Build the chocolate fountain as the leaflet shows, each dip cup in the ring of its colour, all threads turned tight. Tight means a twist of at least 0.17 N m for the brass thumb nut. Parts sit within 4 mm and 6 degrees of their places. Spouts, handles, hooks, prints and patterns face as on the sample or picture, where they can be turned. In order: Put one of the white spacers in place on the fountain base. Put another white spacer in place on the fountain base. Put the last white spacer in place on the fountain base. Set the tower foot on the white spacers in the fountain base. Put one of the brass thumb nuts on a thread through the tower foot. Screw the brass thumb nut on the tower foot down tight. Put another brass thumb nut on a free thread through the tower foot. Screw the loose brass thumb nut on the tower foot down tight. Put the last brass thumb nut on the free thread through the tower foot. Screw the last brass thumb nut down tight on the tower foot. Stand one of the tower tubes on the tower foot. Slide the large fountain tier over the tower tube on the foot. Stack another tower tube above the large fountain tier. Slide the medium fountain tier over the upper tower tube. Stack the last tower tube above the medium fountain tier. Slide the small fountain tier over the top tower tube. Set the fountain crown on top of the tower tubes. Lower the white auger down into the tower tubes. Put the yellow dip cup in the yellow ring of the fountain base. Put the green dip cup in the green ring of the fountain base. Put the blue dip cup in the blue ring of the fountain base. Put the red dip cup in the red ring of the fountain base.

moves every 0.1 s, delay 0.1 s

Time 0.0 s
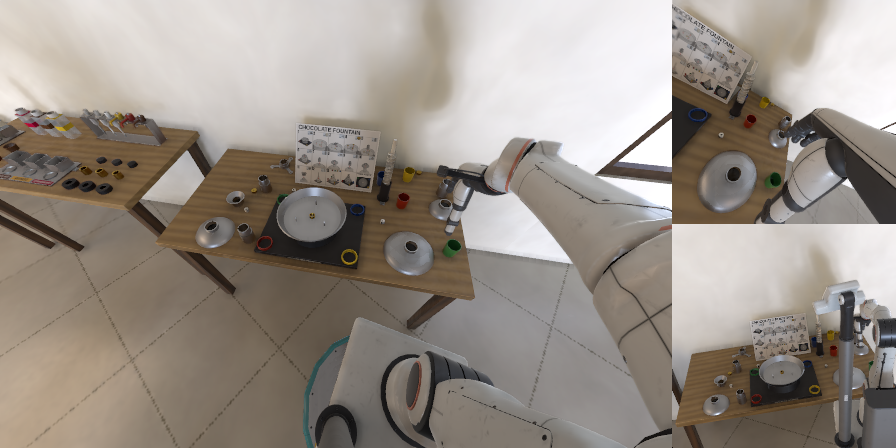C554 R585625358500600500535499594136t521485675i530648677m506649678r482650673l460647646e542531233

hold
Ri499500500m500498500
Ri497500500m500473498r500485502l500497502
Ri494500500m501437479r501441491l502469509
Ri493500499m502422446r502416458l509424494
Rm503443439r503428424l511413455
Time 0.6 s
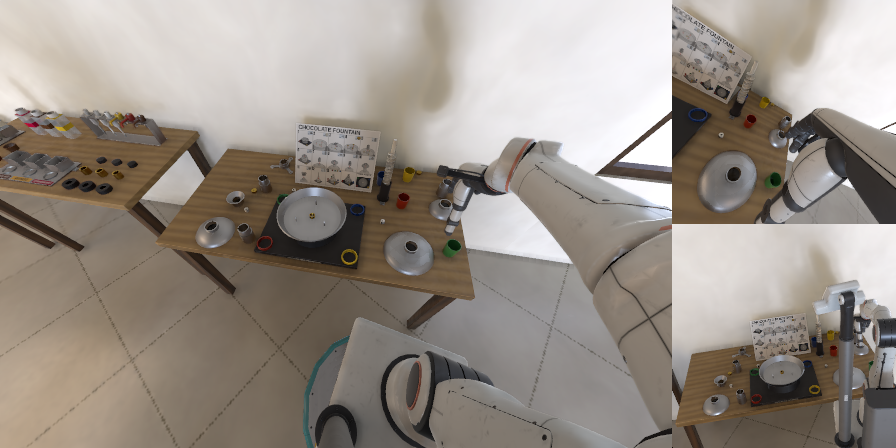C554 R585625358500600500535499594127t521485675i527648677m506618674r482628674l460639650e542531233

Rm502476456r501466433l506444432
Rr501494464l502483451
R500500500m500498491l501501480
Rm500500493r501500497l500502494
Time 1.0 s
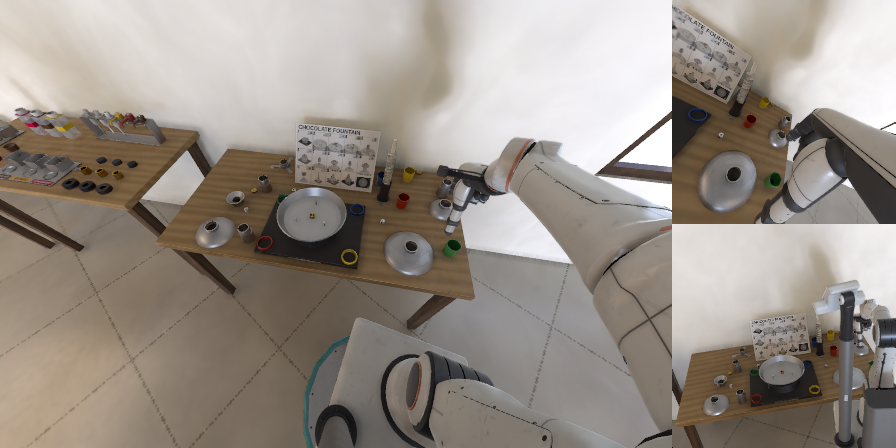C554 R585625358500600501535499594097t521484675i522643678m509562612r485557596l469554591e542531233

R499502501l501502495
R497506504500501500500i499501500
R494514510500502500500t500506501i499496500l501500498
R491522516500503500500t500511501i500490500r500501500
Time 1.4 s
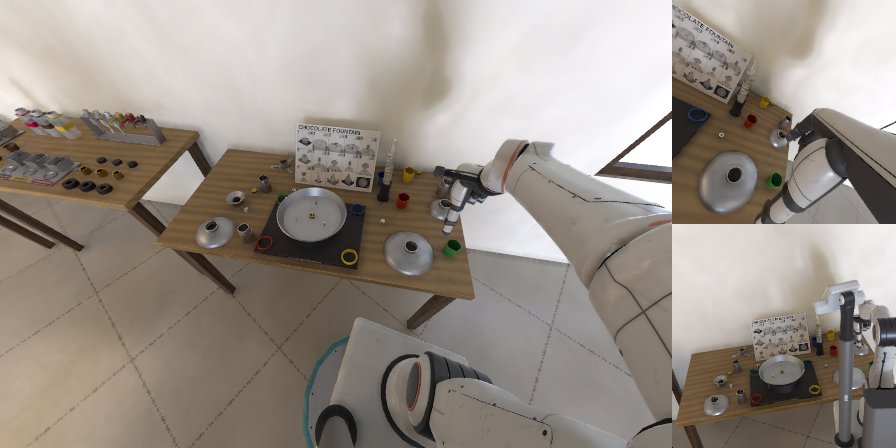C554 R584627360500600500536499593097t521484675i521644678m509562606r486556594l470556585e543531234

R487531521500504500500t500514501i500488500
R485535525501505500500t500513500i500489500
R483538527501506500500t500512500i500488500
R483538528501506500500t500513500i500488500
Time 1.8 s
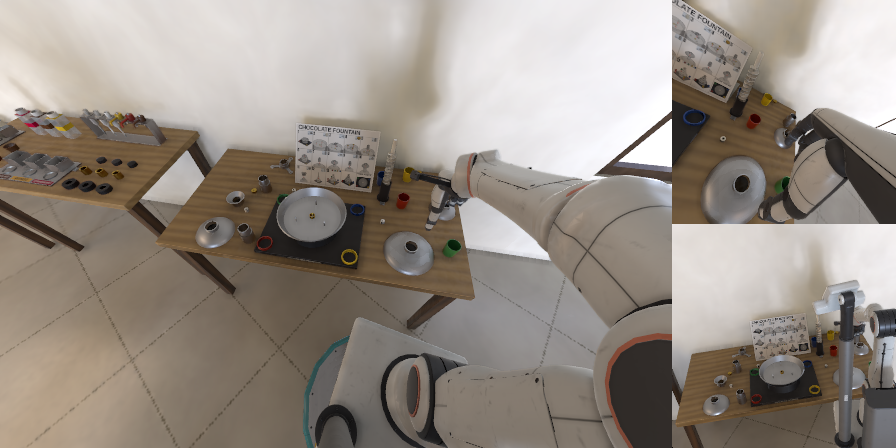C554 R578641370500600500542500591073t522501677i521629678m509562605r486557594l470555585e547530246

R483538527501505500500t500513500i500489500
R483538527501505500500t500512500i500488500
R484538527501505500500t500511500i500488500
R484538528501506500500t500510500i500488500
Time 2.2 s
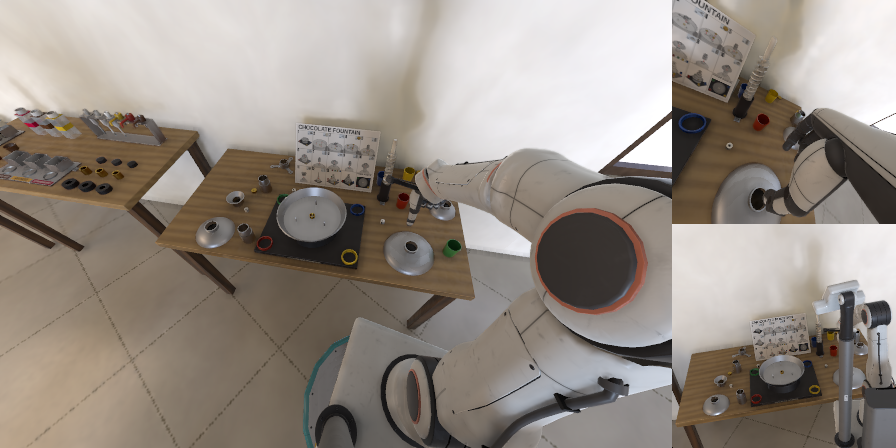C554 R571656380500600499548501588053t522515677i521616678m509562605r486557594l470555585e550532266

R484537527502506500500t500510500i500488500
R484537527502506499500t500509500i500495500
R483537527501505499500t500510500i500494500
R483537528501505500500t500502500i500494499
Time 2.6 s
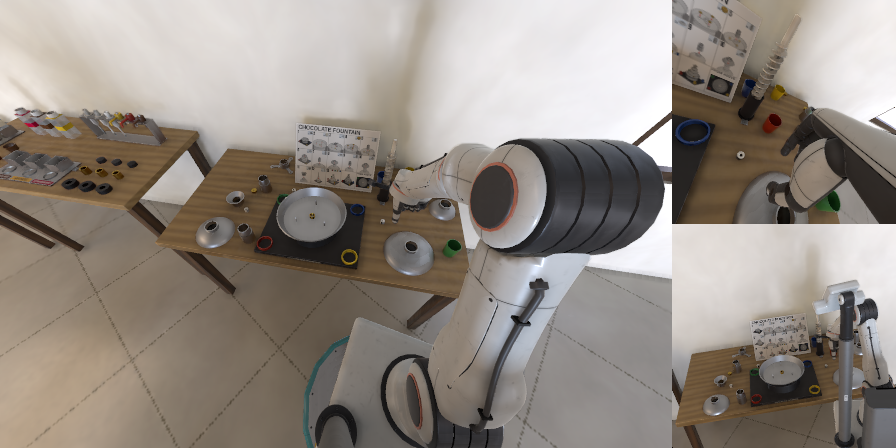C554 R564673393500600499556501583034t522527677i522602678m509562605r486557594l470555585e548539286

R485536527502506500500t501514497i502480496m500500497r500500497l500501497
R486535524502505500500t500502500i500499500m500500501r500500501l501500500
R488532520501504500500t500509499i500494499m500500499r500500499l500500499
R492525514501503500500t499496502i498509502m500500502r500500502l500499502
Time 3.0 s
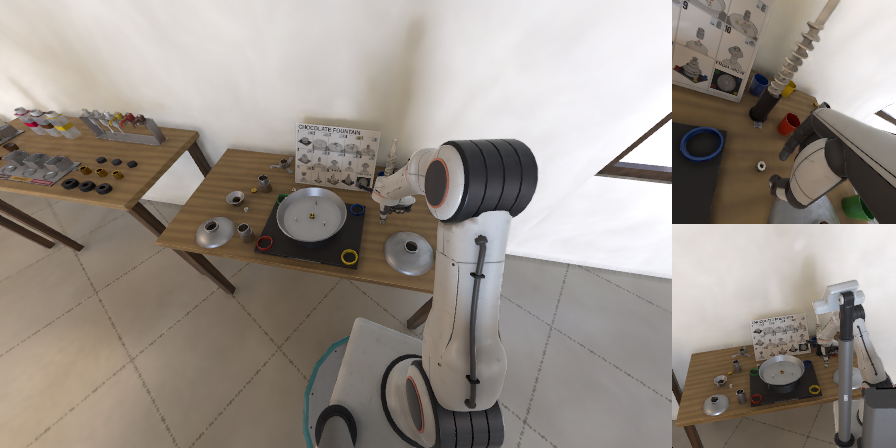C554 R556692405500600499562501578018t522537676i523592677m509561604r486557593l470556584e544551304

R496517508i499505501l500500501
R499510503
R500504501
R500500500501501500500
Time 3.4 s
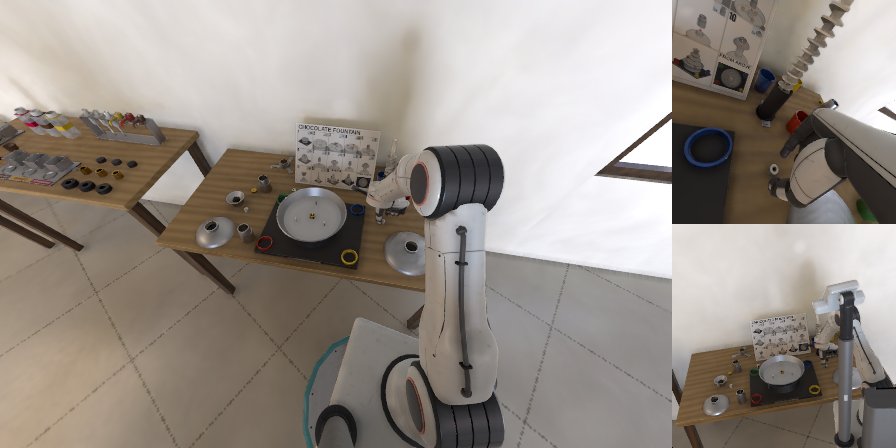C554 R554699409500600499564501577024t521534677i522598678m509562606r486557594l470555585e542557311

R500499499
hold
hold
R501499499
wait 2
R502498498
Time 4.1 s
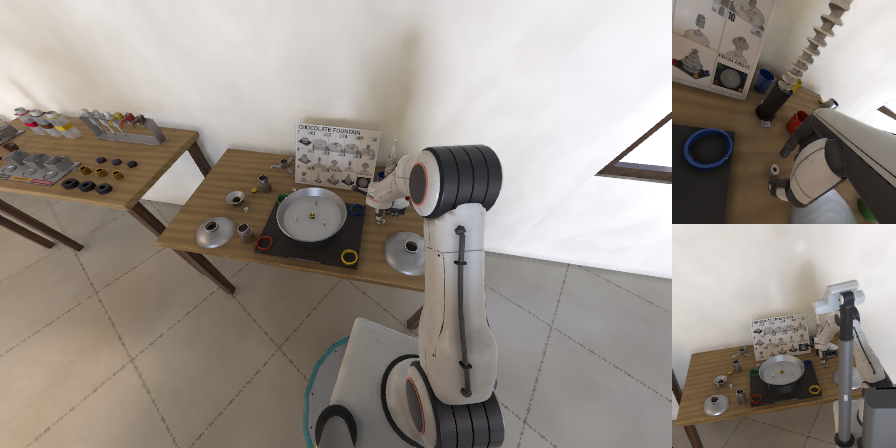C554 R554699409500600500565500576024t521534677i522598678m509562606r486557594l470555585e542558312

hold
hold
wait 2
R500500499
R499501498
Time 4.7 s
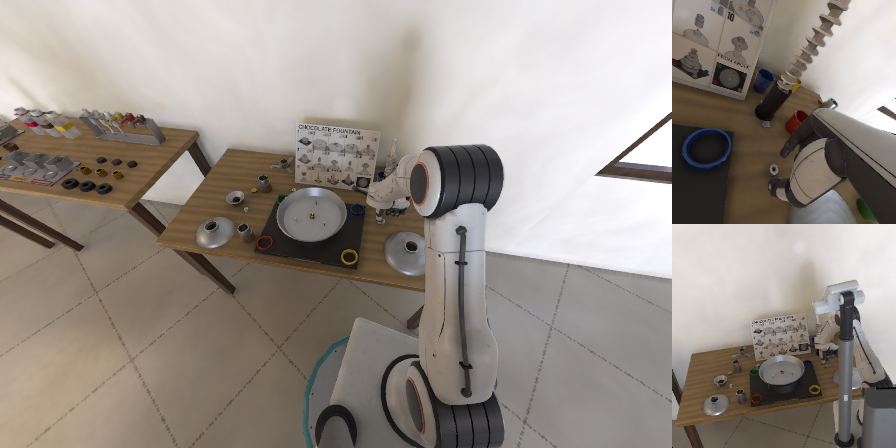C554 R554699409500600500565500576024t521534677i522598678m509562606r486557594l470555585e542557311

R499503498
R499504497
R500504498
R500504498
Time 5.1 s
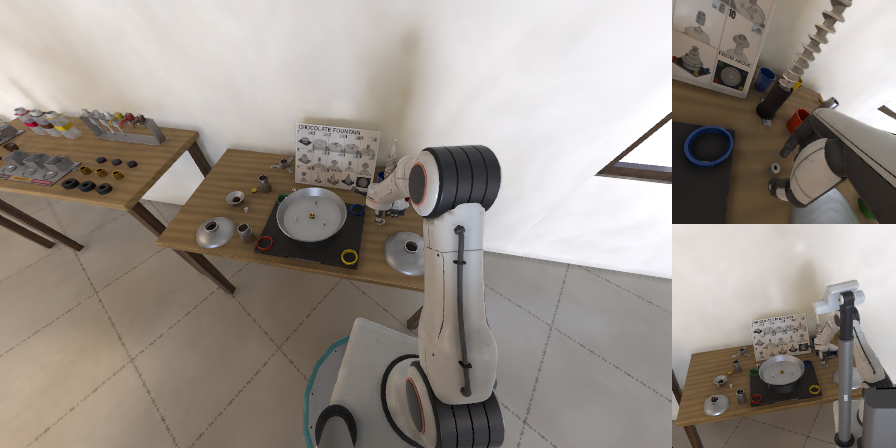C554 R554700408500600500565500576024t521534677i522598678m509562606r486557594l470555585e542558312

R500504499
R500504499
R501504499
R501503499
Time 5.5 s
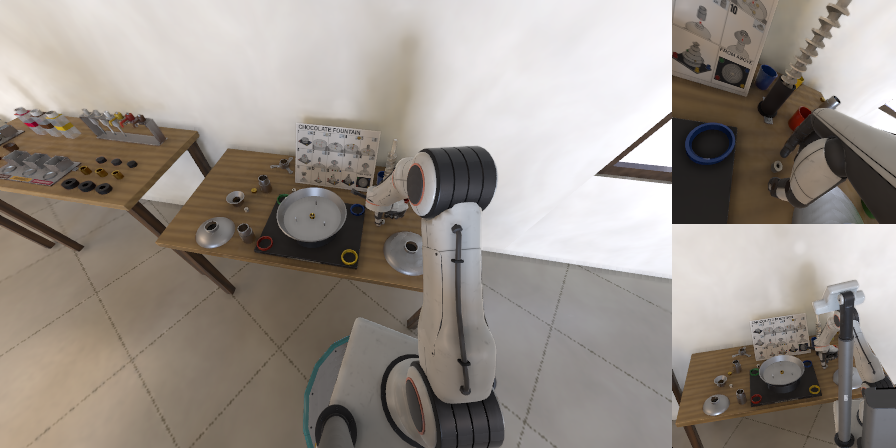C554 R553703408500600500565500576024t521534677i522598678m509562606r486557594l470555585e542559313

R502502500
R502502500
R502502499
R502501499
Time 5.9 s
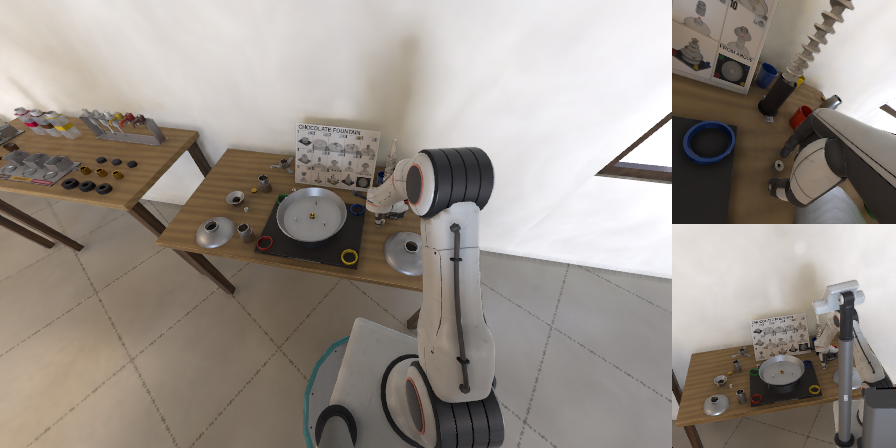C554 R554704408500600500565500576024t521534677i522598678m509562606r486557594l470555585e542560314

R502501499
R502502500
R503502500
R503502499
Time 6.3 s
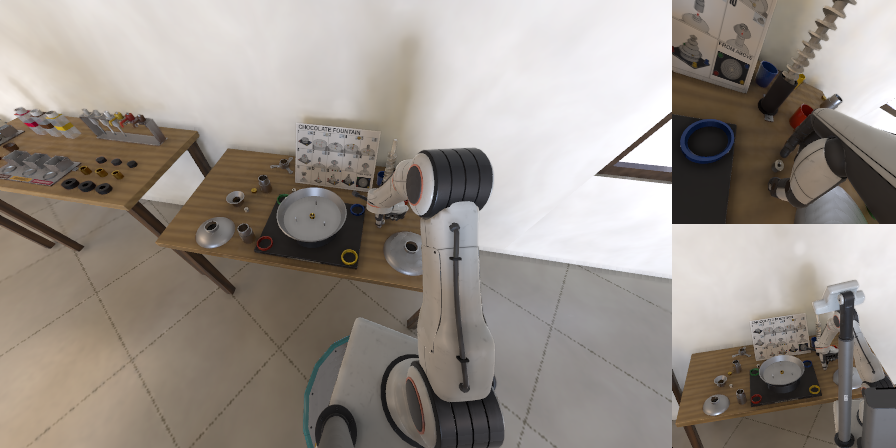C554 R555706408500600500565500576024t521534677i522598678m509562606r486557594l470555585e542561315

R502502499
R500499499i499502500
hold
hold
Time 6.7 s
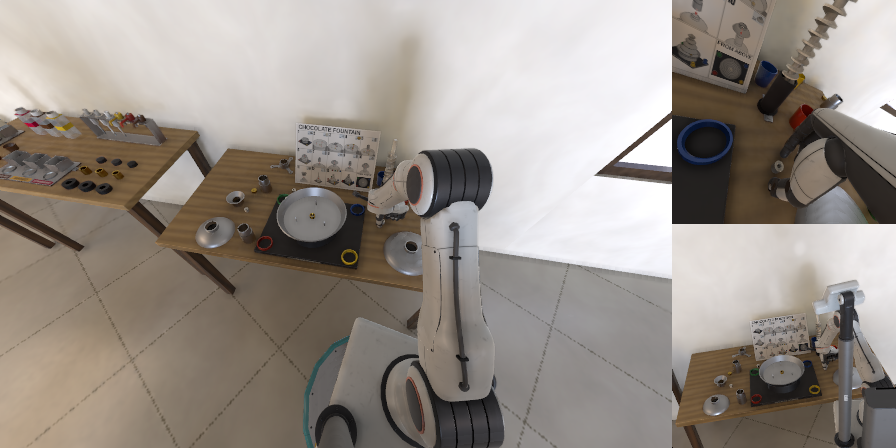C554 R555706409500600500565500576024t521534677i522597678m509562606r486557594l470555585e543562315

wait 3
R500499498t500504500i500499500
R500498498t500507500i500495500
Rt500507500
R500498499t500506500i500495500
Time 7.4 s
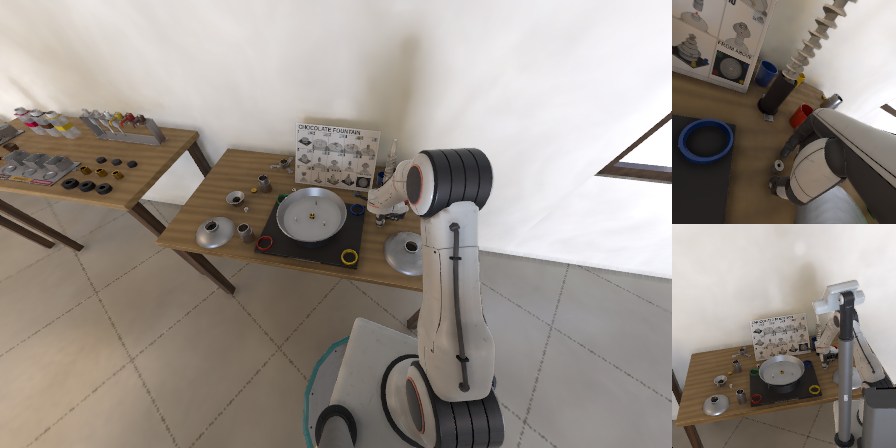C554 R555706408500600500565500576019t521538677i522596678m509561605r486557594l470555585e543561315

Rt500506500i500495500
Rt500505500i500495500
Rt500506500i500494500
Rt500506500i500494500
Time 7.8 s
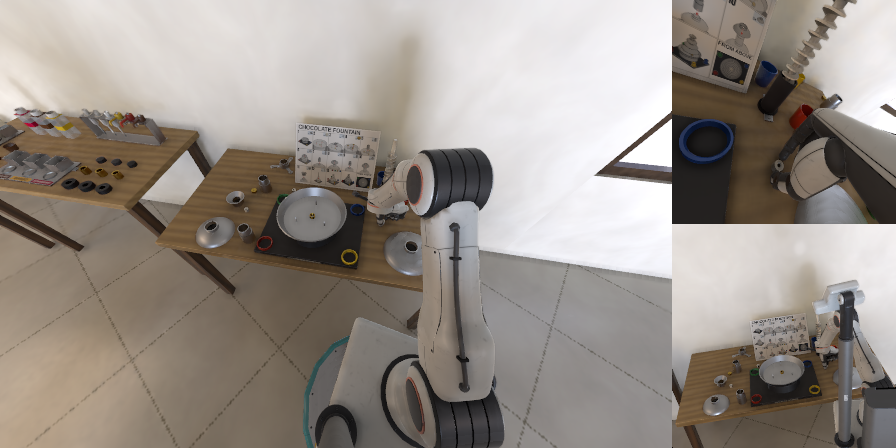C554 R555706408500600500565500576009t521545677i522591678m509561605r486557594l470555585e543561315

Rt500506500i500494500
Rt500506500i501494500
Rt500503499i500497499
Rt500506497i501493497m500500498r500500498l501500498
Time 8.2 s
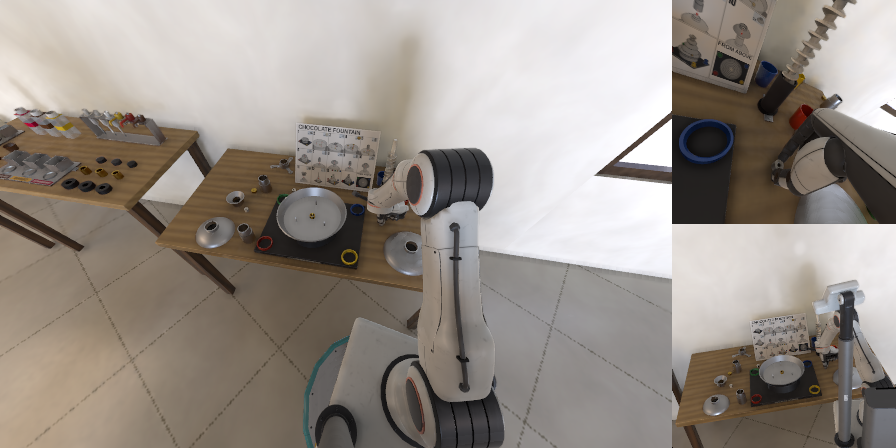C554 R555706408500600500565500576003t521550678i522586679m509561605r486557594l470555585e543561315

Rt501510496i502490496m500499495r500500496l501500496
Rt501511496r500500496
R500498499m500500495r500500496l501501496
R500495499m500500495r500500496l501501496
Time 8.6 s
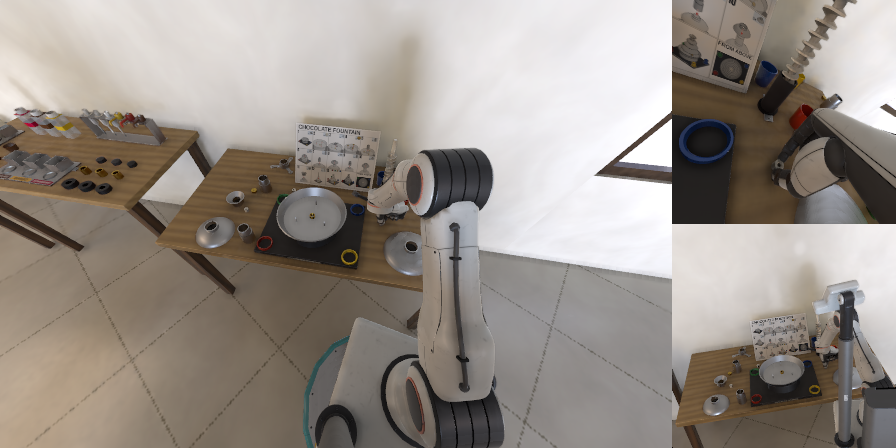C554 R555706408500600500565500576001t521550676i523585678m509561601r486557590l470556581e543561315

R499491499r500500496
R495485497m500500496r500501496l500501497
R489479495m500500496r500501496l500501497
R481473493
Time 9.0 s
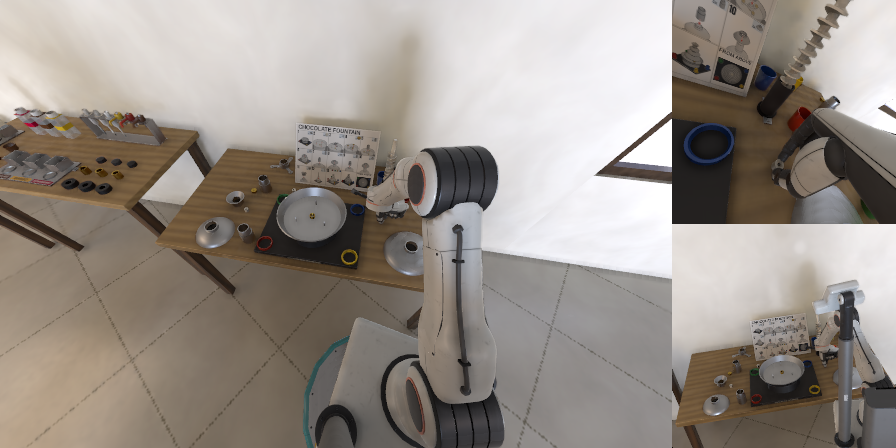C554 R553701408500600500565500576001t522551676i523585678m509561596r486557585l470557577e542559313

R474469490m500500496r499501496l500501497
R467467488
R462466486m500501497r499501497l500501498
R460466485m500502498r500502498l500501498
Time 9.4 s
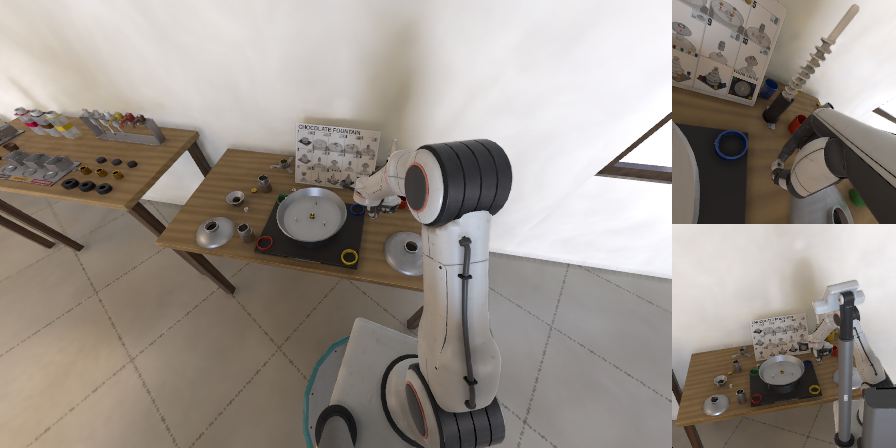C554 R543689404500600501565499576001t522551676i523585678m509562592r486558581l469558574e538551304

R460467485
R459467486499499500500
R460467486i501490497m500501499r499502499
R459468485
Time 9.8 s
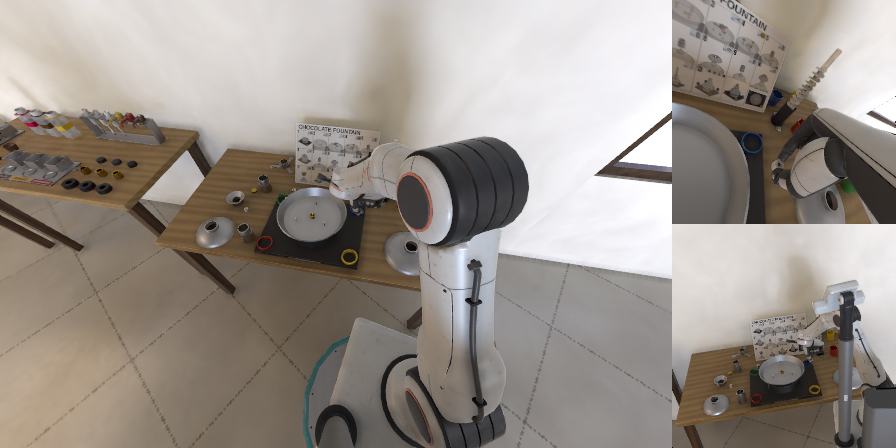C554 R523673398500600501564499576002t522551676i523585678m509563590r486560579l469559572e532545294

R459474485
R458484485
R458496486
R462508487
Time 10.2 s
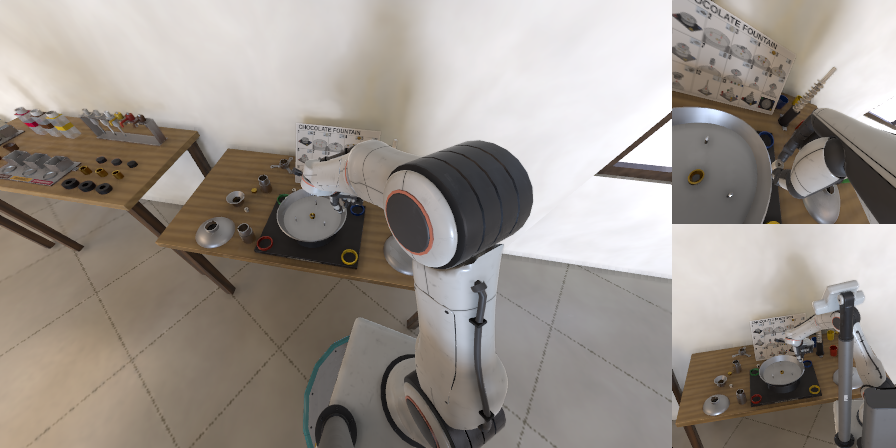C554 R507664392500600501564499576003t522551676i523585678m509564589r485561579l469559572e528542287

R467516488
R475518491
R484515493t502509497
R492510496
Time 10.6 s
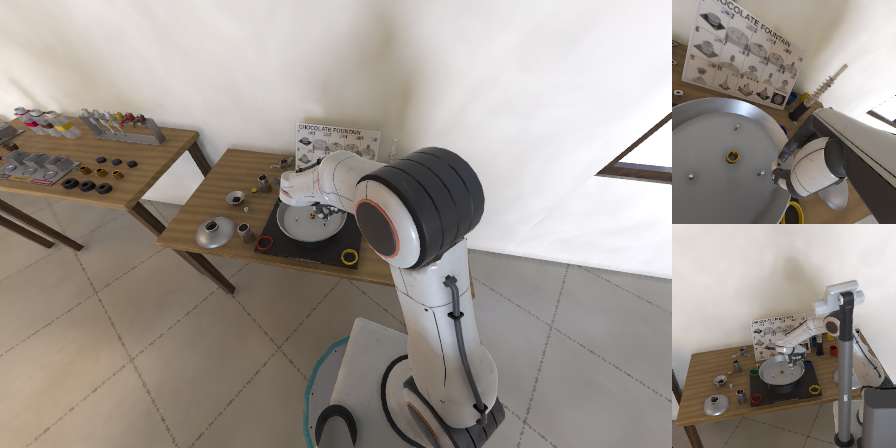C554 R491671387501600500564499576003t522551676i523585678m509564589r485561579l469559572e521545289

R498506498
hold
R501500500
hold
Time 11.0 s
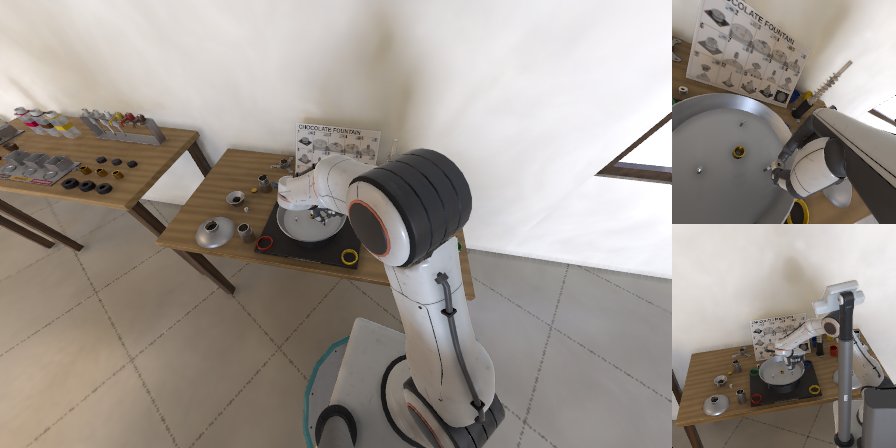C554 R490673386500600500564500577003t522551676i523585678m509564589r485561579l469559572e519546290

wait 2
R500500499
hold
R499501500
R499502501
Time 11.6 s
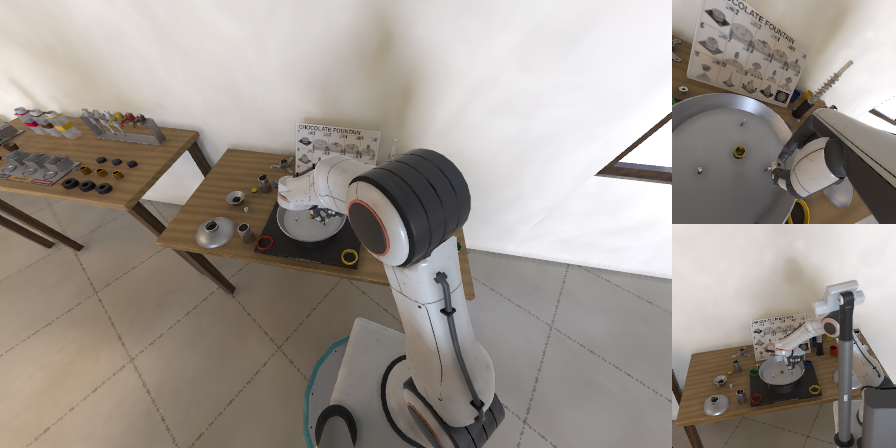C554 R490673386500600500564500577003t522551676i523585678m509564589r485561579l469559572e519546290

R498503501
R498503501
R499503500
R500504499
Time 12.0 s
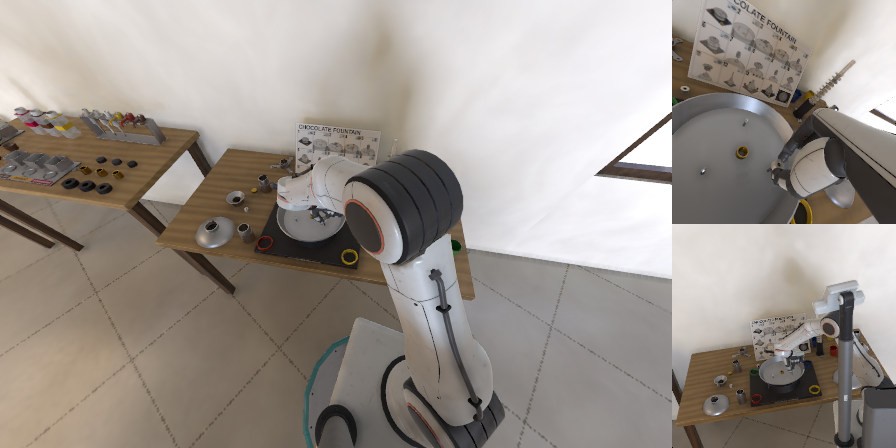C554 R489675387500600500564500577003t522551676i523585678m509564589r485561579l469559572e518547291

R501505499
R501505499
R501504499
R501504499
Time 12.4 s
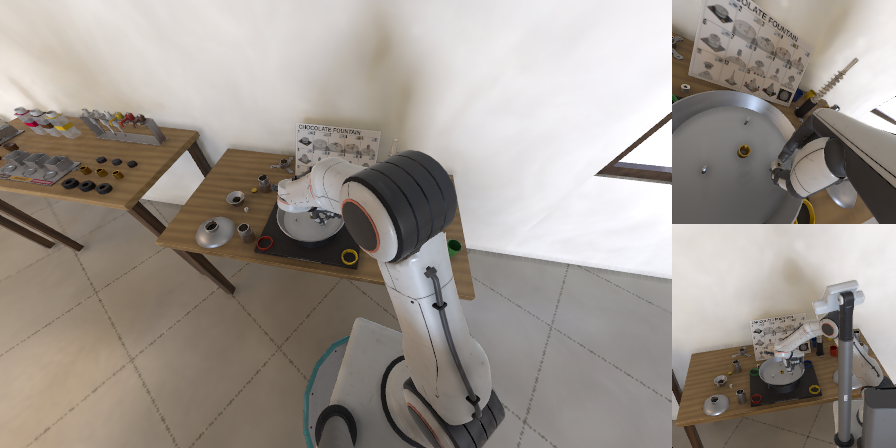C554 R488677387500600500564500577003t522551676i523585678m509564589r485561579l469559572e517548292

R501504499
R501504499
R500504499
R500504499
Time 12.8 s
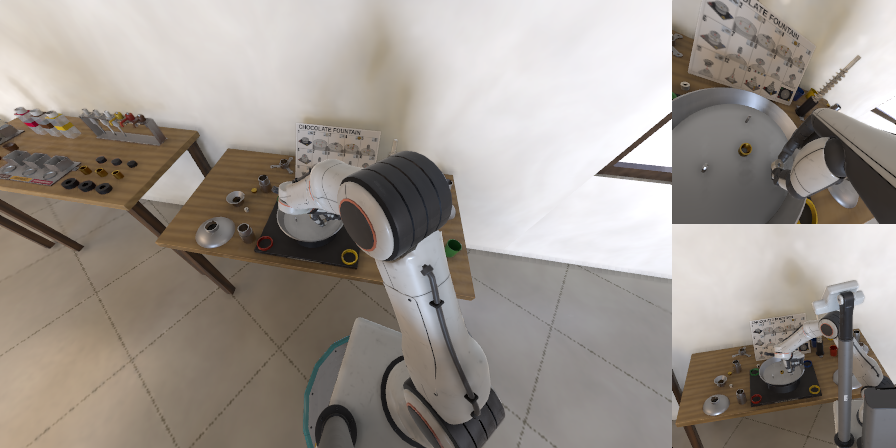C554 R489680387500600500564500577003t522551676i523585678m509564589r485561579l469559572e516549293

R500504499
R501505499
R501505499
R501504499
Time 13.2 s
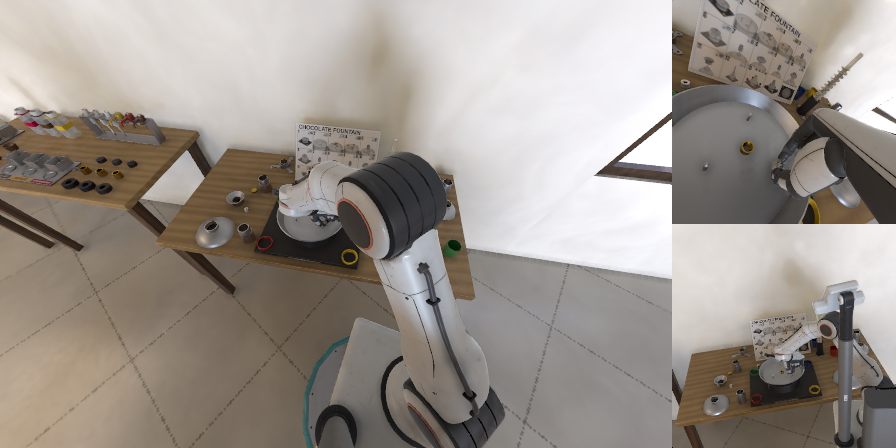C554 R488682387500600500564500577003t522551676i523585678m509564589r485561579l469559572e516550294

R501503499
R500503499
R500502499
R501499499
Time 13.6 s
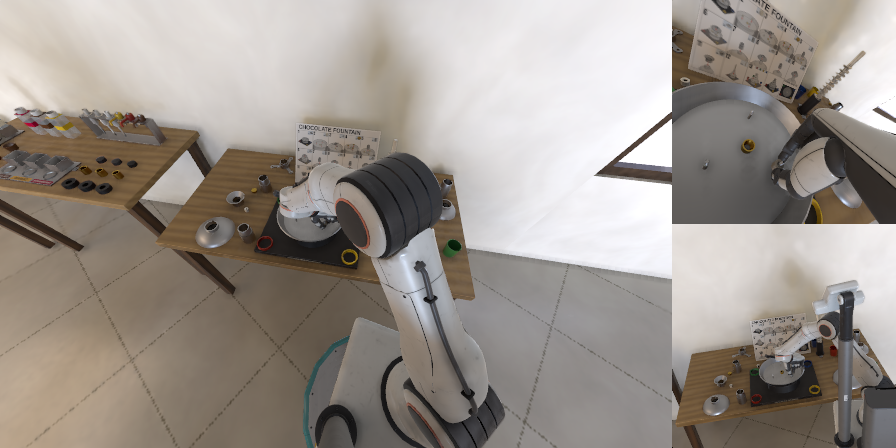C554 R488684387500600500564500577003t522550676i523585678m509564589r485561579l469559572e515551295

hold
hold
hold
hold
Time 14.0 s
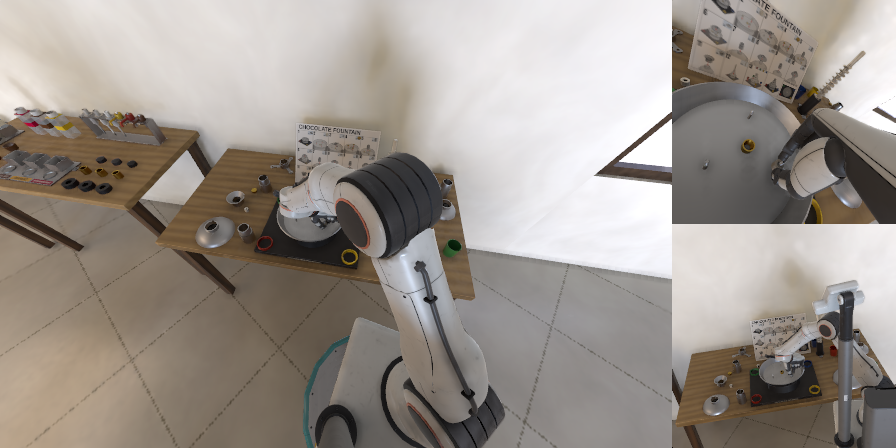C554 R489684387500600500564500577003t522550676i523585678m509564589r485561579l469559572e515551295

hold
Rt500507499i501493498
R500499499t500502500i500498500
Rt500499500i500501500
Ri500501500
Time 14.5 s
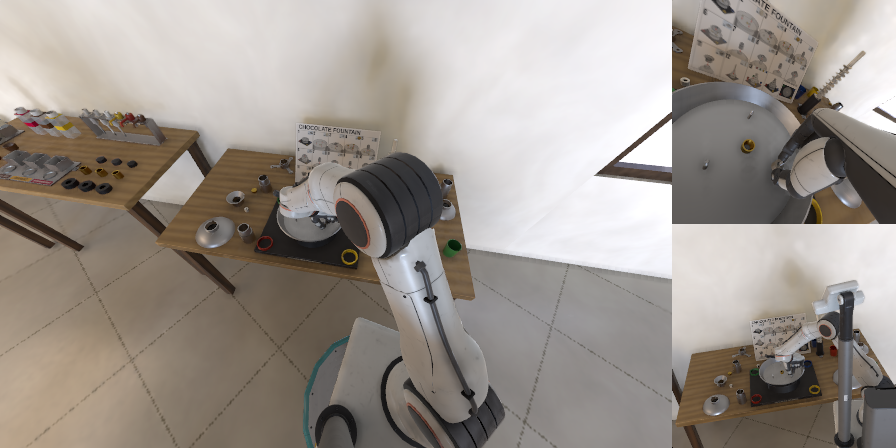C554 R488683387500600500564500577004t522550677i523585678m509564589r485561579l469559572e515551295

Rt500498499i500502499
Rt500498500i499502500
Rt500492500i499507500m500500503r500499502l500499502
Rt500487500i499511500m500497506r500498506l501498505
Ri499512500m500498511r500498505l501497508
Ri500506500m500499505r500498509l501499505
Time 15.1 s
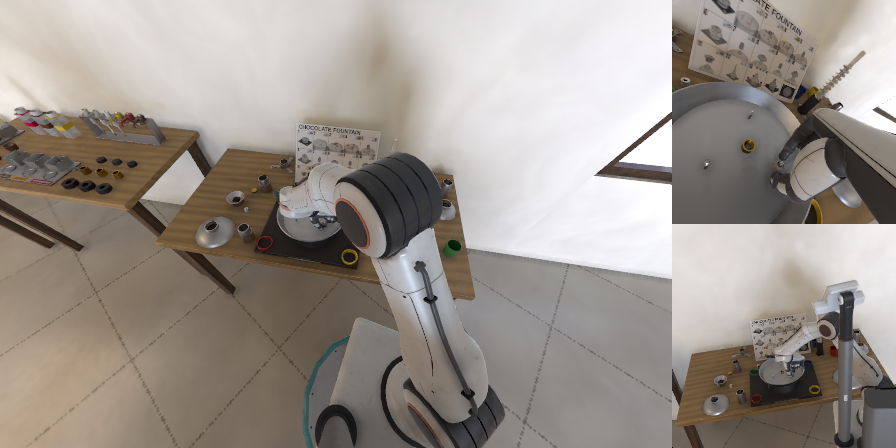C554 R488684387500600500564500577015t522541676i522593678m509563592r485560581l468558574e515551295

Rm500500503r500500506l500500502
Ri500499500m500500503r500500505l501500502
Rr500500503l501500502
Rr500500503l501500502
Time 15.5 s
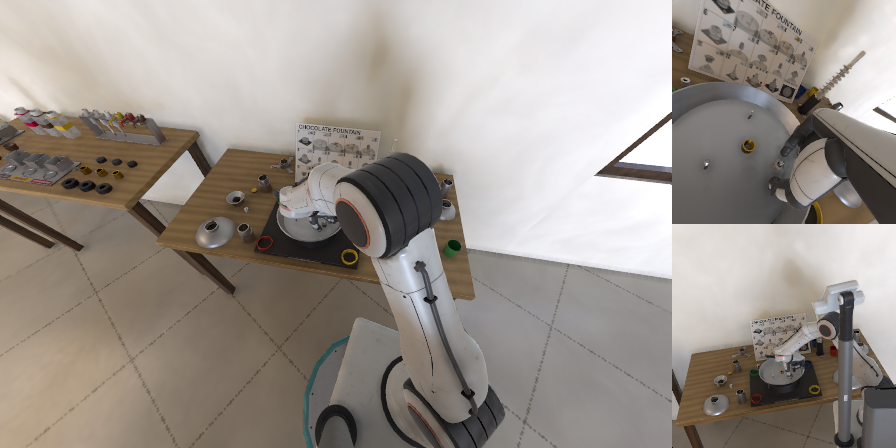C554 R488684387500600500564500577024t522535676i522600678m509562599r486558590l469557579e515551295

Rm499500503r500499502l500500502
R501498499m499500503r500499502l500500502
Rm500500503l500500502
R501496499m500500503
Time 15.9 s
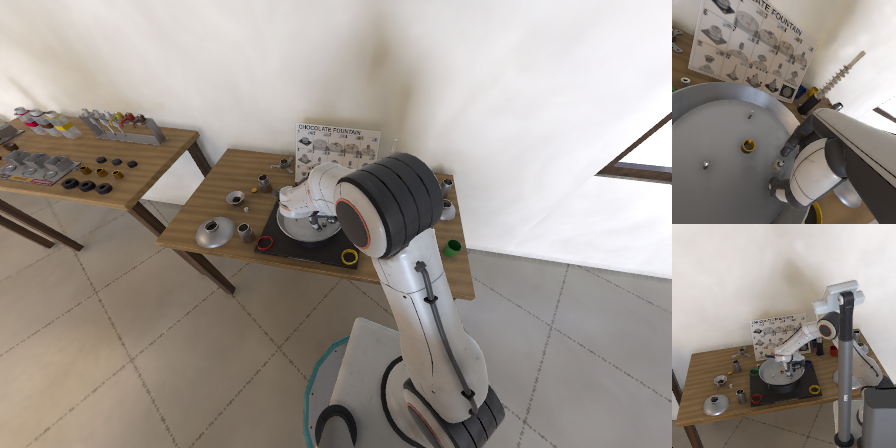C554 R488683387500600500564500577024t522535676i522599678m509561603r486557593l469557582e515551295

R500494499l501499501
R500489500l501499501
R501485500
R501481499
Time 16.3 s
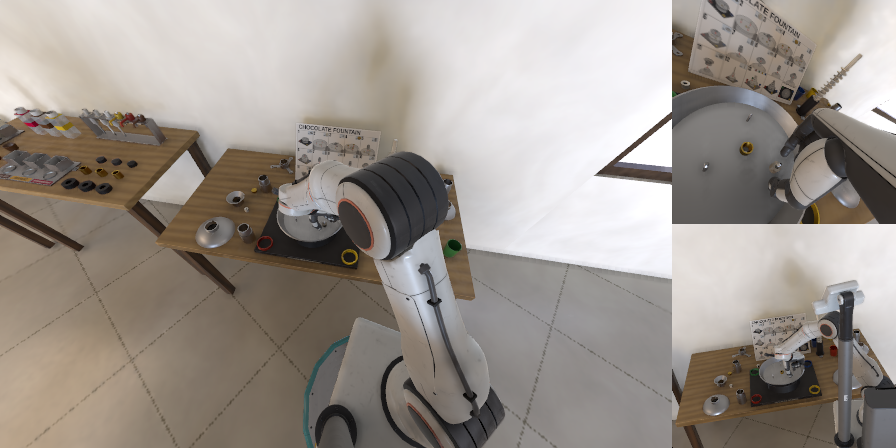C554 R488680387500600500564500577024t522535676i522599678m509561605r486557594l469556584e516550294

R500477499l501500501
R500476499
R500479499
R501484499
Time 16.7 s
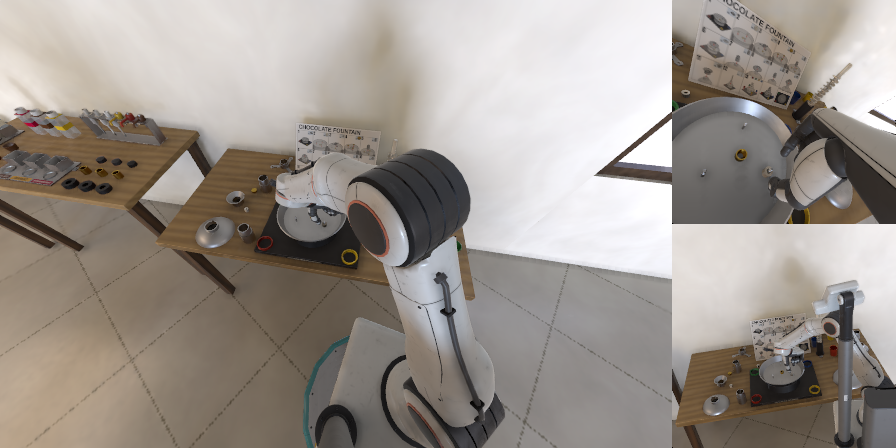C554 R488671387500600500564500577024t522535676i522599678m509561605r486557594l470556585e519546290

R501489500
hold
R501498499
hold
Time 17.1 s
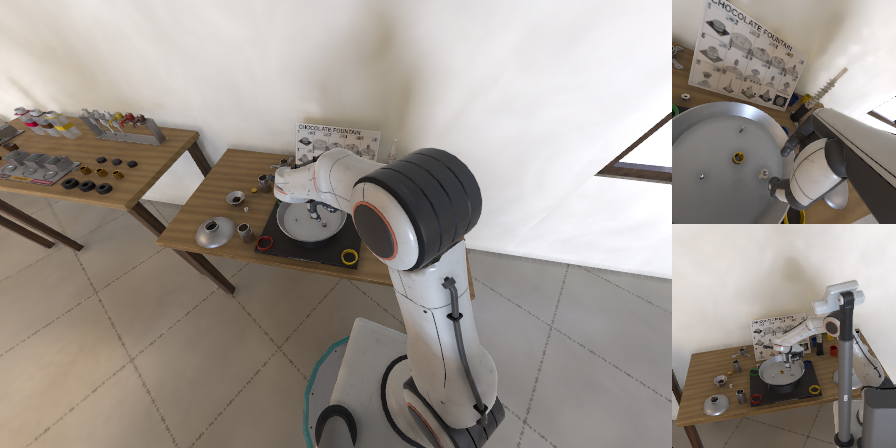C554 R488667388500600500564500577024t522535676i522599678m509561605r486557594l470556585e520545288

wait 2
B501505501
B502512503
R499500500 B504521505
B505529506
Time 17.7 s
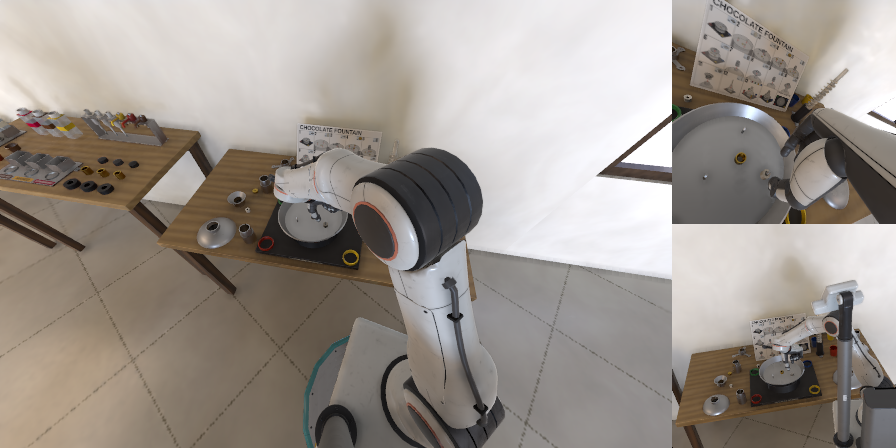C554 R487667388500600500564500577024t522535676i522599678m509561605r486557594l470556585e518545289

B507537508
B508543510
B508549511
B509555512
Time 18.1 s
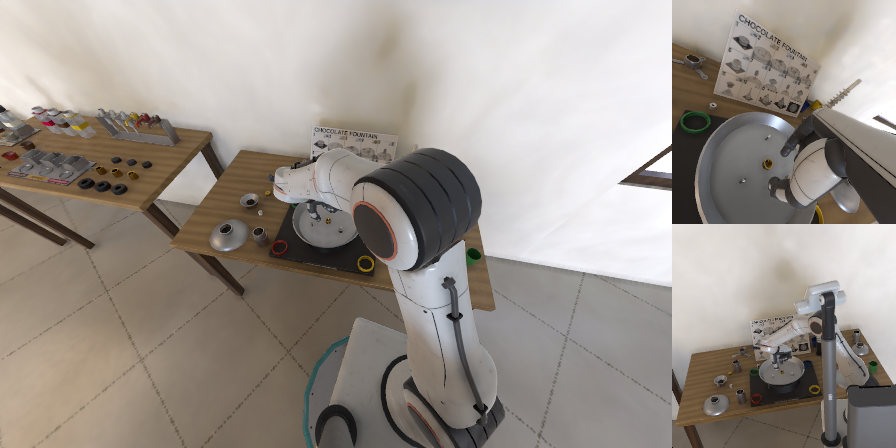C553 R485666389500600500565500576024t522535676i522599678m509561605r486557594l470556585e516544290

B510559513
B511563514
B511565515
B511567516
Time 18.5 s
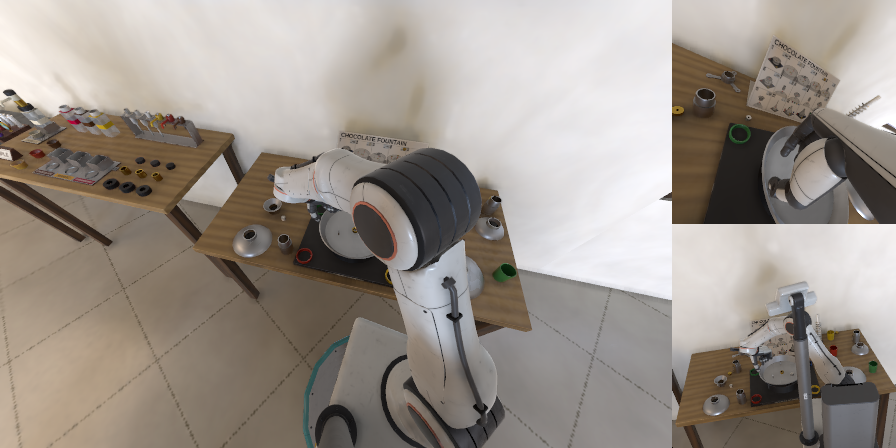C553 R486665387500600500564500577024t522535676i522599678m509561605r486557594l470556585e515543290

B512569516
B512568515
B512567515
B511564514
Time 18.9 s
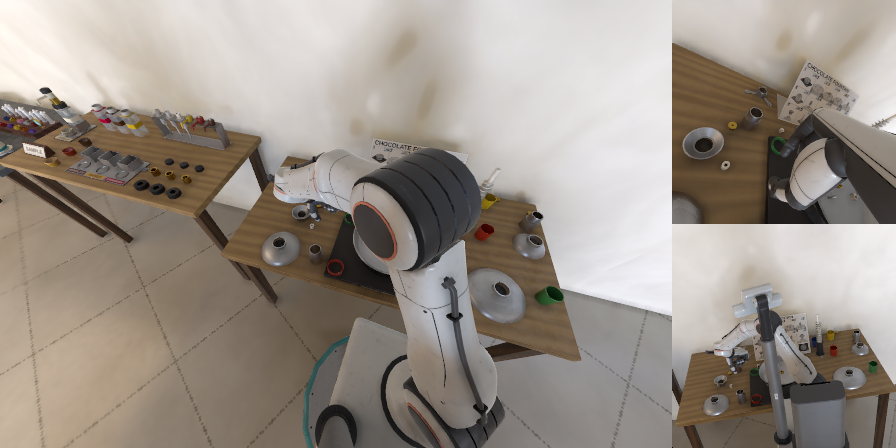C554 R486664385500600500565500576024t522535676i522599678m509561605r486557594l470556585e516542285

B510561514
B510557513
B509553512
B508547510
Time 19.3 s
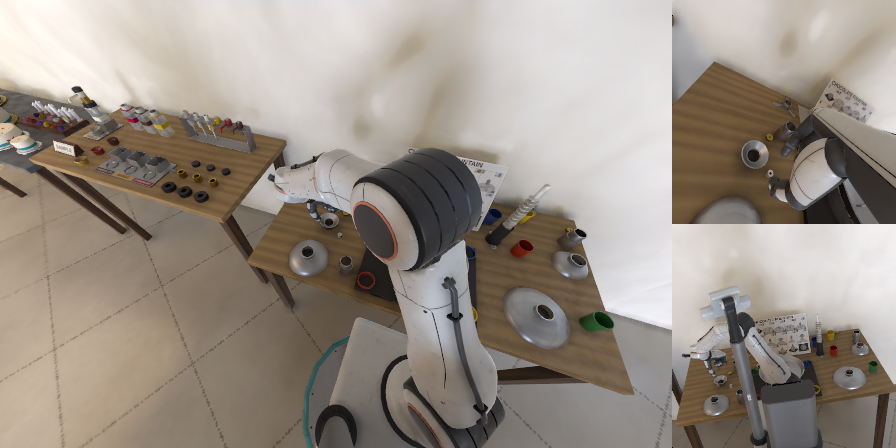C553 R484663393500600500564500576024t522535676i522599678m509561605r486557594l470556585e516541294

B507541509
B506533508
B505525506
B504518504
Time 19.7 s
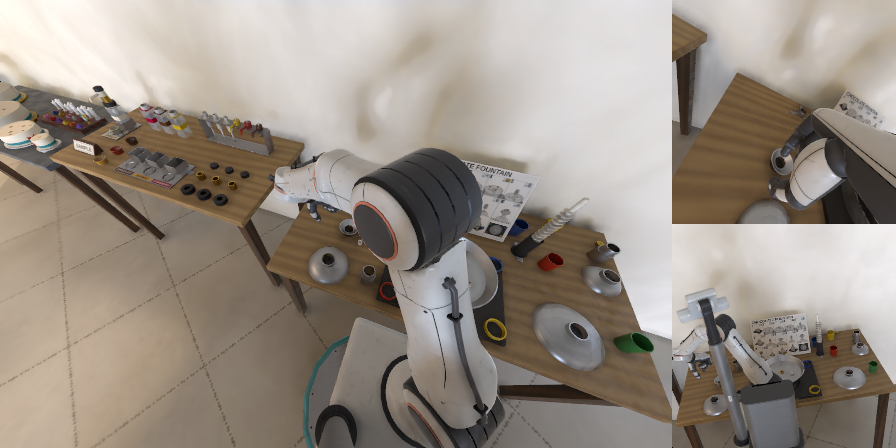C554 R489667384500600500564500577024t522535676i522599678m509561605r486557594l470556585e521544284

B502510502
hold
hold
hold
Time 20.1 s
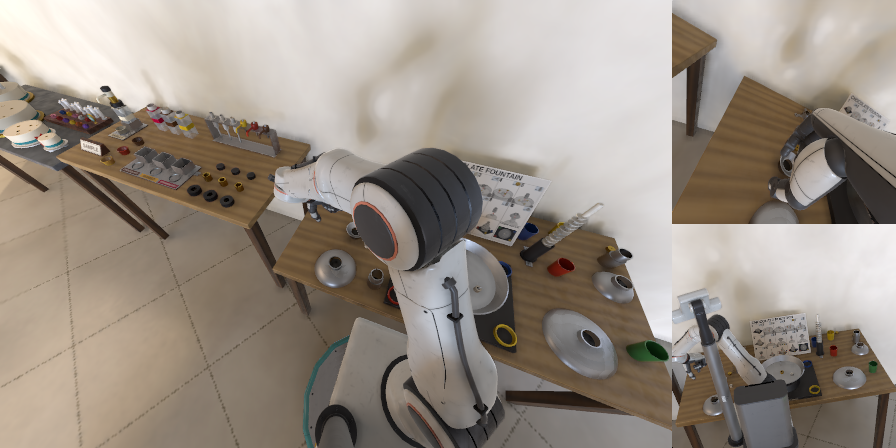C554 R490666387500600500565500576024t522535676i522599678m509561605r486557594l470556585e521543287

hold
hold
R506501498500501500500
R513504496500503500500
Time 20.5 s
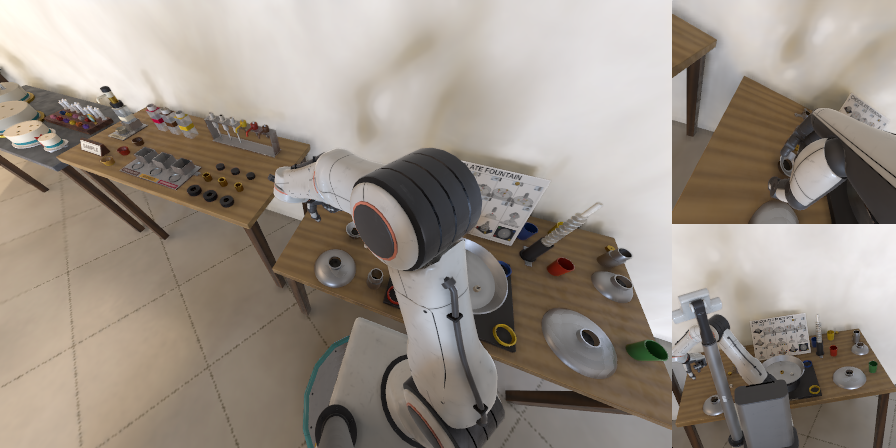C554 R485668391500600500565500576024t522535676i522599678m509561605r486557594l470556585e516546291

R522509494500505500500
R530514492500507500500
R538518491500509500500
R544519490500510500500
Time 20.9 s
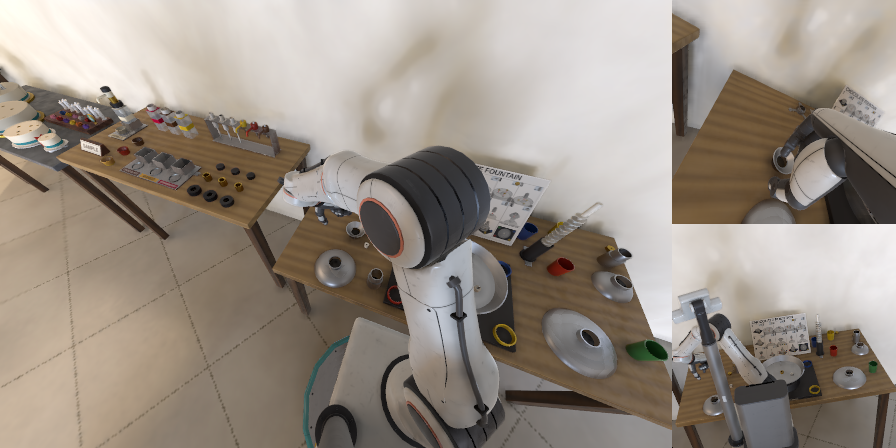C554 R494673388500600500570500571024t522535676i522599678m509561605r486557594l470556585e518546292

R546520489500510500500
R546521489500511499500
R544522489500511499500
R542523490501510499500
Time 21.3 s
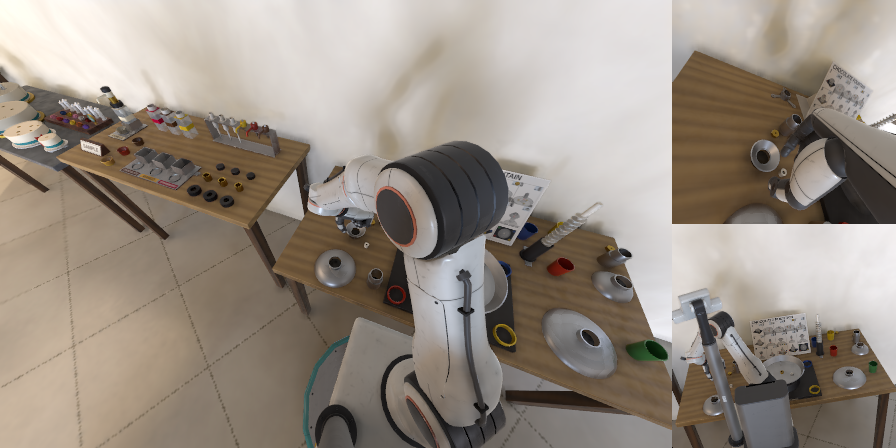C554 R514682384499600500580501559024t522535676i522599678m509561605r486557594l470556585e523546294

R535525491501508499500
R527528493500506499500
R517527496500504499500
R508524497500502499500
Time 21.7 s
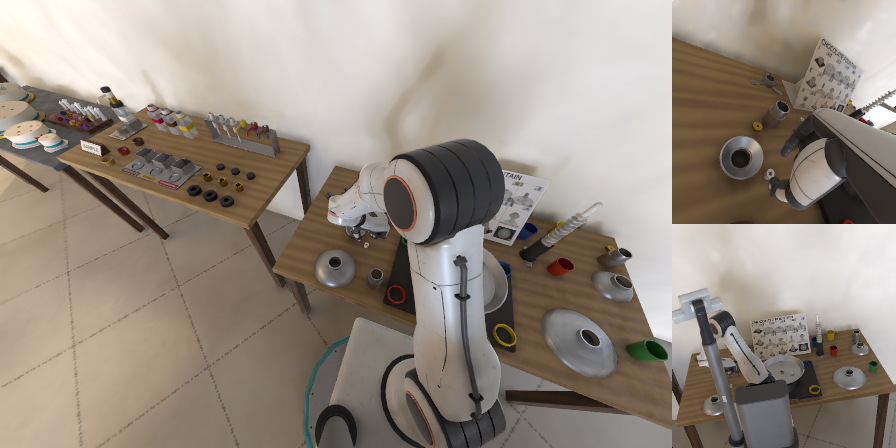C554 R529694381499600500587501549024t522535676i522599678m509561605r486557594l470556585e525549300

R503516498
R501508499
R500502500
R500500499
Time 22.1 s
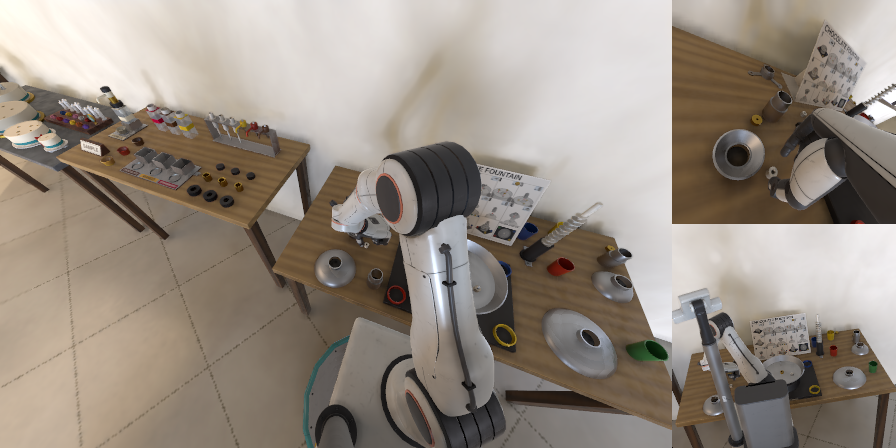C554 R531702380500600500588500547024t522535676i522599678m509561605r486557594l470556585e524553305

R500500499
hold
hold
hold
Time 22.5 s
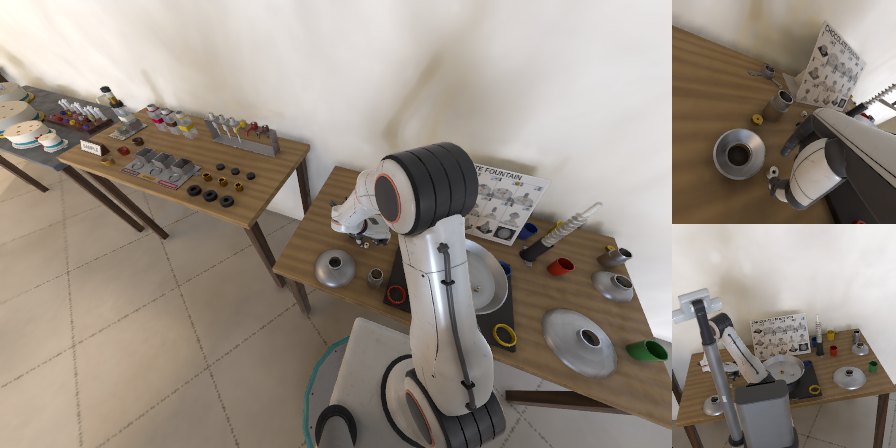C554 R531702380500600500588500547024t522535676i522599678m509561605r486557594l470556585e524553305

hold
R499500499
R498501498
R497501497
R497502497
R497502498
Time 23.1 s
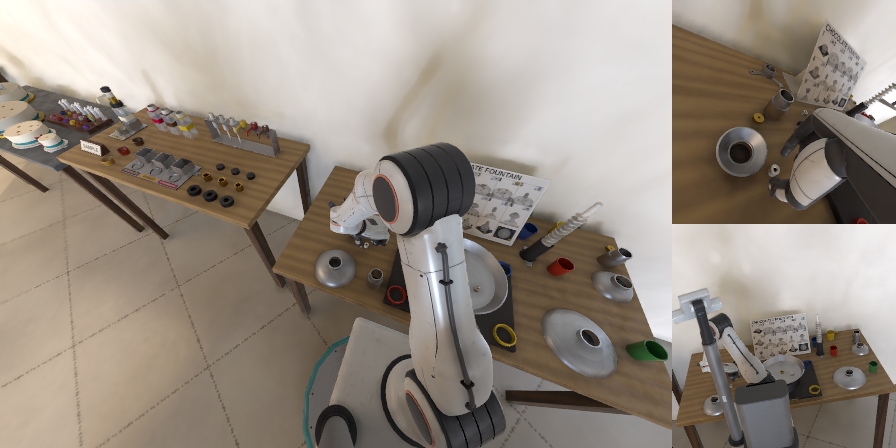C554 R530703380500600500588500547024t522535676i522599678m509561605r486557594l470556585e523553305

R498503499
R499503499
R500504499
R500504499
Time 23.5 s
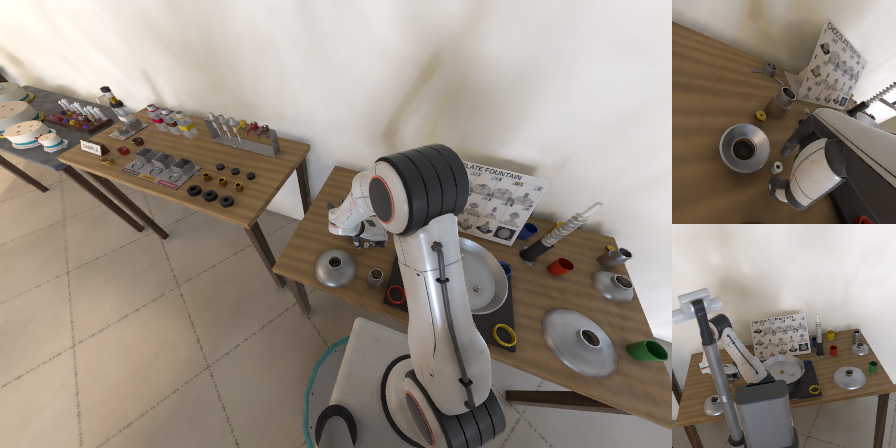C554 R529705380500600500588500547024t522535676i522599678m509561605r486557594l470556585e522554306

R500504499
R501503499
R502503499
R502502499
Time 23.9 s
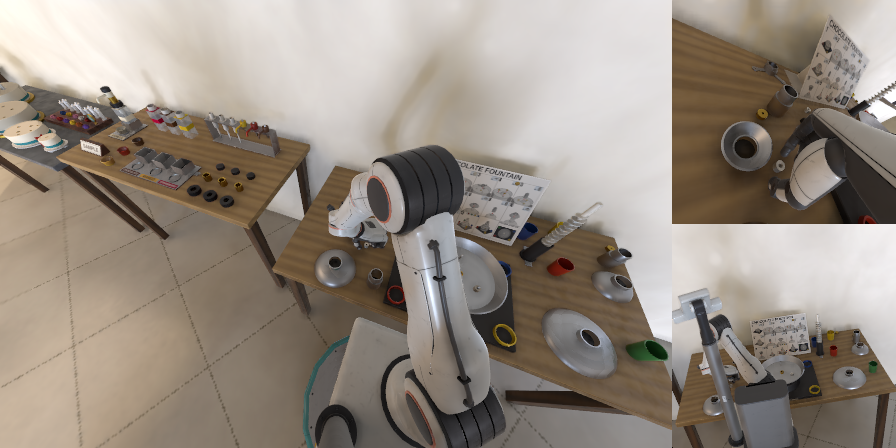C554 R529707380500600500588500547024t522535676i522599678m509561605r486557594l470556585e522556307

R502502498
R502501498
R502501499
R500499499
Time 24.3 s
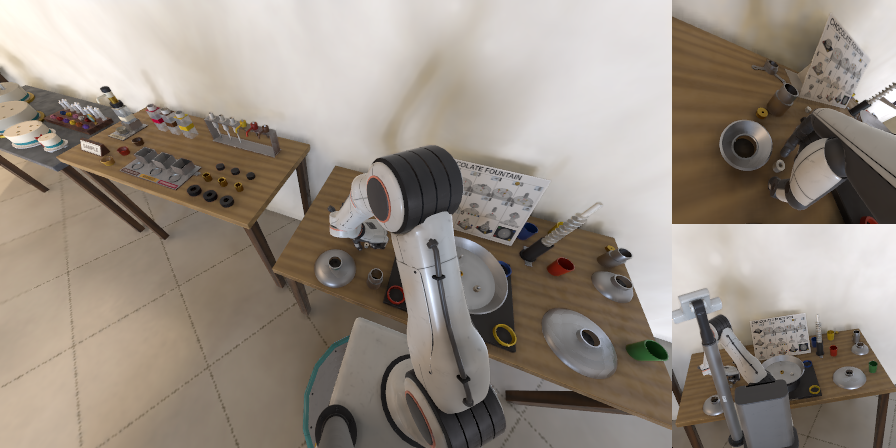C554 R530708380500600500588500547024t522535676i522599678m509561605r486557594l470556585e522556308

hold
Rm500501500
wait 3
R501498500t500502500i500497500
Rt500503500i500496500
R500498499
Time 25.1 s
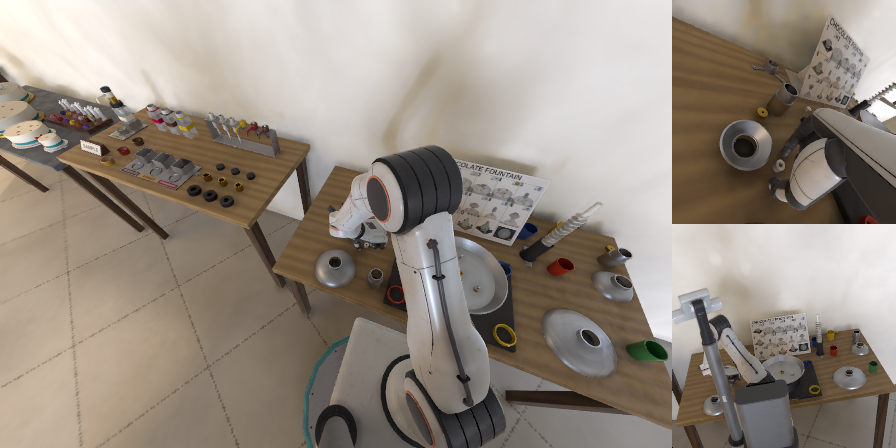C554 R530707380500600500588500547024t522535676i522599678m509562605r486557594l470556585e522556308

Rt499503501i499496500
Ri499496500
Rt500503500i500496500
Rt500505500i500495500
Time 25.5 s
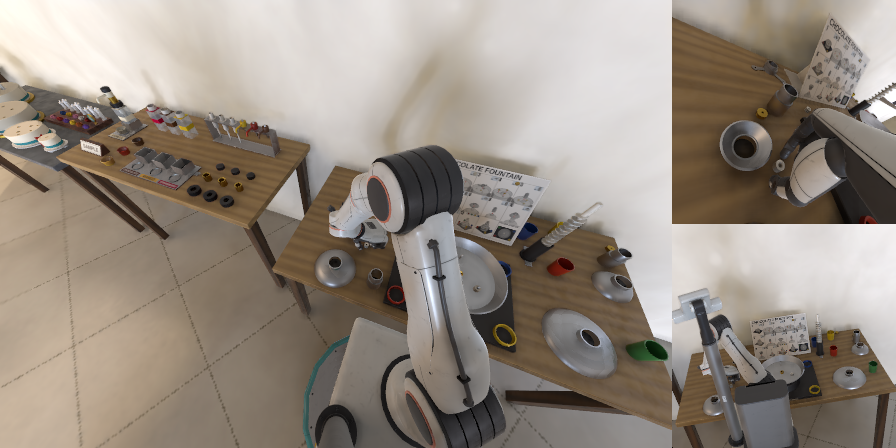C554 R530707380500600500588500547018t521538677i521594678m509562605r486557594l470556585e522556308

Rt500505500i500495500
Rt500504500i500495500
Rt500504500i501495500
Rt500504500i501495500
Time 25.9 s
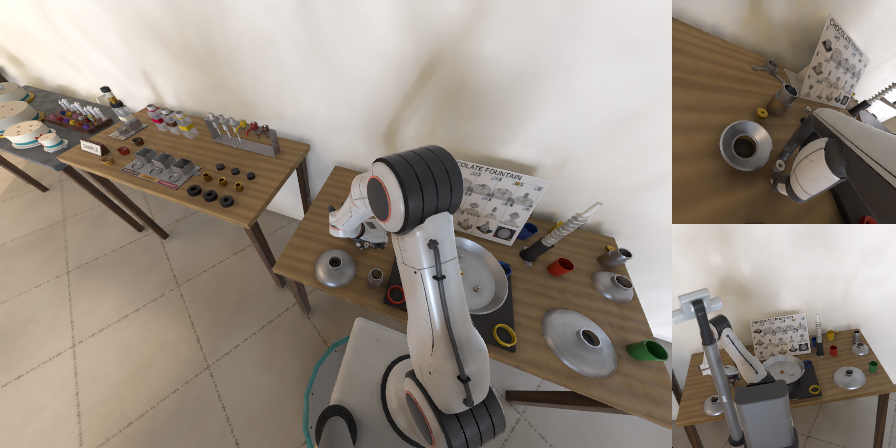C554 R530707380500600500588500547011t521543677i522590678m509562605r486557594l470556585e522556308

Rt500504500i501495500
Rt500505500i500495500
Rt500501499i500498499
Rt500505498i500495498m500500498r500500498l500500499
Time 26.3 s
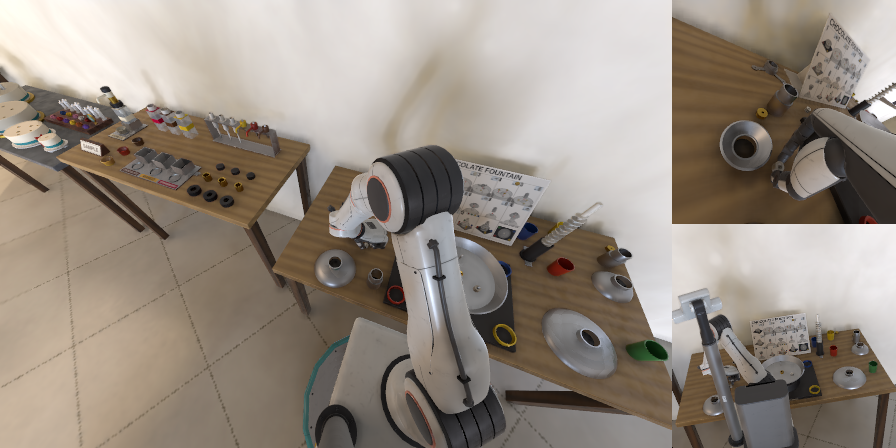C554 R529707380500600500588500547004t522547677i522584679m509562605r486557594l470556585e522556308

Rt500509497i501492497m500499495r500500496l500500496
Rt501510497i501491497m500500495r500500496l501500496
Rm500500495r500500496l501501496
Rm500500496r500500496l501501496
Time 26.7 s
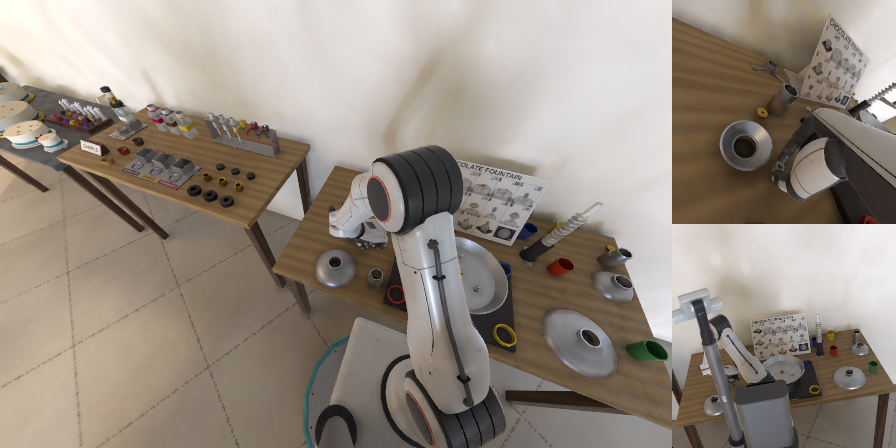C554 R530707380500600500588500547003t521548676i522583678m509562601r486557590l470556581e522556308

Rm500500496r500501496
Rm500500496r500501496l500501497
R500498499m500500496r500501496l500501497
R500495499m500500496r500501496l500501497
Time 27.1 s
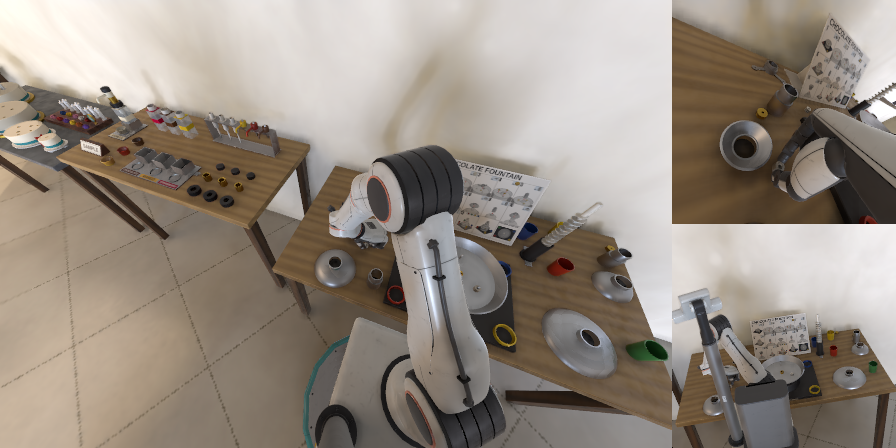C554 R530707380500600500588500547003t521548676i522583678m509562597r486557586l470557577e522556308

R502491499m500500496r500501496l500501497
R505486496500501500500m500500496l500501497
R509480492500503500500m500501496r499502498l500501498
R516475488500506500500
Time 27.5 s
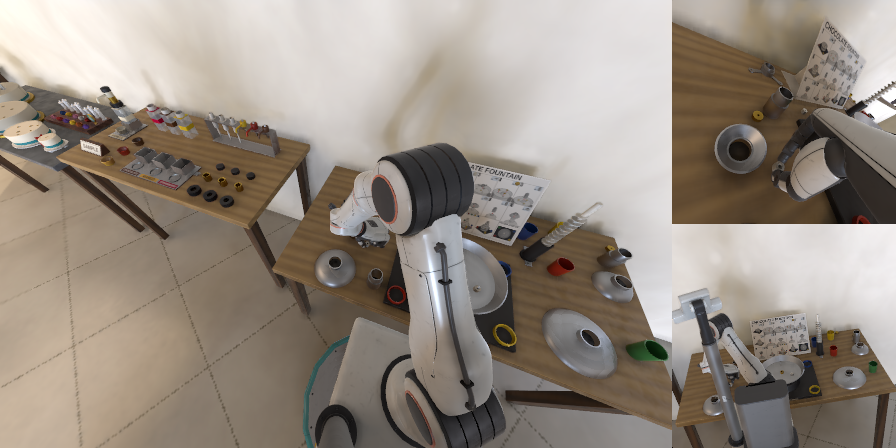C554 R531703379500600500589500546003t521548676i522583678m509563591r486558581l469559573e523554305

R523472482500508500500
R528472478500509500500r500502499
R532471476500510500500
R533471475499511500500
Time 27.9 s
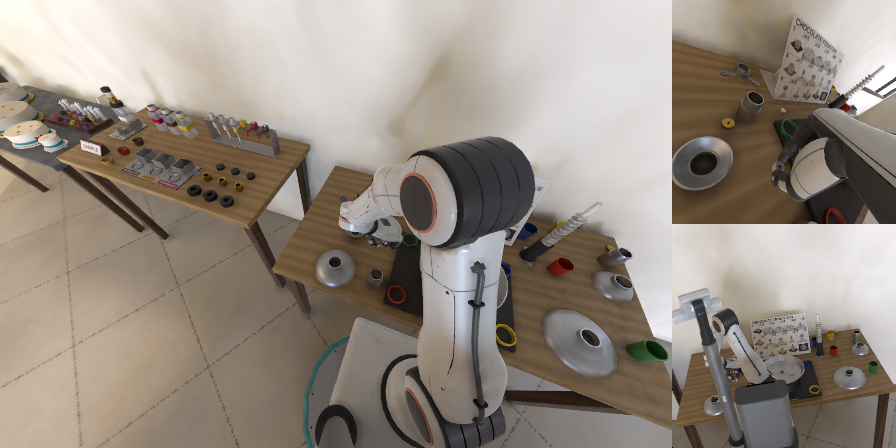C554 R541691371500600501594500535004t521548676i522583678m509564589r486560580l469559572e529545296

R533471475499511500500
R533472475499511500500
R534472475499511499500
R534471475499511499500
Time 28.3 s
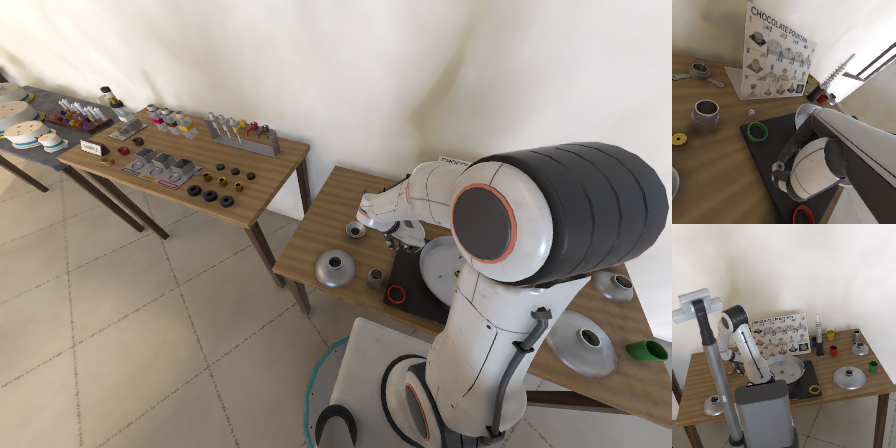C554 R555678360499600500598501519004t521548676i522583678m509564589r486561580l469559572e537537283

R534472475499511499500
R534475475500512499500
R534481474499512499500
R534490474499511499500
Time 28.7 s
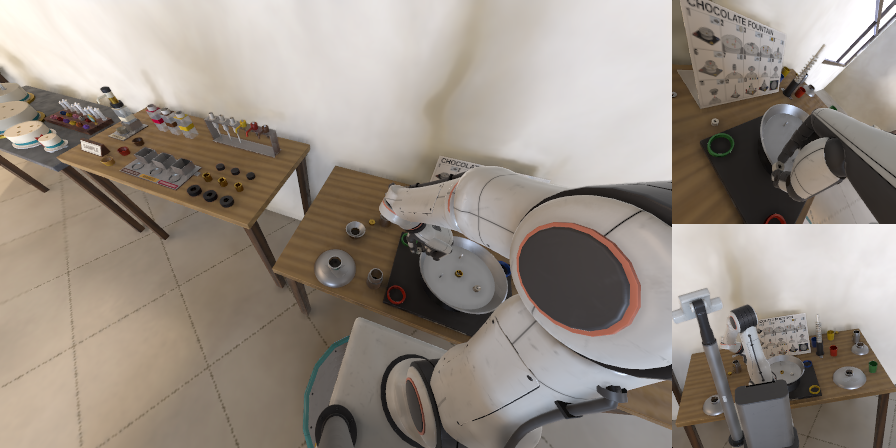C554 R570667349499600501600501502004t521548676i522583678m509564589r486561580l469559572e542533268

R533501475499511499500
R532512476499511499500
R529519478499510499500
R522519484500508499500
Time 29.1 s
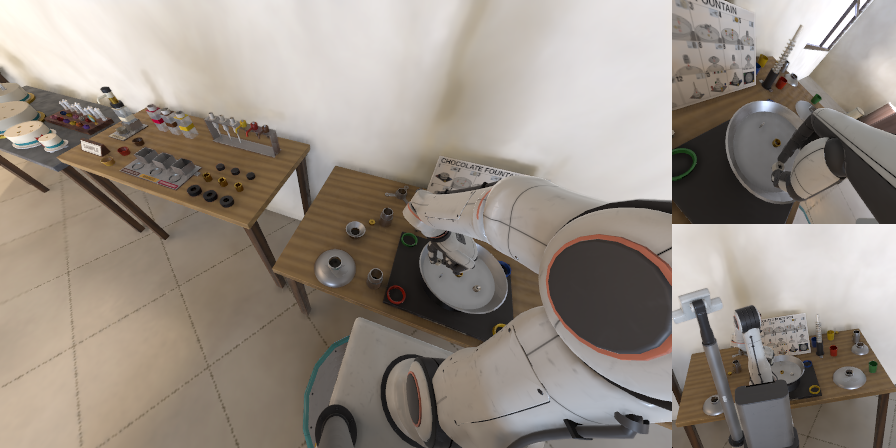C554 R584669339499600500599501486004t521548676i522583678m509564589r486561580l469559572e545532264

R515517488500505498500
R508511494
R503507498500501499500
hold
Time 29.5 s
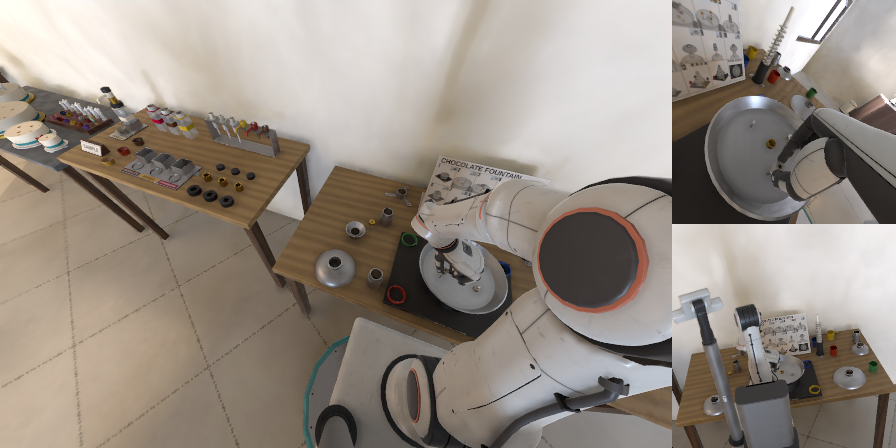C554 R590675335500600500598500480004t521548676i522583678m509564589r486561580l469559572e546533269

hold
R500500499
hold
hold
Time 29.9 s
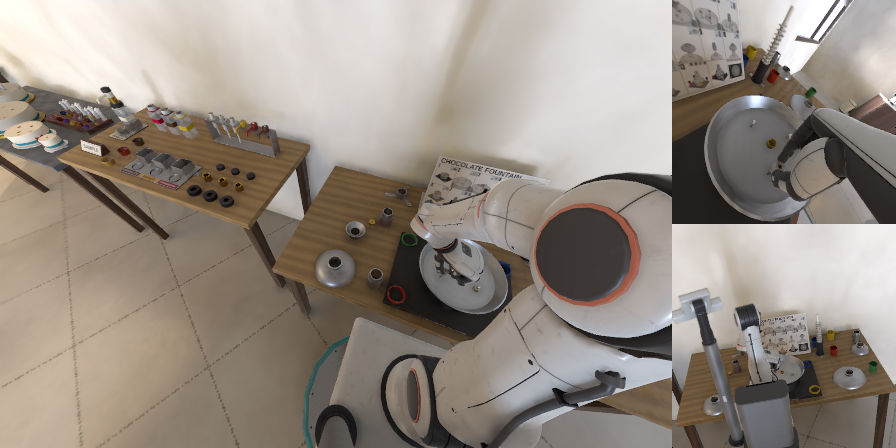C554 R590676335500600500598500479004t521548676i522583678m509564589r486561580l469559572e547533270

hold
hold
R500500500
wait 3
R500501499
R500502500
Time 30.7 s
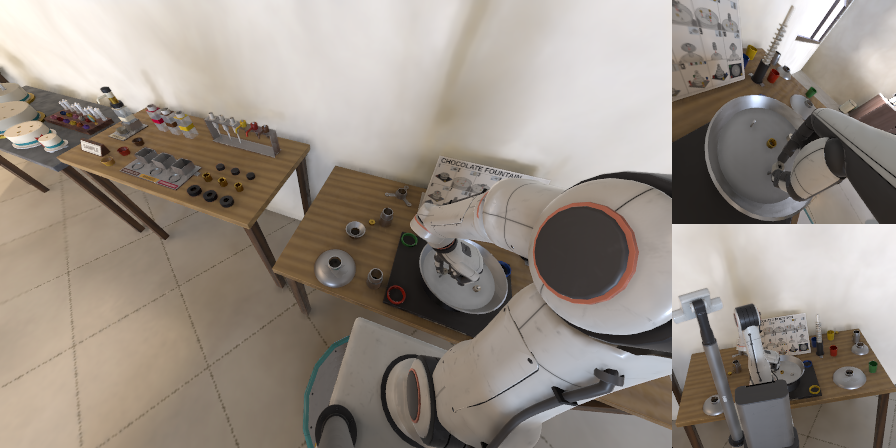C554 R590676335500600500598500479004t521548676i522583678m509564589r486561580l469559572e547533270

R500503500
R500503500
R500504499
R500505499
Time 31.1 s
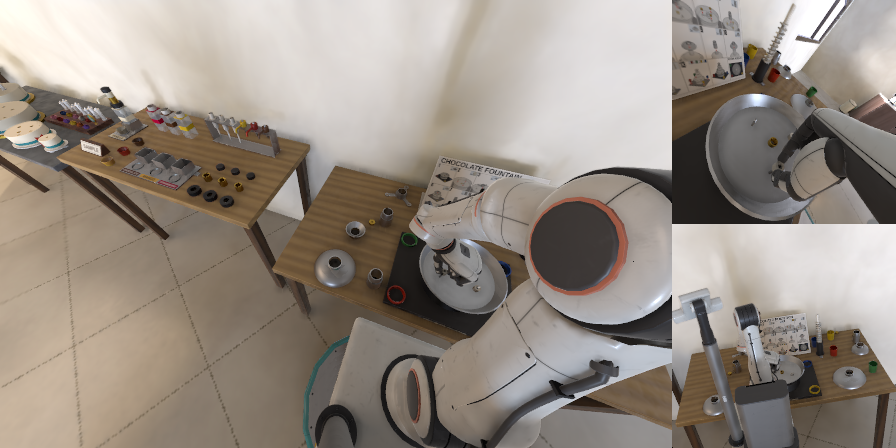C554 R589677335500600500598500479004t521548676i522583678m509564589r486561580l469559572e547534271

R500505499
R500505500
R501505500
R501504499
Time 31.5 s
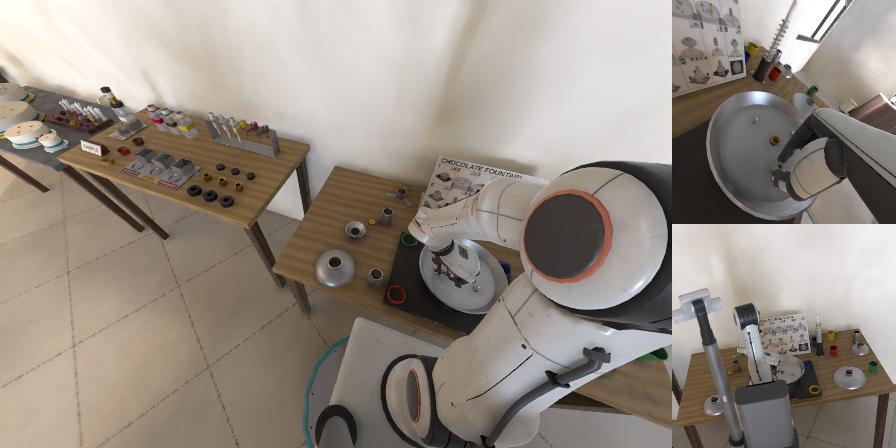C554 R589680335500600500598500480004t521548676i522583678m509564589r486561580l469559572e547534274

R500504499
R500505499
R500505500t501508498i501492498
R500505499
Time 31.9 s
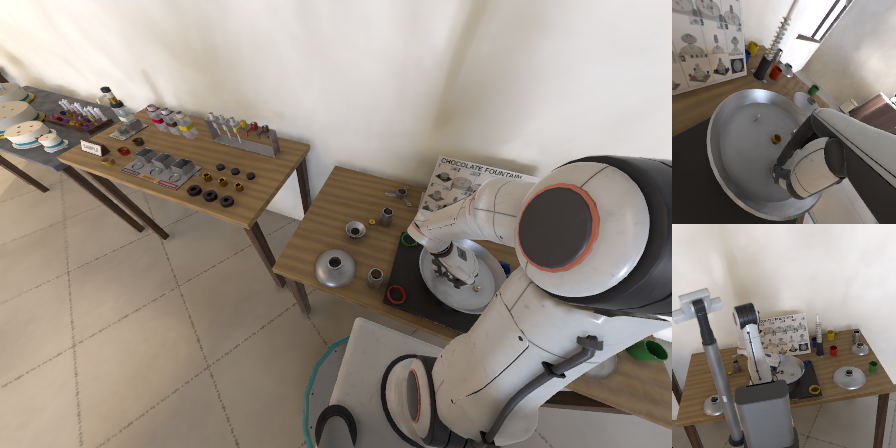C554 R589682335500600500598500479000t522554674i523577676m509564589r486561580l469559572e547535276

R500505499
R500499499t500504499
hold
Ri500496499
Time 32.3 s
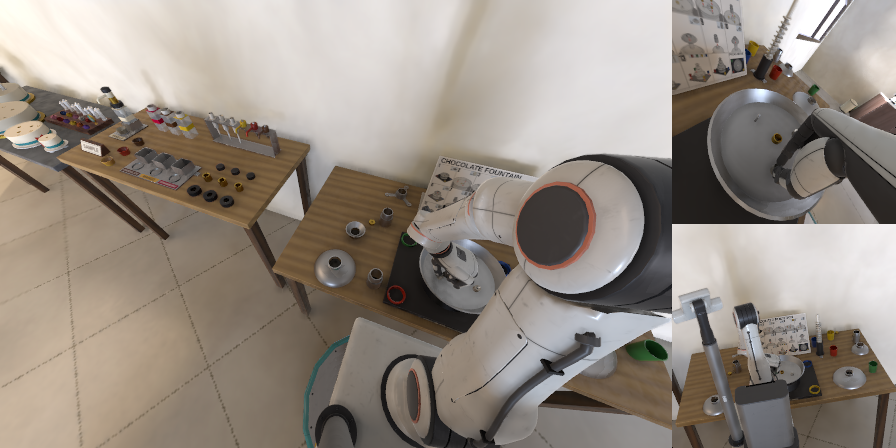C554 R589682335500600501598500479000t522554675i523577676m509564589r486561580l469559572e547535276

Ri501496499
hold
Rt500504499
hold
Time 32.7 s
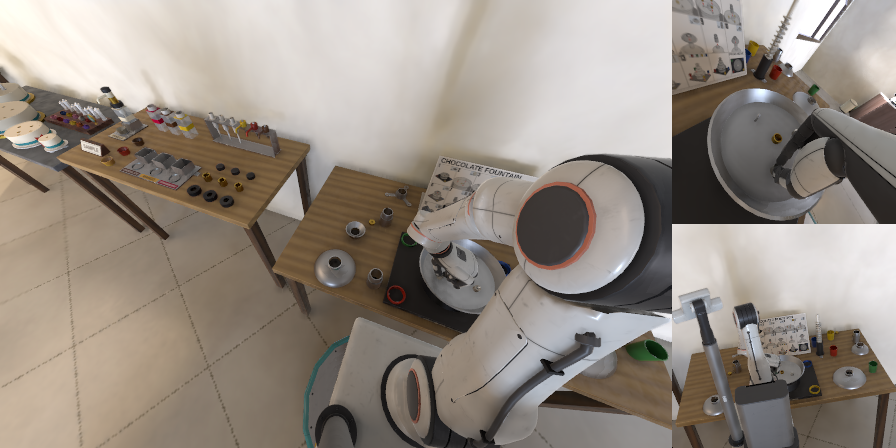C554 R589682335500600500598500479000t522554675i524577677m509564589r486561580l469559572e547535276

Rt500501500i500499500
Rt500499500i500501500
Rt500499500i500501500
Rt500498500i500502500
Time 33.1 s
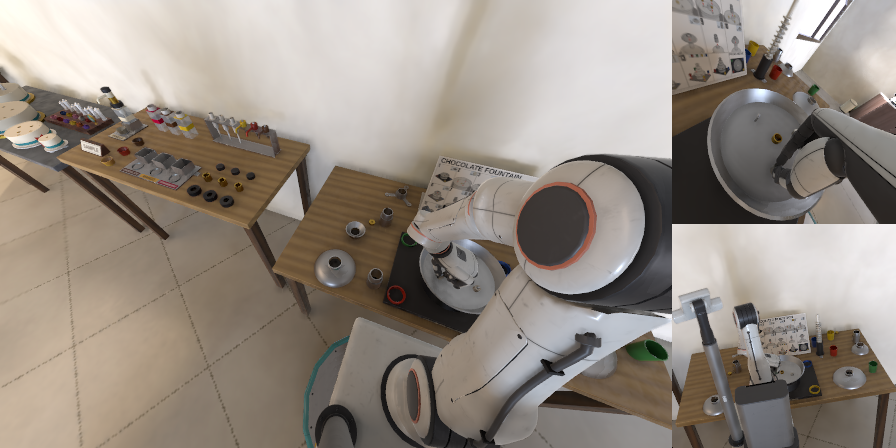C554 R589682335500600500598500479000t522553675i524578677m509564589r486561580l469559572e547535276

Rt500497500i499503500
Rt500494500i499508500m500499502r500499501l500499501
Rt500487501i498517501m500499507r500496504l501498505
Rt500486501i498518501m500499506r500497509l500498504
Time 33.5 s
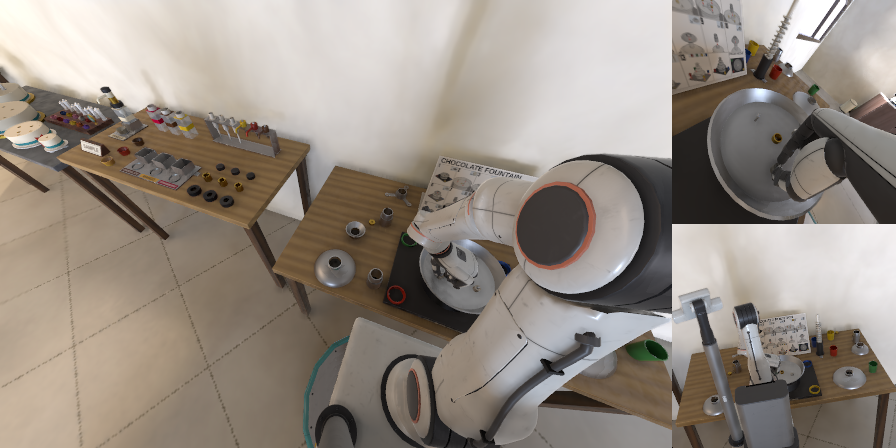C554 R589683335500600500598500479003t522549675i523583676m509563590r486560580l469559573e547535276

Rt500489501m499499510r500500507l501498508
Rm499500506r500499505l500499505
Rt500497501m500501506r500500503l501500504
Rm500500503r500500503l501500502
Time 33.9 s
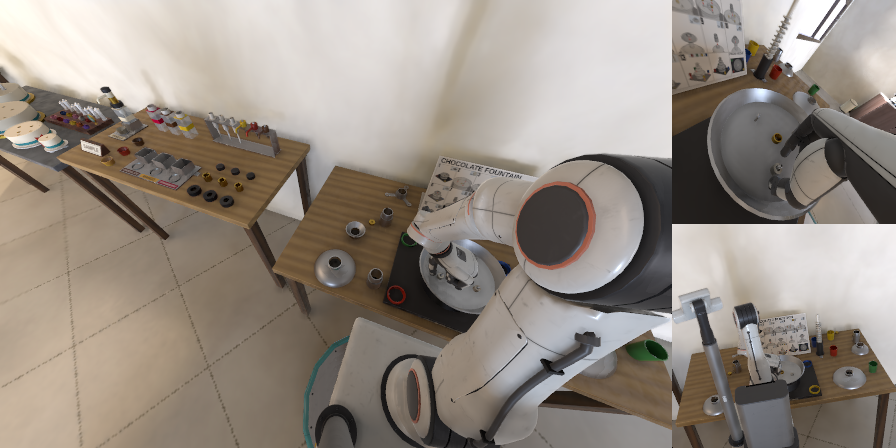C554 R589683335500600500598500479023t522536676i521599678m509562600r486558589l469556581e547535276

Rm500500503r500500503l501500502
Rm500500503r500500503l500500502
R501499499m500500503l500499502
R501498499r500499502
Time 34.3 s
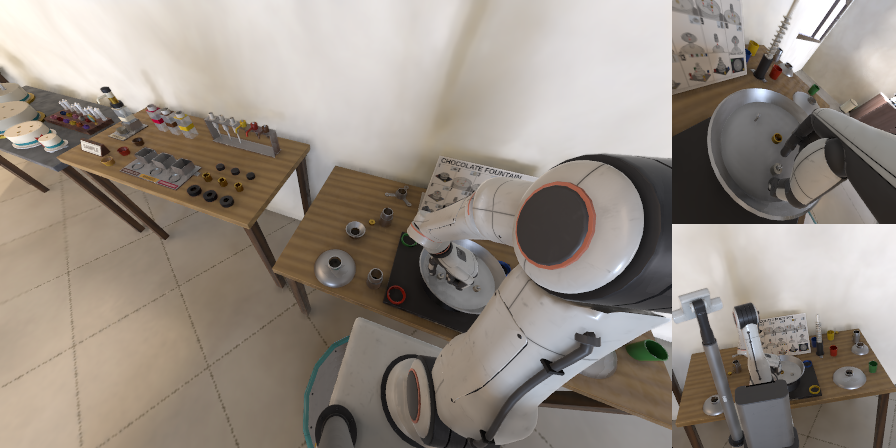C554 R589683335500600500598500479025t522534677i521599678m509562603r486558592l470556583e547535276

R500496500l501499501
R500493500
R500489505
R500485511500499500500
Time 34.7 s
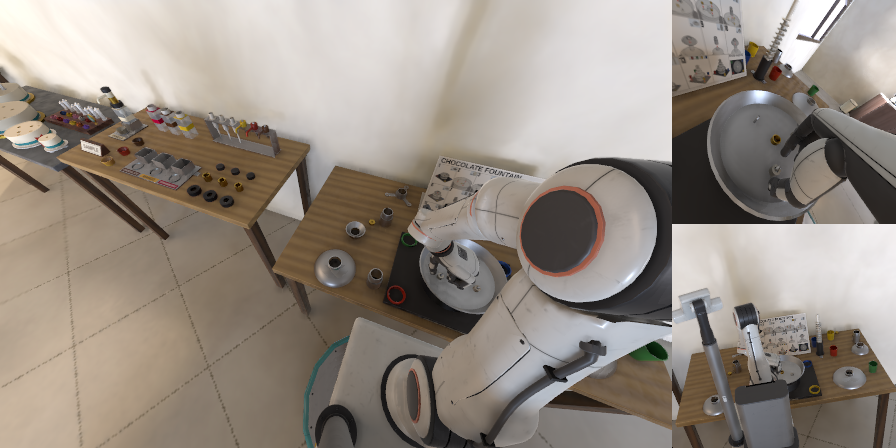C554 R589680335500600501598500479025t522534677i521599678m509561605r486557594l470555585e547534275

R500482522499498500500
R500481533499497500500
R500483542500497500500
R500485548500496500500
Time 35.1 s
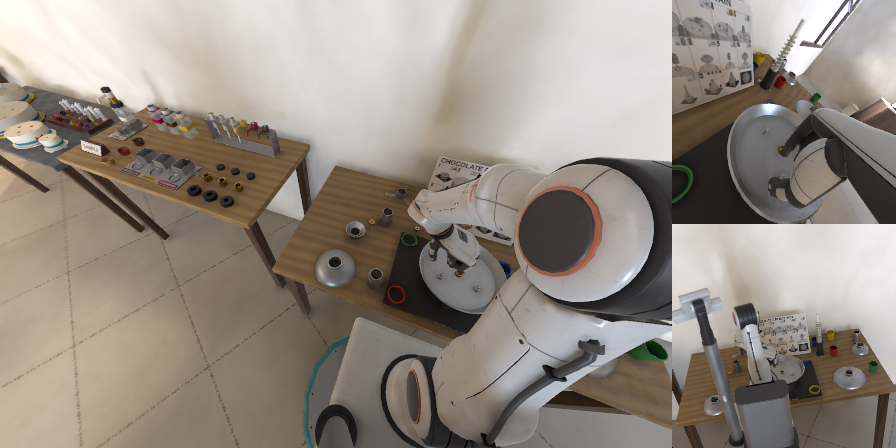C554 R589672347500600500598500483025t522534677i521599678m509561605r486557594l470555585e547535275

R500490551500496500500
R500495551501496501500
R500504549501496501500
R501512547501496500500
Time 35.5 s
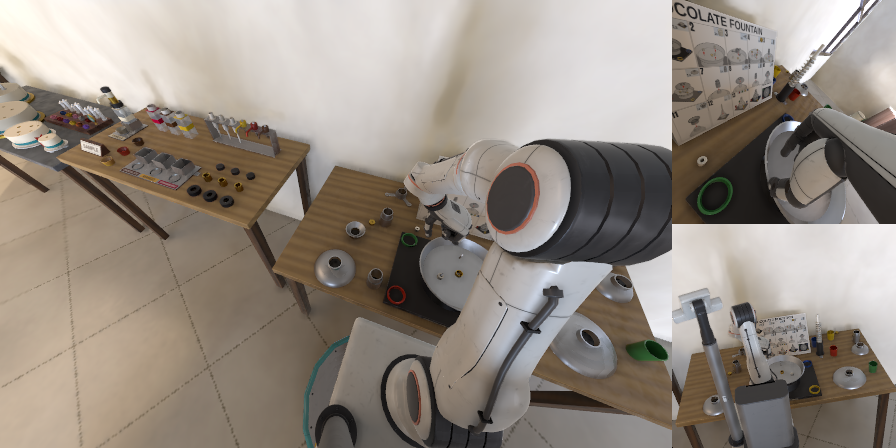C554 R589669369500600499599500488025t522534677i521599678m509561605r486557594l470555585e548539287

R501519548501496500500
R500523547502496500500
R500528542502497500500
R500532535502497500500
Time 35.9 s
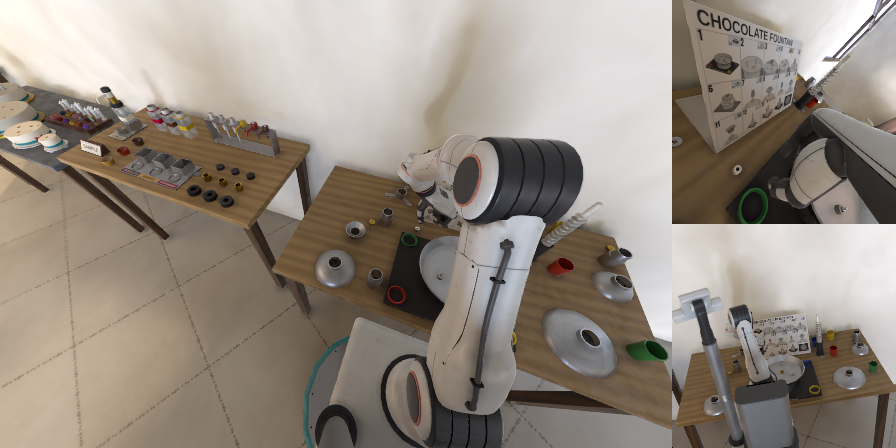C554 R589678390499600498600500494025t522534677i521599678m509561605r486557594l470555585e549549304

R500536525
R500538516502498499500
R500535507
R500530501
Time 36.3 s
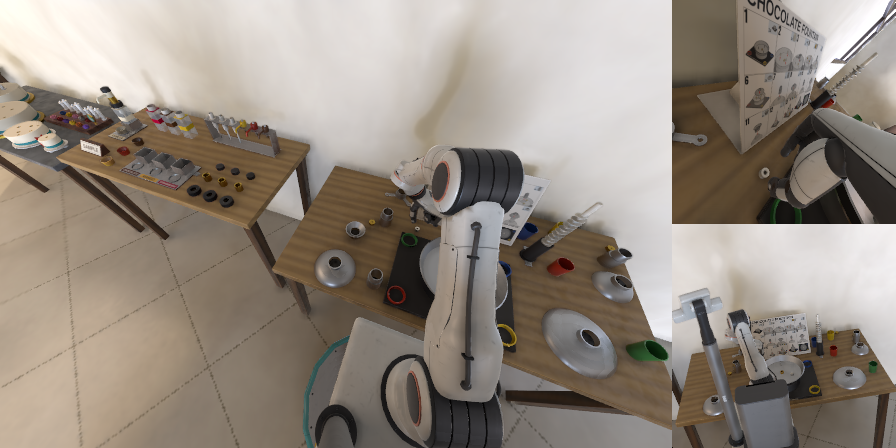C554 R589694400500600498600500497025t522534677i521599678m509561605r486557594l470555585e549562317

R501520498
R501511498
R501503499
R500501499
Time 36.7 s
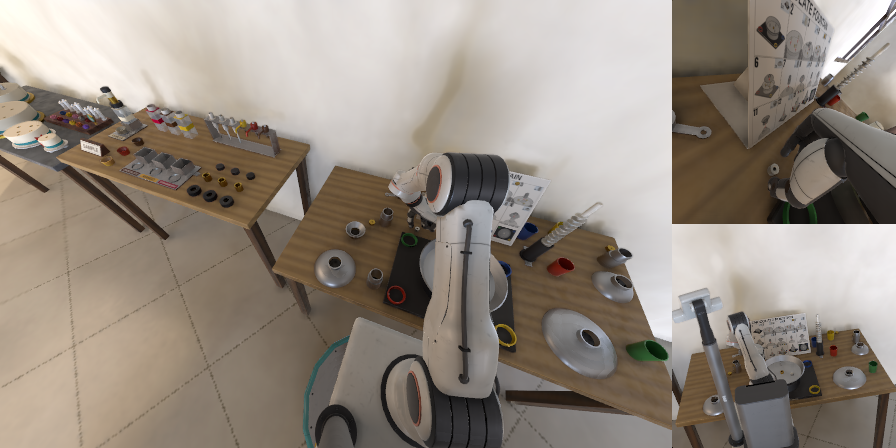C554 R589702401500600499600500497025t522534677i521599678m509561605r486557594l470555585e549567321

hold
R500500499
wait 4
R500500499
R500502499
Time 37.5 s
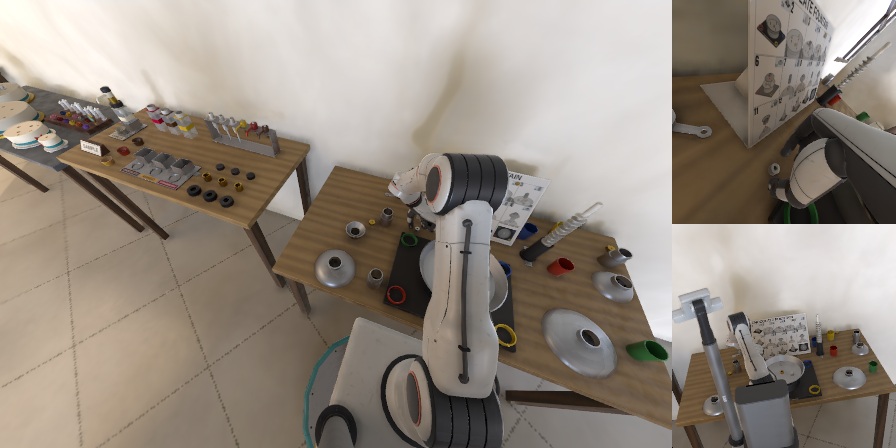C554 R589703401500600500600500497025t522534677i521599678m509561605r486557594l470555585e549568322

R499504499
R499504499
R500503500
R500503500
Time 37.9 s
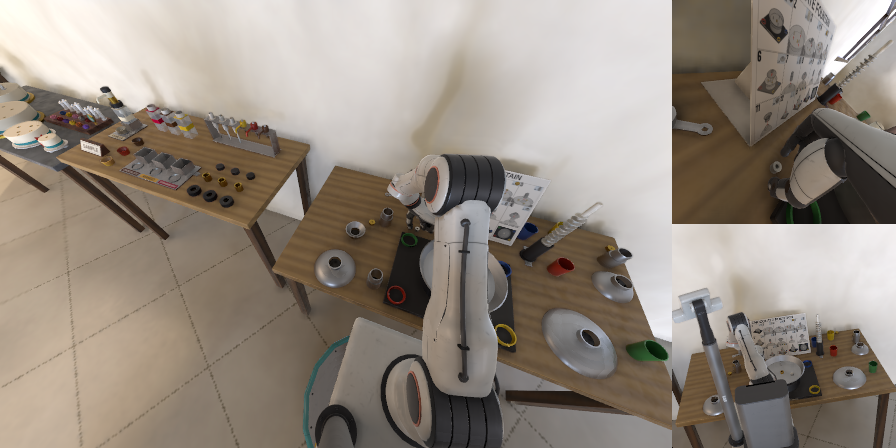C554 R589705401500600500600500497025t522534677i521599678m509561605r486557594l470555585e549569322

R500504499
R500504498
R501503498
R502502498
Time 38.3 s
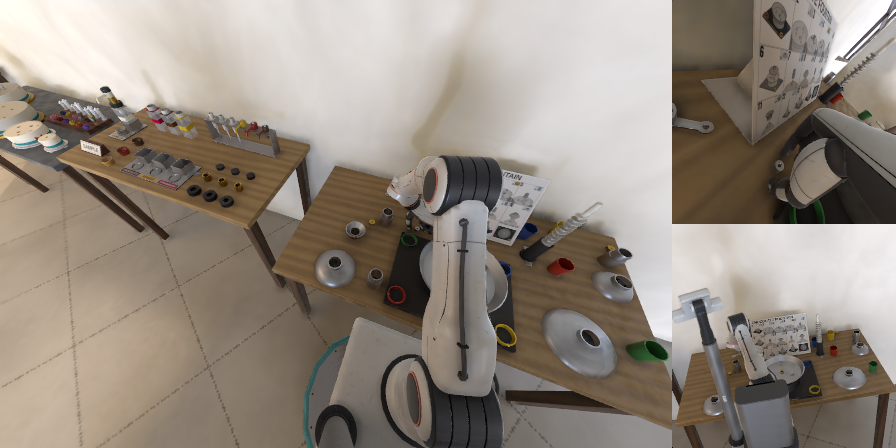C554 R589706401500600500600500497025t522534677i521599678m509561605r486557594l470555585e549570323

R502502498
R502502498
R502502498
R500499499
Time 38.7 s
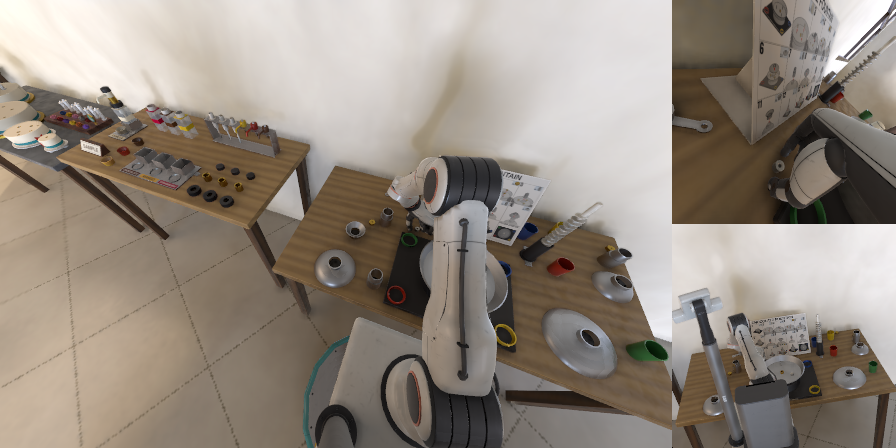C554 R589707400500600500600500497025t522534677i521599678m509561605r486557594l470555585e550570323

Rt500501500
hold
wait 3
R500499499t500504500i500498501
R500498499t500506500i500497501
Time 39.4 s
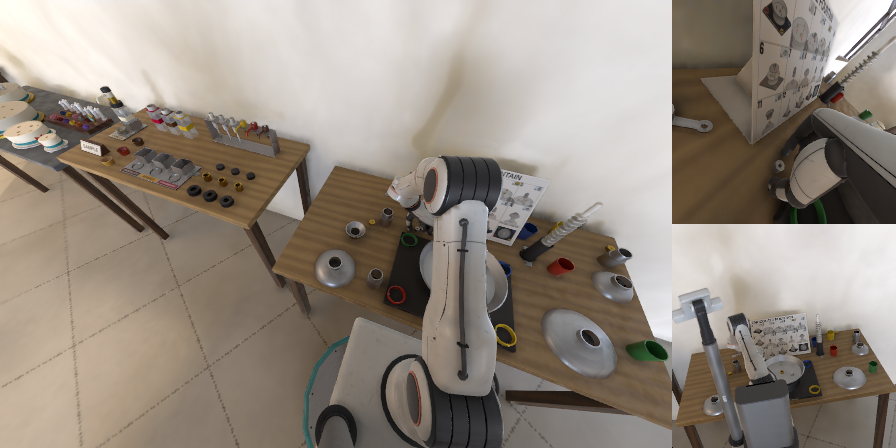C554 R589707400500600500600500497025t522534677i521599678m509561605r486557594l470555585e550570323

Ri500496500
Rt500505500i500493500
Rt500505500i500493500
hold
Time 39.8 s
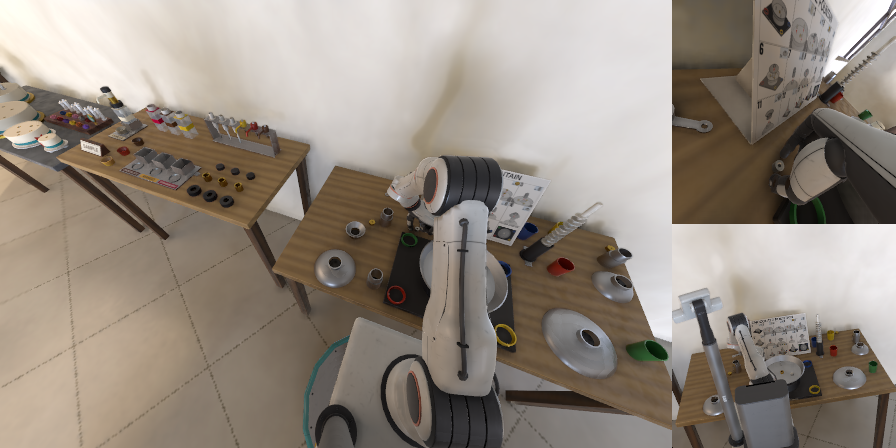C554 R589707400500600500600500497017t522540677i522595678m509562605r486557594l470555585e550570323

Rt499504500i500493500
Rt499505500i500493500
Rt499505500i500493500
Rt500505500i501493500
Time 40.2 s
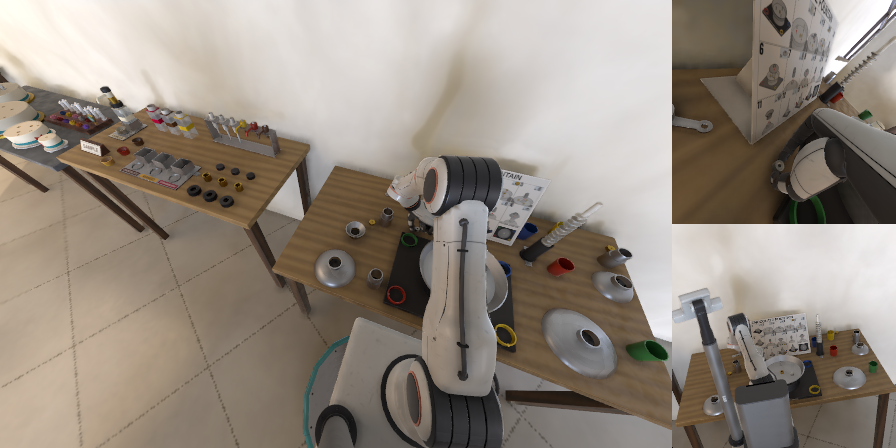C554 R589707400500600500600500497007t521546677i522587679m509562605r486557594l470555585e550570323

Rt501502499i501496499
Rt501506498i501493497m500500498r500501498l500501498
Rt501510496i501490496m500499495r500500496l501500496
Rt501511497i501490497r500500496l501501496
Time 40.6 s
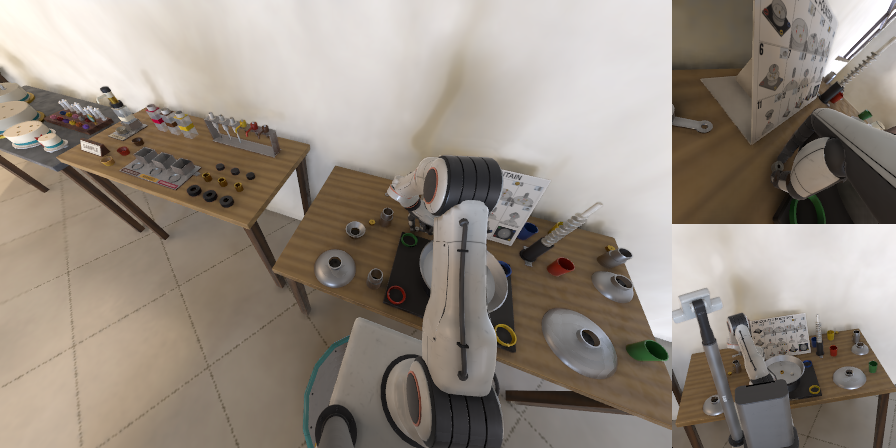C554 R589707400500600500600500497005t521547677i522584679m509562605r486557593l470555584e550570323

R500498499t501511497m500500495r500500496l501501496
R500495499m500500495r500500496l501501496
R501490498r500500496
R502482496500499500500m500500496r500501496l500501497
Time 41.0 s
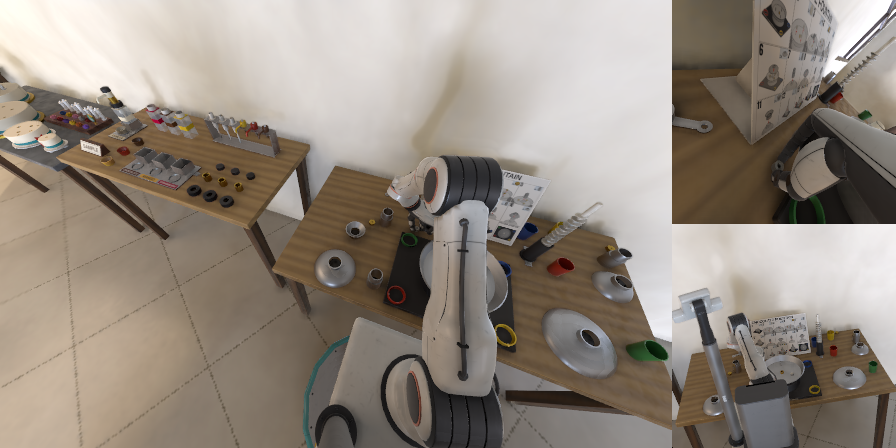C554 R589706400500600500600500497003t521548676i522583678m509562599r486557588l470557579e549570323

R505474492500498501500m500500496r499501496l500501497
R508466485500497501500
R510460480500496500500m500500496r499501496l500501497
R513456475500495500500
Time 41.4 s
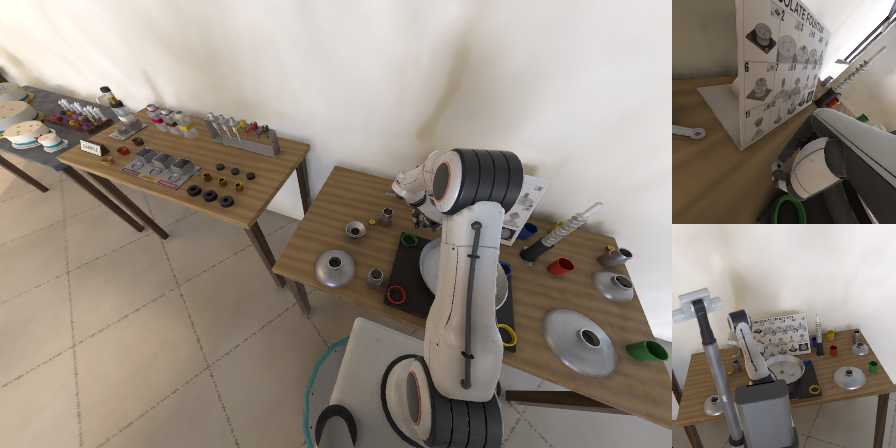C554 R591696397500600500600500500003t521548676i522583678m509562594r486558583l470558575e550561316

R514455473499495500500m500501497r500502498l500501498
R515454472499495500500
R515457472499494500500m500502498r500502499l500501499
R516465469499494500500
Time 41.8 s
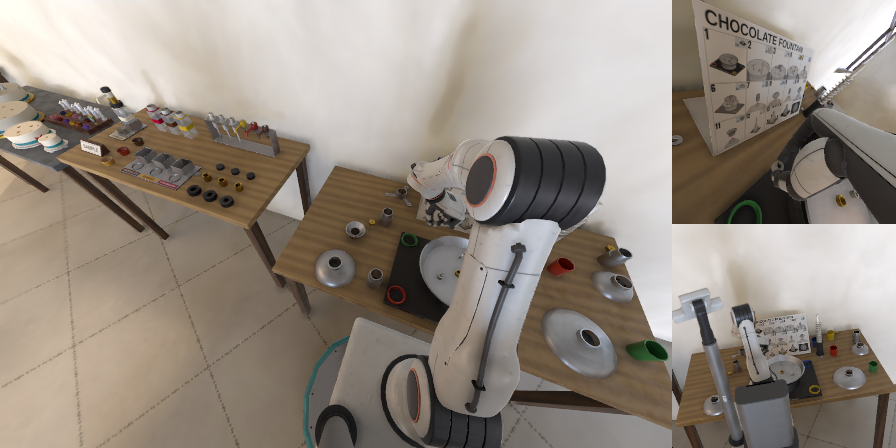C554 R597676386500600500600500508004t521548676i522583678m509563591r486559581l469559573e551546299

R517475466499494500500
R519489462500492500500
R520502460500492500500
R520511460499492500500
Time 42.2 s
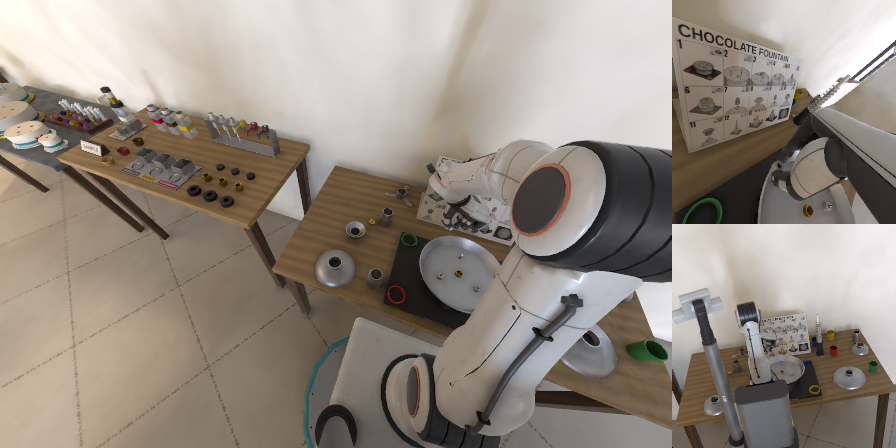C554 R604666371500600500598500519004t521548676i522583678m510564590r486560580l469560572e552537282

R519516463499492500500
R515517471500495500500
R510514480500497500500t502510498r499501499
R505509490500498499500
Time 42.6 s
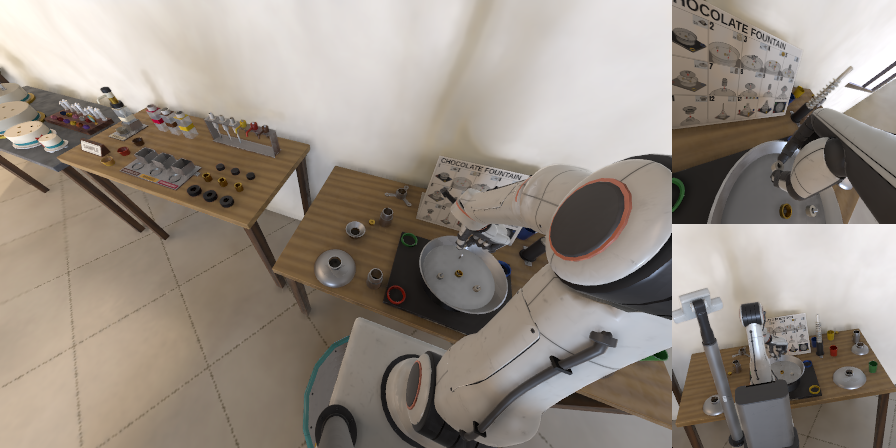C554 R612672356499600499595501530004t521548676i522583678m510564590r486560580l469560572e554535274

R501506496
R499503499
R500501499
hold
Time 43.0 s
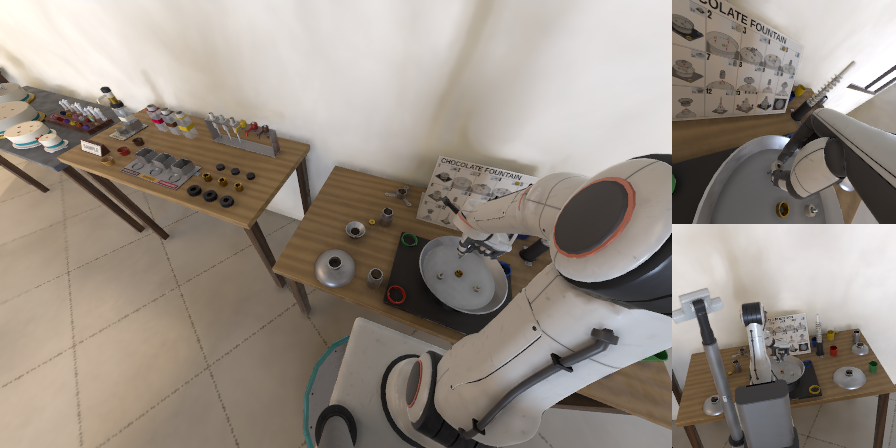C554 R613675354500600499595500532004t521548677i522583678m510564590r485561579l469560572e555535275

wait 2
R500500499
R500501499
R500502498
R500503498
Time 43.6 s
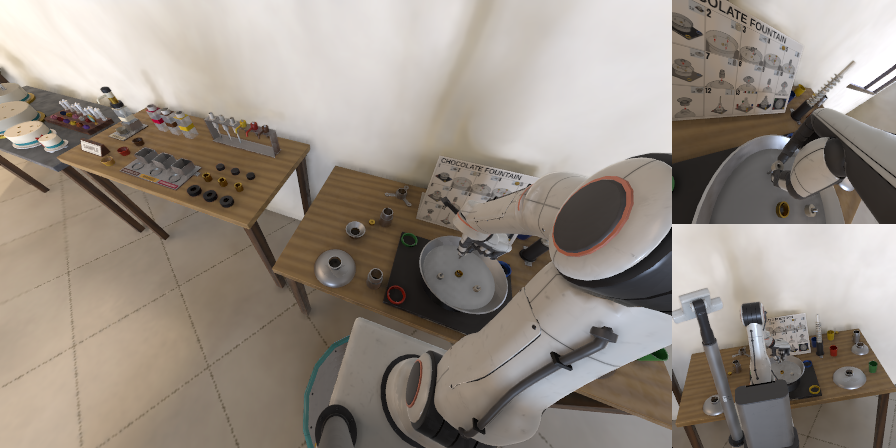C554 R613676353500600499595500531004t521548677i522583678m510564590r485561579l469560572e555535275

R501504498
R501505498
R500505499
R500504499
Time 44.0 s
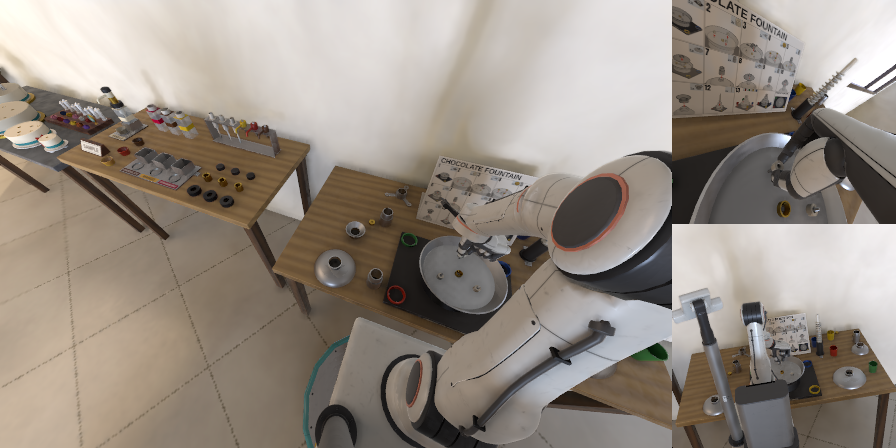C554 R614678353500600499595500531004t521548677i522583678m510564590r485561579l469560572e556536276

R500504499
R500505499
R500505500
R500505500
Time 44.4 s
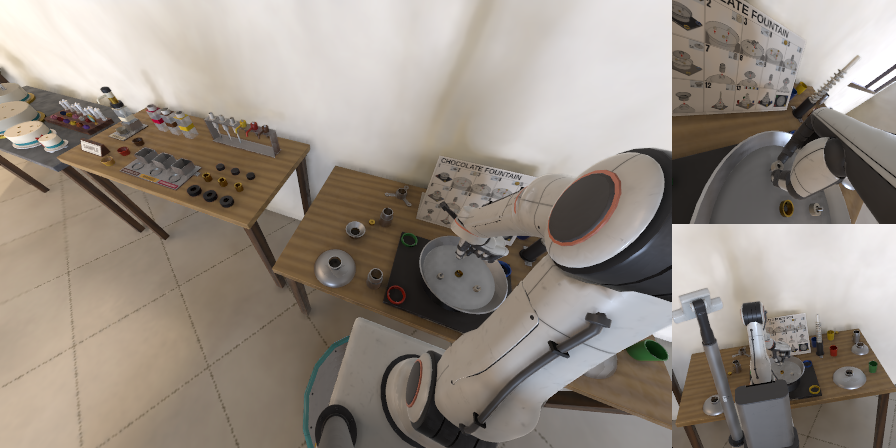C554 R614681353500600499595500531005t522548677i522583678m510564590r485561579l469560572e556536278

R500504499
R500504499
R500505499
R500505499
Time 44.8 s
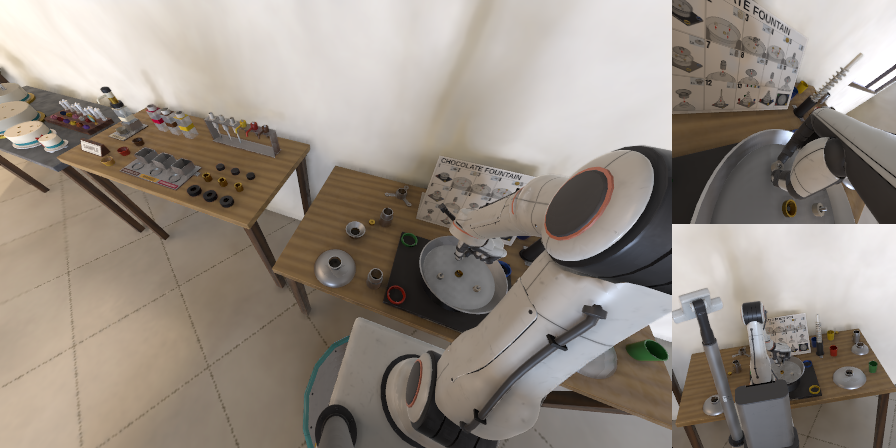C554 R614683353500600499595500531005t522548677i522583678m510564590r485561579l469560572e557537280

R500505499
R500504499
R500504499
R500503499
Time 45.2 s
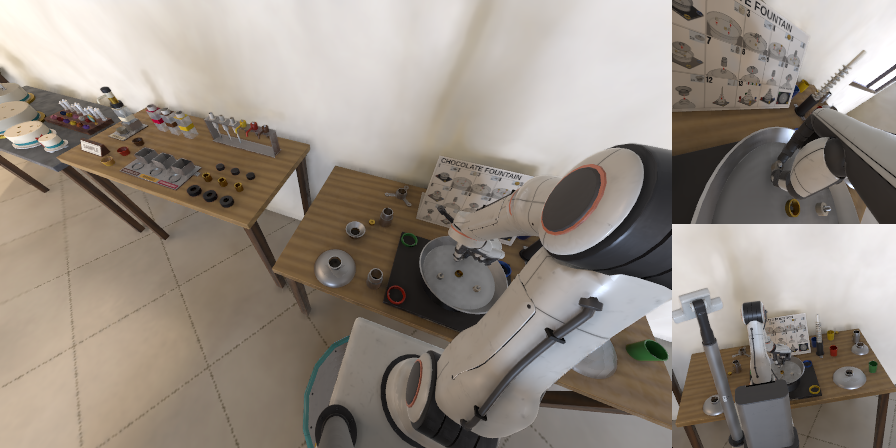C554 R614685353500600499595500531004t522548677i522583678m510564590r485561579l469560572e558538282

R500499499
hold
hold
hold
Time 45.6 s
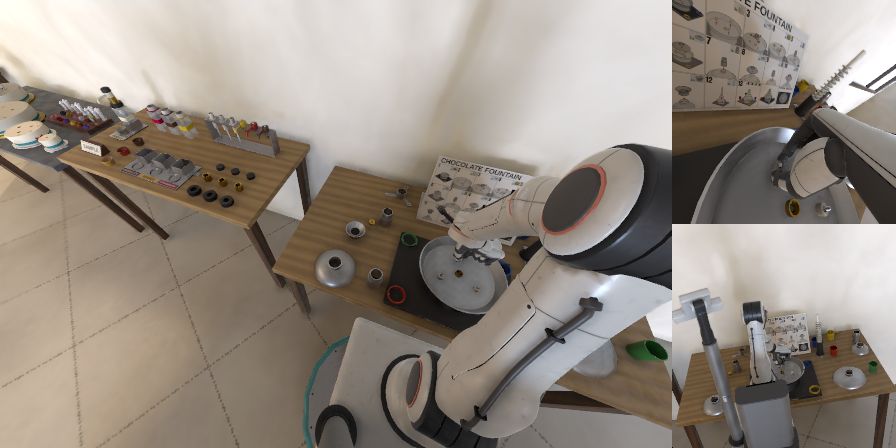C554 R614685353500600499595500531005t522548677i522583678m510564589r485561579l469560572e558538282

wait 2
Rt501506498i501495498
Rt500501500i500499500
Rt500499500i500501500
Rt500498500i500502500
Rt500498500i500502500
Rt500498500i499503500
Rt500493500i499508500m500500503r500498503l500499502
Rt500489500i499514500m500498509r500497509l501497507
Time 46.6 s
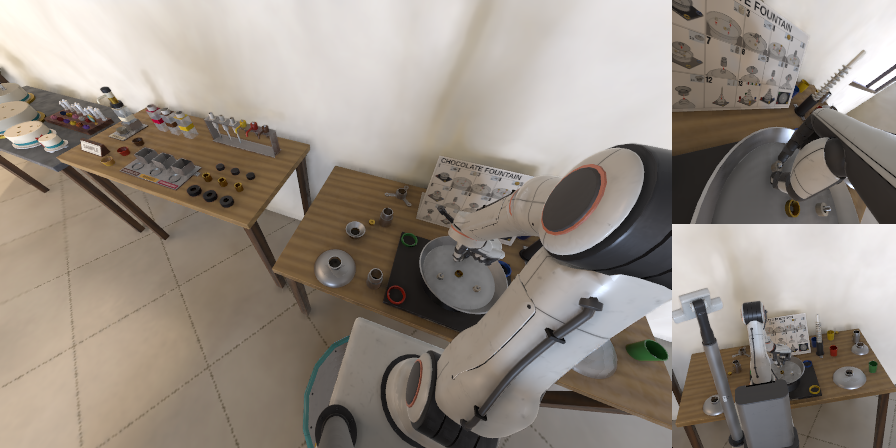C554 R614685353500600499595500531010t521544677i522586678m510564590r485561579l469560572e558538282

Rm500499506r500499507l501498505
Ri500506500m499499509r500499504l501498507
Rm499499507r500500503l500500504
Rm499499507l500500502
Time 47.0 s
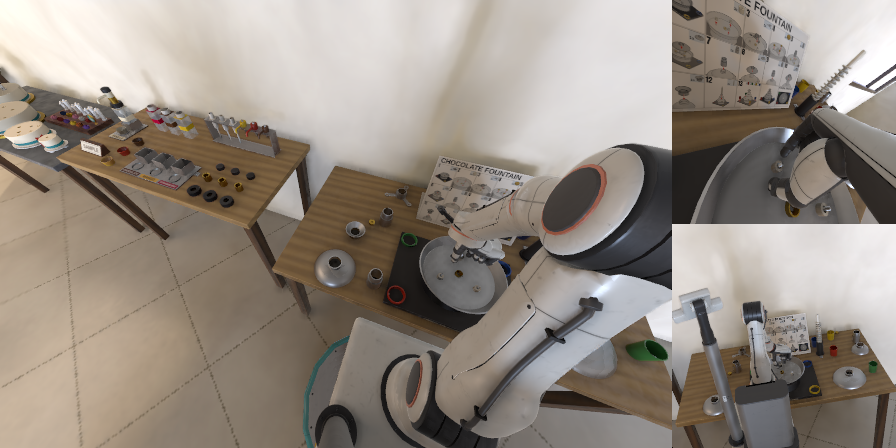C554 R614685353500600499595500531025t521534677i522599678m509562599r485558587l469557580e558538282

Rm500500503r500500503l501500502
Rm500500503r500500503l501500502
Rr500500503
Rr500500503l501499502
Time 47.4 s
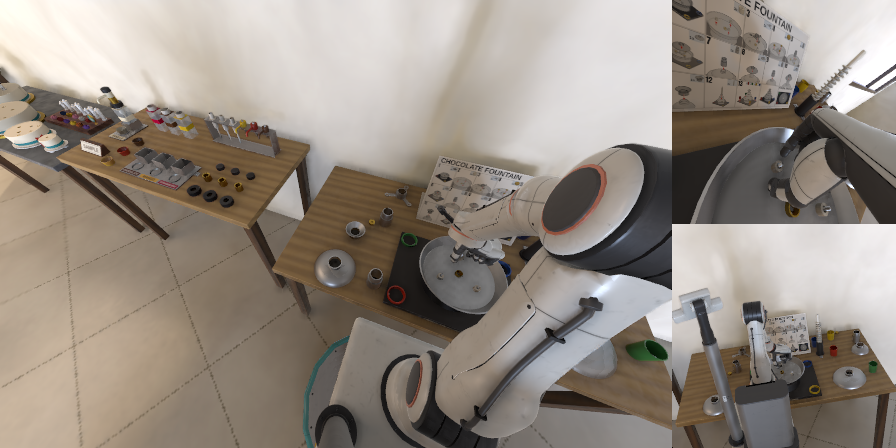C554 R614685353500600499595500531025t521534677i522599679m509561604r486558590l469557582e558538282

Rr500499502
hold
R500497499
R500494499
R500489499
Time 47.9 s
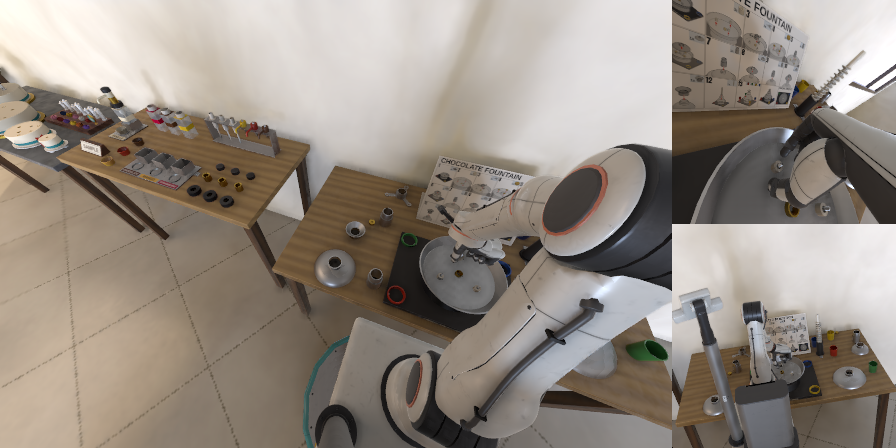C554 R614684353500600499595500531025t521534677i522599679m509561605r486557593l470556584e558538281

R500483500
R499477501t500497500i500504500
R497473505500498500500t500491500i500509500
R493473512500495500500t500489500i499511500
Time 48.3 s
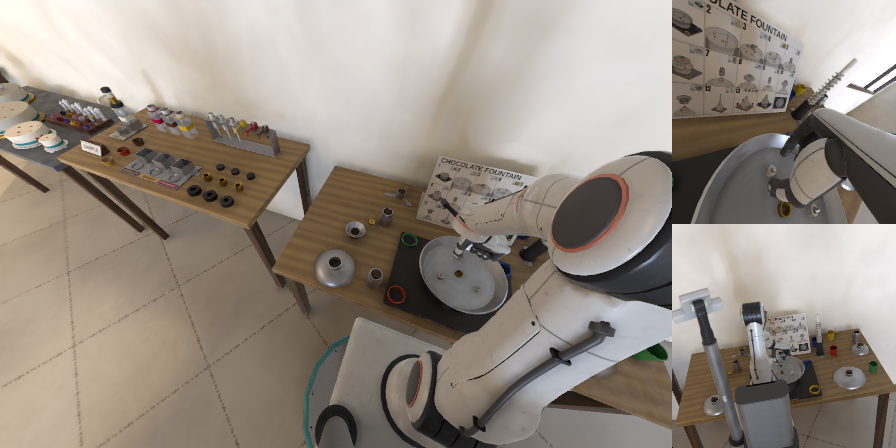C554 R613676353500600500595500532027t521532677i522601679m509561606r486557593l470556584e555536276

R487479521500492501500
R482486530500489501500
R478492538500487500500
R476497541500486500500
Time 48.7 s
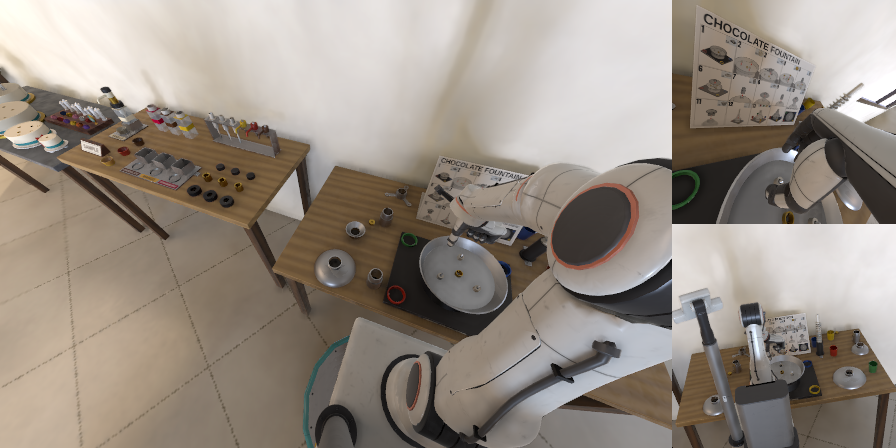C554 R607668364500600499590500544042t521523677i521610679m509561606r486557593l470556584e552534273

R475498543500484501500
R475498543501484501500
R475498543502485501500
R475498543502485501500
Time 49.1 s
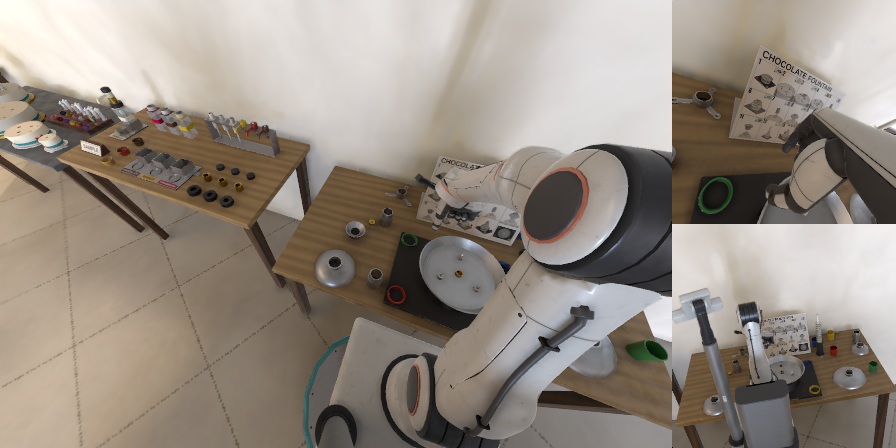C554 R596667383500600499577501564042t521523677i521610679m509561606r486557593l470556584e552537281

R475497543501484501500
R474497543501484500500
R475497543502484500500
R476498543502485501500
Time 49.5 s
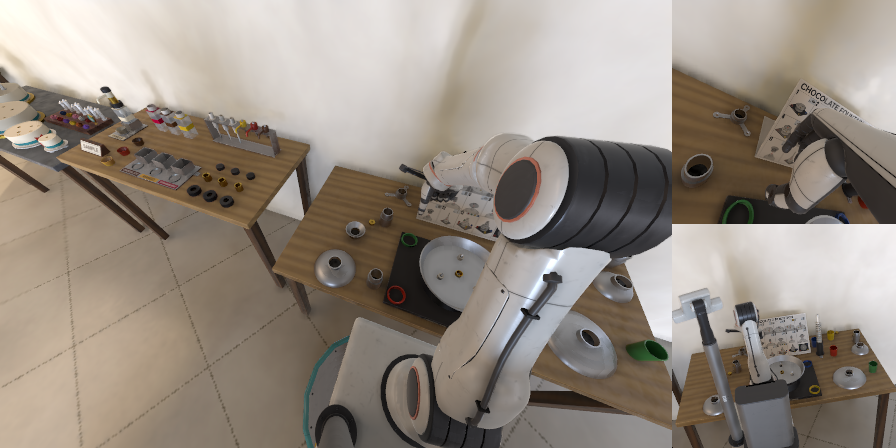C554 R586666400501600499562501579042t521523677i521610679m509561606r486557593l470556584e552541290

R478499543502485501500
R481503542501485501500
R487509540501486501500
R496517539502488501500
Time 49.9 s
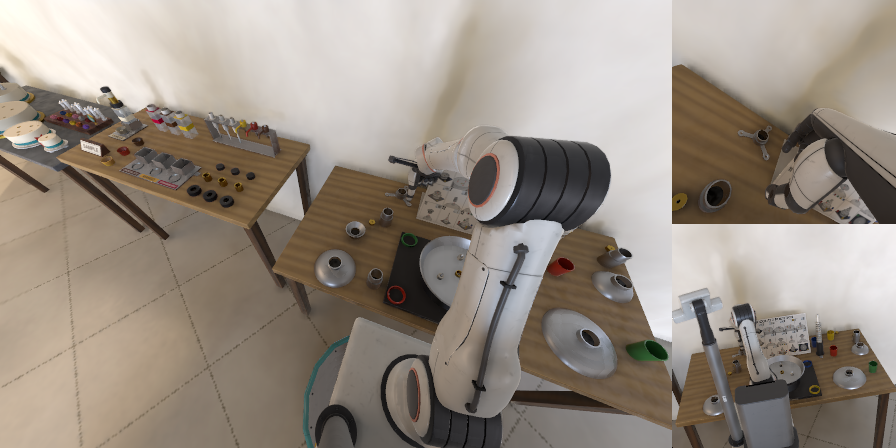C554 R575667420501600499542501591042t521523677i521610679m509561606r486557593l470556584e552548302

R504525537502489501500
R509530536502490501500
R511532536502491501500
R511533535502491501500
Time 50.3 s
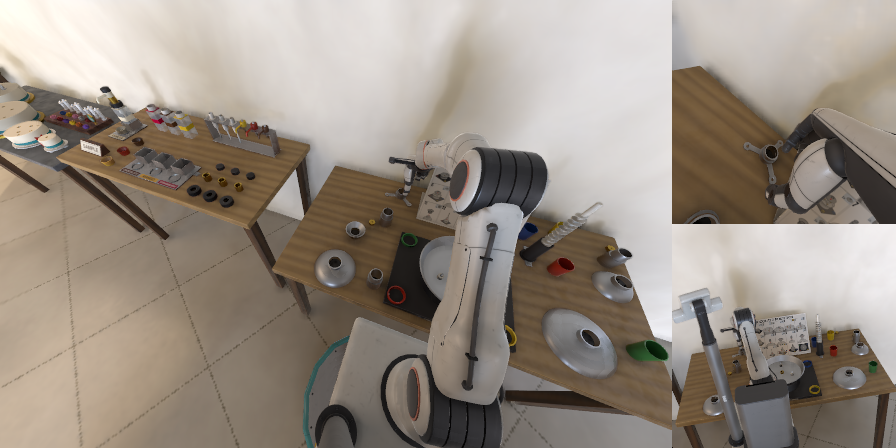C554 R575677437500600498525502597042t521522677i521610679m509561606r486557593l470556584e556561316

R511533532503491500500
R510530527503493500500
R508525520502495501500
R505519512502497501500
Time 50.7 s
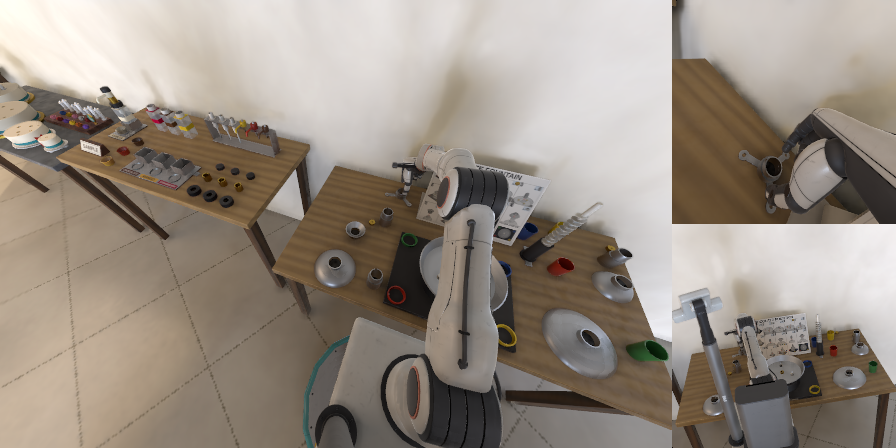C554 R579692452500600499510501599042t521522677i521610679m509561606r486557593l470556584e560581328

R504512505
R503506501
R502503499
hold
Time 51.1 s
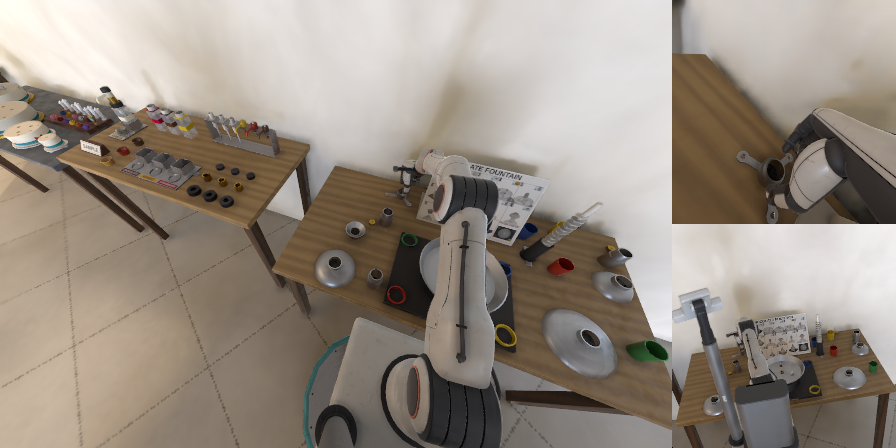C554 R580697455499600500508500600042t521522677i521610679m509561606r486557593l470556584e562588331

hold
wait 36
R501500498
R501503498
R501507499
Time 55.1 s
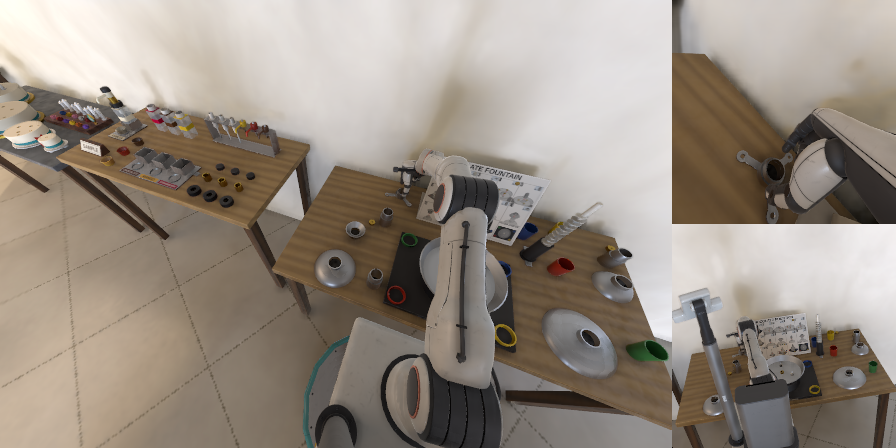C554 R580698455500600500509500600042t521522677i521610679m509561606r486557593l470556584e562588331

R501511499
R501514498
R501515498t500502500i500497500
R500511499
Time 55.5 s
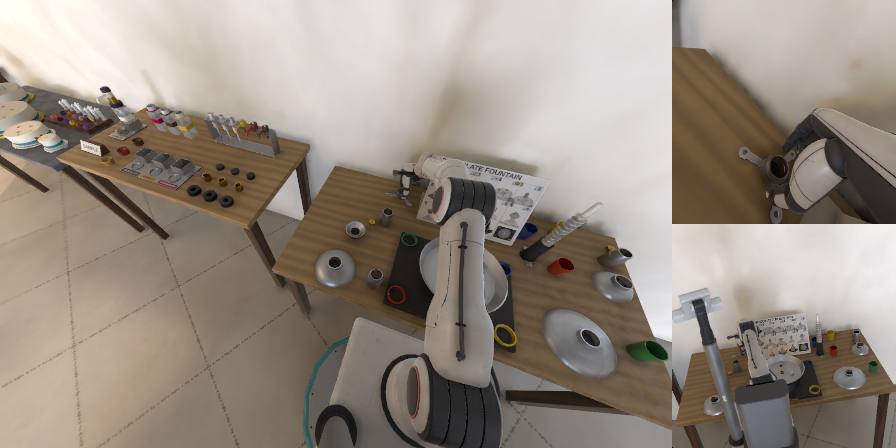C554 R581703455499600500509500600042t521522677i521610679m509561606r486557593l470556584e563591332

R500506500
hold
hold
Rt500504500i500495500
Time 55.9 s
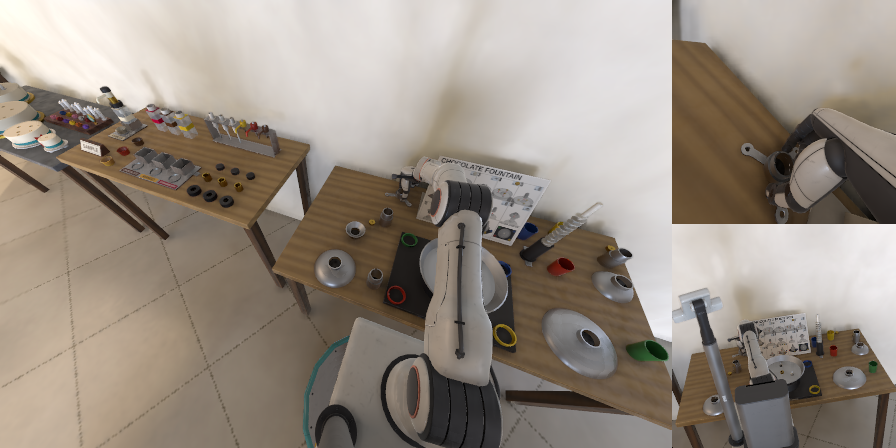C554 R581707455499600500509500600039t521524677i521608679m509561606r486557593l470556584e563593332

Rt500506500i500493500
Rt500506499i500493499
Rt500506499i500493499
hold
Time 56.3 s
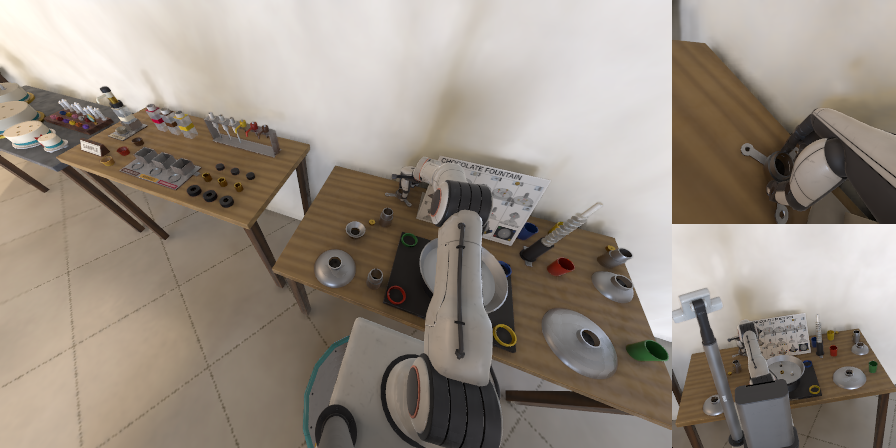C554 R581707455500600500509500600031t521529677i521603678m509561606r486557593l470556584e563593332

Rt501513498i502485498m500500497r500501497l500500498
Rt502523495i503477494m500499495r500500496l501500496
Rt502526494i503474493r500500496
Rt502527494m500500495r500500496l501501496
Rm500500495r500501496l501501496
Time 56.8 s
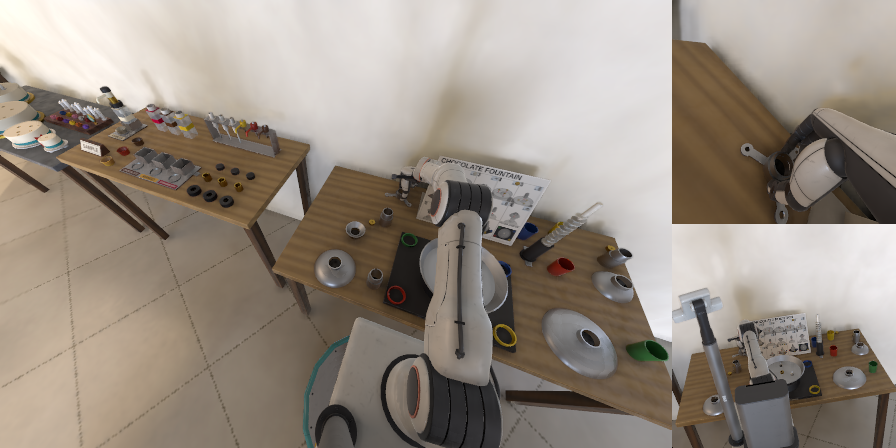C554 R581707455500600500509500600029t521530676i521600678m509560601r486557589l470556581e563593332

Rr500501496
Rm500500496r500501496l500501497
Rm500500496r500501496l500501497
hold
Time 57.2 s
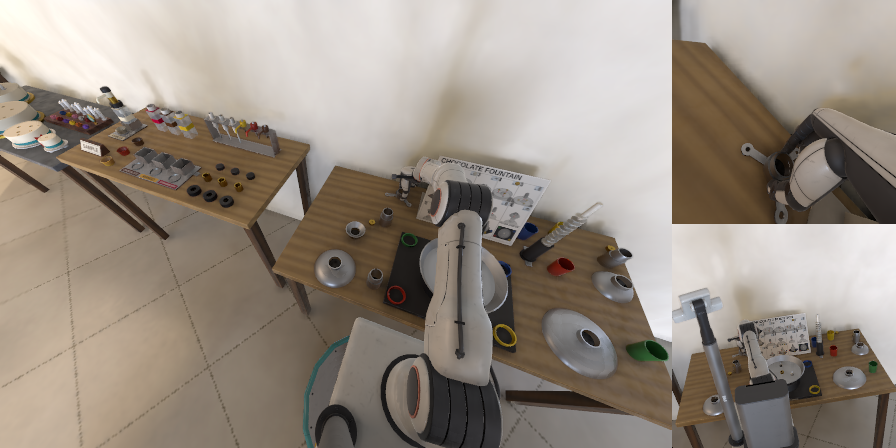C554 R581707455500600500509500600029t521530677i521600678m509561595r486558584l470557576e563593332

R500496499m500501496r500501497l500501497
R500491498
R498485496500502500500m500502498r499502498l500501498
R496480493500504500500m500502498r499502498l500501499
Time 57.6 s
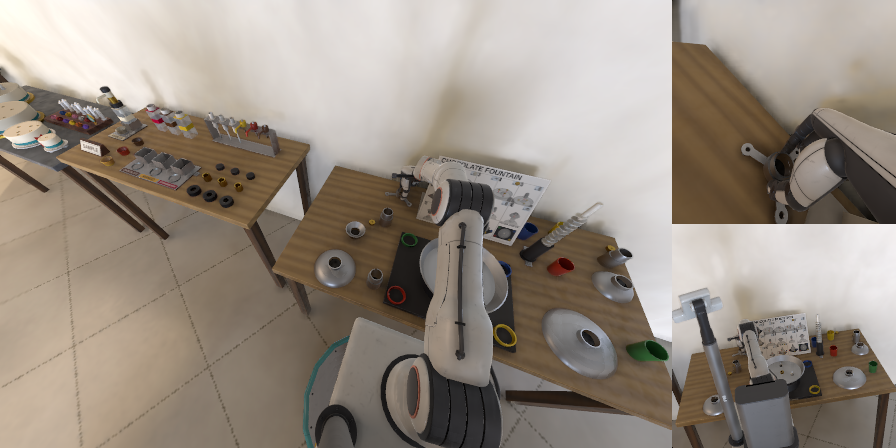C554 R580705454500600500509500600029t521530677i521600678m509562591r486559581l469559573e563592332

R492474488500508500500
R489472483500511500500
R486474480500513499500
R486478480499513499500
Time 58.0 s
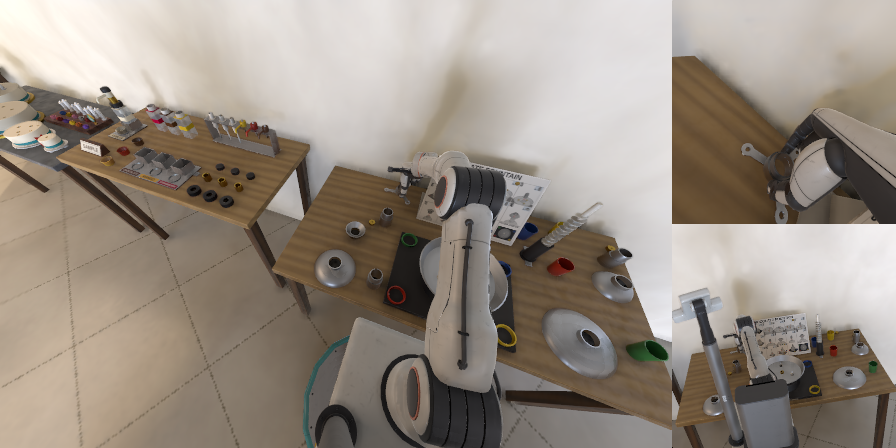C554 R576694449499600501523499597030t521530677i521600678m509564589r486560580l469560572e559580328

R485479480498514500500
R485477478498515500500
R483475477499516499500
R483473475499517499500
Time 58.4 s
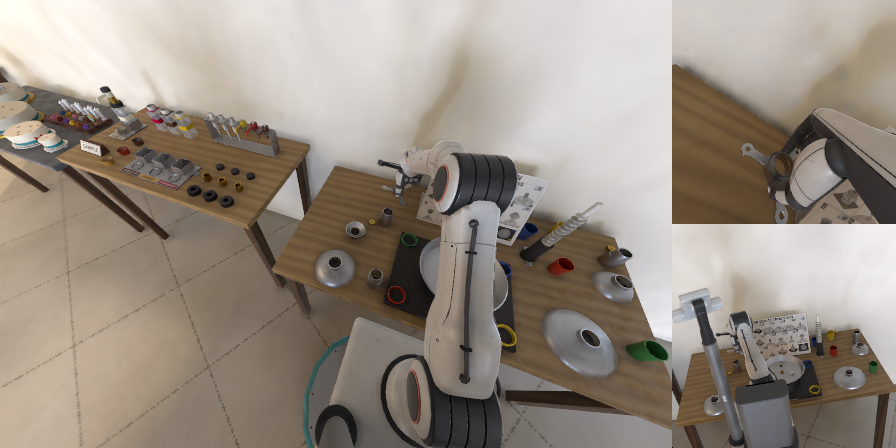C554 R570685440499600501544499590030t521530677i521600678m509564589r486560580l469560572e552567321

R482472474499518499500
R482472474499518500500
R481472474498518500500
R482473473498518500500
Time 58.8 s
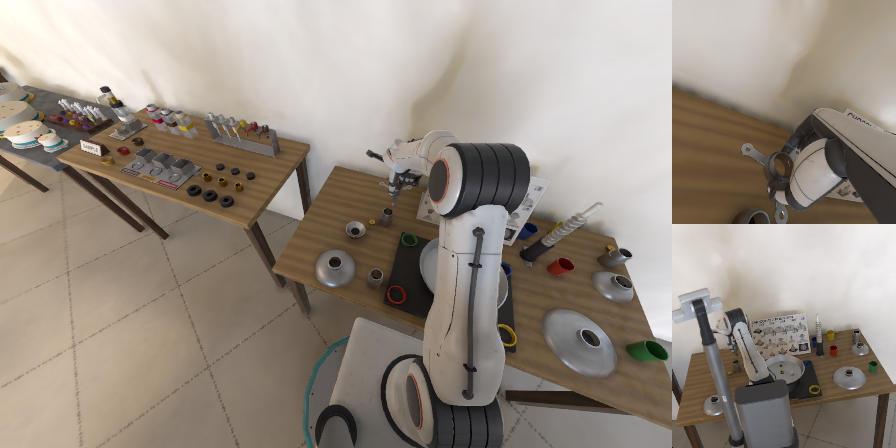C554 R562673429499600502566499575030t521530677i521600678m509564589r486560580l469560572e545557312

R484474473498518499500
R491479470498517500500
R500485467498516500500
R511492462498516500500
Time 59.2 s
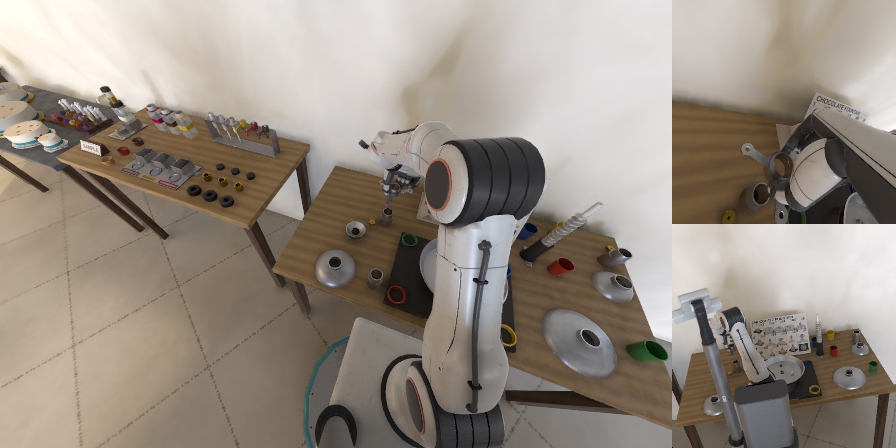C554 R557664419500600502582499558030t521530677i521600678m509564589r486560580l469560572e540550304

R519498459498515500500
R526502457499515500500
R529504456499515500500
R529505455498514500500
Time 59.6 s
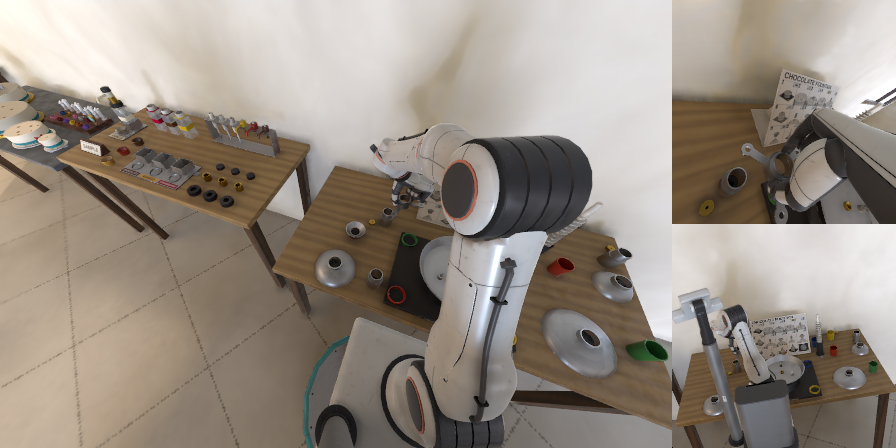C554 R565663400500600502594500535030t521530677i521600678m509564589r486560580l469560572e541544296

R530505455498514500500
R530505455499515500500
R530505455499515500500
R529504455499514499500
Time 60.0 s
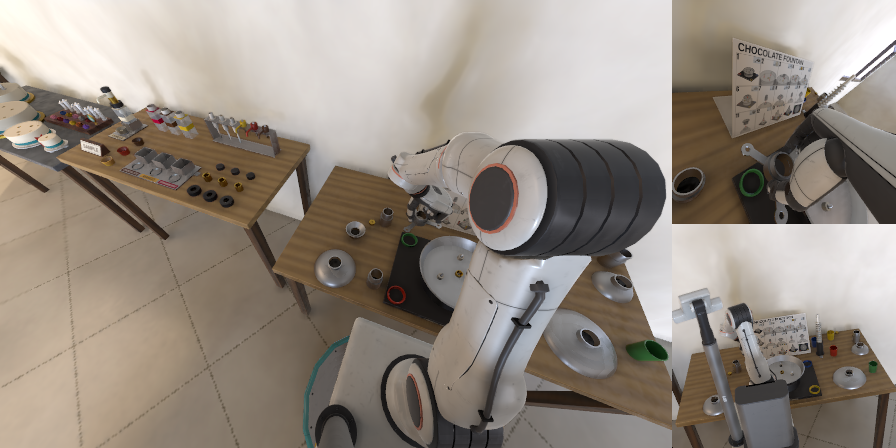C554 R578666381499600502599501514030t521530677i521600678m509564589r486560580l469560572e544540289

R529504455498514499500
R529505455498515500500
R530505455499515500500
R530505456499515499500t501527494i504475494r500501499
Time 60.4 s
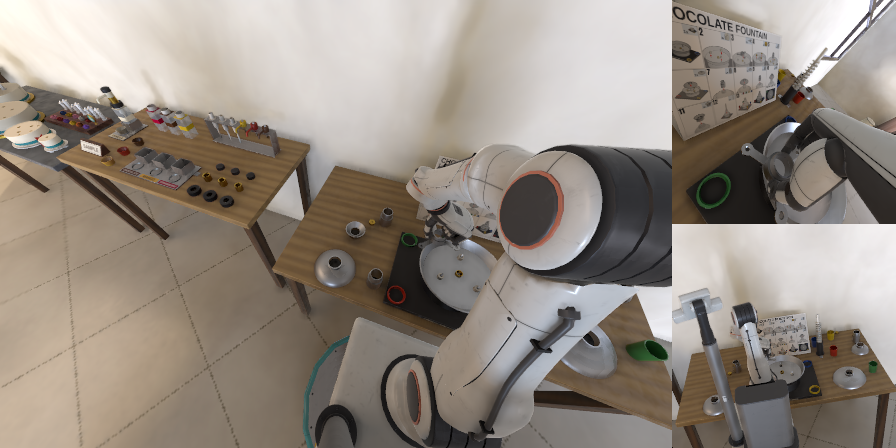C554 R590668362499600501600501492030t521530677i521600678m509564589r486560580l469560572e547537282

R529505456499514499500
R527506458499513499500
R524507462499513500500
R518508472498510500500
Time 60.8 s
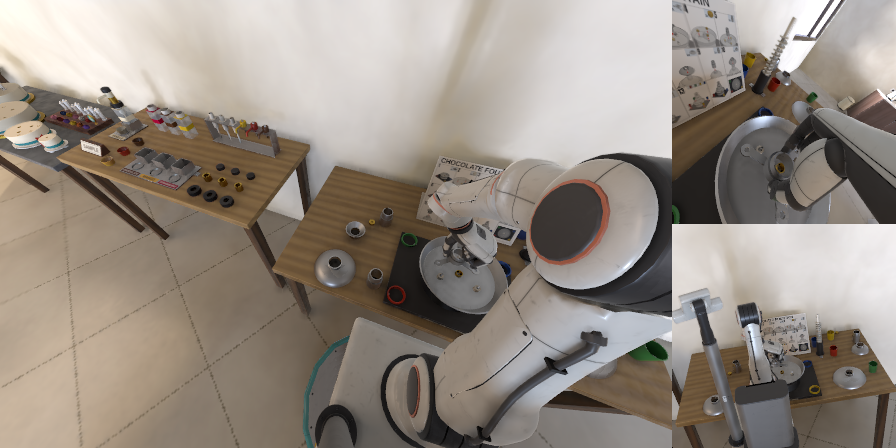C554 R602671344499600502596501472030t521530677i522600678m509564589r486561579l469560572e550535276

R513509481498506499500
R507508489499503499500
R502505495
R500502499
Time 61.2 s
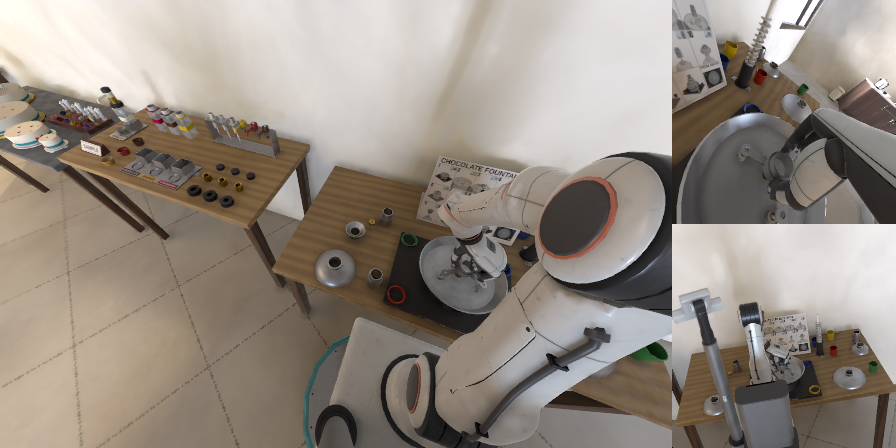C554 R607675337499600501593501464030t521530677i522600678m509564589r486561579l469560572e552535276

R500500500499501499500
hold
R500500499500500500500
hold
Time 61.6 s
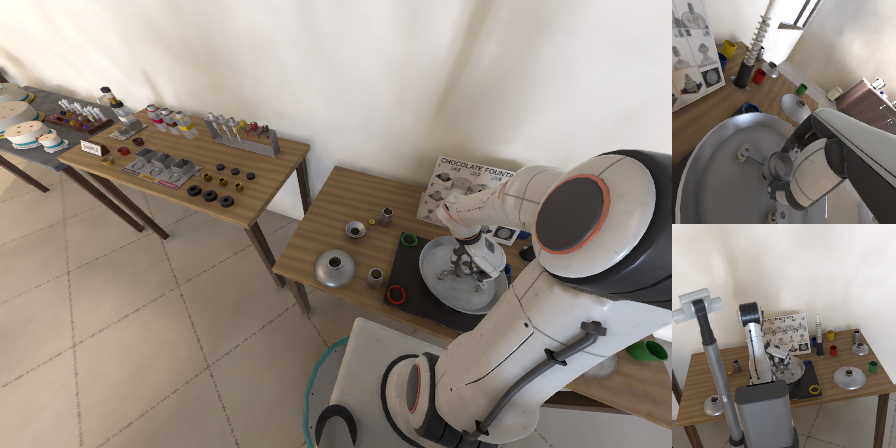C554 R607675337500600500593500464030t521530677i522600678m509564589r486561579l469560572e552536277

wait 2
R500499500
R499499501500501500500
R499501501
R499502500500501500500
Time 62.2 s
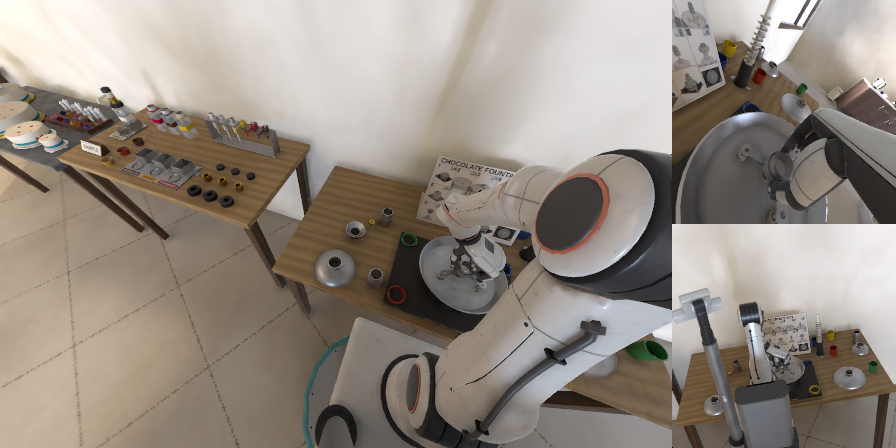C554 R607676337500600500593500463030t521530677i522600678m509564589r486561579l469560572e553536278

R499503500
R499504500
R500504499
R500504499t503526494
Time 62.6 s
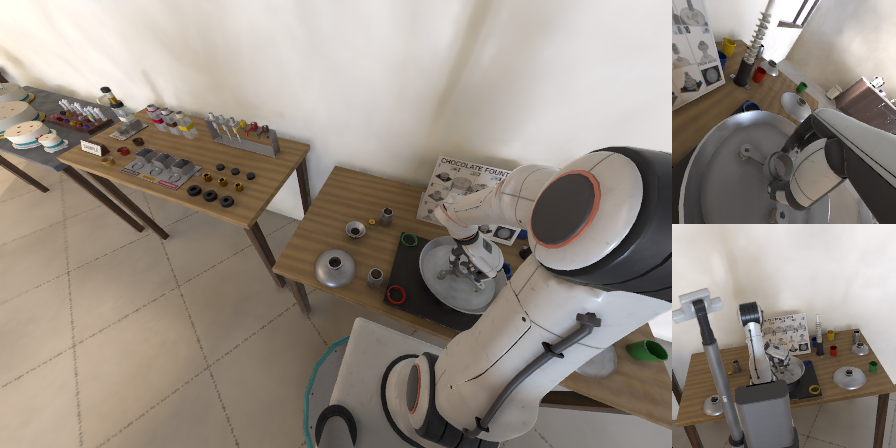C554 R606677337500600500593500462030t521530677i522600678m509564589r486561579l469560572e553536279

R500504499
R500504499
R500503499
R500504499
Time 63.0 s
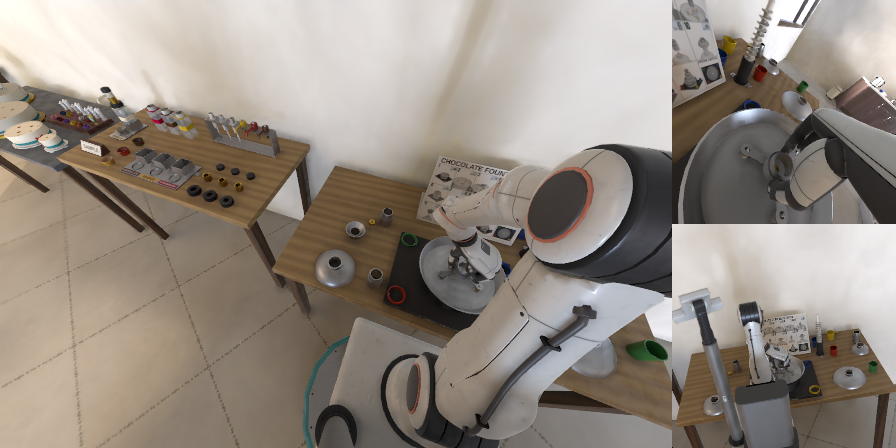C554 R606679337500600500593500462030t521530677i522600678m509564589r486561579l469560572e553537281

R500503499
R500502499
R500501499
hold
hold
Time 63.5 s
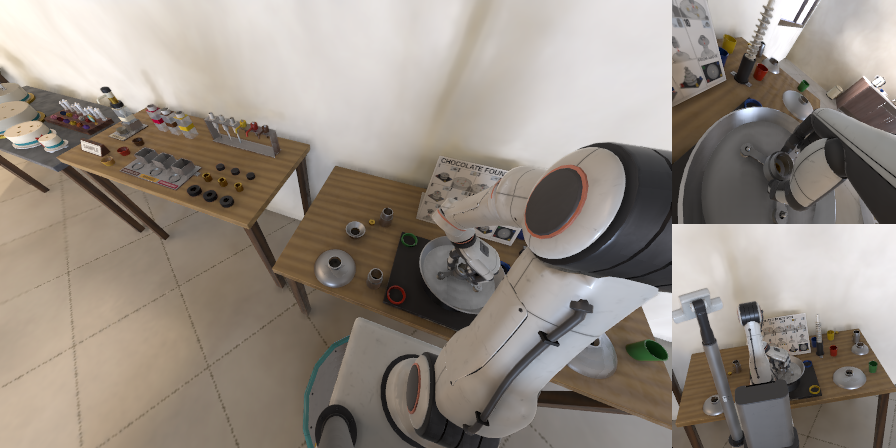C554 R607681337500600500593500463030t521531677i522600678m509564589r486561579l469560572e554538282

R500499499
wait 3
R500500500t502521495i502480495
Rt501508499i501492499
R500501499t500499500i500501500
Rt500499500
Rt500498500i500502500
Rt500498500i500502500
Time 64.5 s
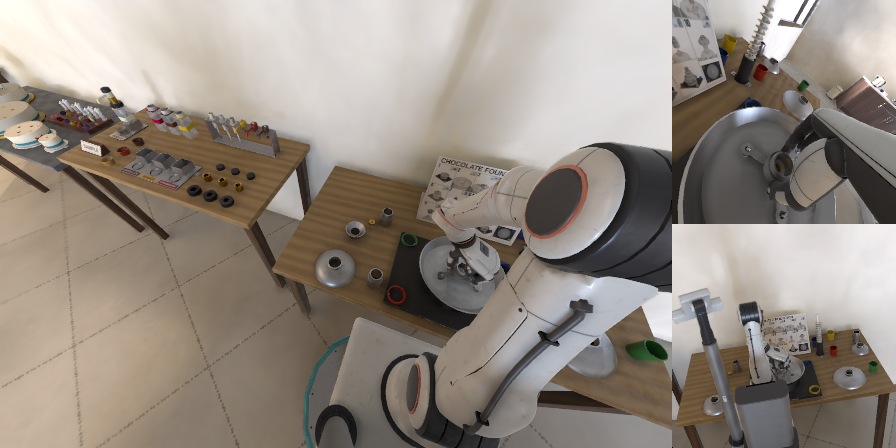C554 R607681337500600500593500463033t521529677i522603678m509564589r486561579l469560572e554538282

Rt500495500i500505500m500500502r500499501l500499501
Rt500493500i500508500m500499508r500498506l501497504
Rt500495500m500499508r500498505l502496506
Rm500500509r500498509l501498507
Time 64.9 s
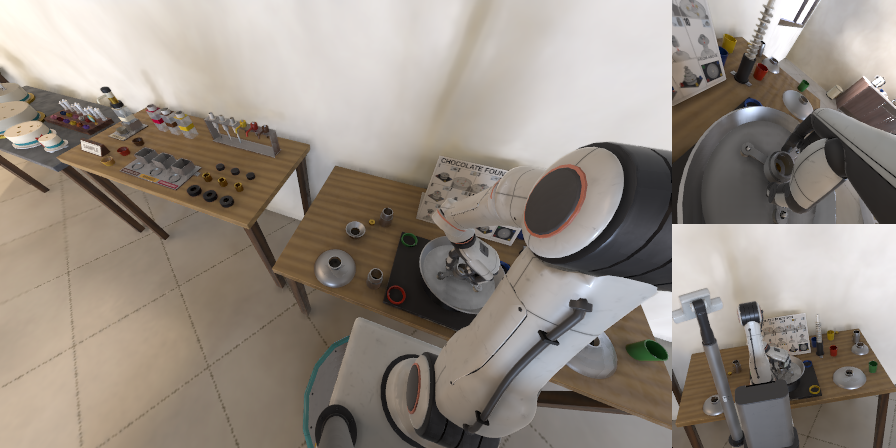C554 R606681337500600500593500462040t521524677i521608678m509563592r486560581l469558574e554538282

Ri500501500m500500508
Rm500499507r500500505l500500503
Rm500499505r500500503l501500502
Rr500500503l501500502
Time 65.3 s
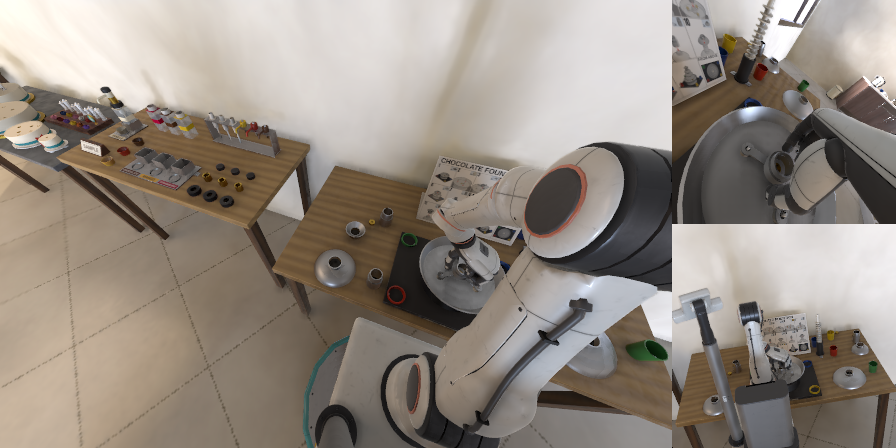C554 R607681337500600500593500462044t521522677i521611678m509562603r486558590l469556581e554538282

Rl501500503
R500499500r500499502
R500498500
R500496499l500500501
R500493499
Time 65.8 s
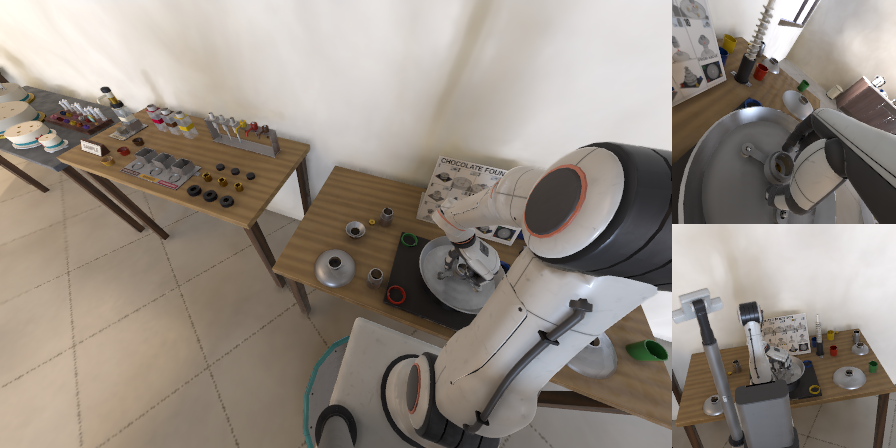C554 R607681337500600500593500462043t521522677i521611678m509562605r486557593l470556584e554538282

R500486499
R500479500t500503500i500497500
R496475503500501500500t500509500i500492500
R491475508t500507500i500492500
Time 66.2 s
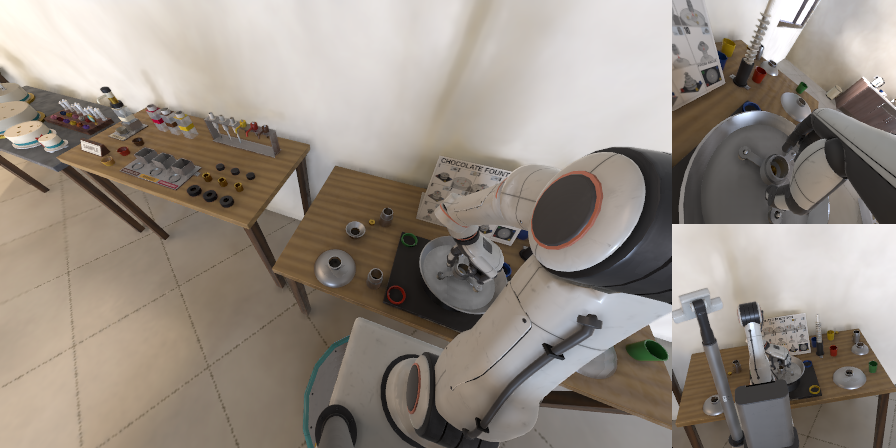C554 R606675337500600500593500462043t521522677i522611678m509562605r486557594l470556584e552536278

R484480517500502500500t500507499i500494499m500500499r500500499l501500499
R478487525500503500500t500501500i500498500m499500500r500500501l501500500
R471496532500504501500t500503500i500495500
R466502537500505501500t500503500m500500501r500500501
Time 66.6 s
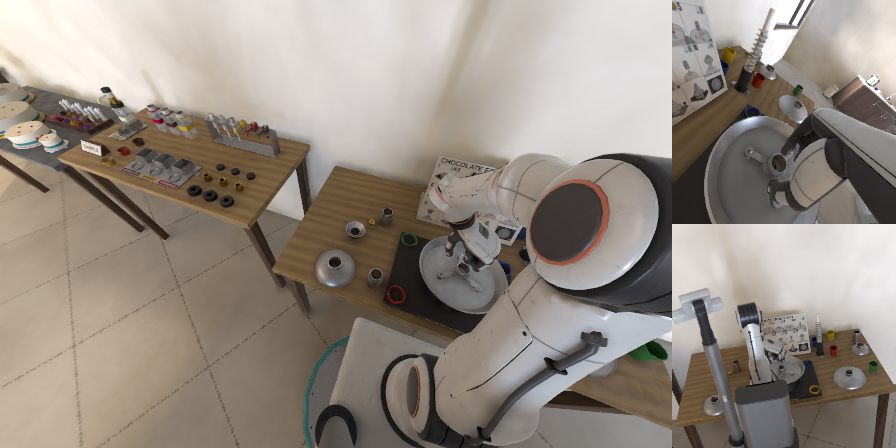C554 R600666345500600500591500459030t521530676i522603678m509562605r486557593l470556584e550535277

R463505539500506500500t500504500
R462506539500506501500t500508499i500492498m500500499r500500498l500500499
R463506540500505501500t500500501i499499500m500501500r500500499l500499500
R464506539501505501500t500503499i500496499l500500499
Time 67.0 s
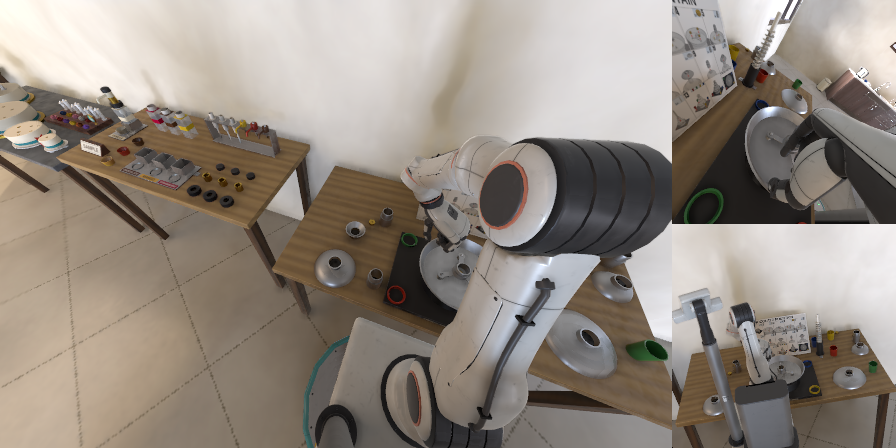C554 R584668361501600500587499451024t521535676i522598678m509561605r486557594l470556584e546541291

R463506539501505501500t500498501i499503501m500500501r500500501l500500501
R463506539501505501500t500499500
R463508539501505501500
R465511537501505501500
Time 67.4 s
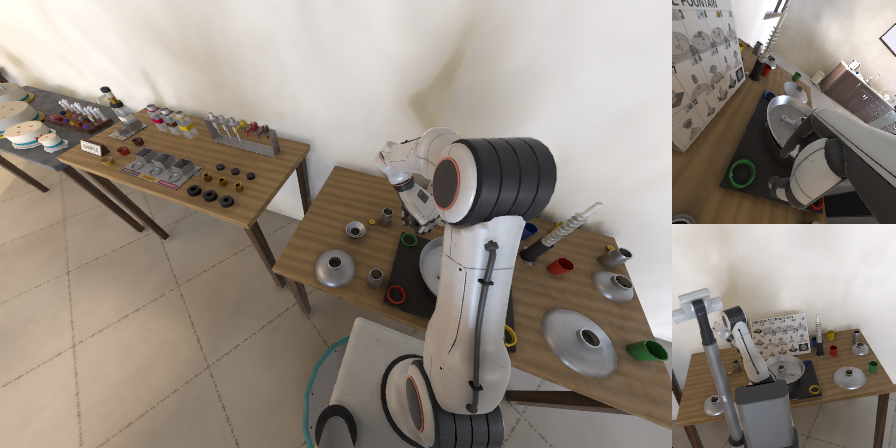C554 R570670376501600500584499445023t521536676i522597678m509562605r486557594l470555584e541551306

R467517535501507501500
R470523533501508501500
R472530531501509501500
R474535528502510501500
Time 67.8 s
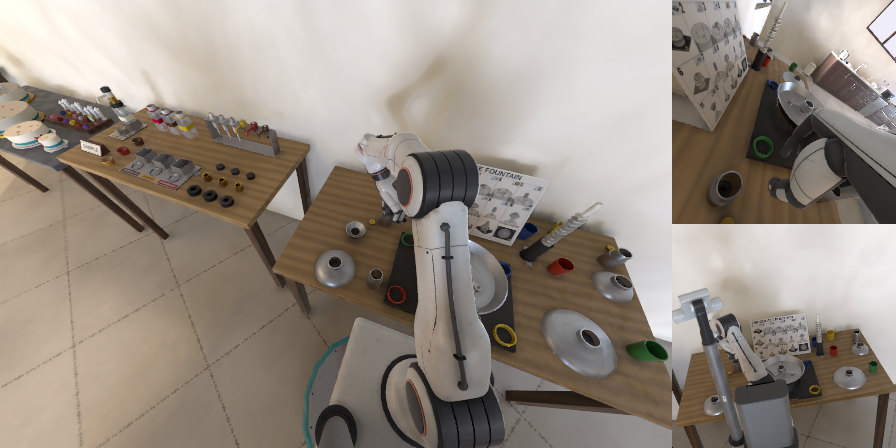C554 R553677394501600499577499436024t521534677i521599678m509562605r486557594l470555585e535567321

R476538526502510501500
R480537523501509501500
R484532518501507502500
R489526513502505501500
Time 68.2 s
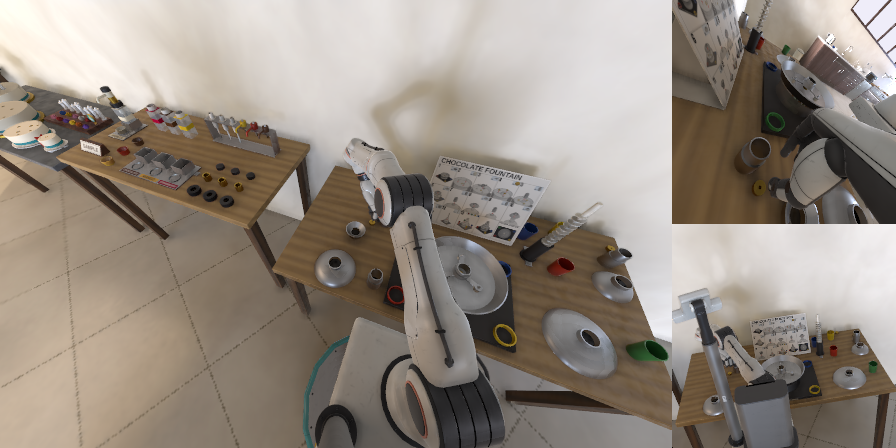C554 R542693406501600499566498425025t521534677i521599678m509562605r486557594l470555585e531591333

R495517507502503501500
R498511503
R501504501
hold
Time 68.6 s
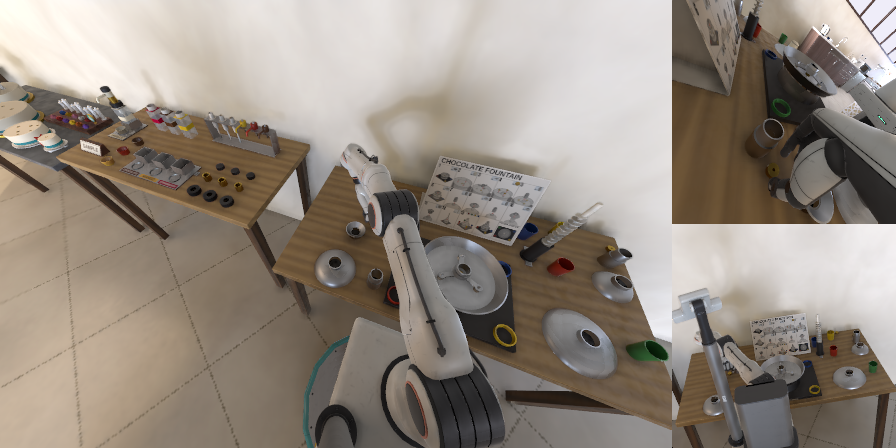C554 R539701409500600499562499421025t521534677i521599678m509562605r486557594l470555585e530604336

hold
hold
hold
R500500499
R500501499
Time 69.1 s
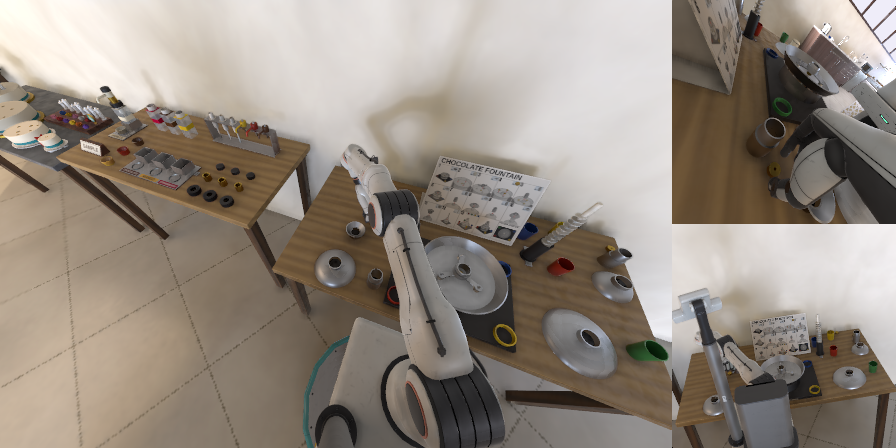C554 R539701410500600500562500422025t521534677i521599678m509562605r486557594l470555585e530603336

R501502499
R501503500
R501504500
R500505499
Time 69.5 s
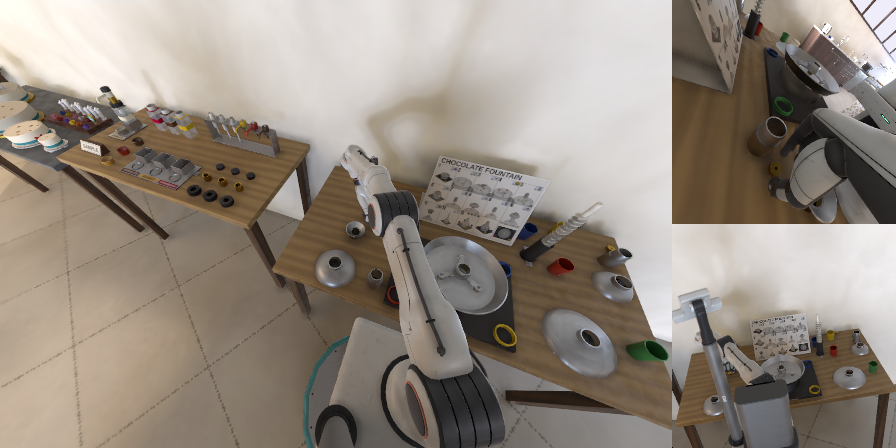C554 R539703410500600500562500422025t521534677i521599678m509562605r486557594l470555585e530605336

R500505499
R500505500
R501504499
R501503498
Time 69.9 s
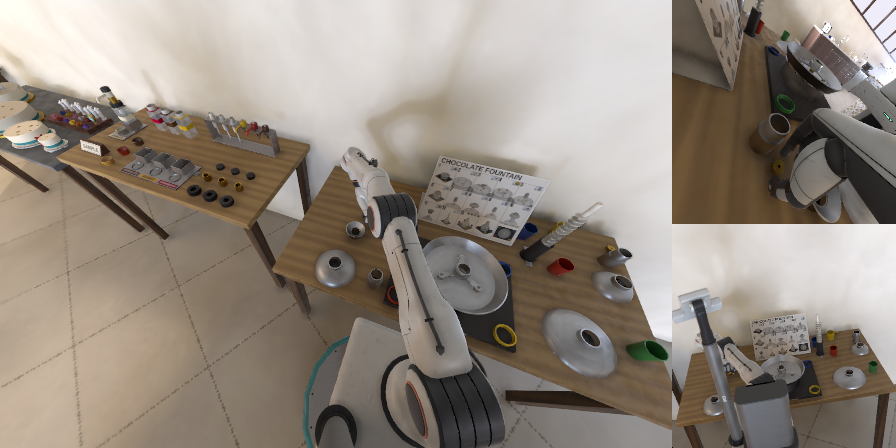C554 R538705410500600500562500422025t521534677i521599678m509562605r486557594l470555585e530607337

R501502498
R500502498
R500502497
R500502497
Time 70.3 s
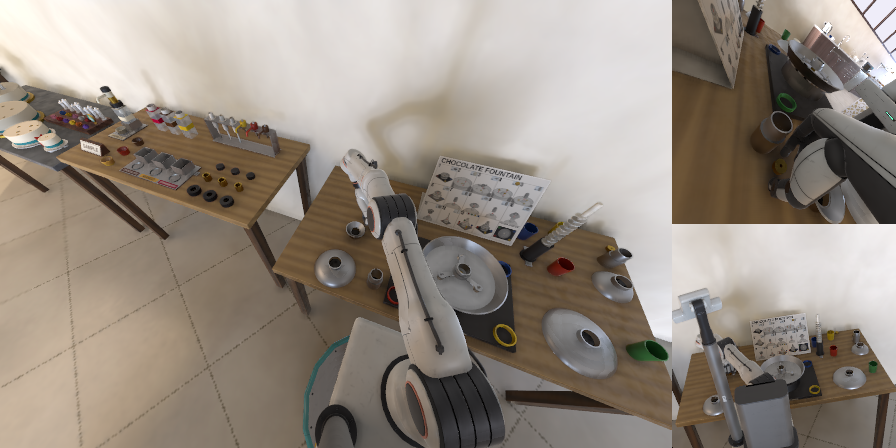C554 R539707410500600500562500422025t521534677i521599678m509562605r486557594l470555585e530607337

R500499499
hold
hold
hold
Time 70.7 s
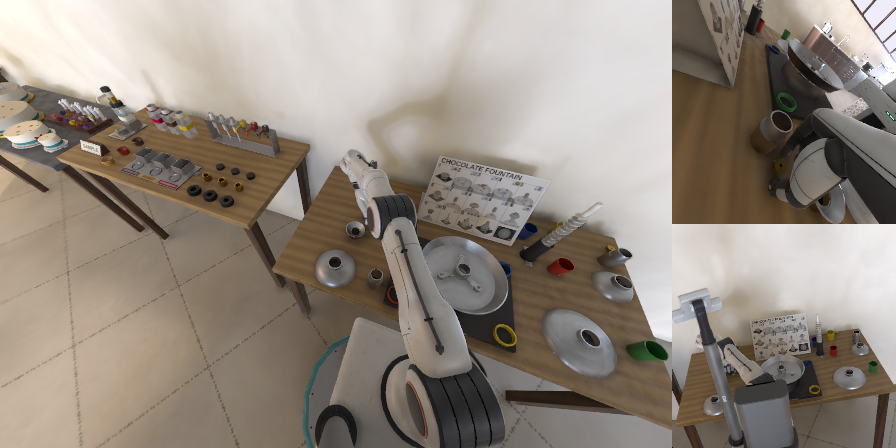C554 R538707410500600500562500422025t521534677i521599678m509562605r486557594l470555585e530607337

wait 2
R501498499t500503500i500497500
Rt500505500i500494500
Rt500505500
Rt500504500i500494500
Rt500504500i500494500
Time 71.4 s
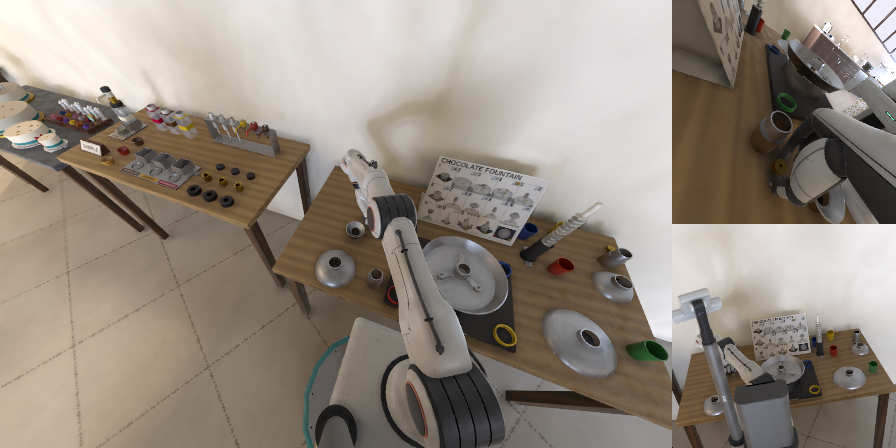C554 R539707410500600500562500422017t521539677i522594678m509561605r486557594l470555585e530607337

Rt500504500i500494500
Rt500504500i500494500
Rt500504500i501493500
Rt500502500i500496499
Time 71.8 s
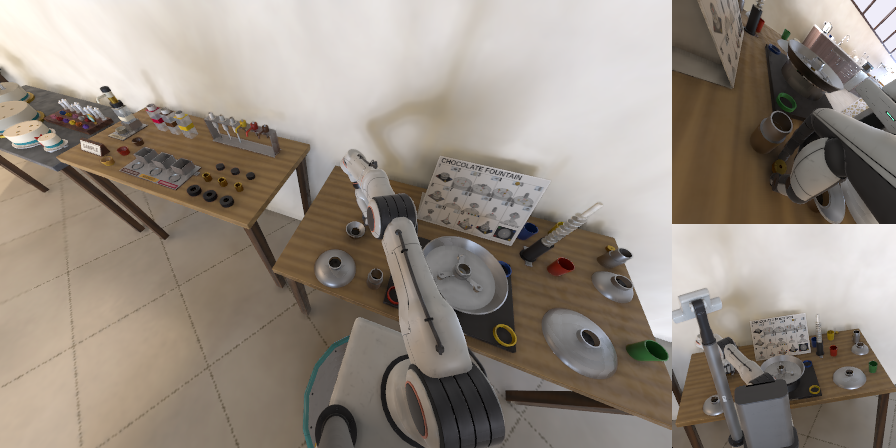C554 R539707410500600500562500422011t521542677i522588679m509561605r486557594l470555585e530607337

R500499499t501507498i501493497m500500497r500501497l501500497
Rt501512496i501490496m500499495r500500496l501501496
Rm500500495r500500496
Rt501512497i502489497m500500495r500500496l501501496
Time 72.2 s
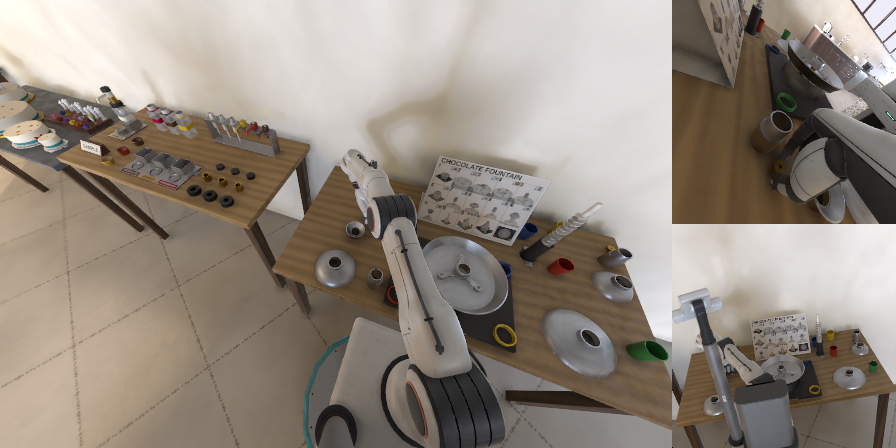C554 R539707410500600500562500422010t521543676i522586678m509561602r486557591l470556582e530607337

Rm500500495r500500496
R501497499r500500496l501501497
R501494499m500500496r499501496l500501497
R501490498m500500496r499501496l500501497
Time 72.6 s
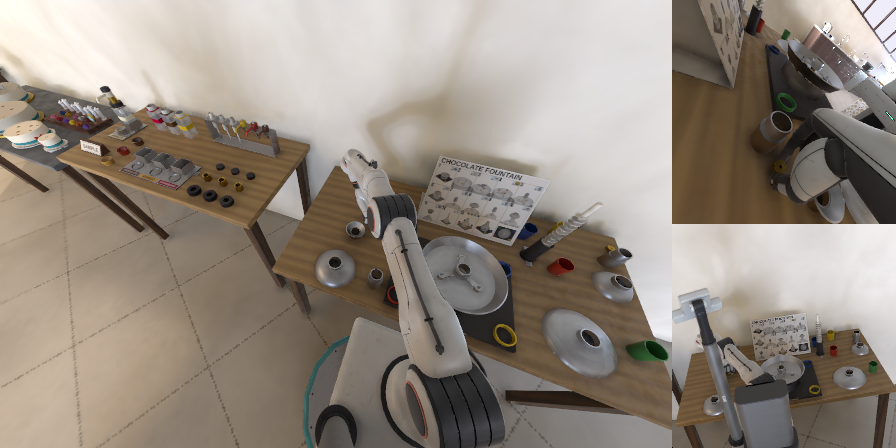C554 R539707410500600500562500422009t521543676i522586678m509562597r486557586l470557578e530607337

R503484494
R507477489m500500496r500501496l500501497
R512471482
R517467475m500501497l500501497
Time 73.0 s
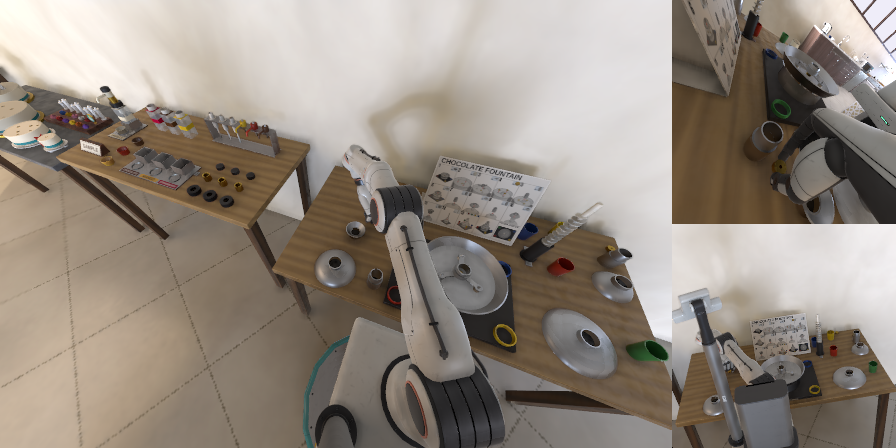C554 R541699407500600501562501422010t521543676i522586678m509562592r486558582l469559574e530599335

R520465470t502512497m500502498r500502498
R522464467
R522464465
R523465465r499502499
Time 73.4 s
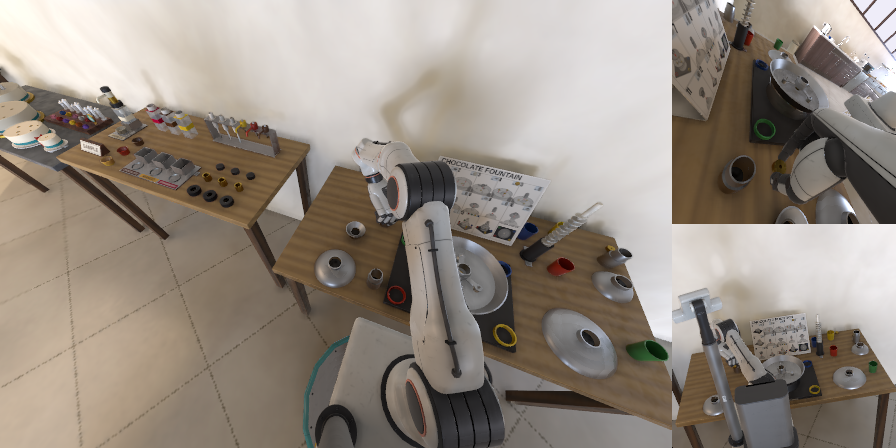C554 R549684394499600502562502422011t521543676i522586678m509564589r486560580l469559572e535575326

R523465465
R523466465
R524469465
R524474464
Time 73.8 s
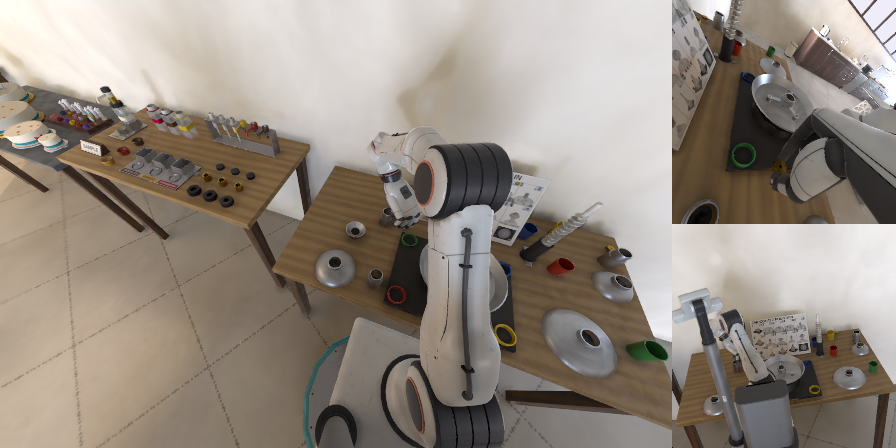C554 R558671381499600502562502422011t522543676i522586678m509564589r486561579l469559572e540557312

R525483462
R526493461
R528502459
R529508457
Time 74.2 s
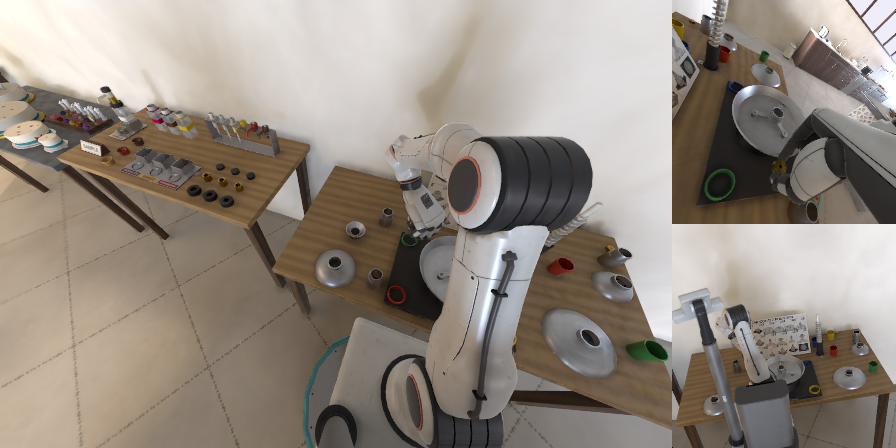C554 R570664363499600502562502422011t522543676i522586678m509564589r486561579l469559572e544546299

R529510455
R528510457
R527511459
R524512464
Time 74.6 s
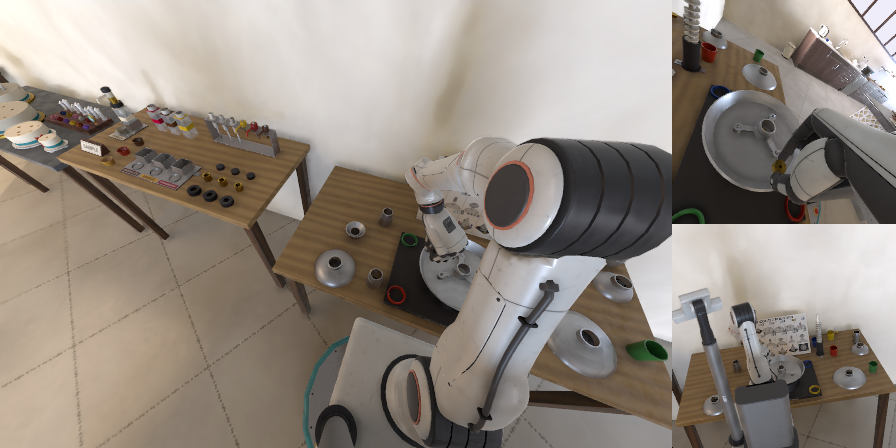C554 R582669345499600501562502422011t522543676i522586678m509564589r486561579l469559572e548540288

R518512472
R512511482
R507508491
R503506496
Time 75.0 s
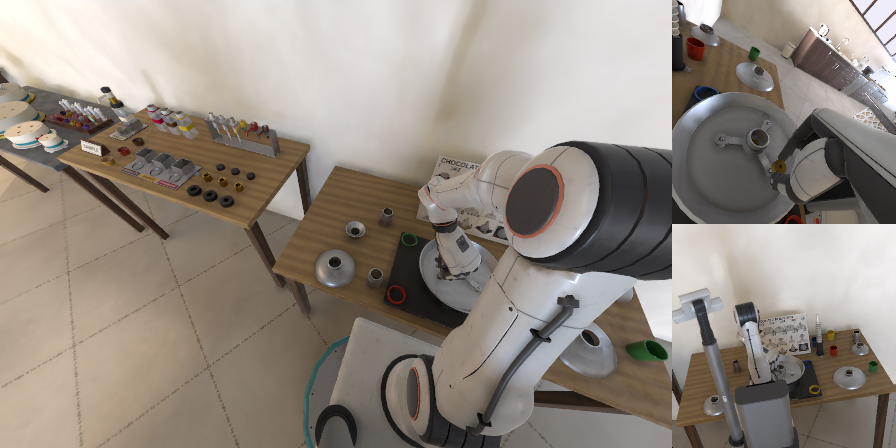C554 R589675334499600501562501422011t522543676i522586678m509564589r486561579l469559572e550538284

hold
hold
hold
R500500500
hold
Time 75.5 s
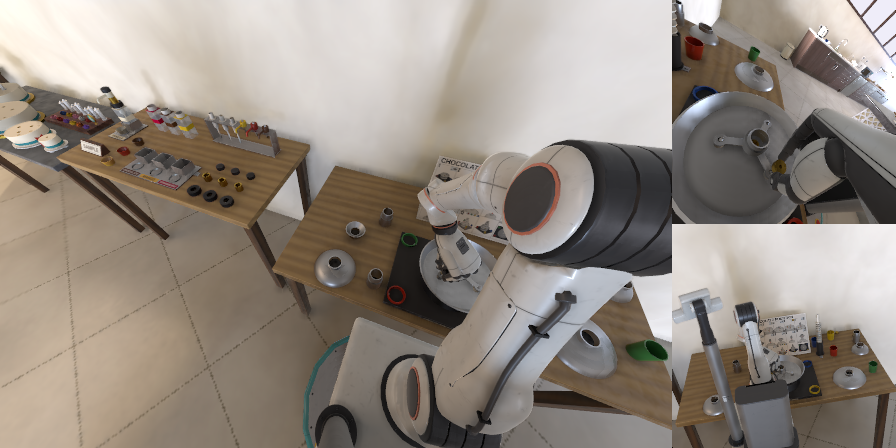C554 R589676334500600500562500422011t522543676i522586678m509564589r486561579l469559572e551538285

hold
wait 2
R501500500
R501501500
R501503501
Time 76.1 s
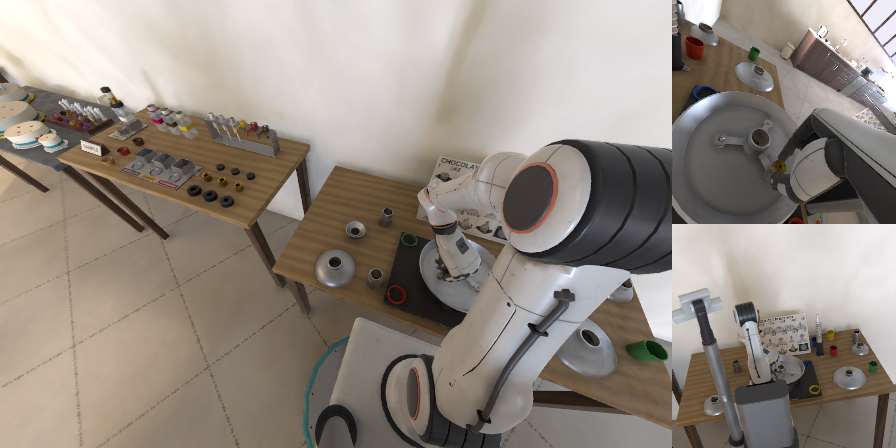C554 R590676334500600500562500422011t522543676i522586678m509564589r486561579l469559572e551539286

R500504501
R500504500
R500504499
R500505499
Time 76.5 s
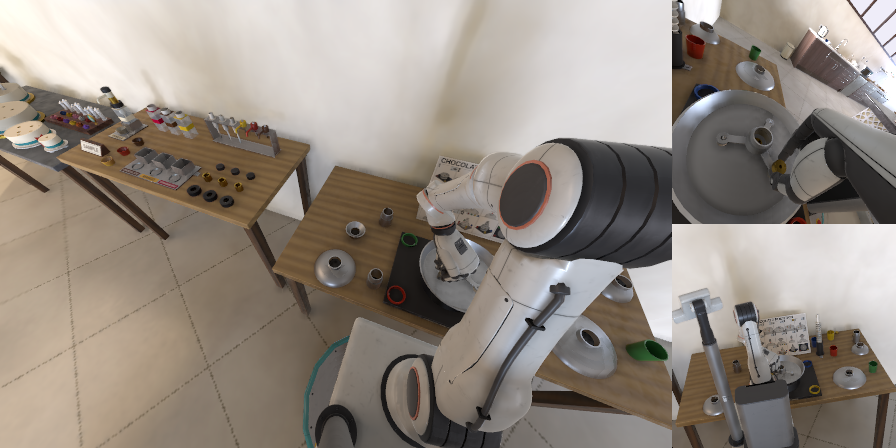C554 R590678335500600500562500422011t522543676i522586678m509564589r486561579l469559572e551539287

R500505499
R500503499
R500499499t504512497i501489497
hold
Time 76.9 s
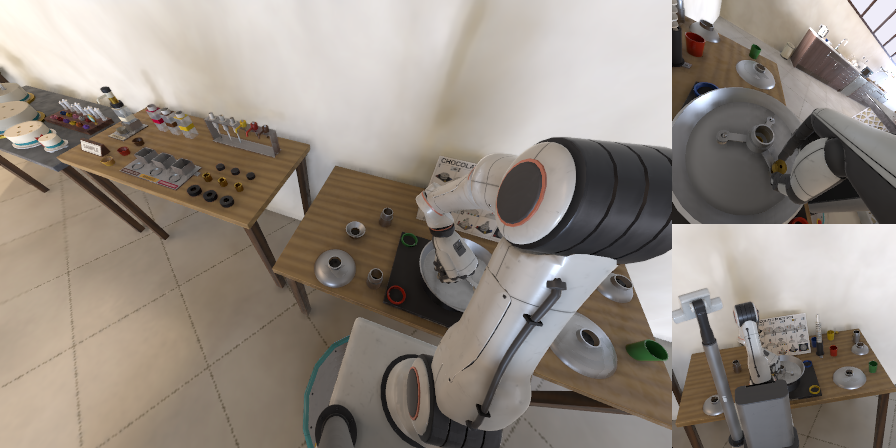C554 R589680334500600500562500422010t521543676i522586678m509564589r486561579l469559572e551540289

R501499500
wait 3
Rt500504499i500496499m500500501
Rt500498500i500502500m500500502r500499502l500499502
Rt500495500i500505500m500500504r500499503l500499503
Rt496496500i504503500m500500504r500499504l501499503
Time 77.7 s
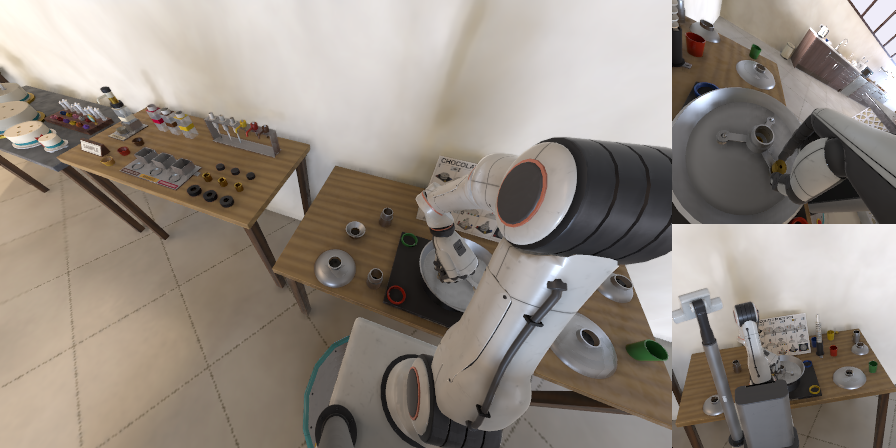C554 R589680335500600500562500422012t521542676i522588678m509564590r486561579l469559572e551540288

Rt489500500i510500500m500499504l501500503
Rt484506500i516495500r500500502l501500502
Rt484509500i515492500m500500502r500500502l501500502
Rt491509500i509492500m500500502
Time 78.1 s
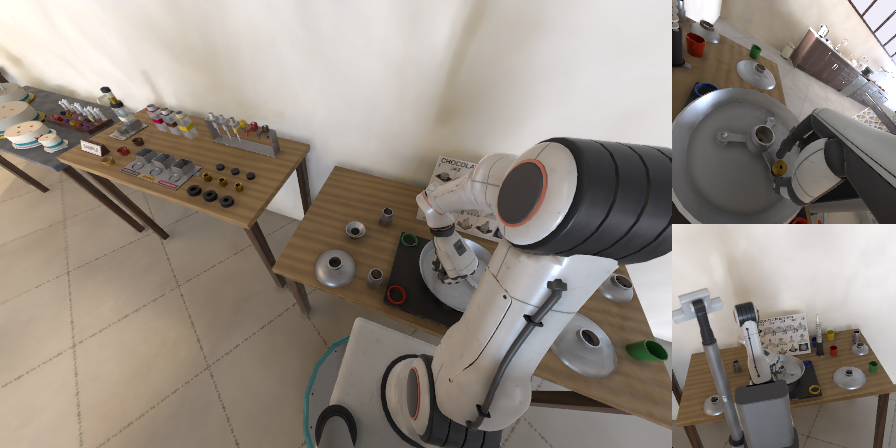C554 R590680335500600500562500422014t511541676i532589678m509563595r486560584l469558576e551540288

Rt499508500i501493499r500499502
Rt504507500i496493499m500500502l500499501
Rt505506500i495494499
Rt506504499i497497499r500500501l500500501
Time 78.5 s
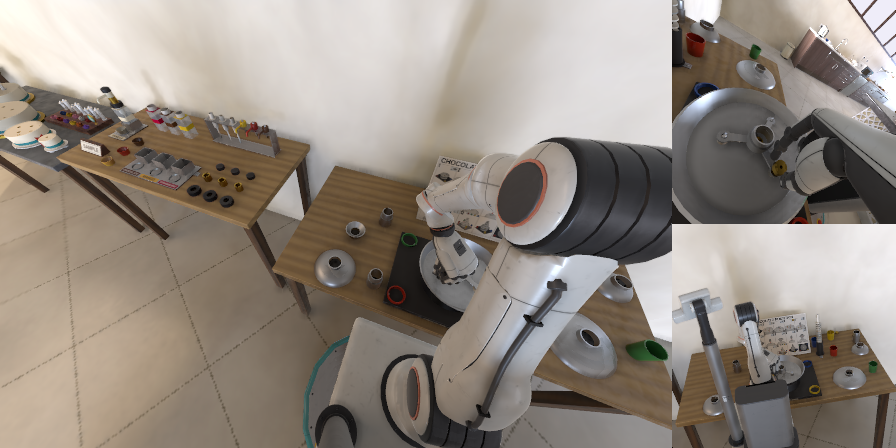C554 R589680335500600500562500422000t503549677i539579678m509563597r486559586l469558577e551540288

Rt506503499i497498499
Rt508501499i496499499m500500501
Rt509501499i494500499
Rt511501499i493500499
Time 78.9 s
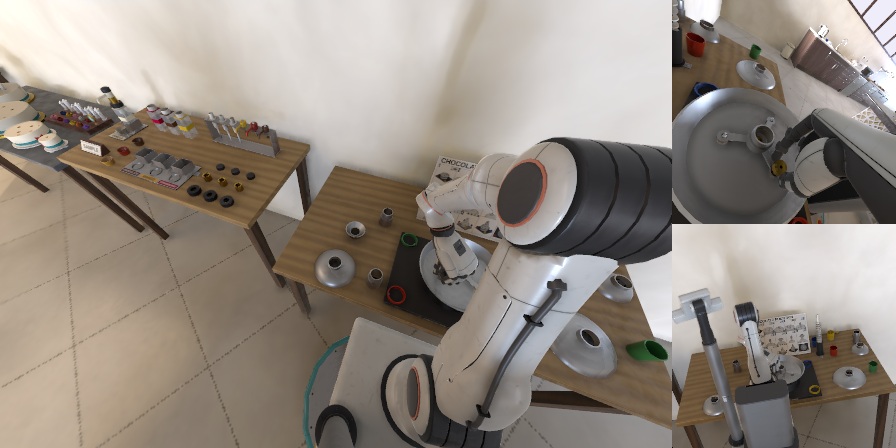C554 R590680335500600500562500422002t506548676i536581678m509563598r486559587l469558578e551540288

Rt511502499i492499498l501500501
Rt511503499i492498499r500500501
Rt510504499i493497499
Rt508505499
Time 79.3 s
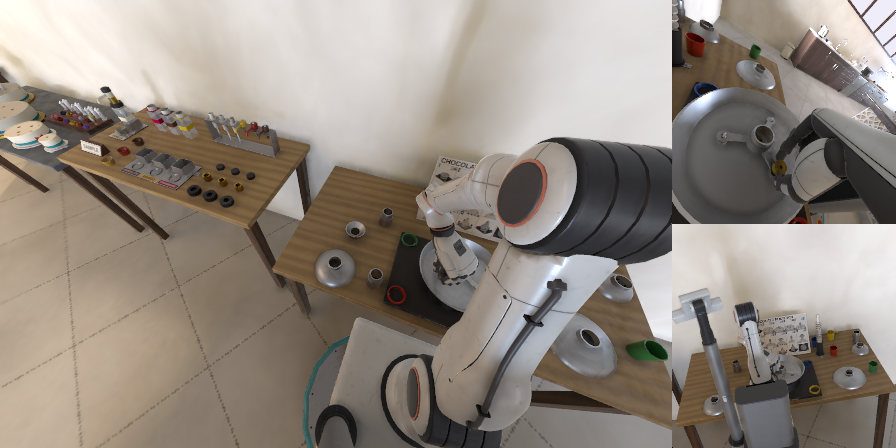C554 R590680334500600500562500422010t515543676i526586678m509563599r486559587l469558579e551540288

Rt504499500i498502500
Rt503496500i500504500
Rt500496500i502504500
Rt493499500i508501500
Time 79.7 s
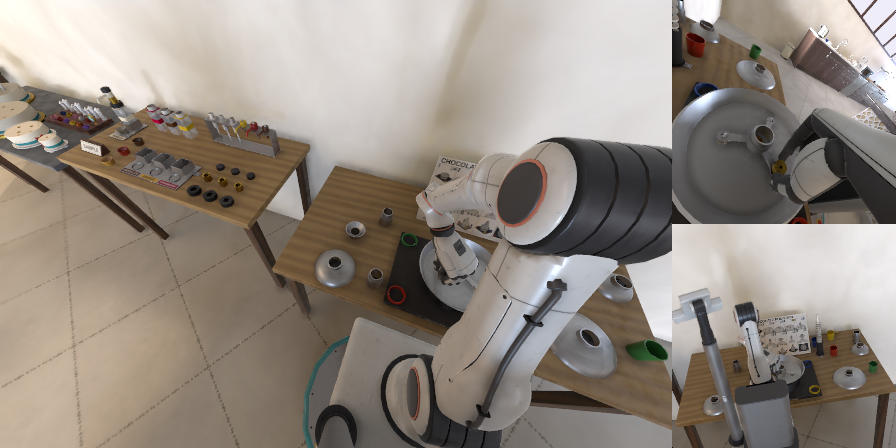C554 R590680335500600500562500422014t521541677i522589679m509563599r486559588l469558579e551540288

Rt485504500i514497500
Rt482508500i516492500
Rt487509499i511491499
Rt496508499i504492499
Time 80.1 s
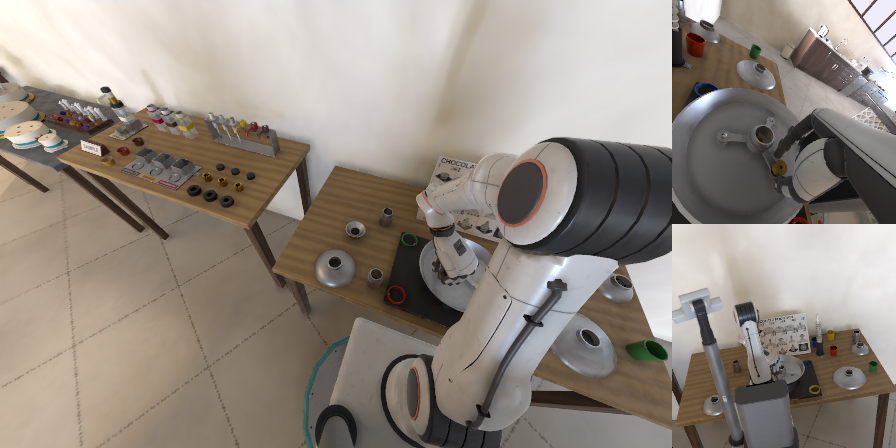C554 R590680335500600500562500422011t508542677i536587679m509563599r486559588l469558579e551540288

Rt503507500i498493499
Rt505507500i495494499
Rt506504500i496497499
Ri497498499
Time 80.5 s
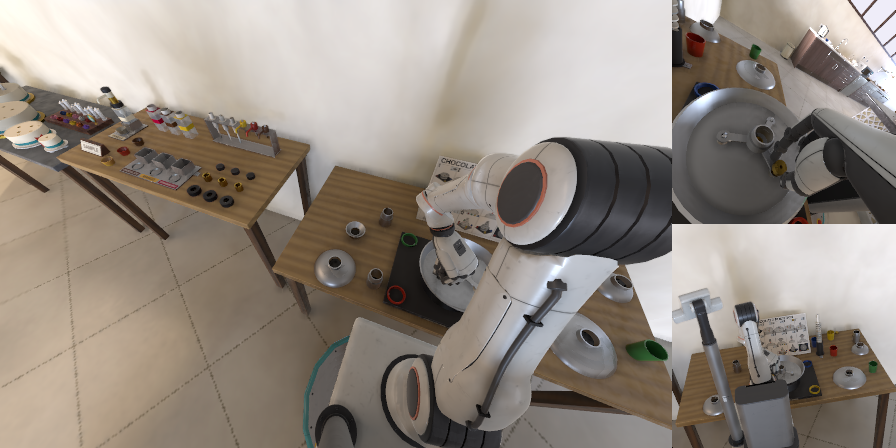C554 R589680335500600500562500422000t504550677i539578678m509563599r486559588l469558579e551540288

Rt507502499i496499499
Rt509501499i495500499
Rt510501499i493500499
Rt511501500i492499499
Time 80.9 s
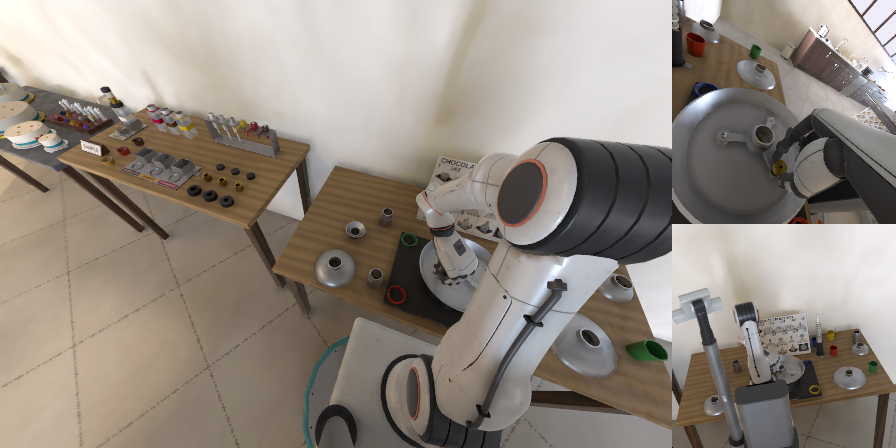C554 R590680335500600500562500422004t507547676i535582678m509563599r486559588l469558579e551540288

Rt511502499i492498499
Rt511504499i493497499
Rt509505498
Rt505500499i497501499
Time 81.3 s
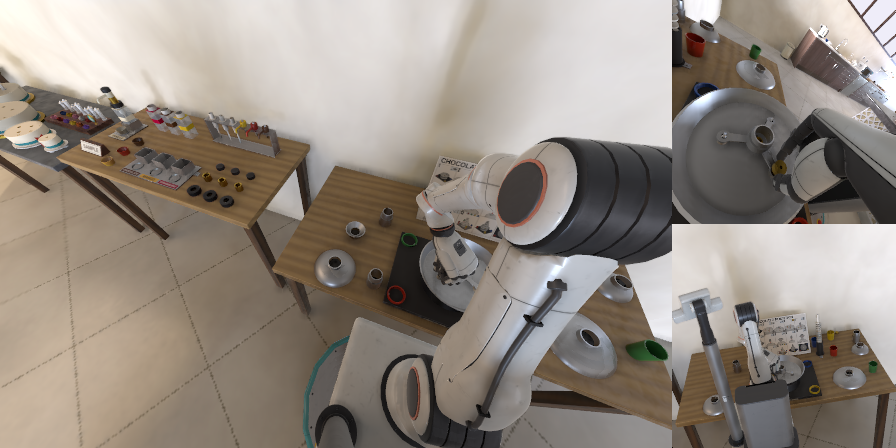C554 R590680334500600500562500422010t516543677i526586679m509563599r486559588l469558579e551540288

Rt503497499i499504499
Rt501496500
R500500499t495498500i505502500
Rt488502500i512499500
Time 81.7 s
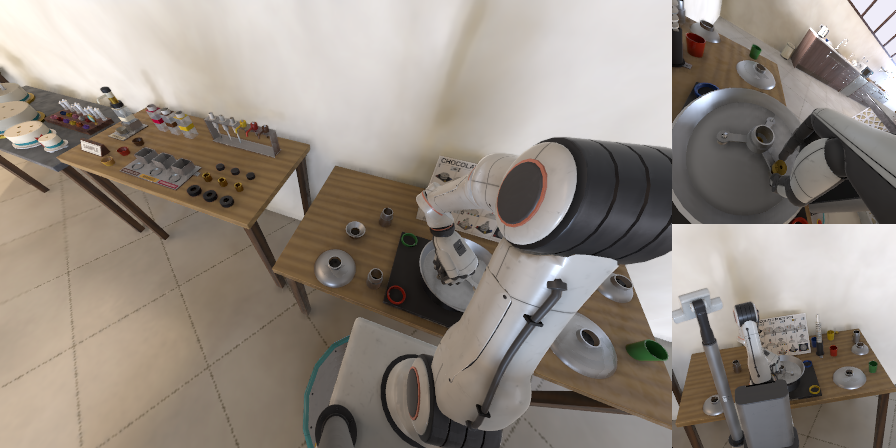C554 R590680335500600500562500422015t522540676i522590678m509563599r486559588l469558579e551540288

Rt483507500i516494500
Rt485509500i514492500
Rt493508500i507492500
Rt500507500i500493499
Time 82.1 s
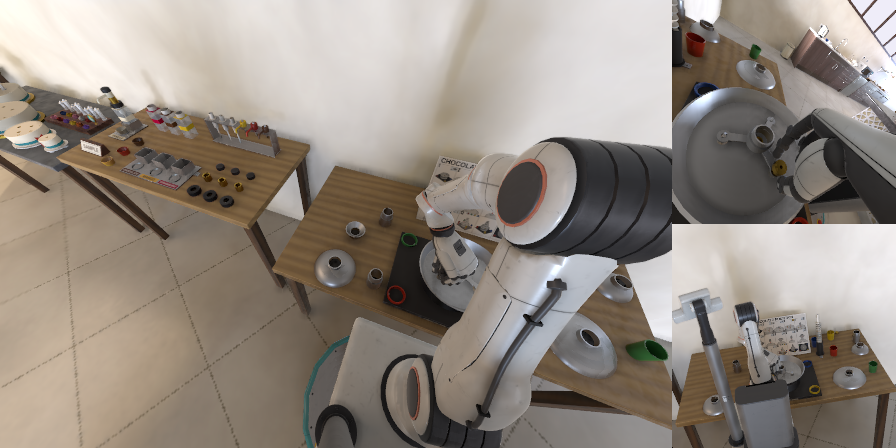C554 R590680335500600500562500422008t505544676i539585678m509563599r486559588l469558579e551540288

Rt505507500i496493499
Rt506505500i496495499
Ri496498500
Rt506502499i496499499
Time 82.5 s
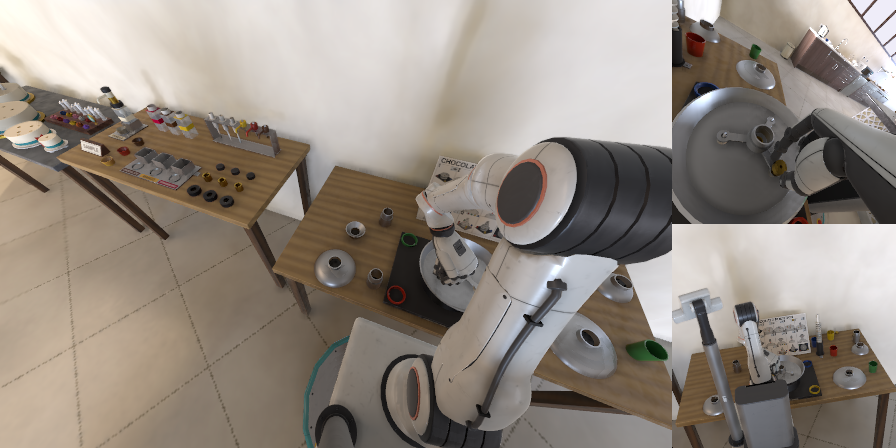C554 R589680335500600500562500422000t504550677i538579678m509563599r486559588l469558579e551540288

Rt508501499i495500499
Rt509501499i494500499
Rt511501499i493500499
Rt511502499i492499499
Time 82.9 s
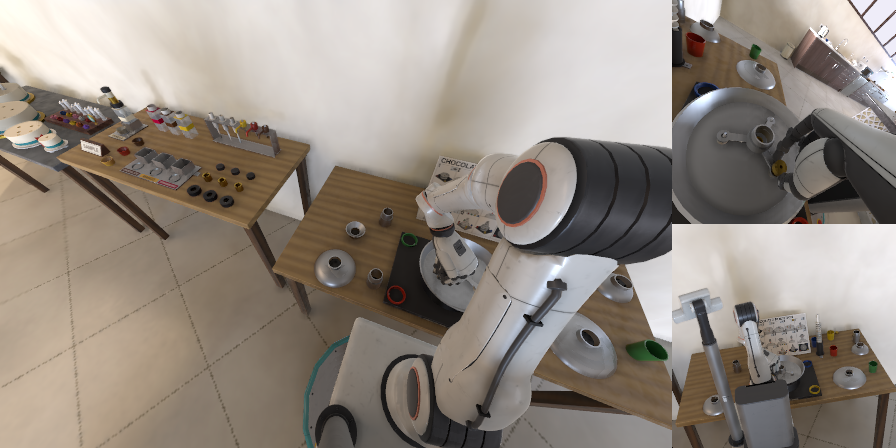C554 R589680335500600500562500422004t508547676i535582678m509563599r486559588l469558579e551540288

Rt511503499i493498498
Rt510504499i494496499
Rt506500500i496500500
Rt504498500i498502500
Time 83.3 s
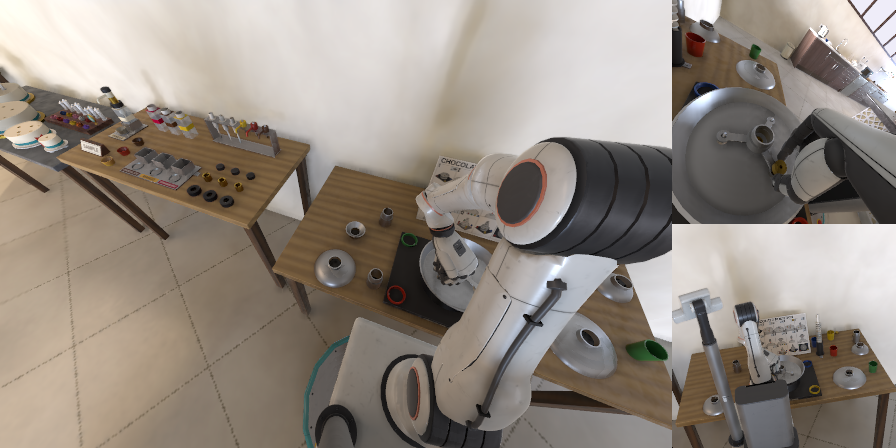C554 R589680334500600500562500422011t518542676i524587678m509563599r486559588l469558579e551540288

Rt502496500i500504500
Rt498497500i503503500
Rt490500500i509501500
Rt484505500i515496500
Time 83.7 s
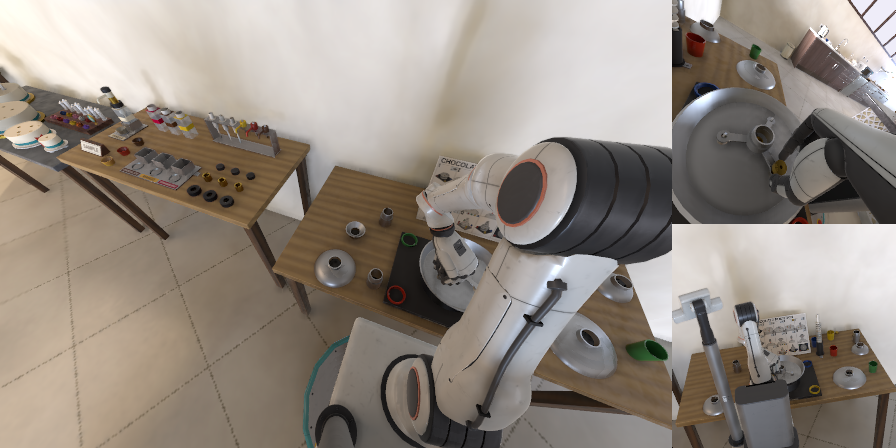C554 R590680335500600500562500422015t522539677i522590679m509563599r486559588l469558579e551540288

Rt483509500i516492500
Rt490509499i510492499
Rt498508499i502492499
Rt503507500i496493499
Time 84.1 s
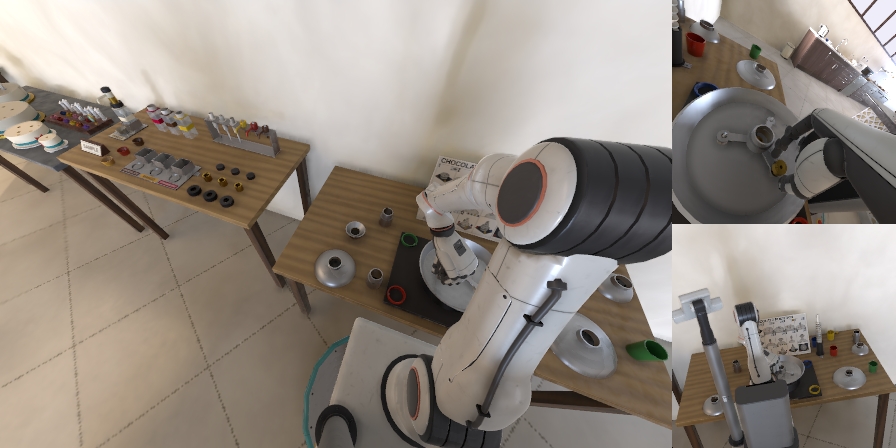C554 R590680335500600500562500422006t503546677i541584679m509563599r486559588l469558579e551540288

Rt505506500i495494499
Rt505504500
Rt506503499i497498499
Rt507501499i496499499
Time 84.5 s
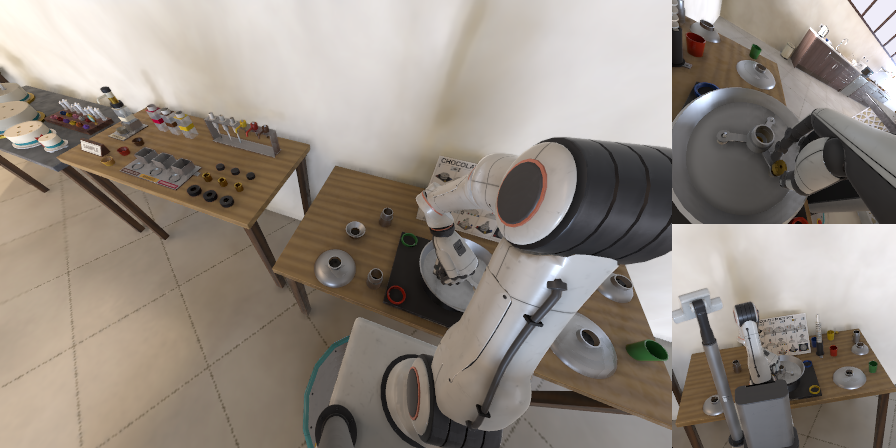C554 R589680335500600500562500422000t504550677i538579678m509563599r486559588l469558579e551540288

Rt509501500i494500499
Rt510501500i493500499
Rt511502499i492499498
Rt511503499i492498499
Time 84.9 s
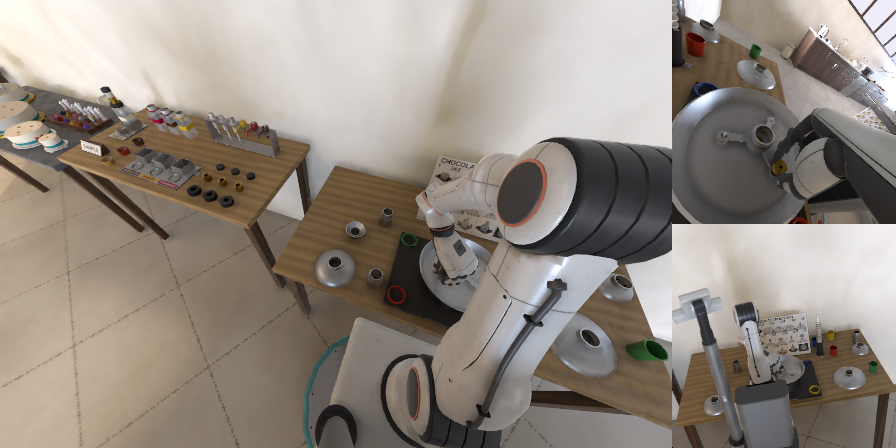C554 R590680334500600500562500422006t510546677i532584679m509563599r486559588l469558579e551540288

Rt511504499i494497499
Ri496496499
Rt505499499i498501499
Rt503496499i499504499
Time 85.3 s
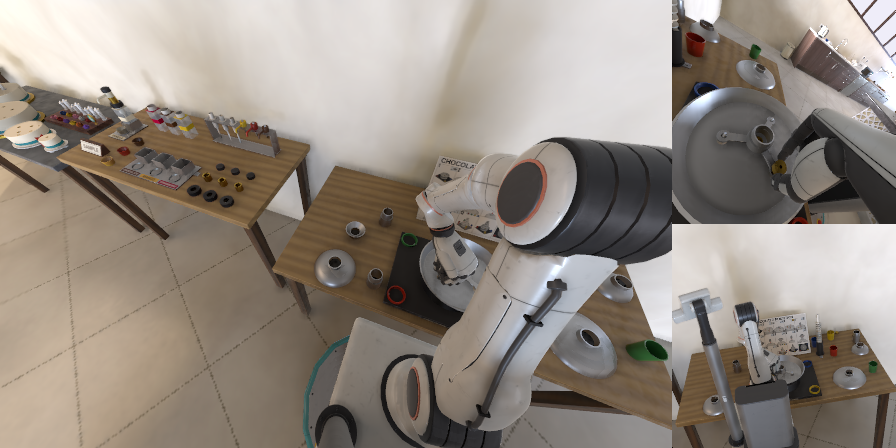C554 R589680334500600500562500422011t519542677i523587679m509563599r486559588l469558579e551540288

Rt501496499i501504499
Rt494498500i506502500
Rt486503500i512498500
Rt482508500i516493500
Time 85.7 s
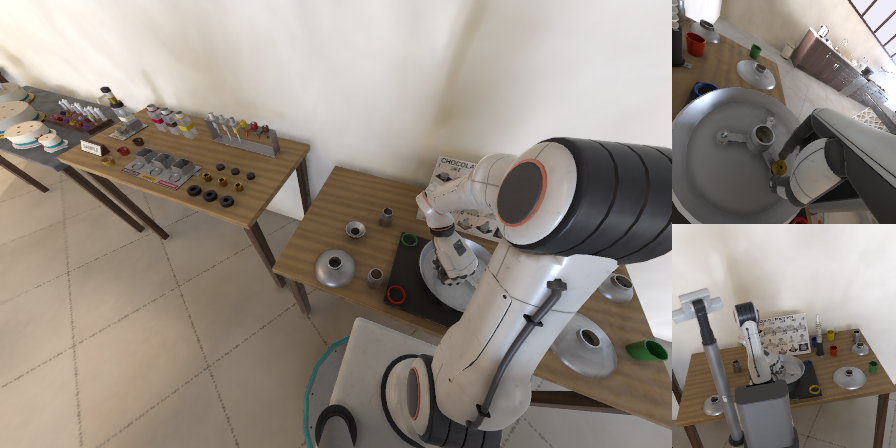C554 R590680335500600500562500422017t520539676i524591678m509563599r486559588l469558579e551540288

Rt486510500i512491500
Rt494508500i505492500
Rt502507500i499493500
Rt505507500i496493499
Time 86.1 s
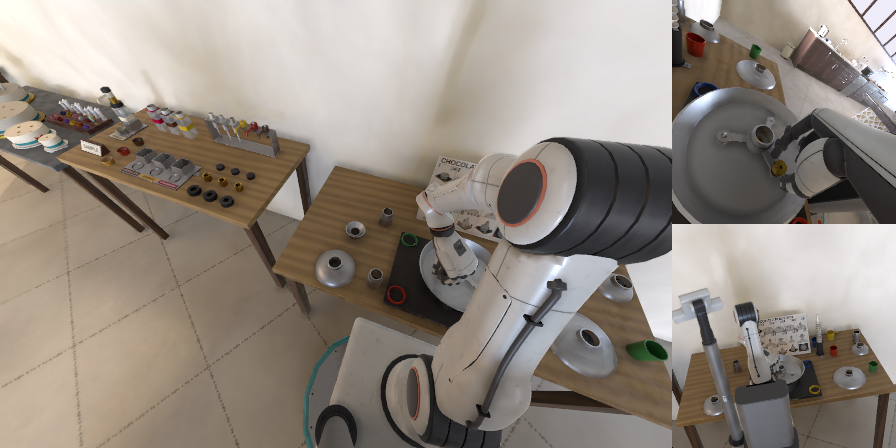C554 R590680335500600500562500422004t502548676i540582678m509563599r486559588l469558579e551540288

Rt506504500i497496499
Ri497498499
R501500499t506502499i496499499
Rt508501499i495500499
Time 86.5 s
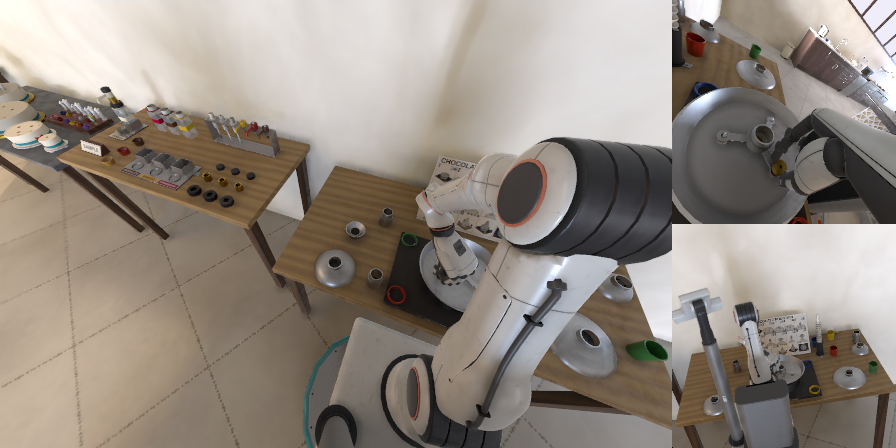C554 R589680335500600500562500422000t505550677i538579678m509563599r486559588l469558579e551540288

Rt510500499i493500499
Rt512501499i493500499
Rt512502499i492499499
Rt511504499i493498499
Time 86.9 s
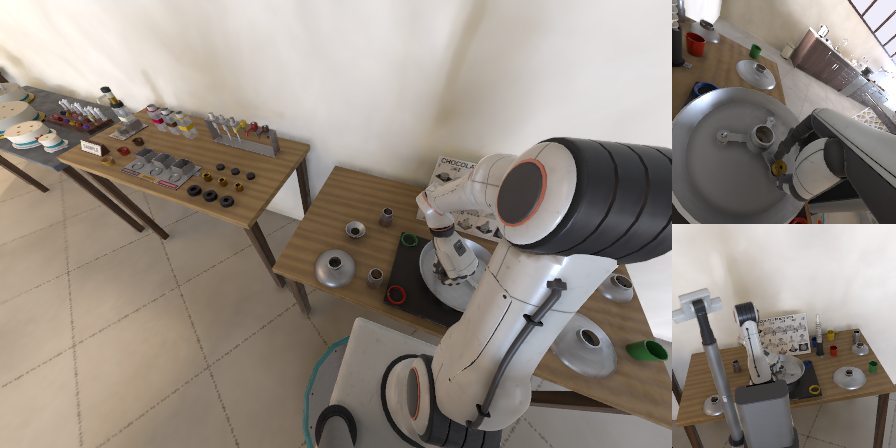C554 R590680334500600500562500422008t511544676i530584678m509563599r486559588l469558579e551540288

Rt510505499i495496499
Rt506501500i497501500
Rt504498500i499503500
Rt502497499i499504499
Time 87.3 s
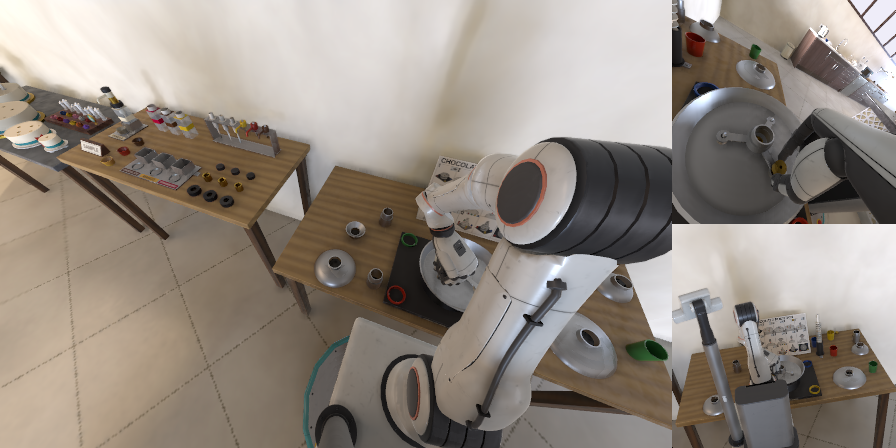C554 R590680334500600500562500422012t519542677i523587679m509563599r486559588l469558579e551540289

Rt497498499i503503499
Rt489501500i510500500
Rt484505500i516495500
Rt484509500i515492500
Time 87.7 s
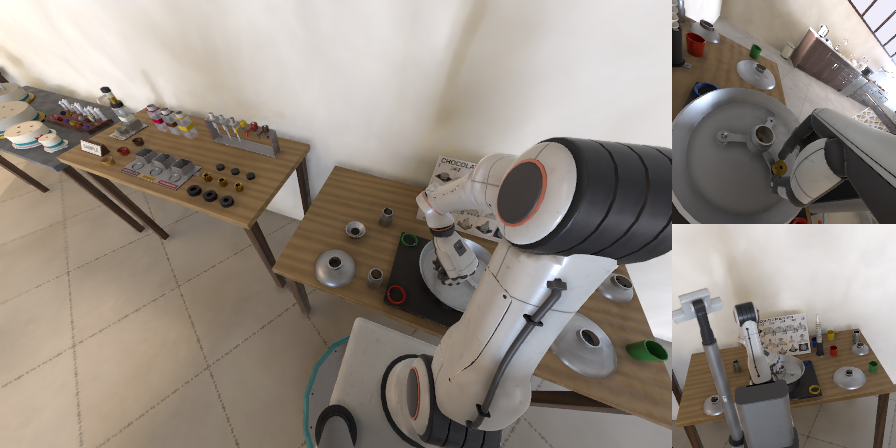C554 R590680335500600500562500422016t517539676i526591678m509563599r486559588l469558579e551540288

Rt491509500i508492500
Rt499508500i501493500
Rt504507500i496493499
Rt505506500i496494499
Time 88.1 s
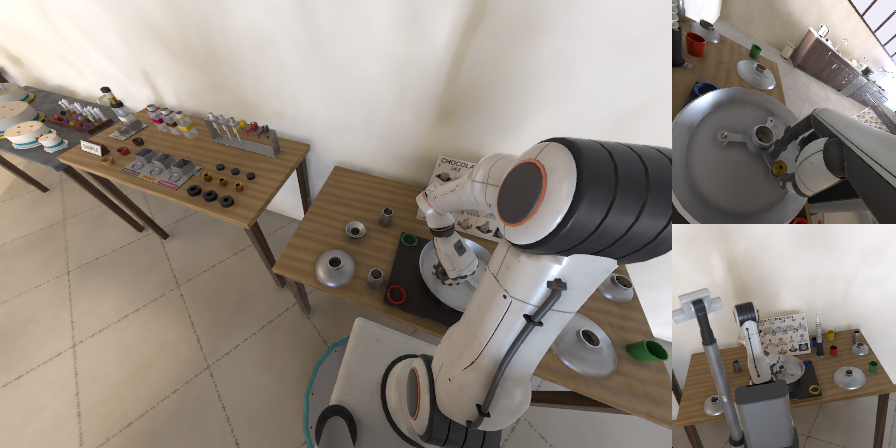C554 R590680334500600500562500422004t502548676i541582678m509563599r486559588l469558579e551540288

Rt505504499i497497499
Rt506503499i497499499
Rt508501499i496500499
Rt509501500i494500499
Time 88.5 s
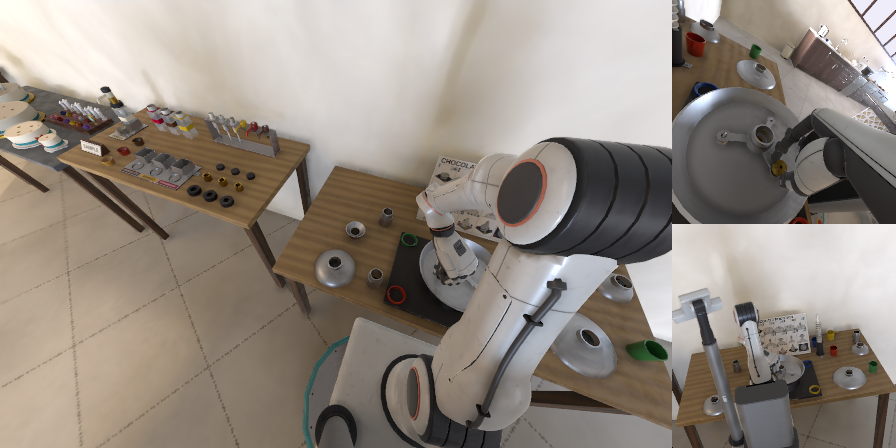C554 R590680334500600500562500422001t505549676i537579678m509563599r486559588l469558579e551540288

Rt511501499i493500499
Rt512502499i492499499
Rt512503499i493498499
Rt511504499i494497499
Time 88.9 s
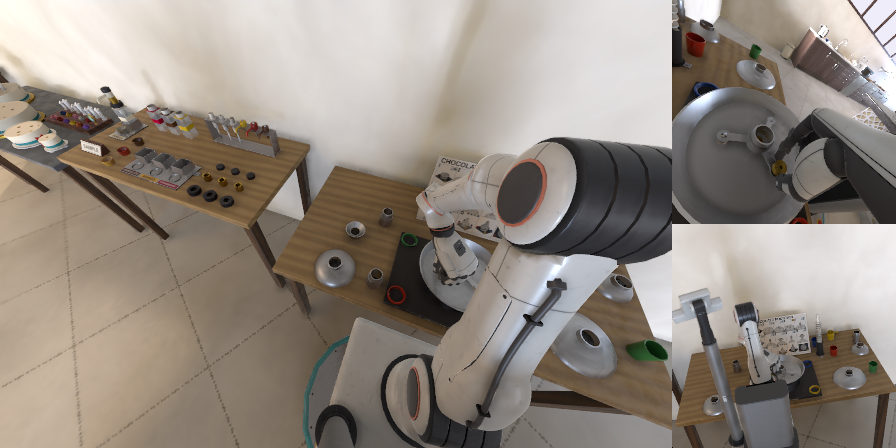C554 R590680334500600500562500422008t511544676i530584678m509563599r486559588l469558579e551540288

Ri496496499
Rt504499499i497502499
Rt502497499i499504499
Rt500497500i502504500
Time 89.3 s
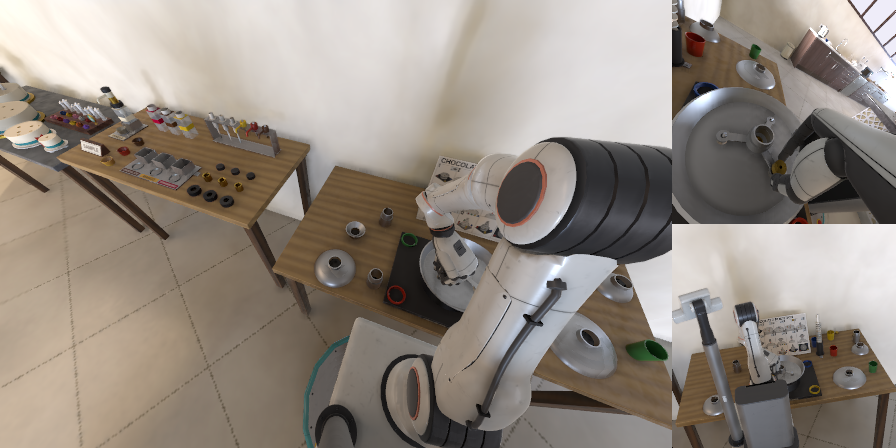C554 R590680334500600500562500422012t520541677i522587679m509563599r486559588l469558579e551540289

Rt493499500i508502500
R500500499t486504500i514497500
Rt483508500i516493500
Rt488509500i511492500
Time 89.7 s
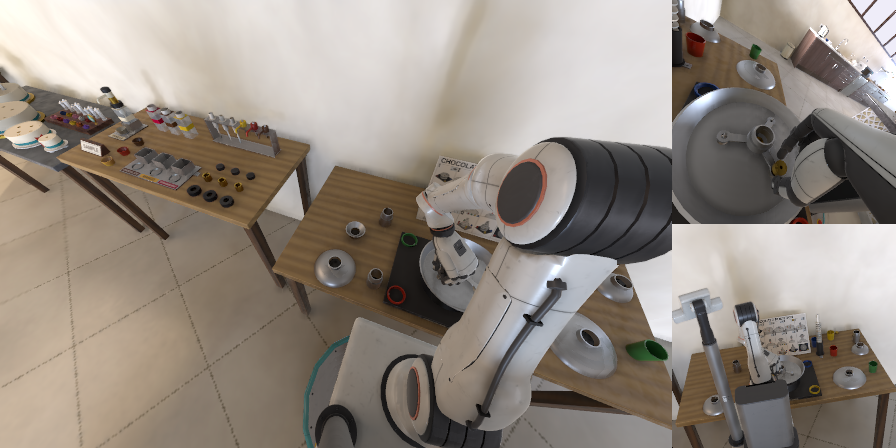C554 R590680335500600500562500422015t514540676i530590678m509563599r486559588l469558579e551540289

Rt496508500i504492500
Rt502508500i498493499
Rt505507500i496493499
Rt505505500i496496499
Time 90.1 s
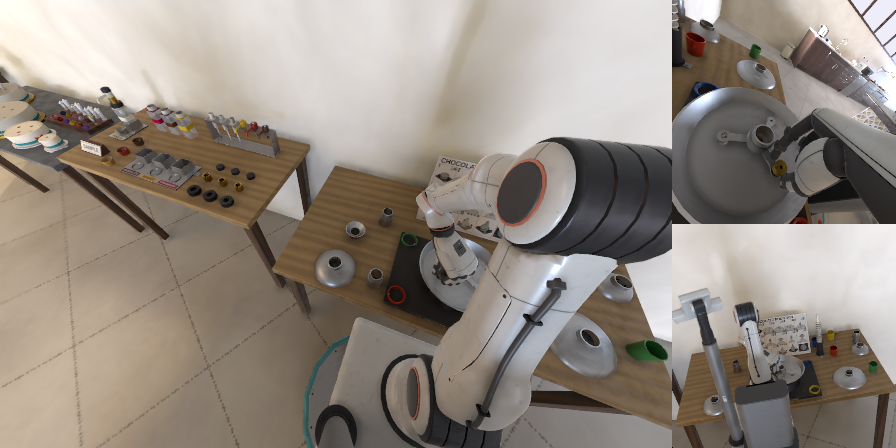C554 R590680335500600500562500422001t503549677i540580678m509563599r486559588l469558579e551540289

Rt506503499i497498499
Rt507502499i496499499
Rt509501499i495500499
Rt510501499i493500499
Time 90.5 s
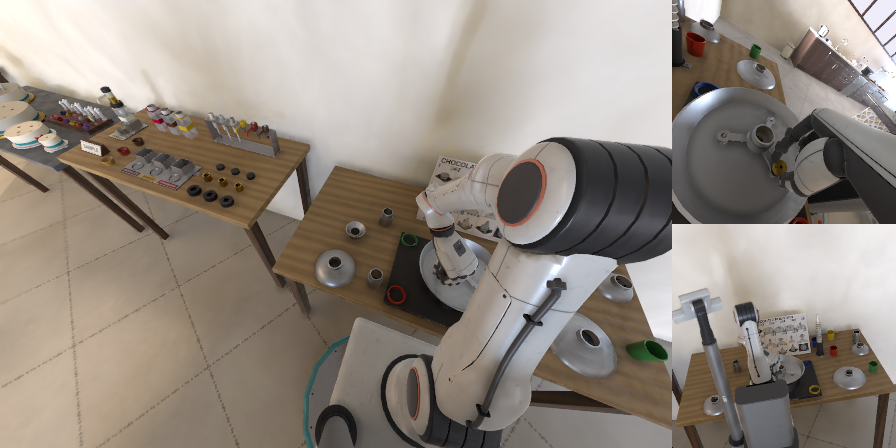C554 R590680334500600500562500422002t506548676i537580678m509563599r486559588l469558579e551540289

Rt511502499i492500499
Rt512503499i492499499
Rt511504499i493497499
Rt509505499i495496499
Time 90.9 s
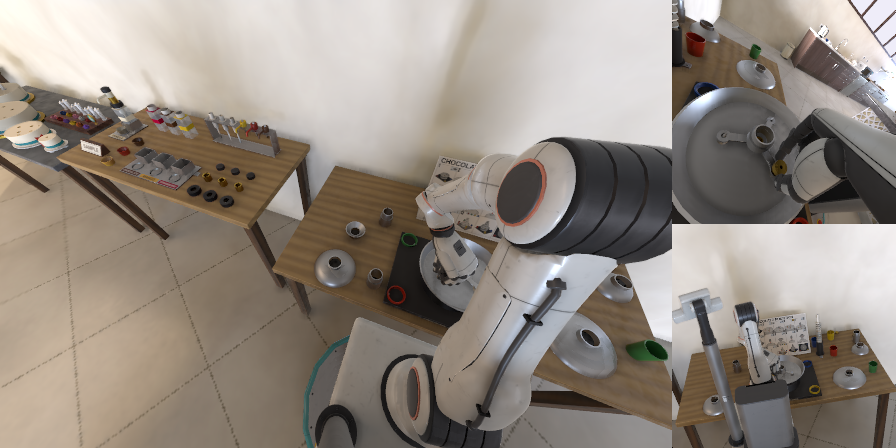C554 R590680334500600500562500422010t515543677i528586679m509563599r486559588l469558579e551540289

Rt505500500i497501500
Rt503497499i499504499
Rt501497499i500505499
Rt495498500i505503500
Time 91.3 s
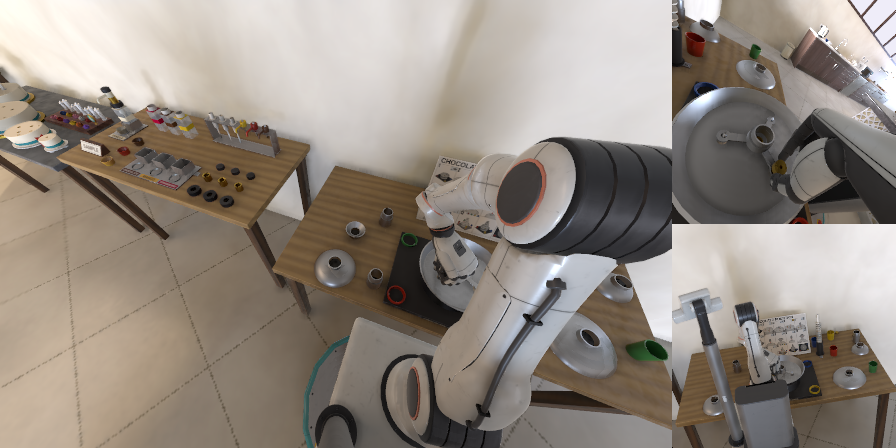C554 R590680334500600500562500422013t521541677i522588679m509563599r486559588l469558579e551540289

Rt487502500i511499500
Rt483506500i516494500
Rt485509500i514491500
Rt493508500i507492500
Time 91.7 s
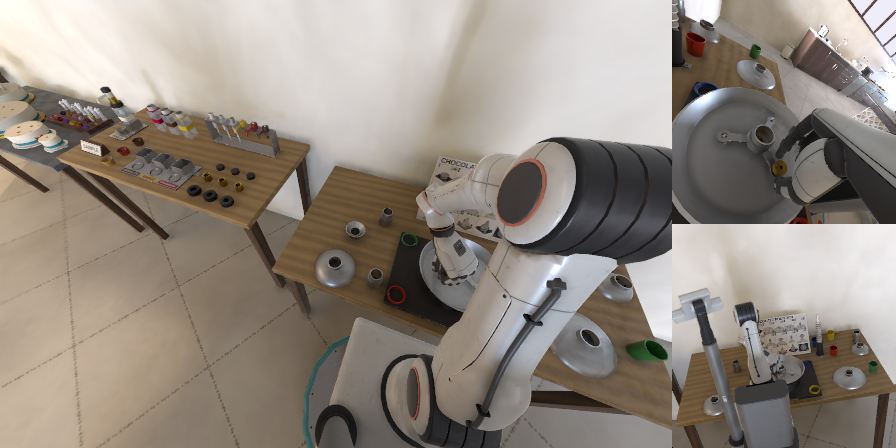C554 R590680335500600500562500422013t510541676i533589678m509563599r486559588l469558579e551540289

Rt500508500i500493500
Rt505507500i496493499
Rt506505500i496495499
Ri497497499
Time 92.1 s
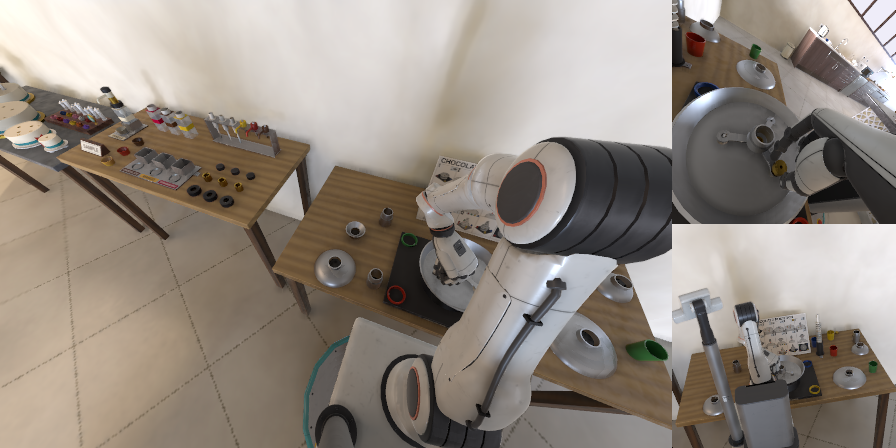C554 R590680335500600500562500422001t504549677i539579678m509563599r486559588l469558579e551540289

Rt506503499i496499499
Rt508502499i495500499
Rt510501499i494500499
Rt511501499i492500499
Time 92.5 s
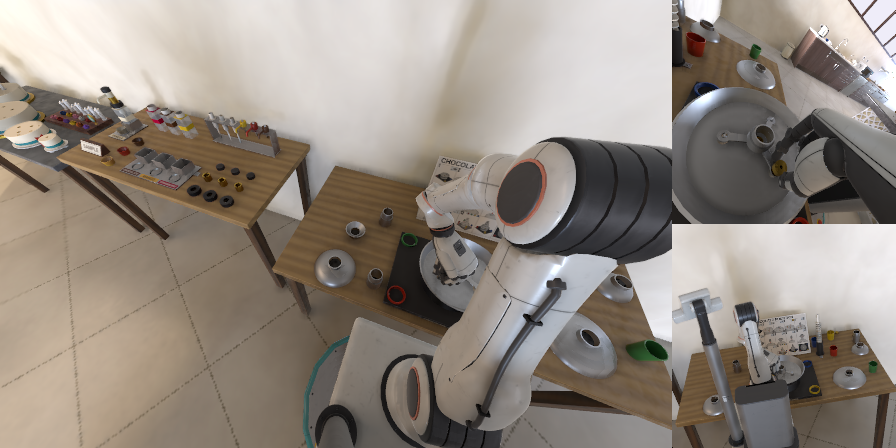C554 R590680335500600500562500422002t505548677i536581678m509563599r486559588l469558579e551540289

Rt512502499i492499499
Rt511504499i492498499
Rt510505499
Rt506501500i496501500
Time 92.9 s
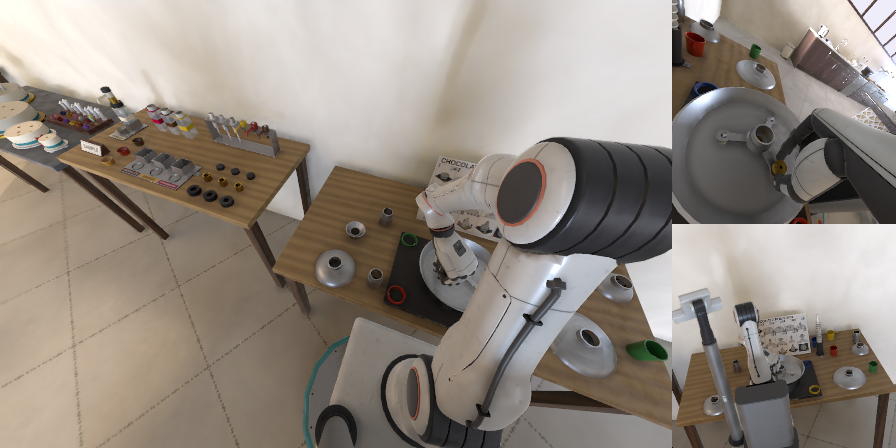C554 R590680334500600500562500422011t516543677i526586679m509563599r486559588l469558579e551540289

Rt504498499i499503499
Rt502496499i499505499
Rt498497499i502503499
Rt491500500i509501500
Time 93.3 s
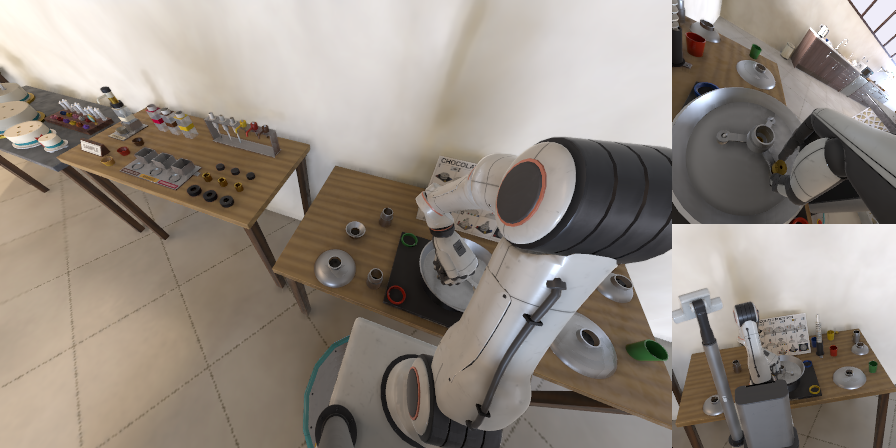C554 R590680334500600500562500422013t521541676i522588678m509563599r486559588l469558579e551540289

Rt484505500i515496500
Rt483509500i516492500
Rt489509500i510491500
Rt497508500i502492500
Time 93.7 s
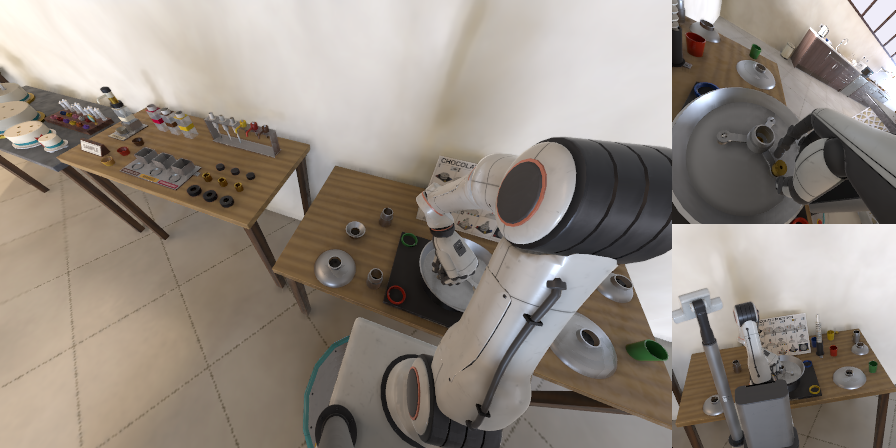C554 R590680335500600500562500422011t507543676i537587678m509563599r486559588l469558579e551540289

Rt504507500i497493499
Rt505507500i495494499
Rt506504500i497497500
Rt506503499i497498499
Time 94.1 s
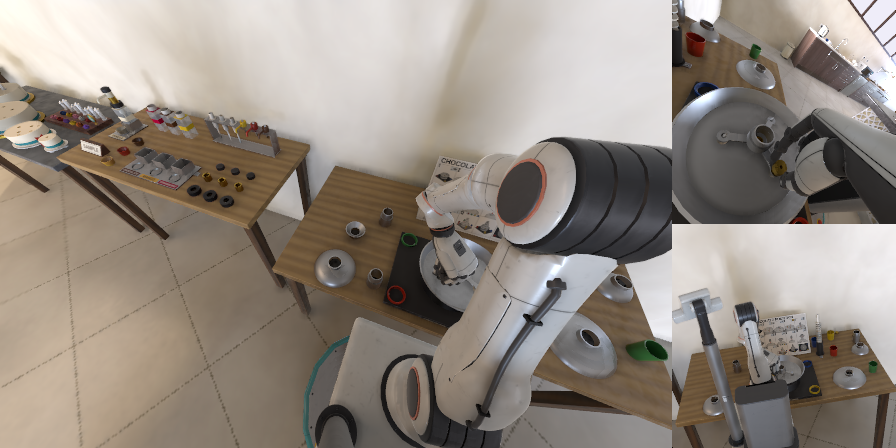C554 R590680335500600500562500422000t504549677i538579678m509563599r486559588l469558579e551540289

Rt508502499i496499499
Rt509501499i494500498
Rt511501499i493500499
Rt511502499i492500499
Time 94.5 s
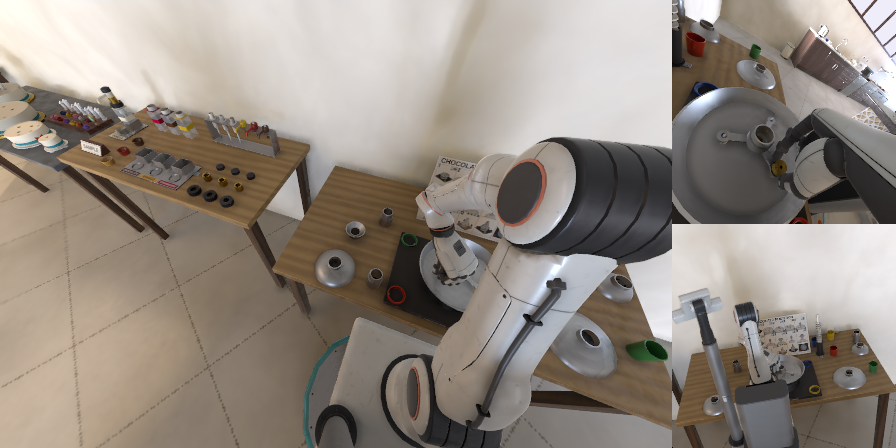C554 R590680334500600500562500422005t507546676i535582678m509563599r486559588l469558579e551540289

Rt511503499i492498499
Rt510504499i493497499
Rt509505499
Rt505500500i498502500
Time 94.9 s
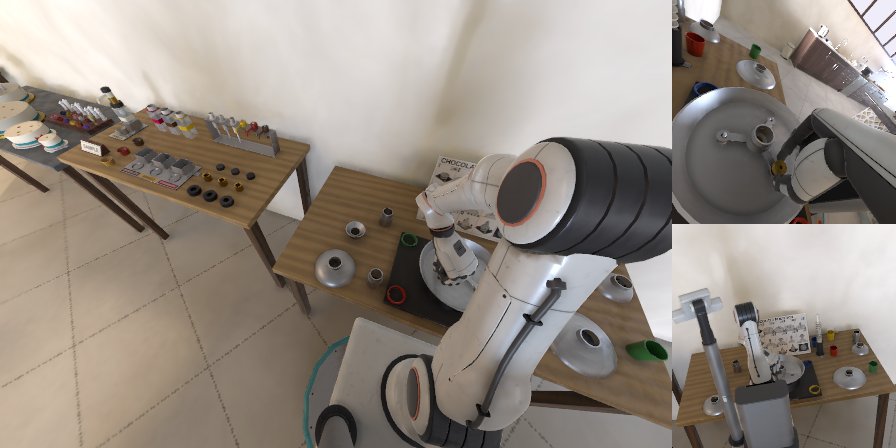C554 R590680334500600500562500422011t517542677i524586678m509563599r486559588l469558579e551540289

Rt503497500i499504500
Rt501496500i501504500
Rt494498500i506502500
R500500499t486502500i513498500
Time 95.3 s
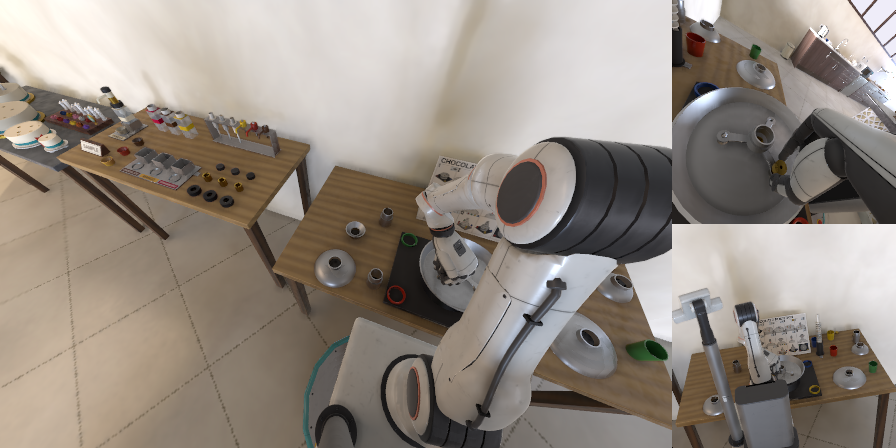C554 R590680335500600500562500422015t522540677i522589679m509563599r486559588l469558579e551540289

Rt482508500i516494500
Rt487510499i513492499
Rt494509499i505492499
Rt502507499i499493499
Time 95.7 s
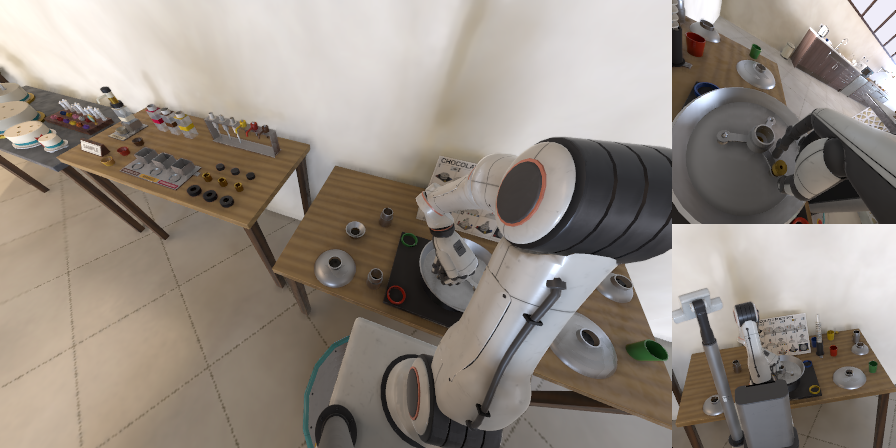C554 R590680335500600500562500422007t504545677i539585679m509563599r486559588l469558579e551540289

Rt505507500i496493499
Rt506505500i496496499
Rt506504500
Rt507502500i496499500
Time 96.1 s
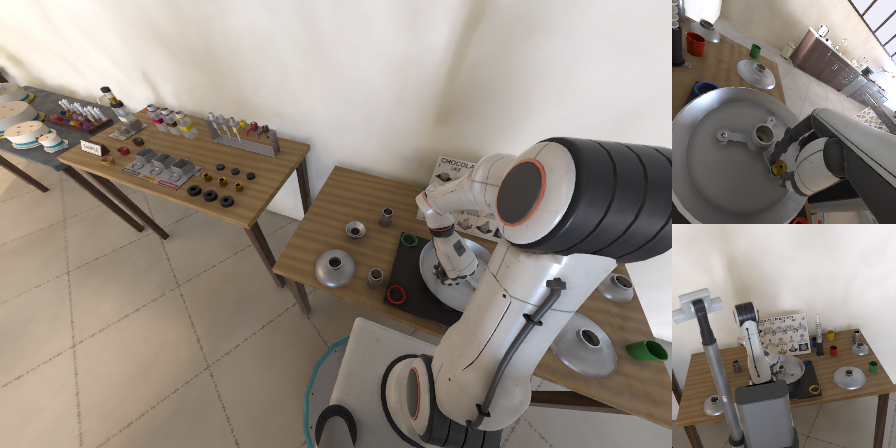C554 R590680335500600500562500422000t504550676i538579678m509563599r486559588l469558579e551540289

Rt508501499i495500499
Rt510501499i493500499
Rt511501499i492500499
Rt511502499i492499499
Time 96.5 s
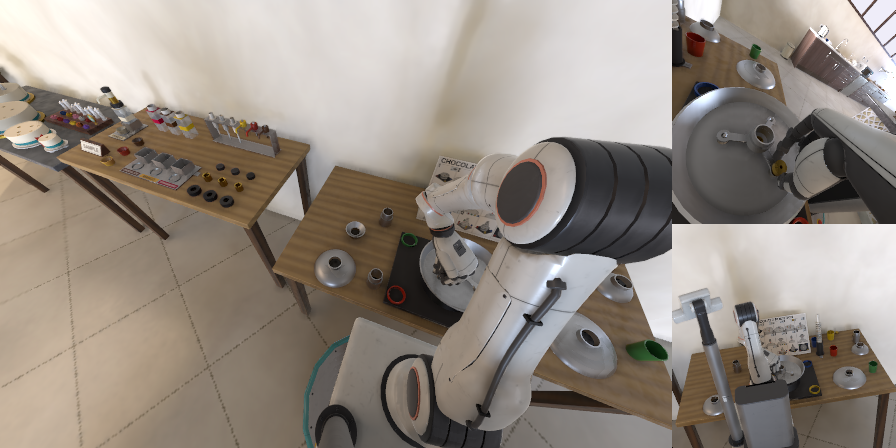C554 R590680334500600500562500422006t509546676i533583678m509563599r486559588l469558579e551540289

Rt511504499i493498499
Rt509505499i495496499
Rt506500500i497501500
Rt503498500i498503500
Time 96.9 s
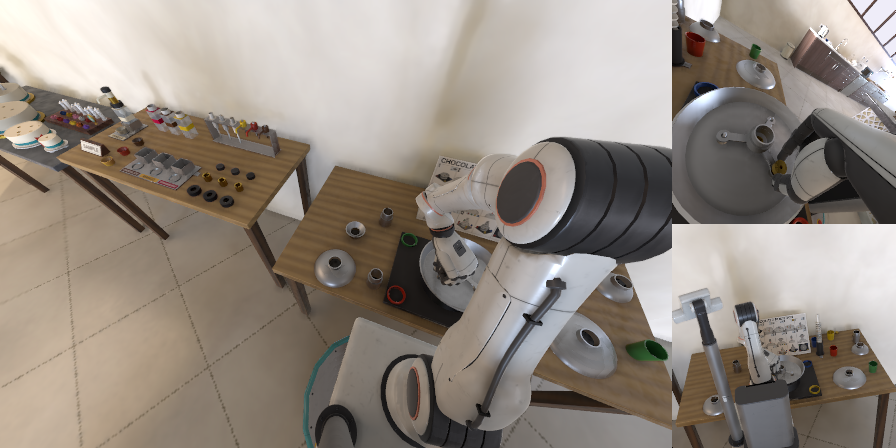C554 R590680334500600500562500422011t518542677i524586679m509563599r486559588l469558579e551540289

Rt502496499i500504499
Rt497497499i504503499
Rt489500500i510500500
R500500499t483506500i515495500
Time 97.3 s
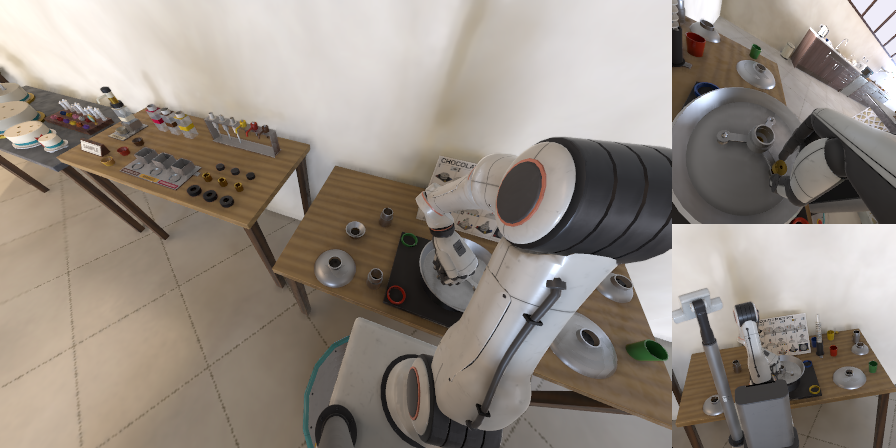C554 R590680335500600500562500422015t522540676i522589678m509563599r486559588l469558579e551540289

Rt484509500i515492500
Rt491509500i508492500
Rt499508500i501493500
Rt504507500i496493499
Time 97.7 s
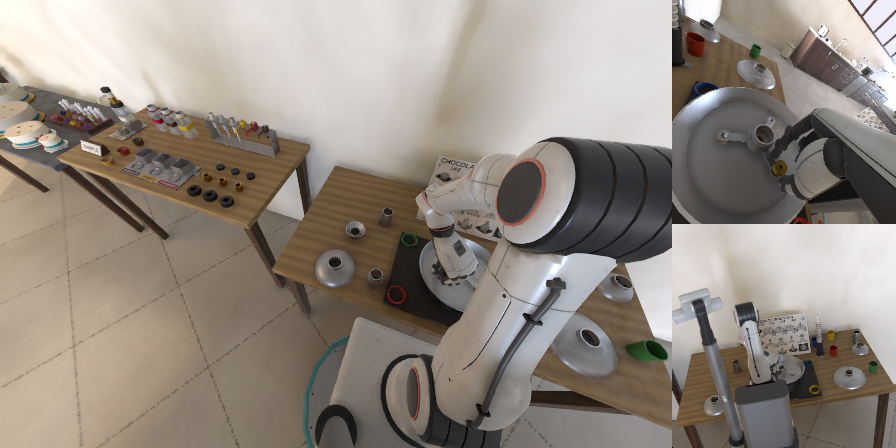C554 R590680335500600500562500422005t503546676i541583678m509563599r486559588l469558579e551540289

Rt505506500i496494499
Rt506504500i497497499
Rt506503499i497498499
Rt508502499i496500499
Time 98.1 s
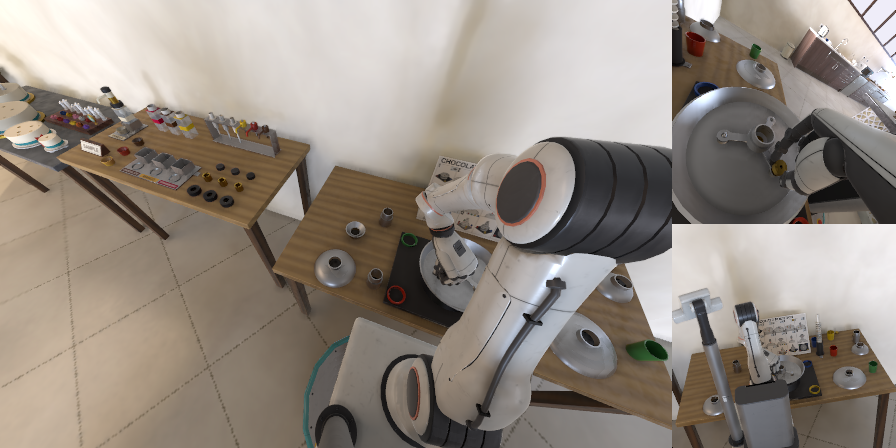C554 R590680335500600500562500422000t504550677i538579678m509563599r486559588l469558579e551540289

Rt509501499i494500499
Rt511501499i493500499
Rt512502499i492499499
Rt511503499i492498499
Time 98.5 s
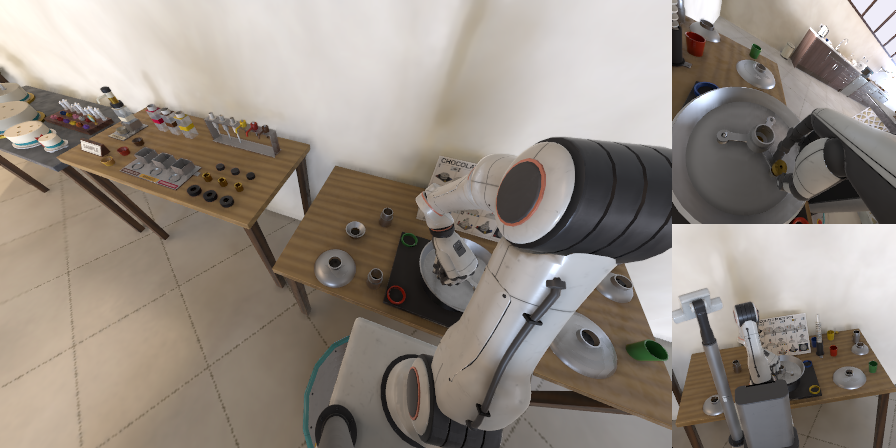C554 R590680334500600500562500422006t509546676i533583679m509563599r486559588l469558579e551540289

Rt510504499i493497499
Rt508505499
Rt504499499i498502499
Rt503496499i500504499
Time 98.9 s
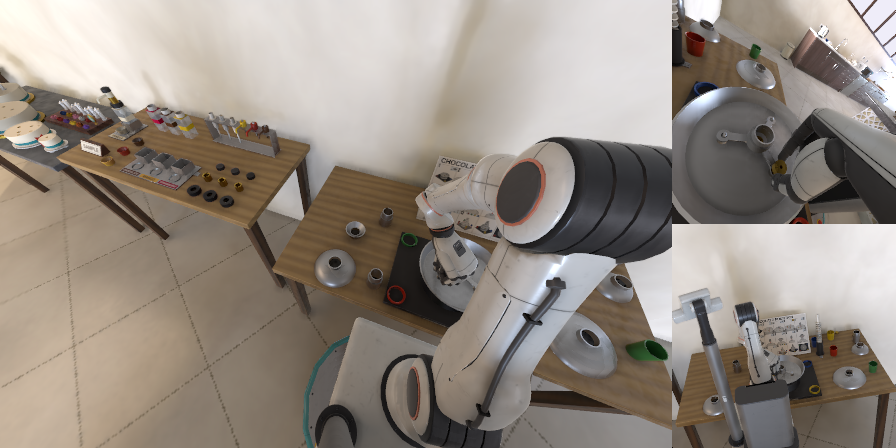C554 R590680334500600500562500422011t520542677i522587679m509563599r486559588l469558579e551540289

Rt500497500i502504500
Rt493499500i508502500
Rt485504500i514497500
Rt482508500i516493500
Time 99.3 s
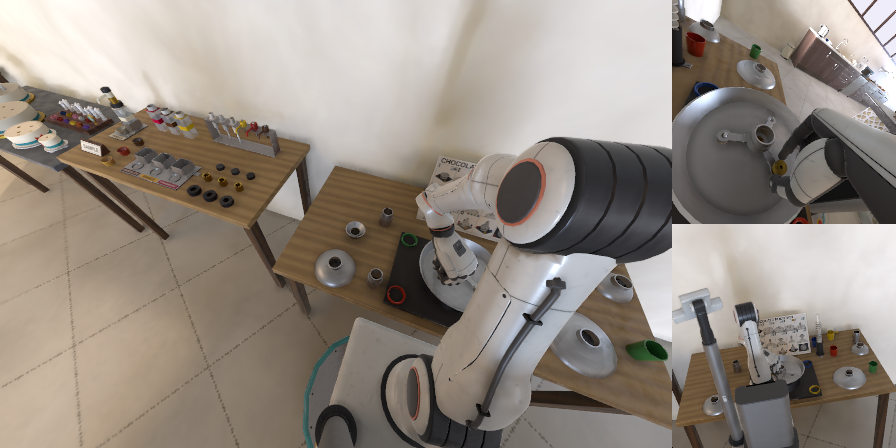C554 R590680335500600500562500422016t521539676i523590678m509563599r486559588l469558579e551540289

Rt487509500i511491500
Rt496508500i504492500
Rt503507500i498493499
Rt505507500i495494499
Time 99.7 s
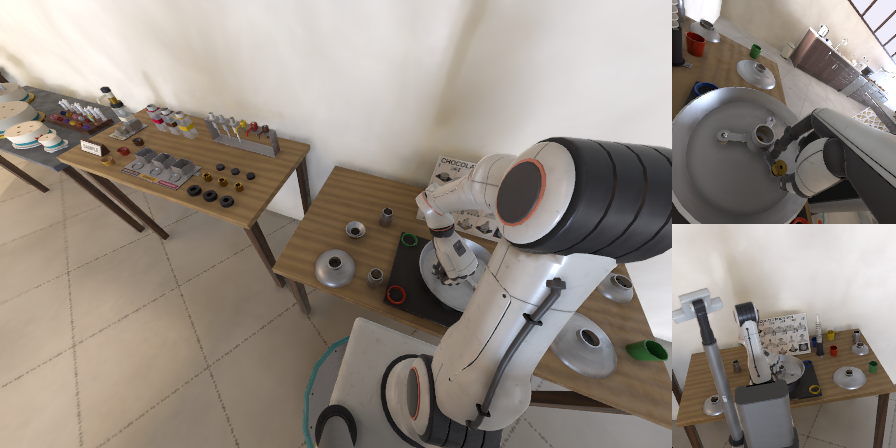C554 R590680335500600500562500422003t502548676i541582678m509563599r486559588l469558579e551540289

Rt506504500
Ri497498499
Rt507502499i496499499
Rt509501499i495500499
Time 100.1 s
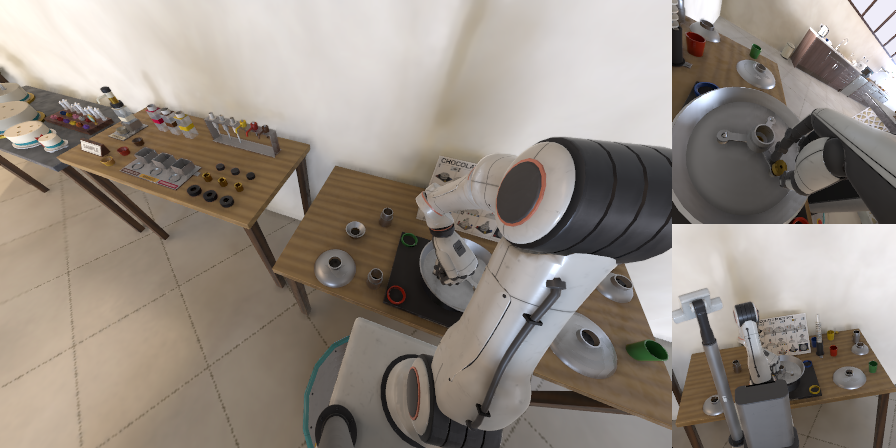C554 R590680335500600500562500422000t504549677i537579678m509563599r486559588l469558579e551540289

Rt510501499i493500499
Rt511501499i492500499
Rt511503499i492499499
Rt511504499i493497499
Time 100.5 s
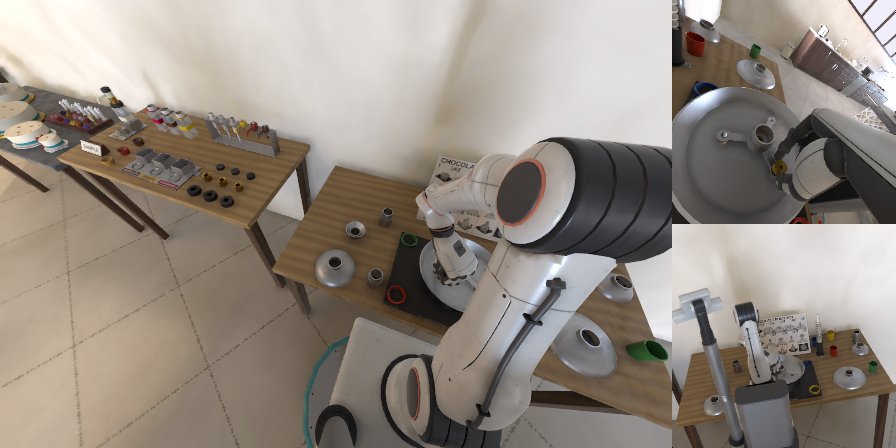C554 R590680334500600500562500422008t512544677i530585679m509563599r486559588l469558579e551540289

Rt509505499
Rt505500499i497501499
Rt503497499i499504499
Rt501496499
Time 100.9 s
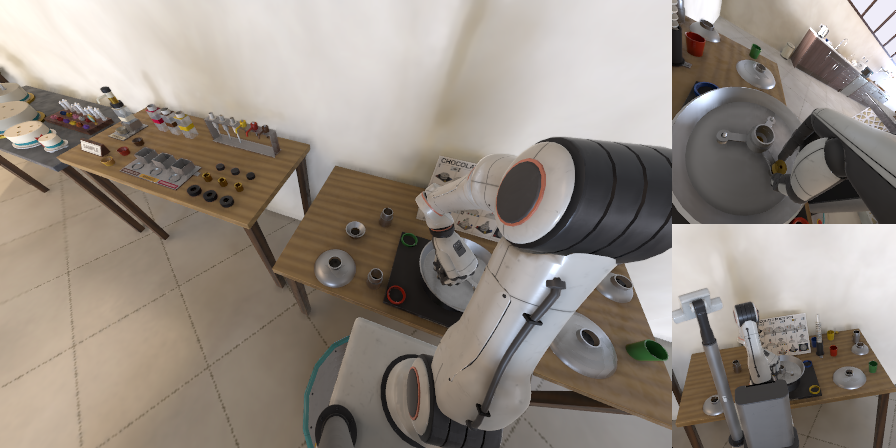C554 R590680334500600500562500422011t520542677i523587679m509563599r486559588l469558579e551540289

Rt496498500i505503500
R500500499t488502500i512499500
Rt483507500i516494500
Rt484509500i514492500
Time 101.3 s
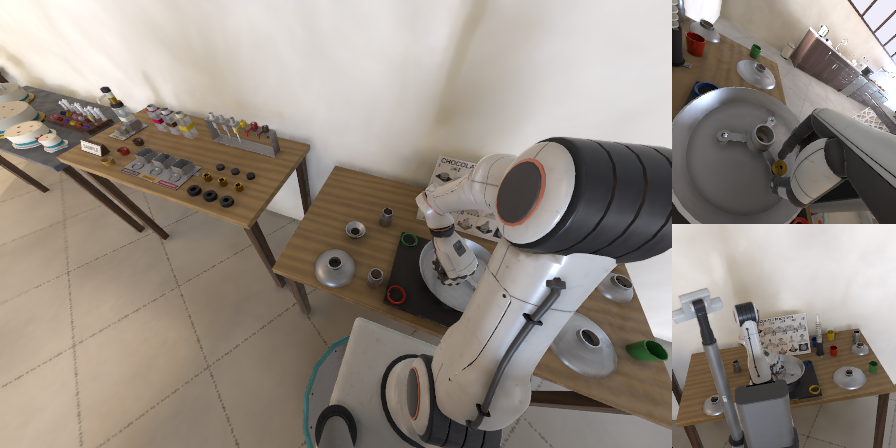C554 R590680335500600500562500422017t519539676i525591678m509563599r486559588l469558579e551540289

Rt493508500i507492500
Rt500508500i500493499
Rt505507500i496493499
Rt506505500i496495499
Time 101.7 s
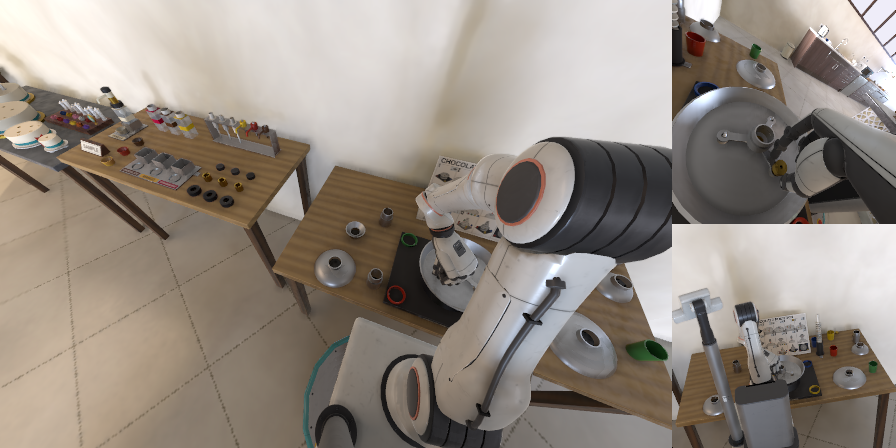C554 R590680335500600500562500422002t503549676i541581678m509563599r486559588l469558579e551540289

Rt506503500i497497500
Rt506502499i496499499
Rt508501499i495500499
Rt509501499i493500498
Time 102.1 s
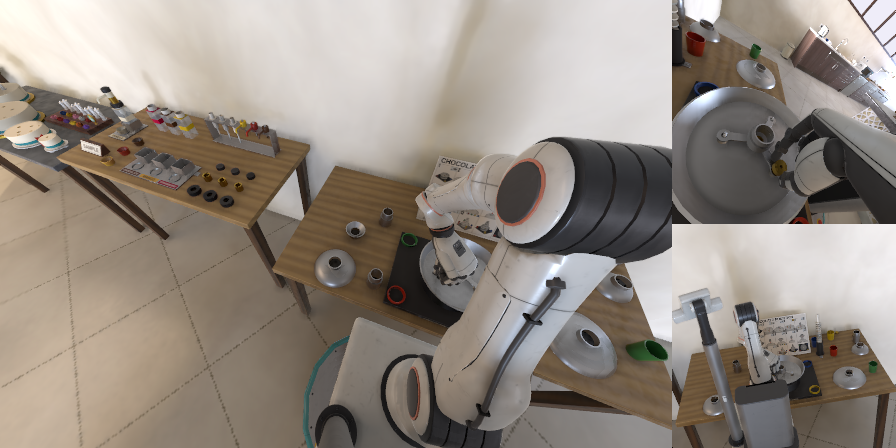C554 R589680335500600500562500422001t505549677i538579678m509563599r486559588l469558579e551540289

Rt511501499i493500499
Rt511502499i492499499
Rt511503499i493498499
Rt510505499i494497499
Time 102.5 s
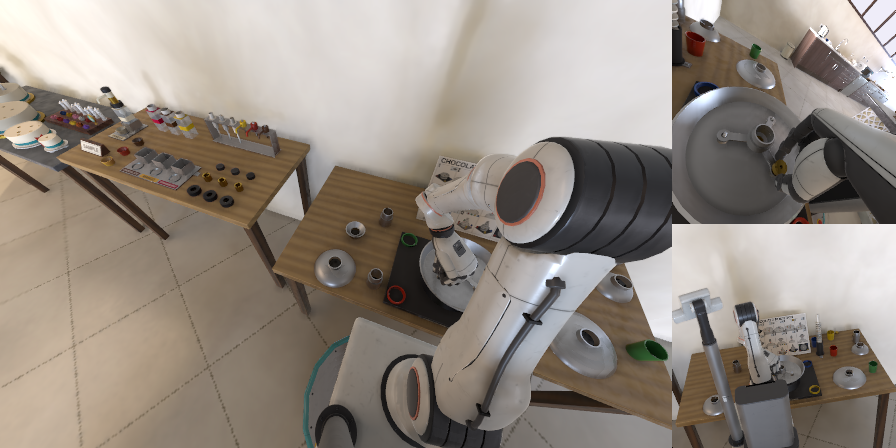C554 R590680334500600500562500422009t513544676i529585678m509563599r486559588l469558579e551540289

Rt506501500i496500500
Rt504498500i498503500
Rt502496500i499504500
Rt498497500i503503500
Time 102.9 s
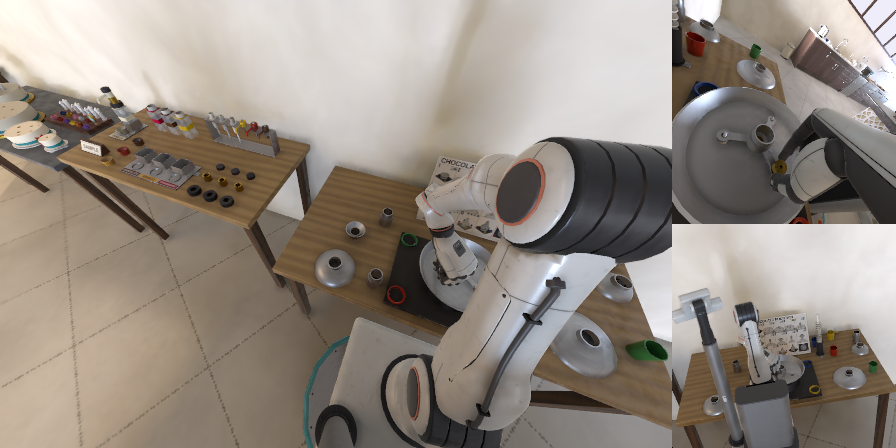C554 R590680335500600500562500422013t521542677i522588679m509563599r486559588l469558579e551540289

Rt490500500i509501500
Rt484505500i515496500
Rt484509500i516492500
Rt490509499i510491499
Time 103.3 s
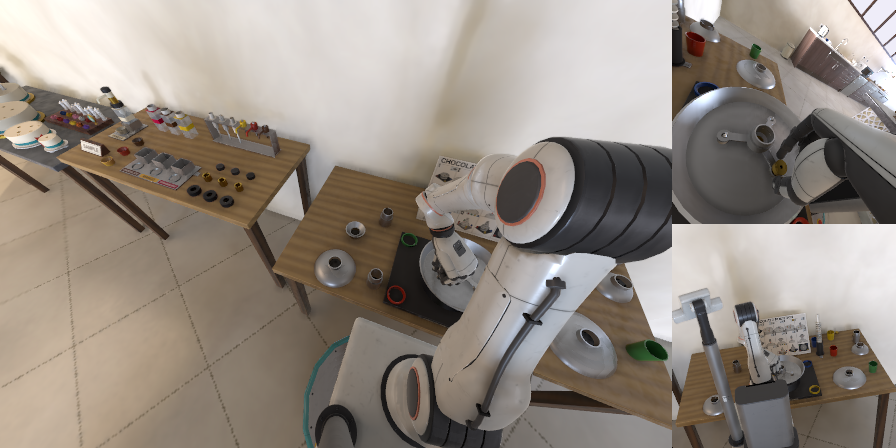C554 R590680335500600500562500422015t512540677i531590679m509563599r486559588l469558579e551540289

Rt497508499i502492499
Rt503507500i497493499
Rt505506500i495494499
Rt506504500i497497499
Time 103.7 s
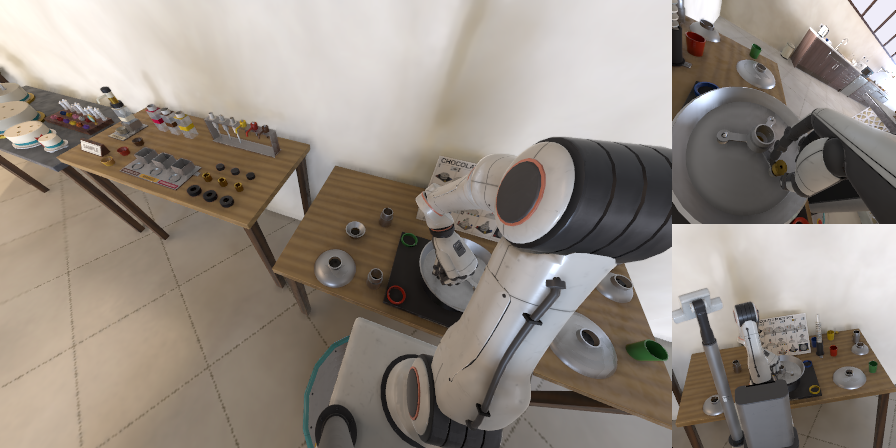C554 R590680335500600500562500422001t503549676i539579678m509563599r486559588l469558579e551540289

Rt506503499i497499499
Rt507501499i496499499
Rt509501499i494500499
Rt510501499i493500499
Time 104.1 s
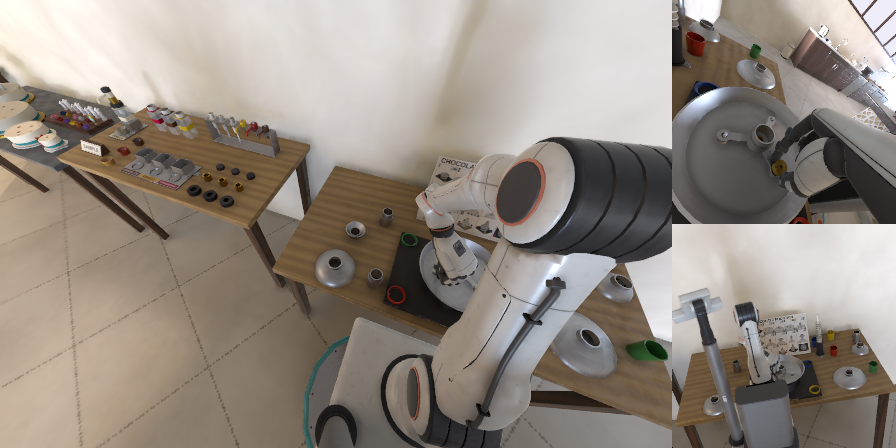C554 R589680335500600500562500422001t505549676i537580678m509563599r486559588l469558579e551540289

Rt511502500i492499499
Rt511503499i492498499
Rt511504499i494497499
Ri496496499
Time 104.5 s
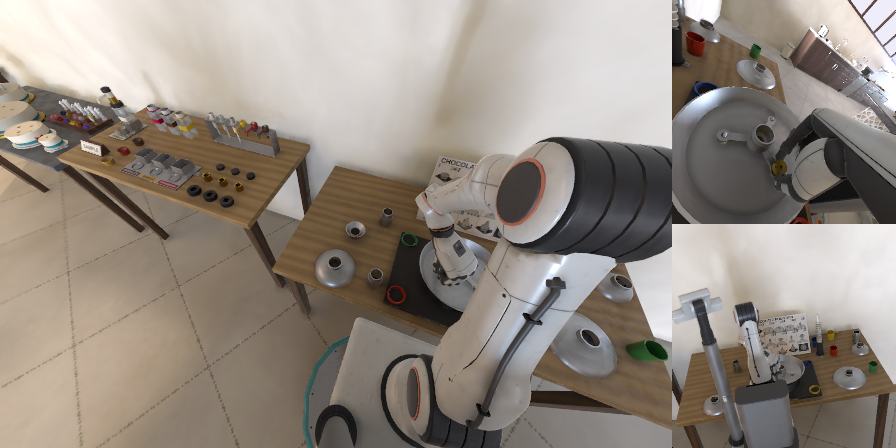C554 R590680334500600500562500422009t513544677i528585679m509563599r486559588l469558579e551540289

Rt505499500i498501500
Rt503497499i499504499
Rt501497499i501504499
Rt494498500i506502500
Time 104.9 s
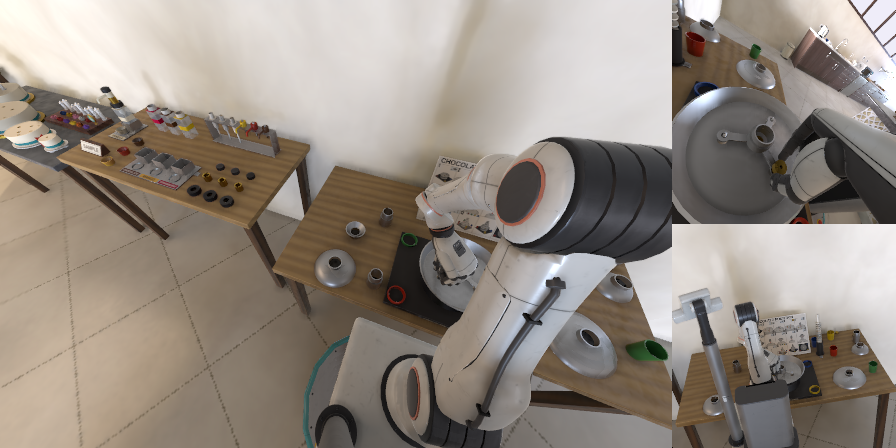C554 R590680334500600500562500422013t521541677i522588679m509563599r486559588l469558579e551540289

Rt486502500i512498500
Rt482507500i516493500
Rt487510500i513491500
Rt495509500i506492500
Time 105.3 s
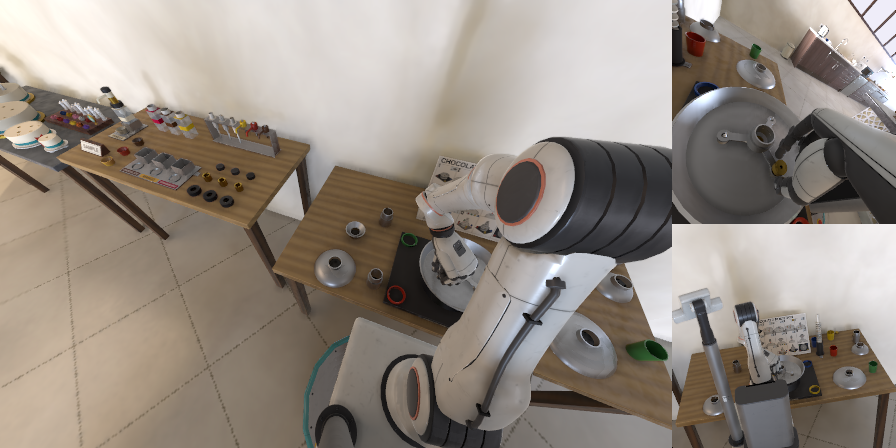C554 R590680335500600500562500422013t509541676i535588678m509563599r486559588l469558579e551540289

Rt502508500i499493499
Rt504507500i495494499
Rt506505500
Rt506503499i497498499
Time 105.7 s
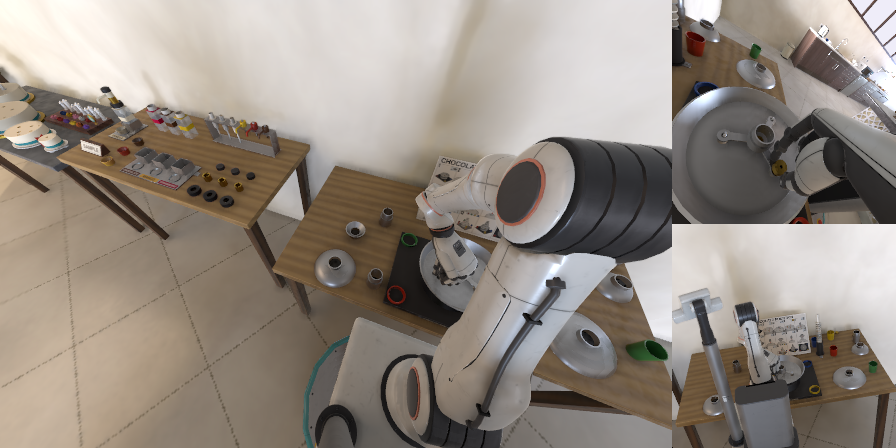C554 R589680335500600500562500422000t504550677i539579678m509563599r486559588l469558579e551540289

R501500499t507502499i497499499
Rt508501499i495500499
Rt509501499i493500499
Rt511501499i492500499
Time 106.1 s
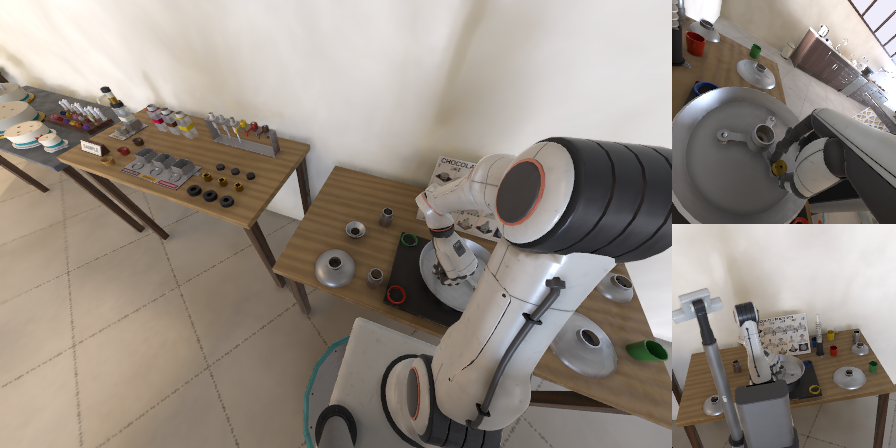C554 R590680334500600500562500422003t507547676i535581678m509563599r486559588l469558579e551540289

Rt511502499i492499499
Rt511504499i493498499
Rt510505499i495497499
Rt506501500i497501500
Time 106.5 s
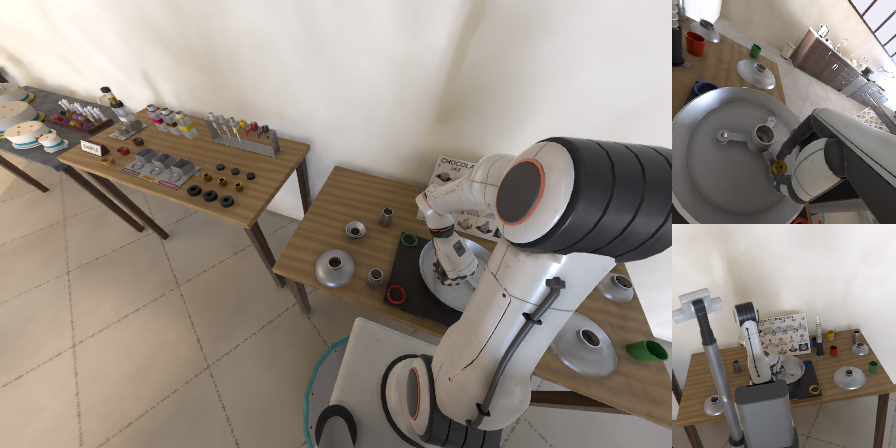C554 R590680334500600500562500422011t516542676i525586679m509563599r486559588l469558579e551540289

Rt504498500i499503500
Rt502496500i500504500
Rt497497500i503503500
Rt489500500i510500500
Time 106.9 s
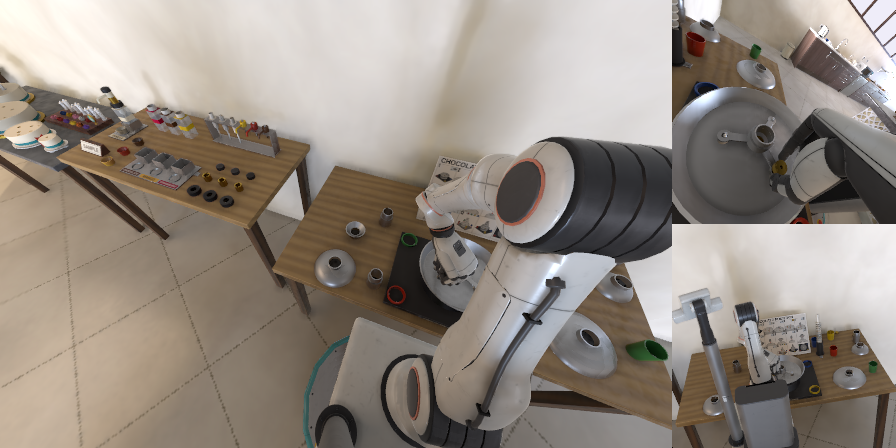C554 R590680335500600500562500422014t522540677i523589679m509563599r486559588l469558579e551540289

Rt483506500i515495500
Rt483509499i515492499
Rt491509499i508492499
Rt499508499i501493499
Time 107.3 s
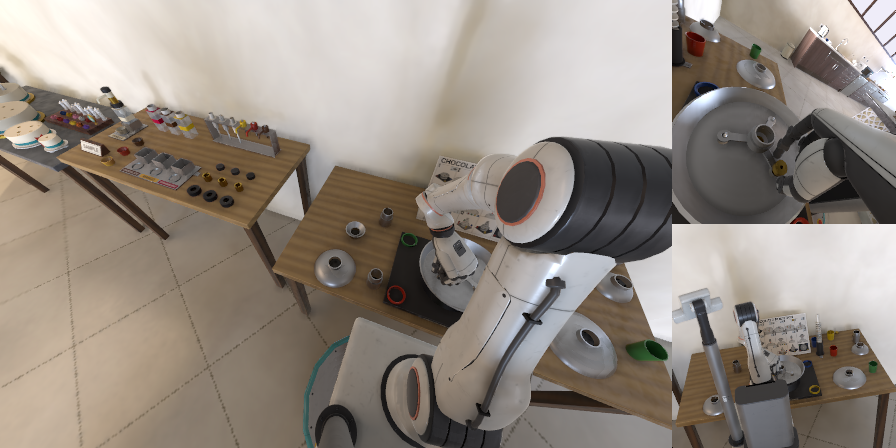C554 R590680335500600500562500422010t505543677i538586679m509563599r486559588l469558579e551540289

Rt505507500i497493499
Rt506506500i496494499
Rt506504500i497497500
Rt506503500i496499500
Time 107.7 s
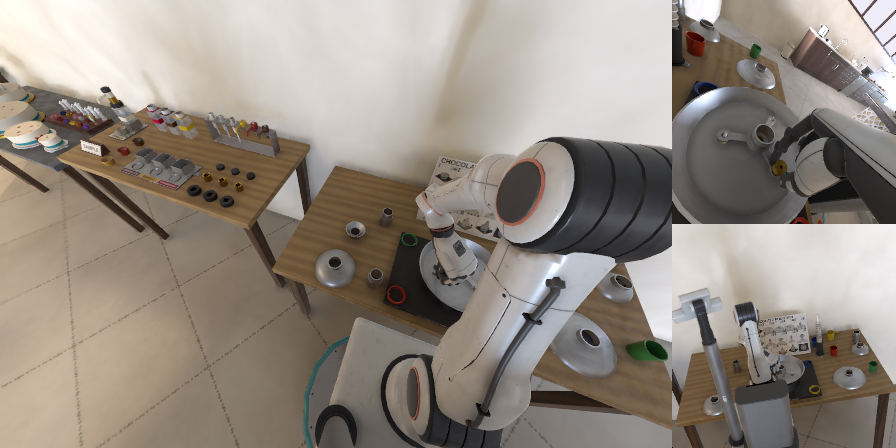C554 R590680335500600500562500422000t504549676i538578678m509563599r486559588l469558579e551540289

Rt508502500i496500499
Rt509501500i494500499
Rt511501499i493500499
Rt512502499i492499499
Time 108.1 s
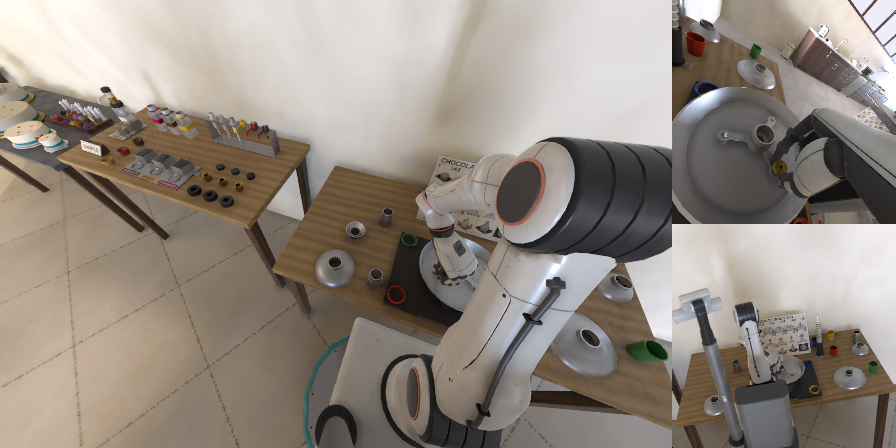C554 R590680335500600500562500422004t507547677i534582678m509563599r486559588l469558579e551540289

Rt512503499i493498499
Rt510504499i494497499
Rt508505498
Rt504499499i497502499
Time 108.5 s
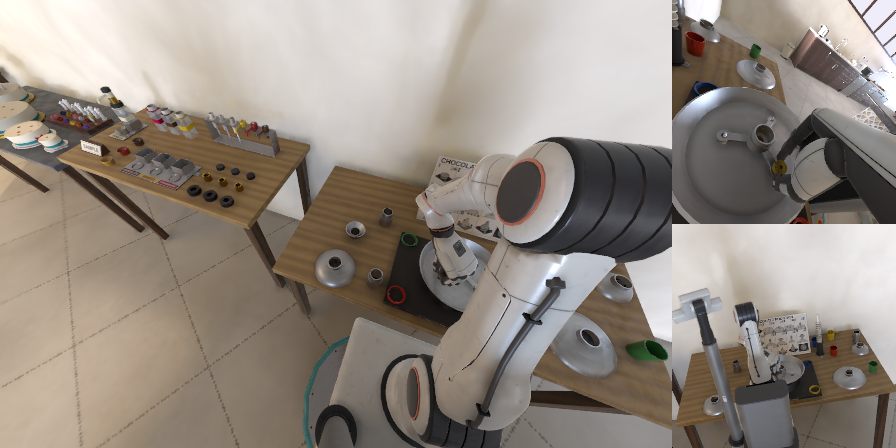C554 R590680334500600500562500422011t518542677i524586679m509563599r486559588l469558579e551540289

Rt503497499i499505499
Rt499497500i501504500
R500500499t493499500i508502500
Rt485503500i514497500
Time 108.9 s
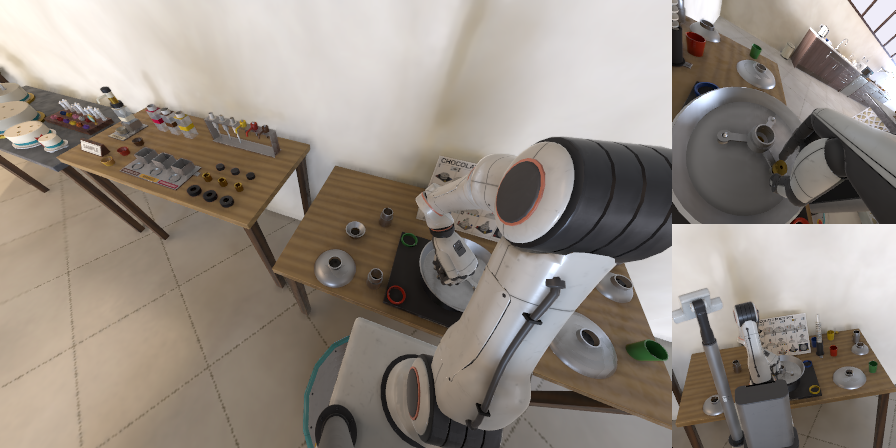C554 R590680335500600500562500422016t522540676i522590678m509563599r486559588l469558579e551540289

Rt483508500i516492500
Rt488509500i511491500
Rt496508500i504492500
Rt503507500i498492499
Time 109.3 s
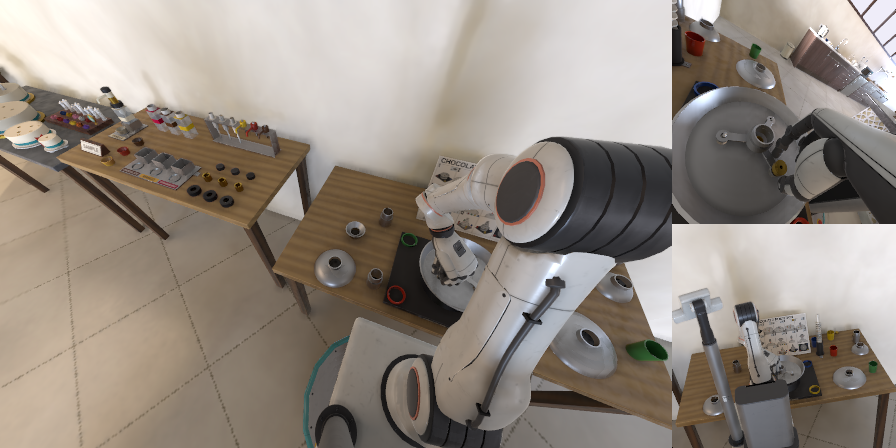C554 R590681334500600500562500421008t503545676i540586679m509563599r486559588l469558579e551540289

Rt505507500i495493499
Rt506505500i496496499
Rt506503500i497498499
Rt507502500i496499499
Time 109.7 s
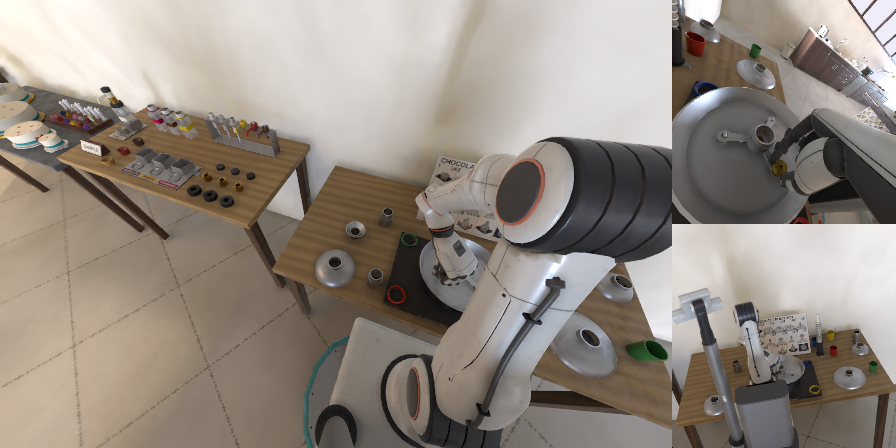C554 R590680335500600500562500422000t504549677i538579678m509563599r486559588l469558579e551540289

Rt509501499i495500499
Rt510501499i493500499
Rt512501499i493500499
Rt512503499i492499499
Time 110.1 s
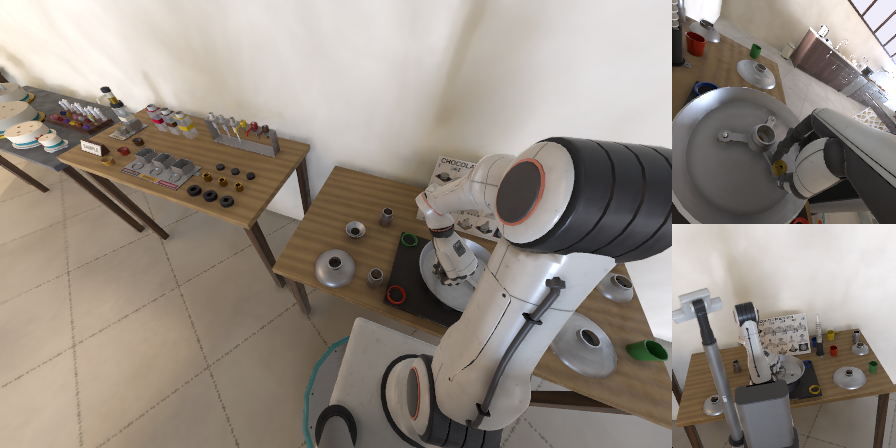C554 R590680335500600500562500422006t509546677i533583679m509563599r486559588l469558579e551540289

Rt511504499i493498499
Rt509505499
Rt505500499i497501499
Rt503497499i498504499
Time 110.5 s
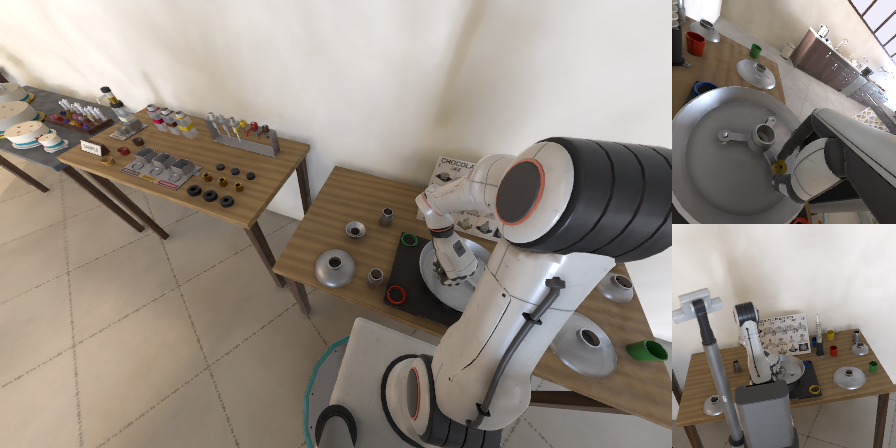C554 R590681334500600500562500422011t519542677i523587679m509563599r486559588l469558579e551540289

Rt502497499i500504499
Rt496498500i505503500
Rt488501500i512499500
Rt483506500i516494500
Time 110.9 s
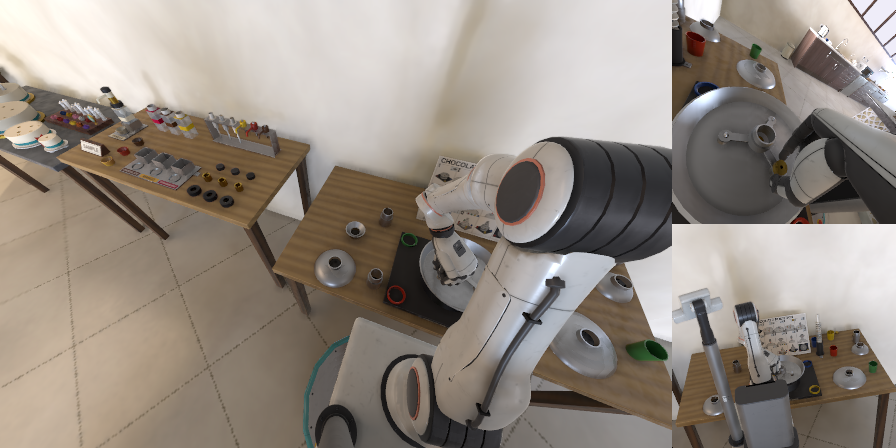C554 R590681335500600500562500422016t521539676i524590678m509563599r486559588l469558579e551540289

Rt484509500i514492500
Rt493509500i507492500
Rt500508500i499493500
Rt505507500i496493499
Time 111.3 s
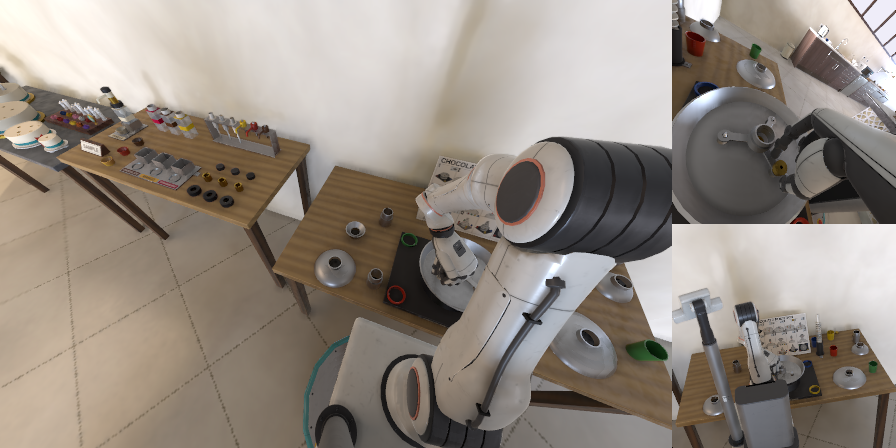C554 R590681334500600500562500422005t502547676i541583678m509563599r486559588l469558579e551540289

Rt506505500i496495499
Ri497497499
Rt506503499i496499499
Rt508501499i495500499
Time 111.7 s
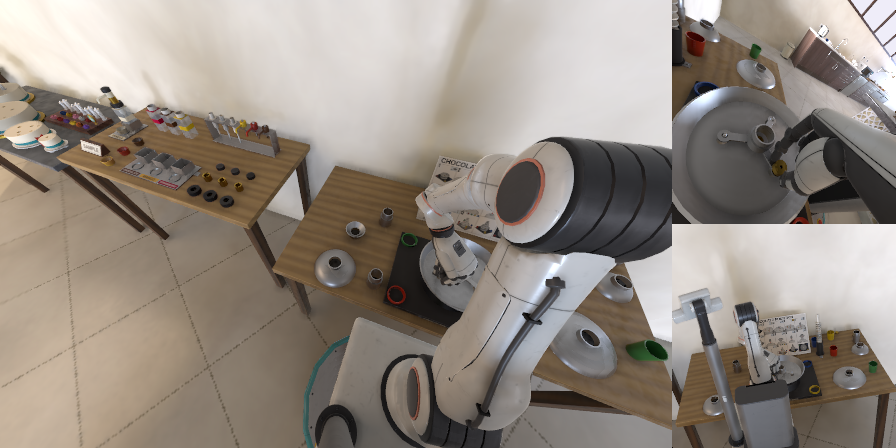C554 R590680335500600500562500422000t504549677i538579678m509563599r486559588l469558579e551540289

Rt510501499i494500499
Rt511501499i493500499
Rt512502499i493499499
Rt512503499i493498499
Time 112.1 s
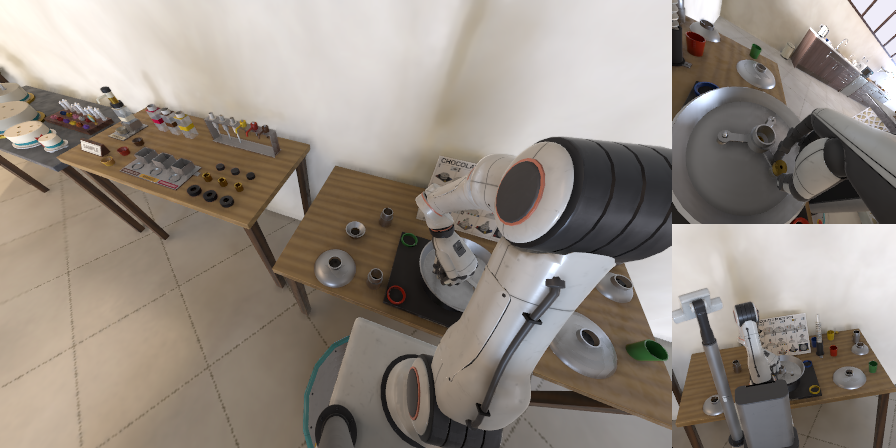C554 R590681334500600500562500422007t510545676i531583678m509563599r486559588l469558579e551540289

Rt511504499i494497499
Rt507500500i496501500
Rt505498500i498503500
Rt502496500i499505500
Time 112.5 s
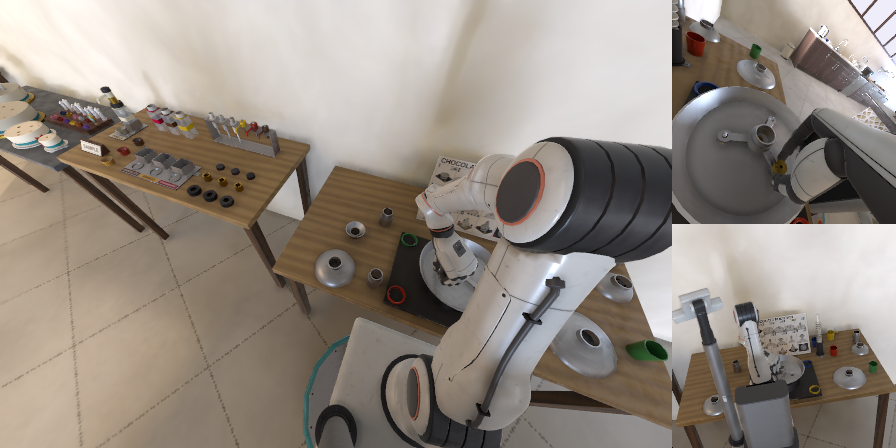C554 R590681335500600500562500422011t520542676i523587679m509563599r486559588l469558579e551540289

Rt498497500i502504500
R500500499t491500500i509501500
Rt484505500i515496500
Rt483509500i516492500
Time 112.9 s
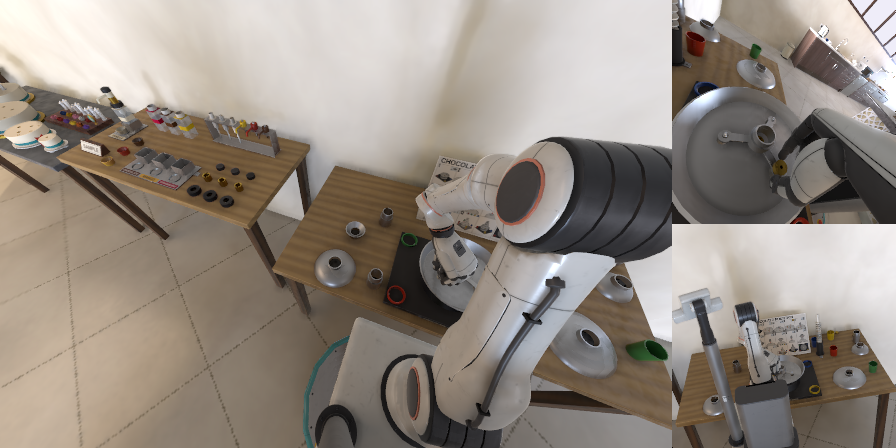C554 R590681335500600500562500422017t519539677i526591679m509563599r486559588l469558579e551540289

Rt489509499i509491499
Rt498508500i502491499
Rt503507500i496489498
Rt505506500i494489498
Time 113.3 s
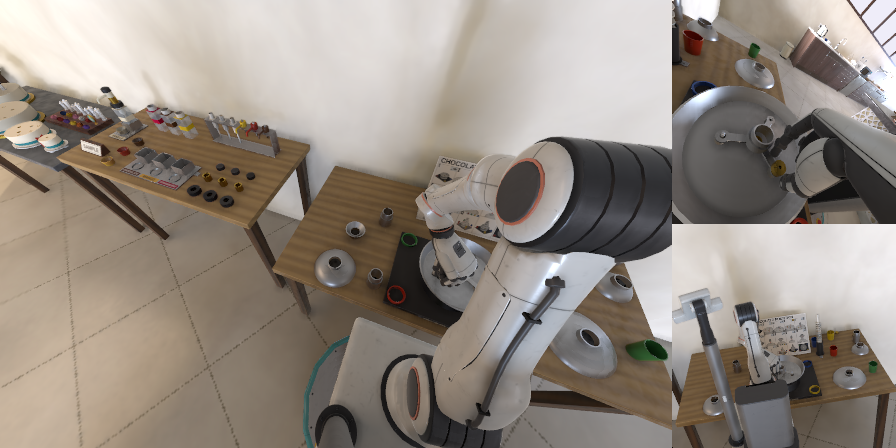C554 R589681334500600500562500421005t503548676i542587679m509563599r486559588l469558579e551540289

Rt506504500
Rt507503499i495492497
Rt508501499i495494497
Rt509500499i494495497
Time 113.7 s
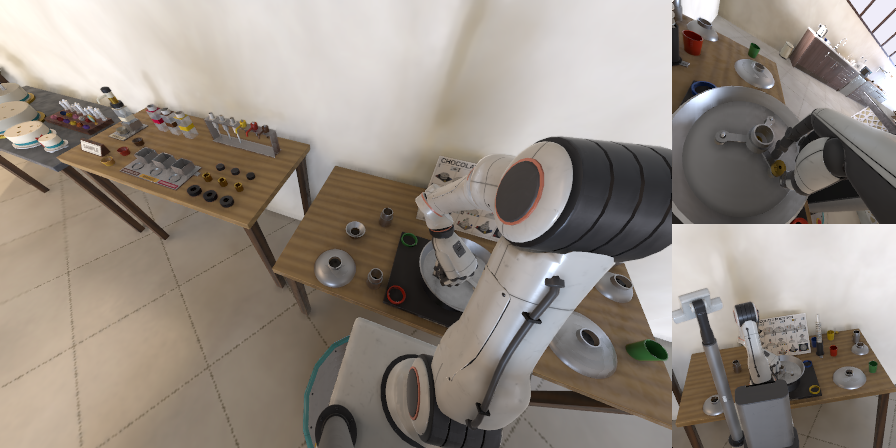C554 R589681334500600500561500421002t504550676i538584680m509563599r486559588l469558579e551540289

Rt511499500i493497498
R502498502501500500500t513499500i492498499
R501498502t514500500i492498499
Rt514502500i493497499
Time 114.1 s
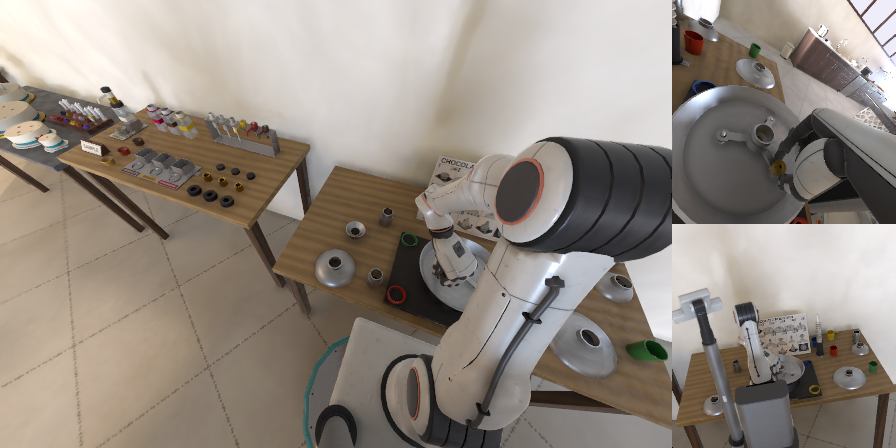C554 R589681334500600500562500421006t508546675i529584678m509563599r486559588l469558579e552540289

Rt513503500
Rt508498500i498502499
Rt504496500i499504500
Rt502496500i501504500
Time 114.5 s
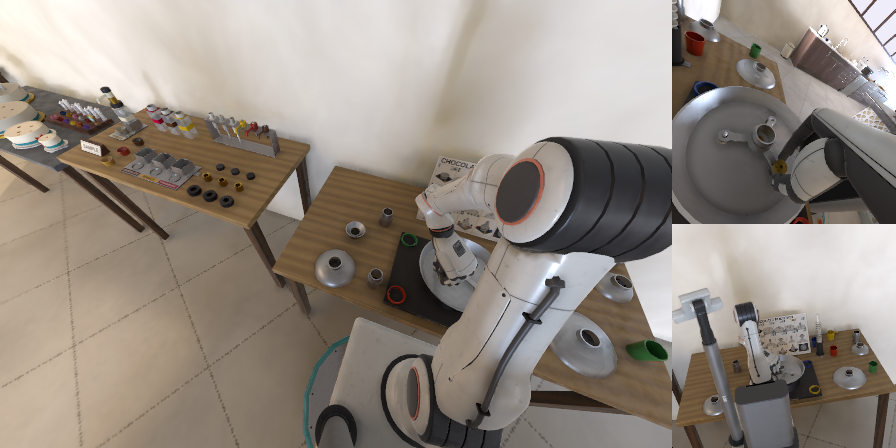C554 R589681335500600500562500421011t520542677i522587679m509563599r486559588l469558579e551540289

Rt494498500i506502500
Rt486503500i513498500
Rt482507500i516493500
Rt487510500i513491500
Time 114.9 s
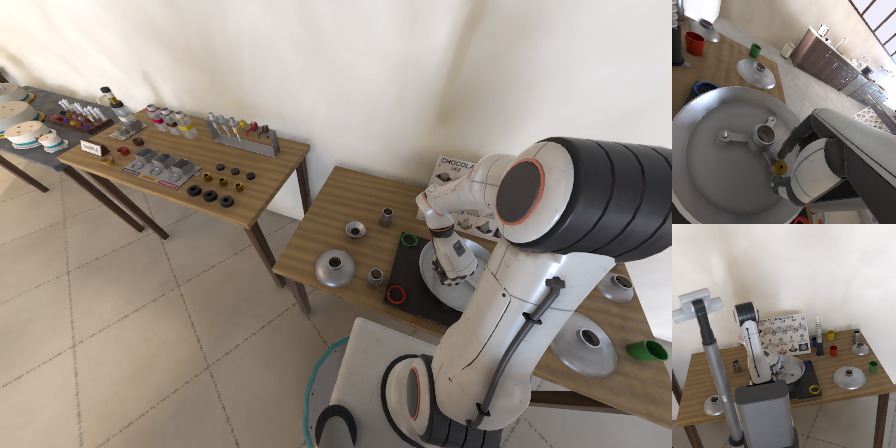C554 R590681335500600500562500421017t518539676i526590678m509563599r486559588l469558579e551540289

Rt494508499i505492499
R501500501t502508499i498490498
Rt505506500i495489498
Rt506504500i495490498
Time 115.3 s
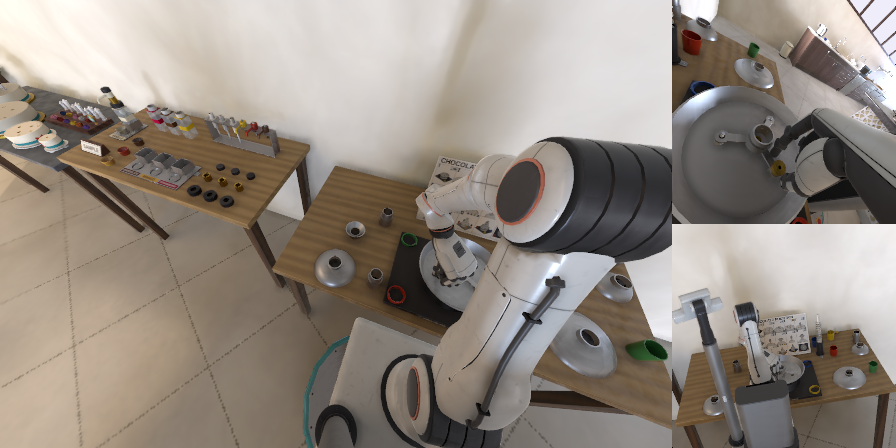C554 R589681334500600500561500421004t503549676i542586679m509563599r486559588l469558579e552540289

Rt506503500i495491497
Rt507502500i494492497
Rt509500500i493494497
Rt511499500i493496498
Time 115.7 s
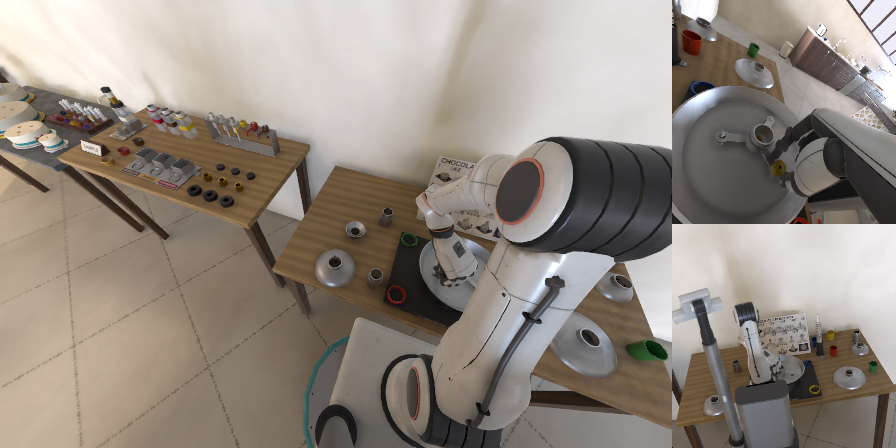C554 R589681334500600500561500421002t504550676i537584679m509563599r486559588l469558579e552540289

Rt513499500i493498499
Rt513501500i492498499
Rt513502499i493497498
Rt513503499i494496498
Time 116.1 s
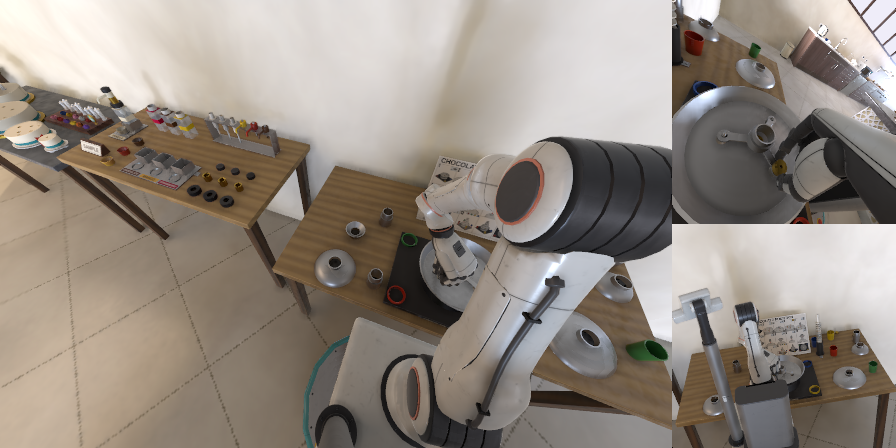C554 R590681334500600500562500421008t510545676i528585679m509563599r486559588l469558579e551540289

Rt510503499
Rt507501500i498500500
Rt503497500i499503500
Rt503496500i500504500
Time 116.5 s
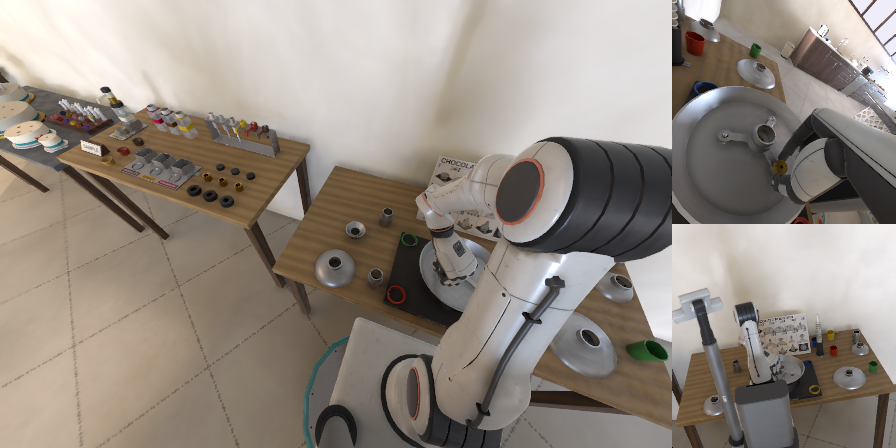C554 R590681334500600500562500421011t519542676i522587678m509563599r486559588l469558579e551540289

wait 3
Ri500501500
Rm500500501
Rt499501501i499502500m499500503r500500503l500499502
Ri499502500
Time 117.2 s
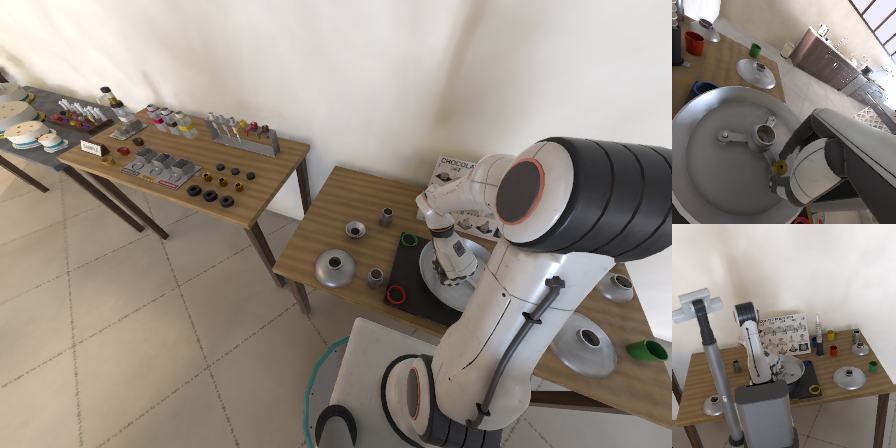C554 R590681335500600500562500421017t522538676i522591678m510563599r486559588l469558579e551540289

Ri499502500m499500503l500500502
R499499499m500500503r500499502l500500502
R498499499t500504500i500497500m500499504r500498503l501499503
Rt500507500i500494500r500498503
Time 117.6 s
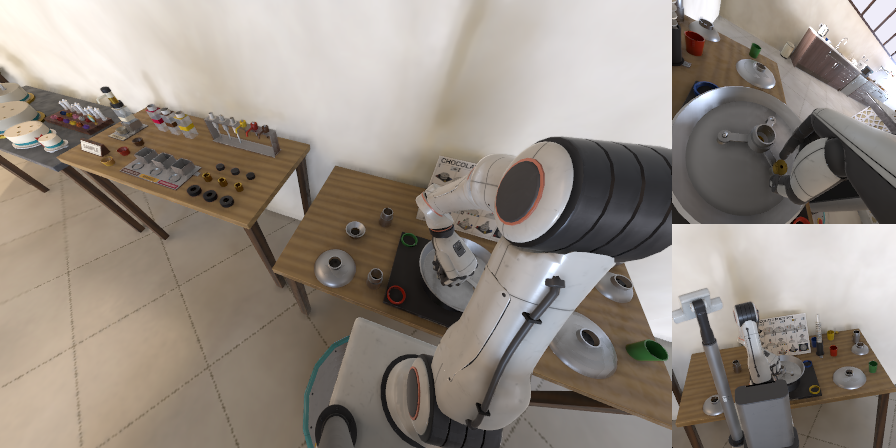C554 R589681334500600500562500421017t521539677i522593678m509563603r486559591l469557582e551540289

hold
Rt500503500i500494500
Rt501507498i501494498m500500499
Rt502519494i503482494m500500496r500500497l500500497
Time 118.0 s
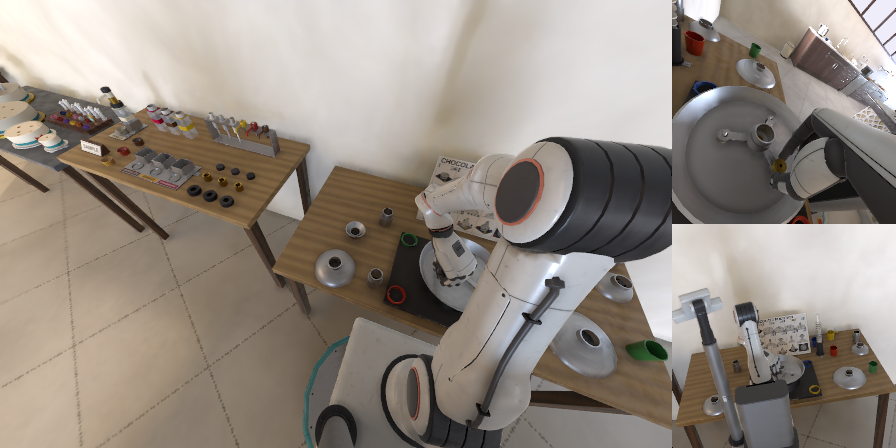C554 R589681334500600500562500421010t521544678i522588679m509562606r486557594l470556584e551540289

Rt503530489i505472489m500499495r500500496l501500496
Rt503534487i505469487m500500495r500500496
Rm500500495r500500496l501501496
R500499499500506500500t504533488i506469488m500500496r500500496
R500499499500513500500m500500496r500501496l501501497
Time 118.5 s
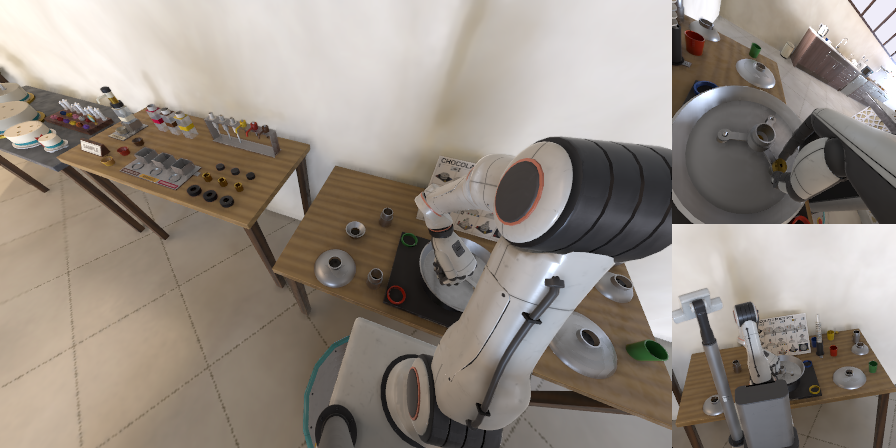C554 R589681334500600500562500421008t521545677i522587678m509562600r486557589l470556580e551540289

R500499499500516500500m500500496r500501496l500501497
R501499500500516500500m500500496r500501496l500501497
R501499500500516500500t506533488m500500496r499501496l500501497
R501499499500516501500t508533488m500500496r499501497l500501497
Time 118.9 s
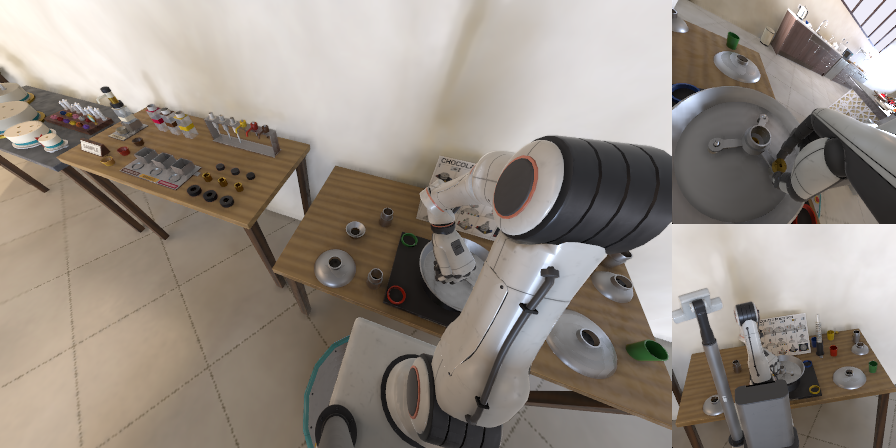C554 R589681335500600500544500410007t518546676i526587678m509562595r486558584l470558576e554542293

R501499499500516501500
R500499499500516500500t512533488m500501497r500502498l500501498
R500499499501514500500
R500499499501512501500t514533488
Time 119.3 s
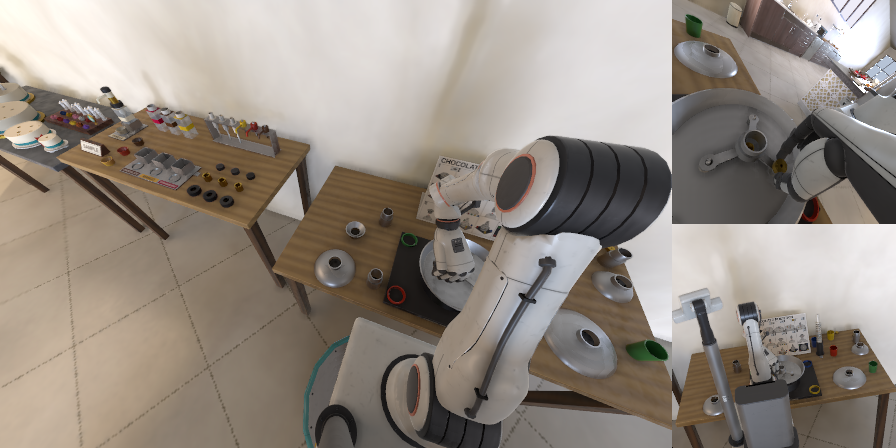C554 R589681335500600500521500402007t516546676i527587678m509563590r486559581l469559573e557545296

R500499499500512501500t514533488m500501499r499502499
R500499499500512500500
R501499499501512500500
R501499499501512500500t514533488
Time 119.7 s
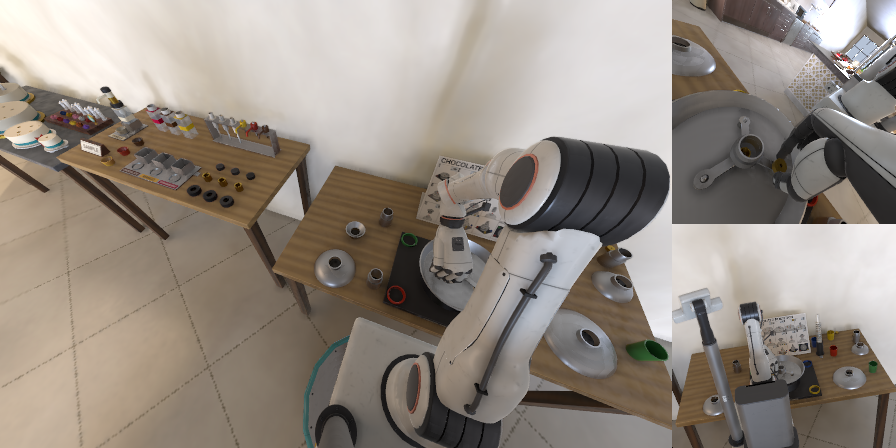C554 R589681335500600500503500400008t517546676i527587678m509564589r485561580l469559572e559546297

R501499499500512500500
R501499499500511500500t516534487
R501499499500509500500
R501499499501506500500
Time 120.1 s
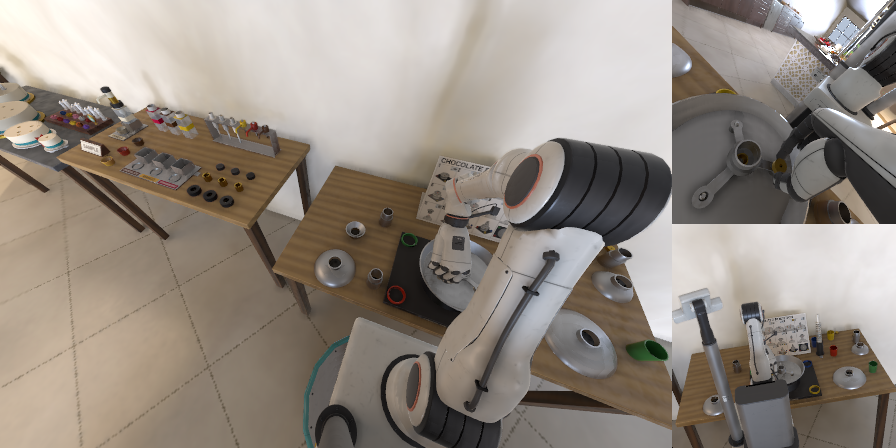C554 R589681335500600500486500401008t517546676i527587678m509564589r485561579l469559572e562547297

R501499499501504501500
R501499498500504500500t518534487
R501499498500504500500
R502499498501504500500
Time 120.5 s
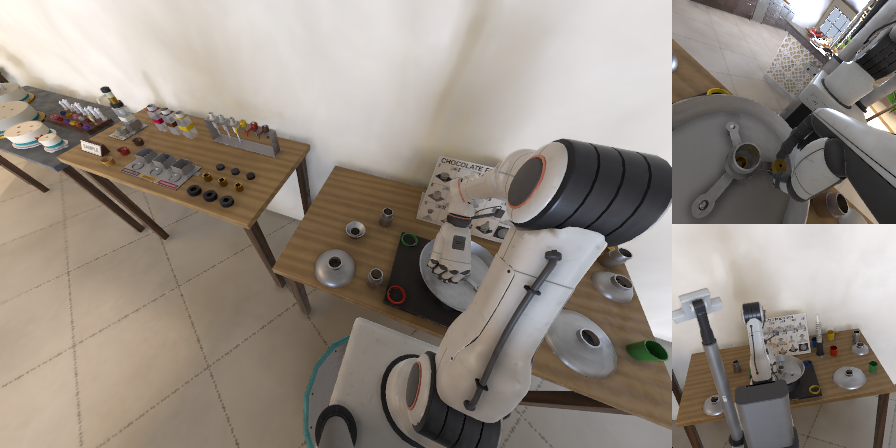C554 R589681335500600500479500402008t517546676i527587678m509564589r485561579l469559572e563547298

R502499498501505500500
R502499498500504500500t518534487
R501499499500504500500
R501499498500504500500
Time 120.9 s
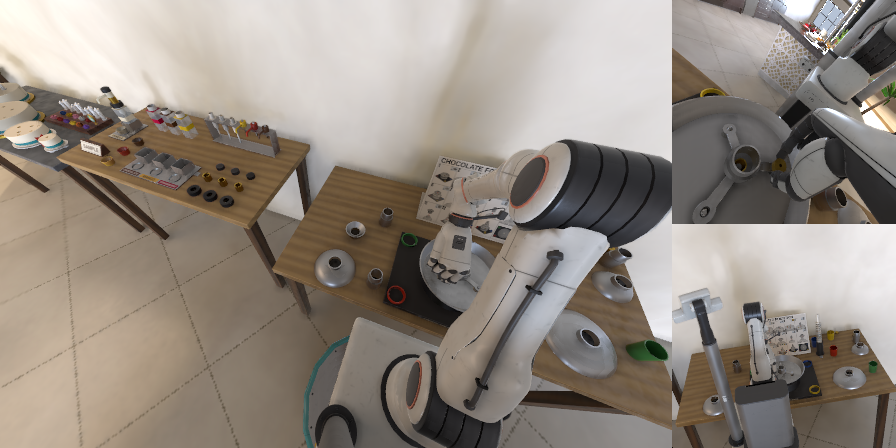C554 R589681335500600500473500404009t522545677i527587678m509564589r485561579l469559572e564547298

R501499498500504500500
R501499498500504500500
R500499499500500500500
hold
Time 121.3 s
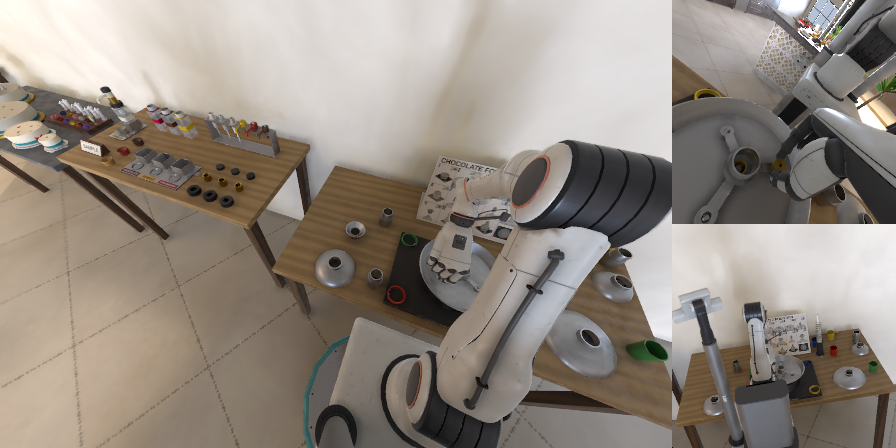C554 R589681335500600500468500405009t524545677i527587678m509564589r485561579l469559572e564548298

hold
hold
hold
Rt511529489i500471488
Rt505512497i499488497
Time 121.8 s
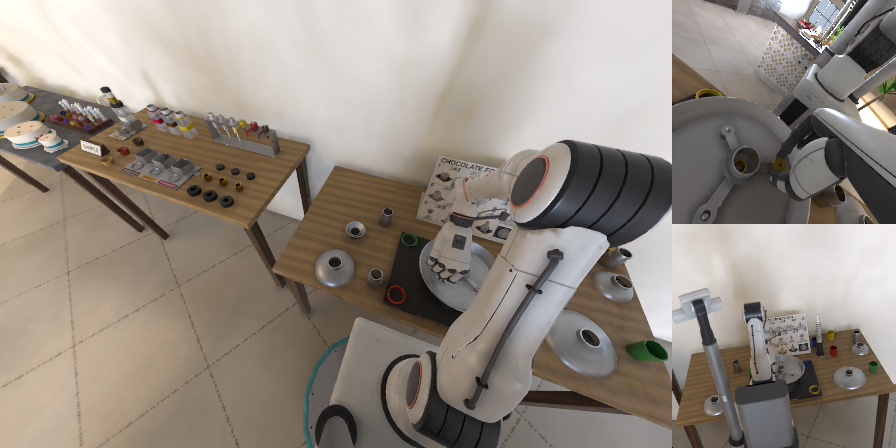C554 R589681335500600500470500405009t524545677i527587678m509564589r485561579l469559572e564548298

Rt500499500i501500500
Ri502501500
Rt500499500i502502500
Rt500499500i501502500
Rt500496500i501504500m500500501r500500501l500500501
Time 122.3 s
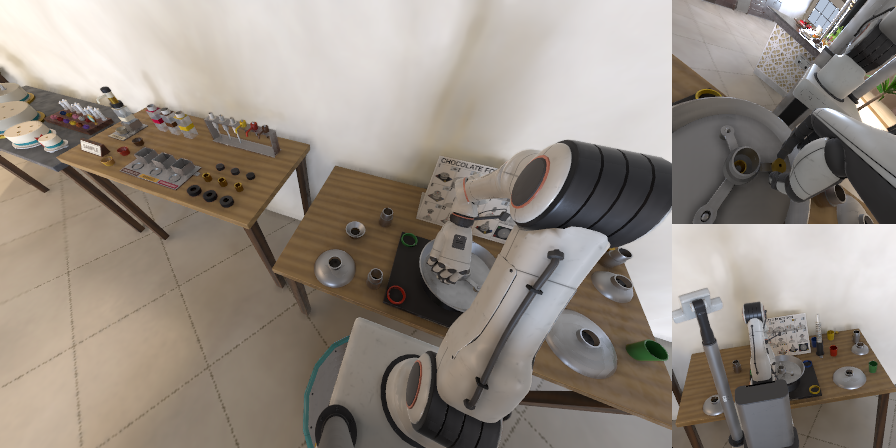C554 R589681335500600500469500405012t524543677i526589679m509564589r485561579l469559572e564548298

Rt499489499i498510499m500499507r500500504l500499502
Rt498491499i496508499m500499508r500499506l501497507
Rt498495500i496505500m500499508r500497510l501498505
Ri497501500m500500508l501498507
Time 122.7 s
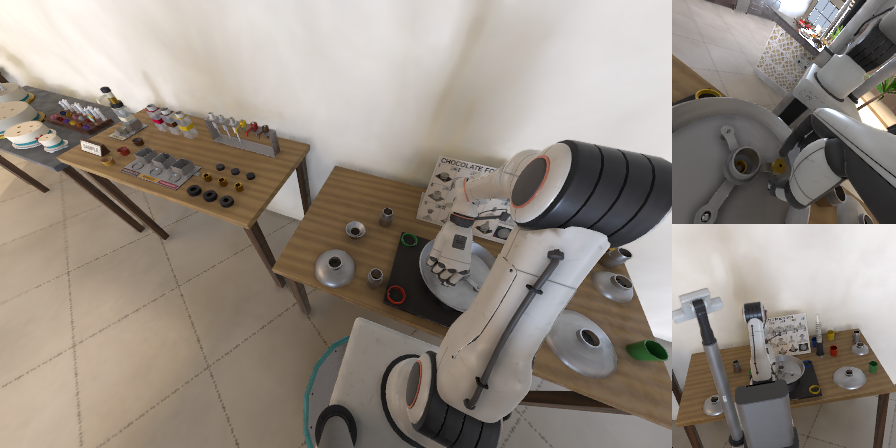C554 R589681335500600500469500405026t523534676i524598678m509563595r486560585l469557577e564548298

R500499499m500499508r500499503l501499506
Rm500500503r500500503l501499505
Rm500500503
R500499499m500500502l501500502
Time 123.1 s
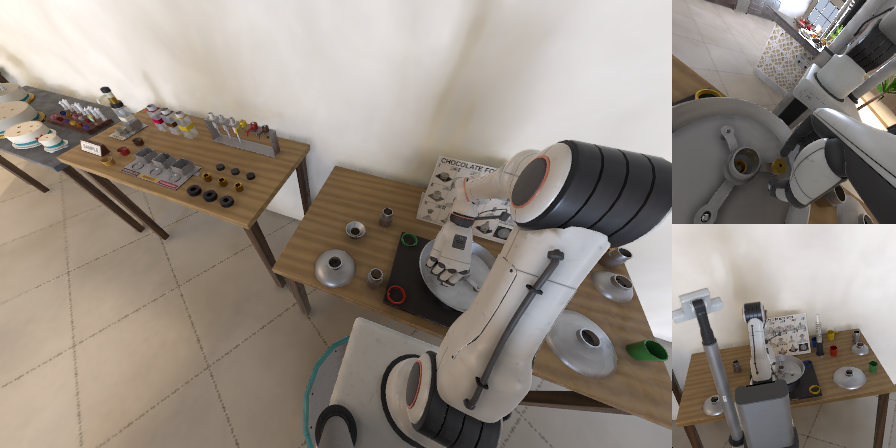C554 R589681335500600500469500405026t522534677i522599678m509562603r486558591l469556583e564548298

R500497499r500499502
R500494499
R500489499
R500484499
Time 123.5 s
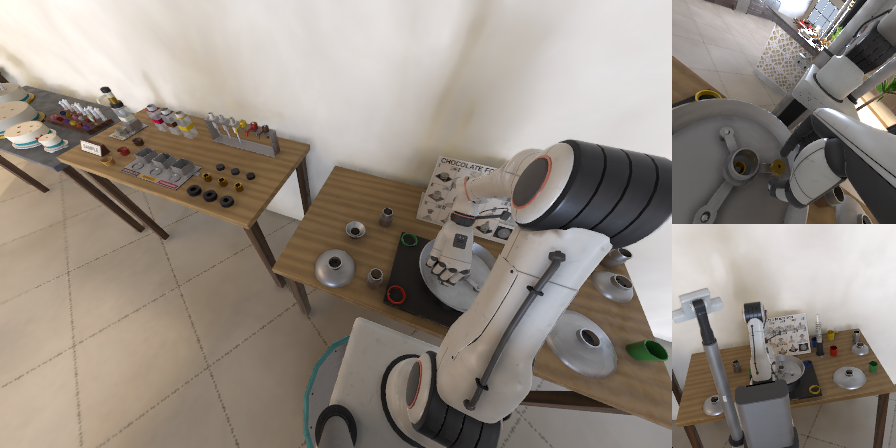C554 R589679335500600500469500405025t522534677i522599678m509562605r486557593l470556585e564547297

R500477499
R500472499
R500470499
R500472499
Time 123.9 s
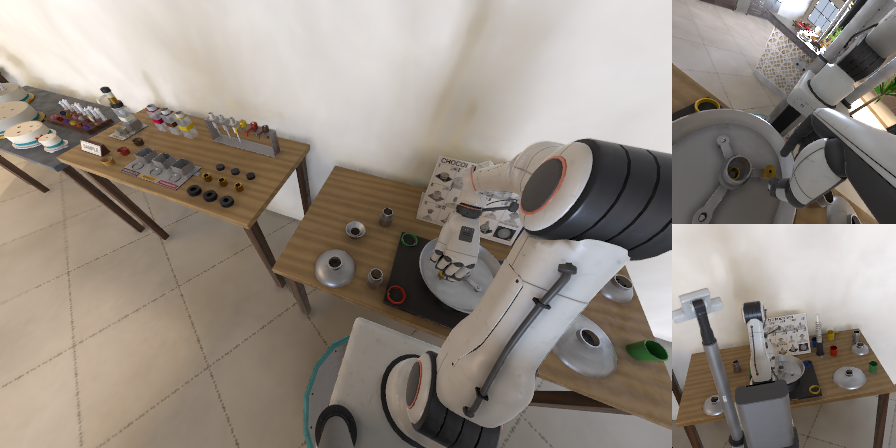C554 R589668335500600500469500405025t522534677i522599678m509562605r486557594l470556585e562544292

R500479500
R500486500
R500493500
hold
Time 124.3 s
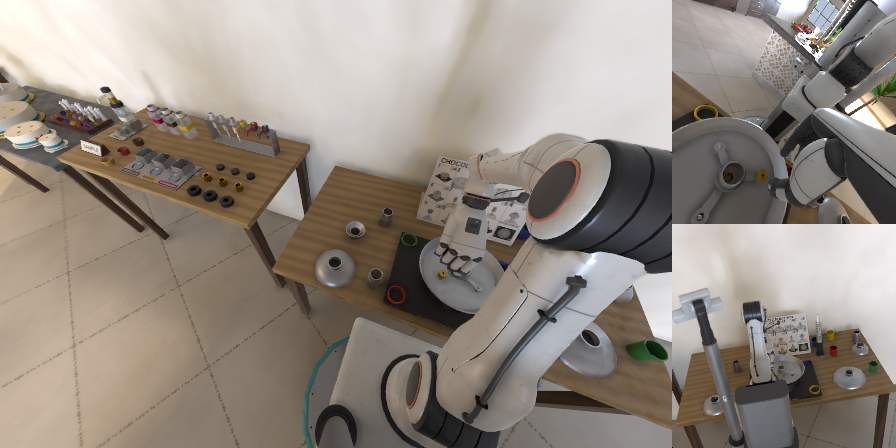C554 R589660335500600500469500405025t522534677i522599678m509562605r486557594l470556585e560541288

R500500499
hold
hold
B500496500
B501488500
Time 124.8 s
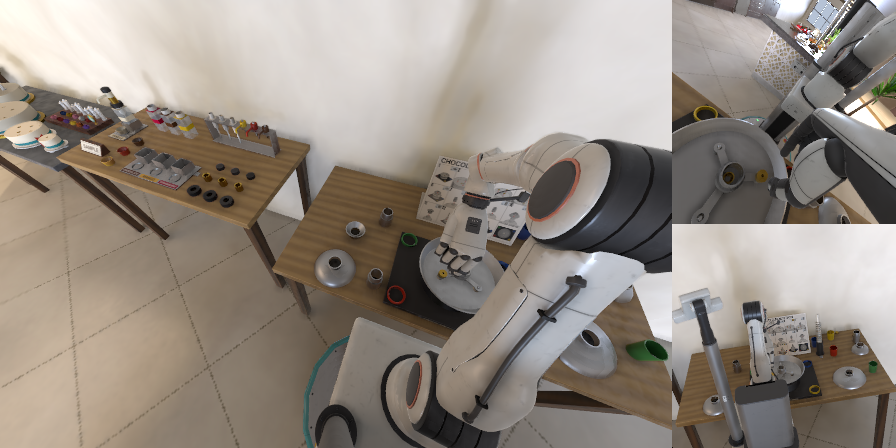C554 R589660335500600500469500405025t522534677i522599678m509562605r486557594l470556585e560541288

B502478500
B503469499
B504460499
B504452499
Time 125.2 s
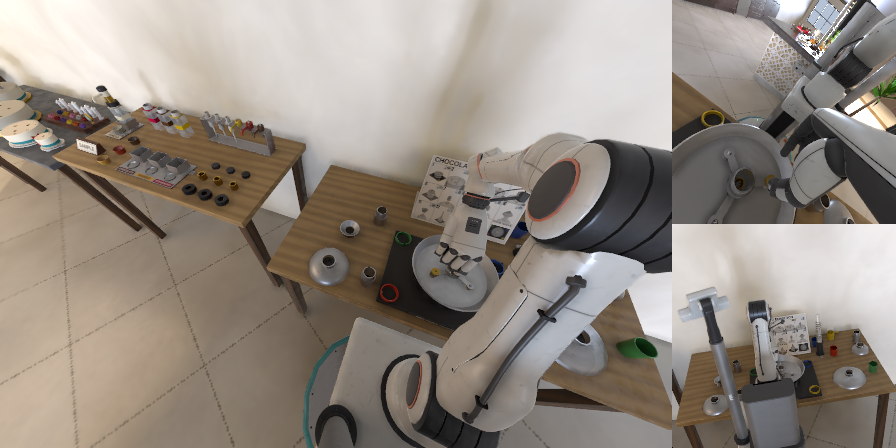C554 R597658327500600500469500405025t522534677i522599678m509562605r486557594l470556585e568539280

B505446499
B505441499
B505437499
B505434498
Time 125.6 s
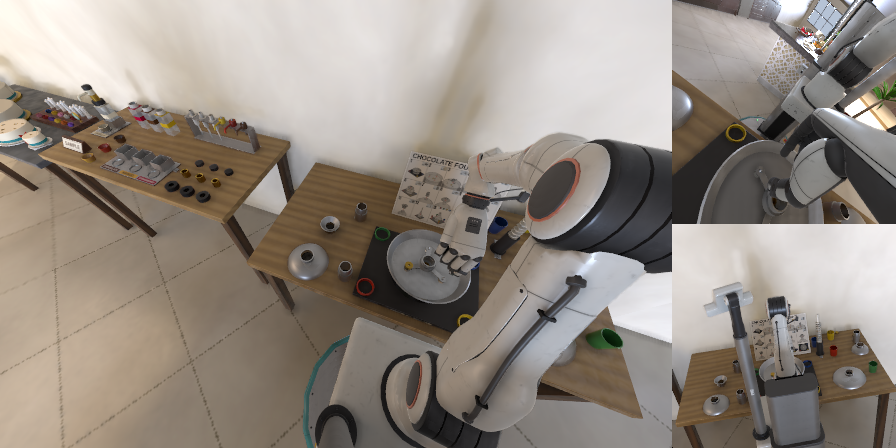C554 R596659332500600500469500405025t522534677i522599678m509562605r486557594l470556585e568540286

B506432498
B506433499
B506434499
B505438498
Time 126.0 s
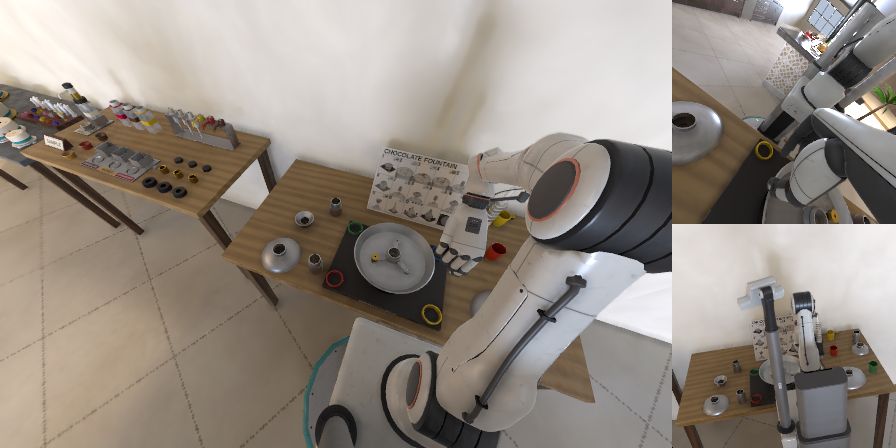C554 R596655331500600500469500405025t522534677i522599678m509562605r486557594l470556585e567536285

B505443498
B505448499
B504455500
B503463499
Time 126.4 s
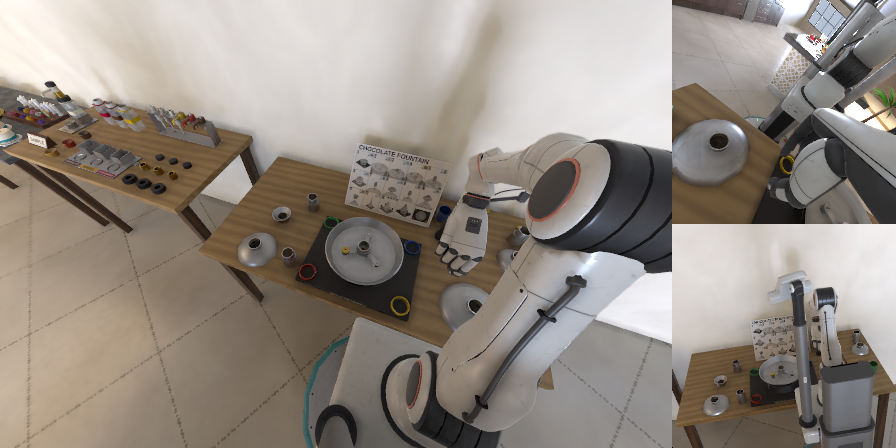C554 R592659330499600500470500405025t522534677i522599678m509562605r486557594l470556585e567540283

B503472499
B502482500
B501491500
hold
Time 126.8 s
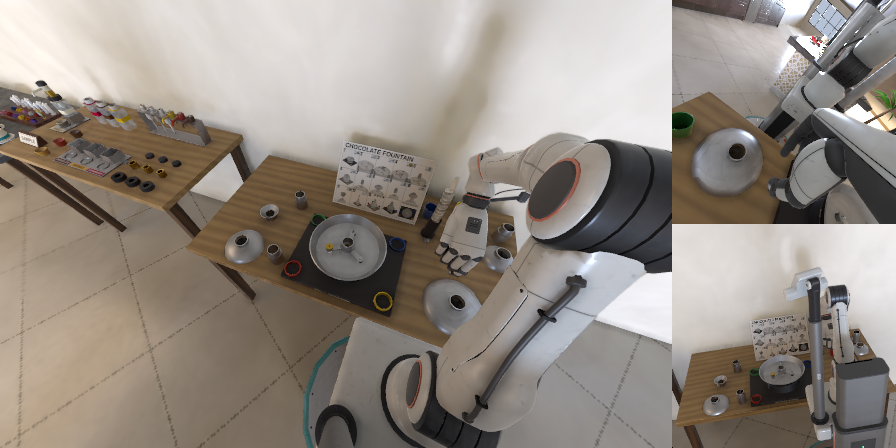C555 R589663324499600500468500405025t522534677i522599678m509562605r486557594l470556585e559544278

hold
hold
hold
R504500501500498500500
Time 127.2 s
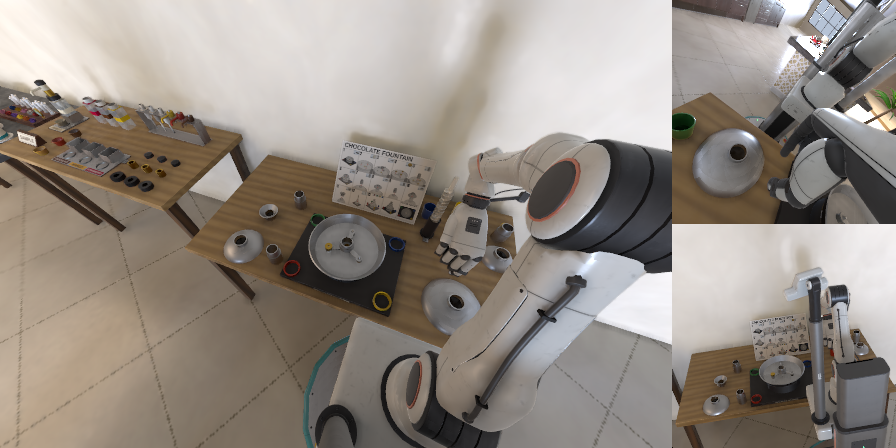C553 R594655329500600500470500404025t522534677i522599678m509562605r486557594l470556585e566536282

R508501505500495500500
R515503510500492500500
R521504514500489500500
R526506517500485500500
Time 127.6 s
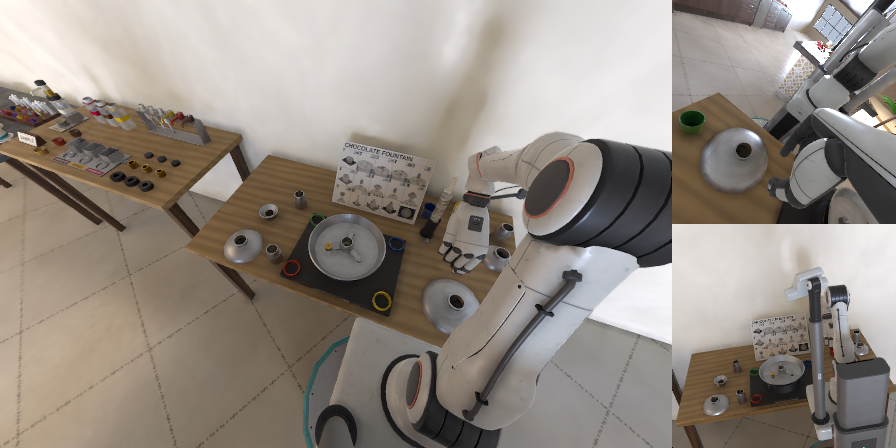C553 R598656332499600500477500403025t522534677i522599678m509562605r486557594l470556585e567538285

R530506519501483500500
R532506521501482499500
R532506521501482499500
R532507521501482499500
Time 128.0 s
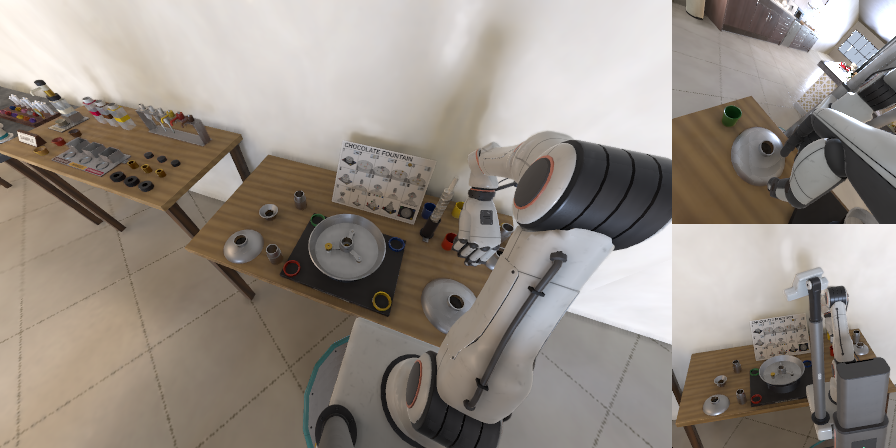C553 R609658339498600500498500400025t522534677i522599678m509562605r486557594l470556585e571543292

R532506521501482499500
R531506521501482499500
R532506521501482498500
R532506521501482498500
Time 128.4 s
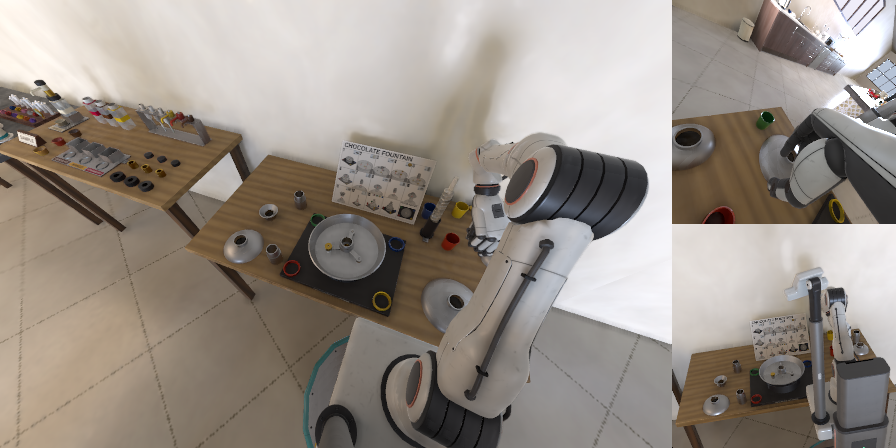C553 R622661349498600499525500403025t522534677i522599678m509562605r486557594l470556585e574548298

R532506522501482499500
R532506522501482499500
R532506521501482499500
R532506521502481499500
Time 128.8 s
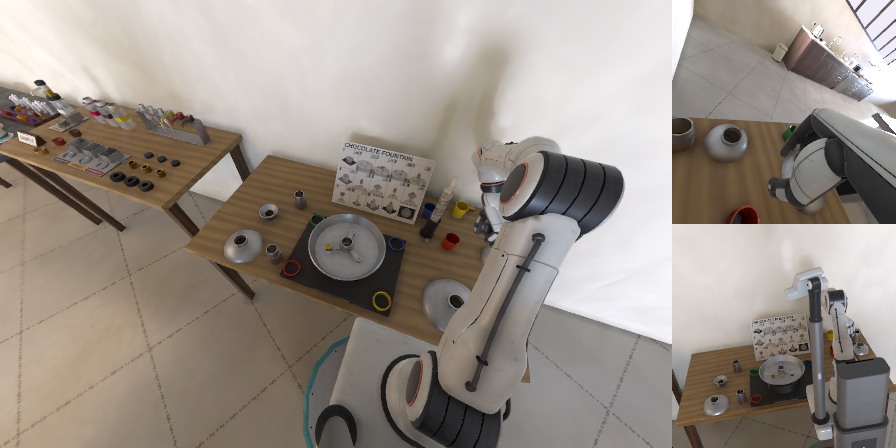C553 R638665360499600499553499415025t522534677i522599678m509562605r486557594l470556585e578554303

R531506521502482499500
R532506521501482499500
R532506521501482499500
R532506522502482499500
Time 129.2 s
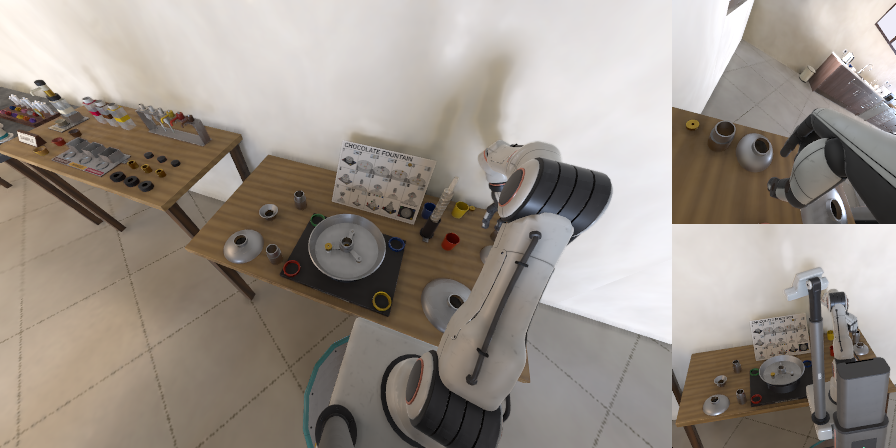C553 R652668370499600498574500433025t522534677i522599678m509562605r486557594l470556585e582560306

R531505522502482499500
R532505521502482499500
R532506521502482499500
R532506522502482499500
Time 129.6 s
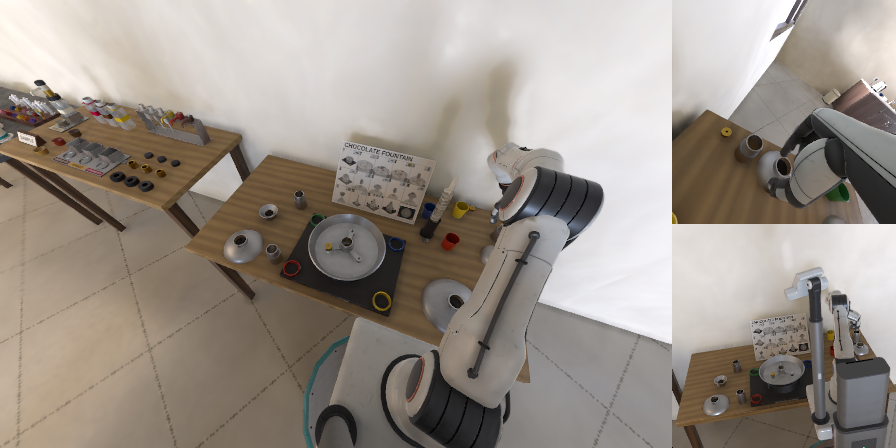C553 R666671380499600498590500455025t522534677i522599678m509562605r486557594l470556585e587566308

R531506522502482499500
R531505521502482499500
R532505521502482499500
R532505522502482499500
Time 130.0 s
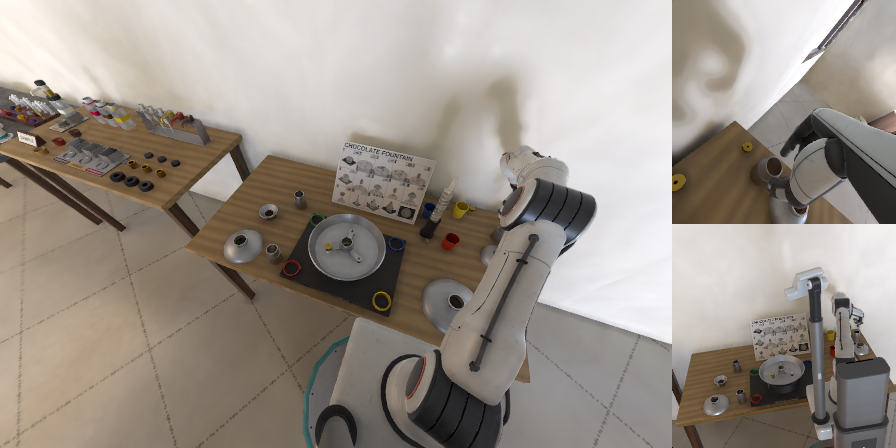C553 R677674389499600498598501478025t522534677i522599678m509562605r486557594l470556585e593574310

R531507521502482499500
R528512519502484499500
R524517516502487499500
R517526512502491499500
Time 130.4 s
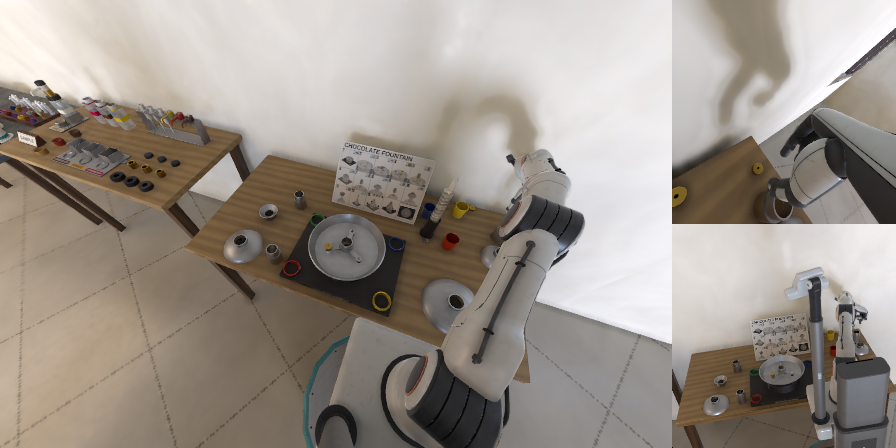C553 R692678399499600498600501507025t522534677i522599678m509562605r486557594l470556585e601587312

R510531507502495499500
R505532503502497499500
R501527501
R500518500
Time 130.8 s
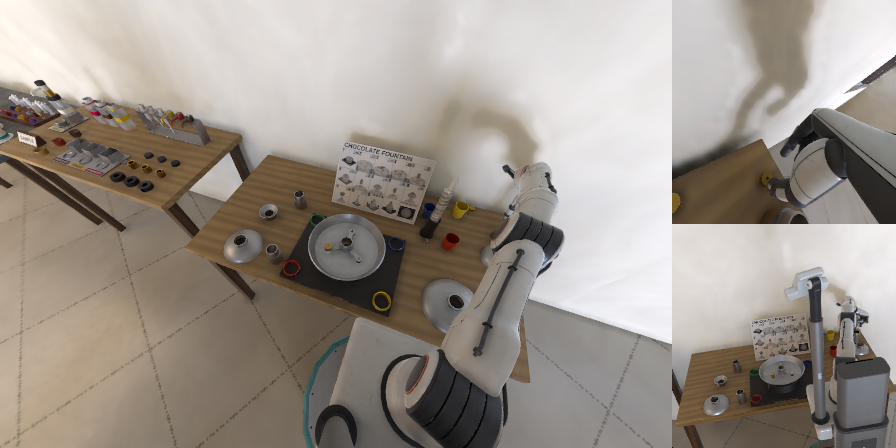C553 R697691402499600498598501518025t522534677i522599678m509562605r486557594l470556585e604601313

R499510500
R499503500
hold
hold
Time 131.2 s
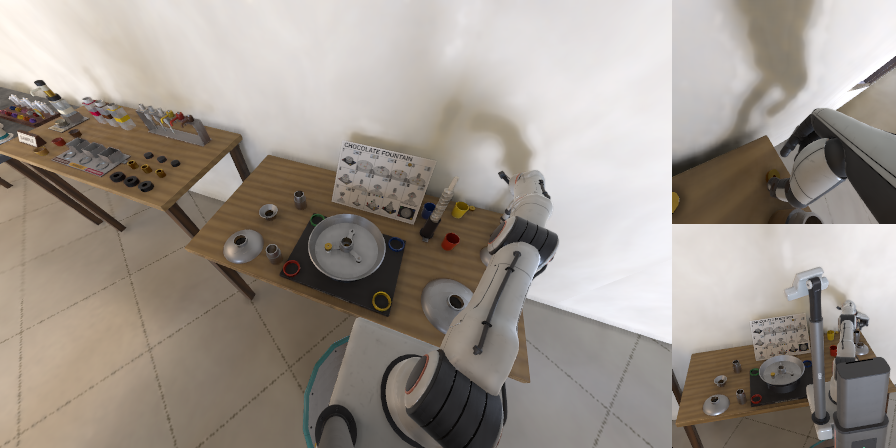C553 R698696403500600500598500518025t522534677i522599678m509562605r486557594l470556585e605604313

hold
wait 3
R498499499
hold
hold
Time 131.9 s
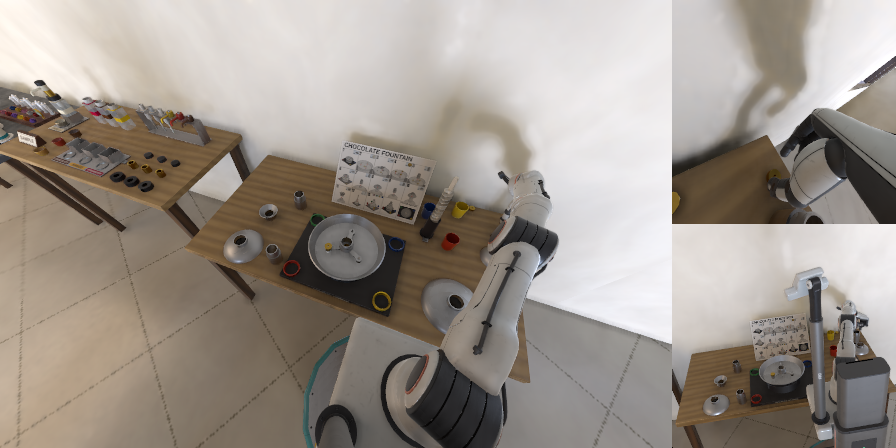C553 R697697403500600500598500518025t522534677i522599678m509562605r486557594l470556585e604604313

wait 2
R498499499
R496500498
R495501497
R495501497
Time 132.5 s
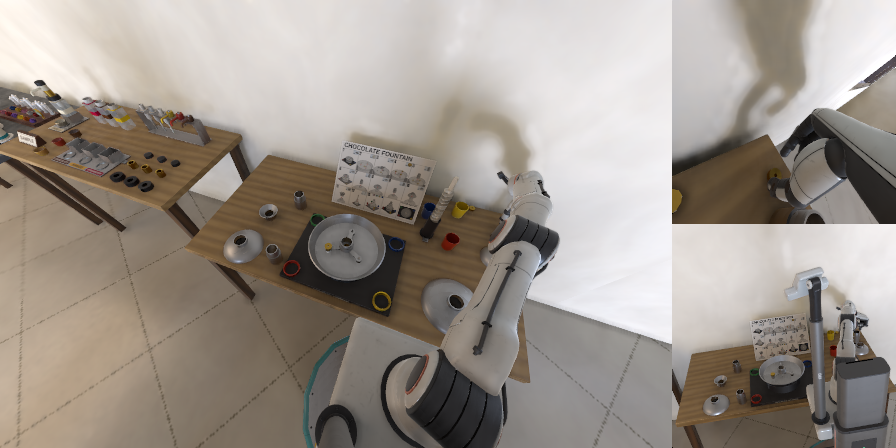C553 R697697403500600500598500518025t522534677i522599678m509562605r486557594l470556585e604602314

R495500497
R495501497
R495501497
R496502498
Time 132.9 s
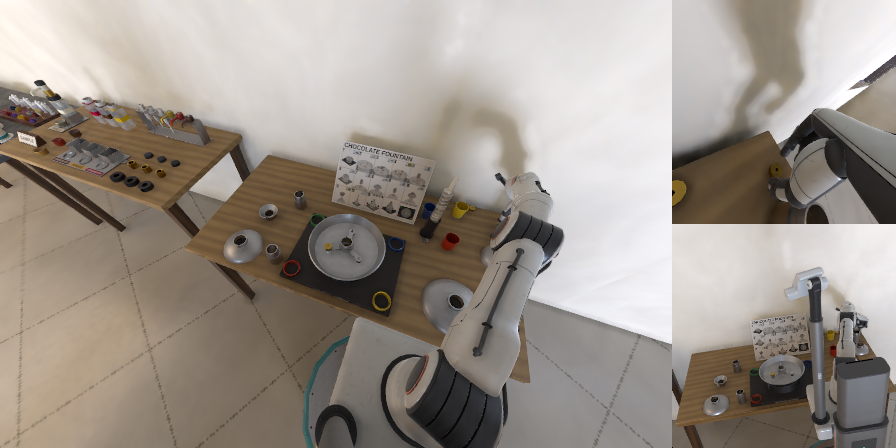C553 R695698402500600500598500518025t522534677i522599678m509562605r486557594l470556585e604599313

R498503499
R498505498
R499504499
R499503499
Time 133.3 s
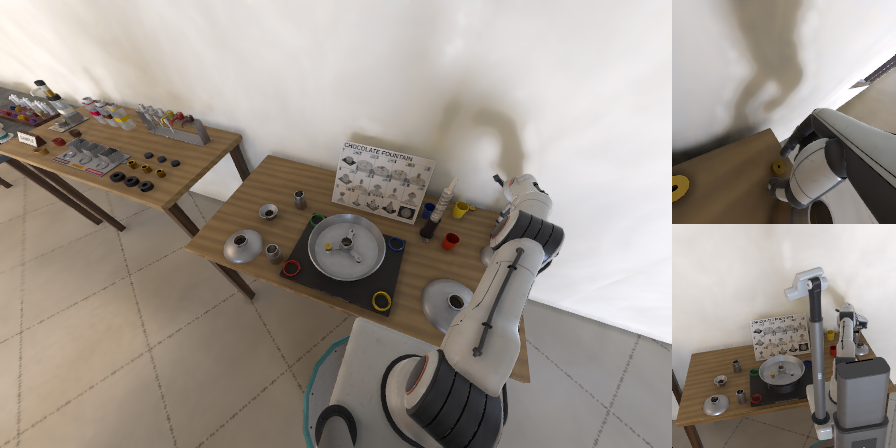C553 R694700401500600500598500518025t522534677i522599678m509562605r486557594l470556585e603599313

R500503499
R500503499
R501502498
R501501498
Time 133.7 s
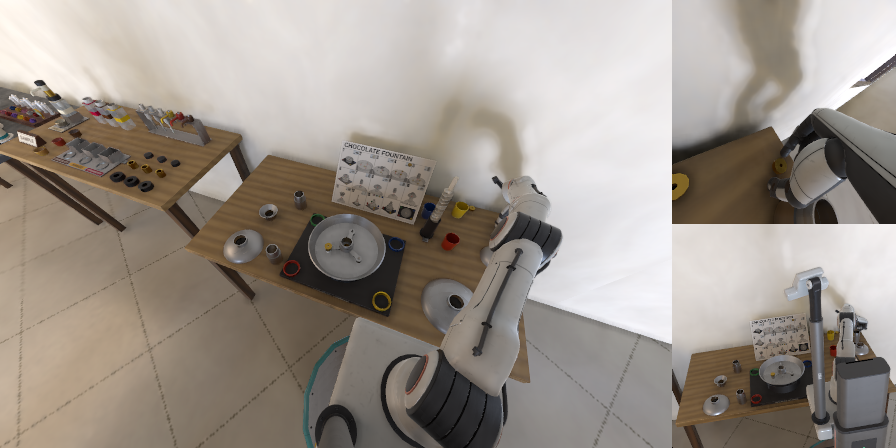C553 R694702401500600500598500518025t522534677i522599678m509562605r486557594l470556585e603600314

R501502498
R500503498i499500500
R498499499t499501499
hold
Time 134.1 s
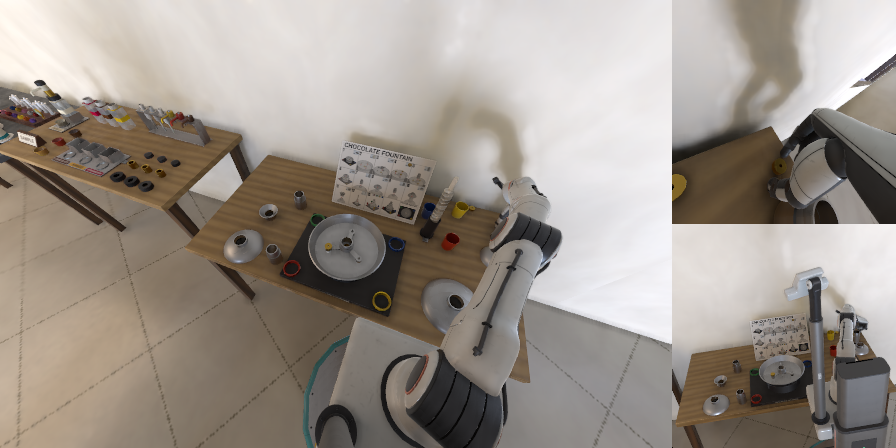C553 R695702401500600500598500518026t522533677i522598678m509562605r486557594l470556585e604601314

R499499500
hold
hold
hold
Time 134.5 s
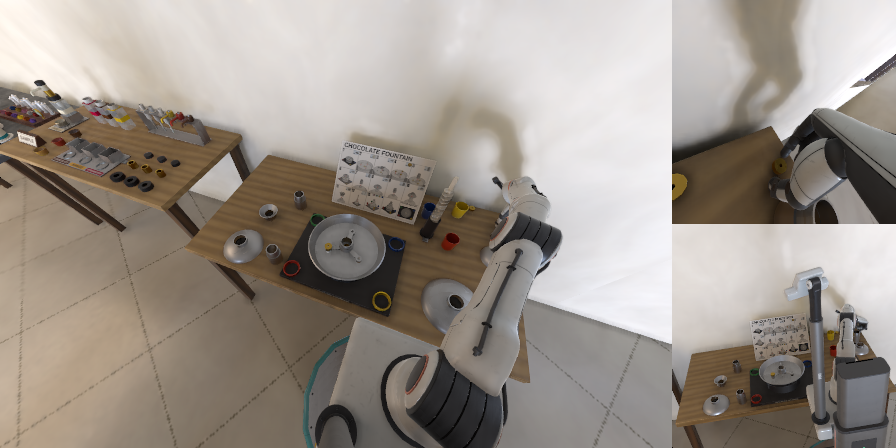C553 R694702401500600500598500518024t521534676i521599678m509562605r486557594l470556585e604601314

Rt500503500i500496500
R498498500
Rt500503500i500496500
Rt500503500i500495500
hold
Rt500503500i500495500
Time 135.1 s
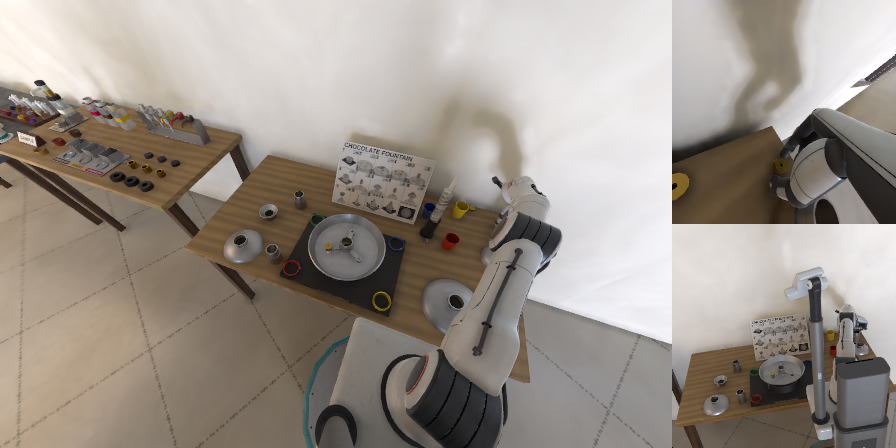C553 R694702401500600500598500518019t521538676i521595678m509562605r486557594l470556585e603600314

Ri500495500
Rt500503500i500495500
Ri501495500
Rt500503500i501495500
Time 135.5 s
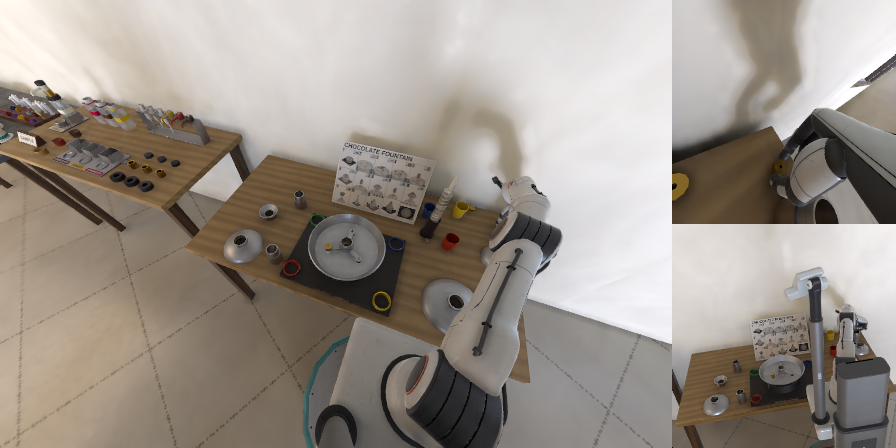C553 R694702401500600500598500518014t521540676i522589678m509562605r486557594l470556585e603600314

Rt500501500i500498499
Rt500505499i500495498m500500498r500500498l500500498
Rt501510498i501491497m500499495r500500496l501500496
Rt501511497i501490497r500500496
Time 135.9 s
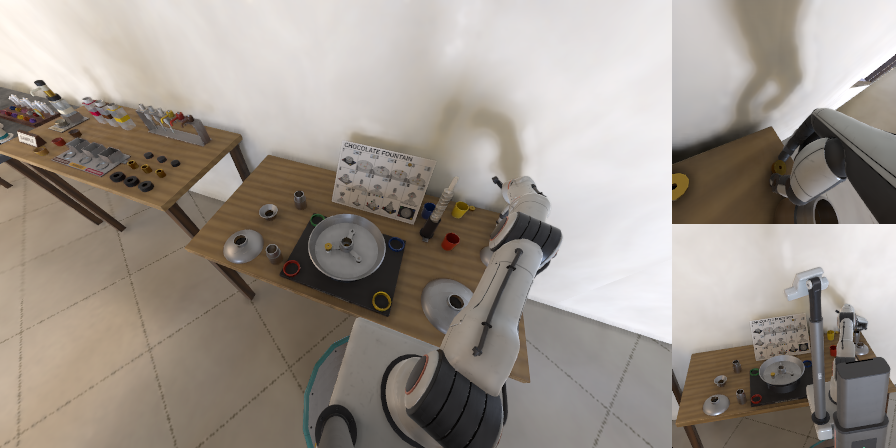C553 R694702401500600500598500518012t521541676i522586678m509562605r486557593l470556585e603600314

Rt501511497m500500495r500500496l501501496
R499495499i501490497m500500495r500500496l501501496
R500490499r500501496
R500481499m500500496r500501496l500501497
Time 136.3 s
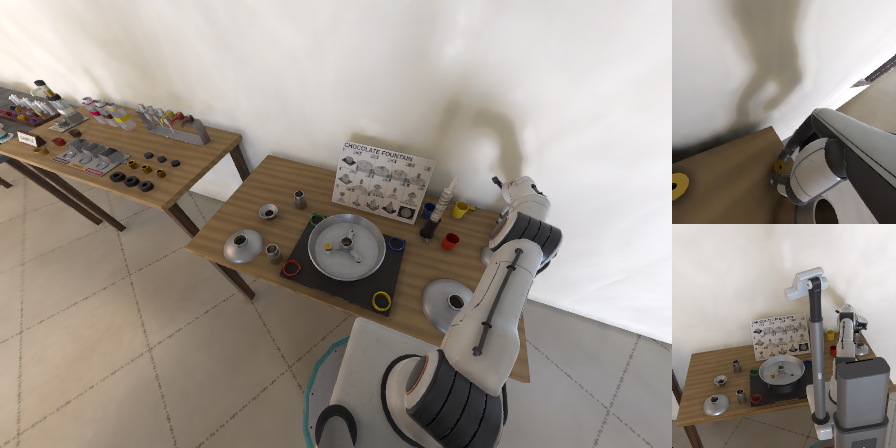C553 R694702401500600500598500518010t521542676i522586678m509562598r486557588l470556579e603600314

R499473499m500500496r500501496l500501497
R496464498
R491458497m500500496r500501496l500501497
R483459495
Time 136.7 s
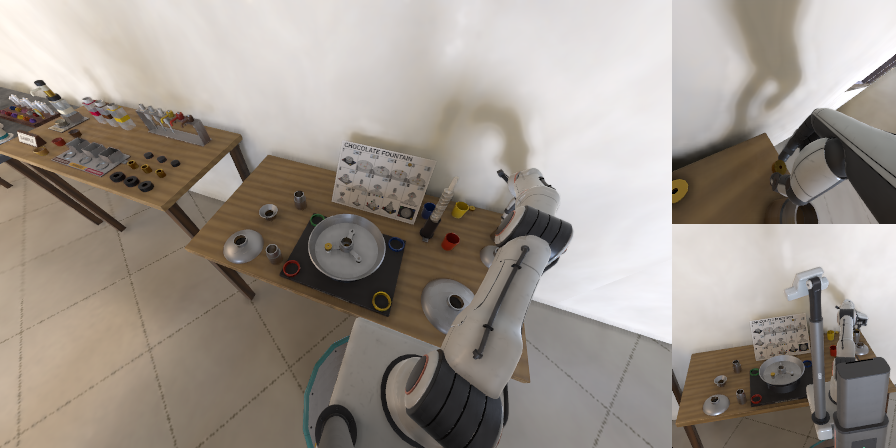C553 R693691401500600500598500518010t521542676i522586678m510562593r486558583l470558576e602592312

R475463492m500501497r499502498l500501497
R465468488
R458471486m499502498r499502499l500501499
R455473486
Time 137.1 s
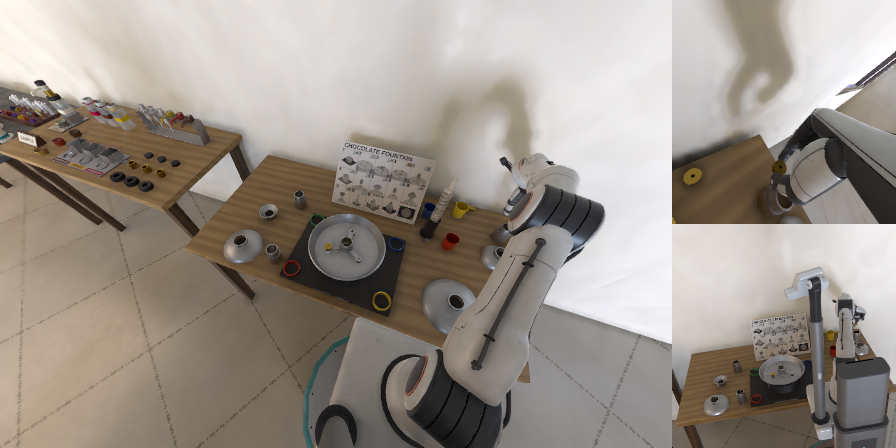C553 R683675398501600501598499518011t521542676i522586678m510563590r486559580l469559573e595573308

R454474486
R455476485
R454477485
R453480485499499501500
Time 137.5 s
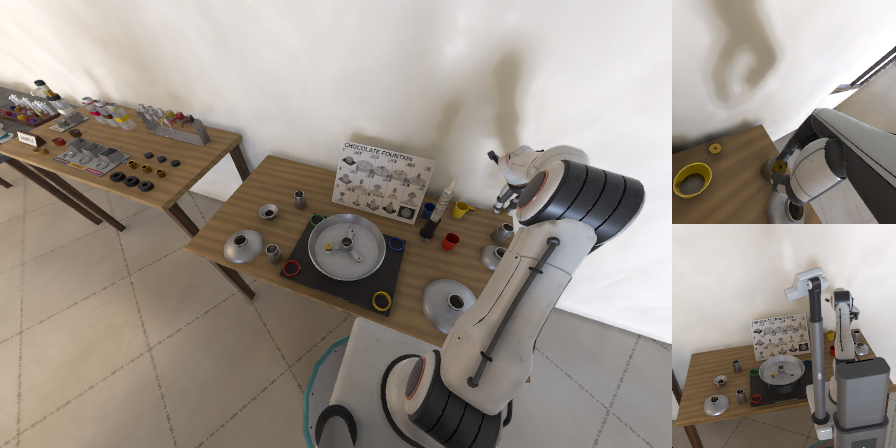C553 R664664391501600501598499517011t521542676i522586678m509564589r485560580l469560572e584555300

R452486485499498501500
R451493484499496501500
R450498484499495501500
R450502484499494501500
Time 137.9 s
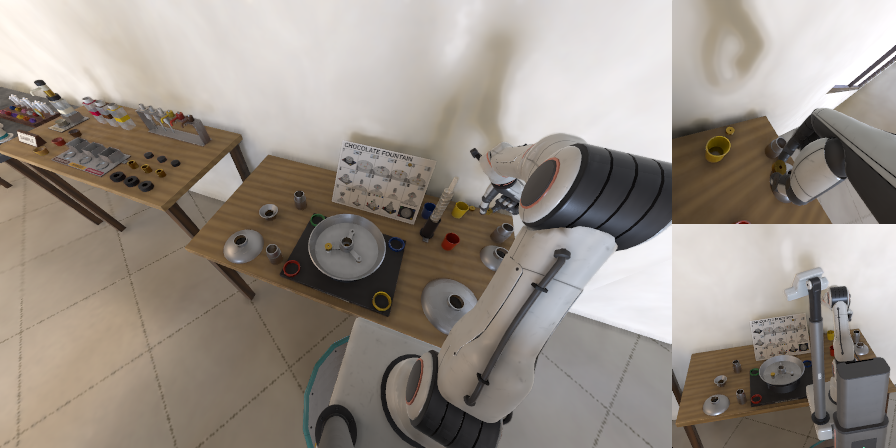C553 R644658385501600501598498521011t521542676i522586678m509564589r485560580l469560572e573543291

R450503484499494502500
R450504483499494502500
R449504483499494501500
R449504483499494501500
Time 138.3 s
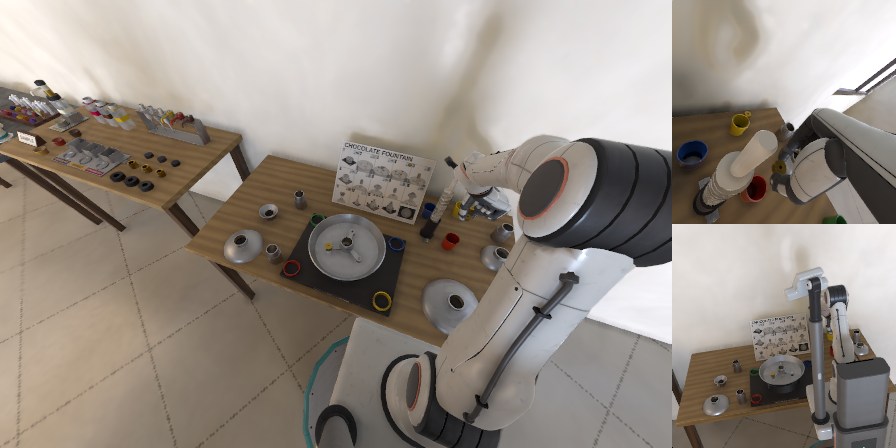C553 R622659377501600501596499529011t521542676i522586678m509564589r485560580l469560572e564536282

R450504484499494501500
R450504484499494501500
R449504484499494502500
R449503484499494502500
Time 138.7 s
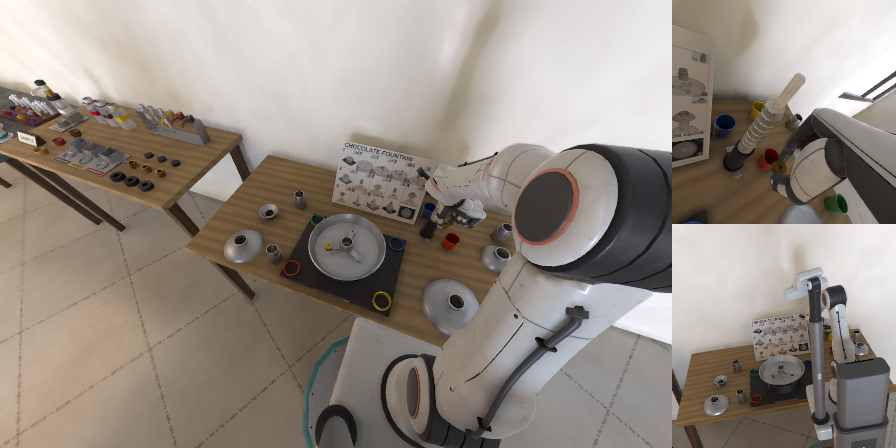C553 R600661370502600500593498537011t521542676i522586678m509564589r485560580l469560572e556531274

R449504483500494501500t502511498r500501499
R449504483500494501500
R449504483499493502500
R450504484499494502500
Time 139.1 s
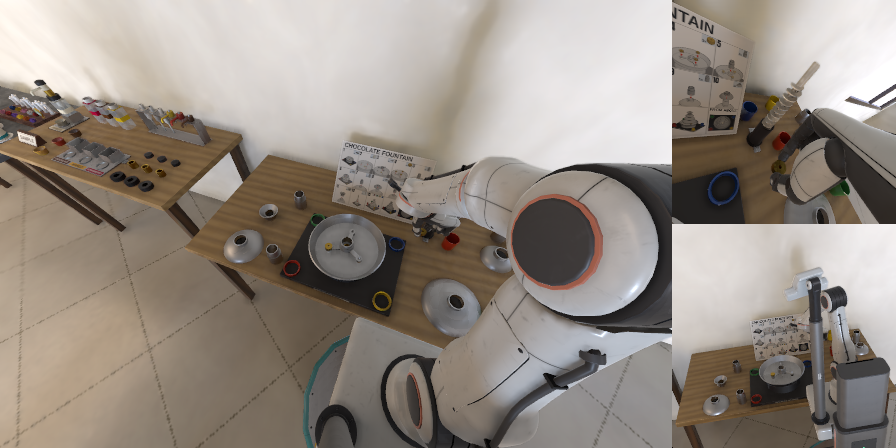C553 R578662363502600501589498545011t522542676i522586678m509564589r486561580l469560572e551529267

R450504484499494502500
R450504485499494501500
R449504483499494501500
R449504484499493502500
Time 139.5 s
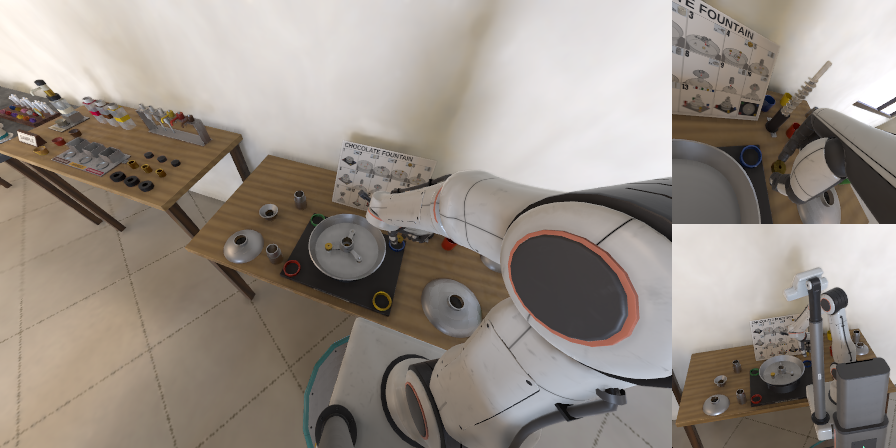C555 R551672352502600501586498551011t522542676i522586678m509564589r486561579l469560572e539536259

R450504484499493502500
R453505485499494502500
R458507487499495502500
R467509490499496502500
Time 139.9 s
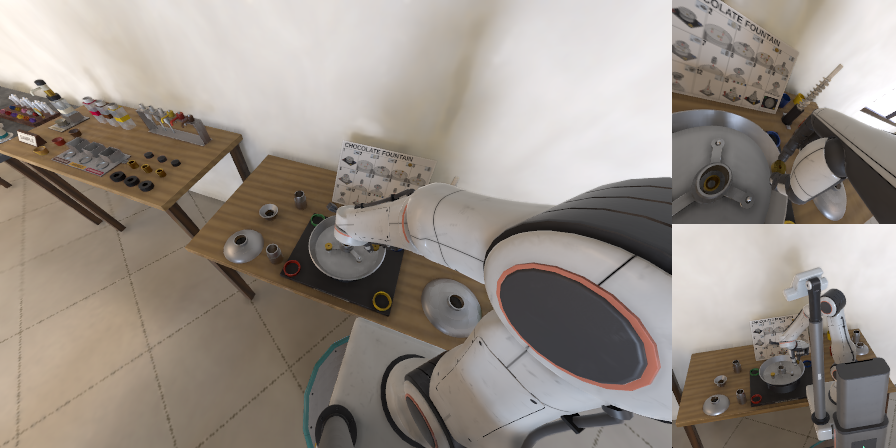C555 R530674346502600501581498558011t522542676i522586678m509564589r486561579l469560572e535536257

R478509493499497501500
R489507496
R496505498499499502500
R500503500
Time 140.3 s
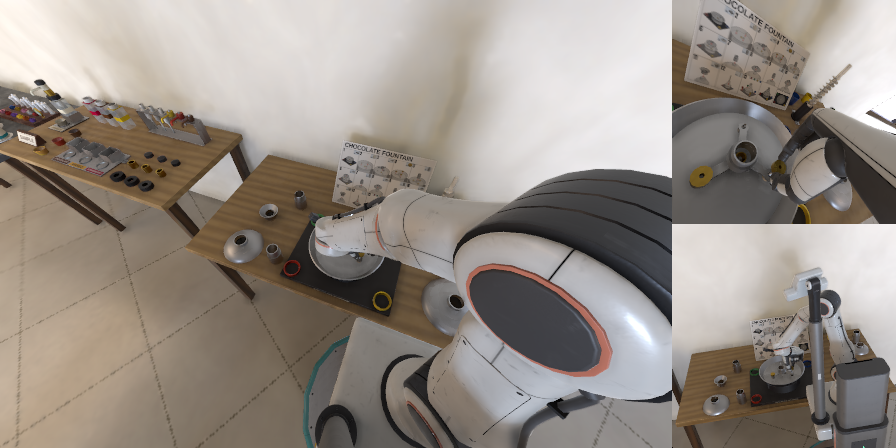C555 R519678343502600501579498562011t522542676i522586678m509564589r486561579l469560572e531537259

hold
R500500500
hold
hold
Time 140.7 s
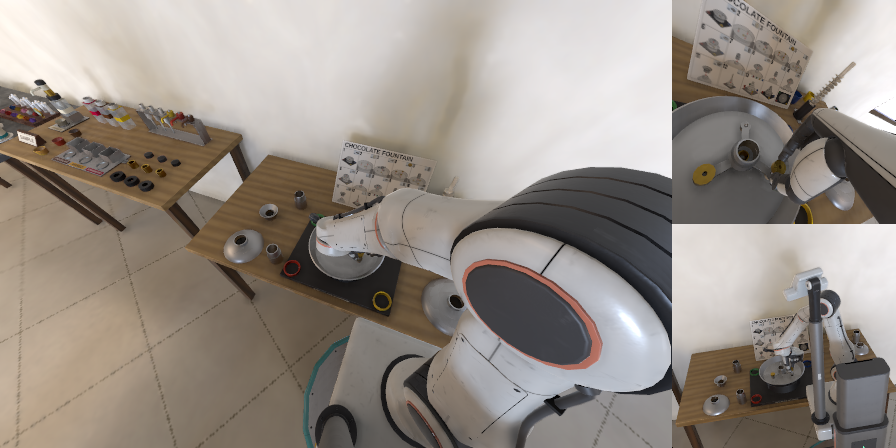C555 R519679343500600500578500562011t522542676i522586678m509564589r486561579l469560572e531537260

R501499499
hold
hold
R503500499
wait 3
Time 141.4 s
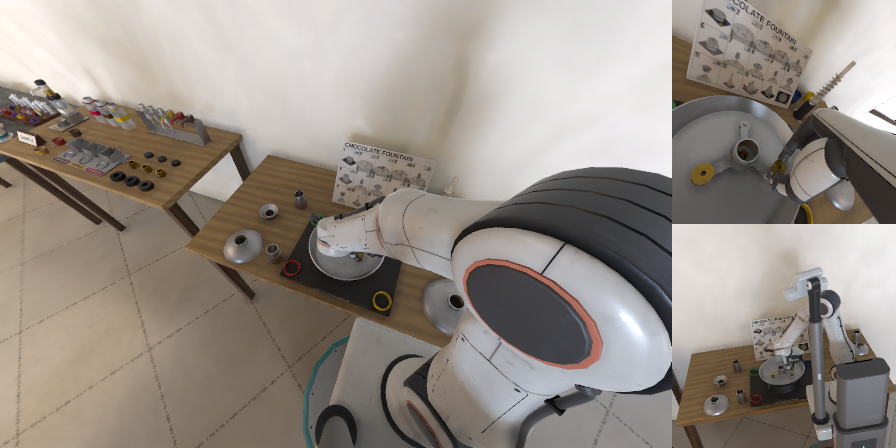C555 R519679342500600500578500562011t522542676i522586678m509564589r486561579l469560572e531537260

hold
R501500499
R502502498
R502504498
R501504499
R501504499
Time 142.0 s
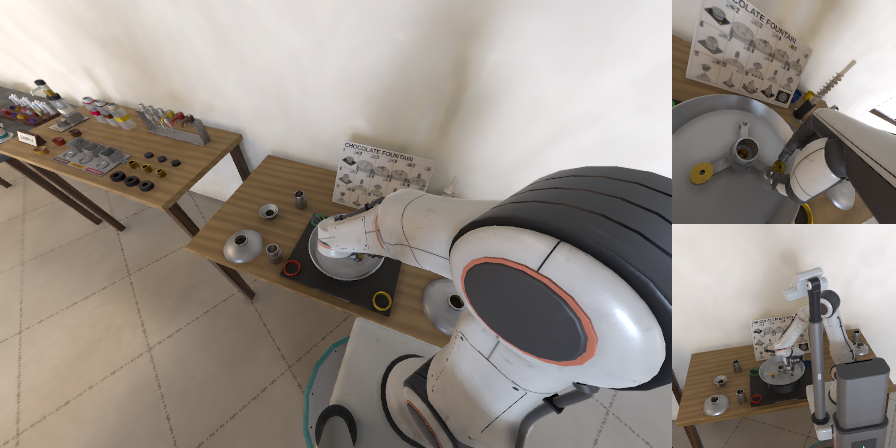C555 R519680342500600500579500562011t522542676i522586678m509564589r486561579l469560572e531537260

R501504499
R501505499
R501498500
Rt500511497i501491498
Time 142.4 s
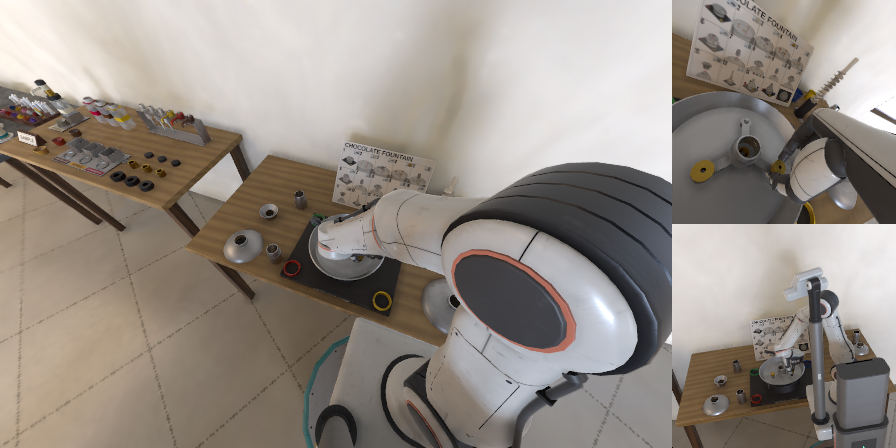C555 R519682342500600500578500562011t522542677i522585678m509564589r486561579l469560572e530538262

hold
hold
hold
hold
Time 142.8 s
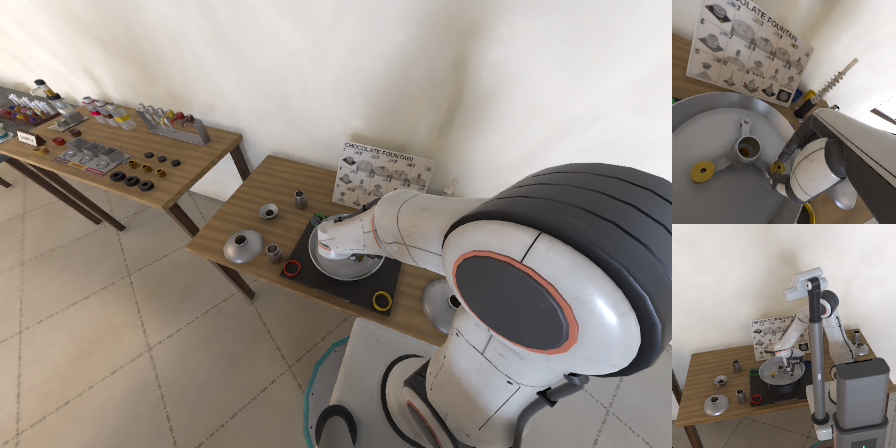C555 R519681342500600500578500562011t522542676i522586678m509564589r486561579l469560572e530537261

R501499499
hold
R502499499
R503499499
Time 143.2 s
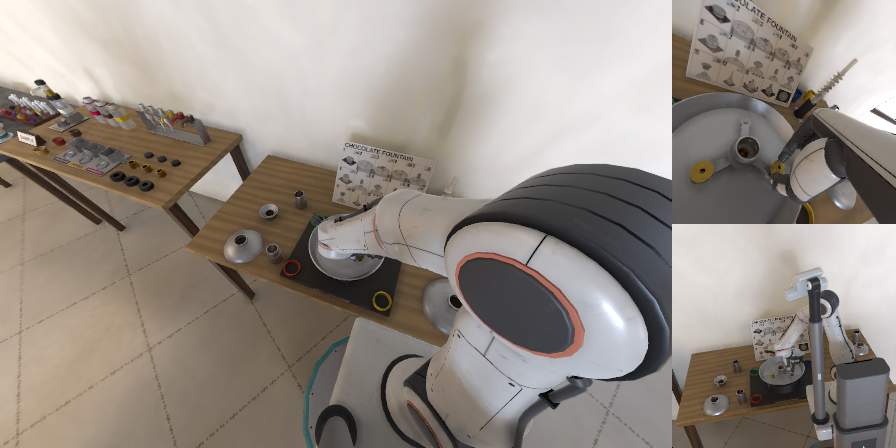C555 R519681342500600500578500562011t522543676i522586678m509564589r486561579l469560572e530537261

hold
R502501500
R502503500
R501499500
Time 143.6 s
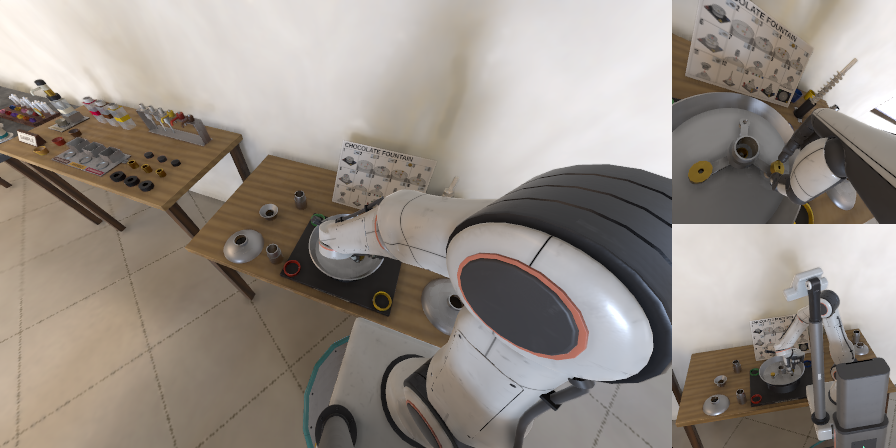C555 R520681342500600500578500562011t522542676i522586678m509564589r486561579l469560572e531537261

hold
hold
hold
hold
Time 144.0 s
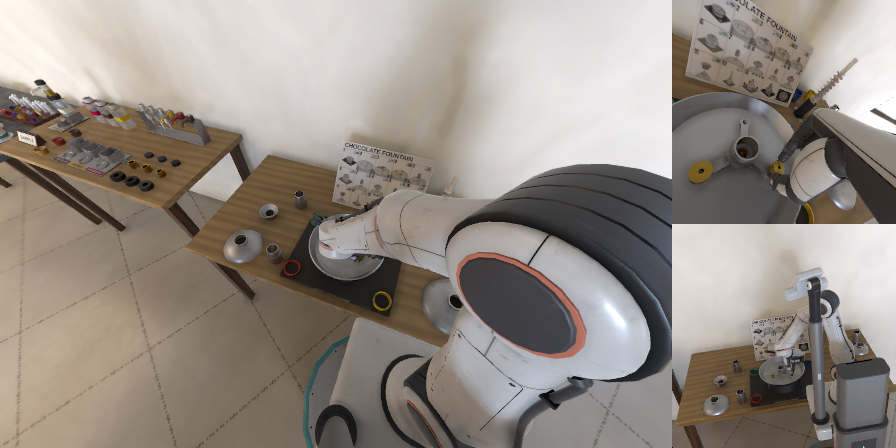C555 R520681342500600500578500562011t521542676i522585678m509564588r486561579l469560572e531537261

hold
hold
R502499499
hold
R501500499
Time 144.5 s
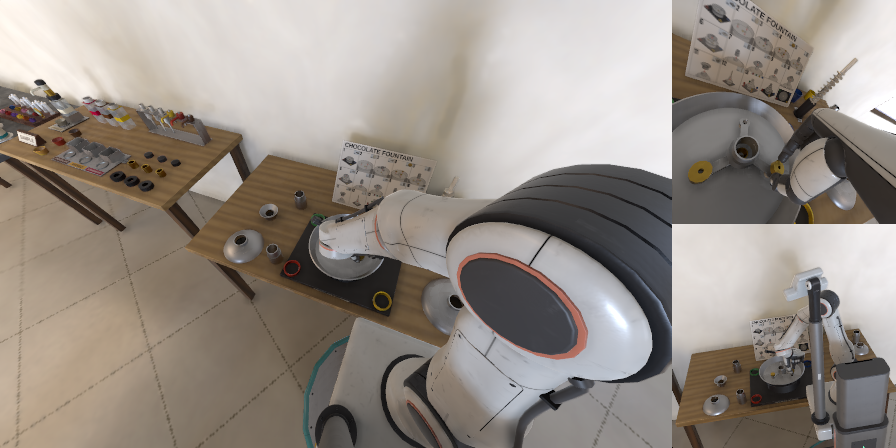C555 R520681342500600500578500562011t522542676i522585678m509564588r486561579l469560572e531537261

R500501500
R500503500
R501504499
R501499500
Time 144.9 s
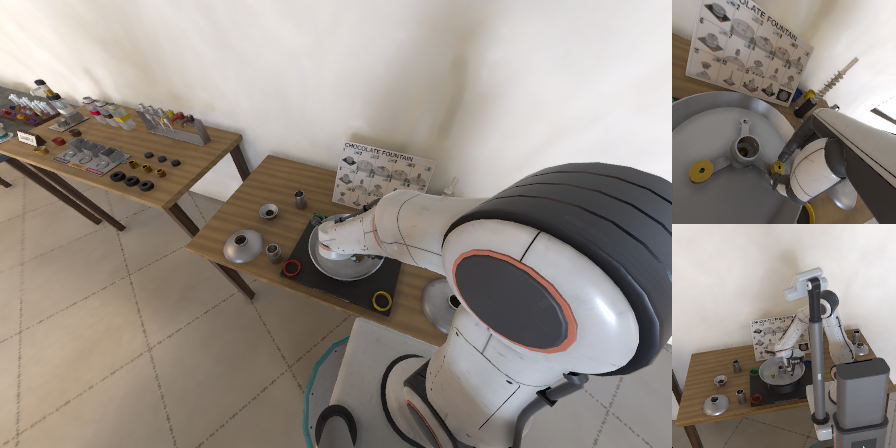C555 R520682342500600500578500562011t521542676i522585678m509564588r486561579l469560572e530538262

R501498499
hold
hold
hold
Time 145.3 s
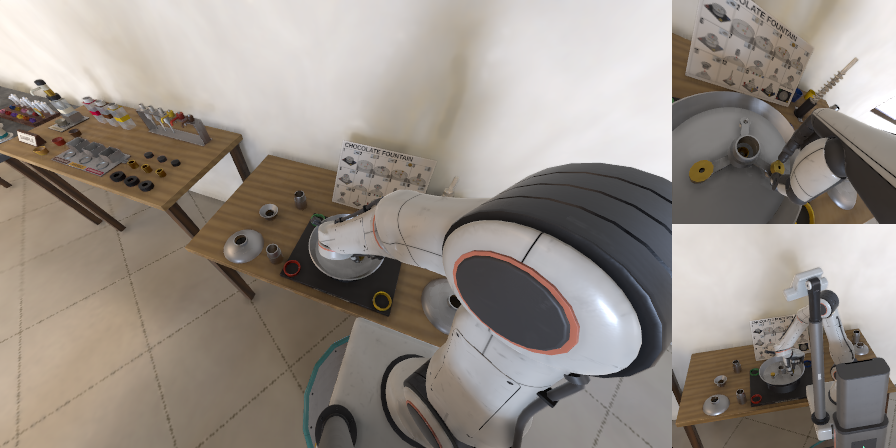C555 R520682342500600500578500562011t521542676i522586678m509564588r486561579l469560572e530538261

hold
Rt501505499i501495499
Rt500499500i500501500m500500502r500499502l500500502
Rt500495500i500505500m500499503r500499503l500499503
Rt497496500i503504500m500499504r500499504
Rt490499500i509501500m500500504l501499503
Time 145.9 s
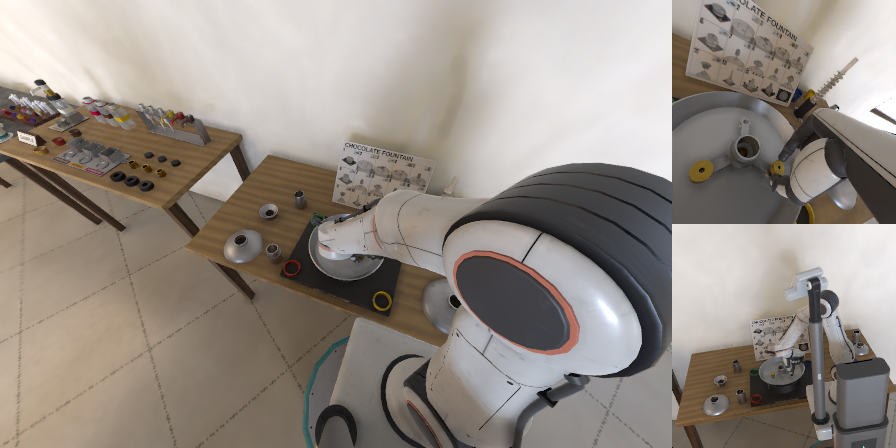C555 R520682342500600500578500562015t521539676i522589678m509564591r486560582l468559574e530538261

Rt484505500i515495500m500500503r500500502
Rt483509500i515491500m500500503r500500502l501500502
Rt490509500i510491500
Rt498508500i502493499m500500502r500499502l501500501
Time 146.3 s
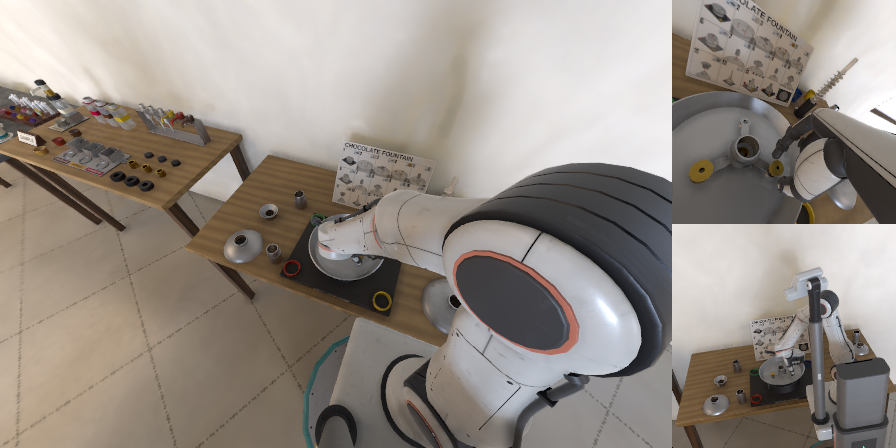C555 R520682342500600500578500562008t504544677i539584679m509563595r486560585l469558577e530538261

Rt504507500i497493499l500500501
Rt505506500i495494499
Rt505503500i496496499m500500501r500500501l500500501
Rt505502500i496497499
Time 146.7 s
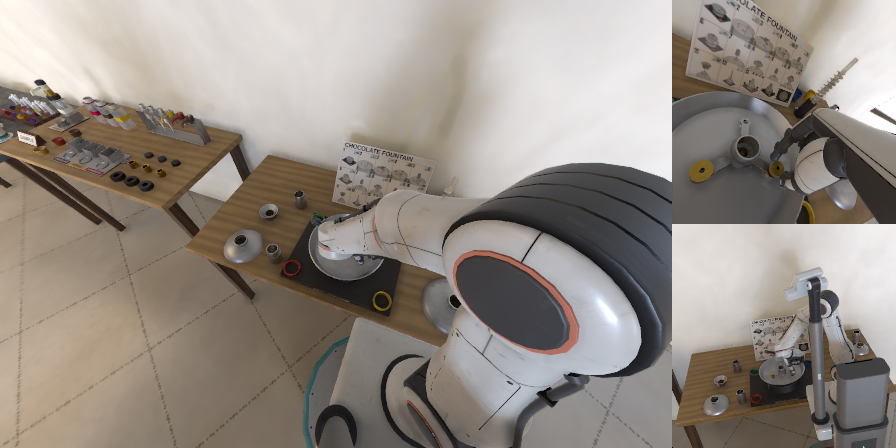C555 R520682342500600500578500562000t504550677i538579679m509563596r486559586l469558578e530538261

R501500499t506501499i495498498m500500501
Rt508500499i494499498
Rt509500499i493499498r500500501
Rt511501499i493499499l501500501
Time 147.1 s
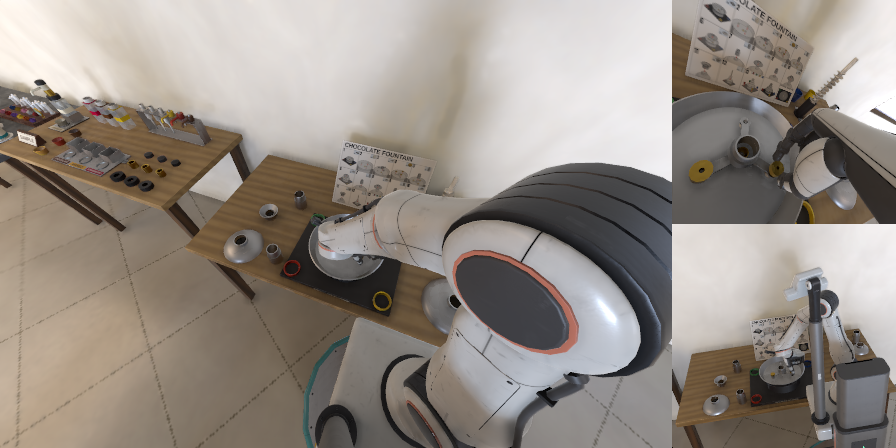C555 R520682342500600500579500562005t509546677i533582678m509563597r486559587l469558579e530538261

Rt511502499i493498499m500500501
Rt510503499i494497499
Ri496496499
Rt504499500i497502500
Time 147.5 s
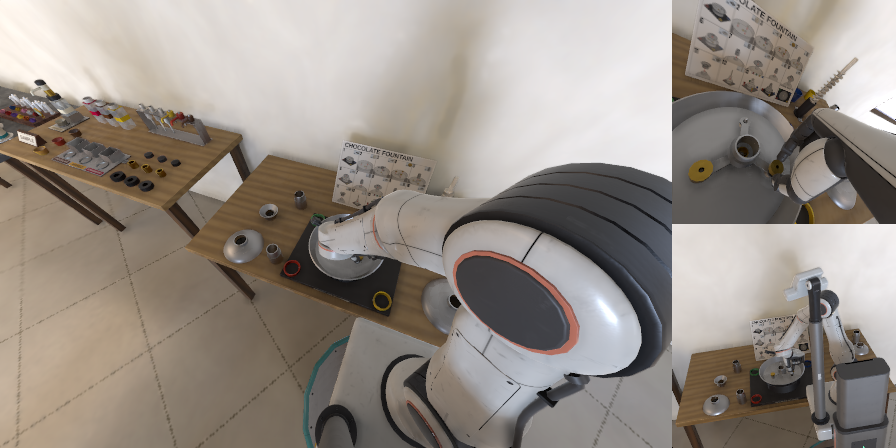C555 R520682342500600500578500562011t518542677i525585679m509563598r486559588l469558579e530538261

Rt503497500i499505500
Rt501497500i500505500
Rt494499500i506503500
Rt487503500i513498500
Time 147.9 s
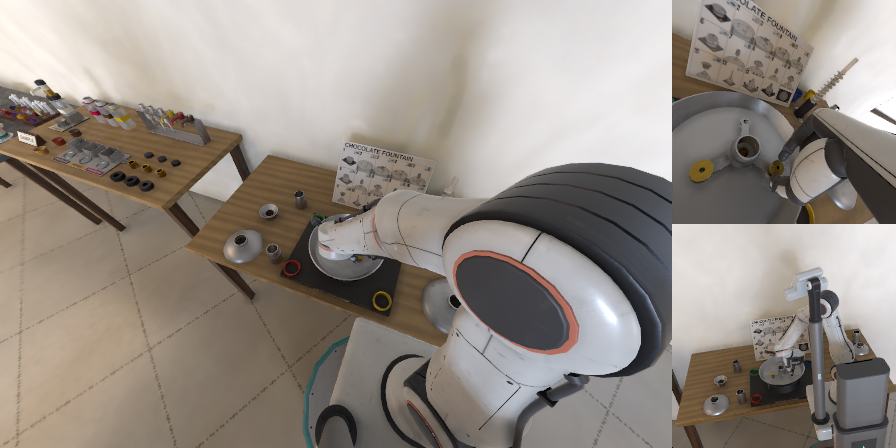C555 R520682342500600500578500562016t521538677i523589678m509563598r486559588l469558579e530538261

Rt483507500i516493500
Rt487509499i512491499
Rt494509499i505492499
Rt502508499i499493499
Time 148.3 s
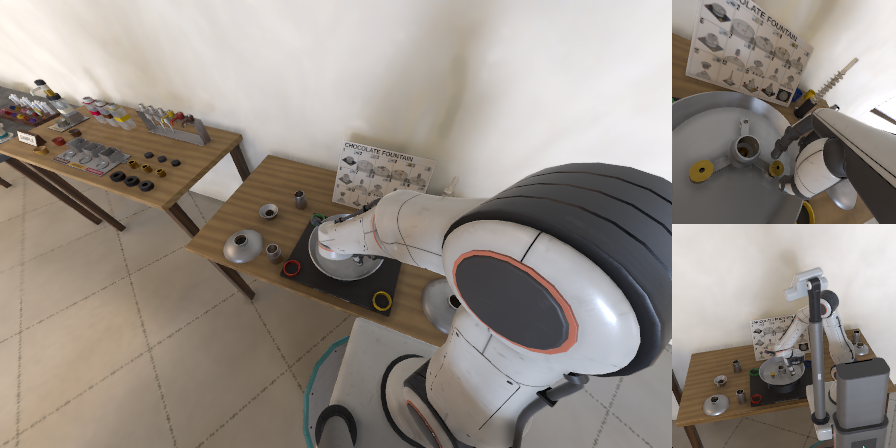C555 R520682342500600500578500562006t503546676i540582678m509563598r486559588l469558579e530538261

Rt505507500i496494500
Rt505504500
Rt504502500i496497499
Rt506500500i496498498
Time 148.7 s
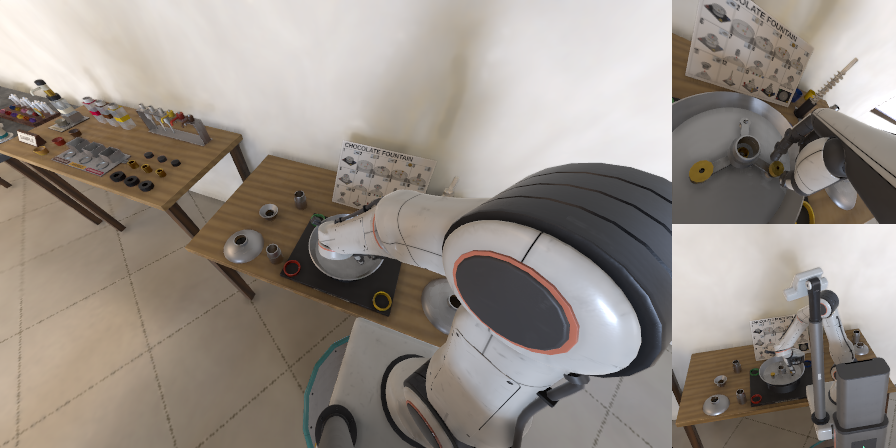C555 R520682342500600500578500562000t505551676i538579679m509563598r486559588l469558579e530538261

Rt507499500i494499498
Rt509499499i493499498
Rt510499499i492499498
Rt511501499i492498499
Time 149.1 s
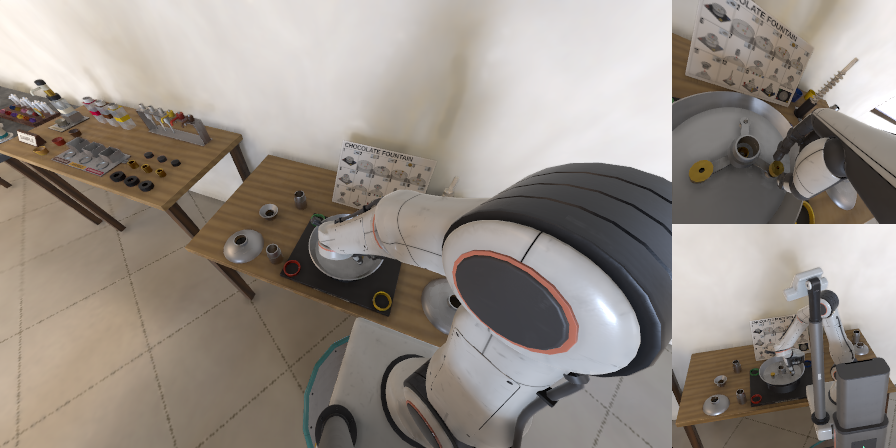C555 R520682342500600500578500562006t509546676i532583678m509563598r486559588l469558579e530538261

Rt511502499i493497499
R501499500t510504499i495496499
Rt506499500i497501500
Rt504497500i499504500
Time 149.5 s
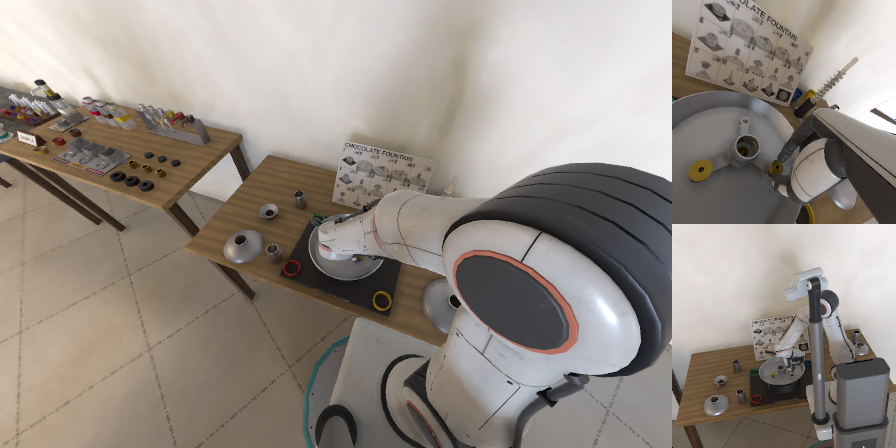C555 R520682342500600500578500562011t518541676i523585678m509563598r486559588l469558579e530538262

Rt503497500i500505500
Rt498498500i504504500
Rt489501500i510500500
Rt483506500i515495500
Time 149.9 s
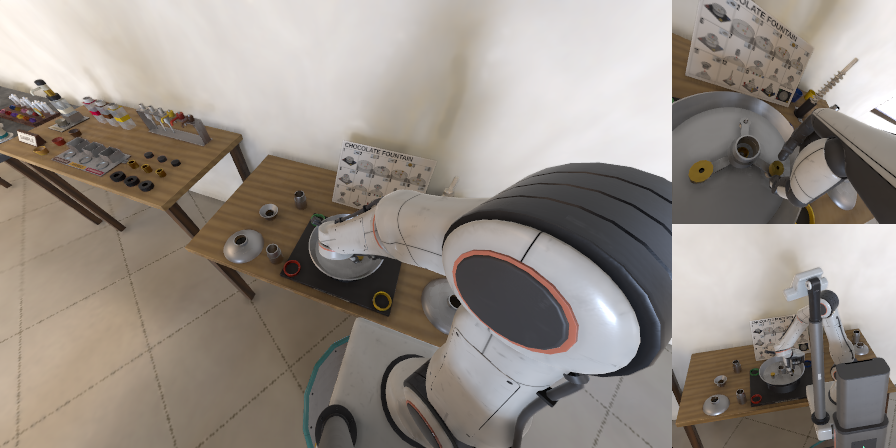C555 R520682342500600500578500562017t519538676i525589678m509563598r486559588l469558579e530538262

Rt484509500i515492500
Rt491509500i508492500
Rt499508499i501493499
Rt505508499i496493499
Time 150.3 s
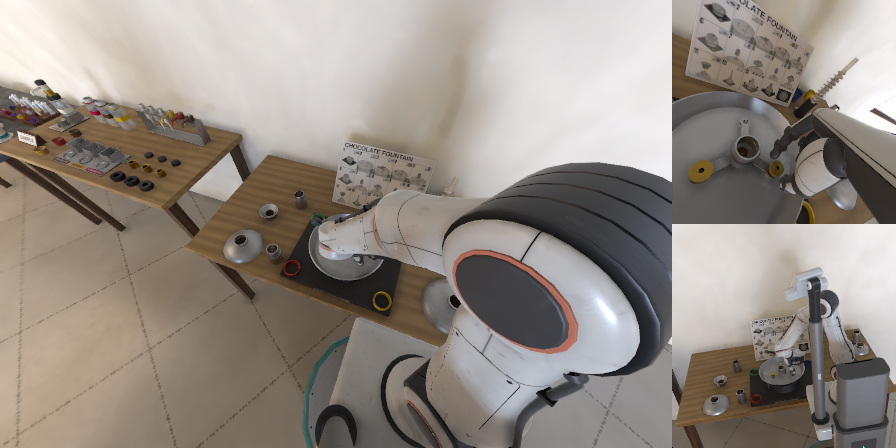C555 R520682342500600500578500562006t502546677i541582678m509563598r486559588l469558579e530538262

Ri495494499
Rt505502500i496496499
Rt505500500i496497499
Rt507499500i496499499
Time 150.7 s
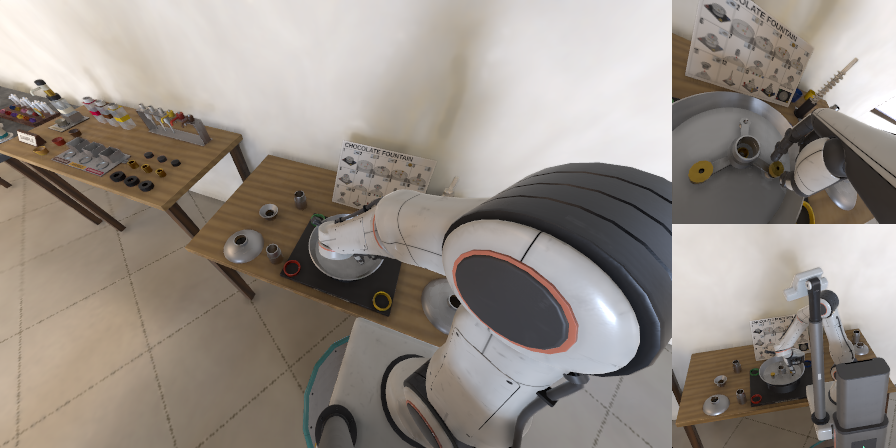C555 R520682342500600500578500562000t505551676i537579679m509563598r486559588l469558579e530538261

Rt508499500i494499499
Rt510499499i493499498
Rt511500499i492499498
Rt511502499i492498498
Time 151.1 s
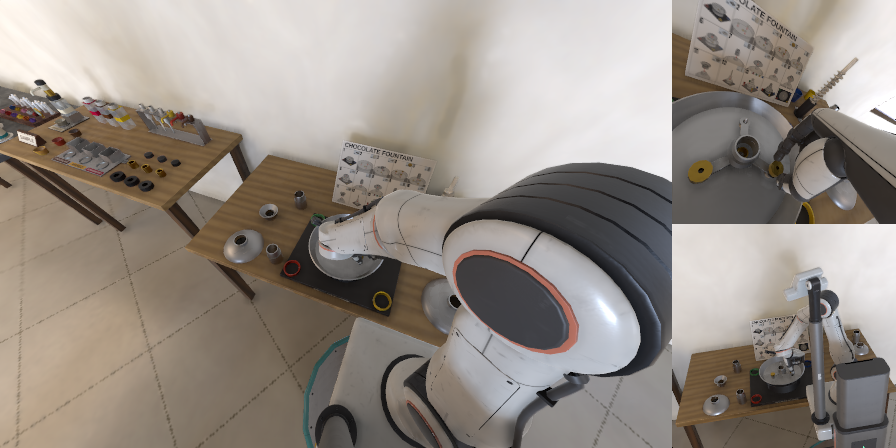C555 R520682342500600500578500562007t511545676i531583679m509563598r486559588l469558579e530538262

Rt510503500i493497499
Rt509505499
Rt505498500i498503500
Rt504496500i500506500
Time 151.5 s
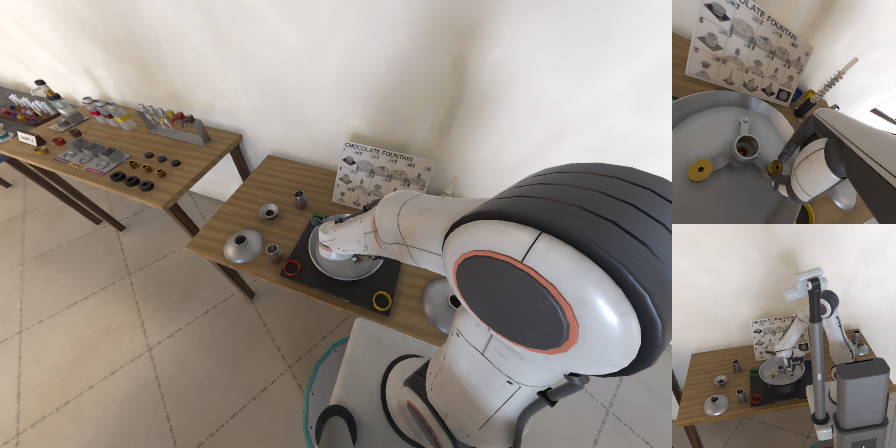C555 R520682342500600500578500562011t518541676i522585678m509563598r486559588l469558579e530538262

Rt501497500i502505500
Rt493500500i507503500
R501500499t486504500i514497500
Rt483508500i516492500
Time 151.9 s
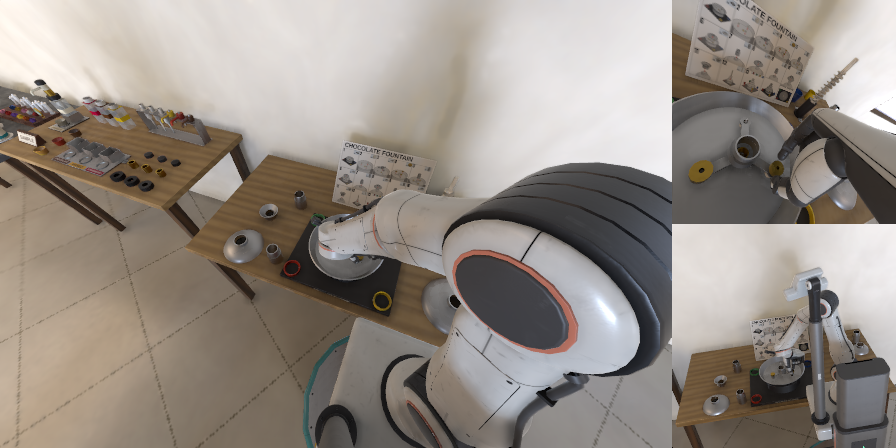C555 R520682342500600500578500562017t516538676i527589678m509563598r486559588l469558579e530538262

Rt488509500i511491500
Rt496509500i504492500
Rt503508499i498493499
Rt505507499i495494499
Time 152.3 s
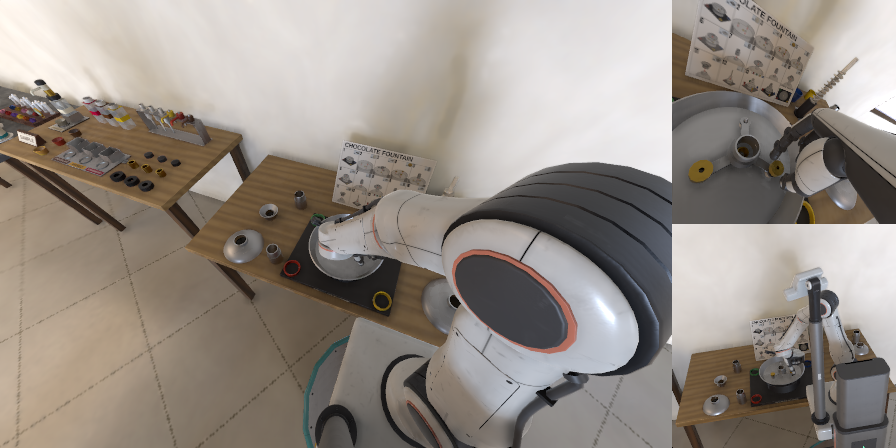C555 R520682342500600500578500562002t503549677i541580678m509563598r486559588l469558579e530538262

Rt505503500
Rt505501500i496497499
Rt506500500i496498499
Rt507499499i494499498
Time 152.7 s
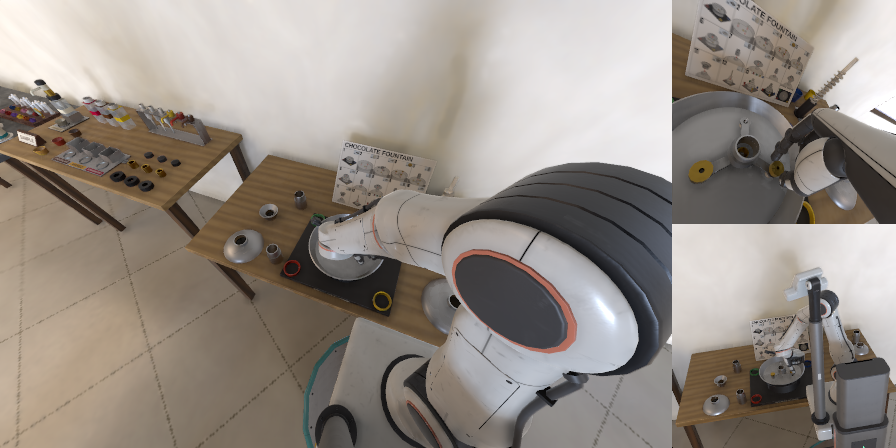C555 R520682342500600500578500562000t506550676i537580679m509563598r486559588l469558579e530538262

Rt509499499i493499498
Rt510500499i492499498
Rt511501500i493498499
Rt511503500i494497499
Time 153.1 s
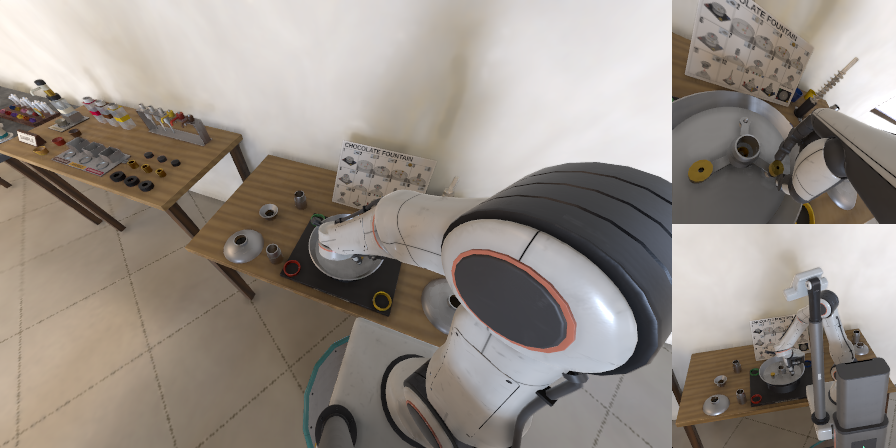C555 R520682342500600500578500562008t512544676i529584678m509563598r486559588l469558579e530538262

Ri495497499
Rt506499500i496502500
Rt504496499i498505500
Ri500505500
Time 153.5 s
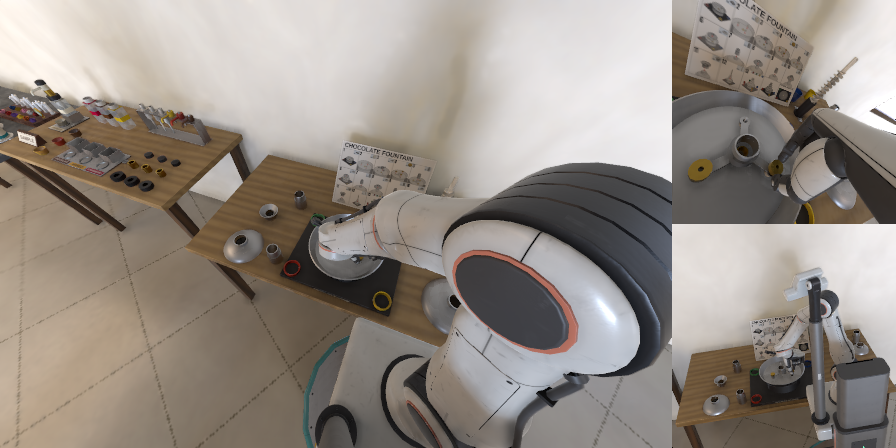C555 R520682342500600500578500562012t518541677i522585678m509563598r486559588l469558579e530538262

Rt496498500i505503500
Rt488502500i512499500
Rt483507500i516494500
Rt485509500i514492500
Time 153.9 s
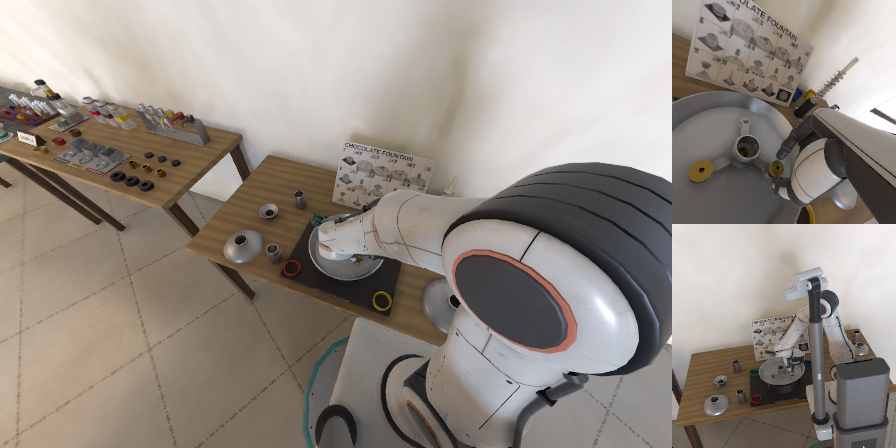C555 R520682342500600500578500562016t512539676i531589678m509563598r486559588l469558579e530538262

Rt493509500i507492500
Rt501508500i500493499
Rt505507500i495493499
Rt506504500
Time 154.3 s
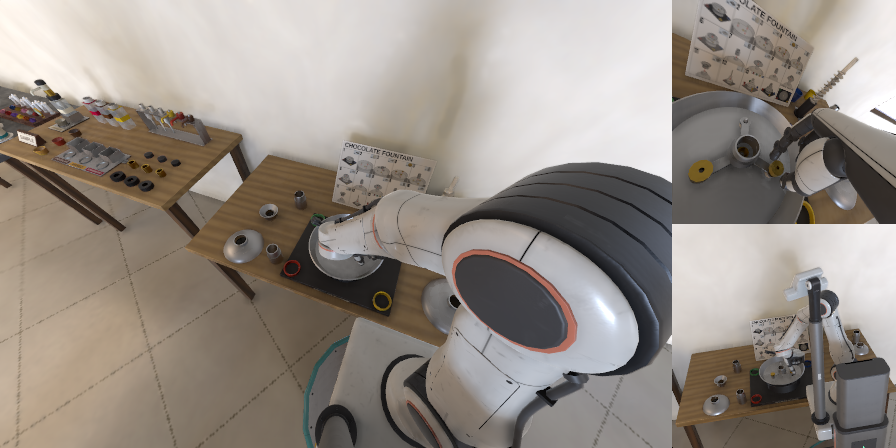C555 R520682342500600500578500562000t503550676i540579678m509563598r486559588l469558579e530538262

Ri496496499
Rt505501499i496497498
Rt507500499i495498498
Rt509499499i494499498
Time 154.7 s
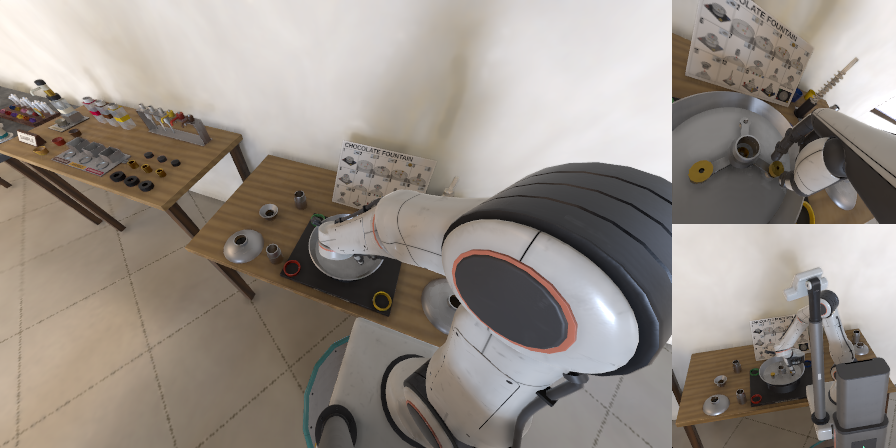C555 R520682342500600500578500562000t505550676i537580679m509563598r486559588l469558579e530538262

Rt510499500i493499499
Rt511500500i492498499
Rt511502499i493497499
Rt510504499i494497499
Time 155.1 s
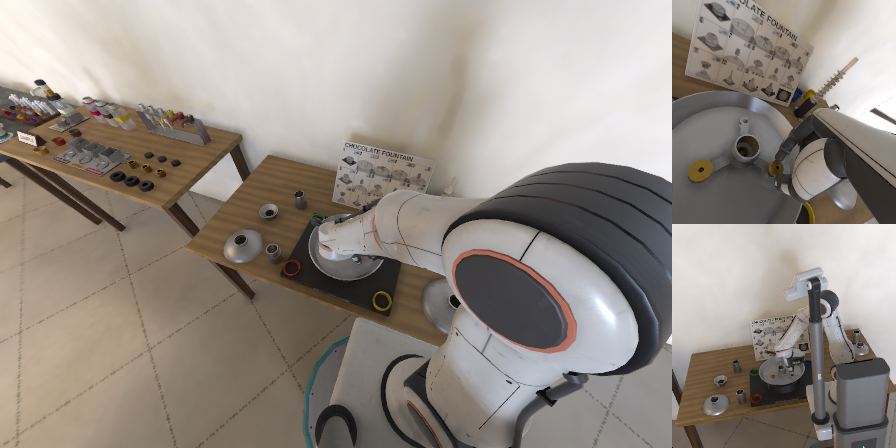C555 R520682342500600500578500562009t514543677i527584679m509563598r486559588l469558579e530538262

Rt507500500i496501500
Rt504498500i498503500
Rt503496500i499505500
Rt499497499i502504499
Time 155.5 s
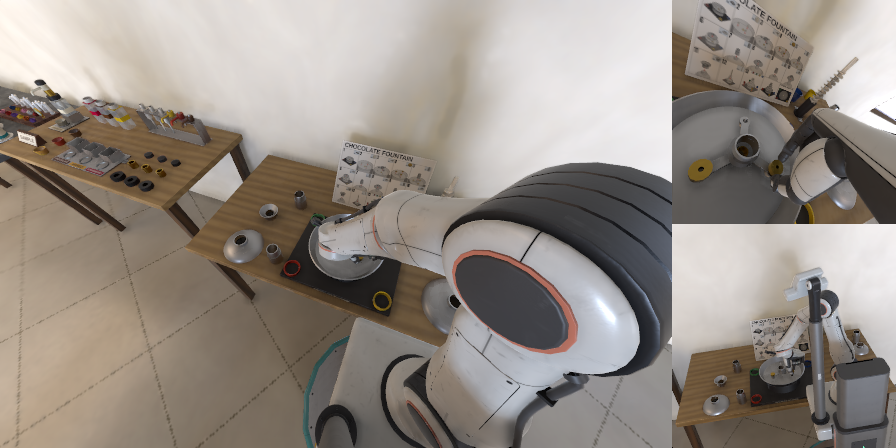C555 R520682342500600500578500562013t519540677i522586679m509563598r486559588l469558579e530538262

R501500500t491501500i509502500
Rt484505500i515496500
Rt484509500i516492500
Rt490509500i510491500
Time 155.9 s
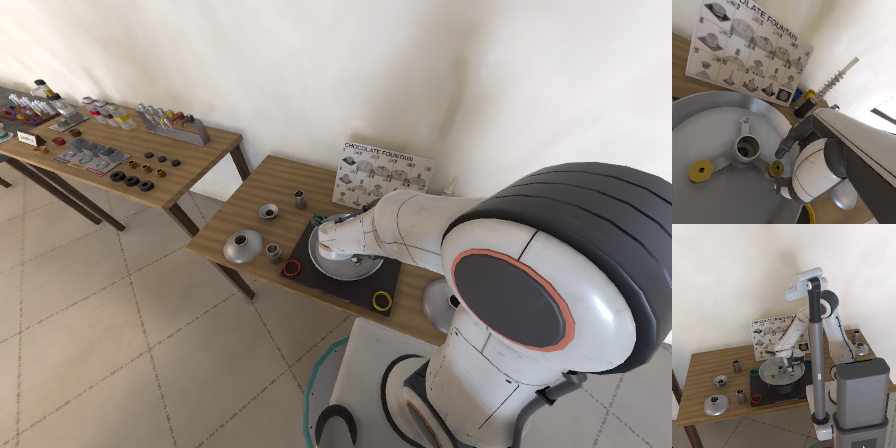C555 R520682342500600500578500562013t509541677i535587679m509563598r486559588l469558579e530538262

Rt498508499i502493499
Rt503507499i496493499
Rt505507499i495494499
Rt504503500i496496499
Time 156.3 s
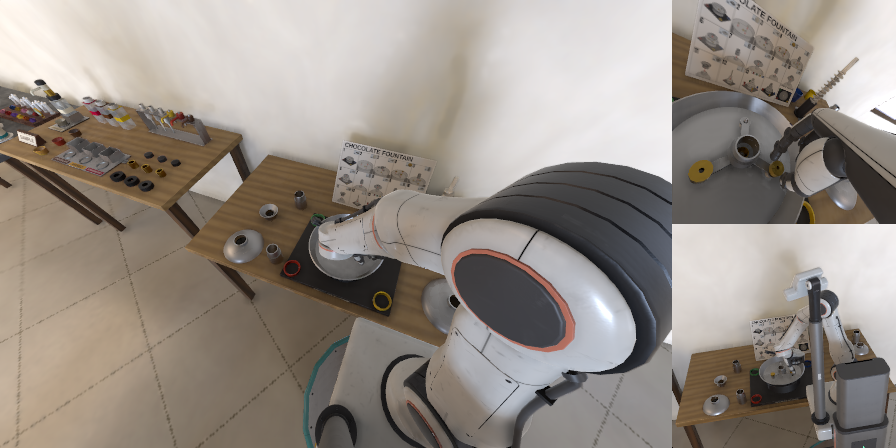C555 R520682342500600500578500562000t504551676i539579678m509563598r486559588l469558579e530538262

Rt505501500i497497499
Rt506500500i495498499
Rt508499500i494499499
Rt510499499i493499498
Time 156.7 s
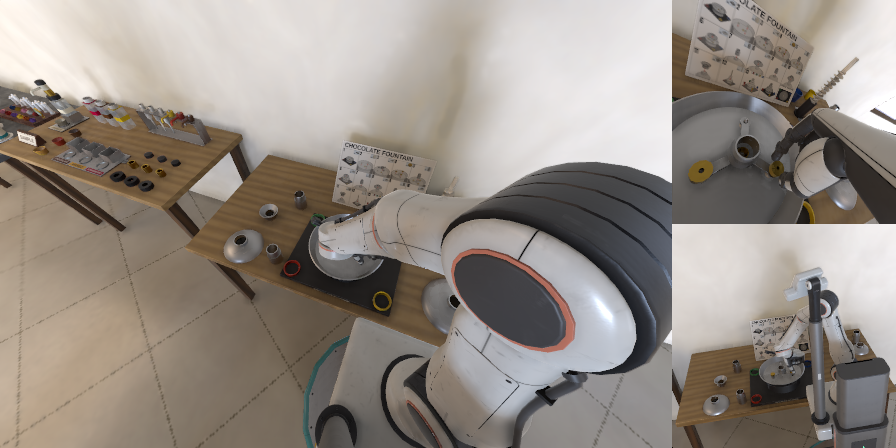C555 R520682342500600500578500562002t506549676i535581679m509563598r486559588l469558579e530538262

Rt511500499i492499498
Rt512501499i493498498
Rt511503500i494497499
Rt509505499i496496499
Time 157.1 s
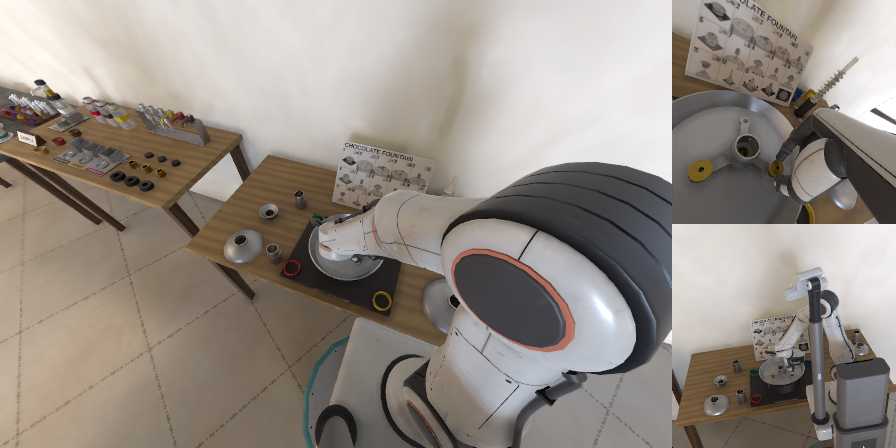C555 R520682342500600500578500562010t516542676i526585678m509563598r486559588l469558579e530538262

Rt505499500i497502500
Rt503496500i499505500
Rt501497500i501506500
Rt495499500i506503500
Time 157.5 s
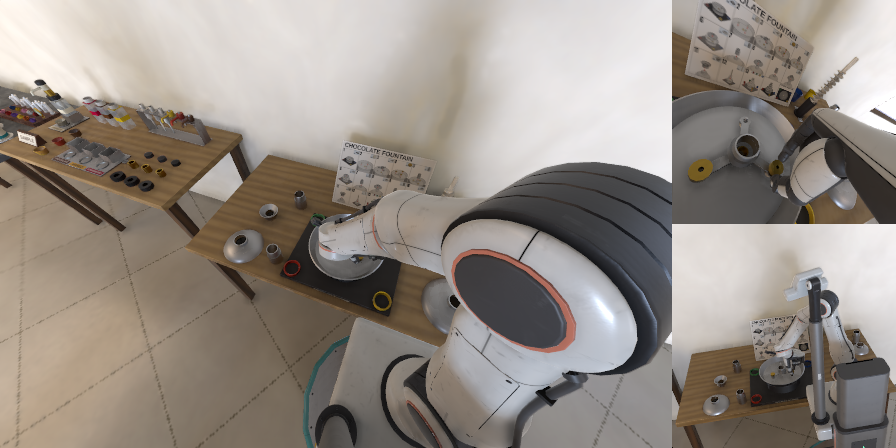C555 R520682342500600500578500562015t520539677i523587678m509563598r486559588l469558579e530538262

Rt487504499i513498500
Rt483508500i516493500
Rt486509500i512491500
Rt494508500i505492500
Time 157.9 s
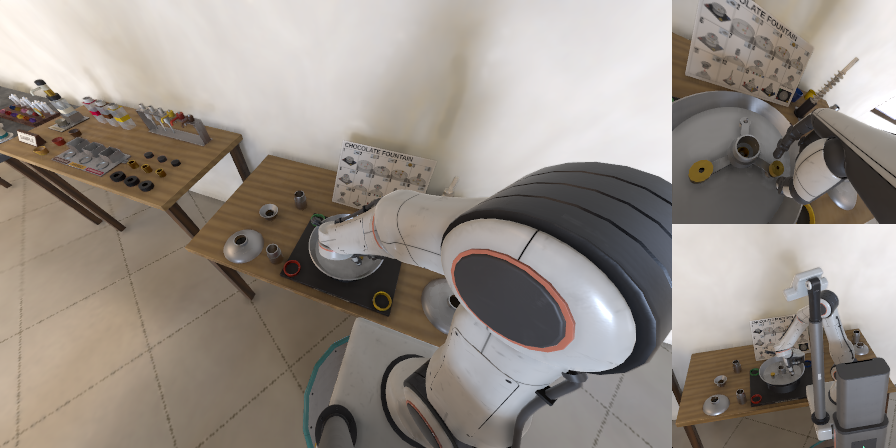C555 R520682342500600500578500562012t508541676i535587678m509563598r486559588l469558579e530538262

Rt501508499i498493499
Rt505507500i495494499
Rt506504500
Rt505501500
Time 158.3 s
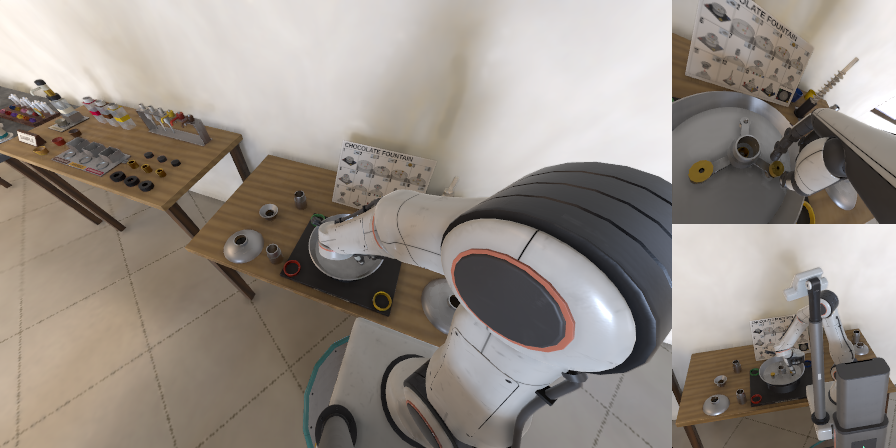C555 R520682342500600500578500562000t504551676i538579679m509563598r486559588l469558579e530538262

Rt506500500i496497499
Rt507499499i494498498
Rt509499499i493499498
Rt511500499i493499498
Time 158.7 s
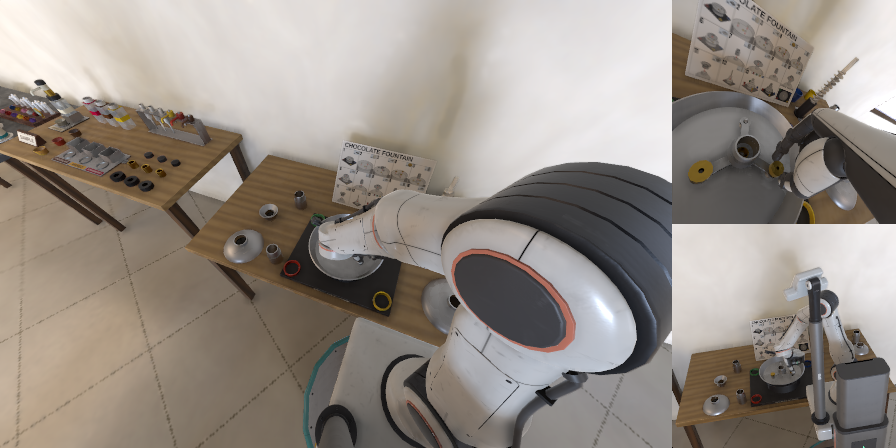C555 R520682342500600500578500562004t507547676i534582679m509563598r486559588l469558579e530538262

Rt511501500i492498499
Rt511503500i493497499
Rt509504499i494497499
Rt506499500i497501500
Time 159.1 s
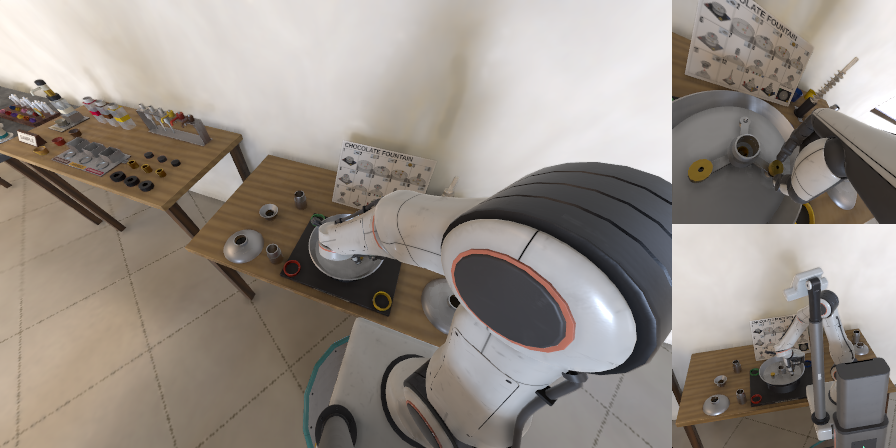C555 R520682342500600500578500562010t517542677i524584679m509563598r486559588l469558579e530538262

Rt504497500i499504500
Rt503496500i500506500
Rt498498500i504504500
Rt490501499i510501500
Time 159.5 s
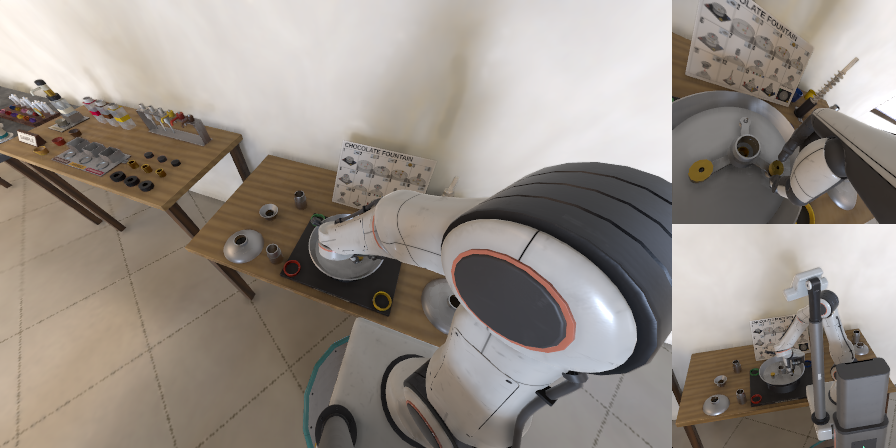C555 R520682342500600500578500562016t521538677i523588678m509563598r486559588l469558579e530538262

R501500499t483506500i515495500
Rt484509500i515492500
Rt491509500i508492500
Rt500508499i501492499
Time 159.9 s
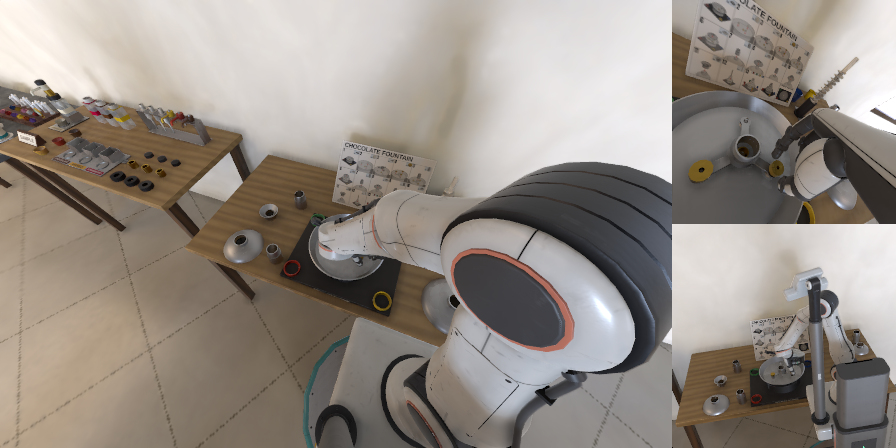C555 R520682342500600500578500562010t505543677i538585679m509563598r486559588l469558579e530538262

Rt505507499i496493498
Rt505506500i495494499
Rt504502500i496496499
Rt505501500i496497499
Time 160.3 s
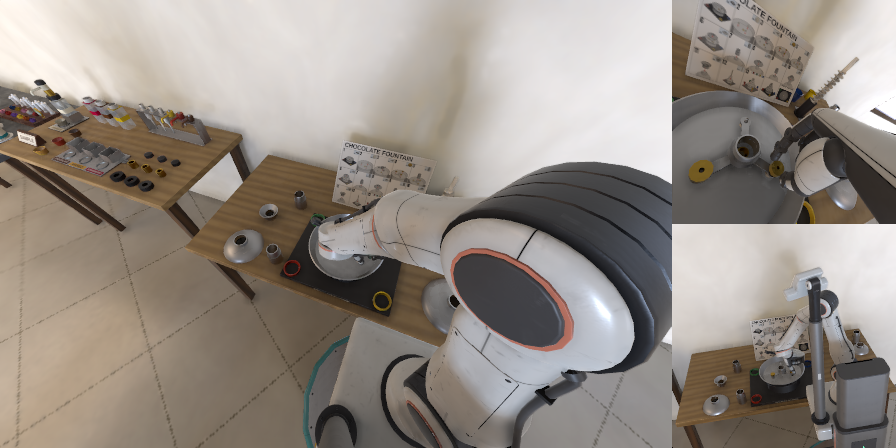C555 R520682342500600500578500562000t505550676i538579679m509563598r486559588l469558579e530538262

Rt507500500i495498499
Rt509499499i494499498
Rt510500499i493499498
Rt511501499i492498498
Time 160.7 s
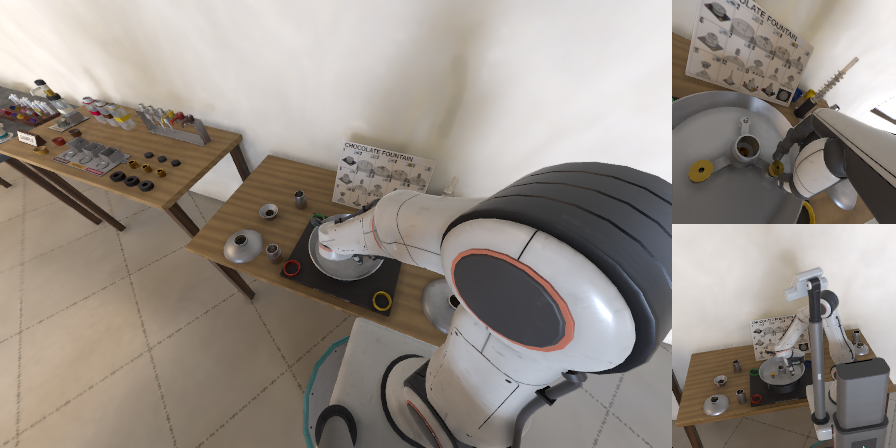C555 R520682342500600500578500562006t509546676i533583679m509563598r486559588l469558579e530538262

Rt510502499i492498499
Rt510503499i494497499
Ri496497499
Rt505498500i498503500
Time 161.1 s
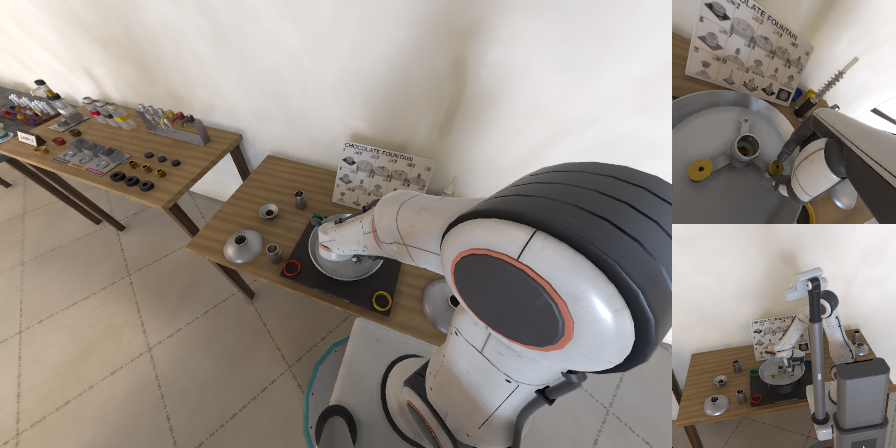C555 R520683342500600500578500562011t518542676i524585678m509563598r486559588l469558579e530538262

Rt503496500i499506500
Rt500497500i501505500
Rt493499500i508502500
Rt486504500i514497500
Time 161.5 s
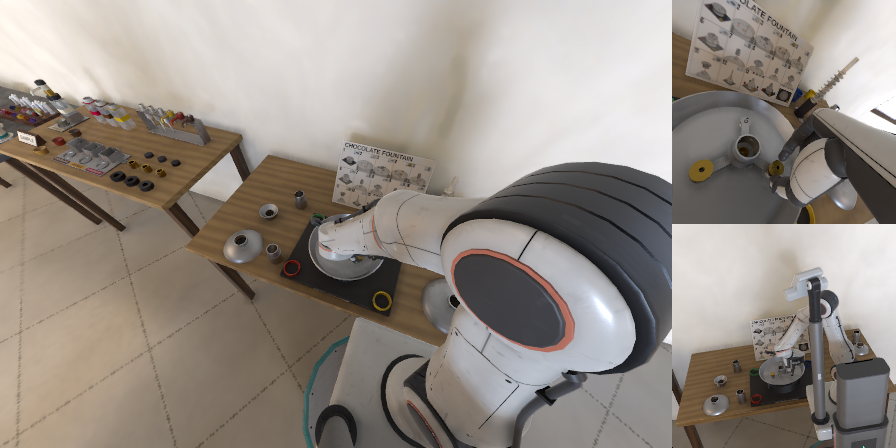C555 R520682342500600500578500562017t520538676i523589678m509563598r486559588l469558579e530538262

Rt483508500i516493500
Rt488510500i511491500
Rt496509500i504492500
Rt502508499i497493499
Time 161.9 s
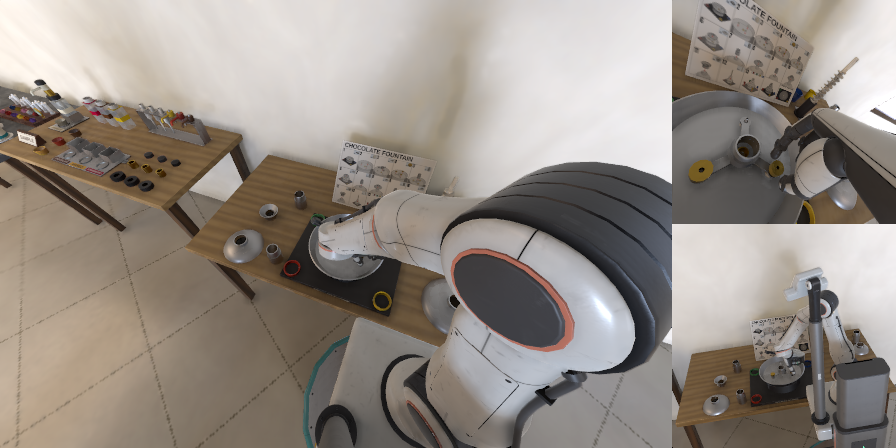C555 R520682342500600500578500562005t502546677i541582678m509563598r486559588l469558579e530538262

Rt505506500i495494499
Rt505503500
Rt505501500i496497499
Rt506500500i495498499
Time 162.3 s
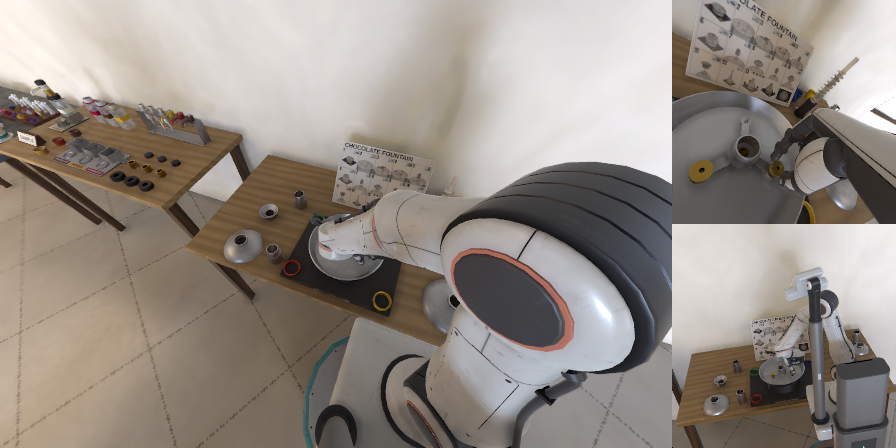C555 R520682342500600500578500562000t505551676i538579679m509563598r486559588l469558579e530538262

Rt508499499i494499498
Rt509500499i493499498
Rt511500499i493498498
Rt511501499i493498499
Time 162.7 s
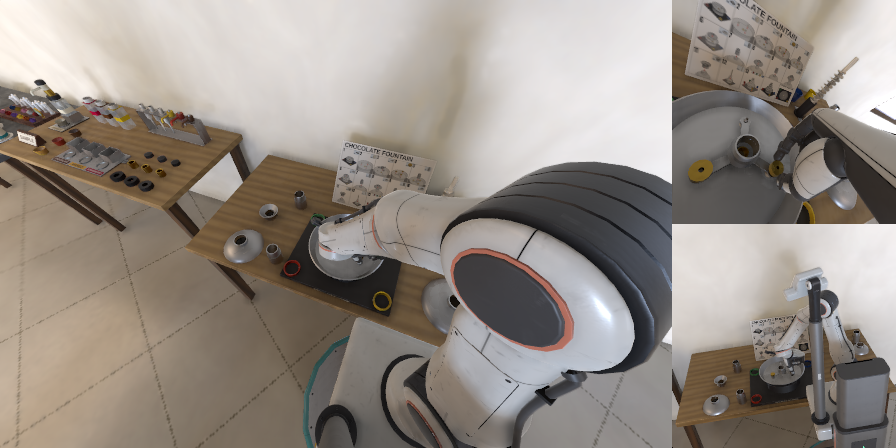C555 R520683342500600500578500562006t510545676i531583678m509563598r486559588l469558579e530538262

Rt510503499i493497499
Rt509504499
Rt505499500i497502500
Rt503497500i499505500
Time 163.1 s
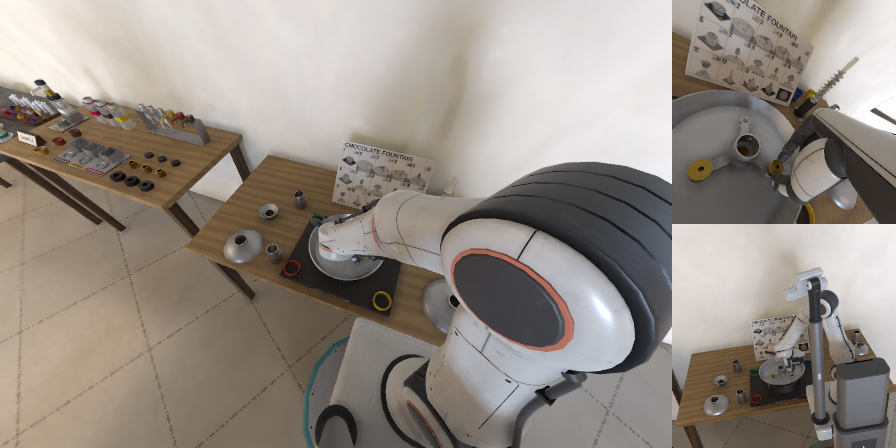C555 R520683342500600500578500562011t518542676i523585678m509563598r486559588l469558579e530538262

Rt502496500i500506500
Rt496498500i505504500
Rt488502500i511499500
Rt483507500i516494500
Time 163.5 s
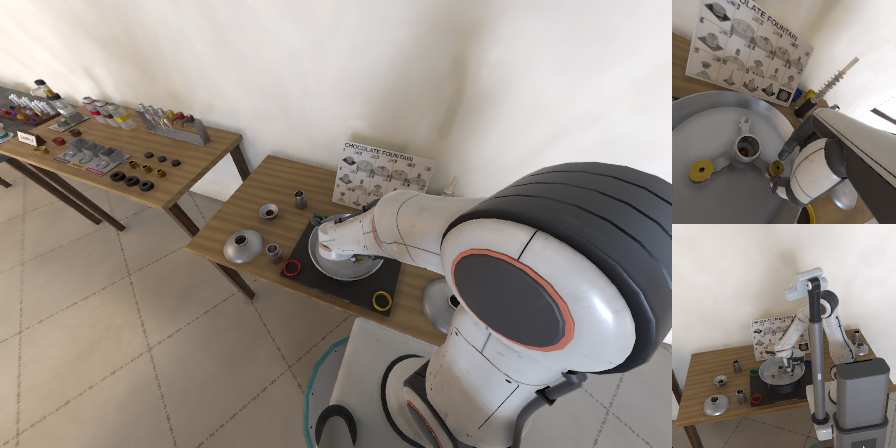C555 R520682342500600500578500562017t518538677i525590678m509563598r486559588l469558579e530538262

Rt485509500i514491500
Rt493509500i507492500
Rt501508499i500493499
Rt505507499i495493499
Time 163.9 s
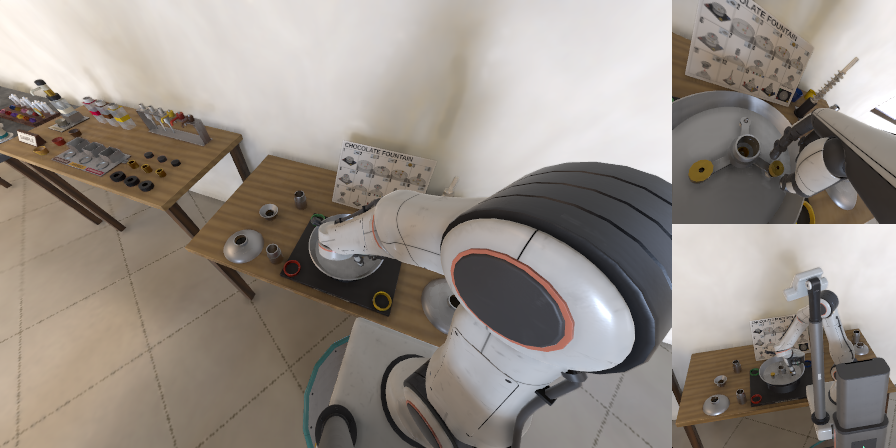C555 R520682342500600500578500562003t502547677i541581679m509563598r486559588l469558579e530538262

Rt506504500
Ri496496499
R501500499t505501500i496497498
Rt507500499i495498498
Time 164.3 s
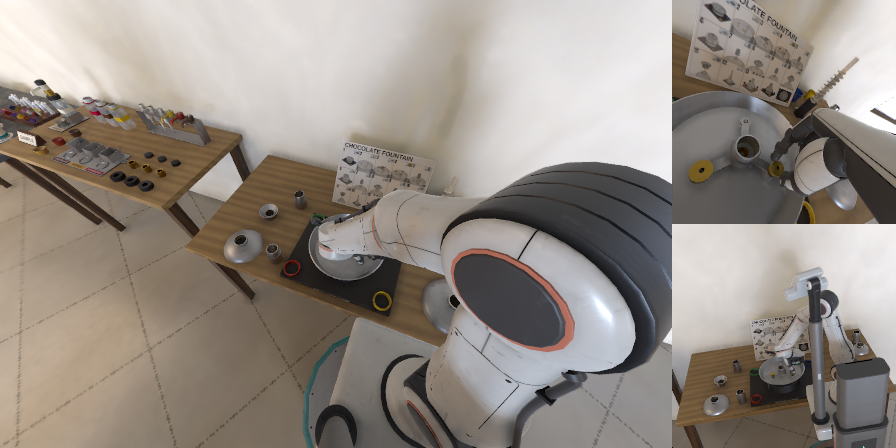C555 R520682342500600500578500562000t505550676i537579679m509563598r486559588l469558579e530538262

Rt509499499i494499498
Rt510499499i492499498
Rt511500500i492499499
Rt511502499i493498499
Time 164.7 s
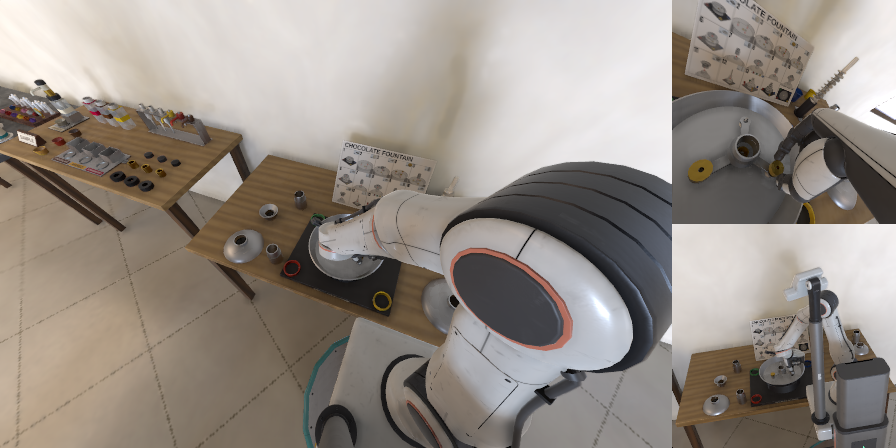C555 R520683342500600500578500562006t510545676i531583678m509563598r486559588l469558579e530538262

Rt510504499i495497499
Rt506500500i496501500
Rt504498500i498504500
Rt503496500i499506500
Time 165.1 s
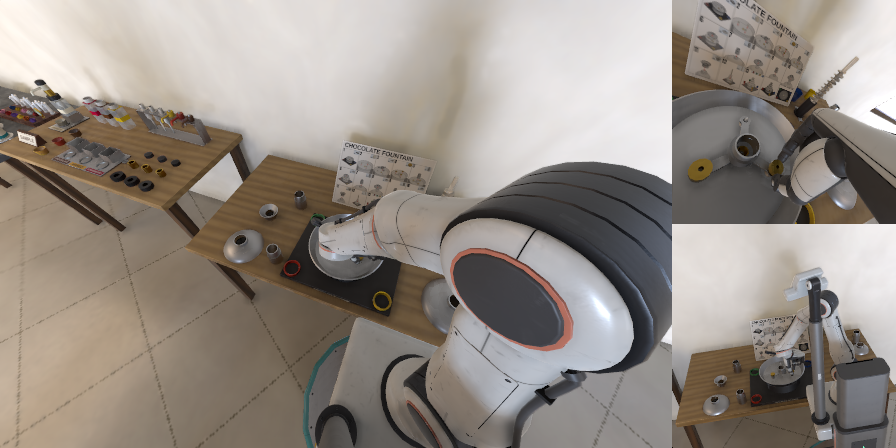C555 R520683342500600500578500562012t519541676i523585678m509563598r486559588l469558579e530538262

Rt499497500i502504500
Rt492500500i509501500
Rt485505500i515496500
Rt484509500i516492500
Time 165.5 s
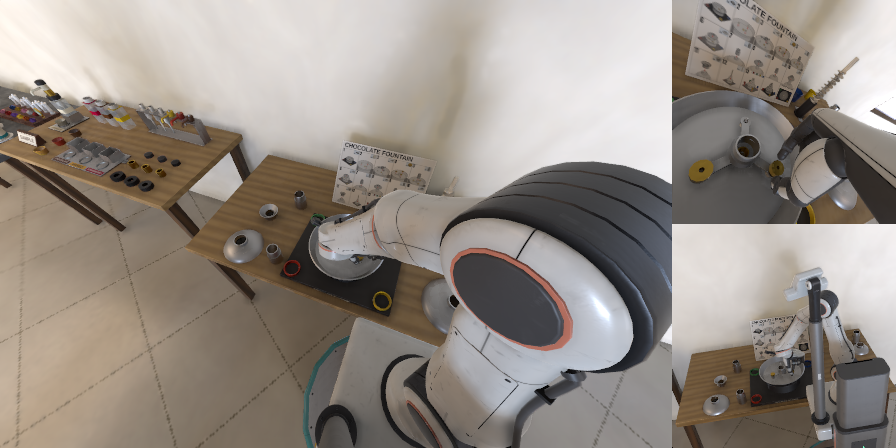C555 R520683342500600500578500562016t515538677i528589678m509563598r486559588l469558579e530538262

Rt489509500i509491500
Rt497508499i502492499
Rt503507499i496493499
Rt506507499i496494499
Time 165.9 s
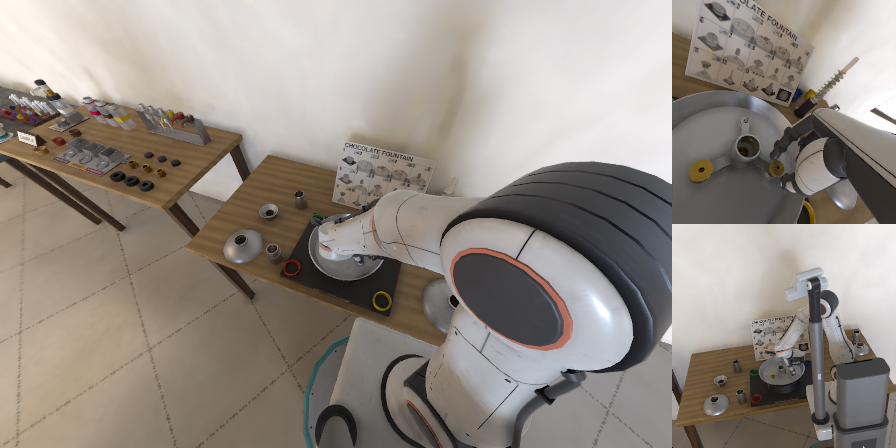C555 R520683342500600500578500562001t503549676i540579678m509563598r486559588l469558579e530538262

Rt505503500i496496499
Rt505501500i496497499
Rt506500500i495498499
Rt508499500i494499499
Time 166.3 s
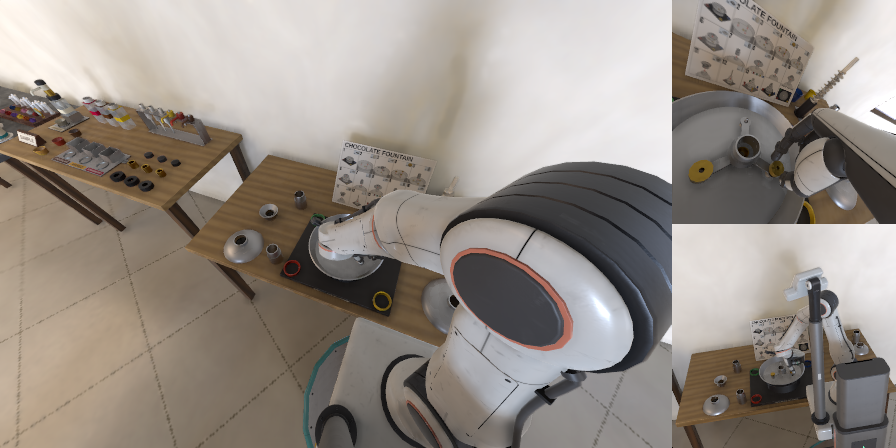C555 R520682342500600500578500562001t505550676i537580679m509563598r486559588l469558579e530538262

Rt510499499i493499498
Rt511500499i493499498
Rt511501499i493498498
Rt510503499i494497499
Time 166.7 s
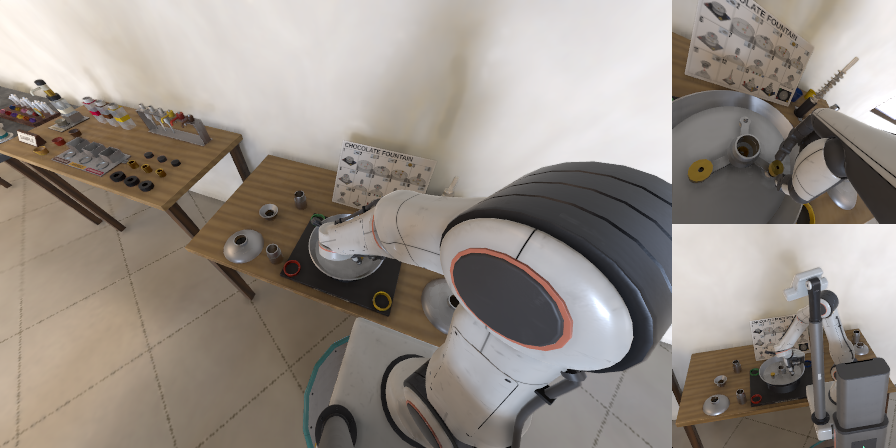C555 R520683342500600500578500562009t513544676i528584678m509563598r486559588l469558579e530538262

Rt508504499i495497499
Rt505499500i497502500
Rt504496500i499505500
Rt502496500i501505500
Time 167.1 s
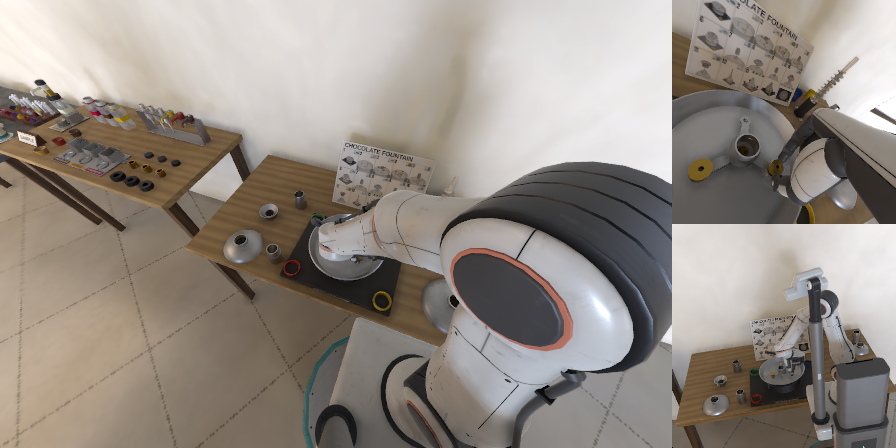C555 R520683342500600500578500562012t519541676i522585678m509563598r486559588l469558579e530538262

Rt495499500i506503500
Rt486503500i512498500
Rt483508500i516493500
Rt487510500i513491500
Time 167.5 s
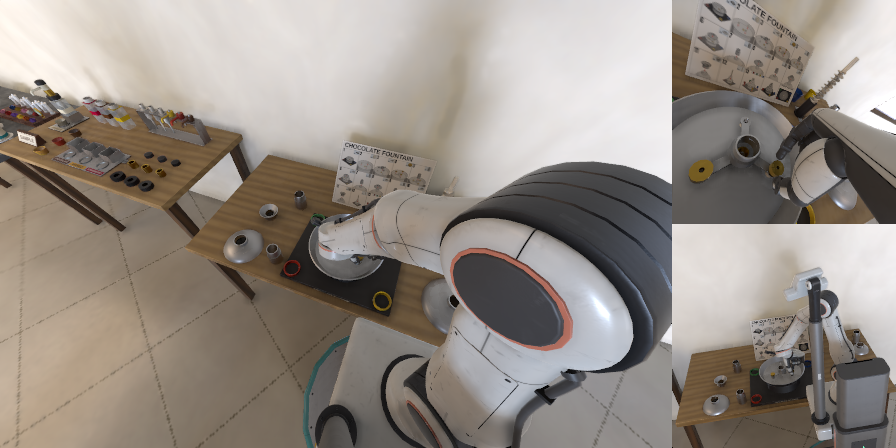C555 R520682342500600500578500562015t511540676i532588678m509563598r486559588l469558579e530538262

Rt494509500i505492500
Rt501508499i498493499
Rt505506500i496494499
Rt505503500i496496499
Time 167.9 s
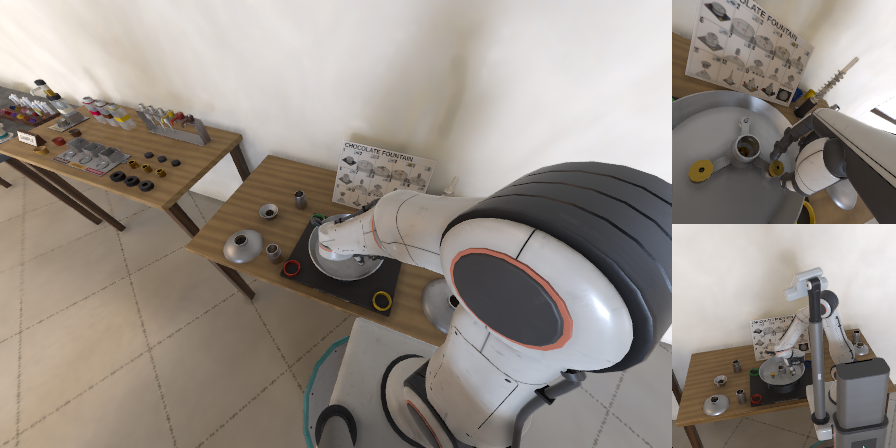C555 R520683342500600500578500562000t503551676i539579678m509563598r486559588l469558579e530538262

Rt505501500
Rt506500500i496498499
R501500499t507499500i494499499
Rt509499499i493499498
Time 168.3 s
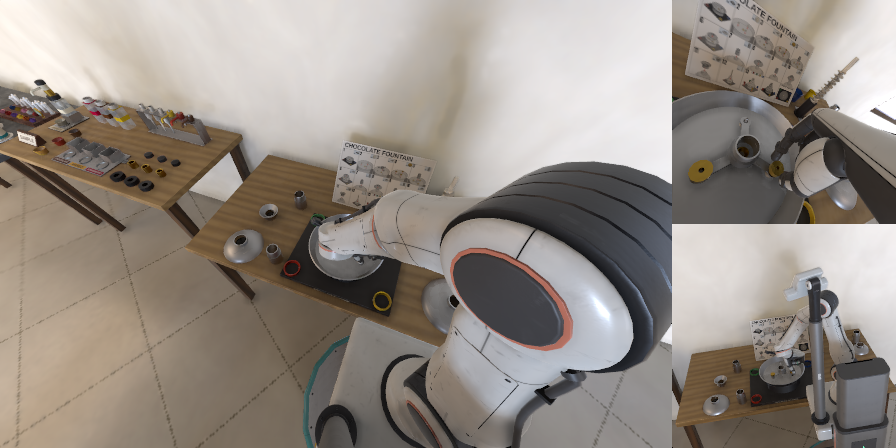C555 R520683342500600500578500562001t506549676i537580679m509563598r486559588l469558579e530538262

Rt510500499i492499498
Rt511501499i492498498
Rt511502499i493498499
Rt510504499i495497499
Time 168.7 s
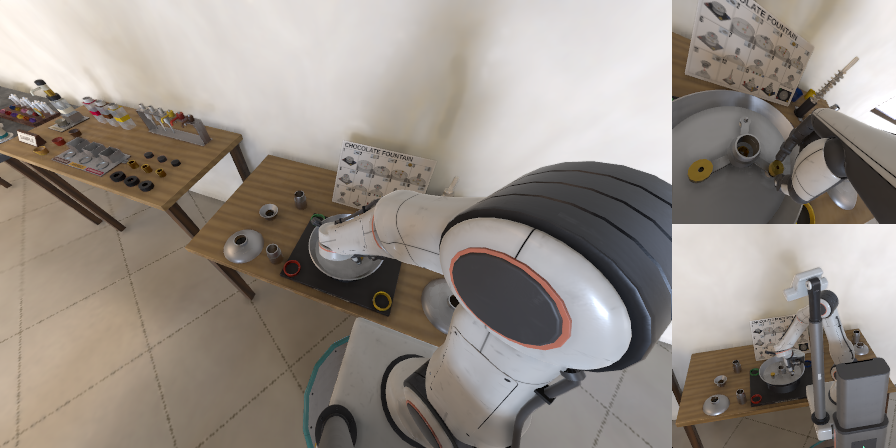C555 R520683342500600500578500562009t513544676i528584678m509563598r486559588l469558579e530538262

Rt506500500i497502500
Rt504497500i499504500
Rt503496500i500506500
Rt498498500i504504500
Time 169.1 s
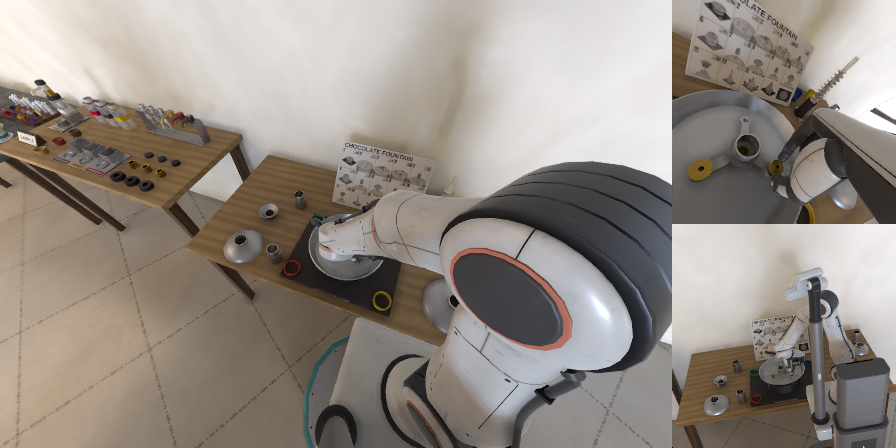C555 R520683342500600500578500562014t520539676i523587678m509563598r486559588l469558579e530538262

Rt490501500i510500500
Rt483506500i515495500
Rt484509500i515491500
Rt491509500i508492500
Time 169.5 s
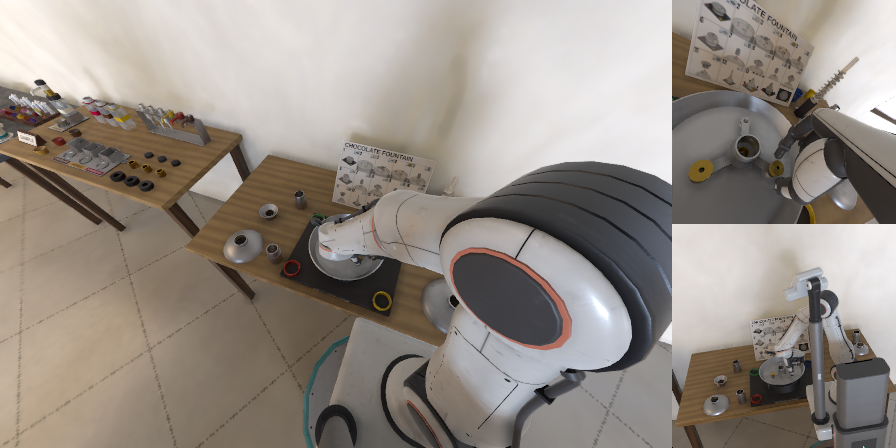C555 R520683342500600500578500562013t508541677i536587678m509563598r486559588l469558579e530538262

Rt499508500i500492500
Rt504507499i495493499
Rt505506499i495494499
Rt505503500i497496499
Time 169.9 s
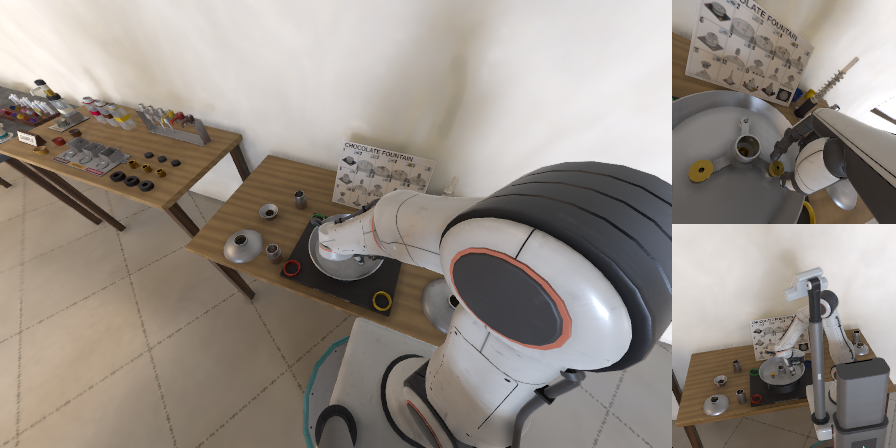C555 R520683342500600500578500562000t504550676i539579679m509563598r486559588l469558579e530538262

Rt506501500i497497499
Rt507500500i495498499
Rt508499499i493499498
Rt510499499i493499498
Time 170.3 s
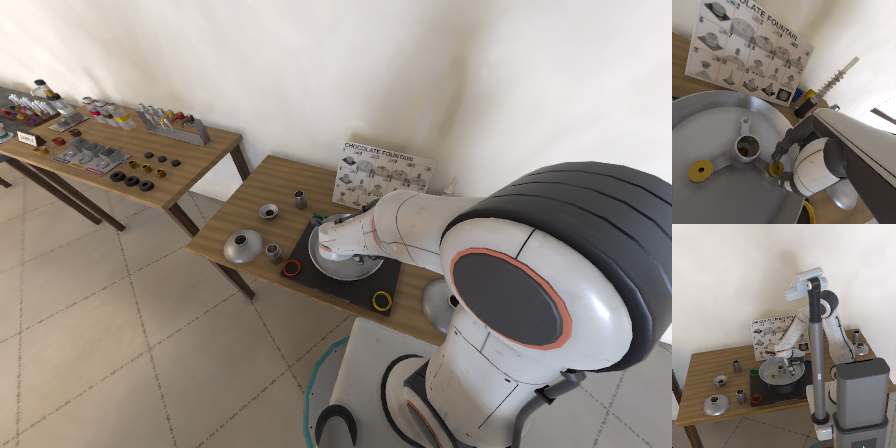C555 R520683342500600500578500562003t507548676i535581679m509563598r486559588l469558579e530538262

Rt511500499i493499498
Rt511502499i493498498
Rt510503499i493497499
hold
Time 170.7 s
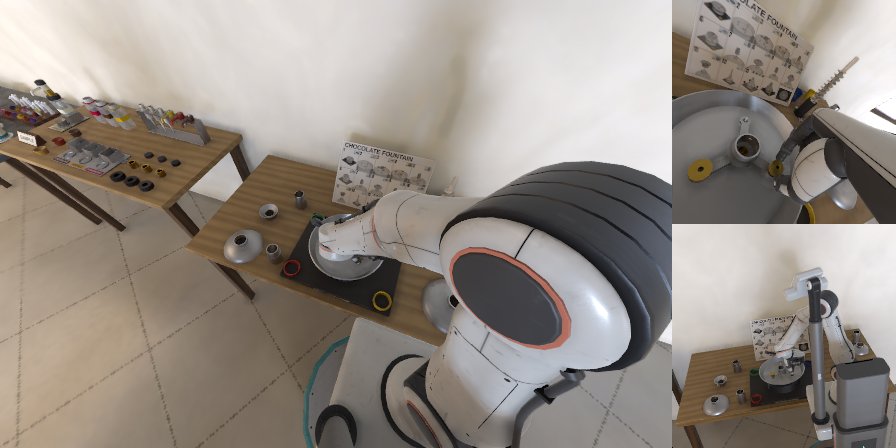C555 R520683342500600500578500562010t516542676i526584678m509563598r486559588l469558579e530538262

Rt505498500i498503500
Rt503496500i499506500
Rt501497500i502506500
Rt493500500i508503500
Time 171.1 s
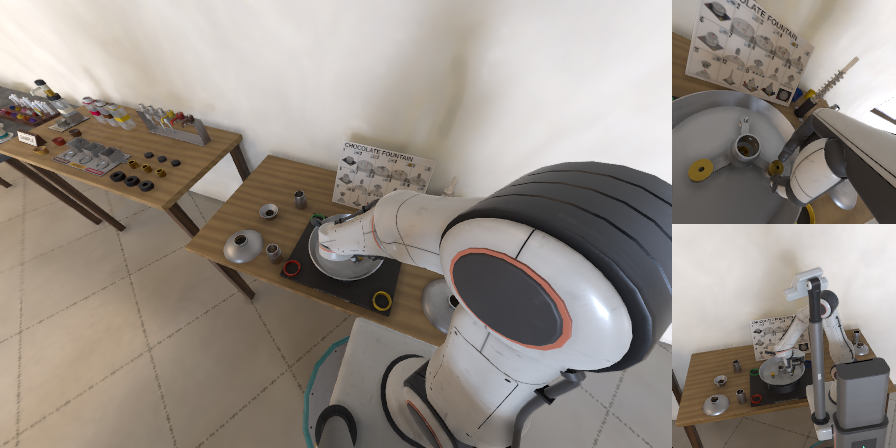C555 R520683342500600500578500562014t520539676i522586678m509563598r486559588l469558579e530538262

R501500499t486504500i514497500
Rt483508500i516492500
Rt488509500i511491500
Rt495509500i503492500
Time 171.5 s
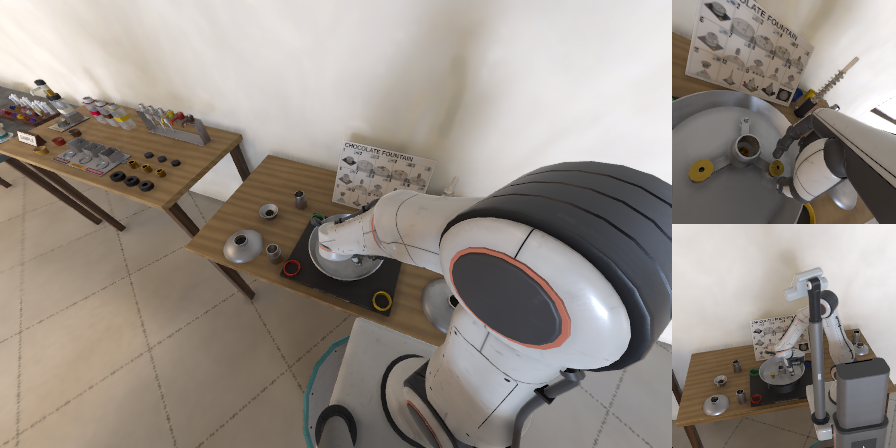C555 R520683342500600500578500562010t505543676i539585678m509563598r486559588l469558579e530538262

Rt502508499i497493499
Rt505507500i495493499
Rt505503500i496496499
Rt505501500
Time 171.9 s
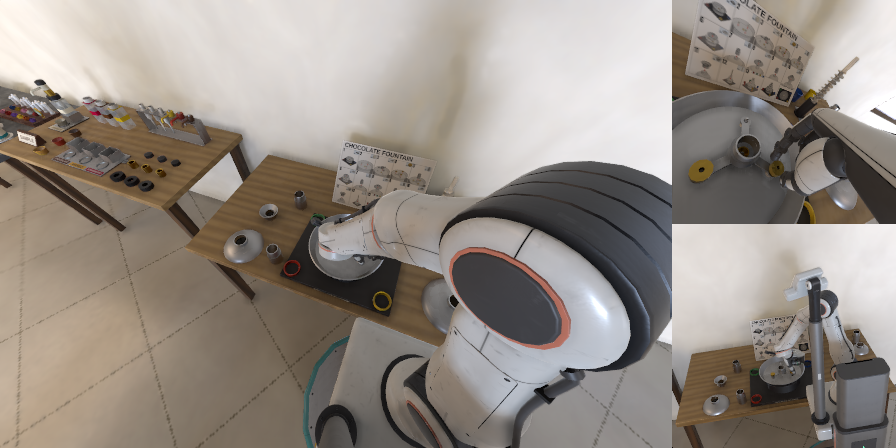C555 R520683342500600500578500562000t504551676i538579679m509563598r486559588l469558579e530538262

Rt506500500i496498499
Rt508499499i494499498
Rt509499499i492499498
Rt510499499i492499498
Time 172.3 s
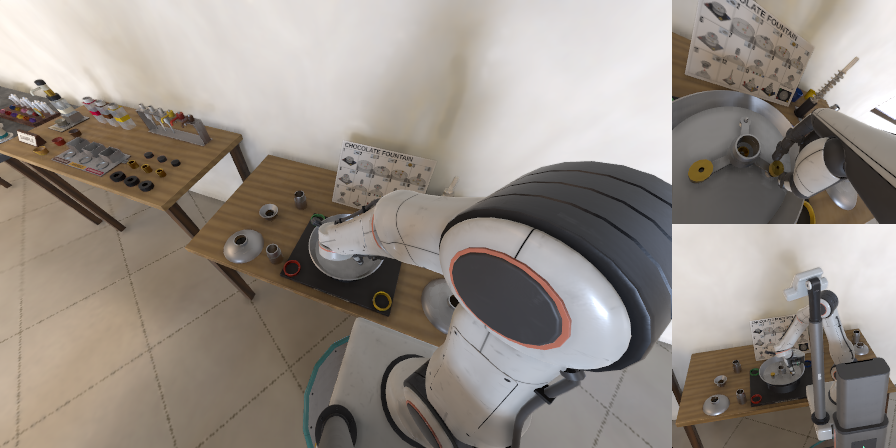C555 R520683342500600500578500562003t507548676i535581679m509563598r486559588l469558579e530538262

Rt511501500i493498499
Rt511502499i494497499
Rt509504499i495497499
Rt506499500i497502500
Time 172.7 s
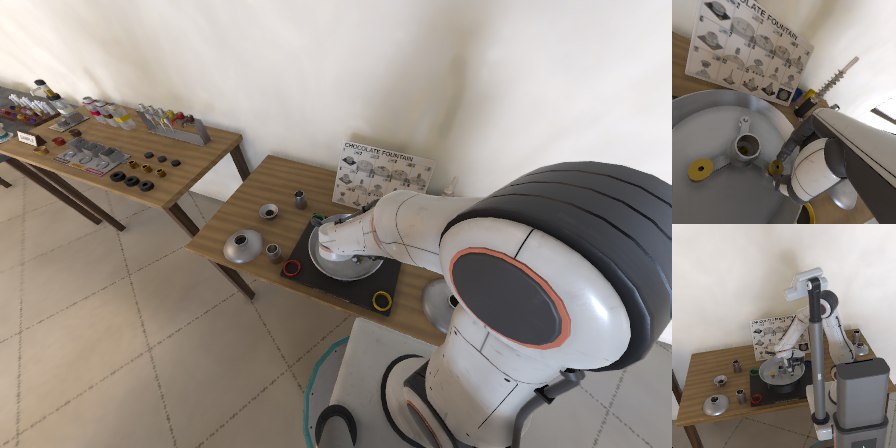C555 R520683342500600500578500562011t517542676i524585678m509563598r486559588l469558579e530538262

Rt503497500i498505500
Rt502496500i500505500
Rt496498500i505503500
Rt489502500i512499500
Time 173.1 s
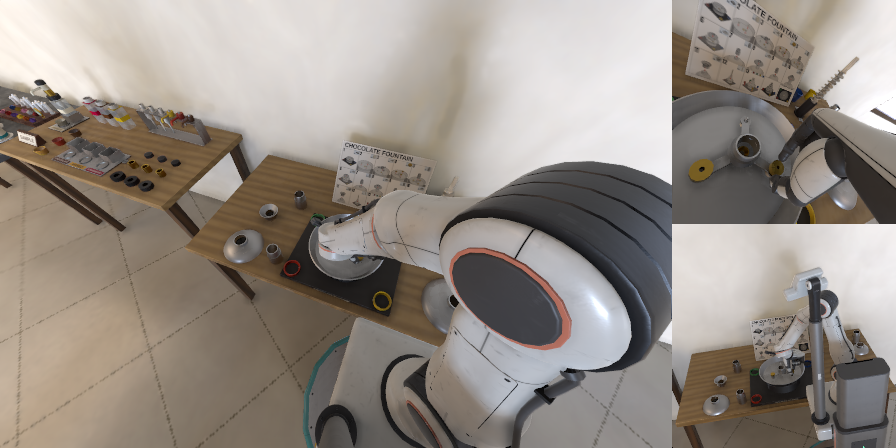C555 R520683342500600500578500562016t520538676i523589678m509563598r486559588l469558579e530538262

Rt483507500i516494500
Rt485509500i514492500
Rt492509500i506492500
Rt500508499i499493499
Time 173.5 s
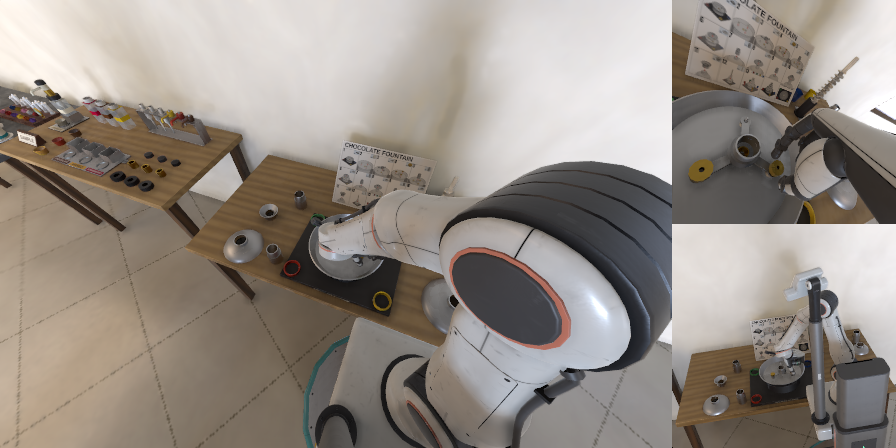C555 R520683342500600500578500562007t503545677i541583679m509563598r486559588l469558579e530538262

Rt505507499i496493499
Rt506504500i496495499
hold
Rt506500500i496497499
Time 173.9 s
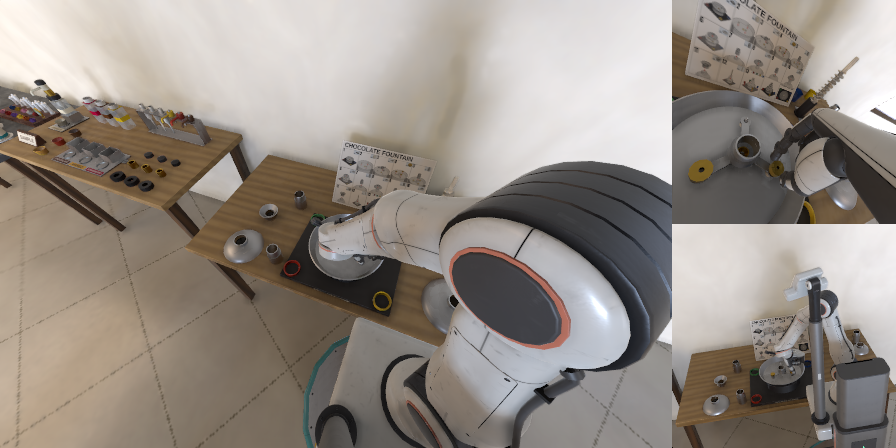C555 R520683342500600500578500562000t505551676i538579679m509563598r486559588l469558579e530538262

Rt507500499i495498498
Rt509499499i493499498
Rt510499499i492499498
Rt511500500i492498499
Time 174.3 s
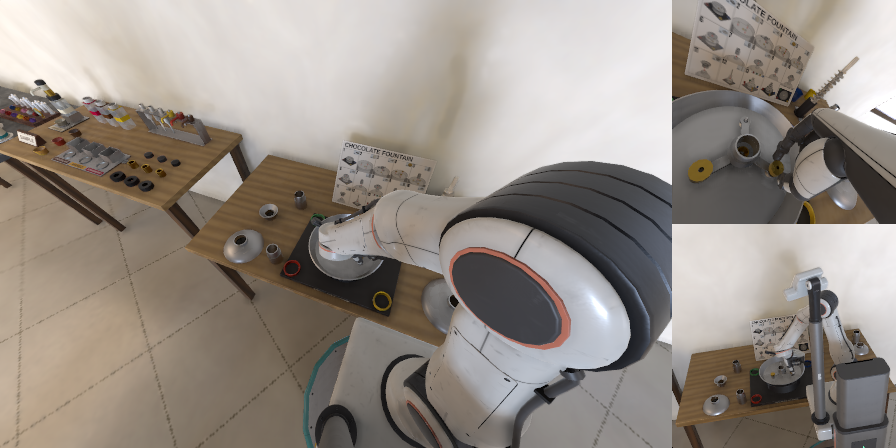C555 R520683342500600500578500562005t509546676i533583678m509563598r486559588l469558579e530538262

Rt511502500i493498499
Rt510503499i494497499
Rt507500500i496501500
Rt504498500i498504500
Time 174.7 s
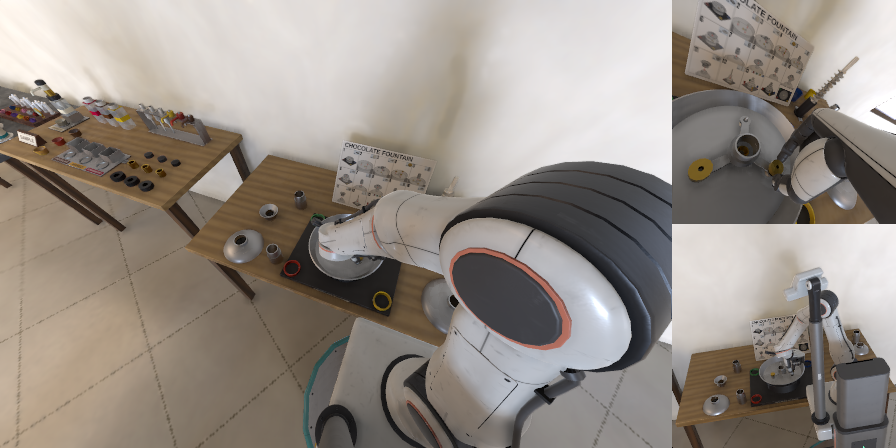C555 R520683342500600500578500562011t518542677i523585678m509563598r486559588l469558579e530538262

Rt503496500i500505500
Rt499497500i503504500
R501500500t492500500i509501500
Rt484505500i514496500
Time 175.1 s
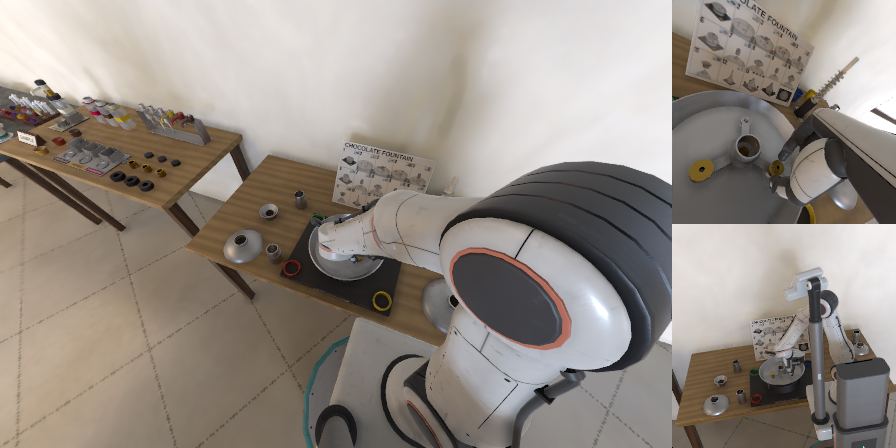C555 R520683342500600500578500562017t520538677i524589678m509563598r486559588l469558579e530538262

Rt483509500i515492500
Rt489509499i509492499
Rt497508499i502492499
Rt504507499i497493499
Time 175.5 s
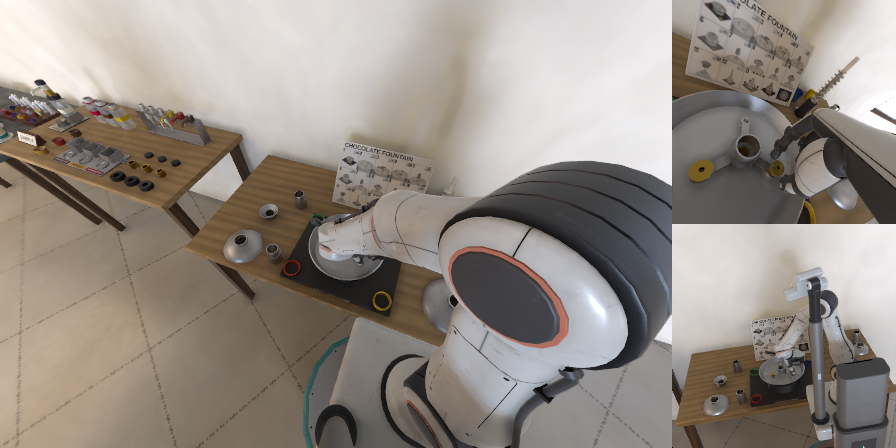C555 R520683342500600500578500562004t502547676i541581678m509563598r486559588l469558579e530538262

Rt506507500i496494500
Rt505503500i496496499
Rt505501500i496497499
Rt506500500i495498499
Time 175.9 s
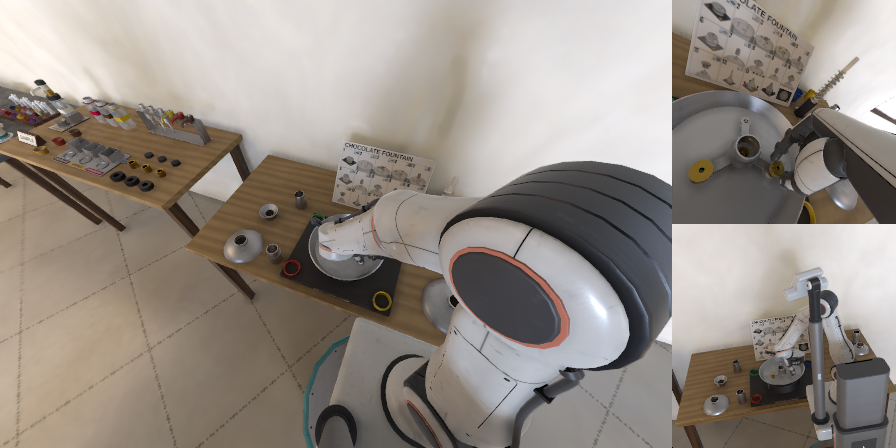C555 R520683342500600500578500562000t505550676i538579679m509563598r486559588l469558579e530538262

Rt508500500i494499499
Rt510500499i493499498
Rt511500499i493499498
Rt511501499i493498498
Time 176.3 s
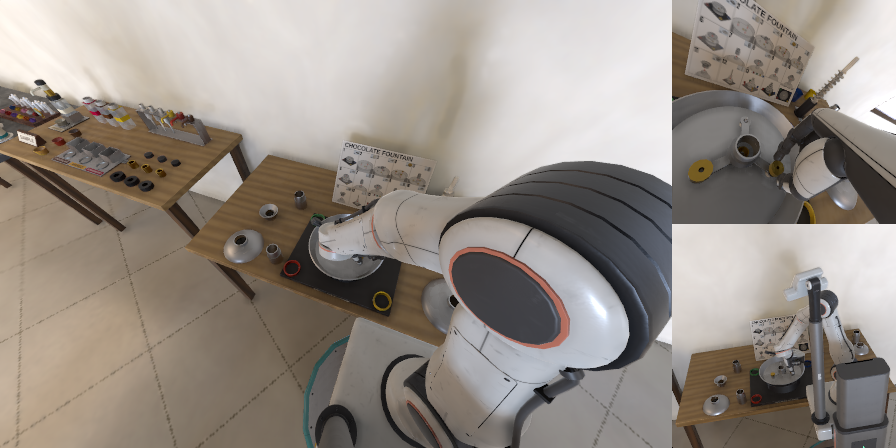C555 R520683342500600500578500562007t510545676i531583679m509563598r486559588l469558579e530538262

Rt510503499i493497499
Rt509504499
Rt505499500i497502500
Rt503497500i499505500
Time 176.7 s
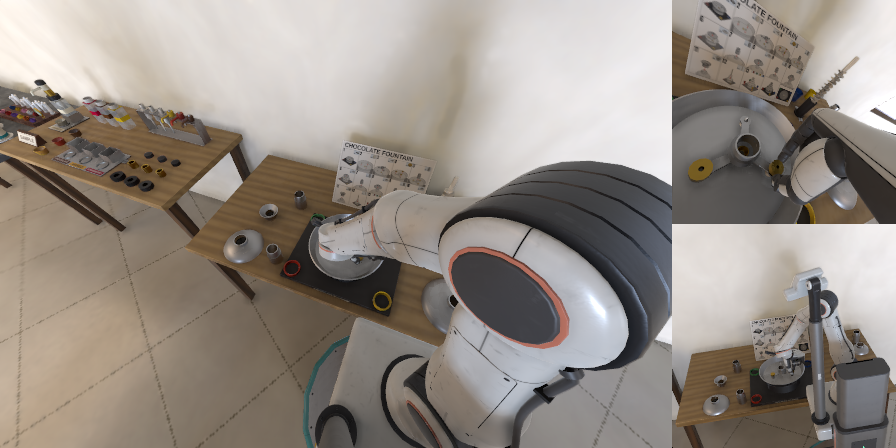C555 R520683342500600500578500562011t519541676i522585678m509563598r486559588l469558579e530538262

Rt501497500i501506500
Rt495499500i507503500
Rt487503500i513498500
Rt483508500i516493500
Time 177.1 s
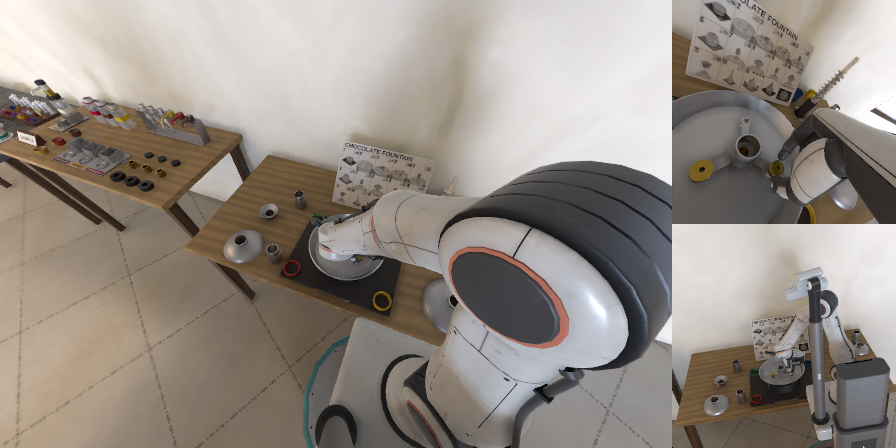C555 R520683342500600500578500562017t519538677i524590678m509563598r486559588l469558579e530538262

Rt487510500i512491500
Rt495508499i505492499
Rt502507499i499493499
Rt505506499i496494499
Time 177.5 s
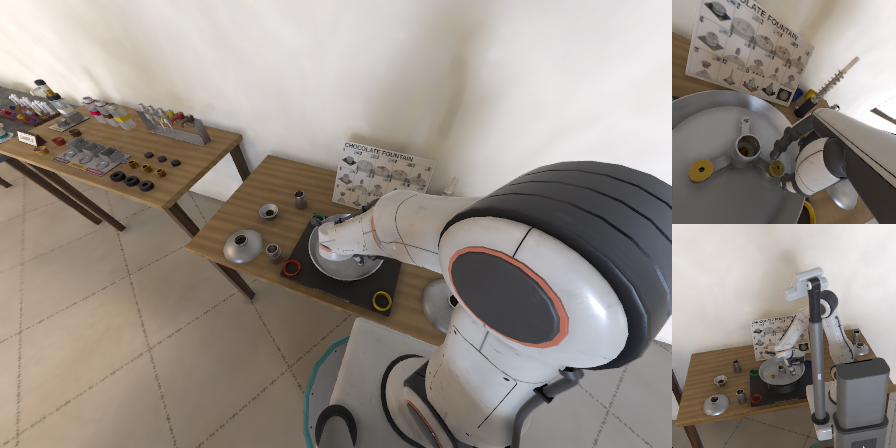C555 R520683342500600500578500562002t502548676i541580678m509563598r486559588l469558579e530538262

Rt505504500i496496499
Rt505502500i496497499
Rt506501500i496498499
Rt507500500i494499499
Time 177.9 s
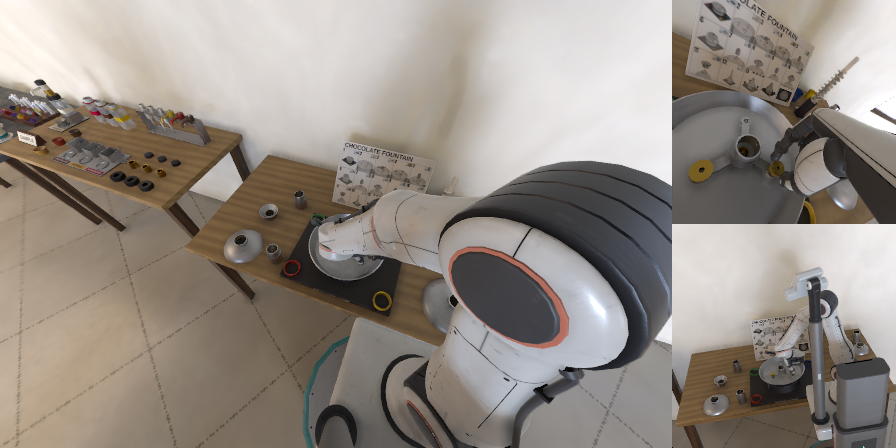C555 R520683342500600500578500562000t505550676i538579678m509563598r486559588l469558579e530538262

Rt509499500i493499499
Rt510500499i492499498
Rt511501499i492498498
Rt511502499i493498499
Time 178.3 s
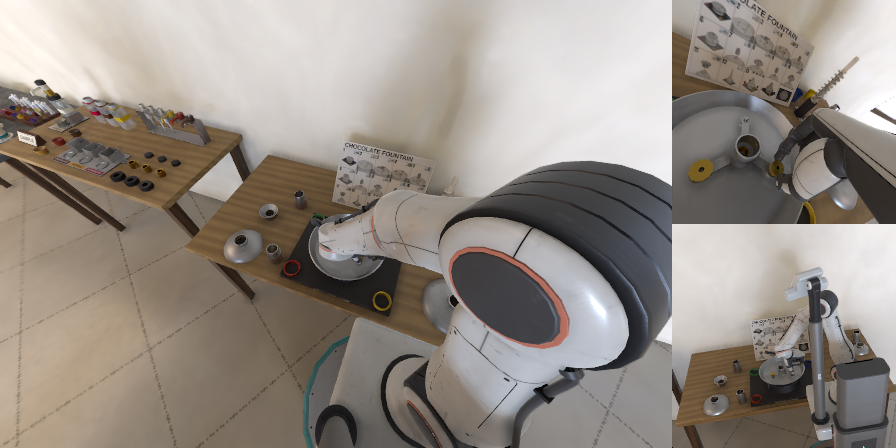C555 R520683342500600500578500562007t511545676i531583679m509563598r486559588l469558579e530538262

Rt510504499i495497499
Rt506500500i497501500
Rt504497500i499504500
Rt503496500i500505500
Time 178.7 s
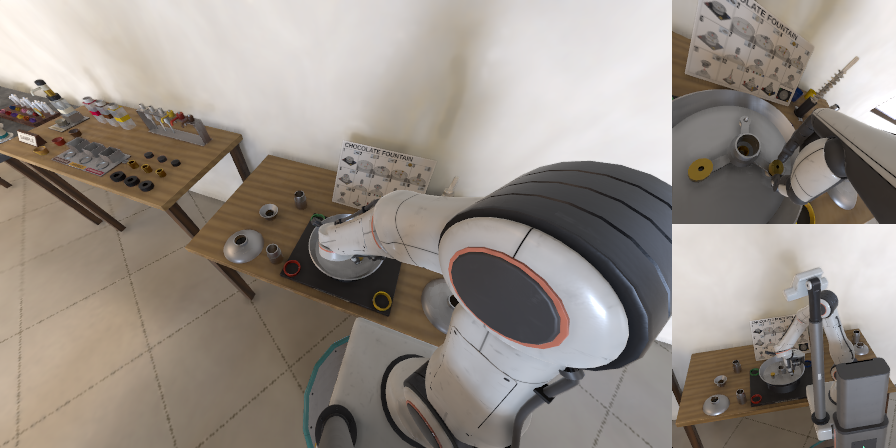C555 R520683342500600500578500562012t519541677i523585678m509563598r486559588l469558579e530538262

Rt498498500i504504500
Rt490501500i510500500
R501500499t483506500i515495500
Rt484509500i515492500
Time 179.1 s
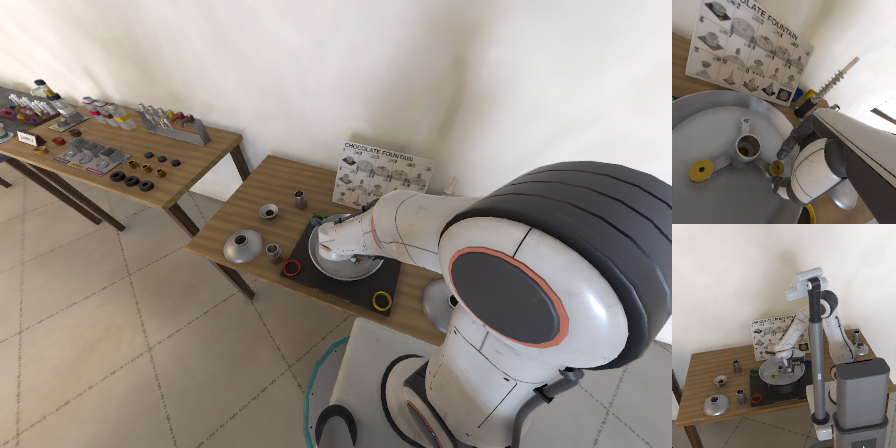C555 R520683342500600500578500562017t517538677i527589678m509563598r486559588l469558579e530538262

Rt491509500i508492500
Rt499508499i501493499
Rt504508499i496493499
Rt505506499i495494499
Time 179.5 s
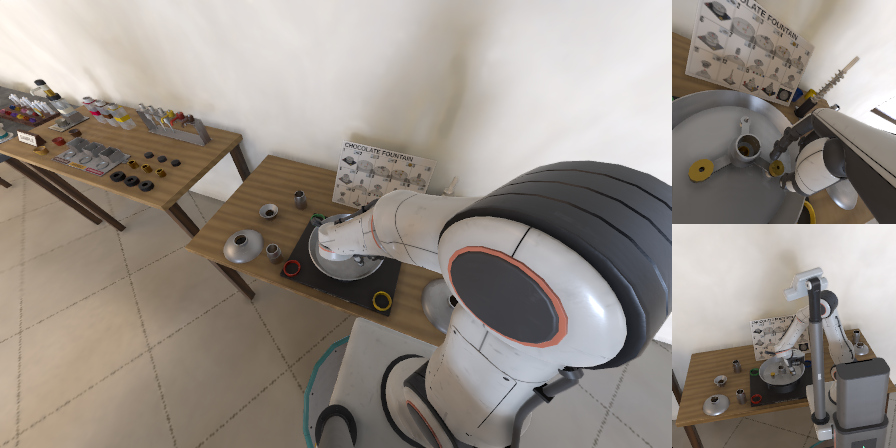C555 R520683342500600500578500562001t503549676i540579678m509563598r486559588l469558579e530538262

Rt505502500i496496499
Rt505501500i496497499
Rt507500500i495498499
Rt509499499i494499498
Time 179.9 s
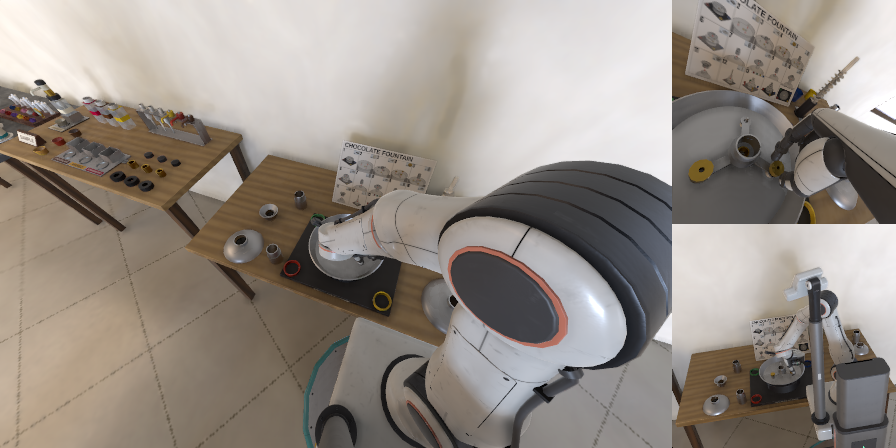C555 R520683342500600500578500562001t506549676i537580679m509563598r486559588l469558579e530538262

Rt510499499i493499498
Rt511500499i492499498
Rt510502500i492498499
Rt510503499i494497499
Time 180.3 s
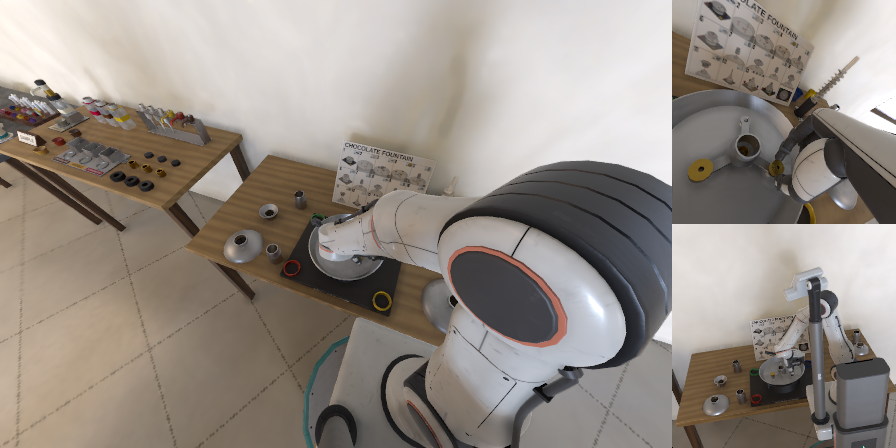C555 R520683342500600500578500562009t514543676i528584678m509563598r486559588l469558579e530538262

hold
Rt505498500i498503500
Rt503496500i499505500
Rt500497500i501505500
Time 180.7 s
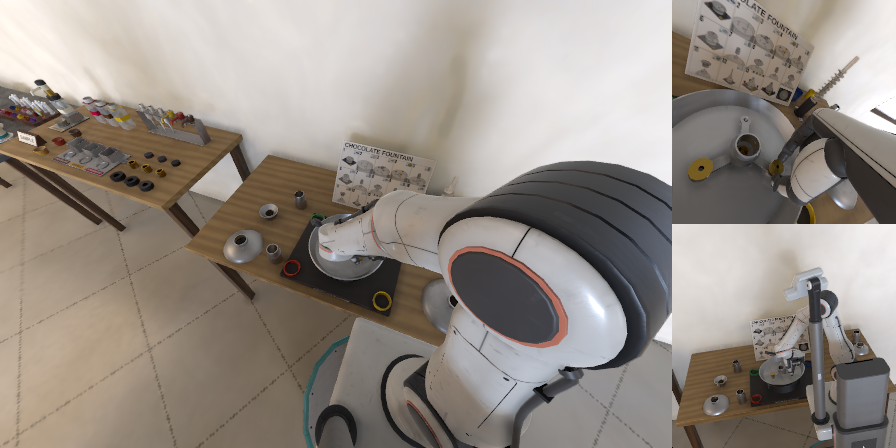C555 R520683342500600500578500562013t520540676i523586678m509563598r486559588l469558579e530538262

Rt493499500i507502500
Rt486504500i514497500
Rt483508500i516493500
Rt488510500i511491500
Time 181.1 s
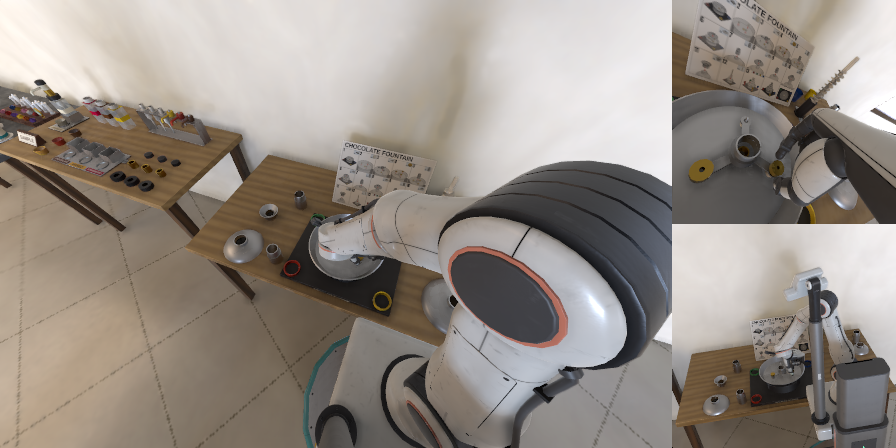C555 R520683342500600500578500562014t510540677i533587678m509563598r486559588l469558579e530538262

Rt496509500i504492500
Rt503508499i498493499
Rt505506499i495494498
Rt505503500i496496499
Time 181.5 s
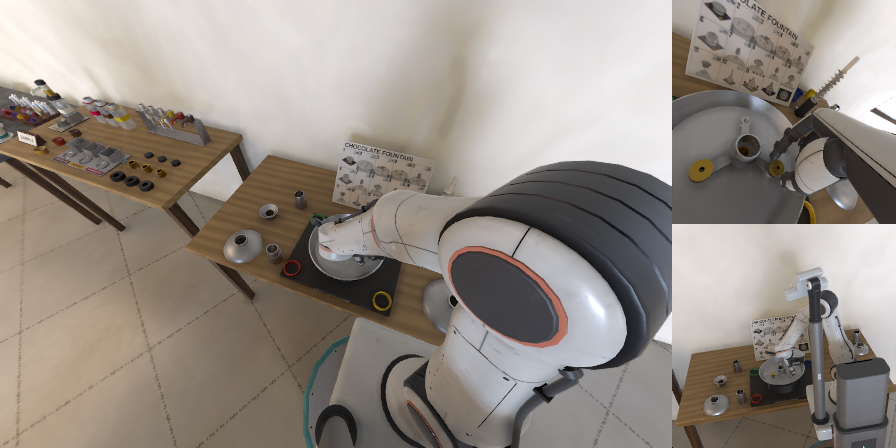C555 R520683342500600500578500562000t504551676i540579678m509563598r486559588l469558579e530538262

Rt505501500i496497499
Rt506500500i496498499
Rt508499500i494499499
Rt509499499i493499498
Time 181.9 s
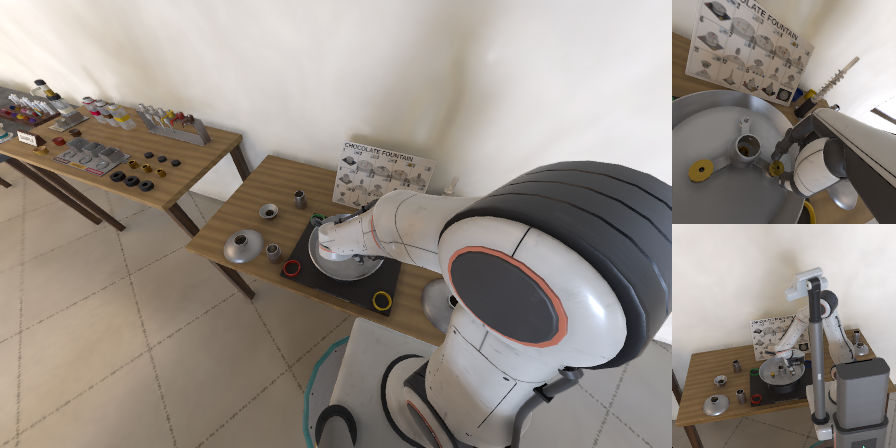C555 R520683342500600500578500562002t506549676i536581679m509563598r486559588l469558579e530538262

Rt510500499i492499498
Rt511501499i492498498
Rt510503499i493497499
Rt509504499i495497499
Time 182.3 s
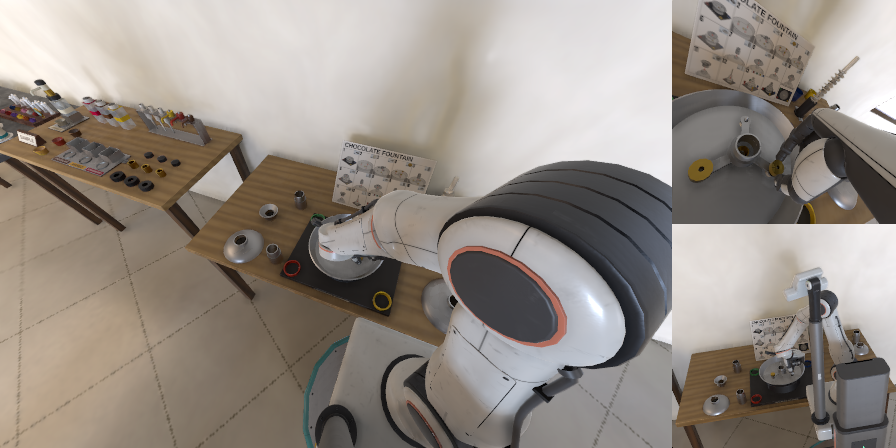C555 R520683342500600500578500562009t514543676i526584678m509563598r486559588l469558579e530538262

Rt506499500i497502500
Rt505496500i499505500
Rt503496500i500506500
Rt497498500i505504500
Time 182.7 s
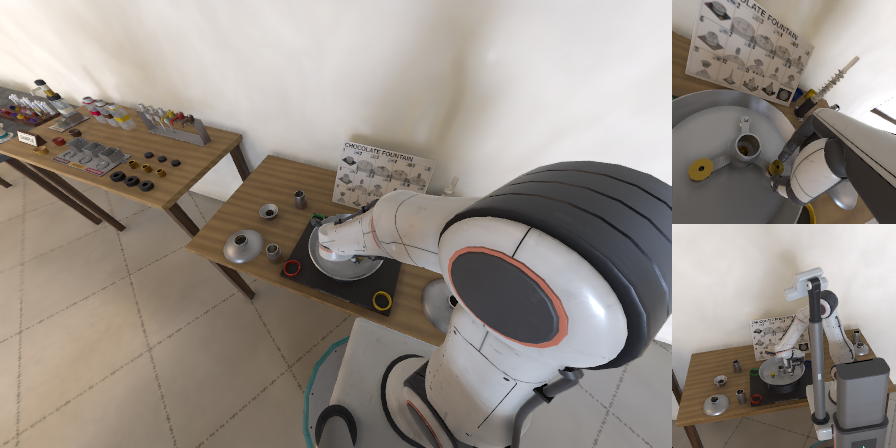C555 R520683342500600500578500562015t520539676i522587678m509563598r486559588l469558579e530538262

Rt488502500i511499500
Rt483507500i516494500
Rt485509500i514491500
R501500499t493509500i507492500
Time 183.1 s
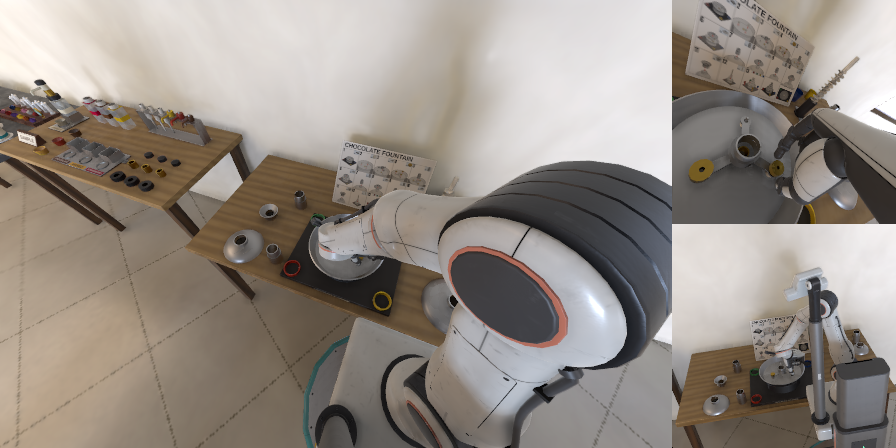C555 R520683342500600500578500562011t506542676i537586678m509563598r486559588l469558579e530538262

Rt501508500i500493500
Rt505507499i496493499
Rt506504500i496495499
Ri496496499
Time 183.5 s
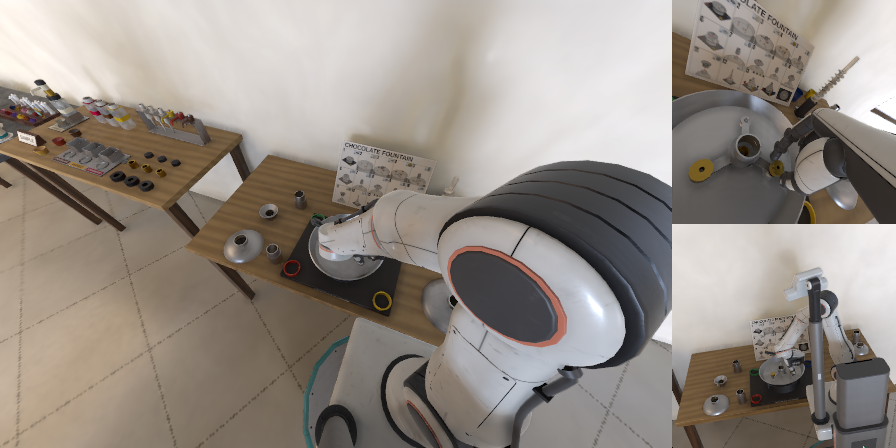C555 R520683342500600500578500562000t505551676i539579679m509563598r486559588l469558579e530538262

Rt505501500i495497499
Rt506500499i494498498
Rt509499499i493499498
Rt511499499i493499498
Rt512500500i492498499
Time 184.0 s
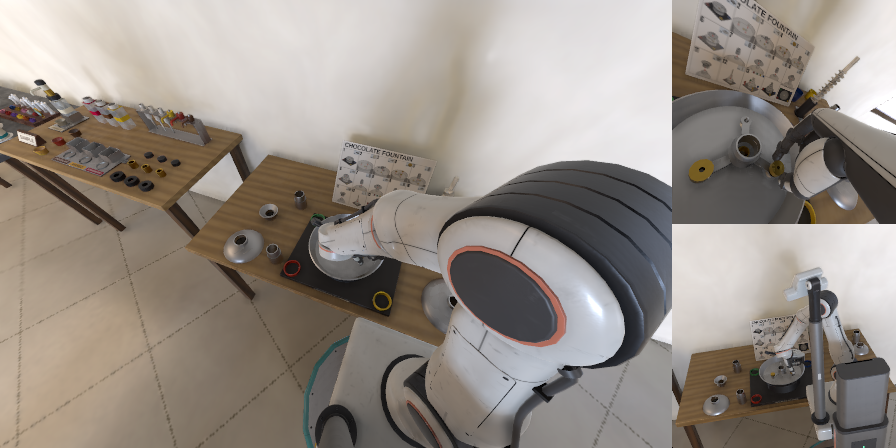C555 R520683342500600500578500562004t507547676i534582679m509563598r486559588l469558579e530538262

Rt512501500i493497499
Rt511502500i494497499
Rt508498500i496501500
Rt506496500i498504500
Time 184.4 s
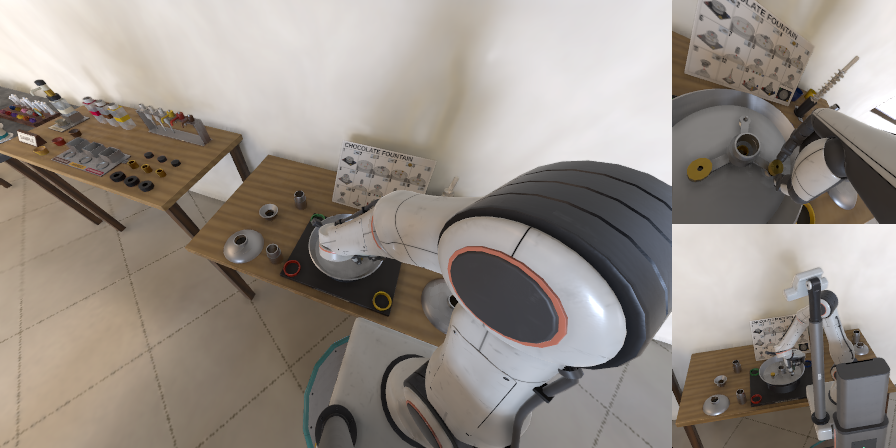C555 R520683341500600500578500562009t515544676i525584679m509563598r486559588l469558579e530538262

Rt505495500i499506500
Rt500497500i503505500
Rt492500500i509501500
Rt485505500i515496500
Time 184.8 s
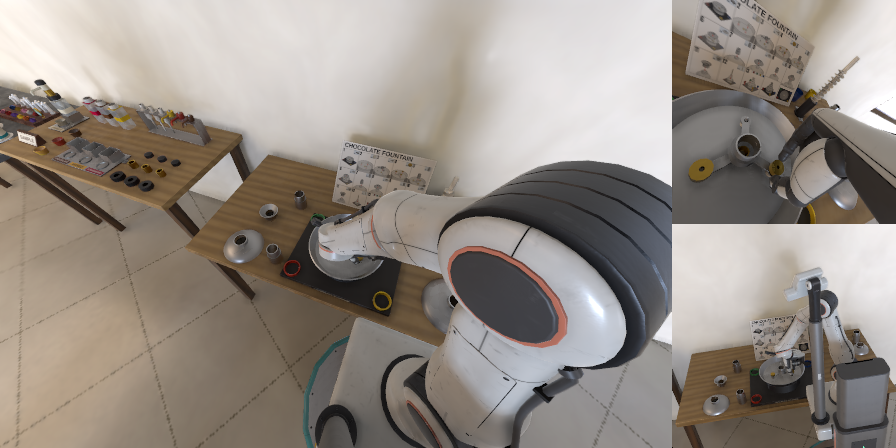C555 R520683342500600500578500562017t520538676i523589678m509563598r486559588l469558579e530538262

Rt483509500i515492500
Rt489510500i509491500
Rt497508499i502492499
Rt504507500i497493499
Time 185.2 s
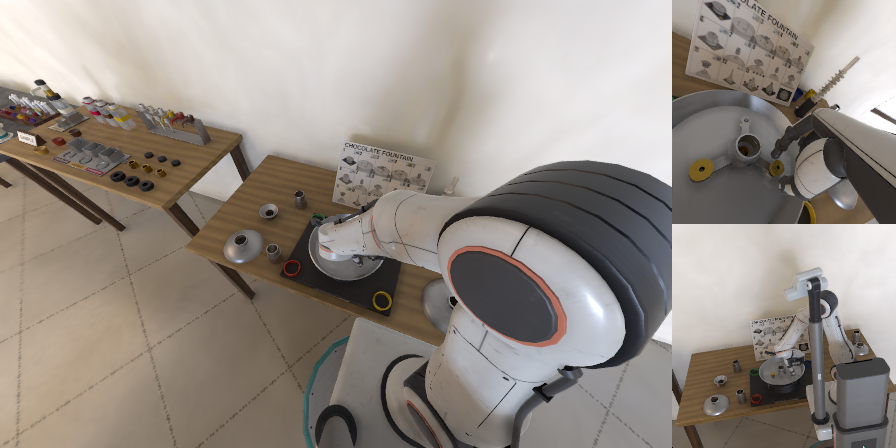C555 R520683342500600500578500562006t502545677i540583679m509563598r486559588l469558579e530538262

Rt506506500i496494499
Rt505503500i496496499
Rt505501500i496497499
Rt506500499i495498498
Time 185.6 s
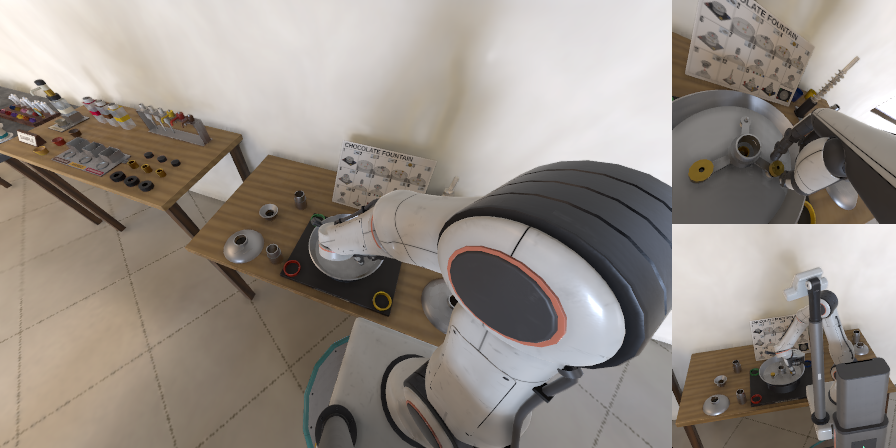C555 R520683342500600500578500562000t505551676i538579679m509563598r486559588l469558579e530538262

Rt508499499i494499498
Rt510498499i493499498
Rt511498500i492499499
Rt512499500i492498499
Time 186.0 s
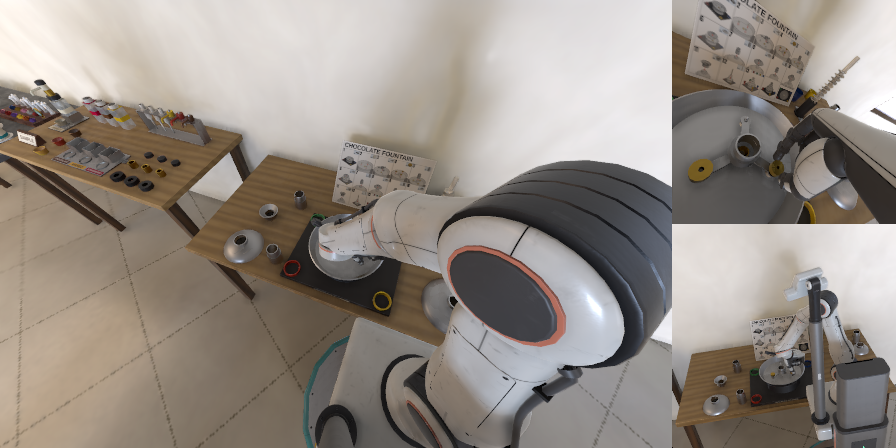C555 R520683342500600500578500562003t508548675i532583678m509563598r486559588l469558579e530538262

Rt512500500i493497499
Rt512501500
Rt509500500i498499499
Rt508496501i499503500
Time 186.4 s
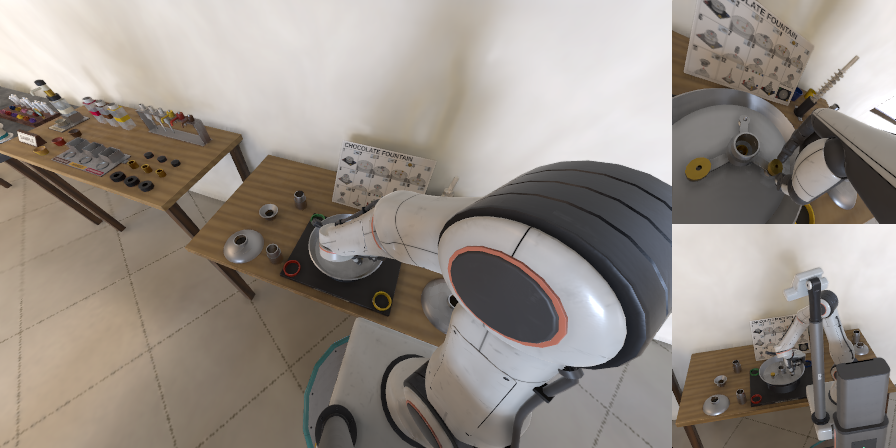C555 R520683341500600500578500562006t514546675i523583678m509563598r486559588l469558579e530538262

Rt507493501i499507500
Rt506494501
hold
hold
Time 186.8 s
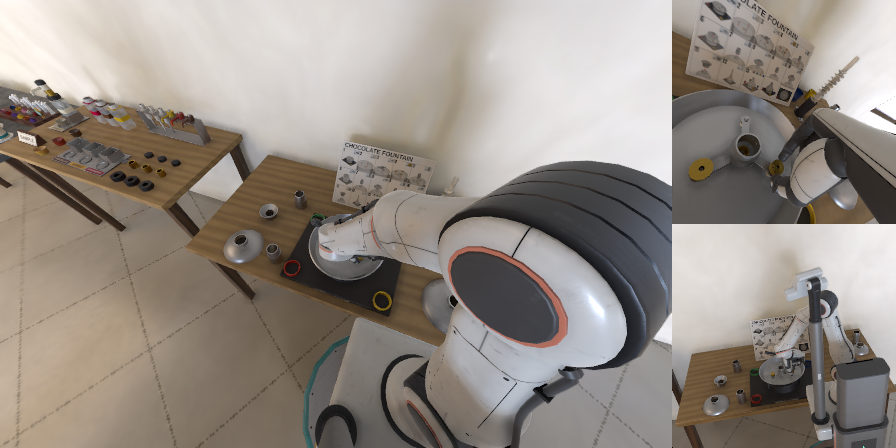C555 R520683342500600500578500562016t521539676i522589678m509563598r486559588l469558579e530538262

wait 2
Rt500501500i500502500m500500502r500499501
Rt499503500i499503500m500498506r500498505l501498504
Rr500498505
R500500500t500501500i499503500m500499505l501498504
R499502500r500500502l500499502
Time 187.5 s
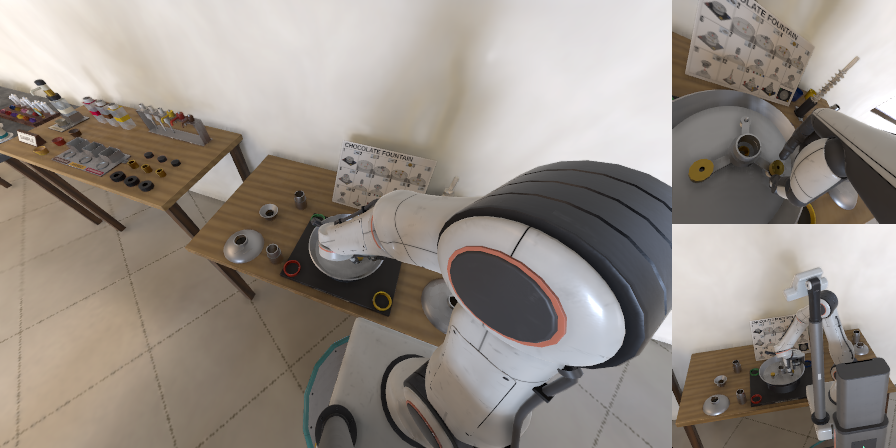C555 R520683342500600500578500562017t521539676i522592678m509562603r486557592l470556583e530538262

R498503500i500496500
Ri500496500
Ri500495500
Ri500495500
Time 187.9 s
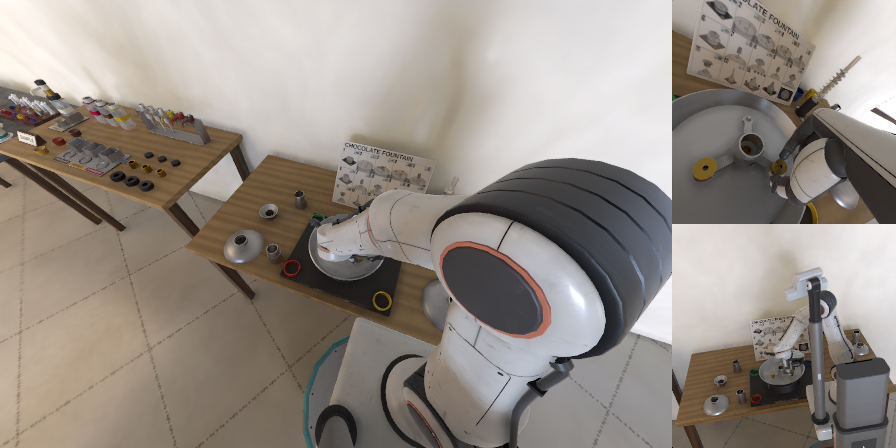C555 R519684342500600500579500562016t521539676i522591678m509562606r486557594l470555585e529538263

hold
Ri501495500
Rt500502500i500498499
Rt501511498i502489497m500500497r500500497l501500498
Rt502521494i504479492m500499495r500500496l501501496
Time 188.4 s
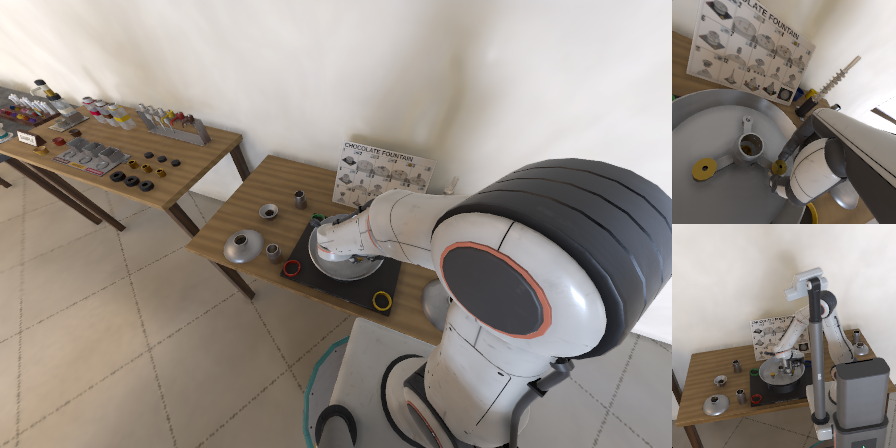C555 R519684342500600500579500562013t521539676i522587678m509562606r486557594l470555585e529538263

Rt502526492i504474490r500500496
R500499500500502500500t502526492i504474490m500500495r500500496l501501496
R500499500500509500500t502529490i505470488m500500495r500500496l501501497
R500499499500514500500t503530490r500500496l501501497
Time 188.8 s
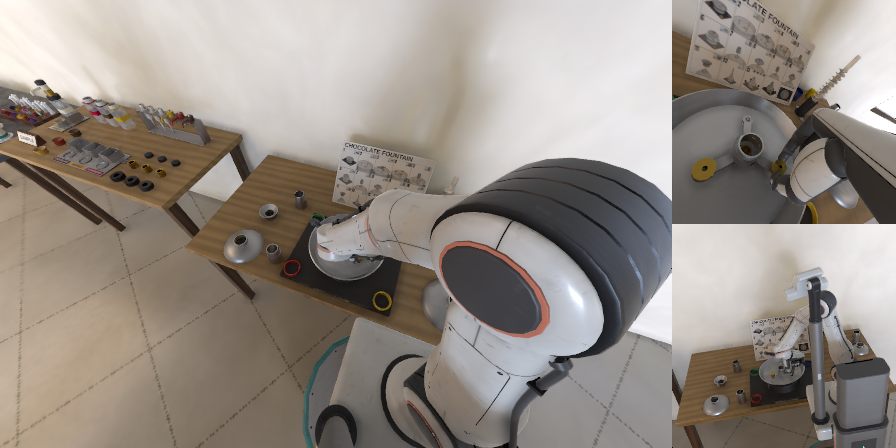C555 R519684342500600500579500561009t522542676i522585678m509561601r486557589l470556580e528538264

R500499499500515500500m500500496r500501496l500501497
R500499499500516500500m500500496r500501496l500500497
R501499499500516500500m500500496r499501496l500501497
R501499499500516500500t508530490m500500496r499501496l500501497
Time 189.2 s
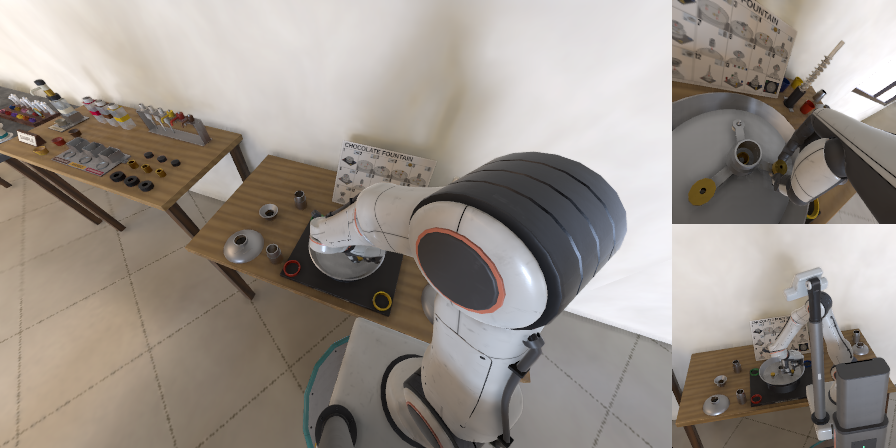C555 R519684342500600500590500544009t518543676i522585678m509562596r486558585l470558577e525540268

R500499499500516500500t509528491i505472489m500501496l500501497
R500499499499515500500t509521494i504479493m500501496r500501497
R500499499499514500500t509519495i503481494m500501497r500502498l500501498
R501499499500513500500t509522494i503478492m500501498l500501499
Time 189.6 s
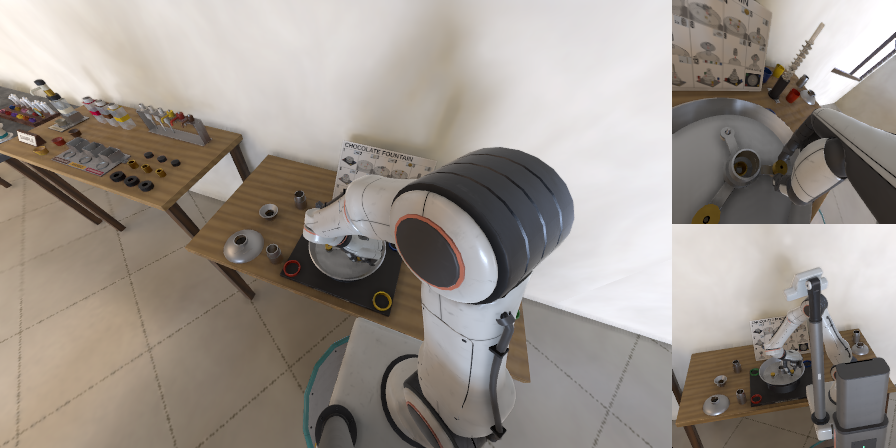C555 R519684342500600500598500519009t517543676i523585678m510563590r486559580l469559573e523543273

R501499499500512500500t510525492i503474490r499502499
R500499499500510500500t511529491i505472489
R500499499500507500500t511530490i505471488m500500501
R500499500500505501500r500501500
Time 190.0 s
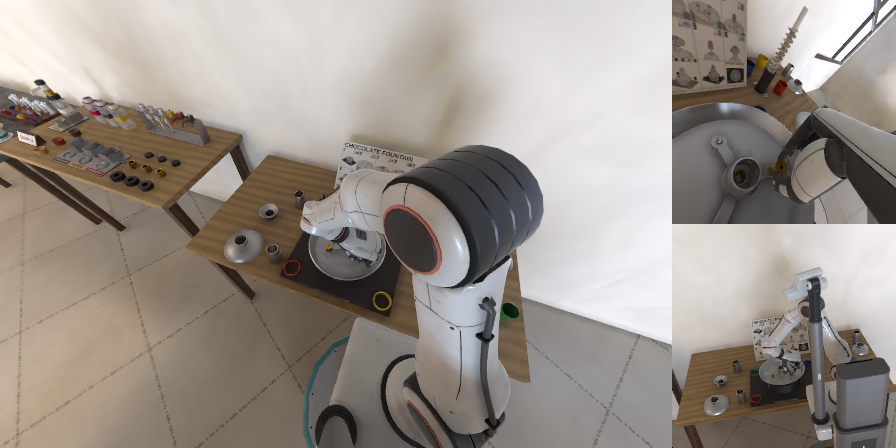C555 R519684342501600500600499502010t517543676i523584678m510564588r486560579l469560572e521544276

R500499500500504501500
R500499499500504500500
R500499499500504500500
R500499500500504500500t512530490
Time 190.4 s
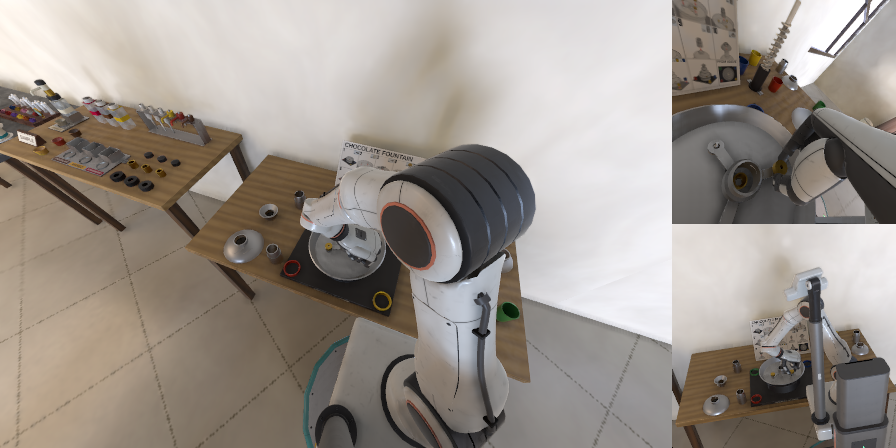C555 R519684342501600500600499495009t517543676i522584678m510564589r486561579l469560572e521545277

R500499500500505501500
R500499500500505501500
R500499500500504500500
R500499500500504500500
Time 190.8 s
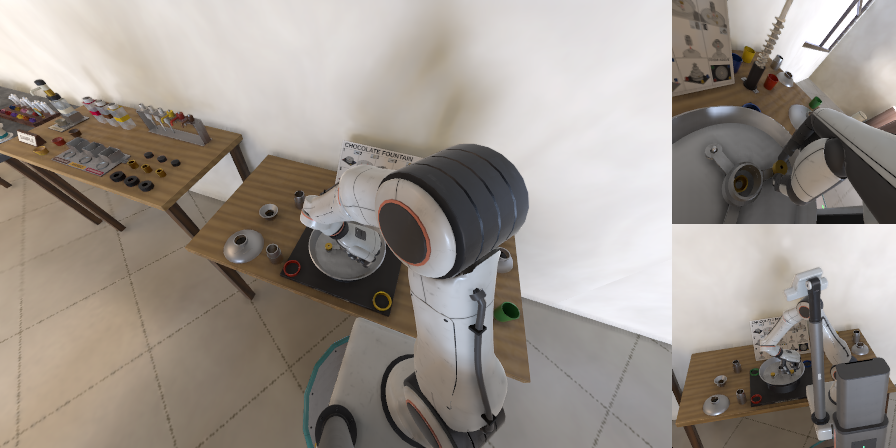C555 R519684342500600500599500490009t517543676i522584678m510564589r486561579l469560572e521546278

R500499500500504500500t513530489
R500499500500505500500
R500499500500505501500
R501499500500504501500t514530490i505471488
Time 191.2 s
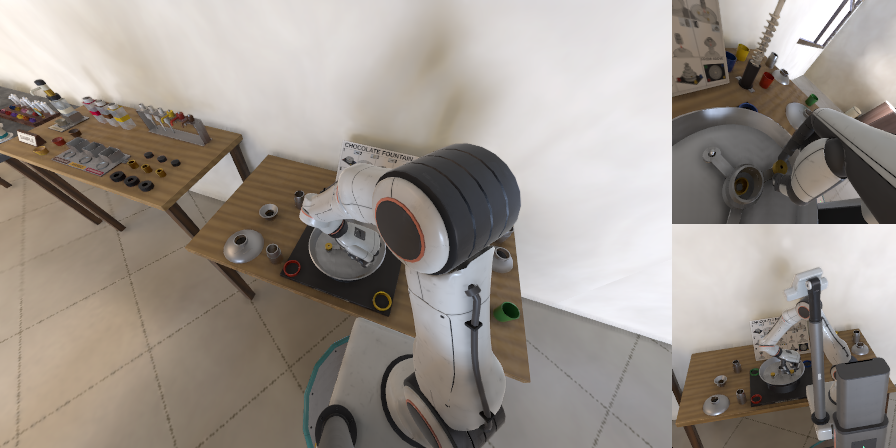C555 R519684342501600500599499484009t518543676i522585678m510564589r486561579l469560572e520546280

R500499500500504500500
R500499499500499500500
hold
hold
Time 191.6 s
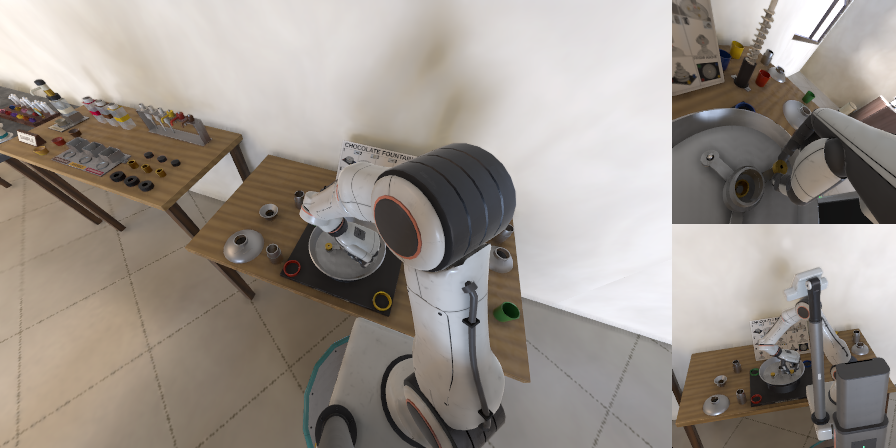C555 R519684342501600500598499481009t519543676i522585678m510564589r486561579l469560572e520547280

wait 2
Rt509522494i503480493
Rt503506499i501494499
R501499500t500499500i500501500
Rt500499500i500501500
Rt501498500i500501500
Rt501498500i500502500
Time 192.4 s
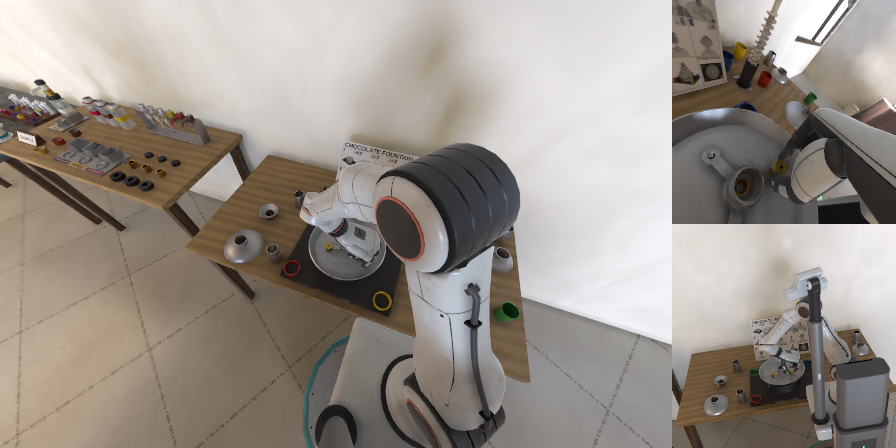C555 R519684342500600500598500482012t518541676i522586678m510564589r486561579l469560572e520546280

Rt501494500i499508500m500500503r500499502l500499502
Rt502492500i499513499m500497506r500498506l500499504
Rt502495500i499510499m499498510r500498505l501497508
Ri500505500m499499506r500498509l501498505
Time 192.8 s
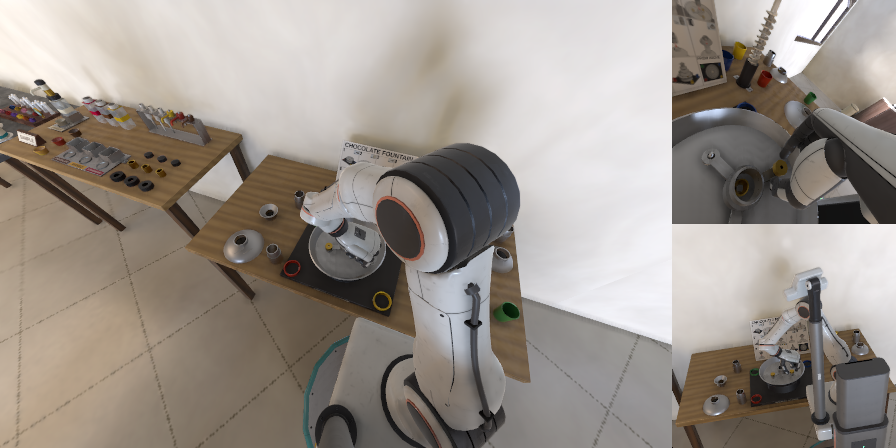C555 R519684342500600500598500482024t520534676i521597678m510562594r486559583l468559575e521546280

Rm499500509r500500506l502496505
Rr500500505l501499505
Ri500499500m500500506r500500503l501499504
Rr500500503
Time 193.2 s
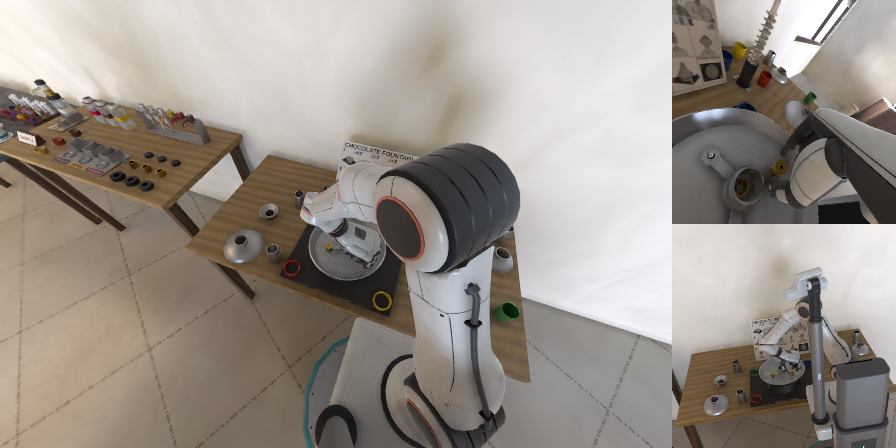C555 R519684342500600500598500482025t521534676i522600678m509561603r486559590l470555582e521546280

R500498499r500499502l500500502
R501495499m500501501r500499502
R502491500
R507485501500498500500
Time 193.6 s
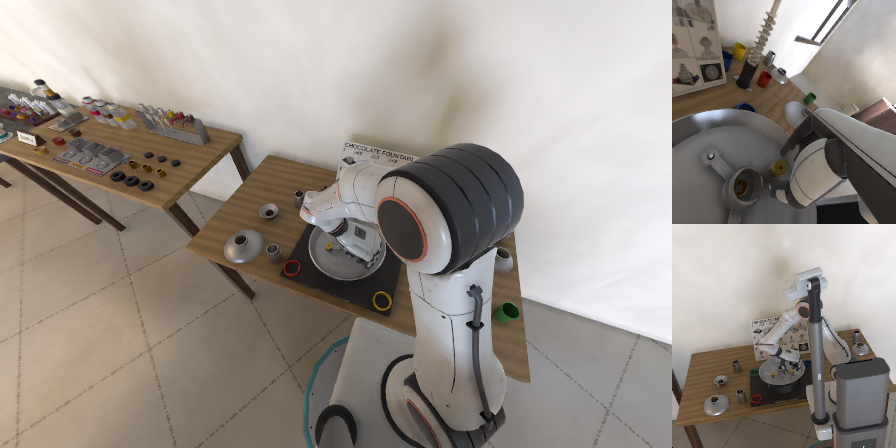C555 R519683342500600500598500482025t521534676i522600678m509561605r486557593l469555585e521546279

R514478504499495499500
R523473506498491498500
R530469509498488497500
R535468511498486496500
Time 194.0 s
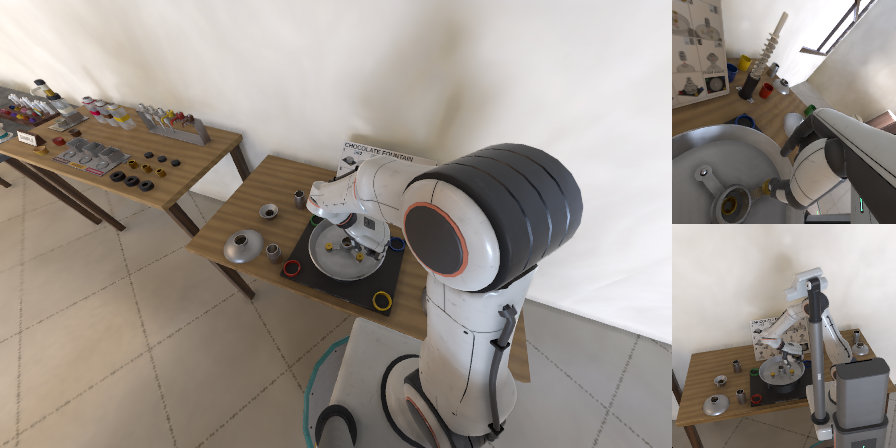C555 R527673344502600498600498492026t521534676i522600678m509562605r486557594l469555585e526542274

R539467512498485495500
R539468512498485495500
R540467511498484495500
R540467511498484495500
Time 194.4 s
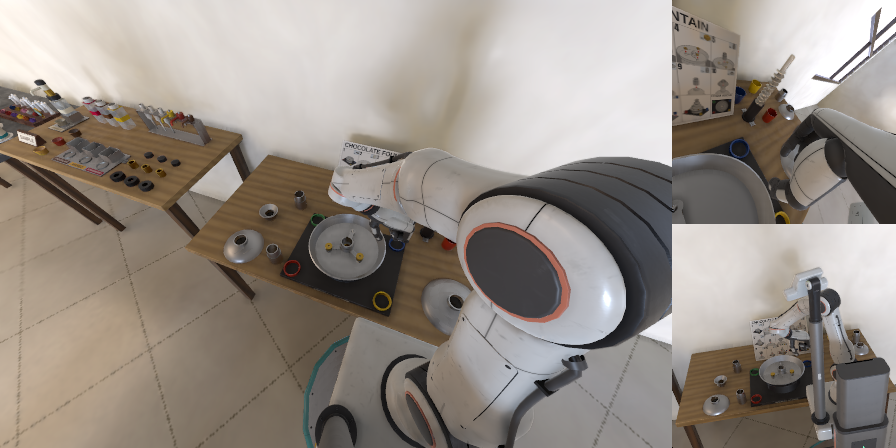C555 R541660348507600495599493512026t521534676i522600678m509562605r486557594l469555585e534538264

R540467511498484495500
R540467512498484495500
R540467512498485495500
R540467512498485495500
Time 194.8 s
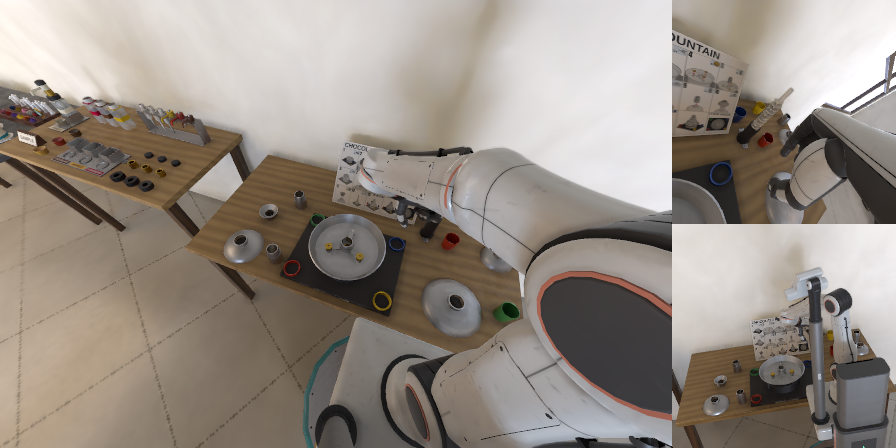C555 R561644354515599494591488539026t521534676i522600678m509562605r486557594l469555585e540535252

R540468512498484496500
R540467511498484496500
R540467511499484495500
R539467512499484495500
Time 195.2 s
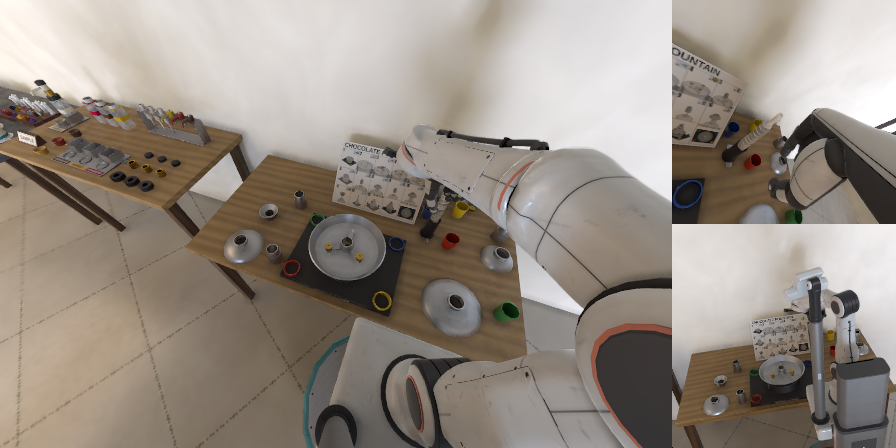C555 R579630359522597494578486560026t521534676i522600678m509562605r486557594l469555585e542534243

R539469512499484496500
R539477514499484496500
R538487517499484495500
R537500522498484495500
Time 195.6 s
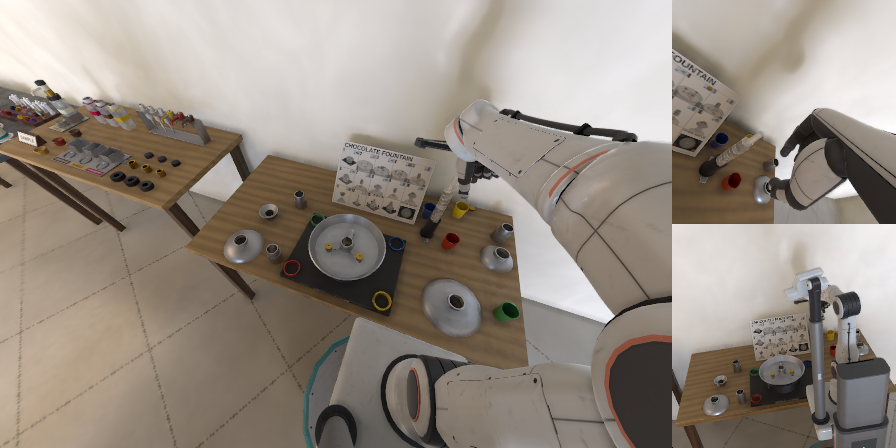C555 R595619364528596496563485576026t521534676i522600678m509562605r486557594l469555585e542534240

R536513525498483495500
R535522527499483496500
R534525528499483496500
R531525527499484496500
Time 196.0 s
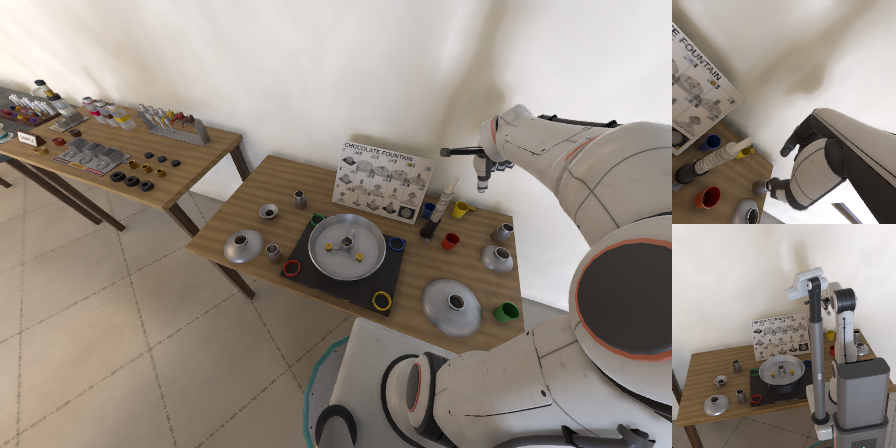C555 R611623374534594499541486590026t521534676i522600678m509562605r486557594l469555585e546535250

R529524525500485496500
R526521521500487497500
R521516517500489498500
R519514515501490498500
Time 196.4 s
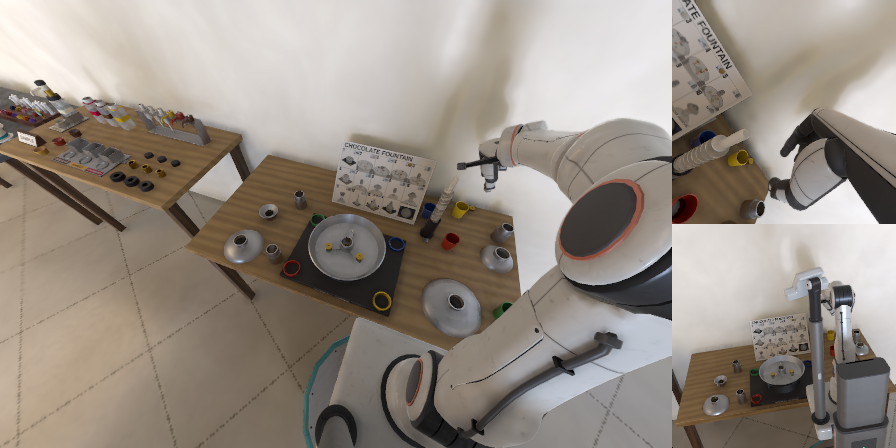C553 R629626392539592505514489598026t521534676i522600678m509562605r486557594l469555585e562530268

R518514514501491497500
R518515515500491497500
R518515516500491498500
R518515516500491498500
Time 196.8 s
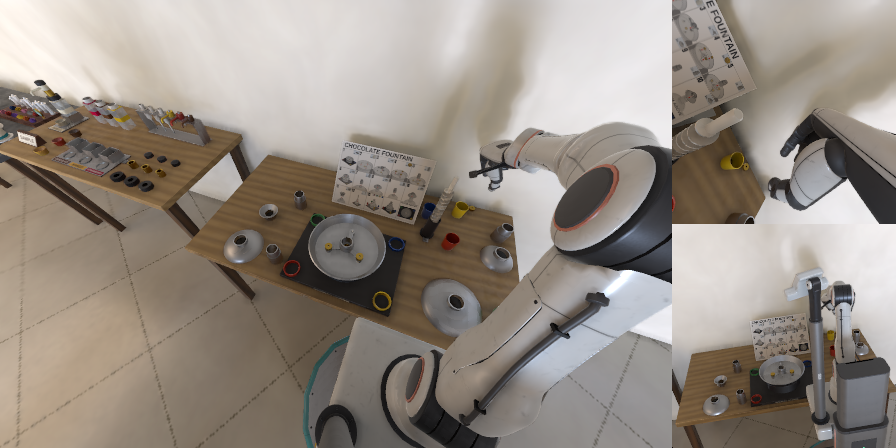C553 R637633399541590510499490599026t521534676i522600678m509562605r486557594l469555585e568534276

R519515516500490498500
R523518519499488498500
R527522523499486497500
R530525527499485497500
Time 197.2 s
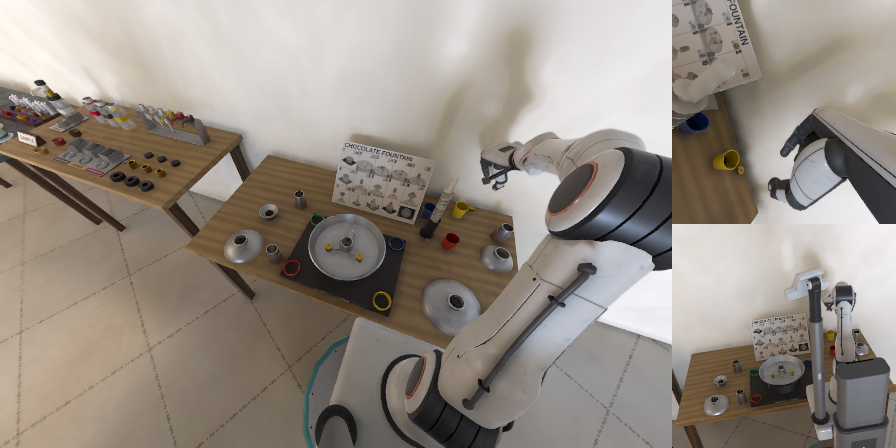C553 R647640408543589514483493598026t521534676i522600678m509562605r486557594l469555585e577541285

R532527528498484496500
R531529526499484496500
R528532524499485497500
R521536518500489498500
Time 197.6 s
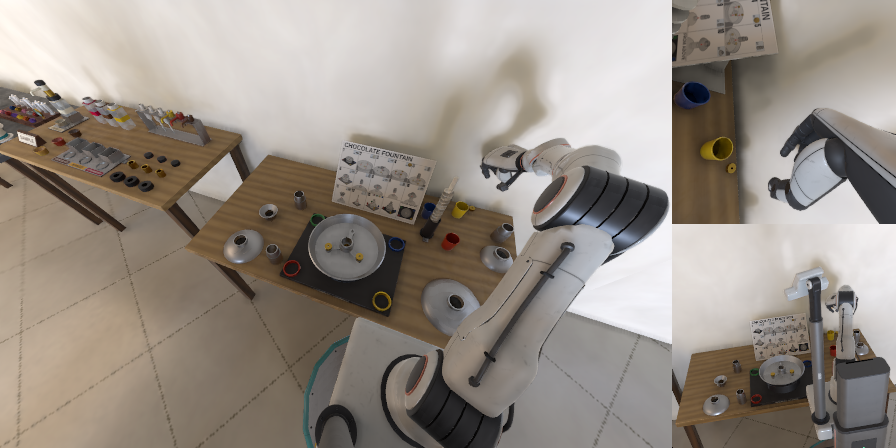C553 R660653419544588521460499591026t521534676i522600678m509562605r486557594l469555585e590557298

R514542512500493499500
R507548507501496499500
R501553503
R498553500
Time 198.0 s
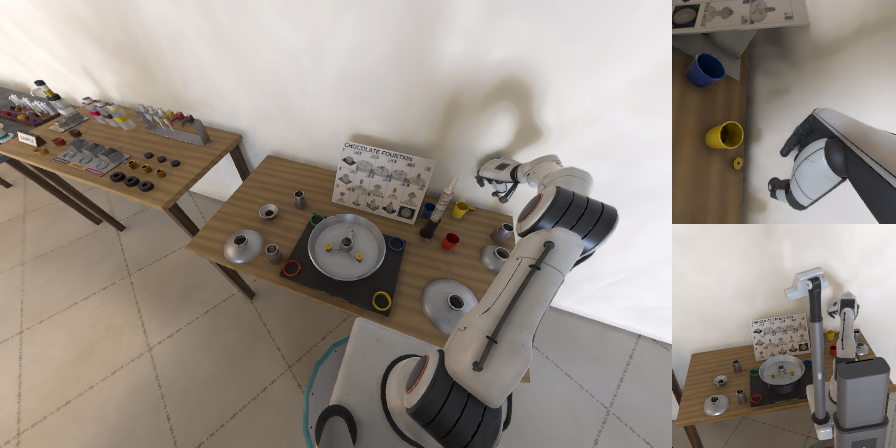C553 R666672425543587524451500587026t521534676i522600678m509562605r486557594l469555585e599574306

R498550499
R498543499
R498535499
R498522500
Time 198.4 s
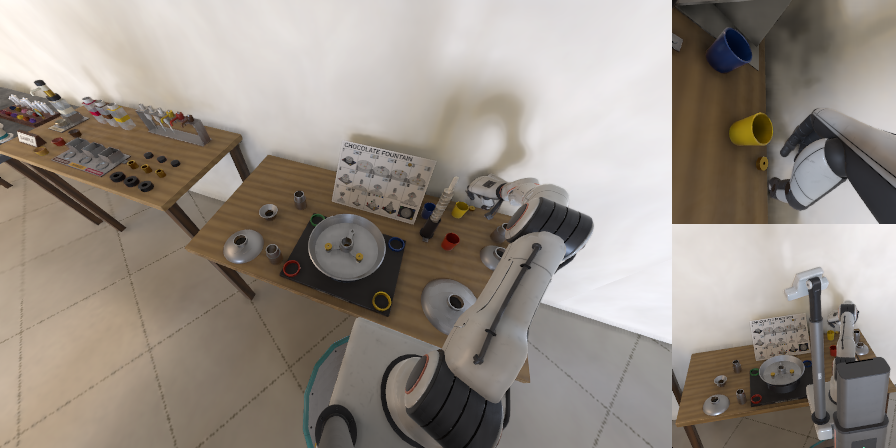C553 R666692425543587524451500587026t521534676i522600678m509562605r486557594l469555585e602585310

R499512500
R499504500
R499501499
R499499499
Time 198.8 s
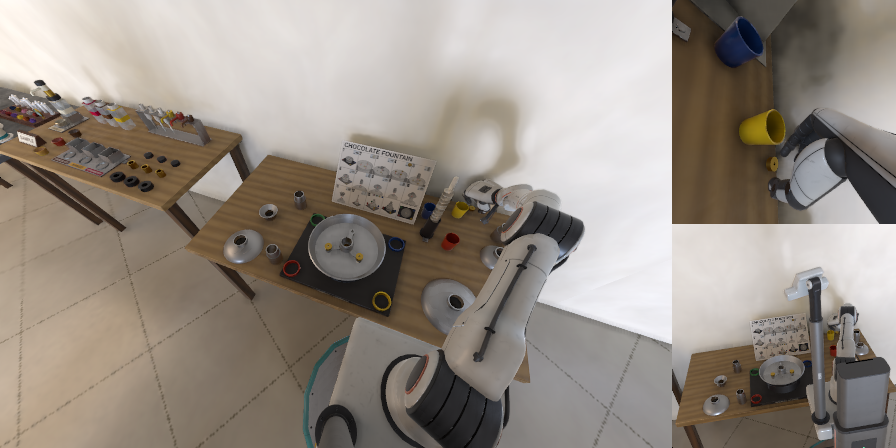C553 R666697425543587525451500587026t521534676i522600678m509562605r486557594l469555585e603589311

hold
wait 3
R498499499
hold
R498499500
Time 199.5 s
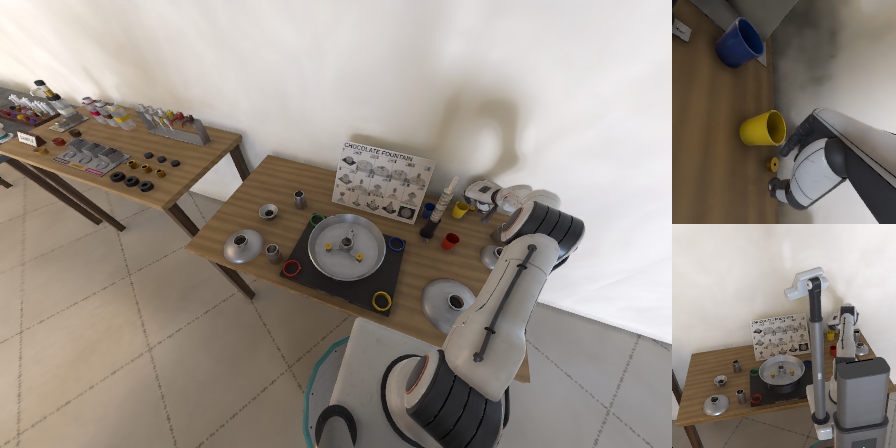C553 R665698425543587525451500587026t521534676i522600678m509562605r486557594l469555585e603589311

hold
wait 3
R500499500
R499501501
R499502502
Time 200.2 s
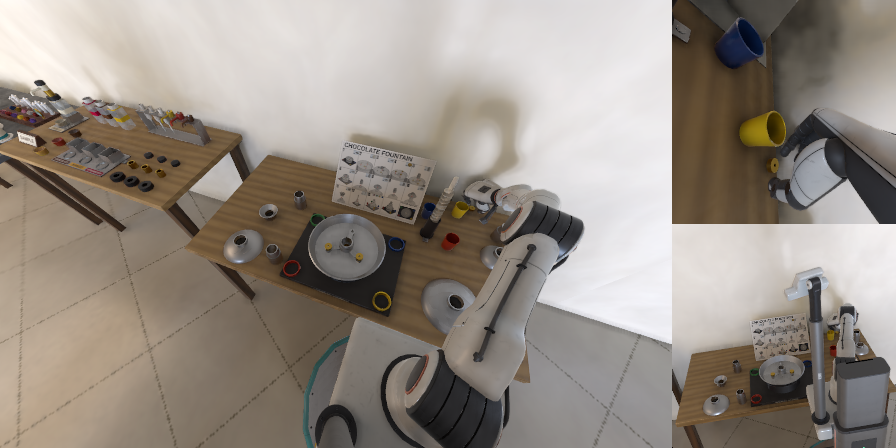C553 R665698425543587525451500587026t521534676i522600678m509562605r486557594l469555585e602589311

R499503501
R499504500
R499505499
R499504499
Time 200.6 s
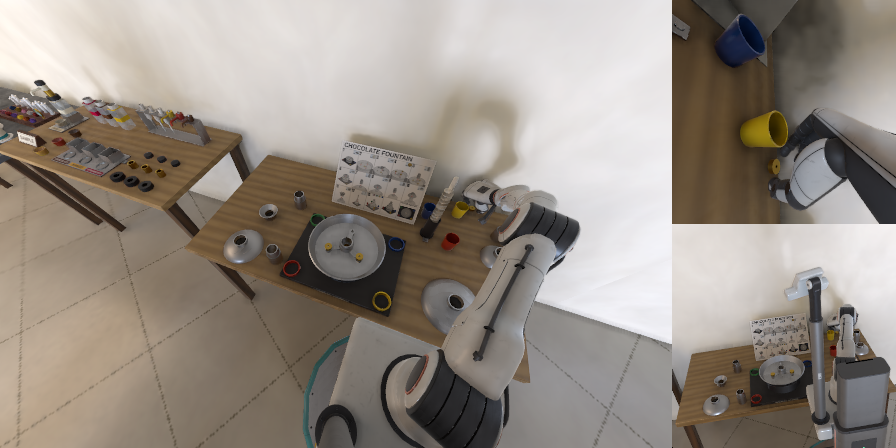C553 R665699426543587524451500587026t521534676i522600678m509562605r486557594l469555585e603591312

R500503499
R500503500
R501502500
R500501501
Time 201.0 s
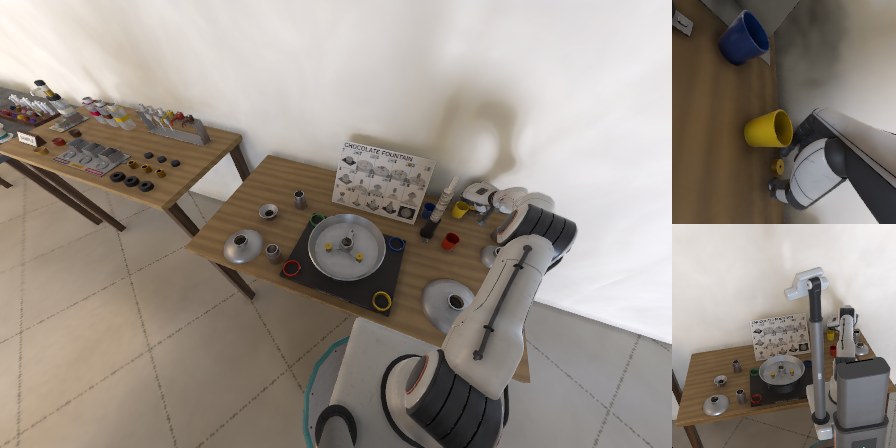C553 R665701426543587525451500587026t521534676i522600678m509562605r486557594l469555585e603592312

R500501501
R500501501
R499499499
hold
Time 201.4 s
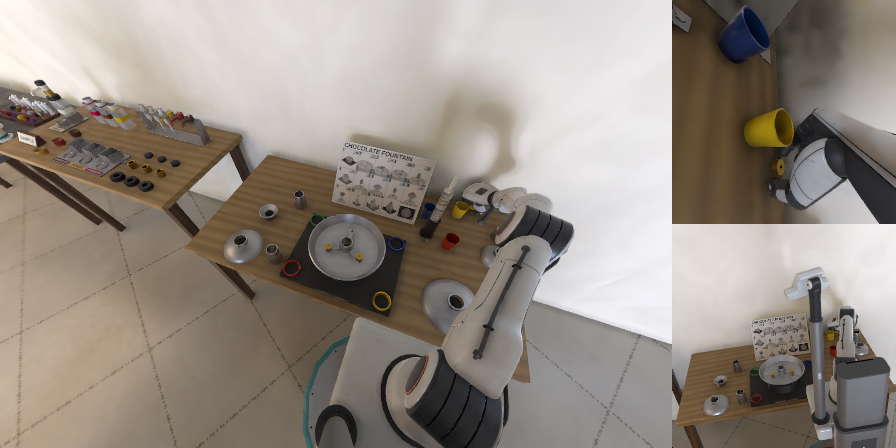C553 R665702427543587525451500587025t521534676i522599678m509562605r486557594l469555585e603594312

R500499499
hold
Ri499499500
hold
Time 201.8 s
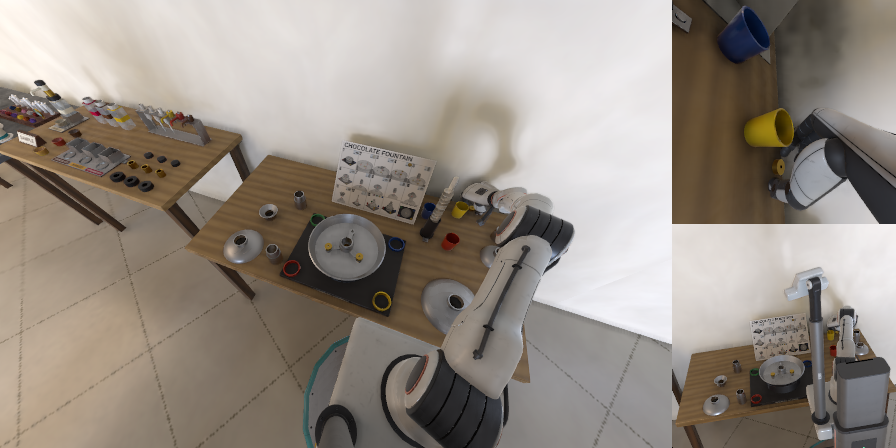C553 R665702426543587525451500587025t521534676i521599678m509562605r486557594l469555585e603593312

Rt500499501
R499498499t500503501i500494500
R499498498
R499498498t500506500i500494500
Rt500506500i500494500
Rt500506500i500494500
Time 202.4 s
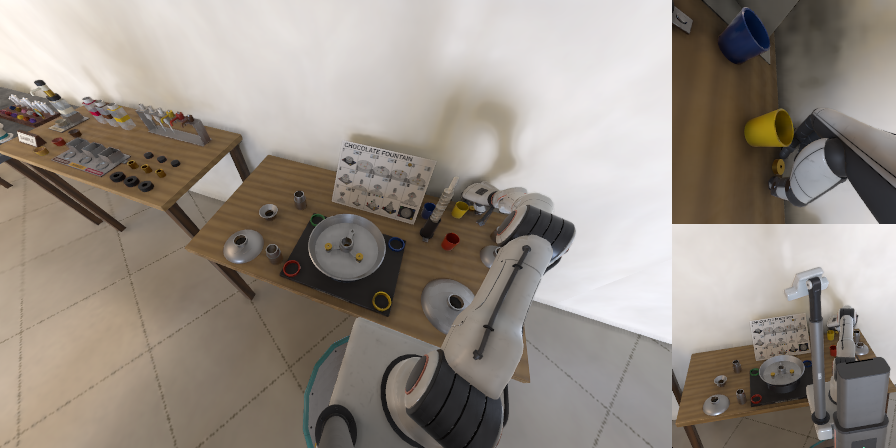C553 R665702426543587525451500587021t521536677i521594678m509562605r486557594l469555585e603593312

Rt500505500i500494500
Rt500505500i501494500
Rt500502499i500497499
Rt501506498i501494498m500500498r500500499l501500499
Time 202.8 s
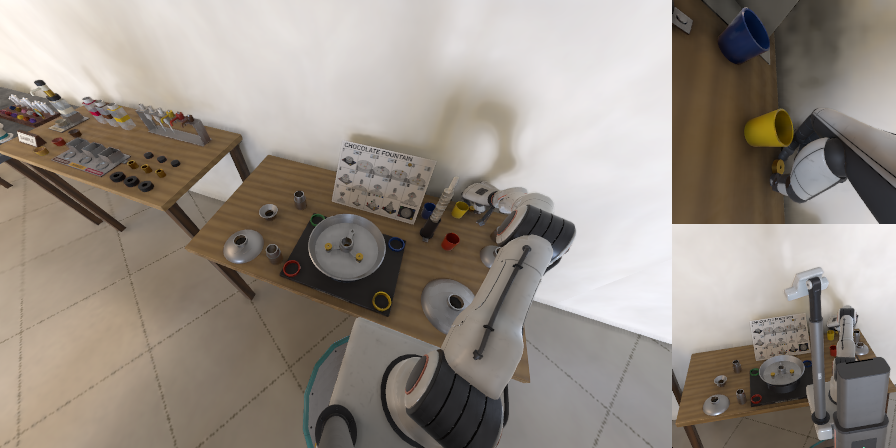C553 R665702426543587525451500587012t521542677i522589679m509562605r486557594l469555585e603593312

Rt501510497i501491497m500499495r500500496l501501496
Rt501513497i501489497
Rt501512497m500500495r500500496l501501496
Rt501512497m500500495r500500496l501501496
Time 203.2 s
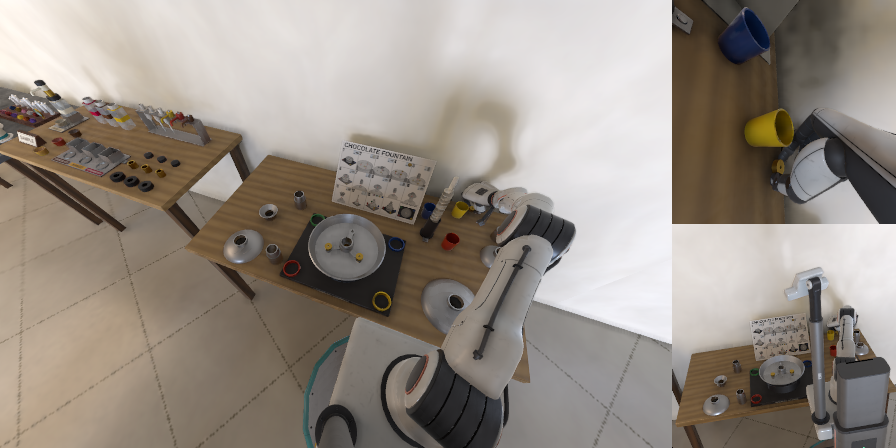C553 R665702426543587525451500587010t521543677i522587678m509561602r486557590l470556581e603593312

Ri502489497r500500496
Rm500500496r500501496l500501497
R500496499m500500496r500501496l500501497
R500493499
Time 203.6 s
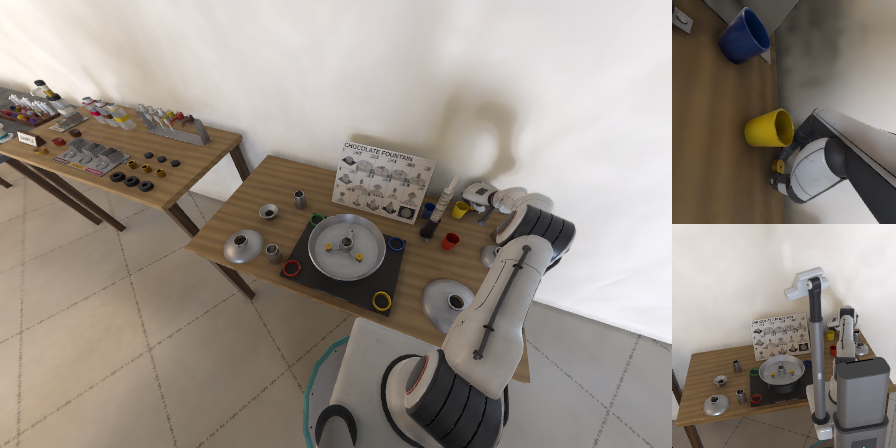C553 R665702426543587525451500587009t521543677i522587678m509562597r486557586l470557577e603593312

R499485499m500500496r499501496l500501497
R499476499t502512497m500500496l500501497
R500464500
R500457499m500501497r500502498
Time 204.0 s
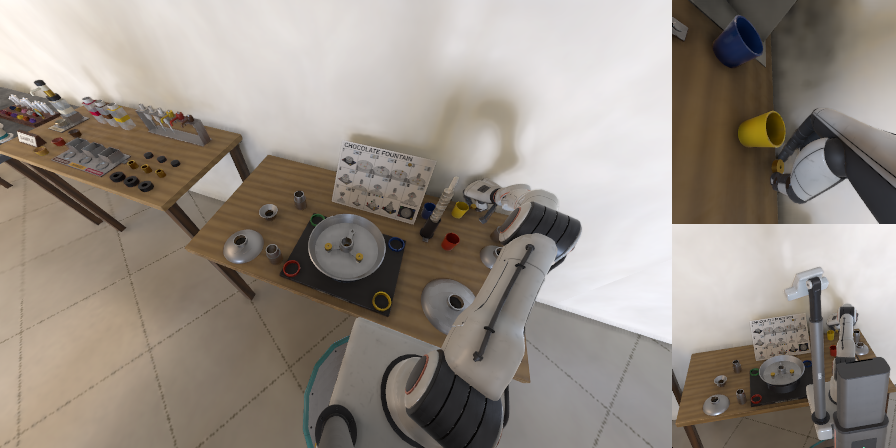C553 R665696426543587525451499587010t521543676i522587678m509562592r486559581l469559574e602589311

R500451499
R500447499
R497447500
R493449500499502500500
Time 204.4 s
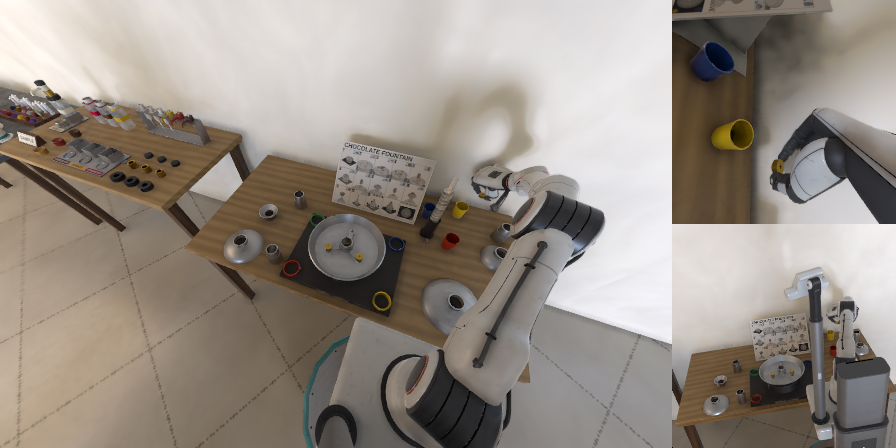C553 R665676426543587525451499587010t522543677i522587678m509563589r486560580l469559572e600577308

R485453501499504500500
R477456503500507500500
R468461504500509500500
R461465505499511500500
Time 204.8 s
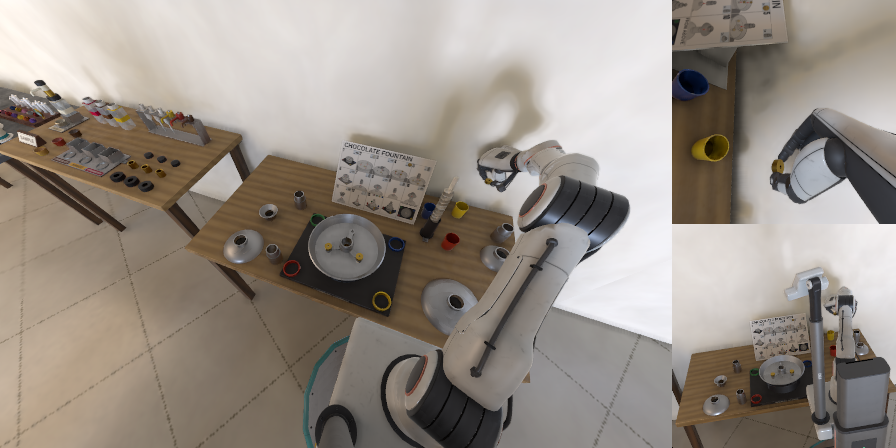C553 R659655427545587522456499590010t522543677i522587678m509563589r486560580l469559572e593565304

R458468505499512500500
R460470505500512500500
R462472504500511500500
R462473504499511500500
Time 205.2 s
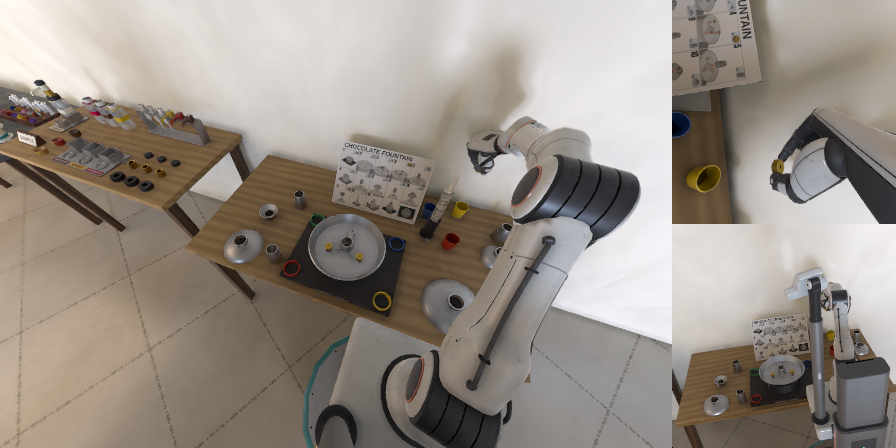C553 R643641428547587514472499596010t522543677i522587678m509563589r486560580l469559572e580553300

R462474503499511499500
R461480500499512499500
R460487496500513500500
R458497490499514500500
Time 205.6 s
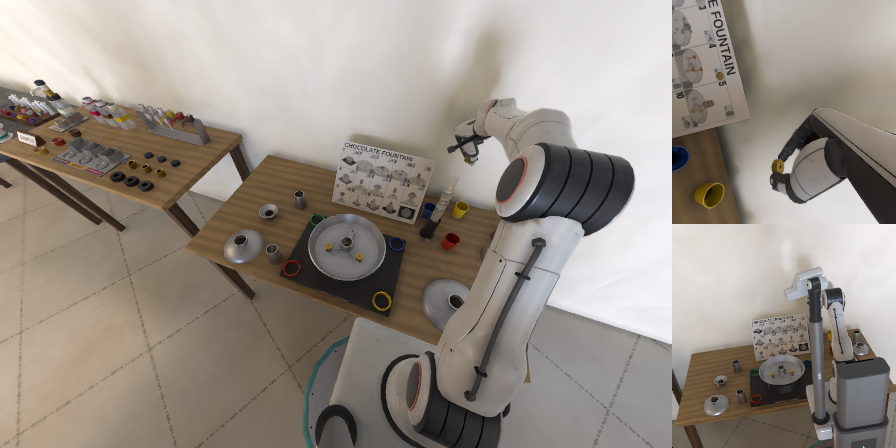C553 R626631429549587506489500599010t522543677i522587678m509563589r486560580l469559572e570547298

R458505485499515500500
R457511482499516499500
R456515479499516499500
R455517478499516500500
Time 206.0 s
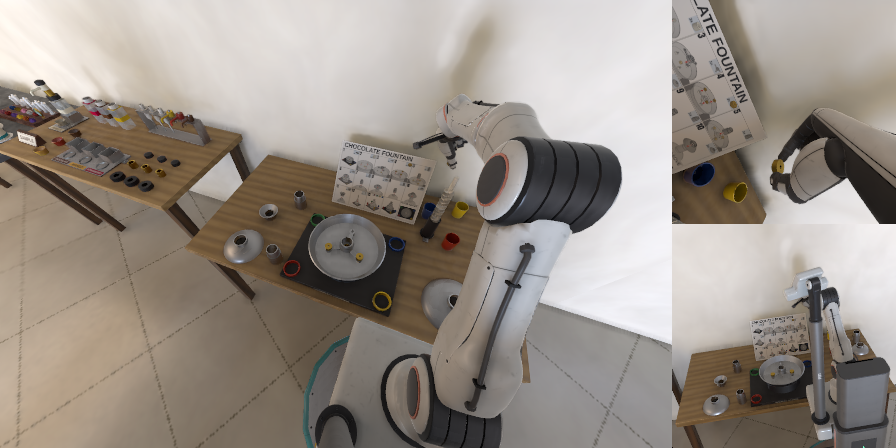C553 R608632423549587495511499599010t522543676i522587678m509563589r486560580l469559572e560543295

R456517478499516500500
R456516478499516500500
R455517477498517500500
R455518477498517500500
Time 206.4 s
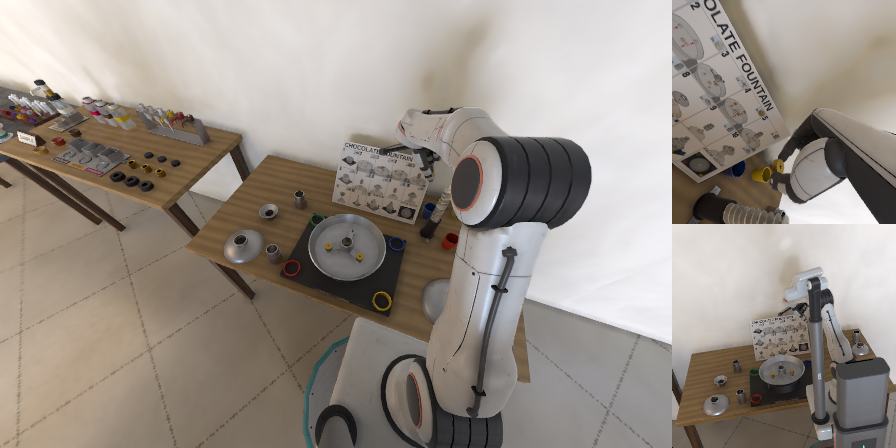C553 R588640413547587484534499594010t522543676i522587678m509563589r486560580l469559572e551542295

R456518477498516500500
R456518477498517500500
R456518477498517500500
R456518477498517501500
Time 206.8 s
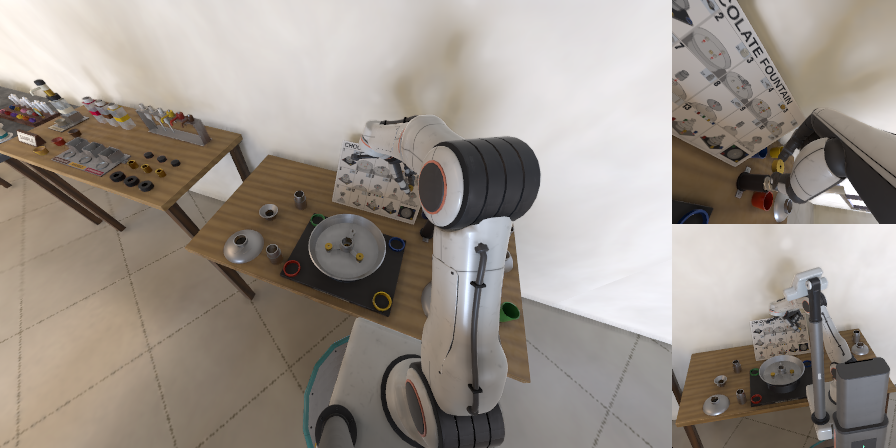C553 R568647403541587473556499582010t522543676i522587678m509563589r486560580l469559572e542545298

R456517476498517501500
R456517476498517501500
R456518476498516501500
R456518476498516501500
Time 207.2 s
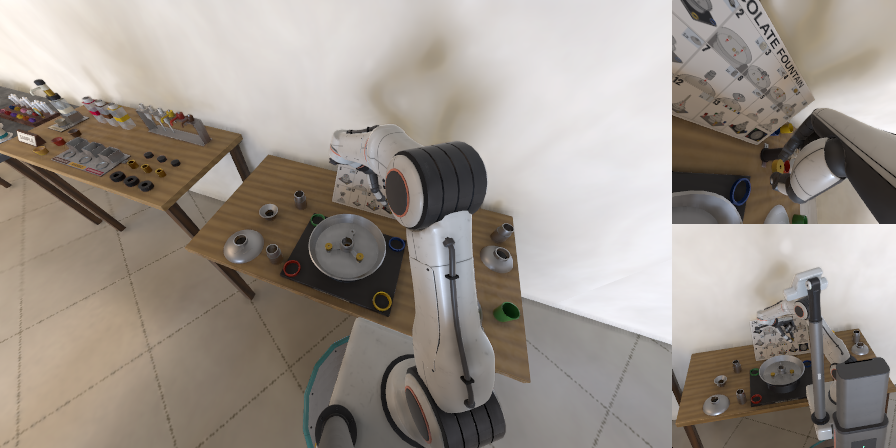C553 R551653394534587465573499568010t522543676i522587678m509563589r486560580l469559572e533550302

R456518476498517501500
R458518477498516501500
R462518479498515501500
R469518482498512501500
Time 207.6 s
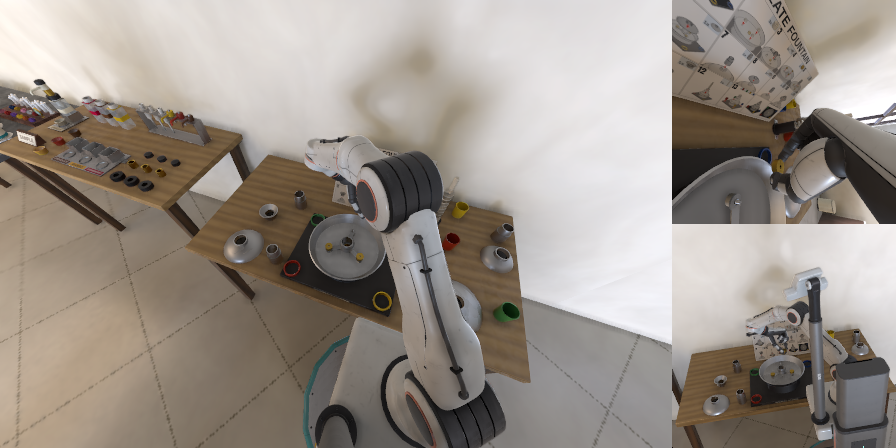C553 R530662382524587457588499547010t522543676i522587678m509563589r486560580l469559572e524557306

R477516487499509501500
R487512491499506501500
R495508495
R499505498
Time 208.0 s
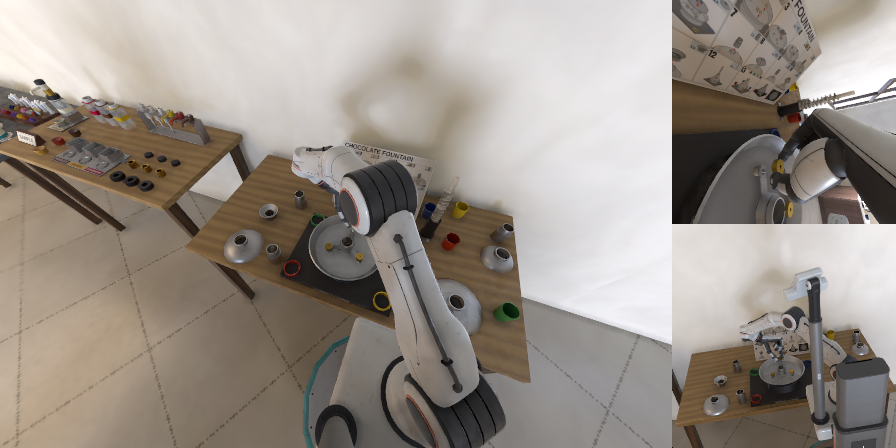C553 R519669377517587454594499534010t522543676i522587678m509563589r486560580l469559572e519563308

Rt503512497m500501500r499501499
R501499499
R501499499500500501500
hold
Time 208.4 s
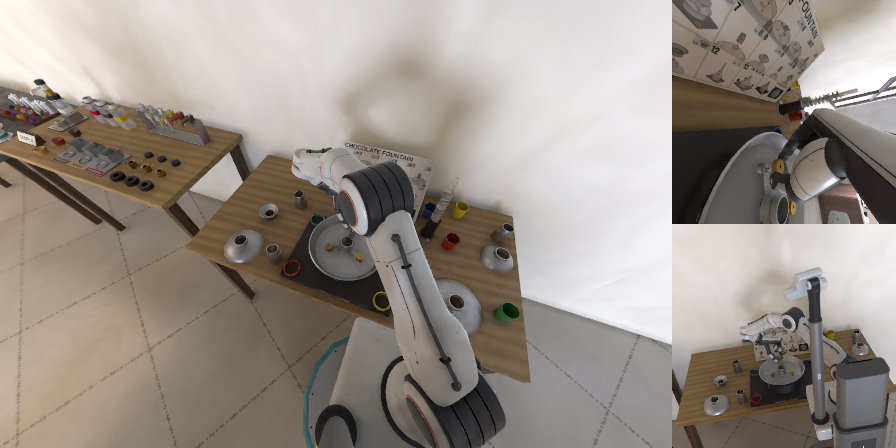C553 R519670376517587453594500533010t523543677i522587678m509564589r485561579l469559572e519564309

hold
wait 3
R502499498
hold
hold
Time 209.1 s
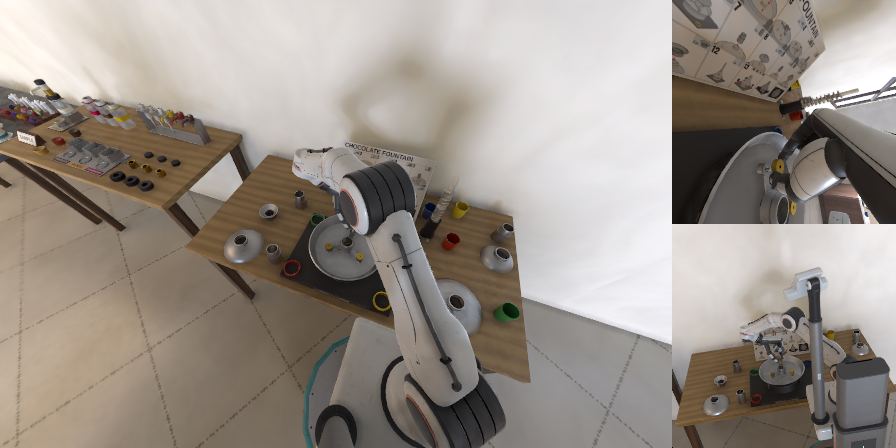C553 R519670376516587453594501533011t523543677i522587678m509564589r485561579l469559572e519564309

Rt500511497
hold
hold
R500500498
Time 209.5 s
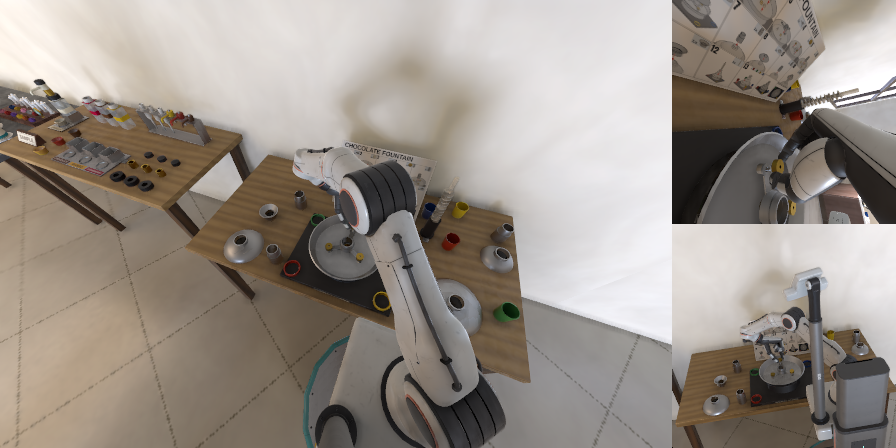C553 R519670376516587453594501533011t522543676i522587678m509564589r485561579l469559572e519563309

R500501497
R500502496
R500502496
R501503496
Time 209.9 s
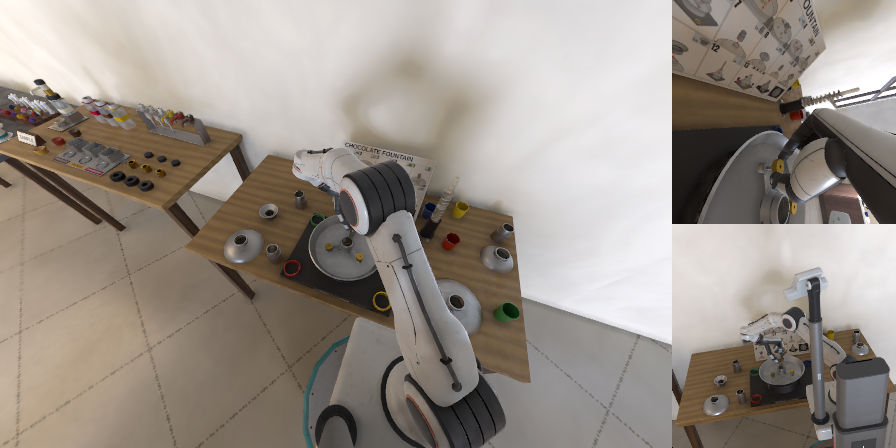C553 R519671376516587453594501533011t522543676i522587678m509564589r485561579l469559572e519563309

R501504498
R501504499
R500504499
R500504499
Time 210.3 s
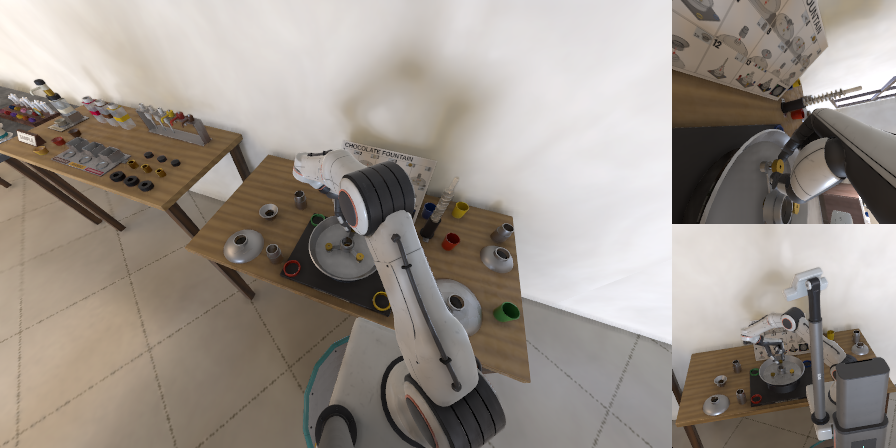C553 R519673375516587453594501533011t522543676i522587678m509564589r485561579l469559572e519564309

R501503499
R501502498
R501499499
hold
R501499498
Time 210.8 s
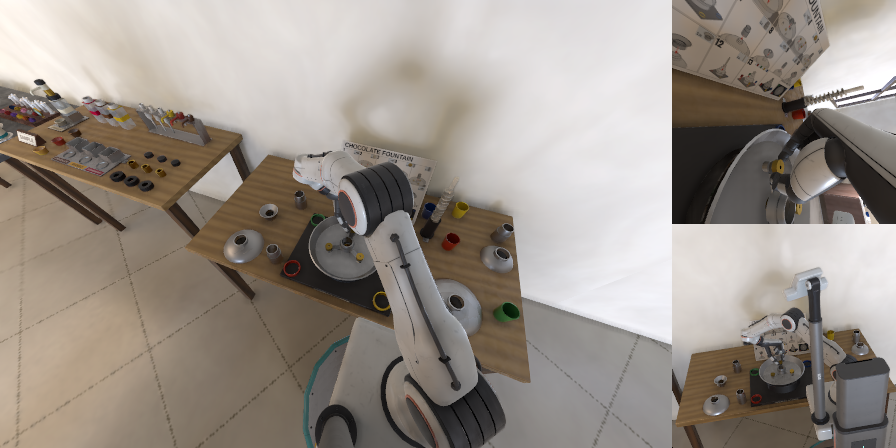C553 R519674375516587453594501533011t522543676i522586678m509564589r485561579l469559572e519565310

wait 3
Rt501508498i501493498
Rt500502500i500498500
Rt500499500i500501500
Rt500499500i500501500
Rt500498500i500502500
Rt500498500i500503500
Rt500494500i500508500m500500503r500499502l500499502
Rt499492500i499510500m500498507r500499505l500498505
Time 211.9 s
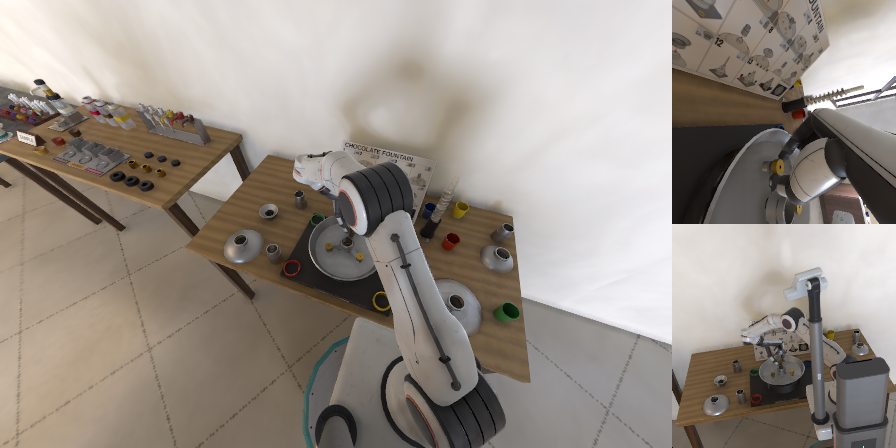C553 R519674375516587453594501533016t522540677i522590678m509564589r485561579l469559572e519564309

Rt499495500m500496508r500498505l500498504
Rm499498511r500498509l501498507
Rt500501500m500498506r500499506l501500505
Rm500500503r500500505l501500504
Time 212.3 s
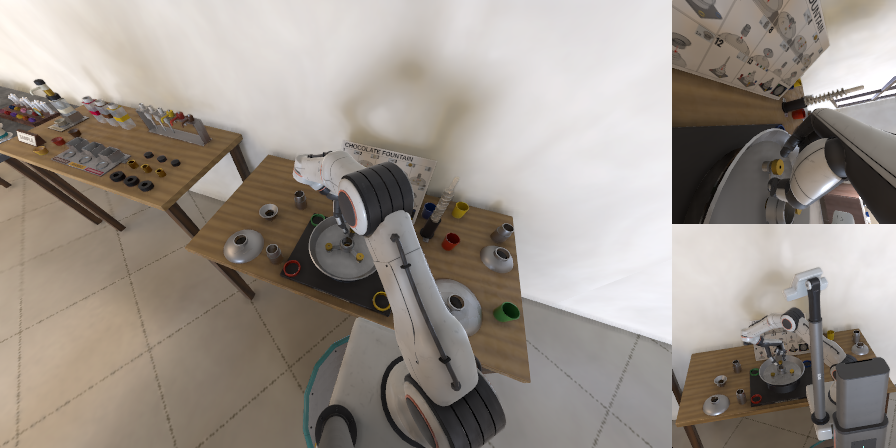C553 R519674375516587453594501533025t521533677i522599678m509560600r486558588l469556579e519564309

Rm500500503r500500503l501500502
Rr500500503l501500502
R501498499501500500500l501500502
R501498498504500501500m500501502r500499502l500500502
R501498497508500502500l500499501
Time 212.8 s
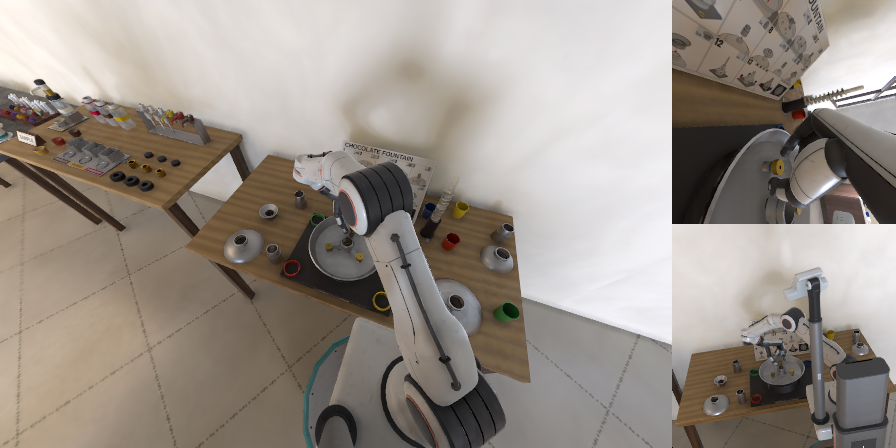C553 R519674375516587453594501533024t522534677i522599678m509560603r486558592l470556583e519564309

R502497495512500504500m500502502
R502497495515500505500l501499501
R502497495516500505500
R501498494517500505500
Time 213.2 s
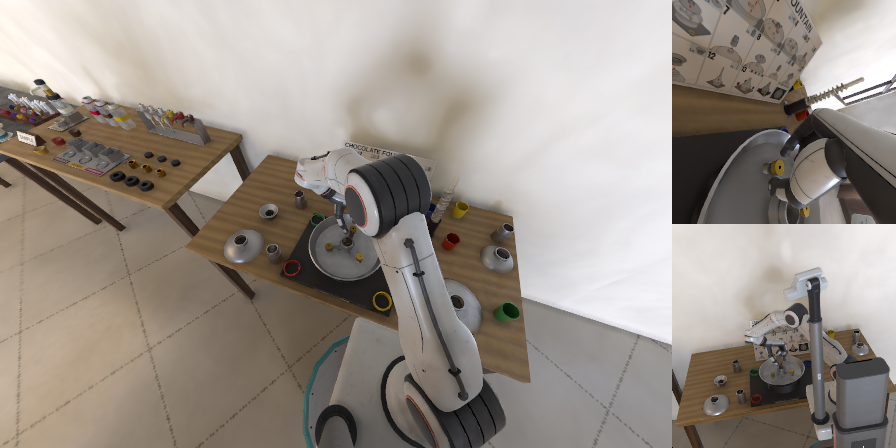C553 R519674375512593465594500533025t522534677i522599678m509561605r486557594l469556584e521555302

R502498494517500505500
R502498495515500505500
R502498496512500504500
R501498497509500503500
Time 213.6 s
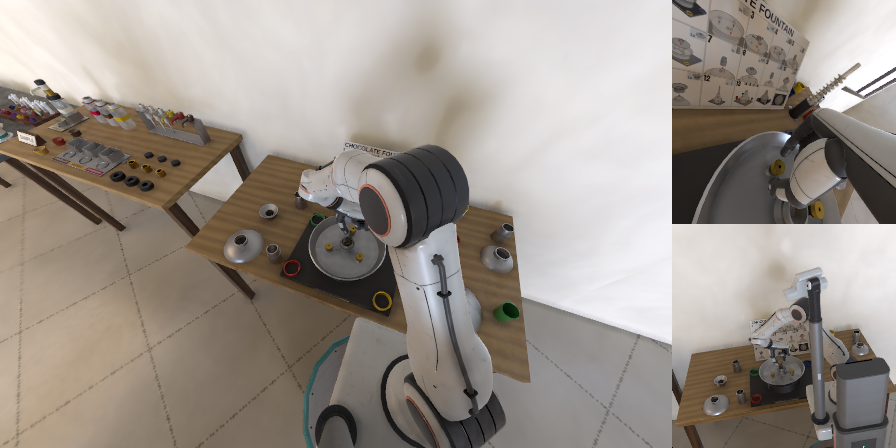C555 R515683372503600492595500531025t522534677i522599678m509562606r486557594l470555585e518553290

hold
R501499498
R501499499500500500500
hold
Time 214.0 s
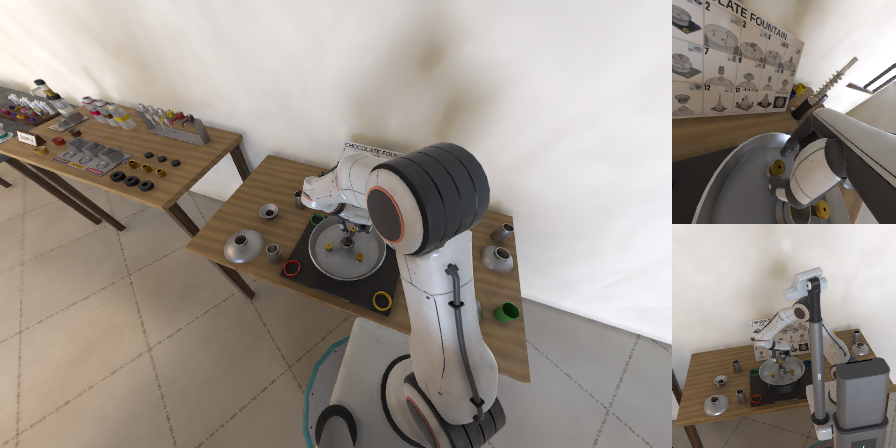C555 R515682371500600500595500531025t522534677i522599678m509562606r486557594l470555585e519551286

Rt500504500i500495500
Rt500506500i500493500
hold
Rt500505500i500493500
Rt499505500i500493500
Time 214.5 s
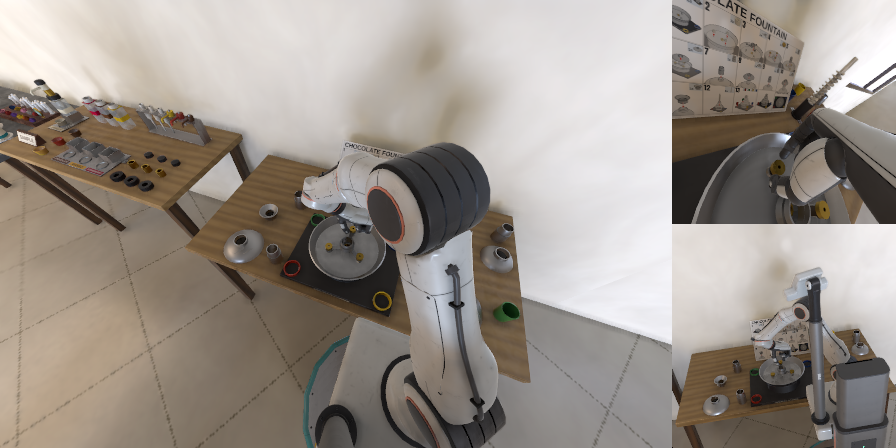C555 R515682371500600500595500531017t522539677i522594679m509562606r486557594l470555585e520551286

Rt499500500i500493500
Ri501493500
hold
Rt501507498i501495498m500500498r500500499l500501499
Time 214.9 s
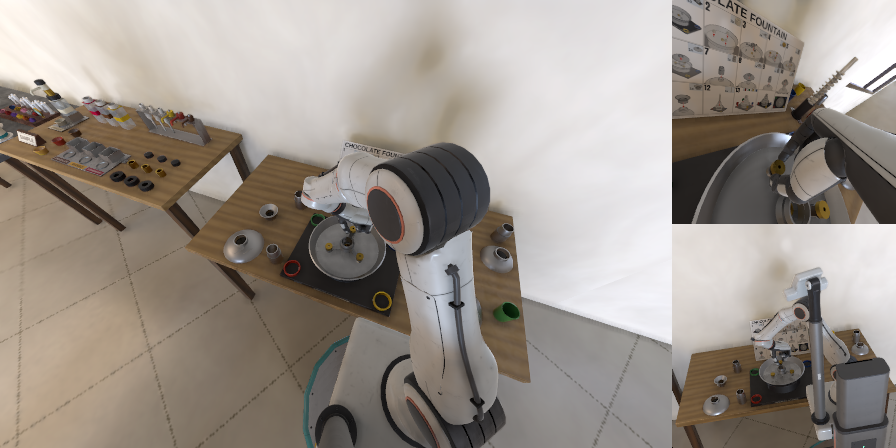C555 R515682371500600500595500531013t521540677i522587679m509562606r486557594l470555585e520551286

Rm500500495r500500496l501501497
Rl501500496
R500499499t500506499m500500495r500500496l501500496
Rm500500496r500501496l500501497
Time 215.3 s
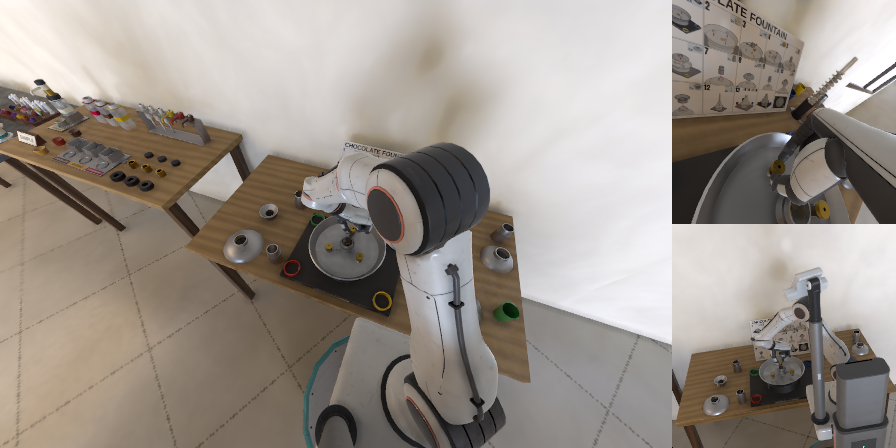C555 R515682371500600500595500531011t522541676i522586678m509562601r486557590l470556581e520551286

hold
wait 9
Rt500503499i500497499m500500501r500500501l500500501
Rt500497500i500503500m500500503r500500503l500500502
Rt500495500i501505500m500500504r500500504l500500503
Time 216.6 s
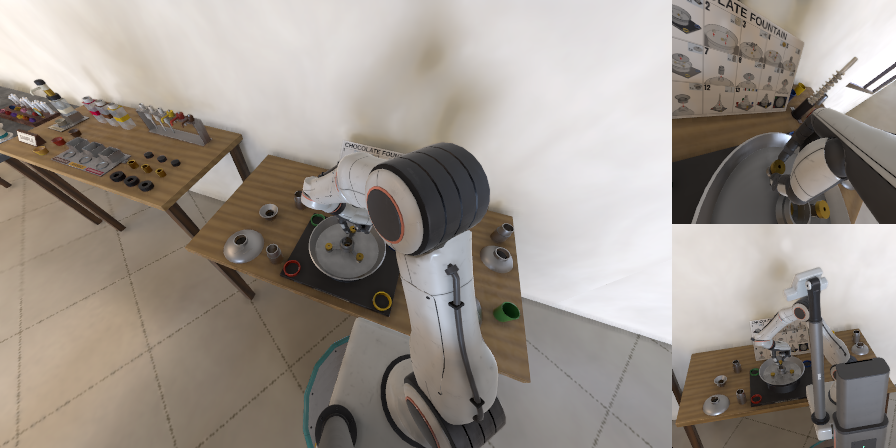C555 R515682371500600500595500531012t521541677i522586678m509563599r486558588l469557579e519551286

Rt494497500i505503500m500500504r500500504l501500504
Rt487501500i512499500m500501504r500500503
Rt482507500i516494500r500500503l501500503
Rt485509500i515491500m500501503
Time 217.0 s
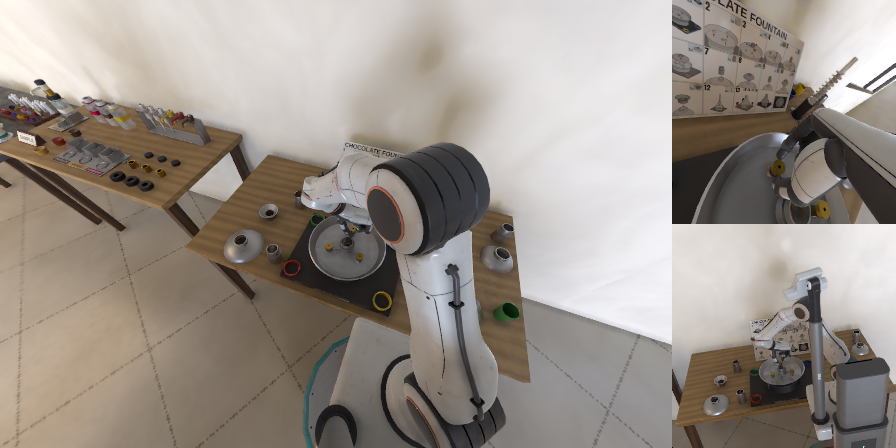C555 R515682371500600500595500531016t512539677i531589678m509563604r486558593l470557584e519551286

Rt493509500i507492500r500500502l500500502
Rt501508500i500492499m500500502r500500502
Rt505507500i495493499
Rt506504500m499500502l500500501
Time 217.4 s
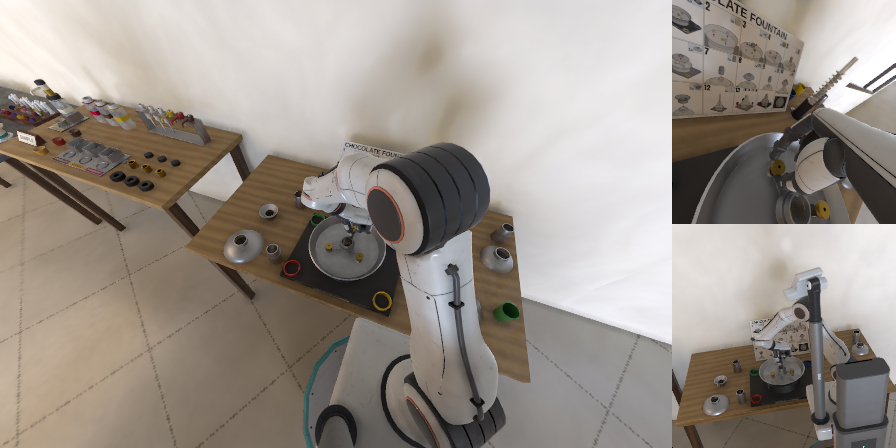C555 R515682371500600500595500531001t503549677i541579678m509564606r486557595l470557586e519551286

Ri496497499r500500501
Rt505500500i496498499
Rt507500500i495499499r500500501
Rt508499499i493499498
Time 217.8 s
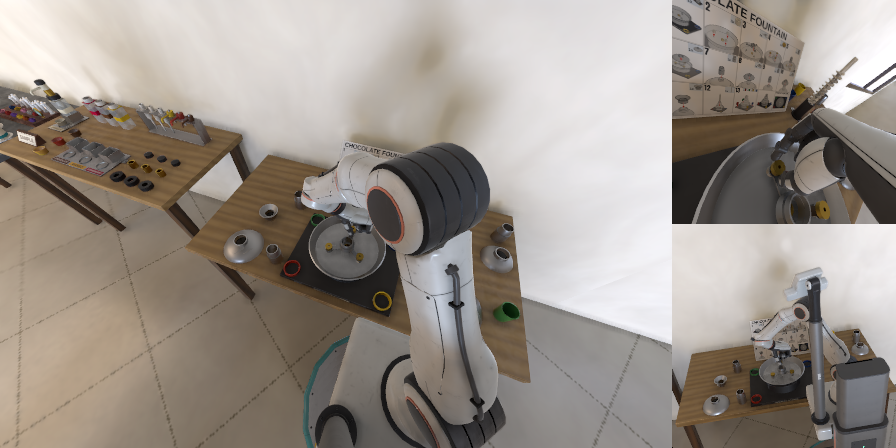C553 R519674374500600500594500534002t506549677i537580679m508564608r486557596l469557587e527542289

Rt510499499i492499498
Rt511500499i492499498l500500501
Rt510502499i492497499
Rt509503499i494496499m500500501
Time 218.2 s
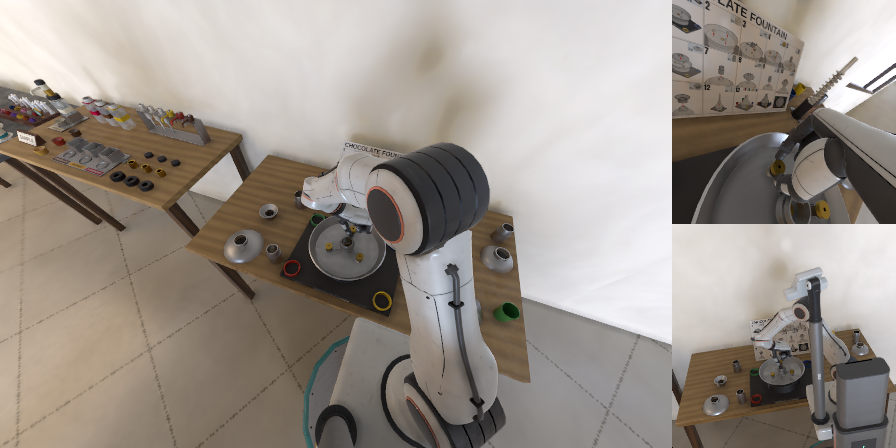C553 R519674374500600500594500534010t515543677i528586678m508564608r486557597l469557587e527542289

Rt505499500i496500500
Rt503497500i498503500r500500501
Rt502495500i500505500
Rt498496500i503504500
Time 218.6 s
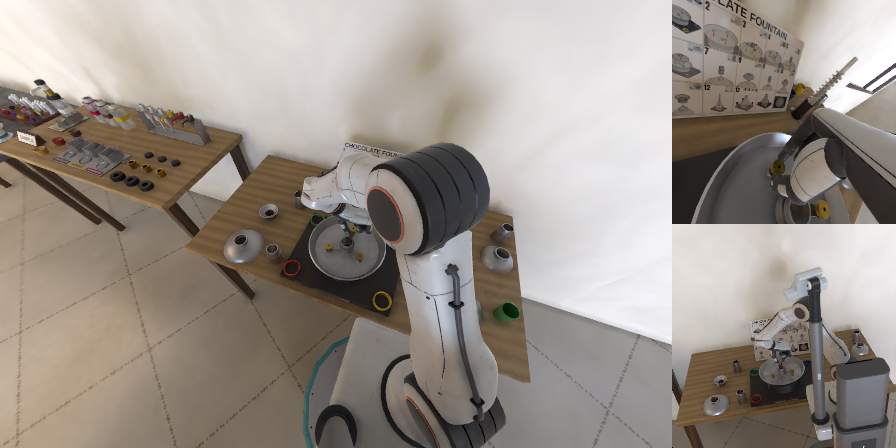C555 R515682371500600500595500531014t520540677i522588679m508564609r486557597l469557588e519551286

Rt490500500i509501500
Rt484505500i515495500
Rt483510500i516491500
Rt490510499i510491499
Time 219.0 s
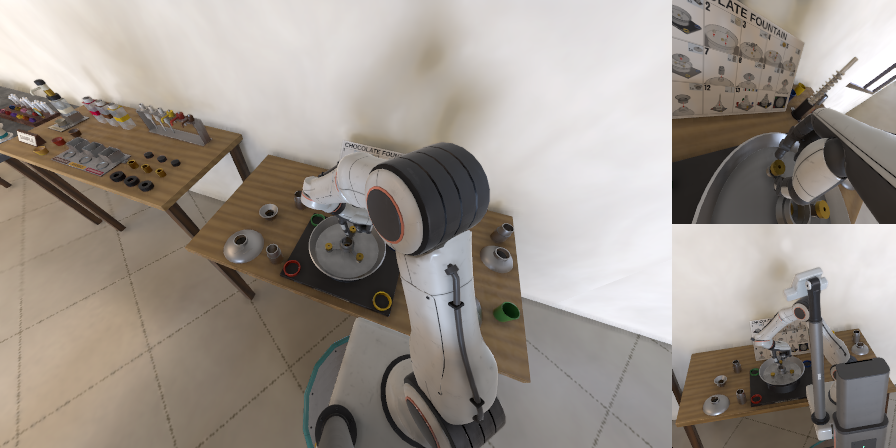C555 R515682371500600500595500531014t508540677i535588679m508564609r486557598l469557588e519551286

Rt497508500i502492499
Rt504507500i497493499
Rt505506500i495494499
Rt505503500i496496499
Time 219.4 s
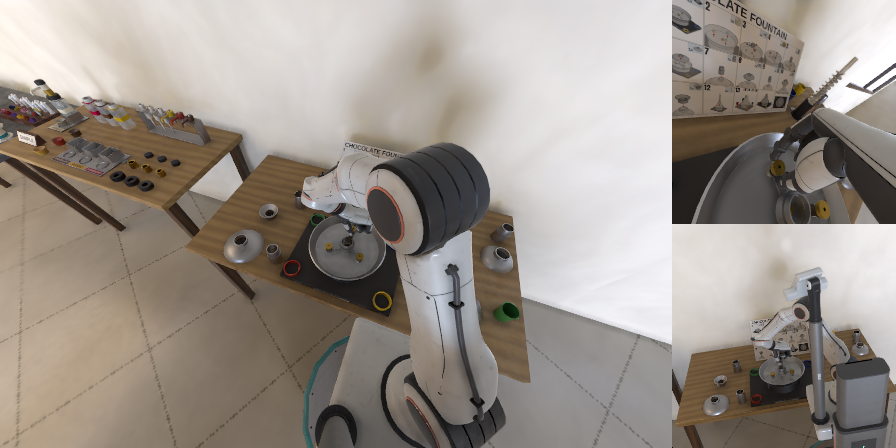C555 R515682371500600500595500531000t504550677i540579678m508564609r486557598l469557588e519551286

Rt505501500i496498499
Rt506499500i495499499
Rt508499499i494499498
Rt509499499i493499498
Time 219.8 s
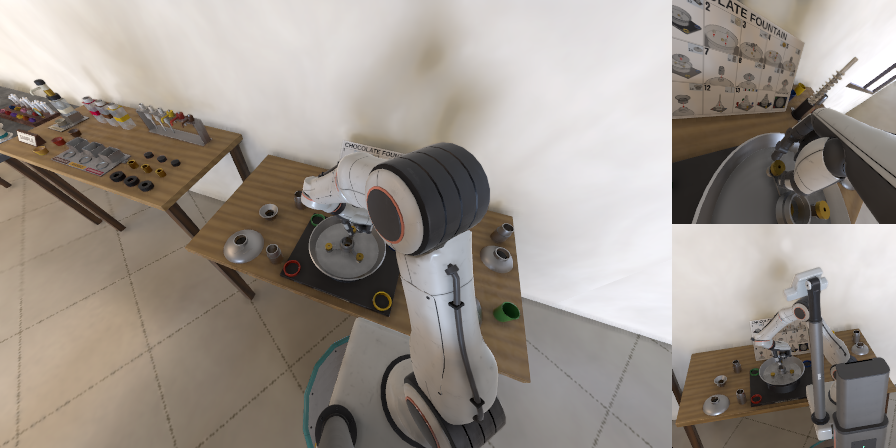C553 R519674374500600500594500534003t507548677i536581679m508564609r486557598l469557588e527542289

Rt510500499i492499498
Rt511501499i492498499
Rt510502499i493497499
Rt508503499i495496499
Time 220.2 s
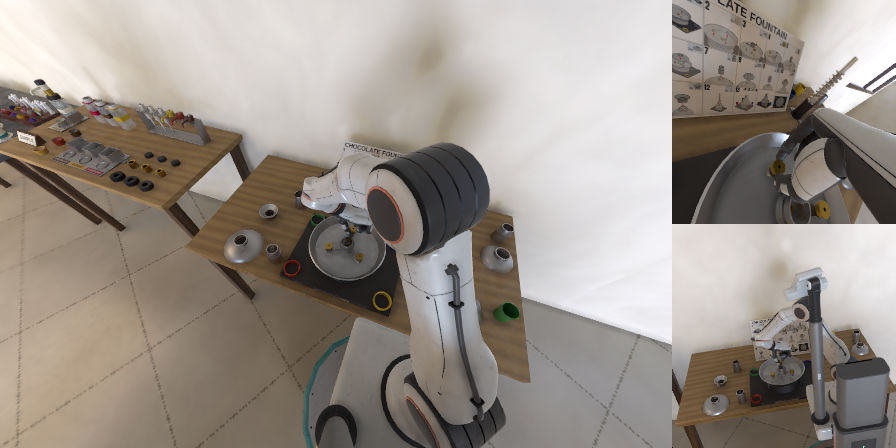C553 R519674374500600500594500534011t516543677i526586678m508564609r486557598l469557588e527542289

Rt504498500i497501500
Rt502495500i499504500
Rt500495500i501504500
Rt494498500i507502500
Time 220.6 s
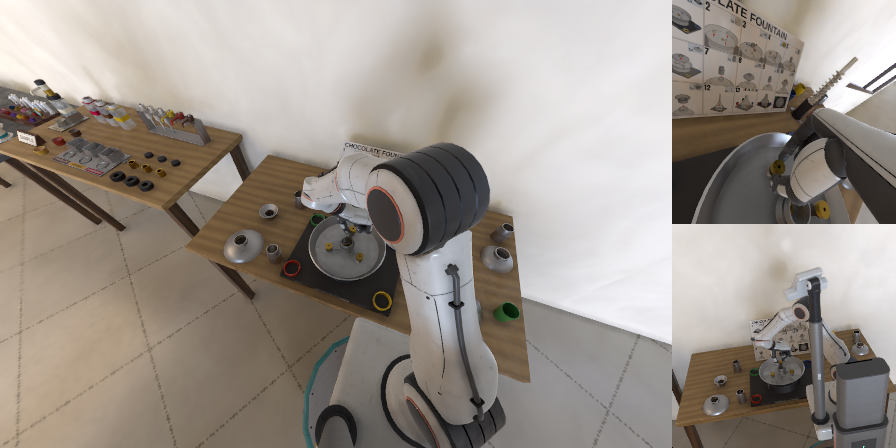C555 R515682371500600500595500531016t521539677i522588678m509564609r486557598l469557588e519551286

R501500499t486503500i513498500
Rt483508500i517493500
Rt486510500i513491500
Rt494509500i505492500
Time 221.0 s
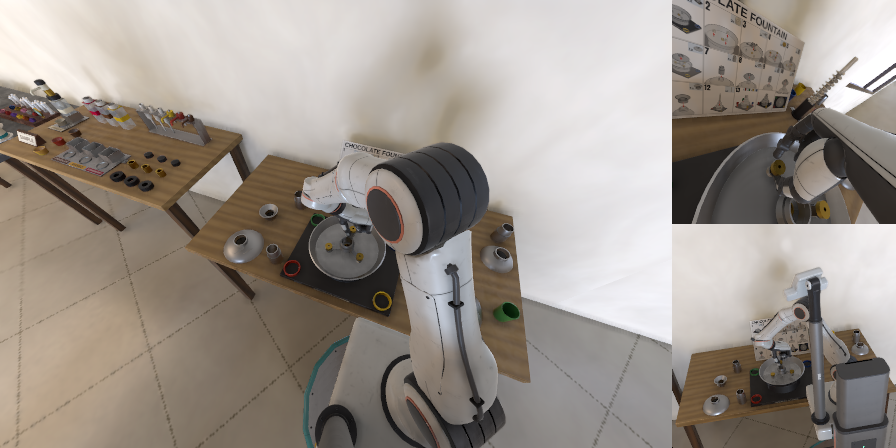C555 R515683371500600500595500531011t505542677i538586679m508564609r486557598l469557588e519551287

Rt501508500i498493499
Rt505507500i495493499
Rt505504500i496496499
Rt505501500
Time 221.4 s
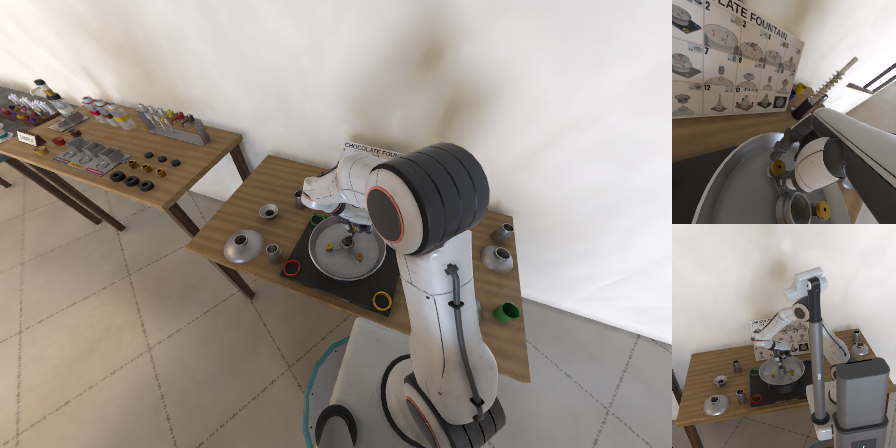C553 R519674374500600500594500534000t504551677i539579679m508564609r486557598l469557588e527542289

Rt506500499i496498498
Rt508499499i495499498
Rt509499499i493500498
Rt510499500i492499499
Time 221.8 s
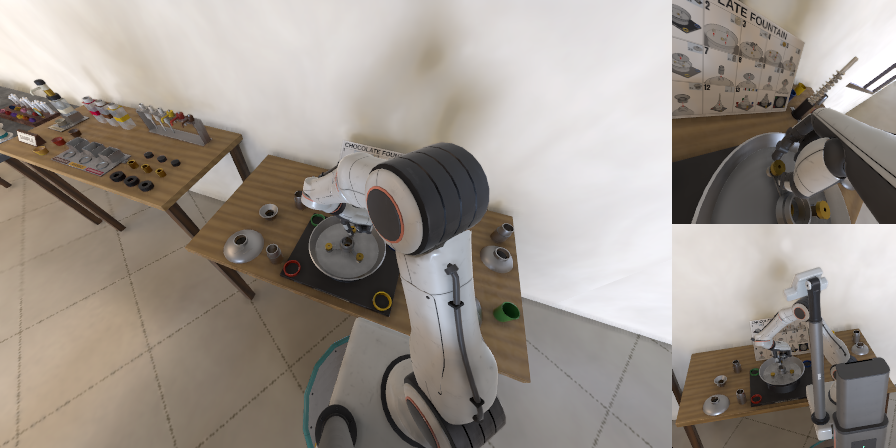C553 R519674374500600500594500534004t508547676i535582678m508564609r486557598l469557588e527542289

Rt511500500i492498499
Rt511502499i493497499
Rt509503499i494496499
Rt505499500i496501500
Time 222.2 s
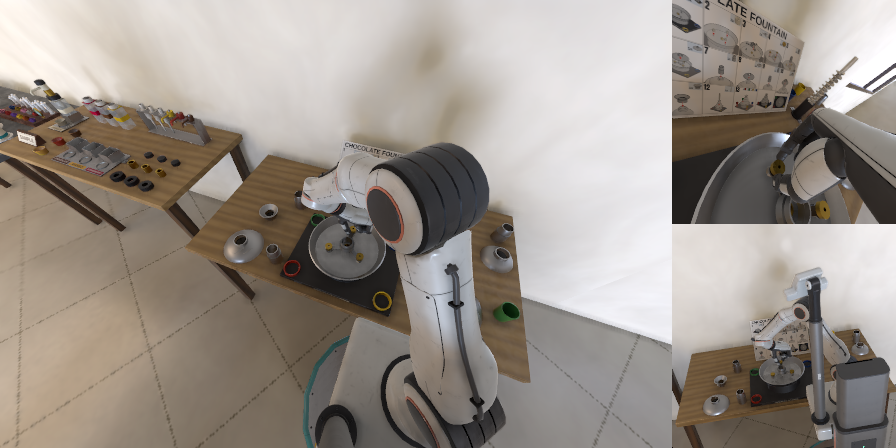C555 R515683371500600500595500531011t517542677i525586679m508564609r486557598l469557588e519551287

Rt503496500i498503500
Rt502495500i500505500
Rt497497500i504503500
Rt489501500i511500500
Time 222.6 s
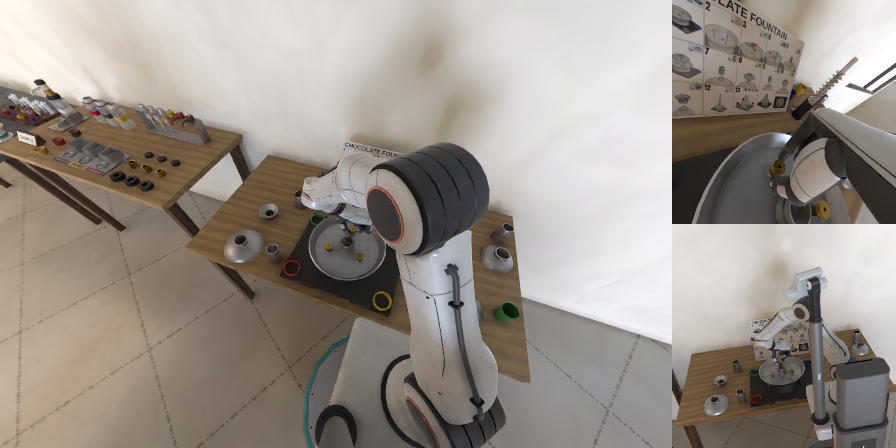C555 R515683371500600500595500531017t521538677i523589679m508564609r486557598l469557588e519551287

Rt483506500i516494500
Rt483509500i515491500
Rt490509499i508491499
Rt499508500i501493499
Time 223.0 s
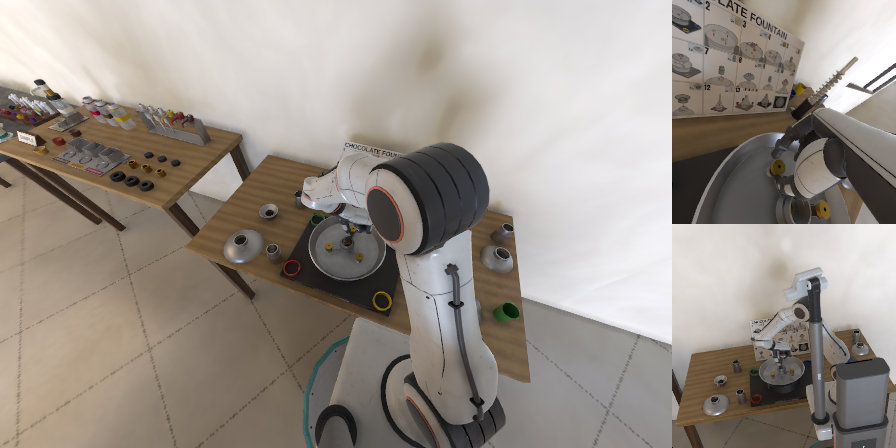C555 R515683371500600500595500531008t502544677i541584679m508564609r486557598l469557588e519551287

Rt504507500i496493499
Rt506506500i496494499
Rt505503500i496496499
Rt505501500i496498499
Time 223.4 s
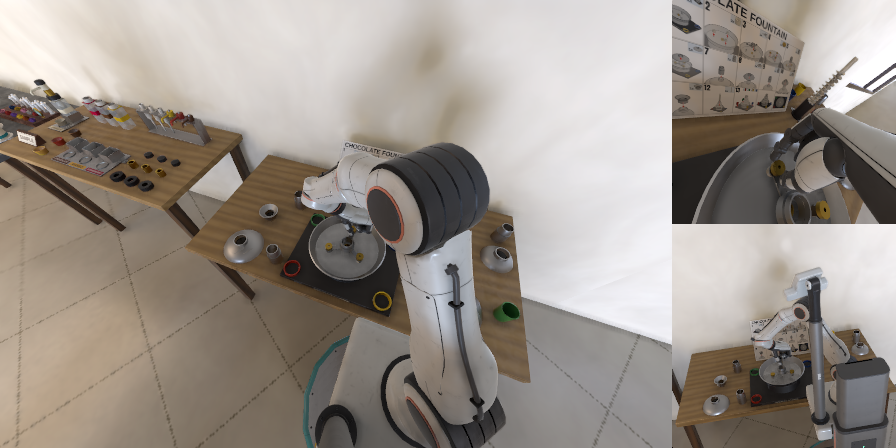C553 R519674374500600500594500534000t504550677i539579679m508564609r486557598l469557588e527542289

Rt507500499i495499498
Rt509499499i494499498
Rt510499499i492499498
Rt511500500i492498499
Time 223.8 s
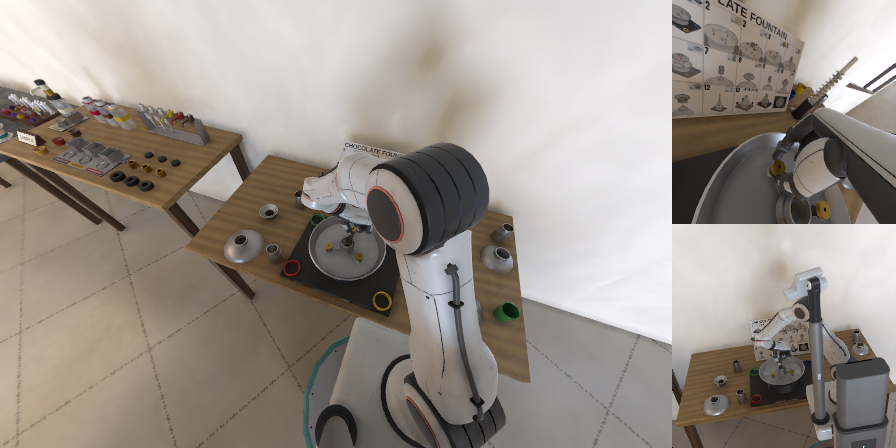C553 R519674374500600500594500534004t508547677i535582679m508564609r486557598l469557588e527542289

Rt511501500i492497499
Rt510503499i494496499
Ri495496499
Rt503498499i497502499
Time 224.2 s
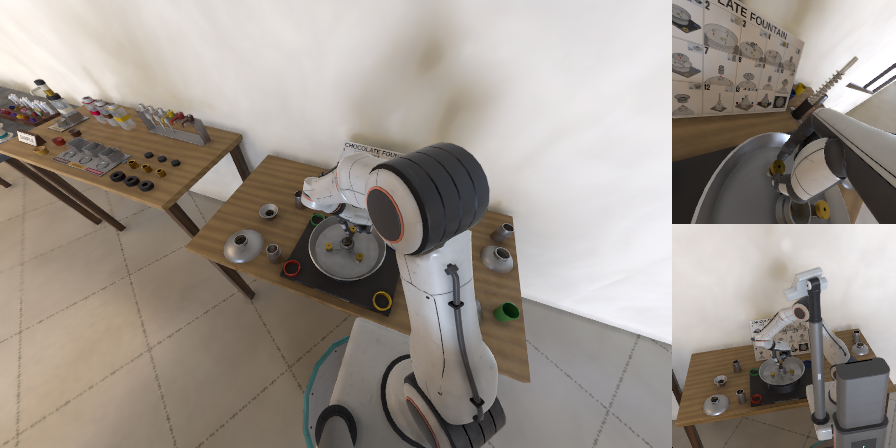C555 R515683371500600500595500531012t519542677i524586679m508564609r486557598l469557588e519551287

Rt501495500i499505500
Rt499496500i502505500
Rt492498500i508502500
Rt485504500i514496500
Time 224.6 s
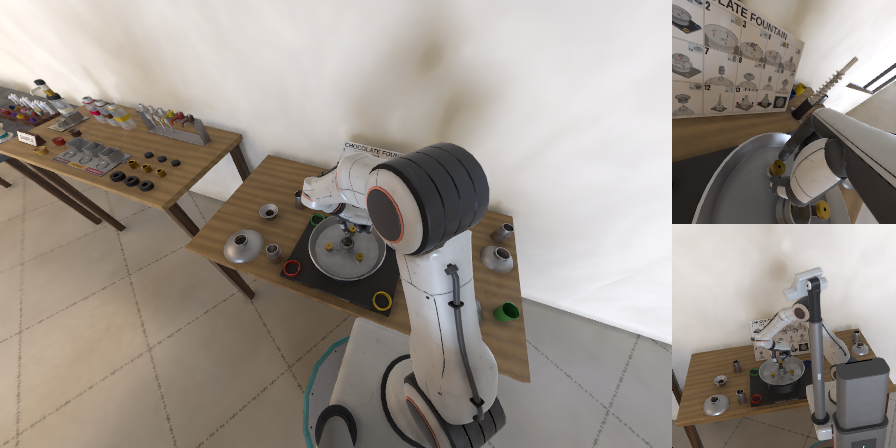C555 R515683371500600500595500531018t520538677i523590679m509564609r486557598l469557588e519551287

Rt483509500i517492500
Rt488510500i512491500
Rt496509500i504492499
Rt502507500i497493499
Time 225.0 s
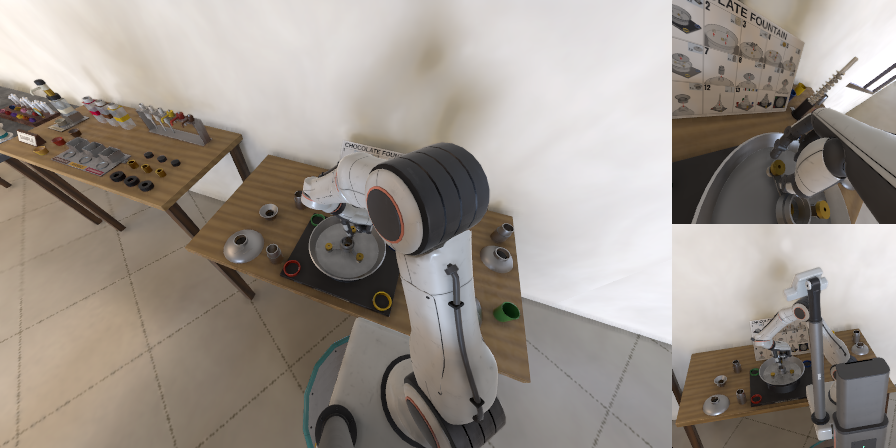C555 R515683371500600500595500531005t502546677i542582679m508564609r486557598l469557588e519551287

Rt505506500i495494499
Rt505503500
Rt505501500i496497499
Rt506500499i495498498
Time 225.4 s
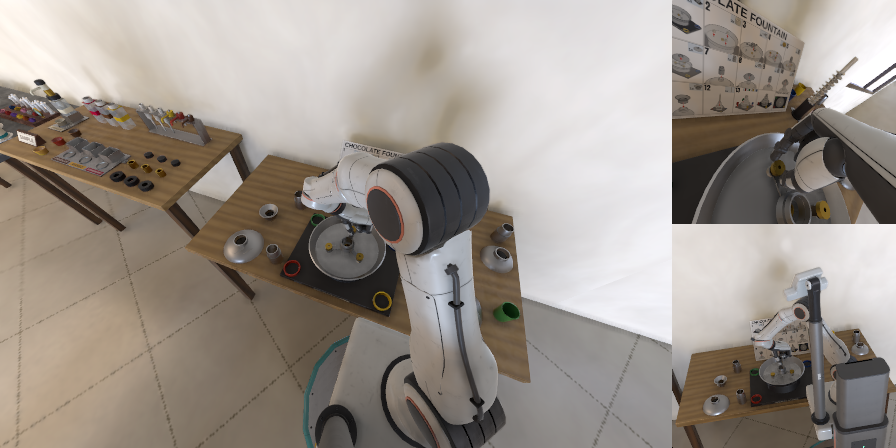C553 R519674374500600500594500534000t504550677i539579679m508564609r486557598l469557588e527542289

Rt508499499i494499498
Rt509499499i493499498
Rt510500499i492499498
R500499499t510501499i492498499
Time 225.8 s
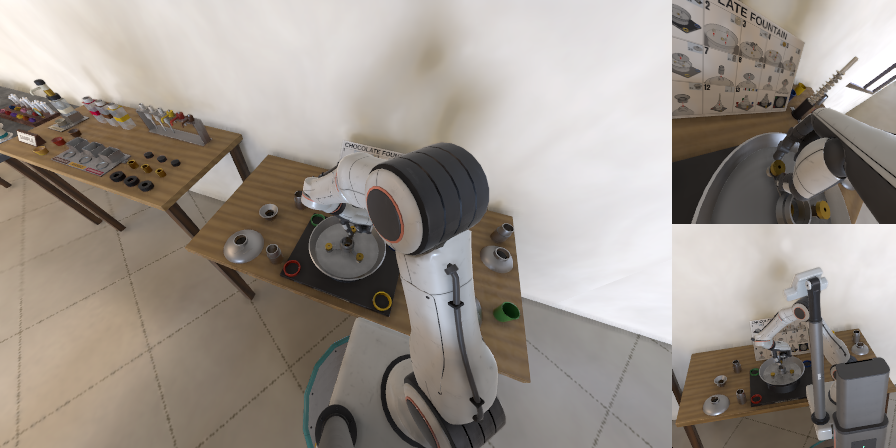C553 R519674374500600500594500534007t511545677i532584678m508564609r486557598l469557588e527542289

Rt510502499i493497499
Rt509503499i495496499
Rt505499500i497501500
Rt503496500i499504500
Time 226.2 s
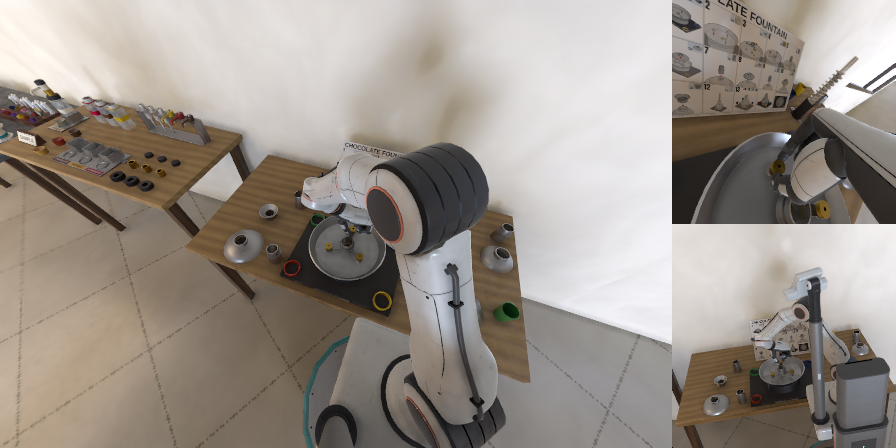C555 R515683371500600500595500531012t520542677i523586678m508564609r486557598l469557588e519551287

Rt501495500i501505500
Rt495497500i505503500
Rt487502500i512499500
Rt482507500i516493500
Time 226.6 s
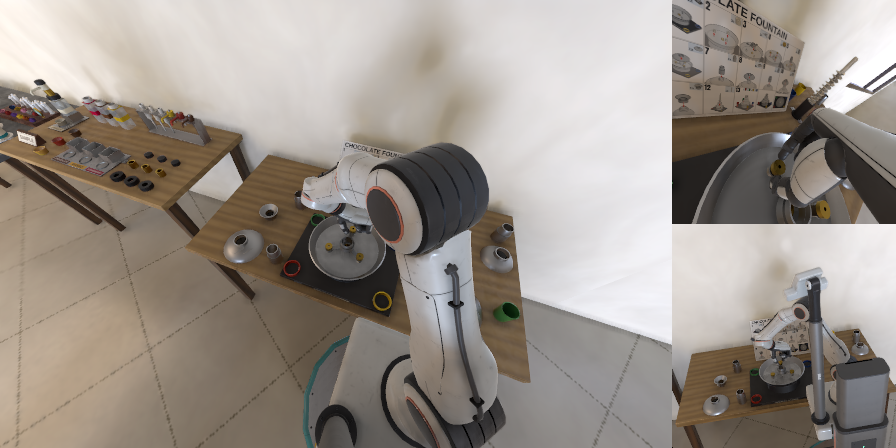C555 R515683371500600500595500531018t518537677i526590679m508564609r486557598l469557588e519551287

Rt484510500i514491500
Rt493509500i507491500
Rt501508500i500493499
Rt506507500i496493499
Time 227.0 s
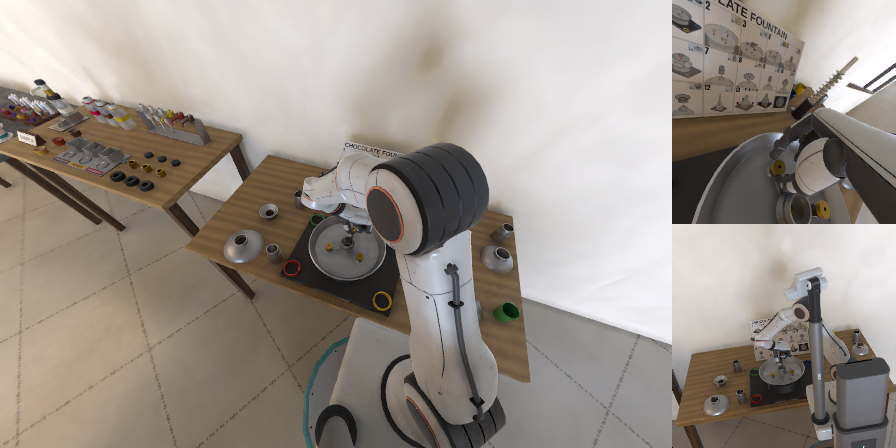C555 R515683371500600500595500531004t501547677i542581679m508564609r486557598l469557588e519551287

Rt506504500i496495499
Ri496497499
Rt505500500i496498499
Rt506499499i494499498
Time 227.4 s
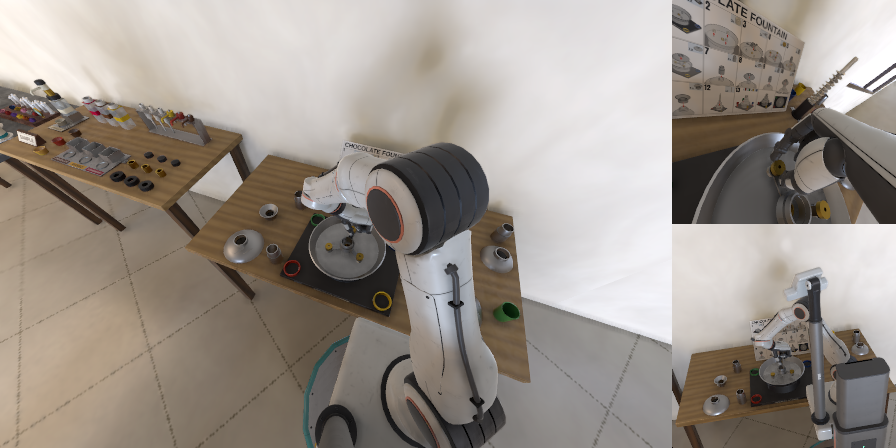C553 R519674374500600500594500534000t505550677i538579679m508564609r486557598l469557588e526542289

Rt508499499i493500498
Rt510499499i492499498
Rt511500500i492498499
Rt511502499i493497499
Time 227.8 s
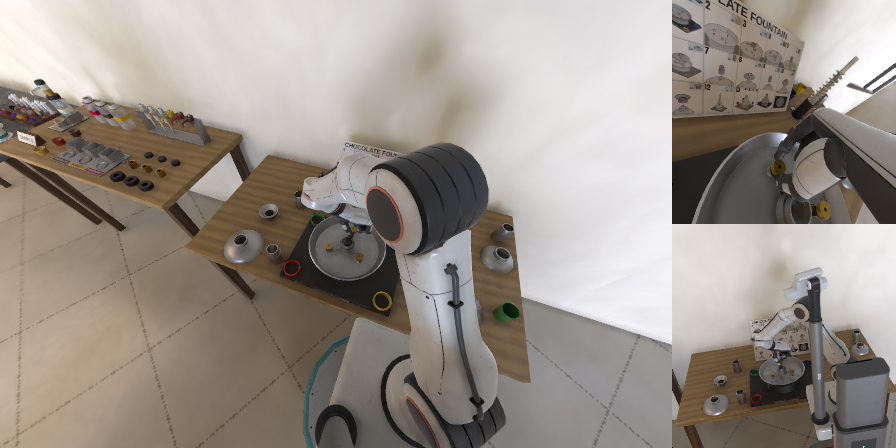C553 R519675374500600500594500534009t512544677i530585678m508564609r486557598l469557588e526543289

Rt509503499i494496499
Rt505499500i496500500
Rt503497500i498503500
Rt502495500i500505500
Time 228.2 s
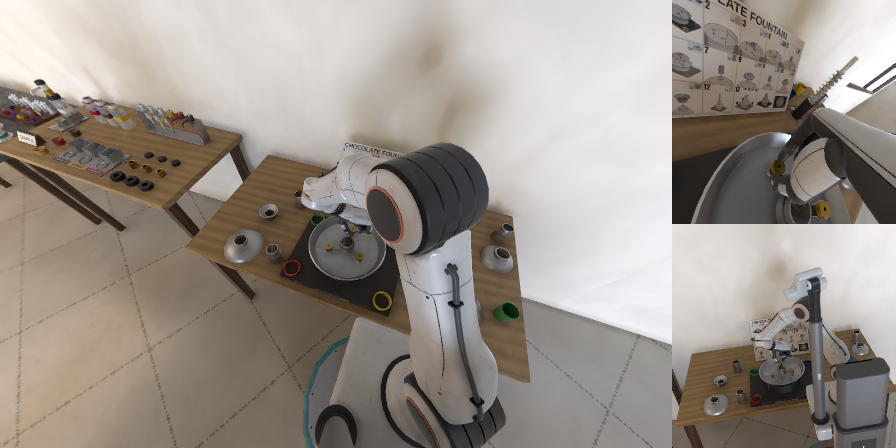C555 R515683371500600500595500531012t519542677i523586679m508564609r486557598l469557588e519551287

Rt498496500i503504500
Rt490500500i509500500
R501500499t484505500i515495500
Rt483510500i516491500
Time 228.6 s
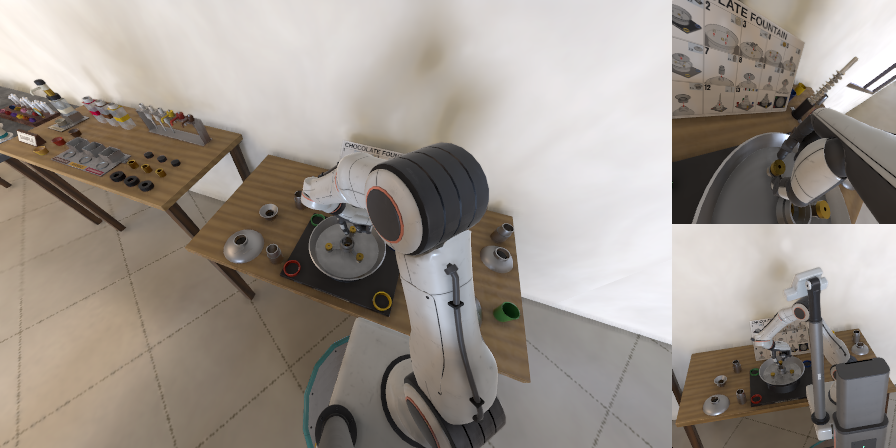C555 R515683371500600500595500531019t517537677i526591679m508564609r486557598l469557588e519551287

Rt490510499i510491499
Rt498508500i502492499
Rt504507500i497493499
Rt505506500i495494499
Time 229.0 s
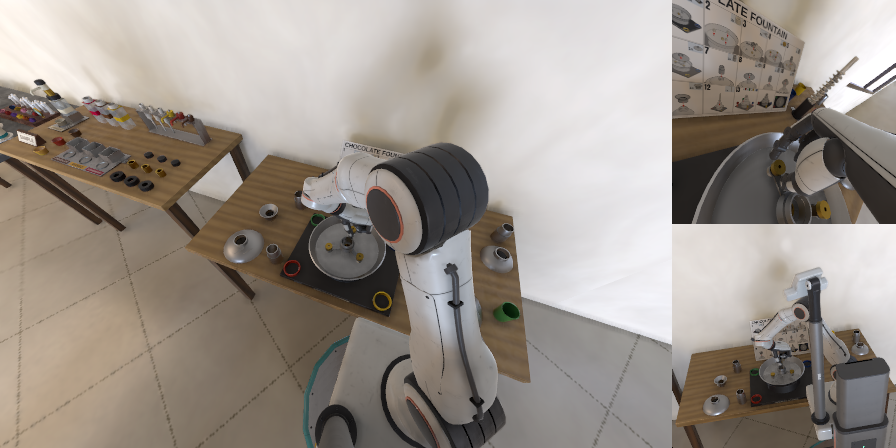C555 R515683371500600500595500531002t502549677i541579678m508564609r486557598l469557588e519551287

Rt505503500i496497499
Rt505501500i496498499
Rt506500500i495499499
Rt508499499i494499498
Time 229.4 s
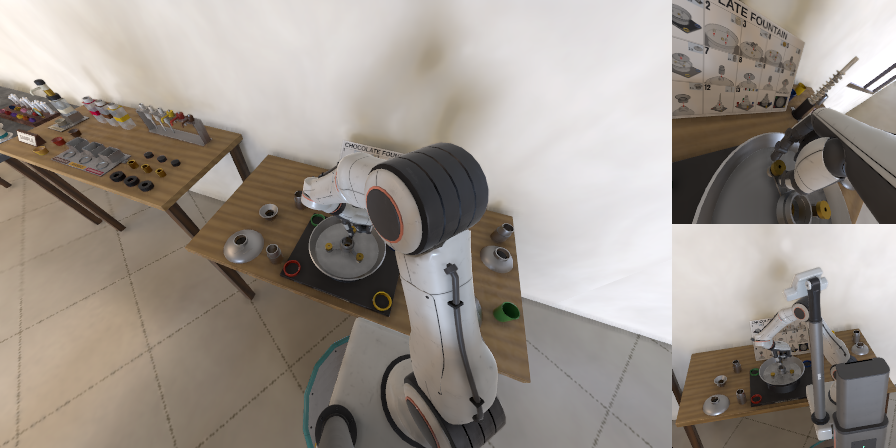C553 R519675374500600500594500534001t506549677i538580679m508564609r486557598l469557588e526543289

Rt509499499i493499498
Rt510500499i492499498
Rt511501499i492498499
Rt510503499i493497499
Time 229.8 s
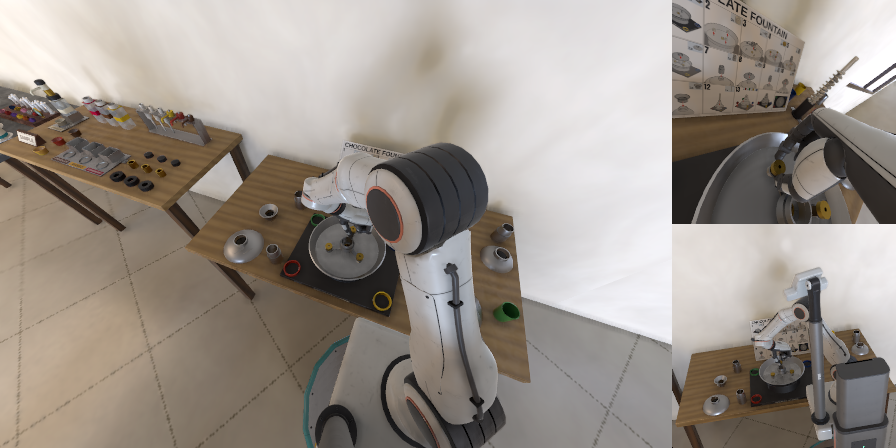C553 R519675374500600500594500534010t513543677i529585678m508564609r486557598l469557588e526543290

Rt508504499i495496499
Rt504498500i497501500
Rt502495500i499504500
Rt500495500i501504500
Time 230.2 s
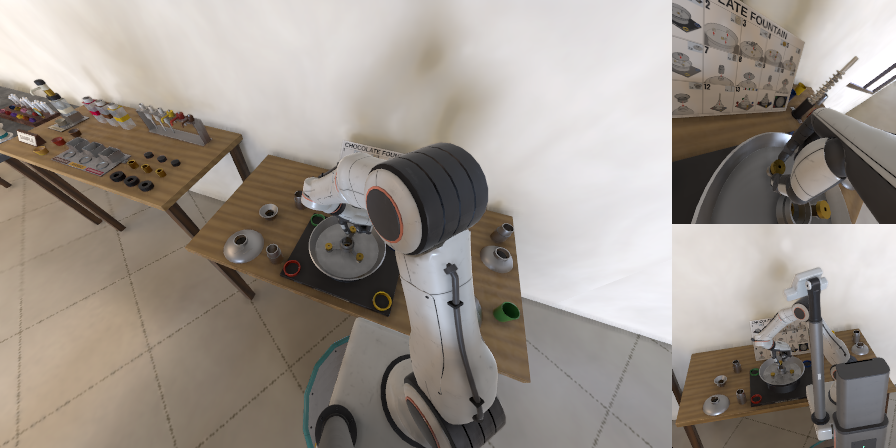C555 R515683371500600500595500531013t520541677i522587679m509564609r486557598l469557588e519551287

Rt494498500i507502500
Rt486503500i513498500
Rt483508500i517493500
Rt487510500i513491500
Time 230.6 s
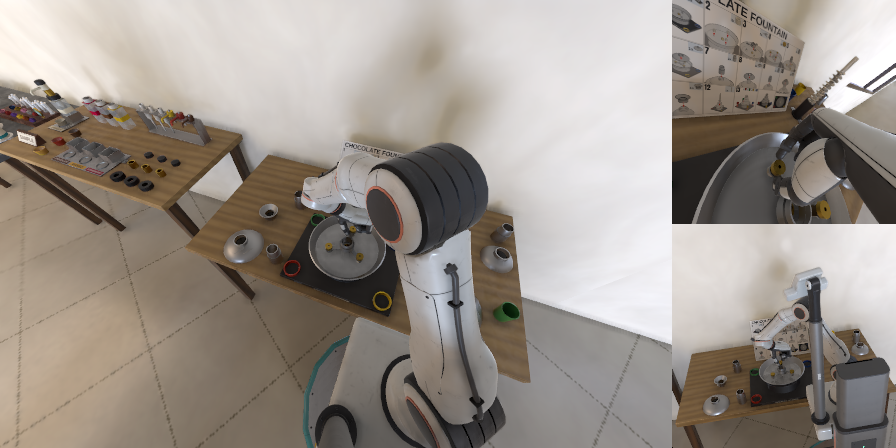C555 R515683371500600500595500531016t511539677i532589679m508564609r486557598l469557588e519551287

Rt494509499i505492499
Rt501508500i498493499
Rt505507500i496494499
Rt505504500i496496499
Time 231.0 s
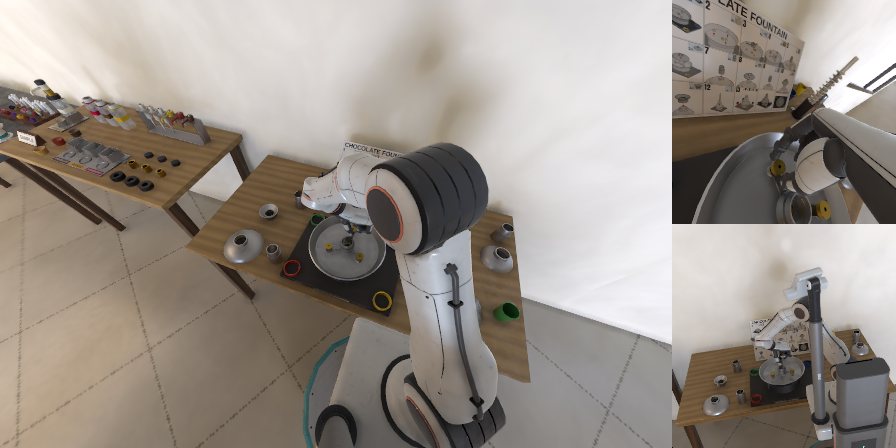C555 R515683371500600500595500531000t503550677i540579678m508564609r486557598l469557588e519551287

Rt505501500
Rt506500500i496498499
Rt508499500i495499499
Rt509499500i493500499
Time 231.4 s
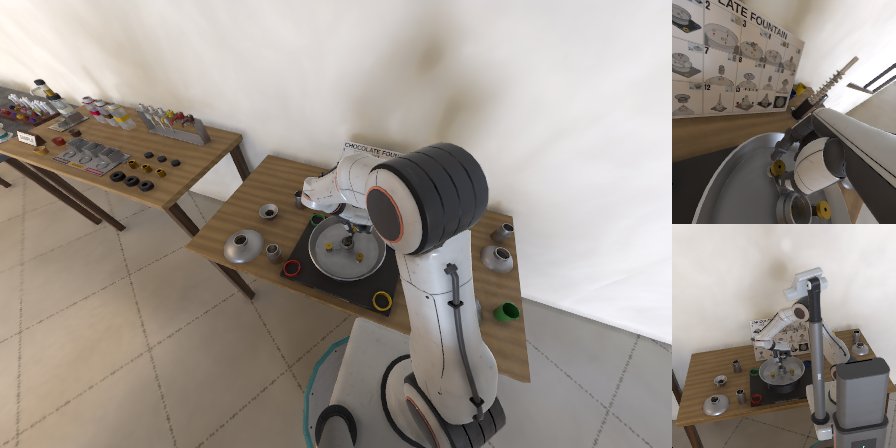C553 R519675374500600500594500534002t506549677i537580679m508564609r486557598l469557588e526543289

Rt511499499i492499498
Rt511500499i491498498
Rt511502499i492497499
Rt509503499i494496499
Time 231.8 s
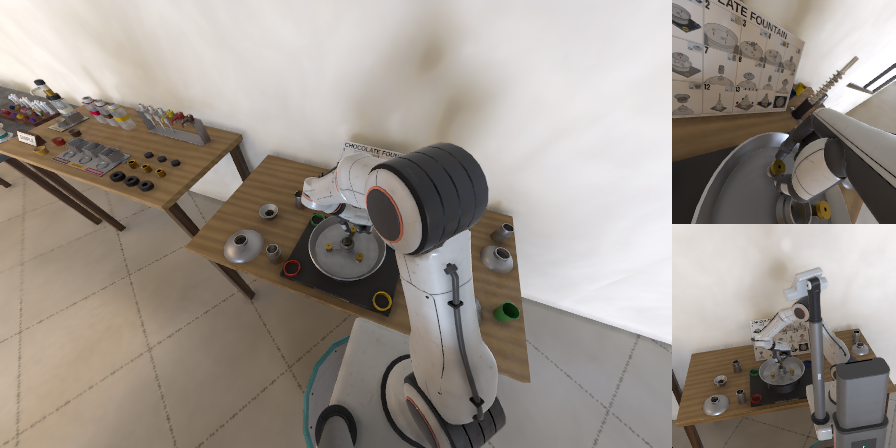C553 R519675374500600500594500534010t515543677i527586678m508564609r486557598l469557588e526543290

Rt505499500i497501500
Rt503496500i499503500
Rt501495500i500505500
Rt496497500i504503500
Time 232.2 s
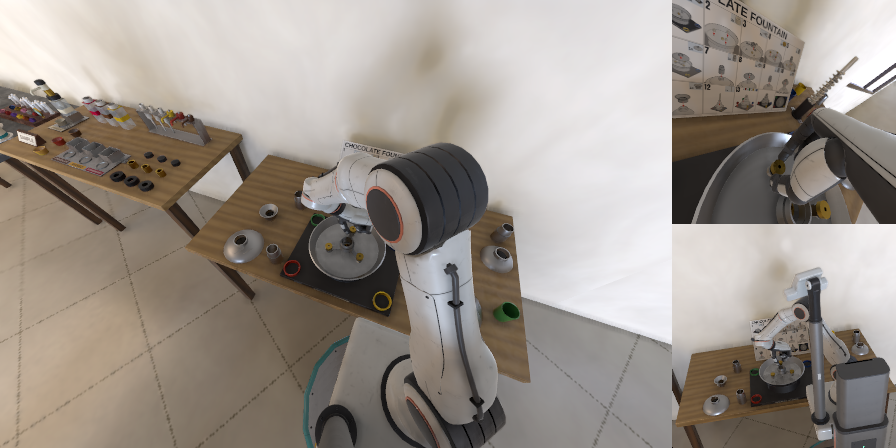C555 R515683371500600500595500531015t521540677i523588679m508564609r486557598l469557588e519551287

Rt489501500i511500500
Rt483506500i516494500
Rt484509500i515491500
Rt491509499i508491499
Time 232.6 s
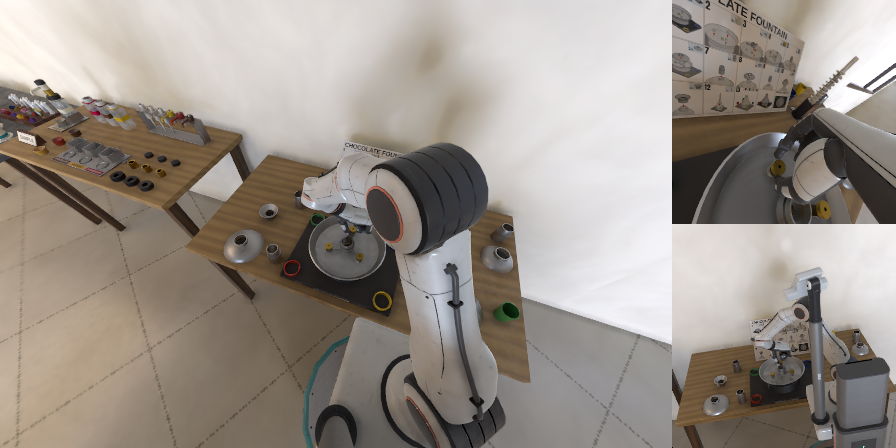C555 R515683371500600500595500531013t507541677i537587679m508564609r486557598l469557588e519551287

Rt499508500i501493499
Rt504507500i496493499
Rt505506500i495494499
Rt505503500i496496499
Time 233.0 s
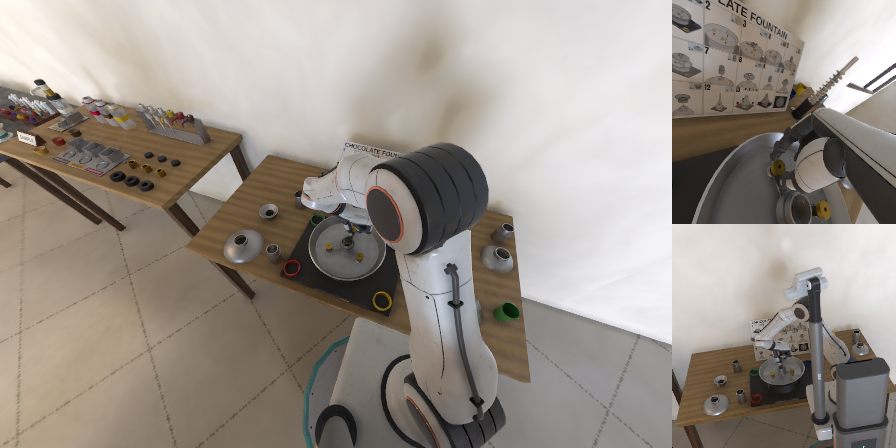C555 R515683371500600500595500531000t504550677i540579679m508564609r486557598l469557588e519551287

Rt505501500i496498499
Rt507500499i495499498
Rt509499499i494499498
Rt510499499i492499498
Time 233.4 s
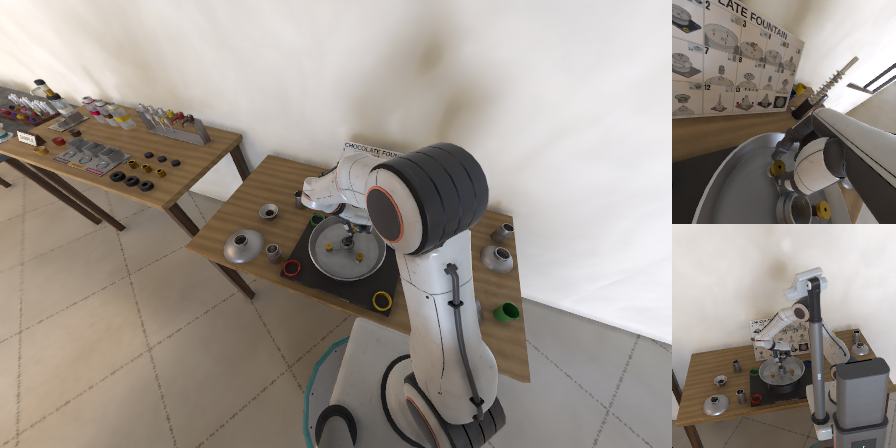C553 R519675374500600500594500534003t507548677i536582679m508564609r486557598l469557588e526543289

Rt511500499i492498498
Rt510501499i492497499
Rt509503499i493496499
Rt507504499
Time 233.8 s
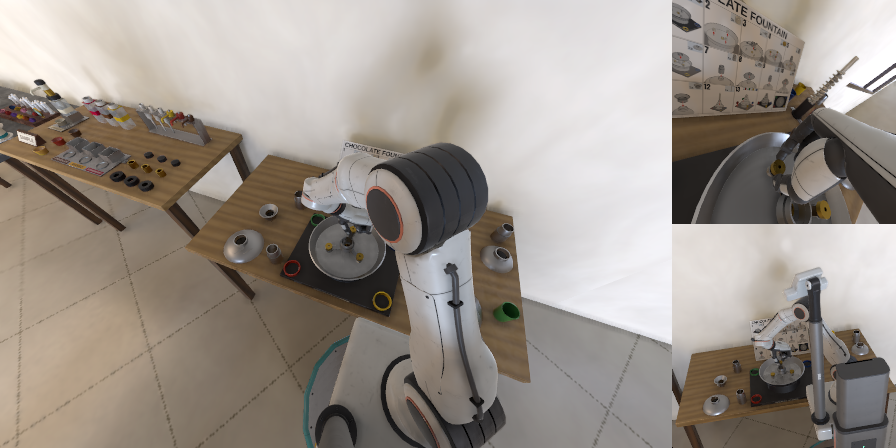C553 R519675374500600500594500534011t517542677i526586679m508564609r486557598l469557588e526543290

Rt504498500i498502500
Rt502495500i500505500
Rt499496500i502505500
Rt492499500i508502500
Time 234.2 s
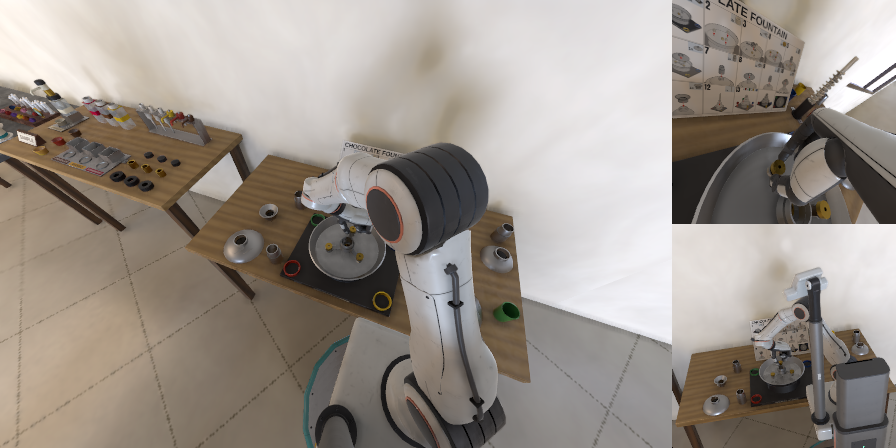C555 R515683371500600500595500531016t521539677i523589679m509564609r486557598l469557588e519551287

Rt485504500i514497500
Rt482509500i516492500
Rt488510500i512491500
Rt496509500i504492499
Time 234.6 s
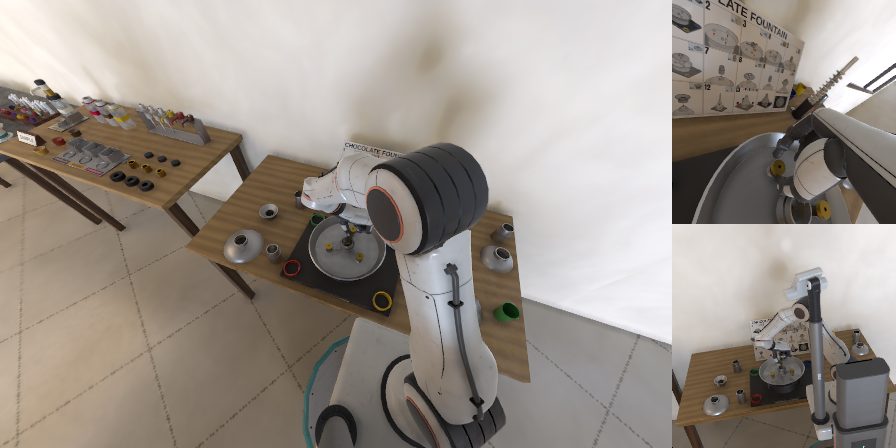C555 R515683371500600500595500531010t504543677i539585679m508564609r486557598l469557588e519551287

Rt503507500i498493499
Rt505506500i495493499
Rt505503500i496496499
Rt505501500i496497499
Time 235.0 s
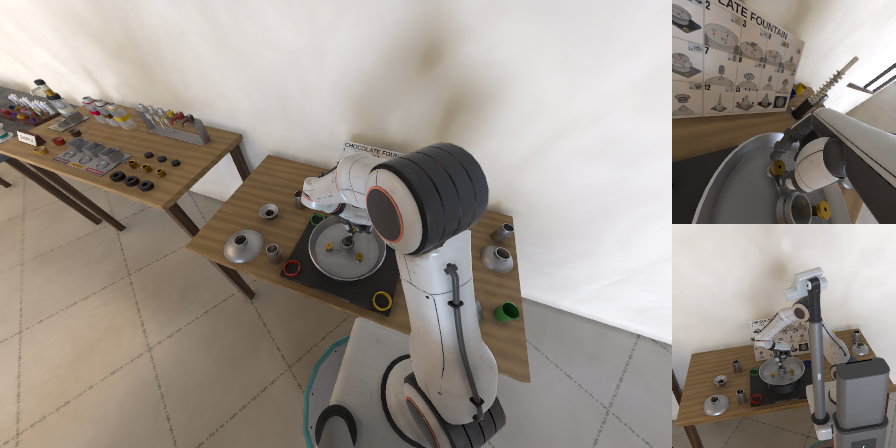C553 R519675374500600500594500534000t504551677i539579679m508564609r486557598l469557588e526543290

Rt506500499i496498498
Rt507499499i494499498
Rt509499499i493500498
Rt510500500i492499499
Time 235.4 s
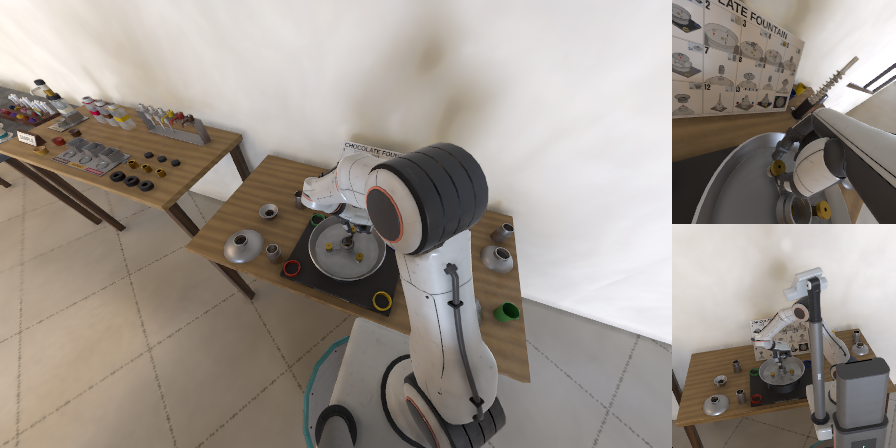C553 R519675374500600500594500534005t508547677i535582678m508564609r486557598l469557588e526543290

R500499499t511501499i492498499
Rt510502499i492497499
Rt509503499
Rt505499500i497501500
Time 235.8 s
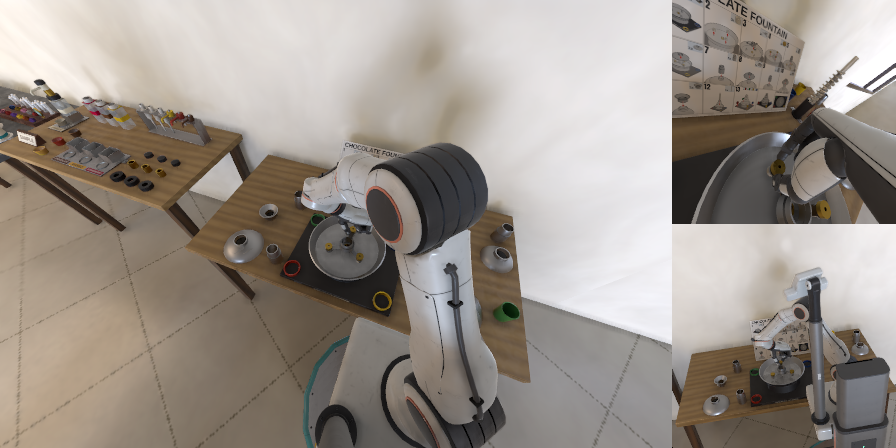C555 R515683371500600500595500531011t517542677i525586679m508564609r486557598l469557588e519551287

Rt503496500i499504500
Rt501495500i500505500
Rt495497500i505503500
Rt487502500i512499500
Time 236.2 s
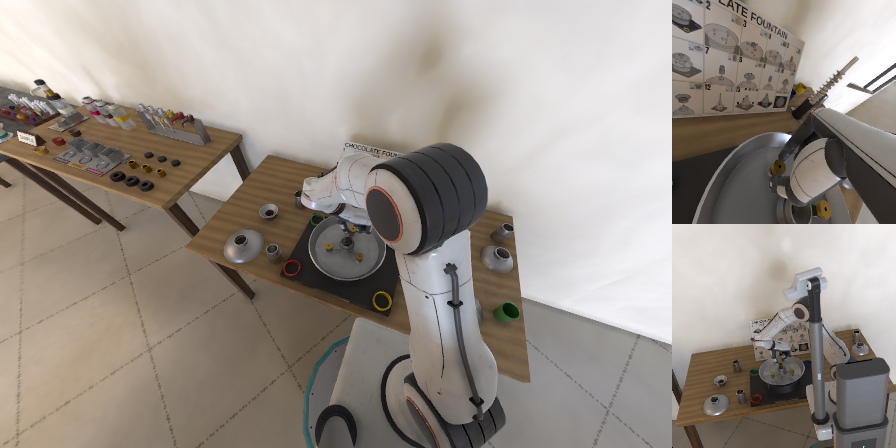C555 R514683371500600500595500531018t521538677i523590678m509564609r486557598l469557588e519551287

Rt483507500i517493500
Rt485510500i515491500
Rt493509499i507491499
Rt500508500i499493499
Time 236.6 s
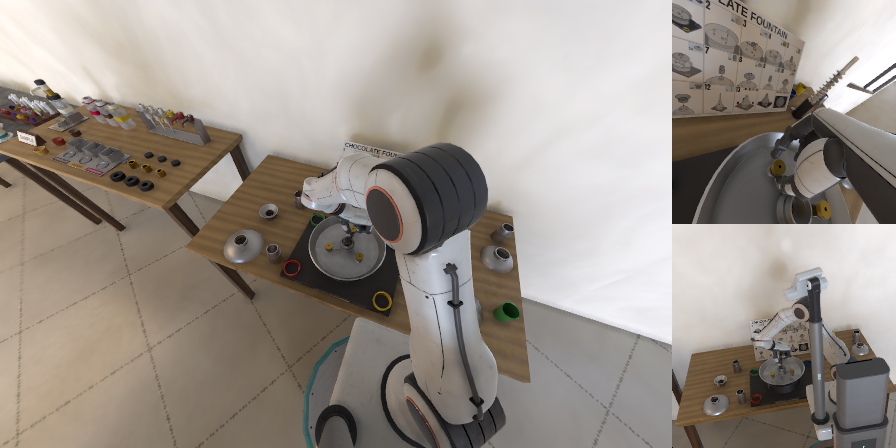C555 R515683371500600500595500531007t502545677i542583679m508564609r486557598l469557588e519551287

Rt505507500i495493499
Rt506504500
Ri497497499
Rt505500500i496498499
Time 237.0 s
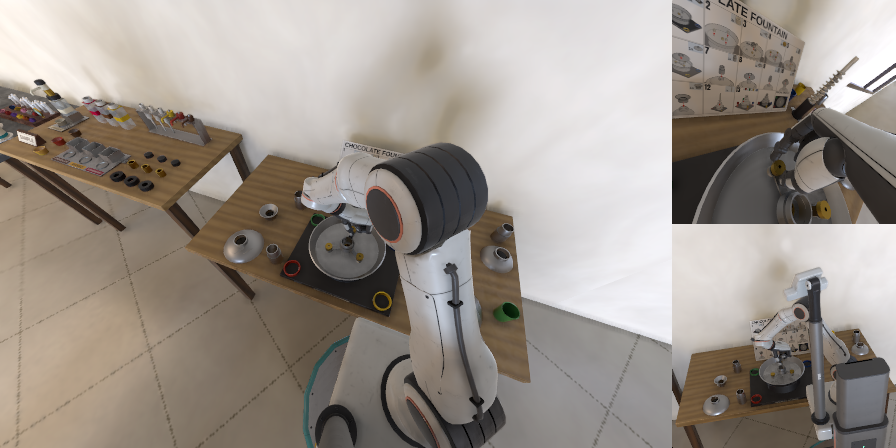C553 R519675374500600500594500534000t504551677i539579679m508564609r486557598l469557588e526543290

Rt507499500i495499499
Rt508499500i493500499
Rt510499499i492500498
Rt511500499i492499498
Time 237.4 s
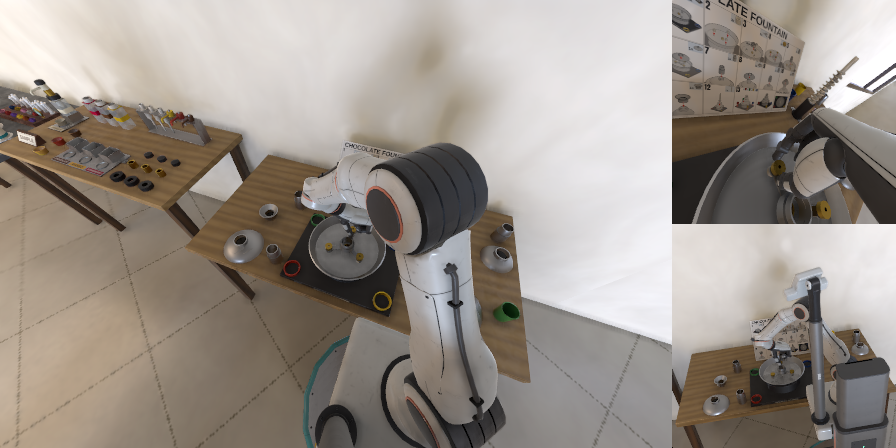C553 R519675374500600500594500534006t509546677i533583679m508564609r486557598l469557588e526543290

Rt511502499i492497499
Rt510503499i494496499
Rt506499500i496500500
Rt503497500i498503500
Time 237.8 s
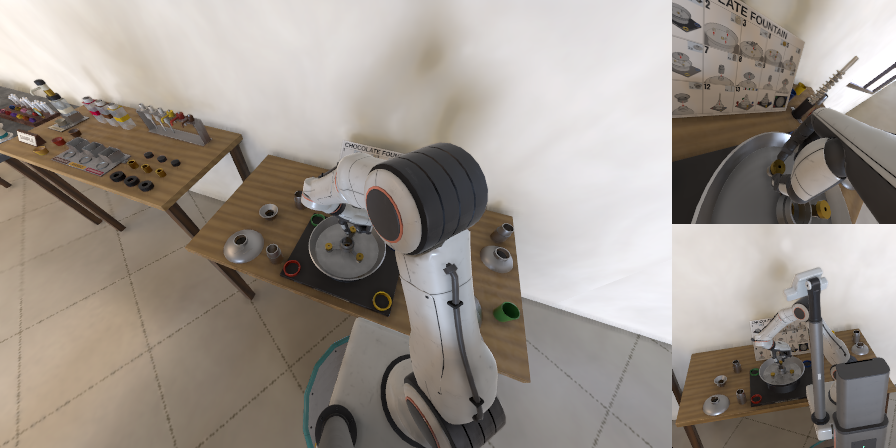C555 R515683371500600500595500531012t519542677i523586679m508564609r486557598l469557588e519551287

Rt501495500i499505500
Rt498496500i503503500
Rt490500500i509500500
Rt484505500i515495500
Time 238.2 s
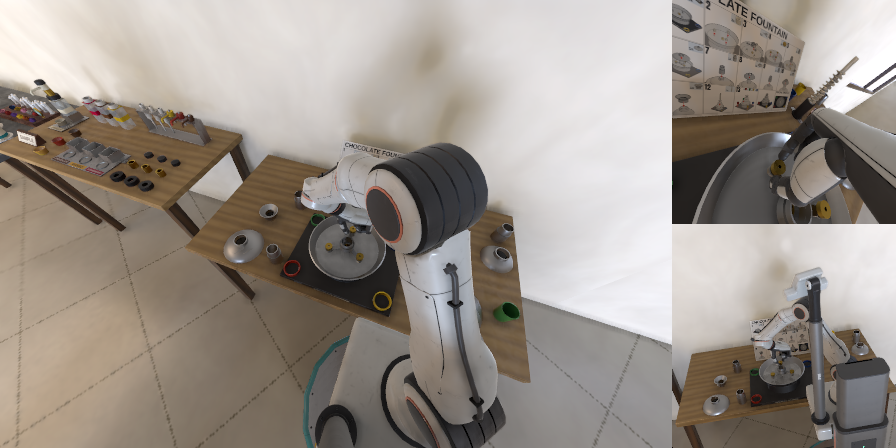C555 R514683371500600500595500531018t520537677i523590679m508564609r486557598l469557588e519551287

Rt483510500i516492500
Rt490510499i510491499
Rt498508500i503492499
Rt504507500i497493499
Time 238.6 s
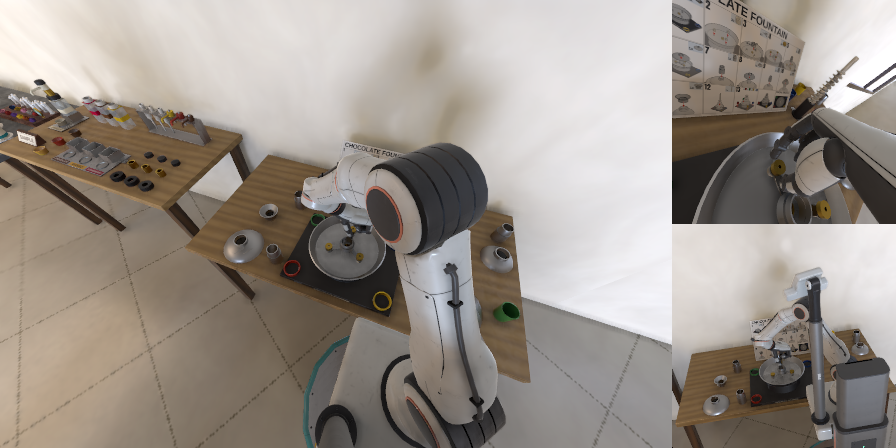C555 R515683371500600500595500531004t502547677i542581679m508564609r486557598l469557588e519551287

Rt505506500i495494499
Rt505503500i496497499
Rt505501500i496498499
Rt506500500i495499499
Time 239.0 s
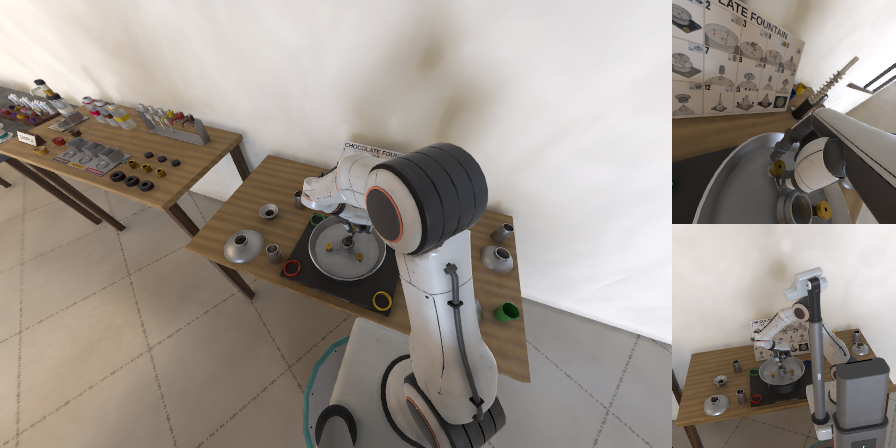C553 R519675374500600500594500534000t505550677i538579679m508564609r486557598l469557588e526543290

Rt508499499i494499498
Rt510499499i493499498
Rt510500499i492499498
Rt511501499i492498499
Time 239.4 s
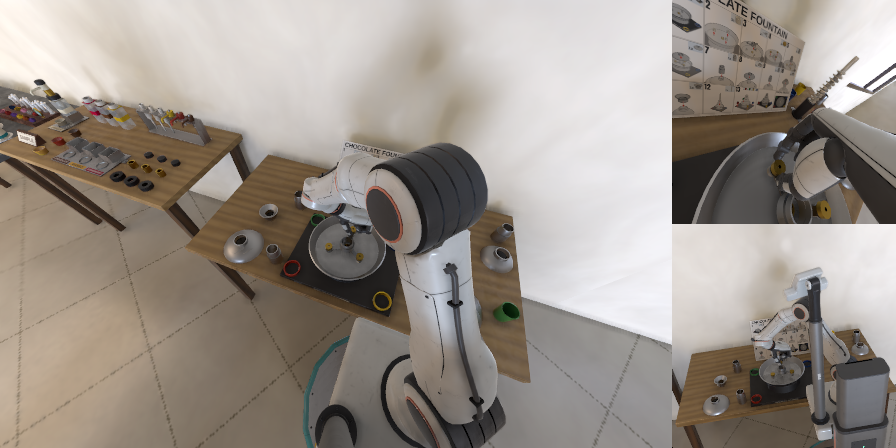C553 R519675374500600500594500534008t511545677i532584678m508564609r486557598l469557588e526543290

Rt510503499i493497499
Rt508504499i495496499
Rt504498500i497501500
Rt502495500i499504500
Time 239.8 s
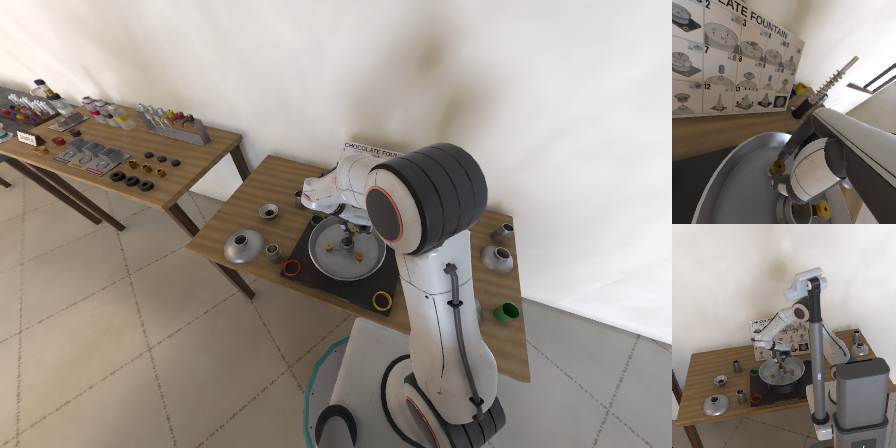C555 R515683371500600500595500531012t520542677i523587679m508564609r486557598l469557588e519551287

Rt500495500i501504500
R501500499t493498500i507502500
Rt486503500i513498500
Rt482508500i516493500
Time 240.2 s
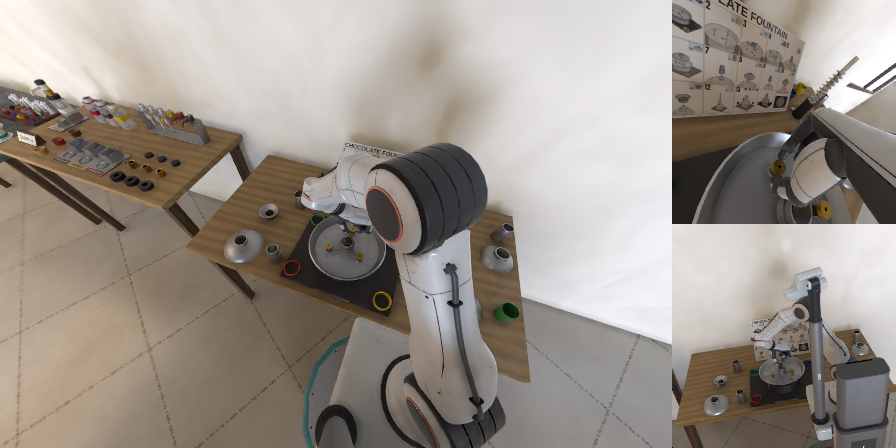C555 R515683371500600500595500531018t517537677i527590679m508564609r486557598l469557588e519551287

Rt487510500i513491500
Rt494509499i505492499
Rt502508500i499493499
Rt505507500i496493499
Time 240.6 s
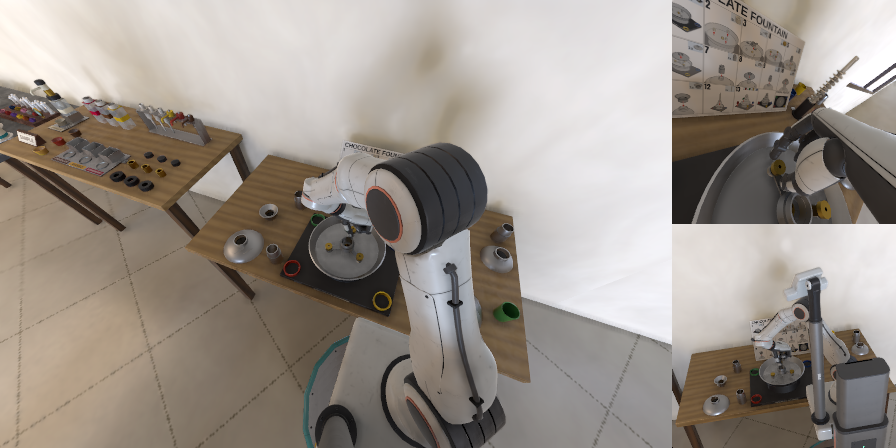C555 R515683371500600500595500531003t502548677i541580678m508564609r486557598l469557588e519551287

Rt505504500i496495499
Rt505501500i497497499
Rt506500500i496498499
Rt507499500i494499499
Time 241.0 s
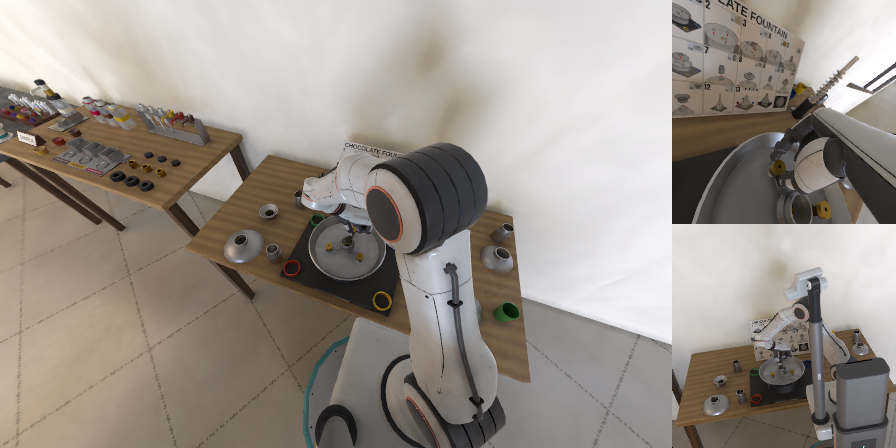C553 R519675374500600500594500534001t505550677i538579679m508564609r486557598l469557588e526543290

Rt509499499i492500498
Rt511499499i492499498
Rt511500499i492498498
Rt511502499i493497499
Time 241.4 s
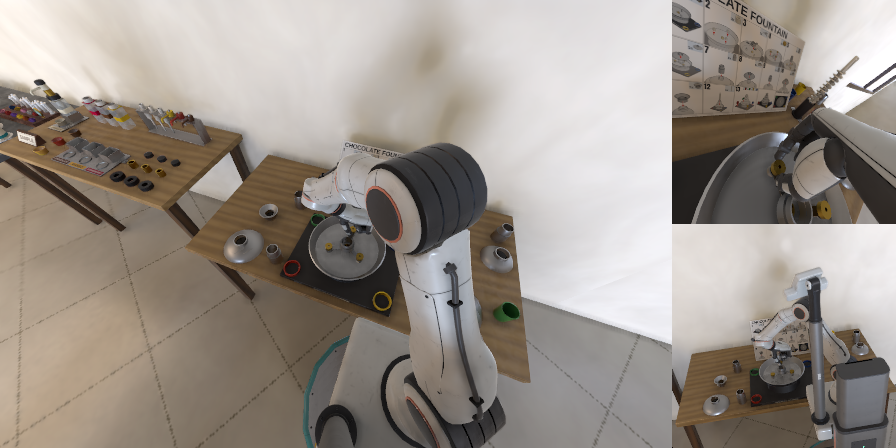C553 R519675374500600500594500534009t512544677i530585679m508564609r486557598l469557588e526543290

Rt509503499i494496499
Rt505499500i496501500
Rt503496500i499503500
Rt501495500i500505500
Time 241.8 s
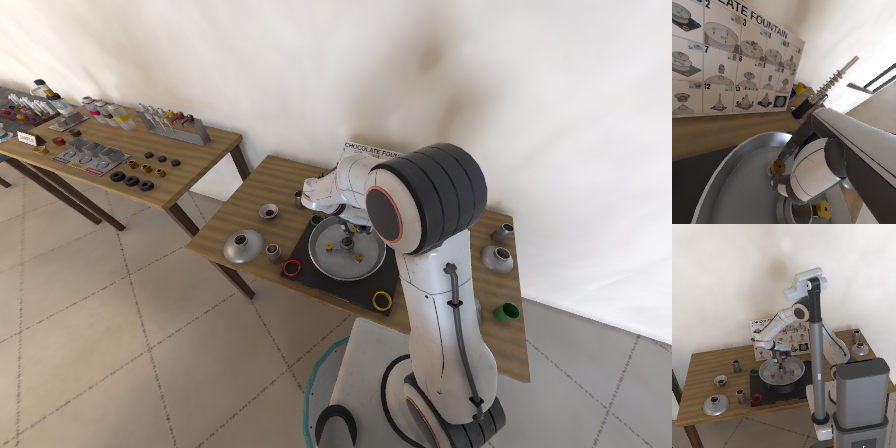C555 R515683371500600500595500531012t520541677i522586679m508564609r486557598l469557588e519551287

Rt496497500i504503500
Rt489501500i511500500
Rt483506500i516494500
Rt484510500i516491500
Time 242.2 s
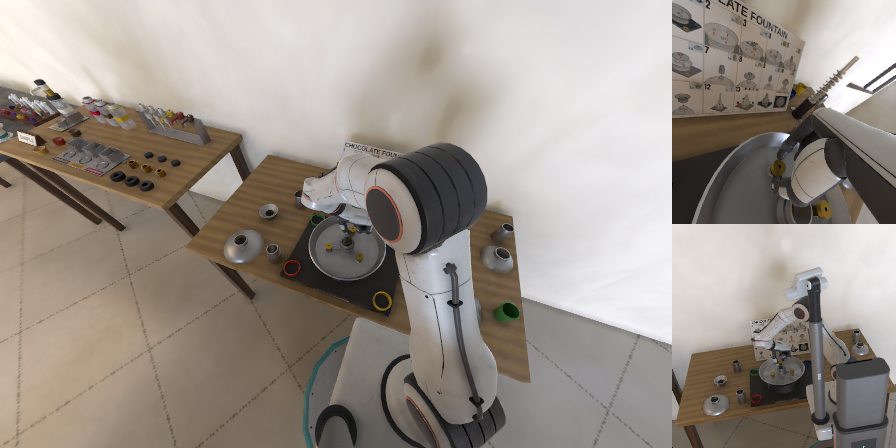C555 R515683371500600500595500531018t517538677i527590679m508564609r486557598l469557588e519551287

Rt491509499i508491499
Rt499508500i501493499
Rt504507500i495493499
Rt505506500i495494499
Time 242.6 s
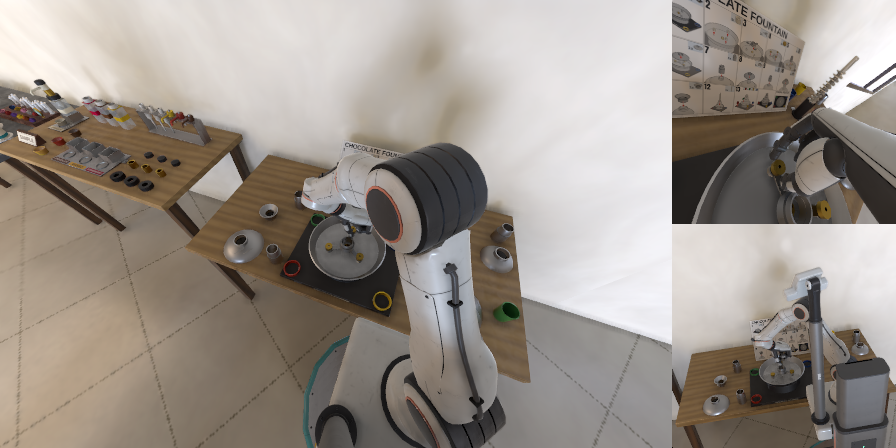C555 R515683371500600500595500531001t502549677i541579678m508564609r486557598l469557588e519551287

Rt505502500i496496499
Rt505501500i496498499
Rt507500500i495499499
Rt509499499i494499498
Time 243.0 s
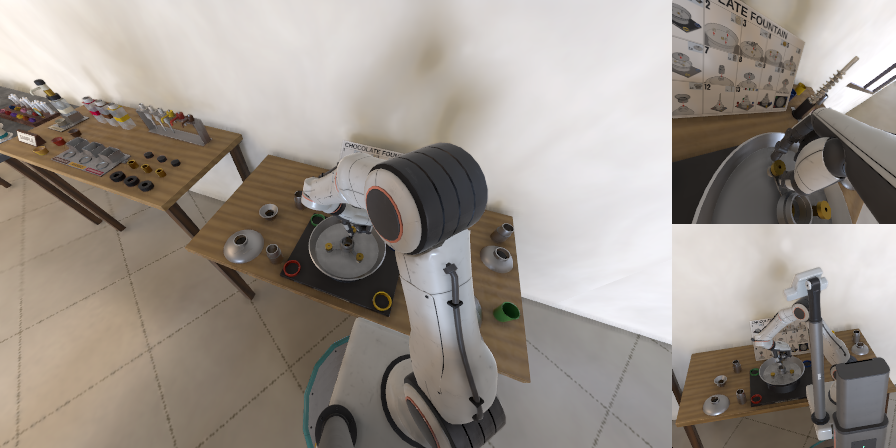C553 R519675374500600500594500534002t505549677i537580679m508564609r486557598l469557588e526543290

Rt510499499i493499498
Rt511500499i492498498
Rt510501499i492498499
Rt509503499i493497499
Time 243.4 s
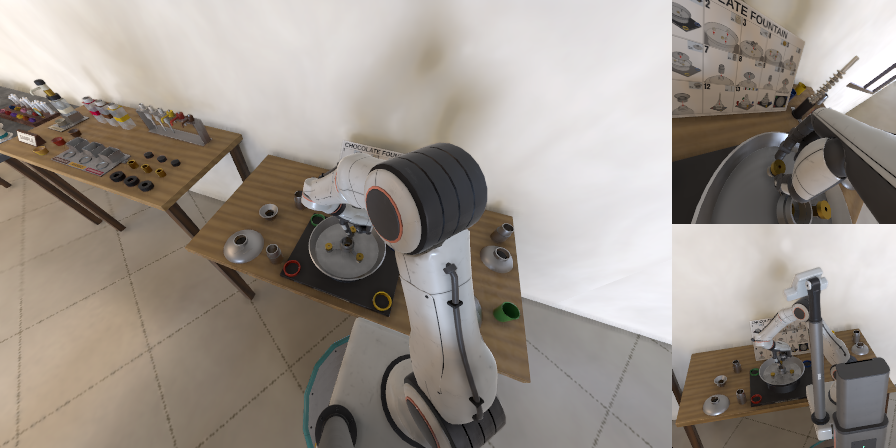C553 R519675374500600500594500534010t514543677i529585678m508564609r486557598l469557588e526543290

Rt507504499
Rt504498500i498502500
Rt502495500i499505500
Rt499496500i501504500
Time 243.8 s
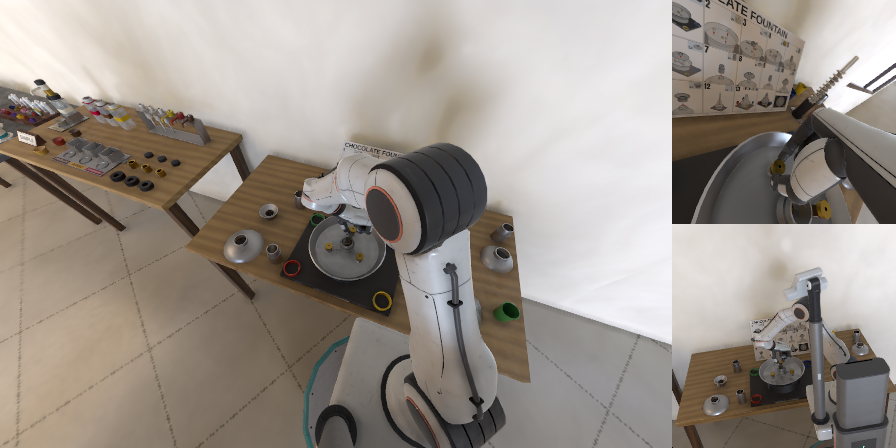C555 R515683371500600500595500531013t520540677i523587679m508564609r486557598l469557588e519551287

Rt492499500i508502500
Rt485504500i515497500
Rt483509500i517492500
Rt488510500i511491500
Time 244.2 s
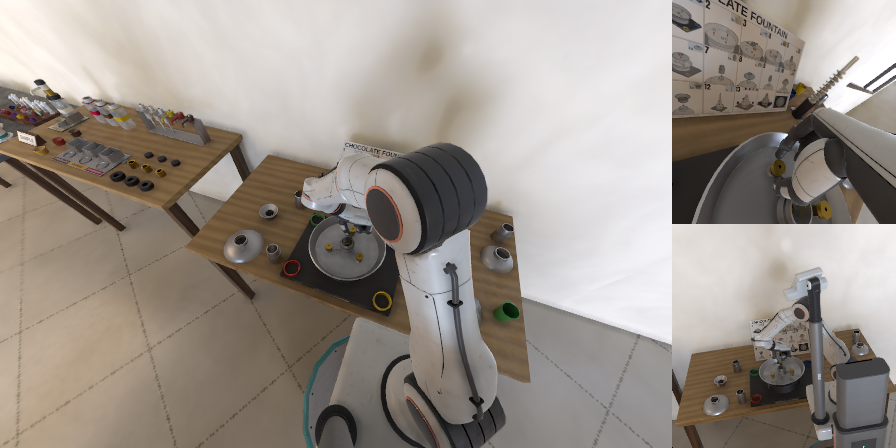C555 R515683371500600500595500531017t513539677i531589679m508564609r486557598l469557588e519551287

Rt496508499i503492499
Rt502507500i497493499
Rt505506500i495493499
Rt505503500i496496499
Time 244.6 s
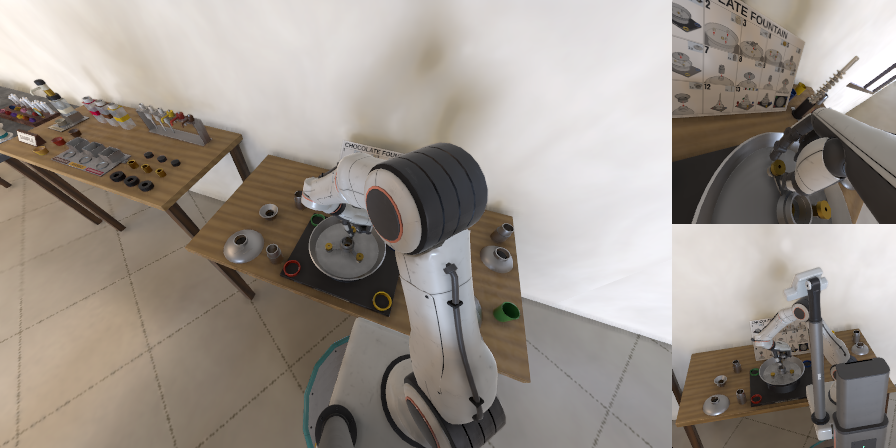C555 R515683371500600500595500531000t503550677i540579678m508564609r486557598l469557588e519551287

Rt505501500
Rt506500500i496498499
Rt507499500i494499499
Rt509499499i492500498
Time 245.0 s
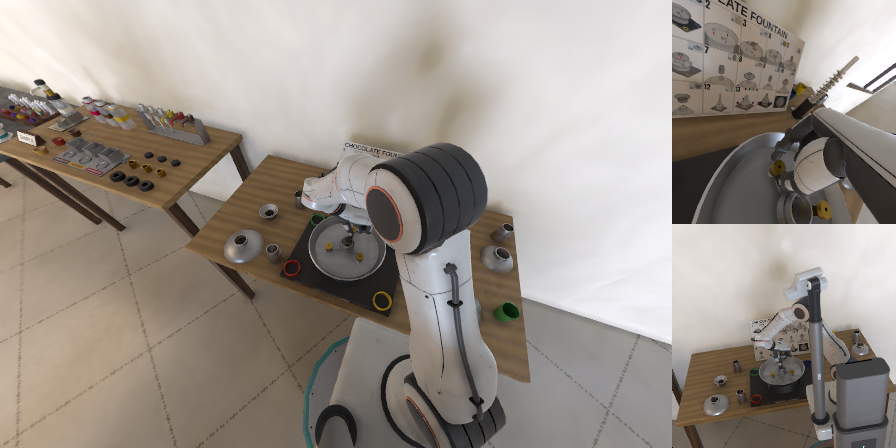C553 R519675374500600500594500534002t506549677i537581679m508564609r486557598l469557588e526543290

Rt511499499i492499498
Rt511501499i492498498
Rt510502499i493497499
Rt509504499i495496499
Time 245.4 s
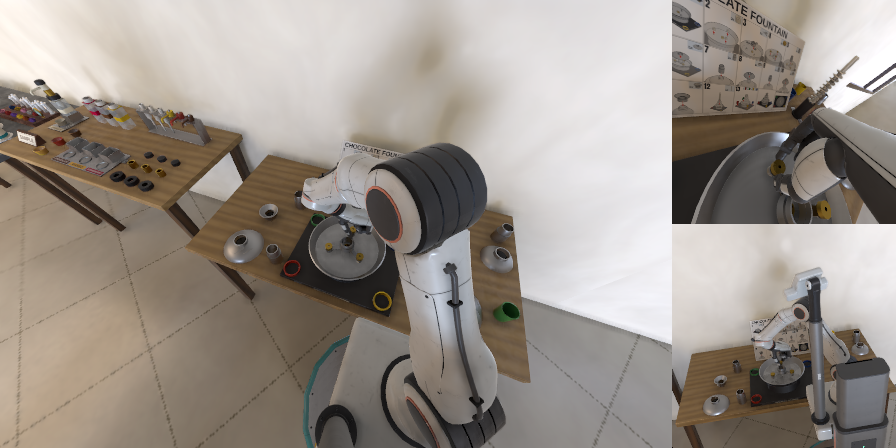C553 R519675374500600500594500534011t516542677i527586678m508564609r486557598l469557588e526543290

Rt505499500i497501500
Rt503496500i499504500
Rt501495500i500505500
Rt495497500i505503500
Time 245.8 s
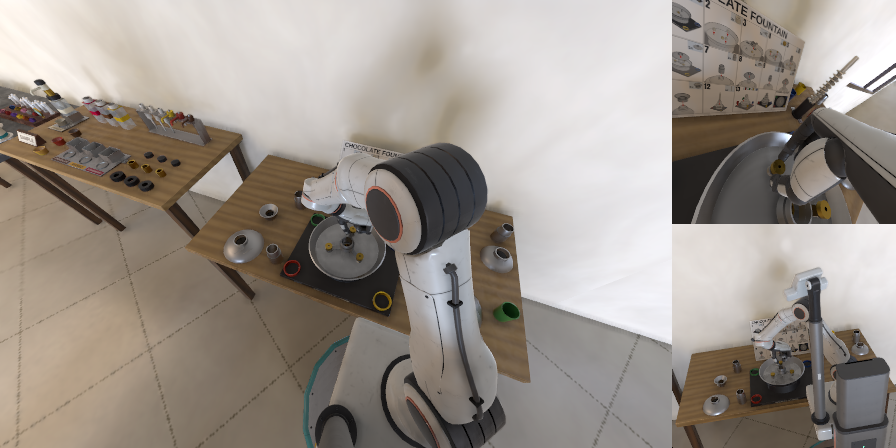C555 R515683371500600500595500531015t521539677i523588679m508564609r486557598l469557588e519551287

Rt487502500i512499500
Rt482507500i516493500
Rt485510500i515491500
Rt493509499i507492499
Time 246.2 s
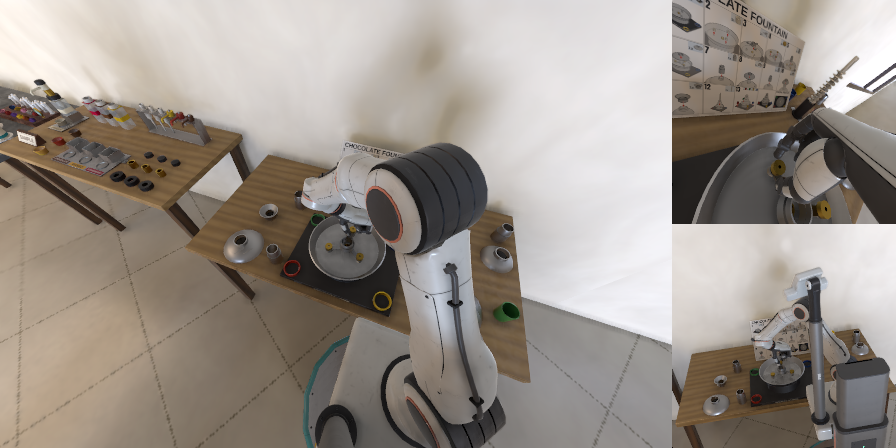C555 R515683371500600500595500531012t506541677i537586679m508564609r486557598l469557588e519551287

Rt501508500i500493499
Rt505507500i495493499
Rt506504500
Ri496497499
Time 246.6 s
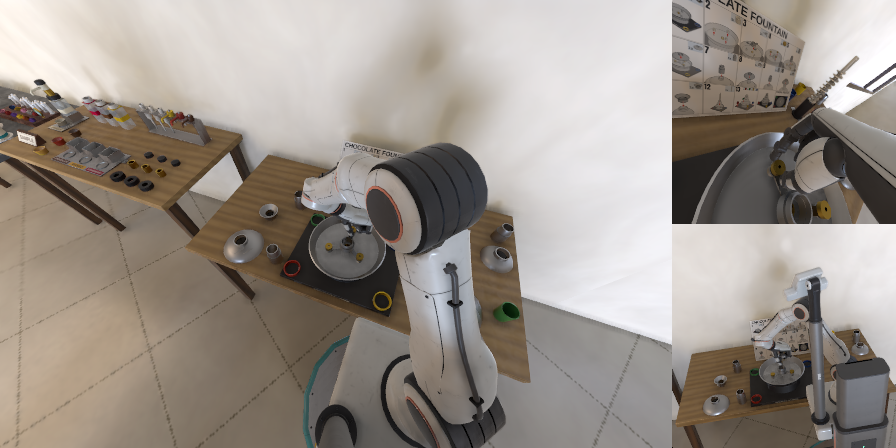C555 R515683371500600500595500531000t504550677i539579678m508564609r486557598l469557588e519551287

Rt505500500i496498499
Rt507500500i495499499
Rt509499499i494500498
Rt510499499i492500498
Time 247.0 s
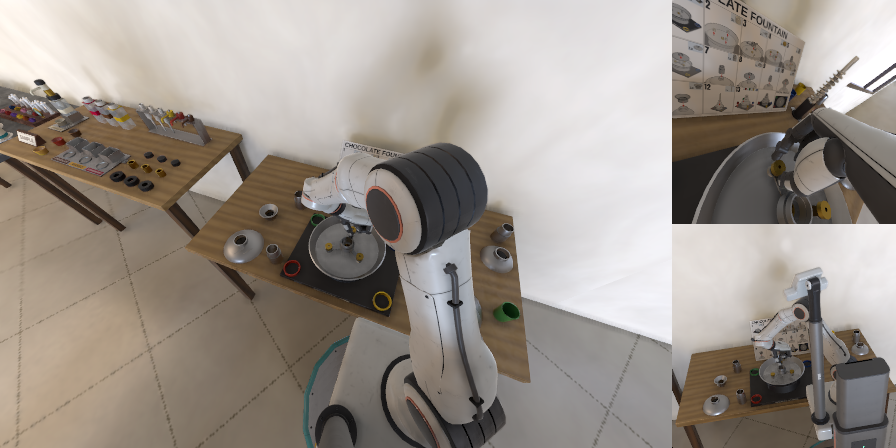C553 R519675374500600500594500534003t506548677i536581679m508564609r486557598l469557588e526543290

Rt511500499i492499498
Rt510502499i492497499
Rt509503499i494496499
Rt506499500i496500500
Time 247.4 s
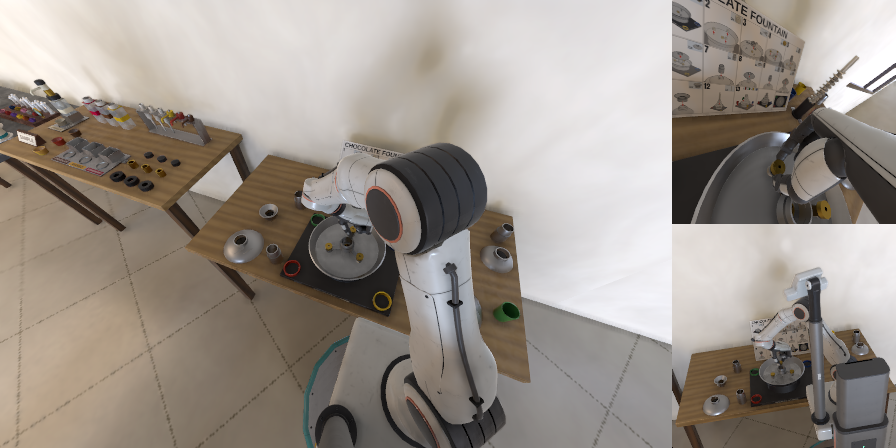C553 R519675374500600500594500534011t517542677i525586678m508564609r486557598l469557588e526543290

Rt503497500i498503500
Rt502495500i500505500
Rt498497500i503504500
R501500499t491500500i510501500
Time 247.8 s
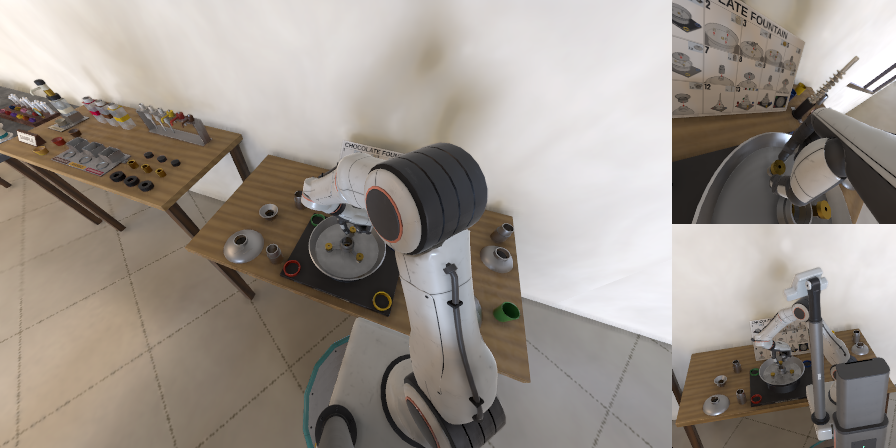C555 R515683371500600500595500531017t521538677i523589678m508564609r486557598l469557588e519551287

Rt484505500i515495500
Rt483509500i516491500
Rt489509500i509491500
Rt498508500i502492499
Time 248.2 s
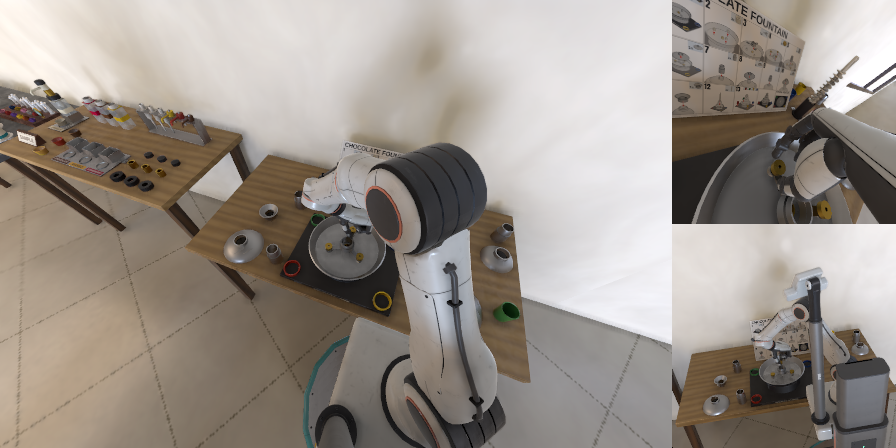C555 R515683371500600500595500531009t503543677i540584679m508564609r486557598l469557588e519551287

Rt504508500i497493499
Rt505507500i495494499
Rt505503499i496497499
Rt505501500i496498499
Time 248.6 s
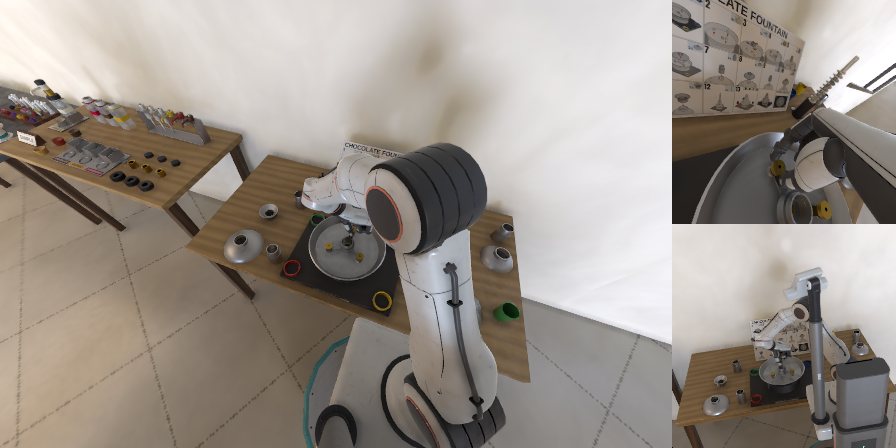C555 R515683371500600500595500531000t504550677i539579679m508564609r486557598l469557588e519551287

Rt506500499i495499498
Rt508499500i494499499
Rt510499499i493500498
Rt511500499i492499498
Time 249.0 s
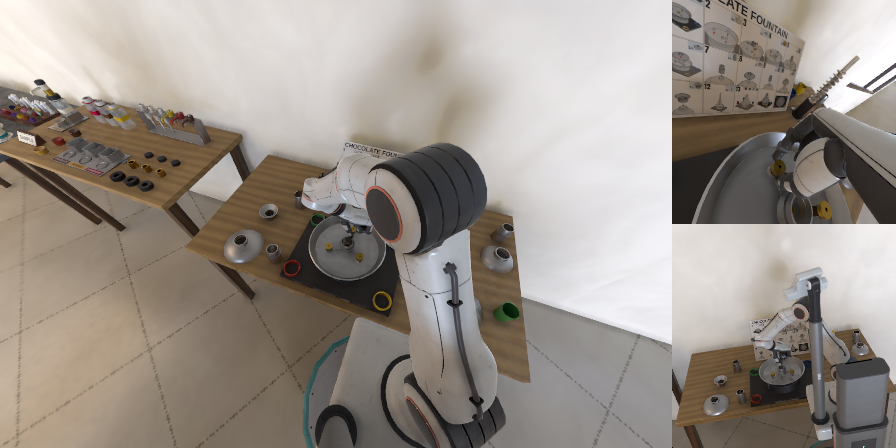C553 R519675374500600500594500534005t508546677i534583679m508564609r486557598l469557588e526543290

Rt511501499i492498499
Rt510503499i493497499
Rt509504499
Rt505498500i497502500
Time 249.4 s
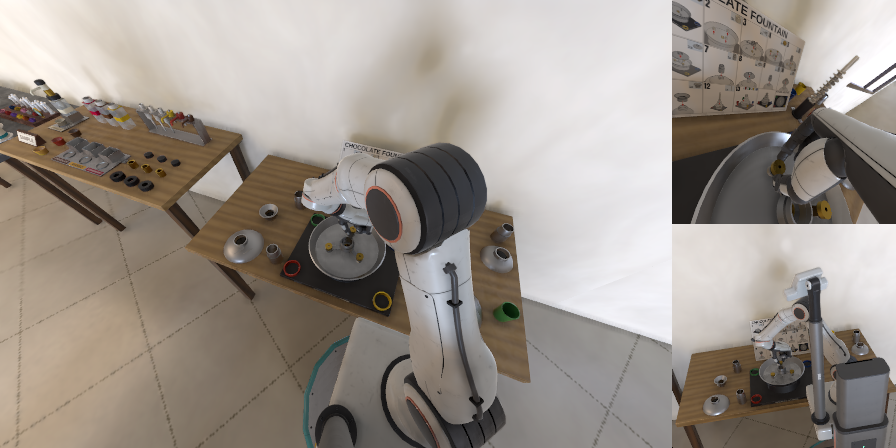C555 R515684371500600500595500531011t516542677i525586679m508564609r486557598l469557588e519551287

Rt504495500i499505500
Rt502495500i501505500
Rt494498500i507503500
Rt486503500i513498500
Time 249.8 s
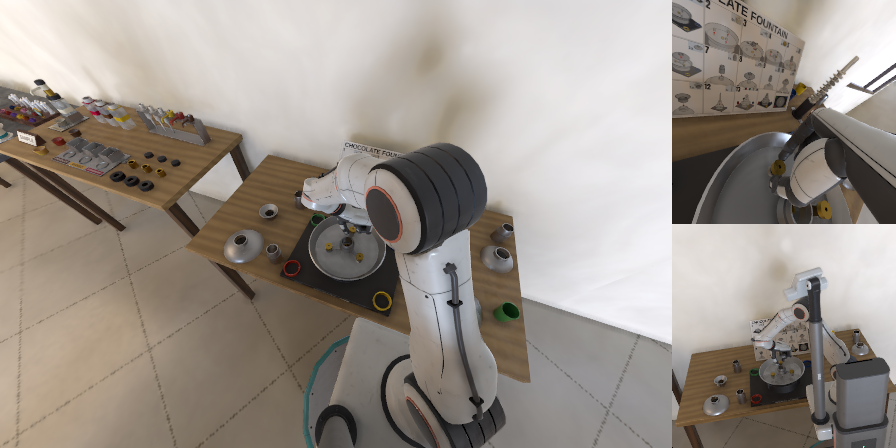C555 R515683371500600500595500531017t521538677i523589678m509564609r486557598l469557588e519551287

Rt482508500i516493500
Rt487510500i513490500
Rt494509500i505492500
Rt502508500i499493499
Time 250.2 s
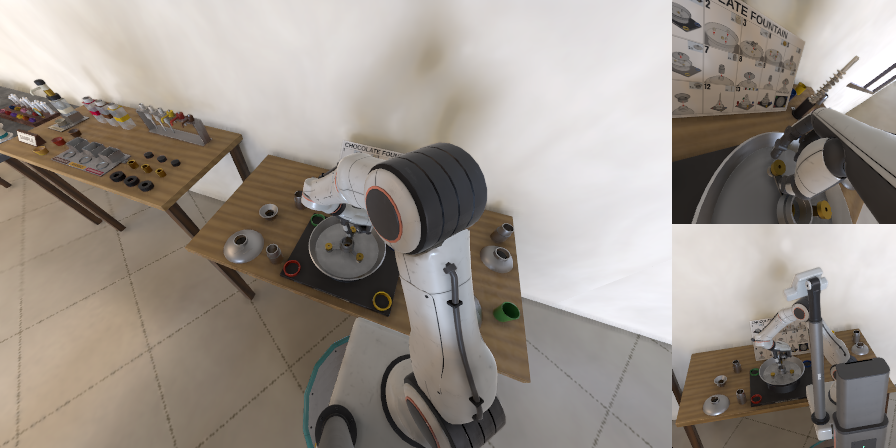C555 R515683371500600500595500531006t502545677i541583679m508564609r486557598l469557588e519551287

Rt505507500i495493499
Rt505504500i496496499
Rt504501500
Rt506500500i496498499
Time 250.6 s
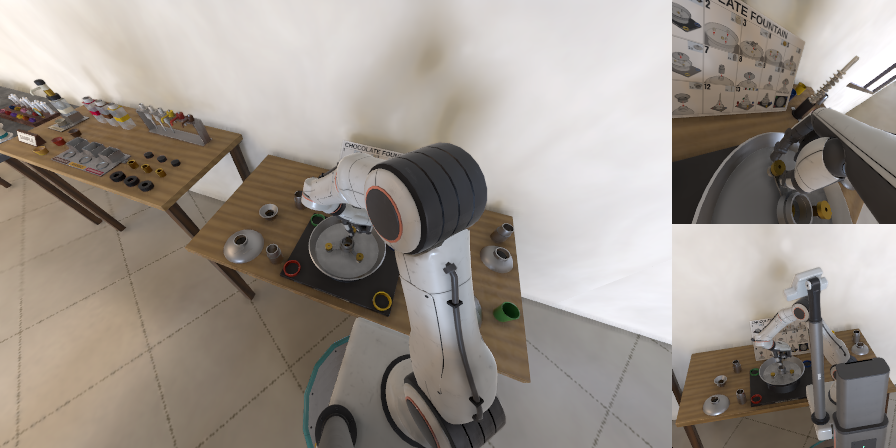C553 R519675374500600500594500534000t504550677i539579679m508564609r486557598l469557588e526543290

Rt508499500i495499499
Rt510498499i493500498
Rt511499499i492500498
Rt512500499i491499498
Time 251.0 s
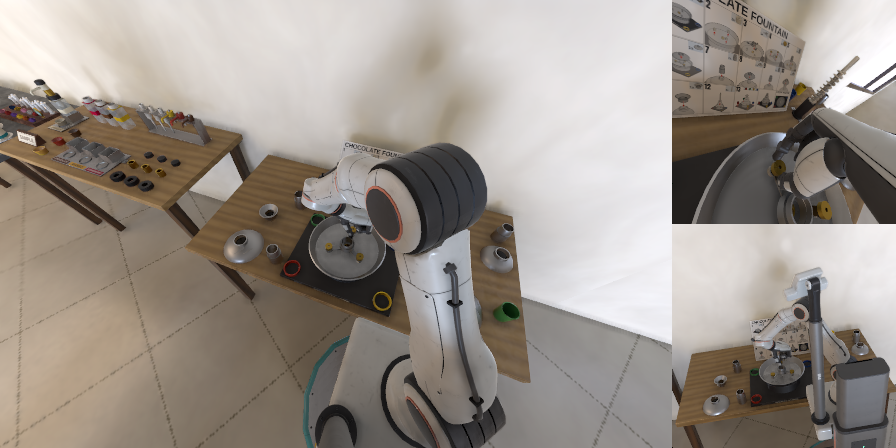C553 R519675374500600500594500534005t508546676i533583678m508564609r486557598l469557588e526543290

Rt512501500i492498499
Rt511502500i494497499
hold
Rt507499500i499500500
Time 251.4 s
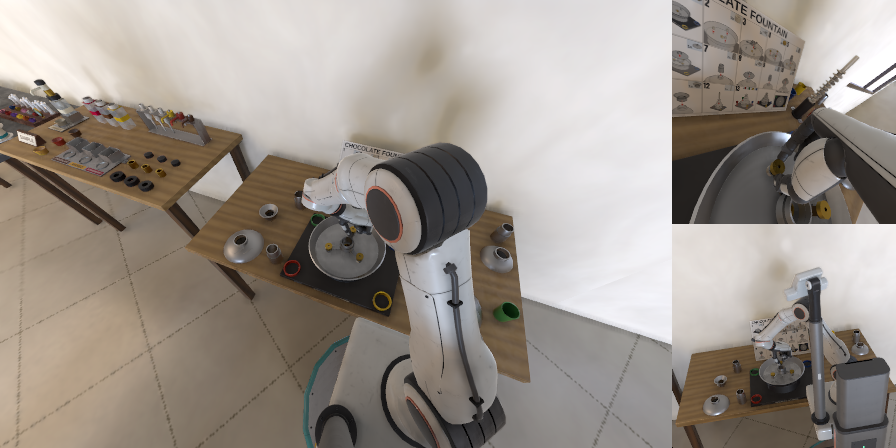C555 R515684371500600500595500531010t515543676i523585678m508564609r486557598l469557588e519551287

Rt506495500i500504500
Rt505494500i500505500
hold
hold
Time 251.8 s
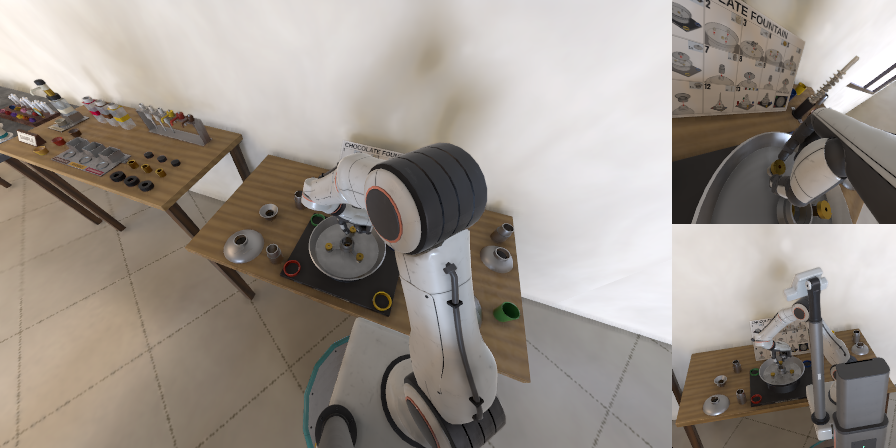C555 R515683371500600500595500531016t521539676i523588678m508564609r486557598l469557588e519551287

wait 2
Rt500501500
Rt500502500i498503500m500499497r500500497l500499498
hold
R500499499t500502500i499503500r500500497
R499500499m500499498l501499499
R499501499t500502500i500497500m500499499l501500499
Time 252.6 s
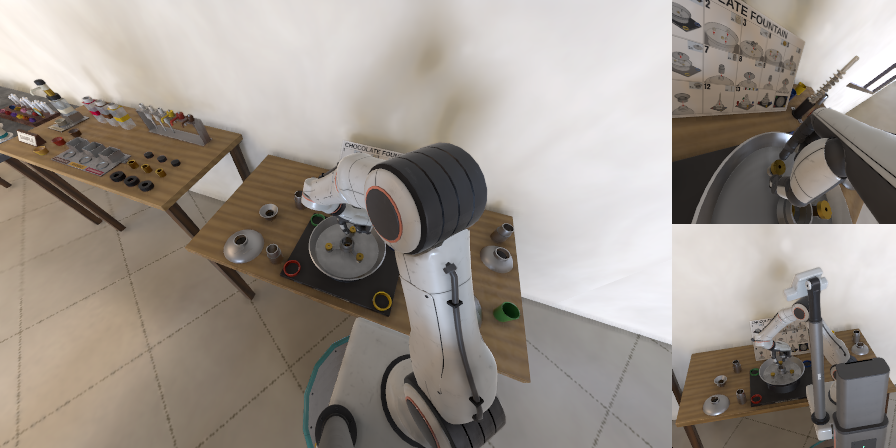C555 R515683371500600500595500531018t521539676i521592678m509563607r486557595l469556586e519551287

R499501499t500504500i500495500
Rt500504500i500495500
Rt500504500i500494500
Rt500504500i500499499
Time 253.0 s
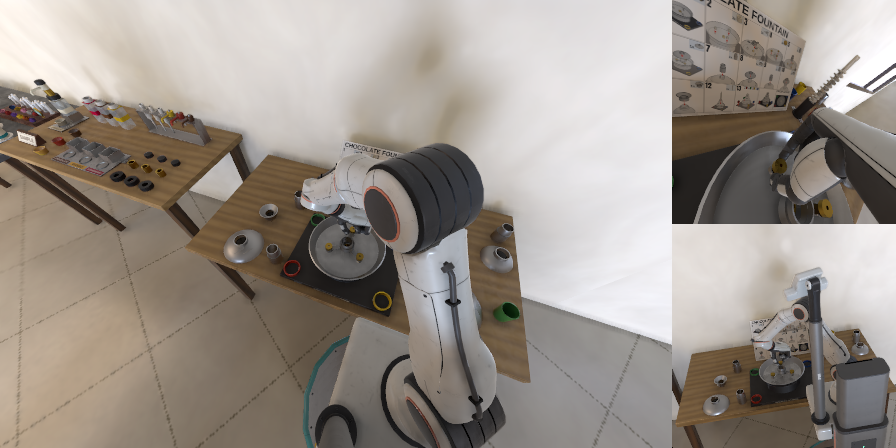C553 R519676374500600500594500534012t522542676i522589678m509562606r486557594l470556585e526543290

Rt500504499i501494498r500500499
Rt501516495i503483494m500500496r500500496l500500497
Rt503527491i505472490l501500496
R501499499500501500500t503530489i505468488m500500495r500500496
R501498499500506500500m500500495r500500496l501501496
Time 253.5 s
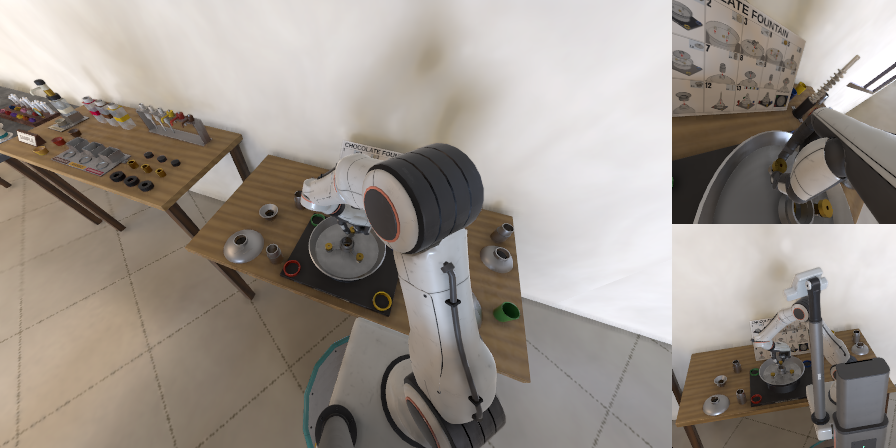C553 R519676374500600500594500534008t522545676i523587678m509562602r486557591l470556582e526543290

R500499499500513500500t503530489r500500496
R500499499500516500500m500500496r500500496l501501497
R500499499500516500500t505530489m500500496r500501496l500501497
R501499498500516500500
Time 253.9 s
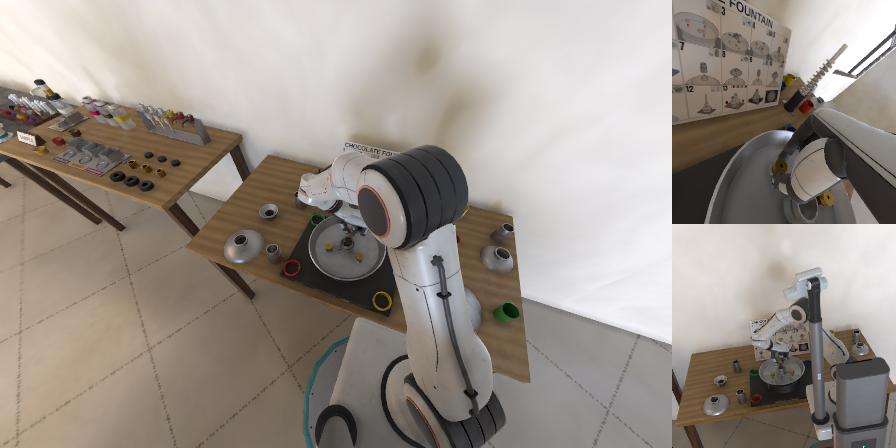C553 R519676374500600500599500515008t519545676i522587678m509563597r486557586l470557578e524546293

R501499498500516500500m500500496r499501496l500501497
R501499498500516500500t507530489m500500496r499501496l500501497
R501498498500516500500
R500499499500514501500t508531489m500501496r500502498l500501498
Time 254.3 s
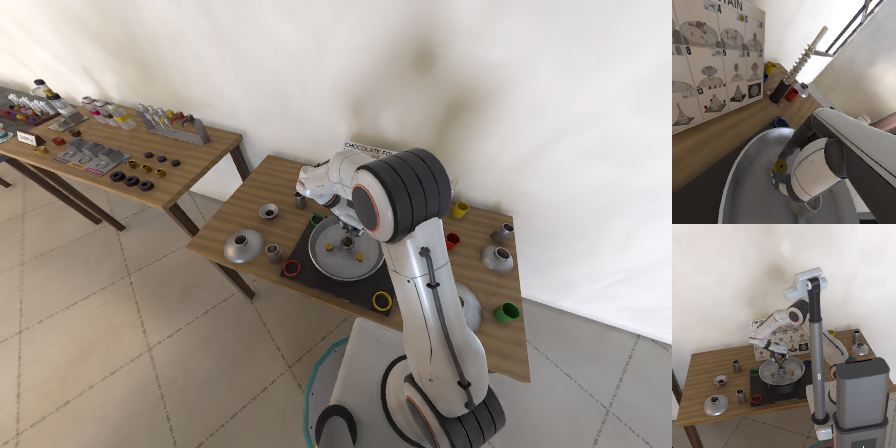C553 R519676374501600500600499491009t518544676i522586678m509563592r486558581l469558574e523550297

R500499499500513501500
R500498499500512500500
R500499500500511500500t510531489r499502499
R501499500500511501500
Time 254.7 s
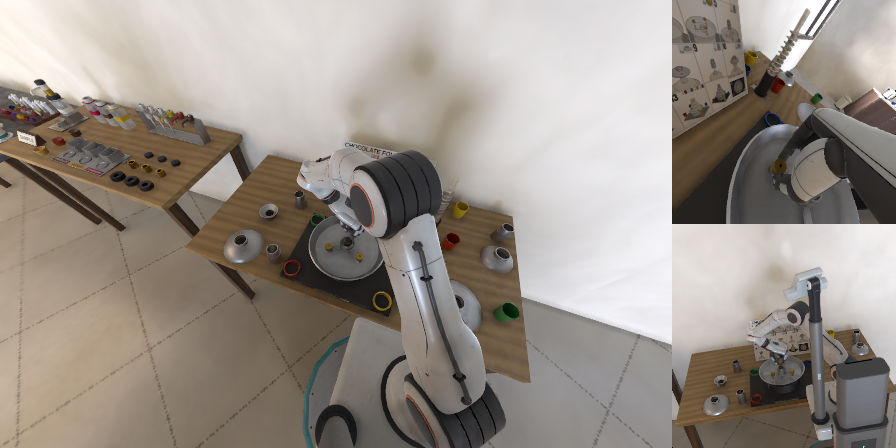C553 R519676374501600500596499472009t517545676i522586678m509564589r486560580l469559573e523553301

R501498500500511501500
R501498501500509500500
R501498501500506500500t512531489i505471488
R501498500501504500500
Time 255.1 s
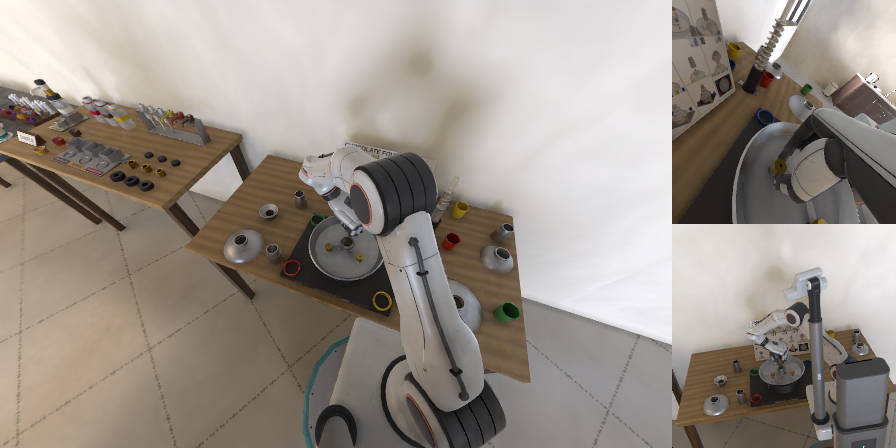C553 R519676374501600500591499459008t516545676i522585678m509564589r485561580l469559573e523556304

R501499500501504500500
R501498500500504501500t514531489i505472489
R501498501500504501500
R501498501501504500500
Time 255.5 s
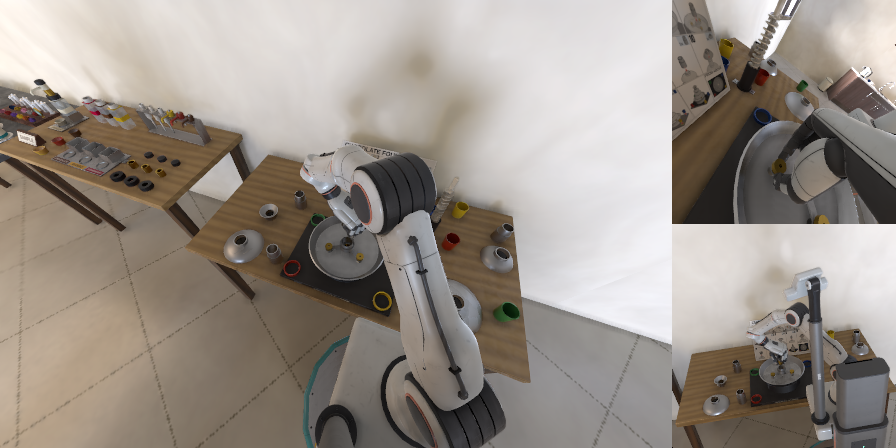C555 R514684371500600500588500452008t516545676i522585678m509564589r485561580l469559573e516565302

R501498501501504500500
R501498501500504500500
R501498501500504500500t515531489
R501498501501504500500
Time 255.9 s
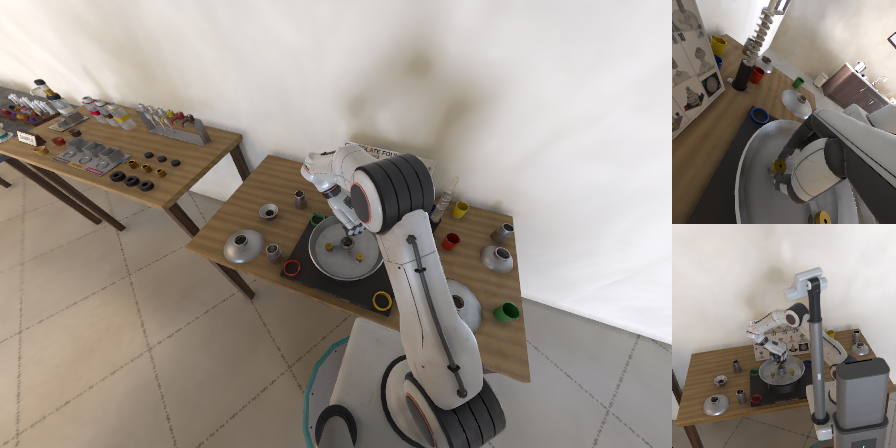C555 R514684371501600499584499446008t517545676i522585678m509564589r485561580l469559573e516566303

R501498501501504500500
R502499501501504501500
R502499501500505501500
R502498501500505500500
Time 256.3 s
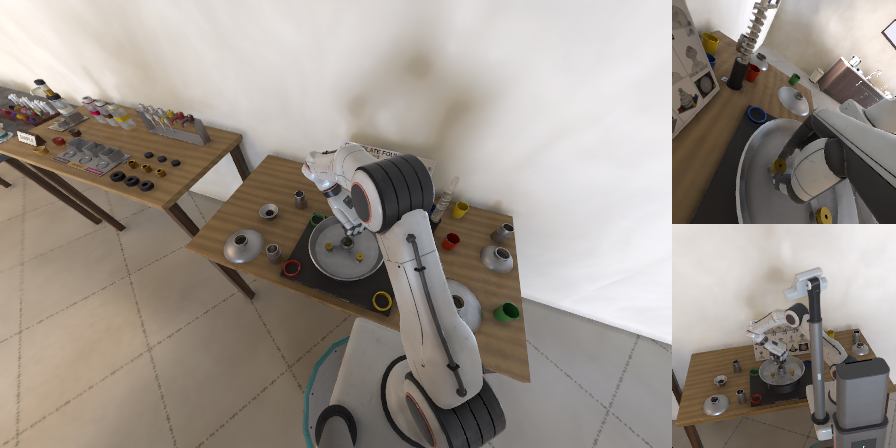C555 R514684371500600500581500442009t518545676i522585678m509564589r485561580l469559573e517567304

R501499499501499500500t516532488
hold
R501499500
R502499501500500500500
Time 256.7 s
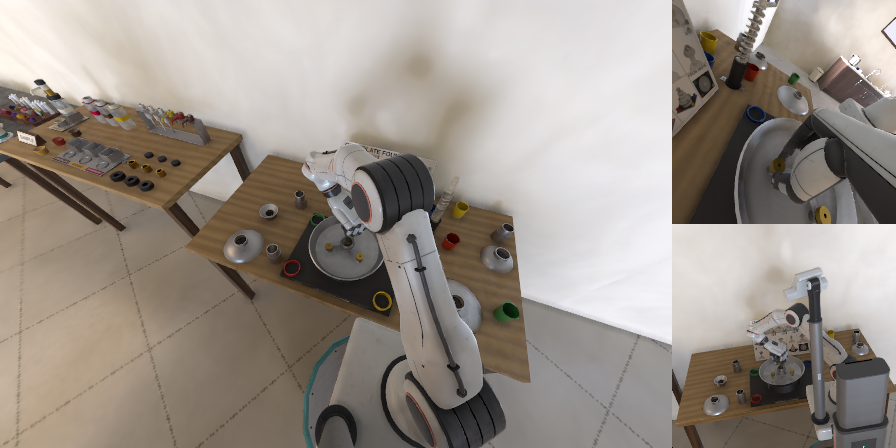C555 R514684370500600500581500442008t520545676i522585678m509564589r485561580l469559573e517566304

hold
R501499499
hold
hold
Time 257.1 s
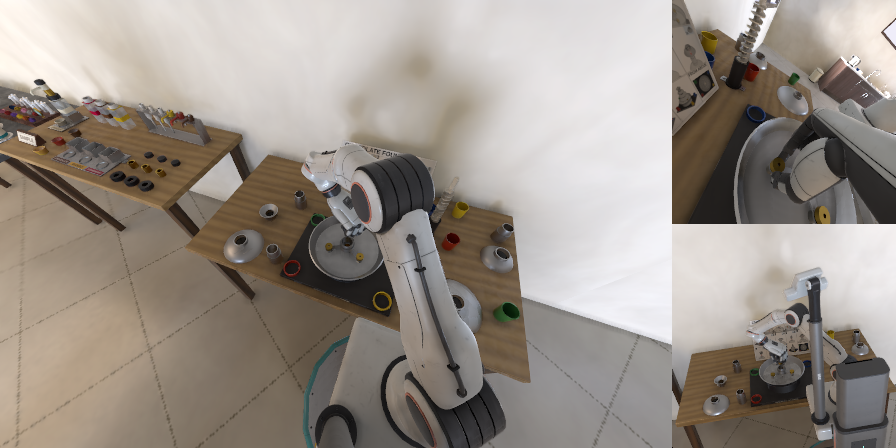C553 R518676373500600500583500445008t522545676i522585678m509564589r485561580l469559573e523558306

hold
R501499499500500500500
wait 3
Rt510527491i504477491
R502499500t504511497i501490497
R503499502t500499500i499500500r501500500l499500500
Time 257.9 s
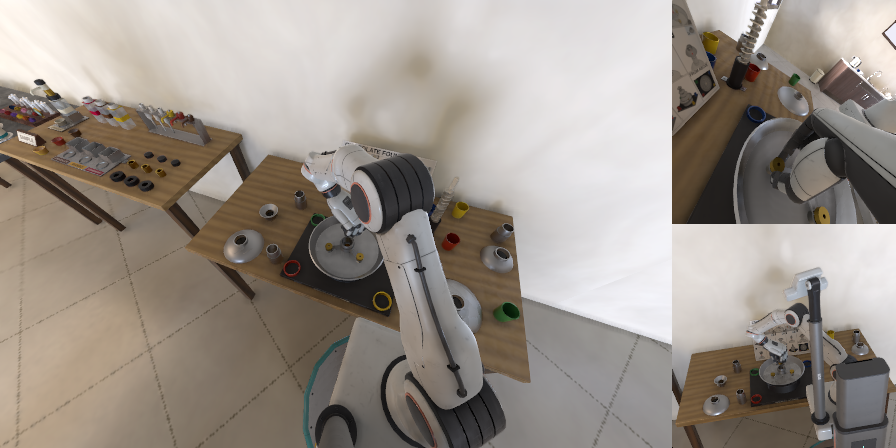C553 R518676373500600500584500445009t522545676i523585678m509564589r485561580l469559573e523558306

Ri499501500
Rt502499500i500502500
R501499500501501500500t502499500i500502500r499500500l501500500
Rt502497500i500504500m500500501r499500501l501500501
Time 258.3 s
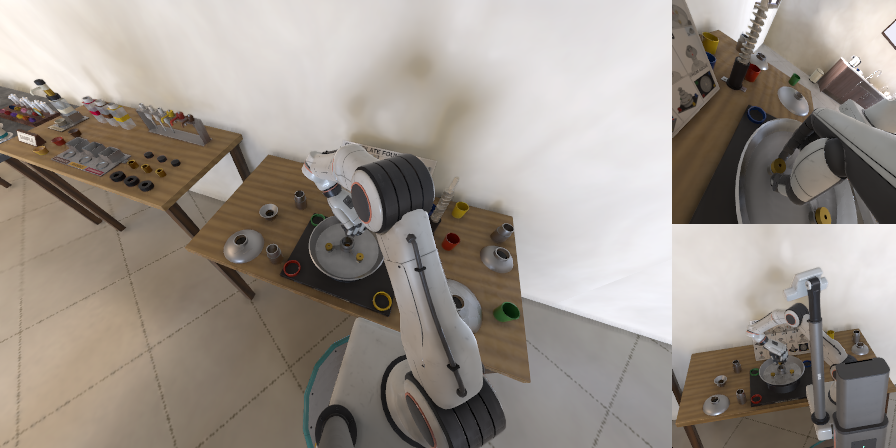C553 R518676373500600500583500445013t521542676i522588678m509564589r486561580l468559572e523558307

Rt501491500i500511500m500501505r499498506l502498505
Rt500491500i499509500m500498509r500498505l502497507
Rt499495500m500495509r500497509l501498504
Rm500498508r500498507l500500502
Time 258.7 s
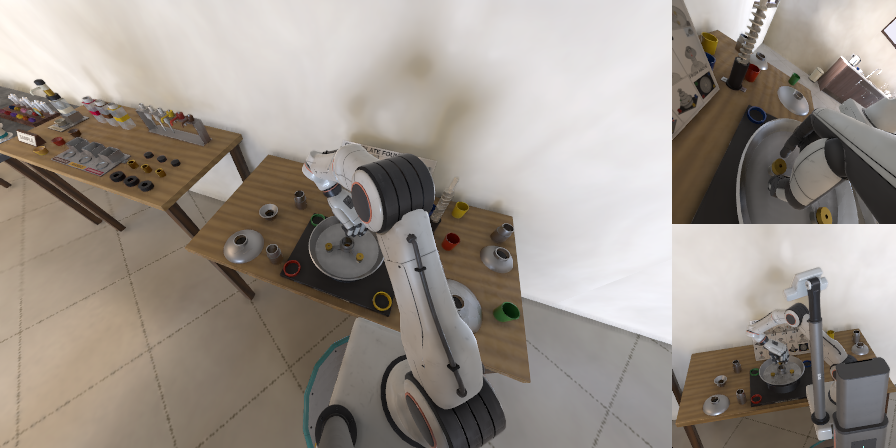C553 R518676373500600500583500444025t522534676i522597678m509564594r486559584l469557577e523558307

Rt500501500m499502505r500499507l500500502
Rm499502505r500500503
Rm500500503r500500503l500500502
R501498499m500500503l501500502
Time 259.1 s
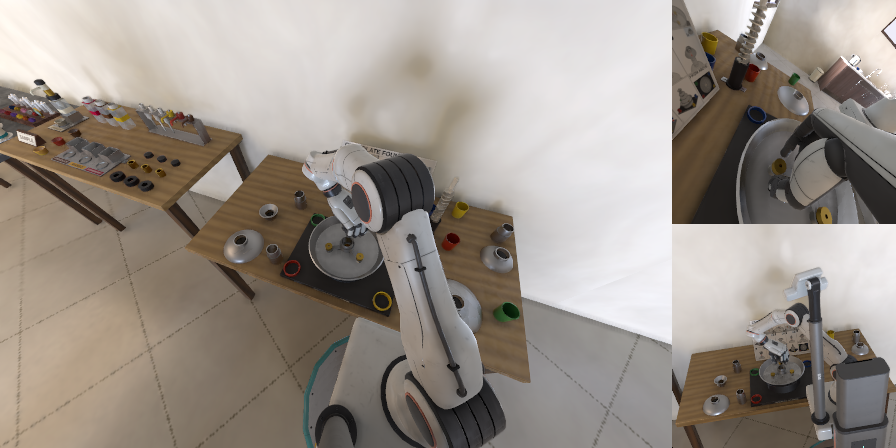C553 R518676373500600500583500444026t521534676i521599678m509562602r486557592l469557580e523558307

R501495499m500500502l501500502
R501492499t500498500i500502500l501500502
R502486498t500492500i500508500l500500502
R504478498t500491500i500509500l500499502
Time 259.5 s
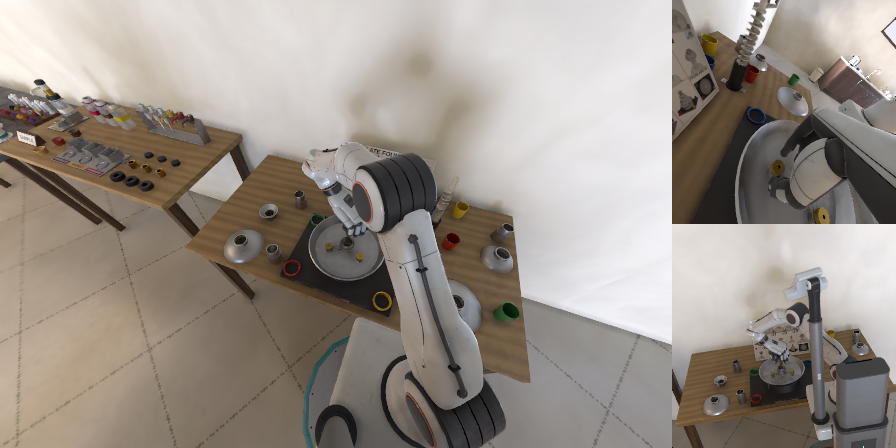C553 R519674373500600500583500444025t522534676i521599678m509562605r486557594l470557582e524557306

R511475497
R521477496499499500500l501499501
R533483495
R542490493500499500500
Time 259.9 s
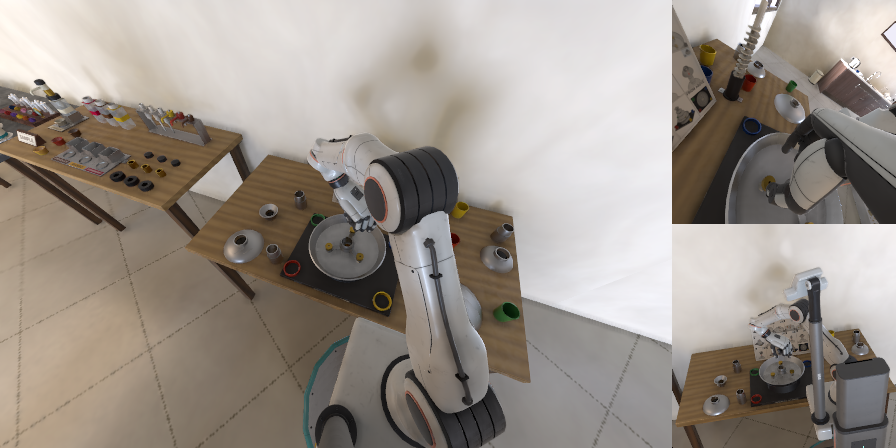C553 R525664373500600500584500445039t521525676i521608678m509562605r486557594l470556584e528552302

R548495492500498500500
R551496491500498499500
R551497491500498499500
R552498491500498499500
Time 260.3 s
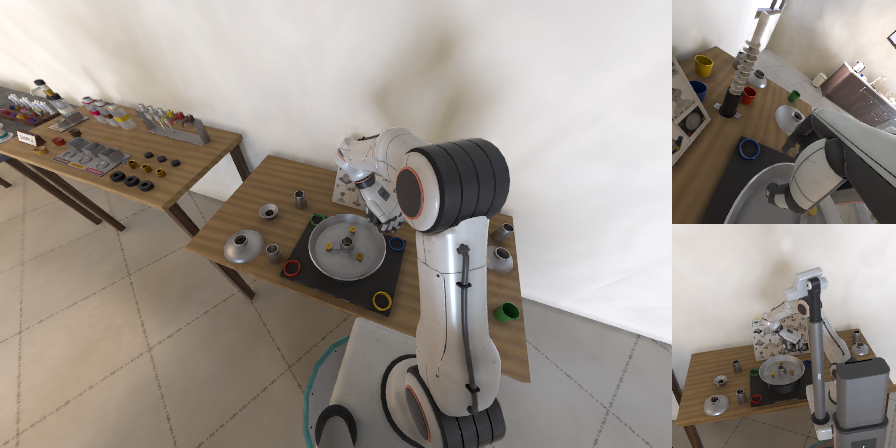C553 R546662370499600500585501448039t522525676i521608678m509562605r486557594l470555585e536545297

R553498492500498499500
R552497492500498499500
R552497491500498499500
R552498491500498499500
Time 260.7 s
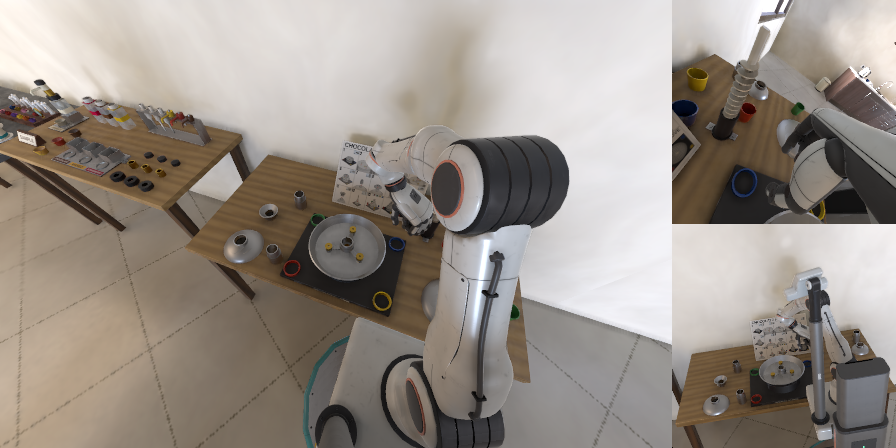C553 R569661367499600500587501451039t522525676i521608678m509562605r486557594l470555585e545541293

R551498492500498499500
R552498492500498498500
R552499495500498498500
R551501498500498499500
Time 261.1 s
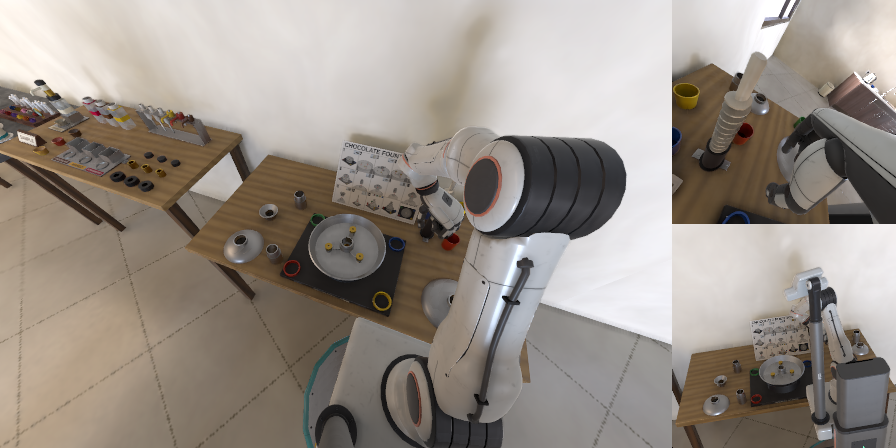C553 R592661364499600500588501453039t522525676i521608678m509562605r486557594l470555585e553539290

R552504502500498499500
R551506506501498499500
R550507511501498499500
R550508513501498498500
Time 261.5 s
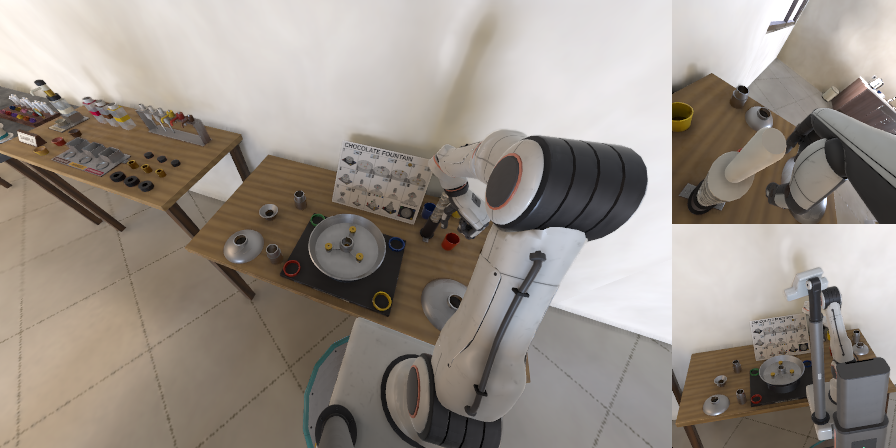C553 R614663366498600500590501456039t522525676i521608678m509562605r486557594l470555585e561541292

R550510514501498498500
R550510514501498499500
R549509514501498499500
R550509513501498499500
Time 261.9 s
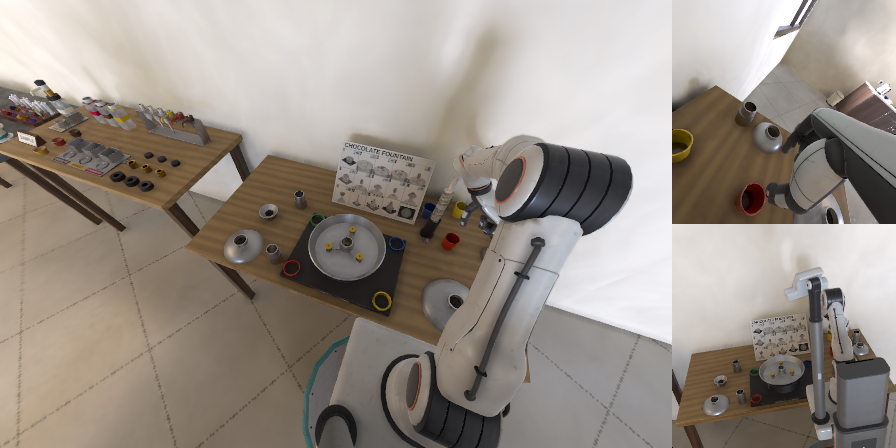C553 R636667373499600500591501459039t522525676i521608678m509562605r486557594l470555585e571548299

R549509514501497499500
R550510514501497498500
R550510514501498498500
R549510514501498499500
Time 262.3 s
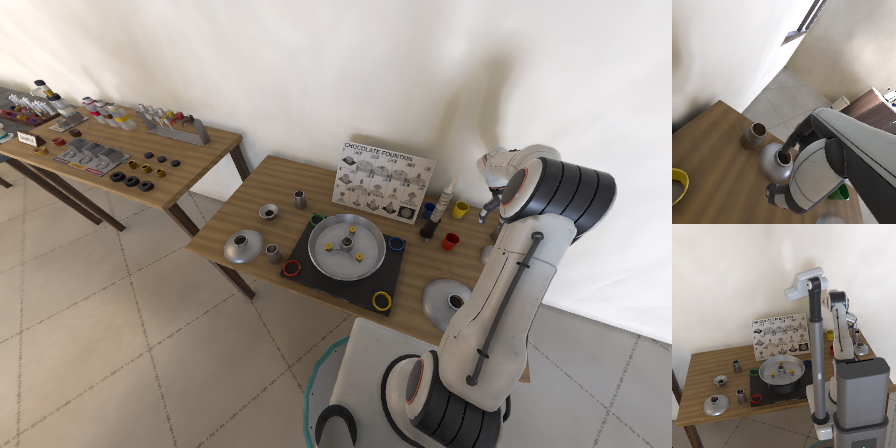C553 R657671379499600499593501462039t522525676i521608678m509562605r486557594l470555585e581558305

R547510514501498499500
R543511513501498498500
R535511510
R526511507502499499500
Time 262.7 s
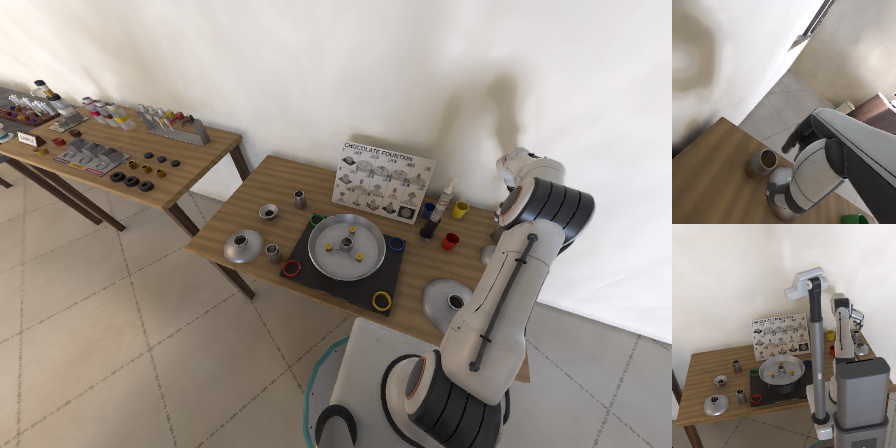C553 R677676385499600499594501465039t522525676i521608678m509562605r486557594l470555585e592573310

R514509505
R505507502
R500504501
R499501500500500499500
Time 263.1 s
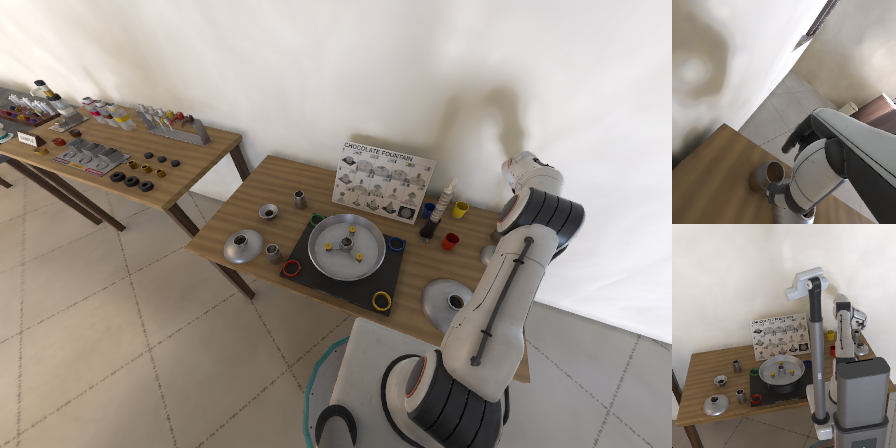C553 R682680386499600500594501466039t522525676i521608678m509562605r486557594l470555585e596580312

R499500500
hold
hold
hold
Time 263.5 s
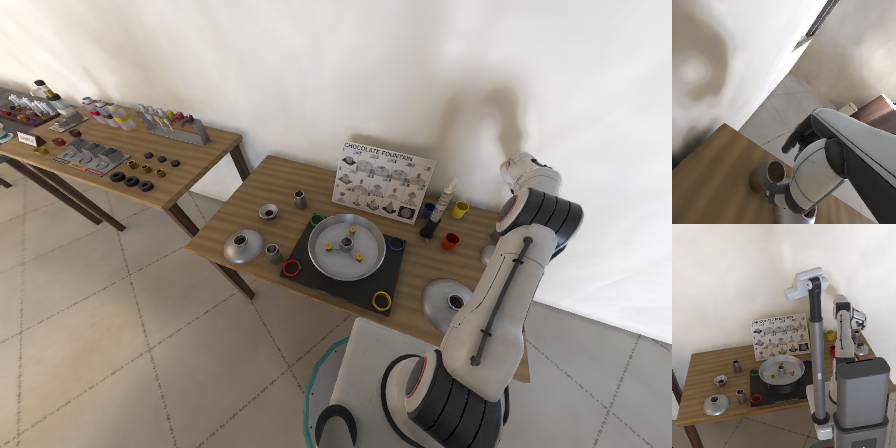C553 R682680387500600500594500466039t522525676i521608678m509562605r486557594l470555585e596581312

hold
hold
R499499500
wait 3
R498500498
R497503498
R497507498
R497511498
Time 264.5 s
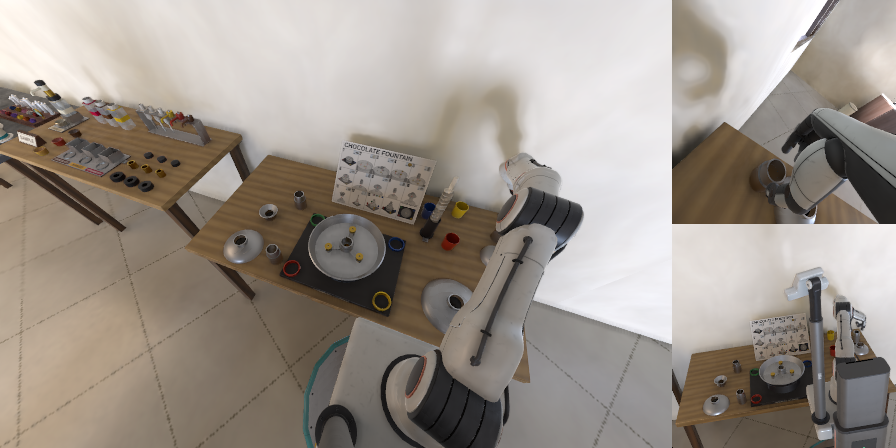C553 R682681387500600500594500466039t522525676i521608678m509562605r486557594l470555585e596581312

R498515498
R498516498t500503500i500497500
R499512498
R499507499t500509499i501492499m500500498r500500497l500500498
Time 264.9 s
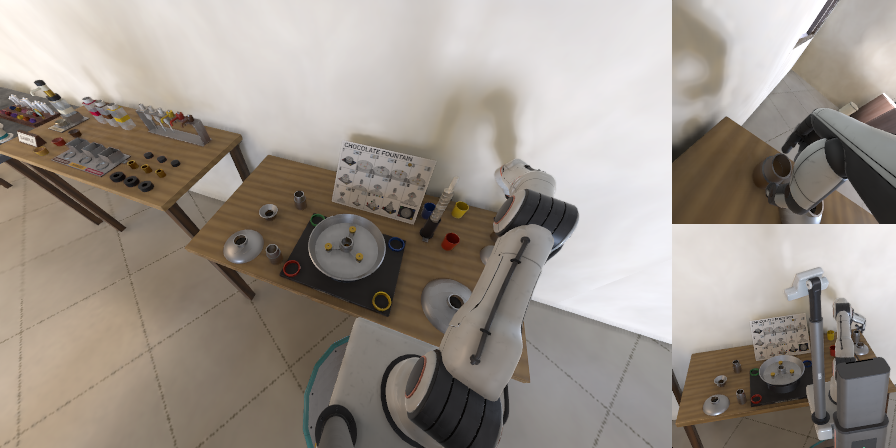C553 R681688386500600500594500466038t522525676i521608678m509562605r486557594l470555585e596583313

Rt500503501i500497500m500500501r500500499l500500501
Rt500506500i500493499m500500499r500500499l500500499
Rt499498501i499501501m500500501r500500501l500500501
R500499499t500504499i500495499m500500499l500500499
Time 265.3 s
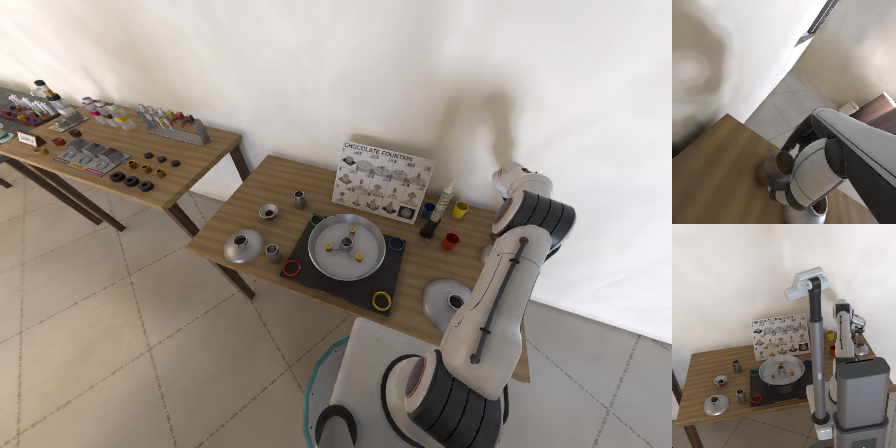C553 R681690386500600500594500466030t522531676i522603678m509562605r486557593l470555584e596584313

Rt501510498i501490498m500500496r500501497l501501497
Rt502518496i502482496r500500496l501501496
Rt502517497i502483497m500500495r500500496
Rt501516497m500500495r500500496l501501497
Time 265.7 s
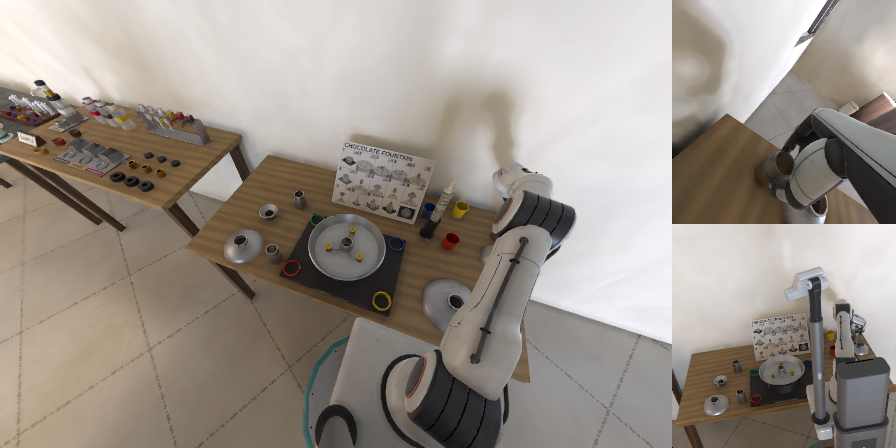C553 R681690386500600500594500466023t521535676i522598677m509562601r486557590l470556581e596584314

Rt501516497r500500496l501501497
Rm500500496r500501496l501501497
Rm500500496r500501496l500501497
hold
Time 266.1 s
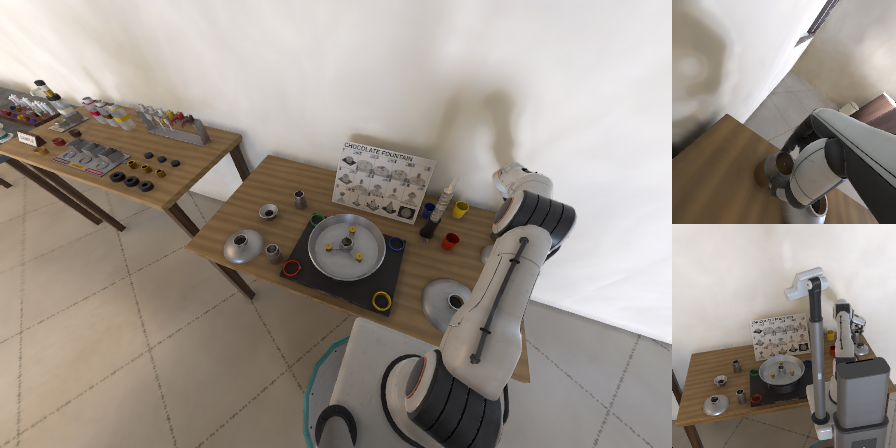C553 R681690386500600500594500466023t521536676i522598678m509562595r486558586l470558577e596584314

R499497499m500500496r500501496l500501497
R499494499
R499487499i501483496m500501497r499501497l500501497
R499477500
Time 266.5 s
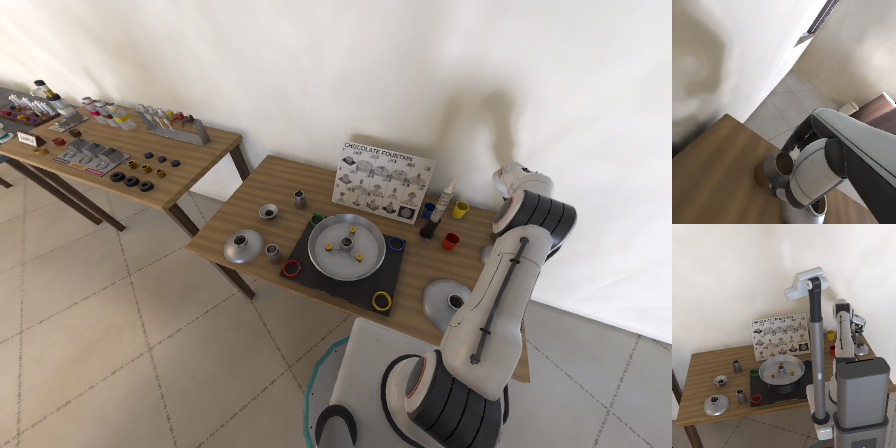C553 R681689386500600500594500466023t521536676i522598678m509562591r486559582l470559574e596583313

R494469498i502483496m500502498r499502498
R485466495
R474467492
R464472490500501500500
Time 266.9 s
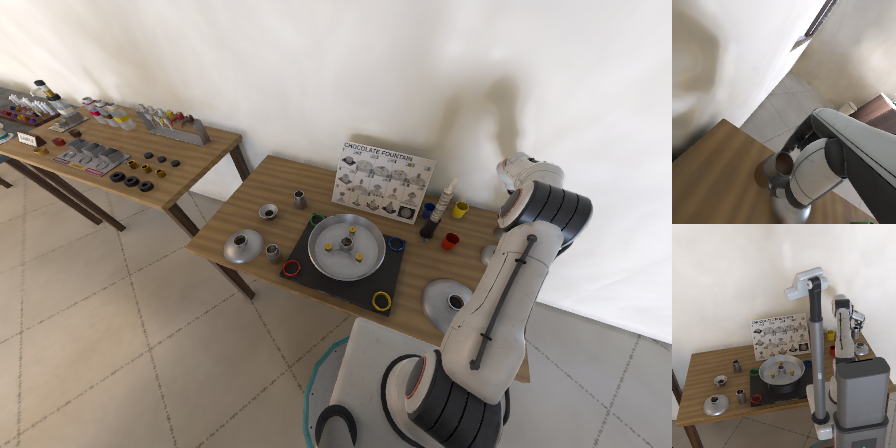C553 R676677384500600500594500465024t521535676i522598678m509564589r486560580l469559572e593575311

R456479487500502500500
R452482486
R450483485499502501500
R450483485
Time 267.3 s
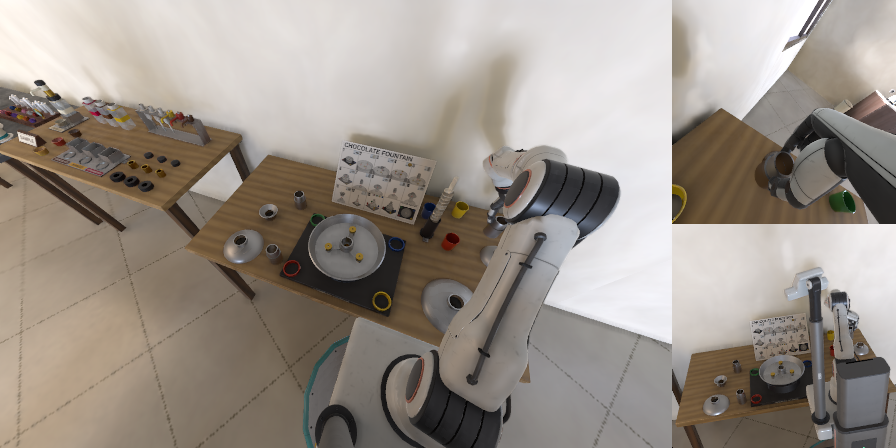C553 R658669379501600501593500464024t521535676i522598678m509564589r486560580l469559572e583559305

R450483485499501501500
R450483485499502501500
R450484484
R451484485499502501500
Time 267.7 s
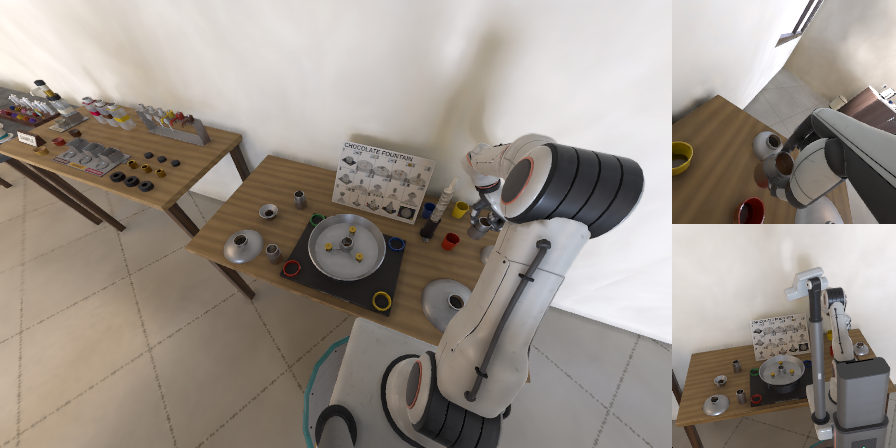C553 R636663372501600501592500461024t521535676i522598678m509564589r486560580l469559572e572547297

R451484485
R451483485499501501500
R451484485499502501500
R451484485
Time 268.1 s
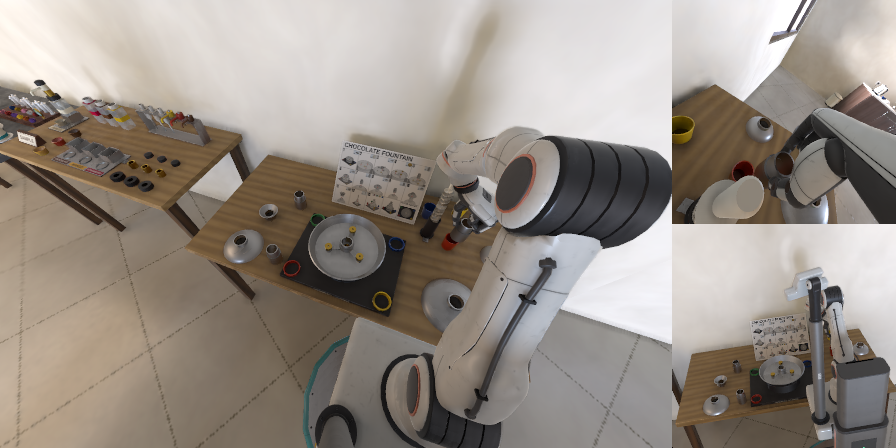C553 R615656365501600501591499460024t521535676i522598678m509564589r486560580l469559572e562539289

R451484485499502502500
R451484485
R451484485499501501500
R451484485499502501500
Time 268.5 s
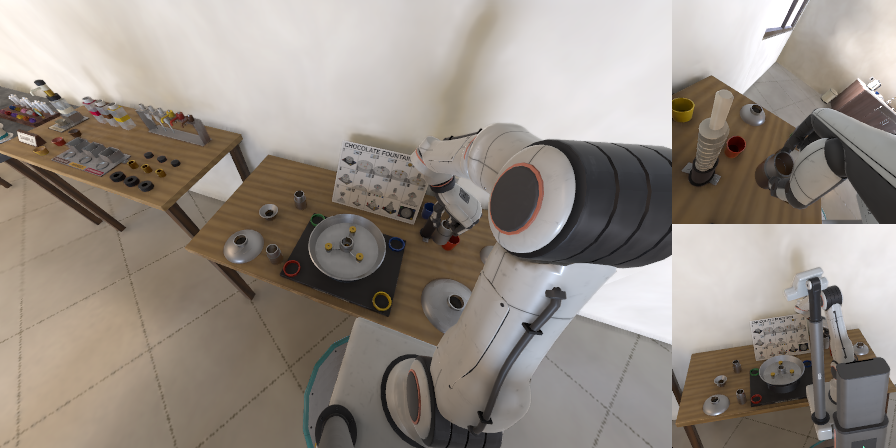C553 R594650359501600501591500458024t521535676i522598678m509564589r486560580l469559572e554534280

R451484485
R451484485499502502500
R450485486
R451487488499501501500
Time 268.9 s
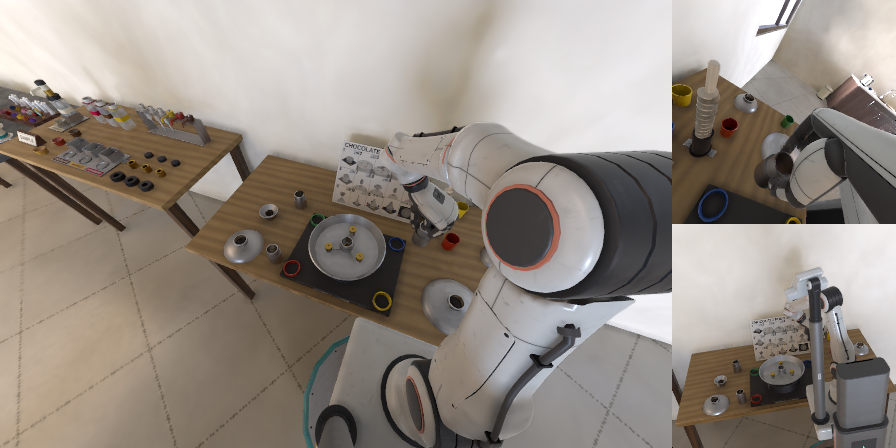C553 R575645353501600501589500455024t521535676i522598678m509564589r486560580l469559572e549531273

R450490492499502501500
R450495497
R450502503499501502500
R450507508499502502500
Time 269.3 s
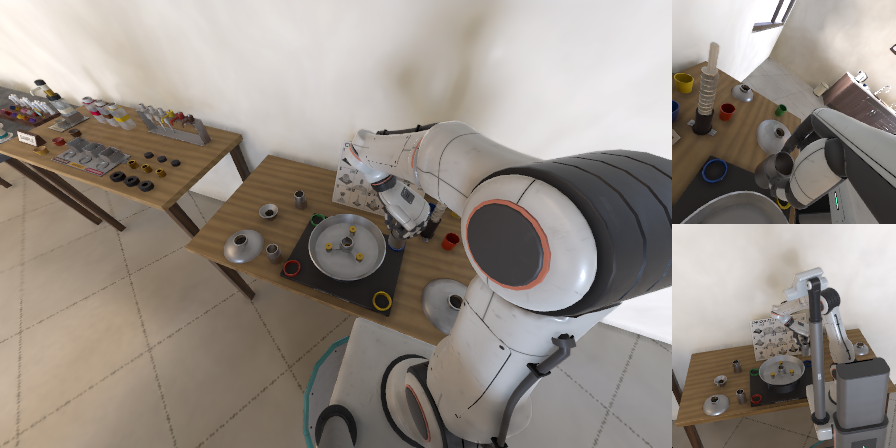C555 R548650346501600501587499451024t521535676i522598678m509564589r486560580l469559572e536539268

R450509511
R449509512500501501500
R451510511500501501500
R455511510500501502500
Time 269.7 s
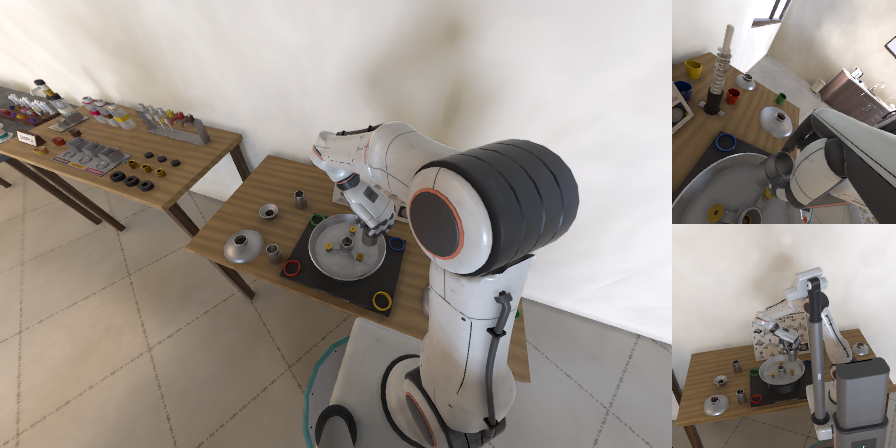C553 R528646354502600500587499451024t521535676i522598678m509564589r486560580l469559572e535535280

R461511509500501502500
R471510506
R482509503
R492507501
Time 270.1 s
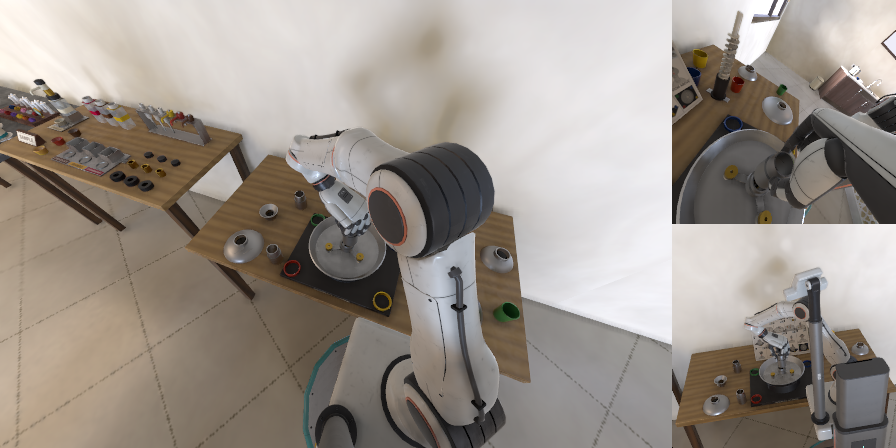C553 R513651357501600499587499450024t521535676i522598678m509564589r486560580l469559572e527542288

R498503501
R500500500501501501500
hold
hold
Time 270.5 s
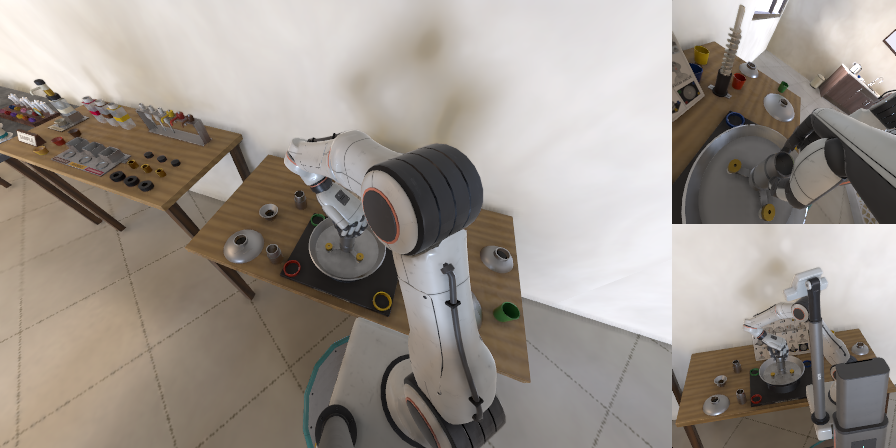C553 R512654358500600500586500450024t521535676i522598678m509564589r486560580l469559572e526543290

hold
hold
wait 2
R501498498
hold
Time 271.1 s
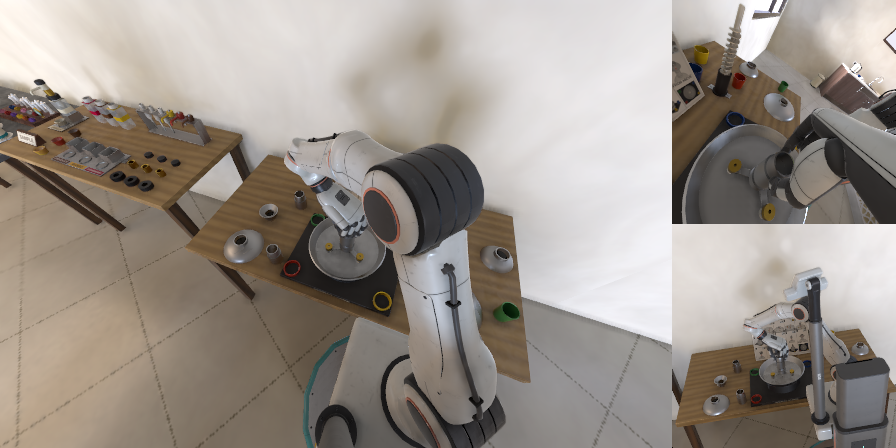C553 R512654358500600500586500450024t521535676i522598678m509564589r486560580l469559572e526543289

hold
R501497499
hold
hold
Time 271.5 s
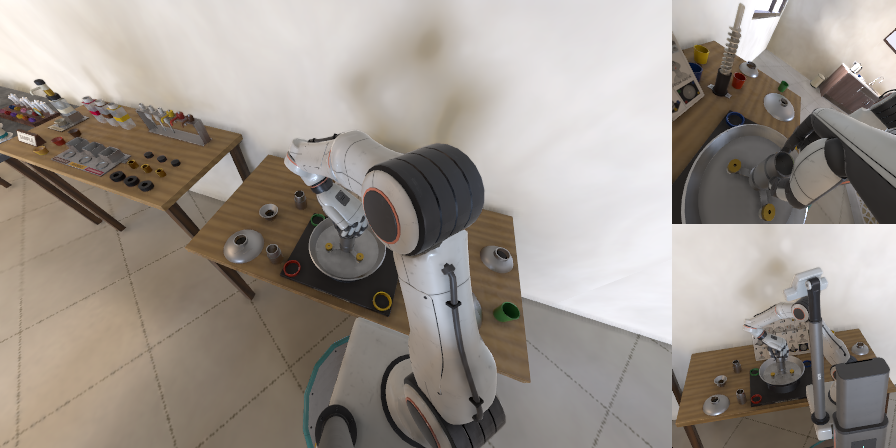C553 R512654358500600500586500450024t521535676i522598678m509564589r486560580l469559572e526543289

R501498499
R501499499
R502501498
R501502498
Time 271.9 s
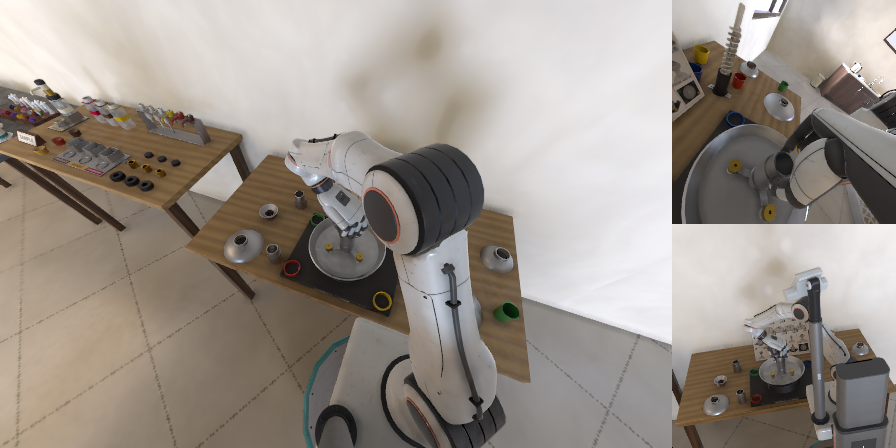C553 R512654358500600500586500450024t521535676i522598678m509564589r486560580l469559572e526543290

R501502499
R501502499
R501502499
R500502499
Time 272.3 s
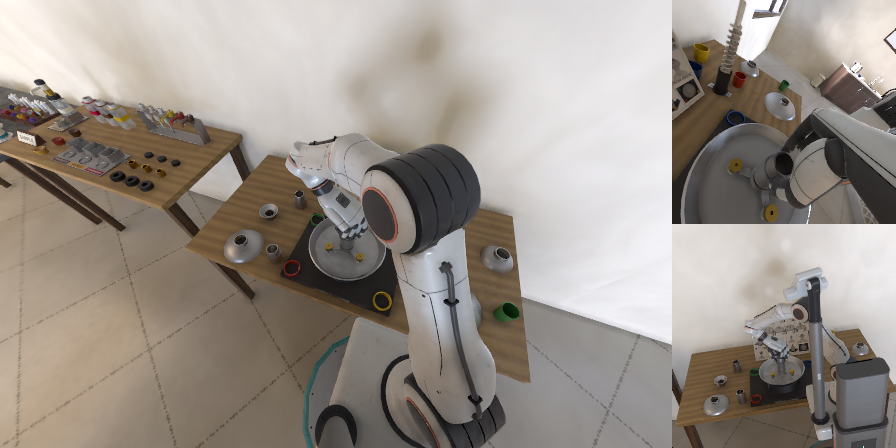C553 R513657358500600500586500450024t521535676i522598678m509564589r486560580l469559572e525543290

R500502498
R501502498
R501501499
R501500499
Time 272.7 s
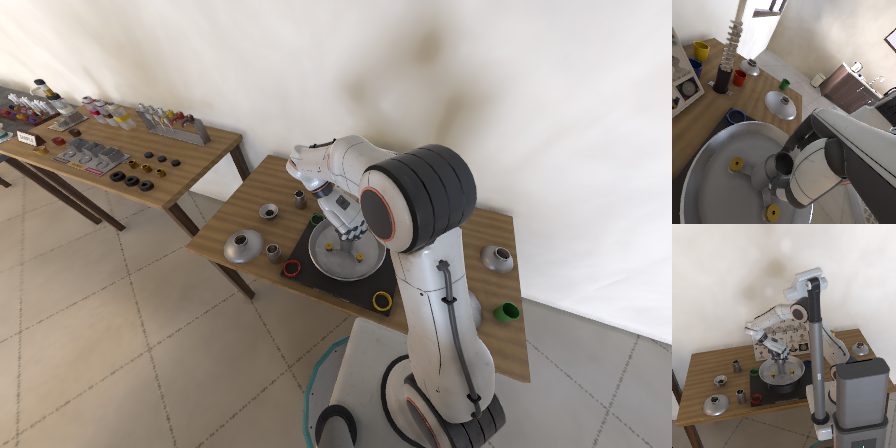C553 R512659357500600500586500450024t521535676i522598678m509564589r486560580l469559572e525544291

hold
R501497499
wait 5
R501500500t500512497i501488497
Rt500503499i500497499
R501499499t500499500i500501500
Rt501498500i501501500
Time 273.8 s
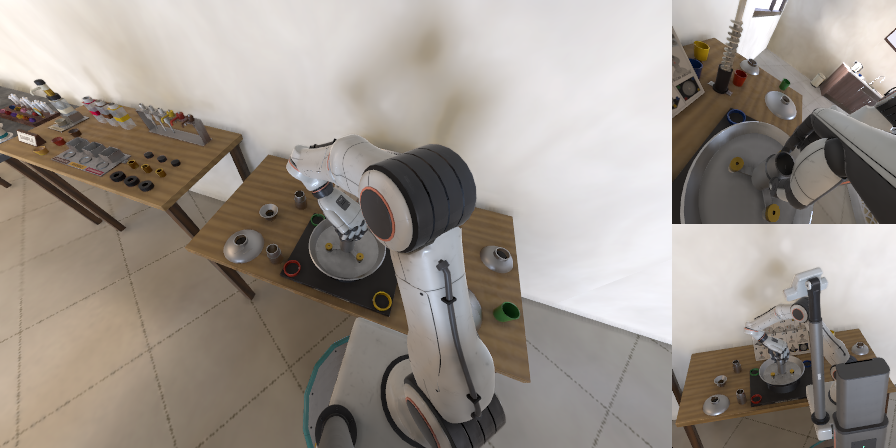C555 R507667355500600500585500447025t520535676i521599678m509564589r486560580l469559572e518552288

Rt501498500i501502500
Rt500498500i500502500
Rt501494500i500506500m500499503r500499502l500499502
Rt500493500i499507500m500499508r500499505l500498505
Ri500506500m500500510r500499505l501496506
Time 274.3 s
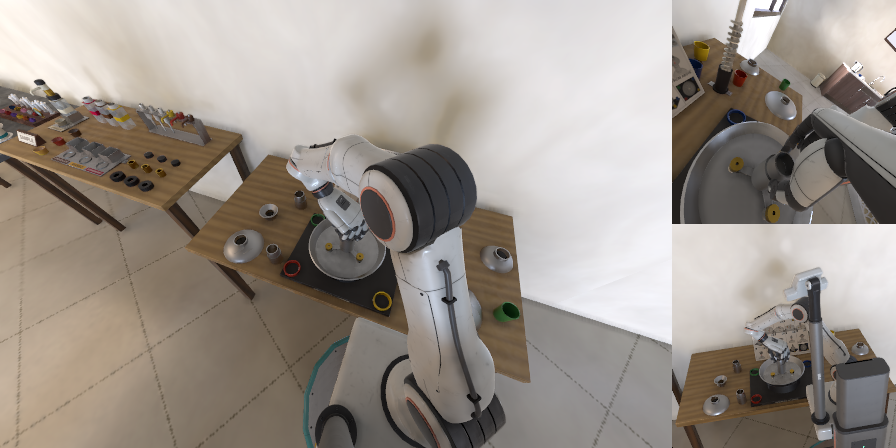C555 R508667355500600500585500447032t521530676i522604678m509563590r486559581l469559573e518552288

Rm500500509r500498509l501498507
Rm500499508l500500505
Rm500499506r500499507l500501504
Rr500500503l501500502
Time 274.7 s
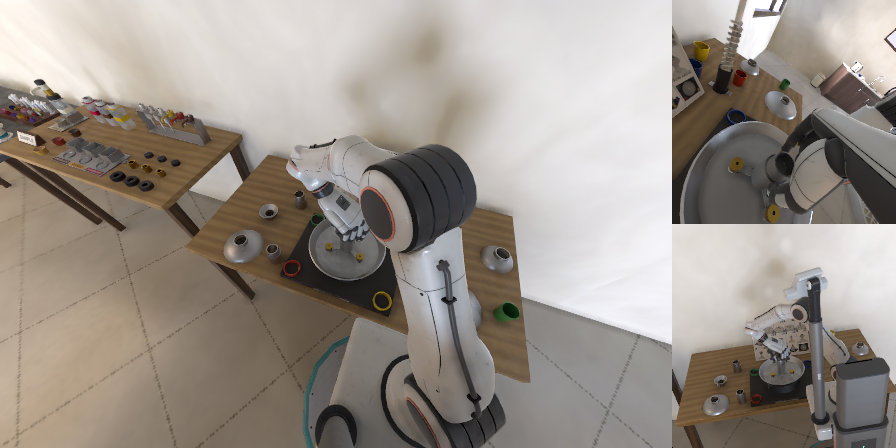C555 R507667355500600500585500447038t521525676i522608678m509562602r486557590l469556581e518552288

Rm500500502r500500503l501500502
Rl501499502
R500498499
R500497499
R501495499
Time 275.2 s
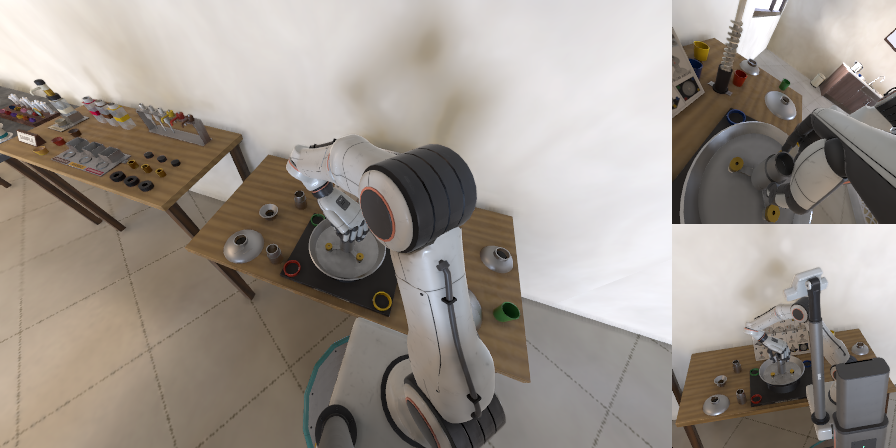C555 R507667355500600500585500447038t521525676i522608678m509562605r486557594l470556584e518552288

R501492499
R501485499
R501478499t501496500i500503500
R505473497
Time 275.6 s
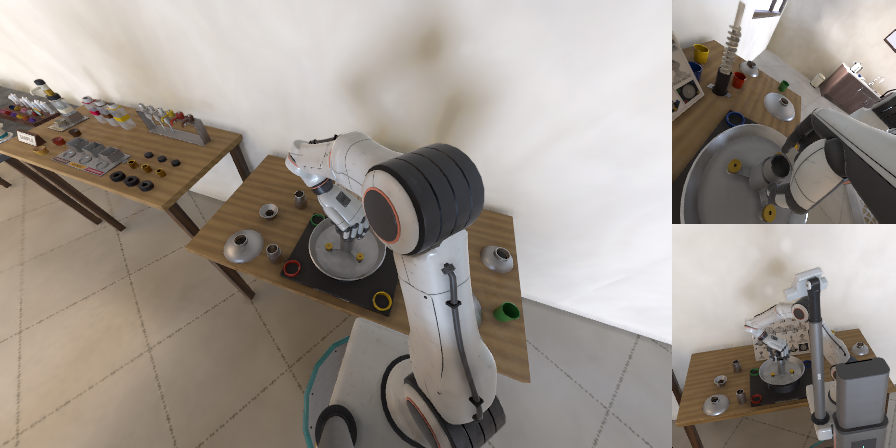C553 R513654358500600500586500450038t521525676i522608678m509562605r486557594l470556584e526543290

R511474494t500497500
R521480489500501500500
R530488485
R539497481499502500500
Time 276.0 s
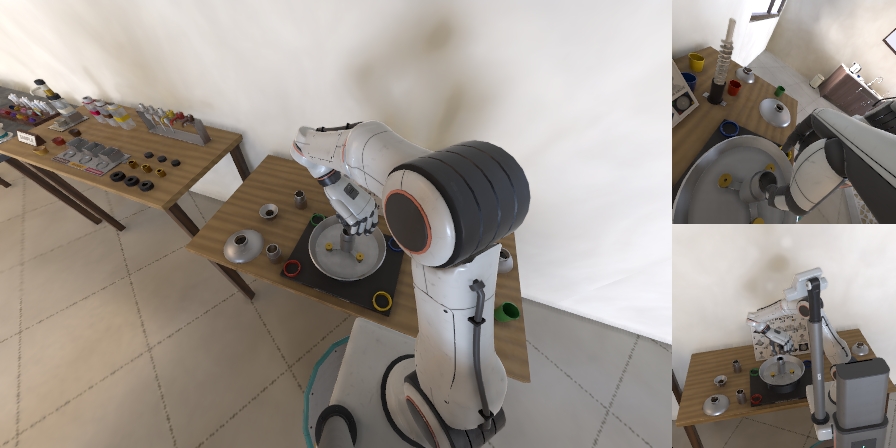C555 R512653353500600501585501447043t521522676i522611678m509562605r486557594l470556584e523546281

R544504477499503499500
R547506476500503499500
R547506476500502499500
R547507476499503499500
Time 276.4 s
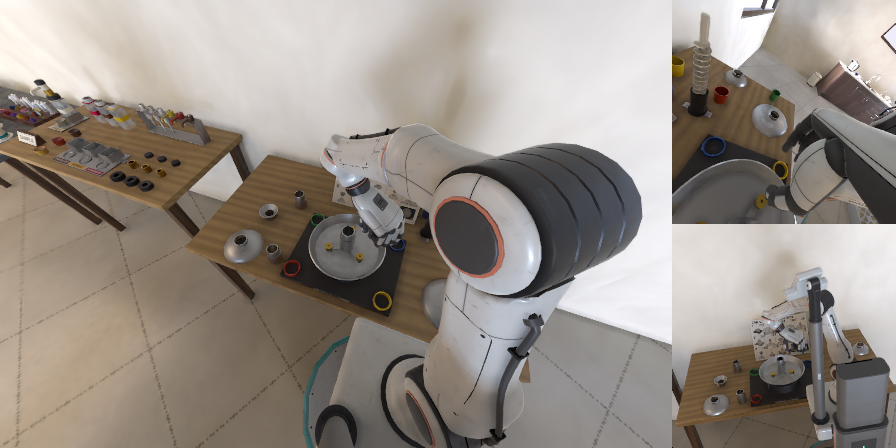C555 R533654342499600501583501444043t521522676i522611678m509562605r486557594l470556584e531541272

R547508477499503499500
R545511477500502499500
R544514477500502499500
R543519478500503498500
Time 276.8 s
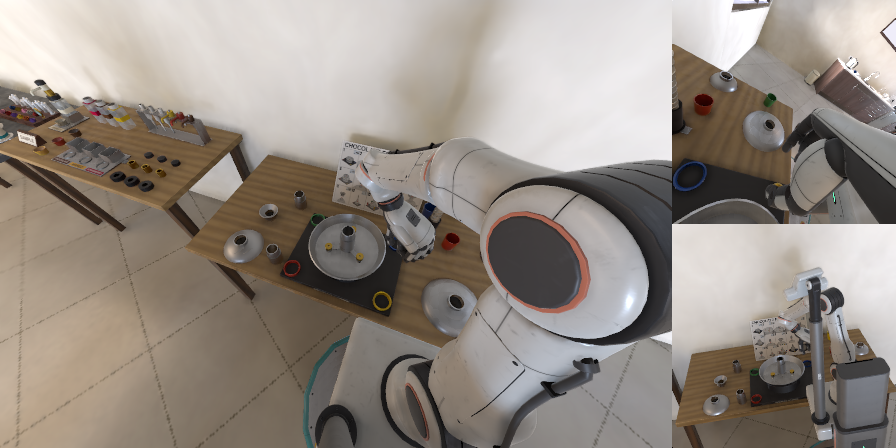C555 R553659332498600500581502441043t521522676i522611678m509562605r486557594l470556584e538537263

R541524480
R540527480499502499500
R540528480499502499500
R540528480500502498500
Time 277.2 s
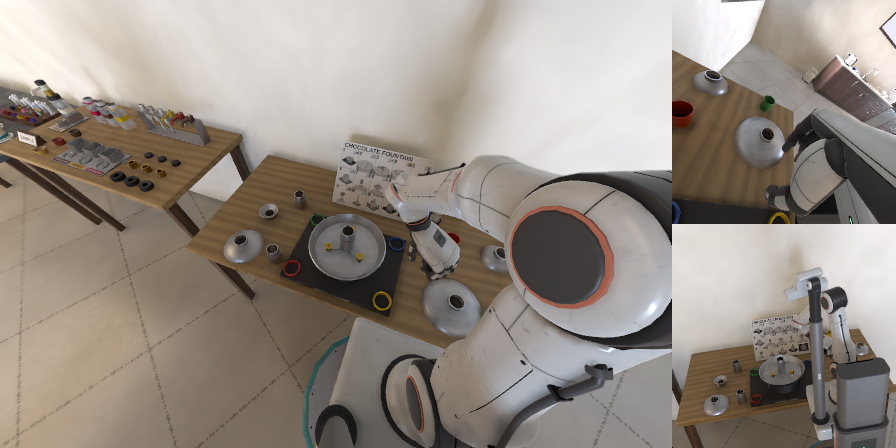C555 R571670323498600500579501438043t521522676i522611678m509562605r486557594l470556584e542537262

R539528480500502498500
R539528480500502499500
R539529481500502499500
R537529481500502499500
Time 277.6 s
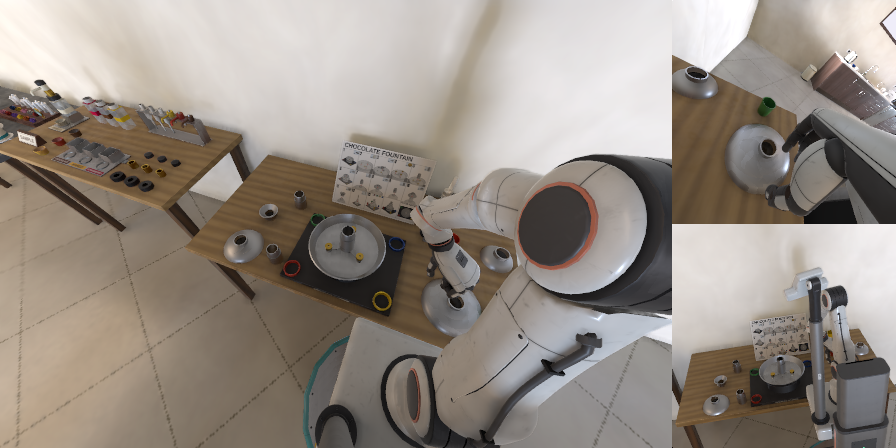C555 R588682314499600500577501436043t521522676i522611678m509562605r486557594l470556584e547538267

R533528483500502498500
R525524487
R517519492500501498500
R509513496
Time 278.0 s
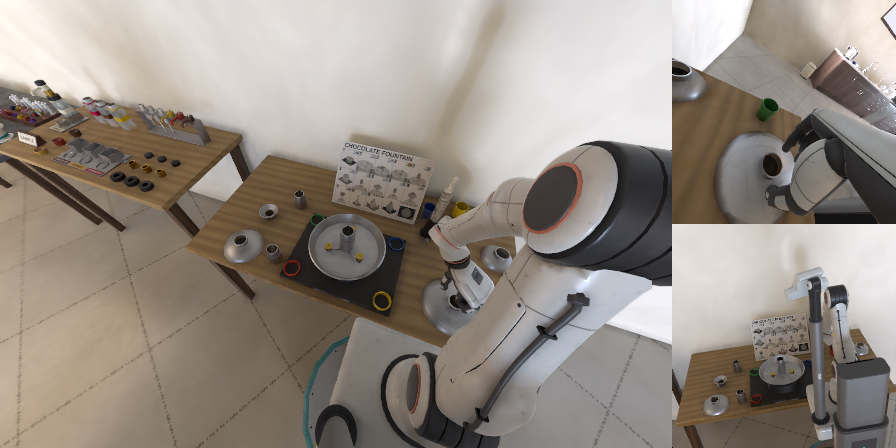C555 R600694308499600500575501434043t521522676i522611678m509562605r486557594l470556584e554541274

R504508499
hold
R500500500
hold
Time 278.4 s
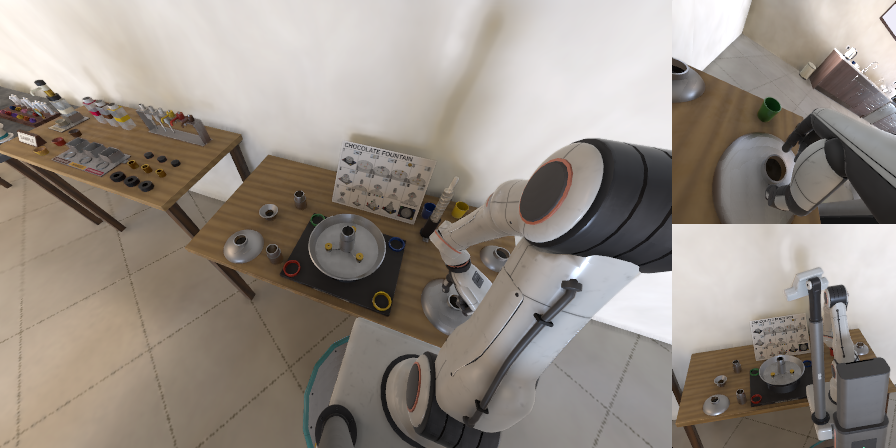C553 R608689313500600500577500436043t521522676i522611678m509562605r486557594l470556584e563535281

R500500499
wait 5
R499500500
hold
hold
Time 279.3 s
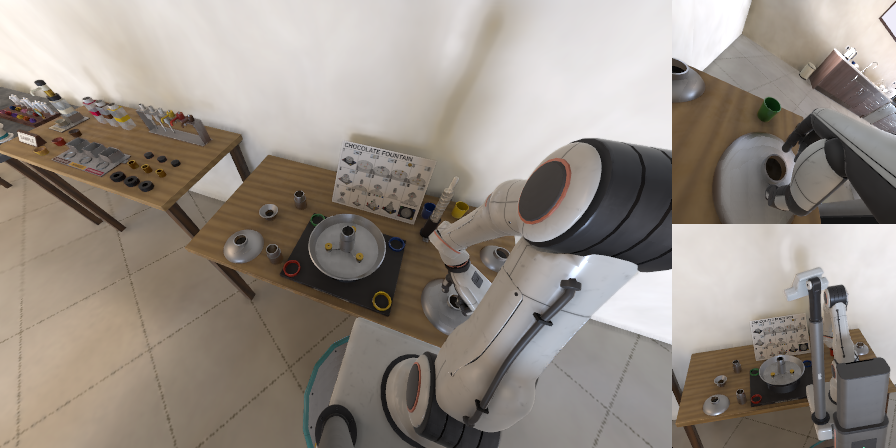C555 R602697307500600500575499434043t521522676i522611678m509562605r486557594l470556584e556544278

hold
R501502499
R501505498
R501509497
R500512497t500503500i500498500
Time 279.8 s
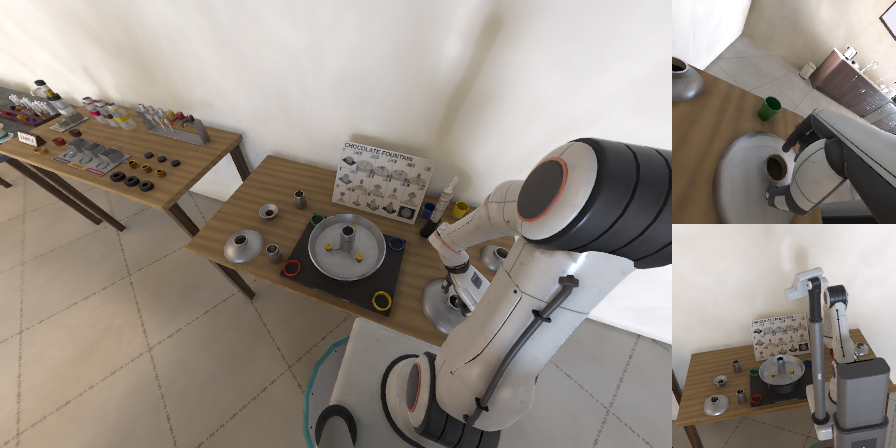C555 R602699307500600500575499434043t521522676i522611678m509562605r486557594l470556584e556544279

R500511498t500505500i500497500r500500499
R500508499t501512499i501490499m500500497r500501497l501500498
Rt500502500i500499500m499500500r500501500l501500500
Rt500498500m500500501r500500501
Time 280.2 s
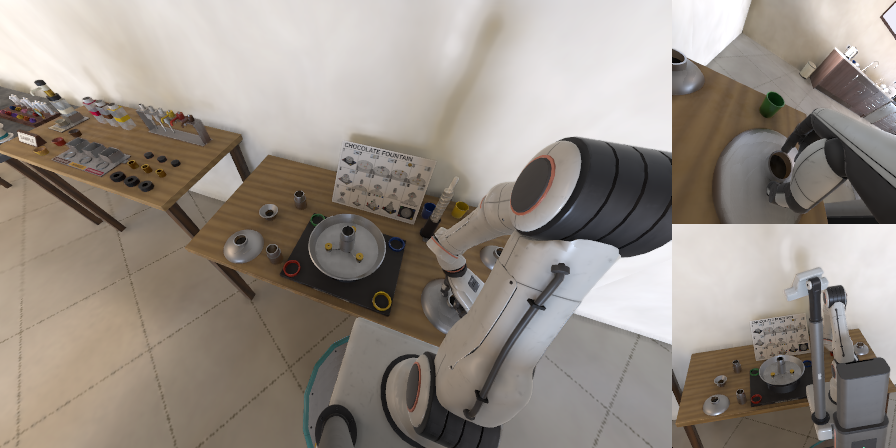C553 R609695312500600499577499436033t522530676i522605677m509562604r486557592l470556583e565538287

Rt499499501i499502501
R500500499t500503500i500501500l500500501
hold
Rt500505500
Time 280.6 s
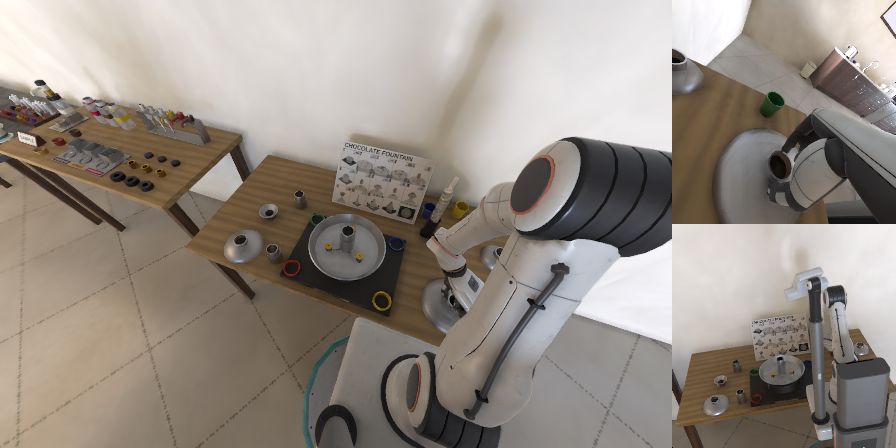C555 R602703306500600500575499434034t521529676i522608678m509562606r486557594l470556585e558546283

hold
Rt500499500
Rt501507499i501492499m500500498r500500498l500500498
Rt501515497i501483498m500499495r500500496l501500496
Rt502521495i502478496r500500496
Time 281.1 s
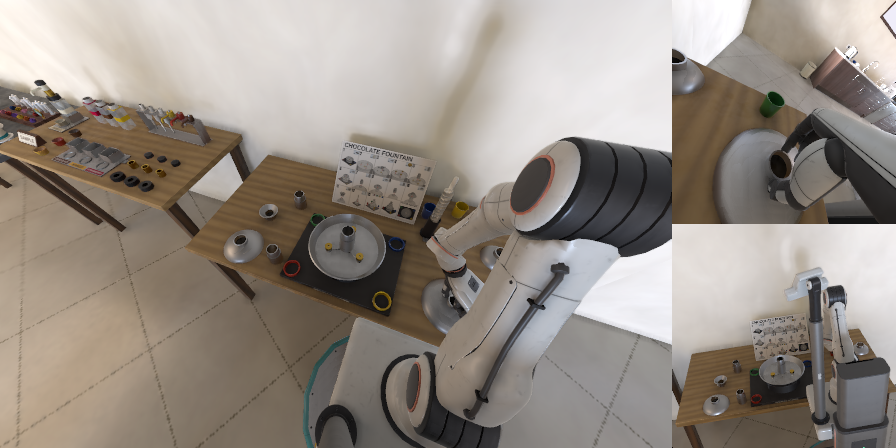C555 R602703306500600500575499434030t521533676i522606677m509562605r486557593l470556584e558546283

Rm500500495r500500496l501501496
Rt502522495i502479496m500500495r500500496l501501496
Rr500500496
Rm500500496r500501496l500501497
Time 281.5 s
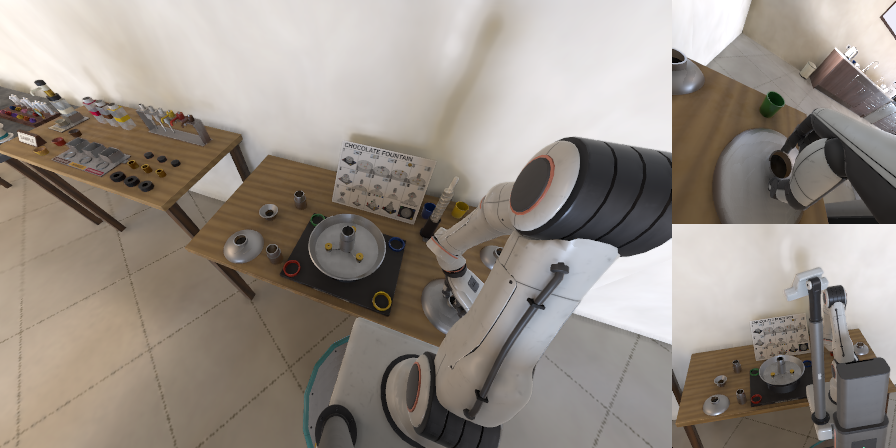C555 R602703306500600499575499434028t522534676i522604678m509561598r486557587l470557578e558547283

Rm500500496r500501496l500501497
hold
Rm500500496r499501496l500501497
R500496499
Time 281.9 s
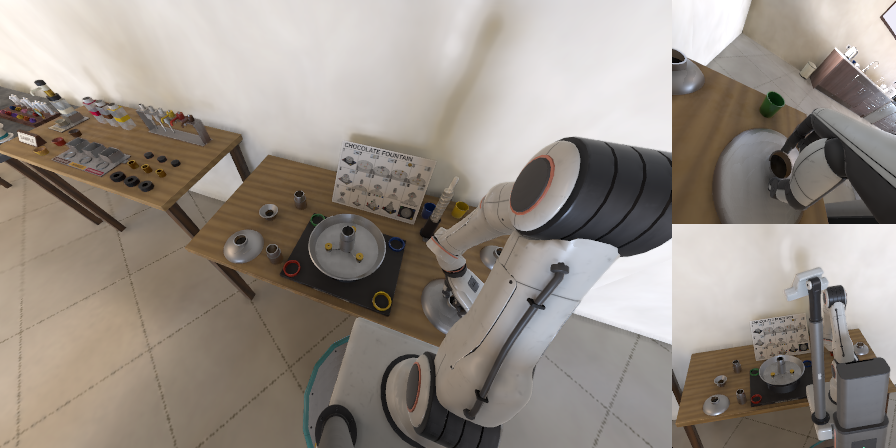C555 R602703306500600499575499434028t521534676i522604678m509561593r486558583l470558575e558547283

R500492500t501521495m500501497r499501497l500501498
R497485501501499500500m500502498r500502498
R492479504501498500500
R485471506500496500500
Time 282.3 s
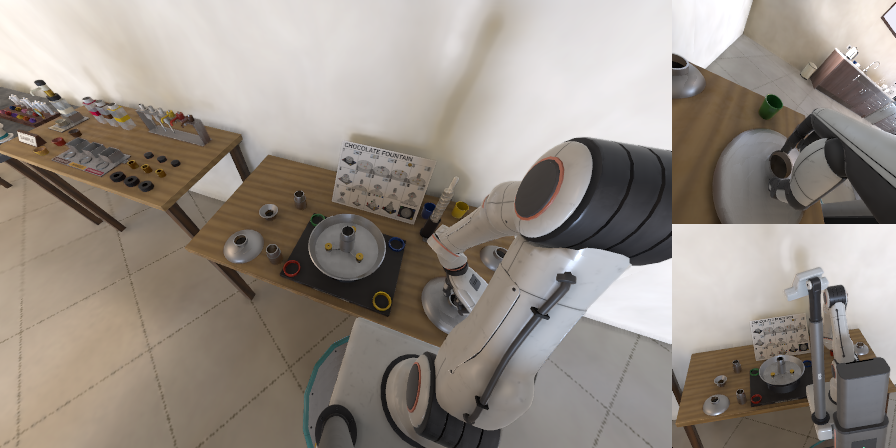C553 R607691312500600500578500437028t521534676i522604678m509563590r486559580l469559573e564536284

R479466510499493500500
R474465512500491501500
R470464515500490501500
R468464515500490501500
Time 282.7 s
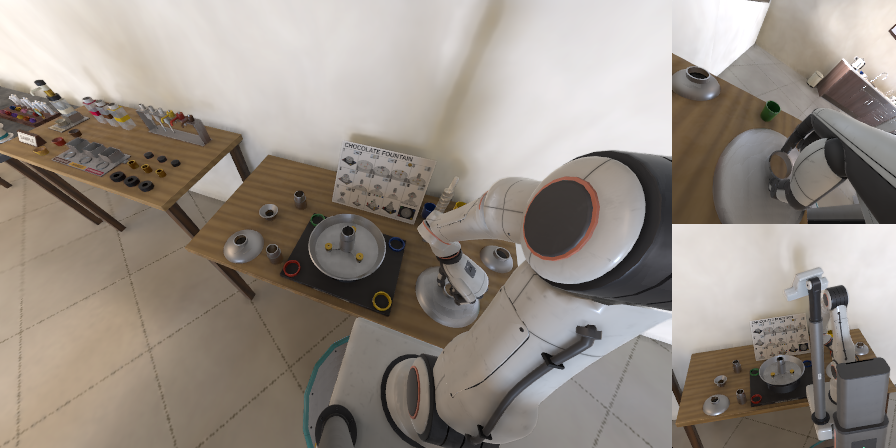C553 R599678316501600500583500444029t521534676i522604678m509563589r486560580l469559573e556530271

R468463516500490501500
R468464516500490501500
R468464516500490501500
R468464516500490501500
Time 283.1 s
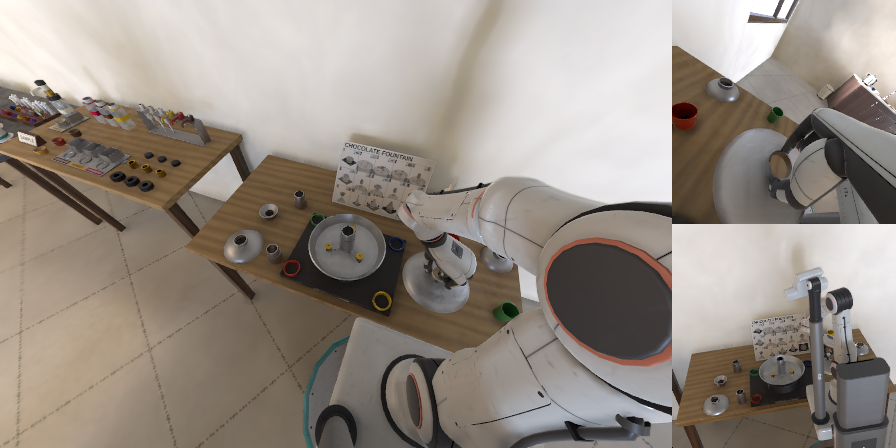C555 R577668319501600500590499457029t521534676i522604678m509563589r486560580l469559573e543535254

R469464516500490501500
R468463516500490501500
R468465516500490501500
R466470517500489501500
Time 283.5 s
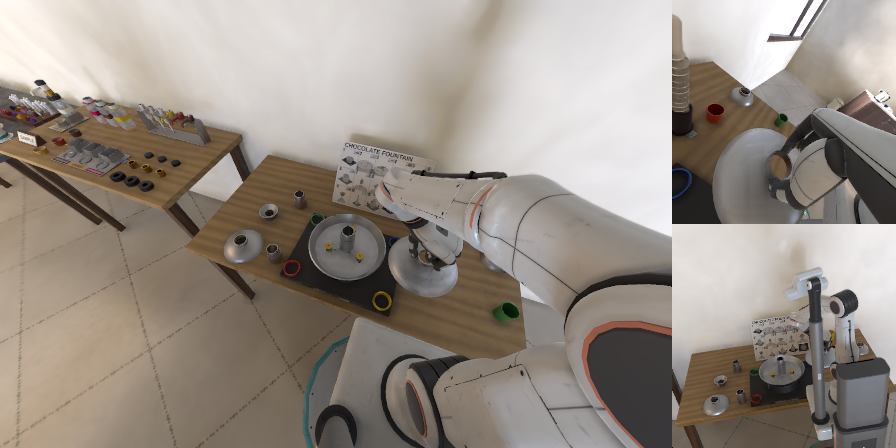C555 R563653326501600500596499471029t521534676i522604678m509563589r486560580l469559573e542534245

R464476519500488501500
R461484520499487501500
R458492521500487501500
R457498522500487501500
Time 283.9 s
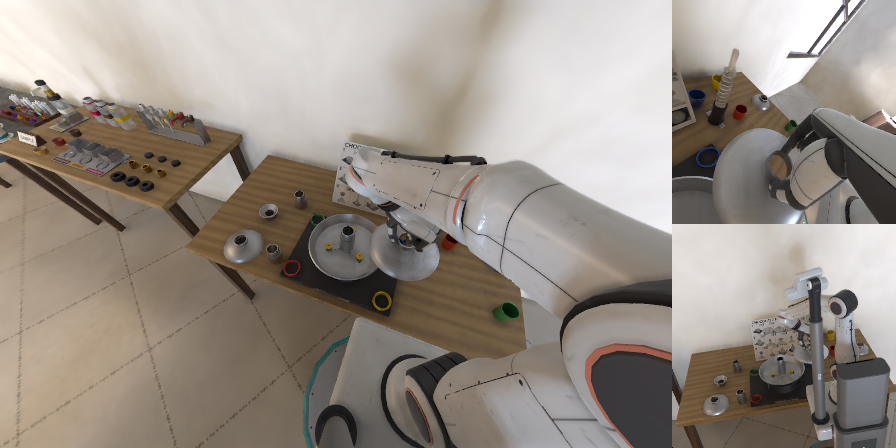C555 R546644335501600499599499489029t521534676i522604678m509563589r486560580l469559573e541534245

R456501522500486502500
R455502522500485502500
R455502522501485501500
R456503522501486501500
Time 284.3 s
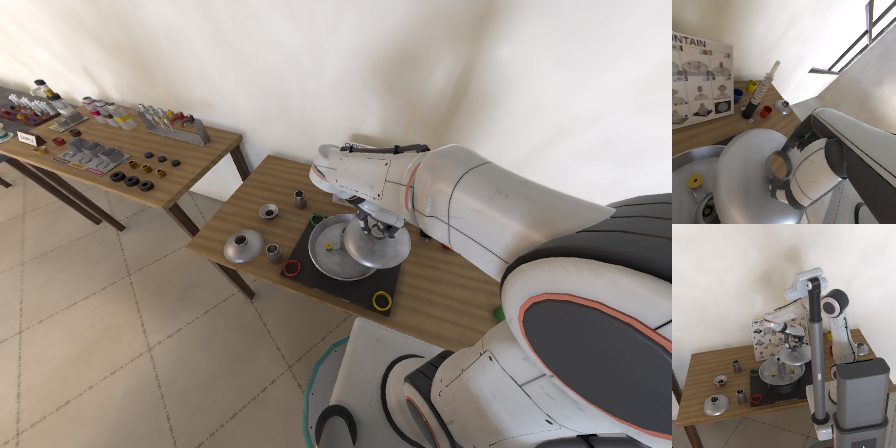C555 R527644344501600499600499510029t521534676i522604678m509563589r486560580l469559573e536535253

R458505521501486502500
R466510517501488502500
R474516513501491502500
R484520508501495502500
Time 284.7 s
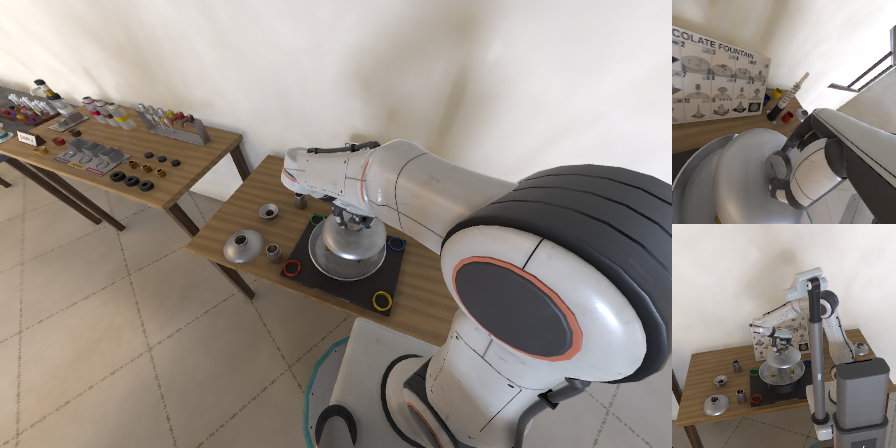C555 R511647352501600499596499527029t521534676i522604678m509563589r486560580l469559573e530537261

R493520504501498501500
R498515501500499501500
R500509500
hold
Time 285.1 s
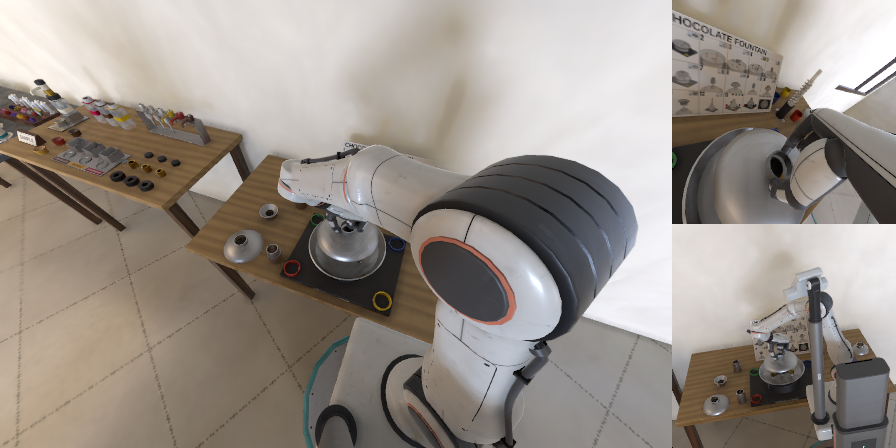C555 R506656355500600499595500531029t521534676i522604678m509563589r486560580l469559573e526539266

hold
R501499500
hold
hold
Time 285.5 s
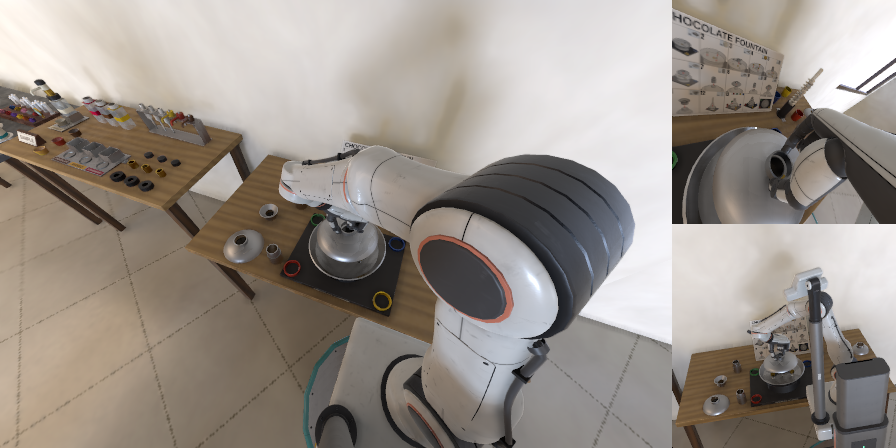C555 R507657355500600500595500531029t521534676i522604678m509563589r486560580l469559573e526540266

hold
hold
hold
R501498499
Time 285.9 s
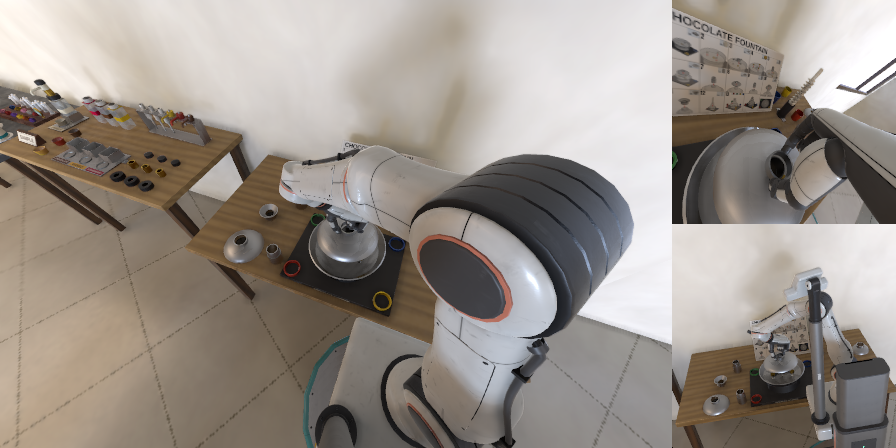C555 R507657355500600500595500531029t521534676i522604678m509563589r486560580l469559573e526540266

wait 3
R501499499
R502500499
R502501499
R501503499
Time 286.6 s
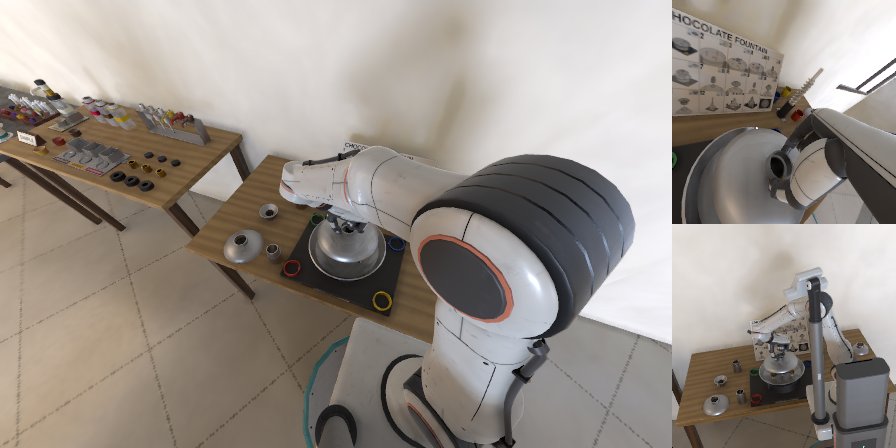C555 R507657355500600500595500531029t521534676i522604678m509563589r486560580l469559573e526540266

R501504499
R501504499
R501504500
R500504499t503521496r499502499
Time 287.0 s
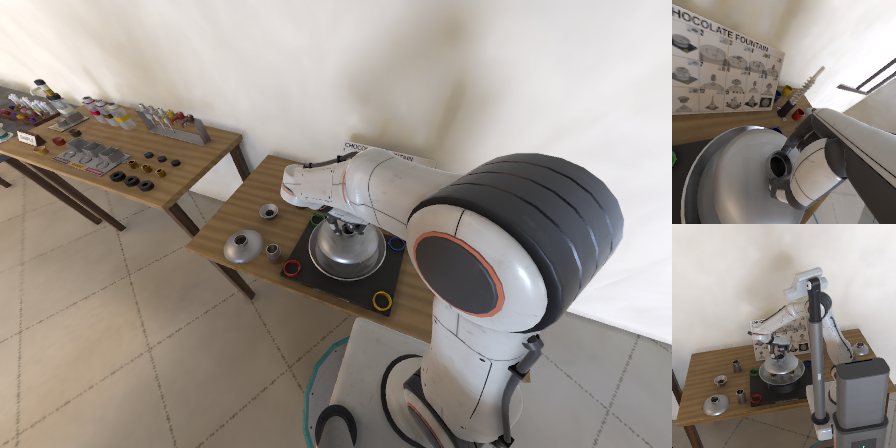C555 R507660355500600500595500531029t521534676i522604678m509563589r486560580l469559573e525540267

R501504499
R501504499
R501504499
R500504499
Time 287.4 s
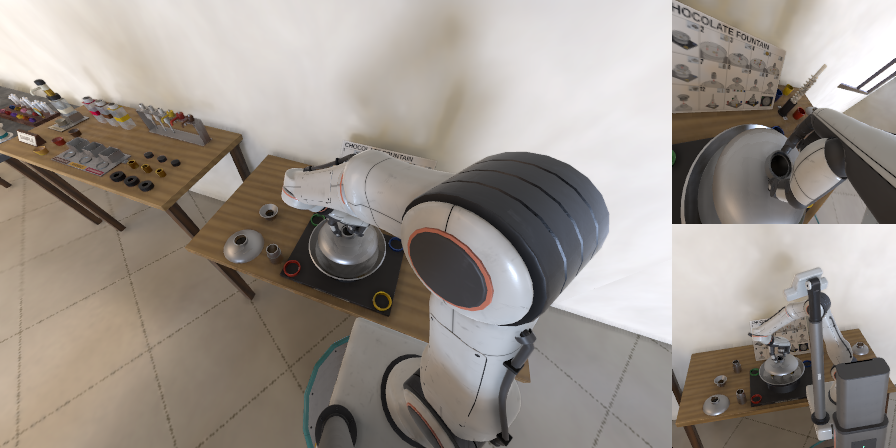C555 R507662355500600500595500531029t522534677i522604678m509563589r485561579l469559573e524541268

R500503499
R501503499
R501504499
R501504499
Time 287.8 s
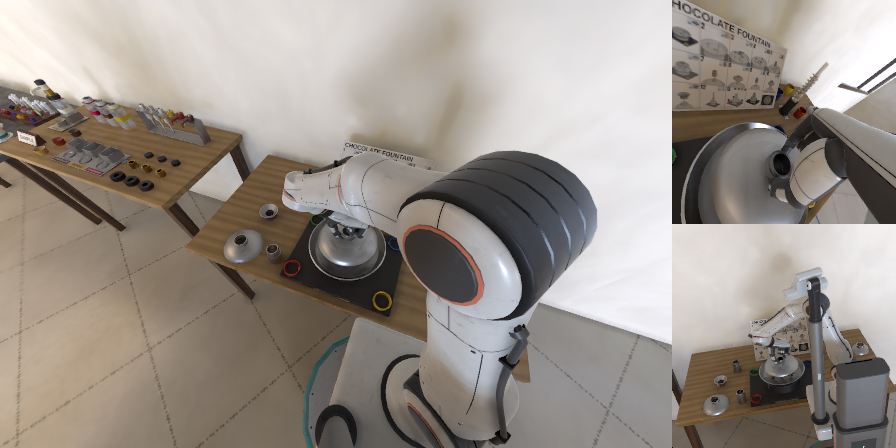C555 R507665355500600500595500531029t522534677i522604678m509563589r485561579l469559573e524541269

R501503500
R501502500
hold
hold
R501499499
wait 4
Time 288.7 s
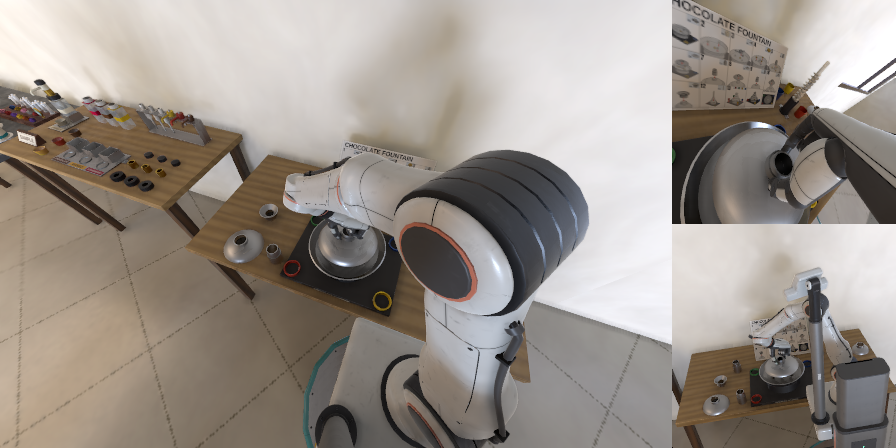C555 R507666355500600500595500531029t522534677i522604678m509563589r485561579l469559573e523541270

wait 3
Rt501515497i502485498
R500501499t500504499i500496499
R500502499t500499500i500501500l500500501
Rt500498500i500501500r501500500l499500500
Rt500498500i500501500
Rt500498500i500502500
Rt500492500i500506500m500499503r499499502l501500502
Rt500491500i500509500m500499508l502498507
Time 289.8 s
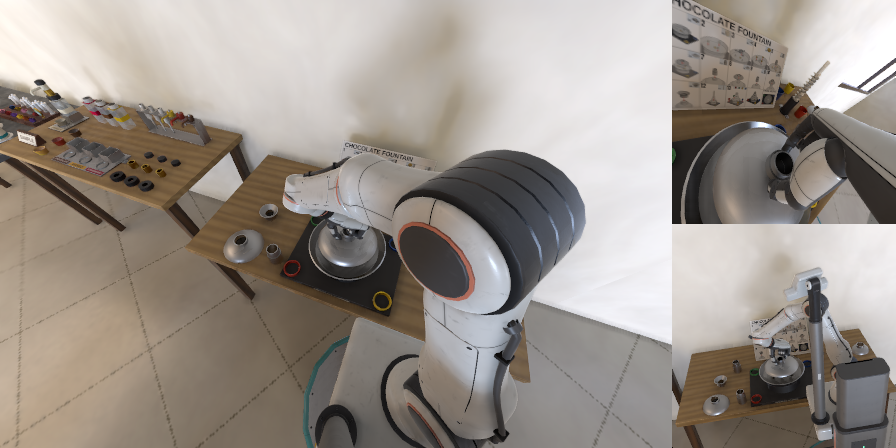C555 R507666355500600500595500531033t521531676i521607678m509563589r486561579l468559573e523542270

Ri500509500m500498510r500497509l501498504
Ri500507500m500499510r500498505l502498507
Ri500501500m500500508r501496506l501499505
Ri500496500r500498505l501499506
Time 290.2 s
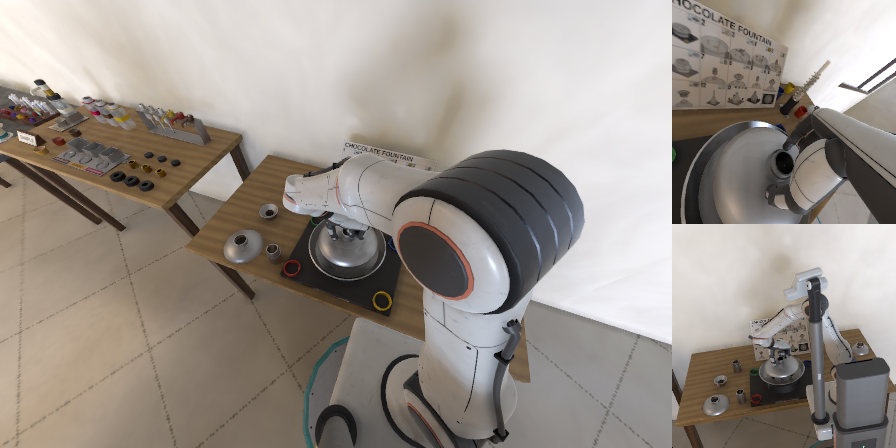C555 R507666355500600500595500531045t521522676i521616678m509561600r486558587l469557578e523542270

Ri500494500l500500503
R501498499m500500501r500500503l501500502
Ri500497500m500500501r500501502
R501496499r500501502
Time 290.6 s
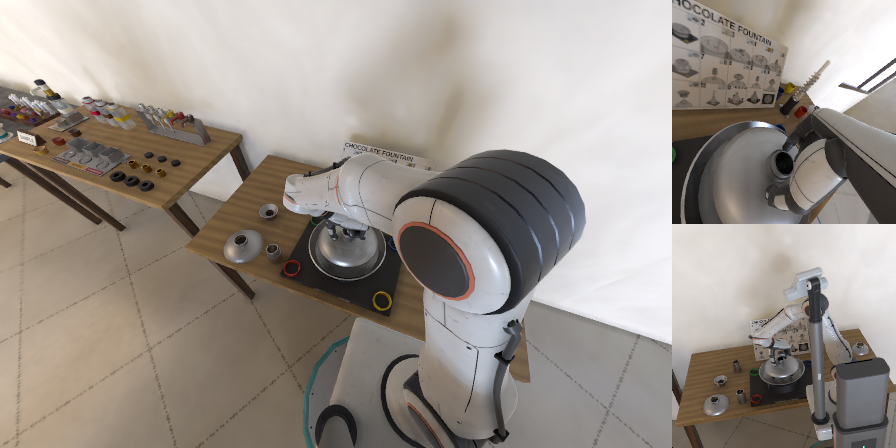C555 R507666355500600500595500531044t521522676i521612678m509562605r486556591l469556584e523541270

R500491499t500503500i500497500
R500483500t500504500i500497500
R497478500t501511499i501490499m500500497r500501497l500500497
R490475500t500503500i500497500m499500500r500500501l500499500
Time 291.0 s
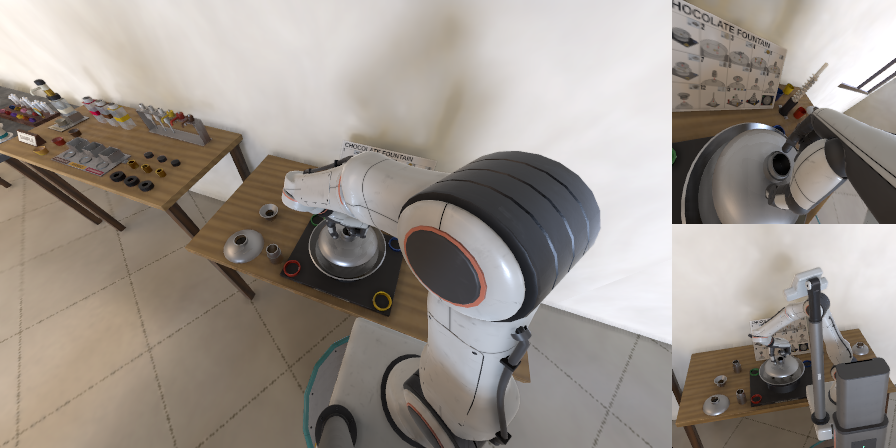C555 R507662355500600500595500531040t521524676i521609678m509562605r486557593l470556584e524541268

R481476499t500498500i500501500m500500501
R470481500500499500500
R462491500500498500500
R457502500500496500500
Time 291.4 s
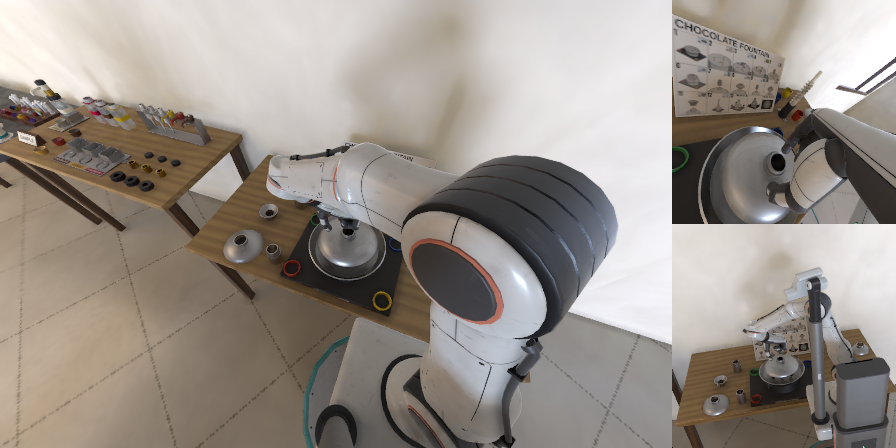C555 R498653355500600500595500532037t522526676i522607678m509562605r486557594l470555584e523540267

R456511500500493500500
R457519499500491501500
R458524499500490501500
R458526500500489501500
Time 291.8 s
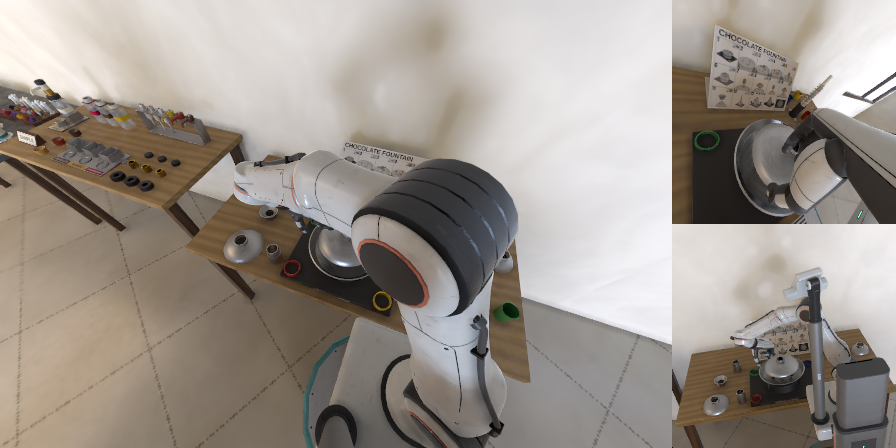C555 R479656356501600500591499540039t522525676i522608678m509562606r486557594l470555584e514545271

R459526500500488501500
R459527500500488502500
R459527500500488502500
R459527500500488501500
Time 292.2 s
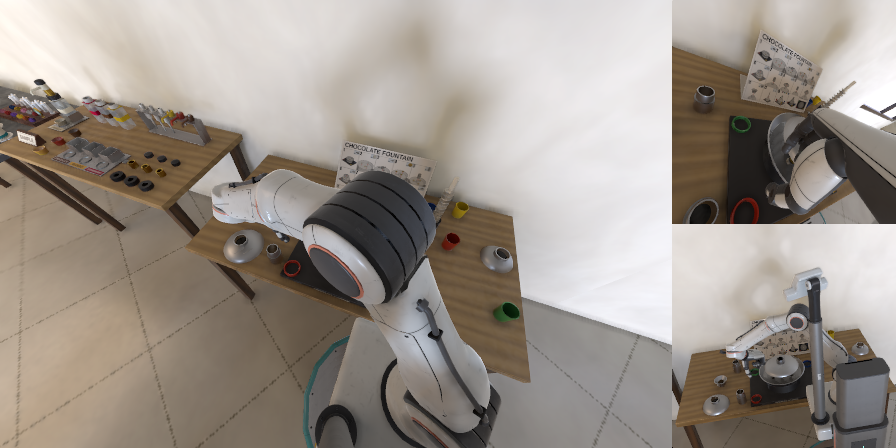C555 R461668356501600499583499555039t522525676i522608678m509562606r486557594l470555584e503552275

R460526500501488501500
R462526500501489502500
R465526499500490502500
R474523499500492502500
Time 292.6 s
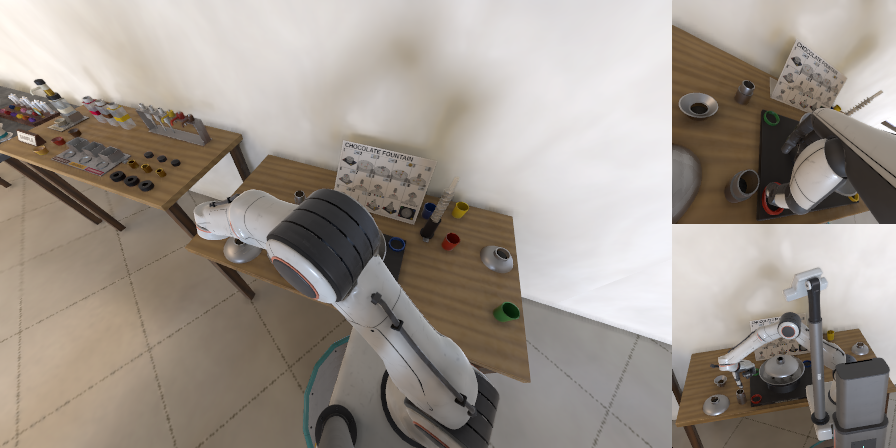C555 R443680356501600500573499569039t522525676i522608678m509562606r486557594l470555584e492561278

R483518500501494502500
R492513500
R498507500500499501500
R501503499
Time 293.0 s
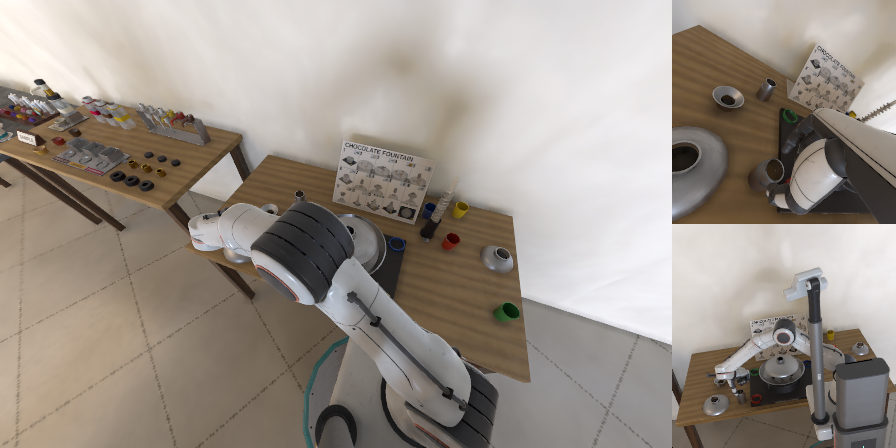C555 R435688357501600500566499575039t522525676i522608678m509562606r486557594l470555584e487567279

hold
hold
hold
hold
R501501500
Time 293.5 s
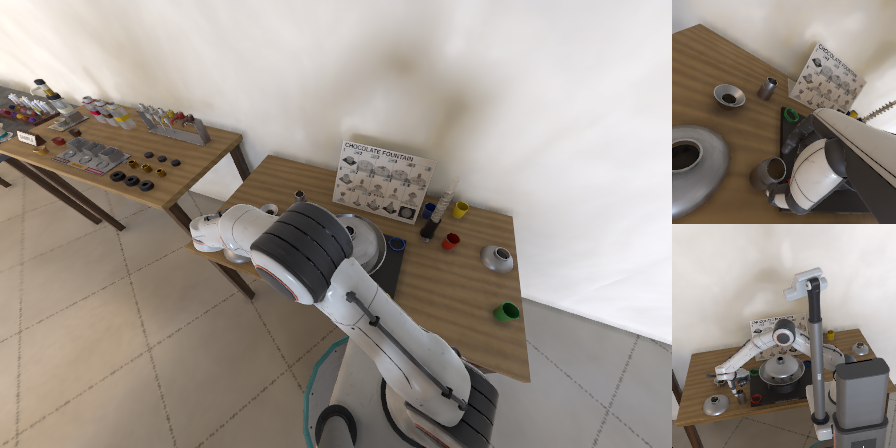C555 R434689356500600500566500575039t522525676i522608678m509562606r486557594l470555584e486567280

R502504500
R502508499
R502511499
R501513499
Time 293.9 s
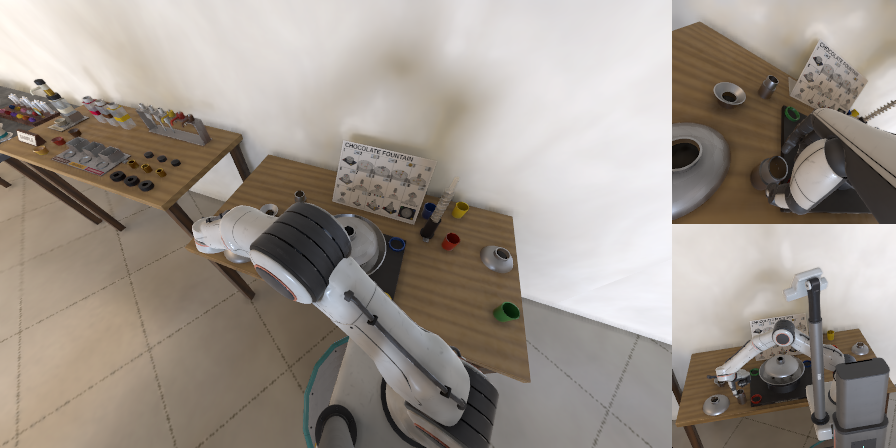C555 R435692356500600500566500575039t522525676i522608678m509562606r486557594l470555584e486568280

R501514500t500503500i500498500
R501511500t500505500i500496500
R501506499
Rt500501500i500501500
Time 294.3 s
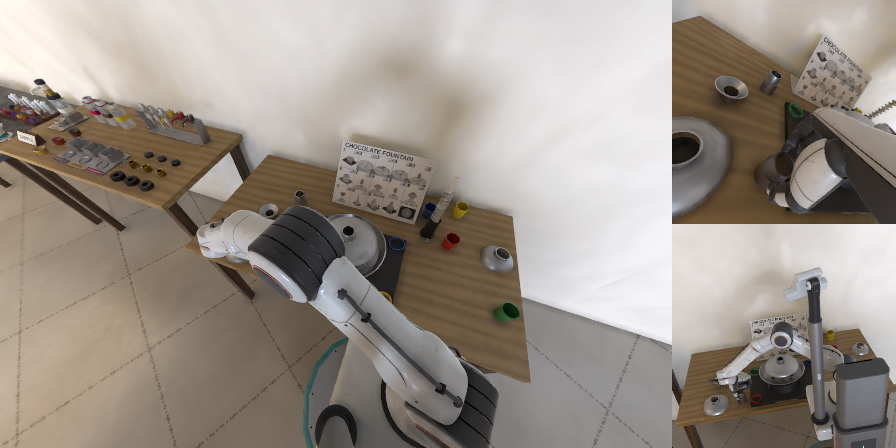C555 R435698356500600500566500575034t522528676i522605678m509562606r486557594l470555584e484570281

R501500499t500505500i500496500m500500499r500500499l500501499
Rt500501500i500499500m499500500r499500500l500501500
Rt500504500i500497500
Rt500503500i500497500
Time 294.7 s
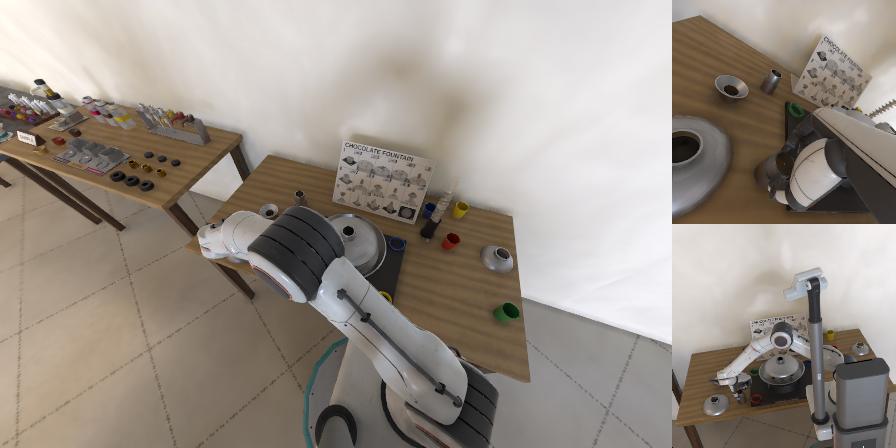C555 R435698356500600500566500575030t521531676i522603678m509562605r486557594l469556584e484571281

hold
Rt500503500i499497500m501500500
Rt500504500i499497500
Rt500499500i500496500
Rt500501500i500499500
Rt500508499i501493499m500500498r500500498l501500498
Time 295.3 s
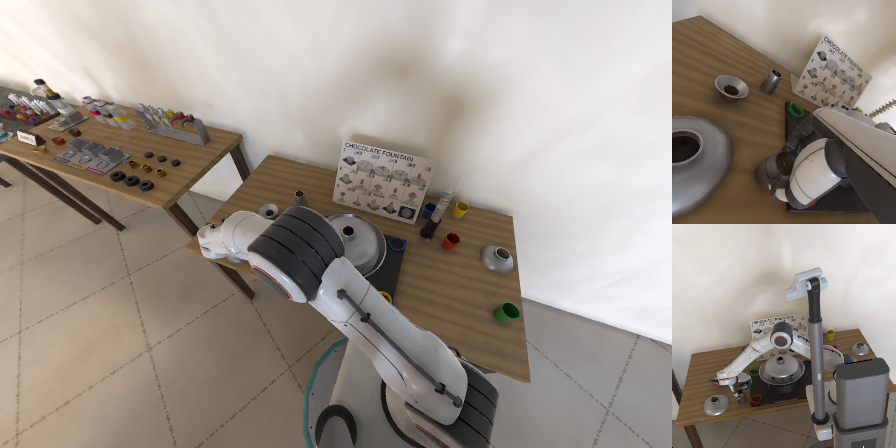C555 R435698356500600500566500575026t521533677i522600678m509562605r485557594l469556584e484571281

Rt501515497i501486497m500499495r501500496l501501496
Rt501519496i502482496
Rm500500495r500500496l501501496
Rt501519496i502482496m500500495r500500496l501501497
Rt502519496r500500496l501501497
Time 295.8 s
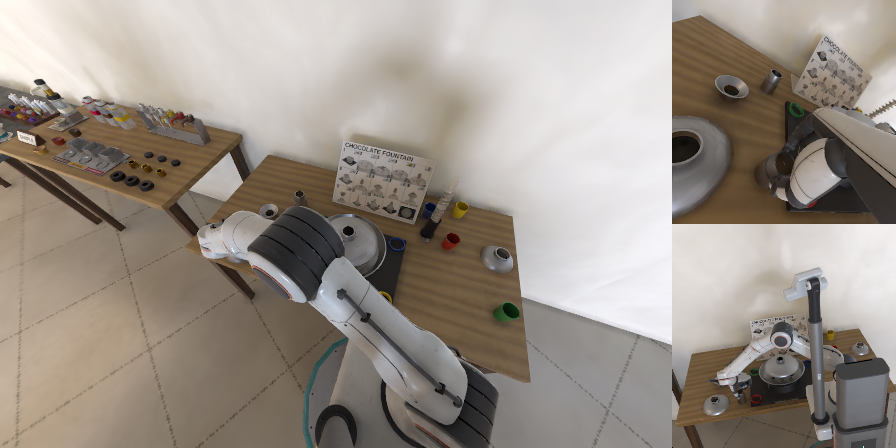C555 R435698356500600500566500575022t521536676i522599678m509561601r486557590l470557581e484571281

Rm500500496r500501496l500501497
Rm500500496r500501496l500501497
R501497500
R501494500m500501496r499501496l500501497
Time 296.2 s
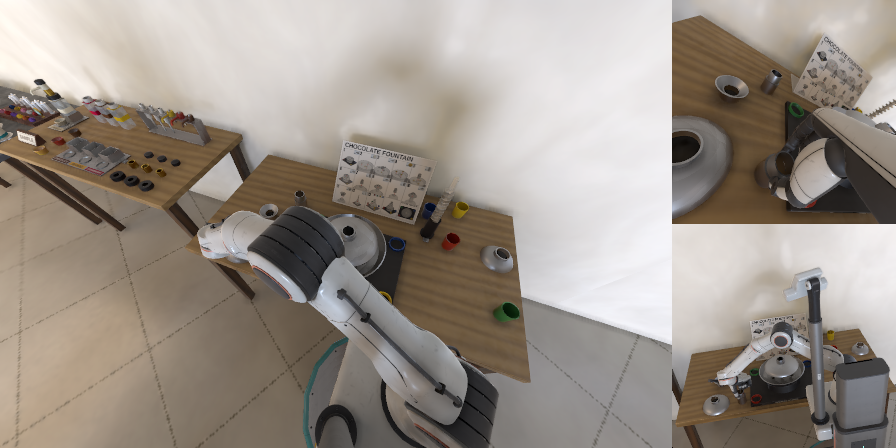C555 R435698356500600500566500575022t521536677i521599678m509561594r486558585l470558576e484571281

R501487500
R500476500
R502466500m500502498r500502498l500500499
R505456499500499500500
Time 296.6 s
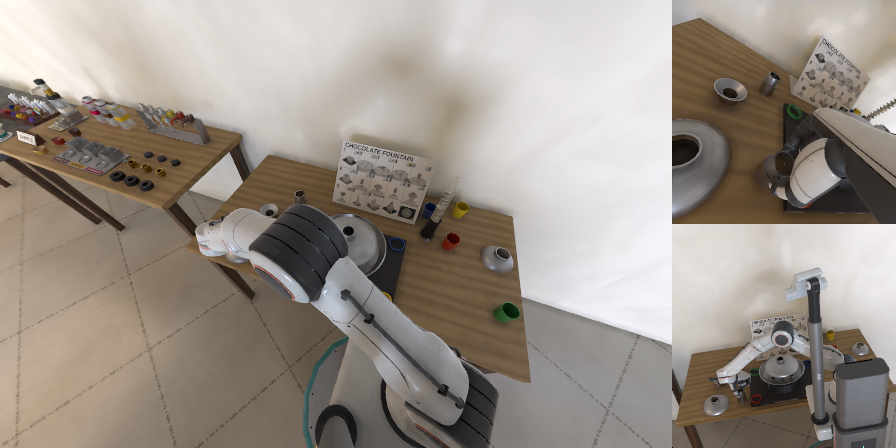C554 R438691359500600500566500575023t522536677i521599678m509562591r486558581l469559573e490566284

R512453500500497500500
R520455500500496500500
R531460500500494500500
R539463499500492500500
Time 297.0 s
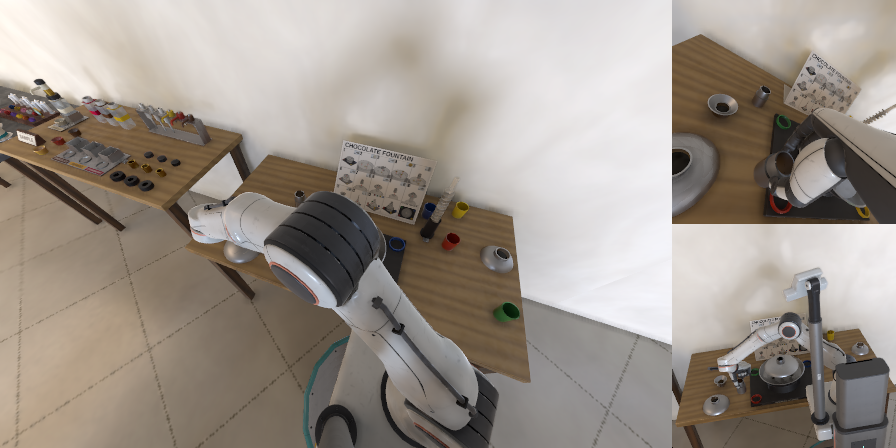C555 R440675356500600500563500577024t522536677i521599678m509564589r486560580l469559573e495557275

R544466499500491499500
R545467500500491499500
R545468500500491499500t500518495r499501499
R546467499500491499500
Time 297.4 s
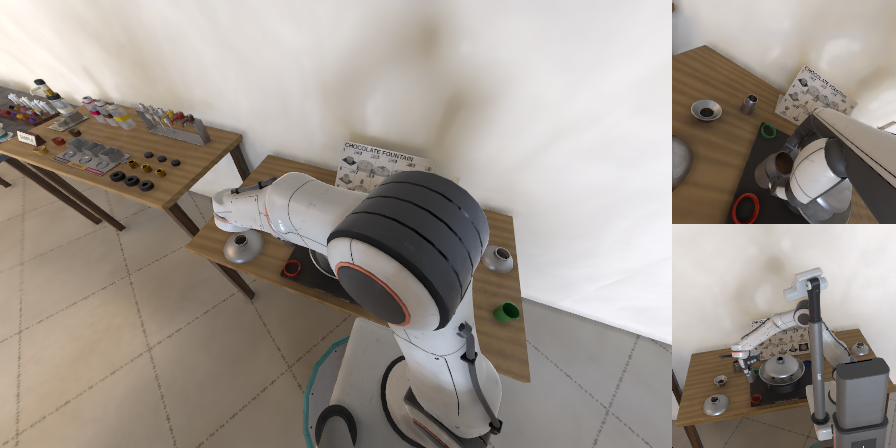C555 R458661356500600500552500585024t522536677i521599678m509564589r486560580l469559573e512544267

R546467499500492500500
R546468499500492500500
R547470500500491499500
R548475500500490499500
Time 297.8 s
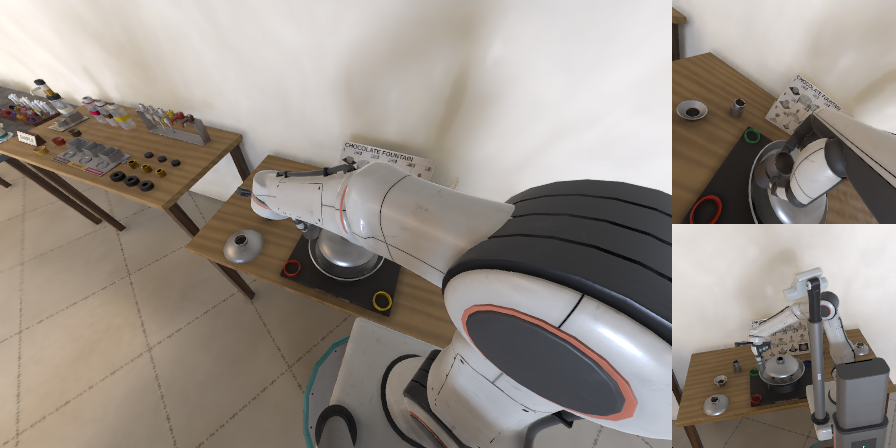C555 R478648356499600500540500592024t521537676i521599678m509564589r485561579l469559573e531536254

R547482499500491499500
R545490499500491499500
R540497499500492500500
R530502499500495500500
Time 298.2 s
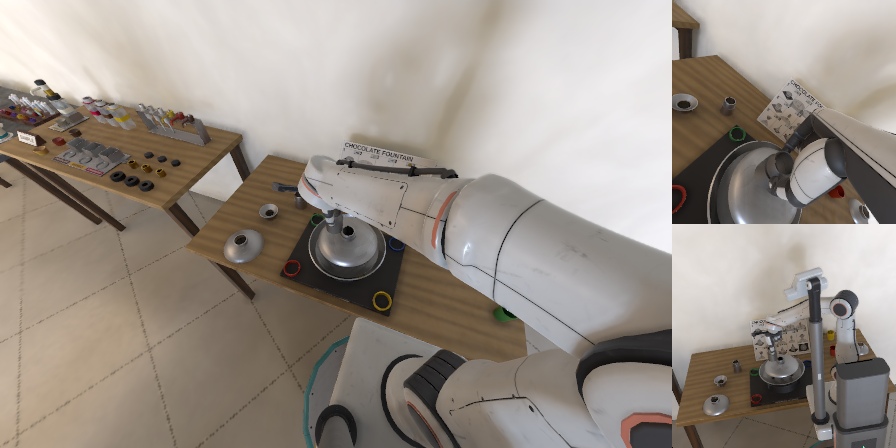C555 R496641356500600500528500596024t521536676i521599678m509564589r485561579l469559573e542534241

R519504500501497499500
R509504500
R503502499
R501499499500500500500
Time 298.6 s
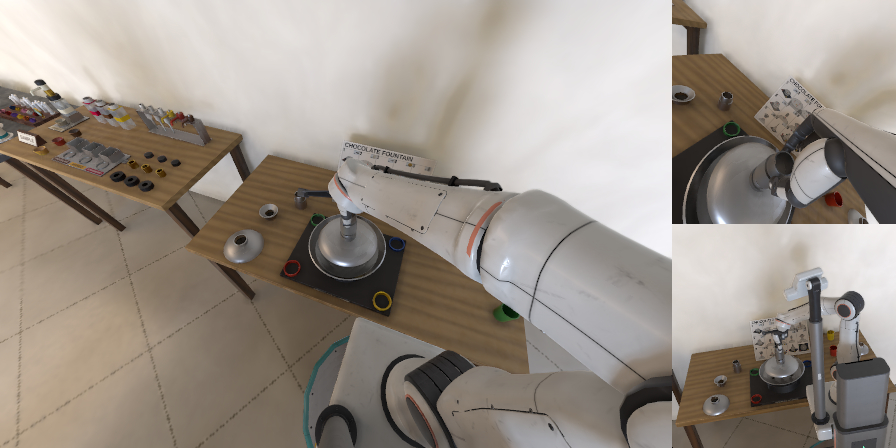C555 R507644356500600500520500598024t521536676i521599678m509564589r485561579l469559573e544534237

hold
hold
R501498499
hold
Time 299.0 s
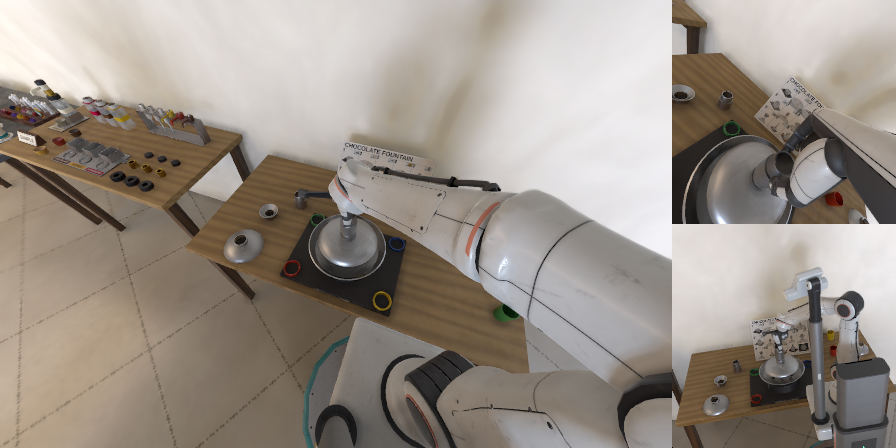C555 R507644356500600500520500598024t521536676i521599678m509564589r485561579l469559573e544534238

hold
hold
hold
R501499499
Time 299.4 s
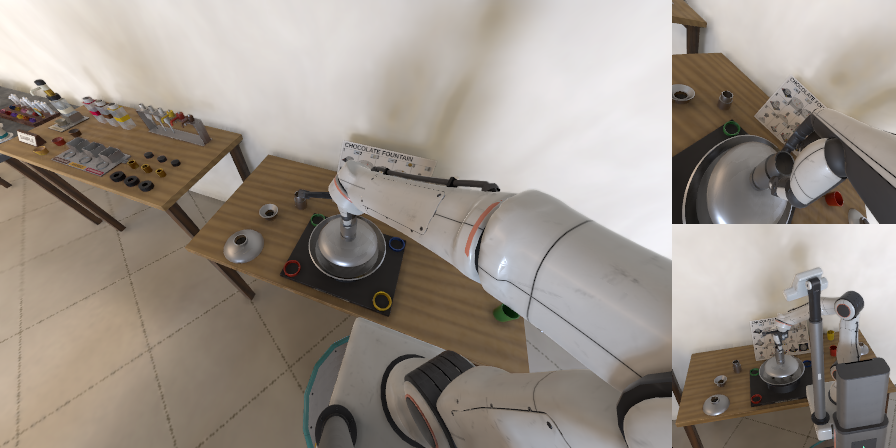C555 R507644355500600500520500598024t521536676i521599678m509564589r485561579l469559573e544534238

R501500498
R501502498
R500502498
R500503499
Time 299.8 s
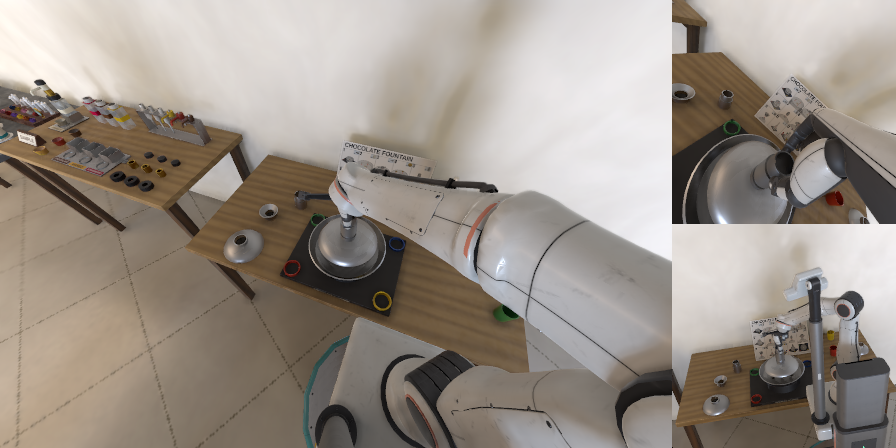C555 R507645355500600500520500598024t521536676i521599678m509564589r485561579l469559573e544534238

R501503499
R502503499
R501503499
R501503499
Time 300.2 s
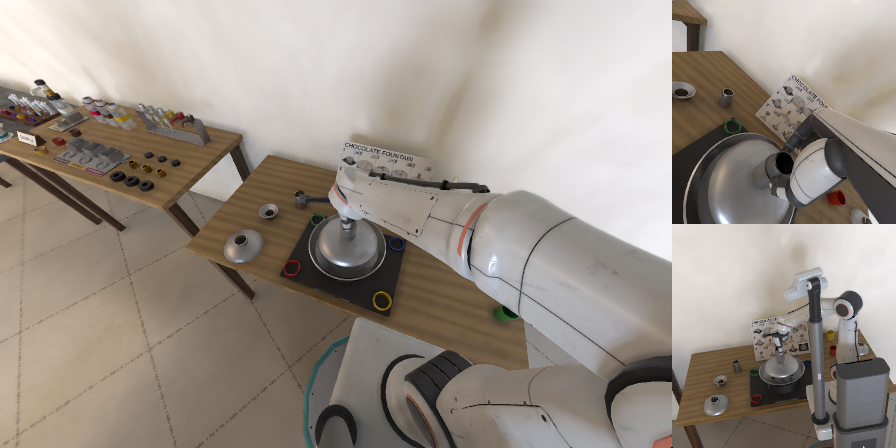C555 R507648355500600500520500598024t521536676i521599678m509564589r485561579l469559573e543534239

R501502499
R501502499
R501497499500500500500
R501497499
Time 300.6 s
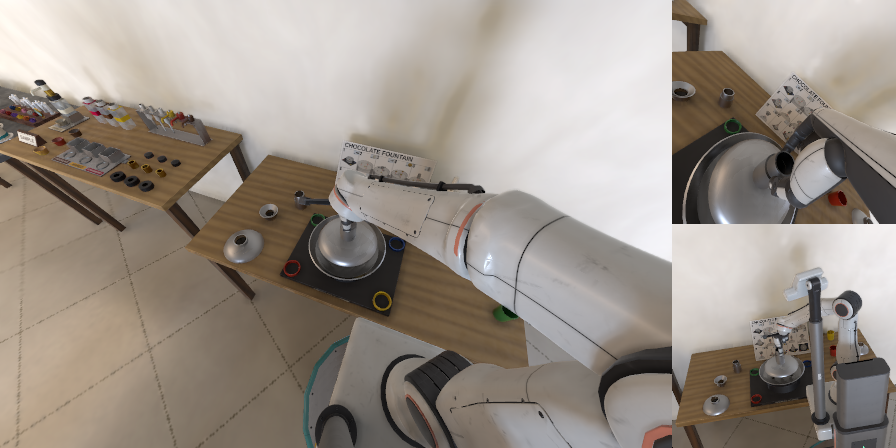C555 R507649355500600500520500598024t521536676i521599678m509564589r485561579l469559573e543534240

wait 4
Rt501517496
R501500499t500508498i501491498
Rt500499500i500501500
R501499499
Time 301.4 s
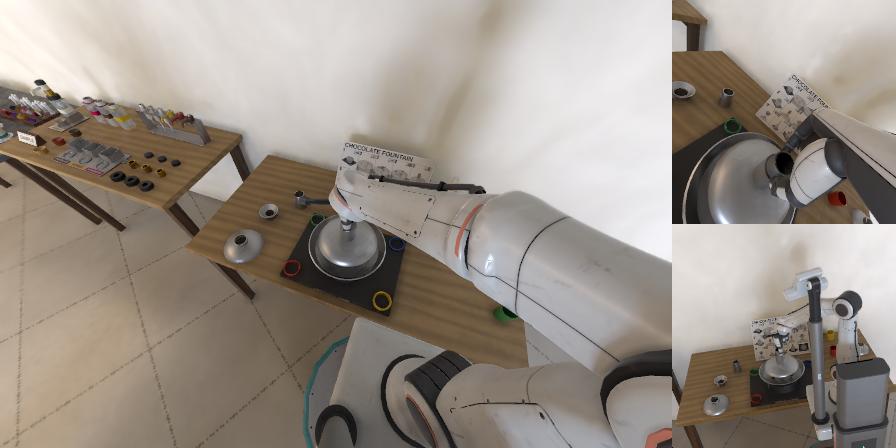C555 R507649355500600500520500598024t521536676i521599678m509564589r485561579l469559573e543534240

Rt500499500i500502500
Rt500498500i500502500
Rt500497500i500503500
Rt500490500i500508500m500498507r501497504l500500503
Rt500492500i500506500m500497510r500497509l501497507
Rm499498512r500498507l501498505
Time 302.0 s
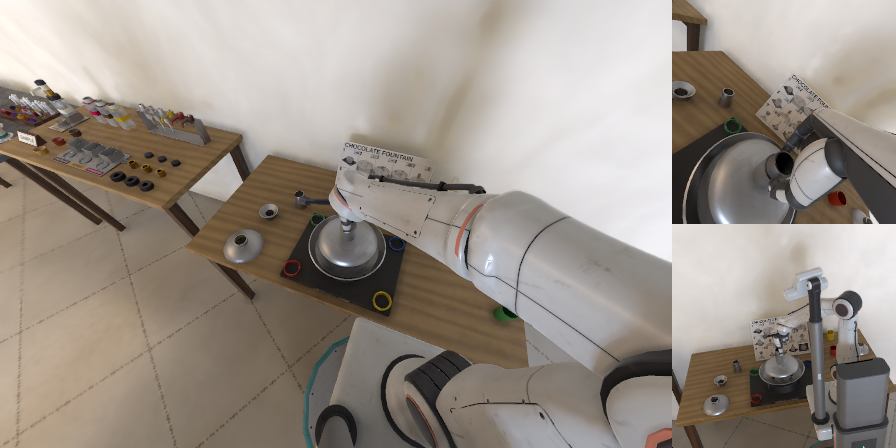C555 R507649355500600500520500598032t521531677i521605678m509563590r485560580l468559573e543534240

Rm499500509l501497507
Rm500501506r500500503l501499505
Rl501498504
Rm500500502r500500503l501500503
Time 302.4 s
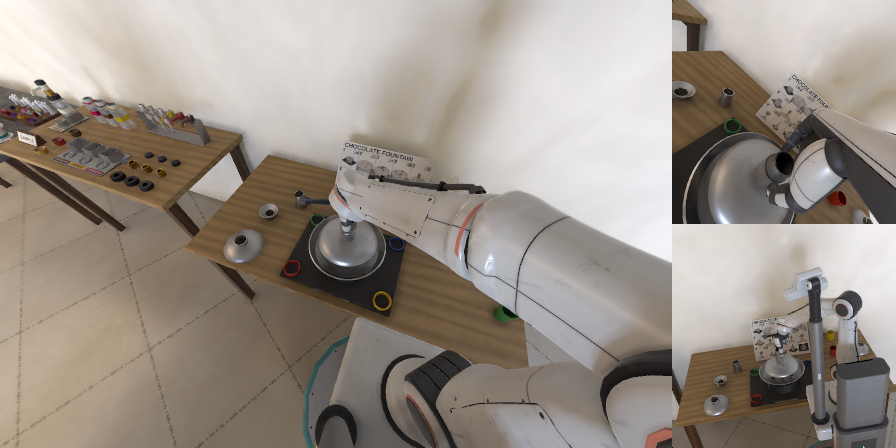C555 R507649355500600500520500598039t521525676i521609678m509562604r486558588l469556582e543534240

Rr500500503
R501497499r500500503
R501494499r500500503
R499489500
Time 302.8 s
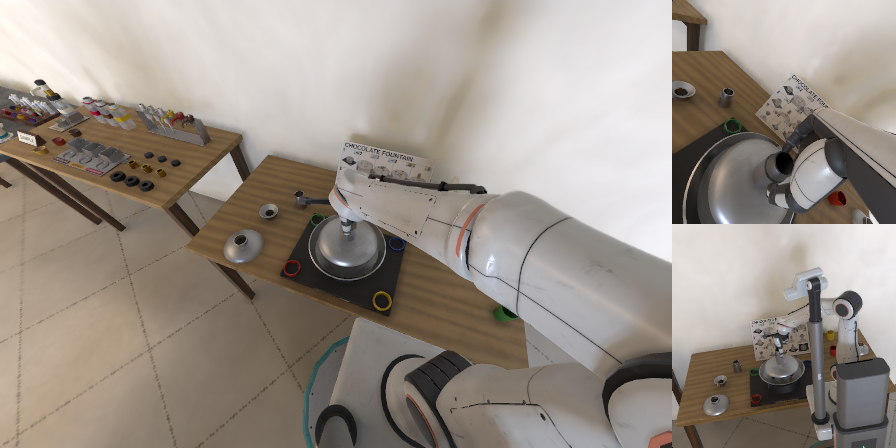C555 R507649355500600500520500598039t521525676i521609678m509562605r486557592l470556584e543534239

R497485500r500500501
R491484501t500497500i500503500
R482485503500499500500
R470488504
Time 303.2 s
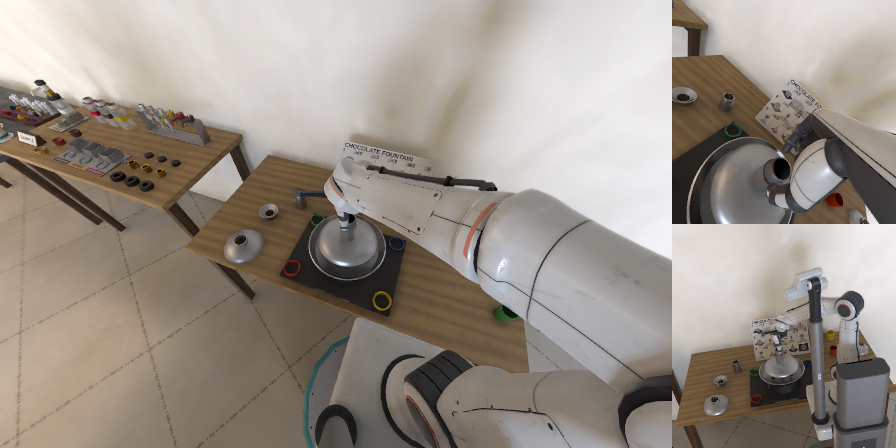C555 R504642356500600500520500598040t521524676i521610678m509562605r486557594l470556585e544534238

R460493506499498500500
R453500507499497500500
R451506507
R452512506500498501500
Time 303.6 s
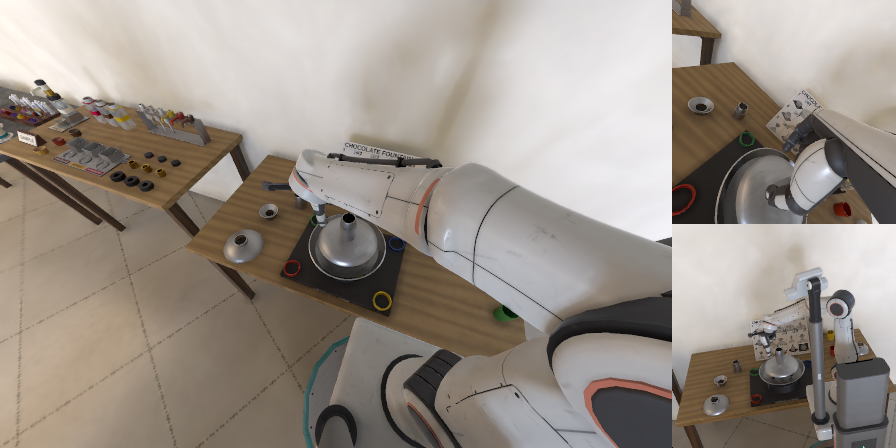C555 R486640359501600499517501599043t521522676i521611678m509562605r486557594l470556585e539534246

R453518506501497501500
R454523506
R456527506501498501500
R457529507500497501500
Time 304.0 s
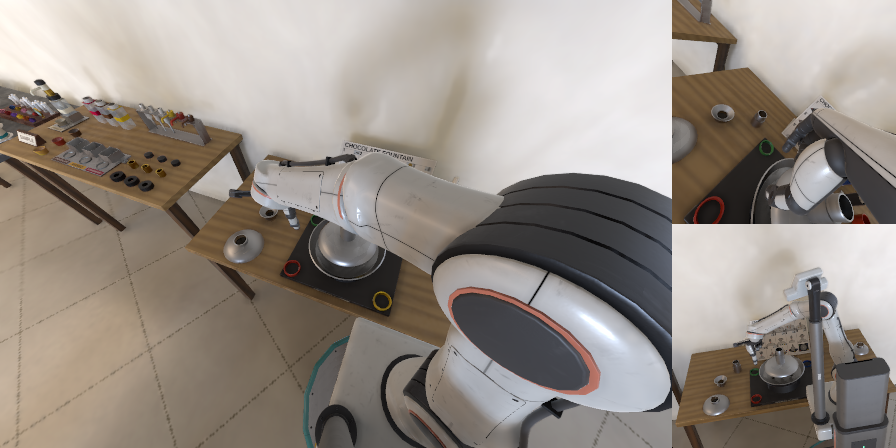C555 R465649362501600500514500599043t521522676i521611678m509562605r486557594l470556585e527537258

R456529506
R456528506501498502500
R456529506501498502500
R457529506501498501500
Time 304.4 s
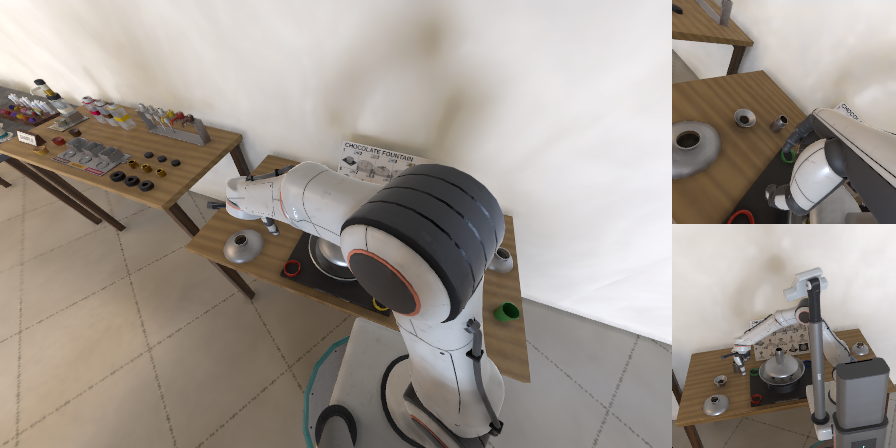C555 R445662365501600499511501599043t521522676i521611678m509562605r486557594l470556585e513545269

R456529507501497501500
R456528507
R457528507501498501500
R456529506501498501500
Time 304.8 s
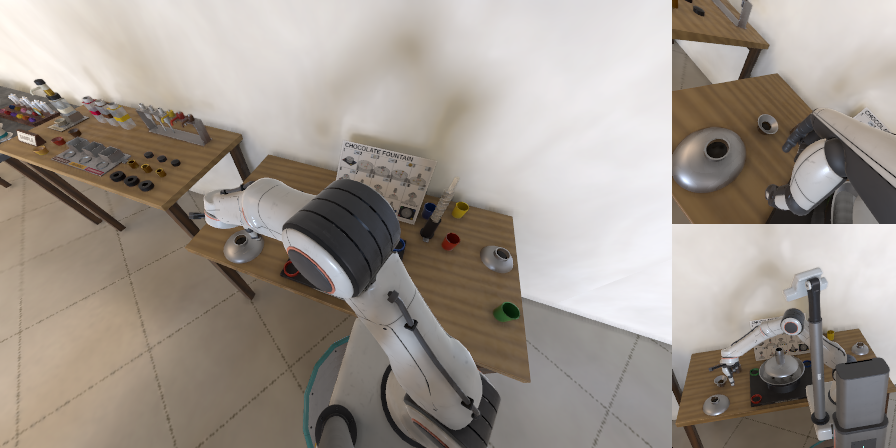C555 R425675368502600499508501600043t521522676i521611678m509562605r486557594l470556585e498556278

R456529507501498502500
R459528506501498502500
R462527506501498501500
R470524505501498501500
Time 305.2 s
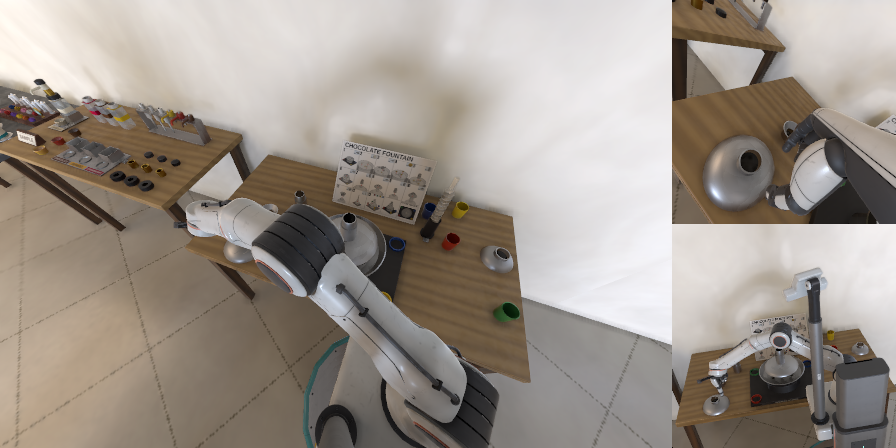C555 R406688371502600499505501600043t521522676i521611678m509562605r486557594l470556585e484573284

R478520504
R488514503
R496508502
R499504501
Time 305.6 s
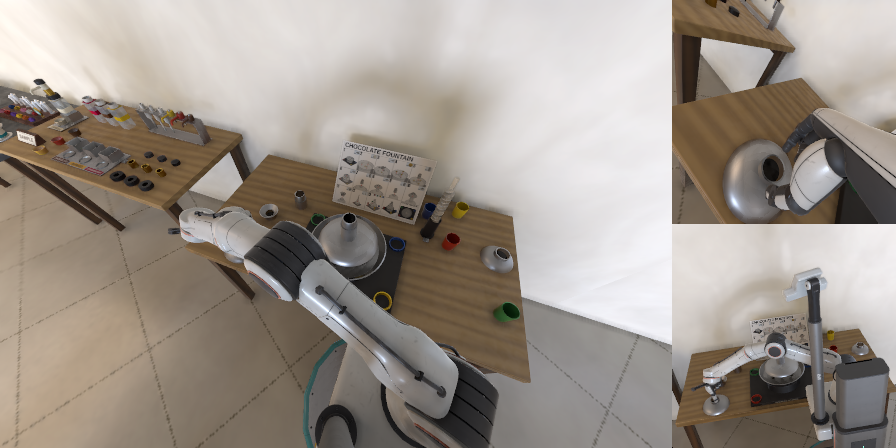C555 R398696373502600500503500600043t521522676i521611678m509562605r486557594l470556585e477585286

hold
hold
hold
hold
R501501500
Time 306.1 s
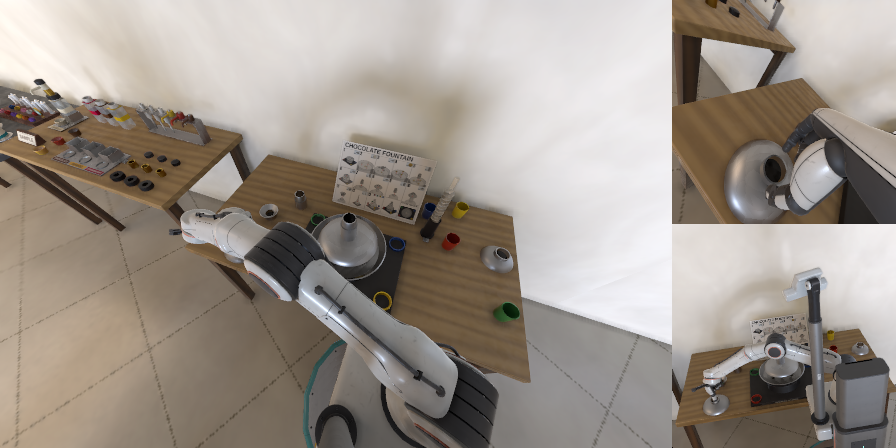C555 R397697373501600500503500600043t521522676i521611678m509562605r486557594l470556585e477586287

R501504500
R502508500
R502511500t500503500i500497500
R501511499t501505500i501496500
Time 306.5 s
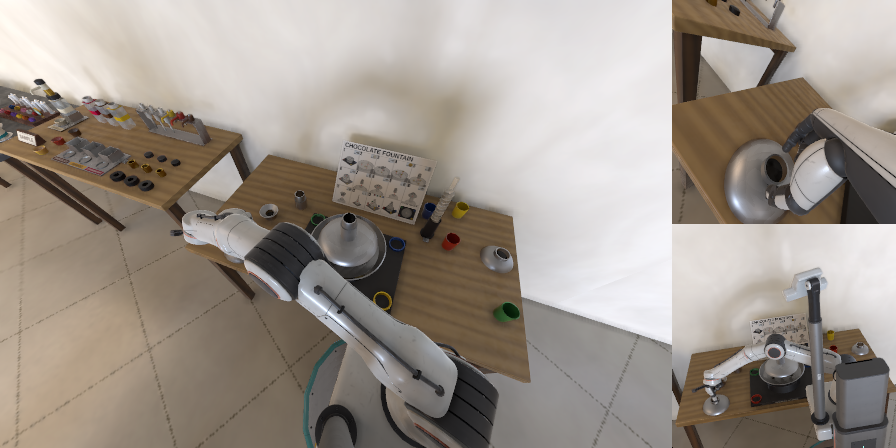C555 R397699373501600500503500600043t521522676i521611678m509562605r486557594l470556585e476587287

R501507499t501512499i501490499m500500497r500500497l500500497
R501502499t500502500i500498500m500501500r500499500l501500500
Rt500497500i500501500m500500501r500500501l500500501
hold
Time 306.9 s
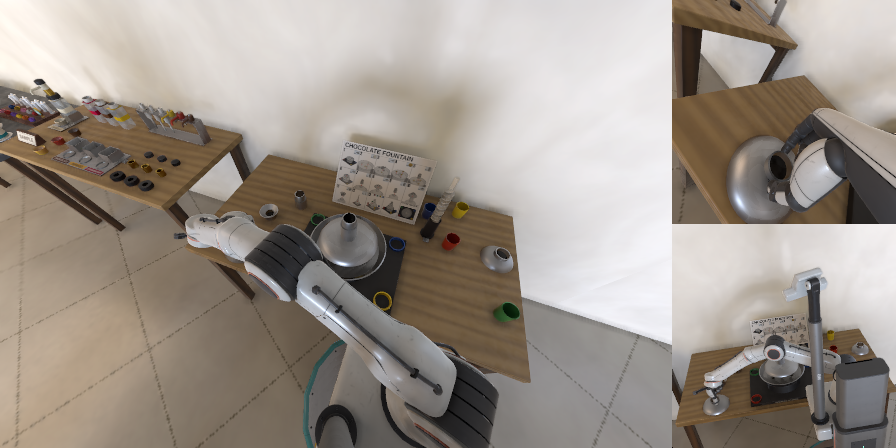C555 R397703373501600500503500600032t522529676i522605678m509562604r486557592l470556583e476589287

Rt500502500i500498500
Rt500505500i500496500
hold
Rt500504500i500496500
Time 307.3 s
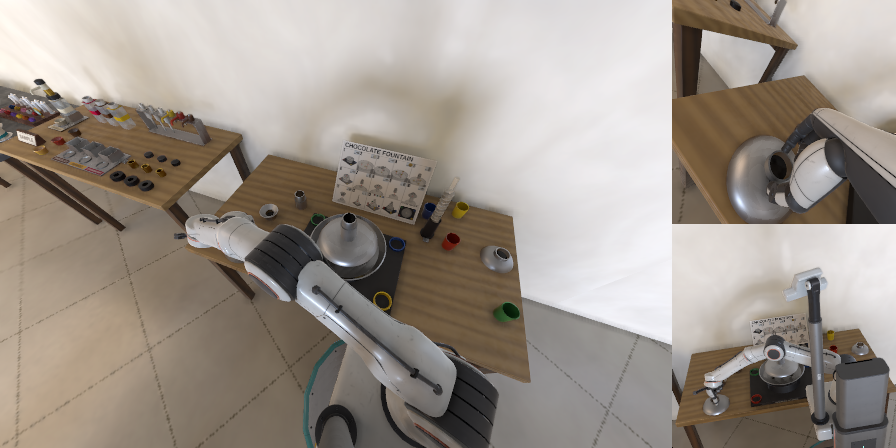C555 R397703373501600500503500600034t522528676i522606678m509562606r486557594l469556585e476589287

Rt500499500i500496500
Ri500495500
Rt500499500i499500500
Rt500510499i500493499m500500498r500500498l501500498
Rt501519497i501486497m500499495r500500496l501500496
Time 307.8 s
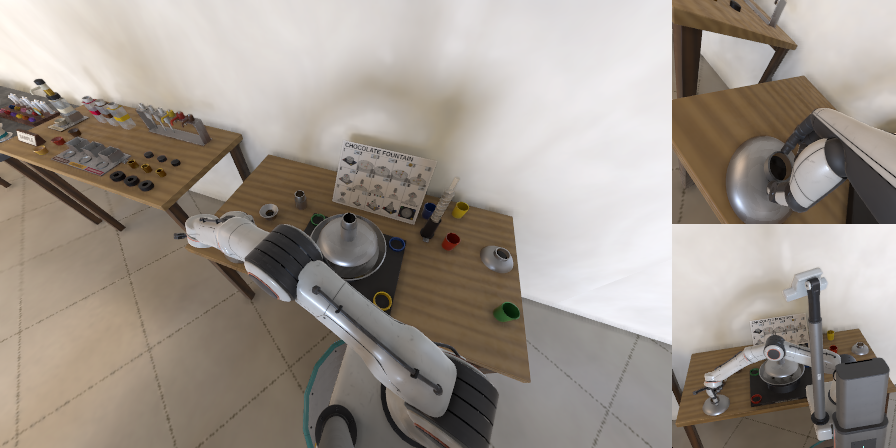C555 R397703373501600500503500600033t521528677i521603678m509561606r486557594l469556585e476589287

Rt502524495i503478495r500500496
Rm500500495r500500496l501501496
Rt502523495i503477495m500500495r500500496l501501496
Rr500501496
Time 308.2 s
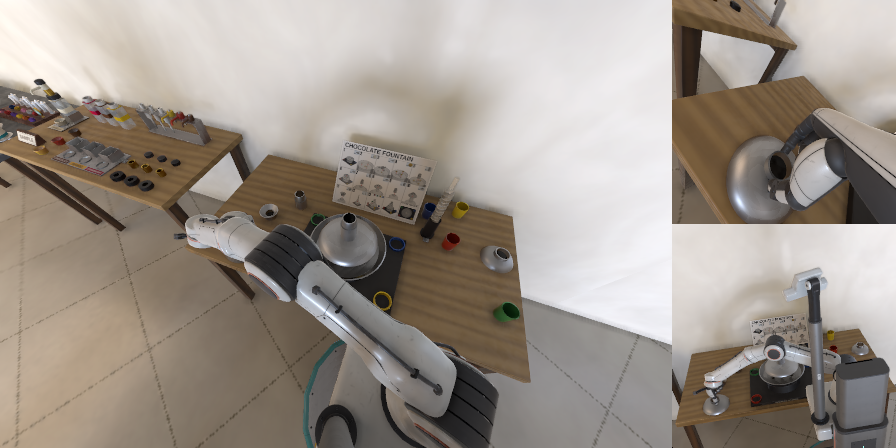C555 R397703373501600501503499600028t521532676i522602678m509561600r486557589l470556580e476589287

Rm500500496r500501496l500501497
R501500500i502478495m500500496r500501496l500501497
R501499500
R501497500m500500496r500501496l500501497
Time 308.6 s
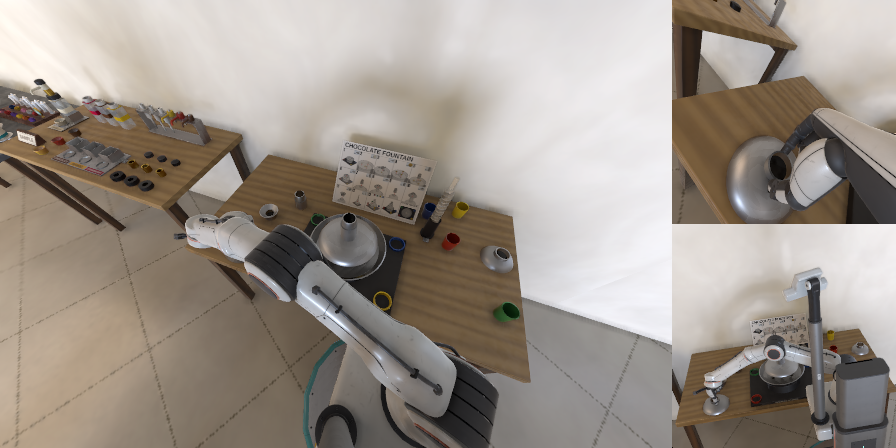C555 R397703373501600501503499600028t521531676i522602678m509561594r486558584l470558576e476589287

R502493500
R505484499m500501497r499501497l500501497
R510476498
R519470497m500502499r499502499
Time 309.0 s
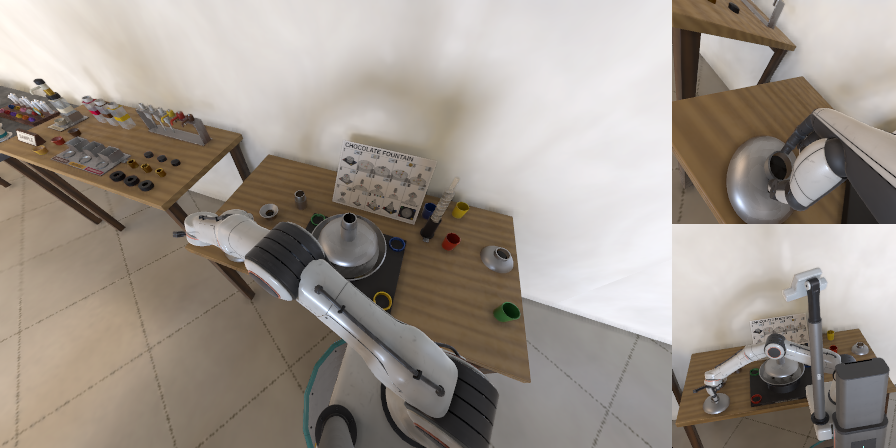C554 R402697375501600500502500600029t521531676i521602678m509562590r486559580l469559573e481585290

R527467496
R534463495
R539462494499500500500
R541463493
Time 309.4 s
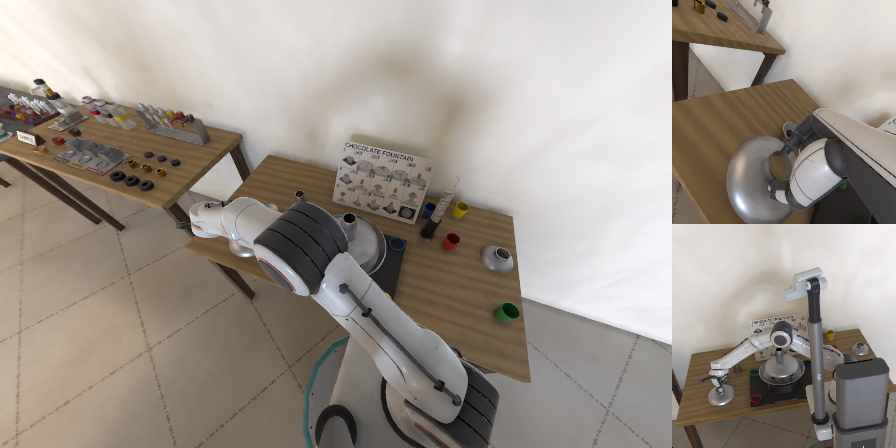C555 R411685371500600501503499600029t521531676i521602678m509563590r485560580l469559572e485571284

R542463493
R541463493
R542463494
R541463494
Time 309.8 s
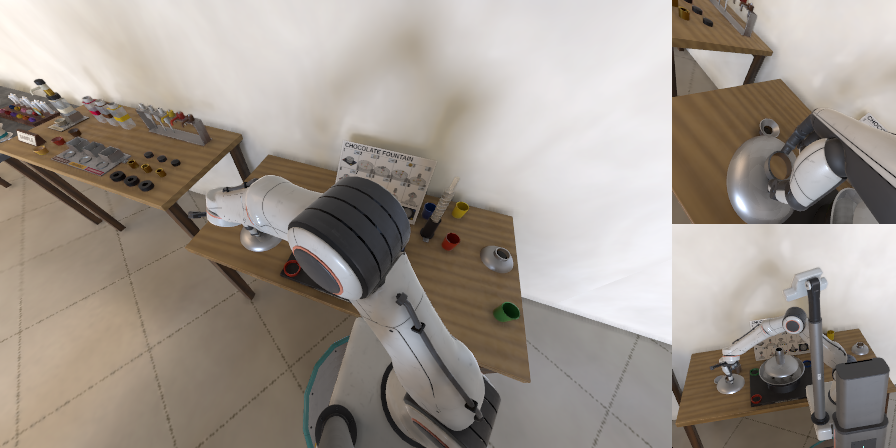C555 R429669368499600500503500600029t521531676i521602678m509563590r485560580l469559572e500554277

R542463494
R542463494
R542463494
R541463494
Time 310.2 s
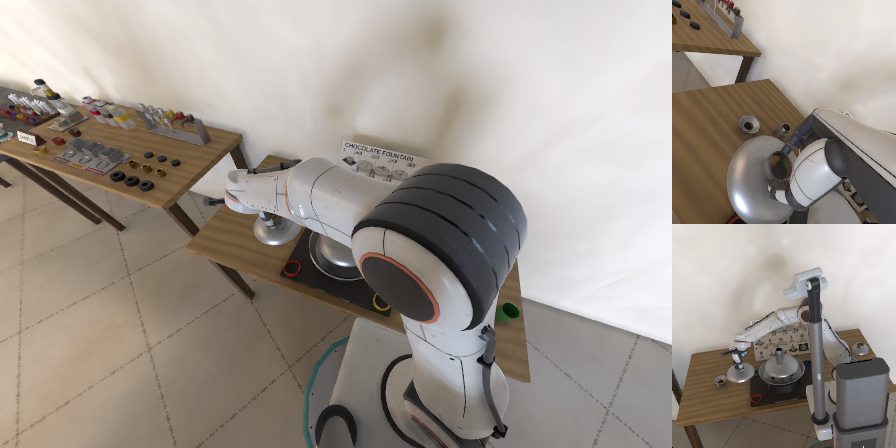C555 R447653365499600500503500600029t521531676i521602678m509563590r485560580l469559572e515543268

R541463493
R541463494
R541463494
R542466494
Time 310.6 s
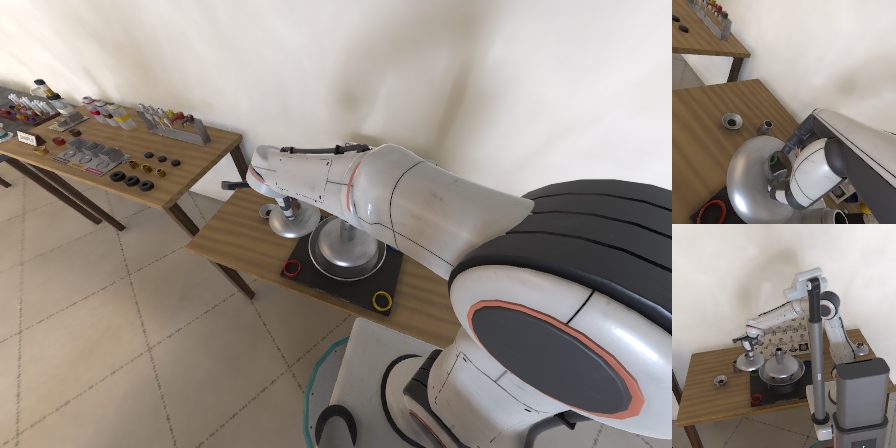C555 R465638362499600500503500600029t521531676i521602678m509563590r485560580l469559572e529537256

R543470493
R546477493
R548485493
R549495493
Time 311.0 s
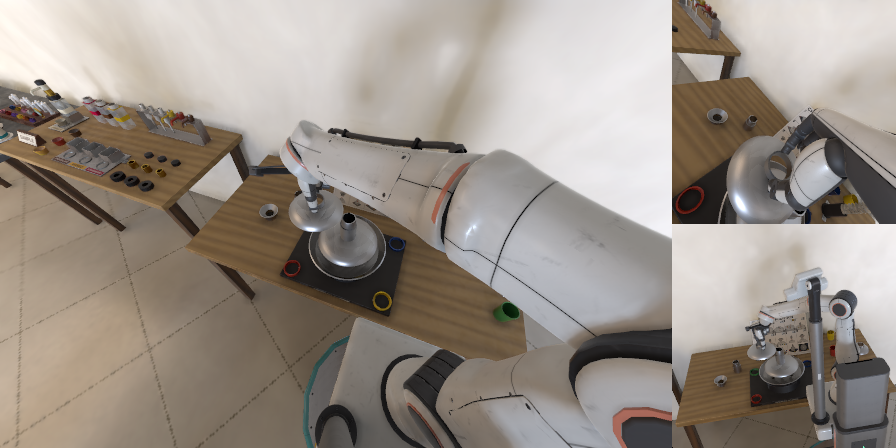C555 R482627360500600500503500600029t521532676i521602678m509563590r485560580l469559572e541534243

R549502492
R542511493
R532517495
R520521497
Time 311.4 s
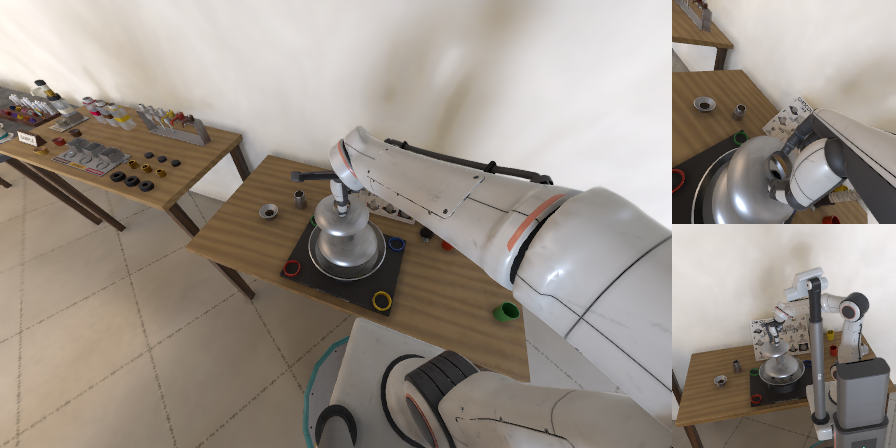C555 R503630356500600500503500600029t521531676i521602678m509563590r485560580l469559572e546535233

R511520498
R505514499
R502508499
R501503499500500500500
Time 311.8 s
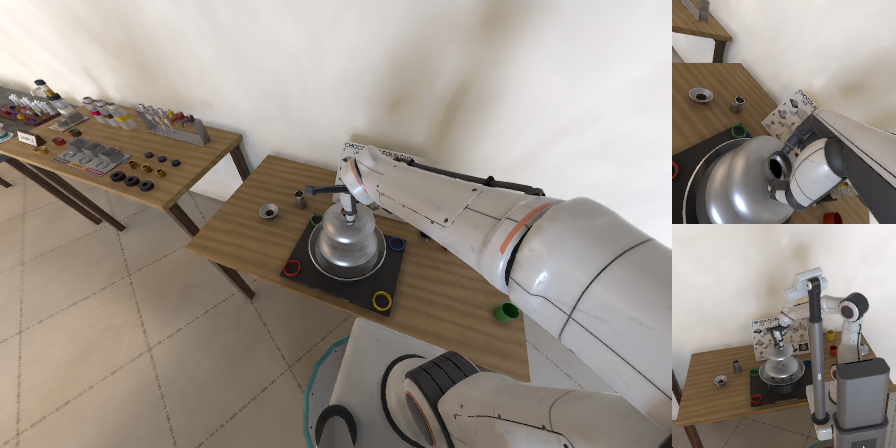C555 R507638355500600500503500600029t521531676i521602678m509563590r485560580l469559572e546535233

hold
hold
R501499500
hold
R501499499
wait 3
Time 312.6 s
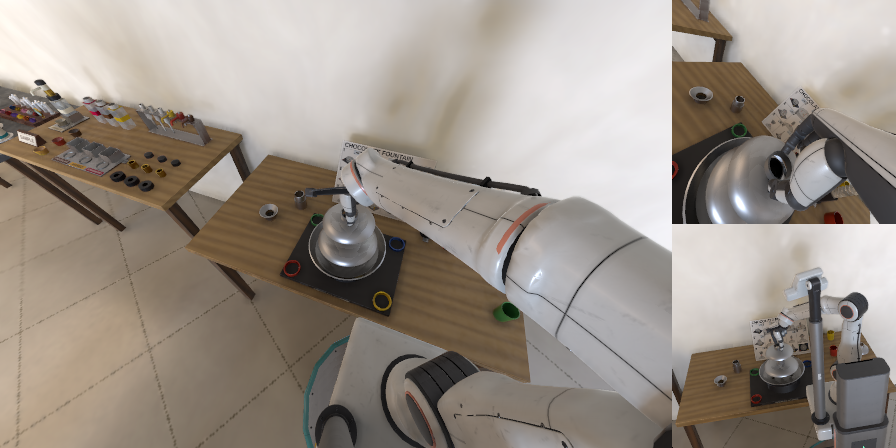C555 R507639355500600500503500600029t521531676i521602678m509563590r485560580l469559572e545535233

R501500499
R501501499
R500502499
R500503499
R501504499
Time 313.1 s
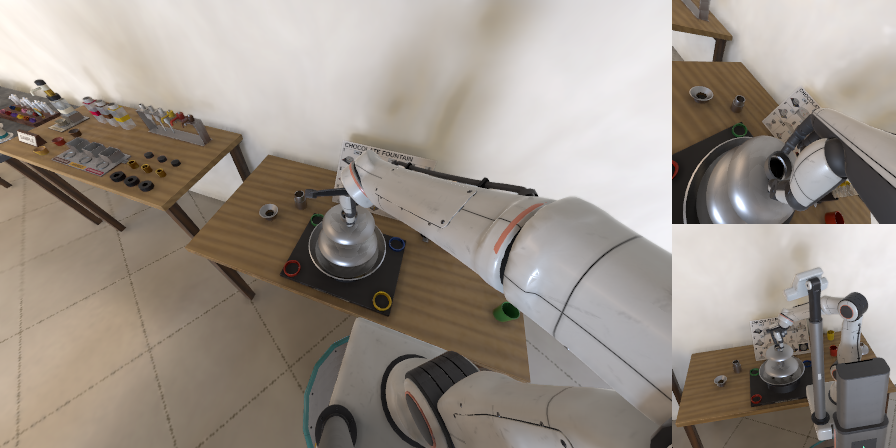C555 R507640355500600500503500600029t521531676i521602678m509563590r485560580l469559572e545534234

R501504499
R501503499
R501503499
R501503499
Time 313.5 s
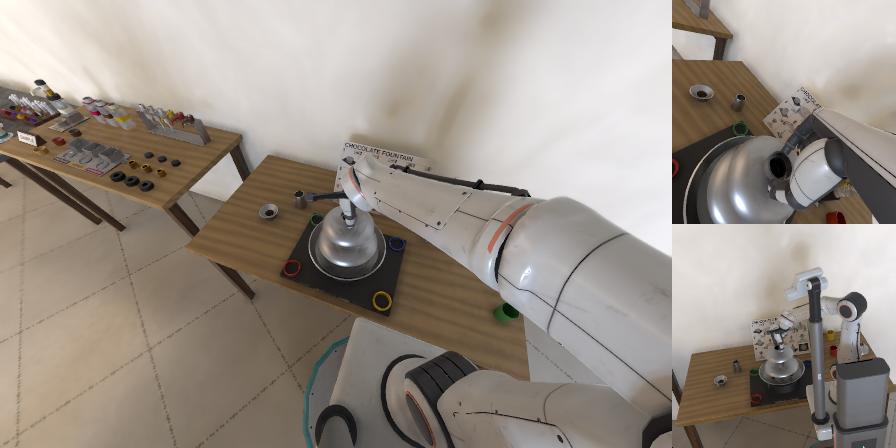C555 R507642355500600500503500600029t521532676i521602678m509563590r485560580l469559572e545534234

R501504499
R501504499
R501504499
R501504499
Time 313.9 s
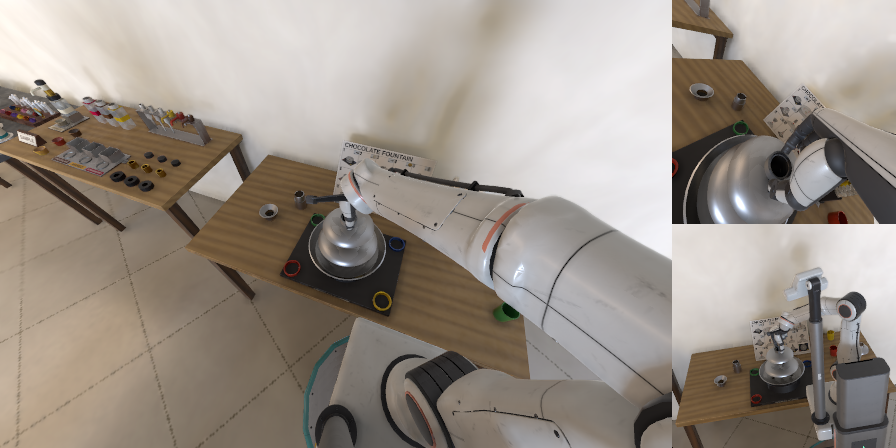C555 R507644355500600500503500600029t521532676i521602678m509563590r485560580l469559572e545534235

R501504499
R501504499
R501503499
R501503499
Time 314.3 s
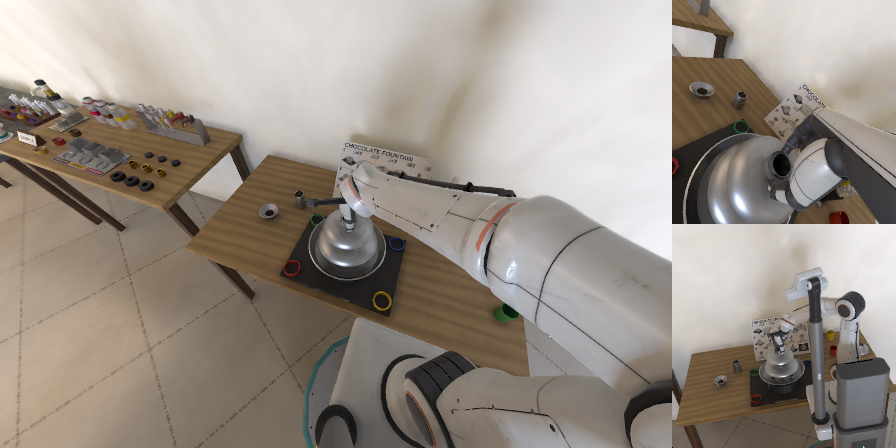C555 R507646355500600500503500600029t521532676i521602678m509563590r485560580l469559572e544534236

R501503500
R501503500
hold
R501500499
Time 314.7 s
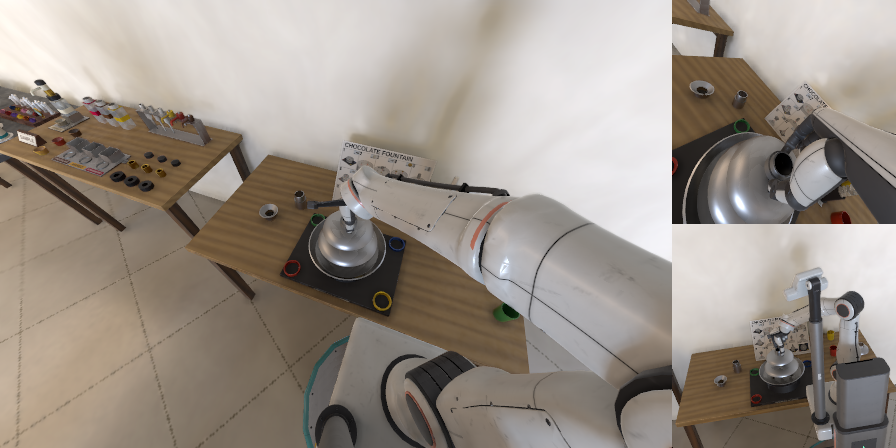C555 R507648355500600500503500600029t521532676i521602678m509563590r485560580l469559572e544534237

hold
Rt501523495m500501499r500501499
hold
R501501499t500517497i502484497
Rt500506499i501494499m500499500
Rt500499500i500501500m500499501r500499500
Ri500501500
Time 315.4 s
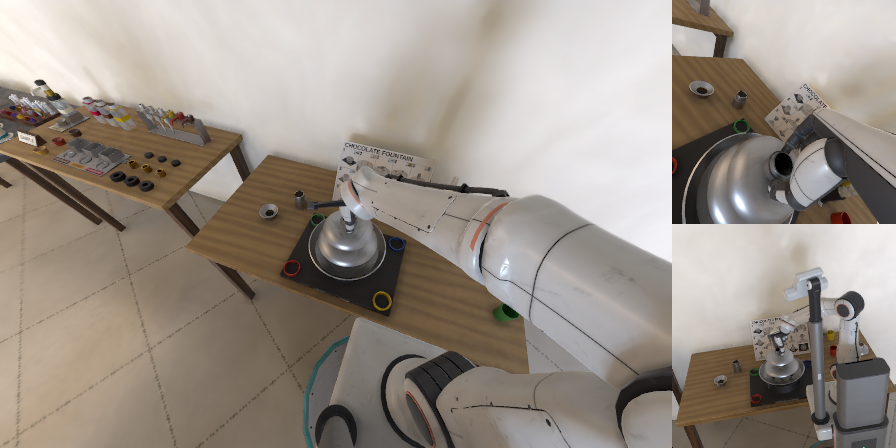C555 R507648355500600500503500600031t521531677i521602678m509564589r486561579l469559572e544534237

R500500499t501498500i500502500
Rt501498500i500502500
R501500499t500494500i500505500m500499502r500500502l500499502
Rt500493500i500508500m500499508r500499505l500499504
Ri500509500m500498510l500498504
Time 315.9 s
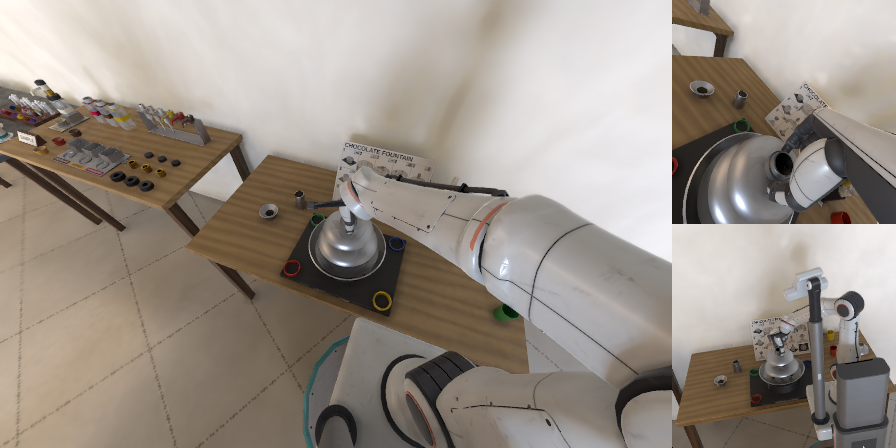C555 R507648355500600500503500600035t522528677i521606678m509563590r486560580l469559572e544534237

Ri500504500m500499510r500498509l501498508
Ri500499500m500500507l501499505
Rm500501505r500500505l501500505
Rr500500503
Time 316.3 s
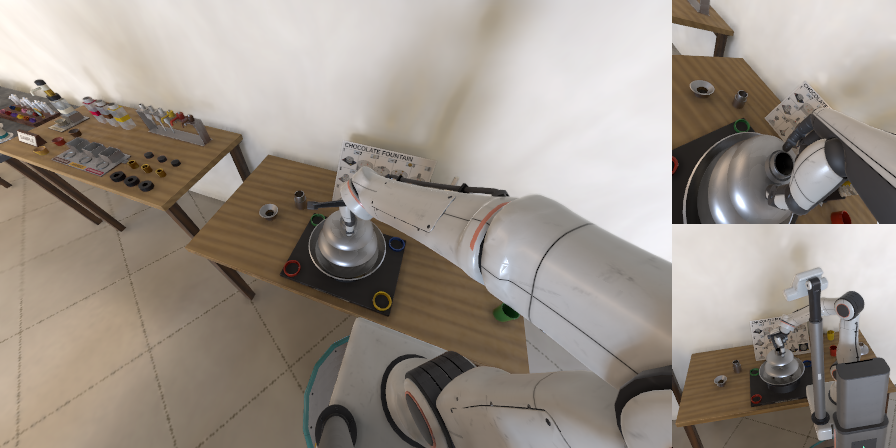C555 R507648355500600500503500600043t522522677i521613678m509561602r486557589l469556580e544534237

Rr500500503l500500502
R501498500m500500501l500500502
R501495500
R500492499t500503500i500497500r500500501l501499502
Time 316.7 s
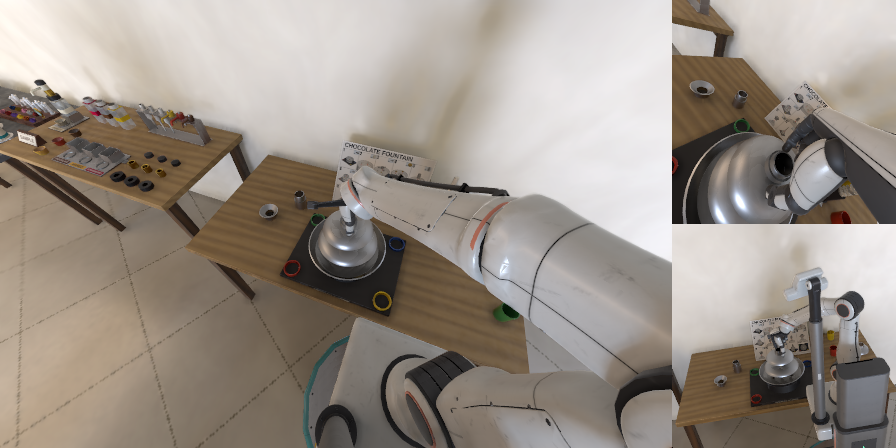C555 R508648355500600500503500600043t522522677i521611678m509562605r486558593l469557583e544534237

R500485500t500504500l501499501
R499478502t500511499i501490499m500500497r500500497l501500498
R494477508t500503500i500497500m499500500r500499500l501500500
R489481516t500498500i500501500m500500501r500500501l500500501
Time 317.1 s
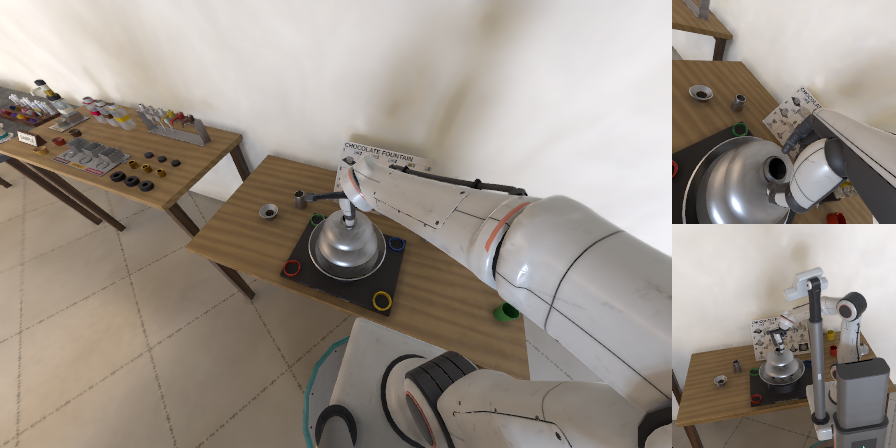C555 R507642356500600500503500600037t522526676i521607678m509562605r486557593l470556584e545534235

R482490525
R477498533
R473505538
R472507539
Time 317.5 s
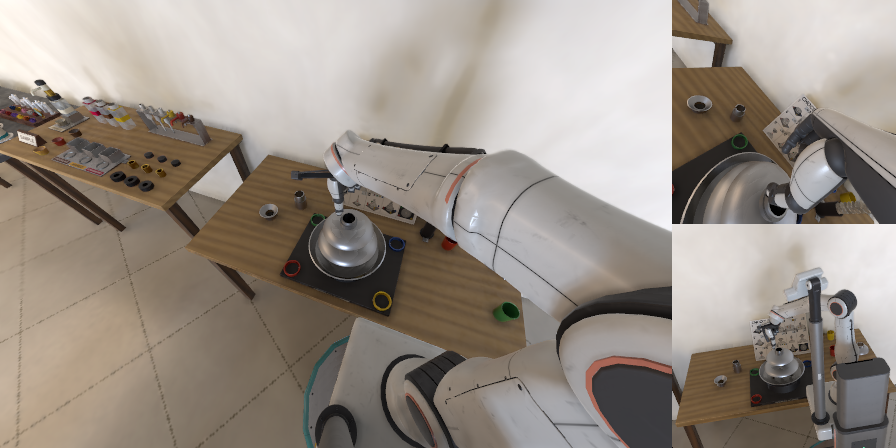C555 R498637369501600499503501600038t522525676i521608678m509562606r486557594l470556585e541534245

R472508539
R472509540
R473513539
R474517537
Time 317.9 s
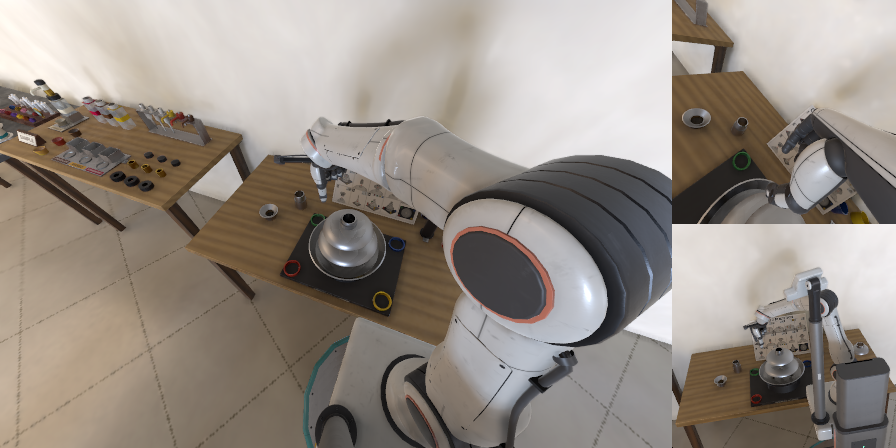C555 R486642386501600498503502600039t522525676i521608678m509562606r486557594l470556585e532538265

R475524534
R477529531
R479532530
R480533530
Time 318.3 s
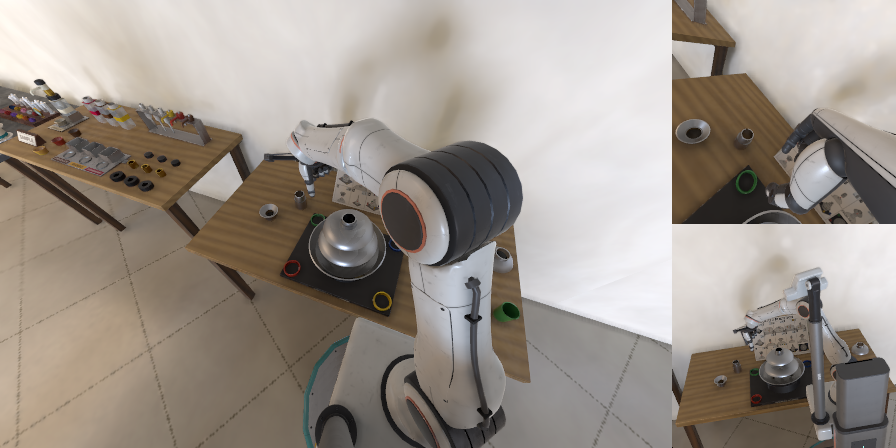C553 R479645402501600498500502600039t522525676i521608678m509562606r486557594l470556585e530539284

R479535529
R479534529
R479534529
R479534529
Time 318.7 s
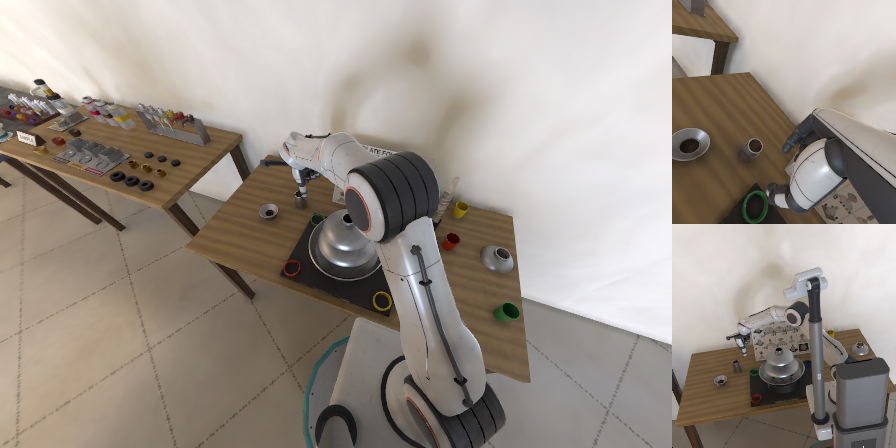C553 R470658414501600498500502600039t522525676i521608678m509562606r486557594l470556585e521552299

R481533527
R483532525
R487527519
R491521513
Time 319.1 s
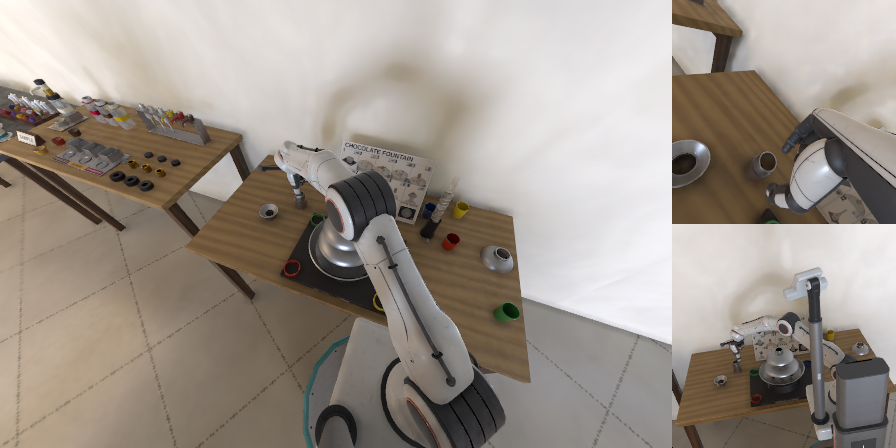C553 R460675427501600498500502600039t522525676i521608678m509562606r486557594l470556585e513570310

R495513507
R499508502
R500502500
R501500499
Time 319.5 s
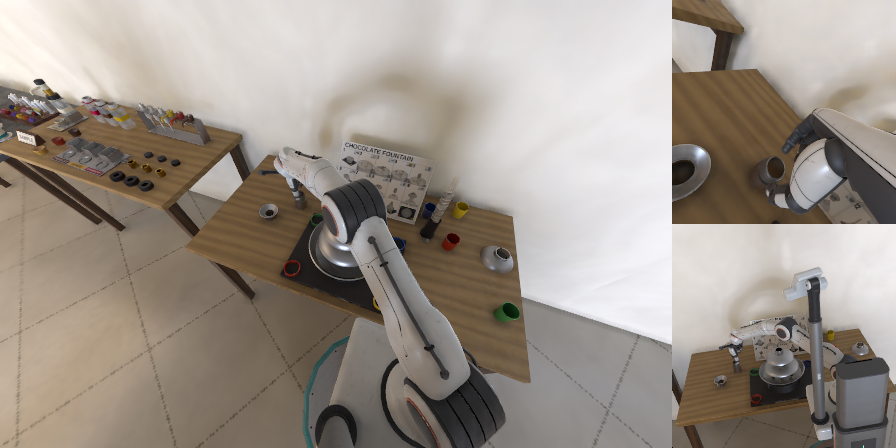C553 R458681430500600499500501600039t522525676i521608678m509562606r486557594l470556585e511578314

hold
R501499499
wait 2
R500500499
R500503500
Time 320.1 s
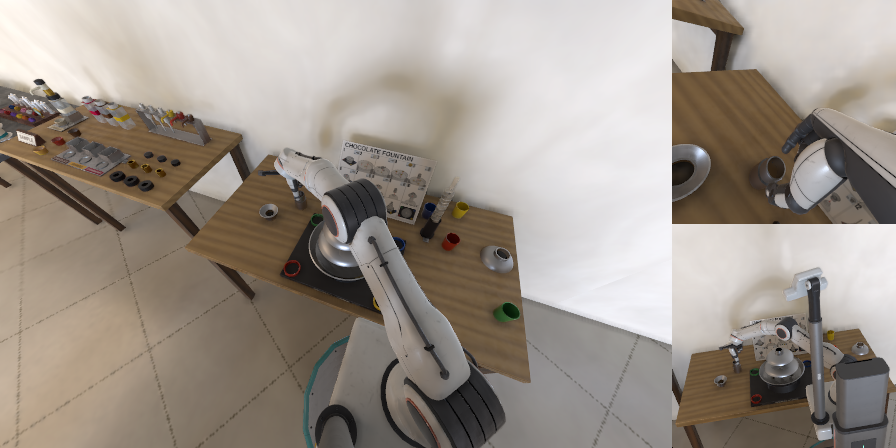C553 R458681430500600500500500600039t522525676i521608678m509562606r486557594l470556585e511578314

R501507500
R501511500
R501513499
R501513499t500503500i500498500
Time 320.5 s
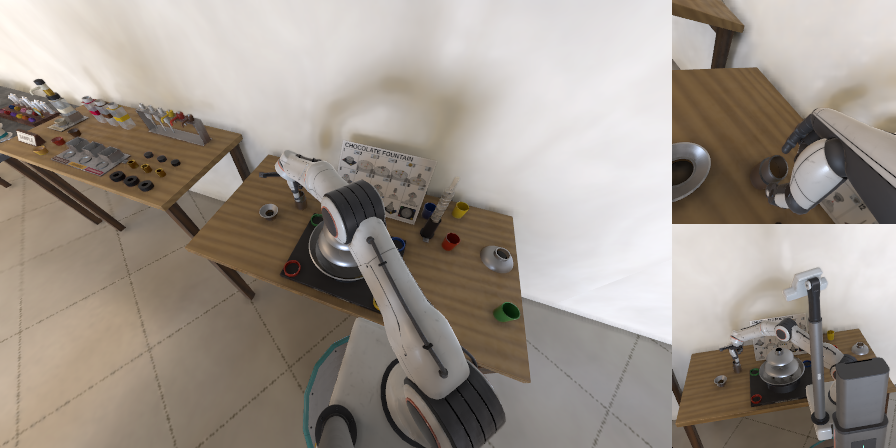C553 R458684430500600499500501600039t522525676i521608678m509562606r486557594l470556585e511580315

R501510499t500505500i500496500
R501506499
Rt500502500i500499500
Rt500507499i500493499m500500497r500500497l501500498
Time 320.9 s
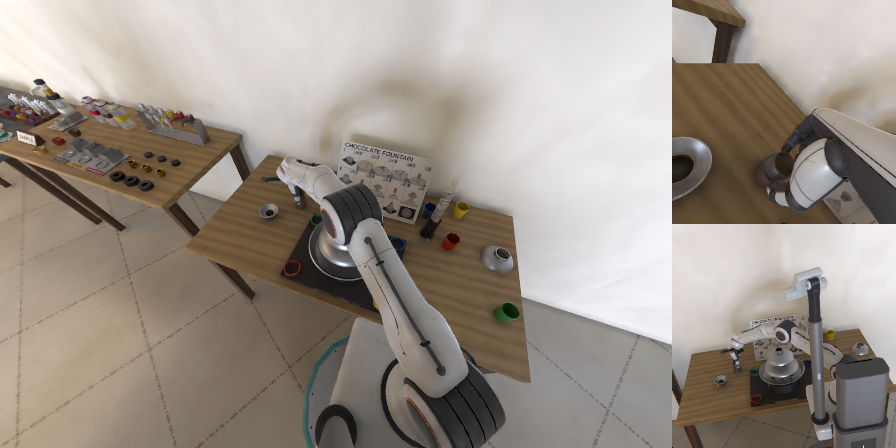C553 R458690431500600499500501600033t522529676i522605678m509562606r486557594l470556585e510582316

Rt500501500i500499500m500500499r500500499l501500500
R500499499t500506499i500494499m500500498r500500498l500500498
Rt501511498i501490498m500500496r500500496l500500496
Rt501517497i502483497l501500496
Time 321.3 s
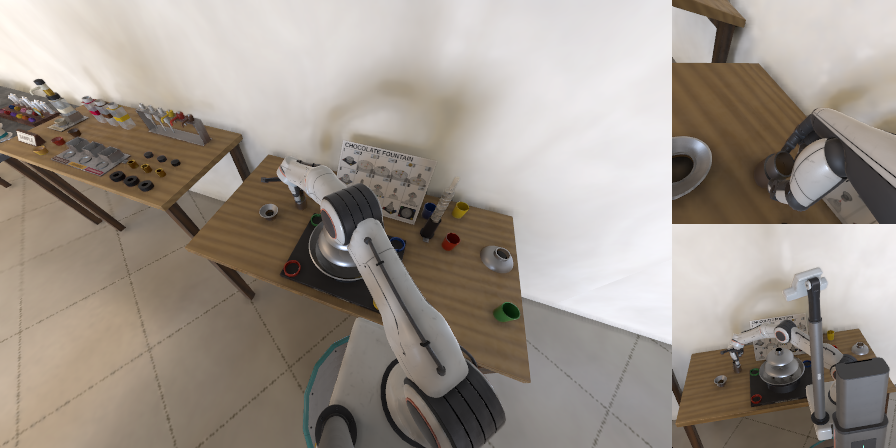C553 R458690431500600500500500600028t521532676i522602677m509562604r486557593l470556584e510582316

Rt501516497m500500495r500500496l501501496
Rt501516497i501486498m500500496r500500496l501501497
Rt501517497i501485497m500500496r500501496l501501497
Rm500500496r500501496l500501497
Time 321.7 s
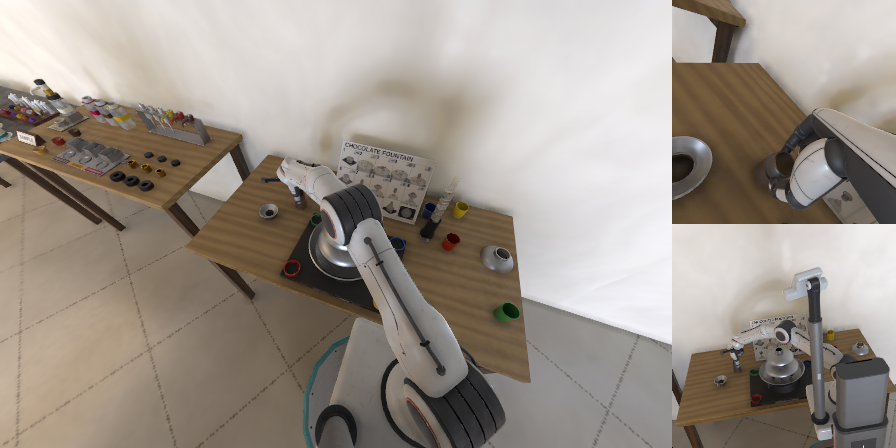C553 R458690431500600500500500600023t522535676i522597677m509562598r486557587l470557579e510582316

Rm500500496r499501496l500501497
Rm500500496r499501496l500501497
R501497499m500501496r499501497l500501497
R501494499
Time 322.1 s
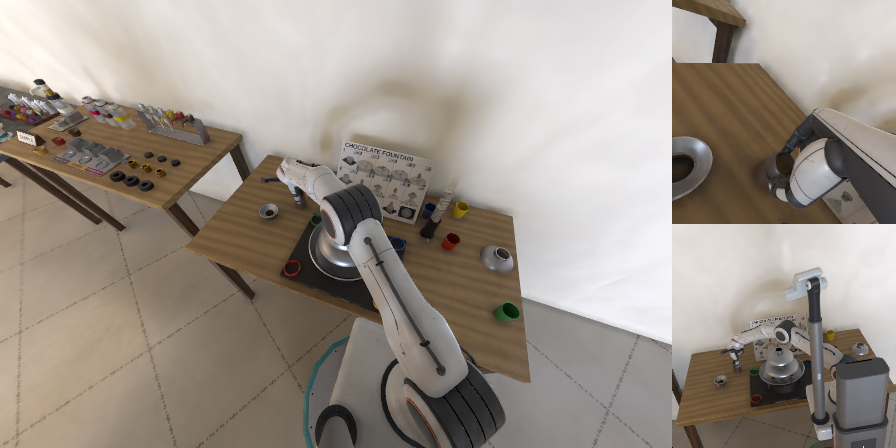C553 R458690431500600500500500600023t521535676i521597677m509562593r486558583l470558575e510582316

R502487497m500502498r500502498l500501498
R504478494
R508467489
R513460482
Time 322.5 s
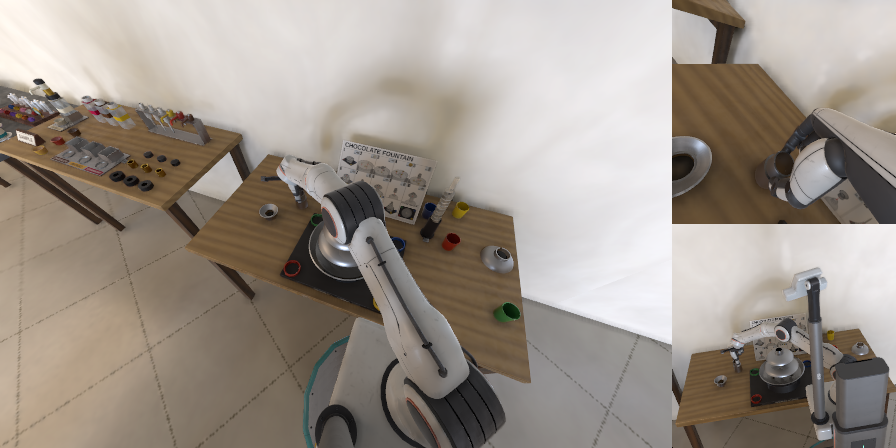C553 R462689431500600499502501600024t521535676i521598678m509564590r486560580l469559572e512581315

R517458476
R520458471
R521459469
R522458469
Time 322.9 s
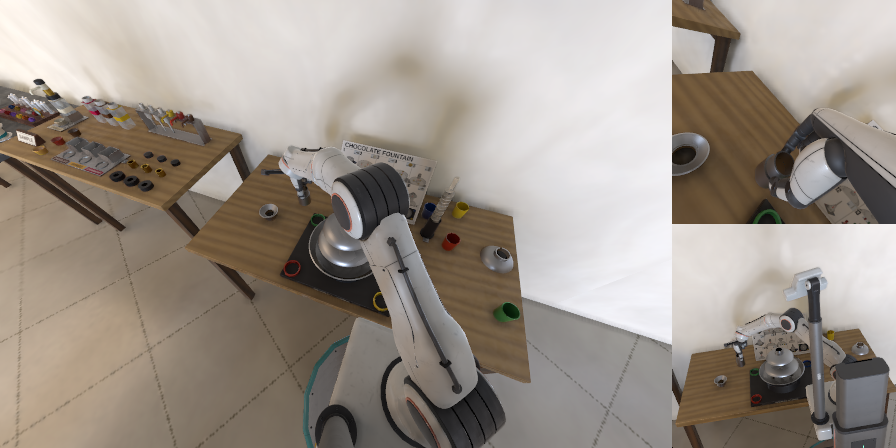C553 R466670420500600501500499600024t521535676i521598678m509564589r486560580l469559572e517560305

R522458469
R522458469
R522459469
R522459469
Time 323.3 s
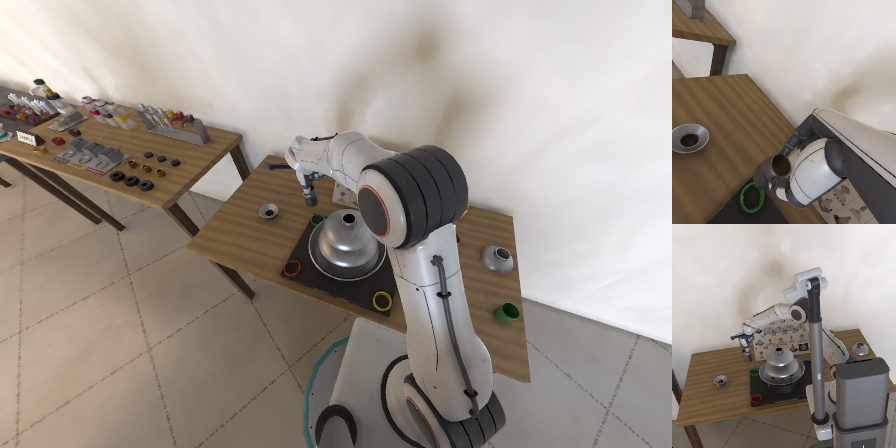C553 R476653407500600501500499600024t521536676i521598678m509564589r486560580l469559572e526544291

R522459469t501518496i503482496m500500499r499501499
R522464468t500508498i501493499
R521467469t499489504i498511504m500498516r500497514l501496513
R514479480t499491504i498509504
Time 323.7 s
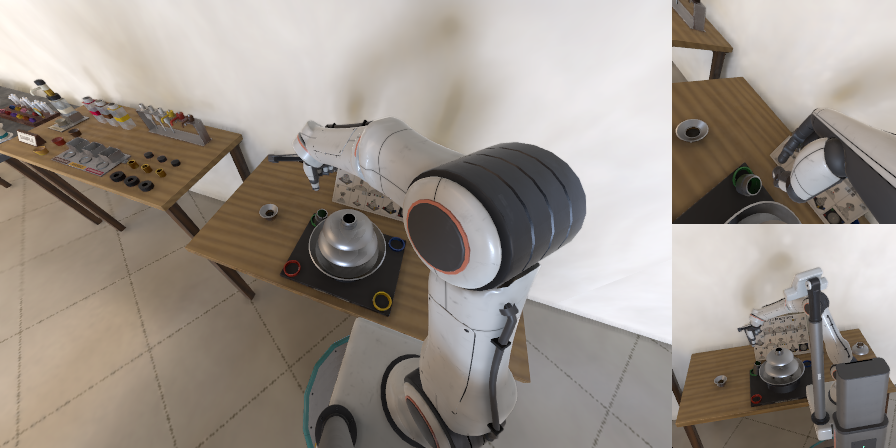C555 R481644393500600501503499600000t523554672i524580674m509564589r485561579l469559572e527541272

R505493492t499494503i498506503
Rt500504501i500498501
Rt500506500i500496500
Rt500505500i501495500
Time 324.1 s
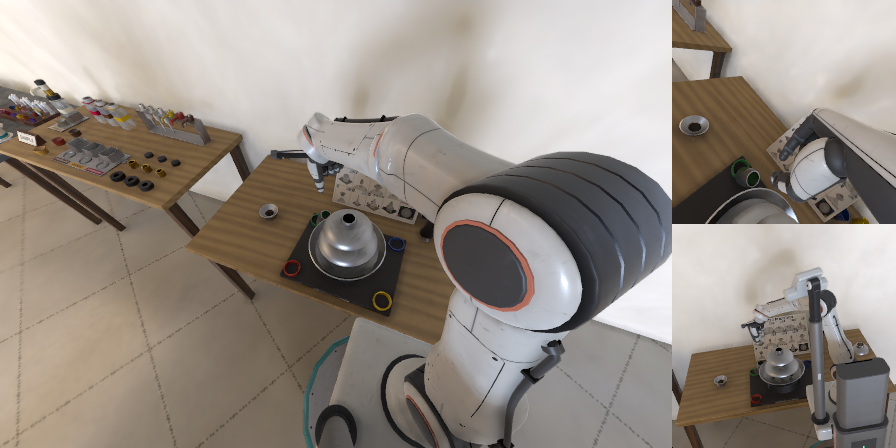C555 R485639388500600500503500600008t521546676i522589678m509562605r486557593l470555585e530539267

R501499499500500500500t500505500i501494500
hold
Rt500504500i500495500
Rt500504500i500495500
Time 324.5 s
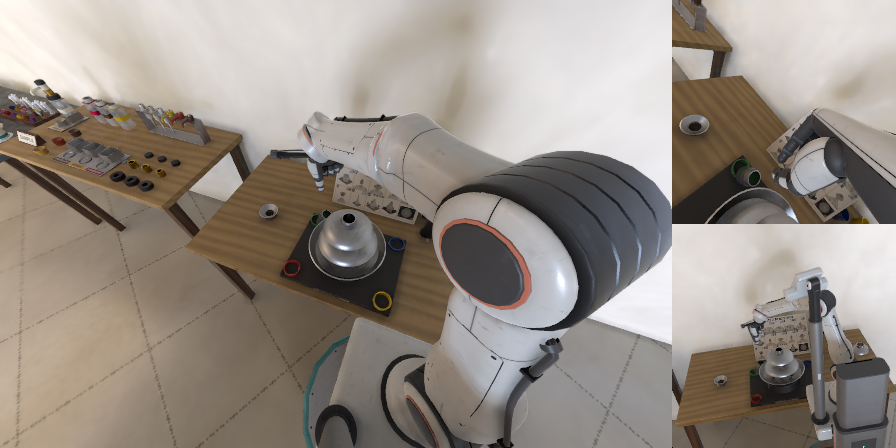C555 R485639388500600500503500600000t522553677i523583678m509562605r486557593l470555585e530539267

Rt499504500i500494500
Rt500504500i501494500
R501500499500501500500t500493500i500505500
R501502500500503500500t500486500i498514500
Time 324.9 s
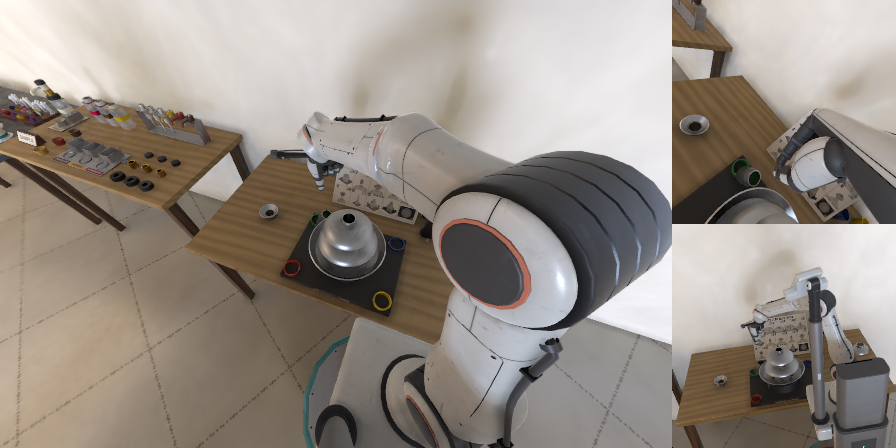C555 R485639388500600500503500600000t521557677i523577679m509562605r486557593l470555585e530539267

R501505501500506499500t500482500i498519500
R501509502499510499500t500481500i499519500
R501513503498513498500t500482500i500517500
R502515504497515498500t500486500i500514500
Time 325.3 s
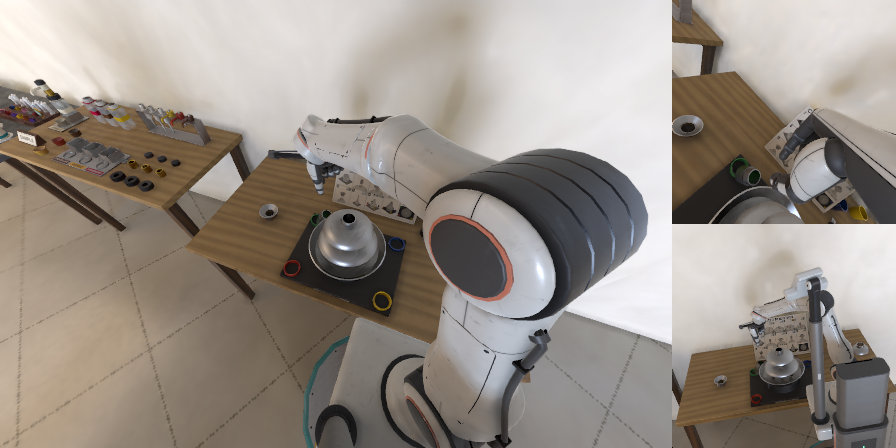C555 R485641388501600499510501599013t521542677i522592679m509562605r486557593l470555585e528540269

R501517505497517498500t500491500
R502518505497518497500i499503499
R502518505497518497500
R501517504497518497500
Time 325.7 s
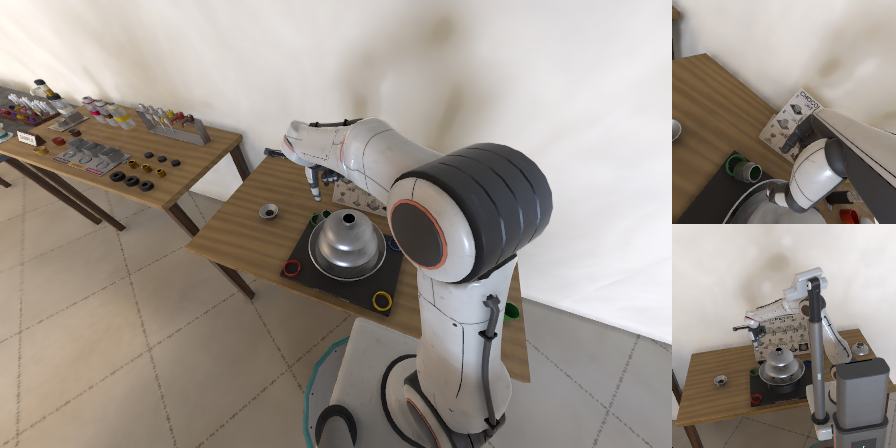C555 R486649391503600493537505593038t521525677i522608678m509562605r486557593l470555585e522545278

R501517504497517497500
R502518505498517497500
R502518505498517497500
R502518504497515498500
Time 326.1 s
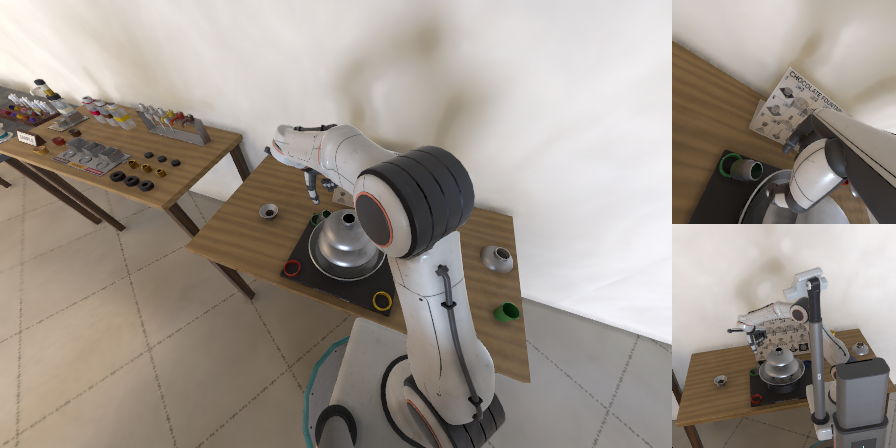C555 R486657393504599488561507579039t521525677i521608678m509562605r486557593l470555585e516553288

R502519503498513498500
R502520502499509499500
R500521500499505499500
R501522499
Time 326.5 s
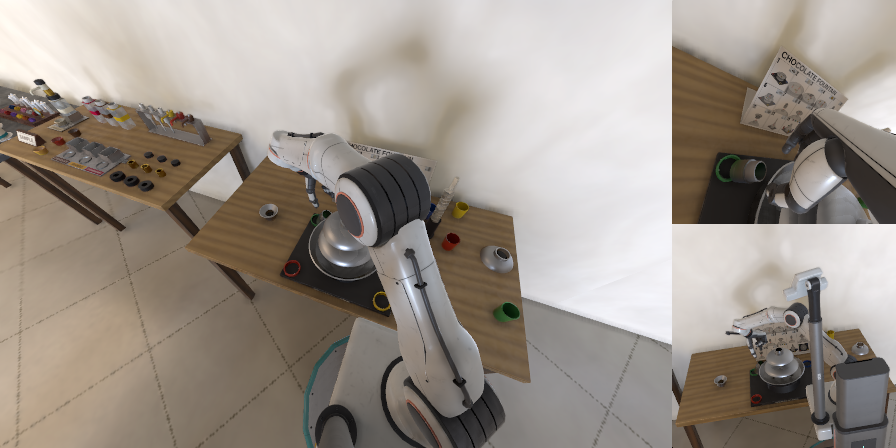C553 R490658396504599484574508567039t521525677i521608678m509562605r486557593l470555585e518553298

R501522499500501500500
R501518499
R500515499
R500509499
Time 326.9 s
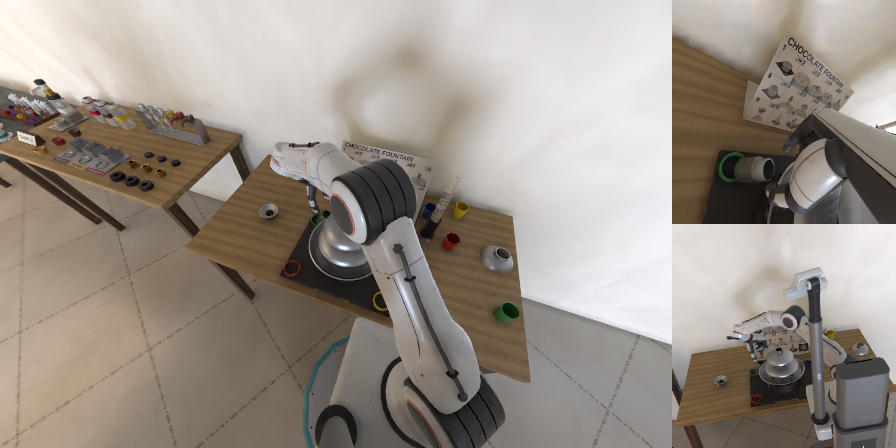C553 R491668396504599483576508565039t521525677i521608678m509562605r486557593l470555585e516557302

R501505499
hold
R500500498
R500499498
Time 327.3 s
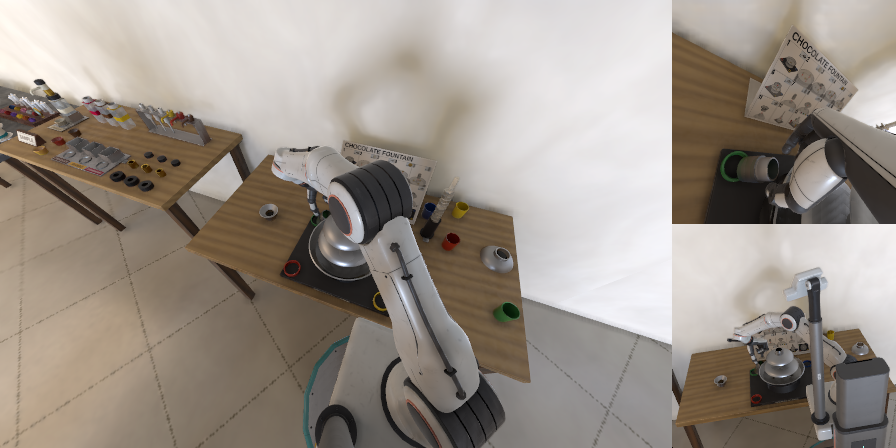C553 R491671396504599484576508565039t521525677i521608678m509562605r486557593l470555585e515558302

hold
hold
R501501499500500501500
R501503499
R501507500500500502500
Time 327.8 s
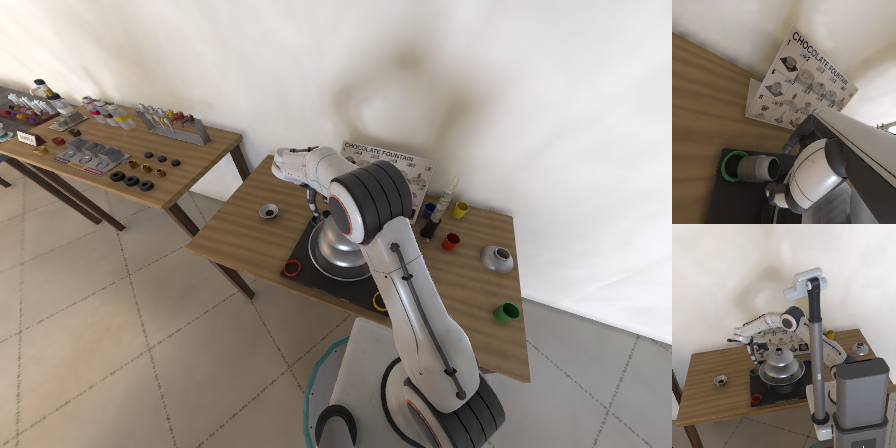C553 R490671396504599484576508565039t521525677i521608678m509562605r486557593l470555585e515558302

R500510500
R501512499
R501513499
R501514499
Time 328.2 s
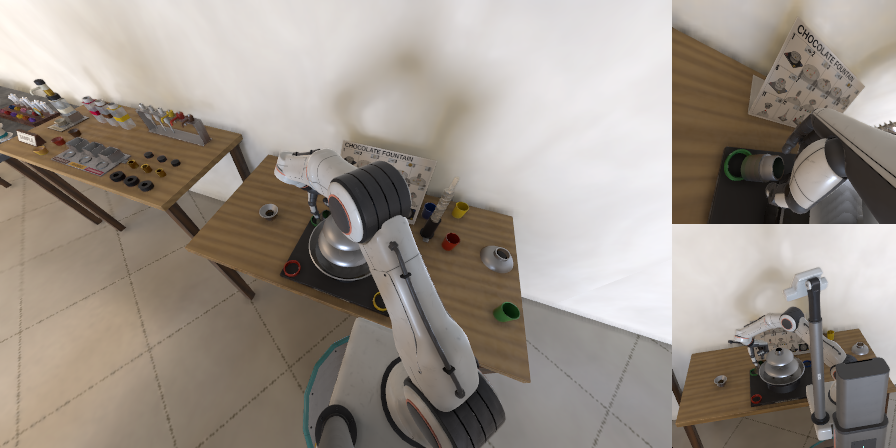C553 R490676396502599483575510565039t521525677i521608678m509562605r486557593l470555585e515560304

R500513498t500504500i500498500
R500509498l500500499
R500505499t500512498i501491499m500500497r500500498l501500497
Rt500502500i501500500m499500500r500500501l501500500
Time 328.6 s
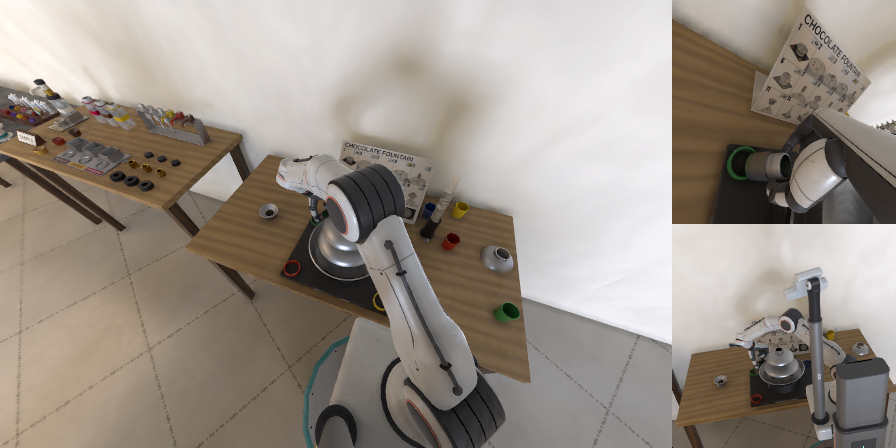C553 R490682396502599483575510565035t521527677i521606678m509562605r486557593l470555585e514562305

Rt501508499i501493499m500500499r500500499l501500499
Rt500499501i500500501m500500502r500500501l500500501
Rt500503501i499497501
Rt499502501i499503501l500500501
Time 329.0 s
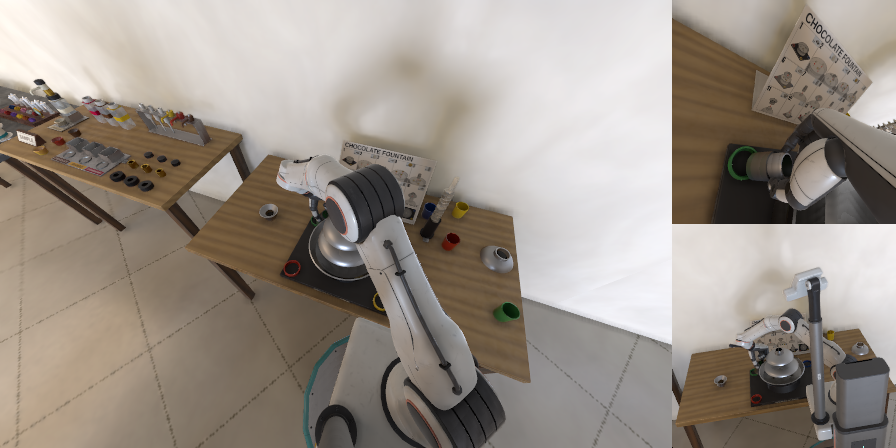C553 R490682396502599483575510565026t522535676i522601677m509562604r486557593l470555584e514562305

Rt500504500
Rt500501500
Rt501508498i501489498m500500499r500500499l500500499
Rt501517496i502479496m500499495r500500496l501500496
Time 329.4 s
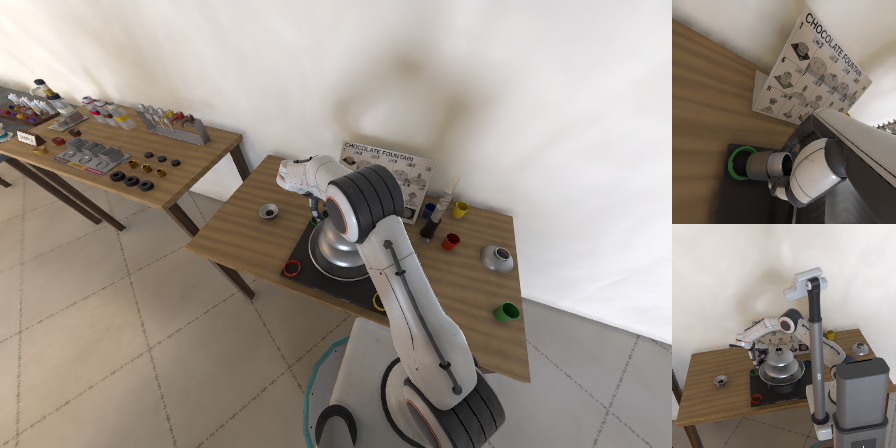C553 R490682396502599483575510565026t521536677i521604678m509562605r486557593l470555585e514562305

Rt502524493i503474494l501501496
Rm500500495r500500496l501501496
Rm500500495r500500496l501501496
Rr500500496
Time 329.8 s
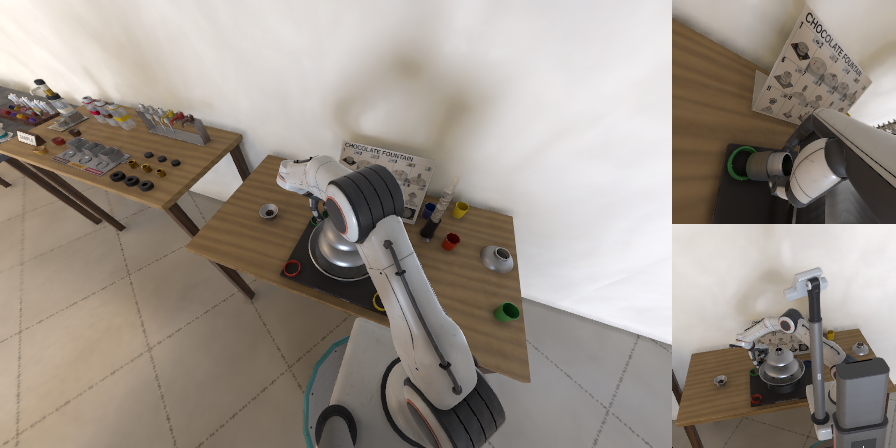C553 R490683396502599483575510565021t522538676i521600678m509561599r486557589l470556580e514563305

Rm500500496r500501496l500501497
Rm500500496r500501496l500501497
hold
R500496500m500500496r500501496l500501497
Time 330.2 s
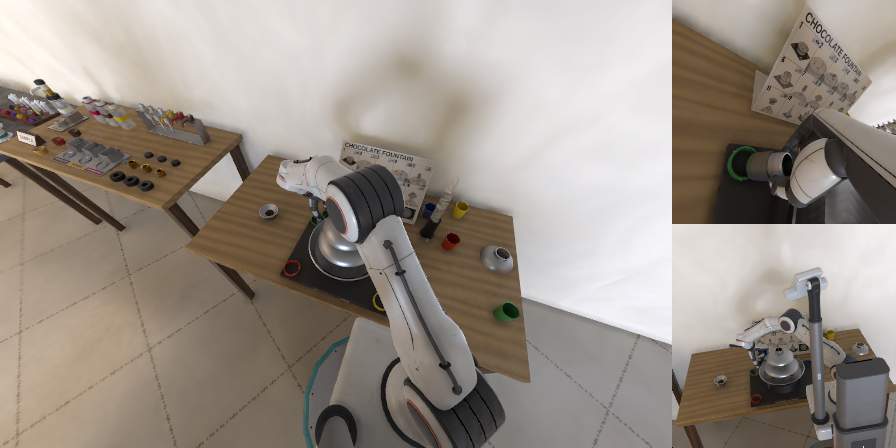C553 R490683396502599483575509565021t521538676i521600678m509561595r486558584l470557576e514563305

R500493500
R498485501499500498500m500501497r499501497l500501498
R496476503497500496500m500502498r499502498l500501499
R493468506495499492500
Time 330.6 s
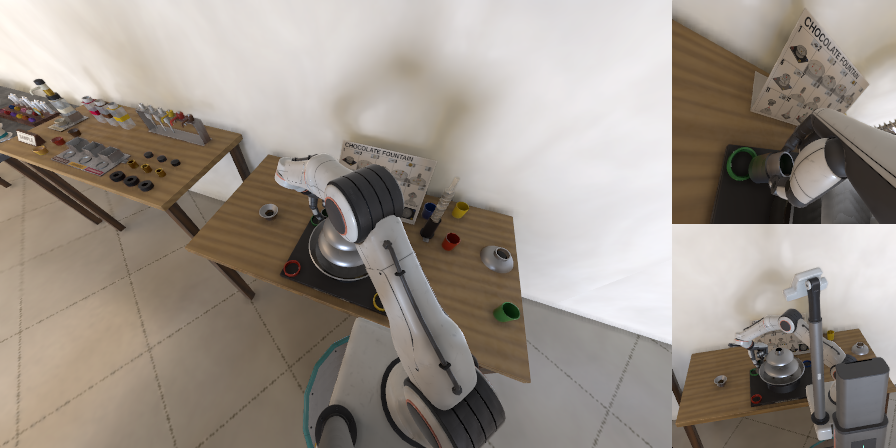C553 R490679396504598482576509565022t522538676i521600678m509562590r486559580l469559573e514563305

R491461507493499488500
R489459507492500487500
R489460506492500488500
R493460501493498489500
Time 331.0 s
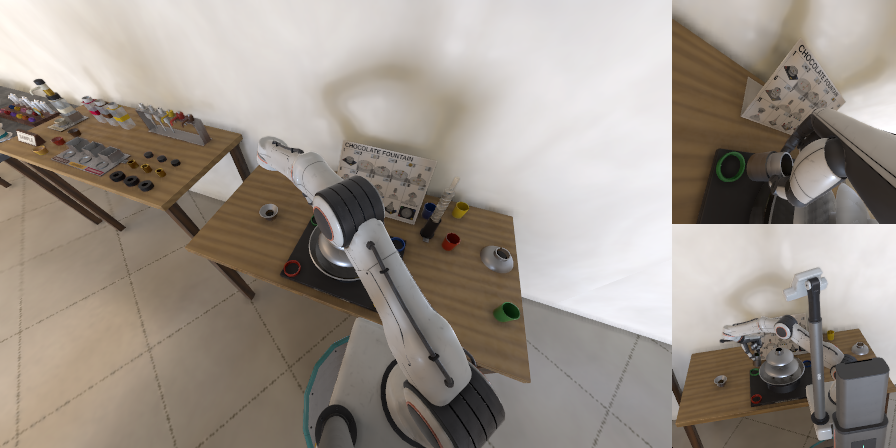C553 R487664399520594472576502564022t522538676i522600678m509563589r486560580l469559573e508571308

R497457496494495491500
R502453490496493494500
R507451485498491496500
R509450481499489498500
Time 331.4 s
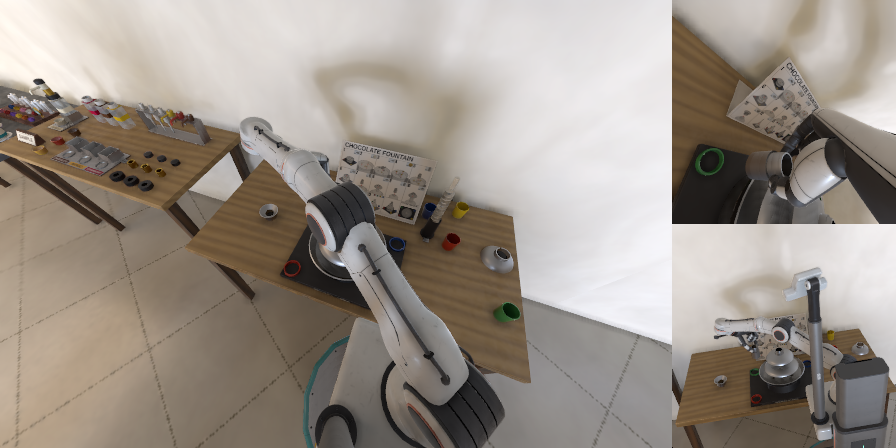C553 R487645397533589468571499570022t523538676i522600678m509563589r486560580l469559573e505575308

R510451480500489500500
R511452479500489500500
R513453478500489500500
R514459475500489500500
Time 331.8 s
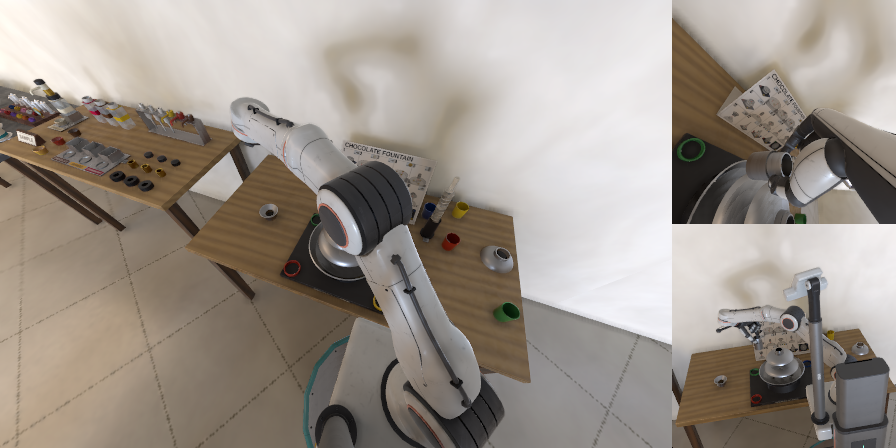C553 R492625389539589475558498582022t523538676i522600678m509563589r486560580l469559573e512554295

R517467469500490499500
R520479463499491499500
R524489459499492500500t499523494m500501500r500502499
R525495458500493500500
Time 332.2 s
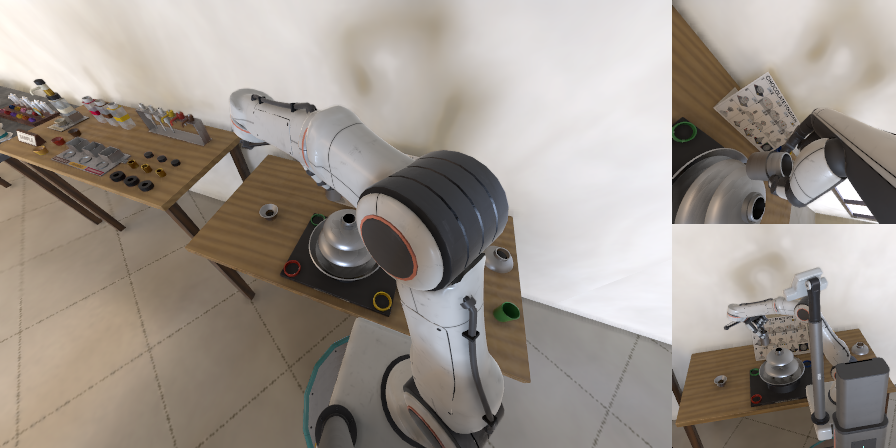C553 R500614375543588481544498590022t523538676i522600678m509563589r486560580l469559573e524538278

R525498459500494500500
R519501466499495500500
R514504475499496500500
R508504487
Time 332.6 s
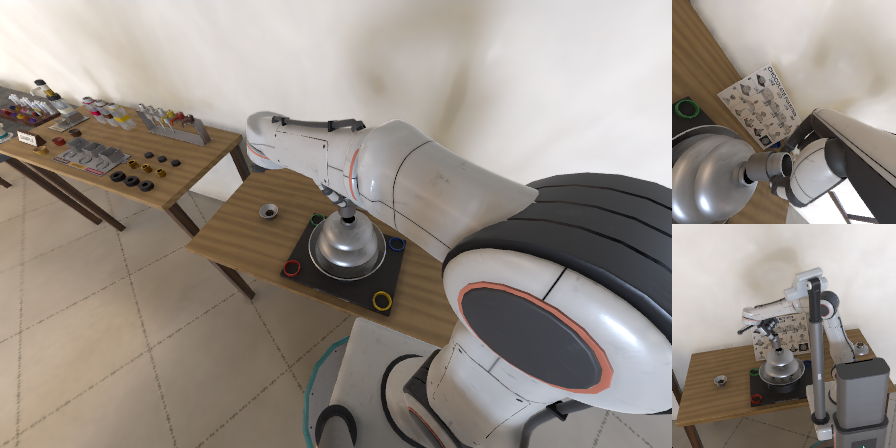C555 R504623359543589484539498592023t521538676i522600678m509564589r486561579l469559572e529537258

R503503495
R501501499500500499500
R500499499
R500498499
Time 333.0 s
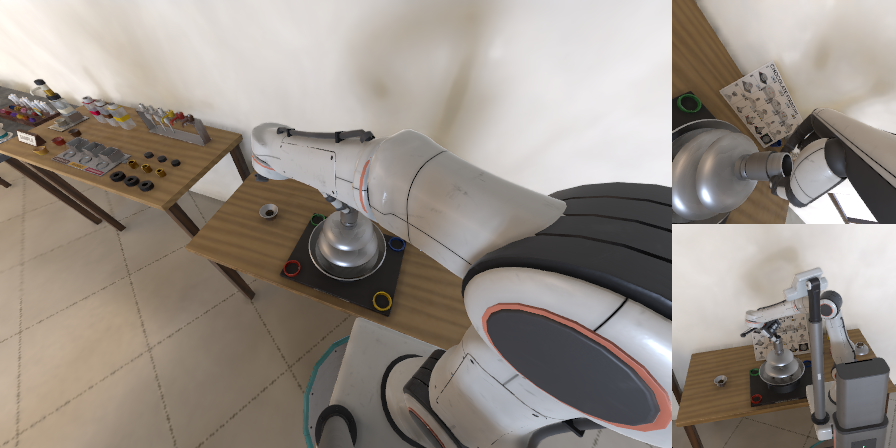C555 R506626355544588484537498593023t521538676i522600678m509564589r486561579l469559572e531536255

hold
hold
hold
R501498499
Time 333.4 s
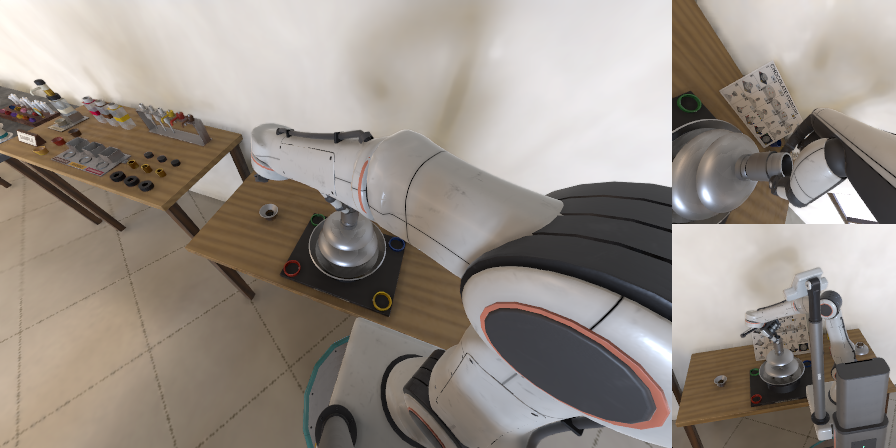C555 R506626355544588484537498593023t521538676i522600678m509564589r486561579l469559572e531536255

R501499499
R501500499
R501501499
R501502499
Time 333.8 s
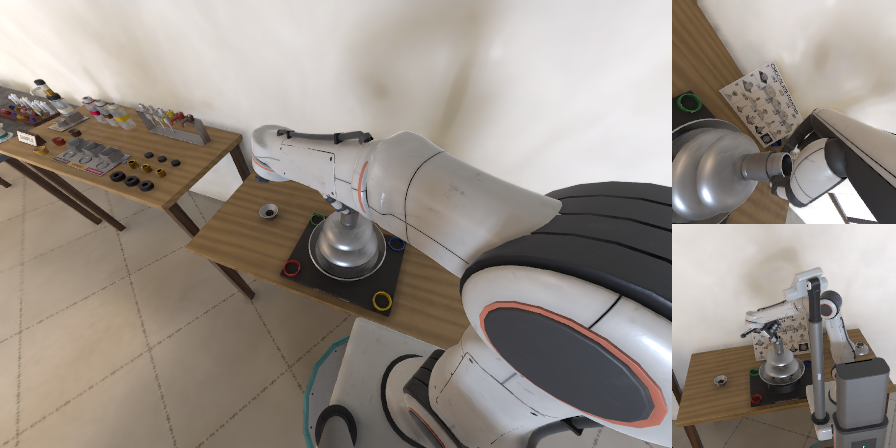C555 R506627355544588484537498593023t521538676i522600678m509564589r486561579l469559572e531536255

R500502499
R500502499
R500502499
R501502499t502523494
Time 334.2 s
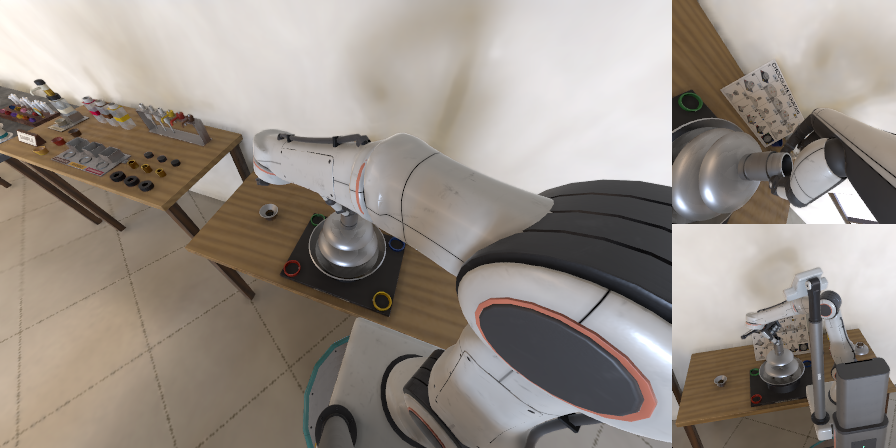C555 R506629355544588484537498593023t521538676i522600678m509564589r486561579l469559572e531536256

R501502499
R501502499
R500502499
R500503499
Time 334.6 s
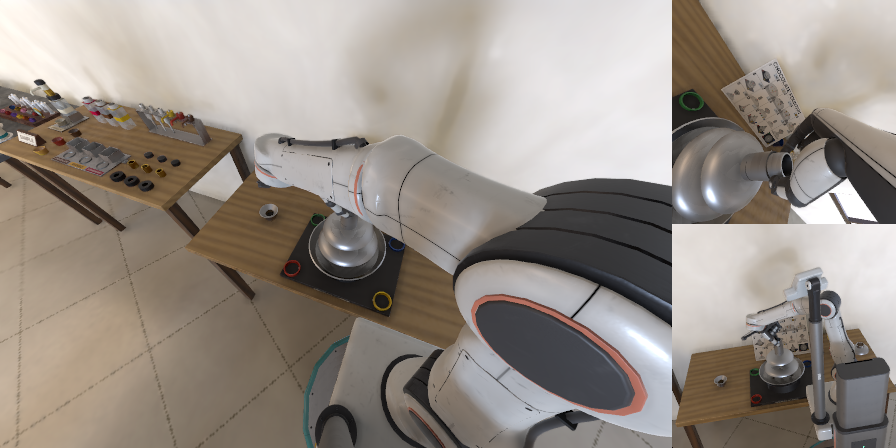C555 R506630355544588484537498593023t521538676i522600678m509564589r486561579l469559572e530536256

R501497499
hold
R501498499
hold
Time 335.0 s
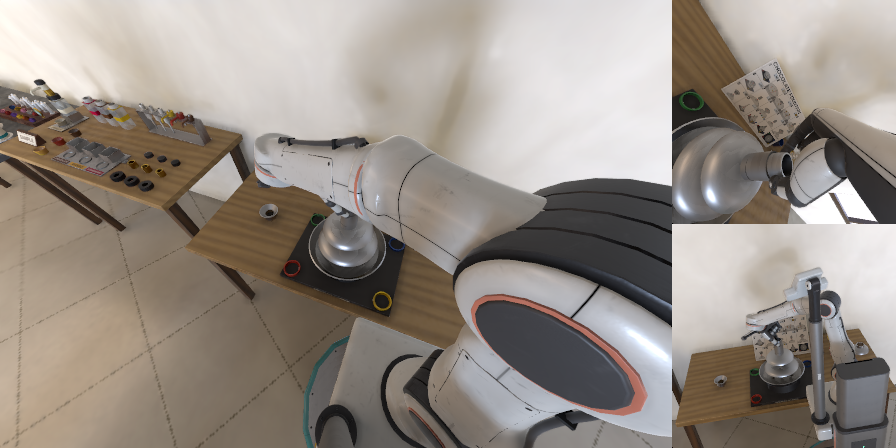C555 R506630355544588484537498593023t521538676i522600678m509564589r486561579l469559572e530536256

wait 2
R501500499t501517496i502482496
Rt501506499i501494499
R501499499t500499500i500501500
Rt500499500i500501500
Rt500498500i500502500
Rt500498500i500502500
Rt500493500i500505500m500499502r500499502l500499502
Rt500489500i500508500m500499508l500500504
Rt500491500i500505500m500499508r500497508l501497507
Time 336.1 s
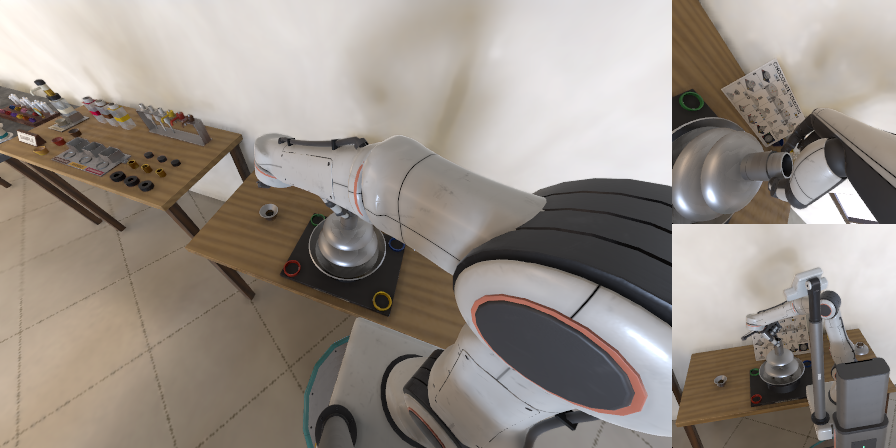C555 R506630355544588484537498593029t521533677i522604678m509564590r486561579l469559573e530536256

Ri500501500m500500509r500498505l501499504
Rm500499508r500498509l501498507
Rm500499507r500499507l501499505
Rr500499507l501498504
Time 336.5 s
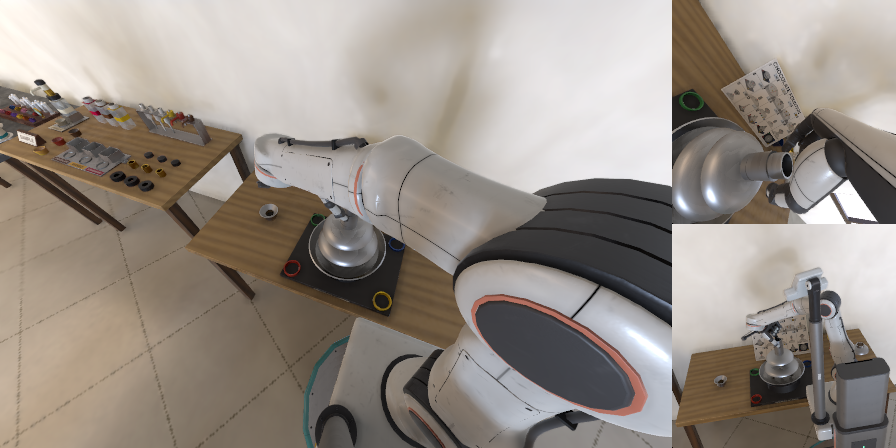C555 R506630355544588484537498593039t521525677i522608678m509563601r486558587l469557579e530536256

Rr500500503l501500502
R501498499l500500501
R501495499m500500501
R501492499
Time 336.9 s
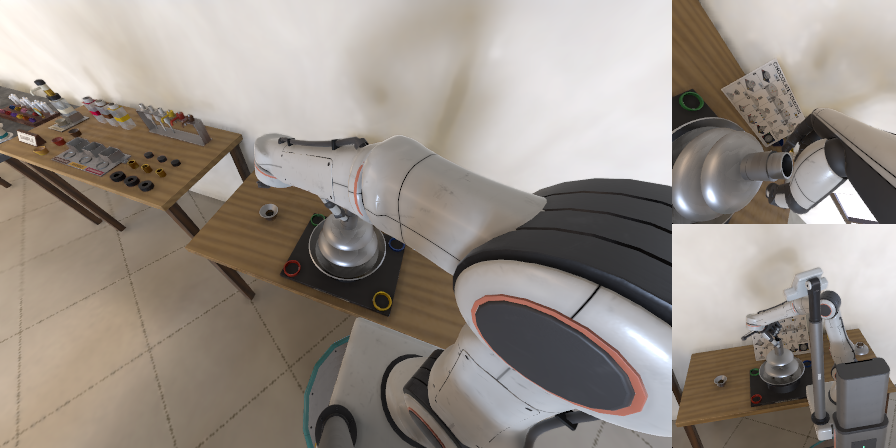C555 R506630355544588484537498593039t521525677i522608678m509562605r486557593l470556584e530536256

R502487499
R505483497500500501500t500498500i500502500
R514483494t500497500i500503500
R524485489500499502500
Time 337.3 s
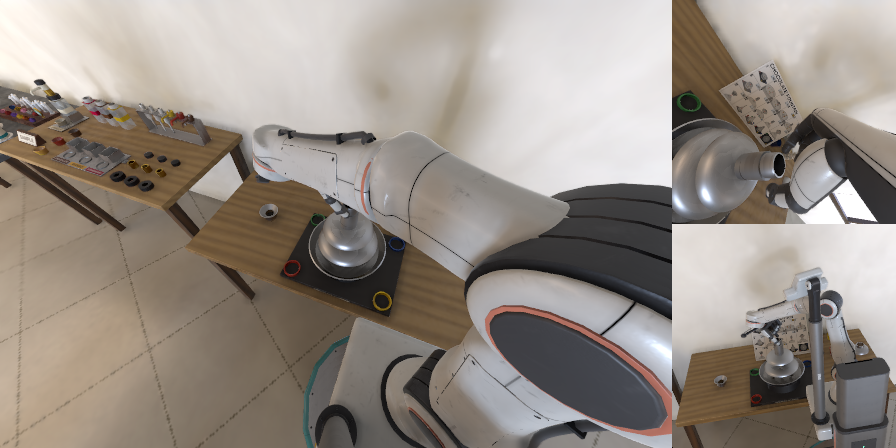C555 R507625354544588484537498593039t521524677i522608678m509562605r486557593l469556584e532536254

R535490484500499503500
R543495480501499504500
R547498479501499504500
R549499478501499504500
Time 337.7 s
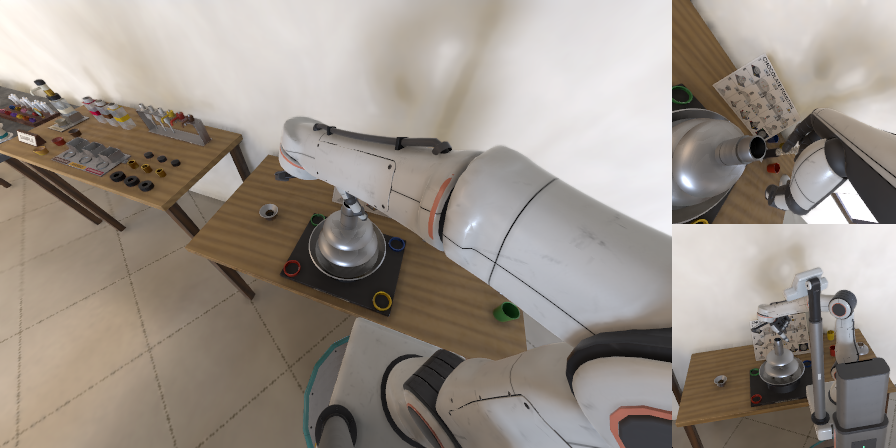C555 R521621348540590486536499593043t521522677i522611678m509562606r486557593l469556584e542534241

R549501480501498504500
R548503482501498503500
R547508488501499503500
R547515494501499503500
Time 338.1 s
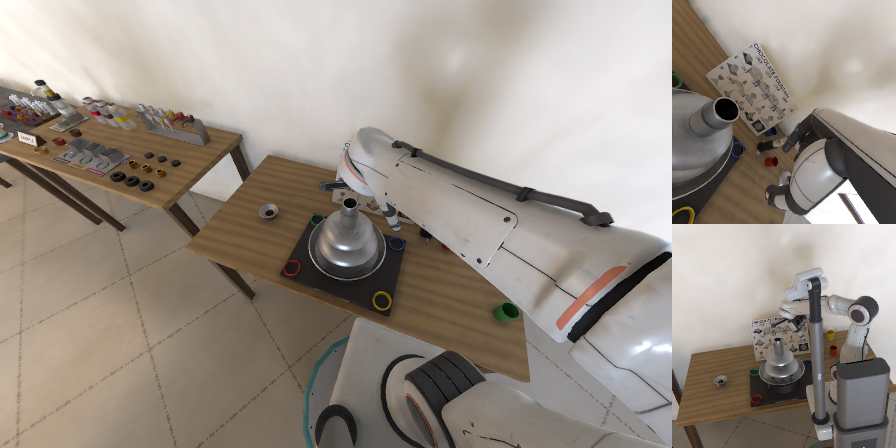C555 R542622340534593488533500594043t521522677i522611678m509562606r486557593l469556584e550537221

R547521500501499503500
R546524504502499503500
R545526506502499503500
R545527506502499503500
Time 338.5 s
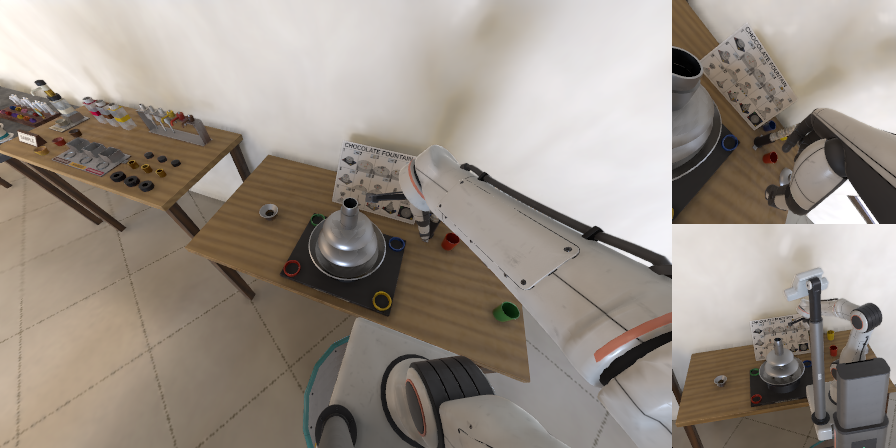C555 R562631339529595490531501595043t521522677i522611678m509562606r486557594l469556584e544538214

R546526506502499503500
R546526506502499503500
R546527506502499503500
R544526506502499503500
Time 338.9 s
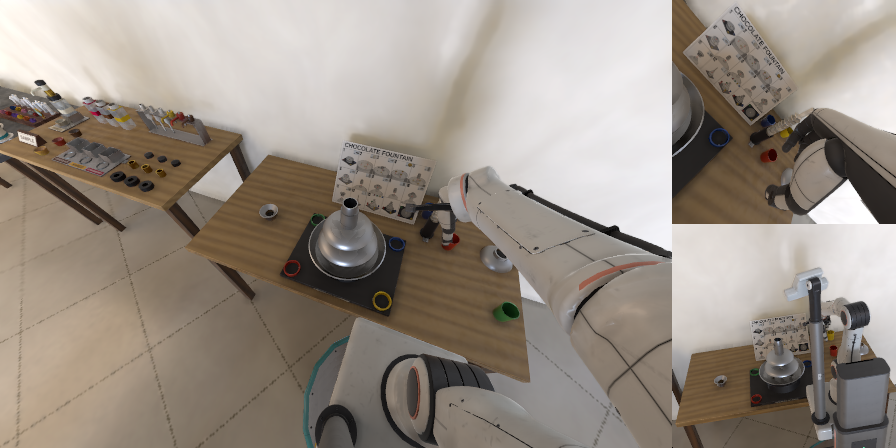C555 R581643342523597491529502596043t521522677i522611678m509562606r486557594l469556584e538536223

R540523505502499502500
R536520504502499501500
R533519504502499502500
R532518504502499502500
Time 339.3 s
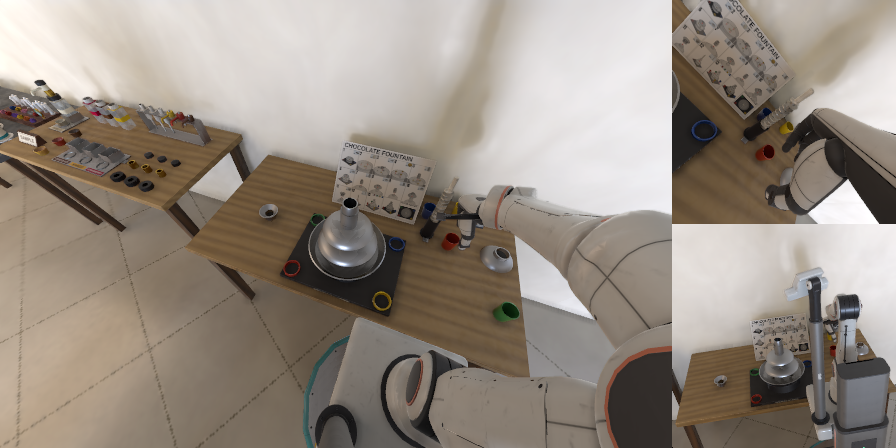C555 R598653344518598493528501596043t521522677i522611678m509562606r486557594l469556584e541534238

R531517504501499501500
R530518504501499501500
R531519504501499502500
R533520504501499502500
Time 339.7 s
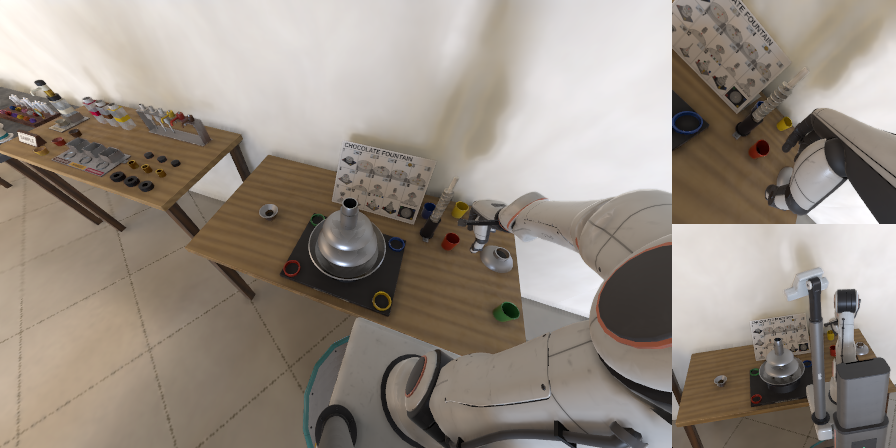C555 R610660345516599495526501597043t521522677i522611678m509562606r486557594l469556584e549535249

R535521505502499503500
R538523506502499503500
R543525507502499503500
R544526507502498503500
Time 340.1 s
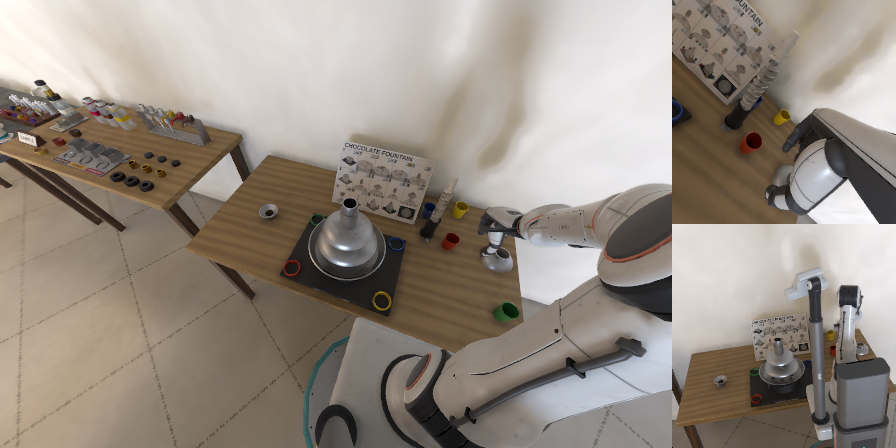C555 R627671347510599496525501597043t521522677i522611678m509562606r486557594l469556584e563539261

R545526506502498503500
R545526506502499503500
R543526507502499503500
R541526507502499503500
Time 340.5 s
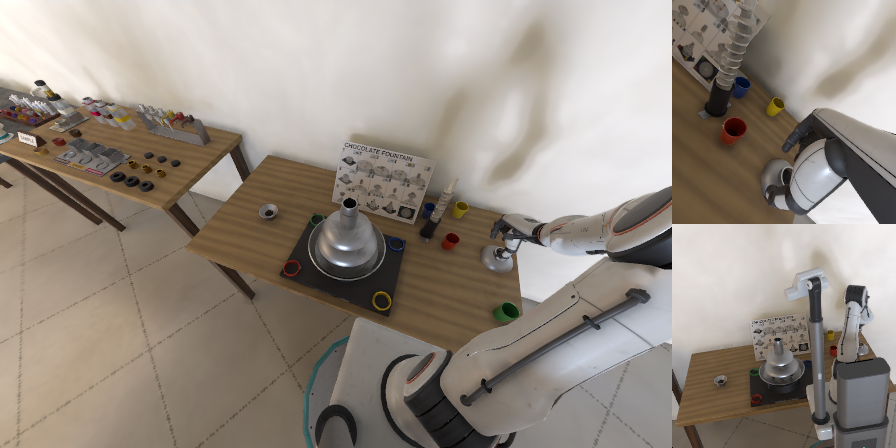C553 R649673356505600498519501598043t521522677i522611678m509562606r486557594l469556584e589541275

R535524505501499502500
R526521504501499501500
R517517503
R507511502501500500500
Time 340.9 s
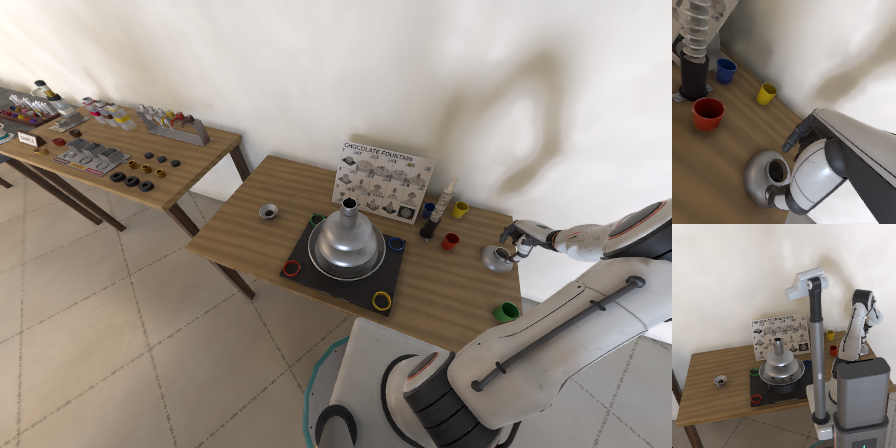C553 R667686359500600499517501598043t521522677i522611678m509562606r486557594l469556584e603554281

R501506501
hold
hold
hold
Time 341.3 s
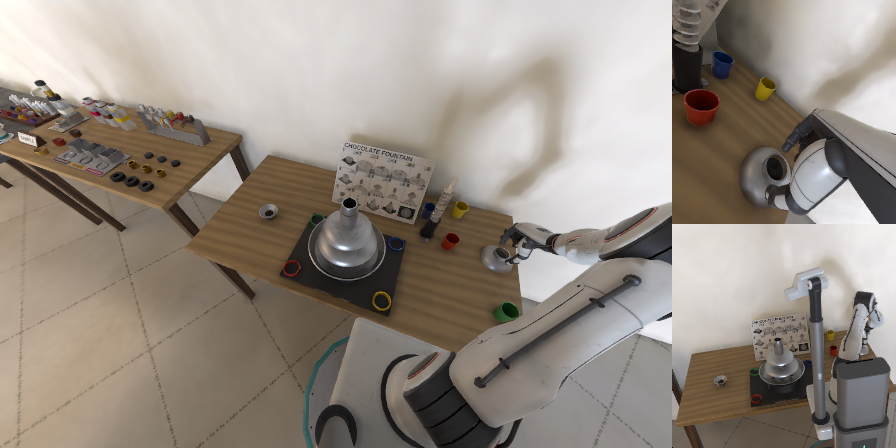C553 R670690359499600500517500598043t521522677i522611678m509562606r486557594l469556584e606557282

hold
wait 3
R498499500
hold
hold
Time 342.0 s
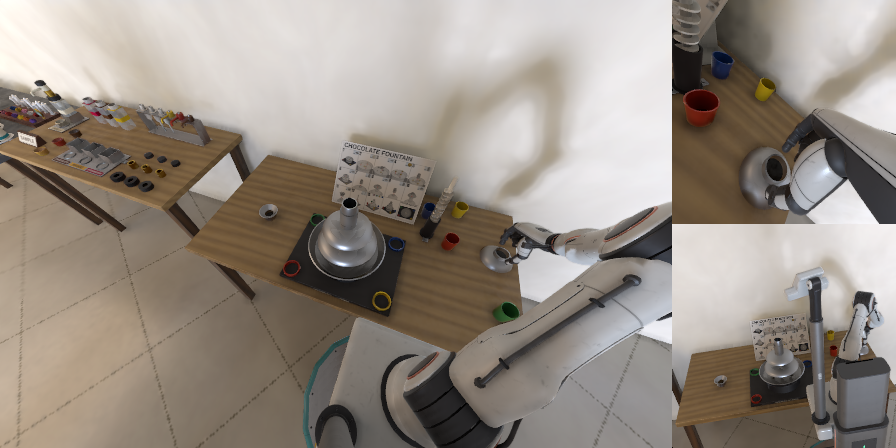C553 R669689360500600500517500598043t521522677i522611678m509562606r486557594l469556584e606557282

R499499499
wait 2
R500501500
R501503500
R501507501
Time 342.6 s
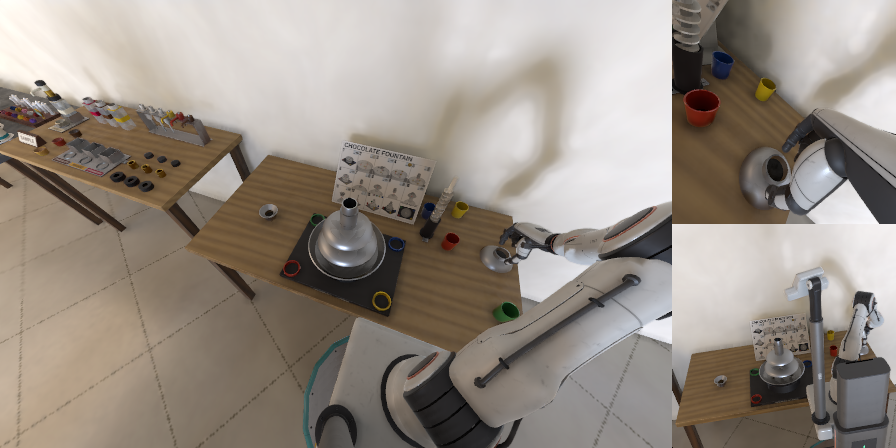C553 R669690360500600500517500598043t521522677i522611678m509562606r486557594l469556584e606557282

R502510501t500503500i500498500
R501510500t500505500i500496500
R500507499t500503500i500499500
R500503500i500499500
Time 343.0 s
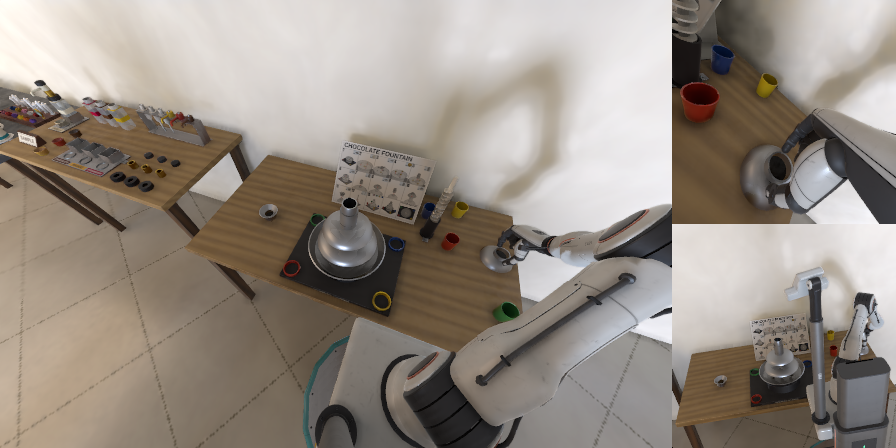C553 R670694360499600500517500598039t521525677i522608678m509562606r486557594l469556584e608560284

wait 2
Rt500502500i500498500
Rt500505500i500495500
Rt500505500i500495500
R499499499t500505500i500495500
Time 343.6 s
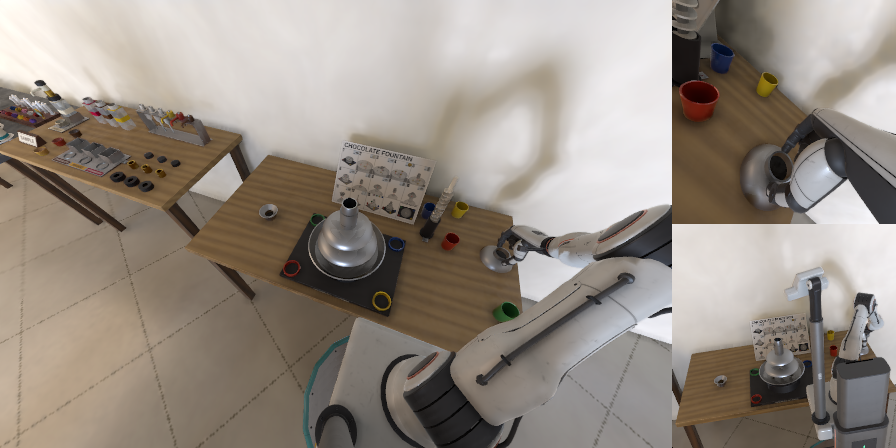C553 R670695360500600500517500598036t521527677i522607678m509562606r486557594l469556584e608560284

Rt500499500i500495500
Rt500506499i500493499m500500499r500500499
Rt501515497i501485497m500500495r500500496l501500496
Rt502525495i502479495l501501496
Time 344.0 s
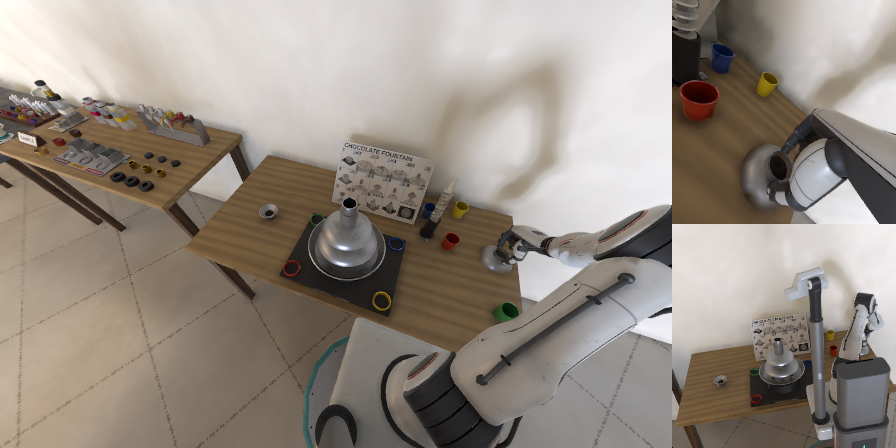C553 R670695360500600500517500598032t521528677i522602678m509562605r486558593l469556584e608560284

Rm500500495r500500496
Rt502524495i503478495m500500495r500500496l501501496
Rr500500496
Rm500500496r500501496l501501497
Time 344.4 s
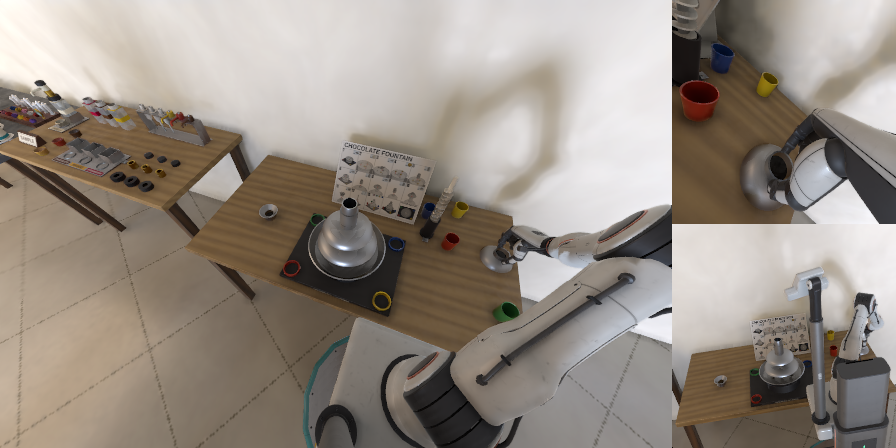C553 R670695360500600500517500598030t521531677i521602678m509562599r486557588l470557580e608560284

Rm500500496r499501496l500501497
hold
R499496500m500500496r499501496l500501497
R499493500m500501496l500501497
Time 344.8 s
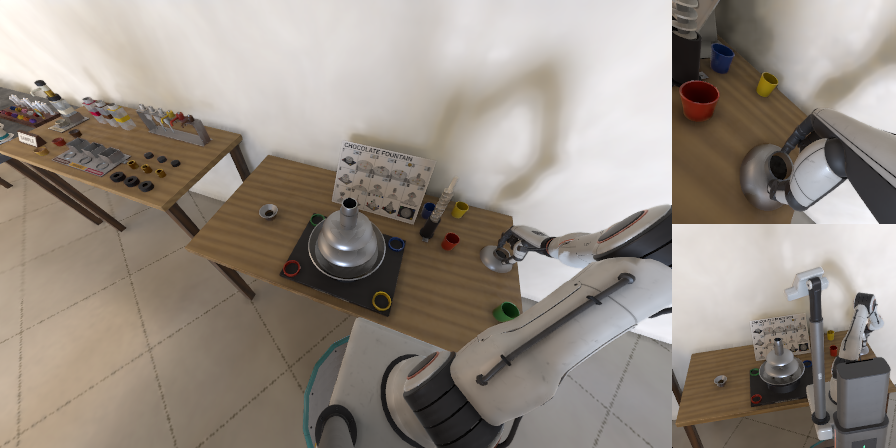C553 R670695360500600500517500598030t521531677i521602678m509562594r486558584l470558576e608560284

R496486499
R491480499m500502498r500502498
R482473500
R473470500500499500500
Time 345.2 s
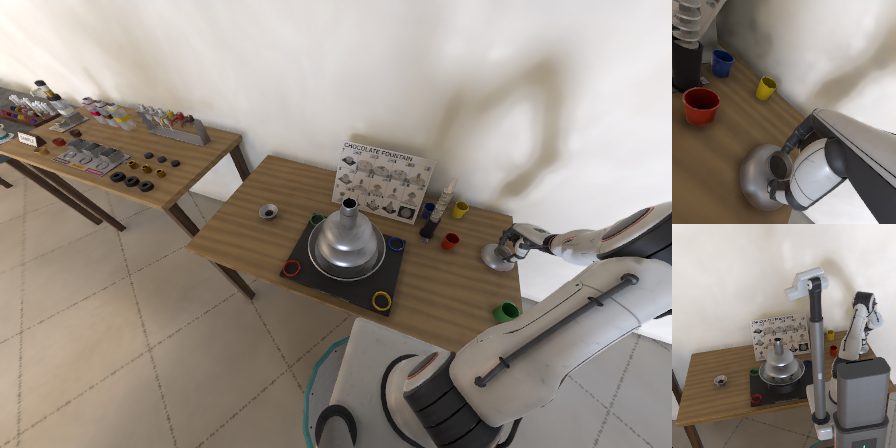C553 R668690360500600500517500598030t521531676i521602678m509563590r486559581l469559573e605557282

R466468499
R461468499500498500500
R459468500
R458468500499498501500
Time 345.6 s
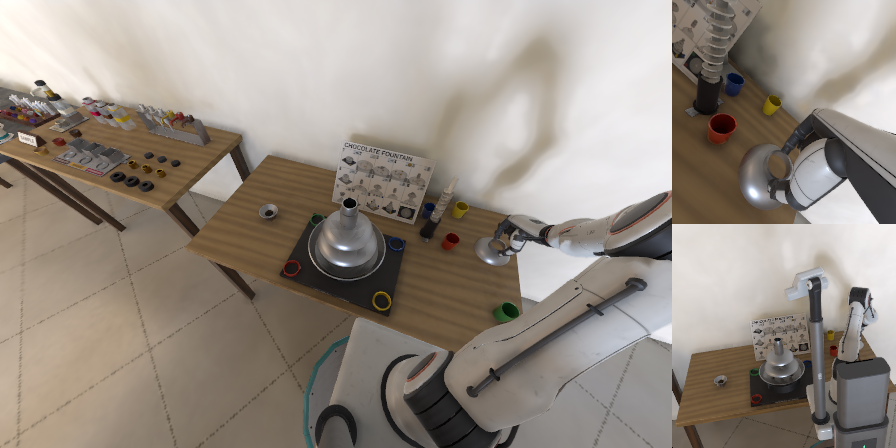C553 R655677360501600501516499599030t521532676i522601678m509564589r486560580l469559573e593545278

R458468500
R458467499
R458467499500498501500
R458468500
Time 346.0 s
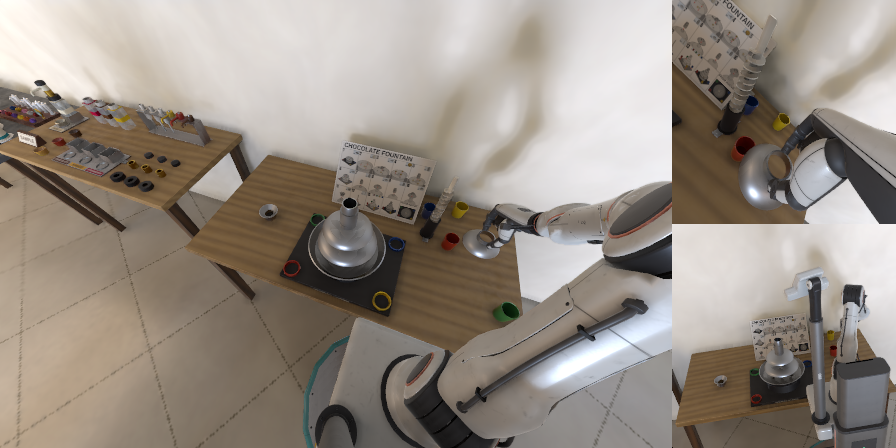C553 R637663360501600500515500599030t521532676i522601678m509564589r486560580l469559573e578535270

R458468500499498502500
R459468500
R459468500499498501500
R458468499
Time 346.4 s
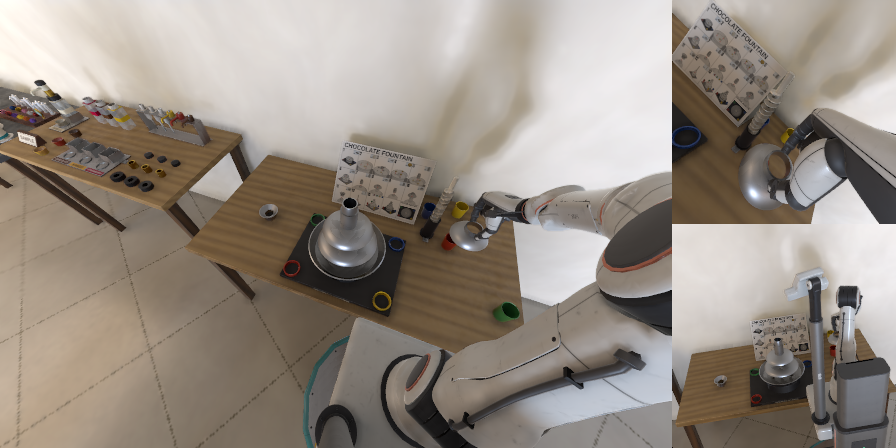C553 R619649360500600500512500599030t521532676i522601678m509564589r486560580l469559573e564528260

R459467499500498501500
R459467500
R459468500
R459468500499498501500
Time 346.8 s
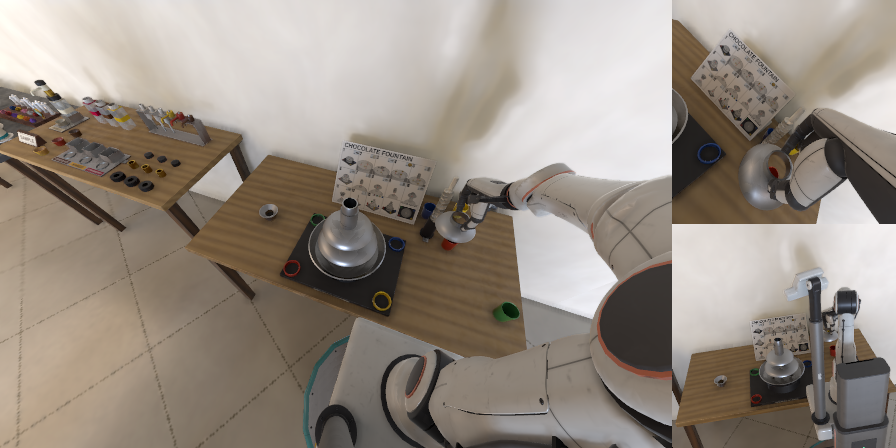C555 R596644354501600501513499599030t521532676i522601678m509564589r486560580l469559573e544534243

R459467500
R459467500
R459467500500498501500
R459467500
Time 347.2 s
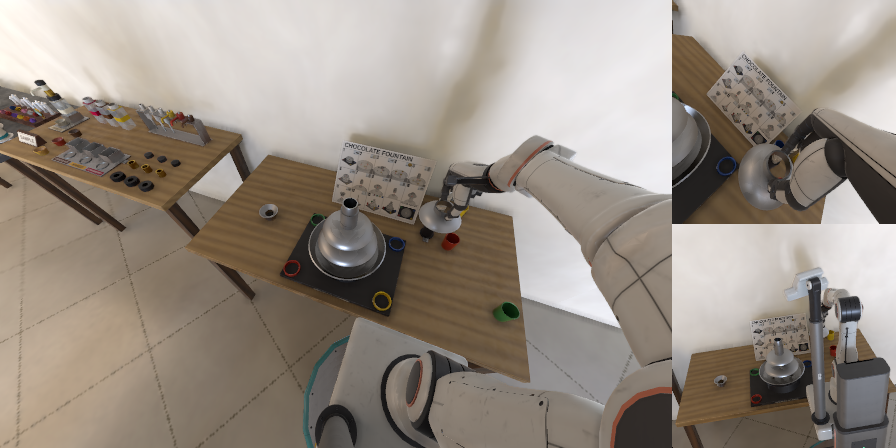C555 R580632354501600500512500599030t521532676i522601678m509564589r486560580l469559573e538535231

R459467500
R459468501499498502500
R458469501
R458474500499498501500
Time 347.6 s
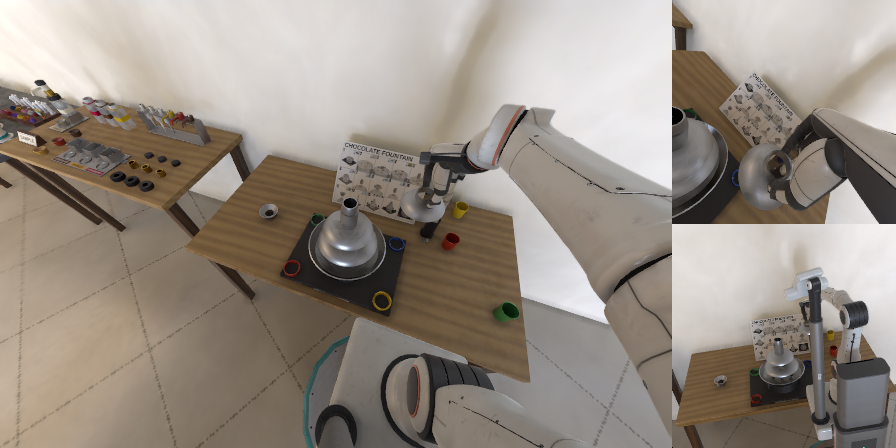C555 R559616355501600501509499600030t521532676i522601678m509564589r486560580l469559573e538536222

R455480500
R454487501500498501500
R452495500500498501500
R449499500500498501500
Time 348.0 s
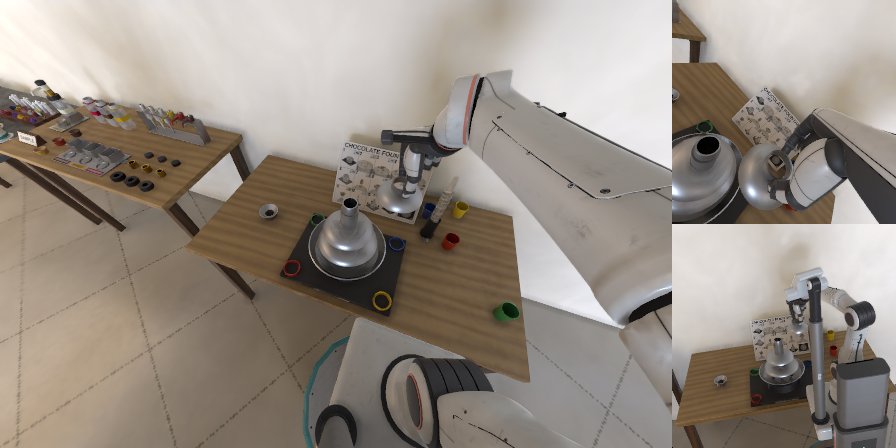C555 R540608355501600500507500600030t521532676i522601678m509564589r486560580l469559573e542537219

R450503500500498501500
R451505500500498501500
R458510500
R468516500
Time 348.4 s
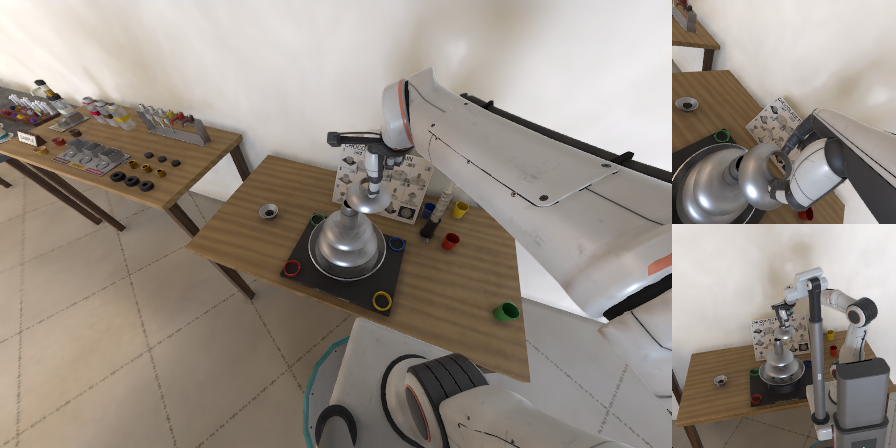C555 R520608355501600500505500600030t521532676i522601678m509564589r486560580l469559573e547536223

R480520499500499502500
R490522499
R498517499
R501510499
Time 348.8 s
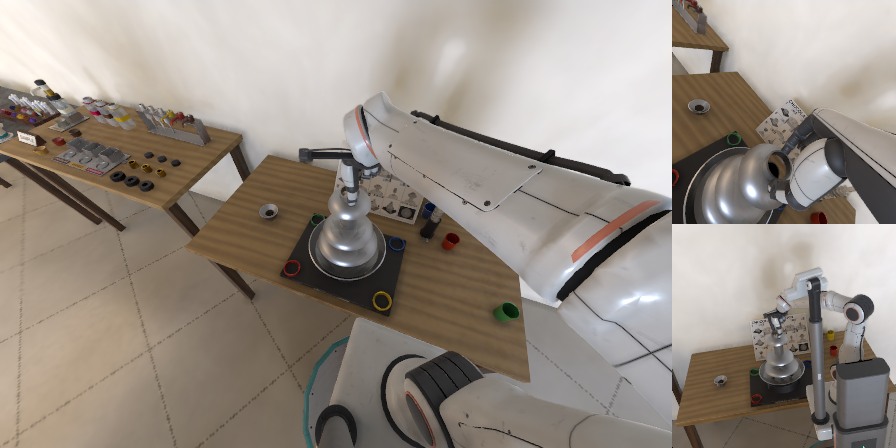C555 R507617356500600500504500600030t521532676i522601678m509564589r486560580l469559573e548535227

R501504499
hold
hold
hold
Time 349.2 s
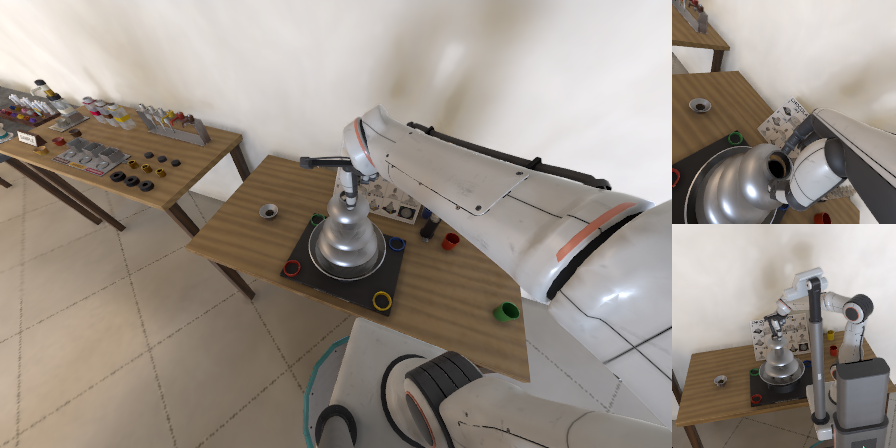C555 R507620356499600500503500600030t521532676i522601678m509564589r486560580l469559573e548535228

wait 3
R503500499
hold
hold
R501499500
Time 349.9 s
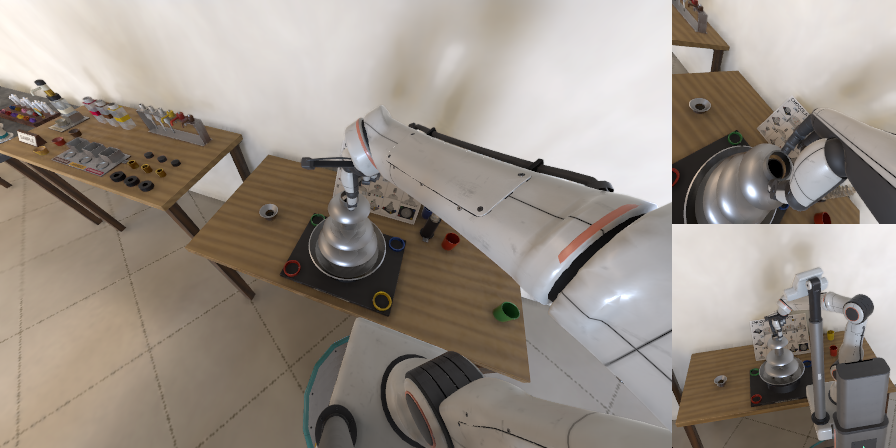C555 R507620355499600500504500600030t521532676i522601678m509564589r486560580l469559573e548535228

hold
hold
R501500499
R502501499
R503502499
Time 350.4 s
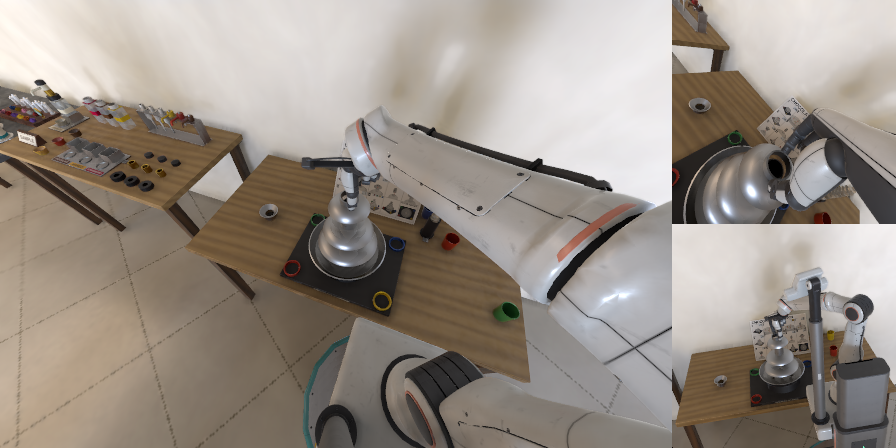C555 R508621356499600500504500600030t521532676i522601678m509564589r486560580l469559573e547535228

R503503499
R503504499
R502504499
R501504499
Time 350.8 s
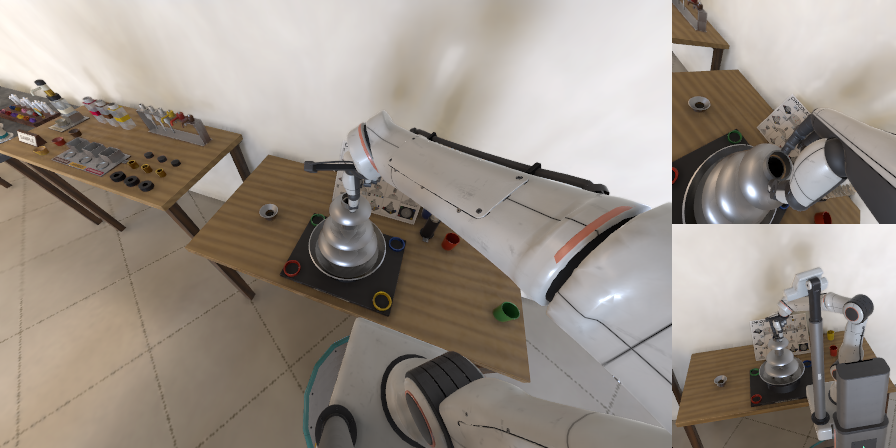C555 R509622355499600500503500600030t521532676i522601678m509564589r486560580l469559573e547535228

R501505499
R501505499
R501504499
R500504499
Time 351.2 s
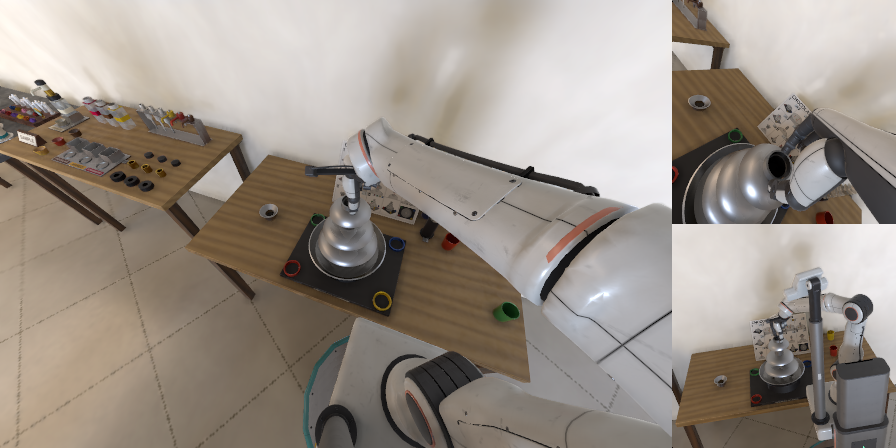C555 R509625355499600500504500600030t521532676i522601678m509564589r486560580l469559573e547535228

R500505499
R501505500
R501504500
R501504499
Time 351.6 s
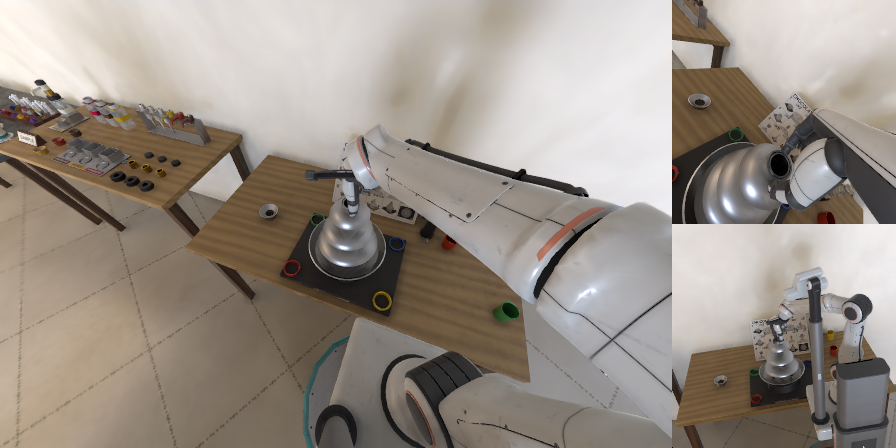C555 R508627355499600500504500600030t521532676i522601678m509564589r486560580l469559573e547535229

R501505499
R501505499
R501504499
R501503499
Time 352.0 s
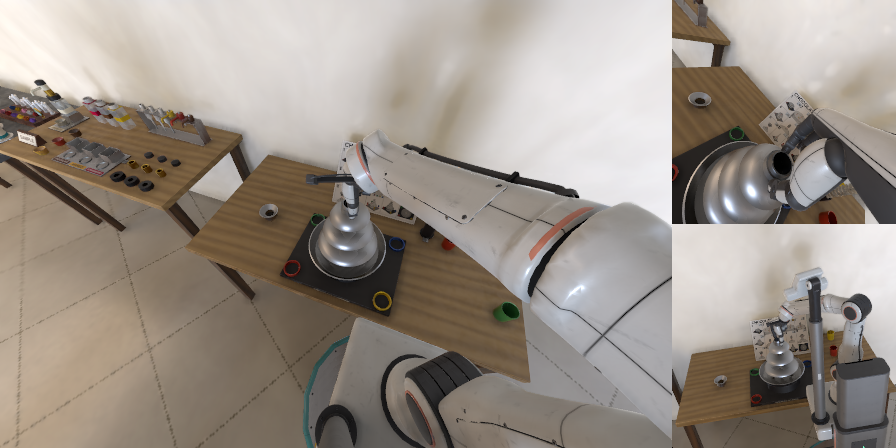C555 R509630355499600500504500600030t521532676i522601678m509564589r486560580l469559573e547535229

R501503499
R501503499
hold
hold
R501499500500500500500
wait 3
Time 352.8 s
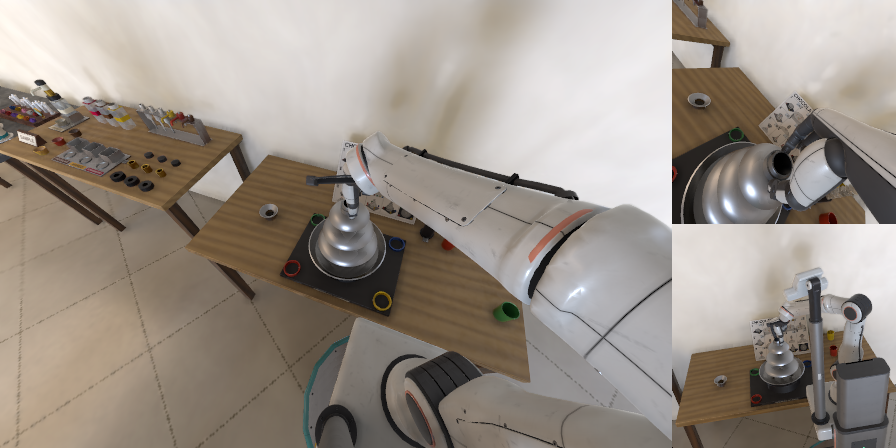C555 R508630356499600501503499600030t521532676i522601678m509564589r486560580l469559573e547535229

R501500499t501516497i502484497
R501502499t500505499i500495499
R501503499t500499500i500501500
R501503499499500500500t500499500i500501500
Rt500498500i500502500
Rt500498500i500502500
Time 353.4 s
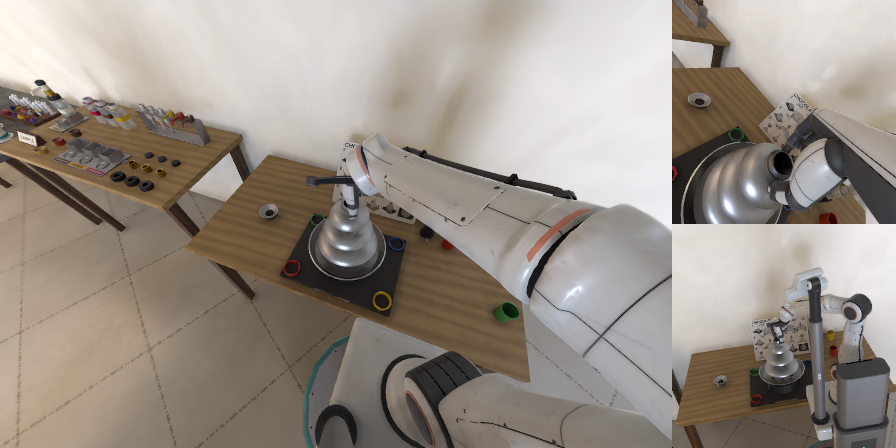C555 R508631356499600501503499600033t521530676i521603678m509564589r486560580l469559573e547535230

Rt500494500i500506500m500499503r500499502l500499502
Rt500493500i500509500m500498509r500499505
Ri500509500m500497511r500499505l501497507
R501500499m499499510r500498509l501498505
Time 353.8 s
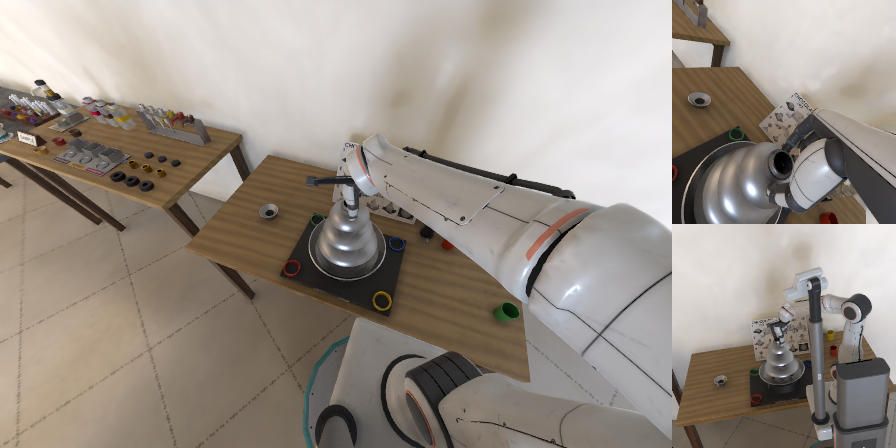C555 R509631355499600500503500600040t521525676i521609678m509563593r486559582l469558574e547535230

Ri501500500m499500507
Ri500498500r500499507l501498504
Ri500497500m500500503r500500503l501498504
Rr500500503
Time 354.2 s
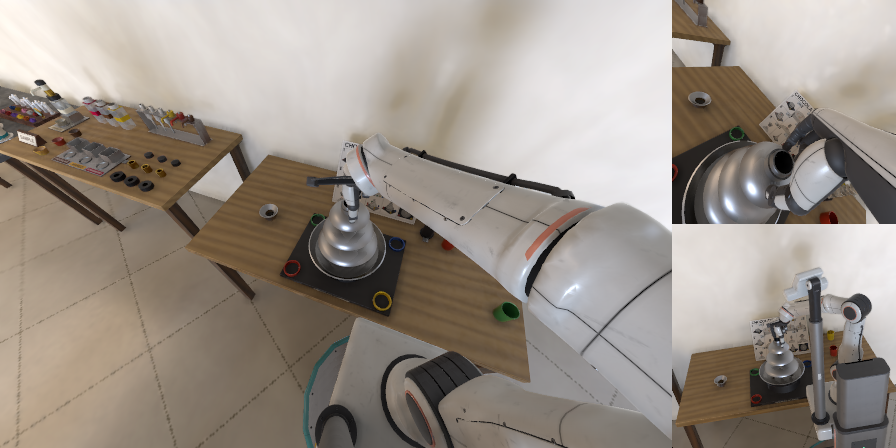C555 R509631355499600500503500600044t521522676i522613678m508562604r486557591l469556580e547535230

R501498499l500501502
R501495499
R499492500t500497500i500503500l500501502
R493490500t500491500i500509500
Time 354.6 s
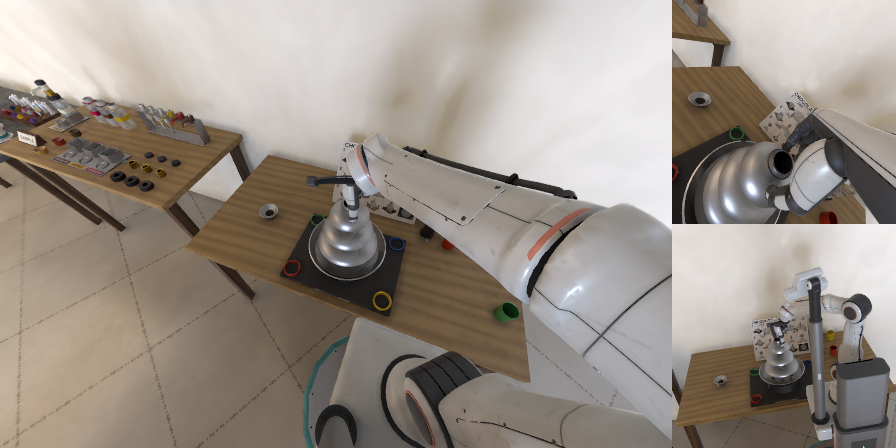C555 R509631355499600500503500600043t521522676i521611678m509562605r486557594l470555583e547535229

R486488499500499500500t500486500i500514500
R475490499i500512500
R464492499500498500500
R457497499t500497500i500502500
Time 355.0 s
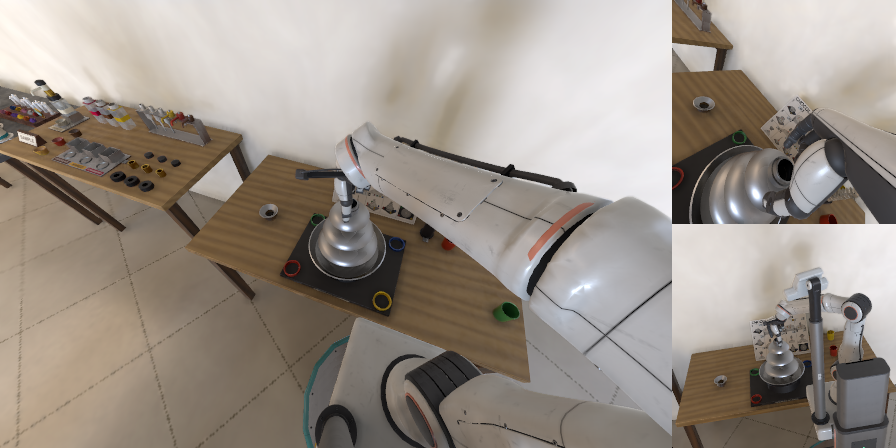C555 R502626355499600500503500600062t521510676i521624678m509562605r486557594l469555585e547535231

R453500500500498500500
R454506504500498500500
R458512509500498501500
R464520516500498501500
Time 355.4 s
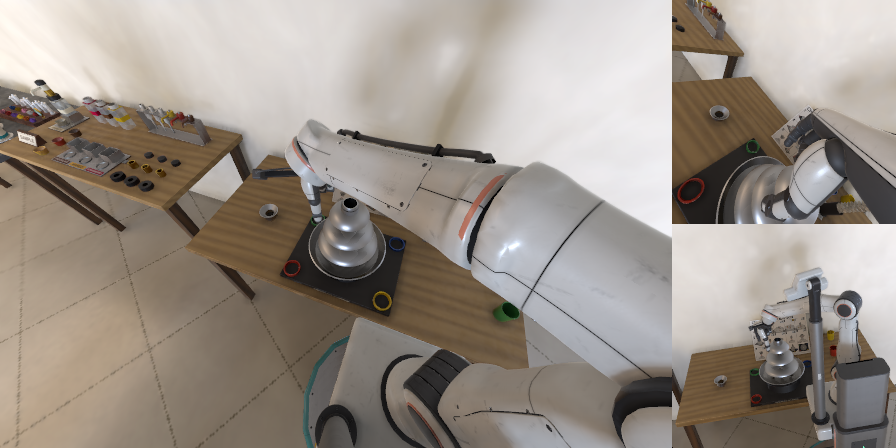C555 R482626356501600500500500600066t521506676i521626678m509562605r486557594l469555585e543534241

R469526521500497501500
R472530524
R474532527501498502500
R475533527501498502500
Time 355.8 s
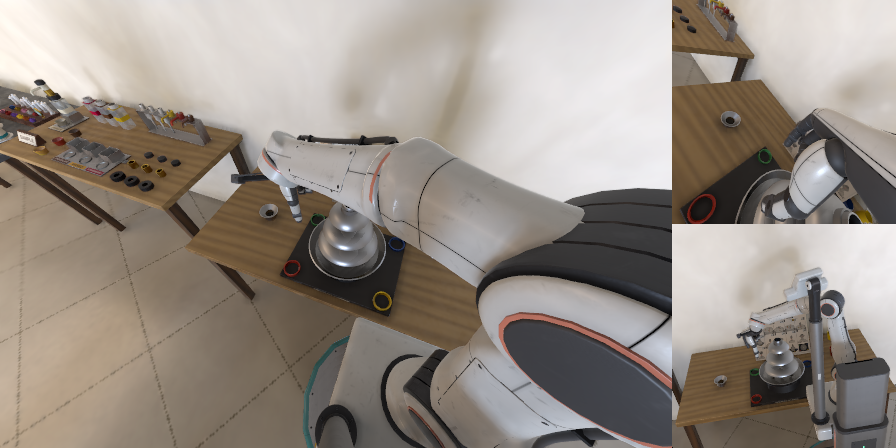C555 R468635363501600499497501600066t521506676i521626678m509562605r486557594l469555585e531536256

R474534528501498502500
R474533528
R474533527502498501500
R474533527
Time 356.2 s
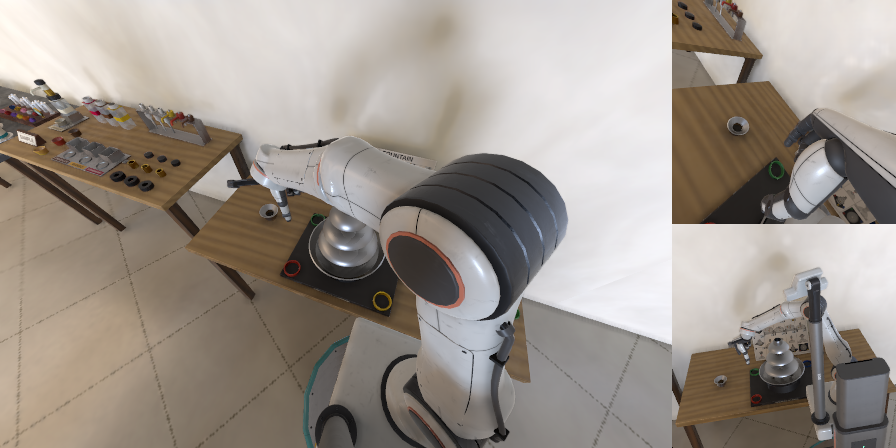C555 R455652377500600499494501600066t521506676i521626678m509562605r486557594l469555585e519543271

R474533528501498501500
R474533528501498501500
R474533528
R475532527502499501500
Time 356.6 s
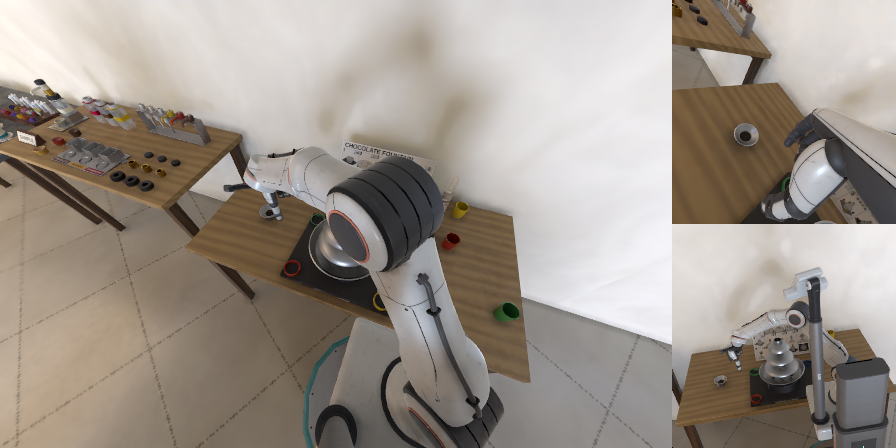C555 R443667389501600498491502600066t521506676i521626678m509562605r486557594l469555585e507555285

R475533528502498501500
R475532528502498502500
R475532528502498502500
R476531527
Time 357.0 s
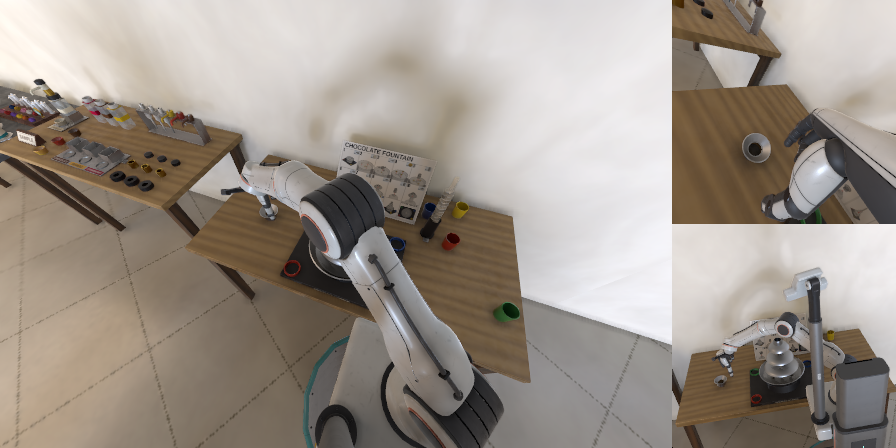C555 R431682401501600499488501599066t521506676i521626678m509562605r486557594l469555585e498572297

R479531524501499501500
R484526519
R490520513502499501500
R496512507
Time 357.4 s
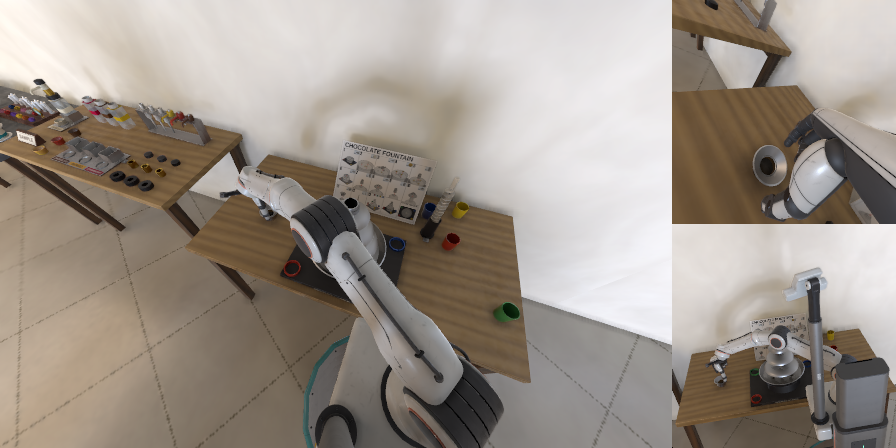C553 R424687411501600498483502599066t521506676i521626678m509562605r486557594l469555585e497584307

R500506503
R501501502
hold
R501499500
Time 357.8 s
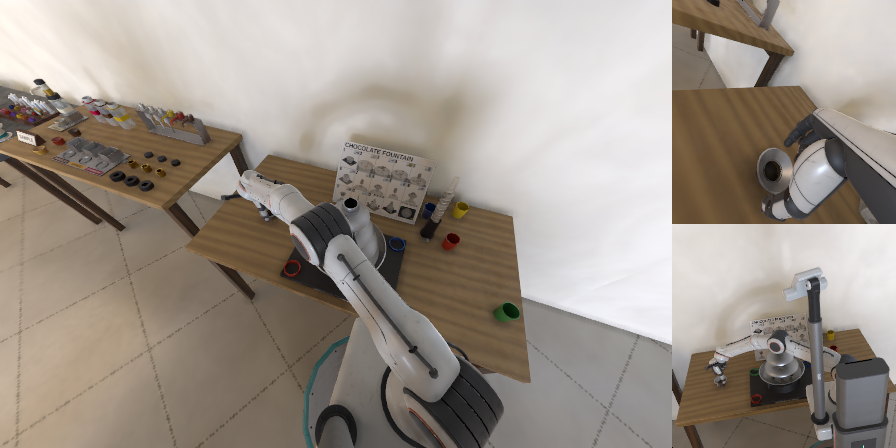C553 R423691413500600500483500598066t521506676i521626678m509562605r486557594l469555585e496588308

hold
hold
hold
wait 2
R501498498
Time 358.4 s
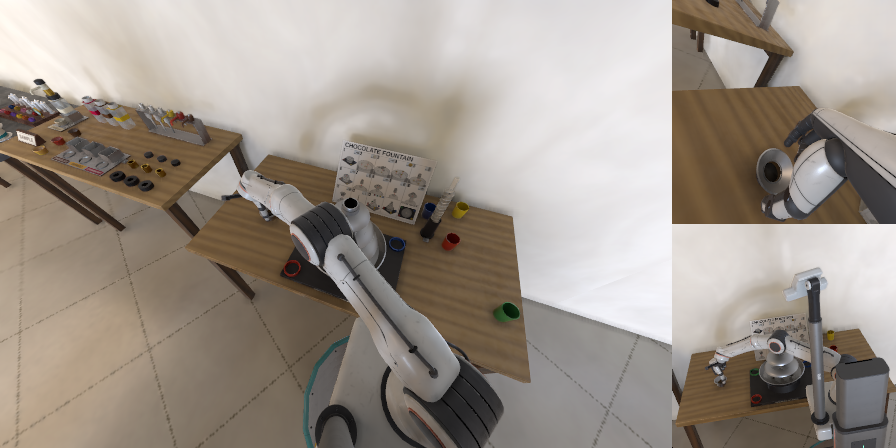C553 R423691413500600500483500598066t521506676i521626678m509562605r486557594l469555585e496588308

hold
hold
hold
R501501499
R501504499
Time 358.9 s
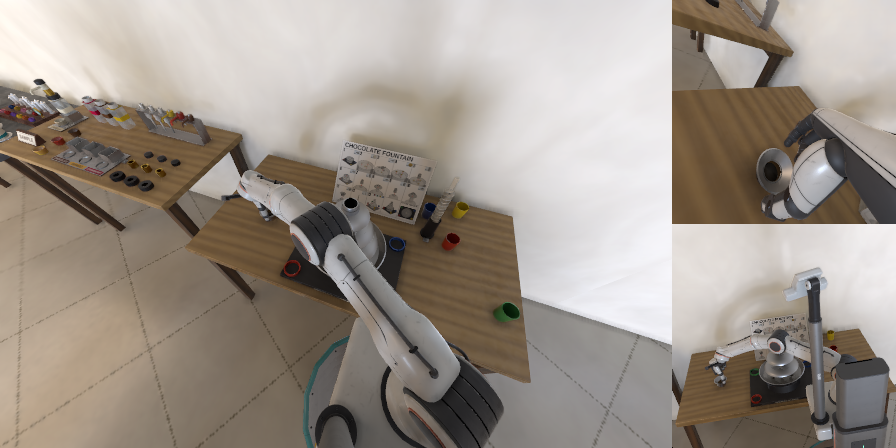C553 R423691413500600500483500598066t521506676i521626678m509562605r486557594l469555585e496588308

R501510500
R501514500
R501517499
R501517499t500503500i500497500
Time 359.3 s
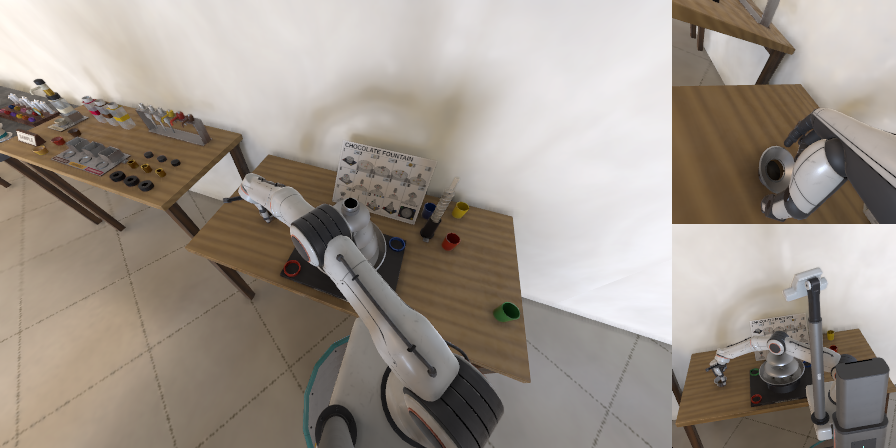C553 R423696413500600500483500598066t521506676i521626678m509562605r486557594l469555585e496591309

R501512499t500505500i500496500r500500499l501500499
R501507499t500503500i500498500r499500500l501500500
R500502499i500499500
hold
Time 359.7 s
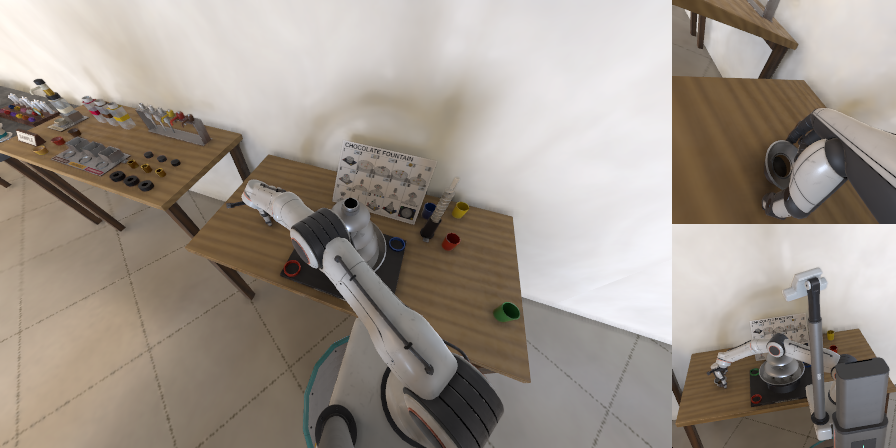C553 R423702413500600500483500598061t521510676i521623678m509562605r486557594l470555584e495595310

hold
Rt500503500i500497500r501500500
Rt500505500i500495500
Rt500505500i500495500
Rt500505500i500495500
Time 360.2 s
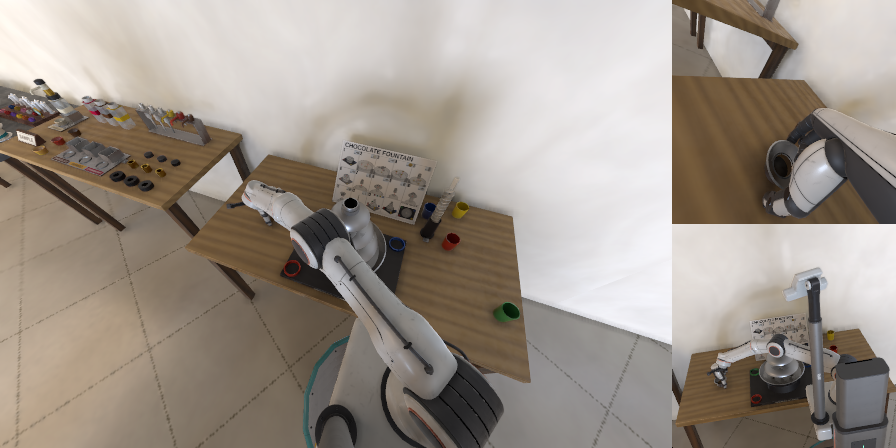C553 R423702413500600500483500598056t521513676i521619678m509562605r486557594l470555585e495595310

Rt500505500i500495500
Ri500495500
Rt500504500i500495500
Rt500504500i500495500
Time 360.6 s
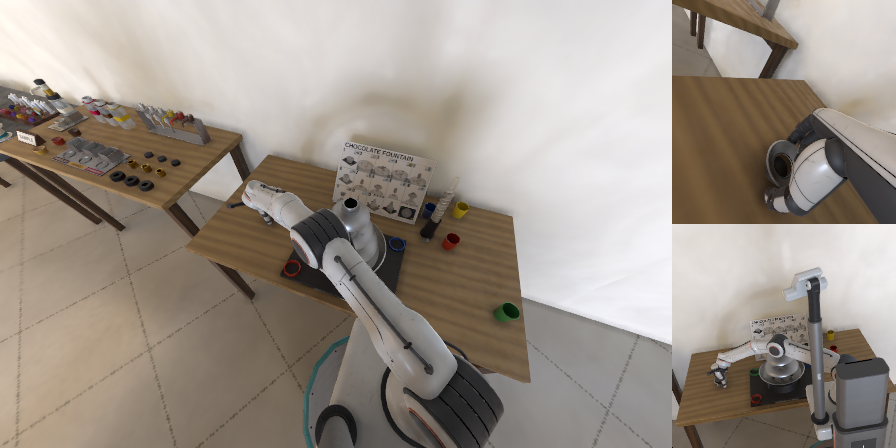C553 R423702413500600500483500598048t521518676i521614678m509562605r486557594l470555585e495595310

Rt500504500i500495500
Rt500504500i500495500
Rt500504500i500495500
Rt500504500i500495500
Rt500502500i500498500
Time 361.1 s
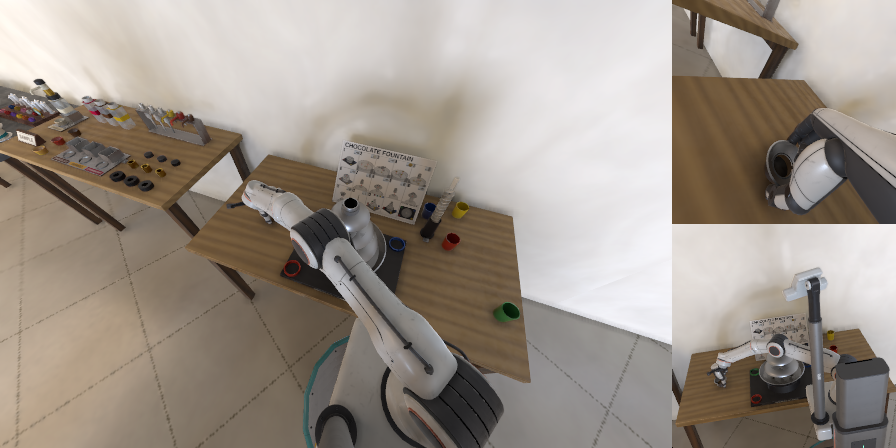C553 R423702413500600500483500598040t521523677i521607678m509562605r486557594l470555585e495595310

Rt501506499i501494499m500500497r499500497l500501497
Rt501510499i501490499m500500495r500500496l501500496
Rt501511499r500500496l501501496
R501498499t500511499i500489499m500500495r500500496l501501496
Rm500500496r500500496l501501496
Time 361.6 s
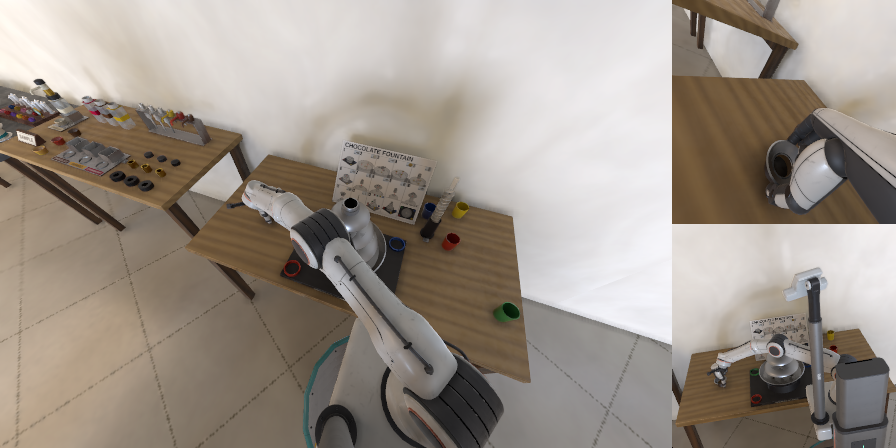C553 R423702413500600500483500598037t522525676i522605678m509562601r486557590l470556581e495595310

Ri501490499m500500496r500500496
Rm500500496r500501496l500501497
Rm500500496r499501496l500501497
Rm500500496r499501496l500501497
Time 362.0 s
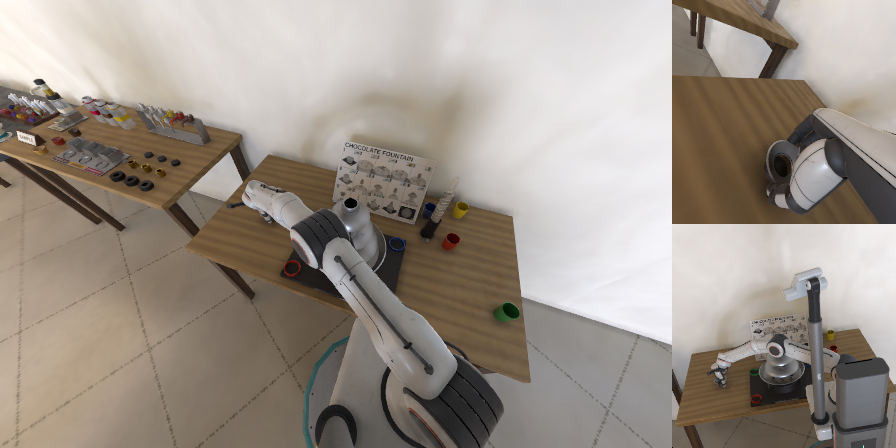C553 R423702413500600500483500598037t521525676i522605678m509562595r486557585l470557576e495595310

R501495499m501500496r499501496l500501497
R501491499
R504483497m500501497r500502498l500501498
R508476494
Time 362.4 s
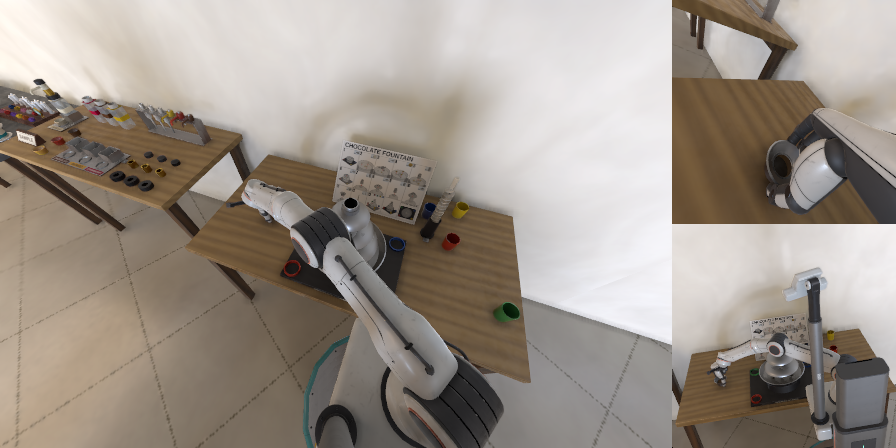C553 R423700413500600500483500598037t521525676i522605678m510562591r486558581l469559573e495594309

R515468490
R521463486t501511499m500501500r499502499
R526460482
R529459480
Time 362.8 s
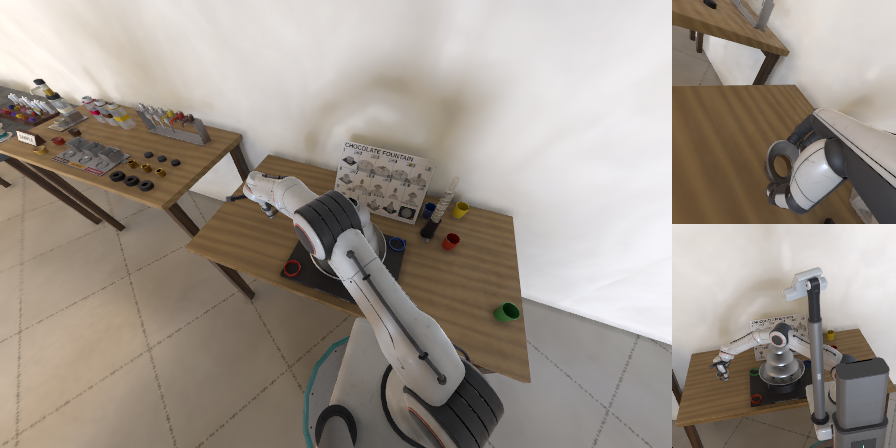C553 R429688410500600501483499598037t521525676i522605678m509563589r486560580l469559572e500578306

R531459479
R531460479
R531459479
R531459480
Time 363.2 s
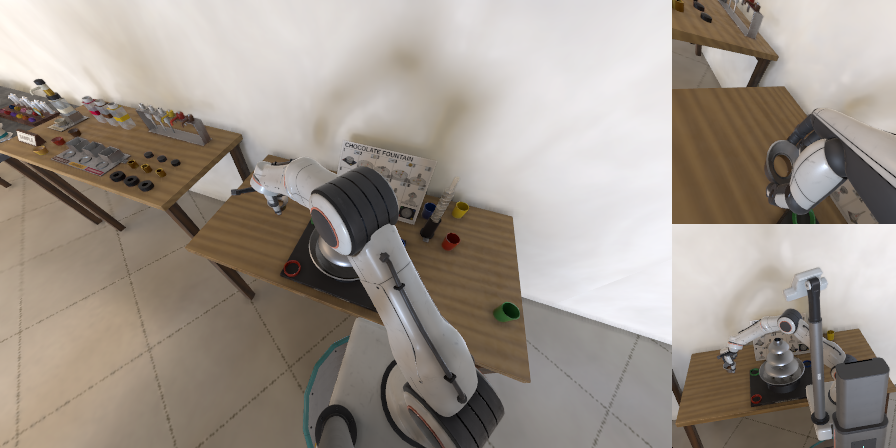C553 R442671401499600501483498598038t521525676i522605678m509564589r485561579l469559572e509558297

R531460480
R531460479
R531459479
R531460480
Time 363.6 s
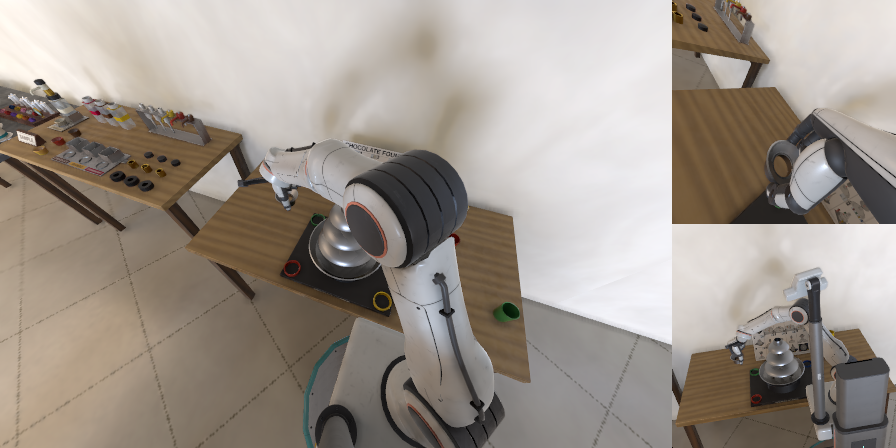C553 R457652392499600501483498598038t521525676i522605678m509564589r485561579l469559572e521543286

R530460480
R531459480
R531459480
R531459480
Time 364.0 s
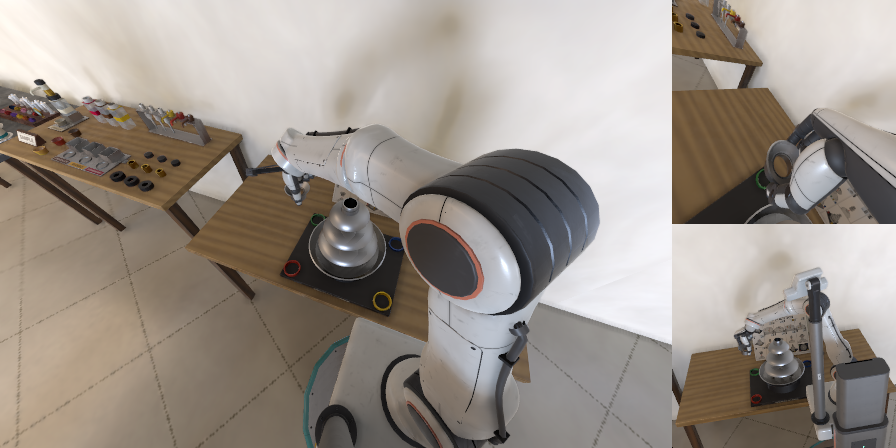C555 R466643383499600501486498599038t521525676i522605678m509564589r485561579l469559572e525541270

R530460480
R531460479
R532463479
R534468478
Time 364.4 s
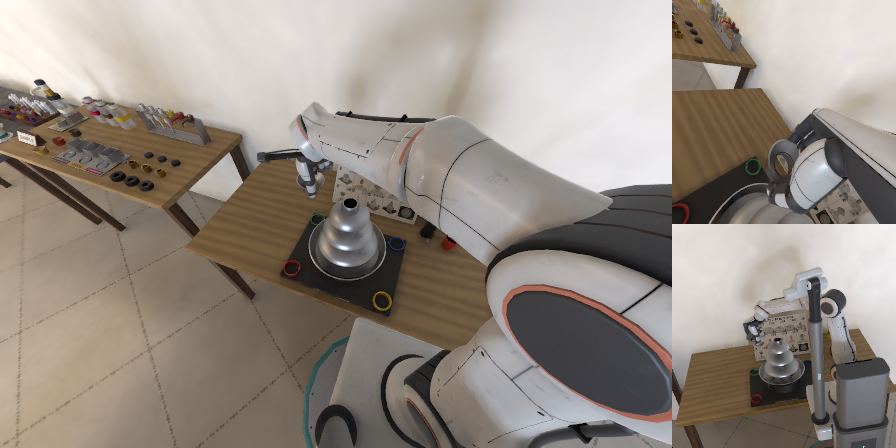C555 R479626374499600501486499599036t521526676i522605678m509564589r485561579l469559572e535536255

R538477475
R540485474
R540493474
R538500475
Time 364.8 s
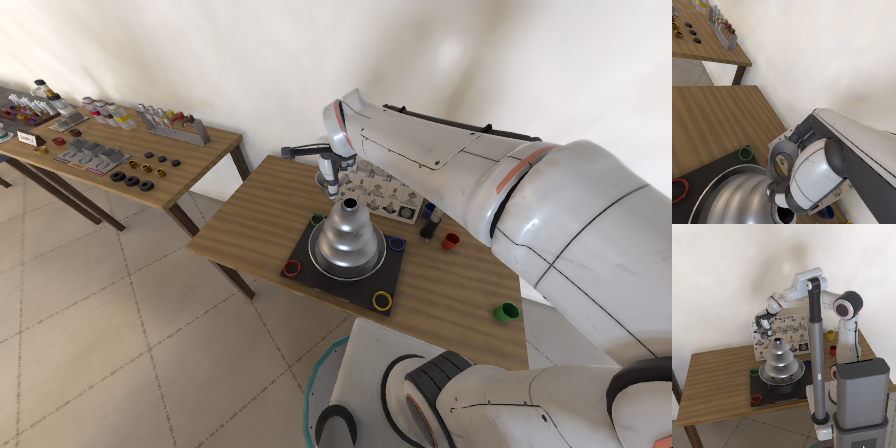C555 R495618363499600501486499599036t521526676i522605678m509564589r485561579l469559572e543534239

R530504480
R522506486
R512506493
R505505497
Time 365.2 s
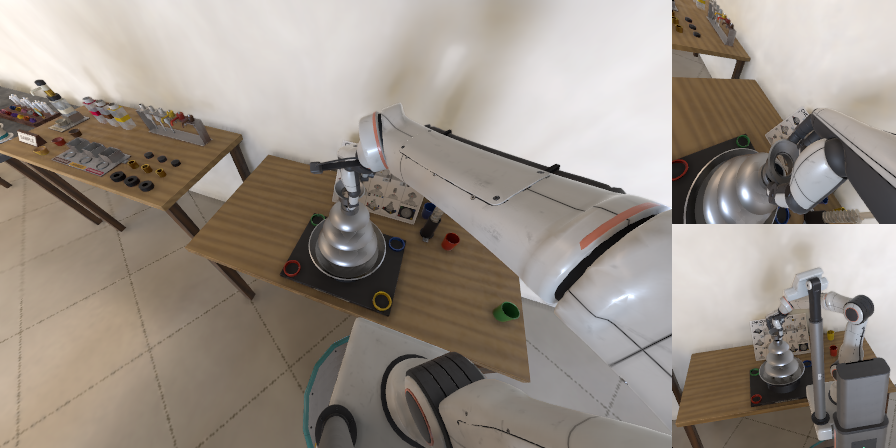C555 R506620356499600501486499599036t521526676i522605678m509564589r485561579l469559572e547535227

R502503499499500500500
hold
hold
hold
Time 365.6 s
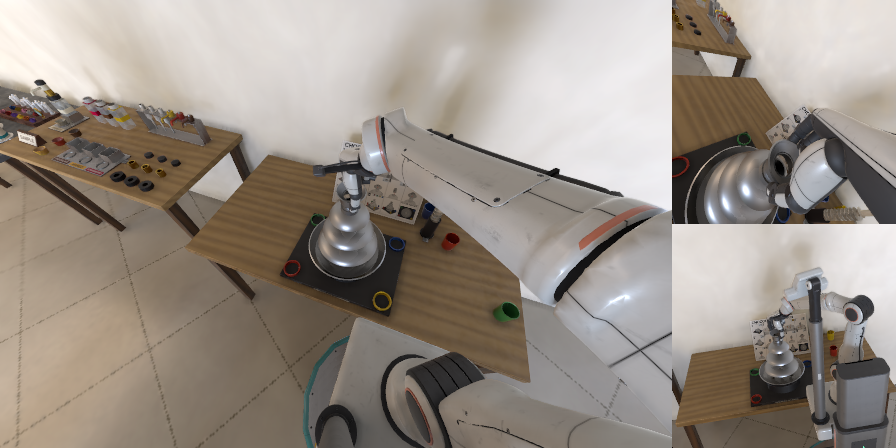C555 R507621355499600500486500599036t521526676i522605678m509564589r485561579l469559572e547535227

hold
hold
hold
R501500500
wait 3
R501500499
R501501499
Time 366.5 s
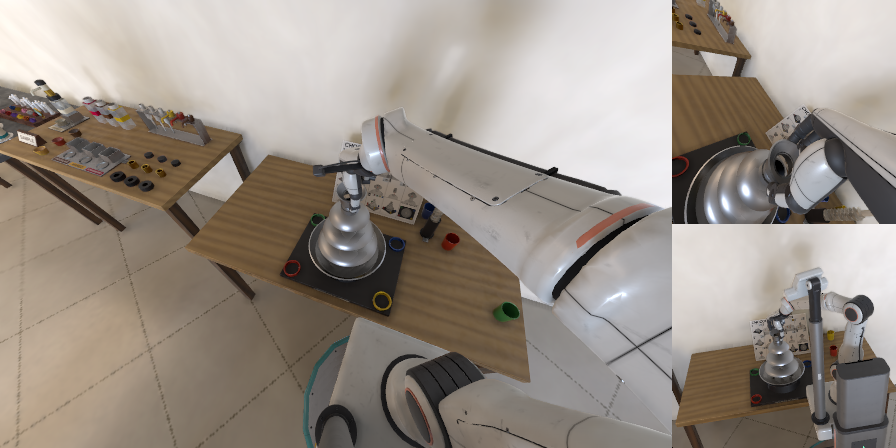C555 R507621355500600500486500599036t521526676i522605678m509564589r485561579l469559572e547535227

R500502499
R500503499
R501505499
R501505499
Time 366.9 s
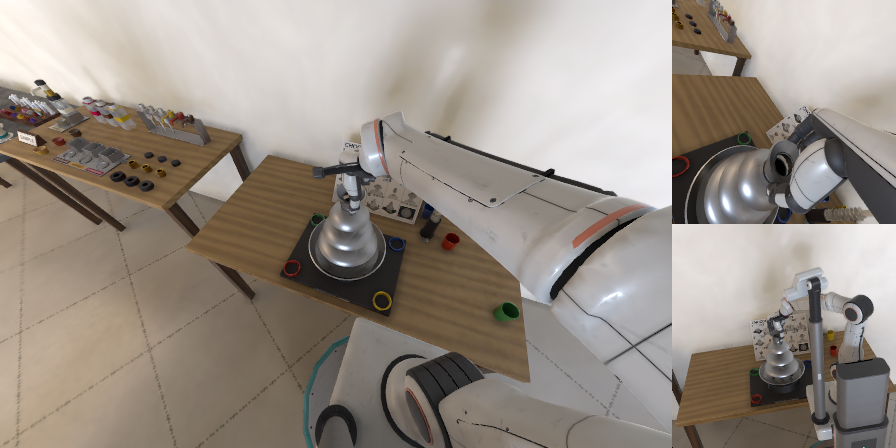C555 R507623355500600500486500599036t521526676i522605678m509564589r485561579l469559572e547535227

R501505499
R501505499
R501504499
R501502499
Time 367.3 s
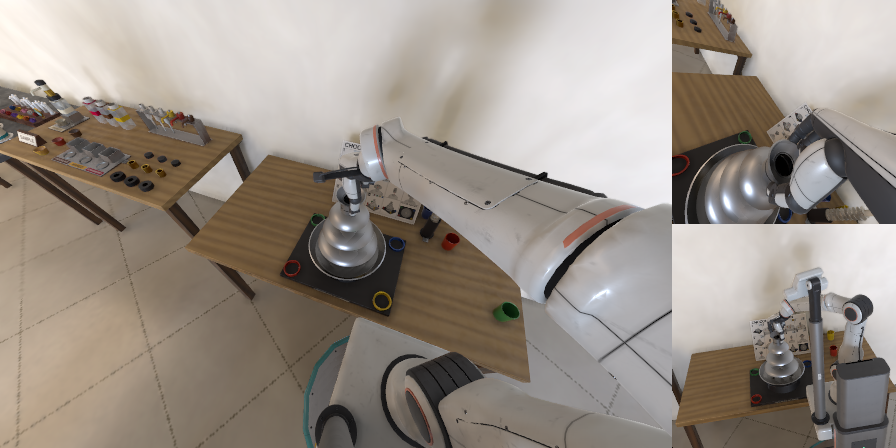C555 R507625355500600500486500599036t521526676i522605678m509564589r485561579l469559572e547535228

R500501500
hold
R501499499
hold
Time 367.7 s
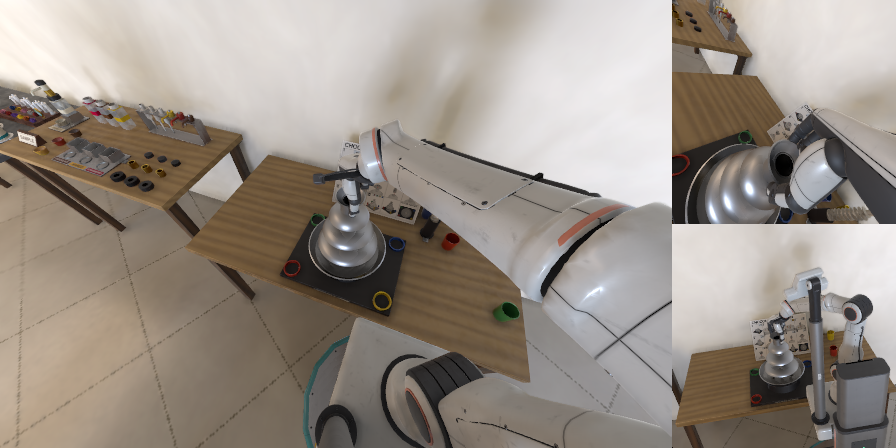C555 R507626355500600500486500599036t521526676i522604678m509564589r485561579l469559572e546535228

hold
Rt502509499
hold
hold
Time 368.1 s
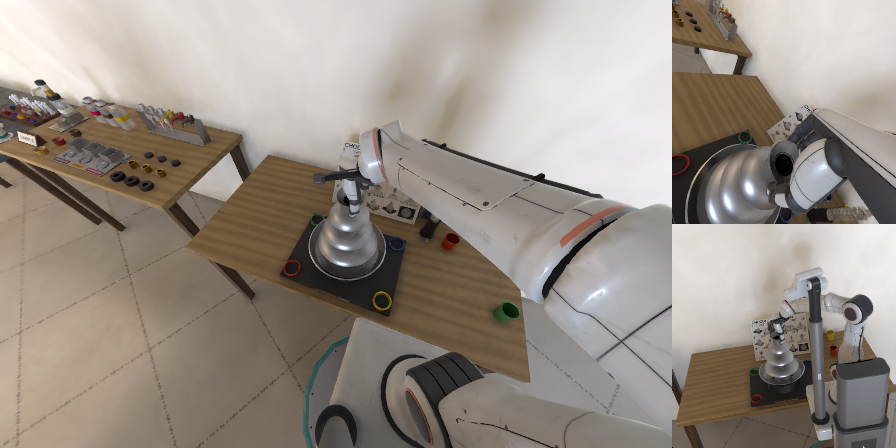C555 R507626355500600500486500599036t522526676i522605678m509564589r485561579l469559572e547535228

Rt500508500i500492499
Rt500503500i500497500
Rt499500500i500501500
Rt500499500
Rt500499500i500501500
Rt500498500i500502500
Rt500496500i500505500m500500501r500500501l500500501
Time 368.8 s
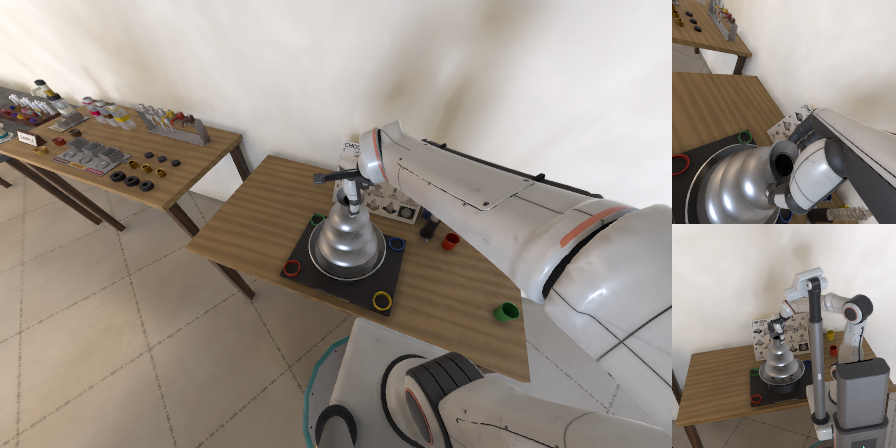C555 R507626355500600500486500599040t522524676i522607678m509564589r485561579l469559572e547535228

Rt499489500i500512500m500499507r500499502l500499502
Rt499485500i500519500m500499508r500497509l501497507
Rt500487500i500515500m500500508r500498506l501498505
Ri500507500m500500508l501498507
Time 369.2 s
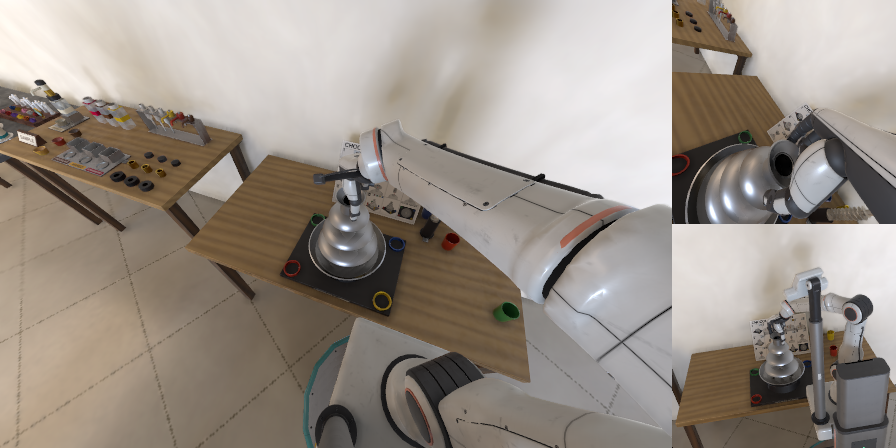C555 R507626355500600500486500599055t521514676i521619678m509563595r486559583l469558575e547535228

Rt500497500m500499507r501498505l501499506
Rm500499506
Rr500498504
Rr500500503l501500501
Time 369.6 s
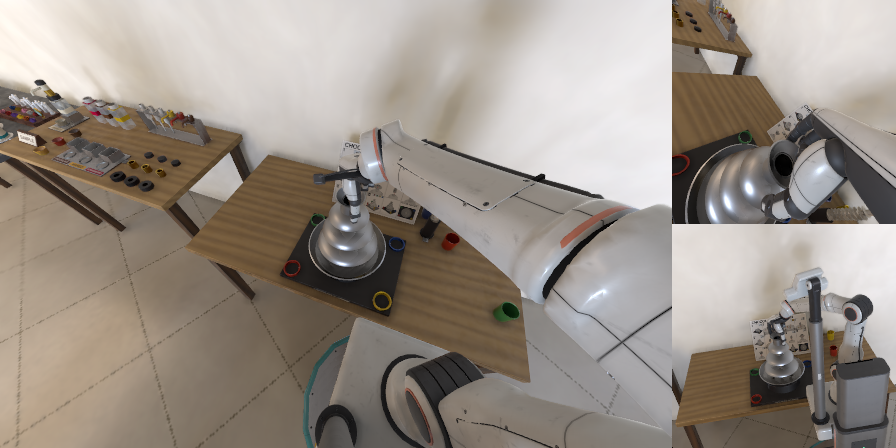C555 R507626355500600500486500599066t521507676i521626678m509562605r486556591l470556583e547535228

hold
R501499500r500501502l500500501
hold
hold
R501499499
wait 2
R501499500
hold
R501498499
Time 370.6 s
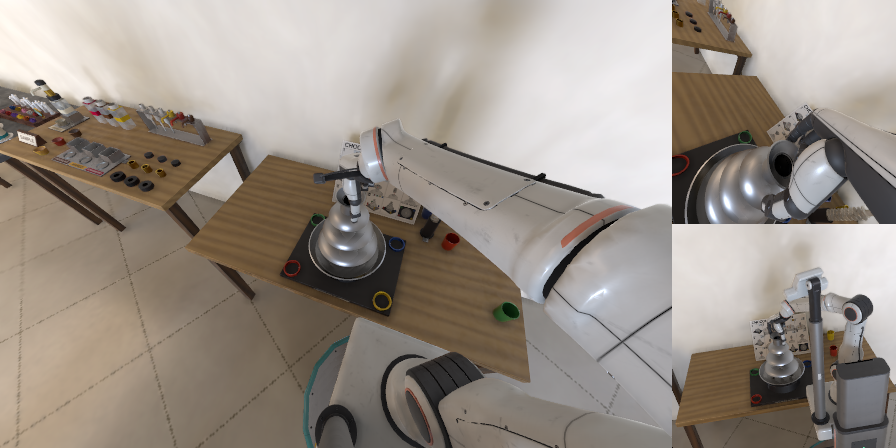C555 R507626355500600500486500599066t521507676i521626678m509562605r486557594l469556585e547535228

R500496499
R500493499
R501488500
R501482500
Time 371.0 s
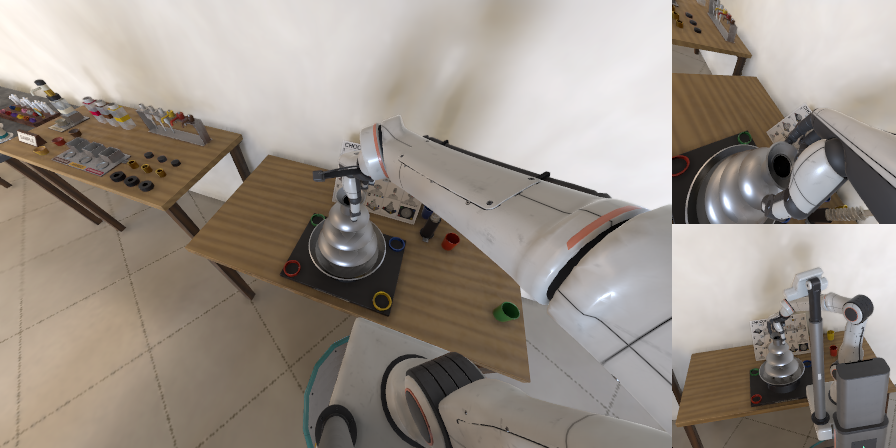C555 R507623355500600500486500599066t521507676i521626678m509562605r486557594l469556585e547535227

R504478500
R508477502t500503500i500498500
R517481505500501500500t500508500i500493500
R527486509500502500500t500513500i500488500
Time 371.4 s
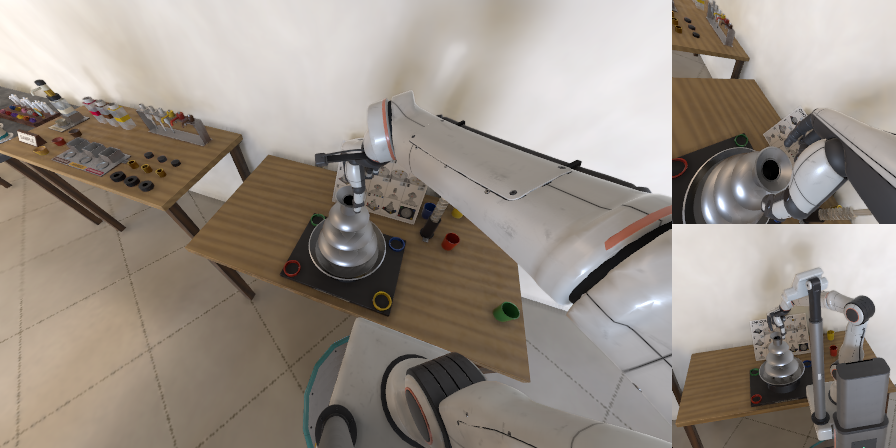C555 R509614356500600500486500599064t521508676i521625678m509562605r486557594l469556585e547536225

R537493512500502500500t500512500i500488500
R545497515500502500500t500511500i500488500
R549500516500503500500t500510500i500488500
R549502516500503499500t500509500i500488500
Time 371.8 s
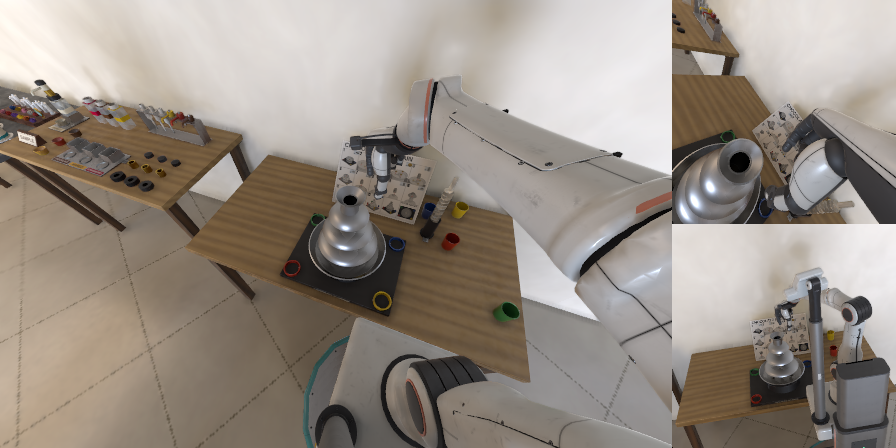C555 R526612362499600500489500599042t521522676i521610678m509562605r486557594l469556585e544535226

R549504516500503499500t500509500i500495500
R550504516501503499500t500507500i500495500
R550504516501503499500t500503500
R549504516500503499500t500499500i500499500
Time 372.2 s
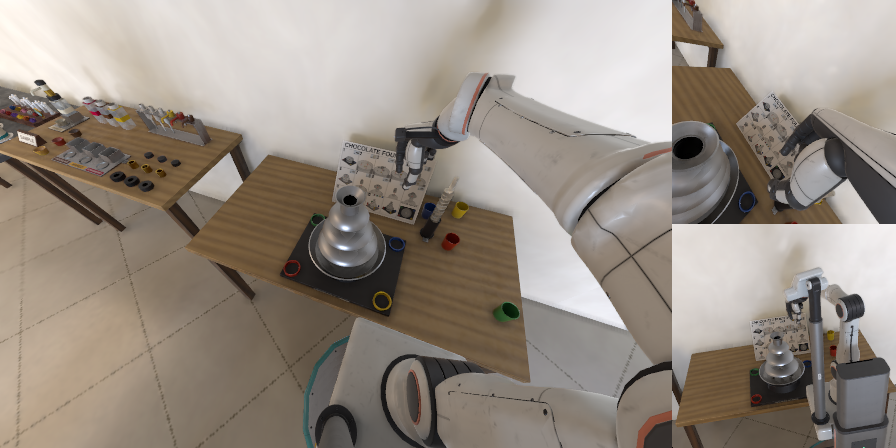C555 R548613368499600500493500600028t521533676i522601678m509562605r486557594l469556585e542534234

R550505516500503499500t500503499i500495499m500500499r500501499l501500499
R549505515501503499500t500499500i500499500m499500500r500501500l501500500
R548505515501503499500t500504499i500495499m500500499r500500499l500500499
R549505516501503499500t500507499i500493499m500500496r500500496l500500497
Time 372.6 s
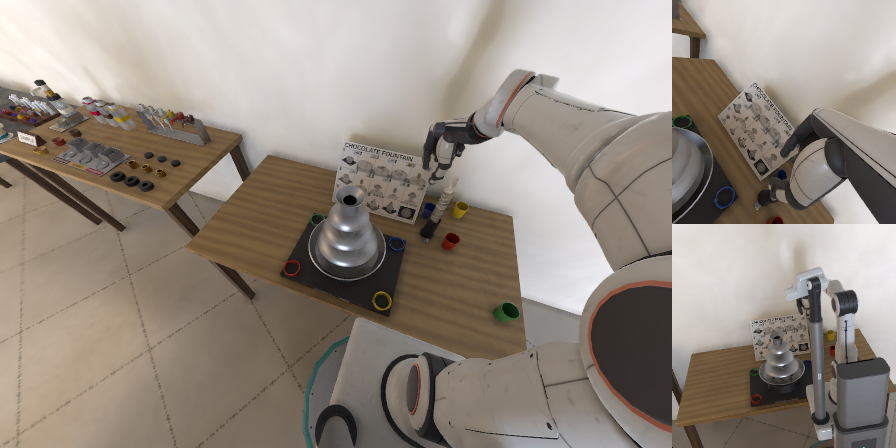C553 R574607380499600500494500600025t521533676i522598678m509562605r486557593l470556584e552526248

R549505516500503499500t501510499i501489498m500500495l501500496
R548505515500503499500t500497501i499503501m500500502r500500502l500500501
R543507513501502499500t500495501m500500503r500500503
R535509511501502499500
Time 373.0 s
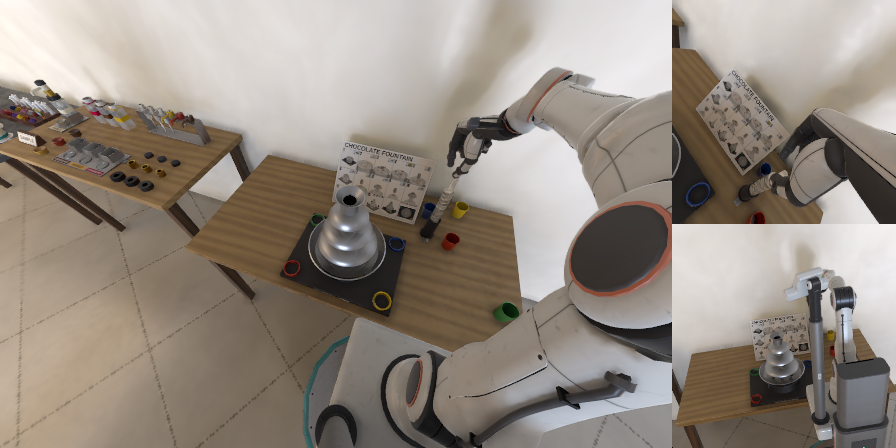C553 R593609386499600499498501600015t522540675i522591677m509561601r486557590l470556582e558528261

R523511507m500501502r499500501
R513513504501501499500
R505511501
R501507499
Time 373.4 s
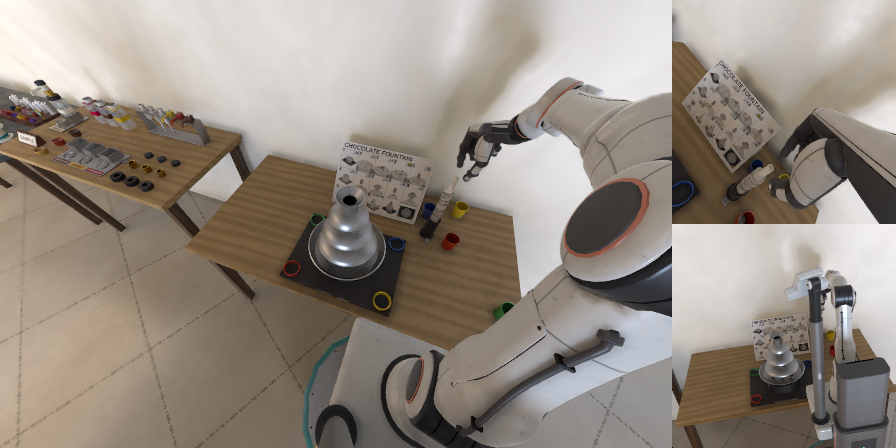C553 R604615391499600500500500600024t521535676i521599678m509562605r486557594l469556584e563530268

R499503499
hold
R499500499
hold
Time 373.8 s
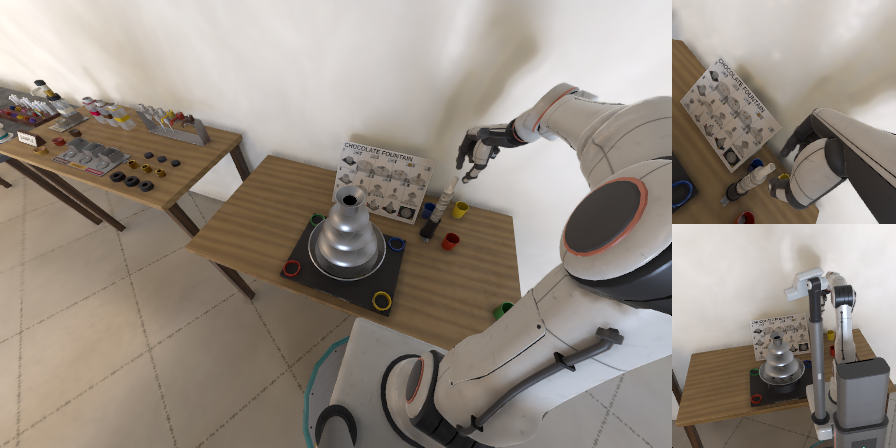C553 R604617391500600500500500600025t521534676i521599678m509562605r486557594l469556585e563530268

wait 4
R499499498
hold
hold
hold
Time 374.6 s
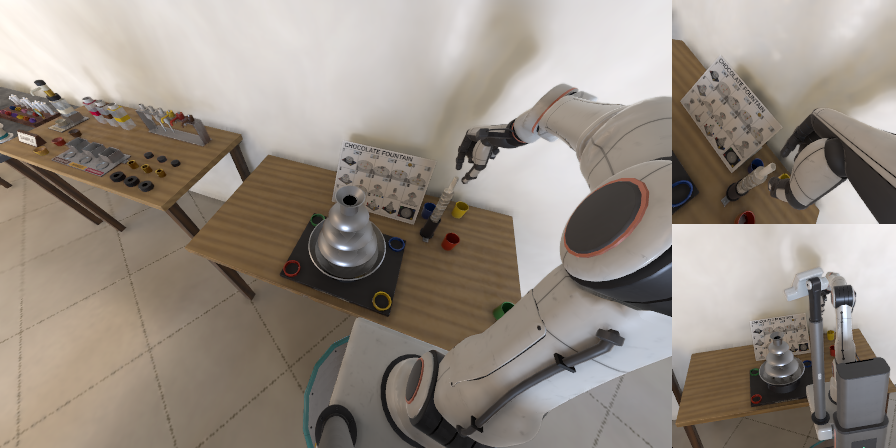C553 R604617391500600500500500600025t521534676i521599678m509562605r486557594l469556585e563530268

R499500499
R498503499
R497508499
R496513499
R497515499
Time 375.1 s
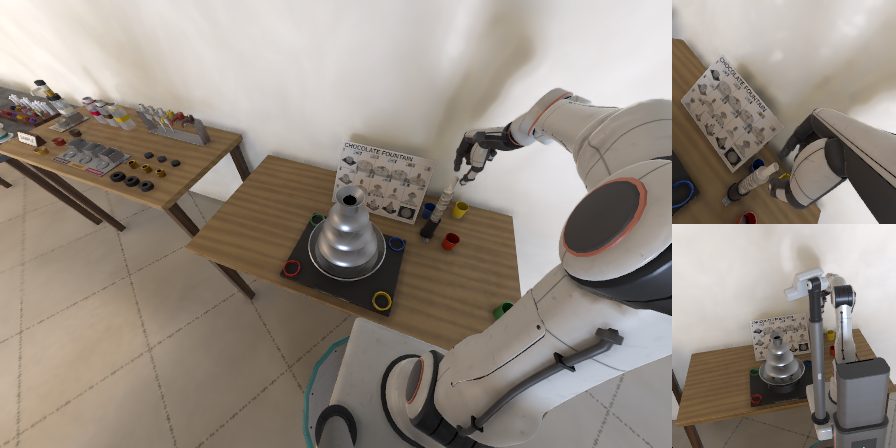C553 R603619391500600500500500600025t521534676i521599678m509562605r486557594l469556585e563530268

R499516499t500502501i500496500
R499513499t500508501i500494500
R500508499t500510500i500493499
Rt500506500i500493500
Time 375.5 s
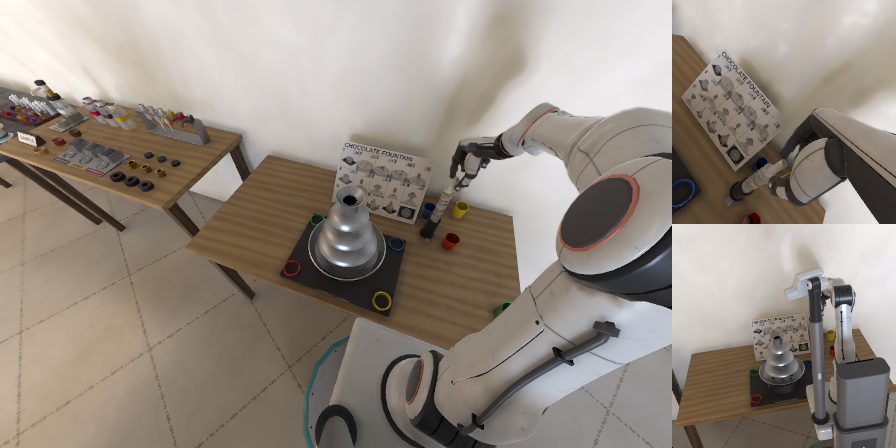C553 R602626391500600500500500600018t522539677i521595678m509562606r486557594l469556585e564531270

Rt500501499i500497499
Rt500505499i501494499m500500498r500500499l501500499
Rt499504500i500496500m499500500r501500500l501500500
Rt500503500
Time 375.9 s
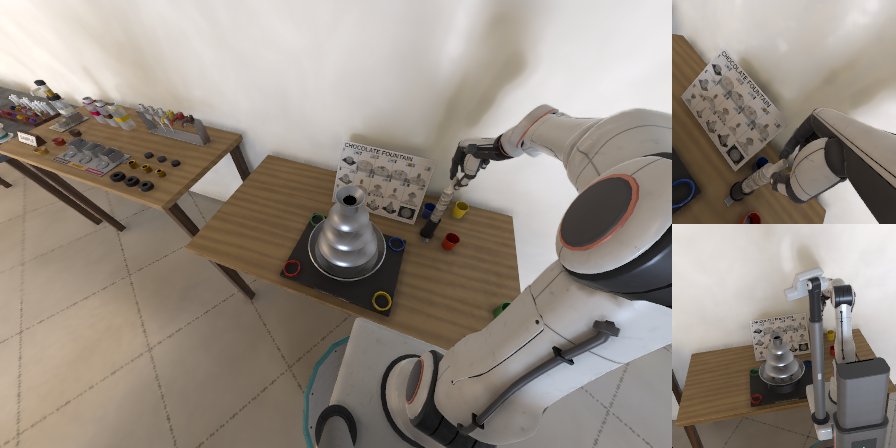C553 R603626391500600500500500600009t522545676i522588677m509562605r486557593l470556584e564531270

Rt500503501i500497501m500500501r500500501
Rt500504500i500495500
Rt500504500i501494500
Rt500505500i501494500
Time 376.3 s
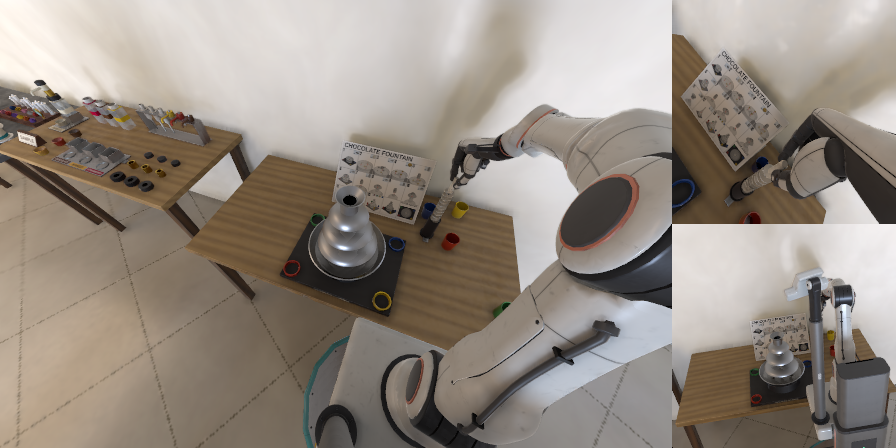C553 R603626391500600500500500600003t521549677i522584679m509562605r486557594l470556584e564531270

Rt500504499i500496499
Rt501510497i501492497m500500497r500501497l500500497
Rt501515495i502486495m500499495r500500496l501500496
Rt502515495i503485495r500500496
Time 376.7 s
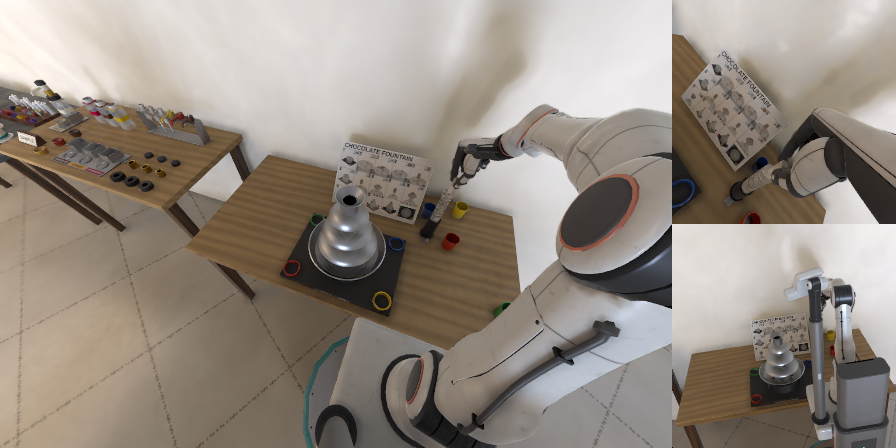C553 R603626391500600500500500600001t521550677i522583678m509562604r486557592l470556583e564531270

Rt502516495i503484495m500500495r500500496l501501496
Rm500500495r500500496
Rr500501496l501501497
Rm500500496r500501496l500501497
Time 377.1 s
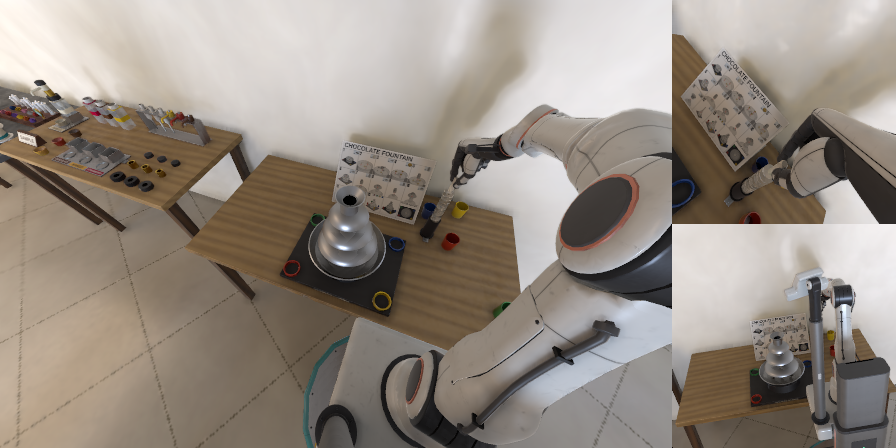C553 R603626391500600500500500600000t521551677i523582679m509562597r486557587l470557578e564531270

Rm500500496r500501496l500501497
R500497499
R500494499m500500496r499501496l500501497
R500489499
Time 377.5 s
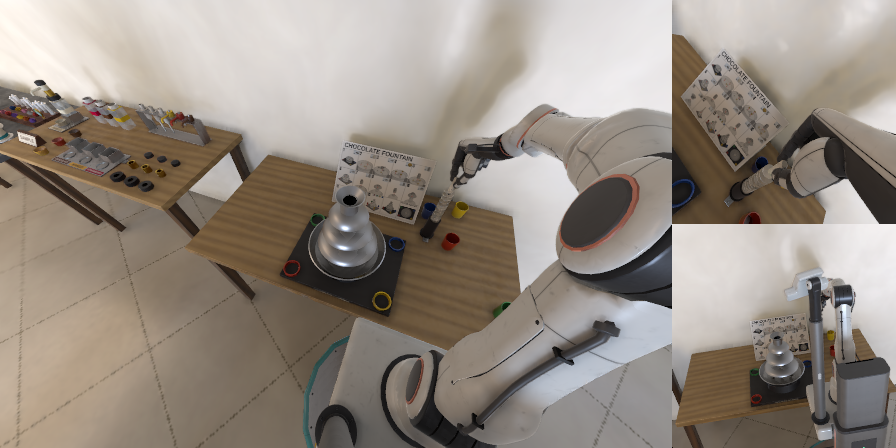C553 R603626391500600500500500600000t521551677i523582679m509562593r486558583l470558575e564531270

R499483499m500501497r499502497l500501498
R499476499
R500472498m500502498r500502499
R500471498
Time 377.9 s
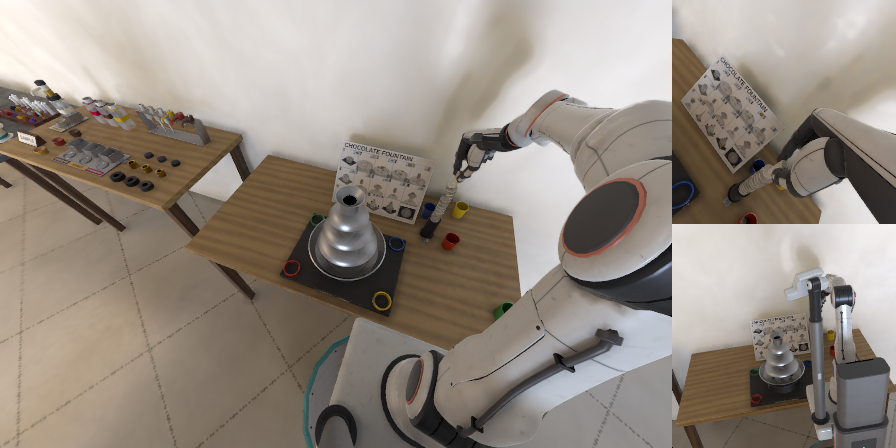C553 R602618391500600500500500600001t521551677i523582679m509563590r486560580l469559573e563530268

R500470499
R500470499
R500471499
R500471499
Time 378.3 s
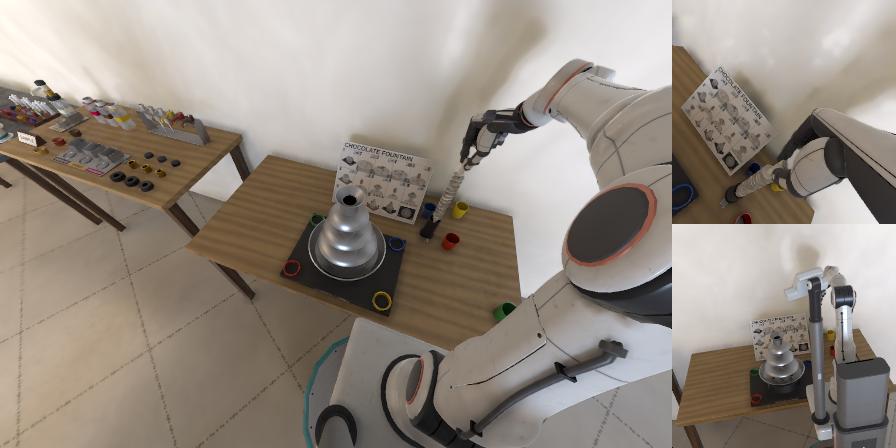C553 R603605391500600500500500600001t521551677i523582679m509564589r486560580l469559573e562529266

R500470499
R498470498
R493470497500501500500
R486468494
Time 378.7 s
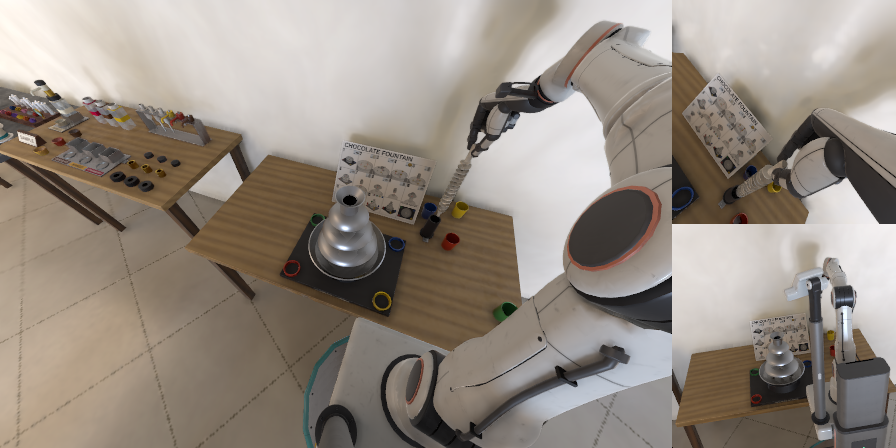C553 R602593390500600500500500600001t521551677i523582679m509564589r486560580l469559573e561529265

R478466491500501500500
R471465489t504516495r500501499
R465465487499502501500
R463465486499502501500
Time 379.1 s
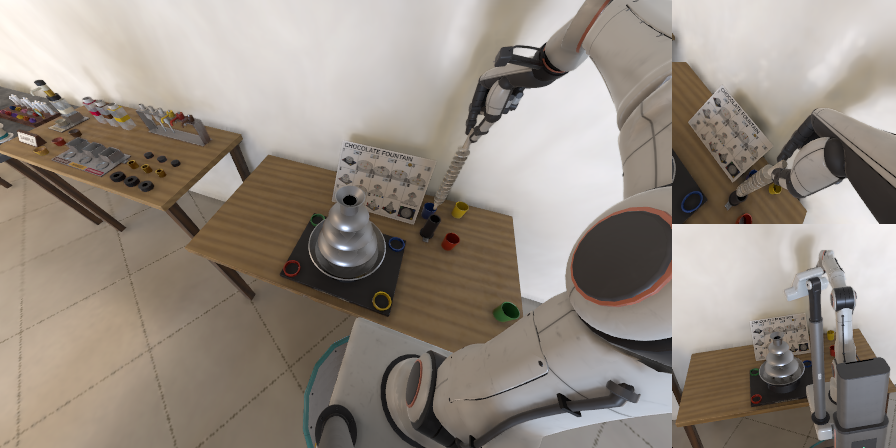C553 R591578387500600501502499600001t522551677i523582679m509564589r486561580l469559573e557528259

R463465486499502500500
R463464486500502500500
R463465486500502501500
R463465486
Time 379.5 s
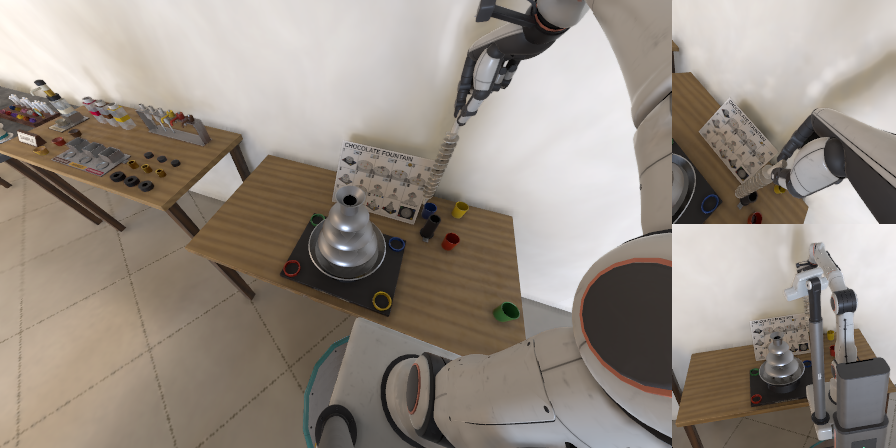C553 R575563381500600501506499600001t523551677i523582679m509564589r486561579l469559573e553526251

R462465487499502501500
R462465487499502501500
R463465487499502501500
R464465486t502515495
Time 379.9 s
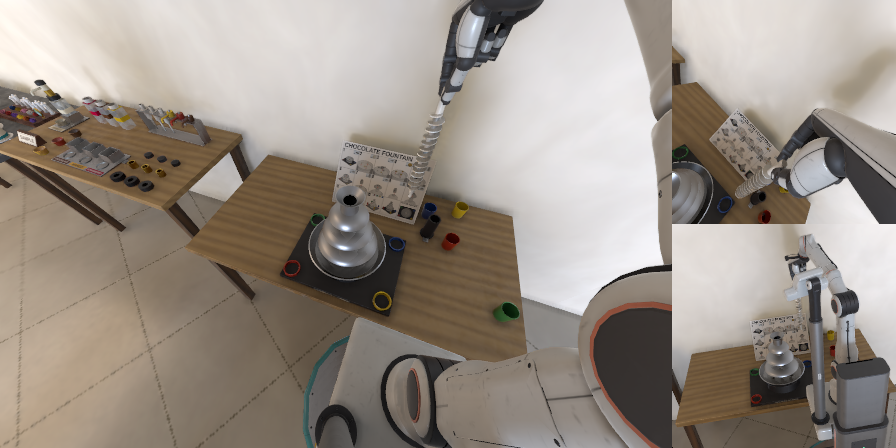C555 R554556371499600501512499599001t523551677i523582679m509564589r486561579l469559573e543534244

R462465487499501501500
R462467487499502501500
R462469487499502501500
R460474485499501501500
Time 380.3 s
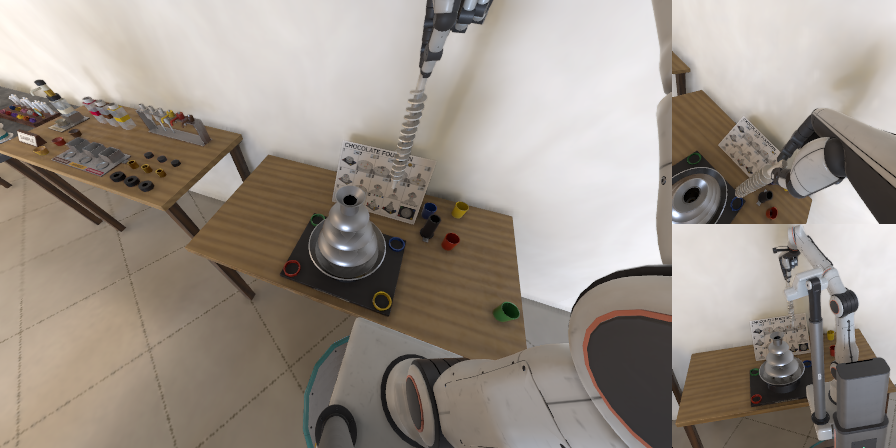C555 R537542365498600500516500599001t523551676i523582679m509564589r486561579l469559573e542534245

R457482485499502501500
R456490485499502501500
R456497485499502501500
R463503486
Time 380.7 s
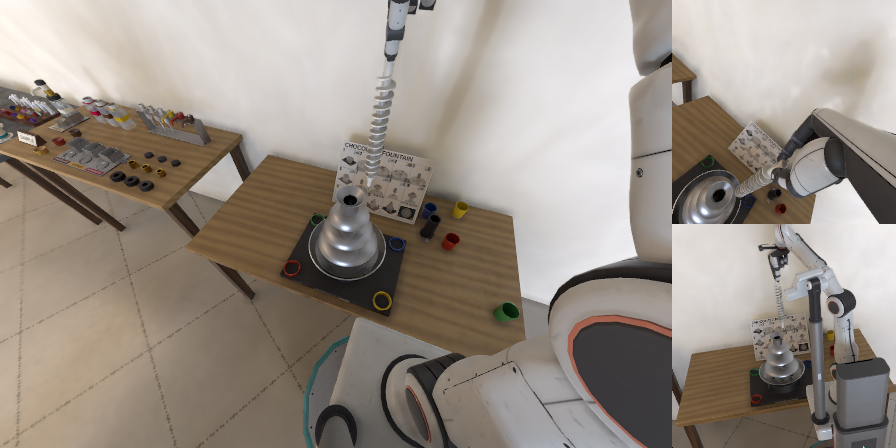C555 R518535359498600500519500598001t523551676i523582679m509564589r486561579l469559573e541534247

R472507489500501501500
R484507494
R494506497
R499505499
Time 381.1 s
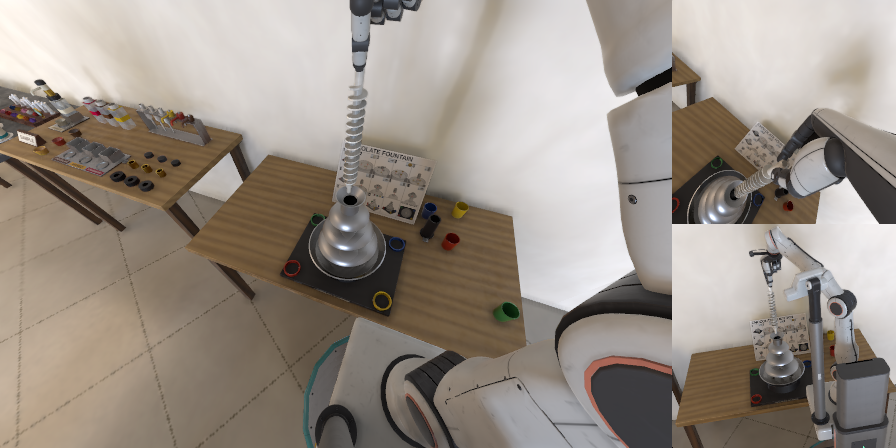C555 R507537356497600501521500598001t523551676i523582679m509564589r486561579l469559573e541534245

hold
R502500499499500501500
hold
hold
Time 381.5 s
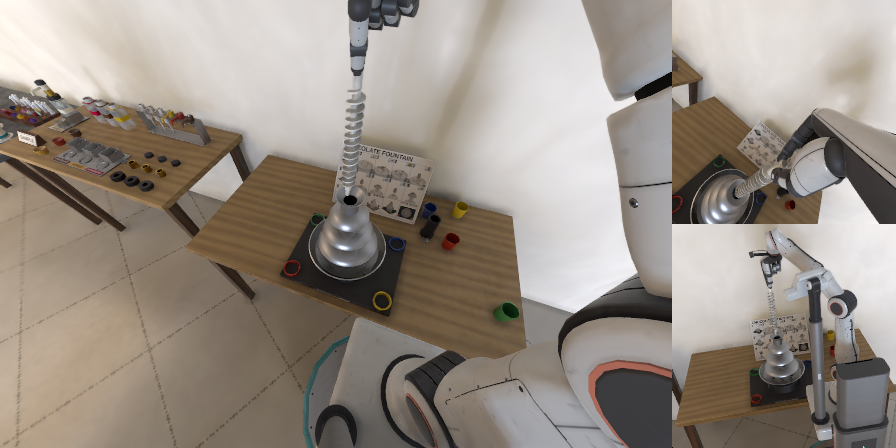C555 R507538355496600500521501598001t523551676i523582679m509564589r486561579l469559573e541534245

hold
hold
hold
R502500499
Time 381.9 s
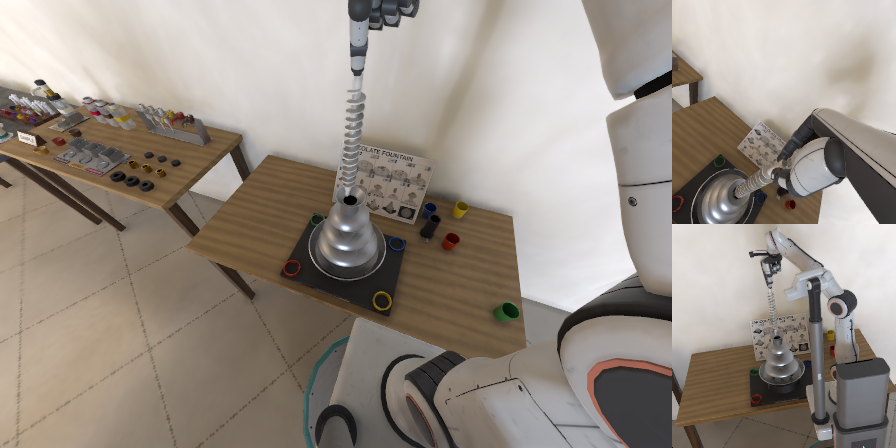C555 R507538355496600500521501598001t523551676i523582679m509564589r486561579l469559573e541534245

hold
R502499499
hold
hold
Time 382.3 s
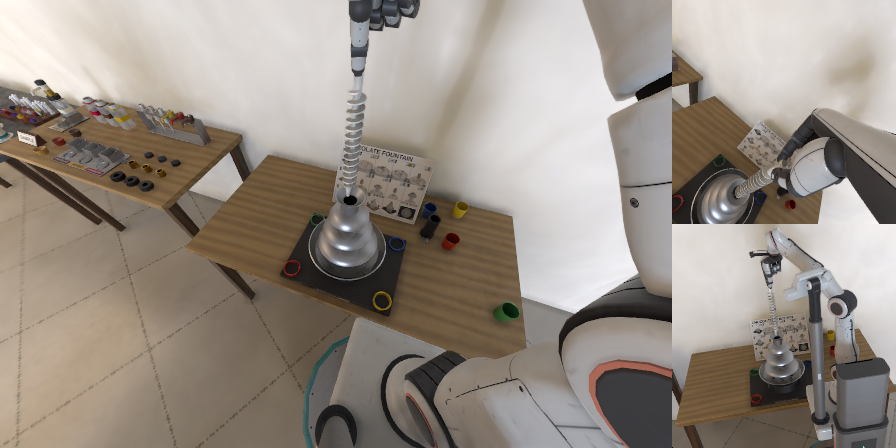C555 R507539355496600500521501598001t523551676i523582679m509564589r486561579l469559573e541534245

hold
R501500499501500499500
R501501499
R502503498502500499500
R502504498502500499500
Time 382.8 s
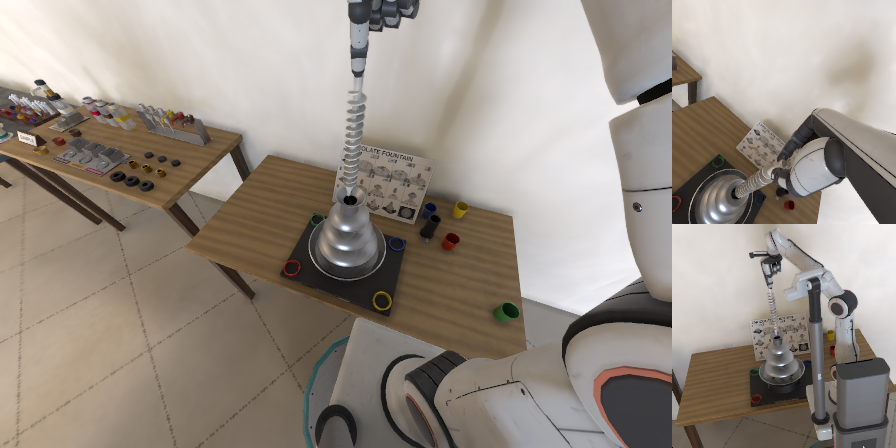C555 R507539355497600500521500598001t523551676i523582679m509564589r486561579l469559573e541534244

R501505498t501515496i502484494
R501505499
R502504499
R502504499
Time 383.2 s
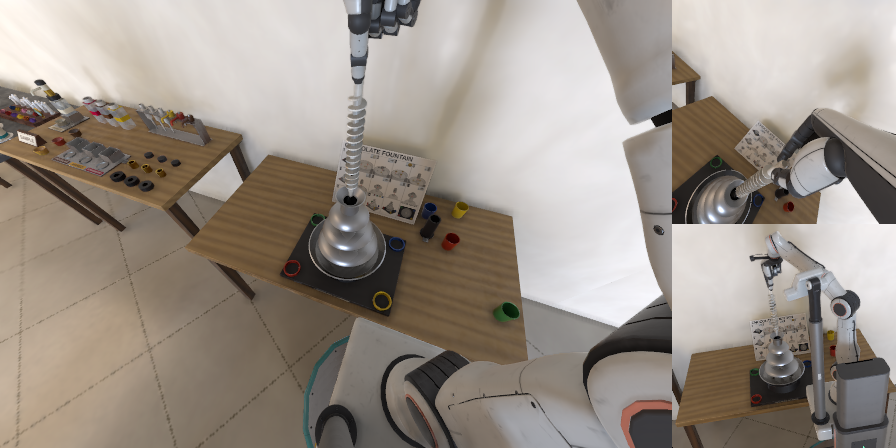C555 R507542355498600502521498598001t522550677i523582678m509564589r486561579l469559573e542534241

R501505499
R501505499
R501505499
R501505499
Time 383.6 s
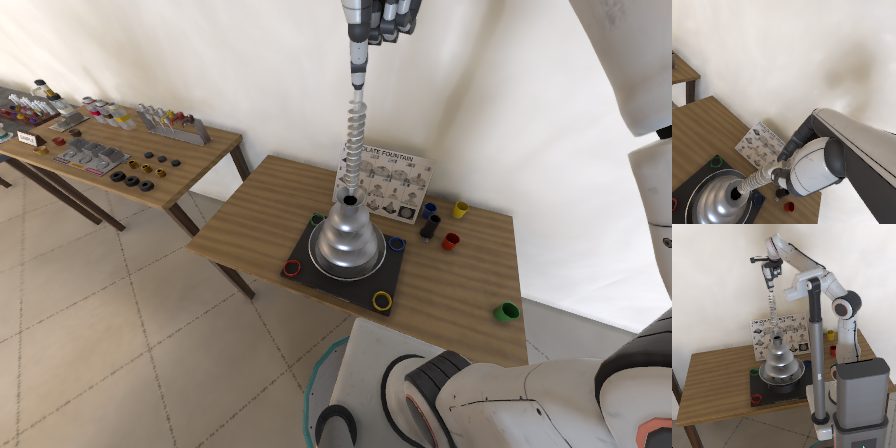C555 R508544355498600502521498598001t522550677i523581678m509564589r486561579l469559573e543534240

R502504499
R502504499
R501505499
R501505499
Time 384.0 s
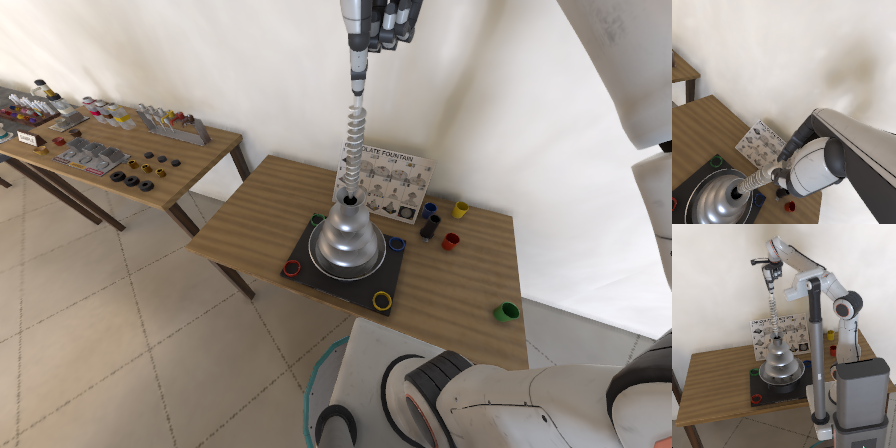C555 R508546355498600502521498598001t522550677i523581678m509564589r486561579l469559573e544534239

R501505499
R501504499
R501505499
R501505499
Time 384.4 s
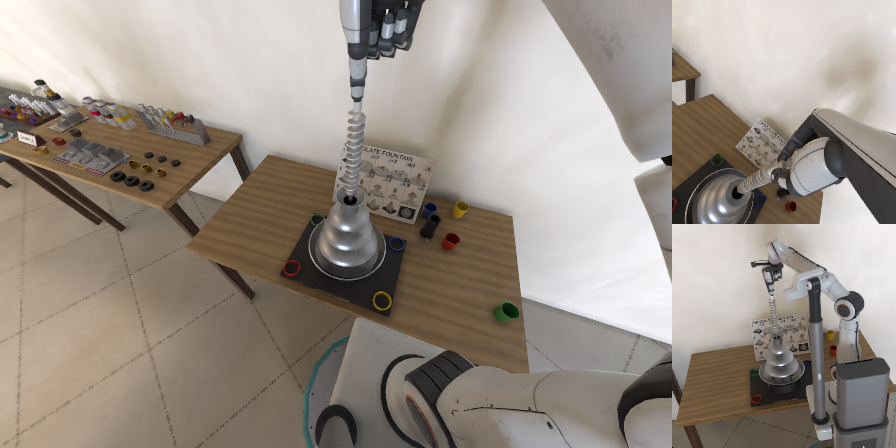C555 R508549355498600502521498598001t522550677i523581678m509564589r486561579l469559573e544534237

R502504499
R502504499
R501505499
R501505499
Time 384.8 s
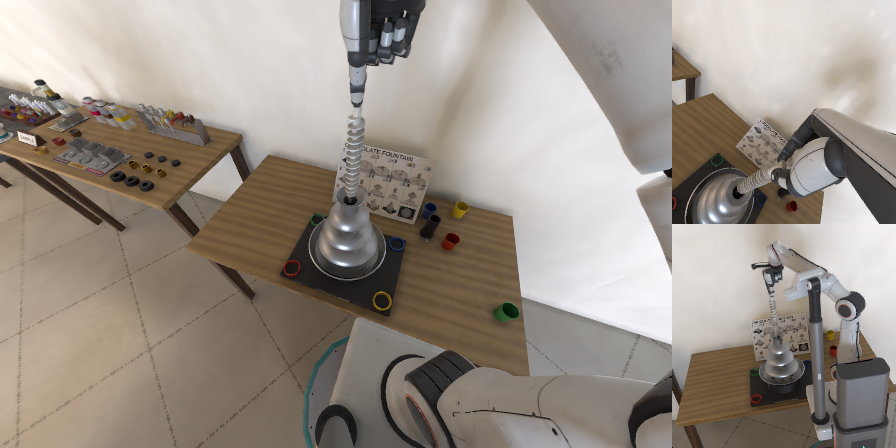C555 R508551355498600502521498598001t522550677i523581678m509564589r486561579l469559573e545534236

R501505499
R501505500
R501504499
R501504499
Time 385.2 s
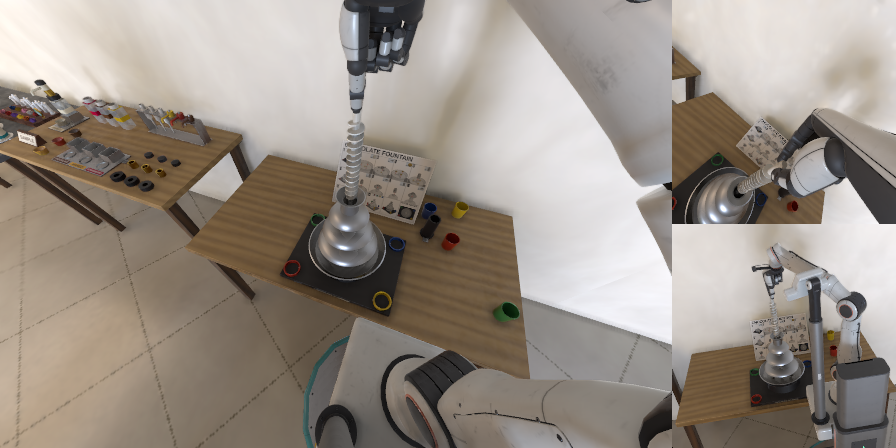C555 R508554355498600502521498598001t522550677i523581678m509564589r486561579l469559573e545534235

R501504499
hold
R502500499
hold
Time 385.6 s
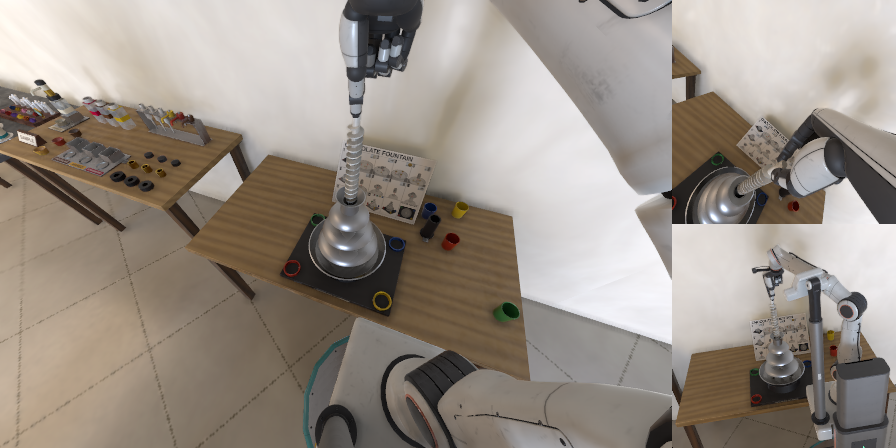C555 R507556355498600502521499598001t522550677i523582678m509564589r486561579l469559573e545534234

hold
hold
R501501499
R501504499
R501508499
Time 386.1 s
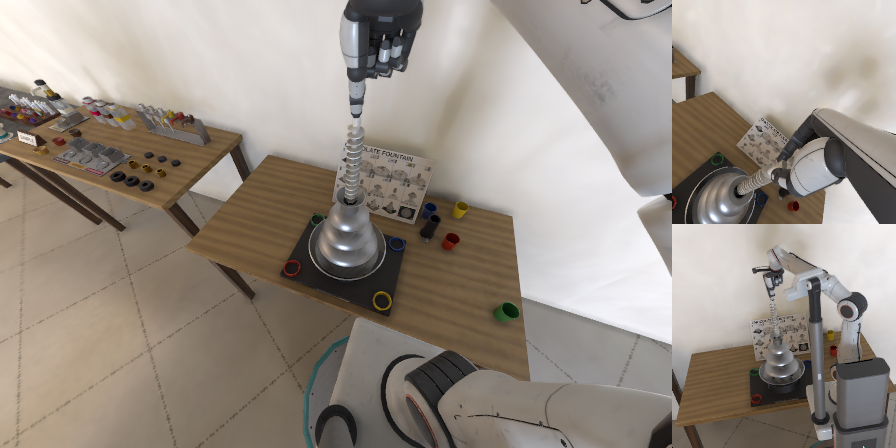C555 R508556355498600502521498598001t522550677i523582678m509564589r486561579l469559573e546534234

R501512499
R501517500
R501523500
R501529499
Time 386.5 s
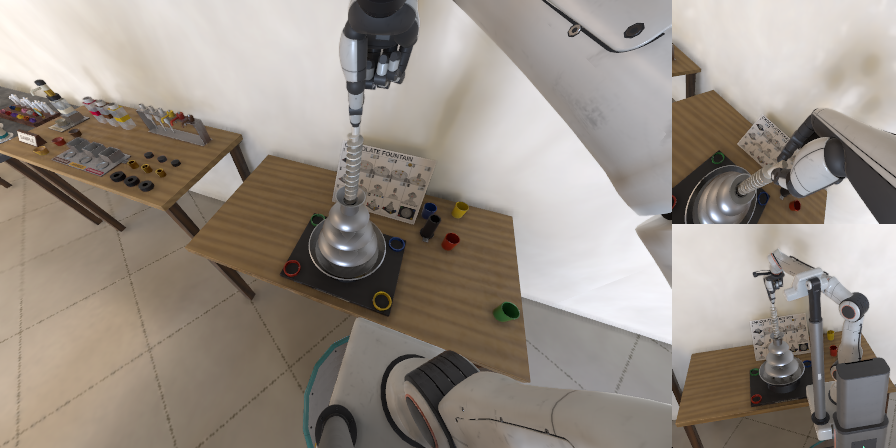C555 R508562355498600502521498598001t522550677i523582678m509564589r486561579l469559573e546535232

R501533499
R501535499
R501537499
R502537499
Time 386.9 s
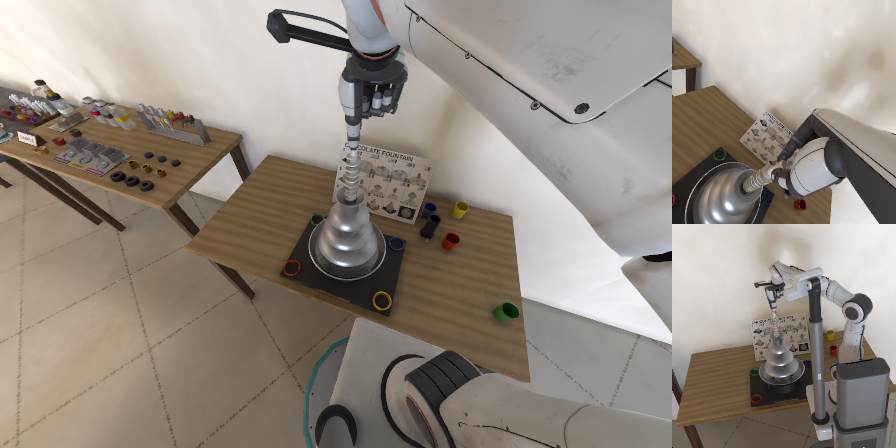C555 R507576355498600502520499598001t522550677i523582678m509564589r486561579l469559573e548535229

R501538499
R501536499501500500500
R501534499
R501531499
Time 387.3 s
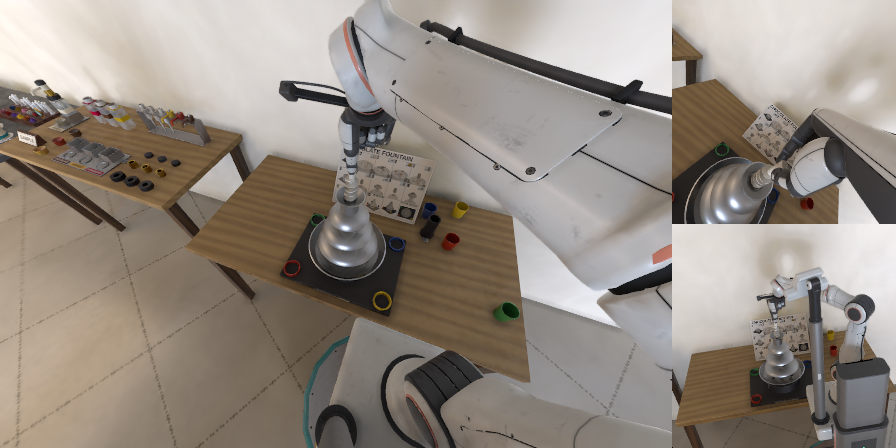C555 R507594355499600502520499598001t522550677i523582678m509564589r486561579l469559573e549536227

R501529499
R501523499
R502516499
R501510499
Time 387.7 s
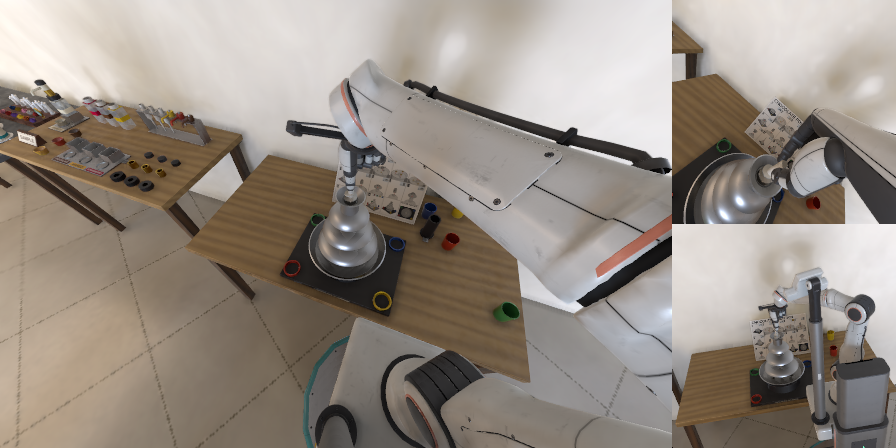C555 R507606355499600502520498598001t522550677i523582678m509564589r486561579l469559573e549536227

R501506500
hold
hold
R501499499
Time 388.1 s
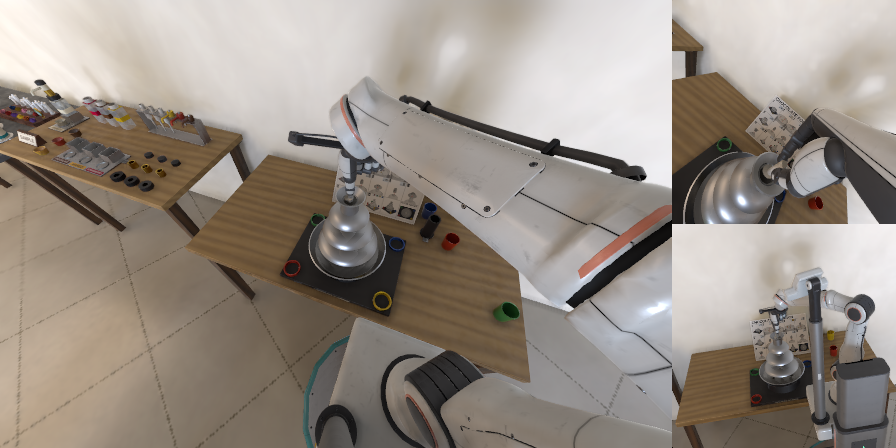C555 R507610356499600502520498598001t522550677i523582678m509564589r486561579l469559573e549535227

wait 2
R501500499
R501501499
R501503499
R501504500
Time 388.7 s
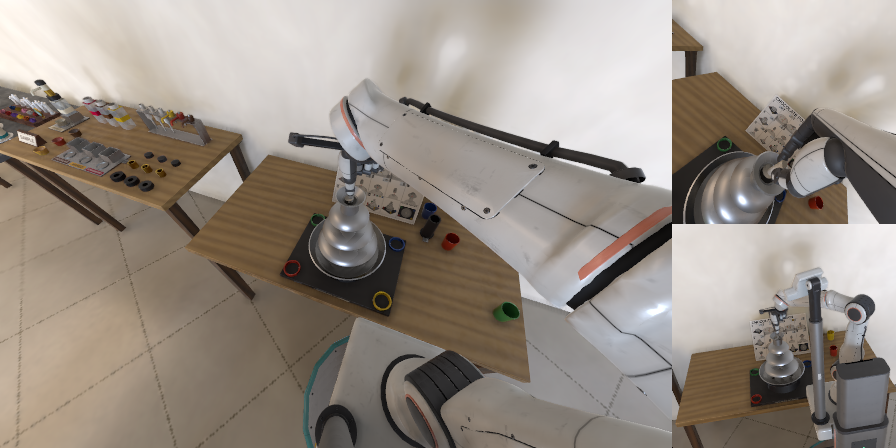C555 R507610355498600502520498598001t522550677i523582678m509564589r486561579l469559573e549535227

R501505500
R501505499
R501505499
R501504499
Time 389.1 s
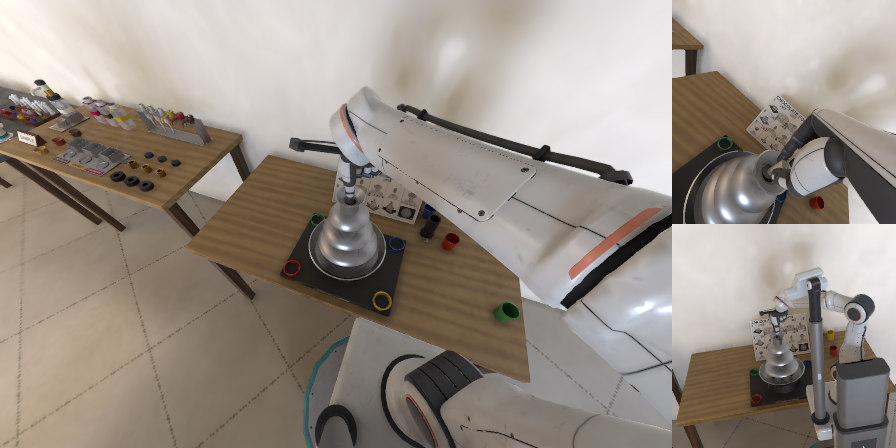C555 R508613355499600502520498598001t522550677i523582678m509564589r486561579l469559573e549535227

R502504499
R502504499
R501504499
R501499500
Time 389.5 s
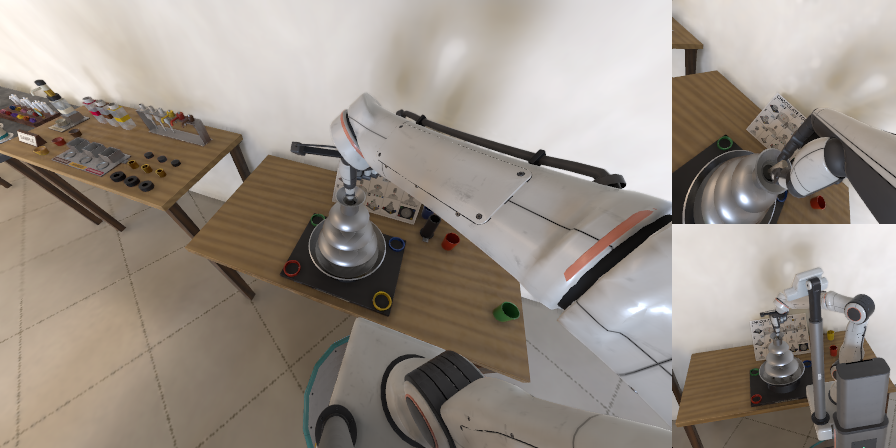C555 R508614355498600503520498598001t522550677i523582678m509564589r486561579l469559573e549535227

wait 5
Rt501513496i502487496
Rt501506498i501495498
Rt500499500i500501500
hold
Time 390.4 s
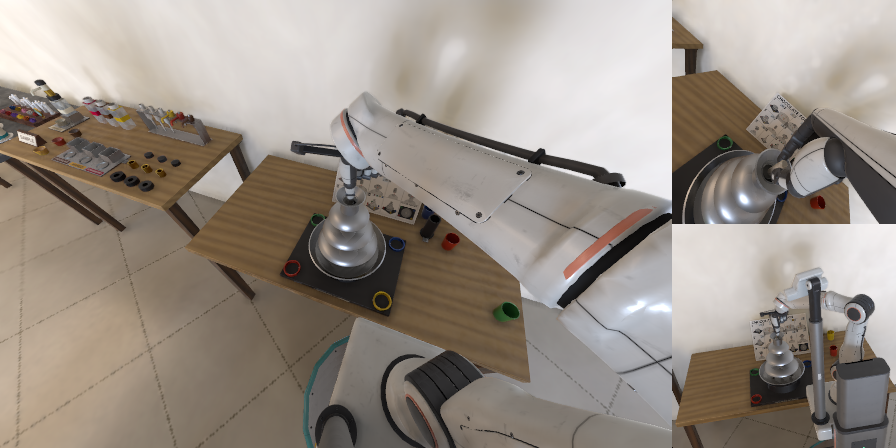C555 R508614355498600502520498598002t522550677i523582678m509564589r486561579l469559573e549535227

R500499499t500498500i500501500
Rt500498500i499502500
Rt500495500i499504500m500500501r500500501l500500501
Rt500491500i499509500m500501505r500499502l500500504
Rt500487500i499513500m500498509r500497509l500499505
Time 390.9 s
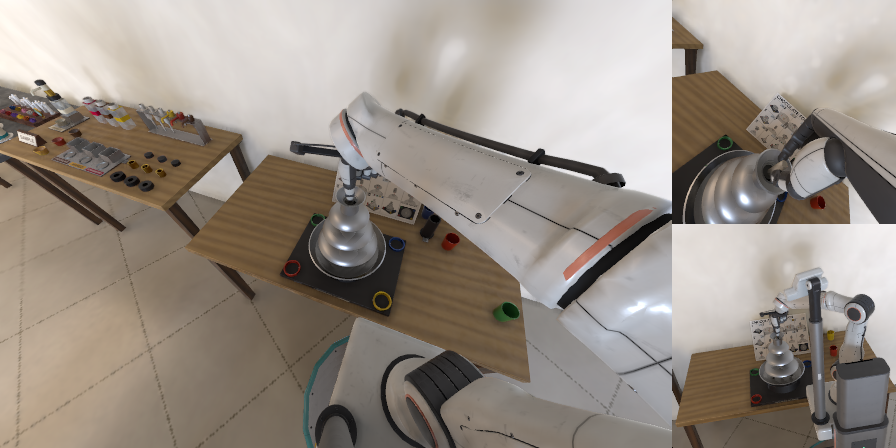C555 R508614355499600502520498598007t522547677i522585678m509564589r486561579l469559573e549535227

Rm499498511r500498506l501497508
Rm499499506r500496506l501497506
Rm500500503r500498505l501499503
Rm500500503l500500502
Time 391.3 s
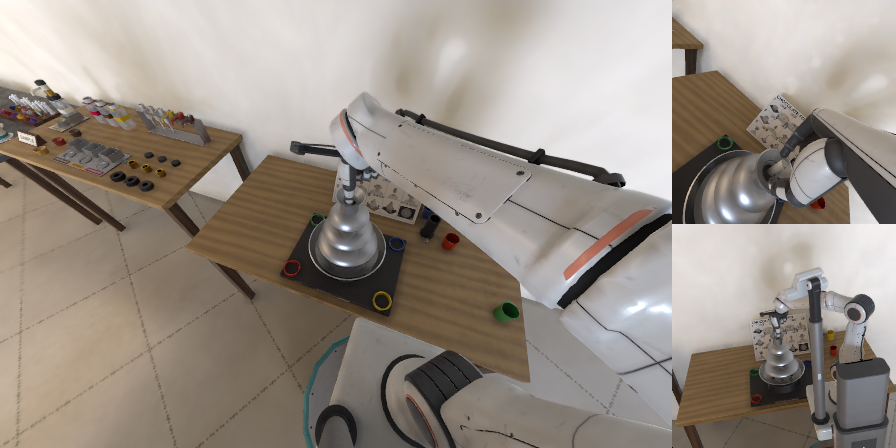C555 R508614355498600502520498598024t522535677i521597678m509562599r486558587l469557580e549535227

Rm500500503r500500503l501500502
Rm500500503r500501502
Rm500500503r500501502l501500502
Rr500501502l500499502
hold
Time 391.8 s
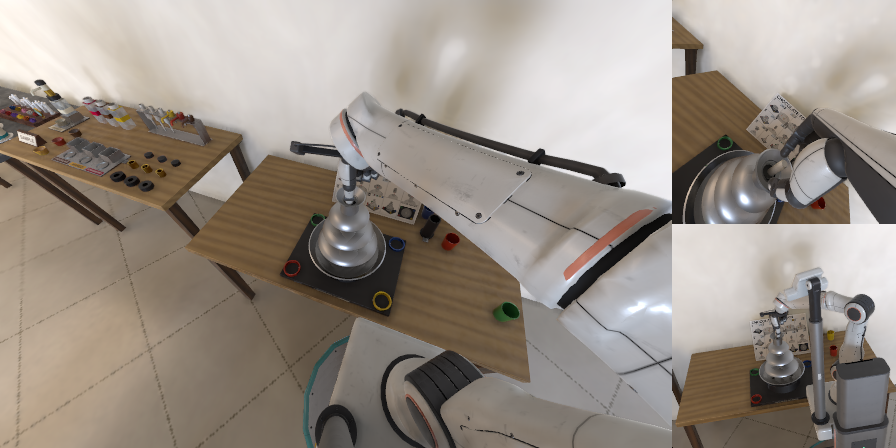C555 R508614355498600502520498598025t522534677i521599679m509562604r486557593l470556584e549535227

R501499499
R501496499t500501500
R501493499
R501486500
R501480500t500499500
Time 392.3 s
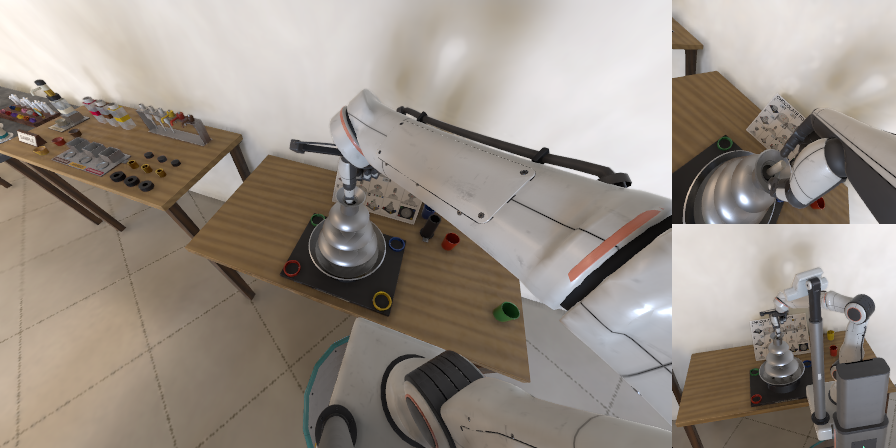C555 R508613355499600503520498598025t522534677i521599679m509562605r486557594l470555585e549535227

R505477501t500494500i500506500
R509478503499501500500t500488500i500511500
R517487507499503500500t500488500i500512500
R524499510500505500500
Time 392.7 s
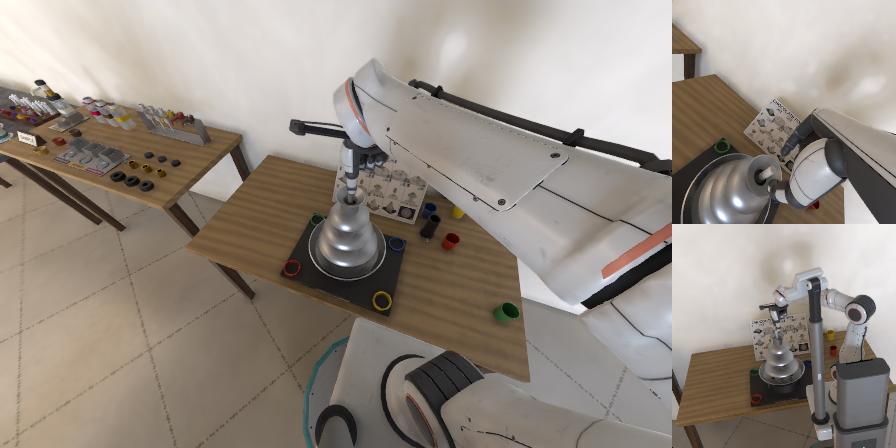C555 R509605356498600503521498598029t522531677i522602679m509562605r486557594l470555585e549536226

R533512513500506500500
R538522516500507500500
R541527517500508499500
R541527517500508499500
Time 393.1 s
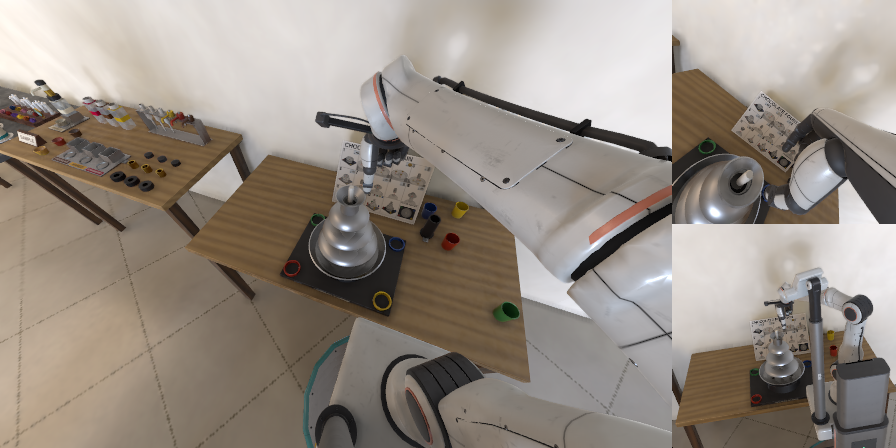C555 R523608362498600502529499596044t521521677i521611679m509562605r486557594l470555585e546535228

R541527517501507499500
R541527517501508499500
R541527517501508499500
R541527517501508499500
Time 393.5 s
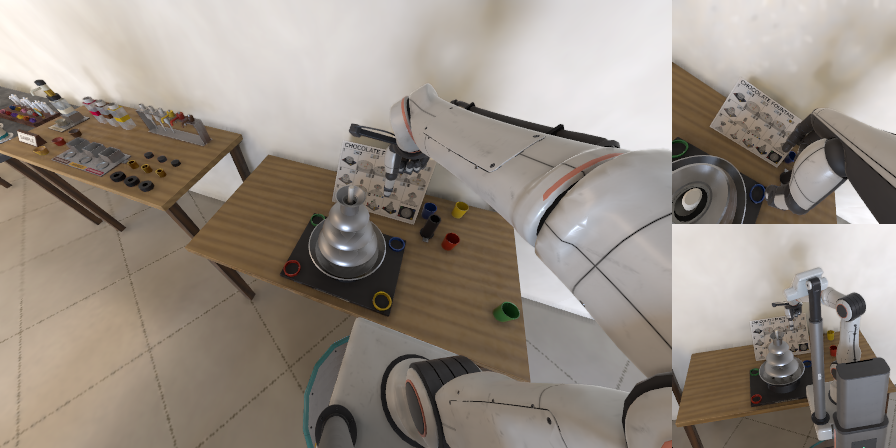C555 R540620369498600501540500592044t521521677i521612679m509562605r486557594l470555585e543534236

R541528517501508499500
R540527517501508499500
R541527517500508499500
R541527517501507499500
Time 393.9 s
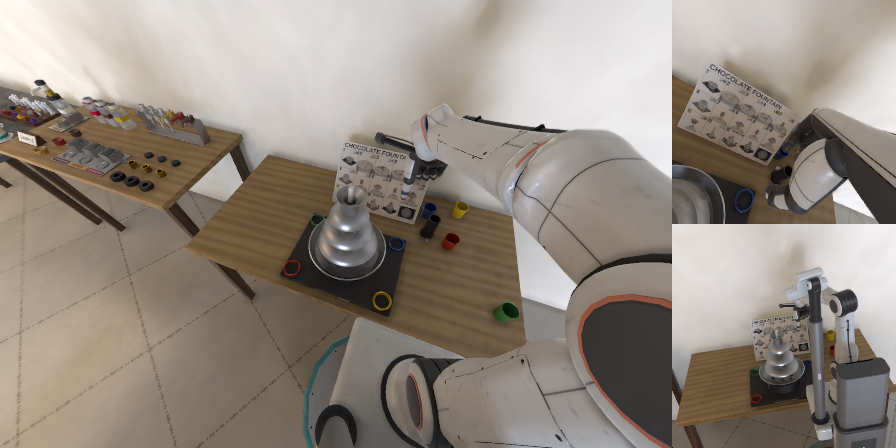C555 R558632377498600501551500586044t521521677i521612679m509562605r486557594l470555585e543534248

R540527516501507498500
R540526516501508498500
R540526518501508499500
R541527518501508499500
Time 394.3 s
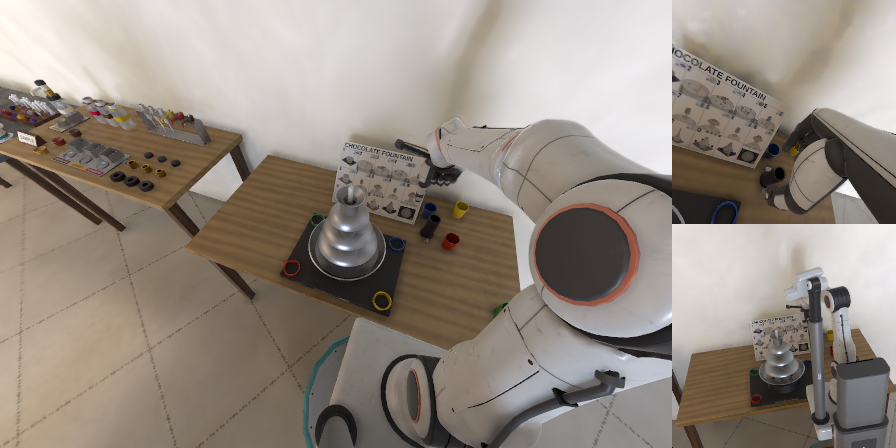C553 R580636389499600500557501582044t521521677i521612679m509562605r486557594l470555585e554529265

R540527517501508499500
R540527516501508498500
R541527517501507498500
R540526517501507499500
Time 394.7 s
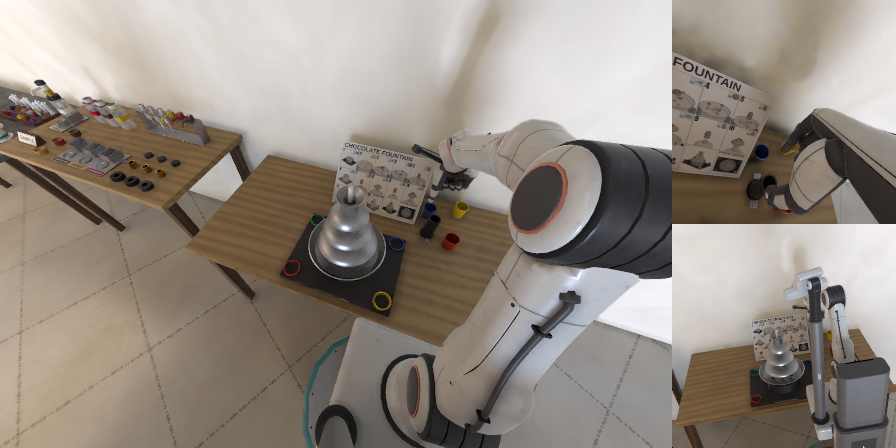C553 R598648397499600500567501574044t521521677i521612679m509562605r486557594l470555585e559534281

R540526517501508499500
R541526517501508498500
R540526518501508498500
R540527518501508499500
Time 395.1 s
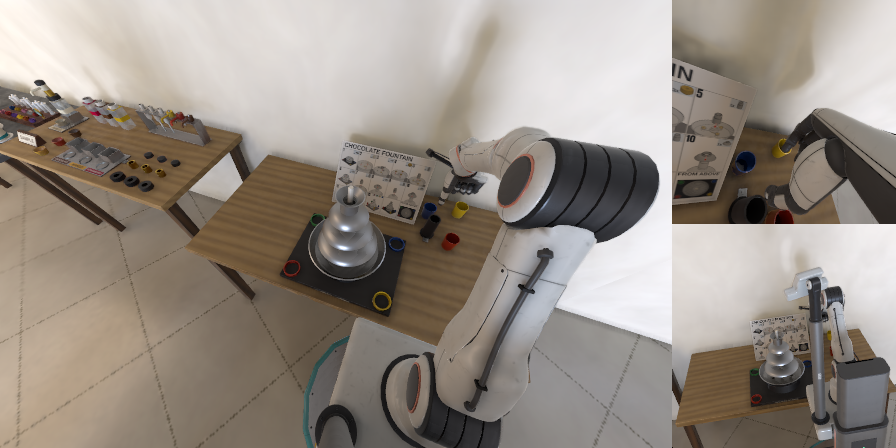C553 R615660405499600499575501567044t521521677i521612679m509562605r486557594l470555585e567543294

R539527517501507499500
R540527517501507498500
R539526517501507498500
R535526516501507499500
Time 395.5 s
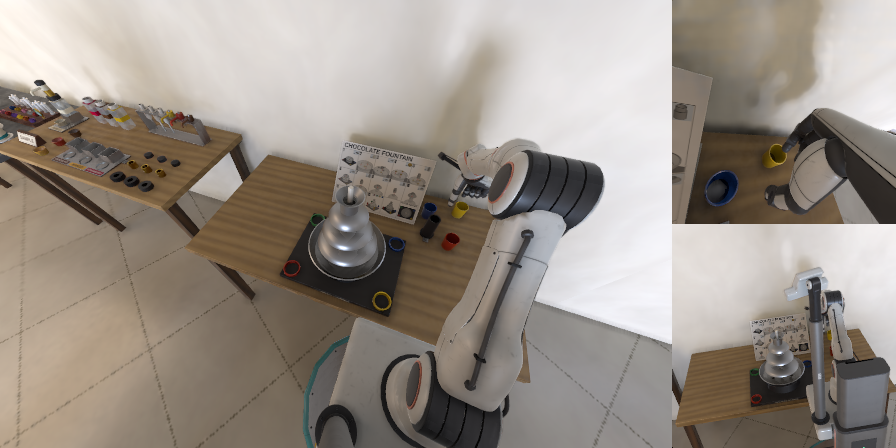C553 R633672413499600499581501558044t521521677i521612679m509562605r486557594l470555585e576557306

R528523513501506499500
R520520509501504498500
R511513505
R504508502
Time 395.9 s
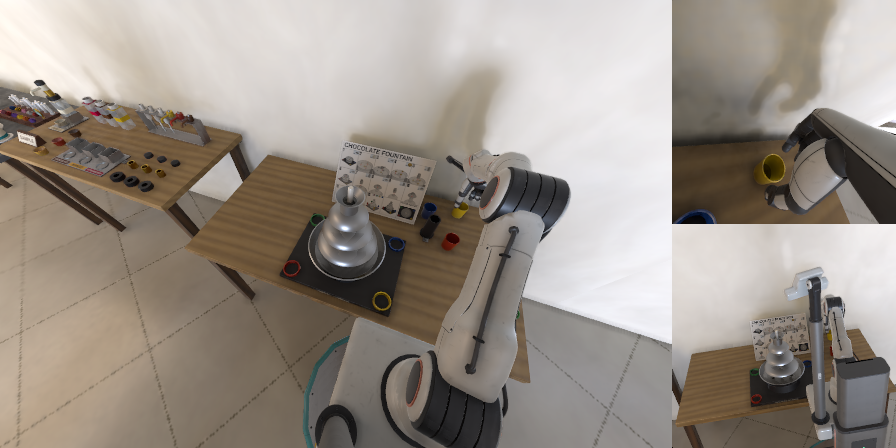C553 R645683419499600499586502551044t521521677i521612679m509562605r486557594l470555585e582571314

R500503501
hold
R499500500
hold
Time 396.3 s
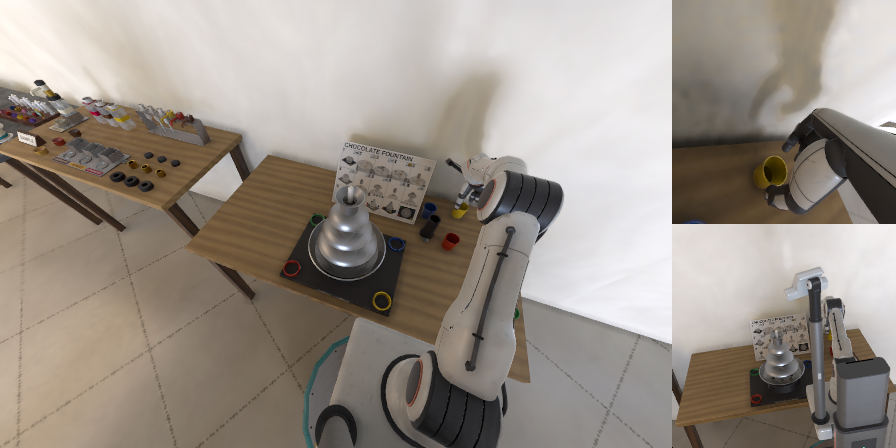C553 R647685419500600500586500551044t521521677i521612679m509562605r486557594l470555585e583573315

hold
hold
R500499499500501500500
hold
R500500499
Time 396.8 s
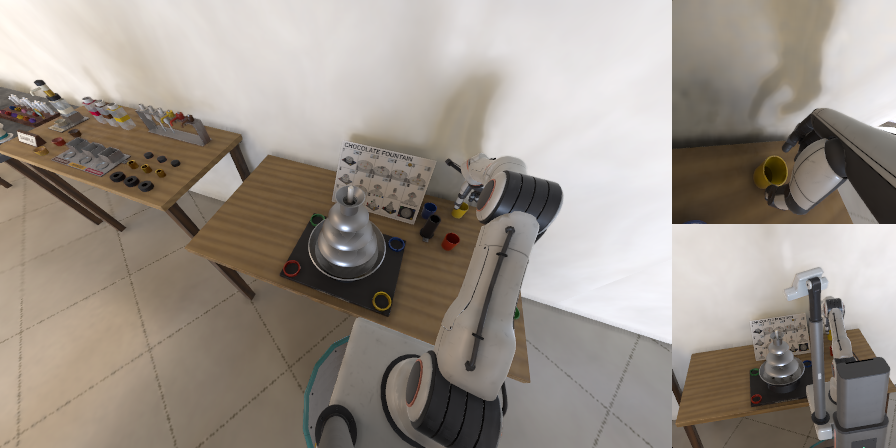C553 R647685420500600500587500550044t521521677i521612679m509562605r486557594l470555585e583573315

R500502498
R500505497
R500509497
R500512498
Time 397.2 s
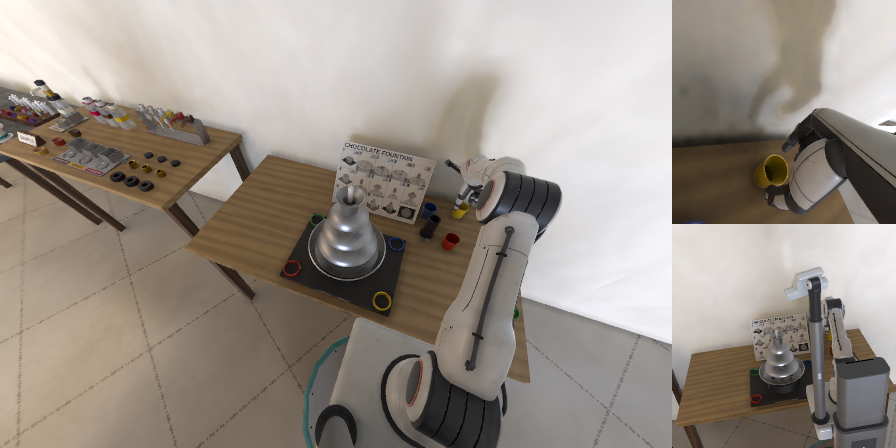C553 R647687419500600500587500550044t521521677i521612679m509562605r486557594l470555585e583573315

R500513499t500504500i500497500
R500510499t500506499i500496499l501500499
R500506499t500503500i500498500
R500502499i500499500
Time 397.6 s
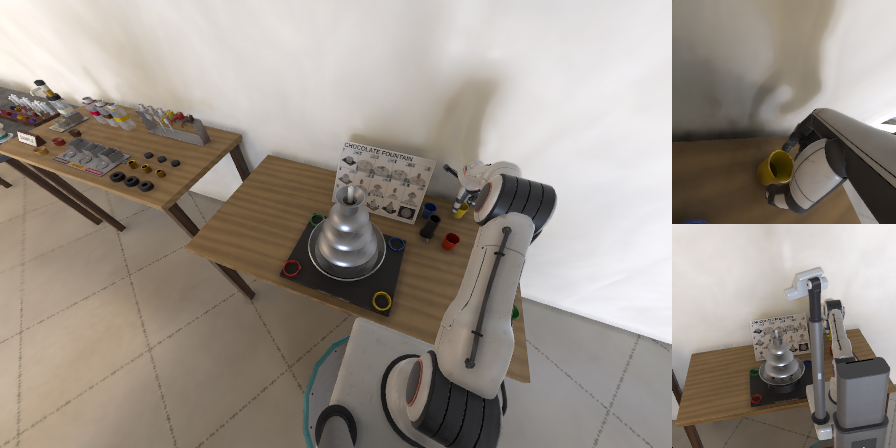C553 R647692419500600499587500550040t521524677i521609678m509562605r486557594l470555585e584576317

hold
hold
Rt500502500i500498500
Rt500506500i500494500
hold
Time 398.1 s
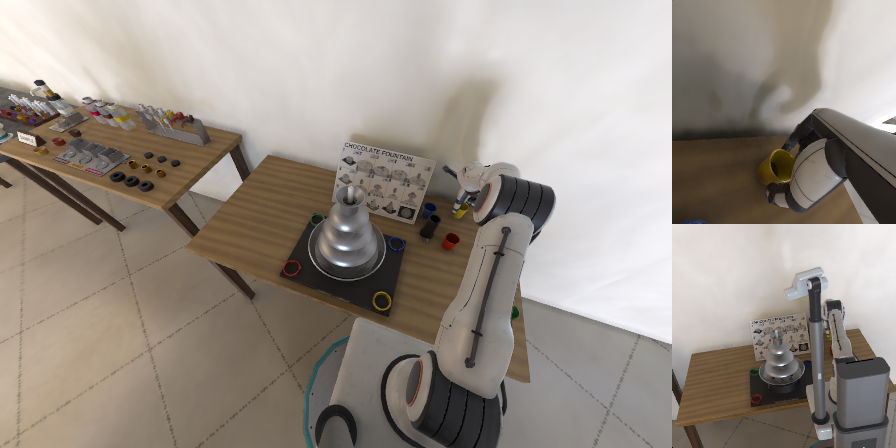C553 R647693419500600500587500550038t522525677i522608678m509562605r486557594l470555584e584576317

Rt500505500i500494500
Rt500505500i500494500
Rt500504499i500495499
Rt501508498i501491498m500500497r499500497l500501497
Rt501513497i501487497m500499495r500500496l501500496
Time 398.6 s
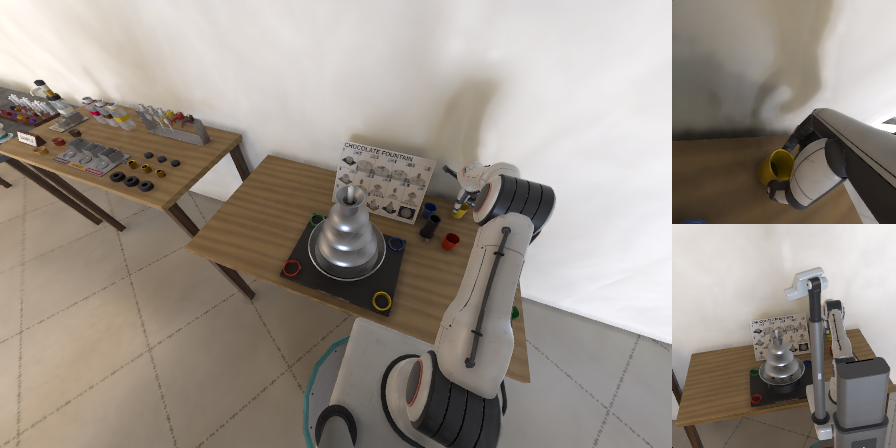C553 R647693419500600500587500550031t521530677i521602679m509562605r486557594l470555584e584576317

Rr500500496l501501496
Rt500513498m500500495r500500496l501501496
Rm500500496r500500496l501501496
Rm500500496r500500496l500501497
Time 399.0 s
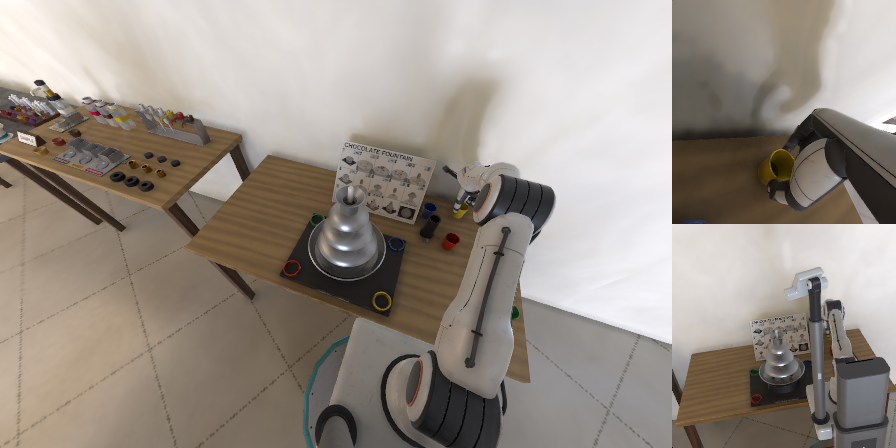C553 R647693419500600500587500550029t522531676i521601678m509562600r486557589l470556580e584576317

Rt501513498m500500496r500501496l500501497
Rm500500496r499501496l500501497
Rm500500496r499501496l500501497
Rm500500496l500501497
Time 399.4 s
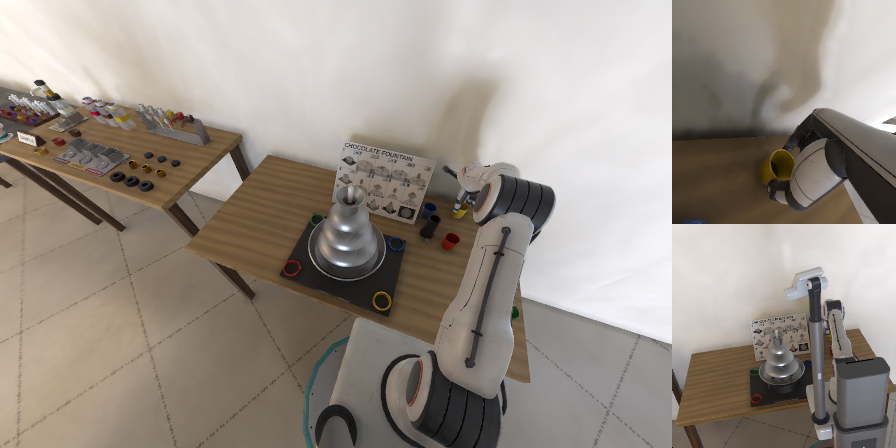C553 R647693419500600500587500550030t521531676i521601678m509562594r486558583l470558575e584576317

R498498499m500501497r500502498
hold
Rm500502498r500502499l500501499
hold
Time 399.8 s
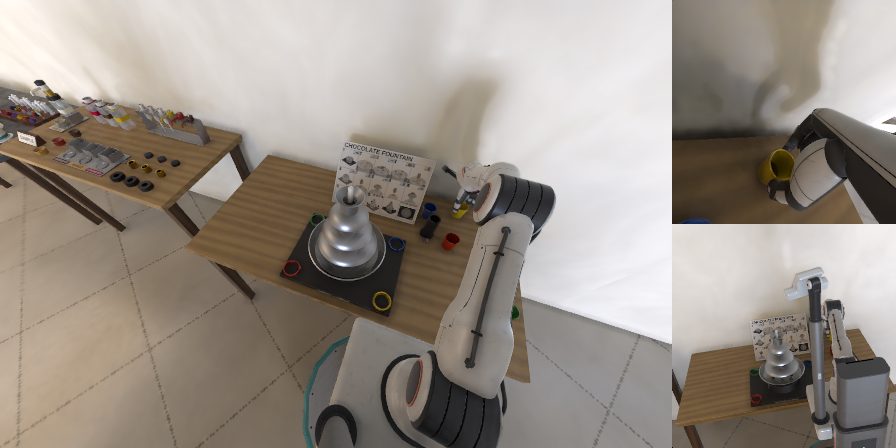C553 R646693419500600500587500550030t521531676i521601678m509563590r486559581l469559573e583576317

Rr499502499
R500498500
R500495500
R500491499
R500485499
R500480499
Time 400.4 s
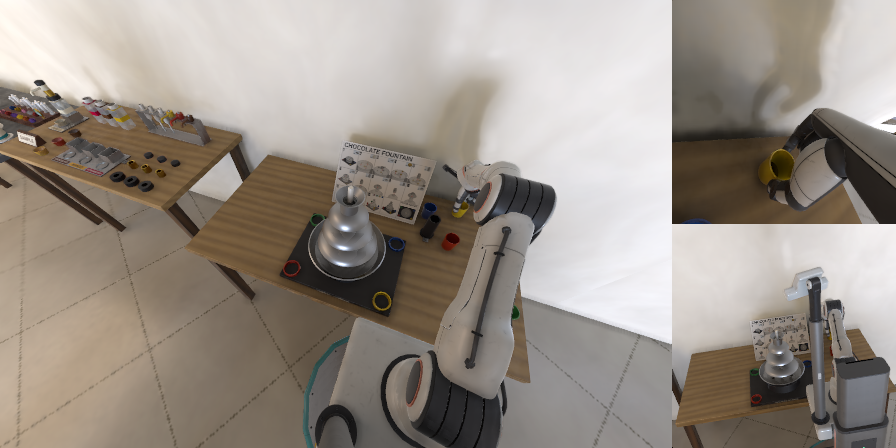C553 R646691419500600500587500550031t521531676i521601678m509564589r485561580l469560572e583575316

R500476499
R500476499
R500480499
R500488499
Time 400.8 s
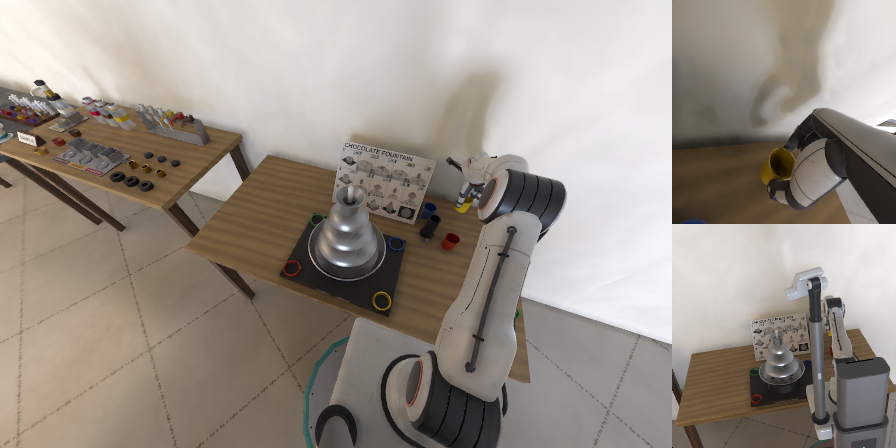C553 R646682419500600500587500550030t521531676i521601678m509564589r485561580l469560572e582571314

R500494499
hold
hold
hold
B493500500
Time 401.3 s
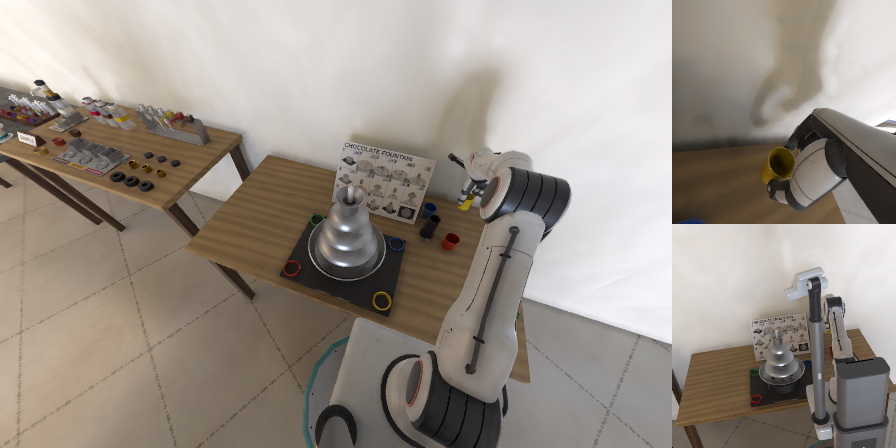C553 R646679419500600500587500550030t522531676i521601678m509564589r485561580l469560572e582569313

B479499500
B463498500
R499496497 B453497500
B451497499
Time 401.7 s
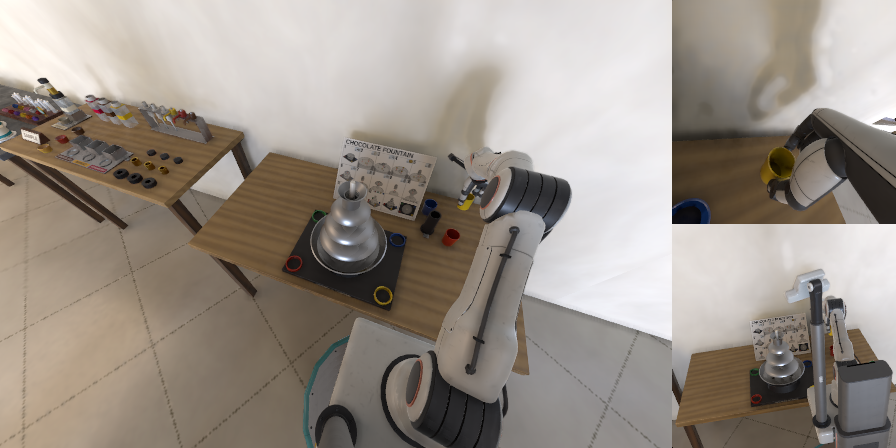C554 R644683415500600499588500548030t522531676i521601678m509564589r485561580l469560572e577572310

B457498499
B470498500
B487499500
hold
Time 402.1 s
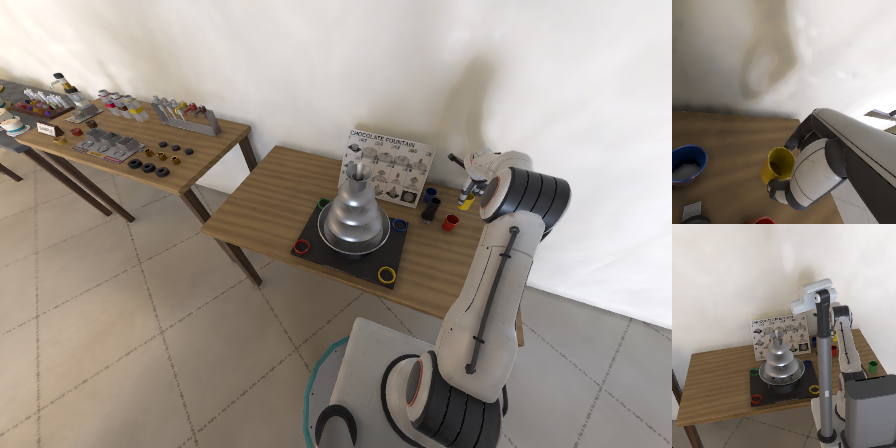C553 R642681417500600500588500548030t521531676i521601678m509564589r485561580l469560572e575572314

hold
hold
hold
hold
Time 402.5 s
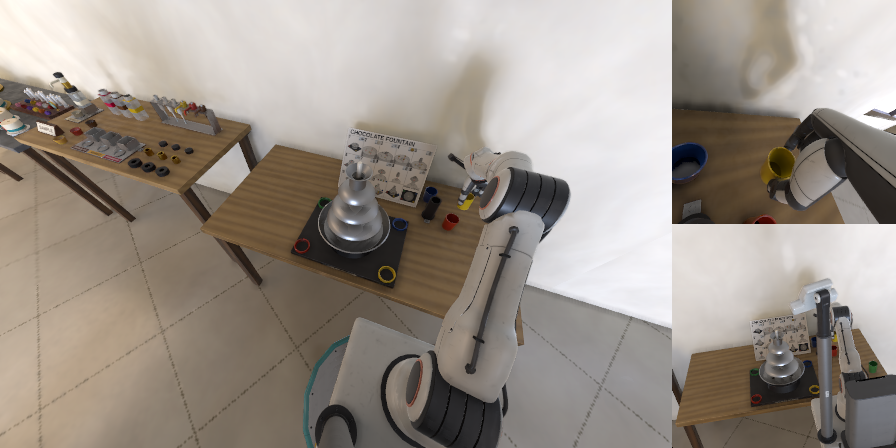C553 R642682418500600500588500548030t522531676i521601678m509564589r485561580l469560572e575572314

hold
hold
R499494499
R497488497t500512498
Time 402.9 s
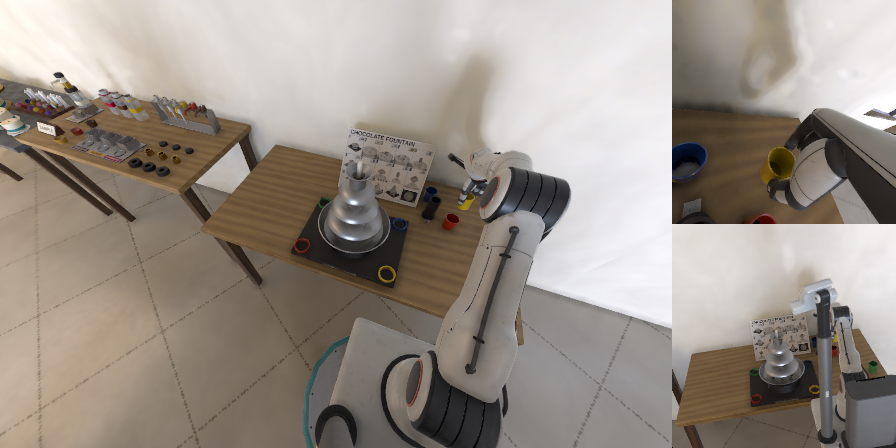C553 R642682418500600499588500548030t522531676i521601678m509564589r485561580l469560572e575572314

R492484492500501500500
R485484486500502500500
R475487479500502500500
R467491474500503500500
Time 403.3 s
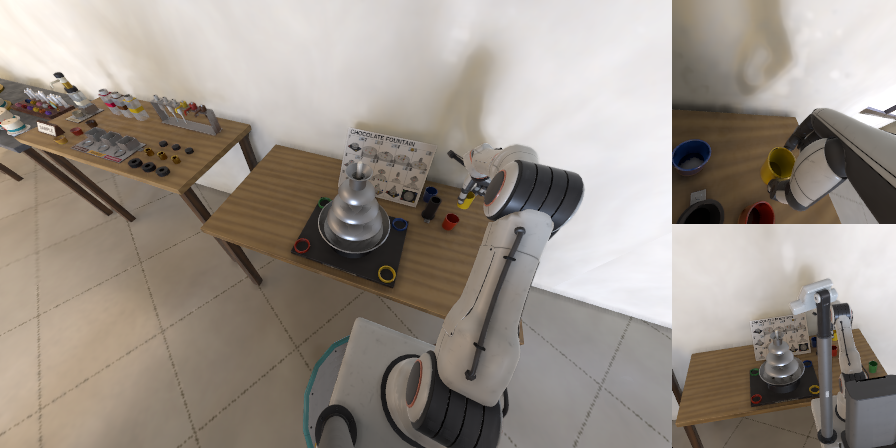C553 R637676414500600500589500546030t521531676i521601678m509564589r485561580l469560572e573566311

R463495469499504500500
R461498467499504500500
R460499466499504501500
R459500466499504501500
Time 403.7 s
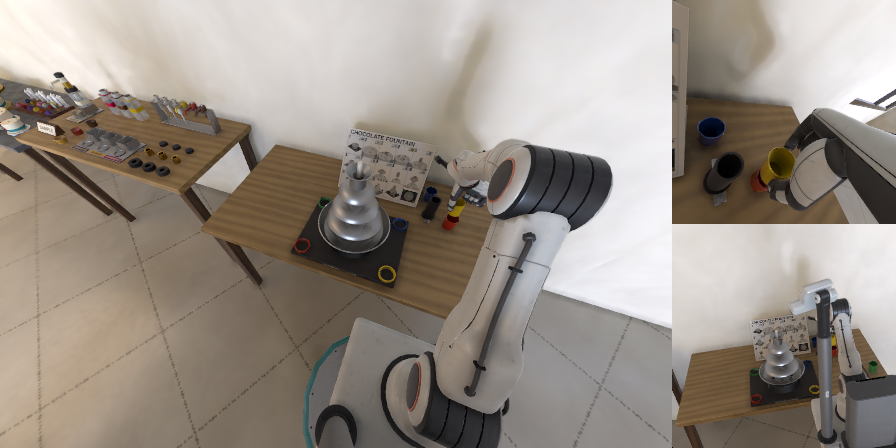C553 R621674401501600501591499541030t521531676i521601678m509564589r485561580l469560572e564553303

R460500466499504501500
R459500465498504501500
R460499466498504501500
R460499467499504501500
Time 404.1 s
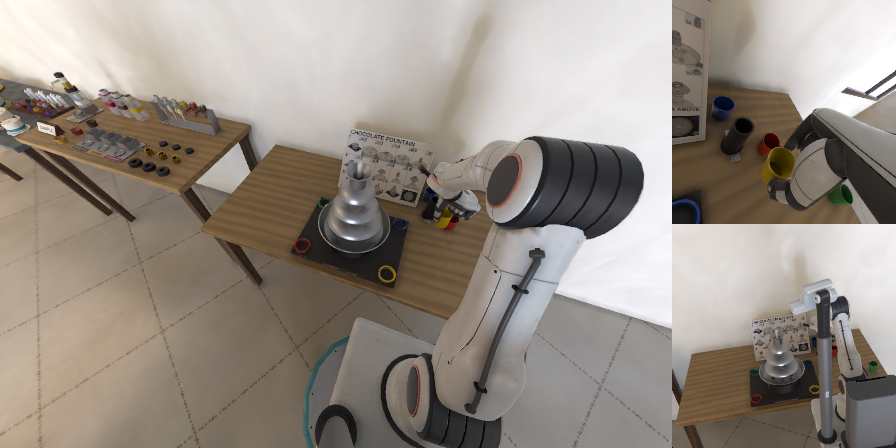C553 R603674387501600501594499535030t521531676i521601678m509564589r485561580l469560572e555544294

R460500466499504501500
R460500465498504501500
R460500466498504501500
R460500466499504501500
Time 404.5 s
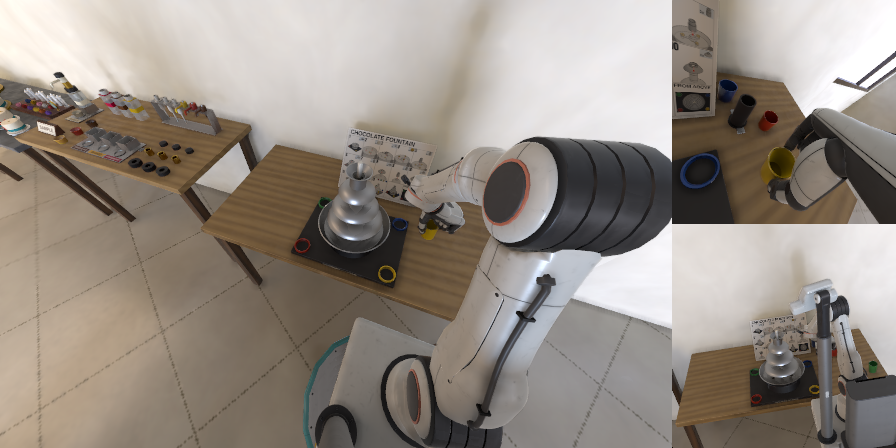C553 R588674374501600501595499530030t521531676i521601678m509564589r485561580l469560572e548538285

R460500466499504501500
R460499466499504501500
R460499466498504501500
R461500467498504501500
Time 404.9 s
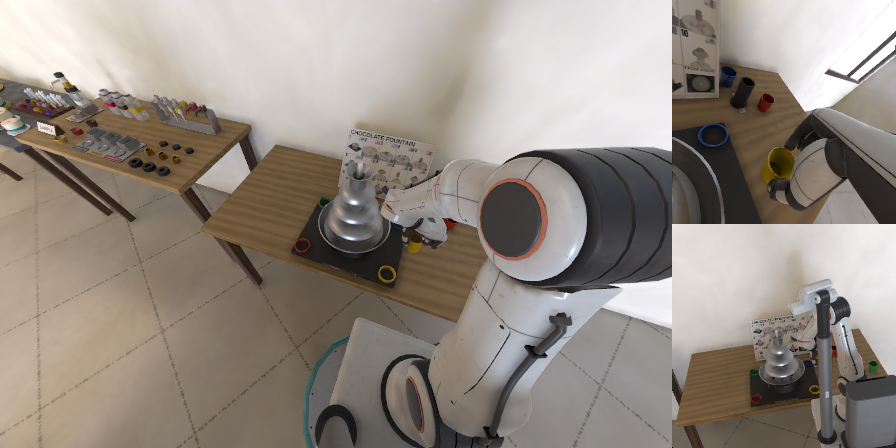C553 R568674358501600501597498523030t521531676i521601678m509564589r485561580l469560572e541534276

R461501467499504502500
R463503468499504502500
R469509473498503501500
R476517479498502501500
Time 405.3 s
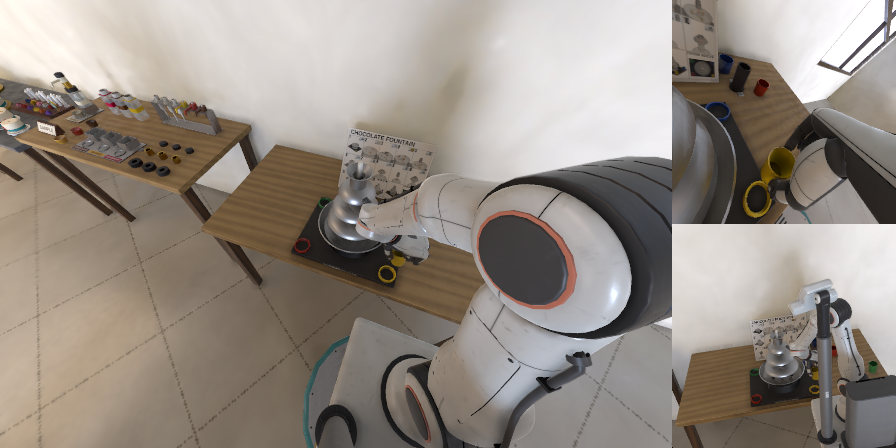C553 R551675344501600501598499517030t521531676i521601678m509564589r485561580l469560572e537532269

R486521488499502502500
R493521493499501502500
R497516497
R500509499
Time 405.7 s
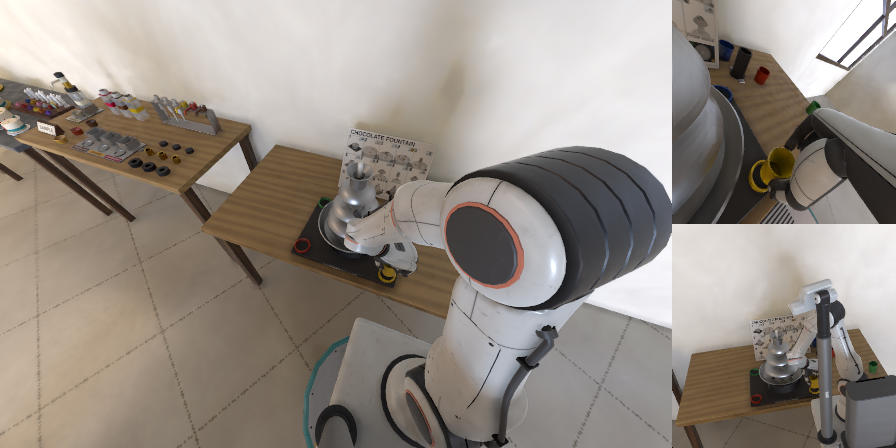C553 R546683340501600500599499515030t521531676i521601678m509564589r485561580l469560572e533534274

R501503500
hold
R500500499
hold
hold
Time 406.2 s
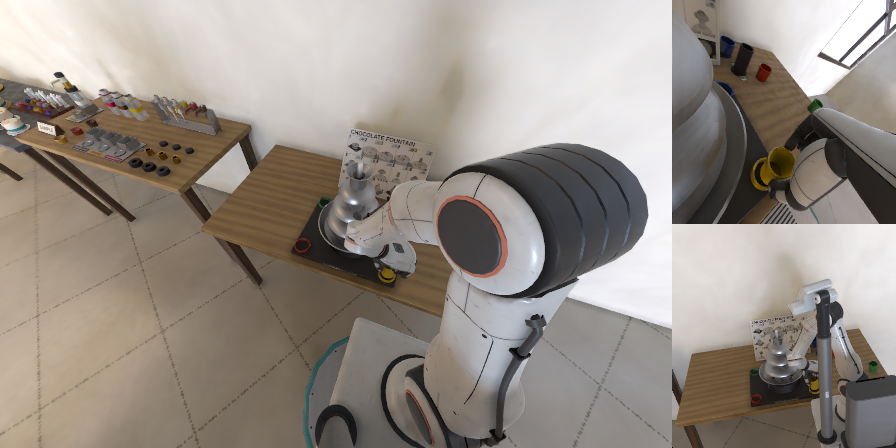C553 R545686340500600500599500515030t521531676i521601678m509564589r485561580l469560572e532535277

hold
hold
hold
R502500500
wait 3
R500499499501500500500
R500500498503500499500
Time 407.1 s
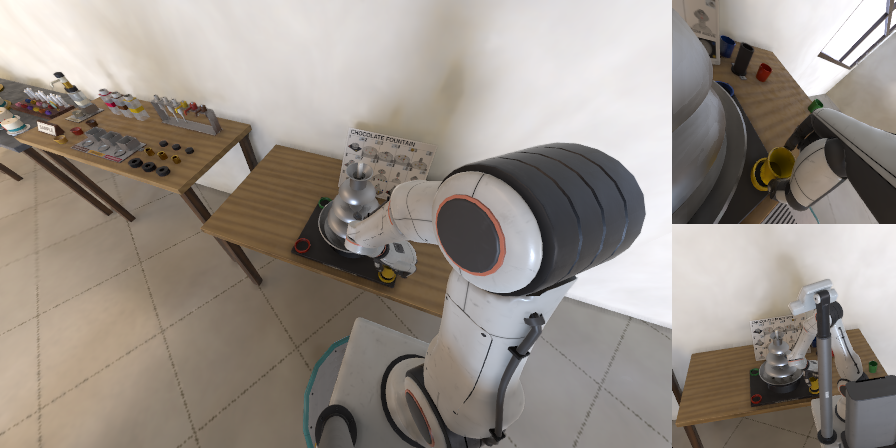C553 R546686340500600500599500515030t521531676i521601678m509564589r485561580l469560572e532535277

R500501497505500498500
R499502497508500498500
R499502497508500498500
R500503497505500499500
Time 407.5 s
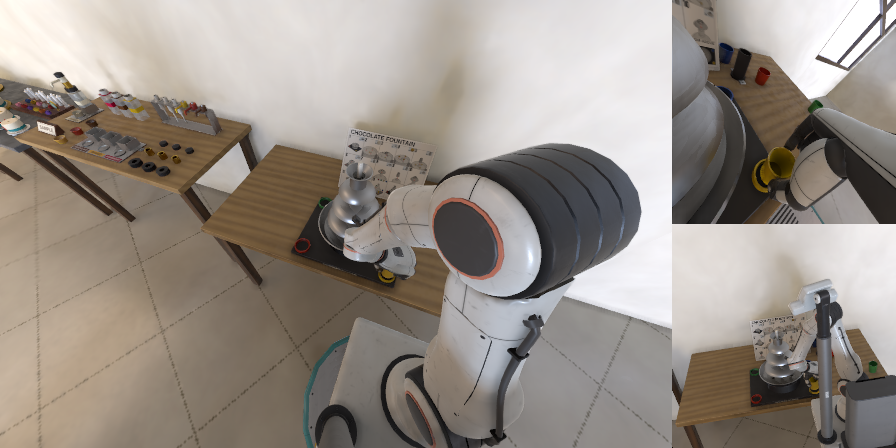C553 R545687339502600507599497515030t521531676i521601678m509564589r485561580l469560572e531535276

R501504497503500499500
R501504499
R500504500
R501505499
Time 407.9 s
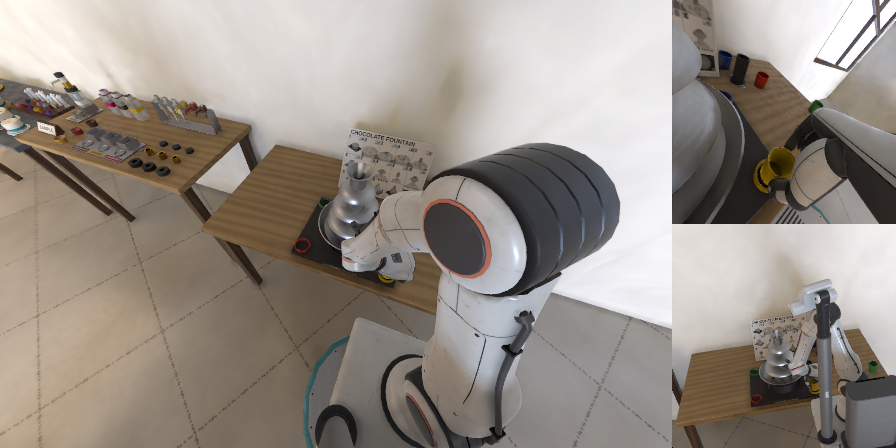C553 R545688339504599513599494515030t521531676i521601678m509564589r485561580l469560572e529536278

R501505499
R501504499
R500503500
R500503500
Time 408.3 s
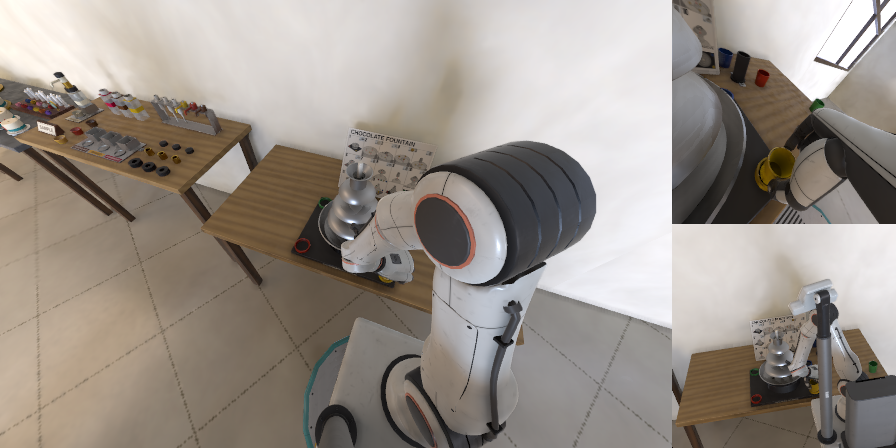C553 R545691339504599513599494515030t521531676i521601678m509564589r485561580l469560572e528537280

hold
R501500499
hold
hold
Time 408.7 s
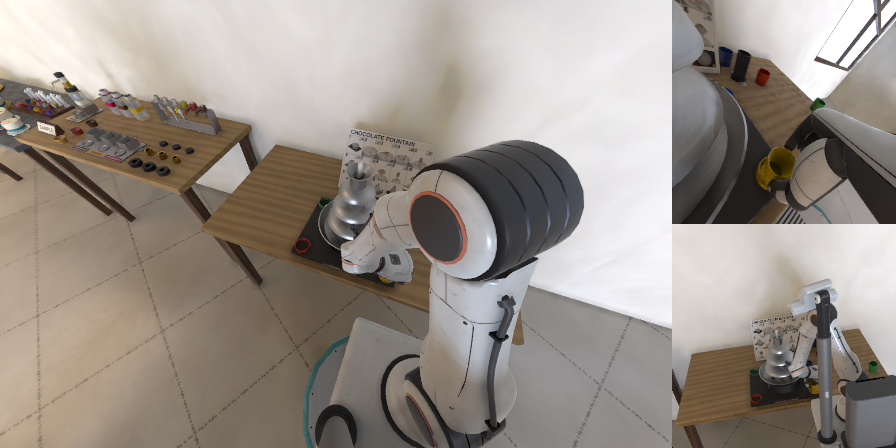C553 R545692339504599513599494515030t521531676i521601678m509564589r485561580l469560572e528537281

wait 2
R501500499
R501501499
R501502499
R500502500
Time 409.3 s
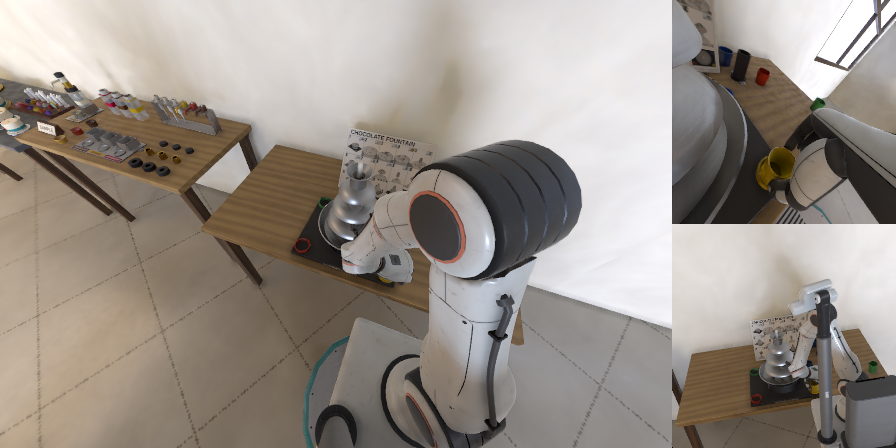C553 R545693339504599513599494515030t521531676i521601678m509564589r485561580l469560572e527538281

R500502500
R501499499
R501499499
hold
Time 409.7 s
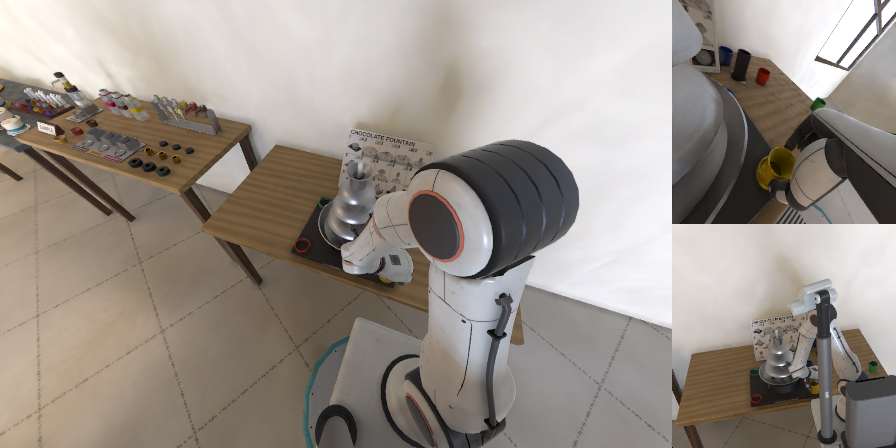C553 R545693339504599513599494515030t521531676i521601678m509564589r485561580l469560572e527538282

hold
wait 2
Rt501509499i501490499
Rt500503500i500497500
R500499500t500499500i500501500
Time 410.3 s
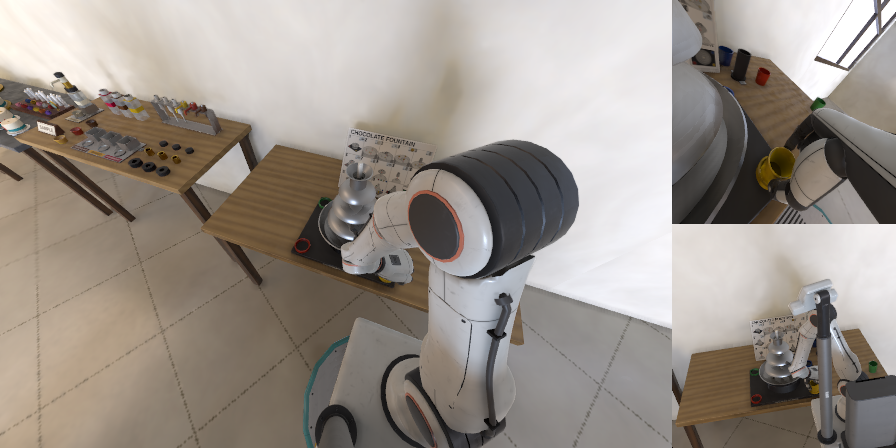C553 R545693339504599513599494515030t520531676i521602678m509564589r485561580l469560572e527538282

Rt500499500
Rt500498500i500502500
Rt500498500i500502500
Rt500494500i500505500m500499503r500499502l500499502
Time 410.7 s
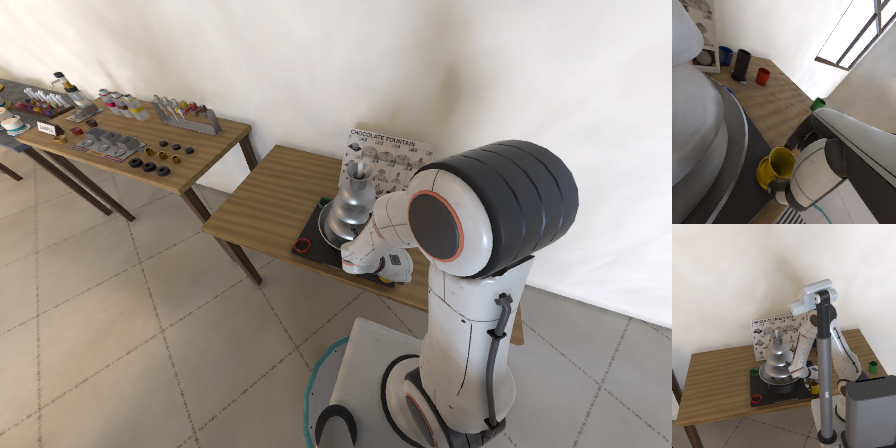C553 R545693339504599513599494515033t520529677i521604678m509564589r485561580l469560572e527538282

Rt501492500i501508500m500499508r500500505
Rt501493500m500499508r500499506l501497507
Ri500503500m500500509r500499504l502496506
Rm500500508r501496506l501498507
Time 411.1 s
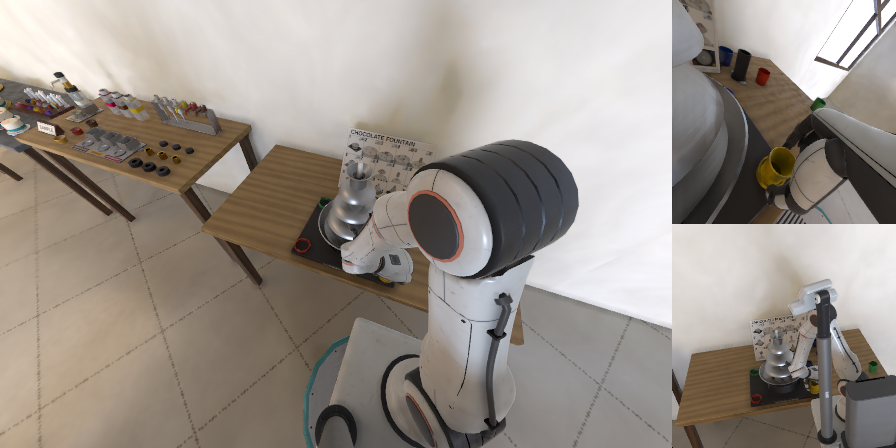C553 R545693339504599513599494515044t521522677i522612678m509563596r486560585l469557577e527538282

Rm500499507r500498507l501499506
Rl500501504
Rm500499502r500500503l501500503
Rr500500502
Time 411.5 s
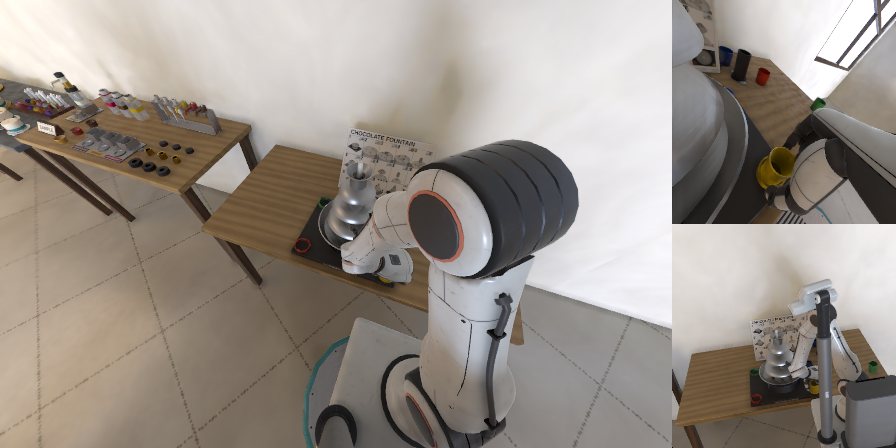C553 R545693339504599513599494515045t521521677i521612678m509562604r486557592l469555583e527538282

hold
R501498499r500500501
R501496499
R501493499
R503487499
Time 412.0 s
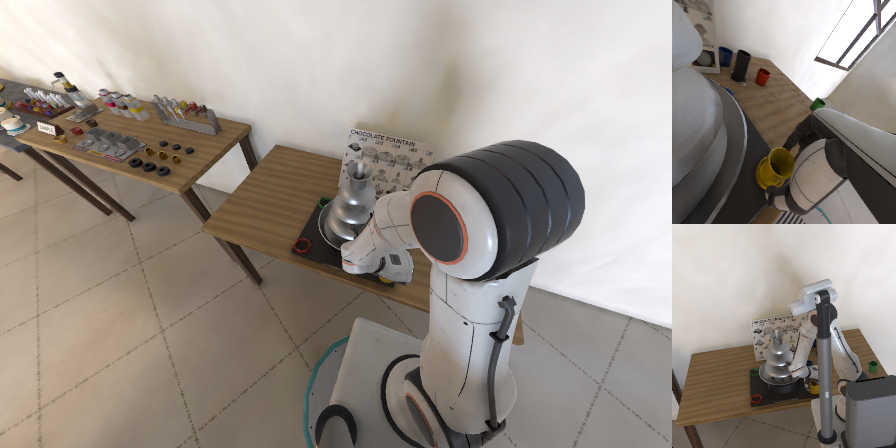C553 R545692339504599513599494515044t521521677i521612678m509561605r486557594l470555585e528537281

R507481499
R515474499500501501500
R523469498499502501500
R531466497
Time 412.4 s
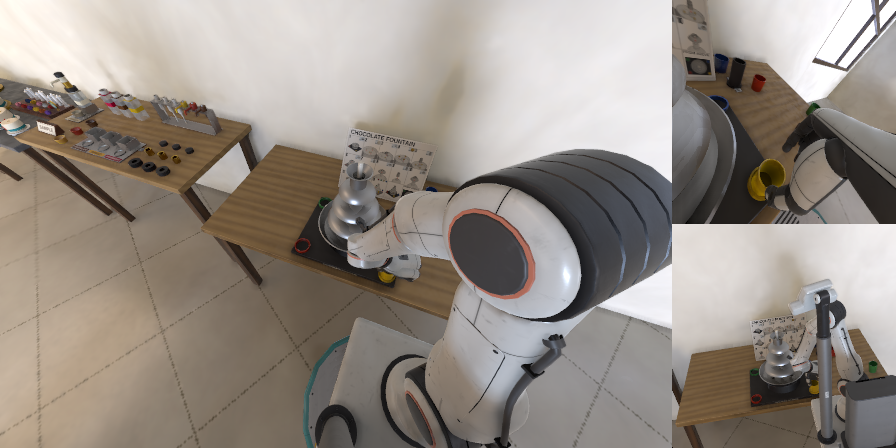C553 R550682339503599512599495514044t521521677i521612678m509561605r486557594l470555585e533533272

R537465496499502500500
R541468495498502500500
R542474496498502500500
R545483497499503499500
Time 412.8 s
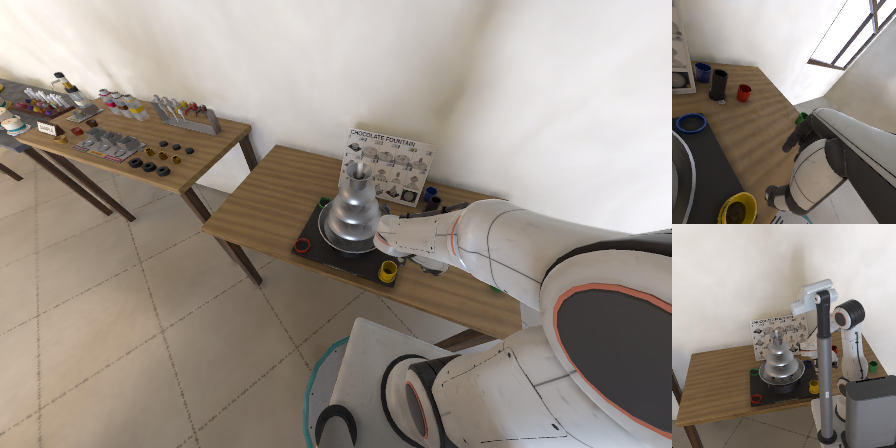C553 R566668337502600510599497512044t521521677i521612678m509561605r486557594l470555585e541529255

R548492496499503499500
R549502496499503499500
R550509496499503499500
R552513495498503499500
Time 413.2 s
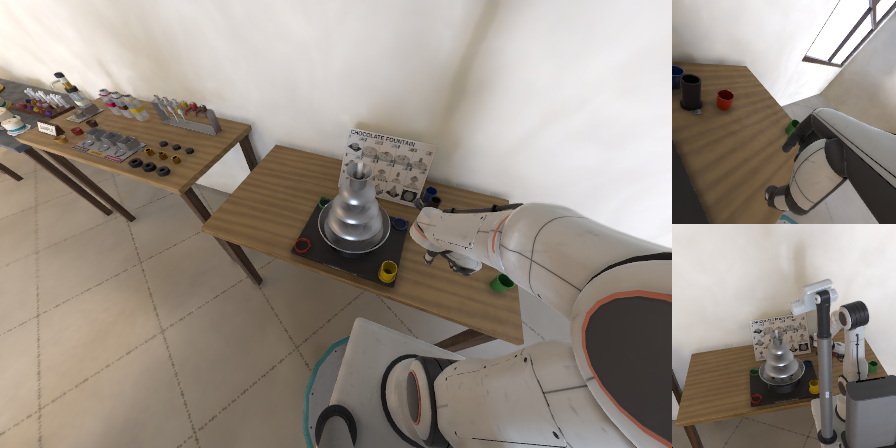C554 R587670336501600508599498510044t521521677i521612678m509561605r486557594l470555585e547533251

R553515495498503499500
R553515495499503499500
R551515495499503498500
R551515495499503498500
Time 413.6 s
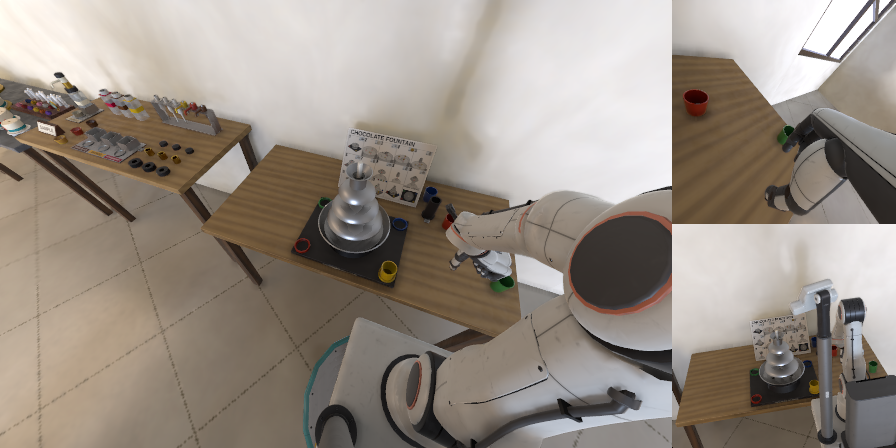C553 R610672333499600505600500505044t521521677i521612678m509561605r486557594l470555585e549530260

R552515496498503499500
R552515496498503499500
R551515496499503499500
R547516496499503499500
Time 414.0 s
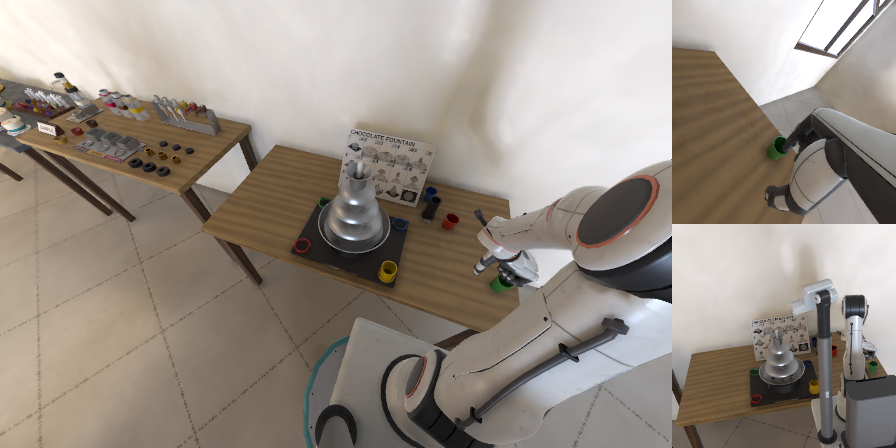C553 R633679331499600502600501501044t521521677i521612678m509561605r486557594l470555585e560534270

R541516496
R532515497499502498500
R522513498
R511509500
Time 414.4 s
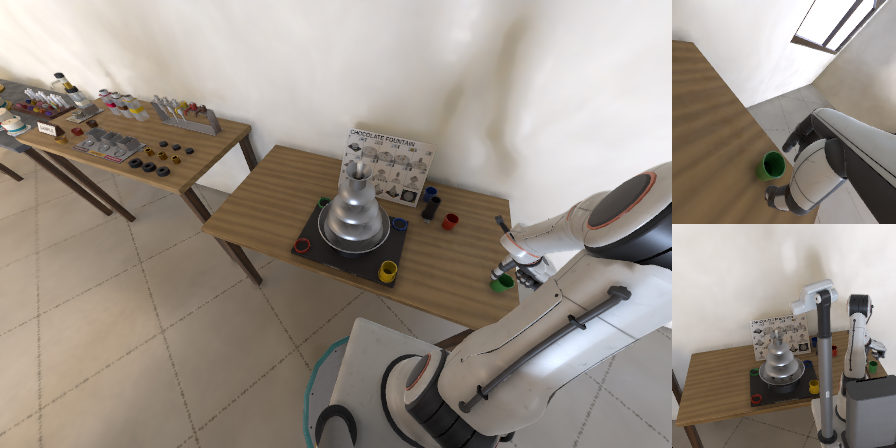C553 R649685329499600500600501498044t521521677i521612678m509561605r486557594l470555585e572540277

R504507500
hold
hold
R499500500
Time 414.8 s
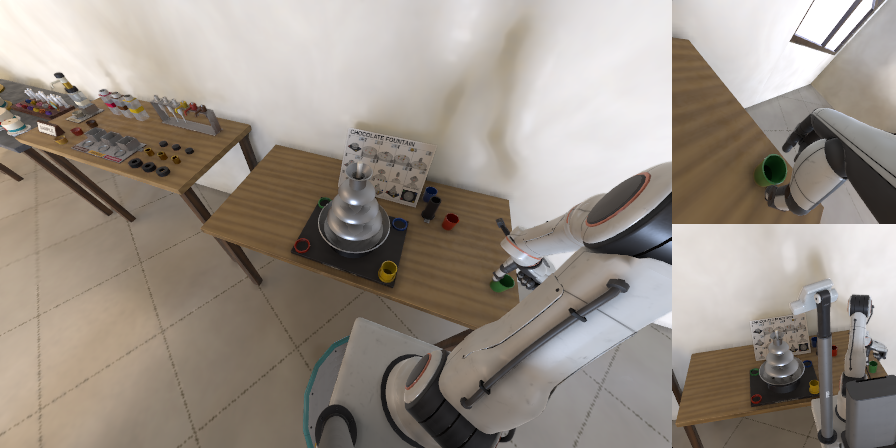C553 R651688329499600500600501498044t521521677i521612678m509561605r486557594l470555585e575542279

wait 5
R499499499
hold
hold
hold
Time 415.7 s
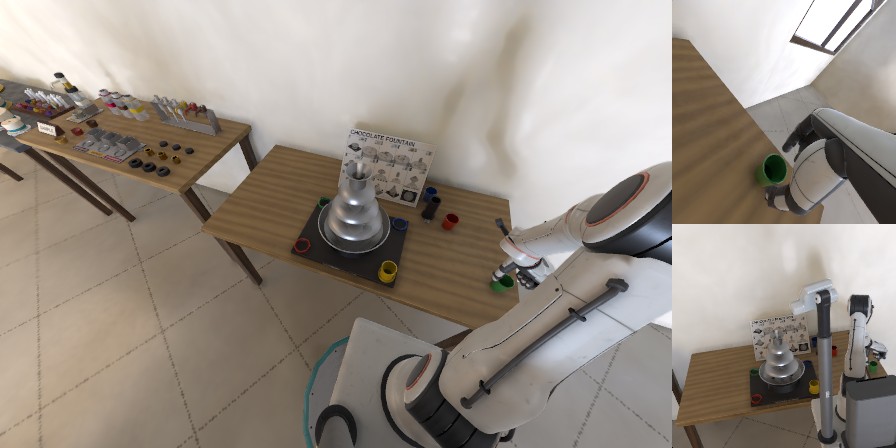C553 R651688329500600500600500498044t521521677i521612678m509561605r486557594l470555585e575542279

R499501499
R500503499
R501507499
R501510500
R500513499
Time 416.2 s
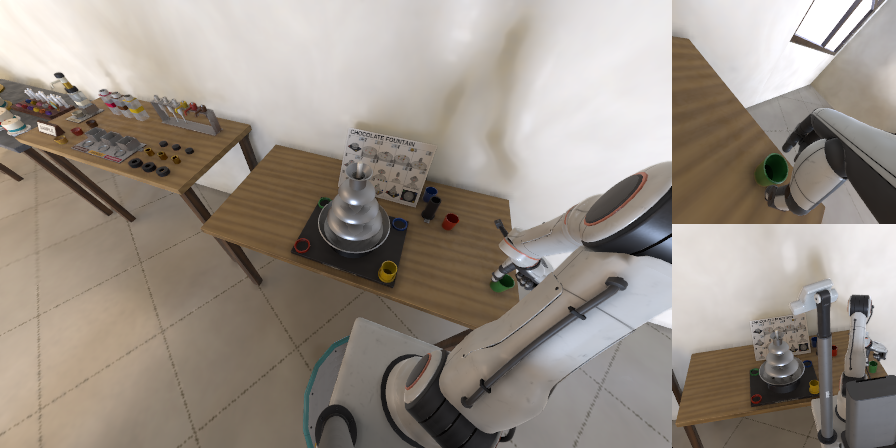C553 R652690329500600500600500498044t521521677i521612678m509561605r486557594l470555585e576543280

R499512499500500500500t500504500i500497500
R499509499l500500499
R500505500t501508499i501492499m500500497r500500497l500500497
Rt500501500i500498500m500500501r499500500l501500500
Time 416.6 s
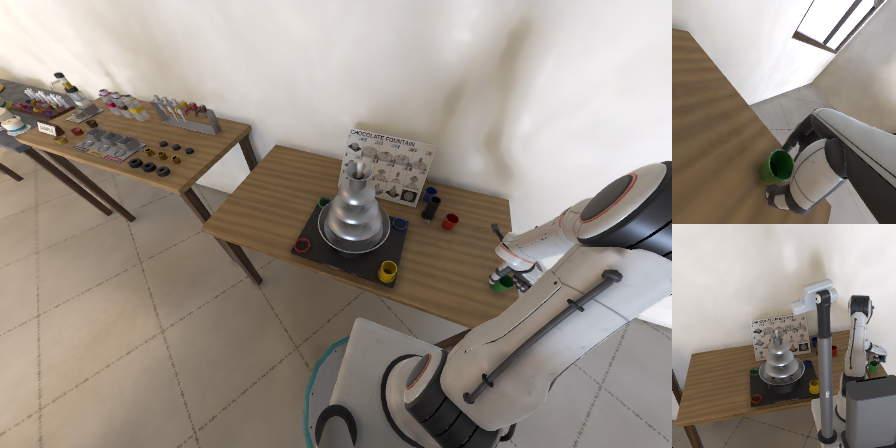C553 R651695329499600500600501498042t521522677i521610678m509561605r486557594l470555585e578545283

R499500499r500500501l500500501
hold
Rt500505500i500495500
hold
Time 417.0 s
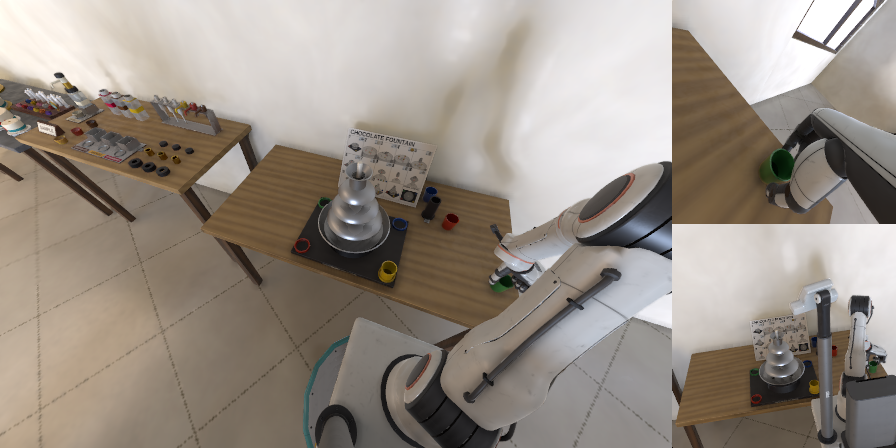C553 R652696329500600500600500498038t521525677i521607678m509561606r486557594l469555585e579546283

Ri500494500
Rt499500500i500494500
Rt500504499i501495499m500500499r500500499l501500499
Rt500509498i501492498m500500496r500500496l501501496
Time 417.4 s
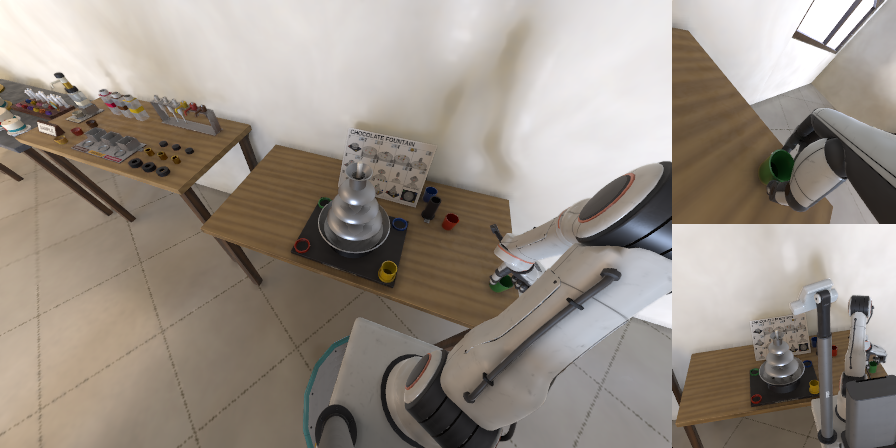C553 R652696329500600500600500498032t521528677i521602678m509561606r486557594l469555585e579546283

Rt501514498i501489498m500499495
Rt501513498i501489498m500500495r500500496l501501496
Ri501488498m500500495r500500496l501501496
Rm500500495r500500496
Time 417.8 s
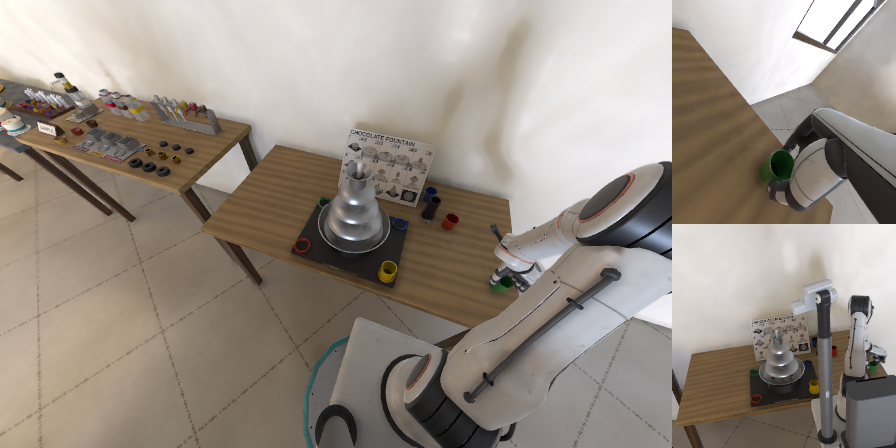C553 R651696329500600500600500498030t521531676i521602678m509561600r486557589l470557580e579546283

Rm500500496r500501496l500501497
Rm500500496r500501496l500501497
Rm500500496r499501496l500501497
R500497500m500500496r499501496l500501497
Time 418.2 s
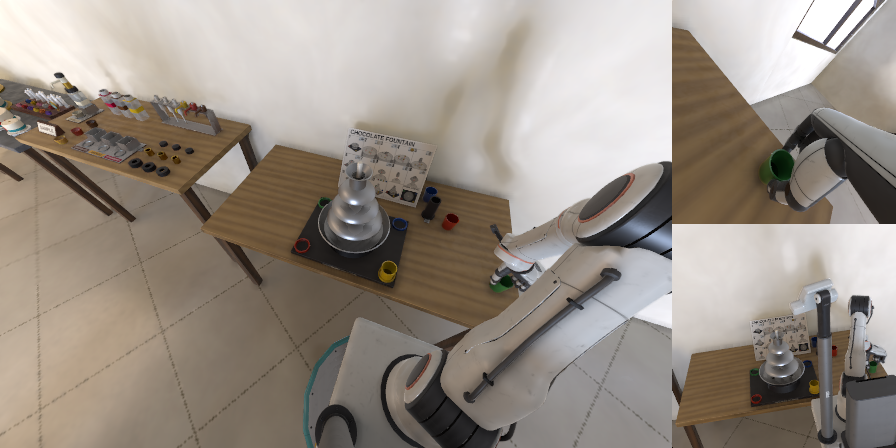C553 R652696329500600500600500498030t521530676i521602678m509561594r486558584l470558576e579546283

R500494500
R497490502m500501497r500502497l500501498
R492485505
R486481512500498500500m500502498r500502498
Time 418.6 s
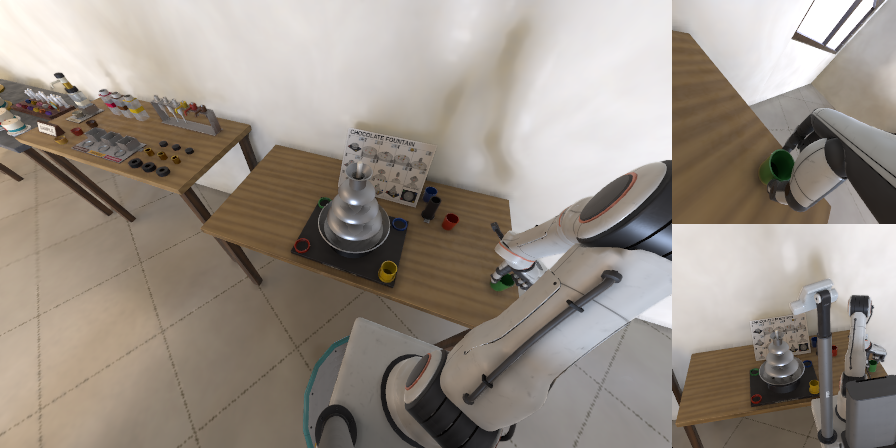C553 R651693330500600500600500498030t521530676i521602678m509562590r486559581l469559573e578545282

R479480521500497500500
R472481528500497500500
R466482533500496500500
R463482535500495501500
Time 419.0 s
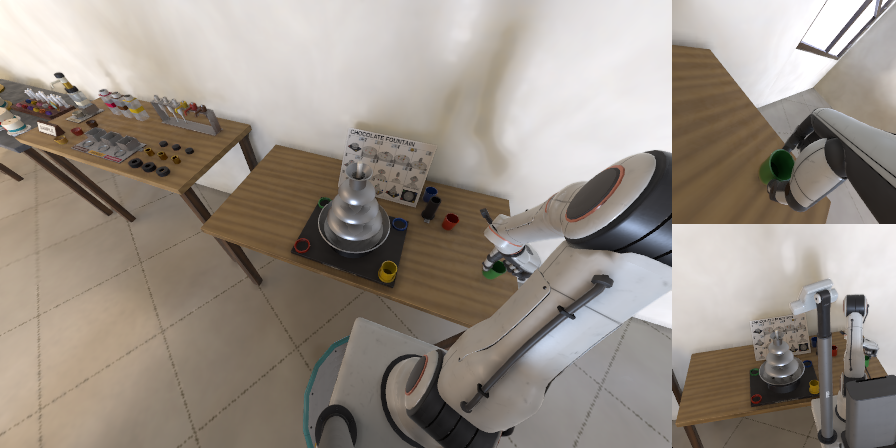C553 R641685340501600500600499502031t521530676i521602678m509563589r486561580l469560573e570541281

R463483536500495501500
R463483536500496501500
R463484536500496501500
R463484536500495501500
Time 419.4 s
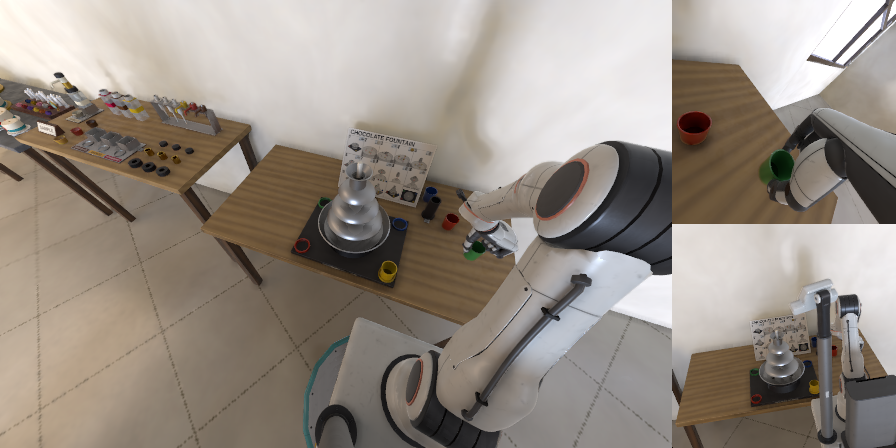C553 R625678356501600500600499508031t521530676i521602678m509563589r486561580l469559572e561539283

R463483537500495501500
R464483537500495501500
R464483536500495501500
R464483536501496501500
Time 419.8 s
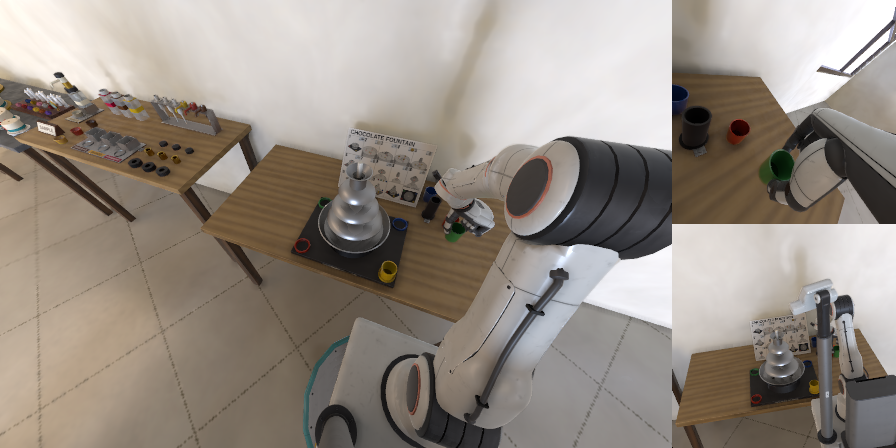C553 R609671372501600499599499515031t521530676i521602678m509563589r486561580l469560572e555539286

R463483536501496501500
R464483536500495501500
R464483536500495501500
R464483535501496501500
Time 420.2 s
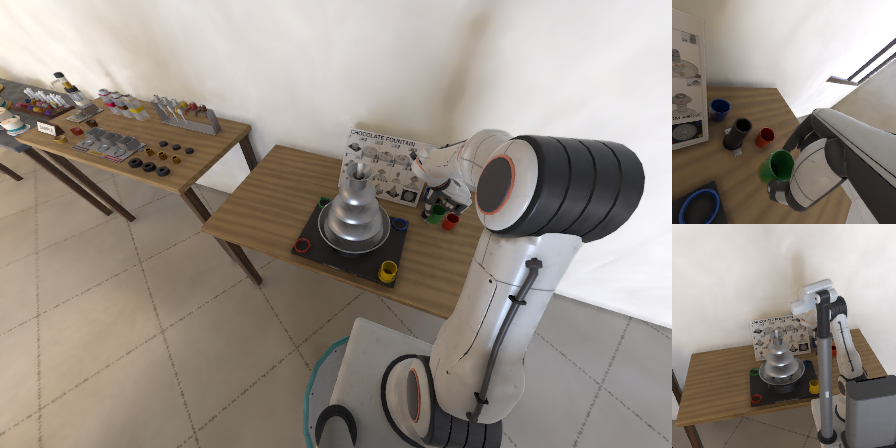C553 R592663388501600499598500522031t521530676i521602678m509563589r486561580l469560572e550541291

R464483535501496501500
R464483535501495501500
R464483535501495501500
R465483535501496501500
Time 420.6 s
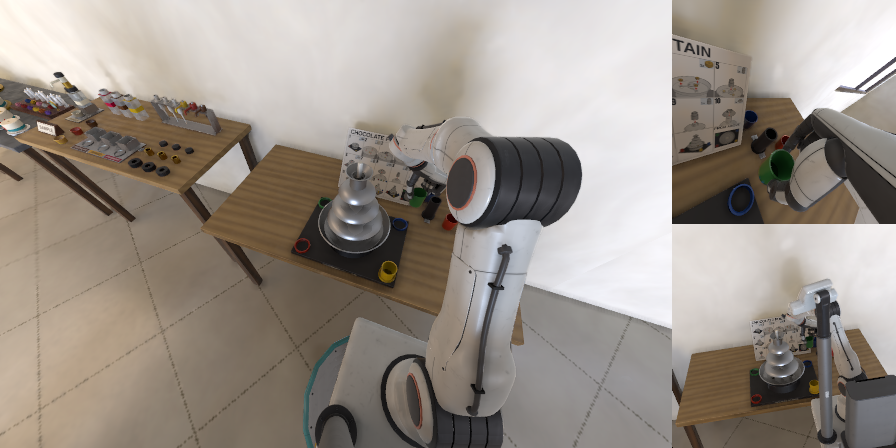C553 R576656404500600500596500528031t521530676i521602678m509563589r486561580l469560572e544545297

R464483536500496500500
R464483536500495500500
R464483535501495501500
R464484533501495501500
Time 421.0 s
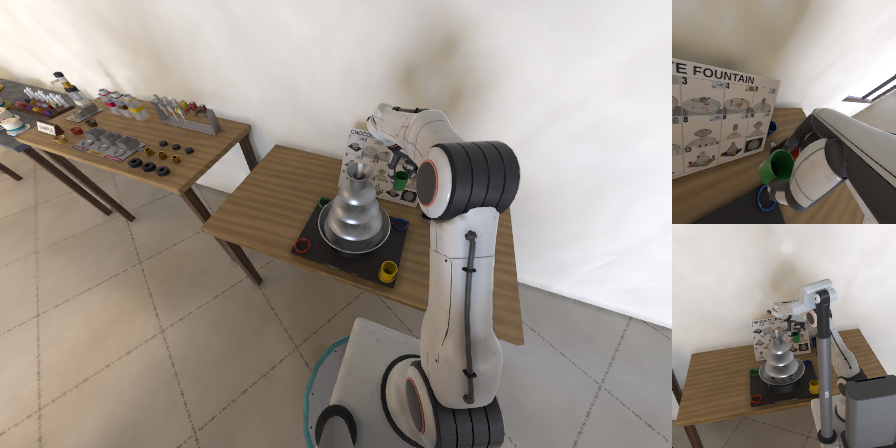C553 R560649421500600499594500534031t521530676i521602678m509563589r486561580l469560572e539552305

R463487531501495501500
R462495525501494501500
R461504517501493500500
R459513509502492500500
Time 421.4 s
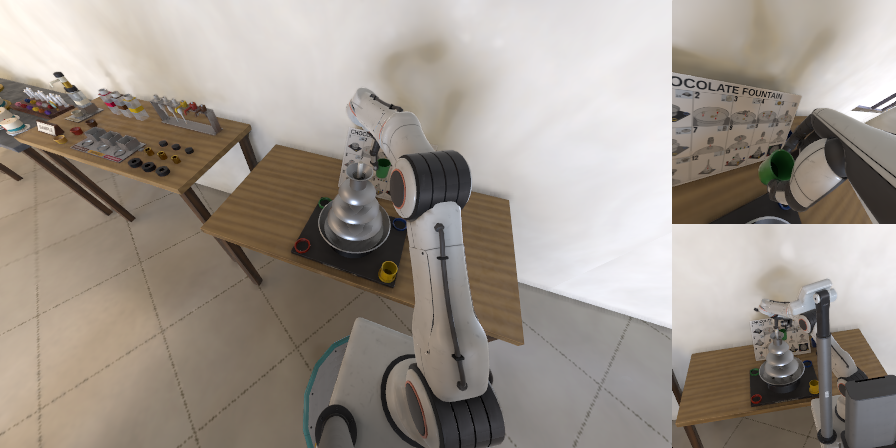C553 R543646433500600499591501542031t521530676i521602678m509563589r486561580l469560572e532562314

R457522502502491501500
R456527497501491501500
R456529496501491501500
R456528495501491501500
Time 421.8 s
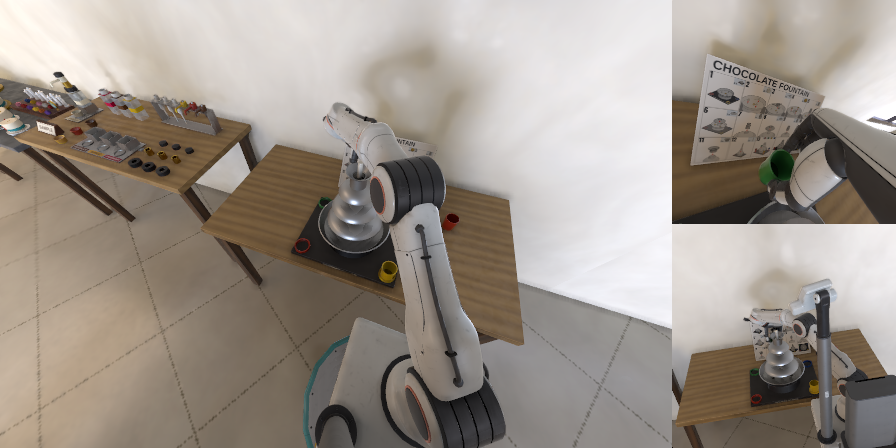C553 R524656435500600499585500553031t521530676i521602678m509563589r486561580l469560572e525567316

R456528495501490501500
R456529495500490501500
R456529495500491501500
R458528496501491500500
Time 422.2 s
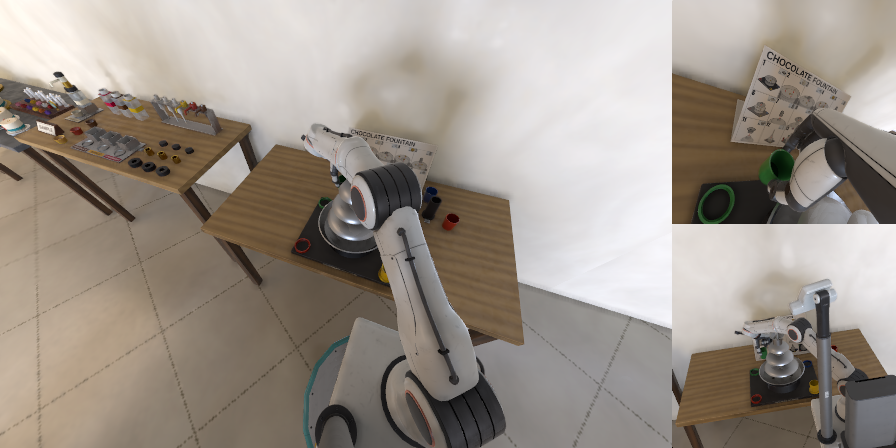C553 R504669434500600499576501565031t521530676i521602678m509563589r486561580l469560572e517571316

R459527496501491501500
R467525496501493501500
R476521497501495501500
R485516498500497501500
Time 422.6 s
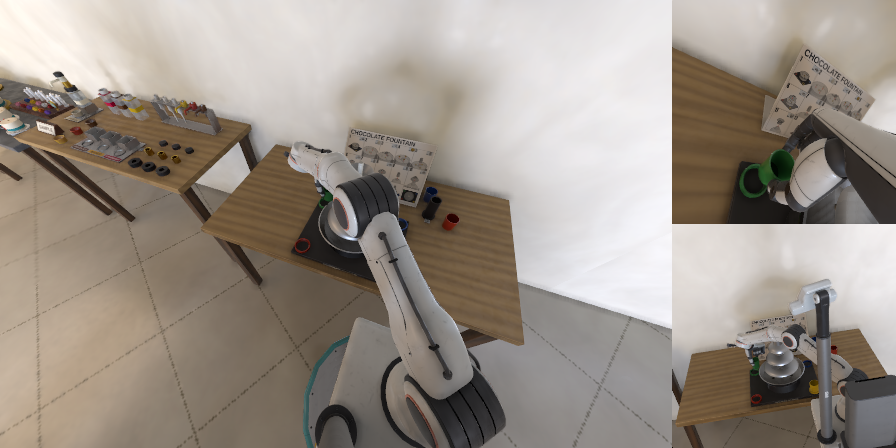C553 R487682432501600500568500574031t521530676i521602678m509563589r486561580l469560572e510578317

R494509498500498501500
R499504498
R500500499
hold
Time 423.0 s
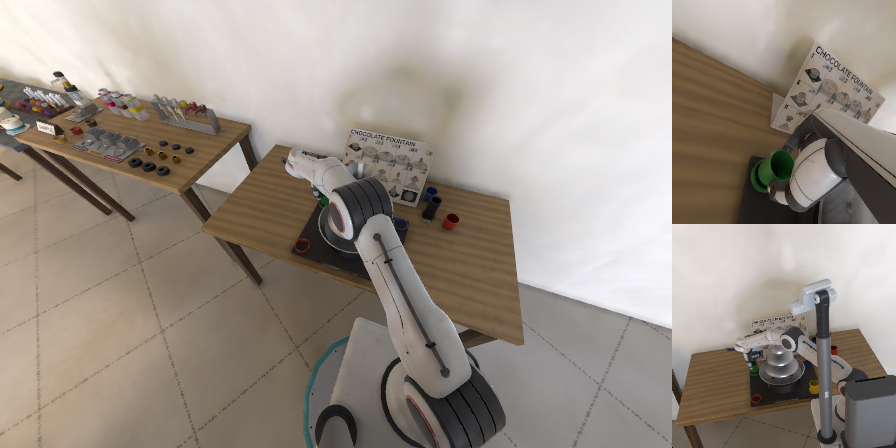C553 R484686432500600500566500575031t521530676i521602678m509563589r486561580l469560572e508581318

hold
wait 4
R502498499
hold
hold
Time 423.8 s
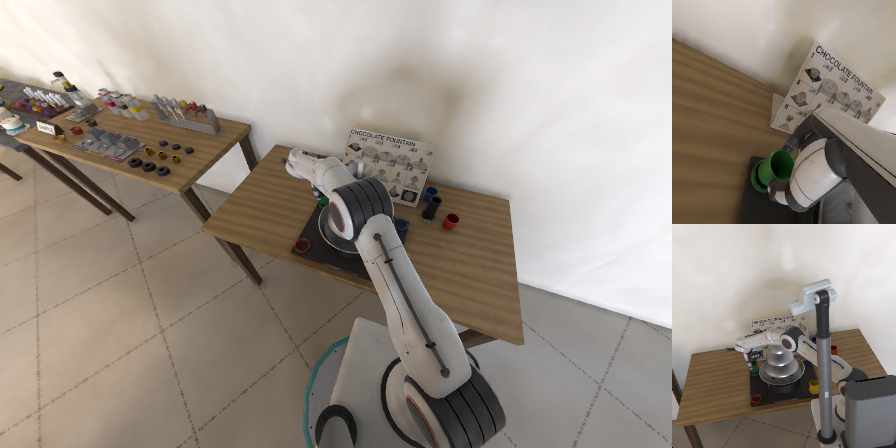C553 R485686432500600500566500575031t521530676i521602678m509563589r486561580l469560572e508581318

hold
R500499498
hold
R500501497
R499502497
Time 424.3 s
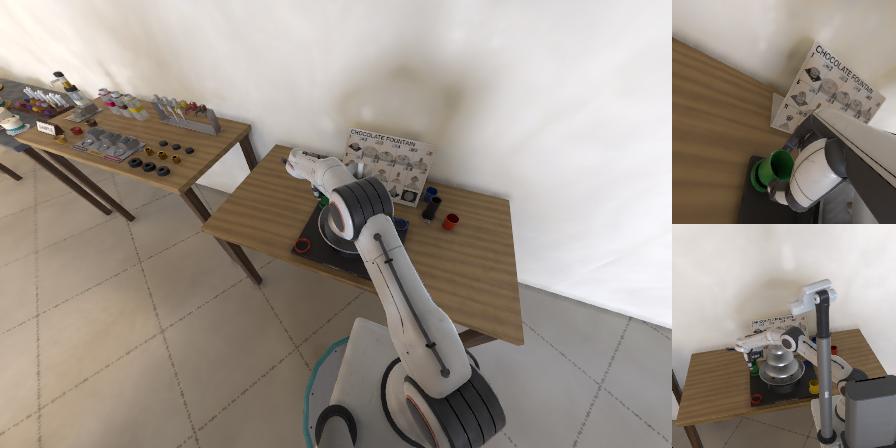C553 R485686432500600500566501575031t521530676i521602678m509563589r486561580l469560572e508581318

R499503497
R500502498
R501503499
R500503499
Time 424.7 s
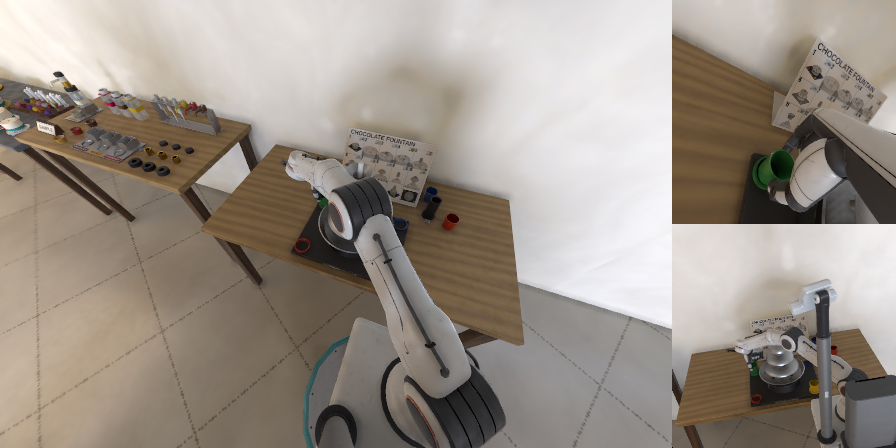C553 R484688431500600500566500575031t521530676i521602678m509563589r486561580l469560572e508581318

R500503499
R500503499
R501504499
R501504498
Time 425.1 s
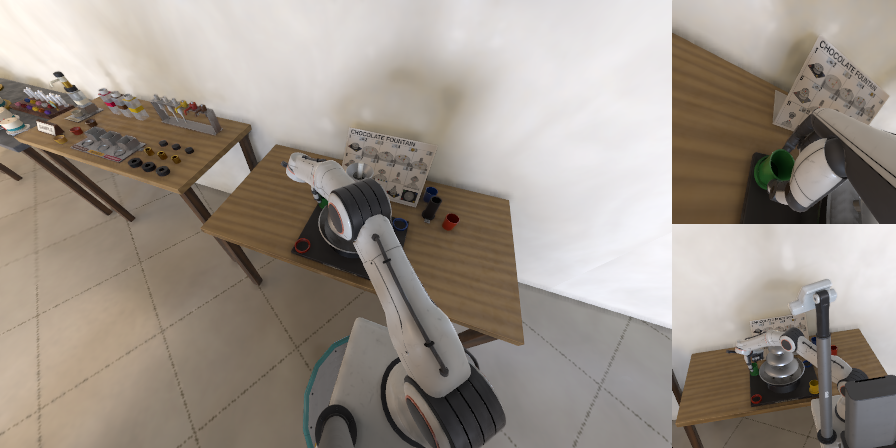C553 R484690432500600500566500575031t521531676i521602678m509563589r486561580l469560572e507582318

R500504498
R501498499
R501498498
hold
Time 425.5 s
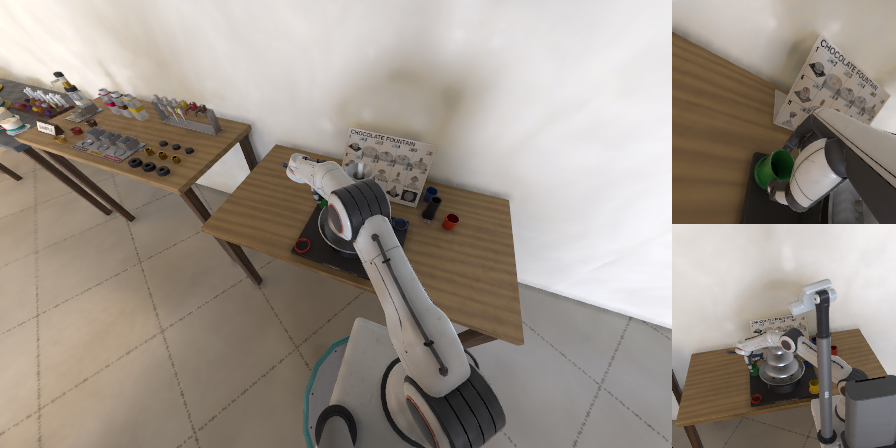C553 R484691432500600500566500575031t521531676i521602678m509563589r486561580l469560572e507583319

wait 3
R500499499t501510499i501489498
Rt501504499i501495499
Rt500499500i500501500
R500499498t500499500i500501500
Rt500498500i500502500
Rt500498500i500502500
Rt500495500i500504500m500500501r500500501l500500501
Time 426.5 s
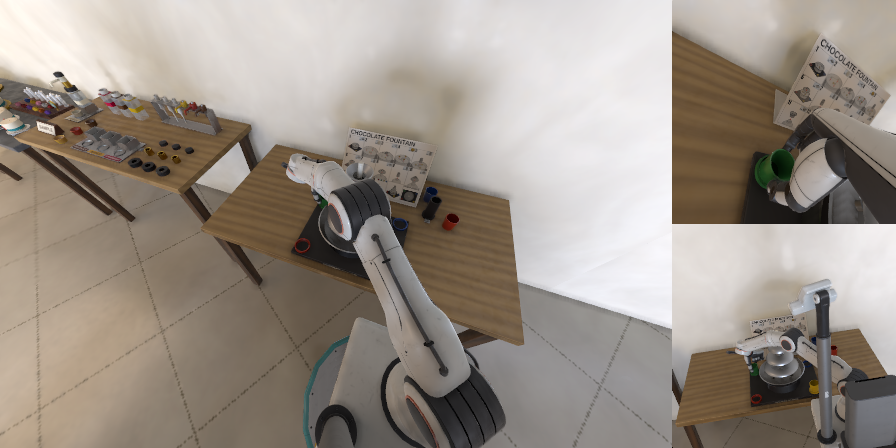C553 R484691431500600500566500575033t521529676i521604678m509563589r486561580l469560572e507583319

Rt500493500i500509500m500499508r500496504l500500504
R501498499i500506500r500497509l501497507
Rt500496500m500500508r500499506l500498504
Rm499500508r500500504l501497506
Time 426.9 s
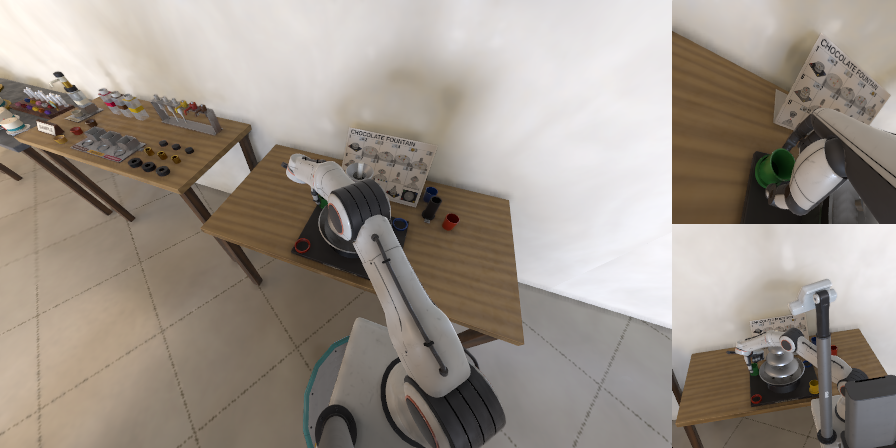C553 R484691431500600500566500575043t521523676i521612678m509562595r486557584l469559576e507583319

Rm499499508r500500503l501498504
Rl501498504
Rr500500503l501500503
Rr500500503
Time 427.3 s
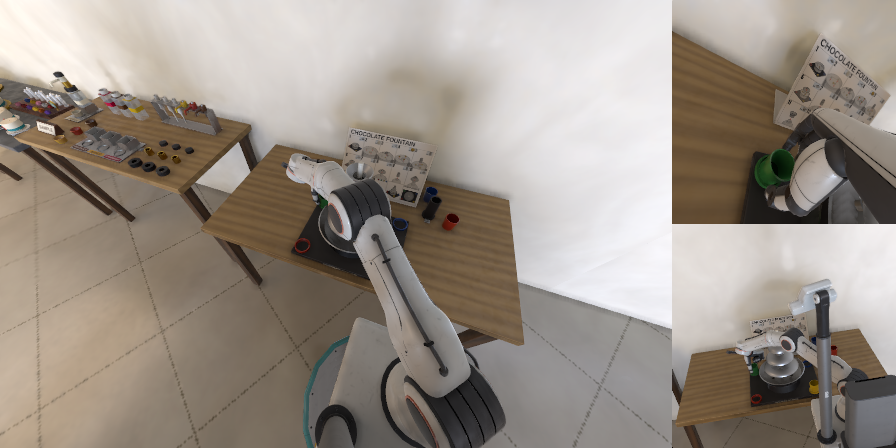C553 R484691431500600500566501575044t521521676i521612678m508561604r486557590l470555582e507582319

Rr500500503
R500498499r500500503l500500501
R500495499
R501492499
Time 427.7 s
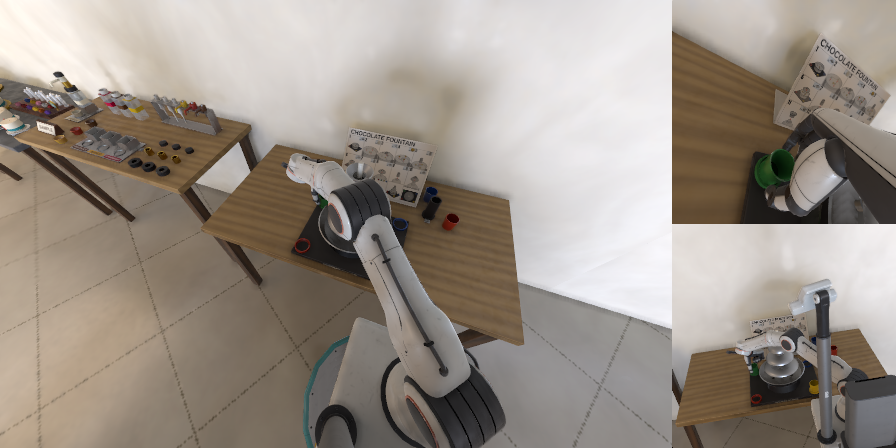C553 R484691431500600500566500575044t521521676i521612678m508561605r486557593l470556584e507582319

R501485499
R501477499
R500466499
R500458499
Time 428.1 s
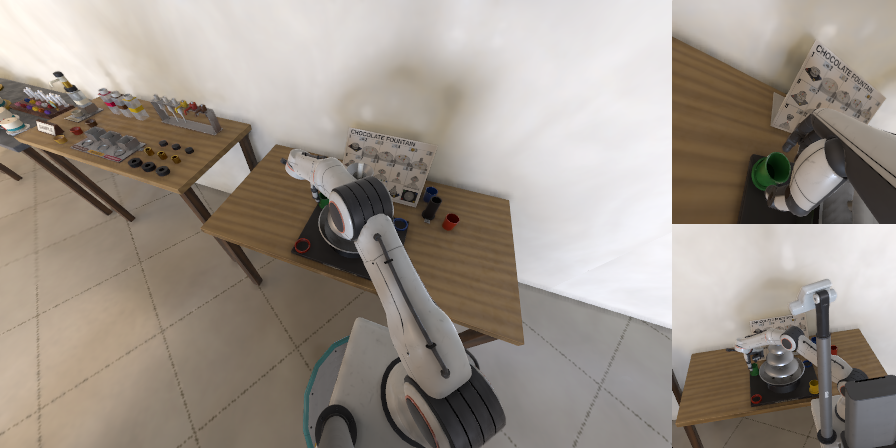C553 R484685431500600500566500575044t521521676i521612678m508561605r486557594l470555585e508579317

R502453499
R506452498
R516459497
R526468496500499500500
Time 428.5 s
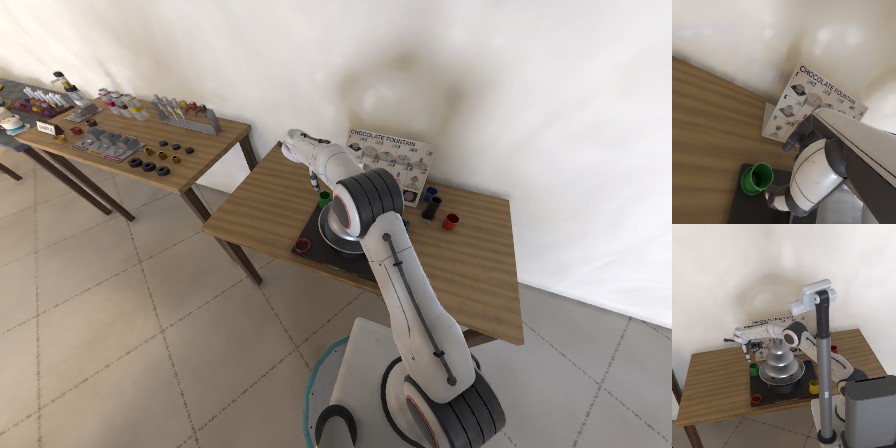C553 R485665431500600500566500575044t521521676i521612678m508561605r486557594l470555585e510571313

R538479496
R547485495500498500500
R552489494
R552490494500498500500
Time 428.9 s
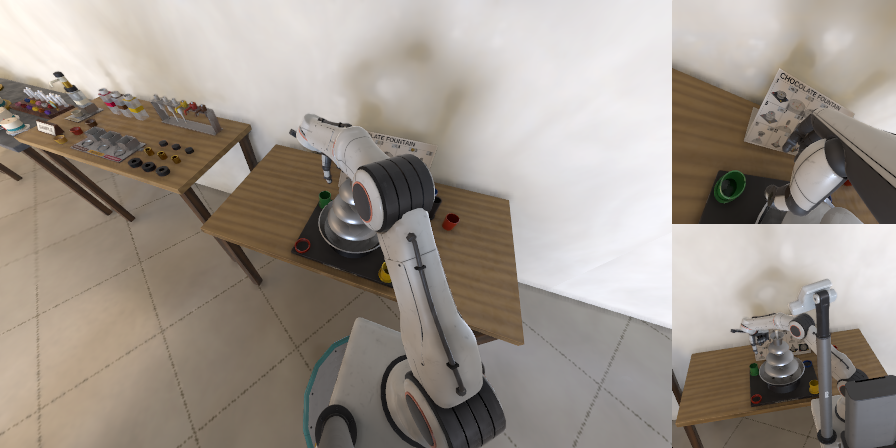C553 R501655430500600500564500577044t521521676i521612678m508561605r486557594l470555585e519560309

R553491494
R553491494500499500500
R553491494500498500500
R552491494500498499500
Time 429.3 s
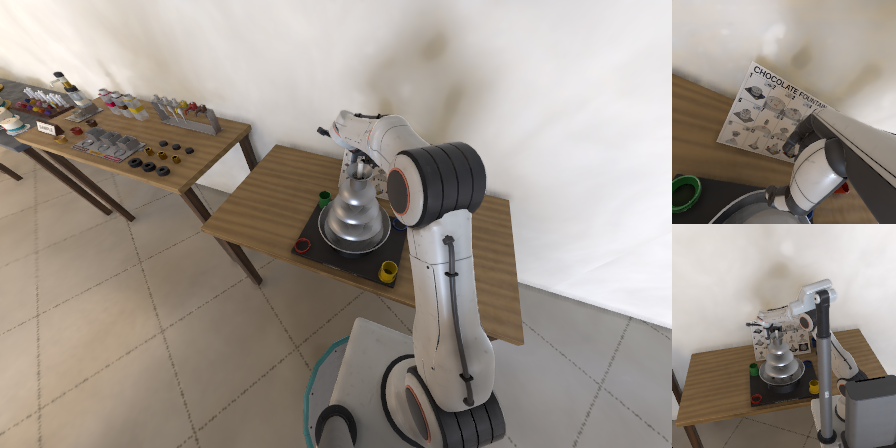C553 R524652428499600500562500578044t521521676i521612678m508561605r486557594l470555585e530552304

R553491494500498499500
R553490494
R553490494500499500500
R552491494500498500500
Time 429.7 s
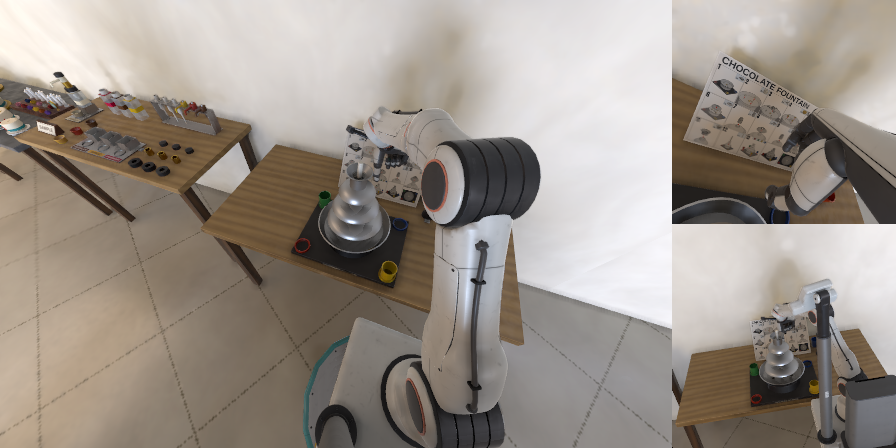C553 R547648426500600500559500580044t521521676i521612678m508561605r486557594l470555585e539547299

R553491494500498500500
R553491495500498499500
R552495498
R549499503500499500500
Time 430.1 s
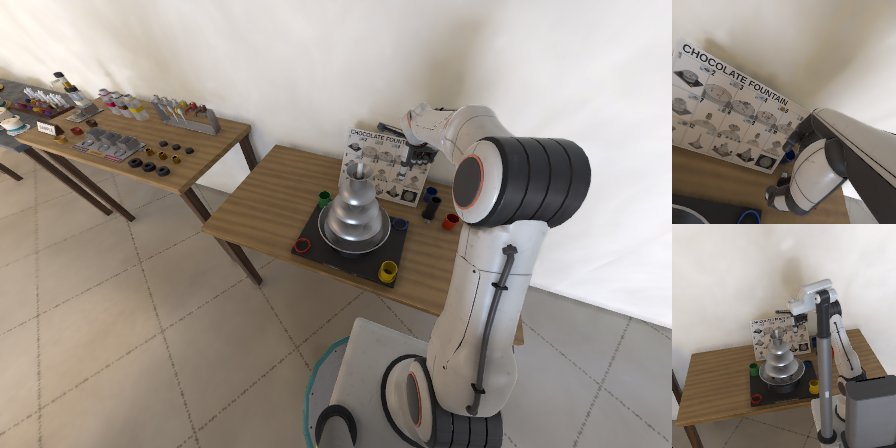C553 R570645423500600500557500582044t521521676i521612678m508561605r486557594l470555585e547545297

R547507511501498500500
R544512517
R543517522501499499500
R541519525501499499500
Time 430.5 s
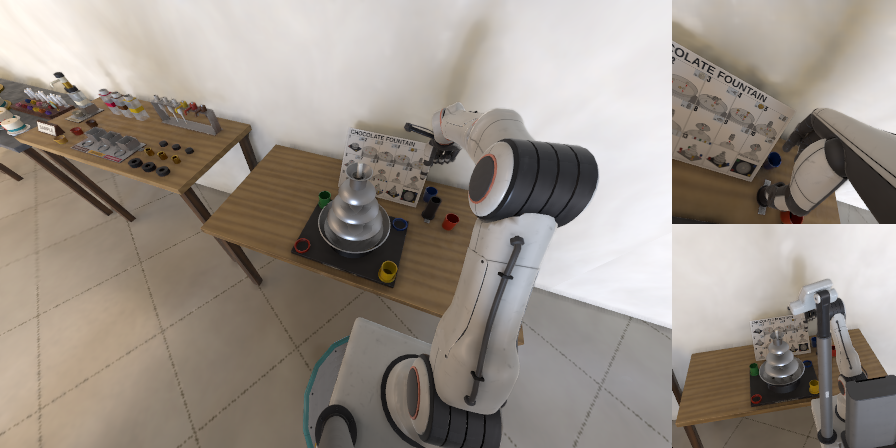C553 R591648428499600500555501584044t521521676i521612678m508561605r486557594l470555585e556550302

R538523524501499500500
R534526522501499500500
R527531517501499499500
R518538512
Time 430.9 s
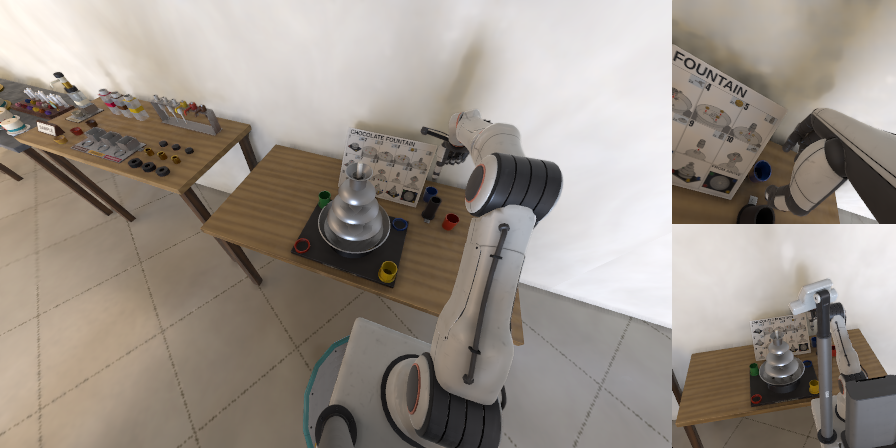C553 R606656437499600499553502585044t521521676i521612678m508561605r486557594l470555585e565565313

R509543506502500499500
R503547502
R499543500
R498534499
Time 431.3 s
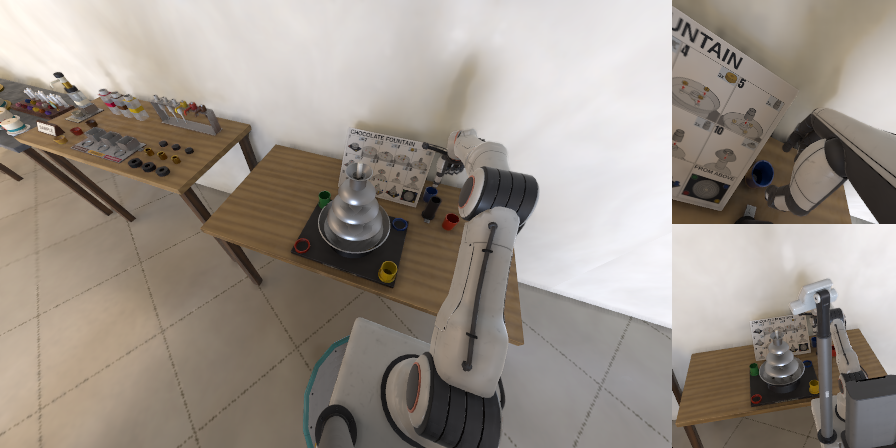C553 R613676442500600499552501585044t521521676i521612678m508561605r486557594l470555585e569576319

R498522499
R499512499
R499504499
R499500500
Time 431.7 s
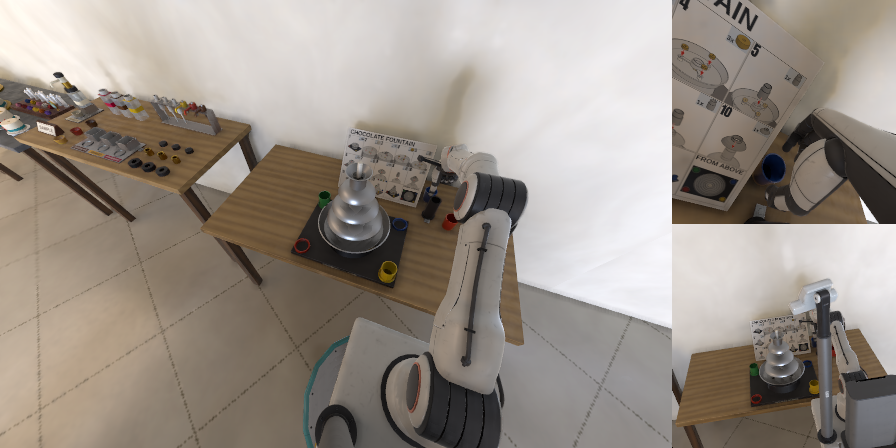C553 R613687442500600500552500585044t521521676i521612678m508561605r486557594l470555585e569581322

hold
R500500499
hold
hold
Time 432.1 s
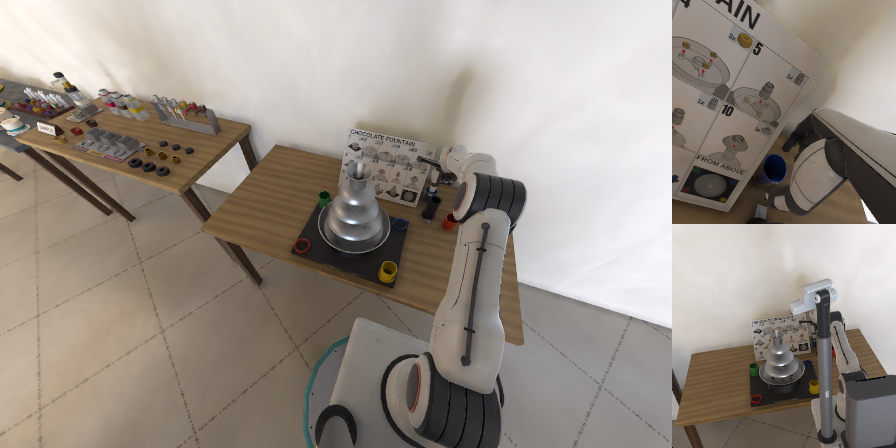C553 R613688442500600500552500585044t521521676i521612678m508561605r486557594l470555585e569581322

hold
R500500499
R500502500
R501506501
R501510501
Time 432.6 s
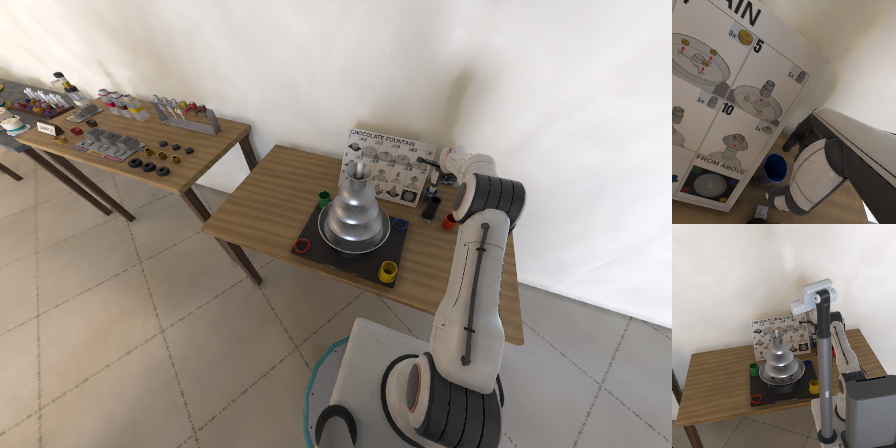C553 R613689442500600500552500585044t521521676i521612678m508561605r486557594l470555585e569582322

R501513499
R500512499t500503500i500497500
R500509499i501497500r500500499
R500506500t500507500i501493500m500500498r500500497l501500498
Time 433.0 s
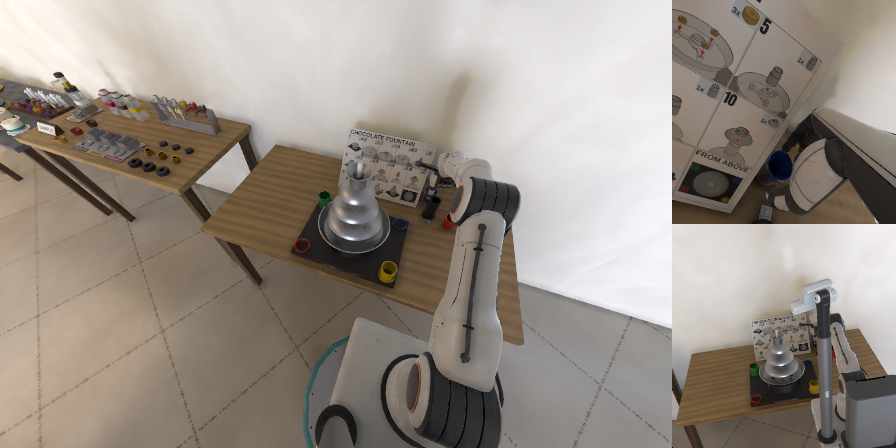C553 R613695443500600500552500585043t521522676i521611678m508561605r486557594l470555585e570585323

Rt500501500i500499500m500500501r499500500l501500500
R500500499t500505500i500495500m500500499r500500499l500500499
Rt500501500i500497500m500500502r500500501l500500501
Rt500504500i500495500r500500501
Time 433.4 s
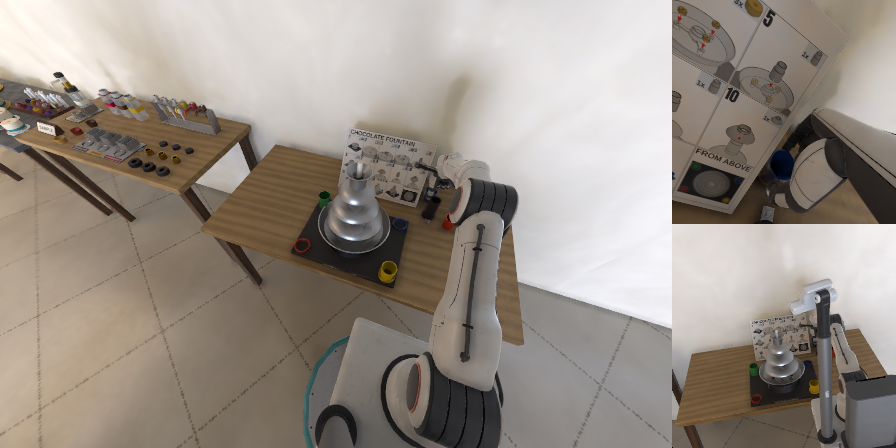C553 R613696443500600500552500585036t521527676i522606678m508561604r486557593l470555584e570586324

Rt500504500i500495500
Rt500504500i500495500
Rt500499500i500499500m500501500
Rt500504500i500495499m500501499r500500499l500500499
Rt501509499i501491498m500500496r500500496l501500496
Rt501513498i501488498m500500495
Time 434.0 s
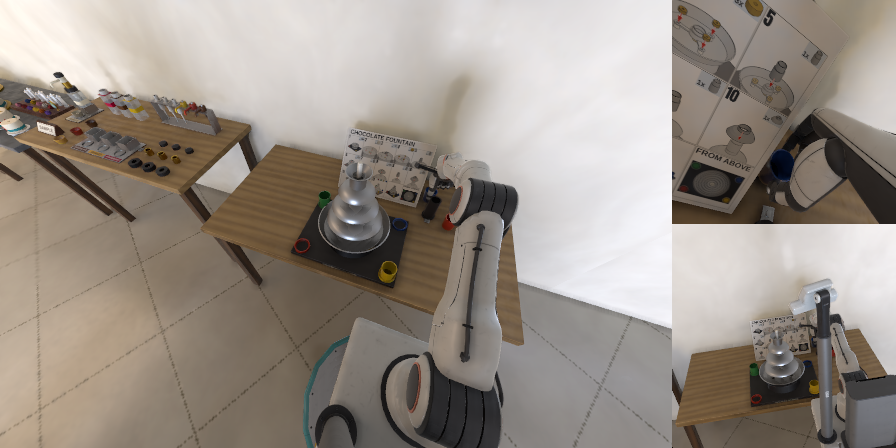C553 R613696443500600500552500585032t521529677i522603678m509562605r486557594l470555584e570586324

Rm500500495r500500496l501501496
R500498499t501513498i501488498m500500495r500500496l501501496
Ri501487498m500500496r500500496
Rt501512498m500500496r500501496l501501497
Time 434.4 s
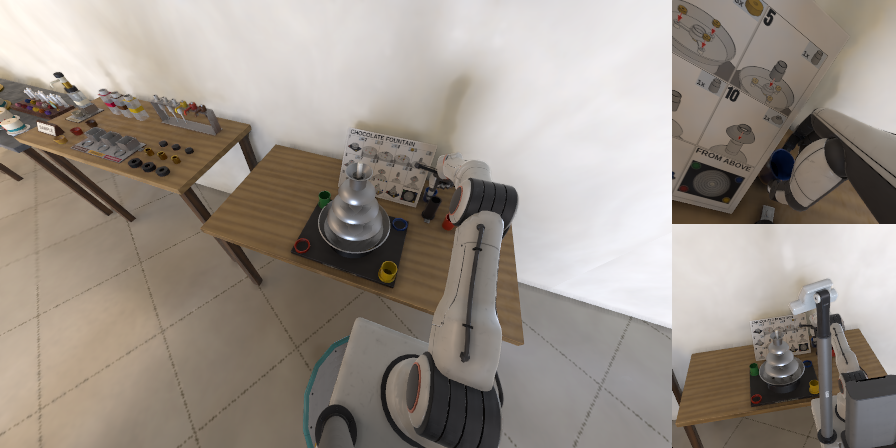C553 R613696443500600500552500585030t521531676i522602678m509562599r486557588l470556579e570586324

Rm500500496r500501496l500501497
Rm500500496r500501496l500501497
R500495499m501500496r500501496l500501497
R500491499m501501496l500501497
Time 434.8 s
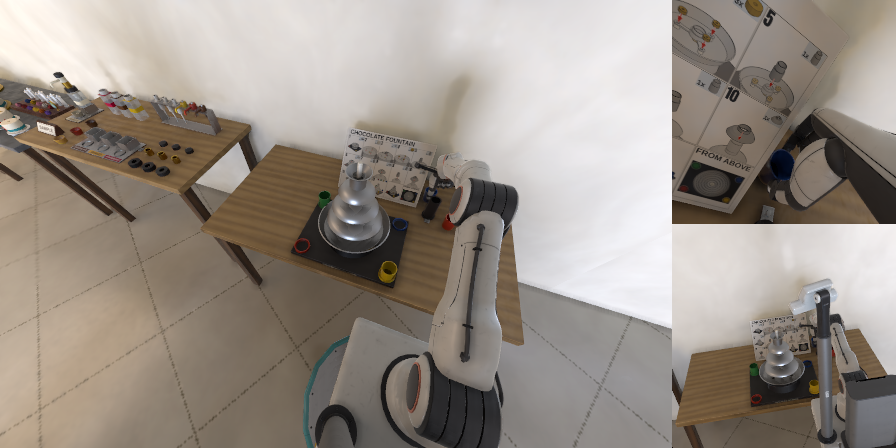C553 R613696443500600500552500585030t521531677i522601678m509562594r486558583l470558575e570586324

R500482499r499502498
R500474499
R500464499m500501499r499502499l500501499
R500457499
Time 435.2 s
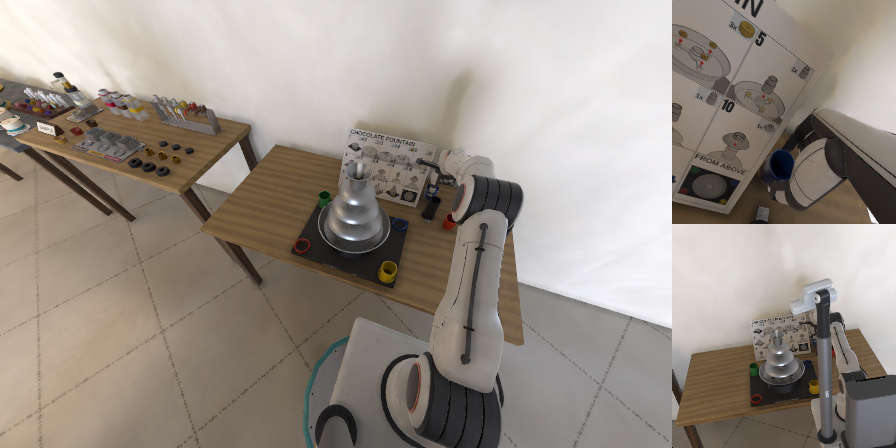C553 R613691443500600500552500585030t521531677i522601678m510563590r486559581l469559573e569582322

R500451499
R500448499
R498451497500499500500
R495457495500497501500
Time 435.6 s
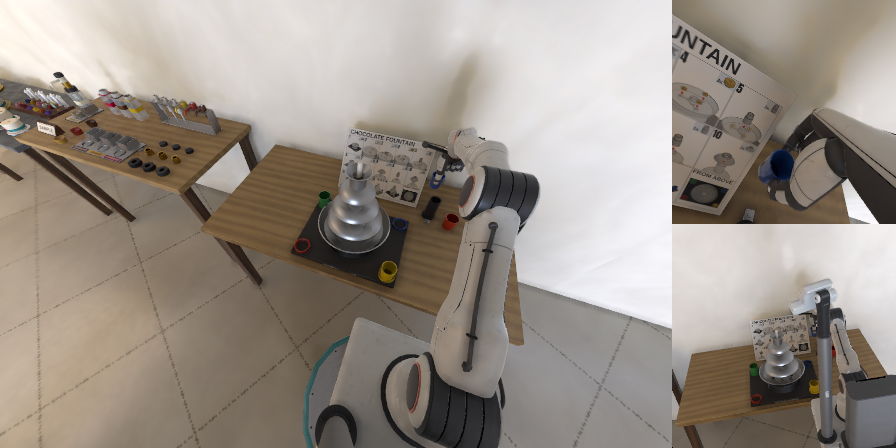C553 R613669443500600501552499585031t521531677i522601678m510564589r486560580l469560572e568573318

R489470489499494501500
R484484482499490500500
R476499475500486500500
R471509470500484501500
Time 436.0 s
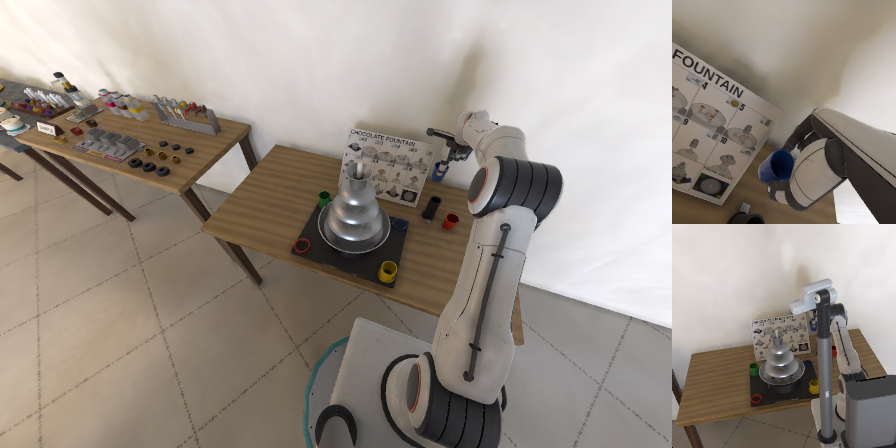C553 R609656438500600500544500590031t521531677i522601678m510564589r486560580l469560572e566564312

R469514468499483501500
R468515467499482501500
R468516467500482501500
R469516468500482502500
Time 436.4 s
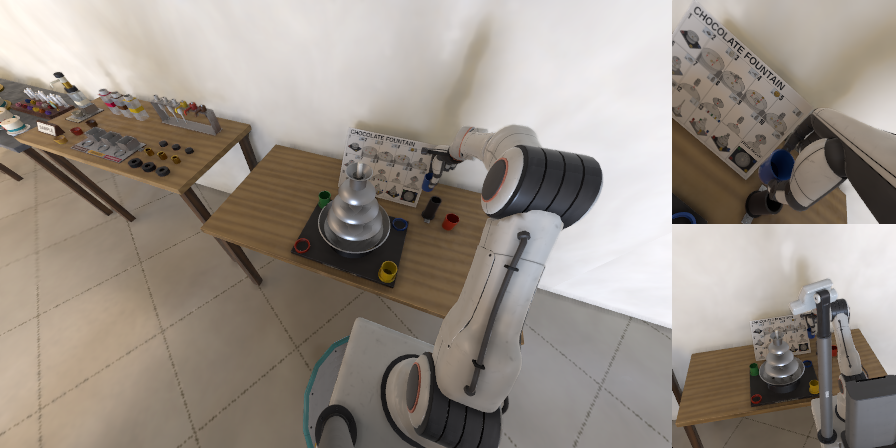C553 R597660427501600500523500597031t521531677i522601678m510564589r486560580l469560572e562553303

R468516467499482502500
R468516468499482501500
R469517468499482501500
R470518469499483502500
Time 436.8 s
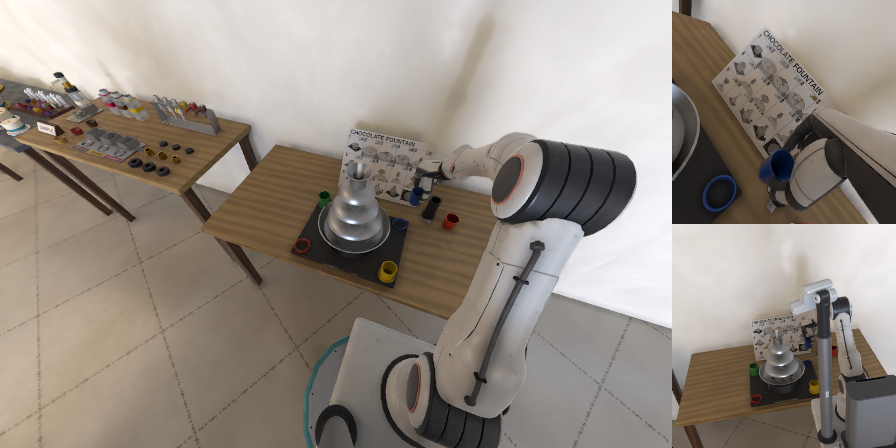C553 R581668412502600501493500600031t521531677i522601678m510564589r486560580l469560572e560547297

R475522474499486502500
R481525480500489502500
R488528487499493502500
R494524493499497501500
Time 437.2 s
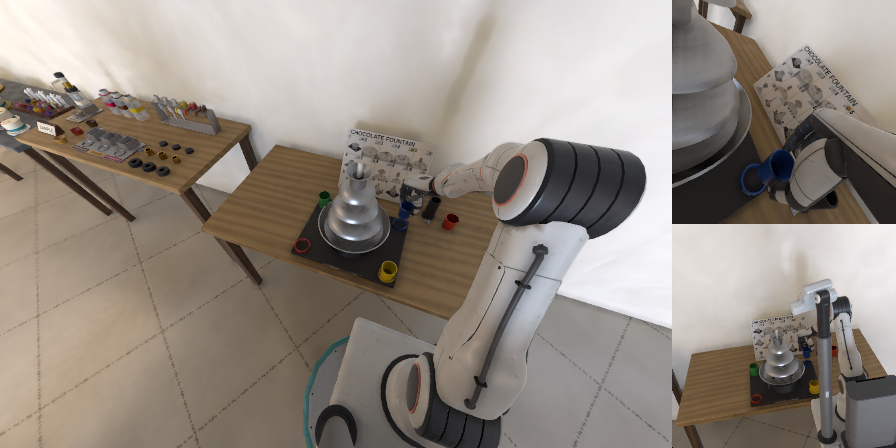C553 R570678401501600501471500596031t521531677i522601678m510564589r486560580l469560572e559546296

R498517496
R500509498
hold
R500500499
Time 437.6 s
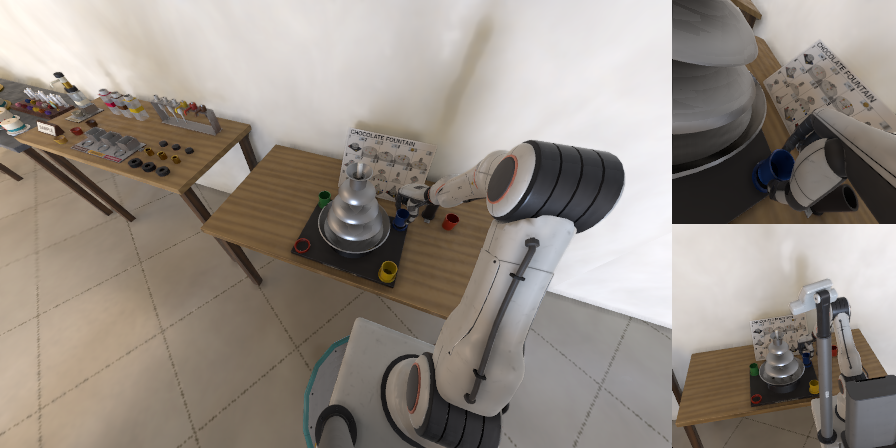C553 R568686399500600500468500595031t521531677i522601678m510564589r486560580l469560572e561549299

hold
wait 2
R501500499
hold
R501502499
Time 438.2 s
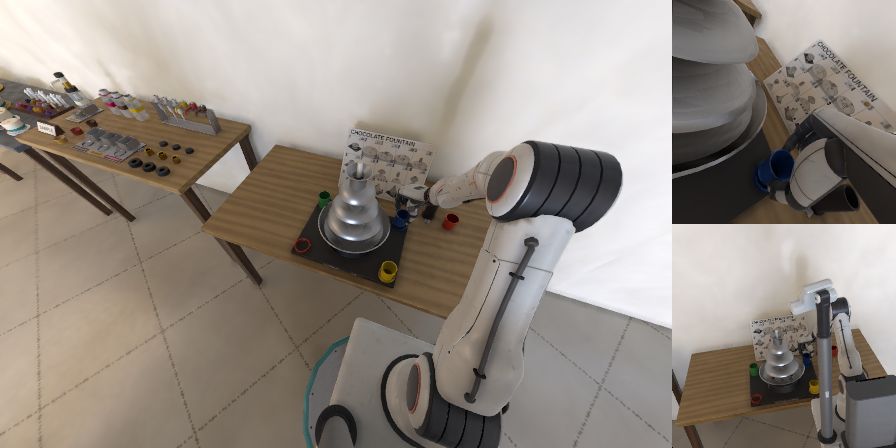C553 R568686399500600500469500595031t521531677i522601678m510564589r486560580l469560572e561550300

R502503499
R502504499
R501504499
R500504499
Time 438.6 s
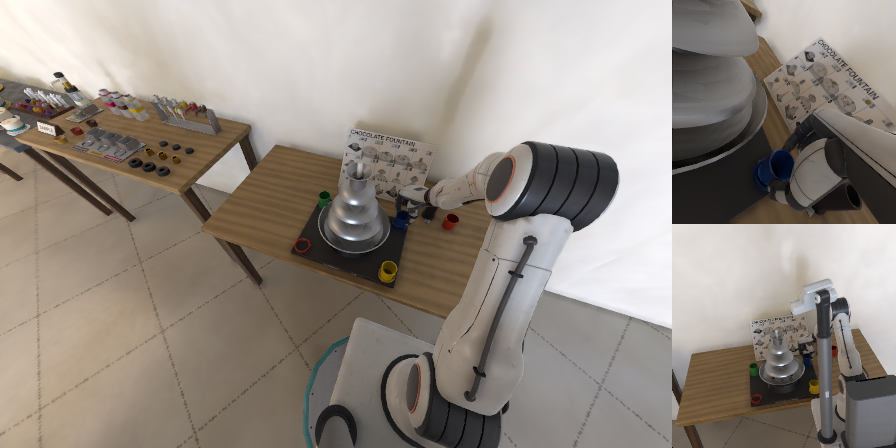C553 R569688399500600500469500595031t521531677i522601678m510564589r486560580l469560572e561550301

R500504499
R500505499
R500505499
R500504499
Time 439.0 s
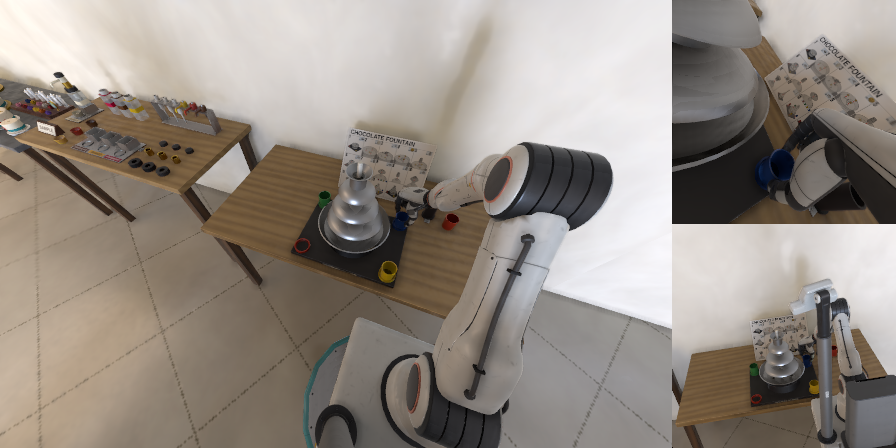C553 R569690399500600500469500595030t521531677i522601678m510564589r486560580l469560572e562552302

R500504499
R500505499
R500498499
hold
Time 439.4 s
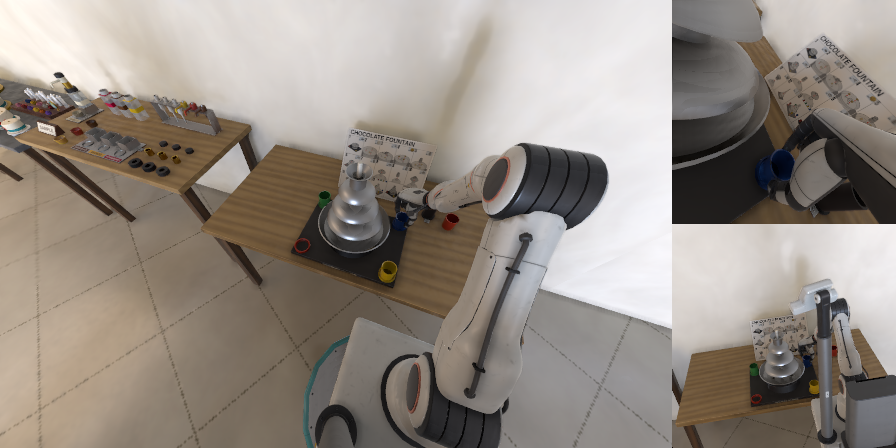C553 R569692400500600500469500595030t521530676i522601678m510564589r486560580l469560572e562552303

hold
hold
hold
hold
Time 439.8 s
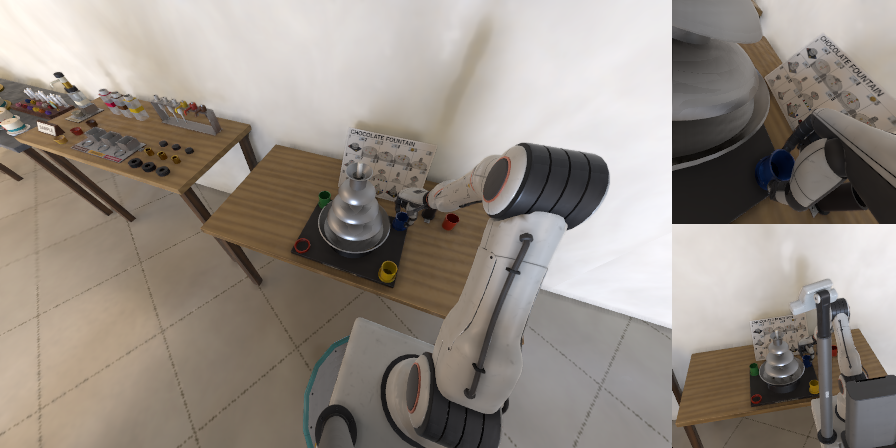C553 R569691400500600500469500595031t521530676i522601678m510564589r486560580l469560572e562552302

Rt501507499i501493499
Rt500501500i500499500
Rt500499500i500501500
Rt500498500i500501500
Rt500498500i500502500
Rt500497500i500502500
Rt500493500i500508500m500499505r500498503l500499502
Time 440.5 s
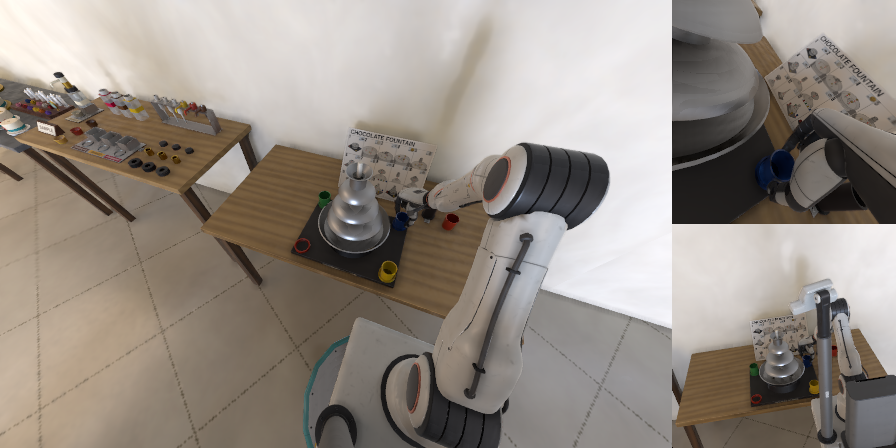C553 R569691400500600500469500595034t521528677i521603678m510564589r486560580l469560572e562552302

Ri500508500m499499508r500499505l501497508
Rm499499508r500499505l501498505
Rt501498500m499500509r500499509l502496505
Rm500500508l501498504
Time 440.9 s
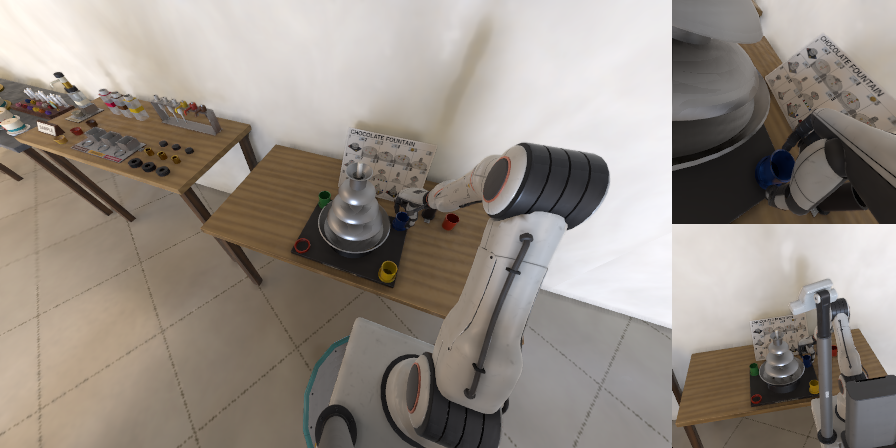C553 R569691400500600500469500595044t521522677i521612678m509562596r486559585l469557578e562552302

Rr500499507l501498504
Rm500500503r500500503
Rr500500502l500500502
Rm500500501l500501502
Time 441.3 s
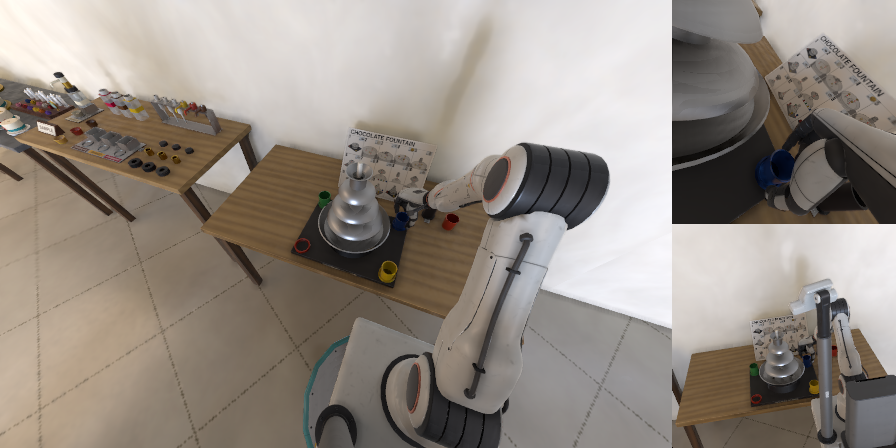C553 R569691400500600500469500595045t522521677i521612678m509562604r486557592l470555582e562552302

hold
R500497498
R500494498
R501490499
R504484500
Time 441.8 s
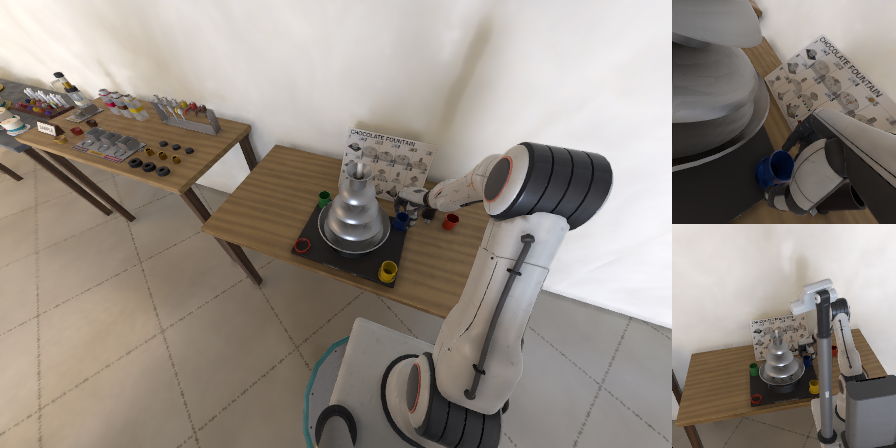C553 R569690399500600500469500595045t522521677i521612678m509562605r486558593l469555584e562552302

R509479500500501500500
R516475499500503500500
R525474500500504500500
R535476500500506500500
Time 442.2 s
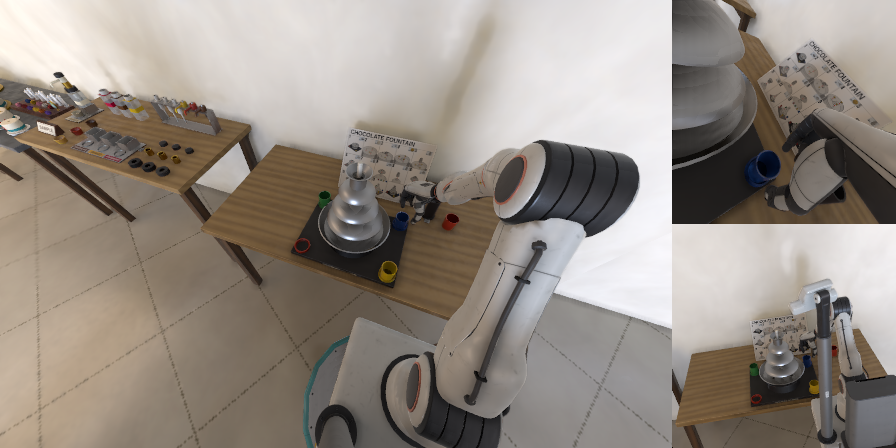C553 R574680399500600500471500596045t522521677i521612678m509562605r486558593l469555584e562548297

R541480500500507501500
R544485500500507500500
R547489501500508500500
R548493501500508500500
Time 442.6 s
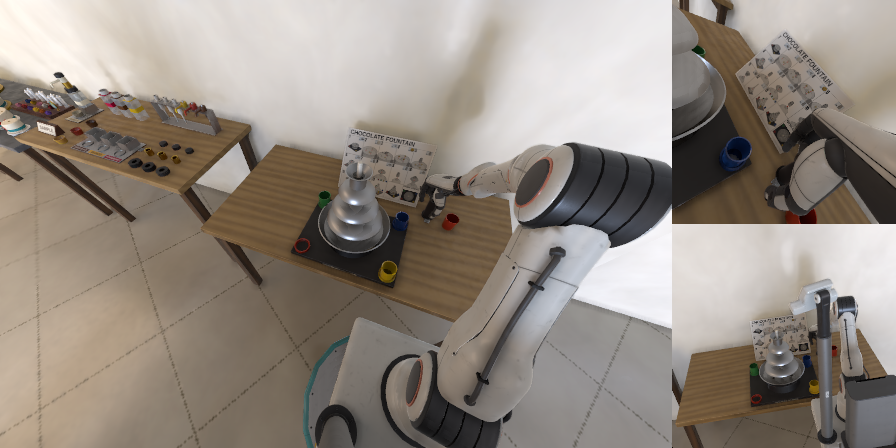C553 R590673400500600500480500598045t522521677i521612678m509562605r486558593l469555584e566547294

R548495500500509500500
R548495500500509499500
R544498500500508499500
R538505501500506499500
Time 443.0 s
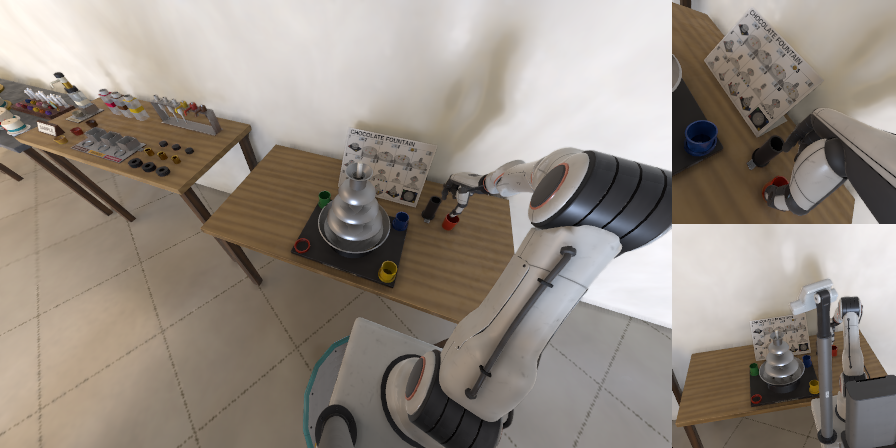C553 R612671400499600500493500600045t522521677i521612678m509562605r486558593l469555584e574550294

R529515500500505499500
R518525500501503499500
R508530500501502499500
R502529500
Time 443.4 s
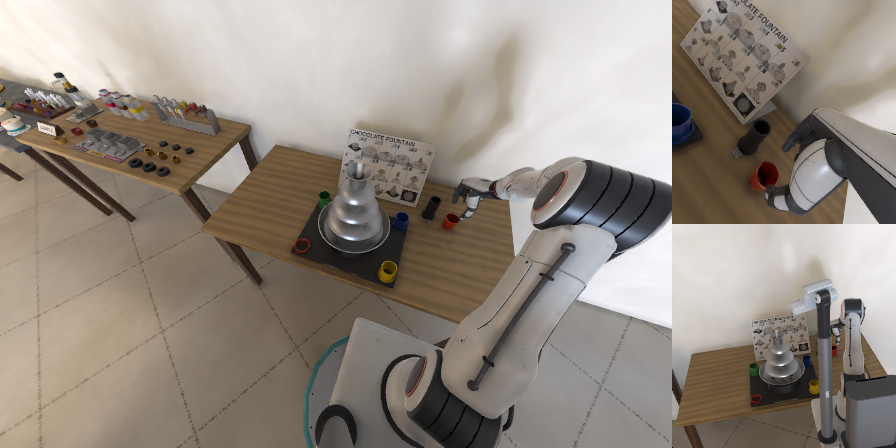C553 R625679401499600500501500600045t522521677i521612678m509562605r486558593l469555584e580556297

R499522499
R499514499
R499506500
R499501500
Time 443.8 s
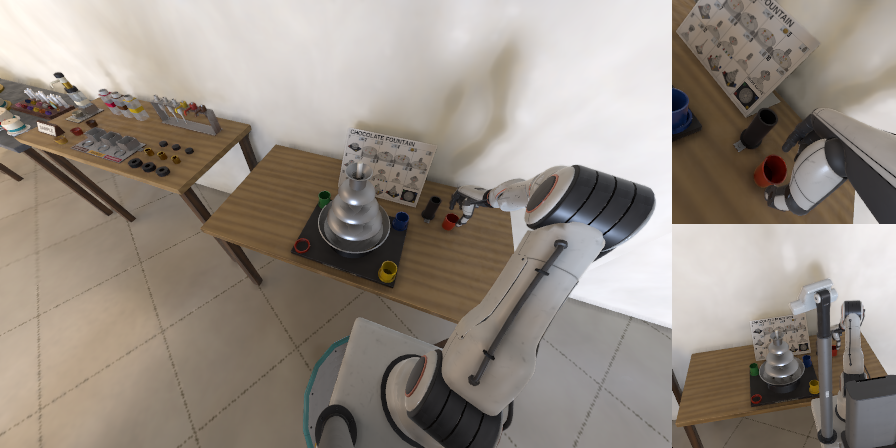C553 R626688401499600500502500600045t522521677i521612678m509562605r486558593l469555584e583561301

R499500499
hold
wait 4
R499500500
hold
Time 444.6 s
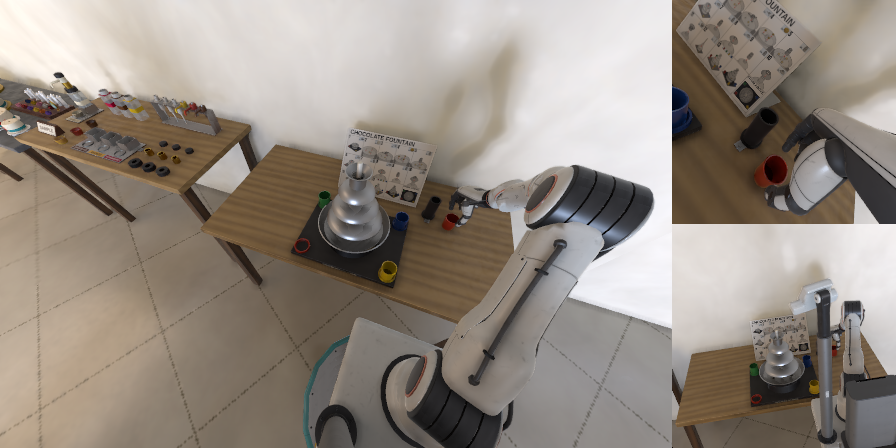C553 R625688401500600500502500600045t522521677i521612678m509562605r486558593l469555584e583561301

hold
hold
R500500499
R500502499
R501506500
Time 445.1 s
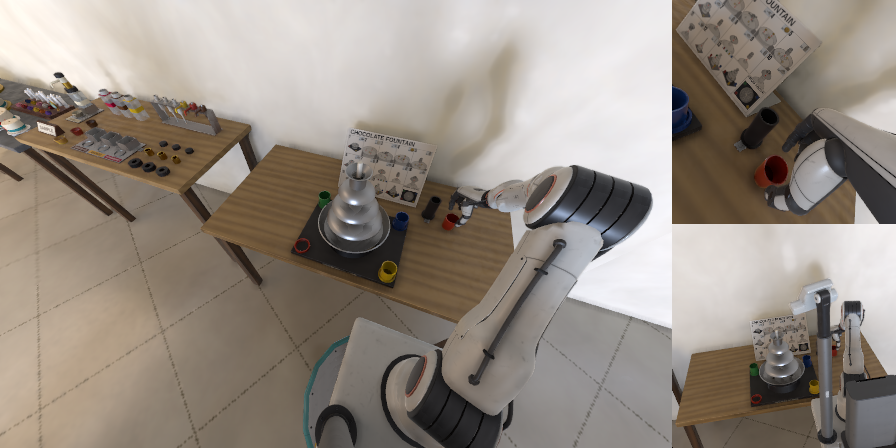C553 R625689401500600500502500600045t522521677i521612678m509562605r486558593l469555584e583561301

R501510500
R500512500
R500512499t500503500i500497500
R500509499t500504500
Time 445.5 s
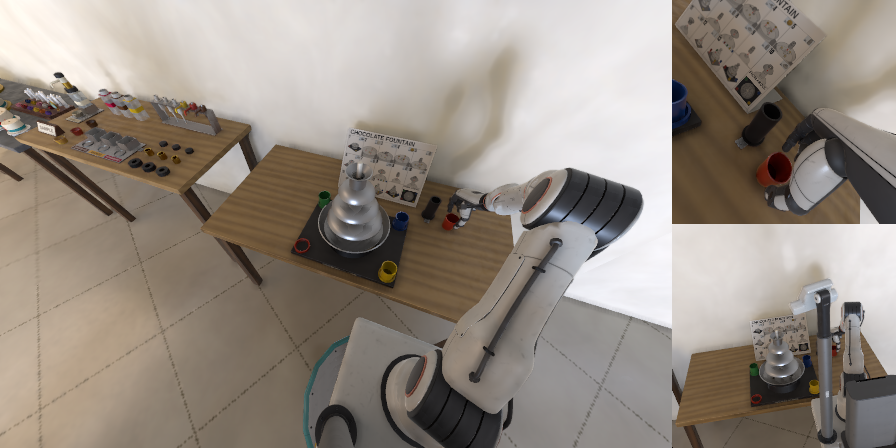C553 R626693401499600500502500600045t522521677i521612678m509562605r486558593l469555584e584564303

R500505499t500508499i500493499m500500497r500500497l501501498
Rt500501500i500498500m500499500r500499500l501500501
Rt499500500m500500501
Rm500500502r500500502
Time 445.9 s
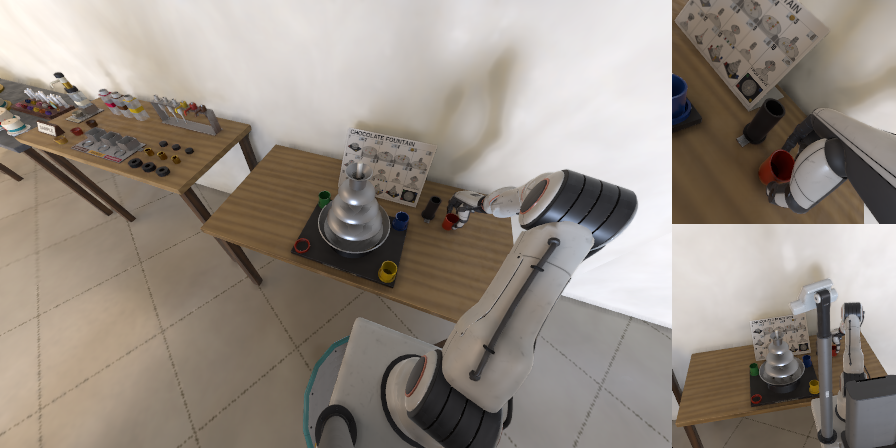C553 R626696401499600500502500600037t522526676i521607678m509562604r486557593l470556584e585565303

Rt500502500i500497500
Rt500505500i500494500
Rt500505500
Rt500505500i500494500
Rt500501500i500498499
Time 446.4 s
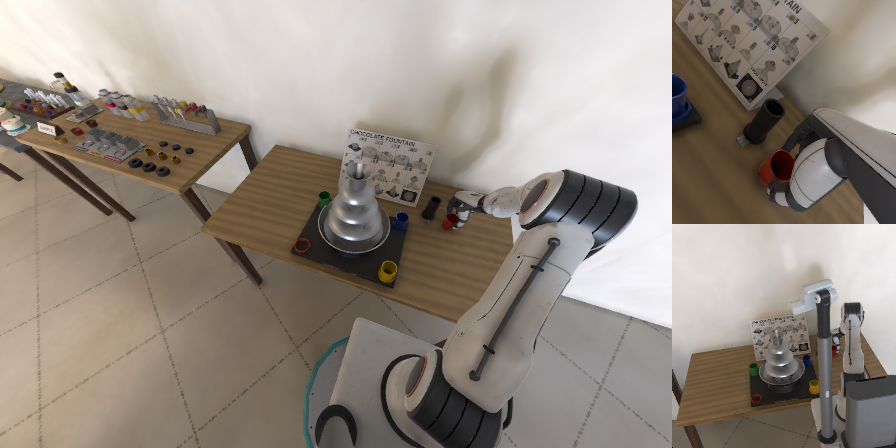C553 R626696401500600500502500600033t521528677i522604678m509562605r486557594l470555585e584565303

Rt500504500i500494499m500500499r500500499l500500499
Rt501509499i501490498m500499495r500500496l500500496
Rt501513498i501487498l501500496
Rm500500495r500500496l501501496
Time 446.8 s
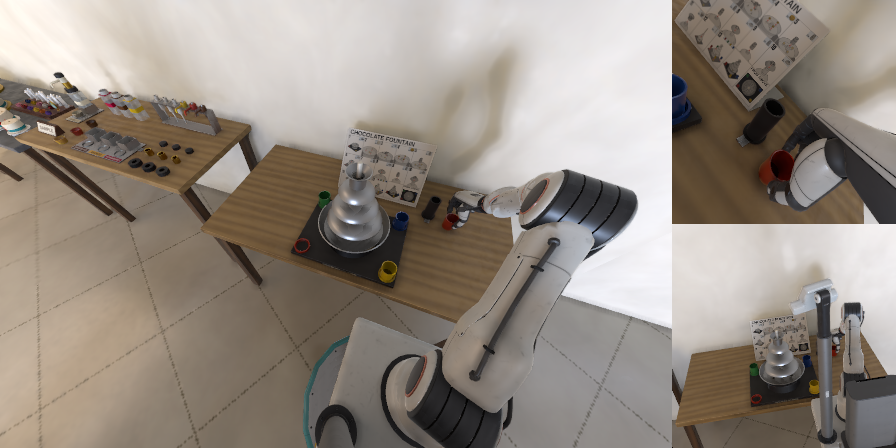C553 R626696401500600500502500600031t521529677i522602678m509562604r486557593l470555584e584565303

Rt501514498i501487498m500500495r500500496l501501496
Rr500500496
Rm500500496r500501496l501501497
Rm500500496r500501496l500501497
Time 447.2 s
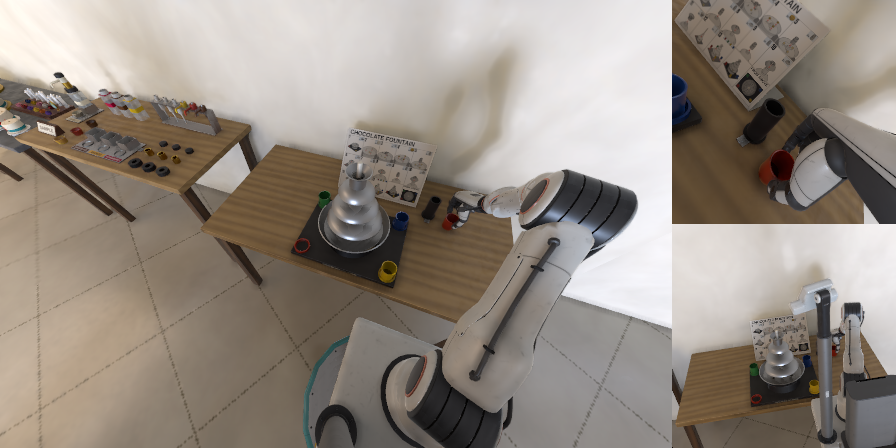C553 R626696401500600500502500600030t521530677i521602678m509561597r486557587l470556579e584565303

hold
R500496499m500500496r499501496l500501497
R499491499
R499483499m500501497r499501497l500501497
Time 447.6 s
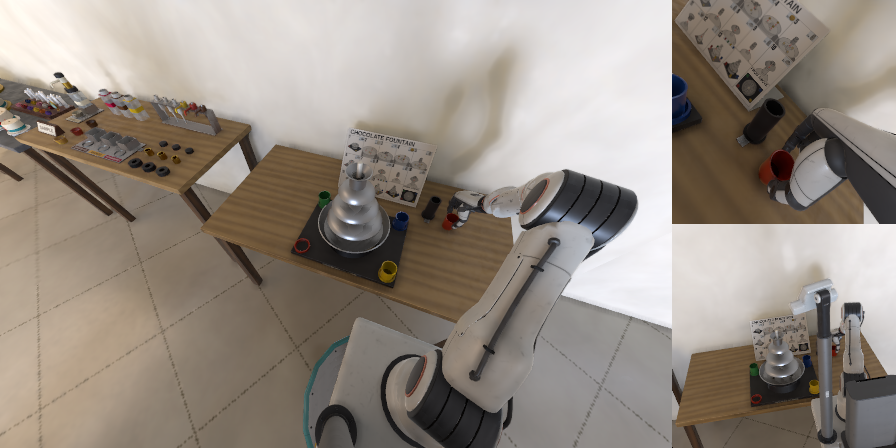C553 R626695401500600500502500600030t521530677i521602678m509562593r486558583l470558575e584565303

R497475498
R490468495m500502498r500502498l500501499
R482465491
R472468486
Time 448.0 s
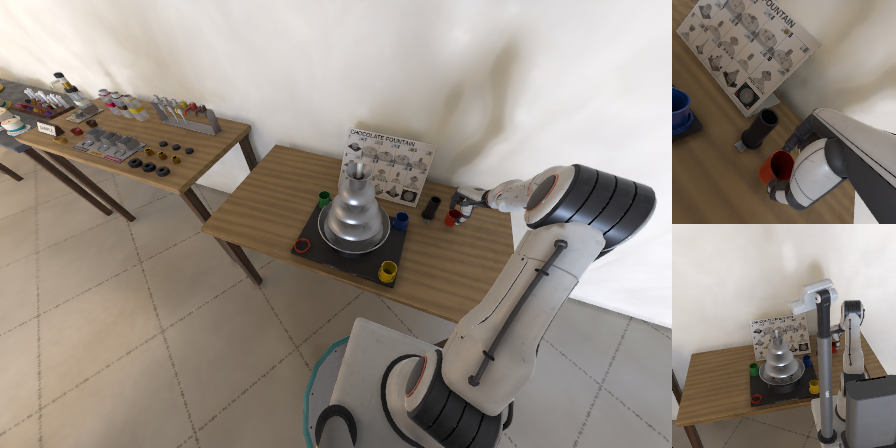C553 R624686400500600501502499600031t521530677i521602678m509563590r486559580l469559573e581559299

R464472482
R459473479
R457474478
R457476478
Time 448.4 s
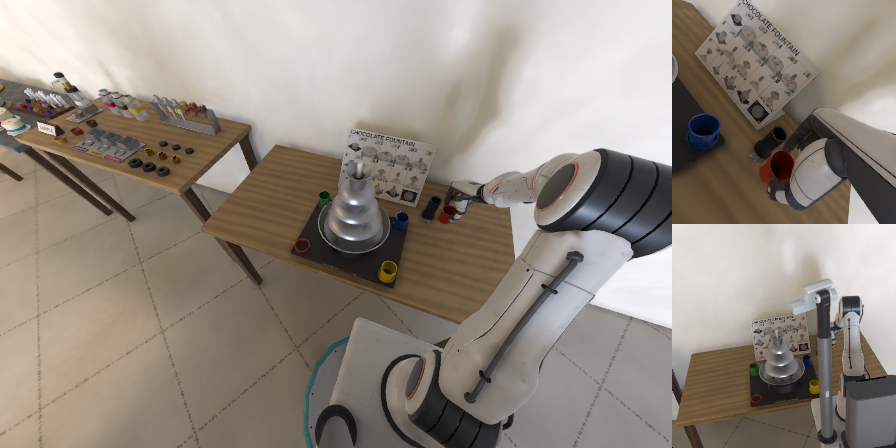C553 R612674394500600501502499600031t521530677i521602678m509564589r486560580l469559572e570546290

R456476478
R456476478
R457476478
R457476478
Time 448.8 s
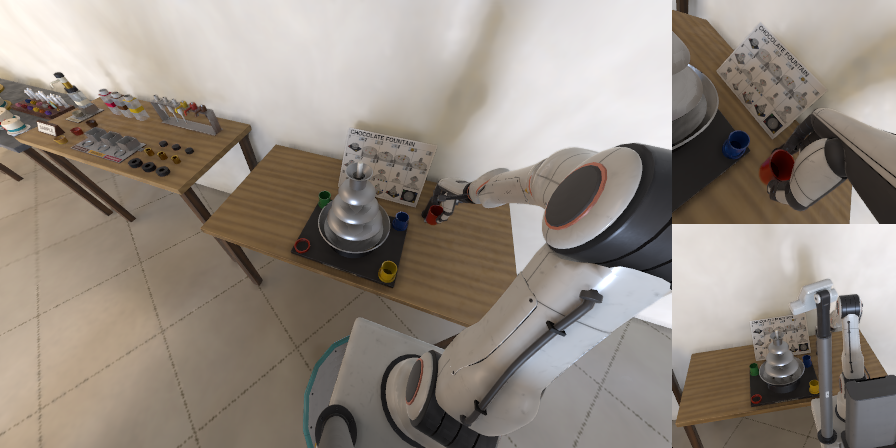C553 R590662384500600501502499600031t521530677i521602678m509564589r486560580l469559572e558536277

R457476478
R456475478
R457476479
R457476479
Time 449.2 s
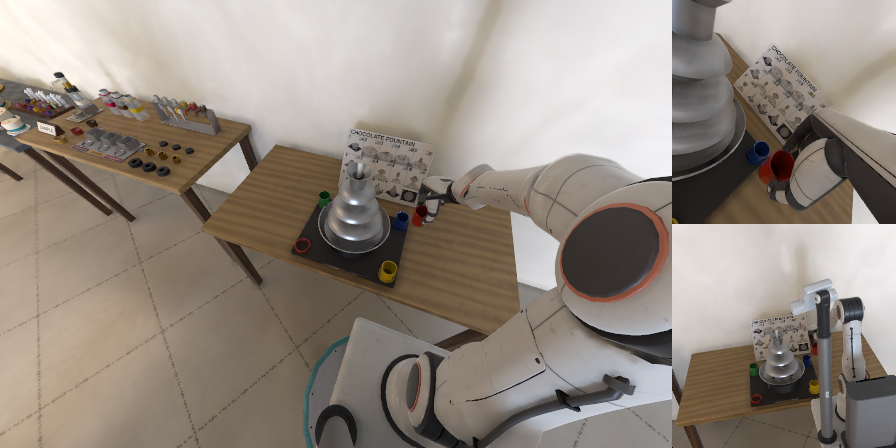C553 R571652375500600501502499600031t521530677i521602678m509564589r486560580l469559572e548530260

R457475478
R457474478
R457475479
R456475479
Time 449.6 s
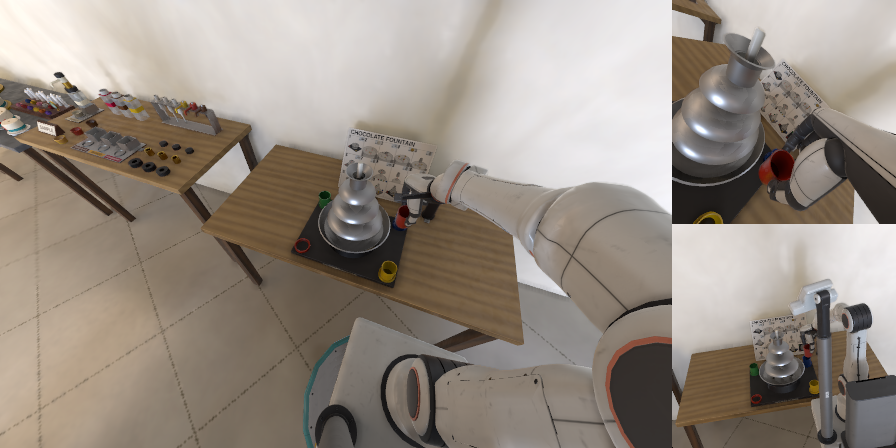C553 R552641366500600501502499600031t521530677i521602678m509564589r486560580l469559572e542529242

R457476479
R457475479
R456475479
R456476479
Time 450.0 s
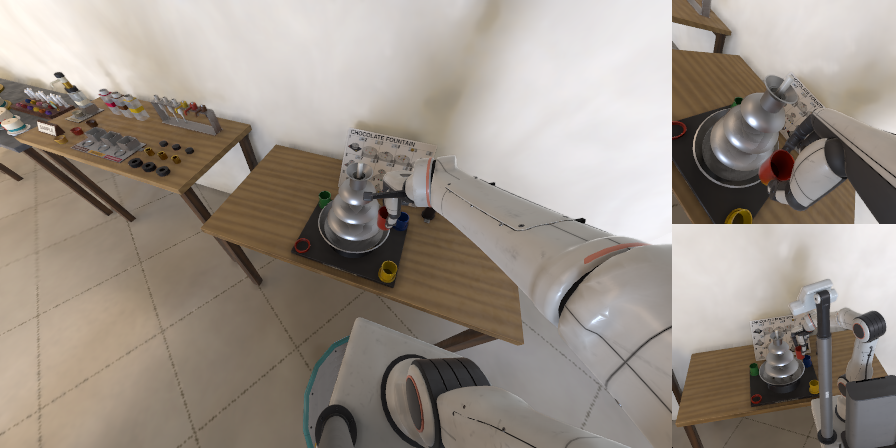C553 R533631357500600502502498600031t521530677i521602678m509564589r486560580l469559572e544531226

R457477480
R458483483499501500500
R459492489499502500500
R461505498499504501500
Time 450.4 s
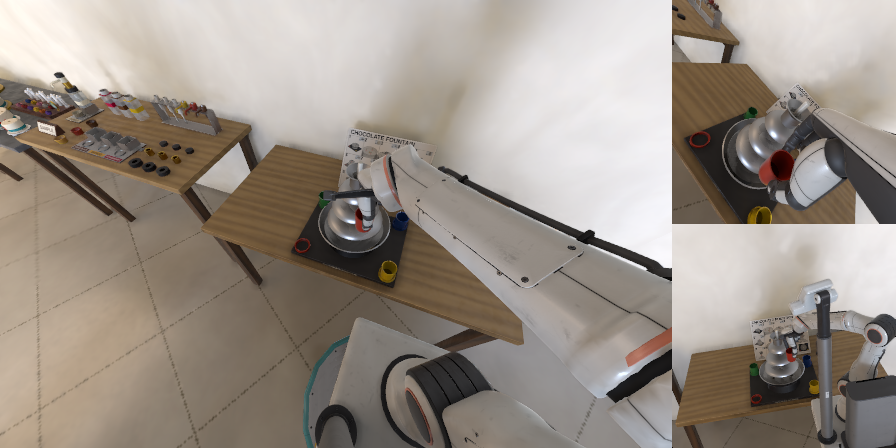C554 R520627349500600502502498600031t521530677i521602678m509564589r486560580l469559572e556537220

R464518506498506501500
R466530513499508501500
R467536517500510501500
R467539518500510501500
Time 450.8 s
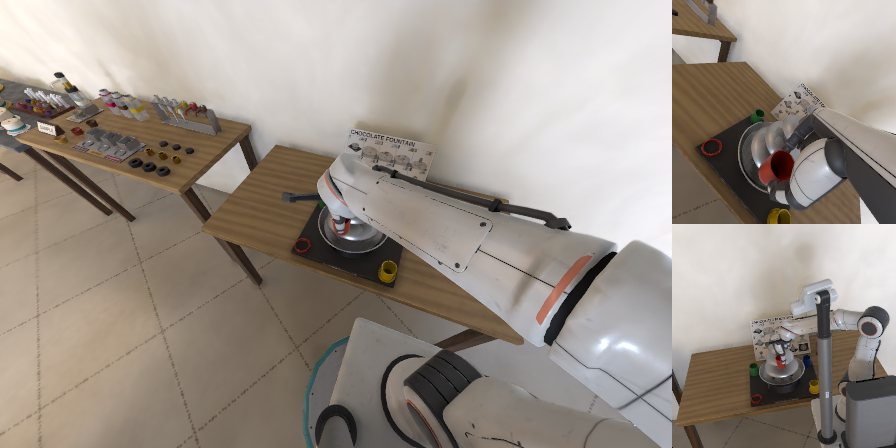C554 R501633350501600500512500599031t521530677i521602678m509564589r486560580l469559572e554534234

R468538518500510501500
R468538518501510501500
R469538518501510501500
R469538518501510501500
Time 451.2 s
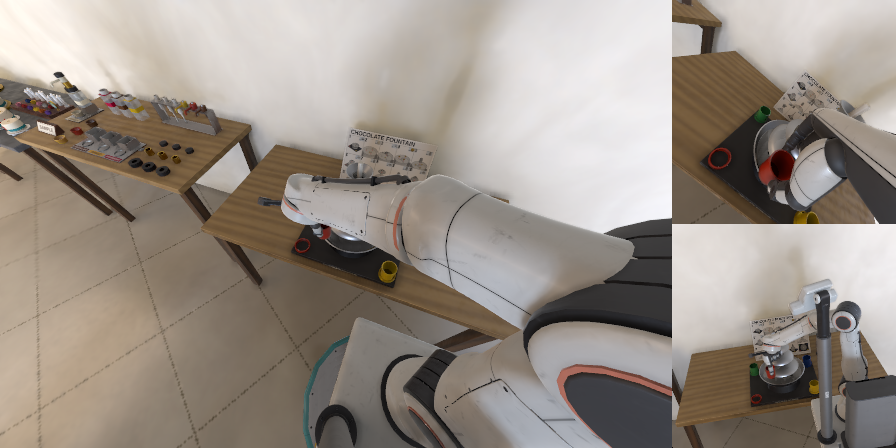C553 R484646358501600499528500596031t521530677i521602678m509564589r486560580l469559572e535529255

R469538518501509501500
R469538517501509501500
R470538516501509501500
R475538514501508500500
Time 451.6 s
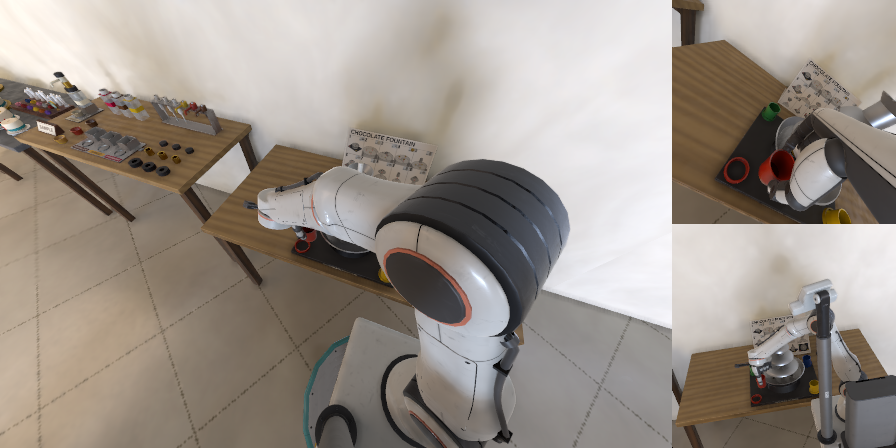C553 R470663366500600499542501591031t521530677i521602678m509564589r486560580l469559572e517537273

R481538511501506500500
R489534507501504501500
R495528504
R499517501501501501500
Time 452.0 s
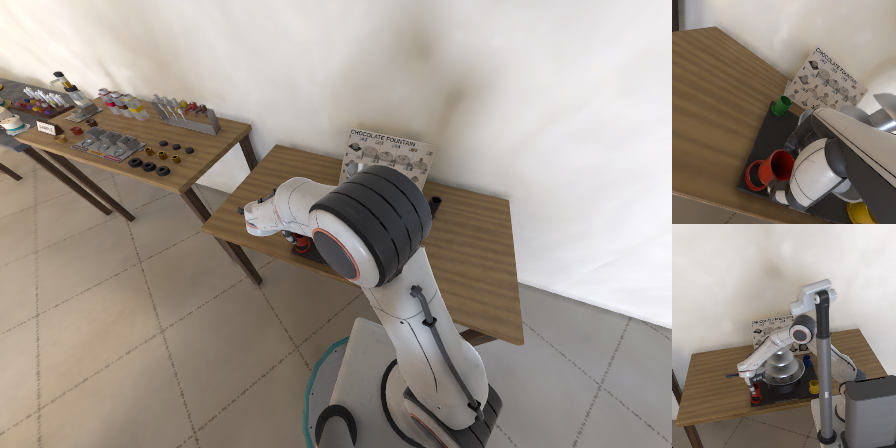C553 R461680371501600500551500586031t521530677i521602678m509564589r486560580l469559572e504548285

R500509500
hold
R501500499
R501499499
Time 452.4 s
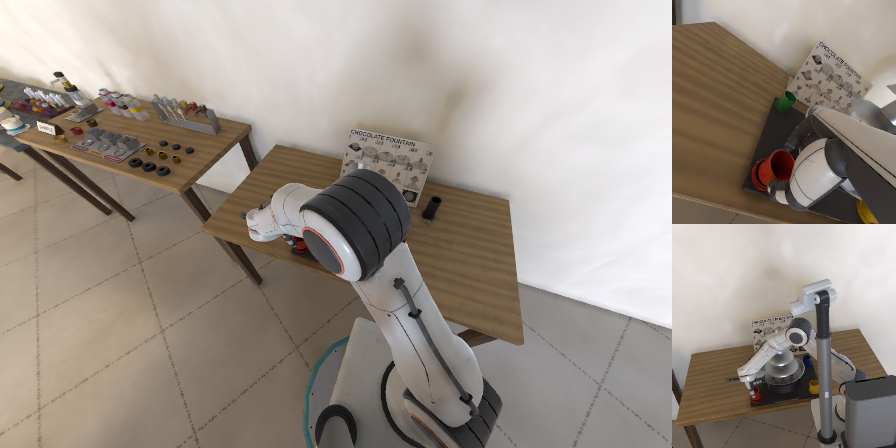C553 R461686372500600500552500586031t521530677i521602678m509564589r486560580l469559572e501551287

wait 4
R501499500
hold
hold
R501499499
hold
hold
hold
R500501499
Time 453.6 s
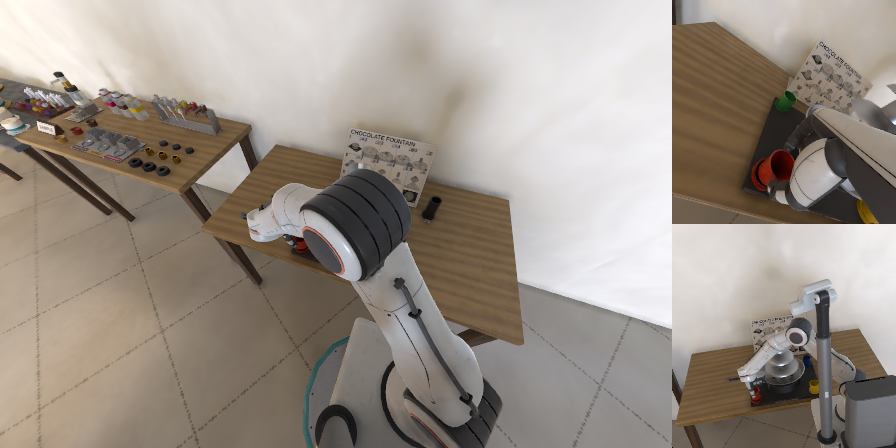C553 R461686372500600500552500586031t521530677i521602678m509564589r486560580l469559572e501551287

R500503499
R500504500
R500504500
R500504500
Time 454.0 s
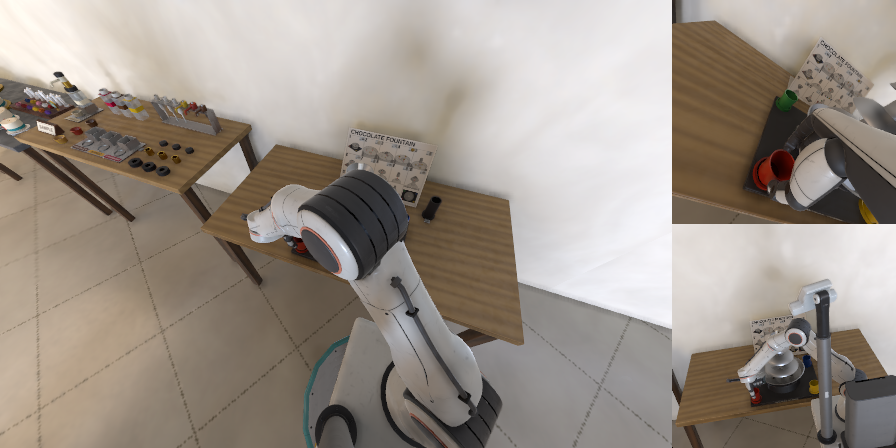C553 R461688372500600500552500586031t521530677i521602678m509564589r486560580l469559572e501552288

R500504499
R501504499
R501505499
R501505499
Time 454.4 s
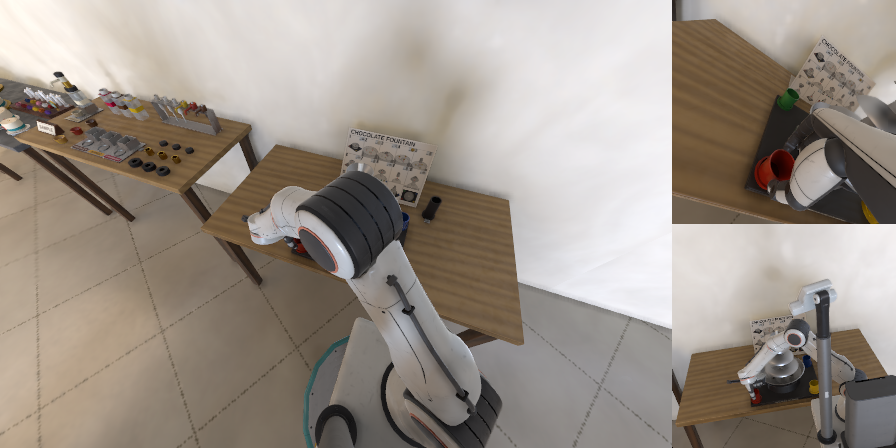C553 R461690372500600500552500586031t521530677i521602678m509564589r486560580l469559572e500553289

R500505499
R501499499
hold
R500499499
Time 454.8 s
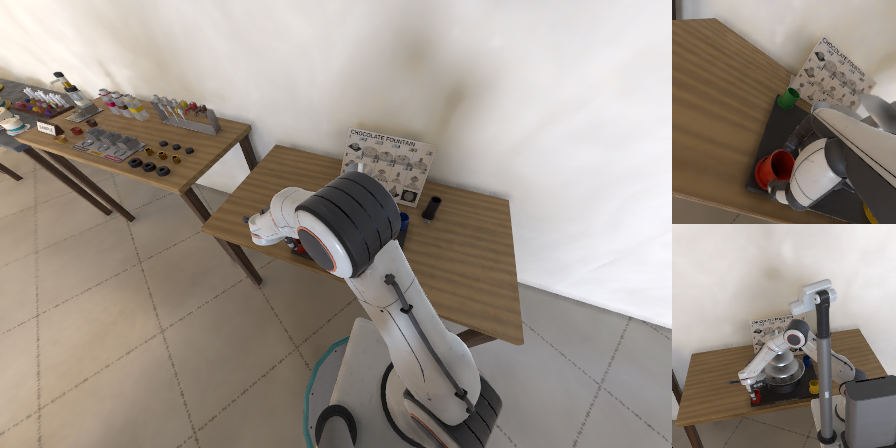C553 R461691372500600500552500586031t521531677i521602678m509564589r486560580l469559572e499553289

R500499499
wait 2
Rt501511498i501488498r500501500
Rt501504499i501495499
Rt500499500i500501500r500499500
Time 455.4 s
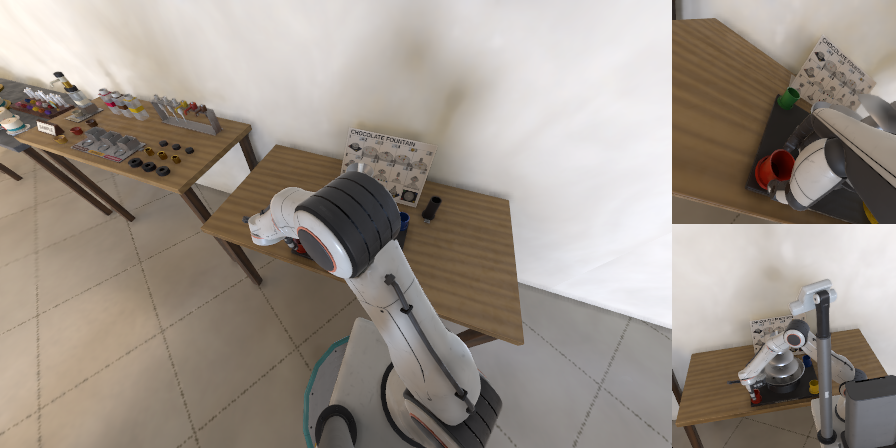C553 R461691372500600500552500586031t521531677i521602678m509564589r486560580l469559572e499553289

Rt500499500i500501500r500499500
Rt500498500i500501500
Rt500498500i500502500
Rt500495500i500504500m500500501
Rt501492500i501509500m500499507r500497504l500500504
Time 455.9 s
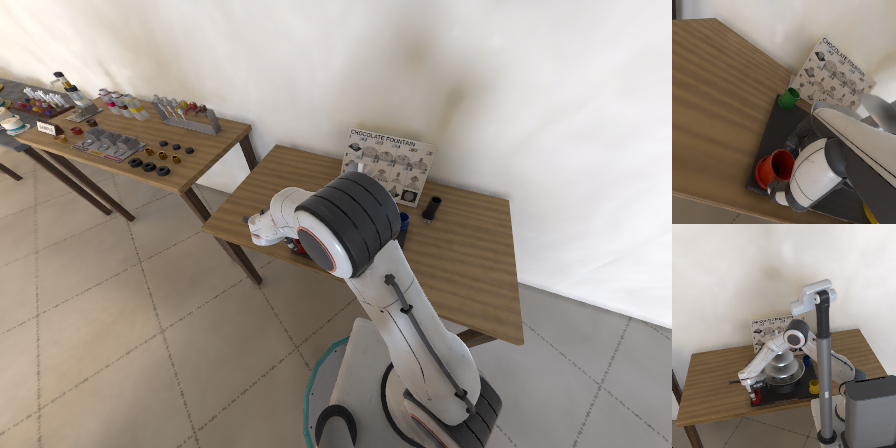C553 R461691372500600500552500586034t520529677i521605678m509564589r486559580l469559573e499553289

Ri501507500m500497510r500498509l501497507
Ri500504500m500497511r500499507l500498505
Rm500500509r500500504l501497507
Ri500499500m500501506r500500503l501499505
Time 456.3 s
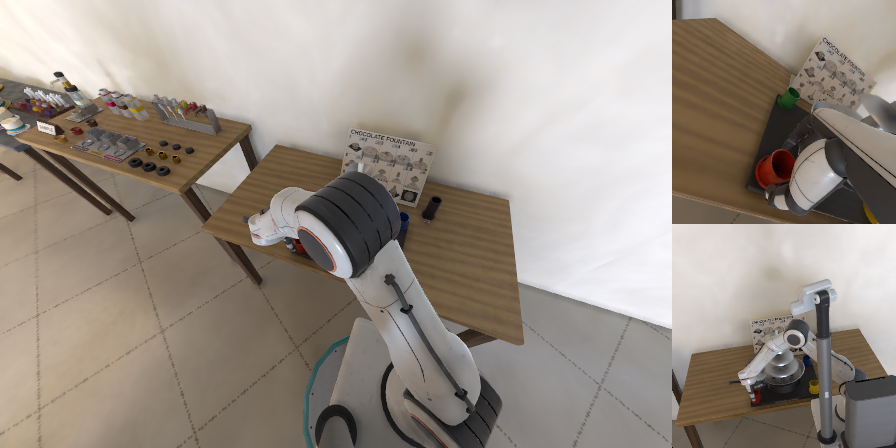C553 R461691372500600500552500586044t521521677i522613678m509561599r486557587l469557579e499553289

Rm500501504l501498504
Rr500500503l501500502
Rr500500503
R501498499l500500501
Rr499500502
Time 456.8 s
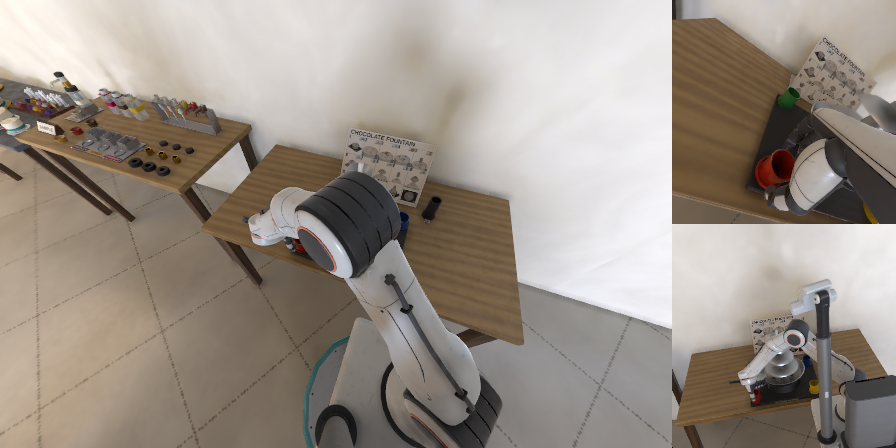C553 R461691372500600500552500586045t521520677i522612678m509562605r486557591l470555584e500553289

R500496499
R500493499
R500487499r500500501
R500482499500501500500
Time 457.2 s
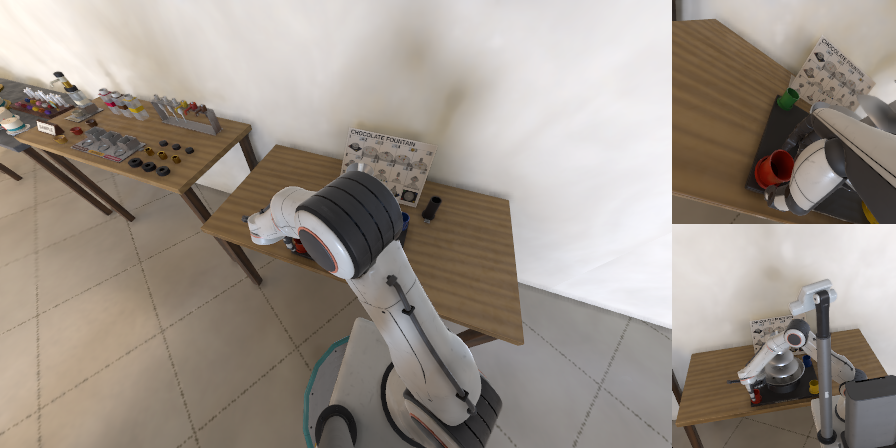C553 R460689372500600500552500586045t521520677i522612678m509562605r486557593l469555584e500553288

R498475499500505500500
R497469498500509500500
R496465496500512500500
R494463496500514500500
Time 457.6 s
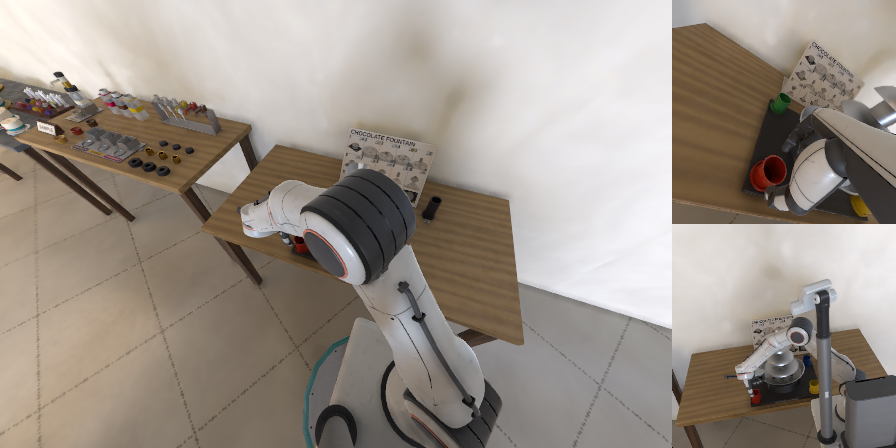C553 R460681372500600501556500583045t521520677i522612678m509562605r486557594l469555585e502549285

R493463496499516499500
R493463495499517499500
R492463495499517500500
R493463495499517500500
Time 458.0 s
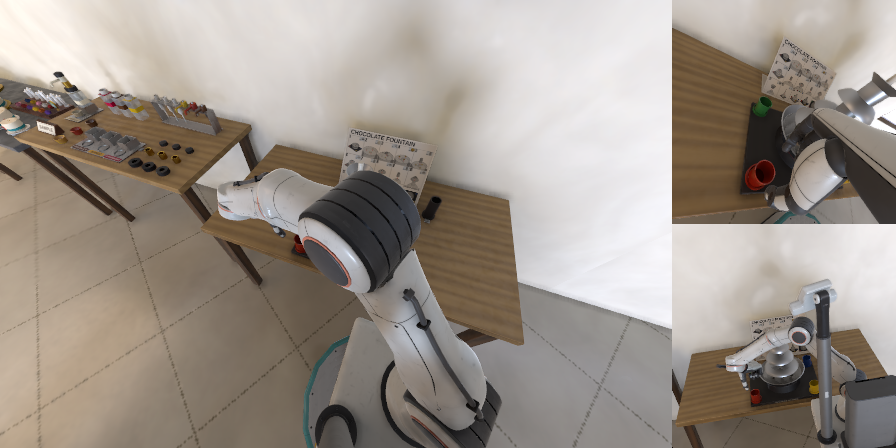C553 R457663370500600501575500566045t521520677i522612678m509562605r486557594l469555585e502548283

R493463495499517500500
R493463495499517499500
R493463496500517499500
R493463496500517500500
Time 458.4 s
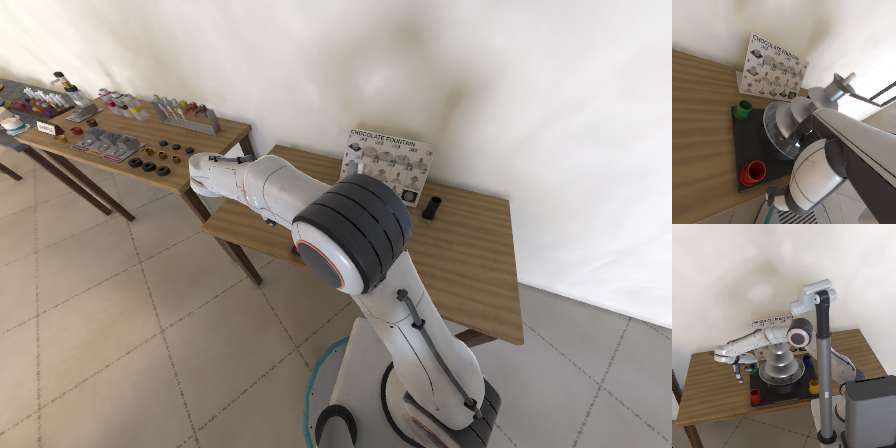C553 R453646368500600501590500544045t521520677i522612678m509562605r486557594l469555585e500550283

R494466496499516500500
R495471496499514499500
R496479497499510500500
R498487498499506500500
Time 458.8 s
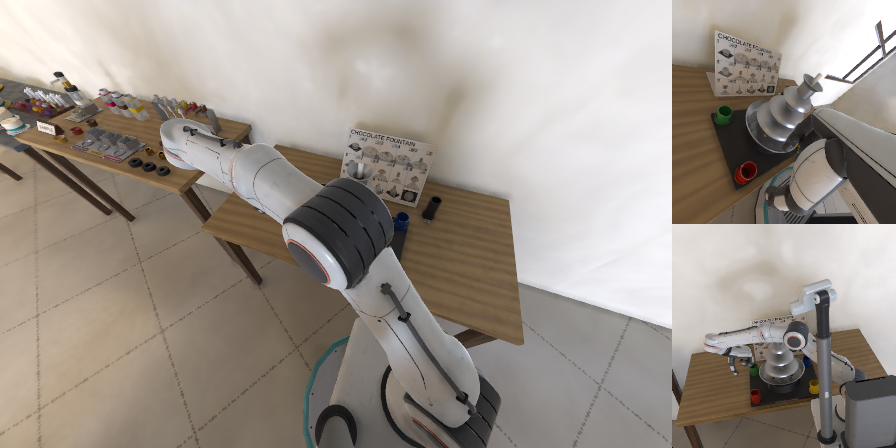C553 R450631366500600501598500522045t521520677i522612678m509562605r486557594l469555585e497554286

R500494499500503500500
hold
hold
hold
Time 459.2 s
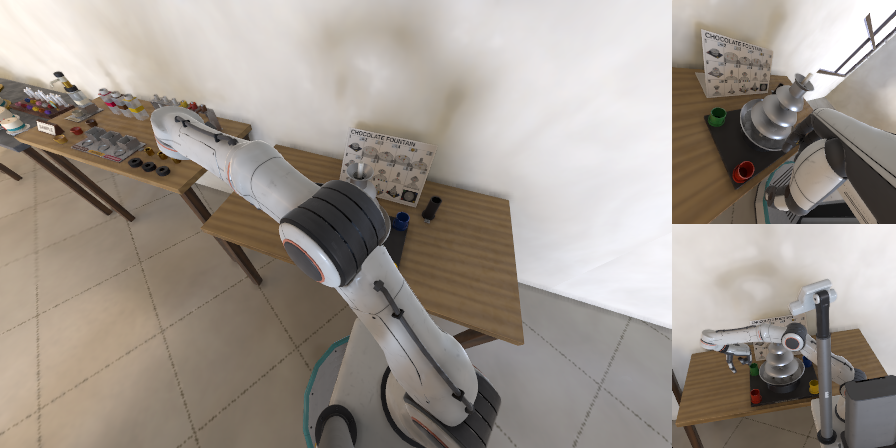C553 R449628366499600500599500516045t521520677i522612678m509562605r486557594l469555585e496555287

hold
hold
hold
hold
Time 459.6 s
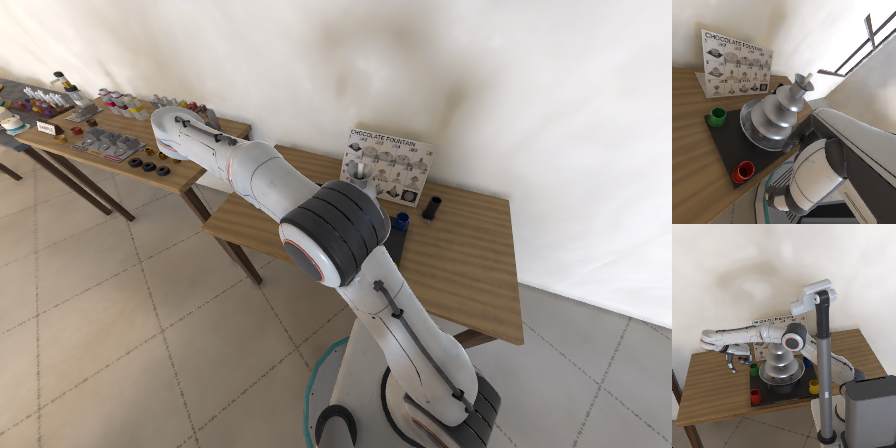C553 R449628366500600500599500516045t521520677i522612678m509562605r486557594l469555585e495555287

hold
hold
hold
hold
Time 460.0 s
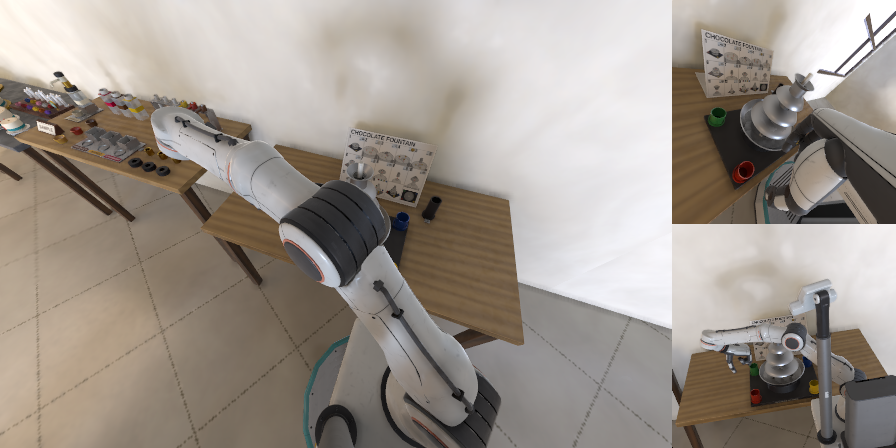C553 R449628366500600500599500516045t521520677i522612678m509562605r486557594l469555585e495555287

done
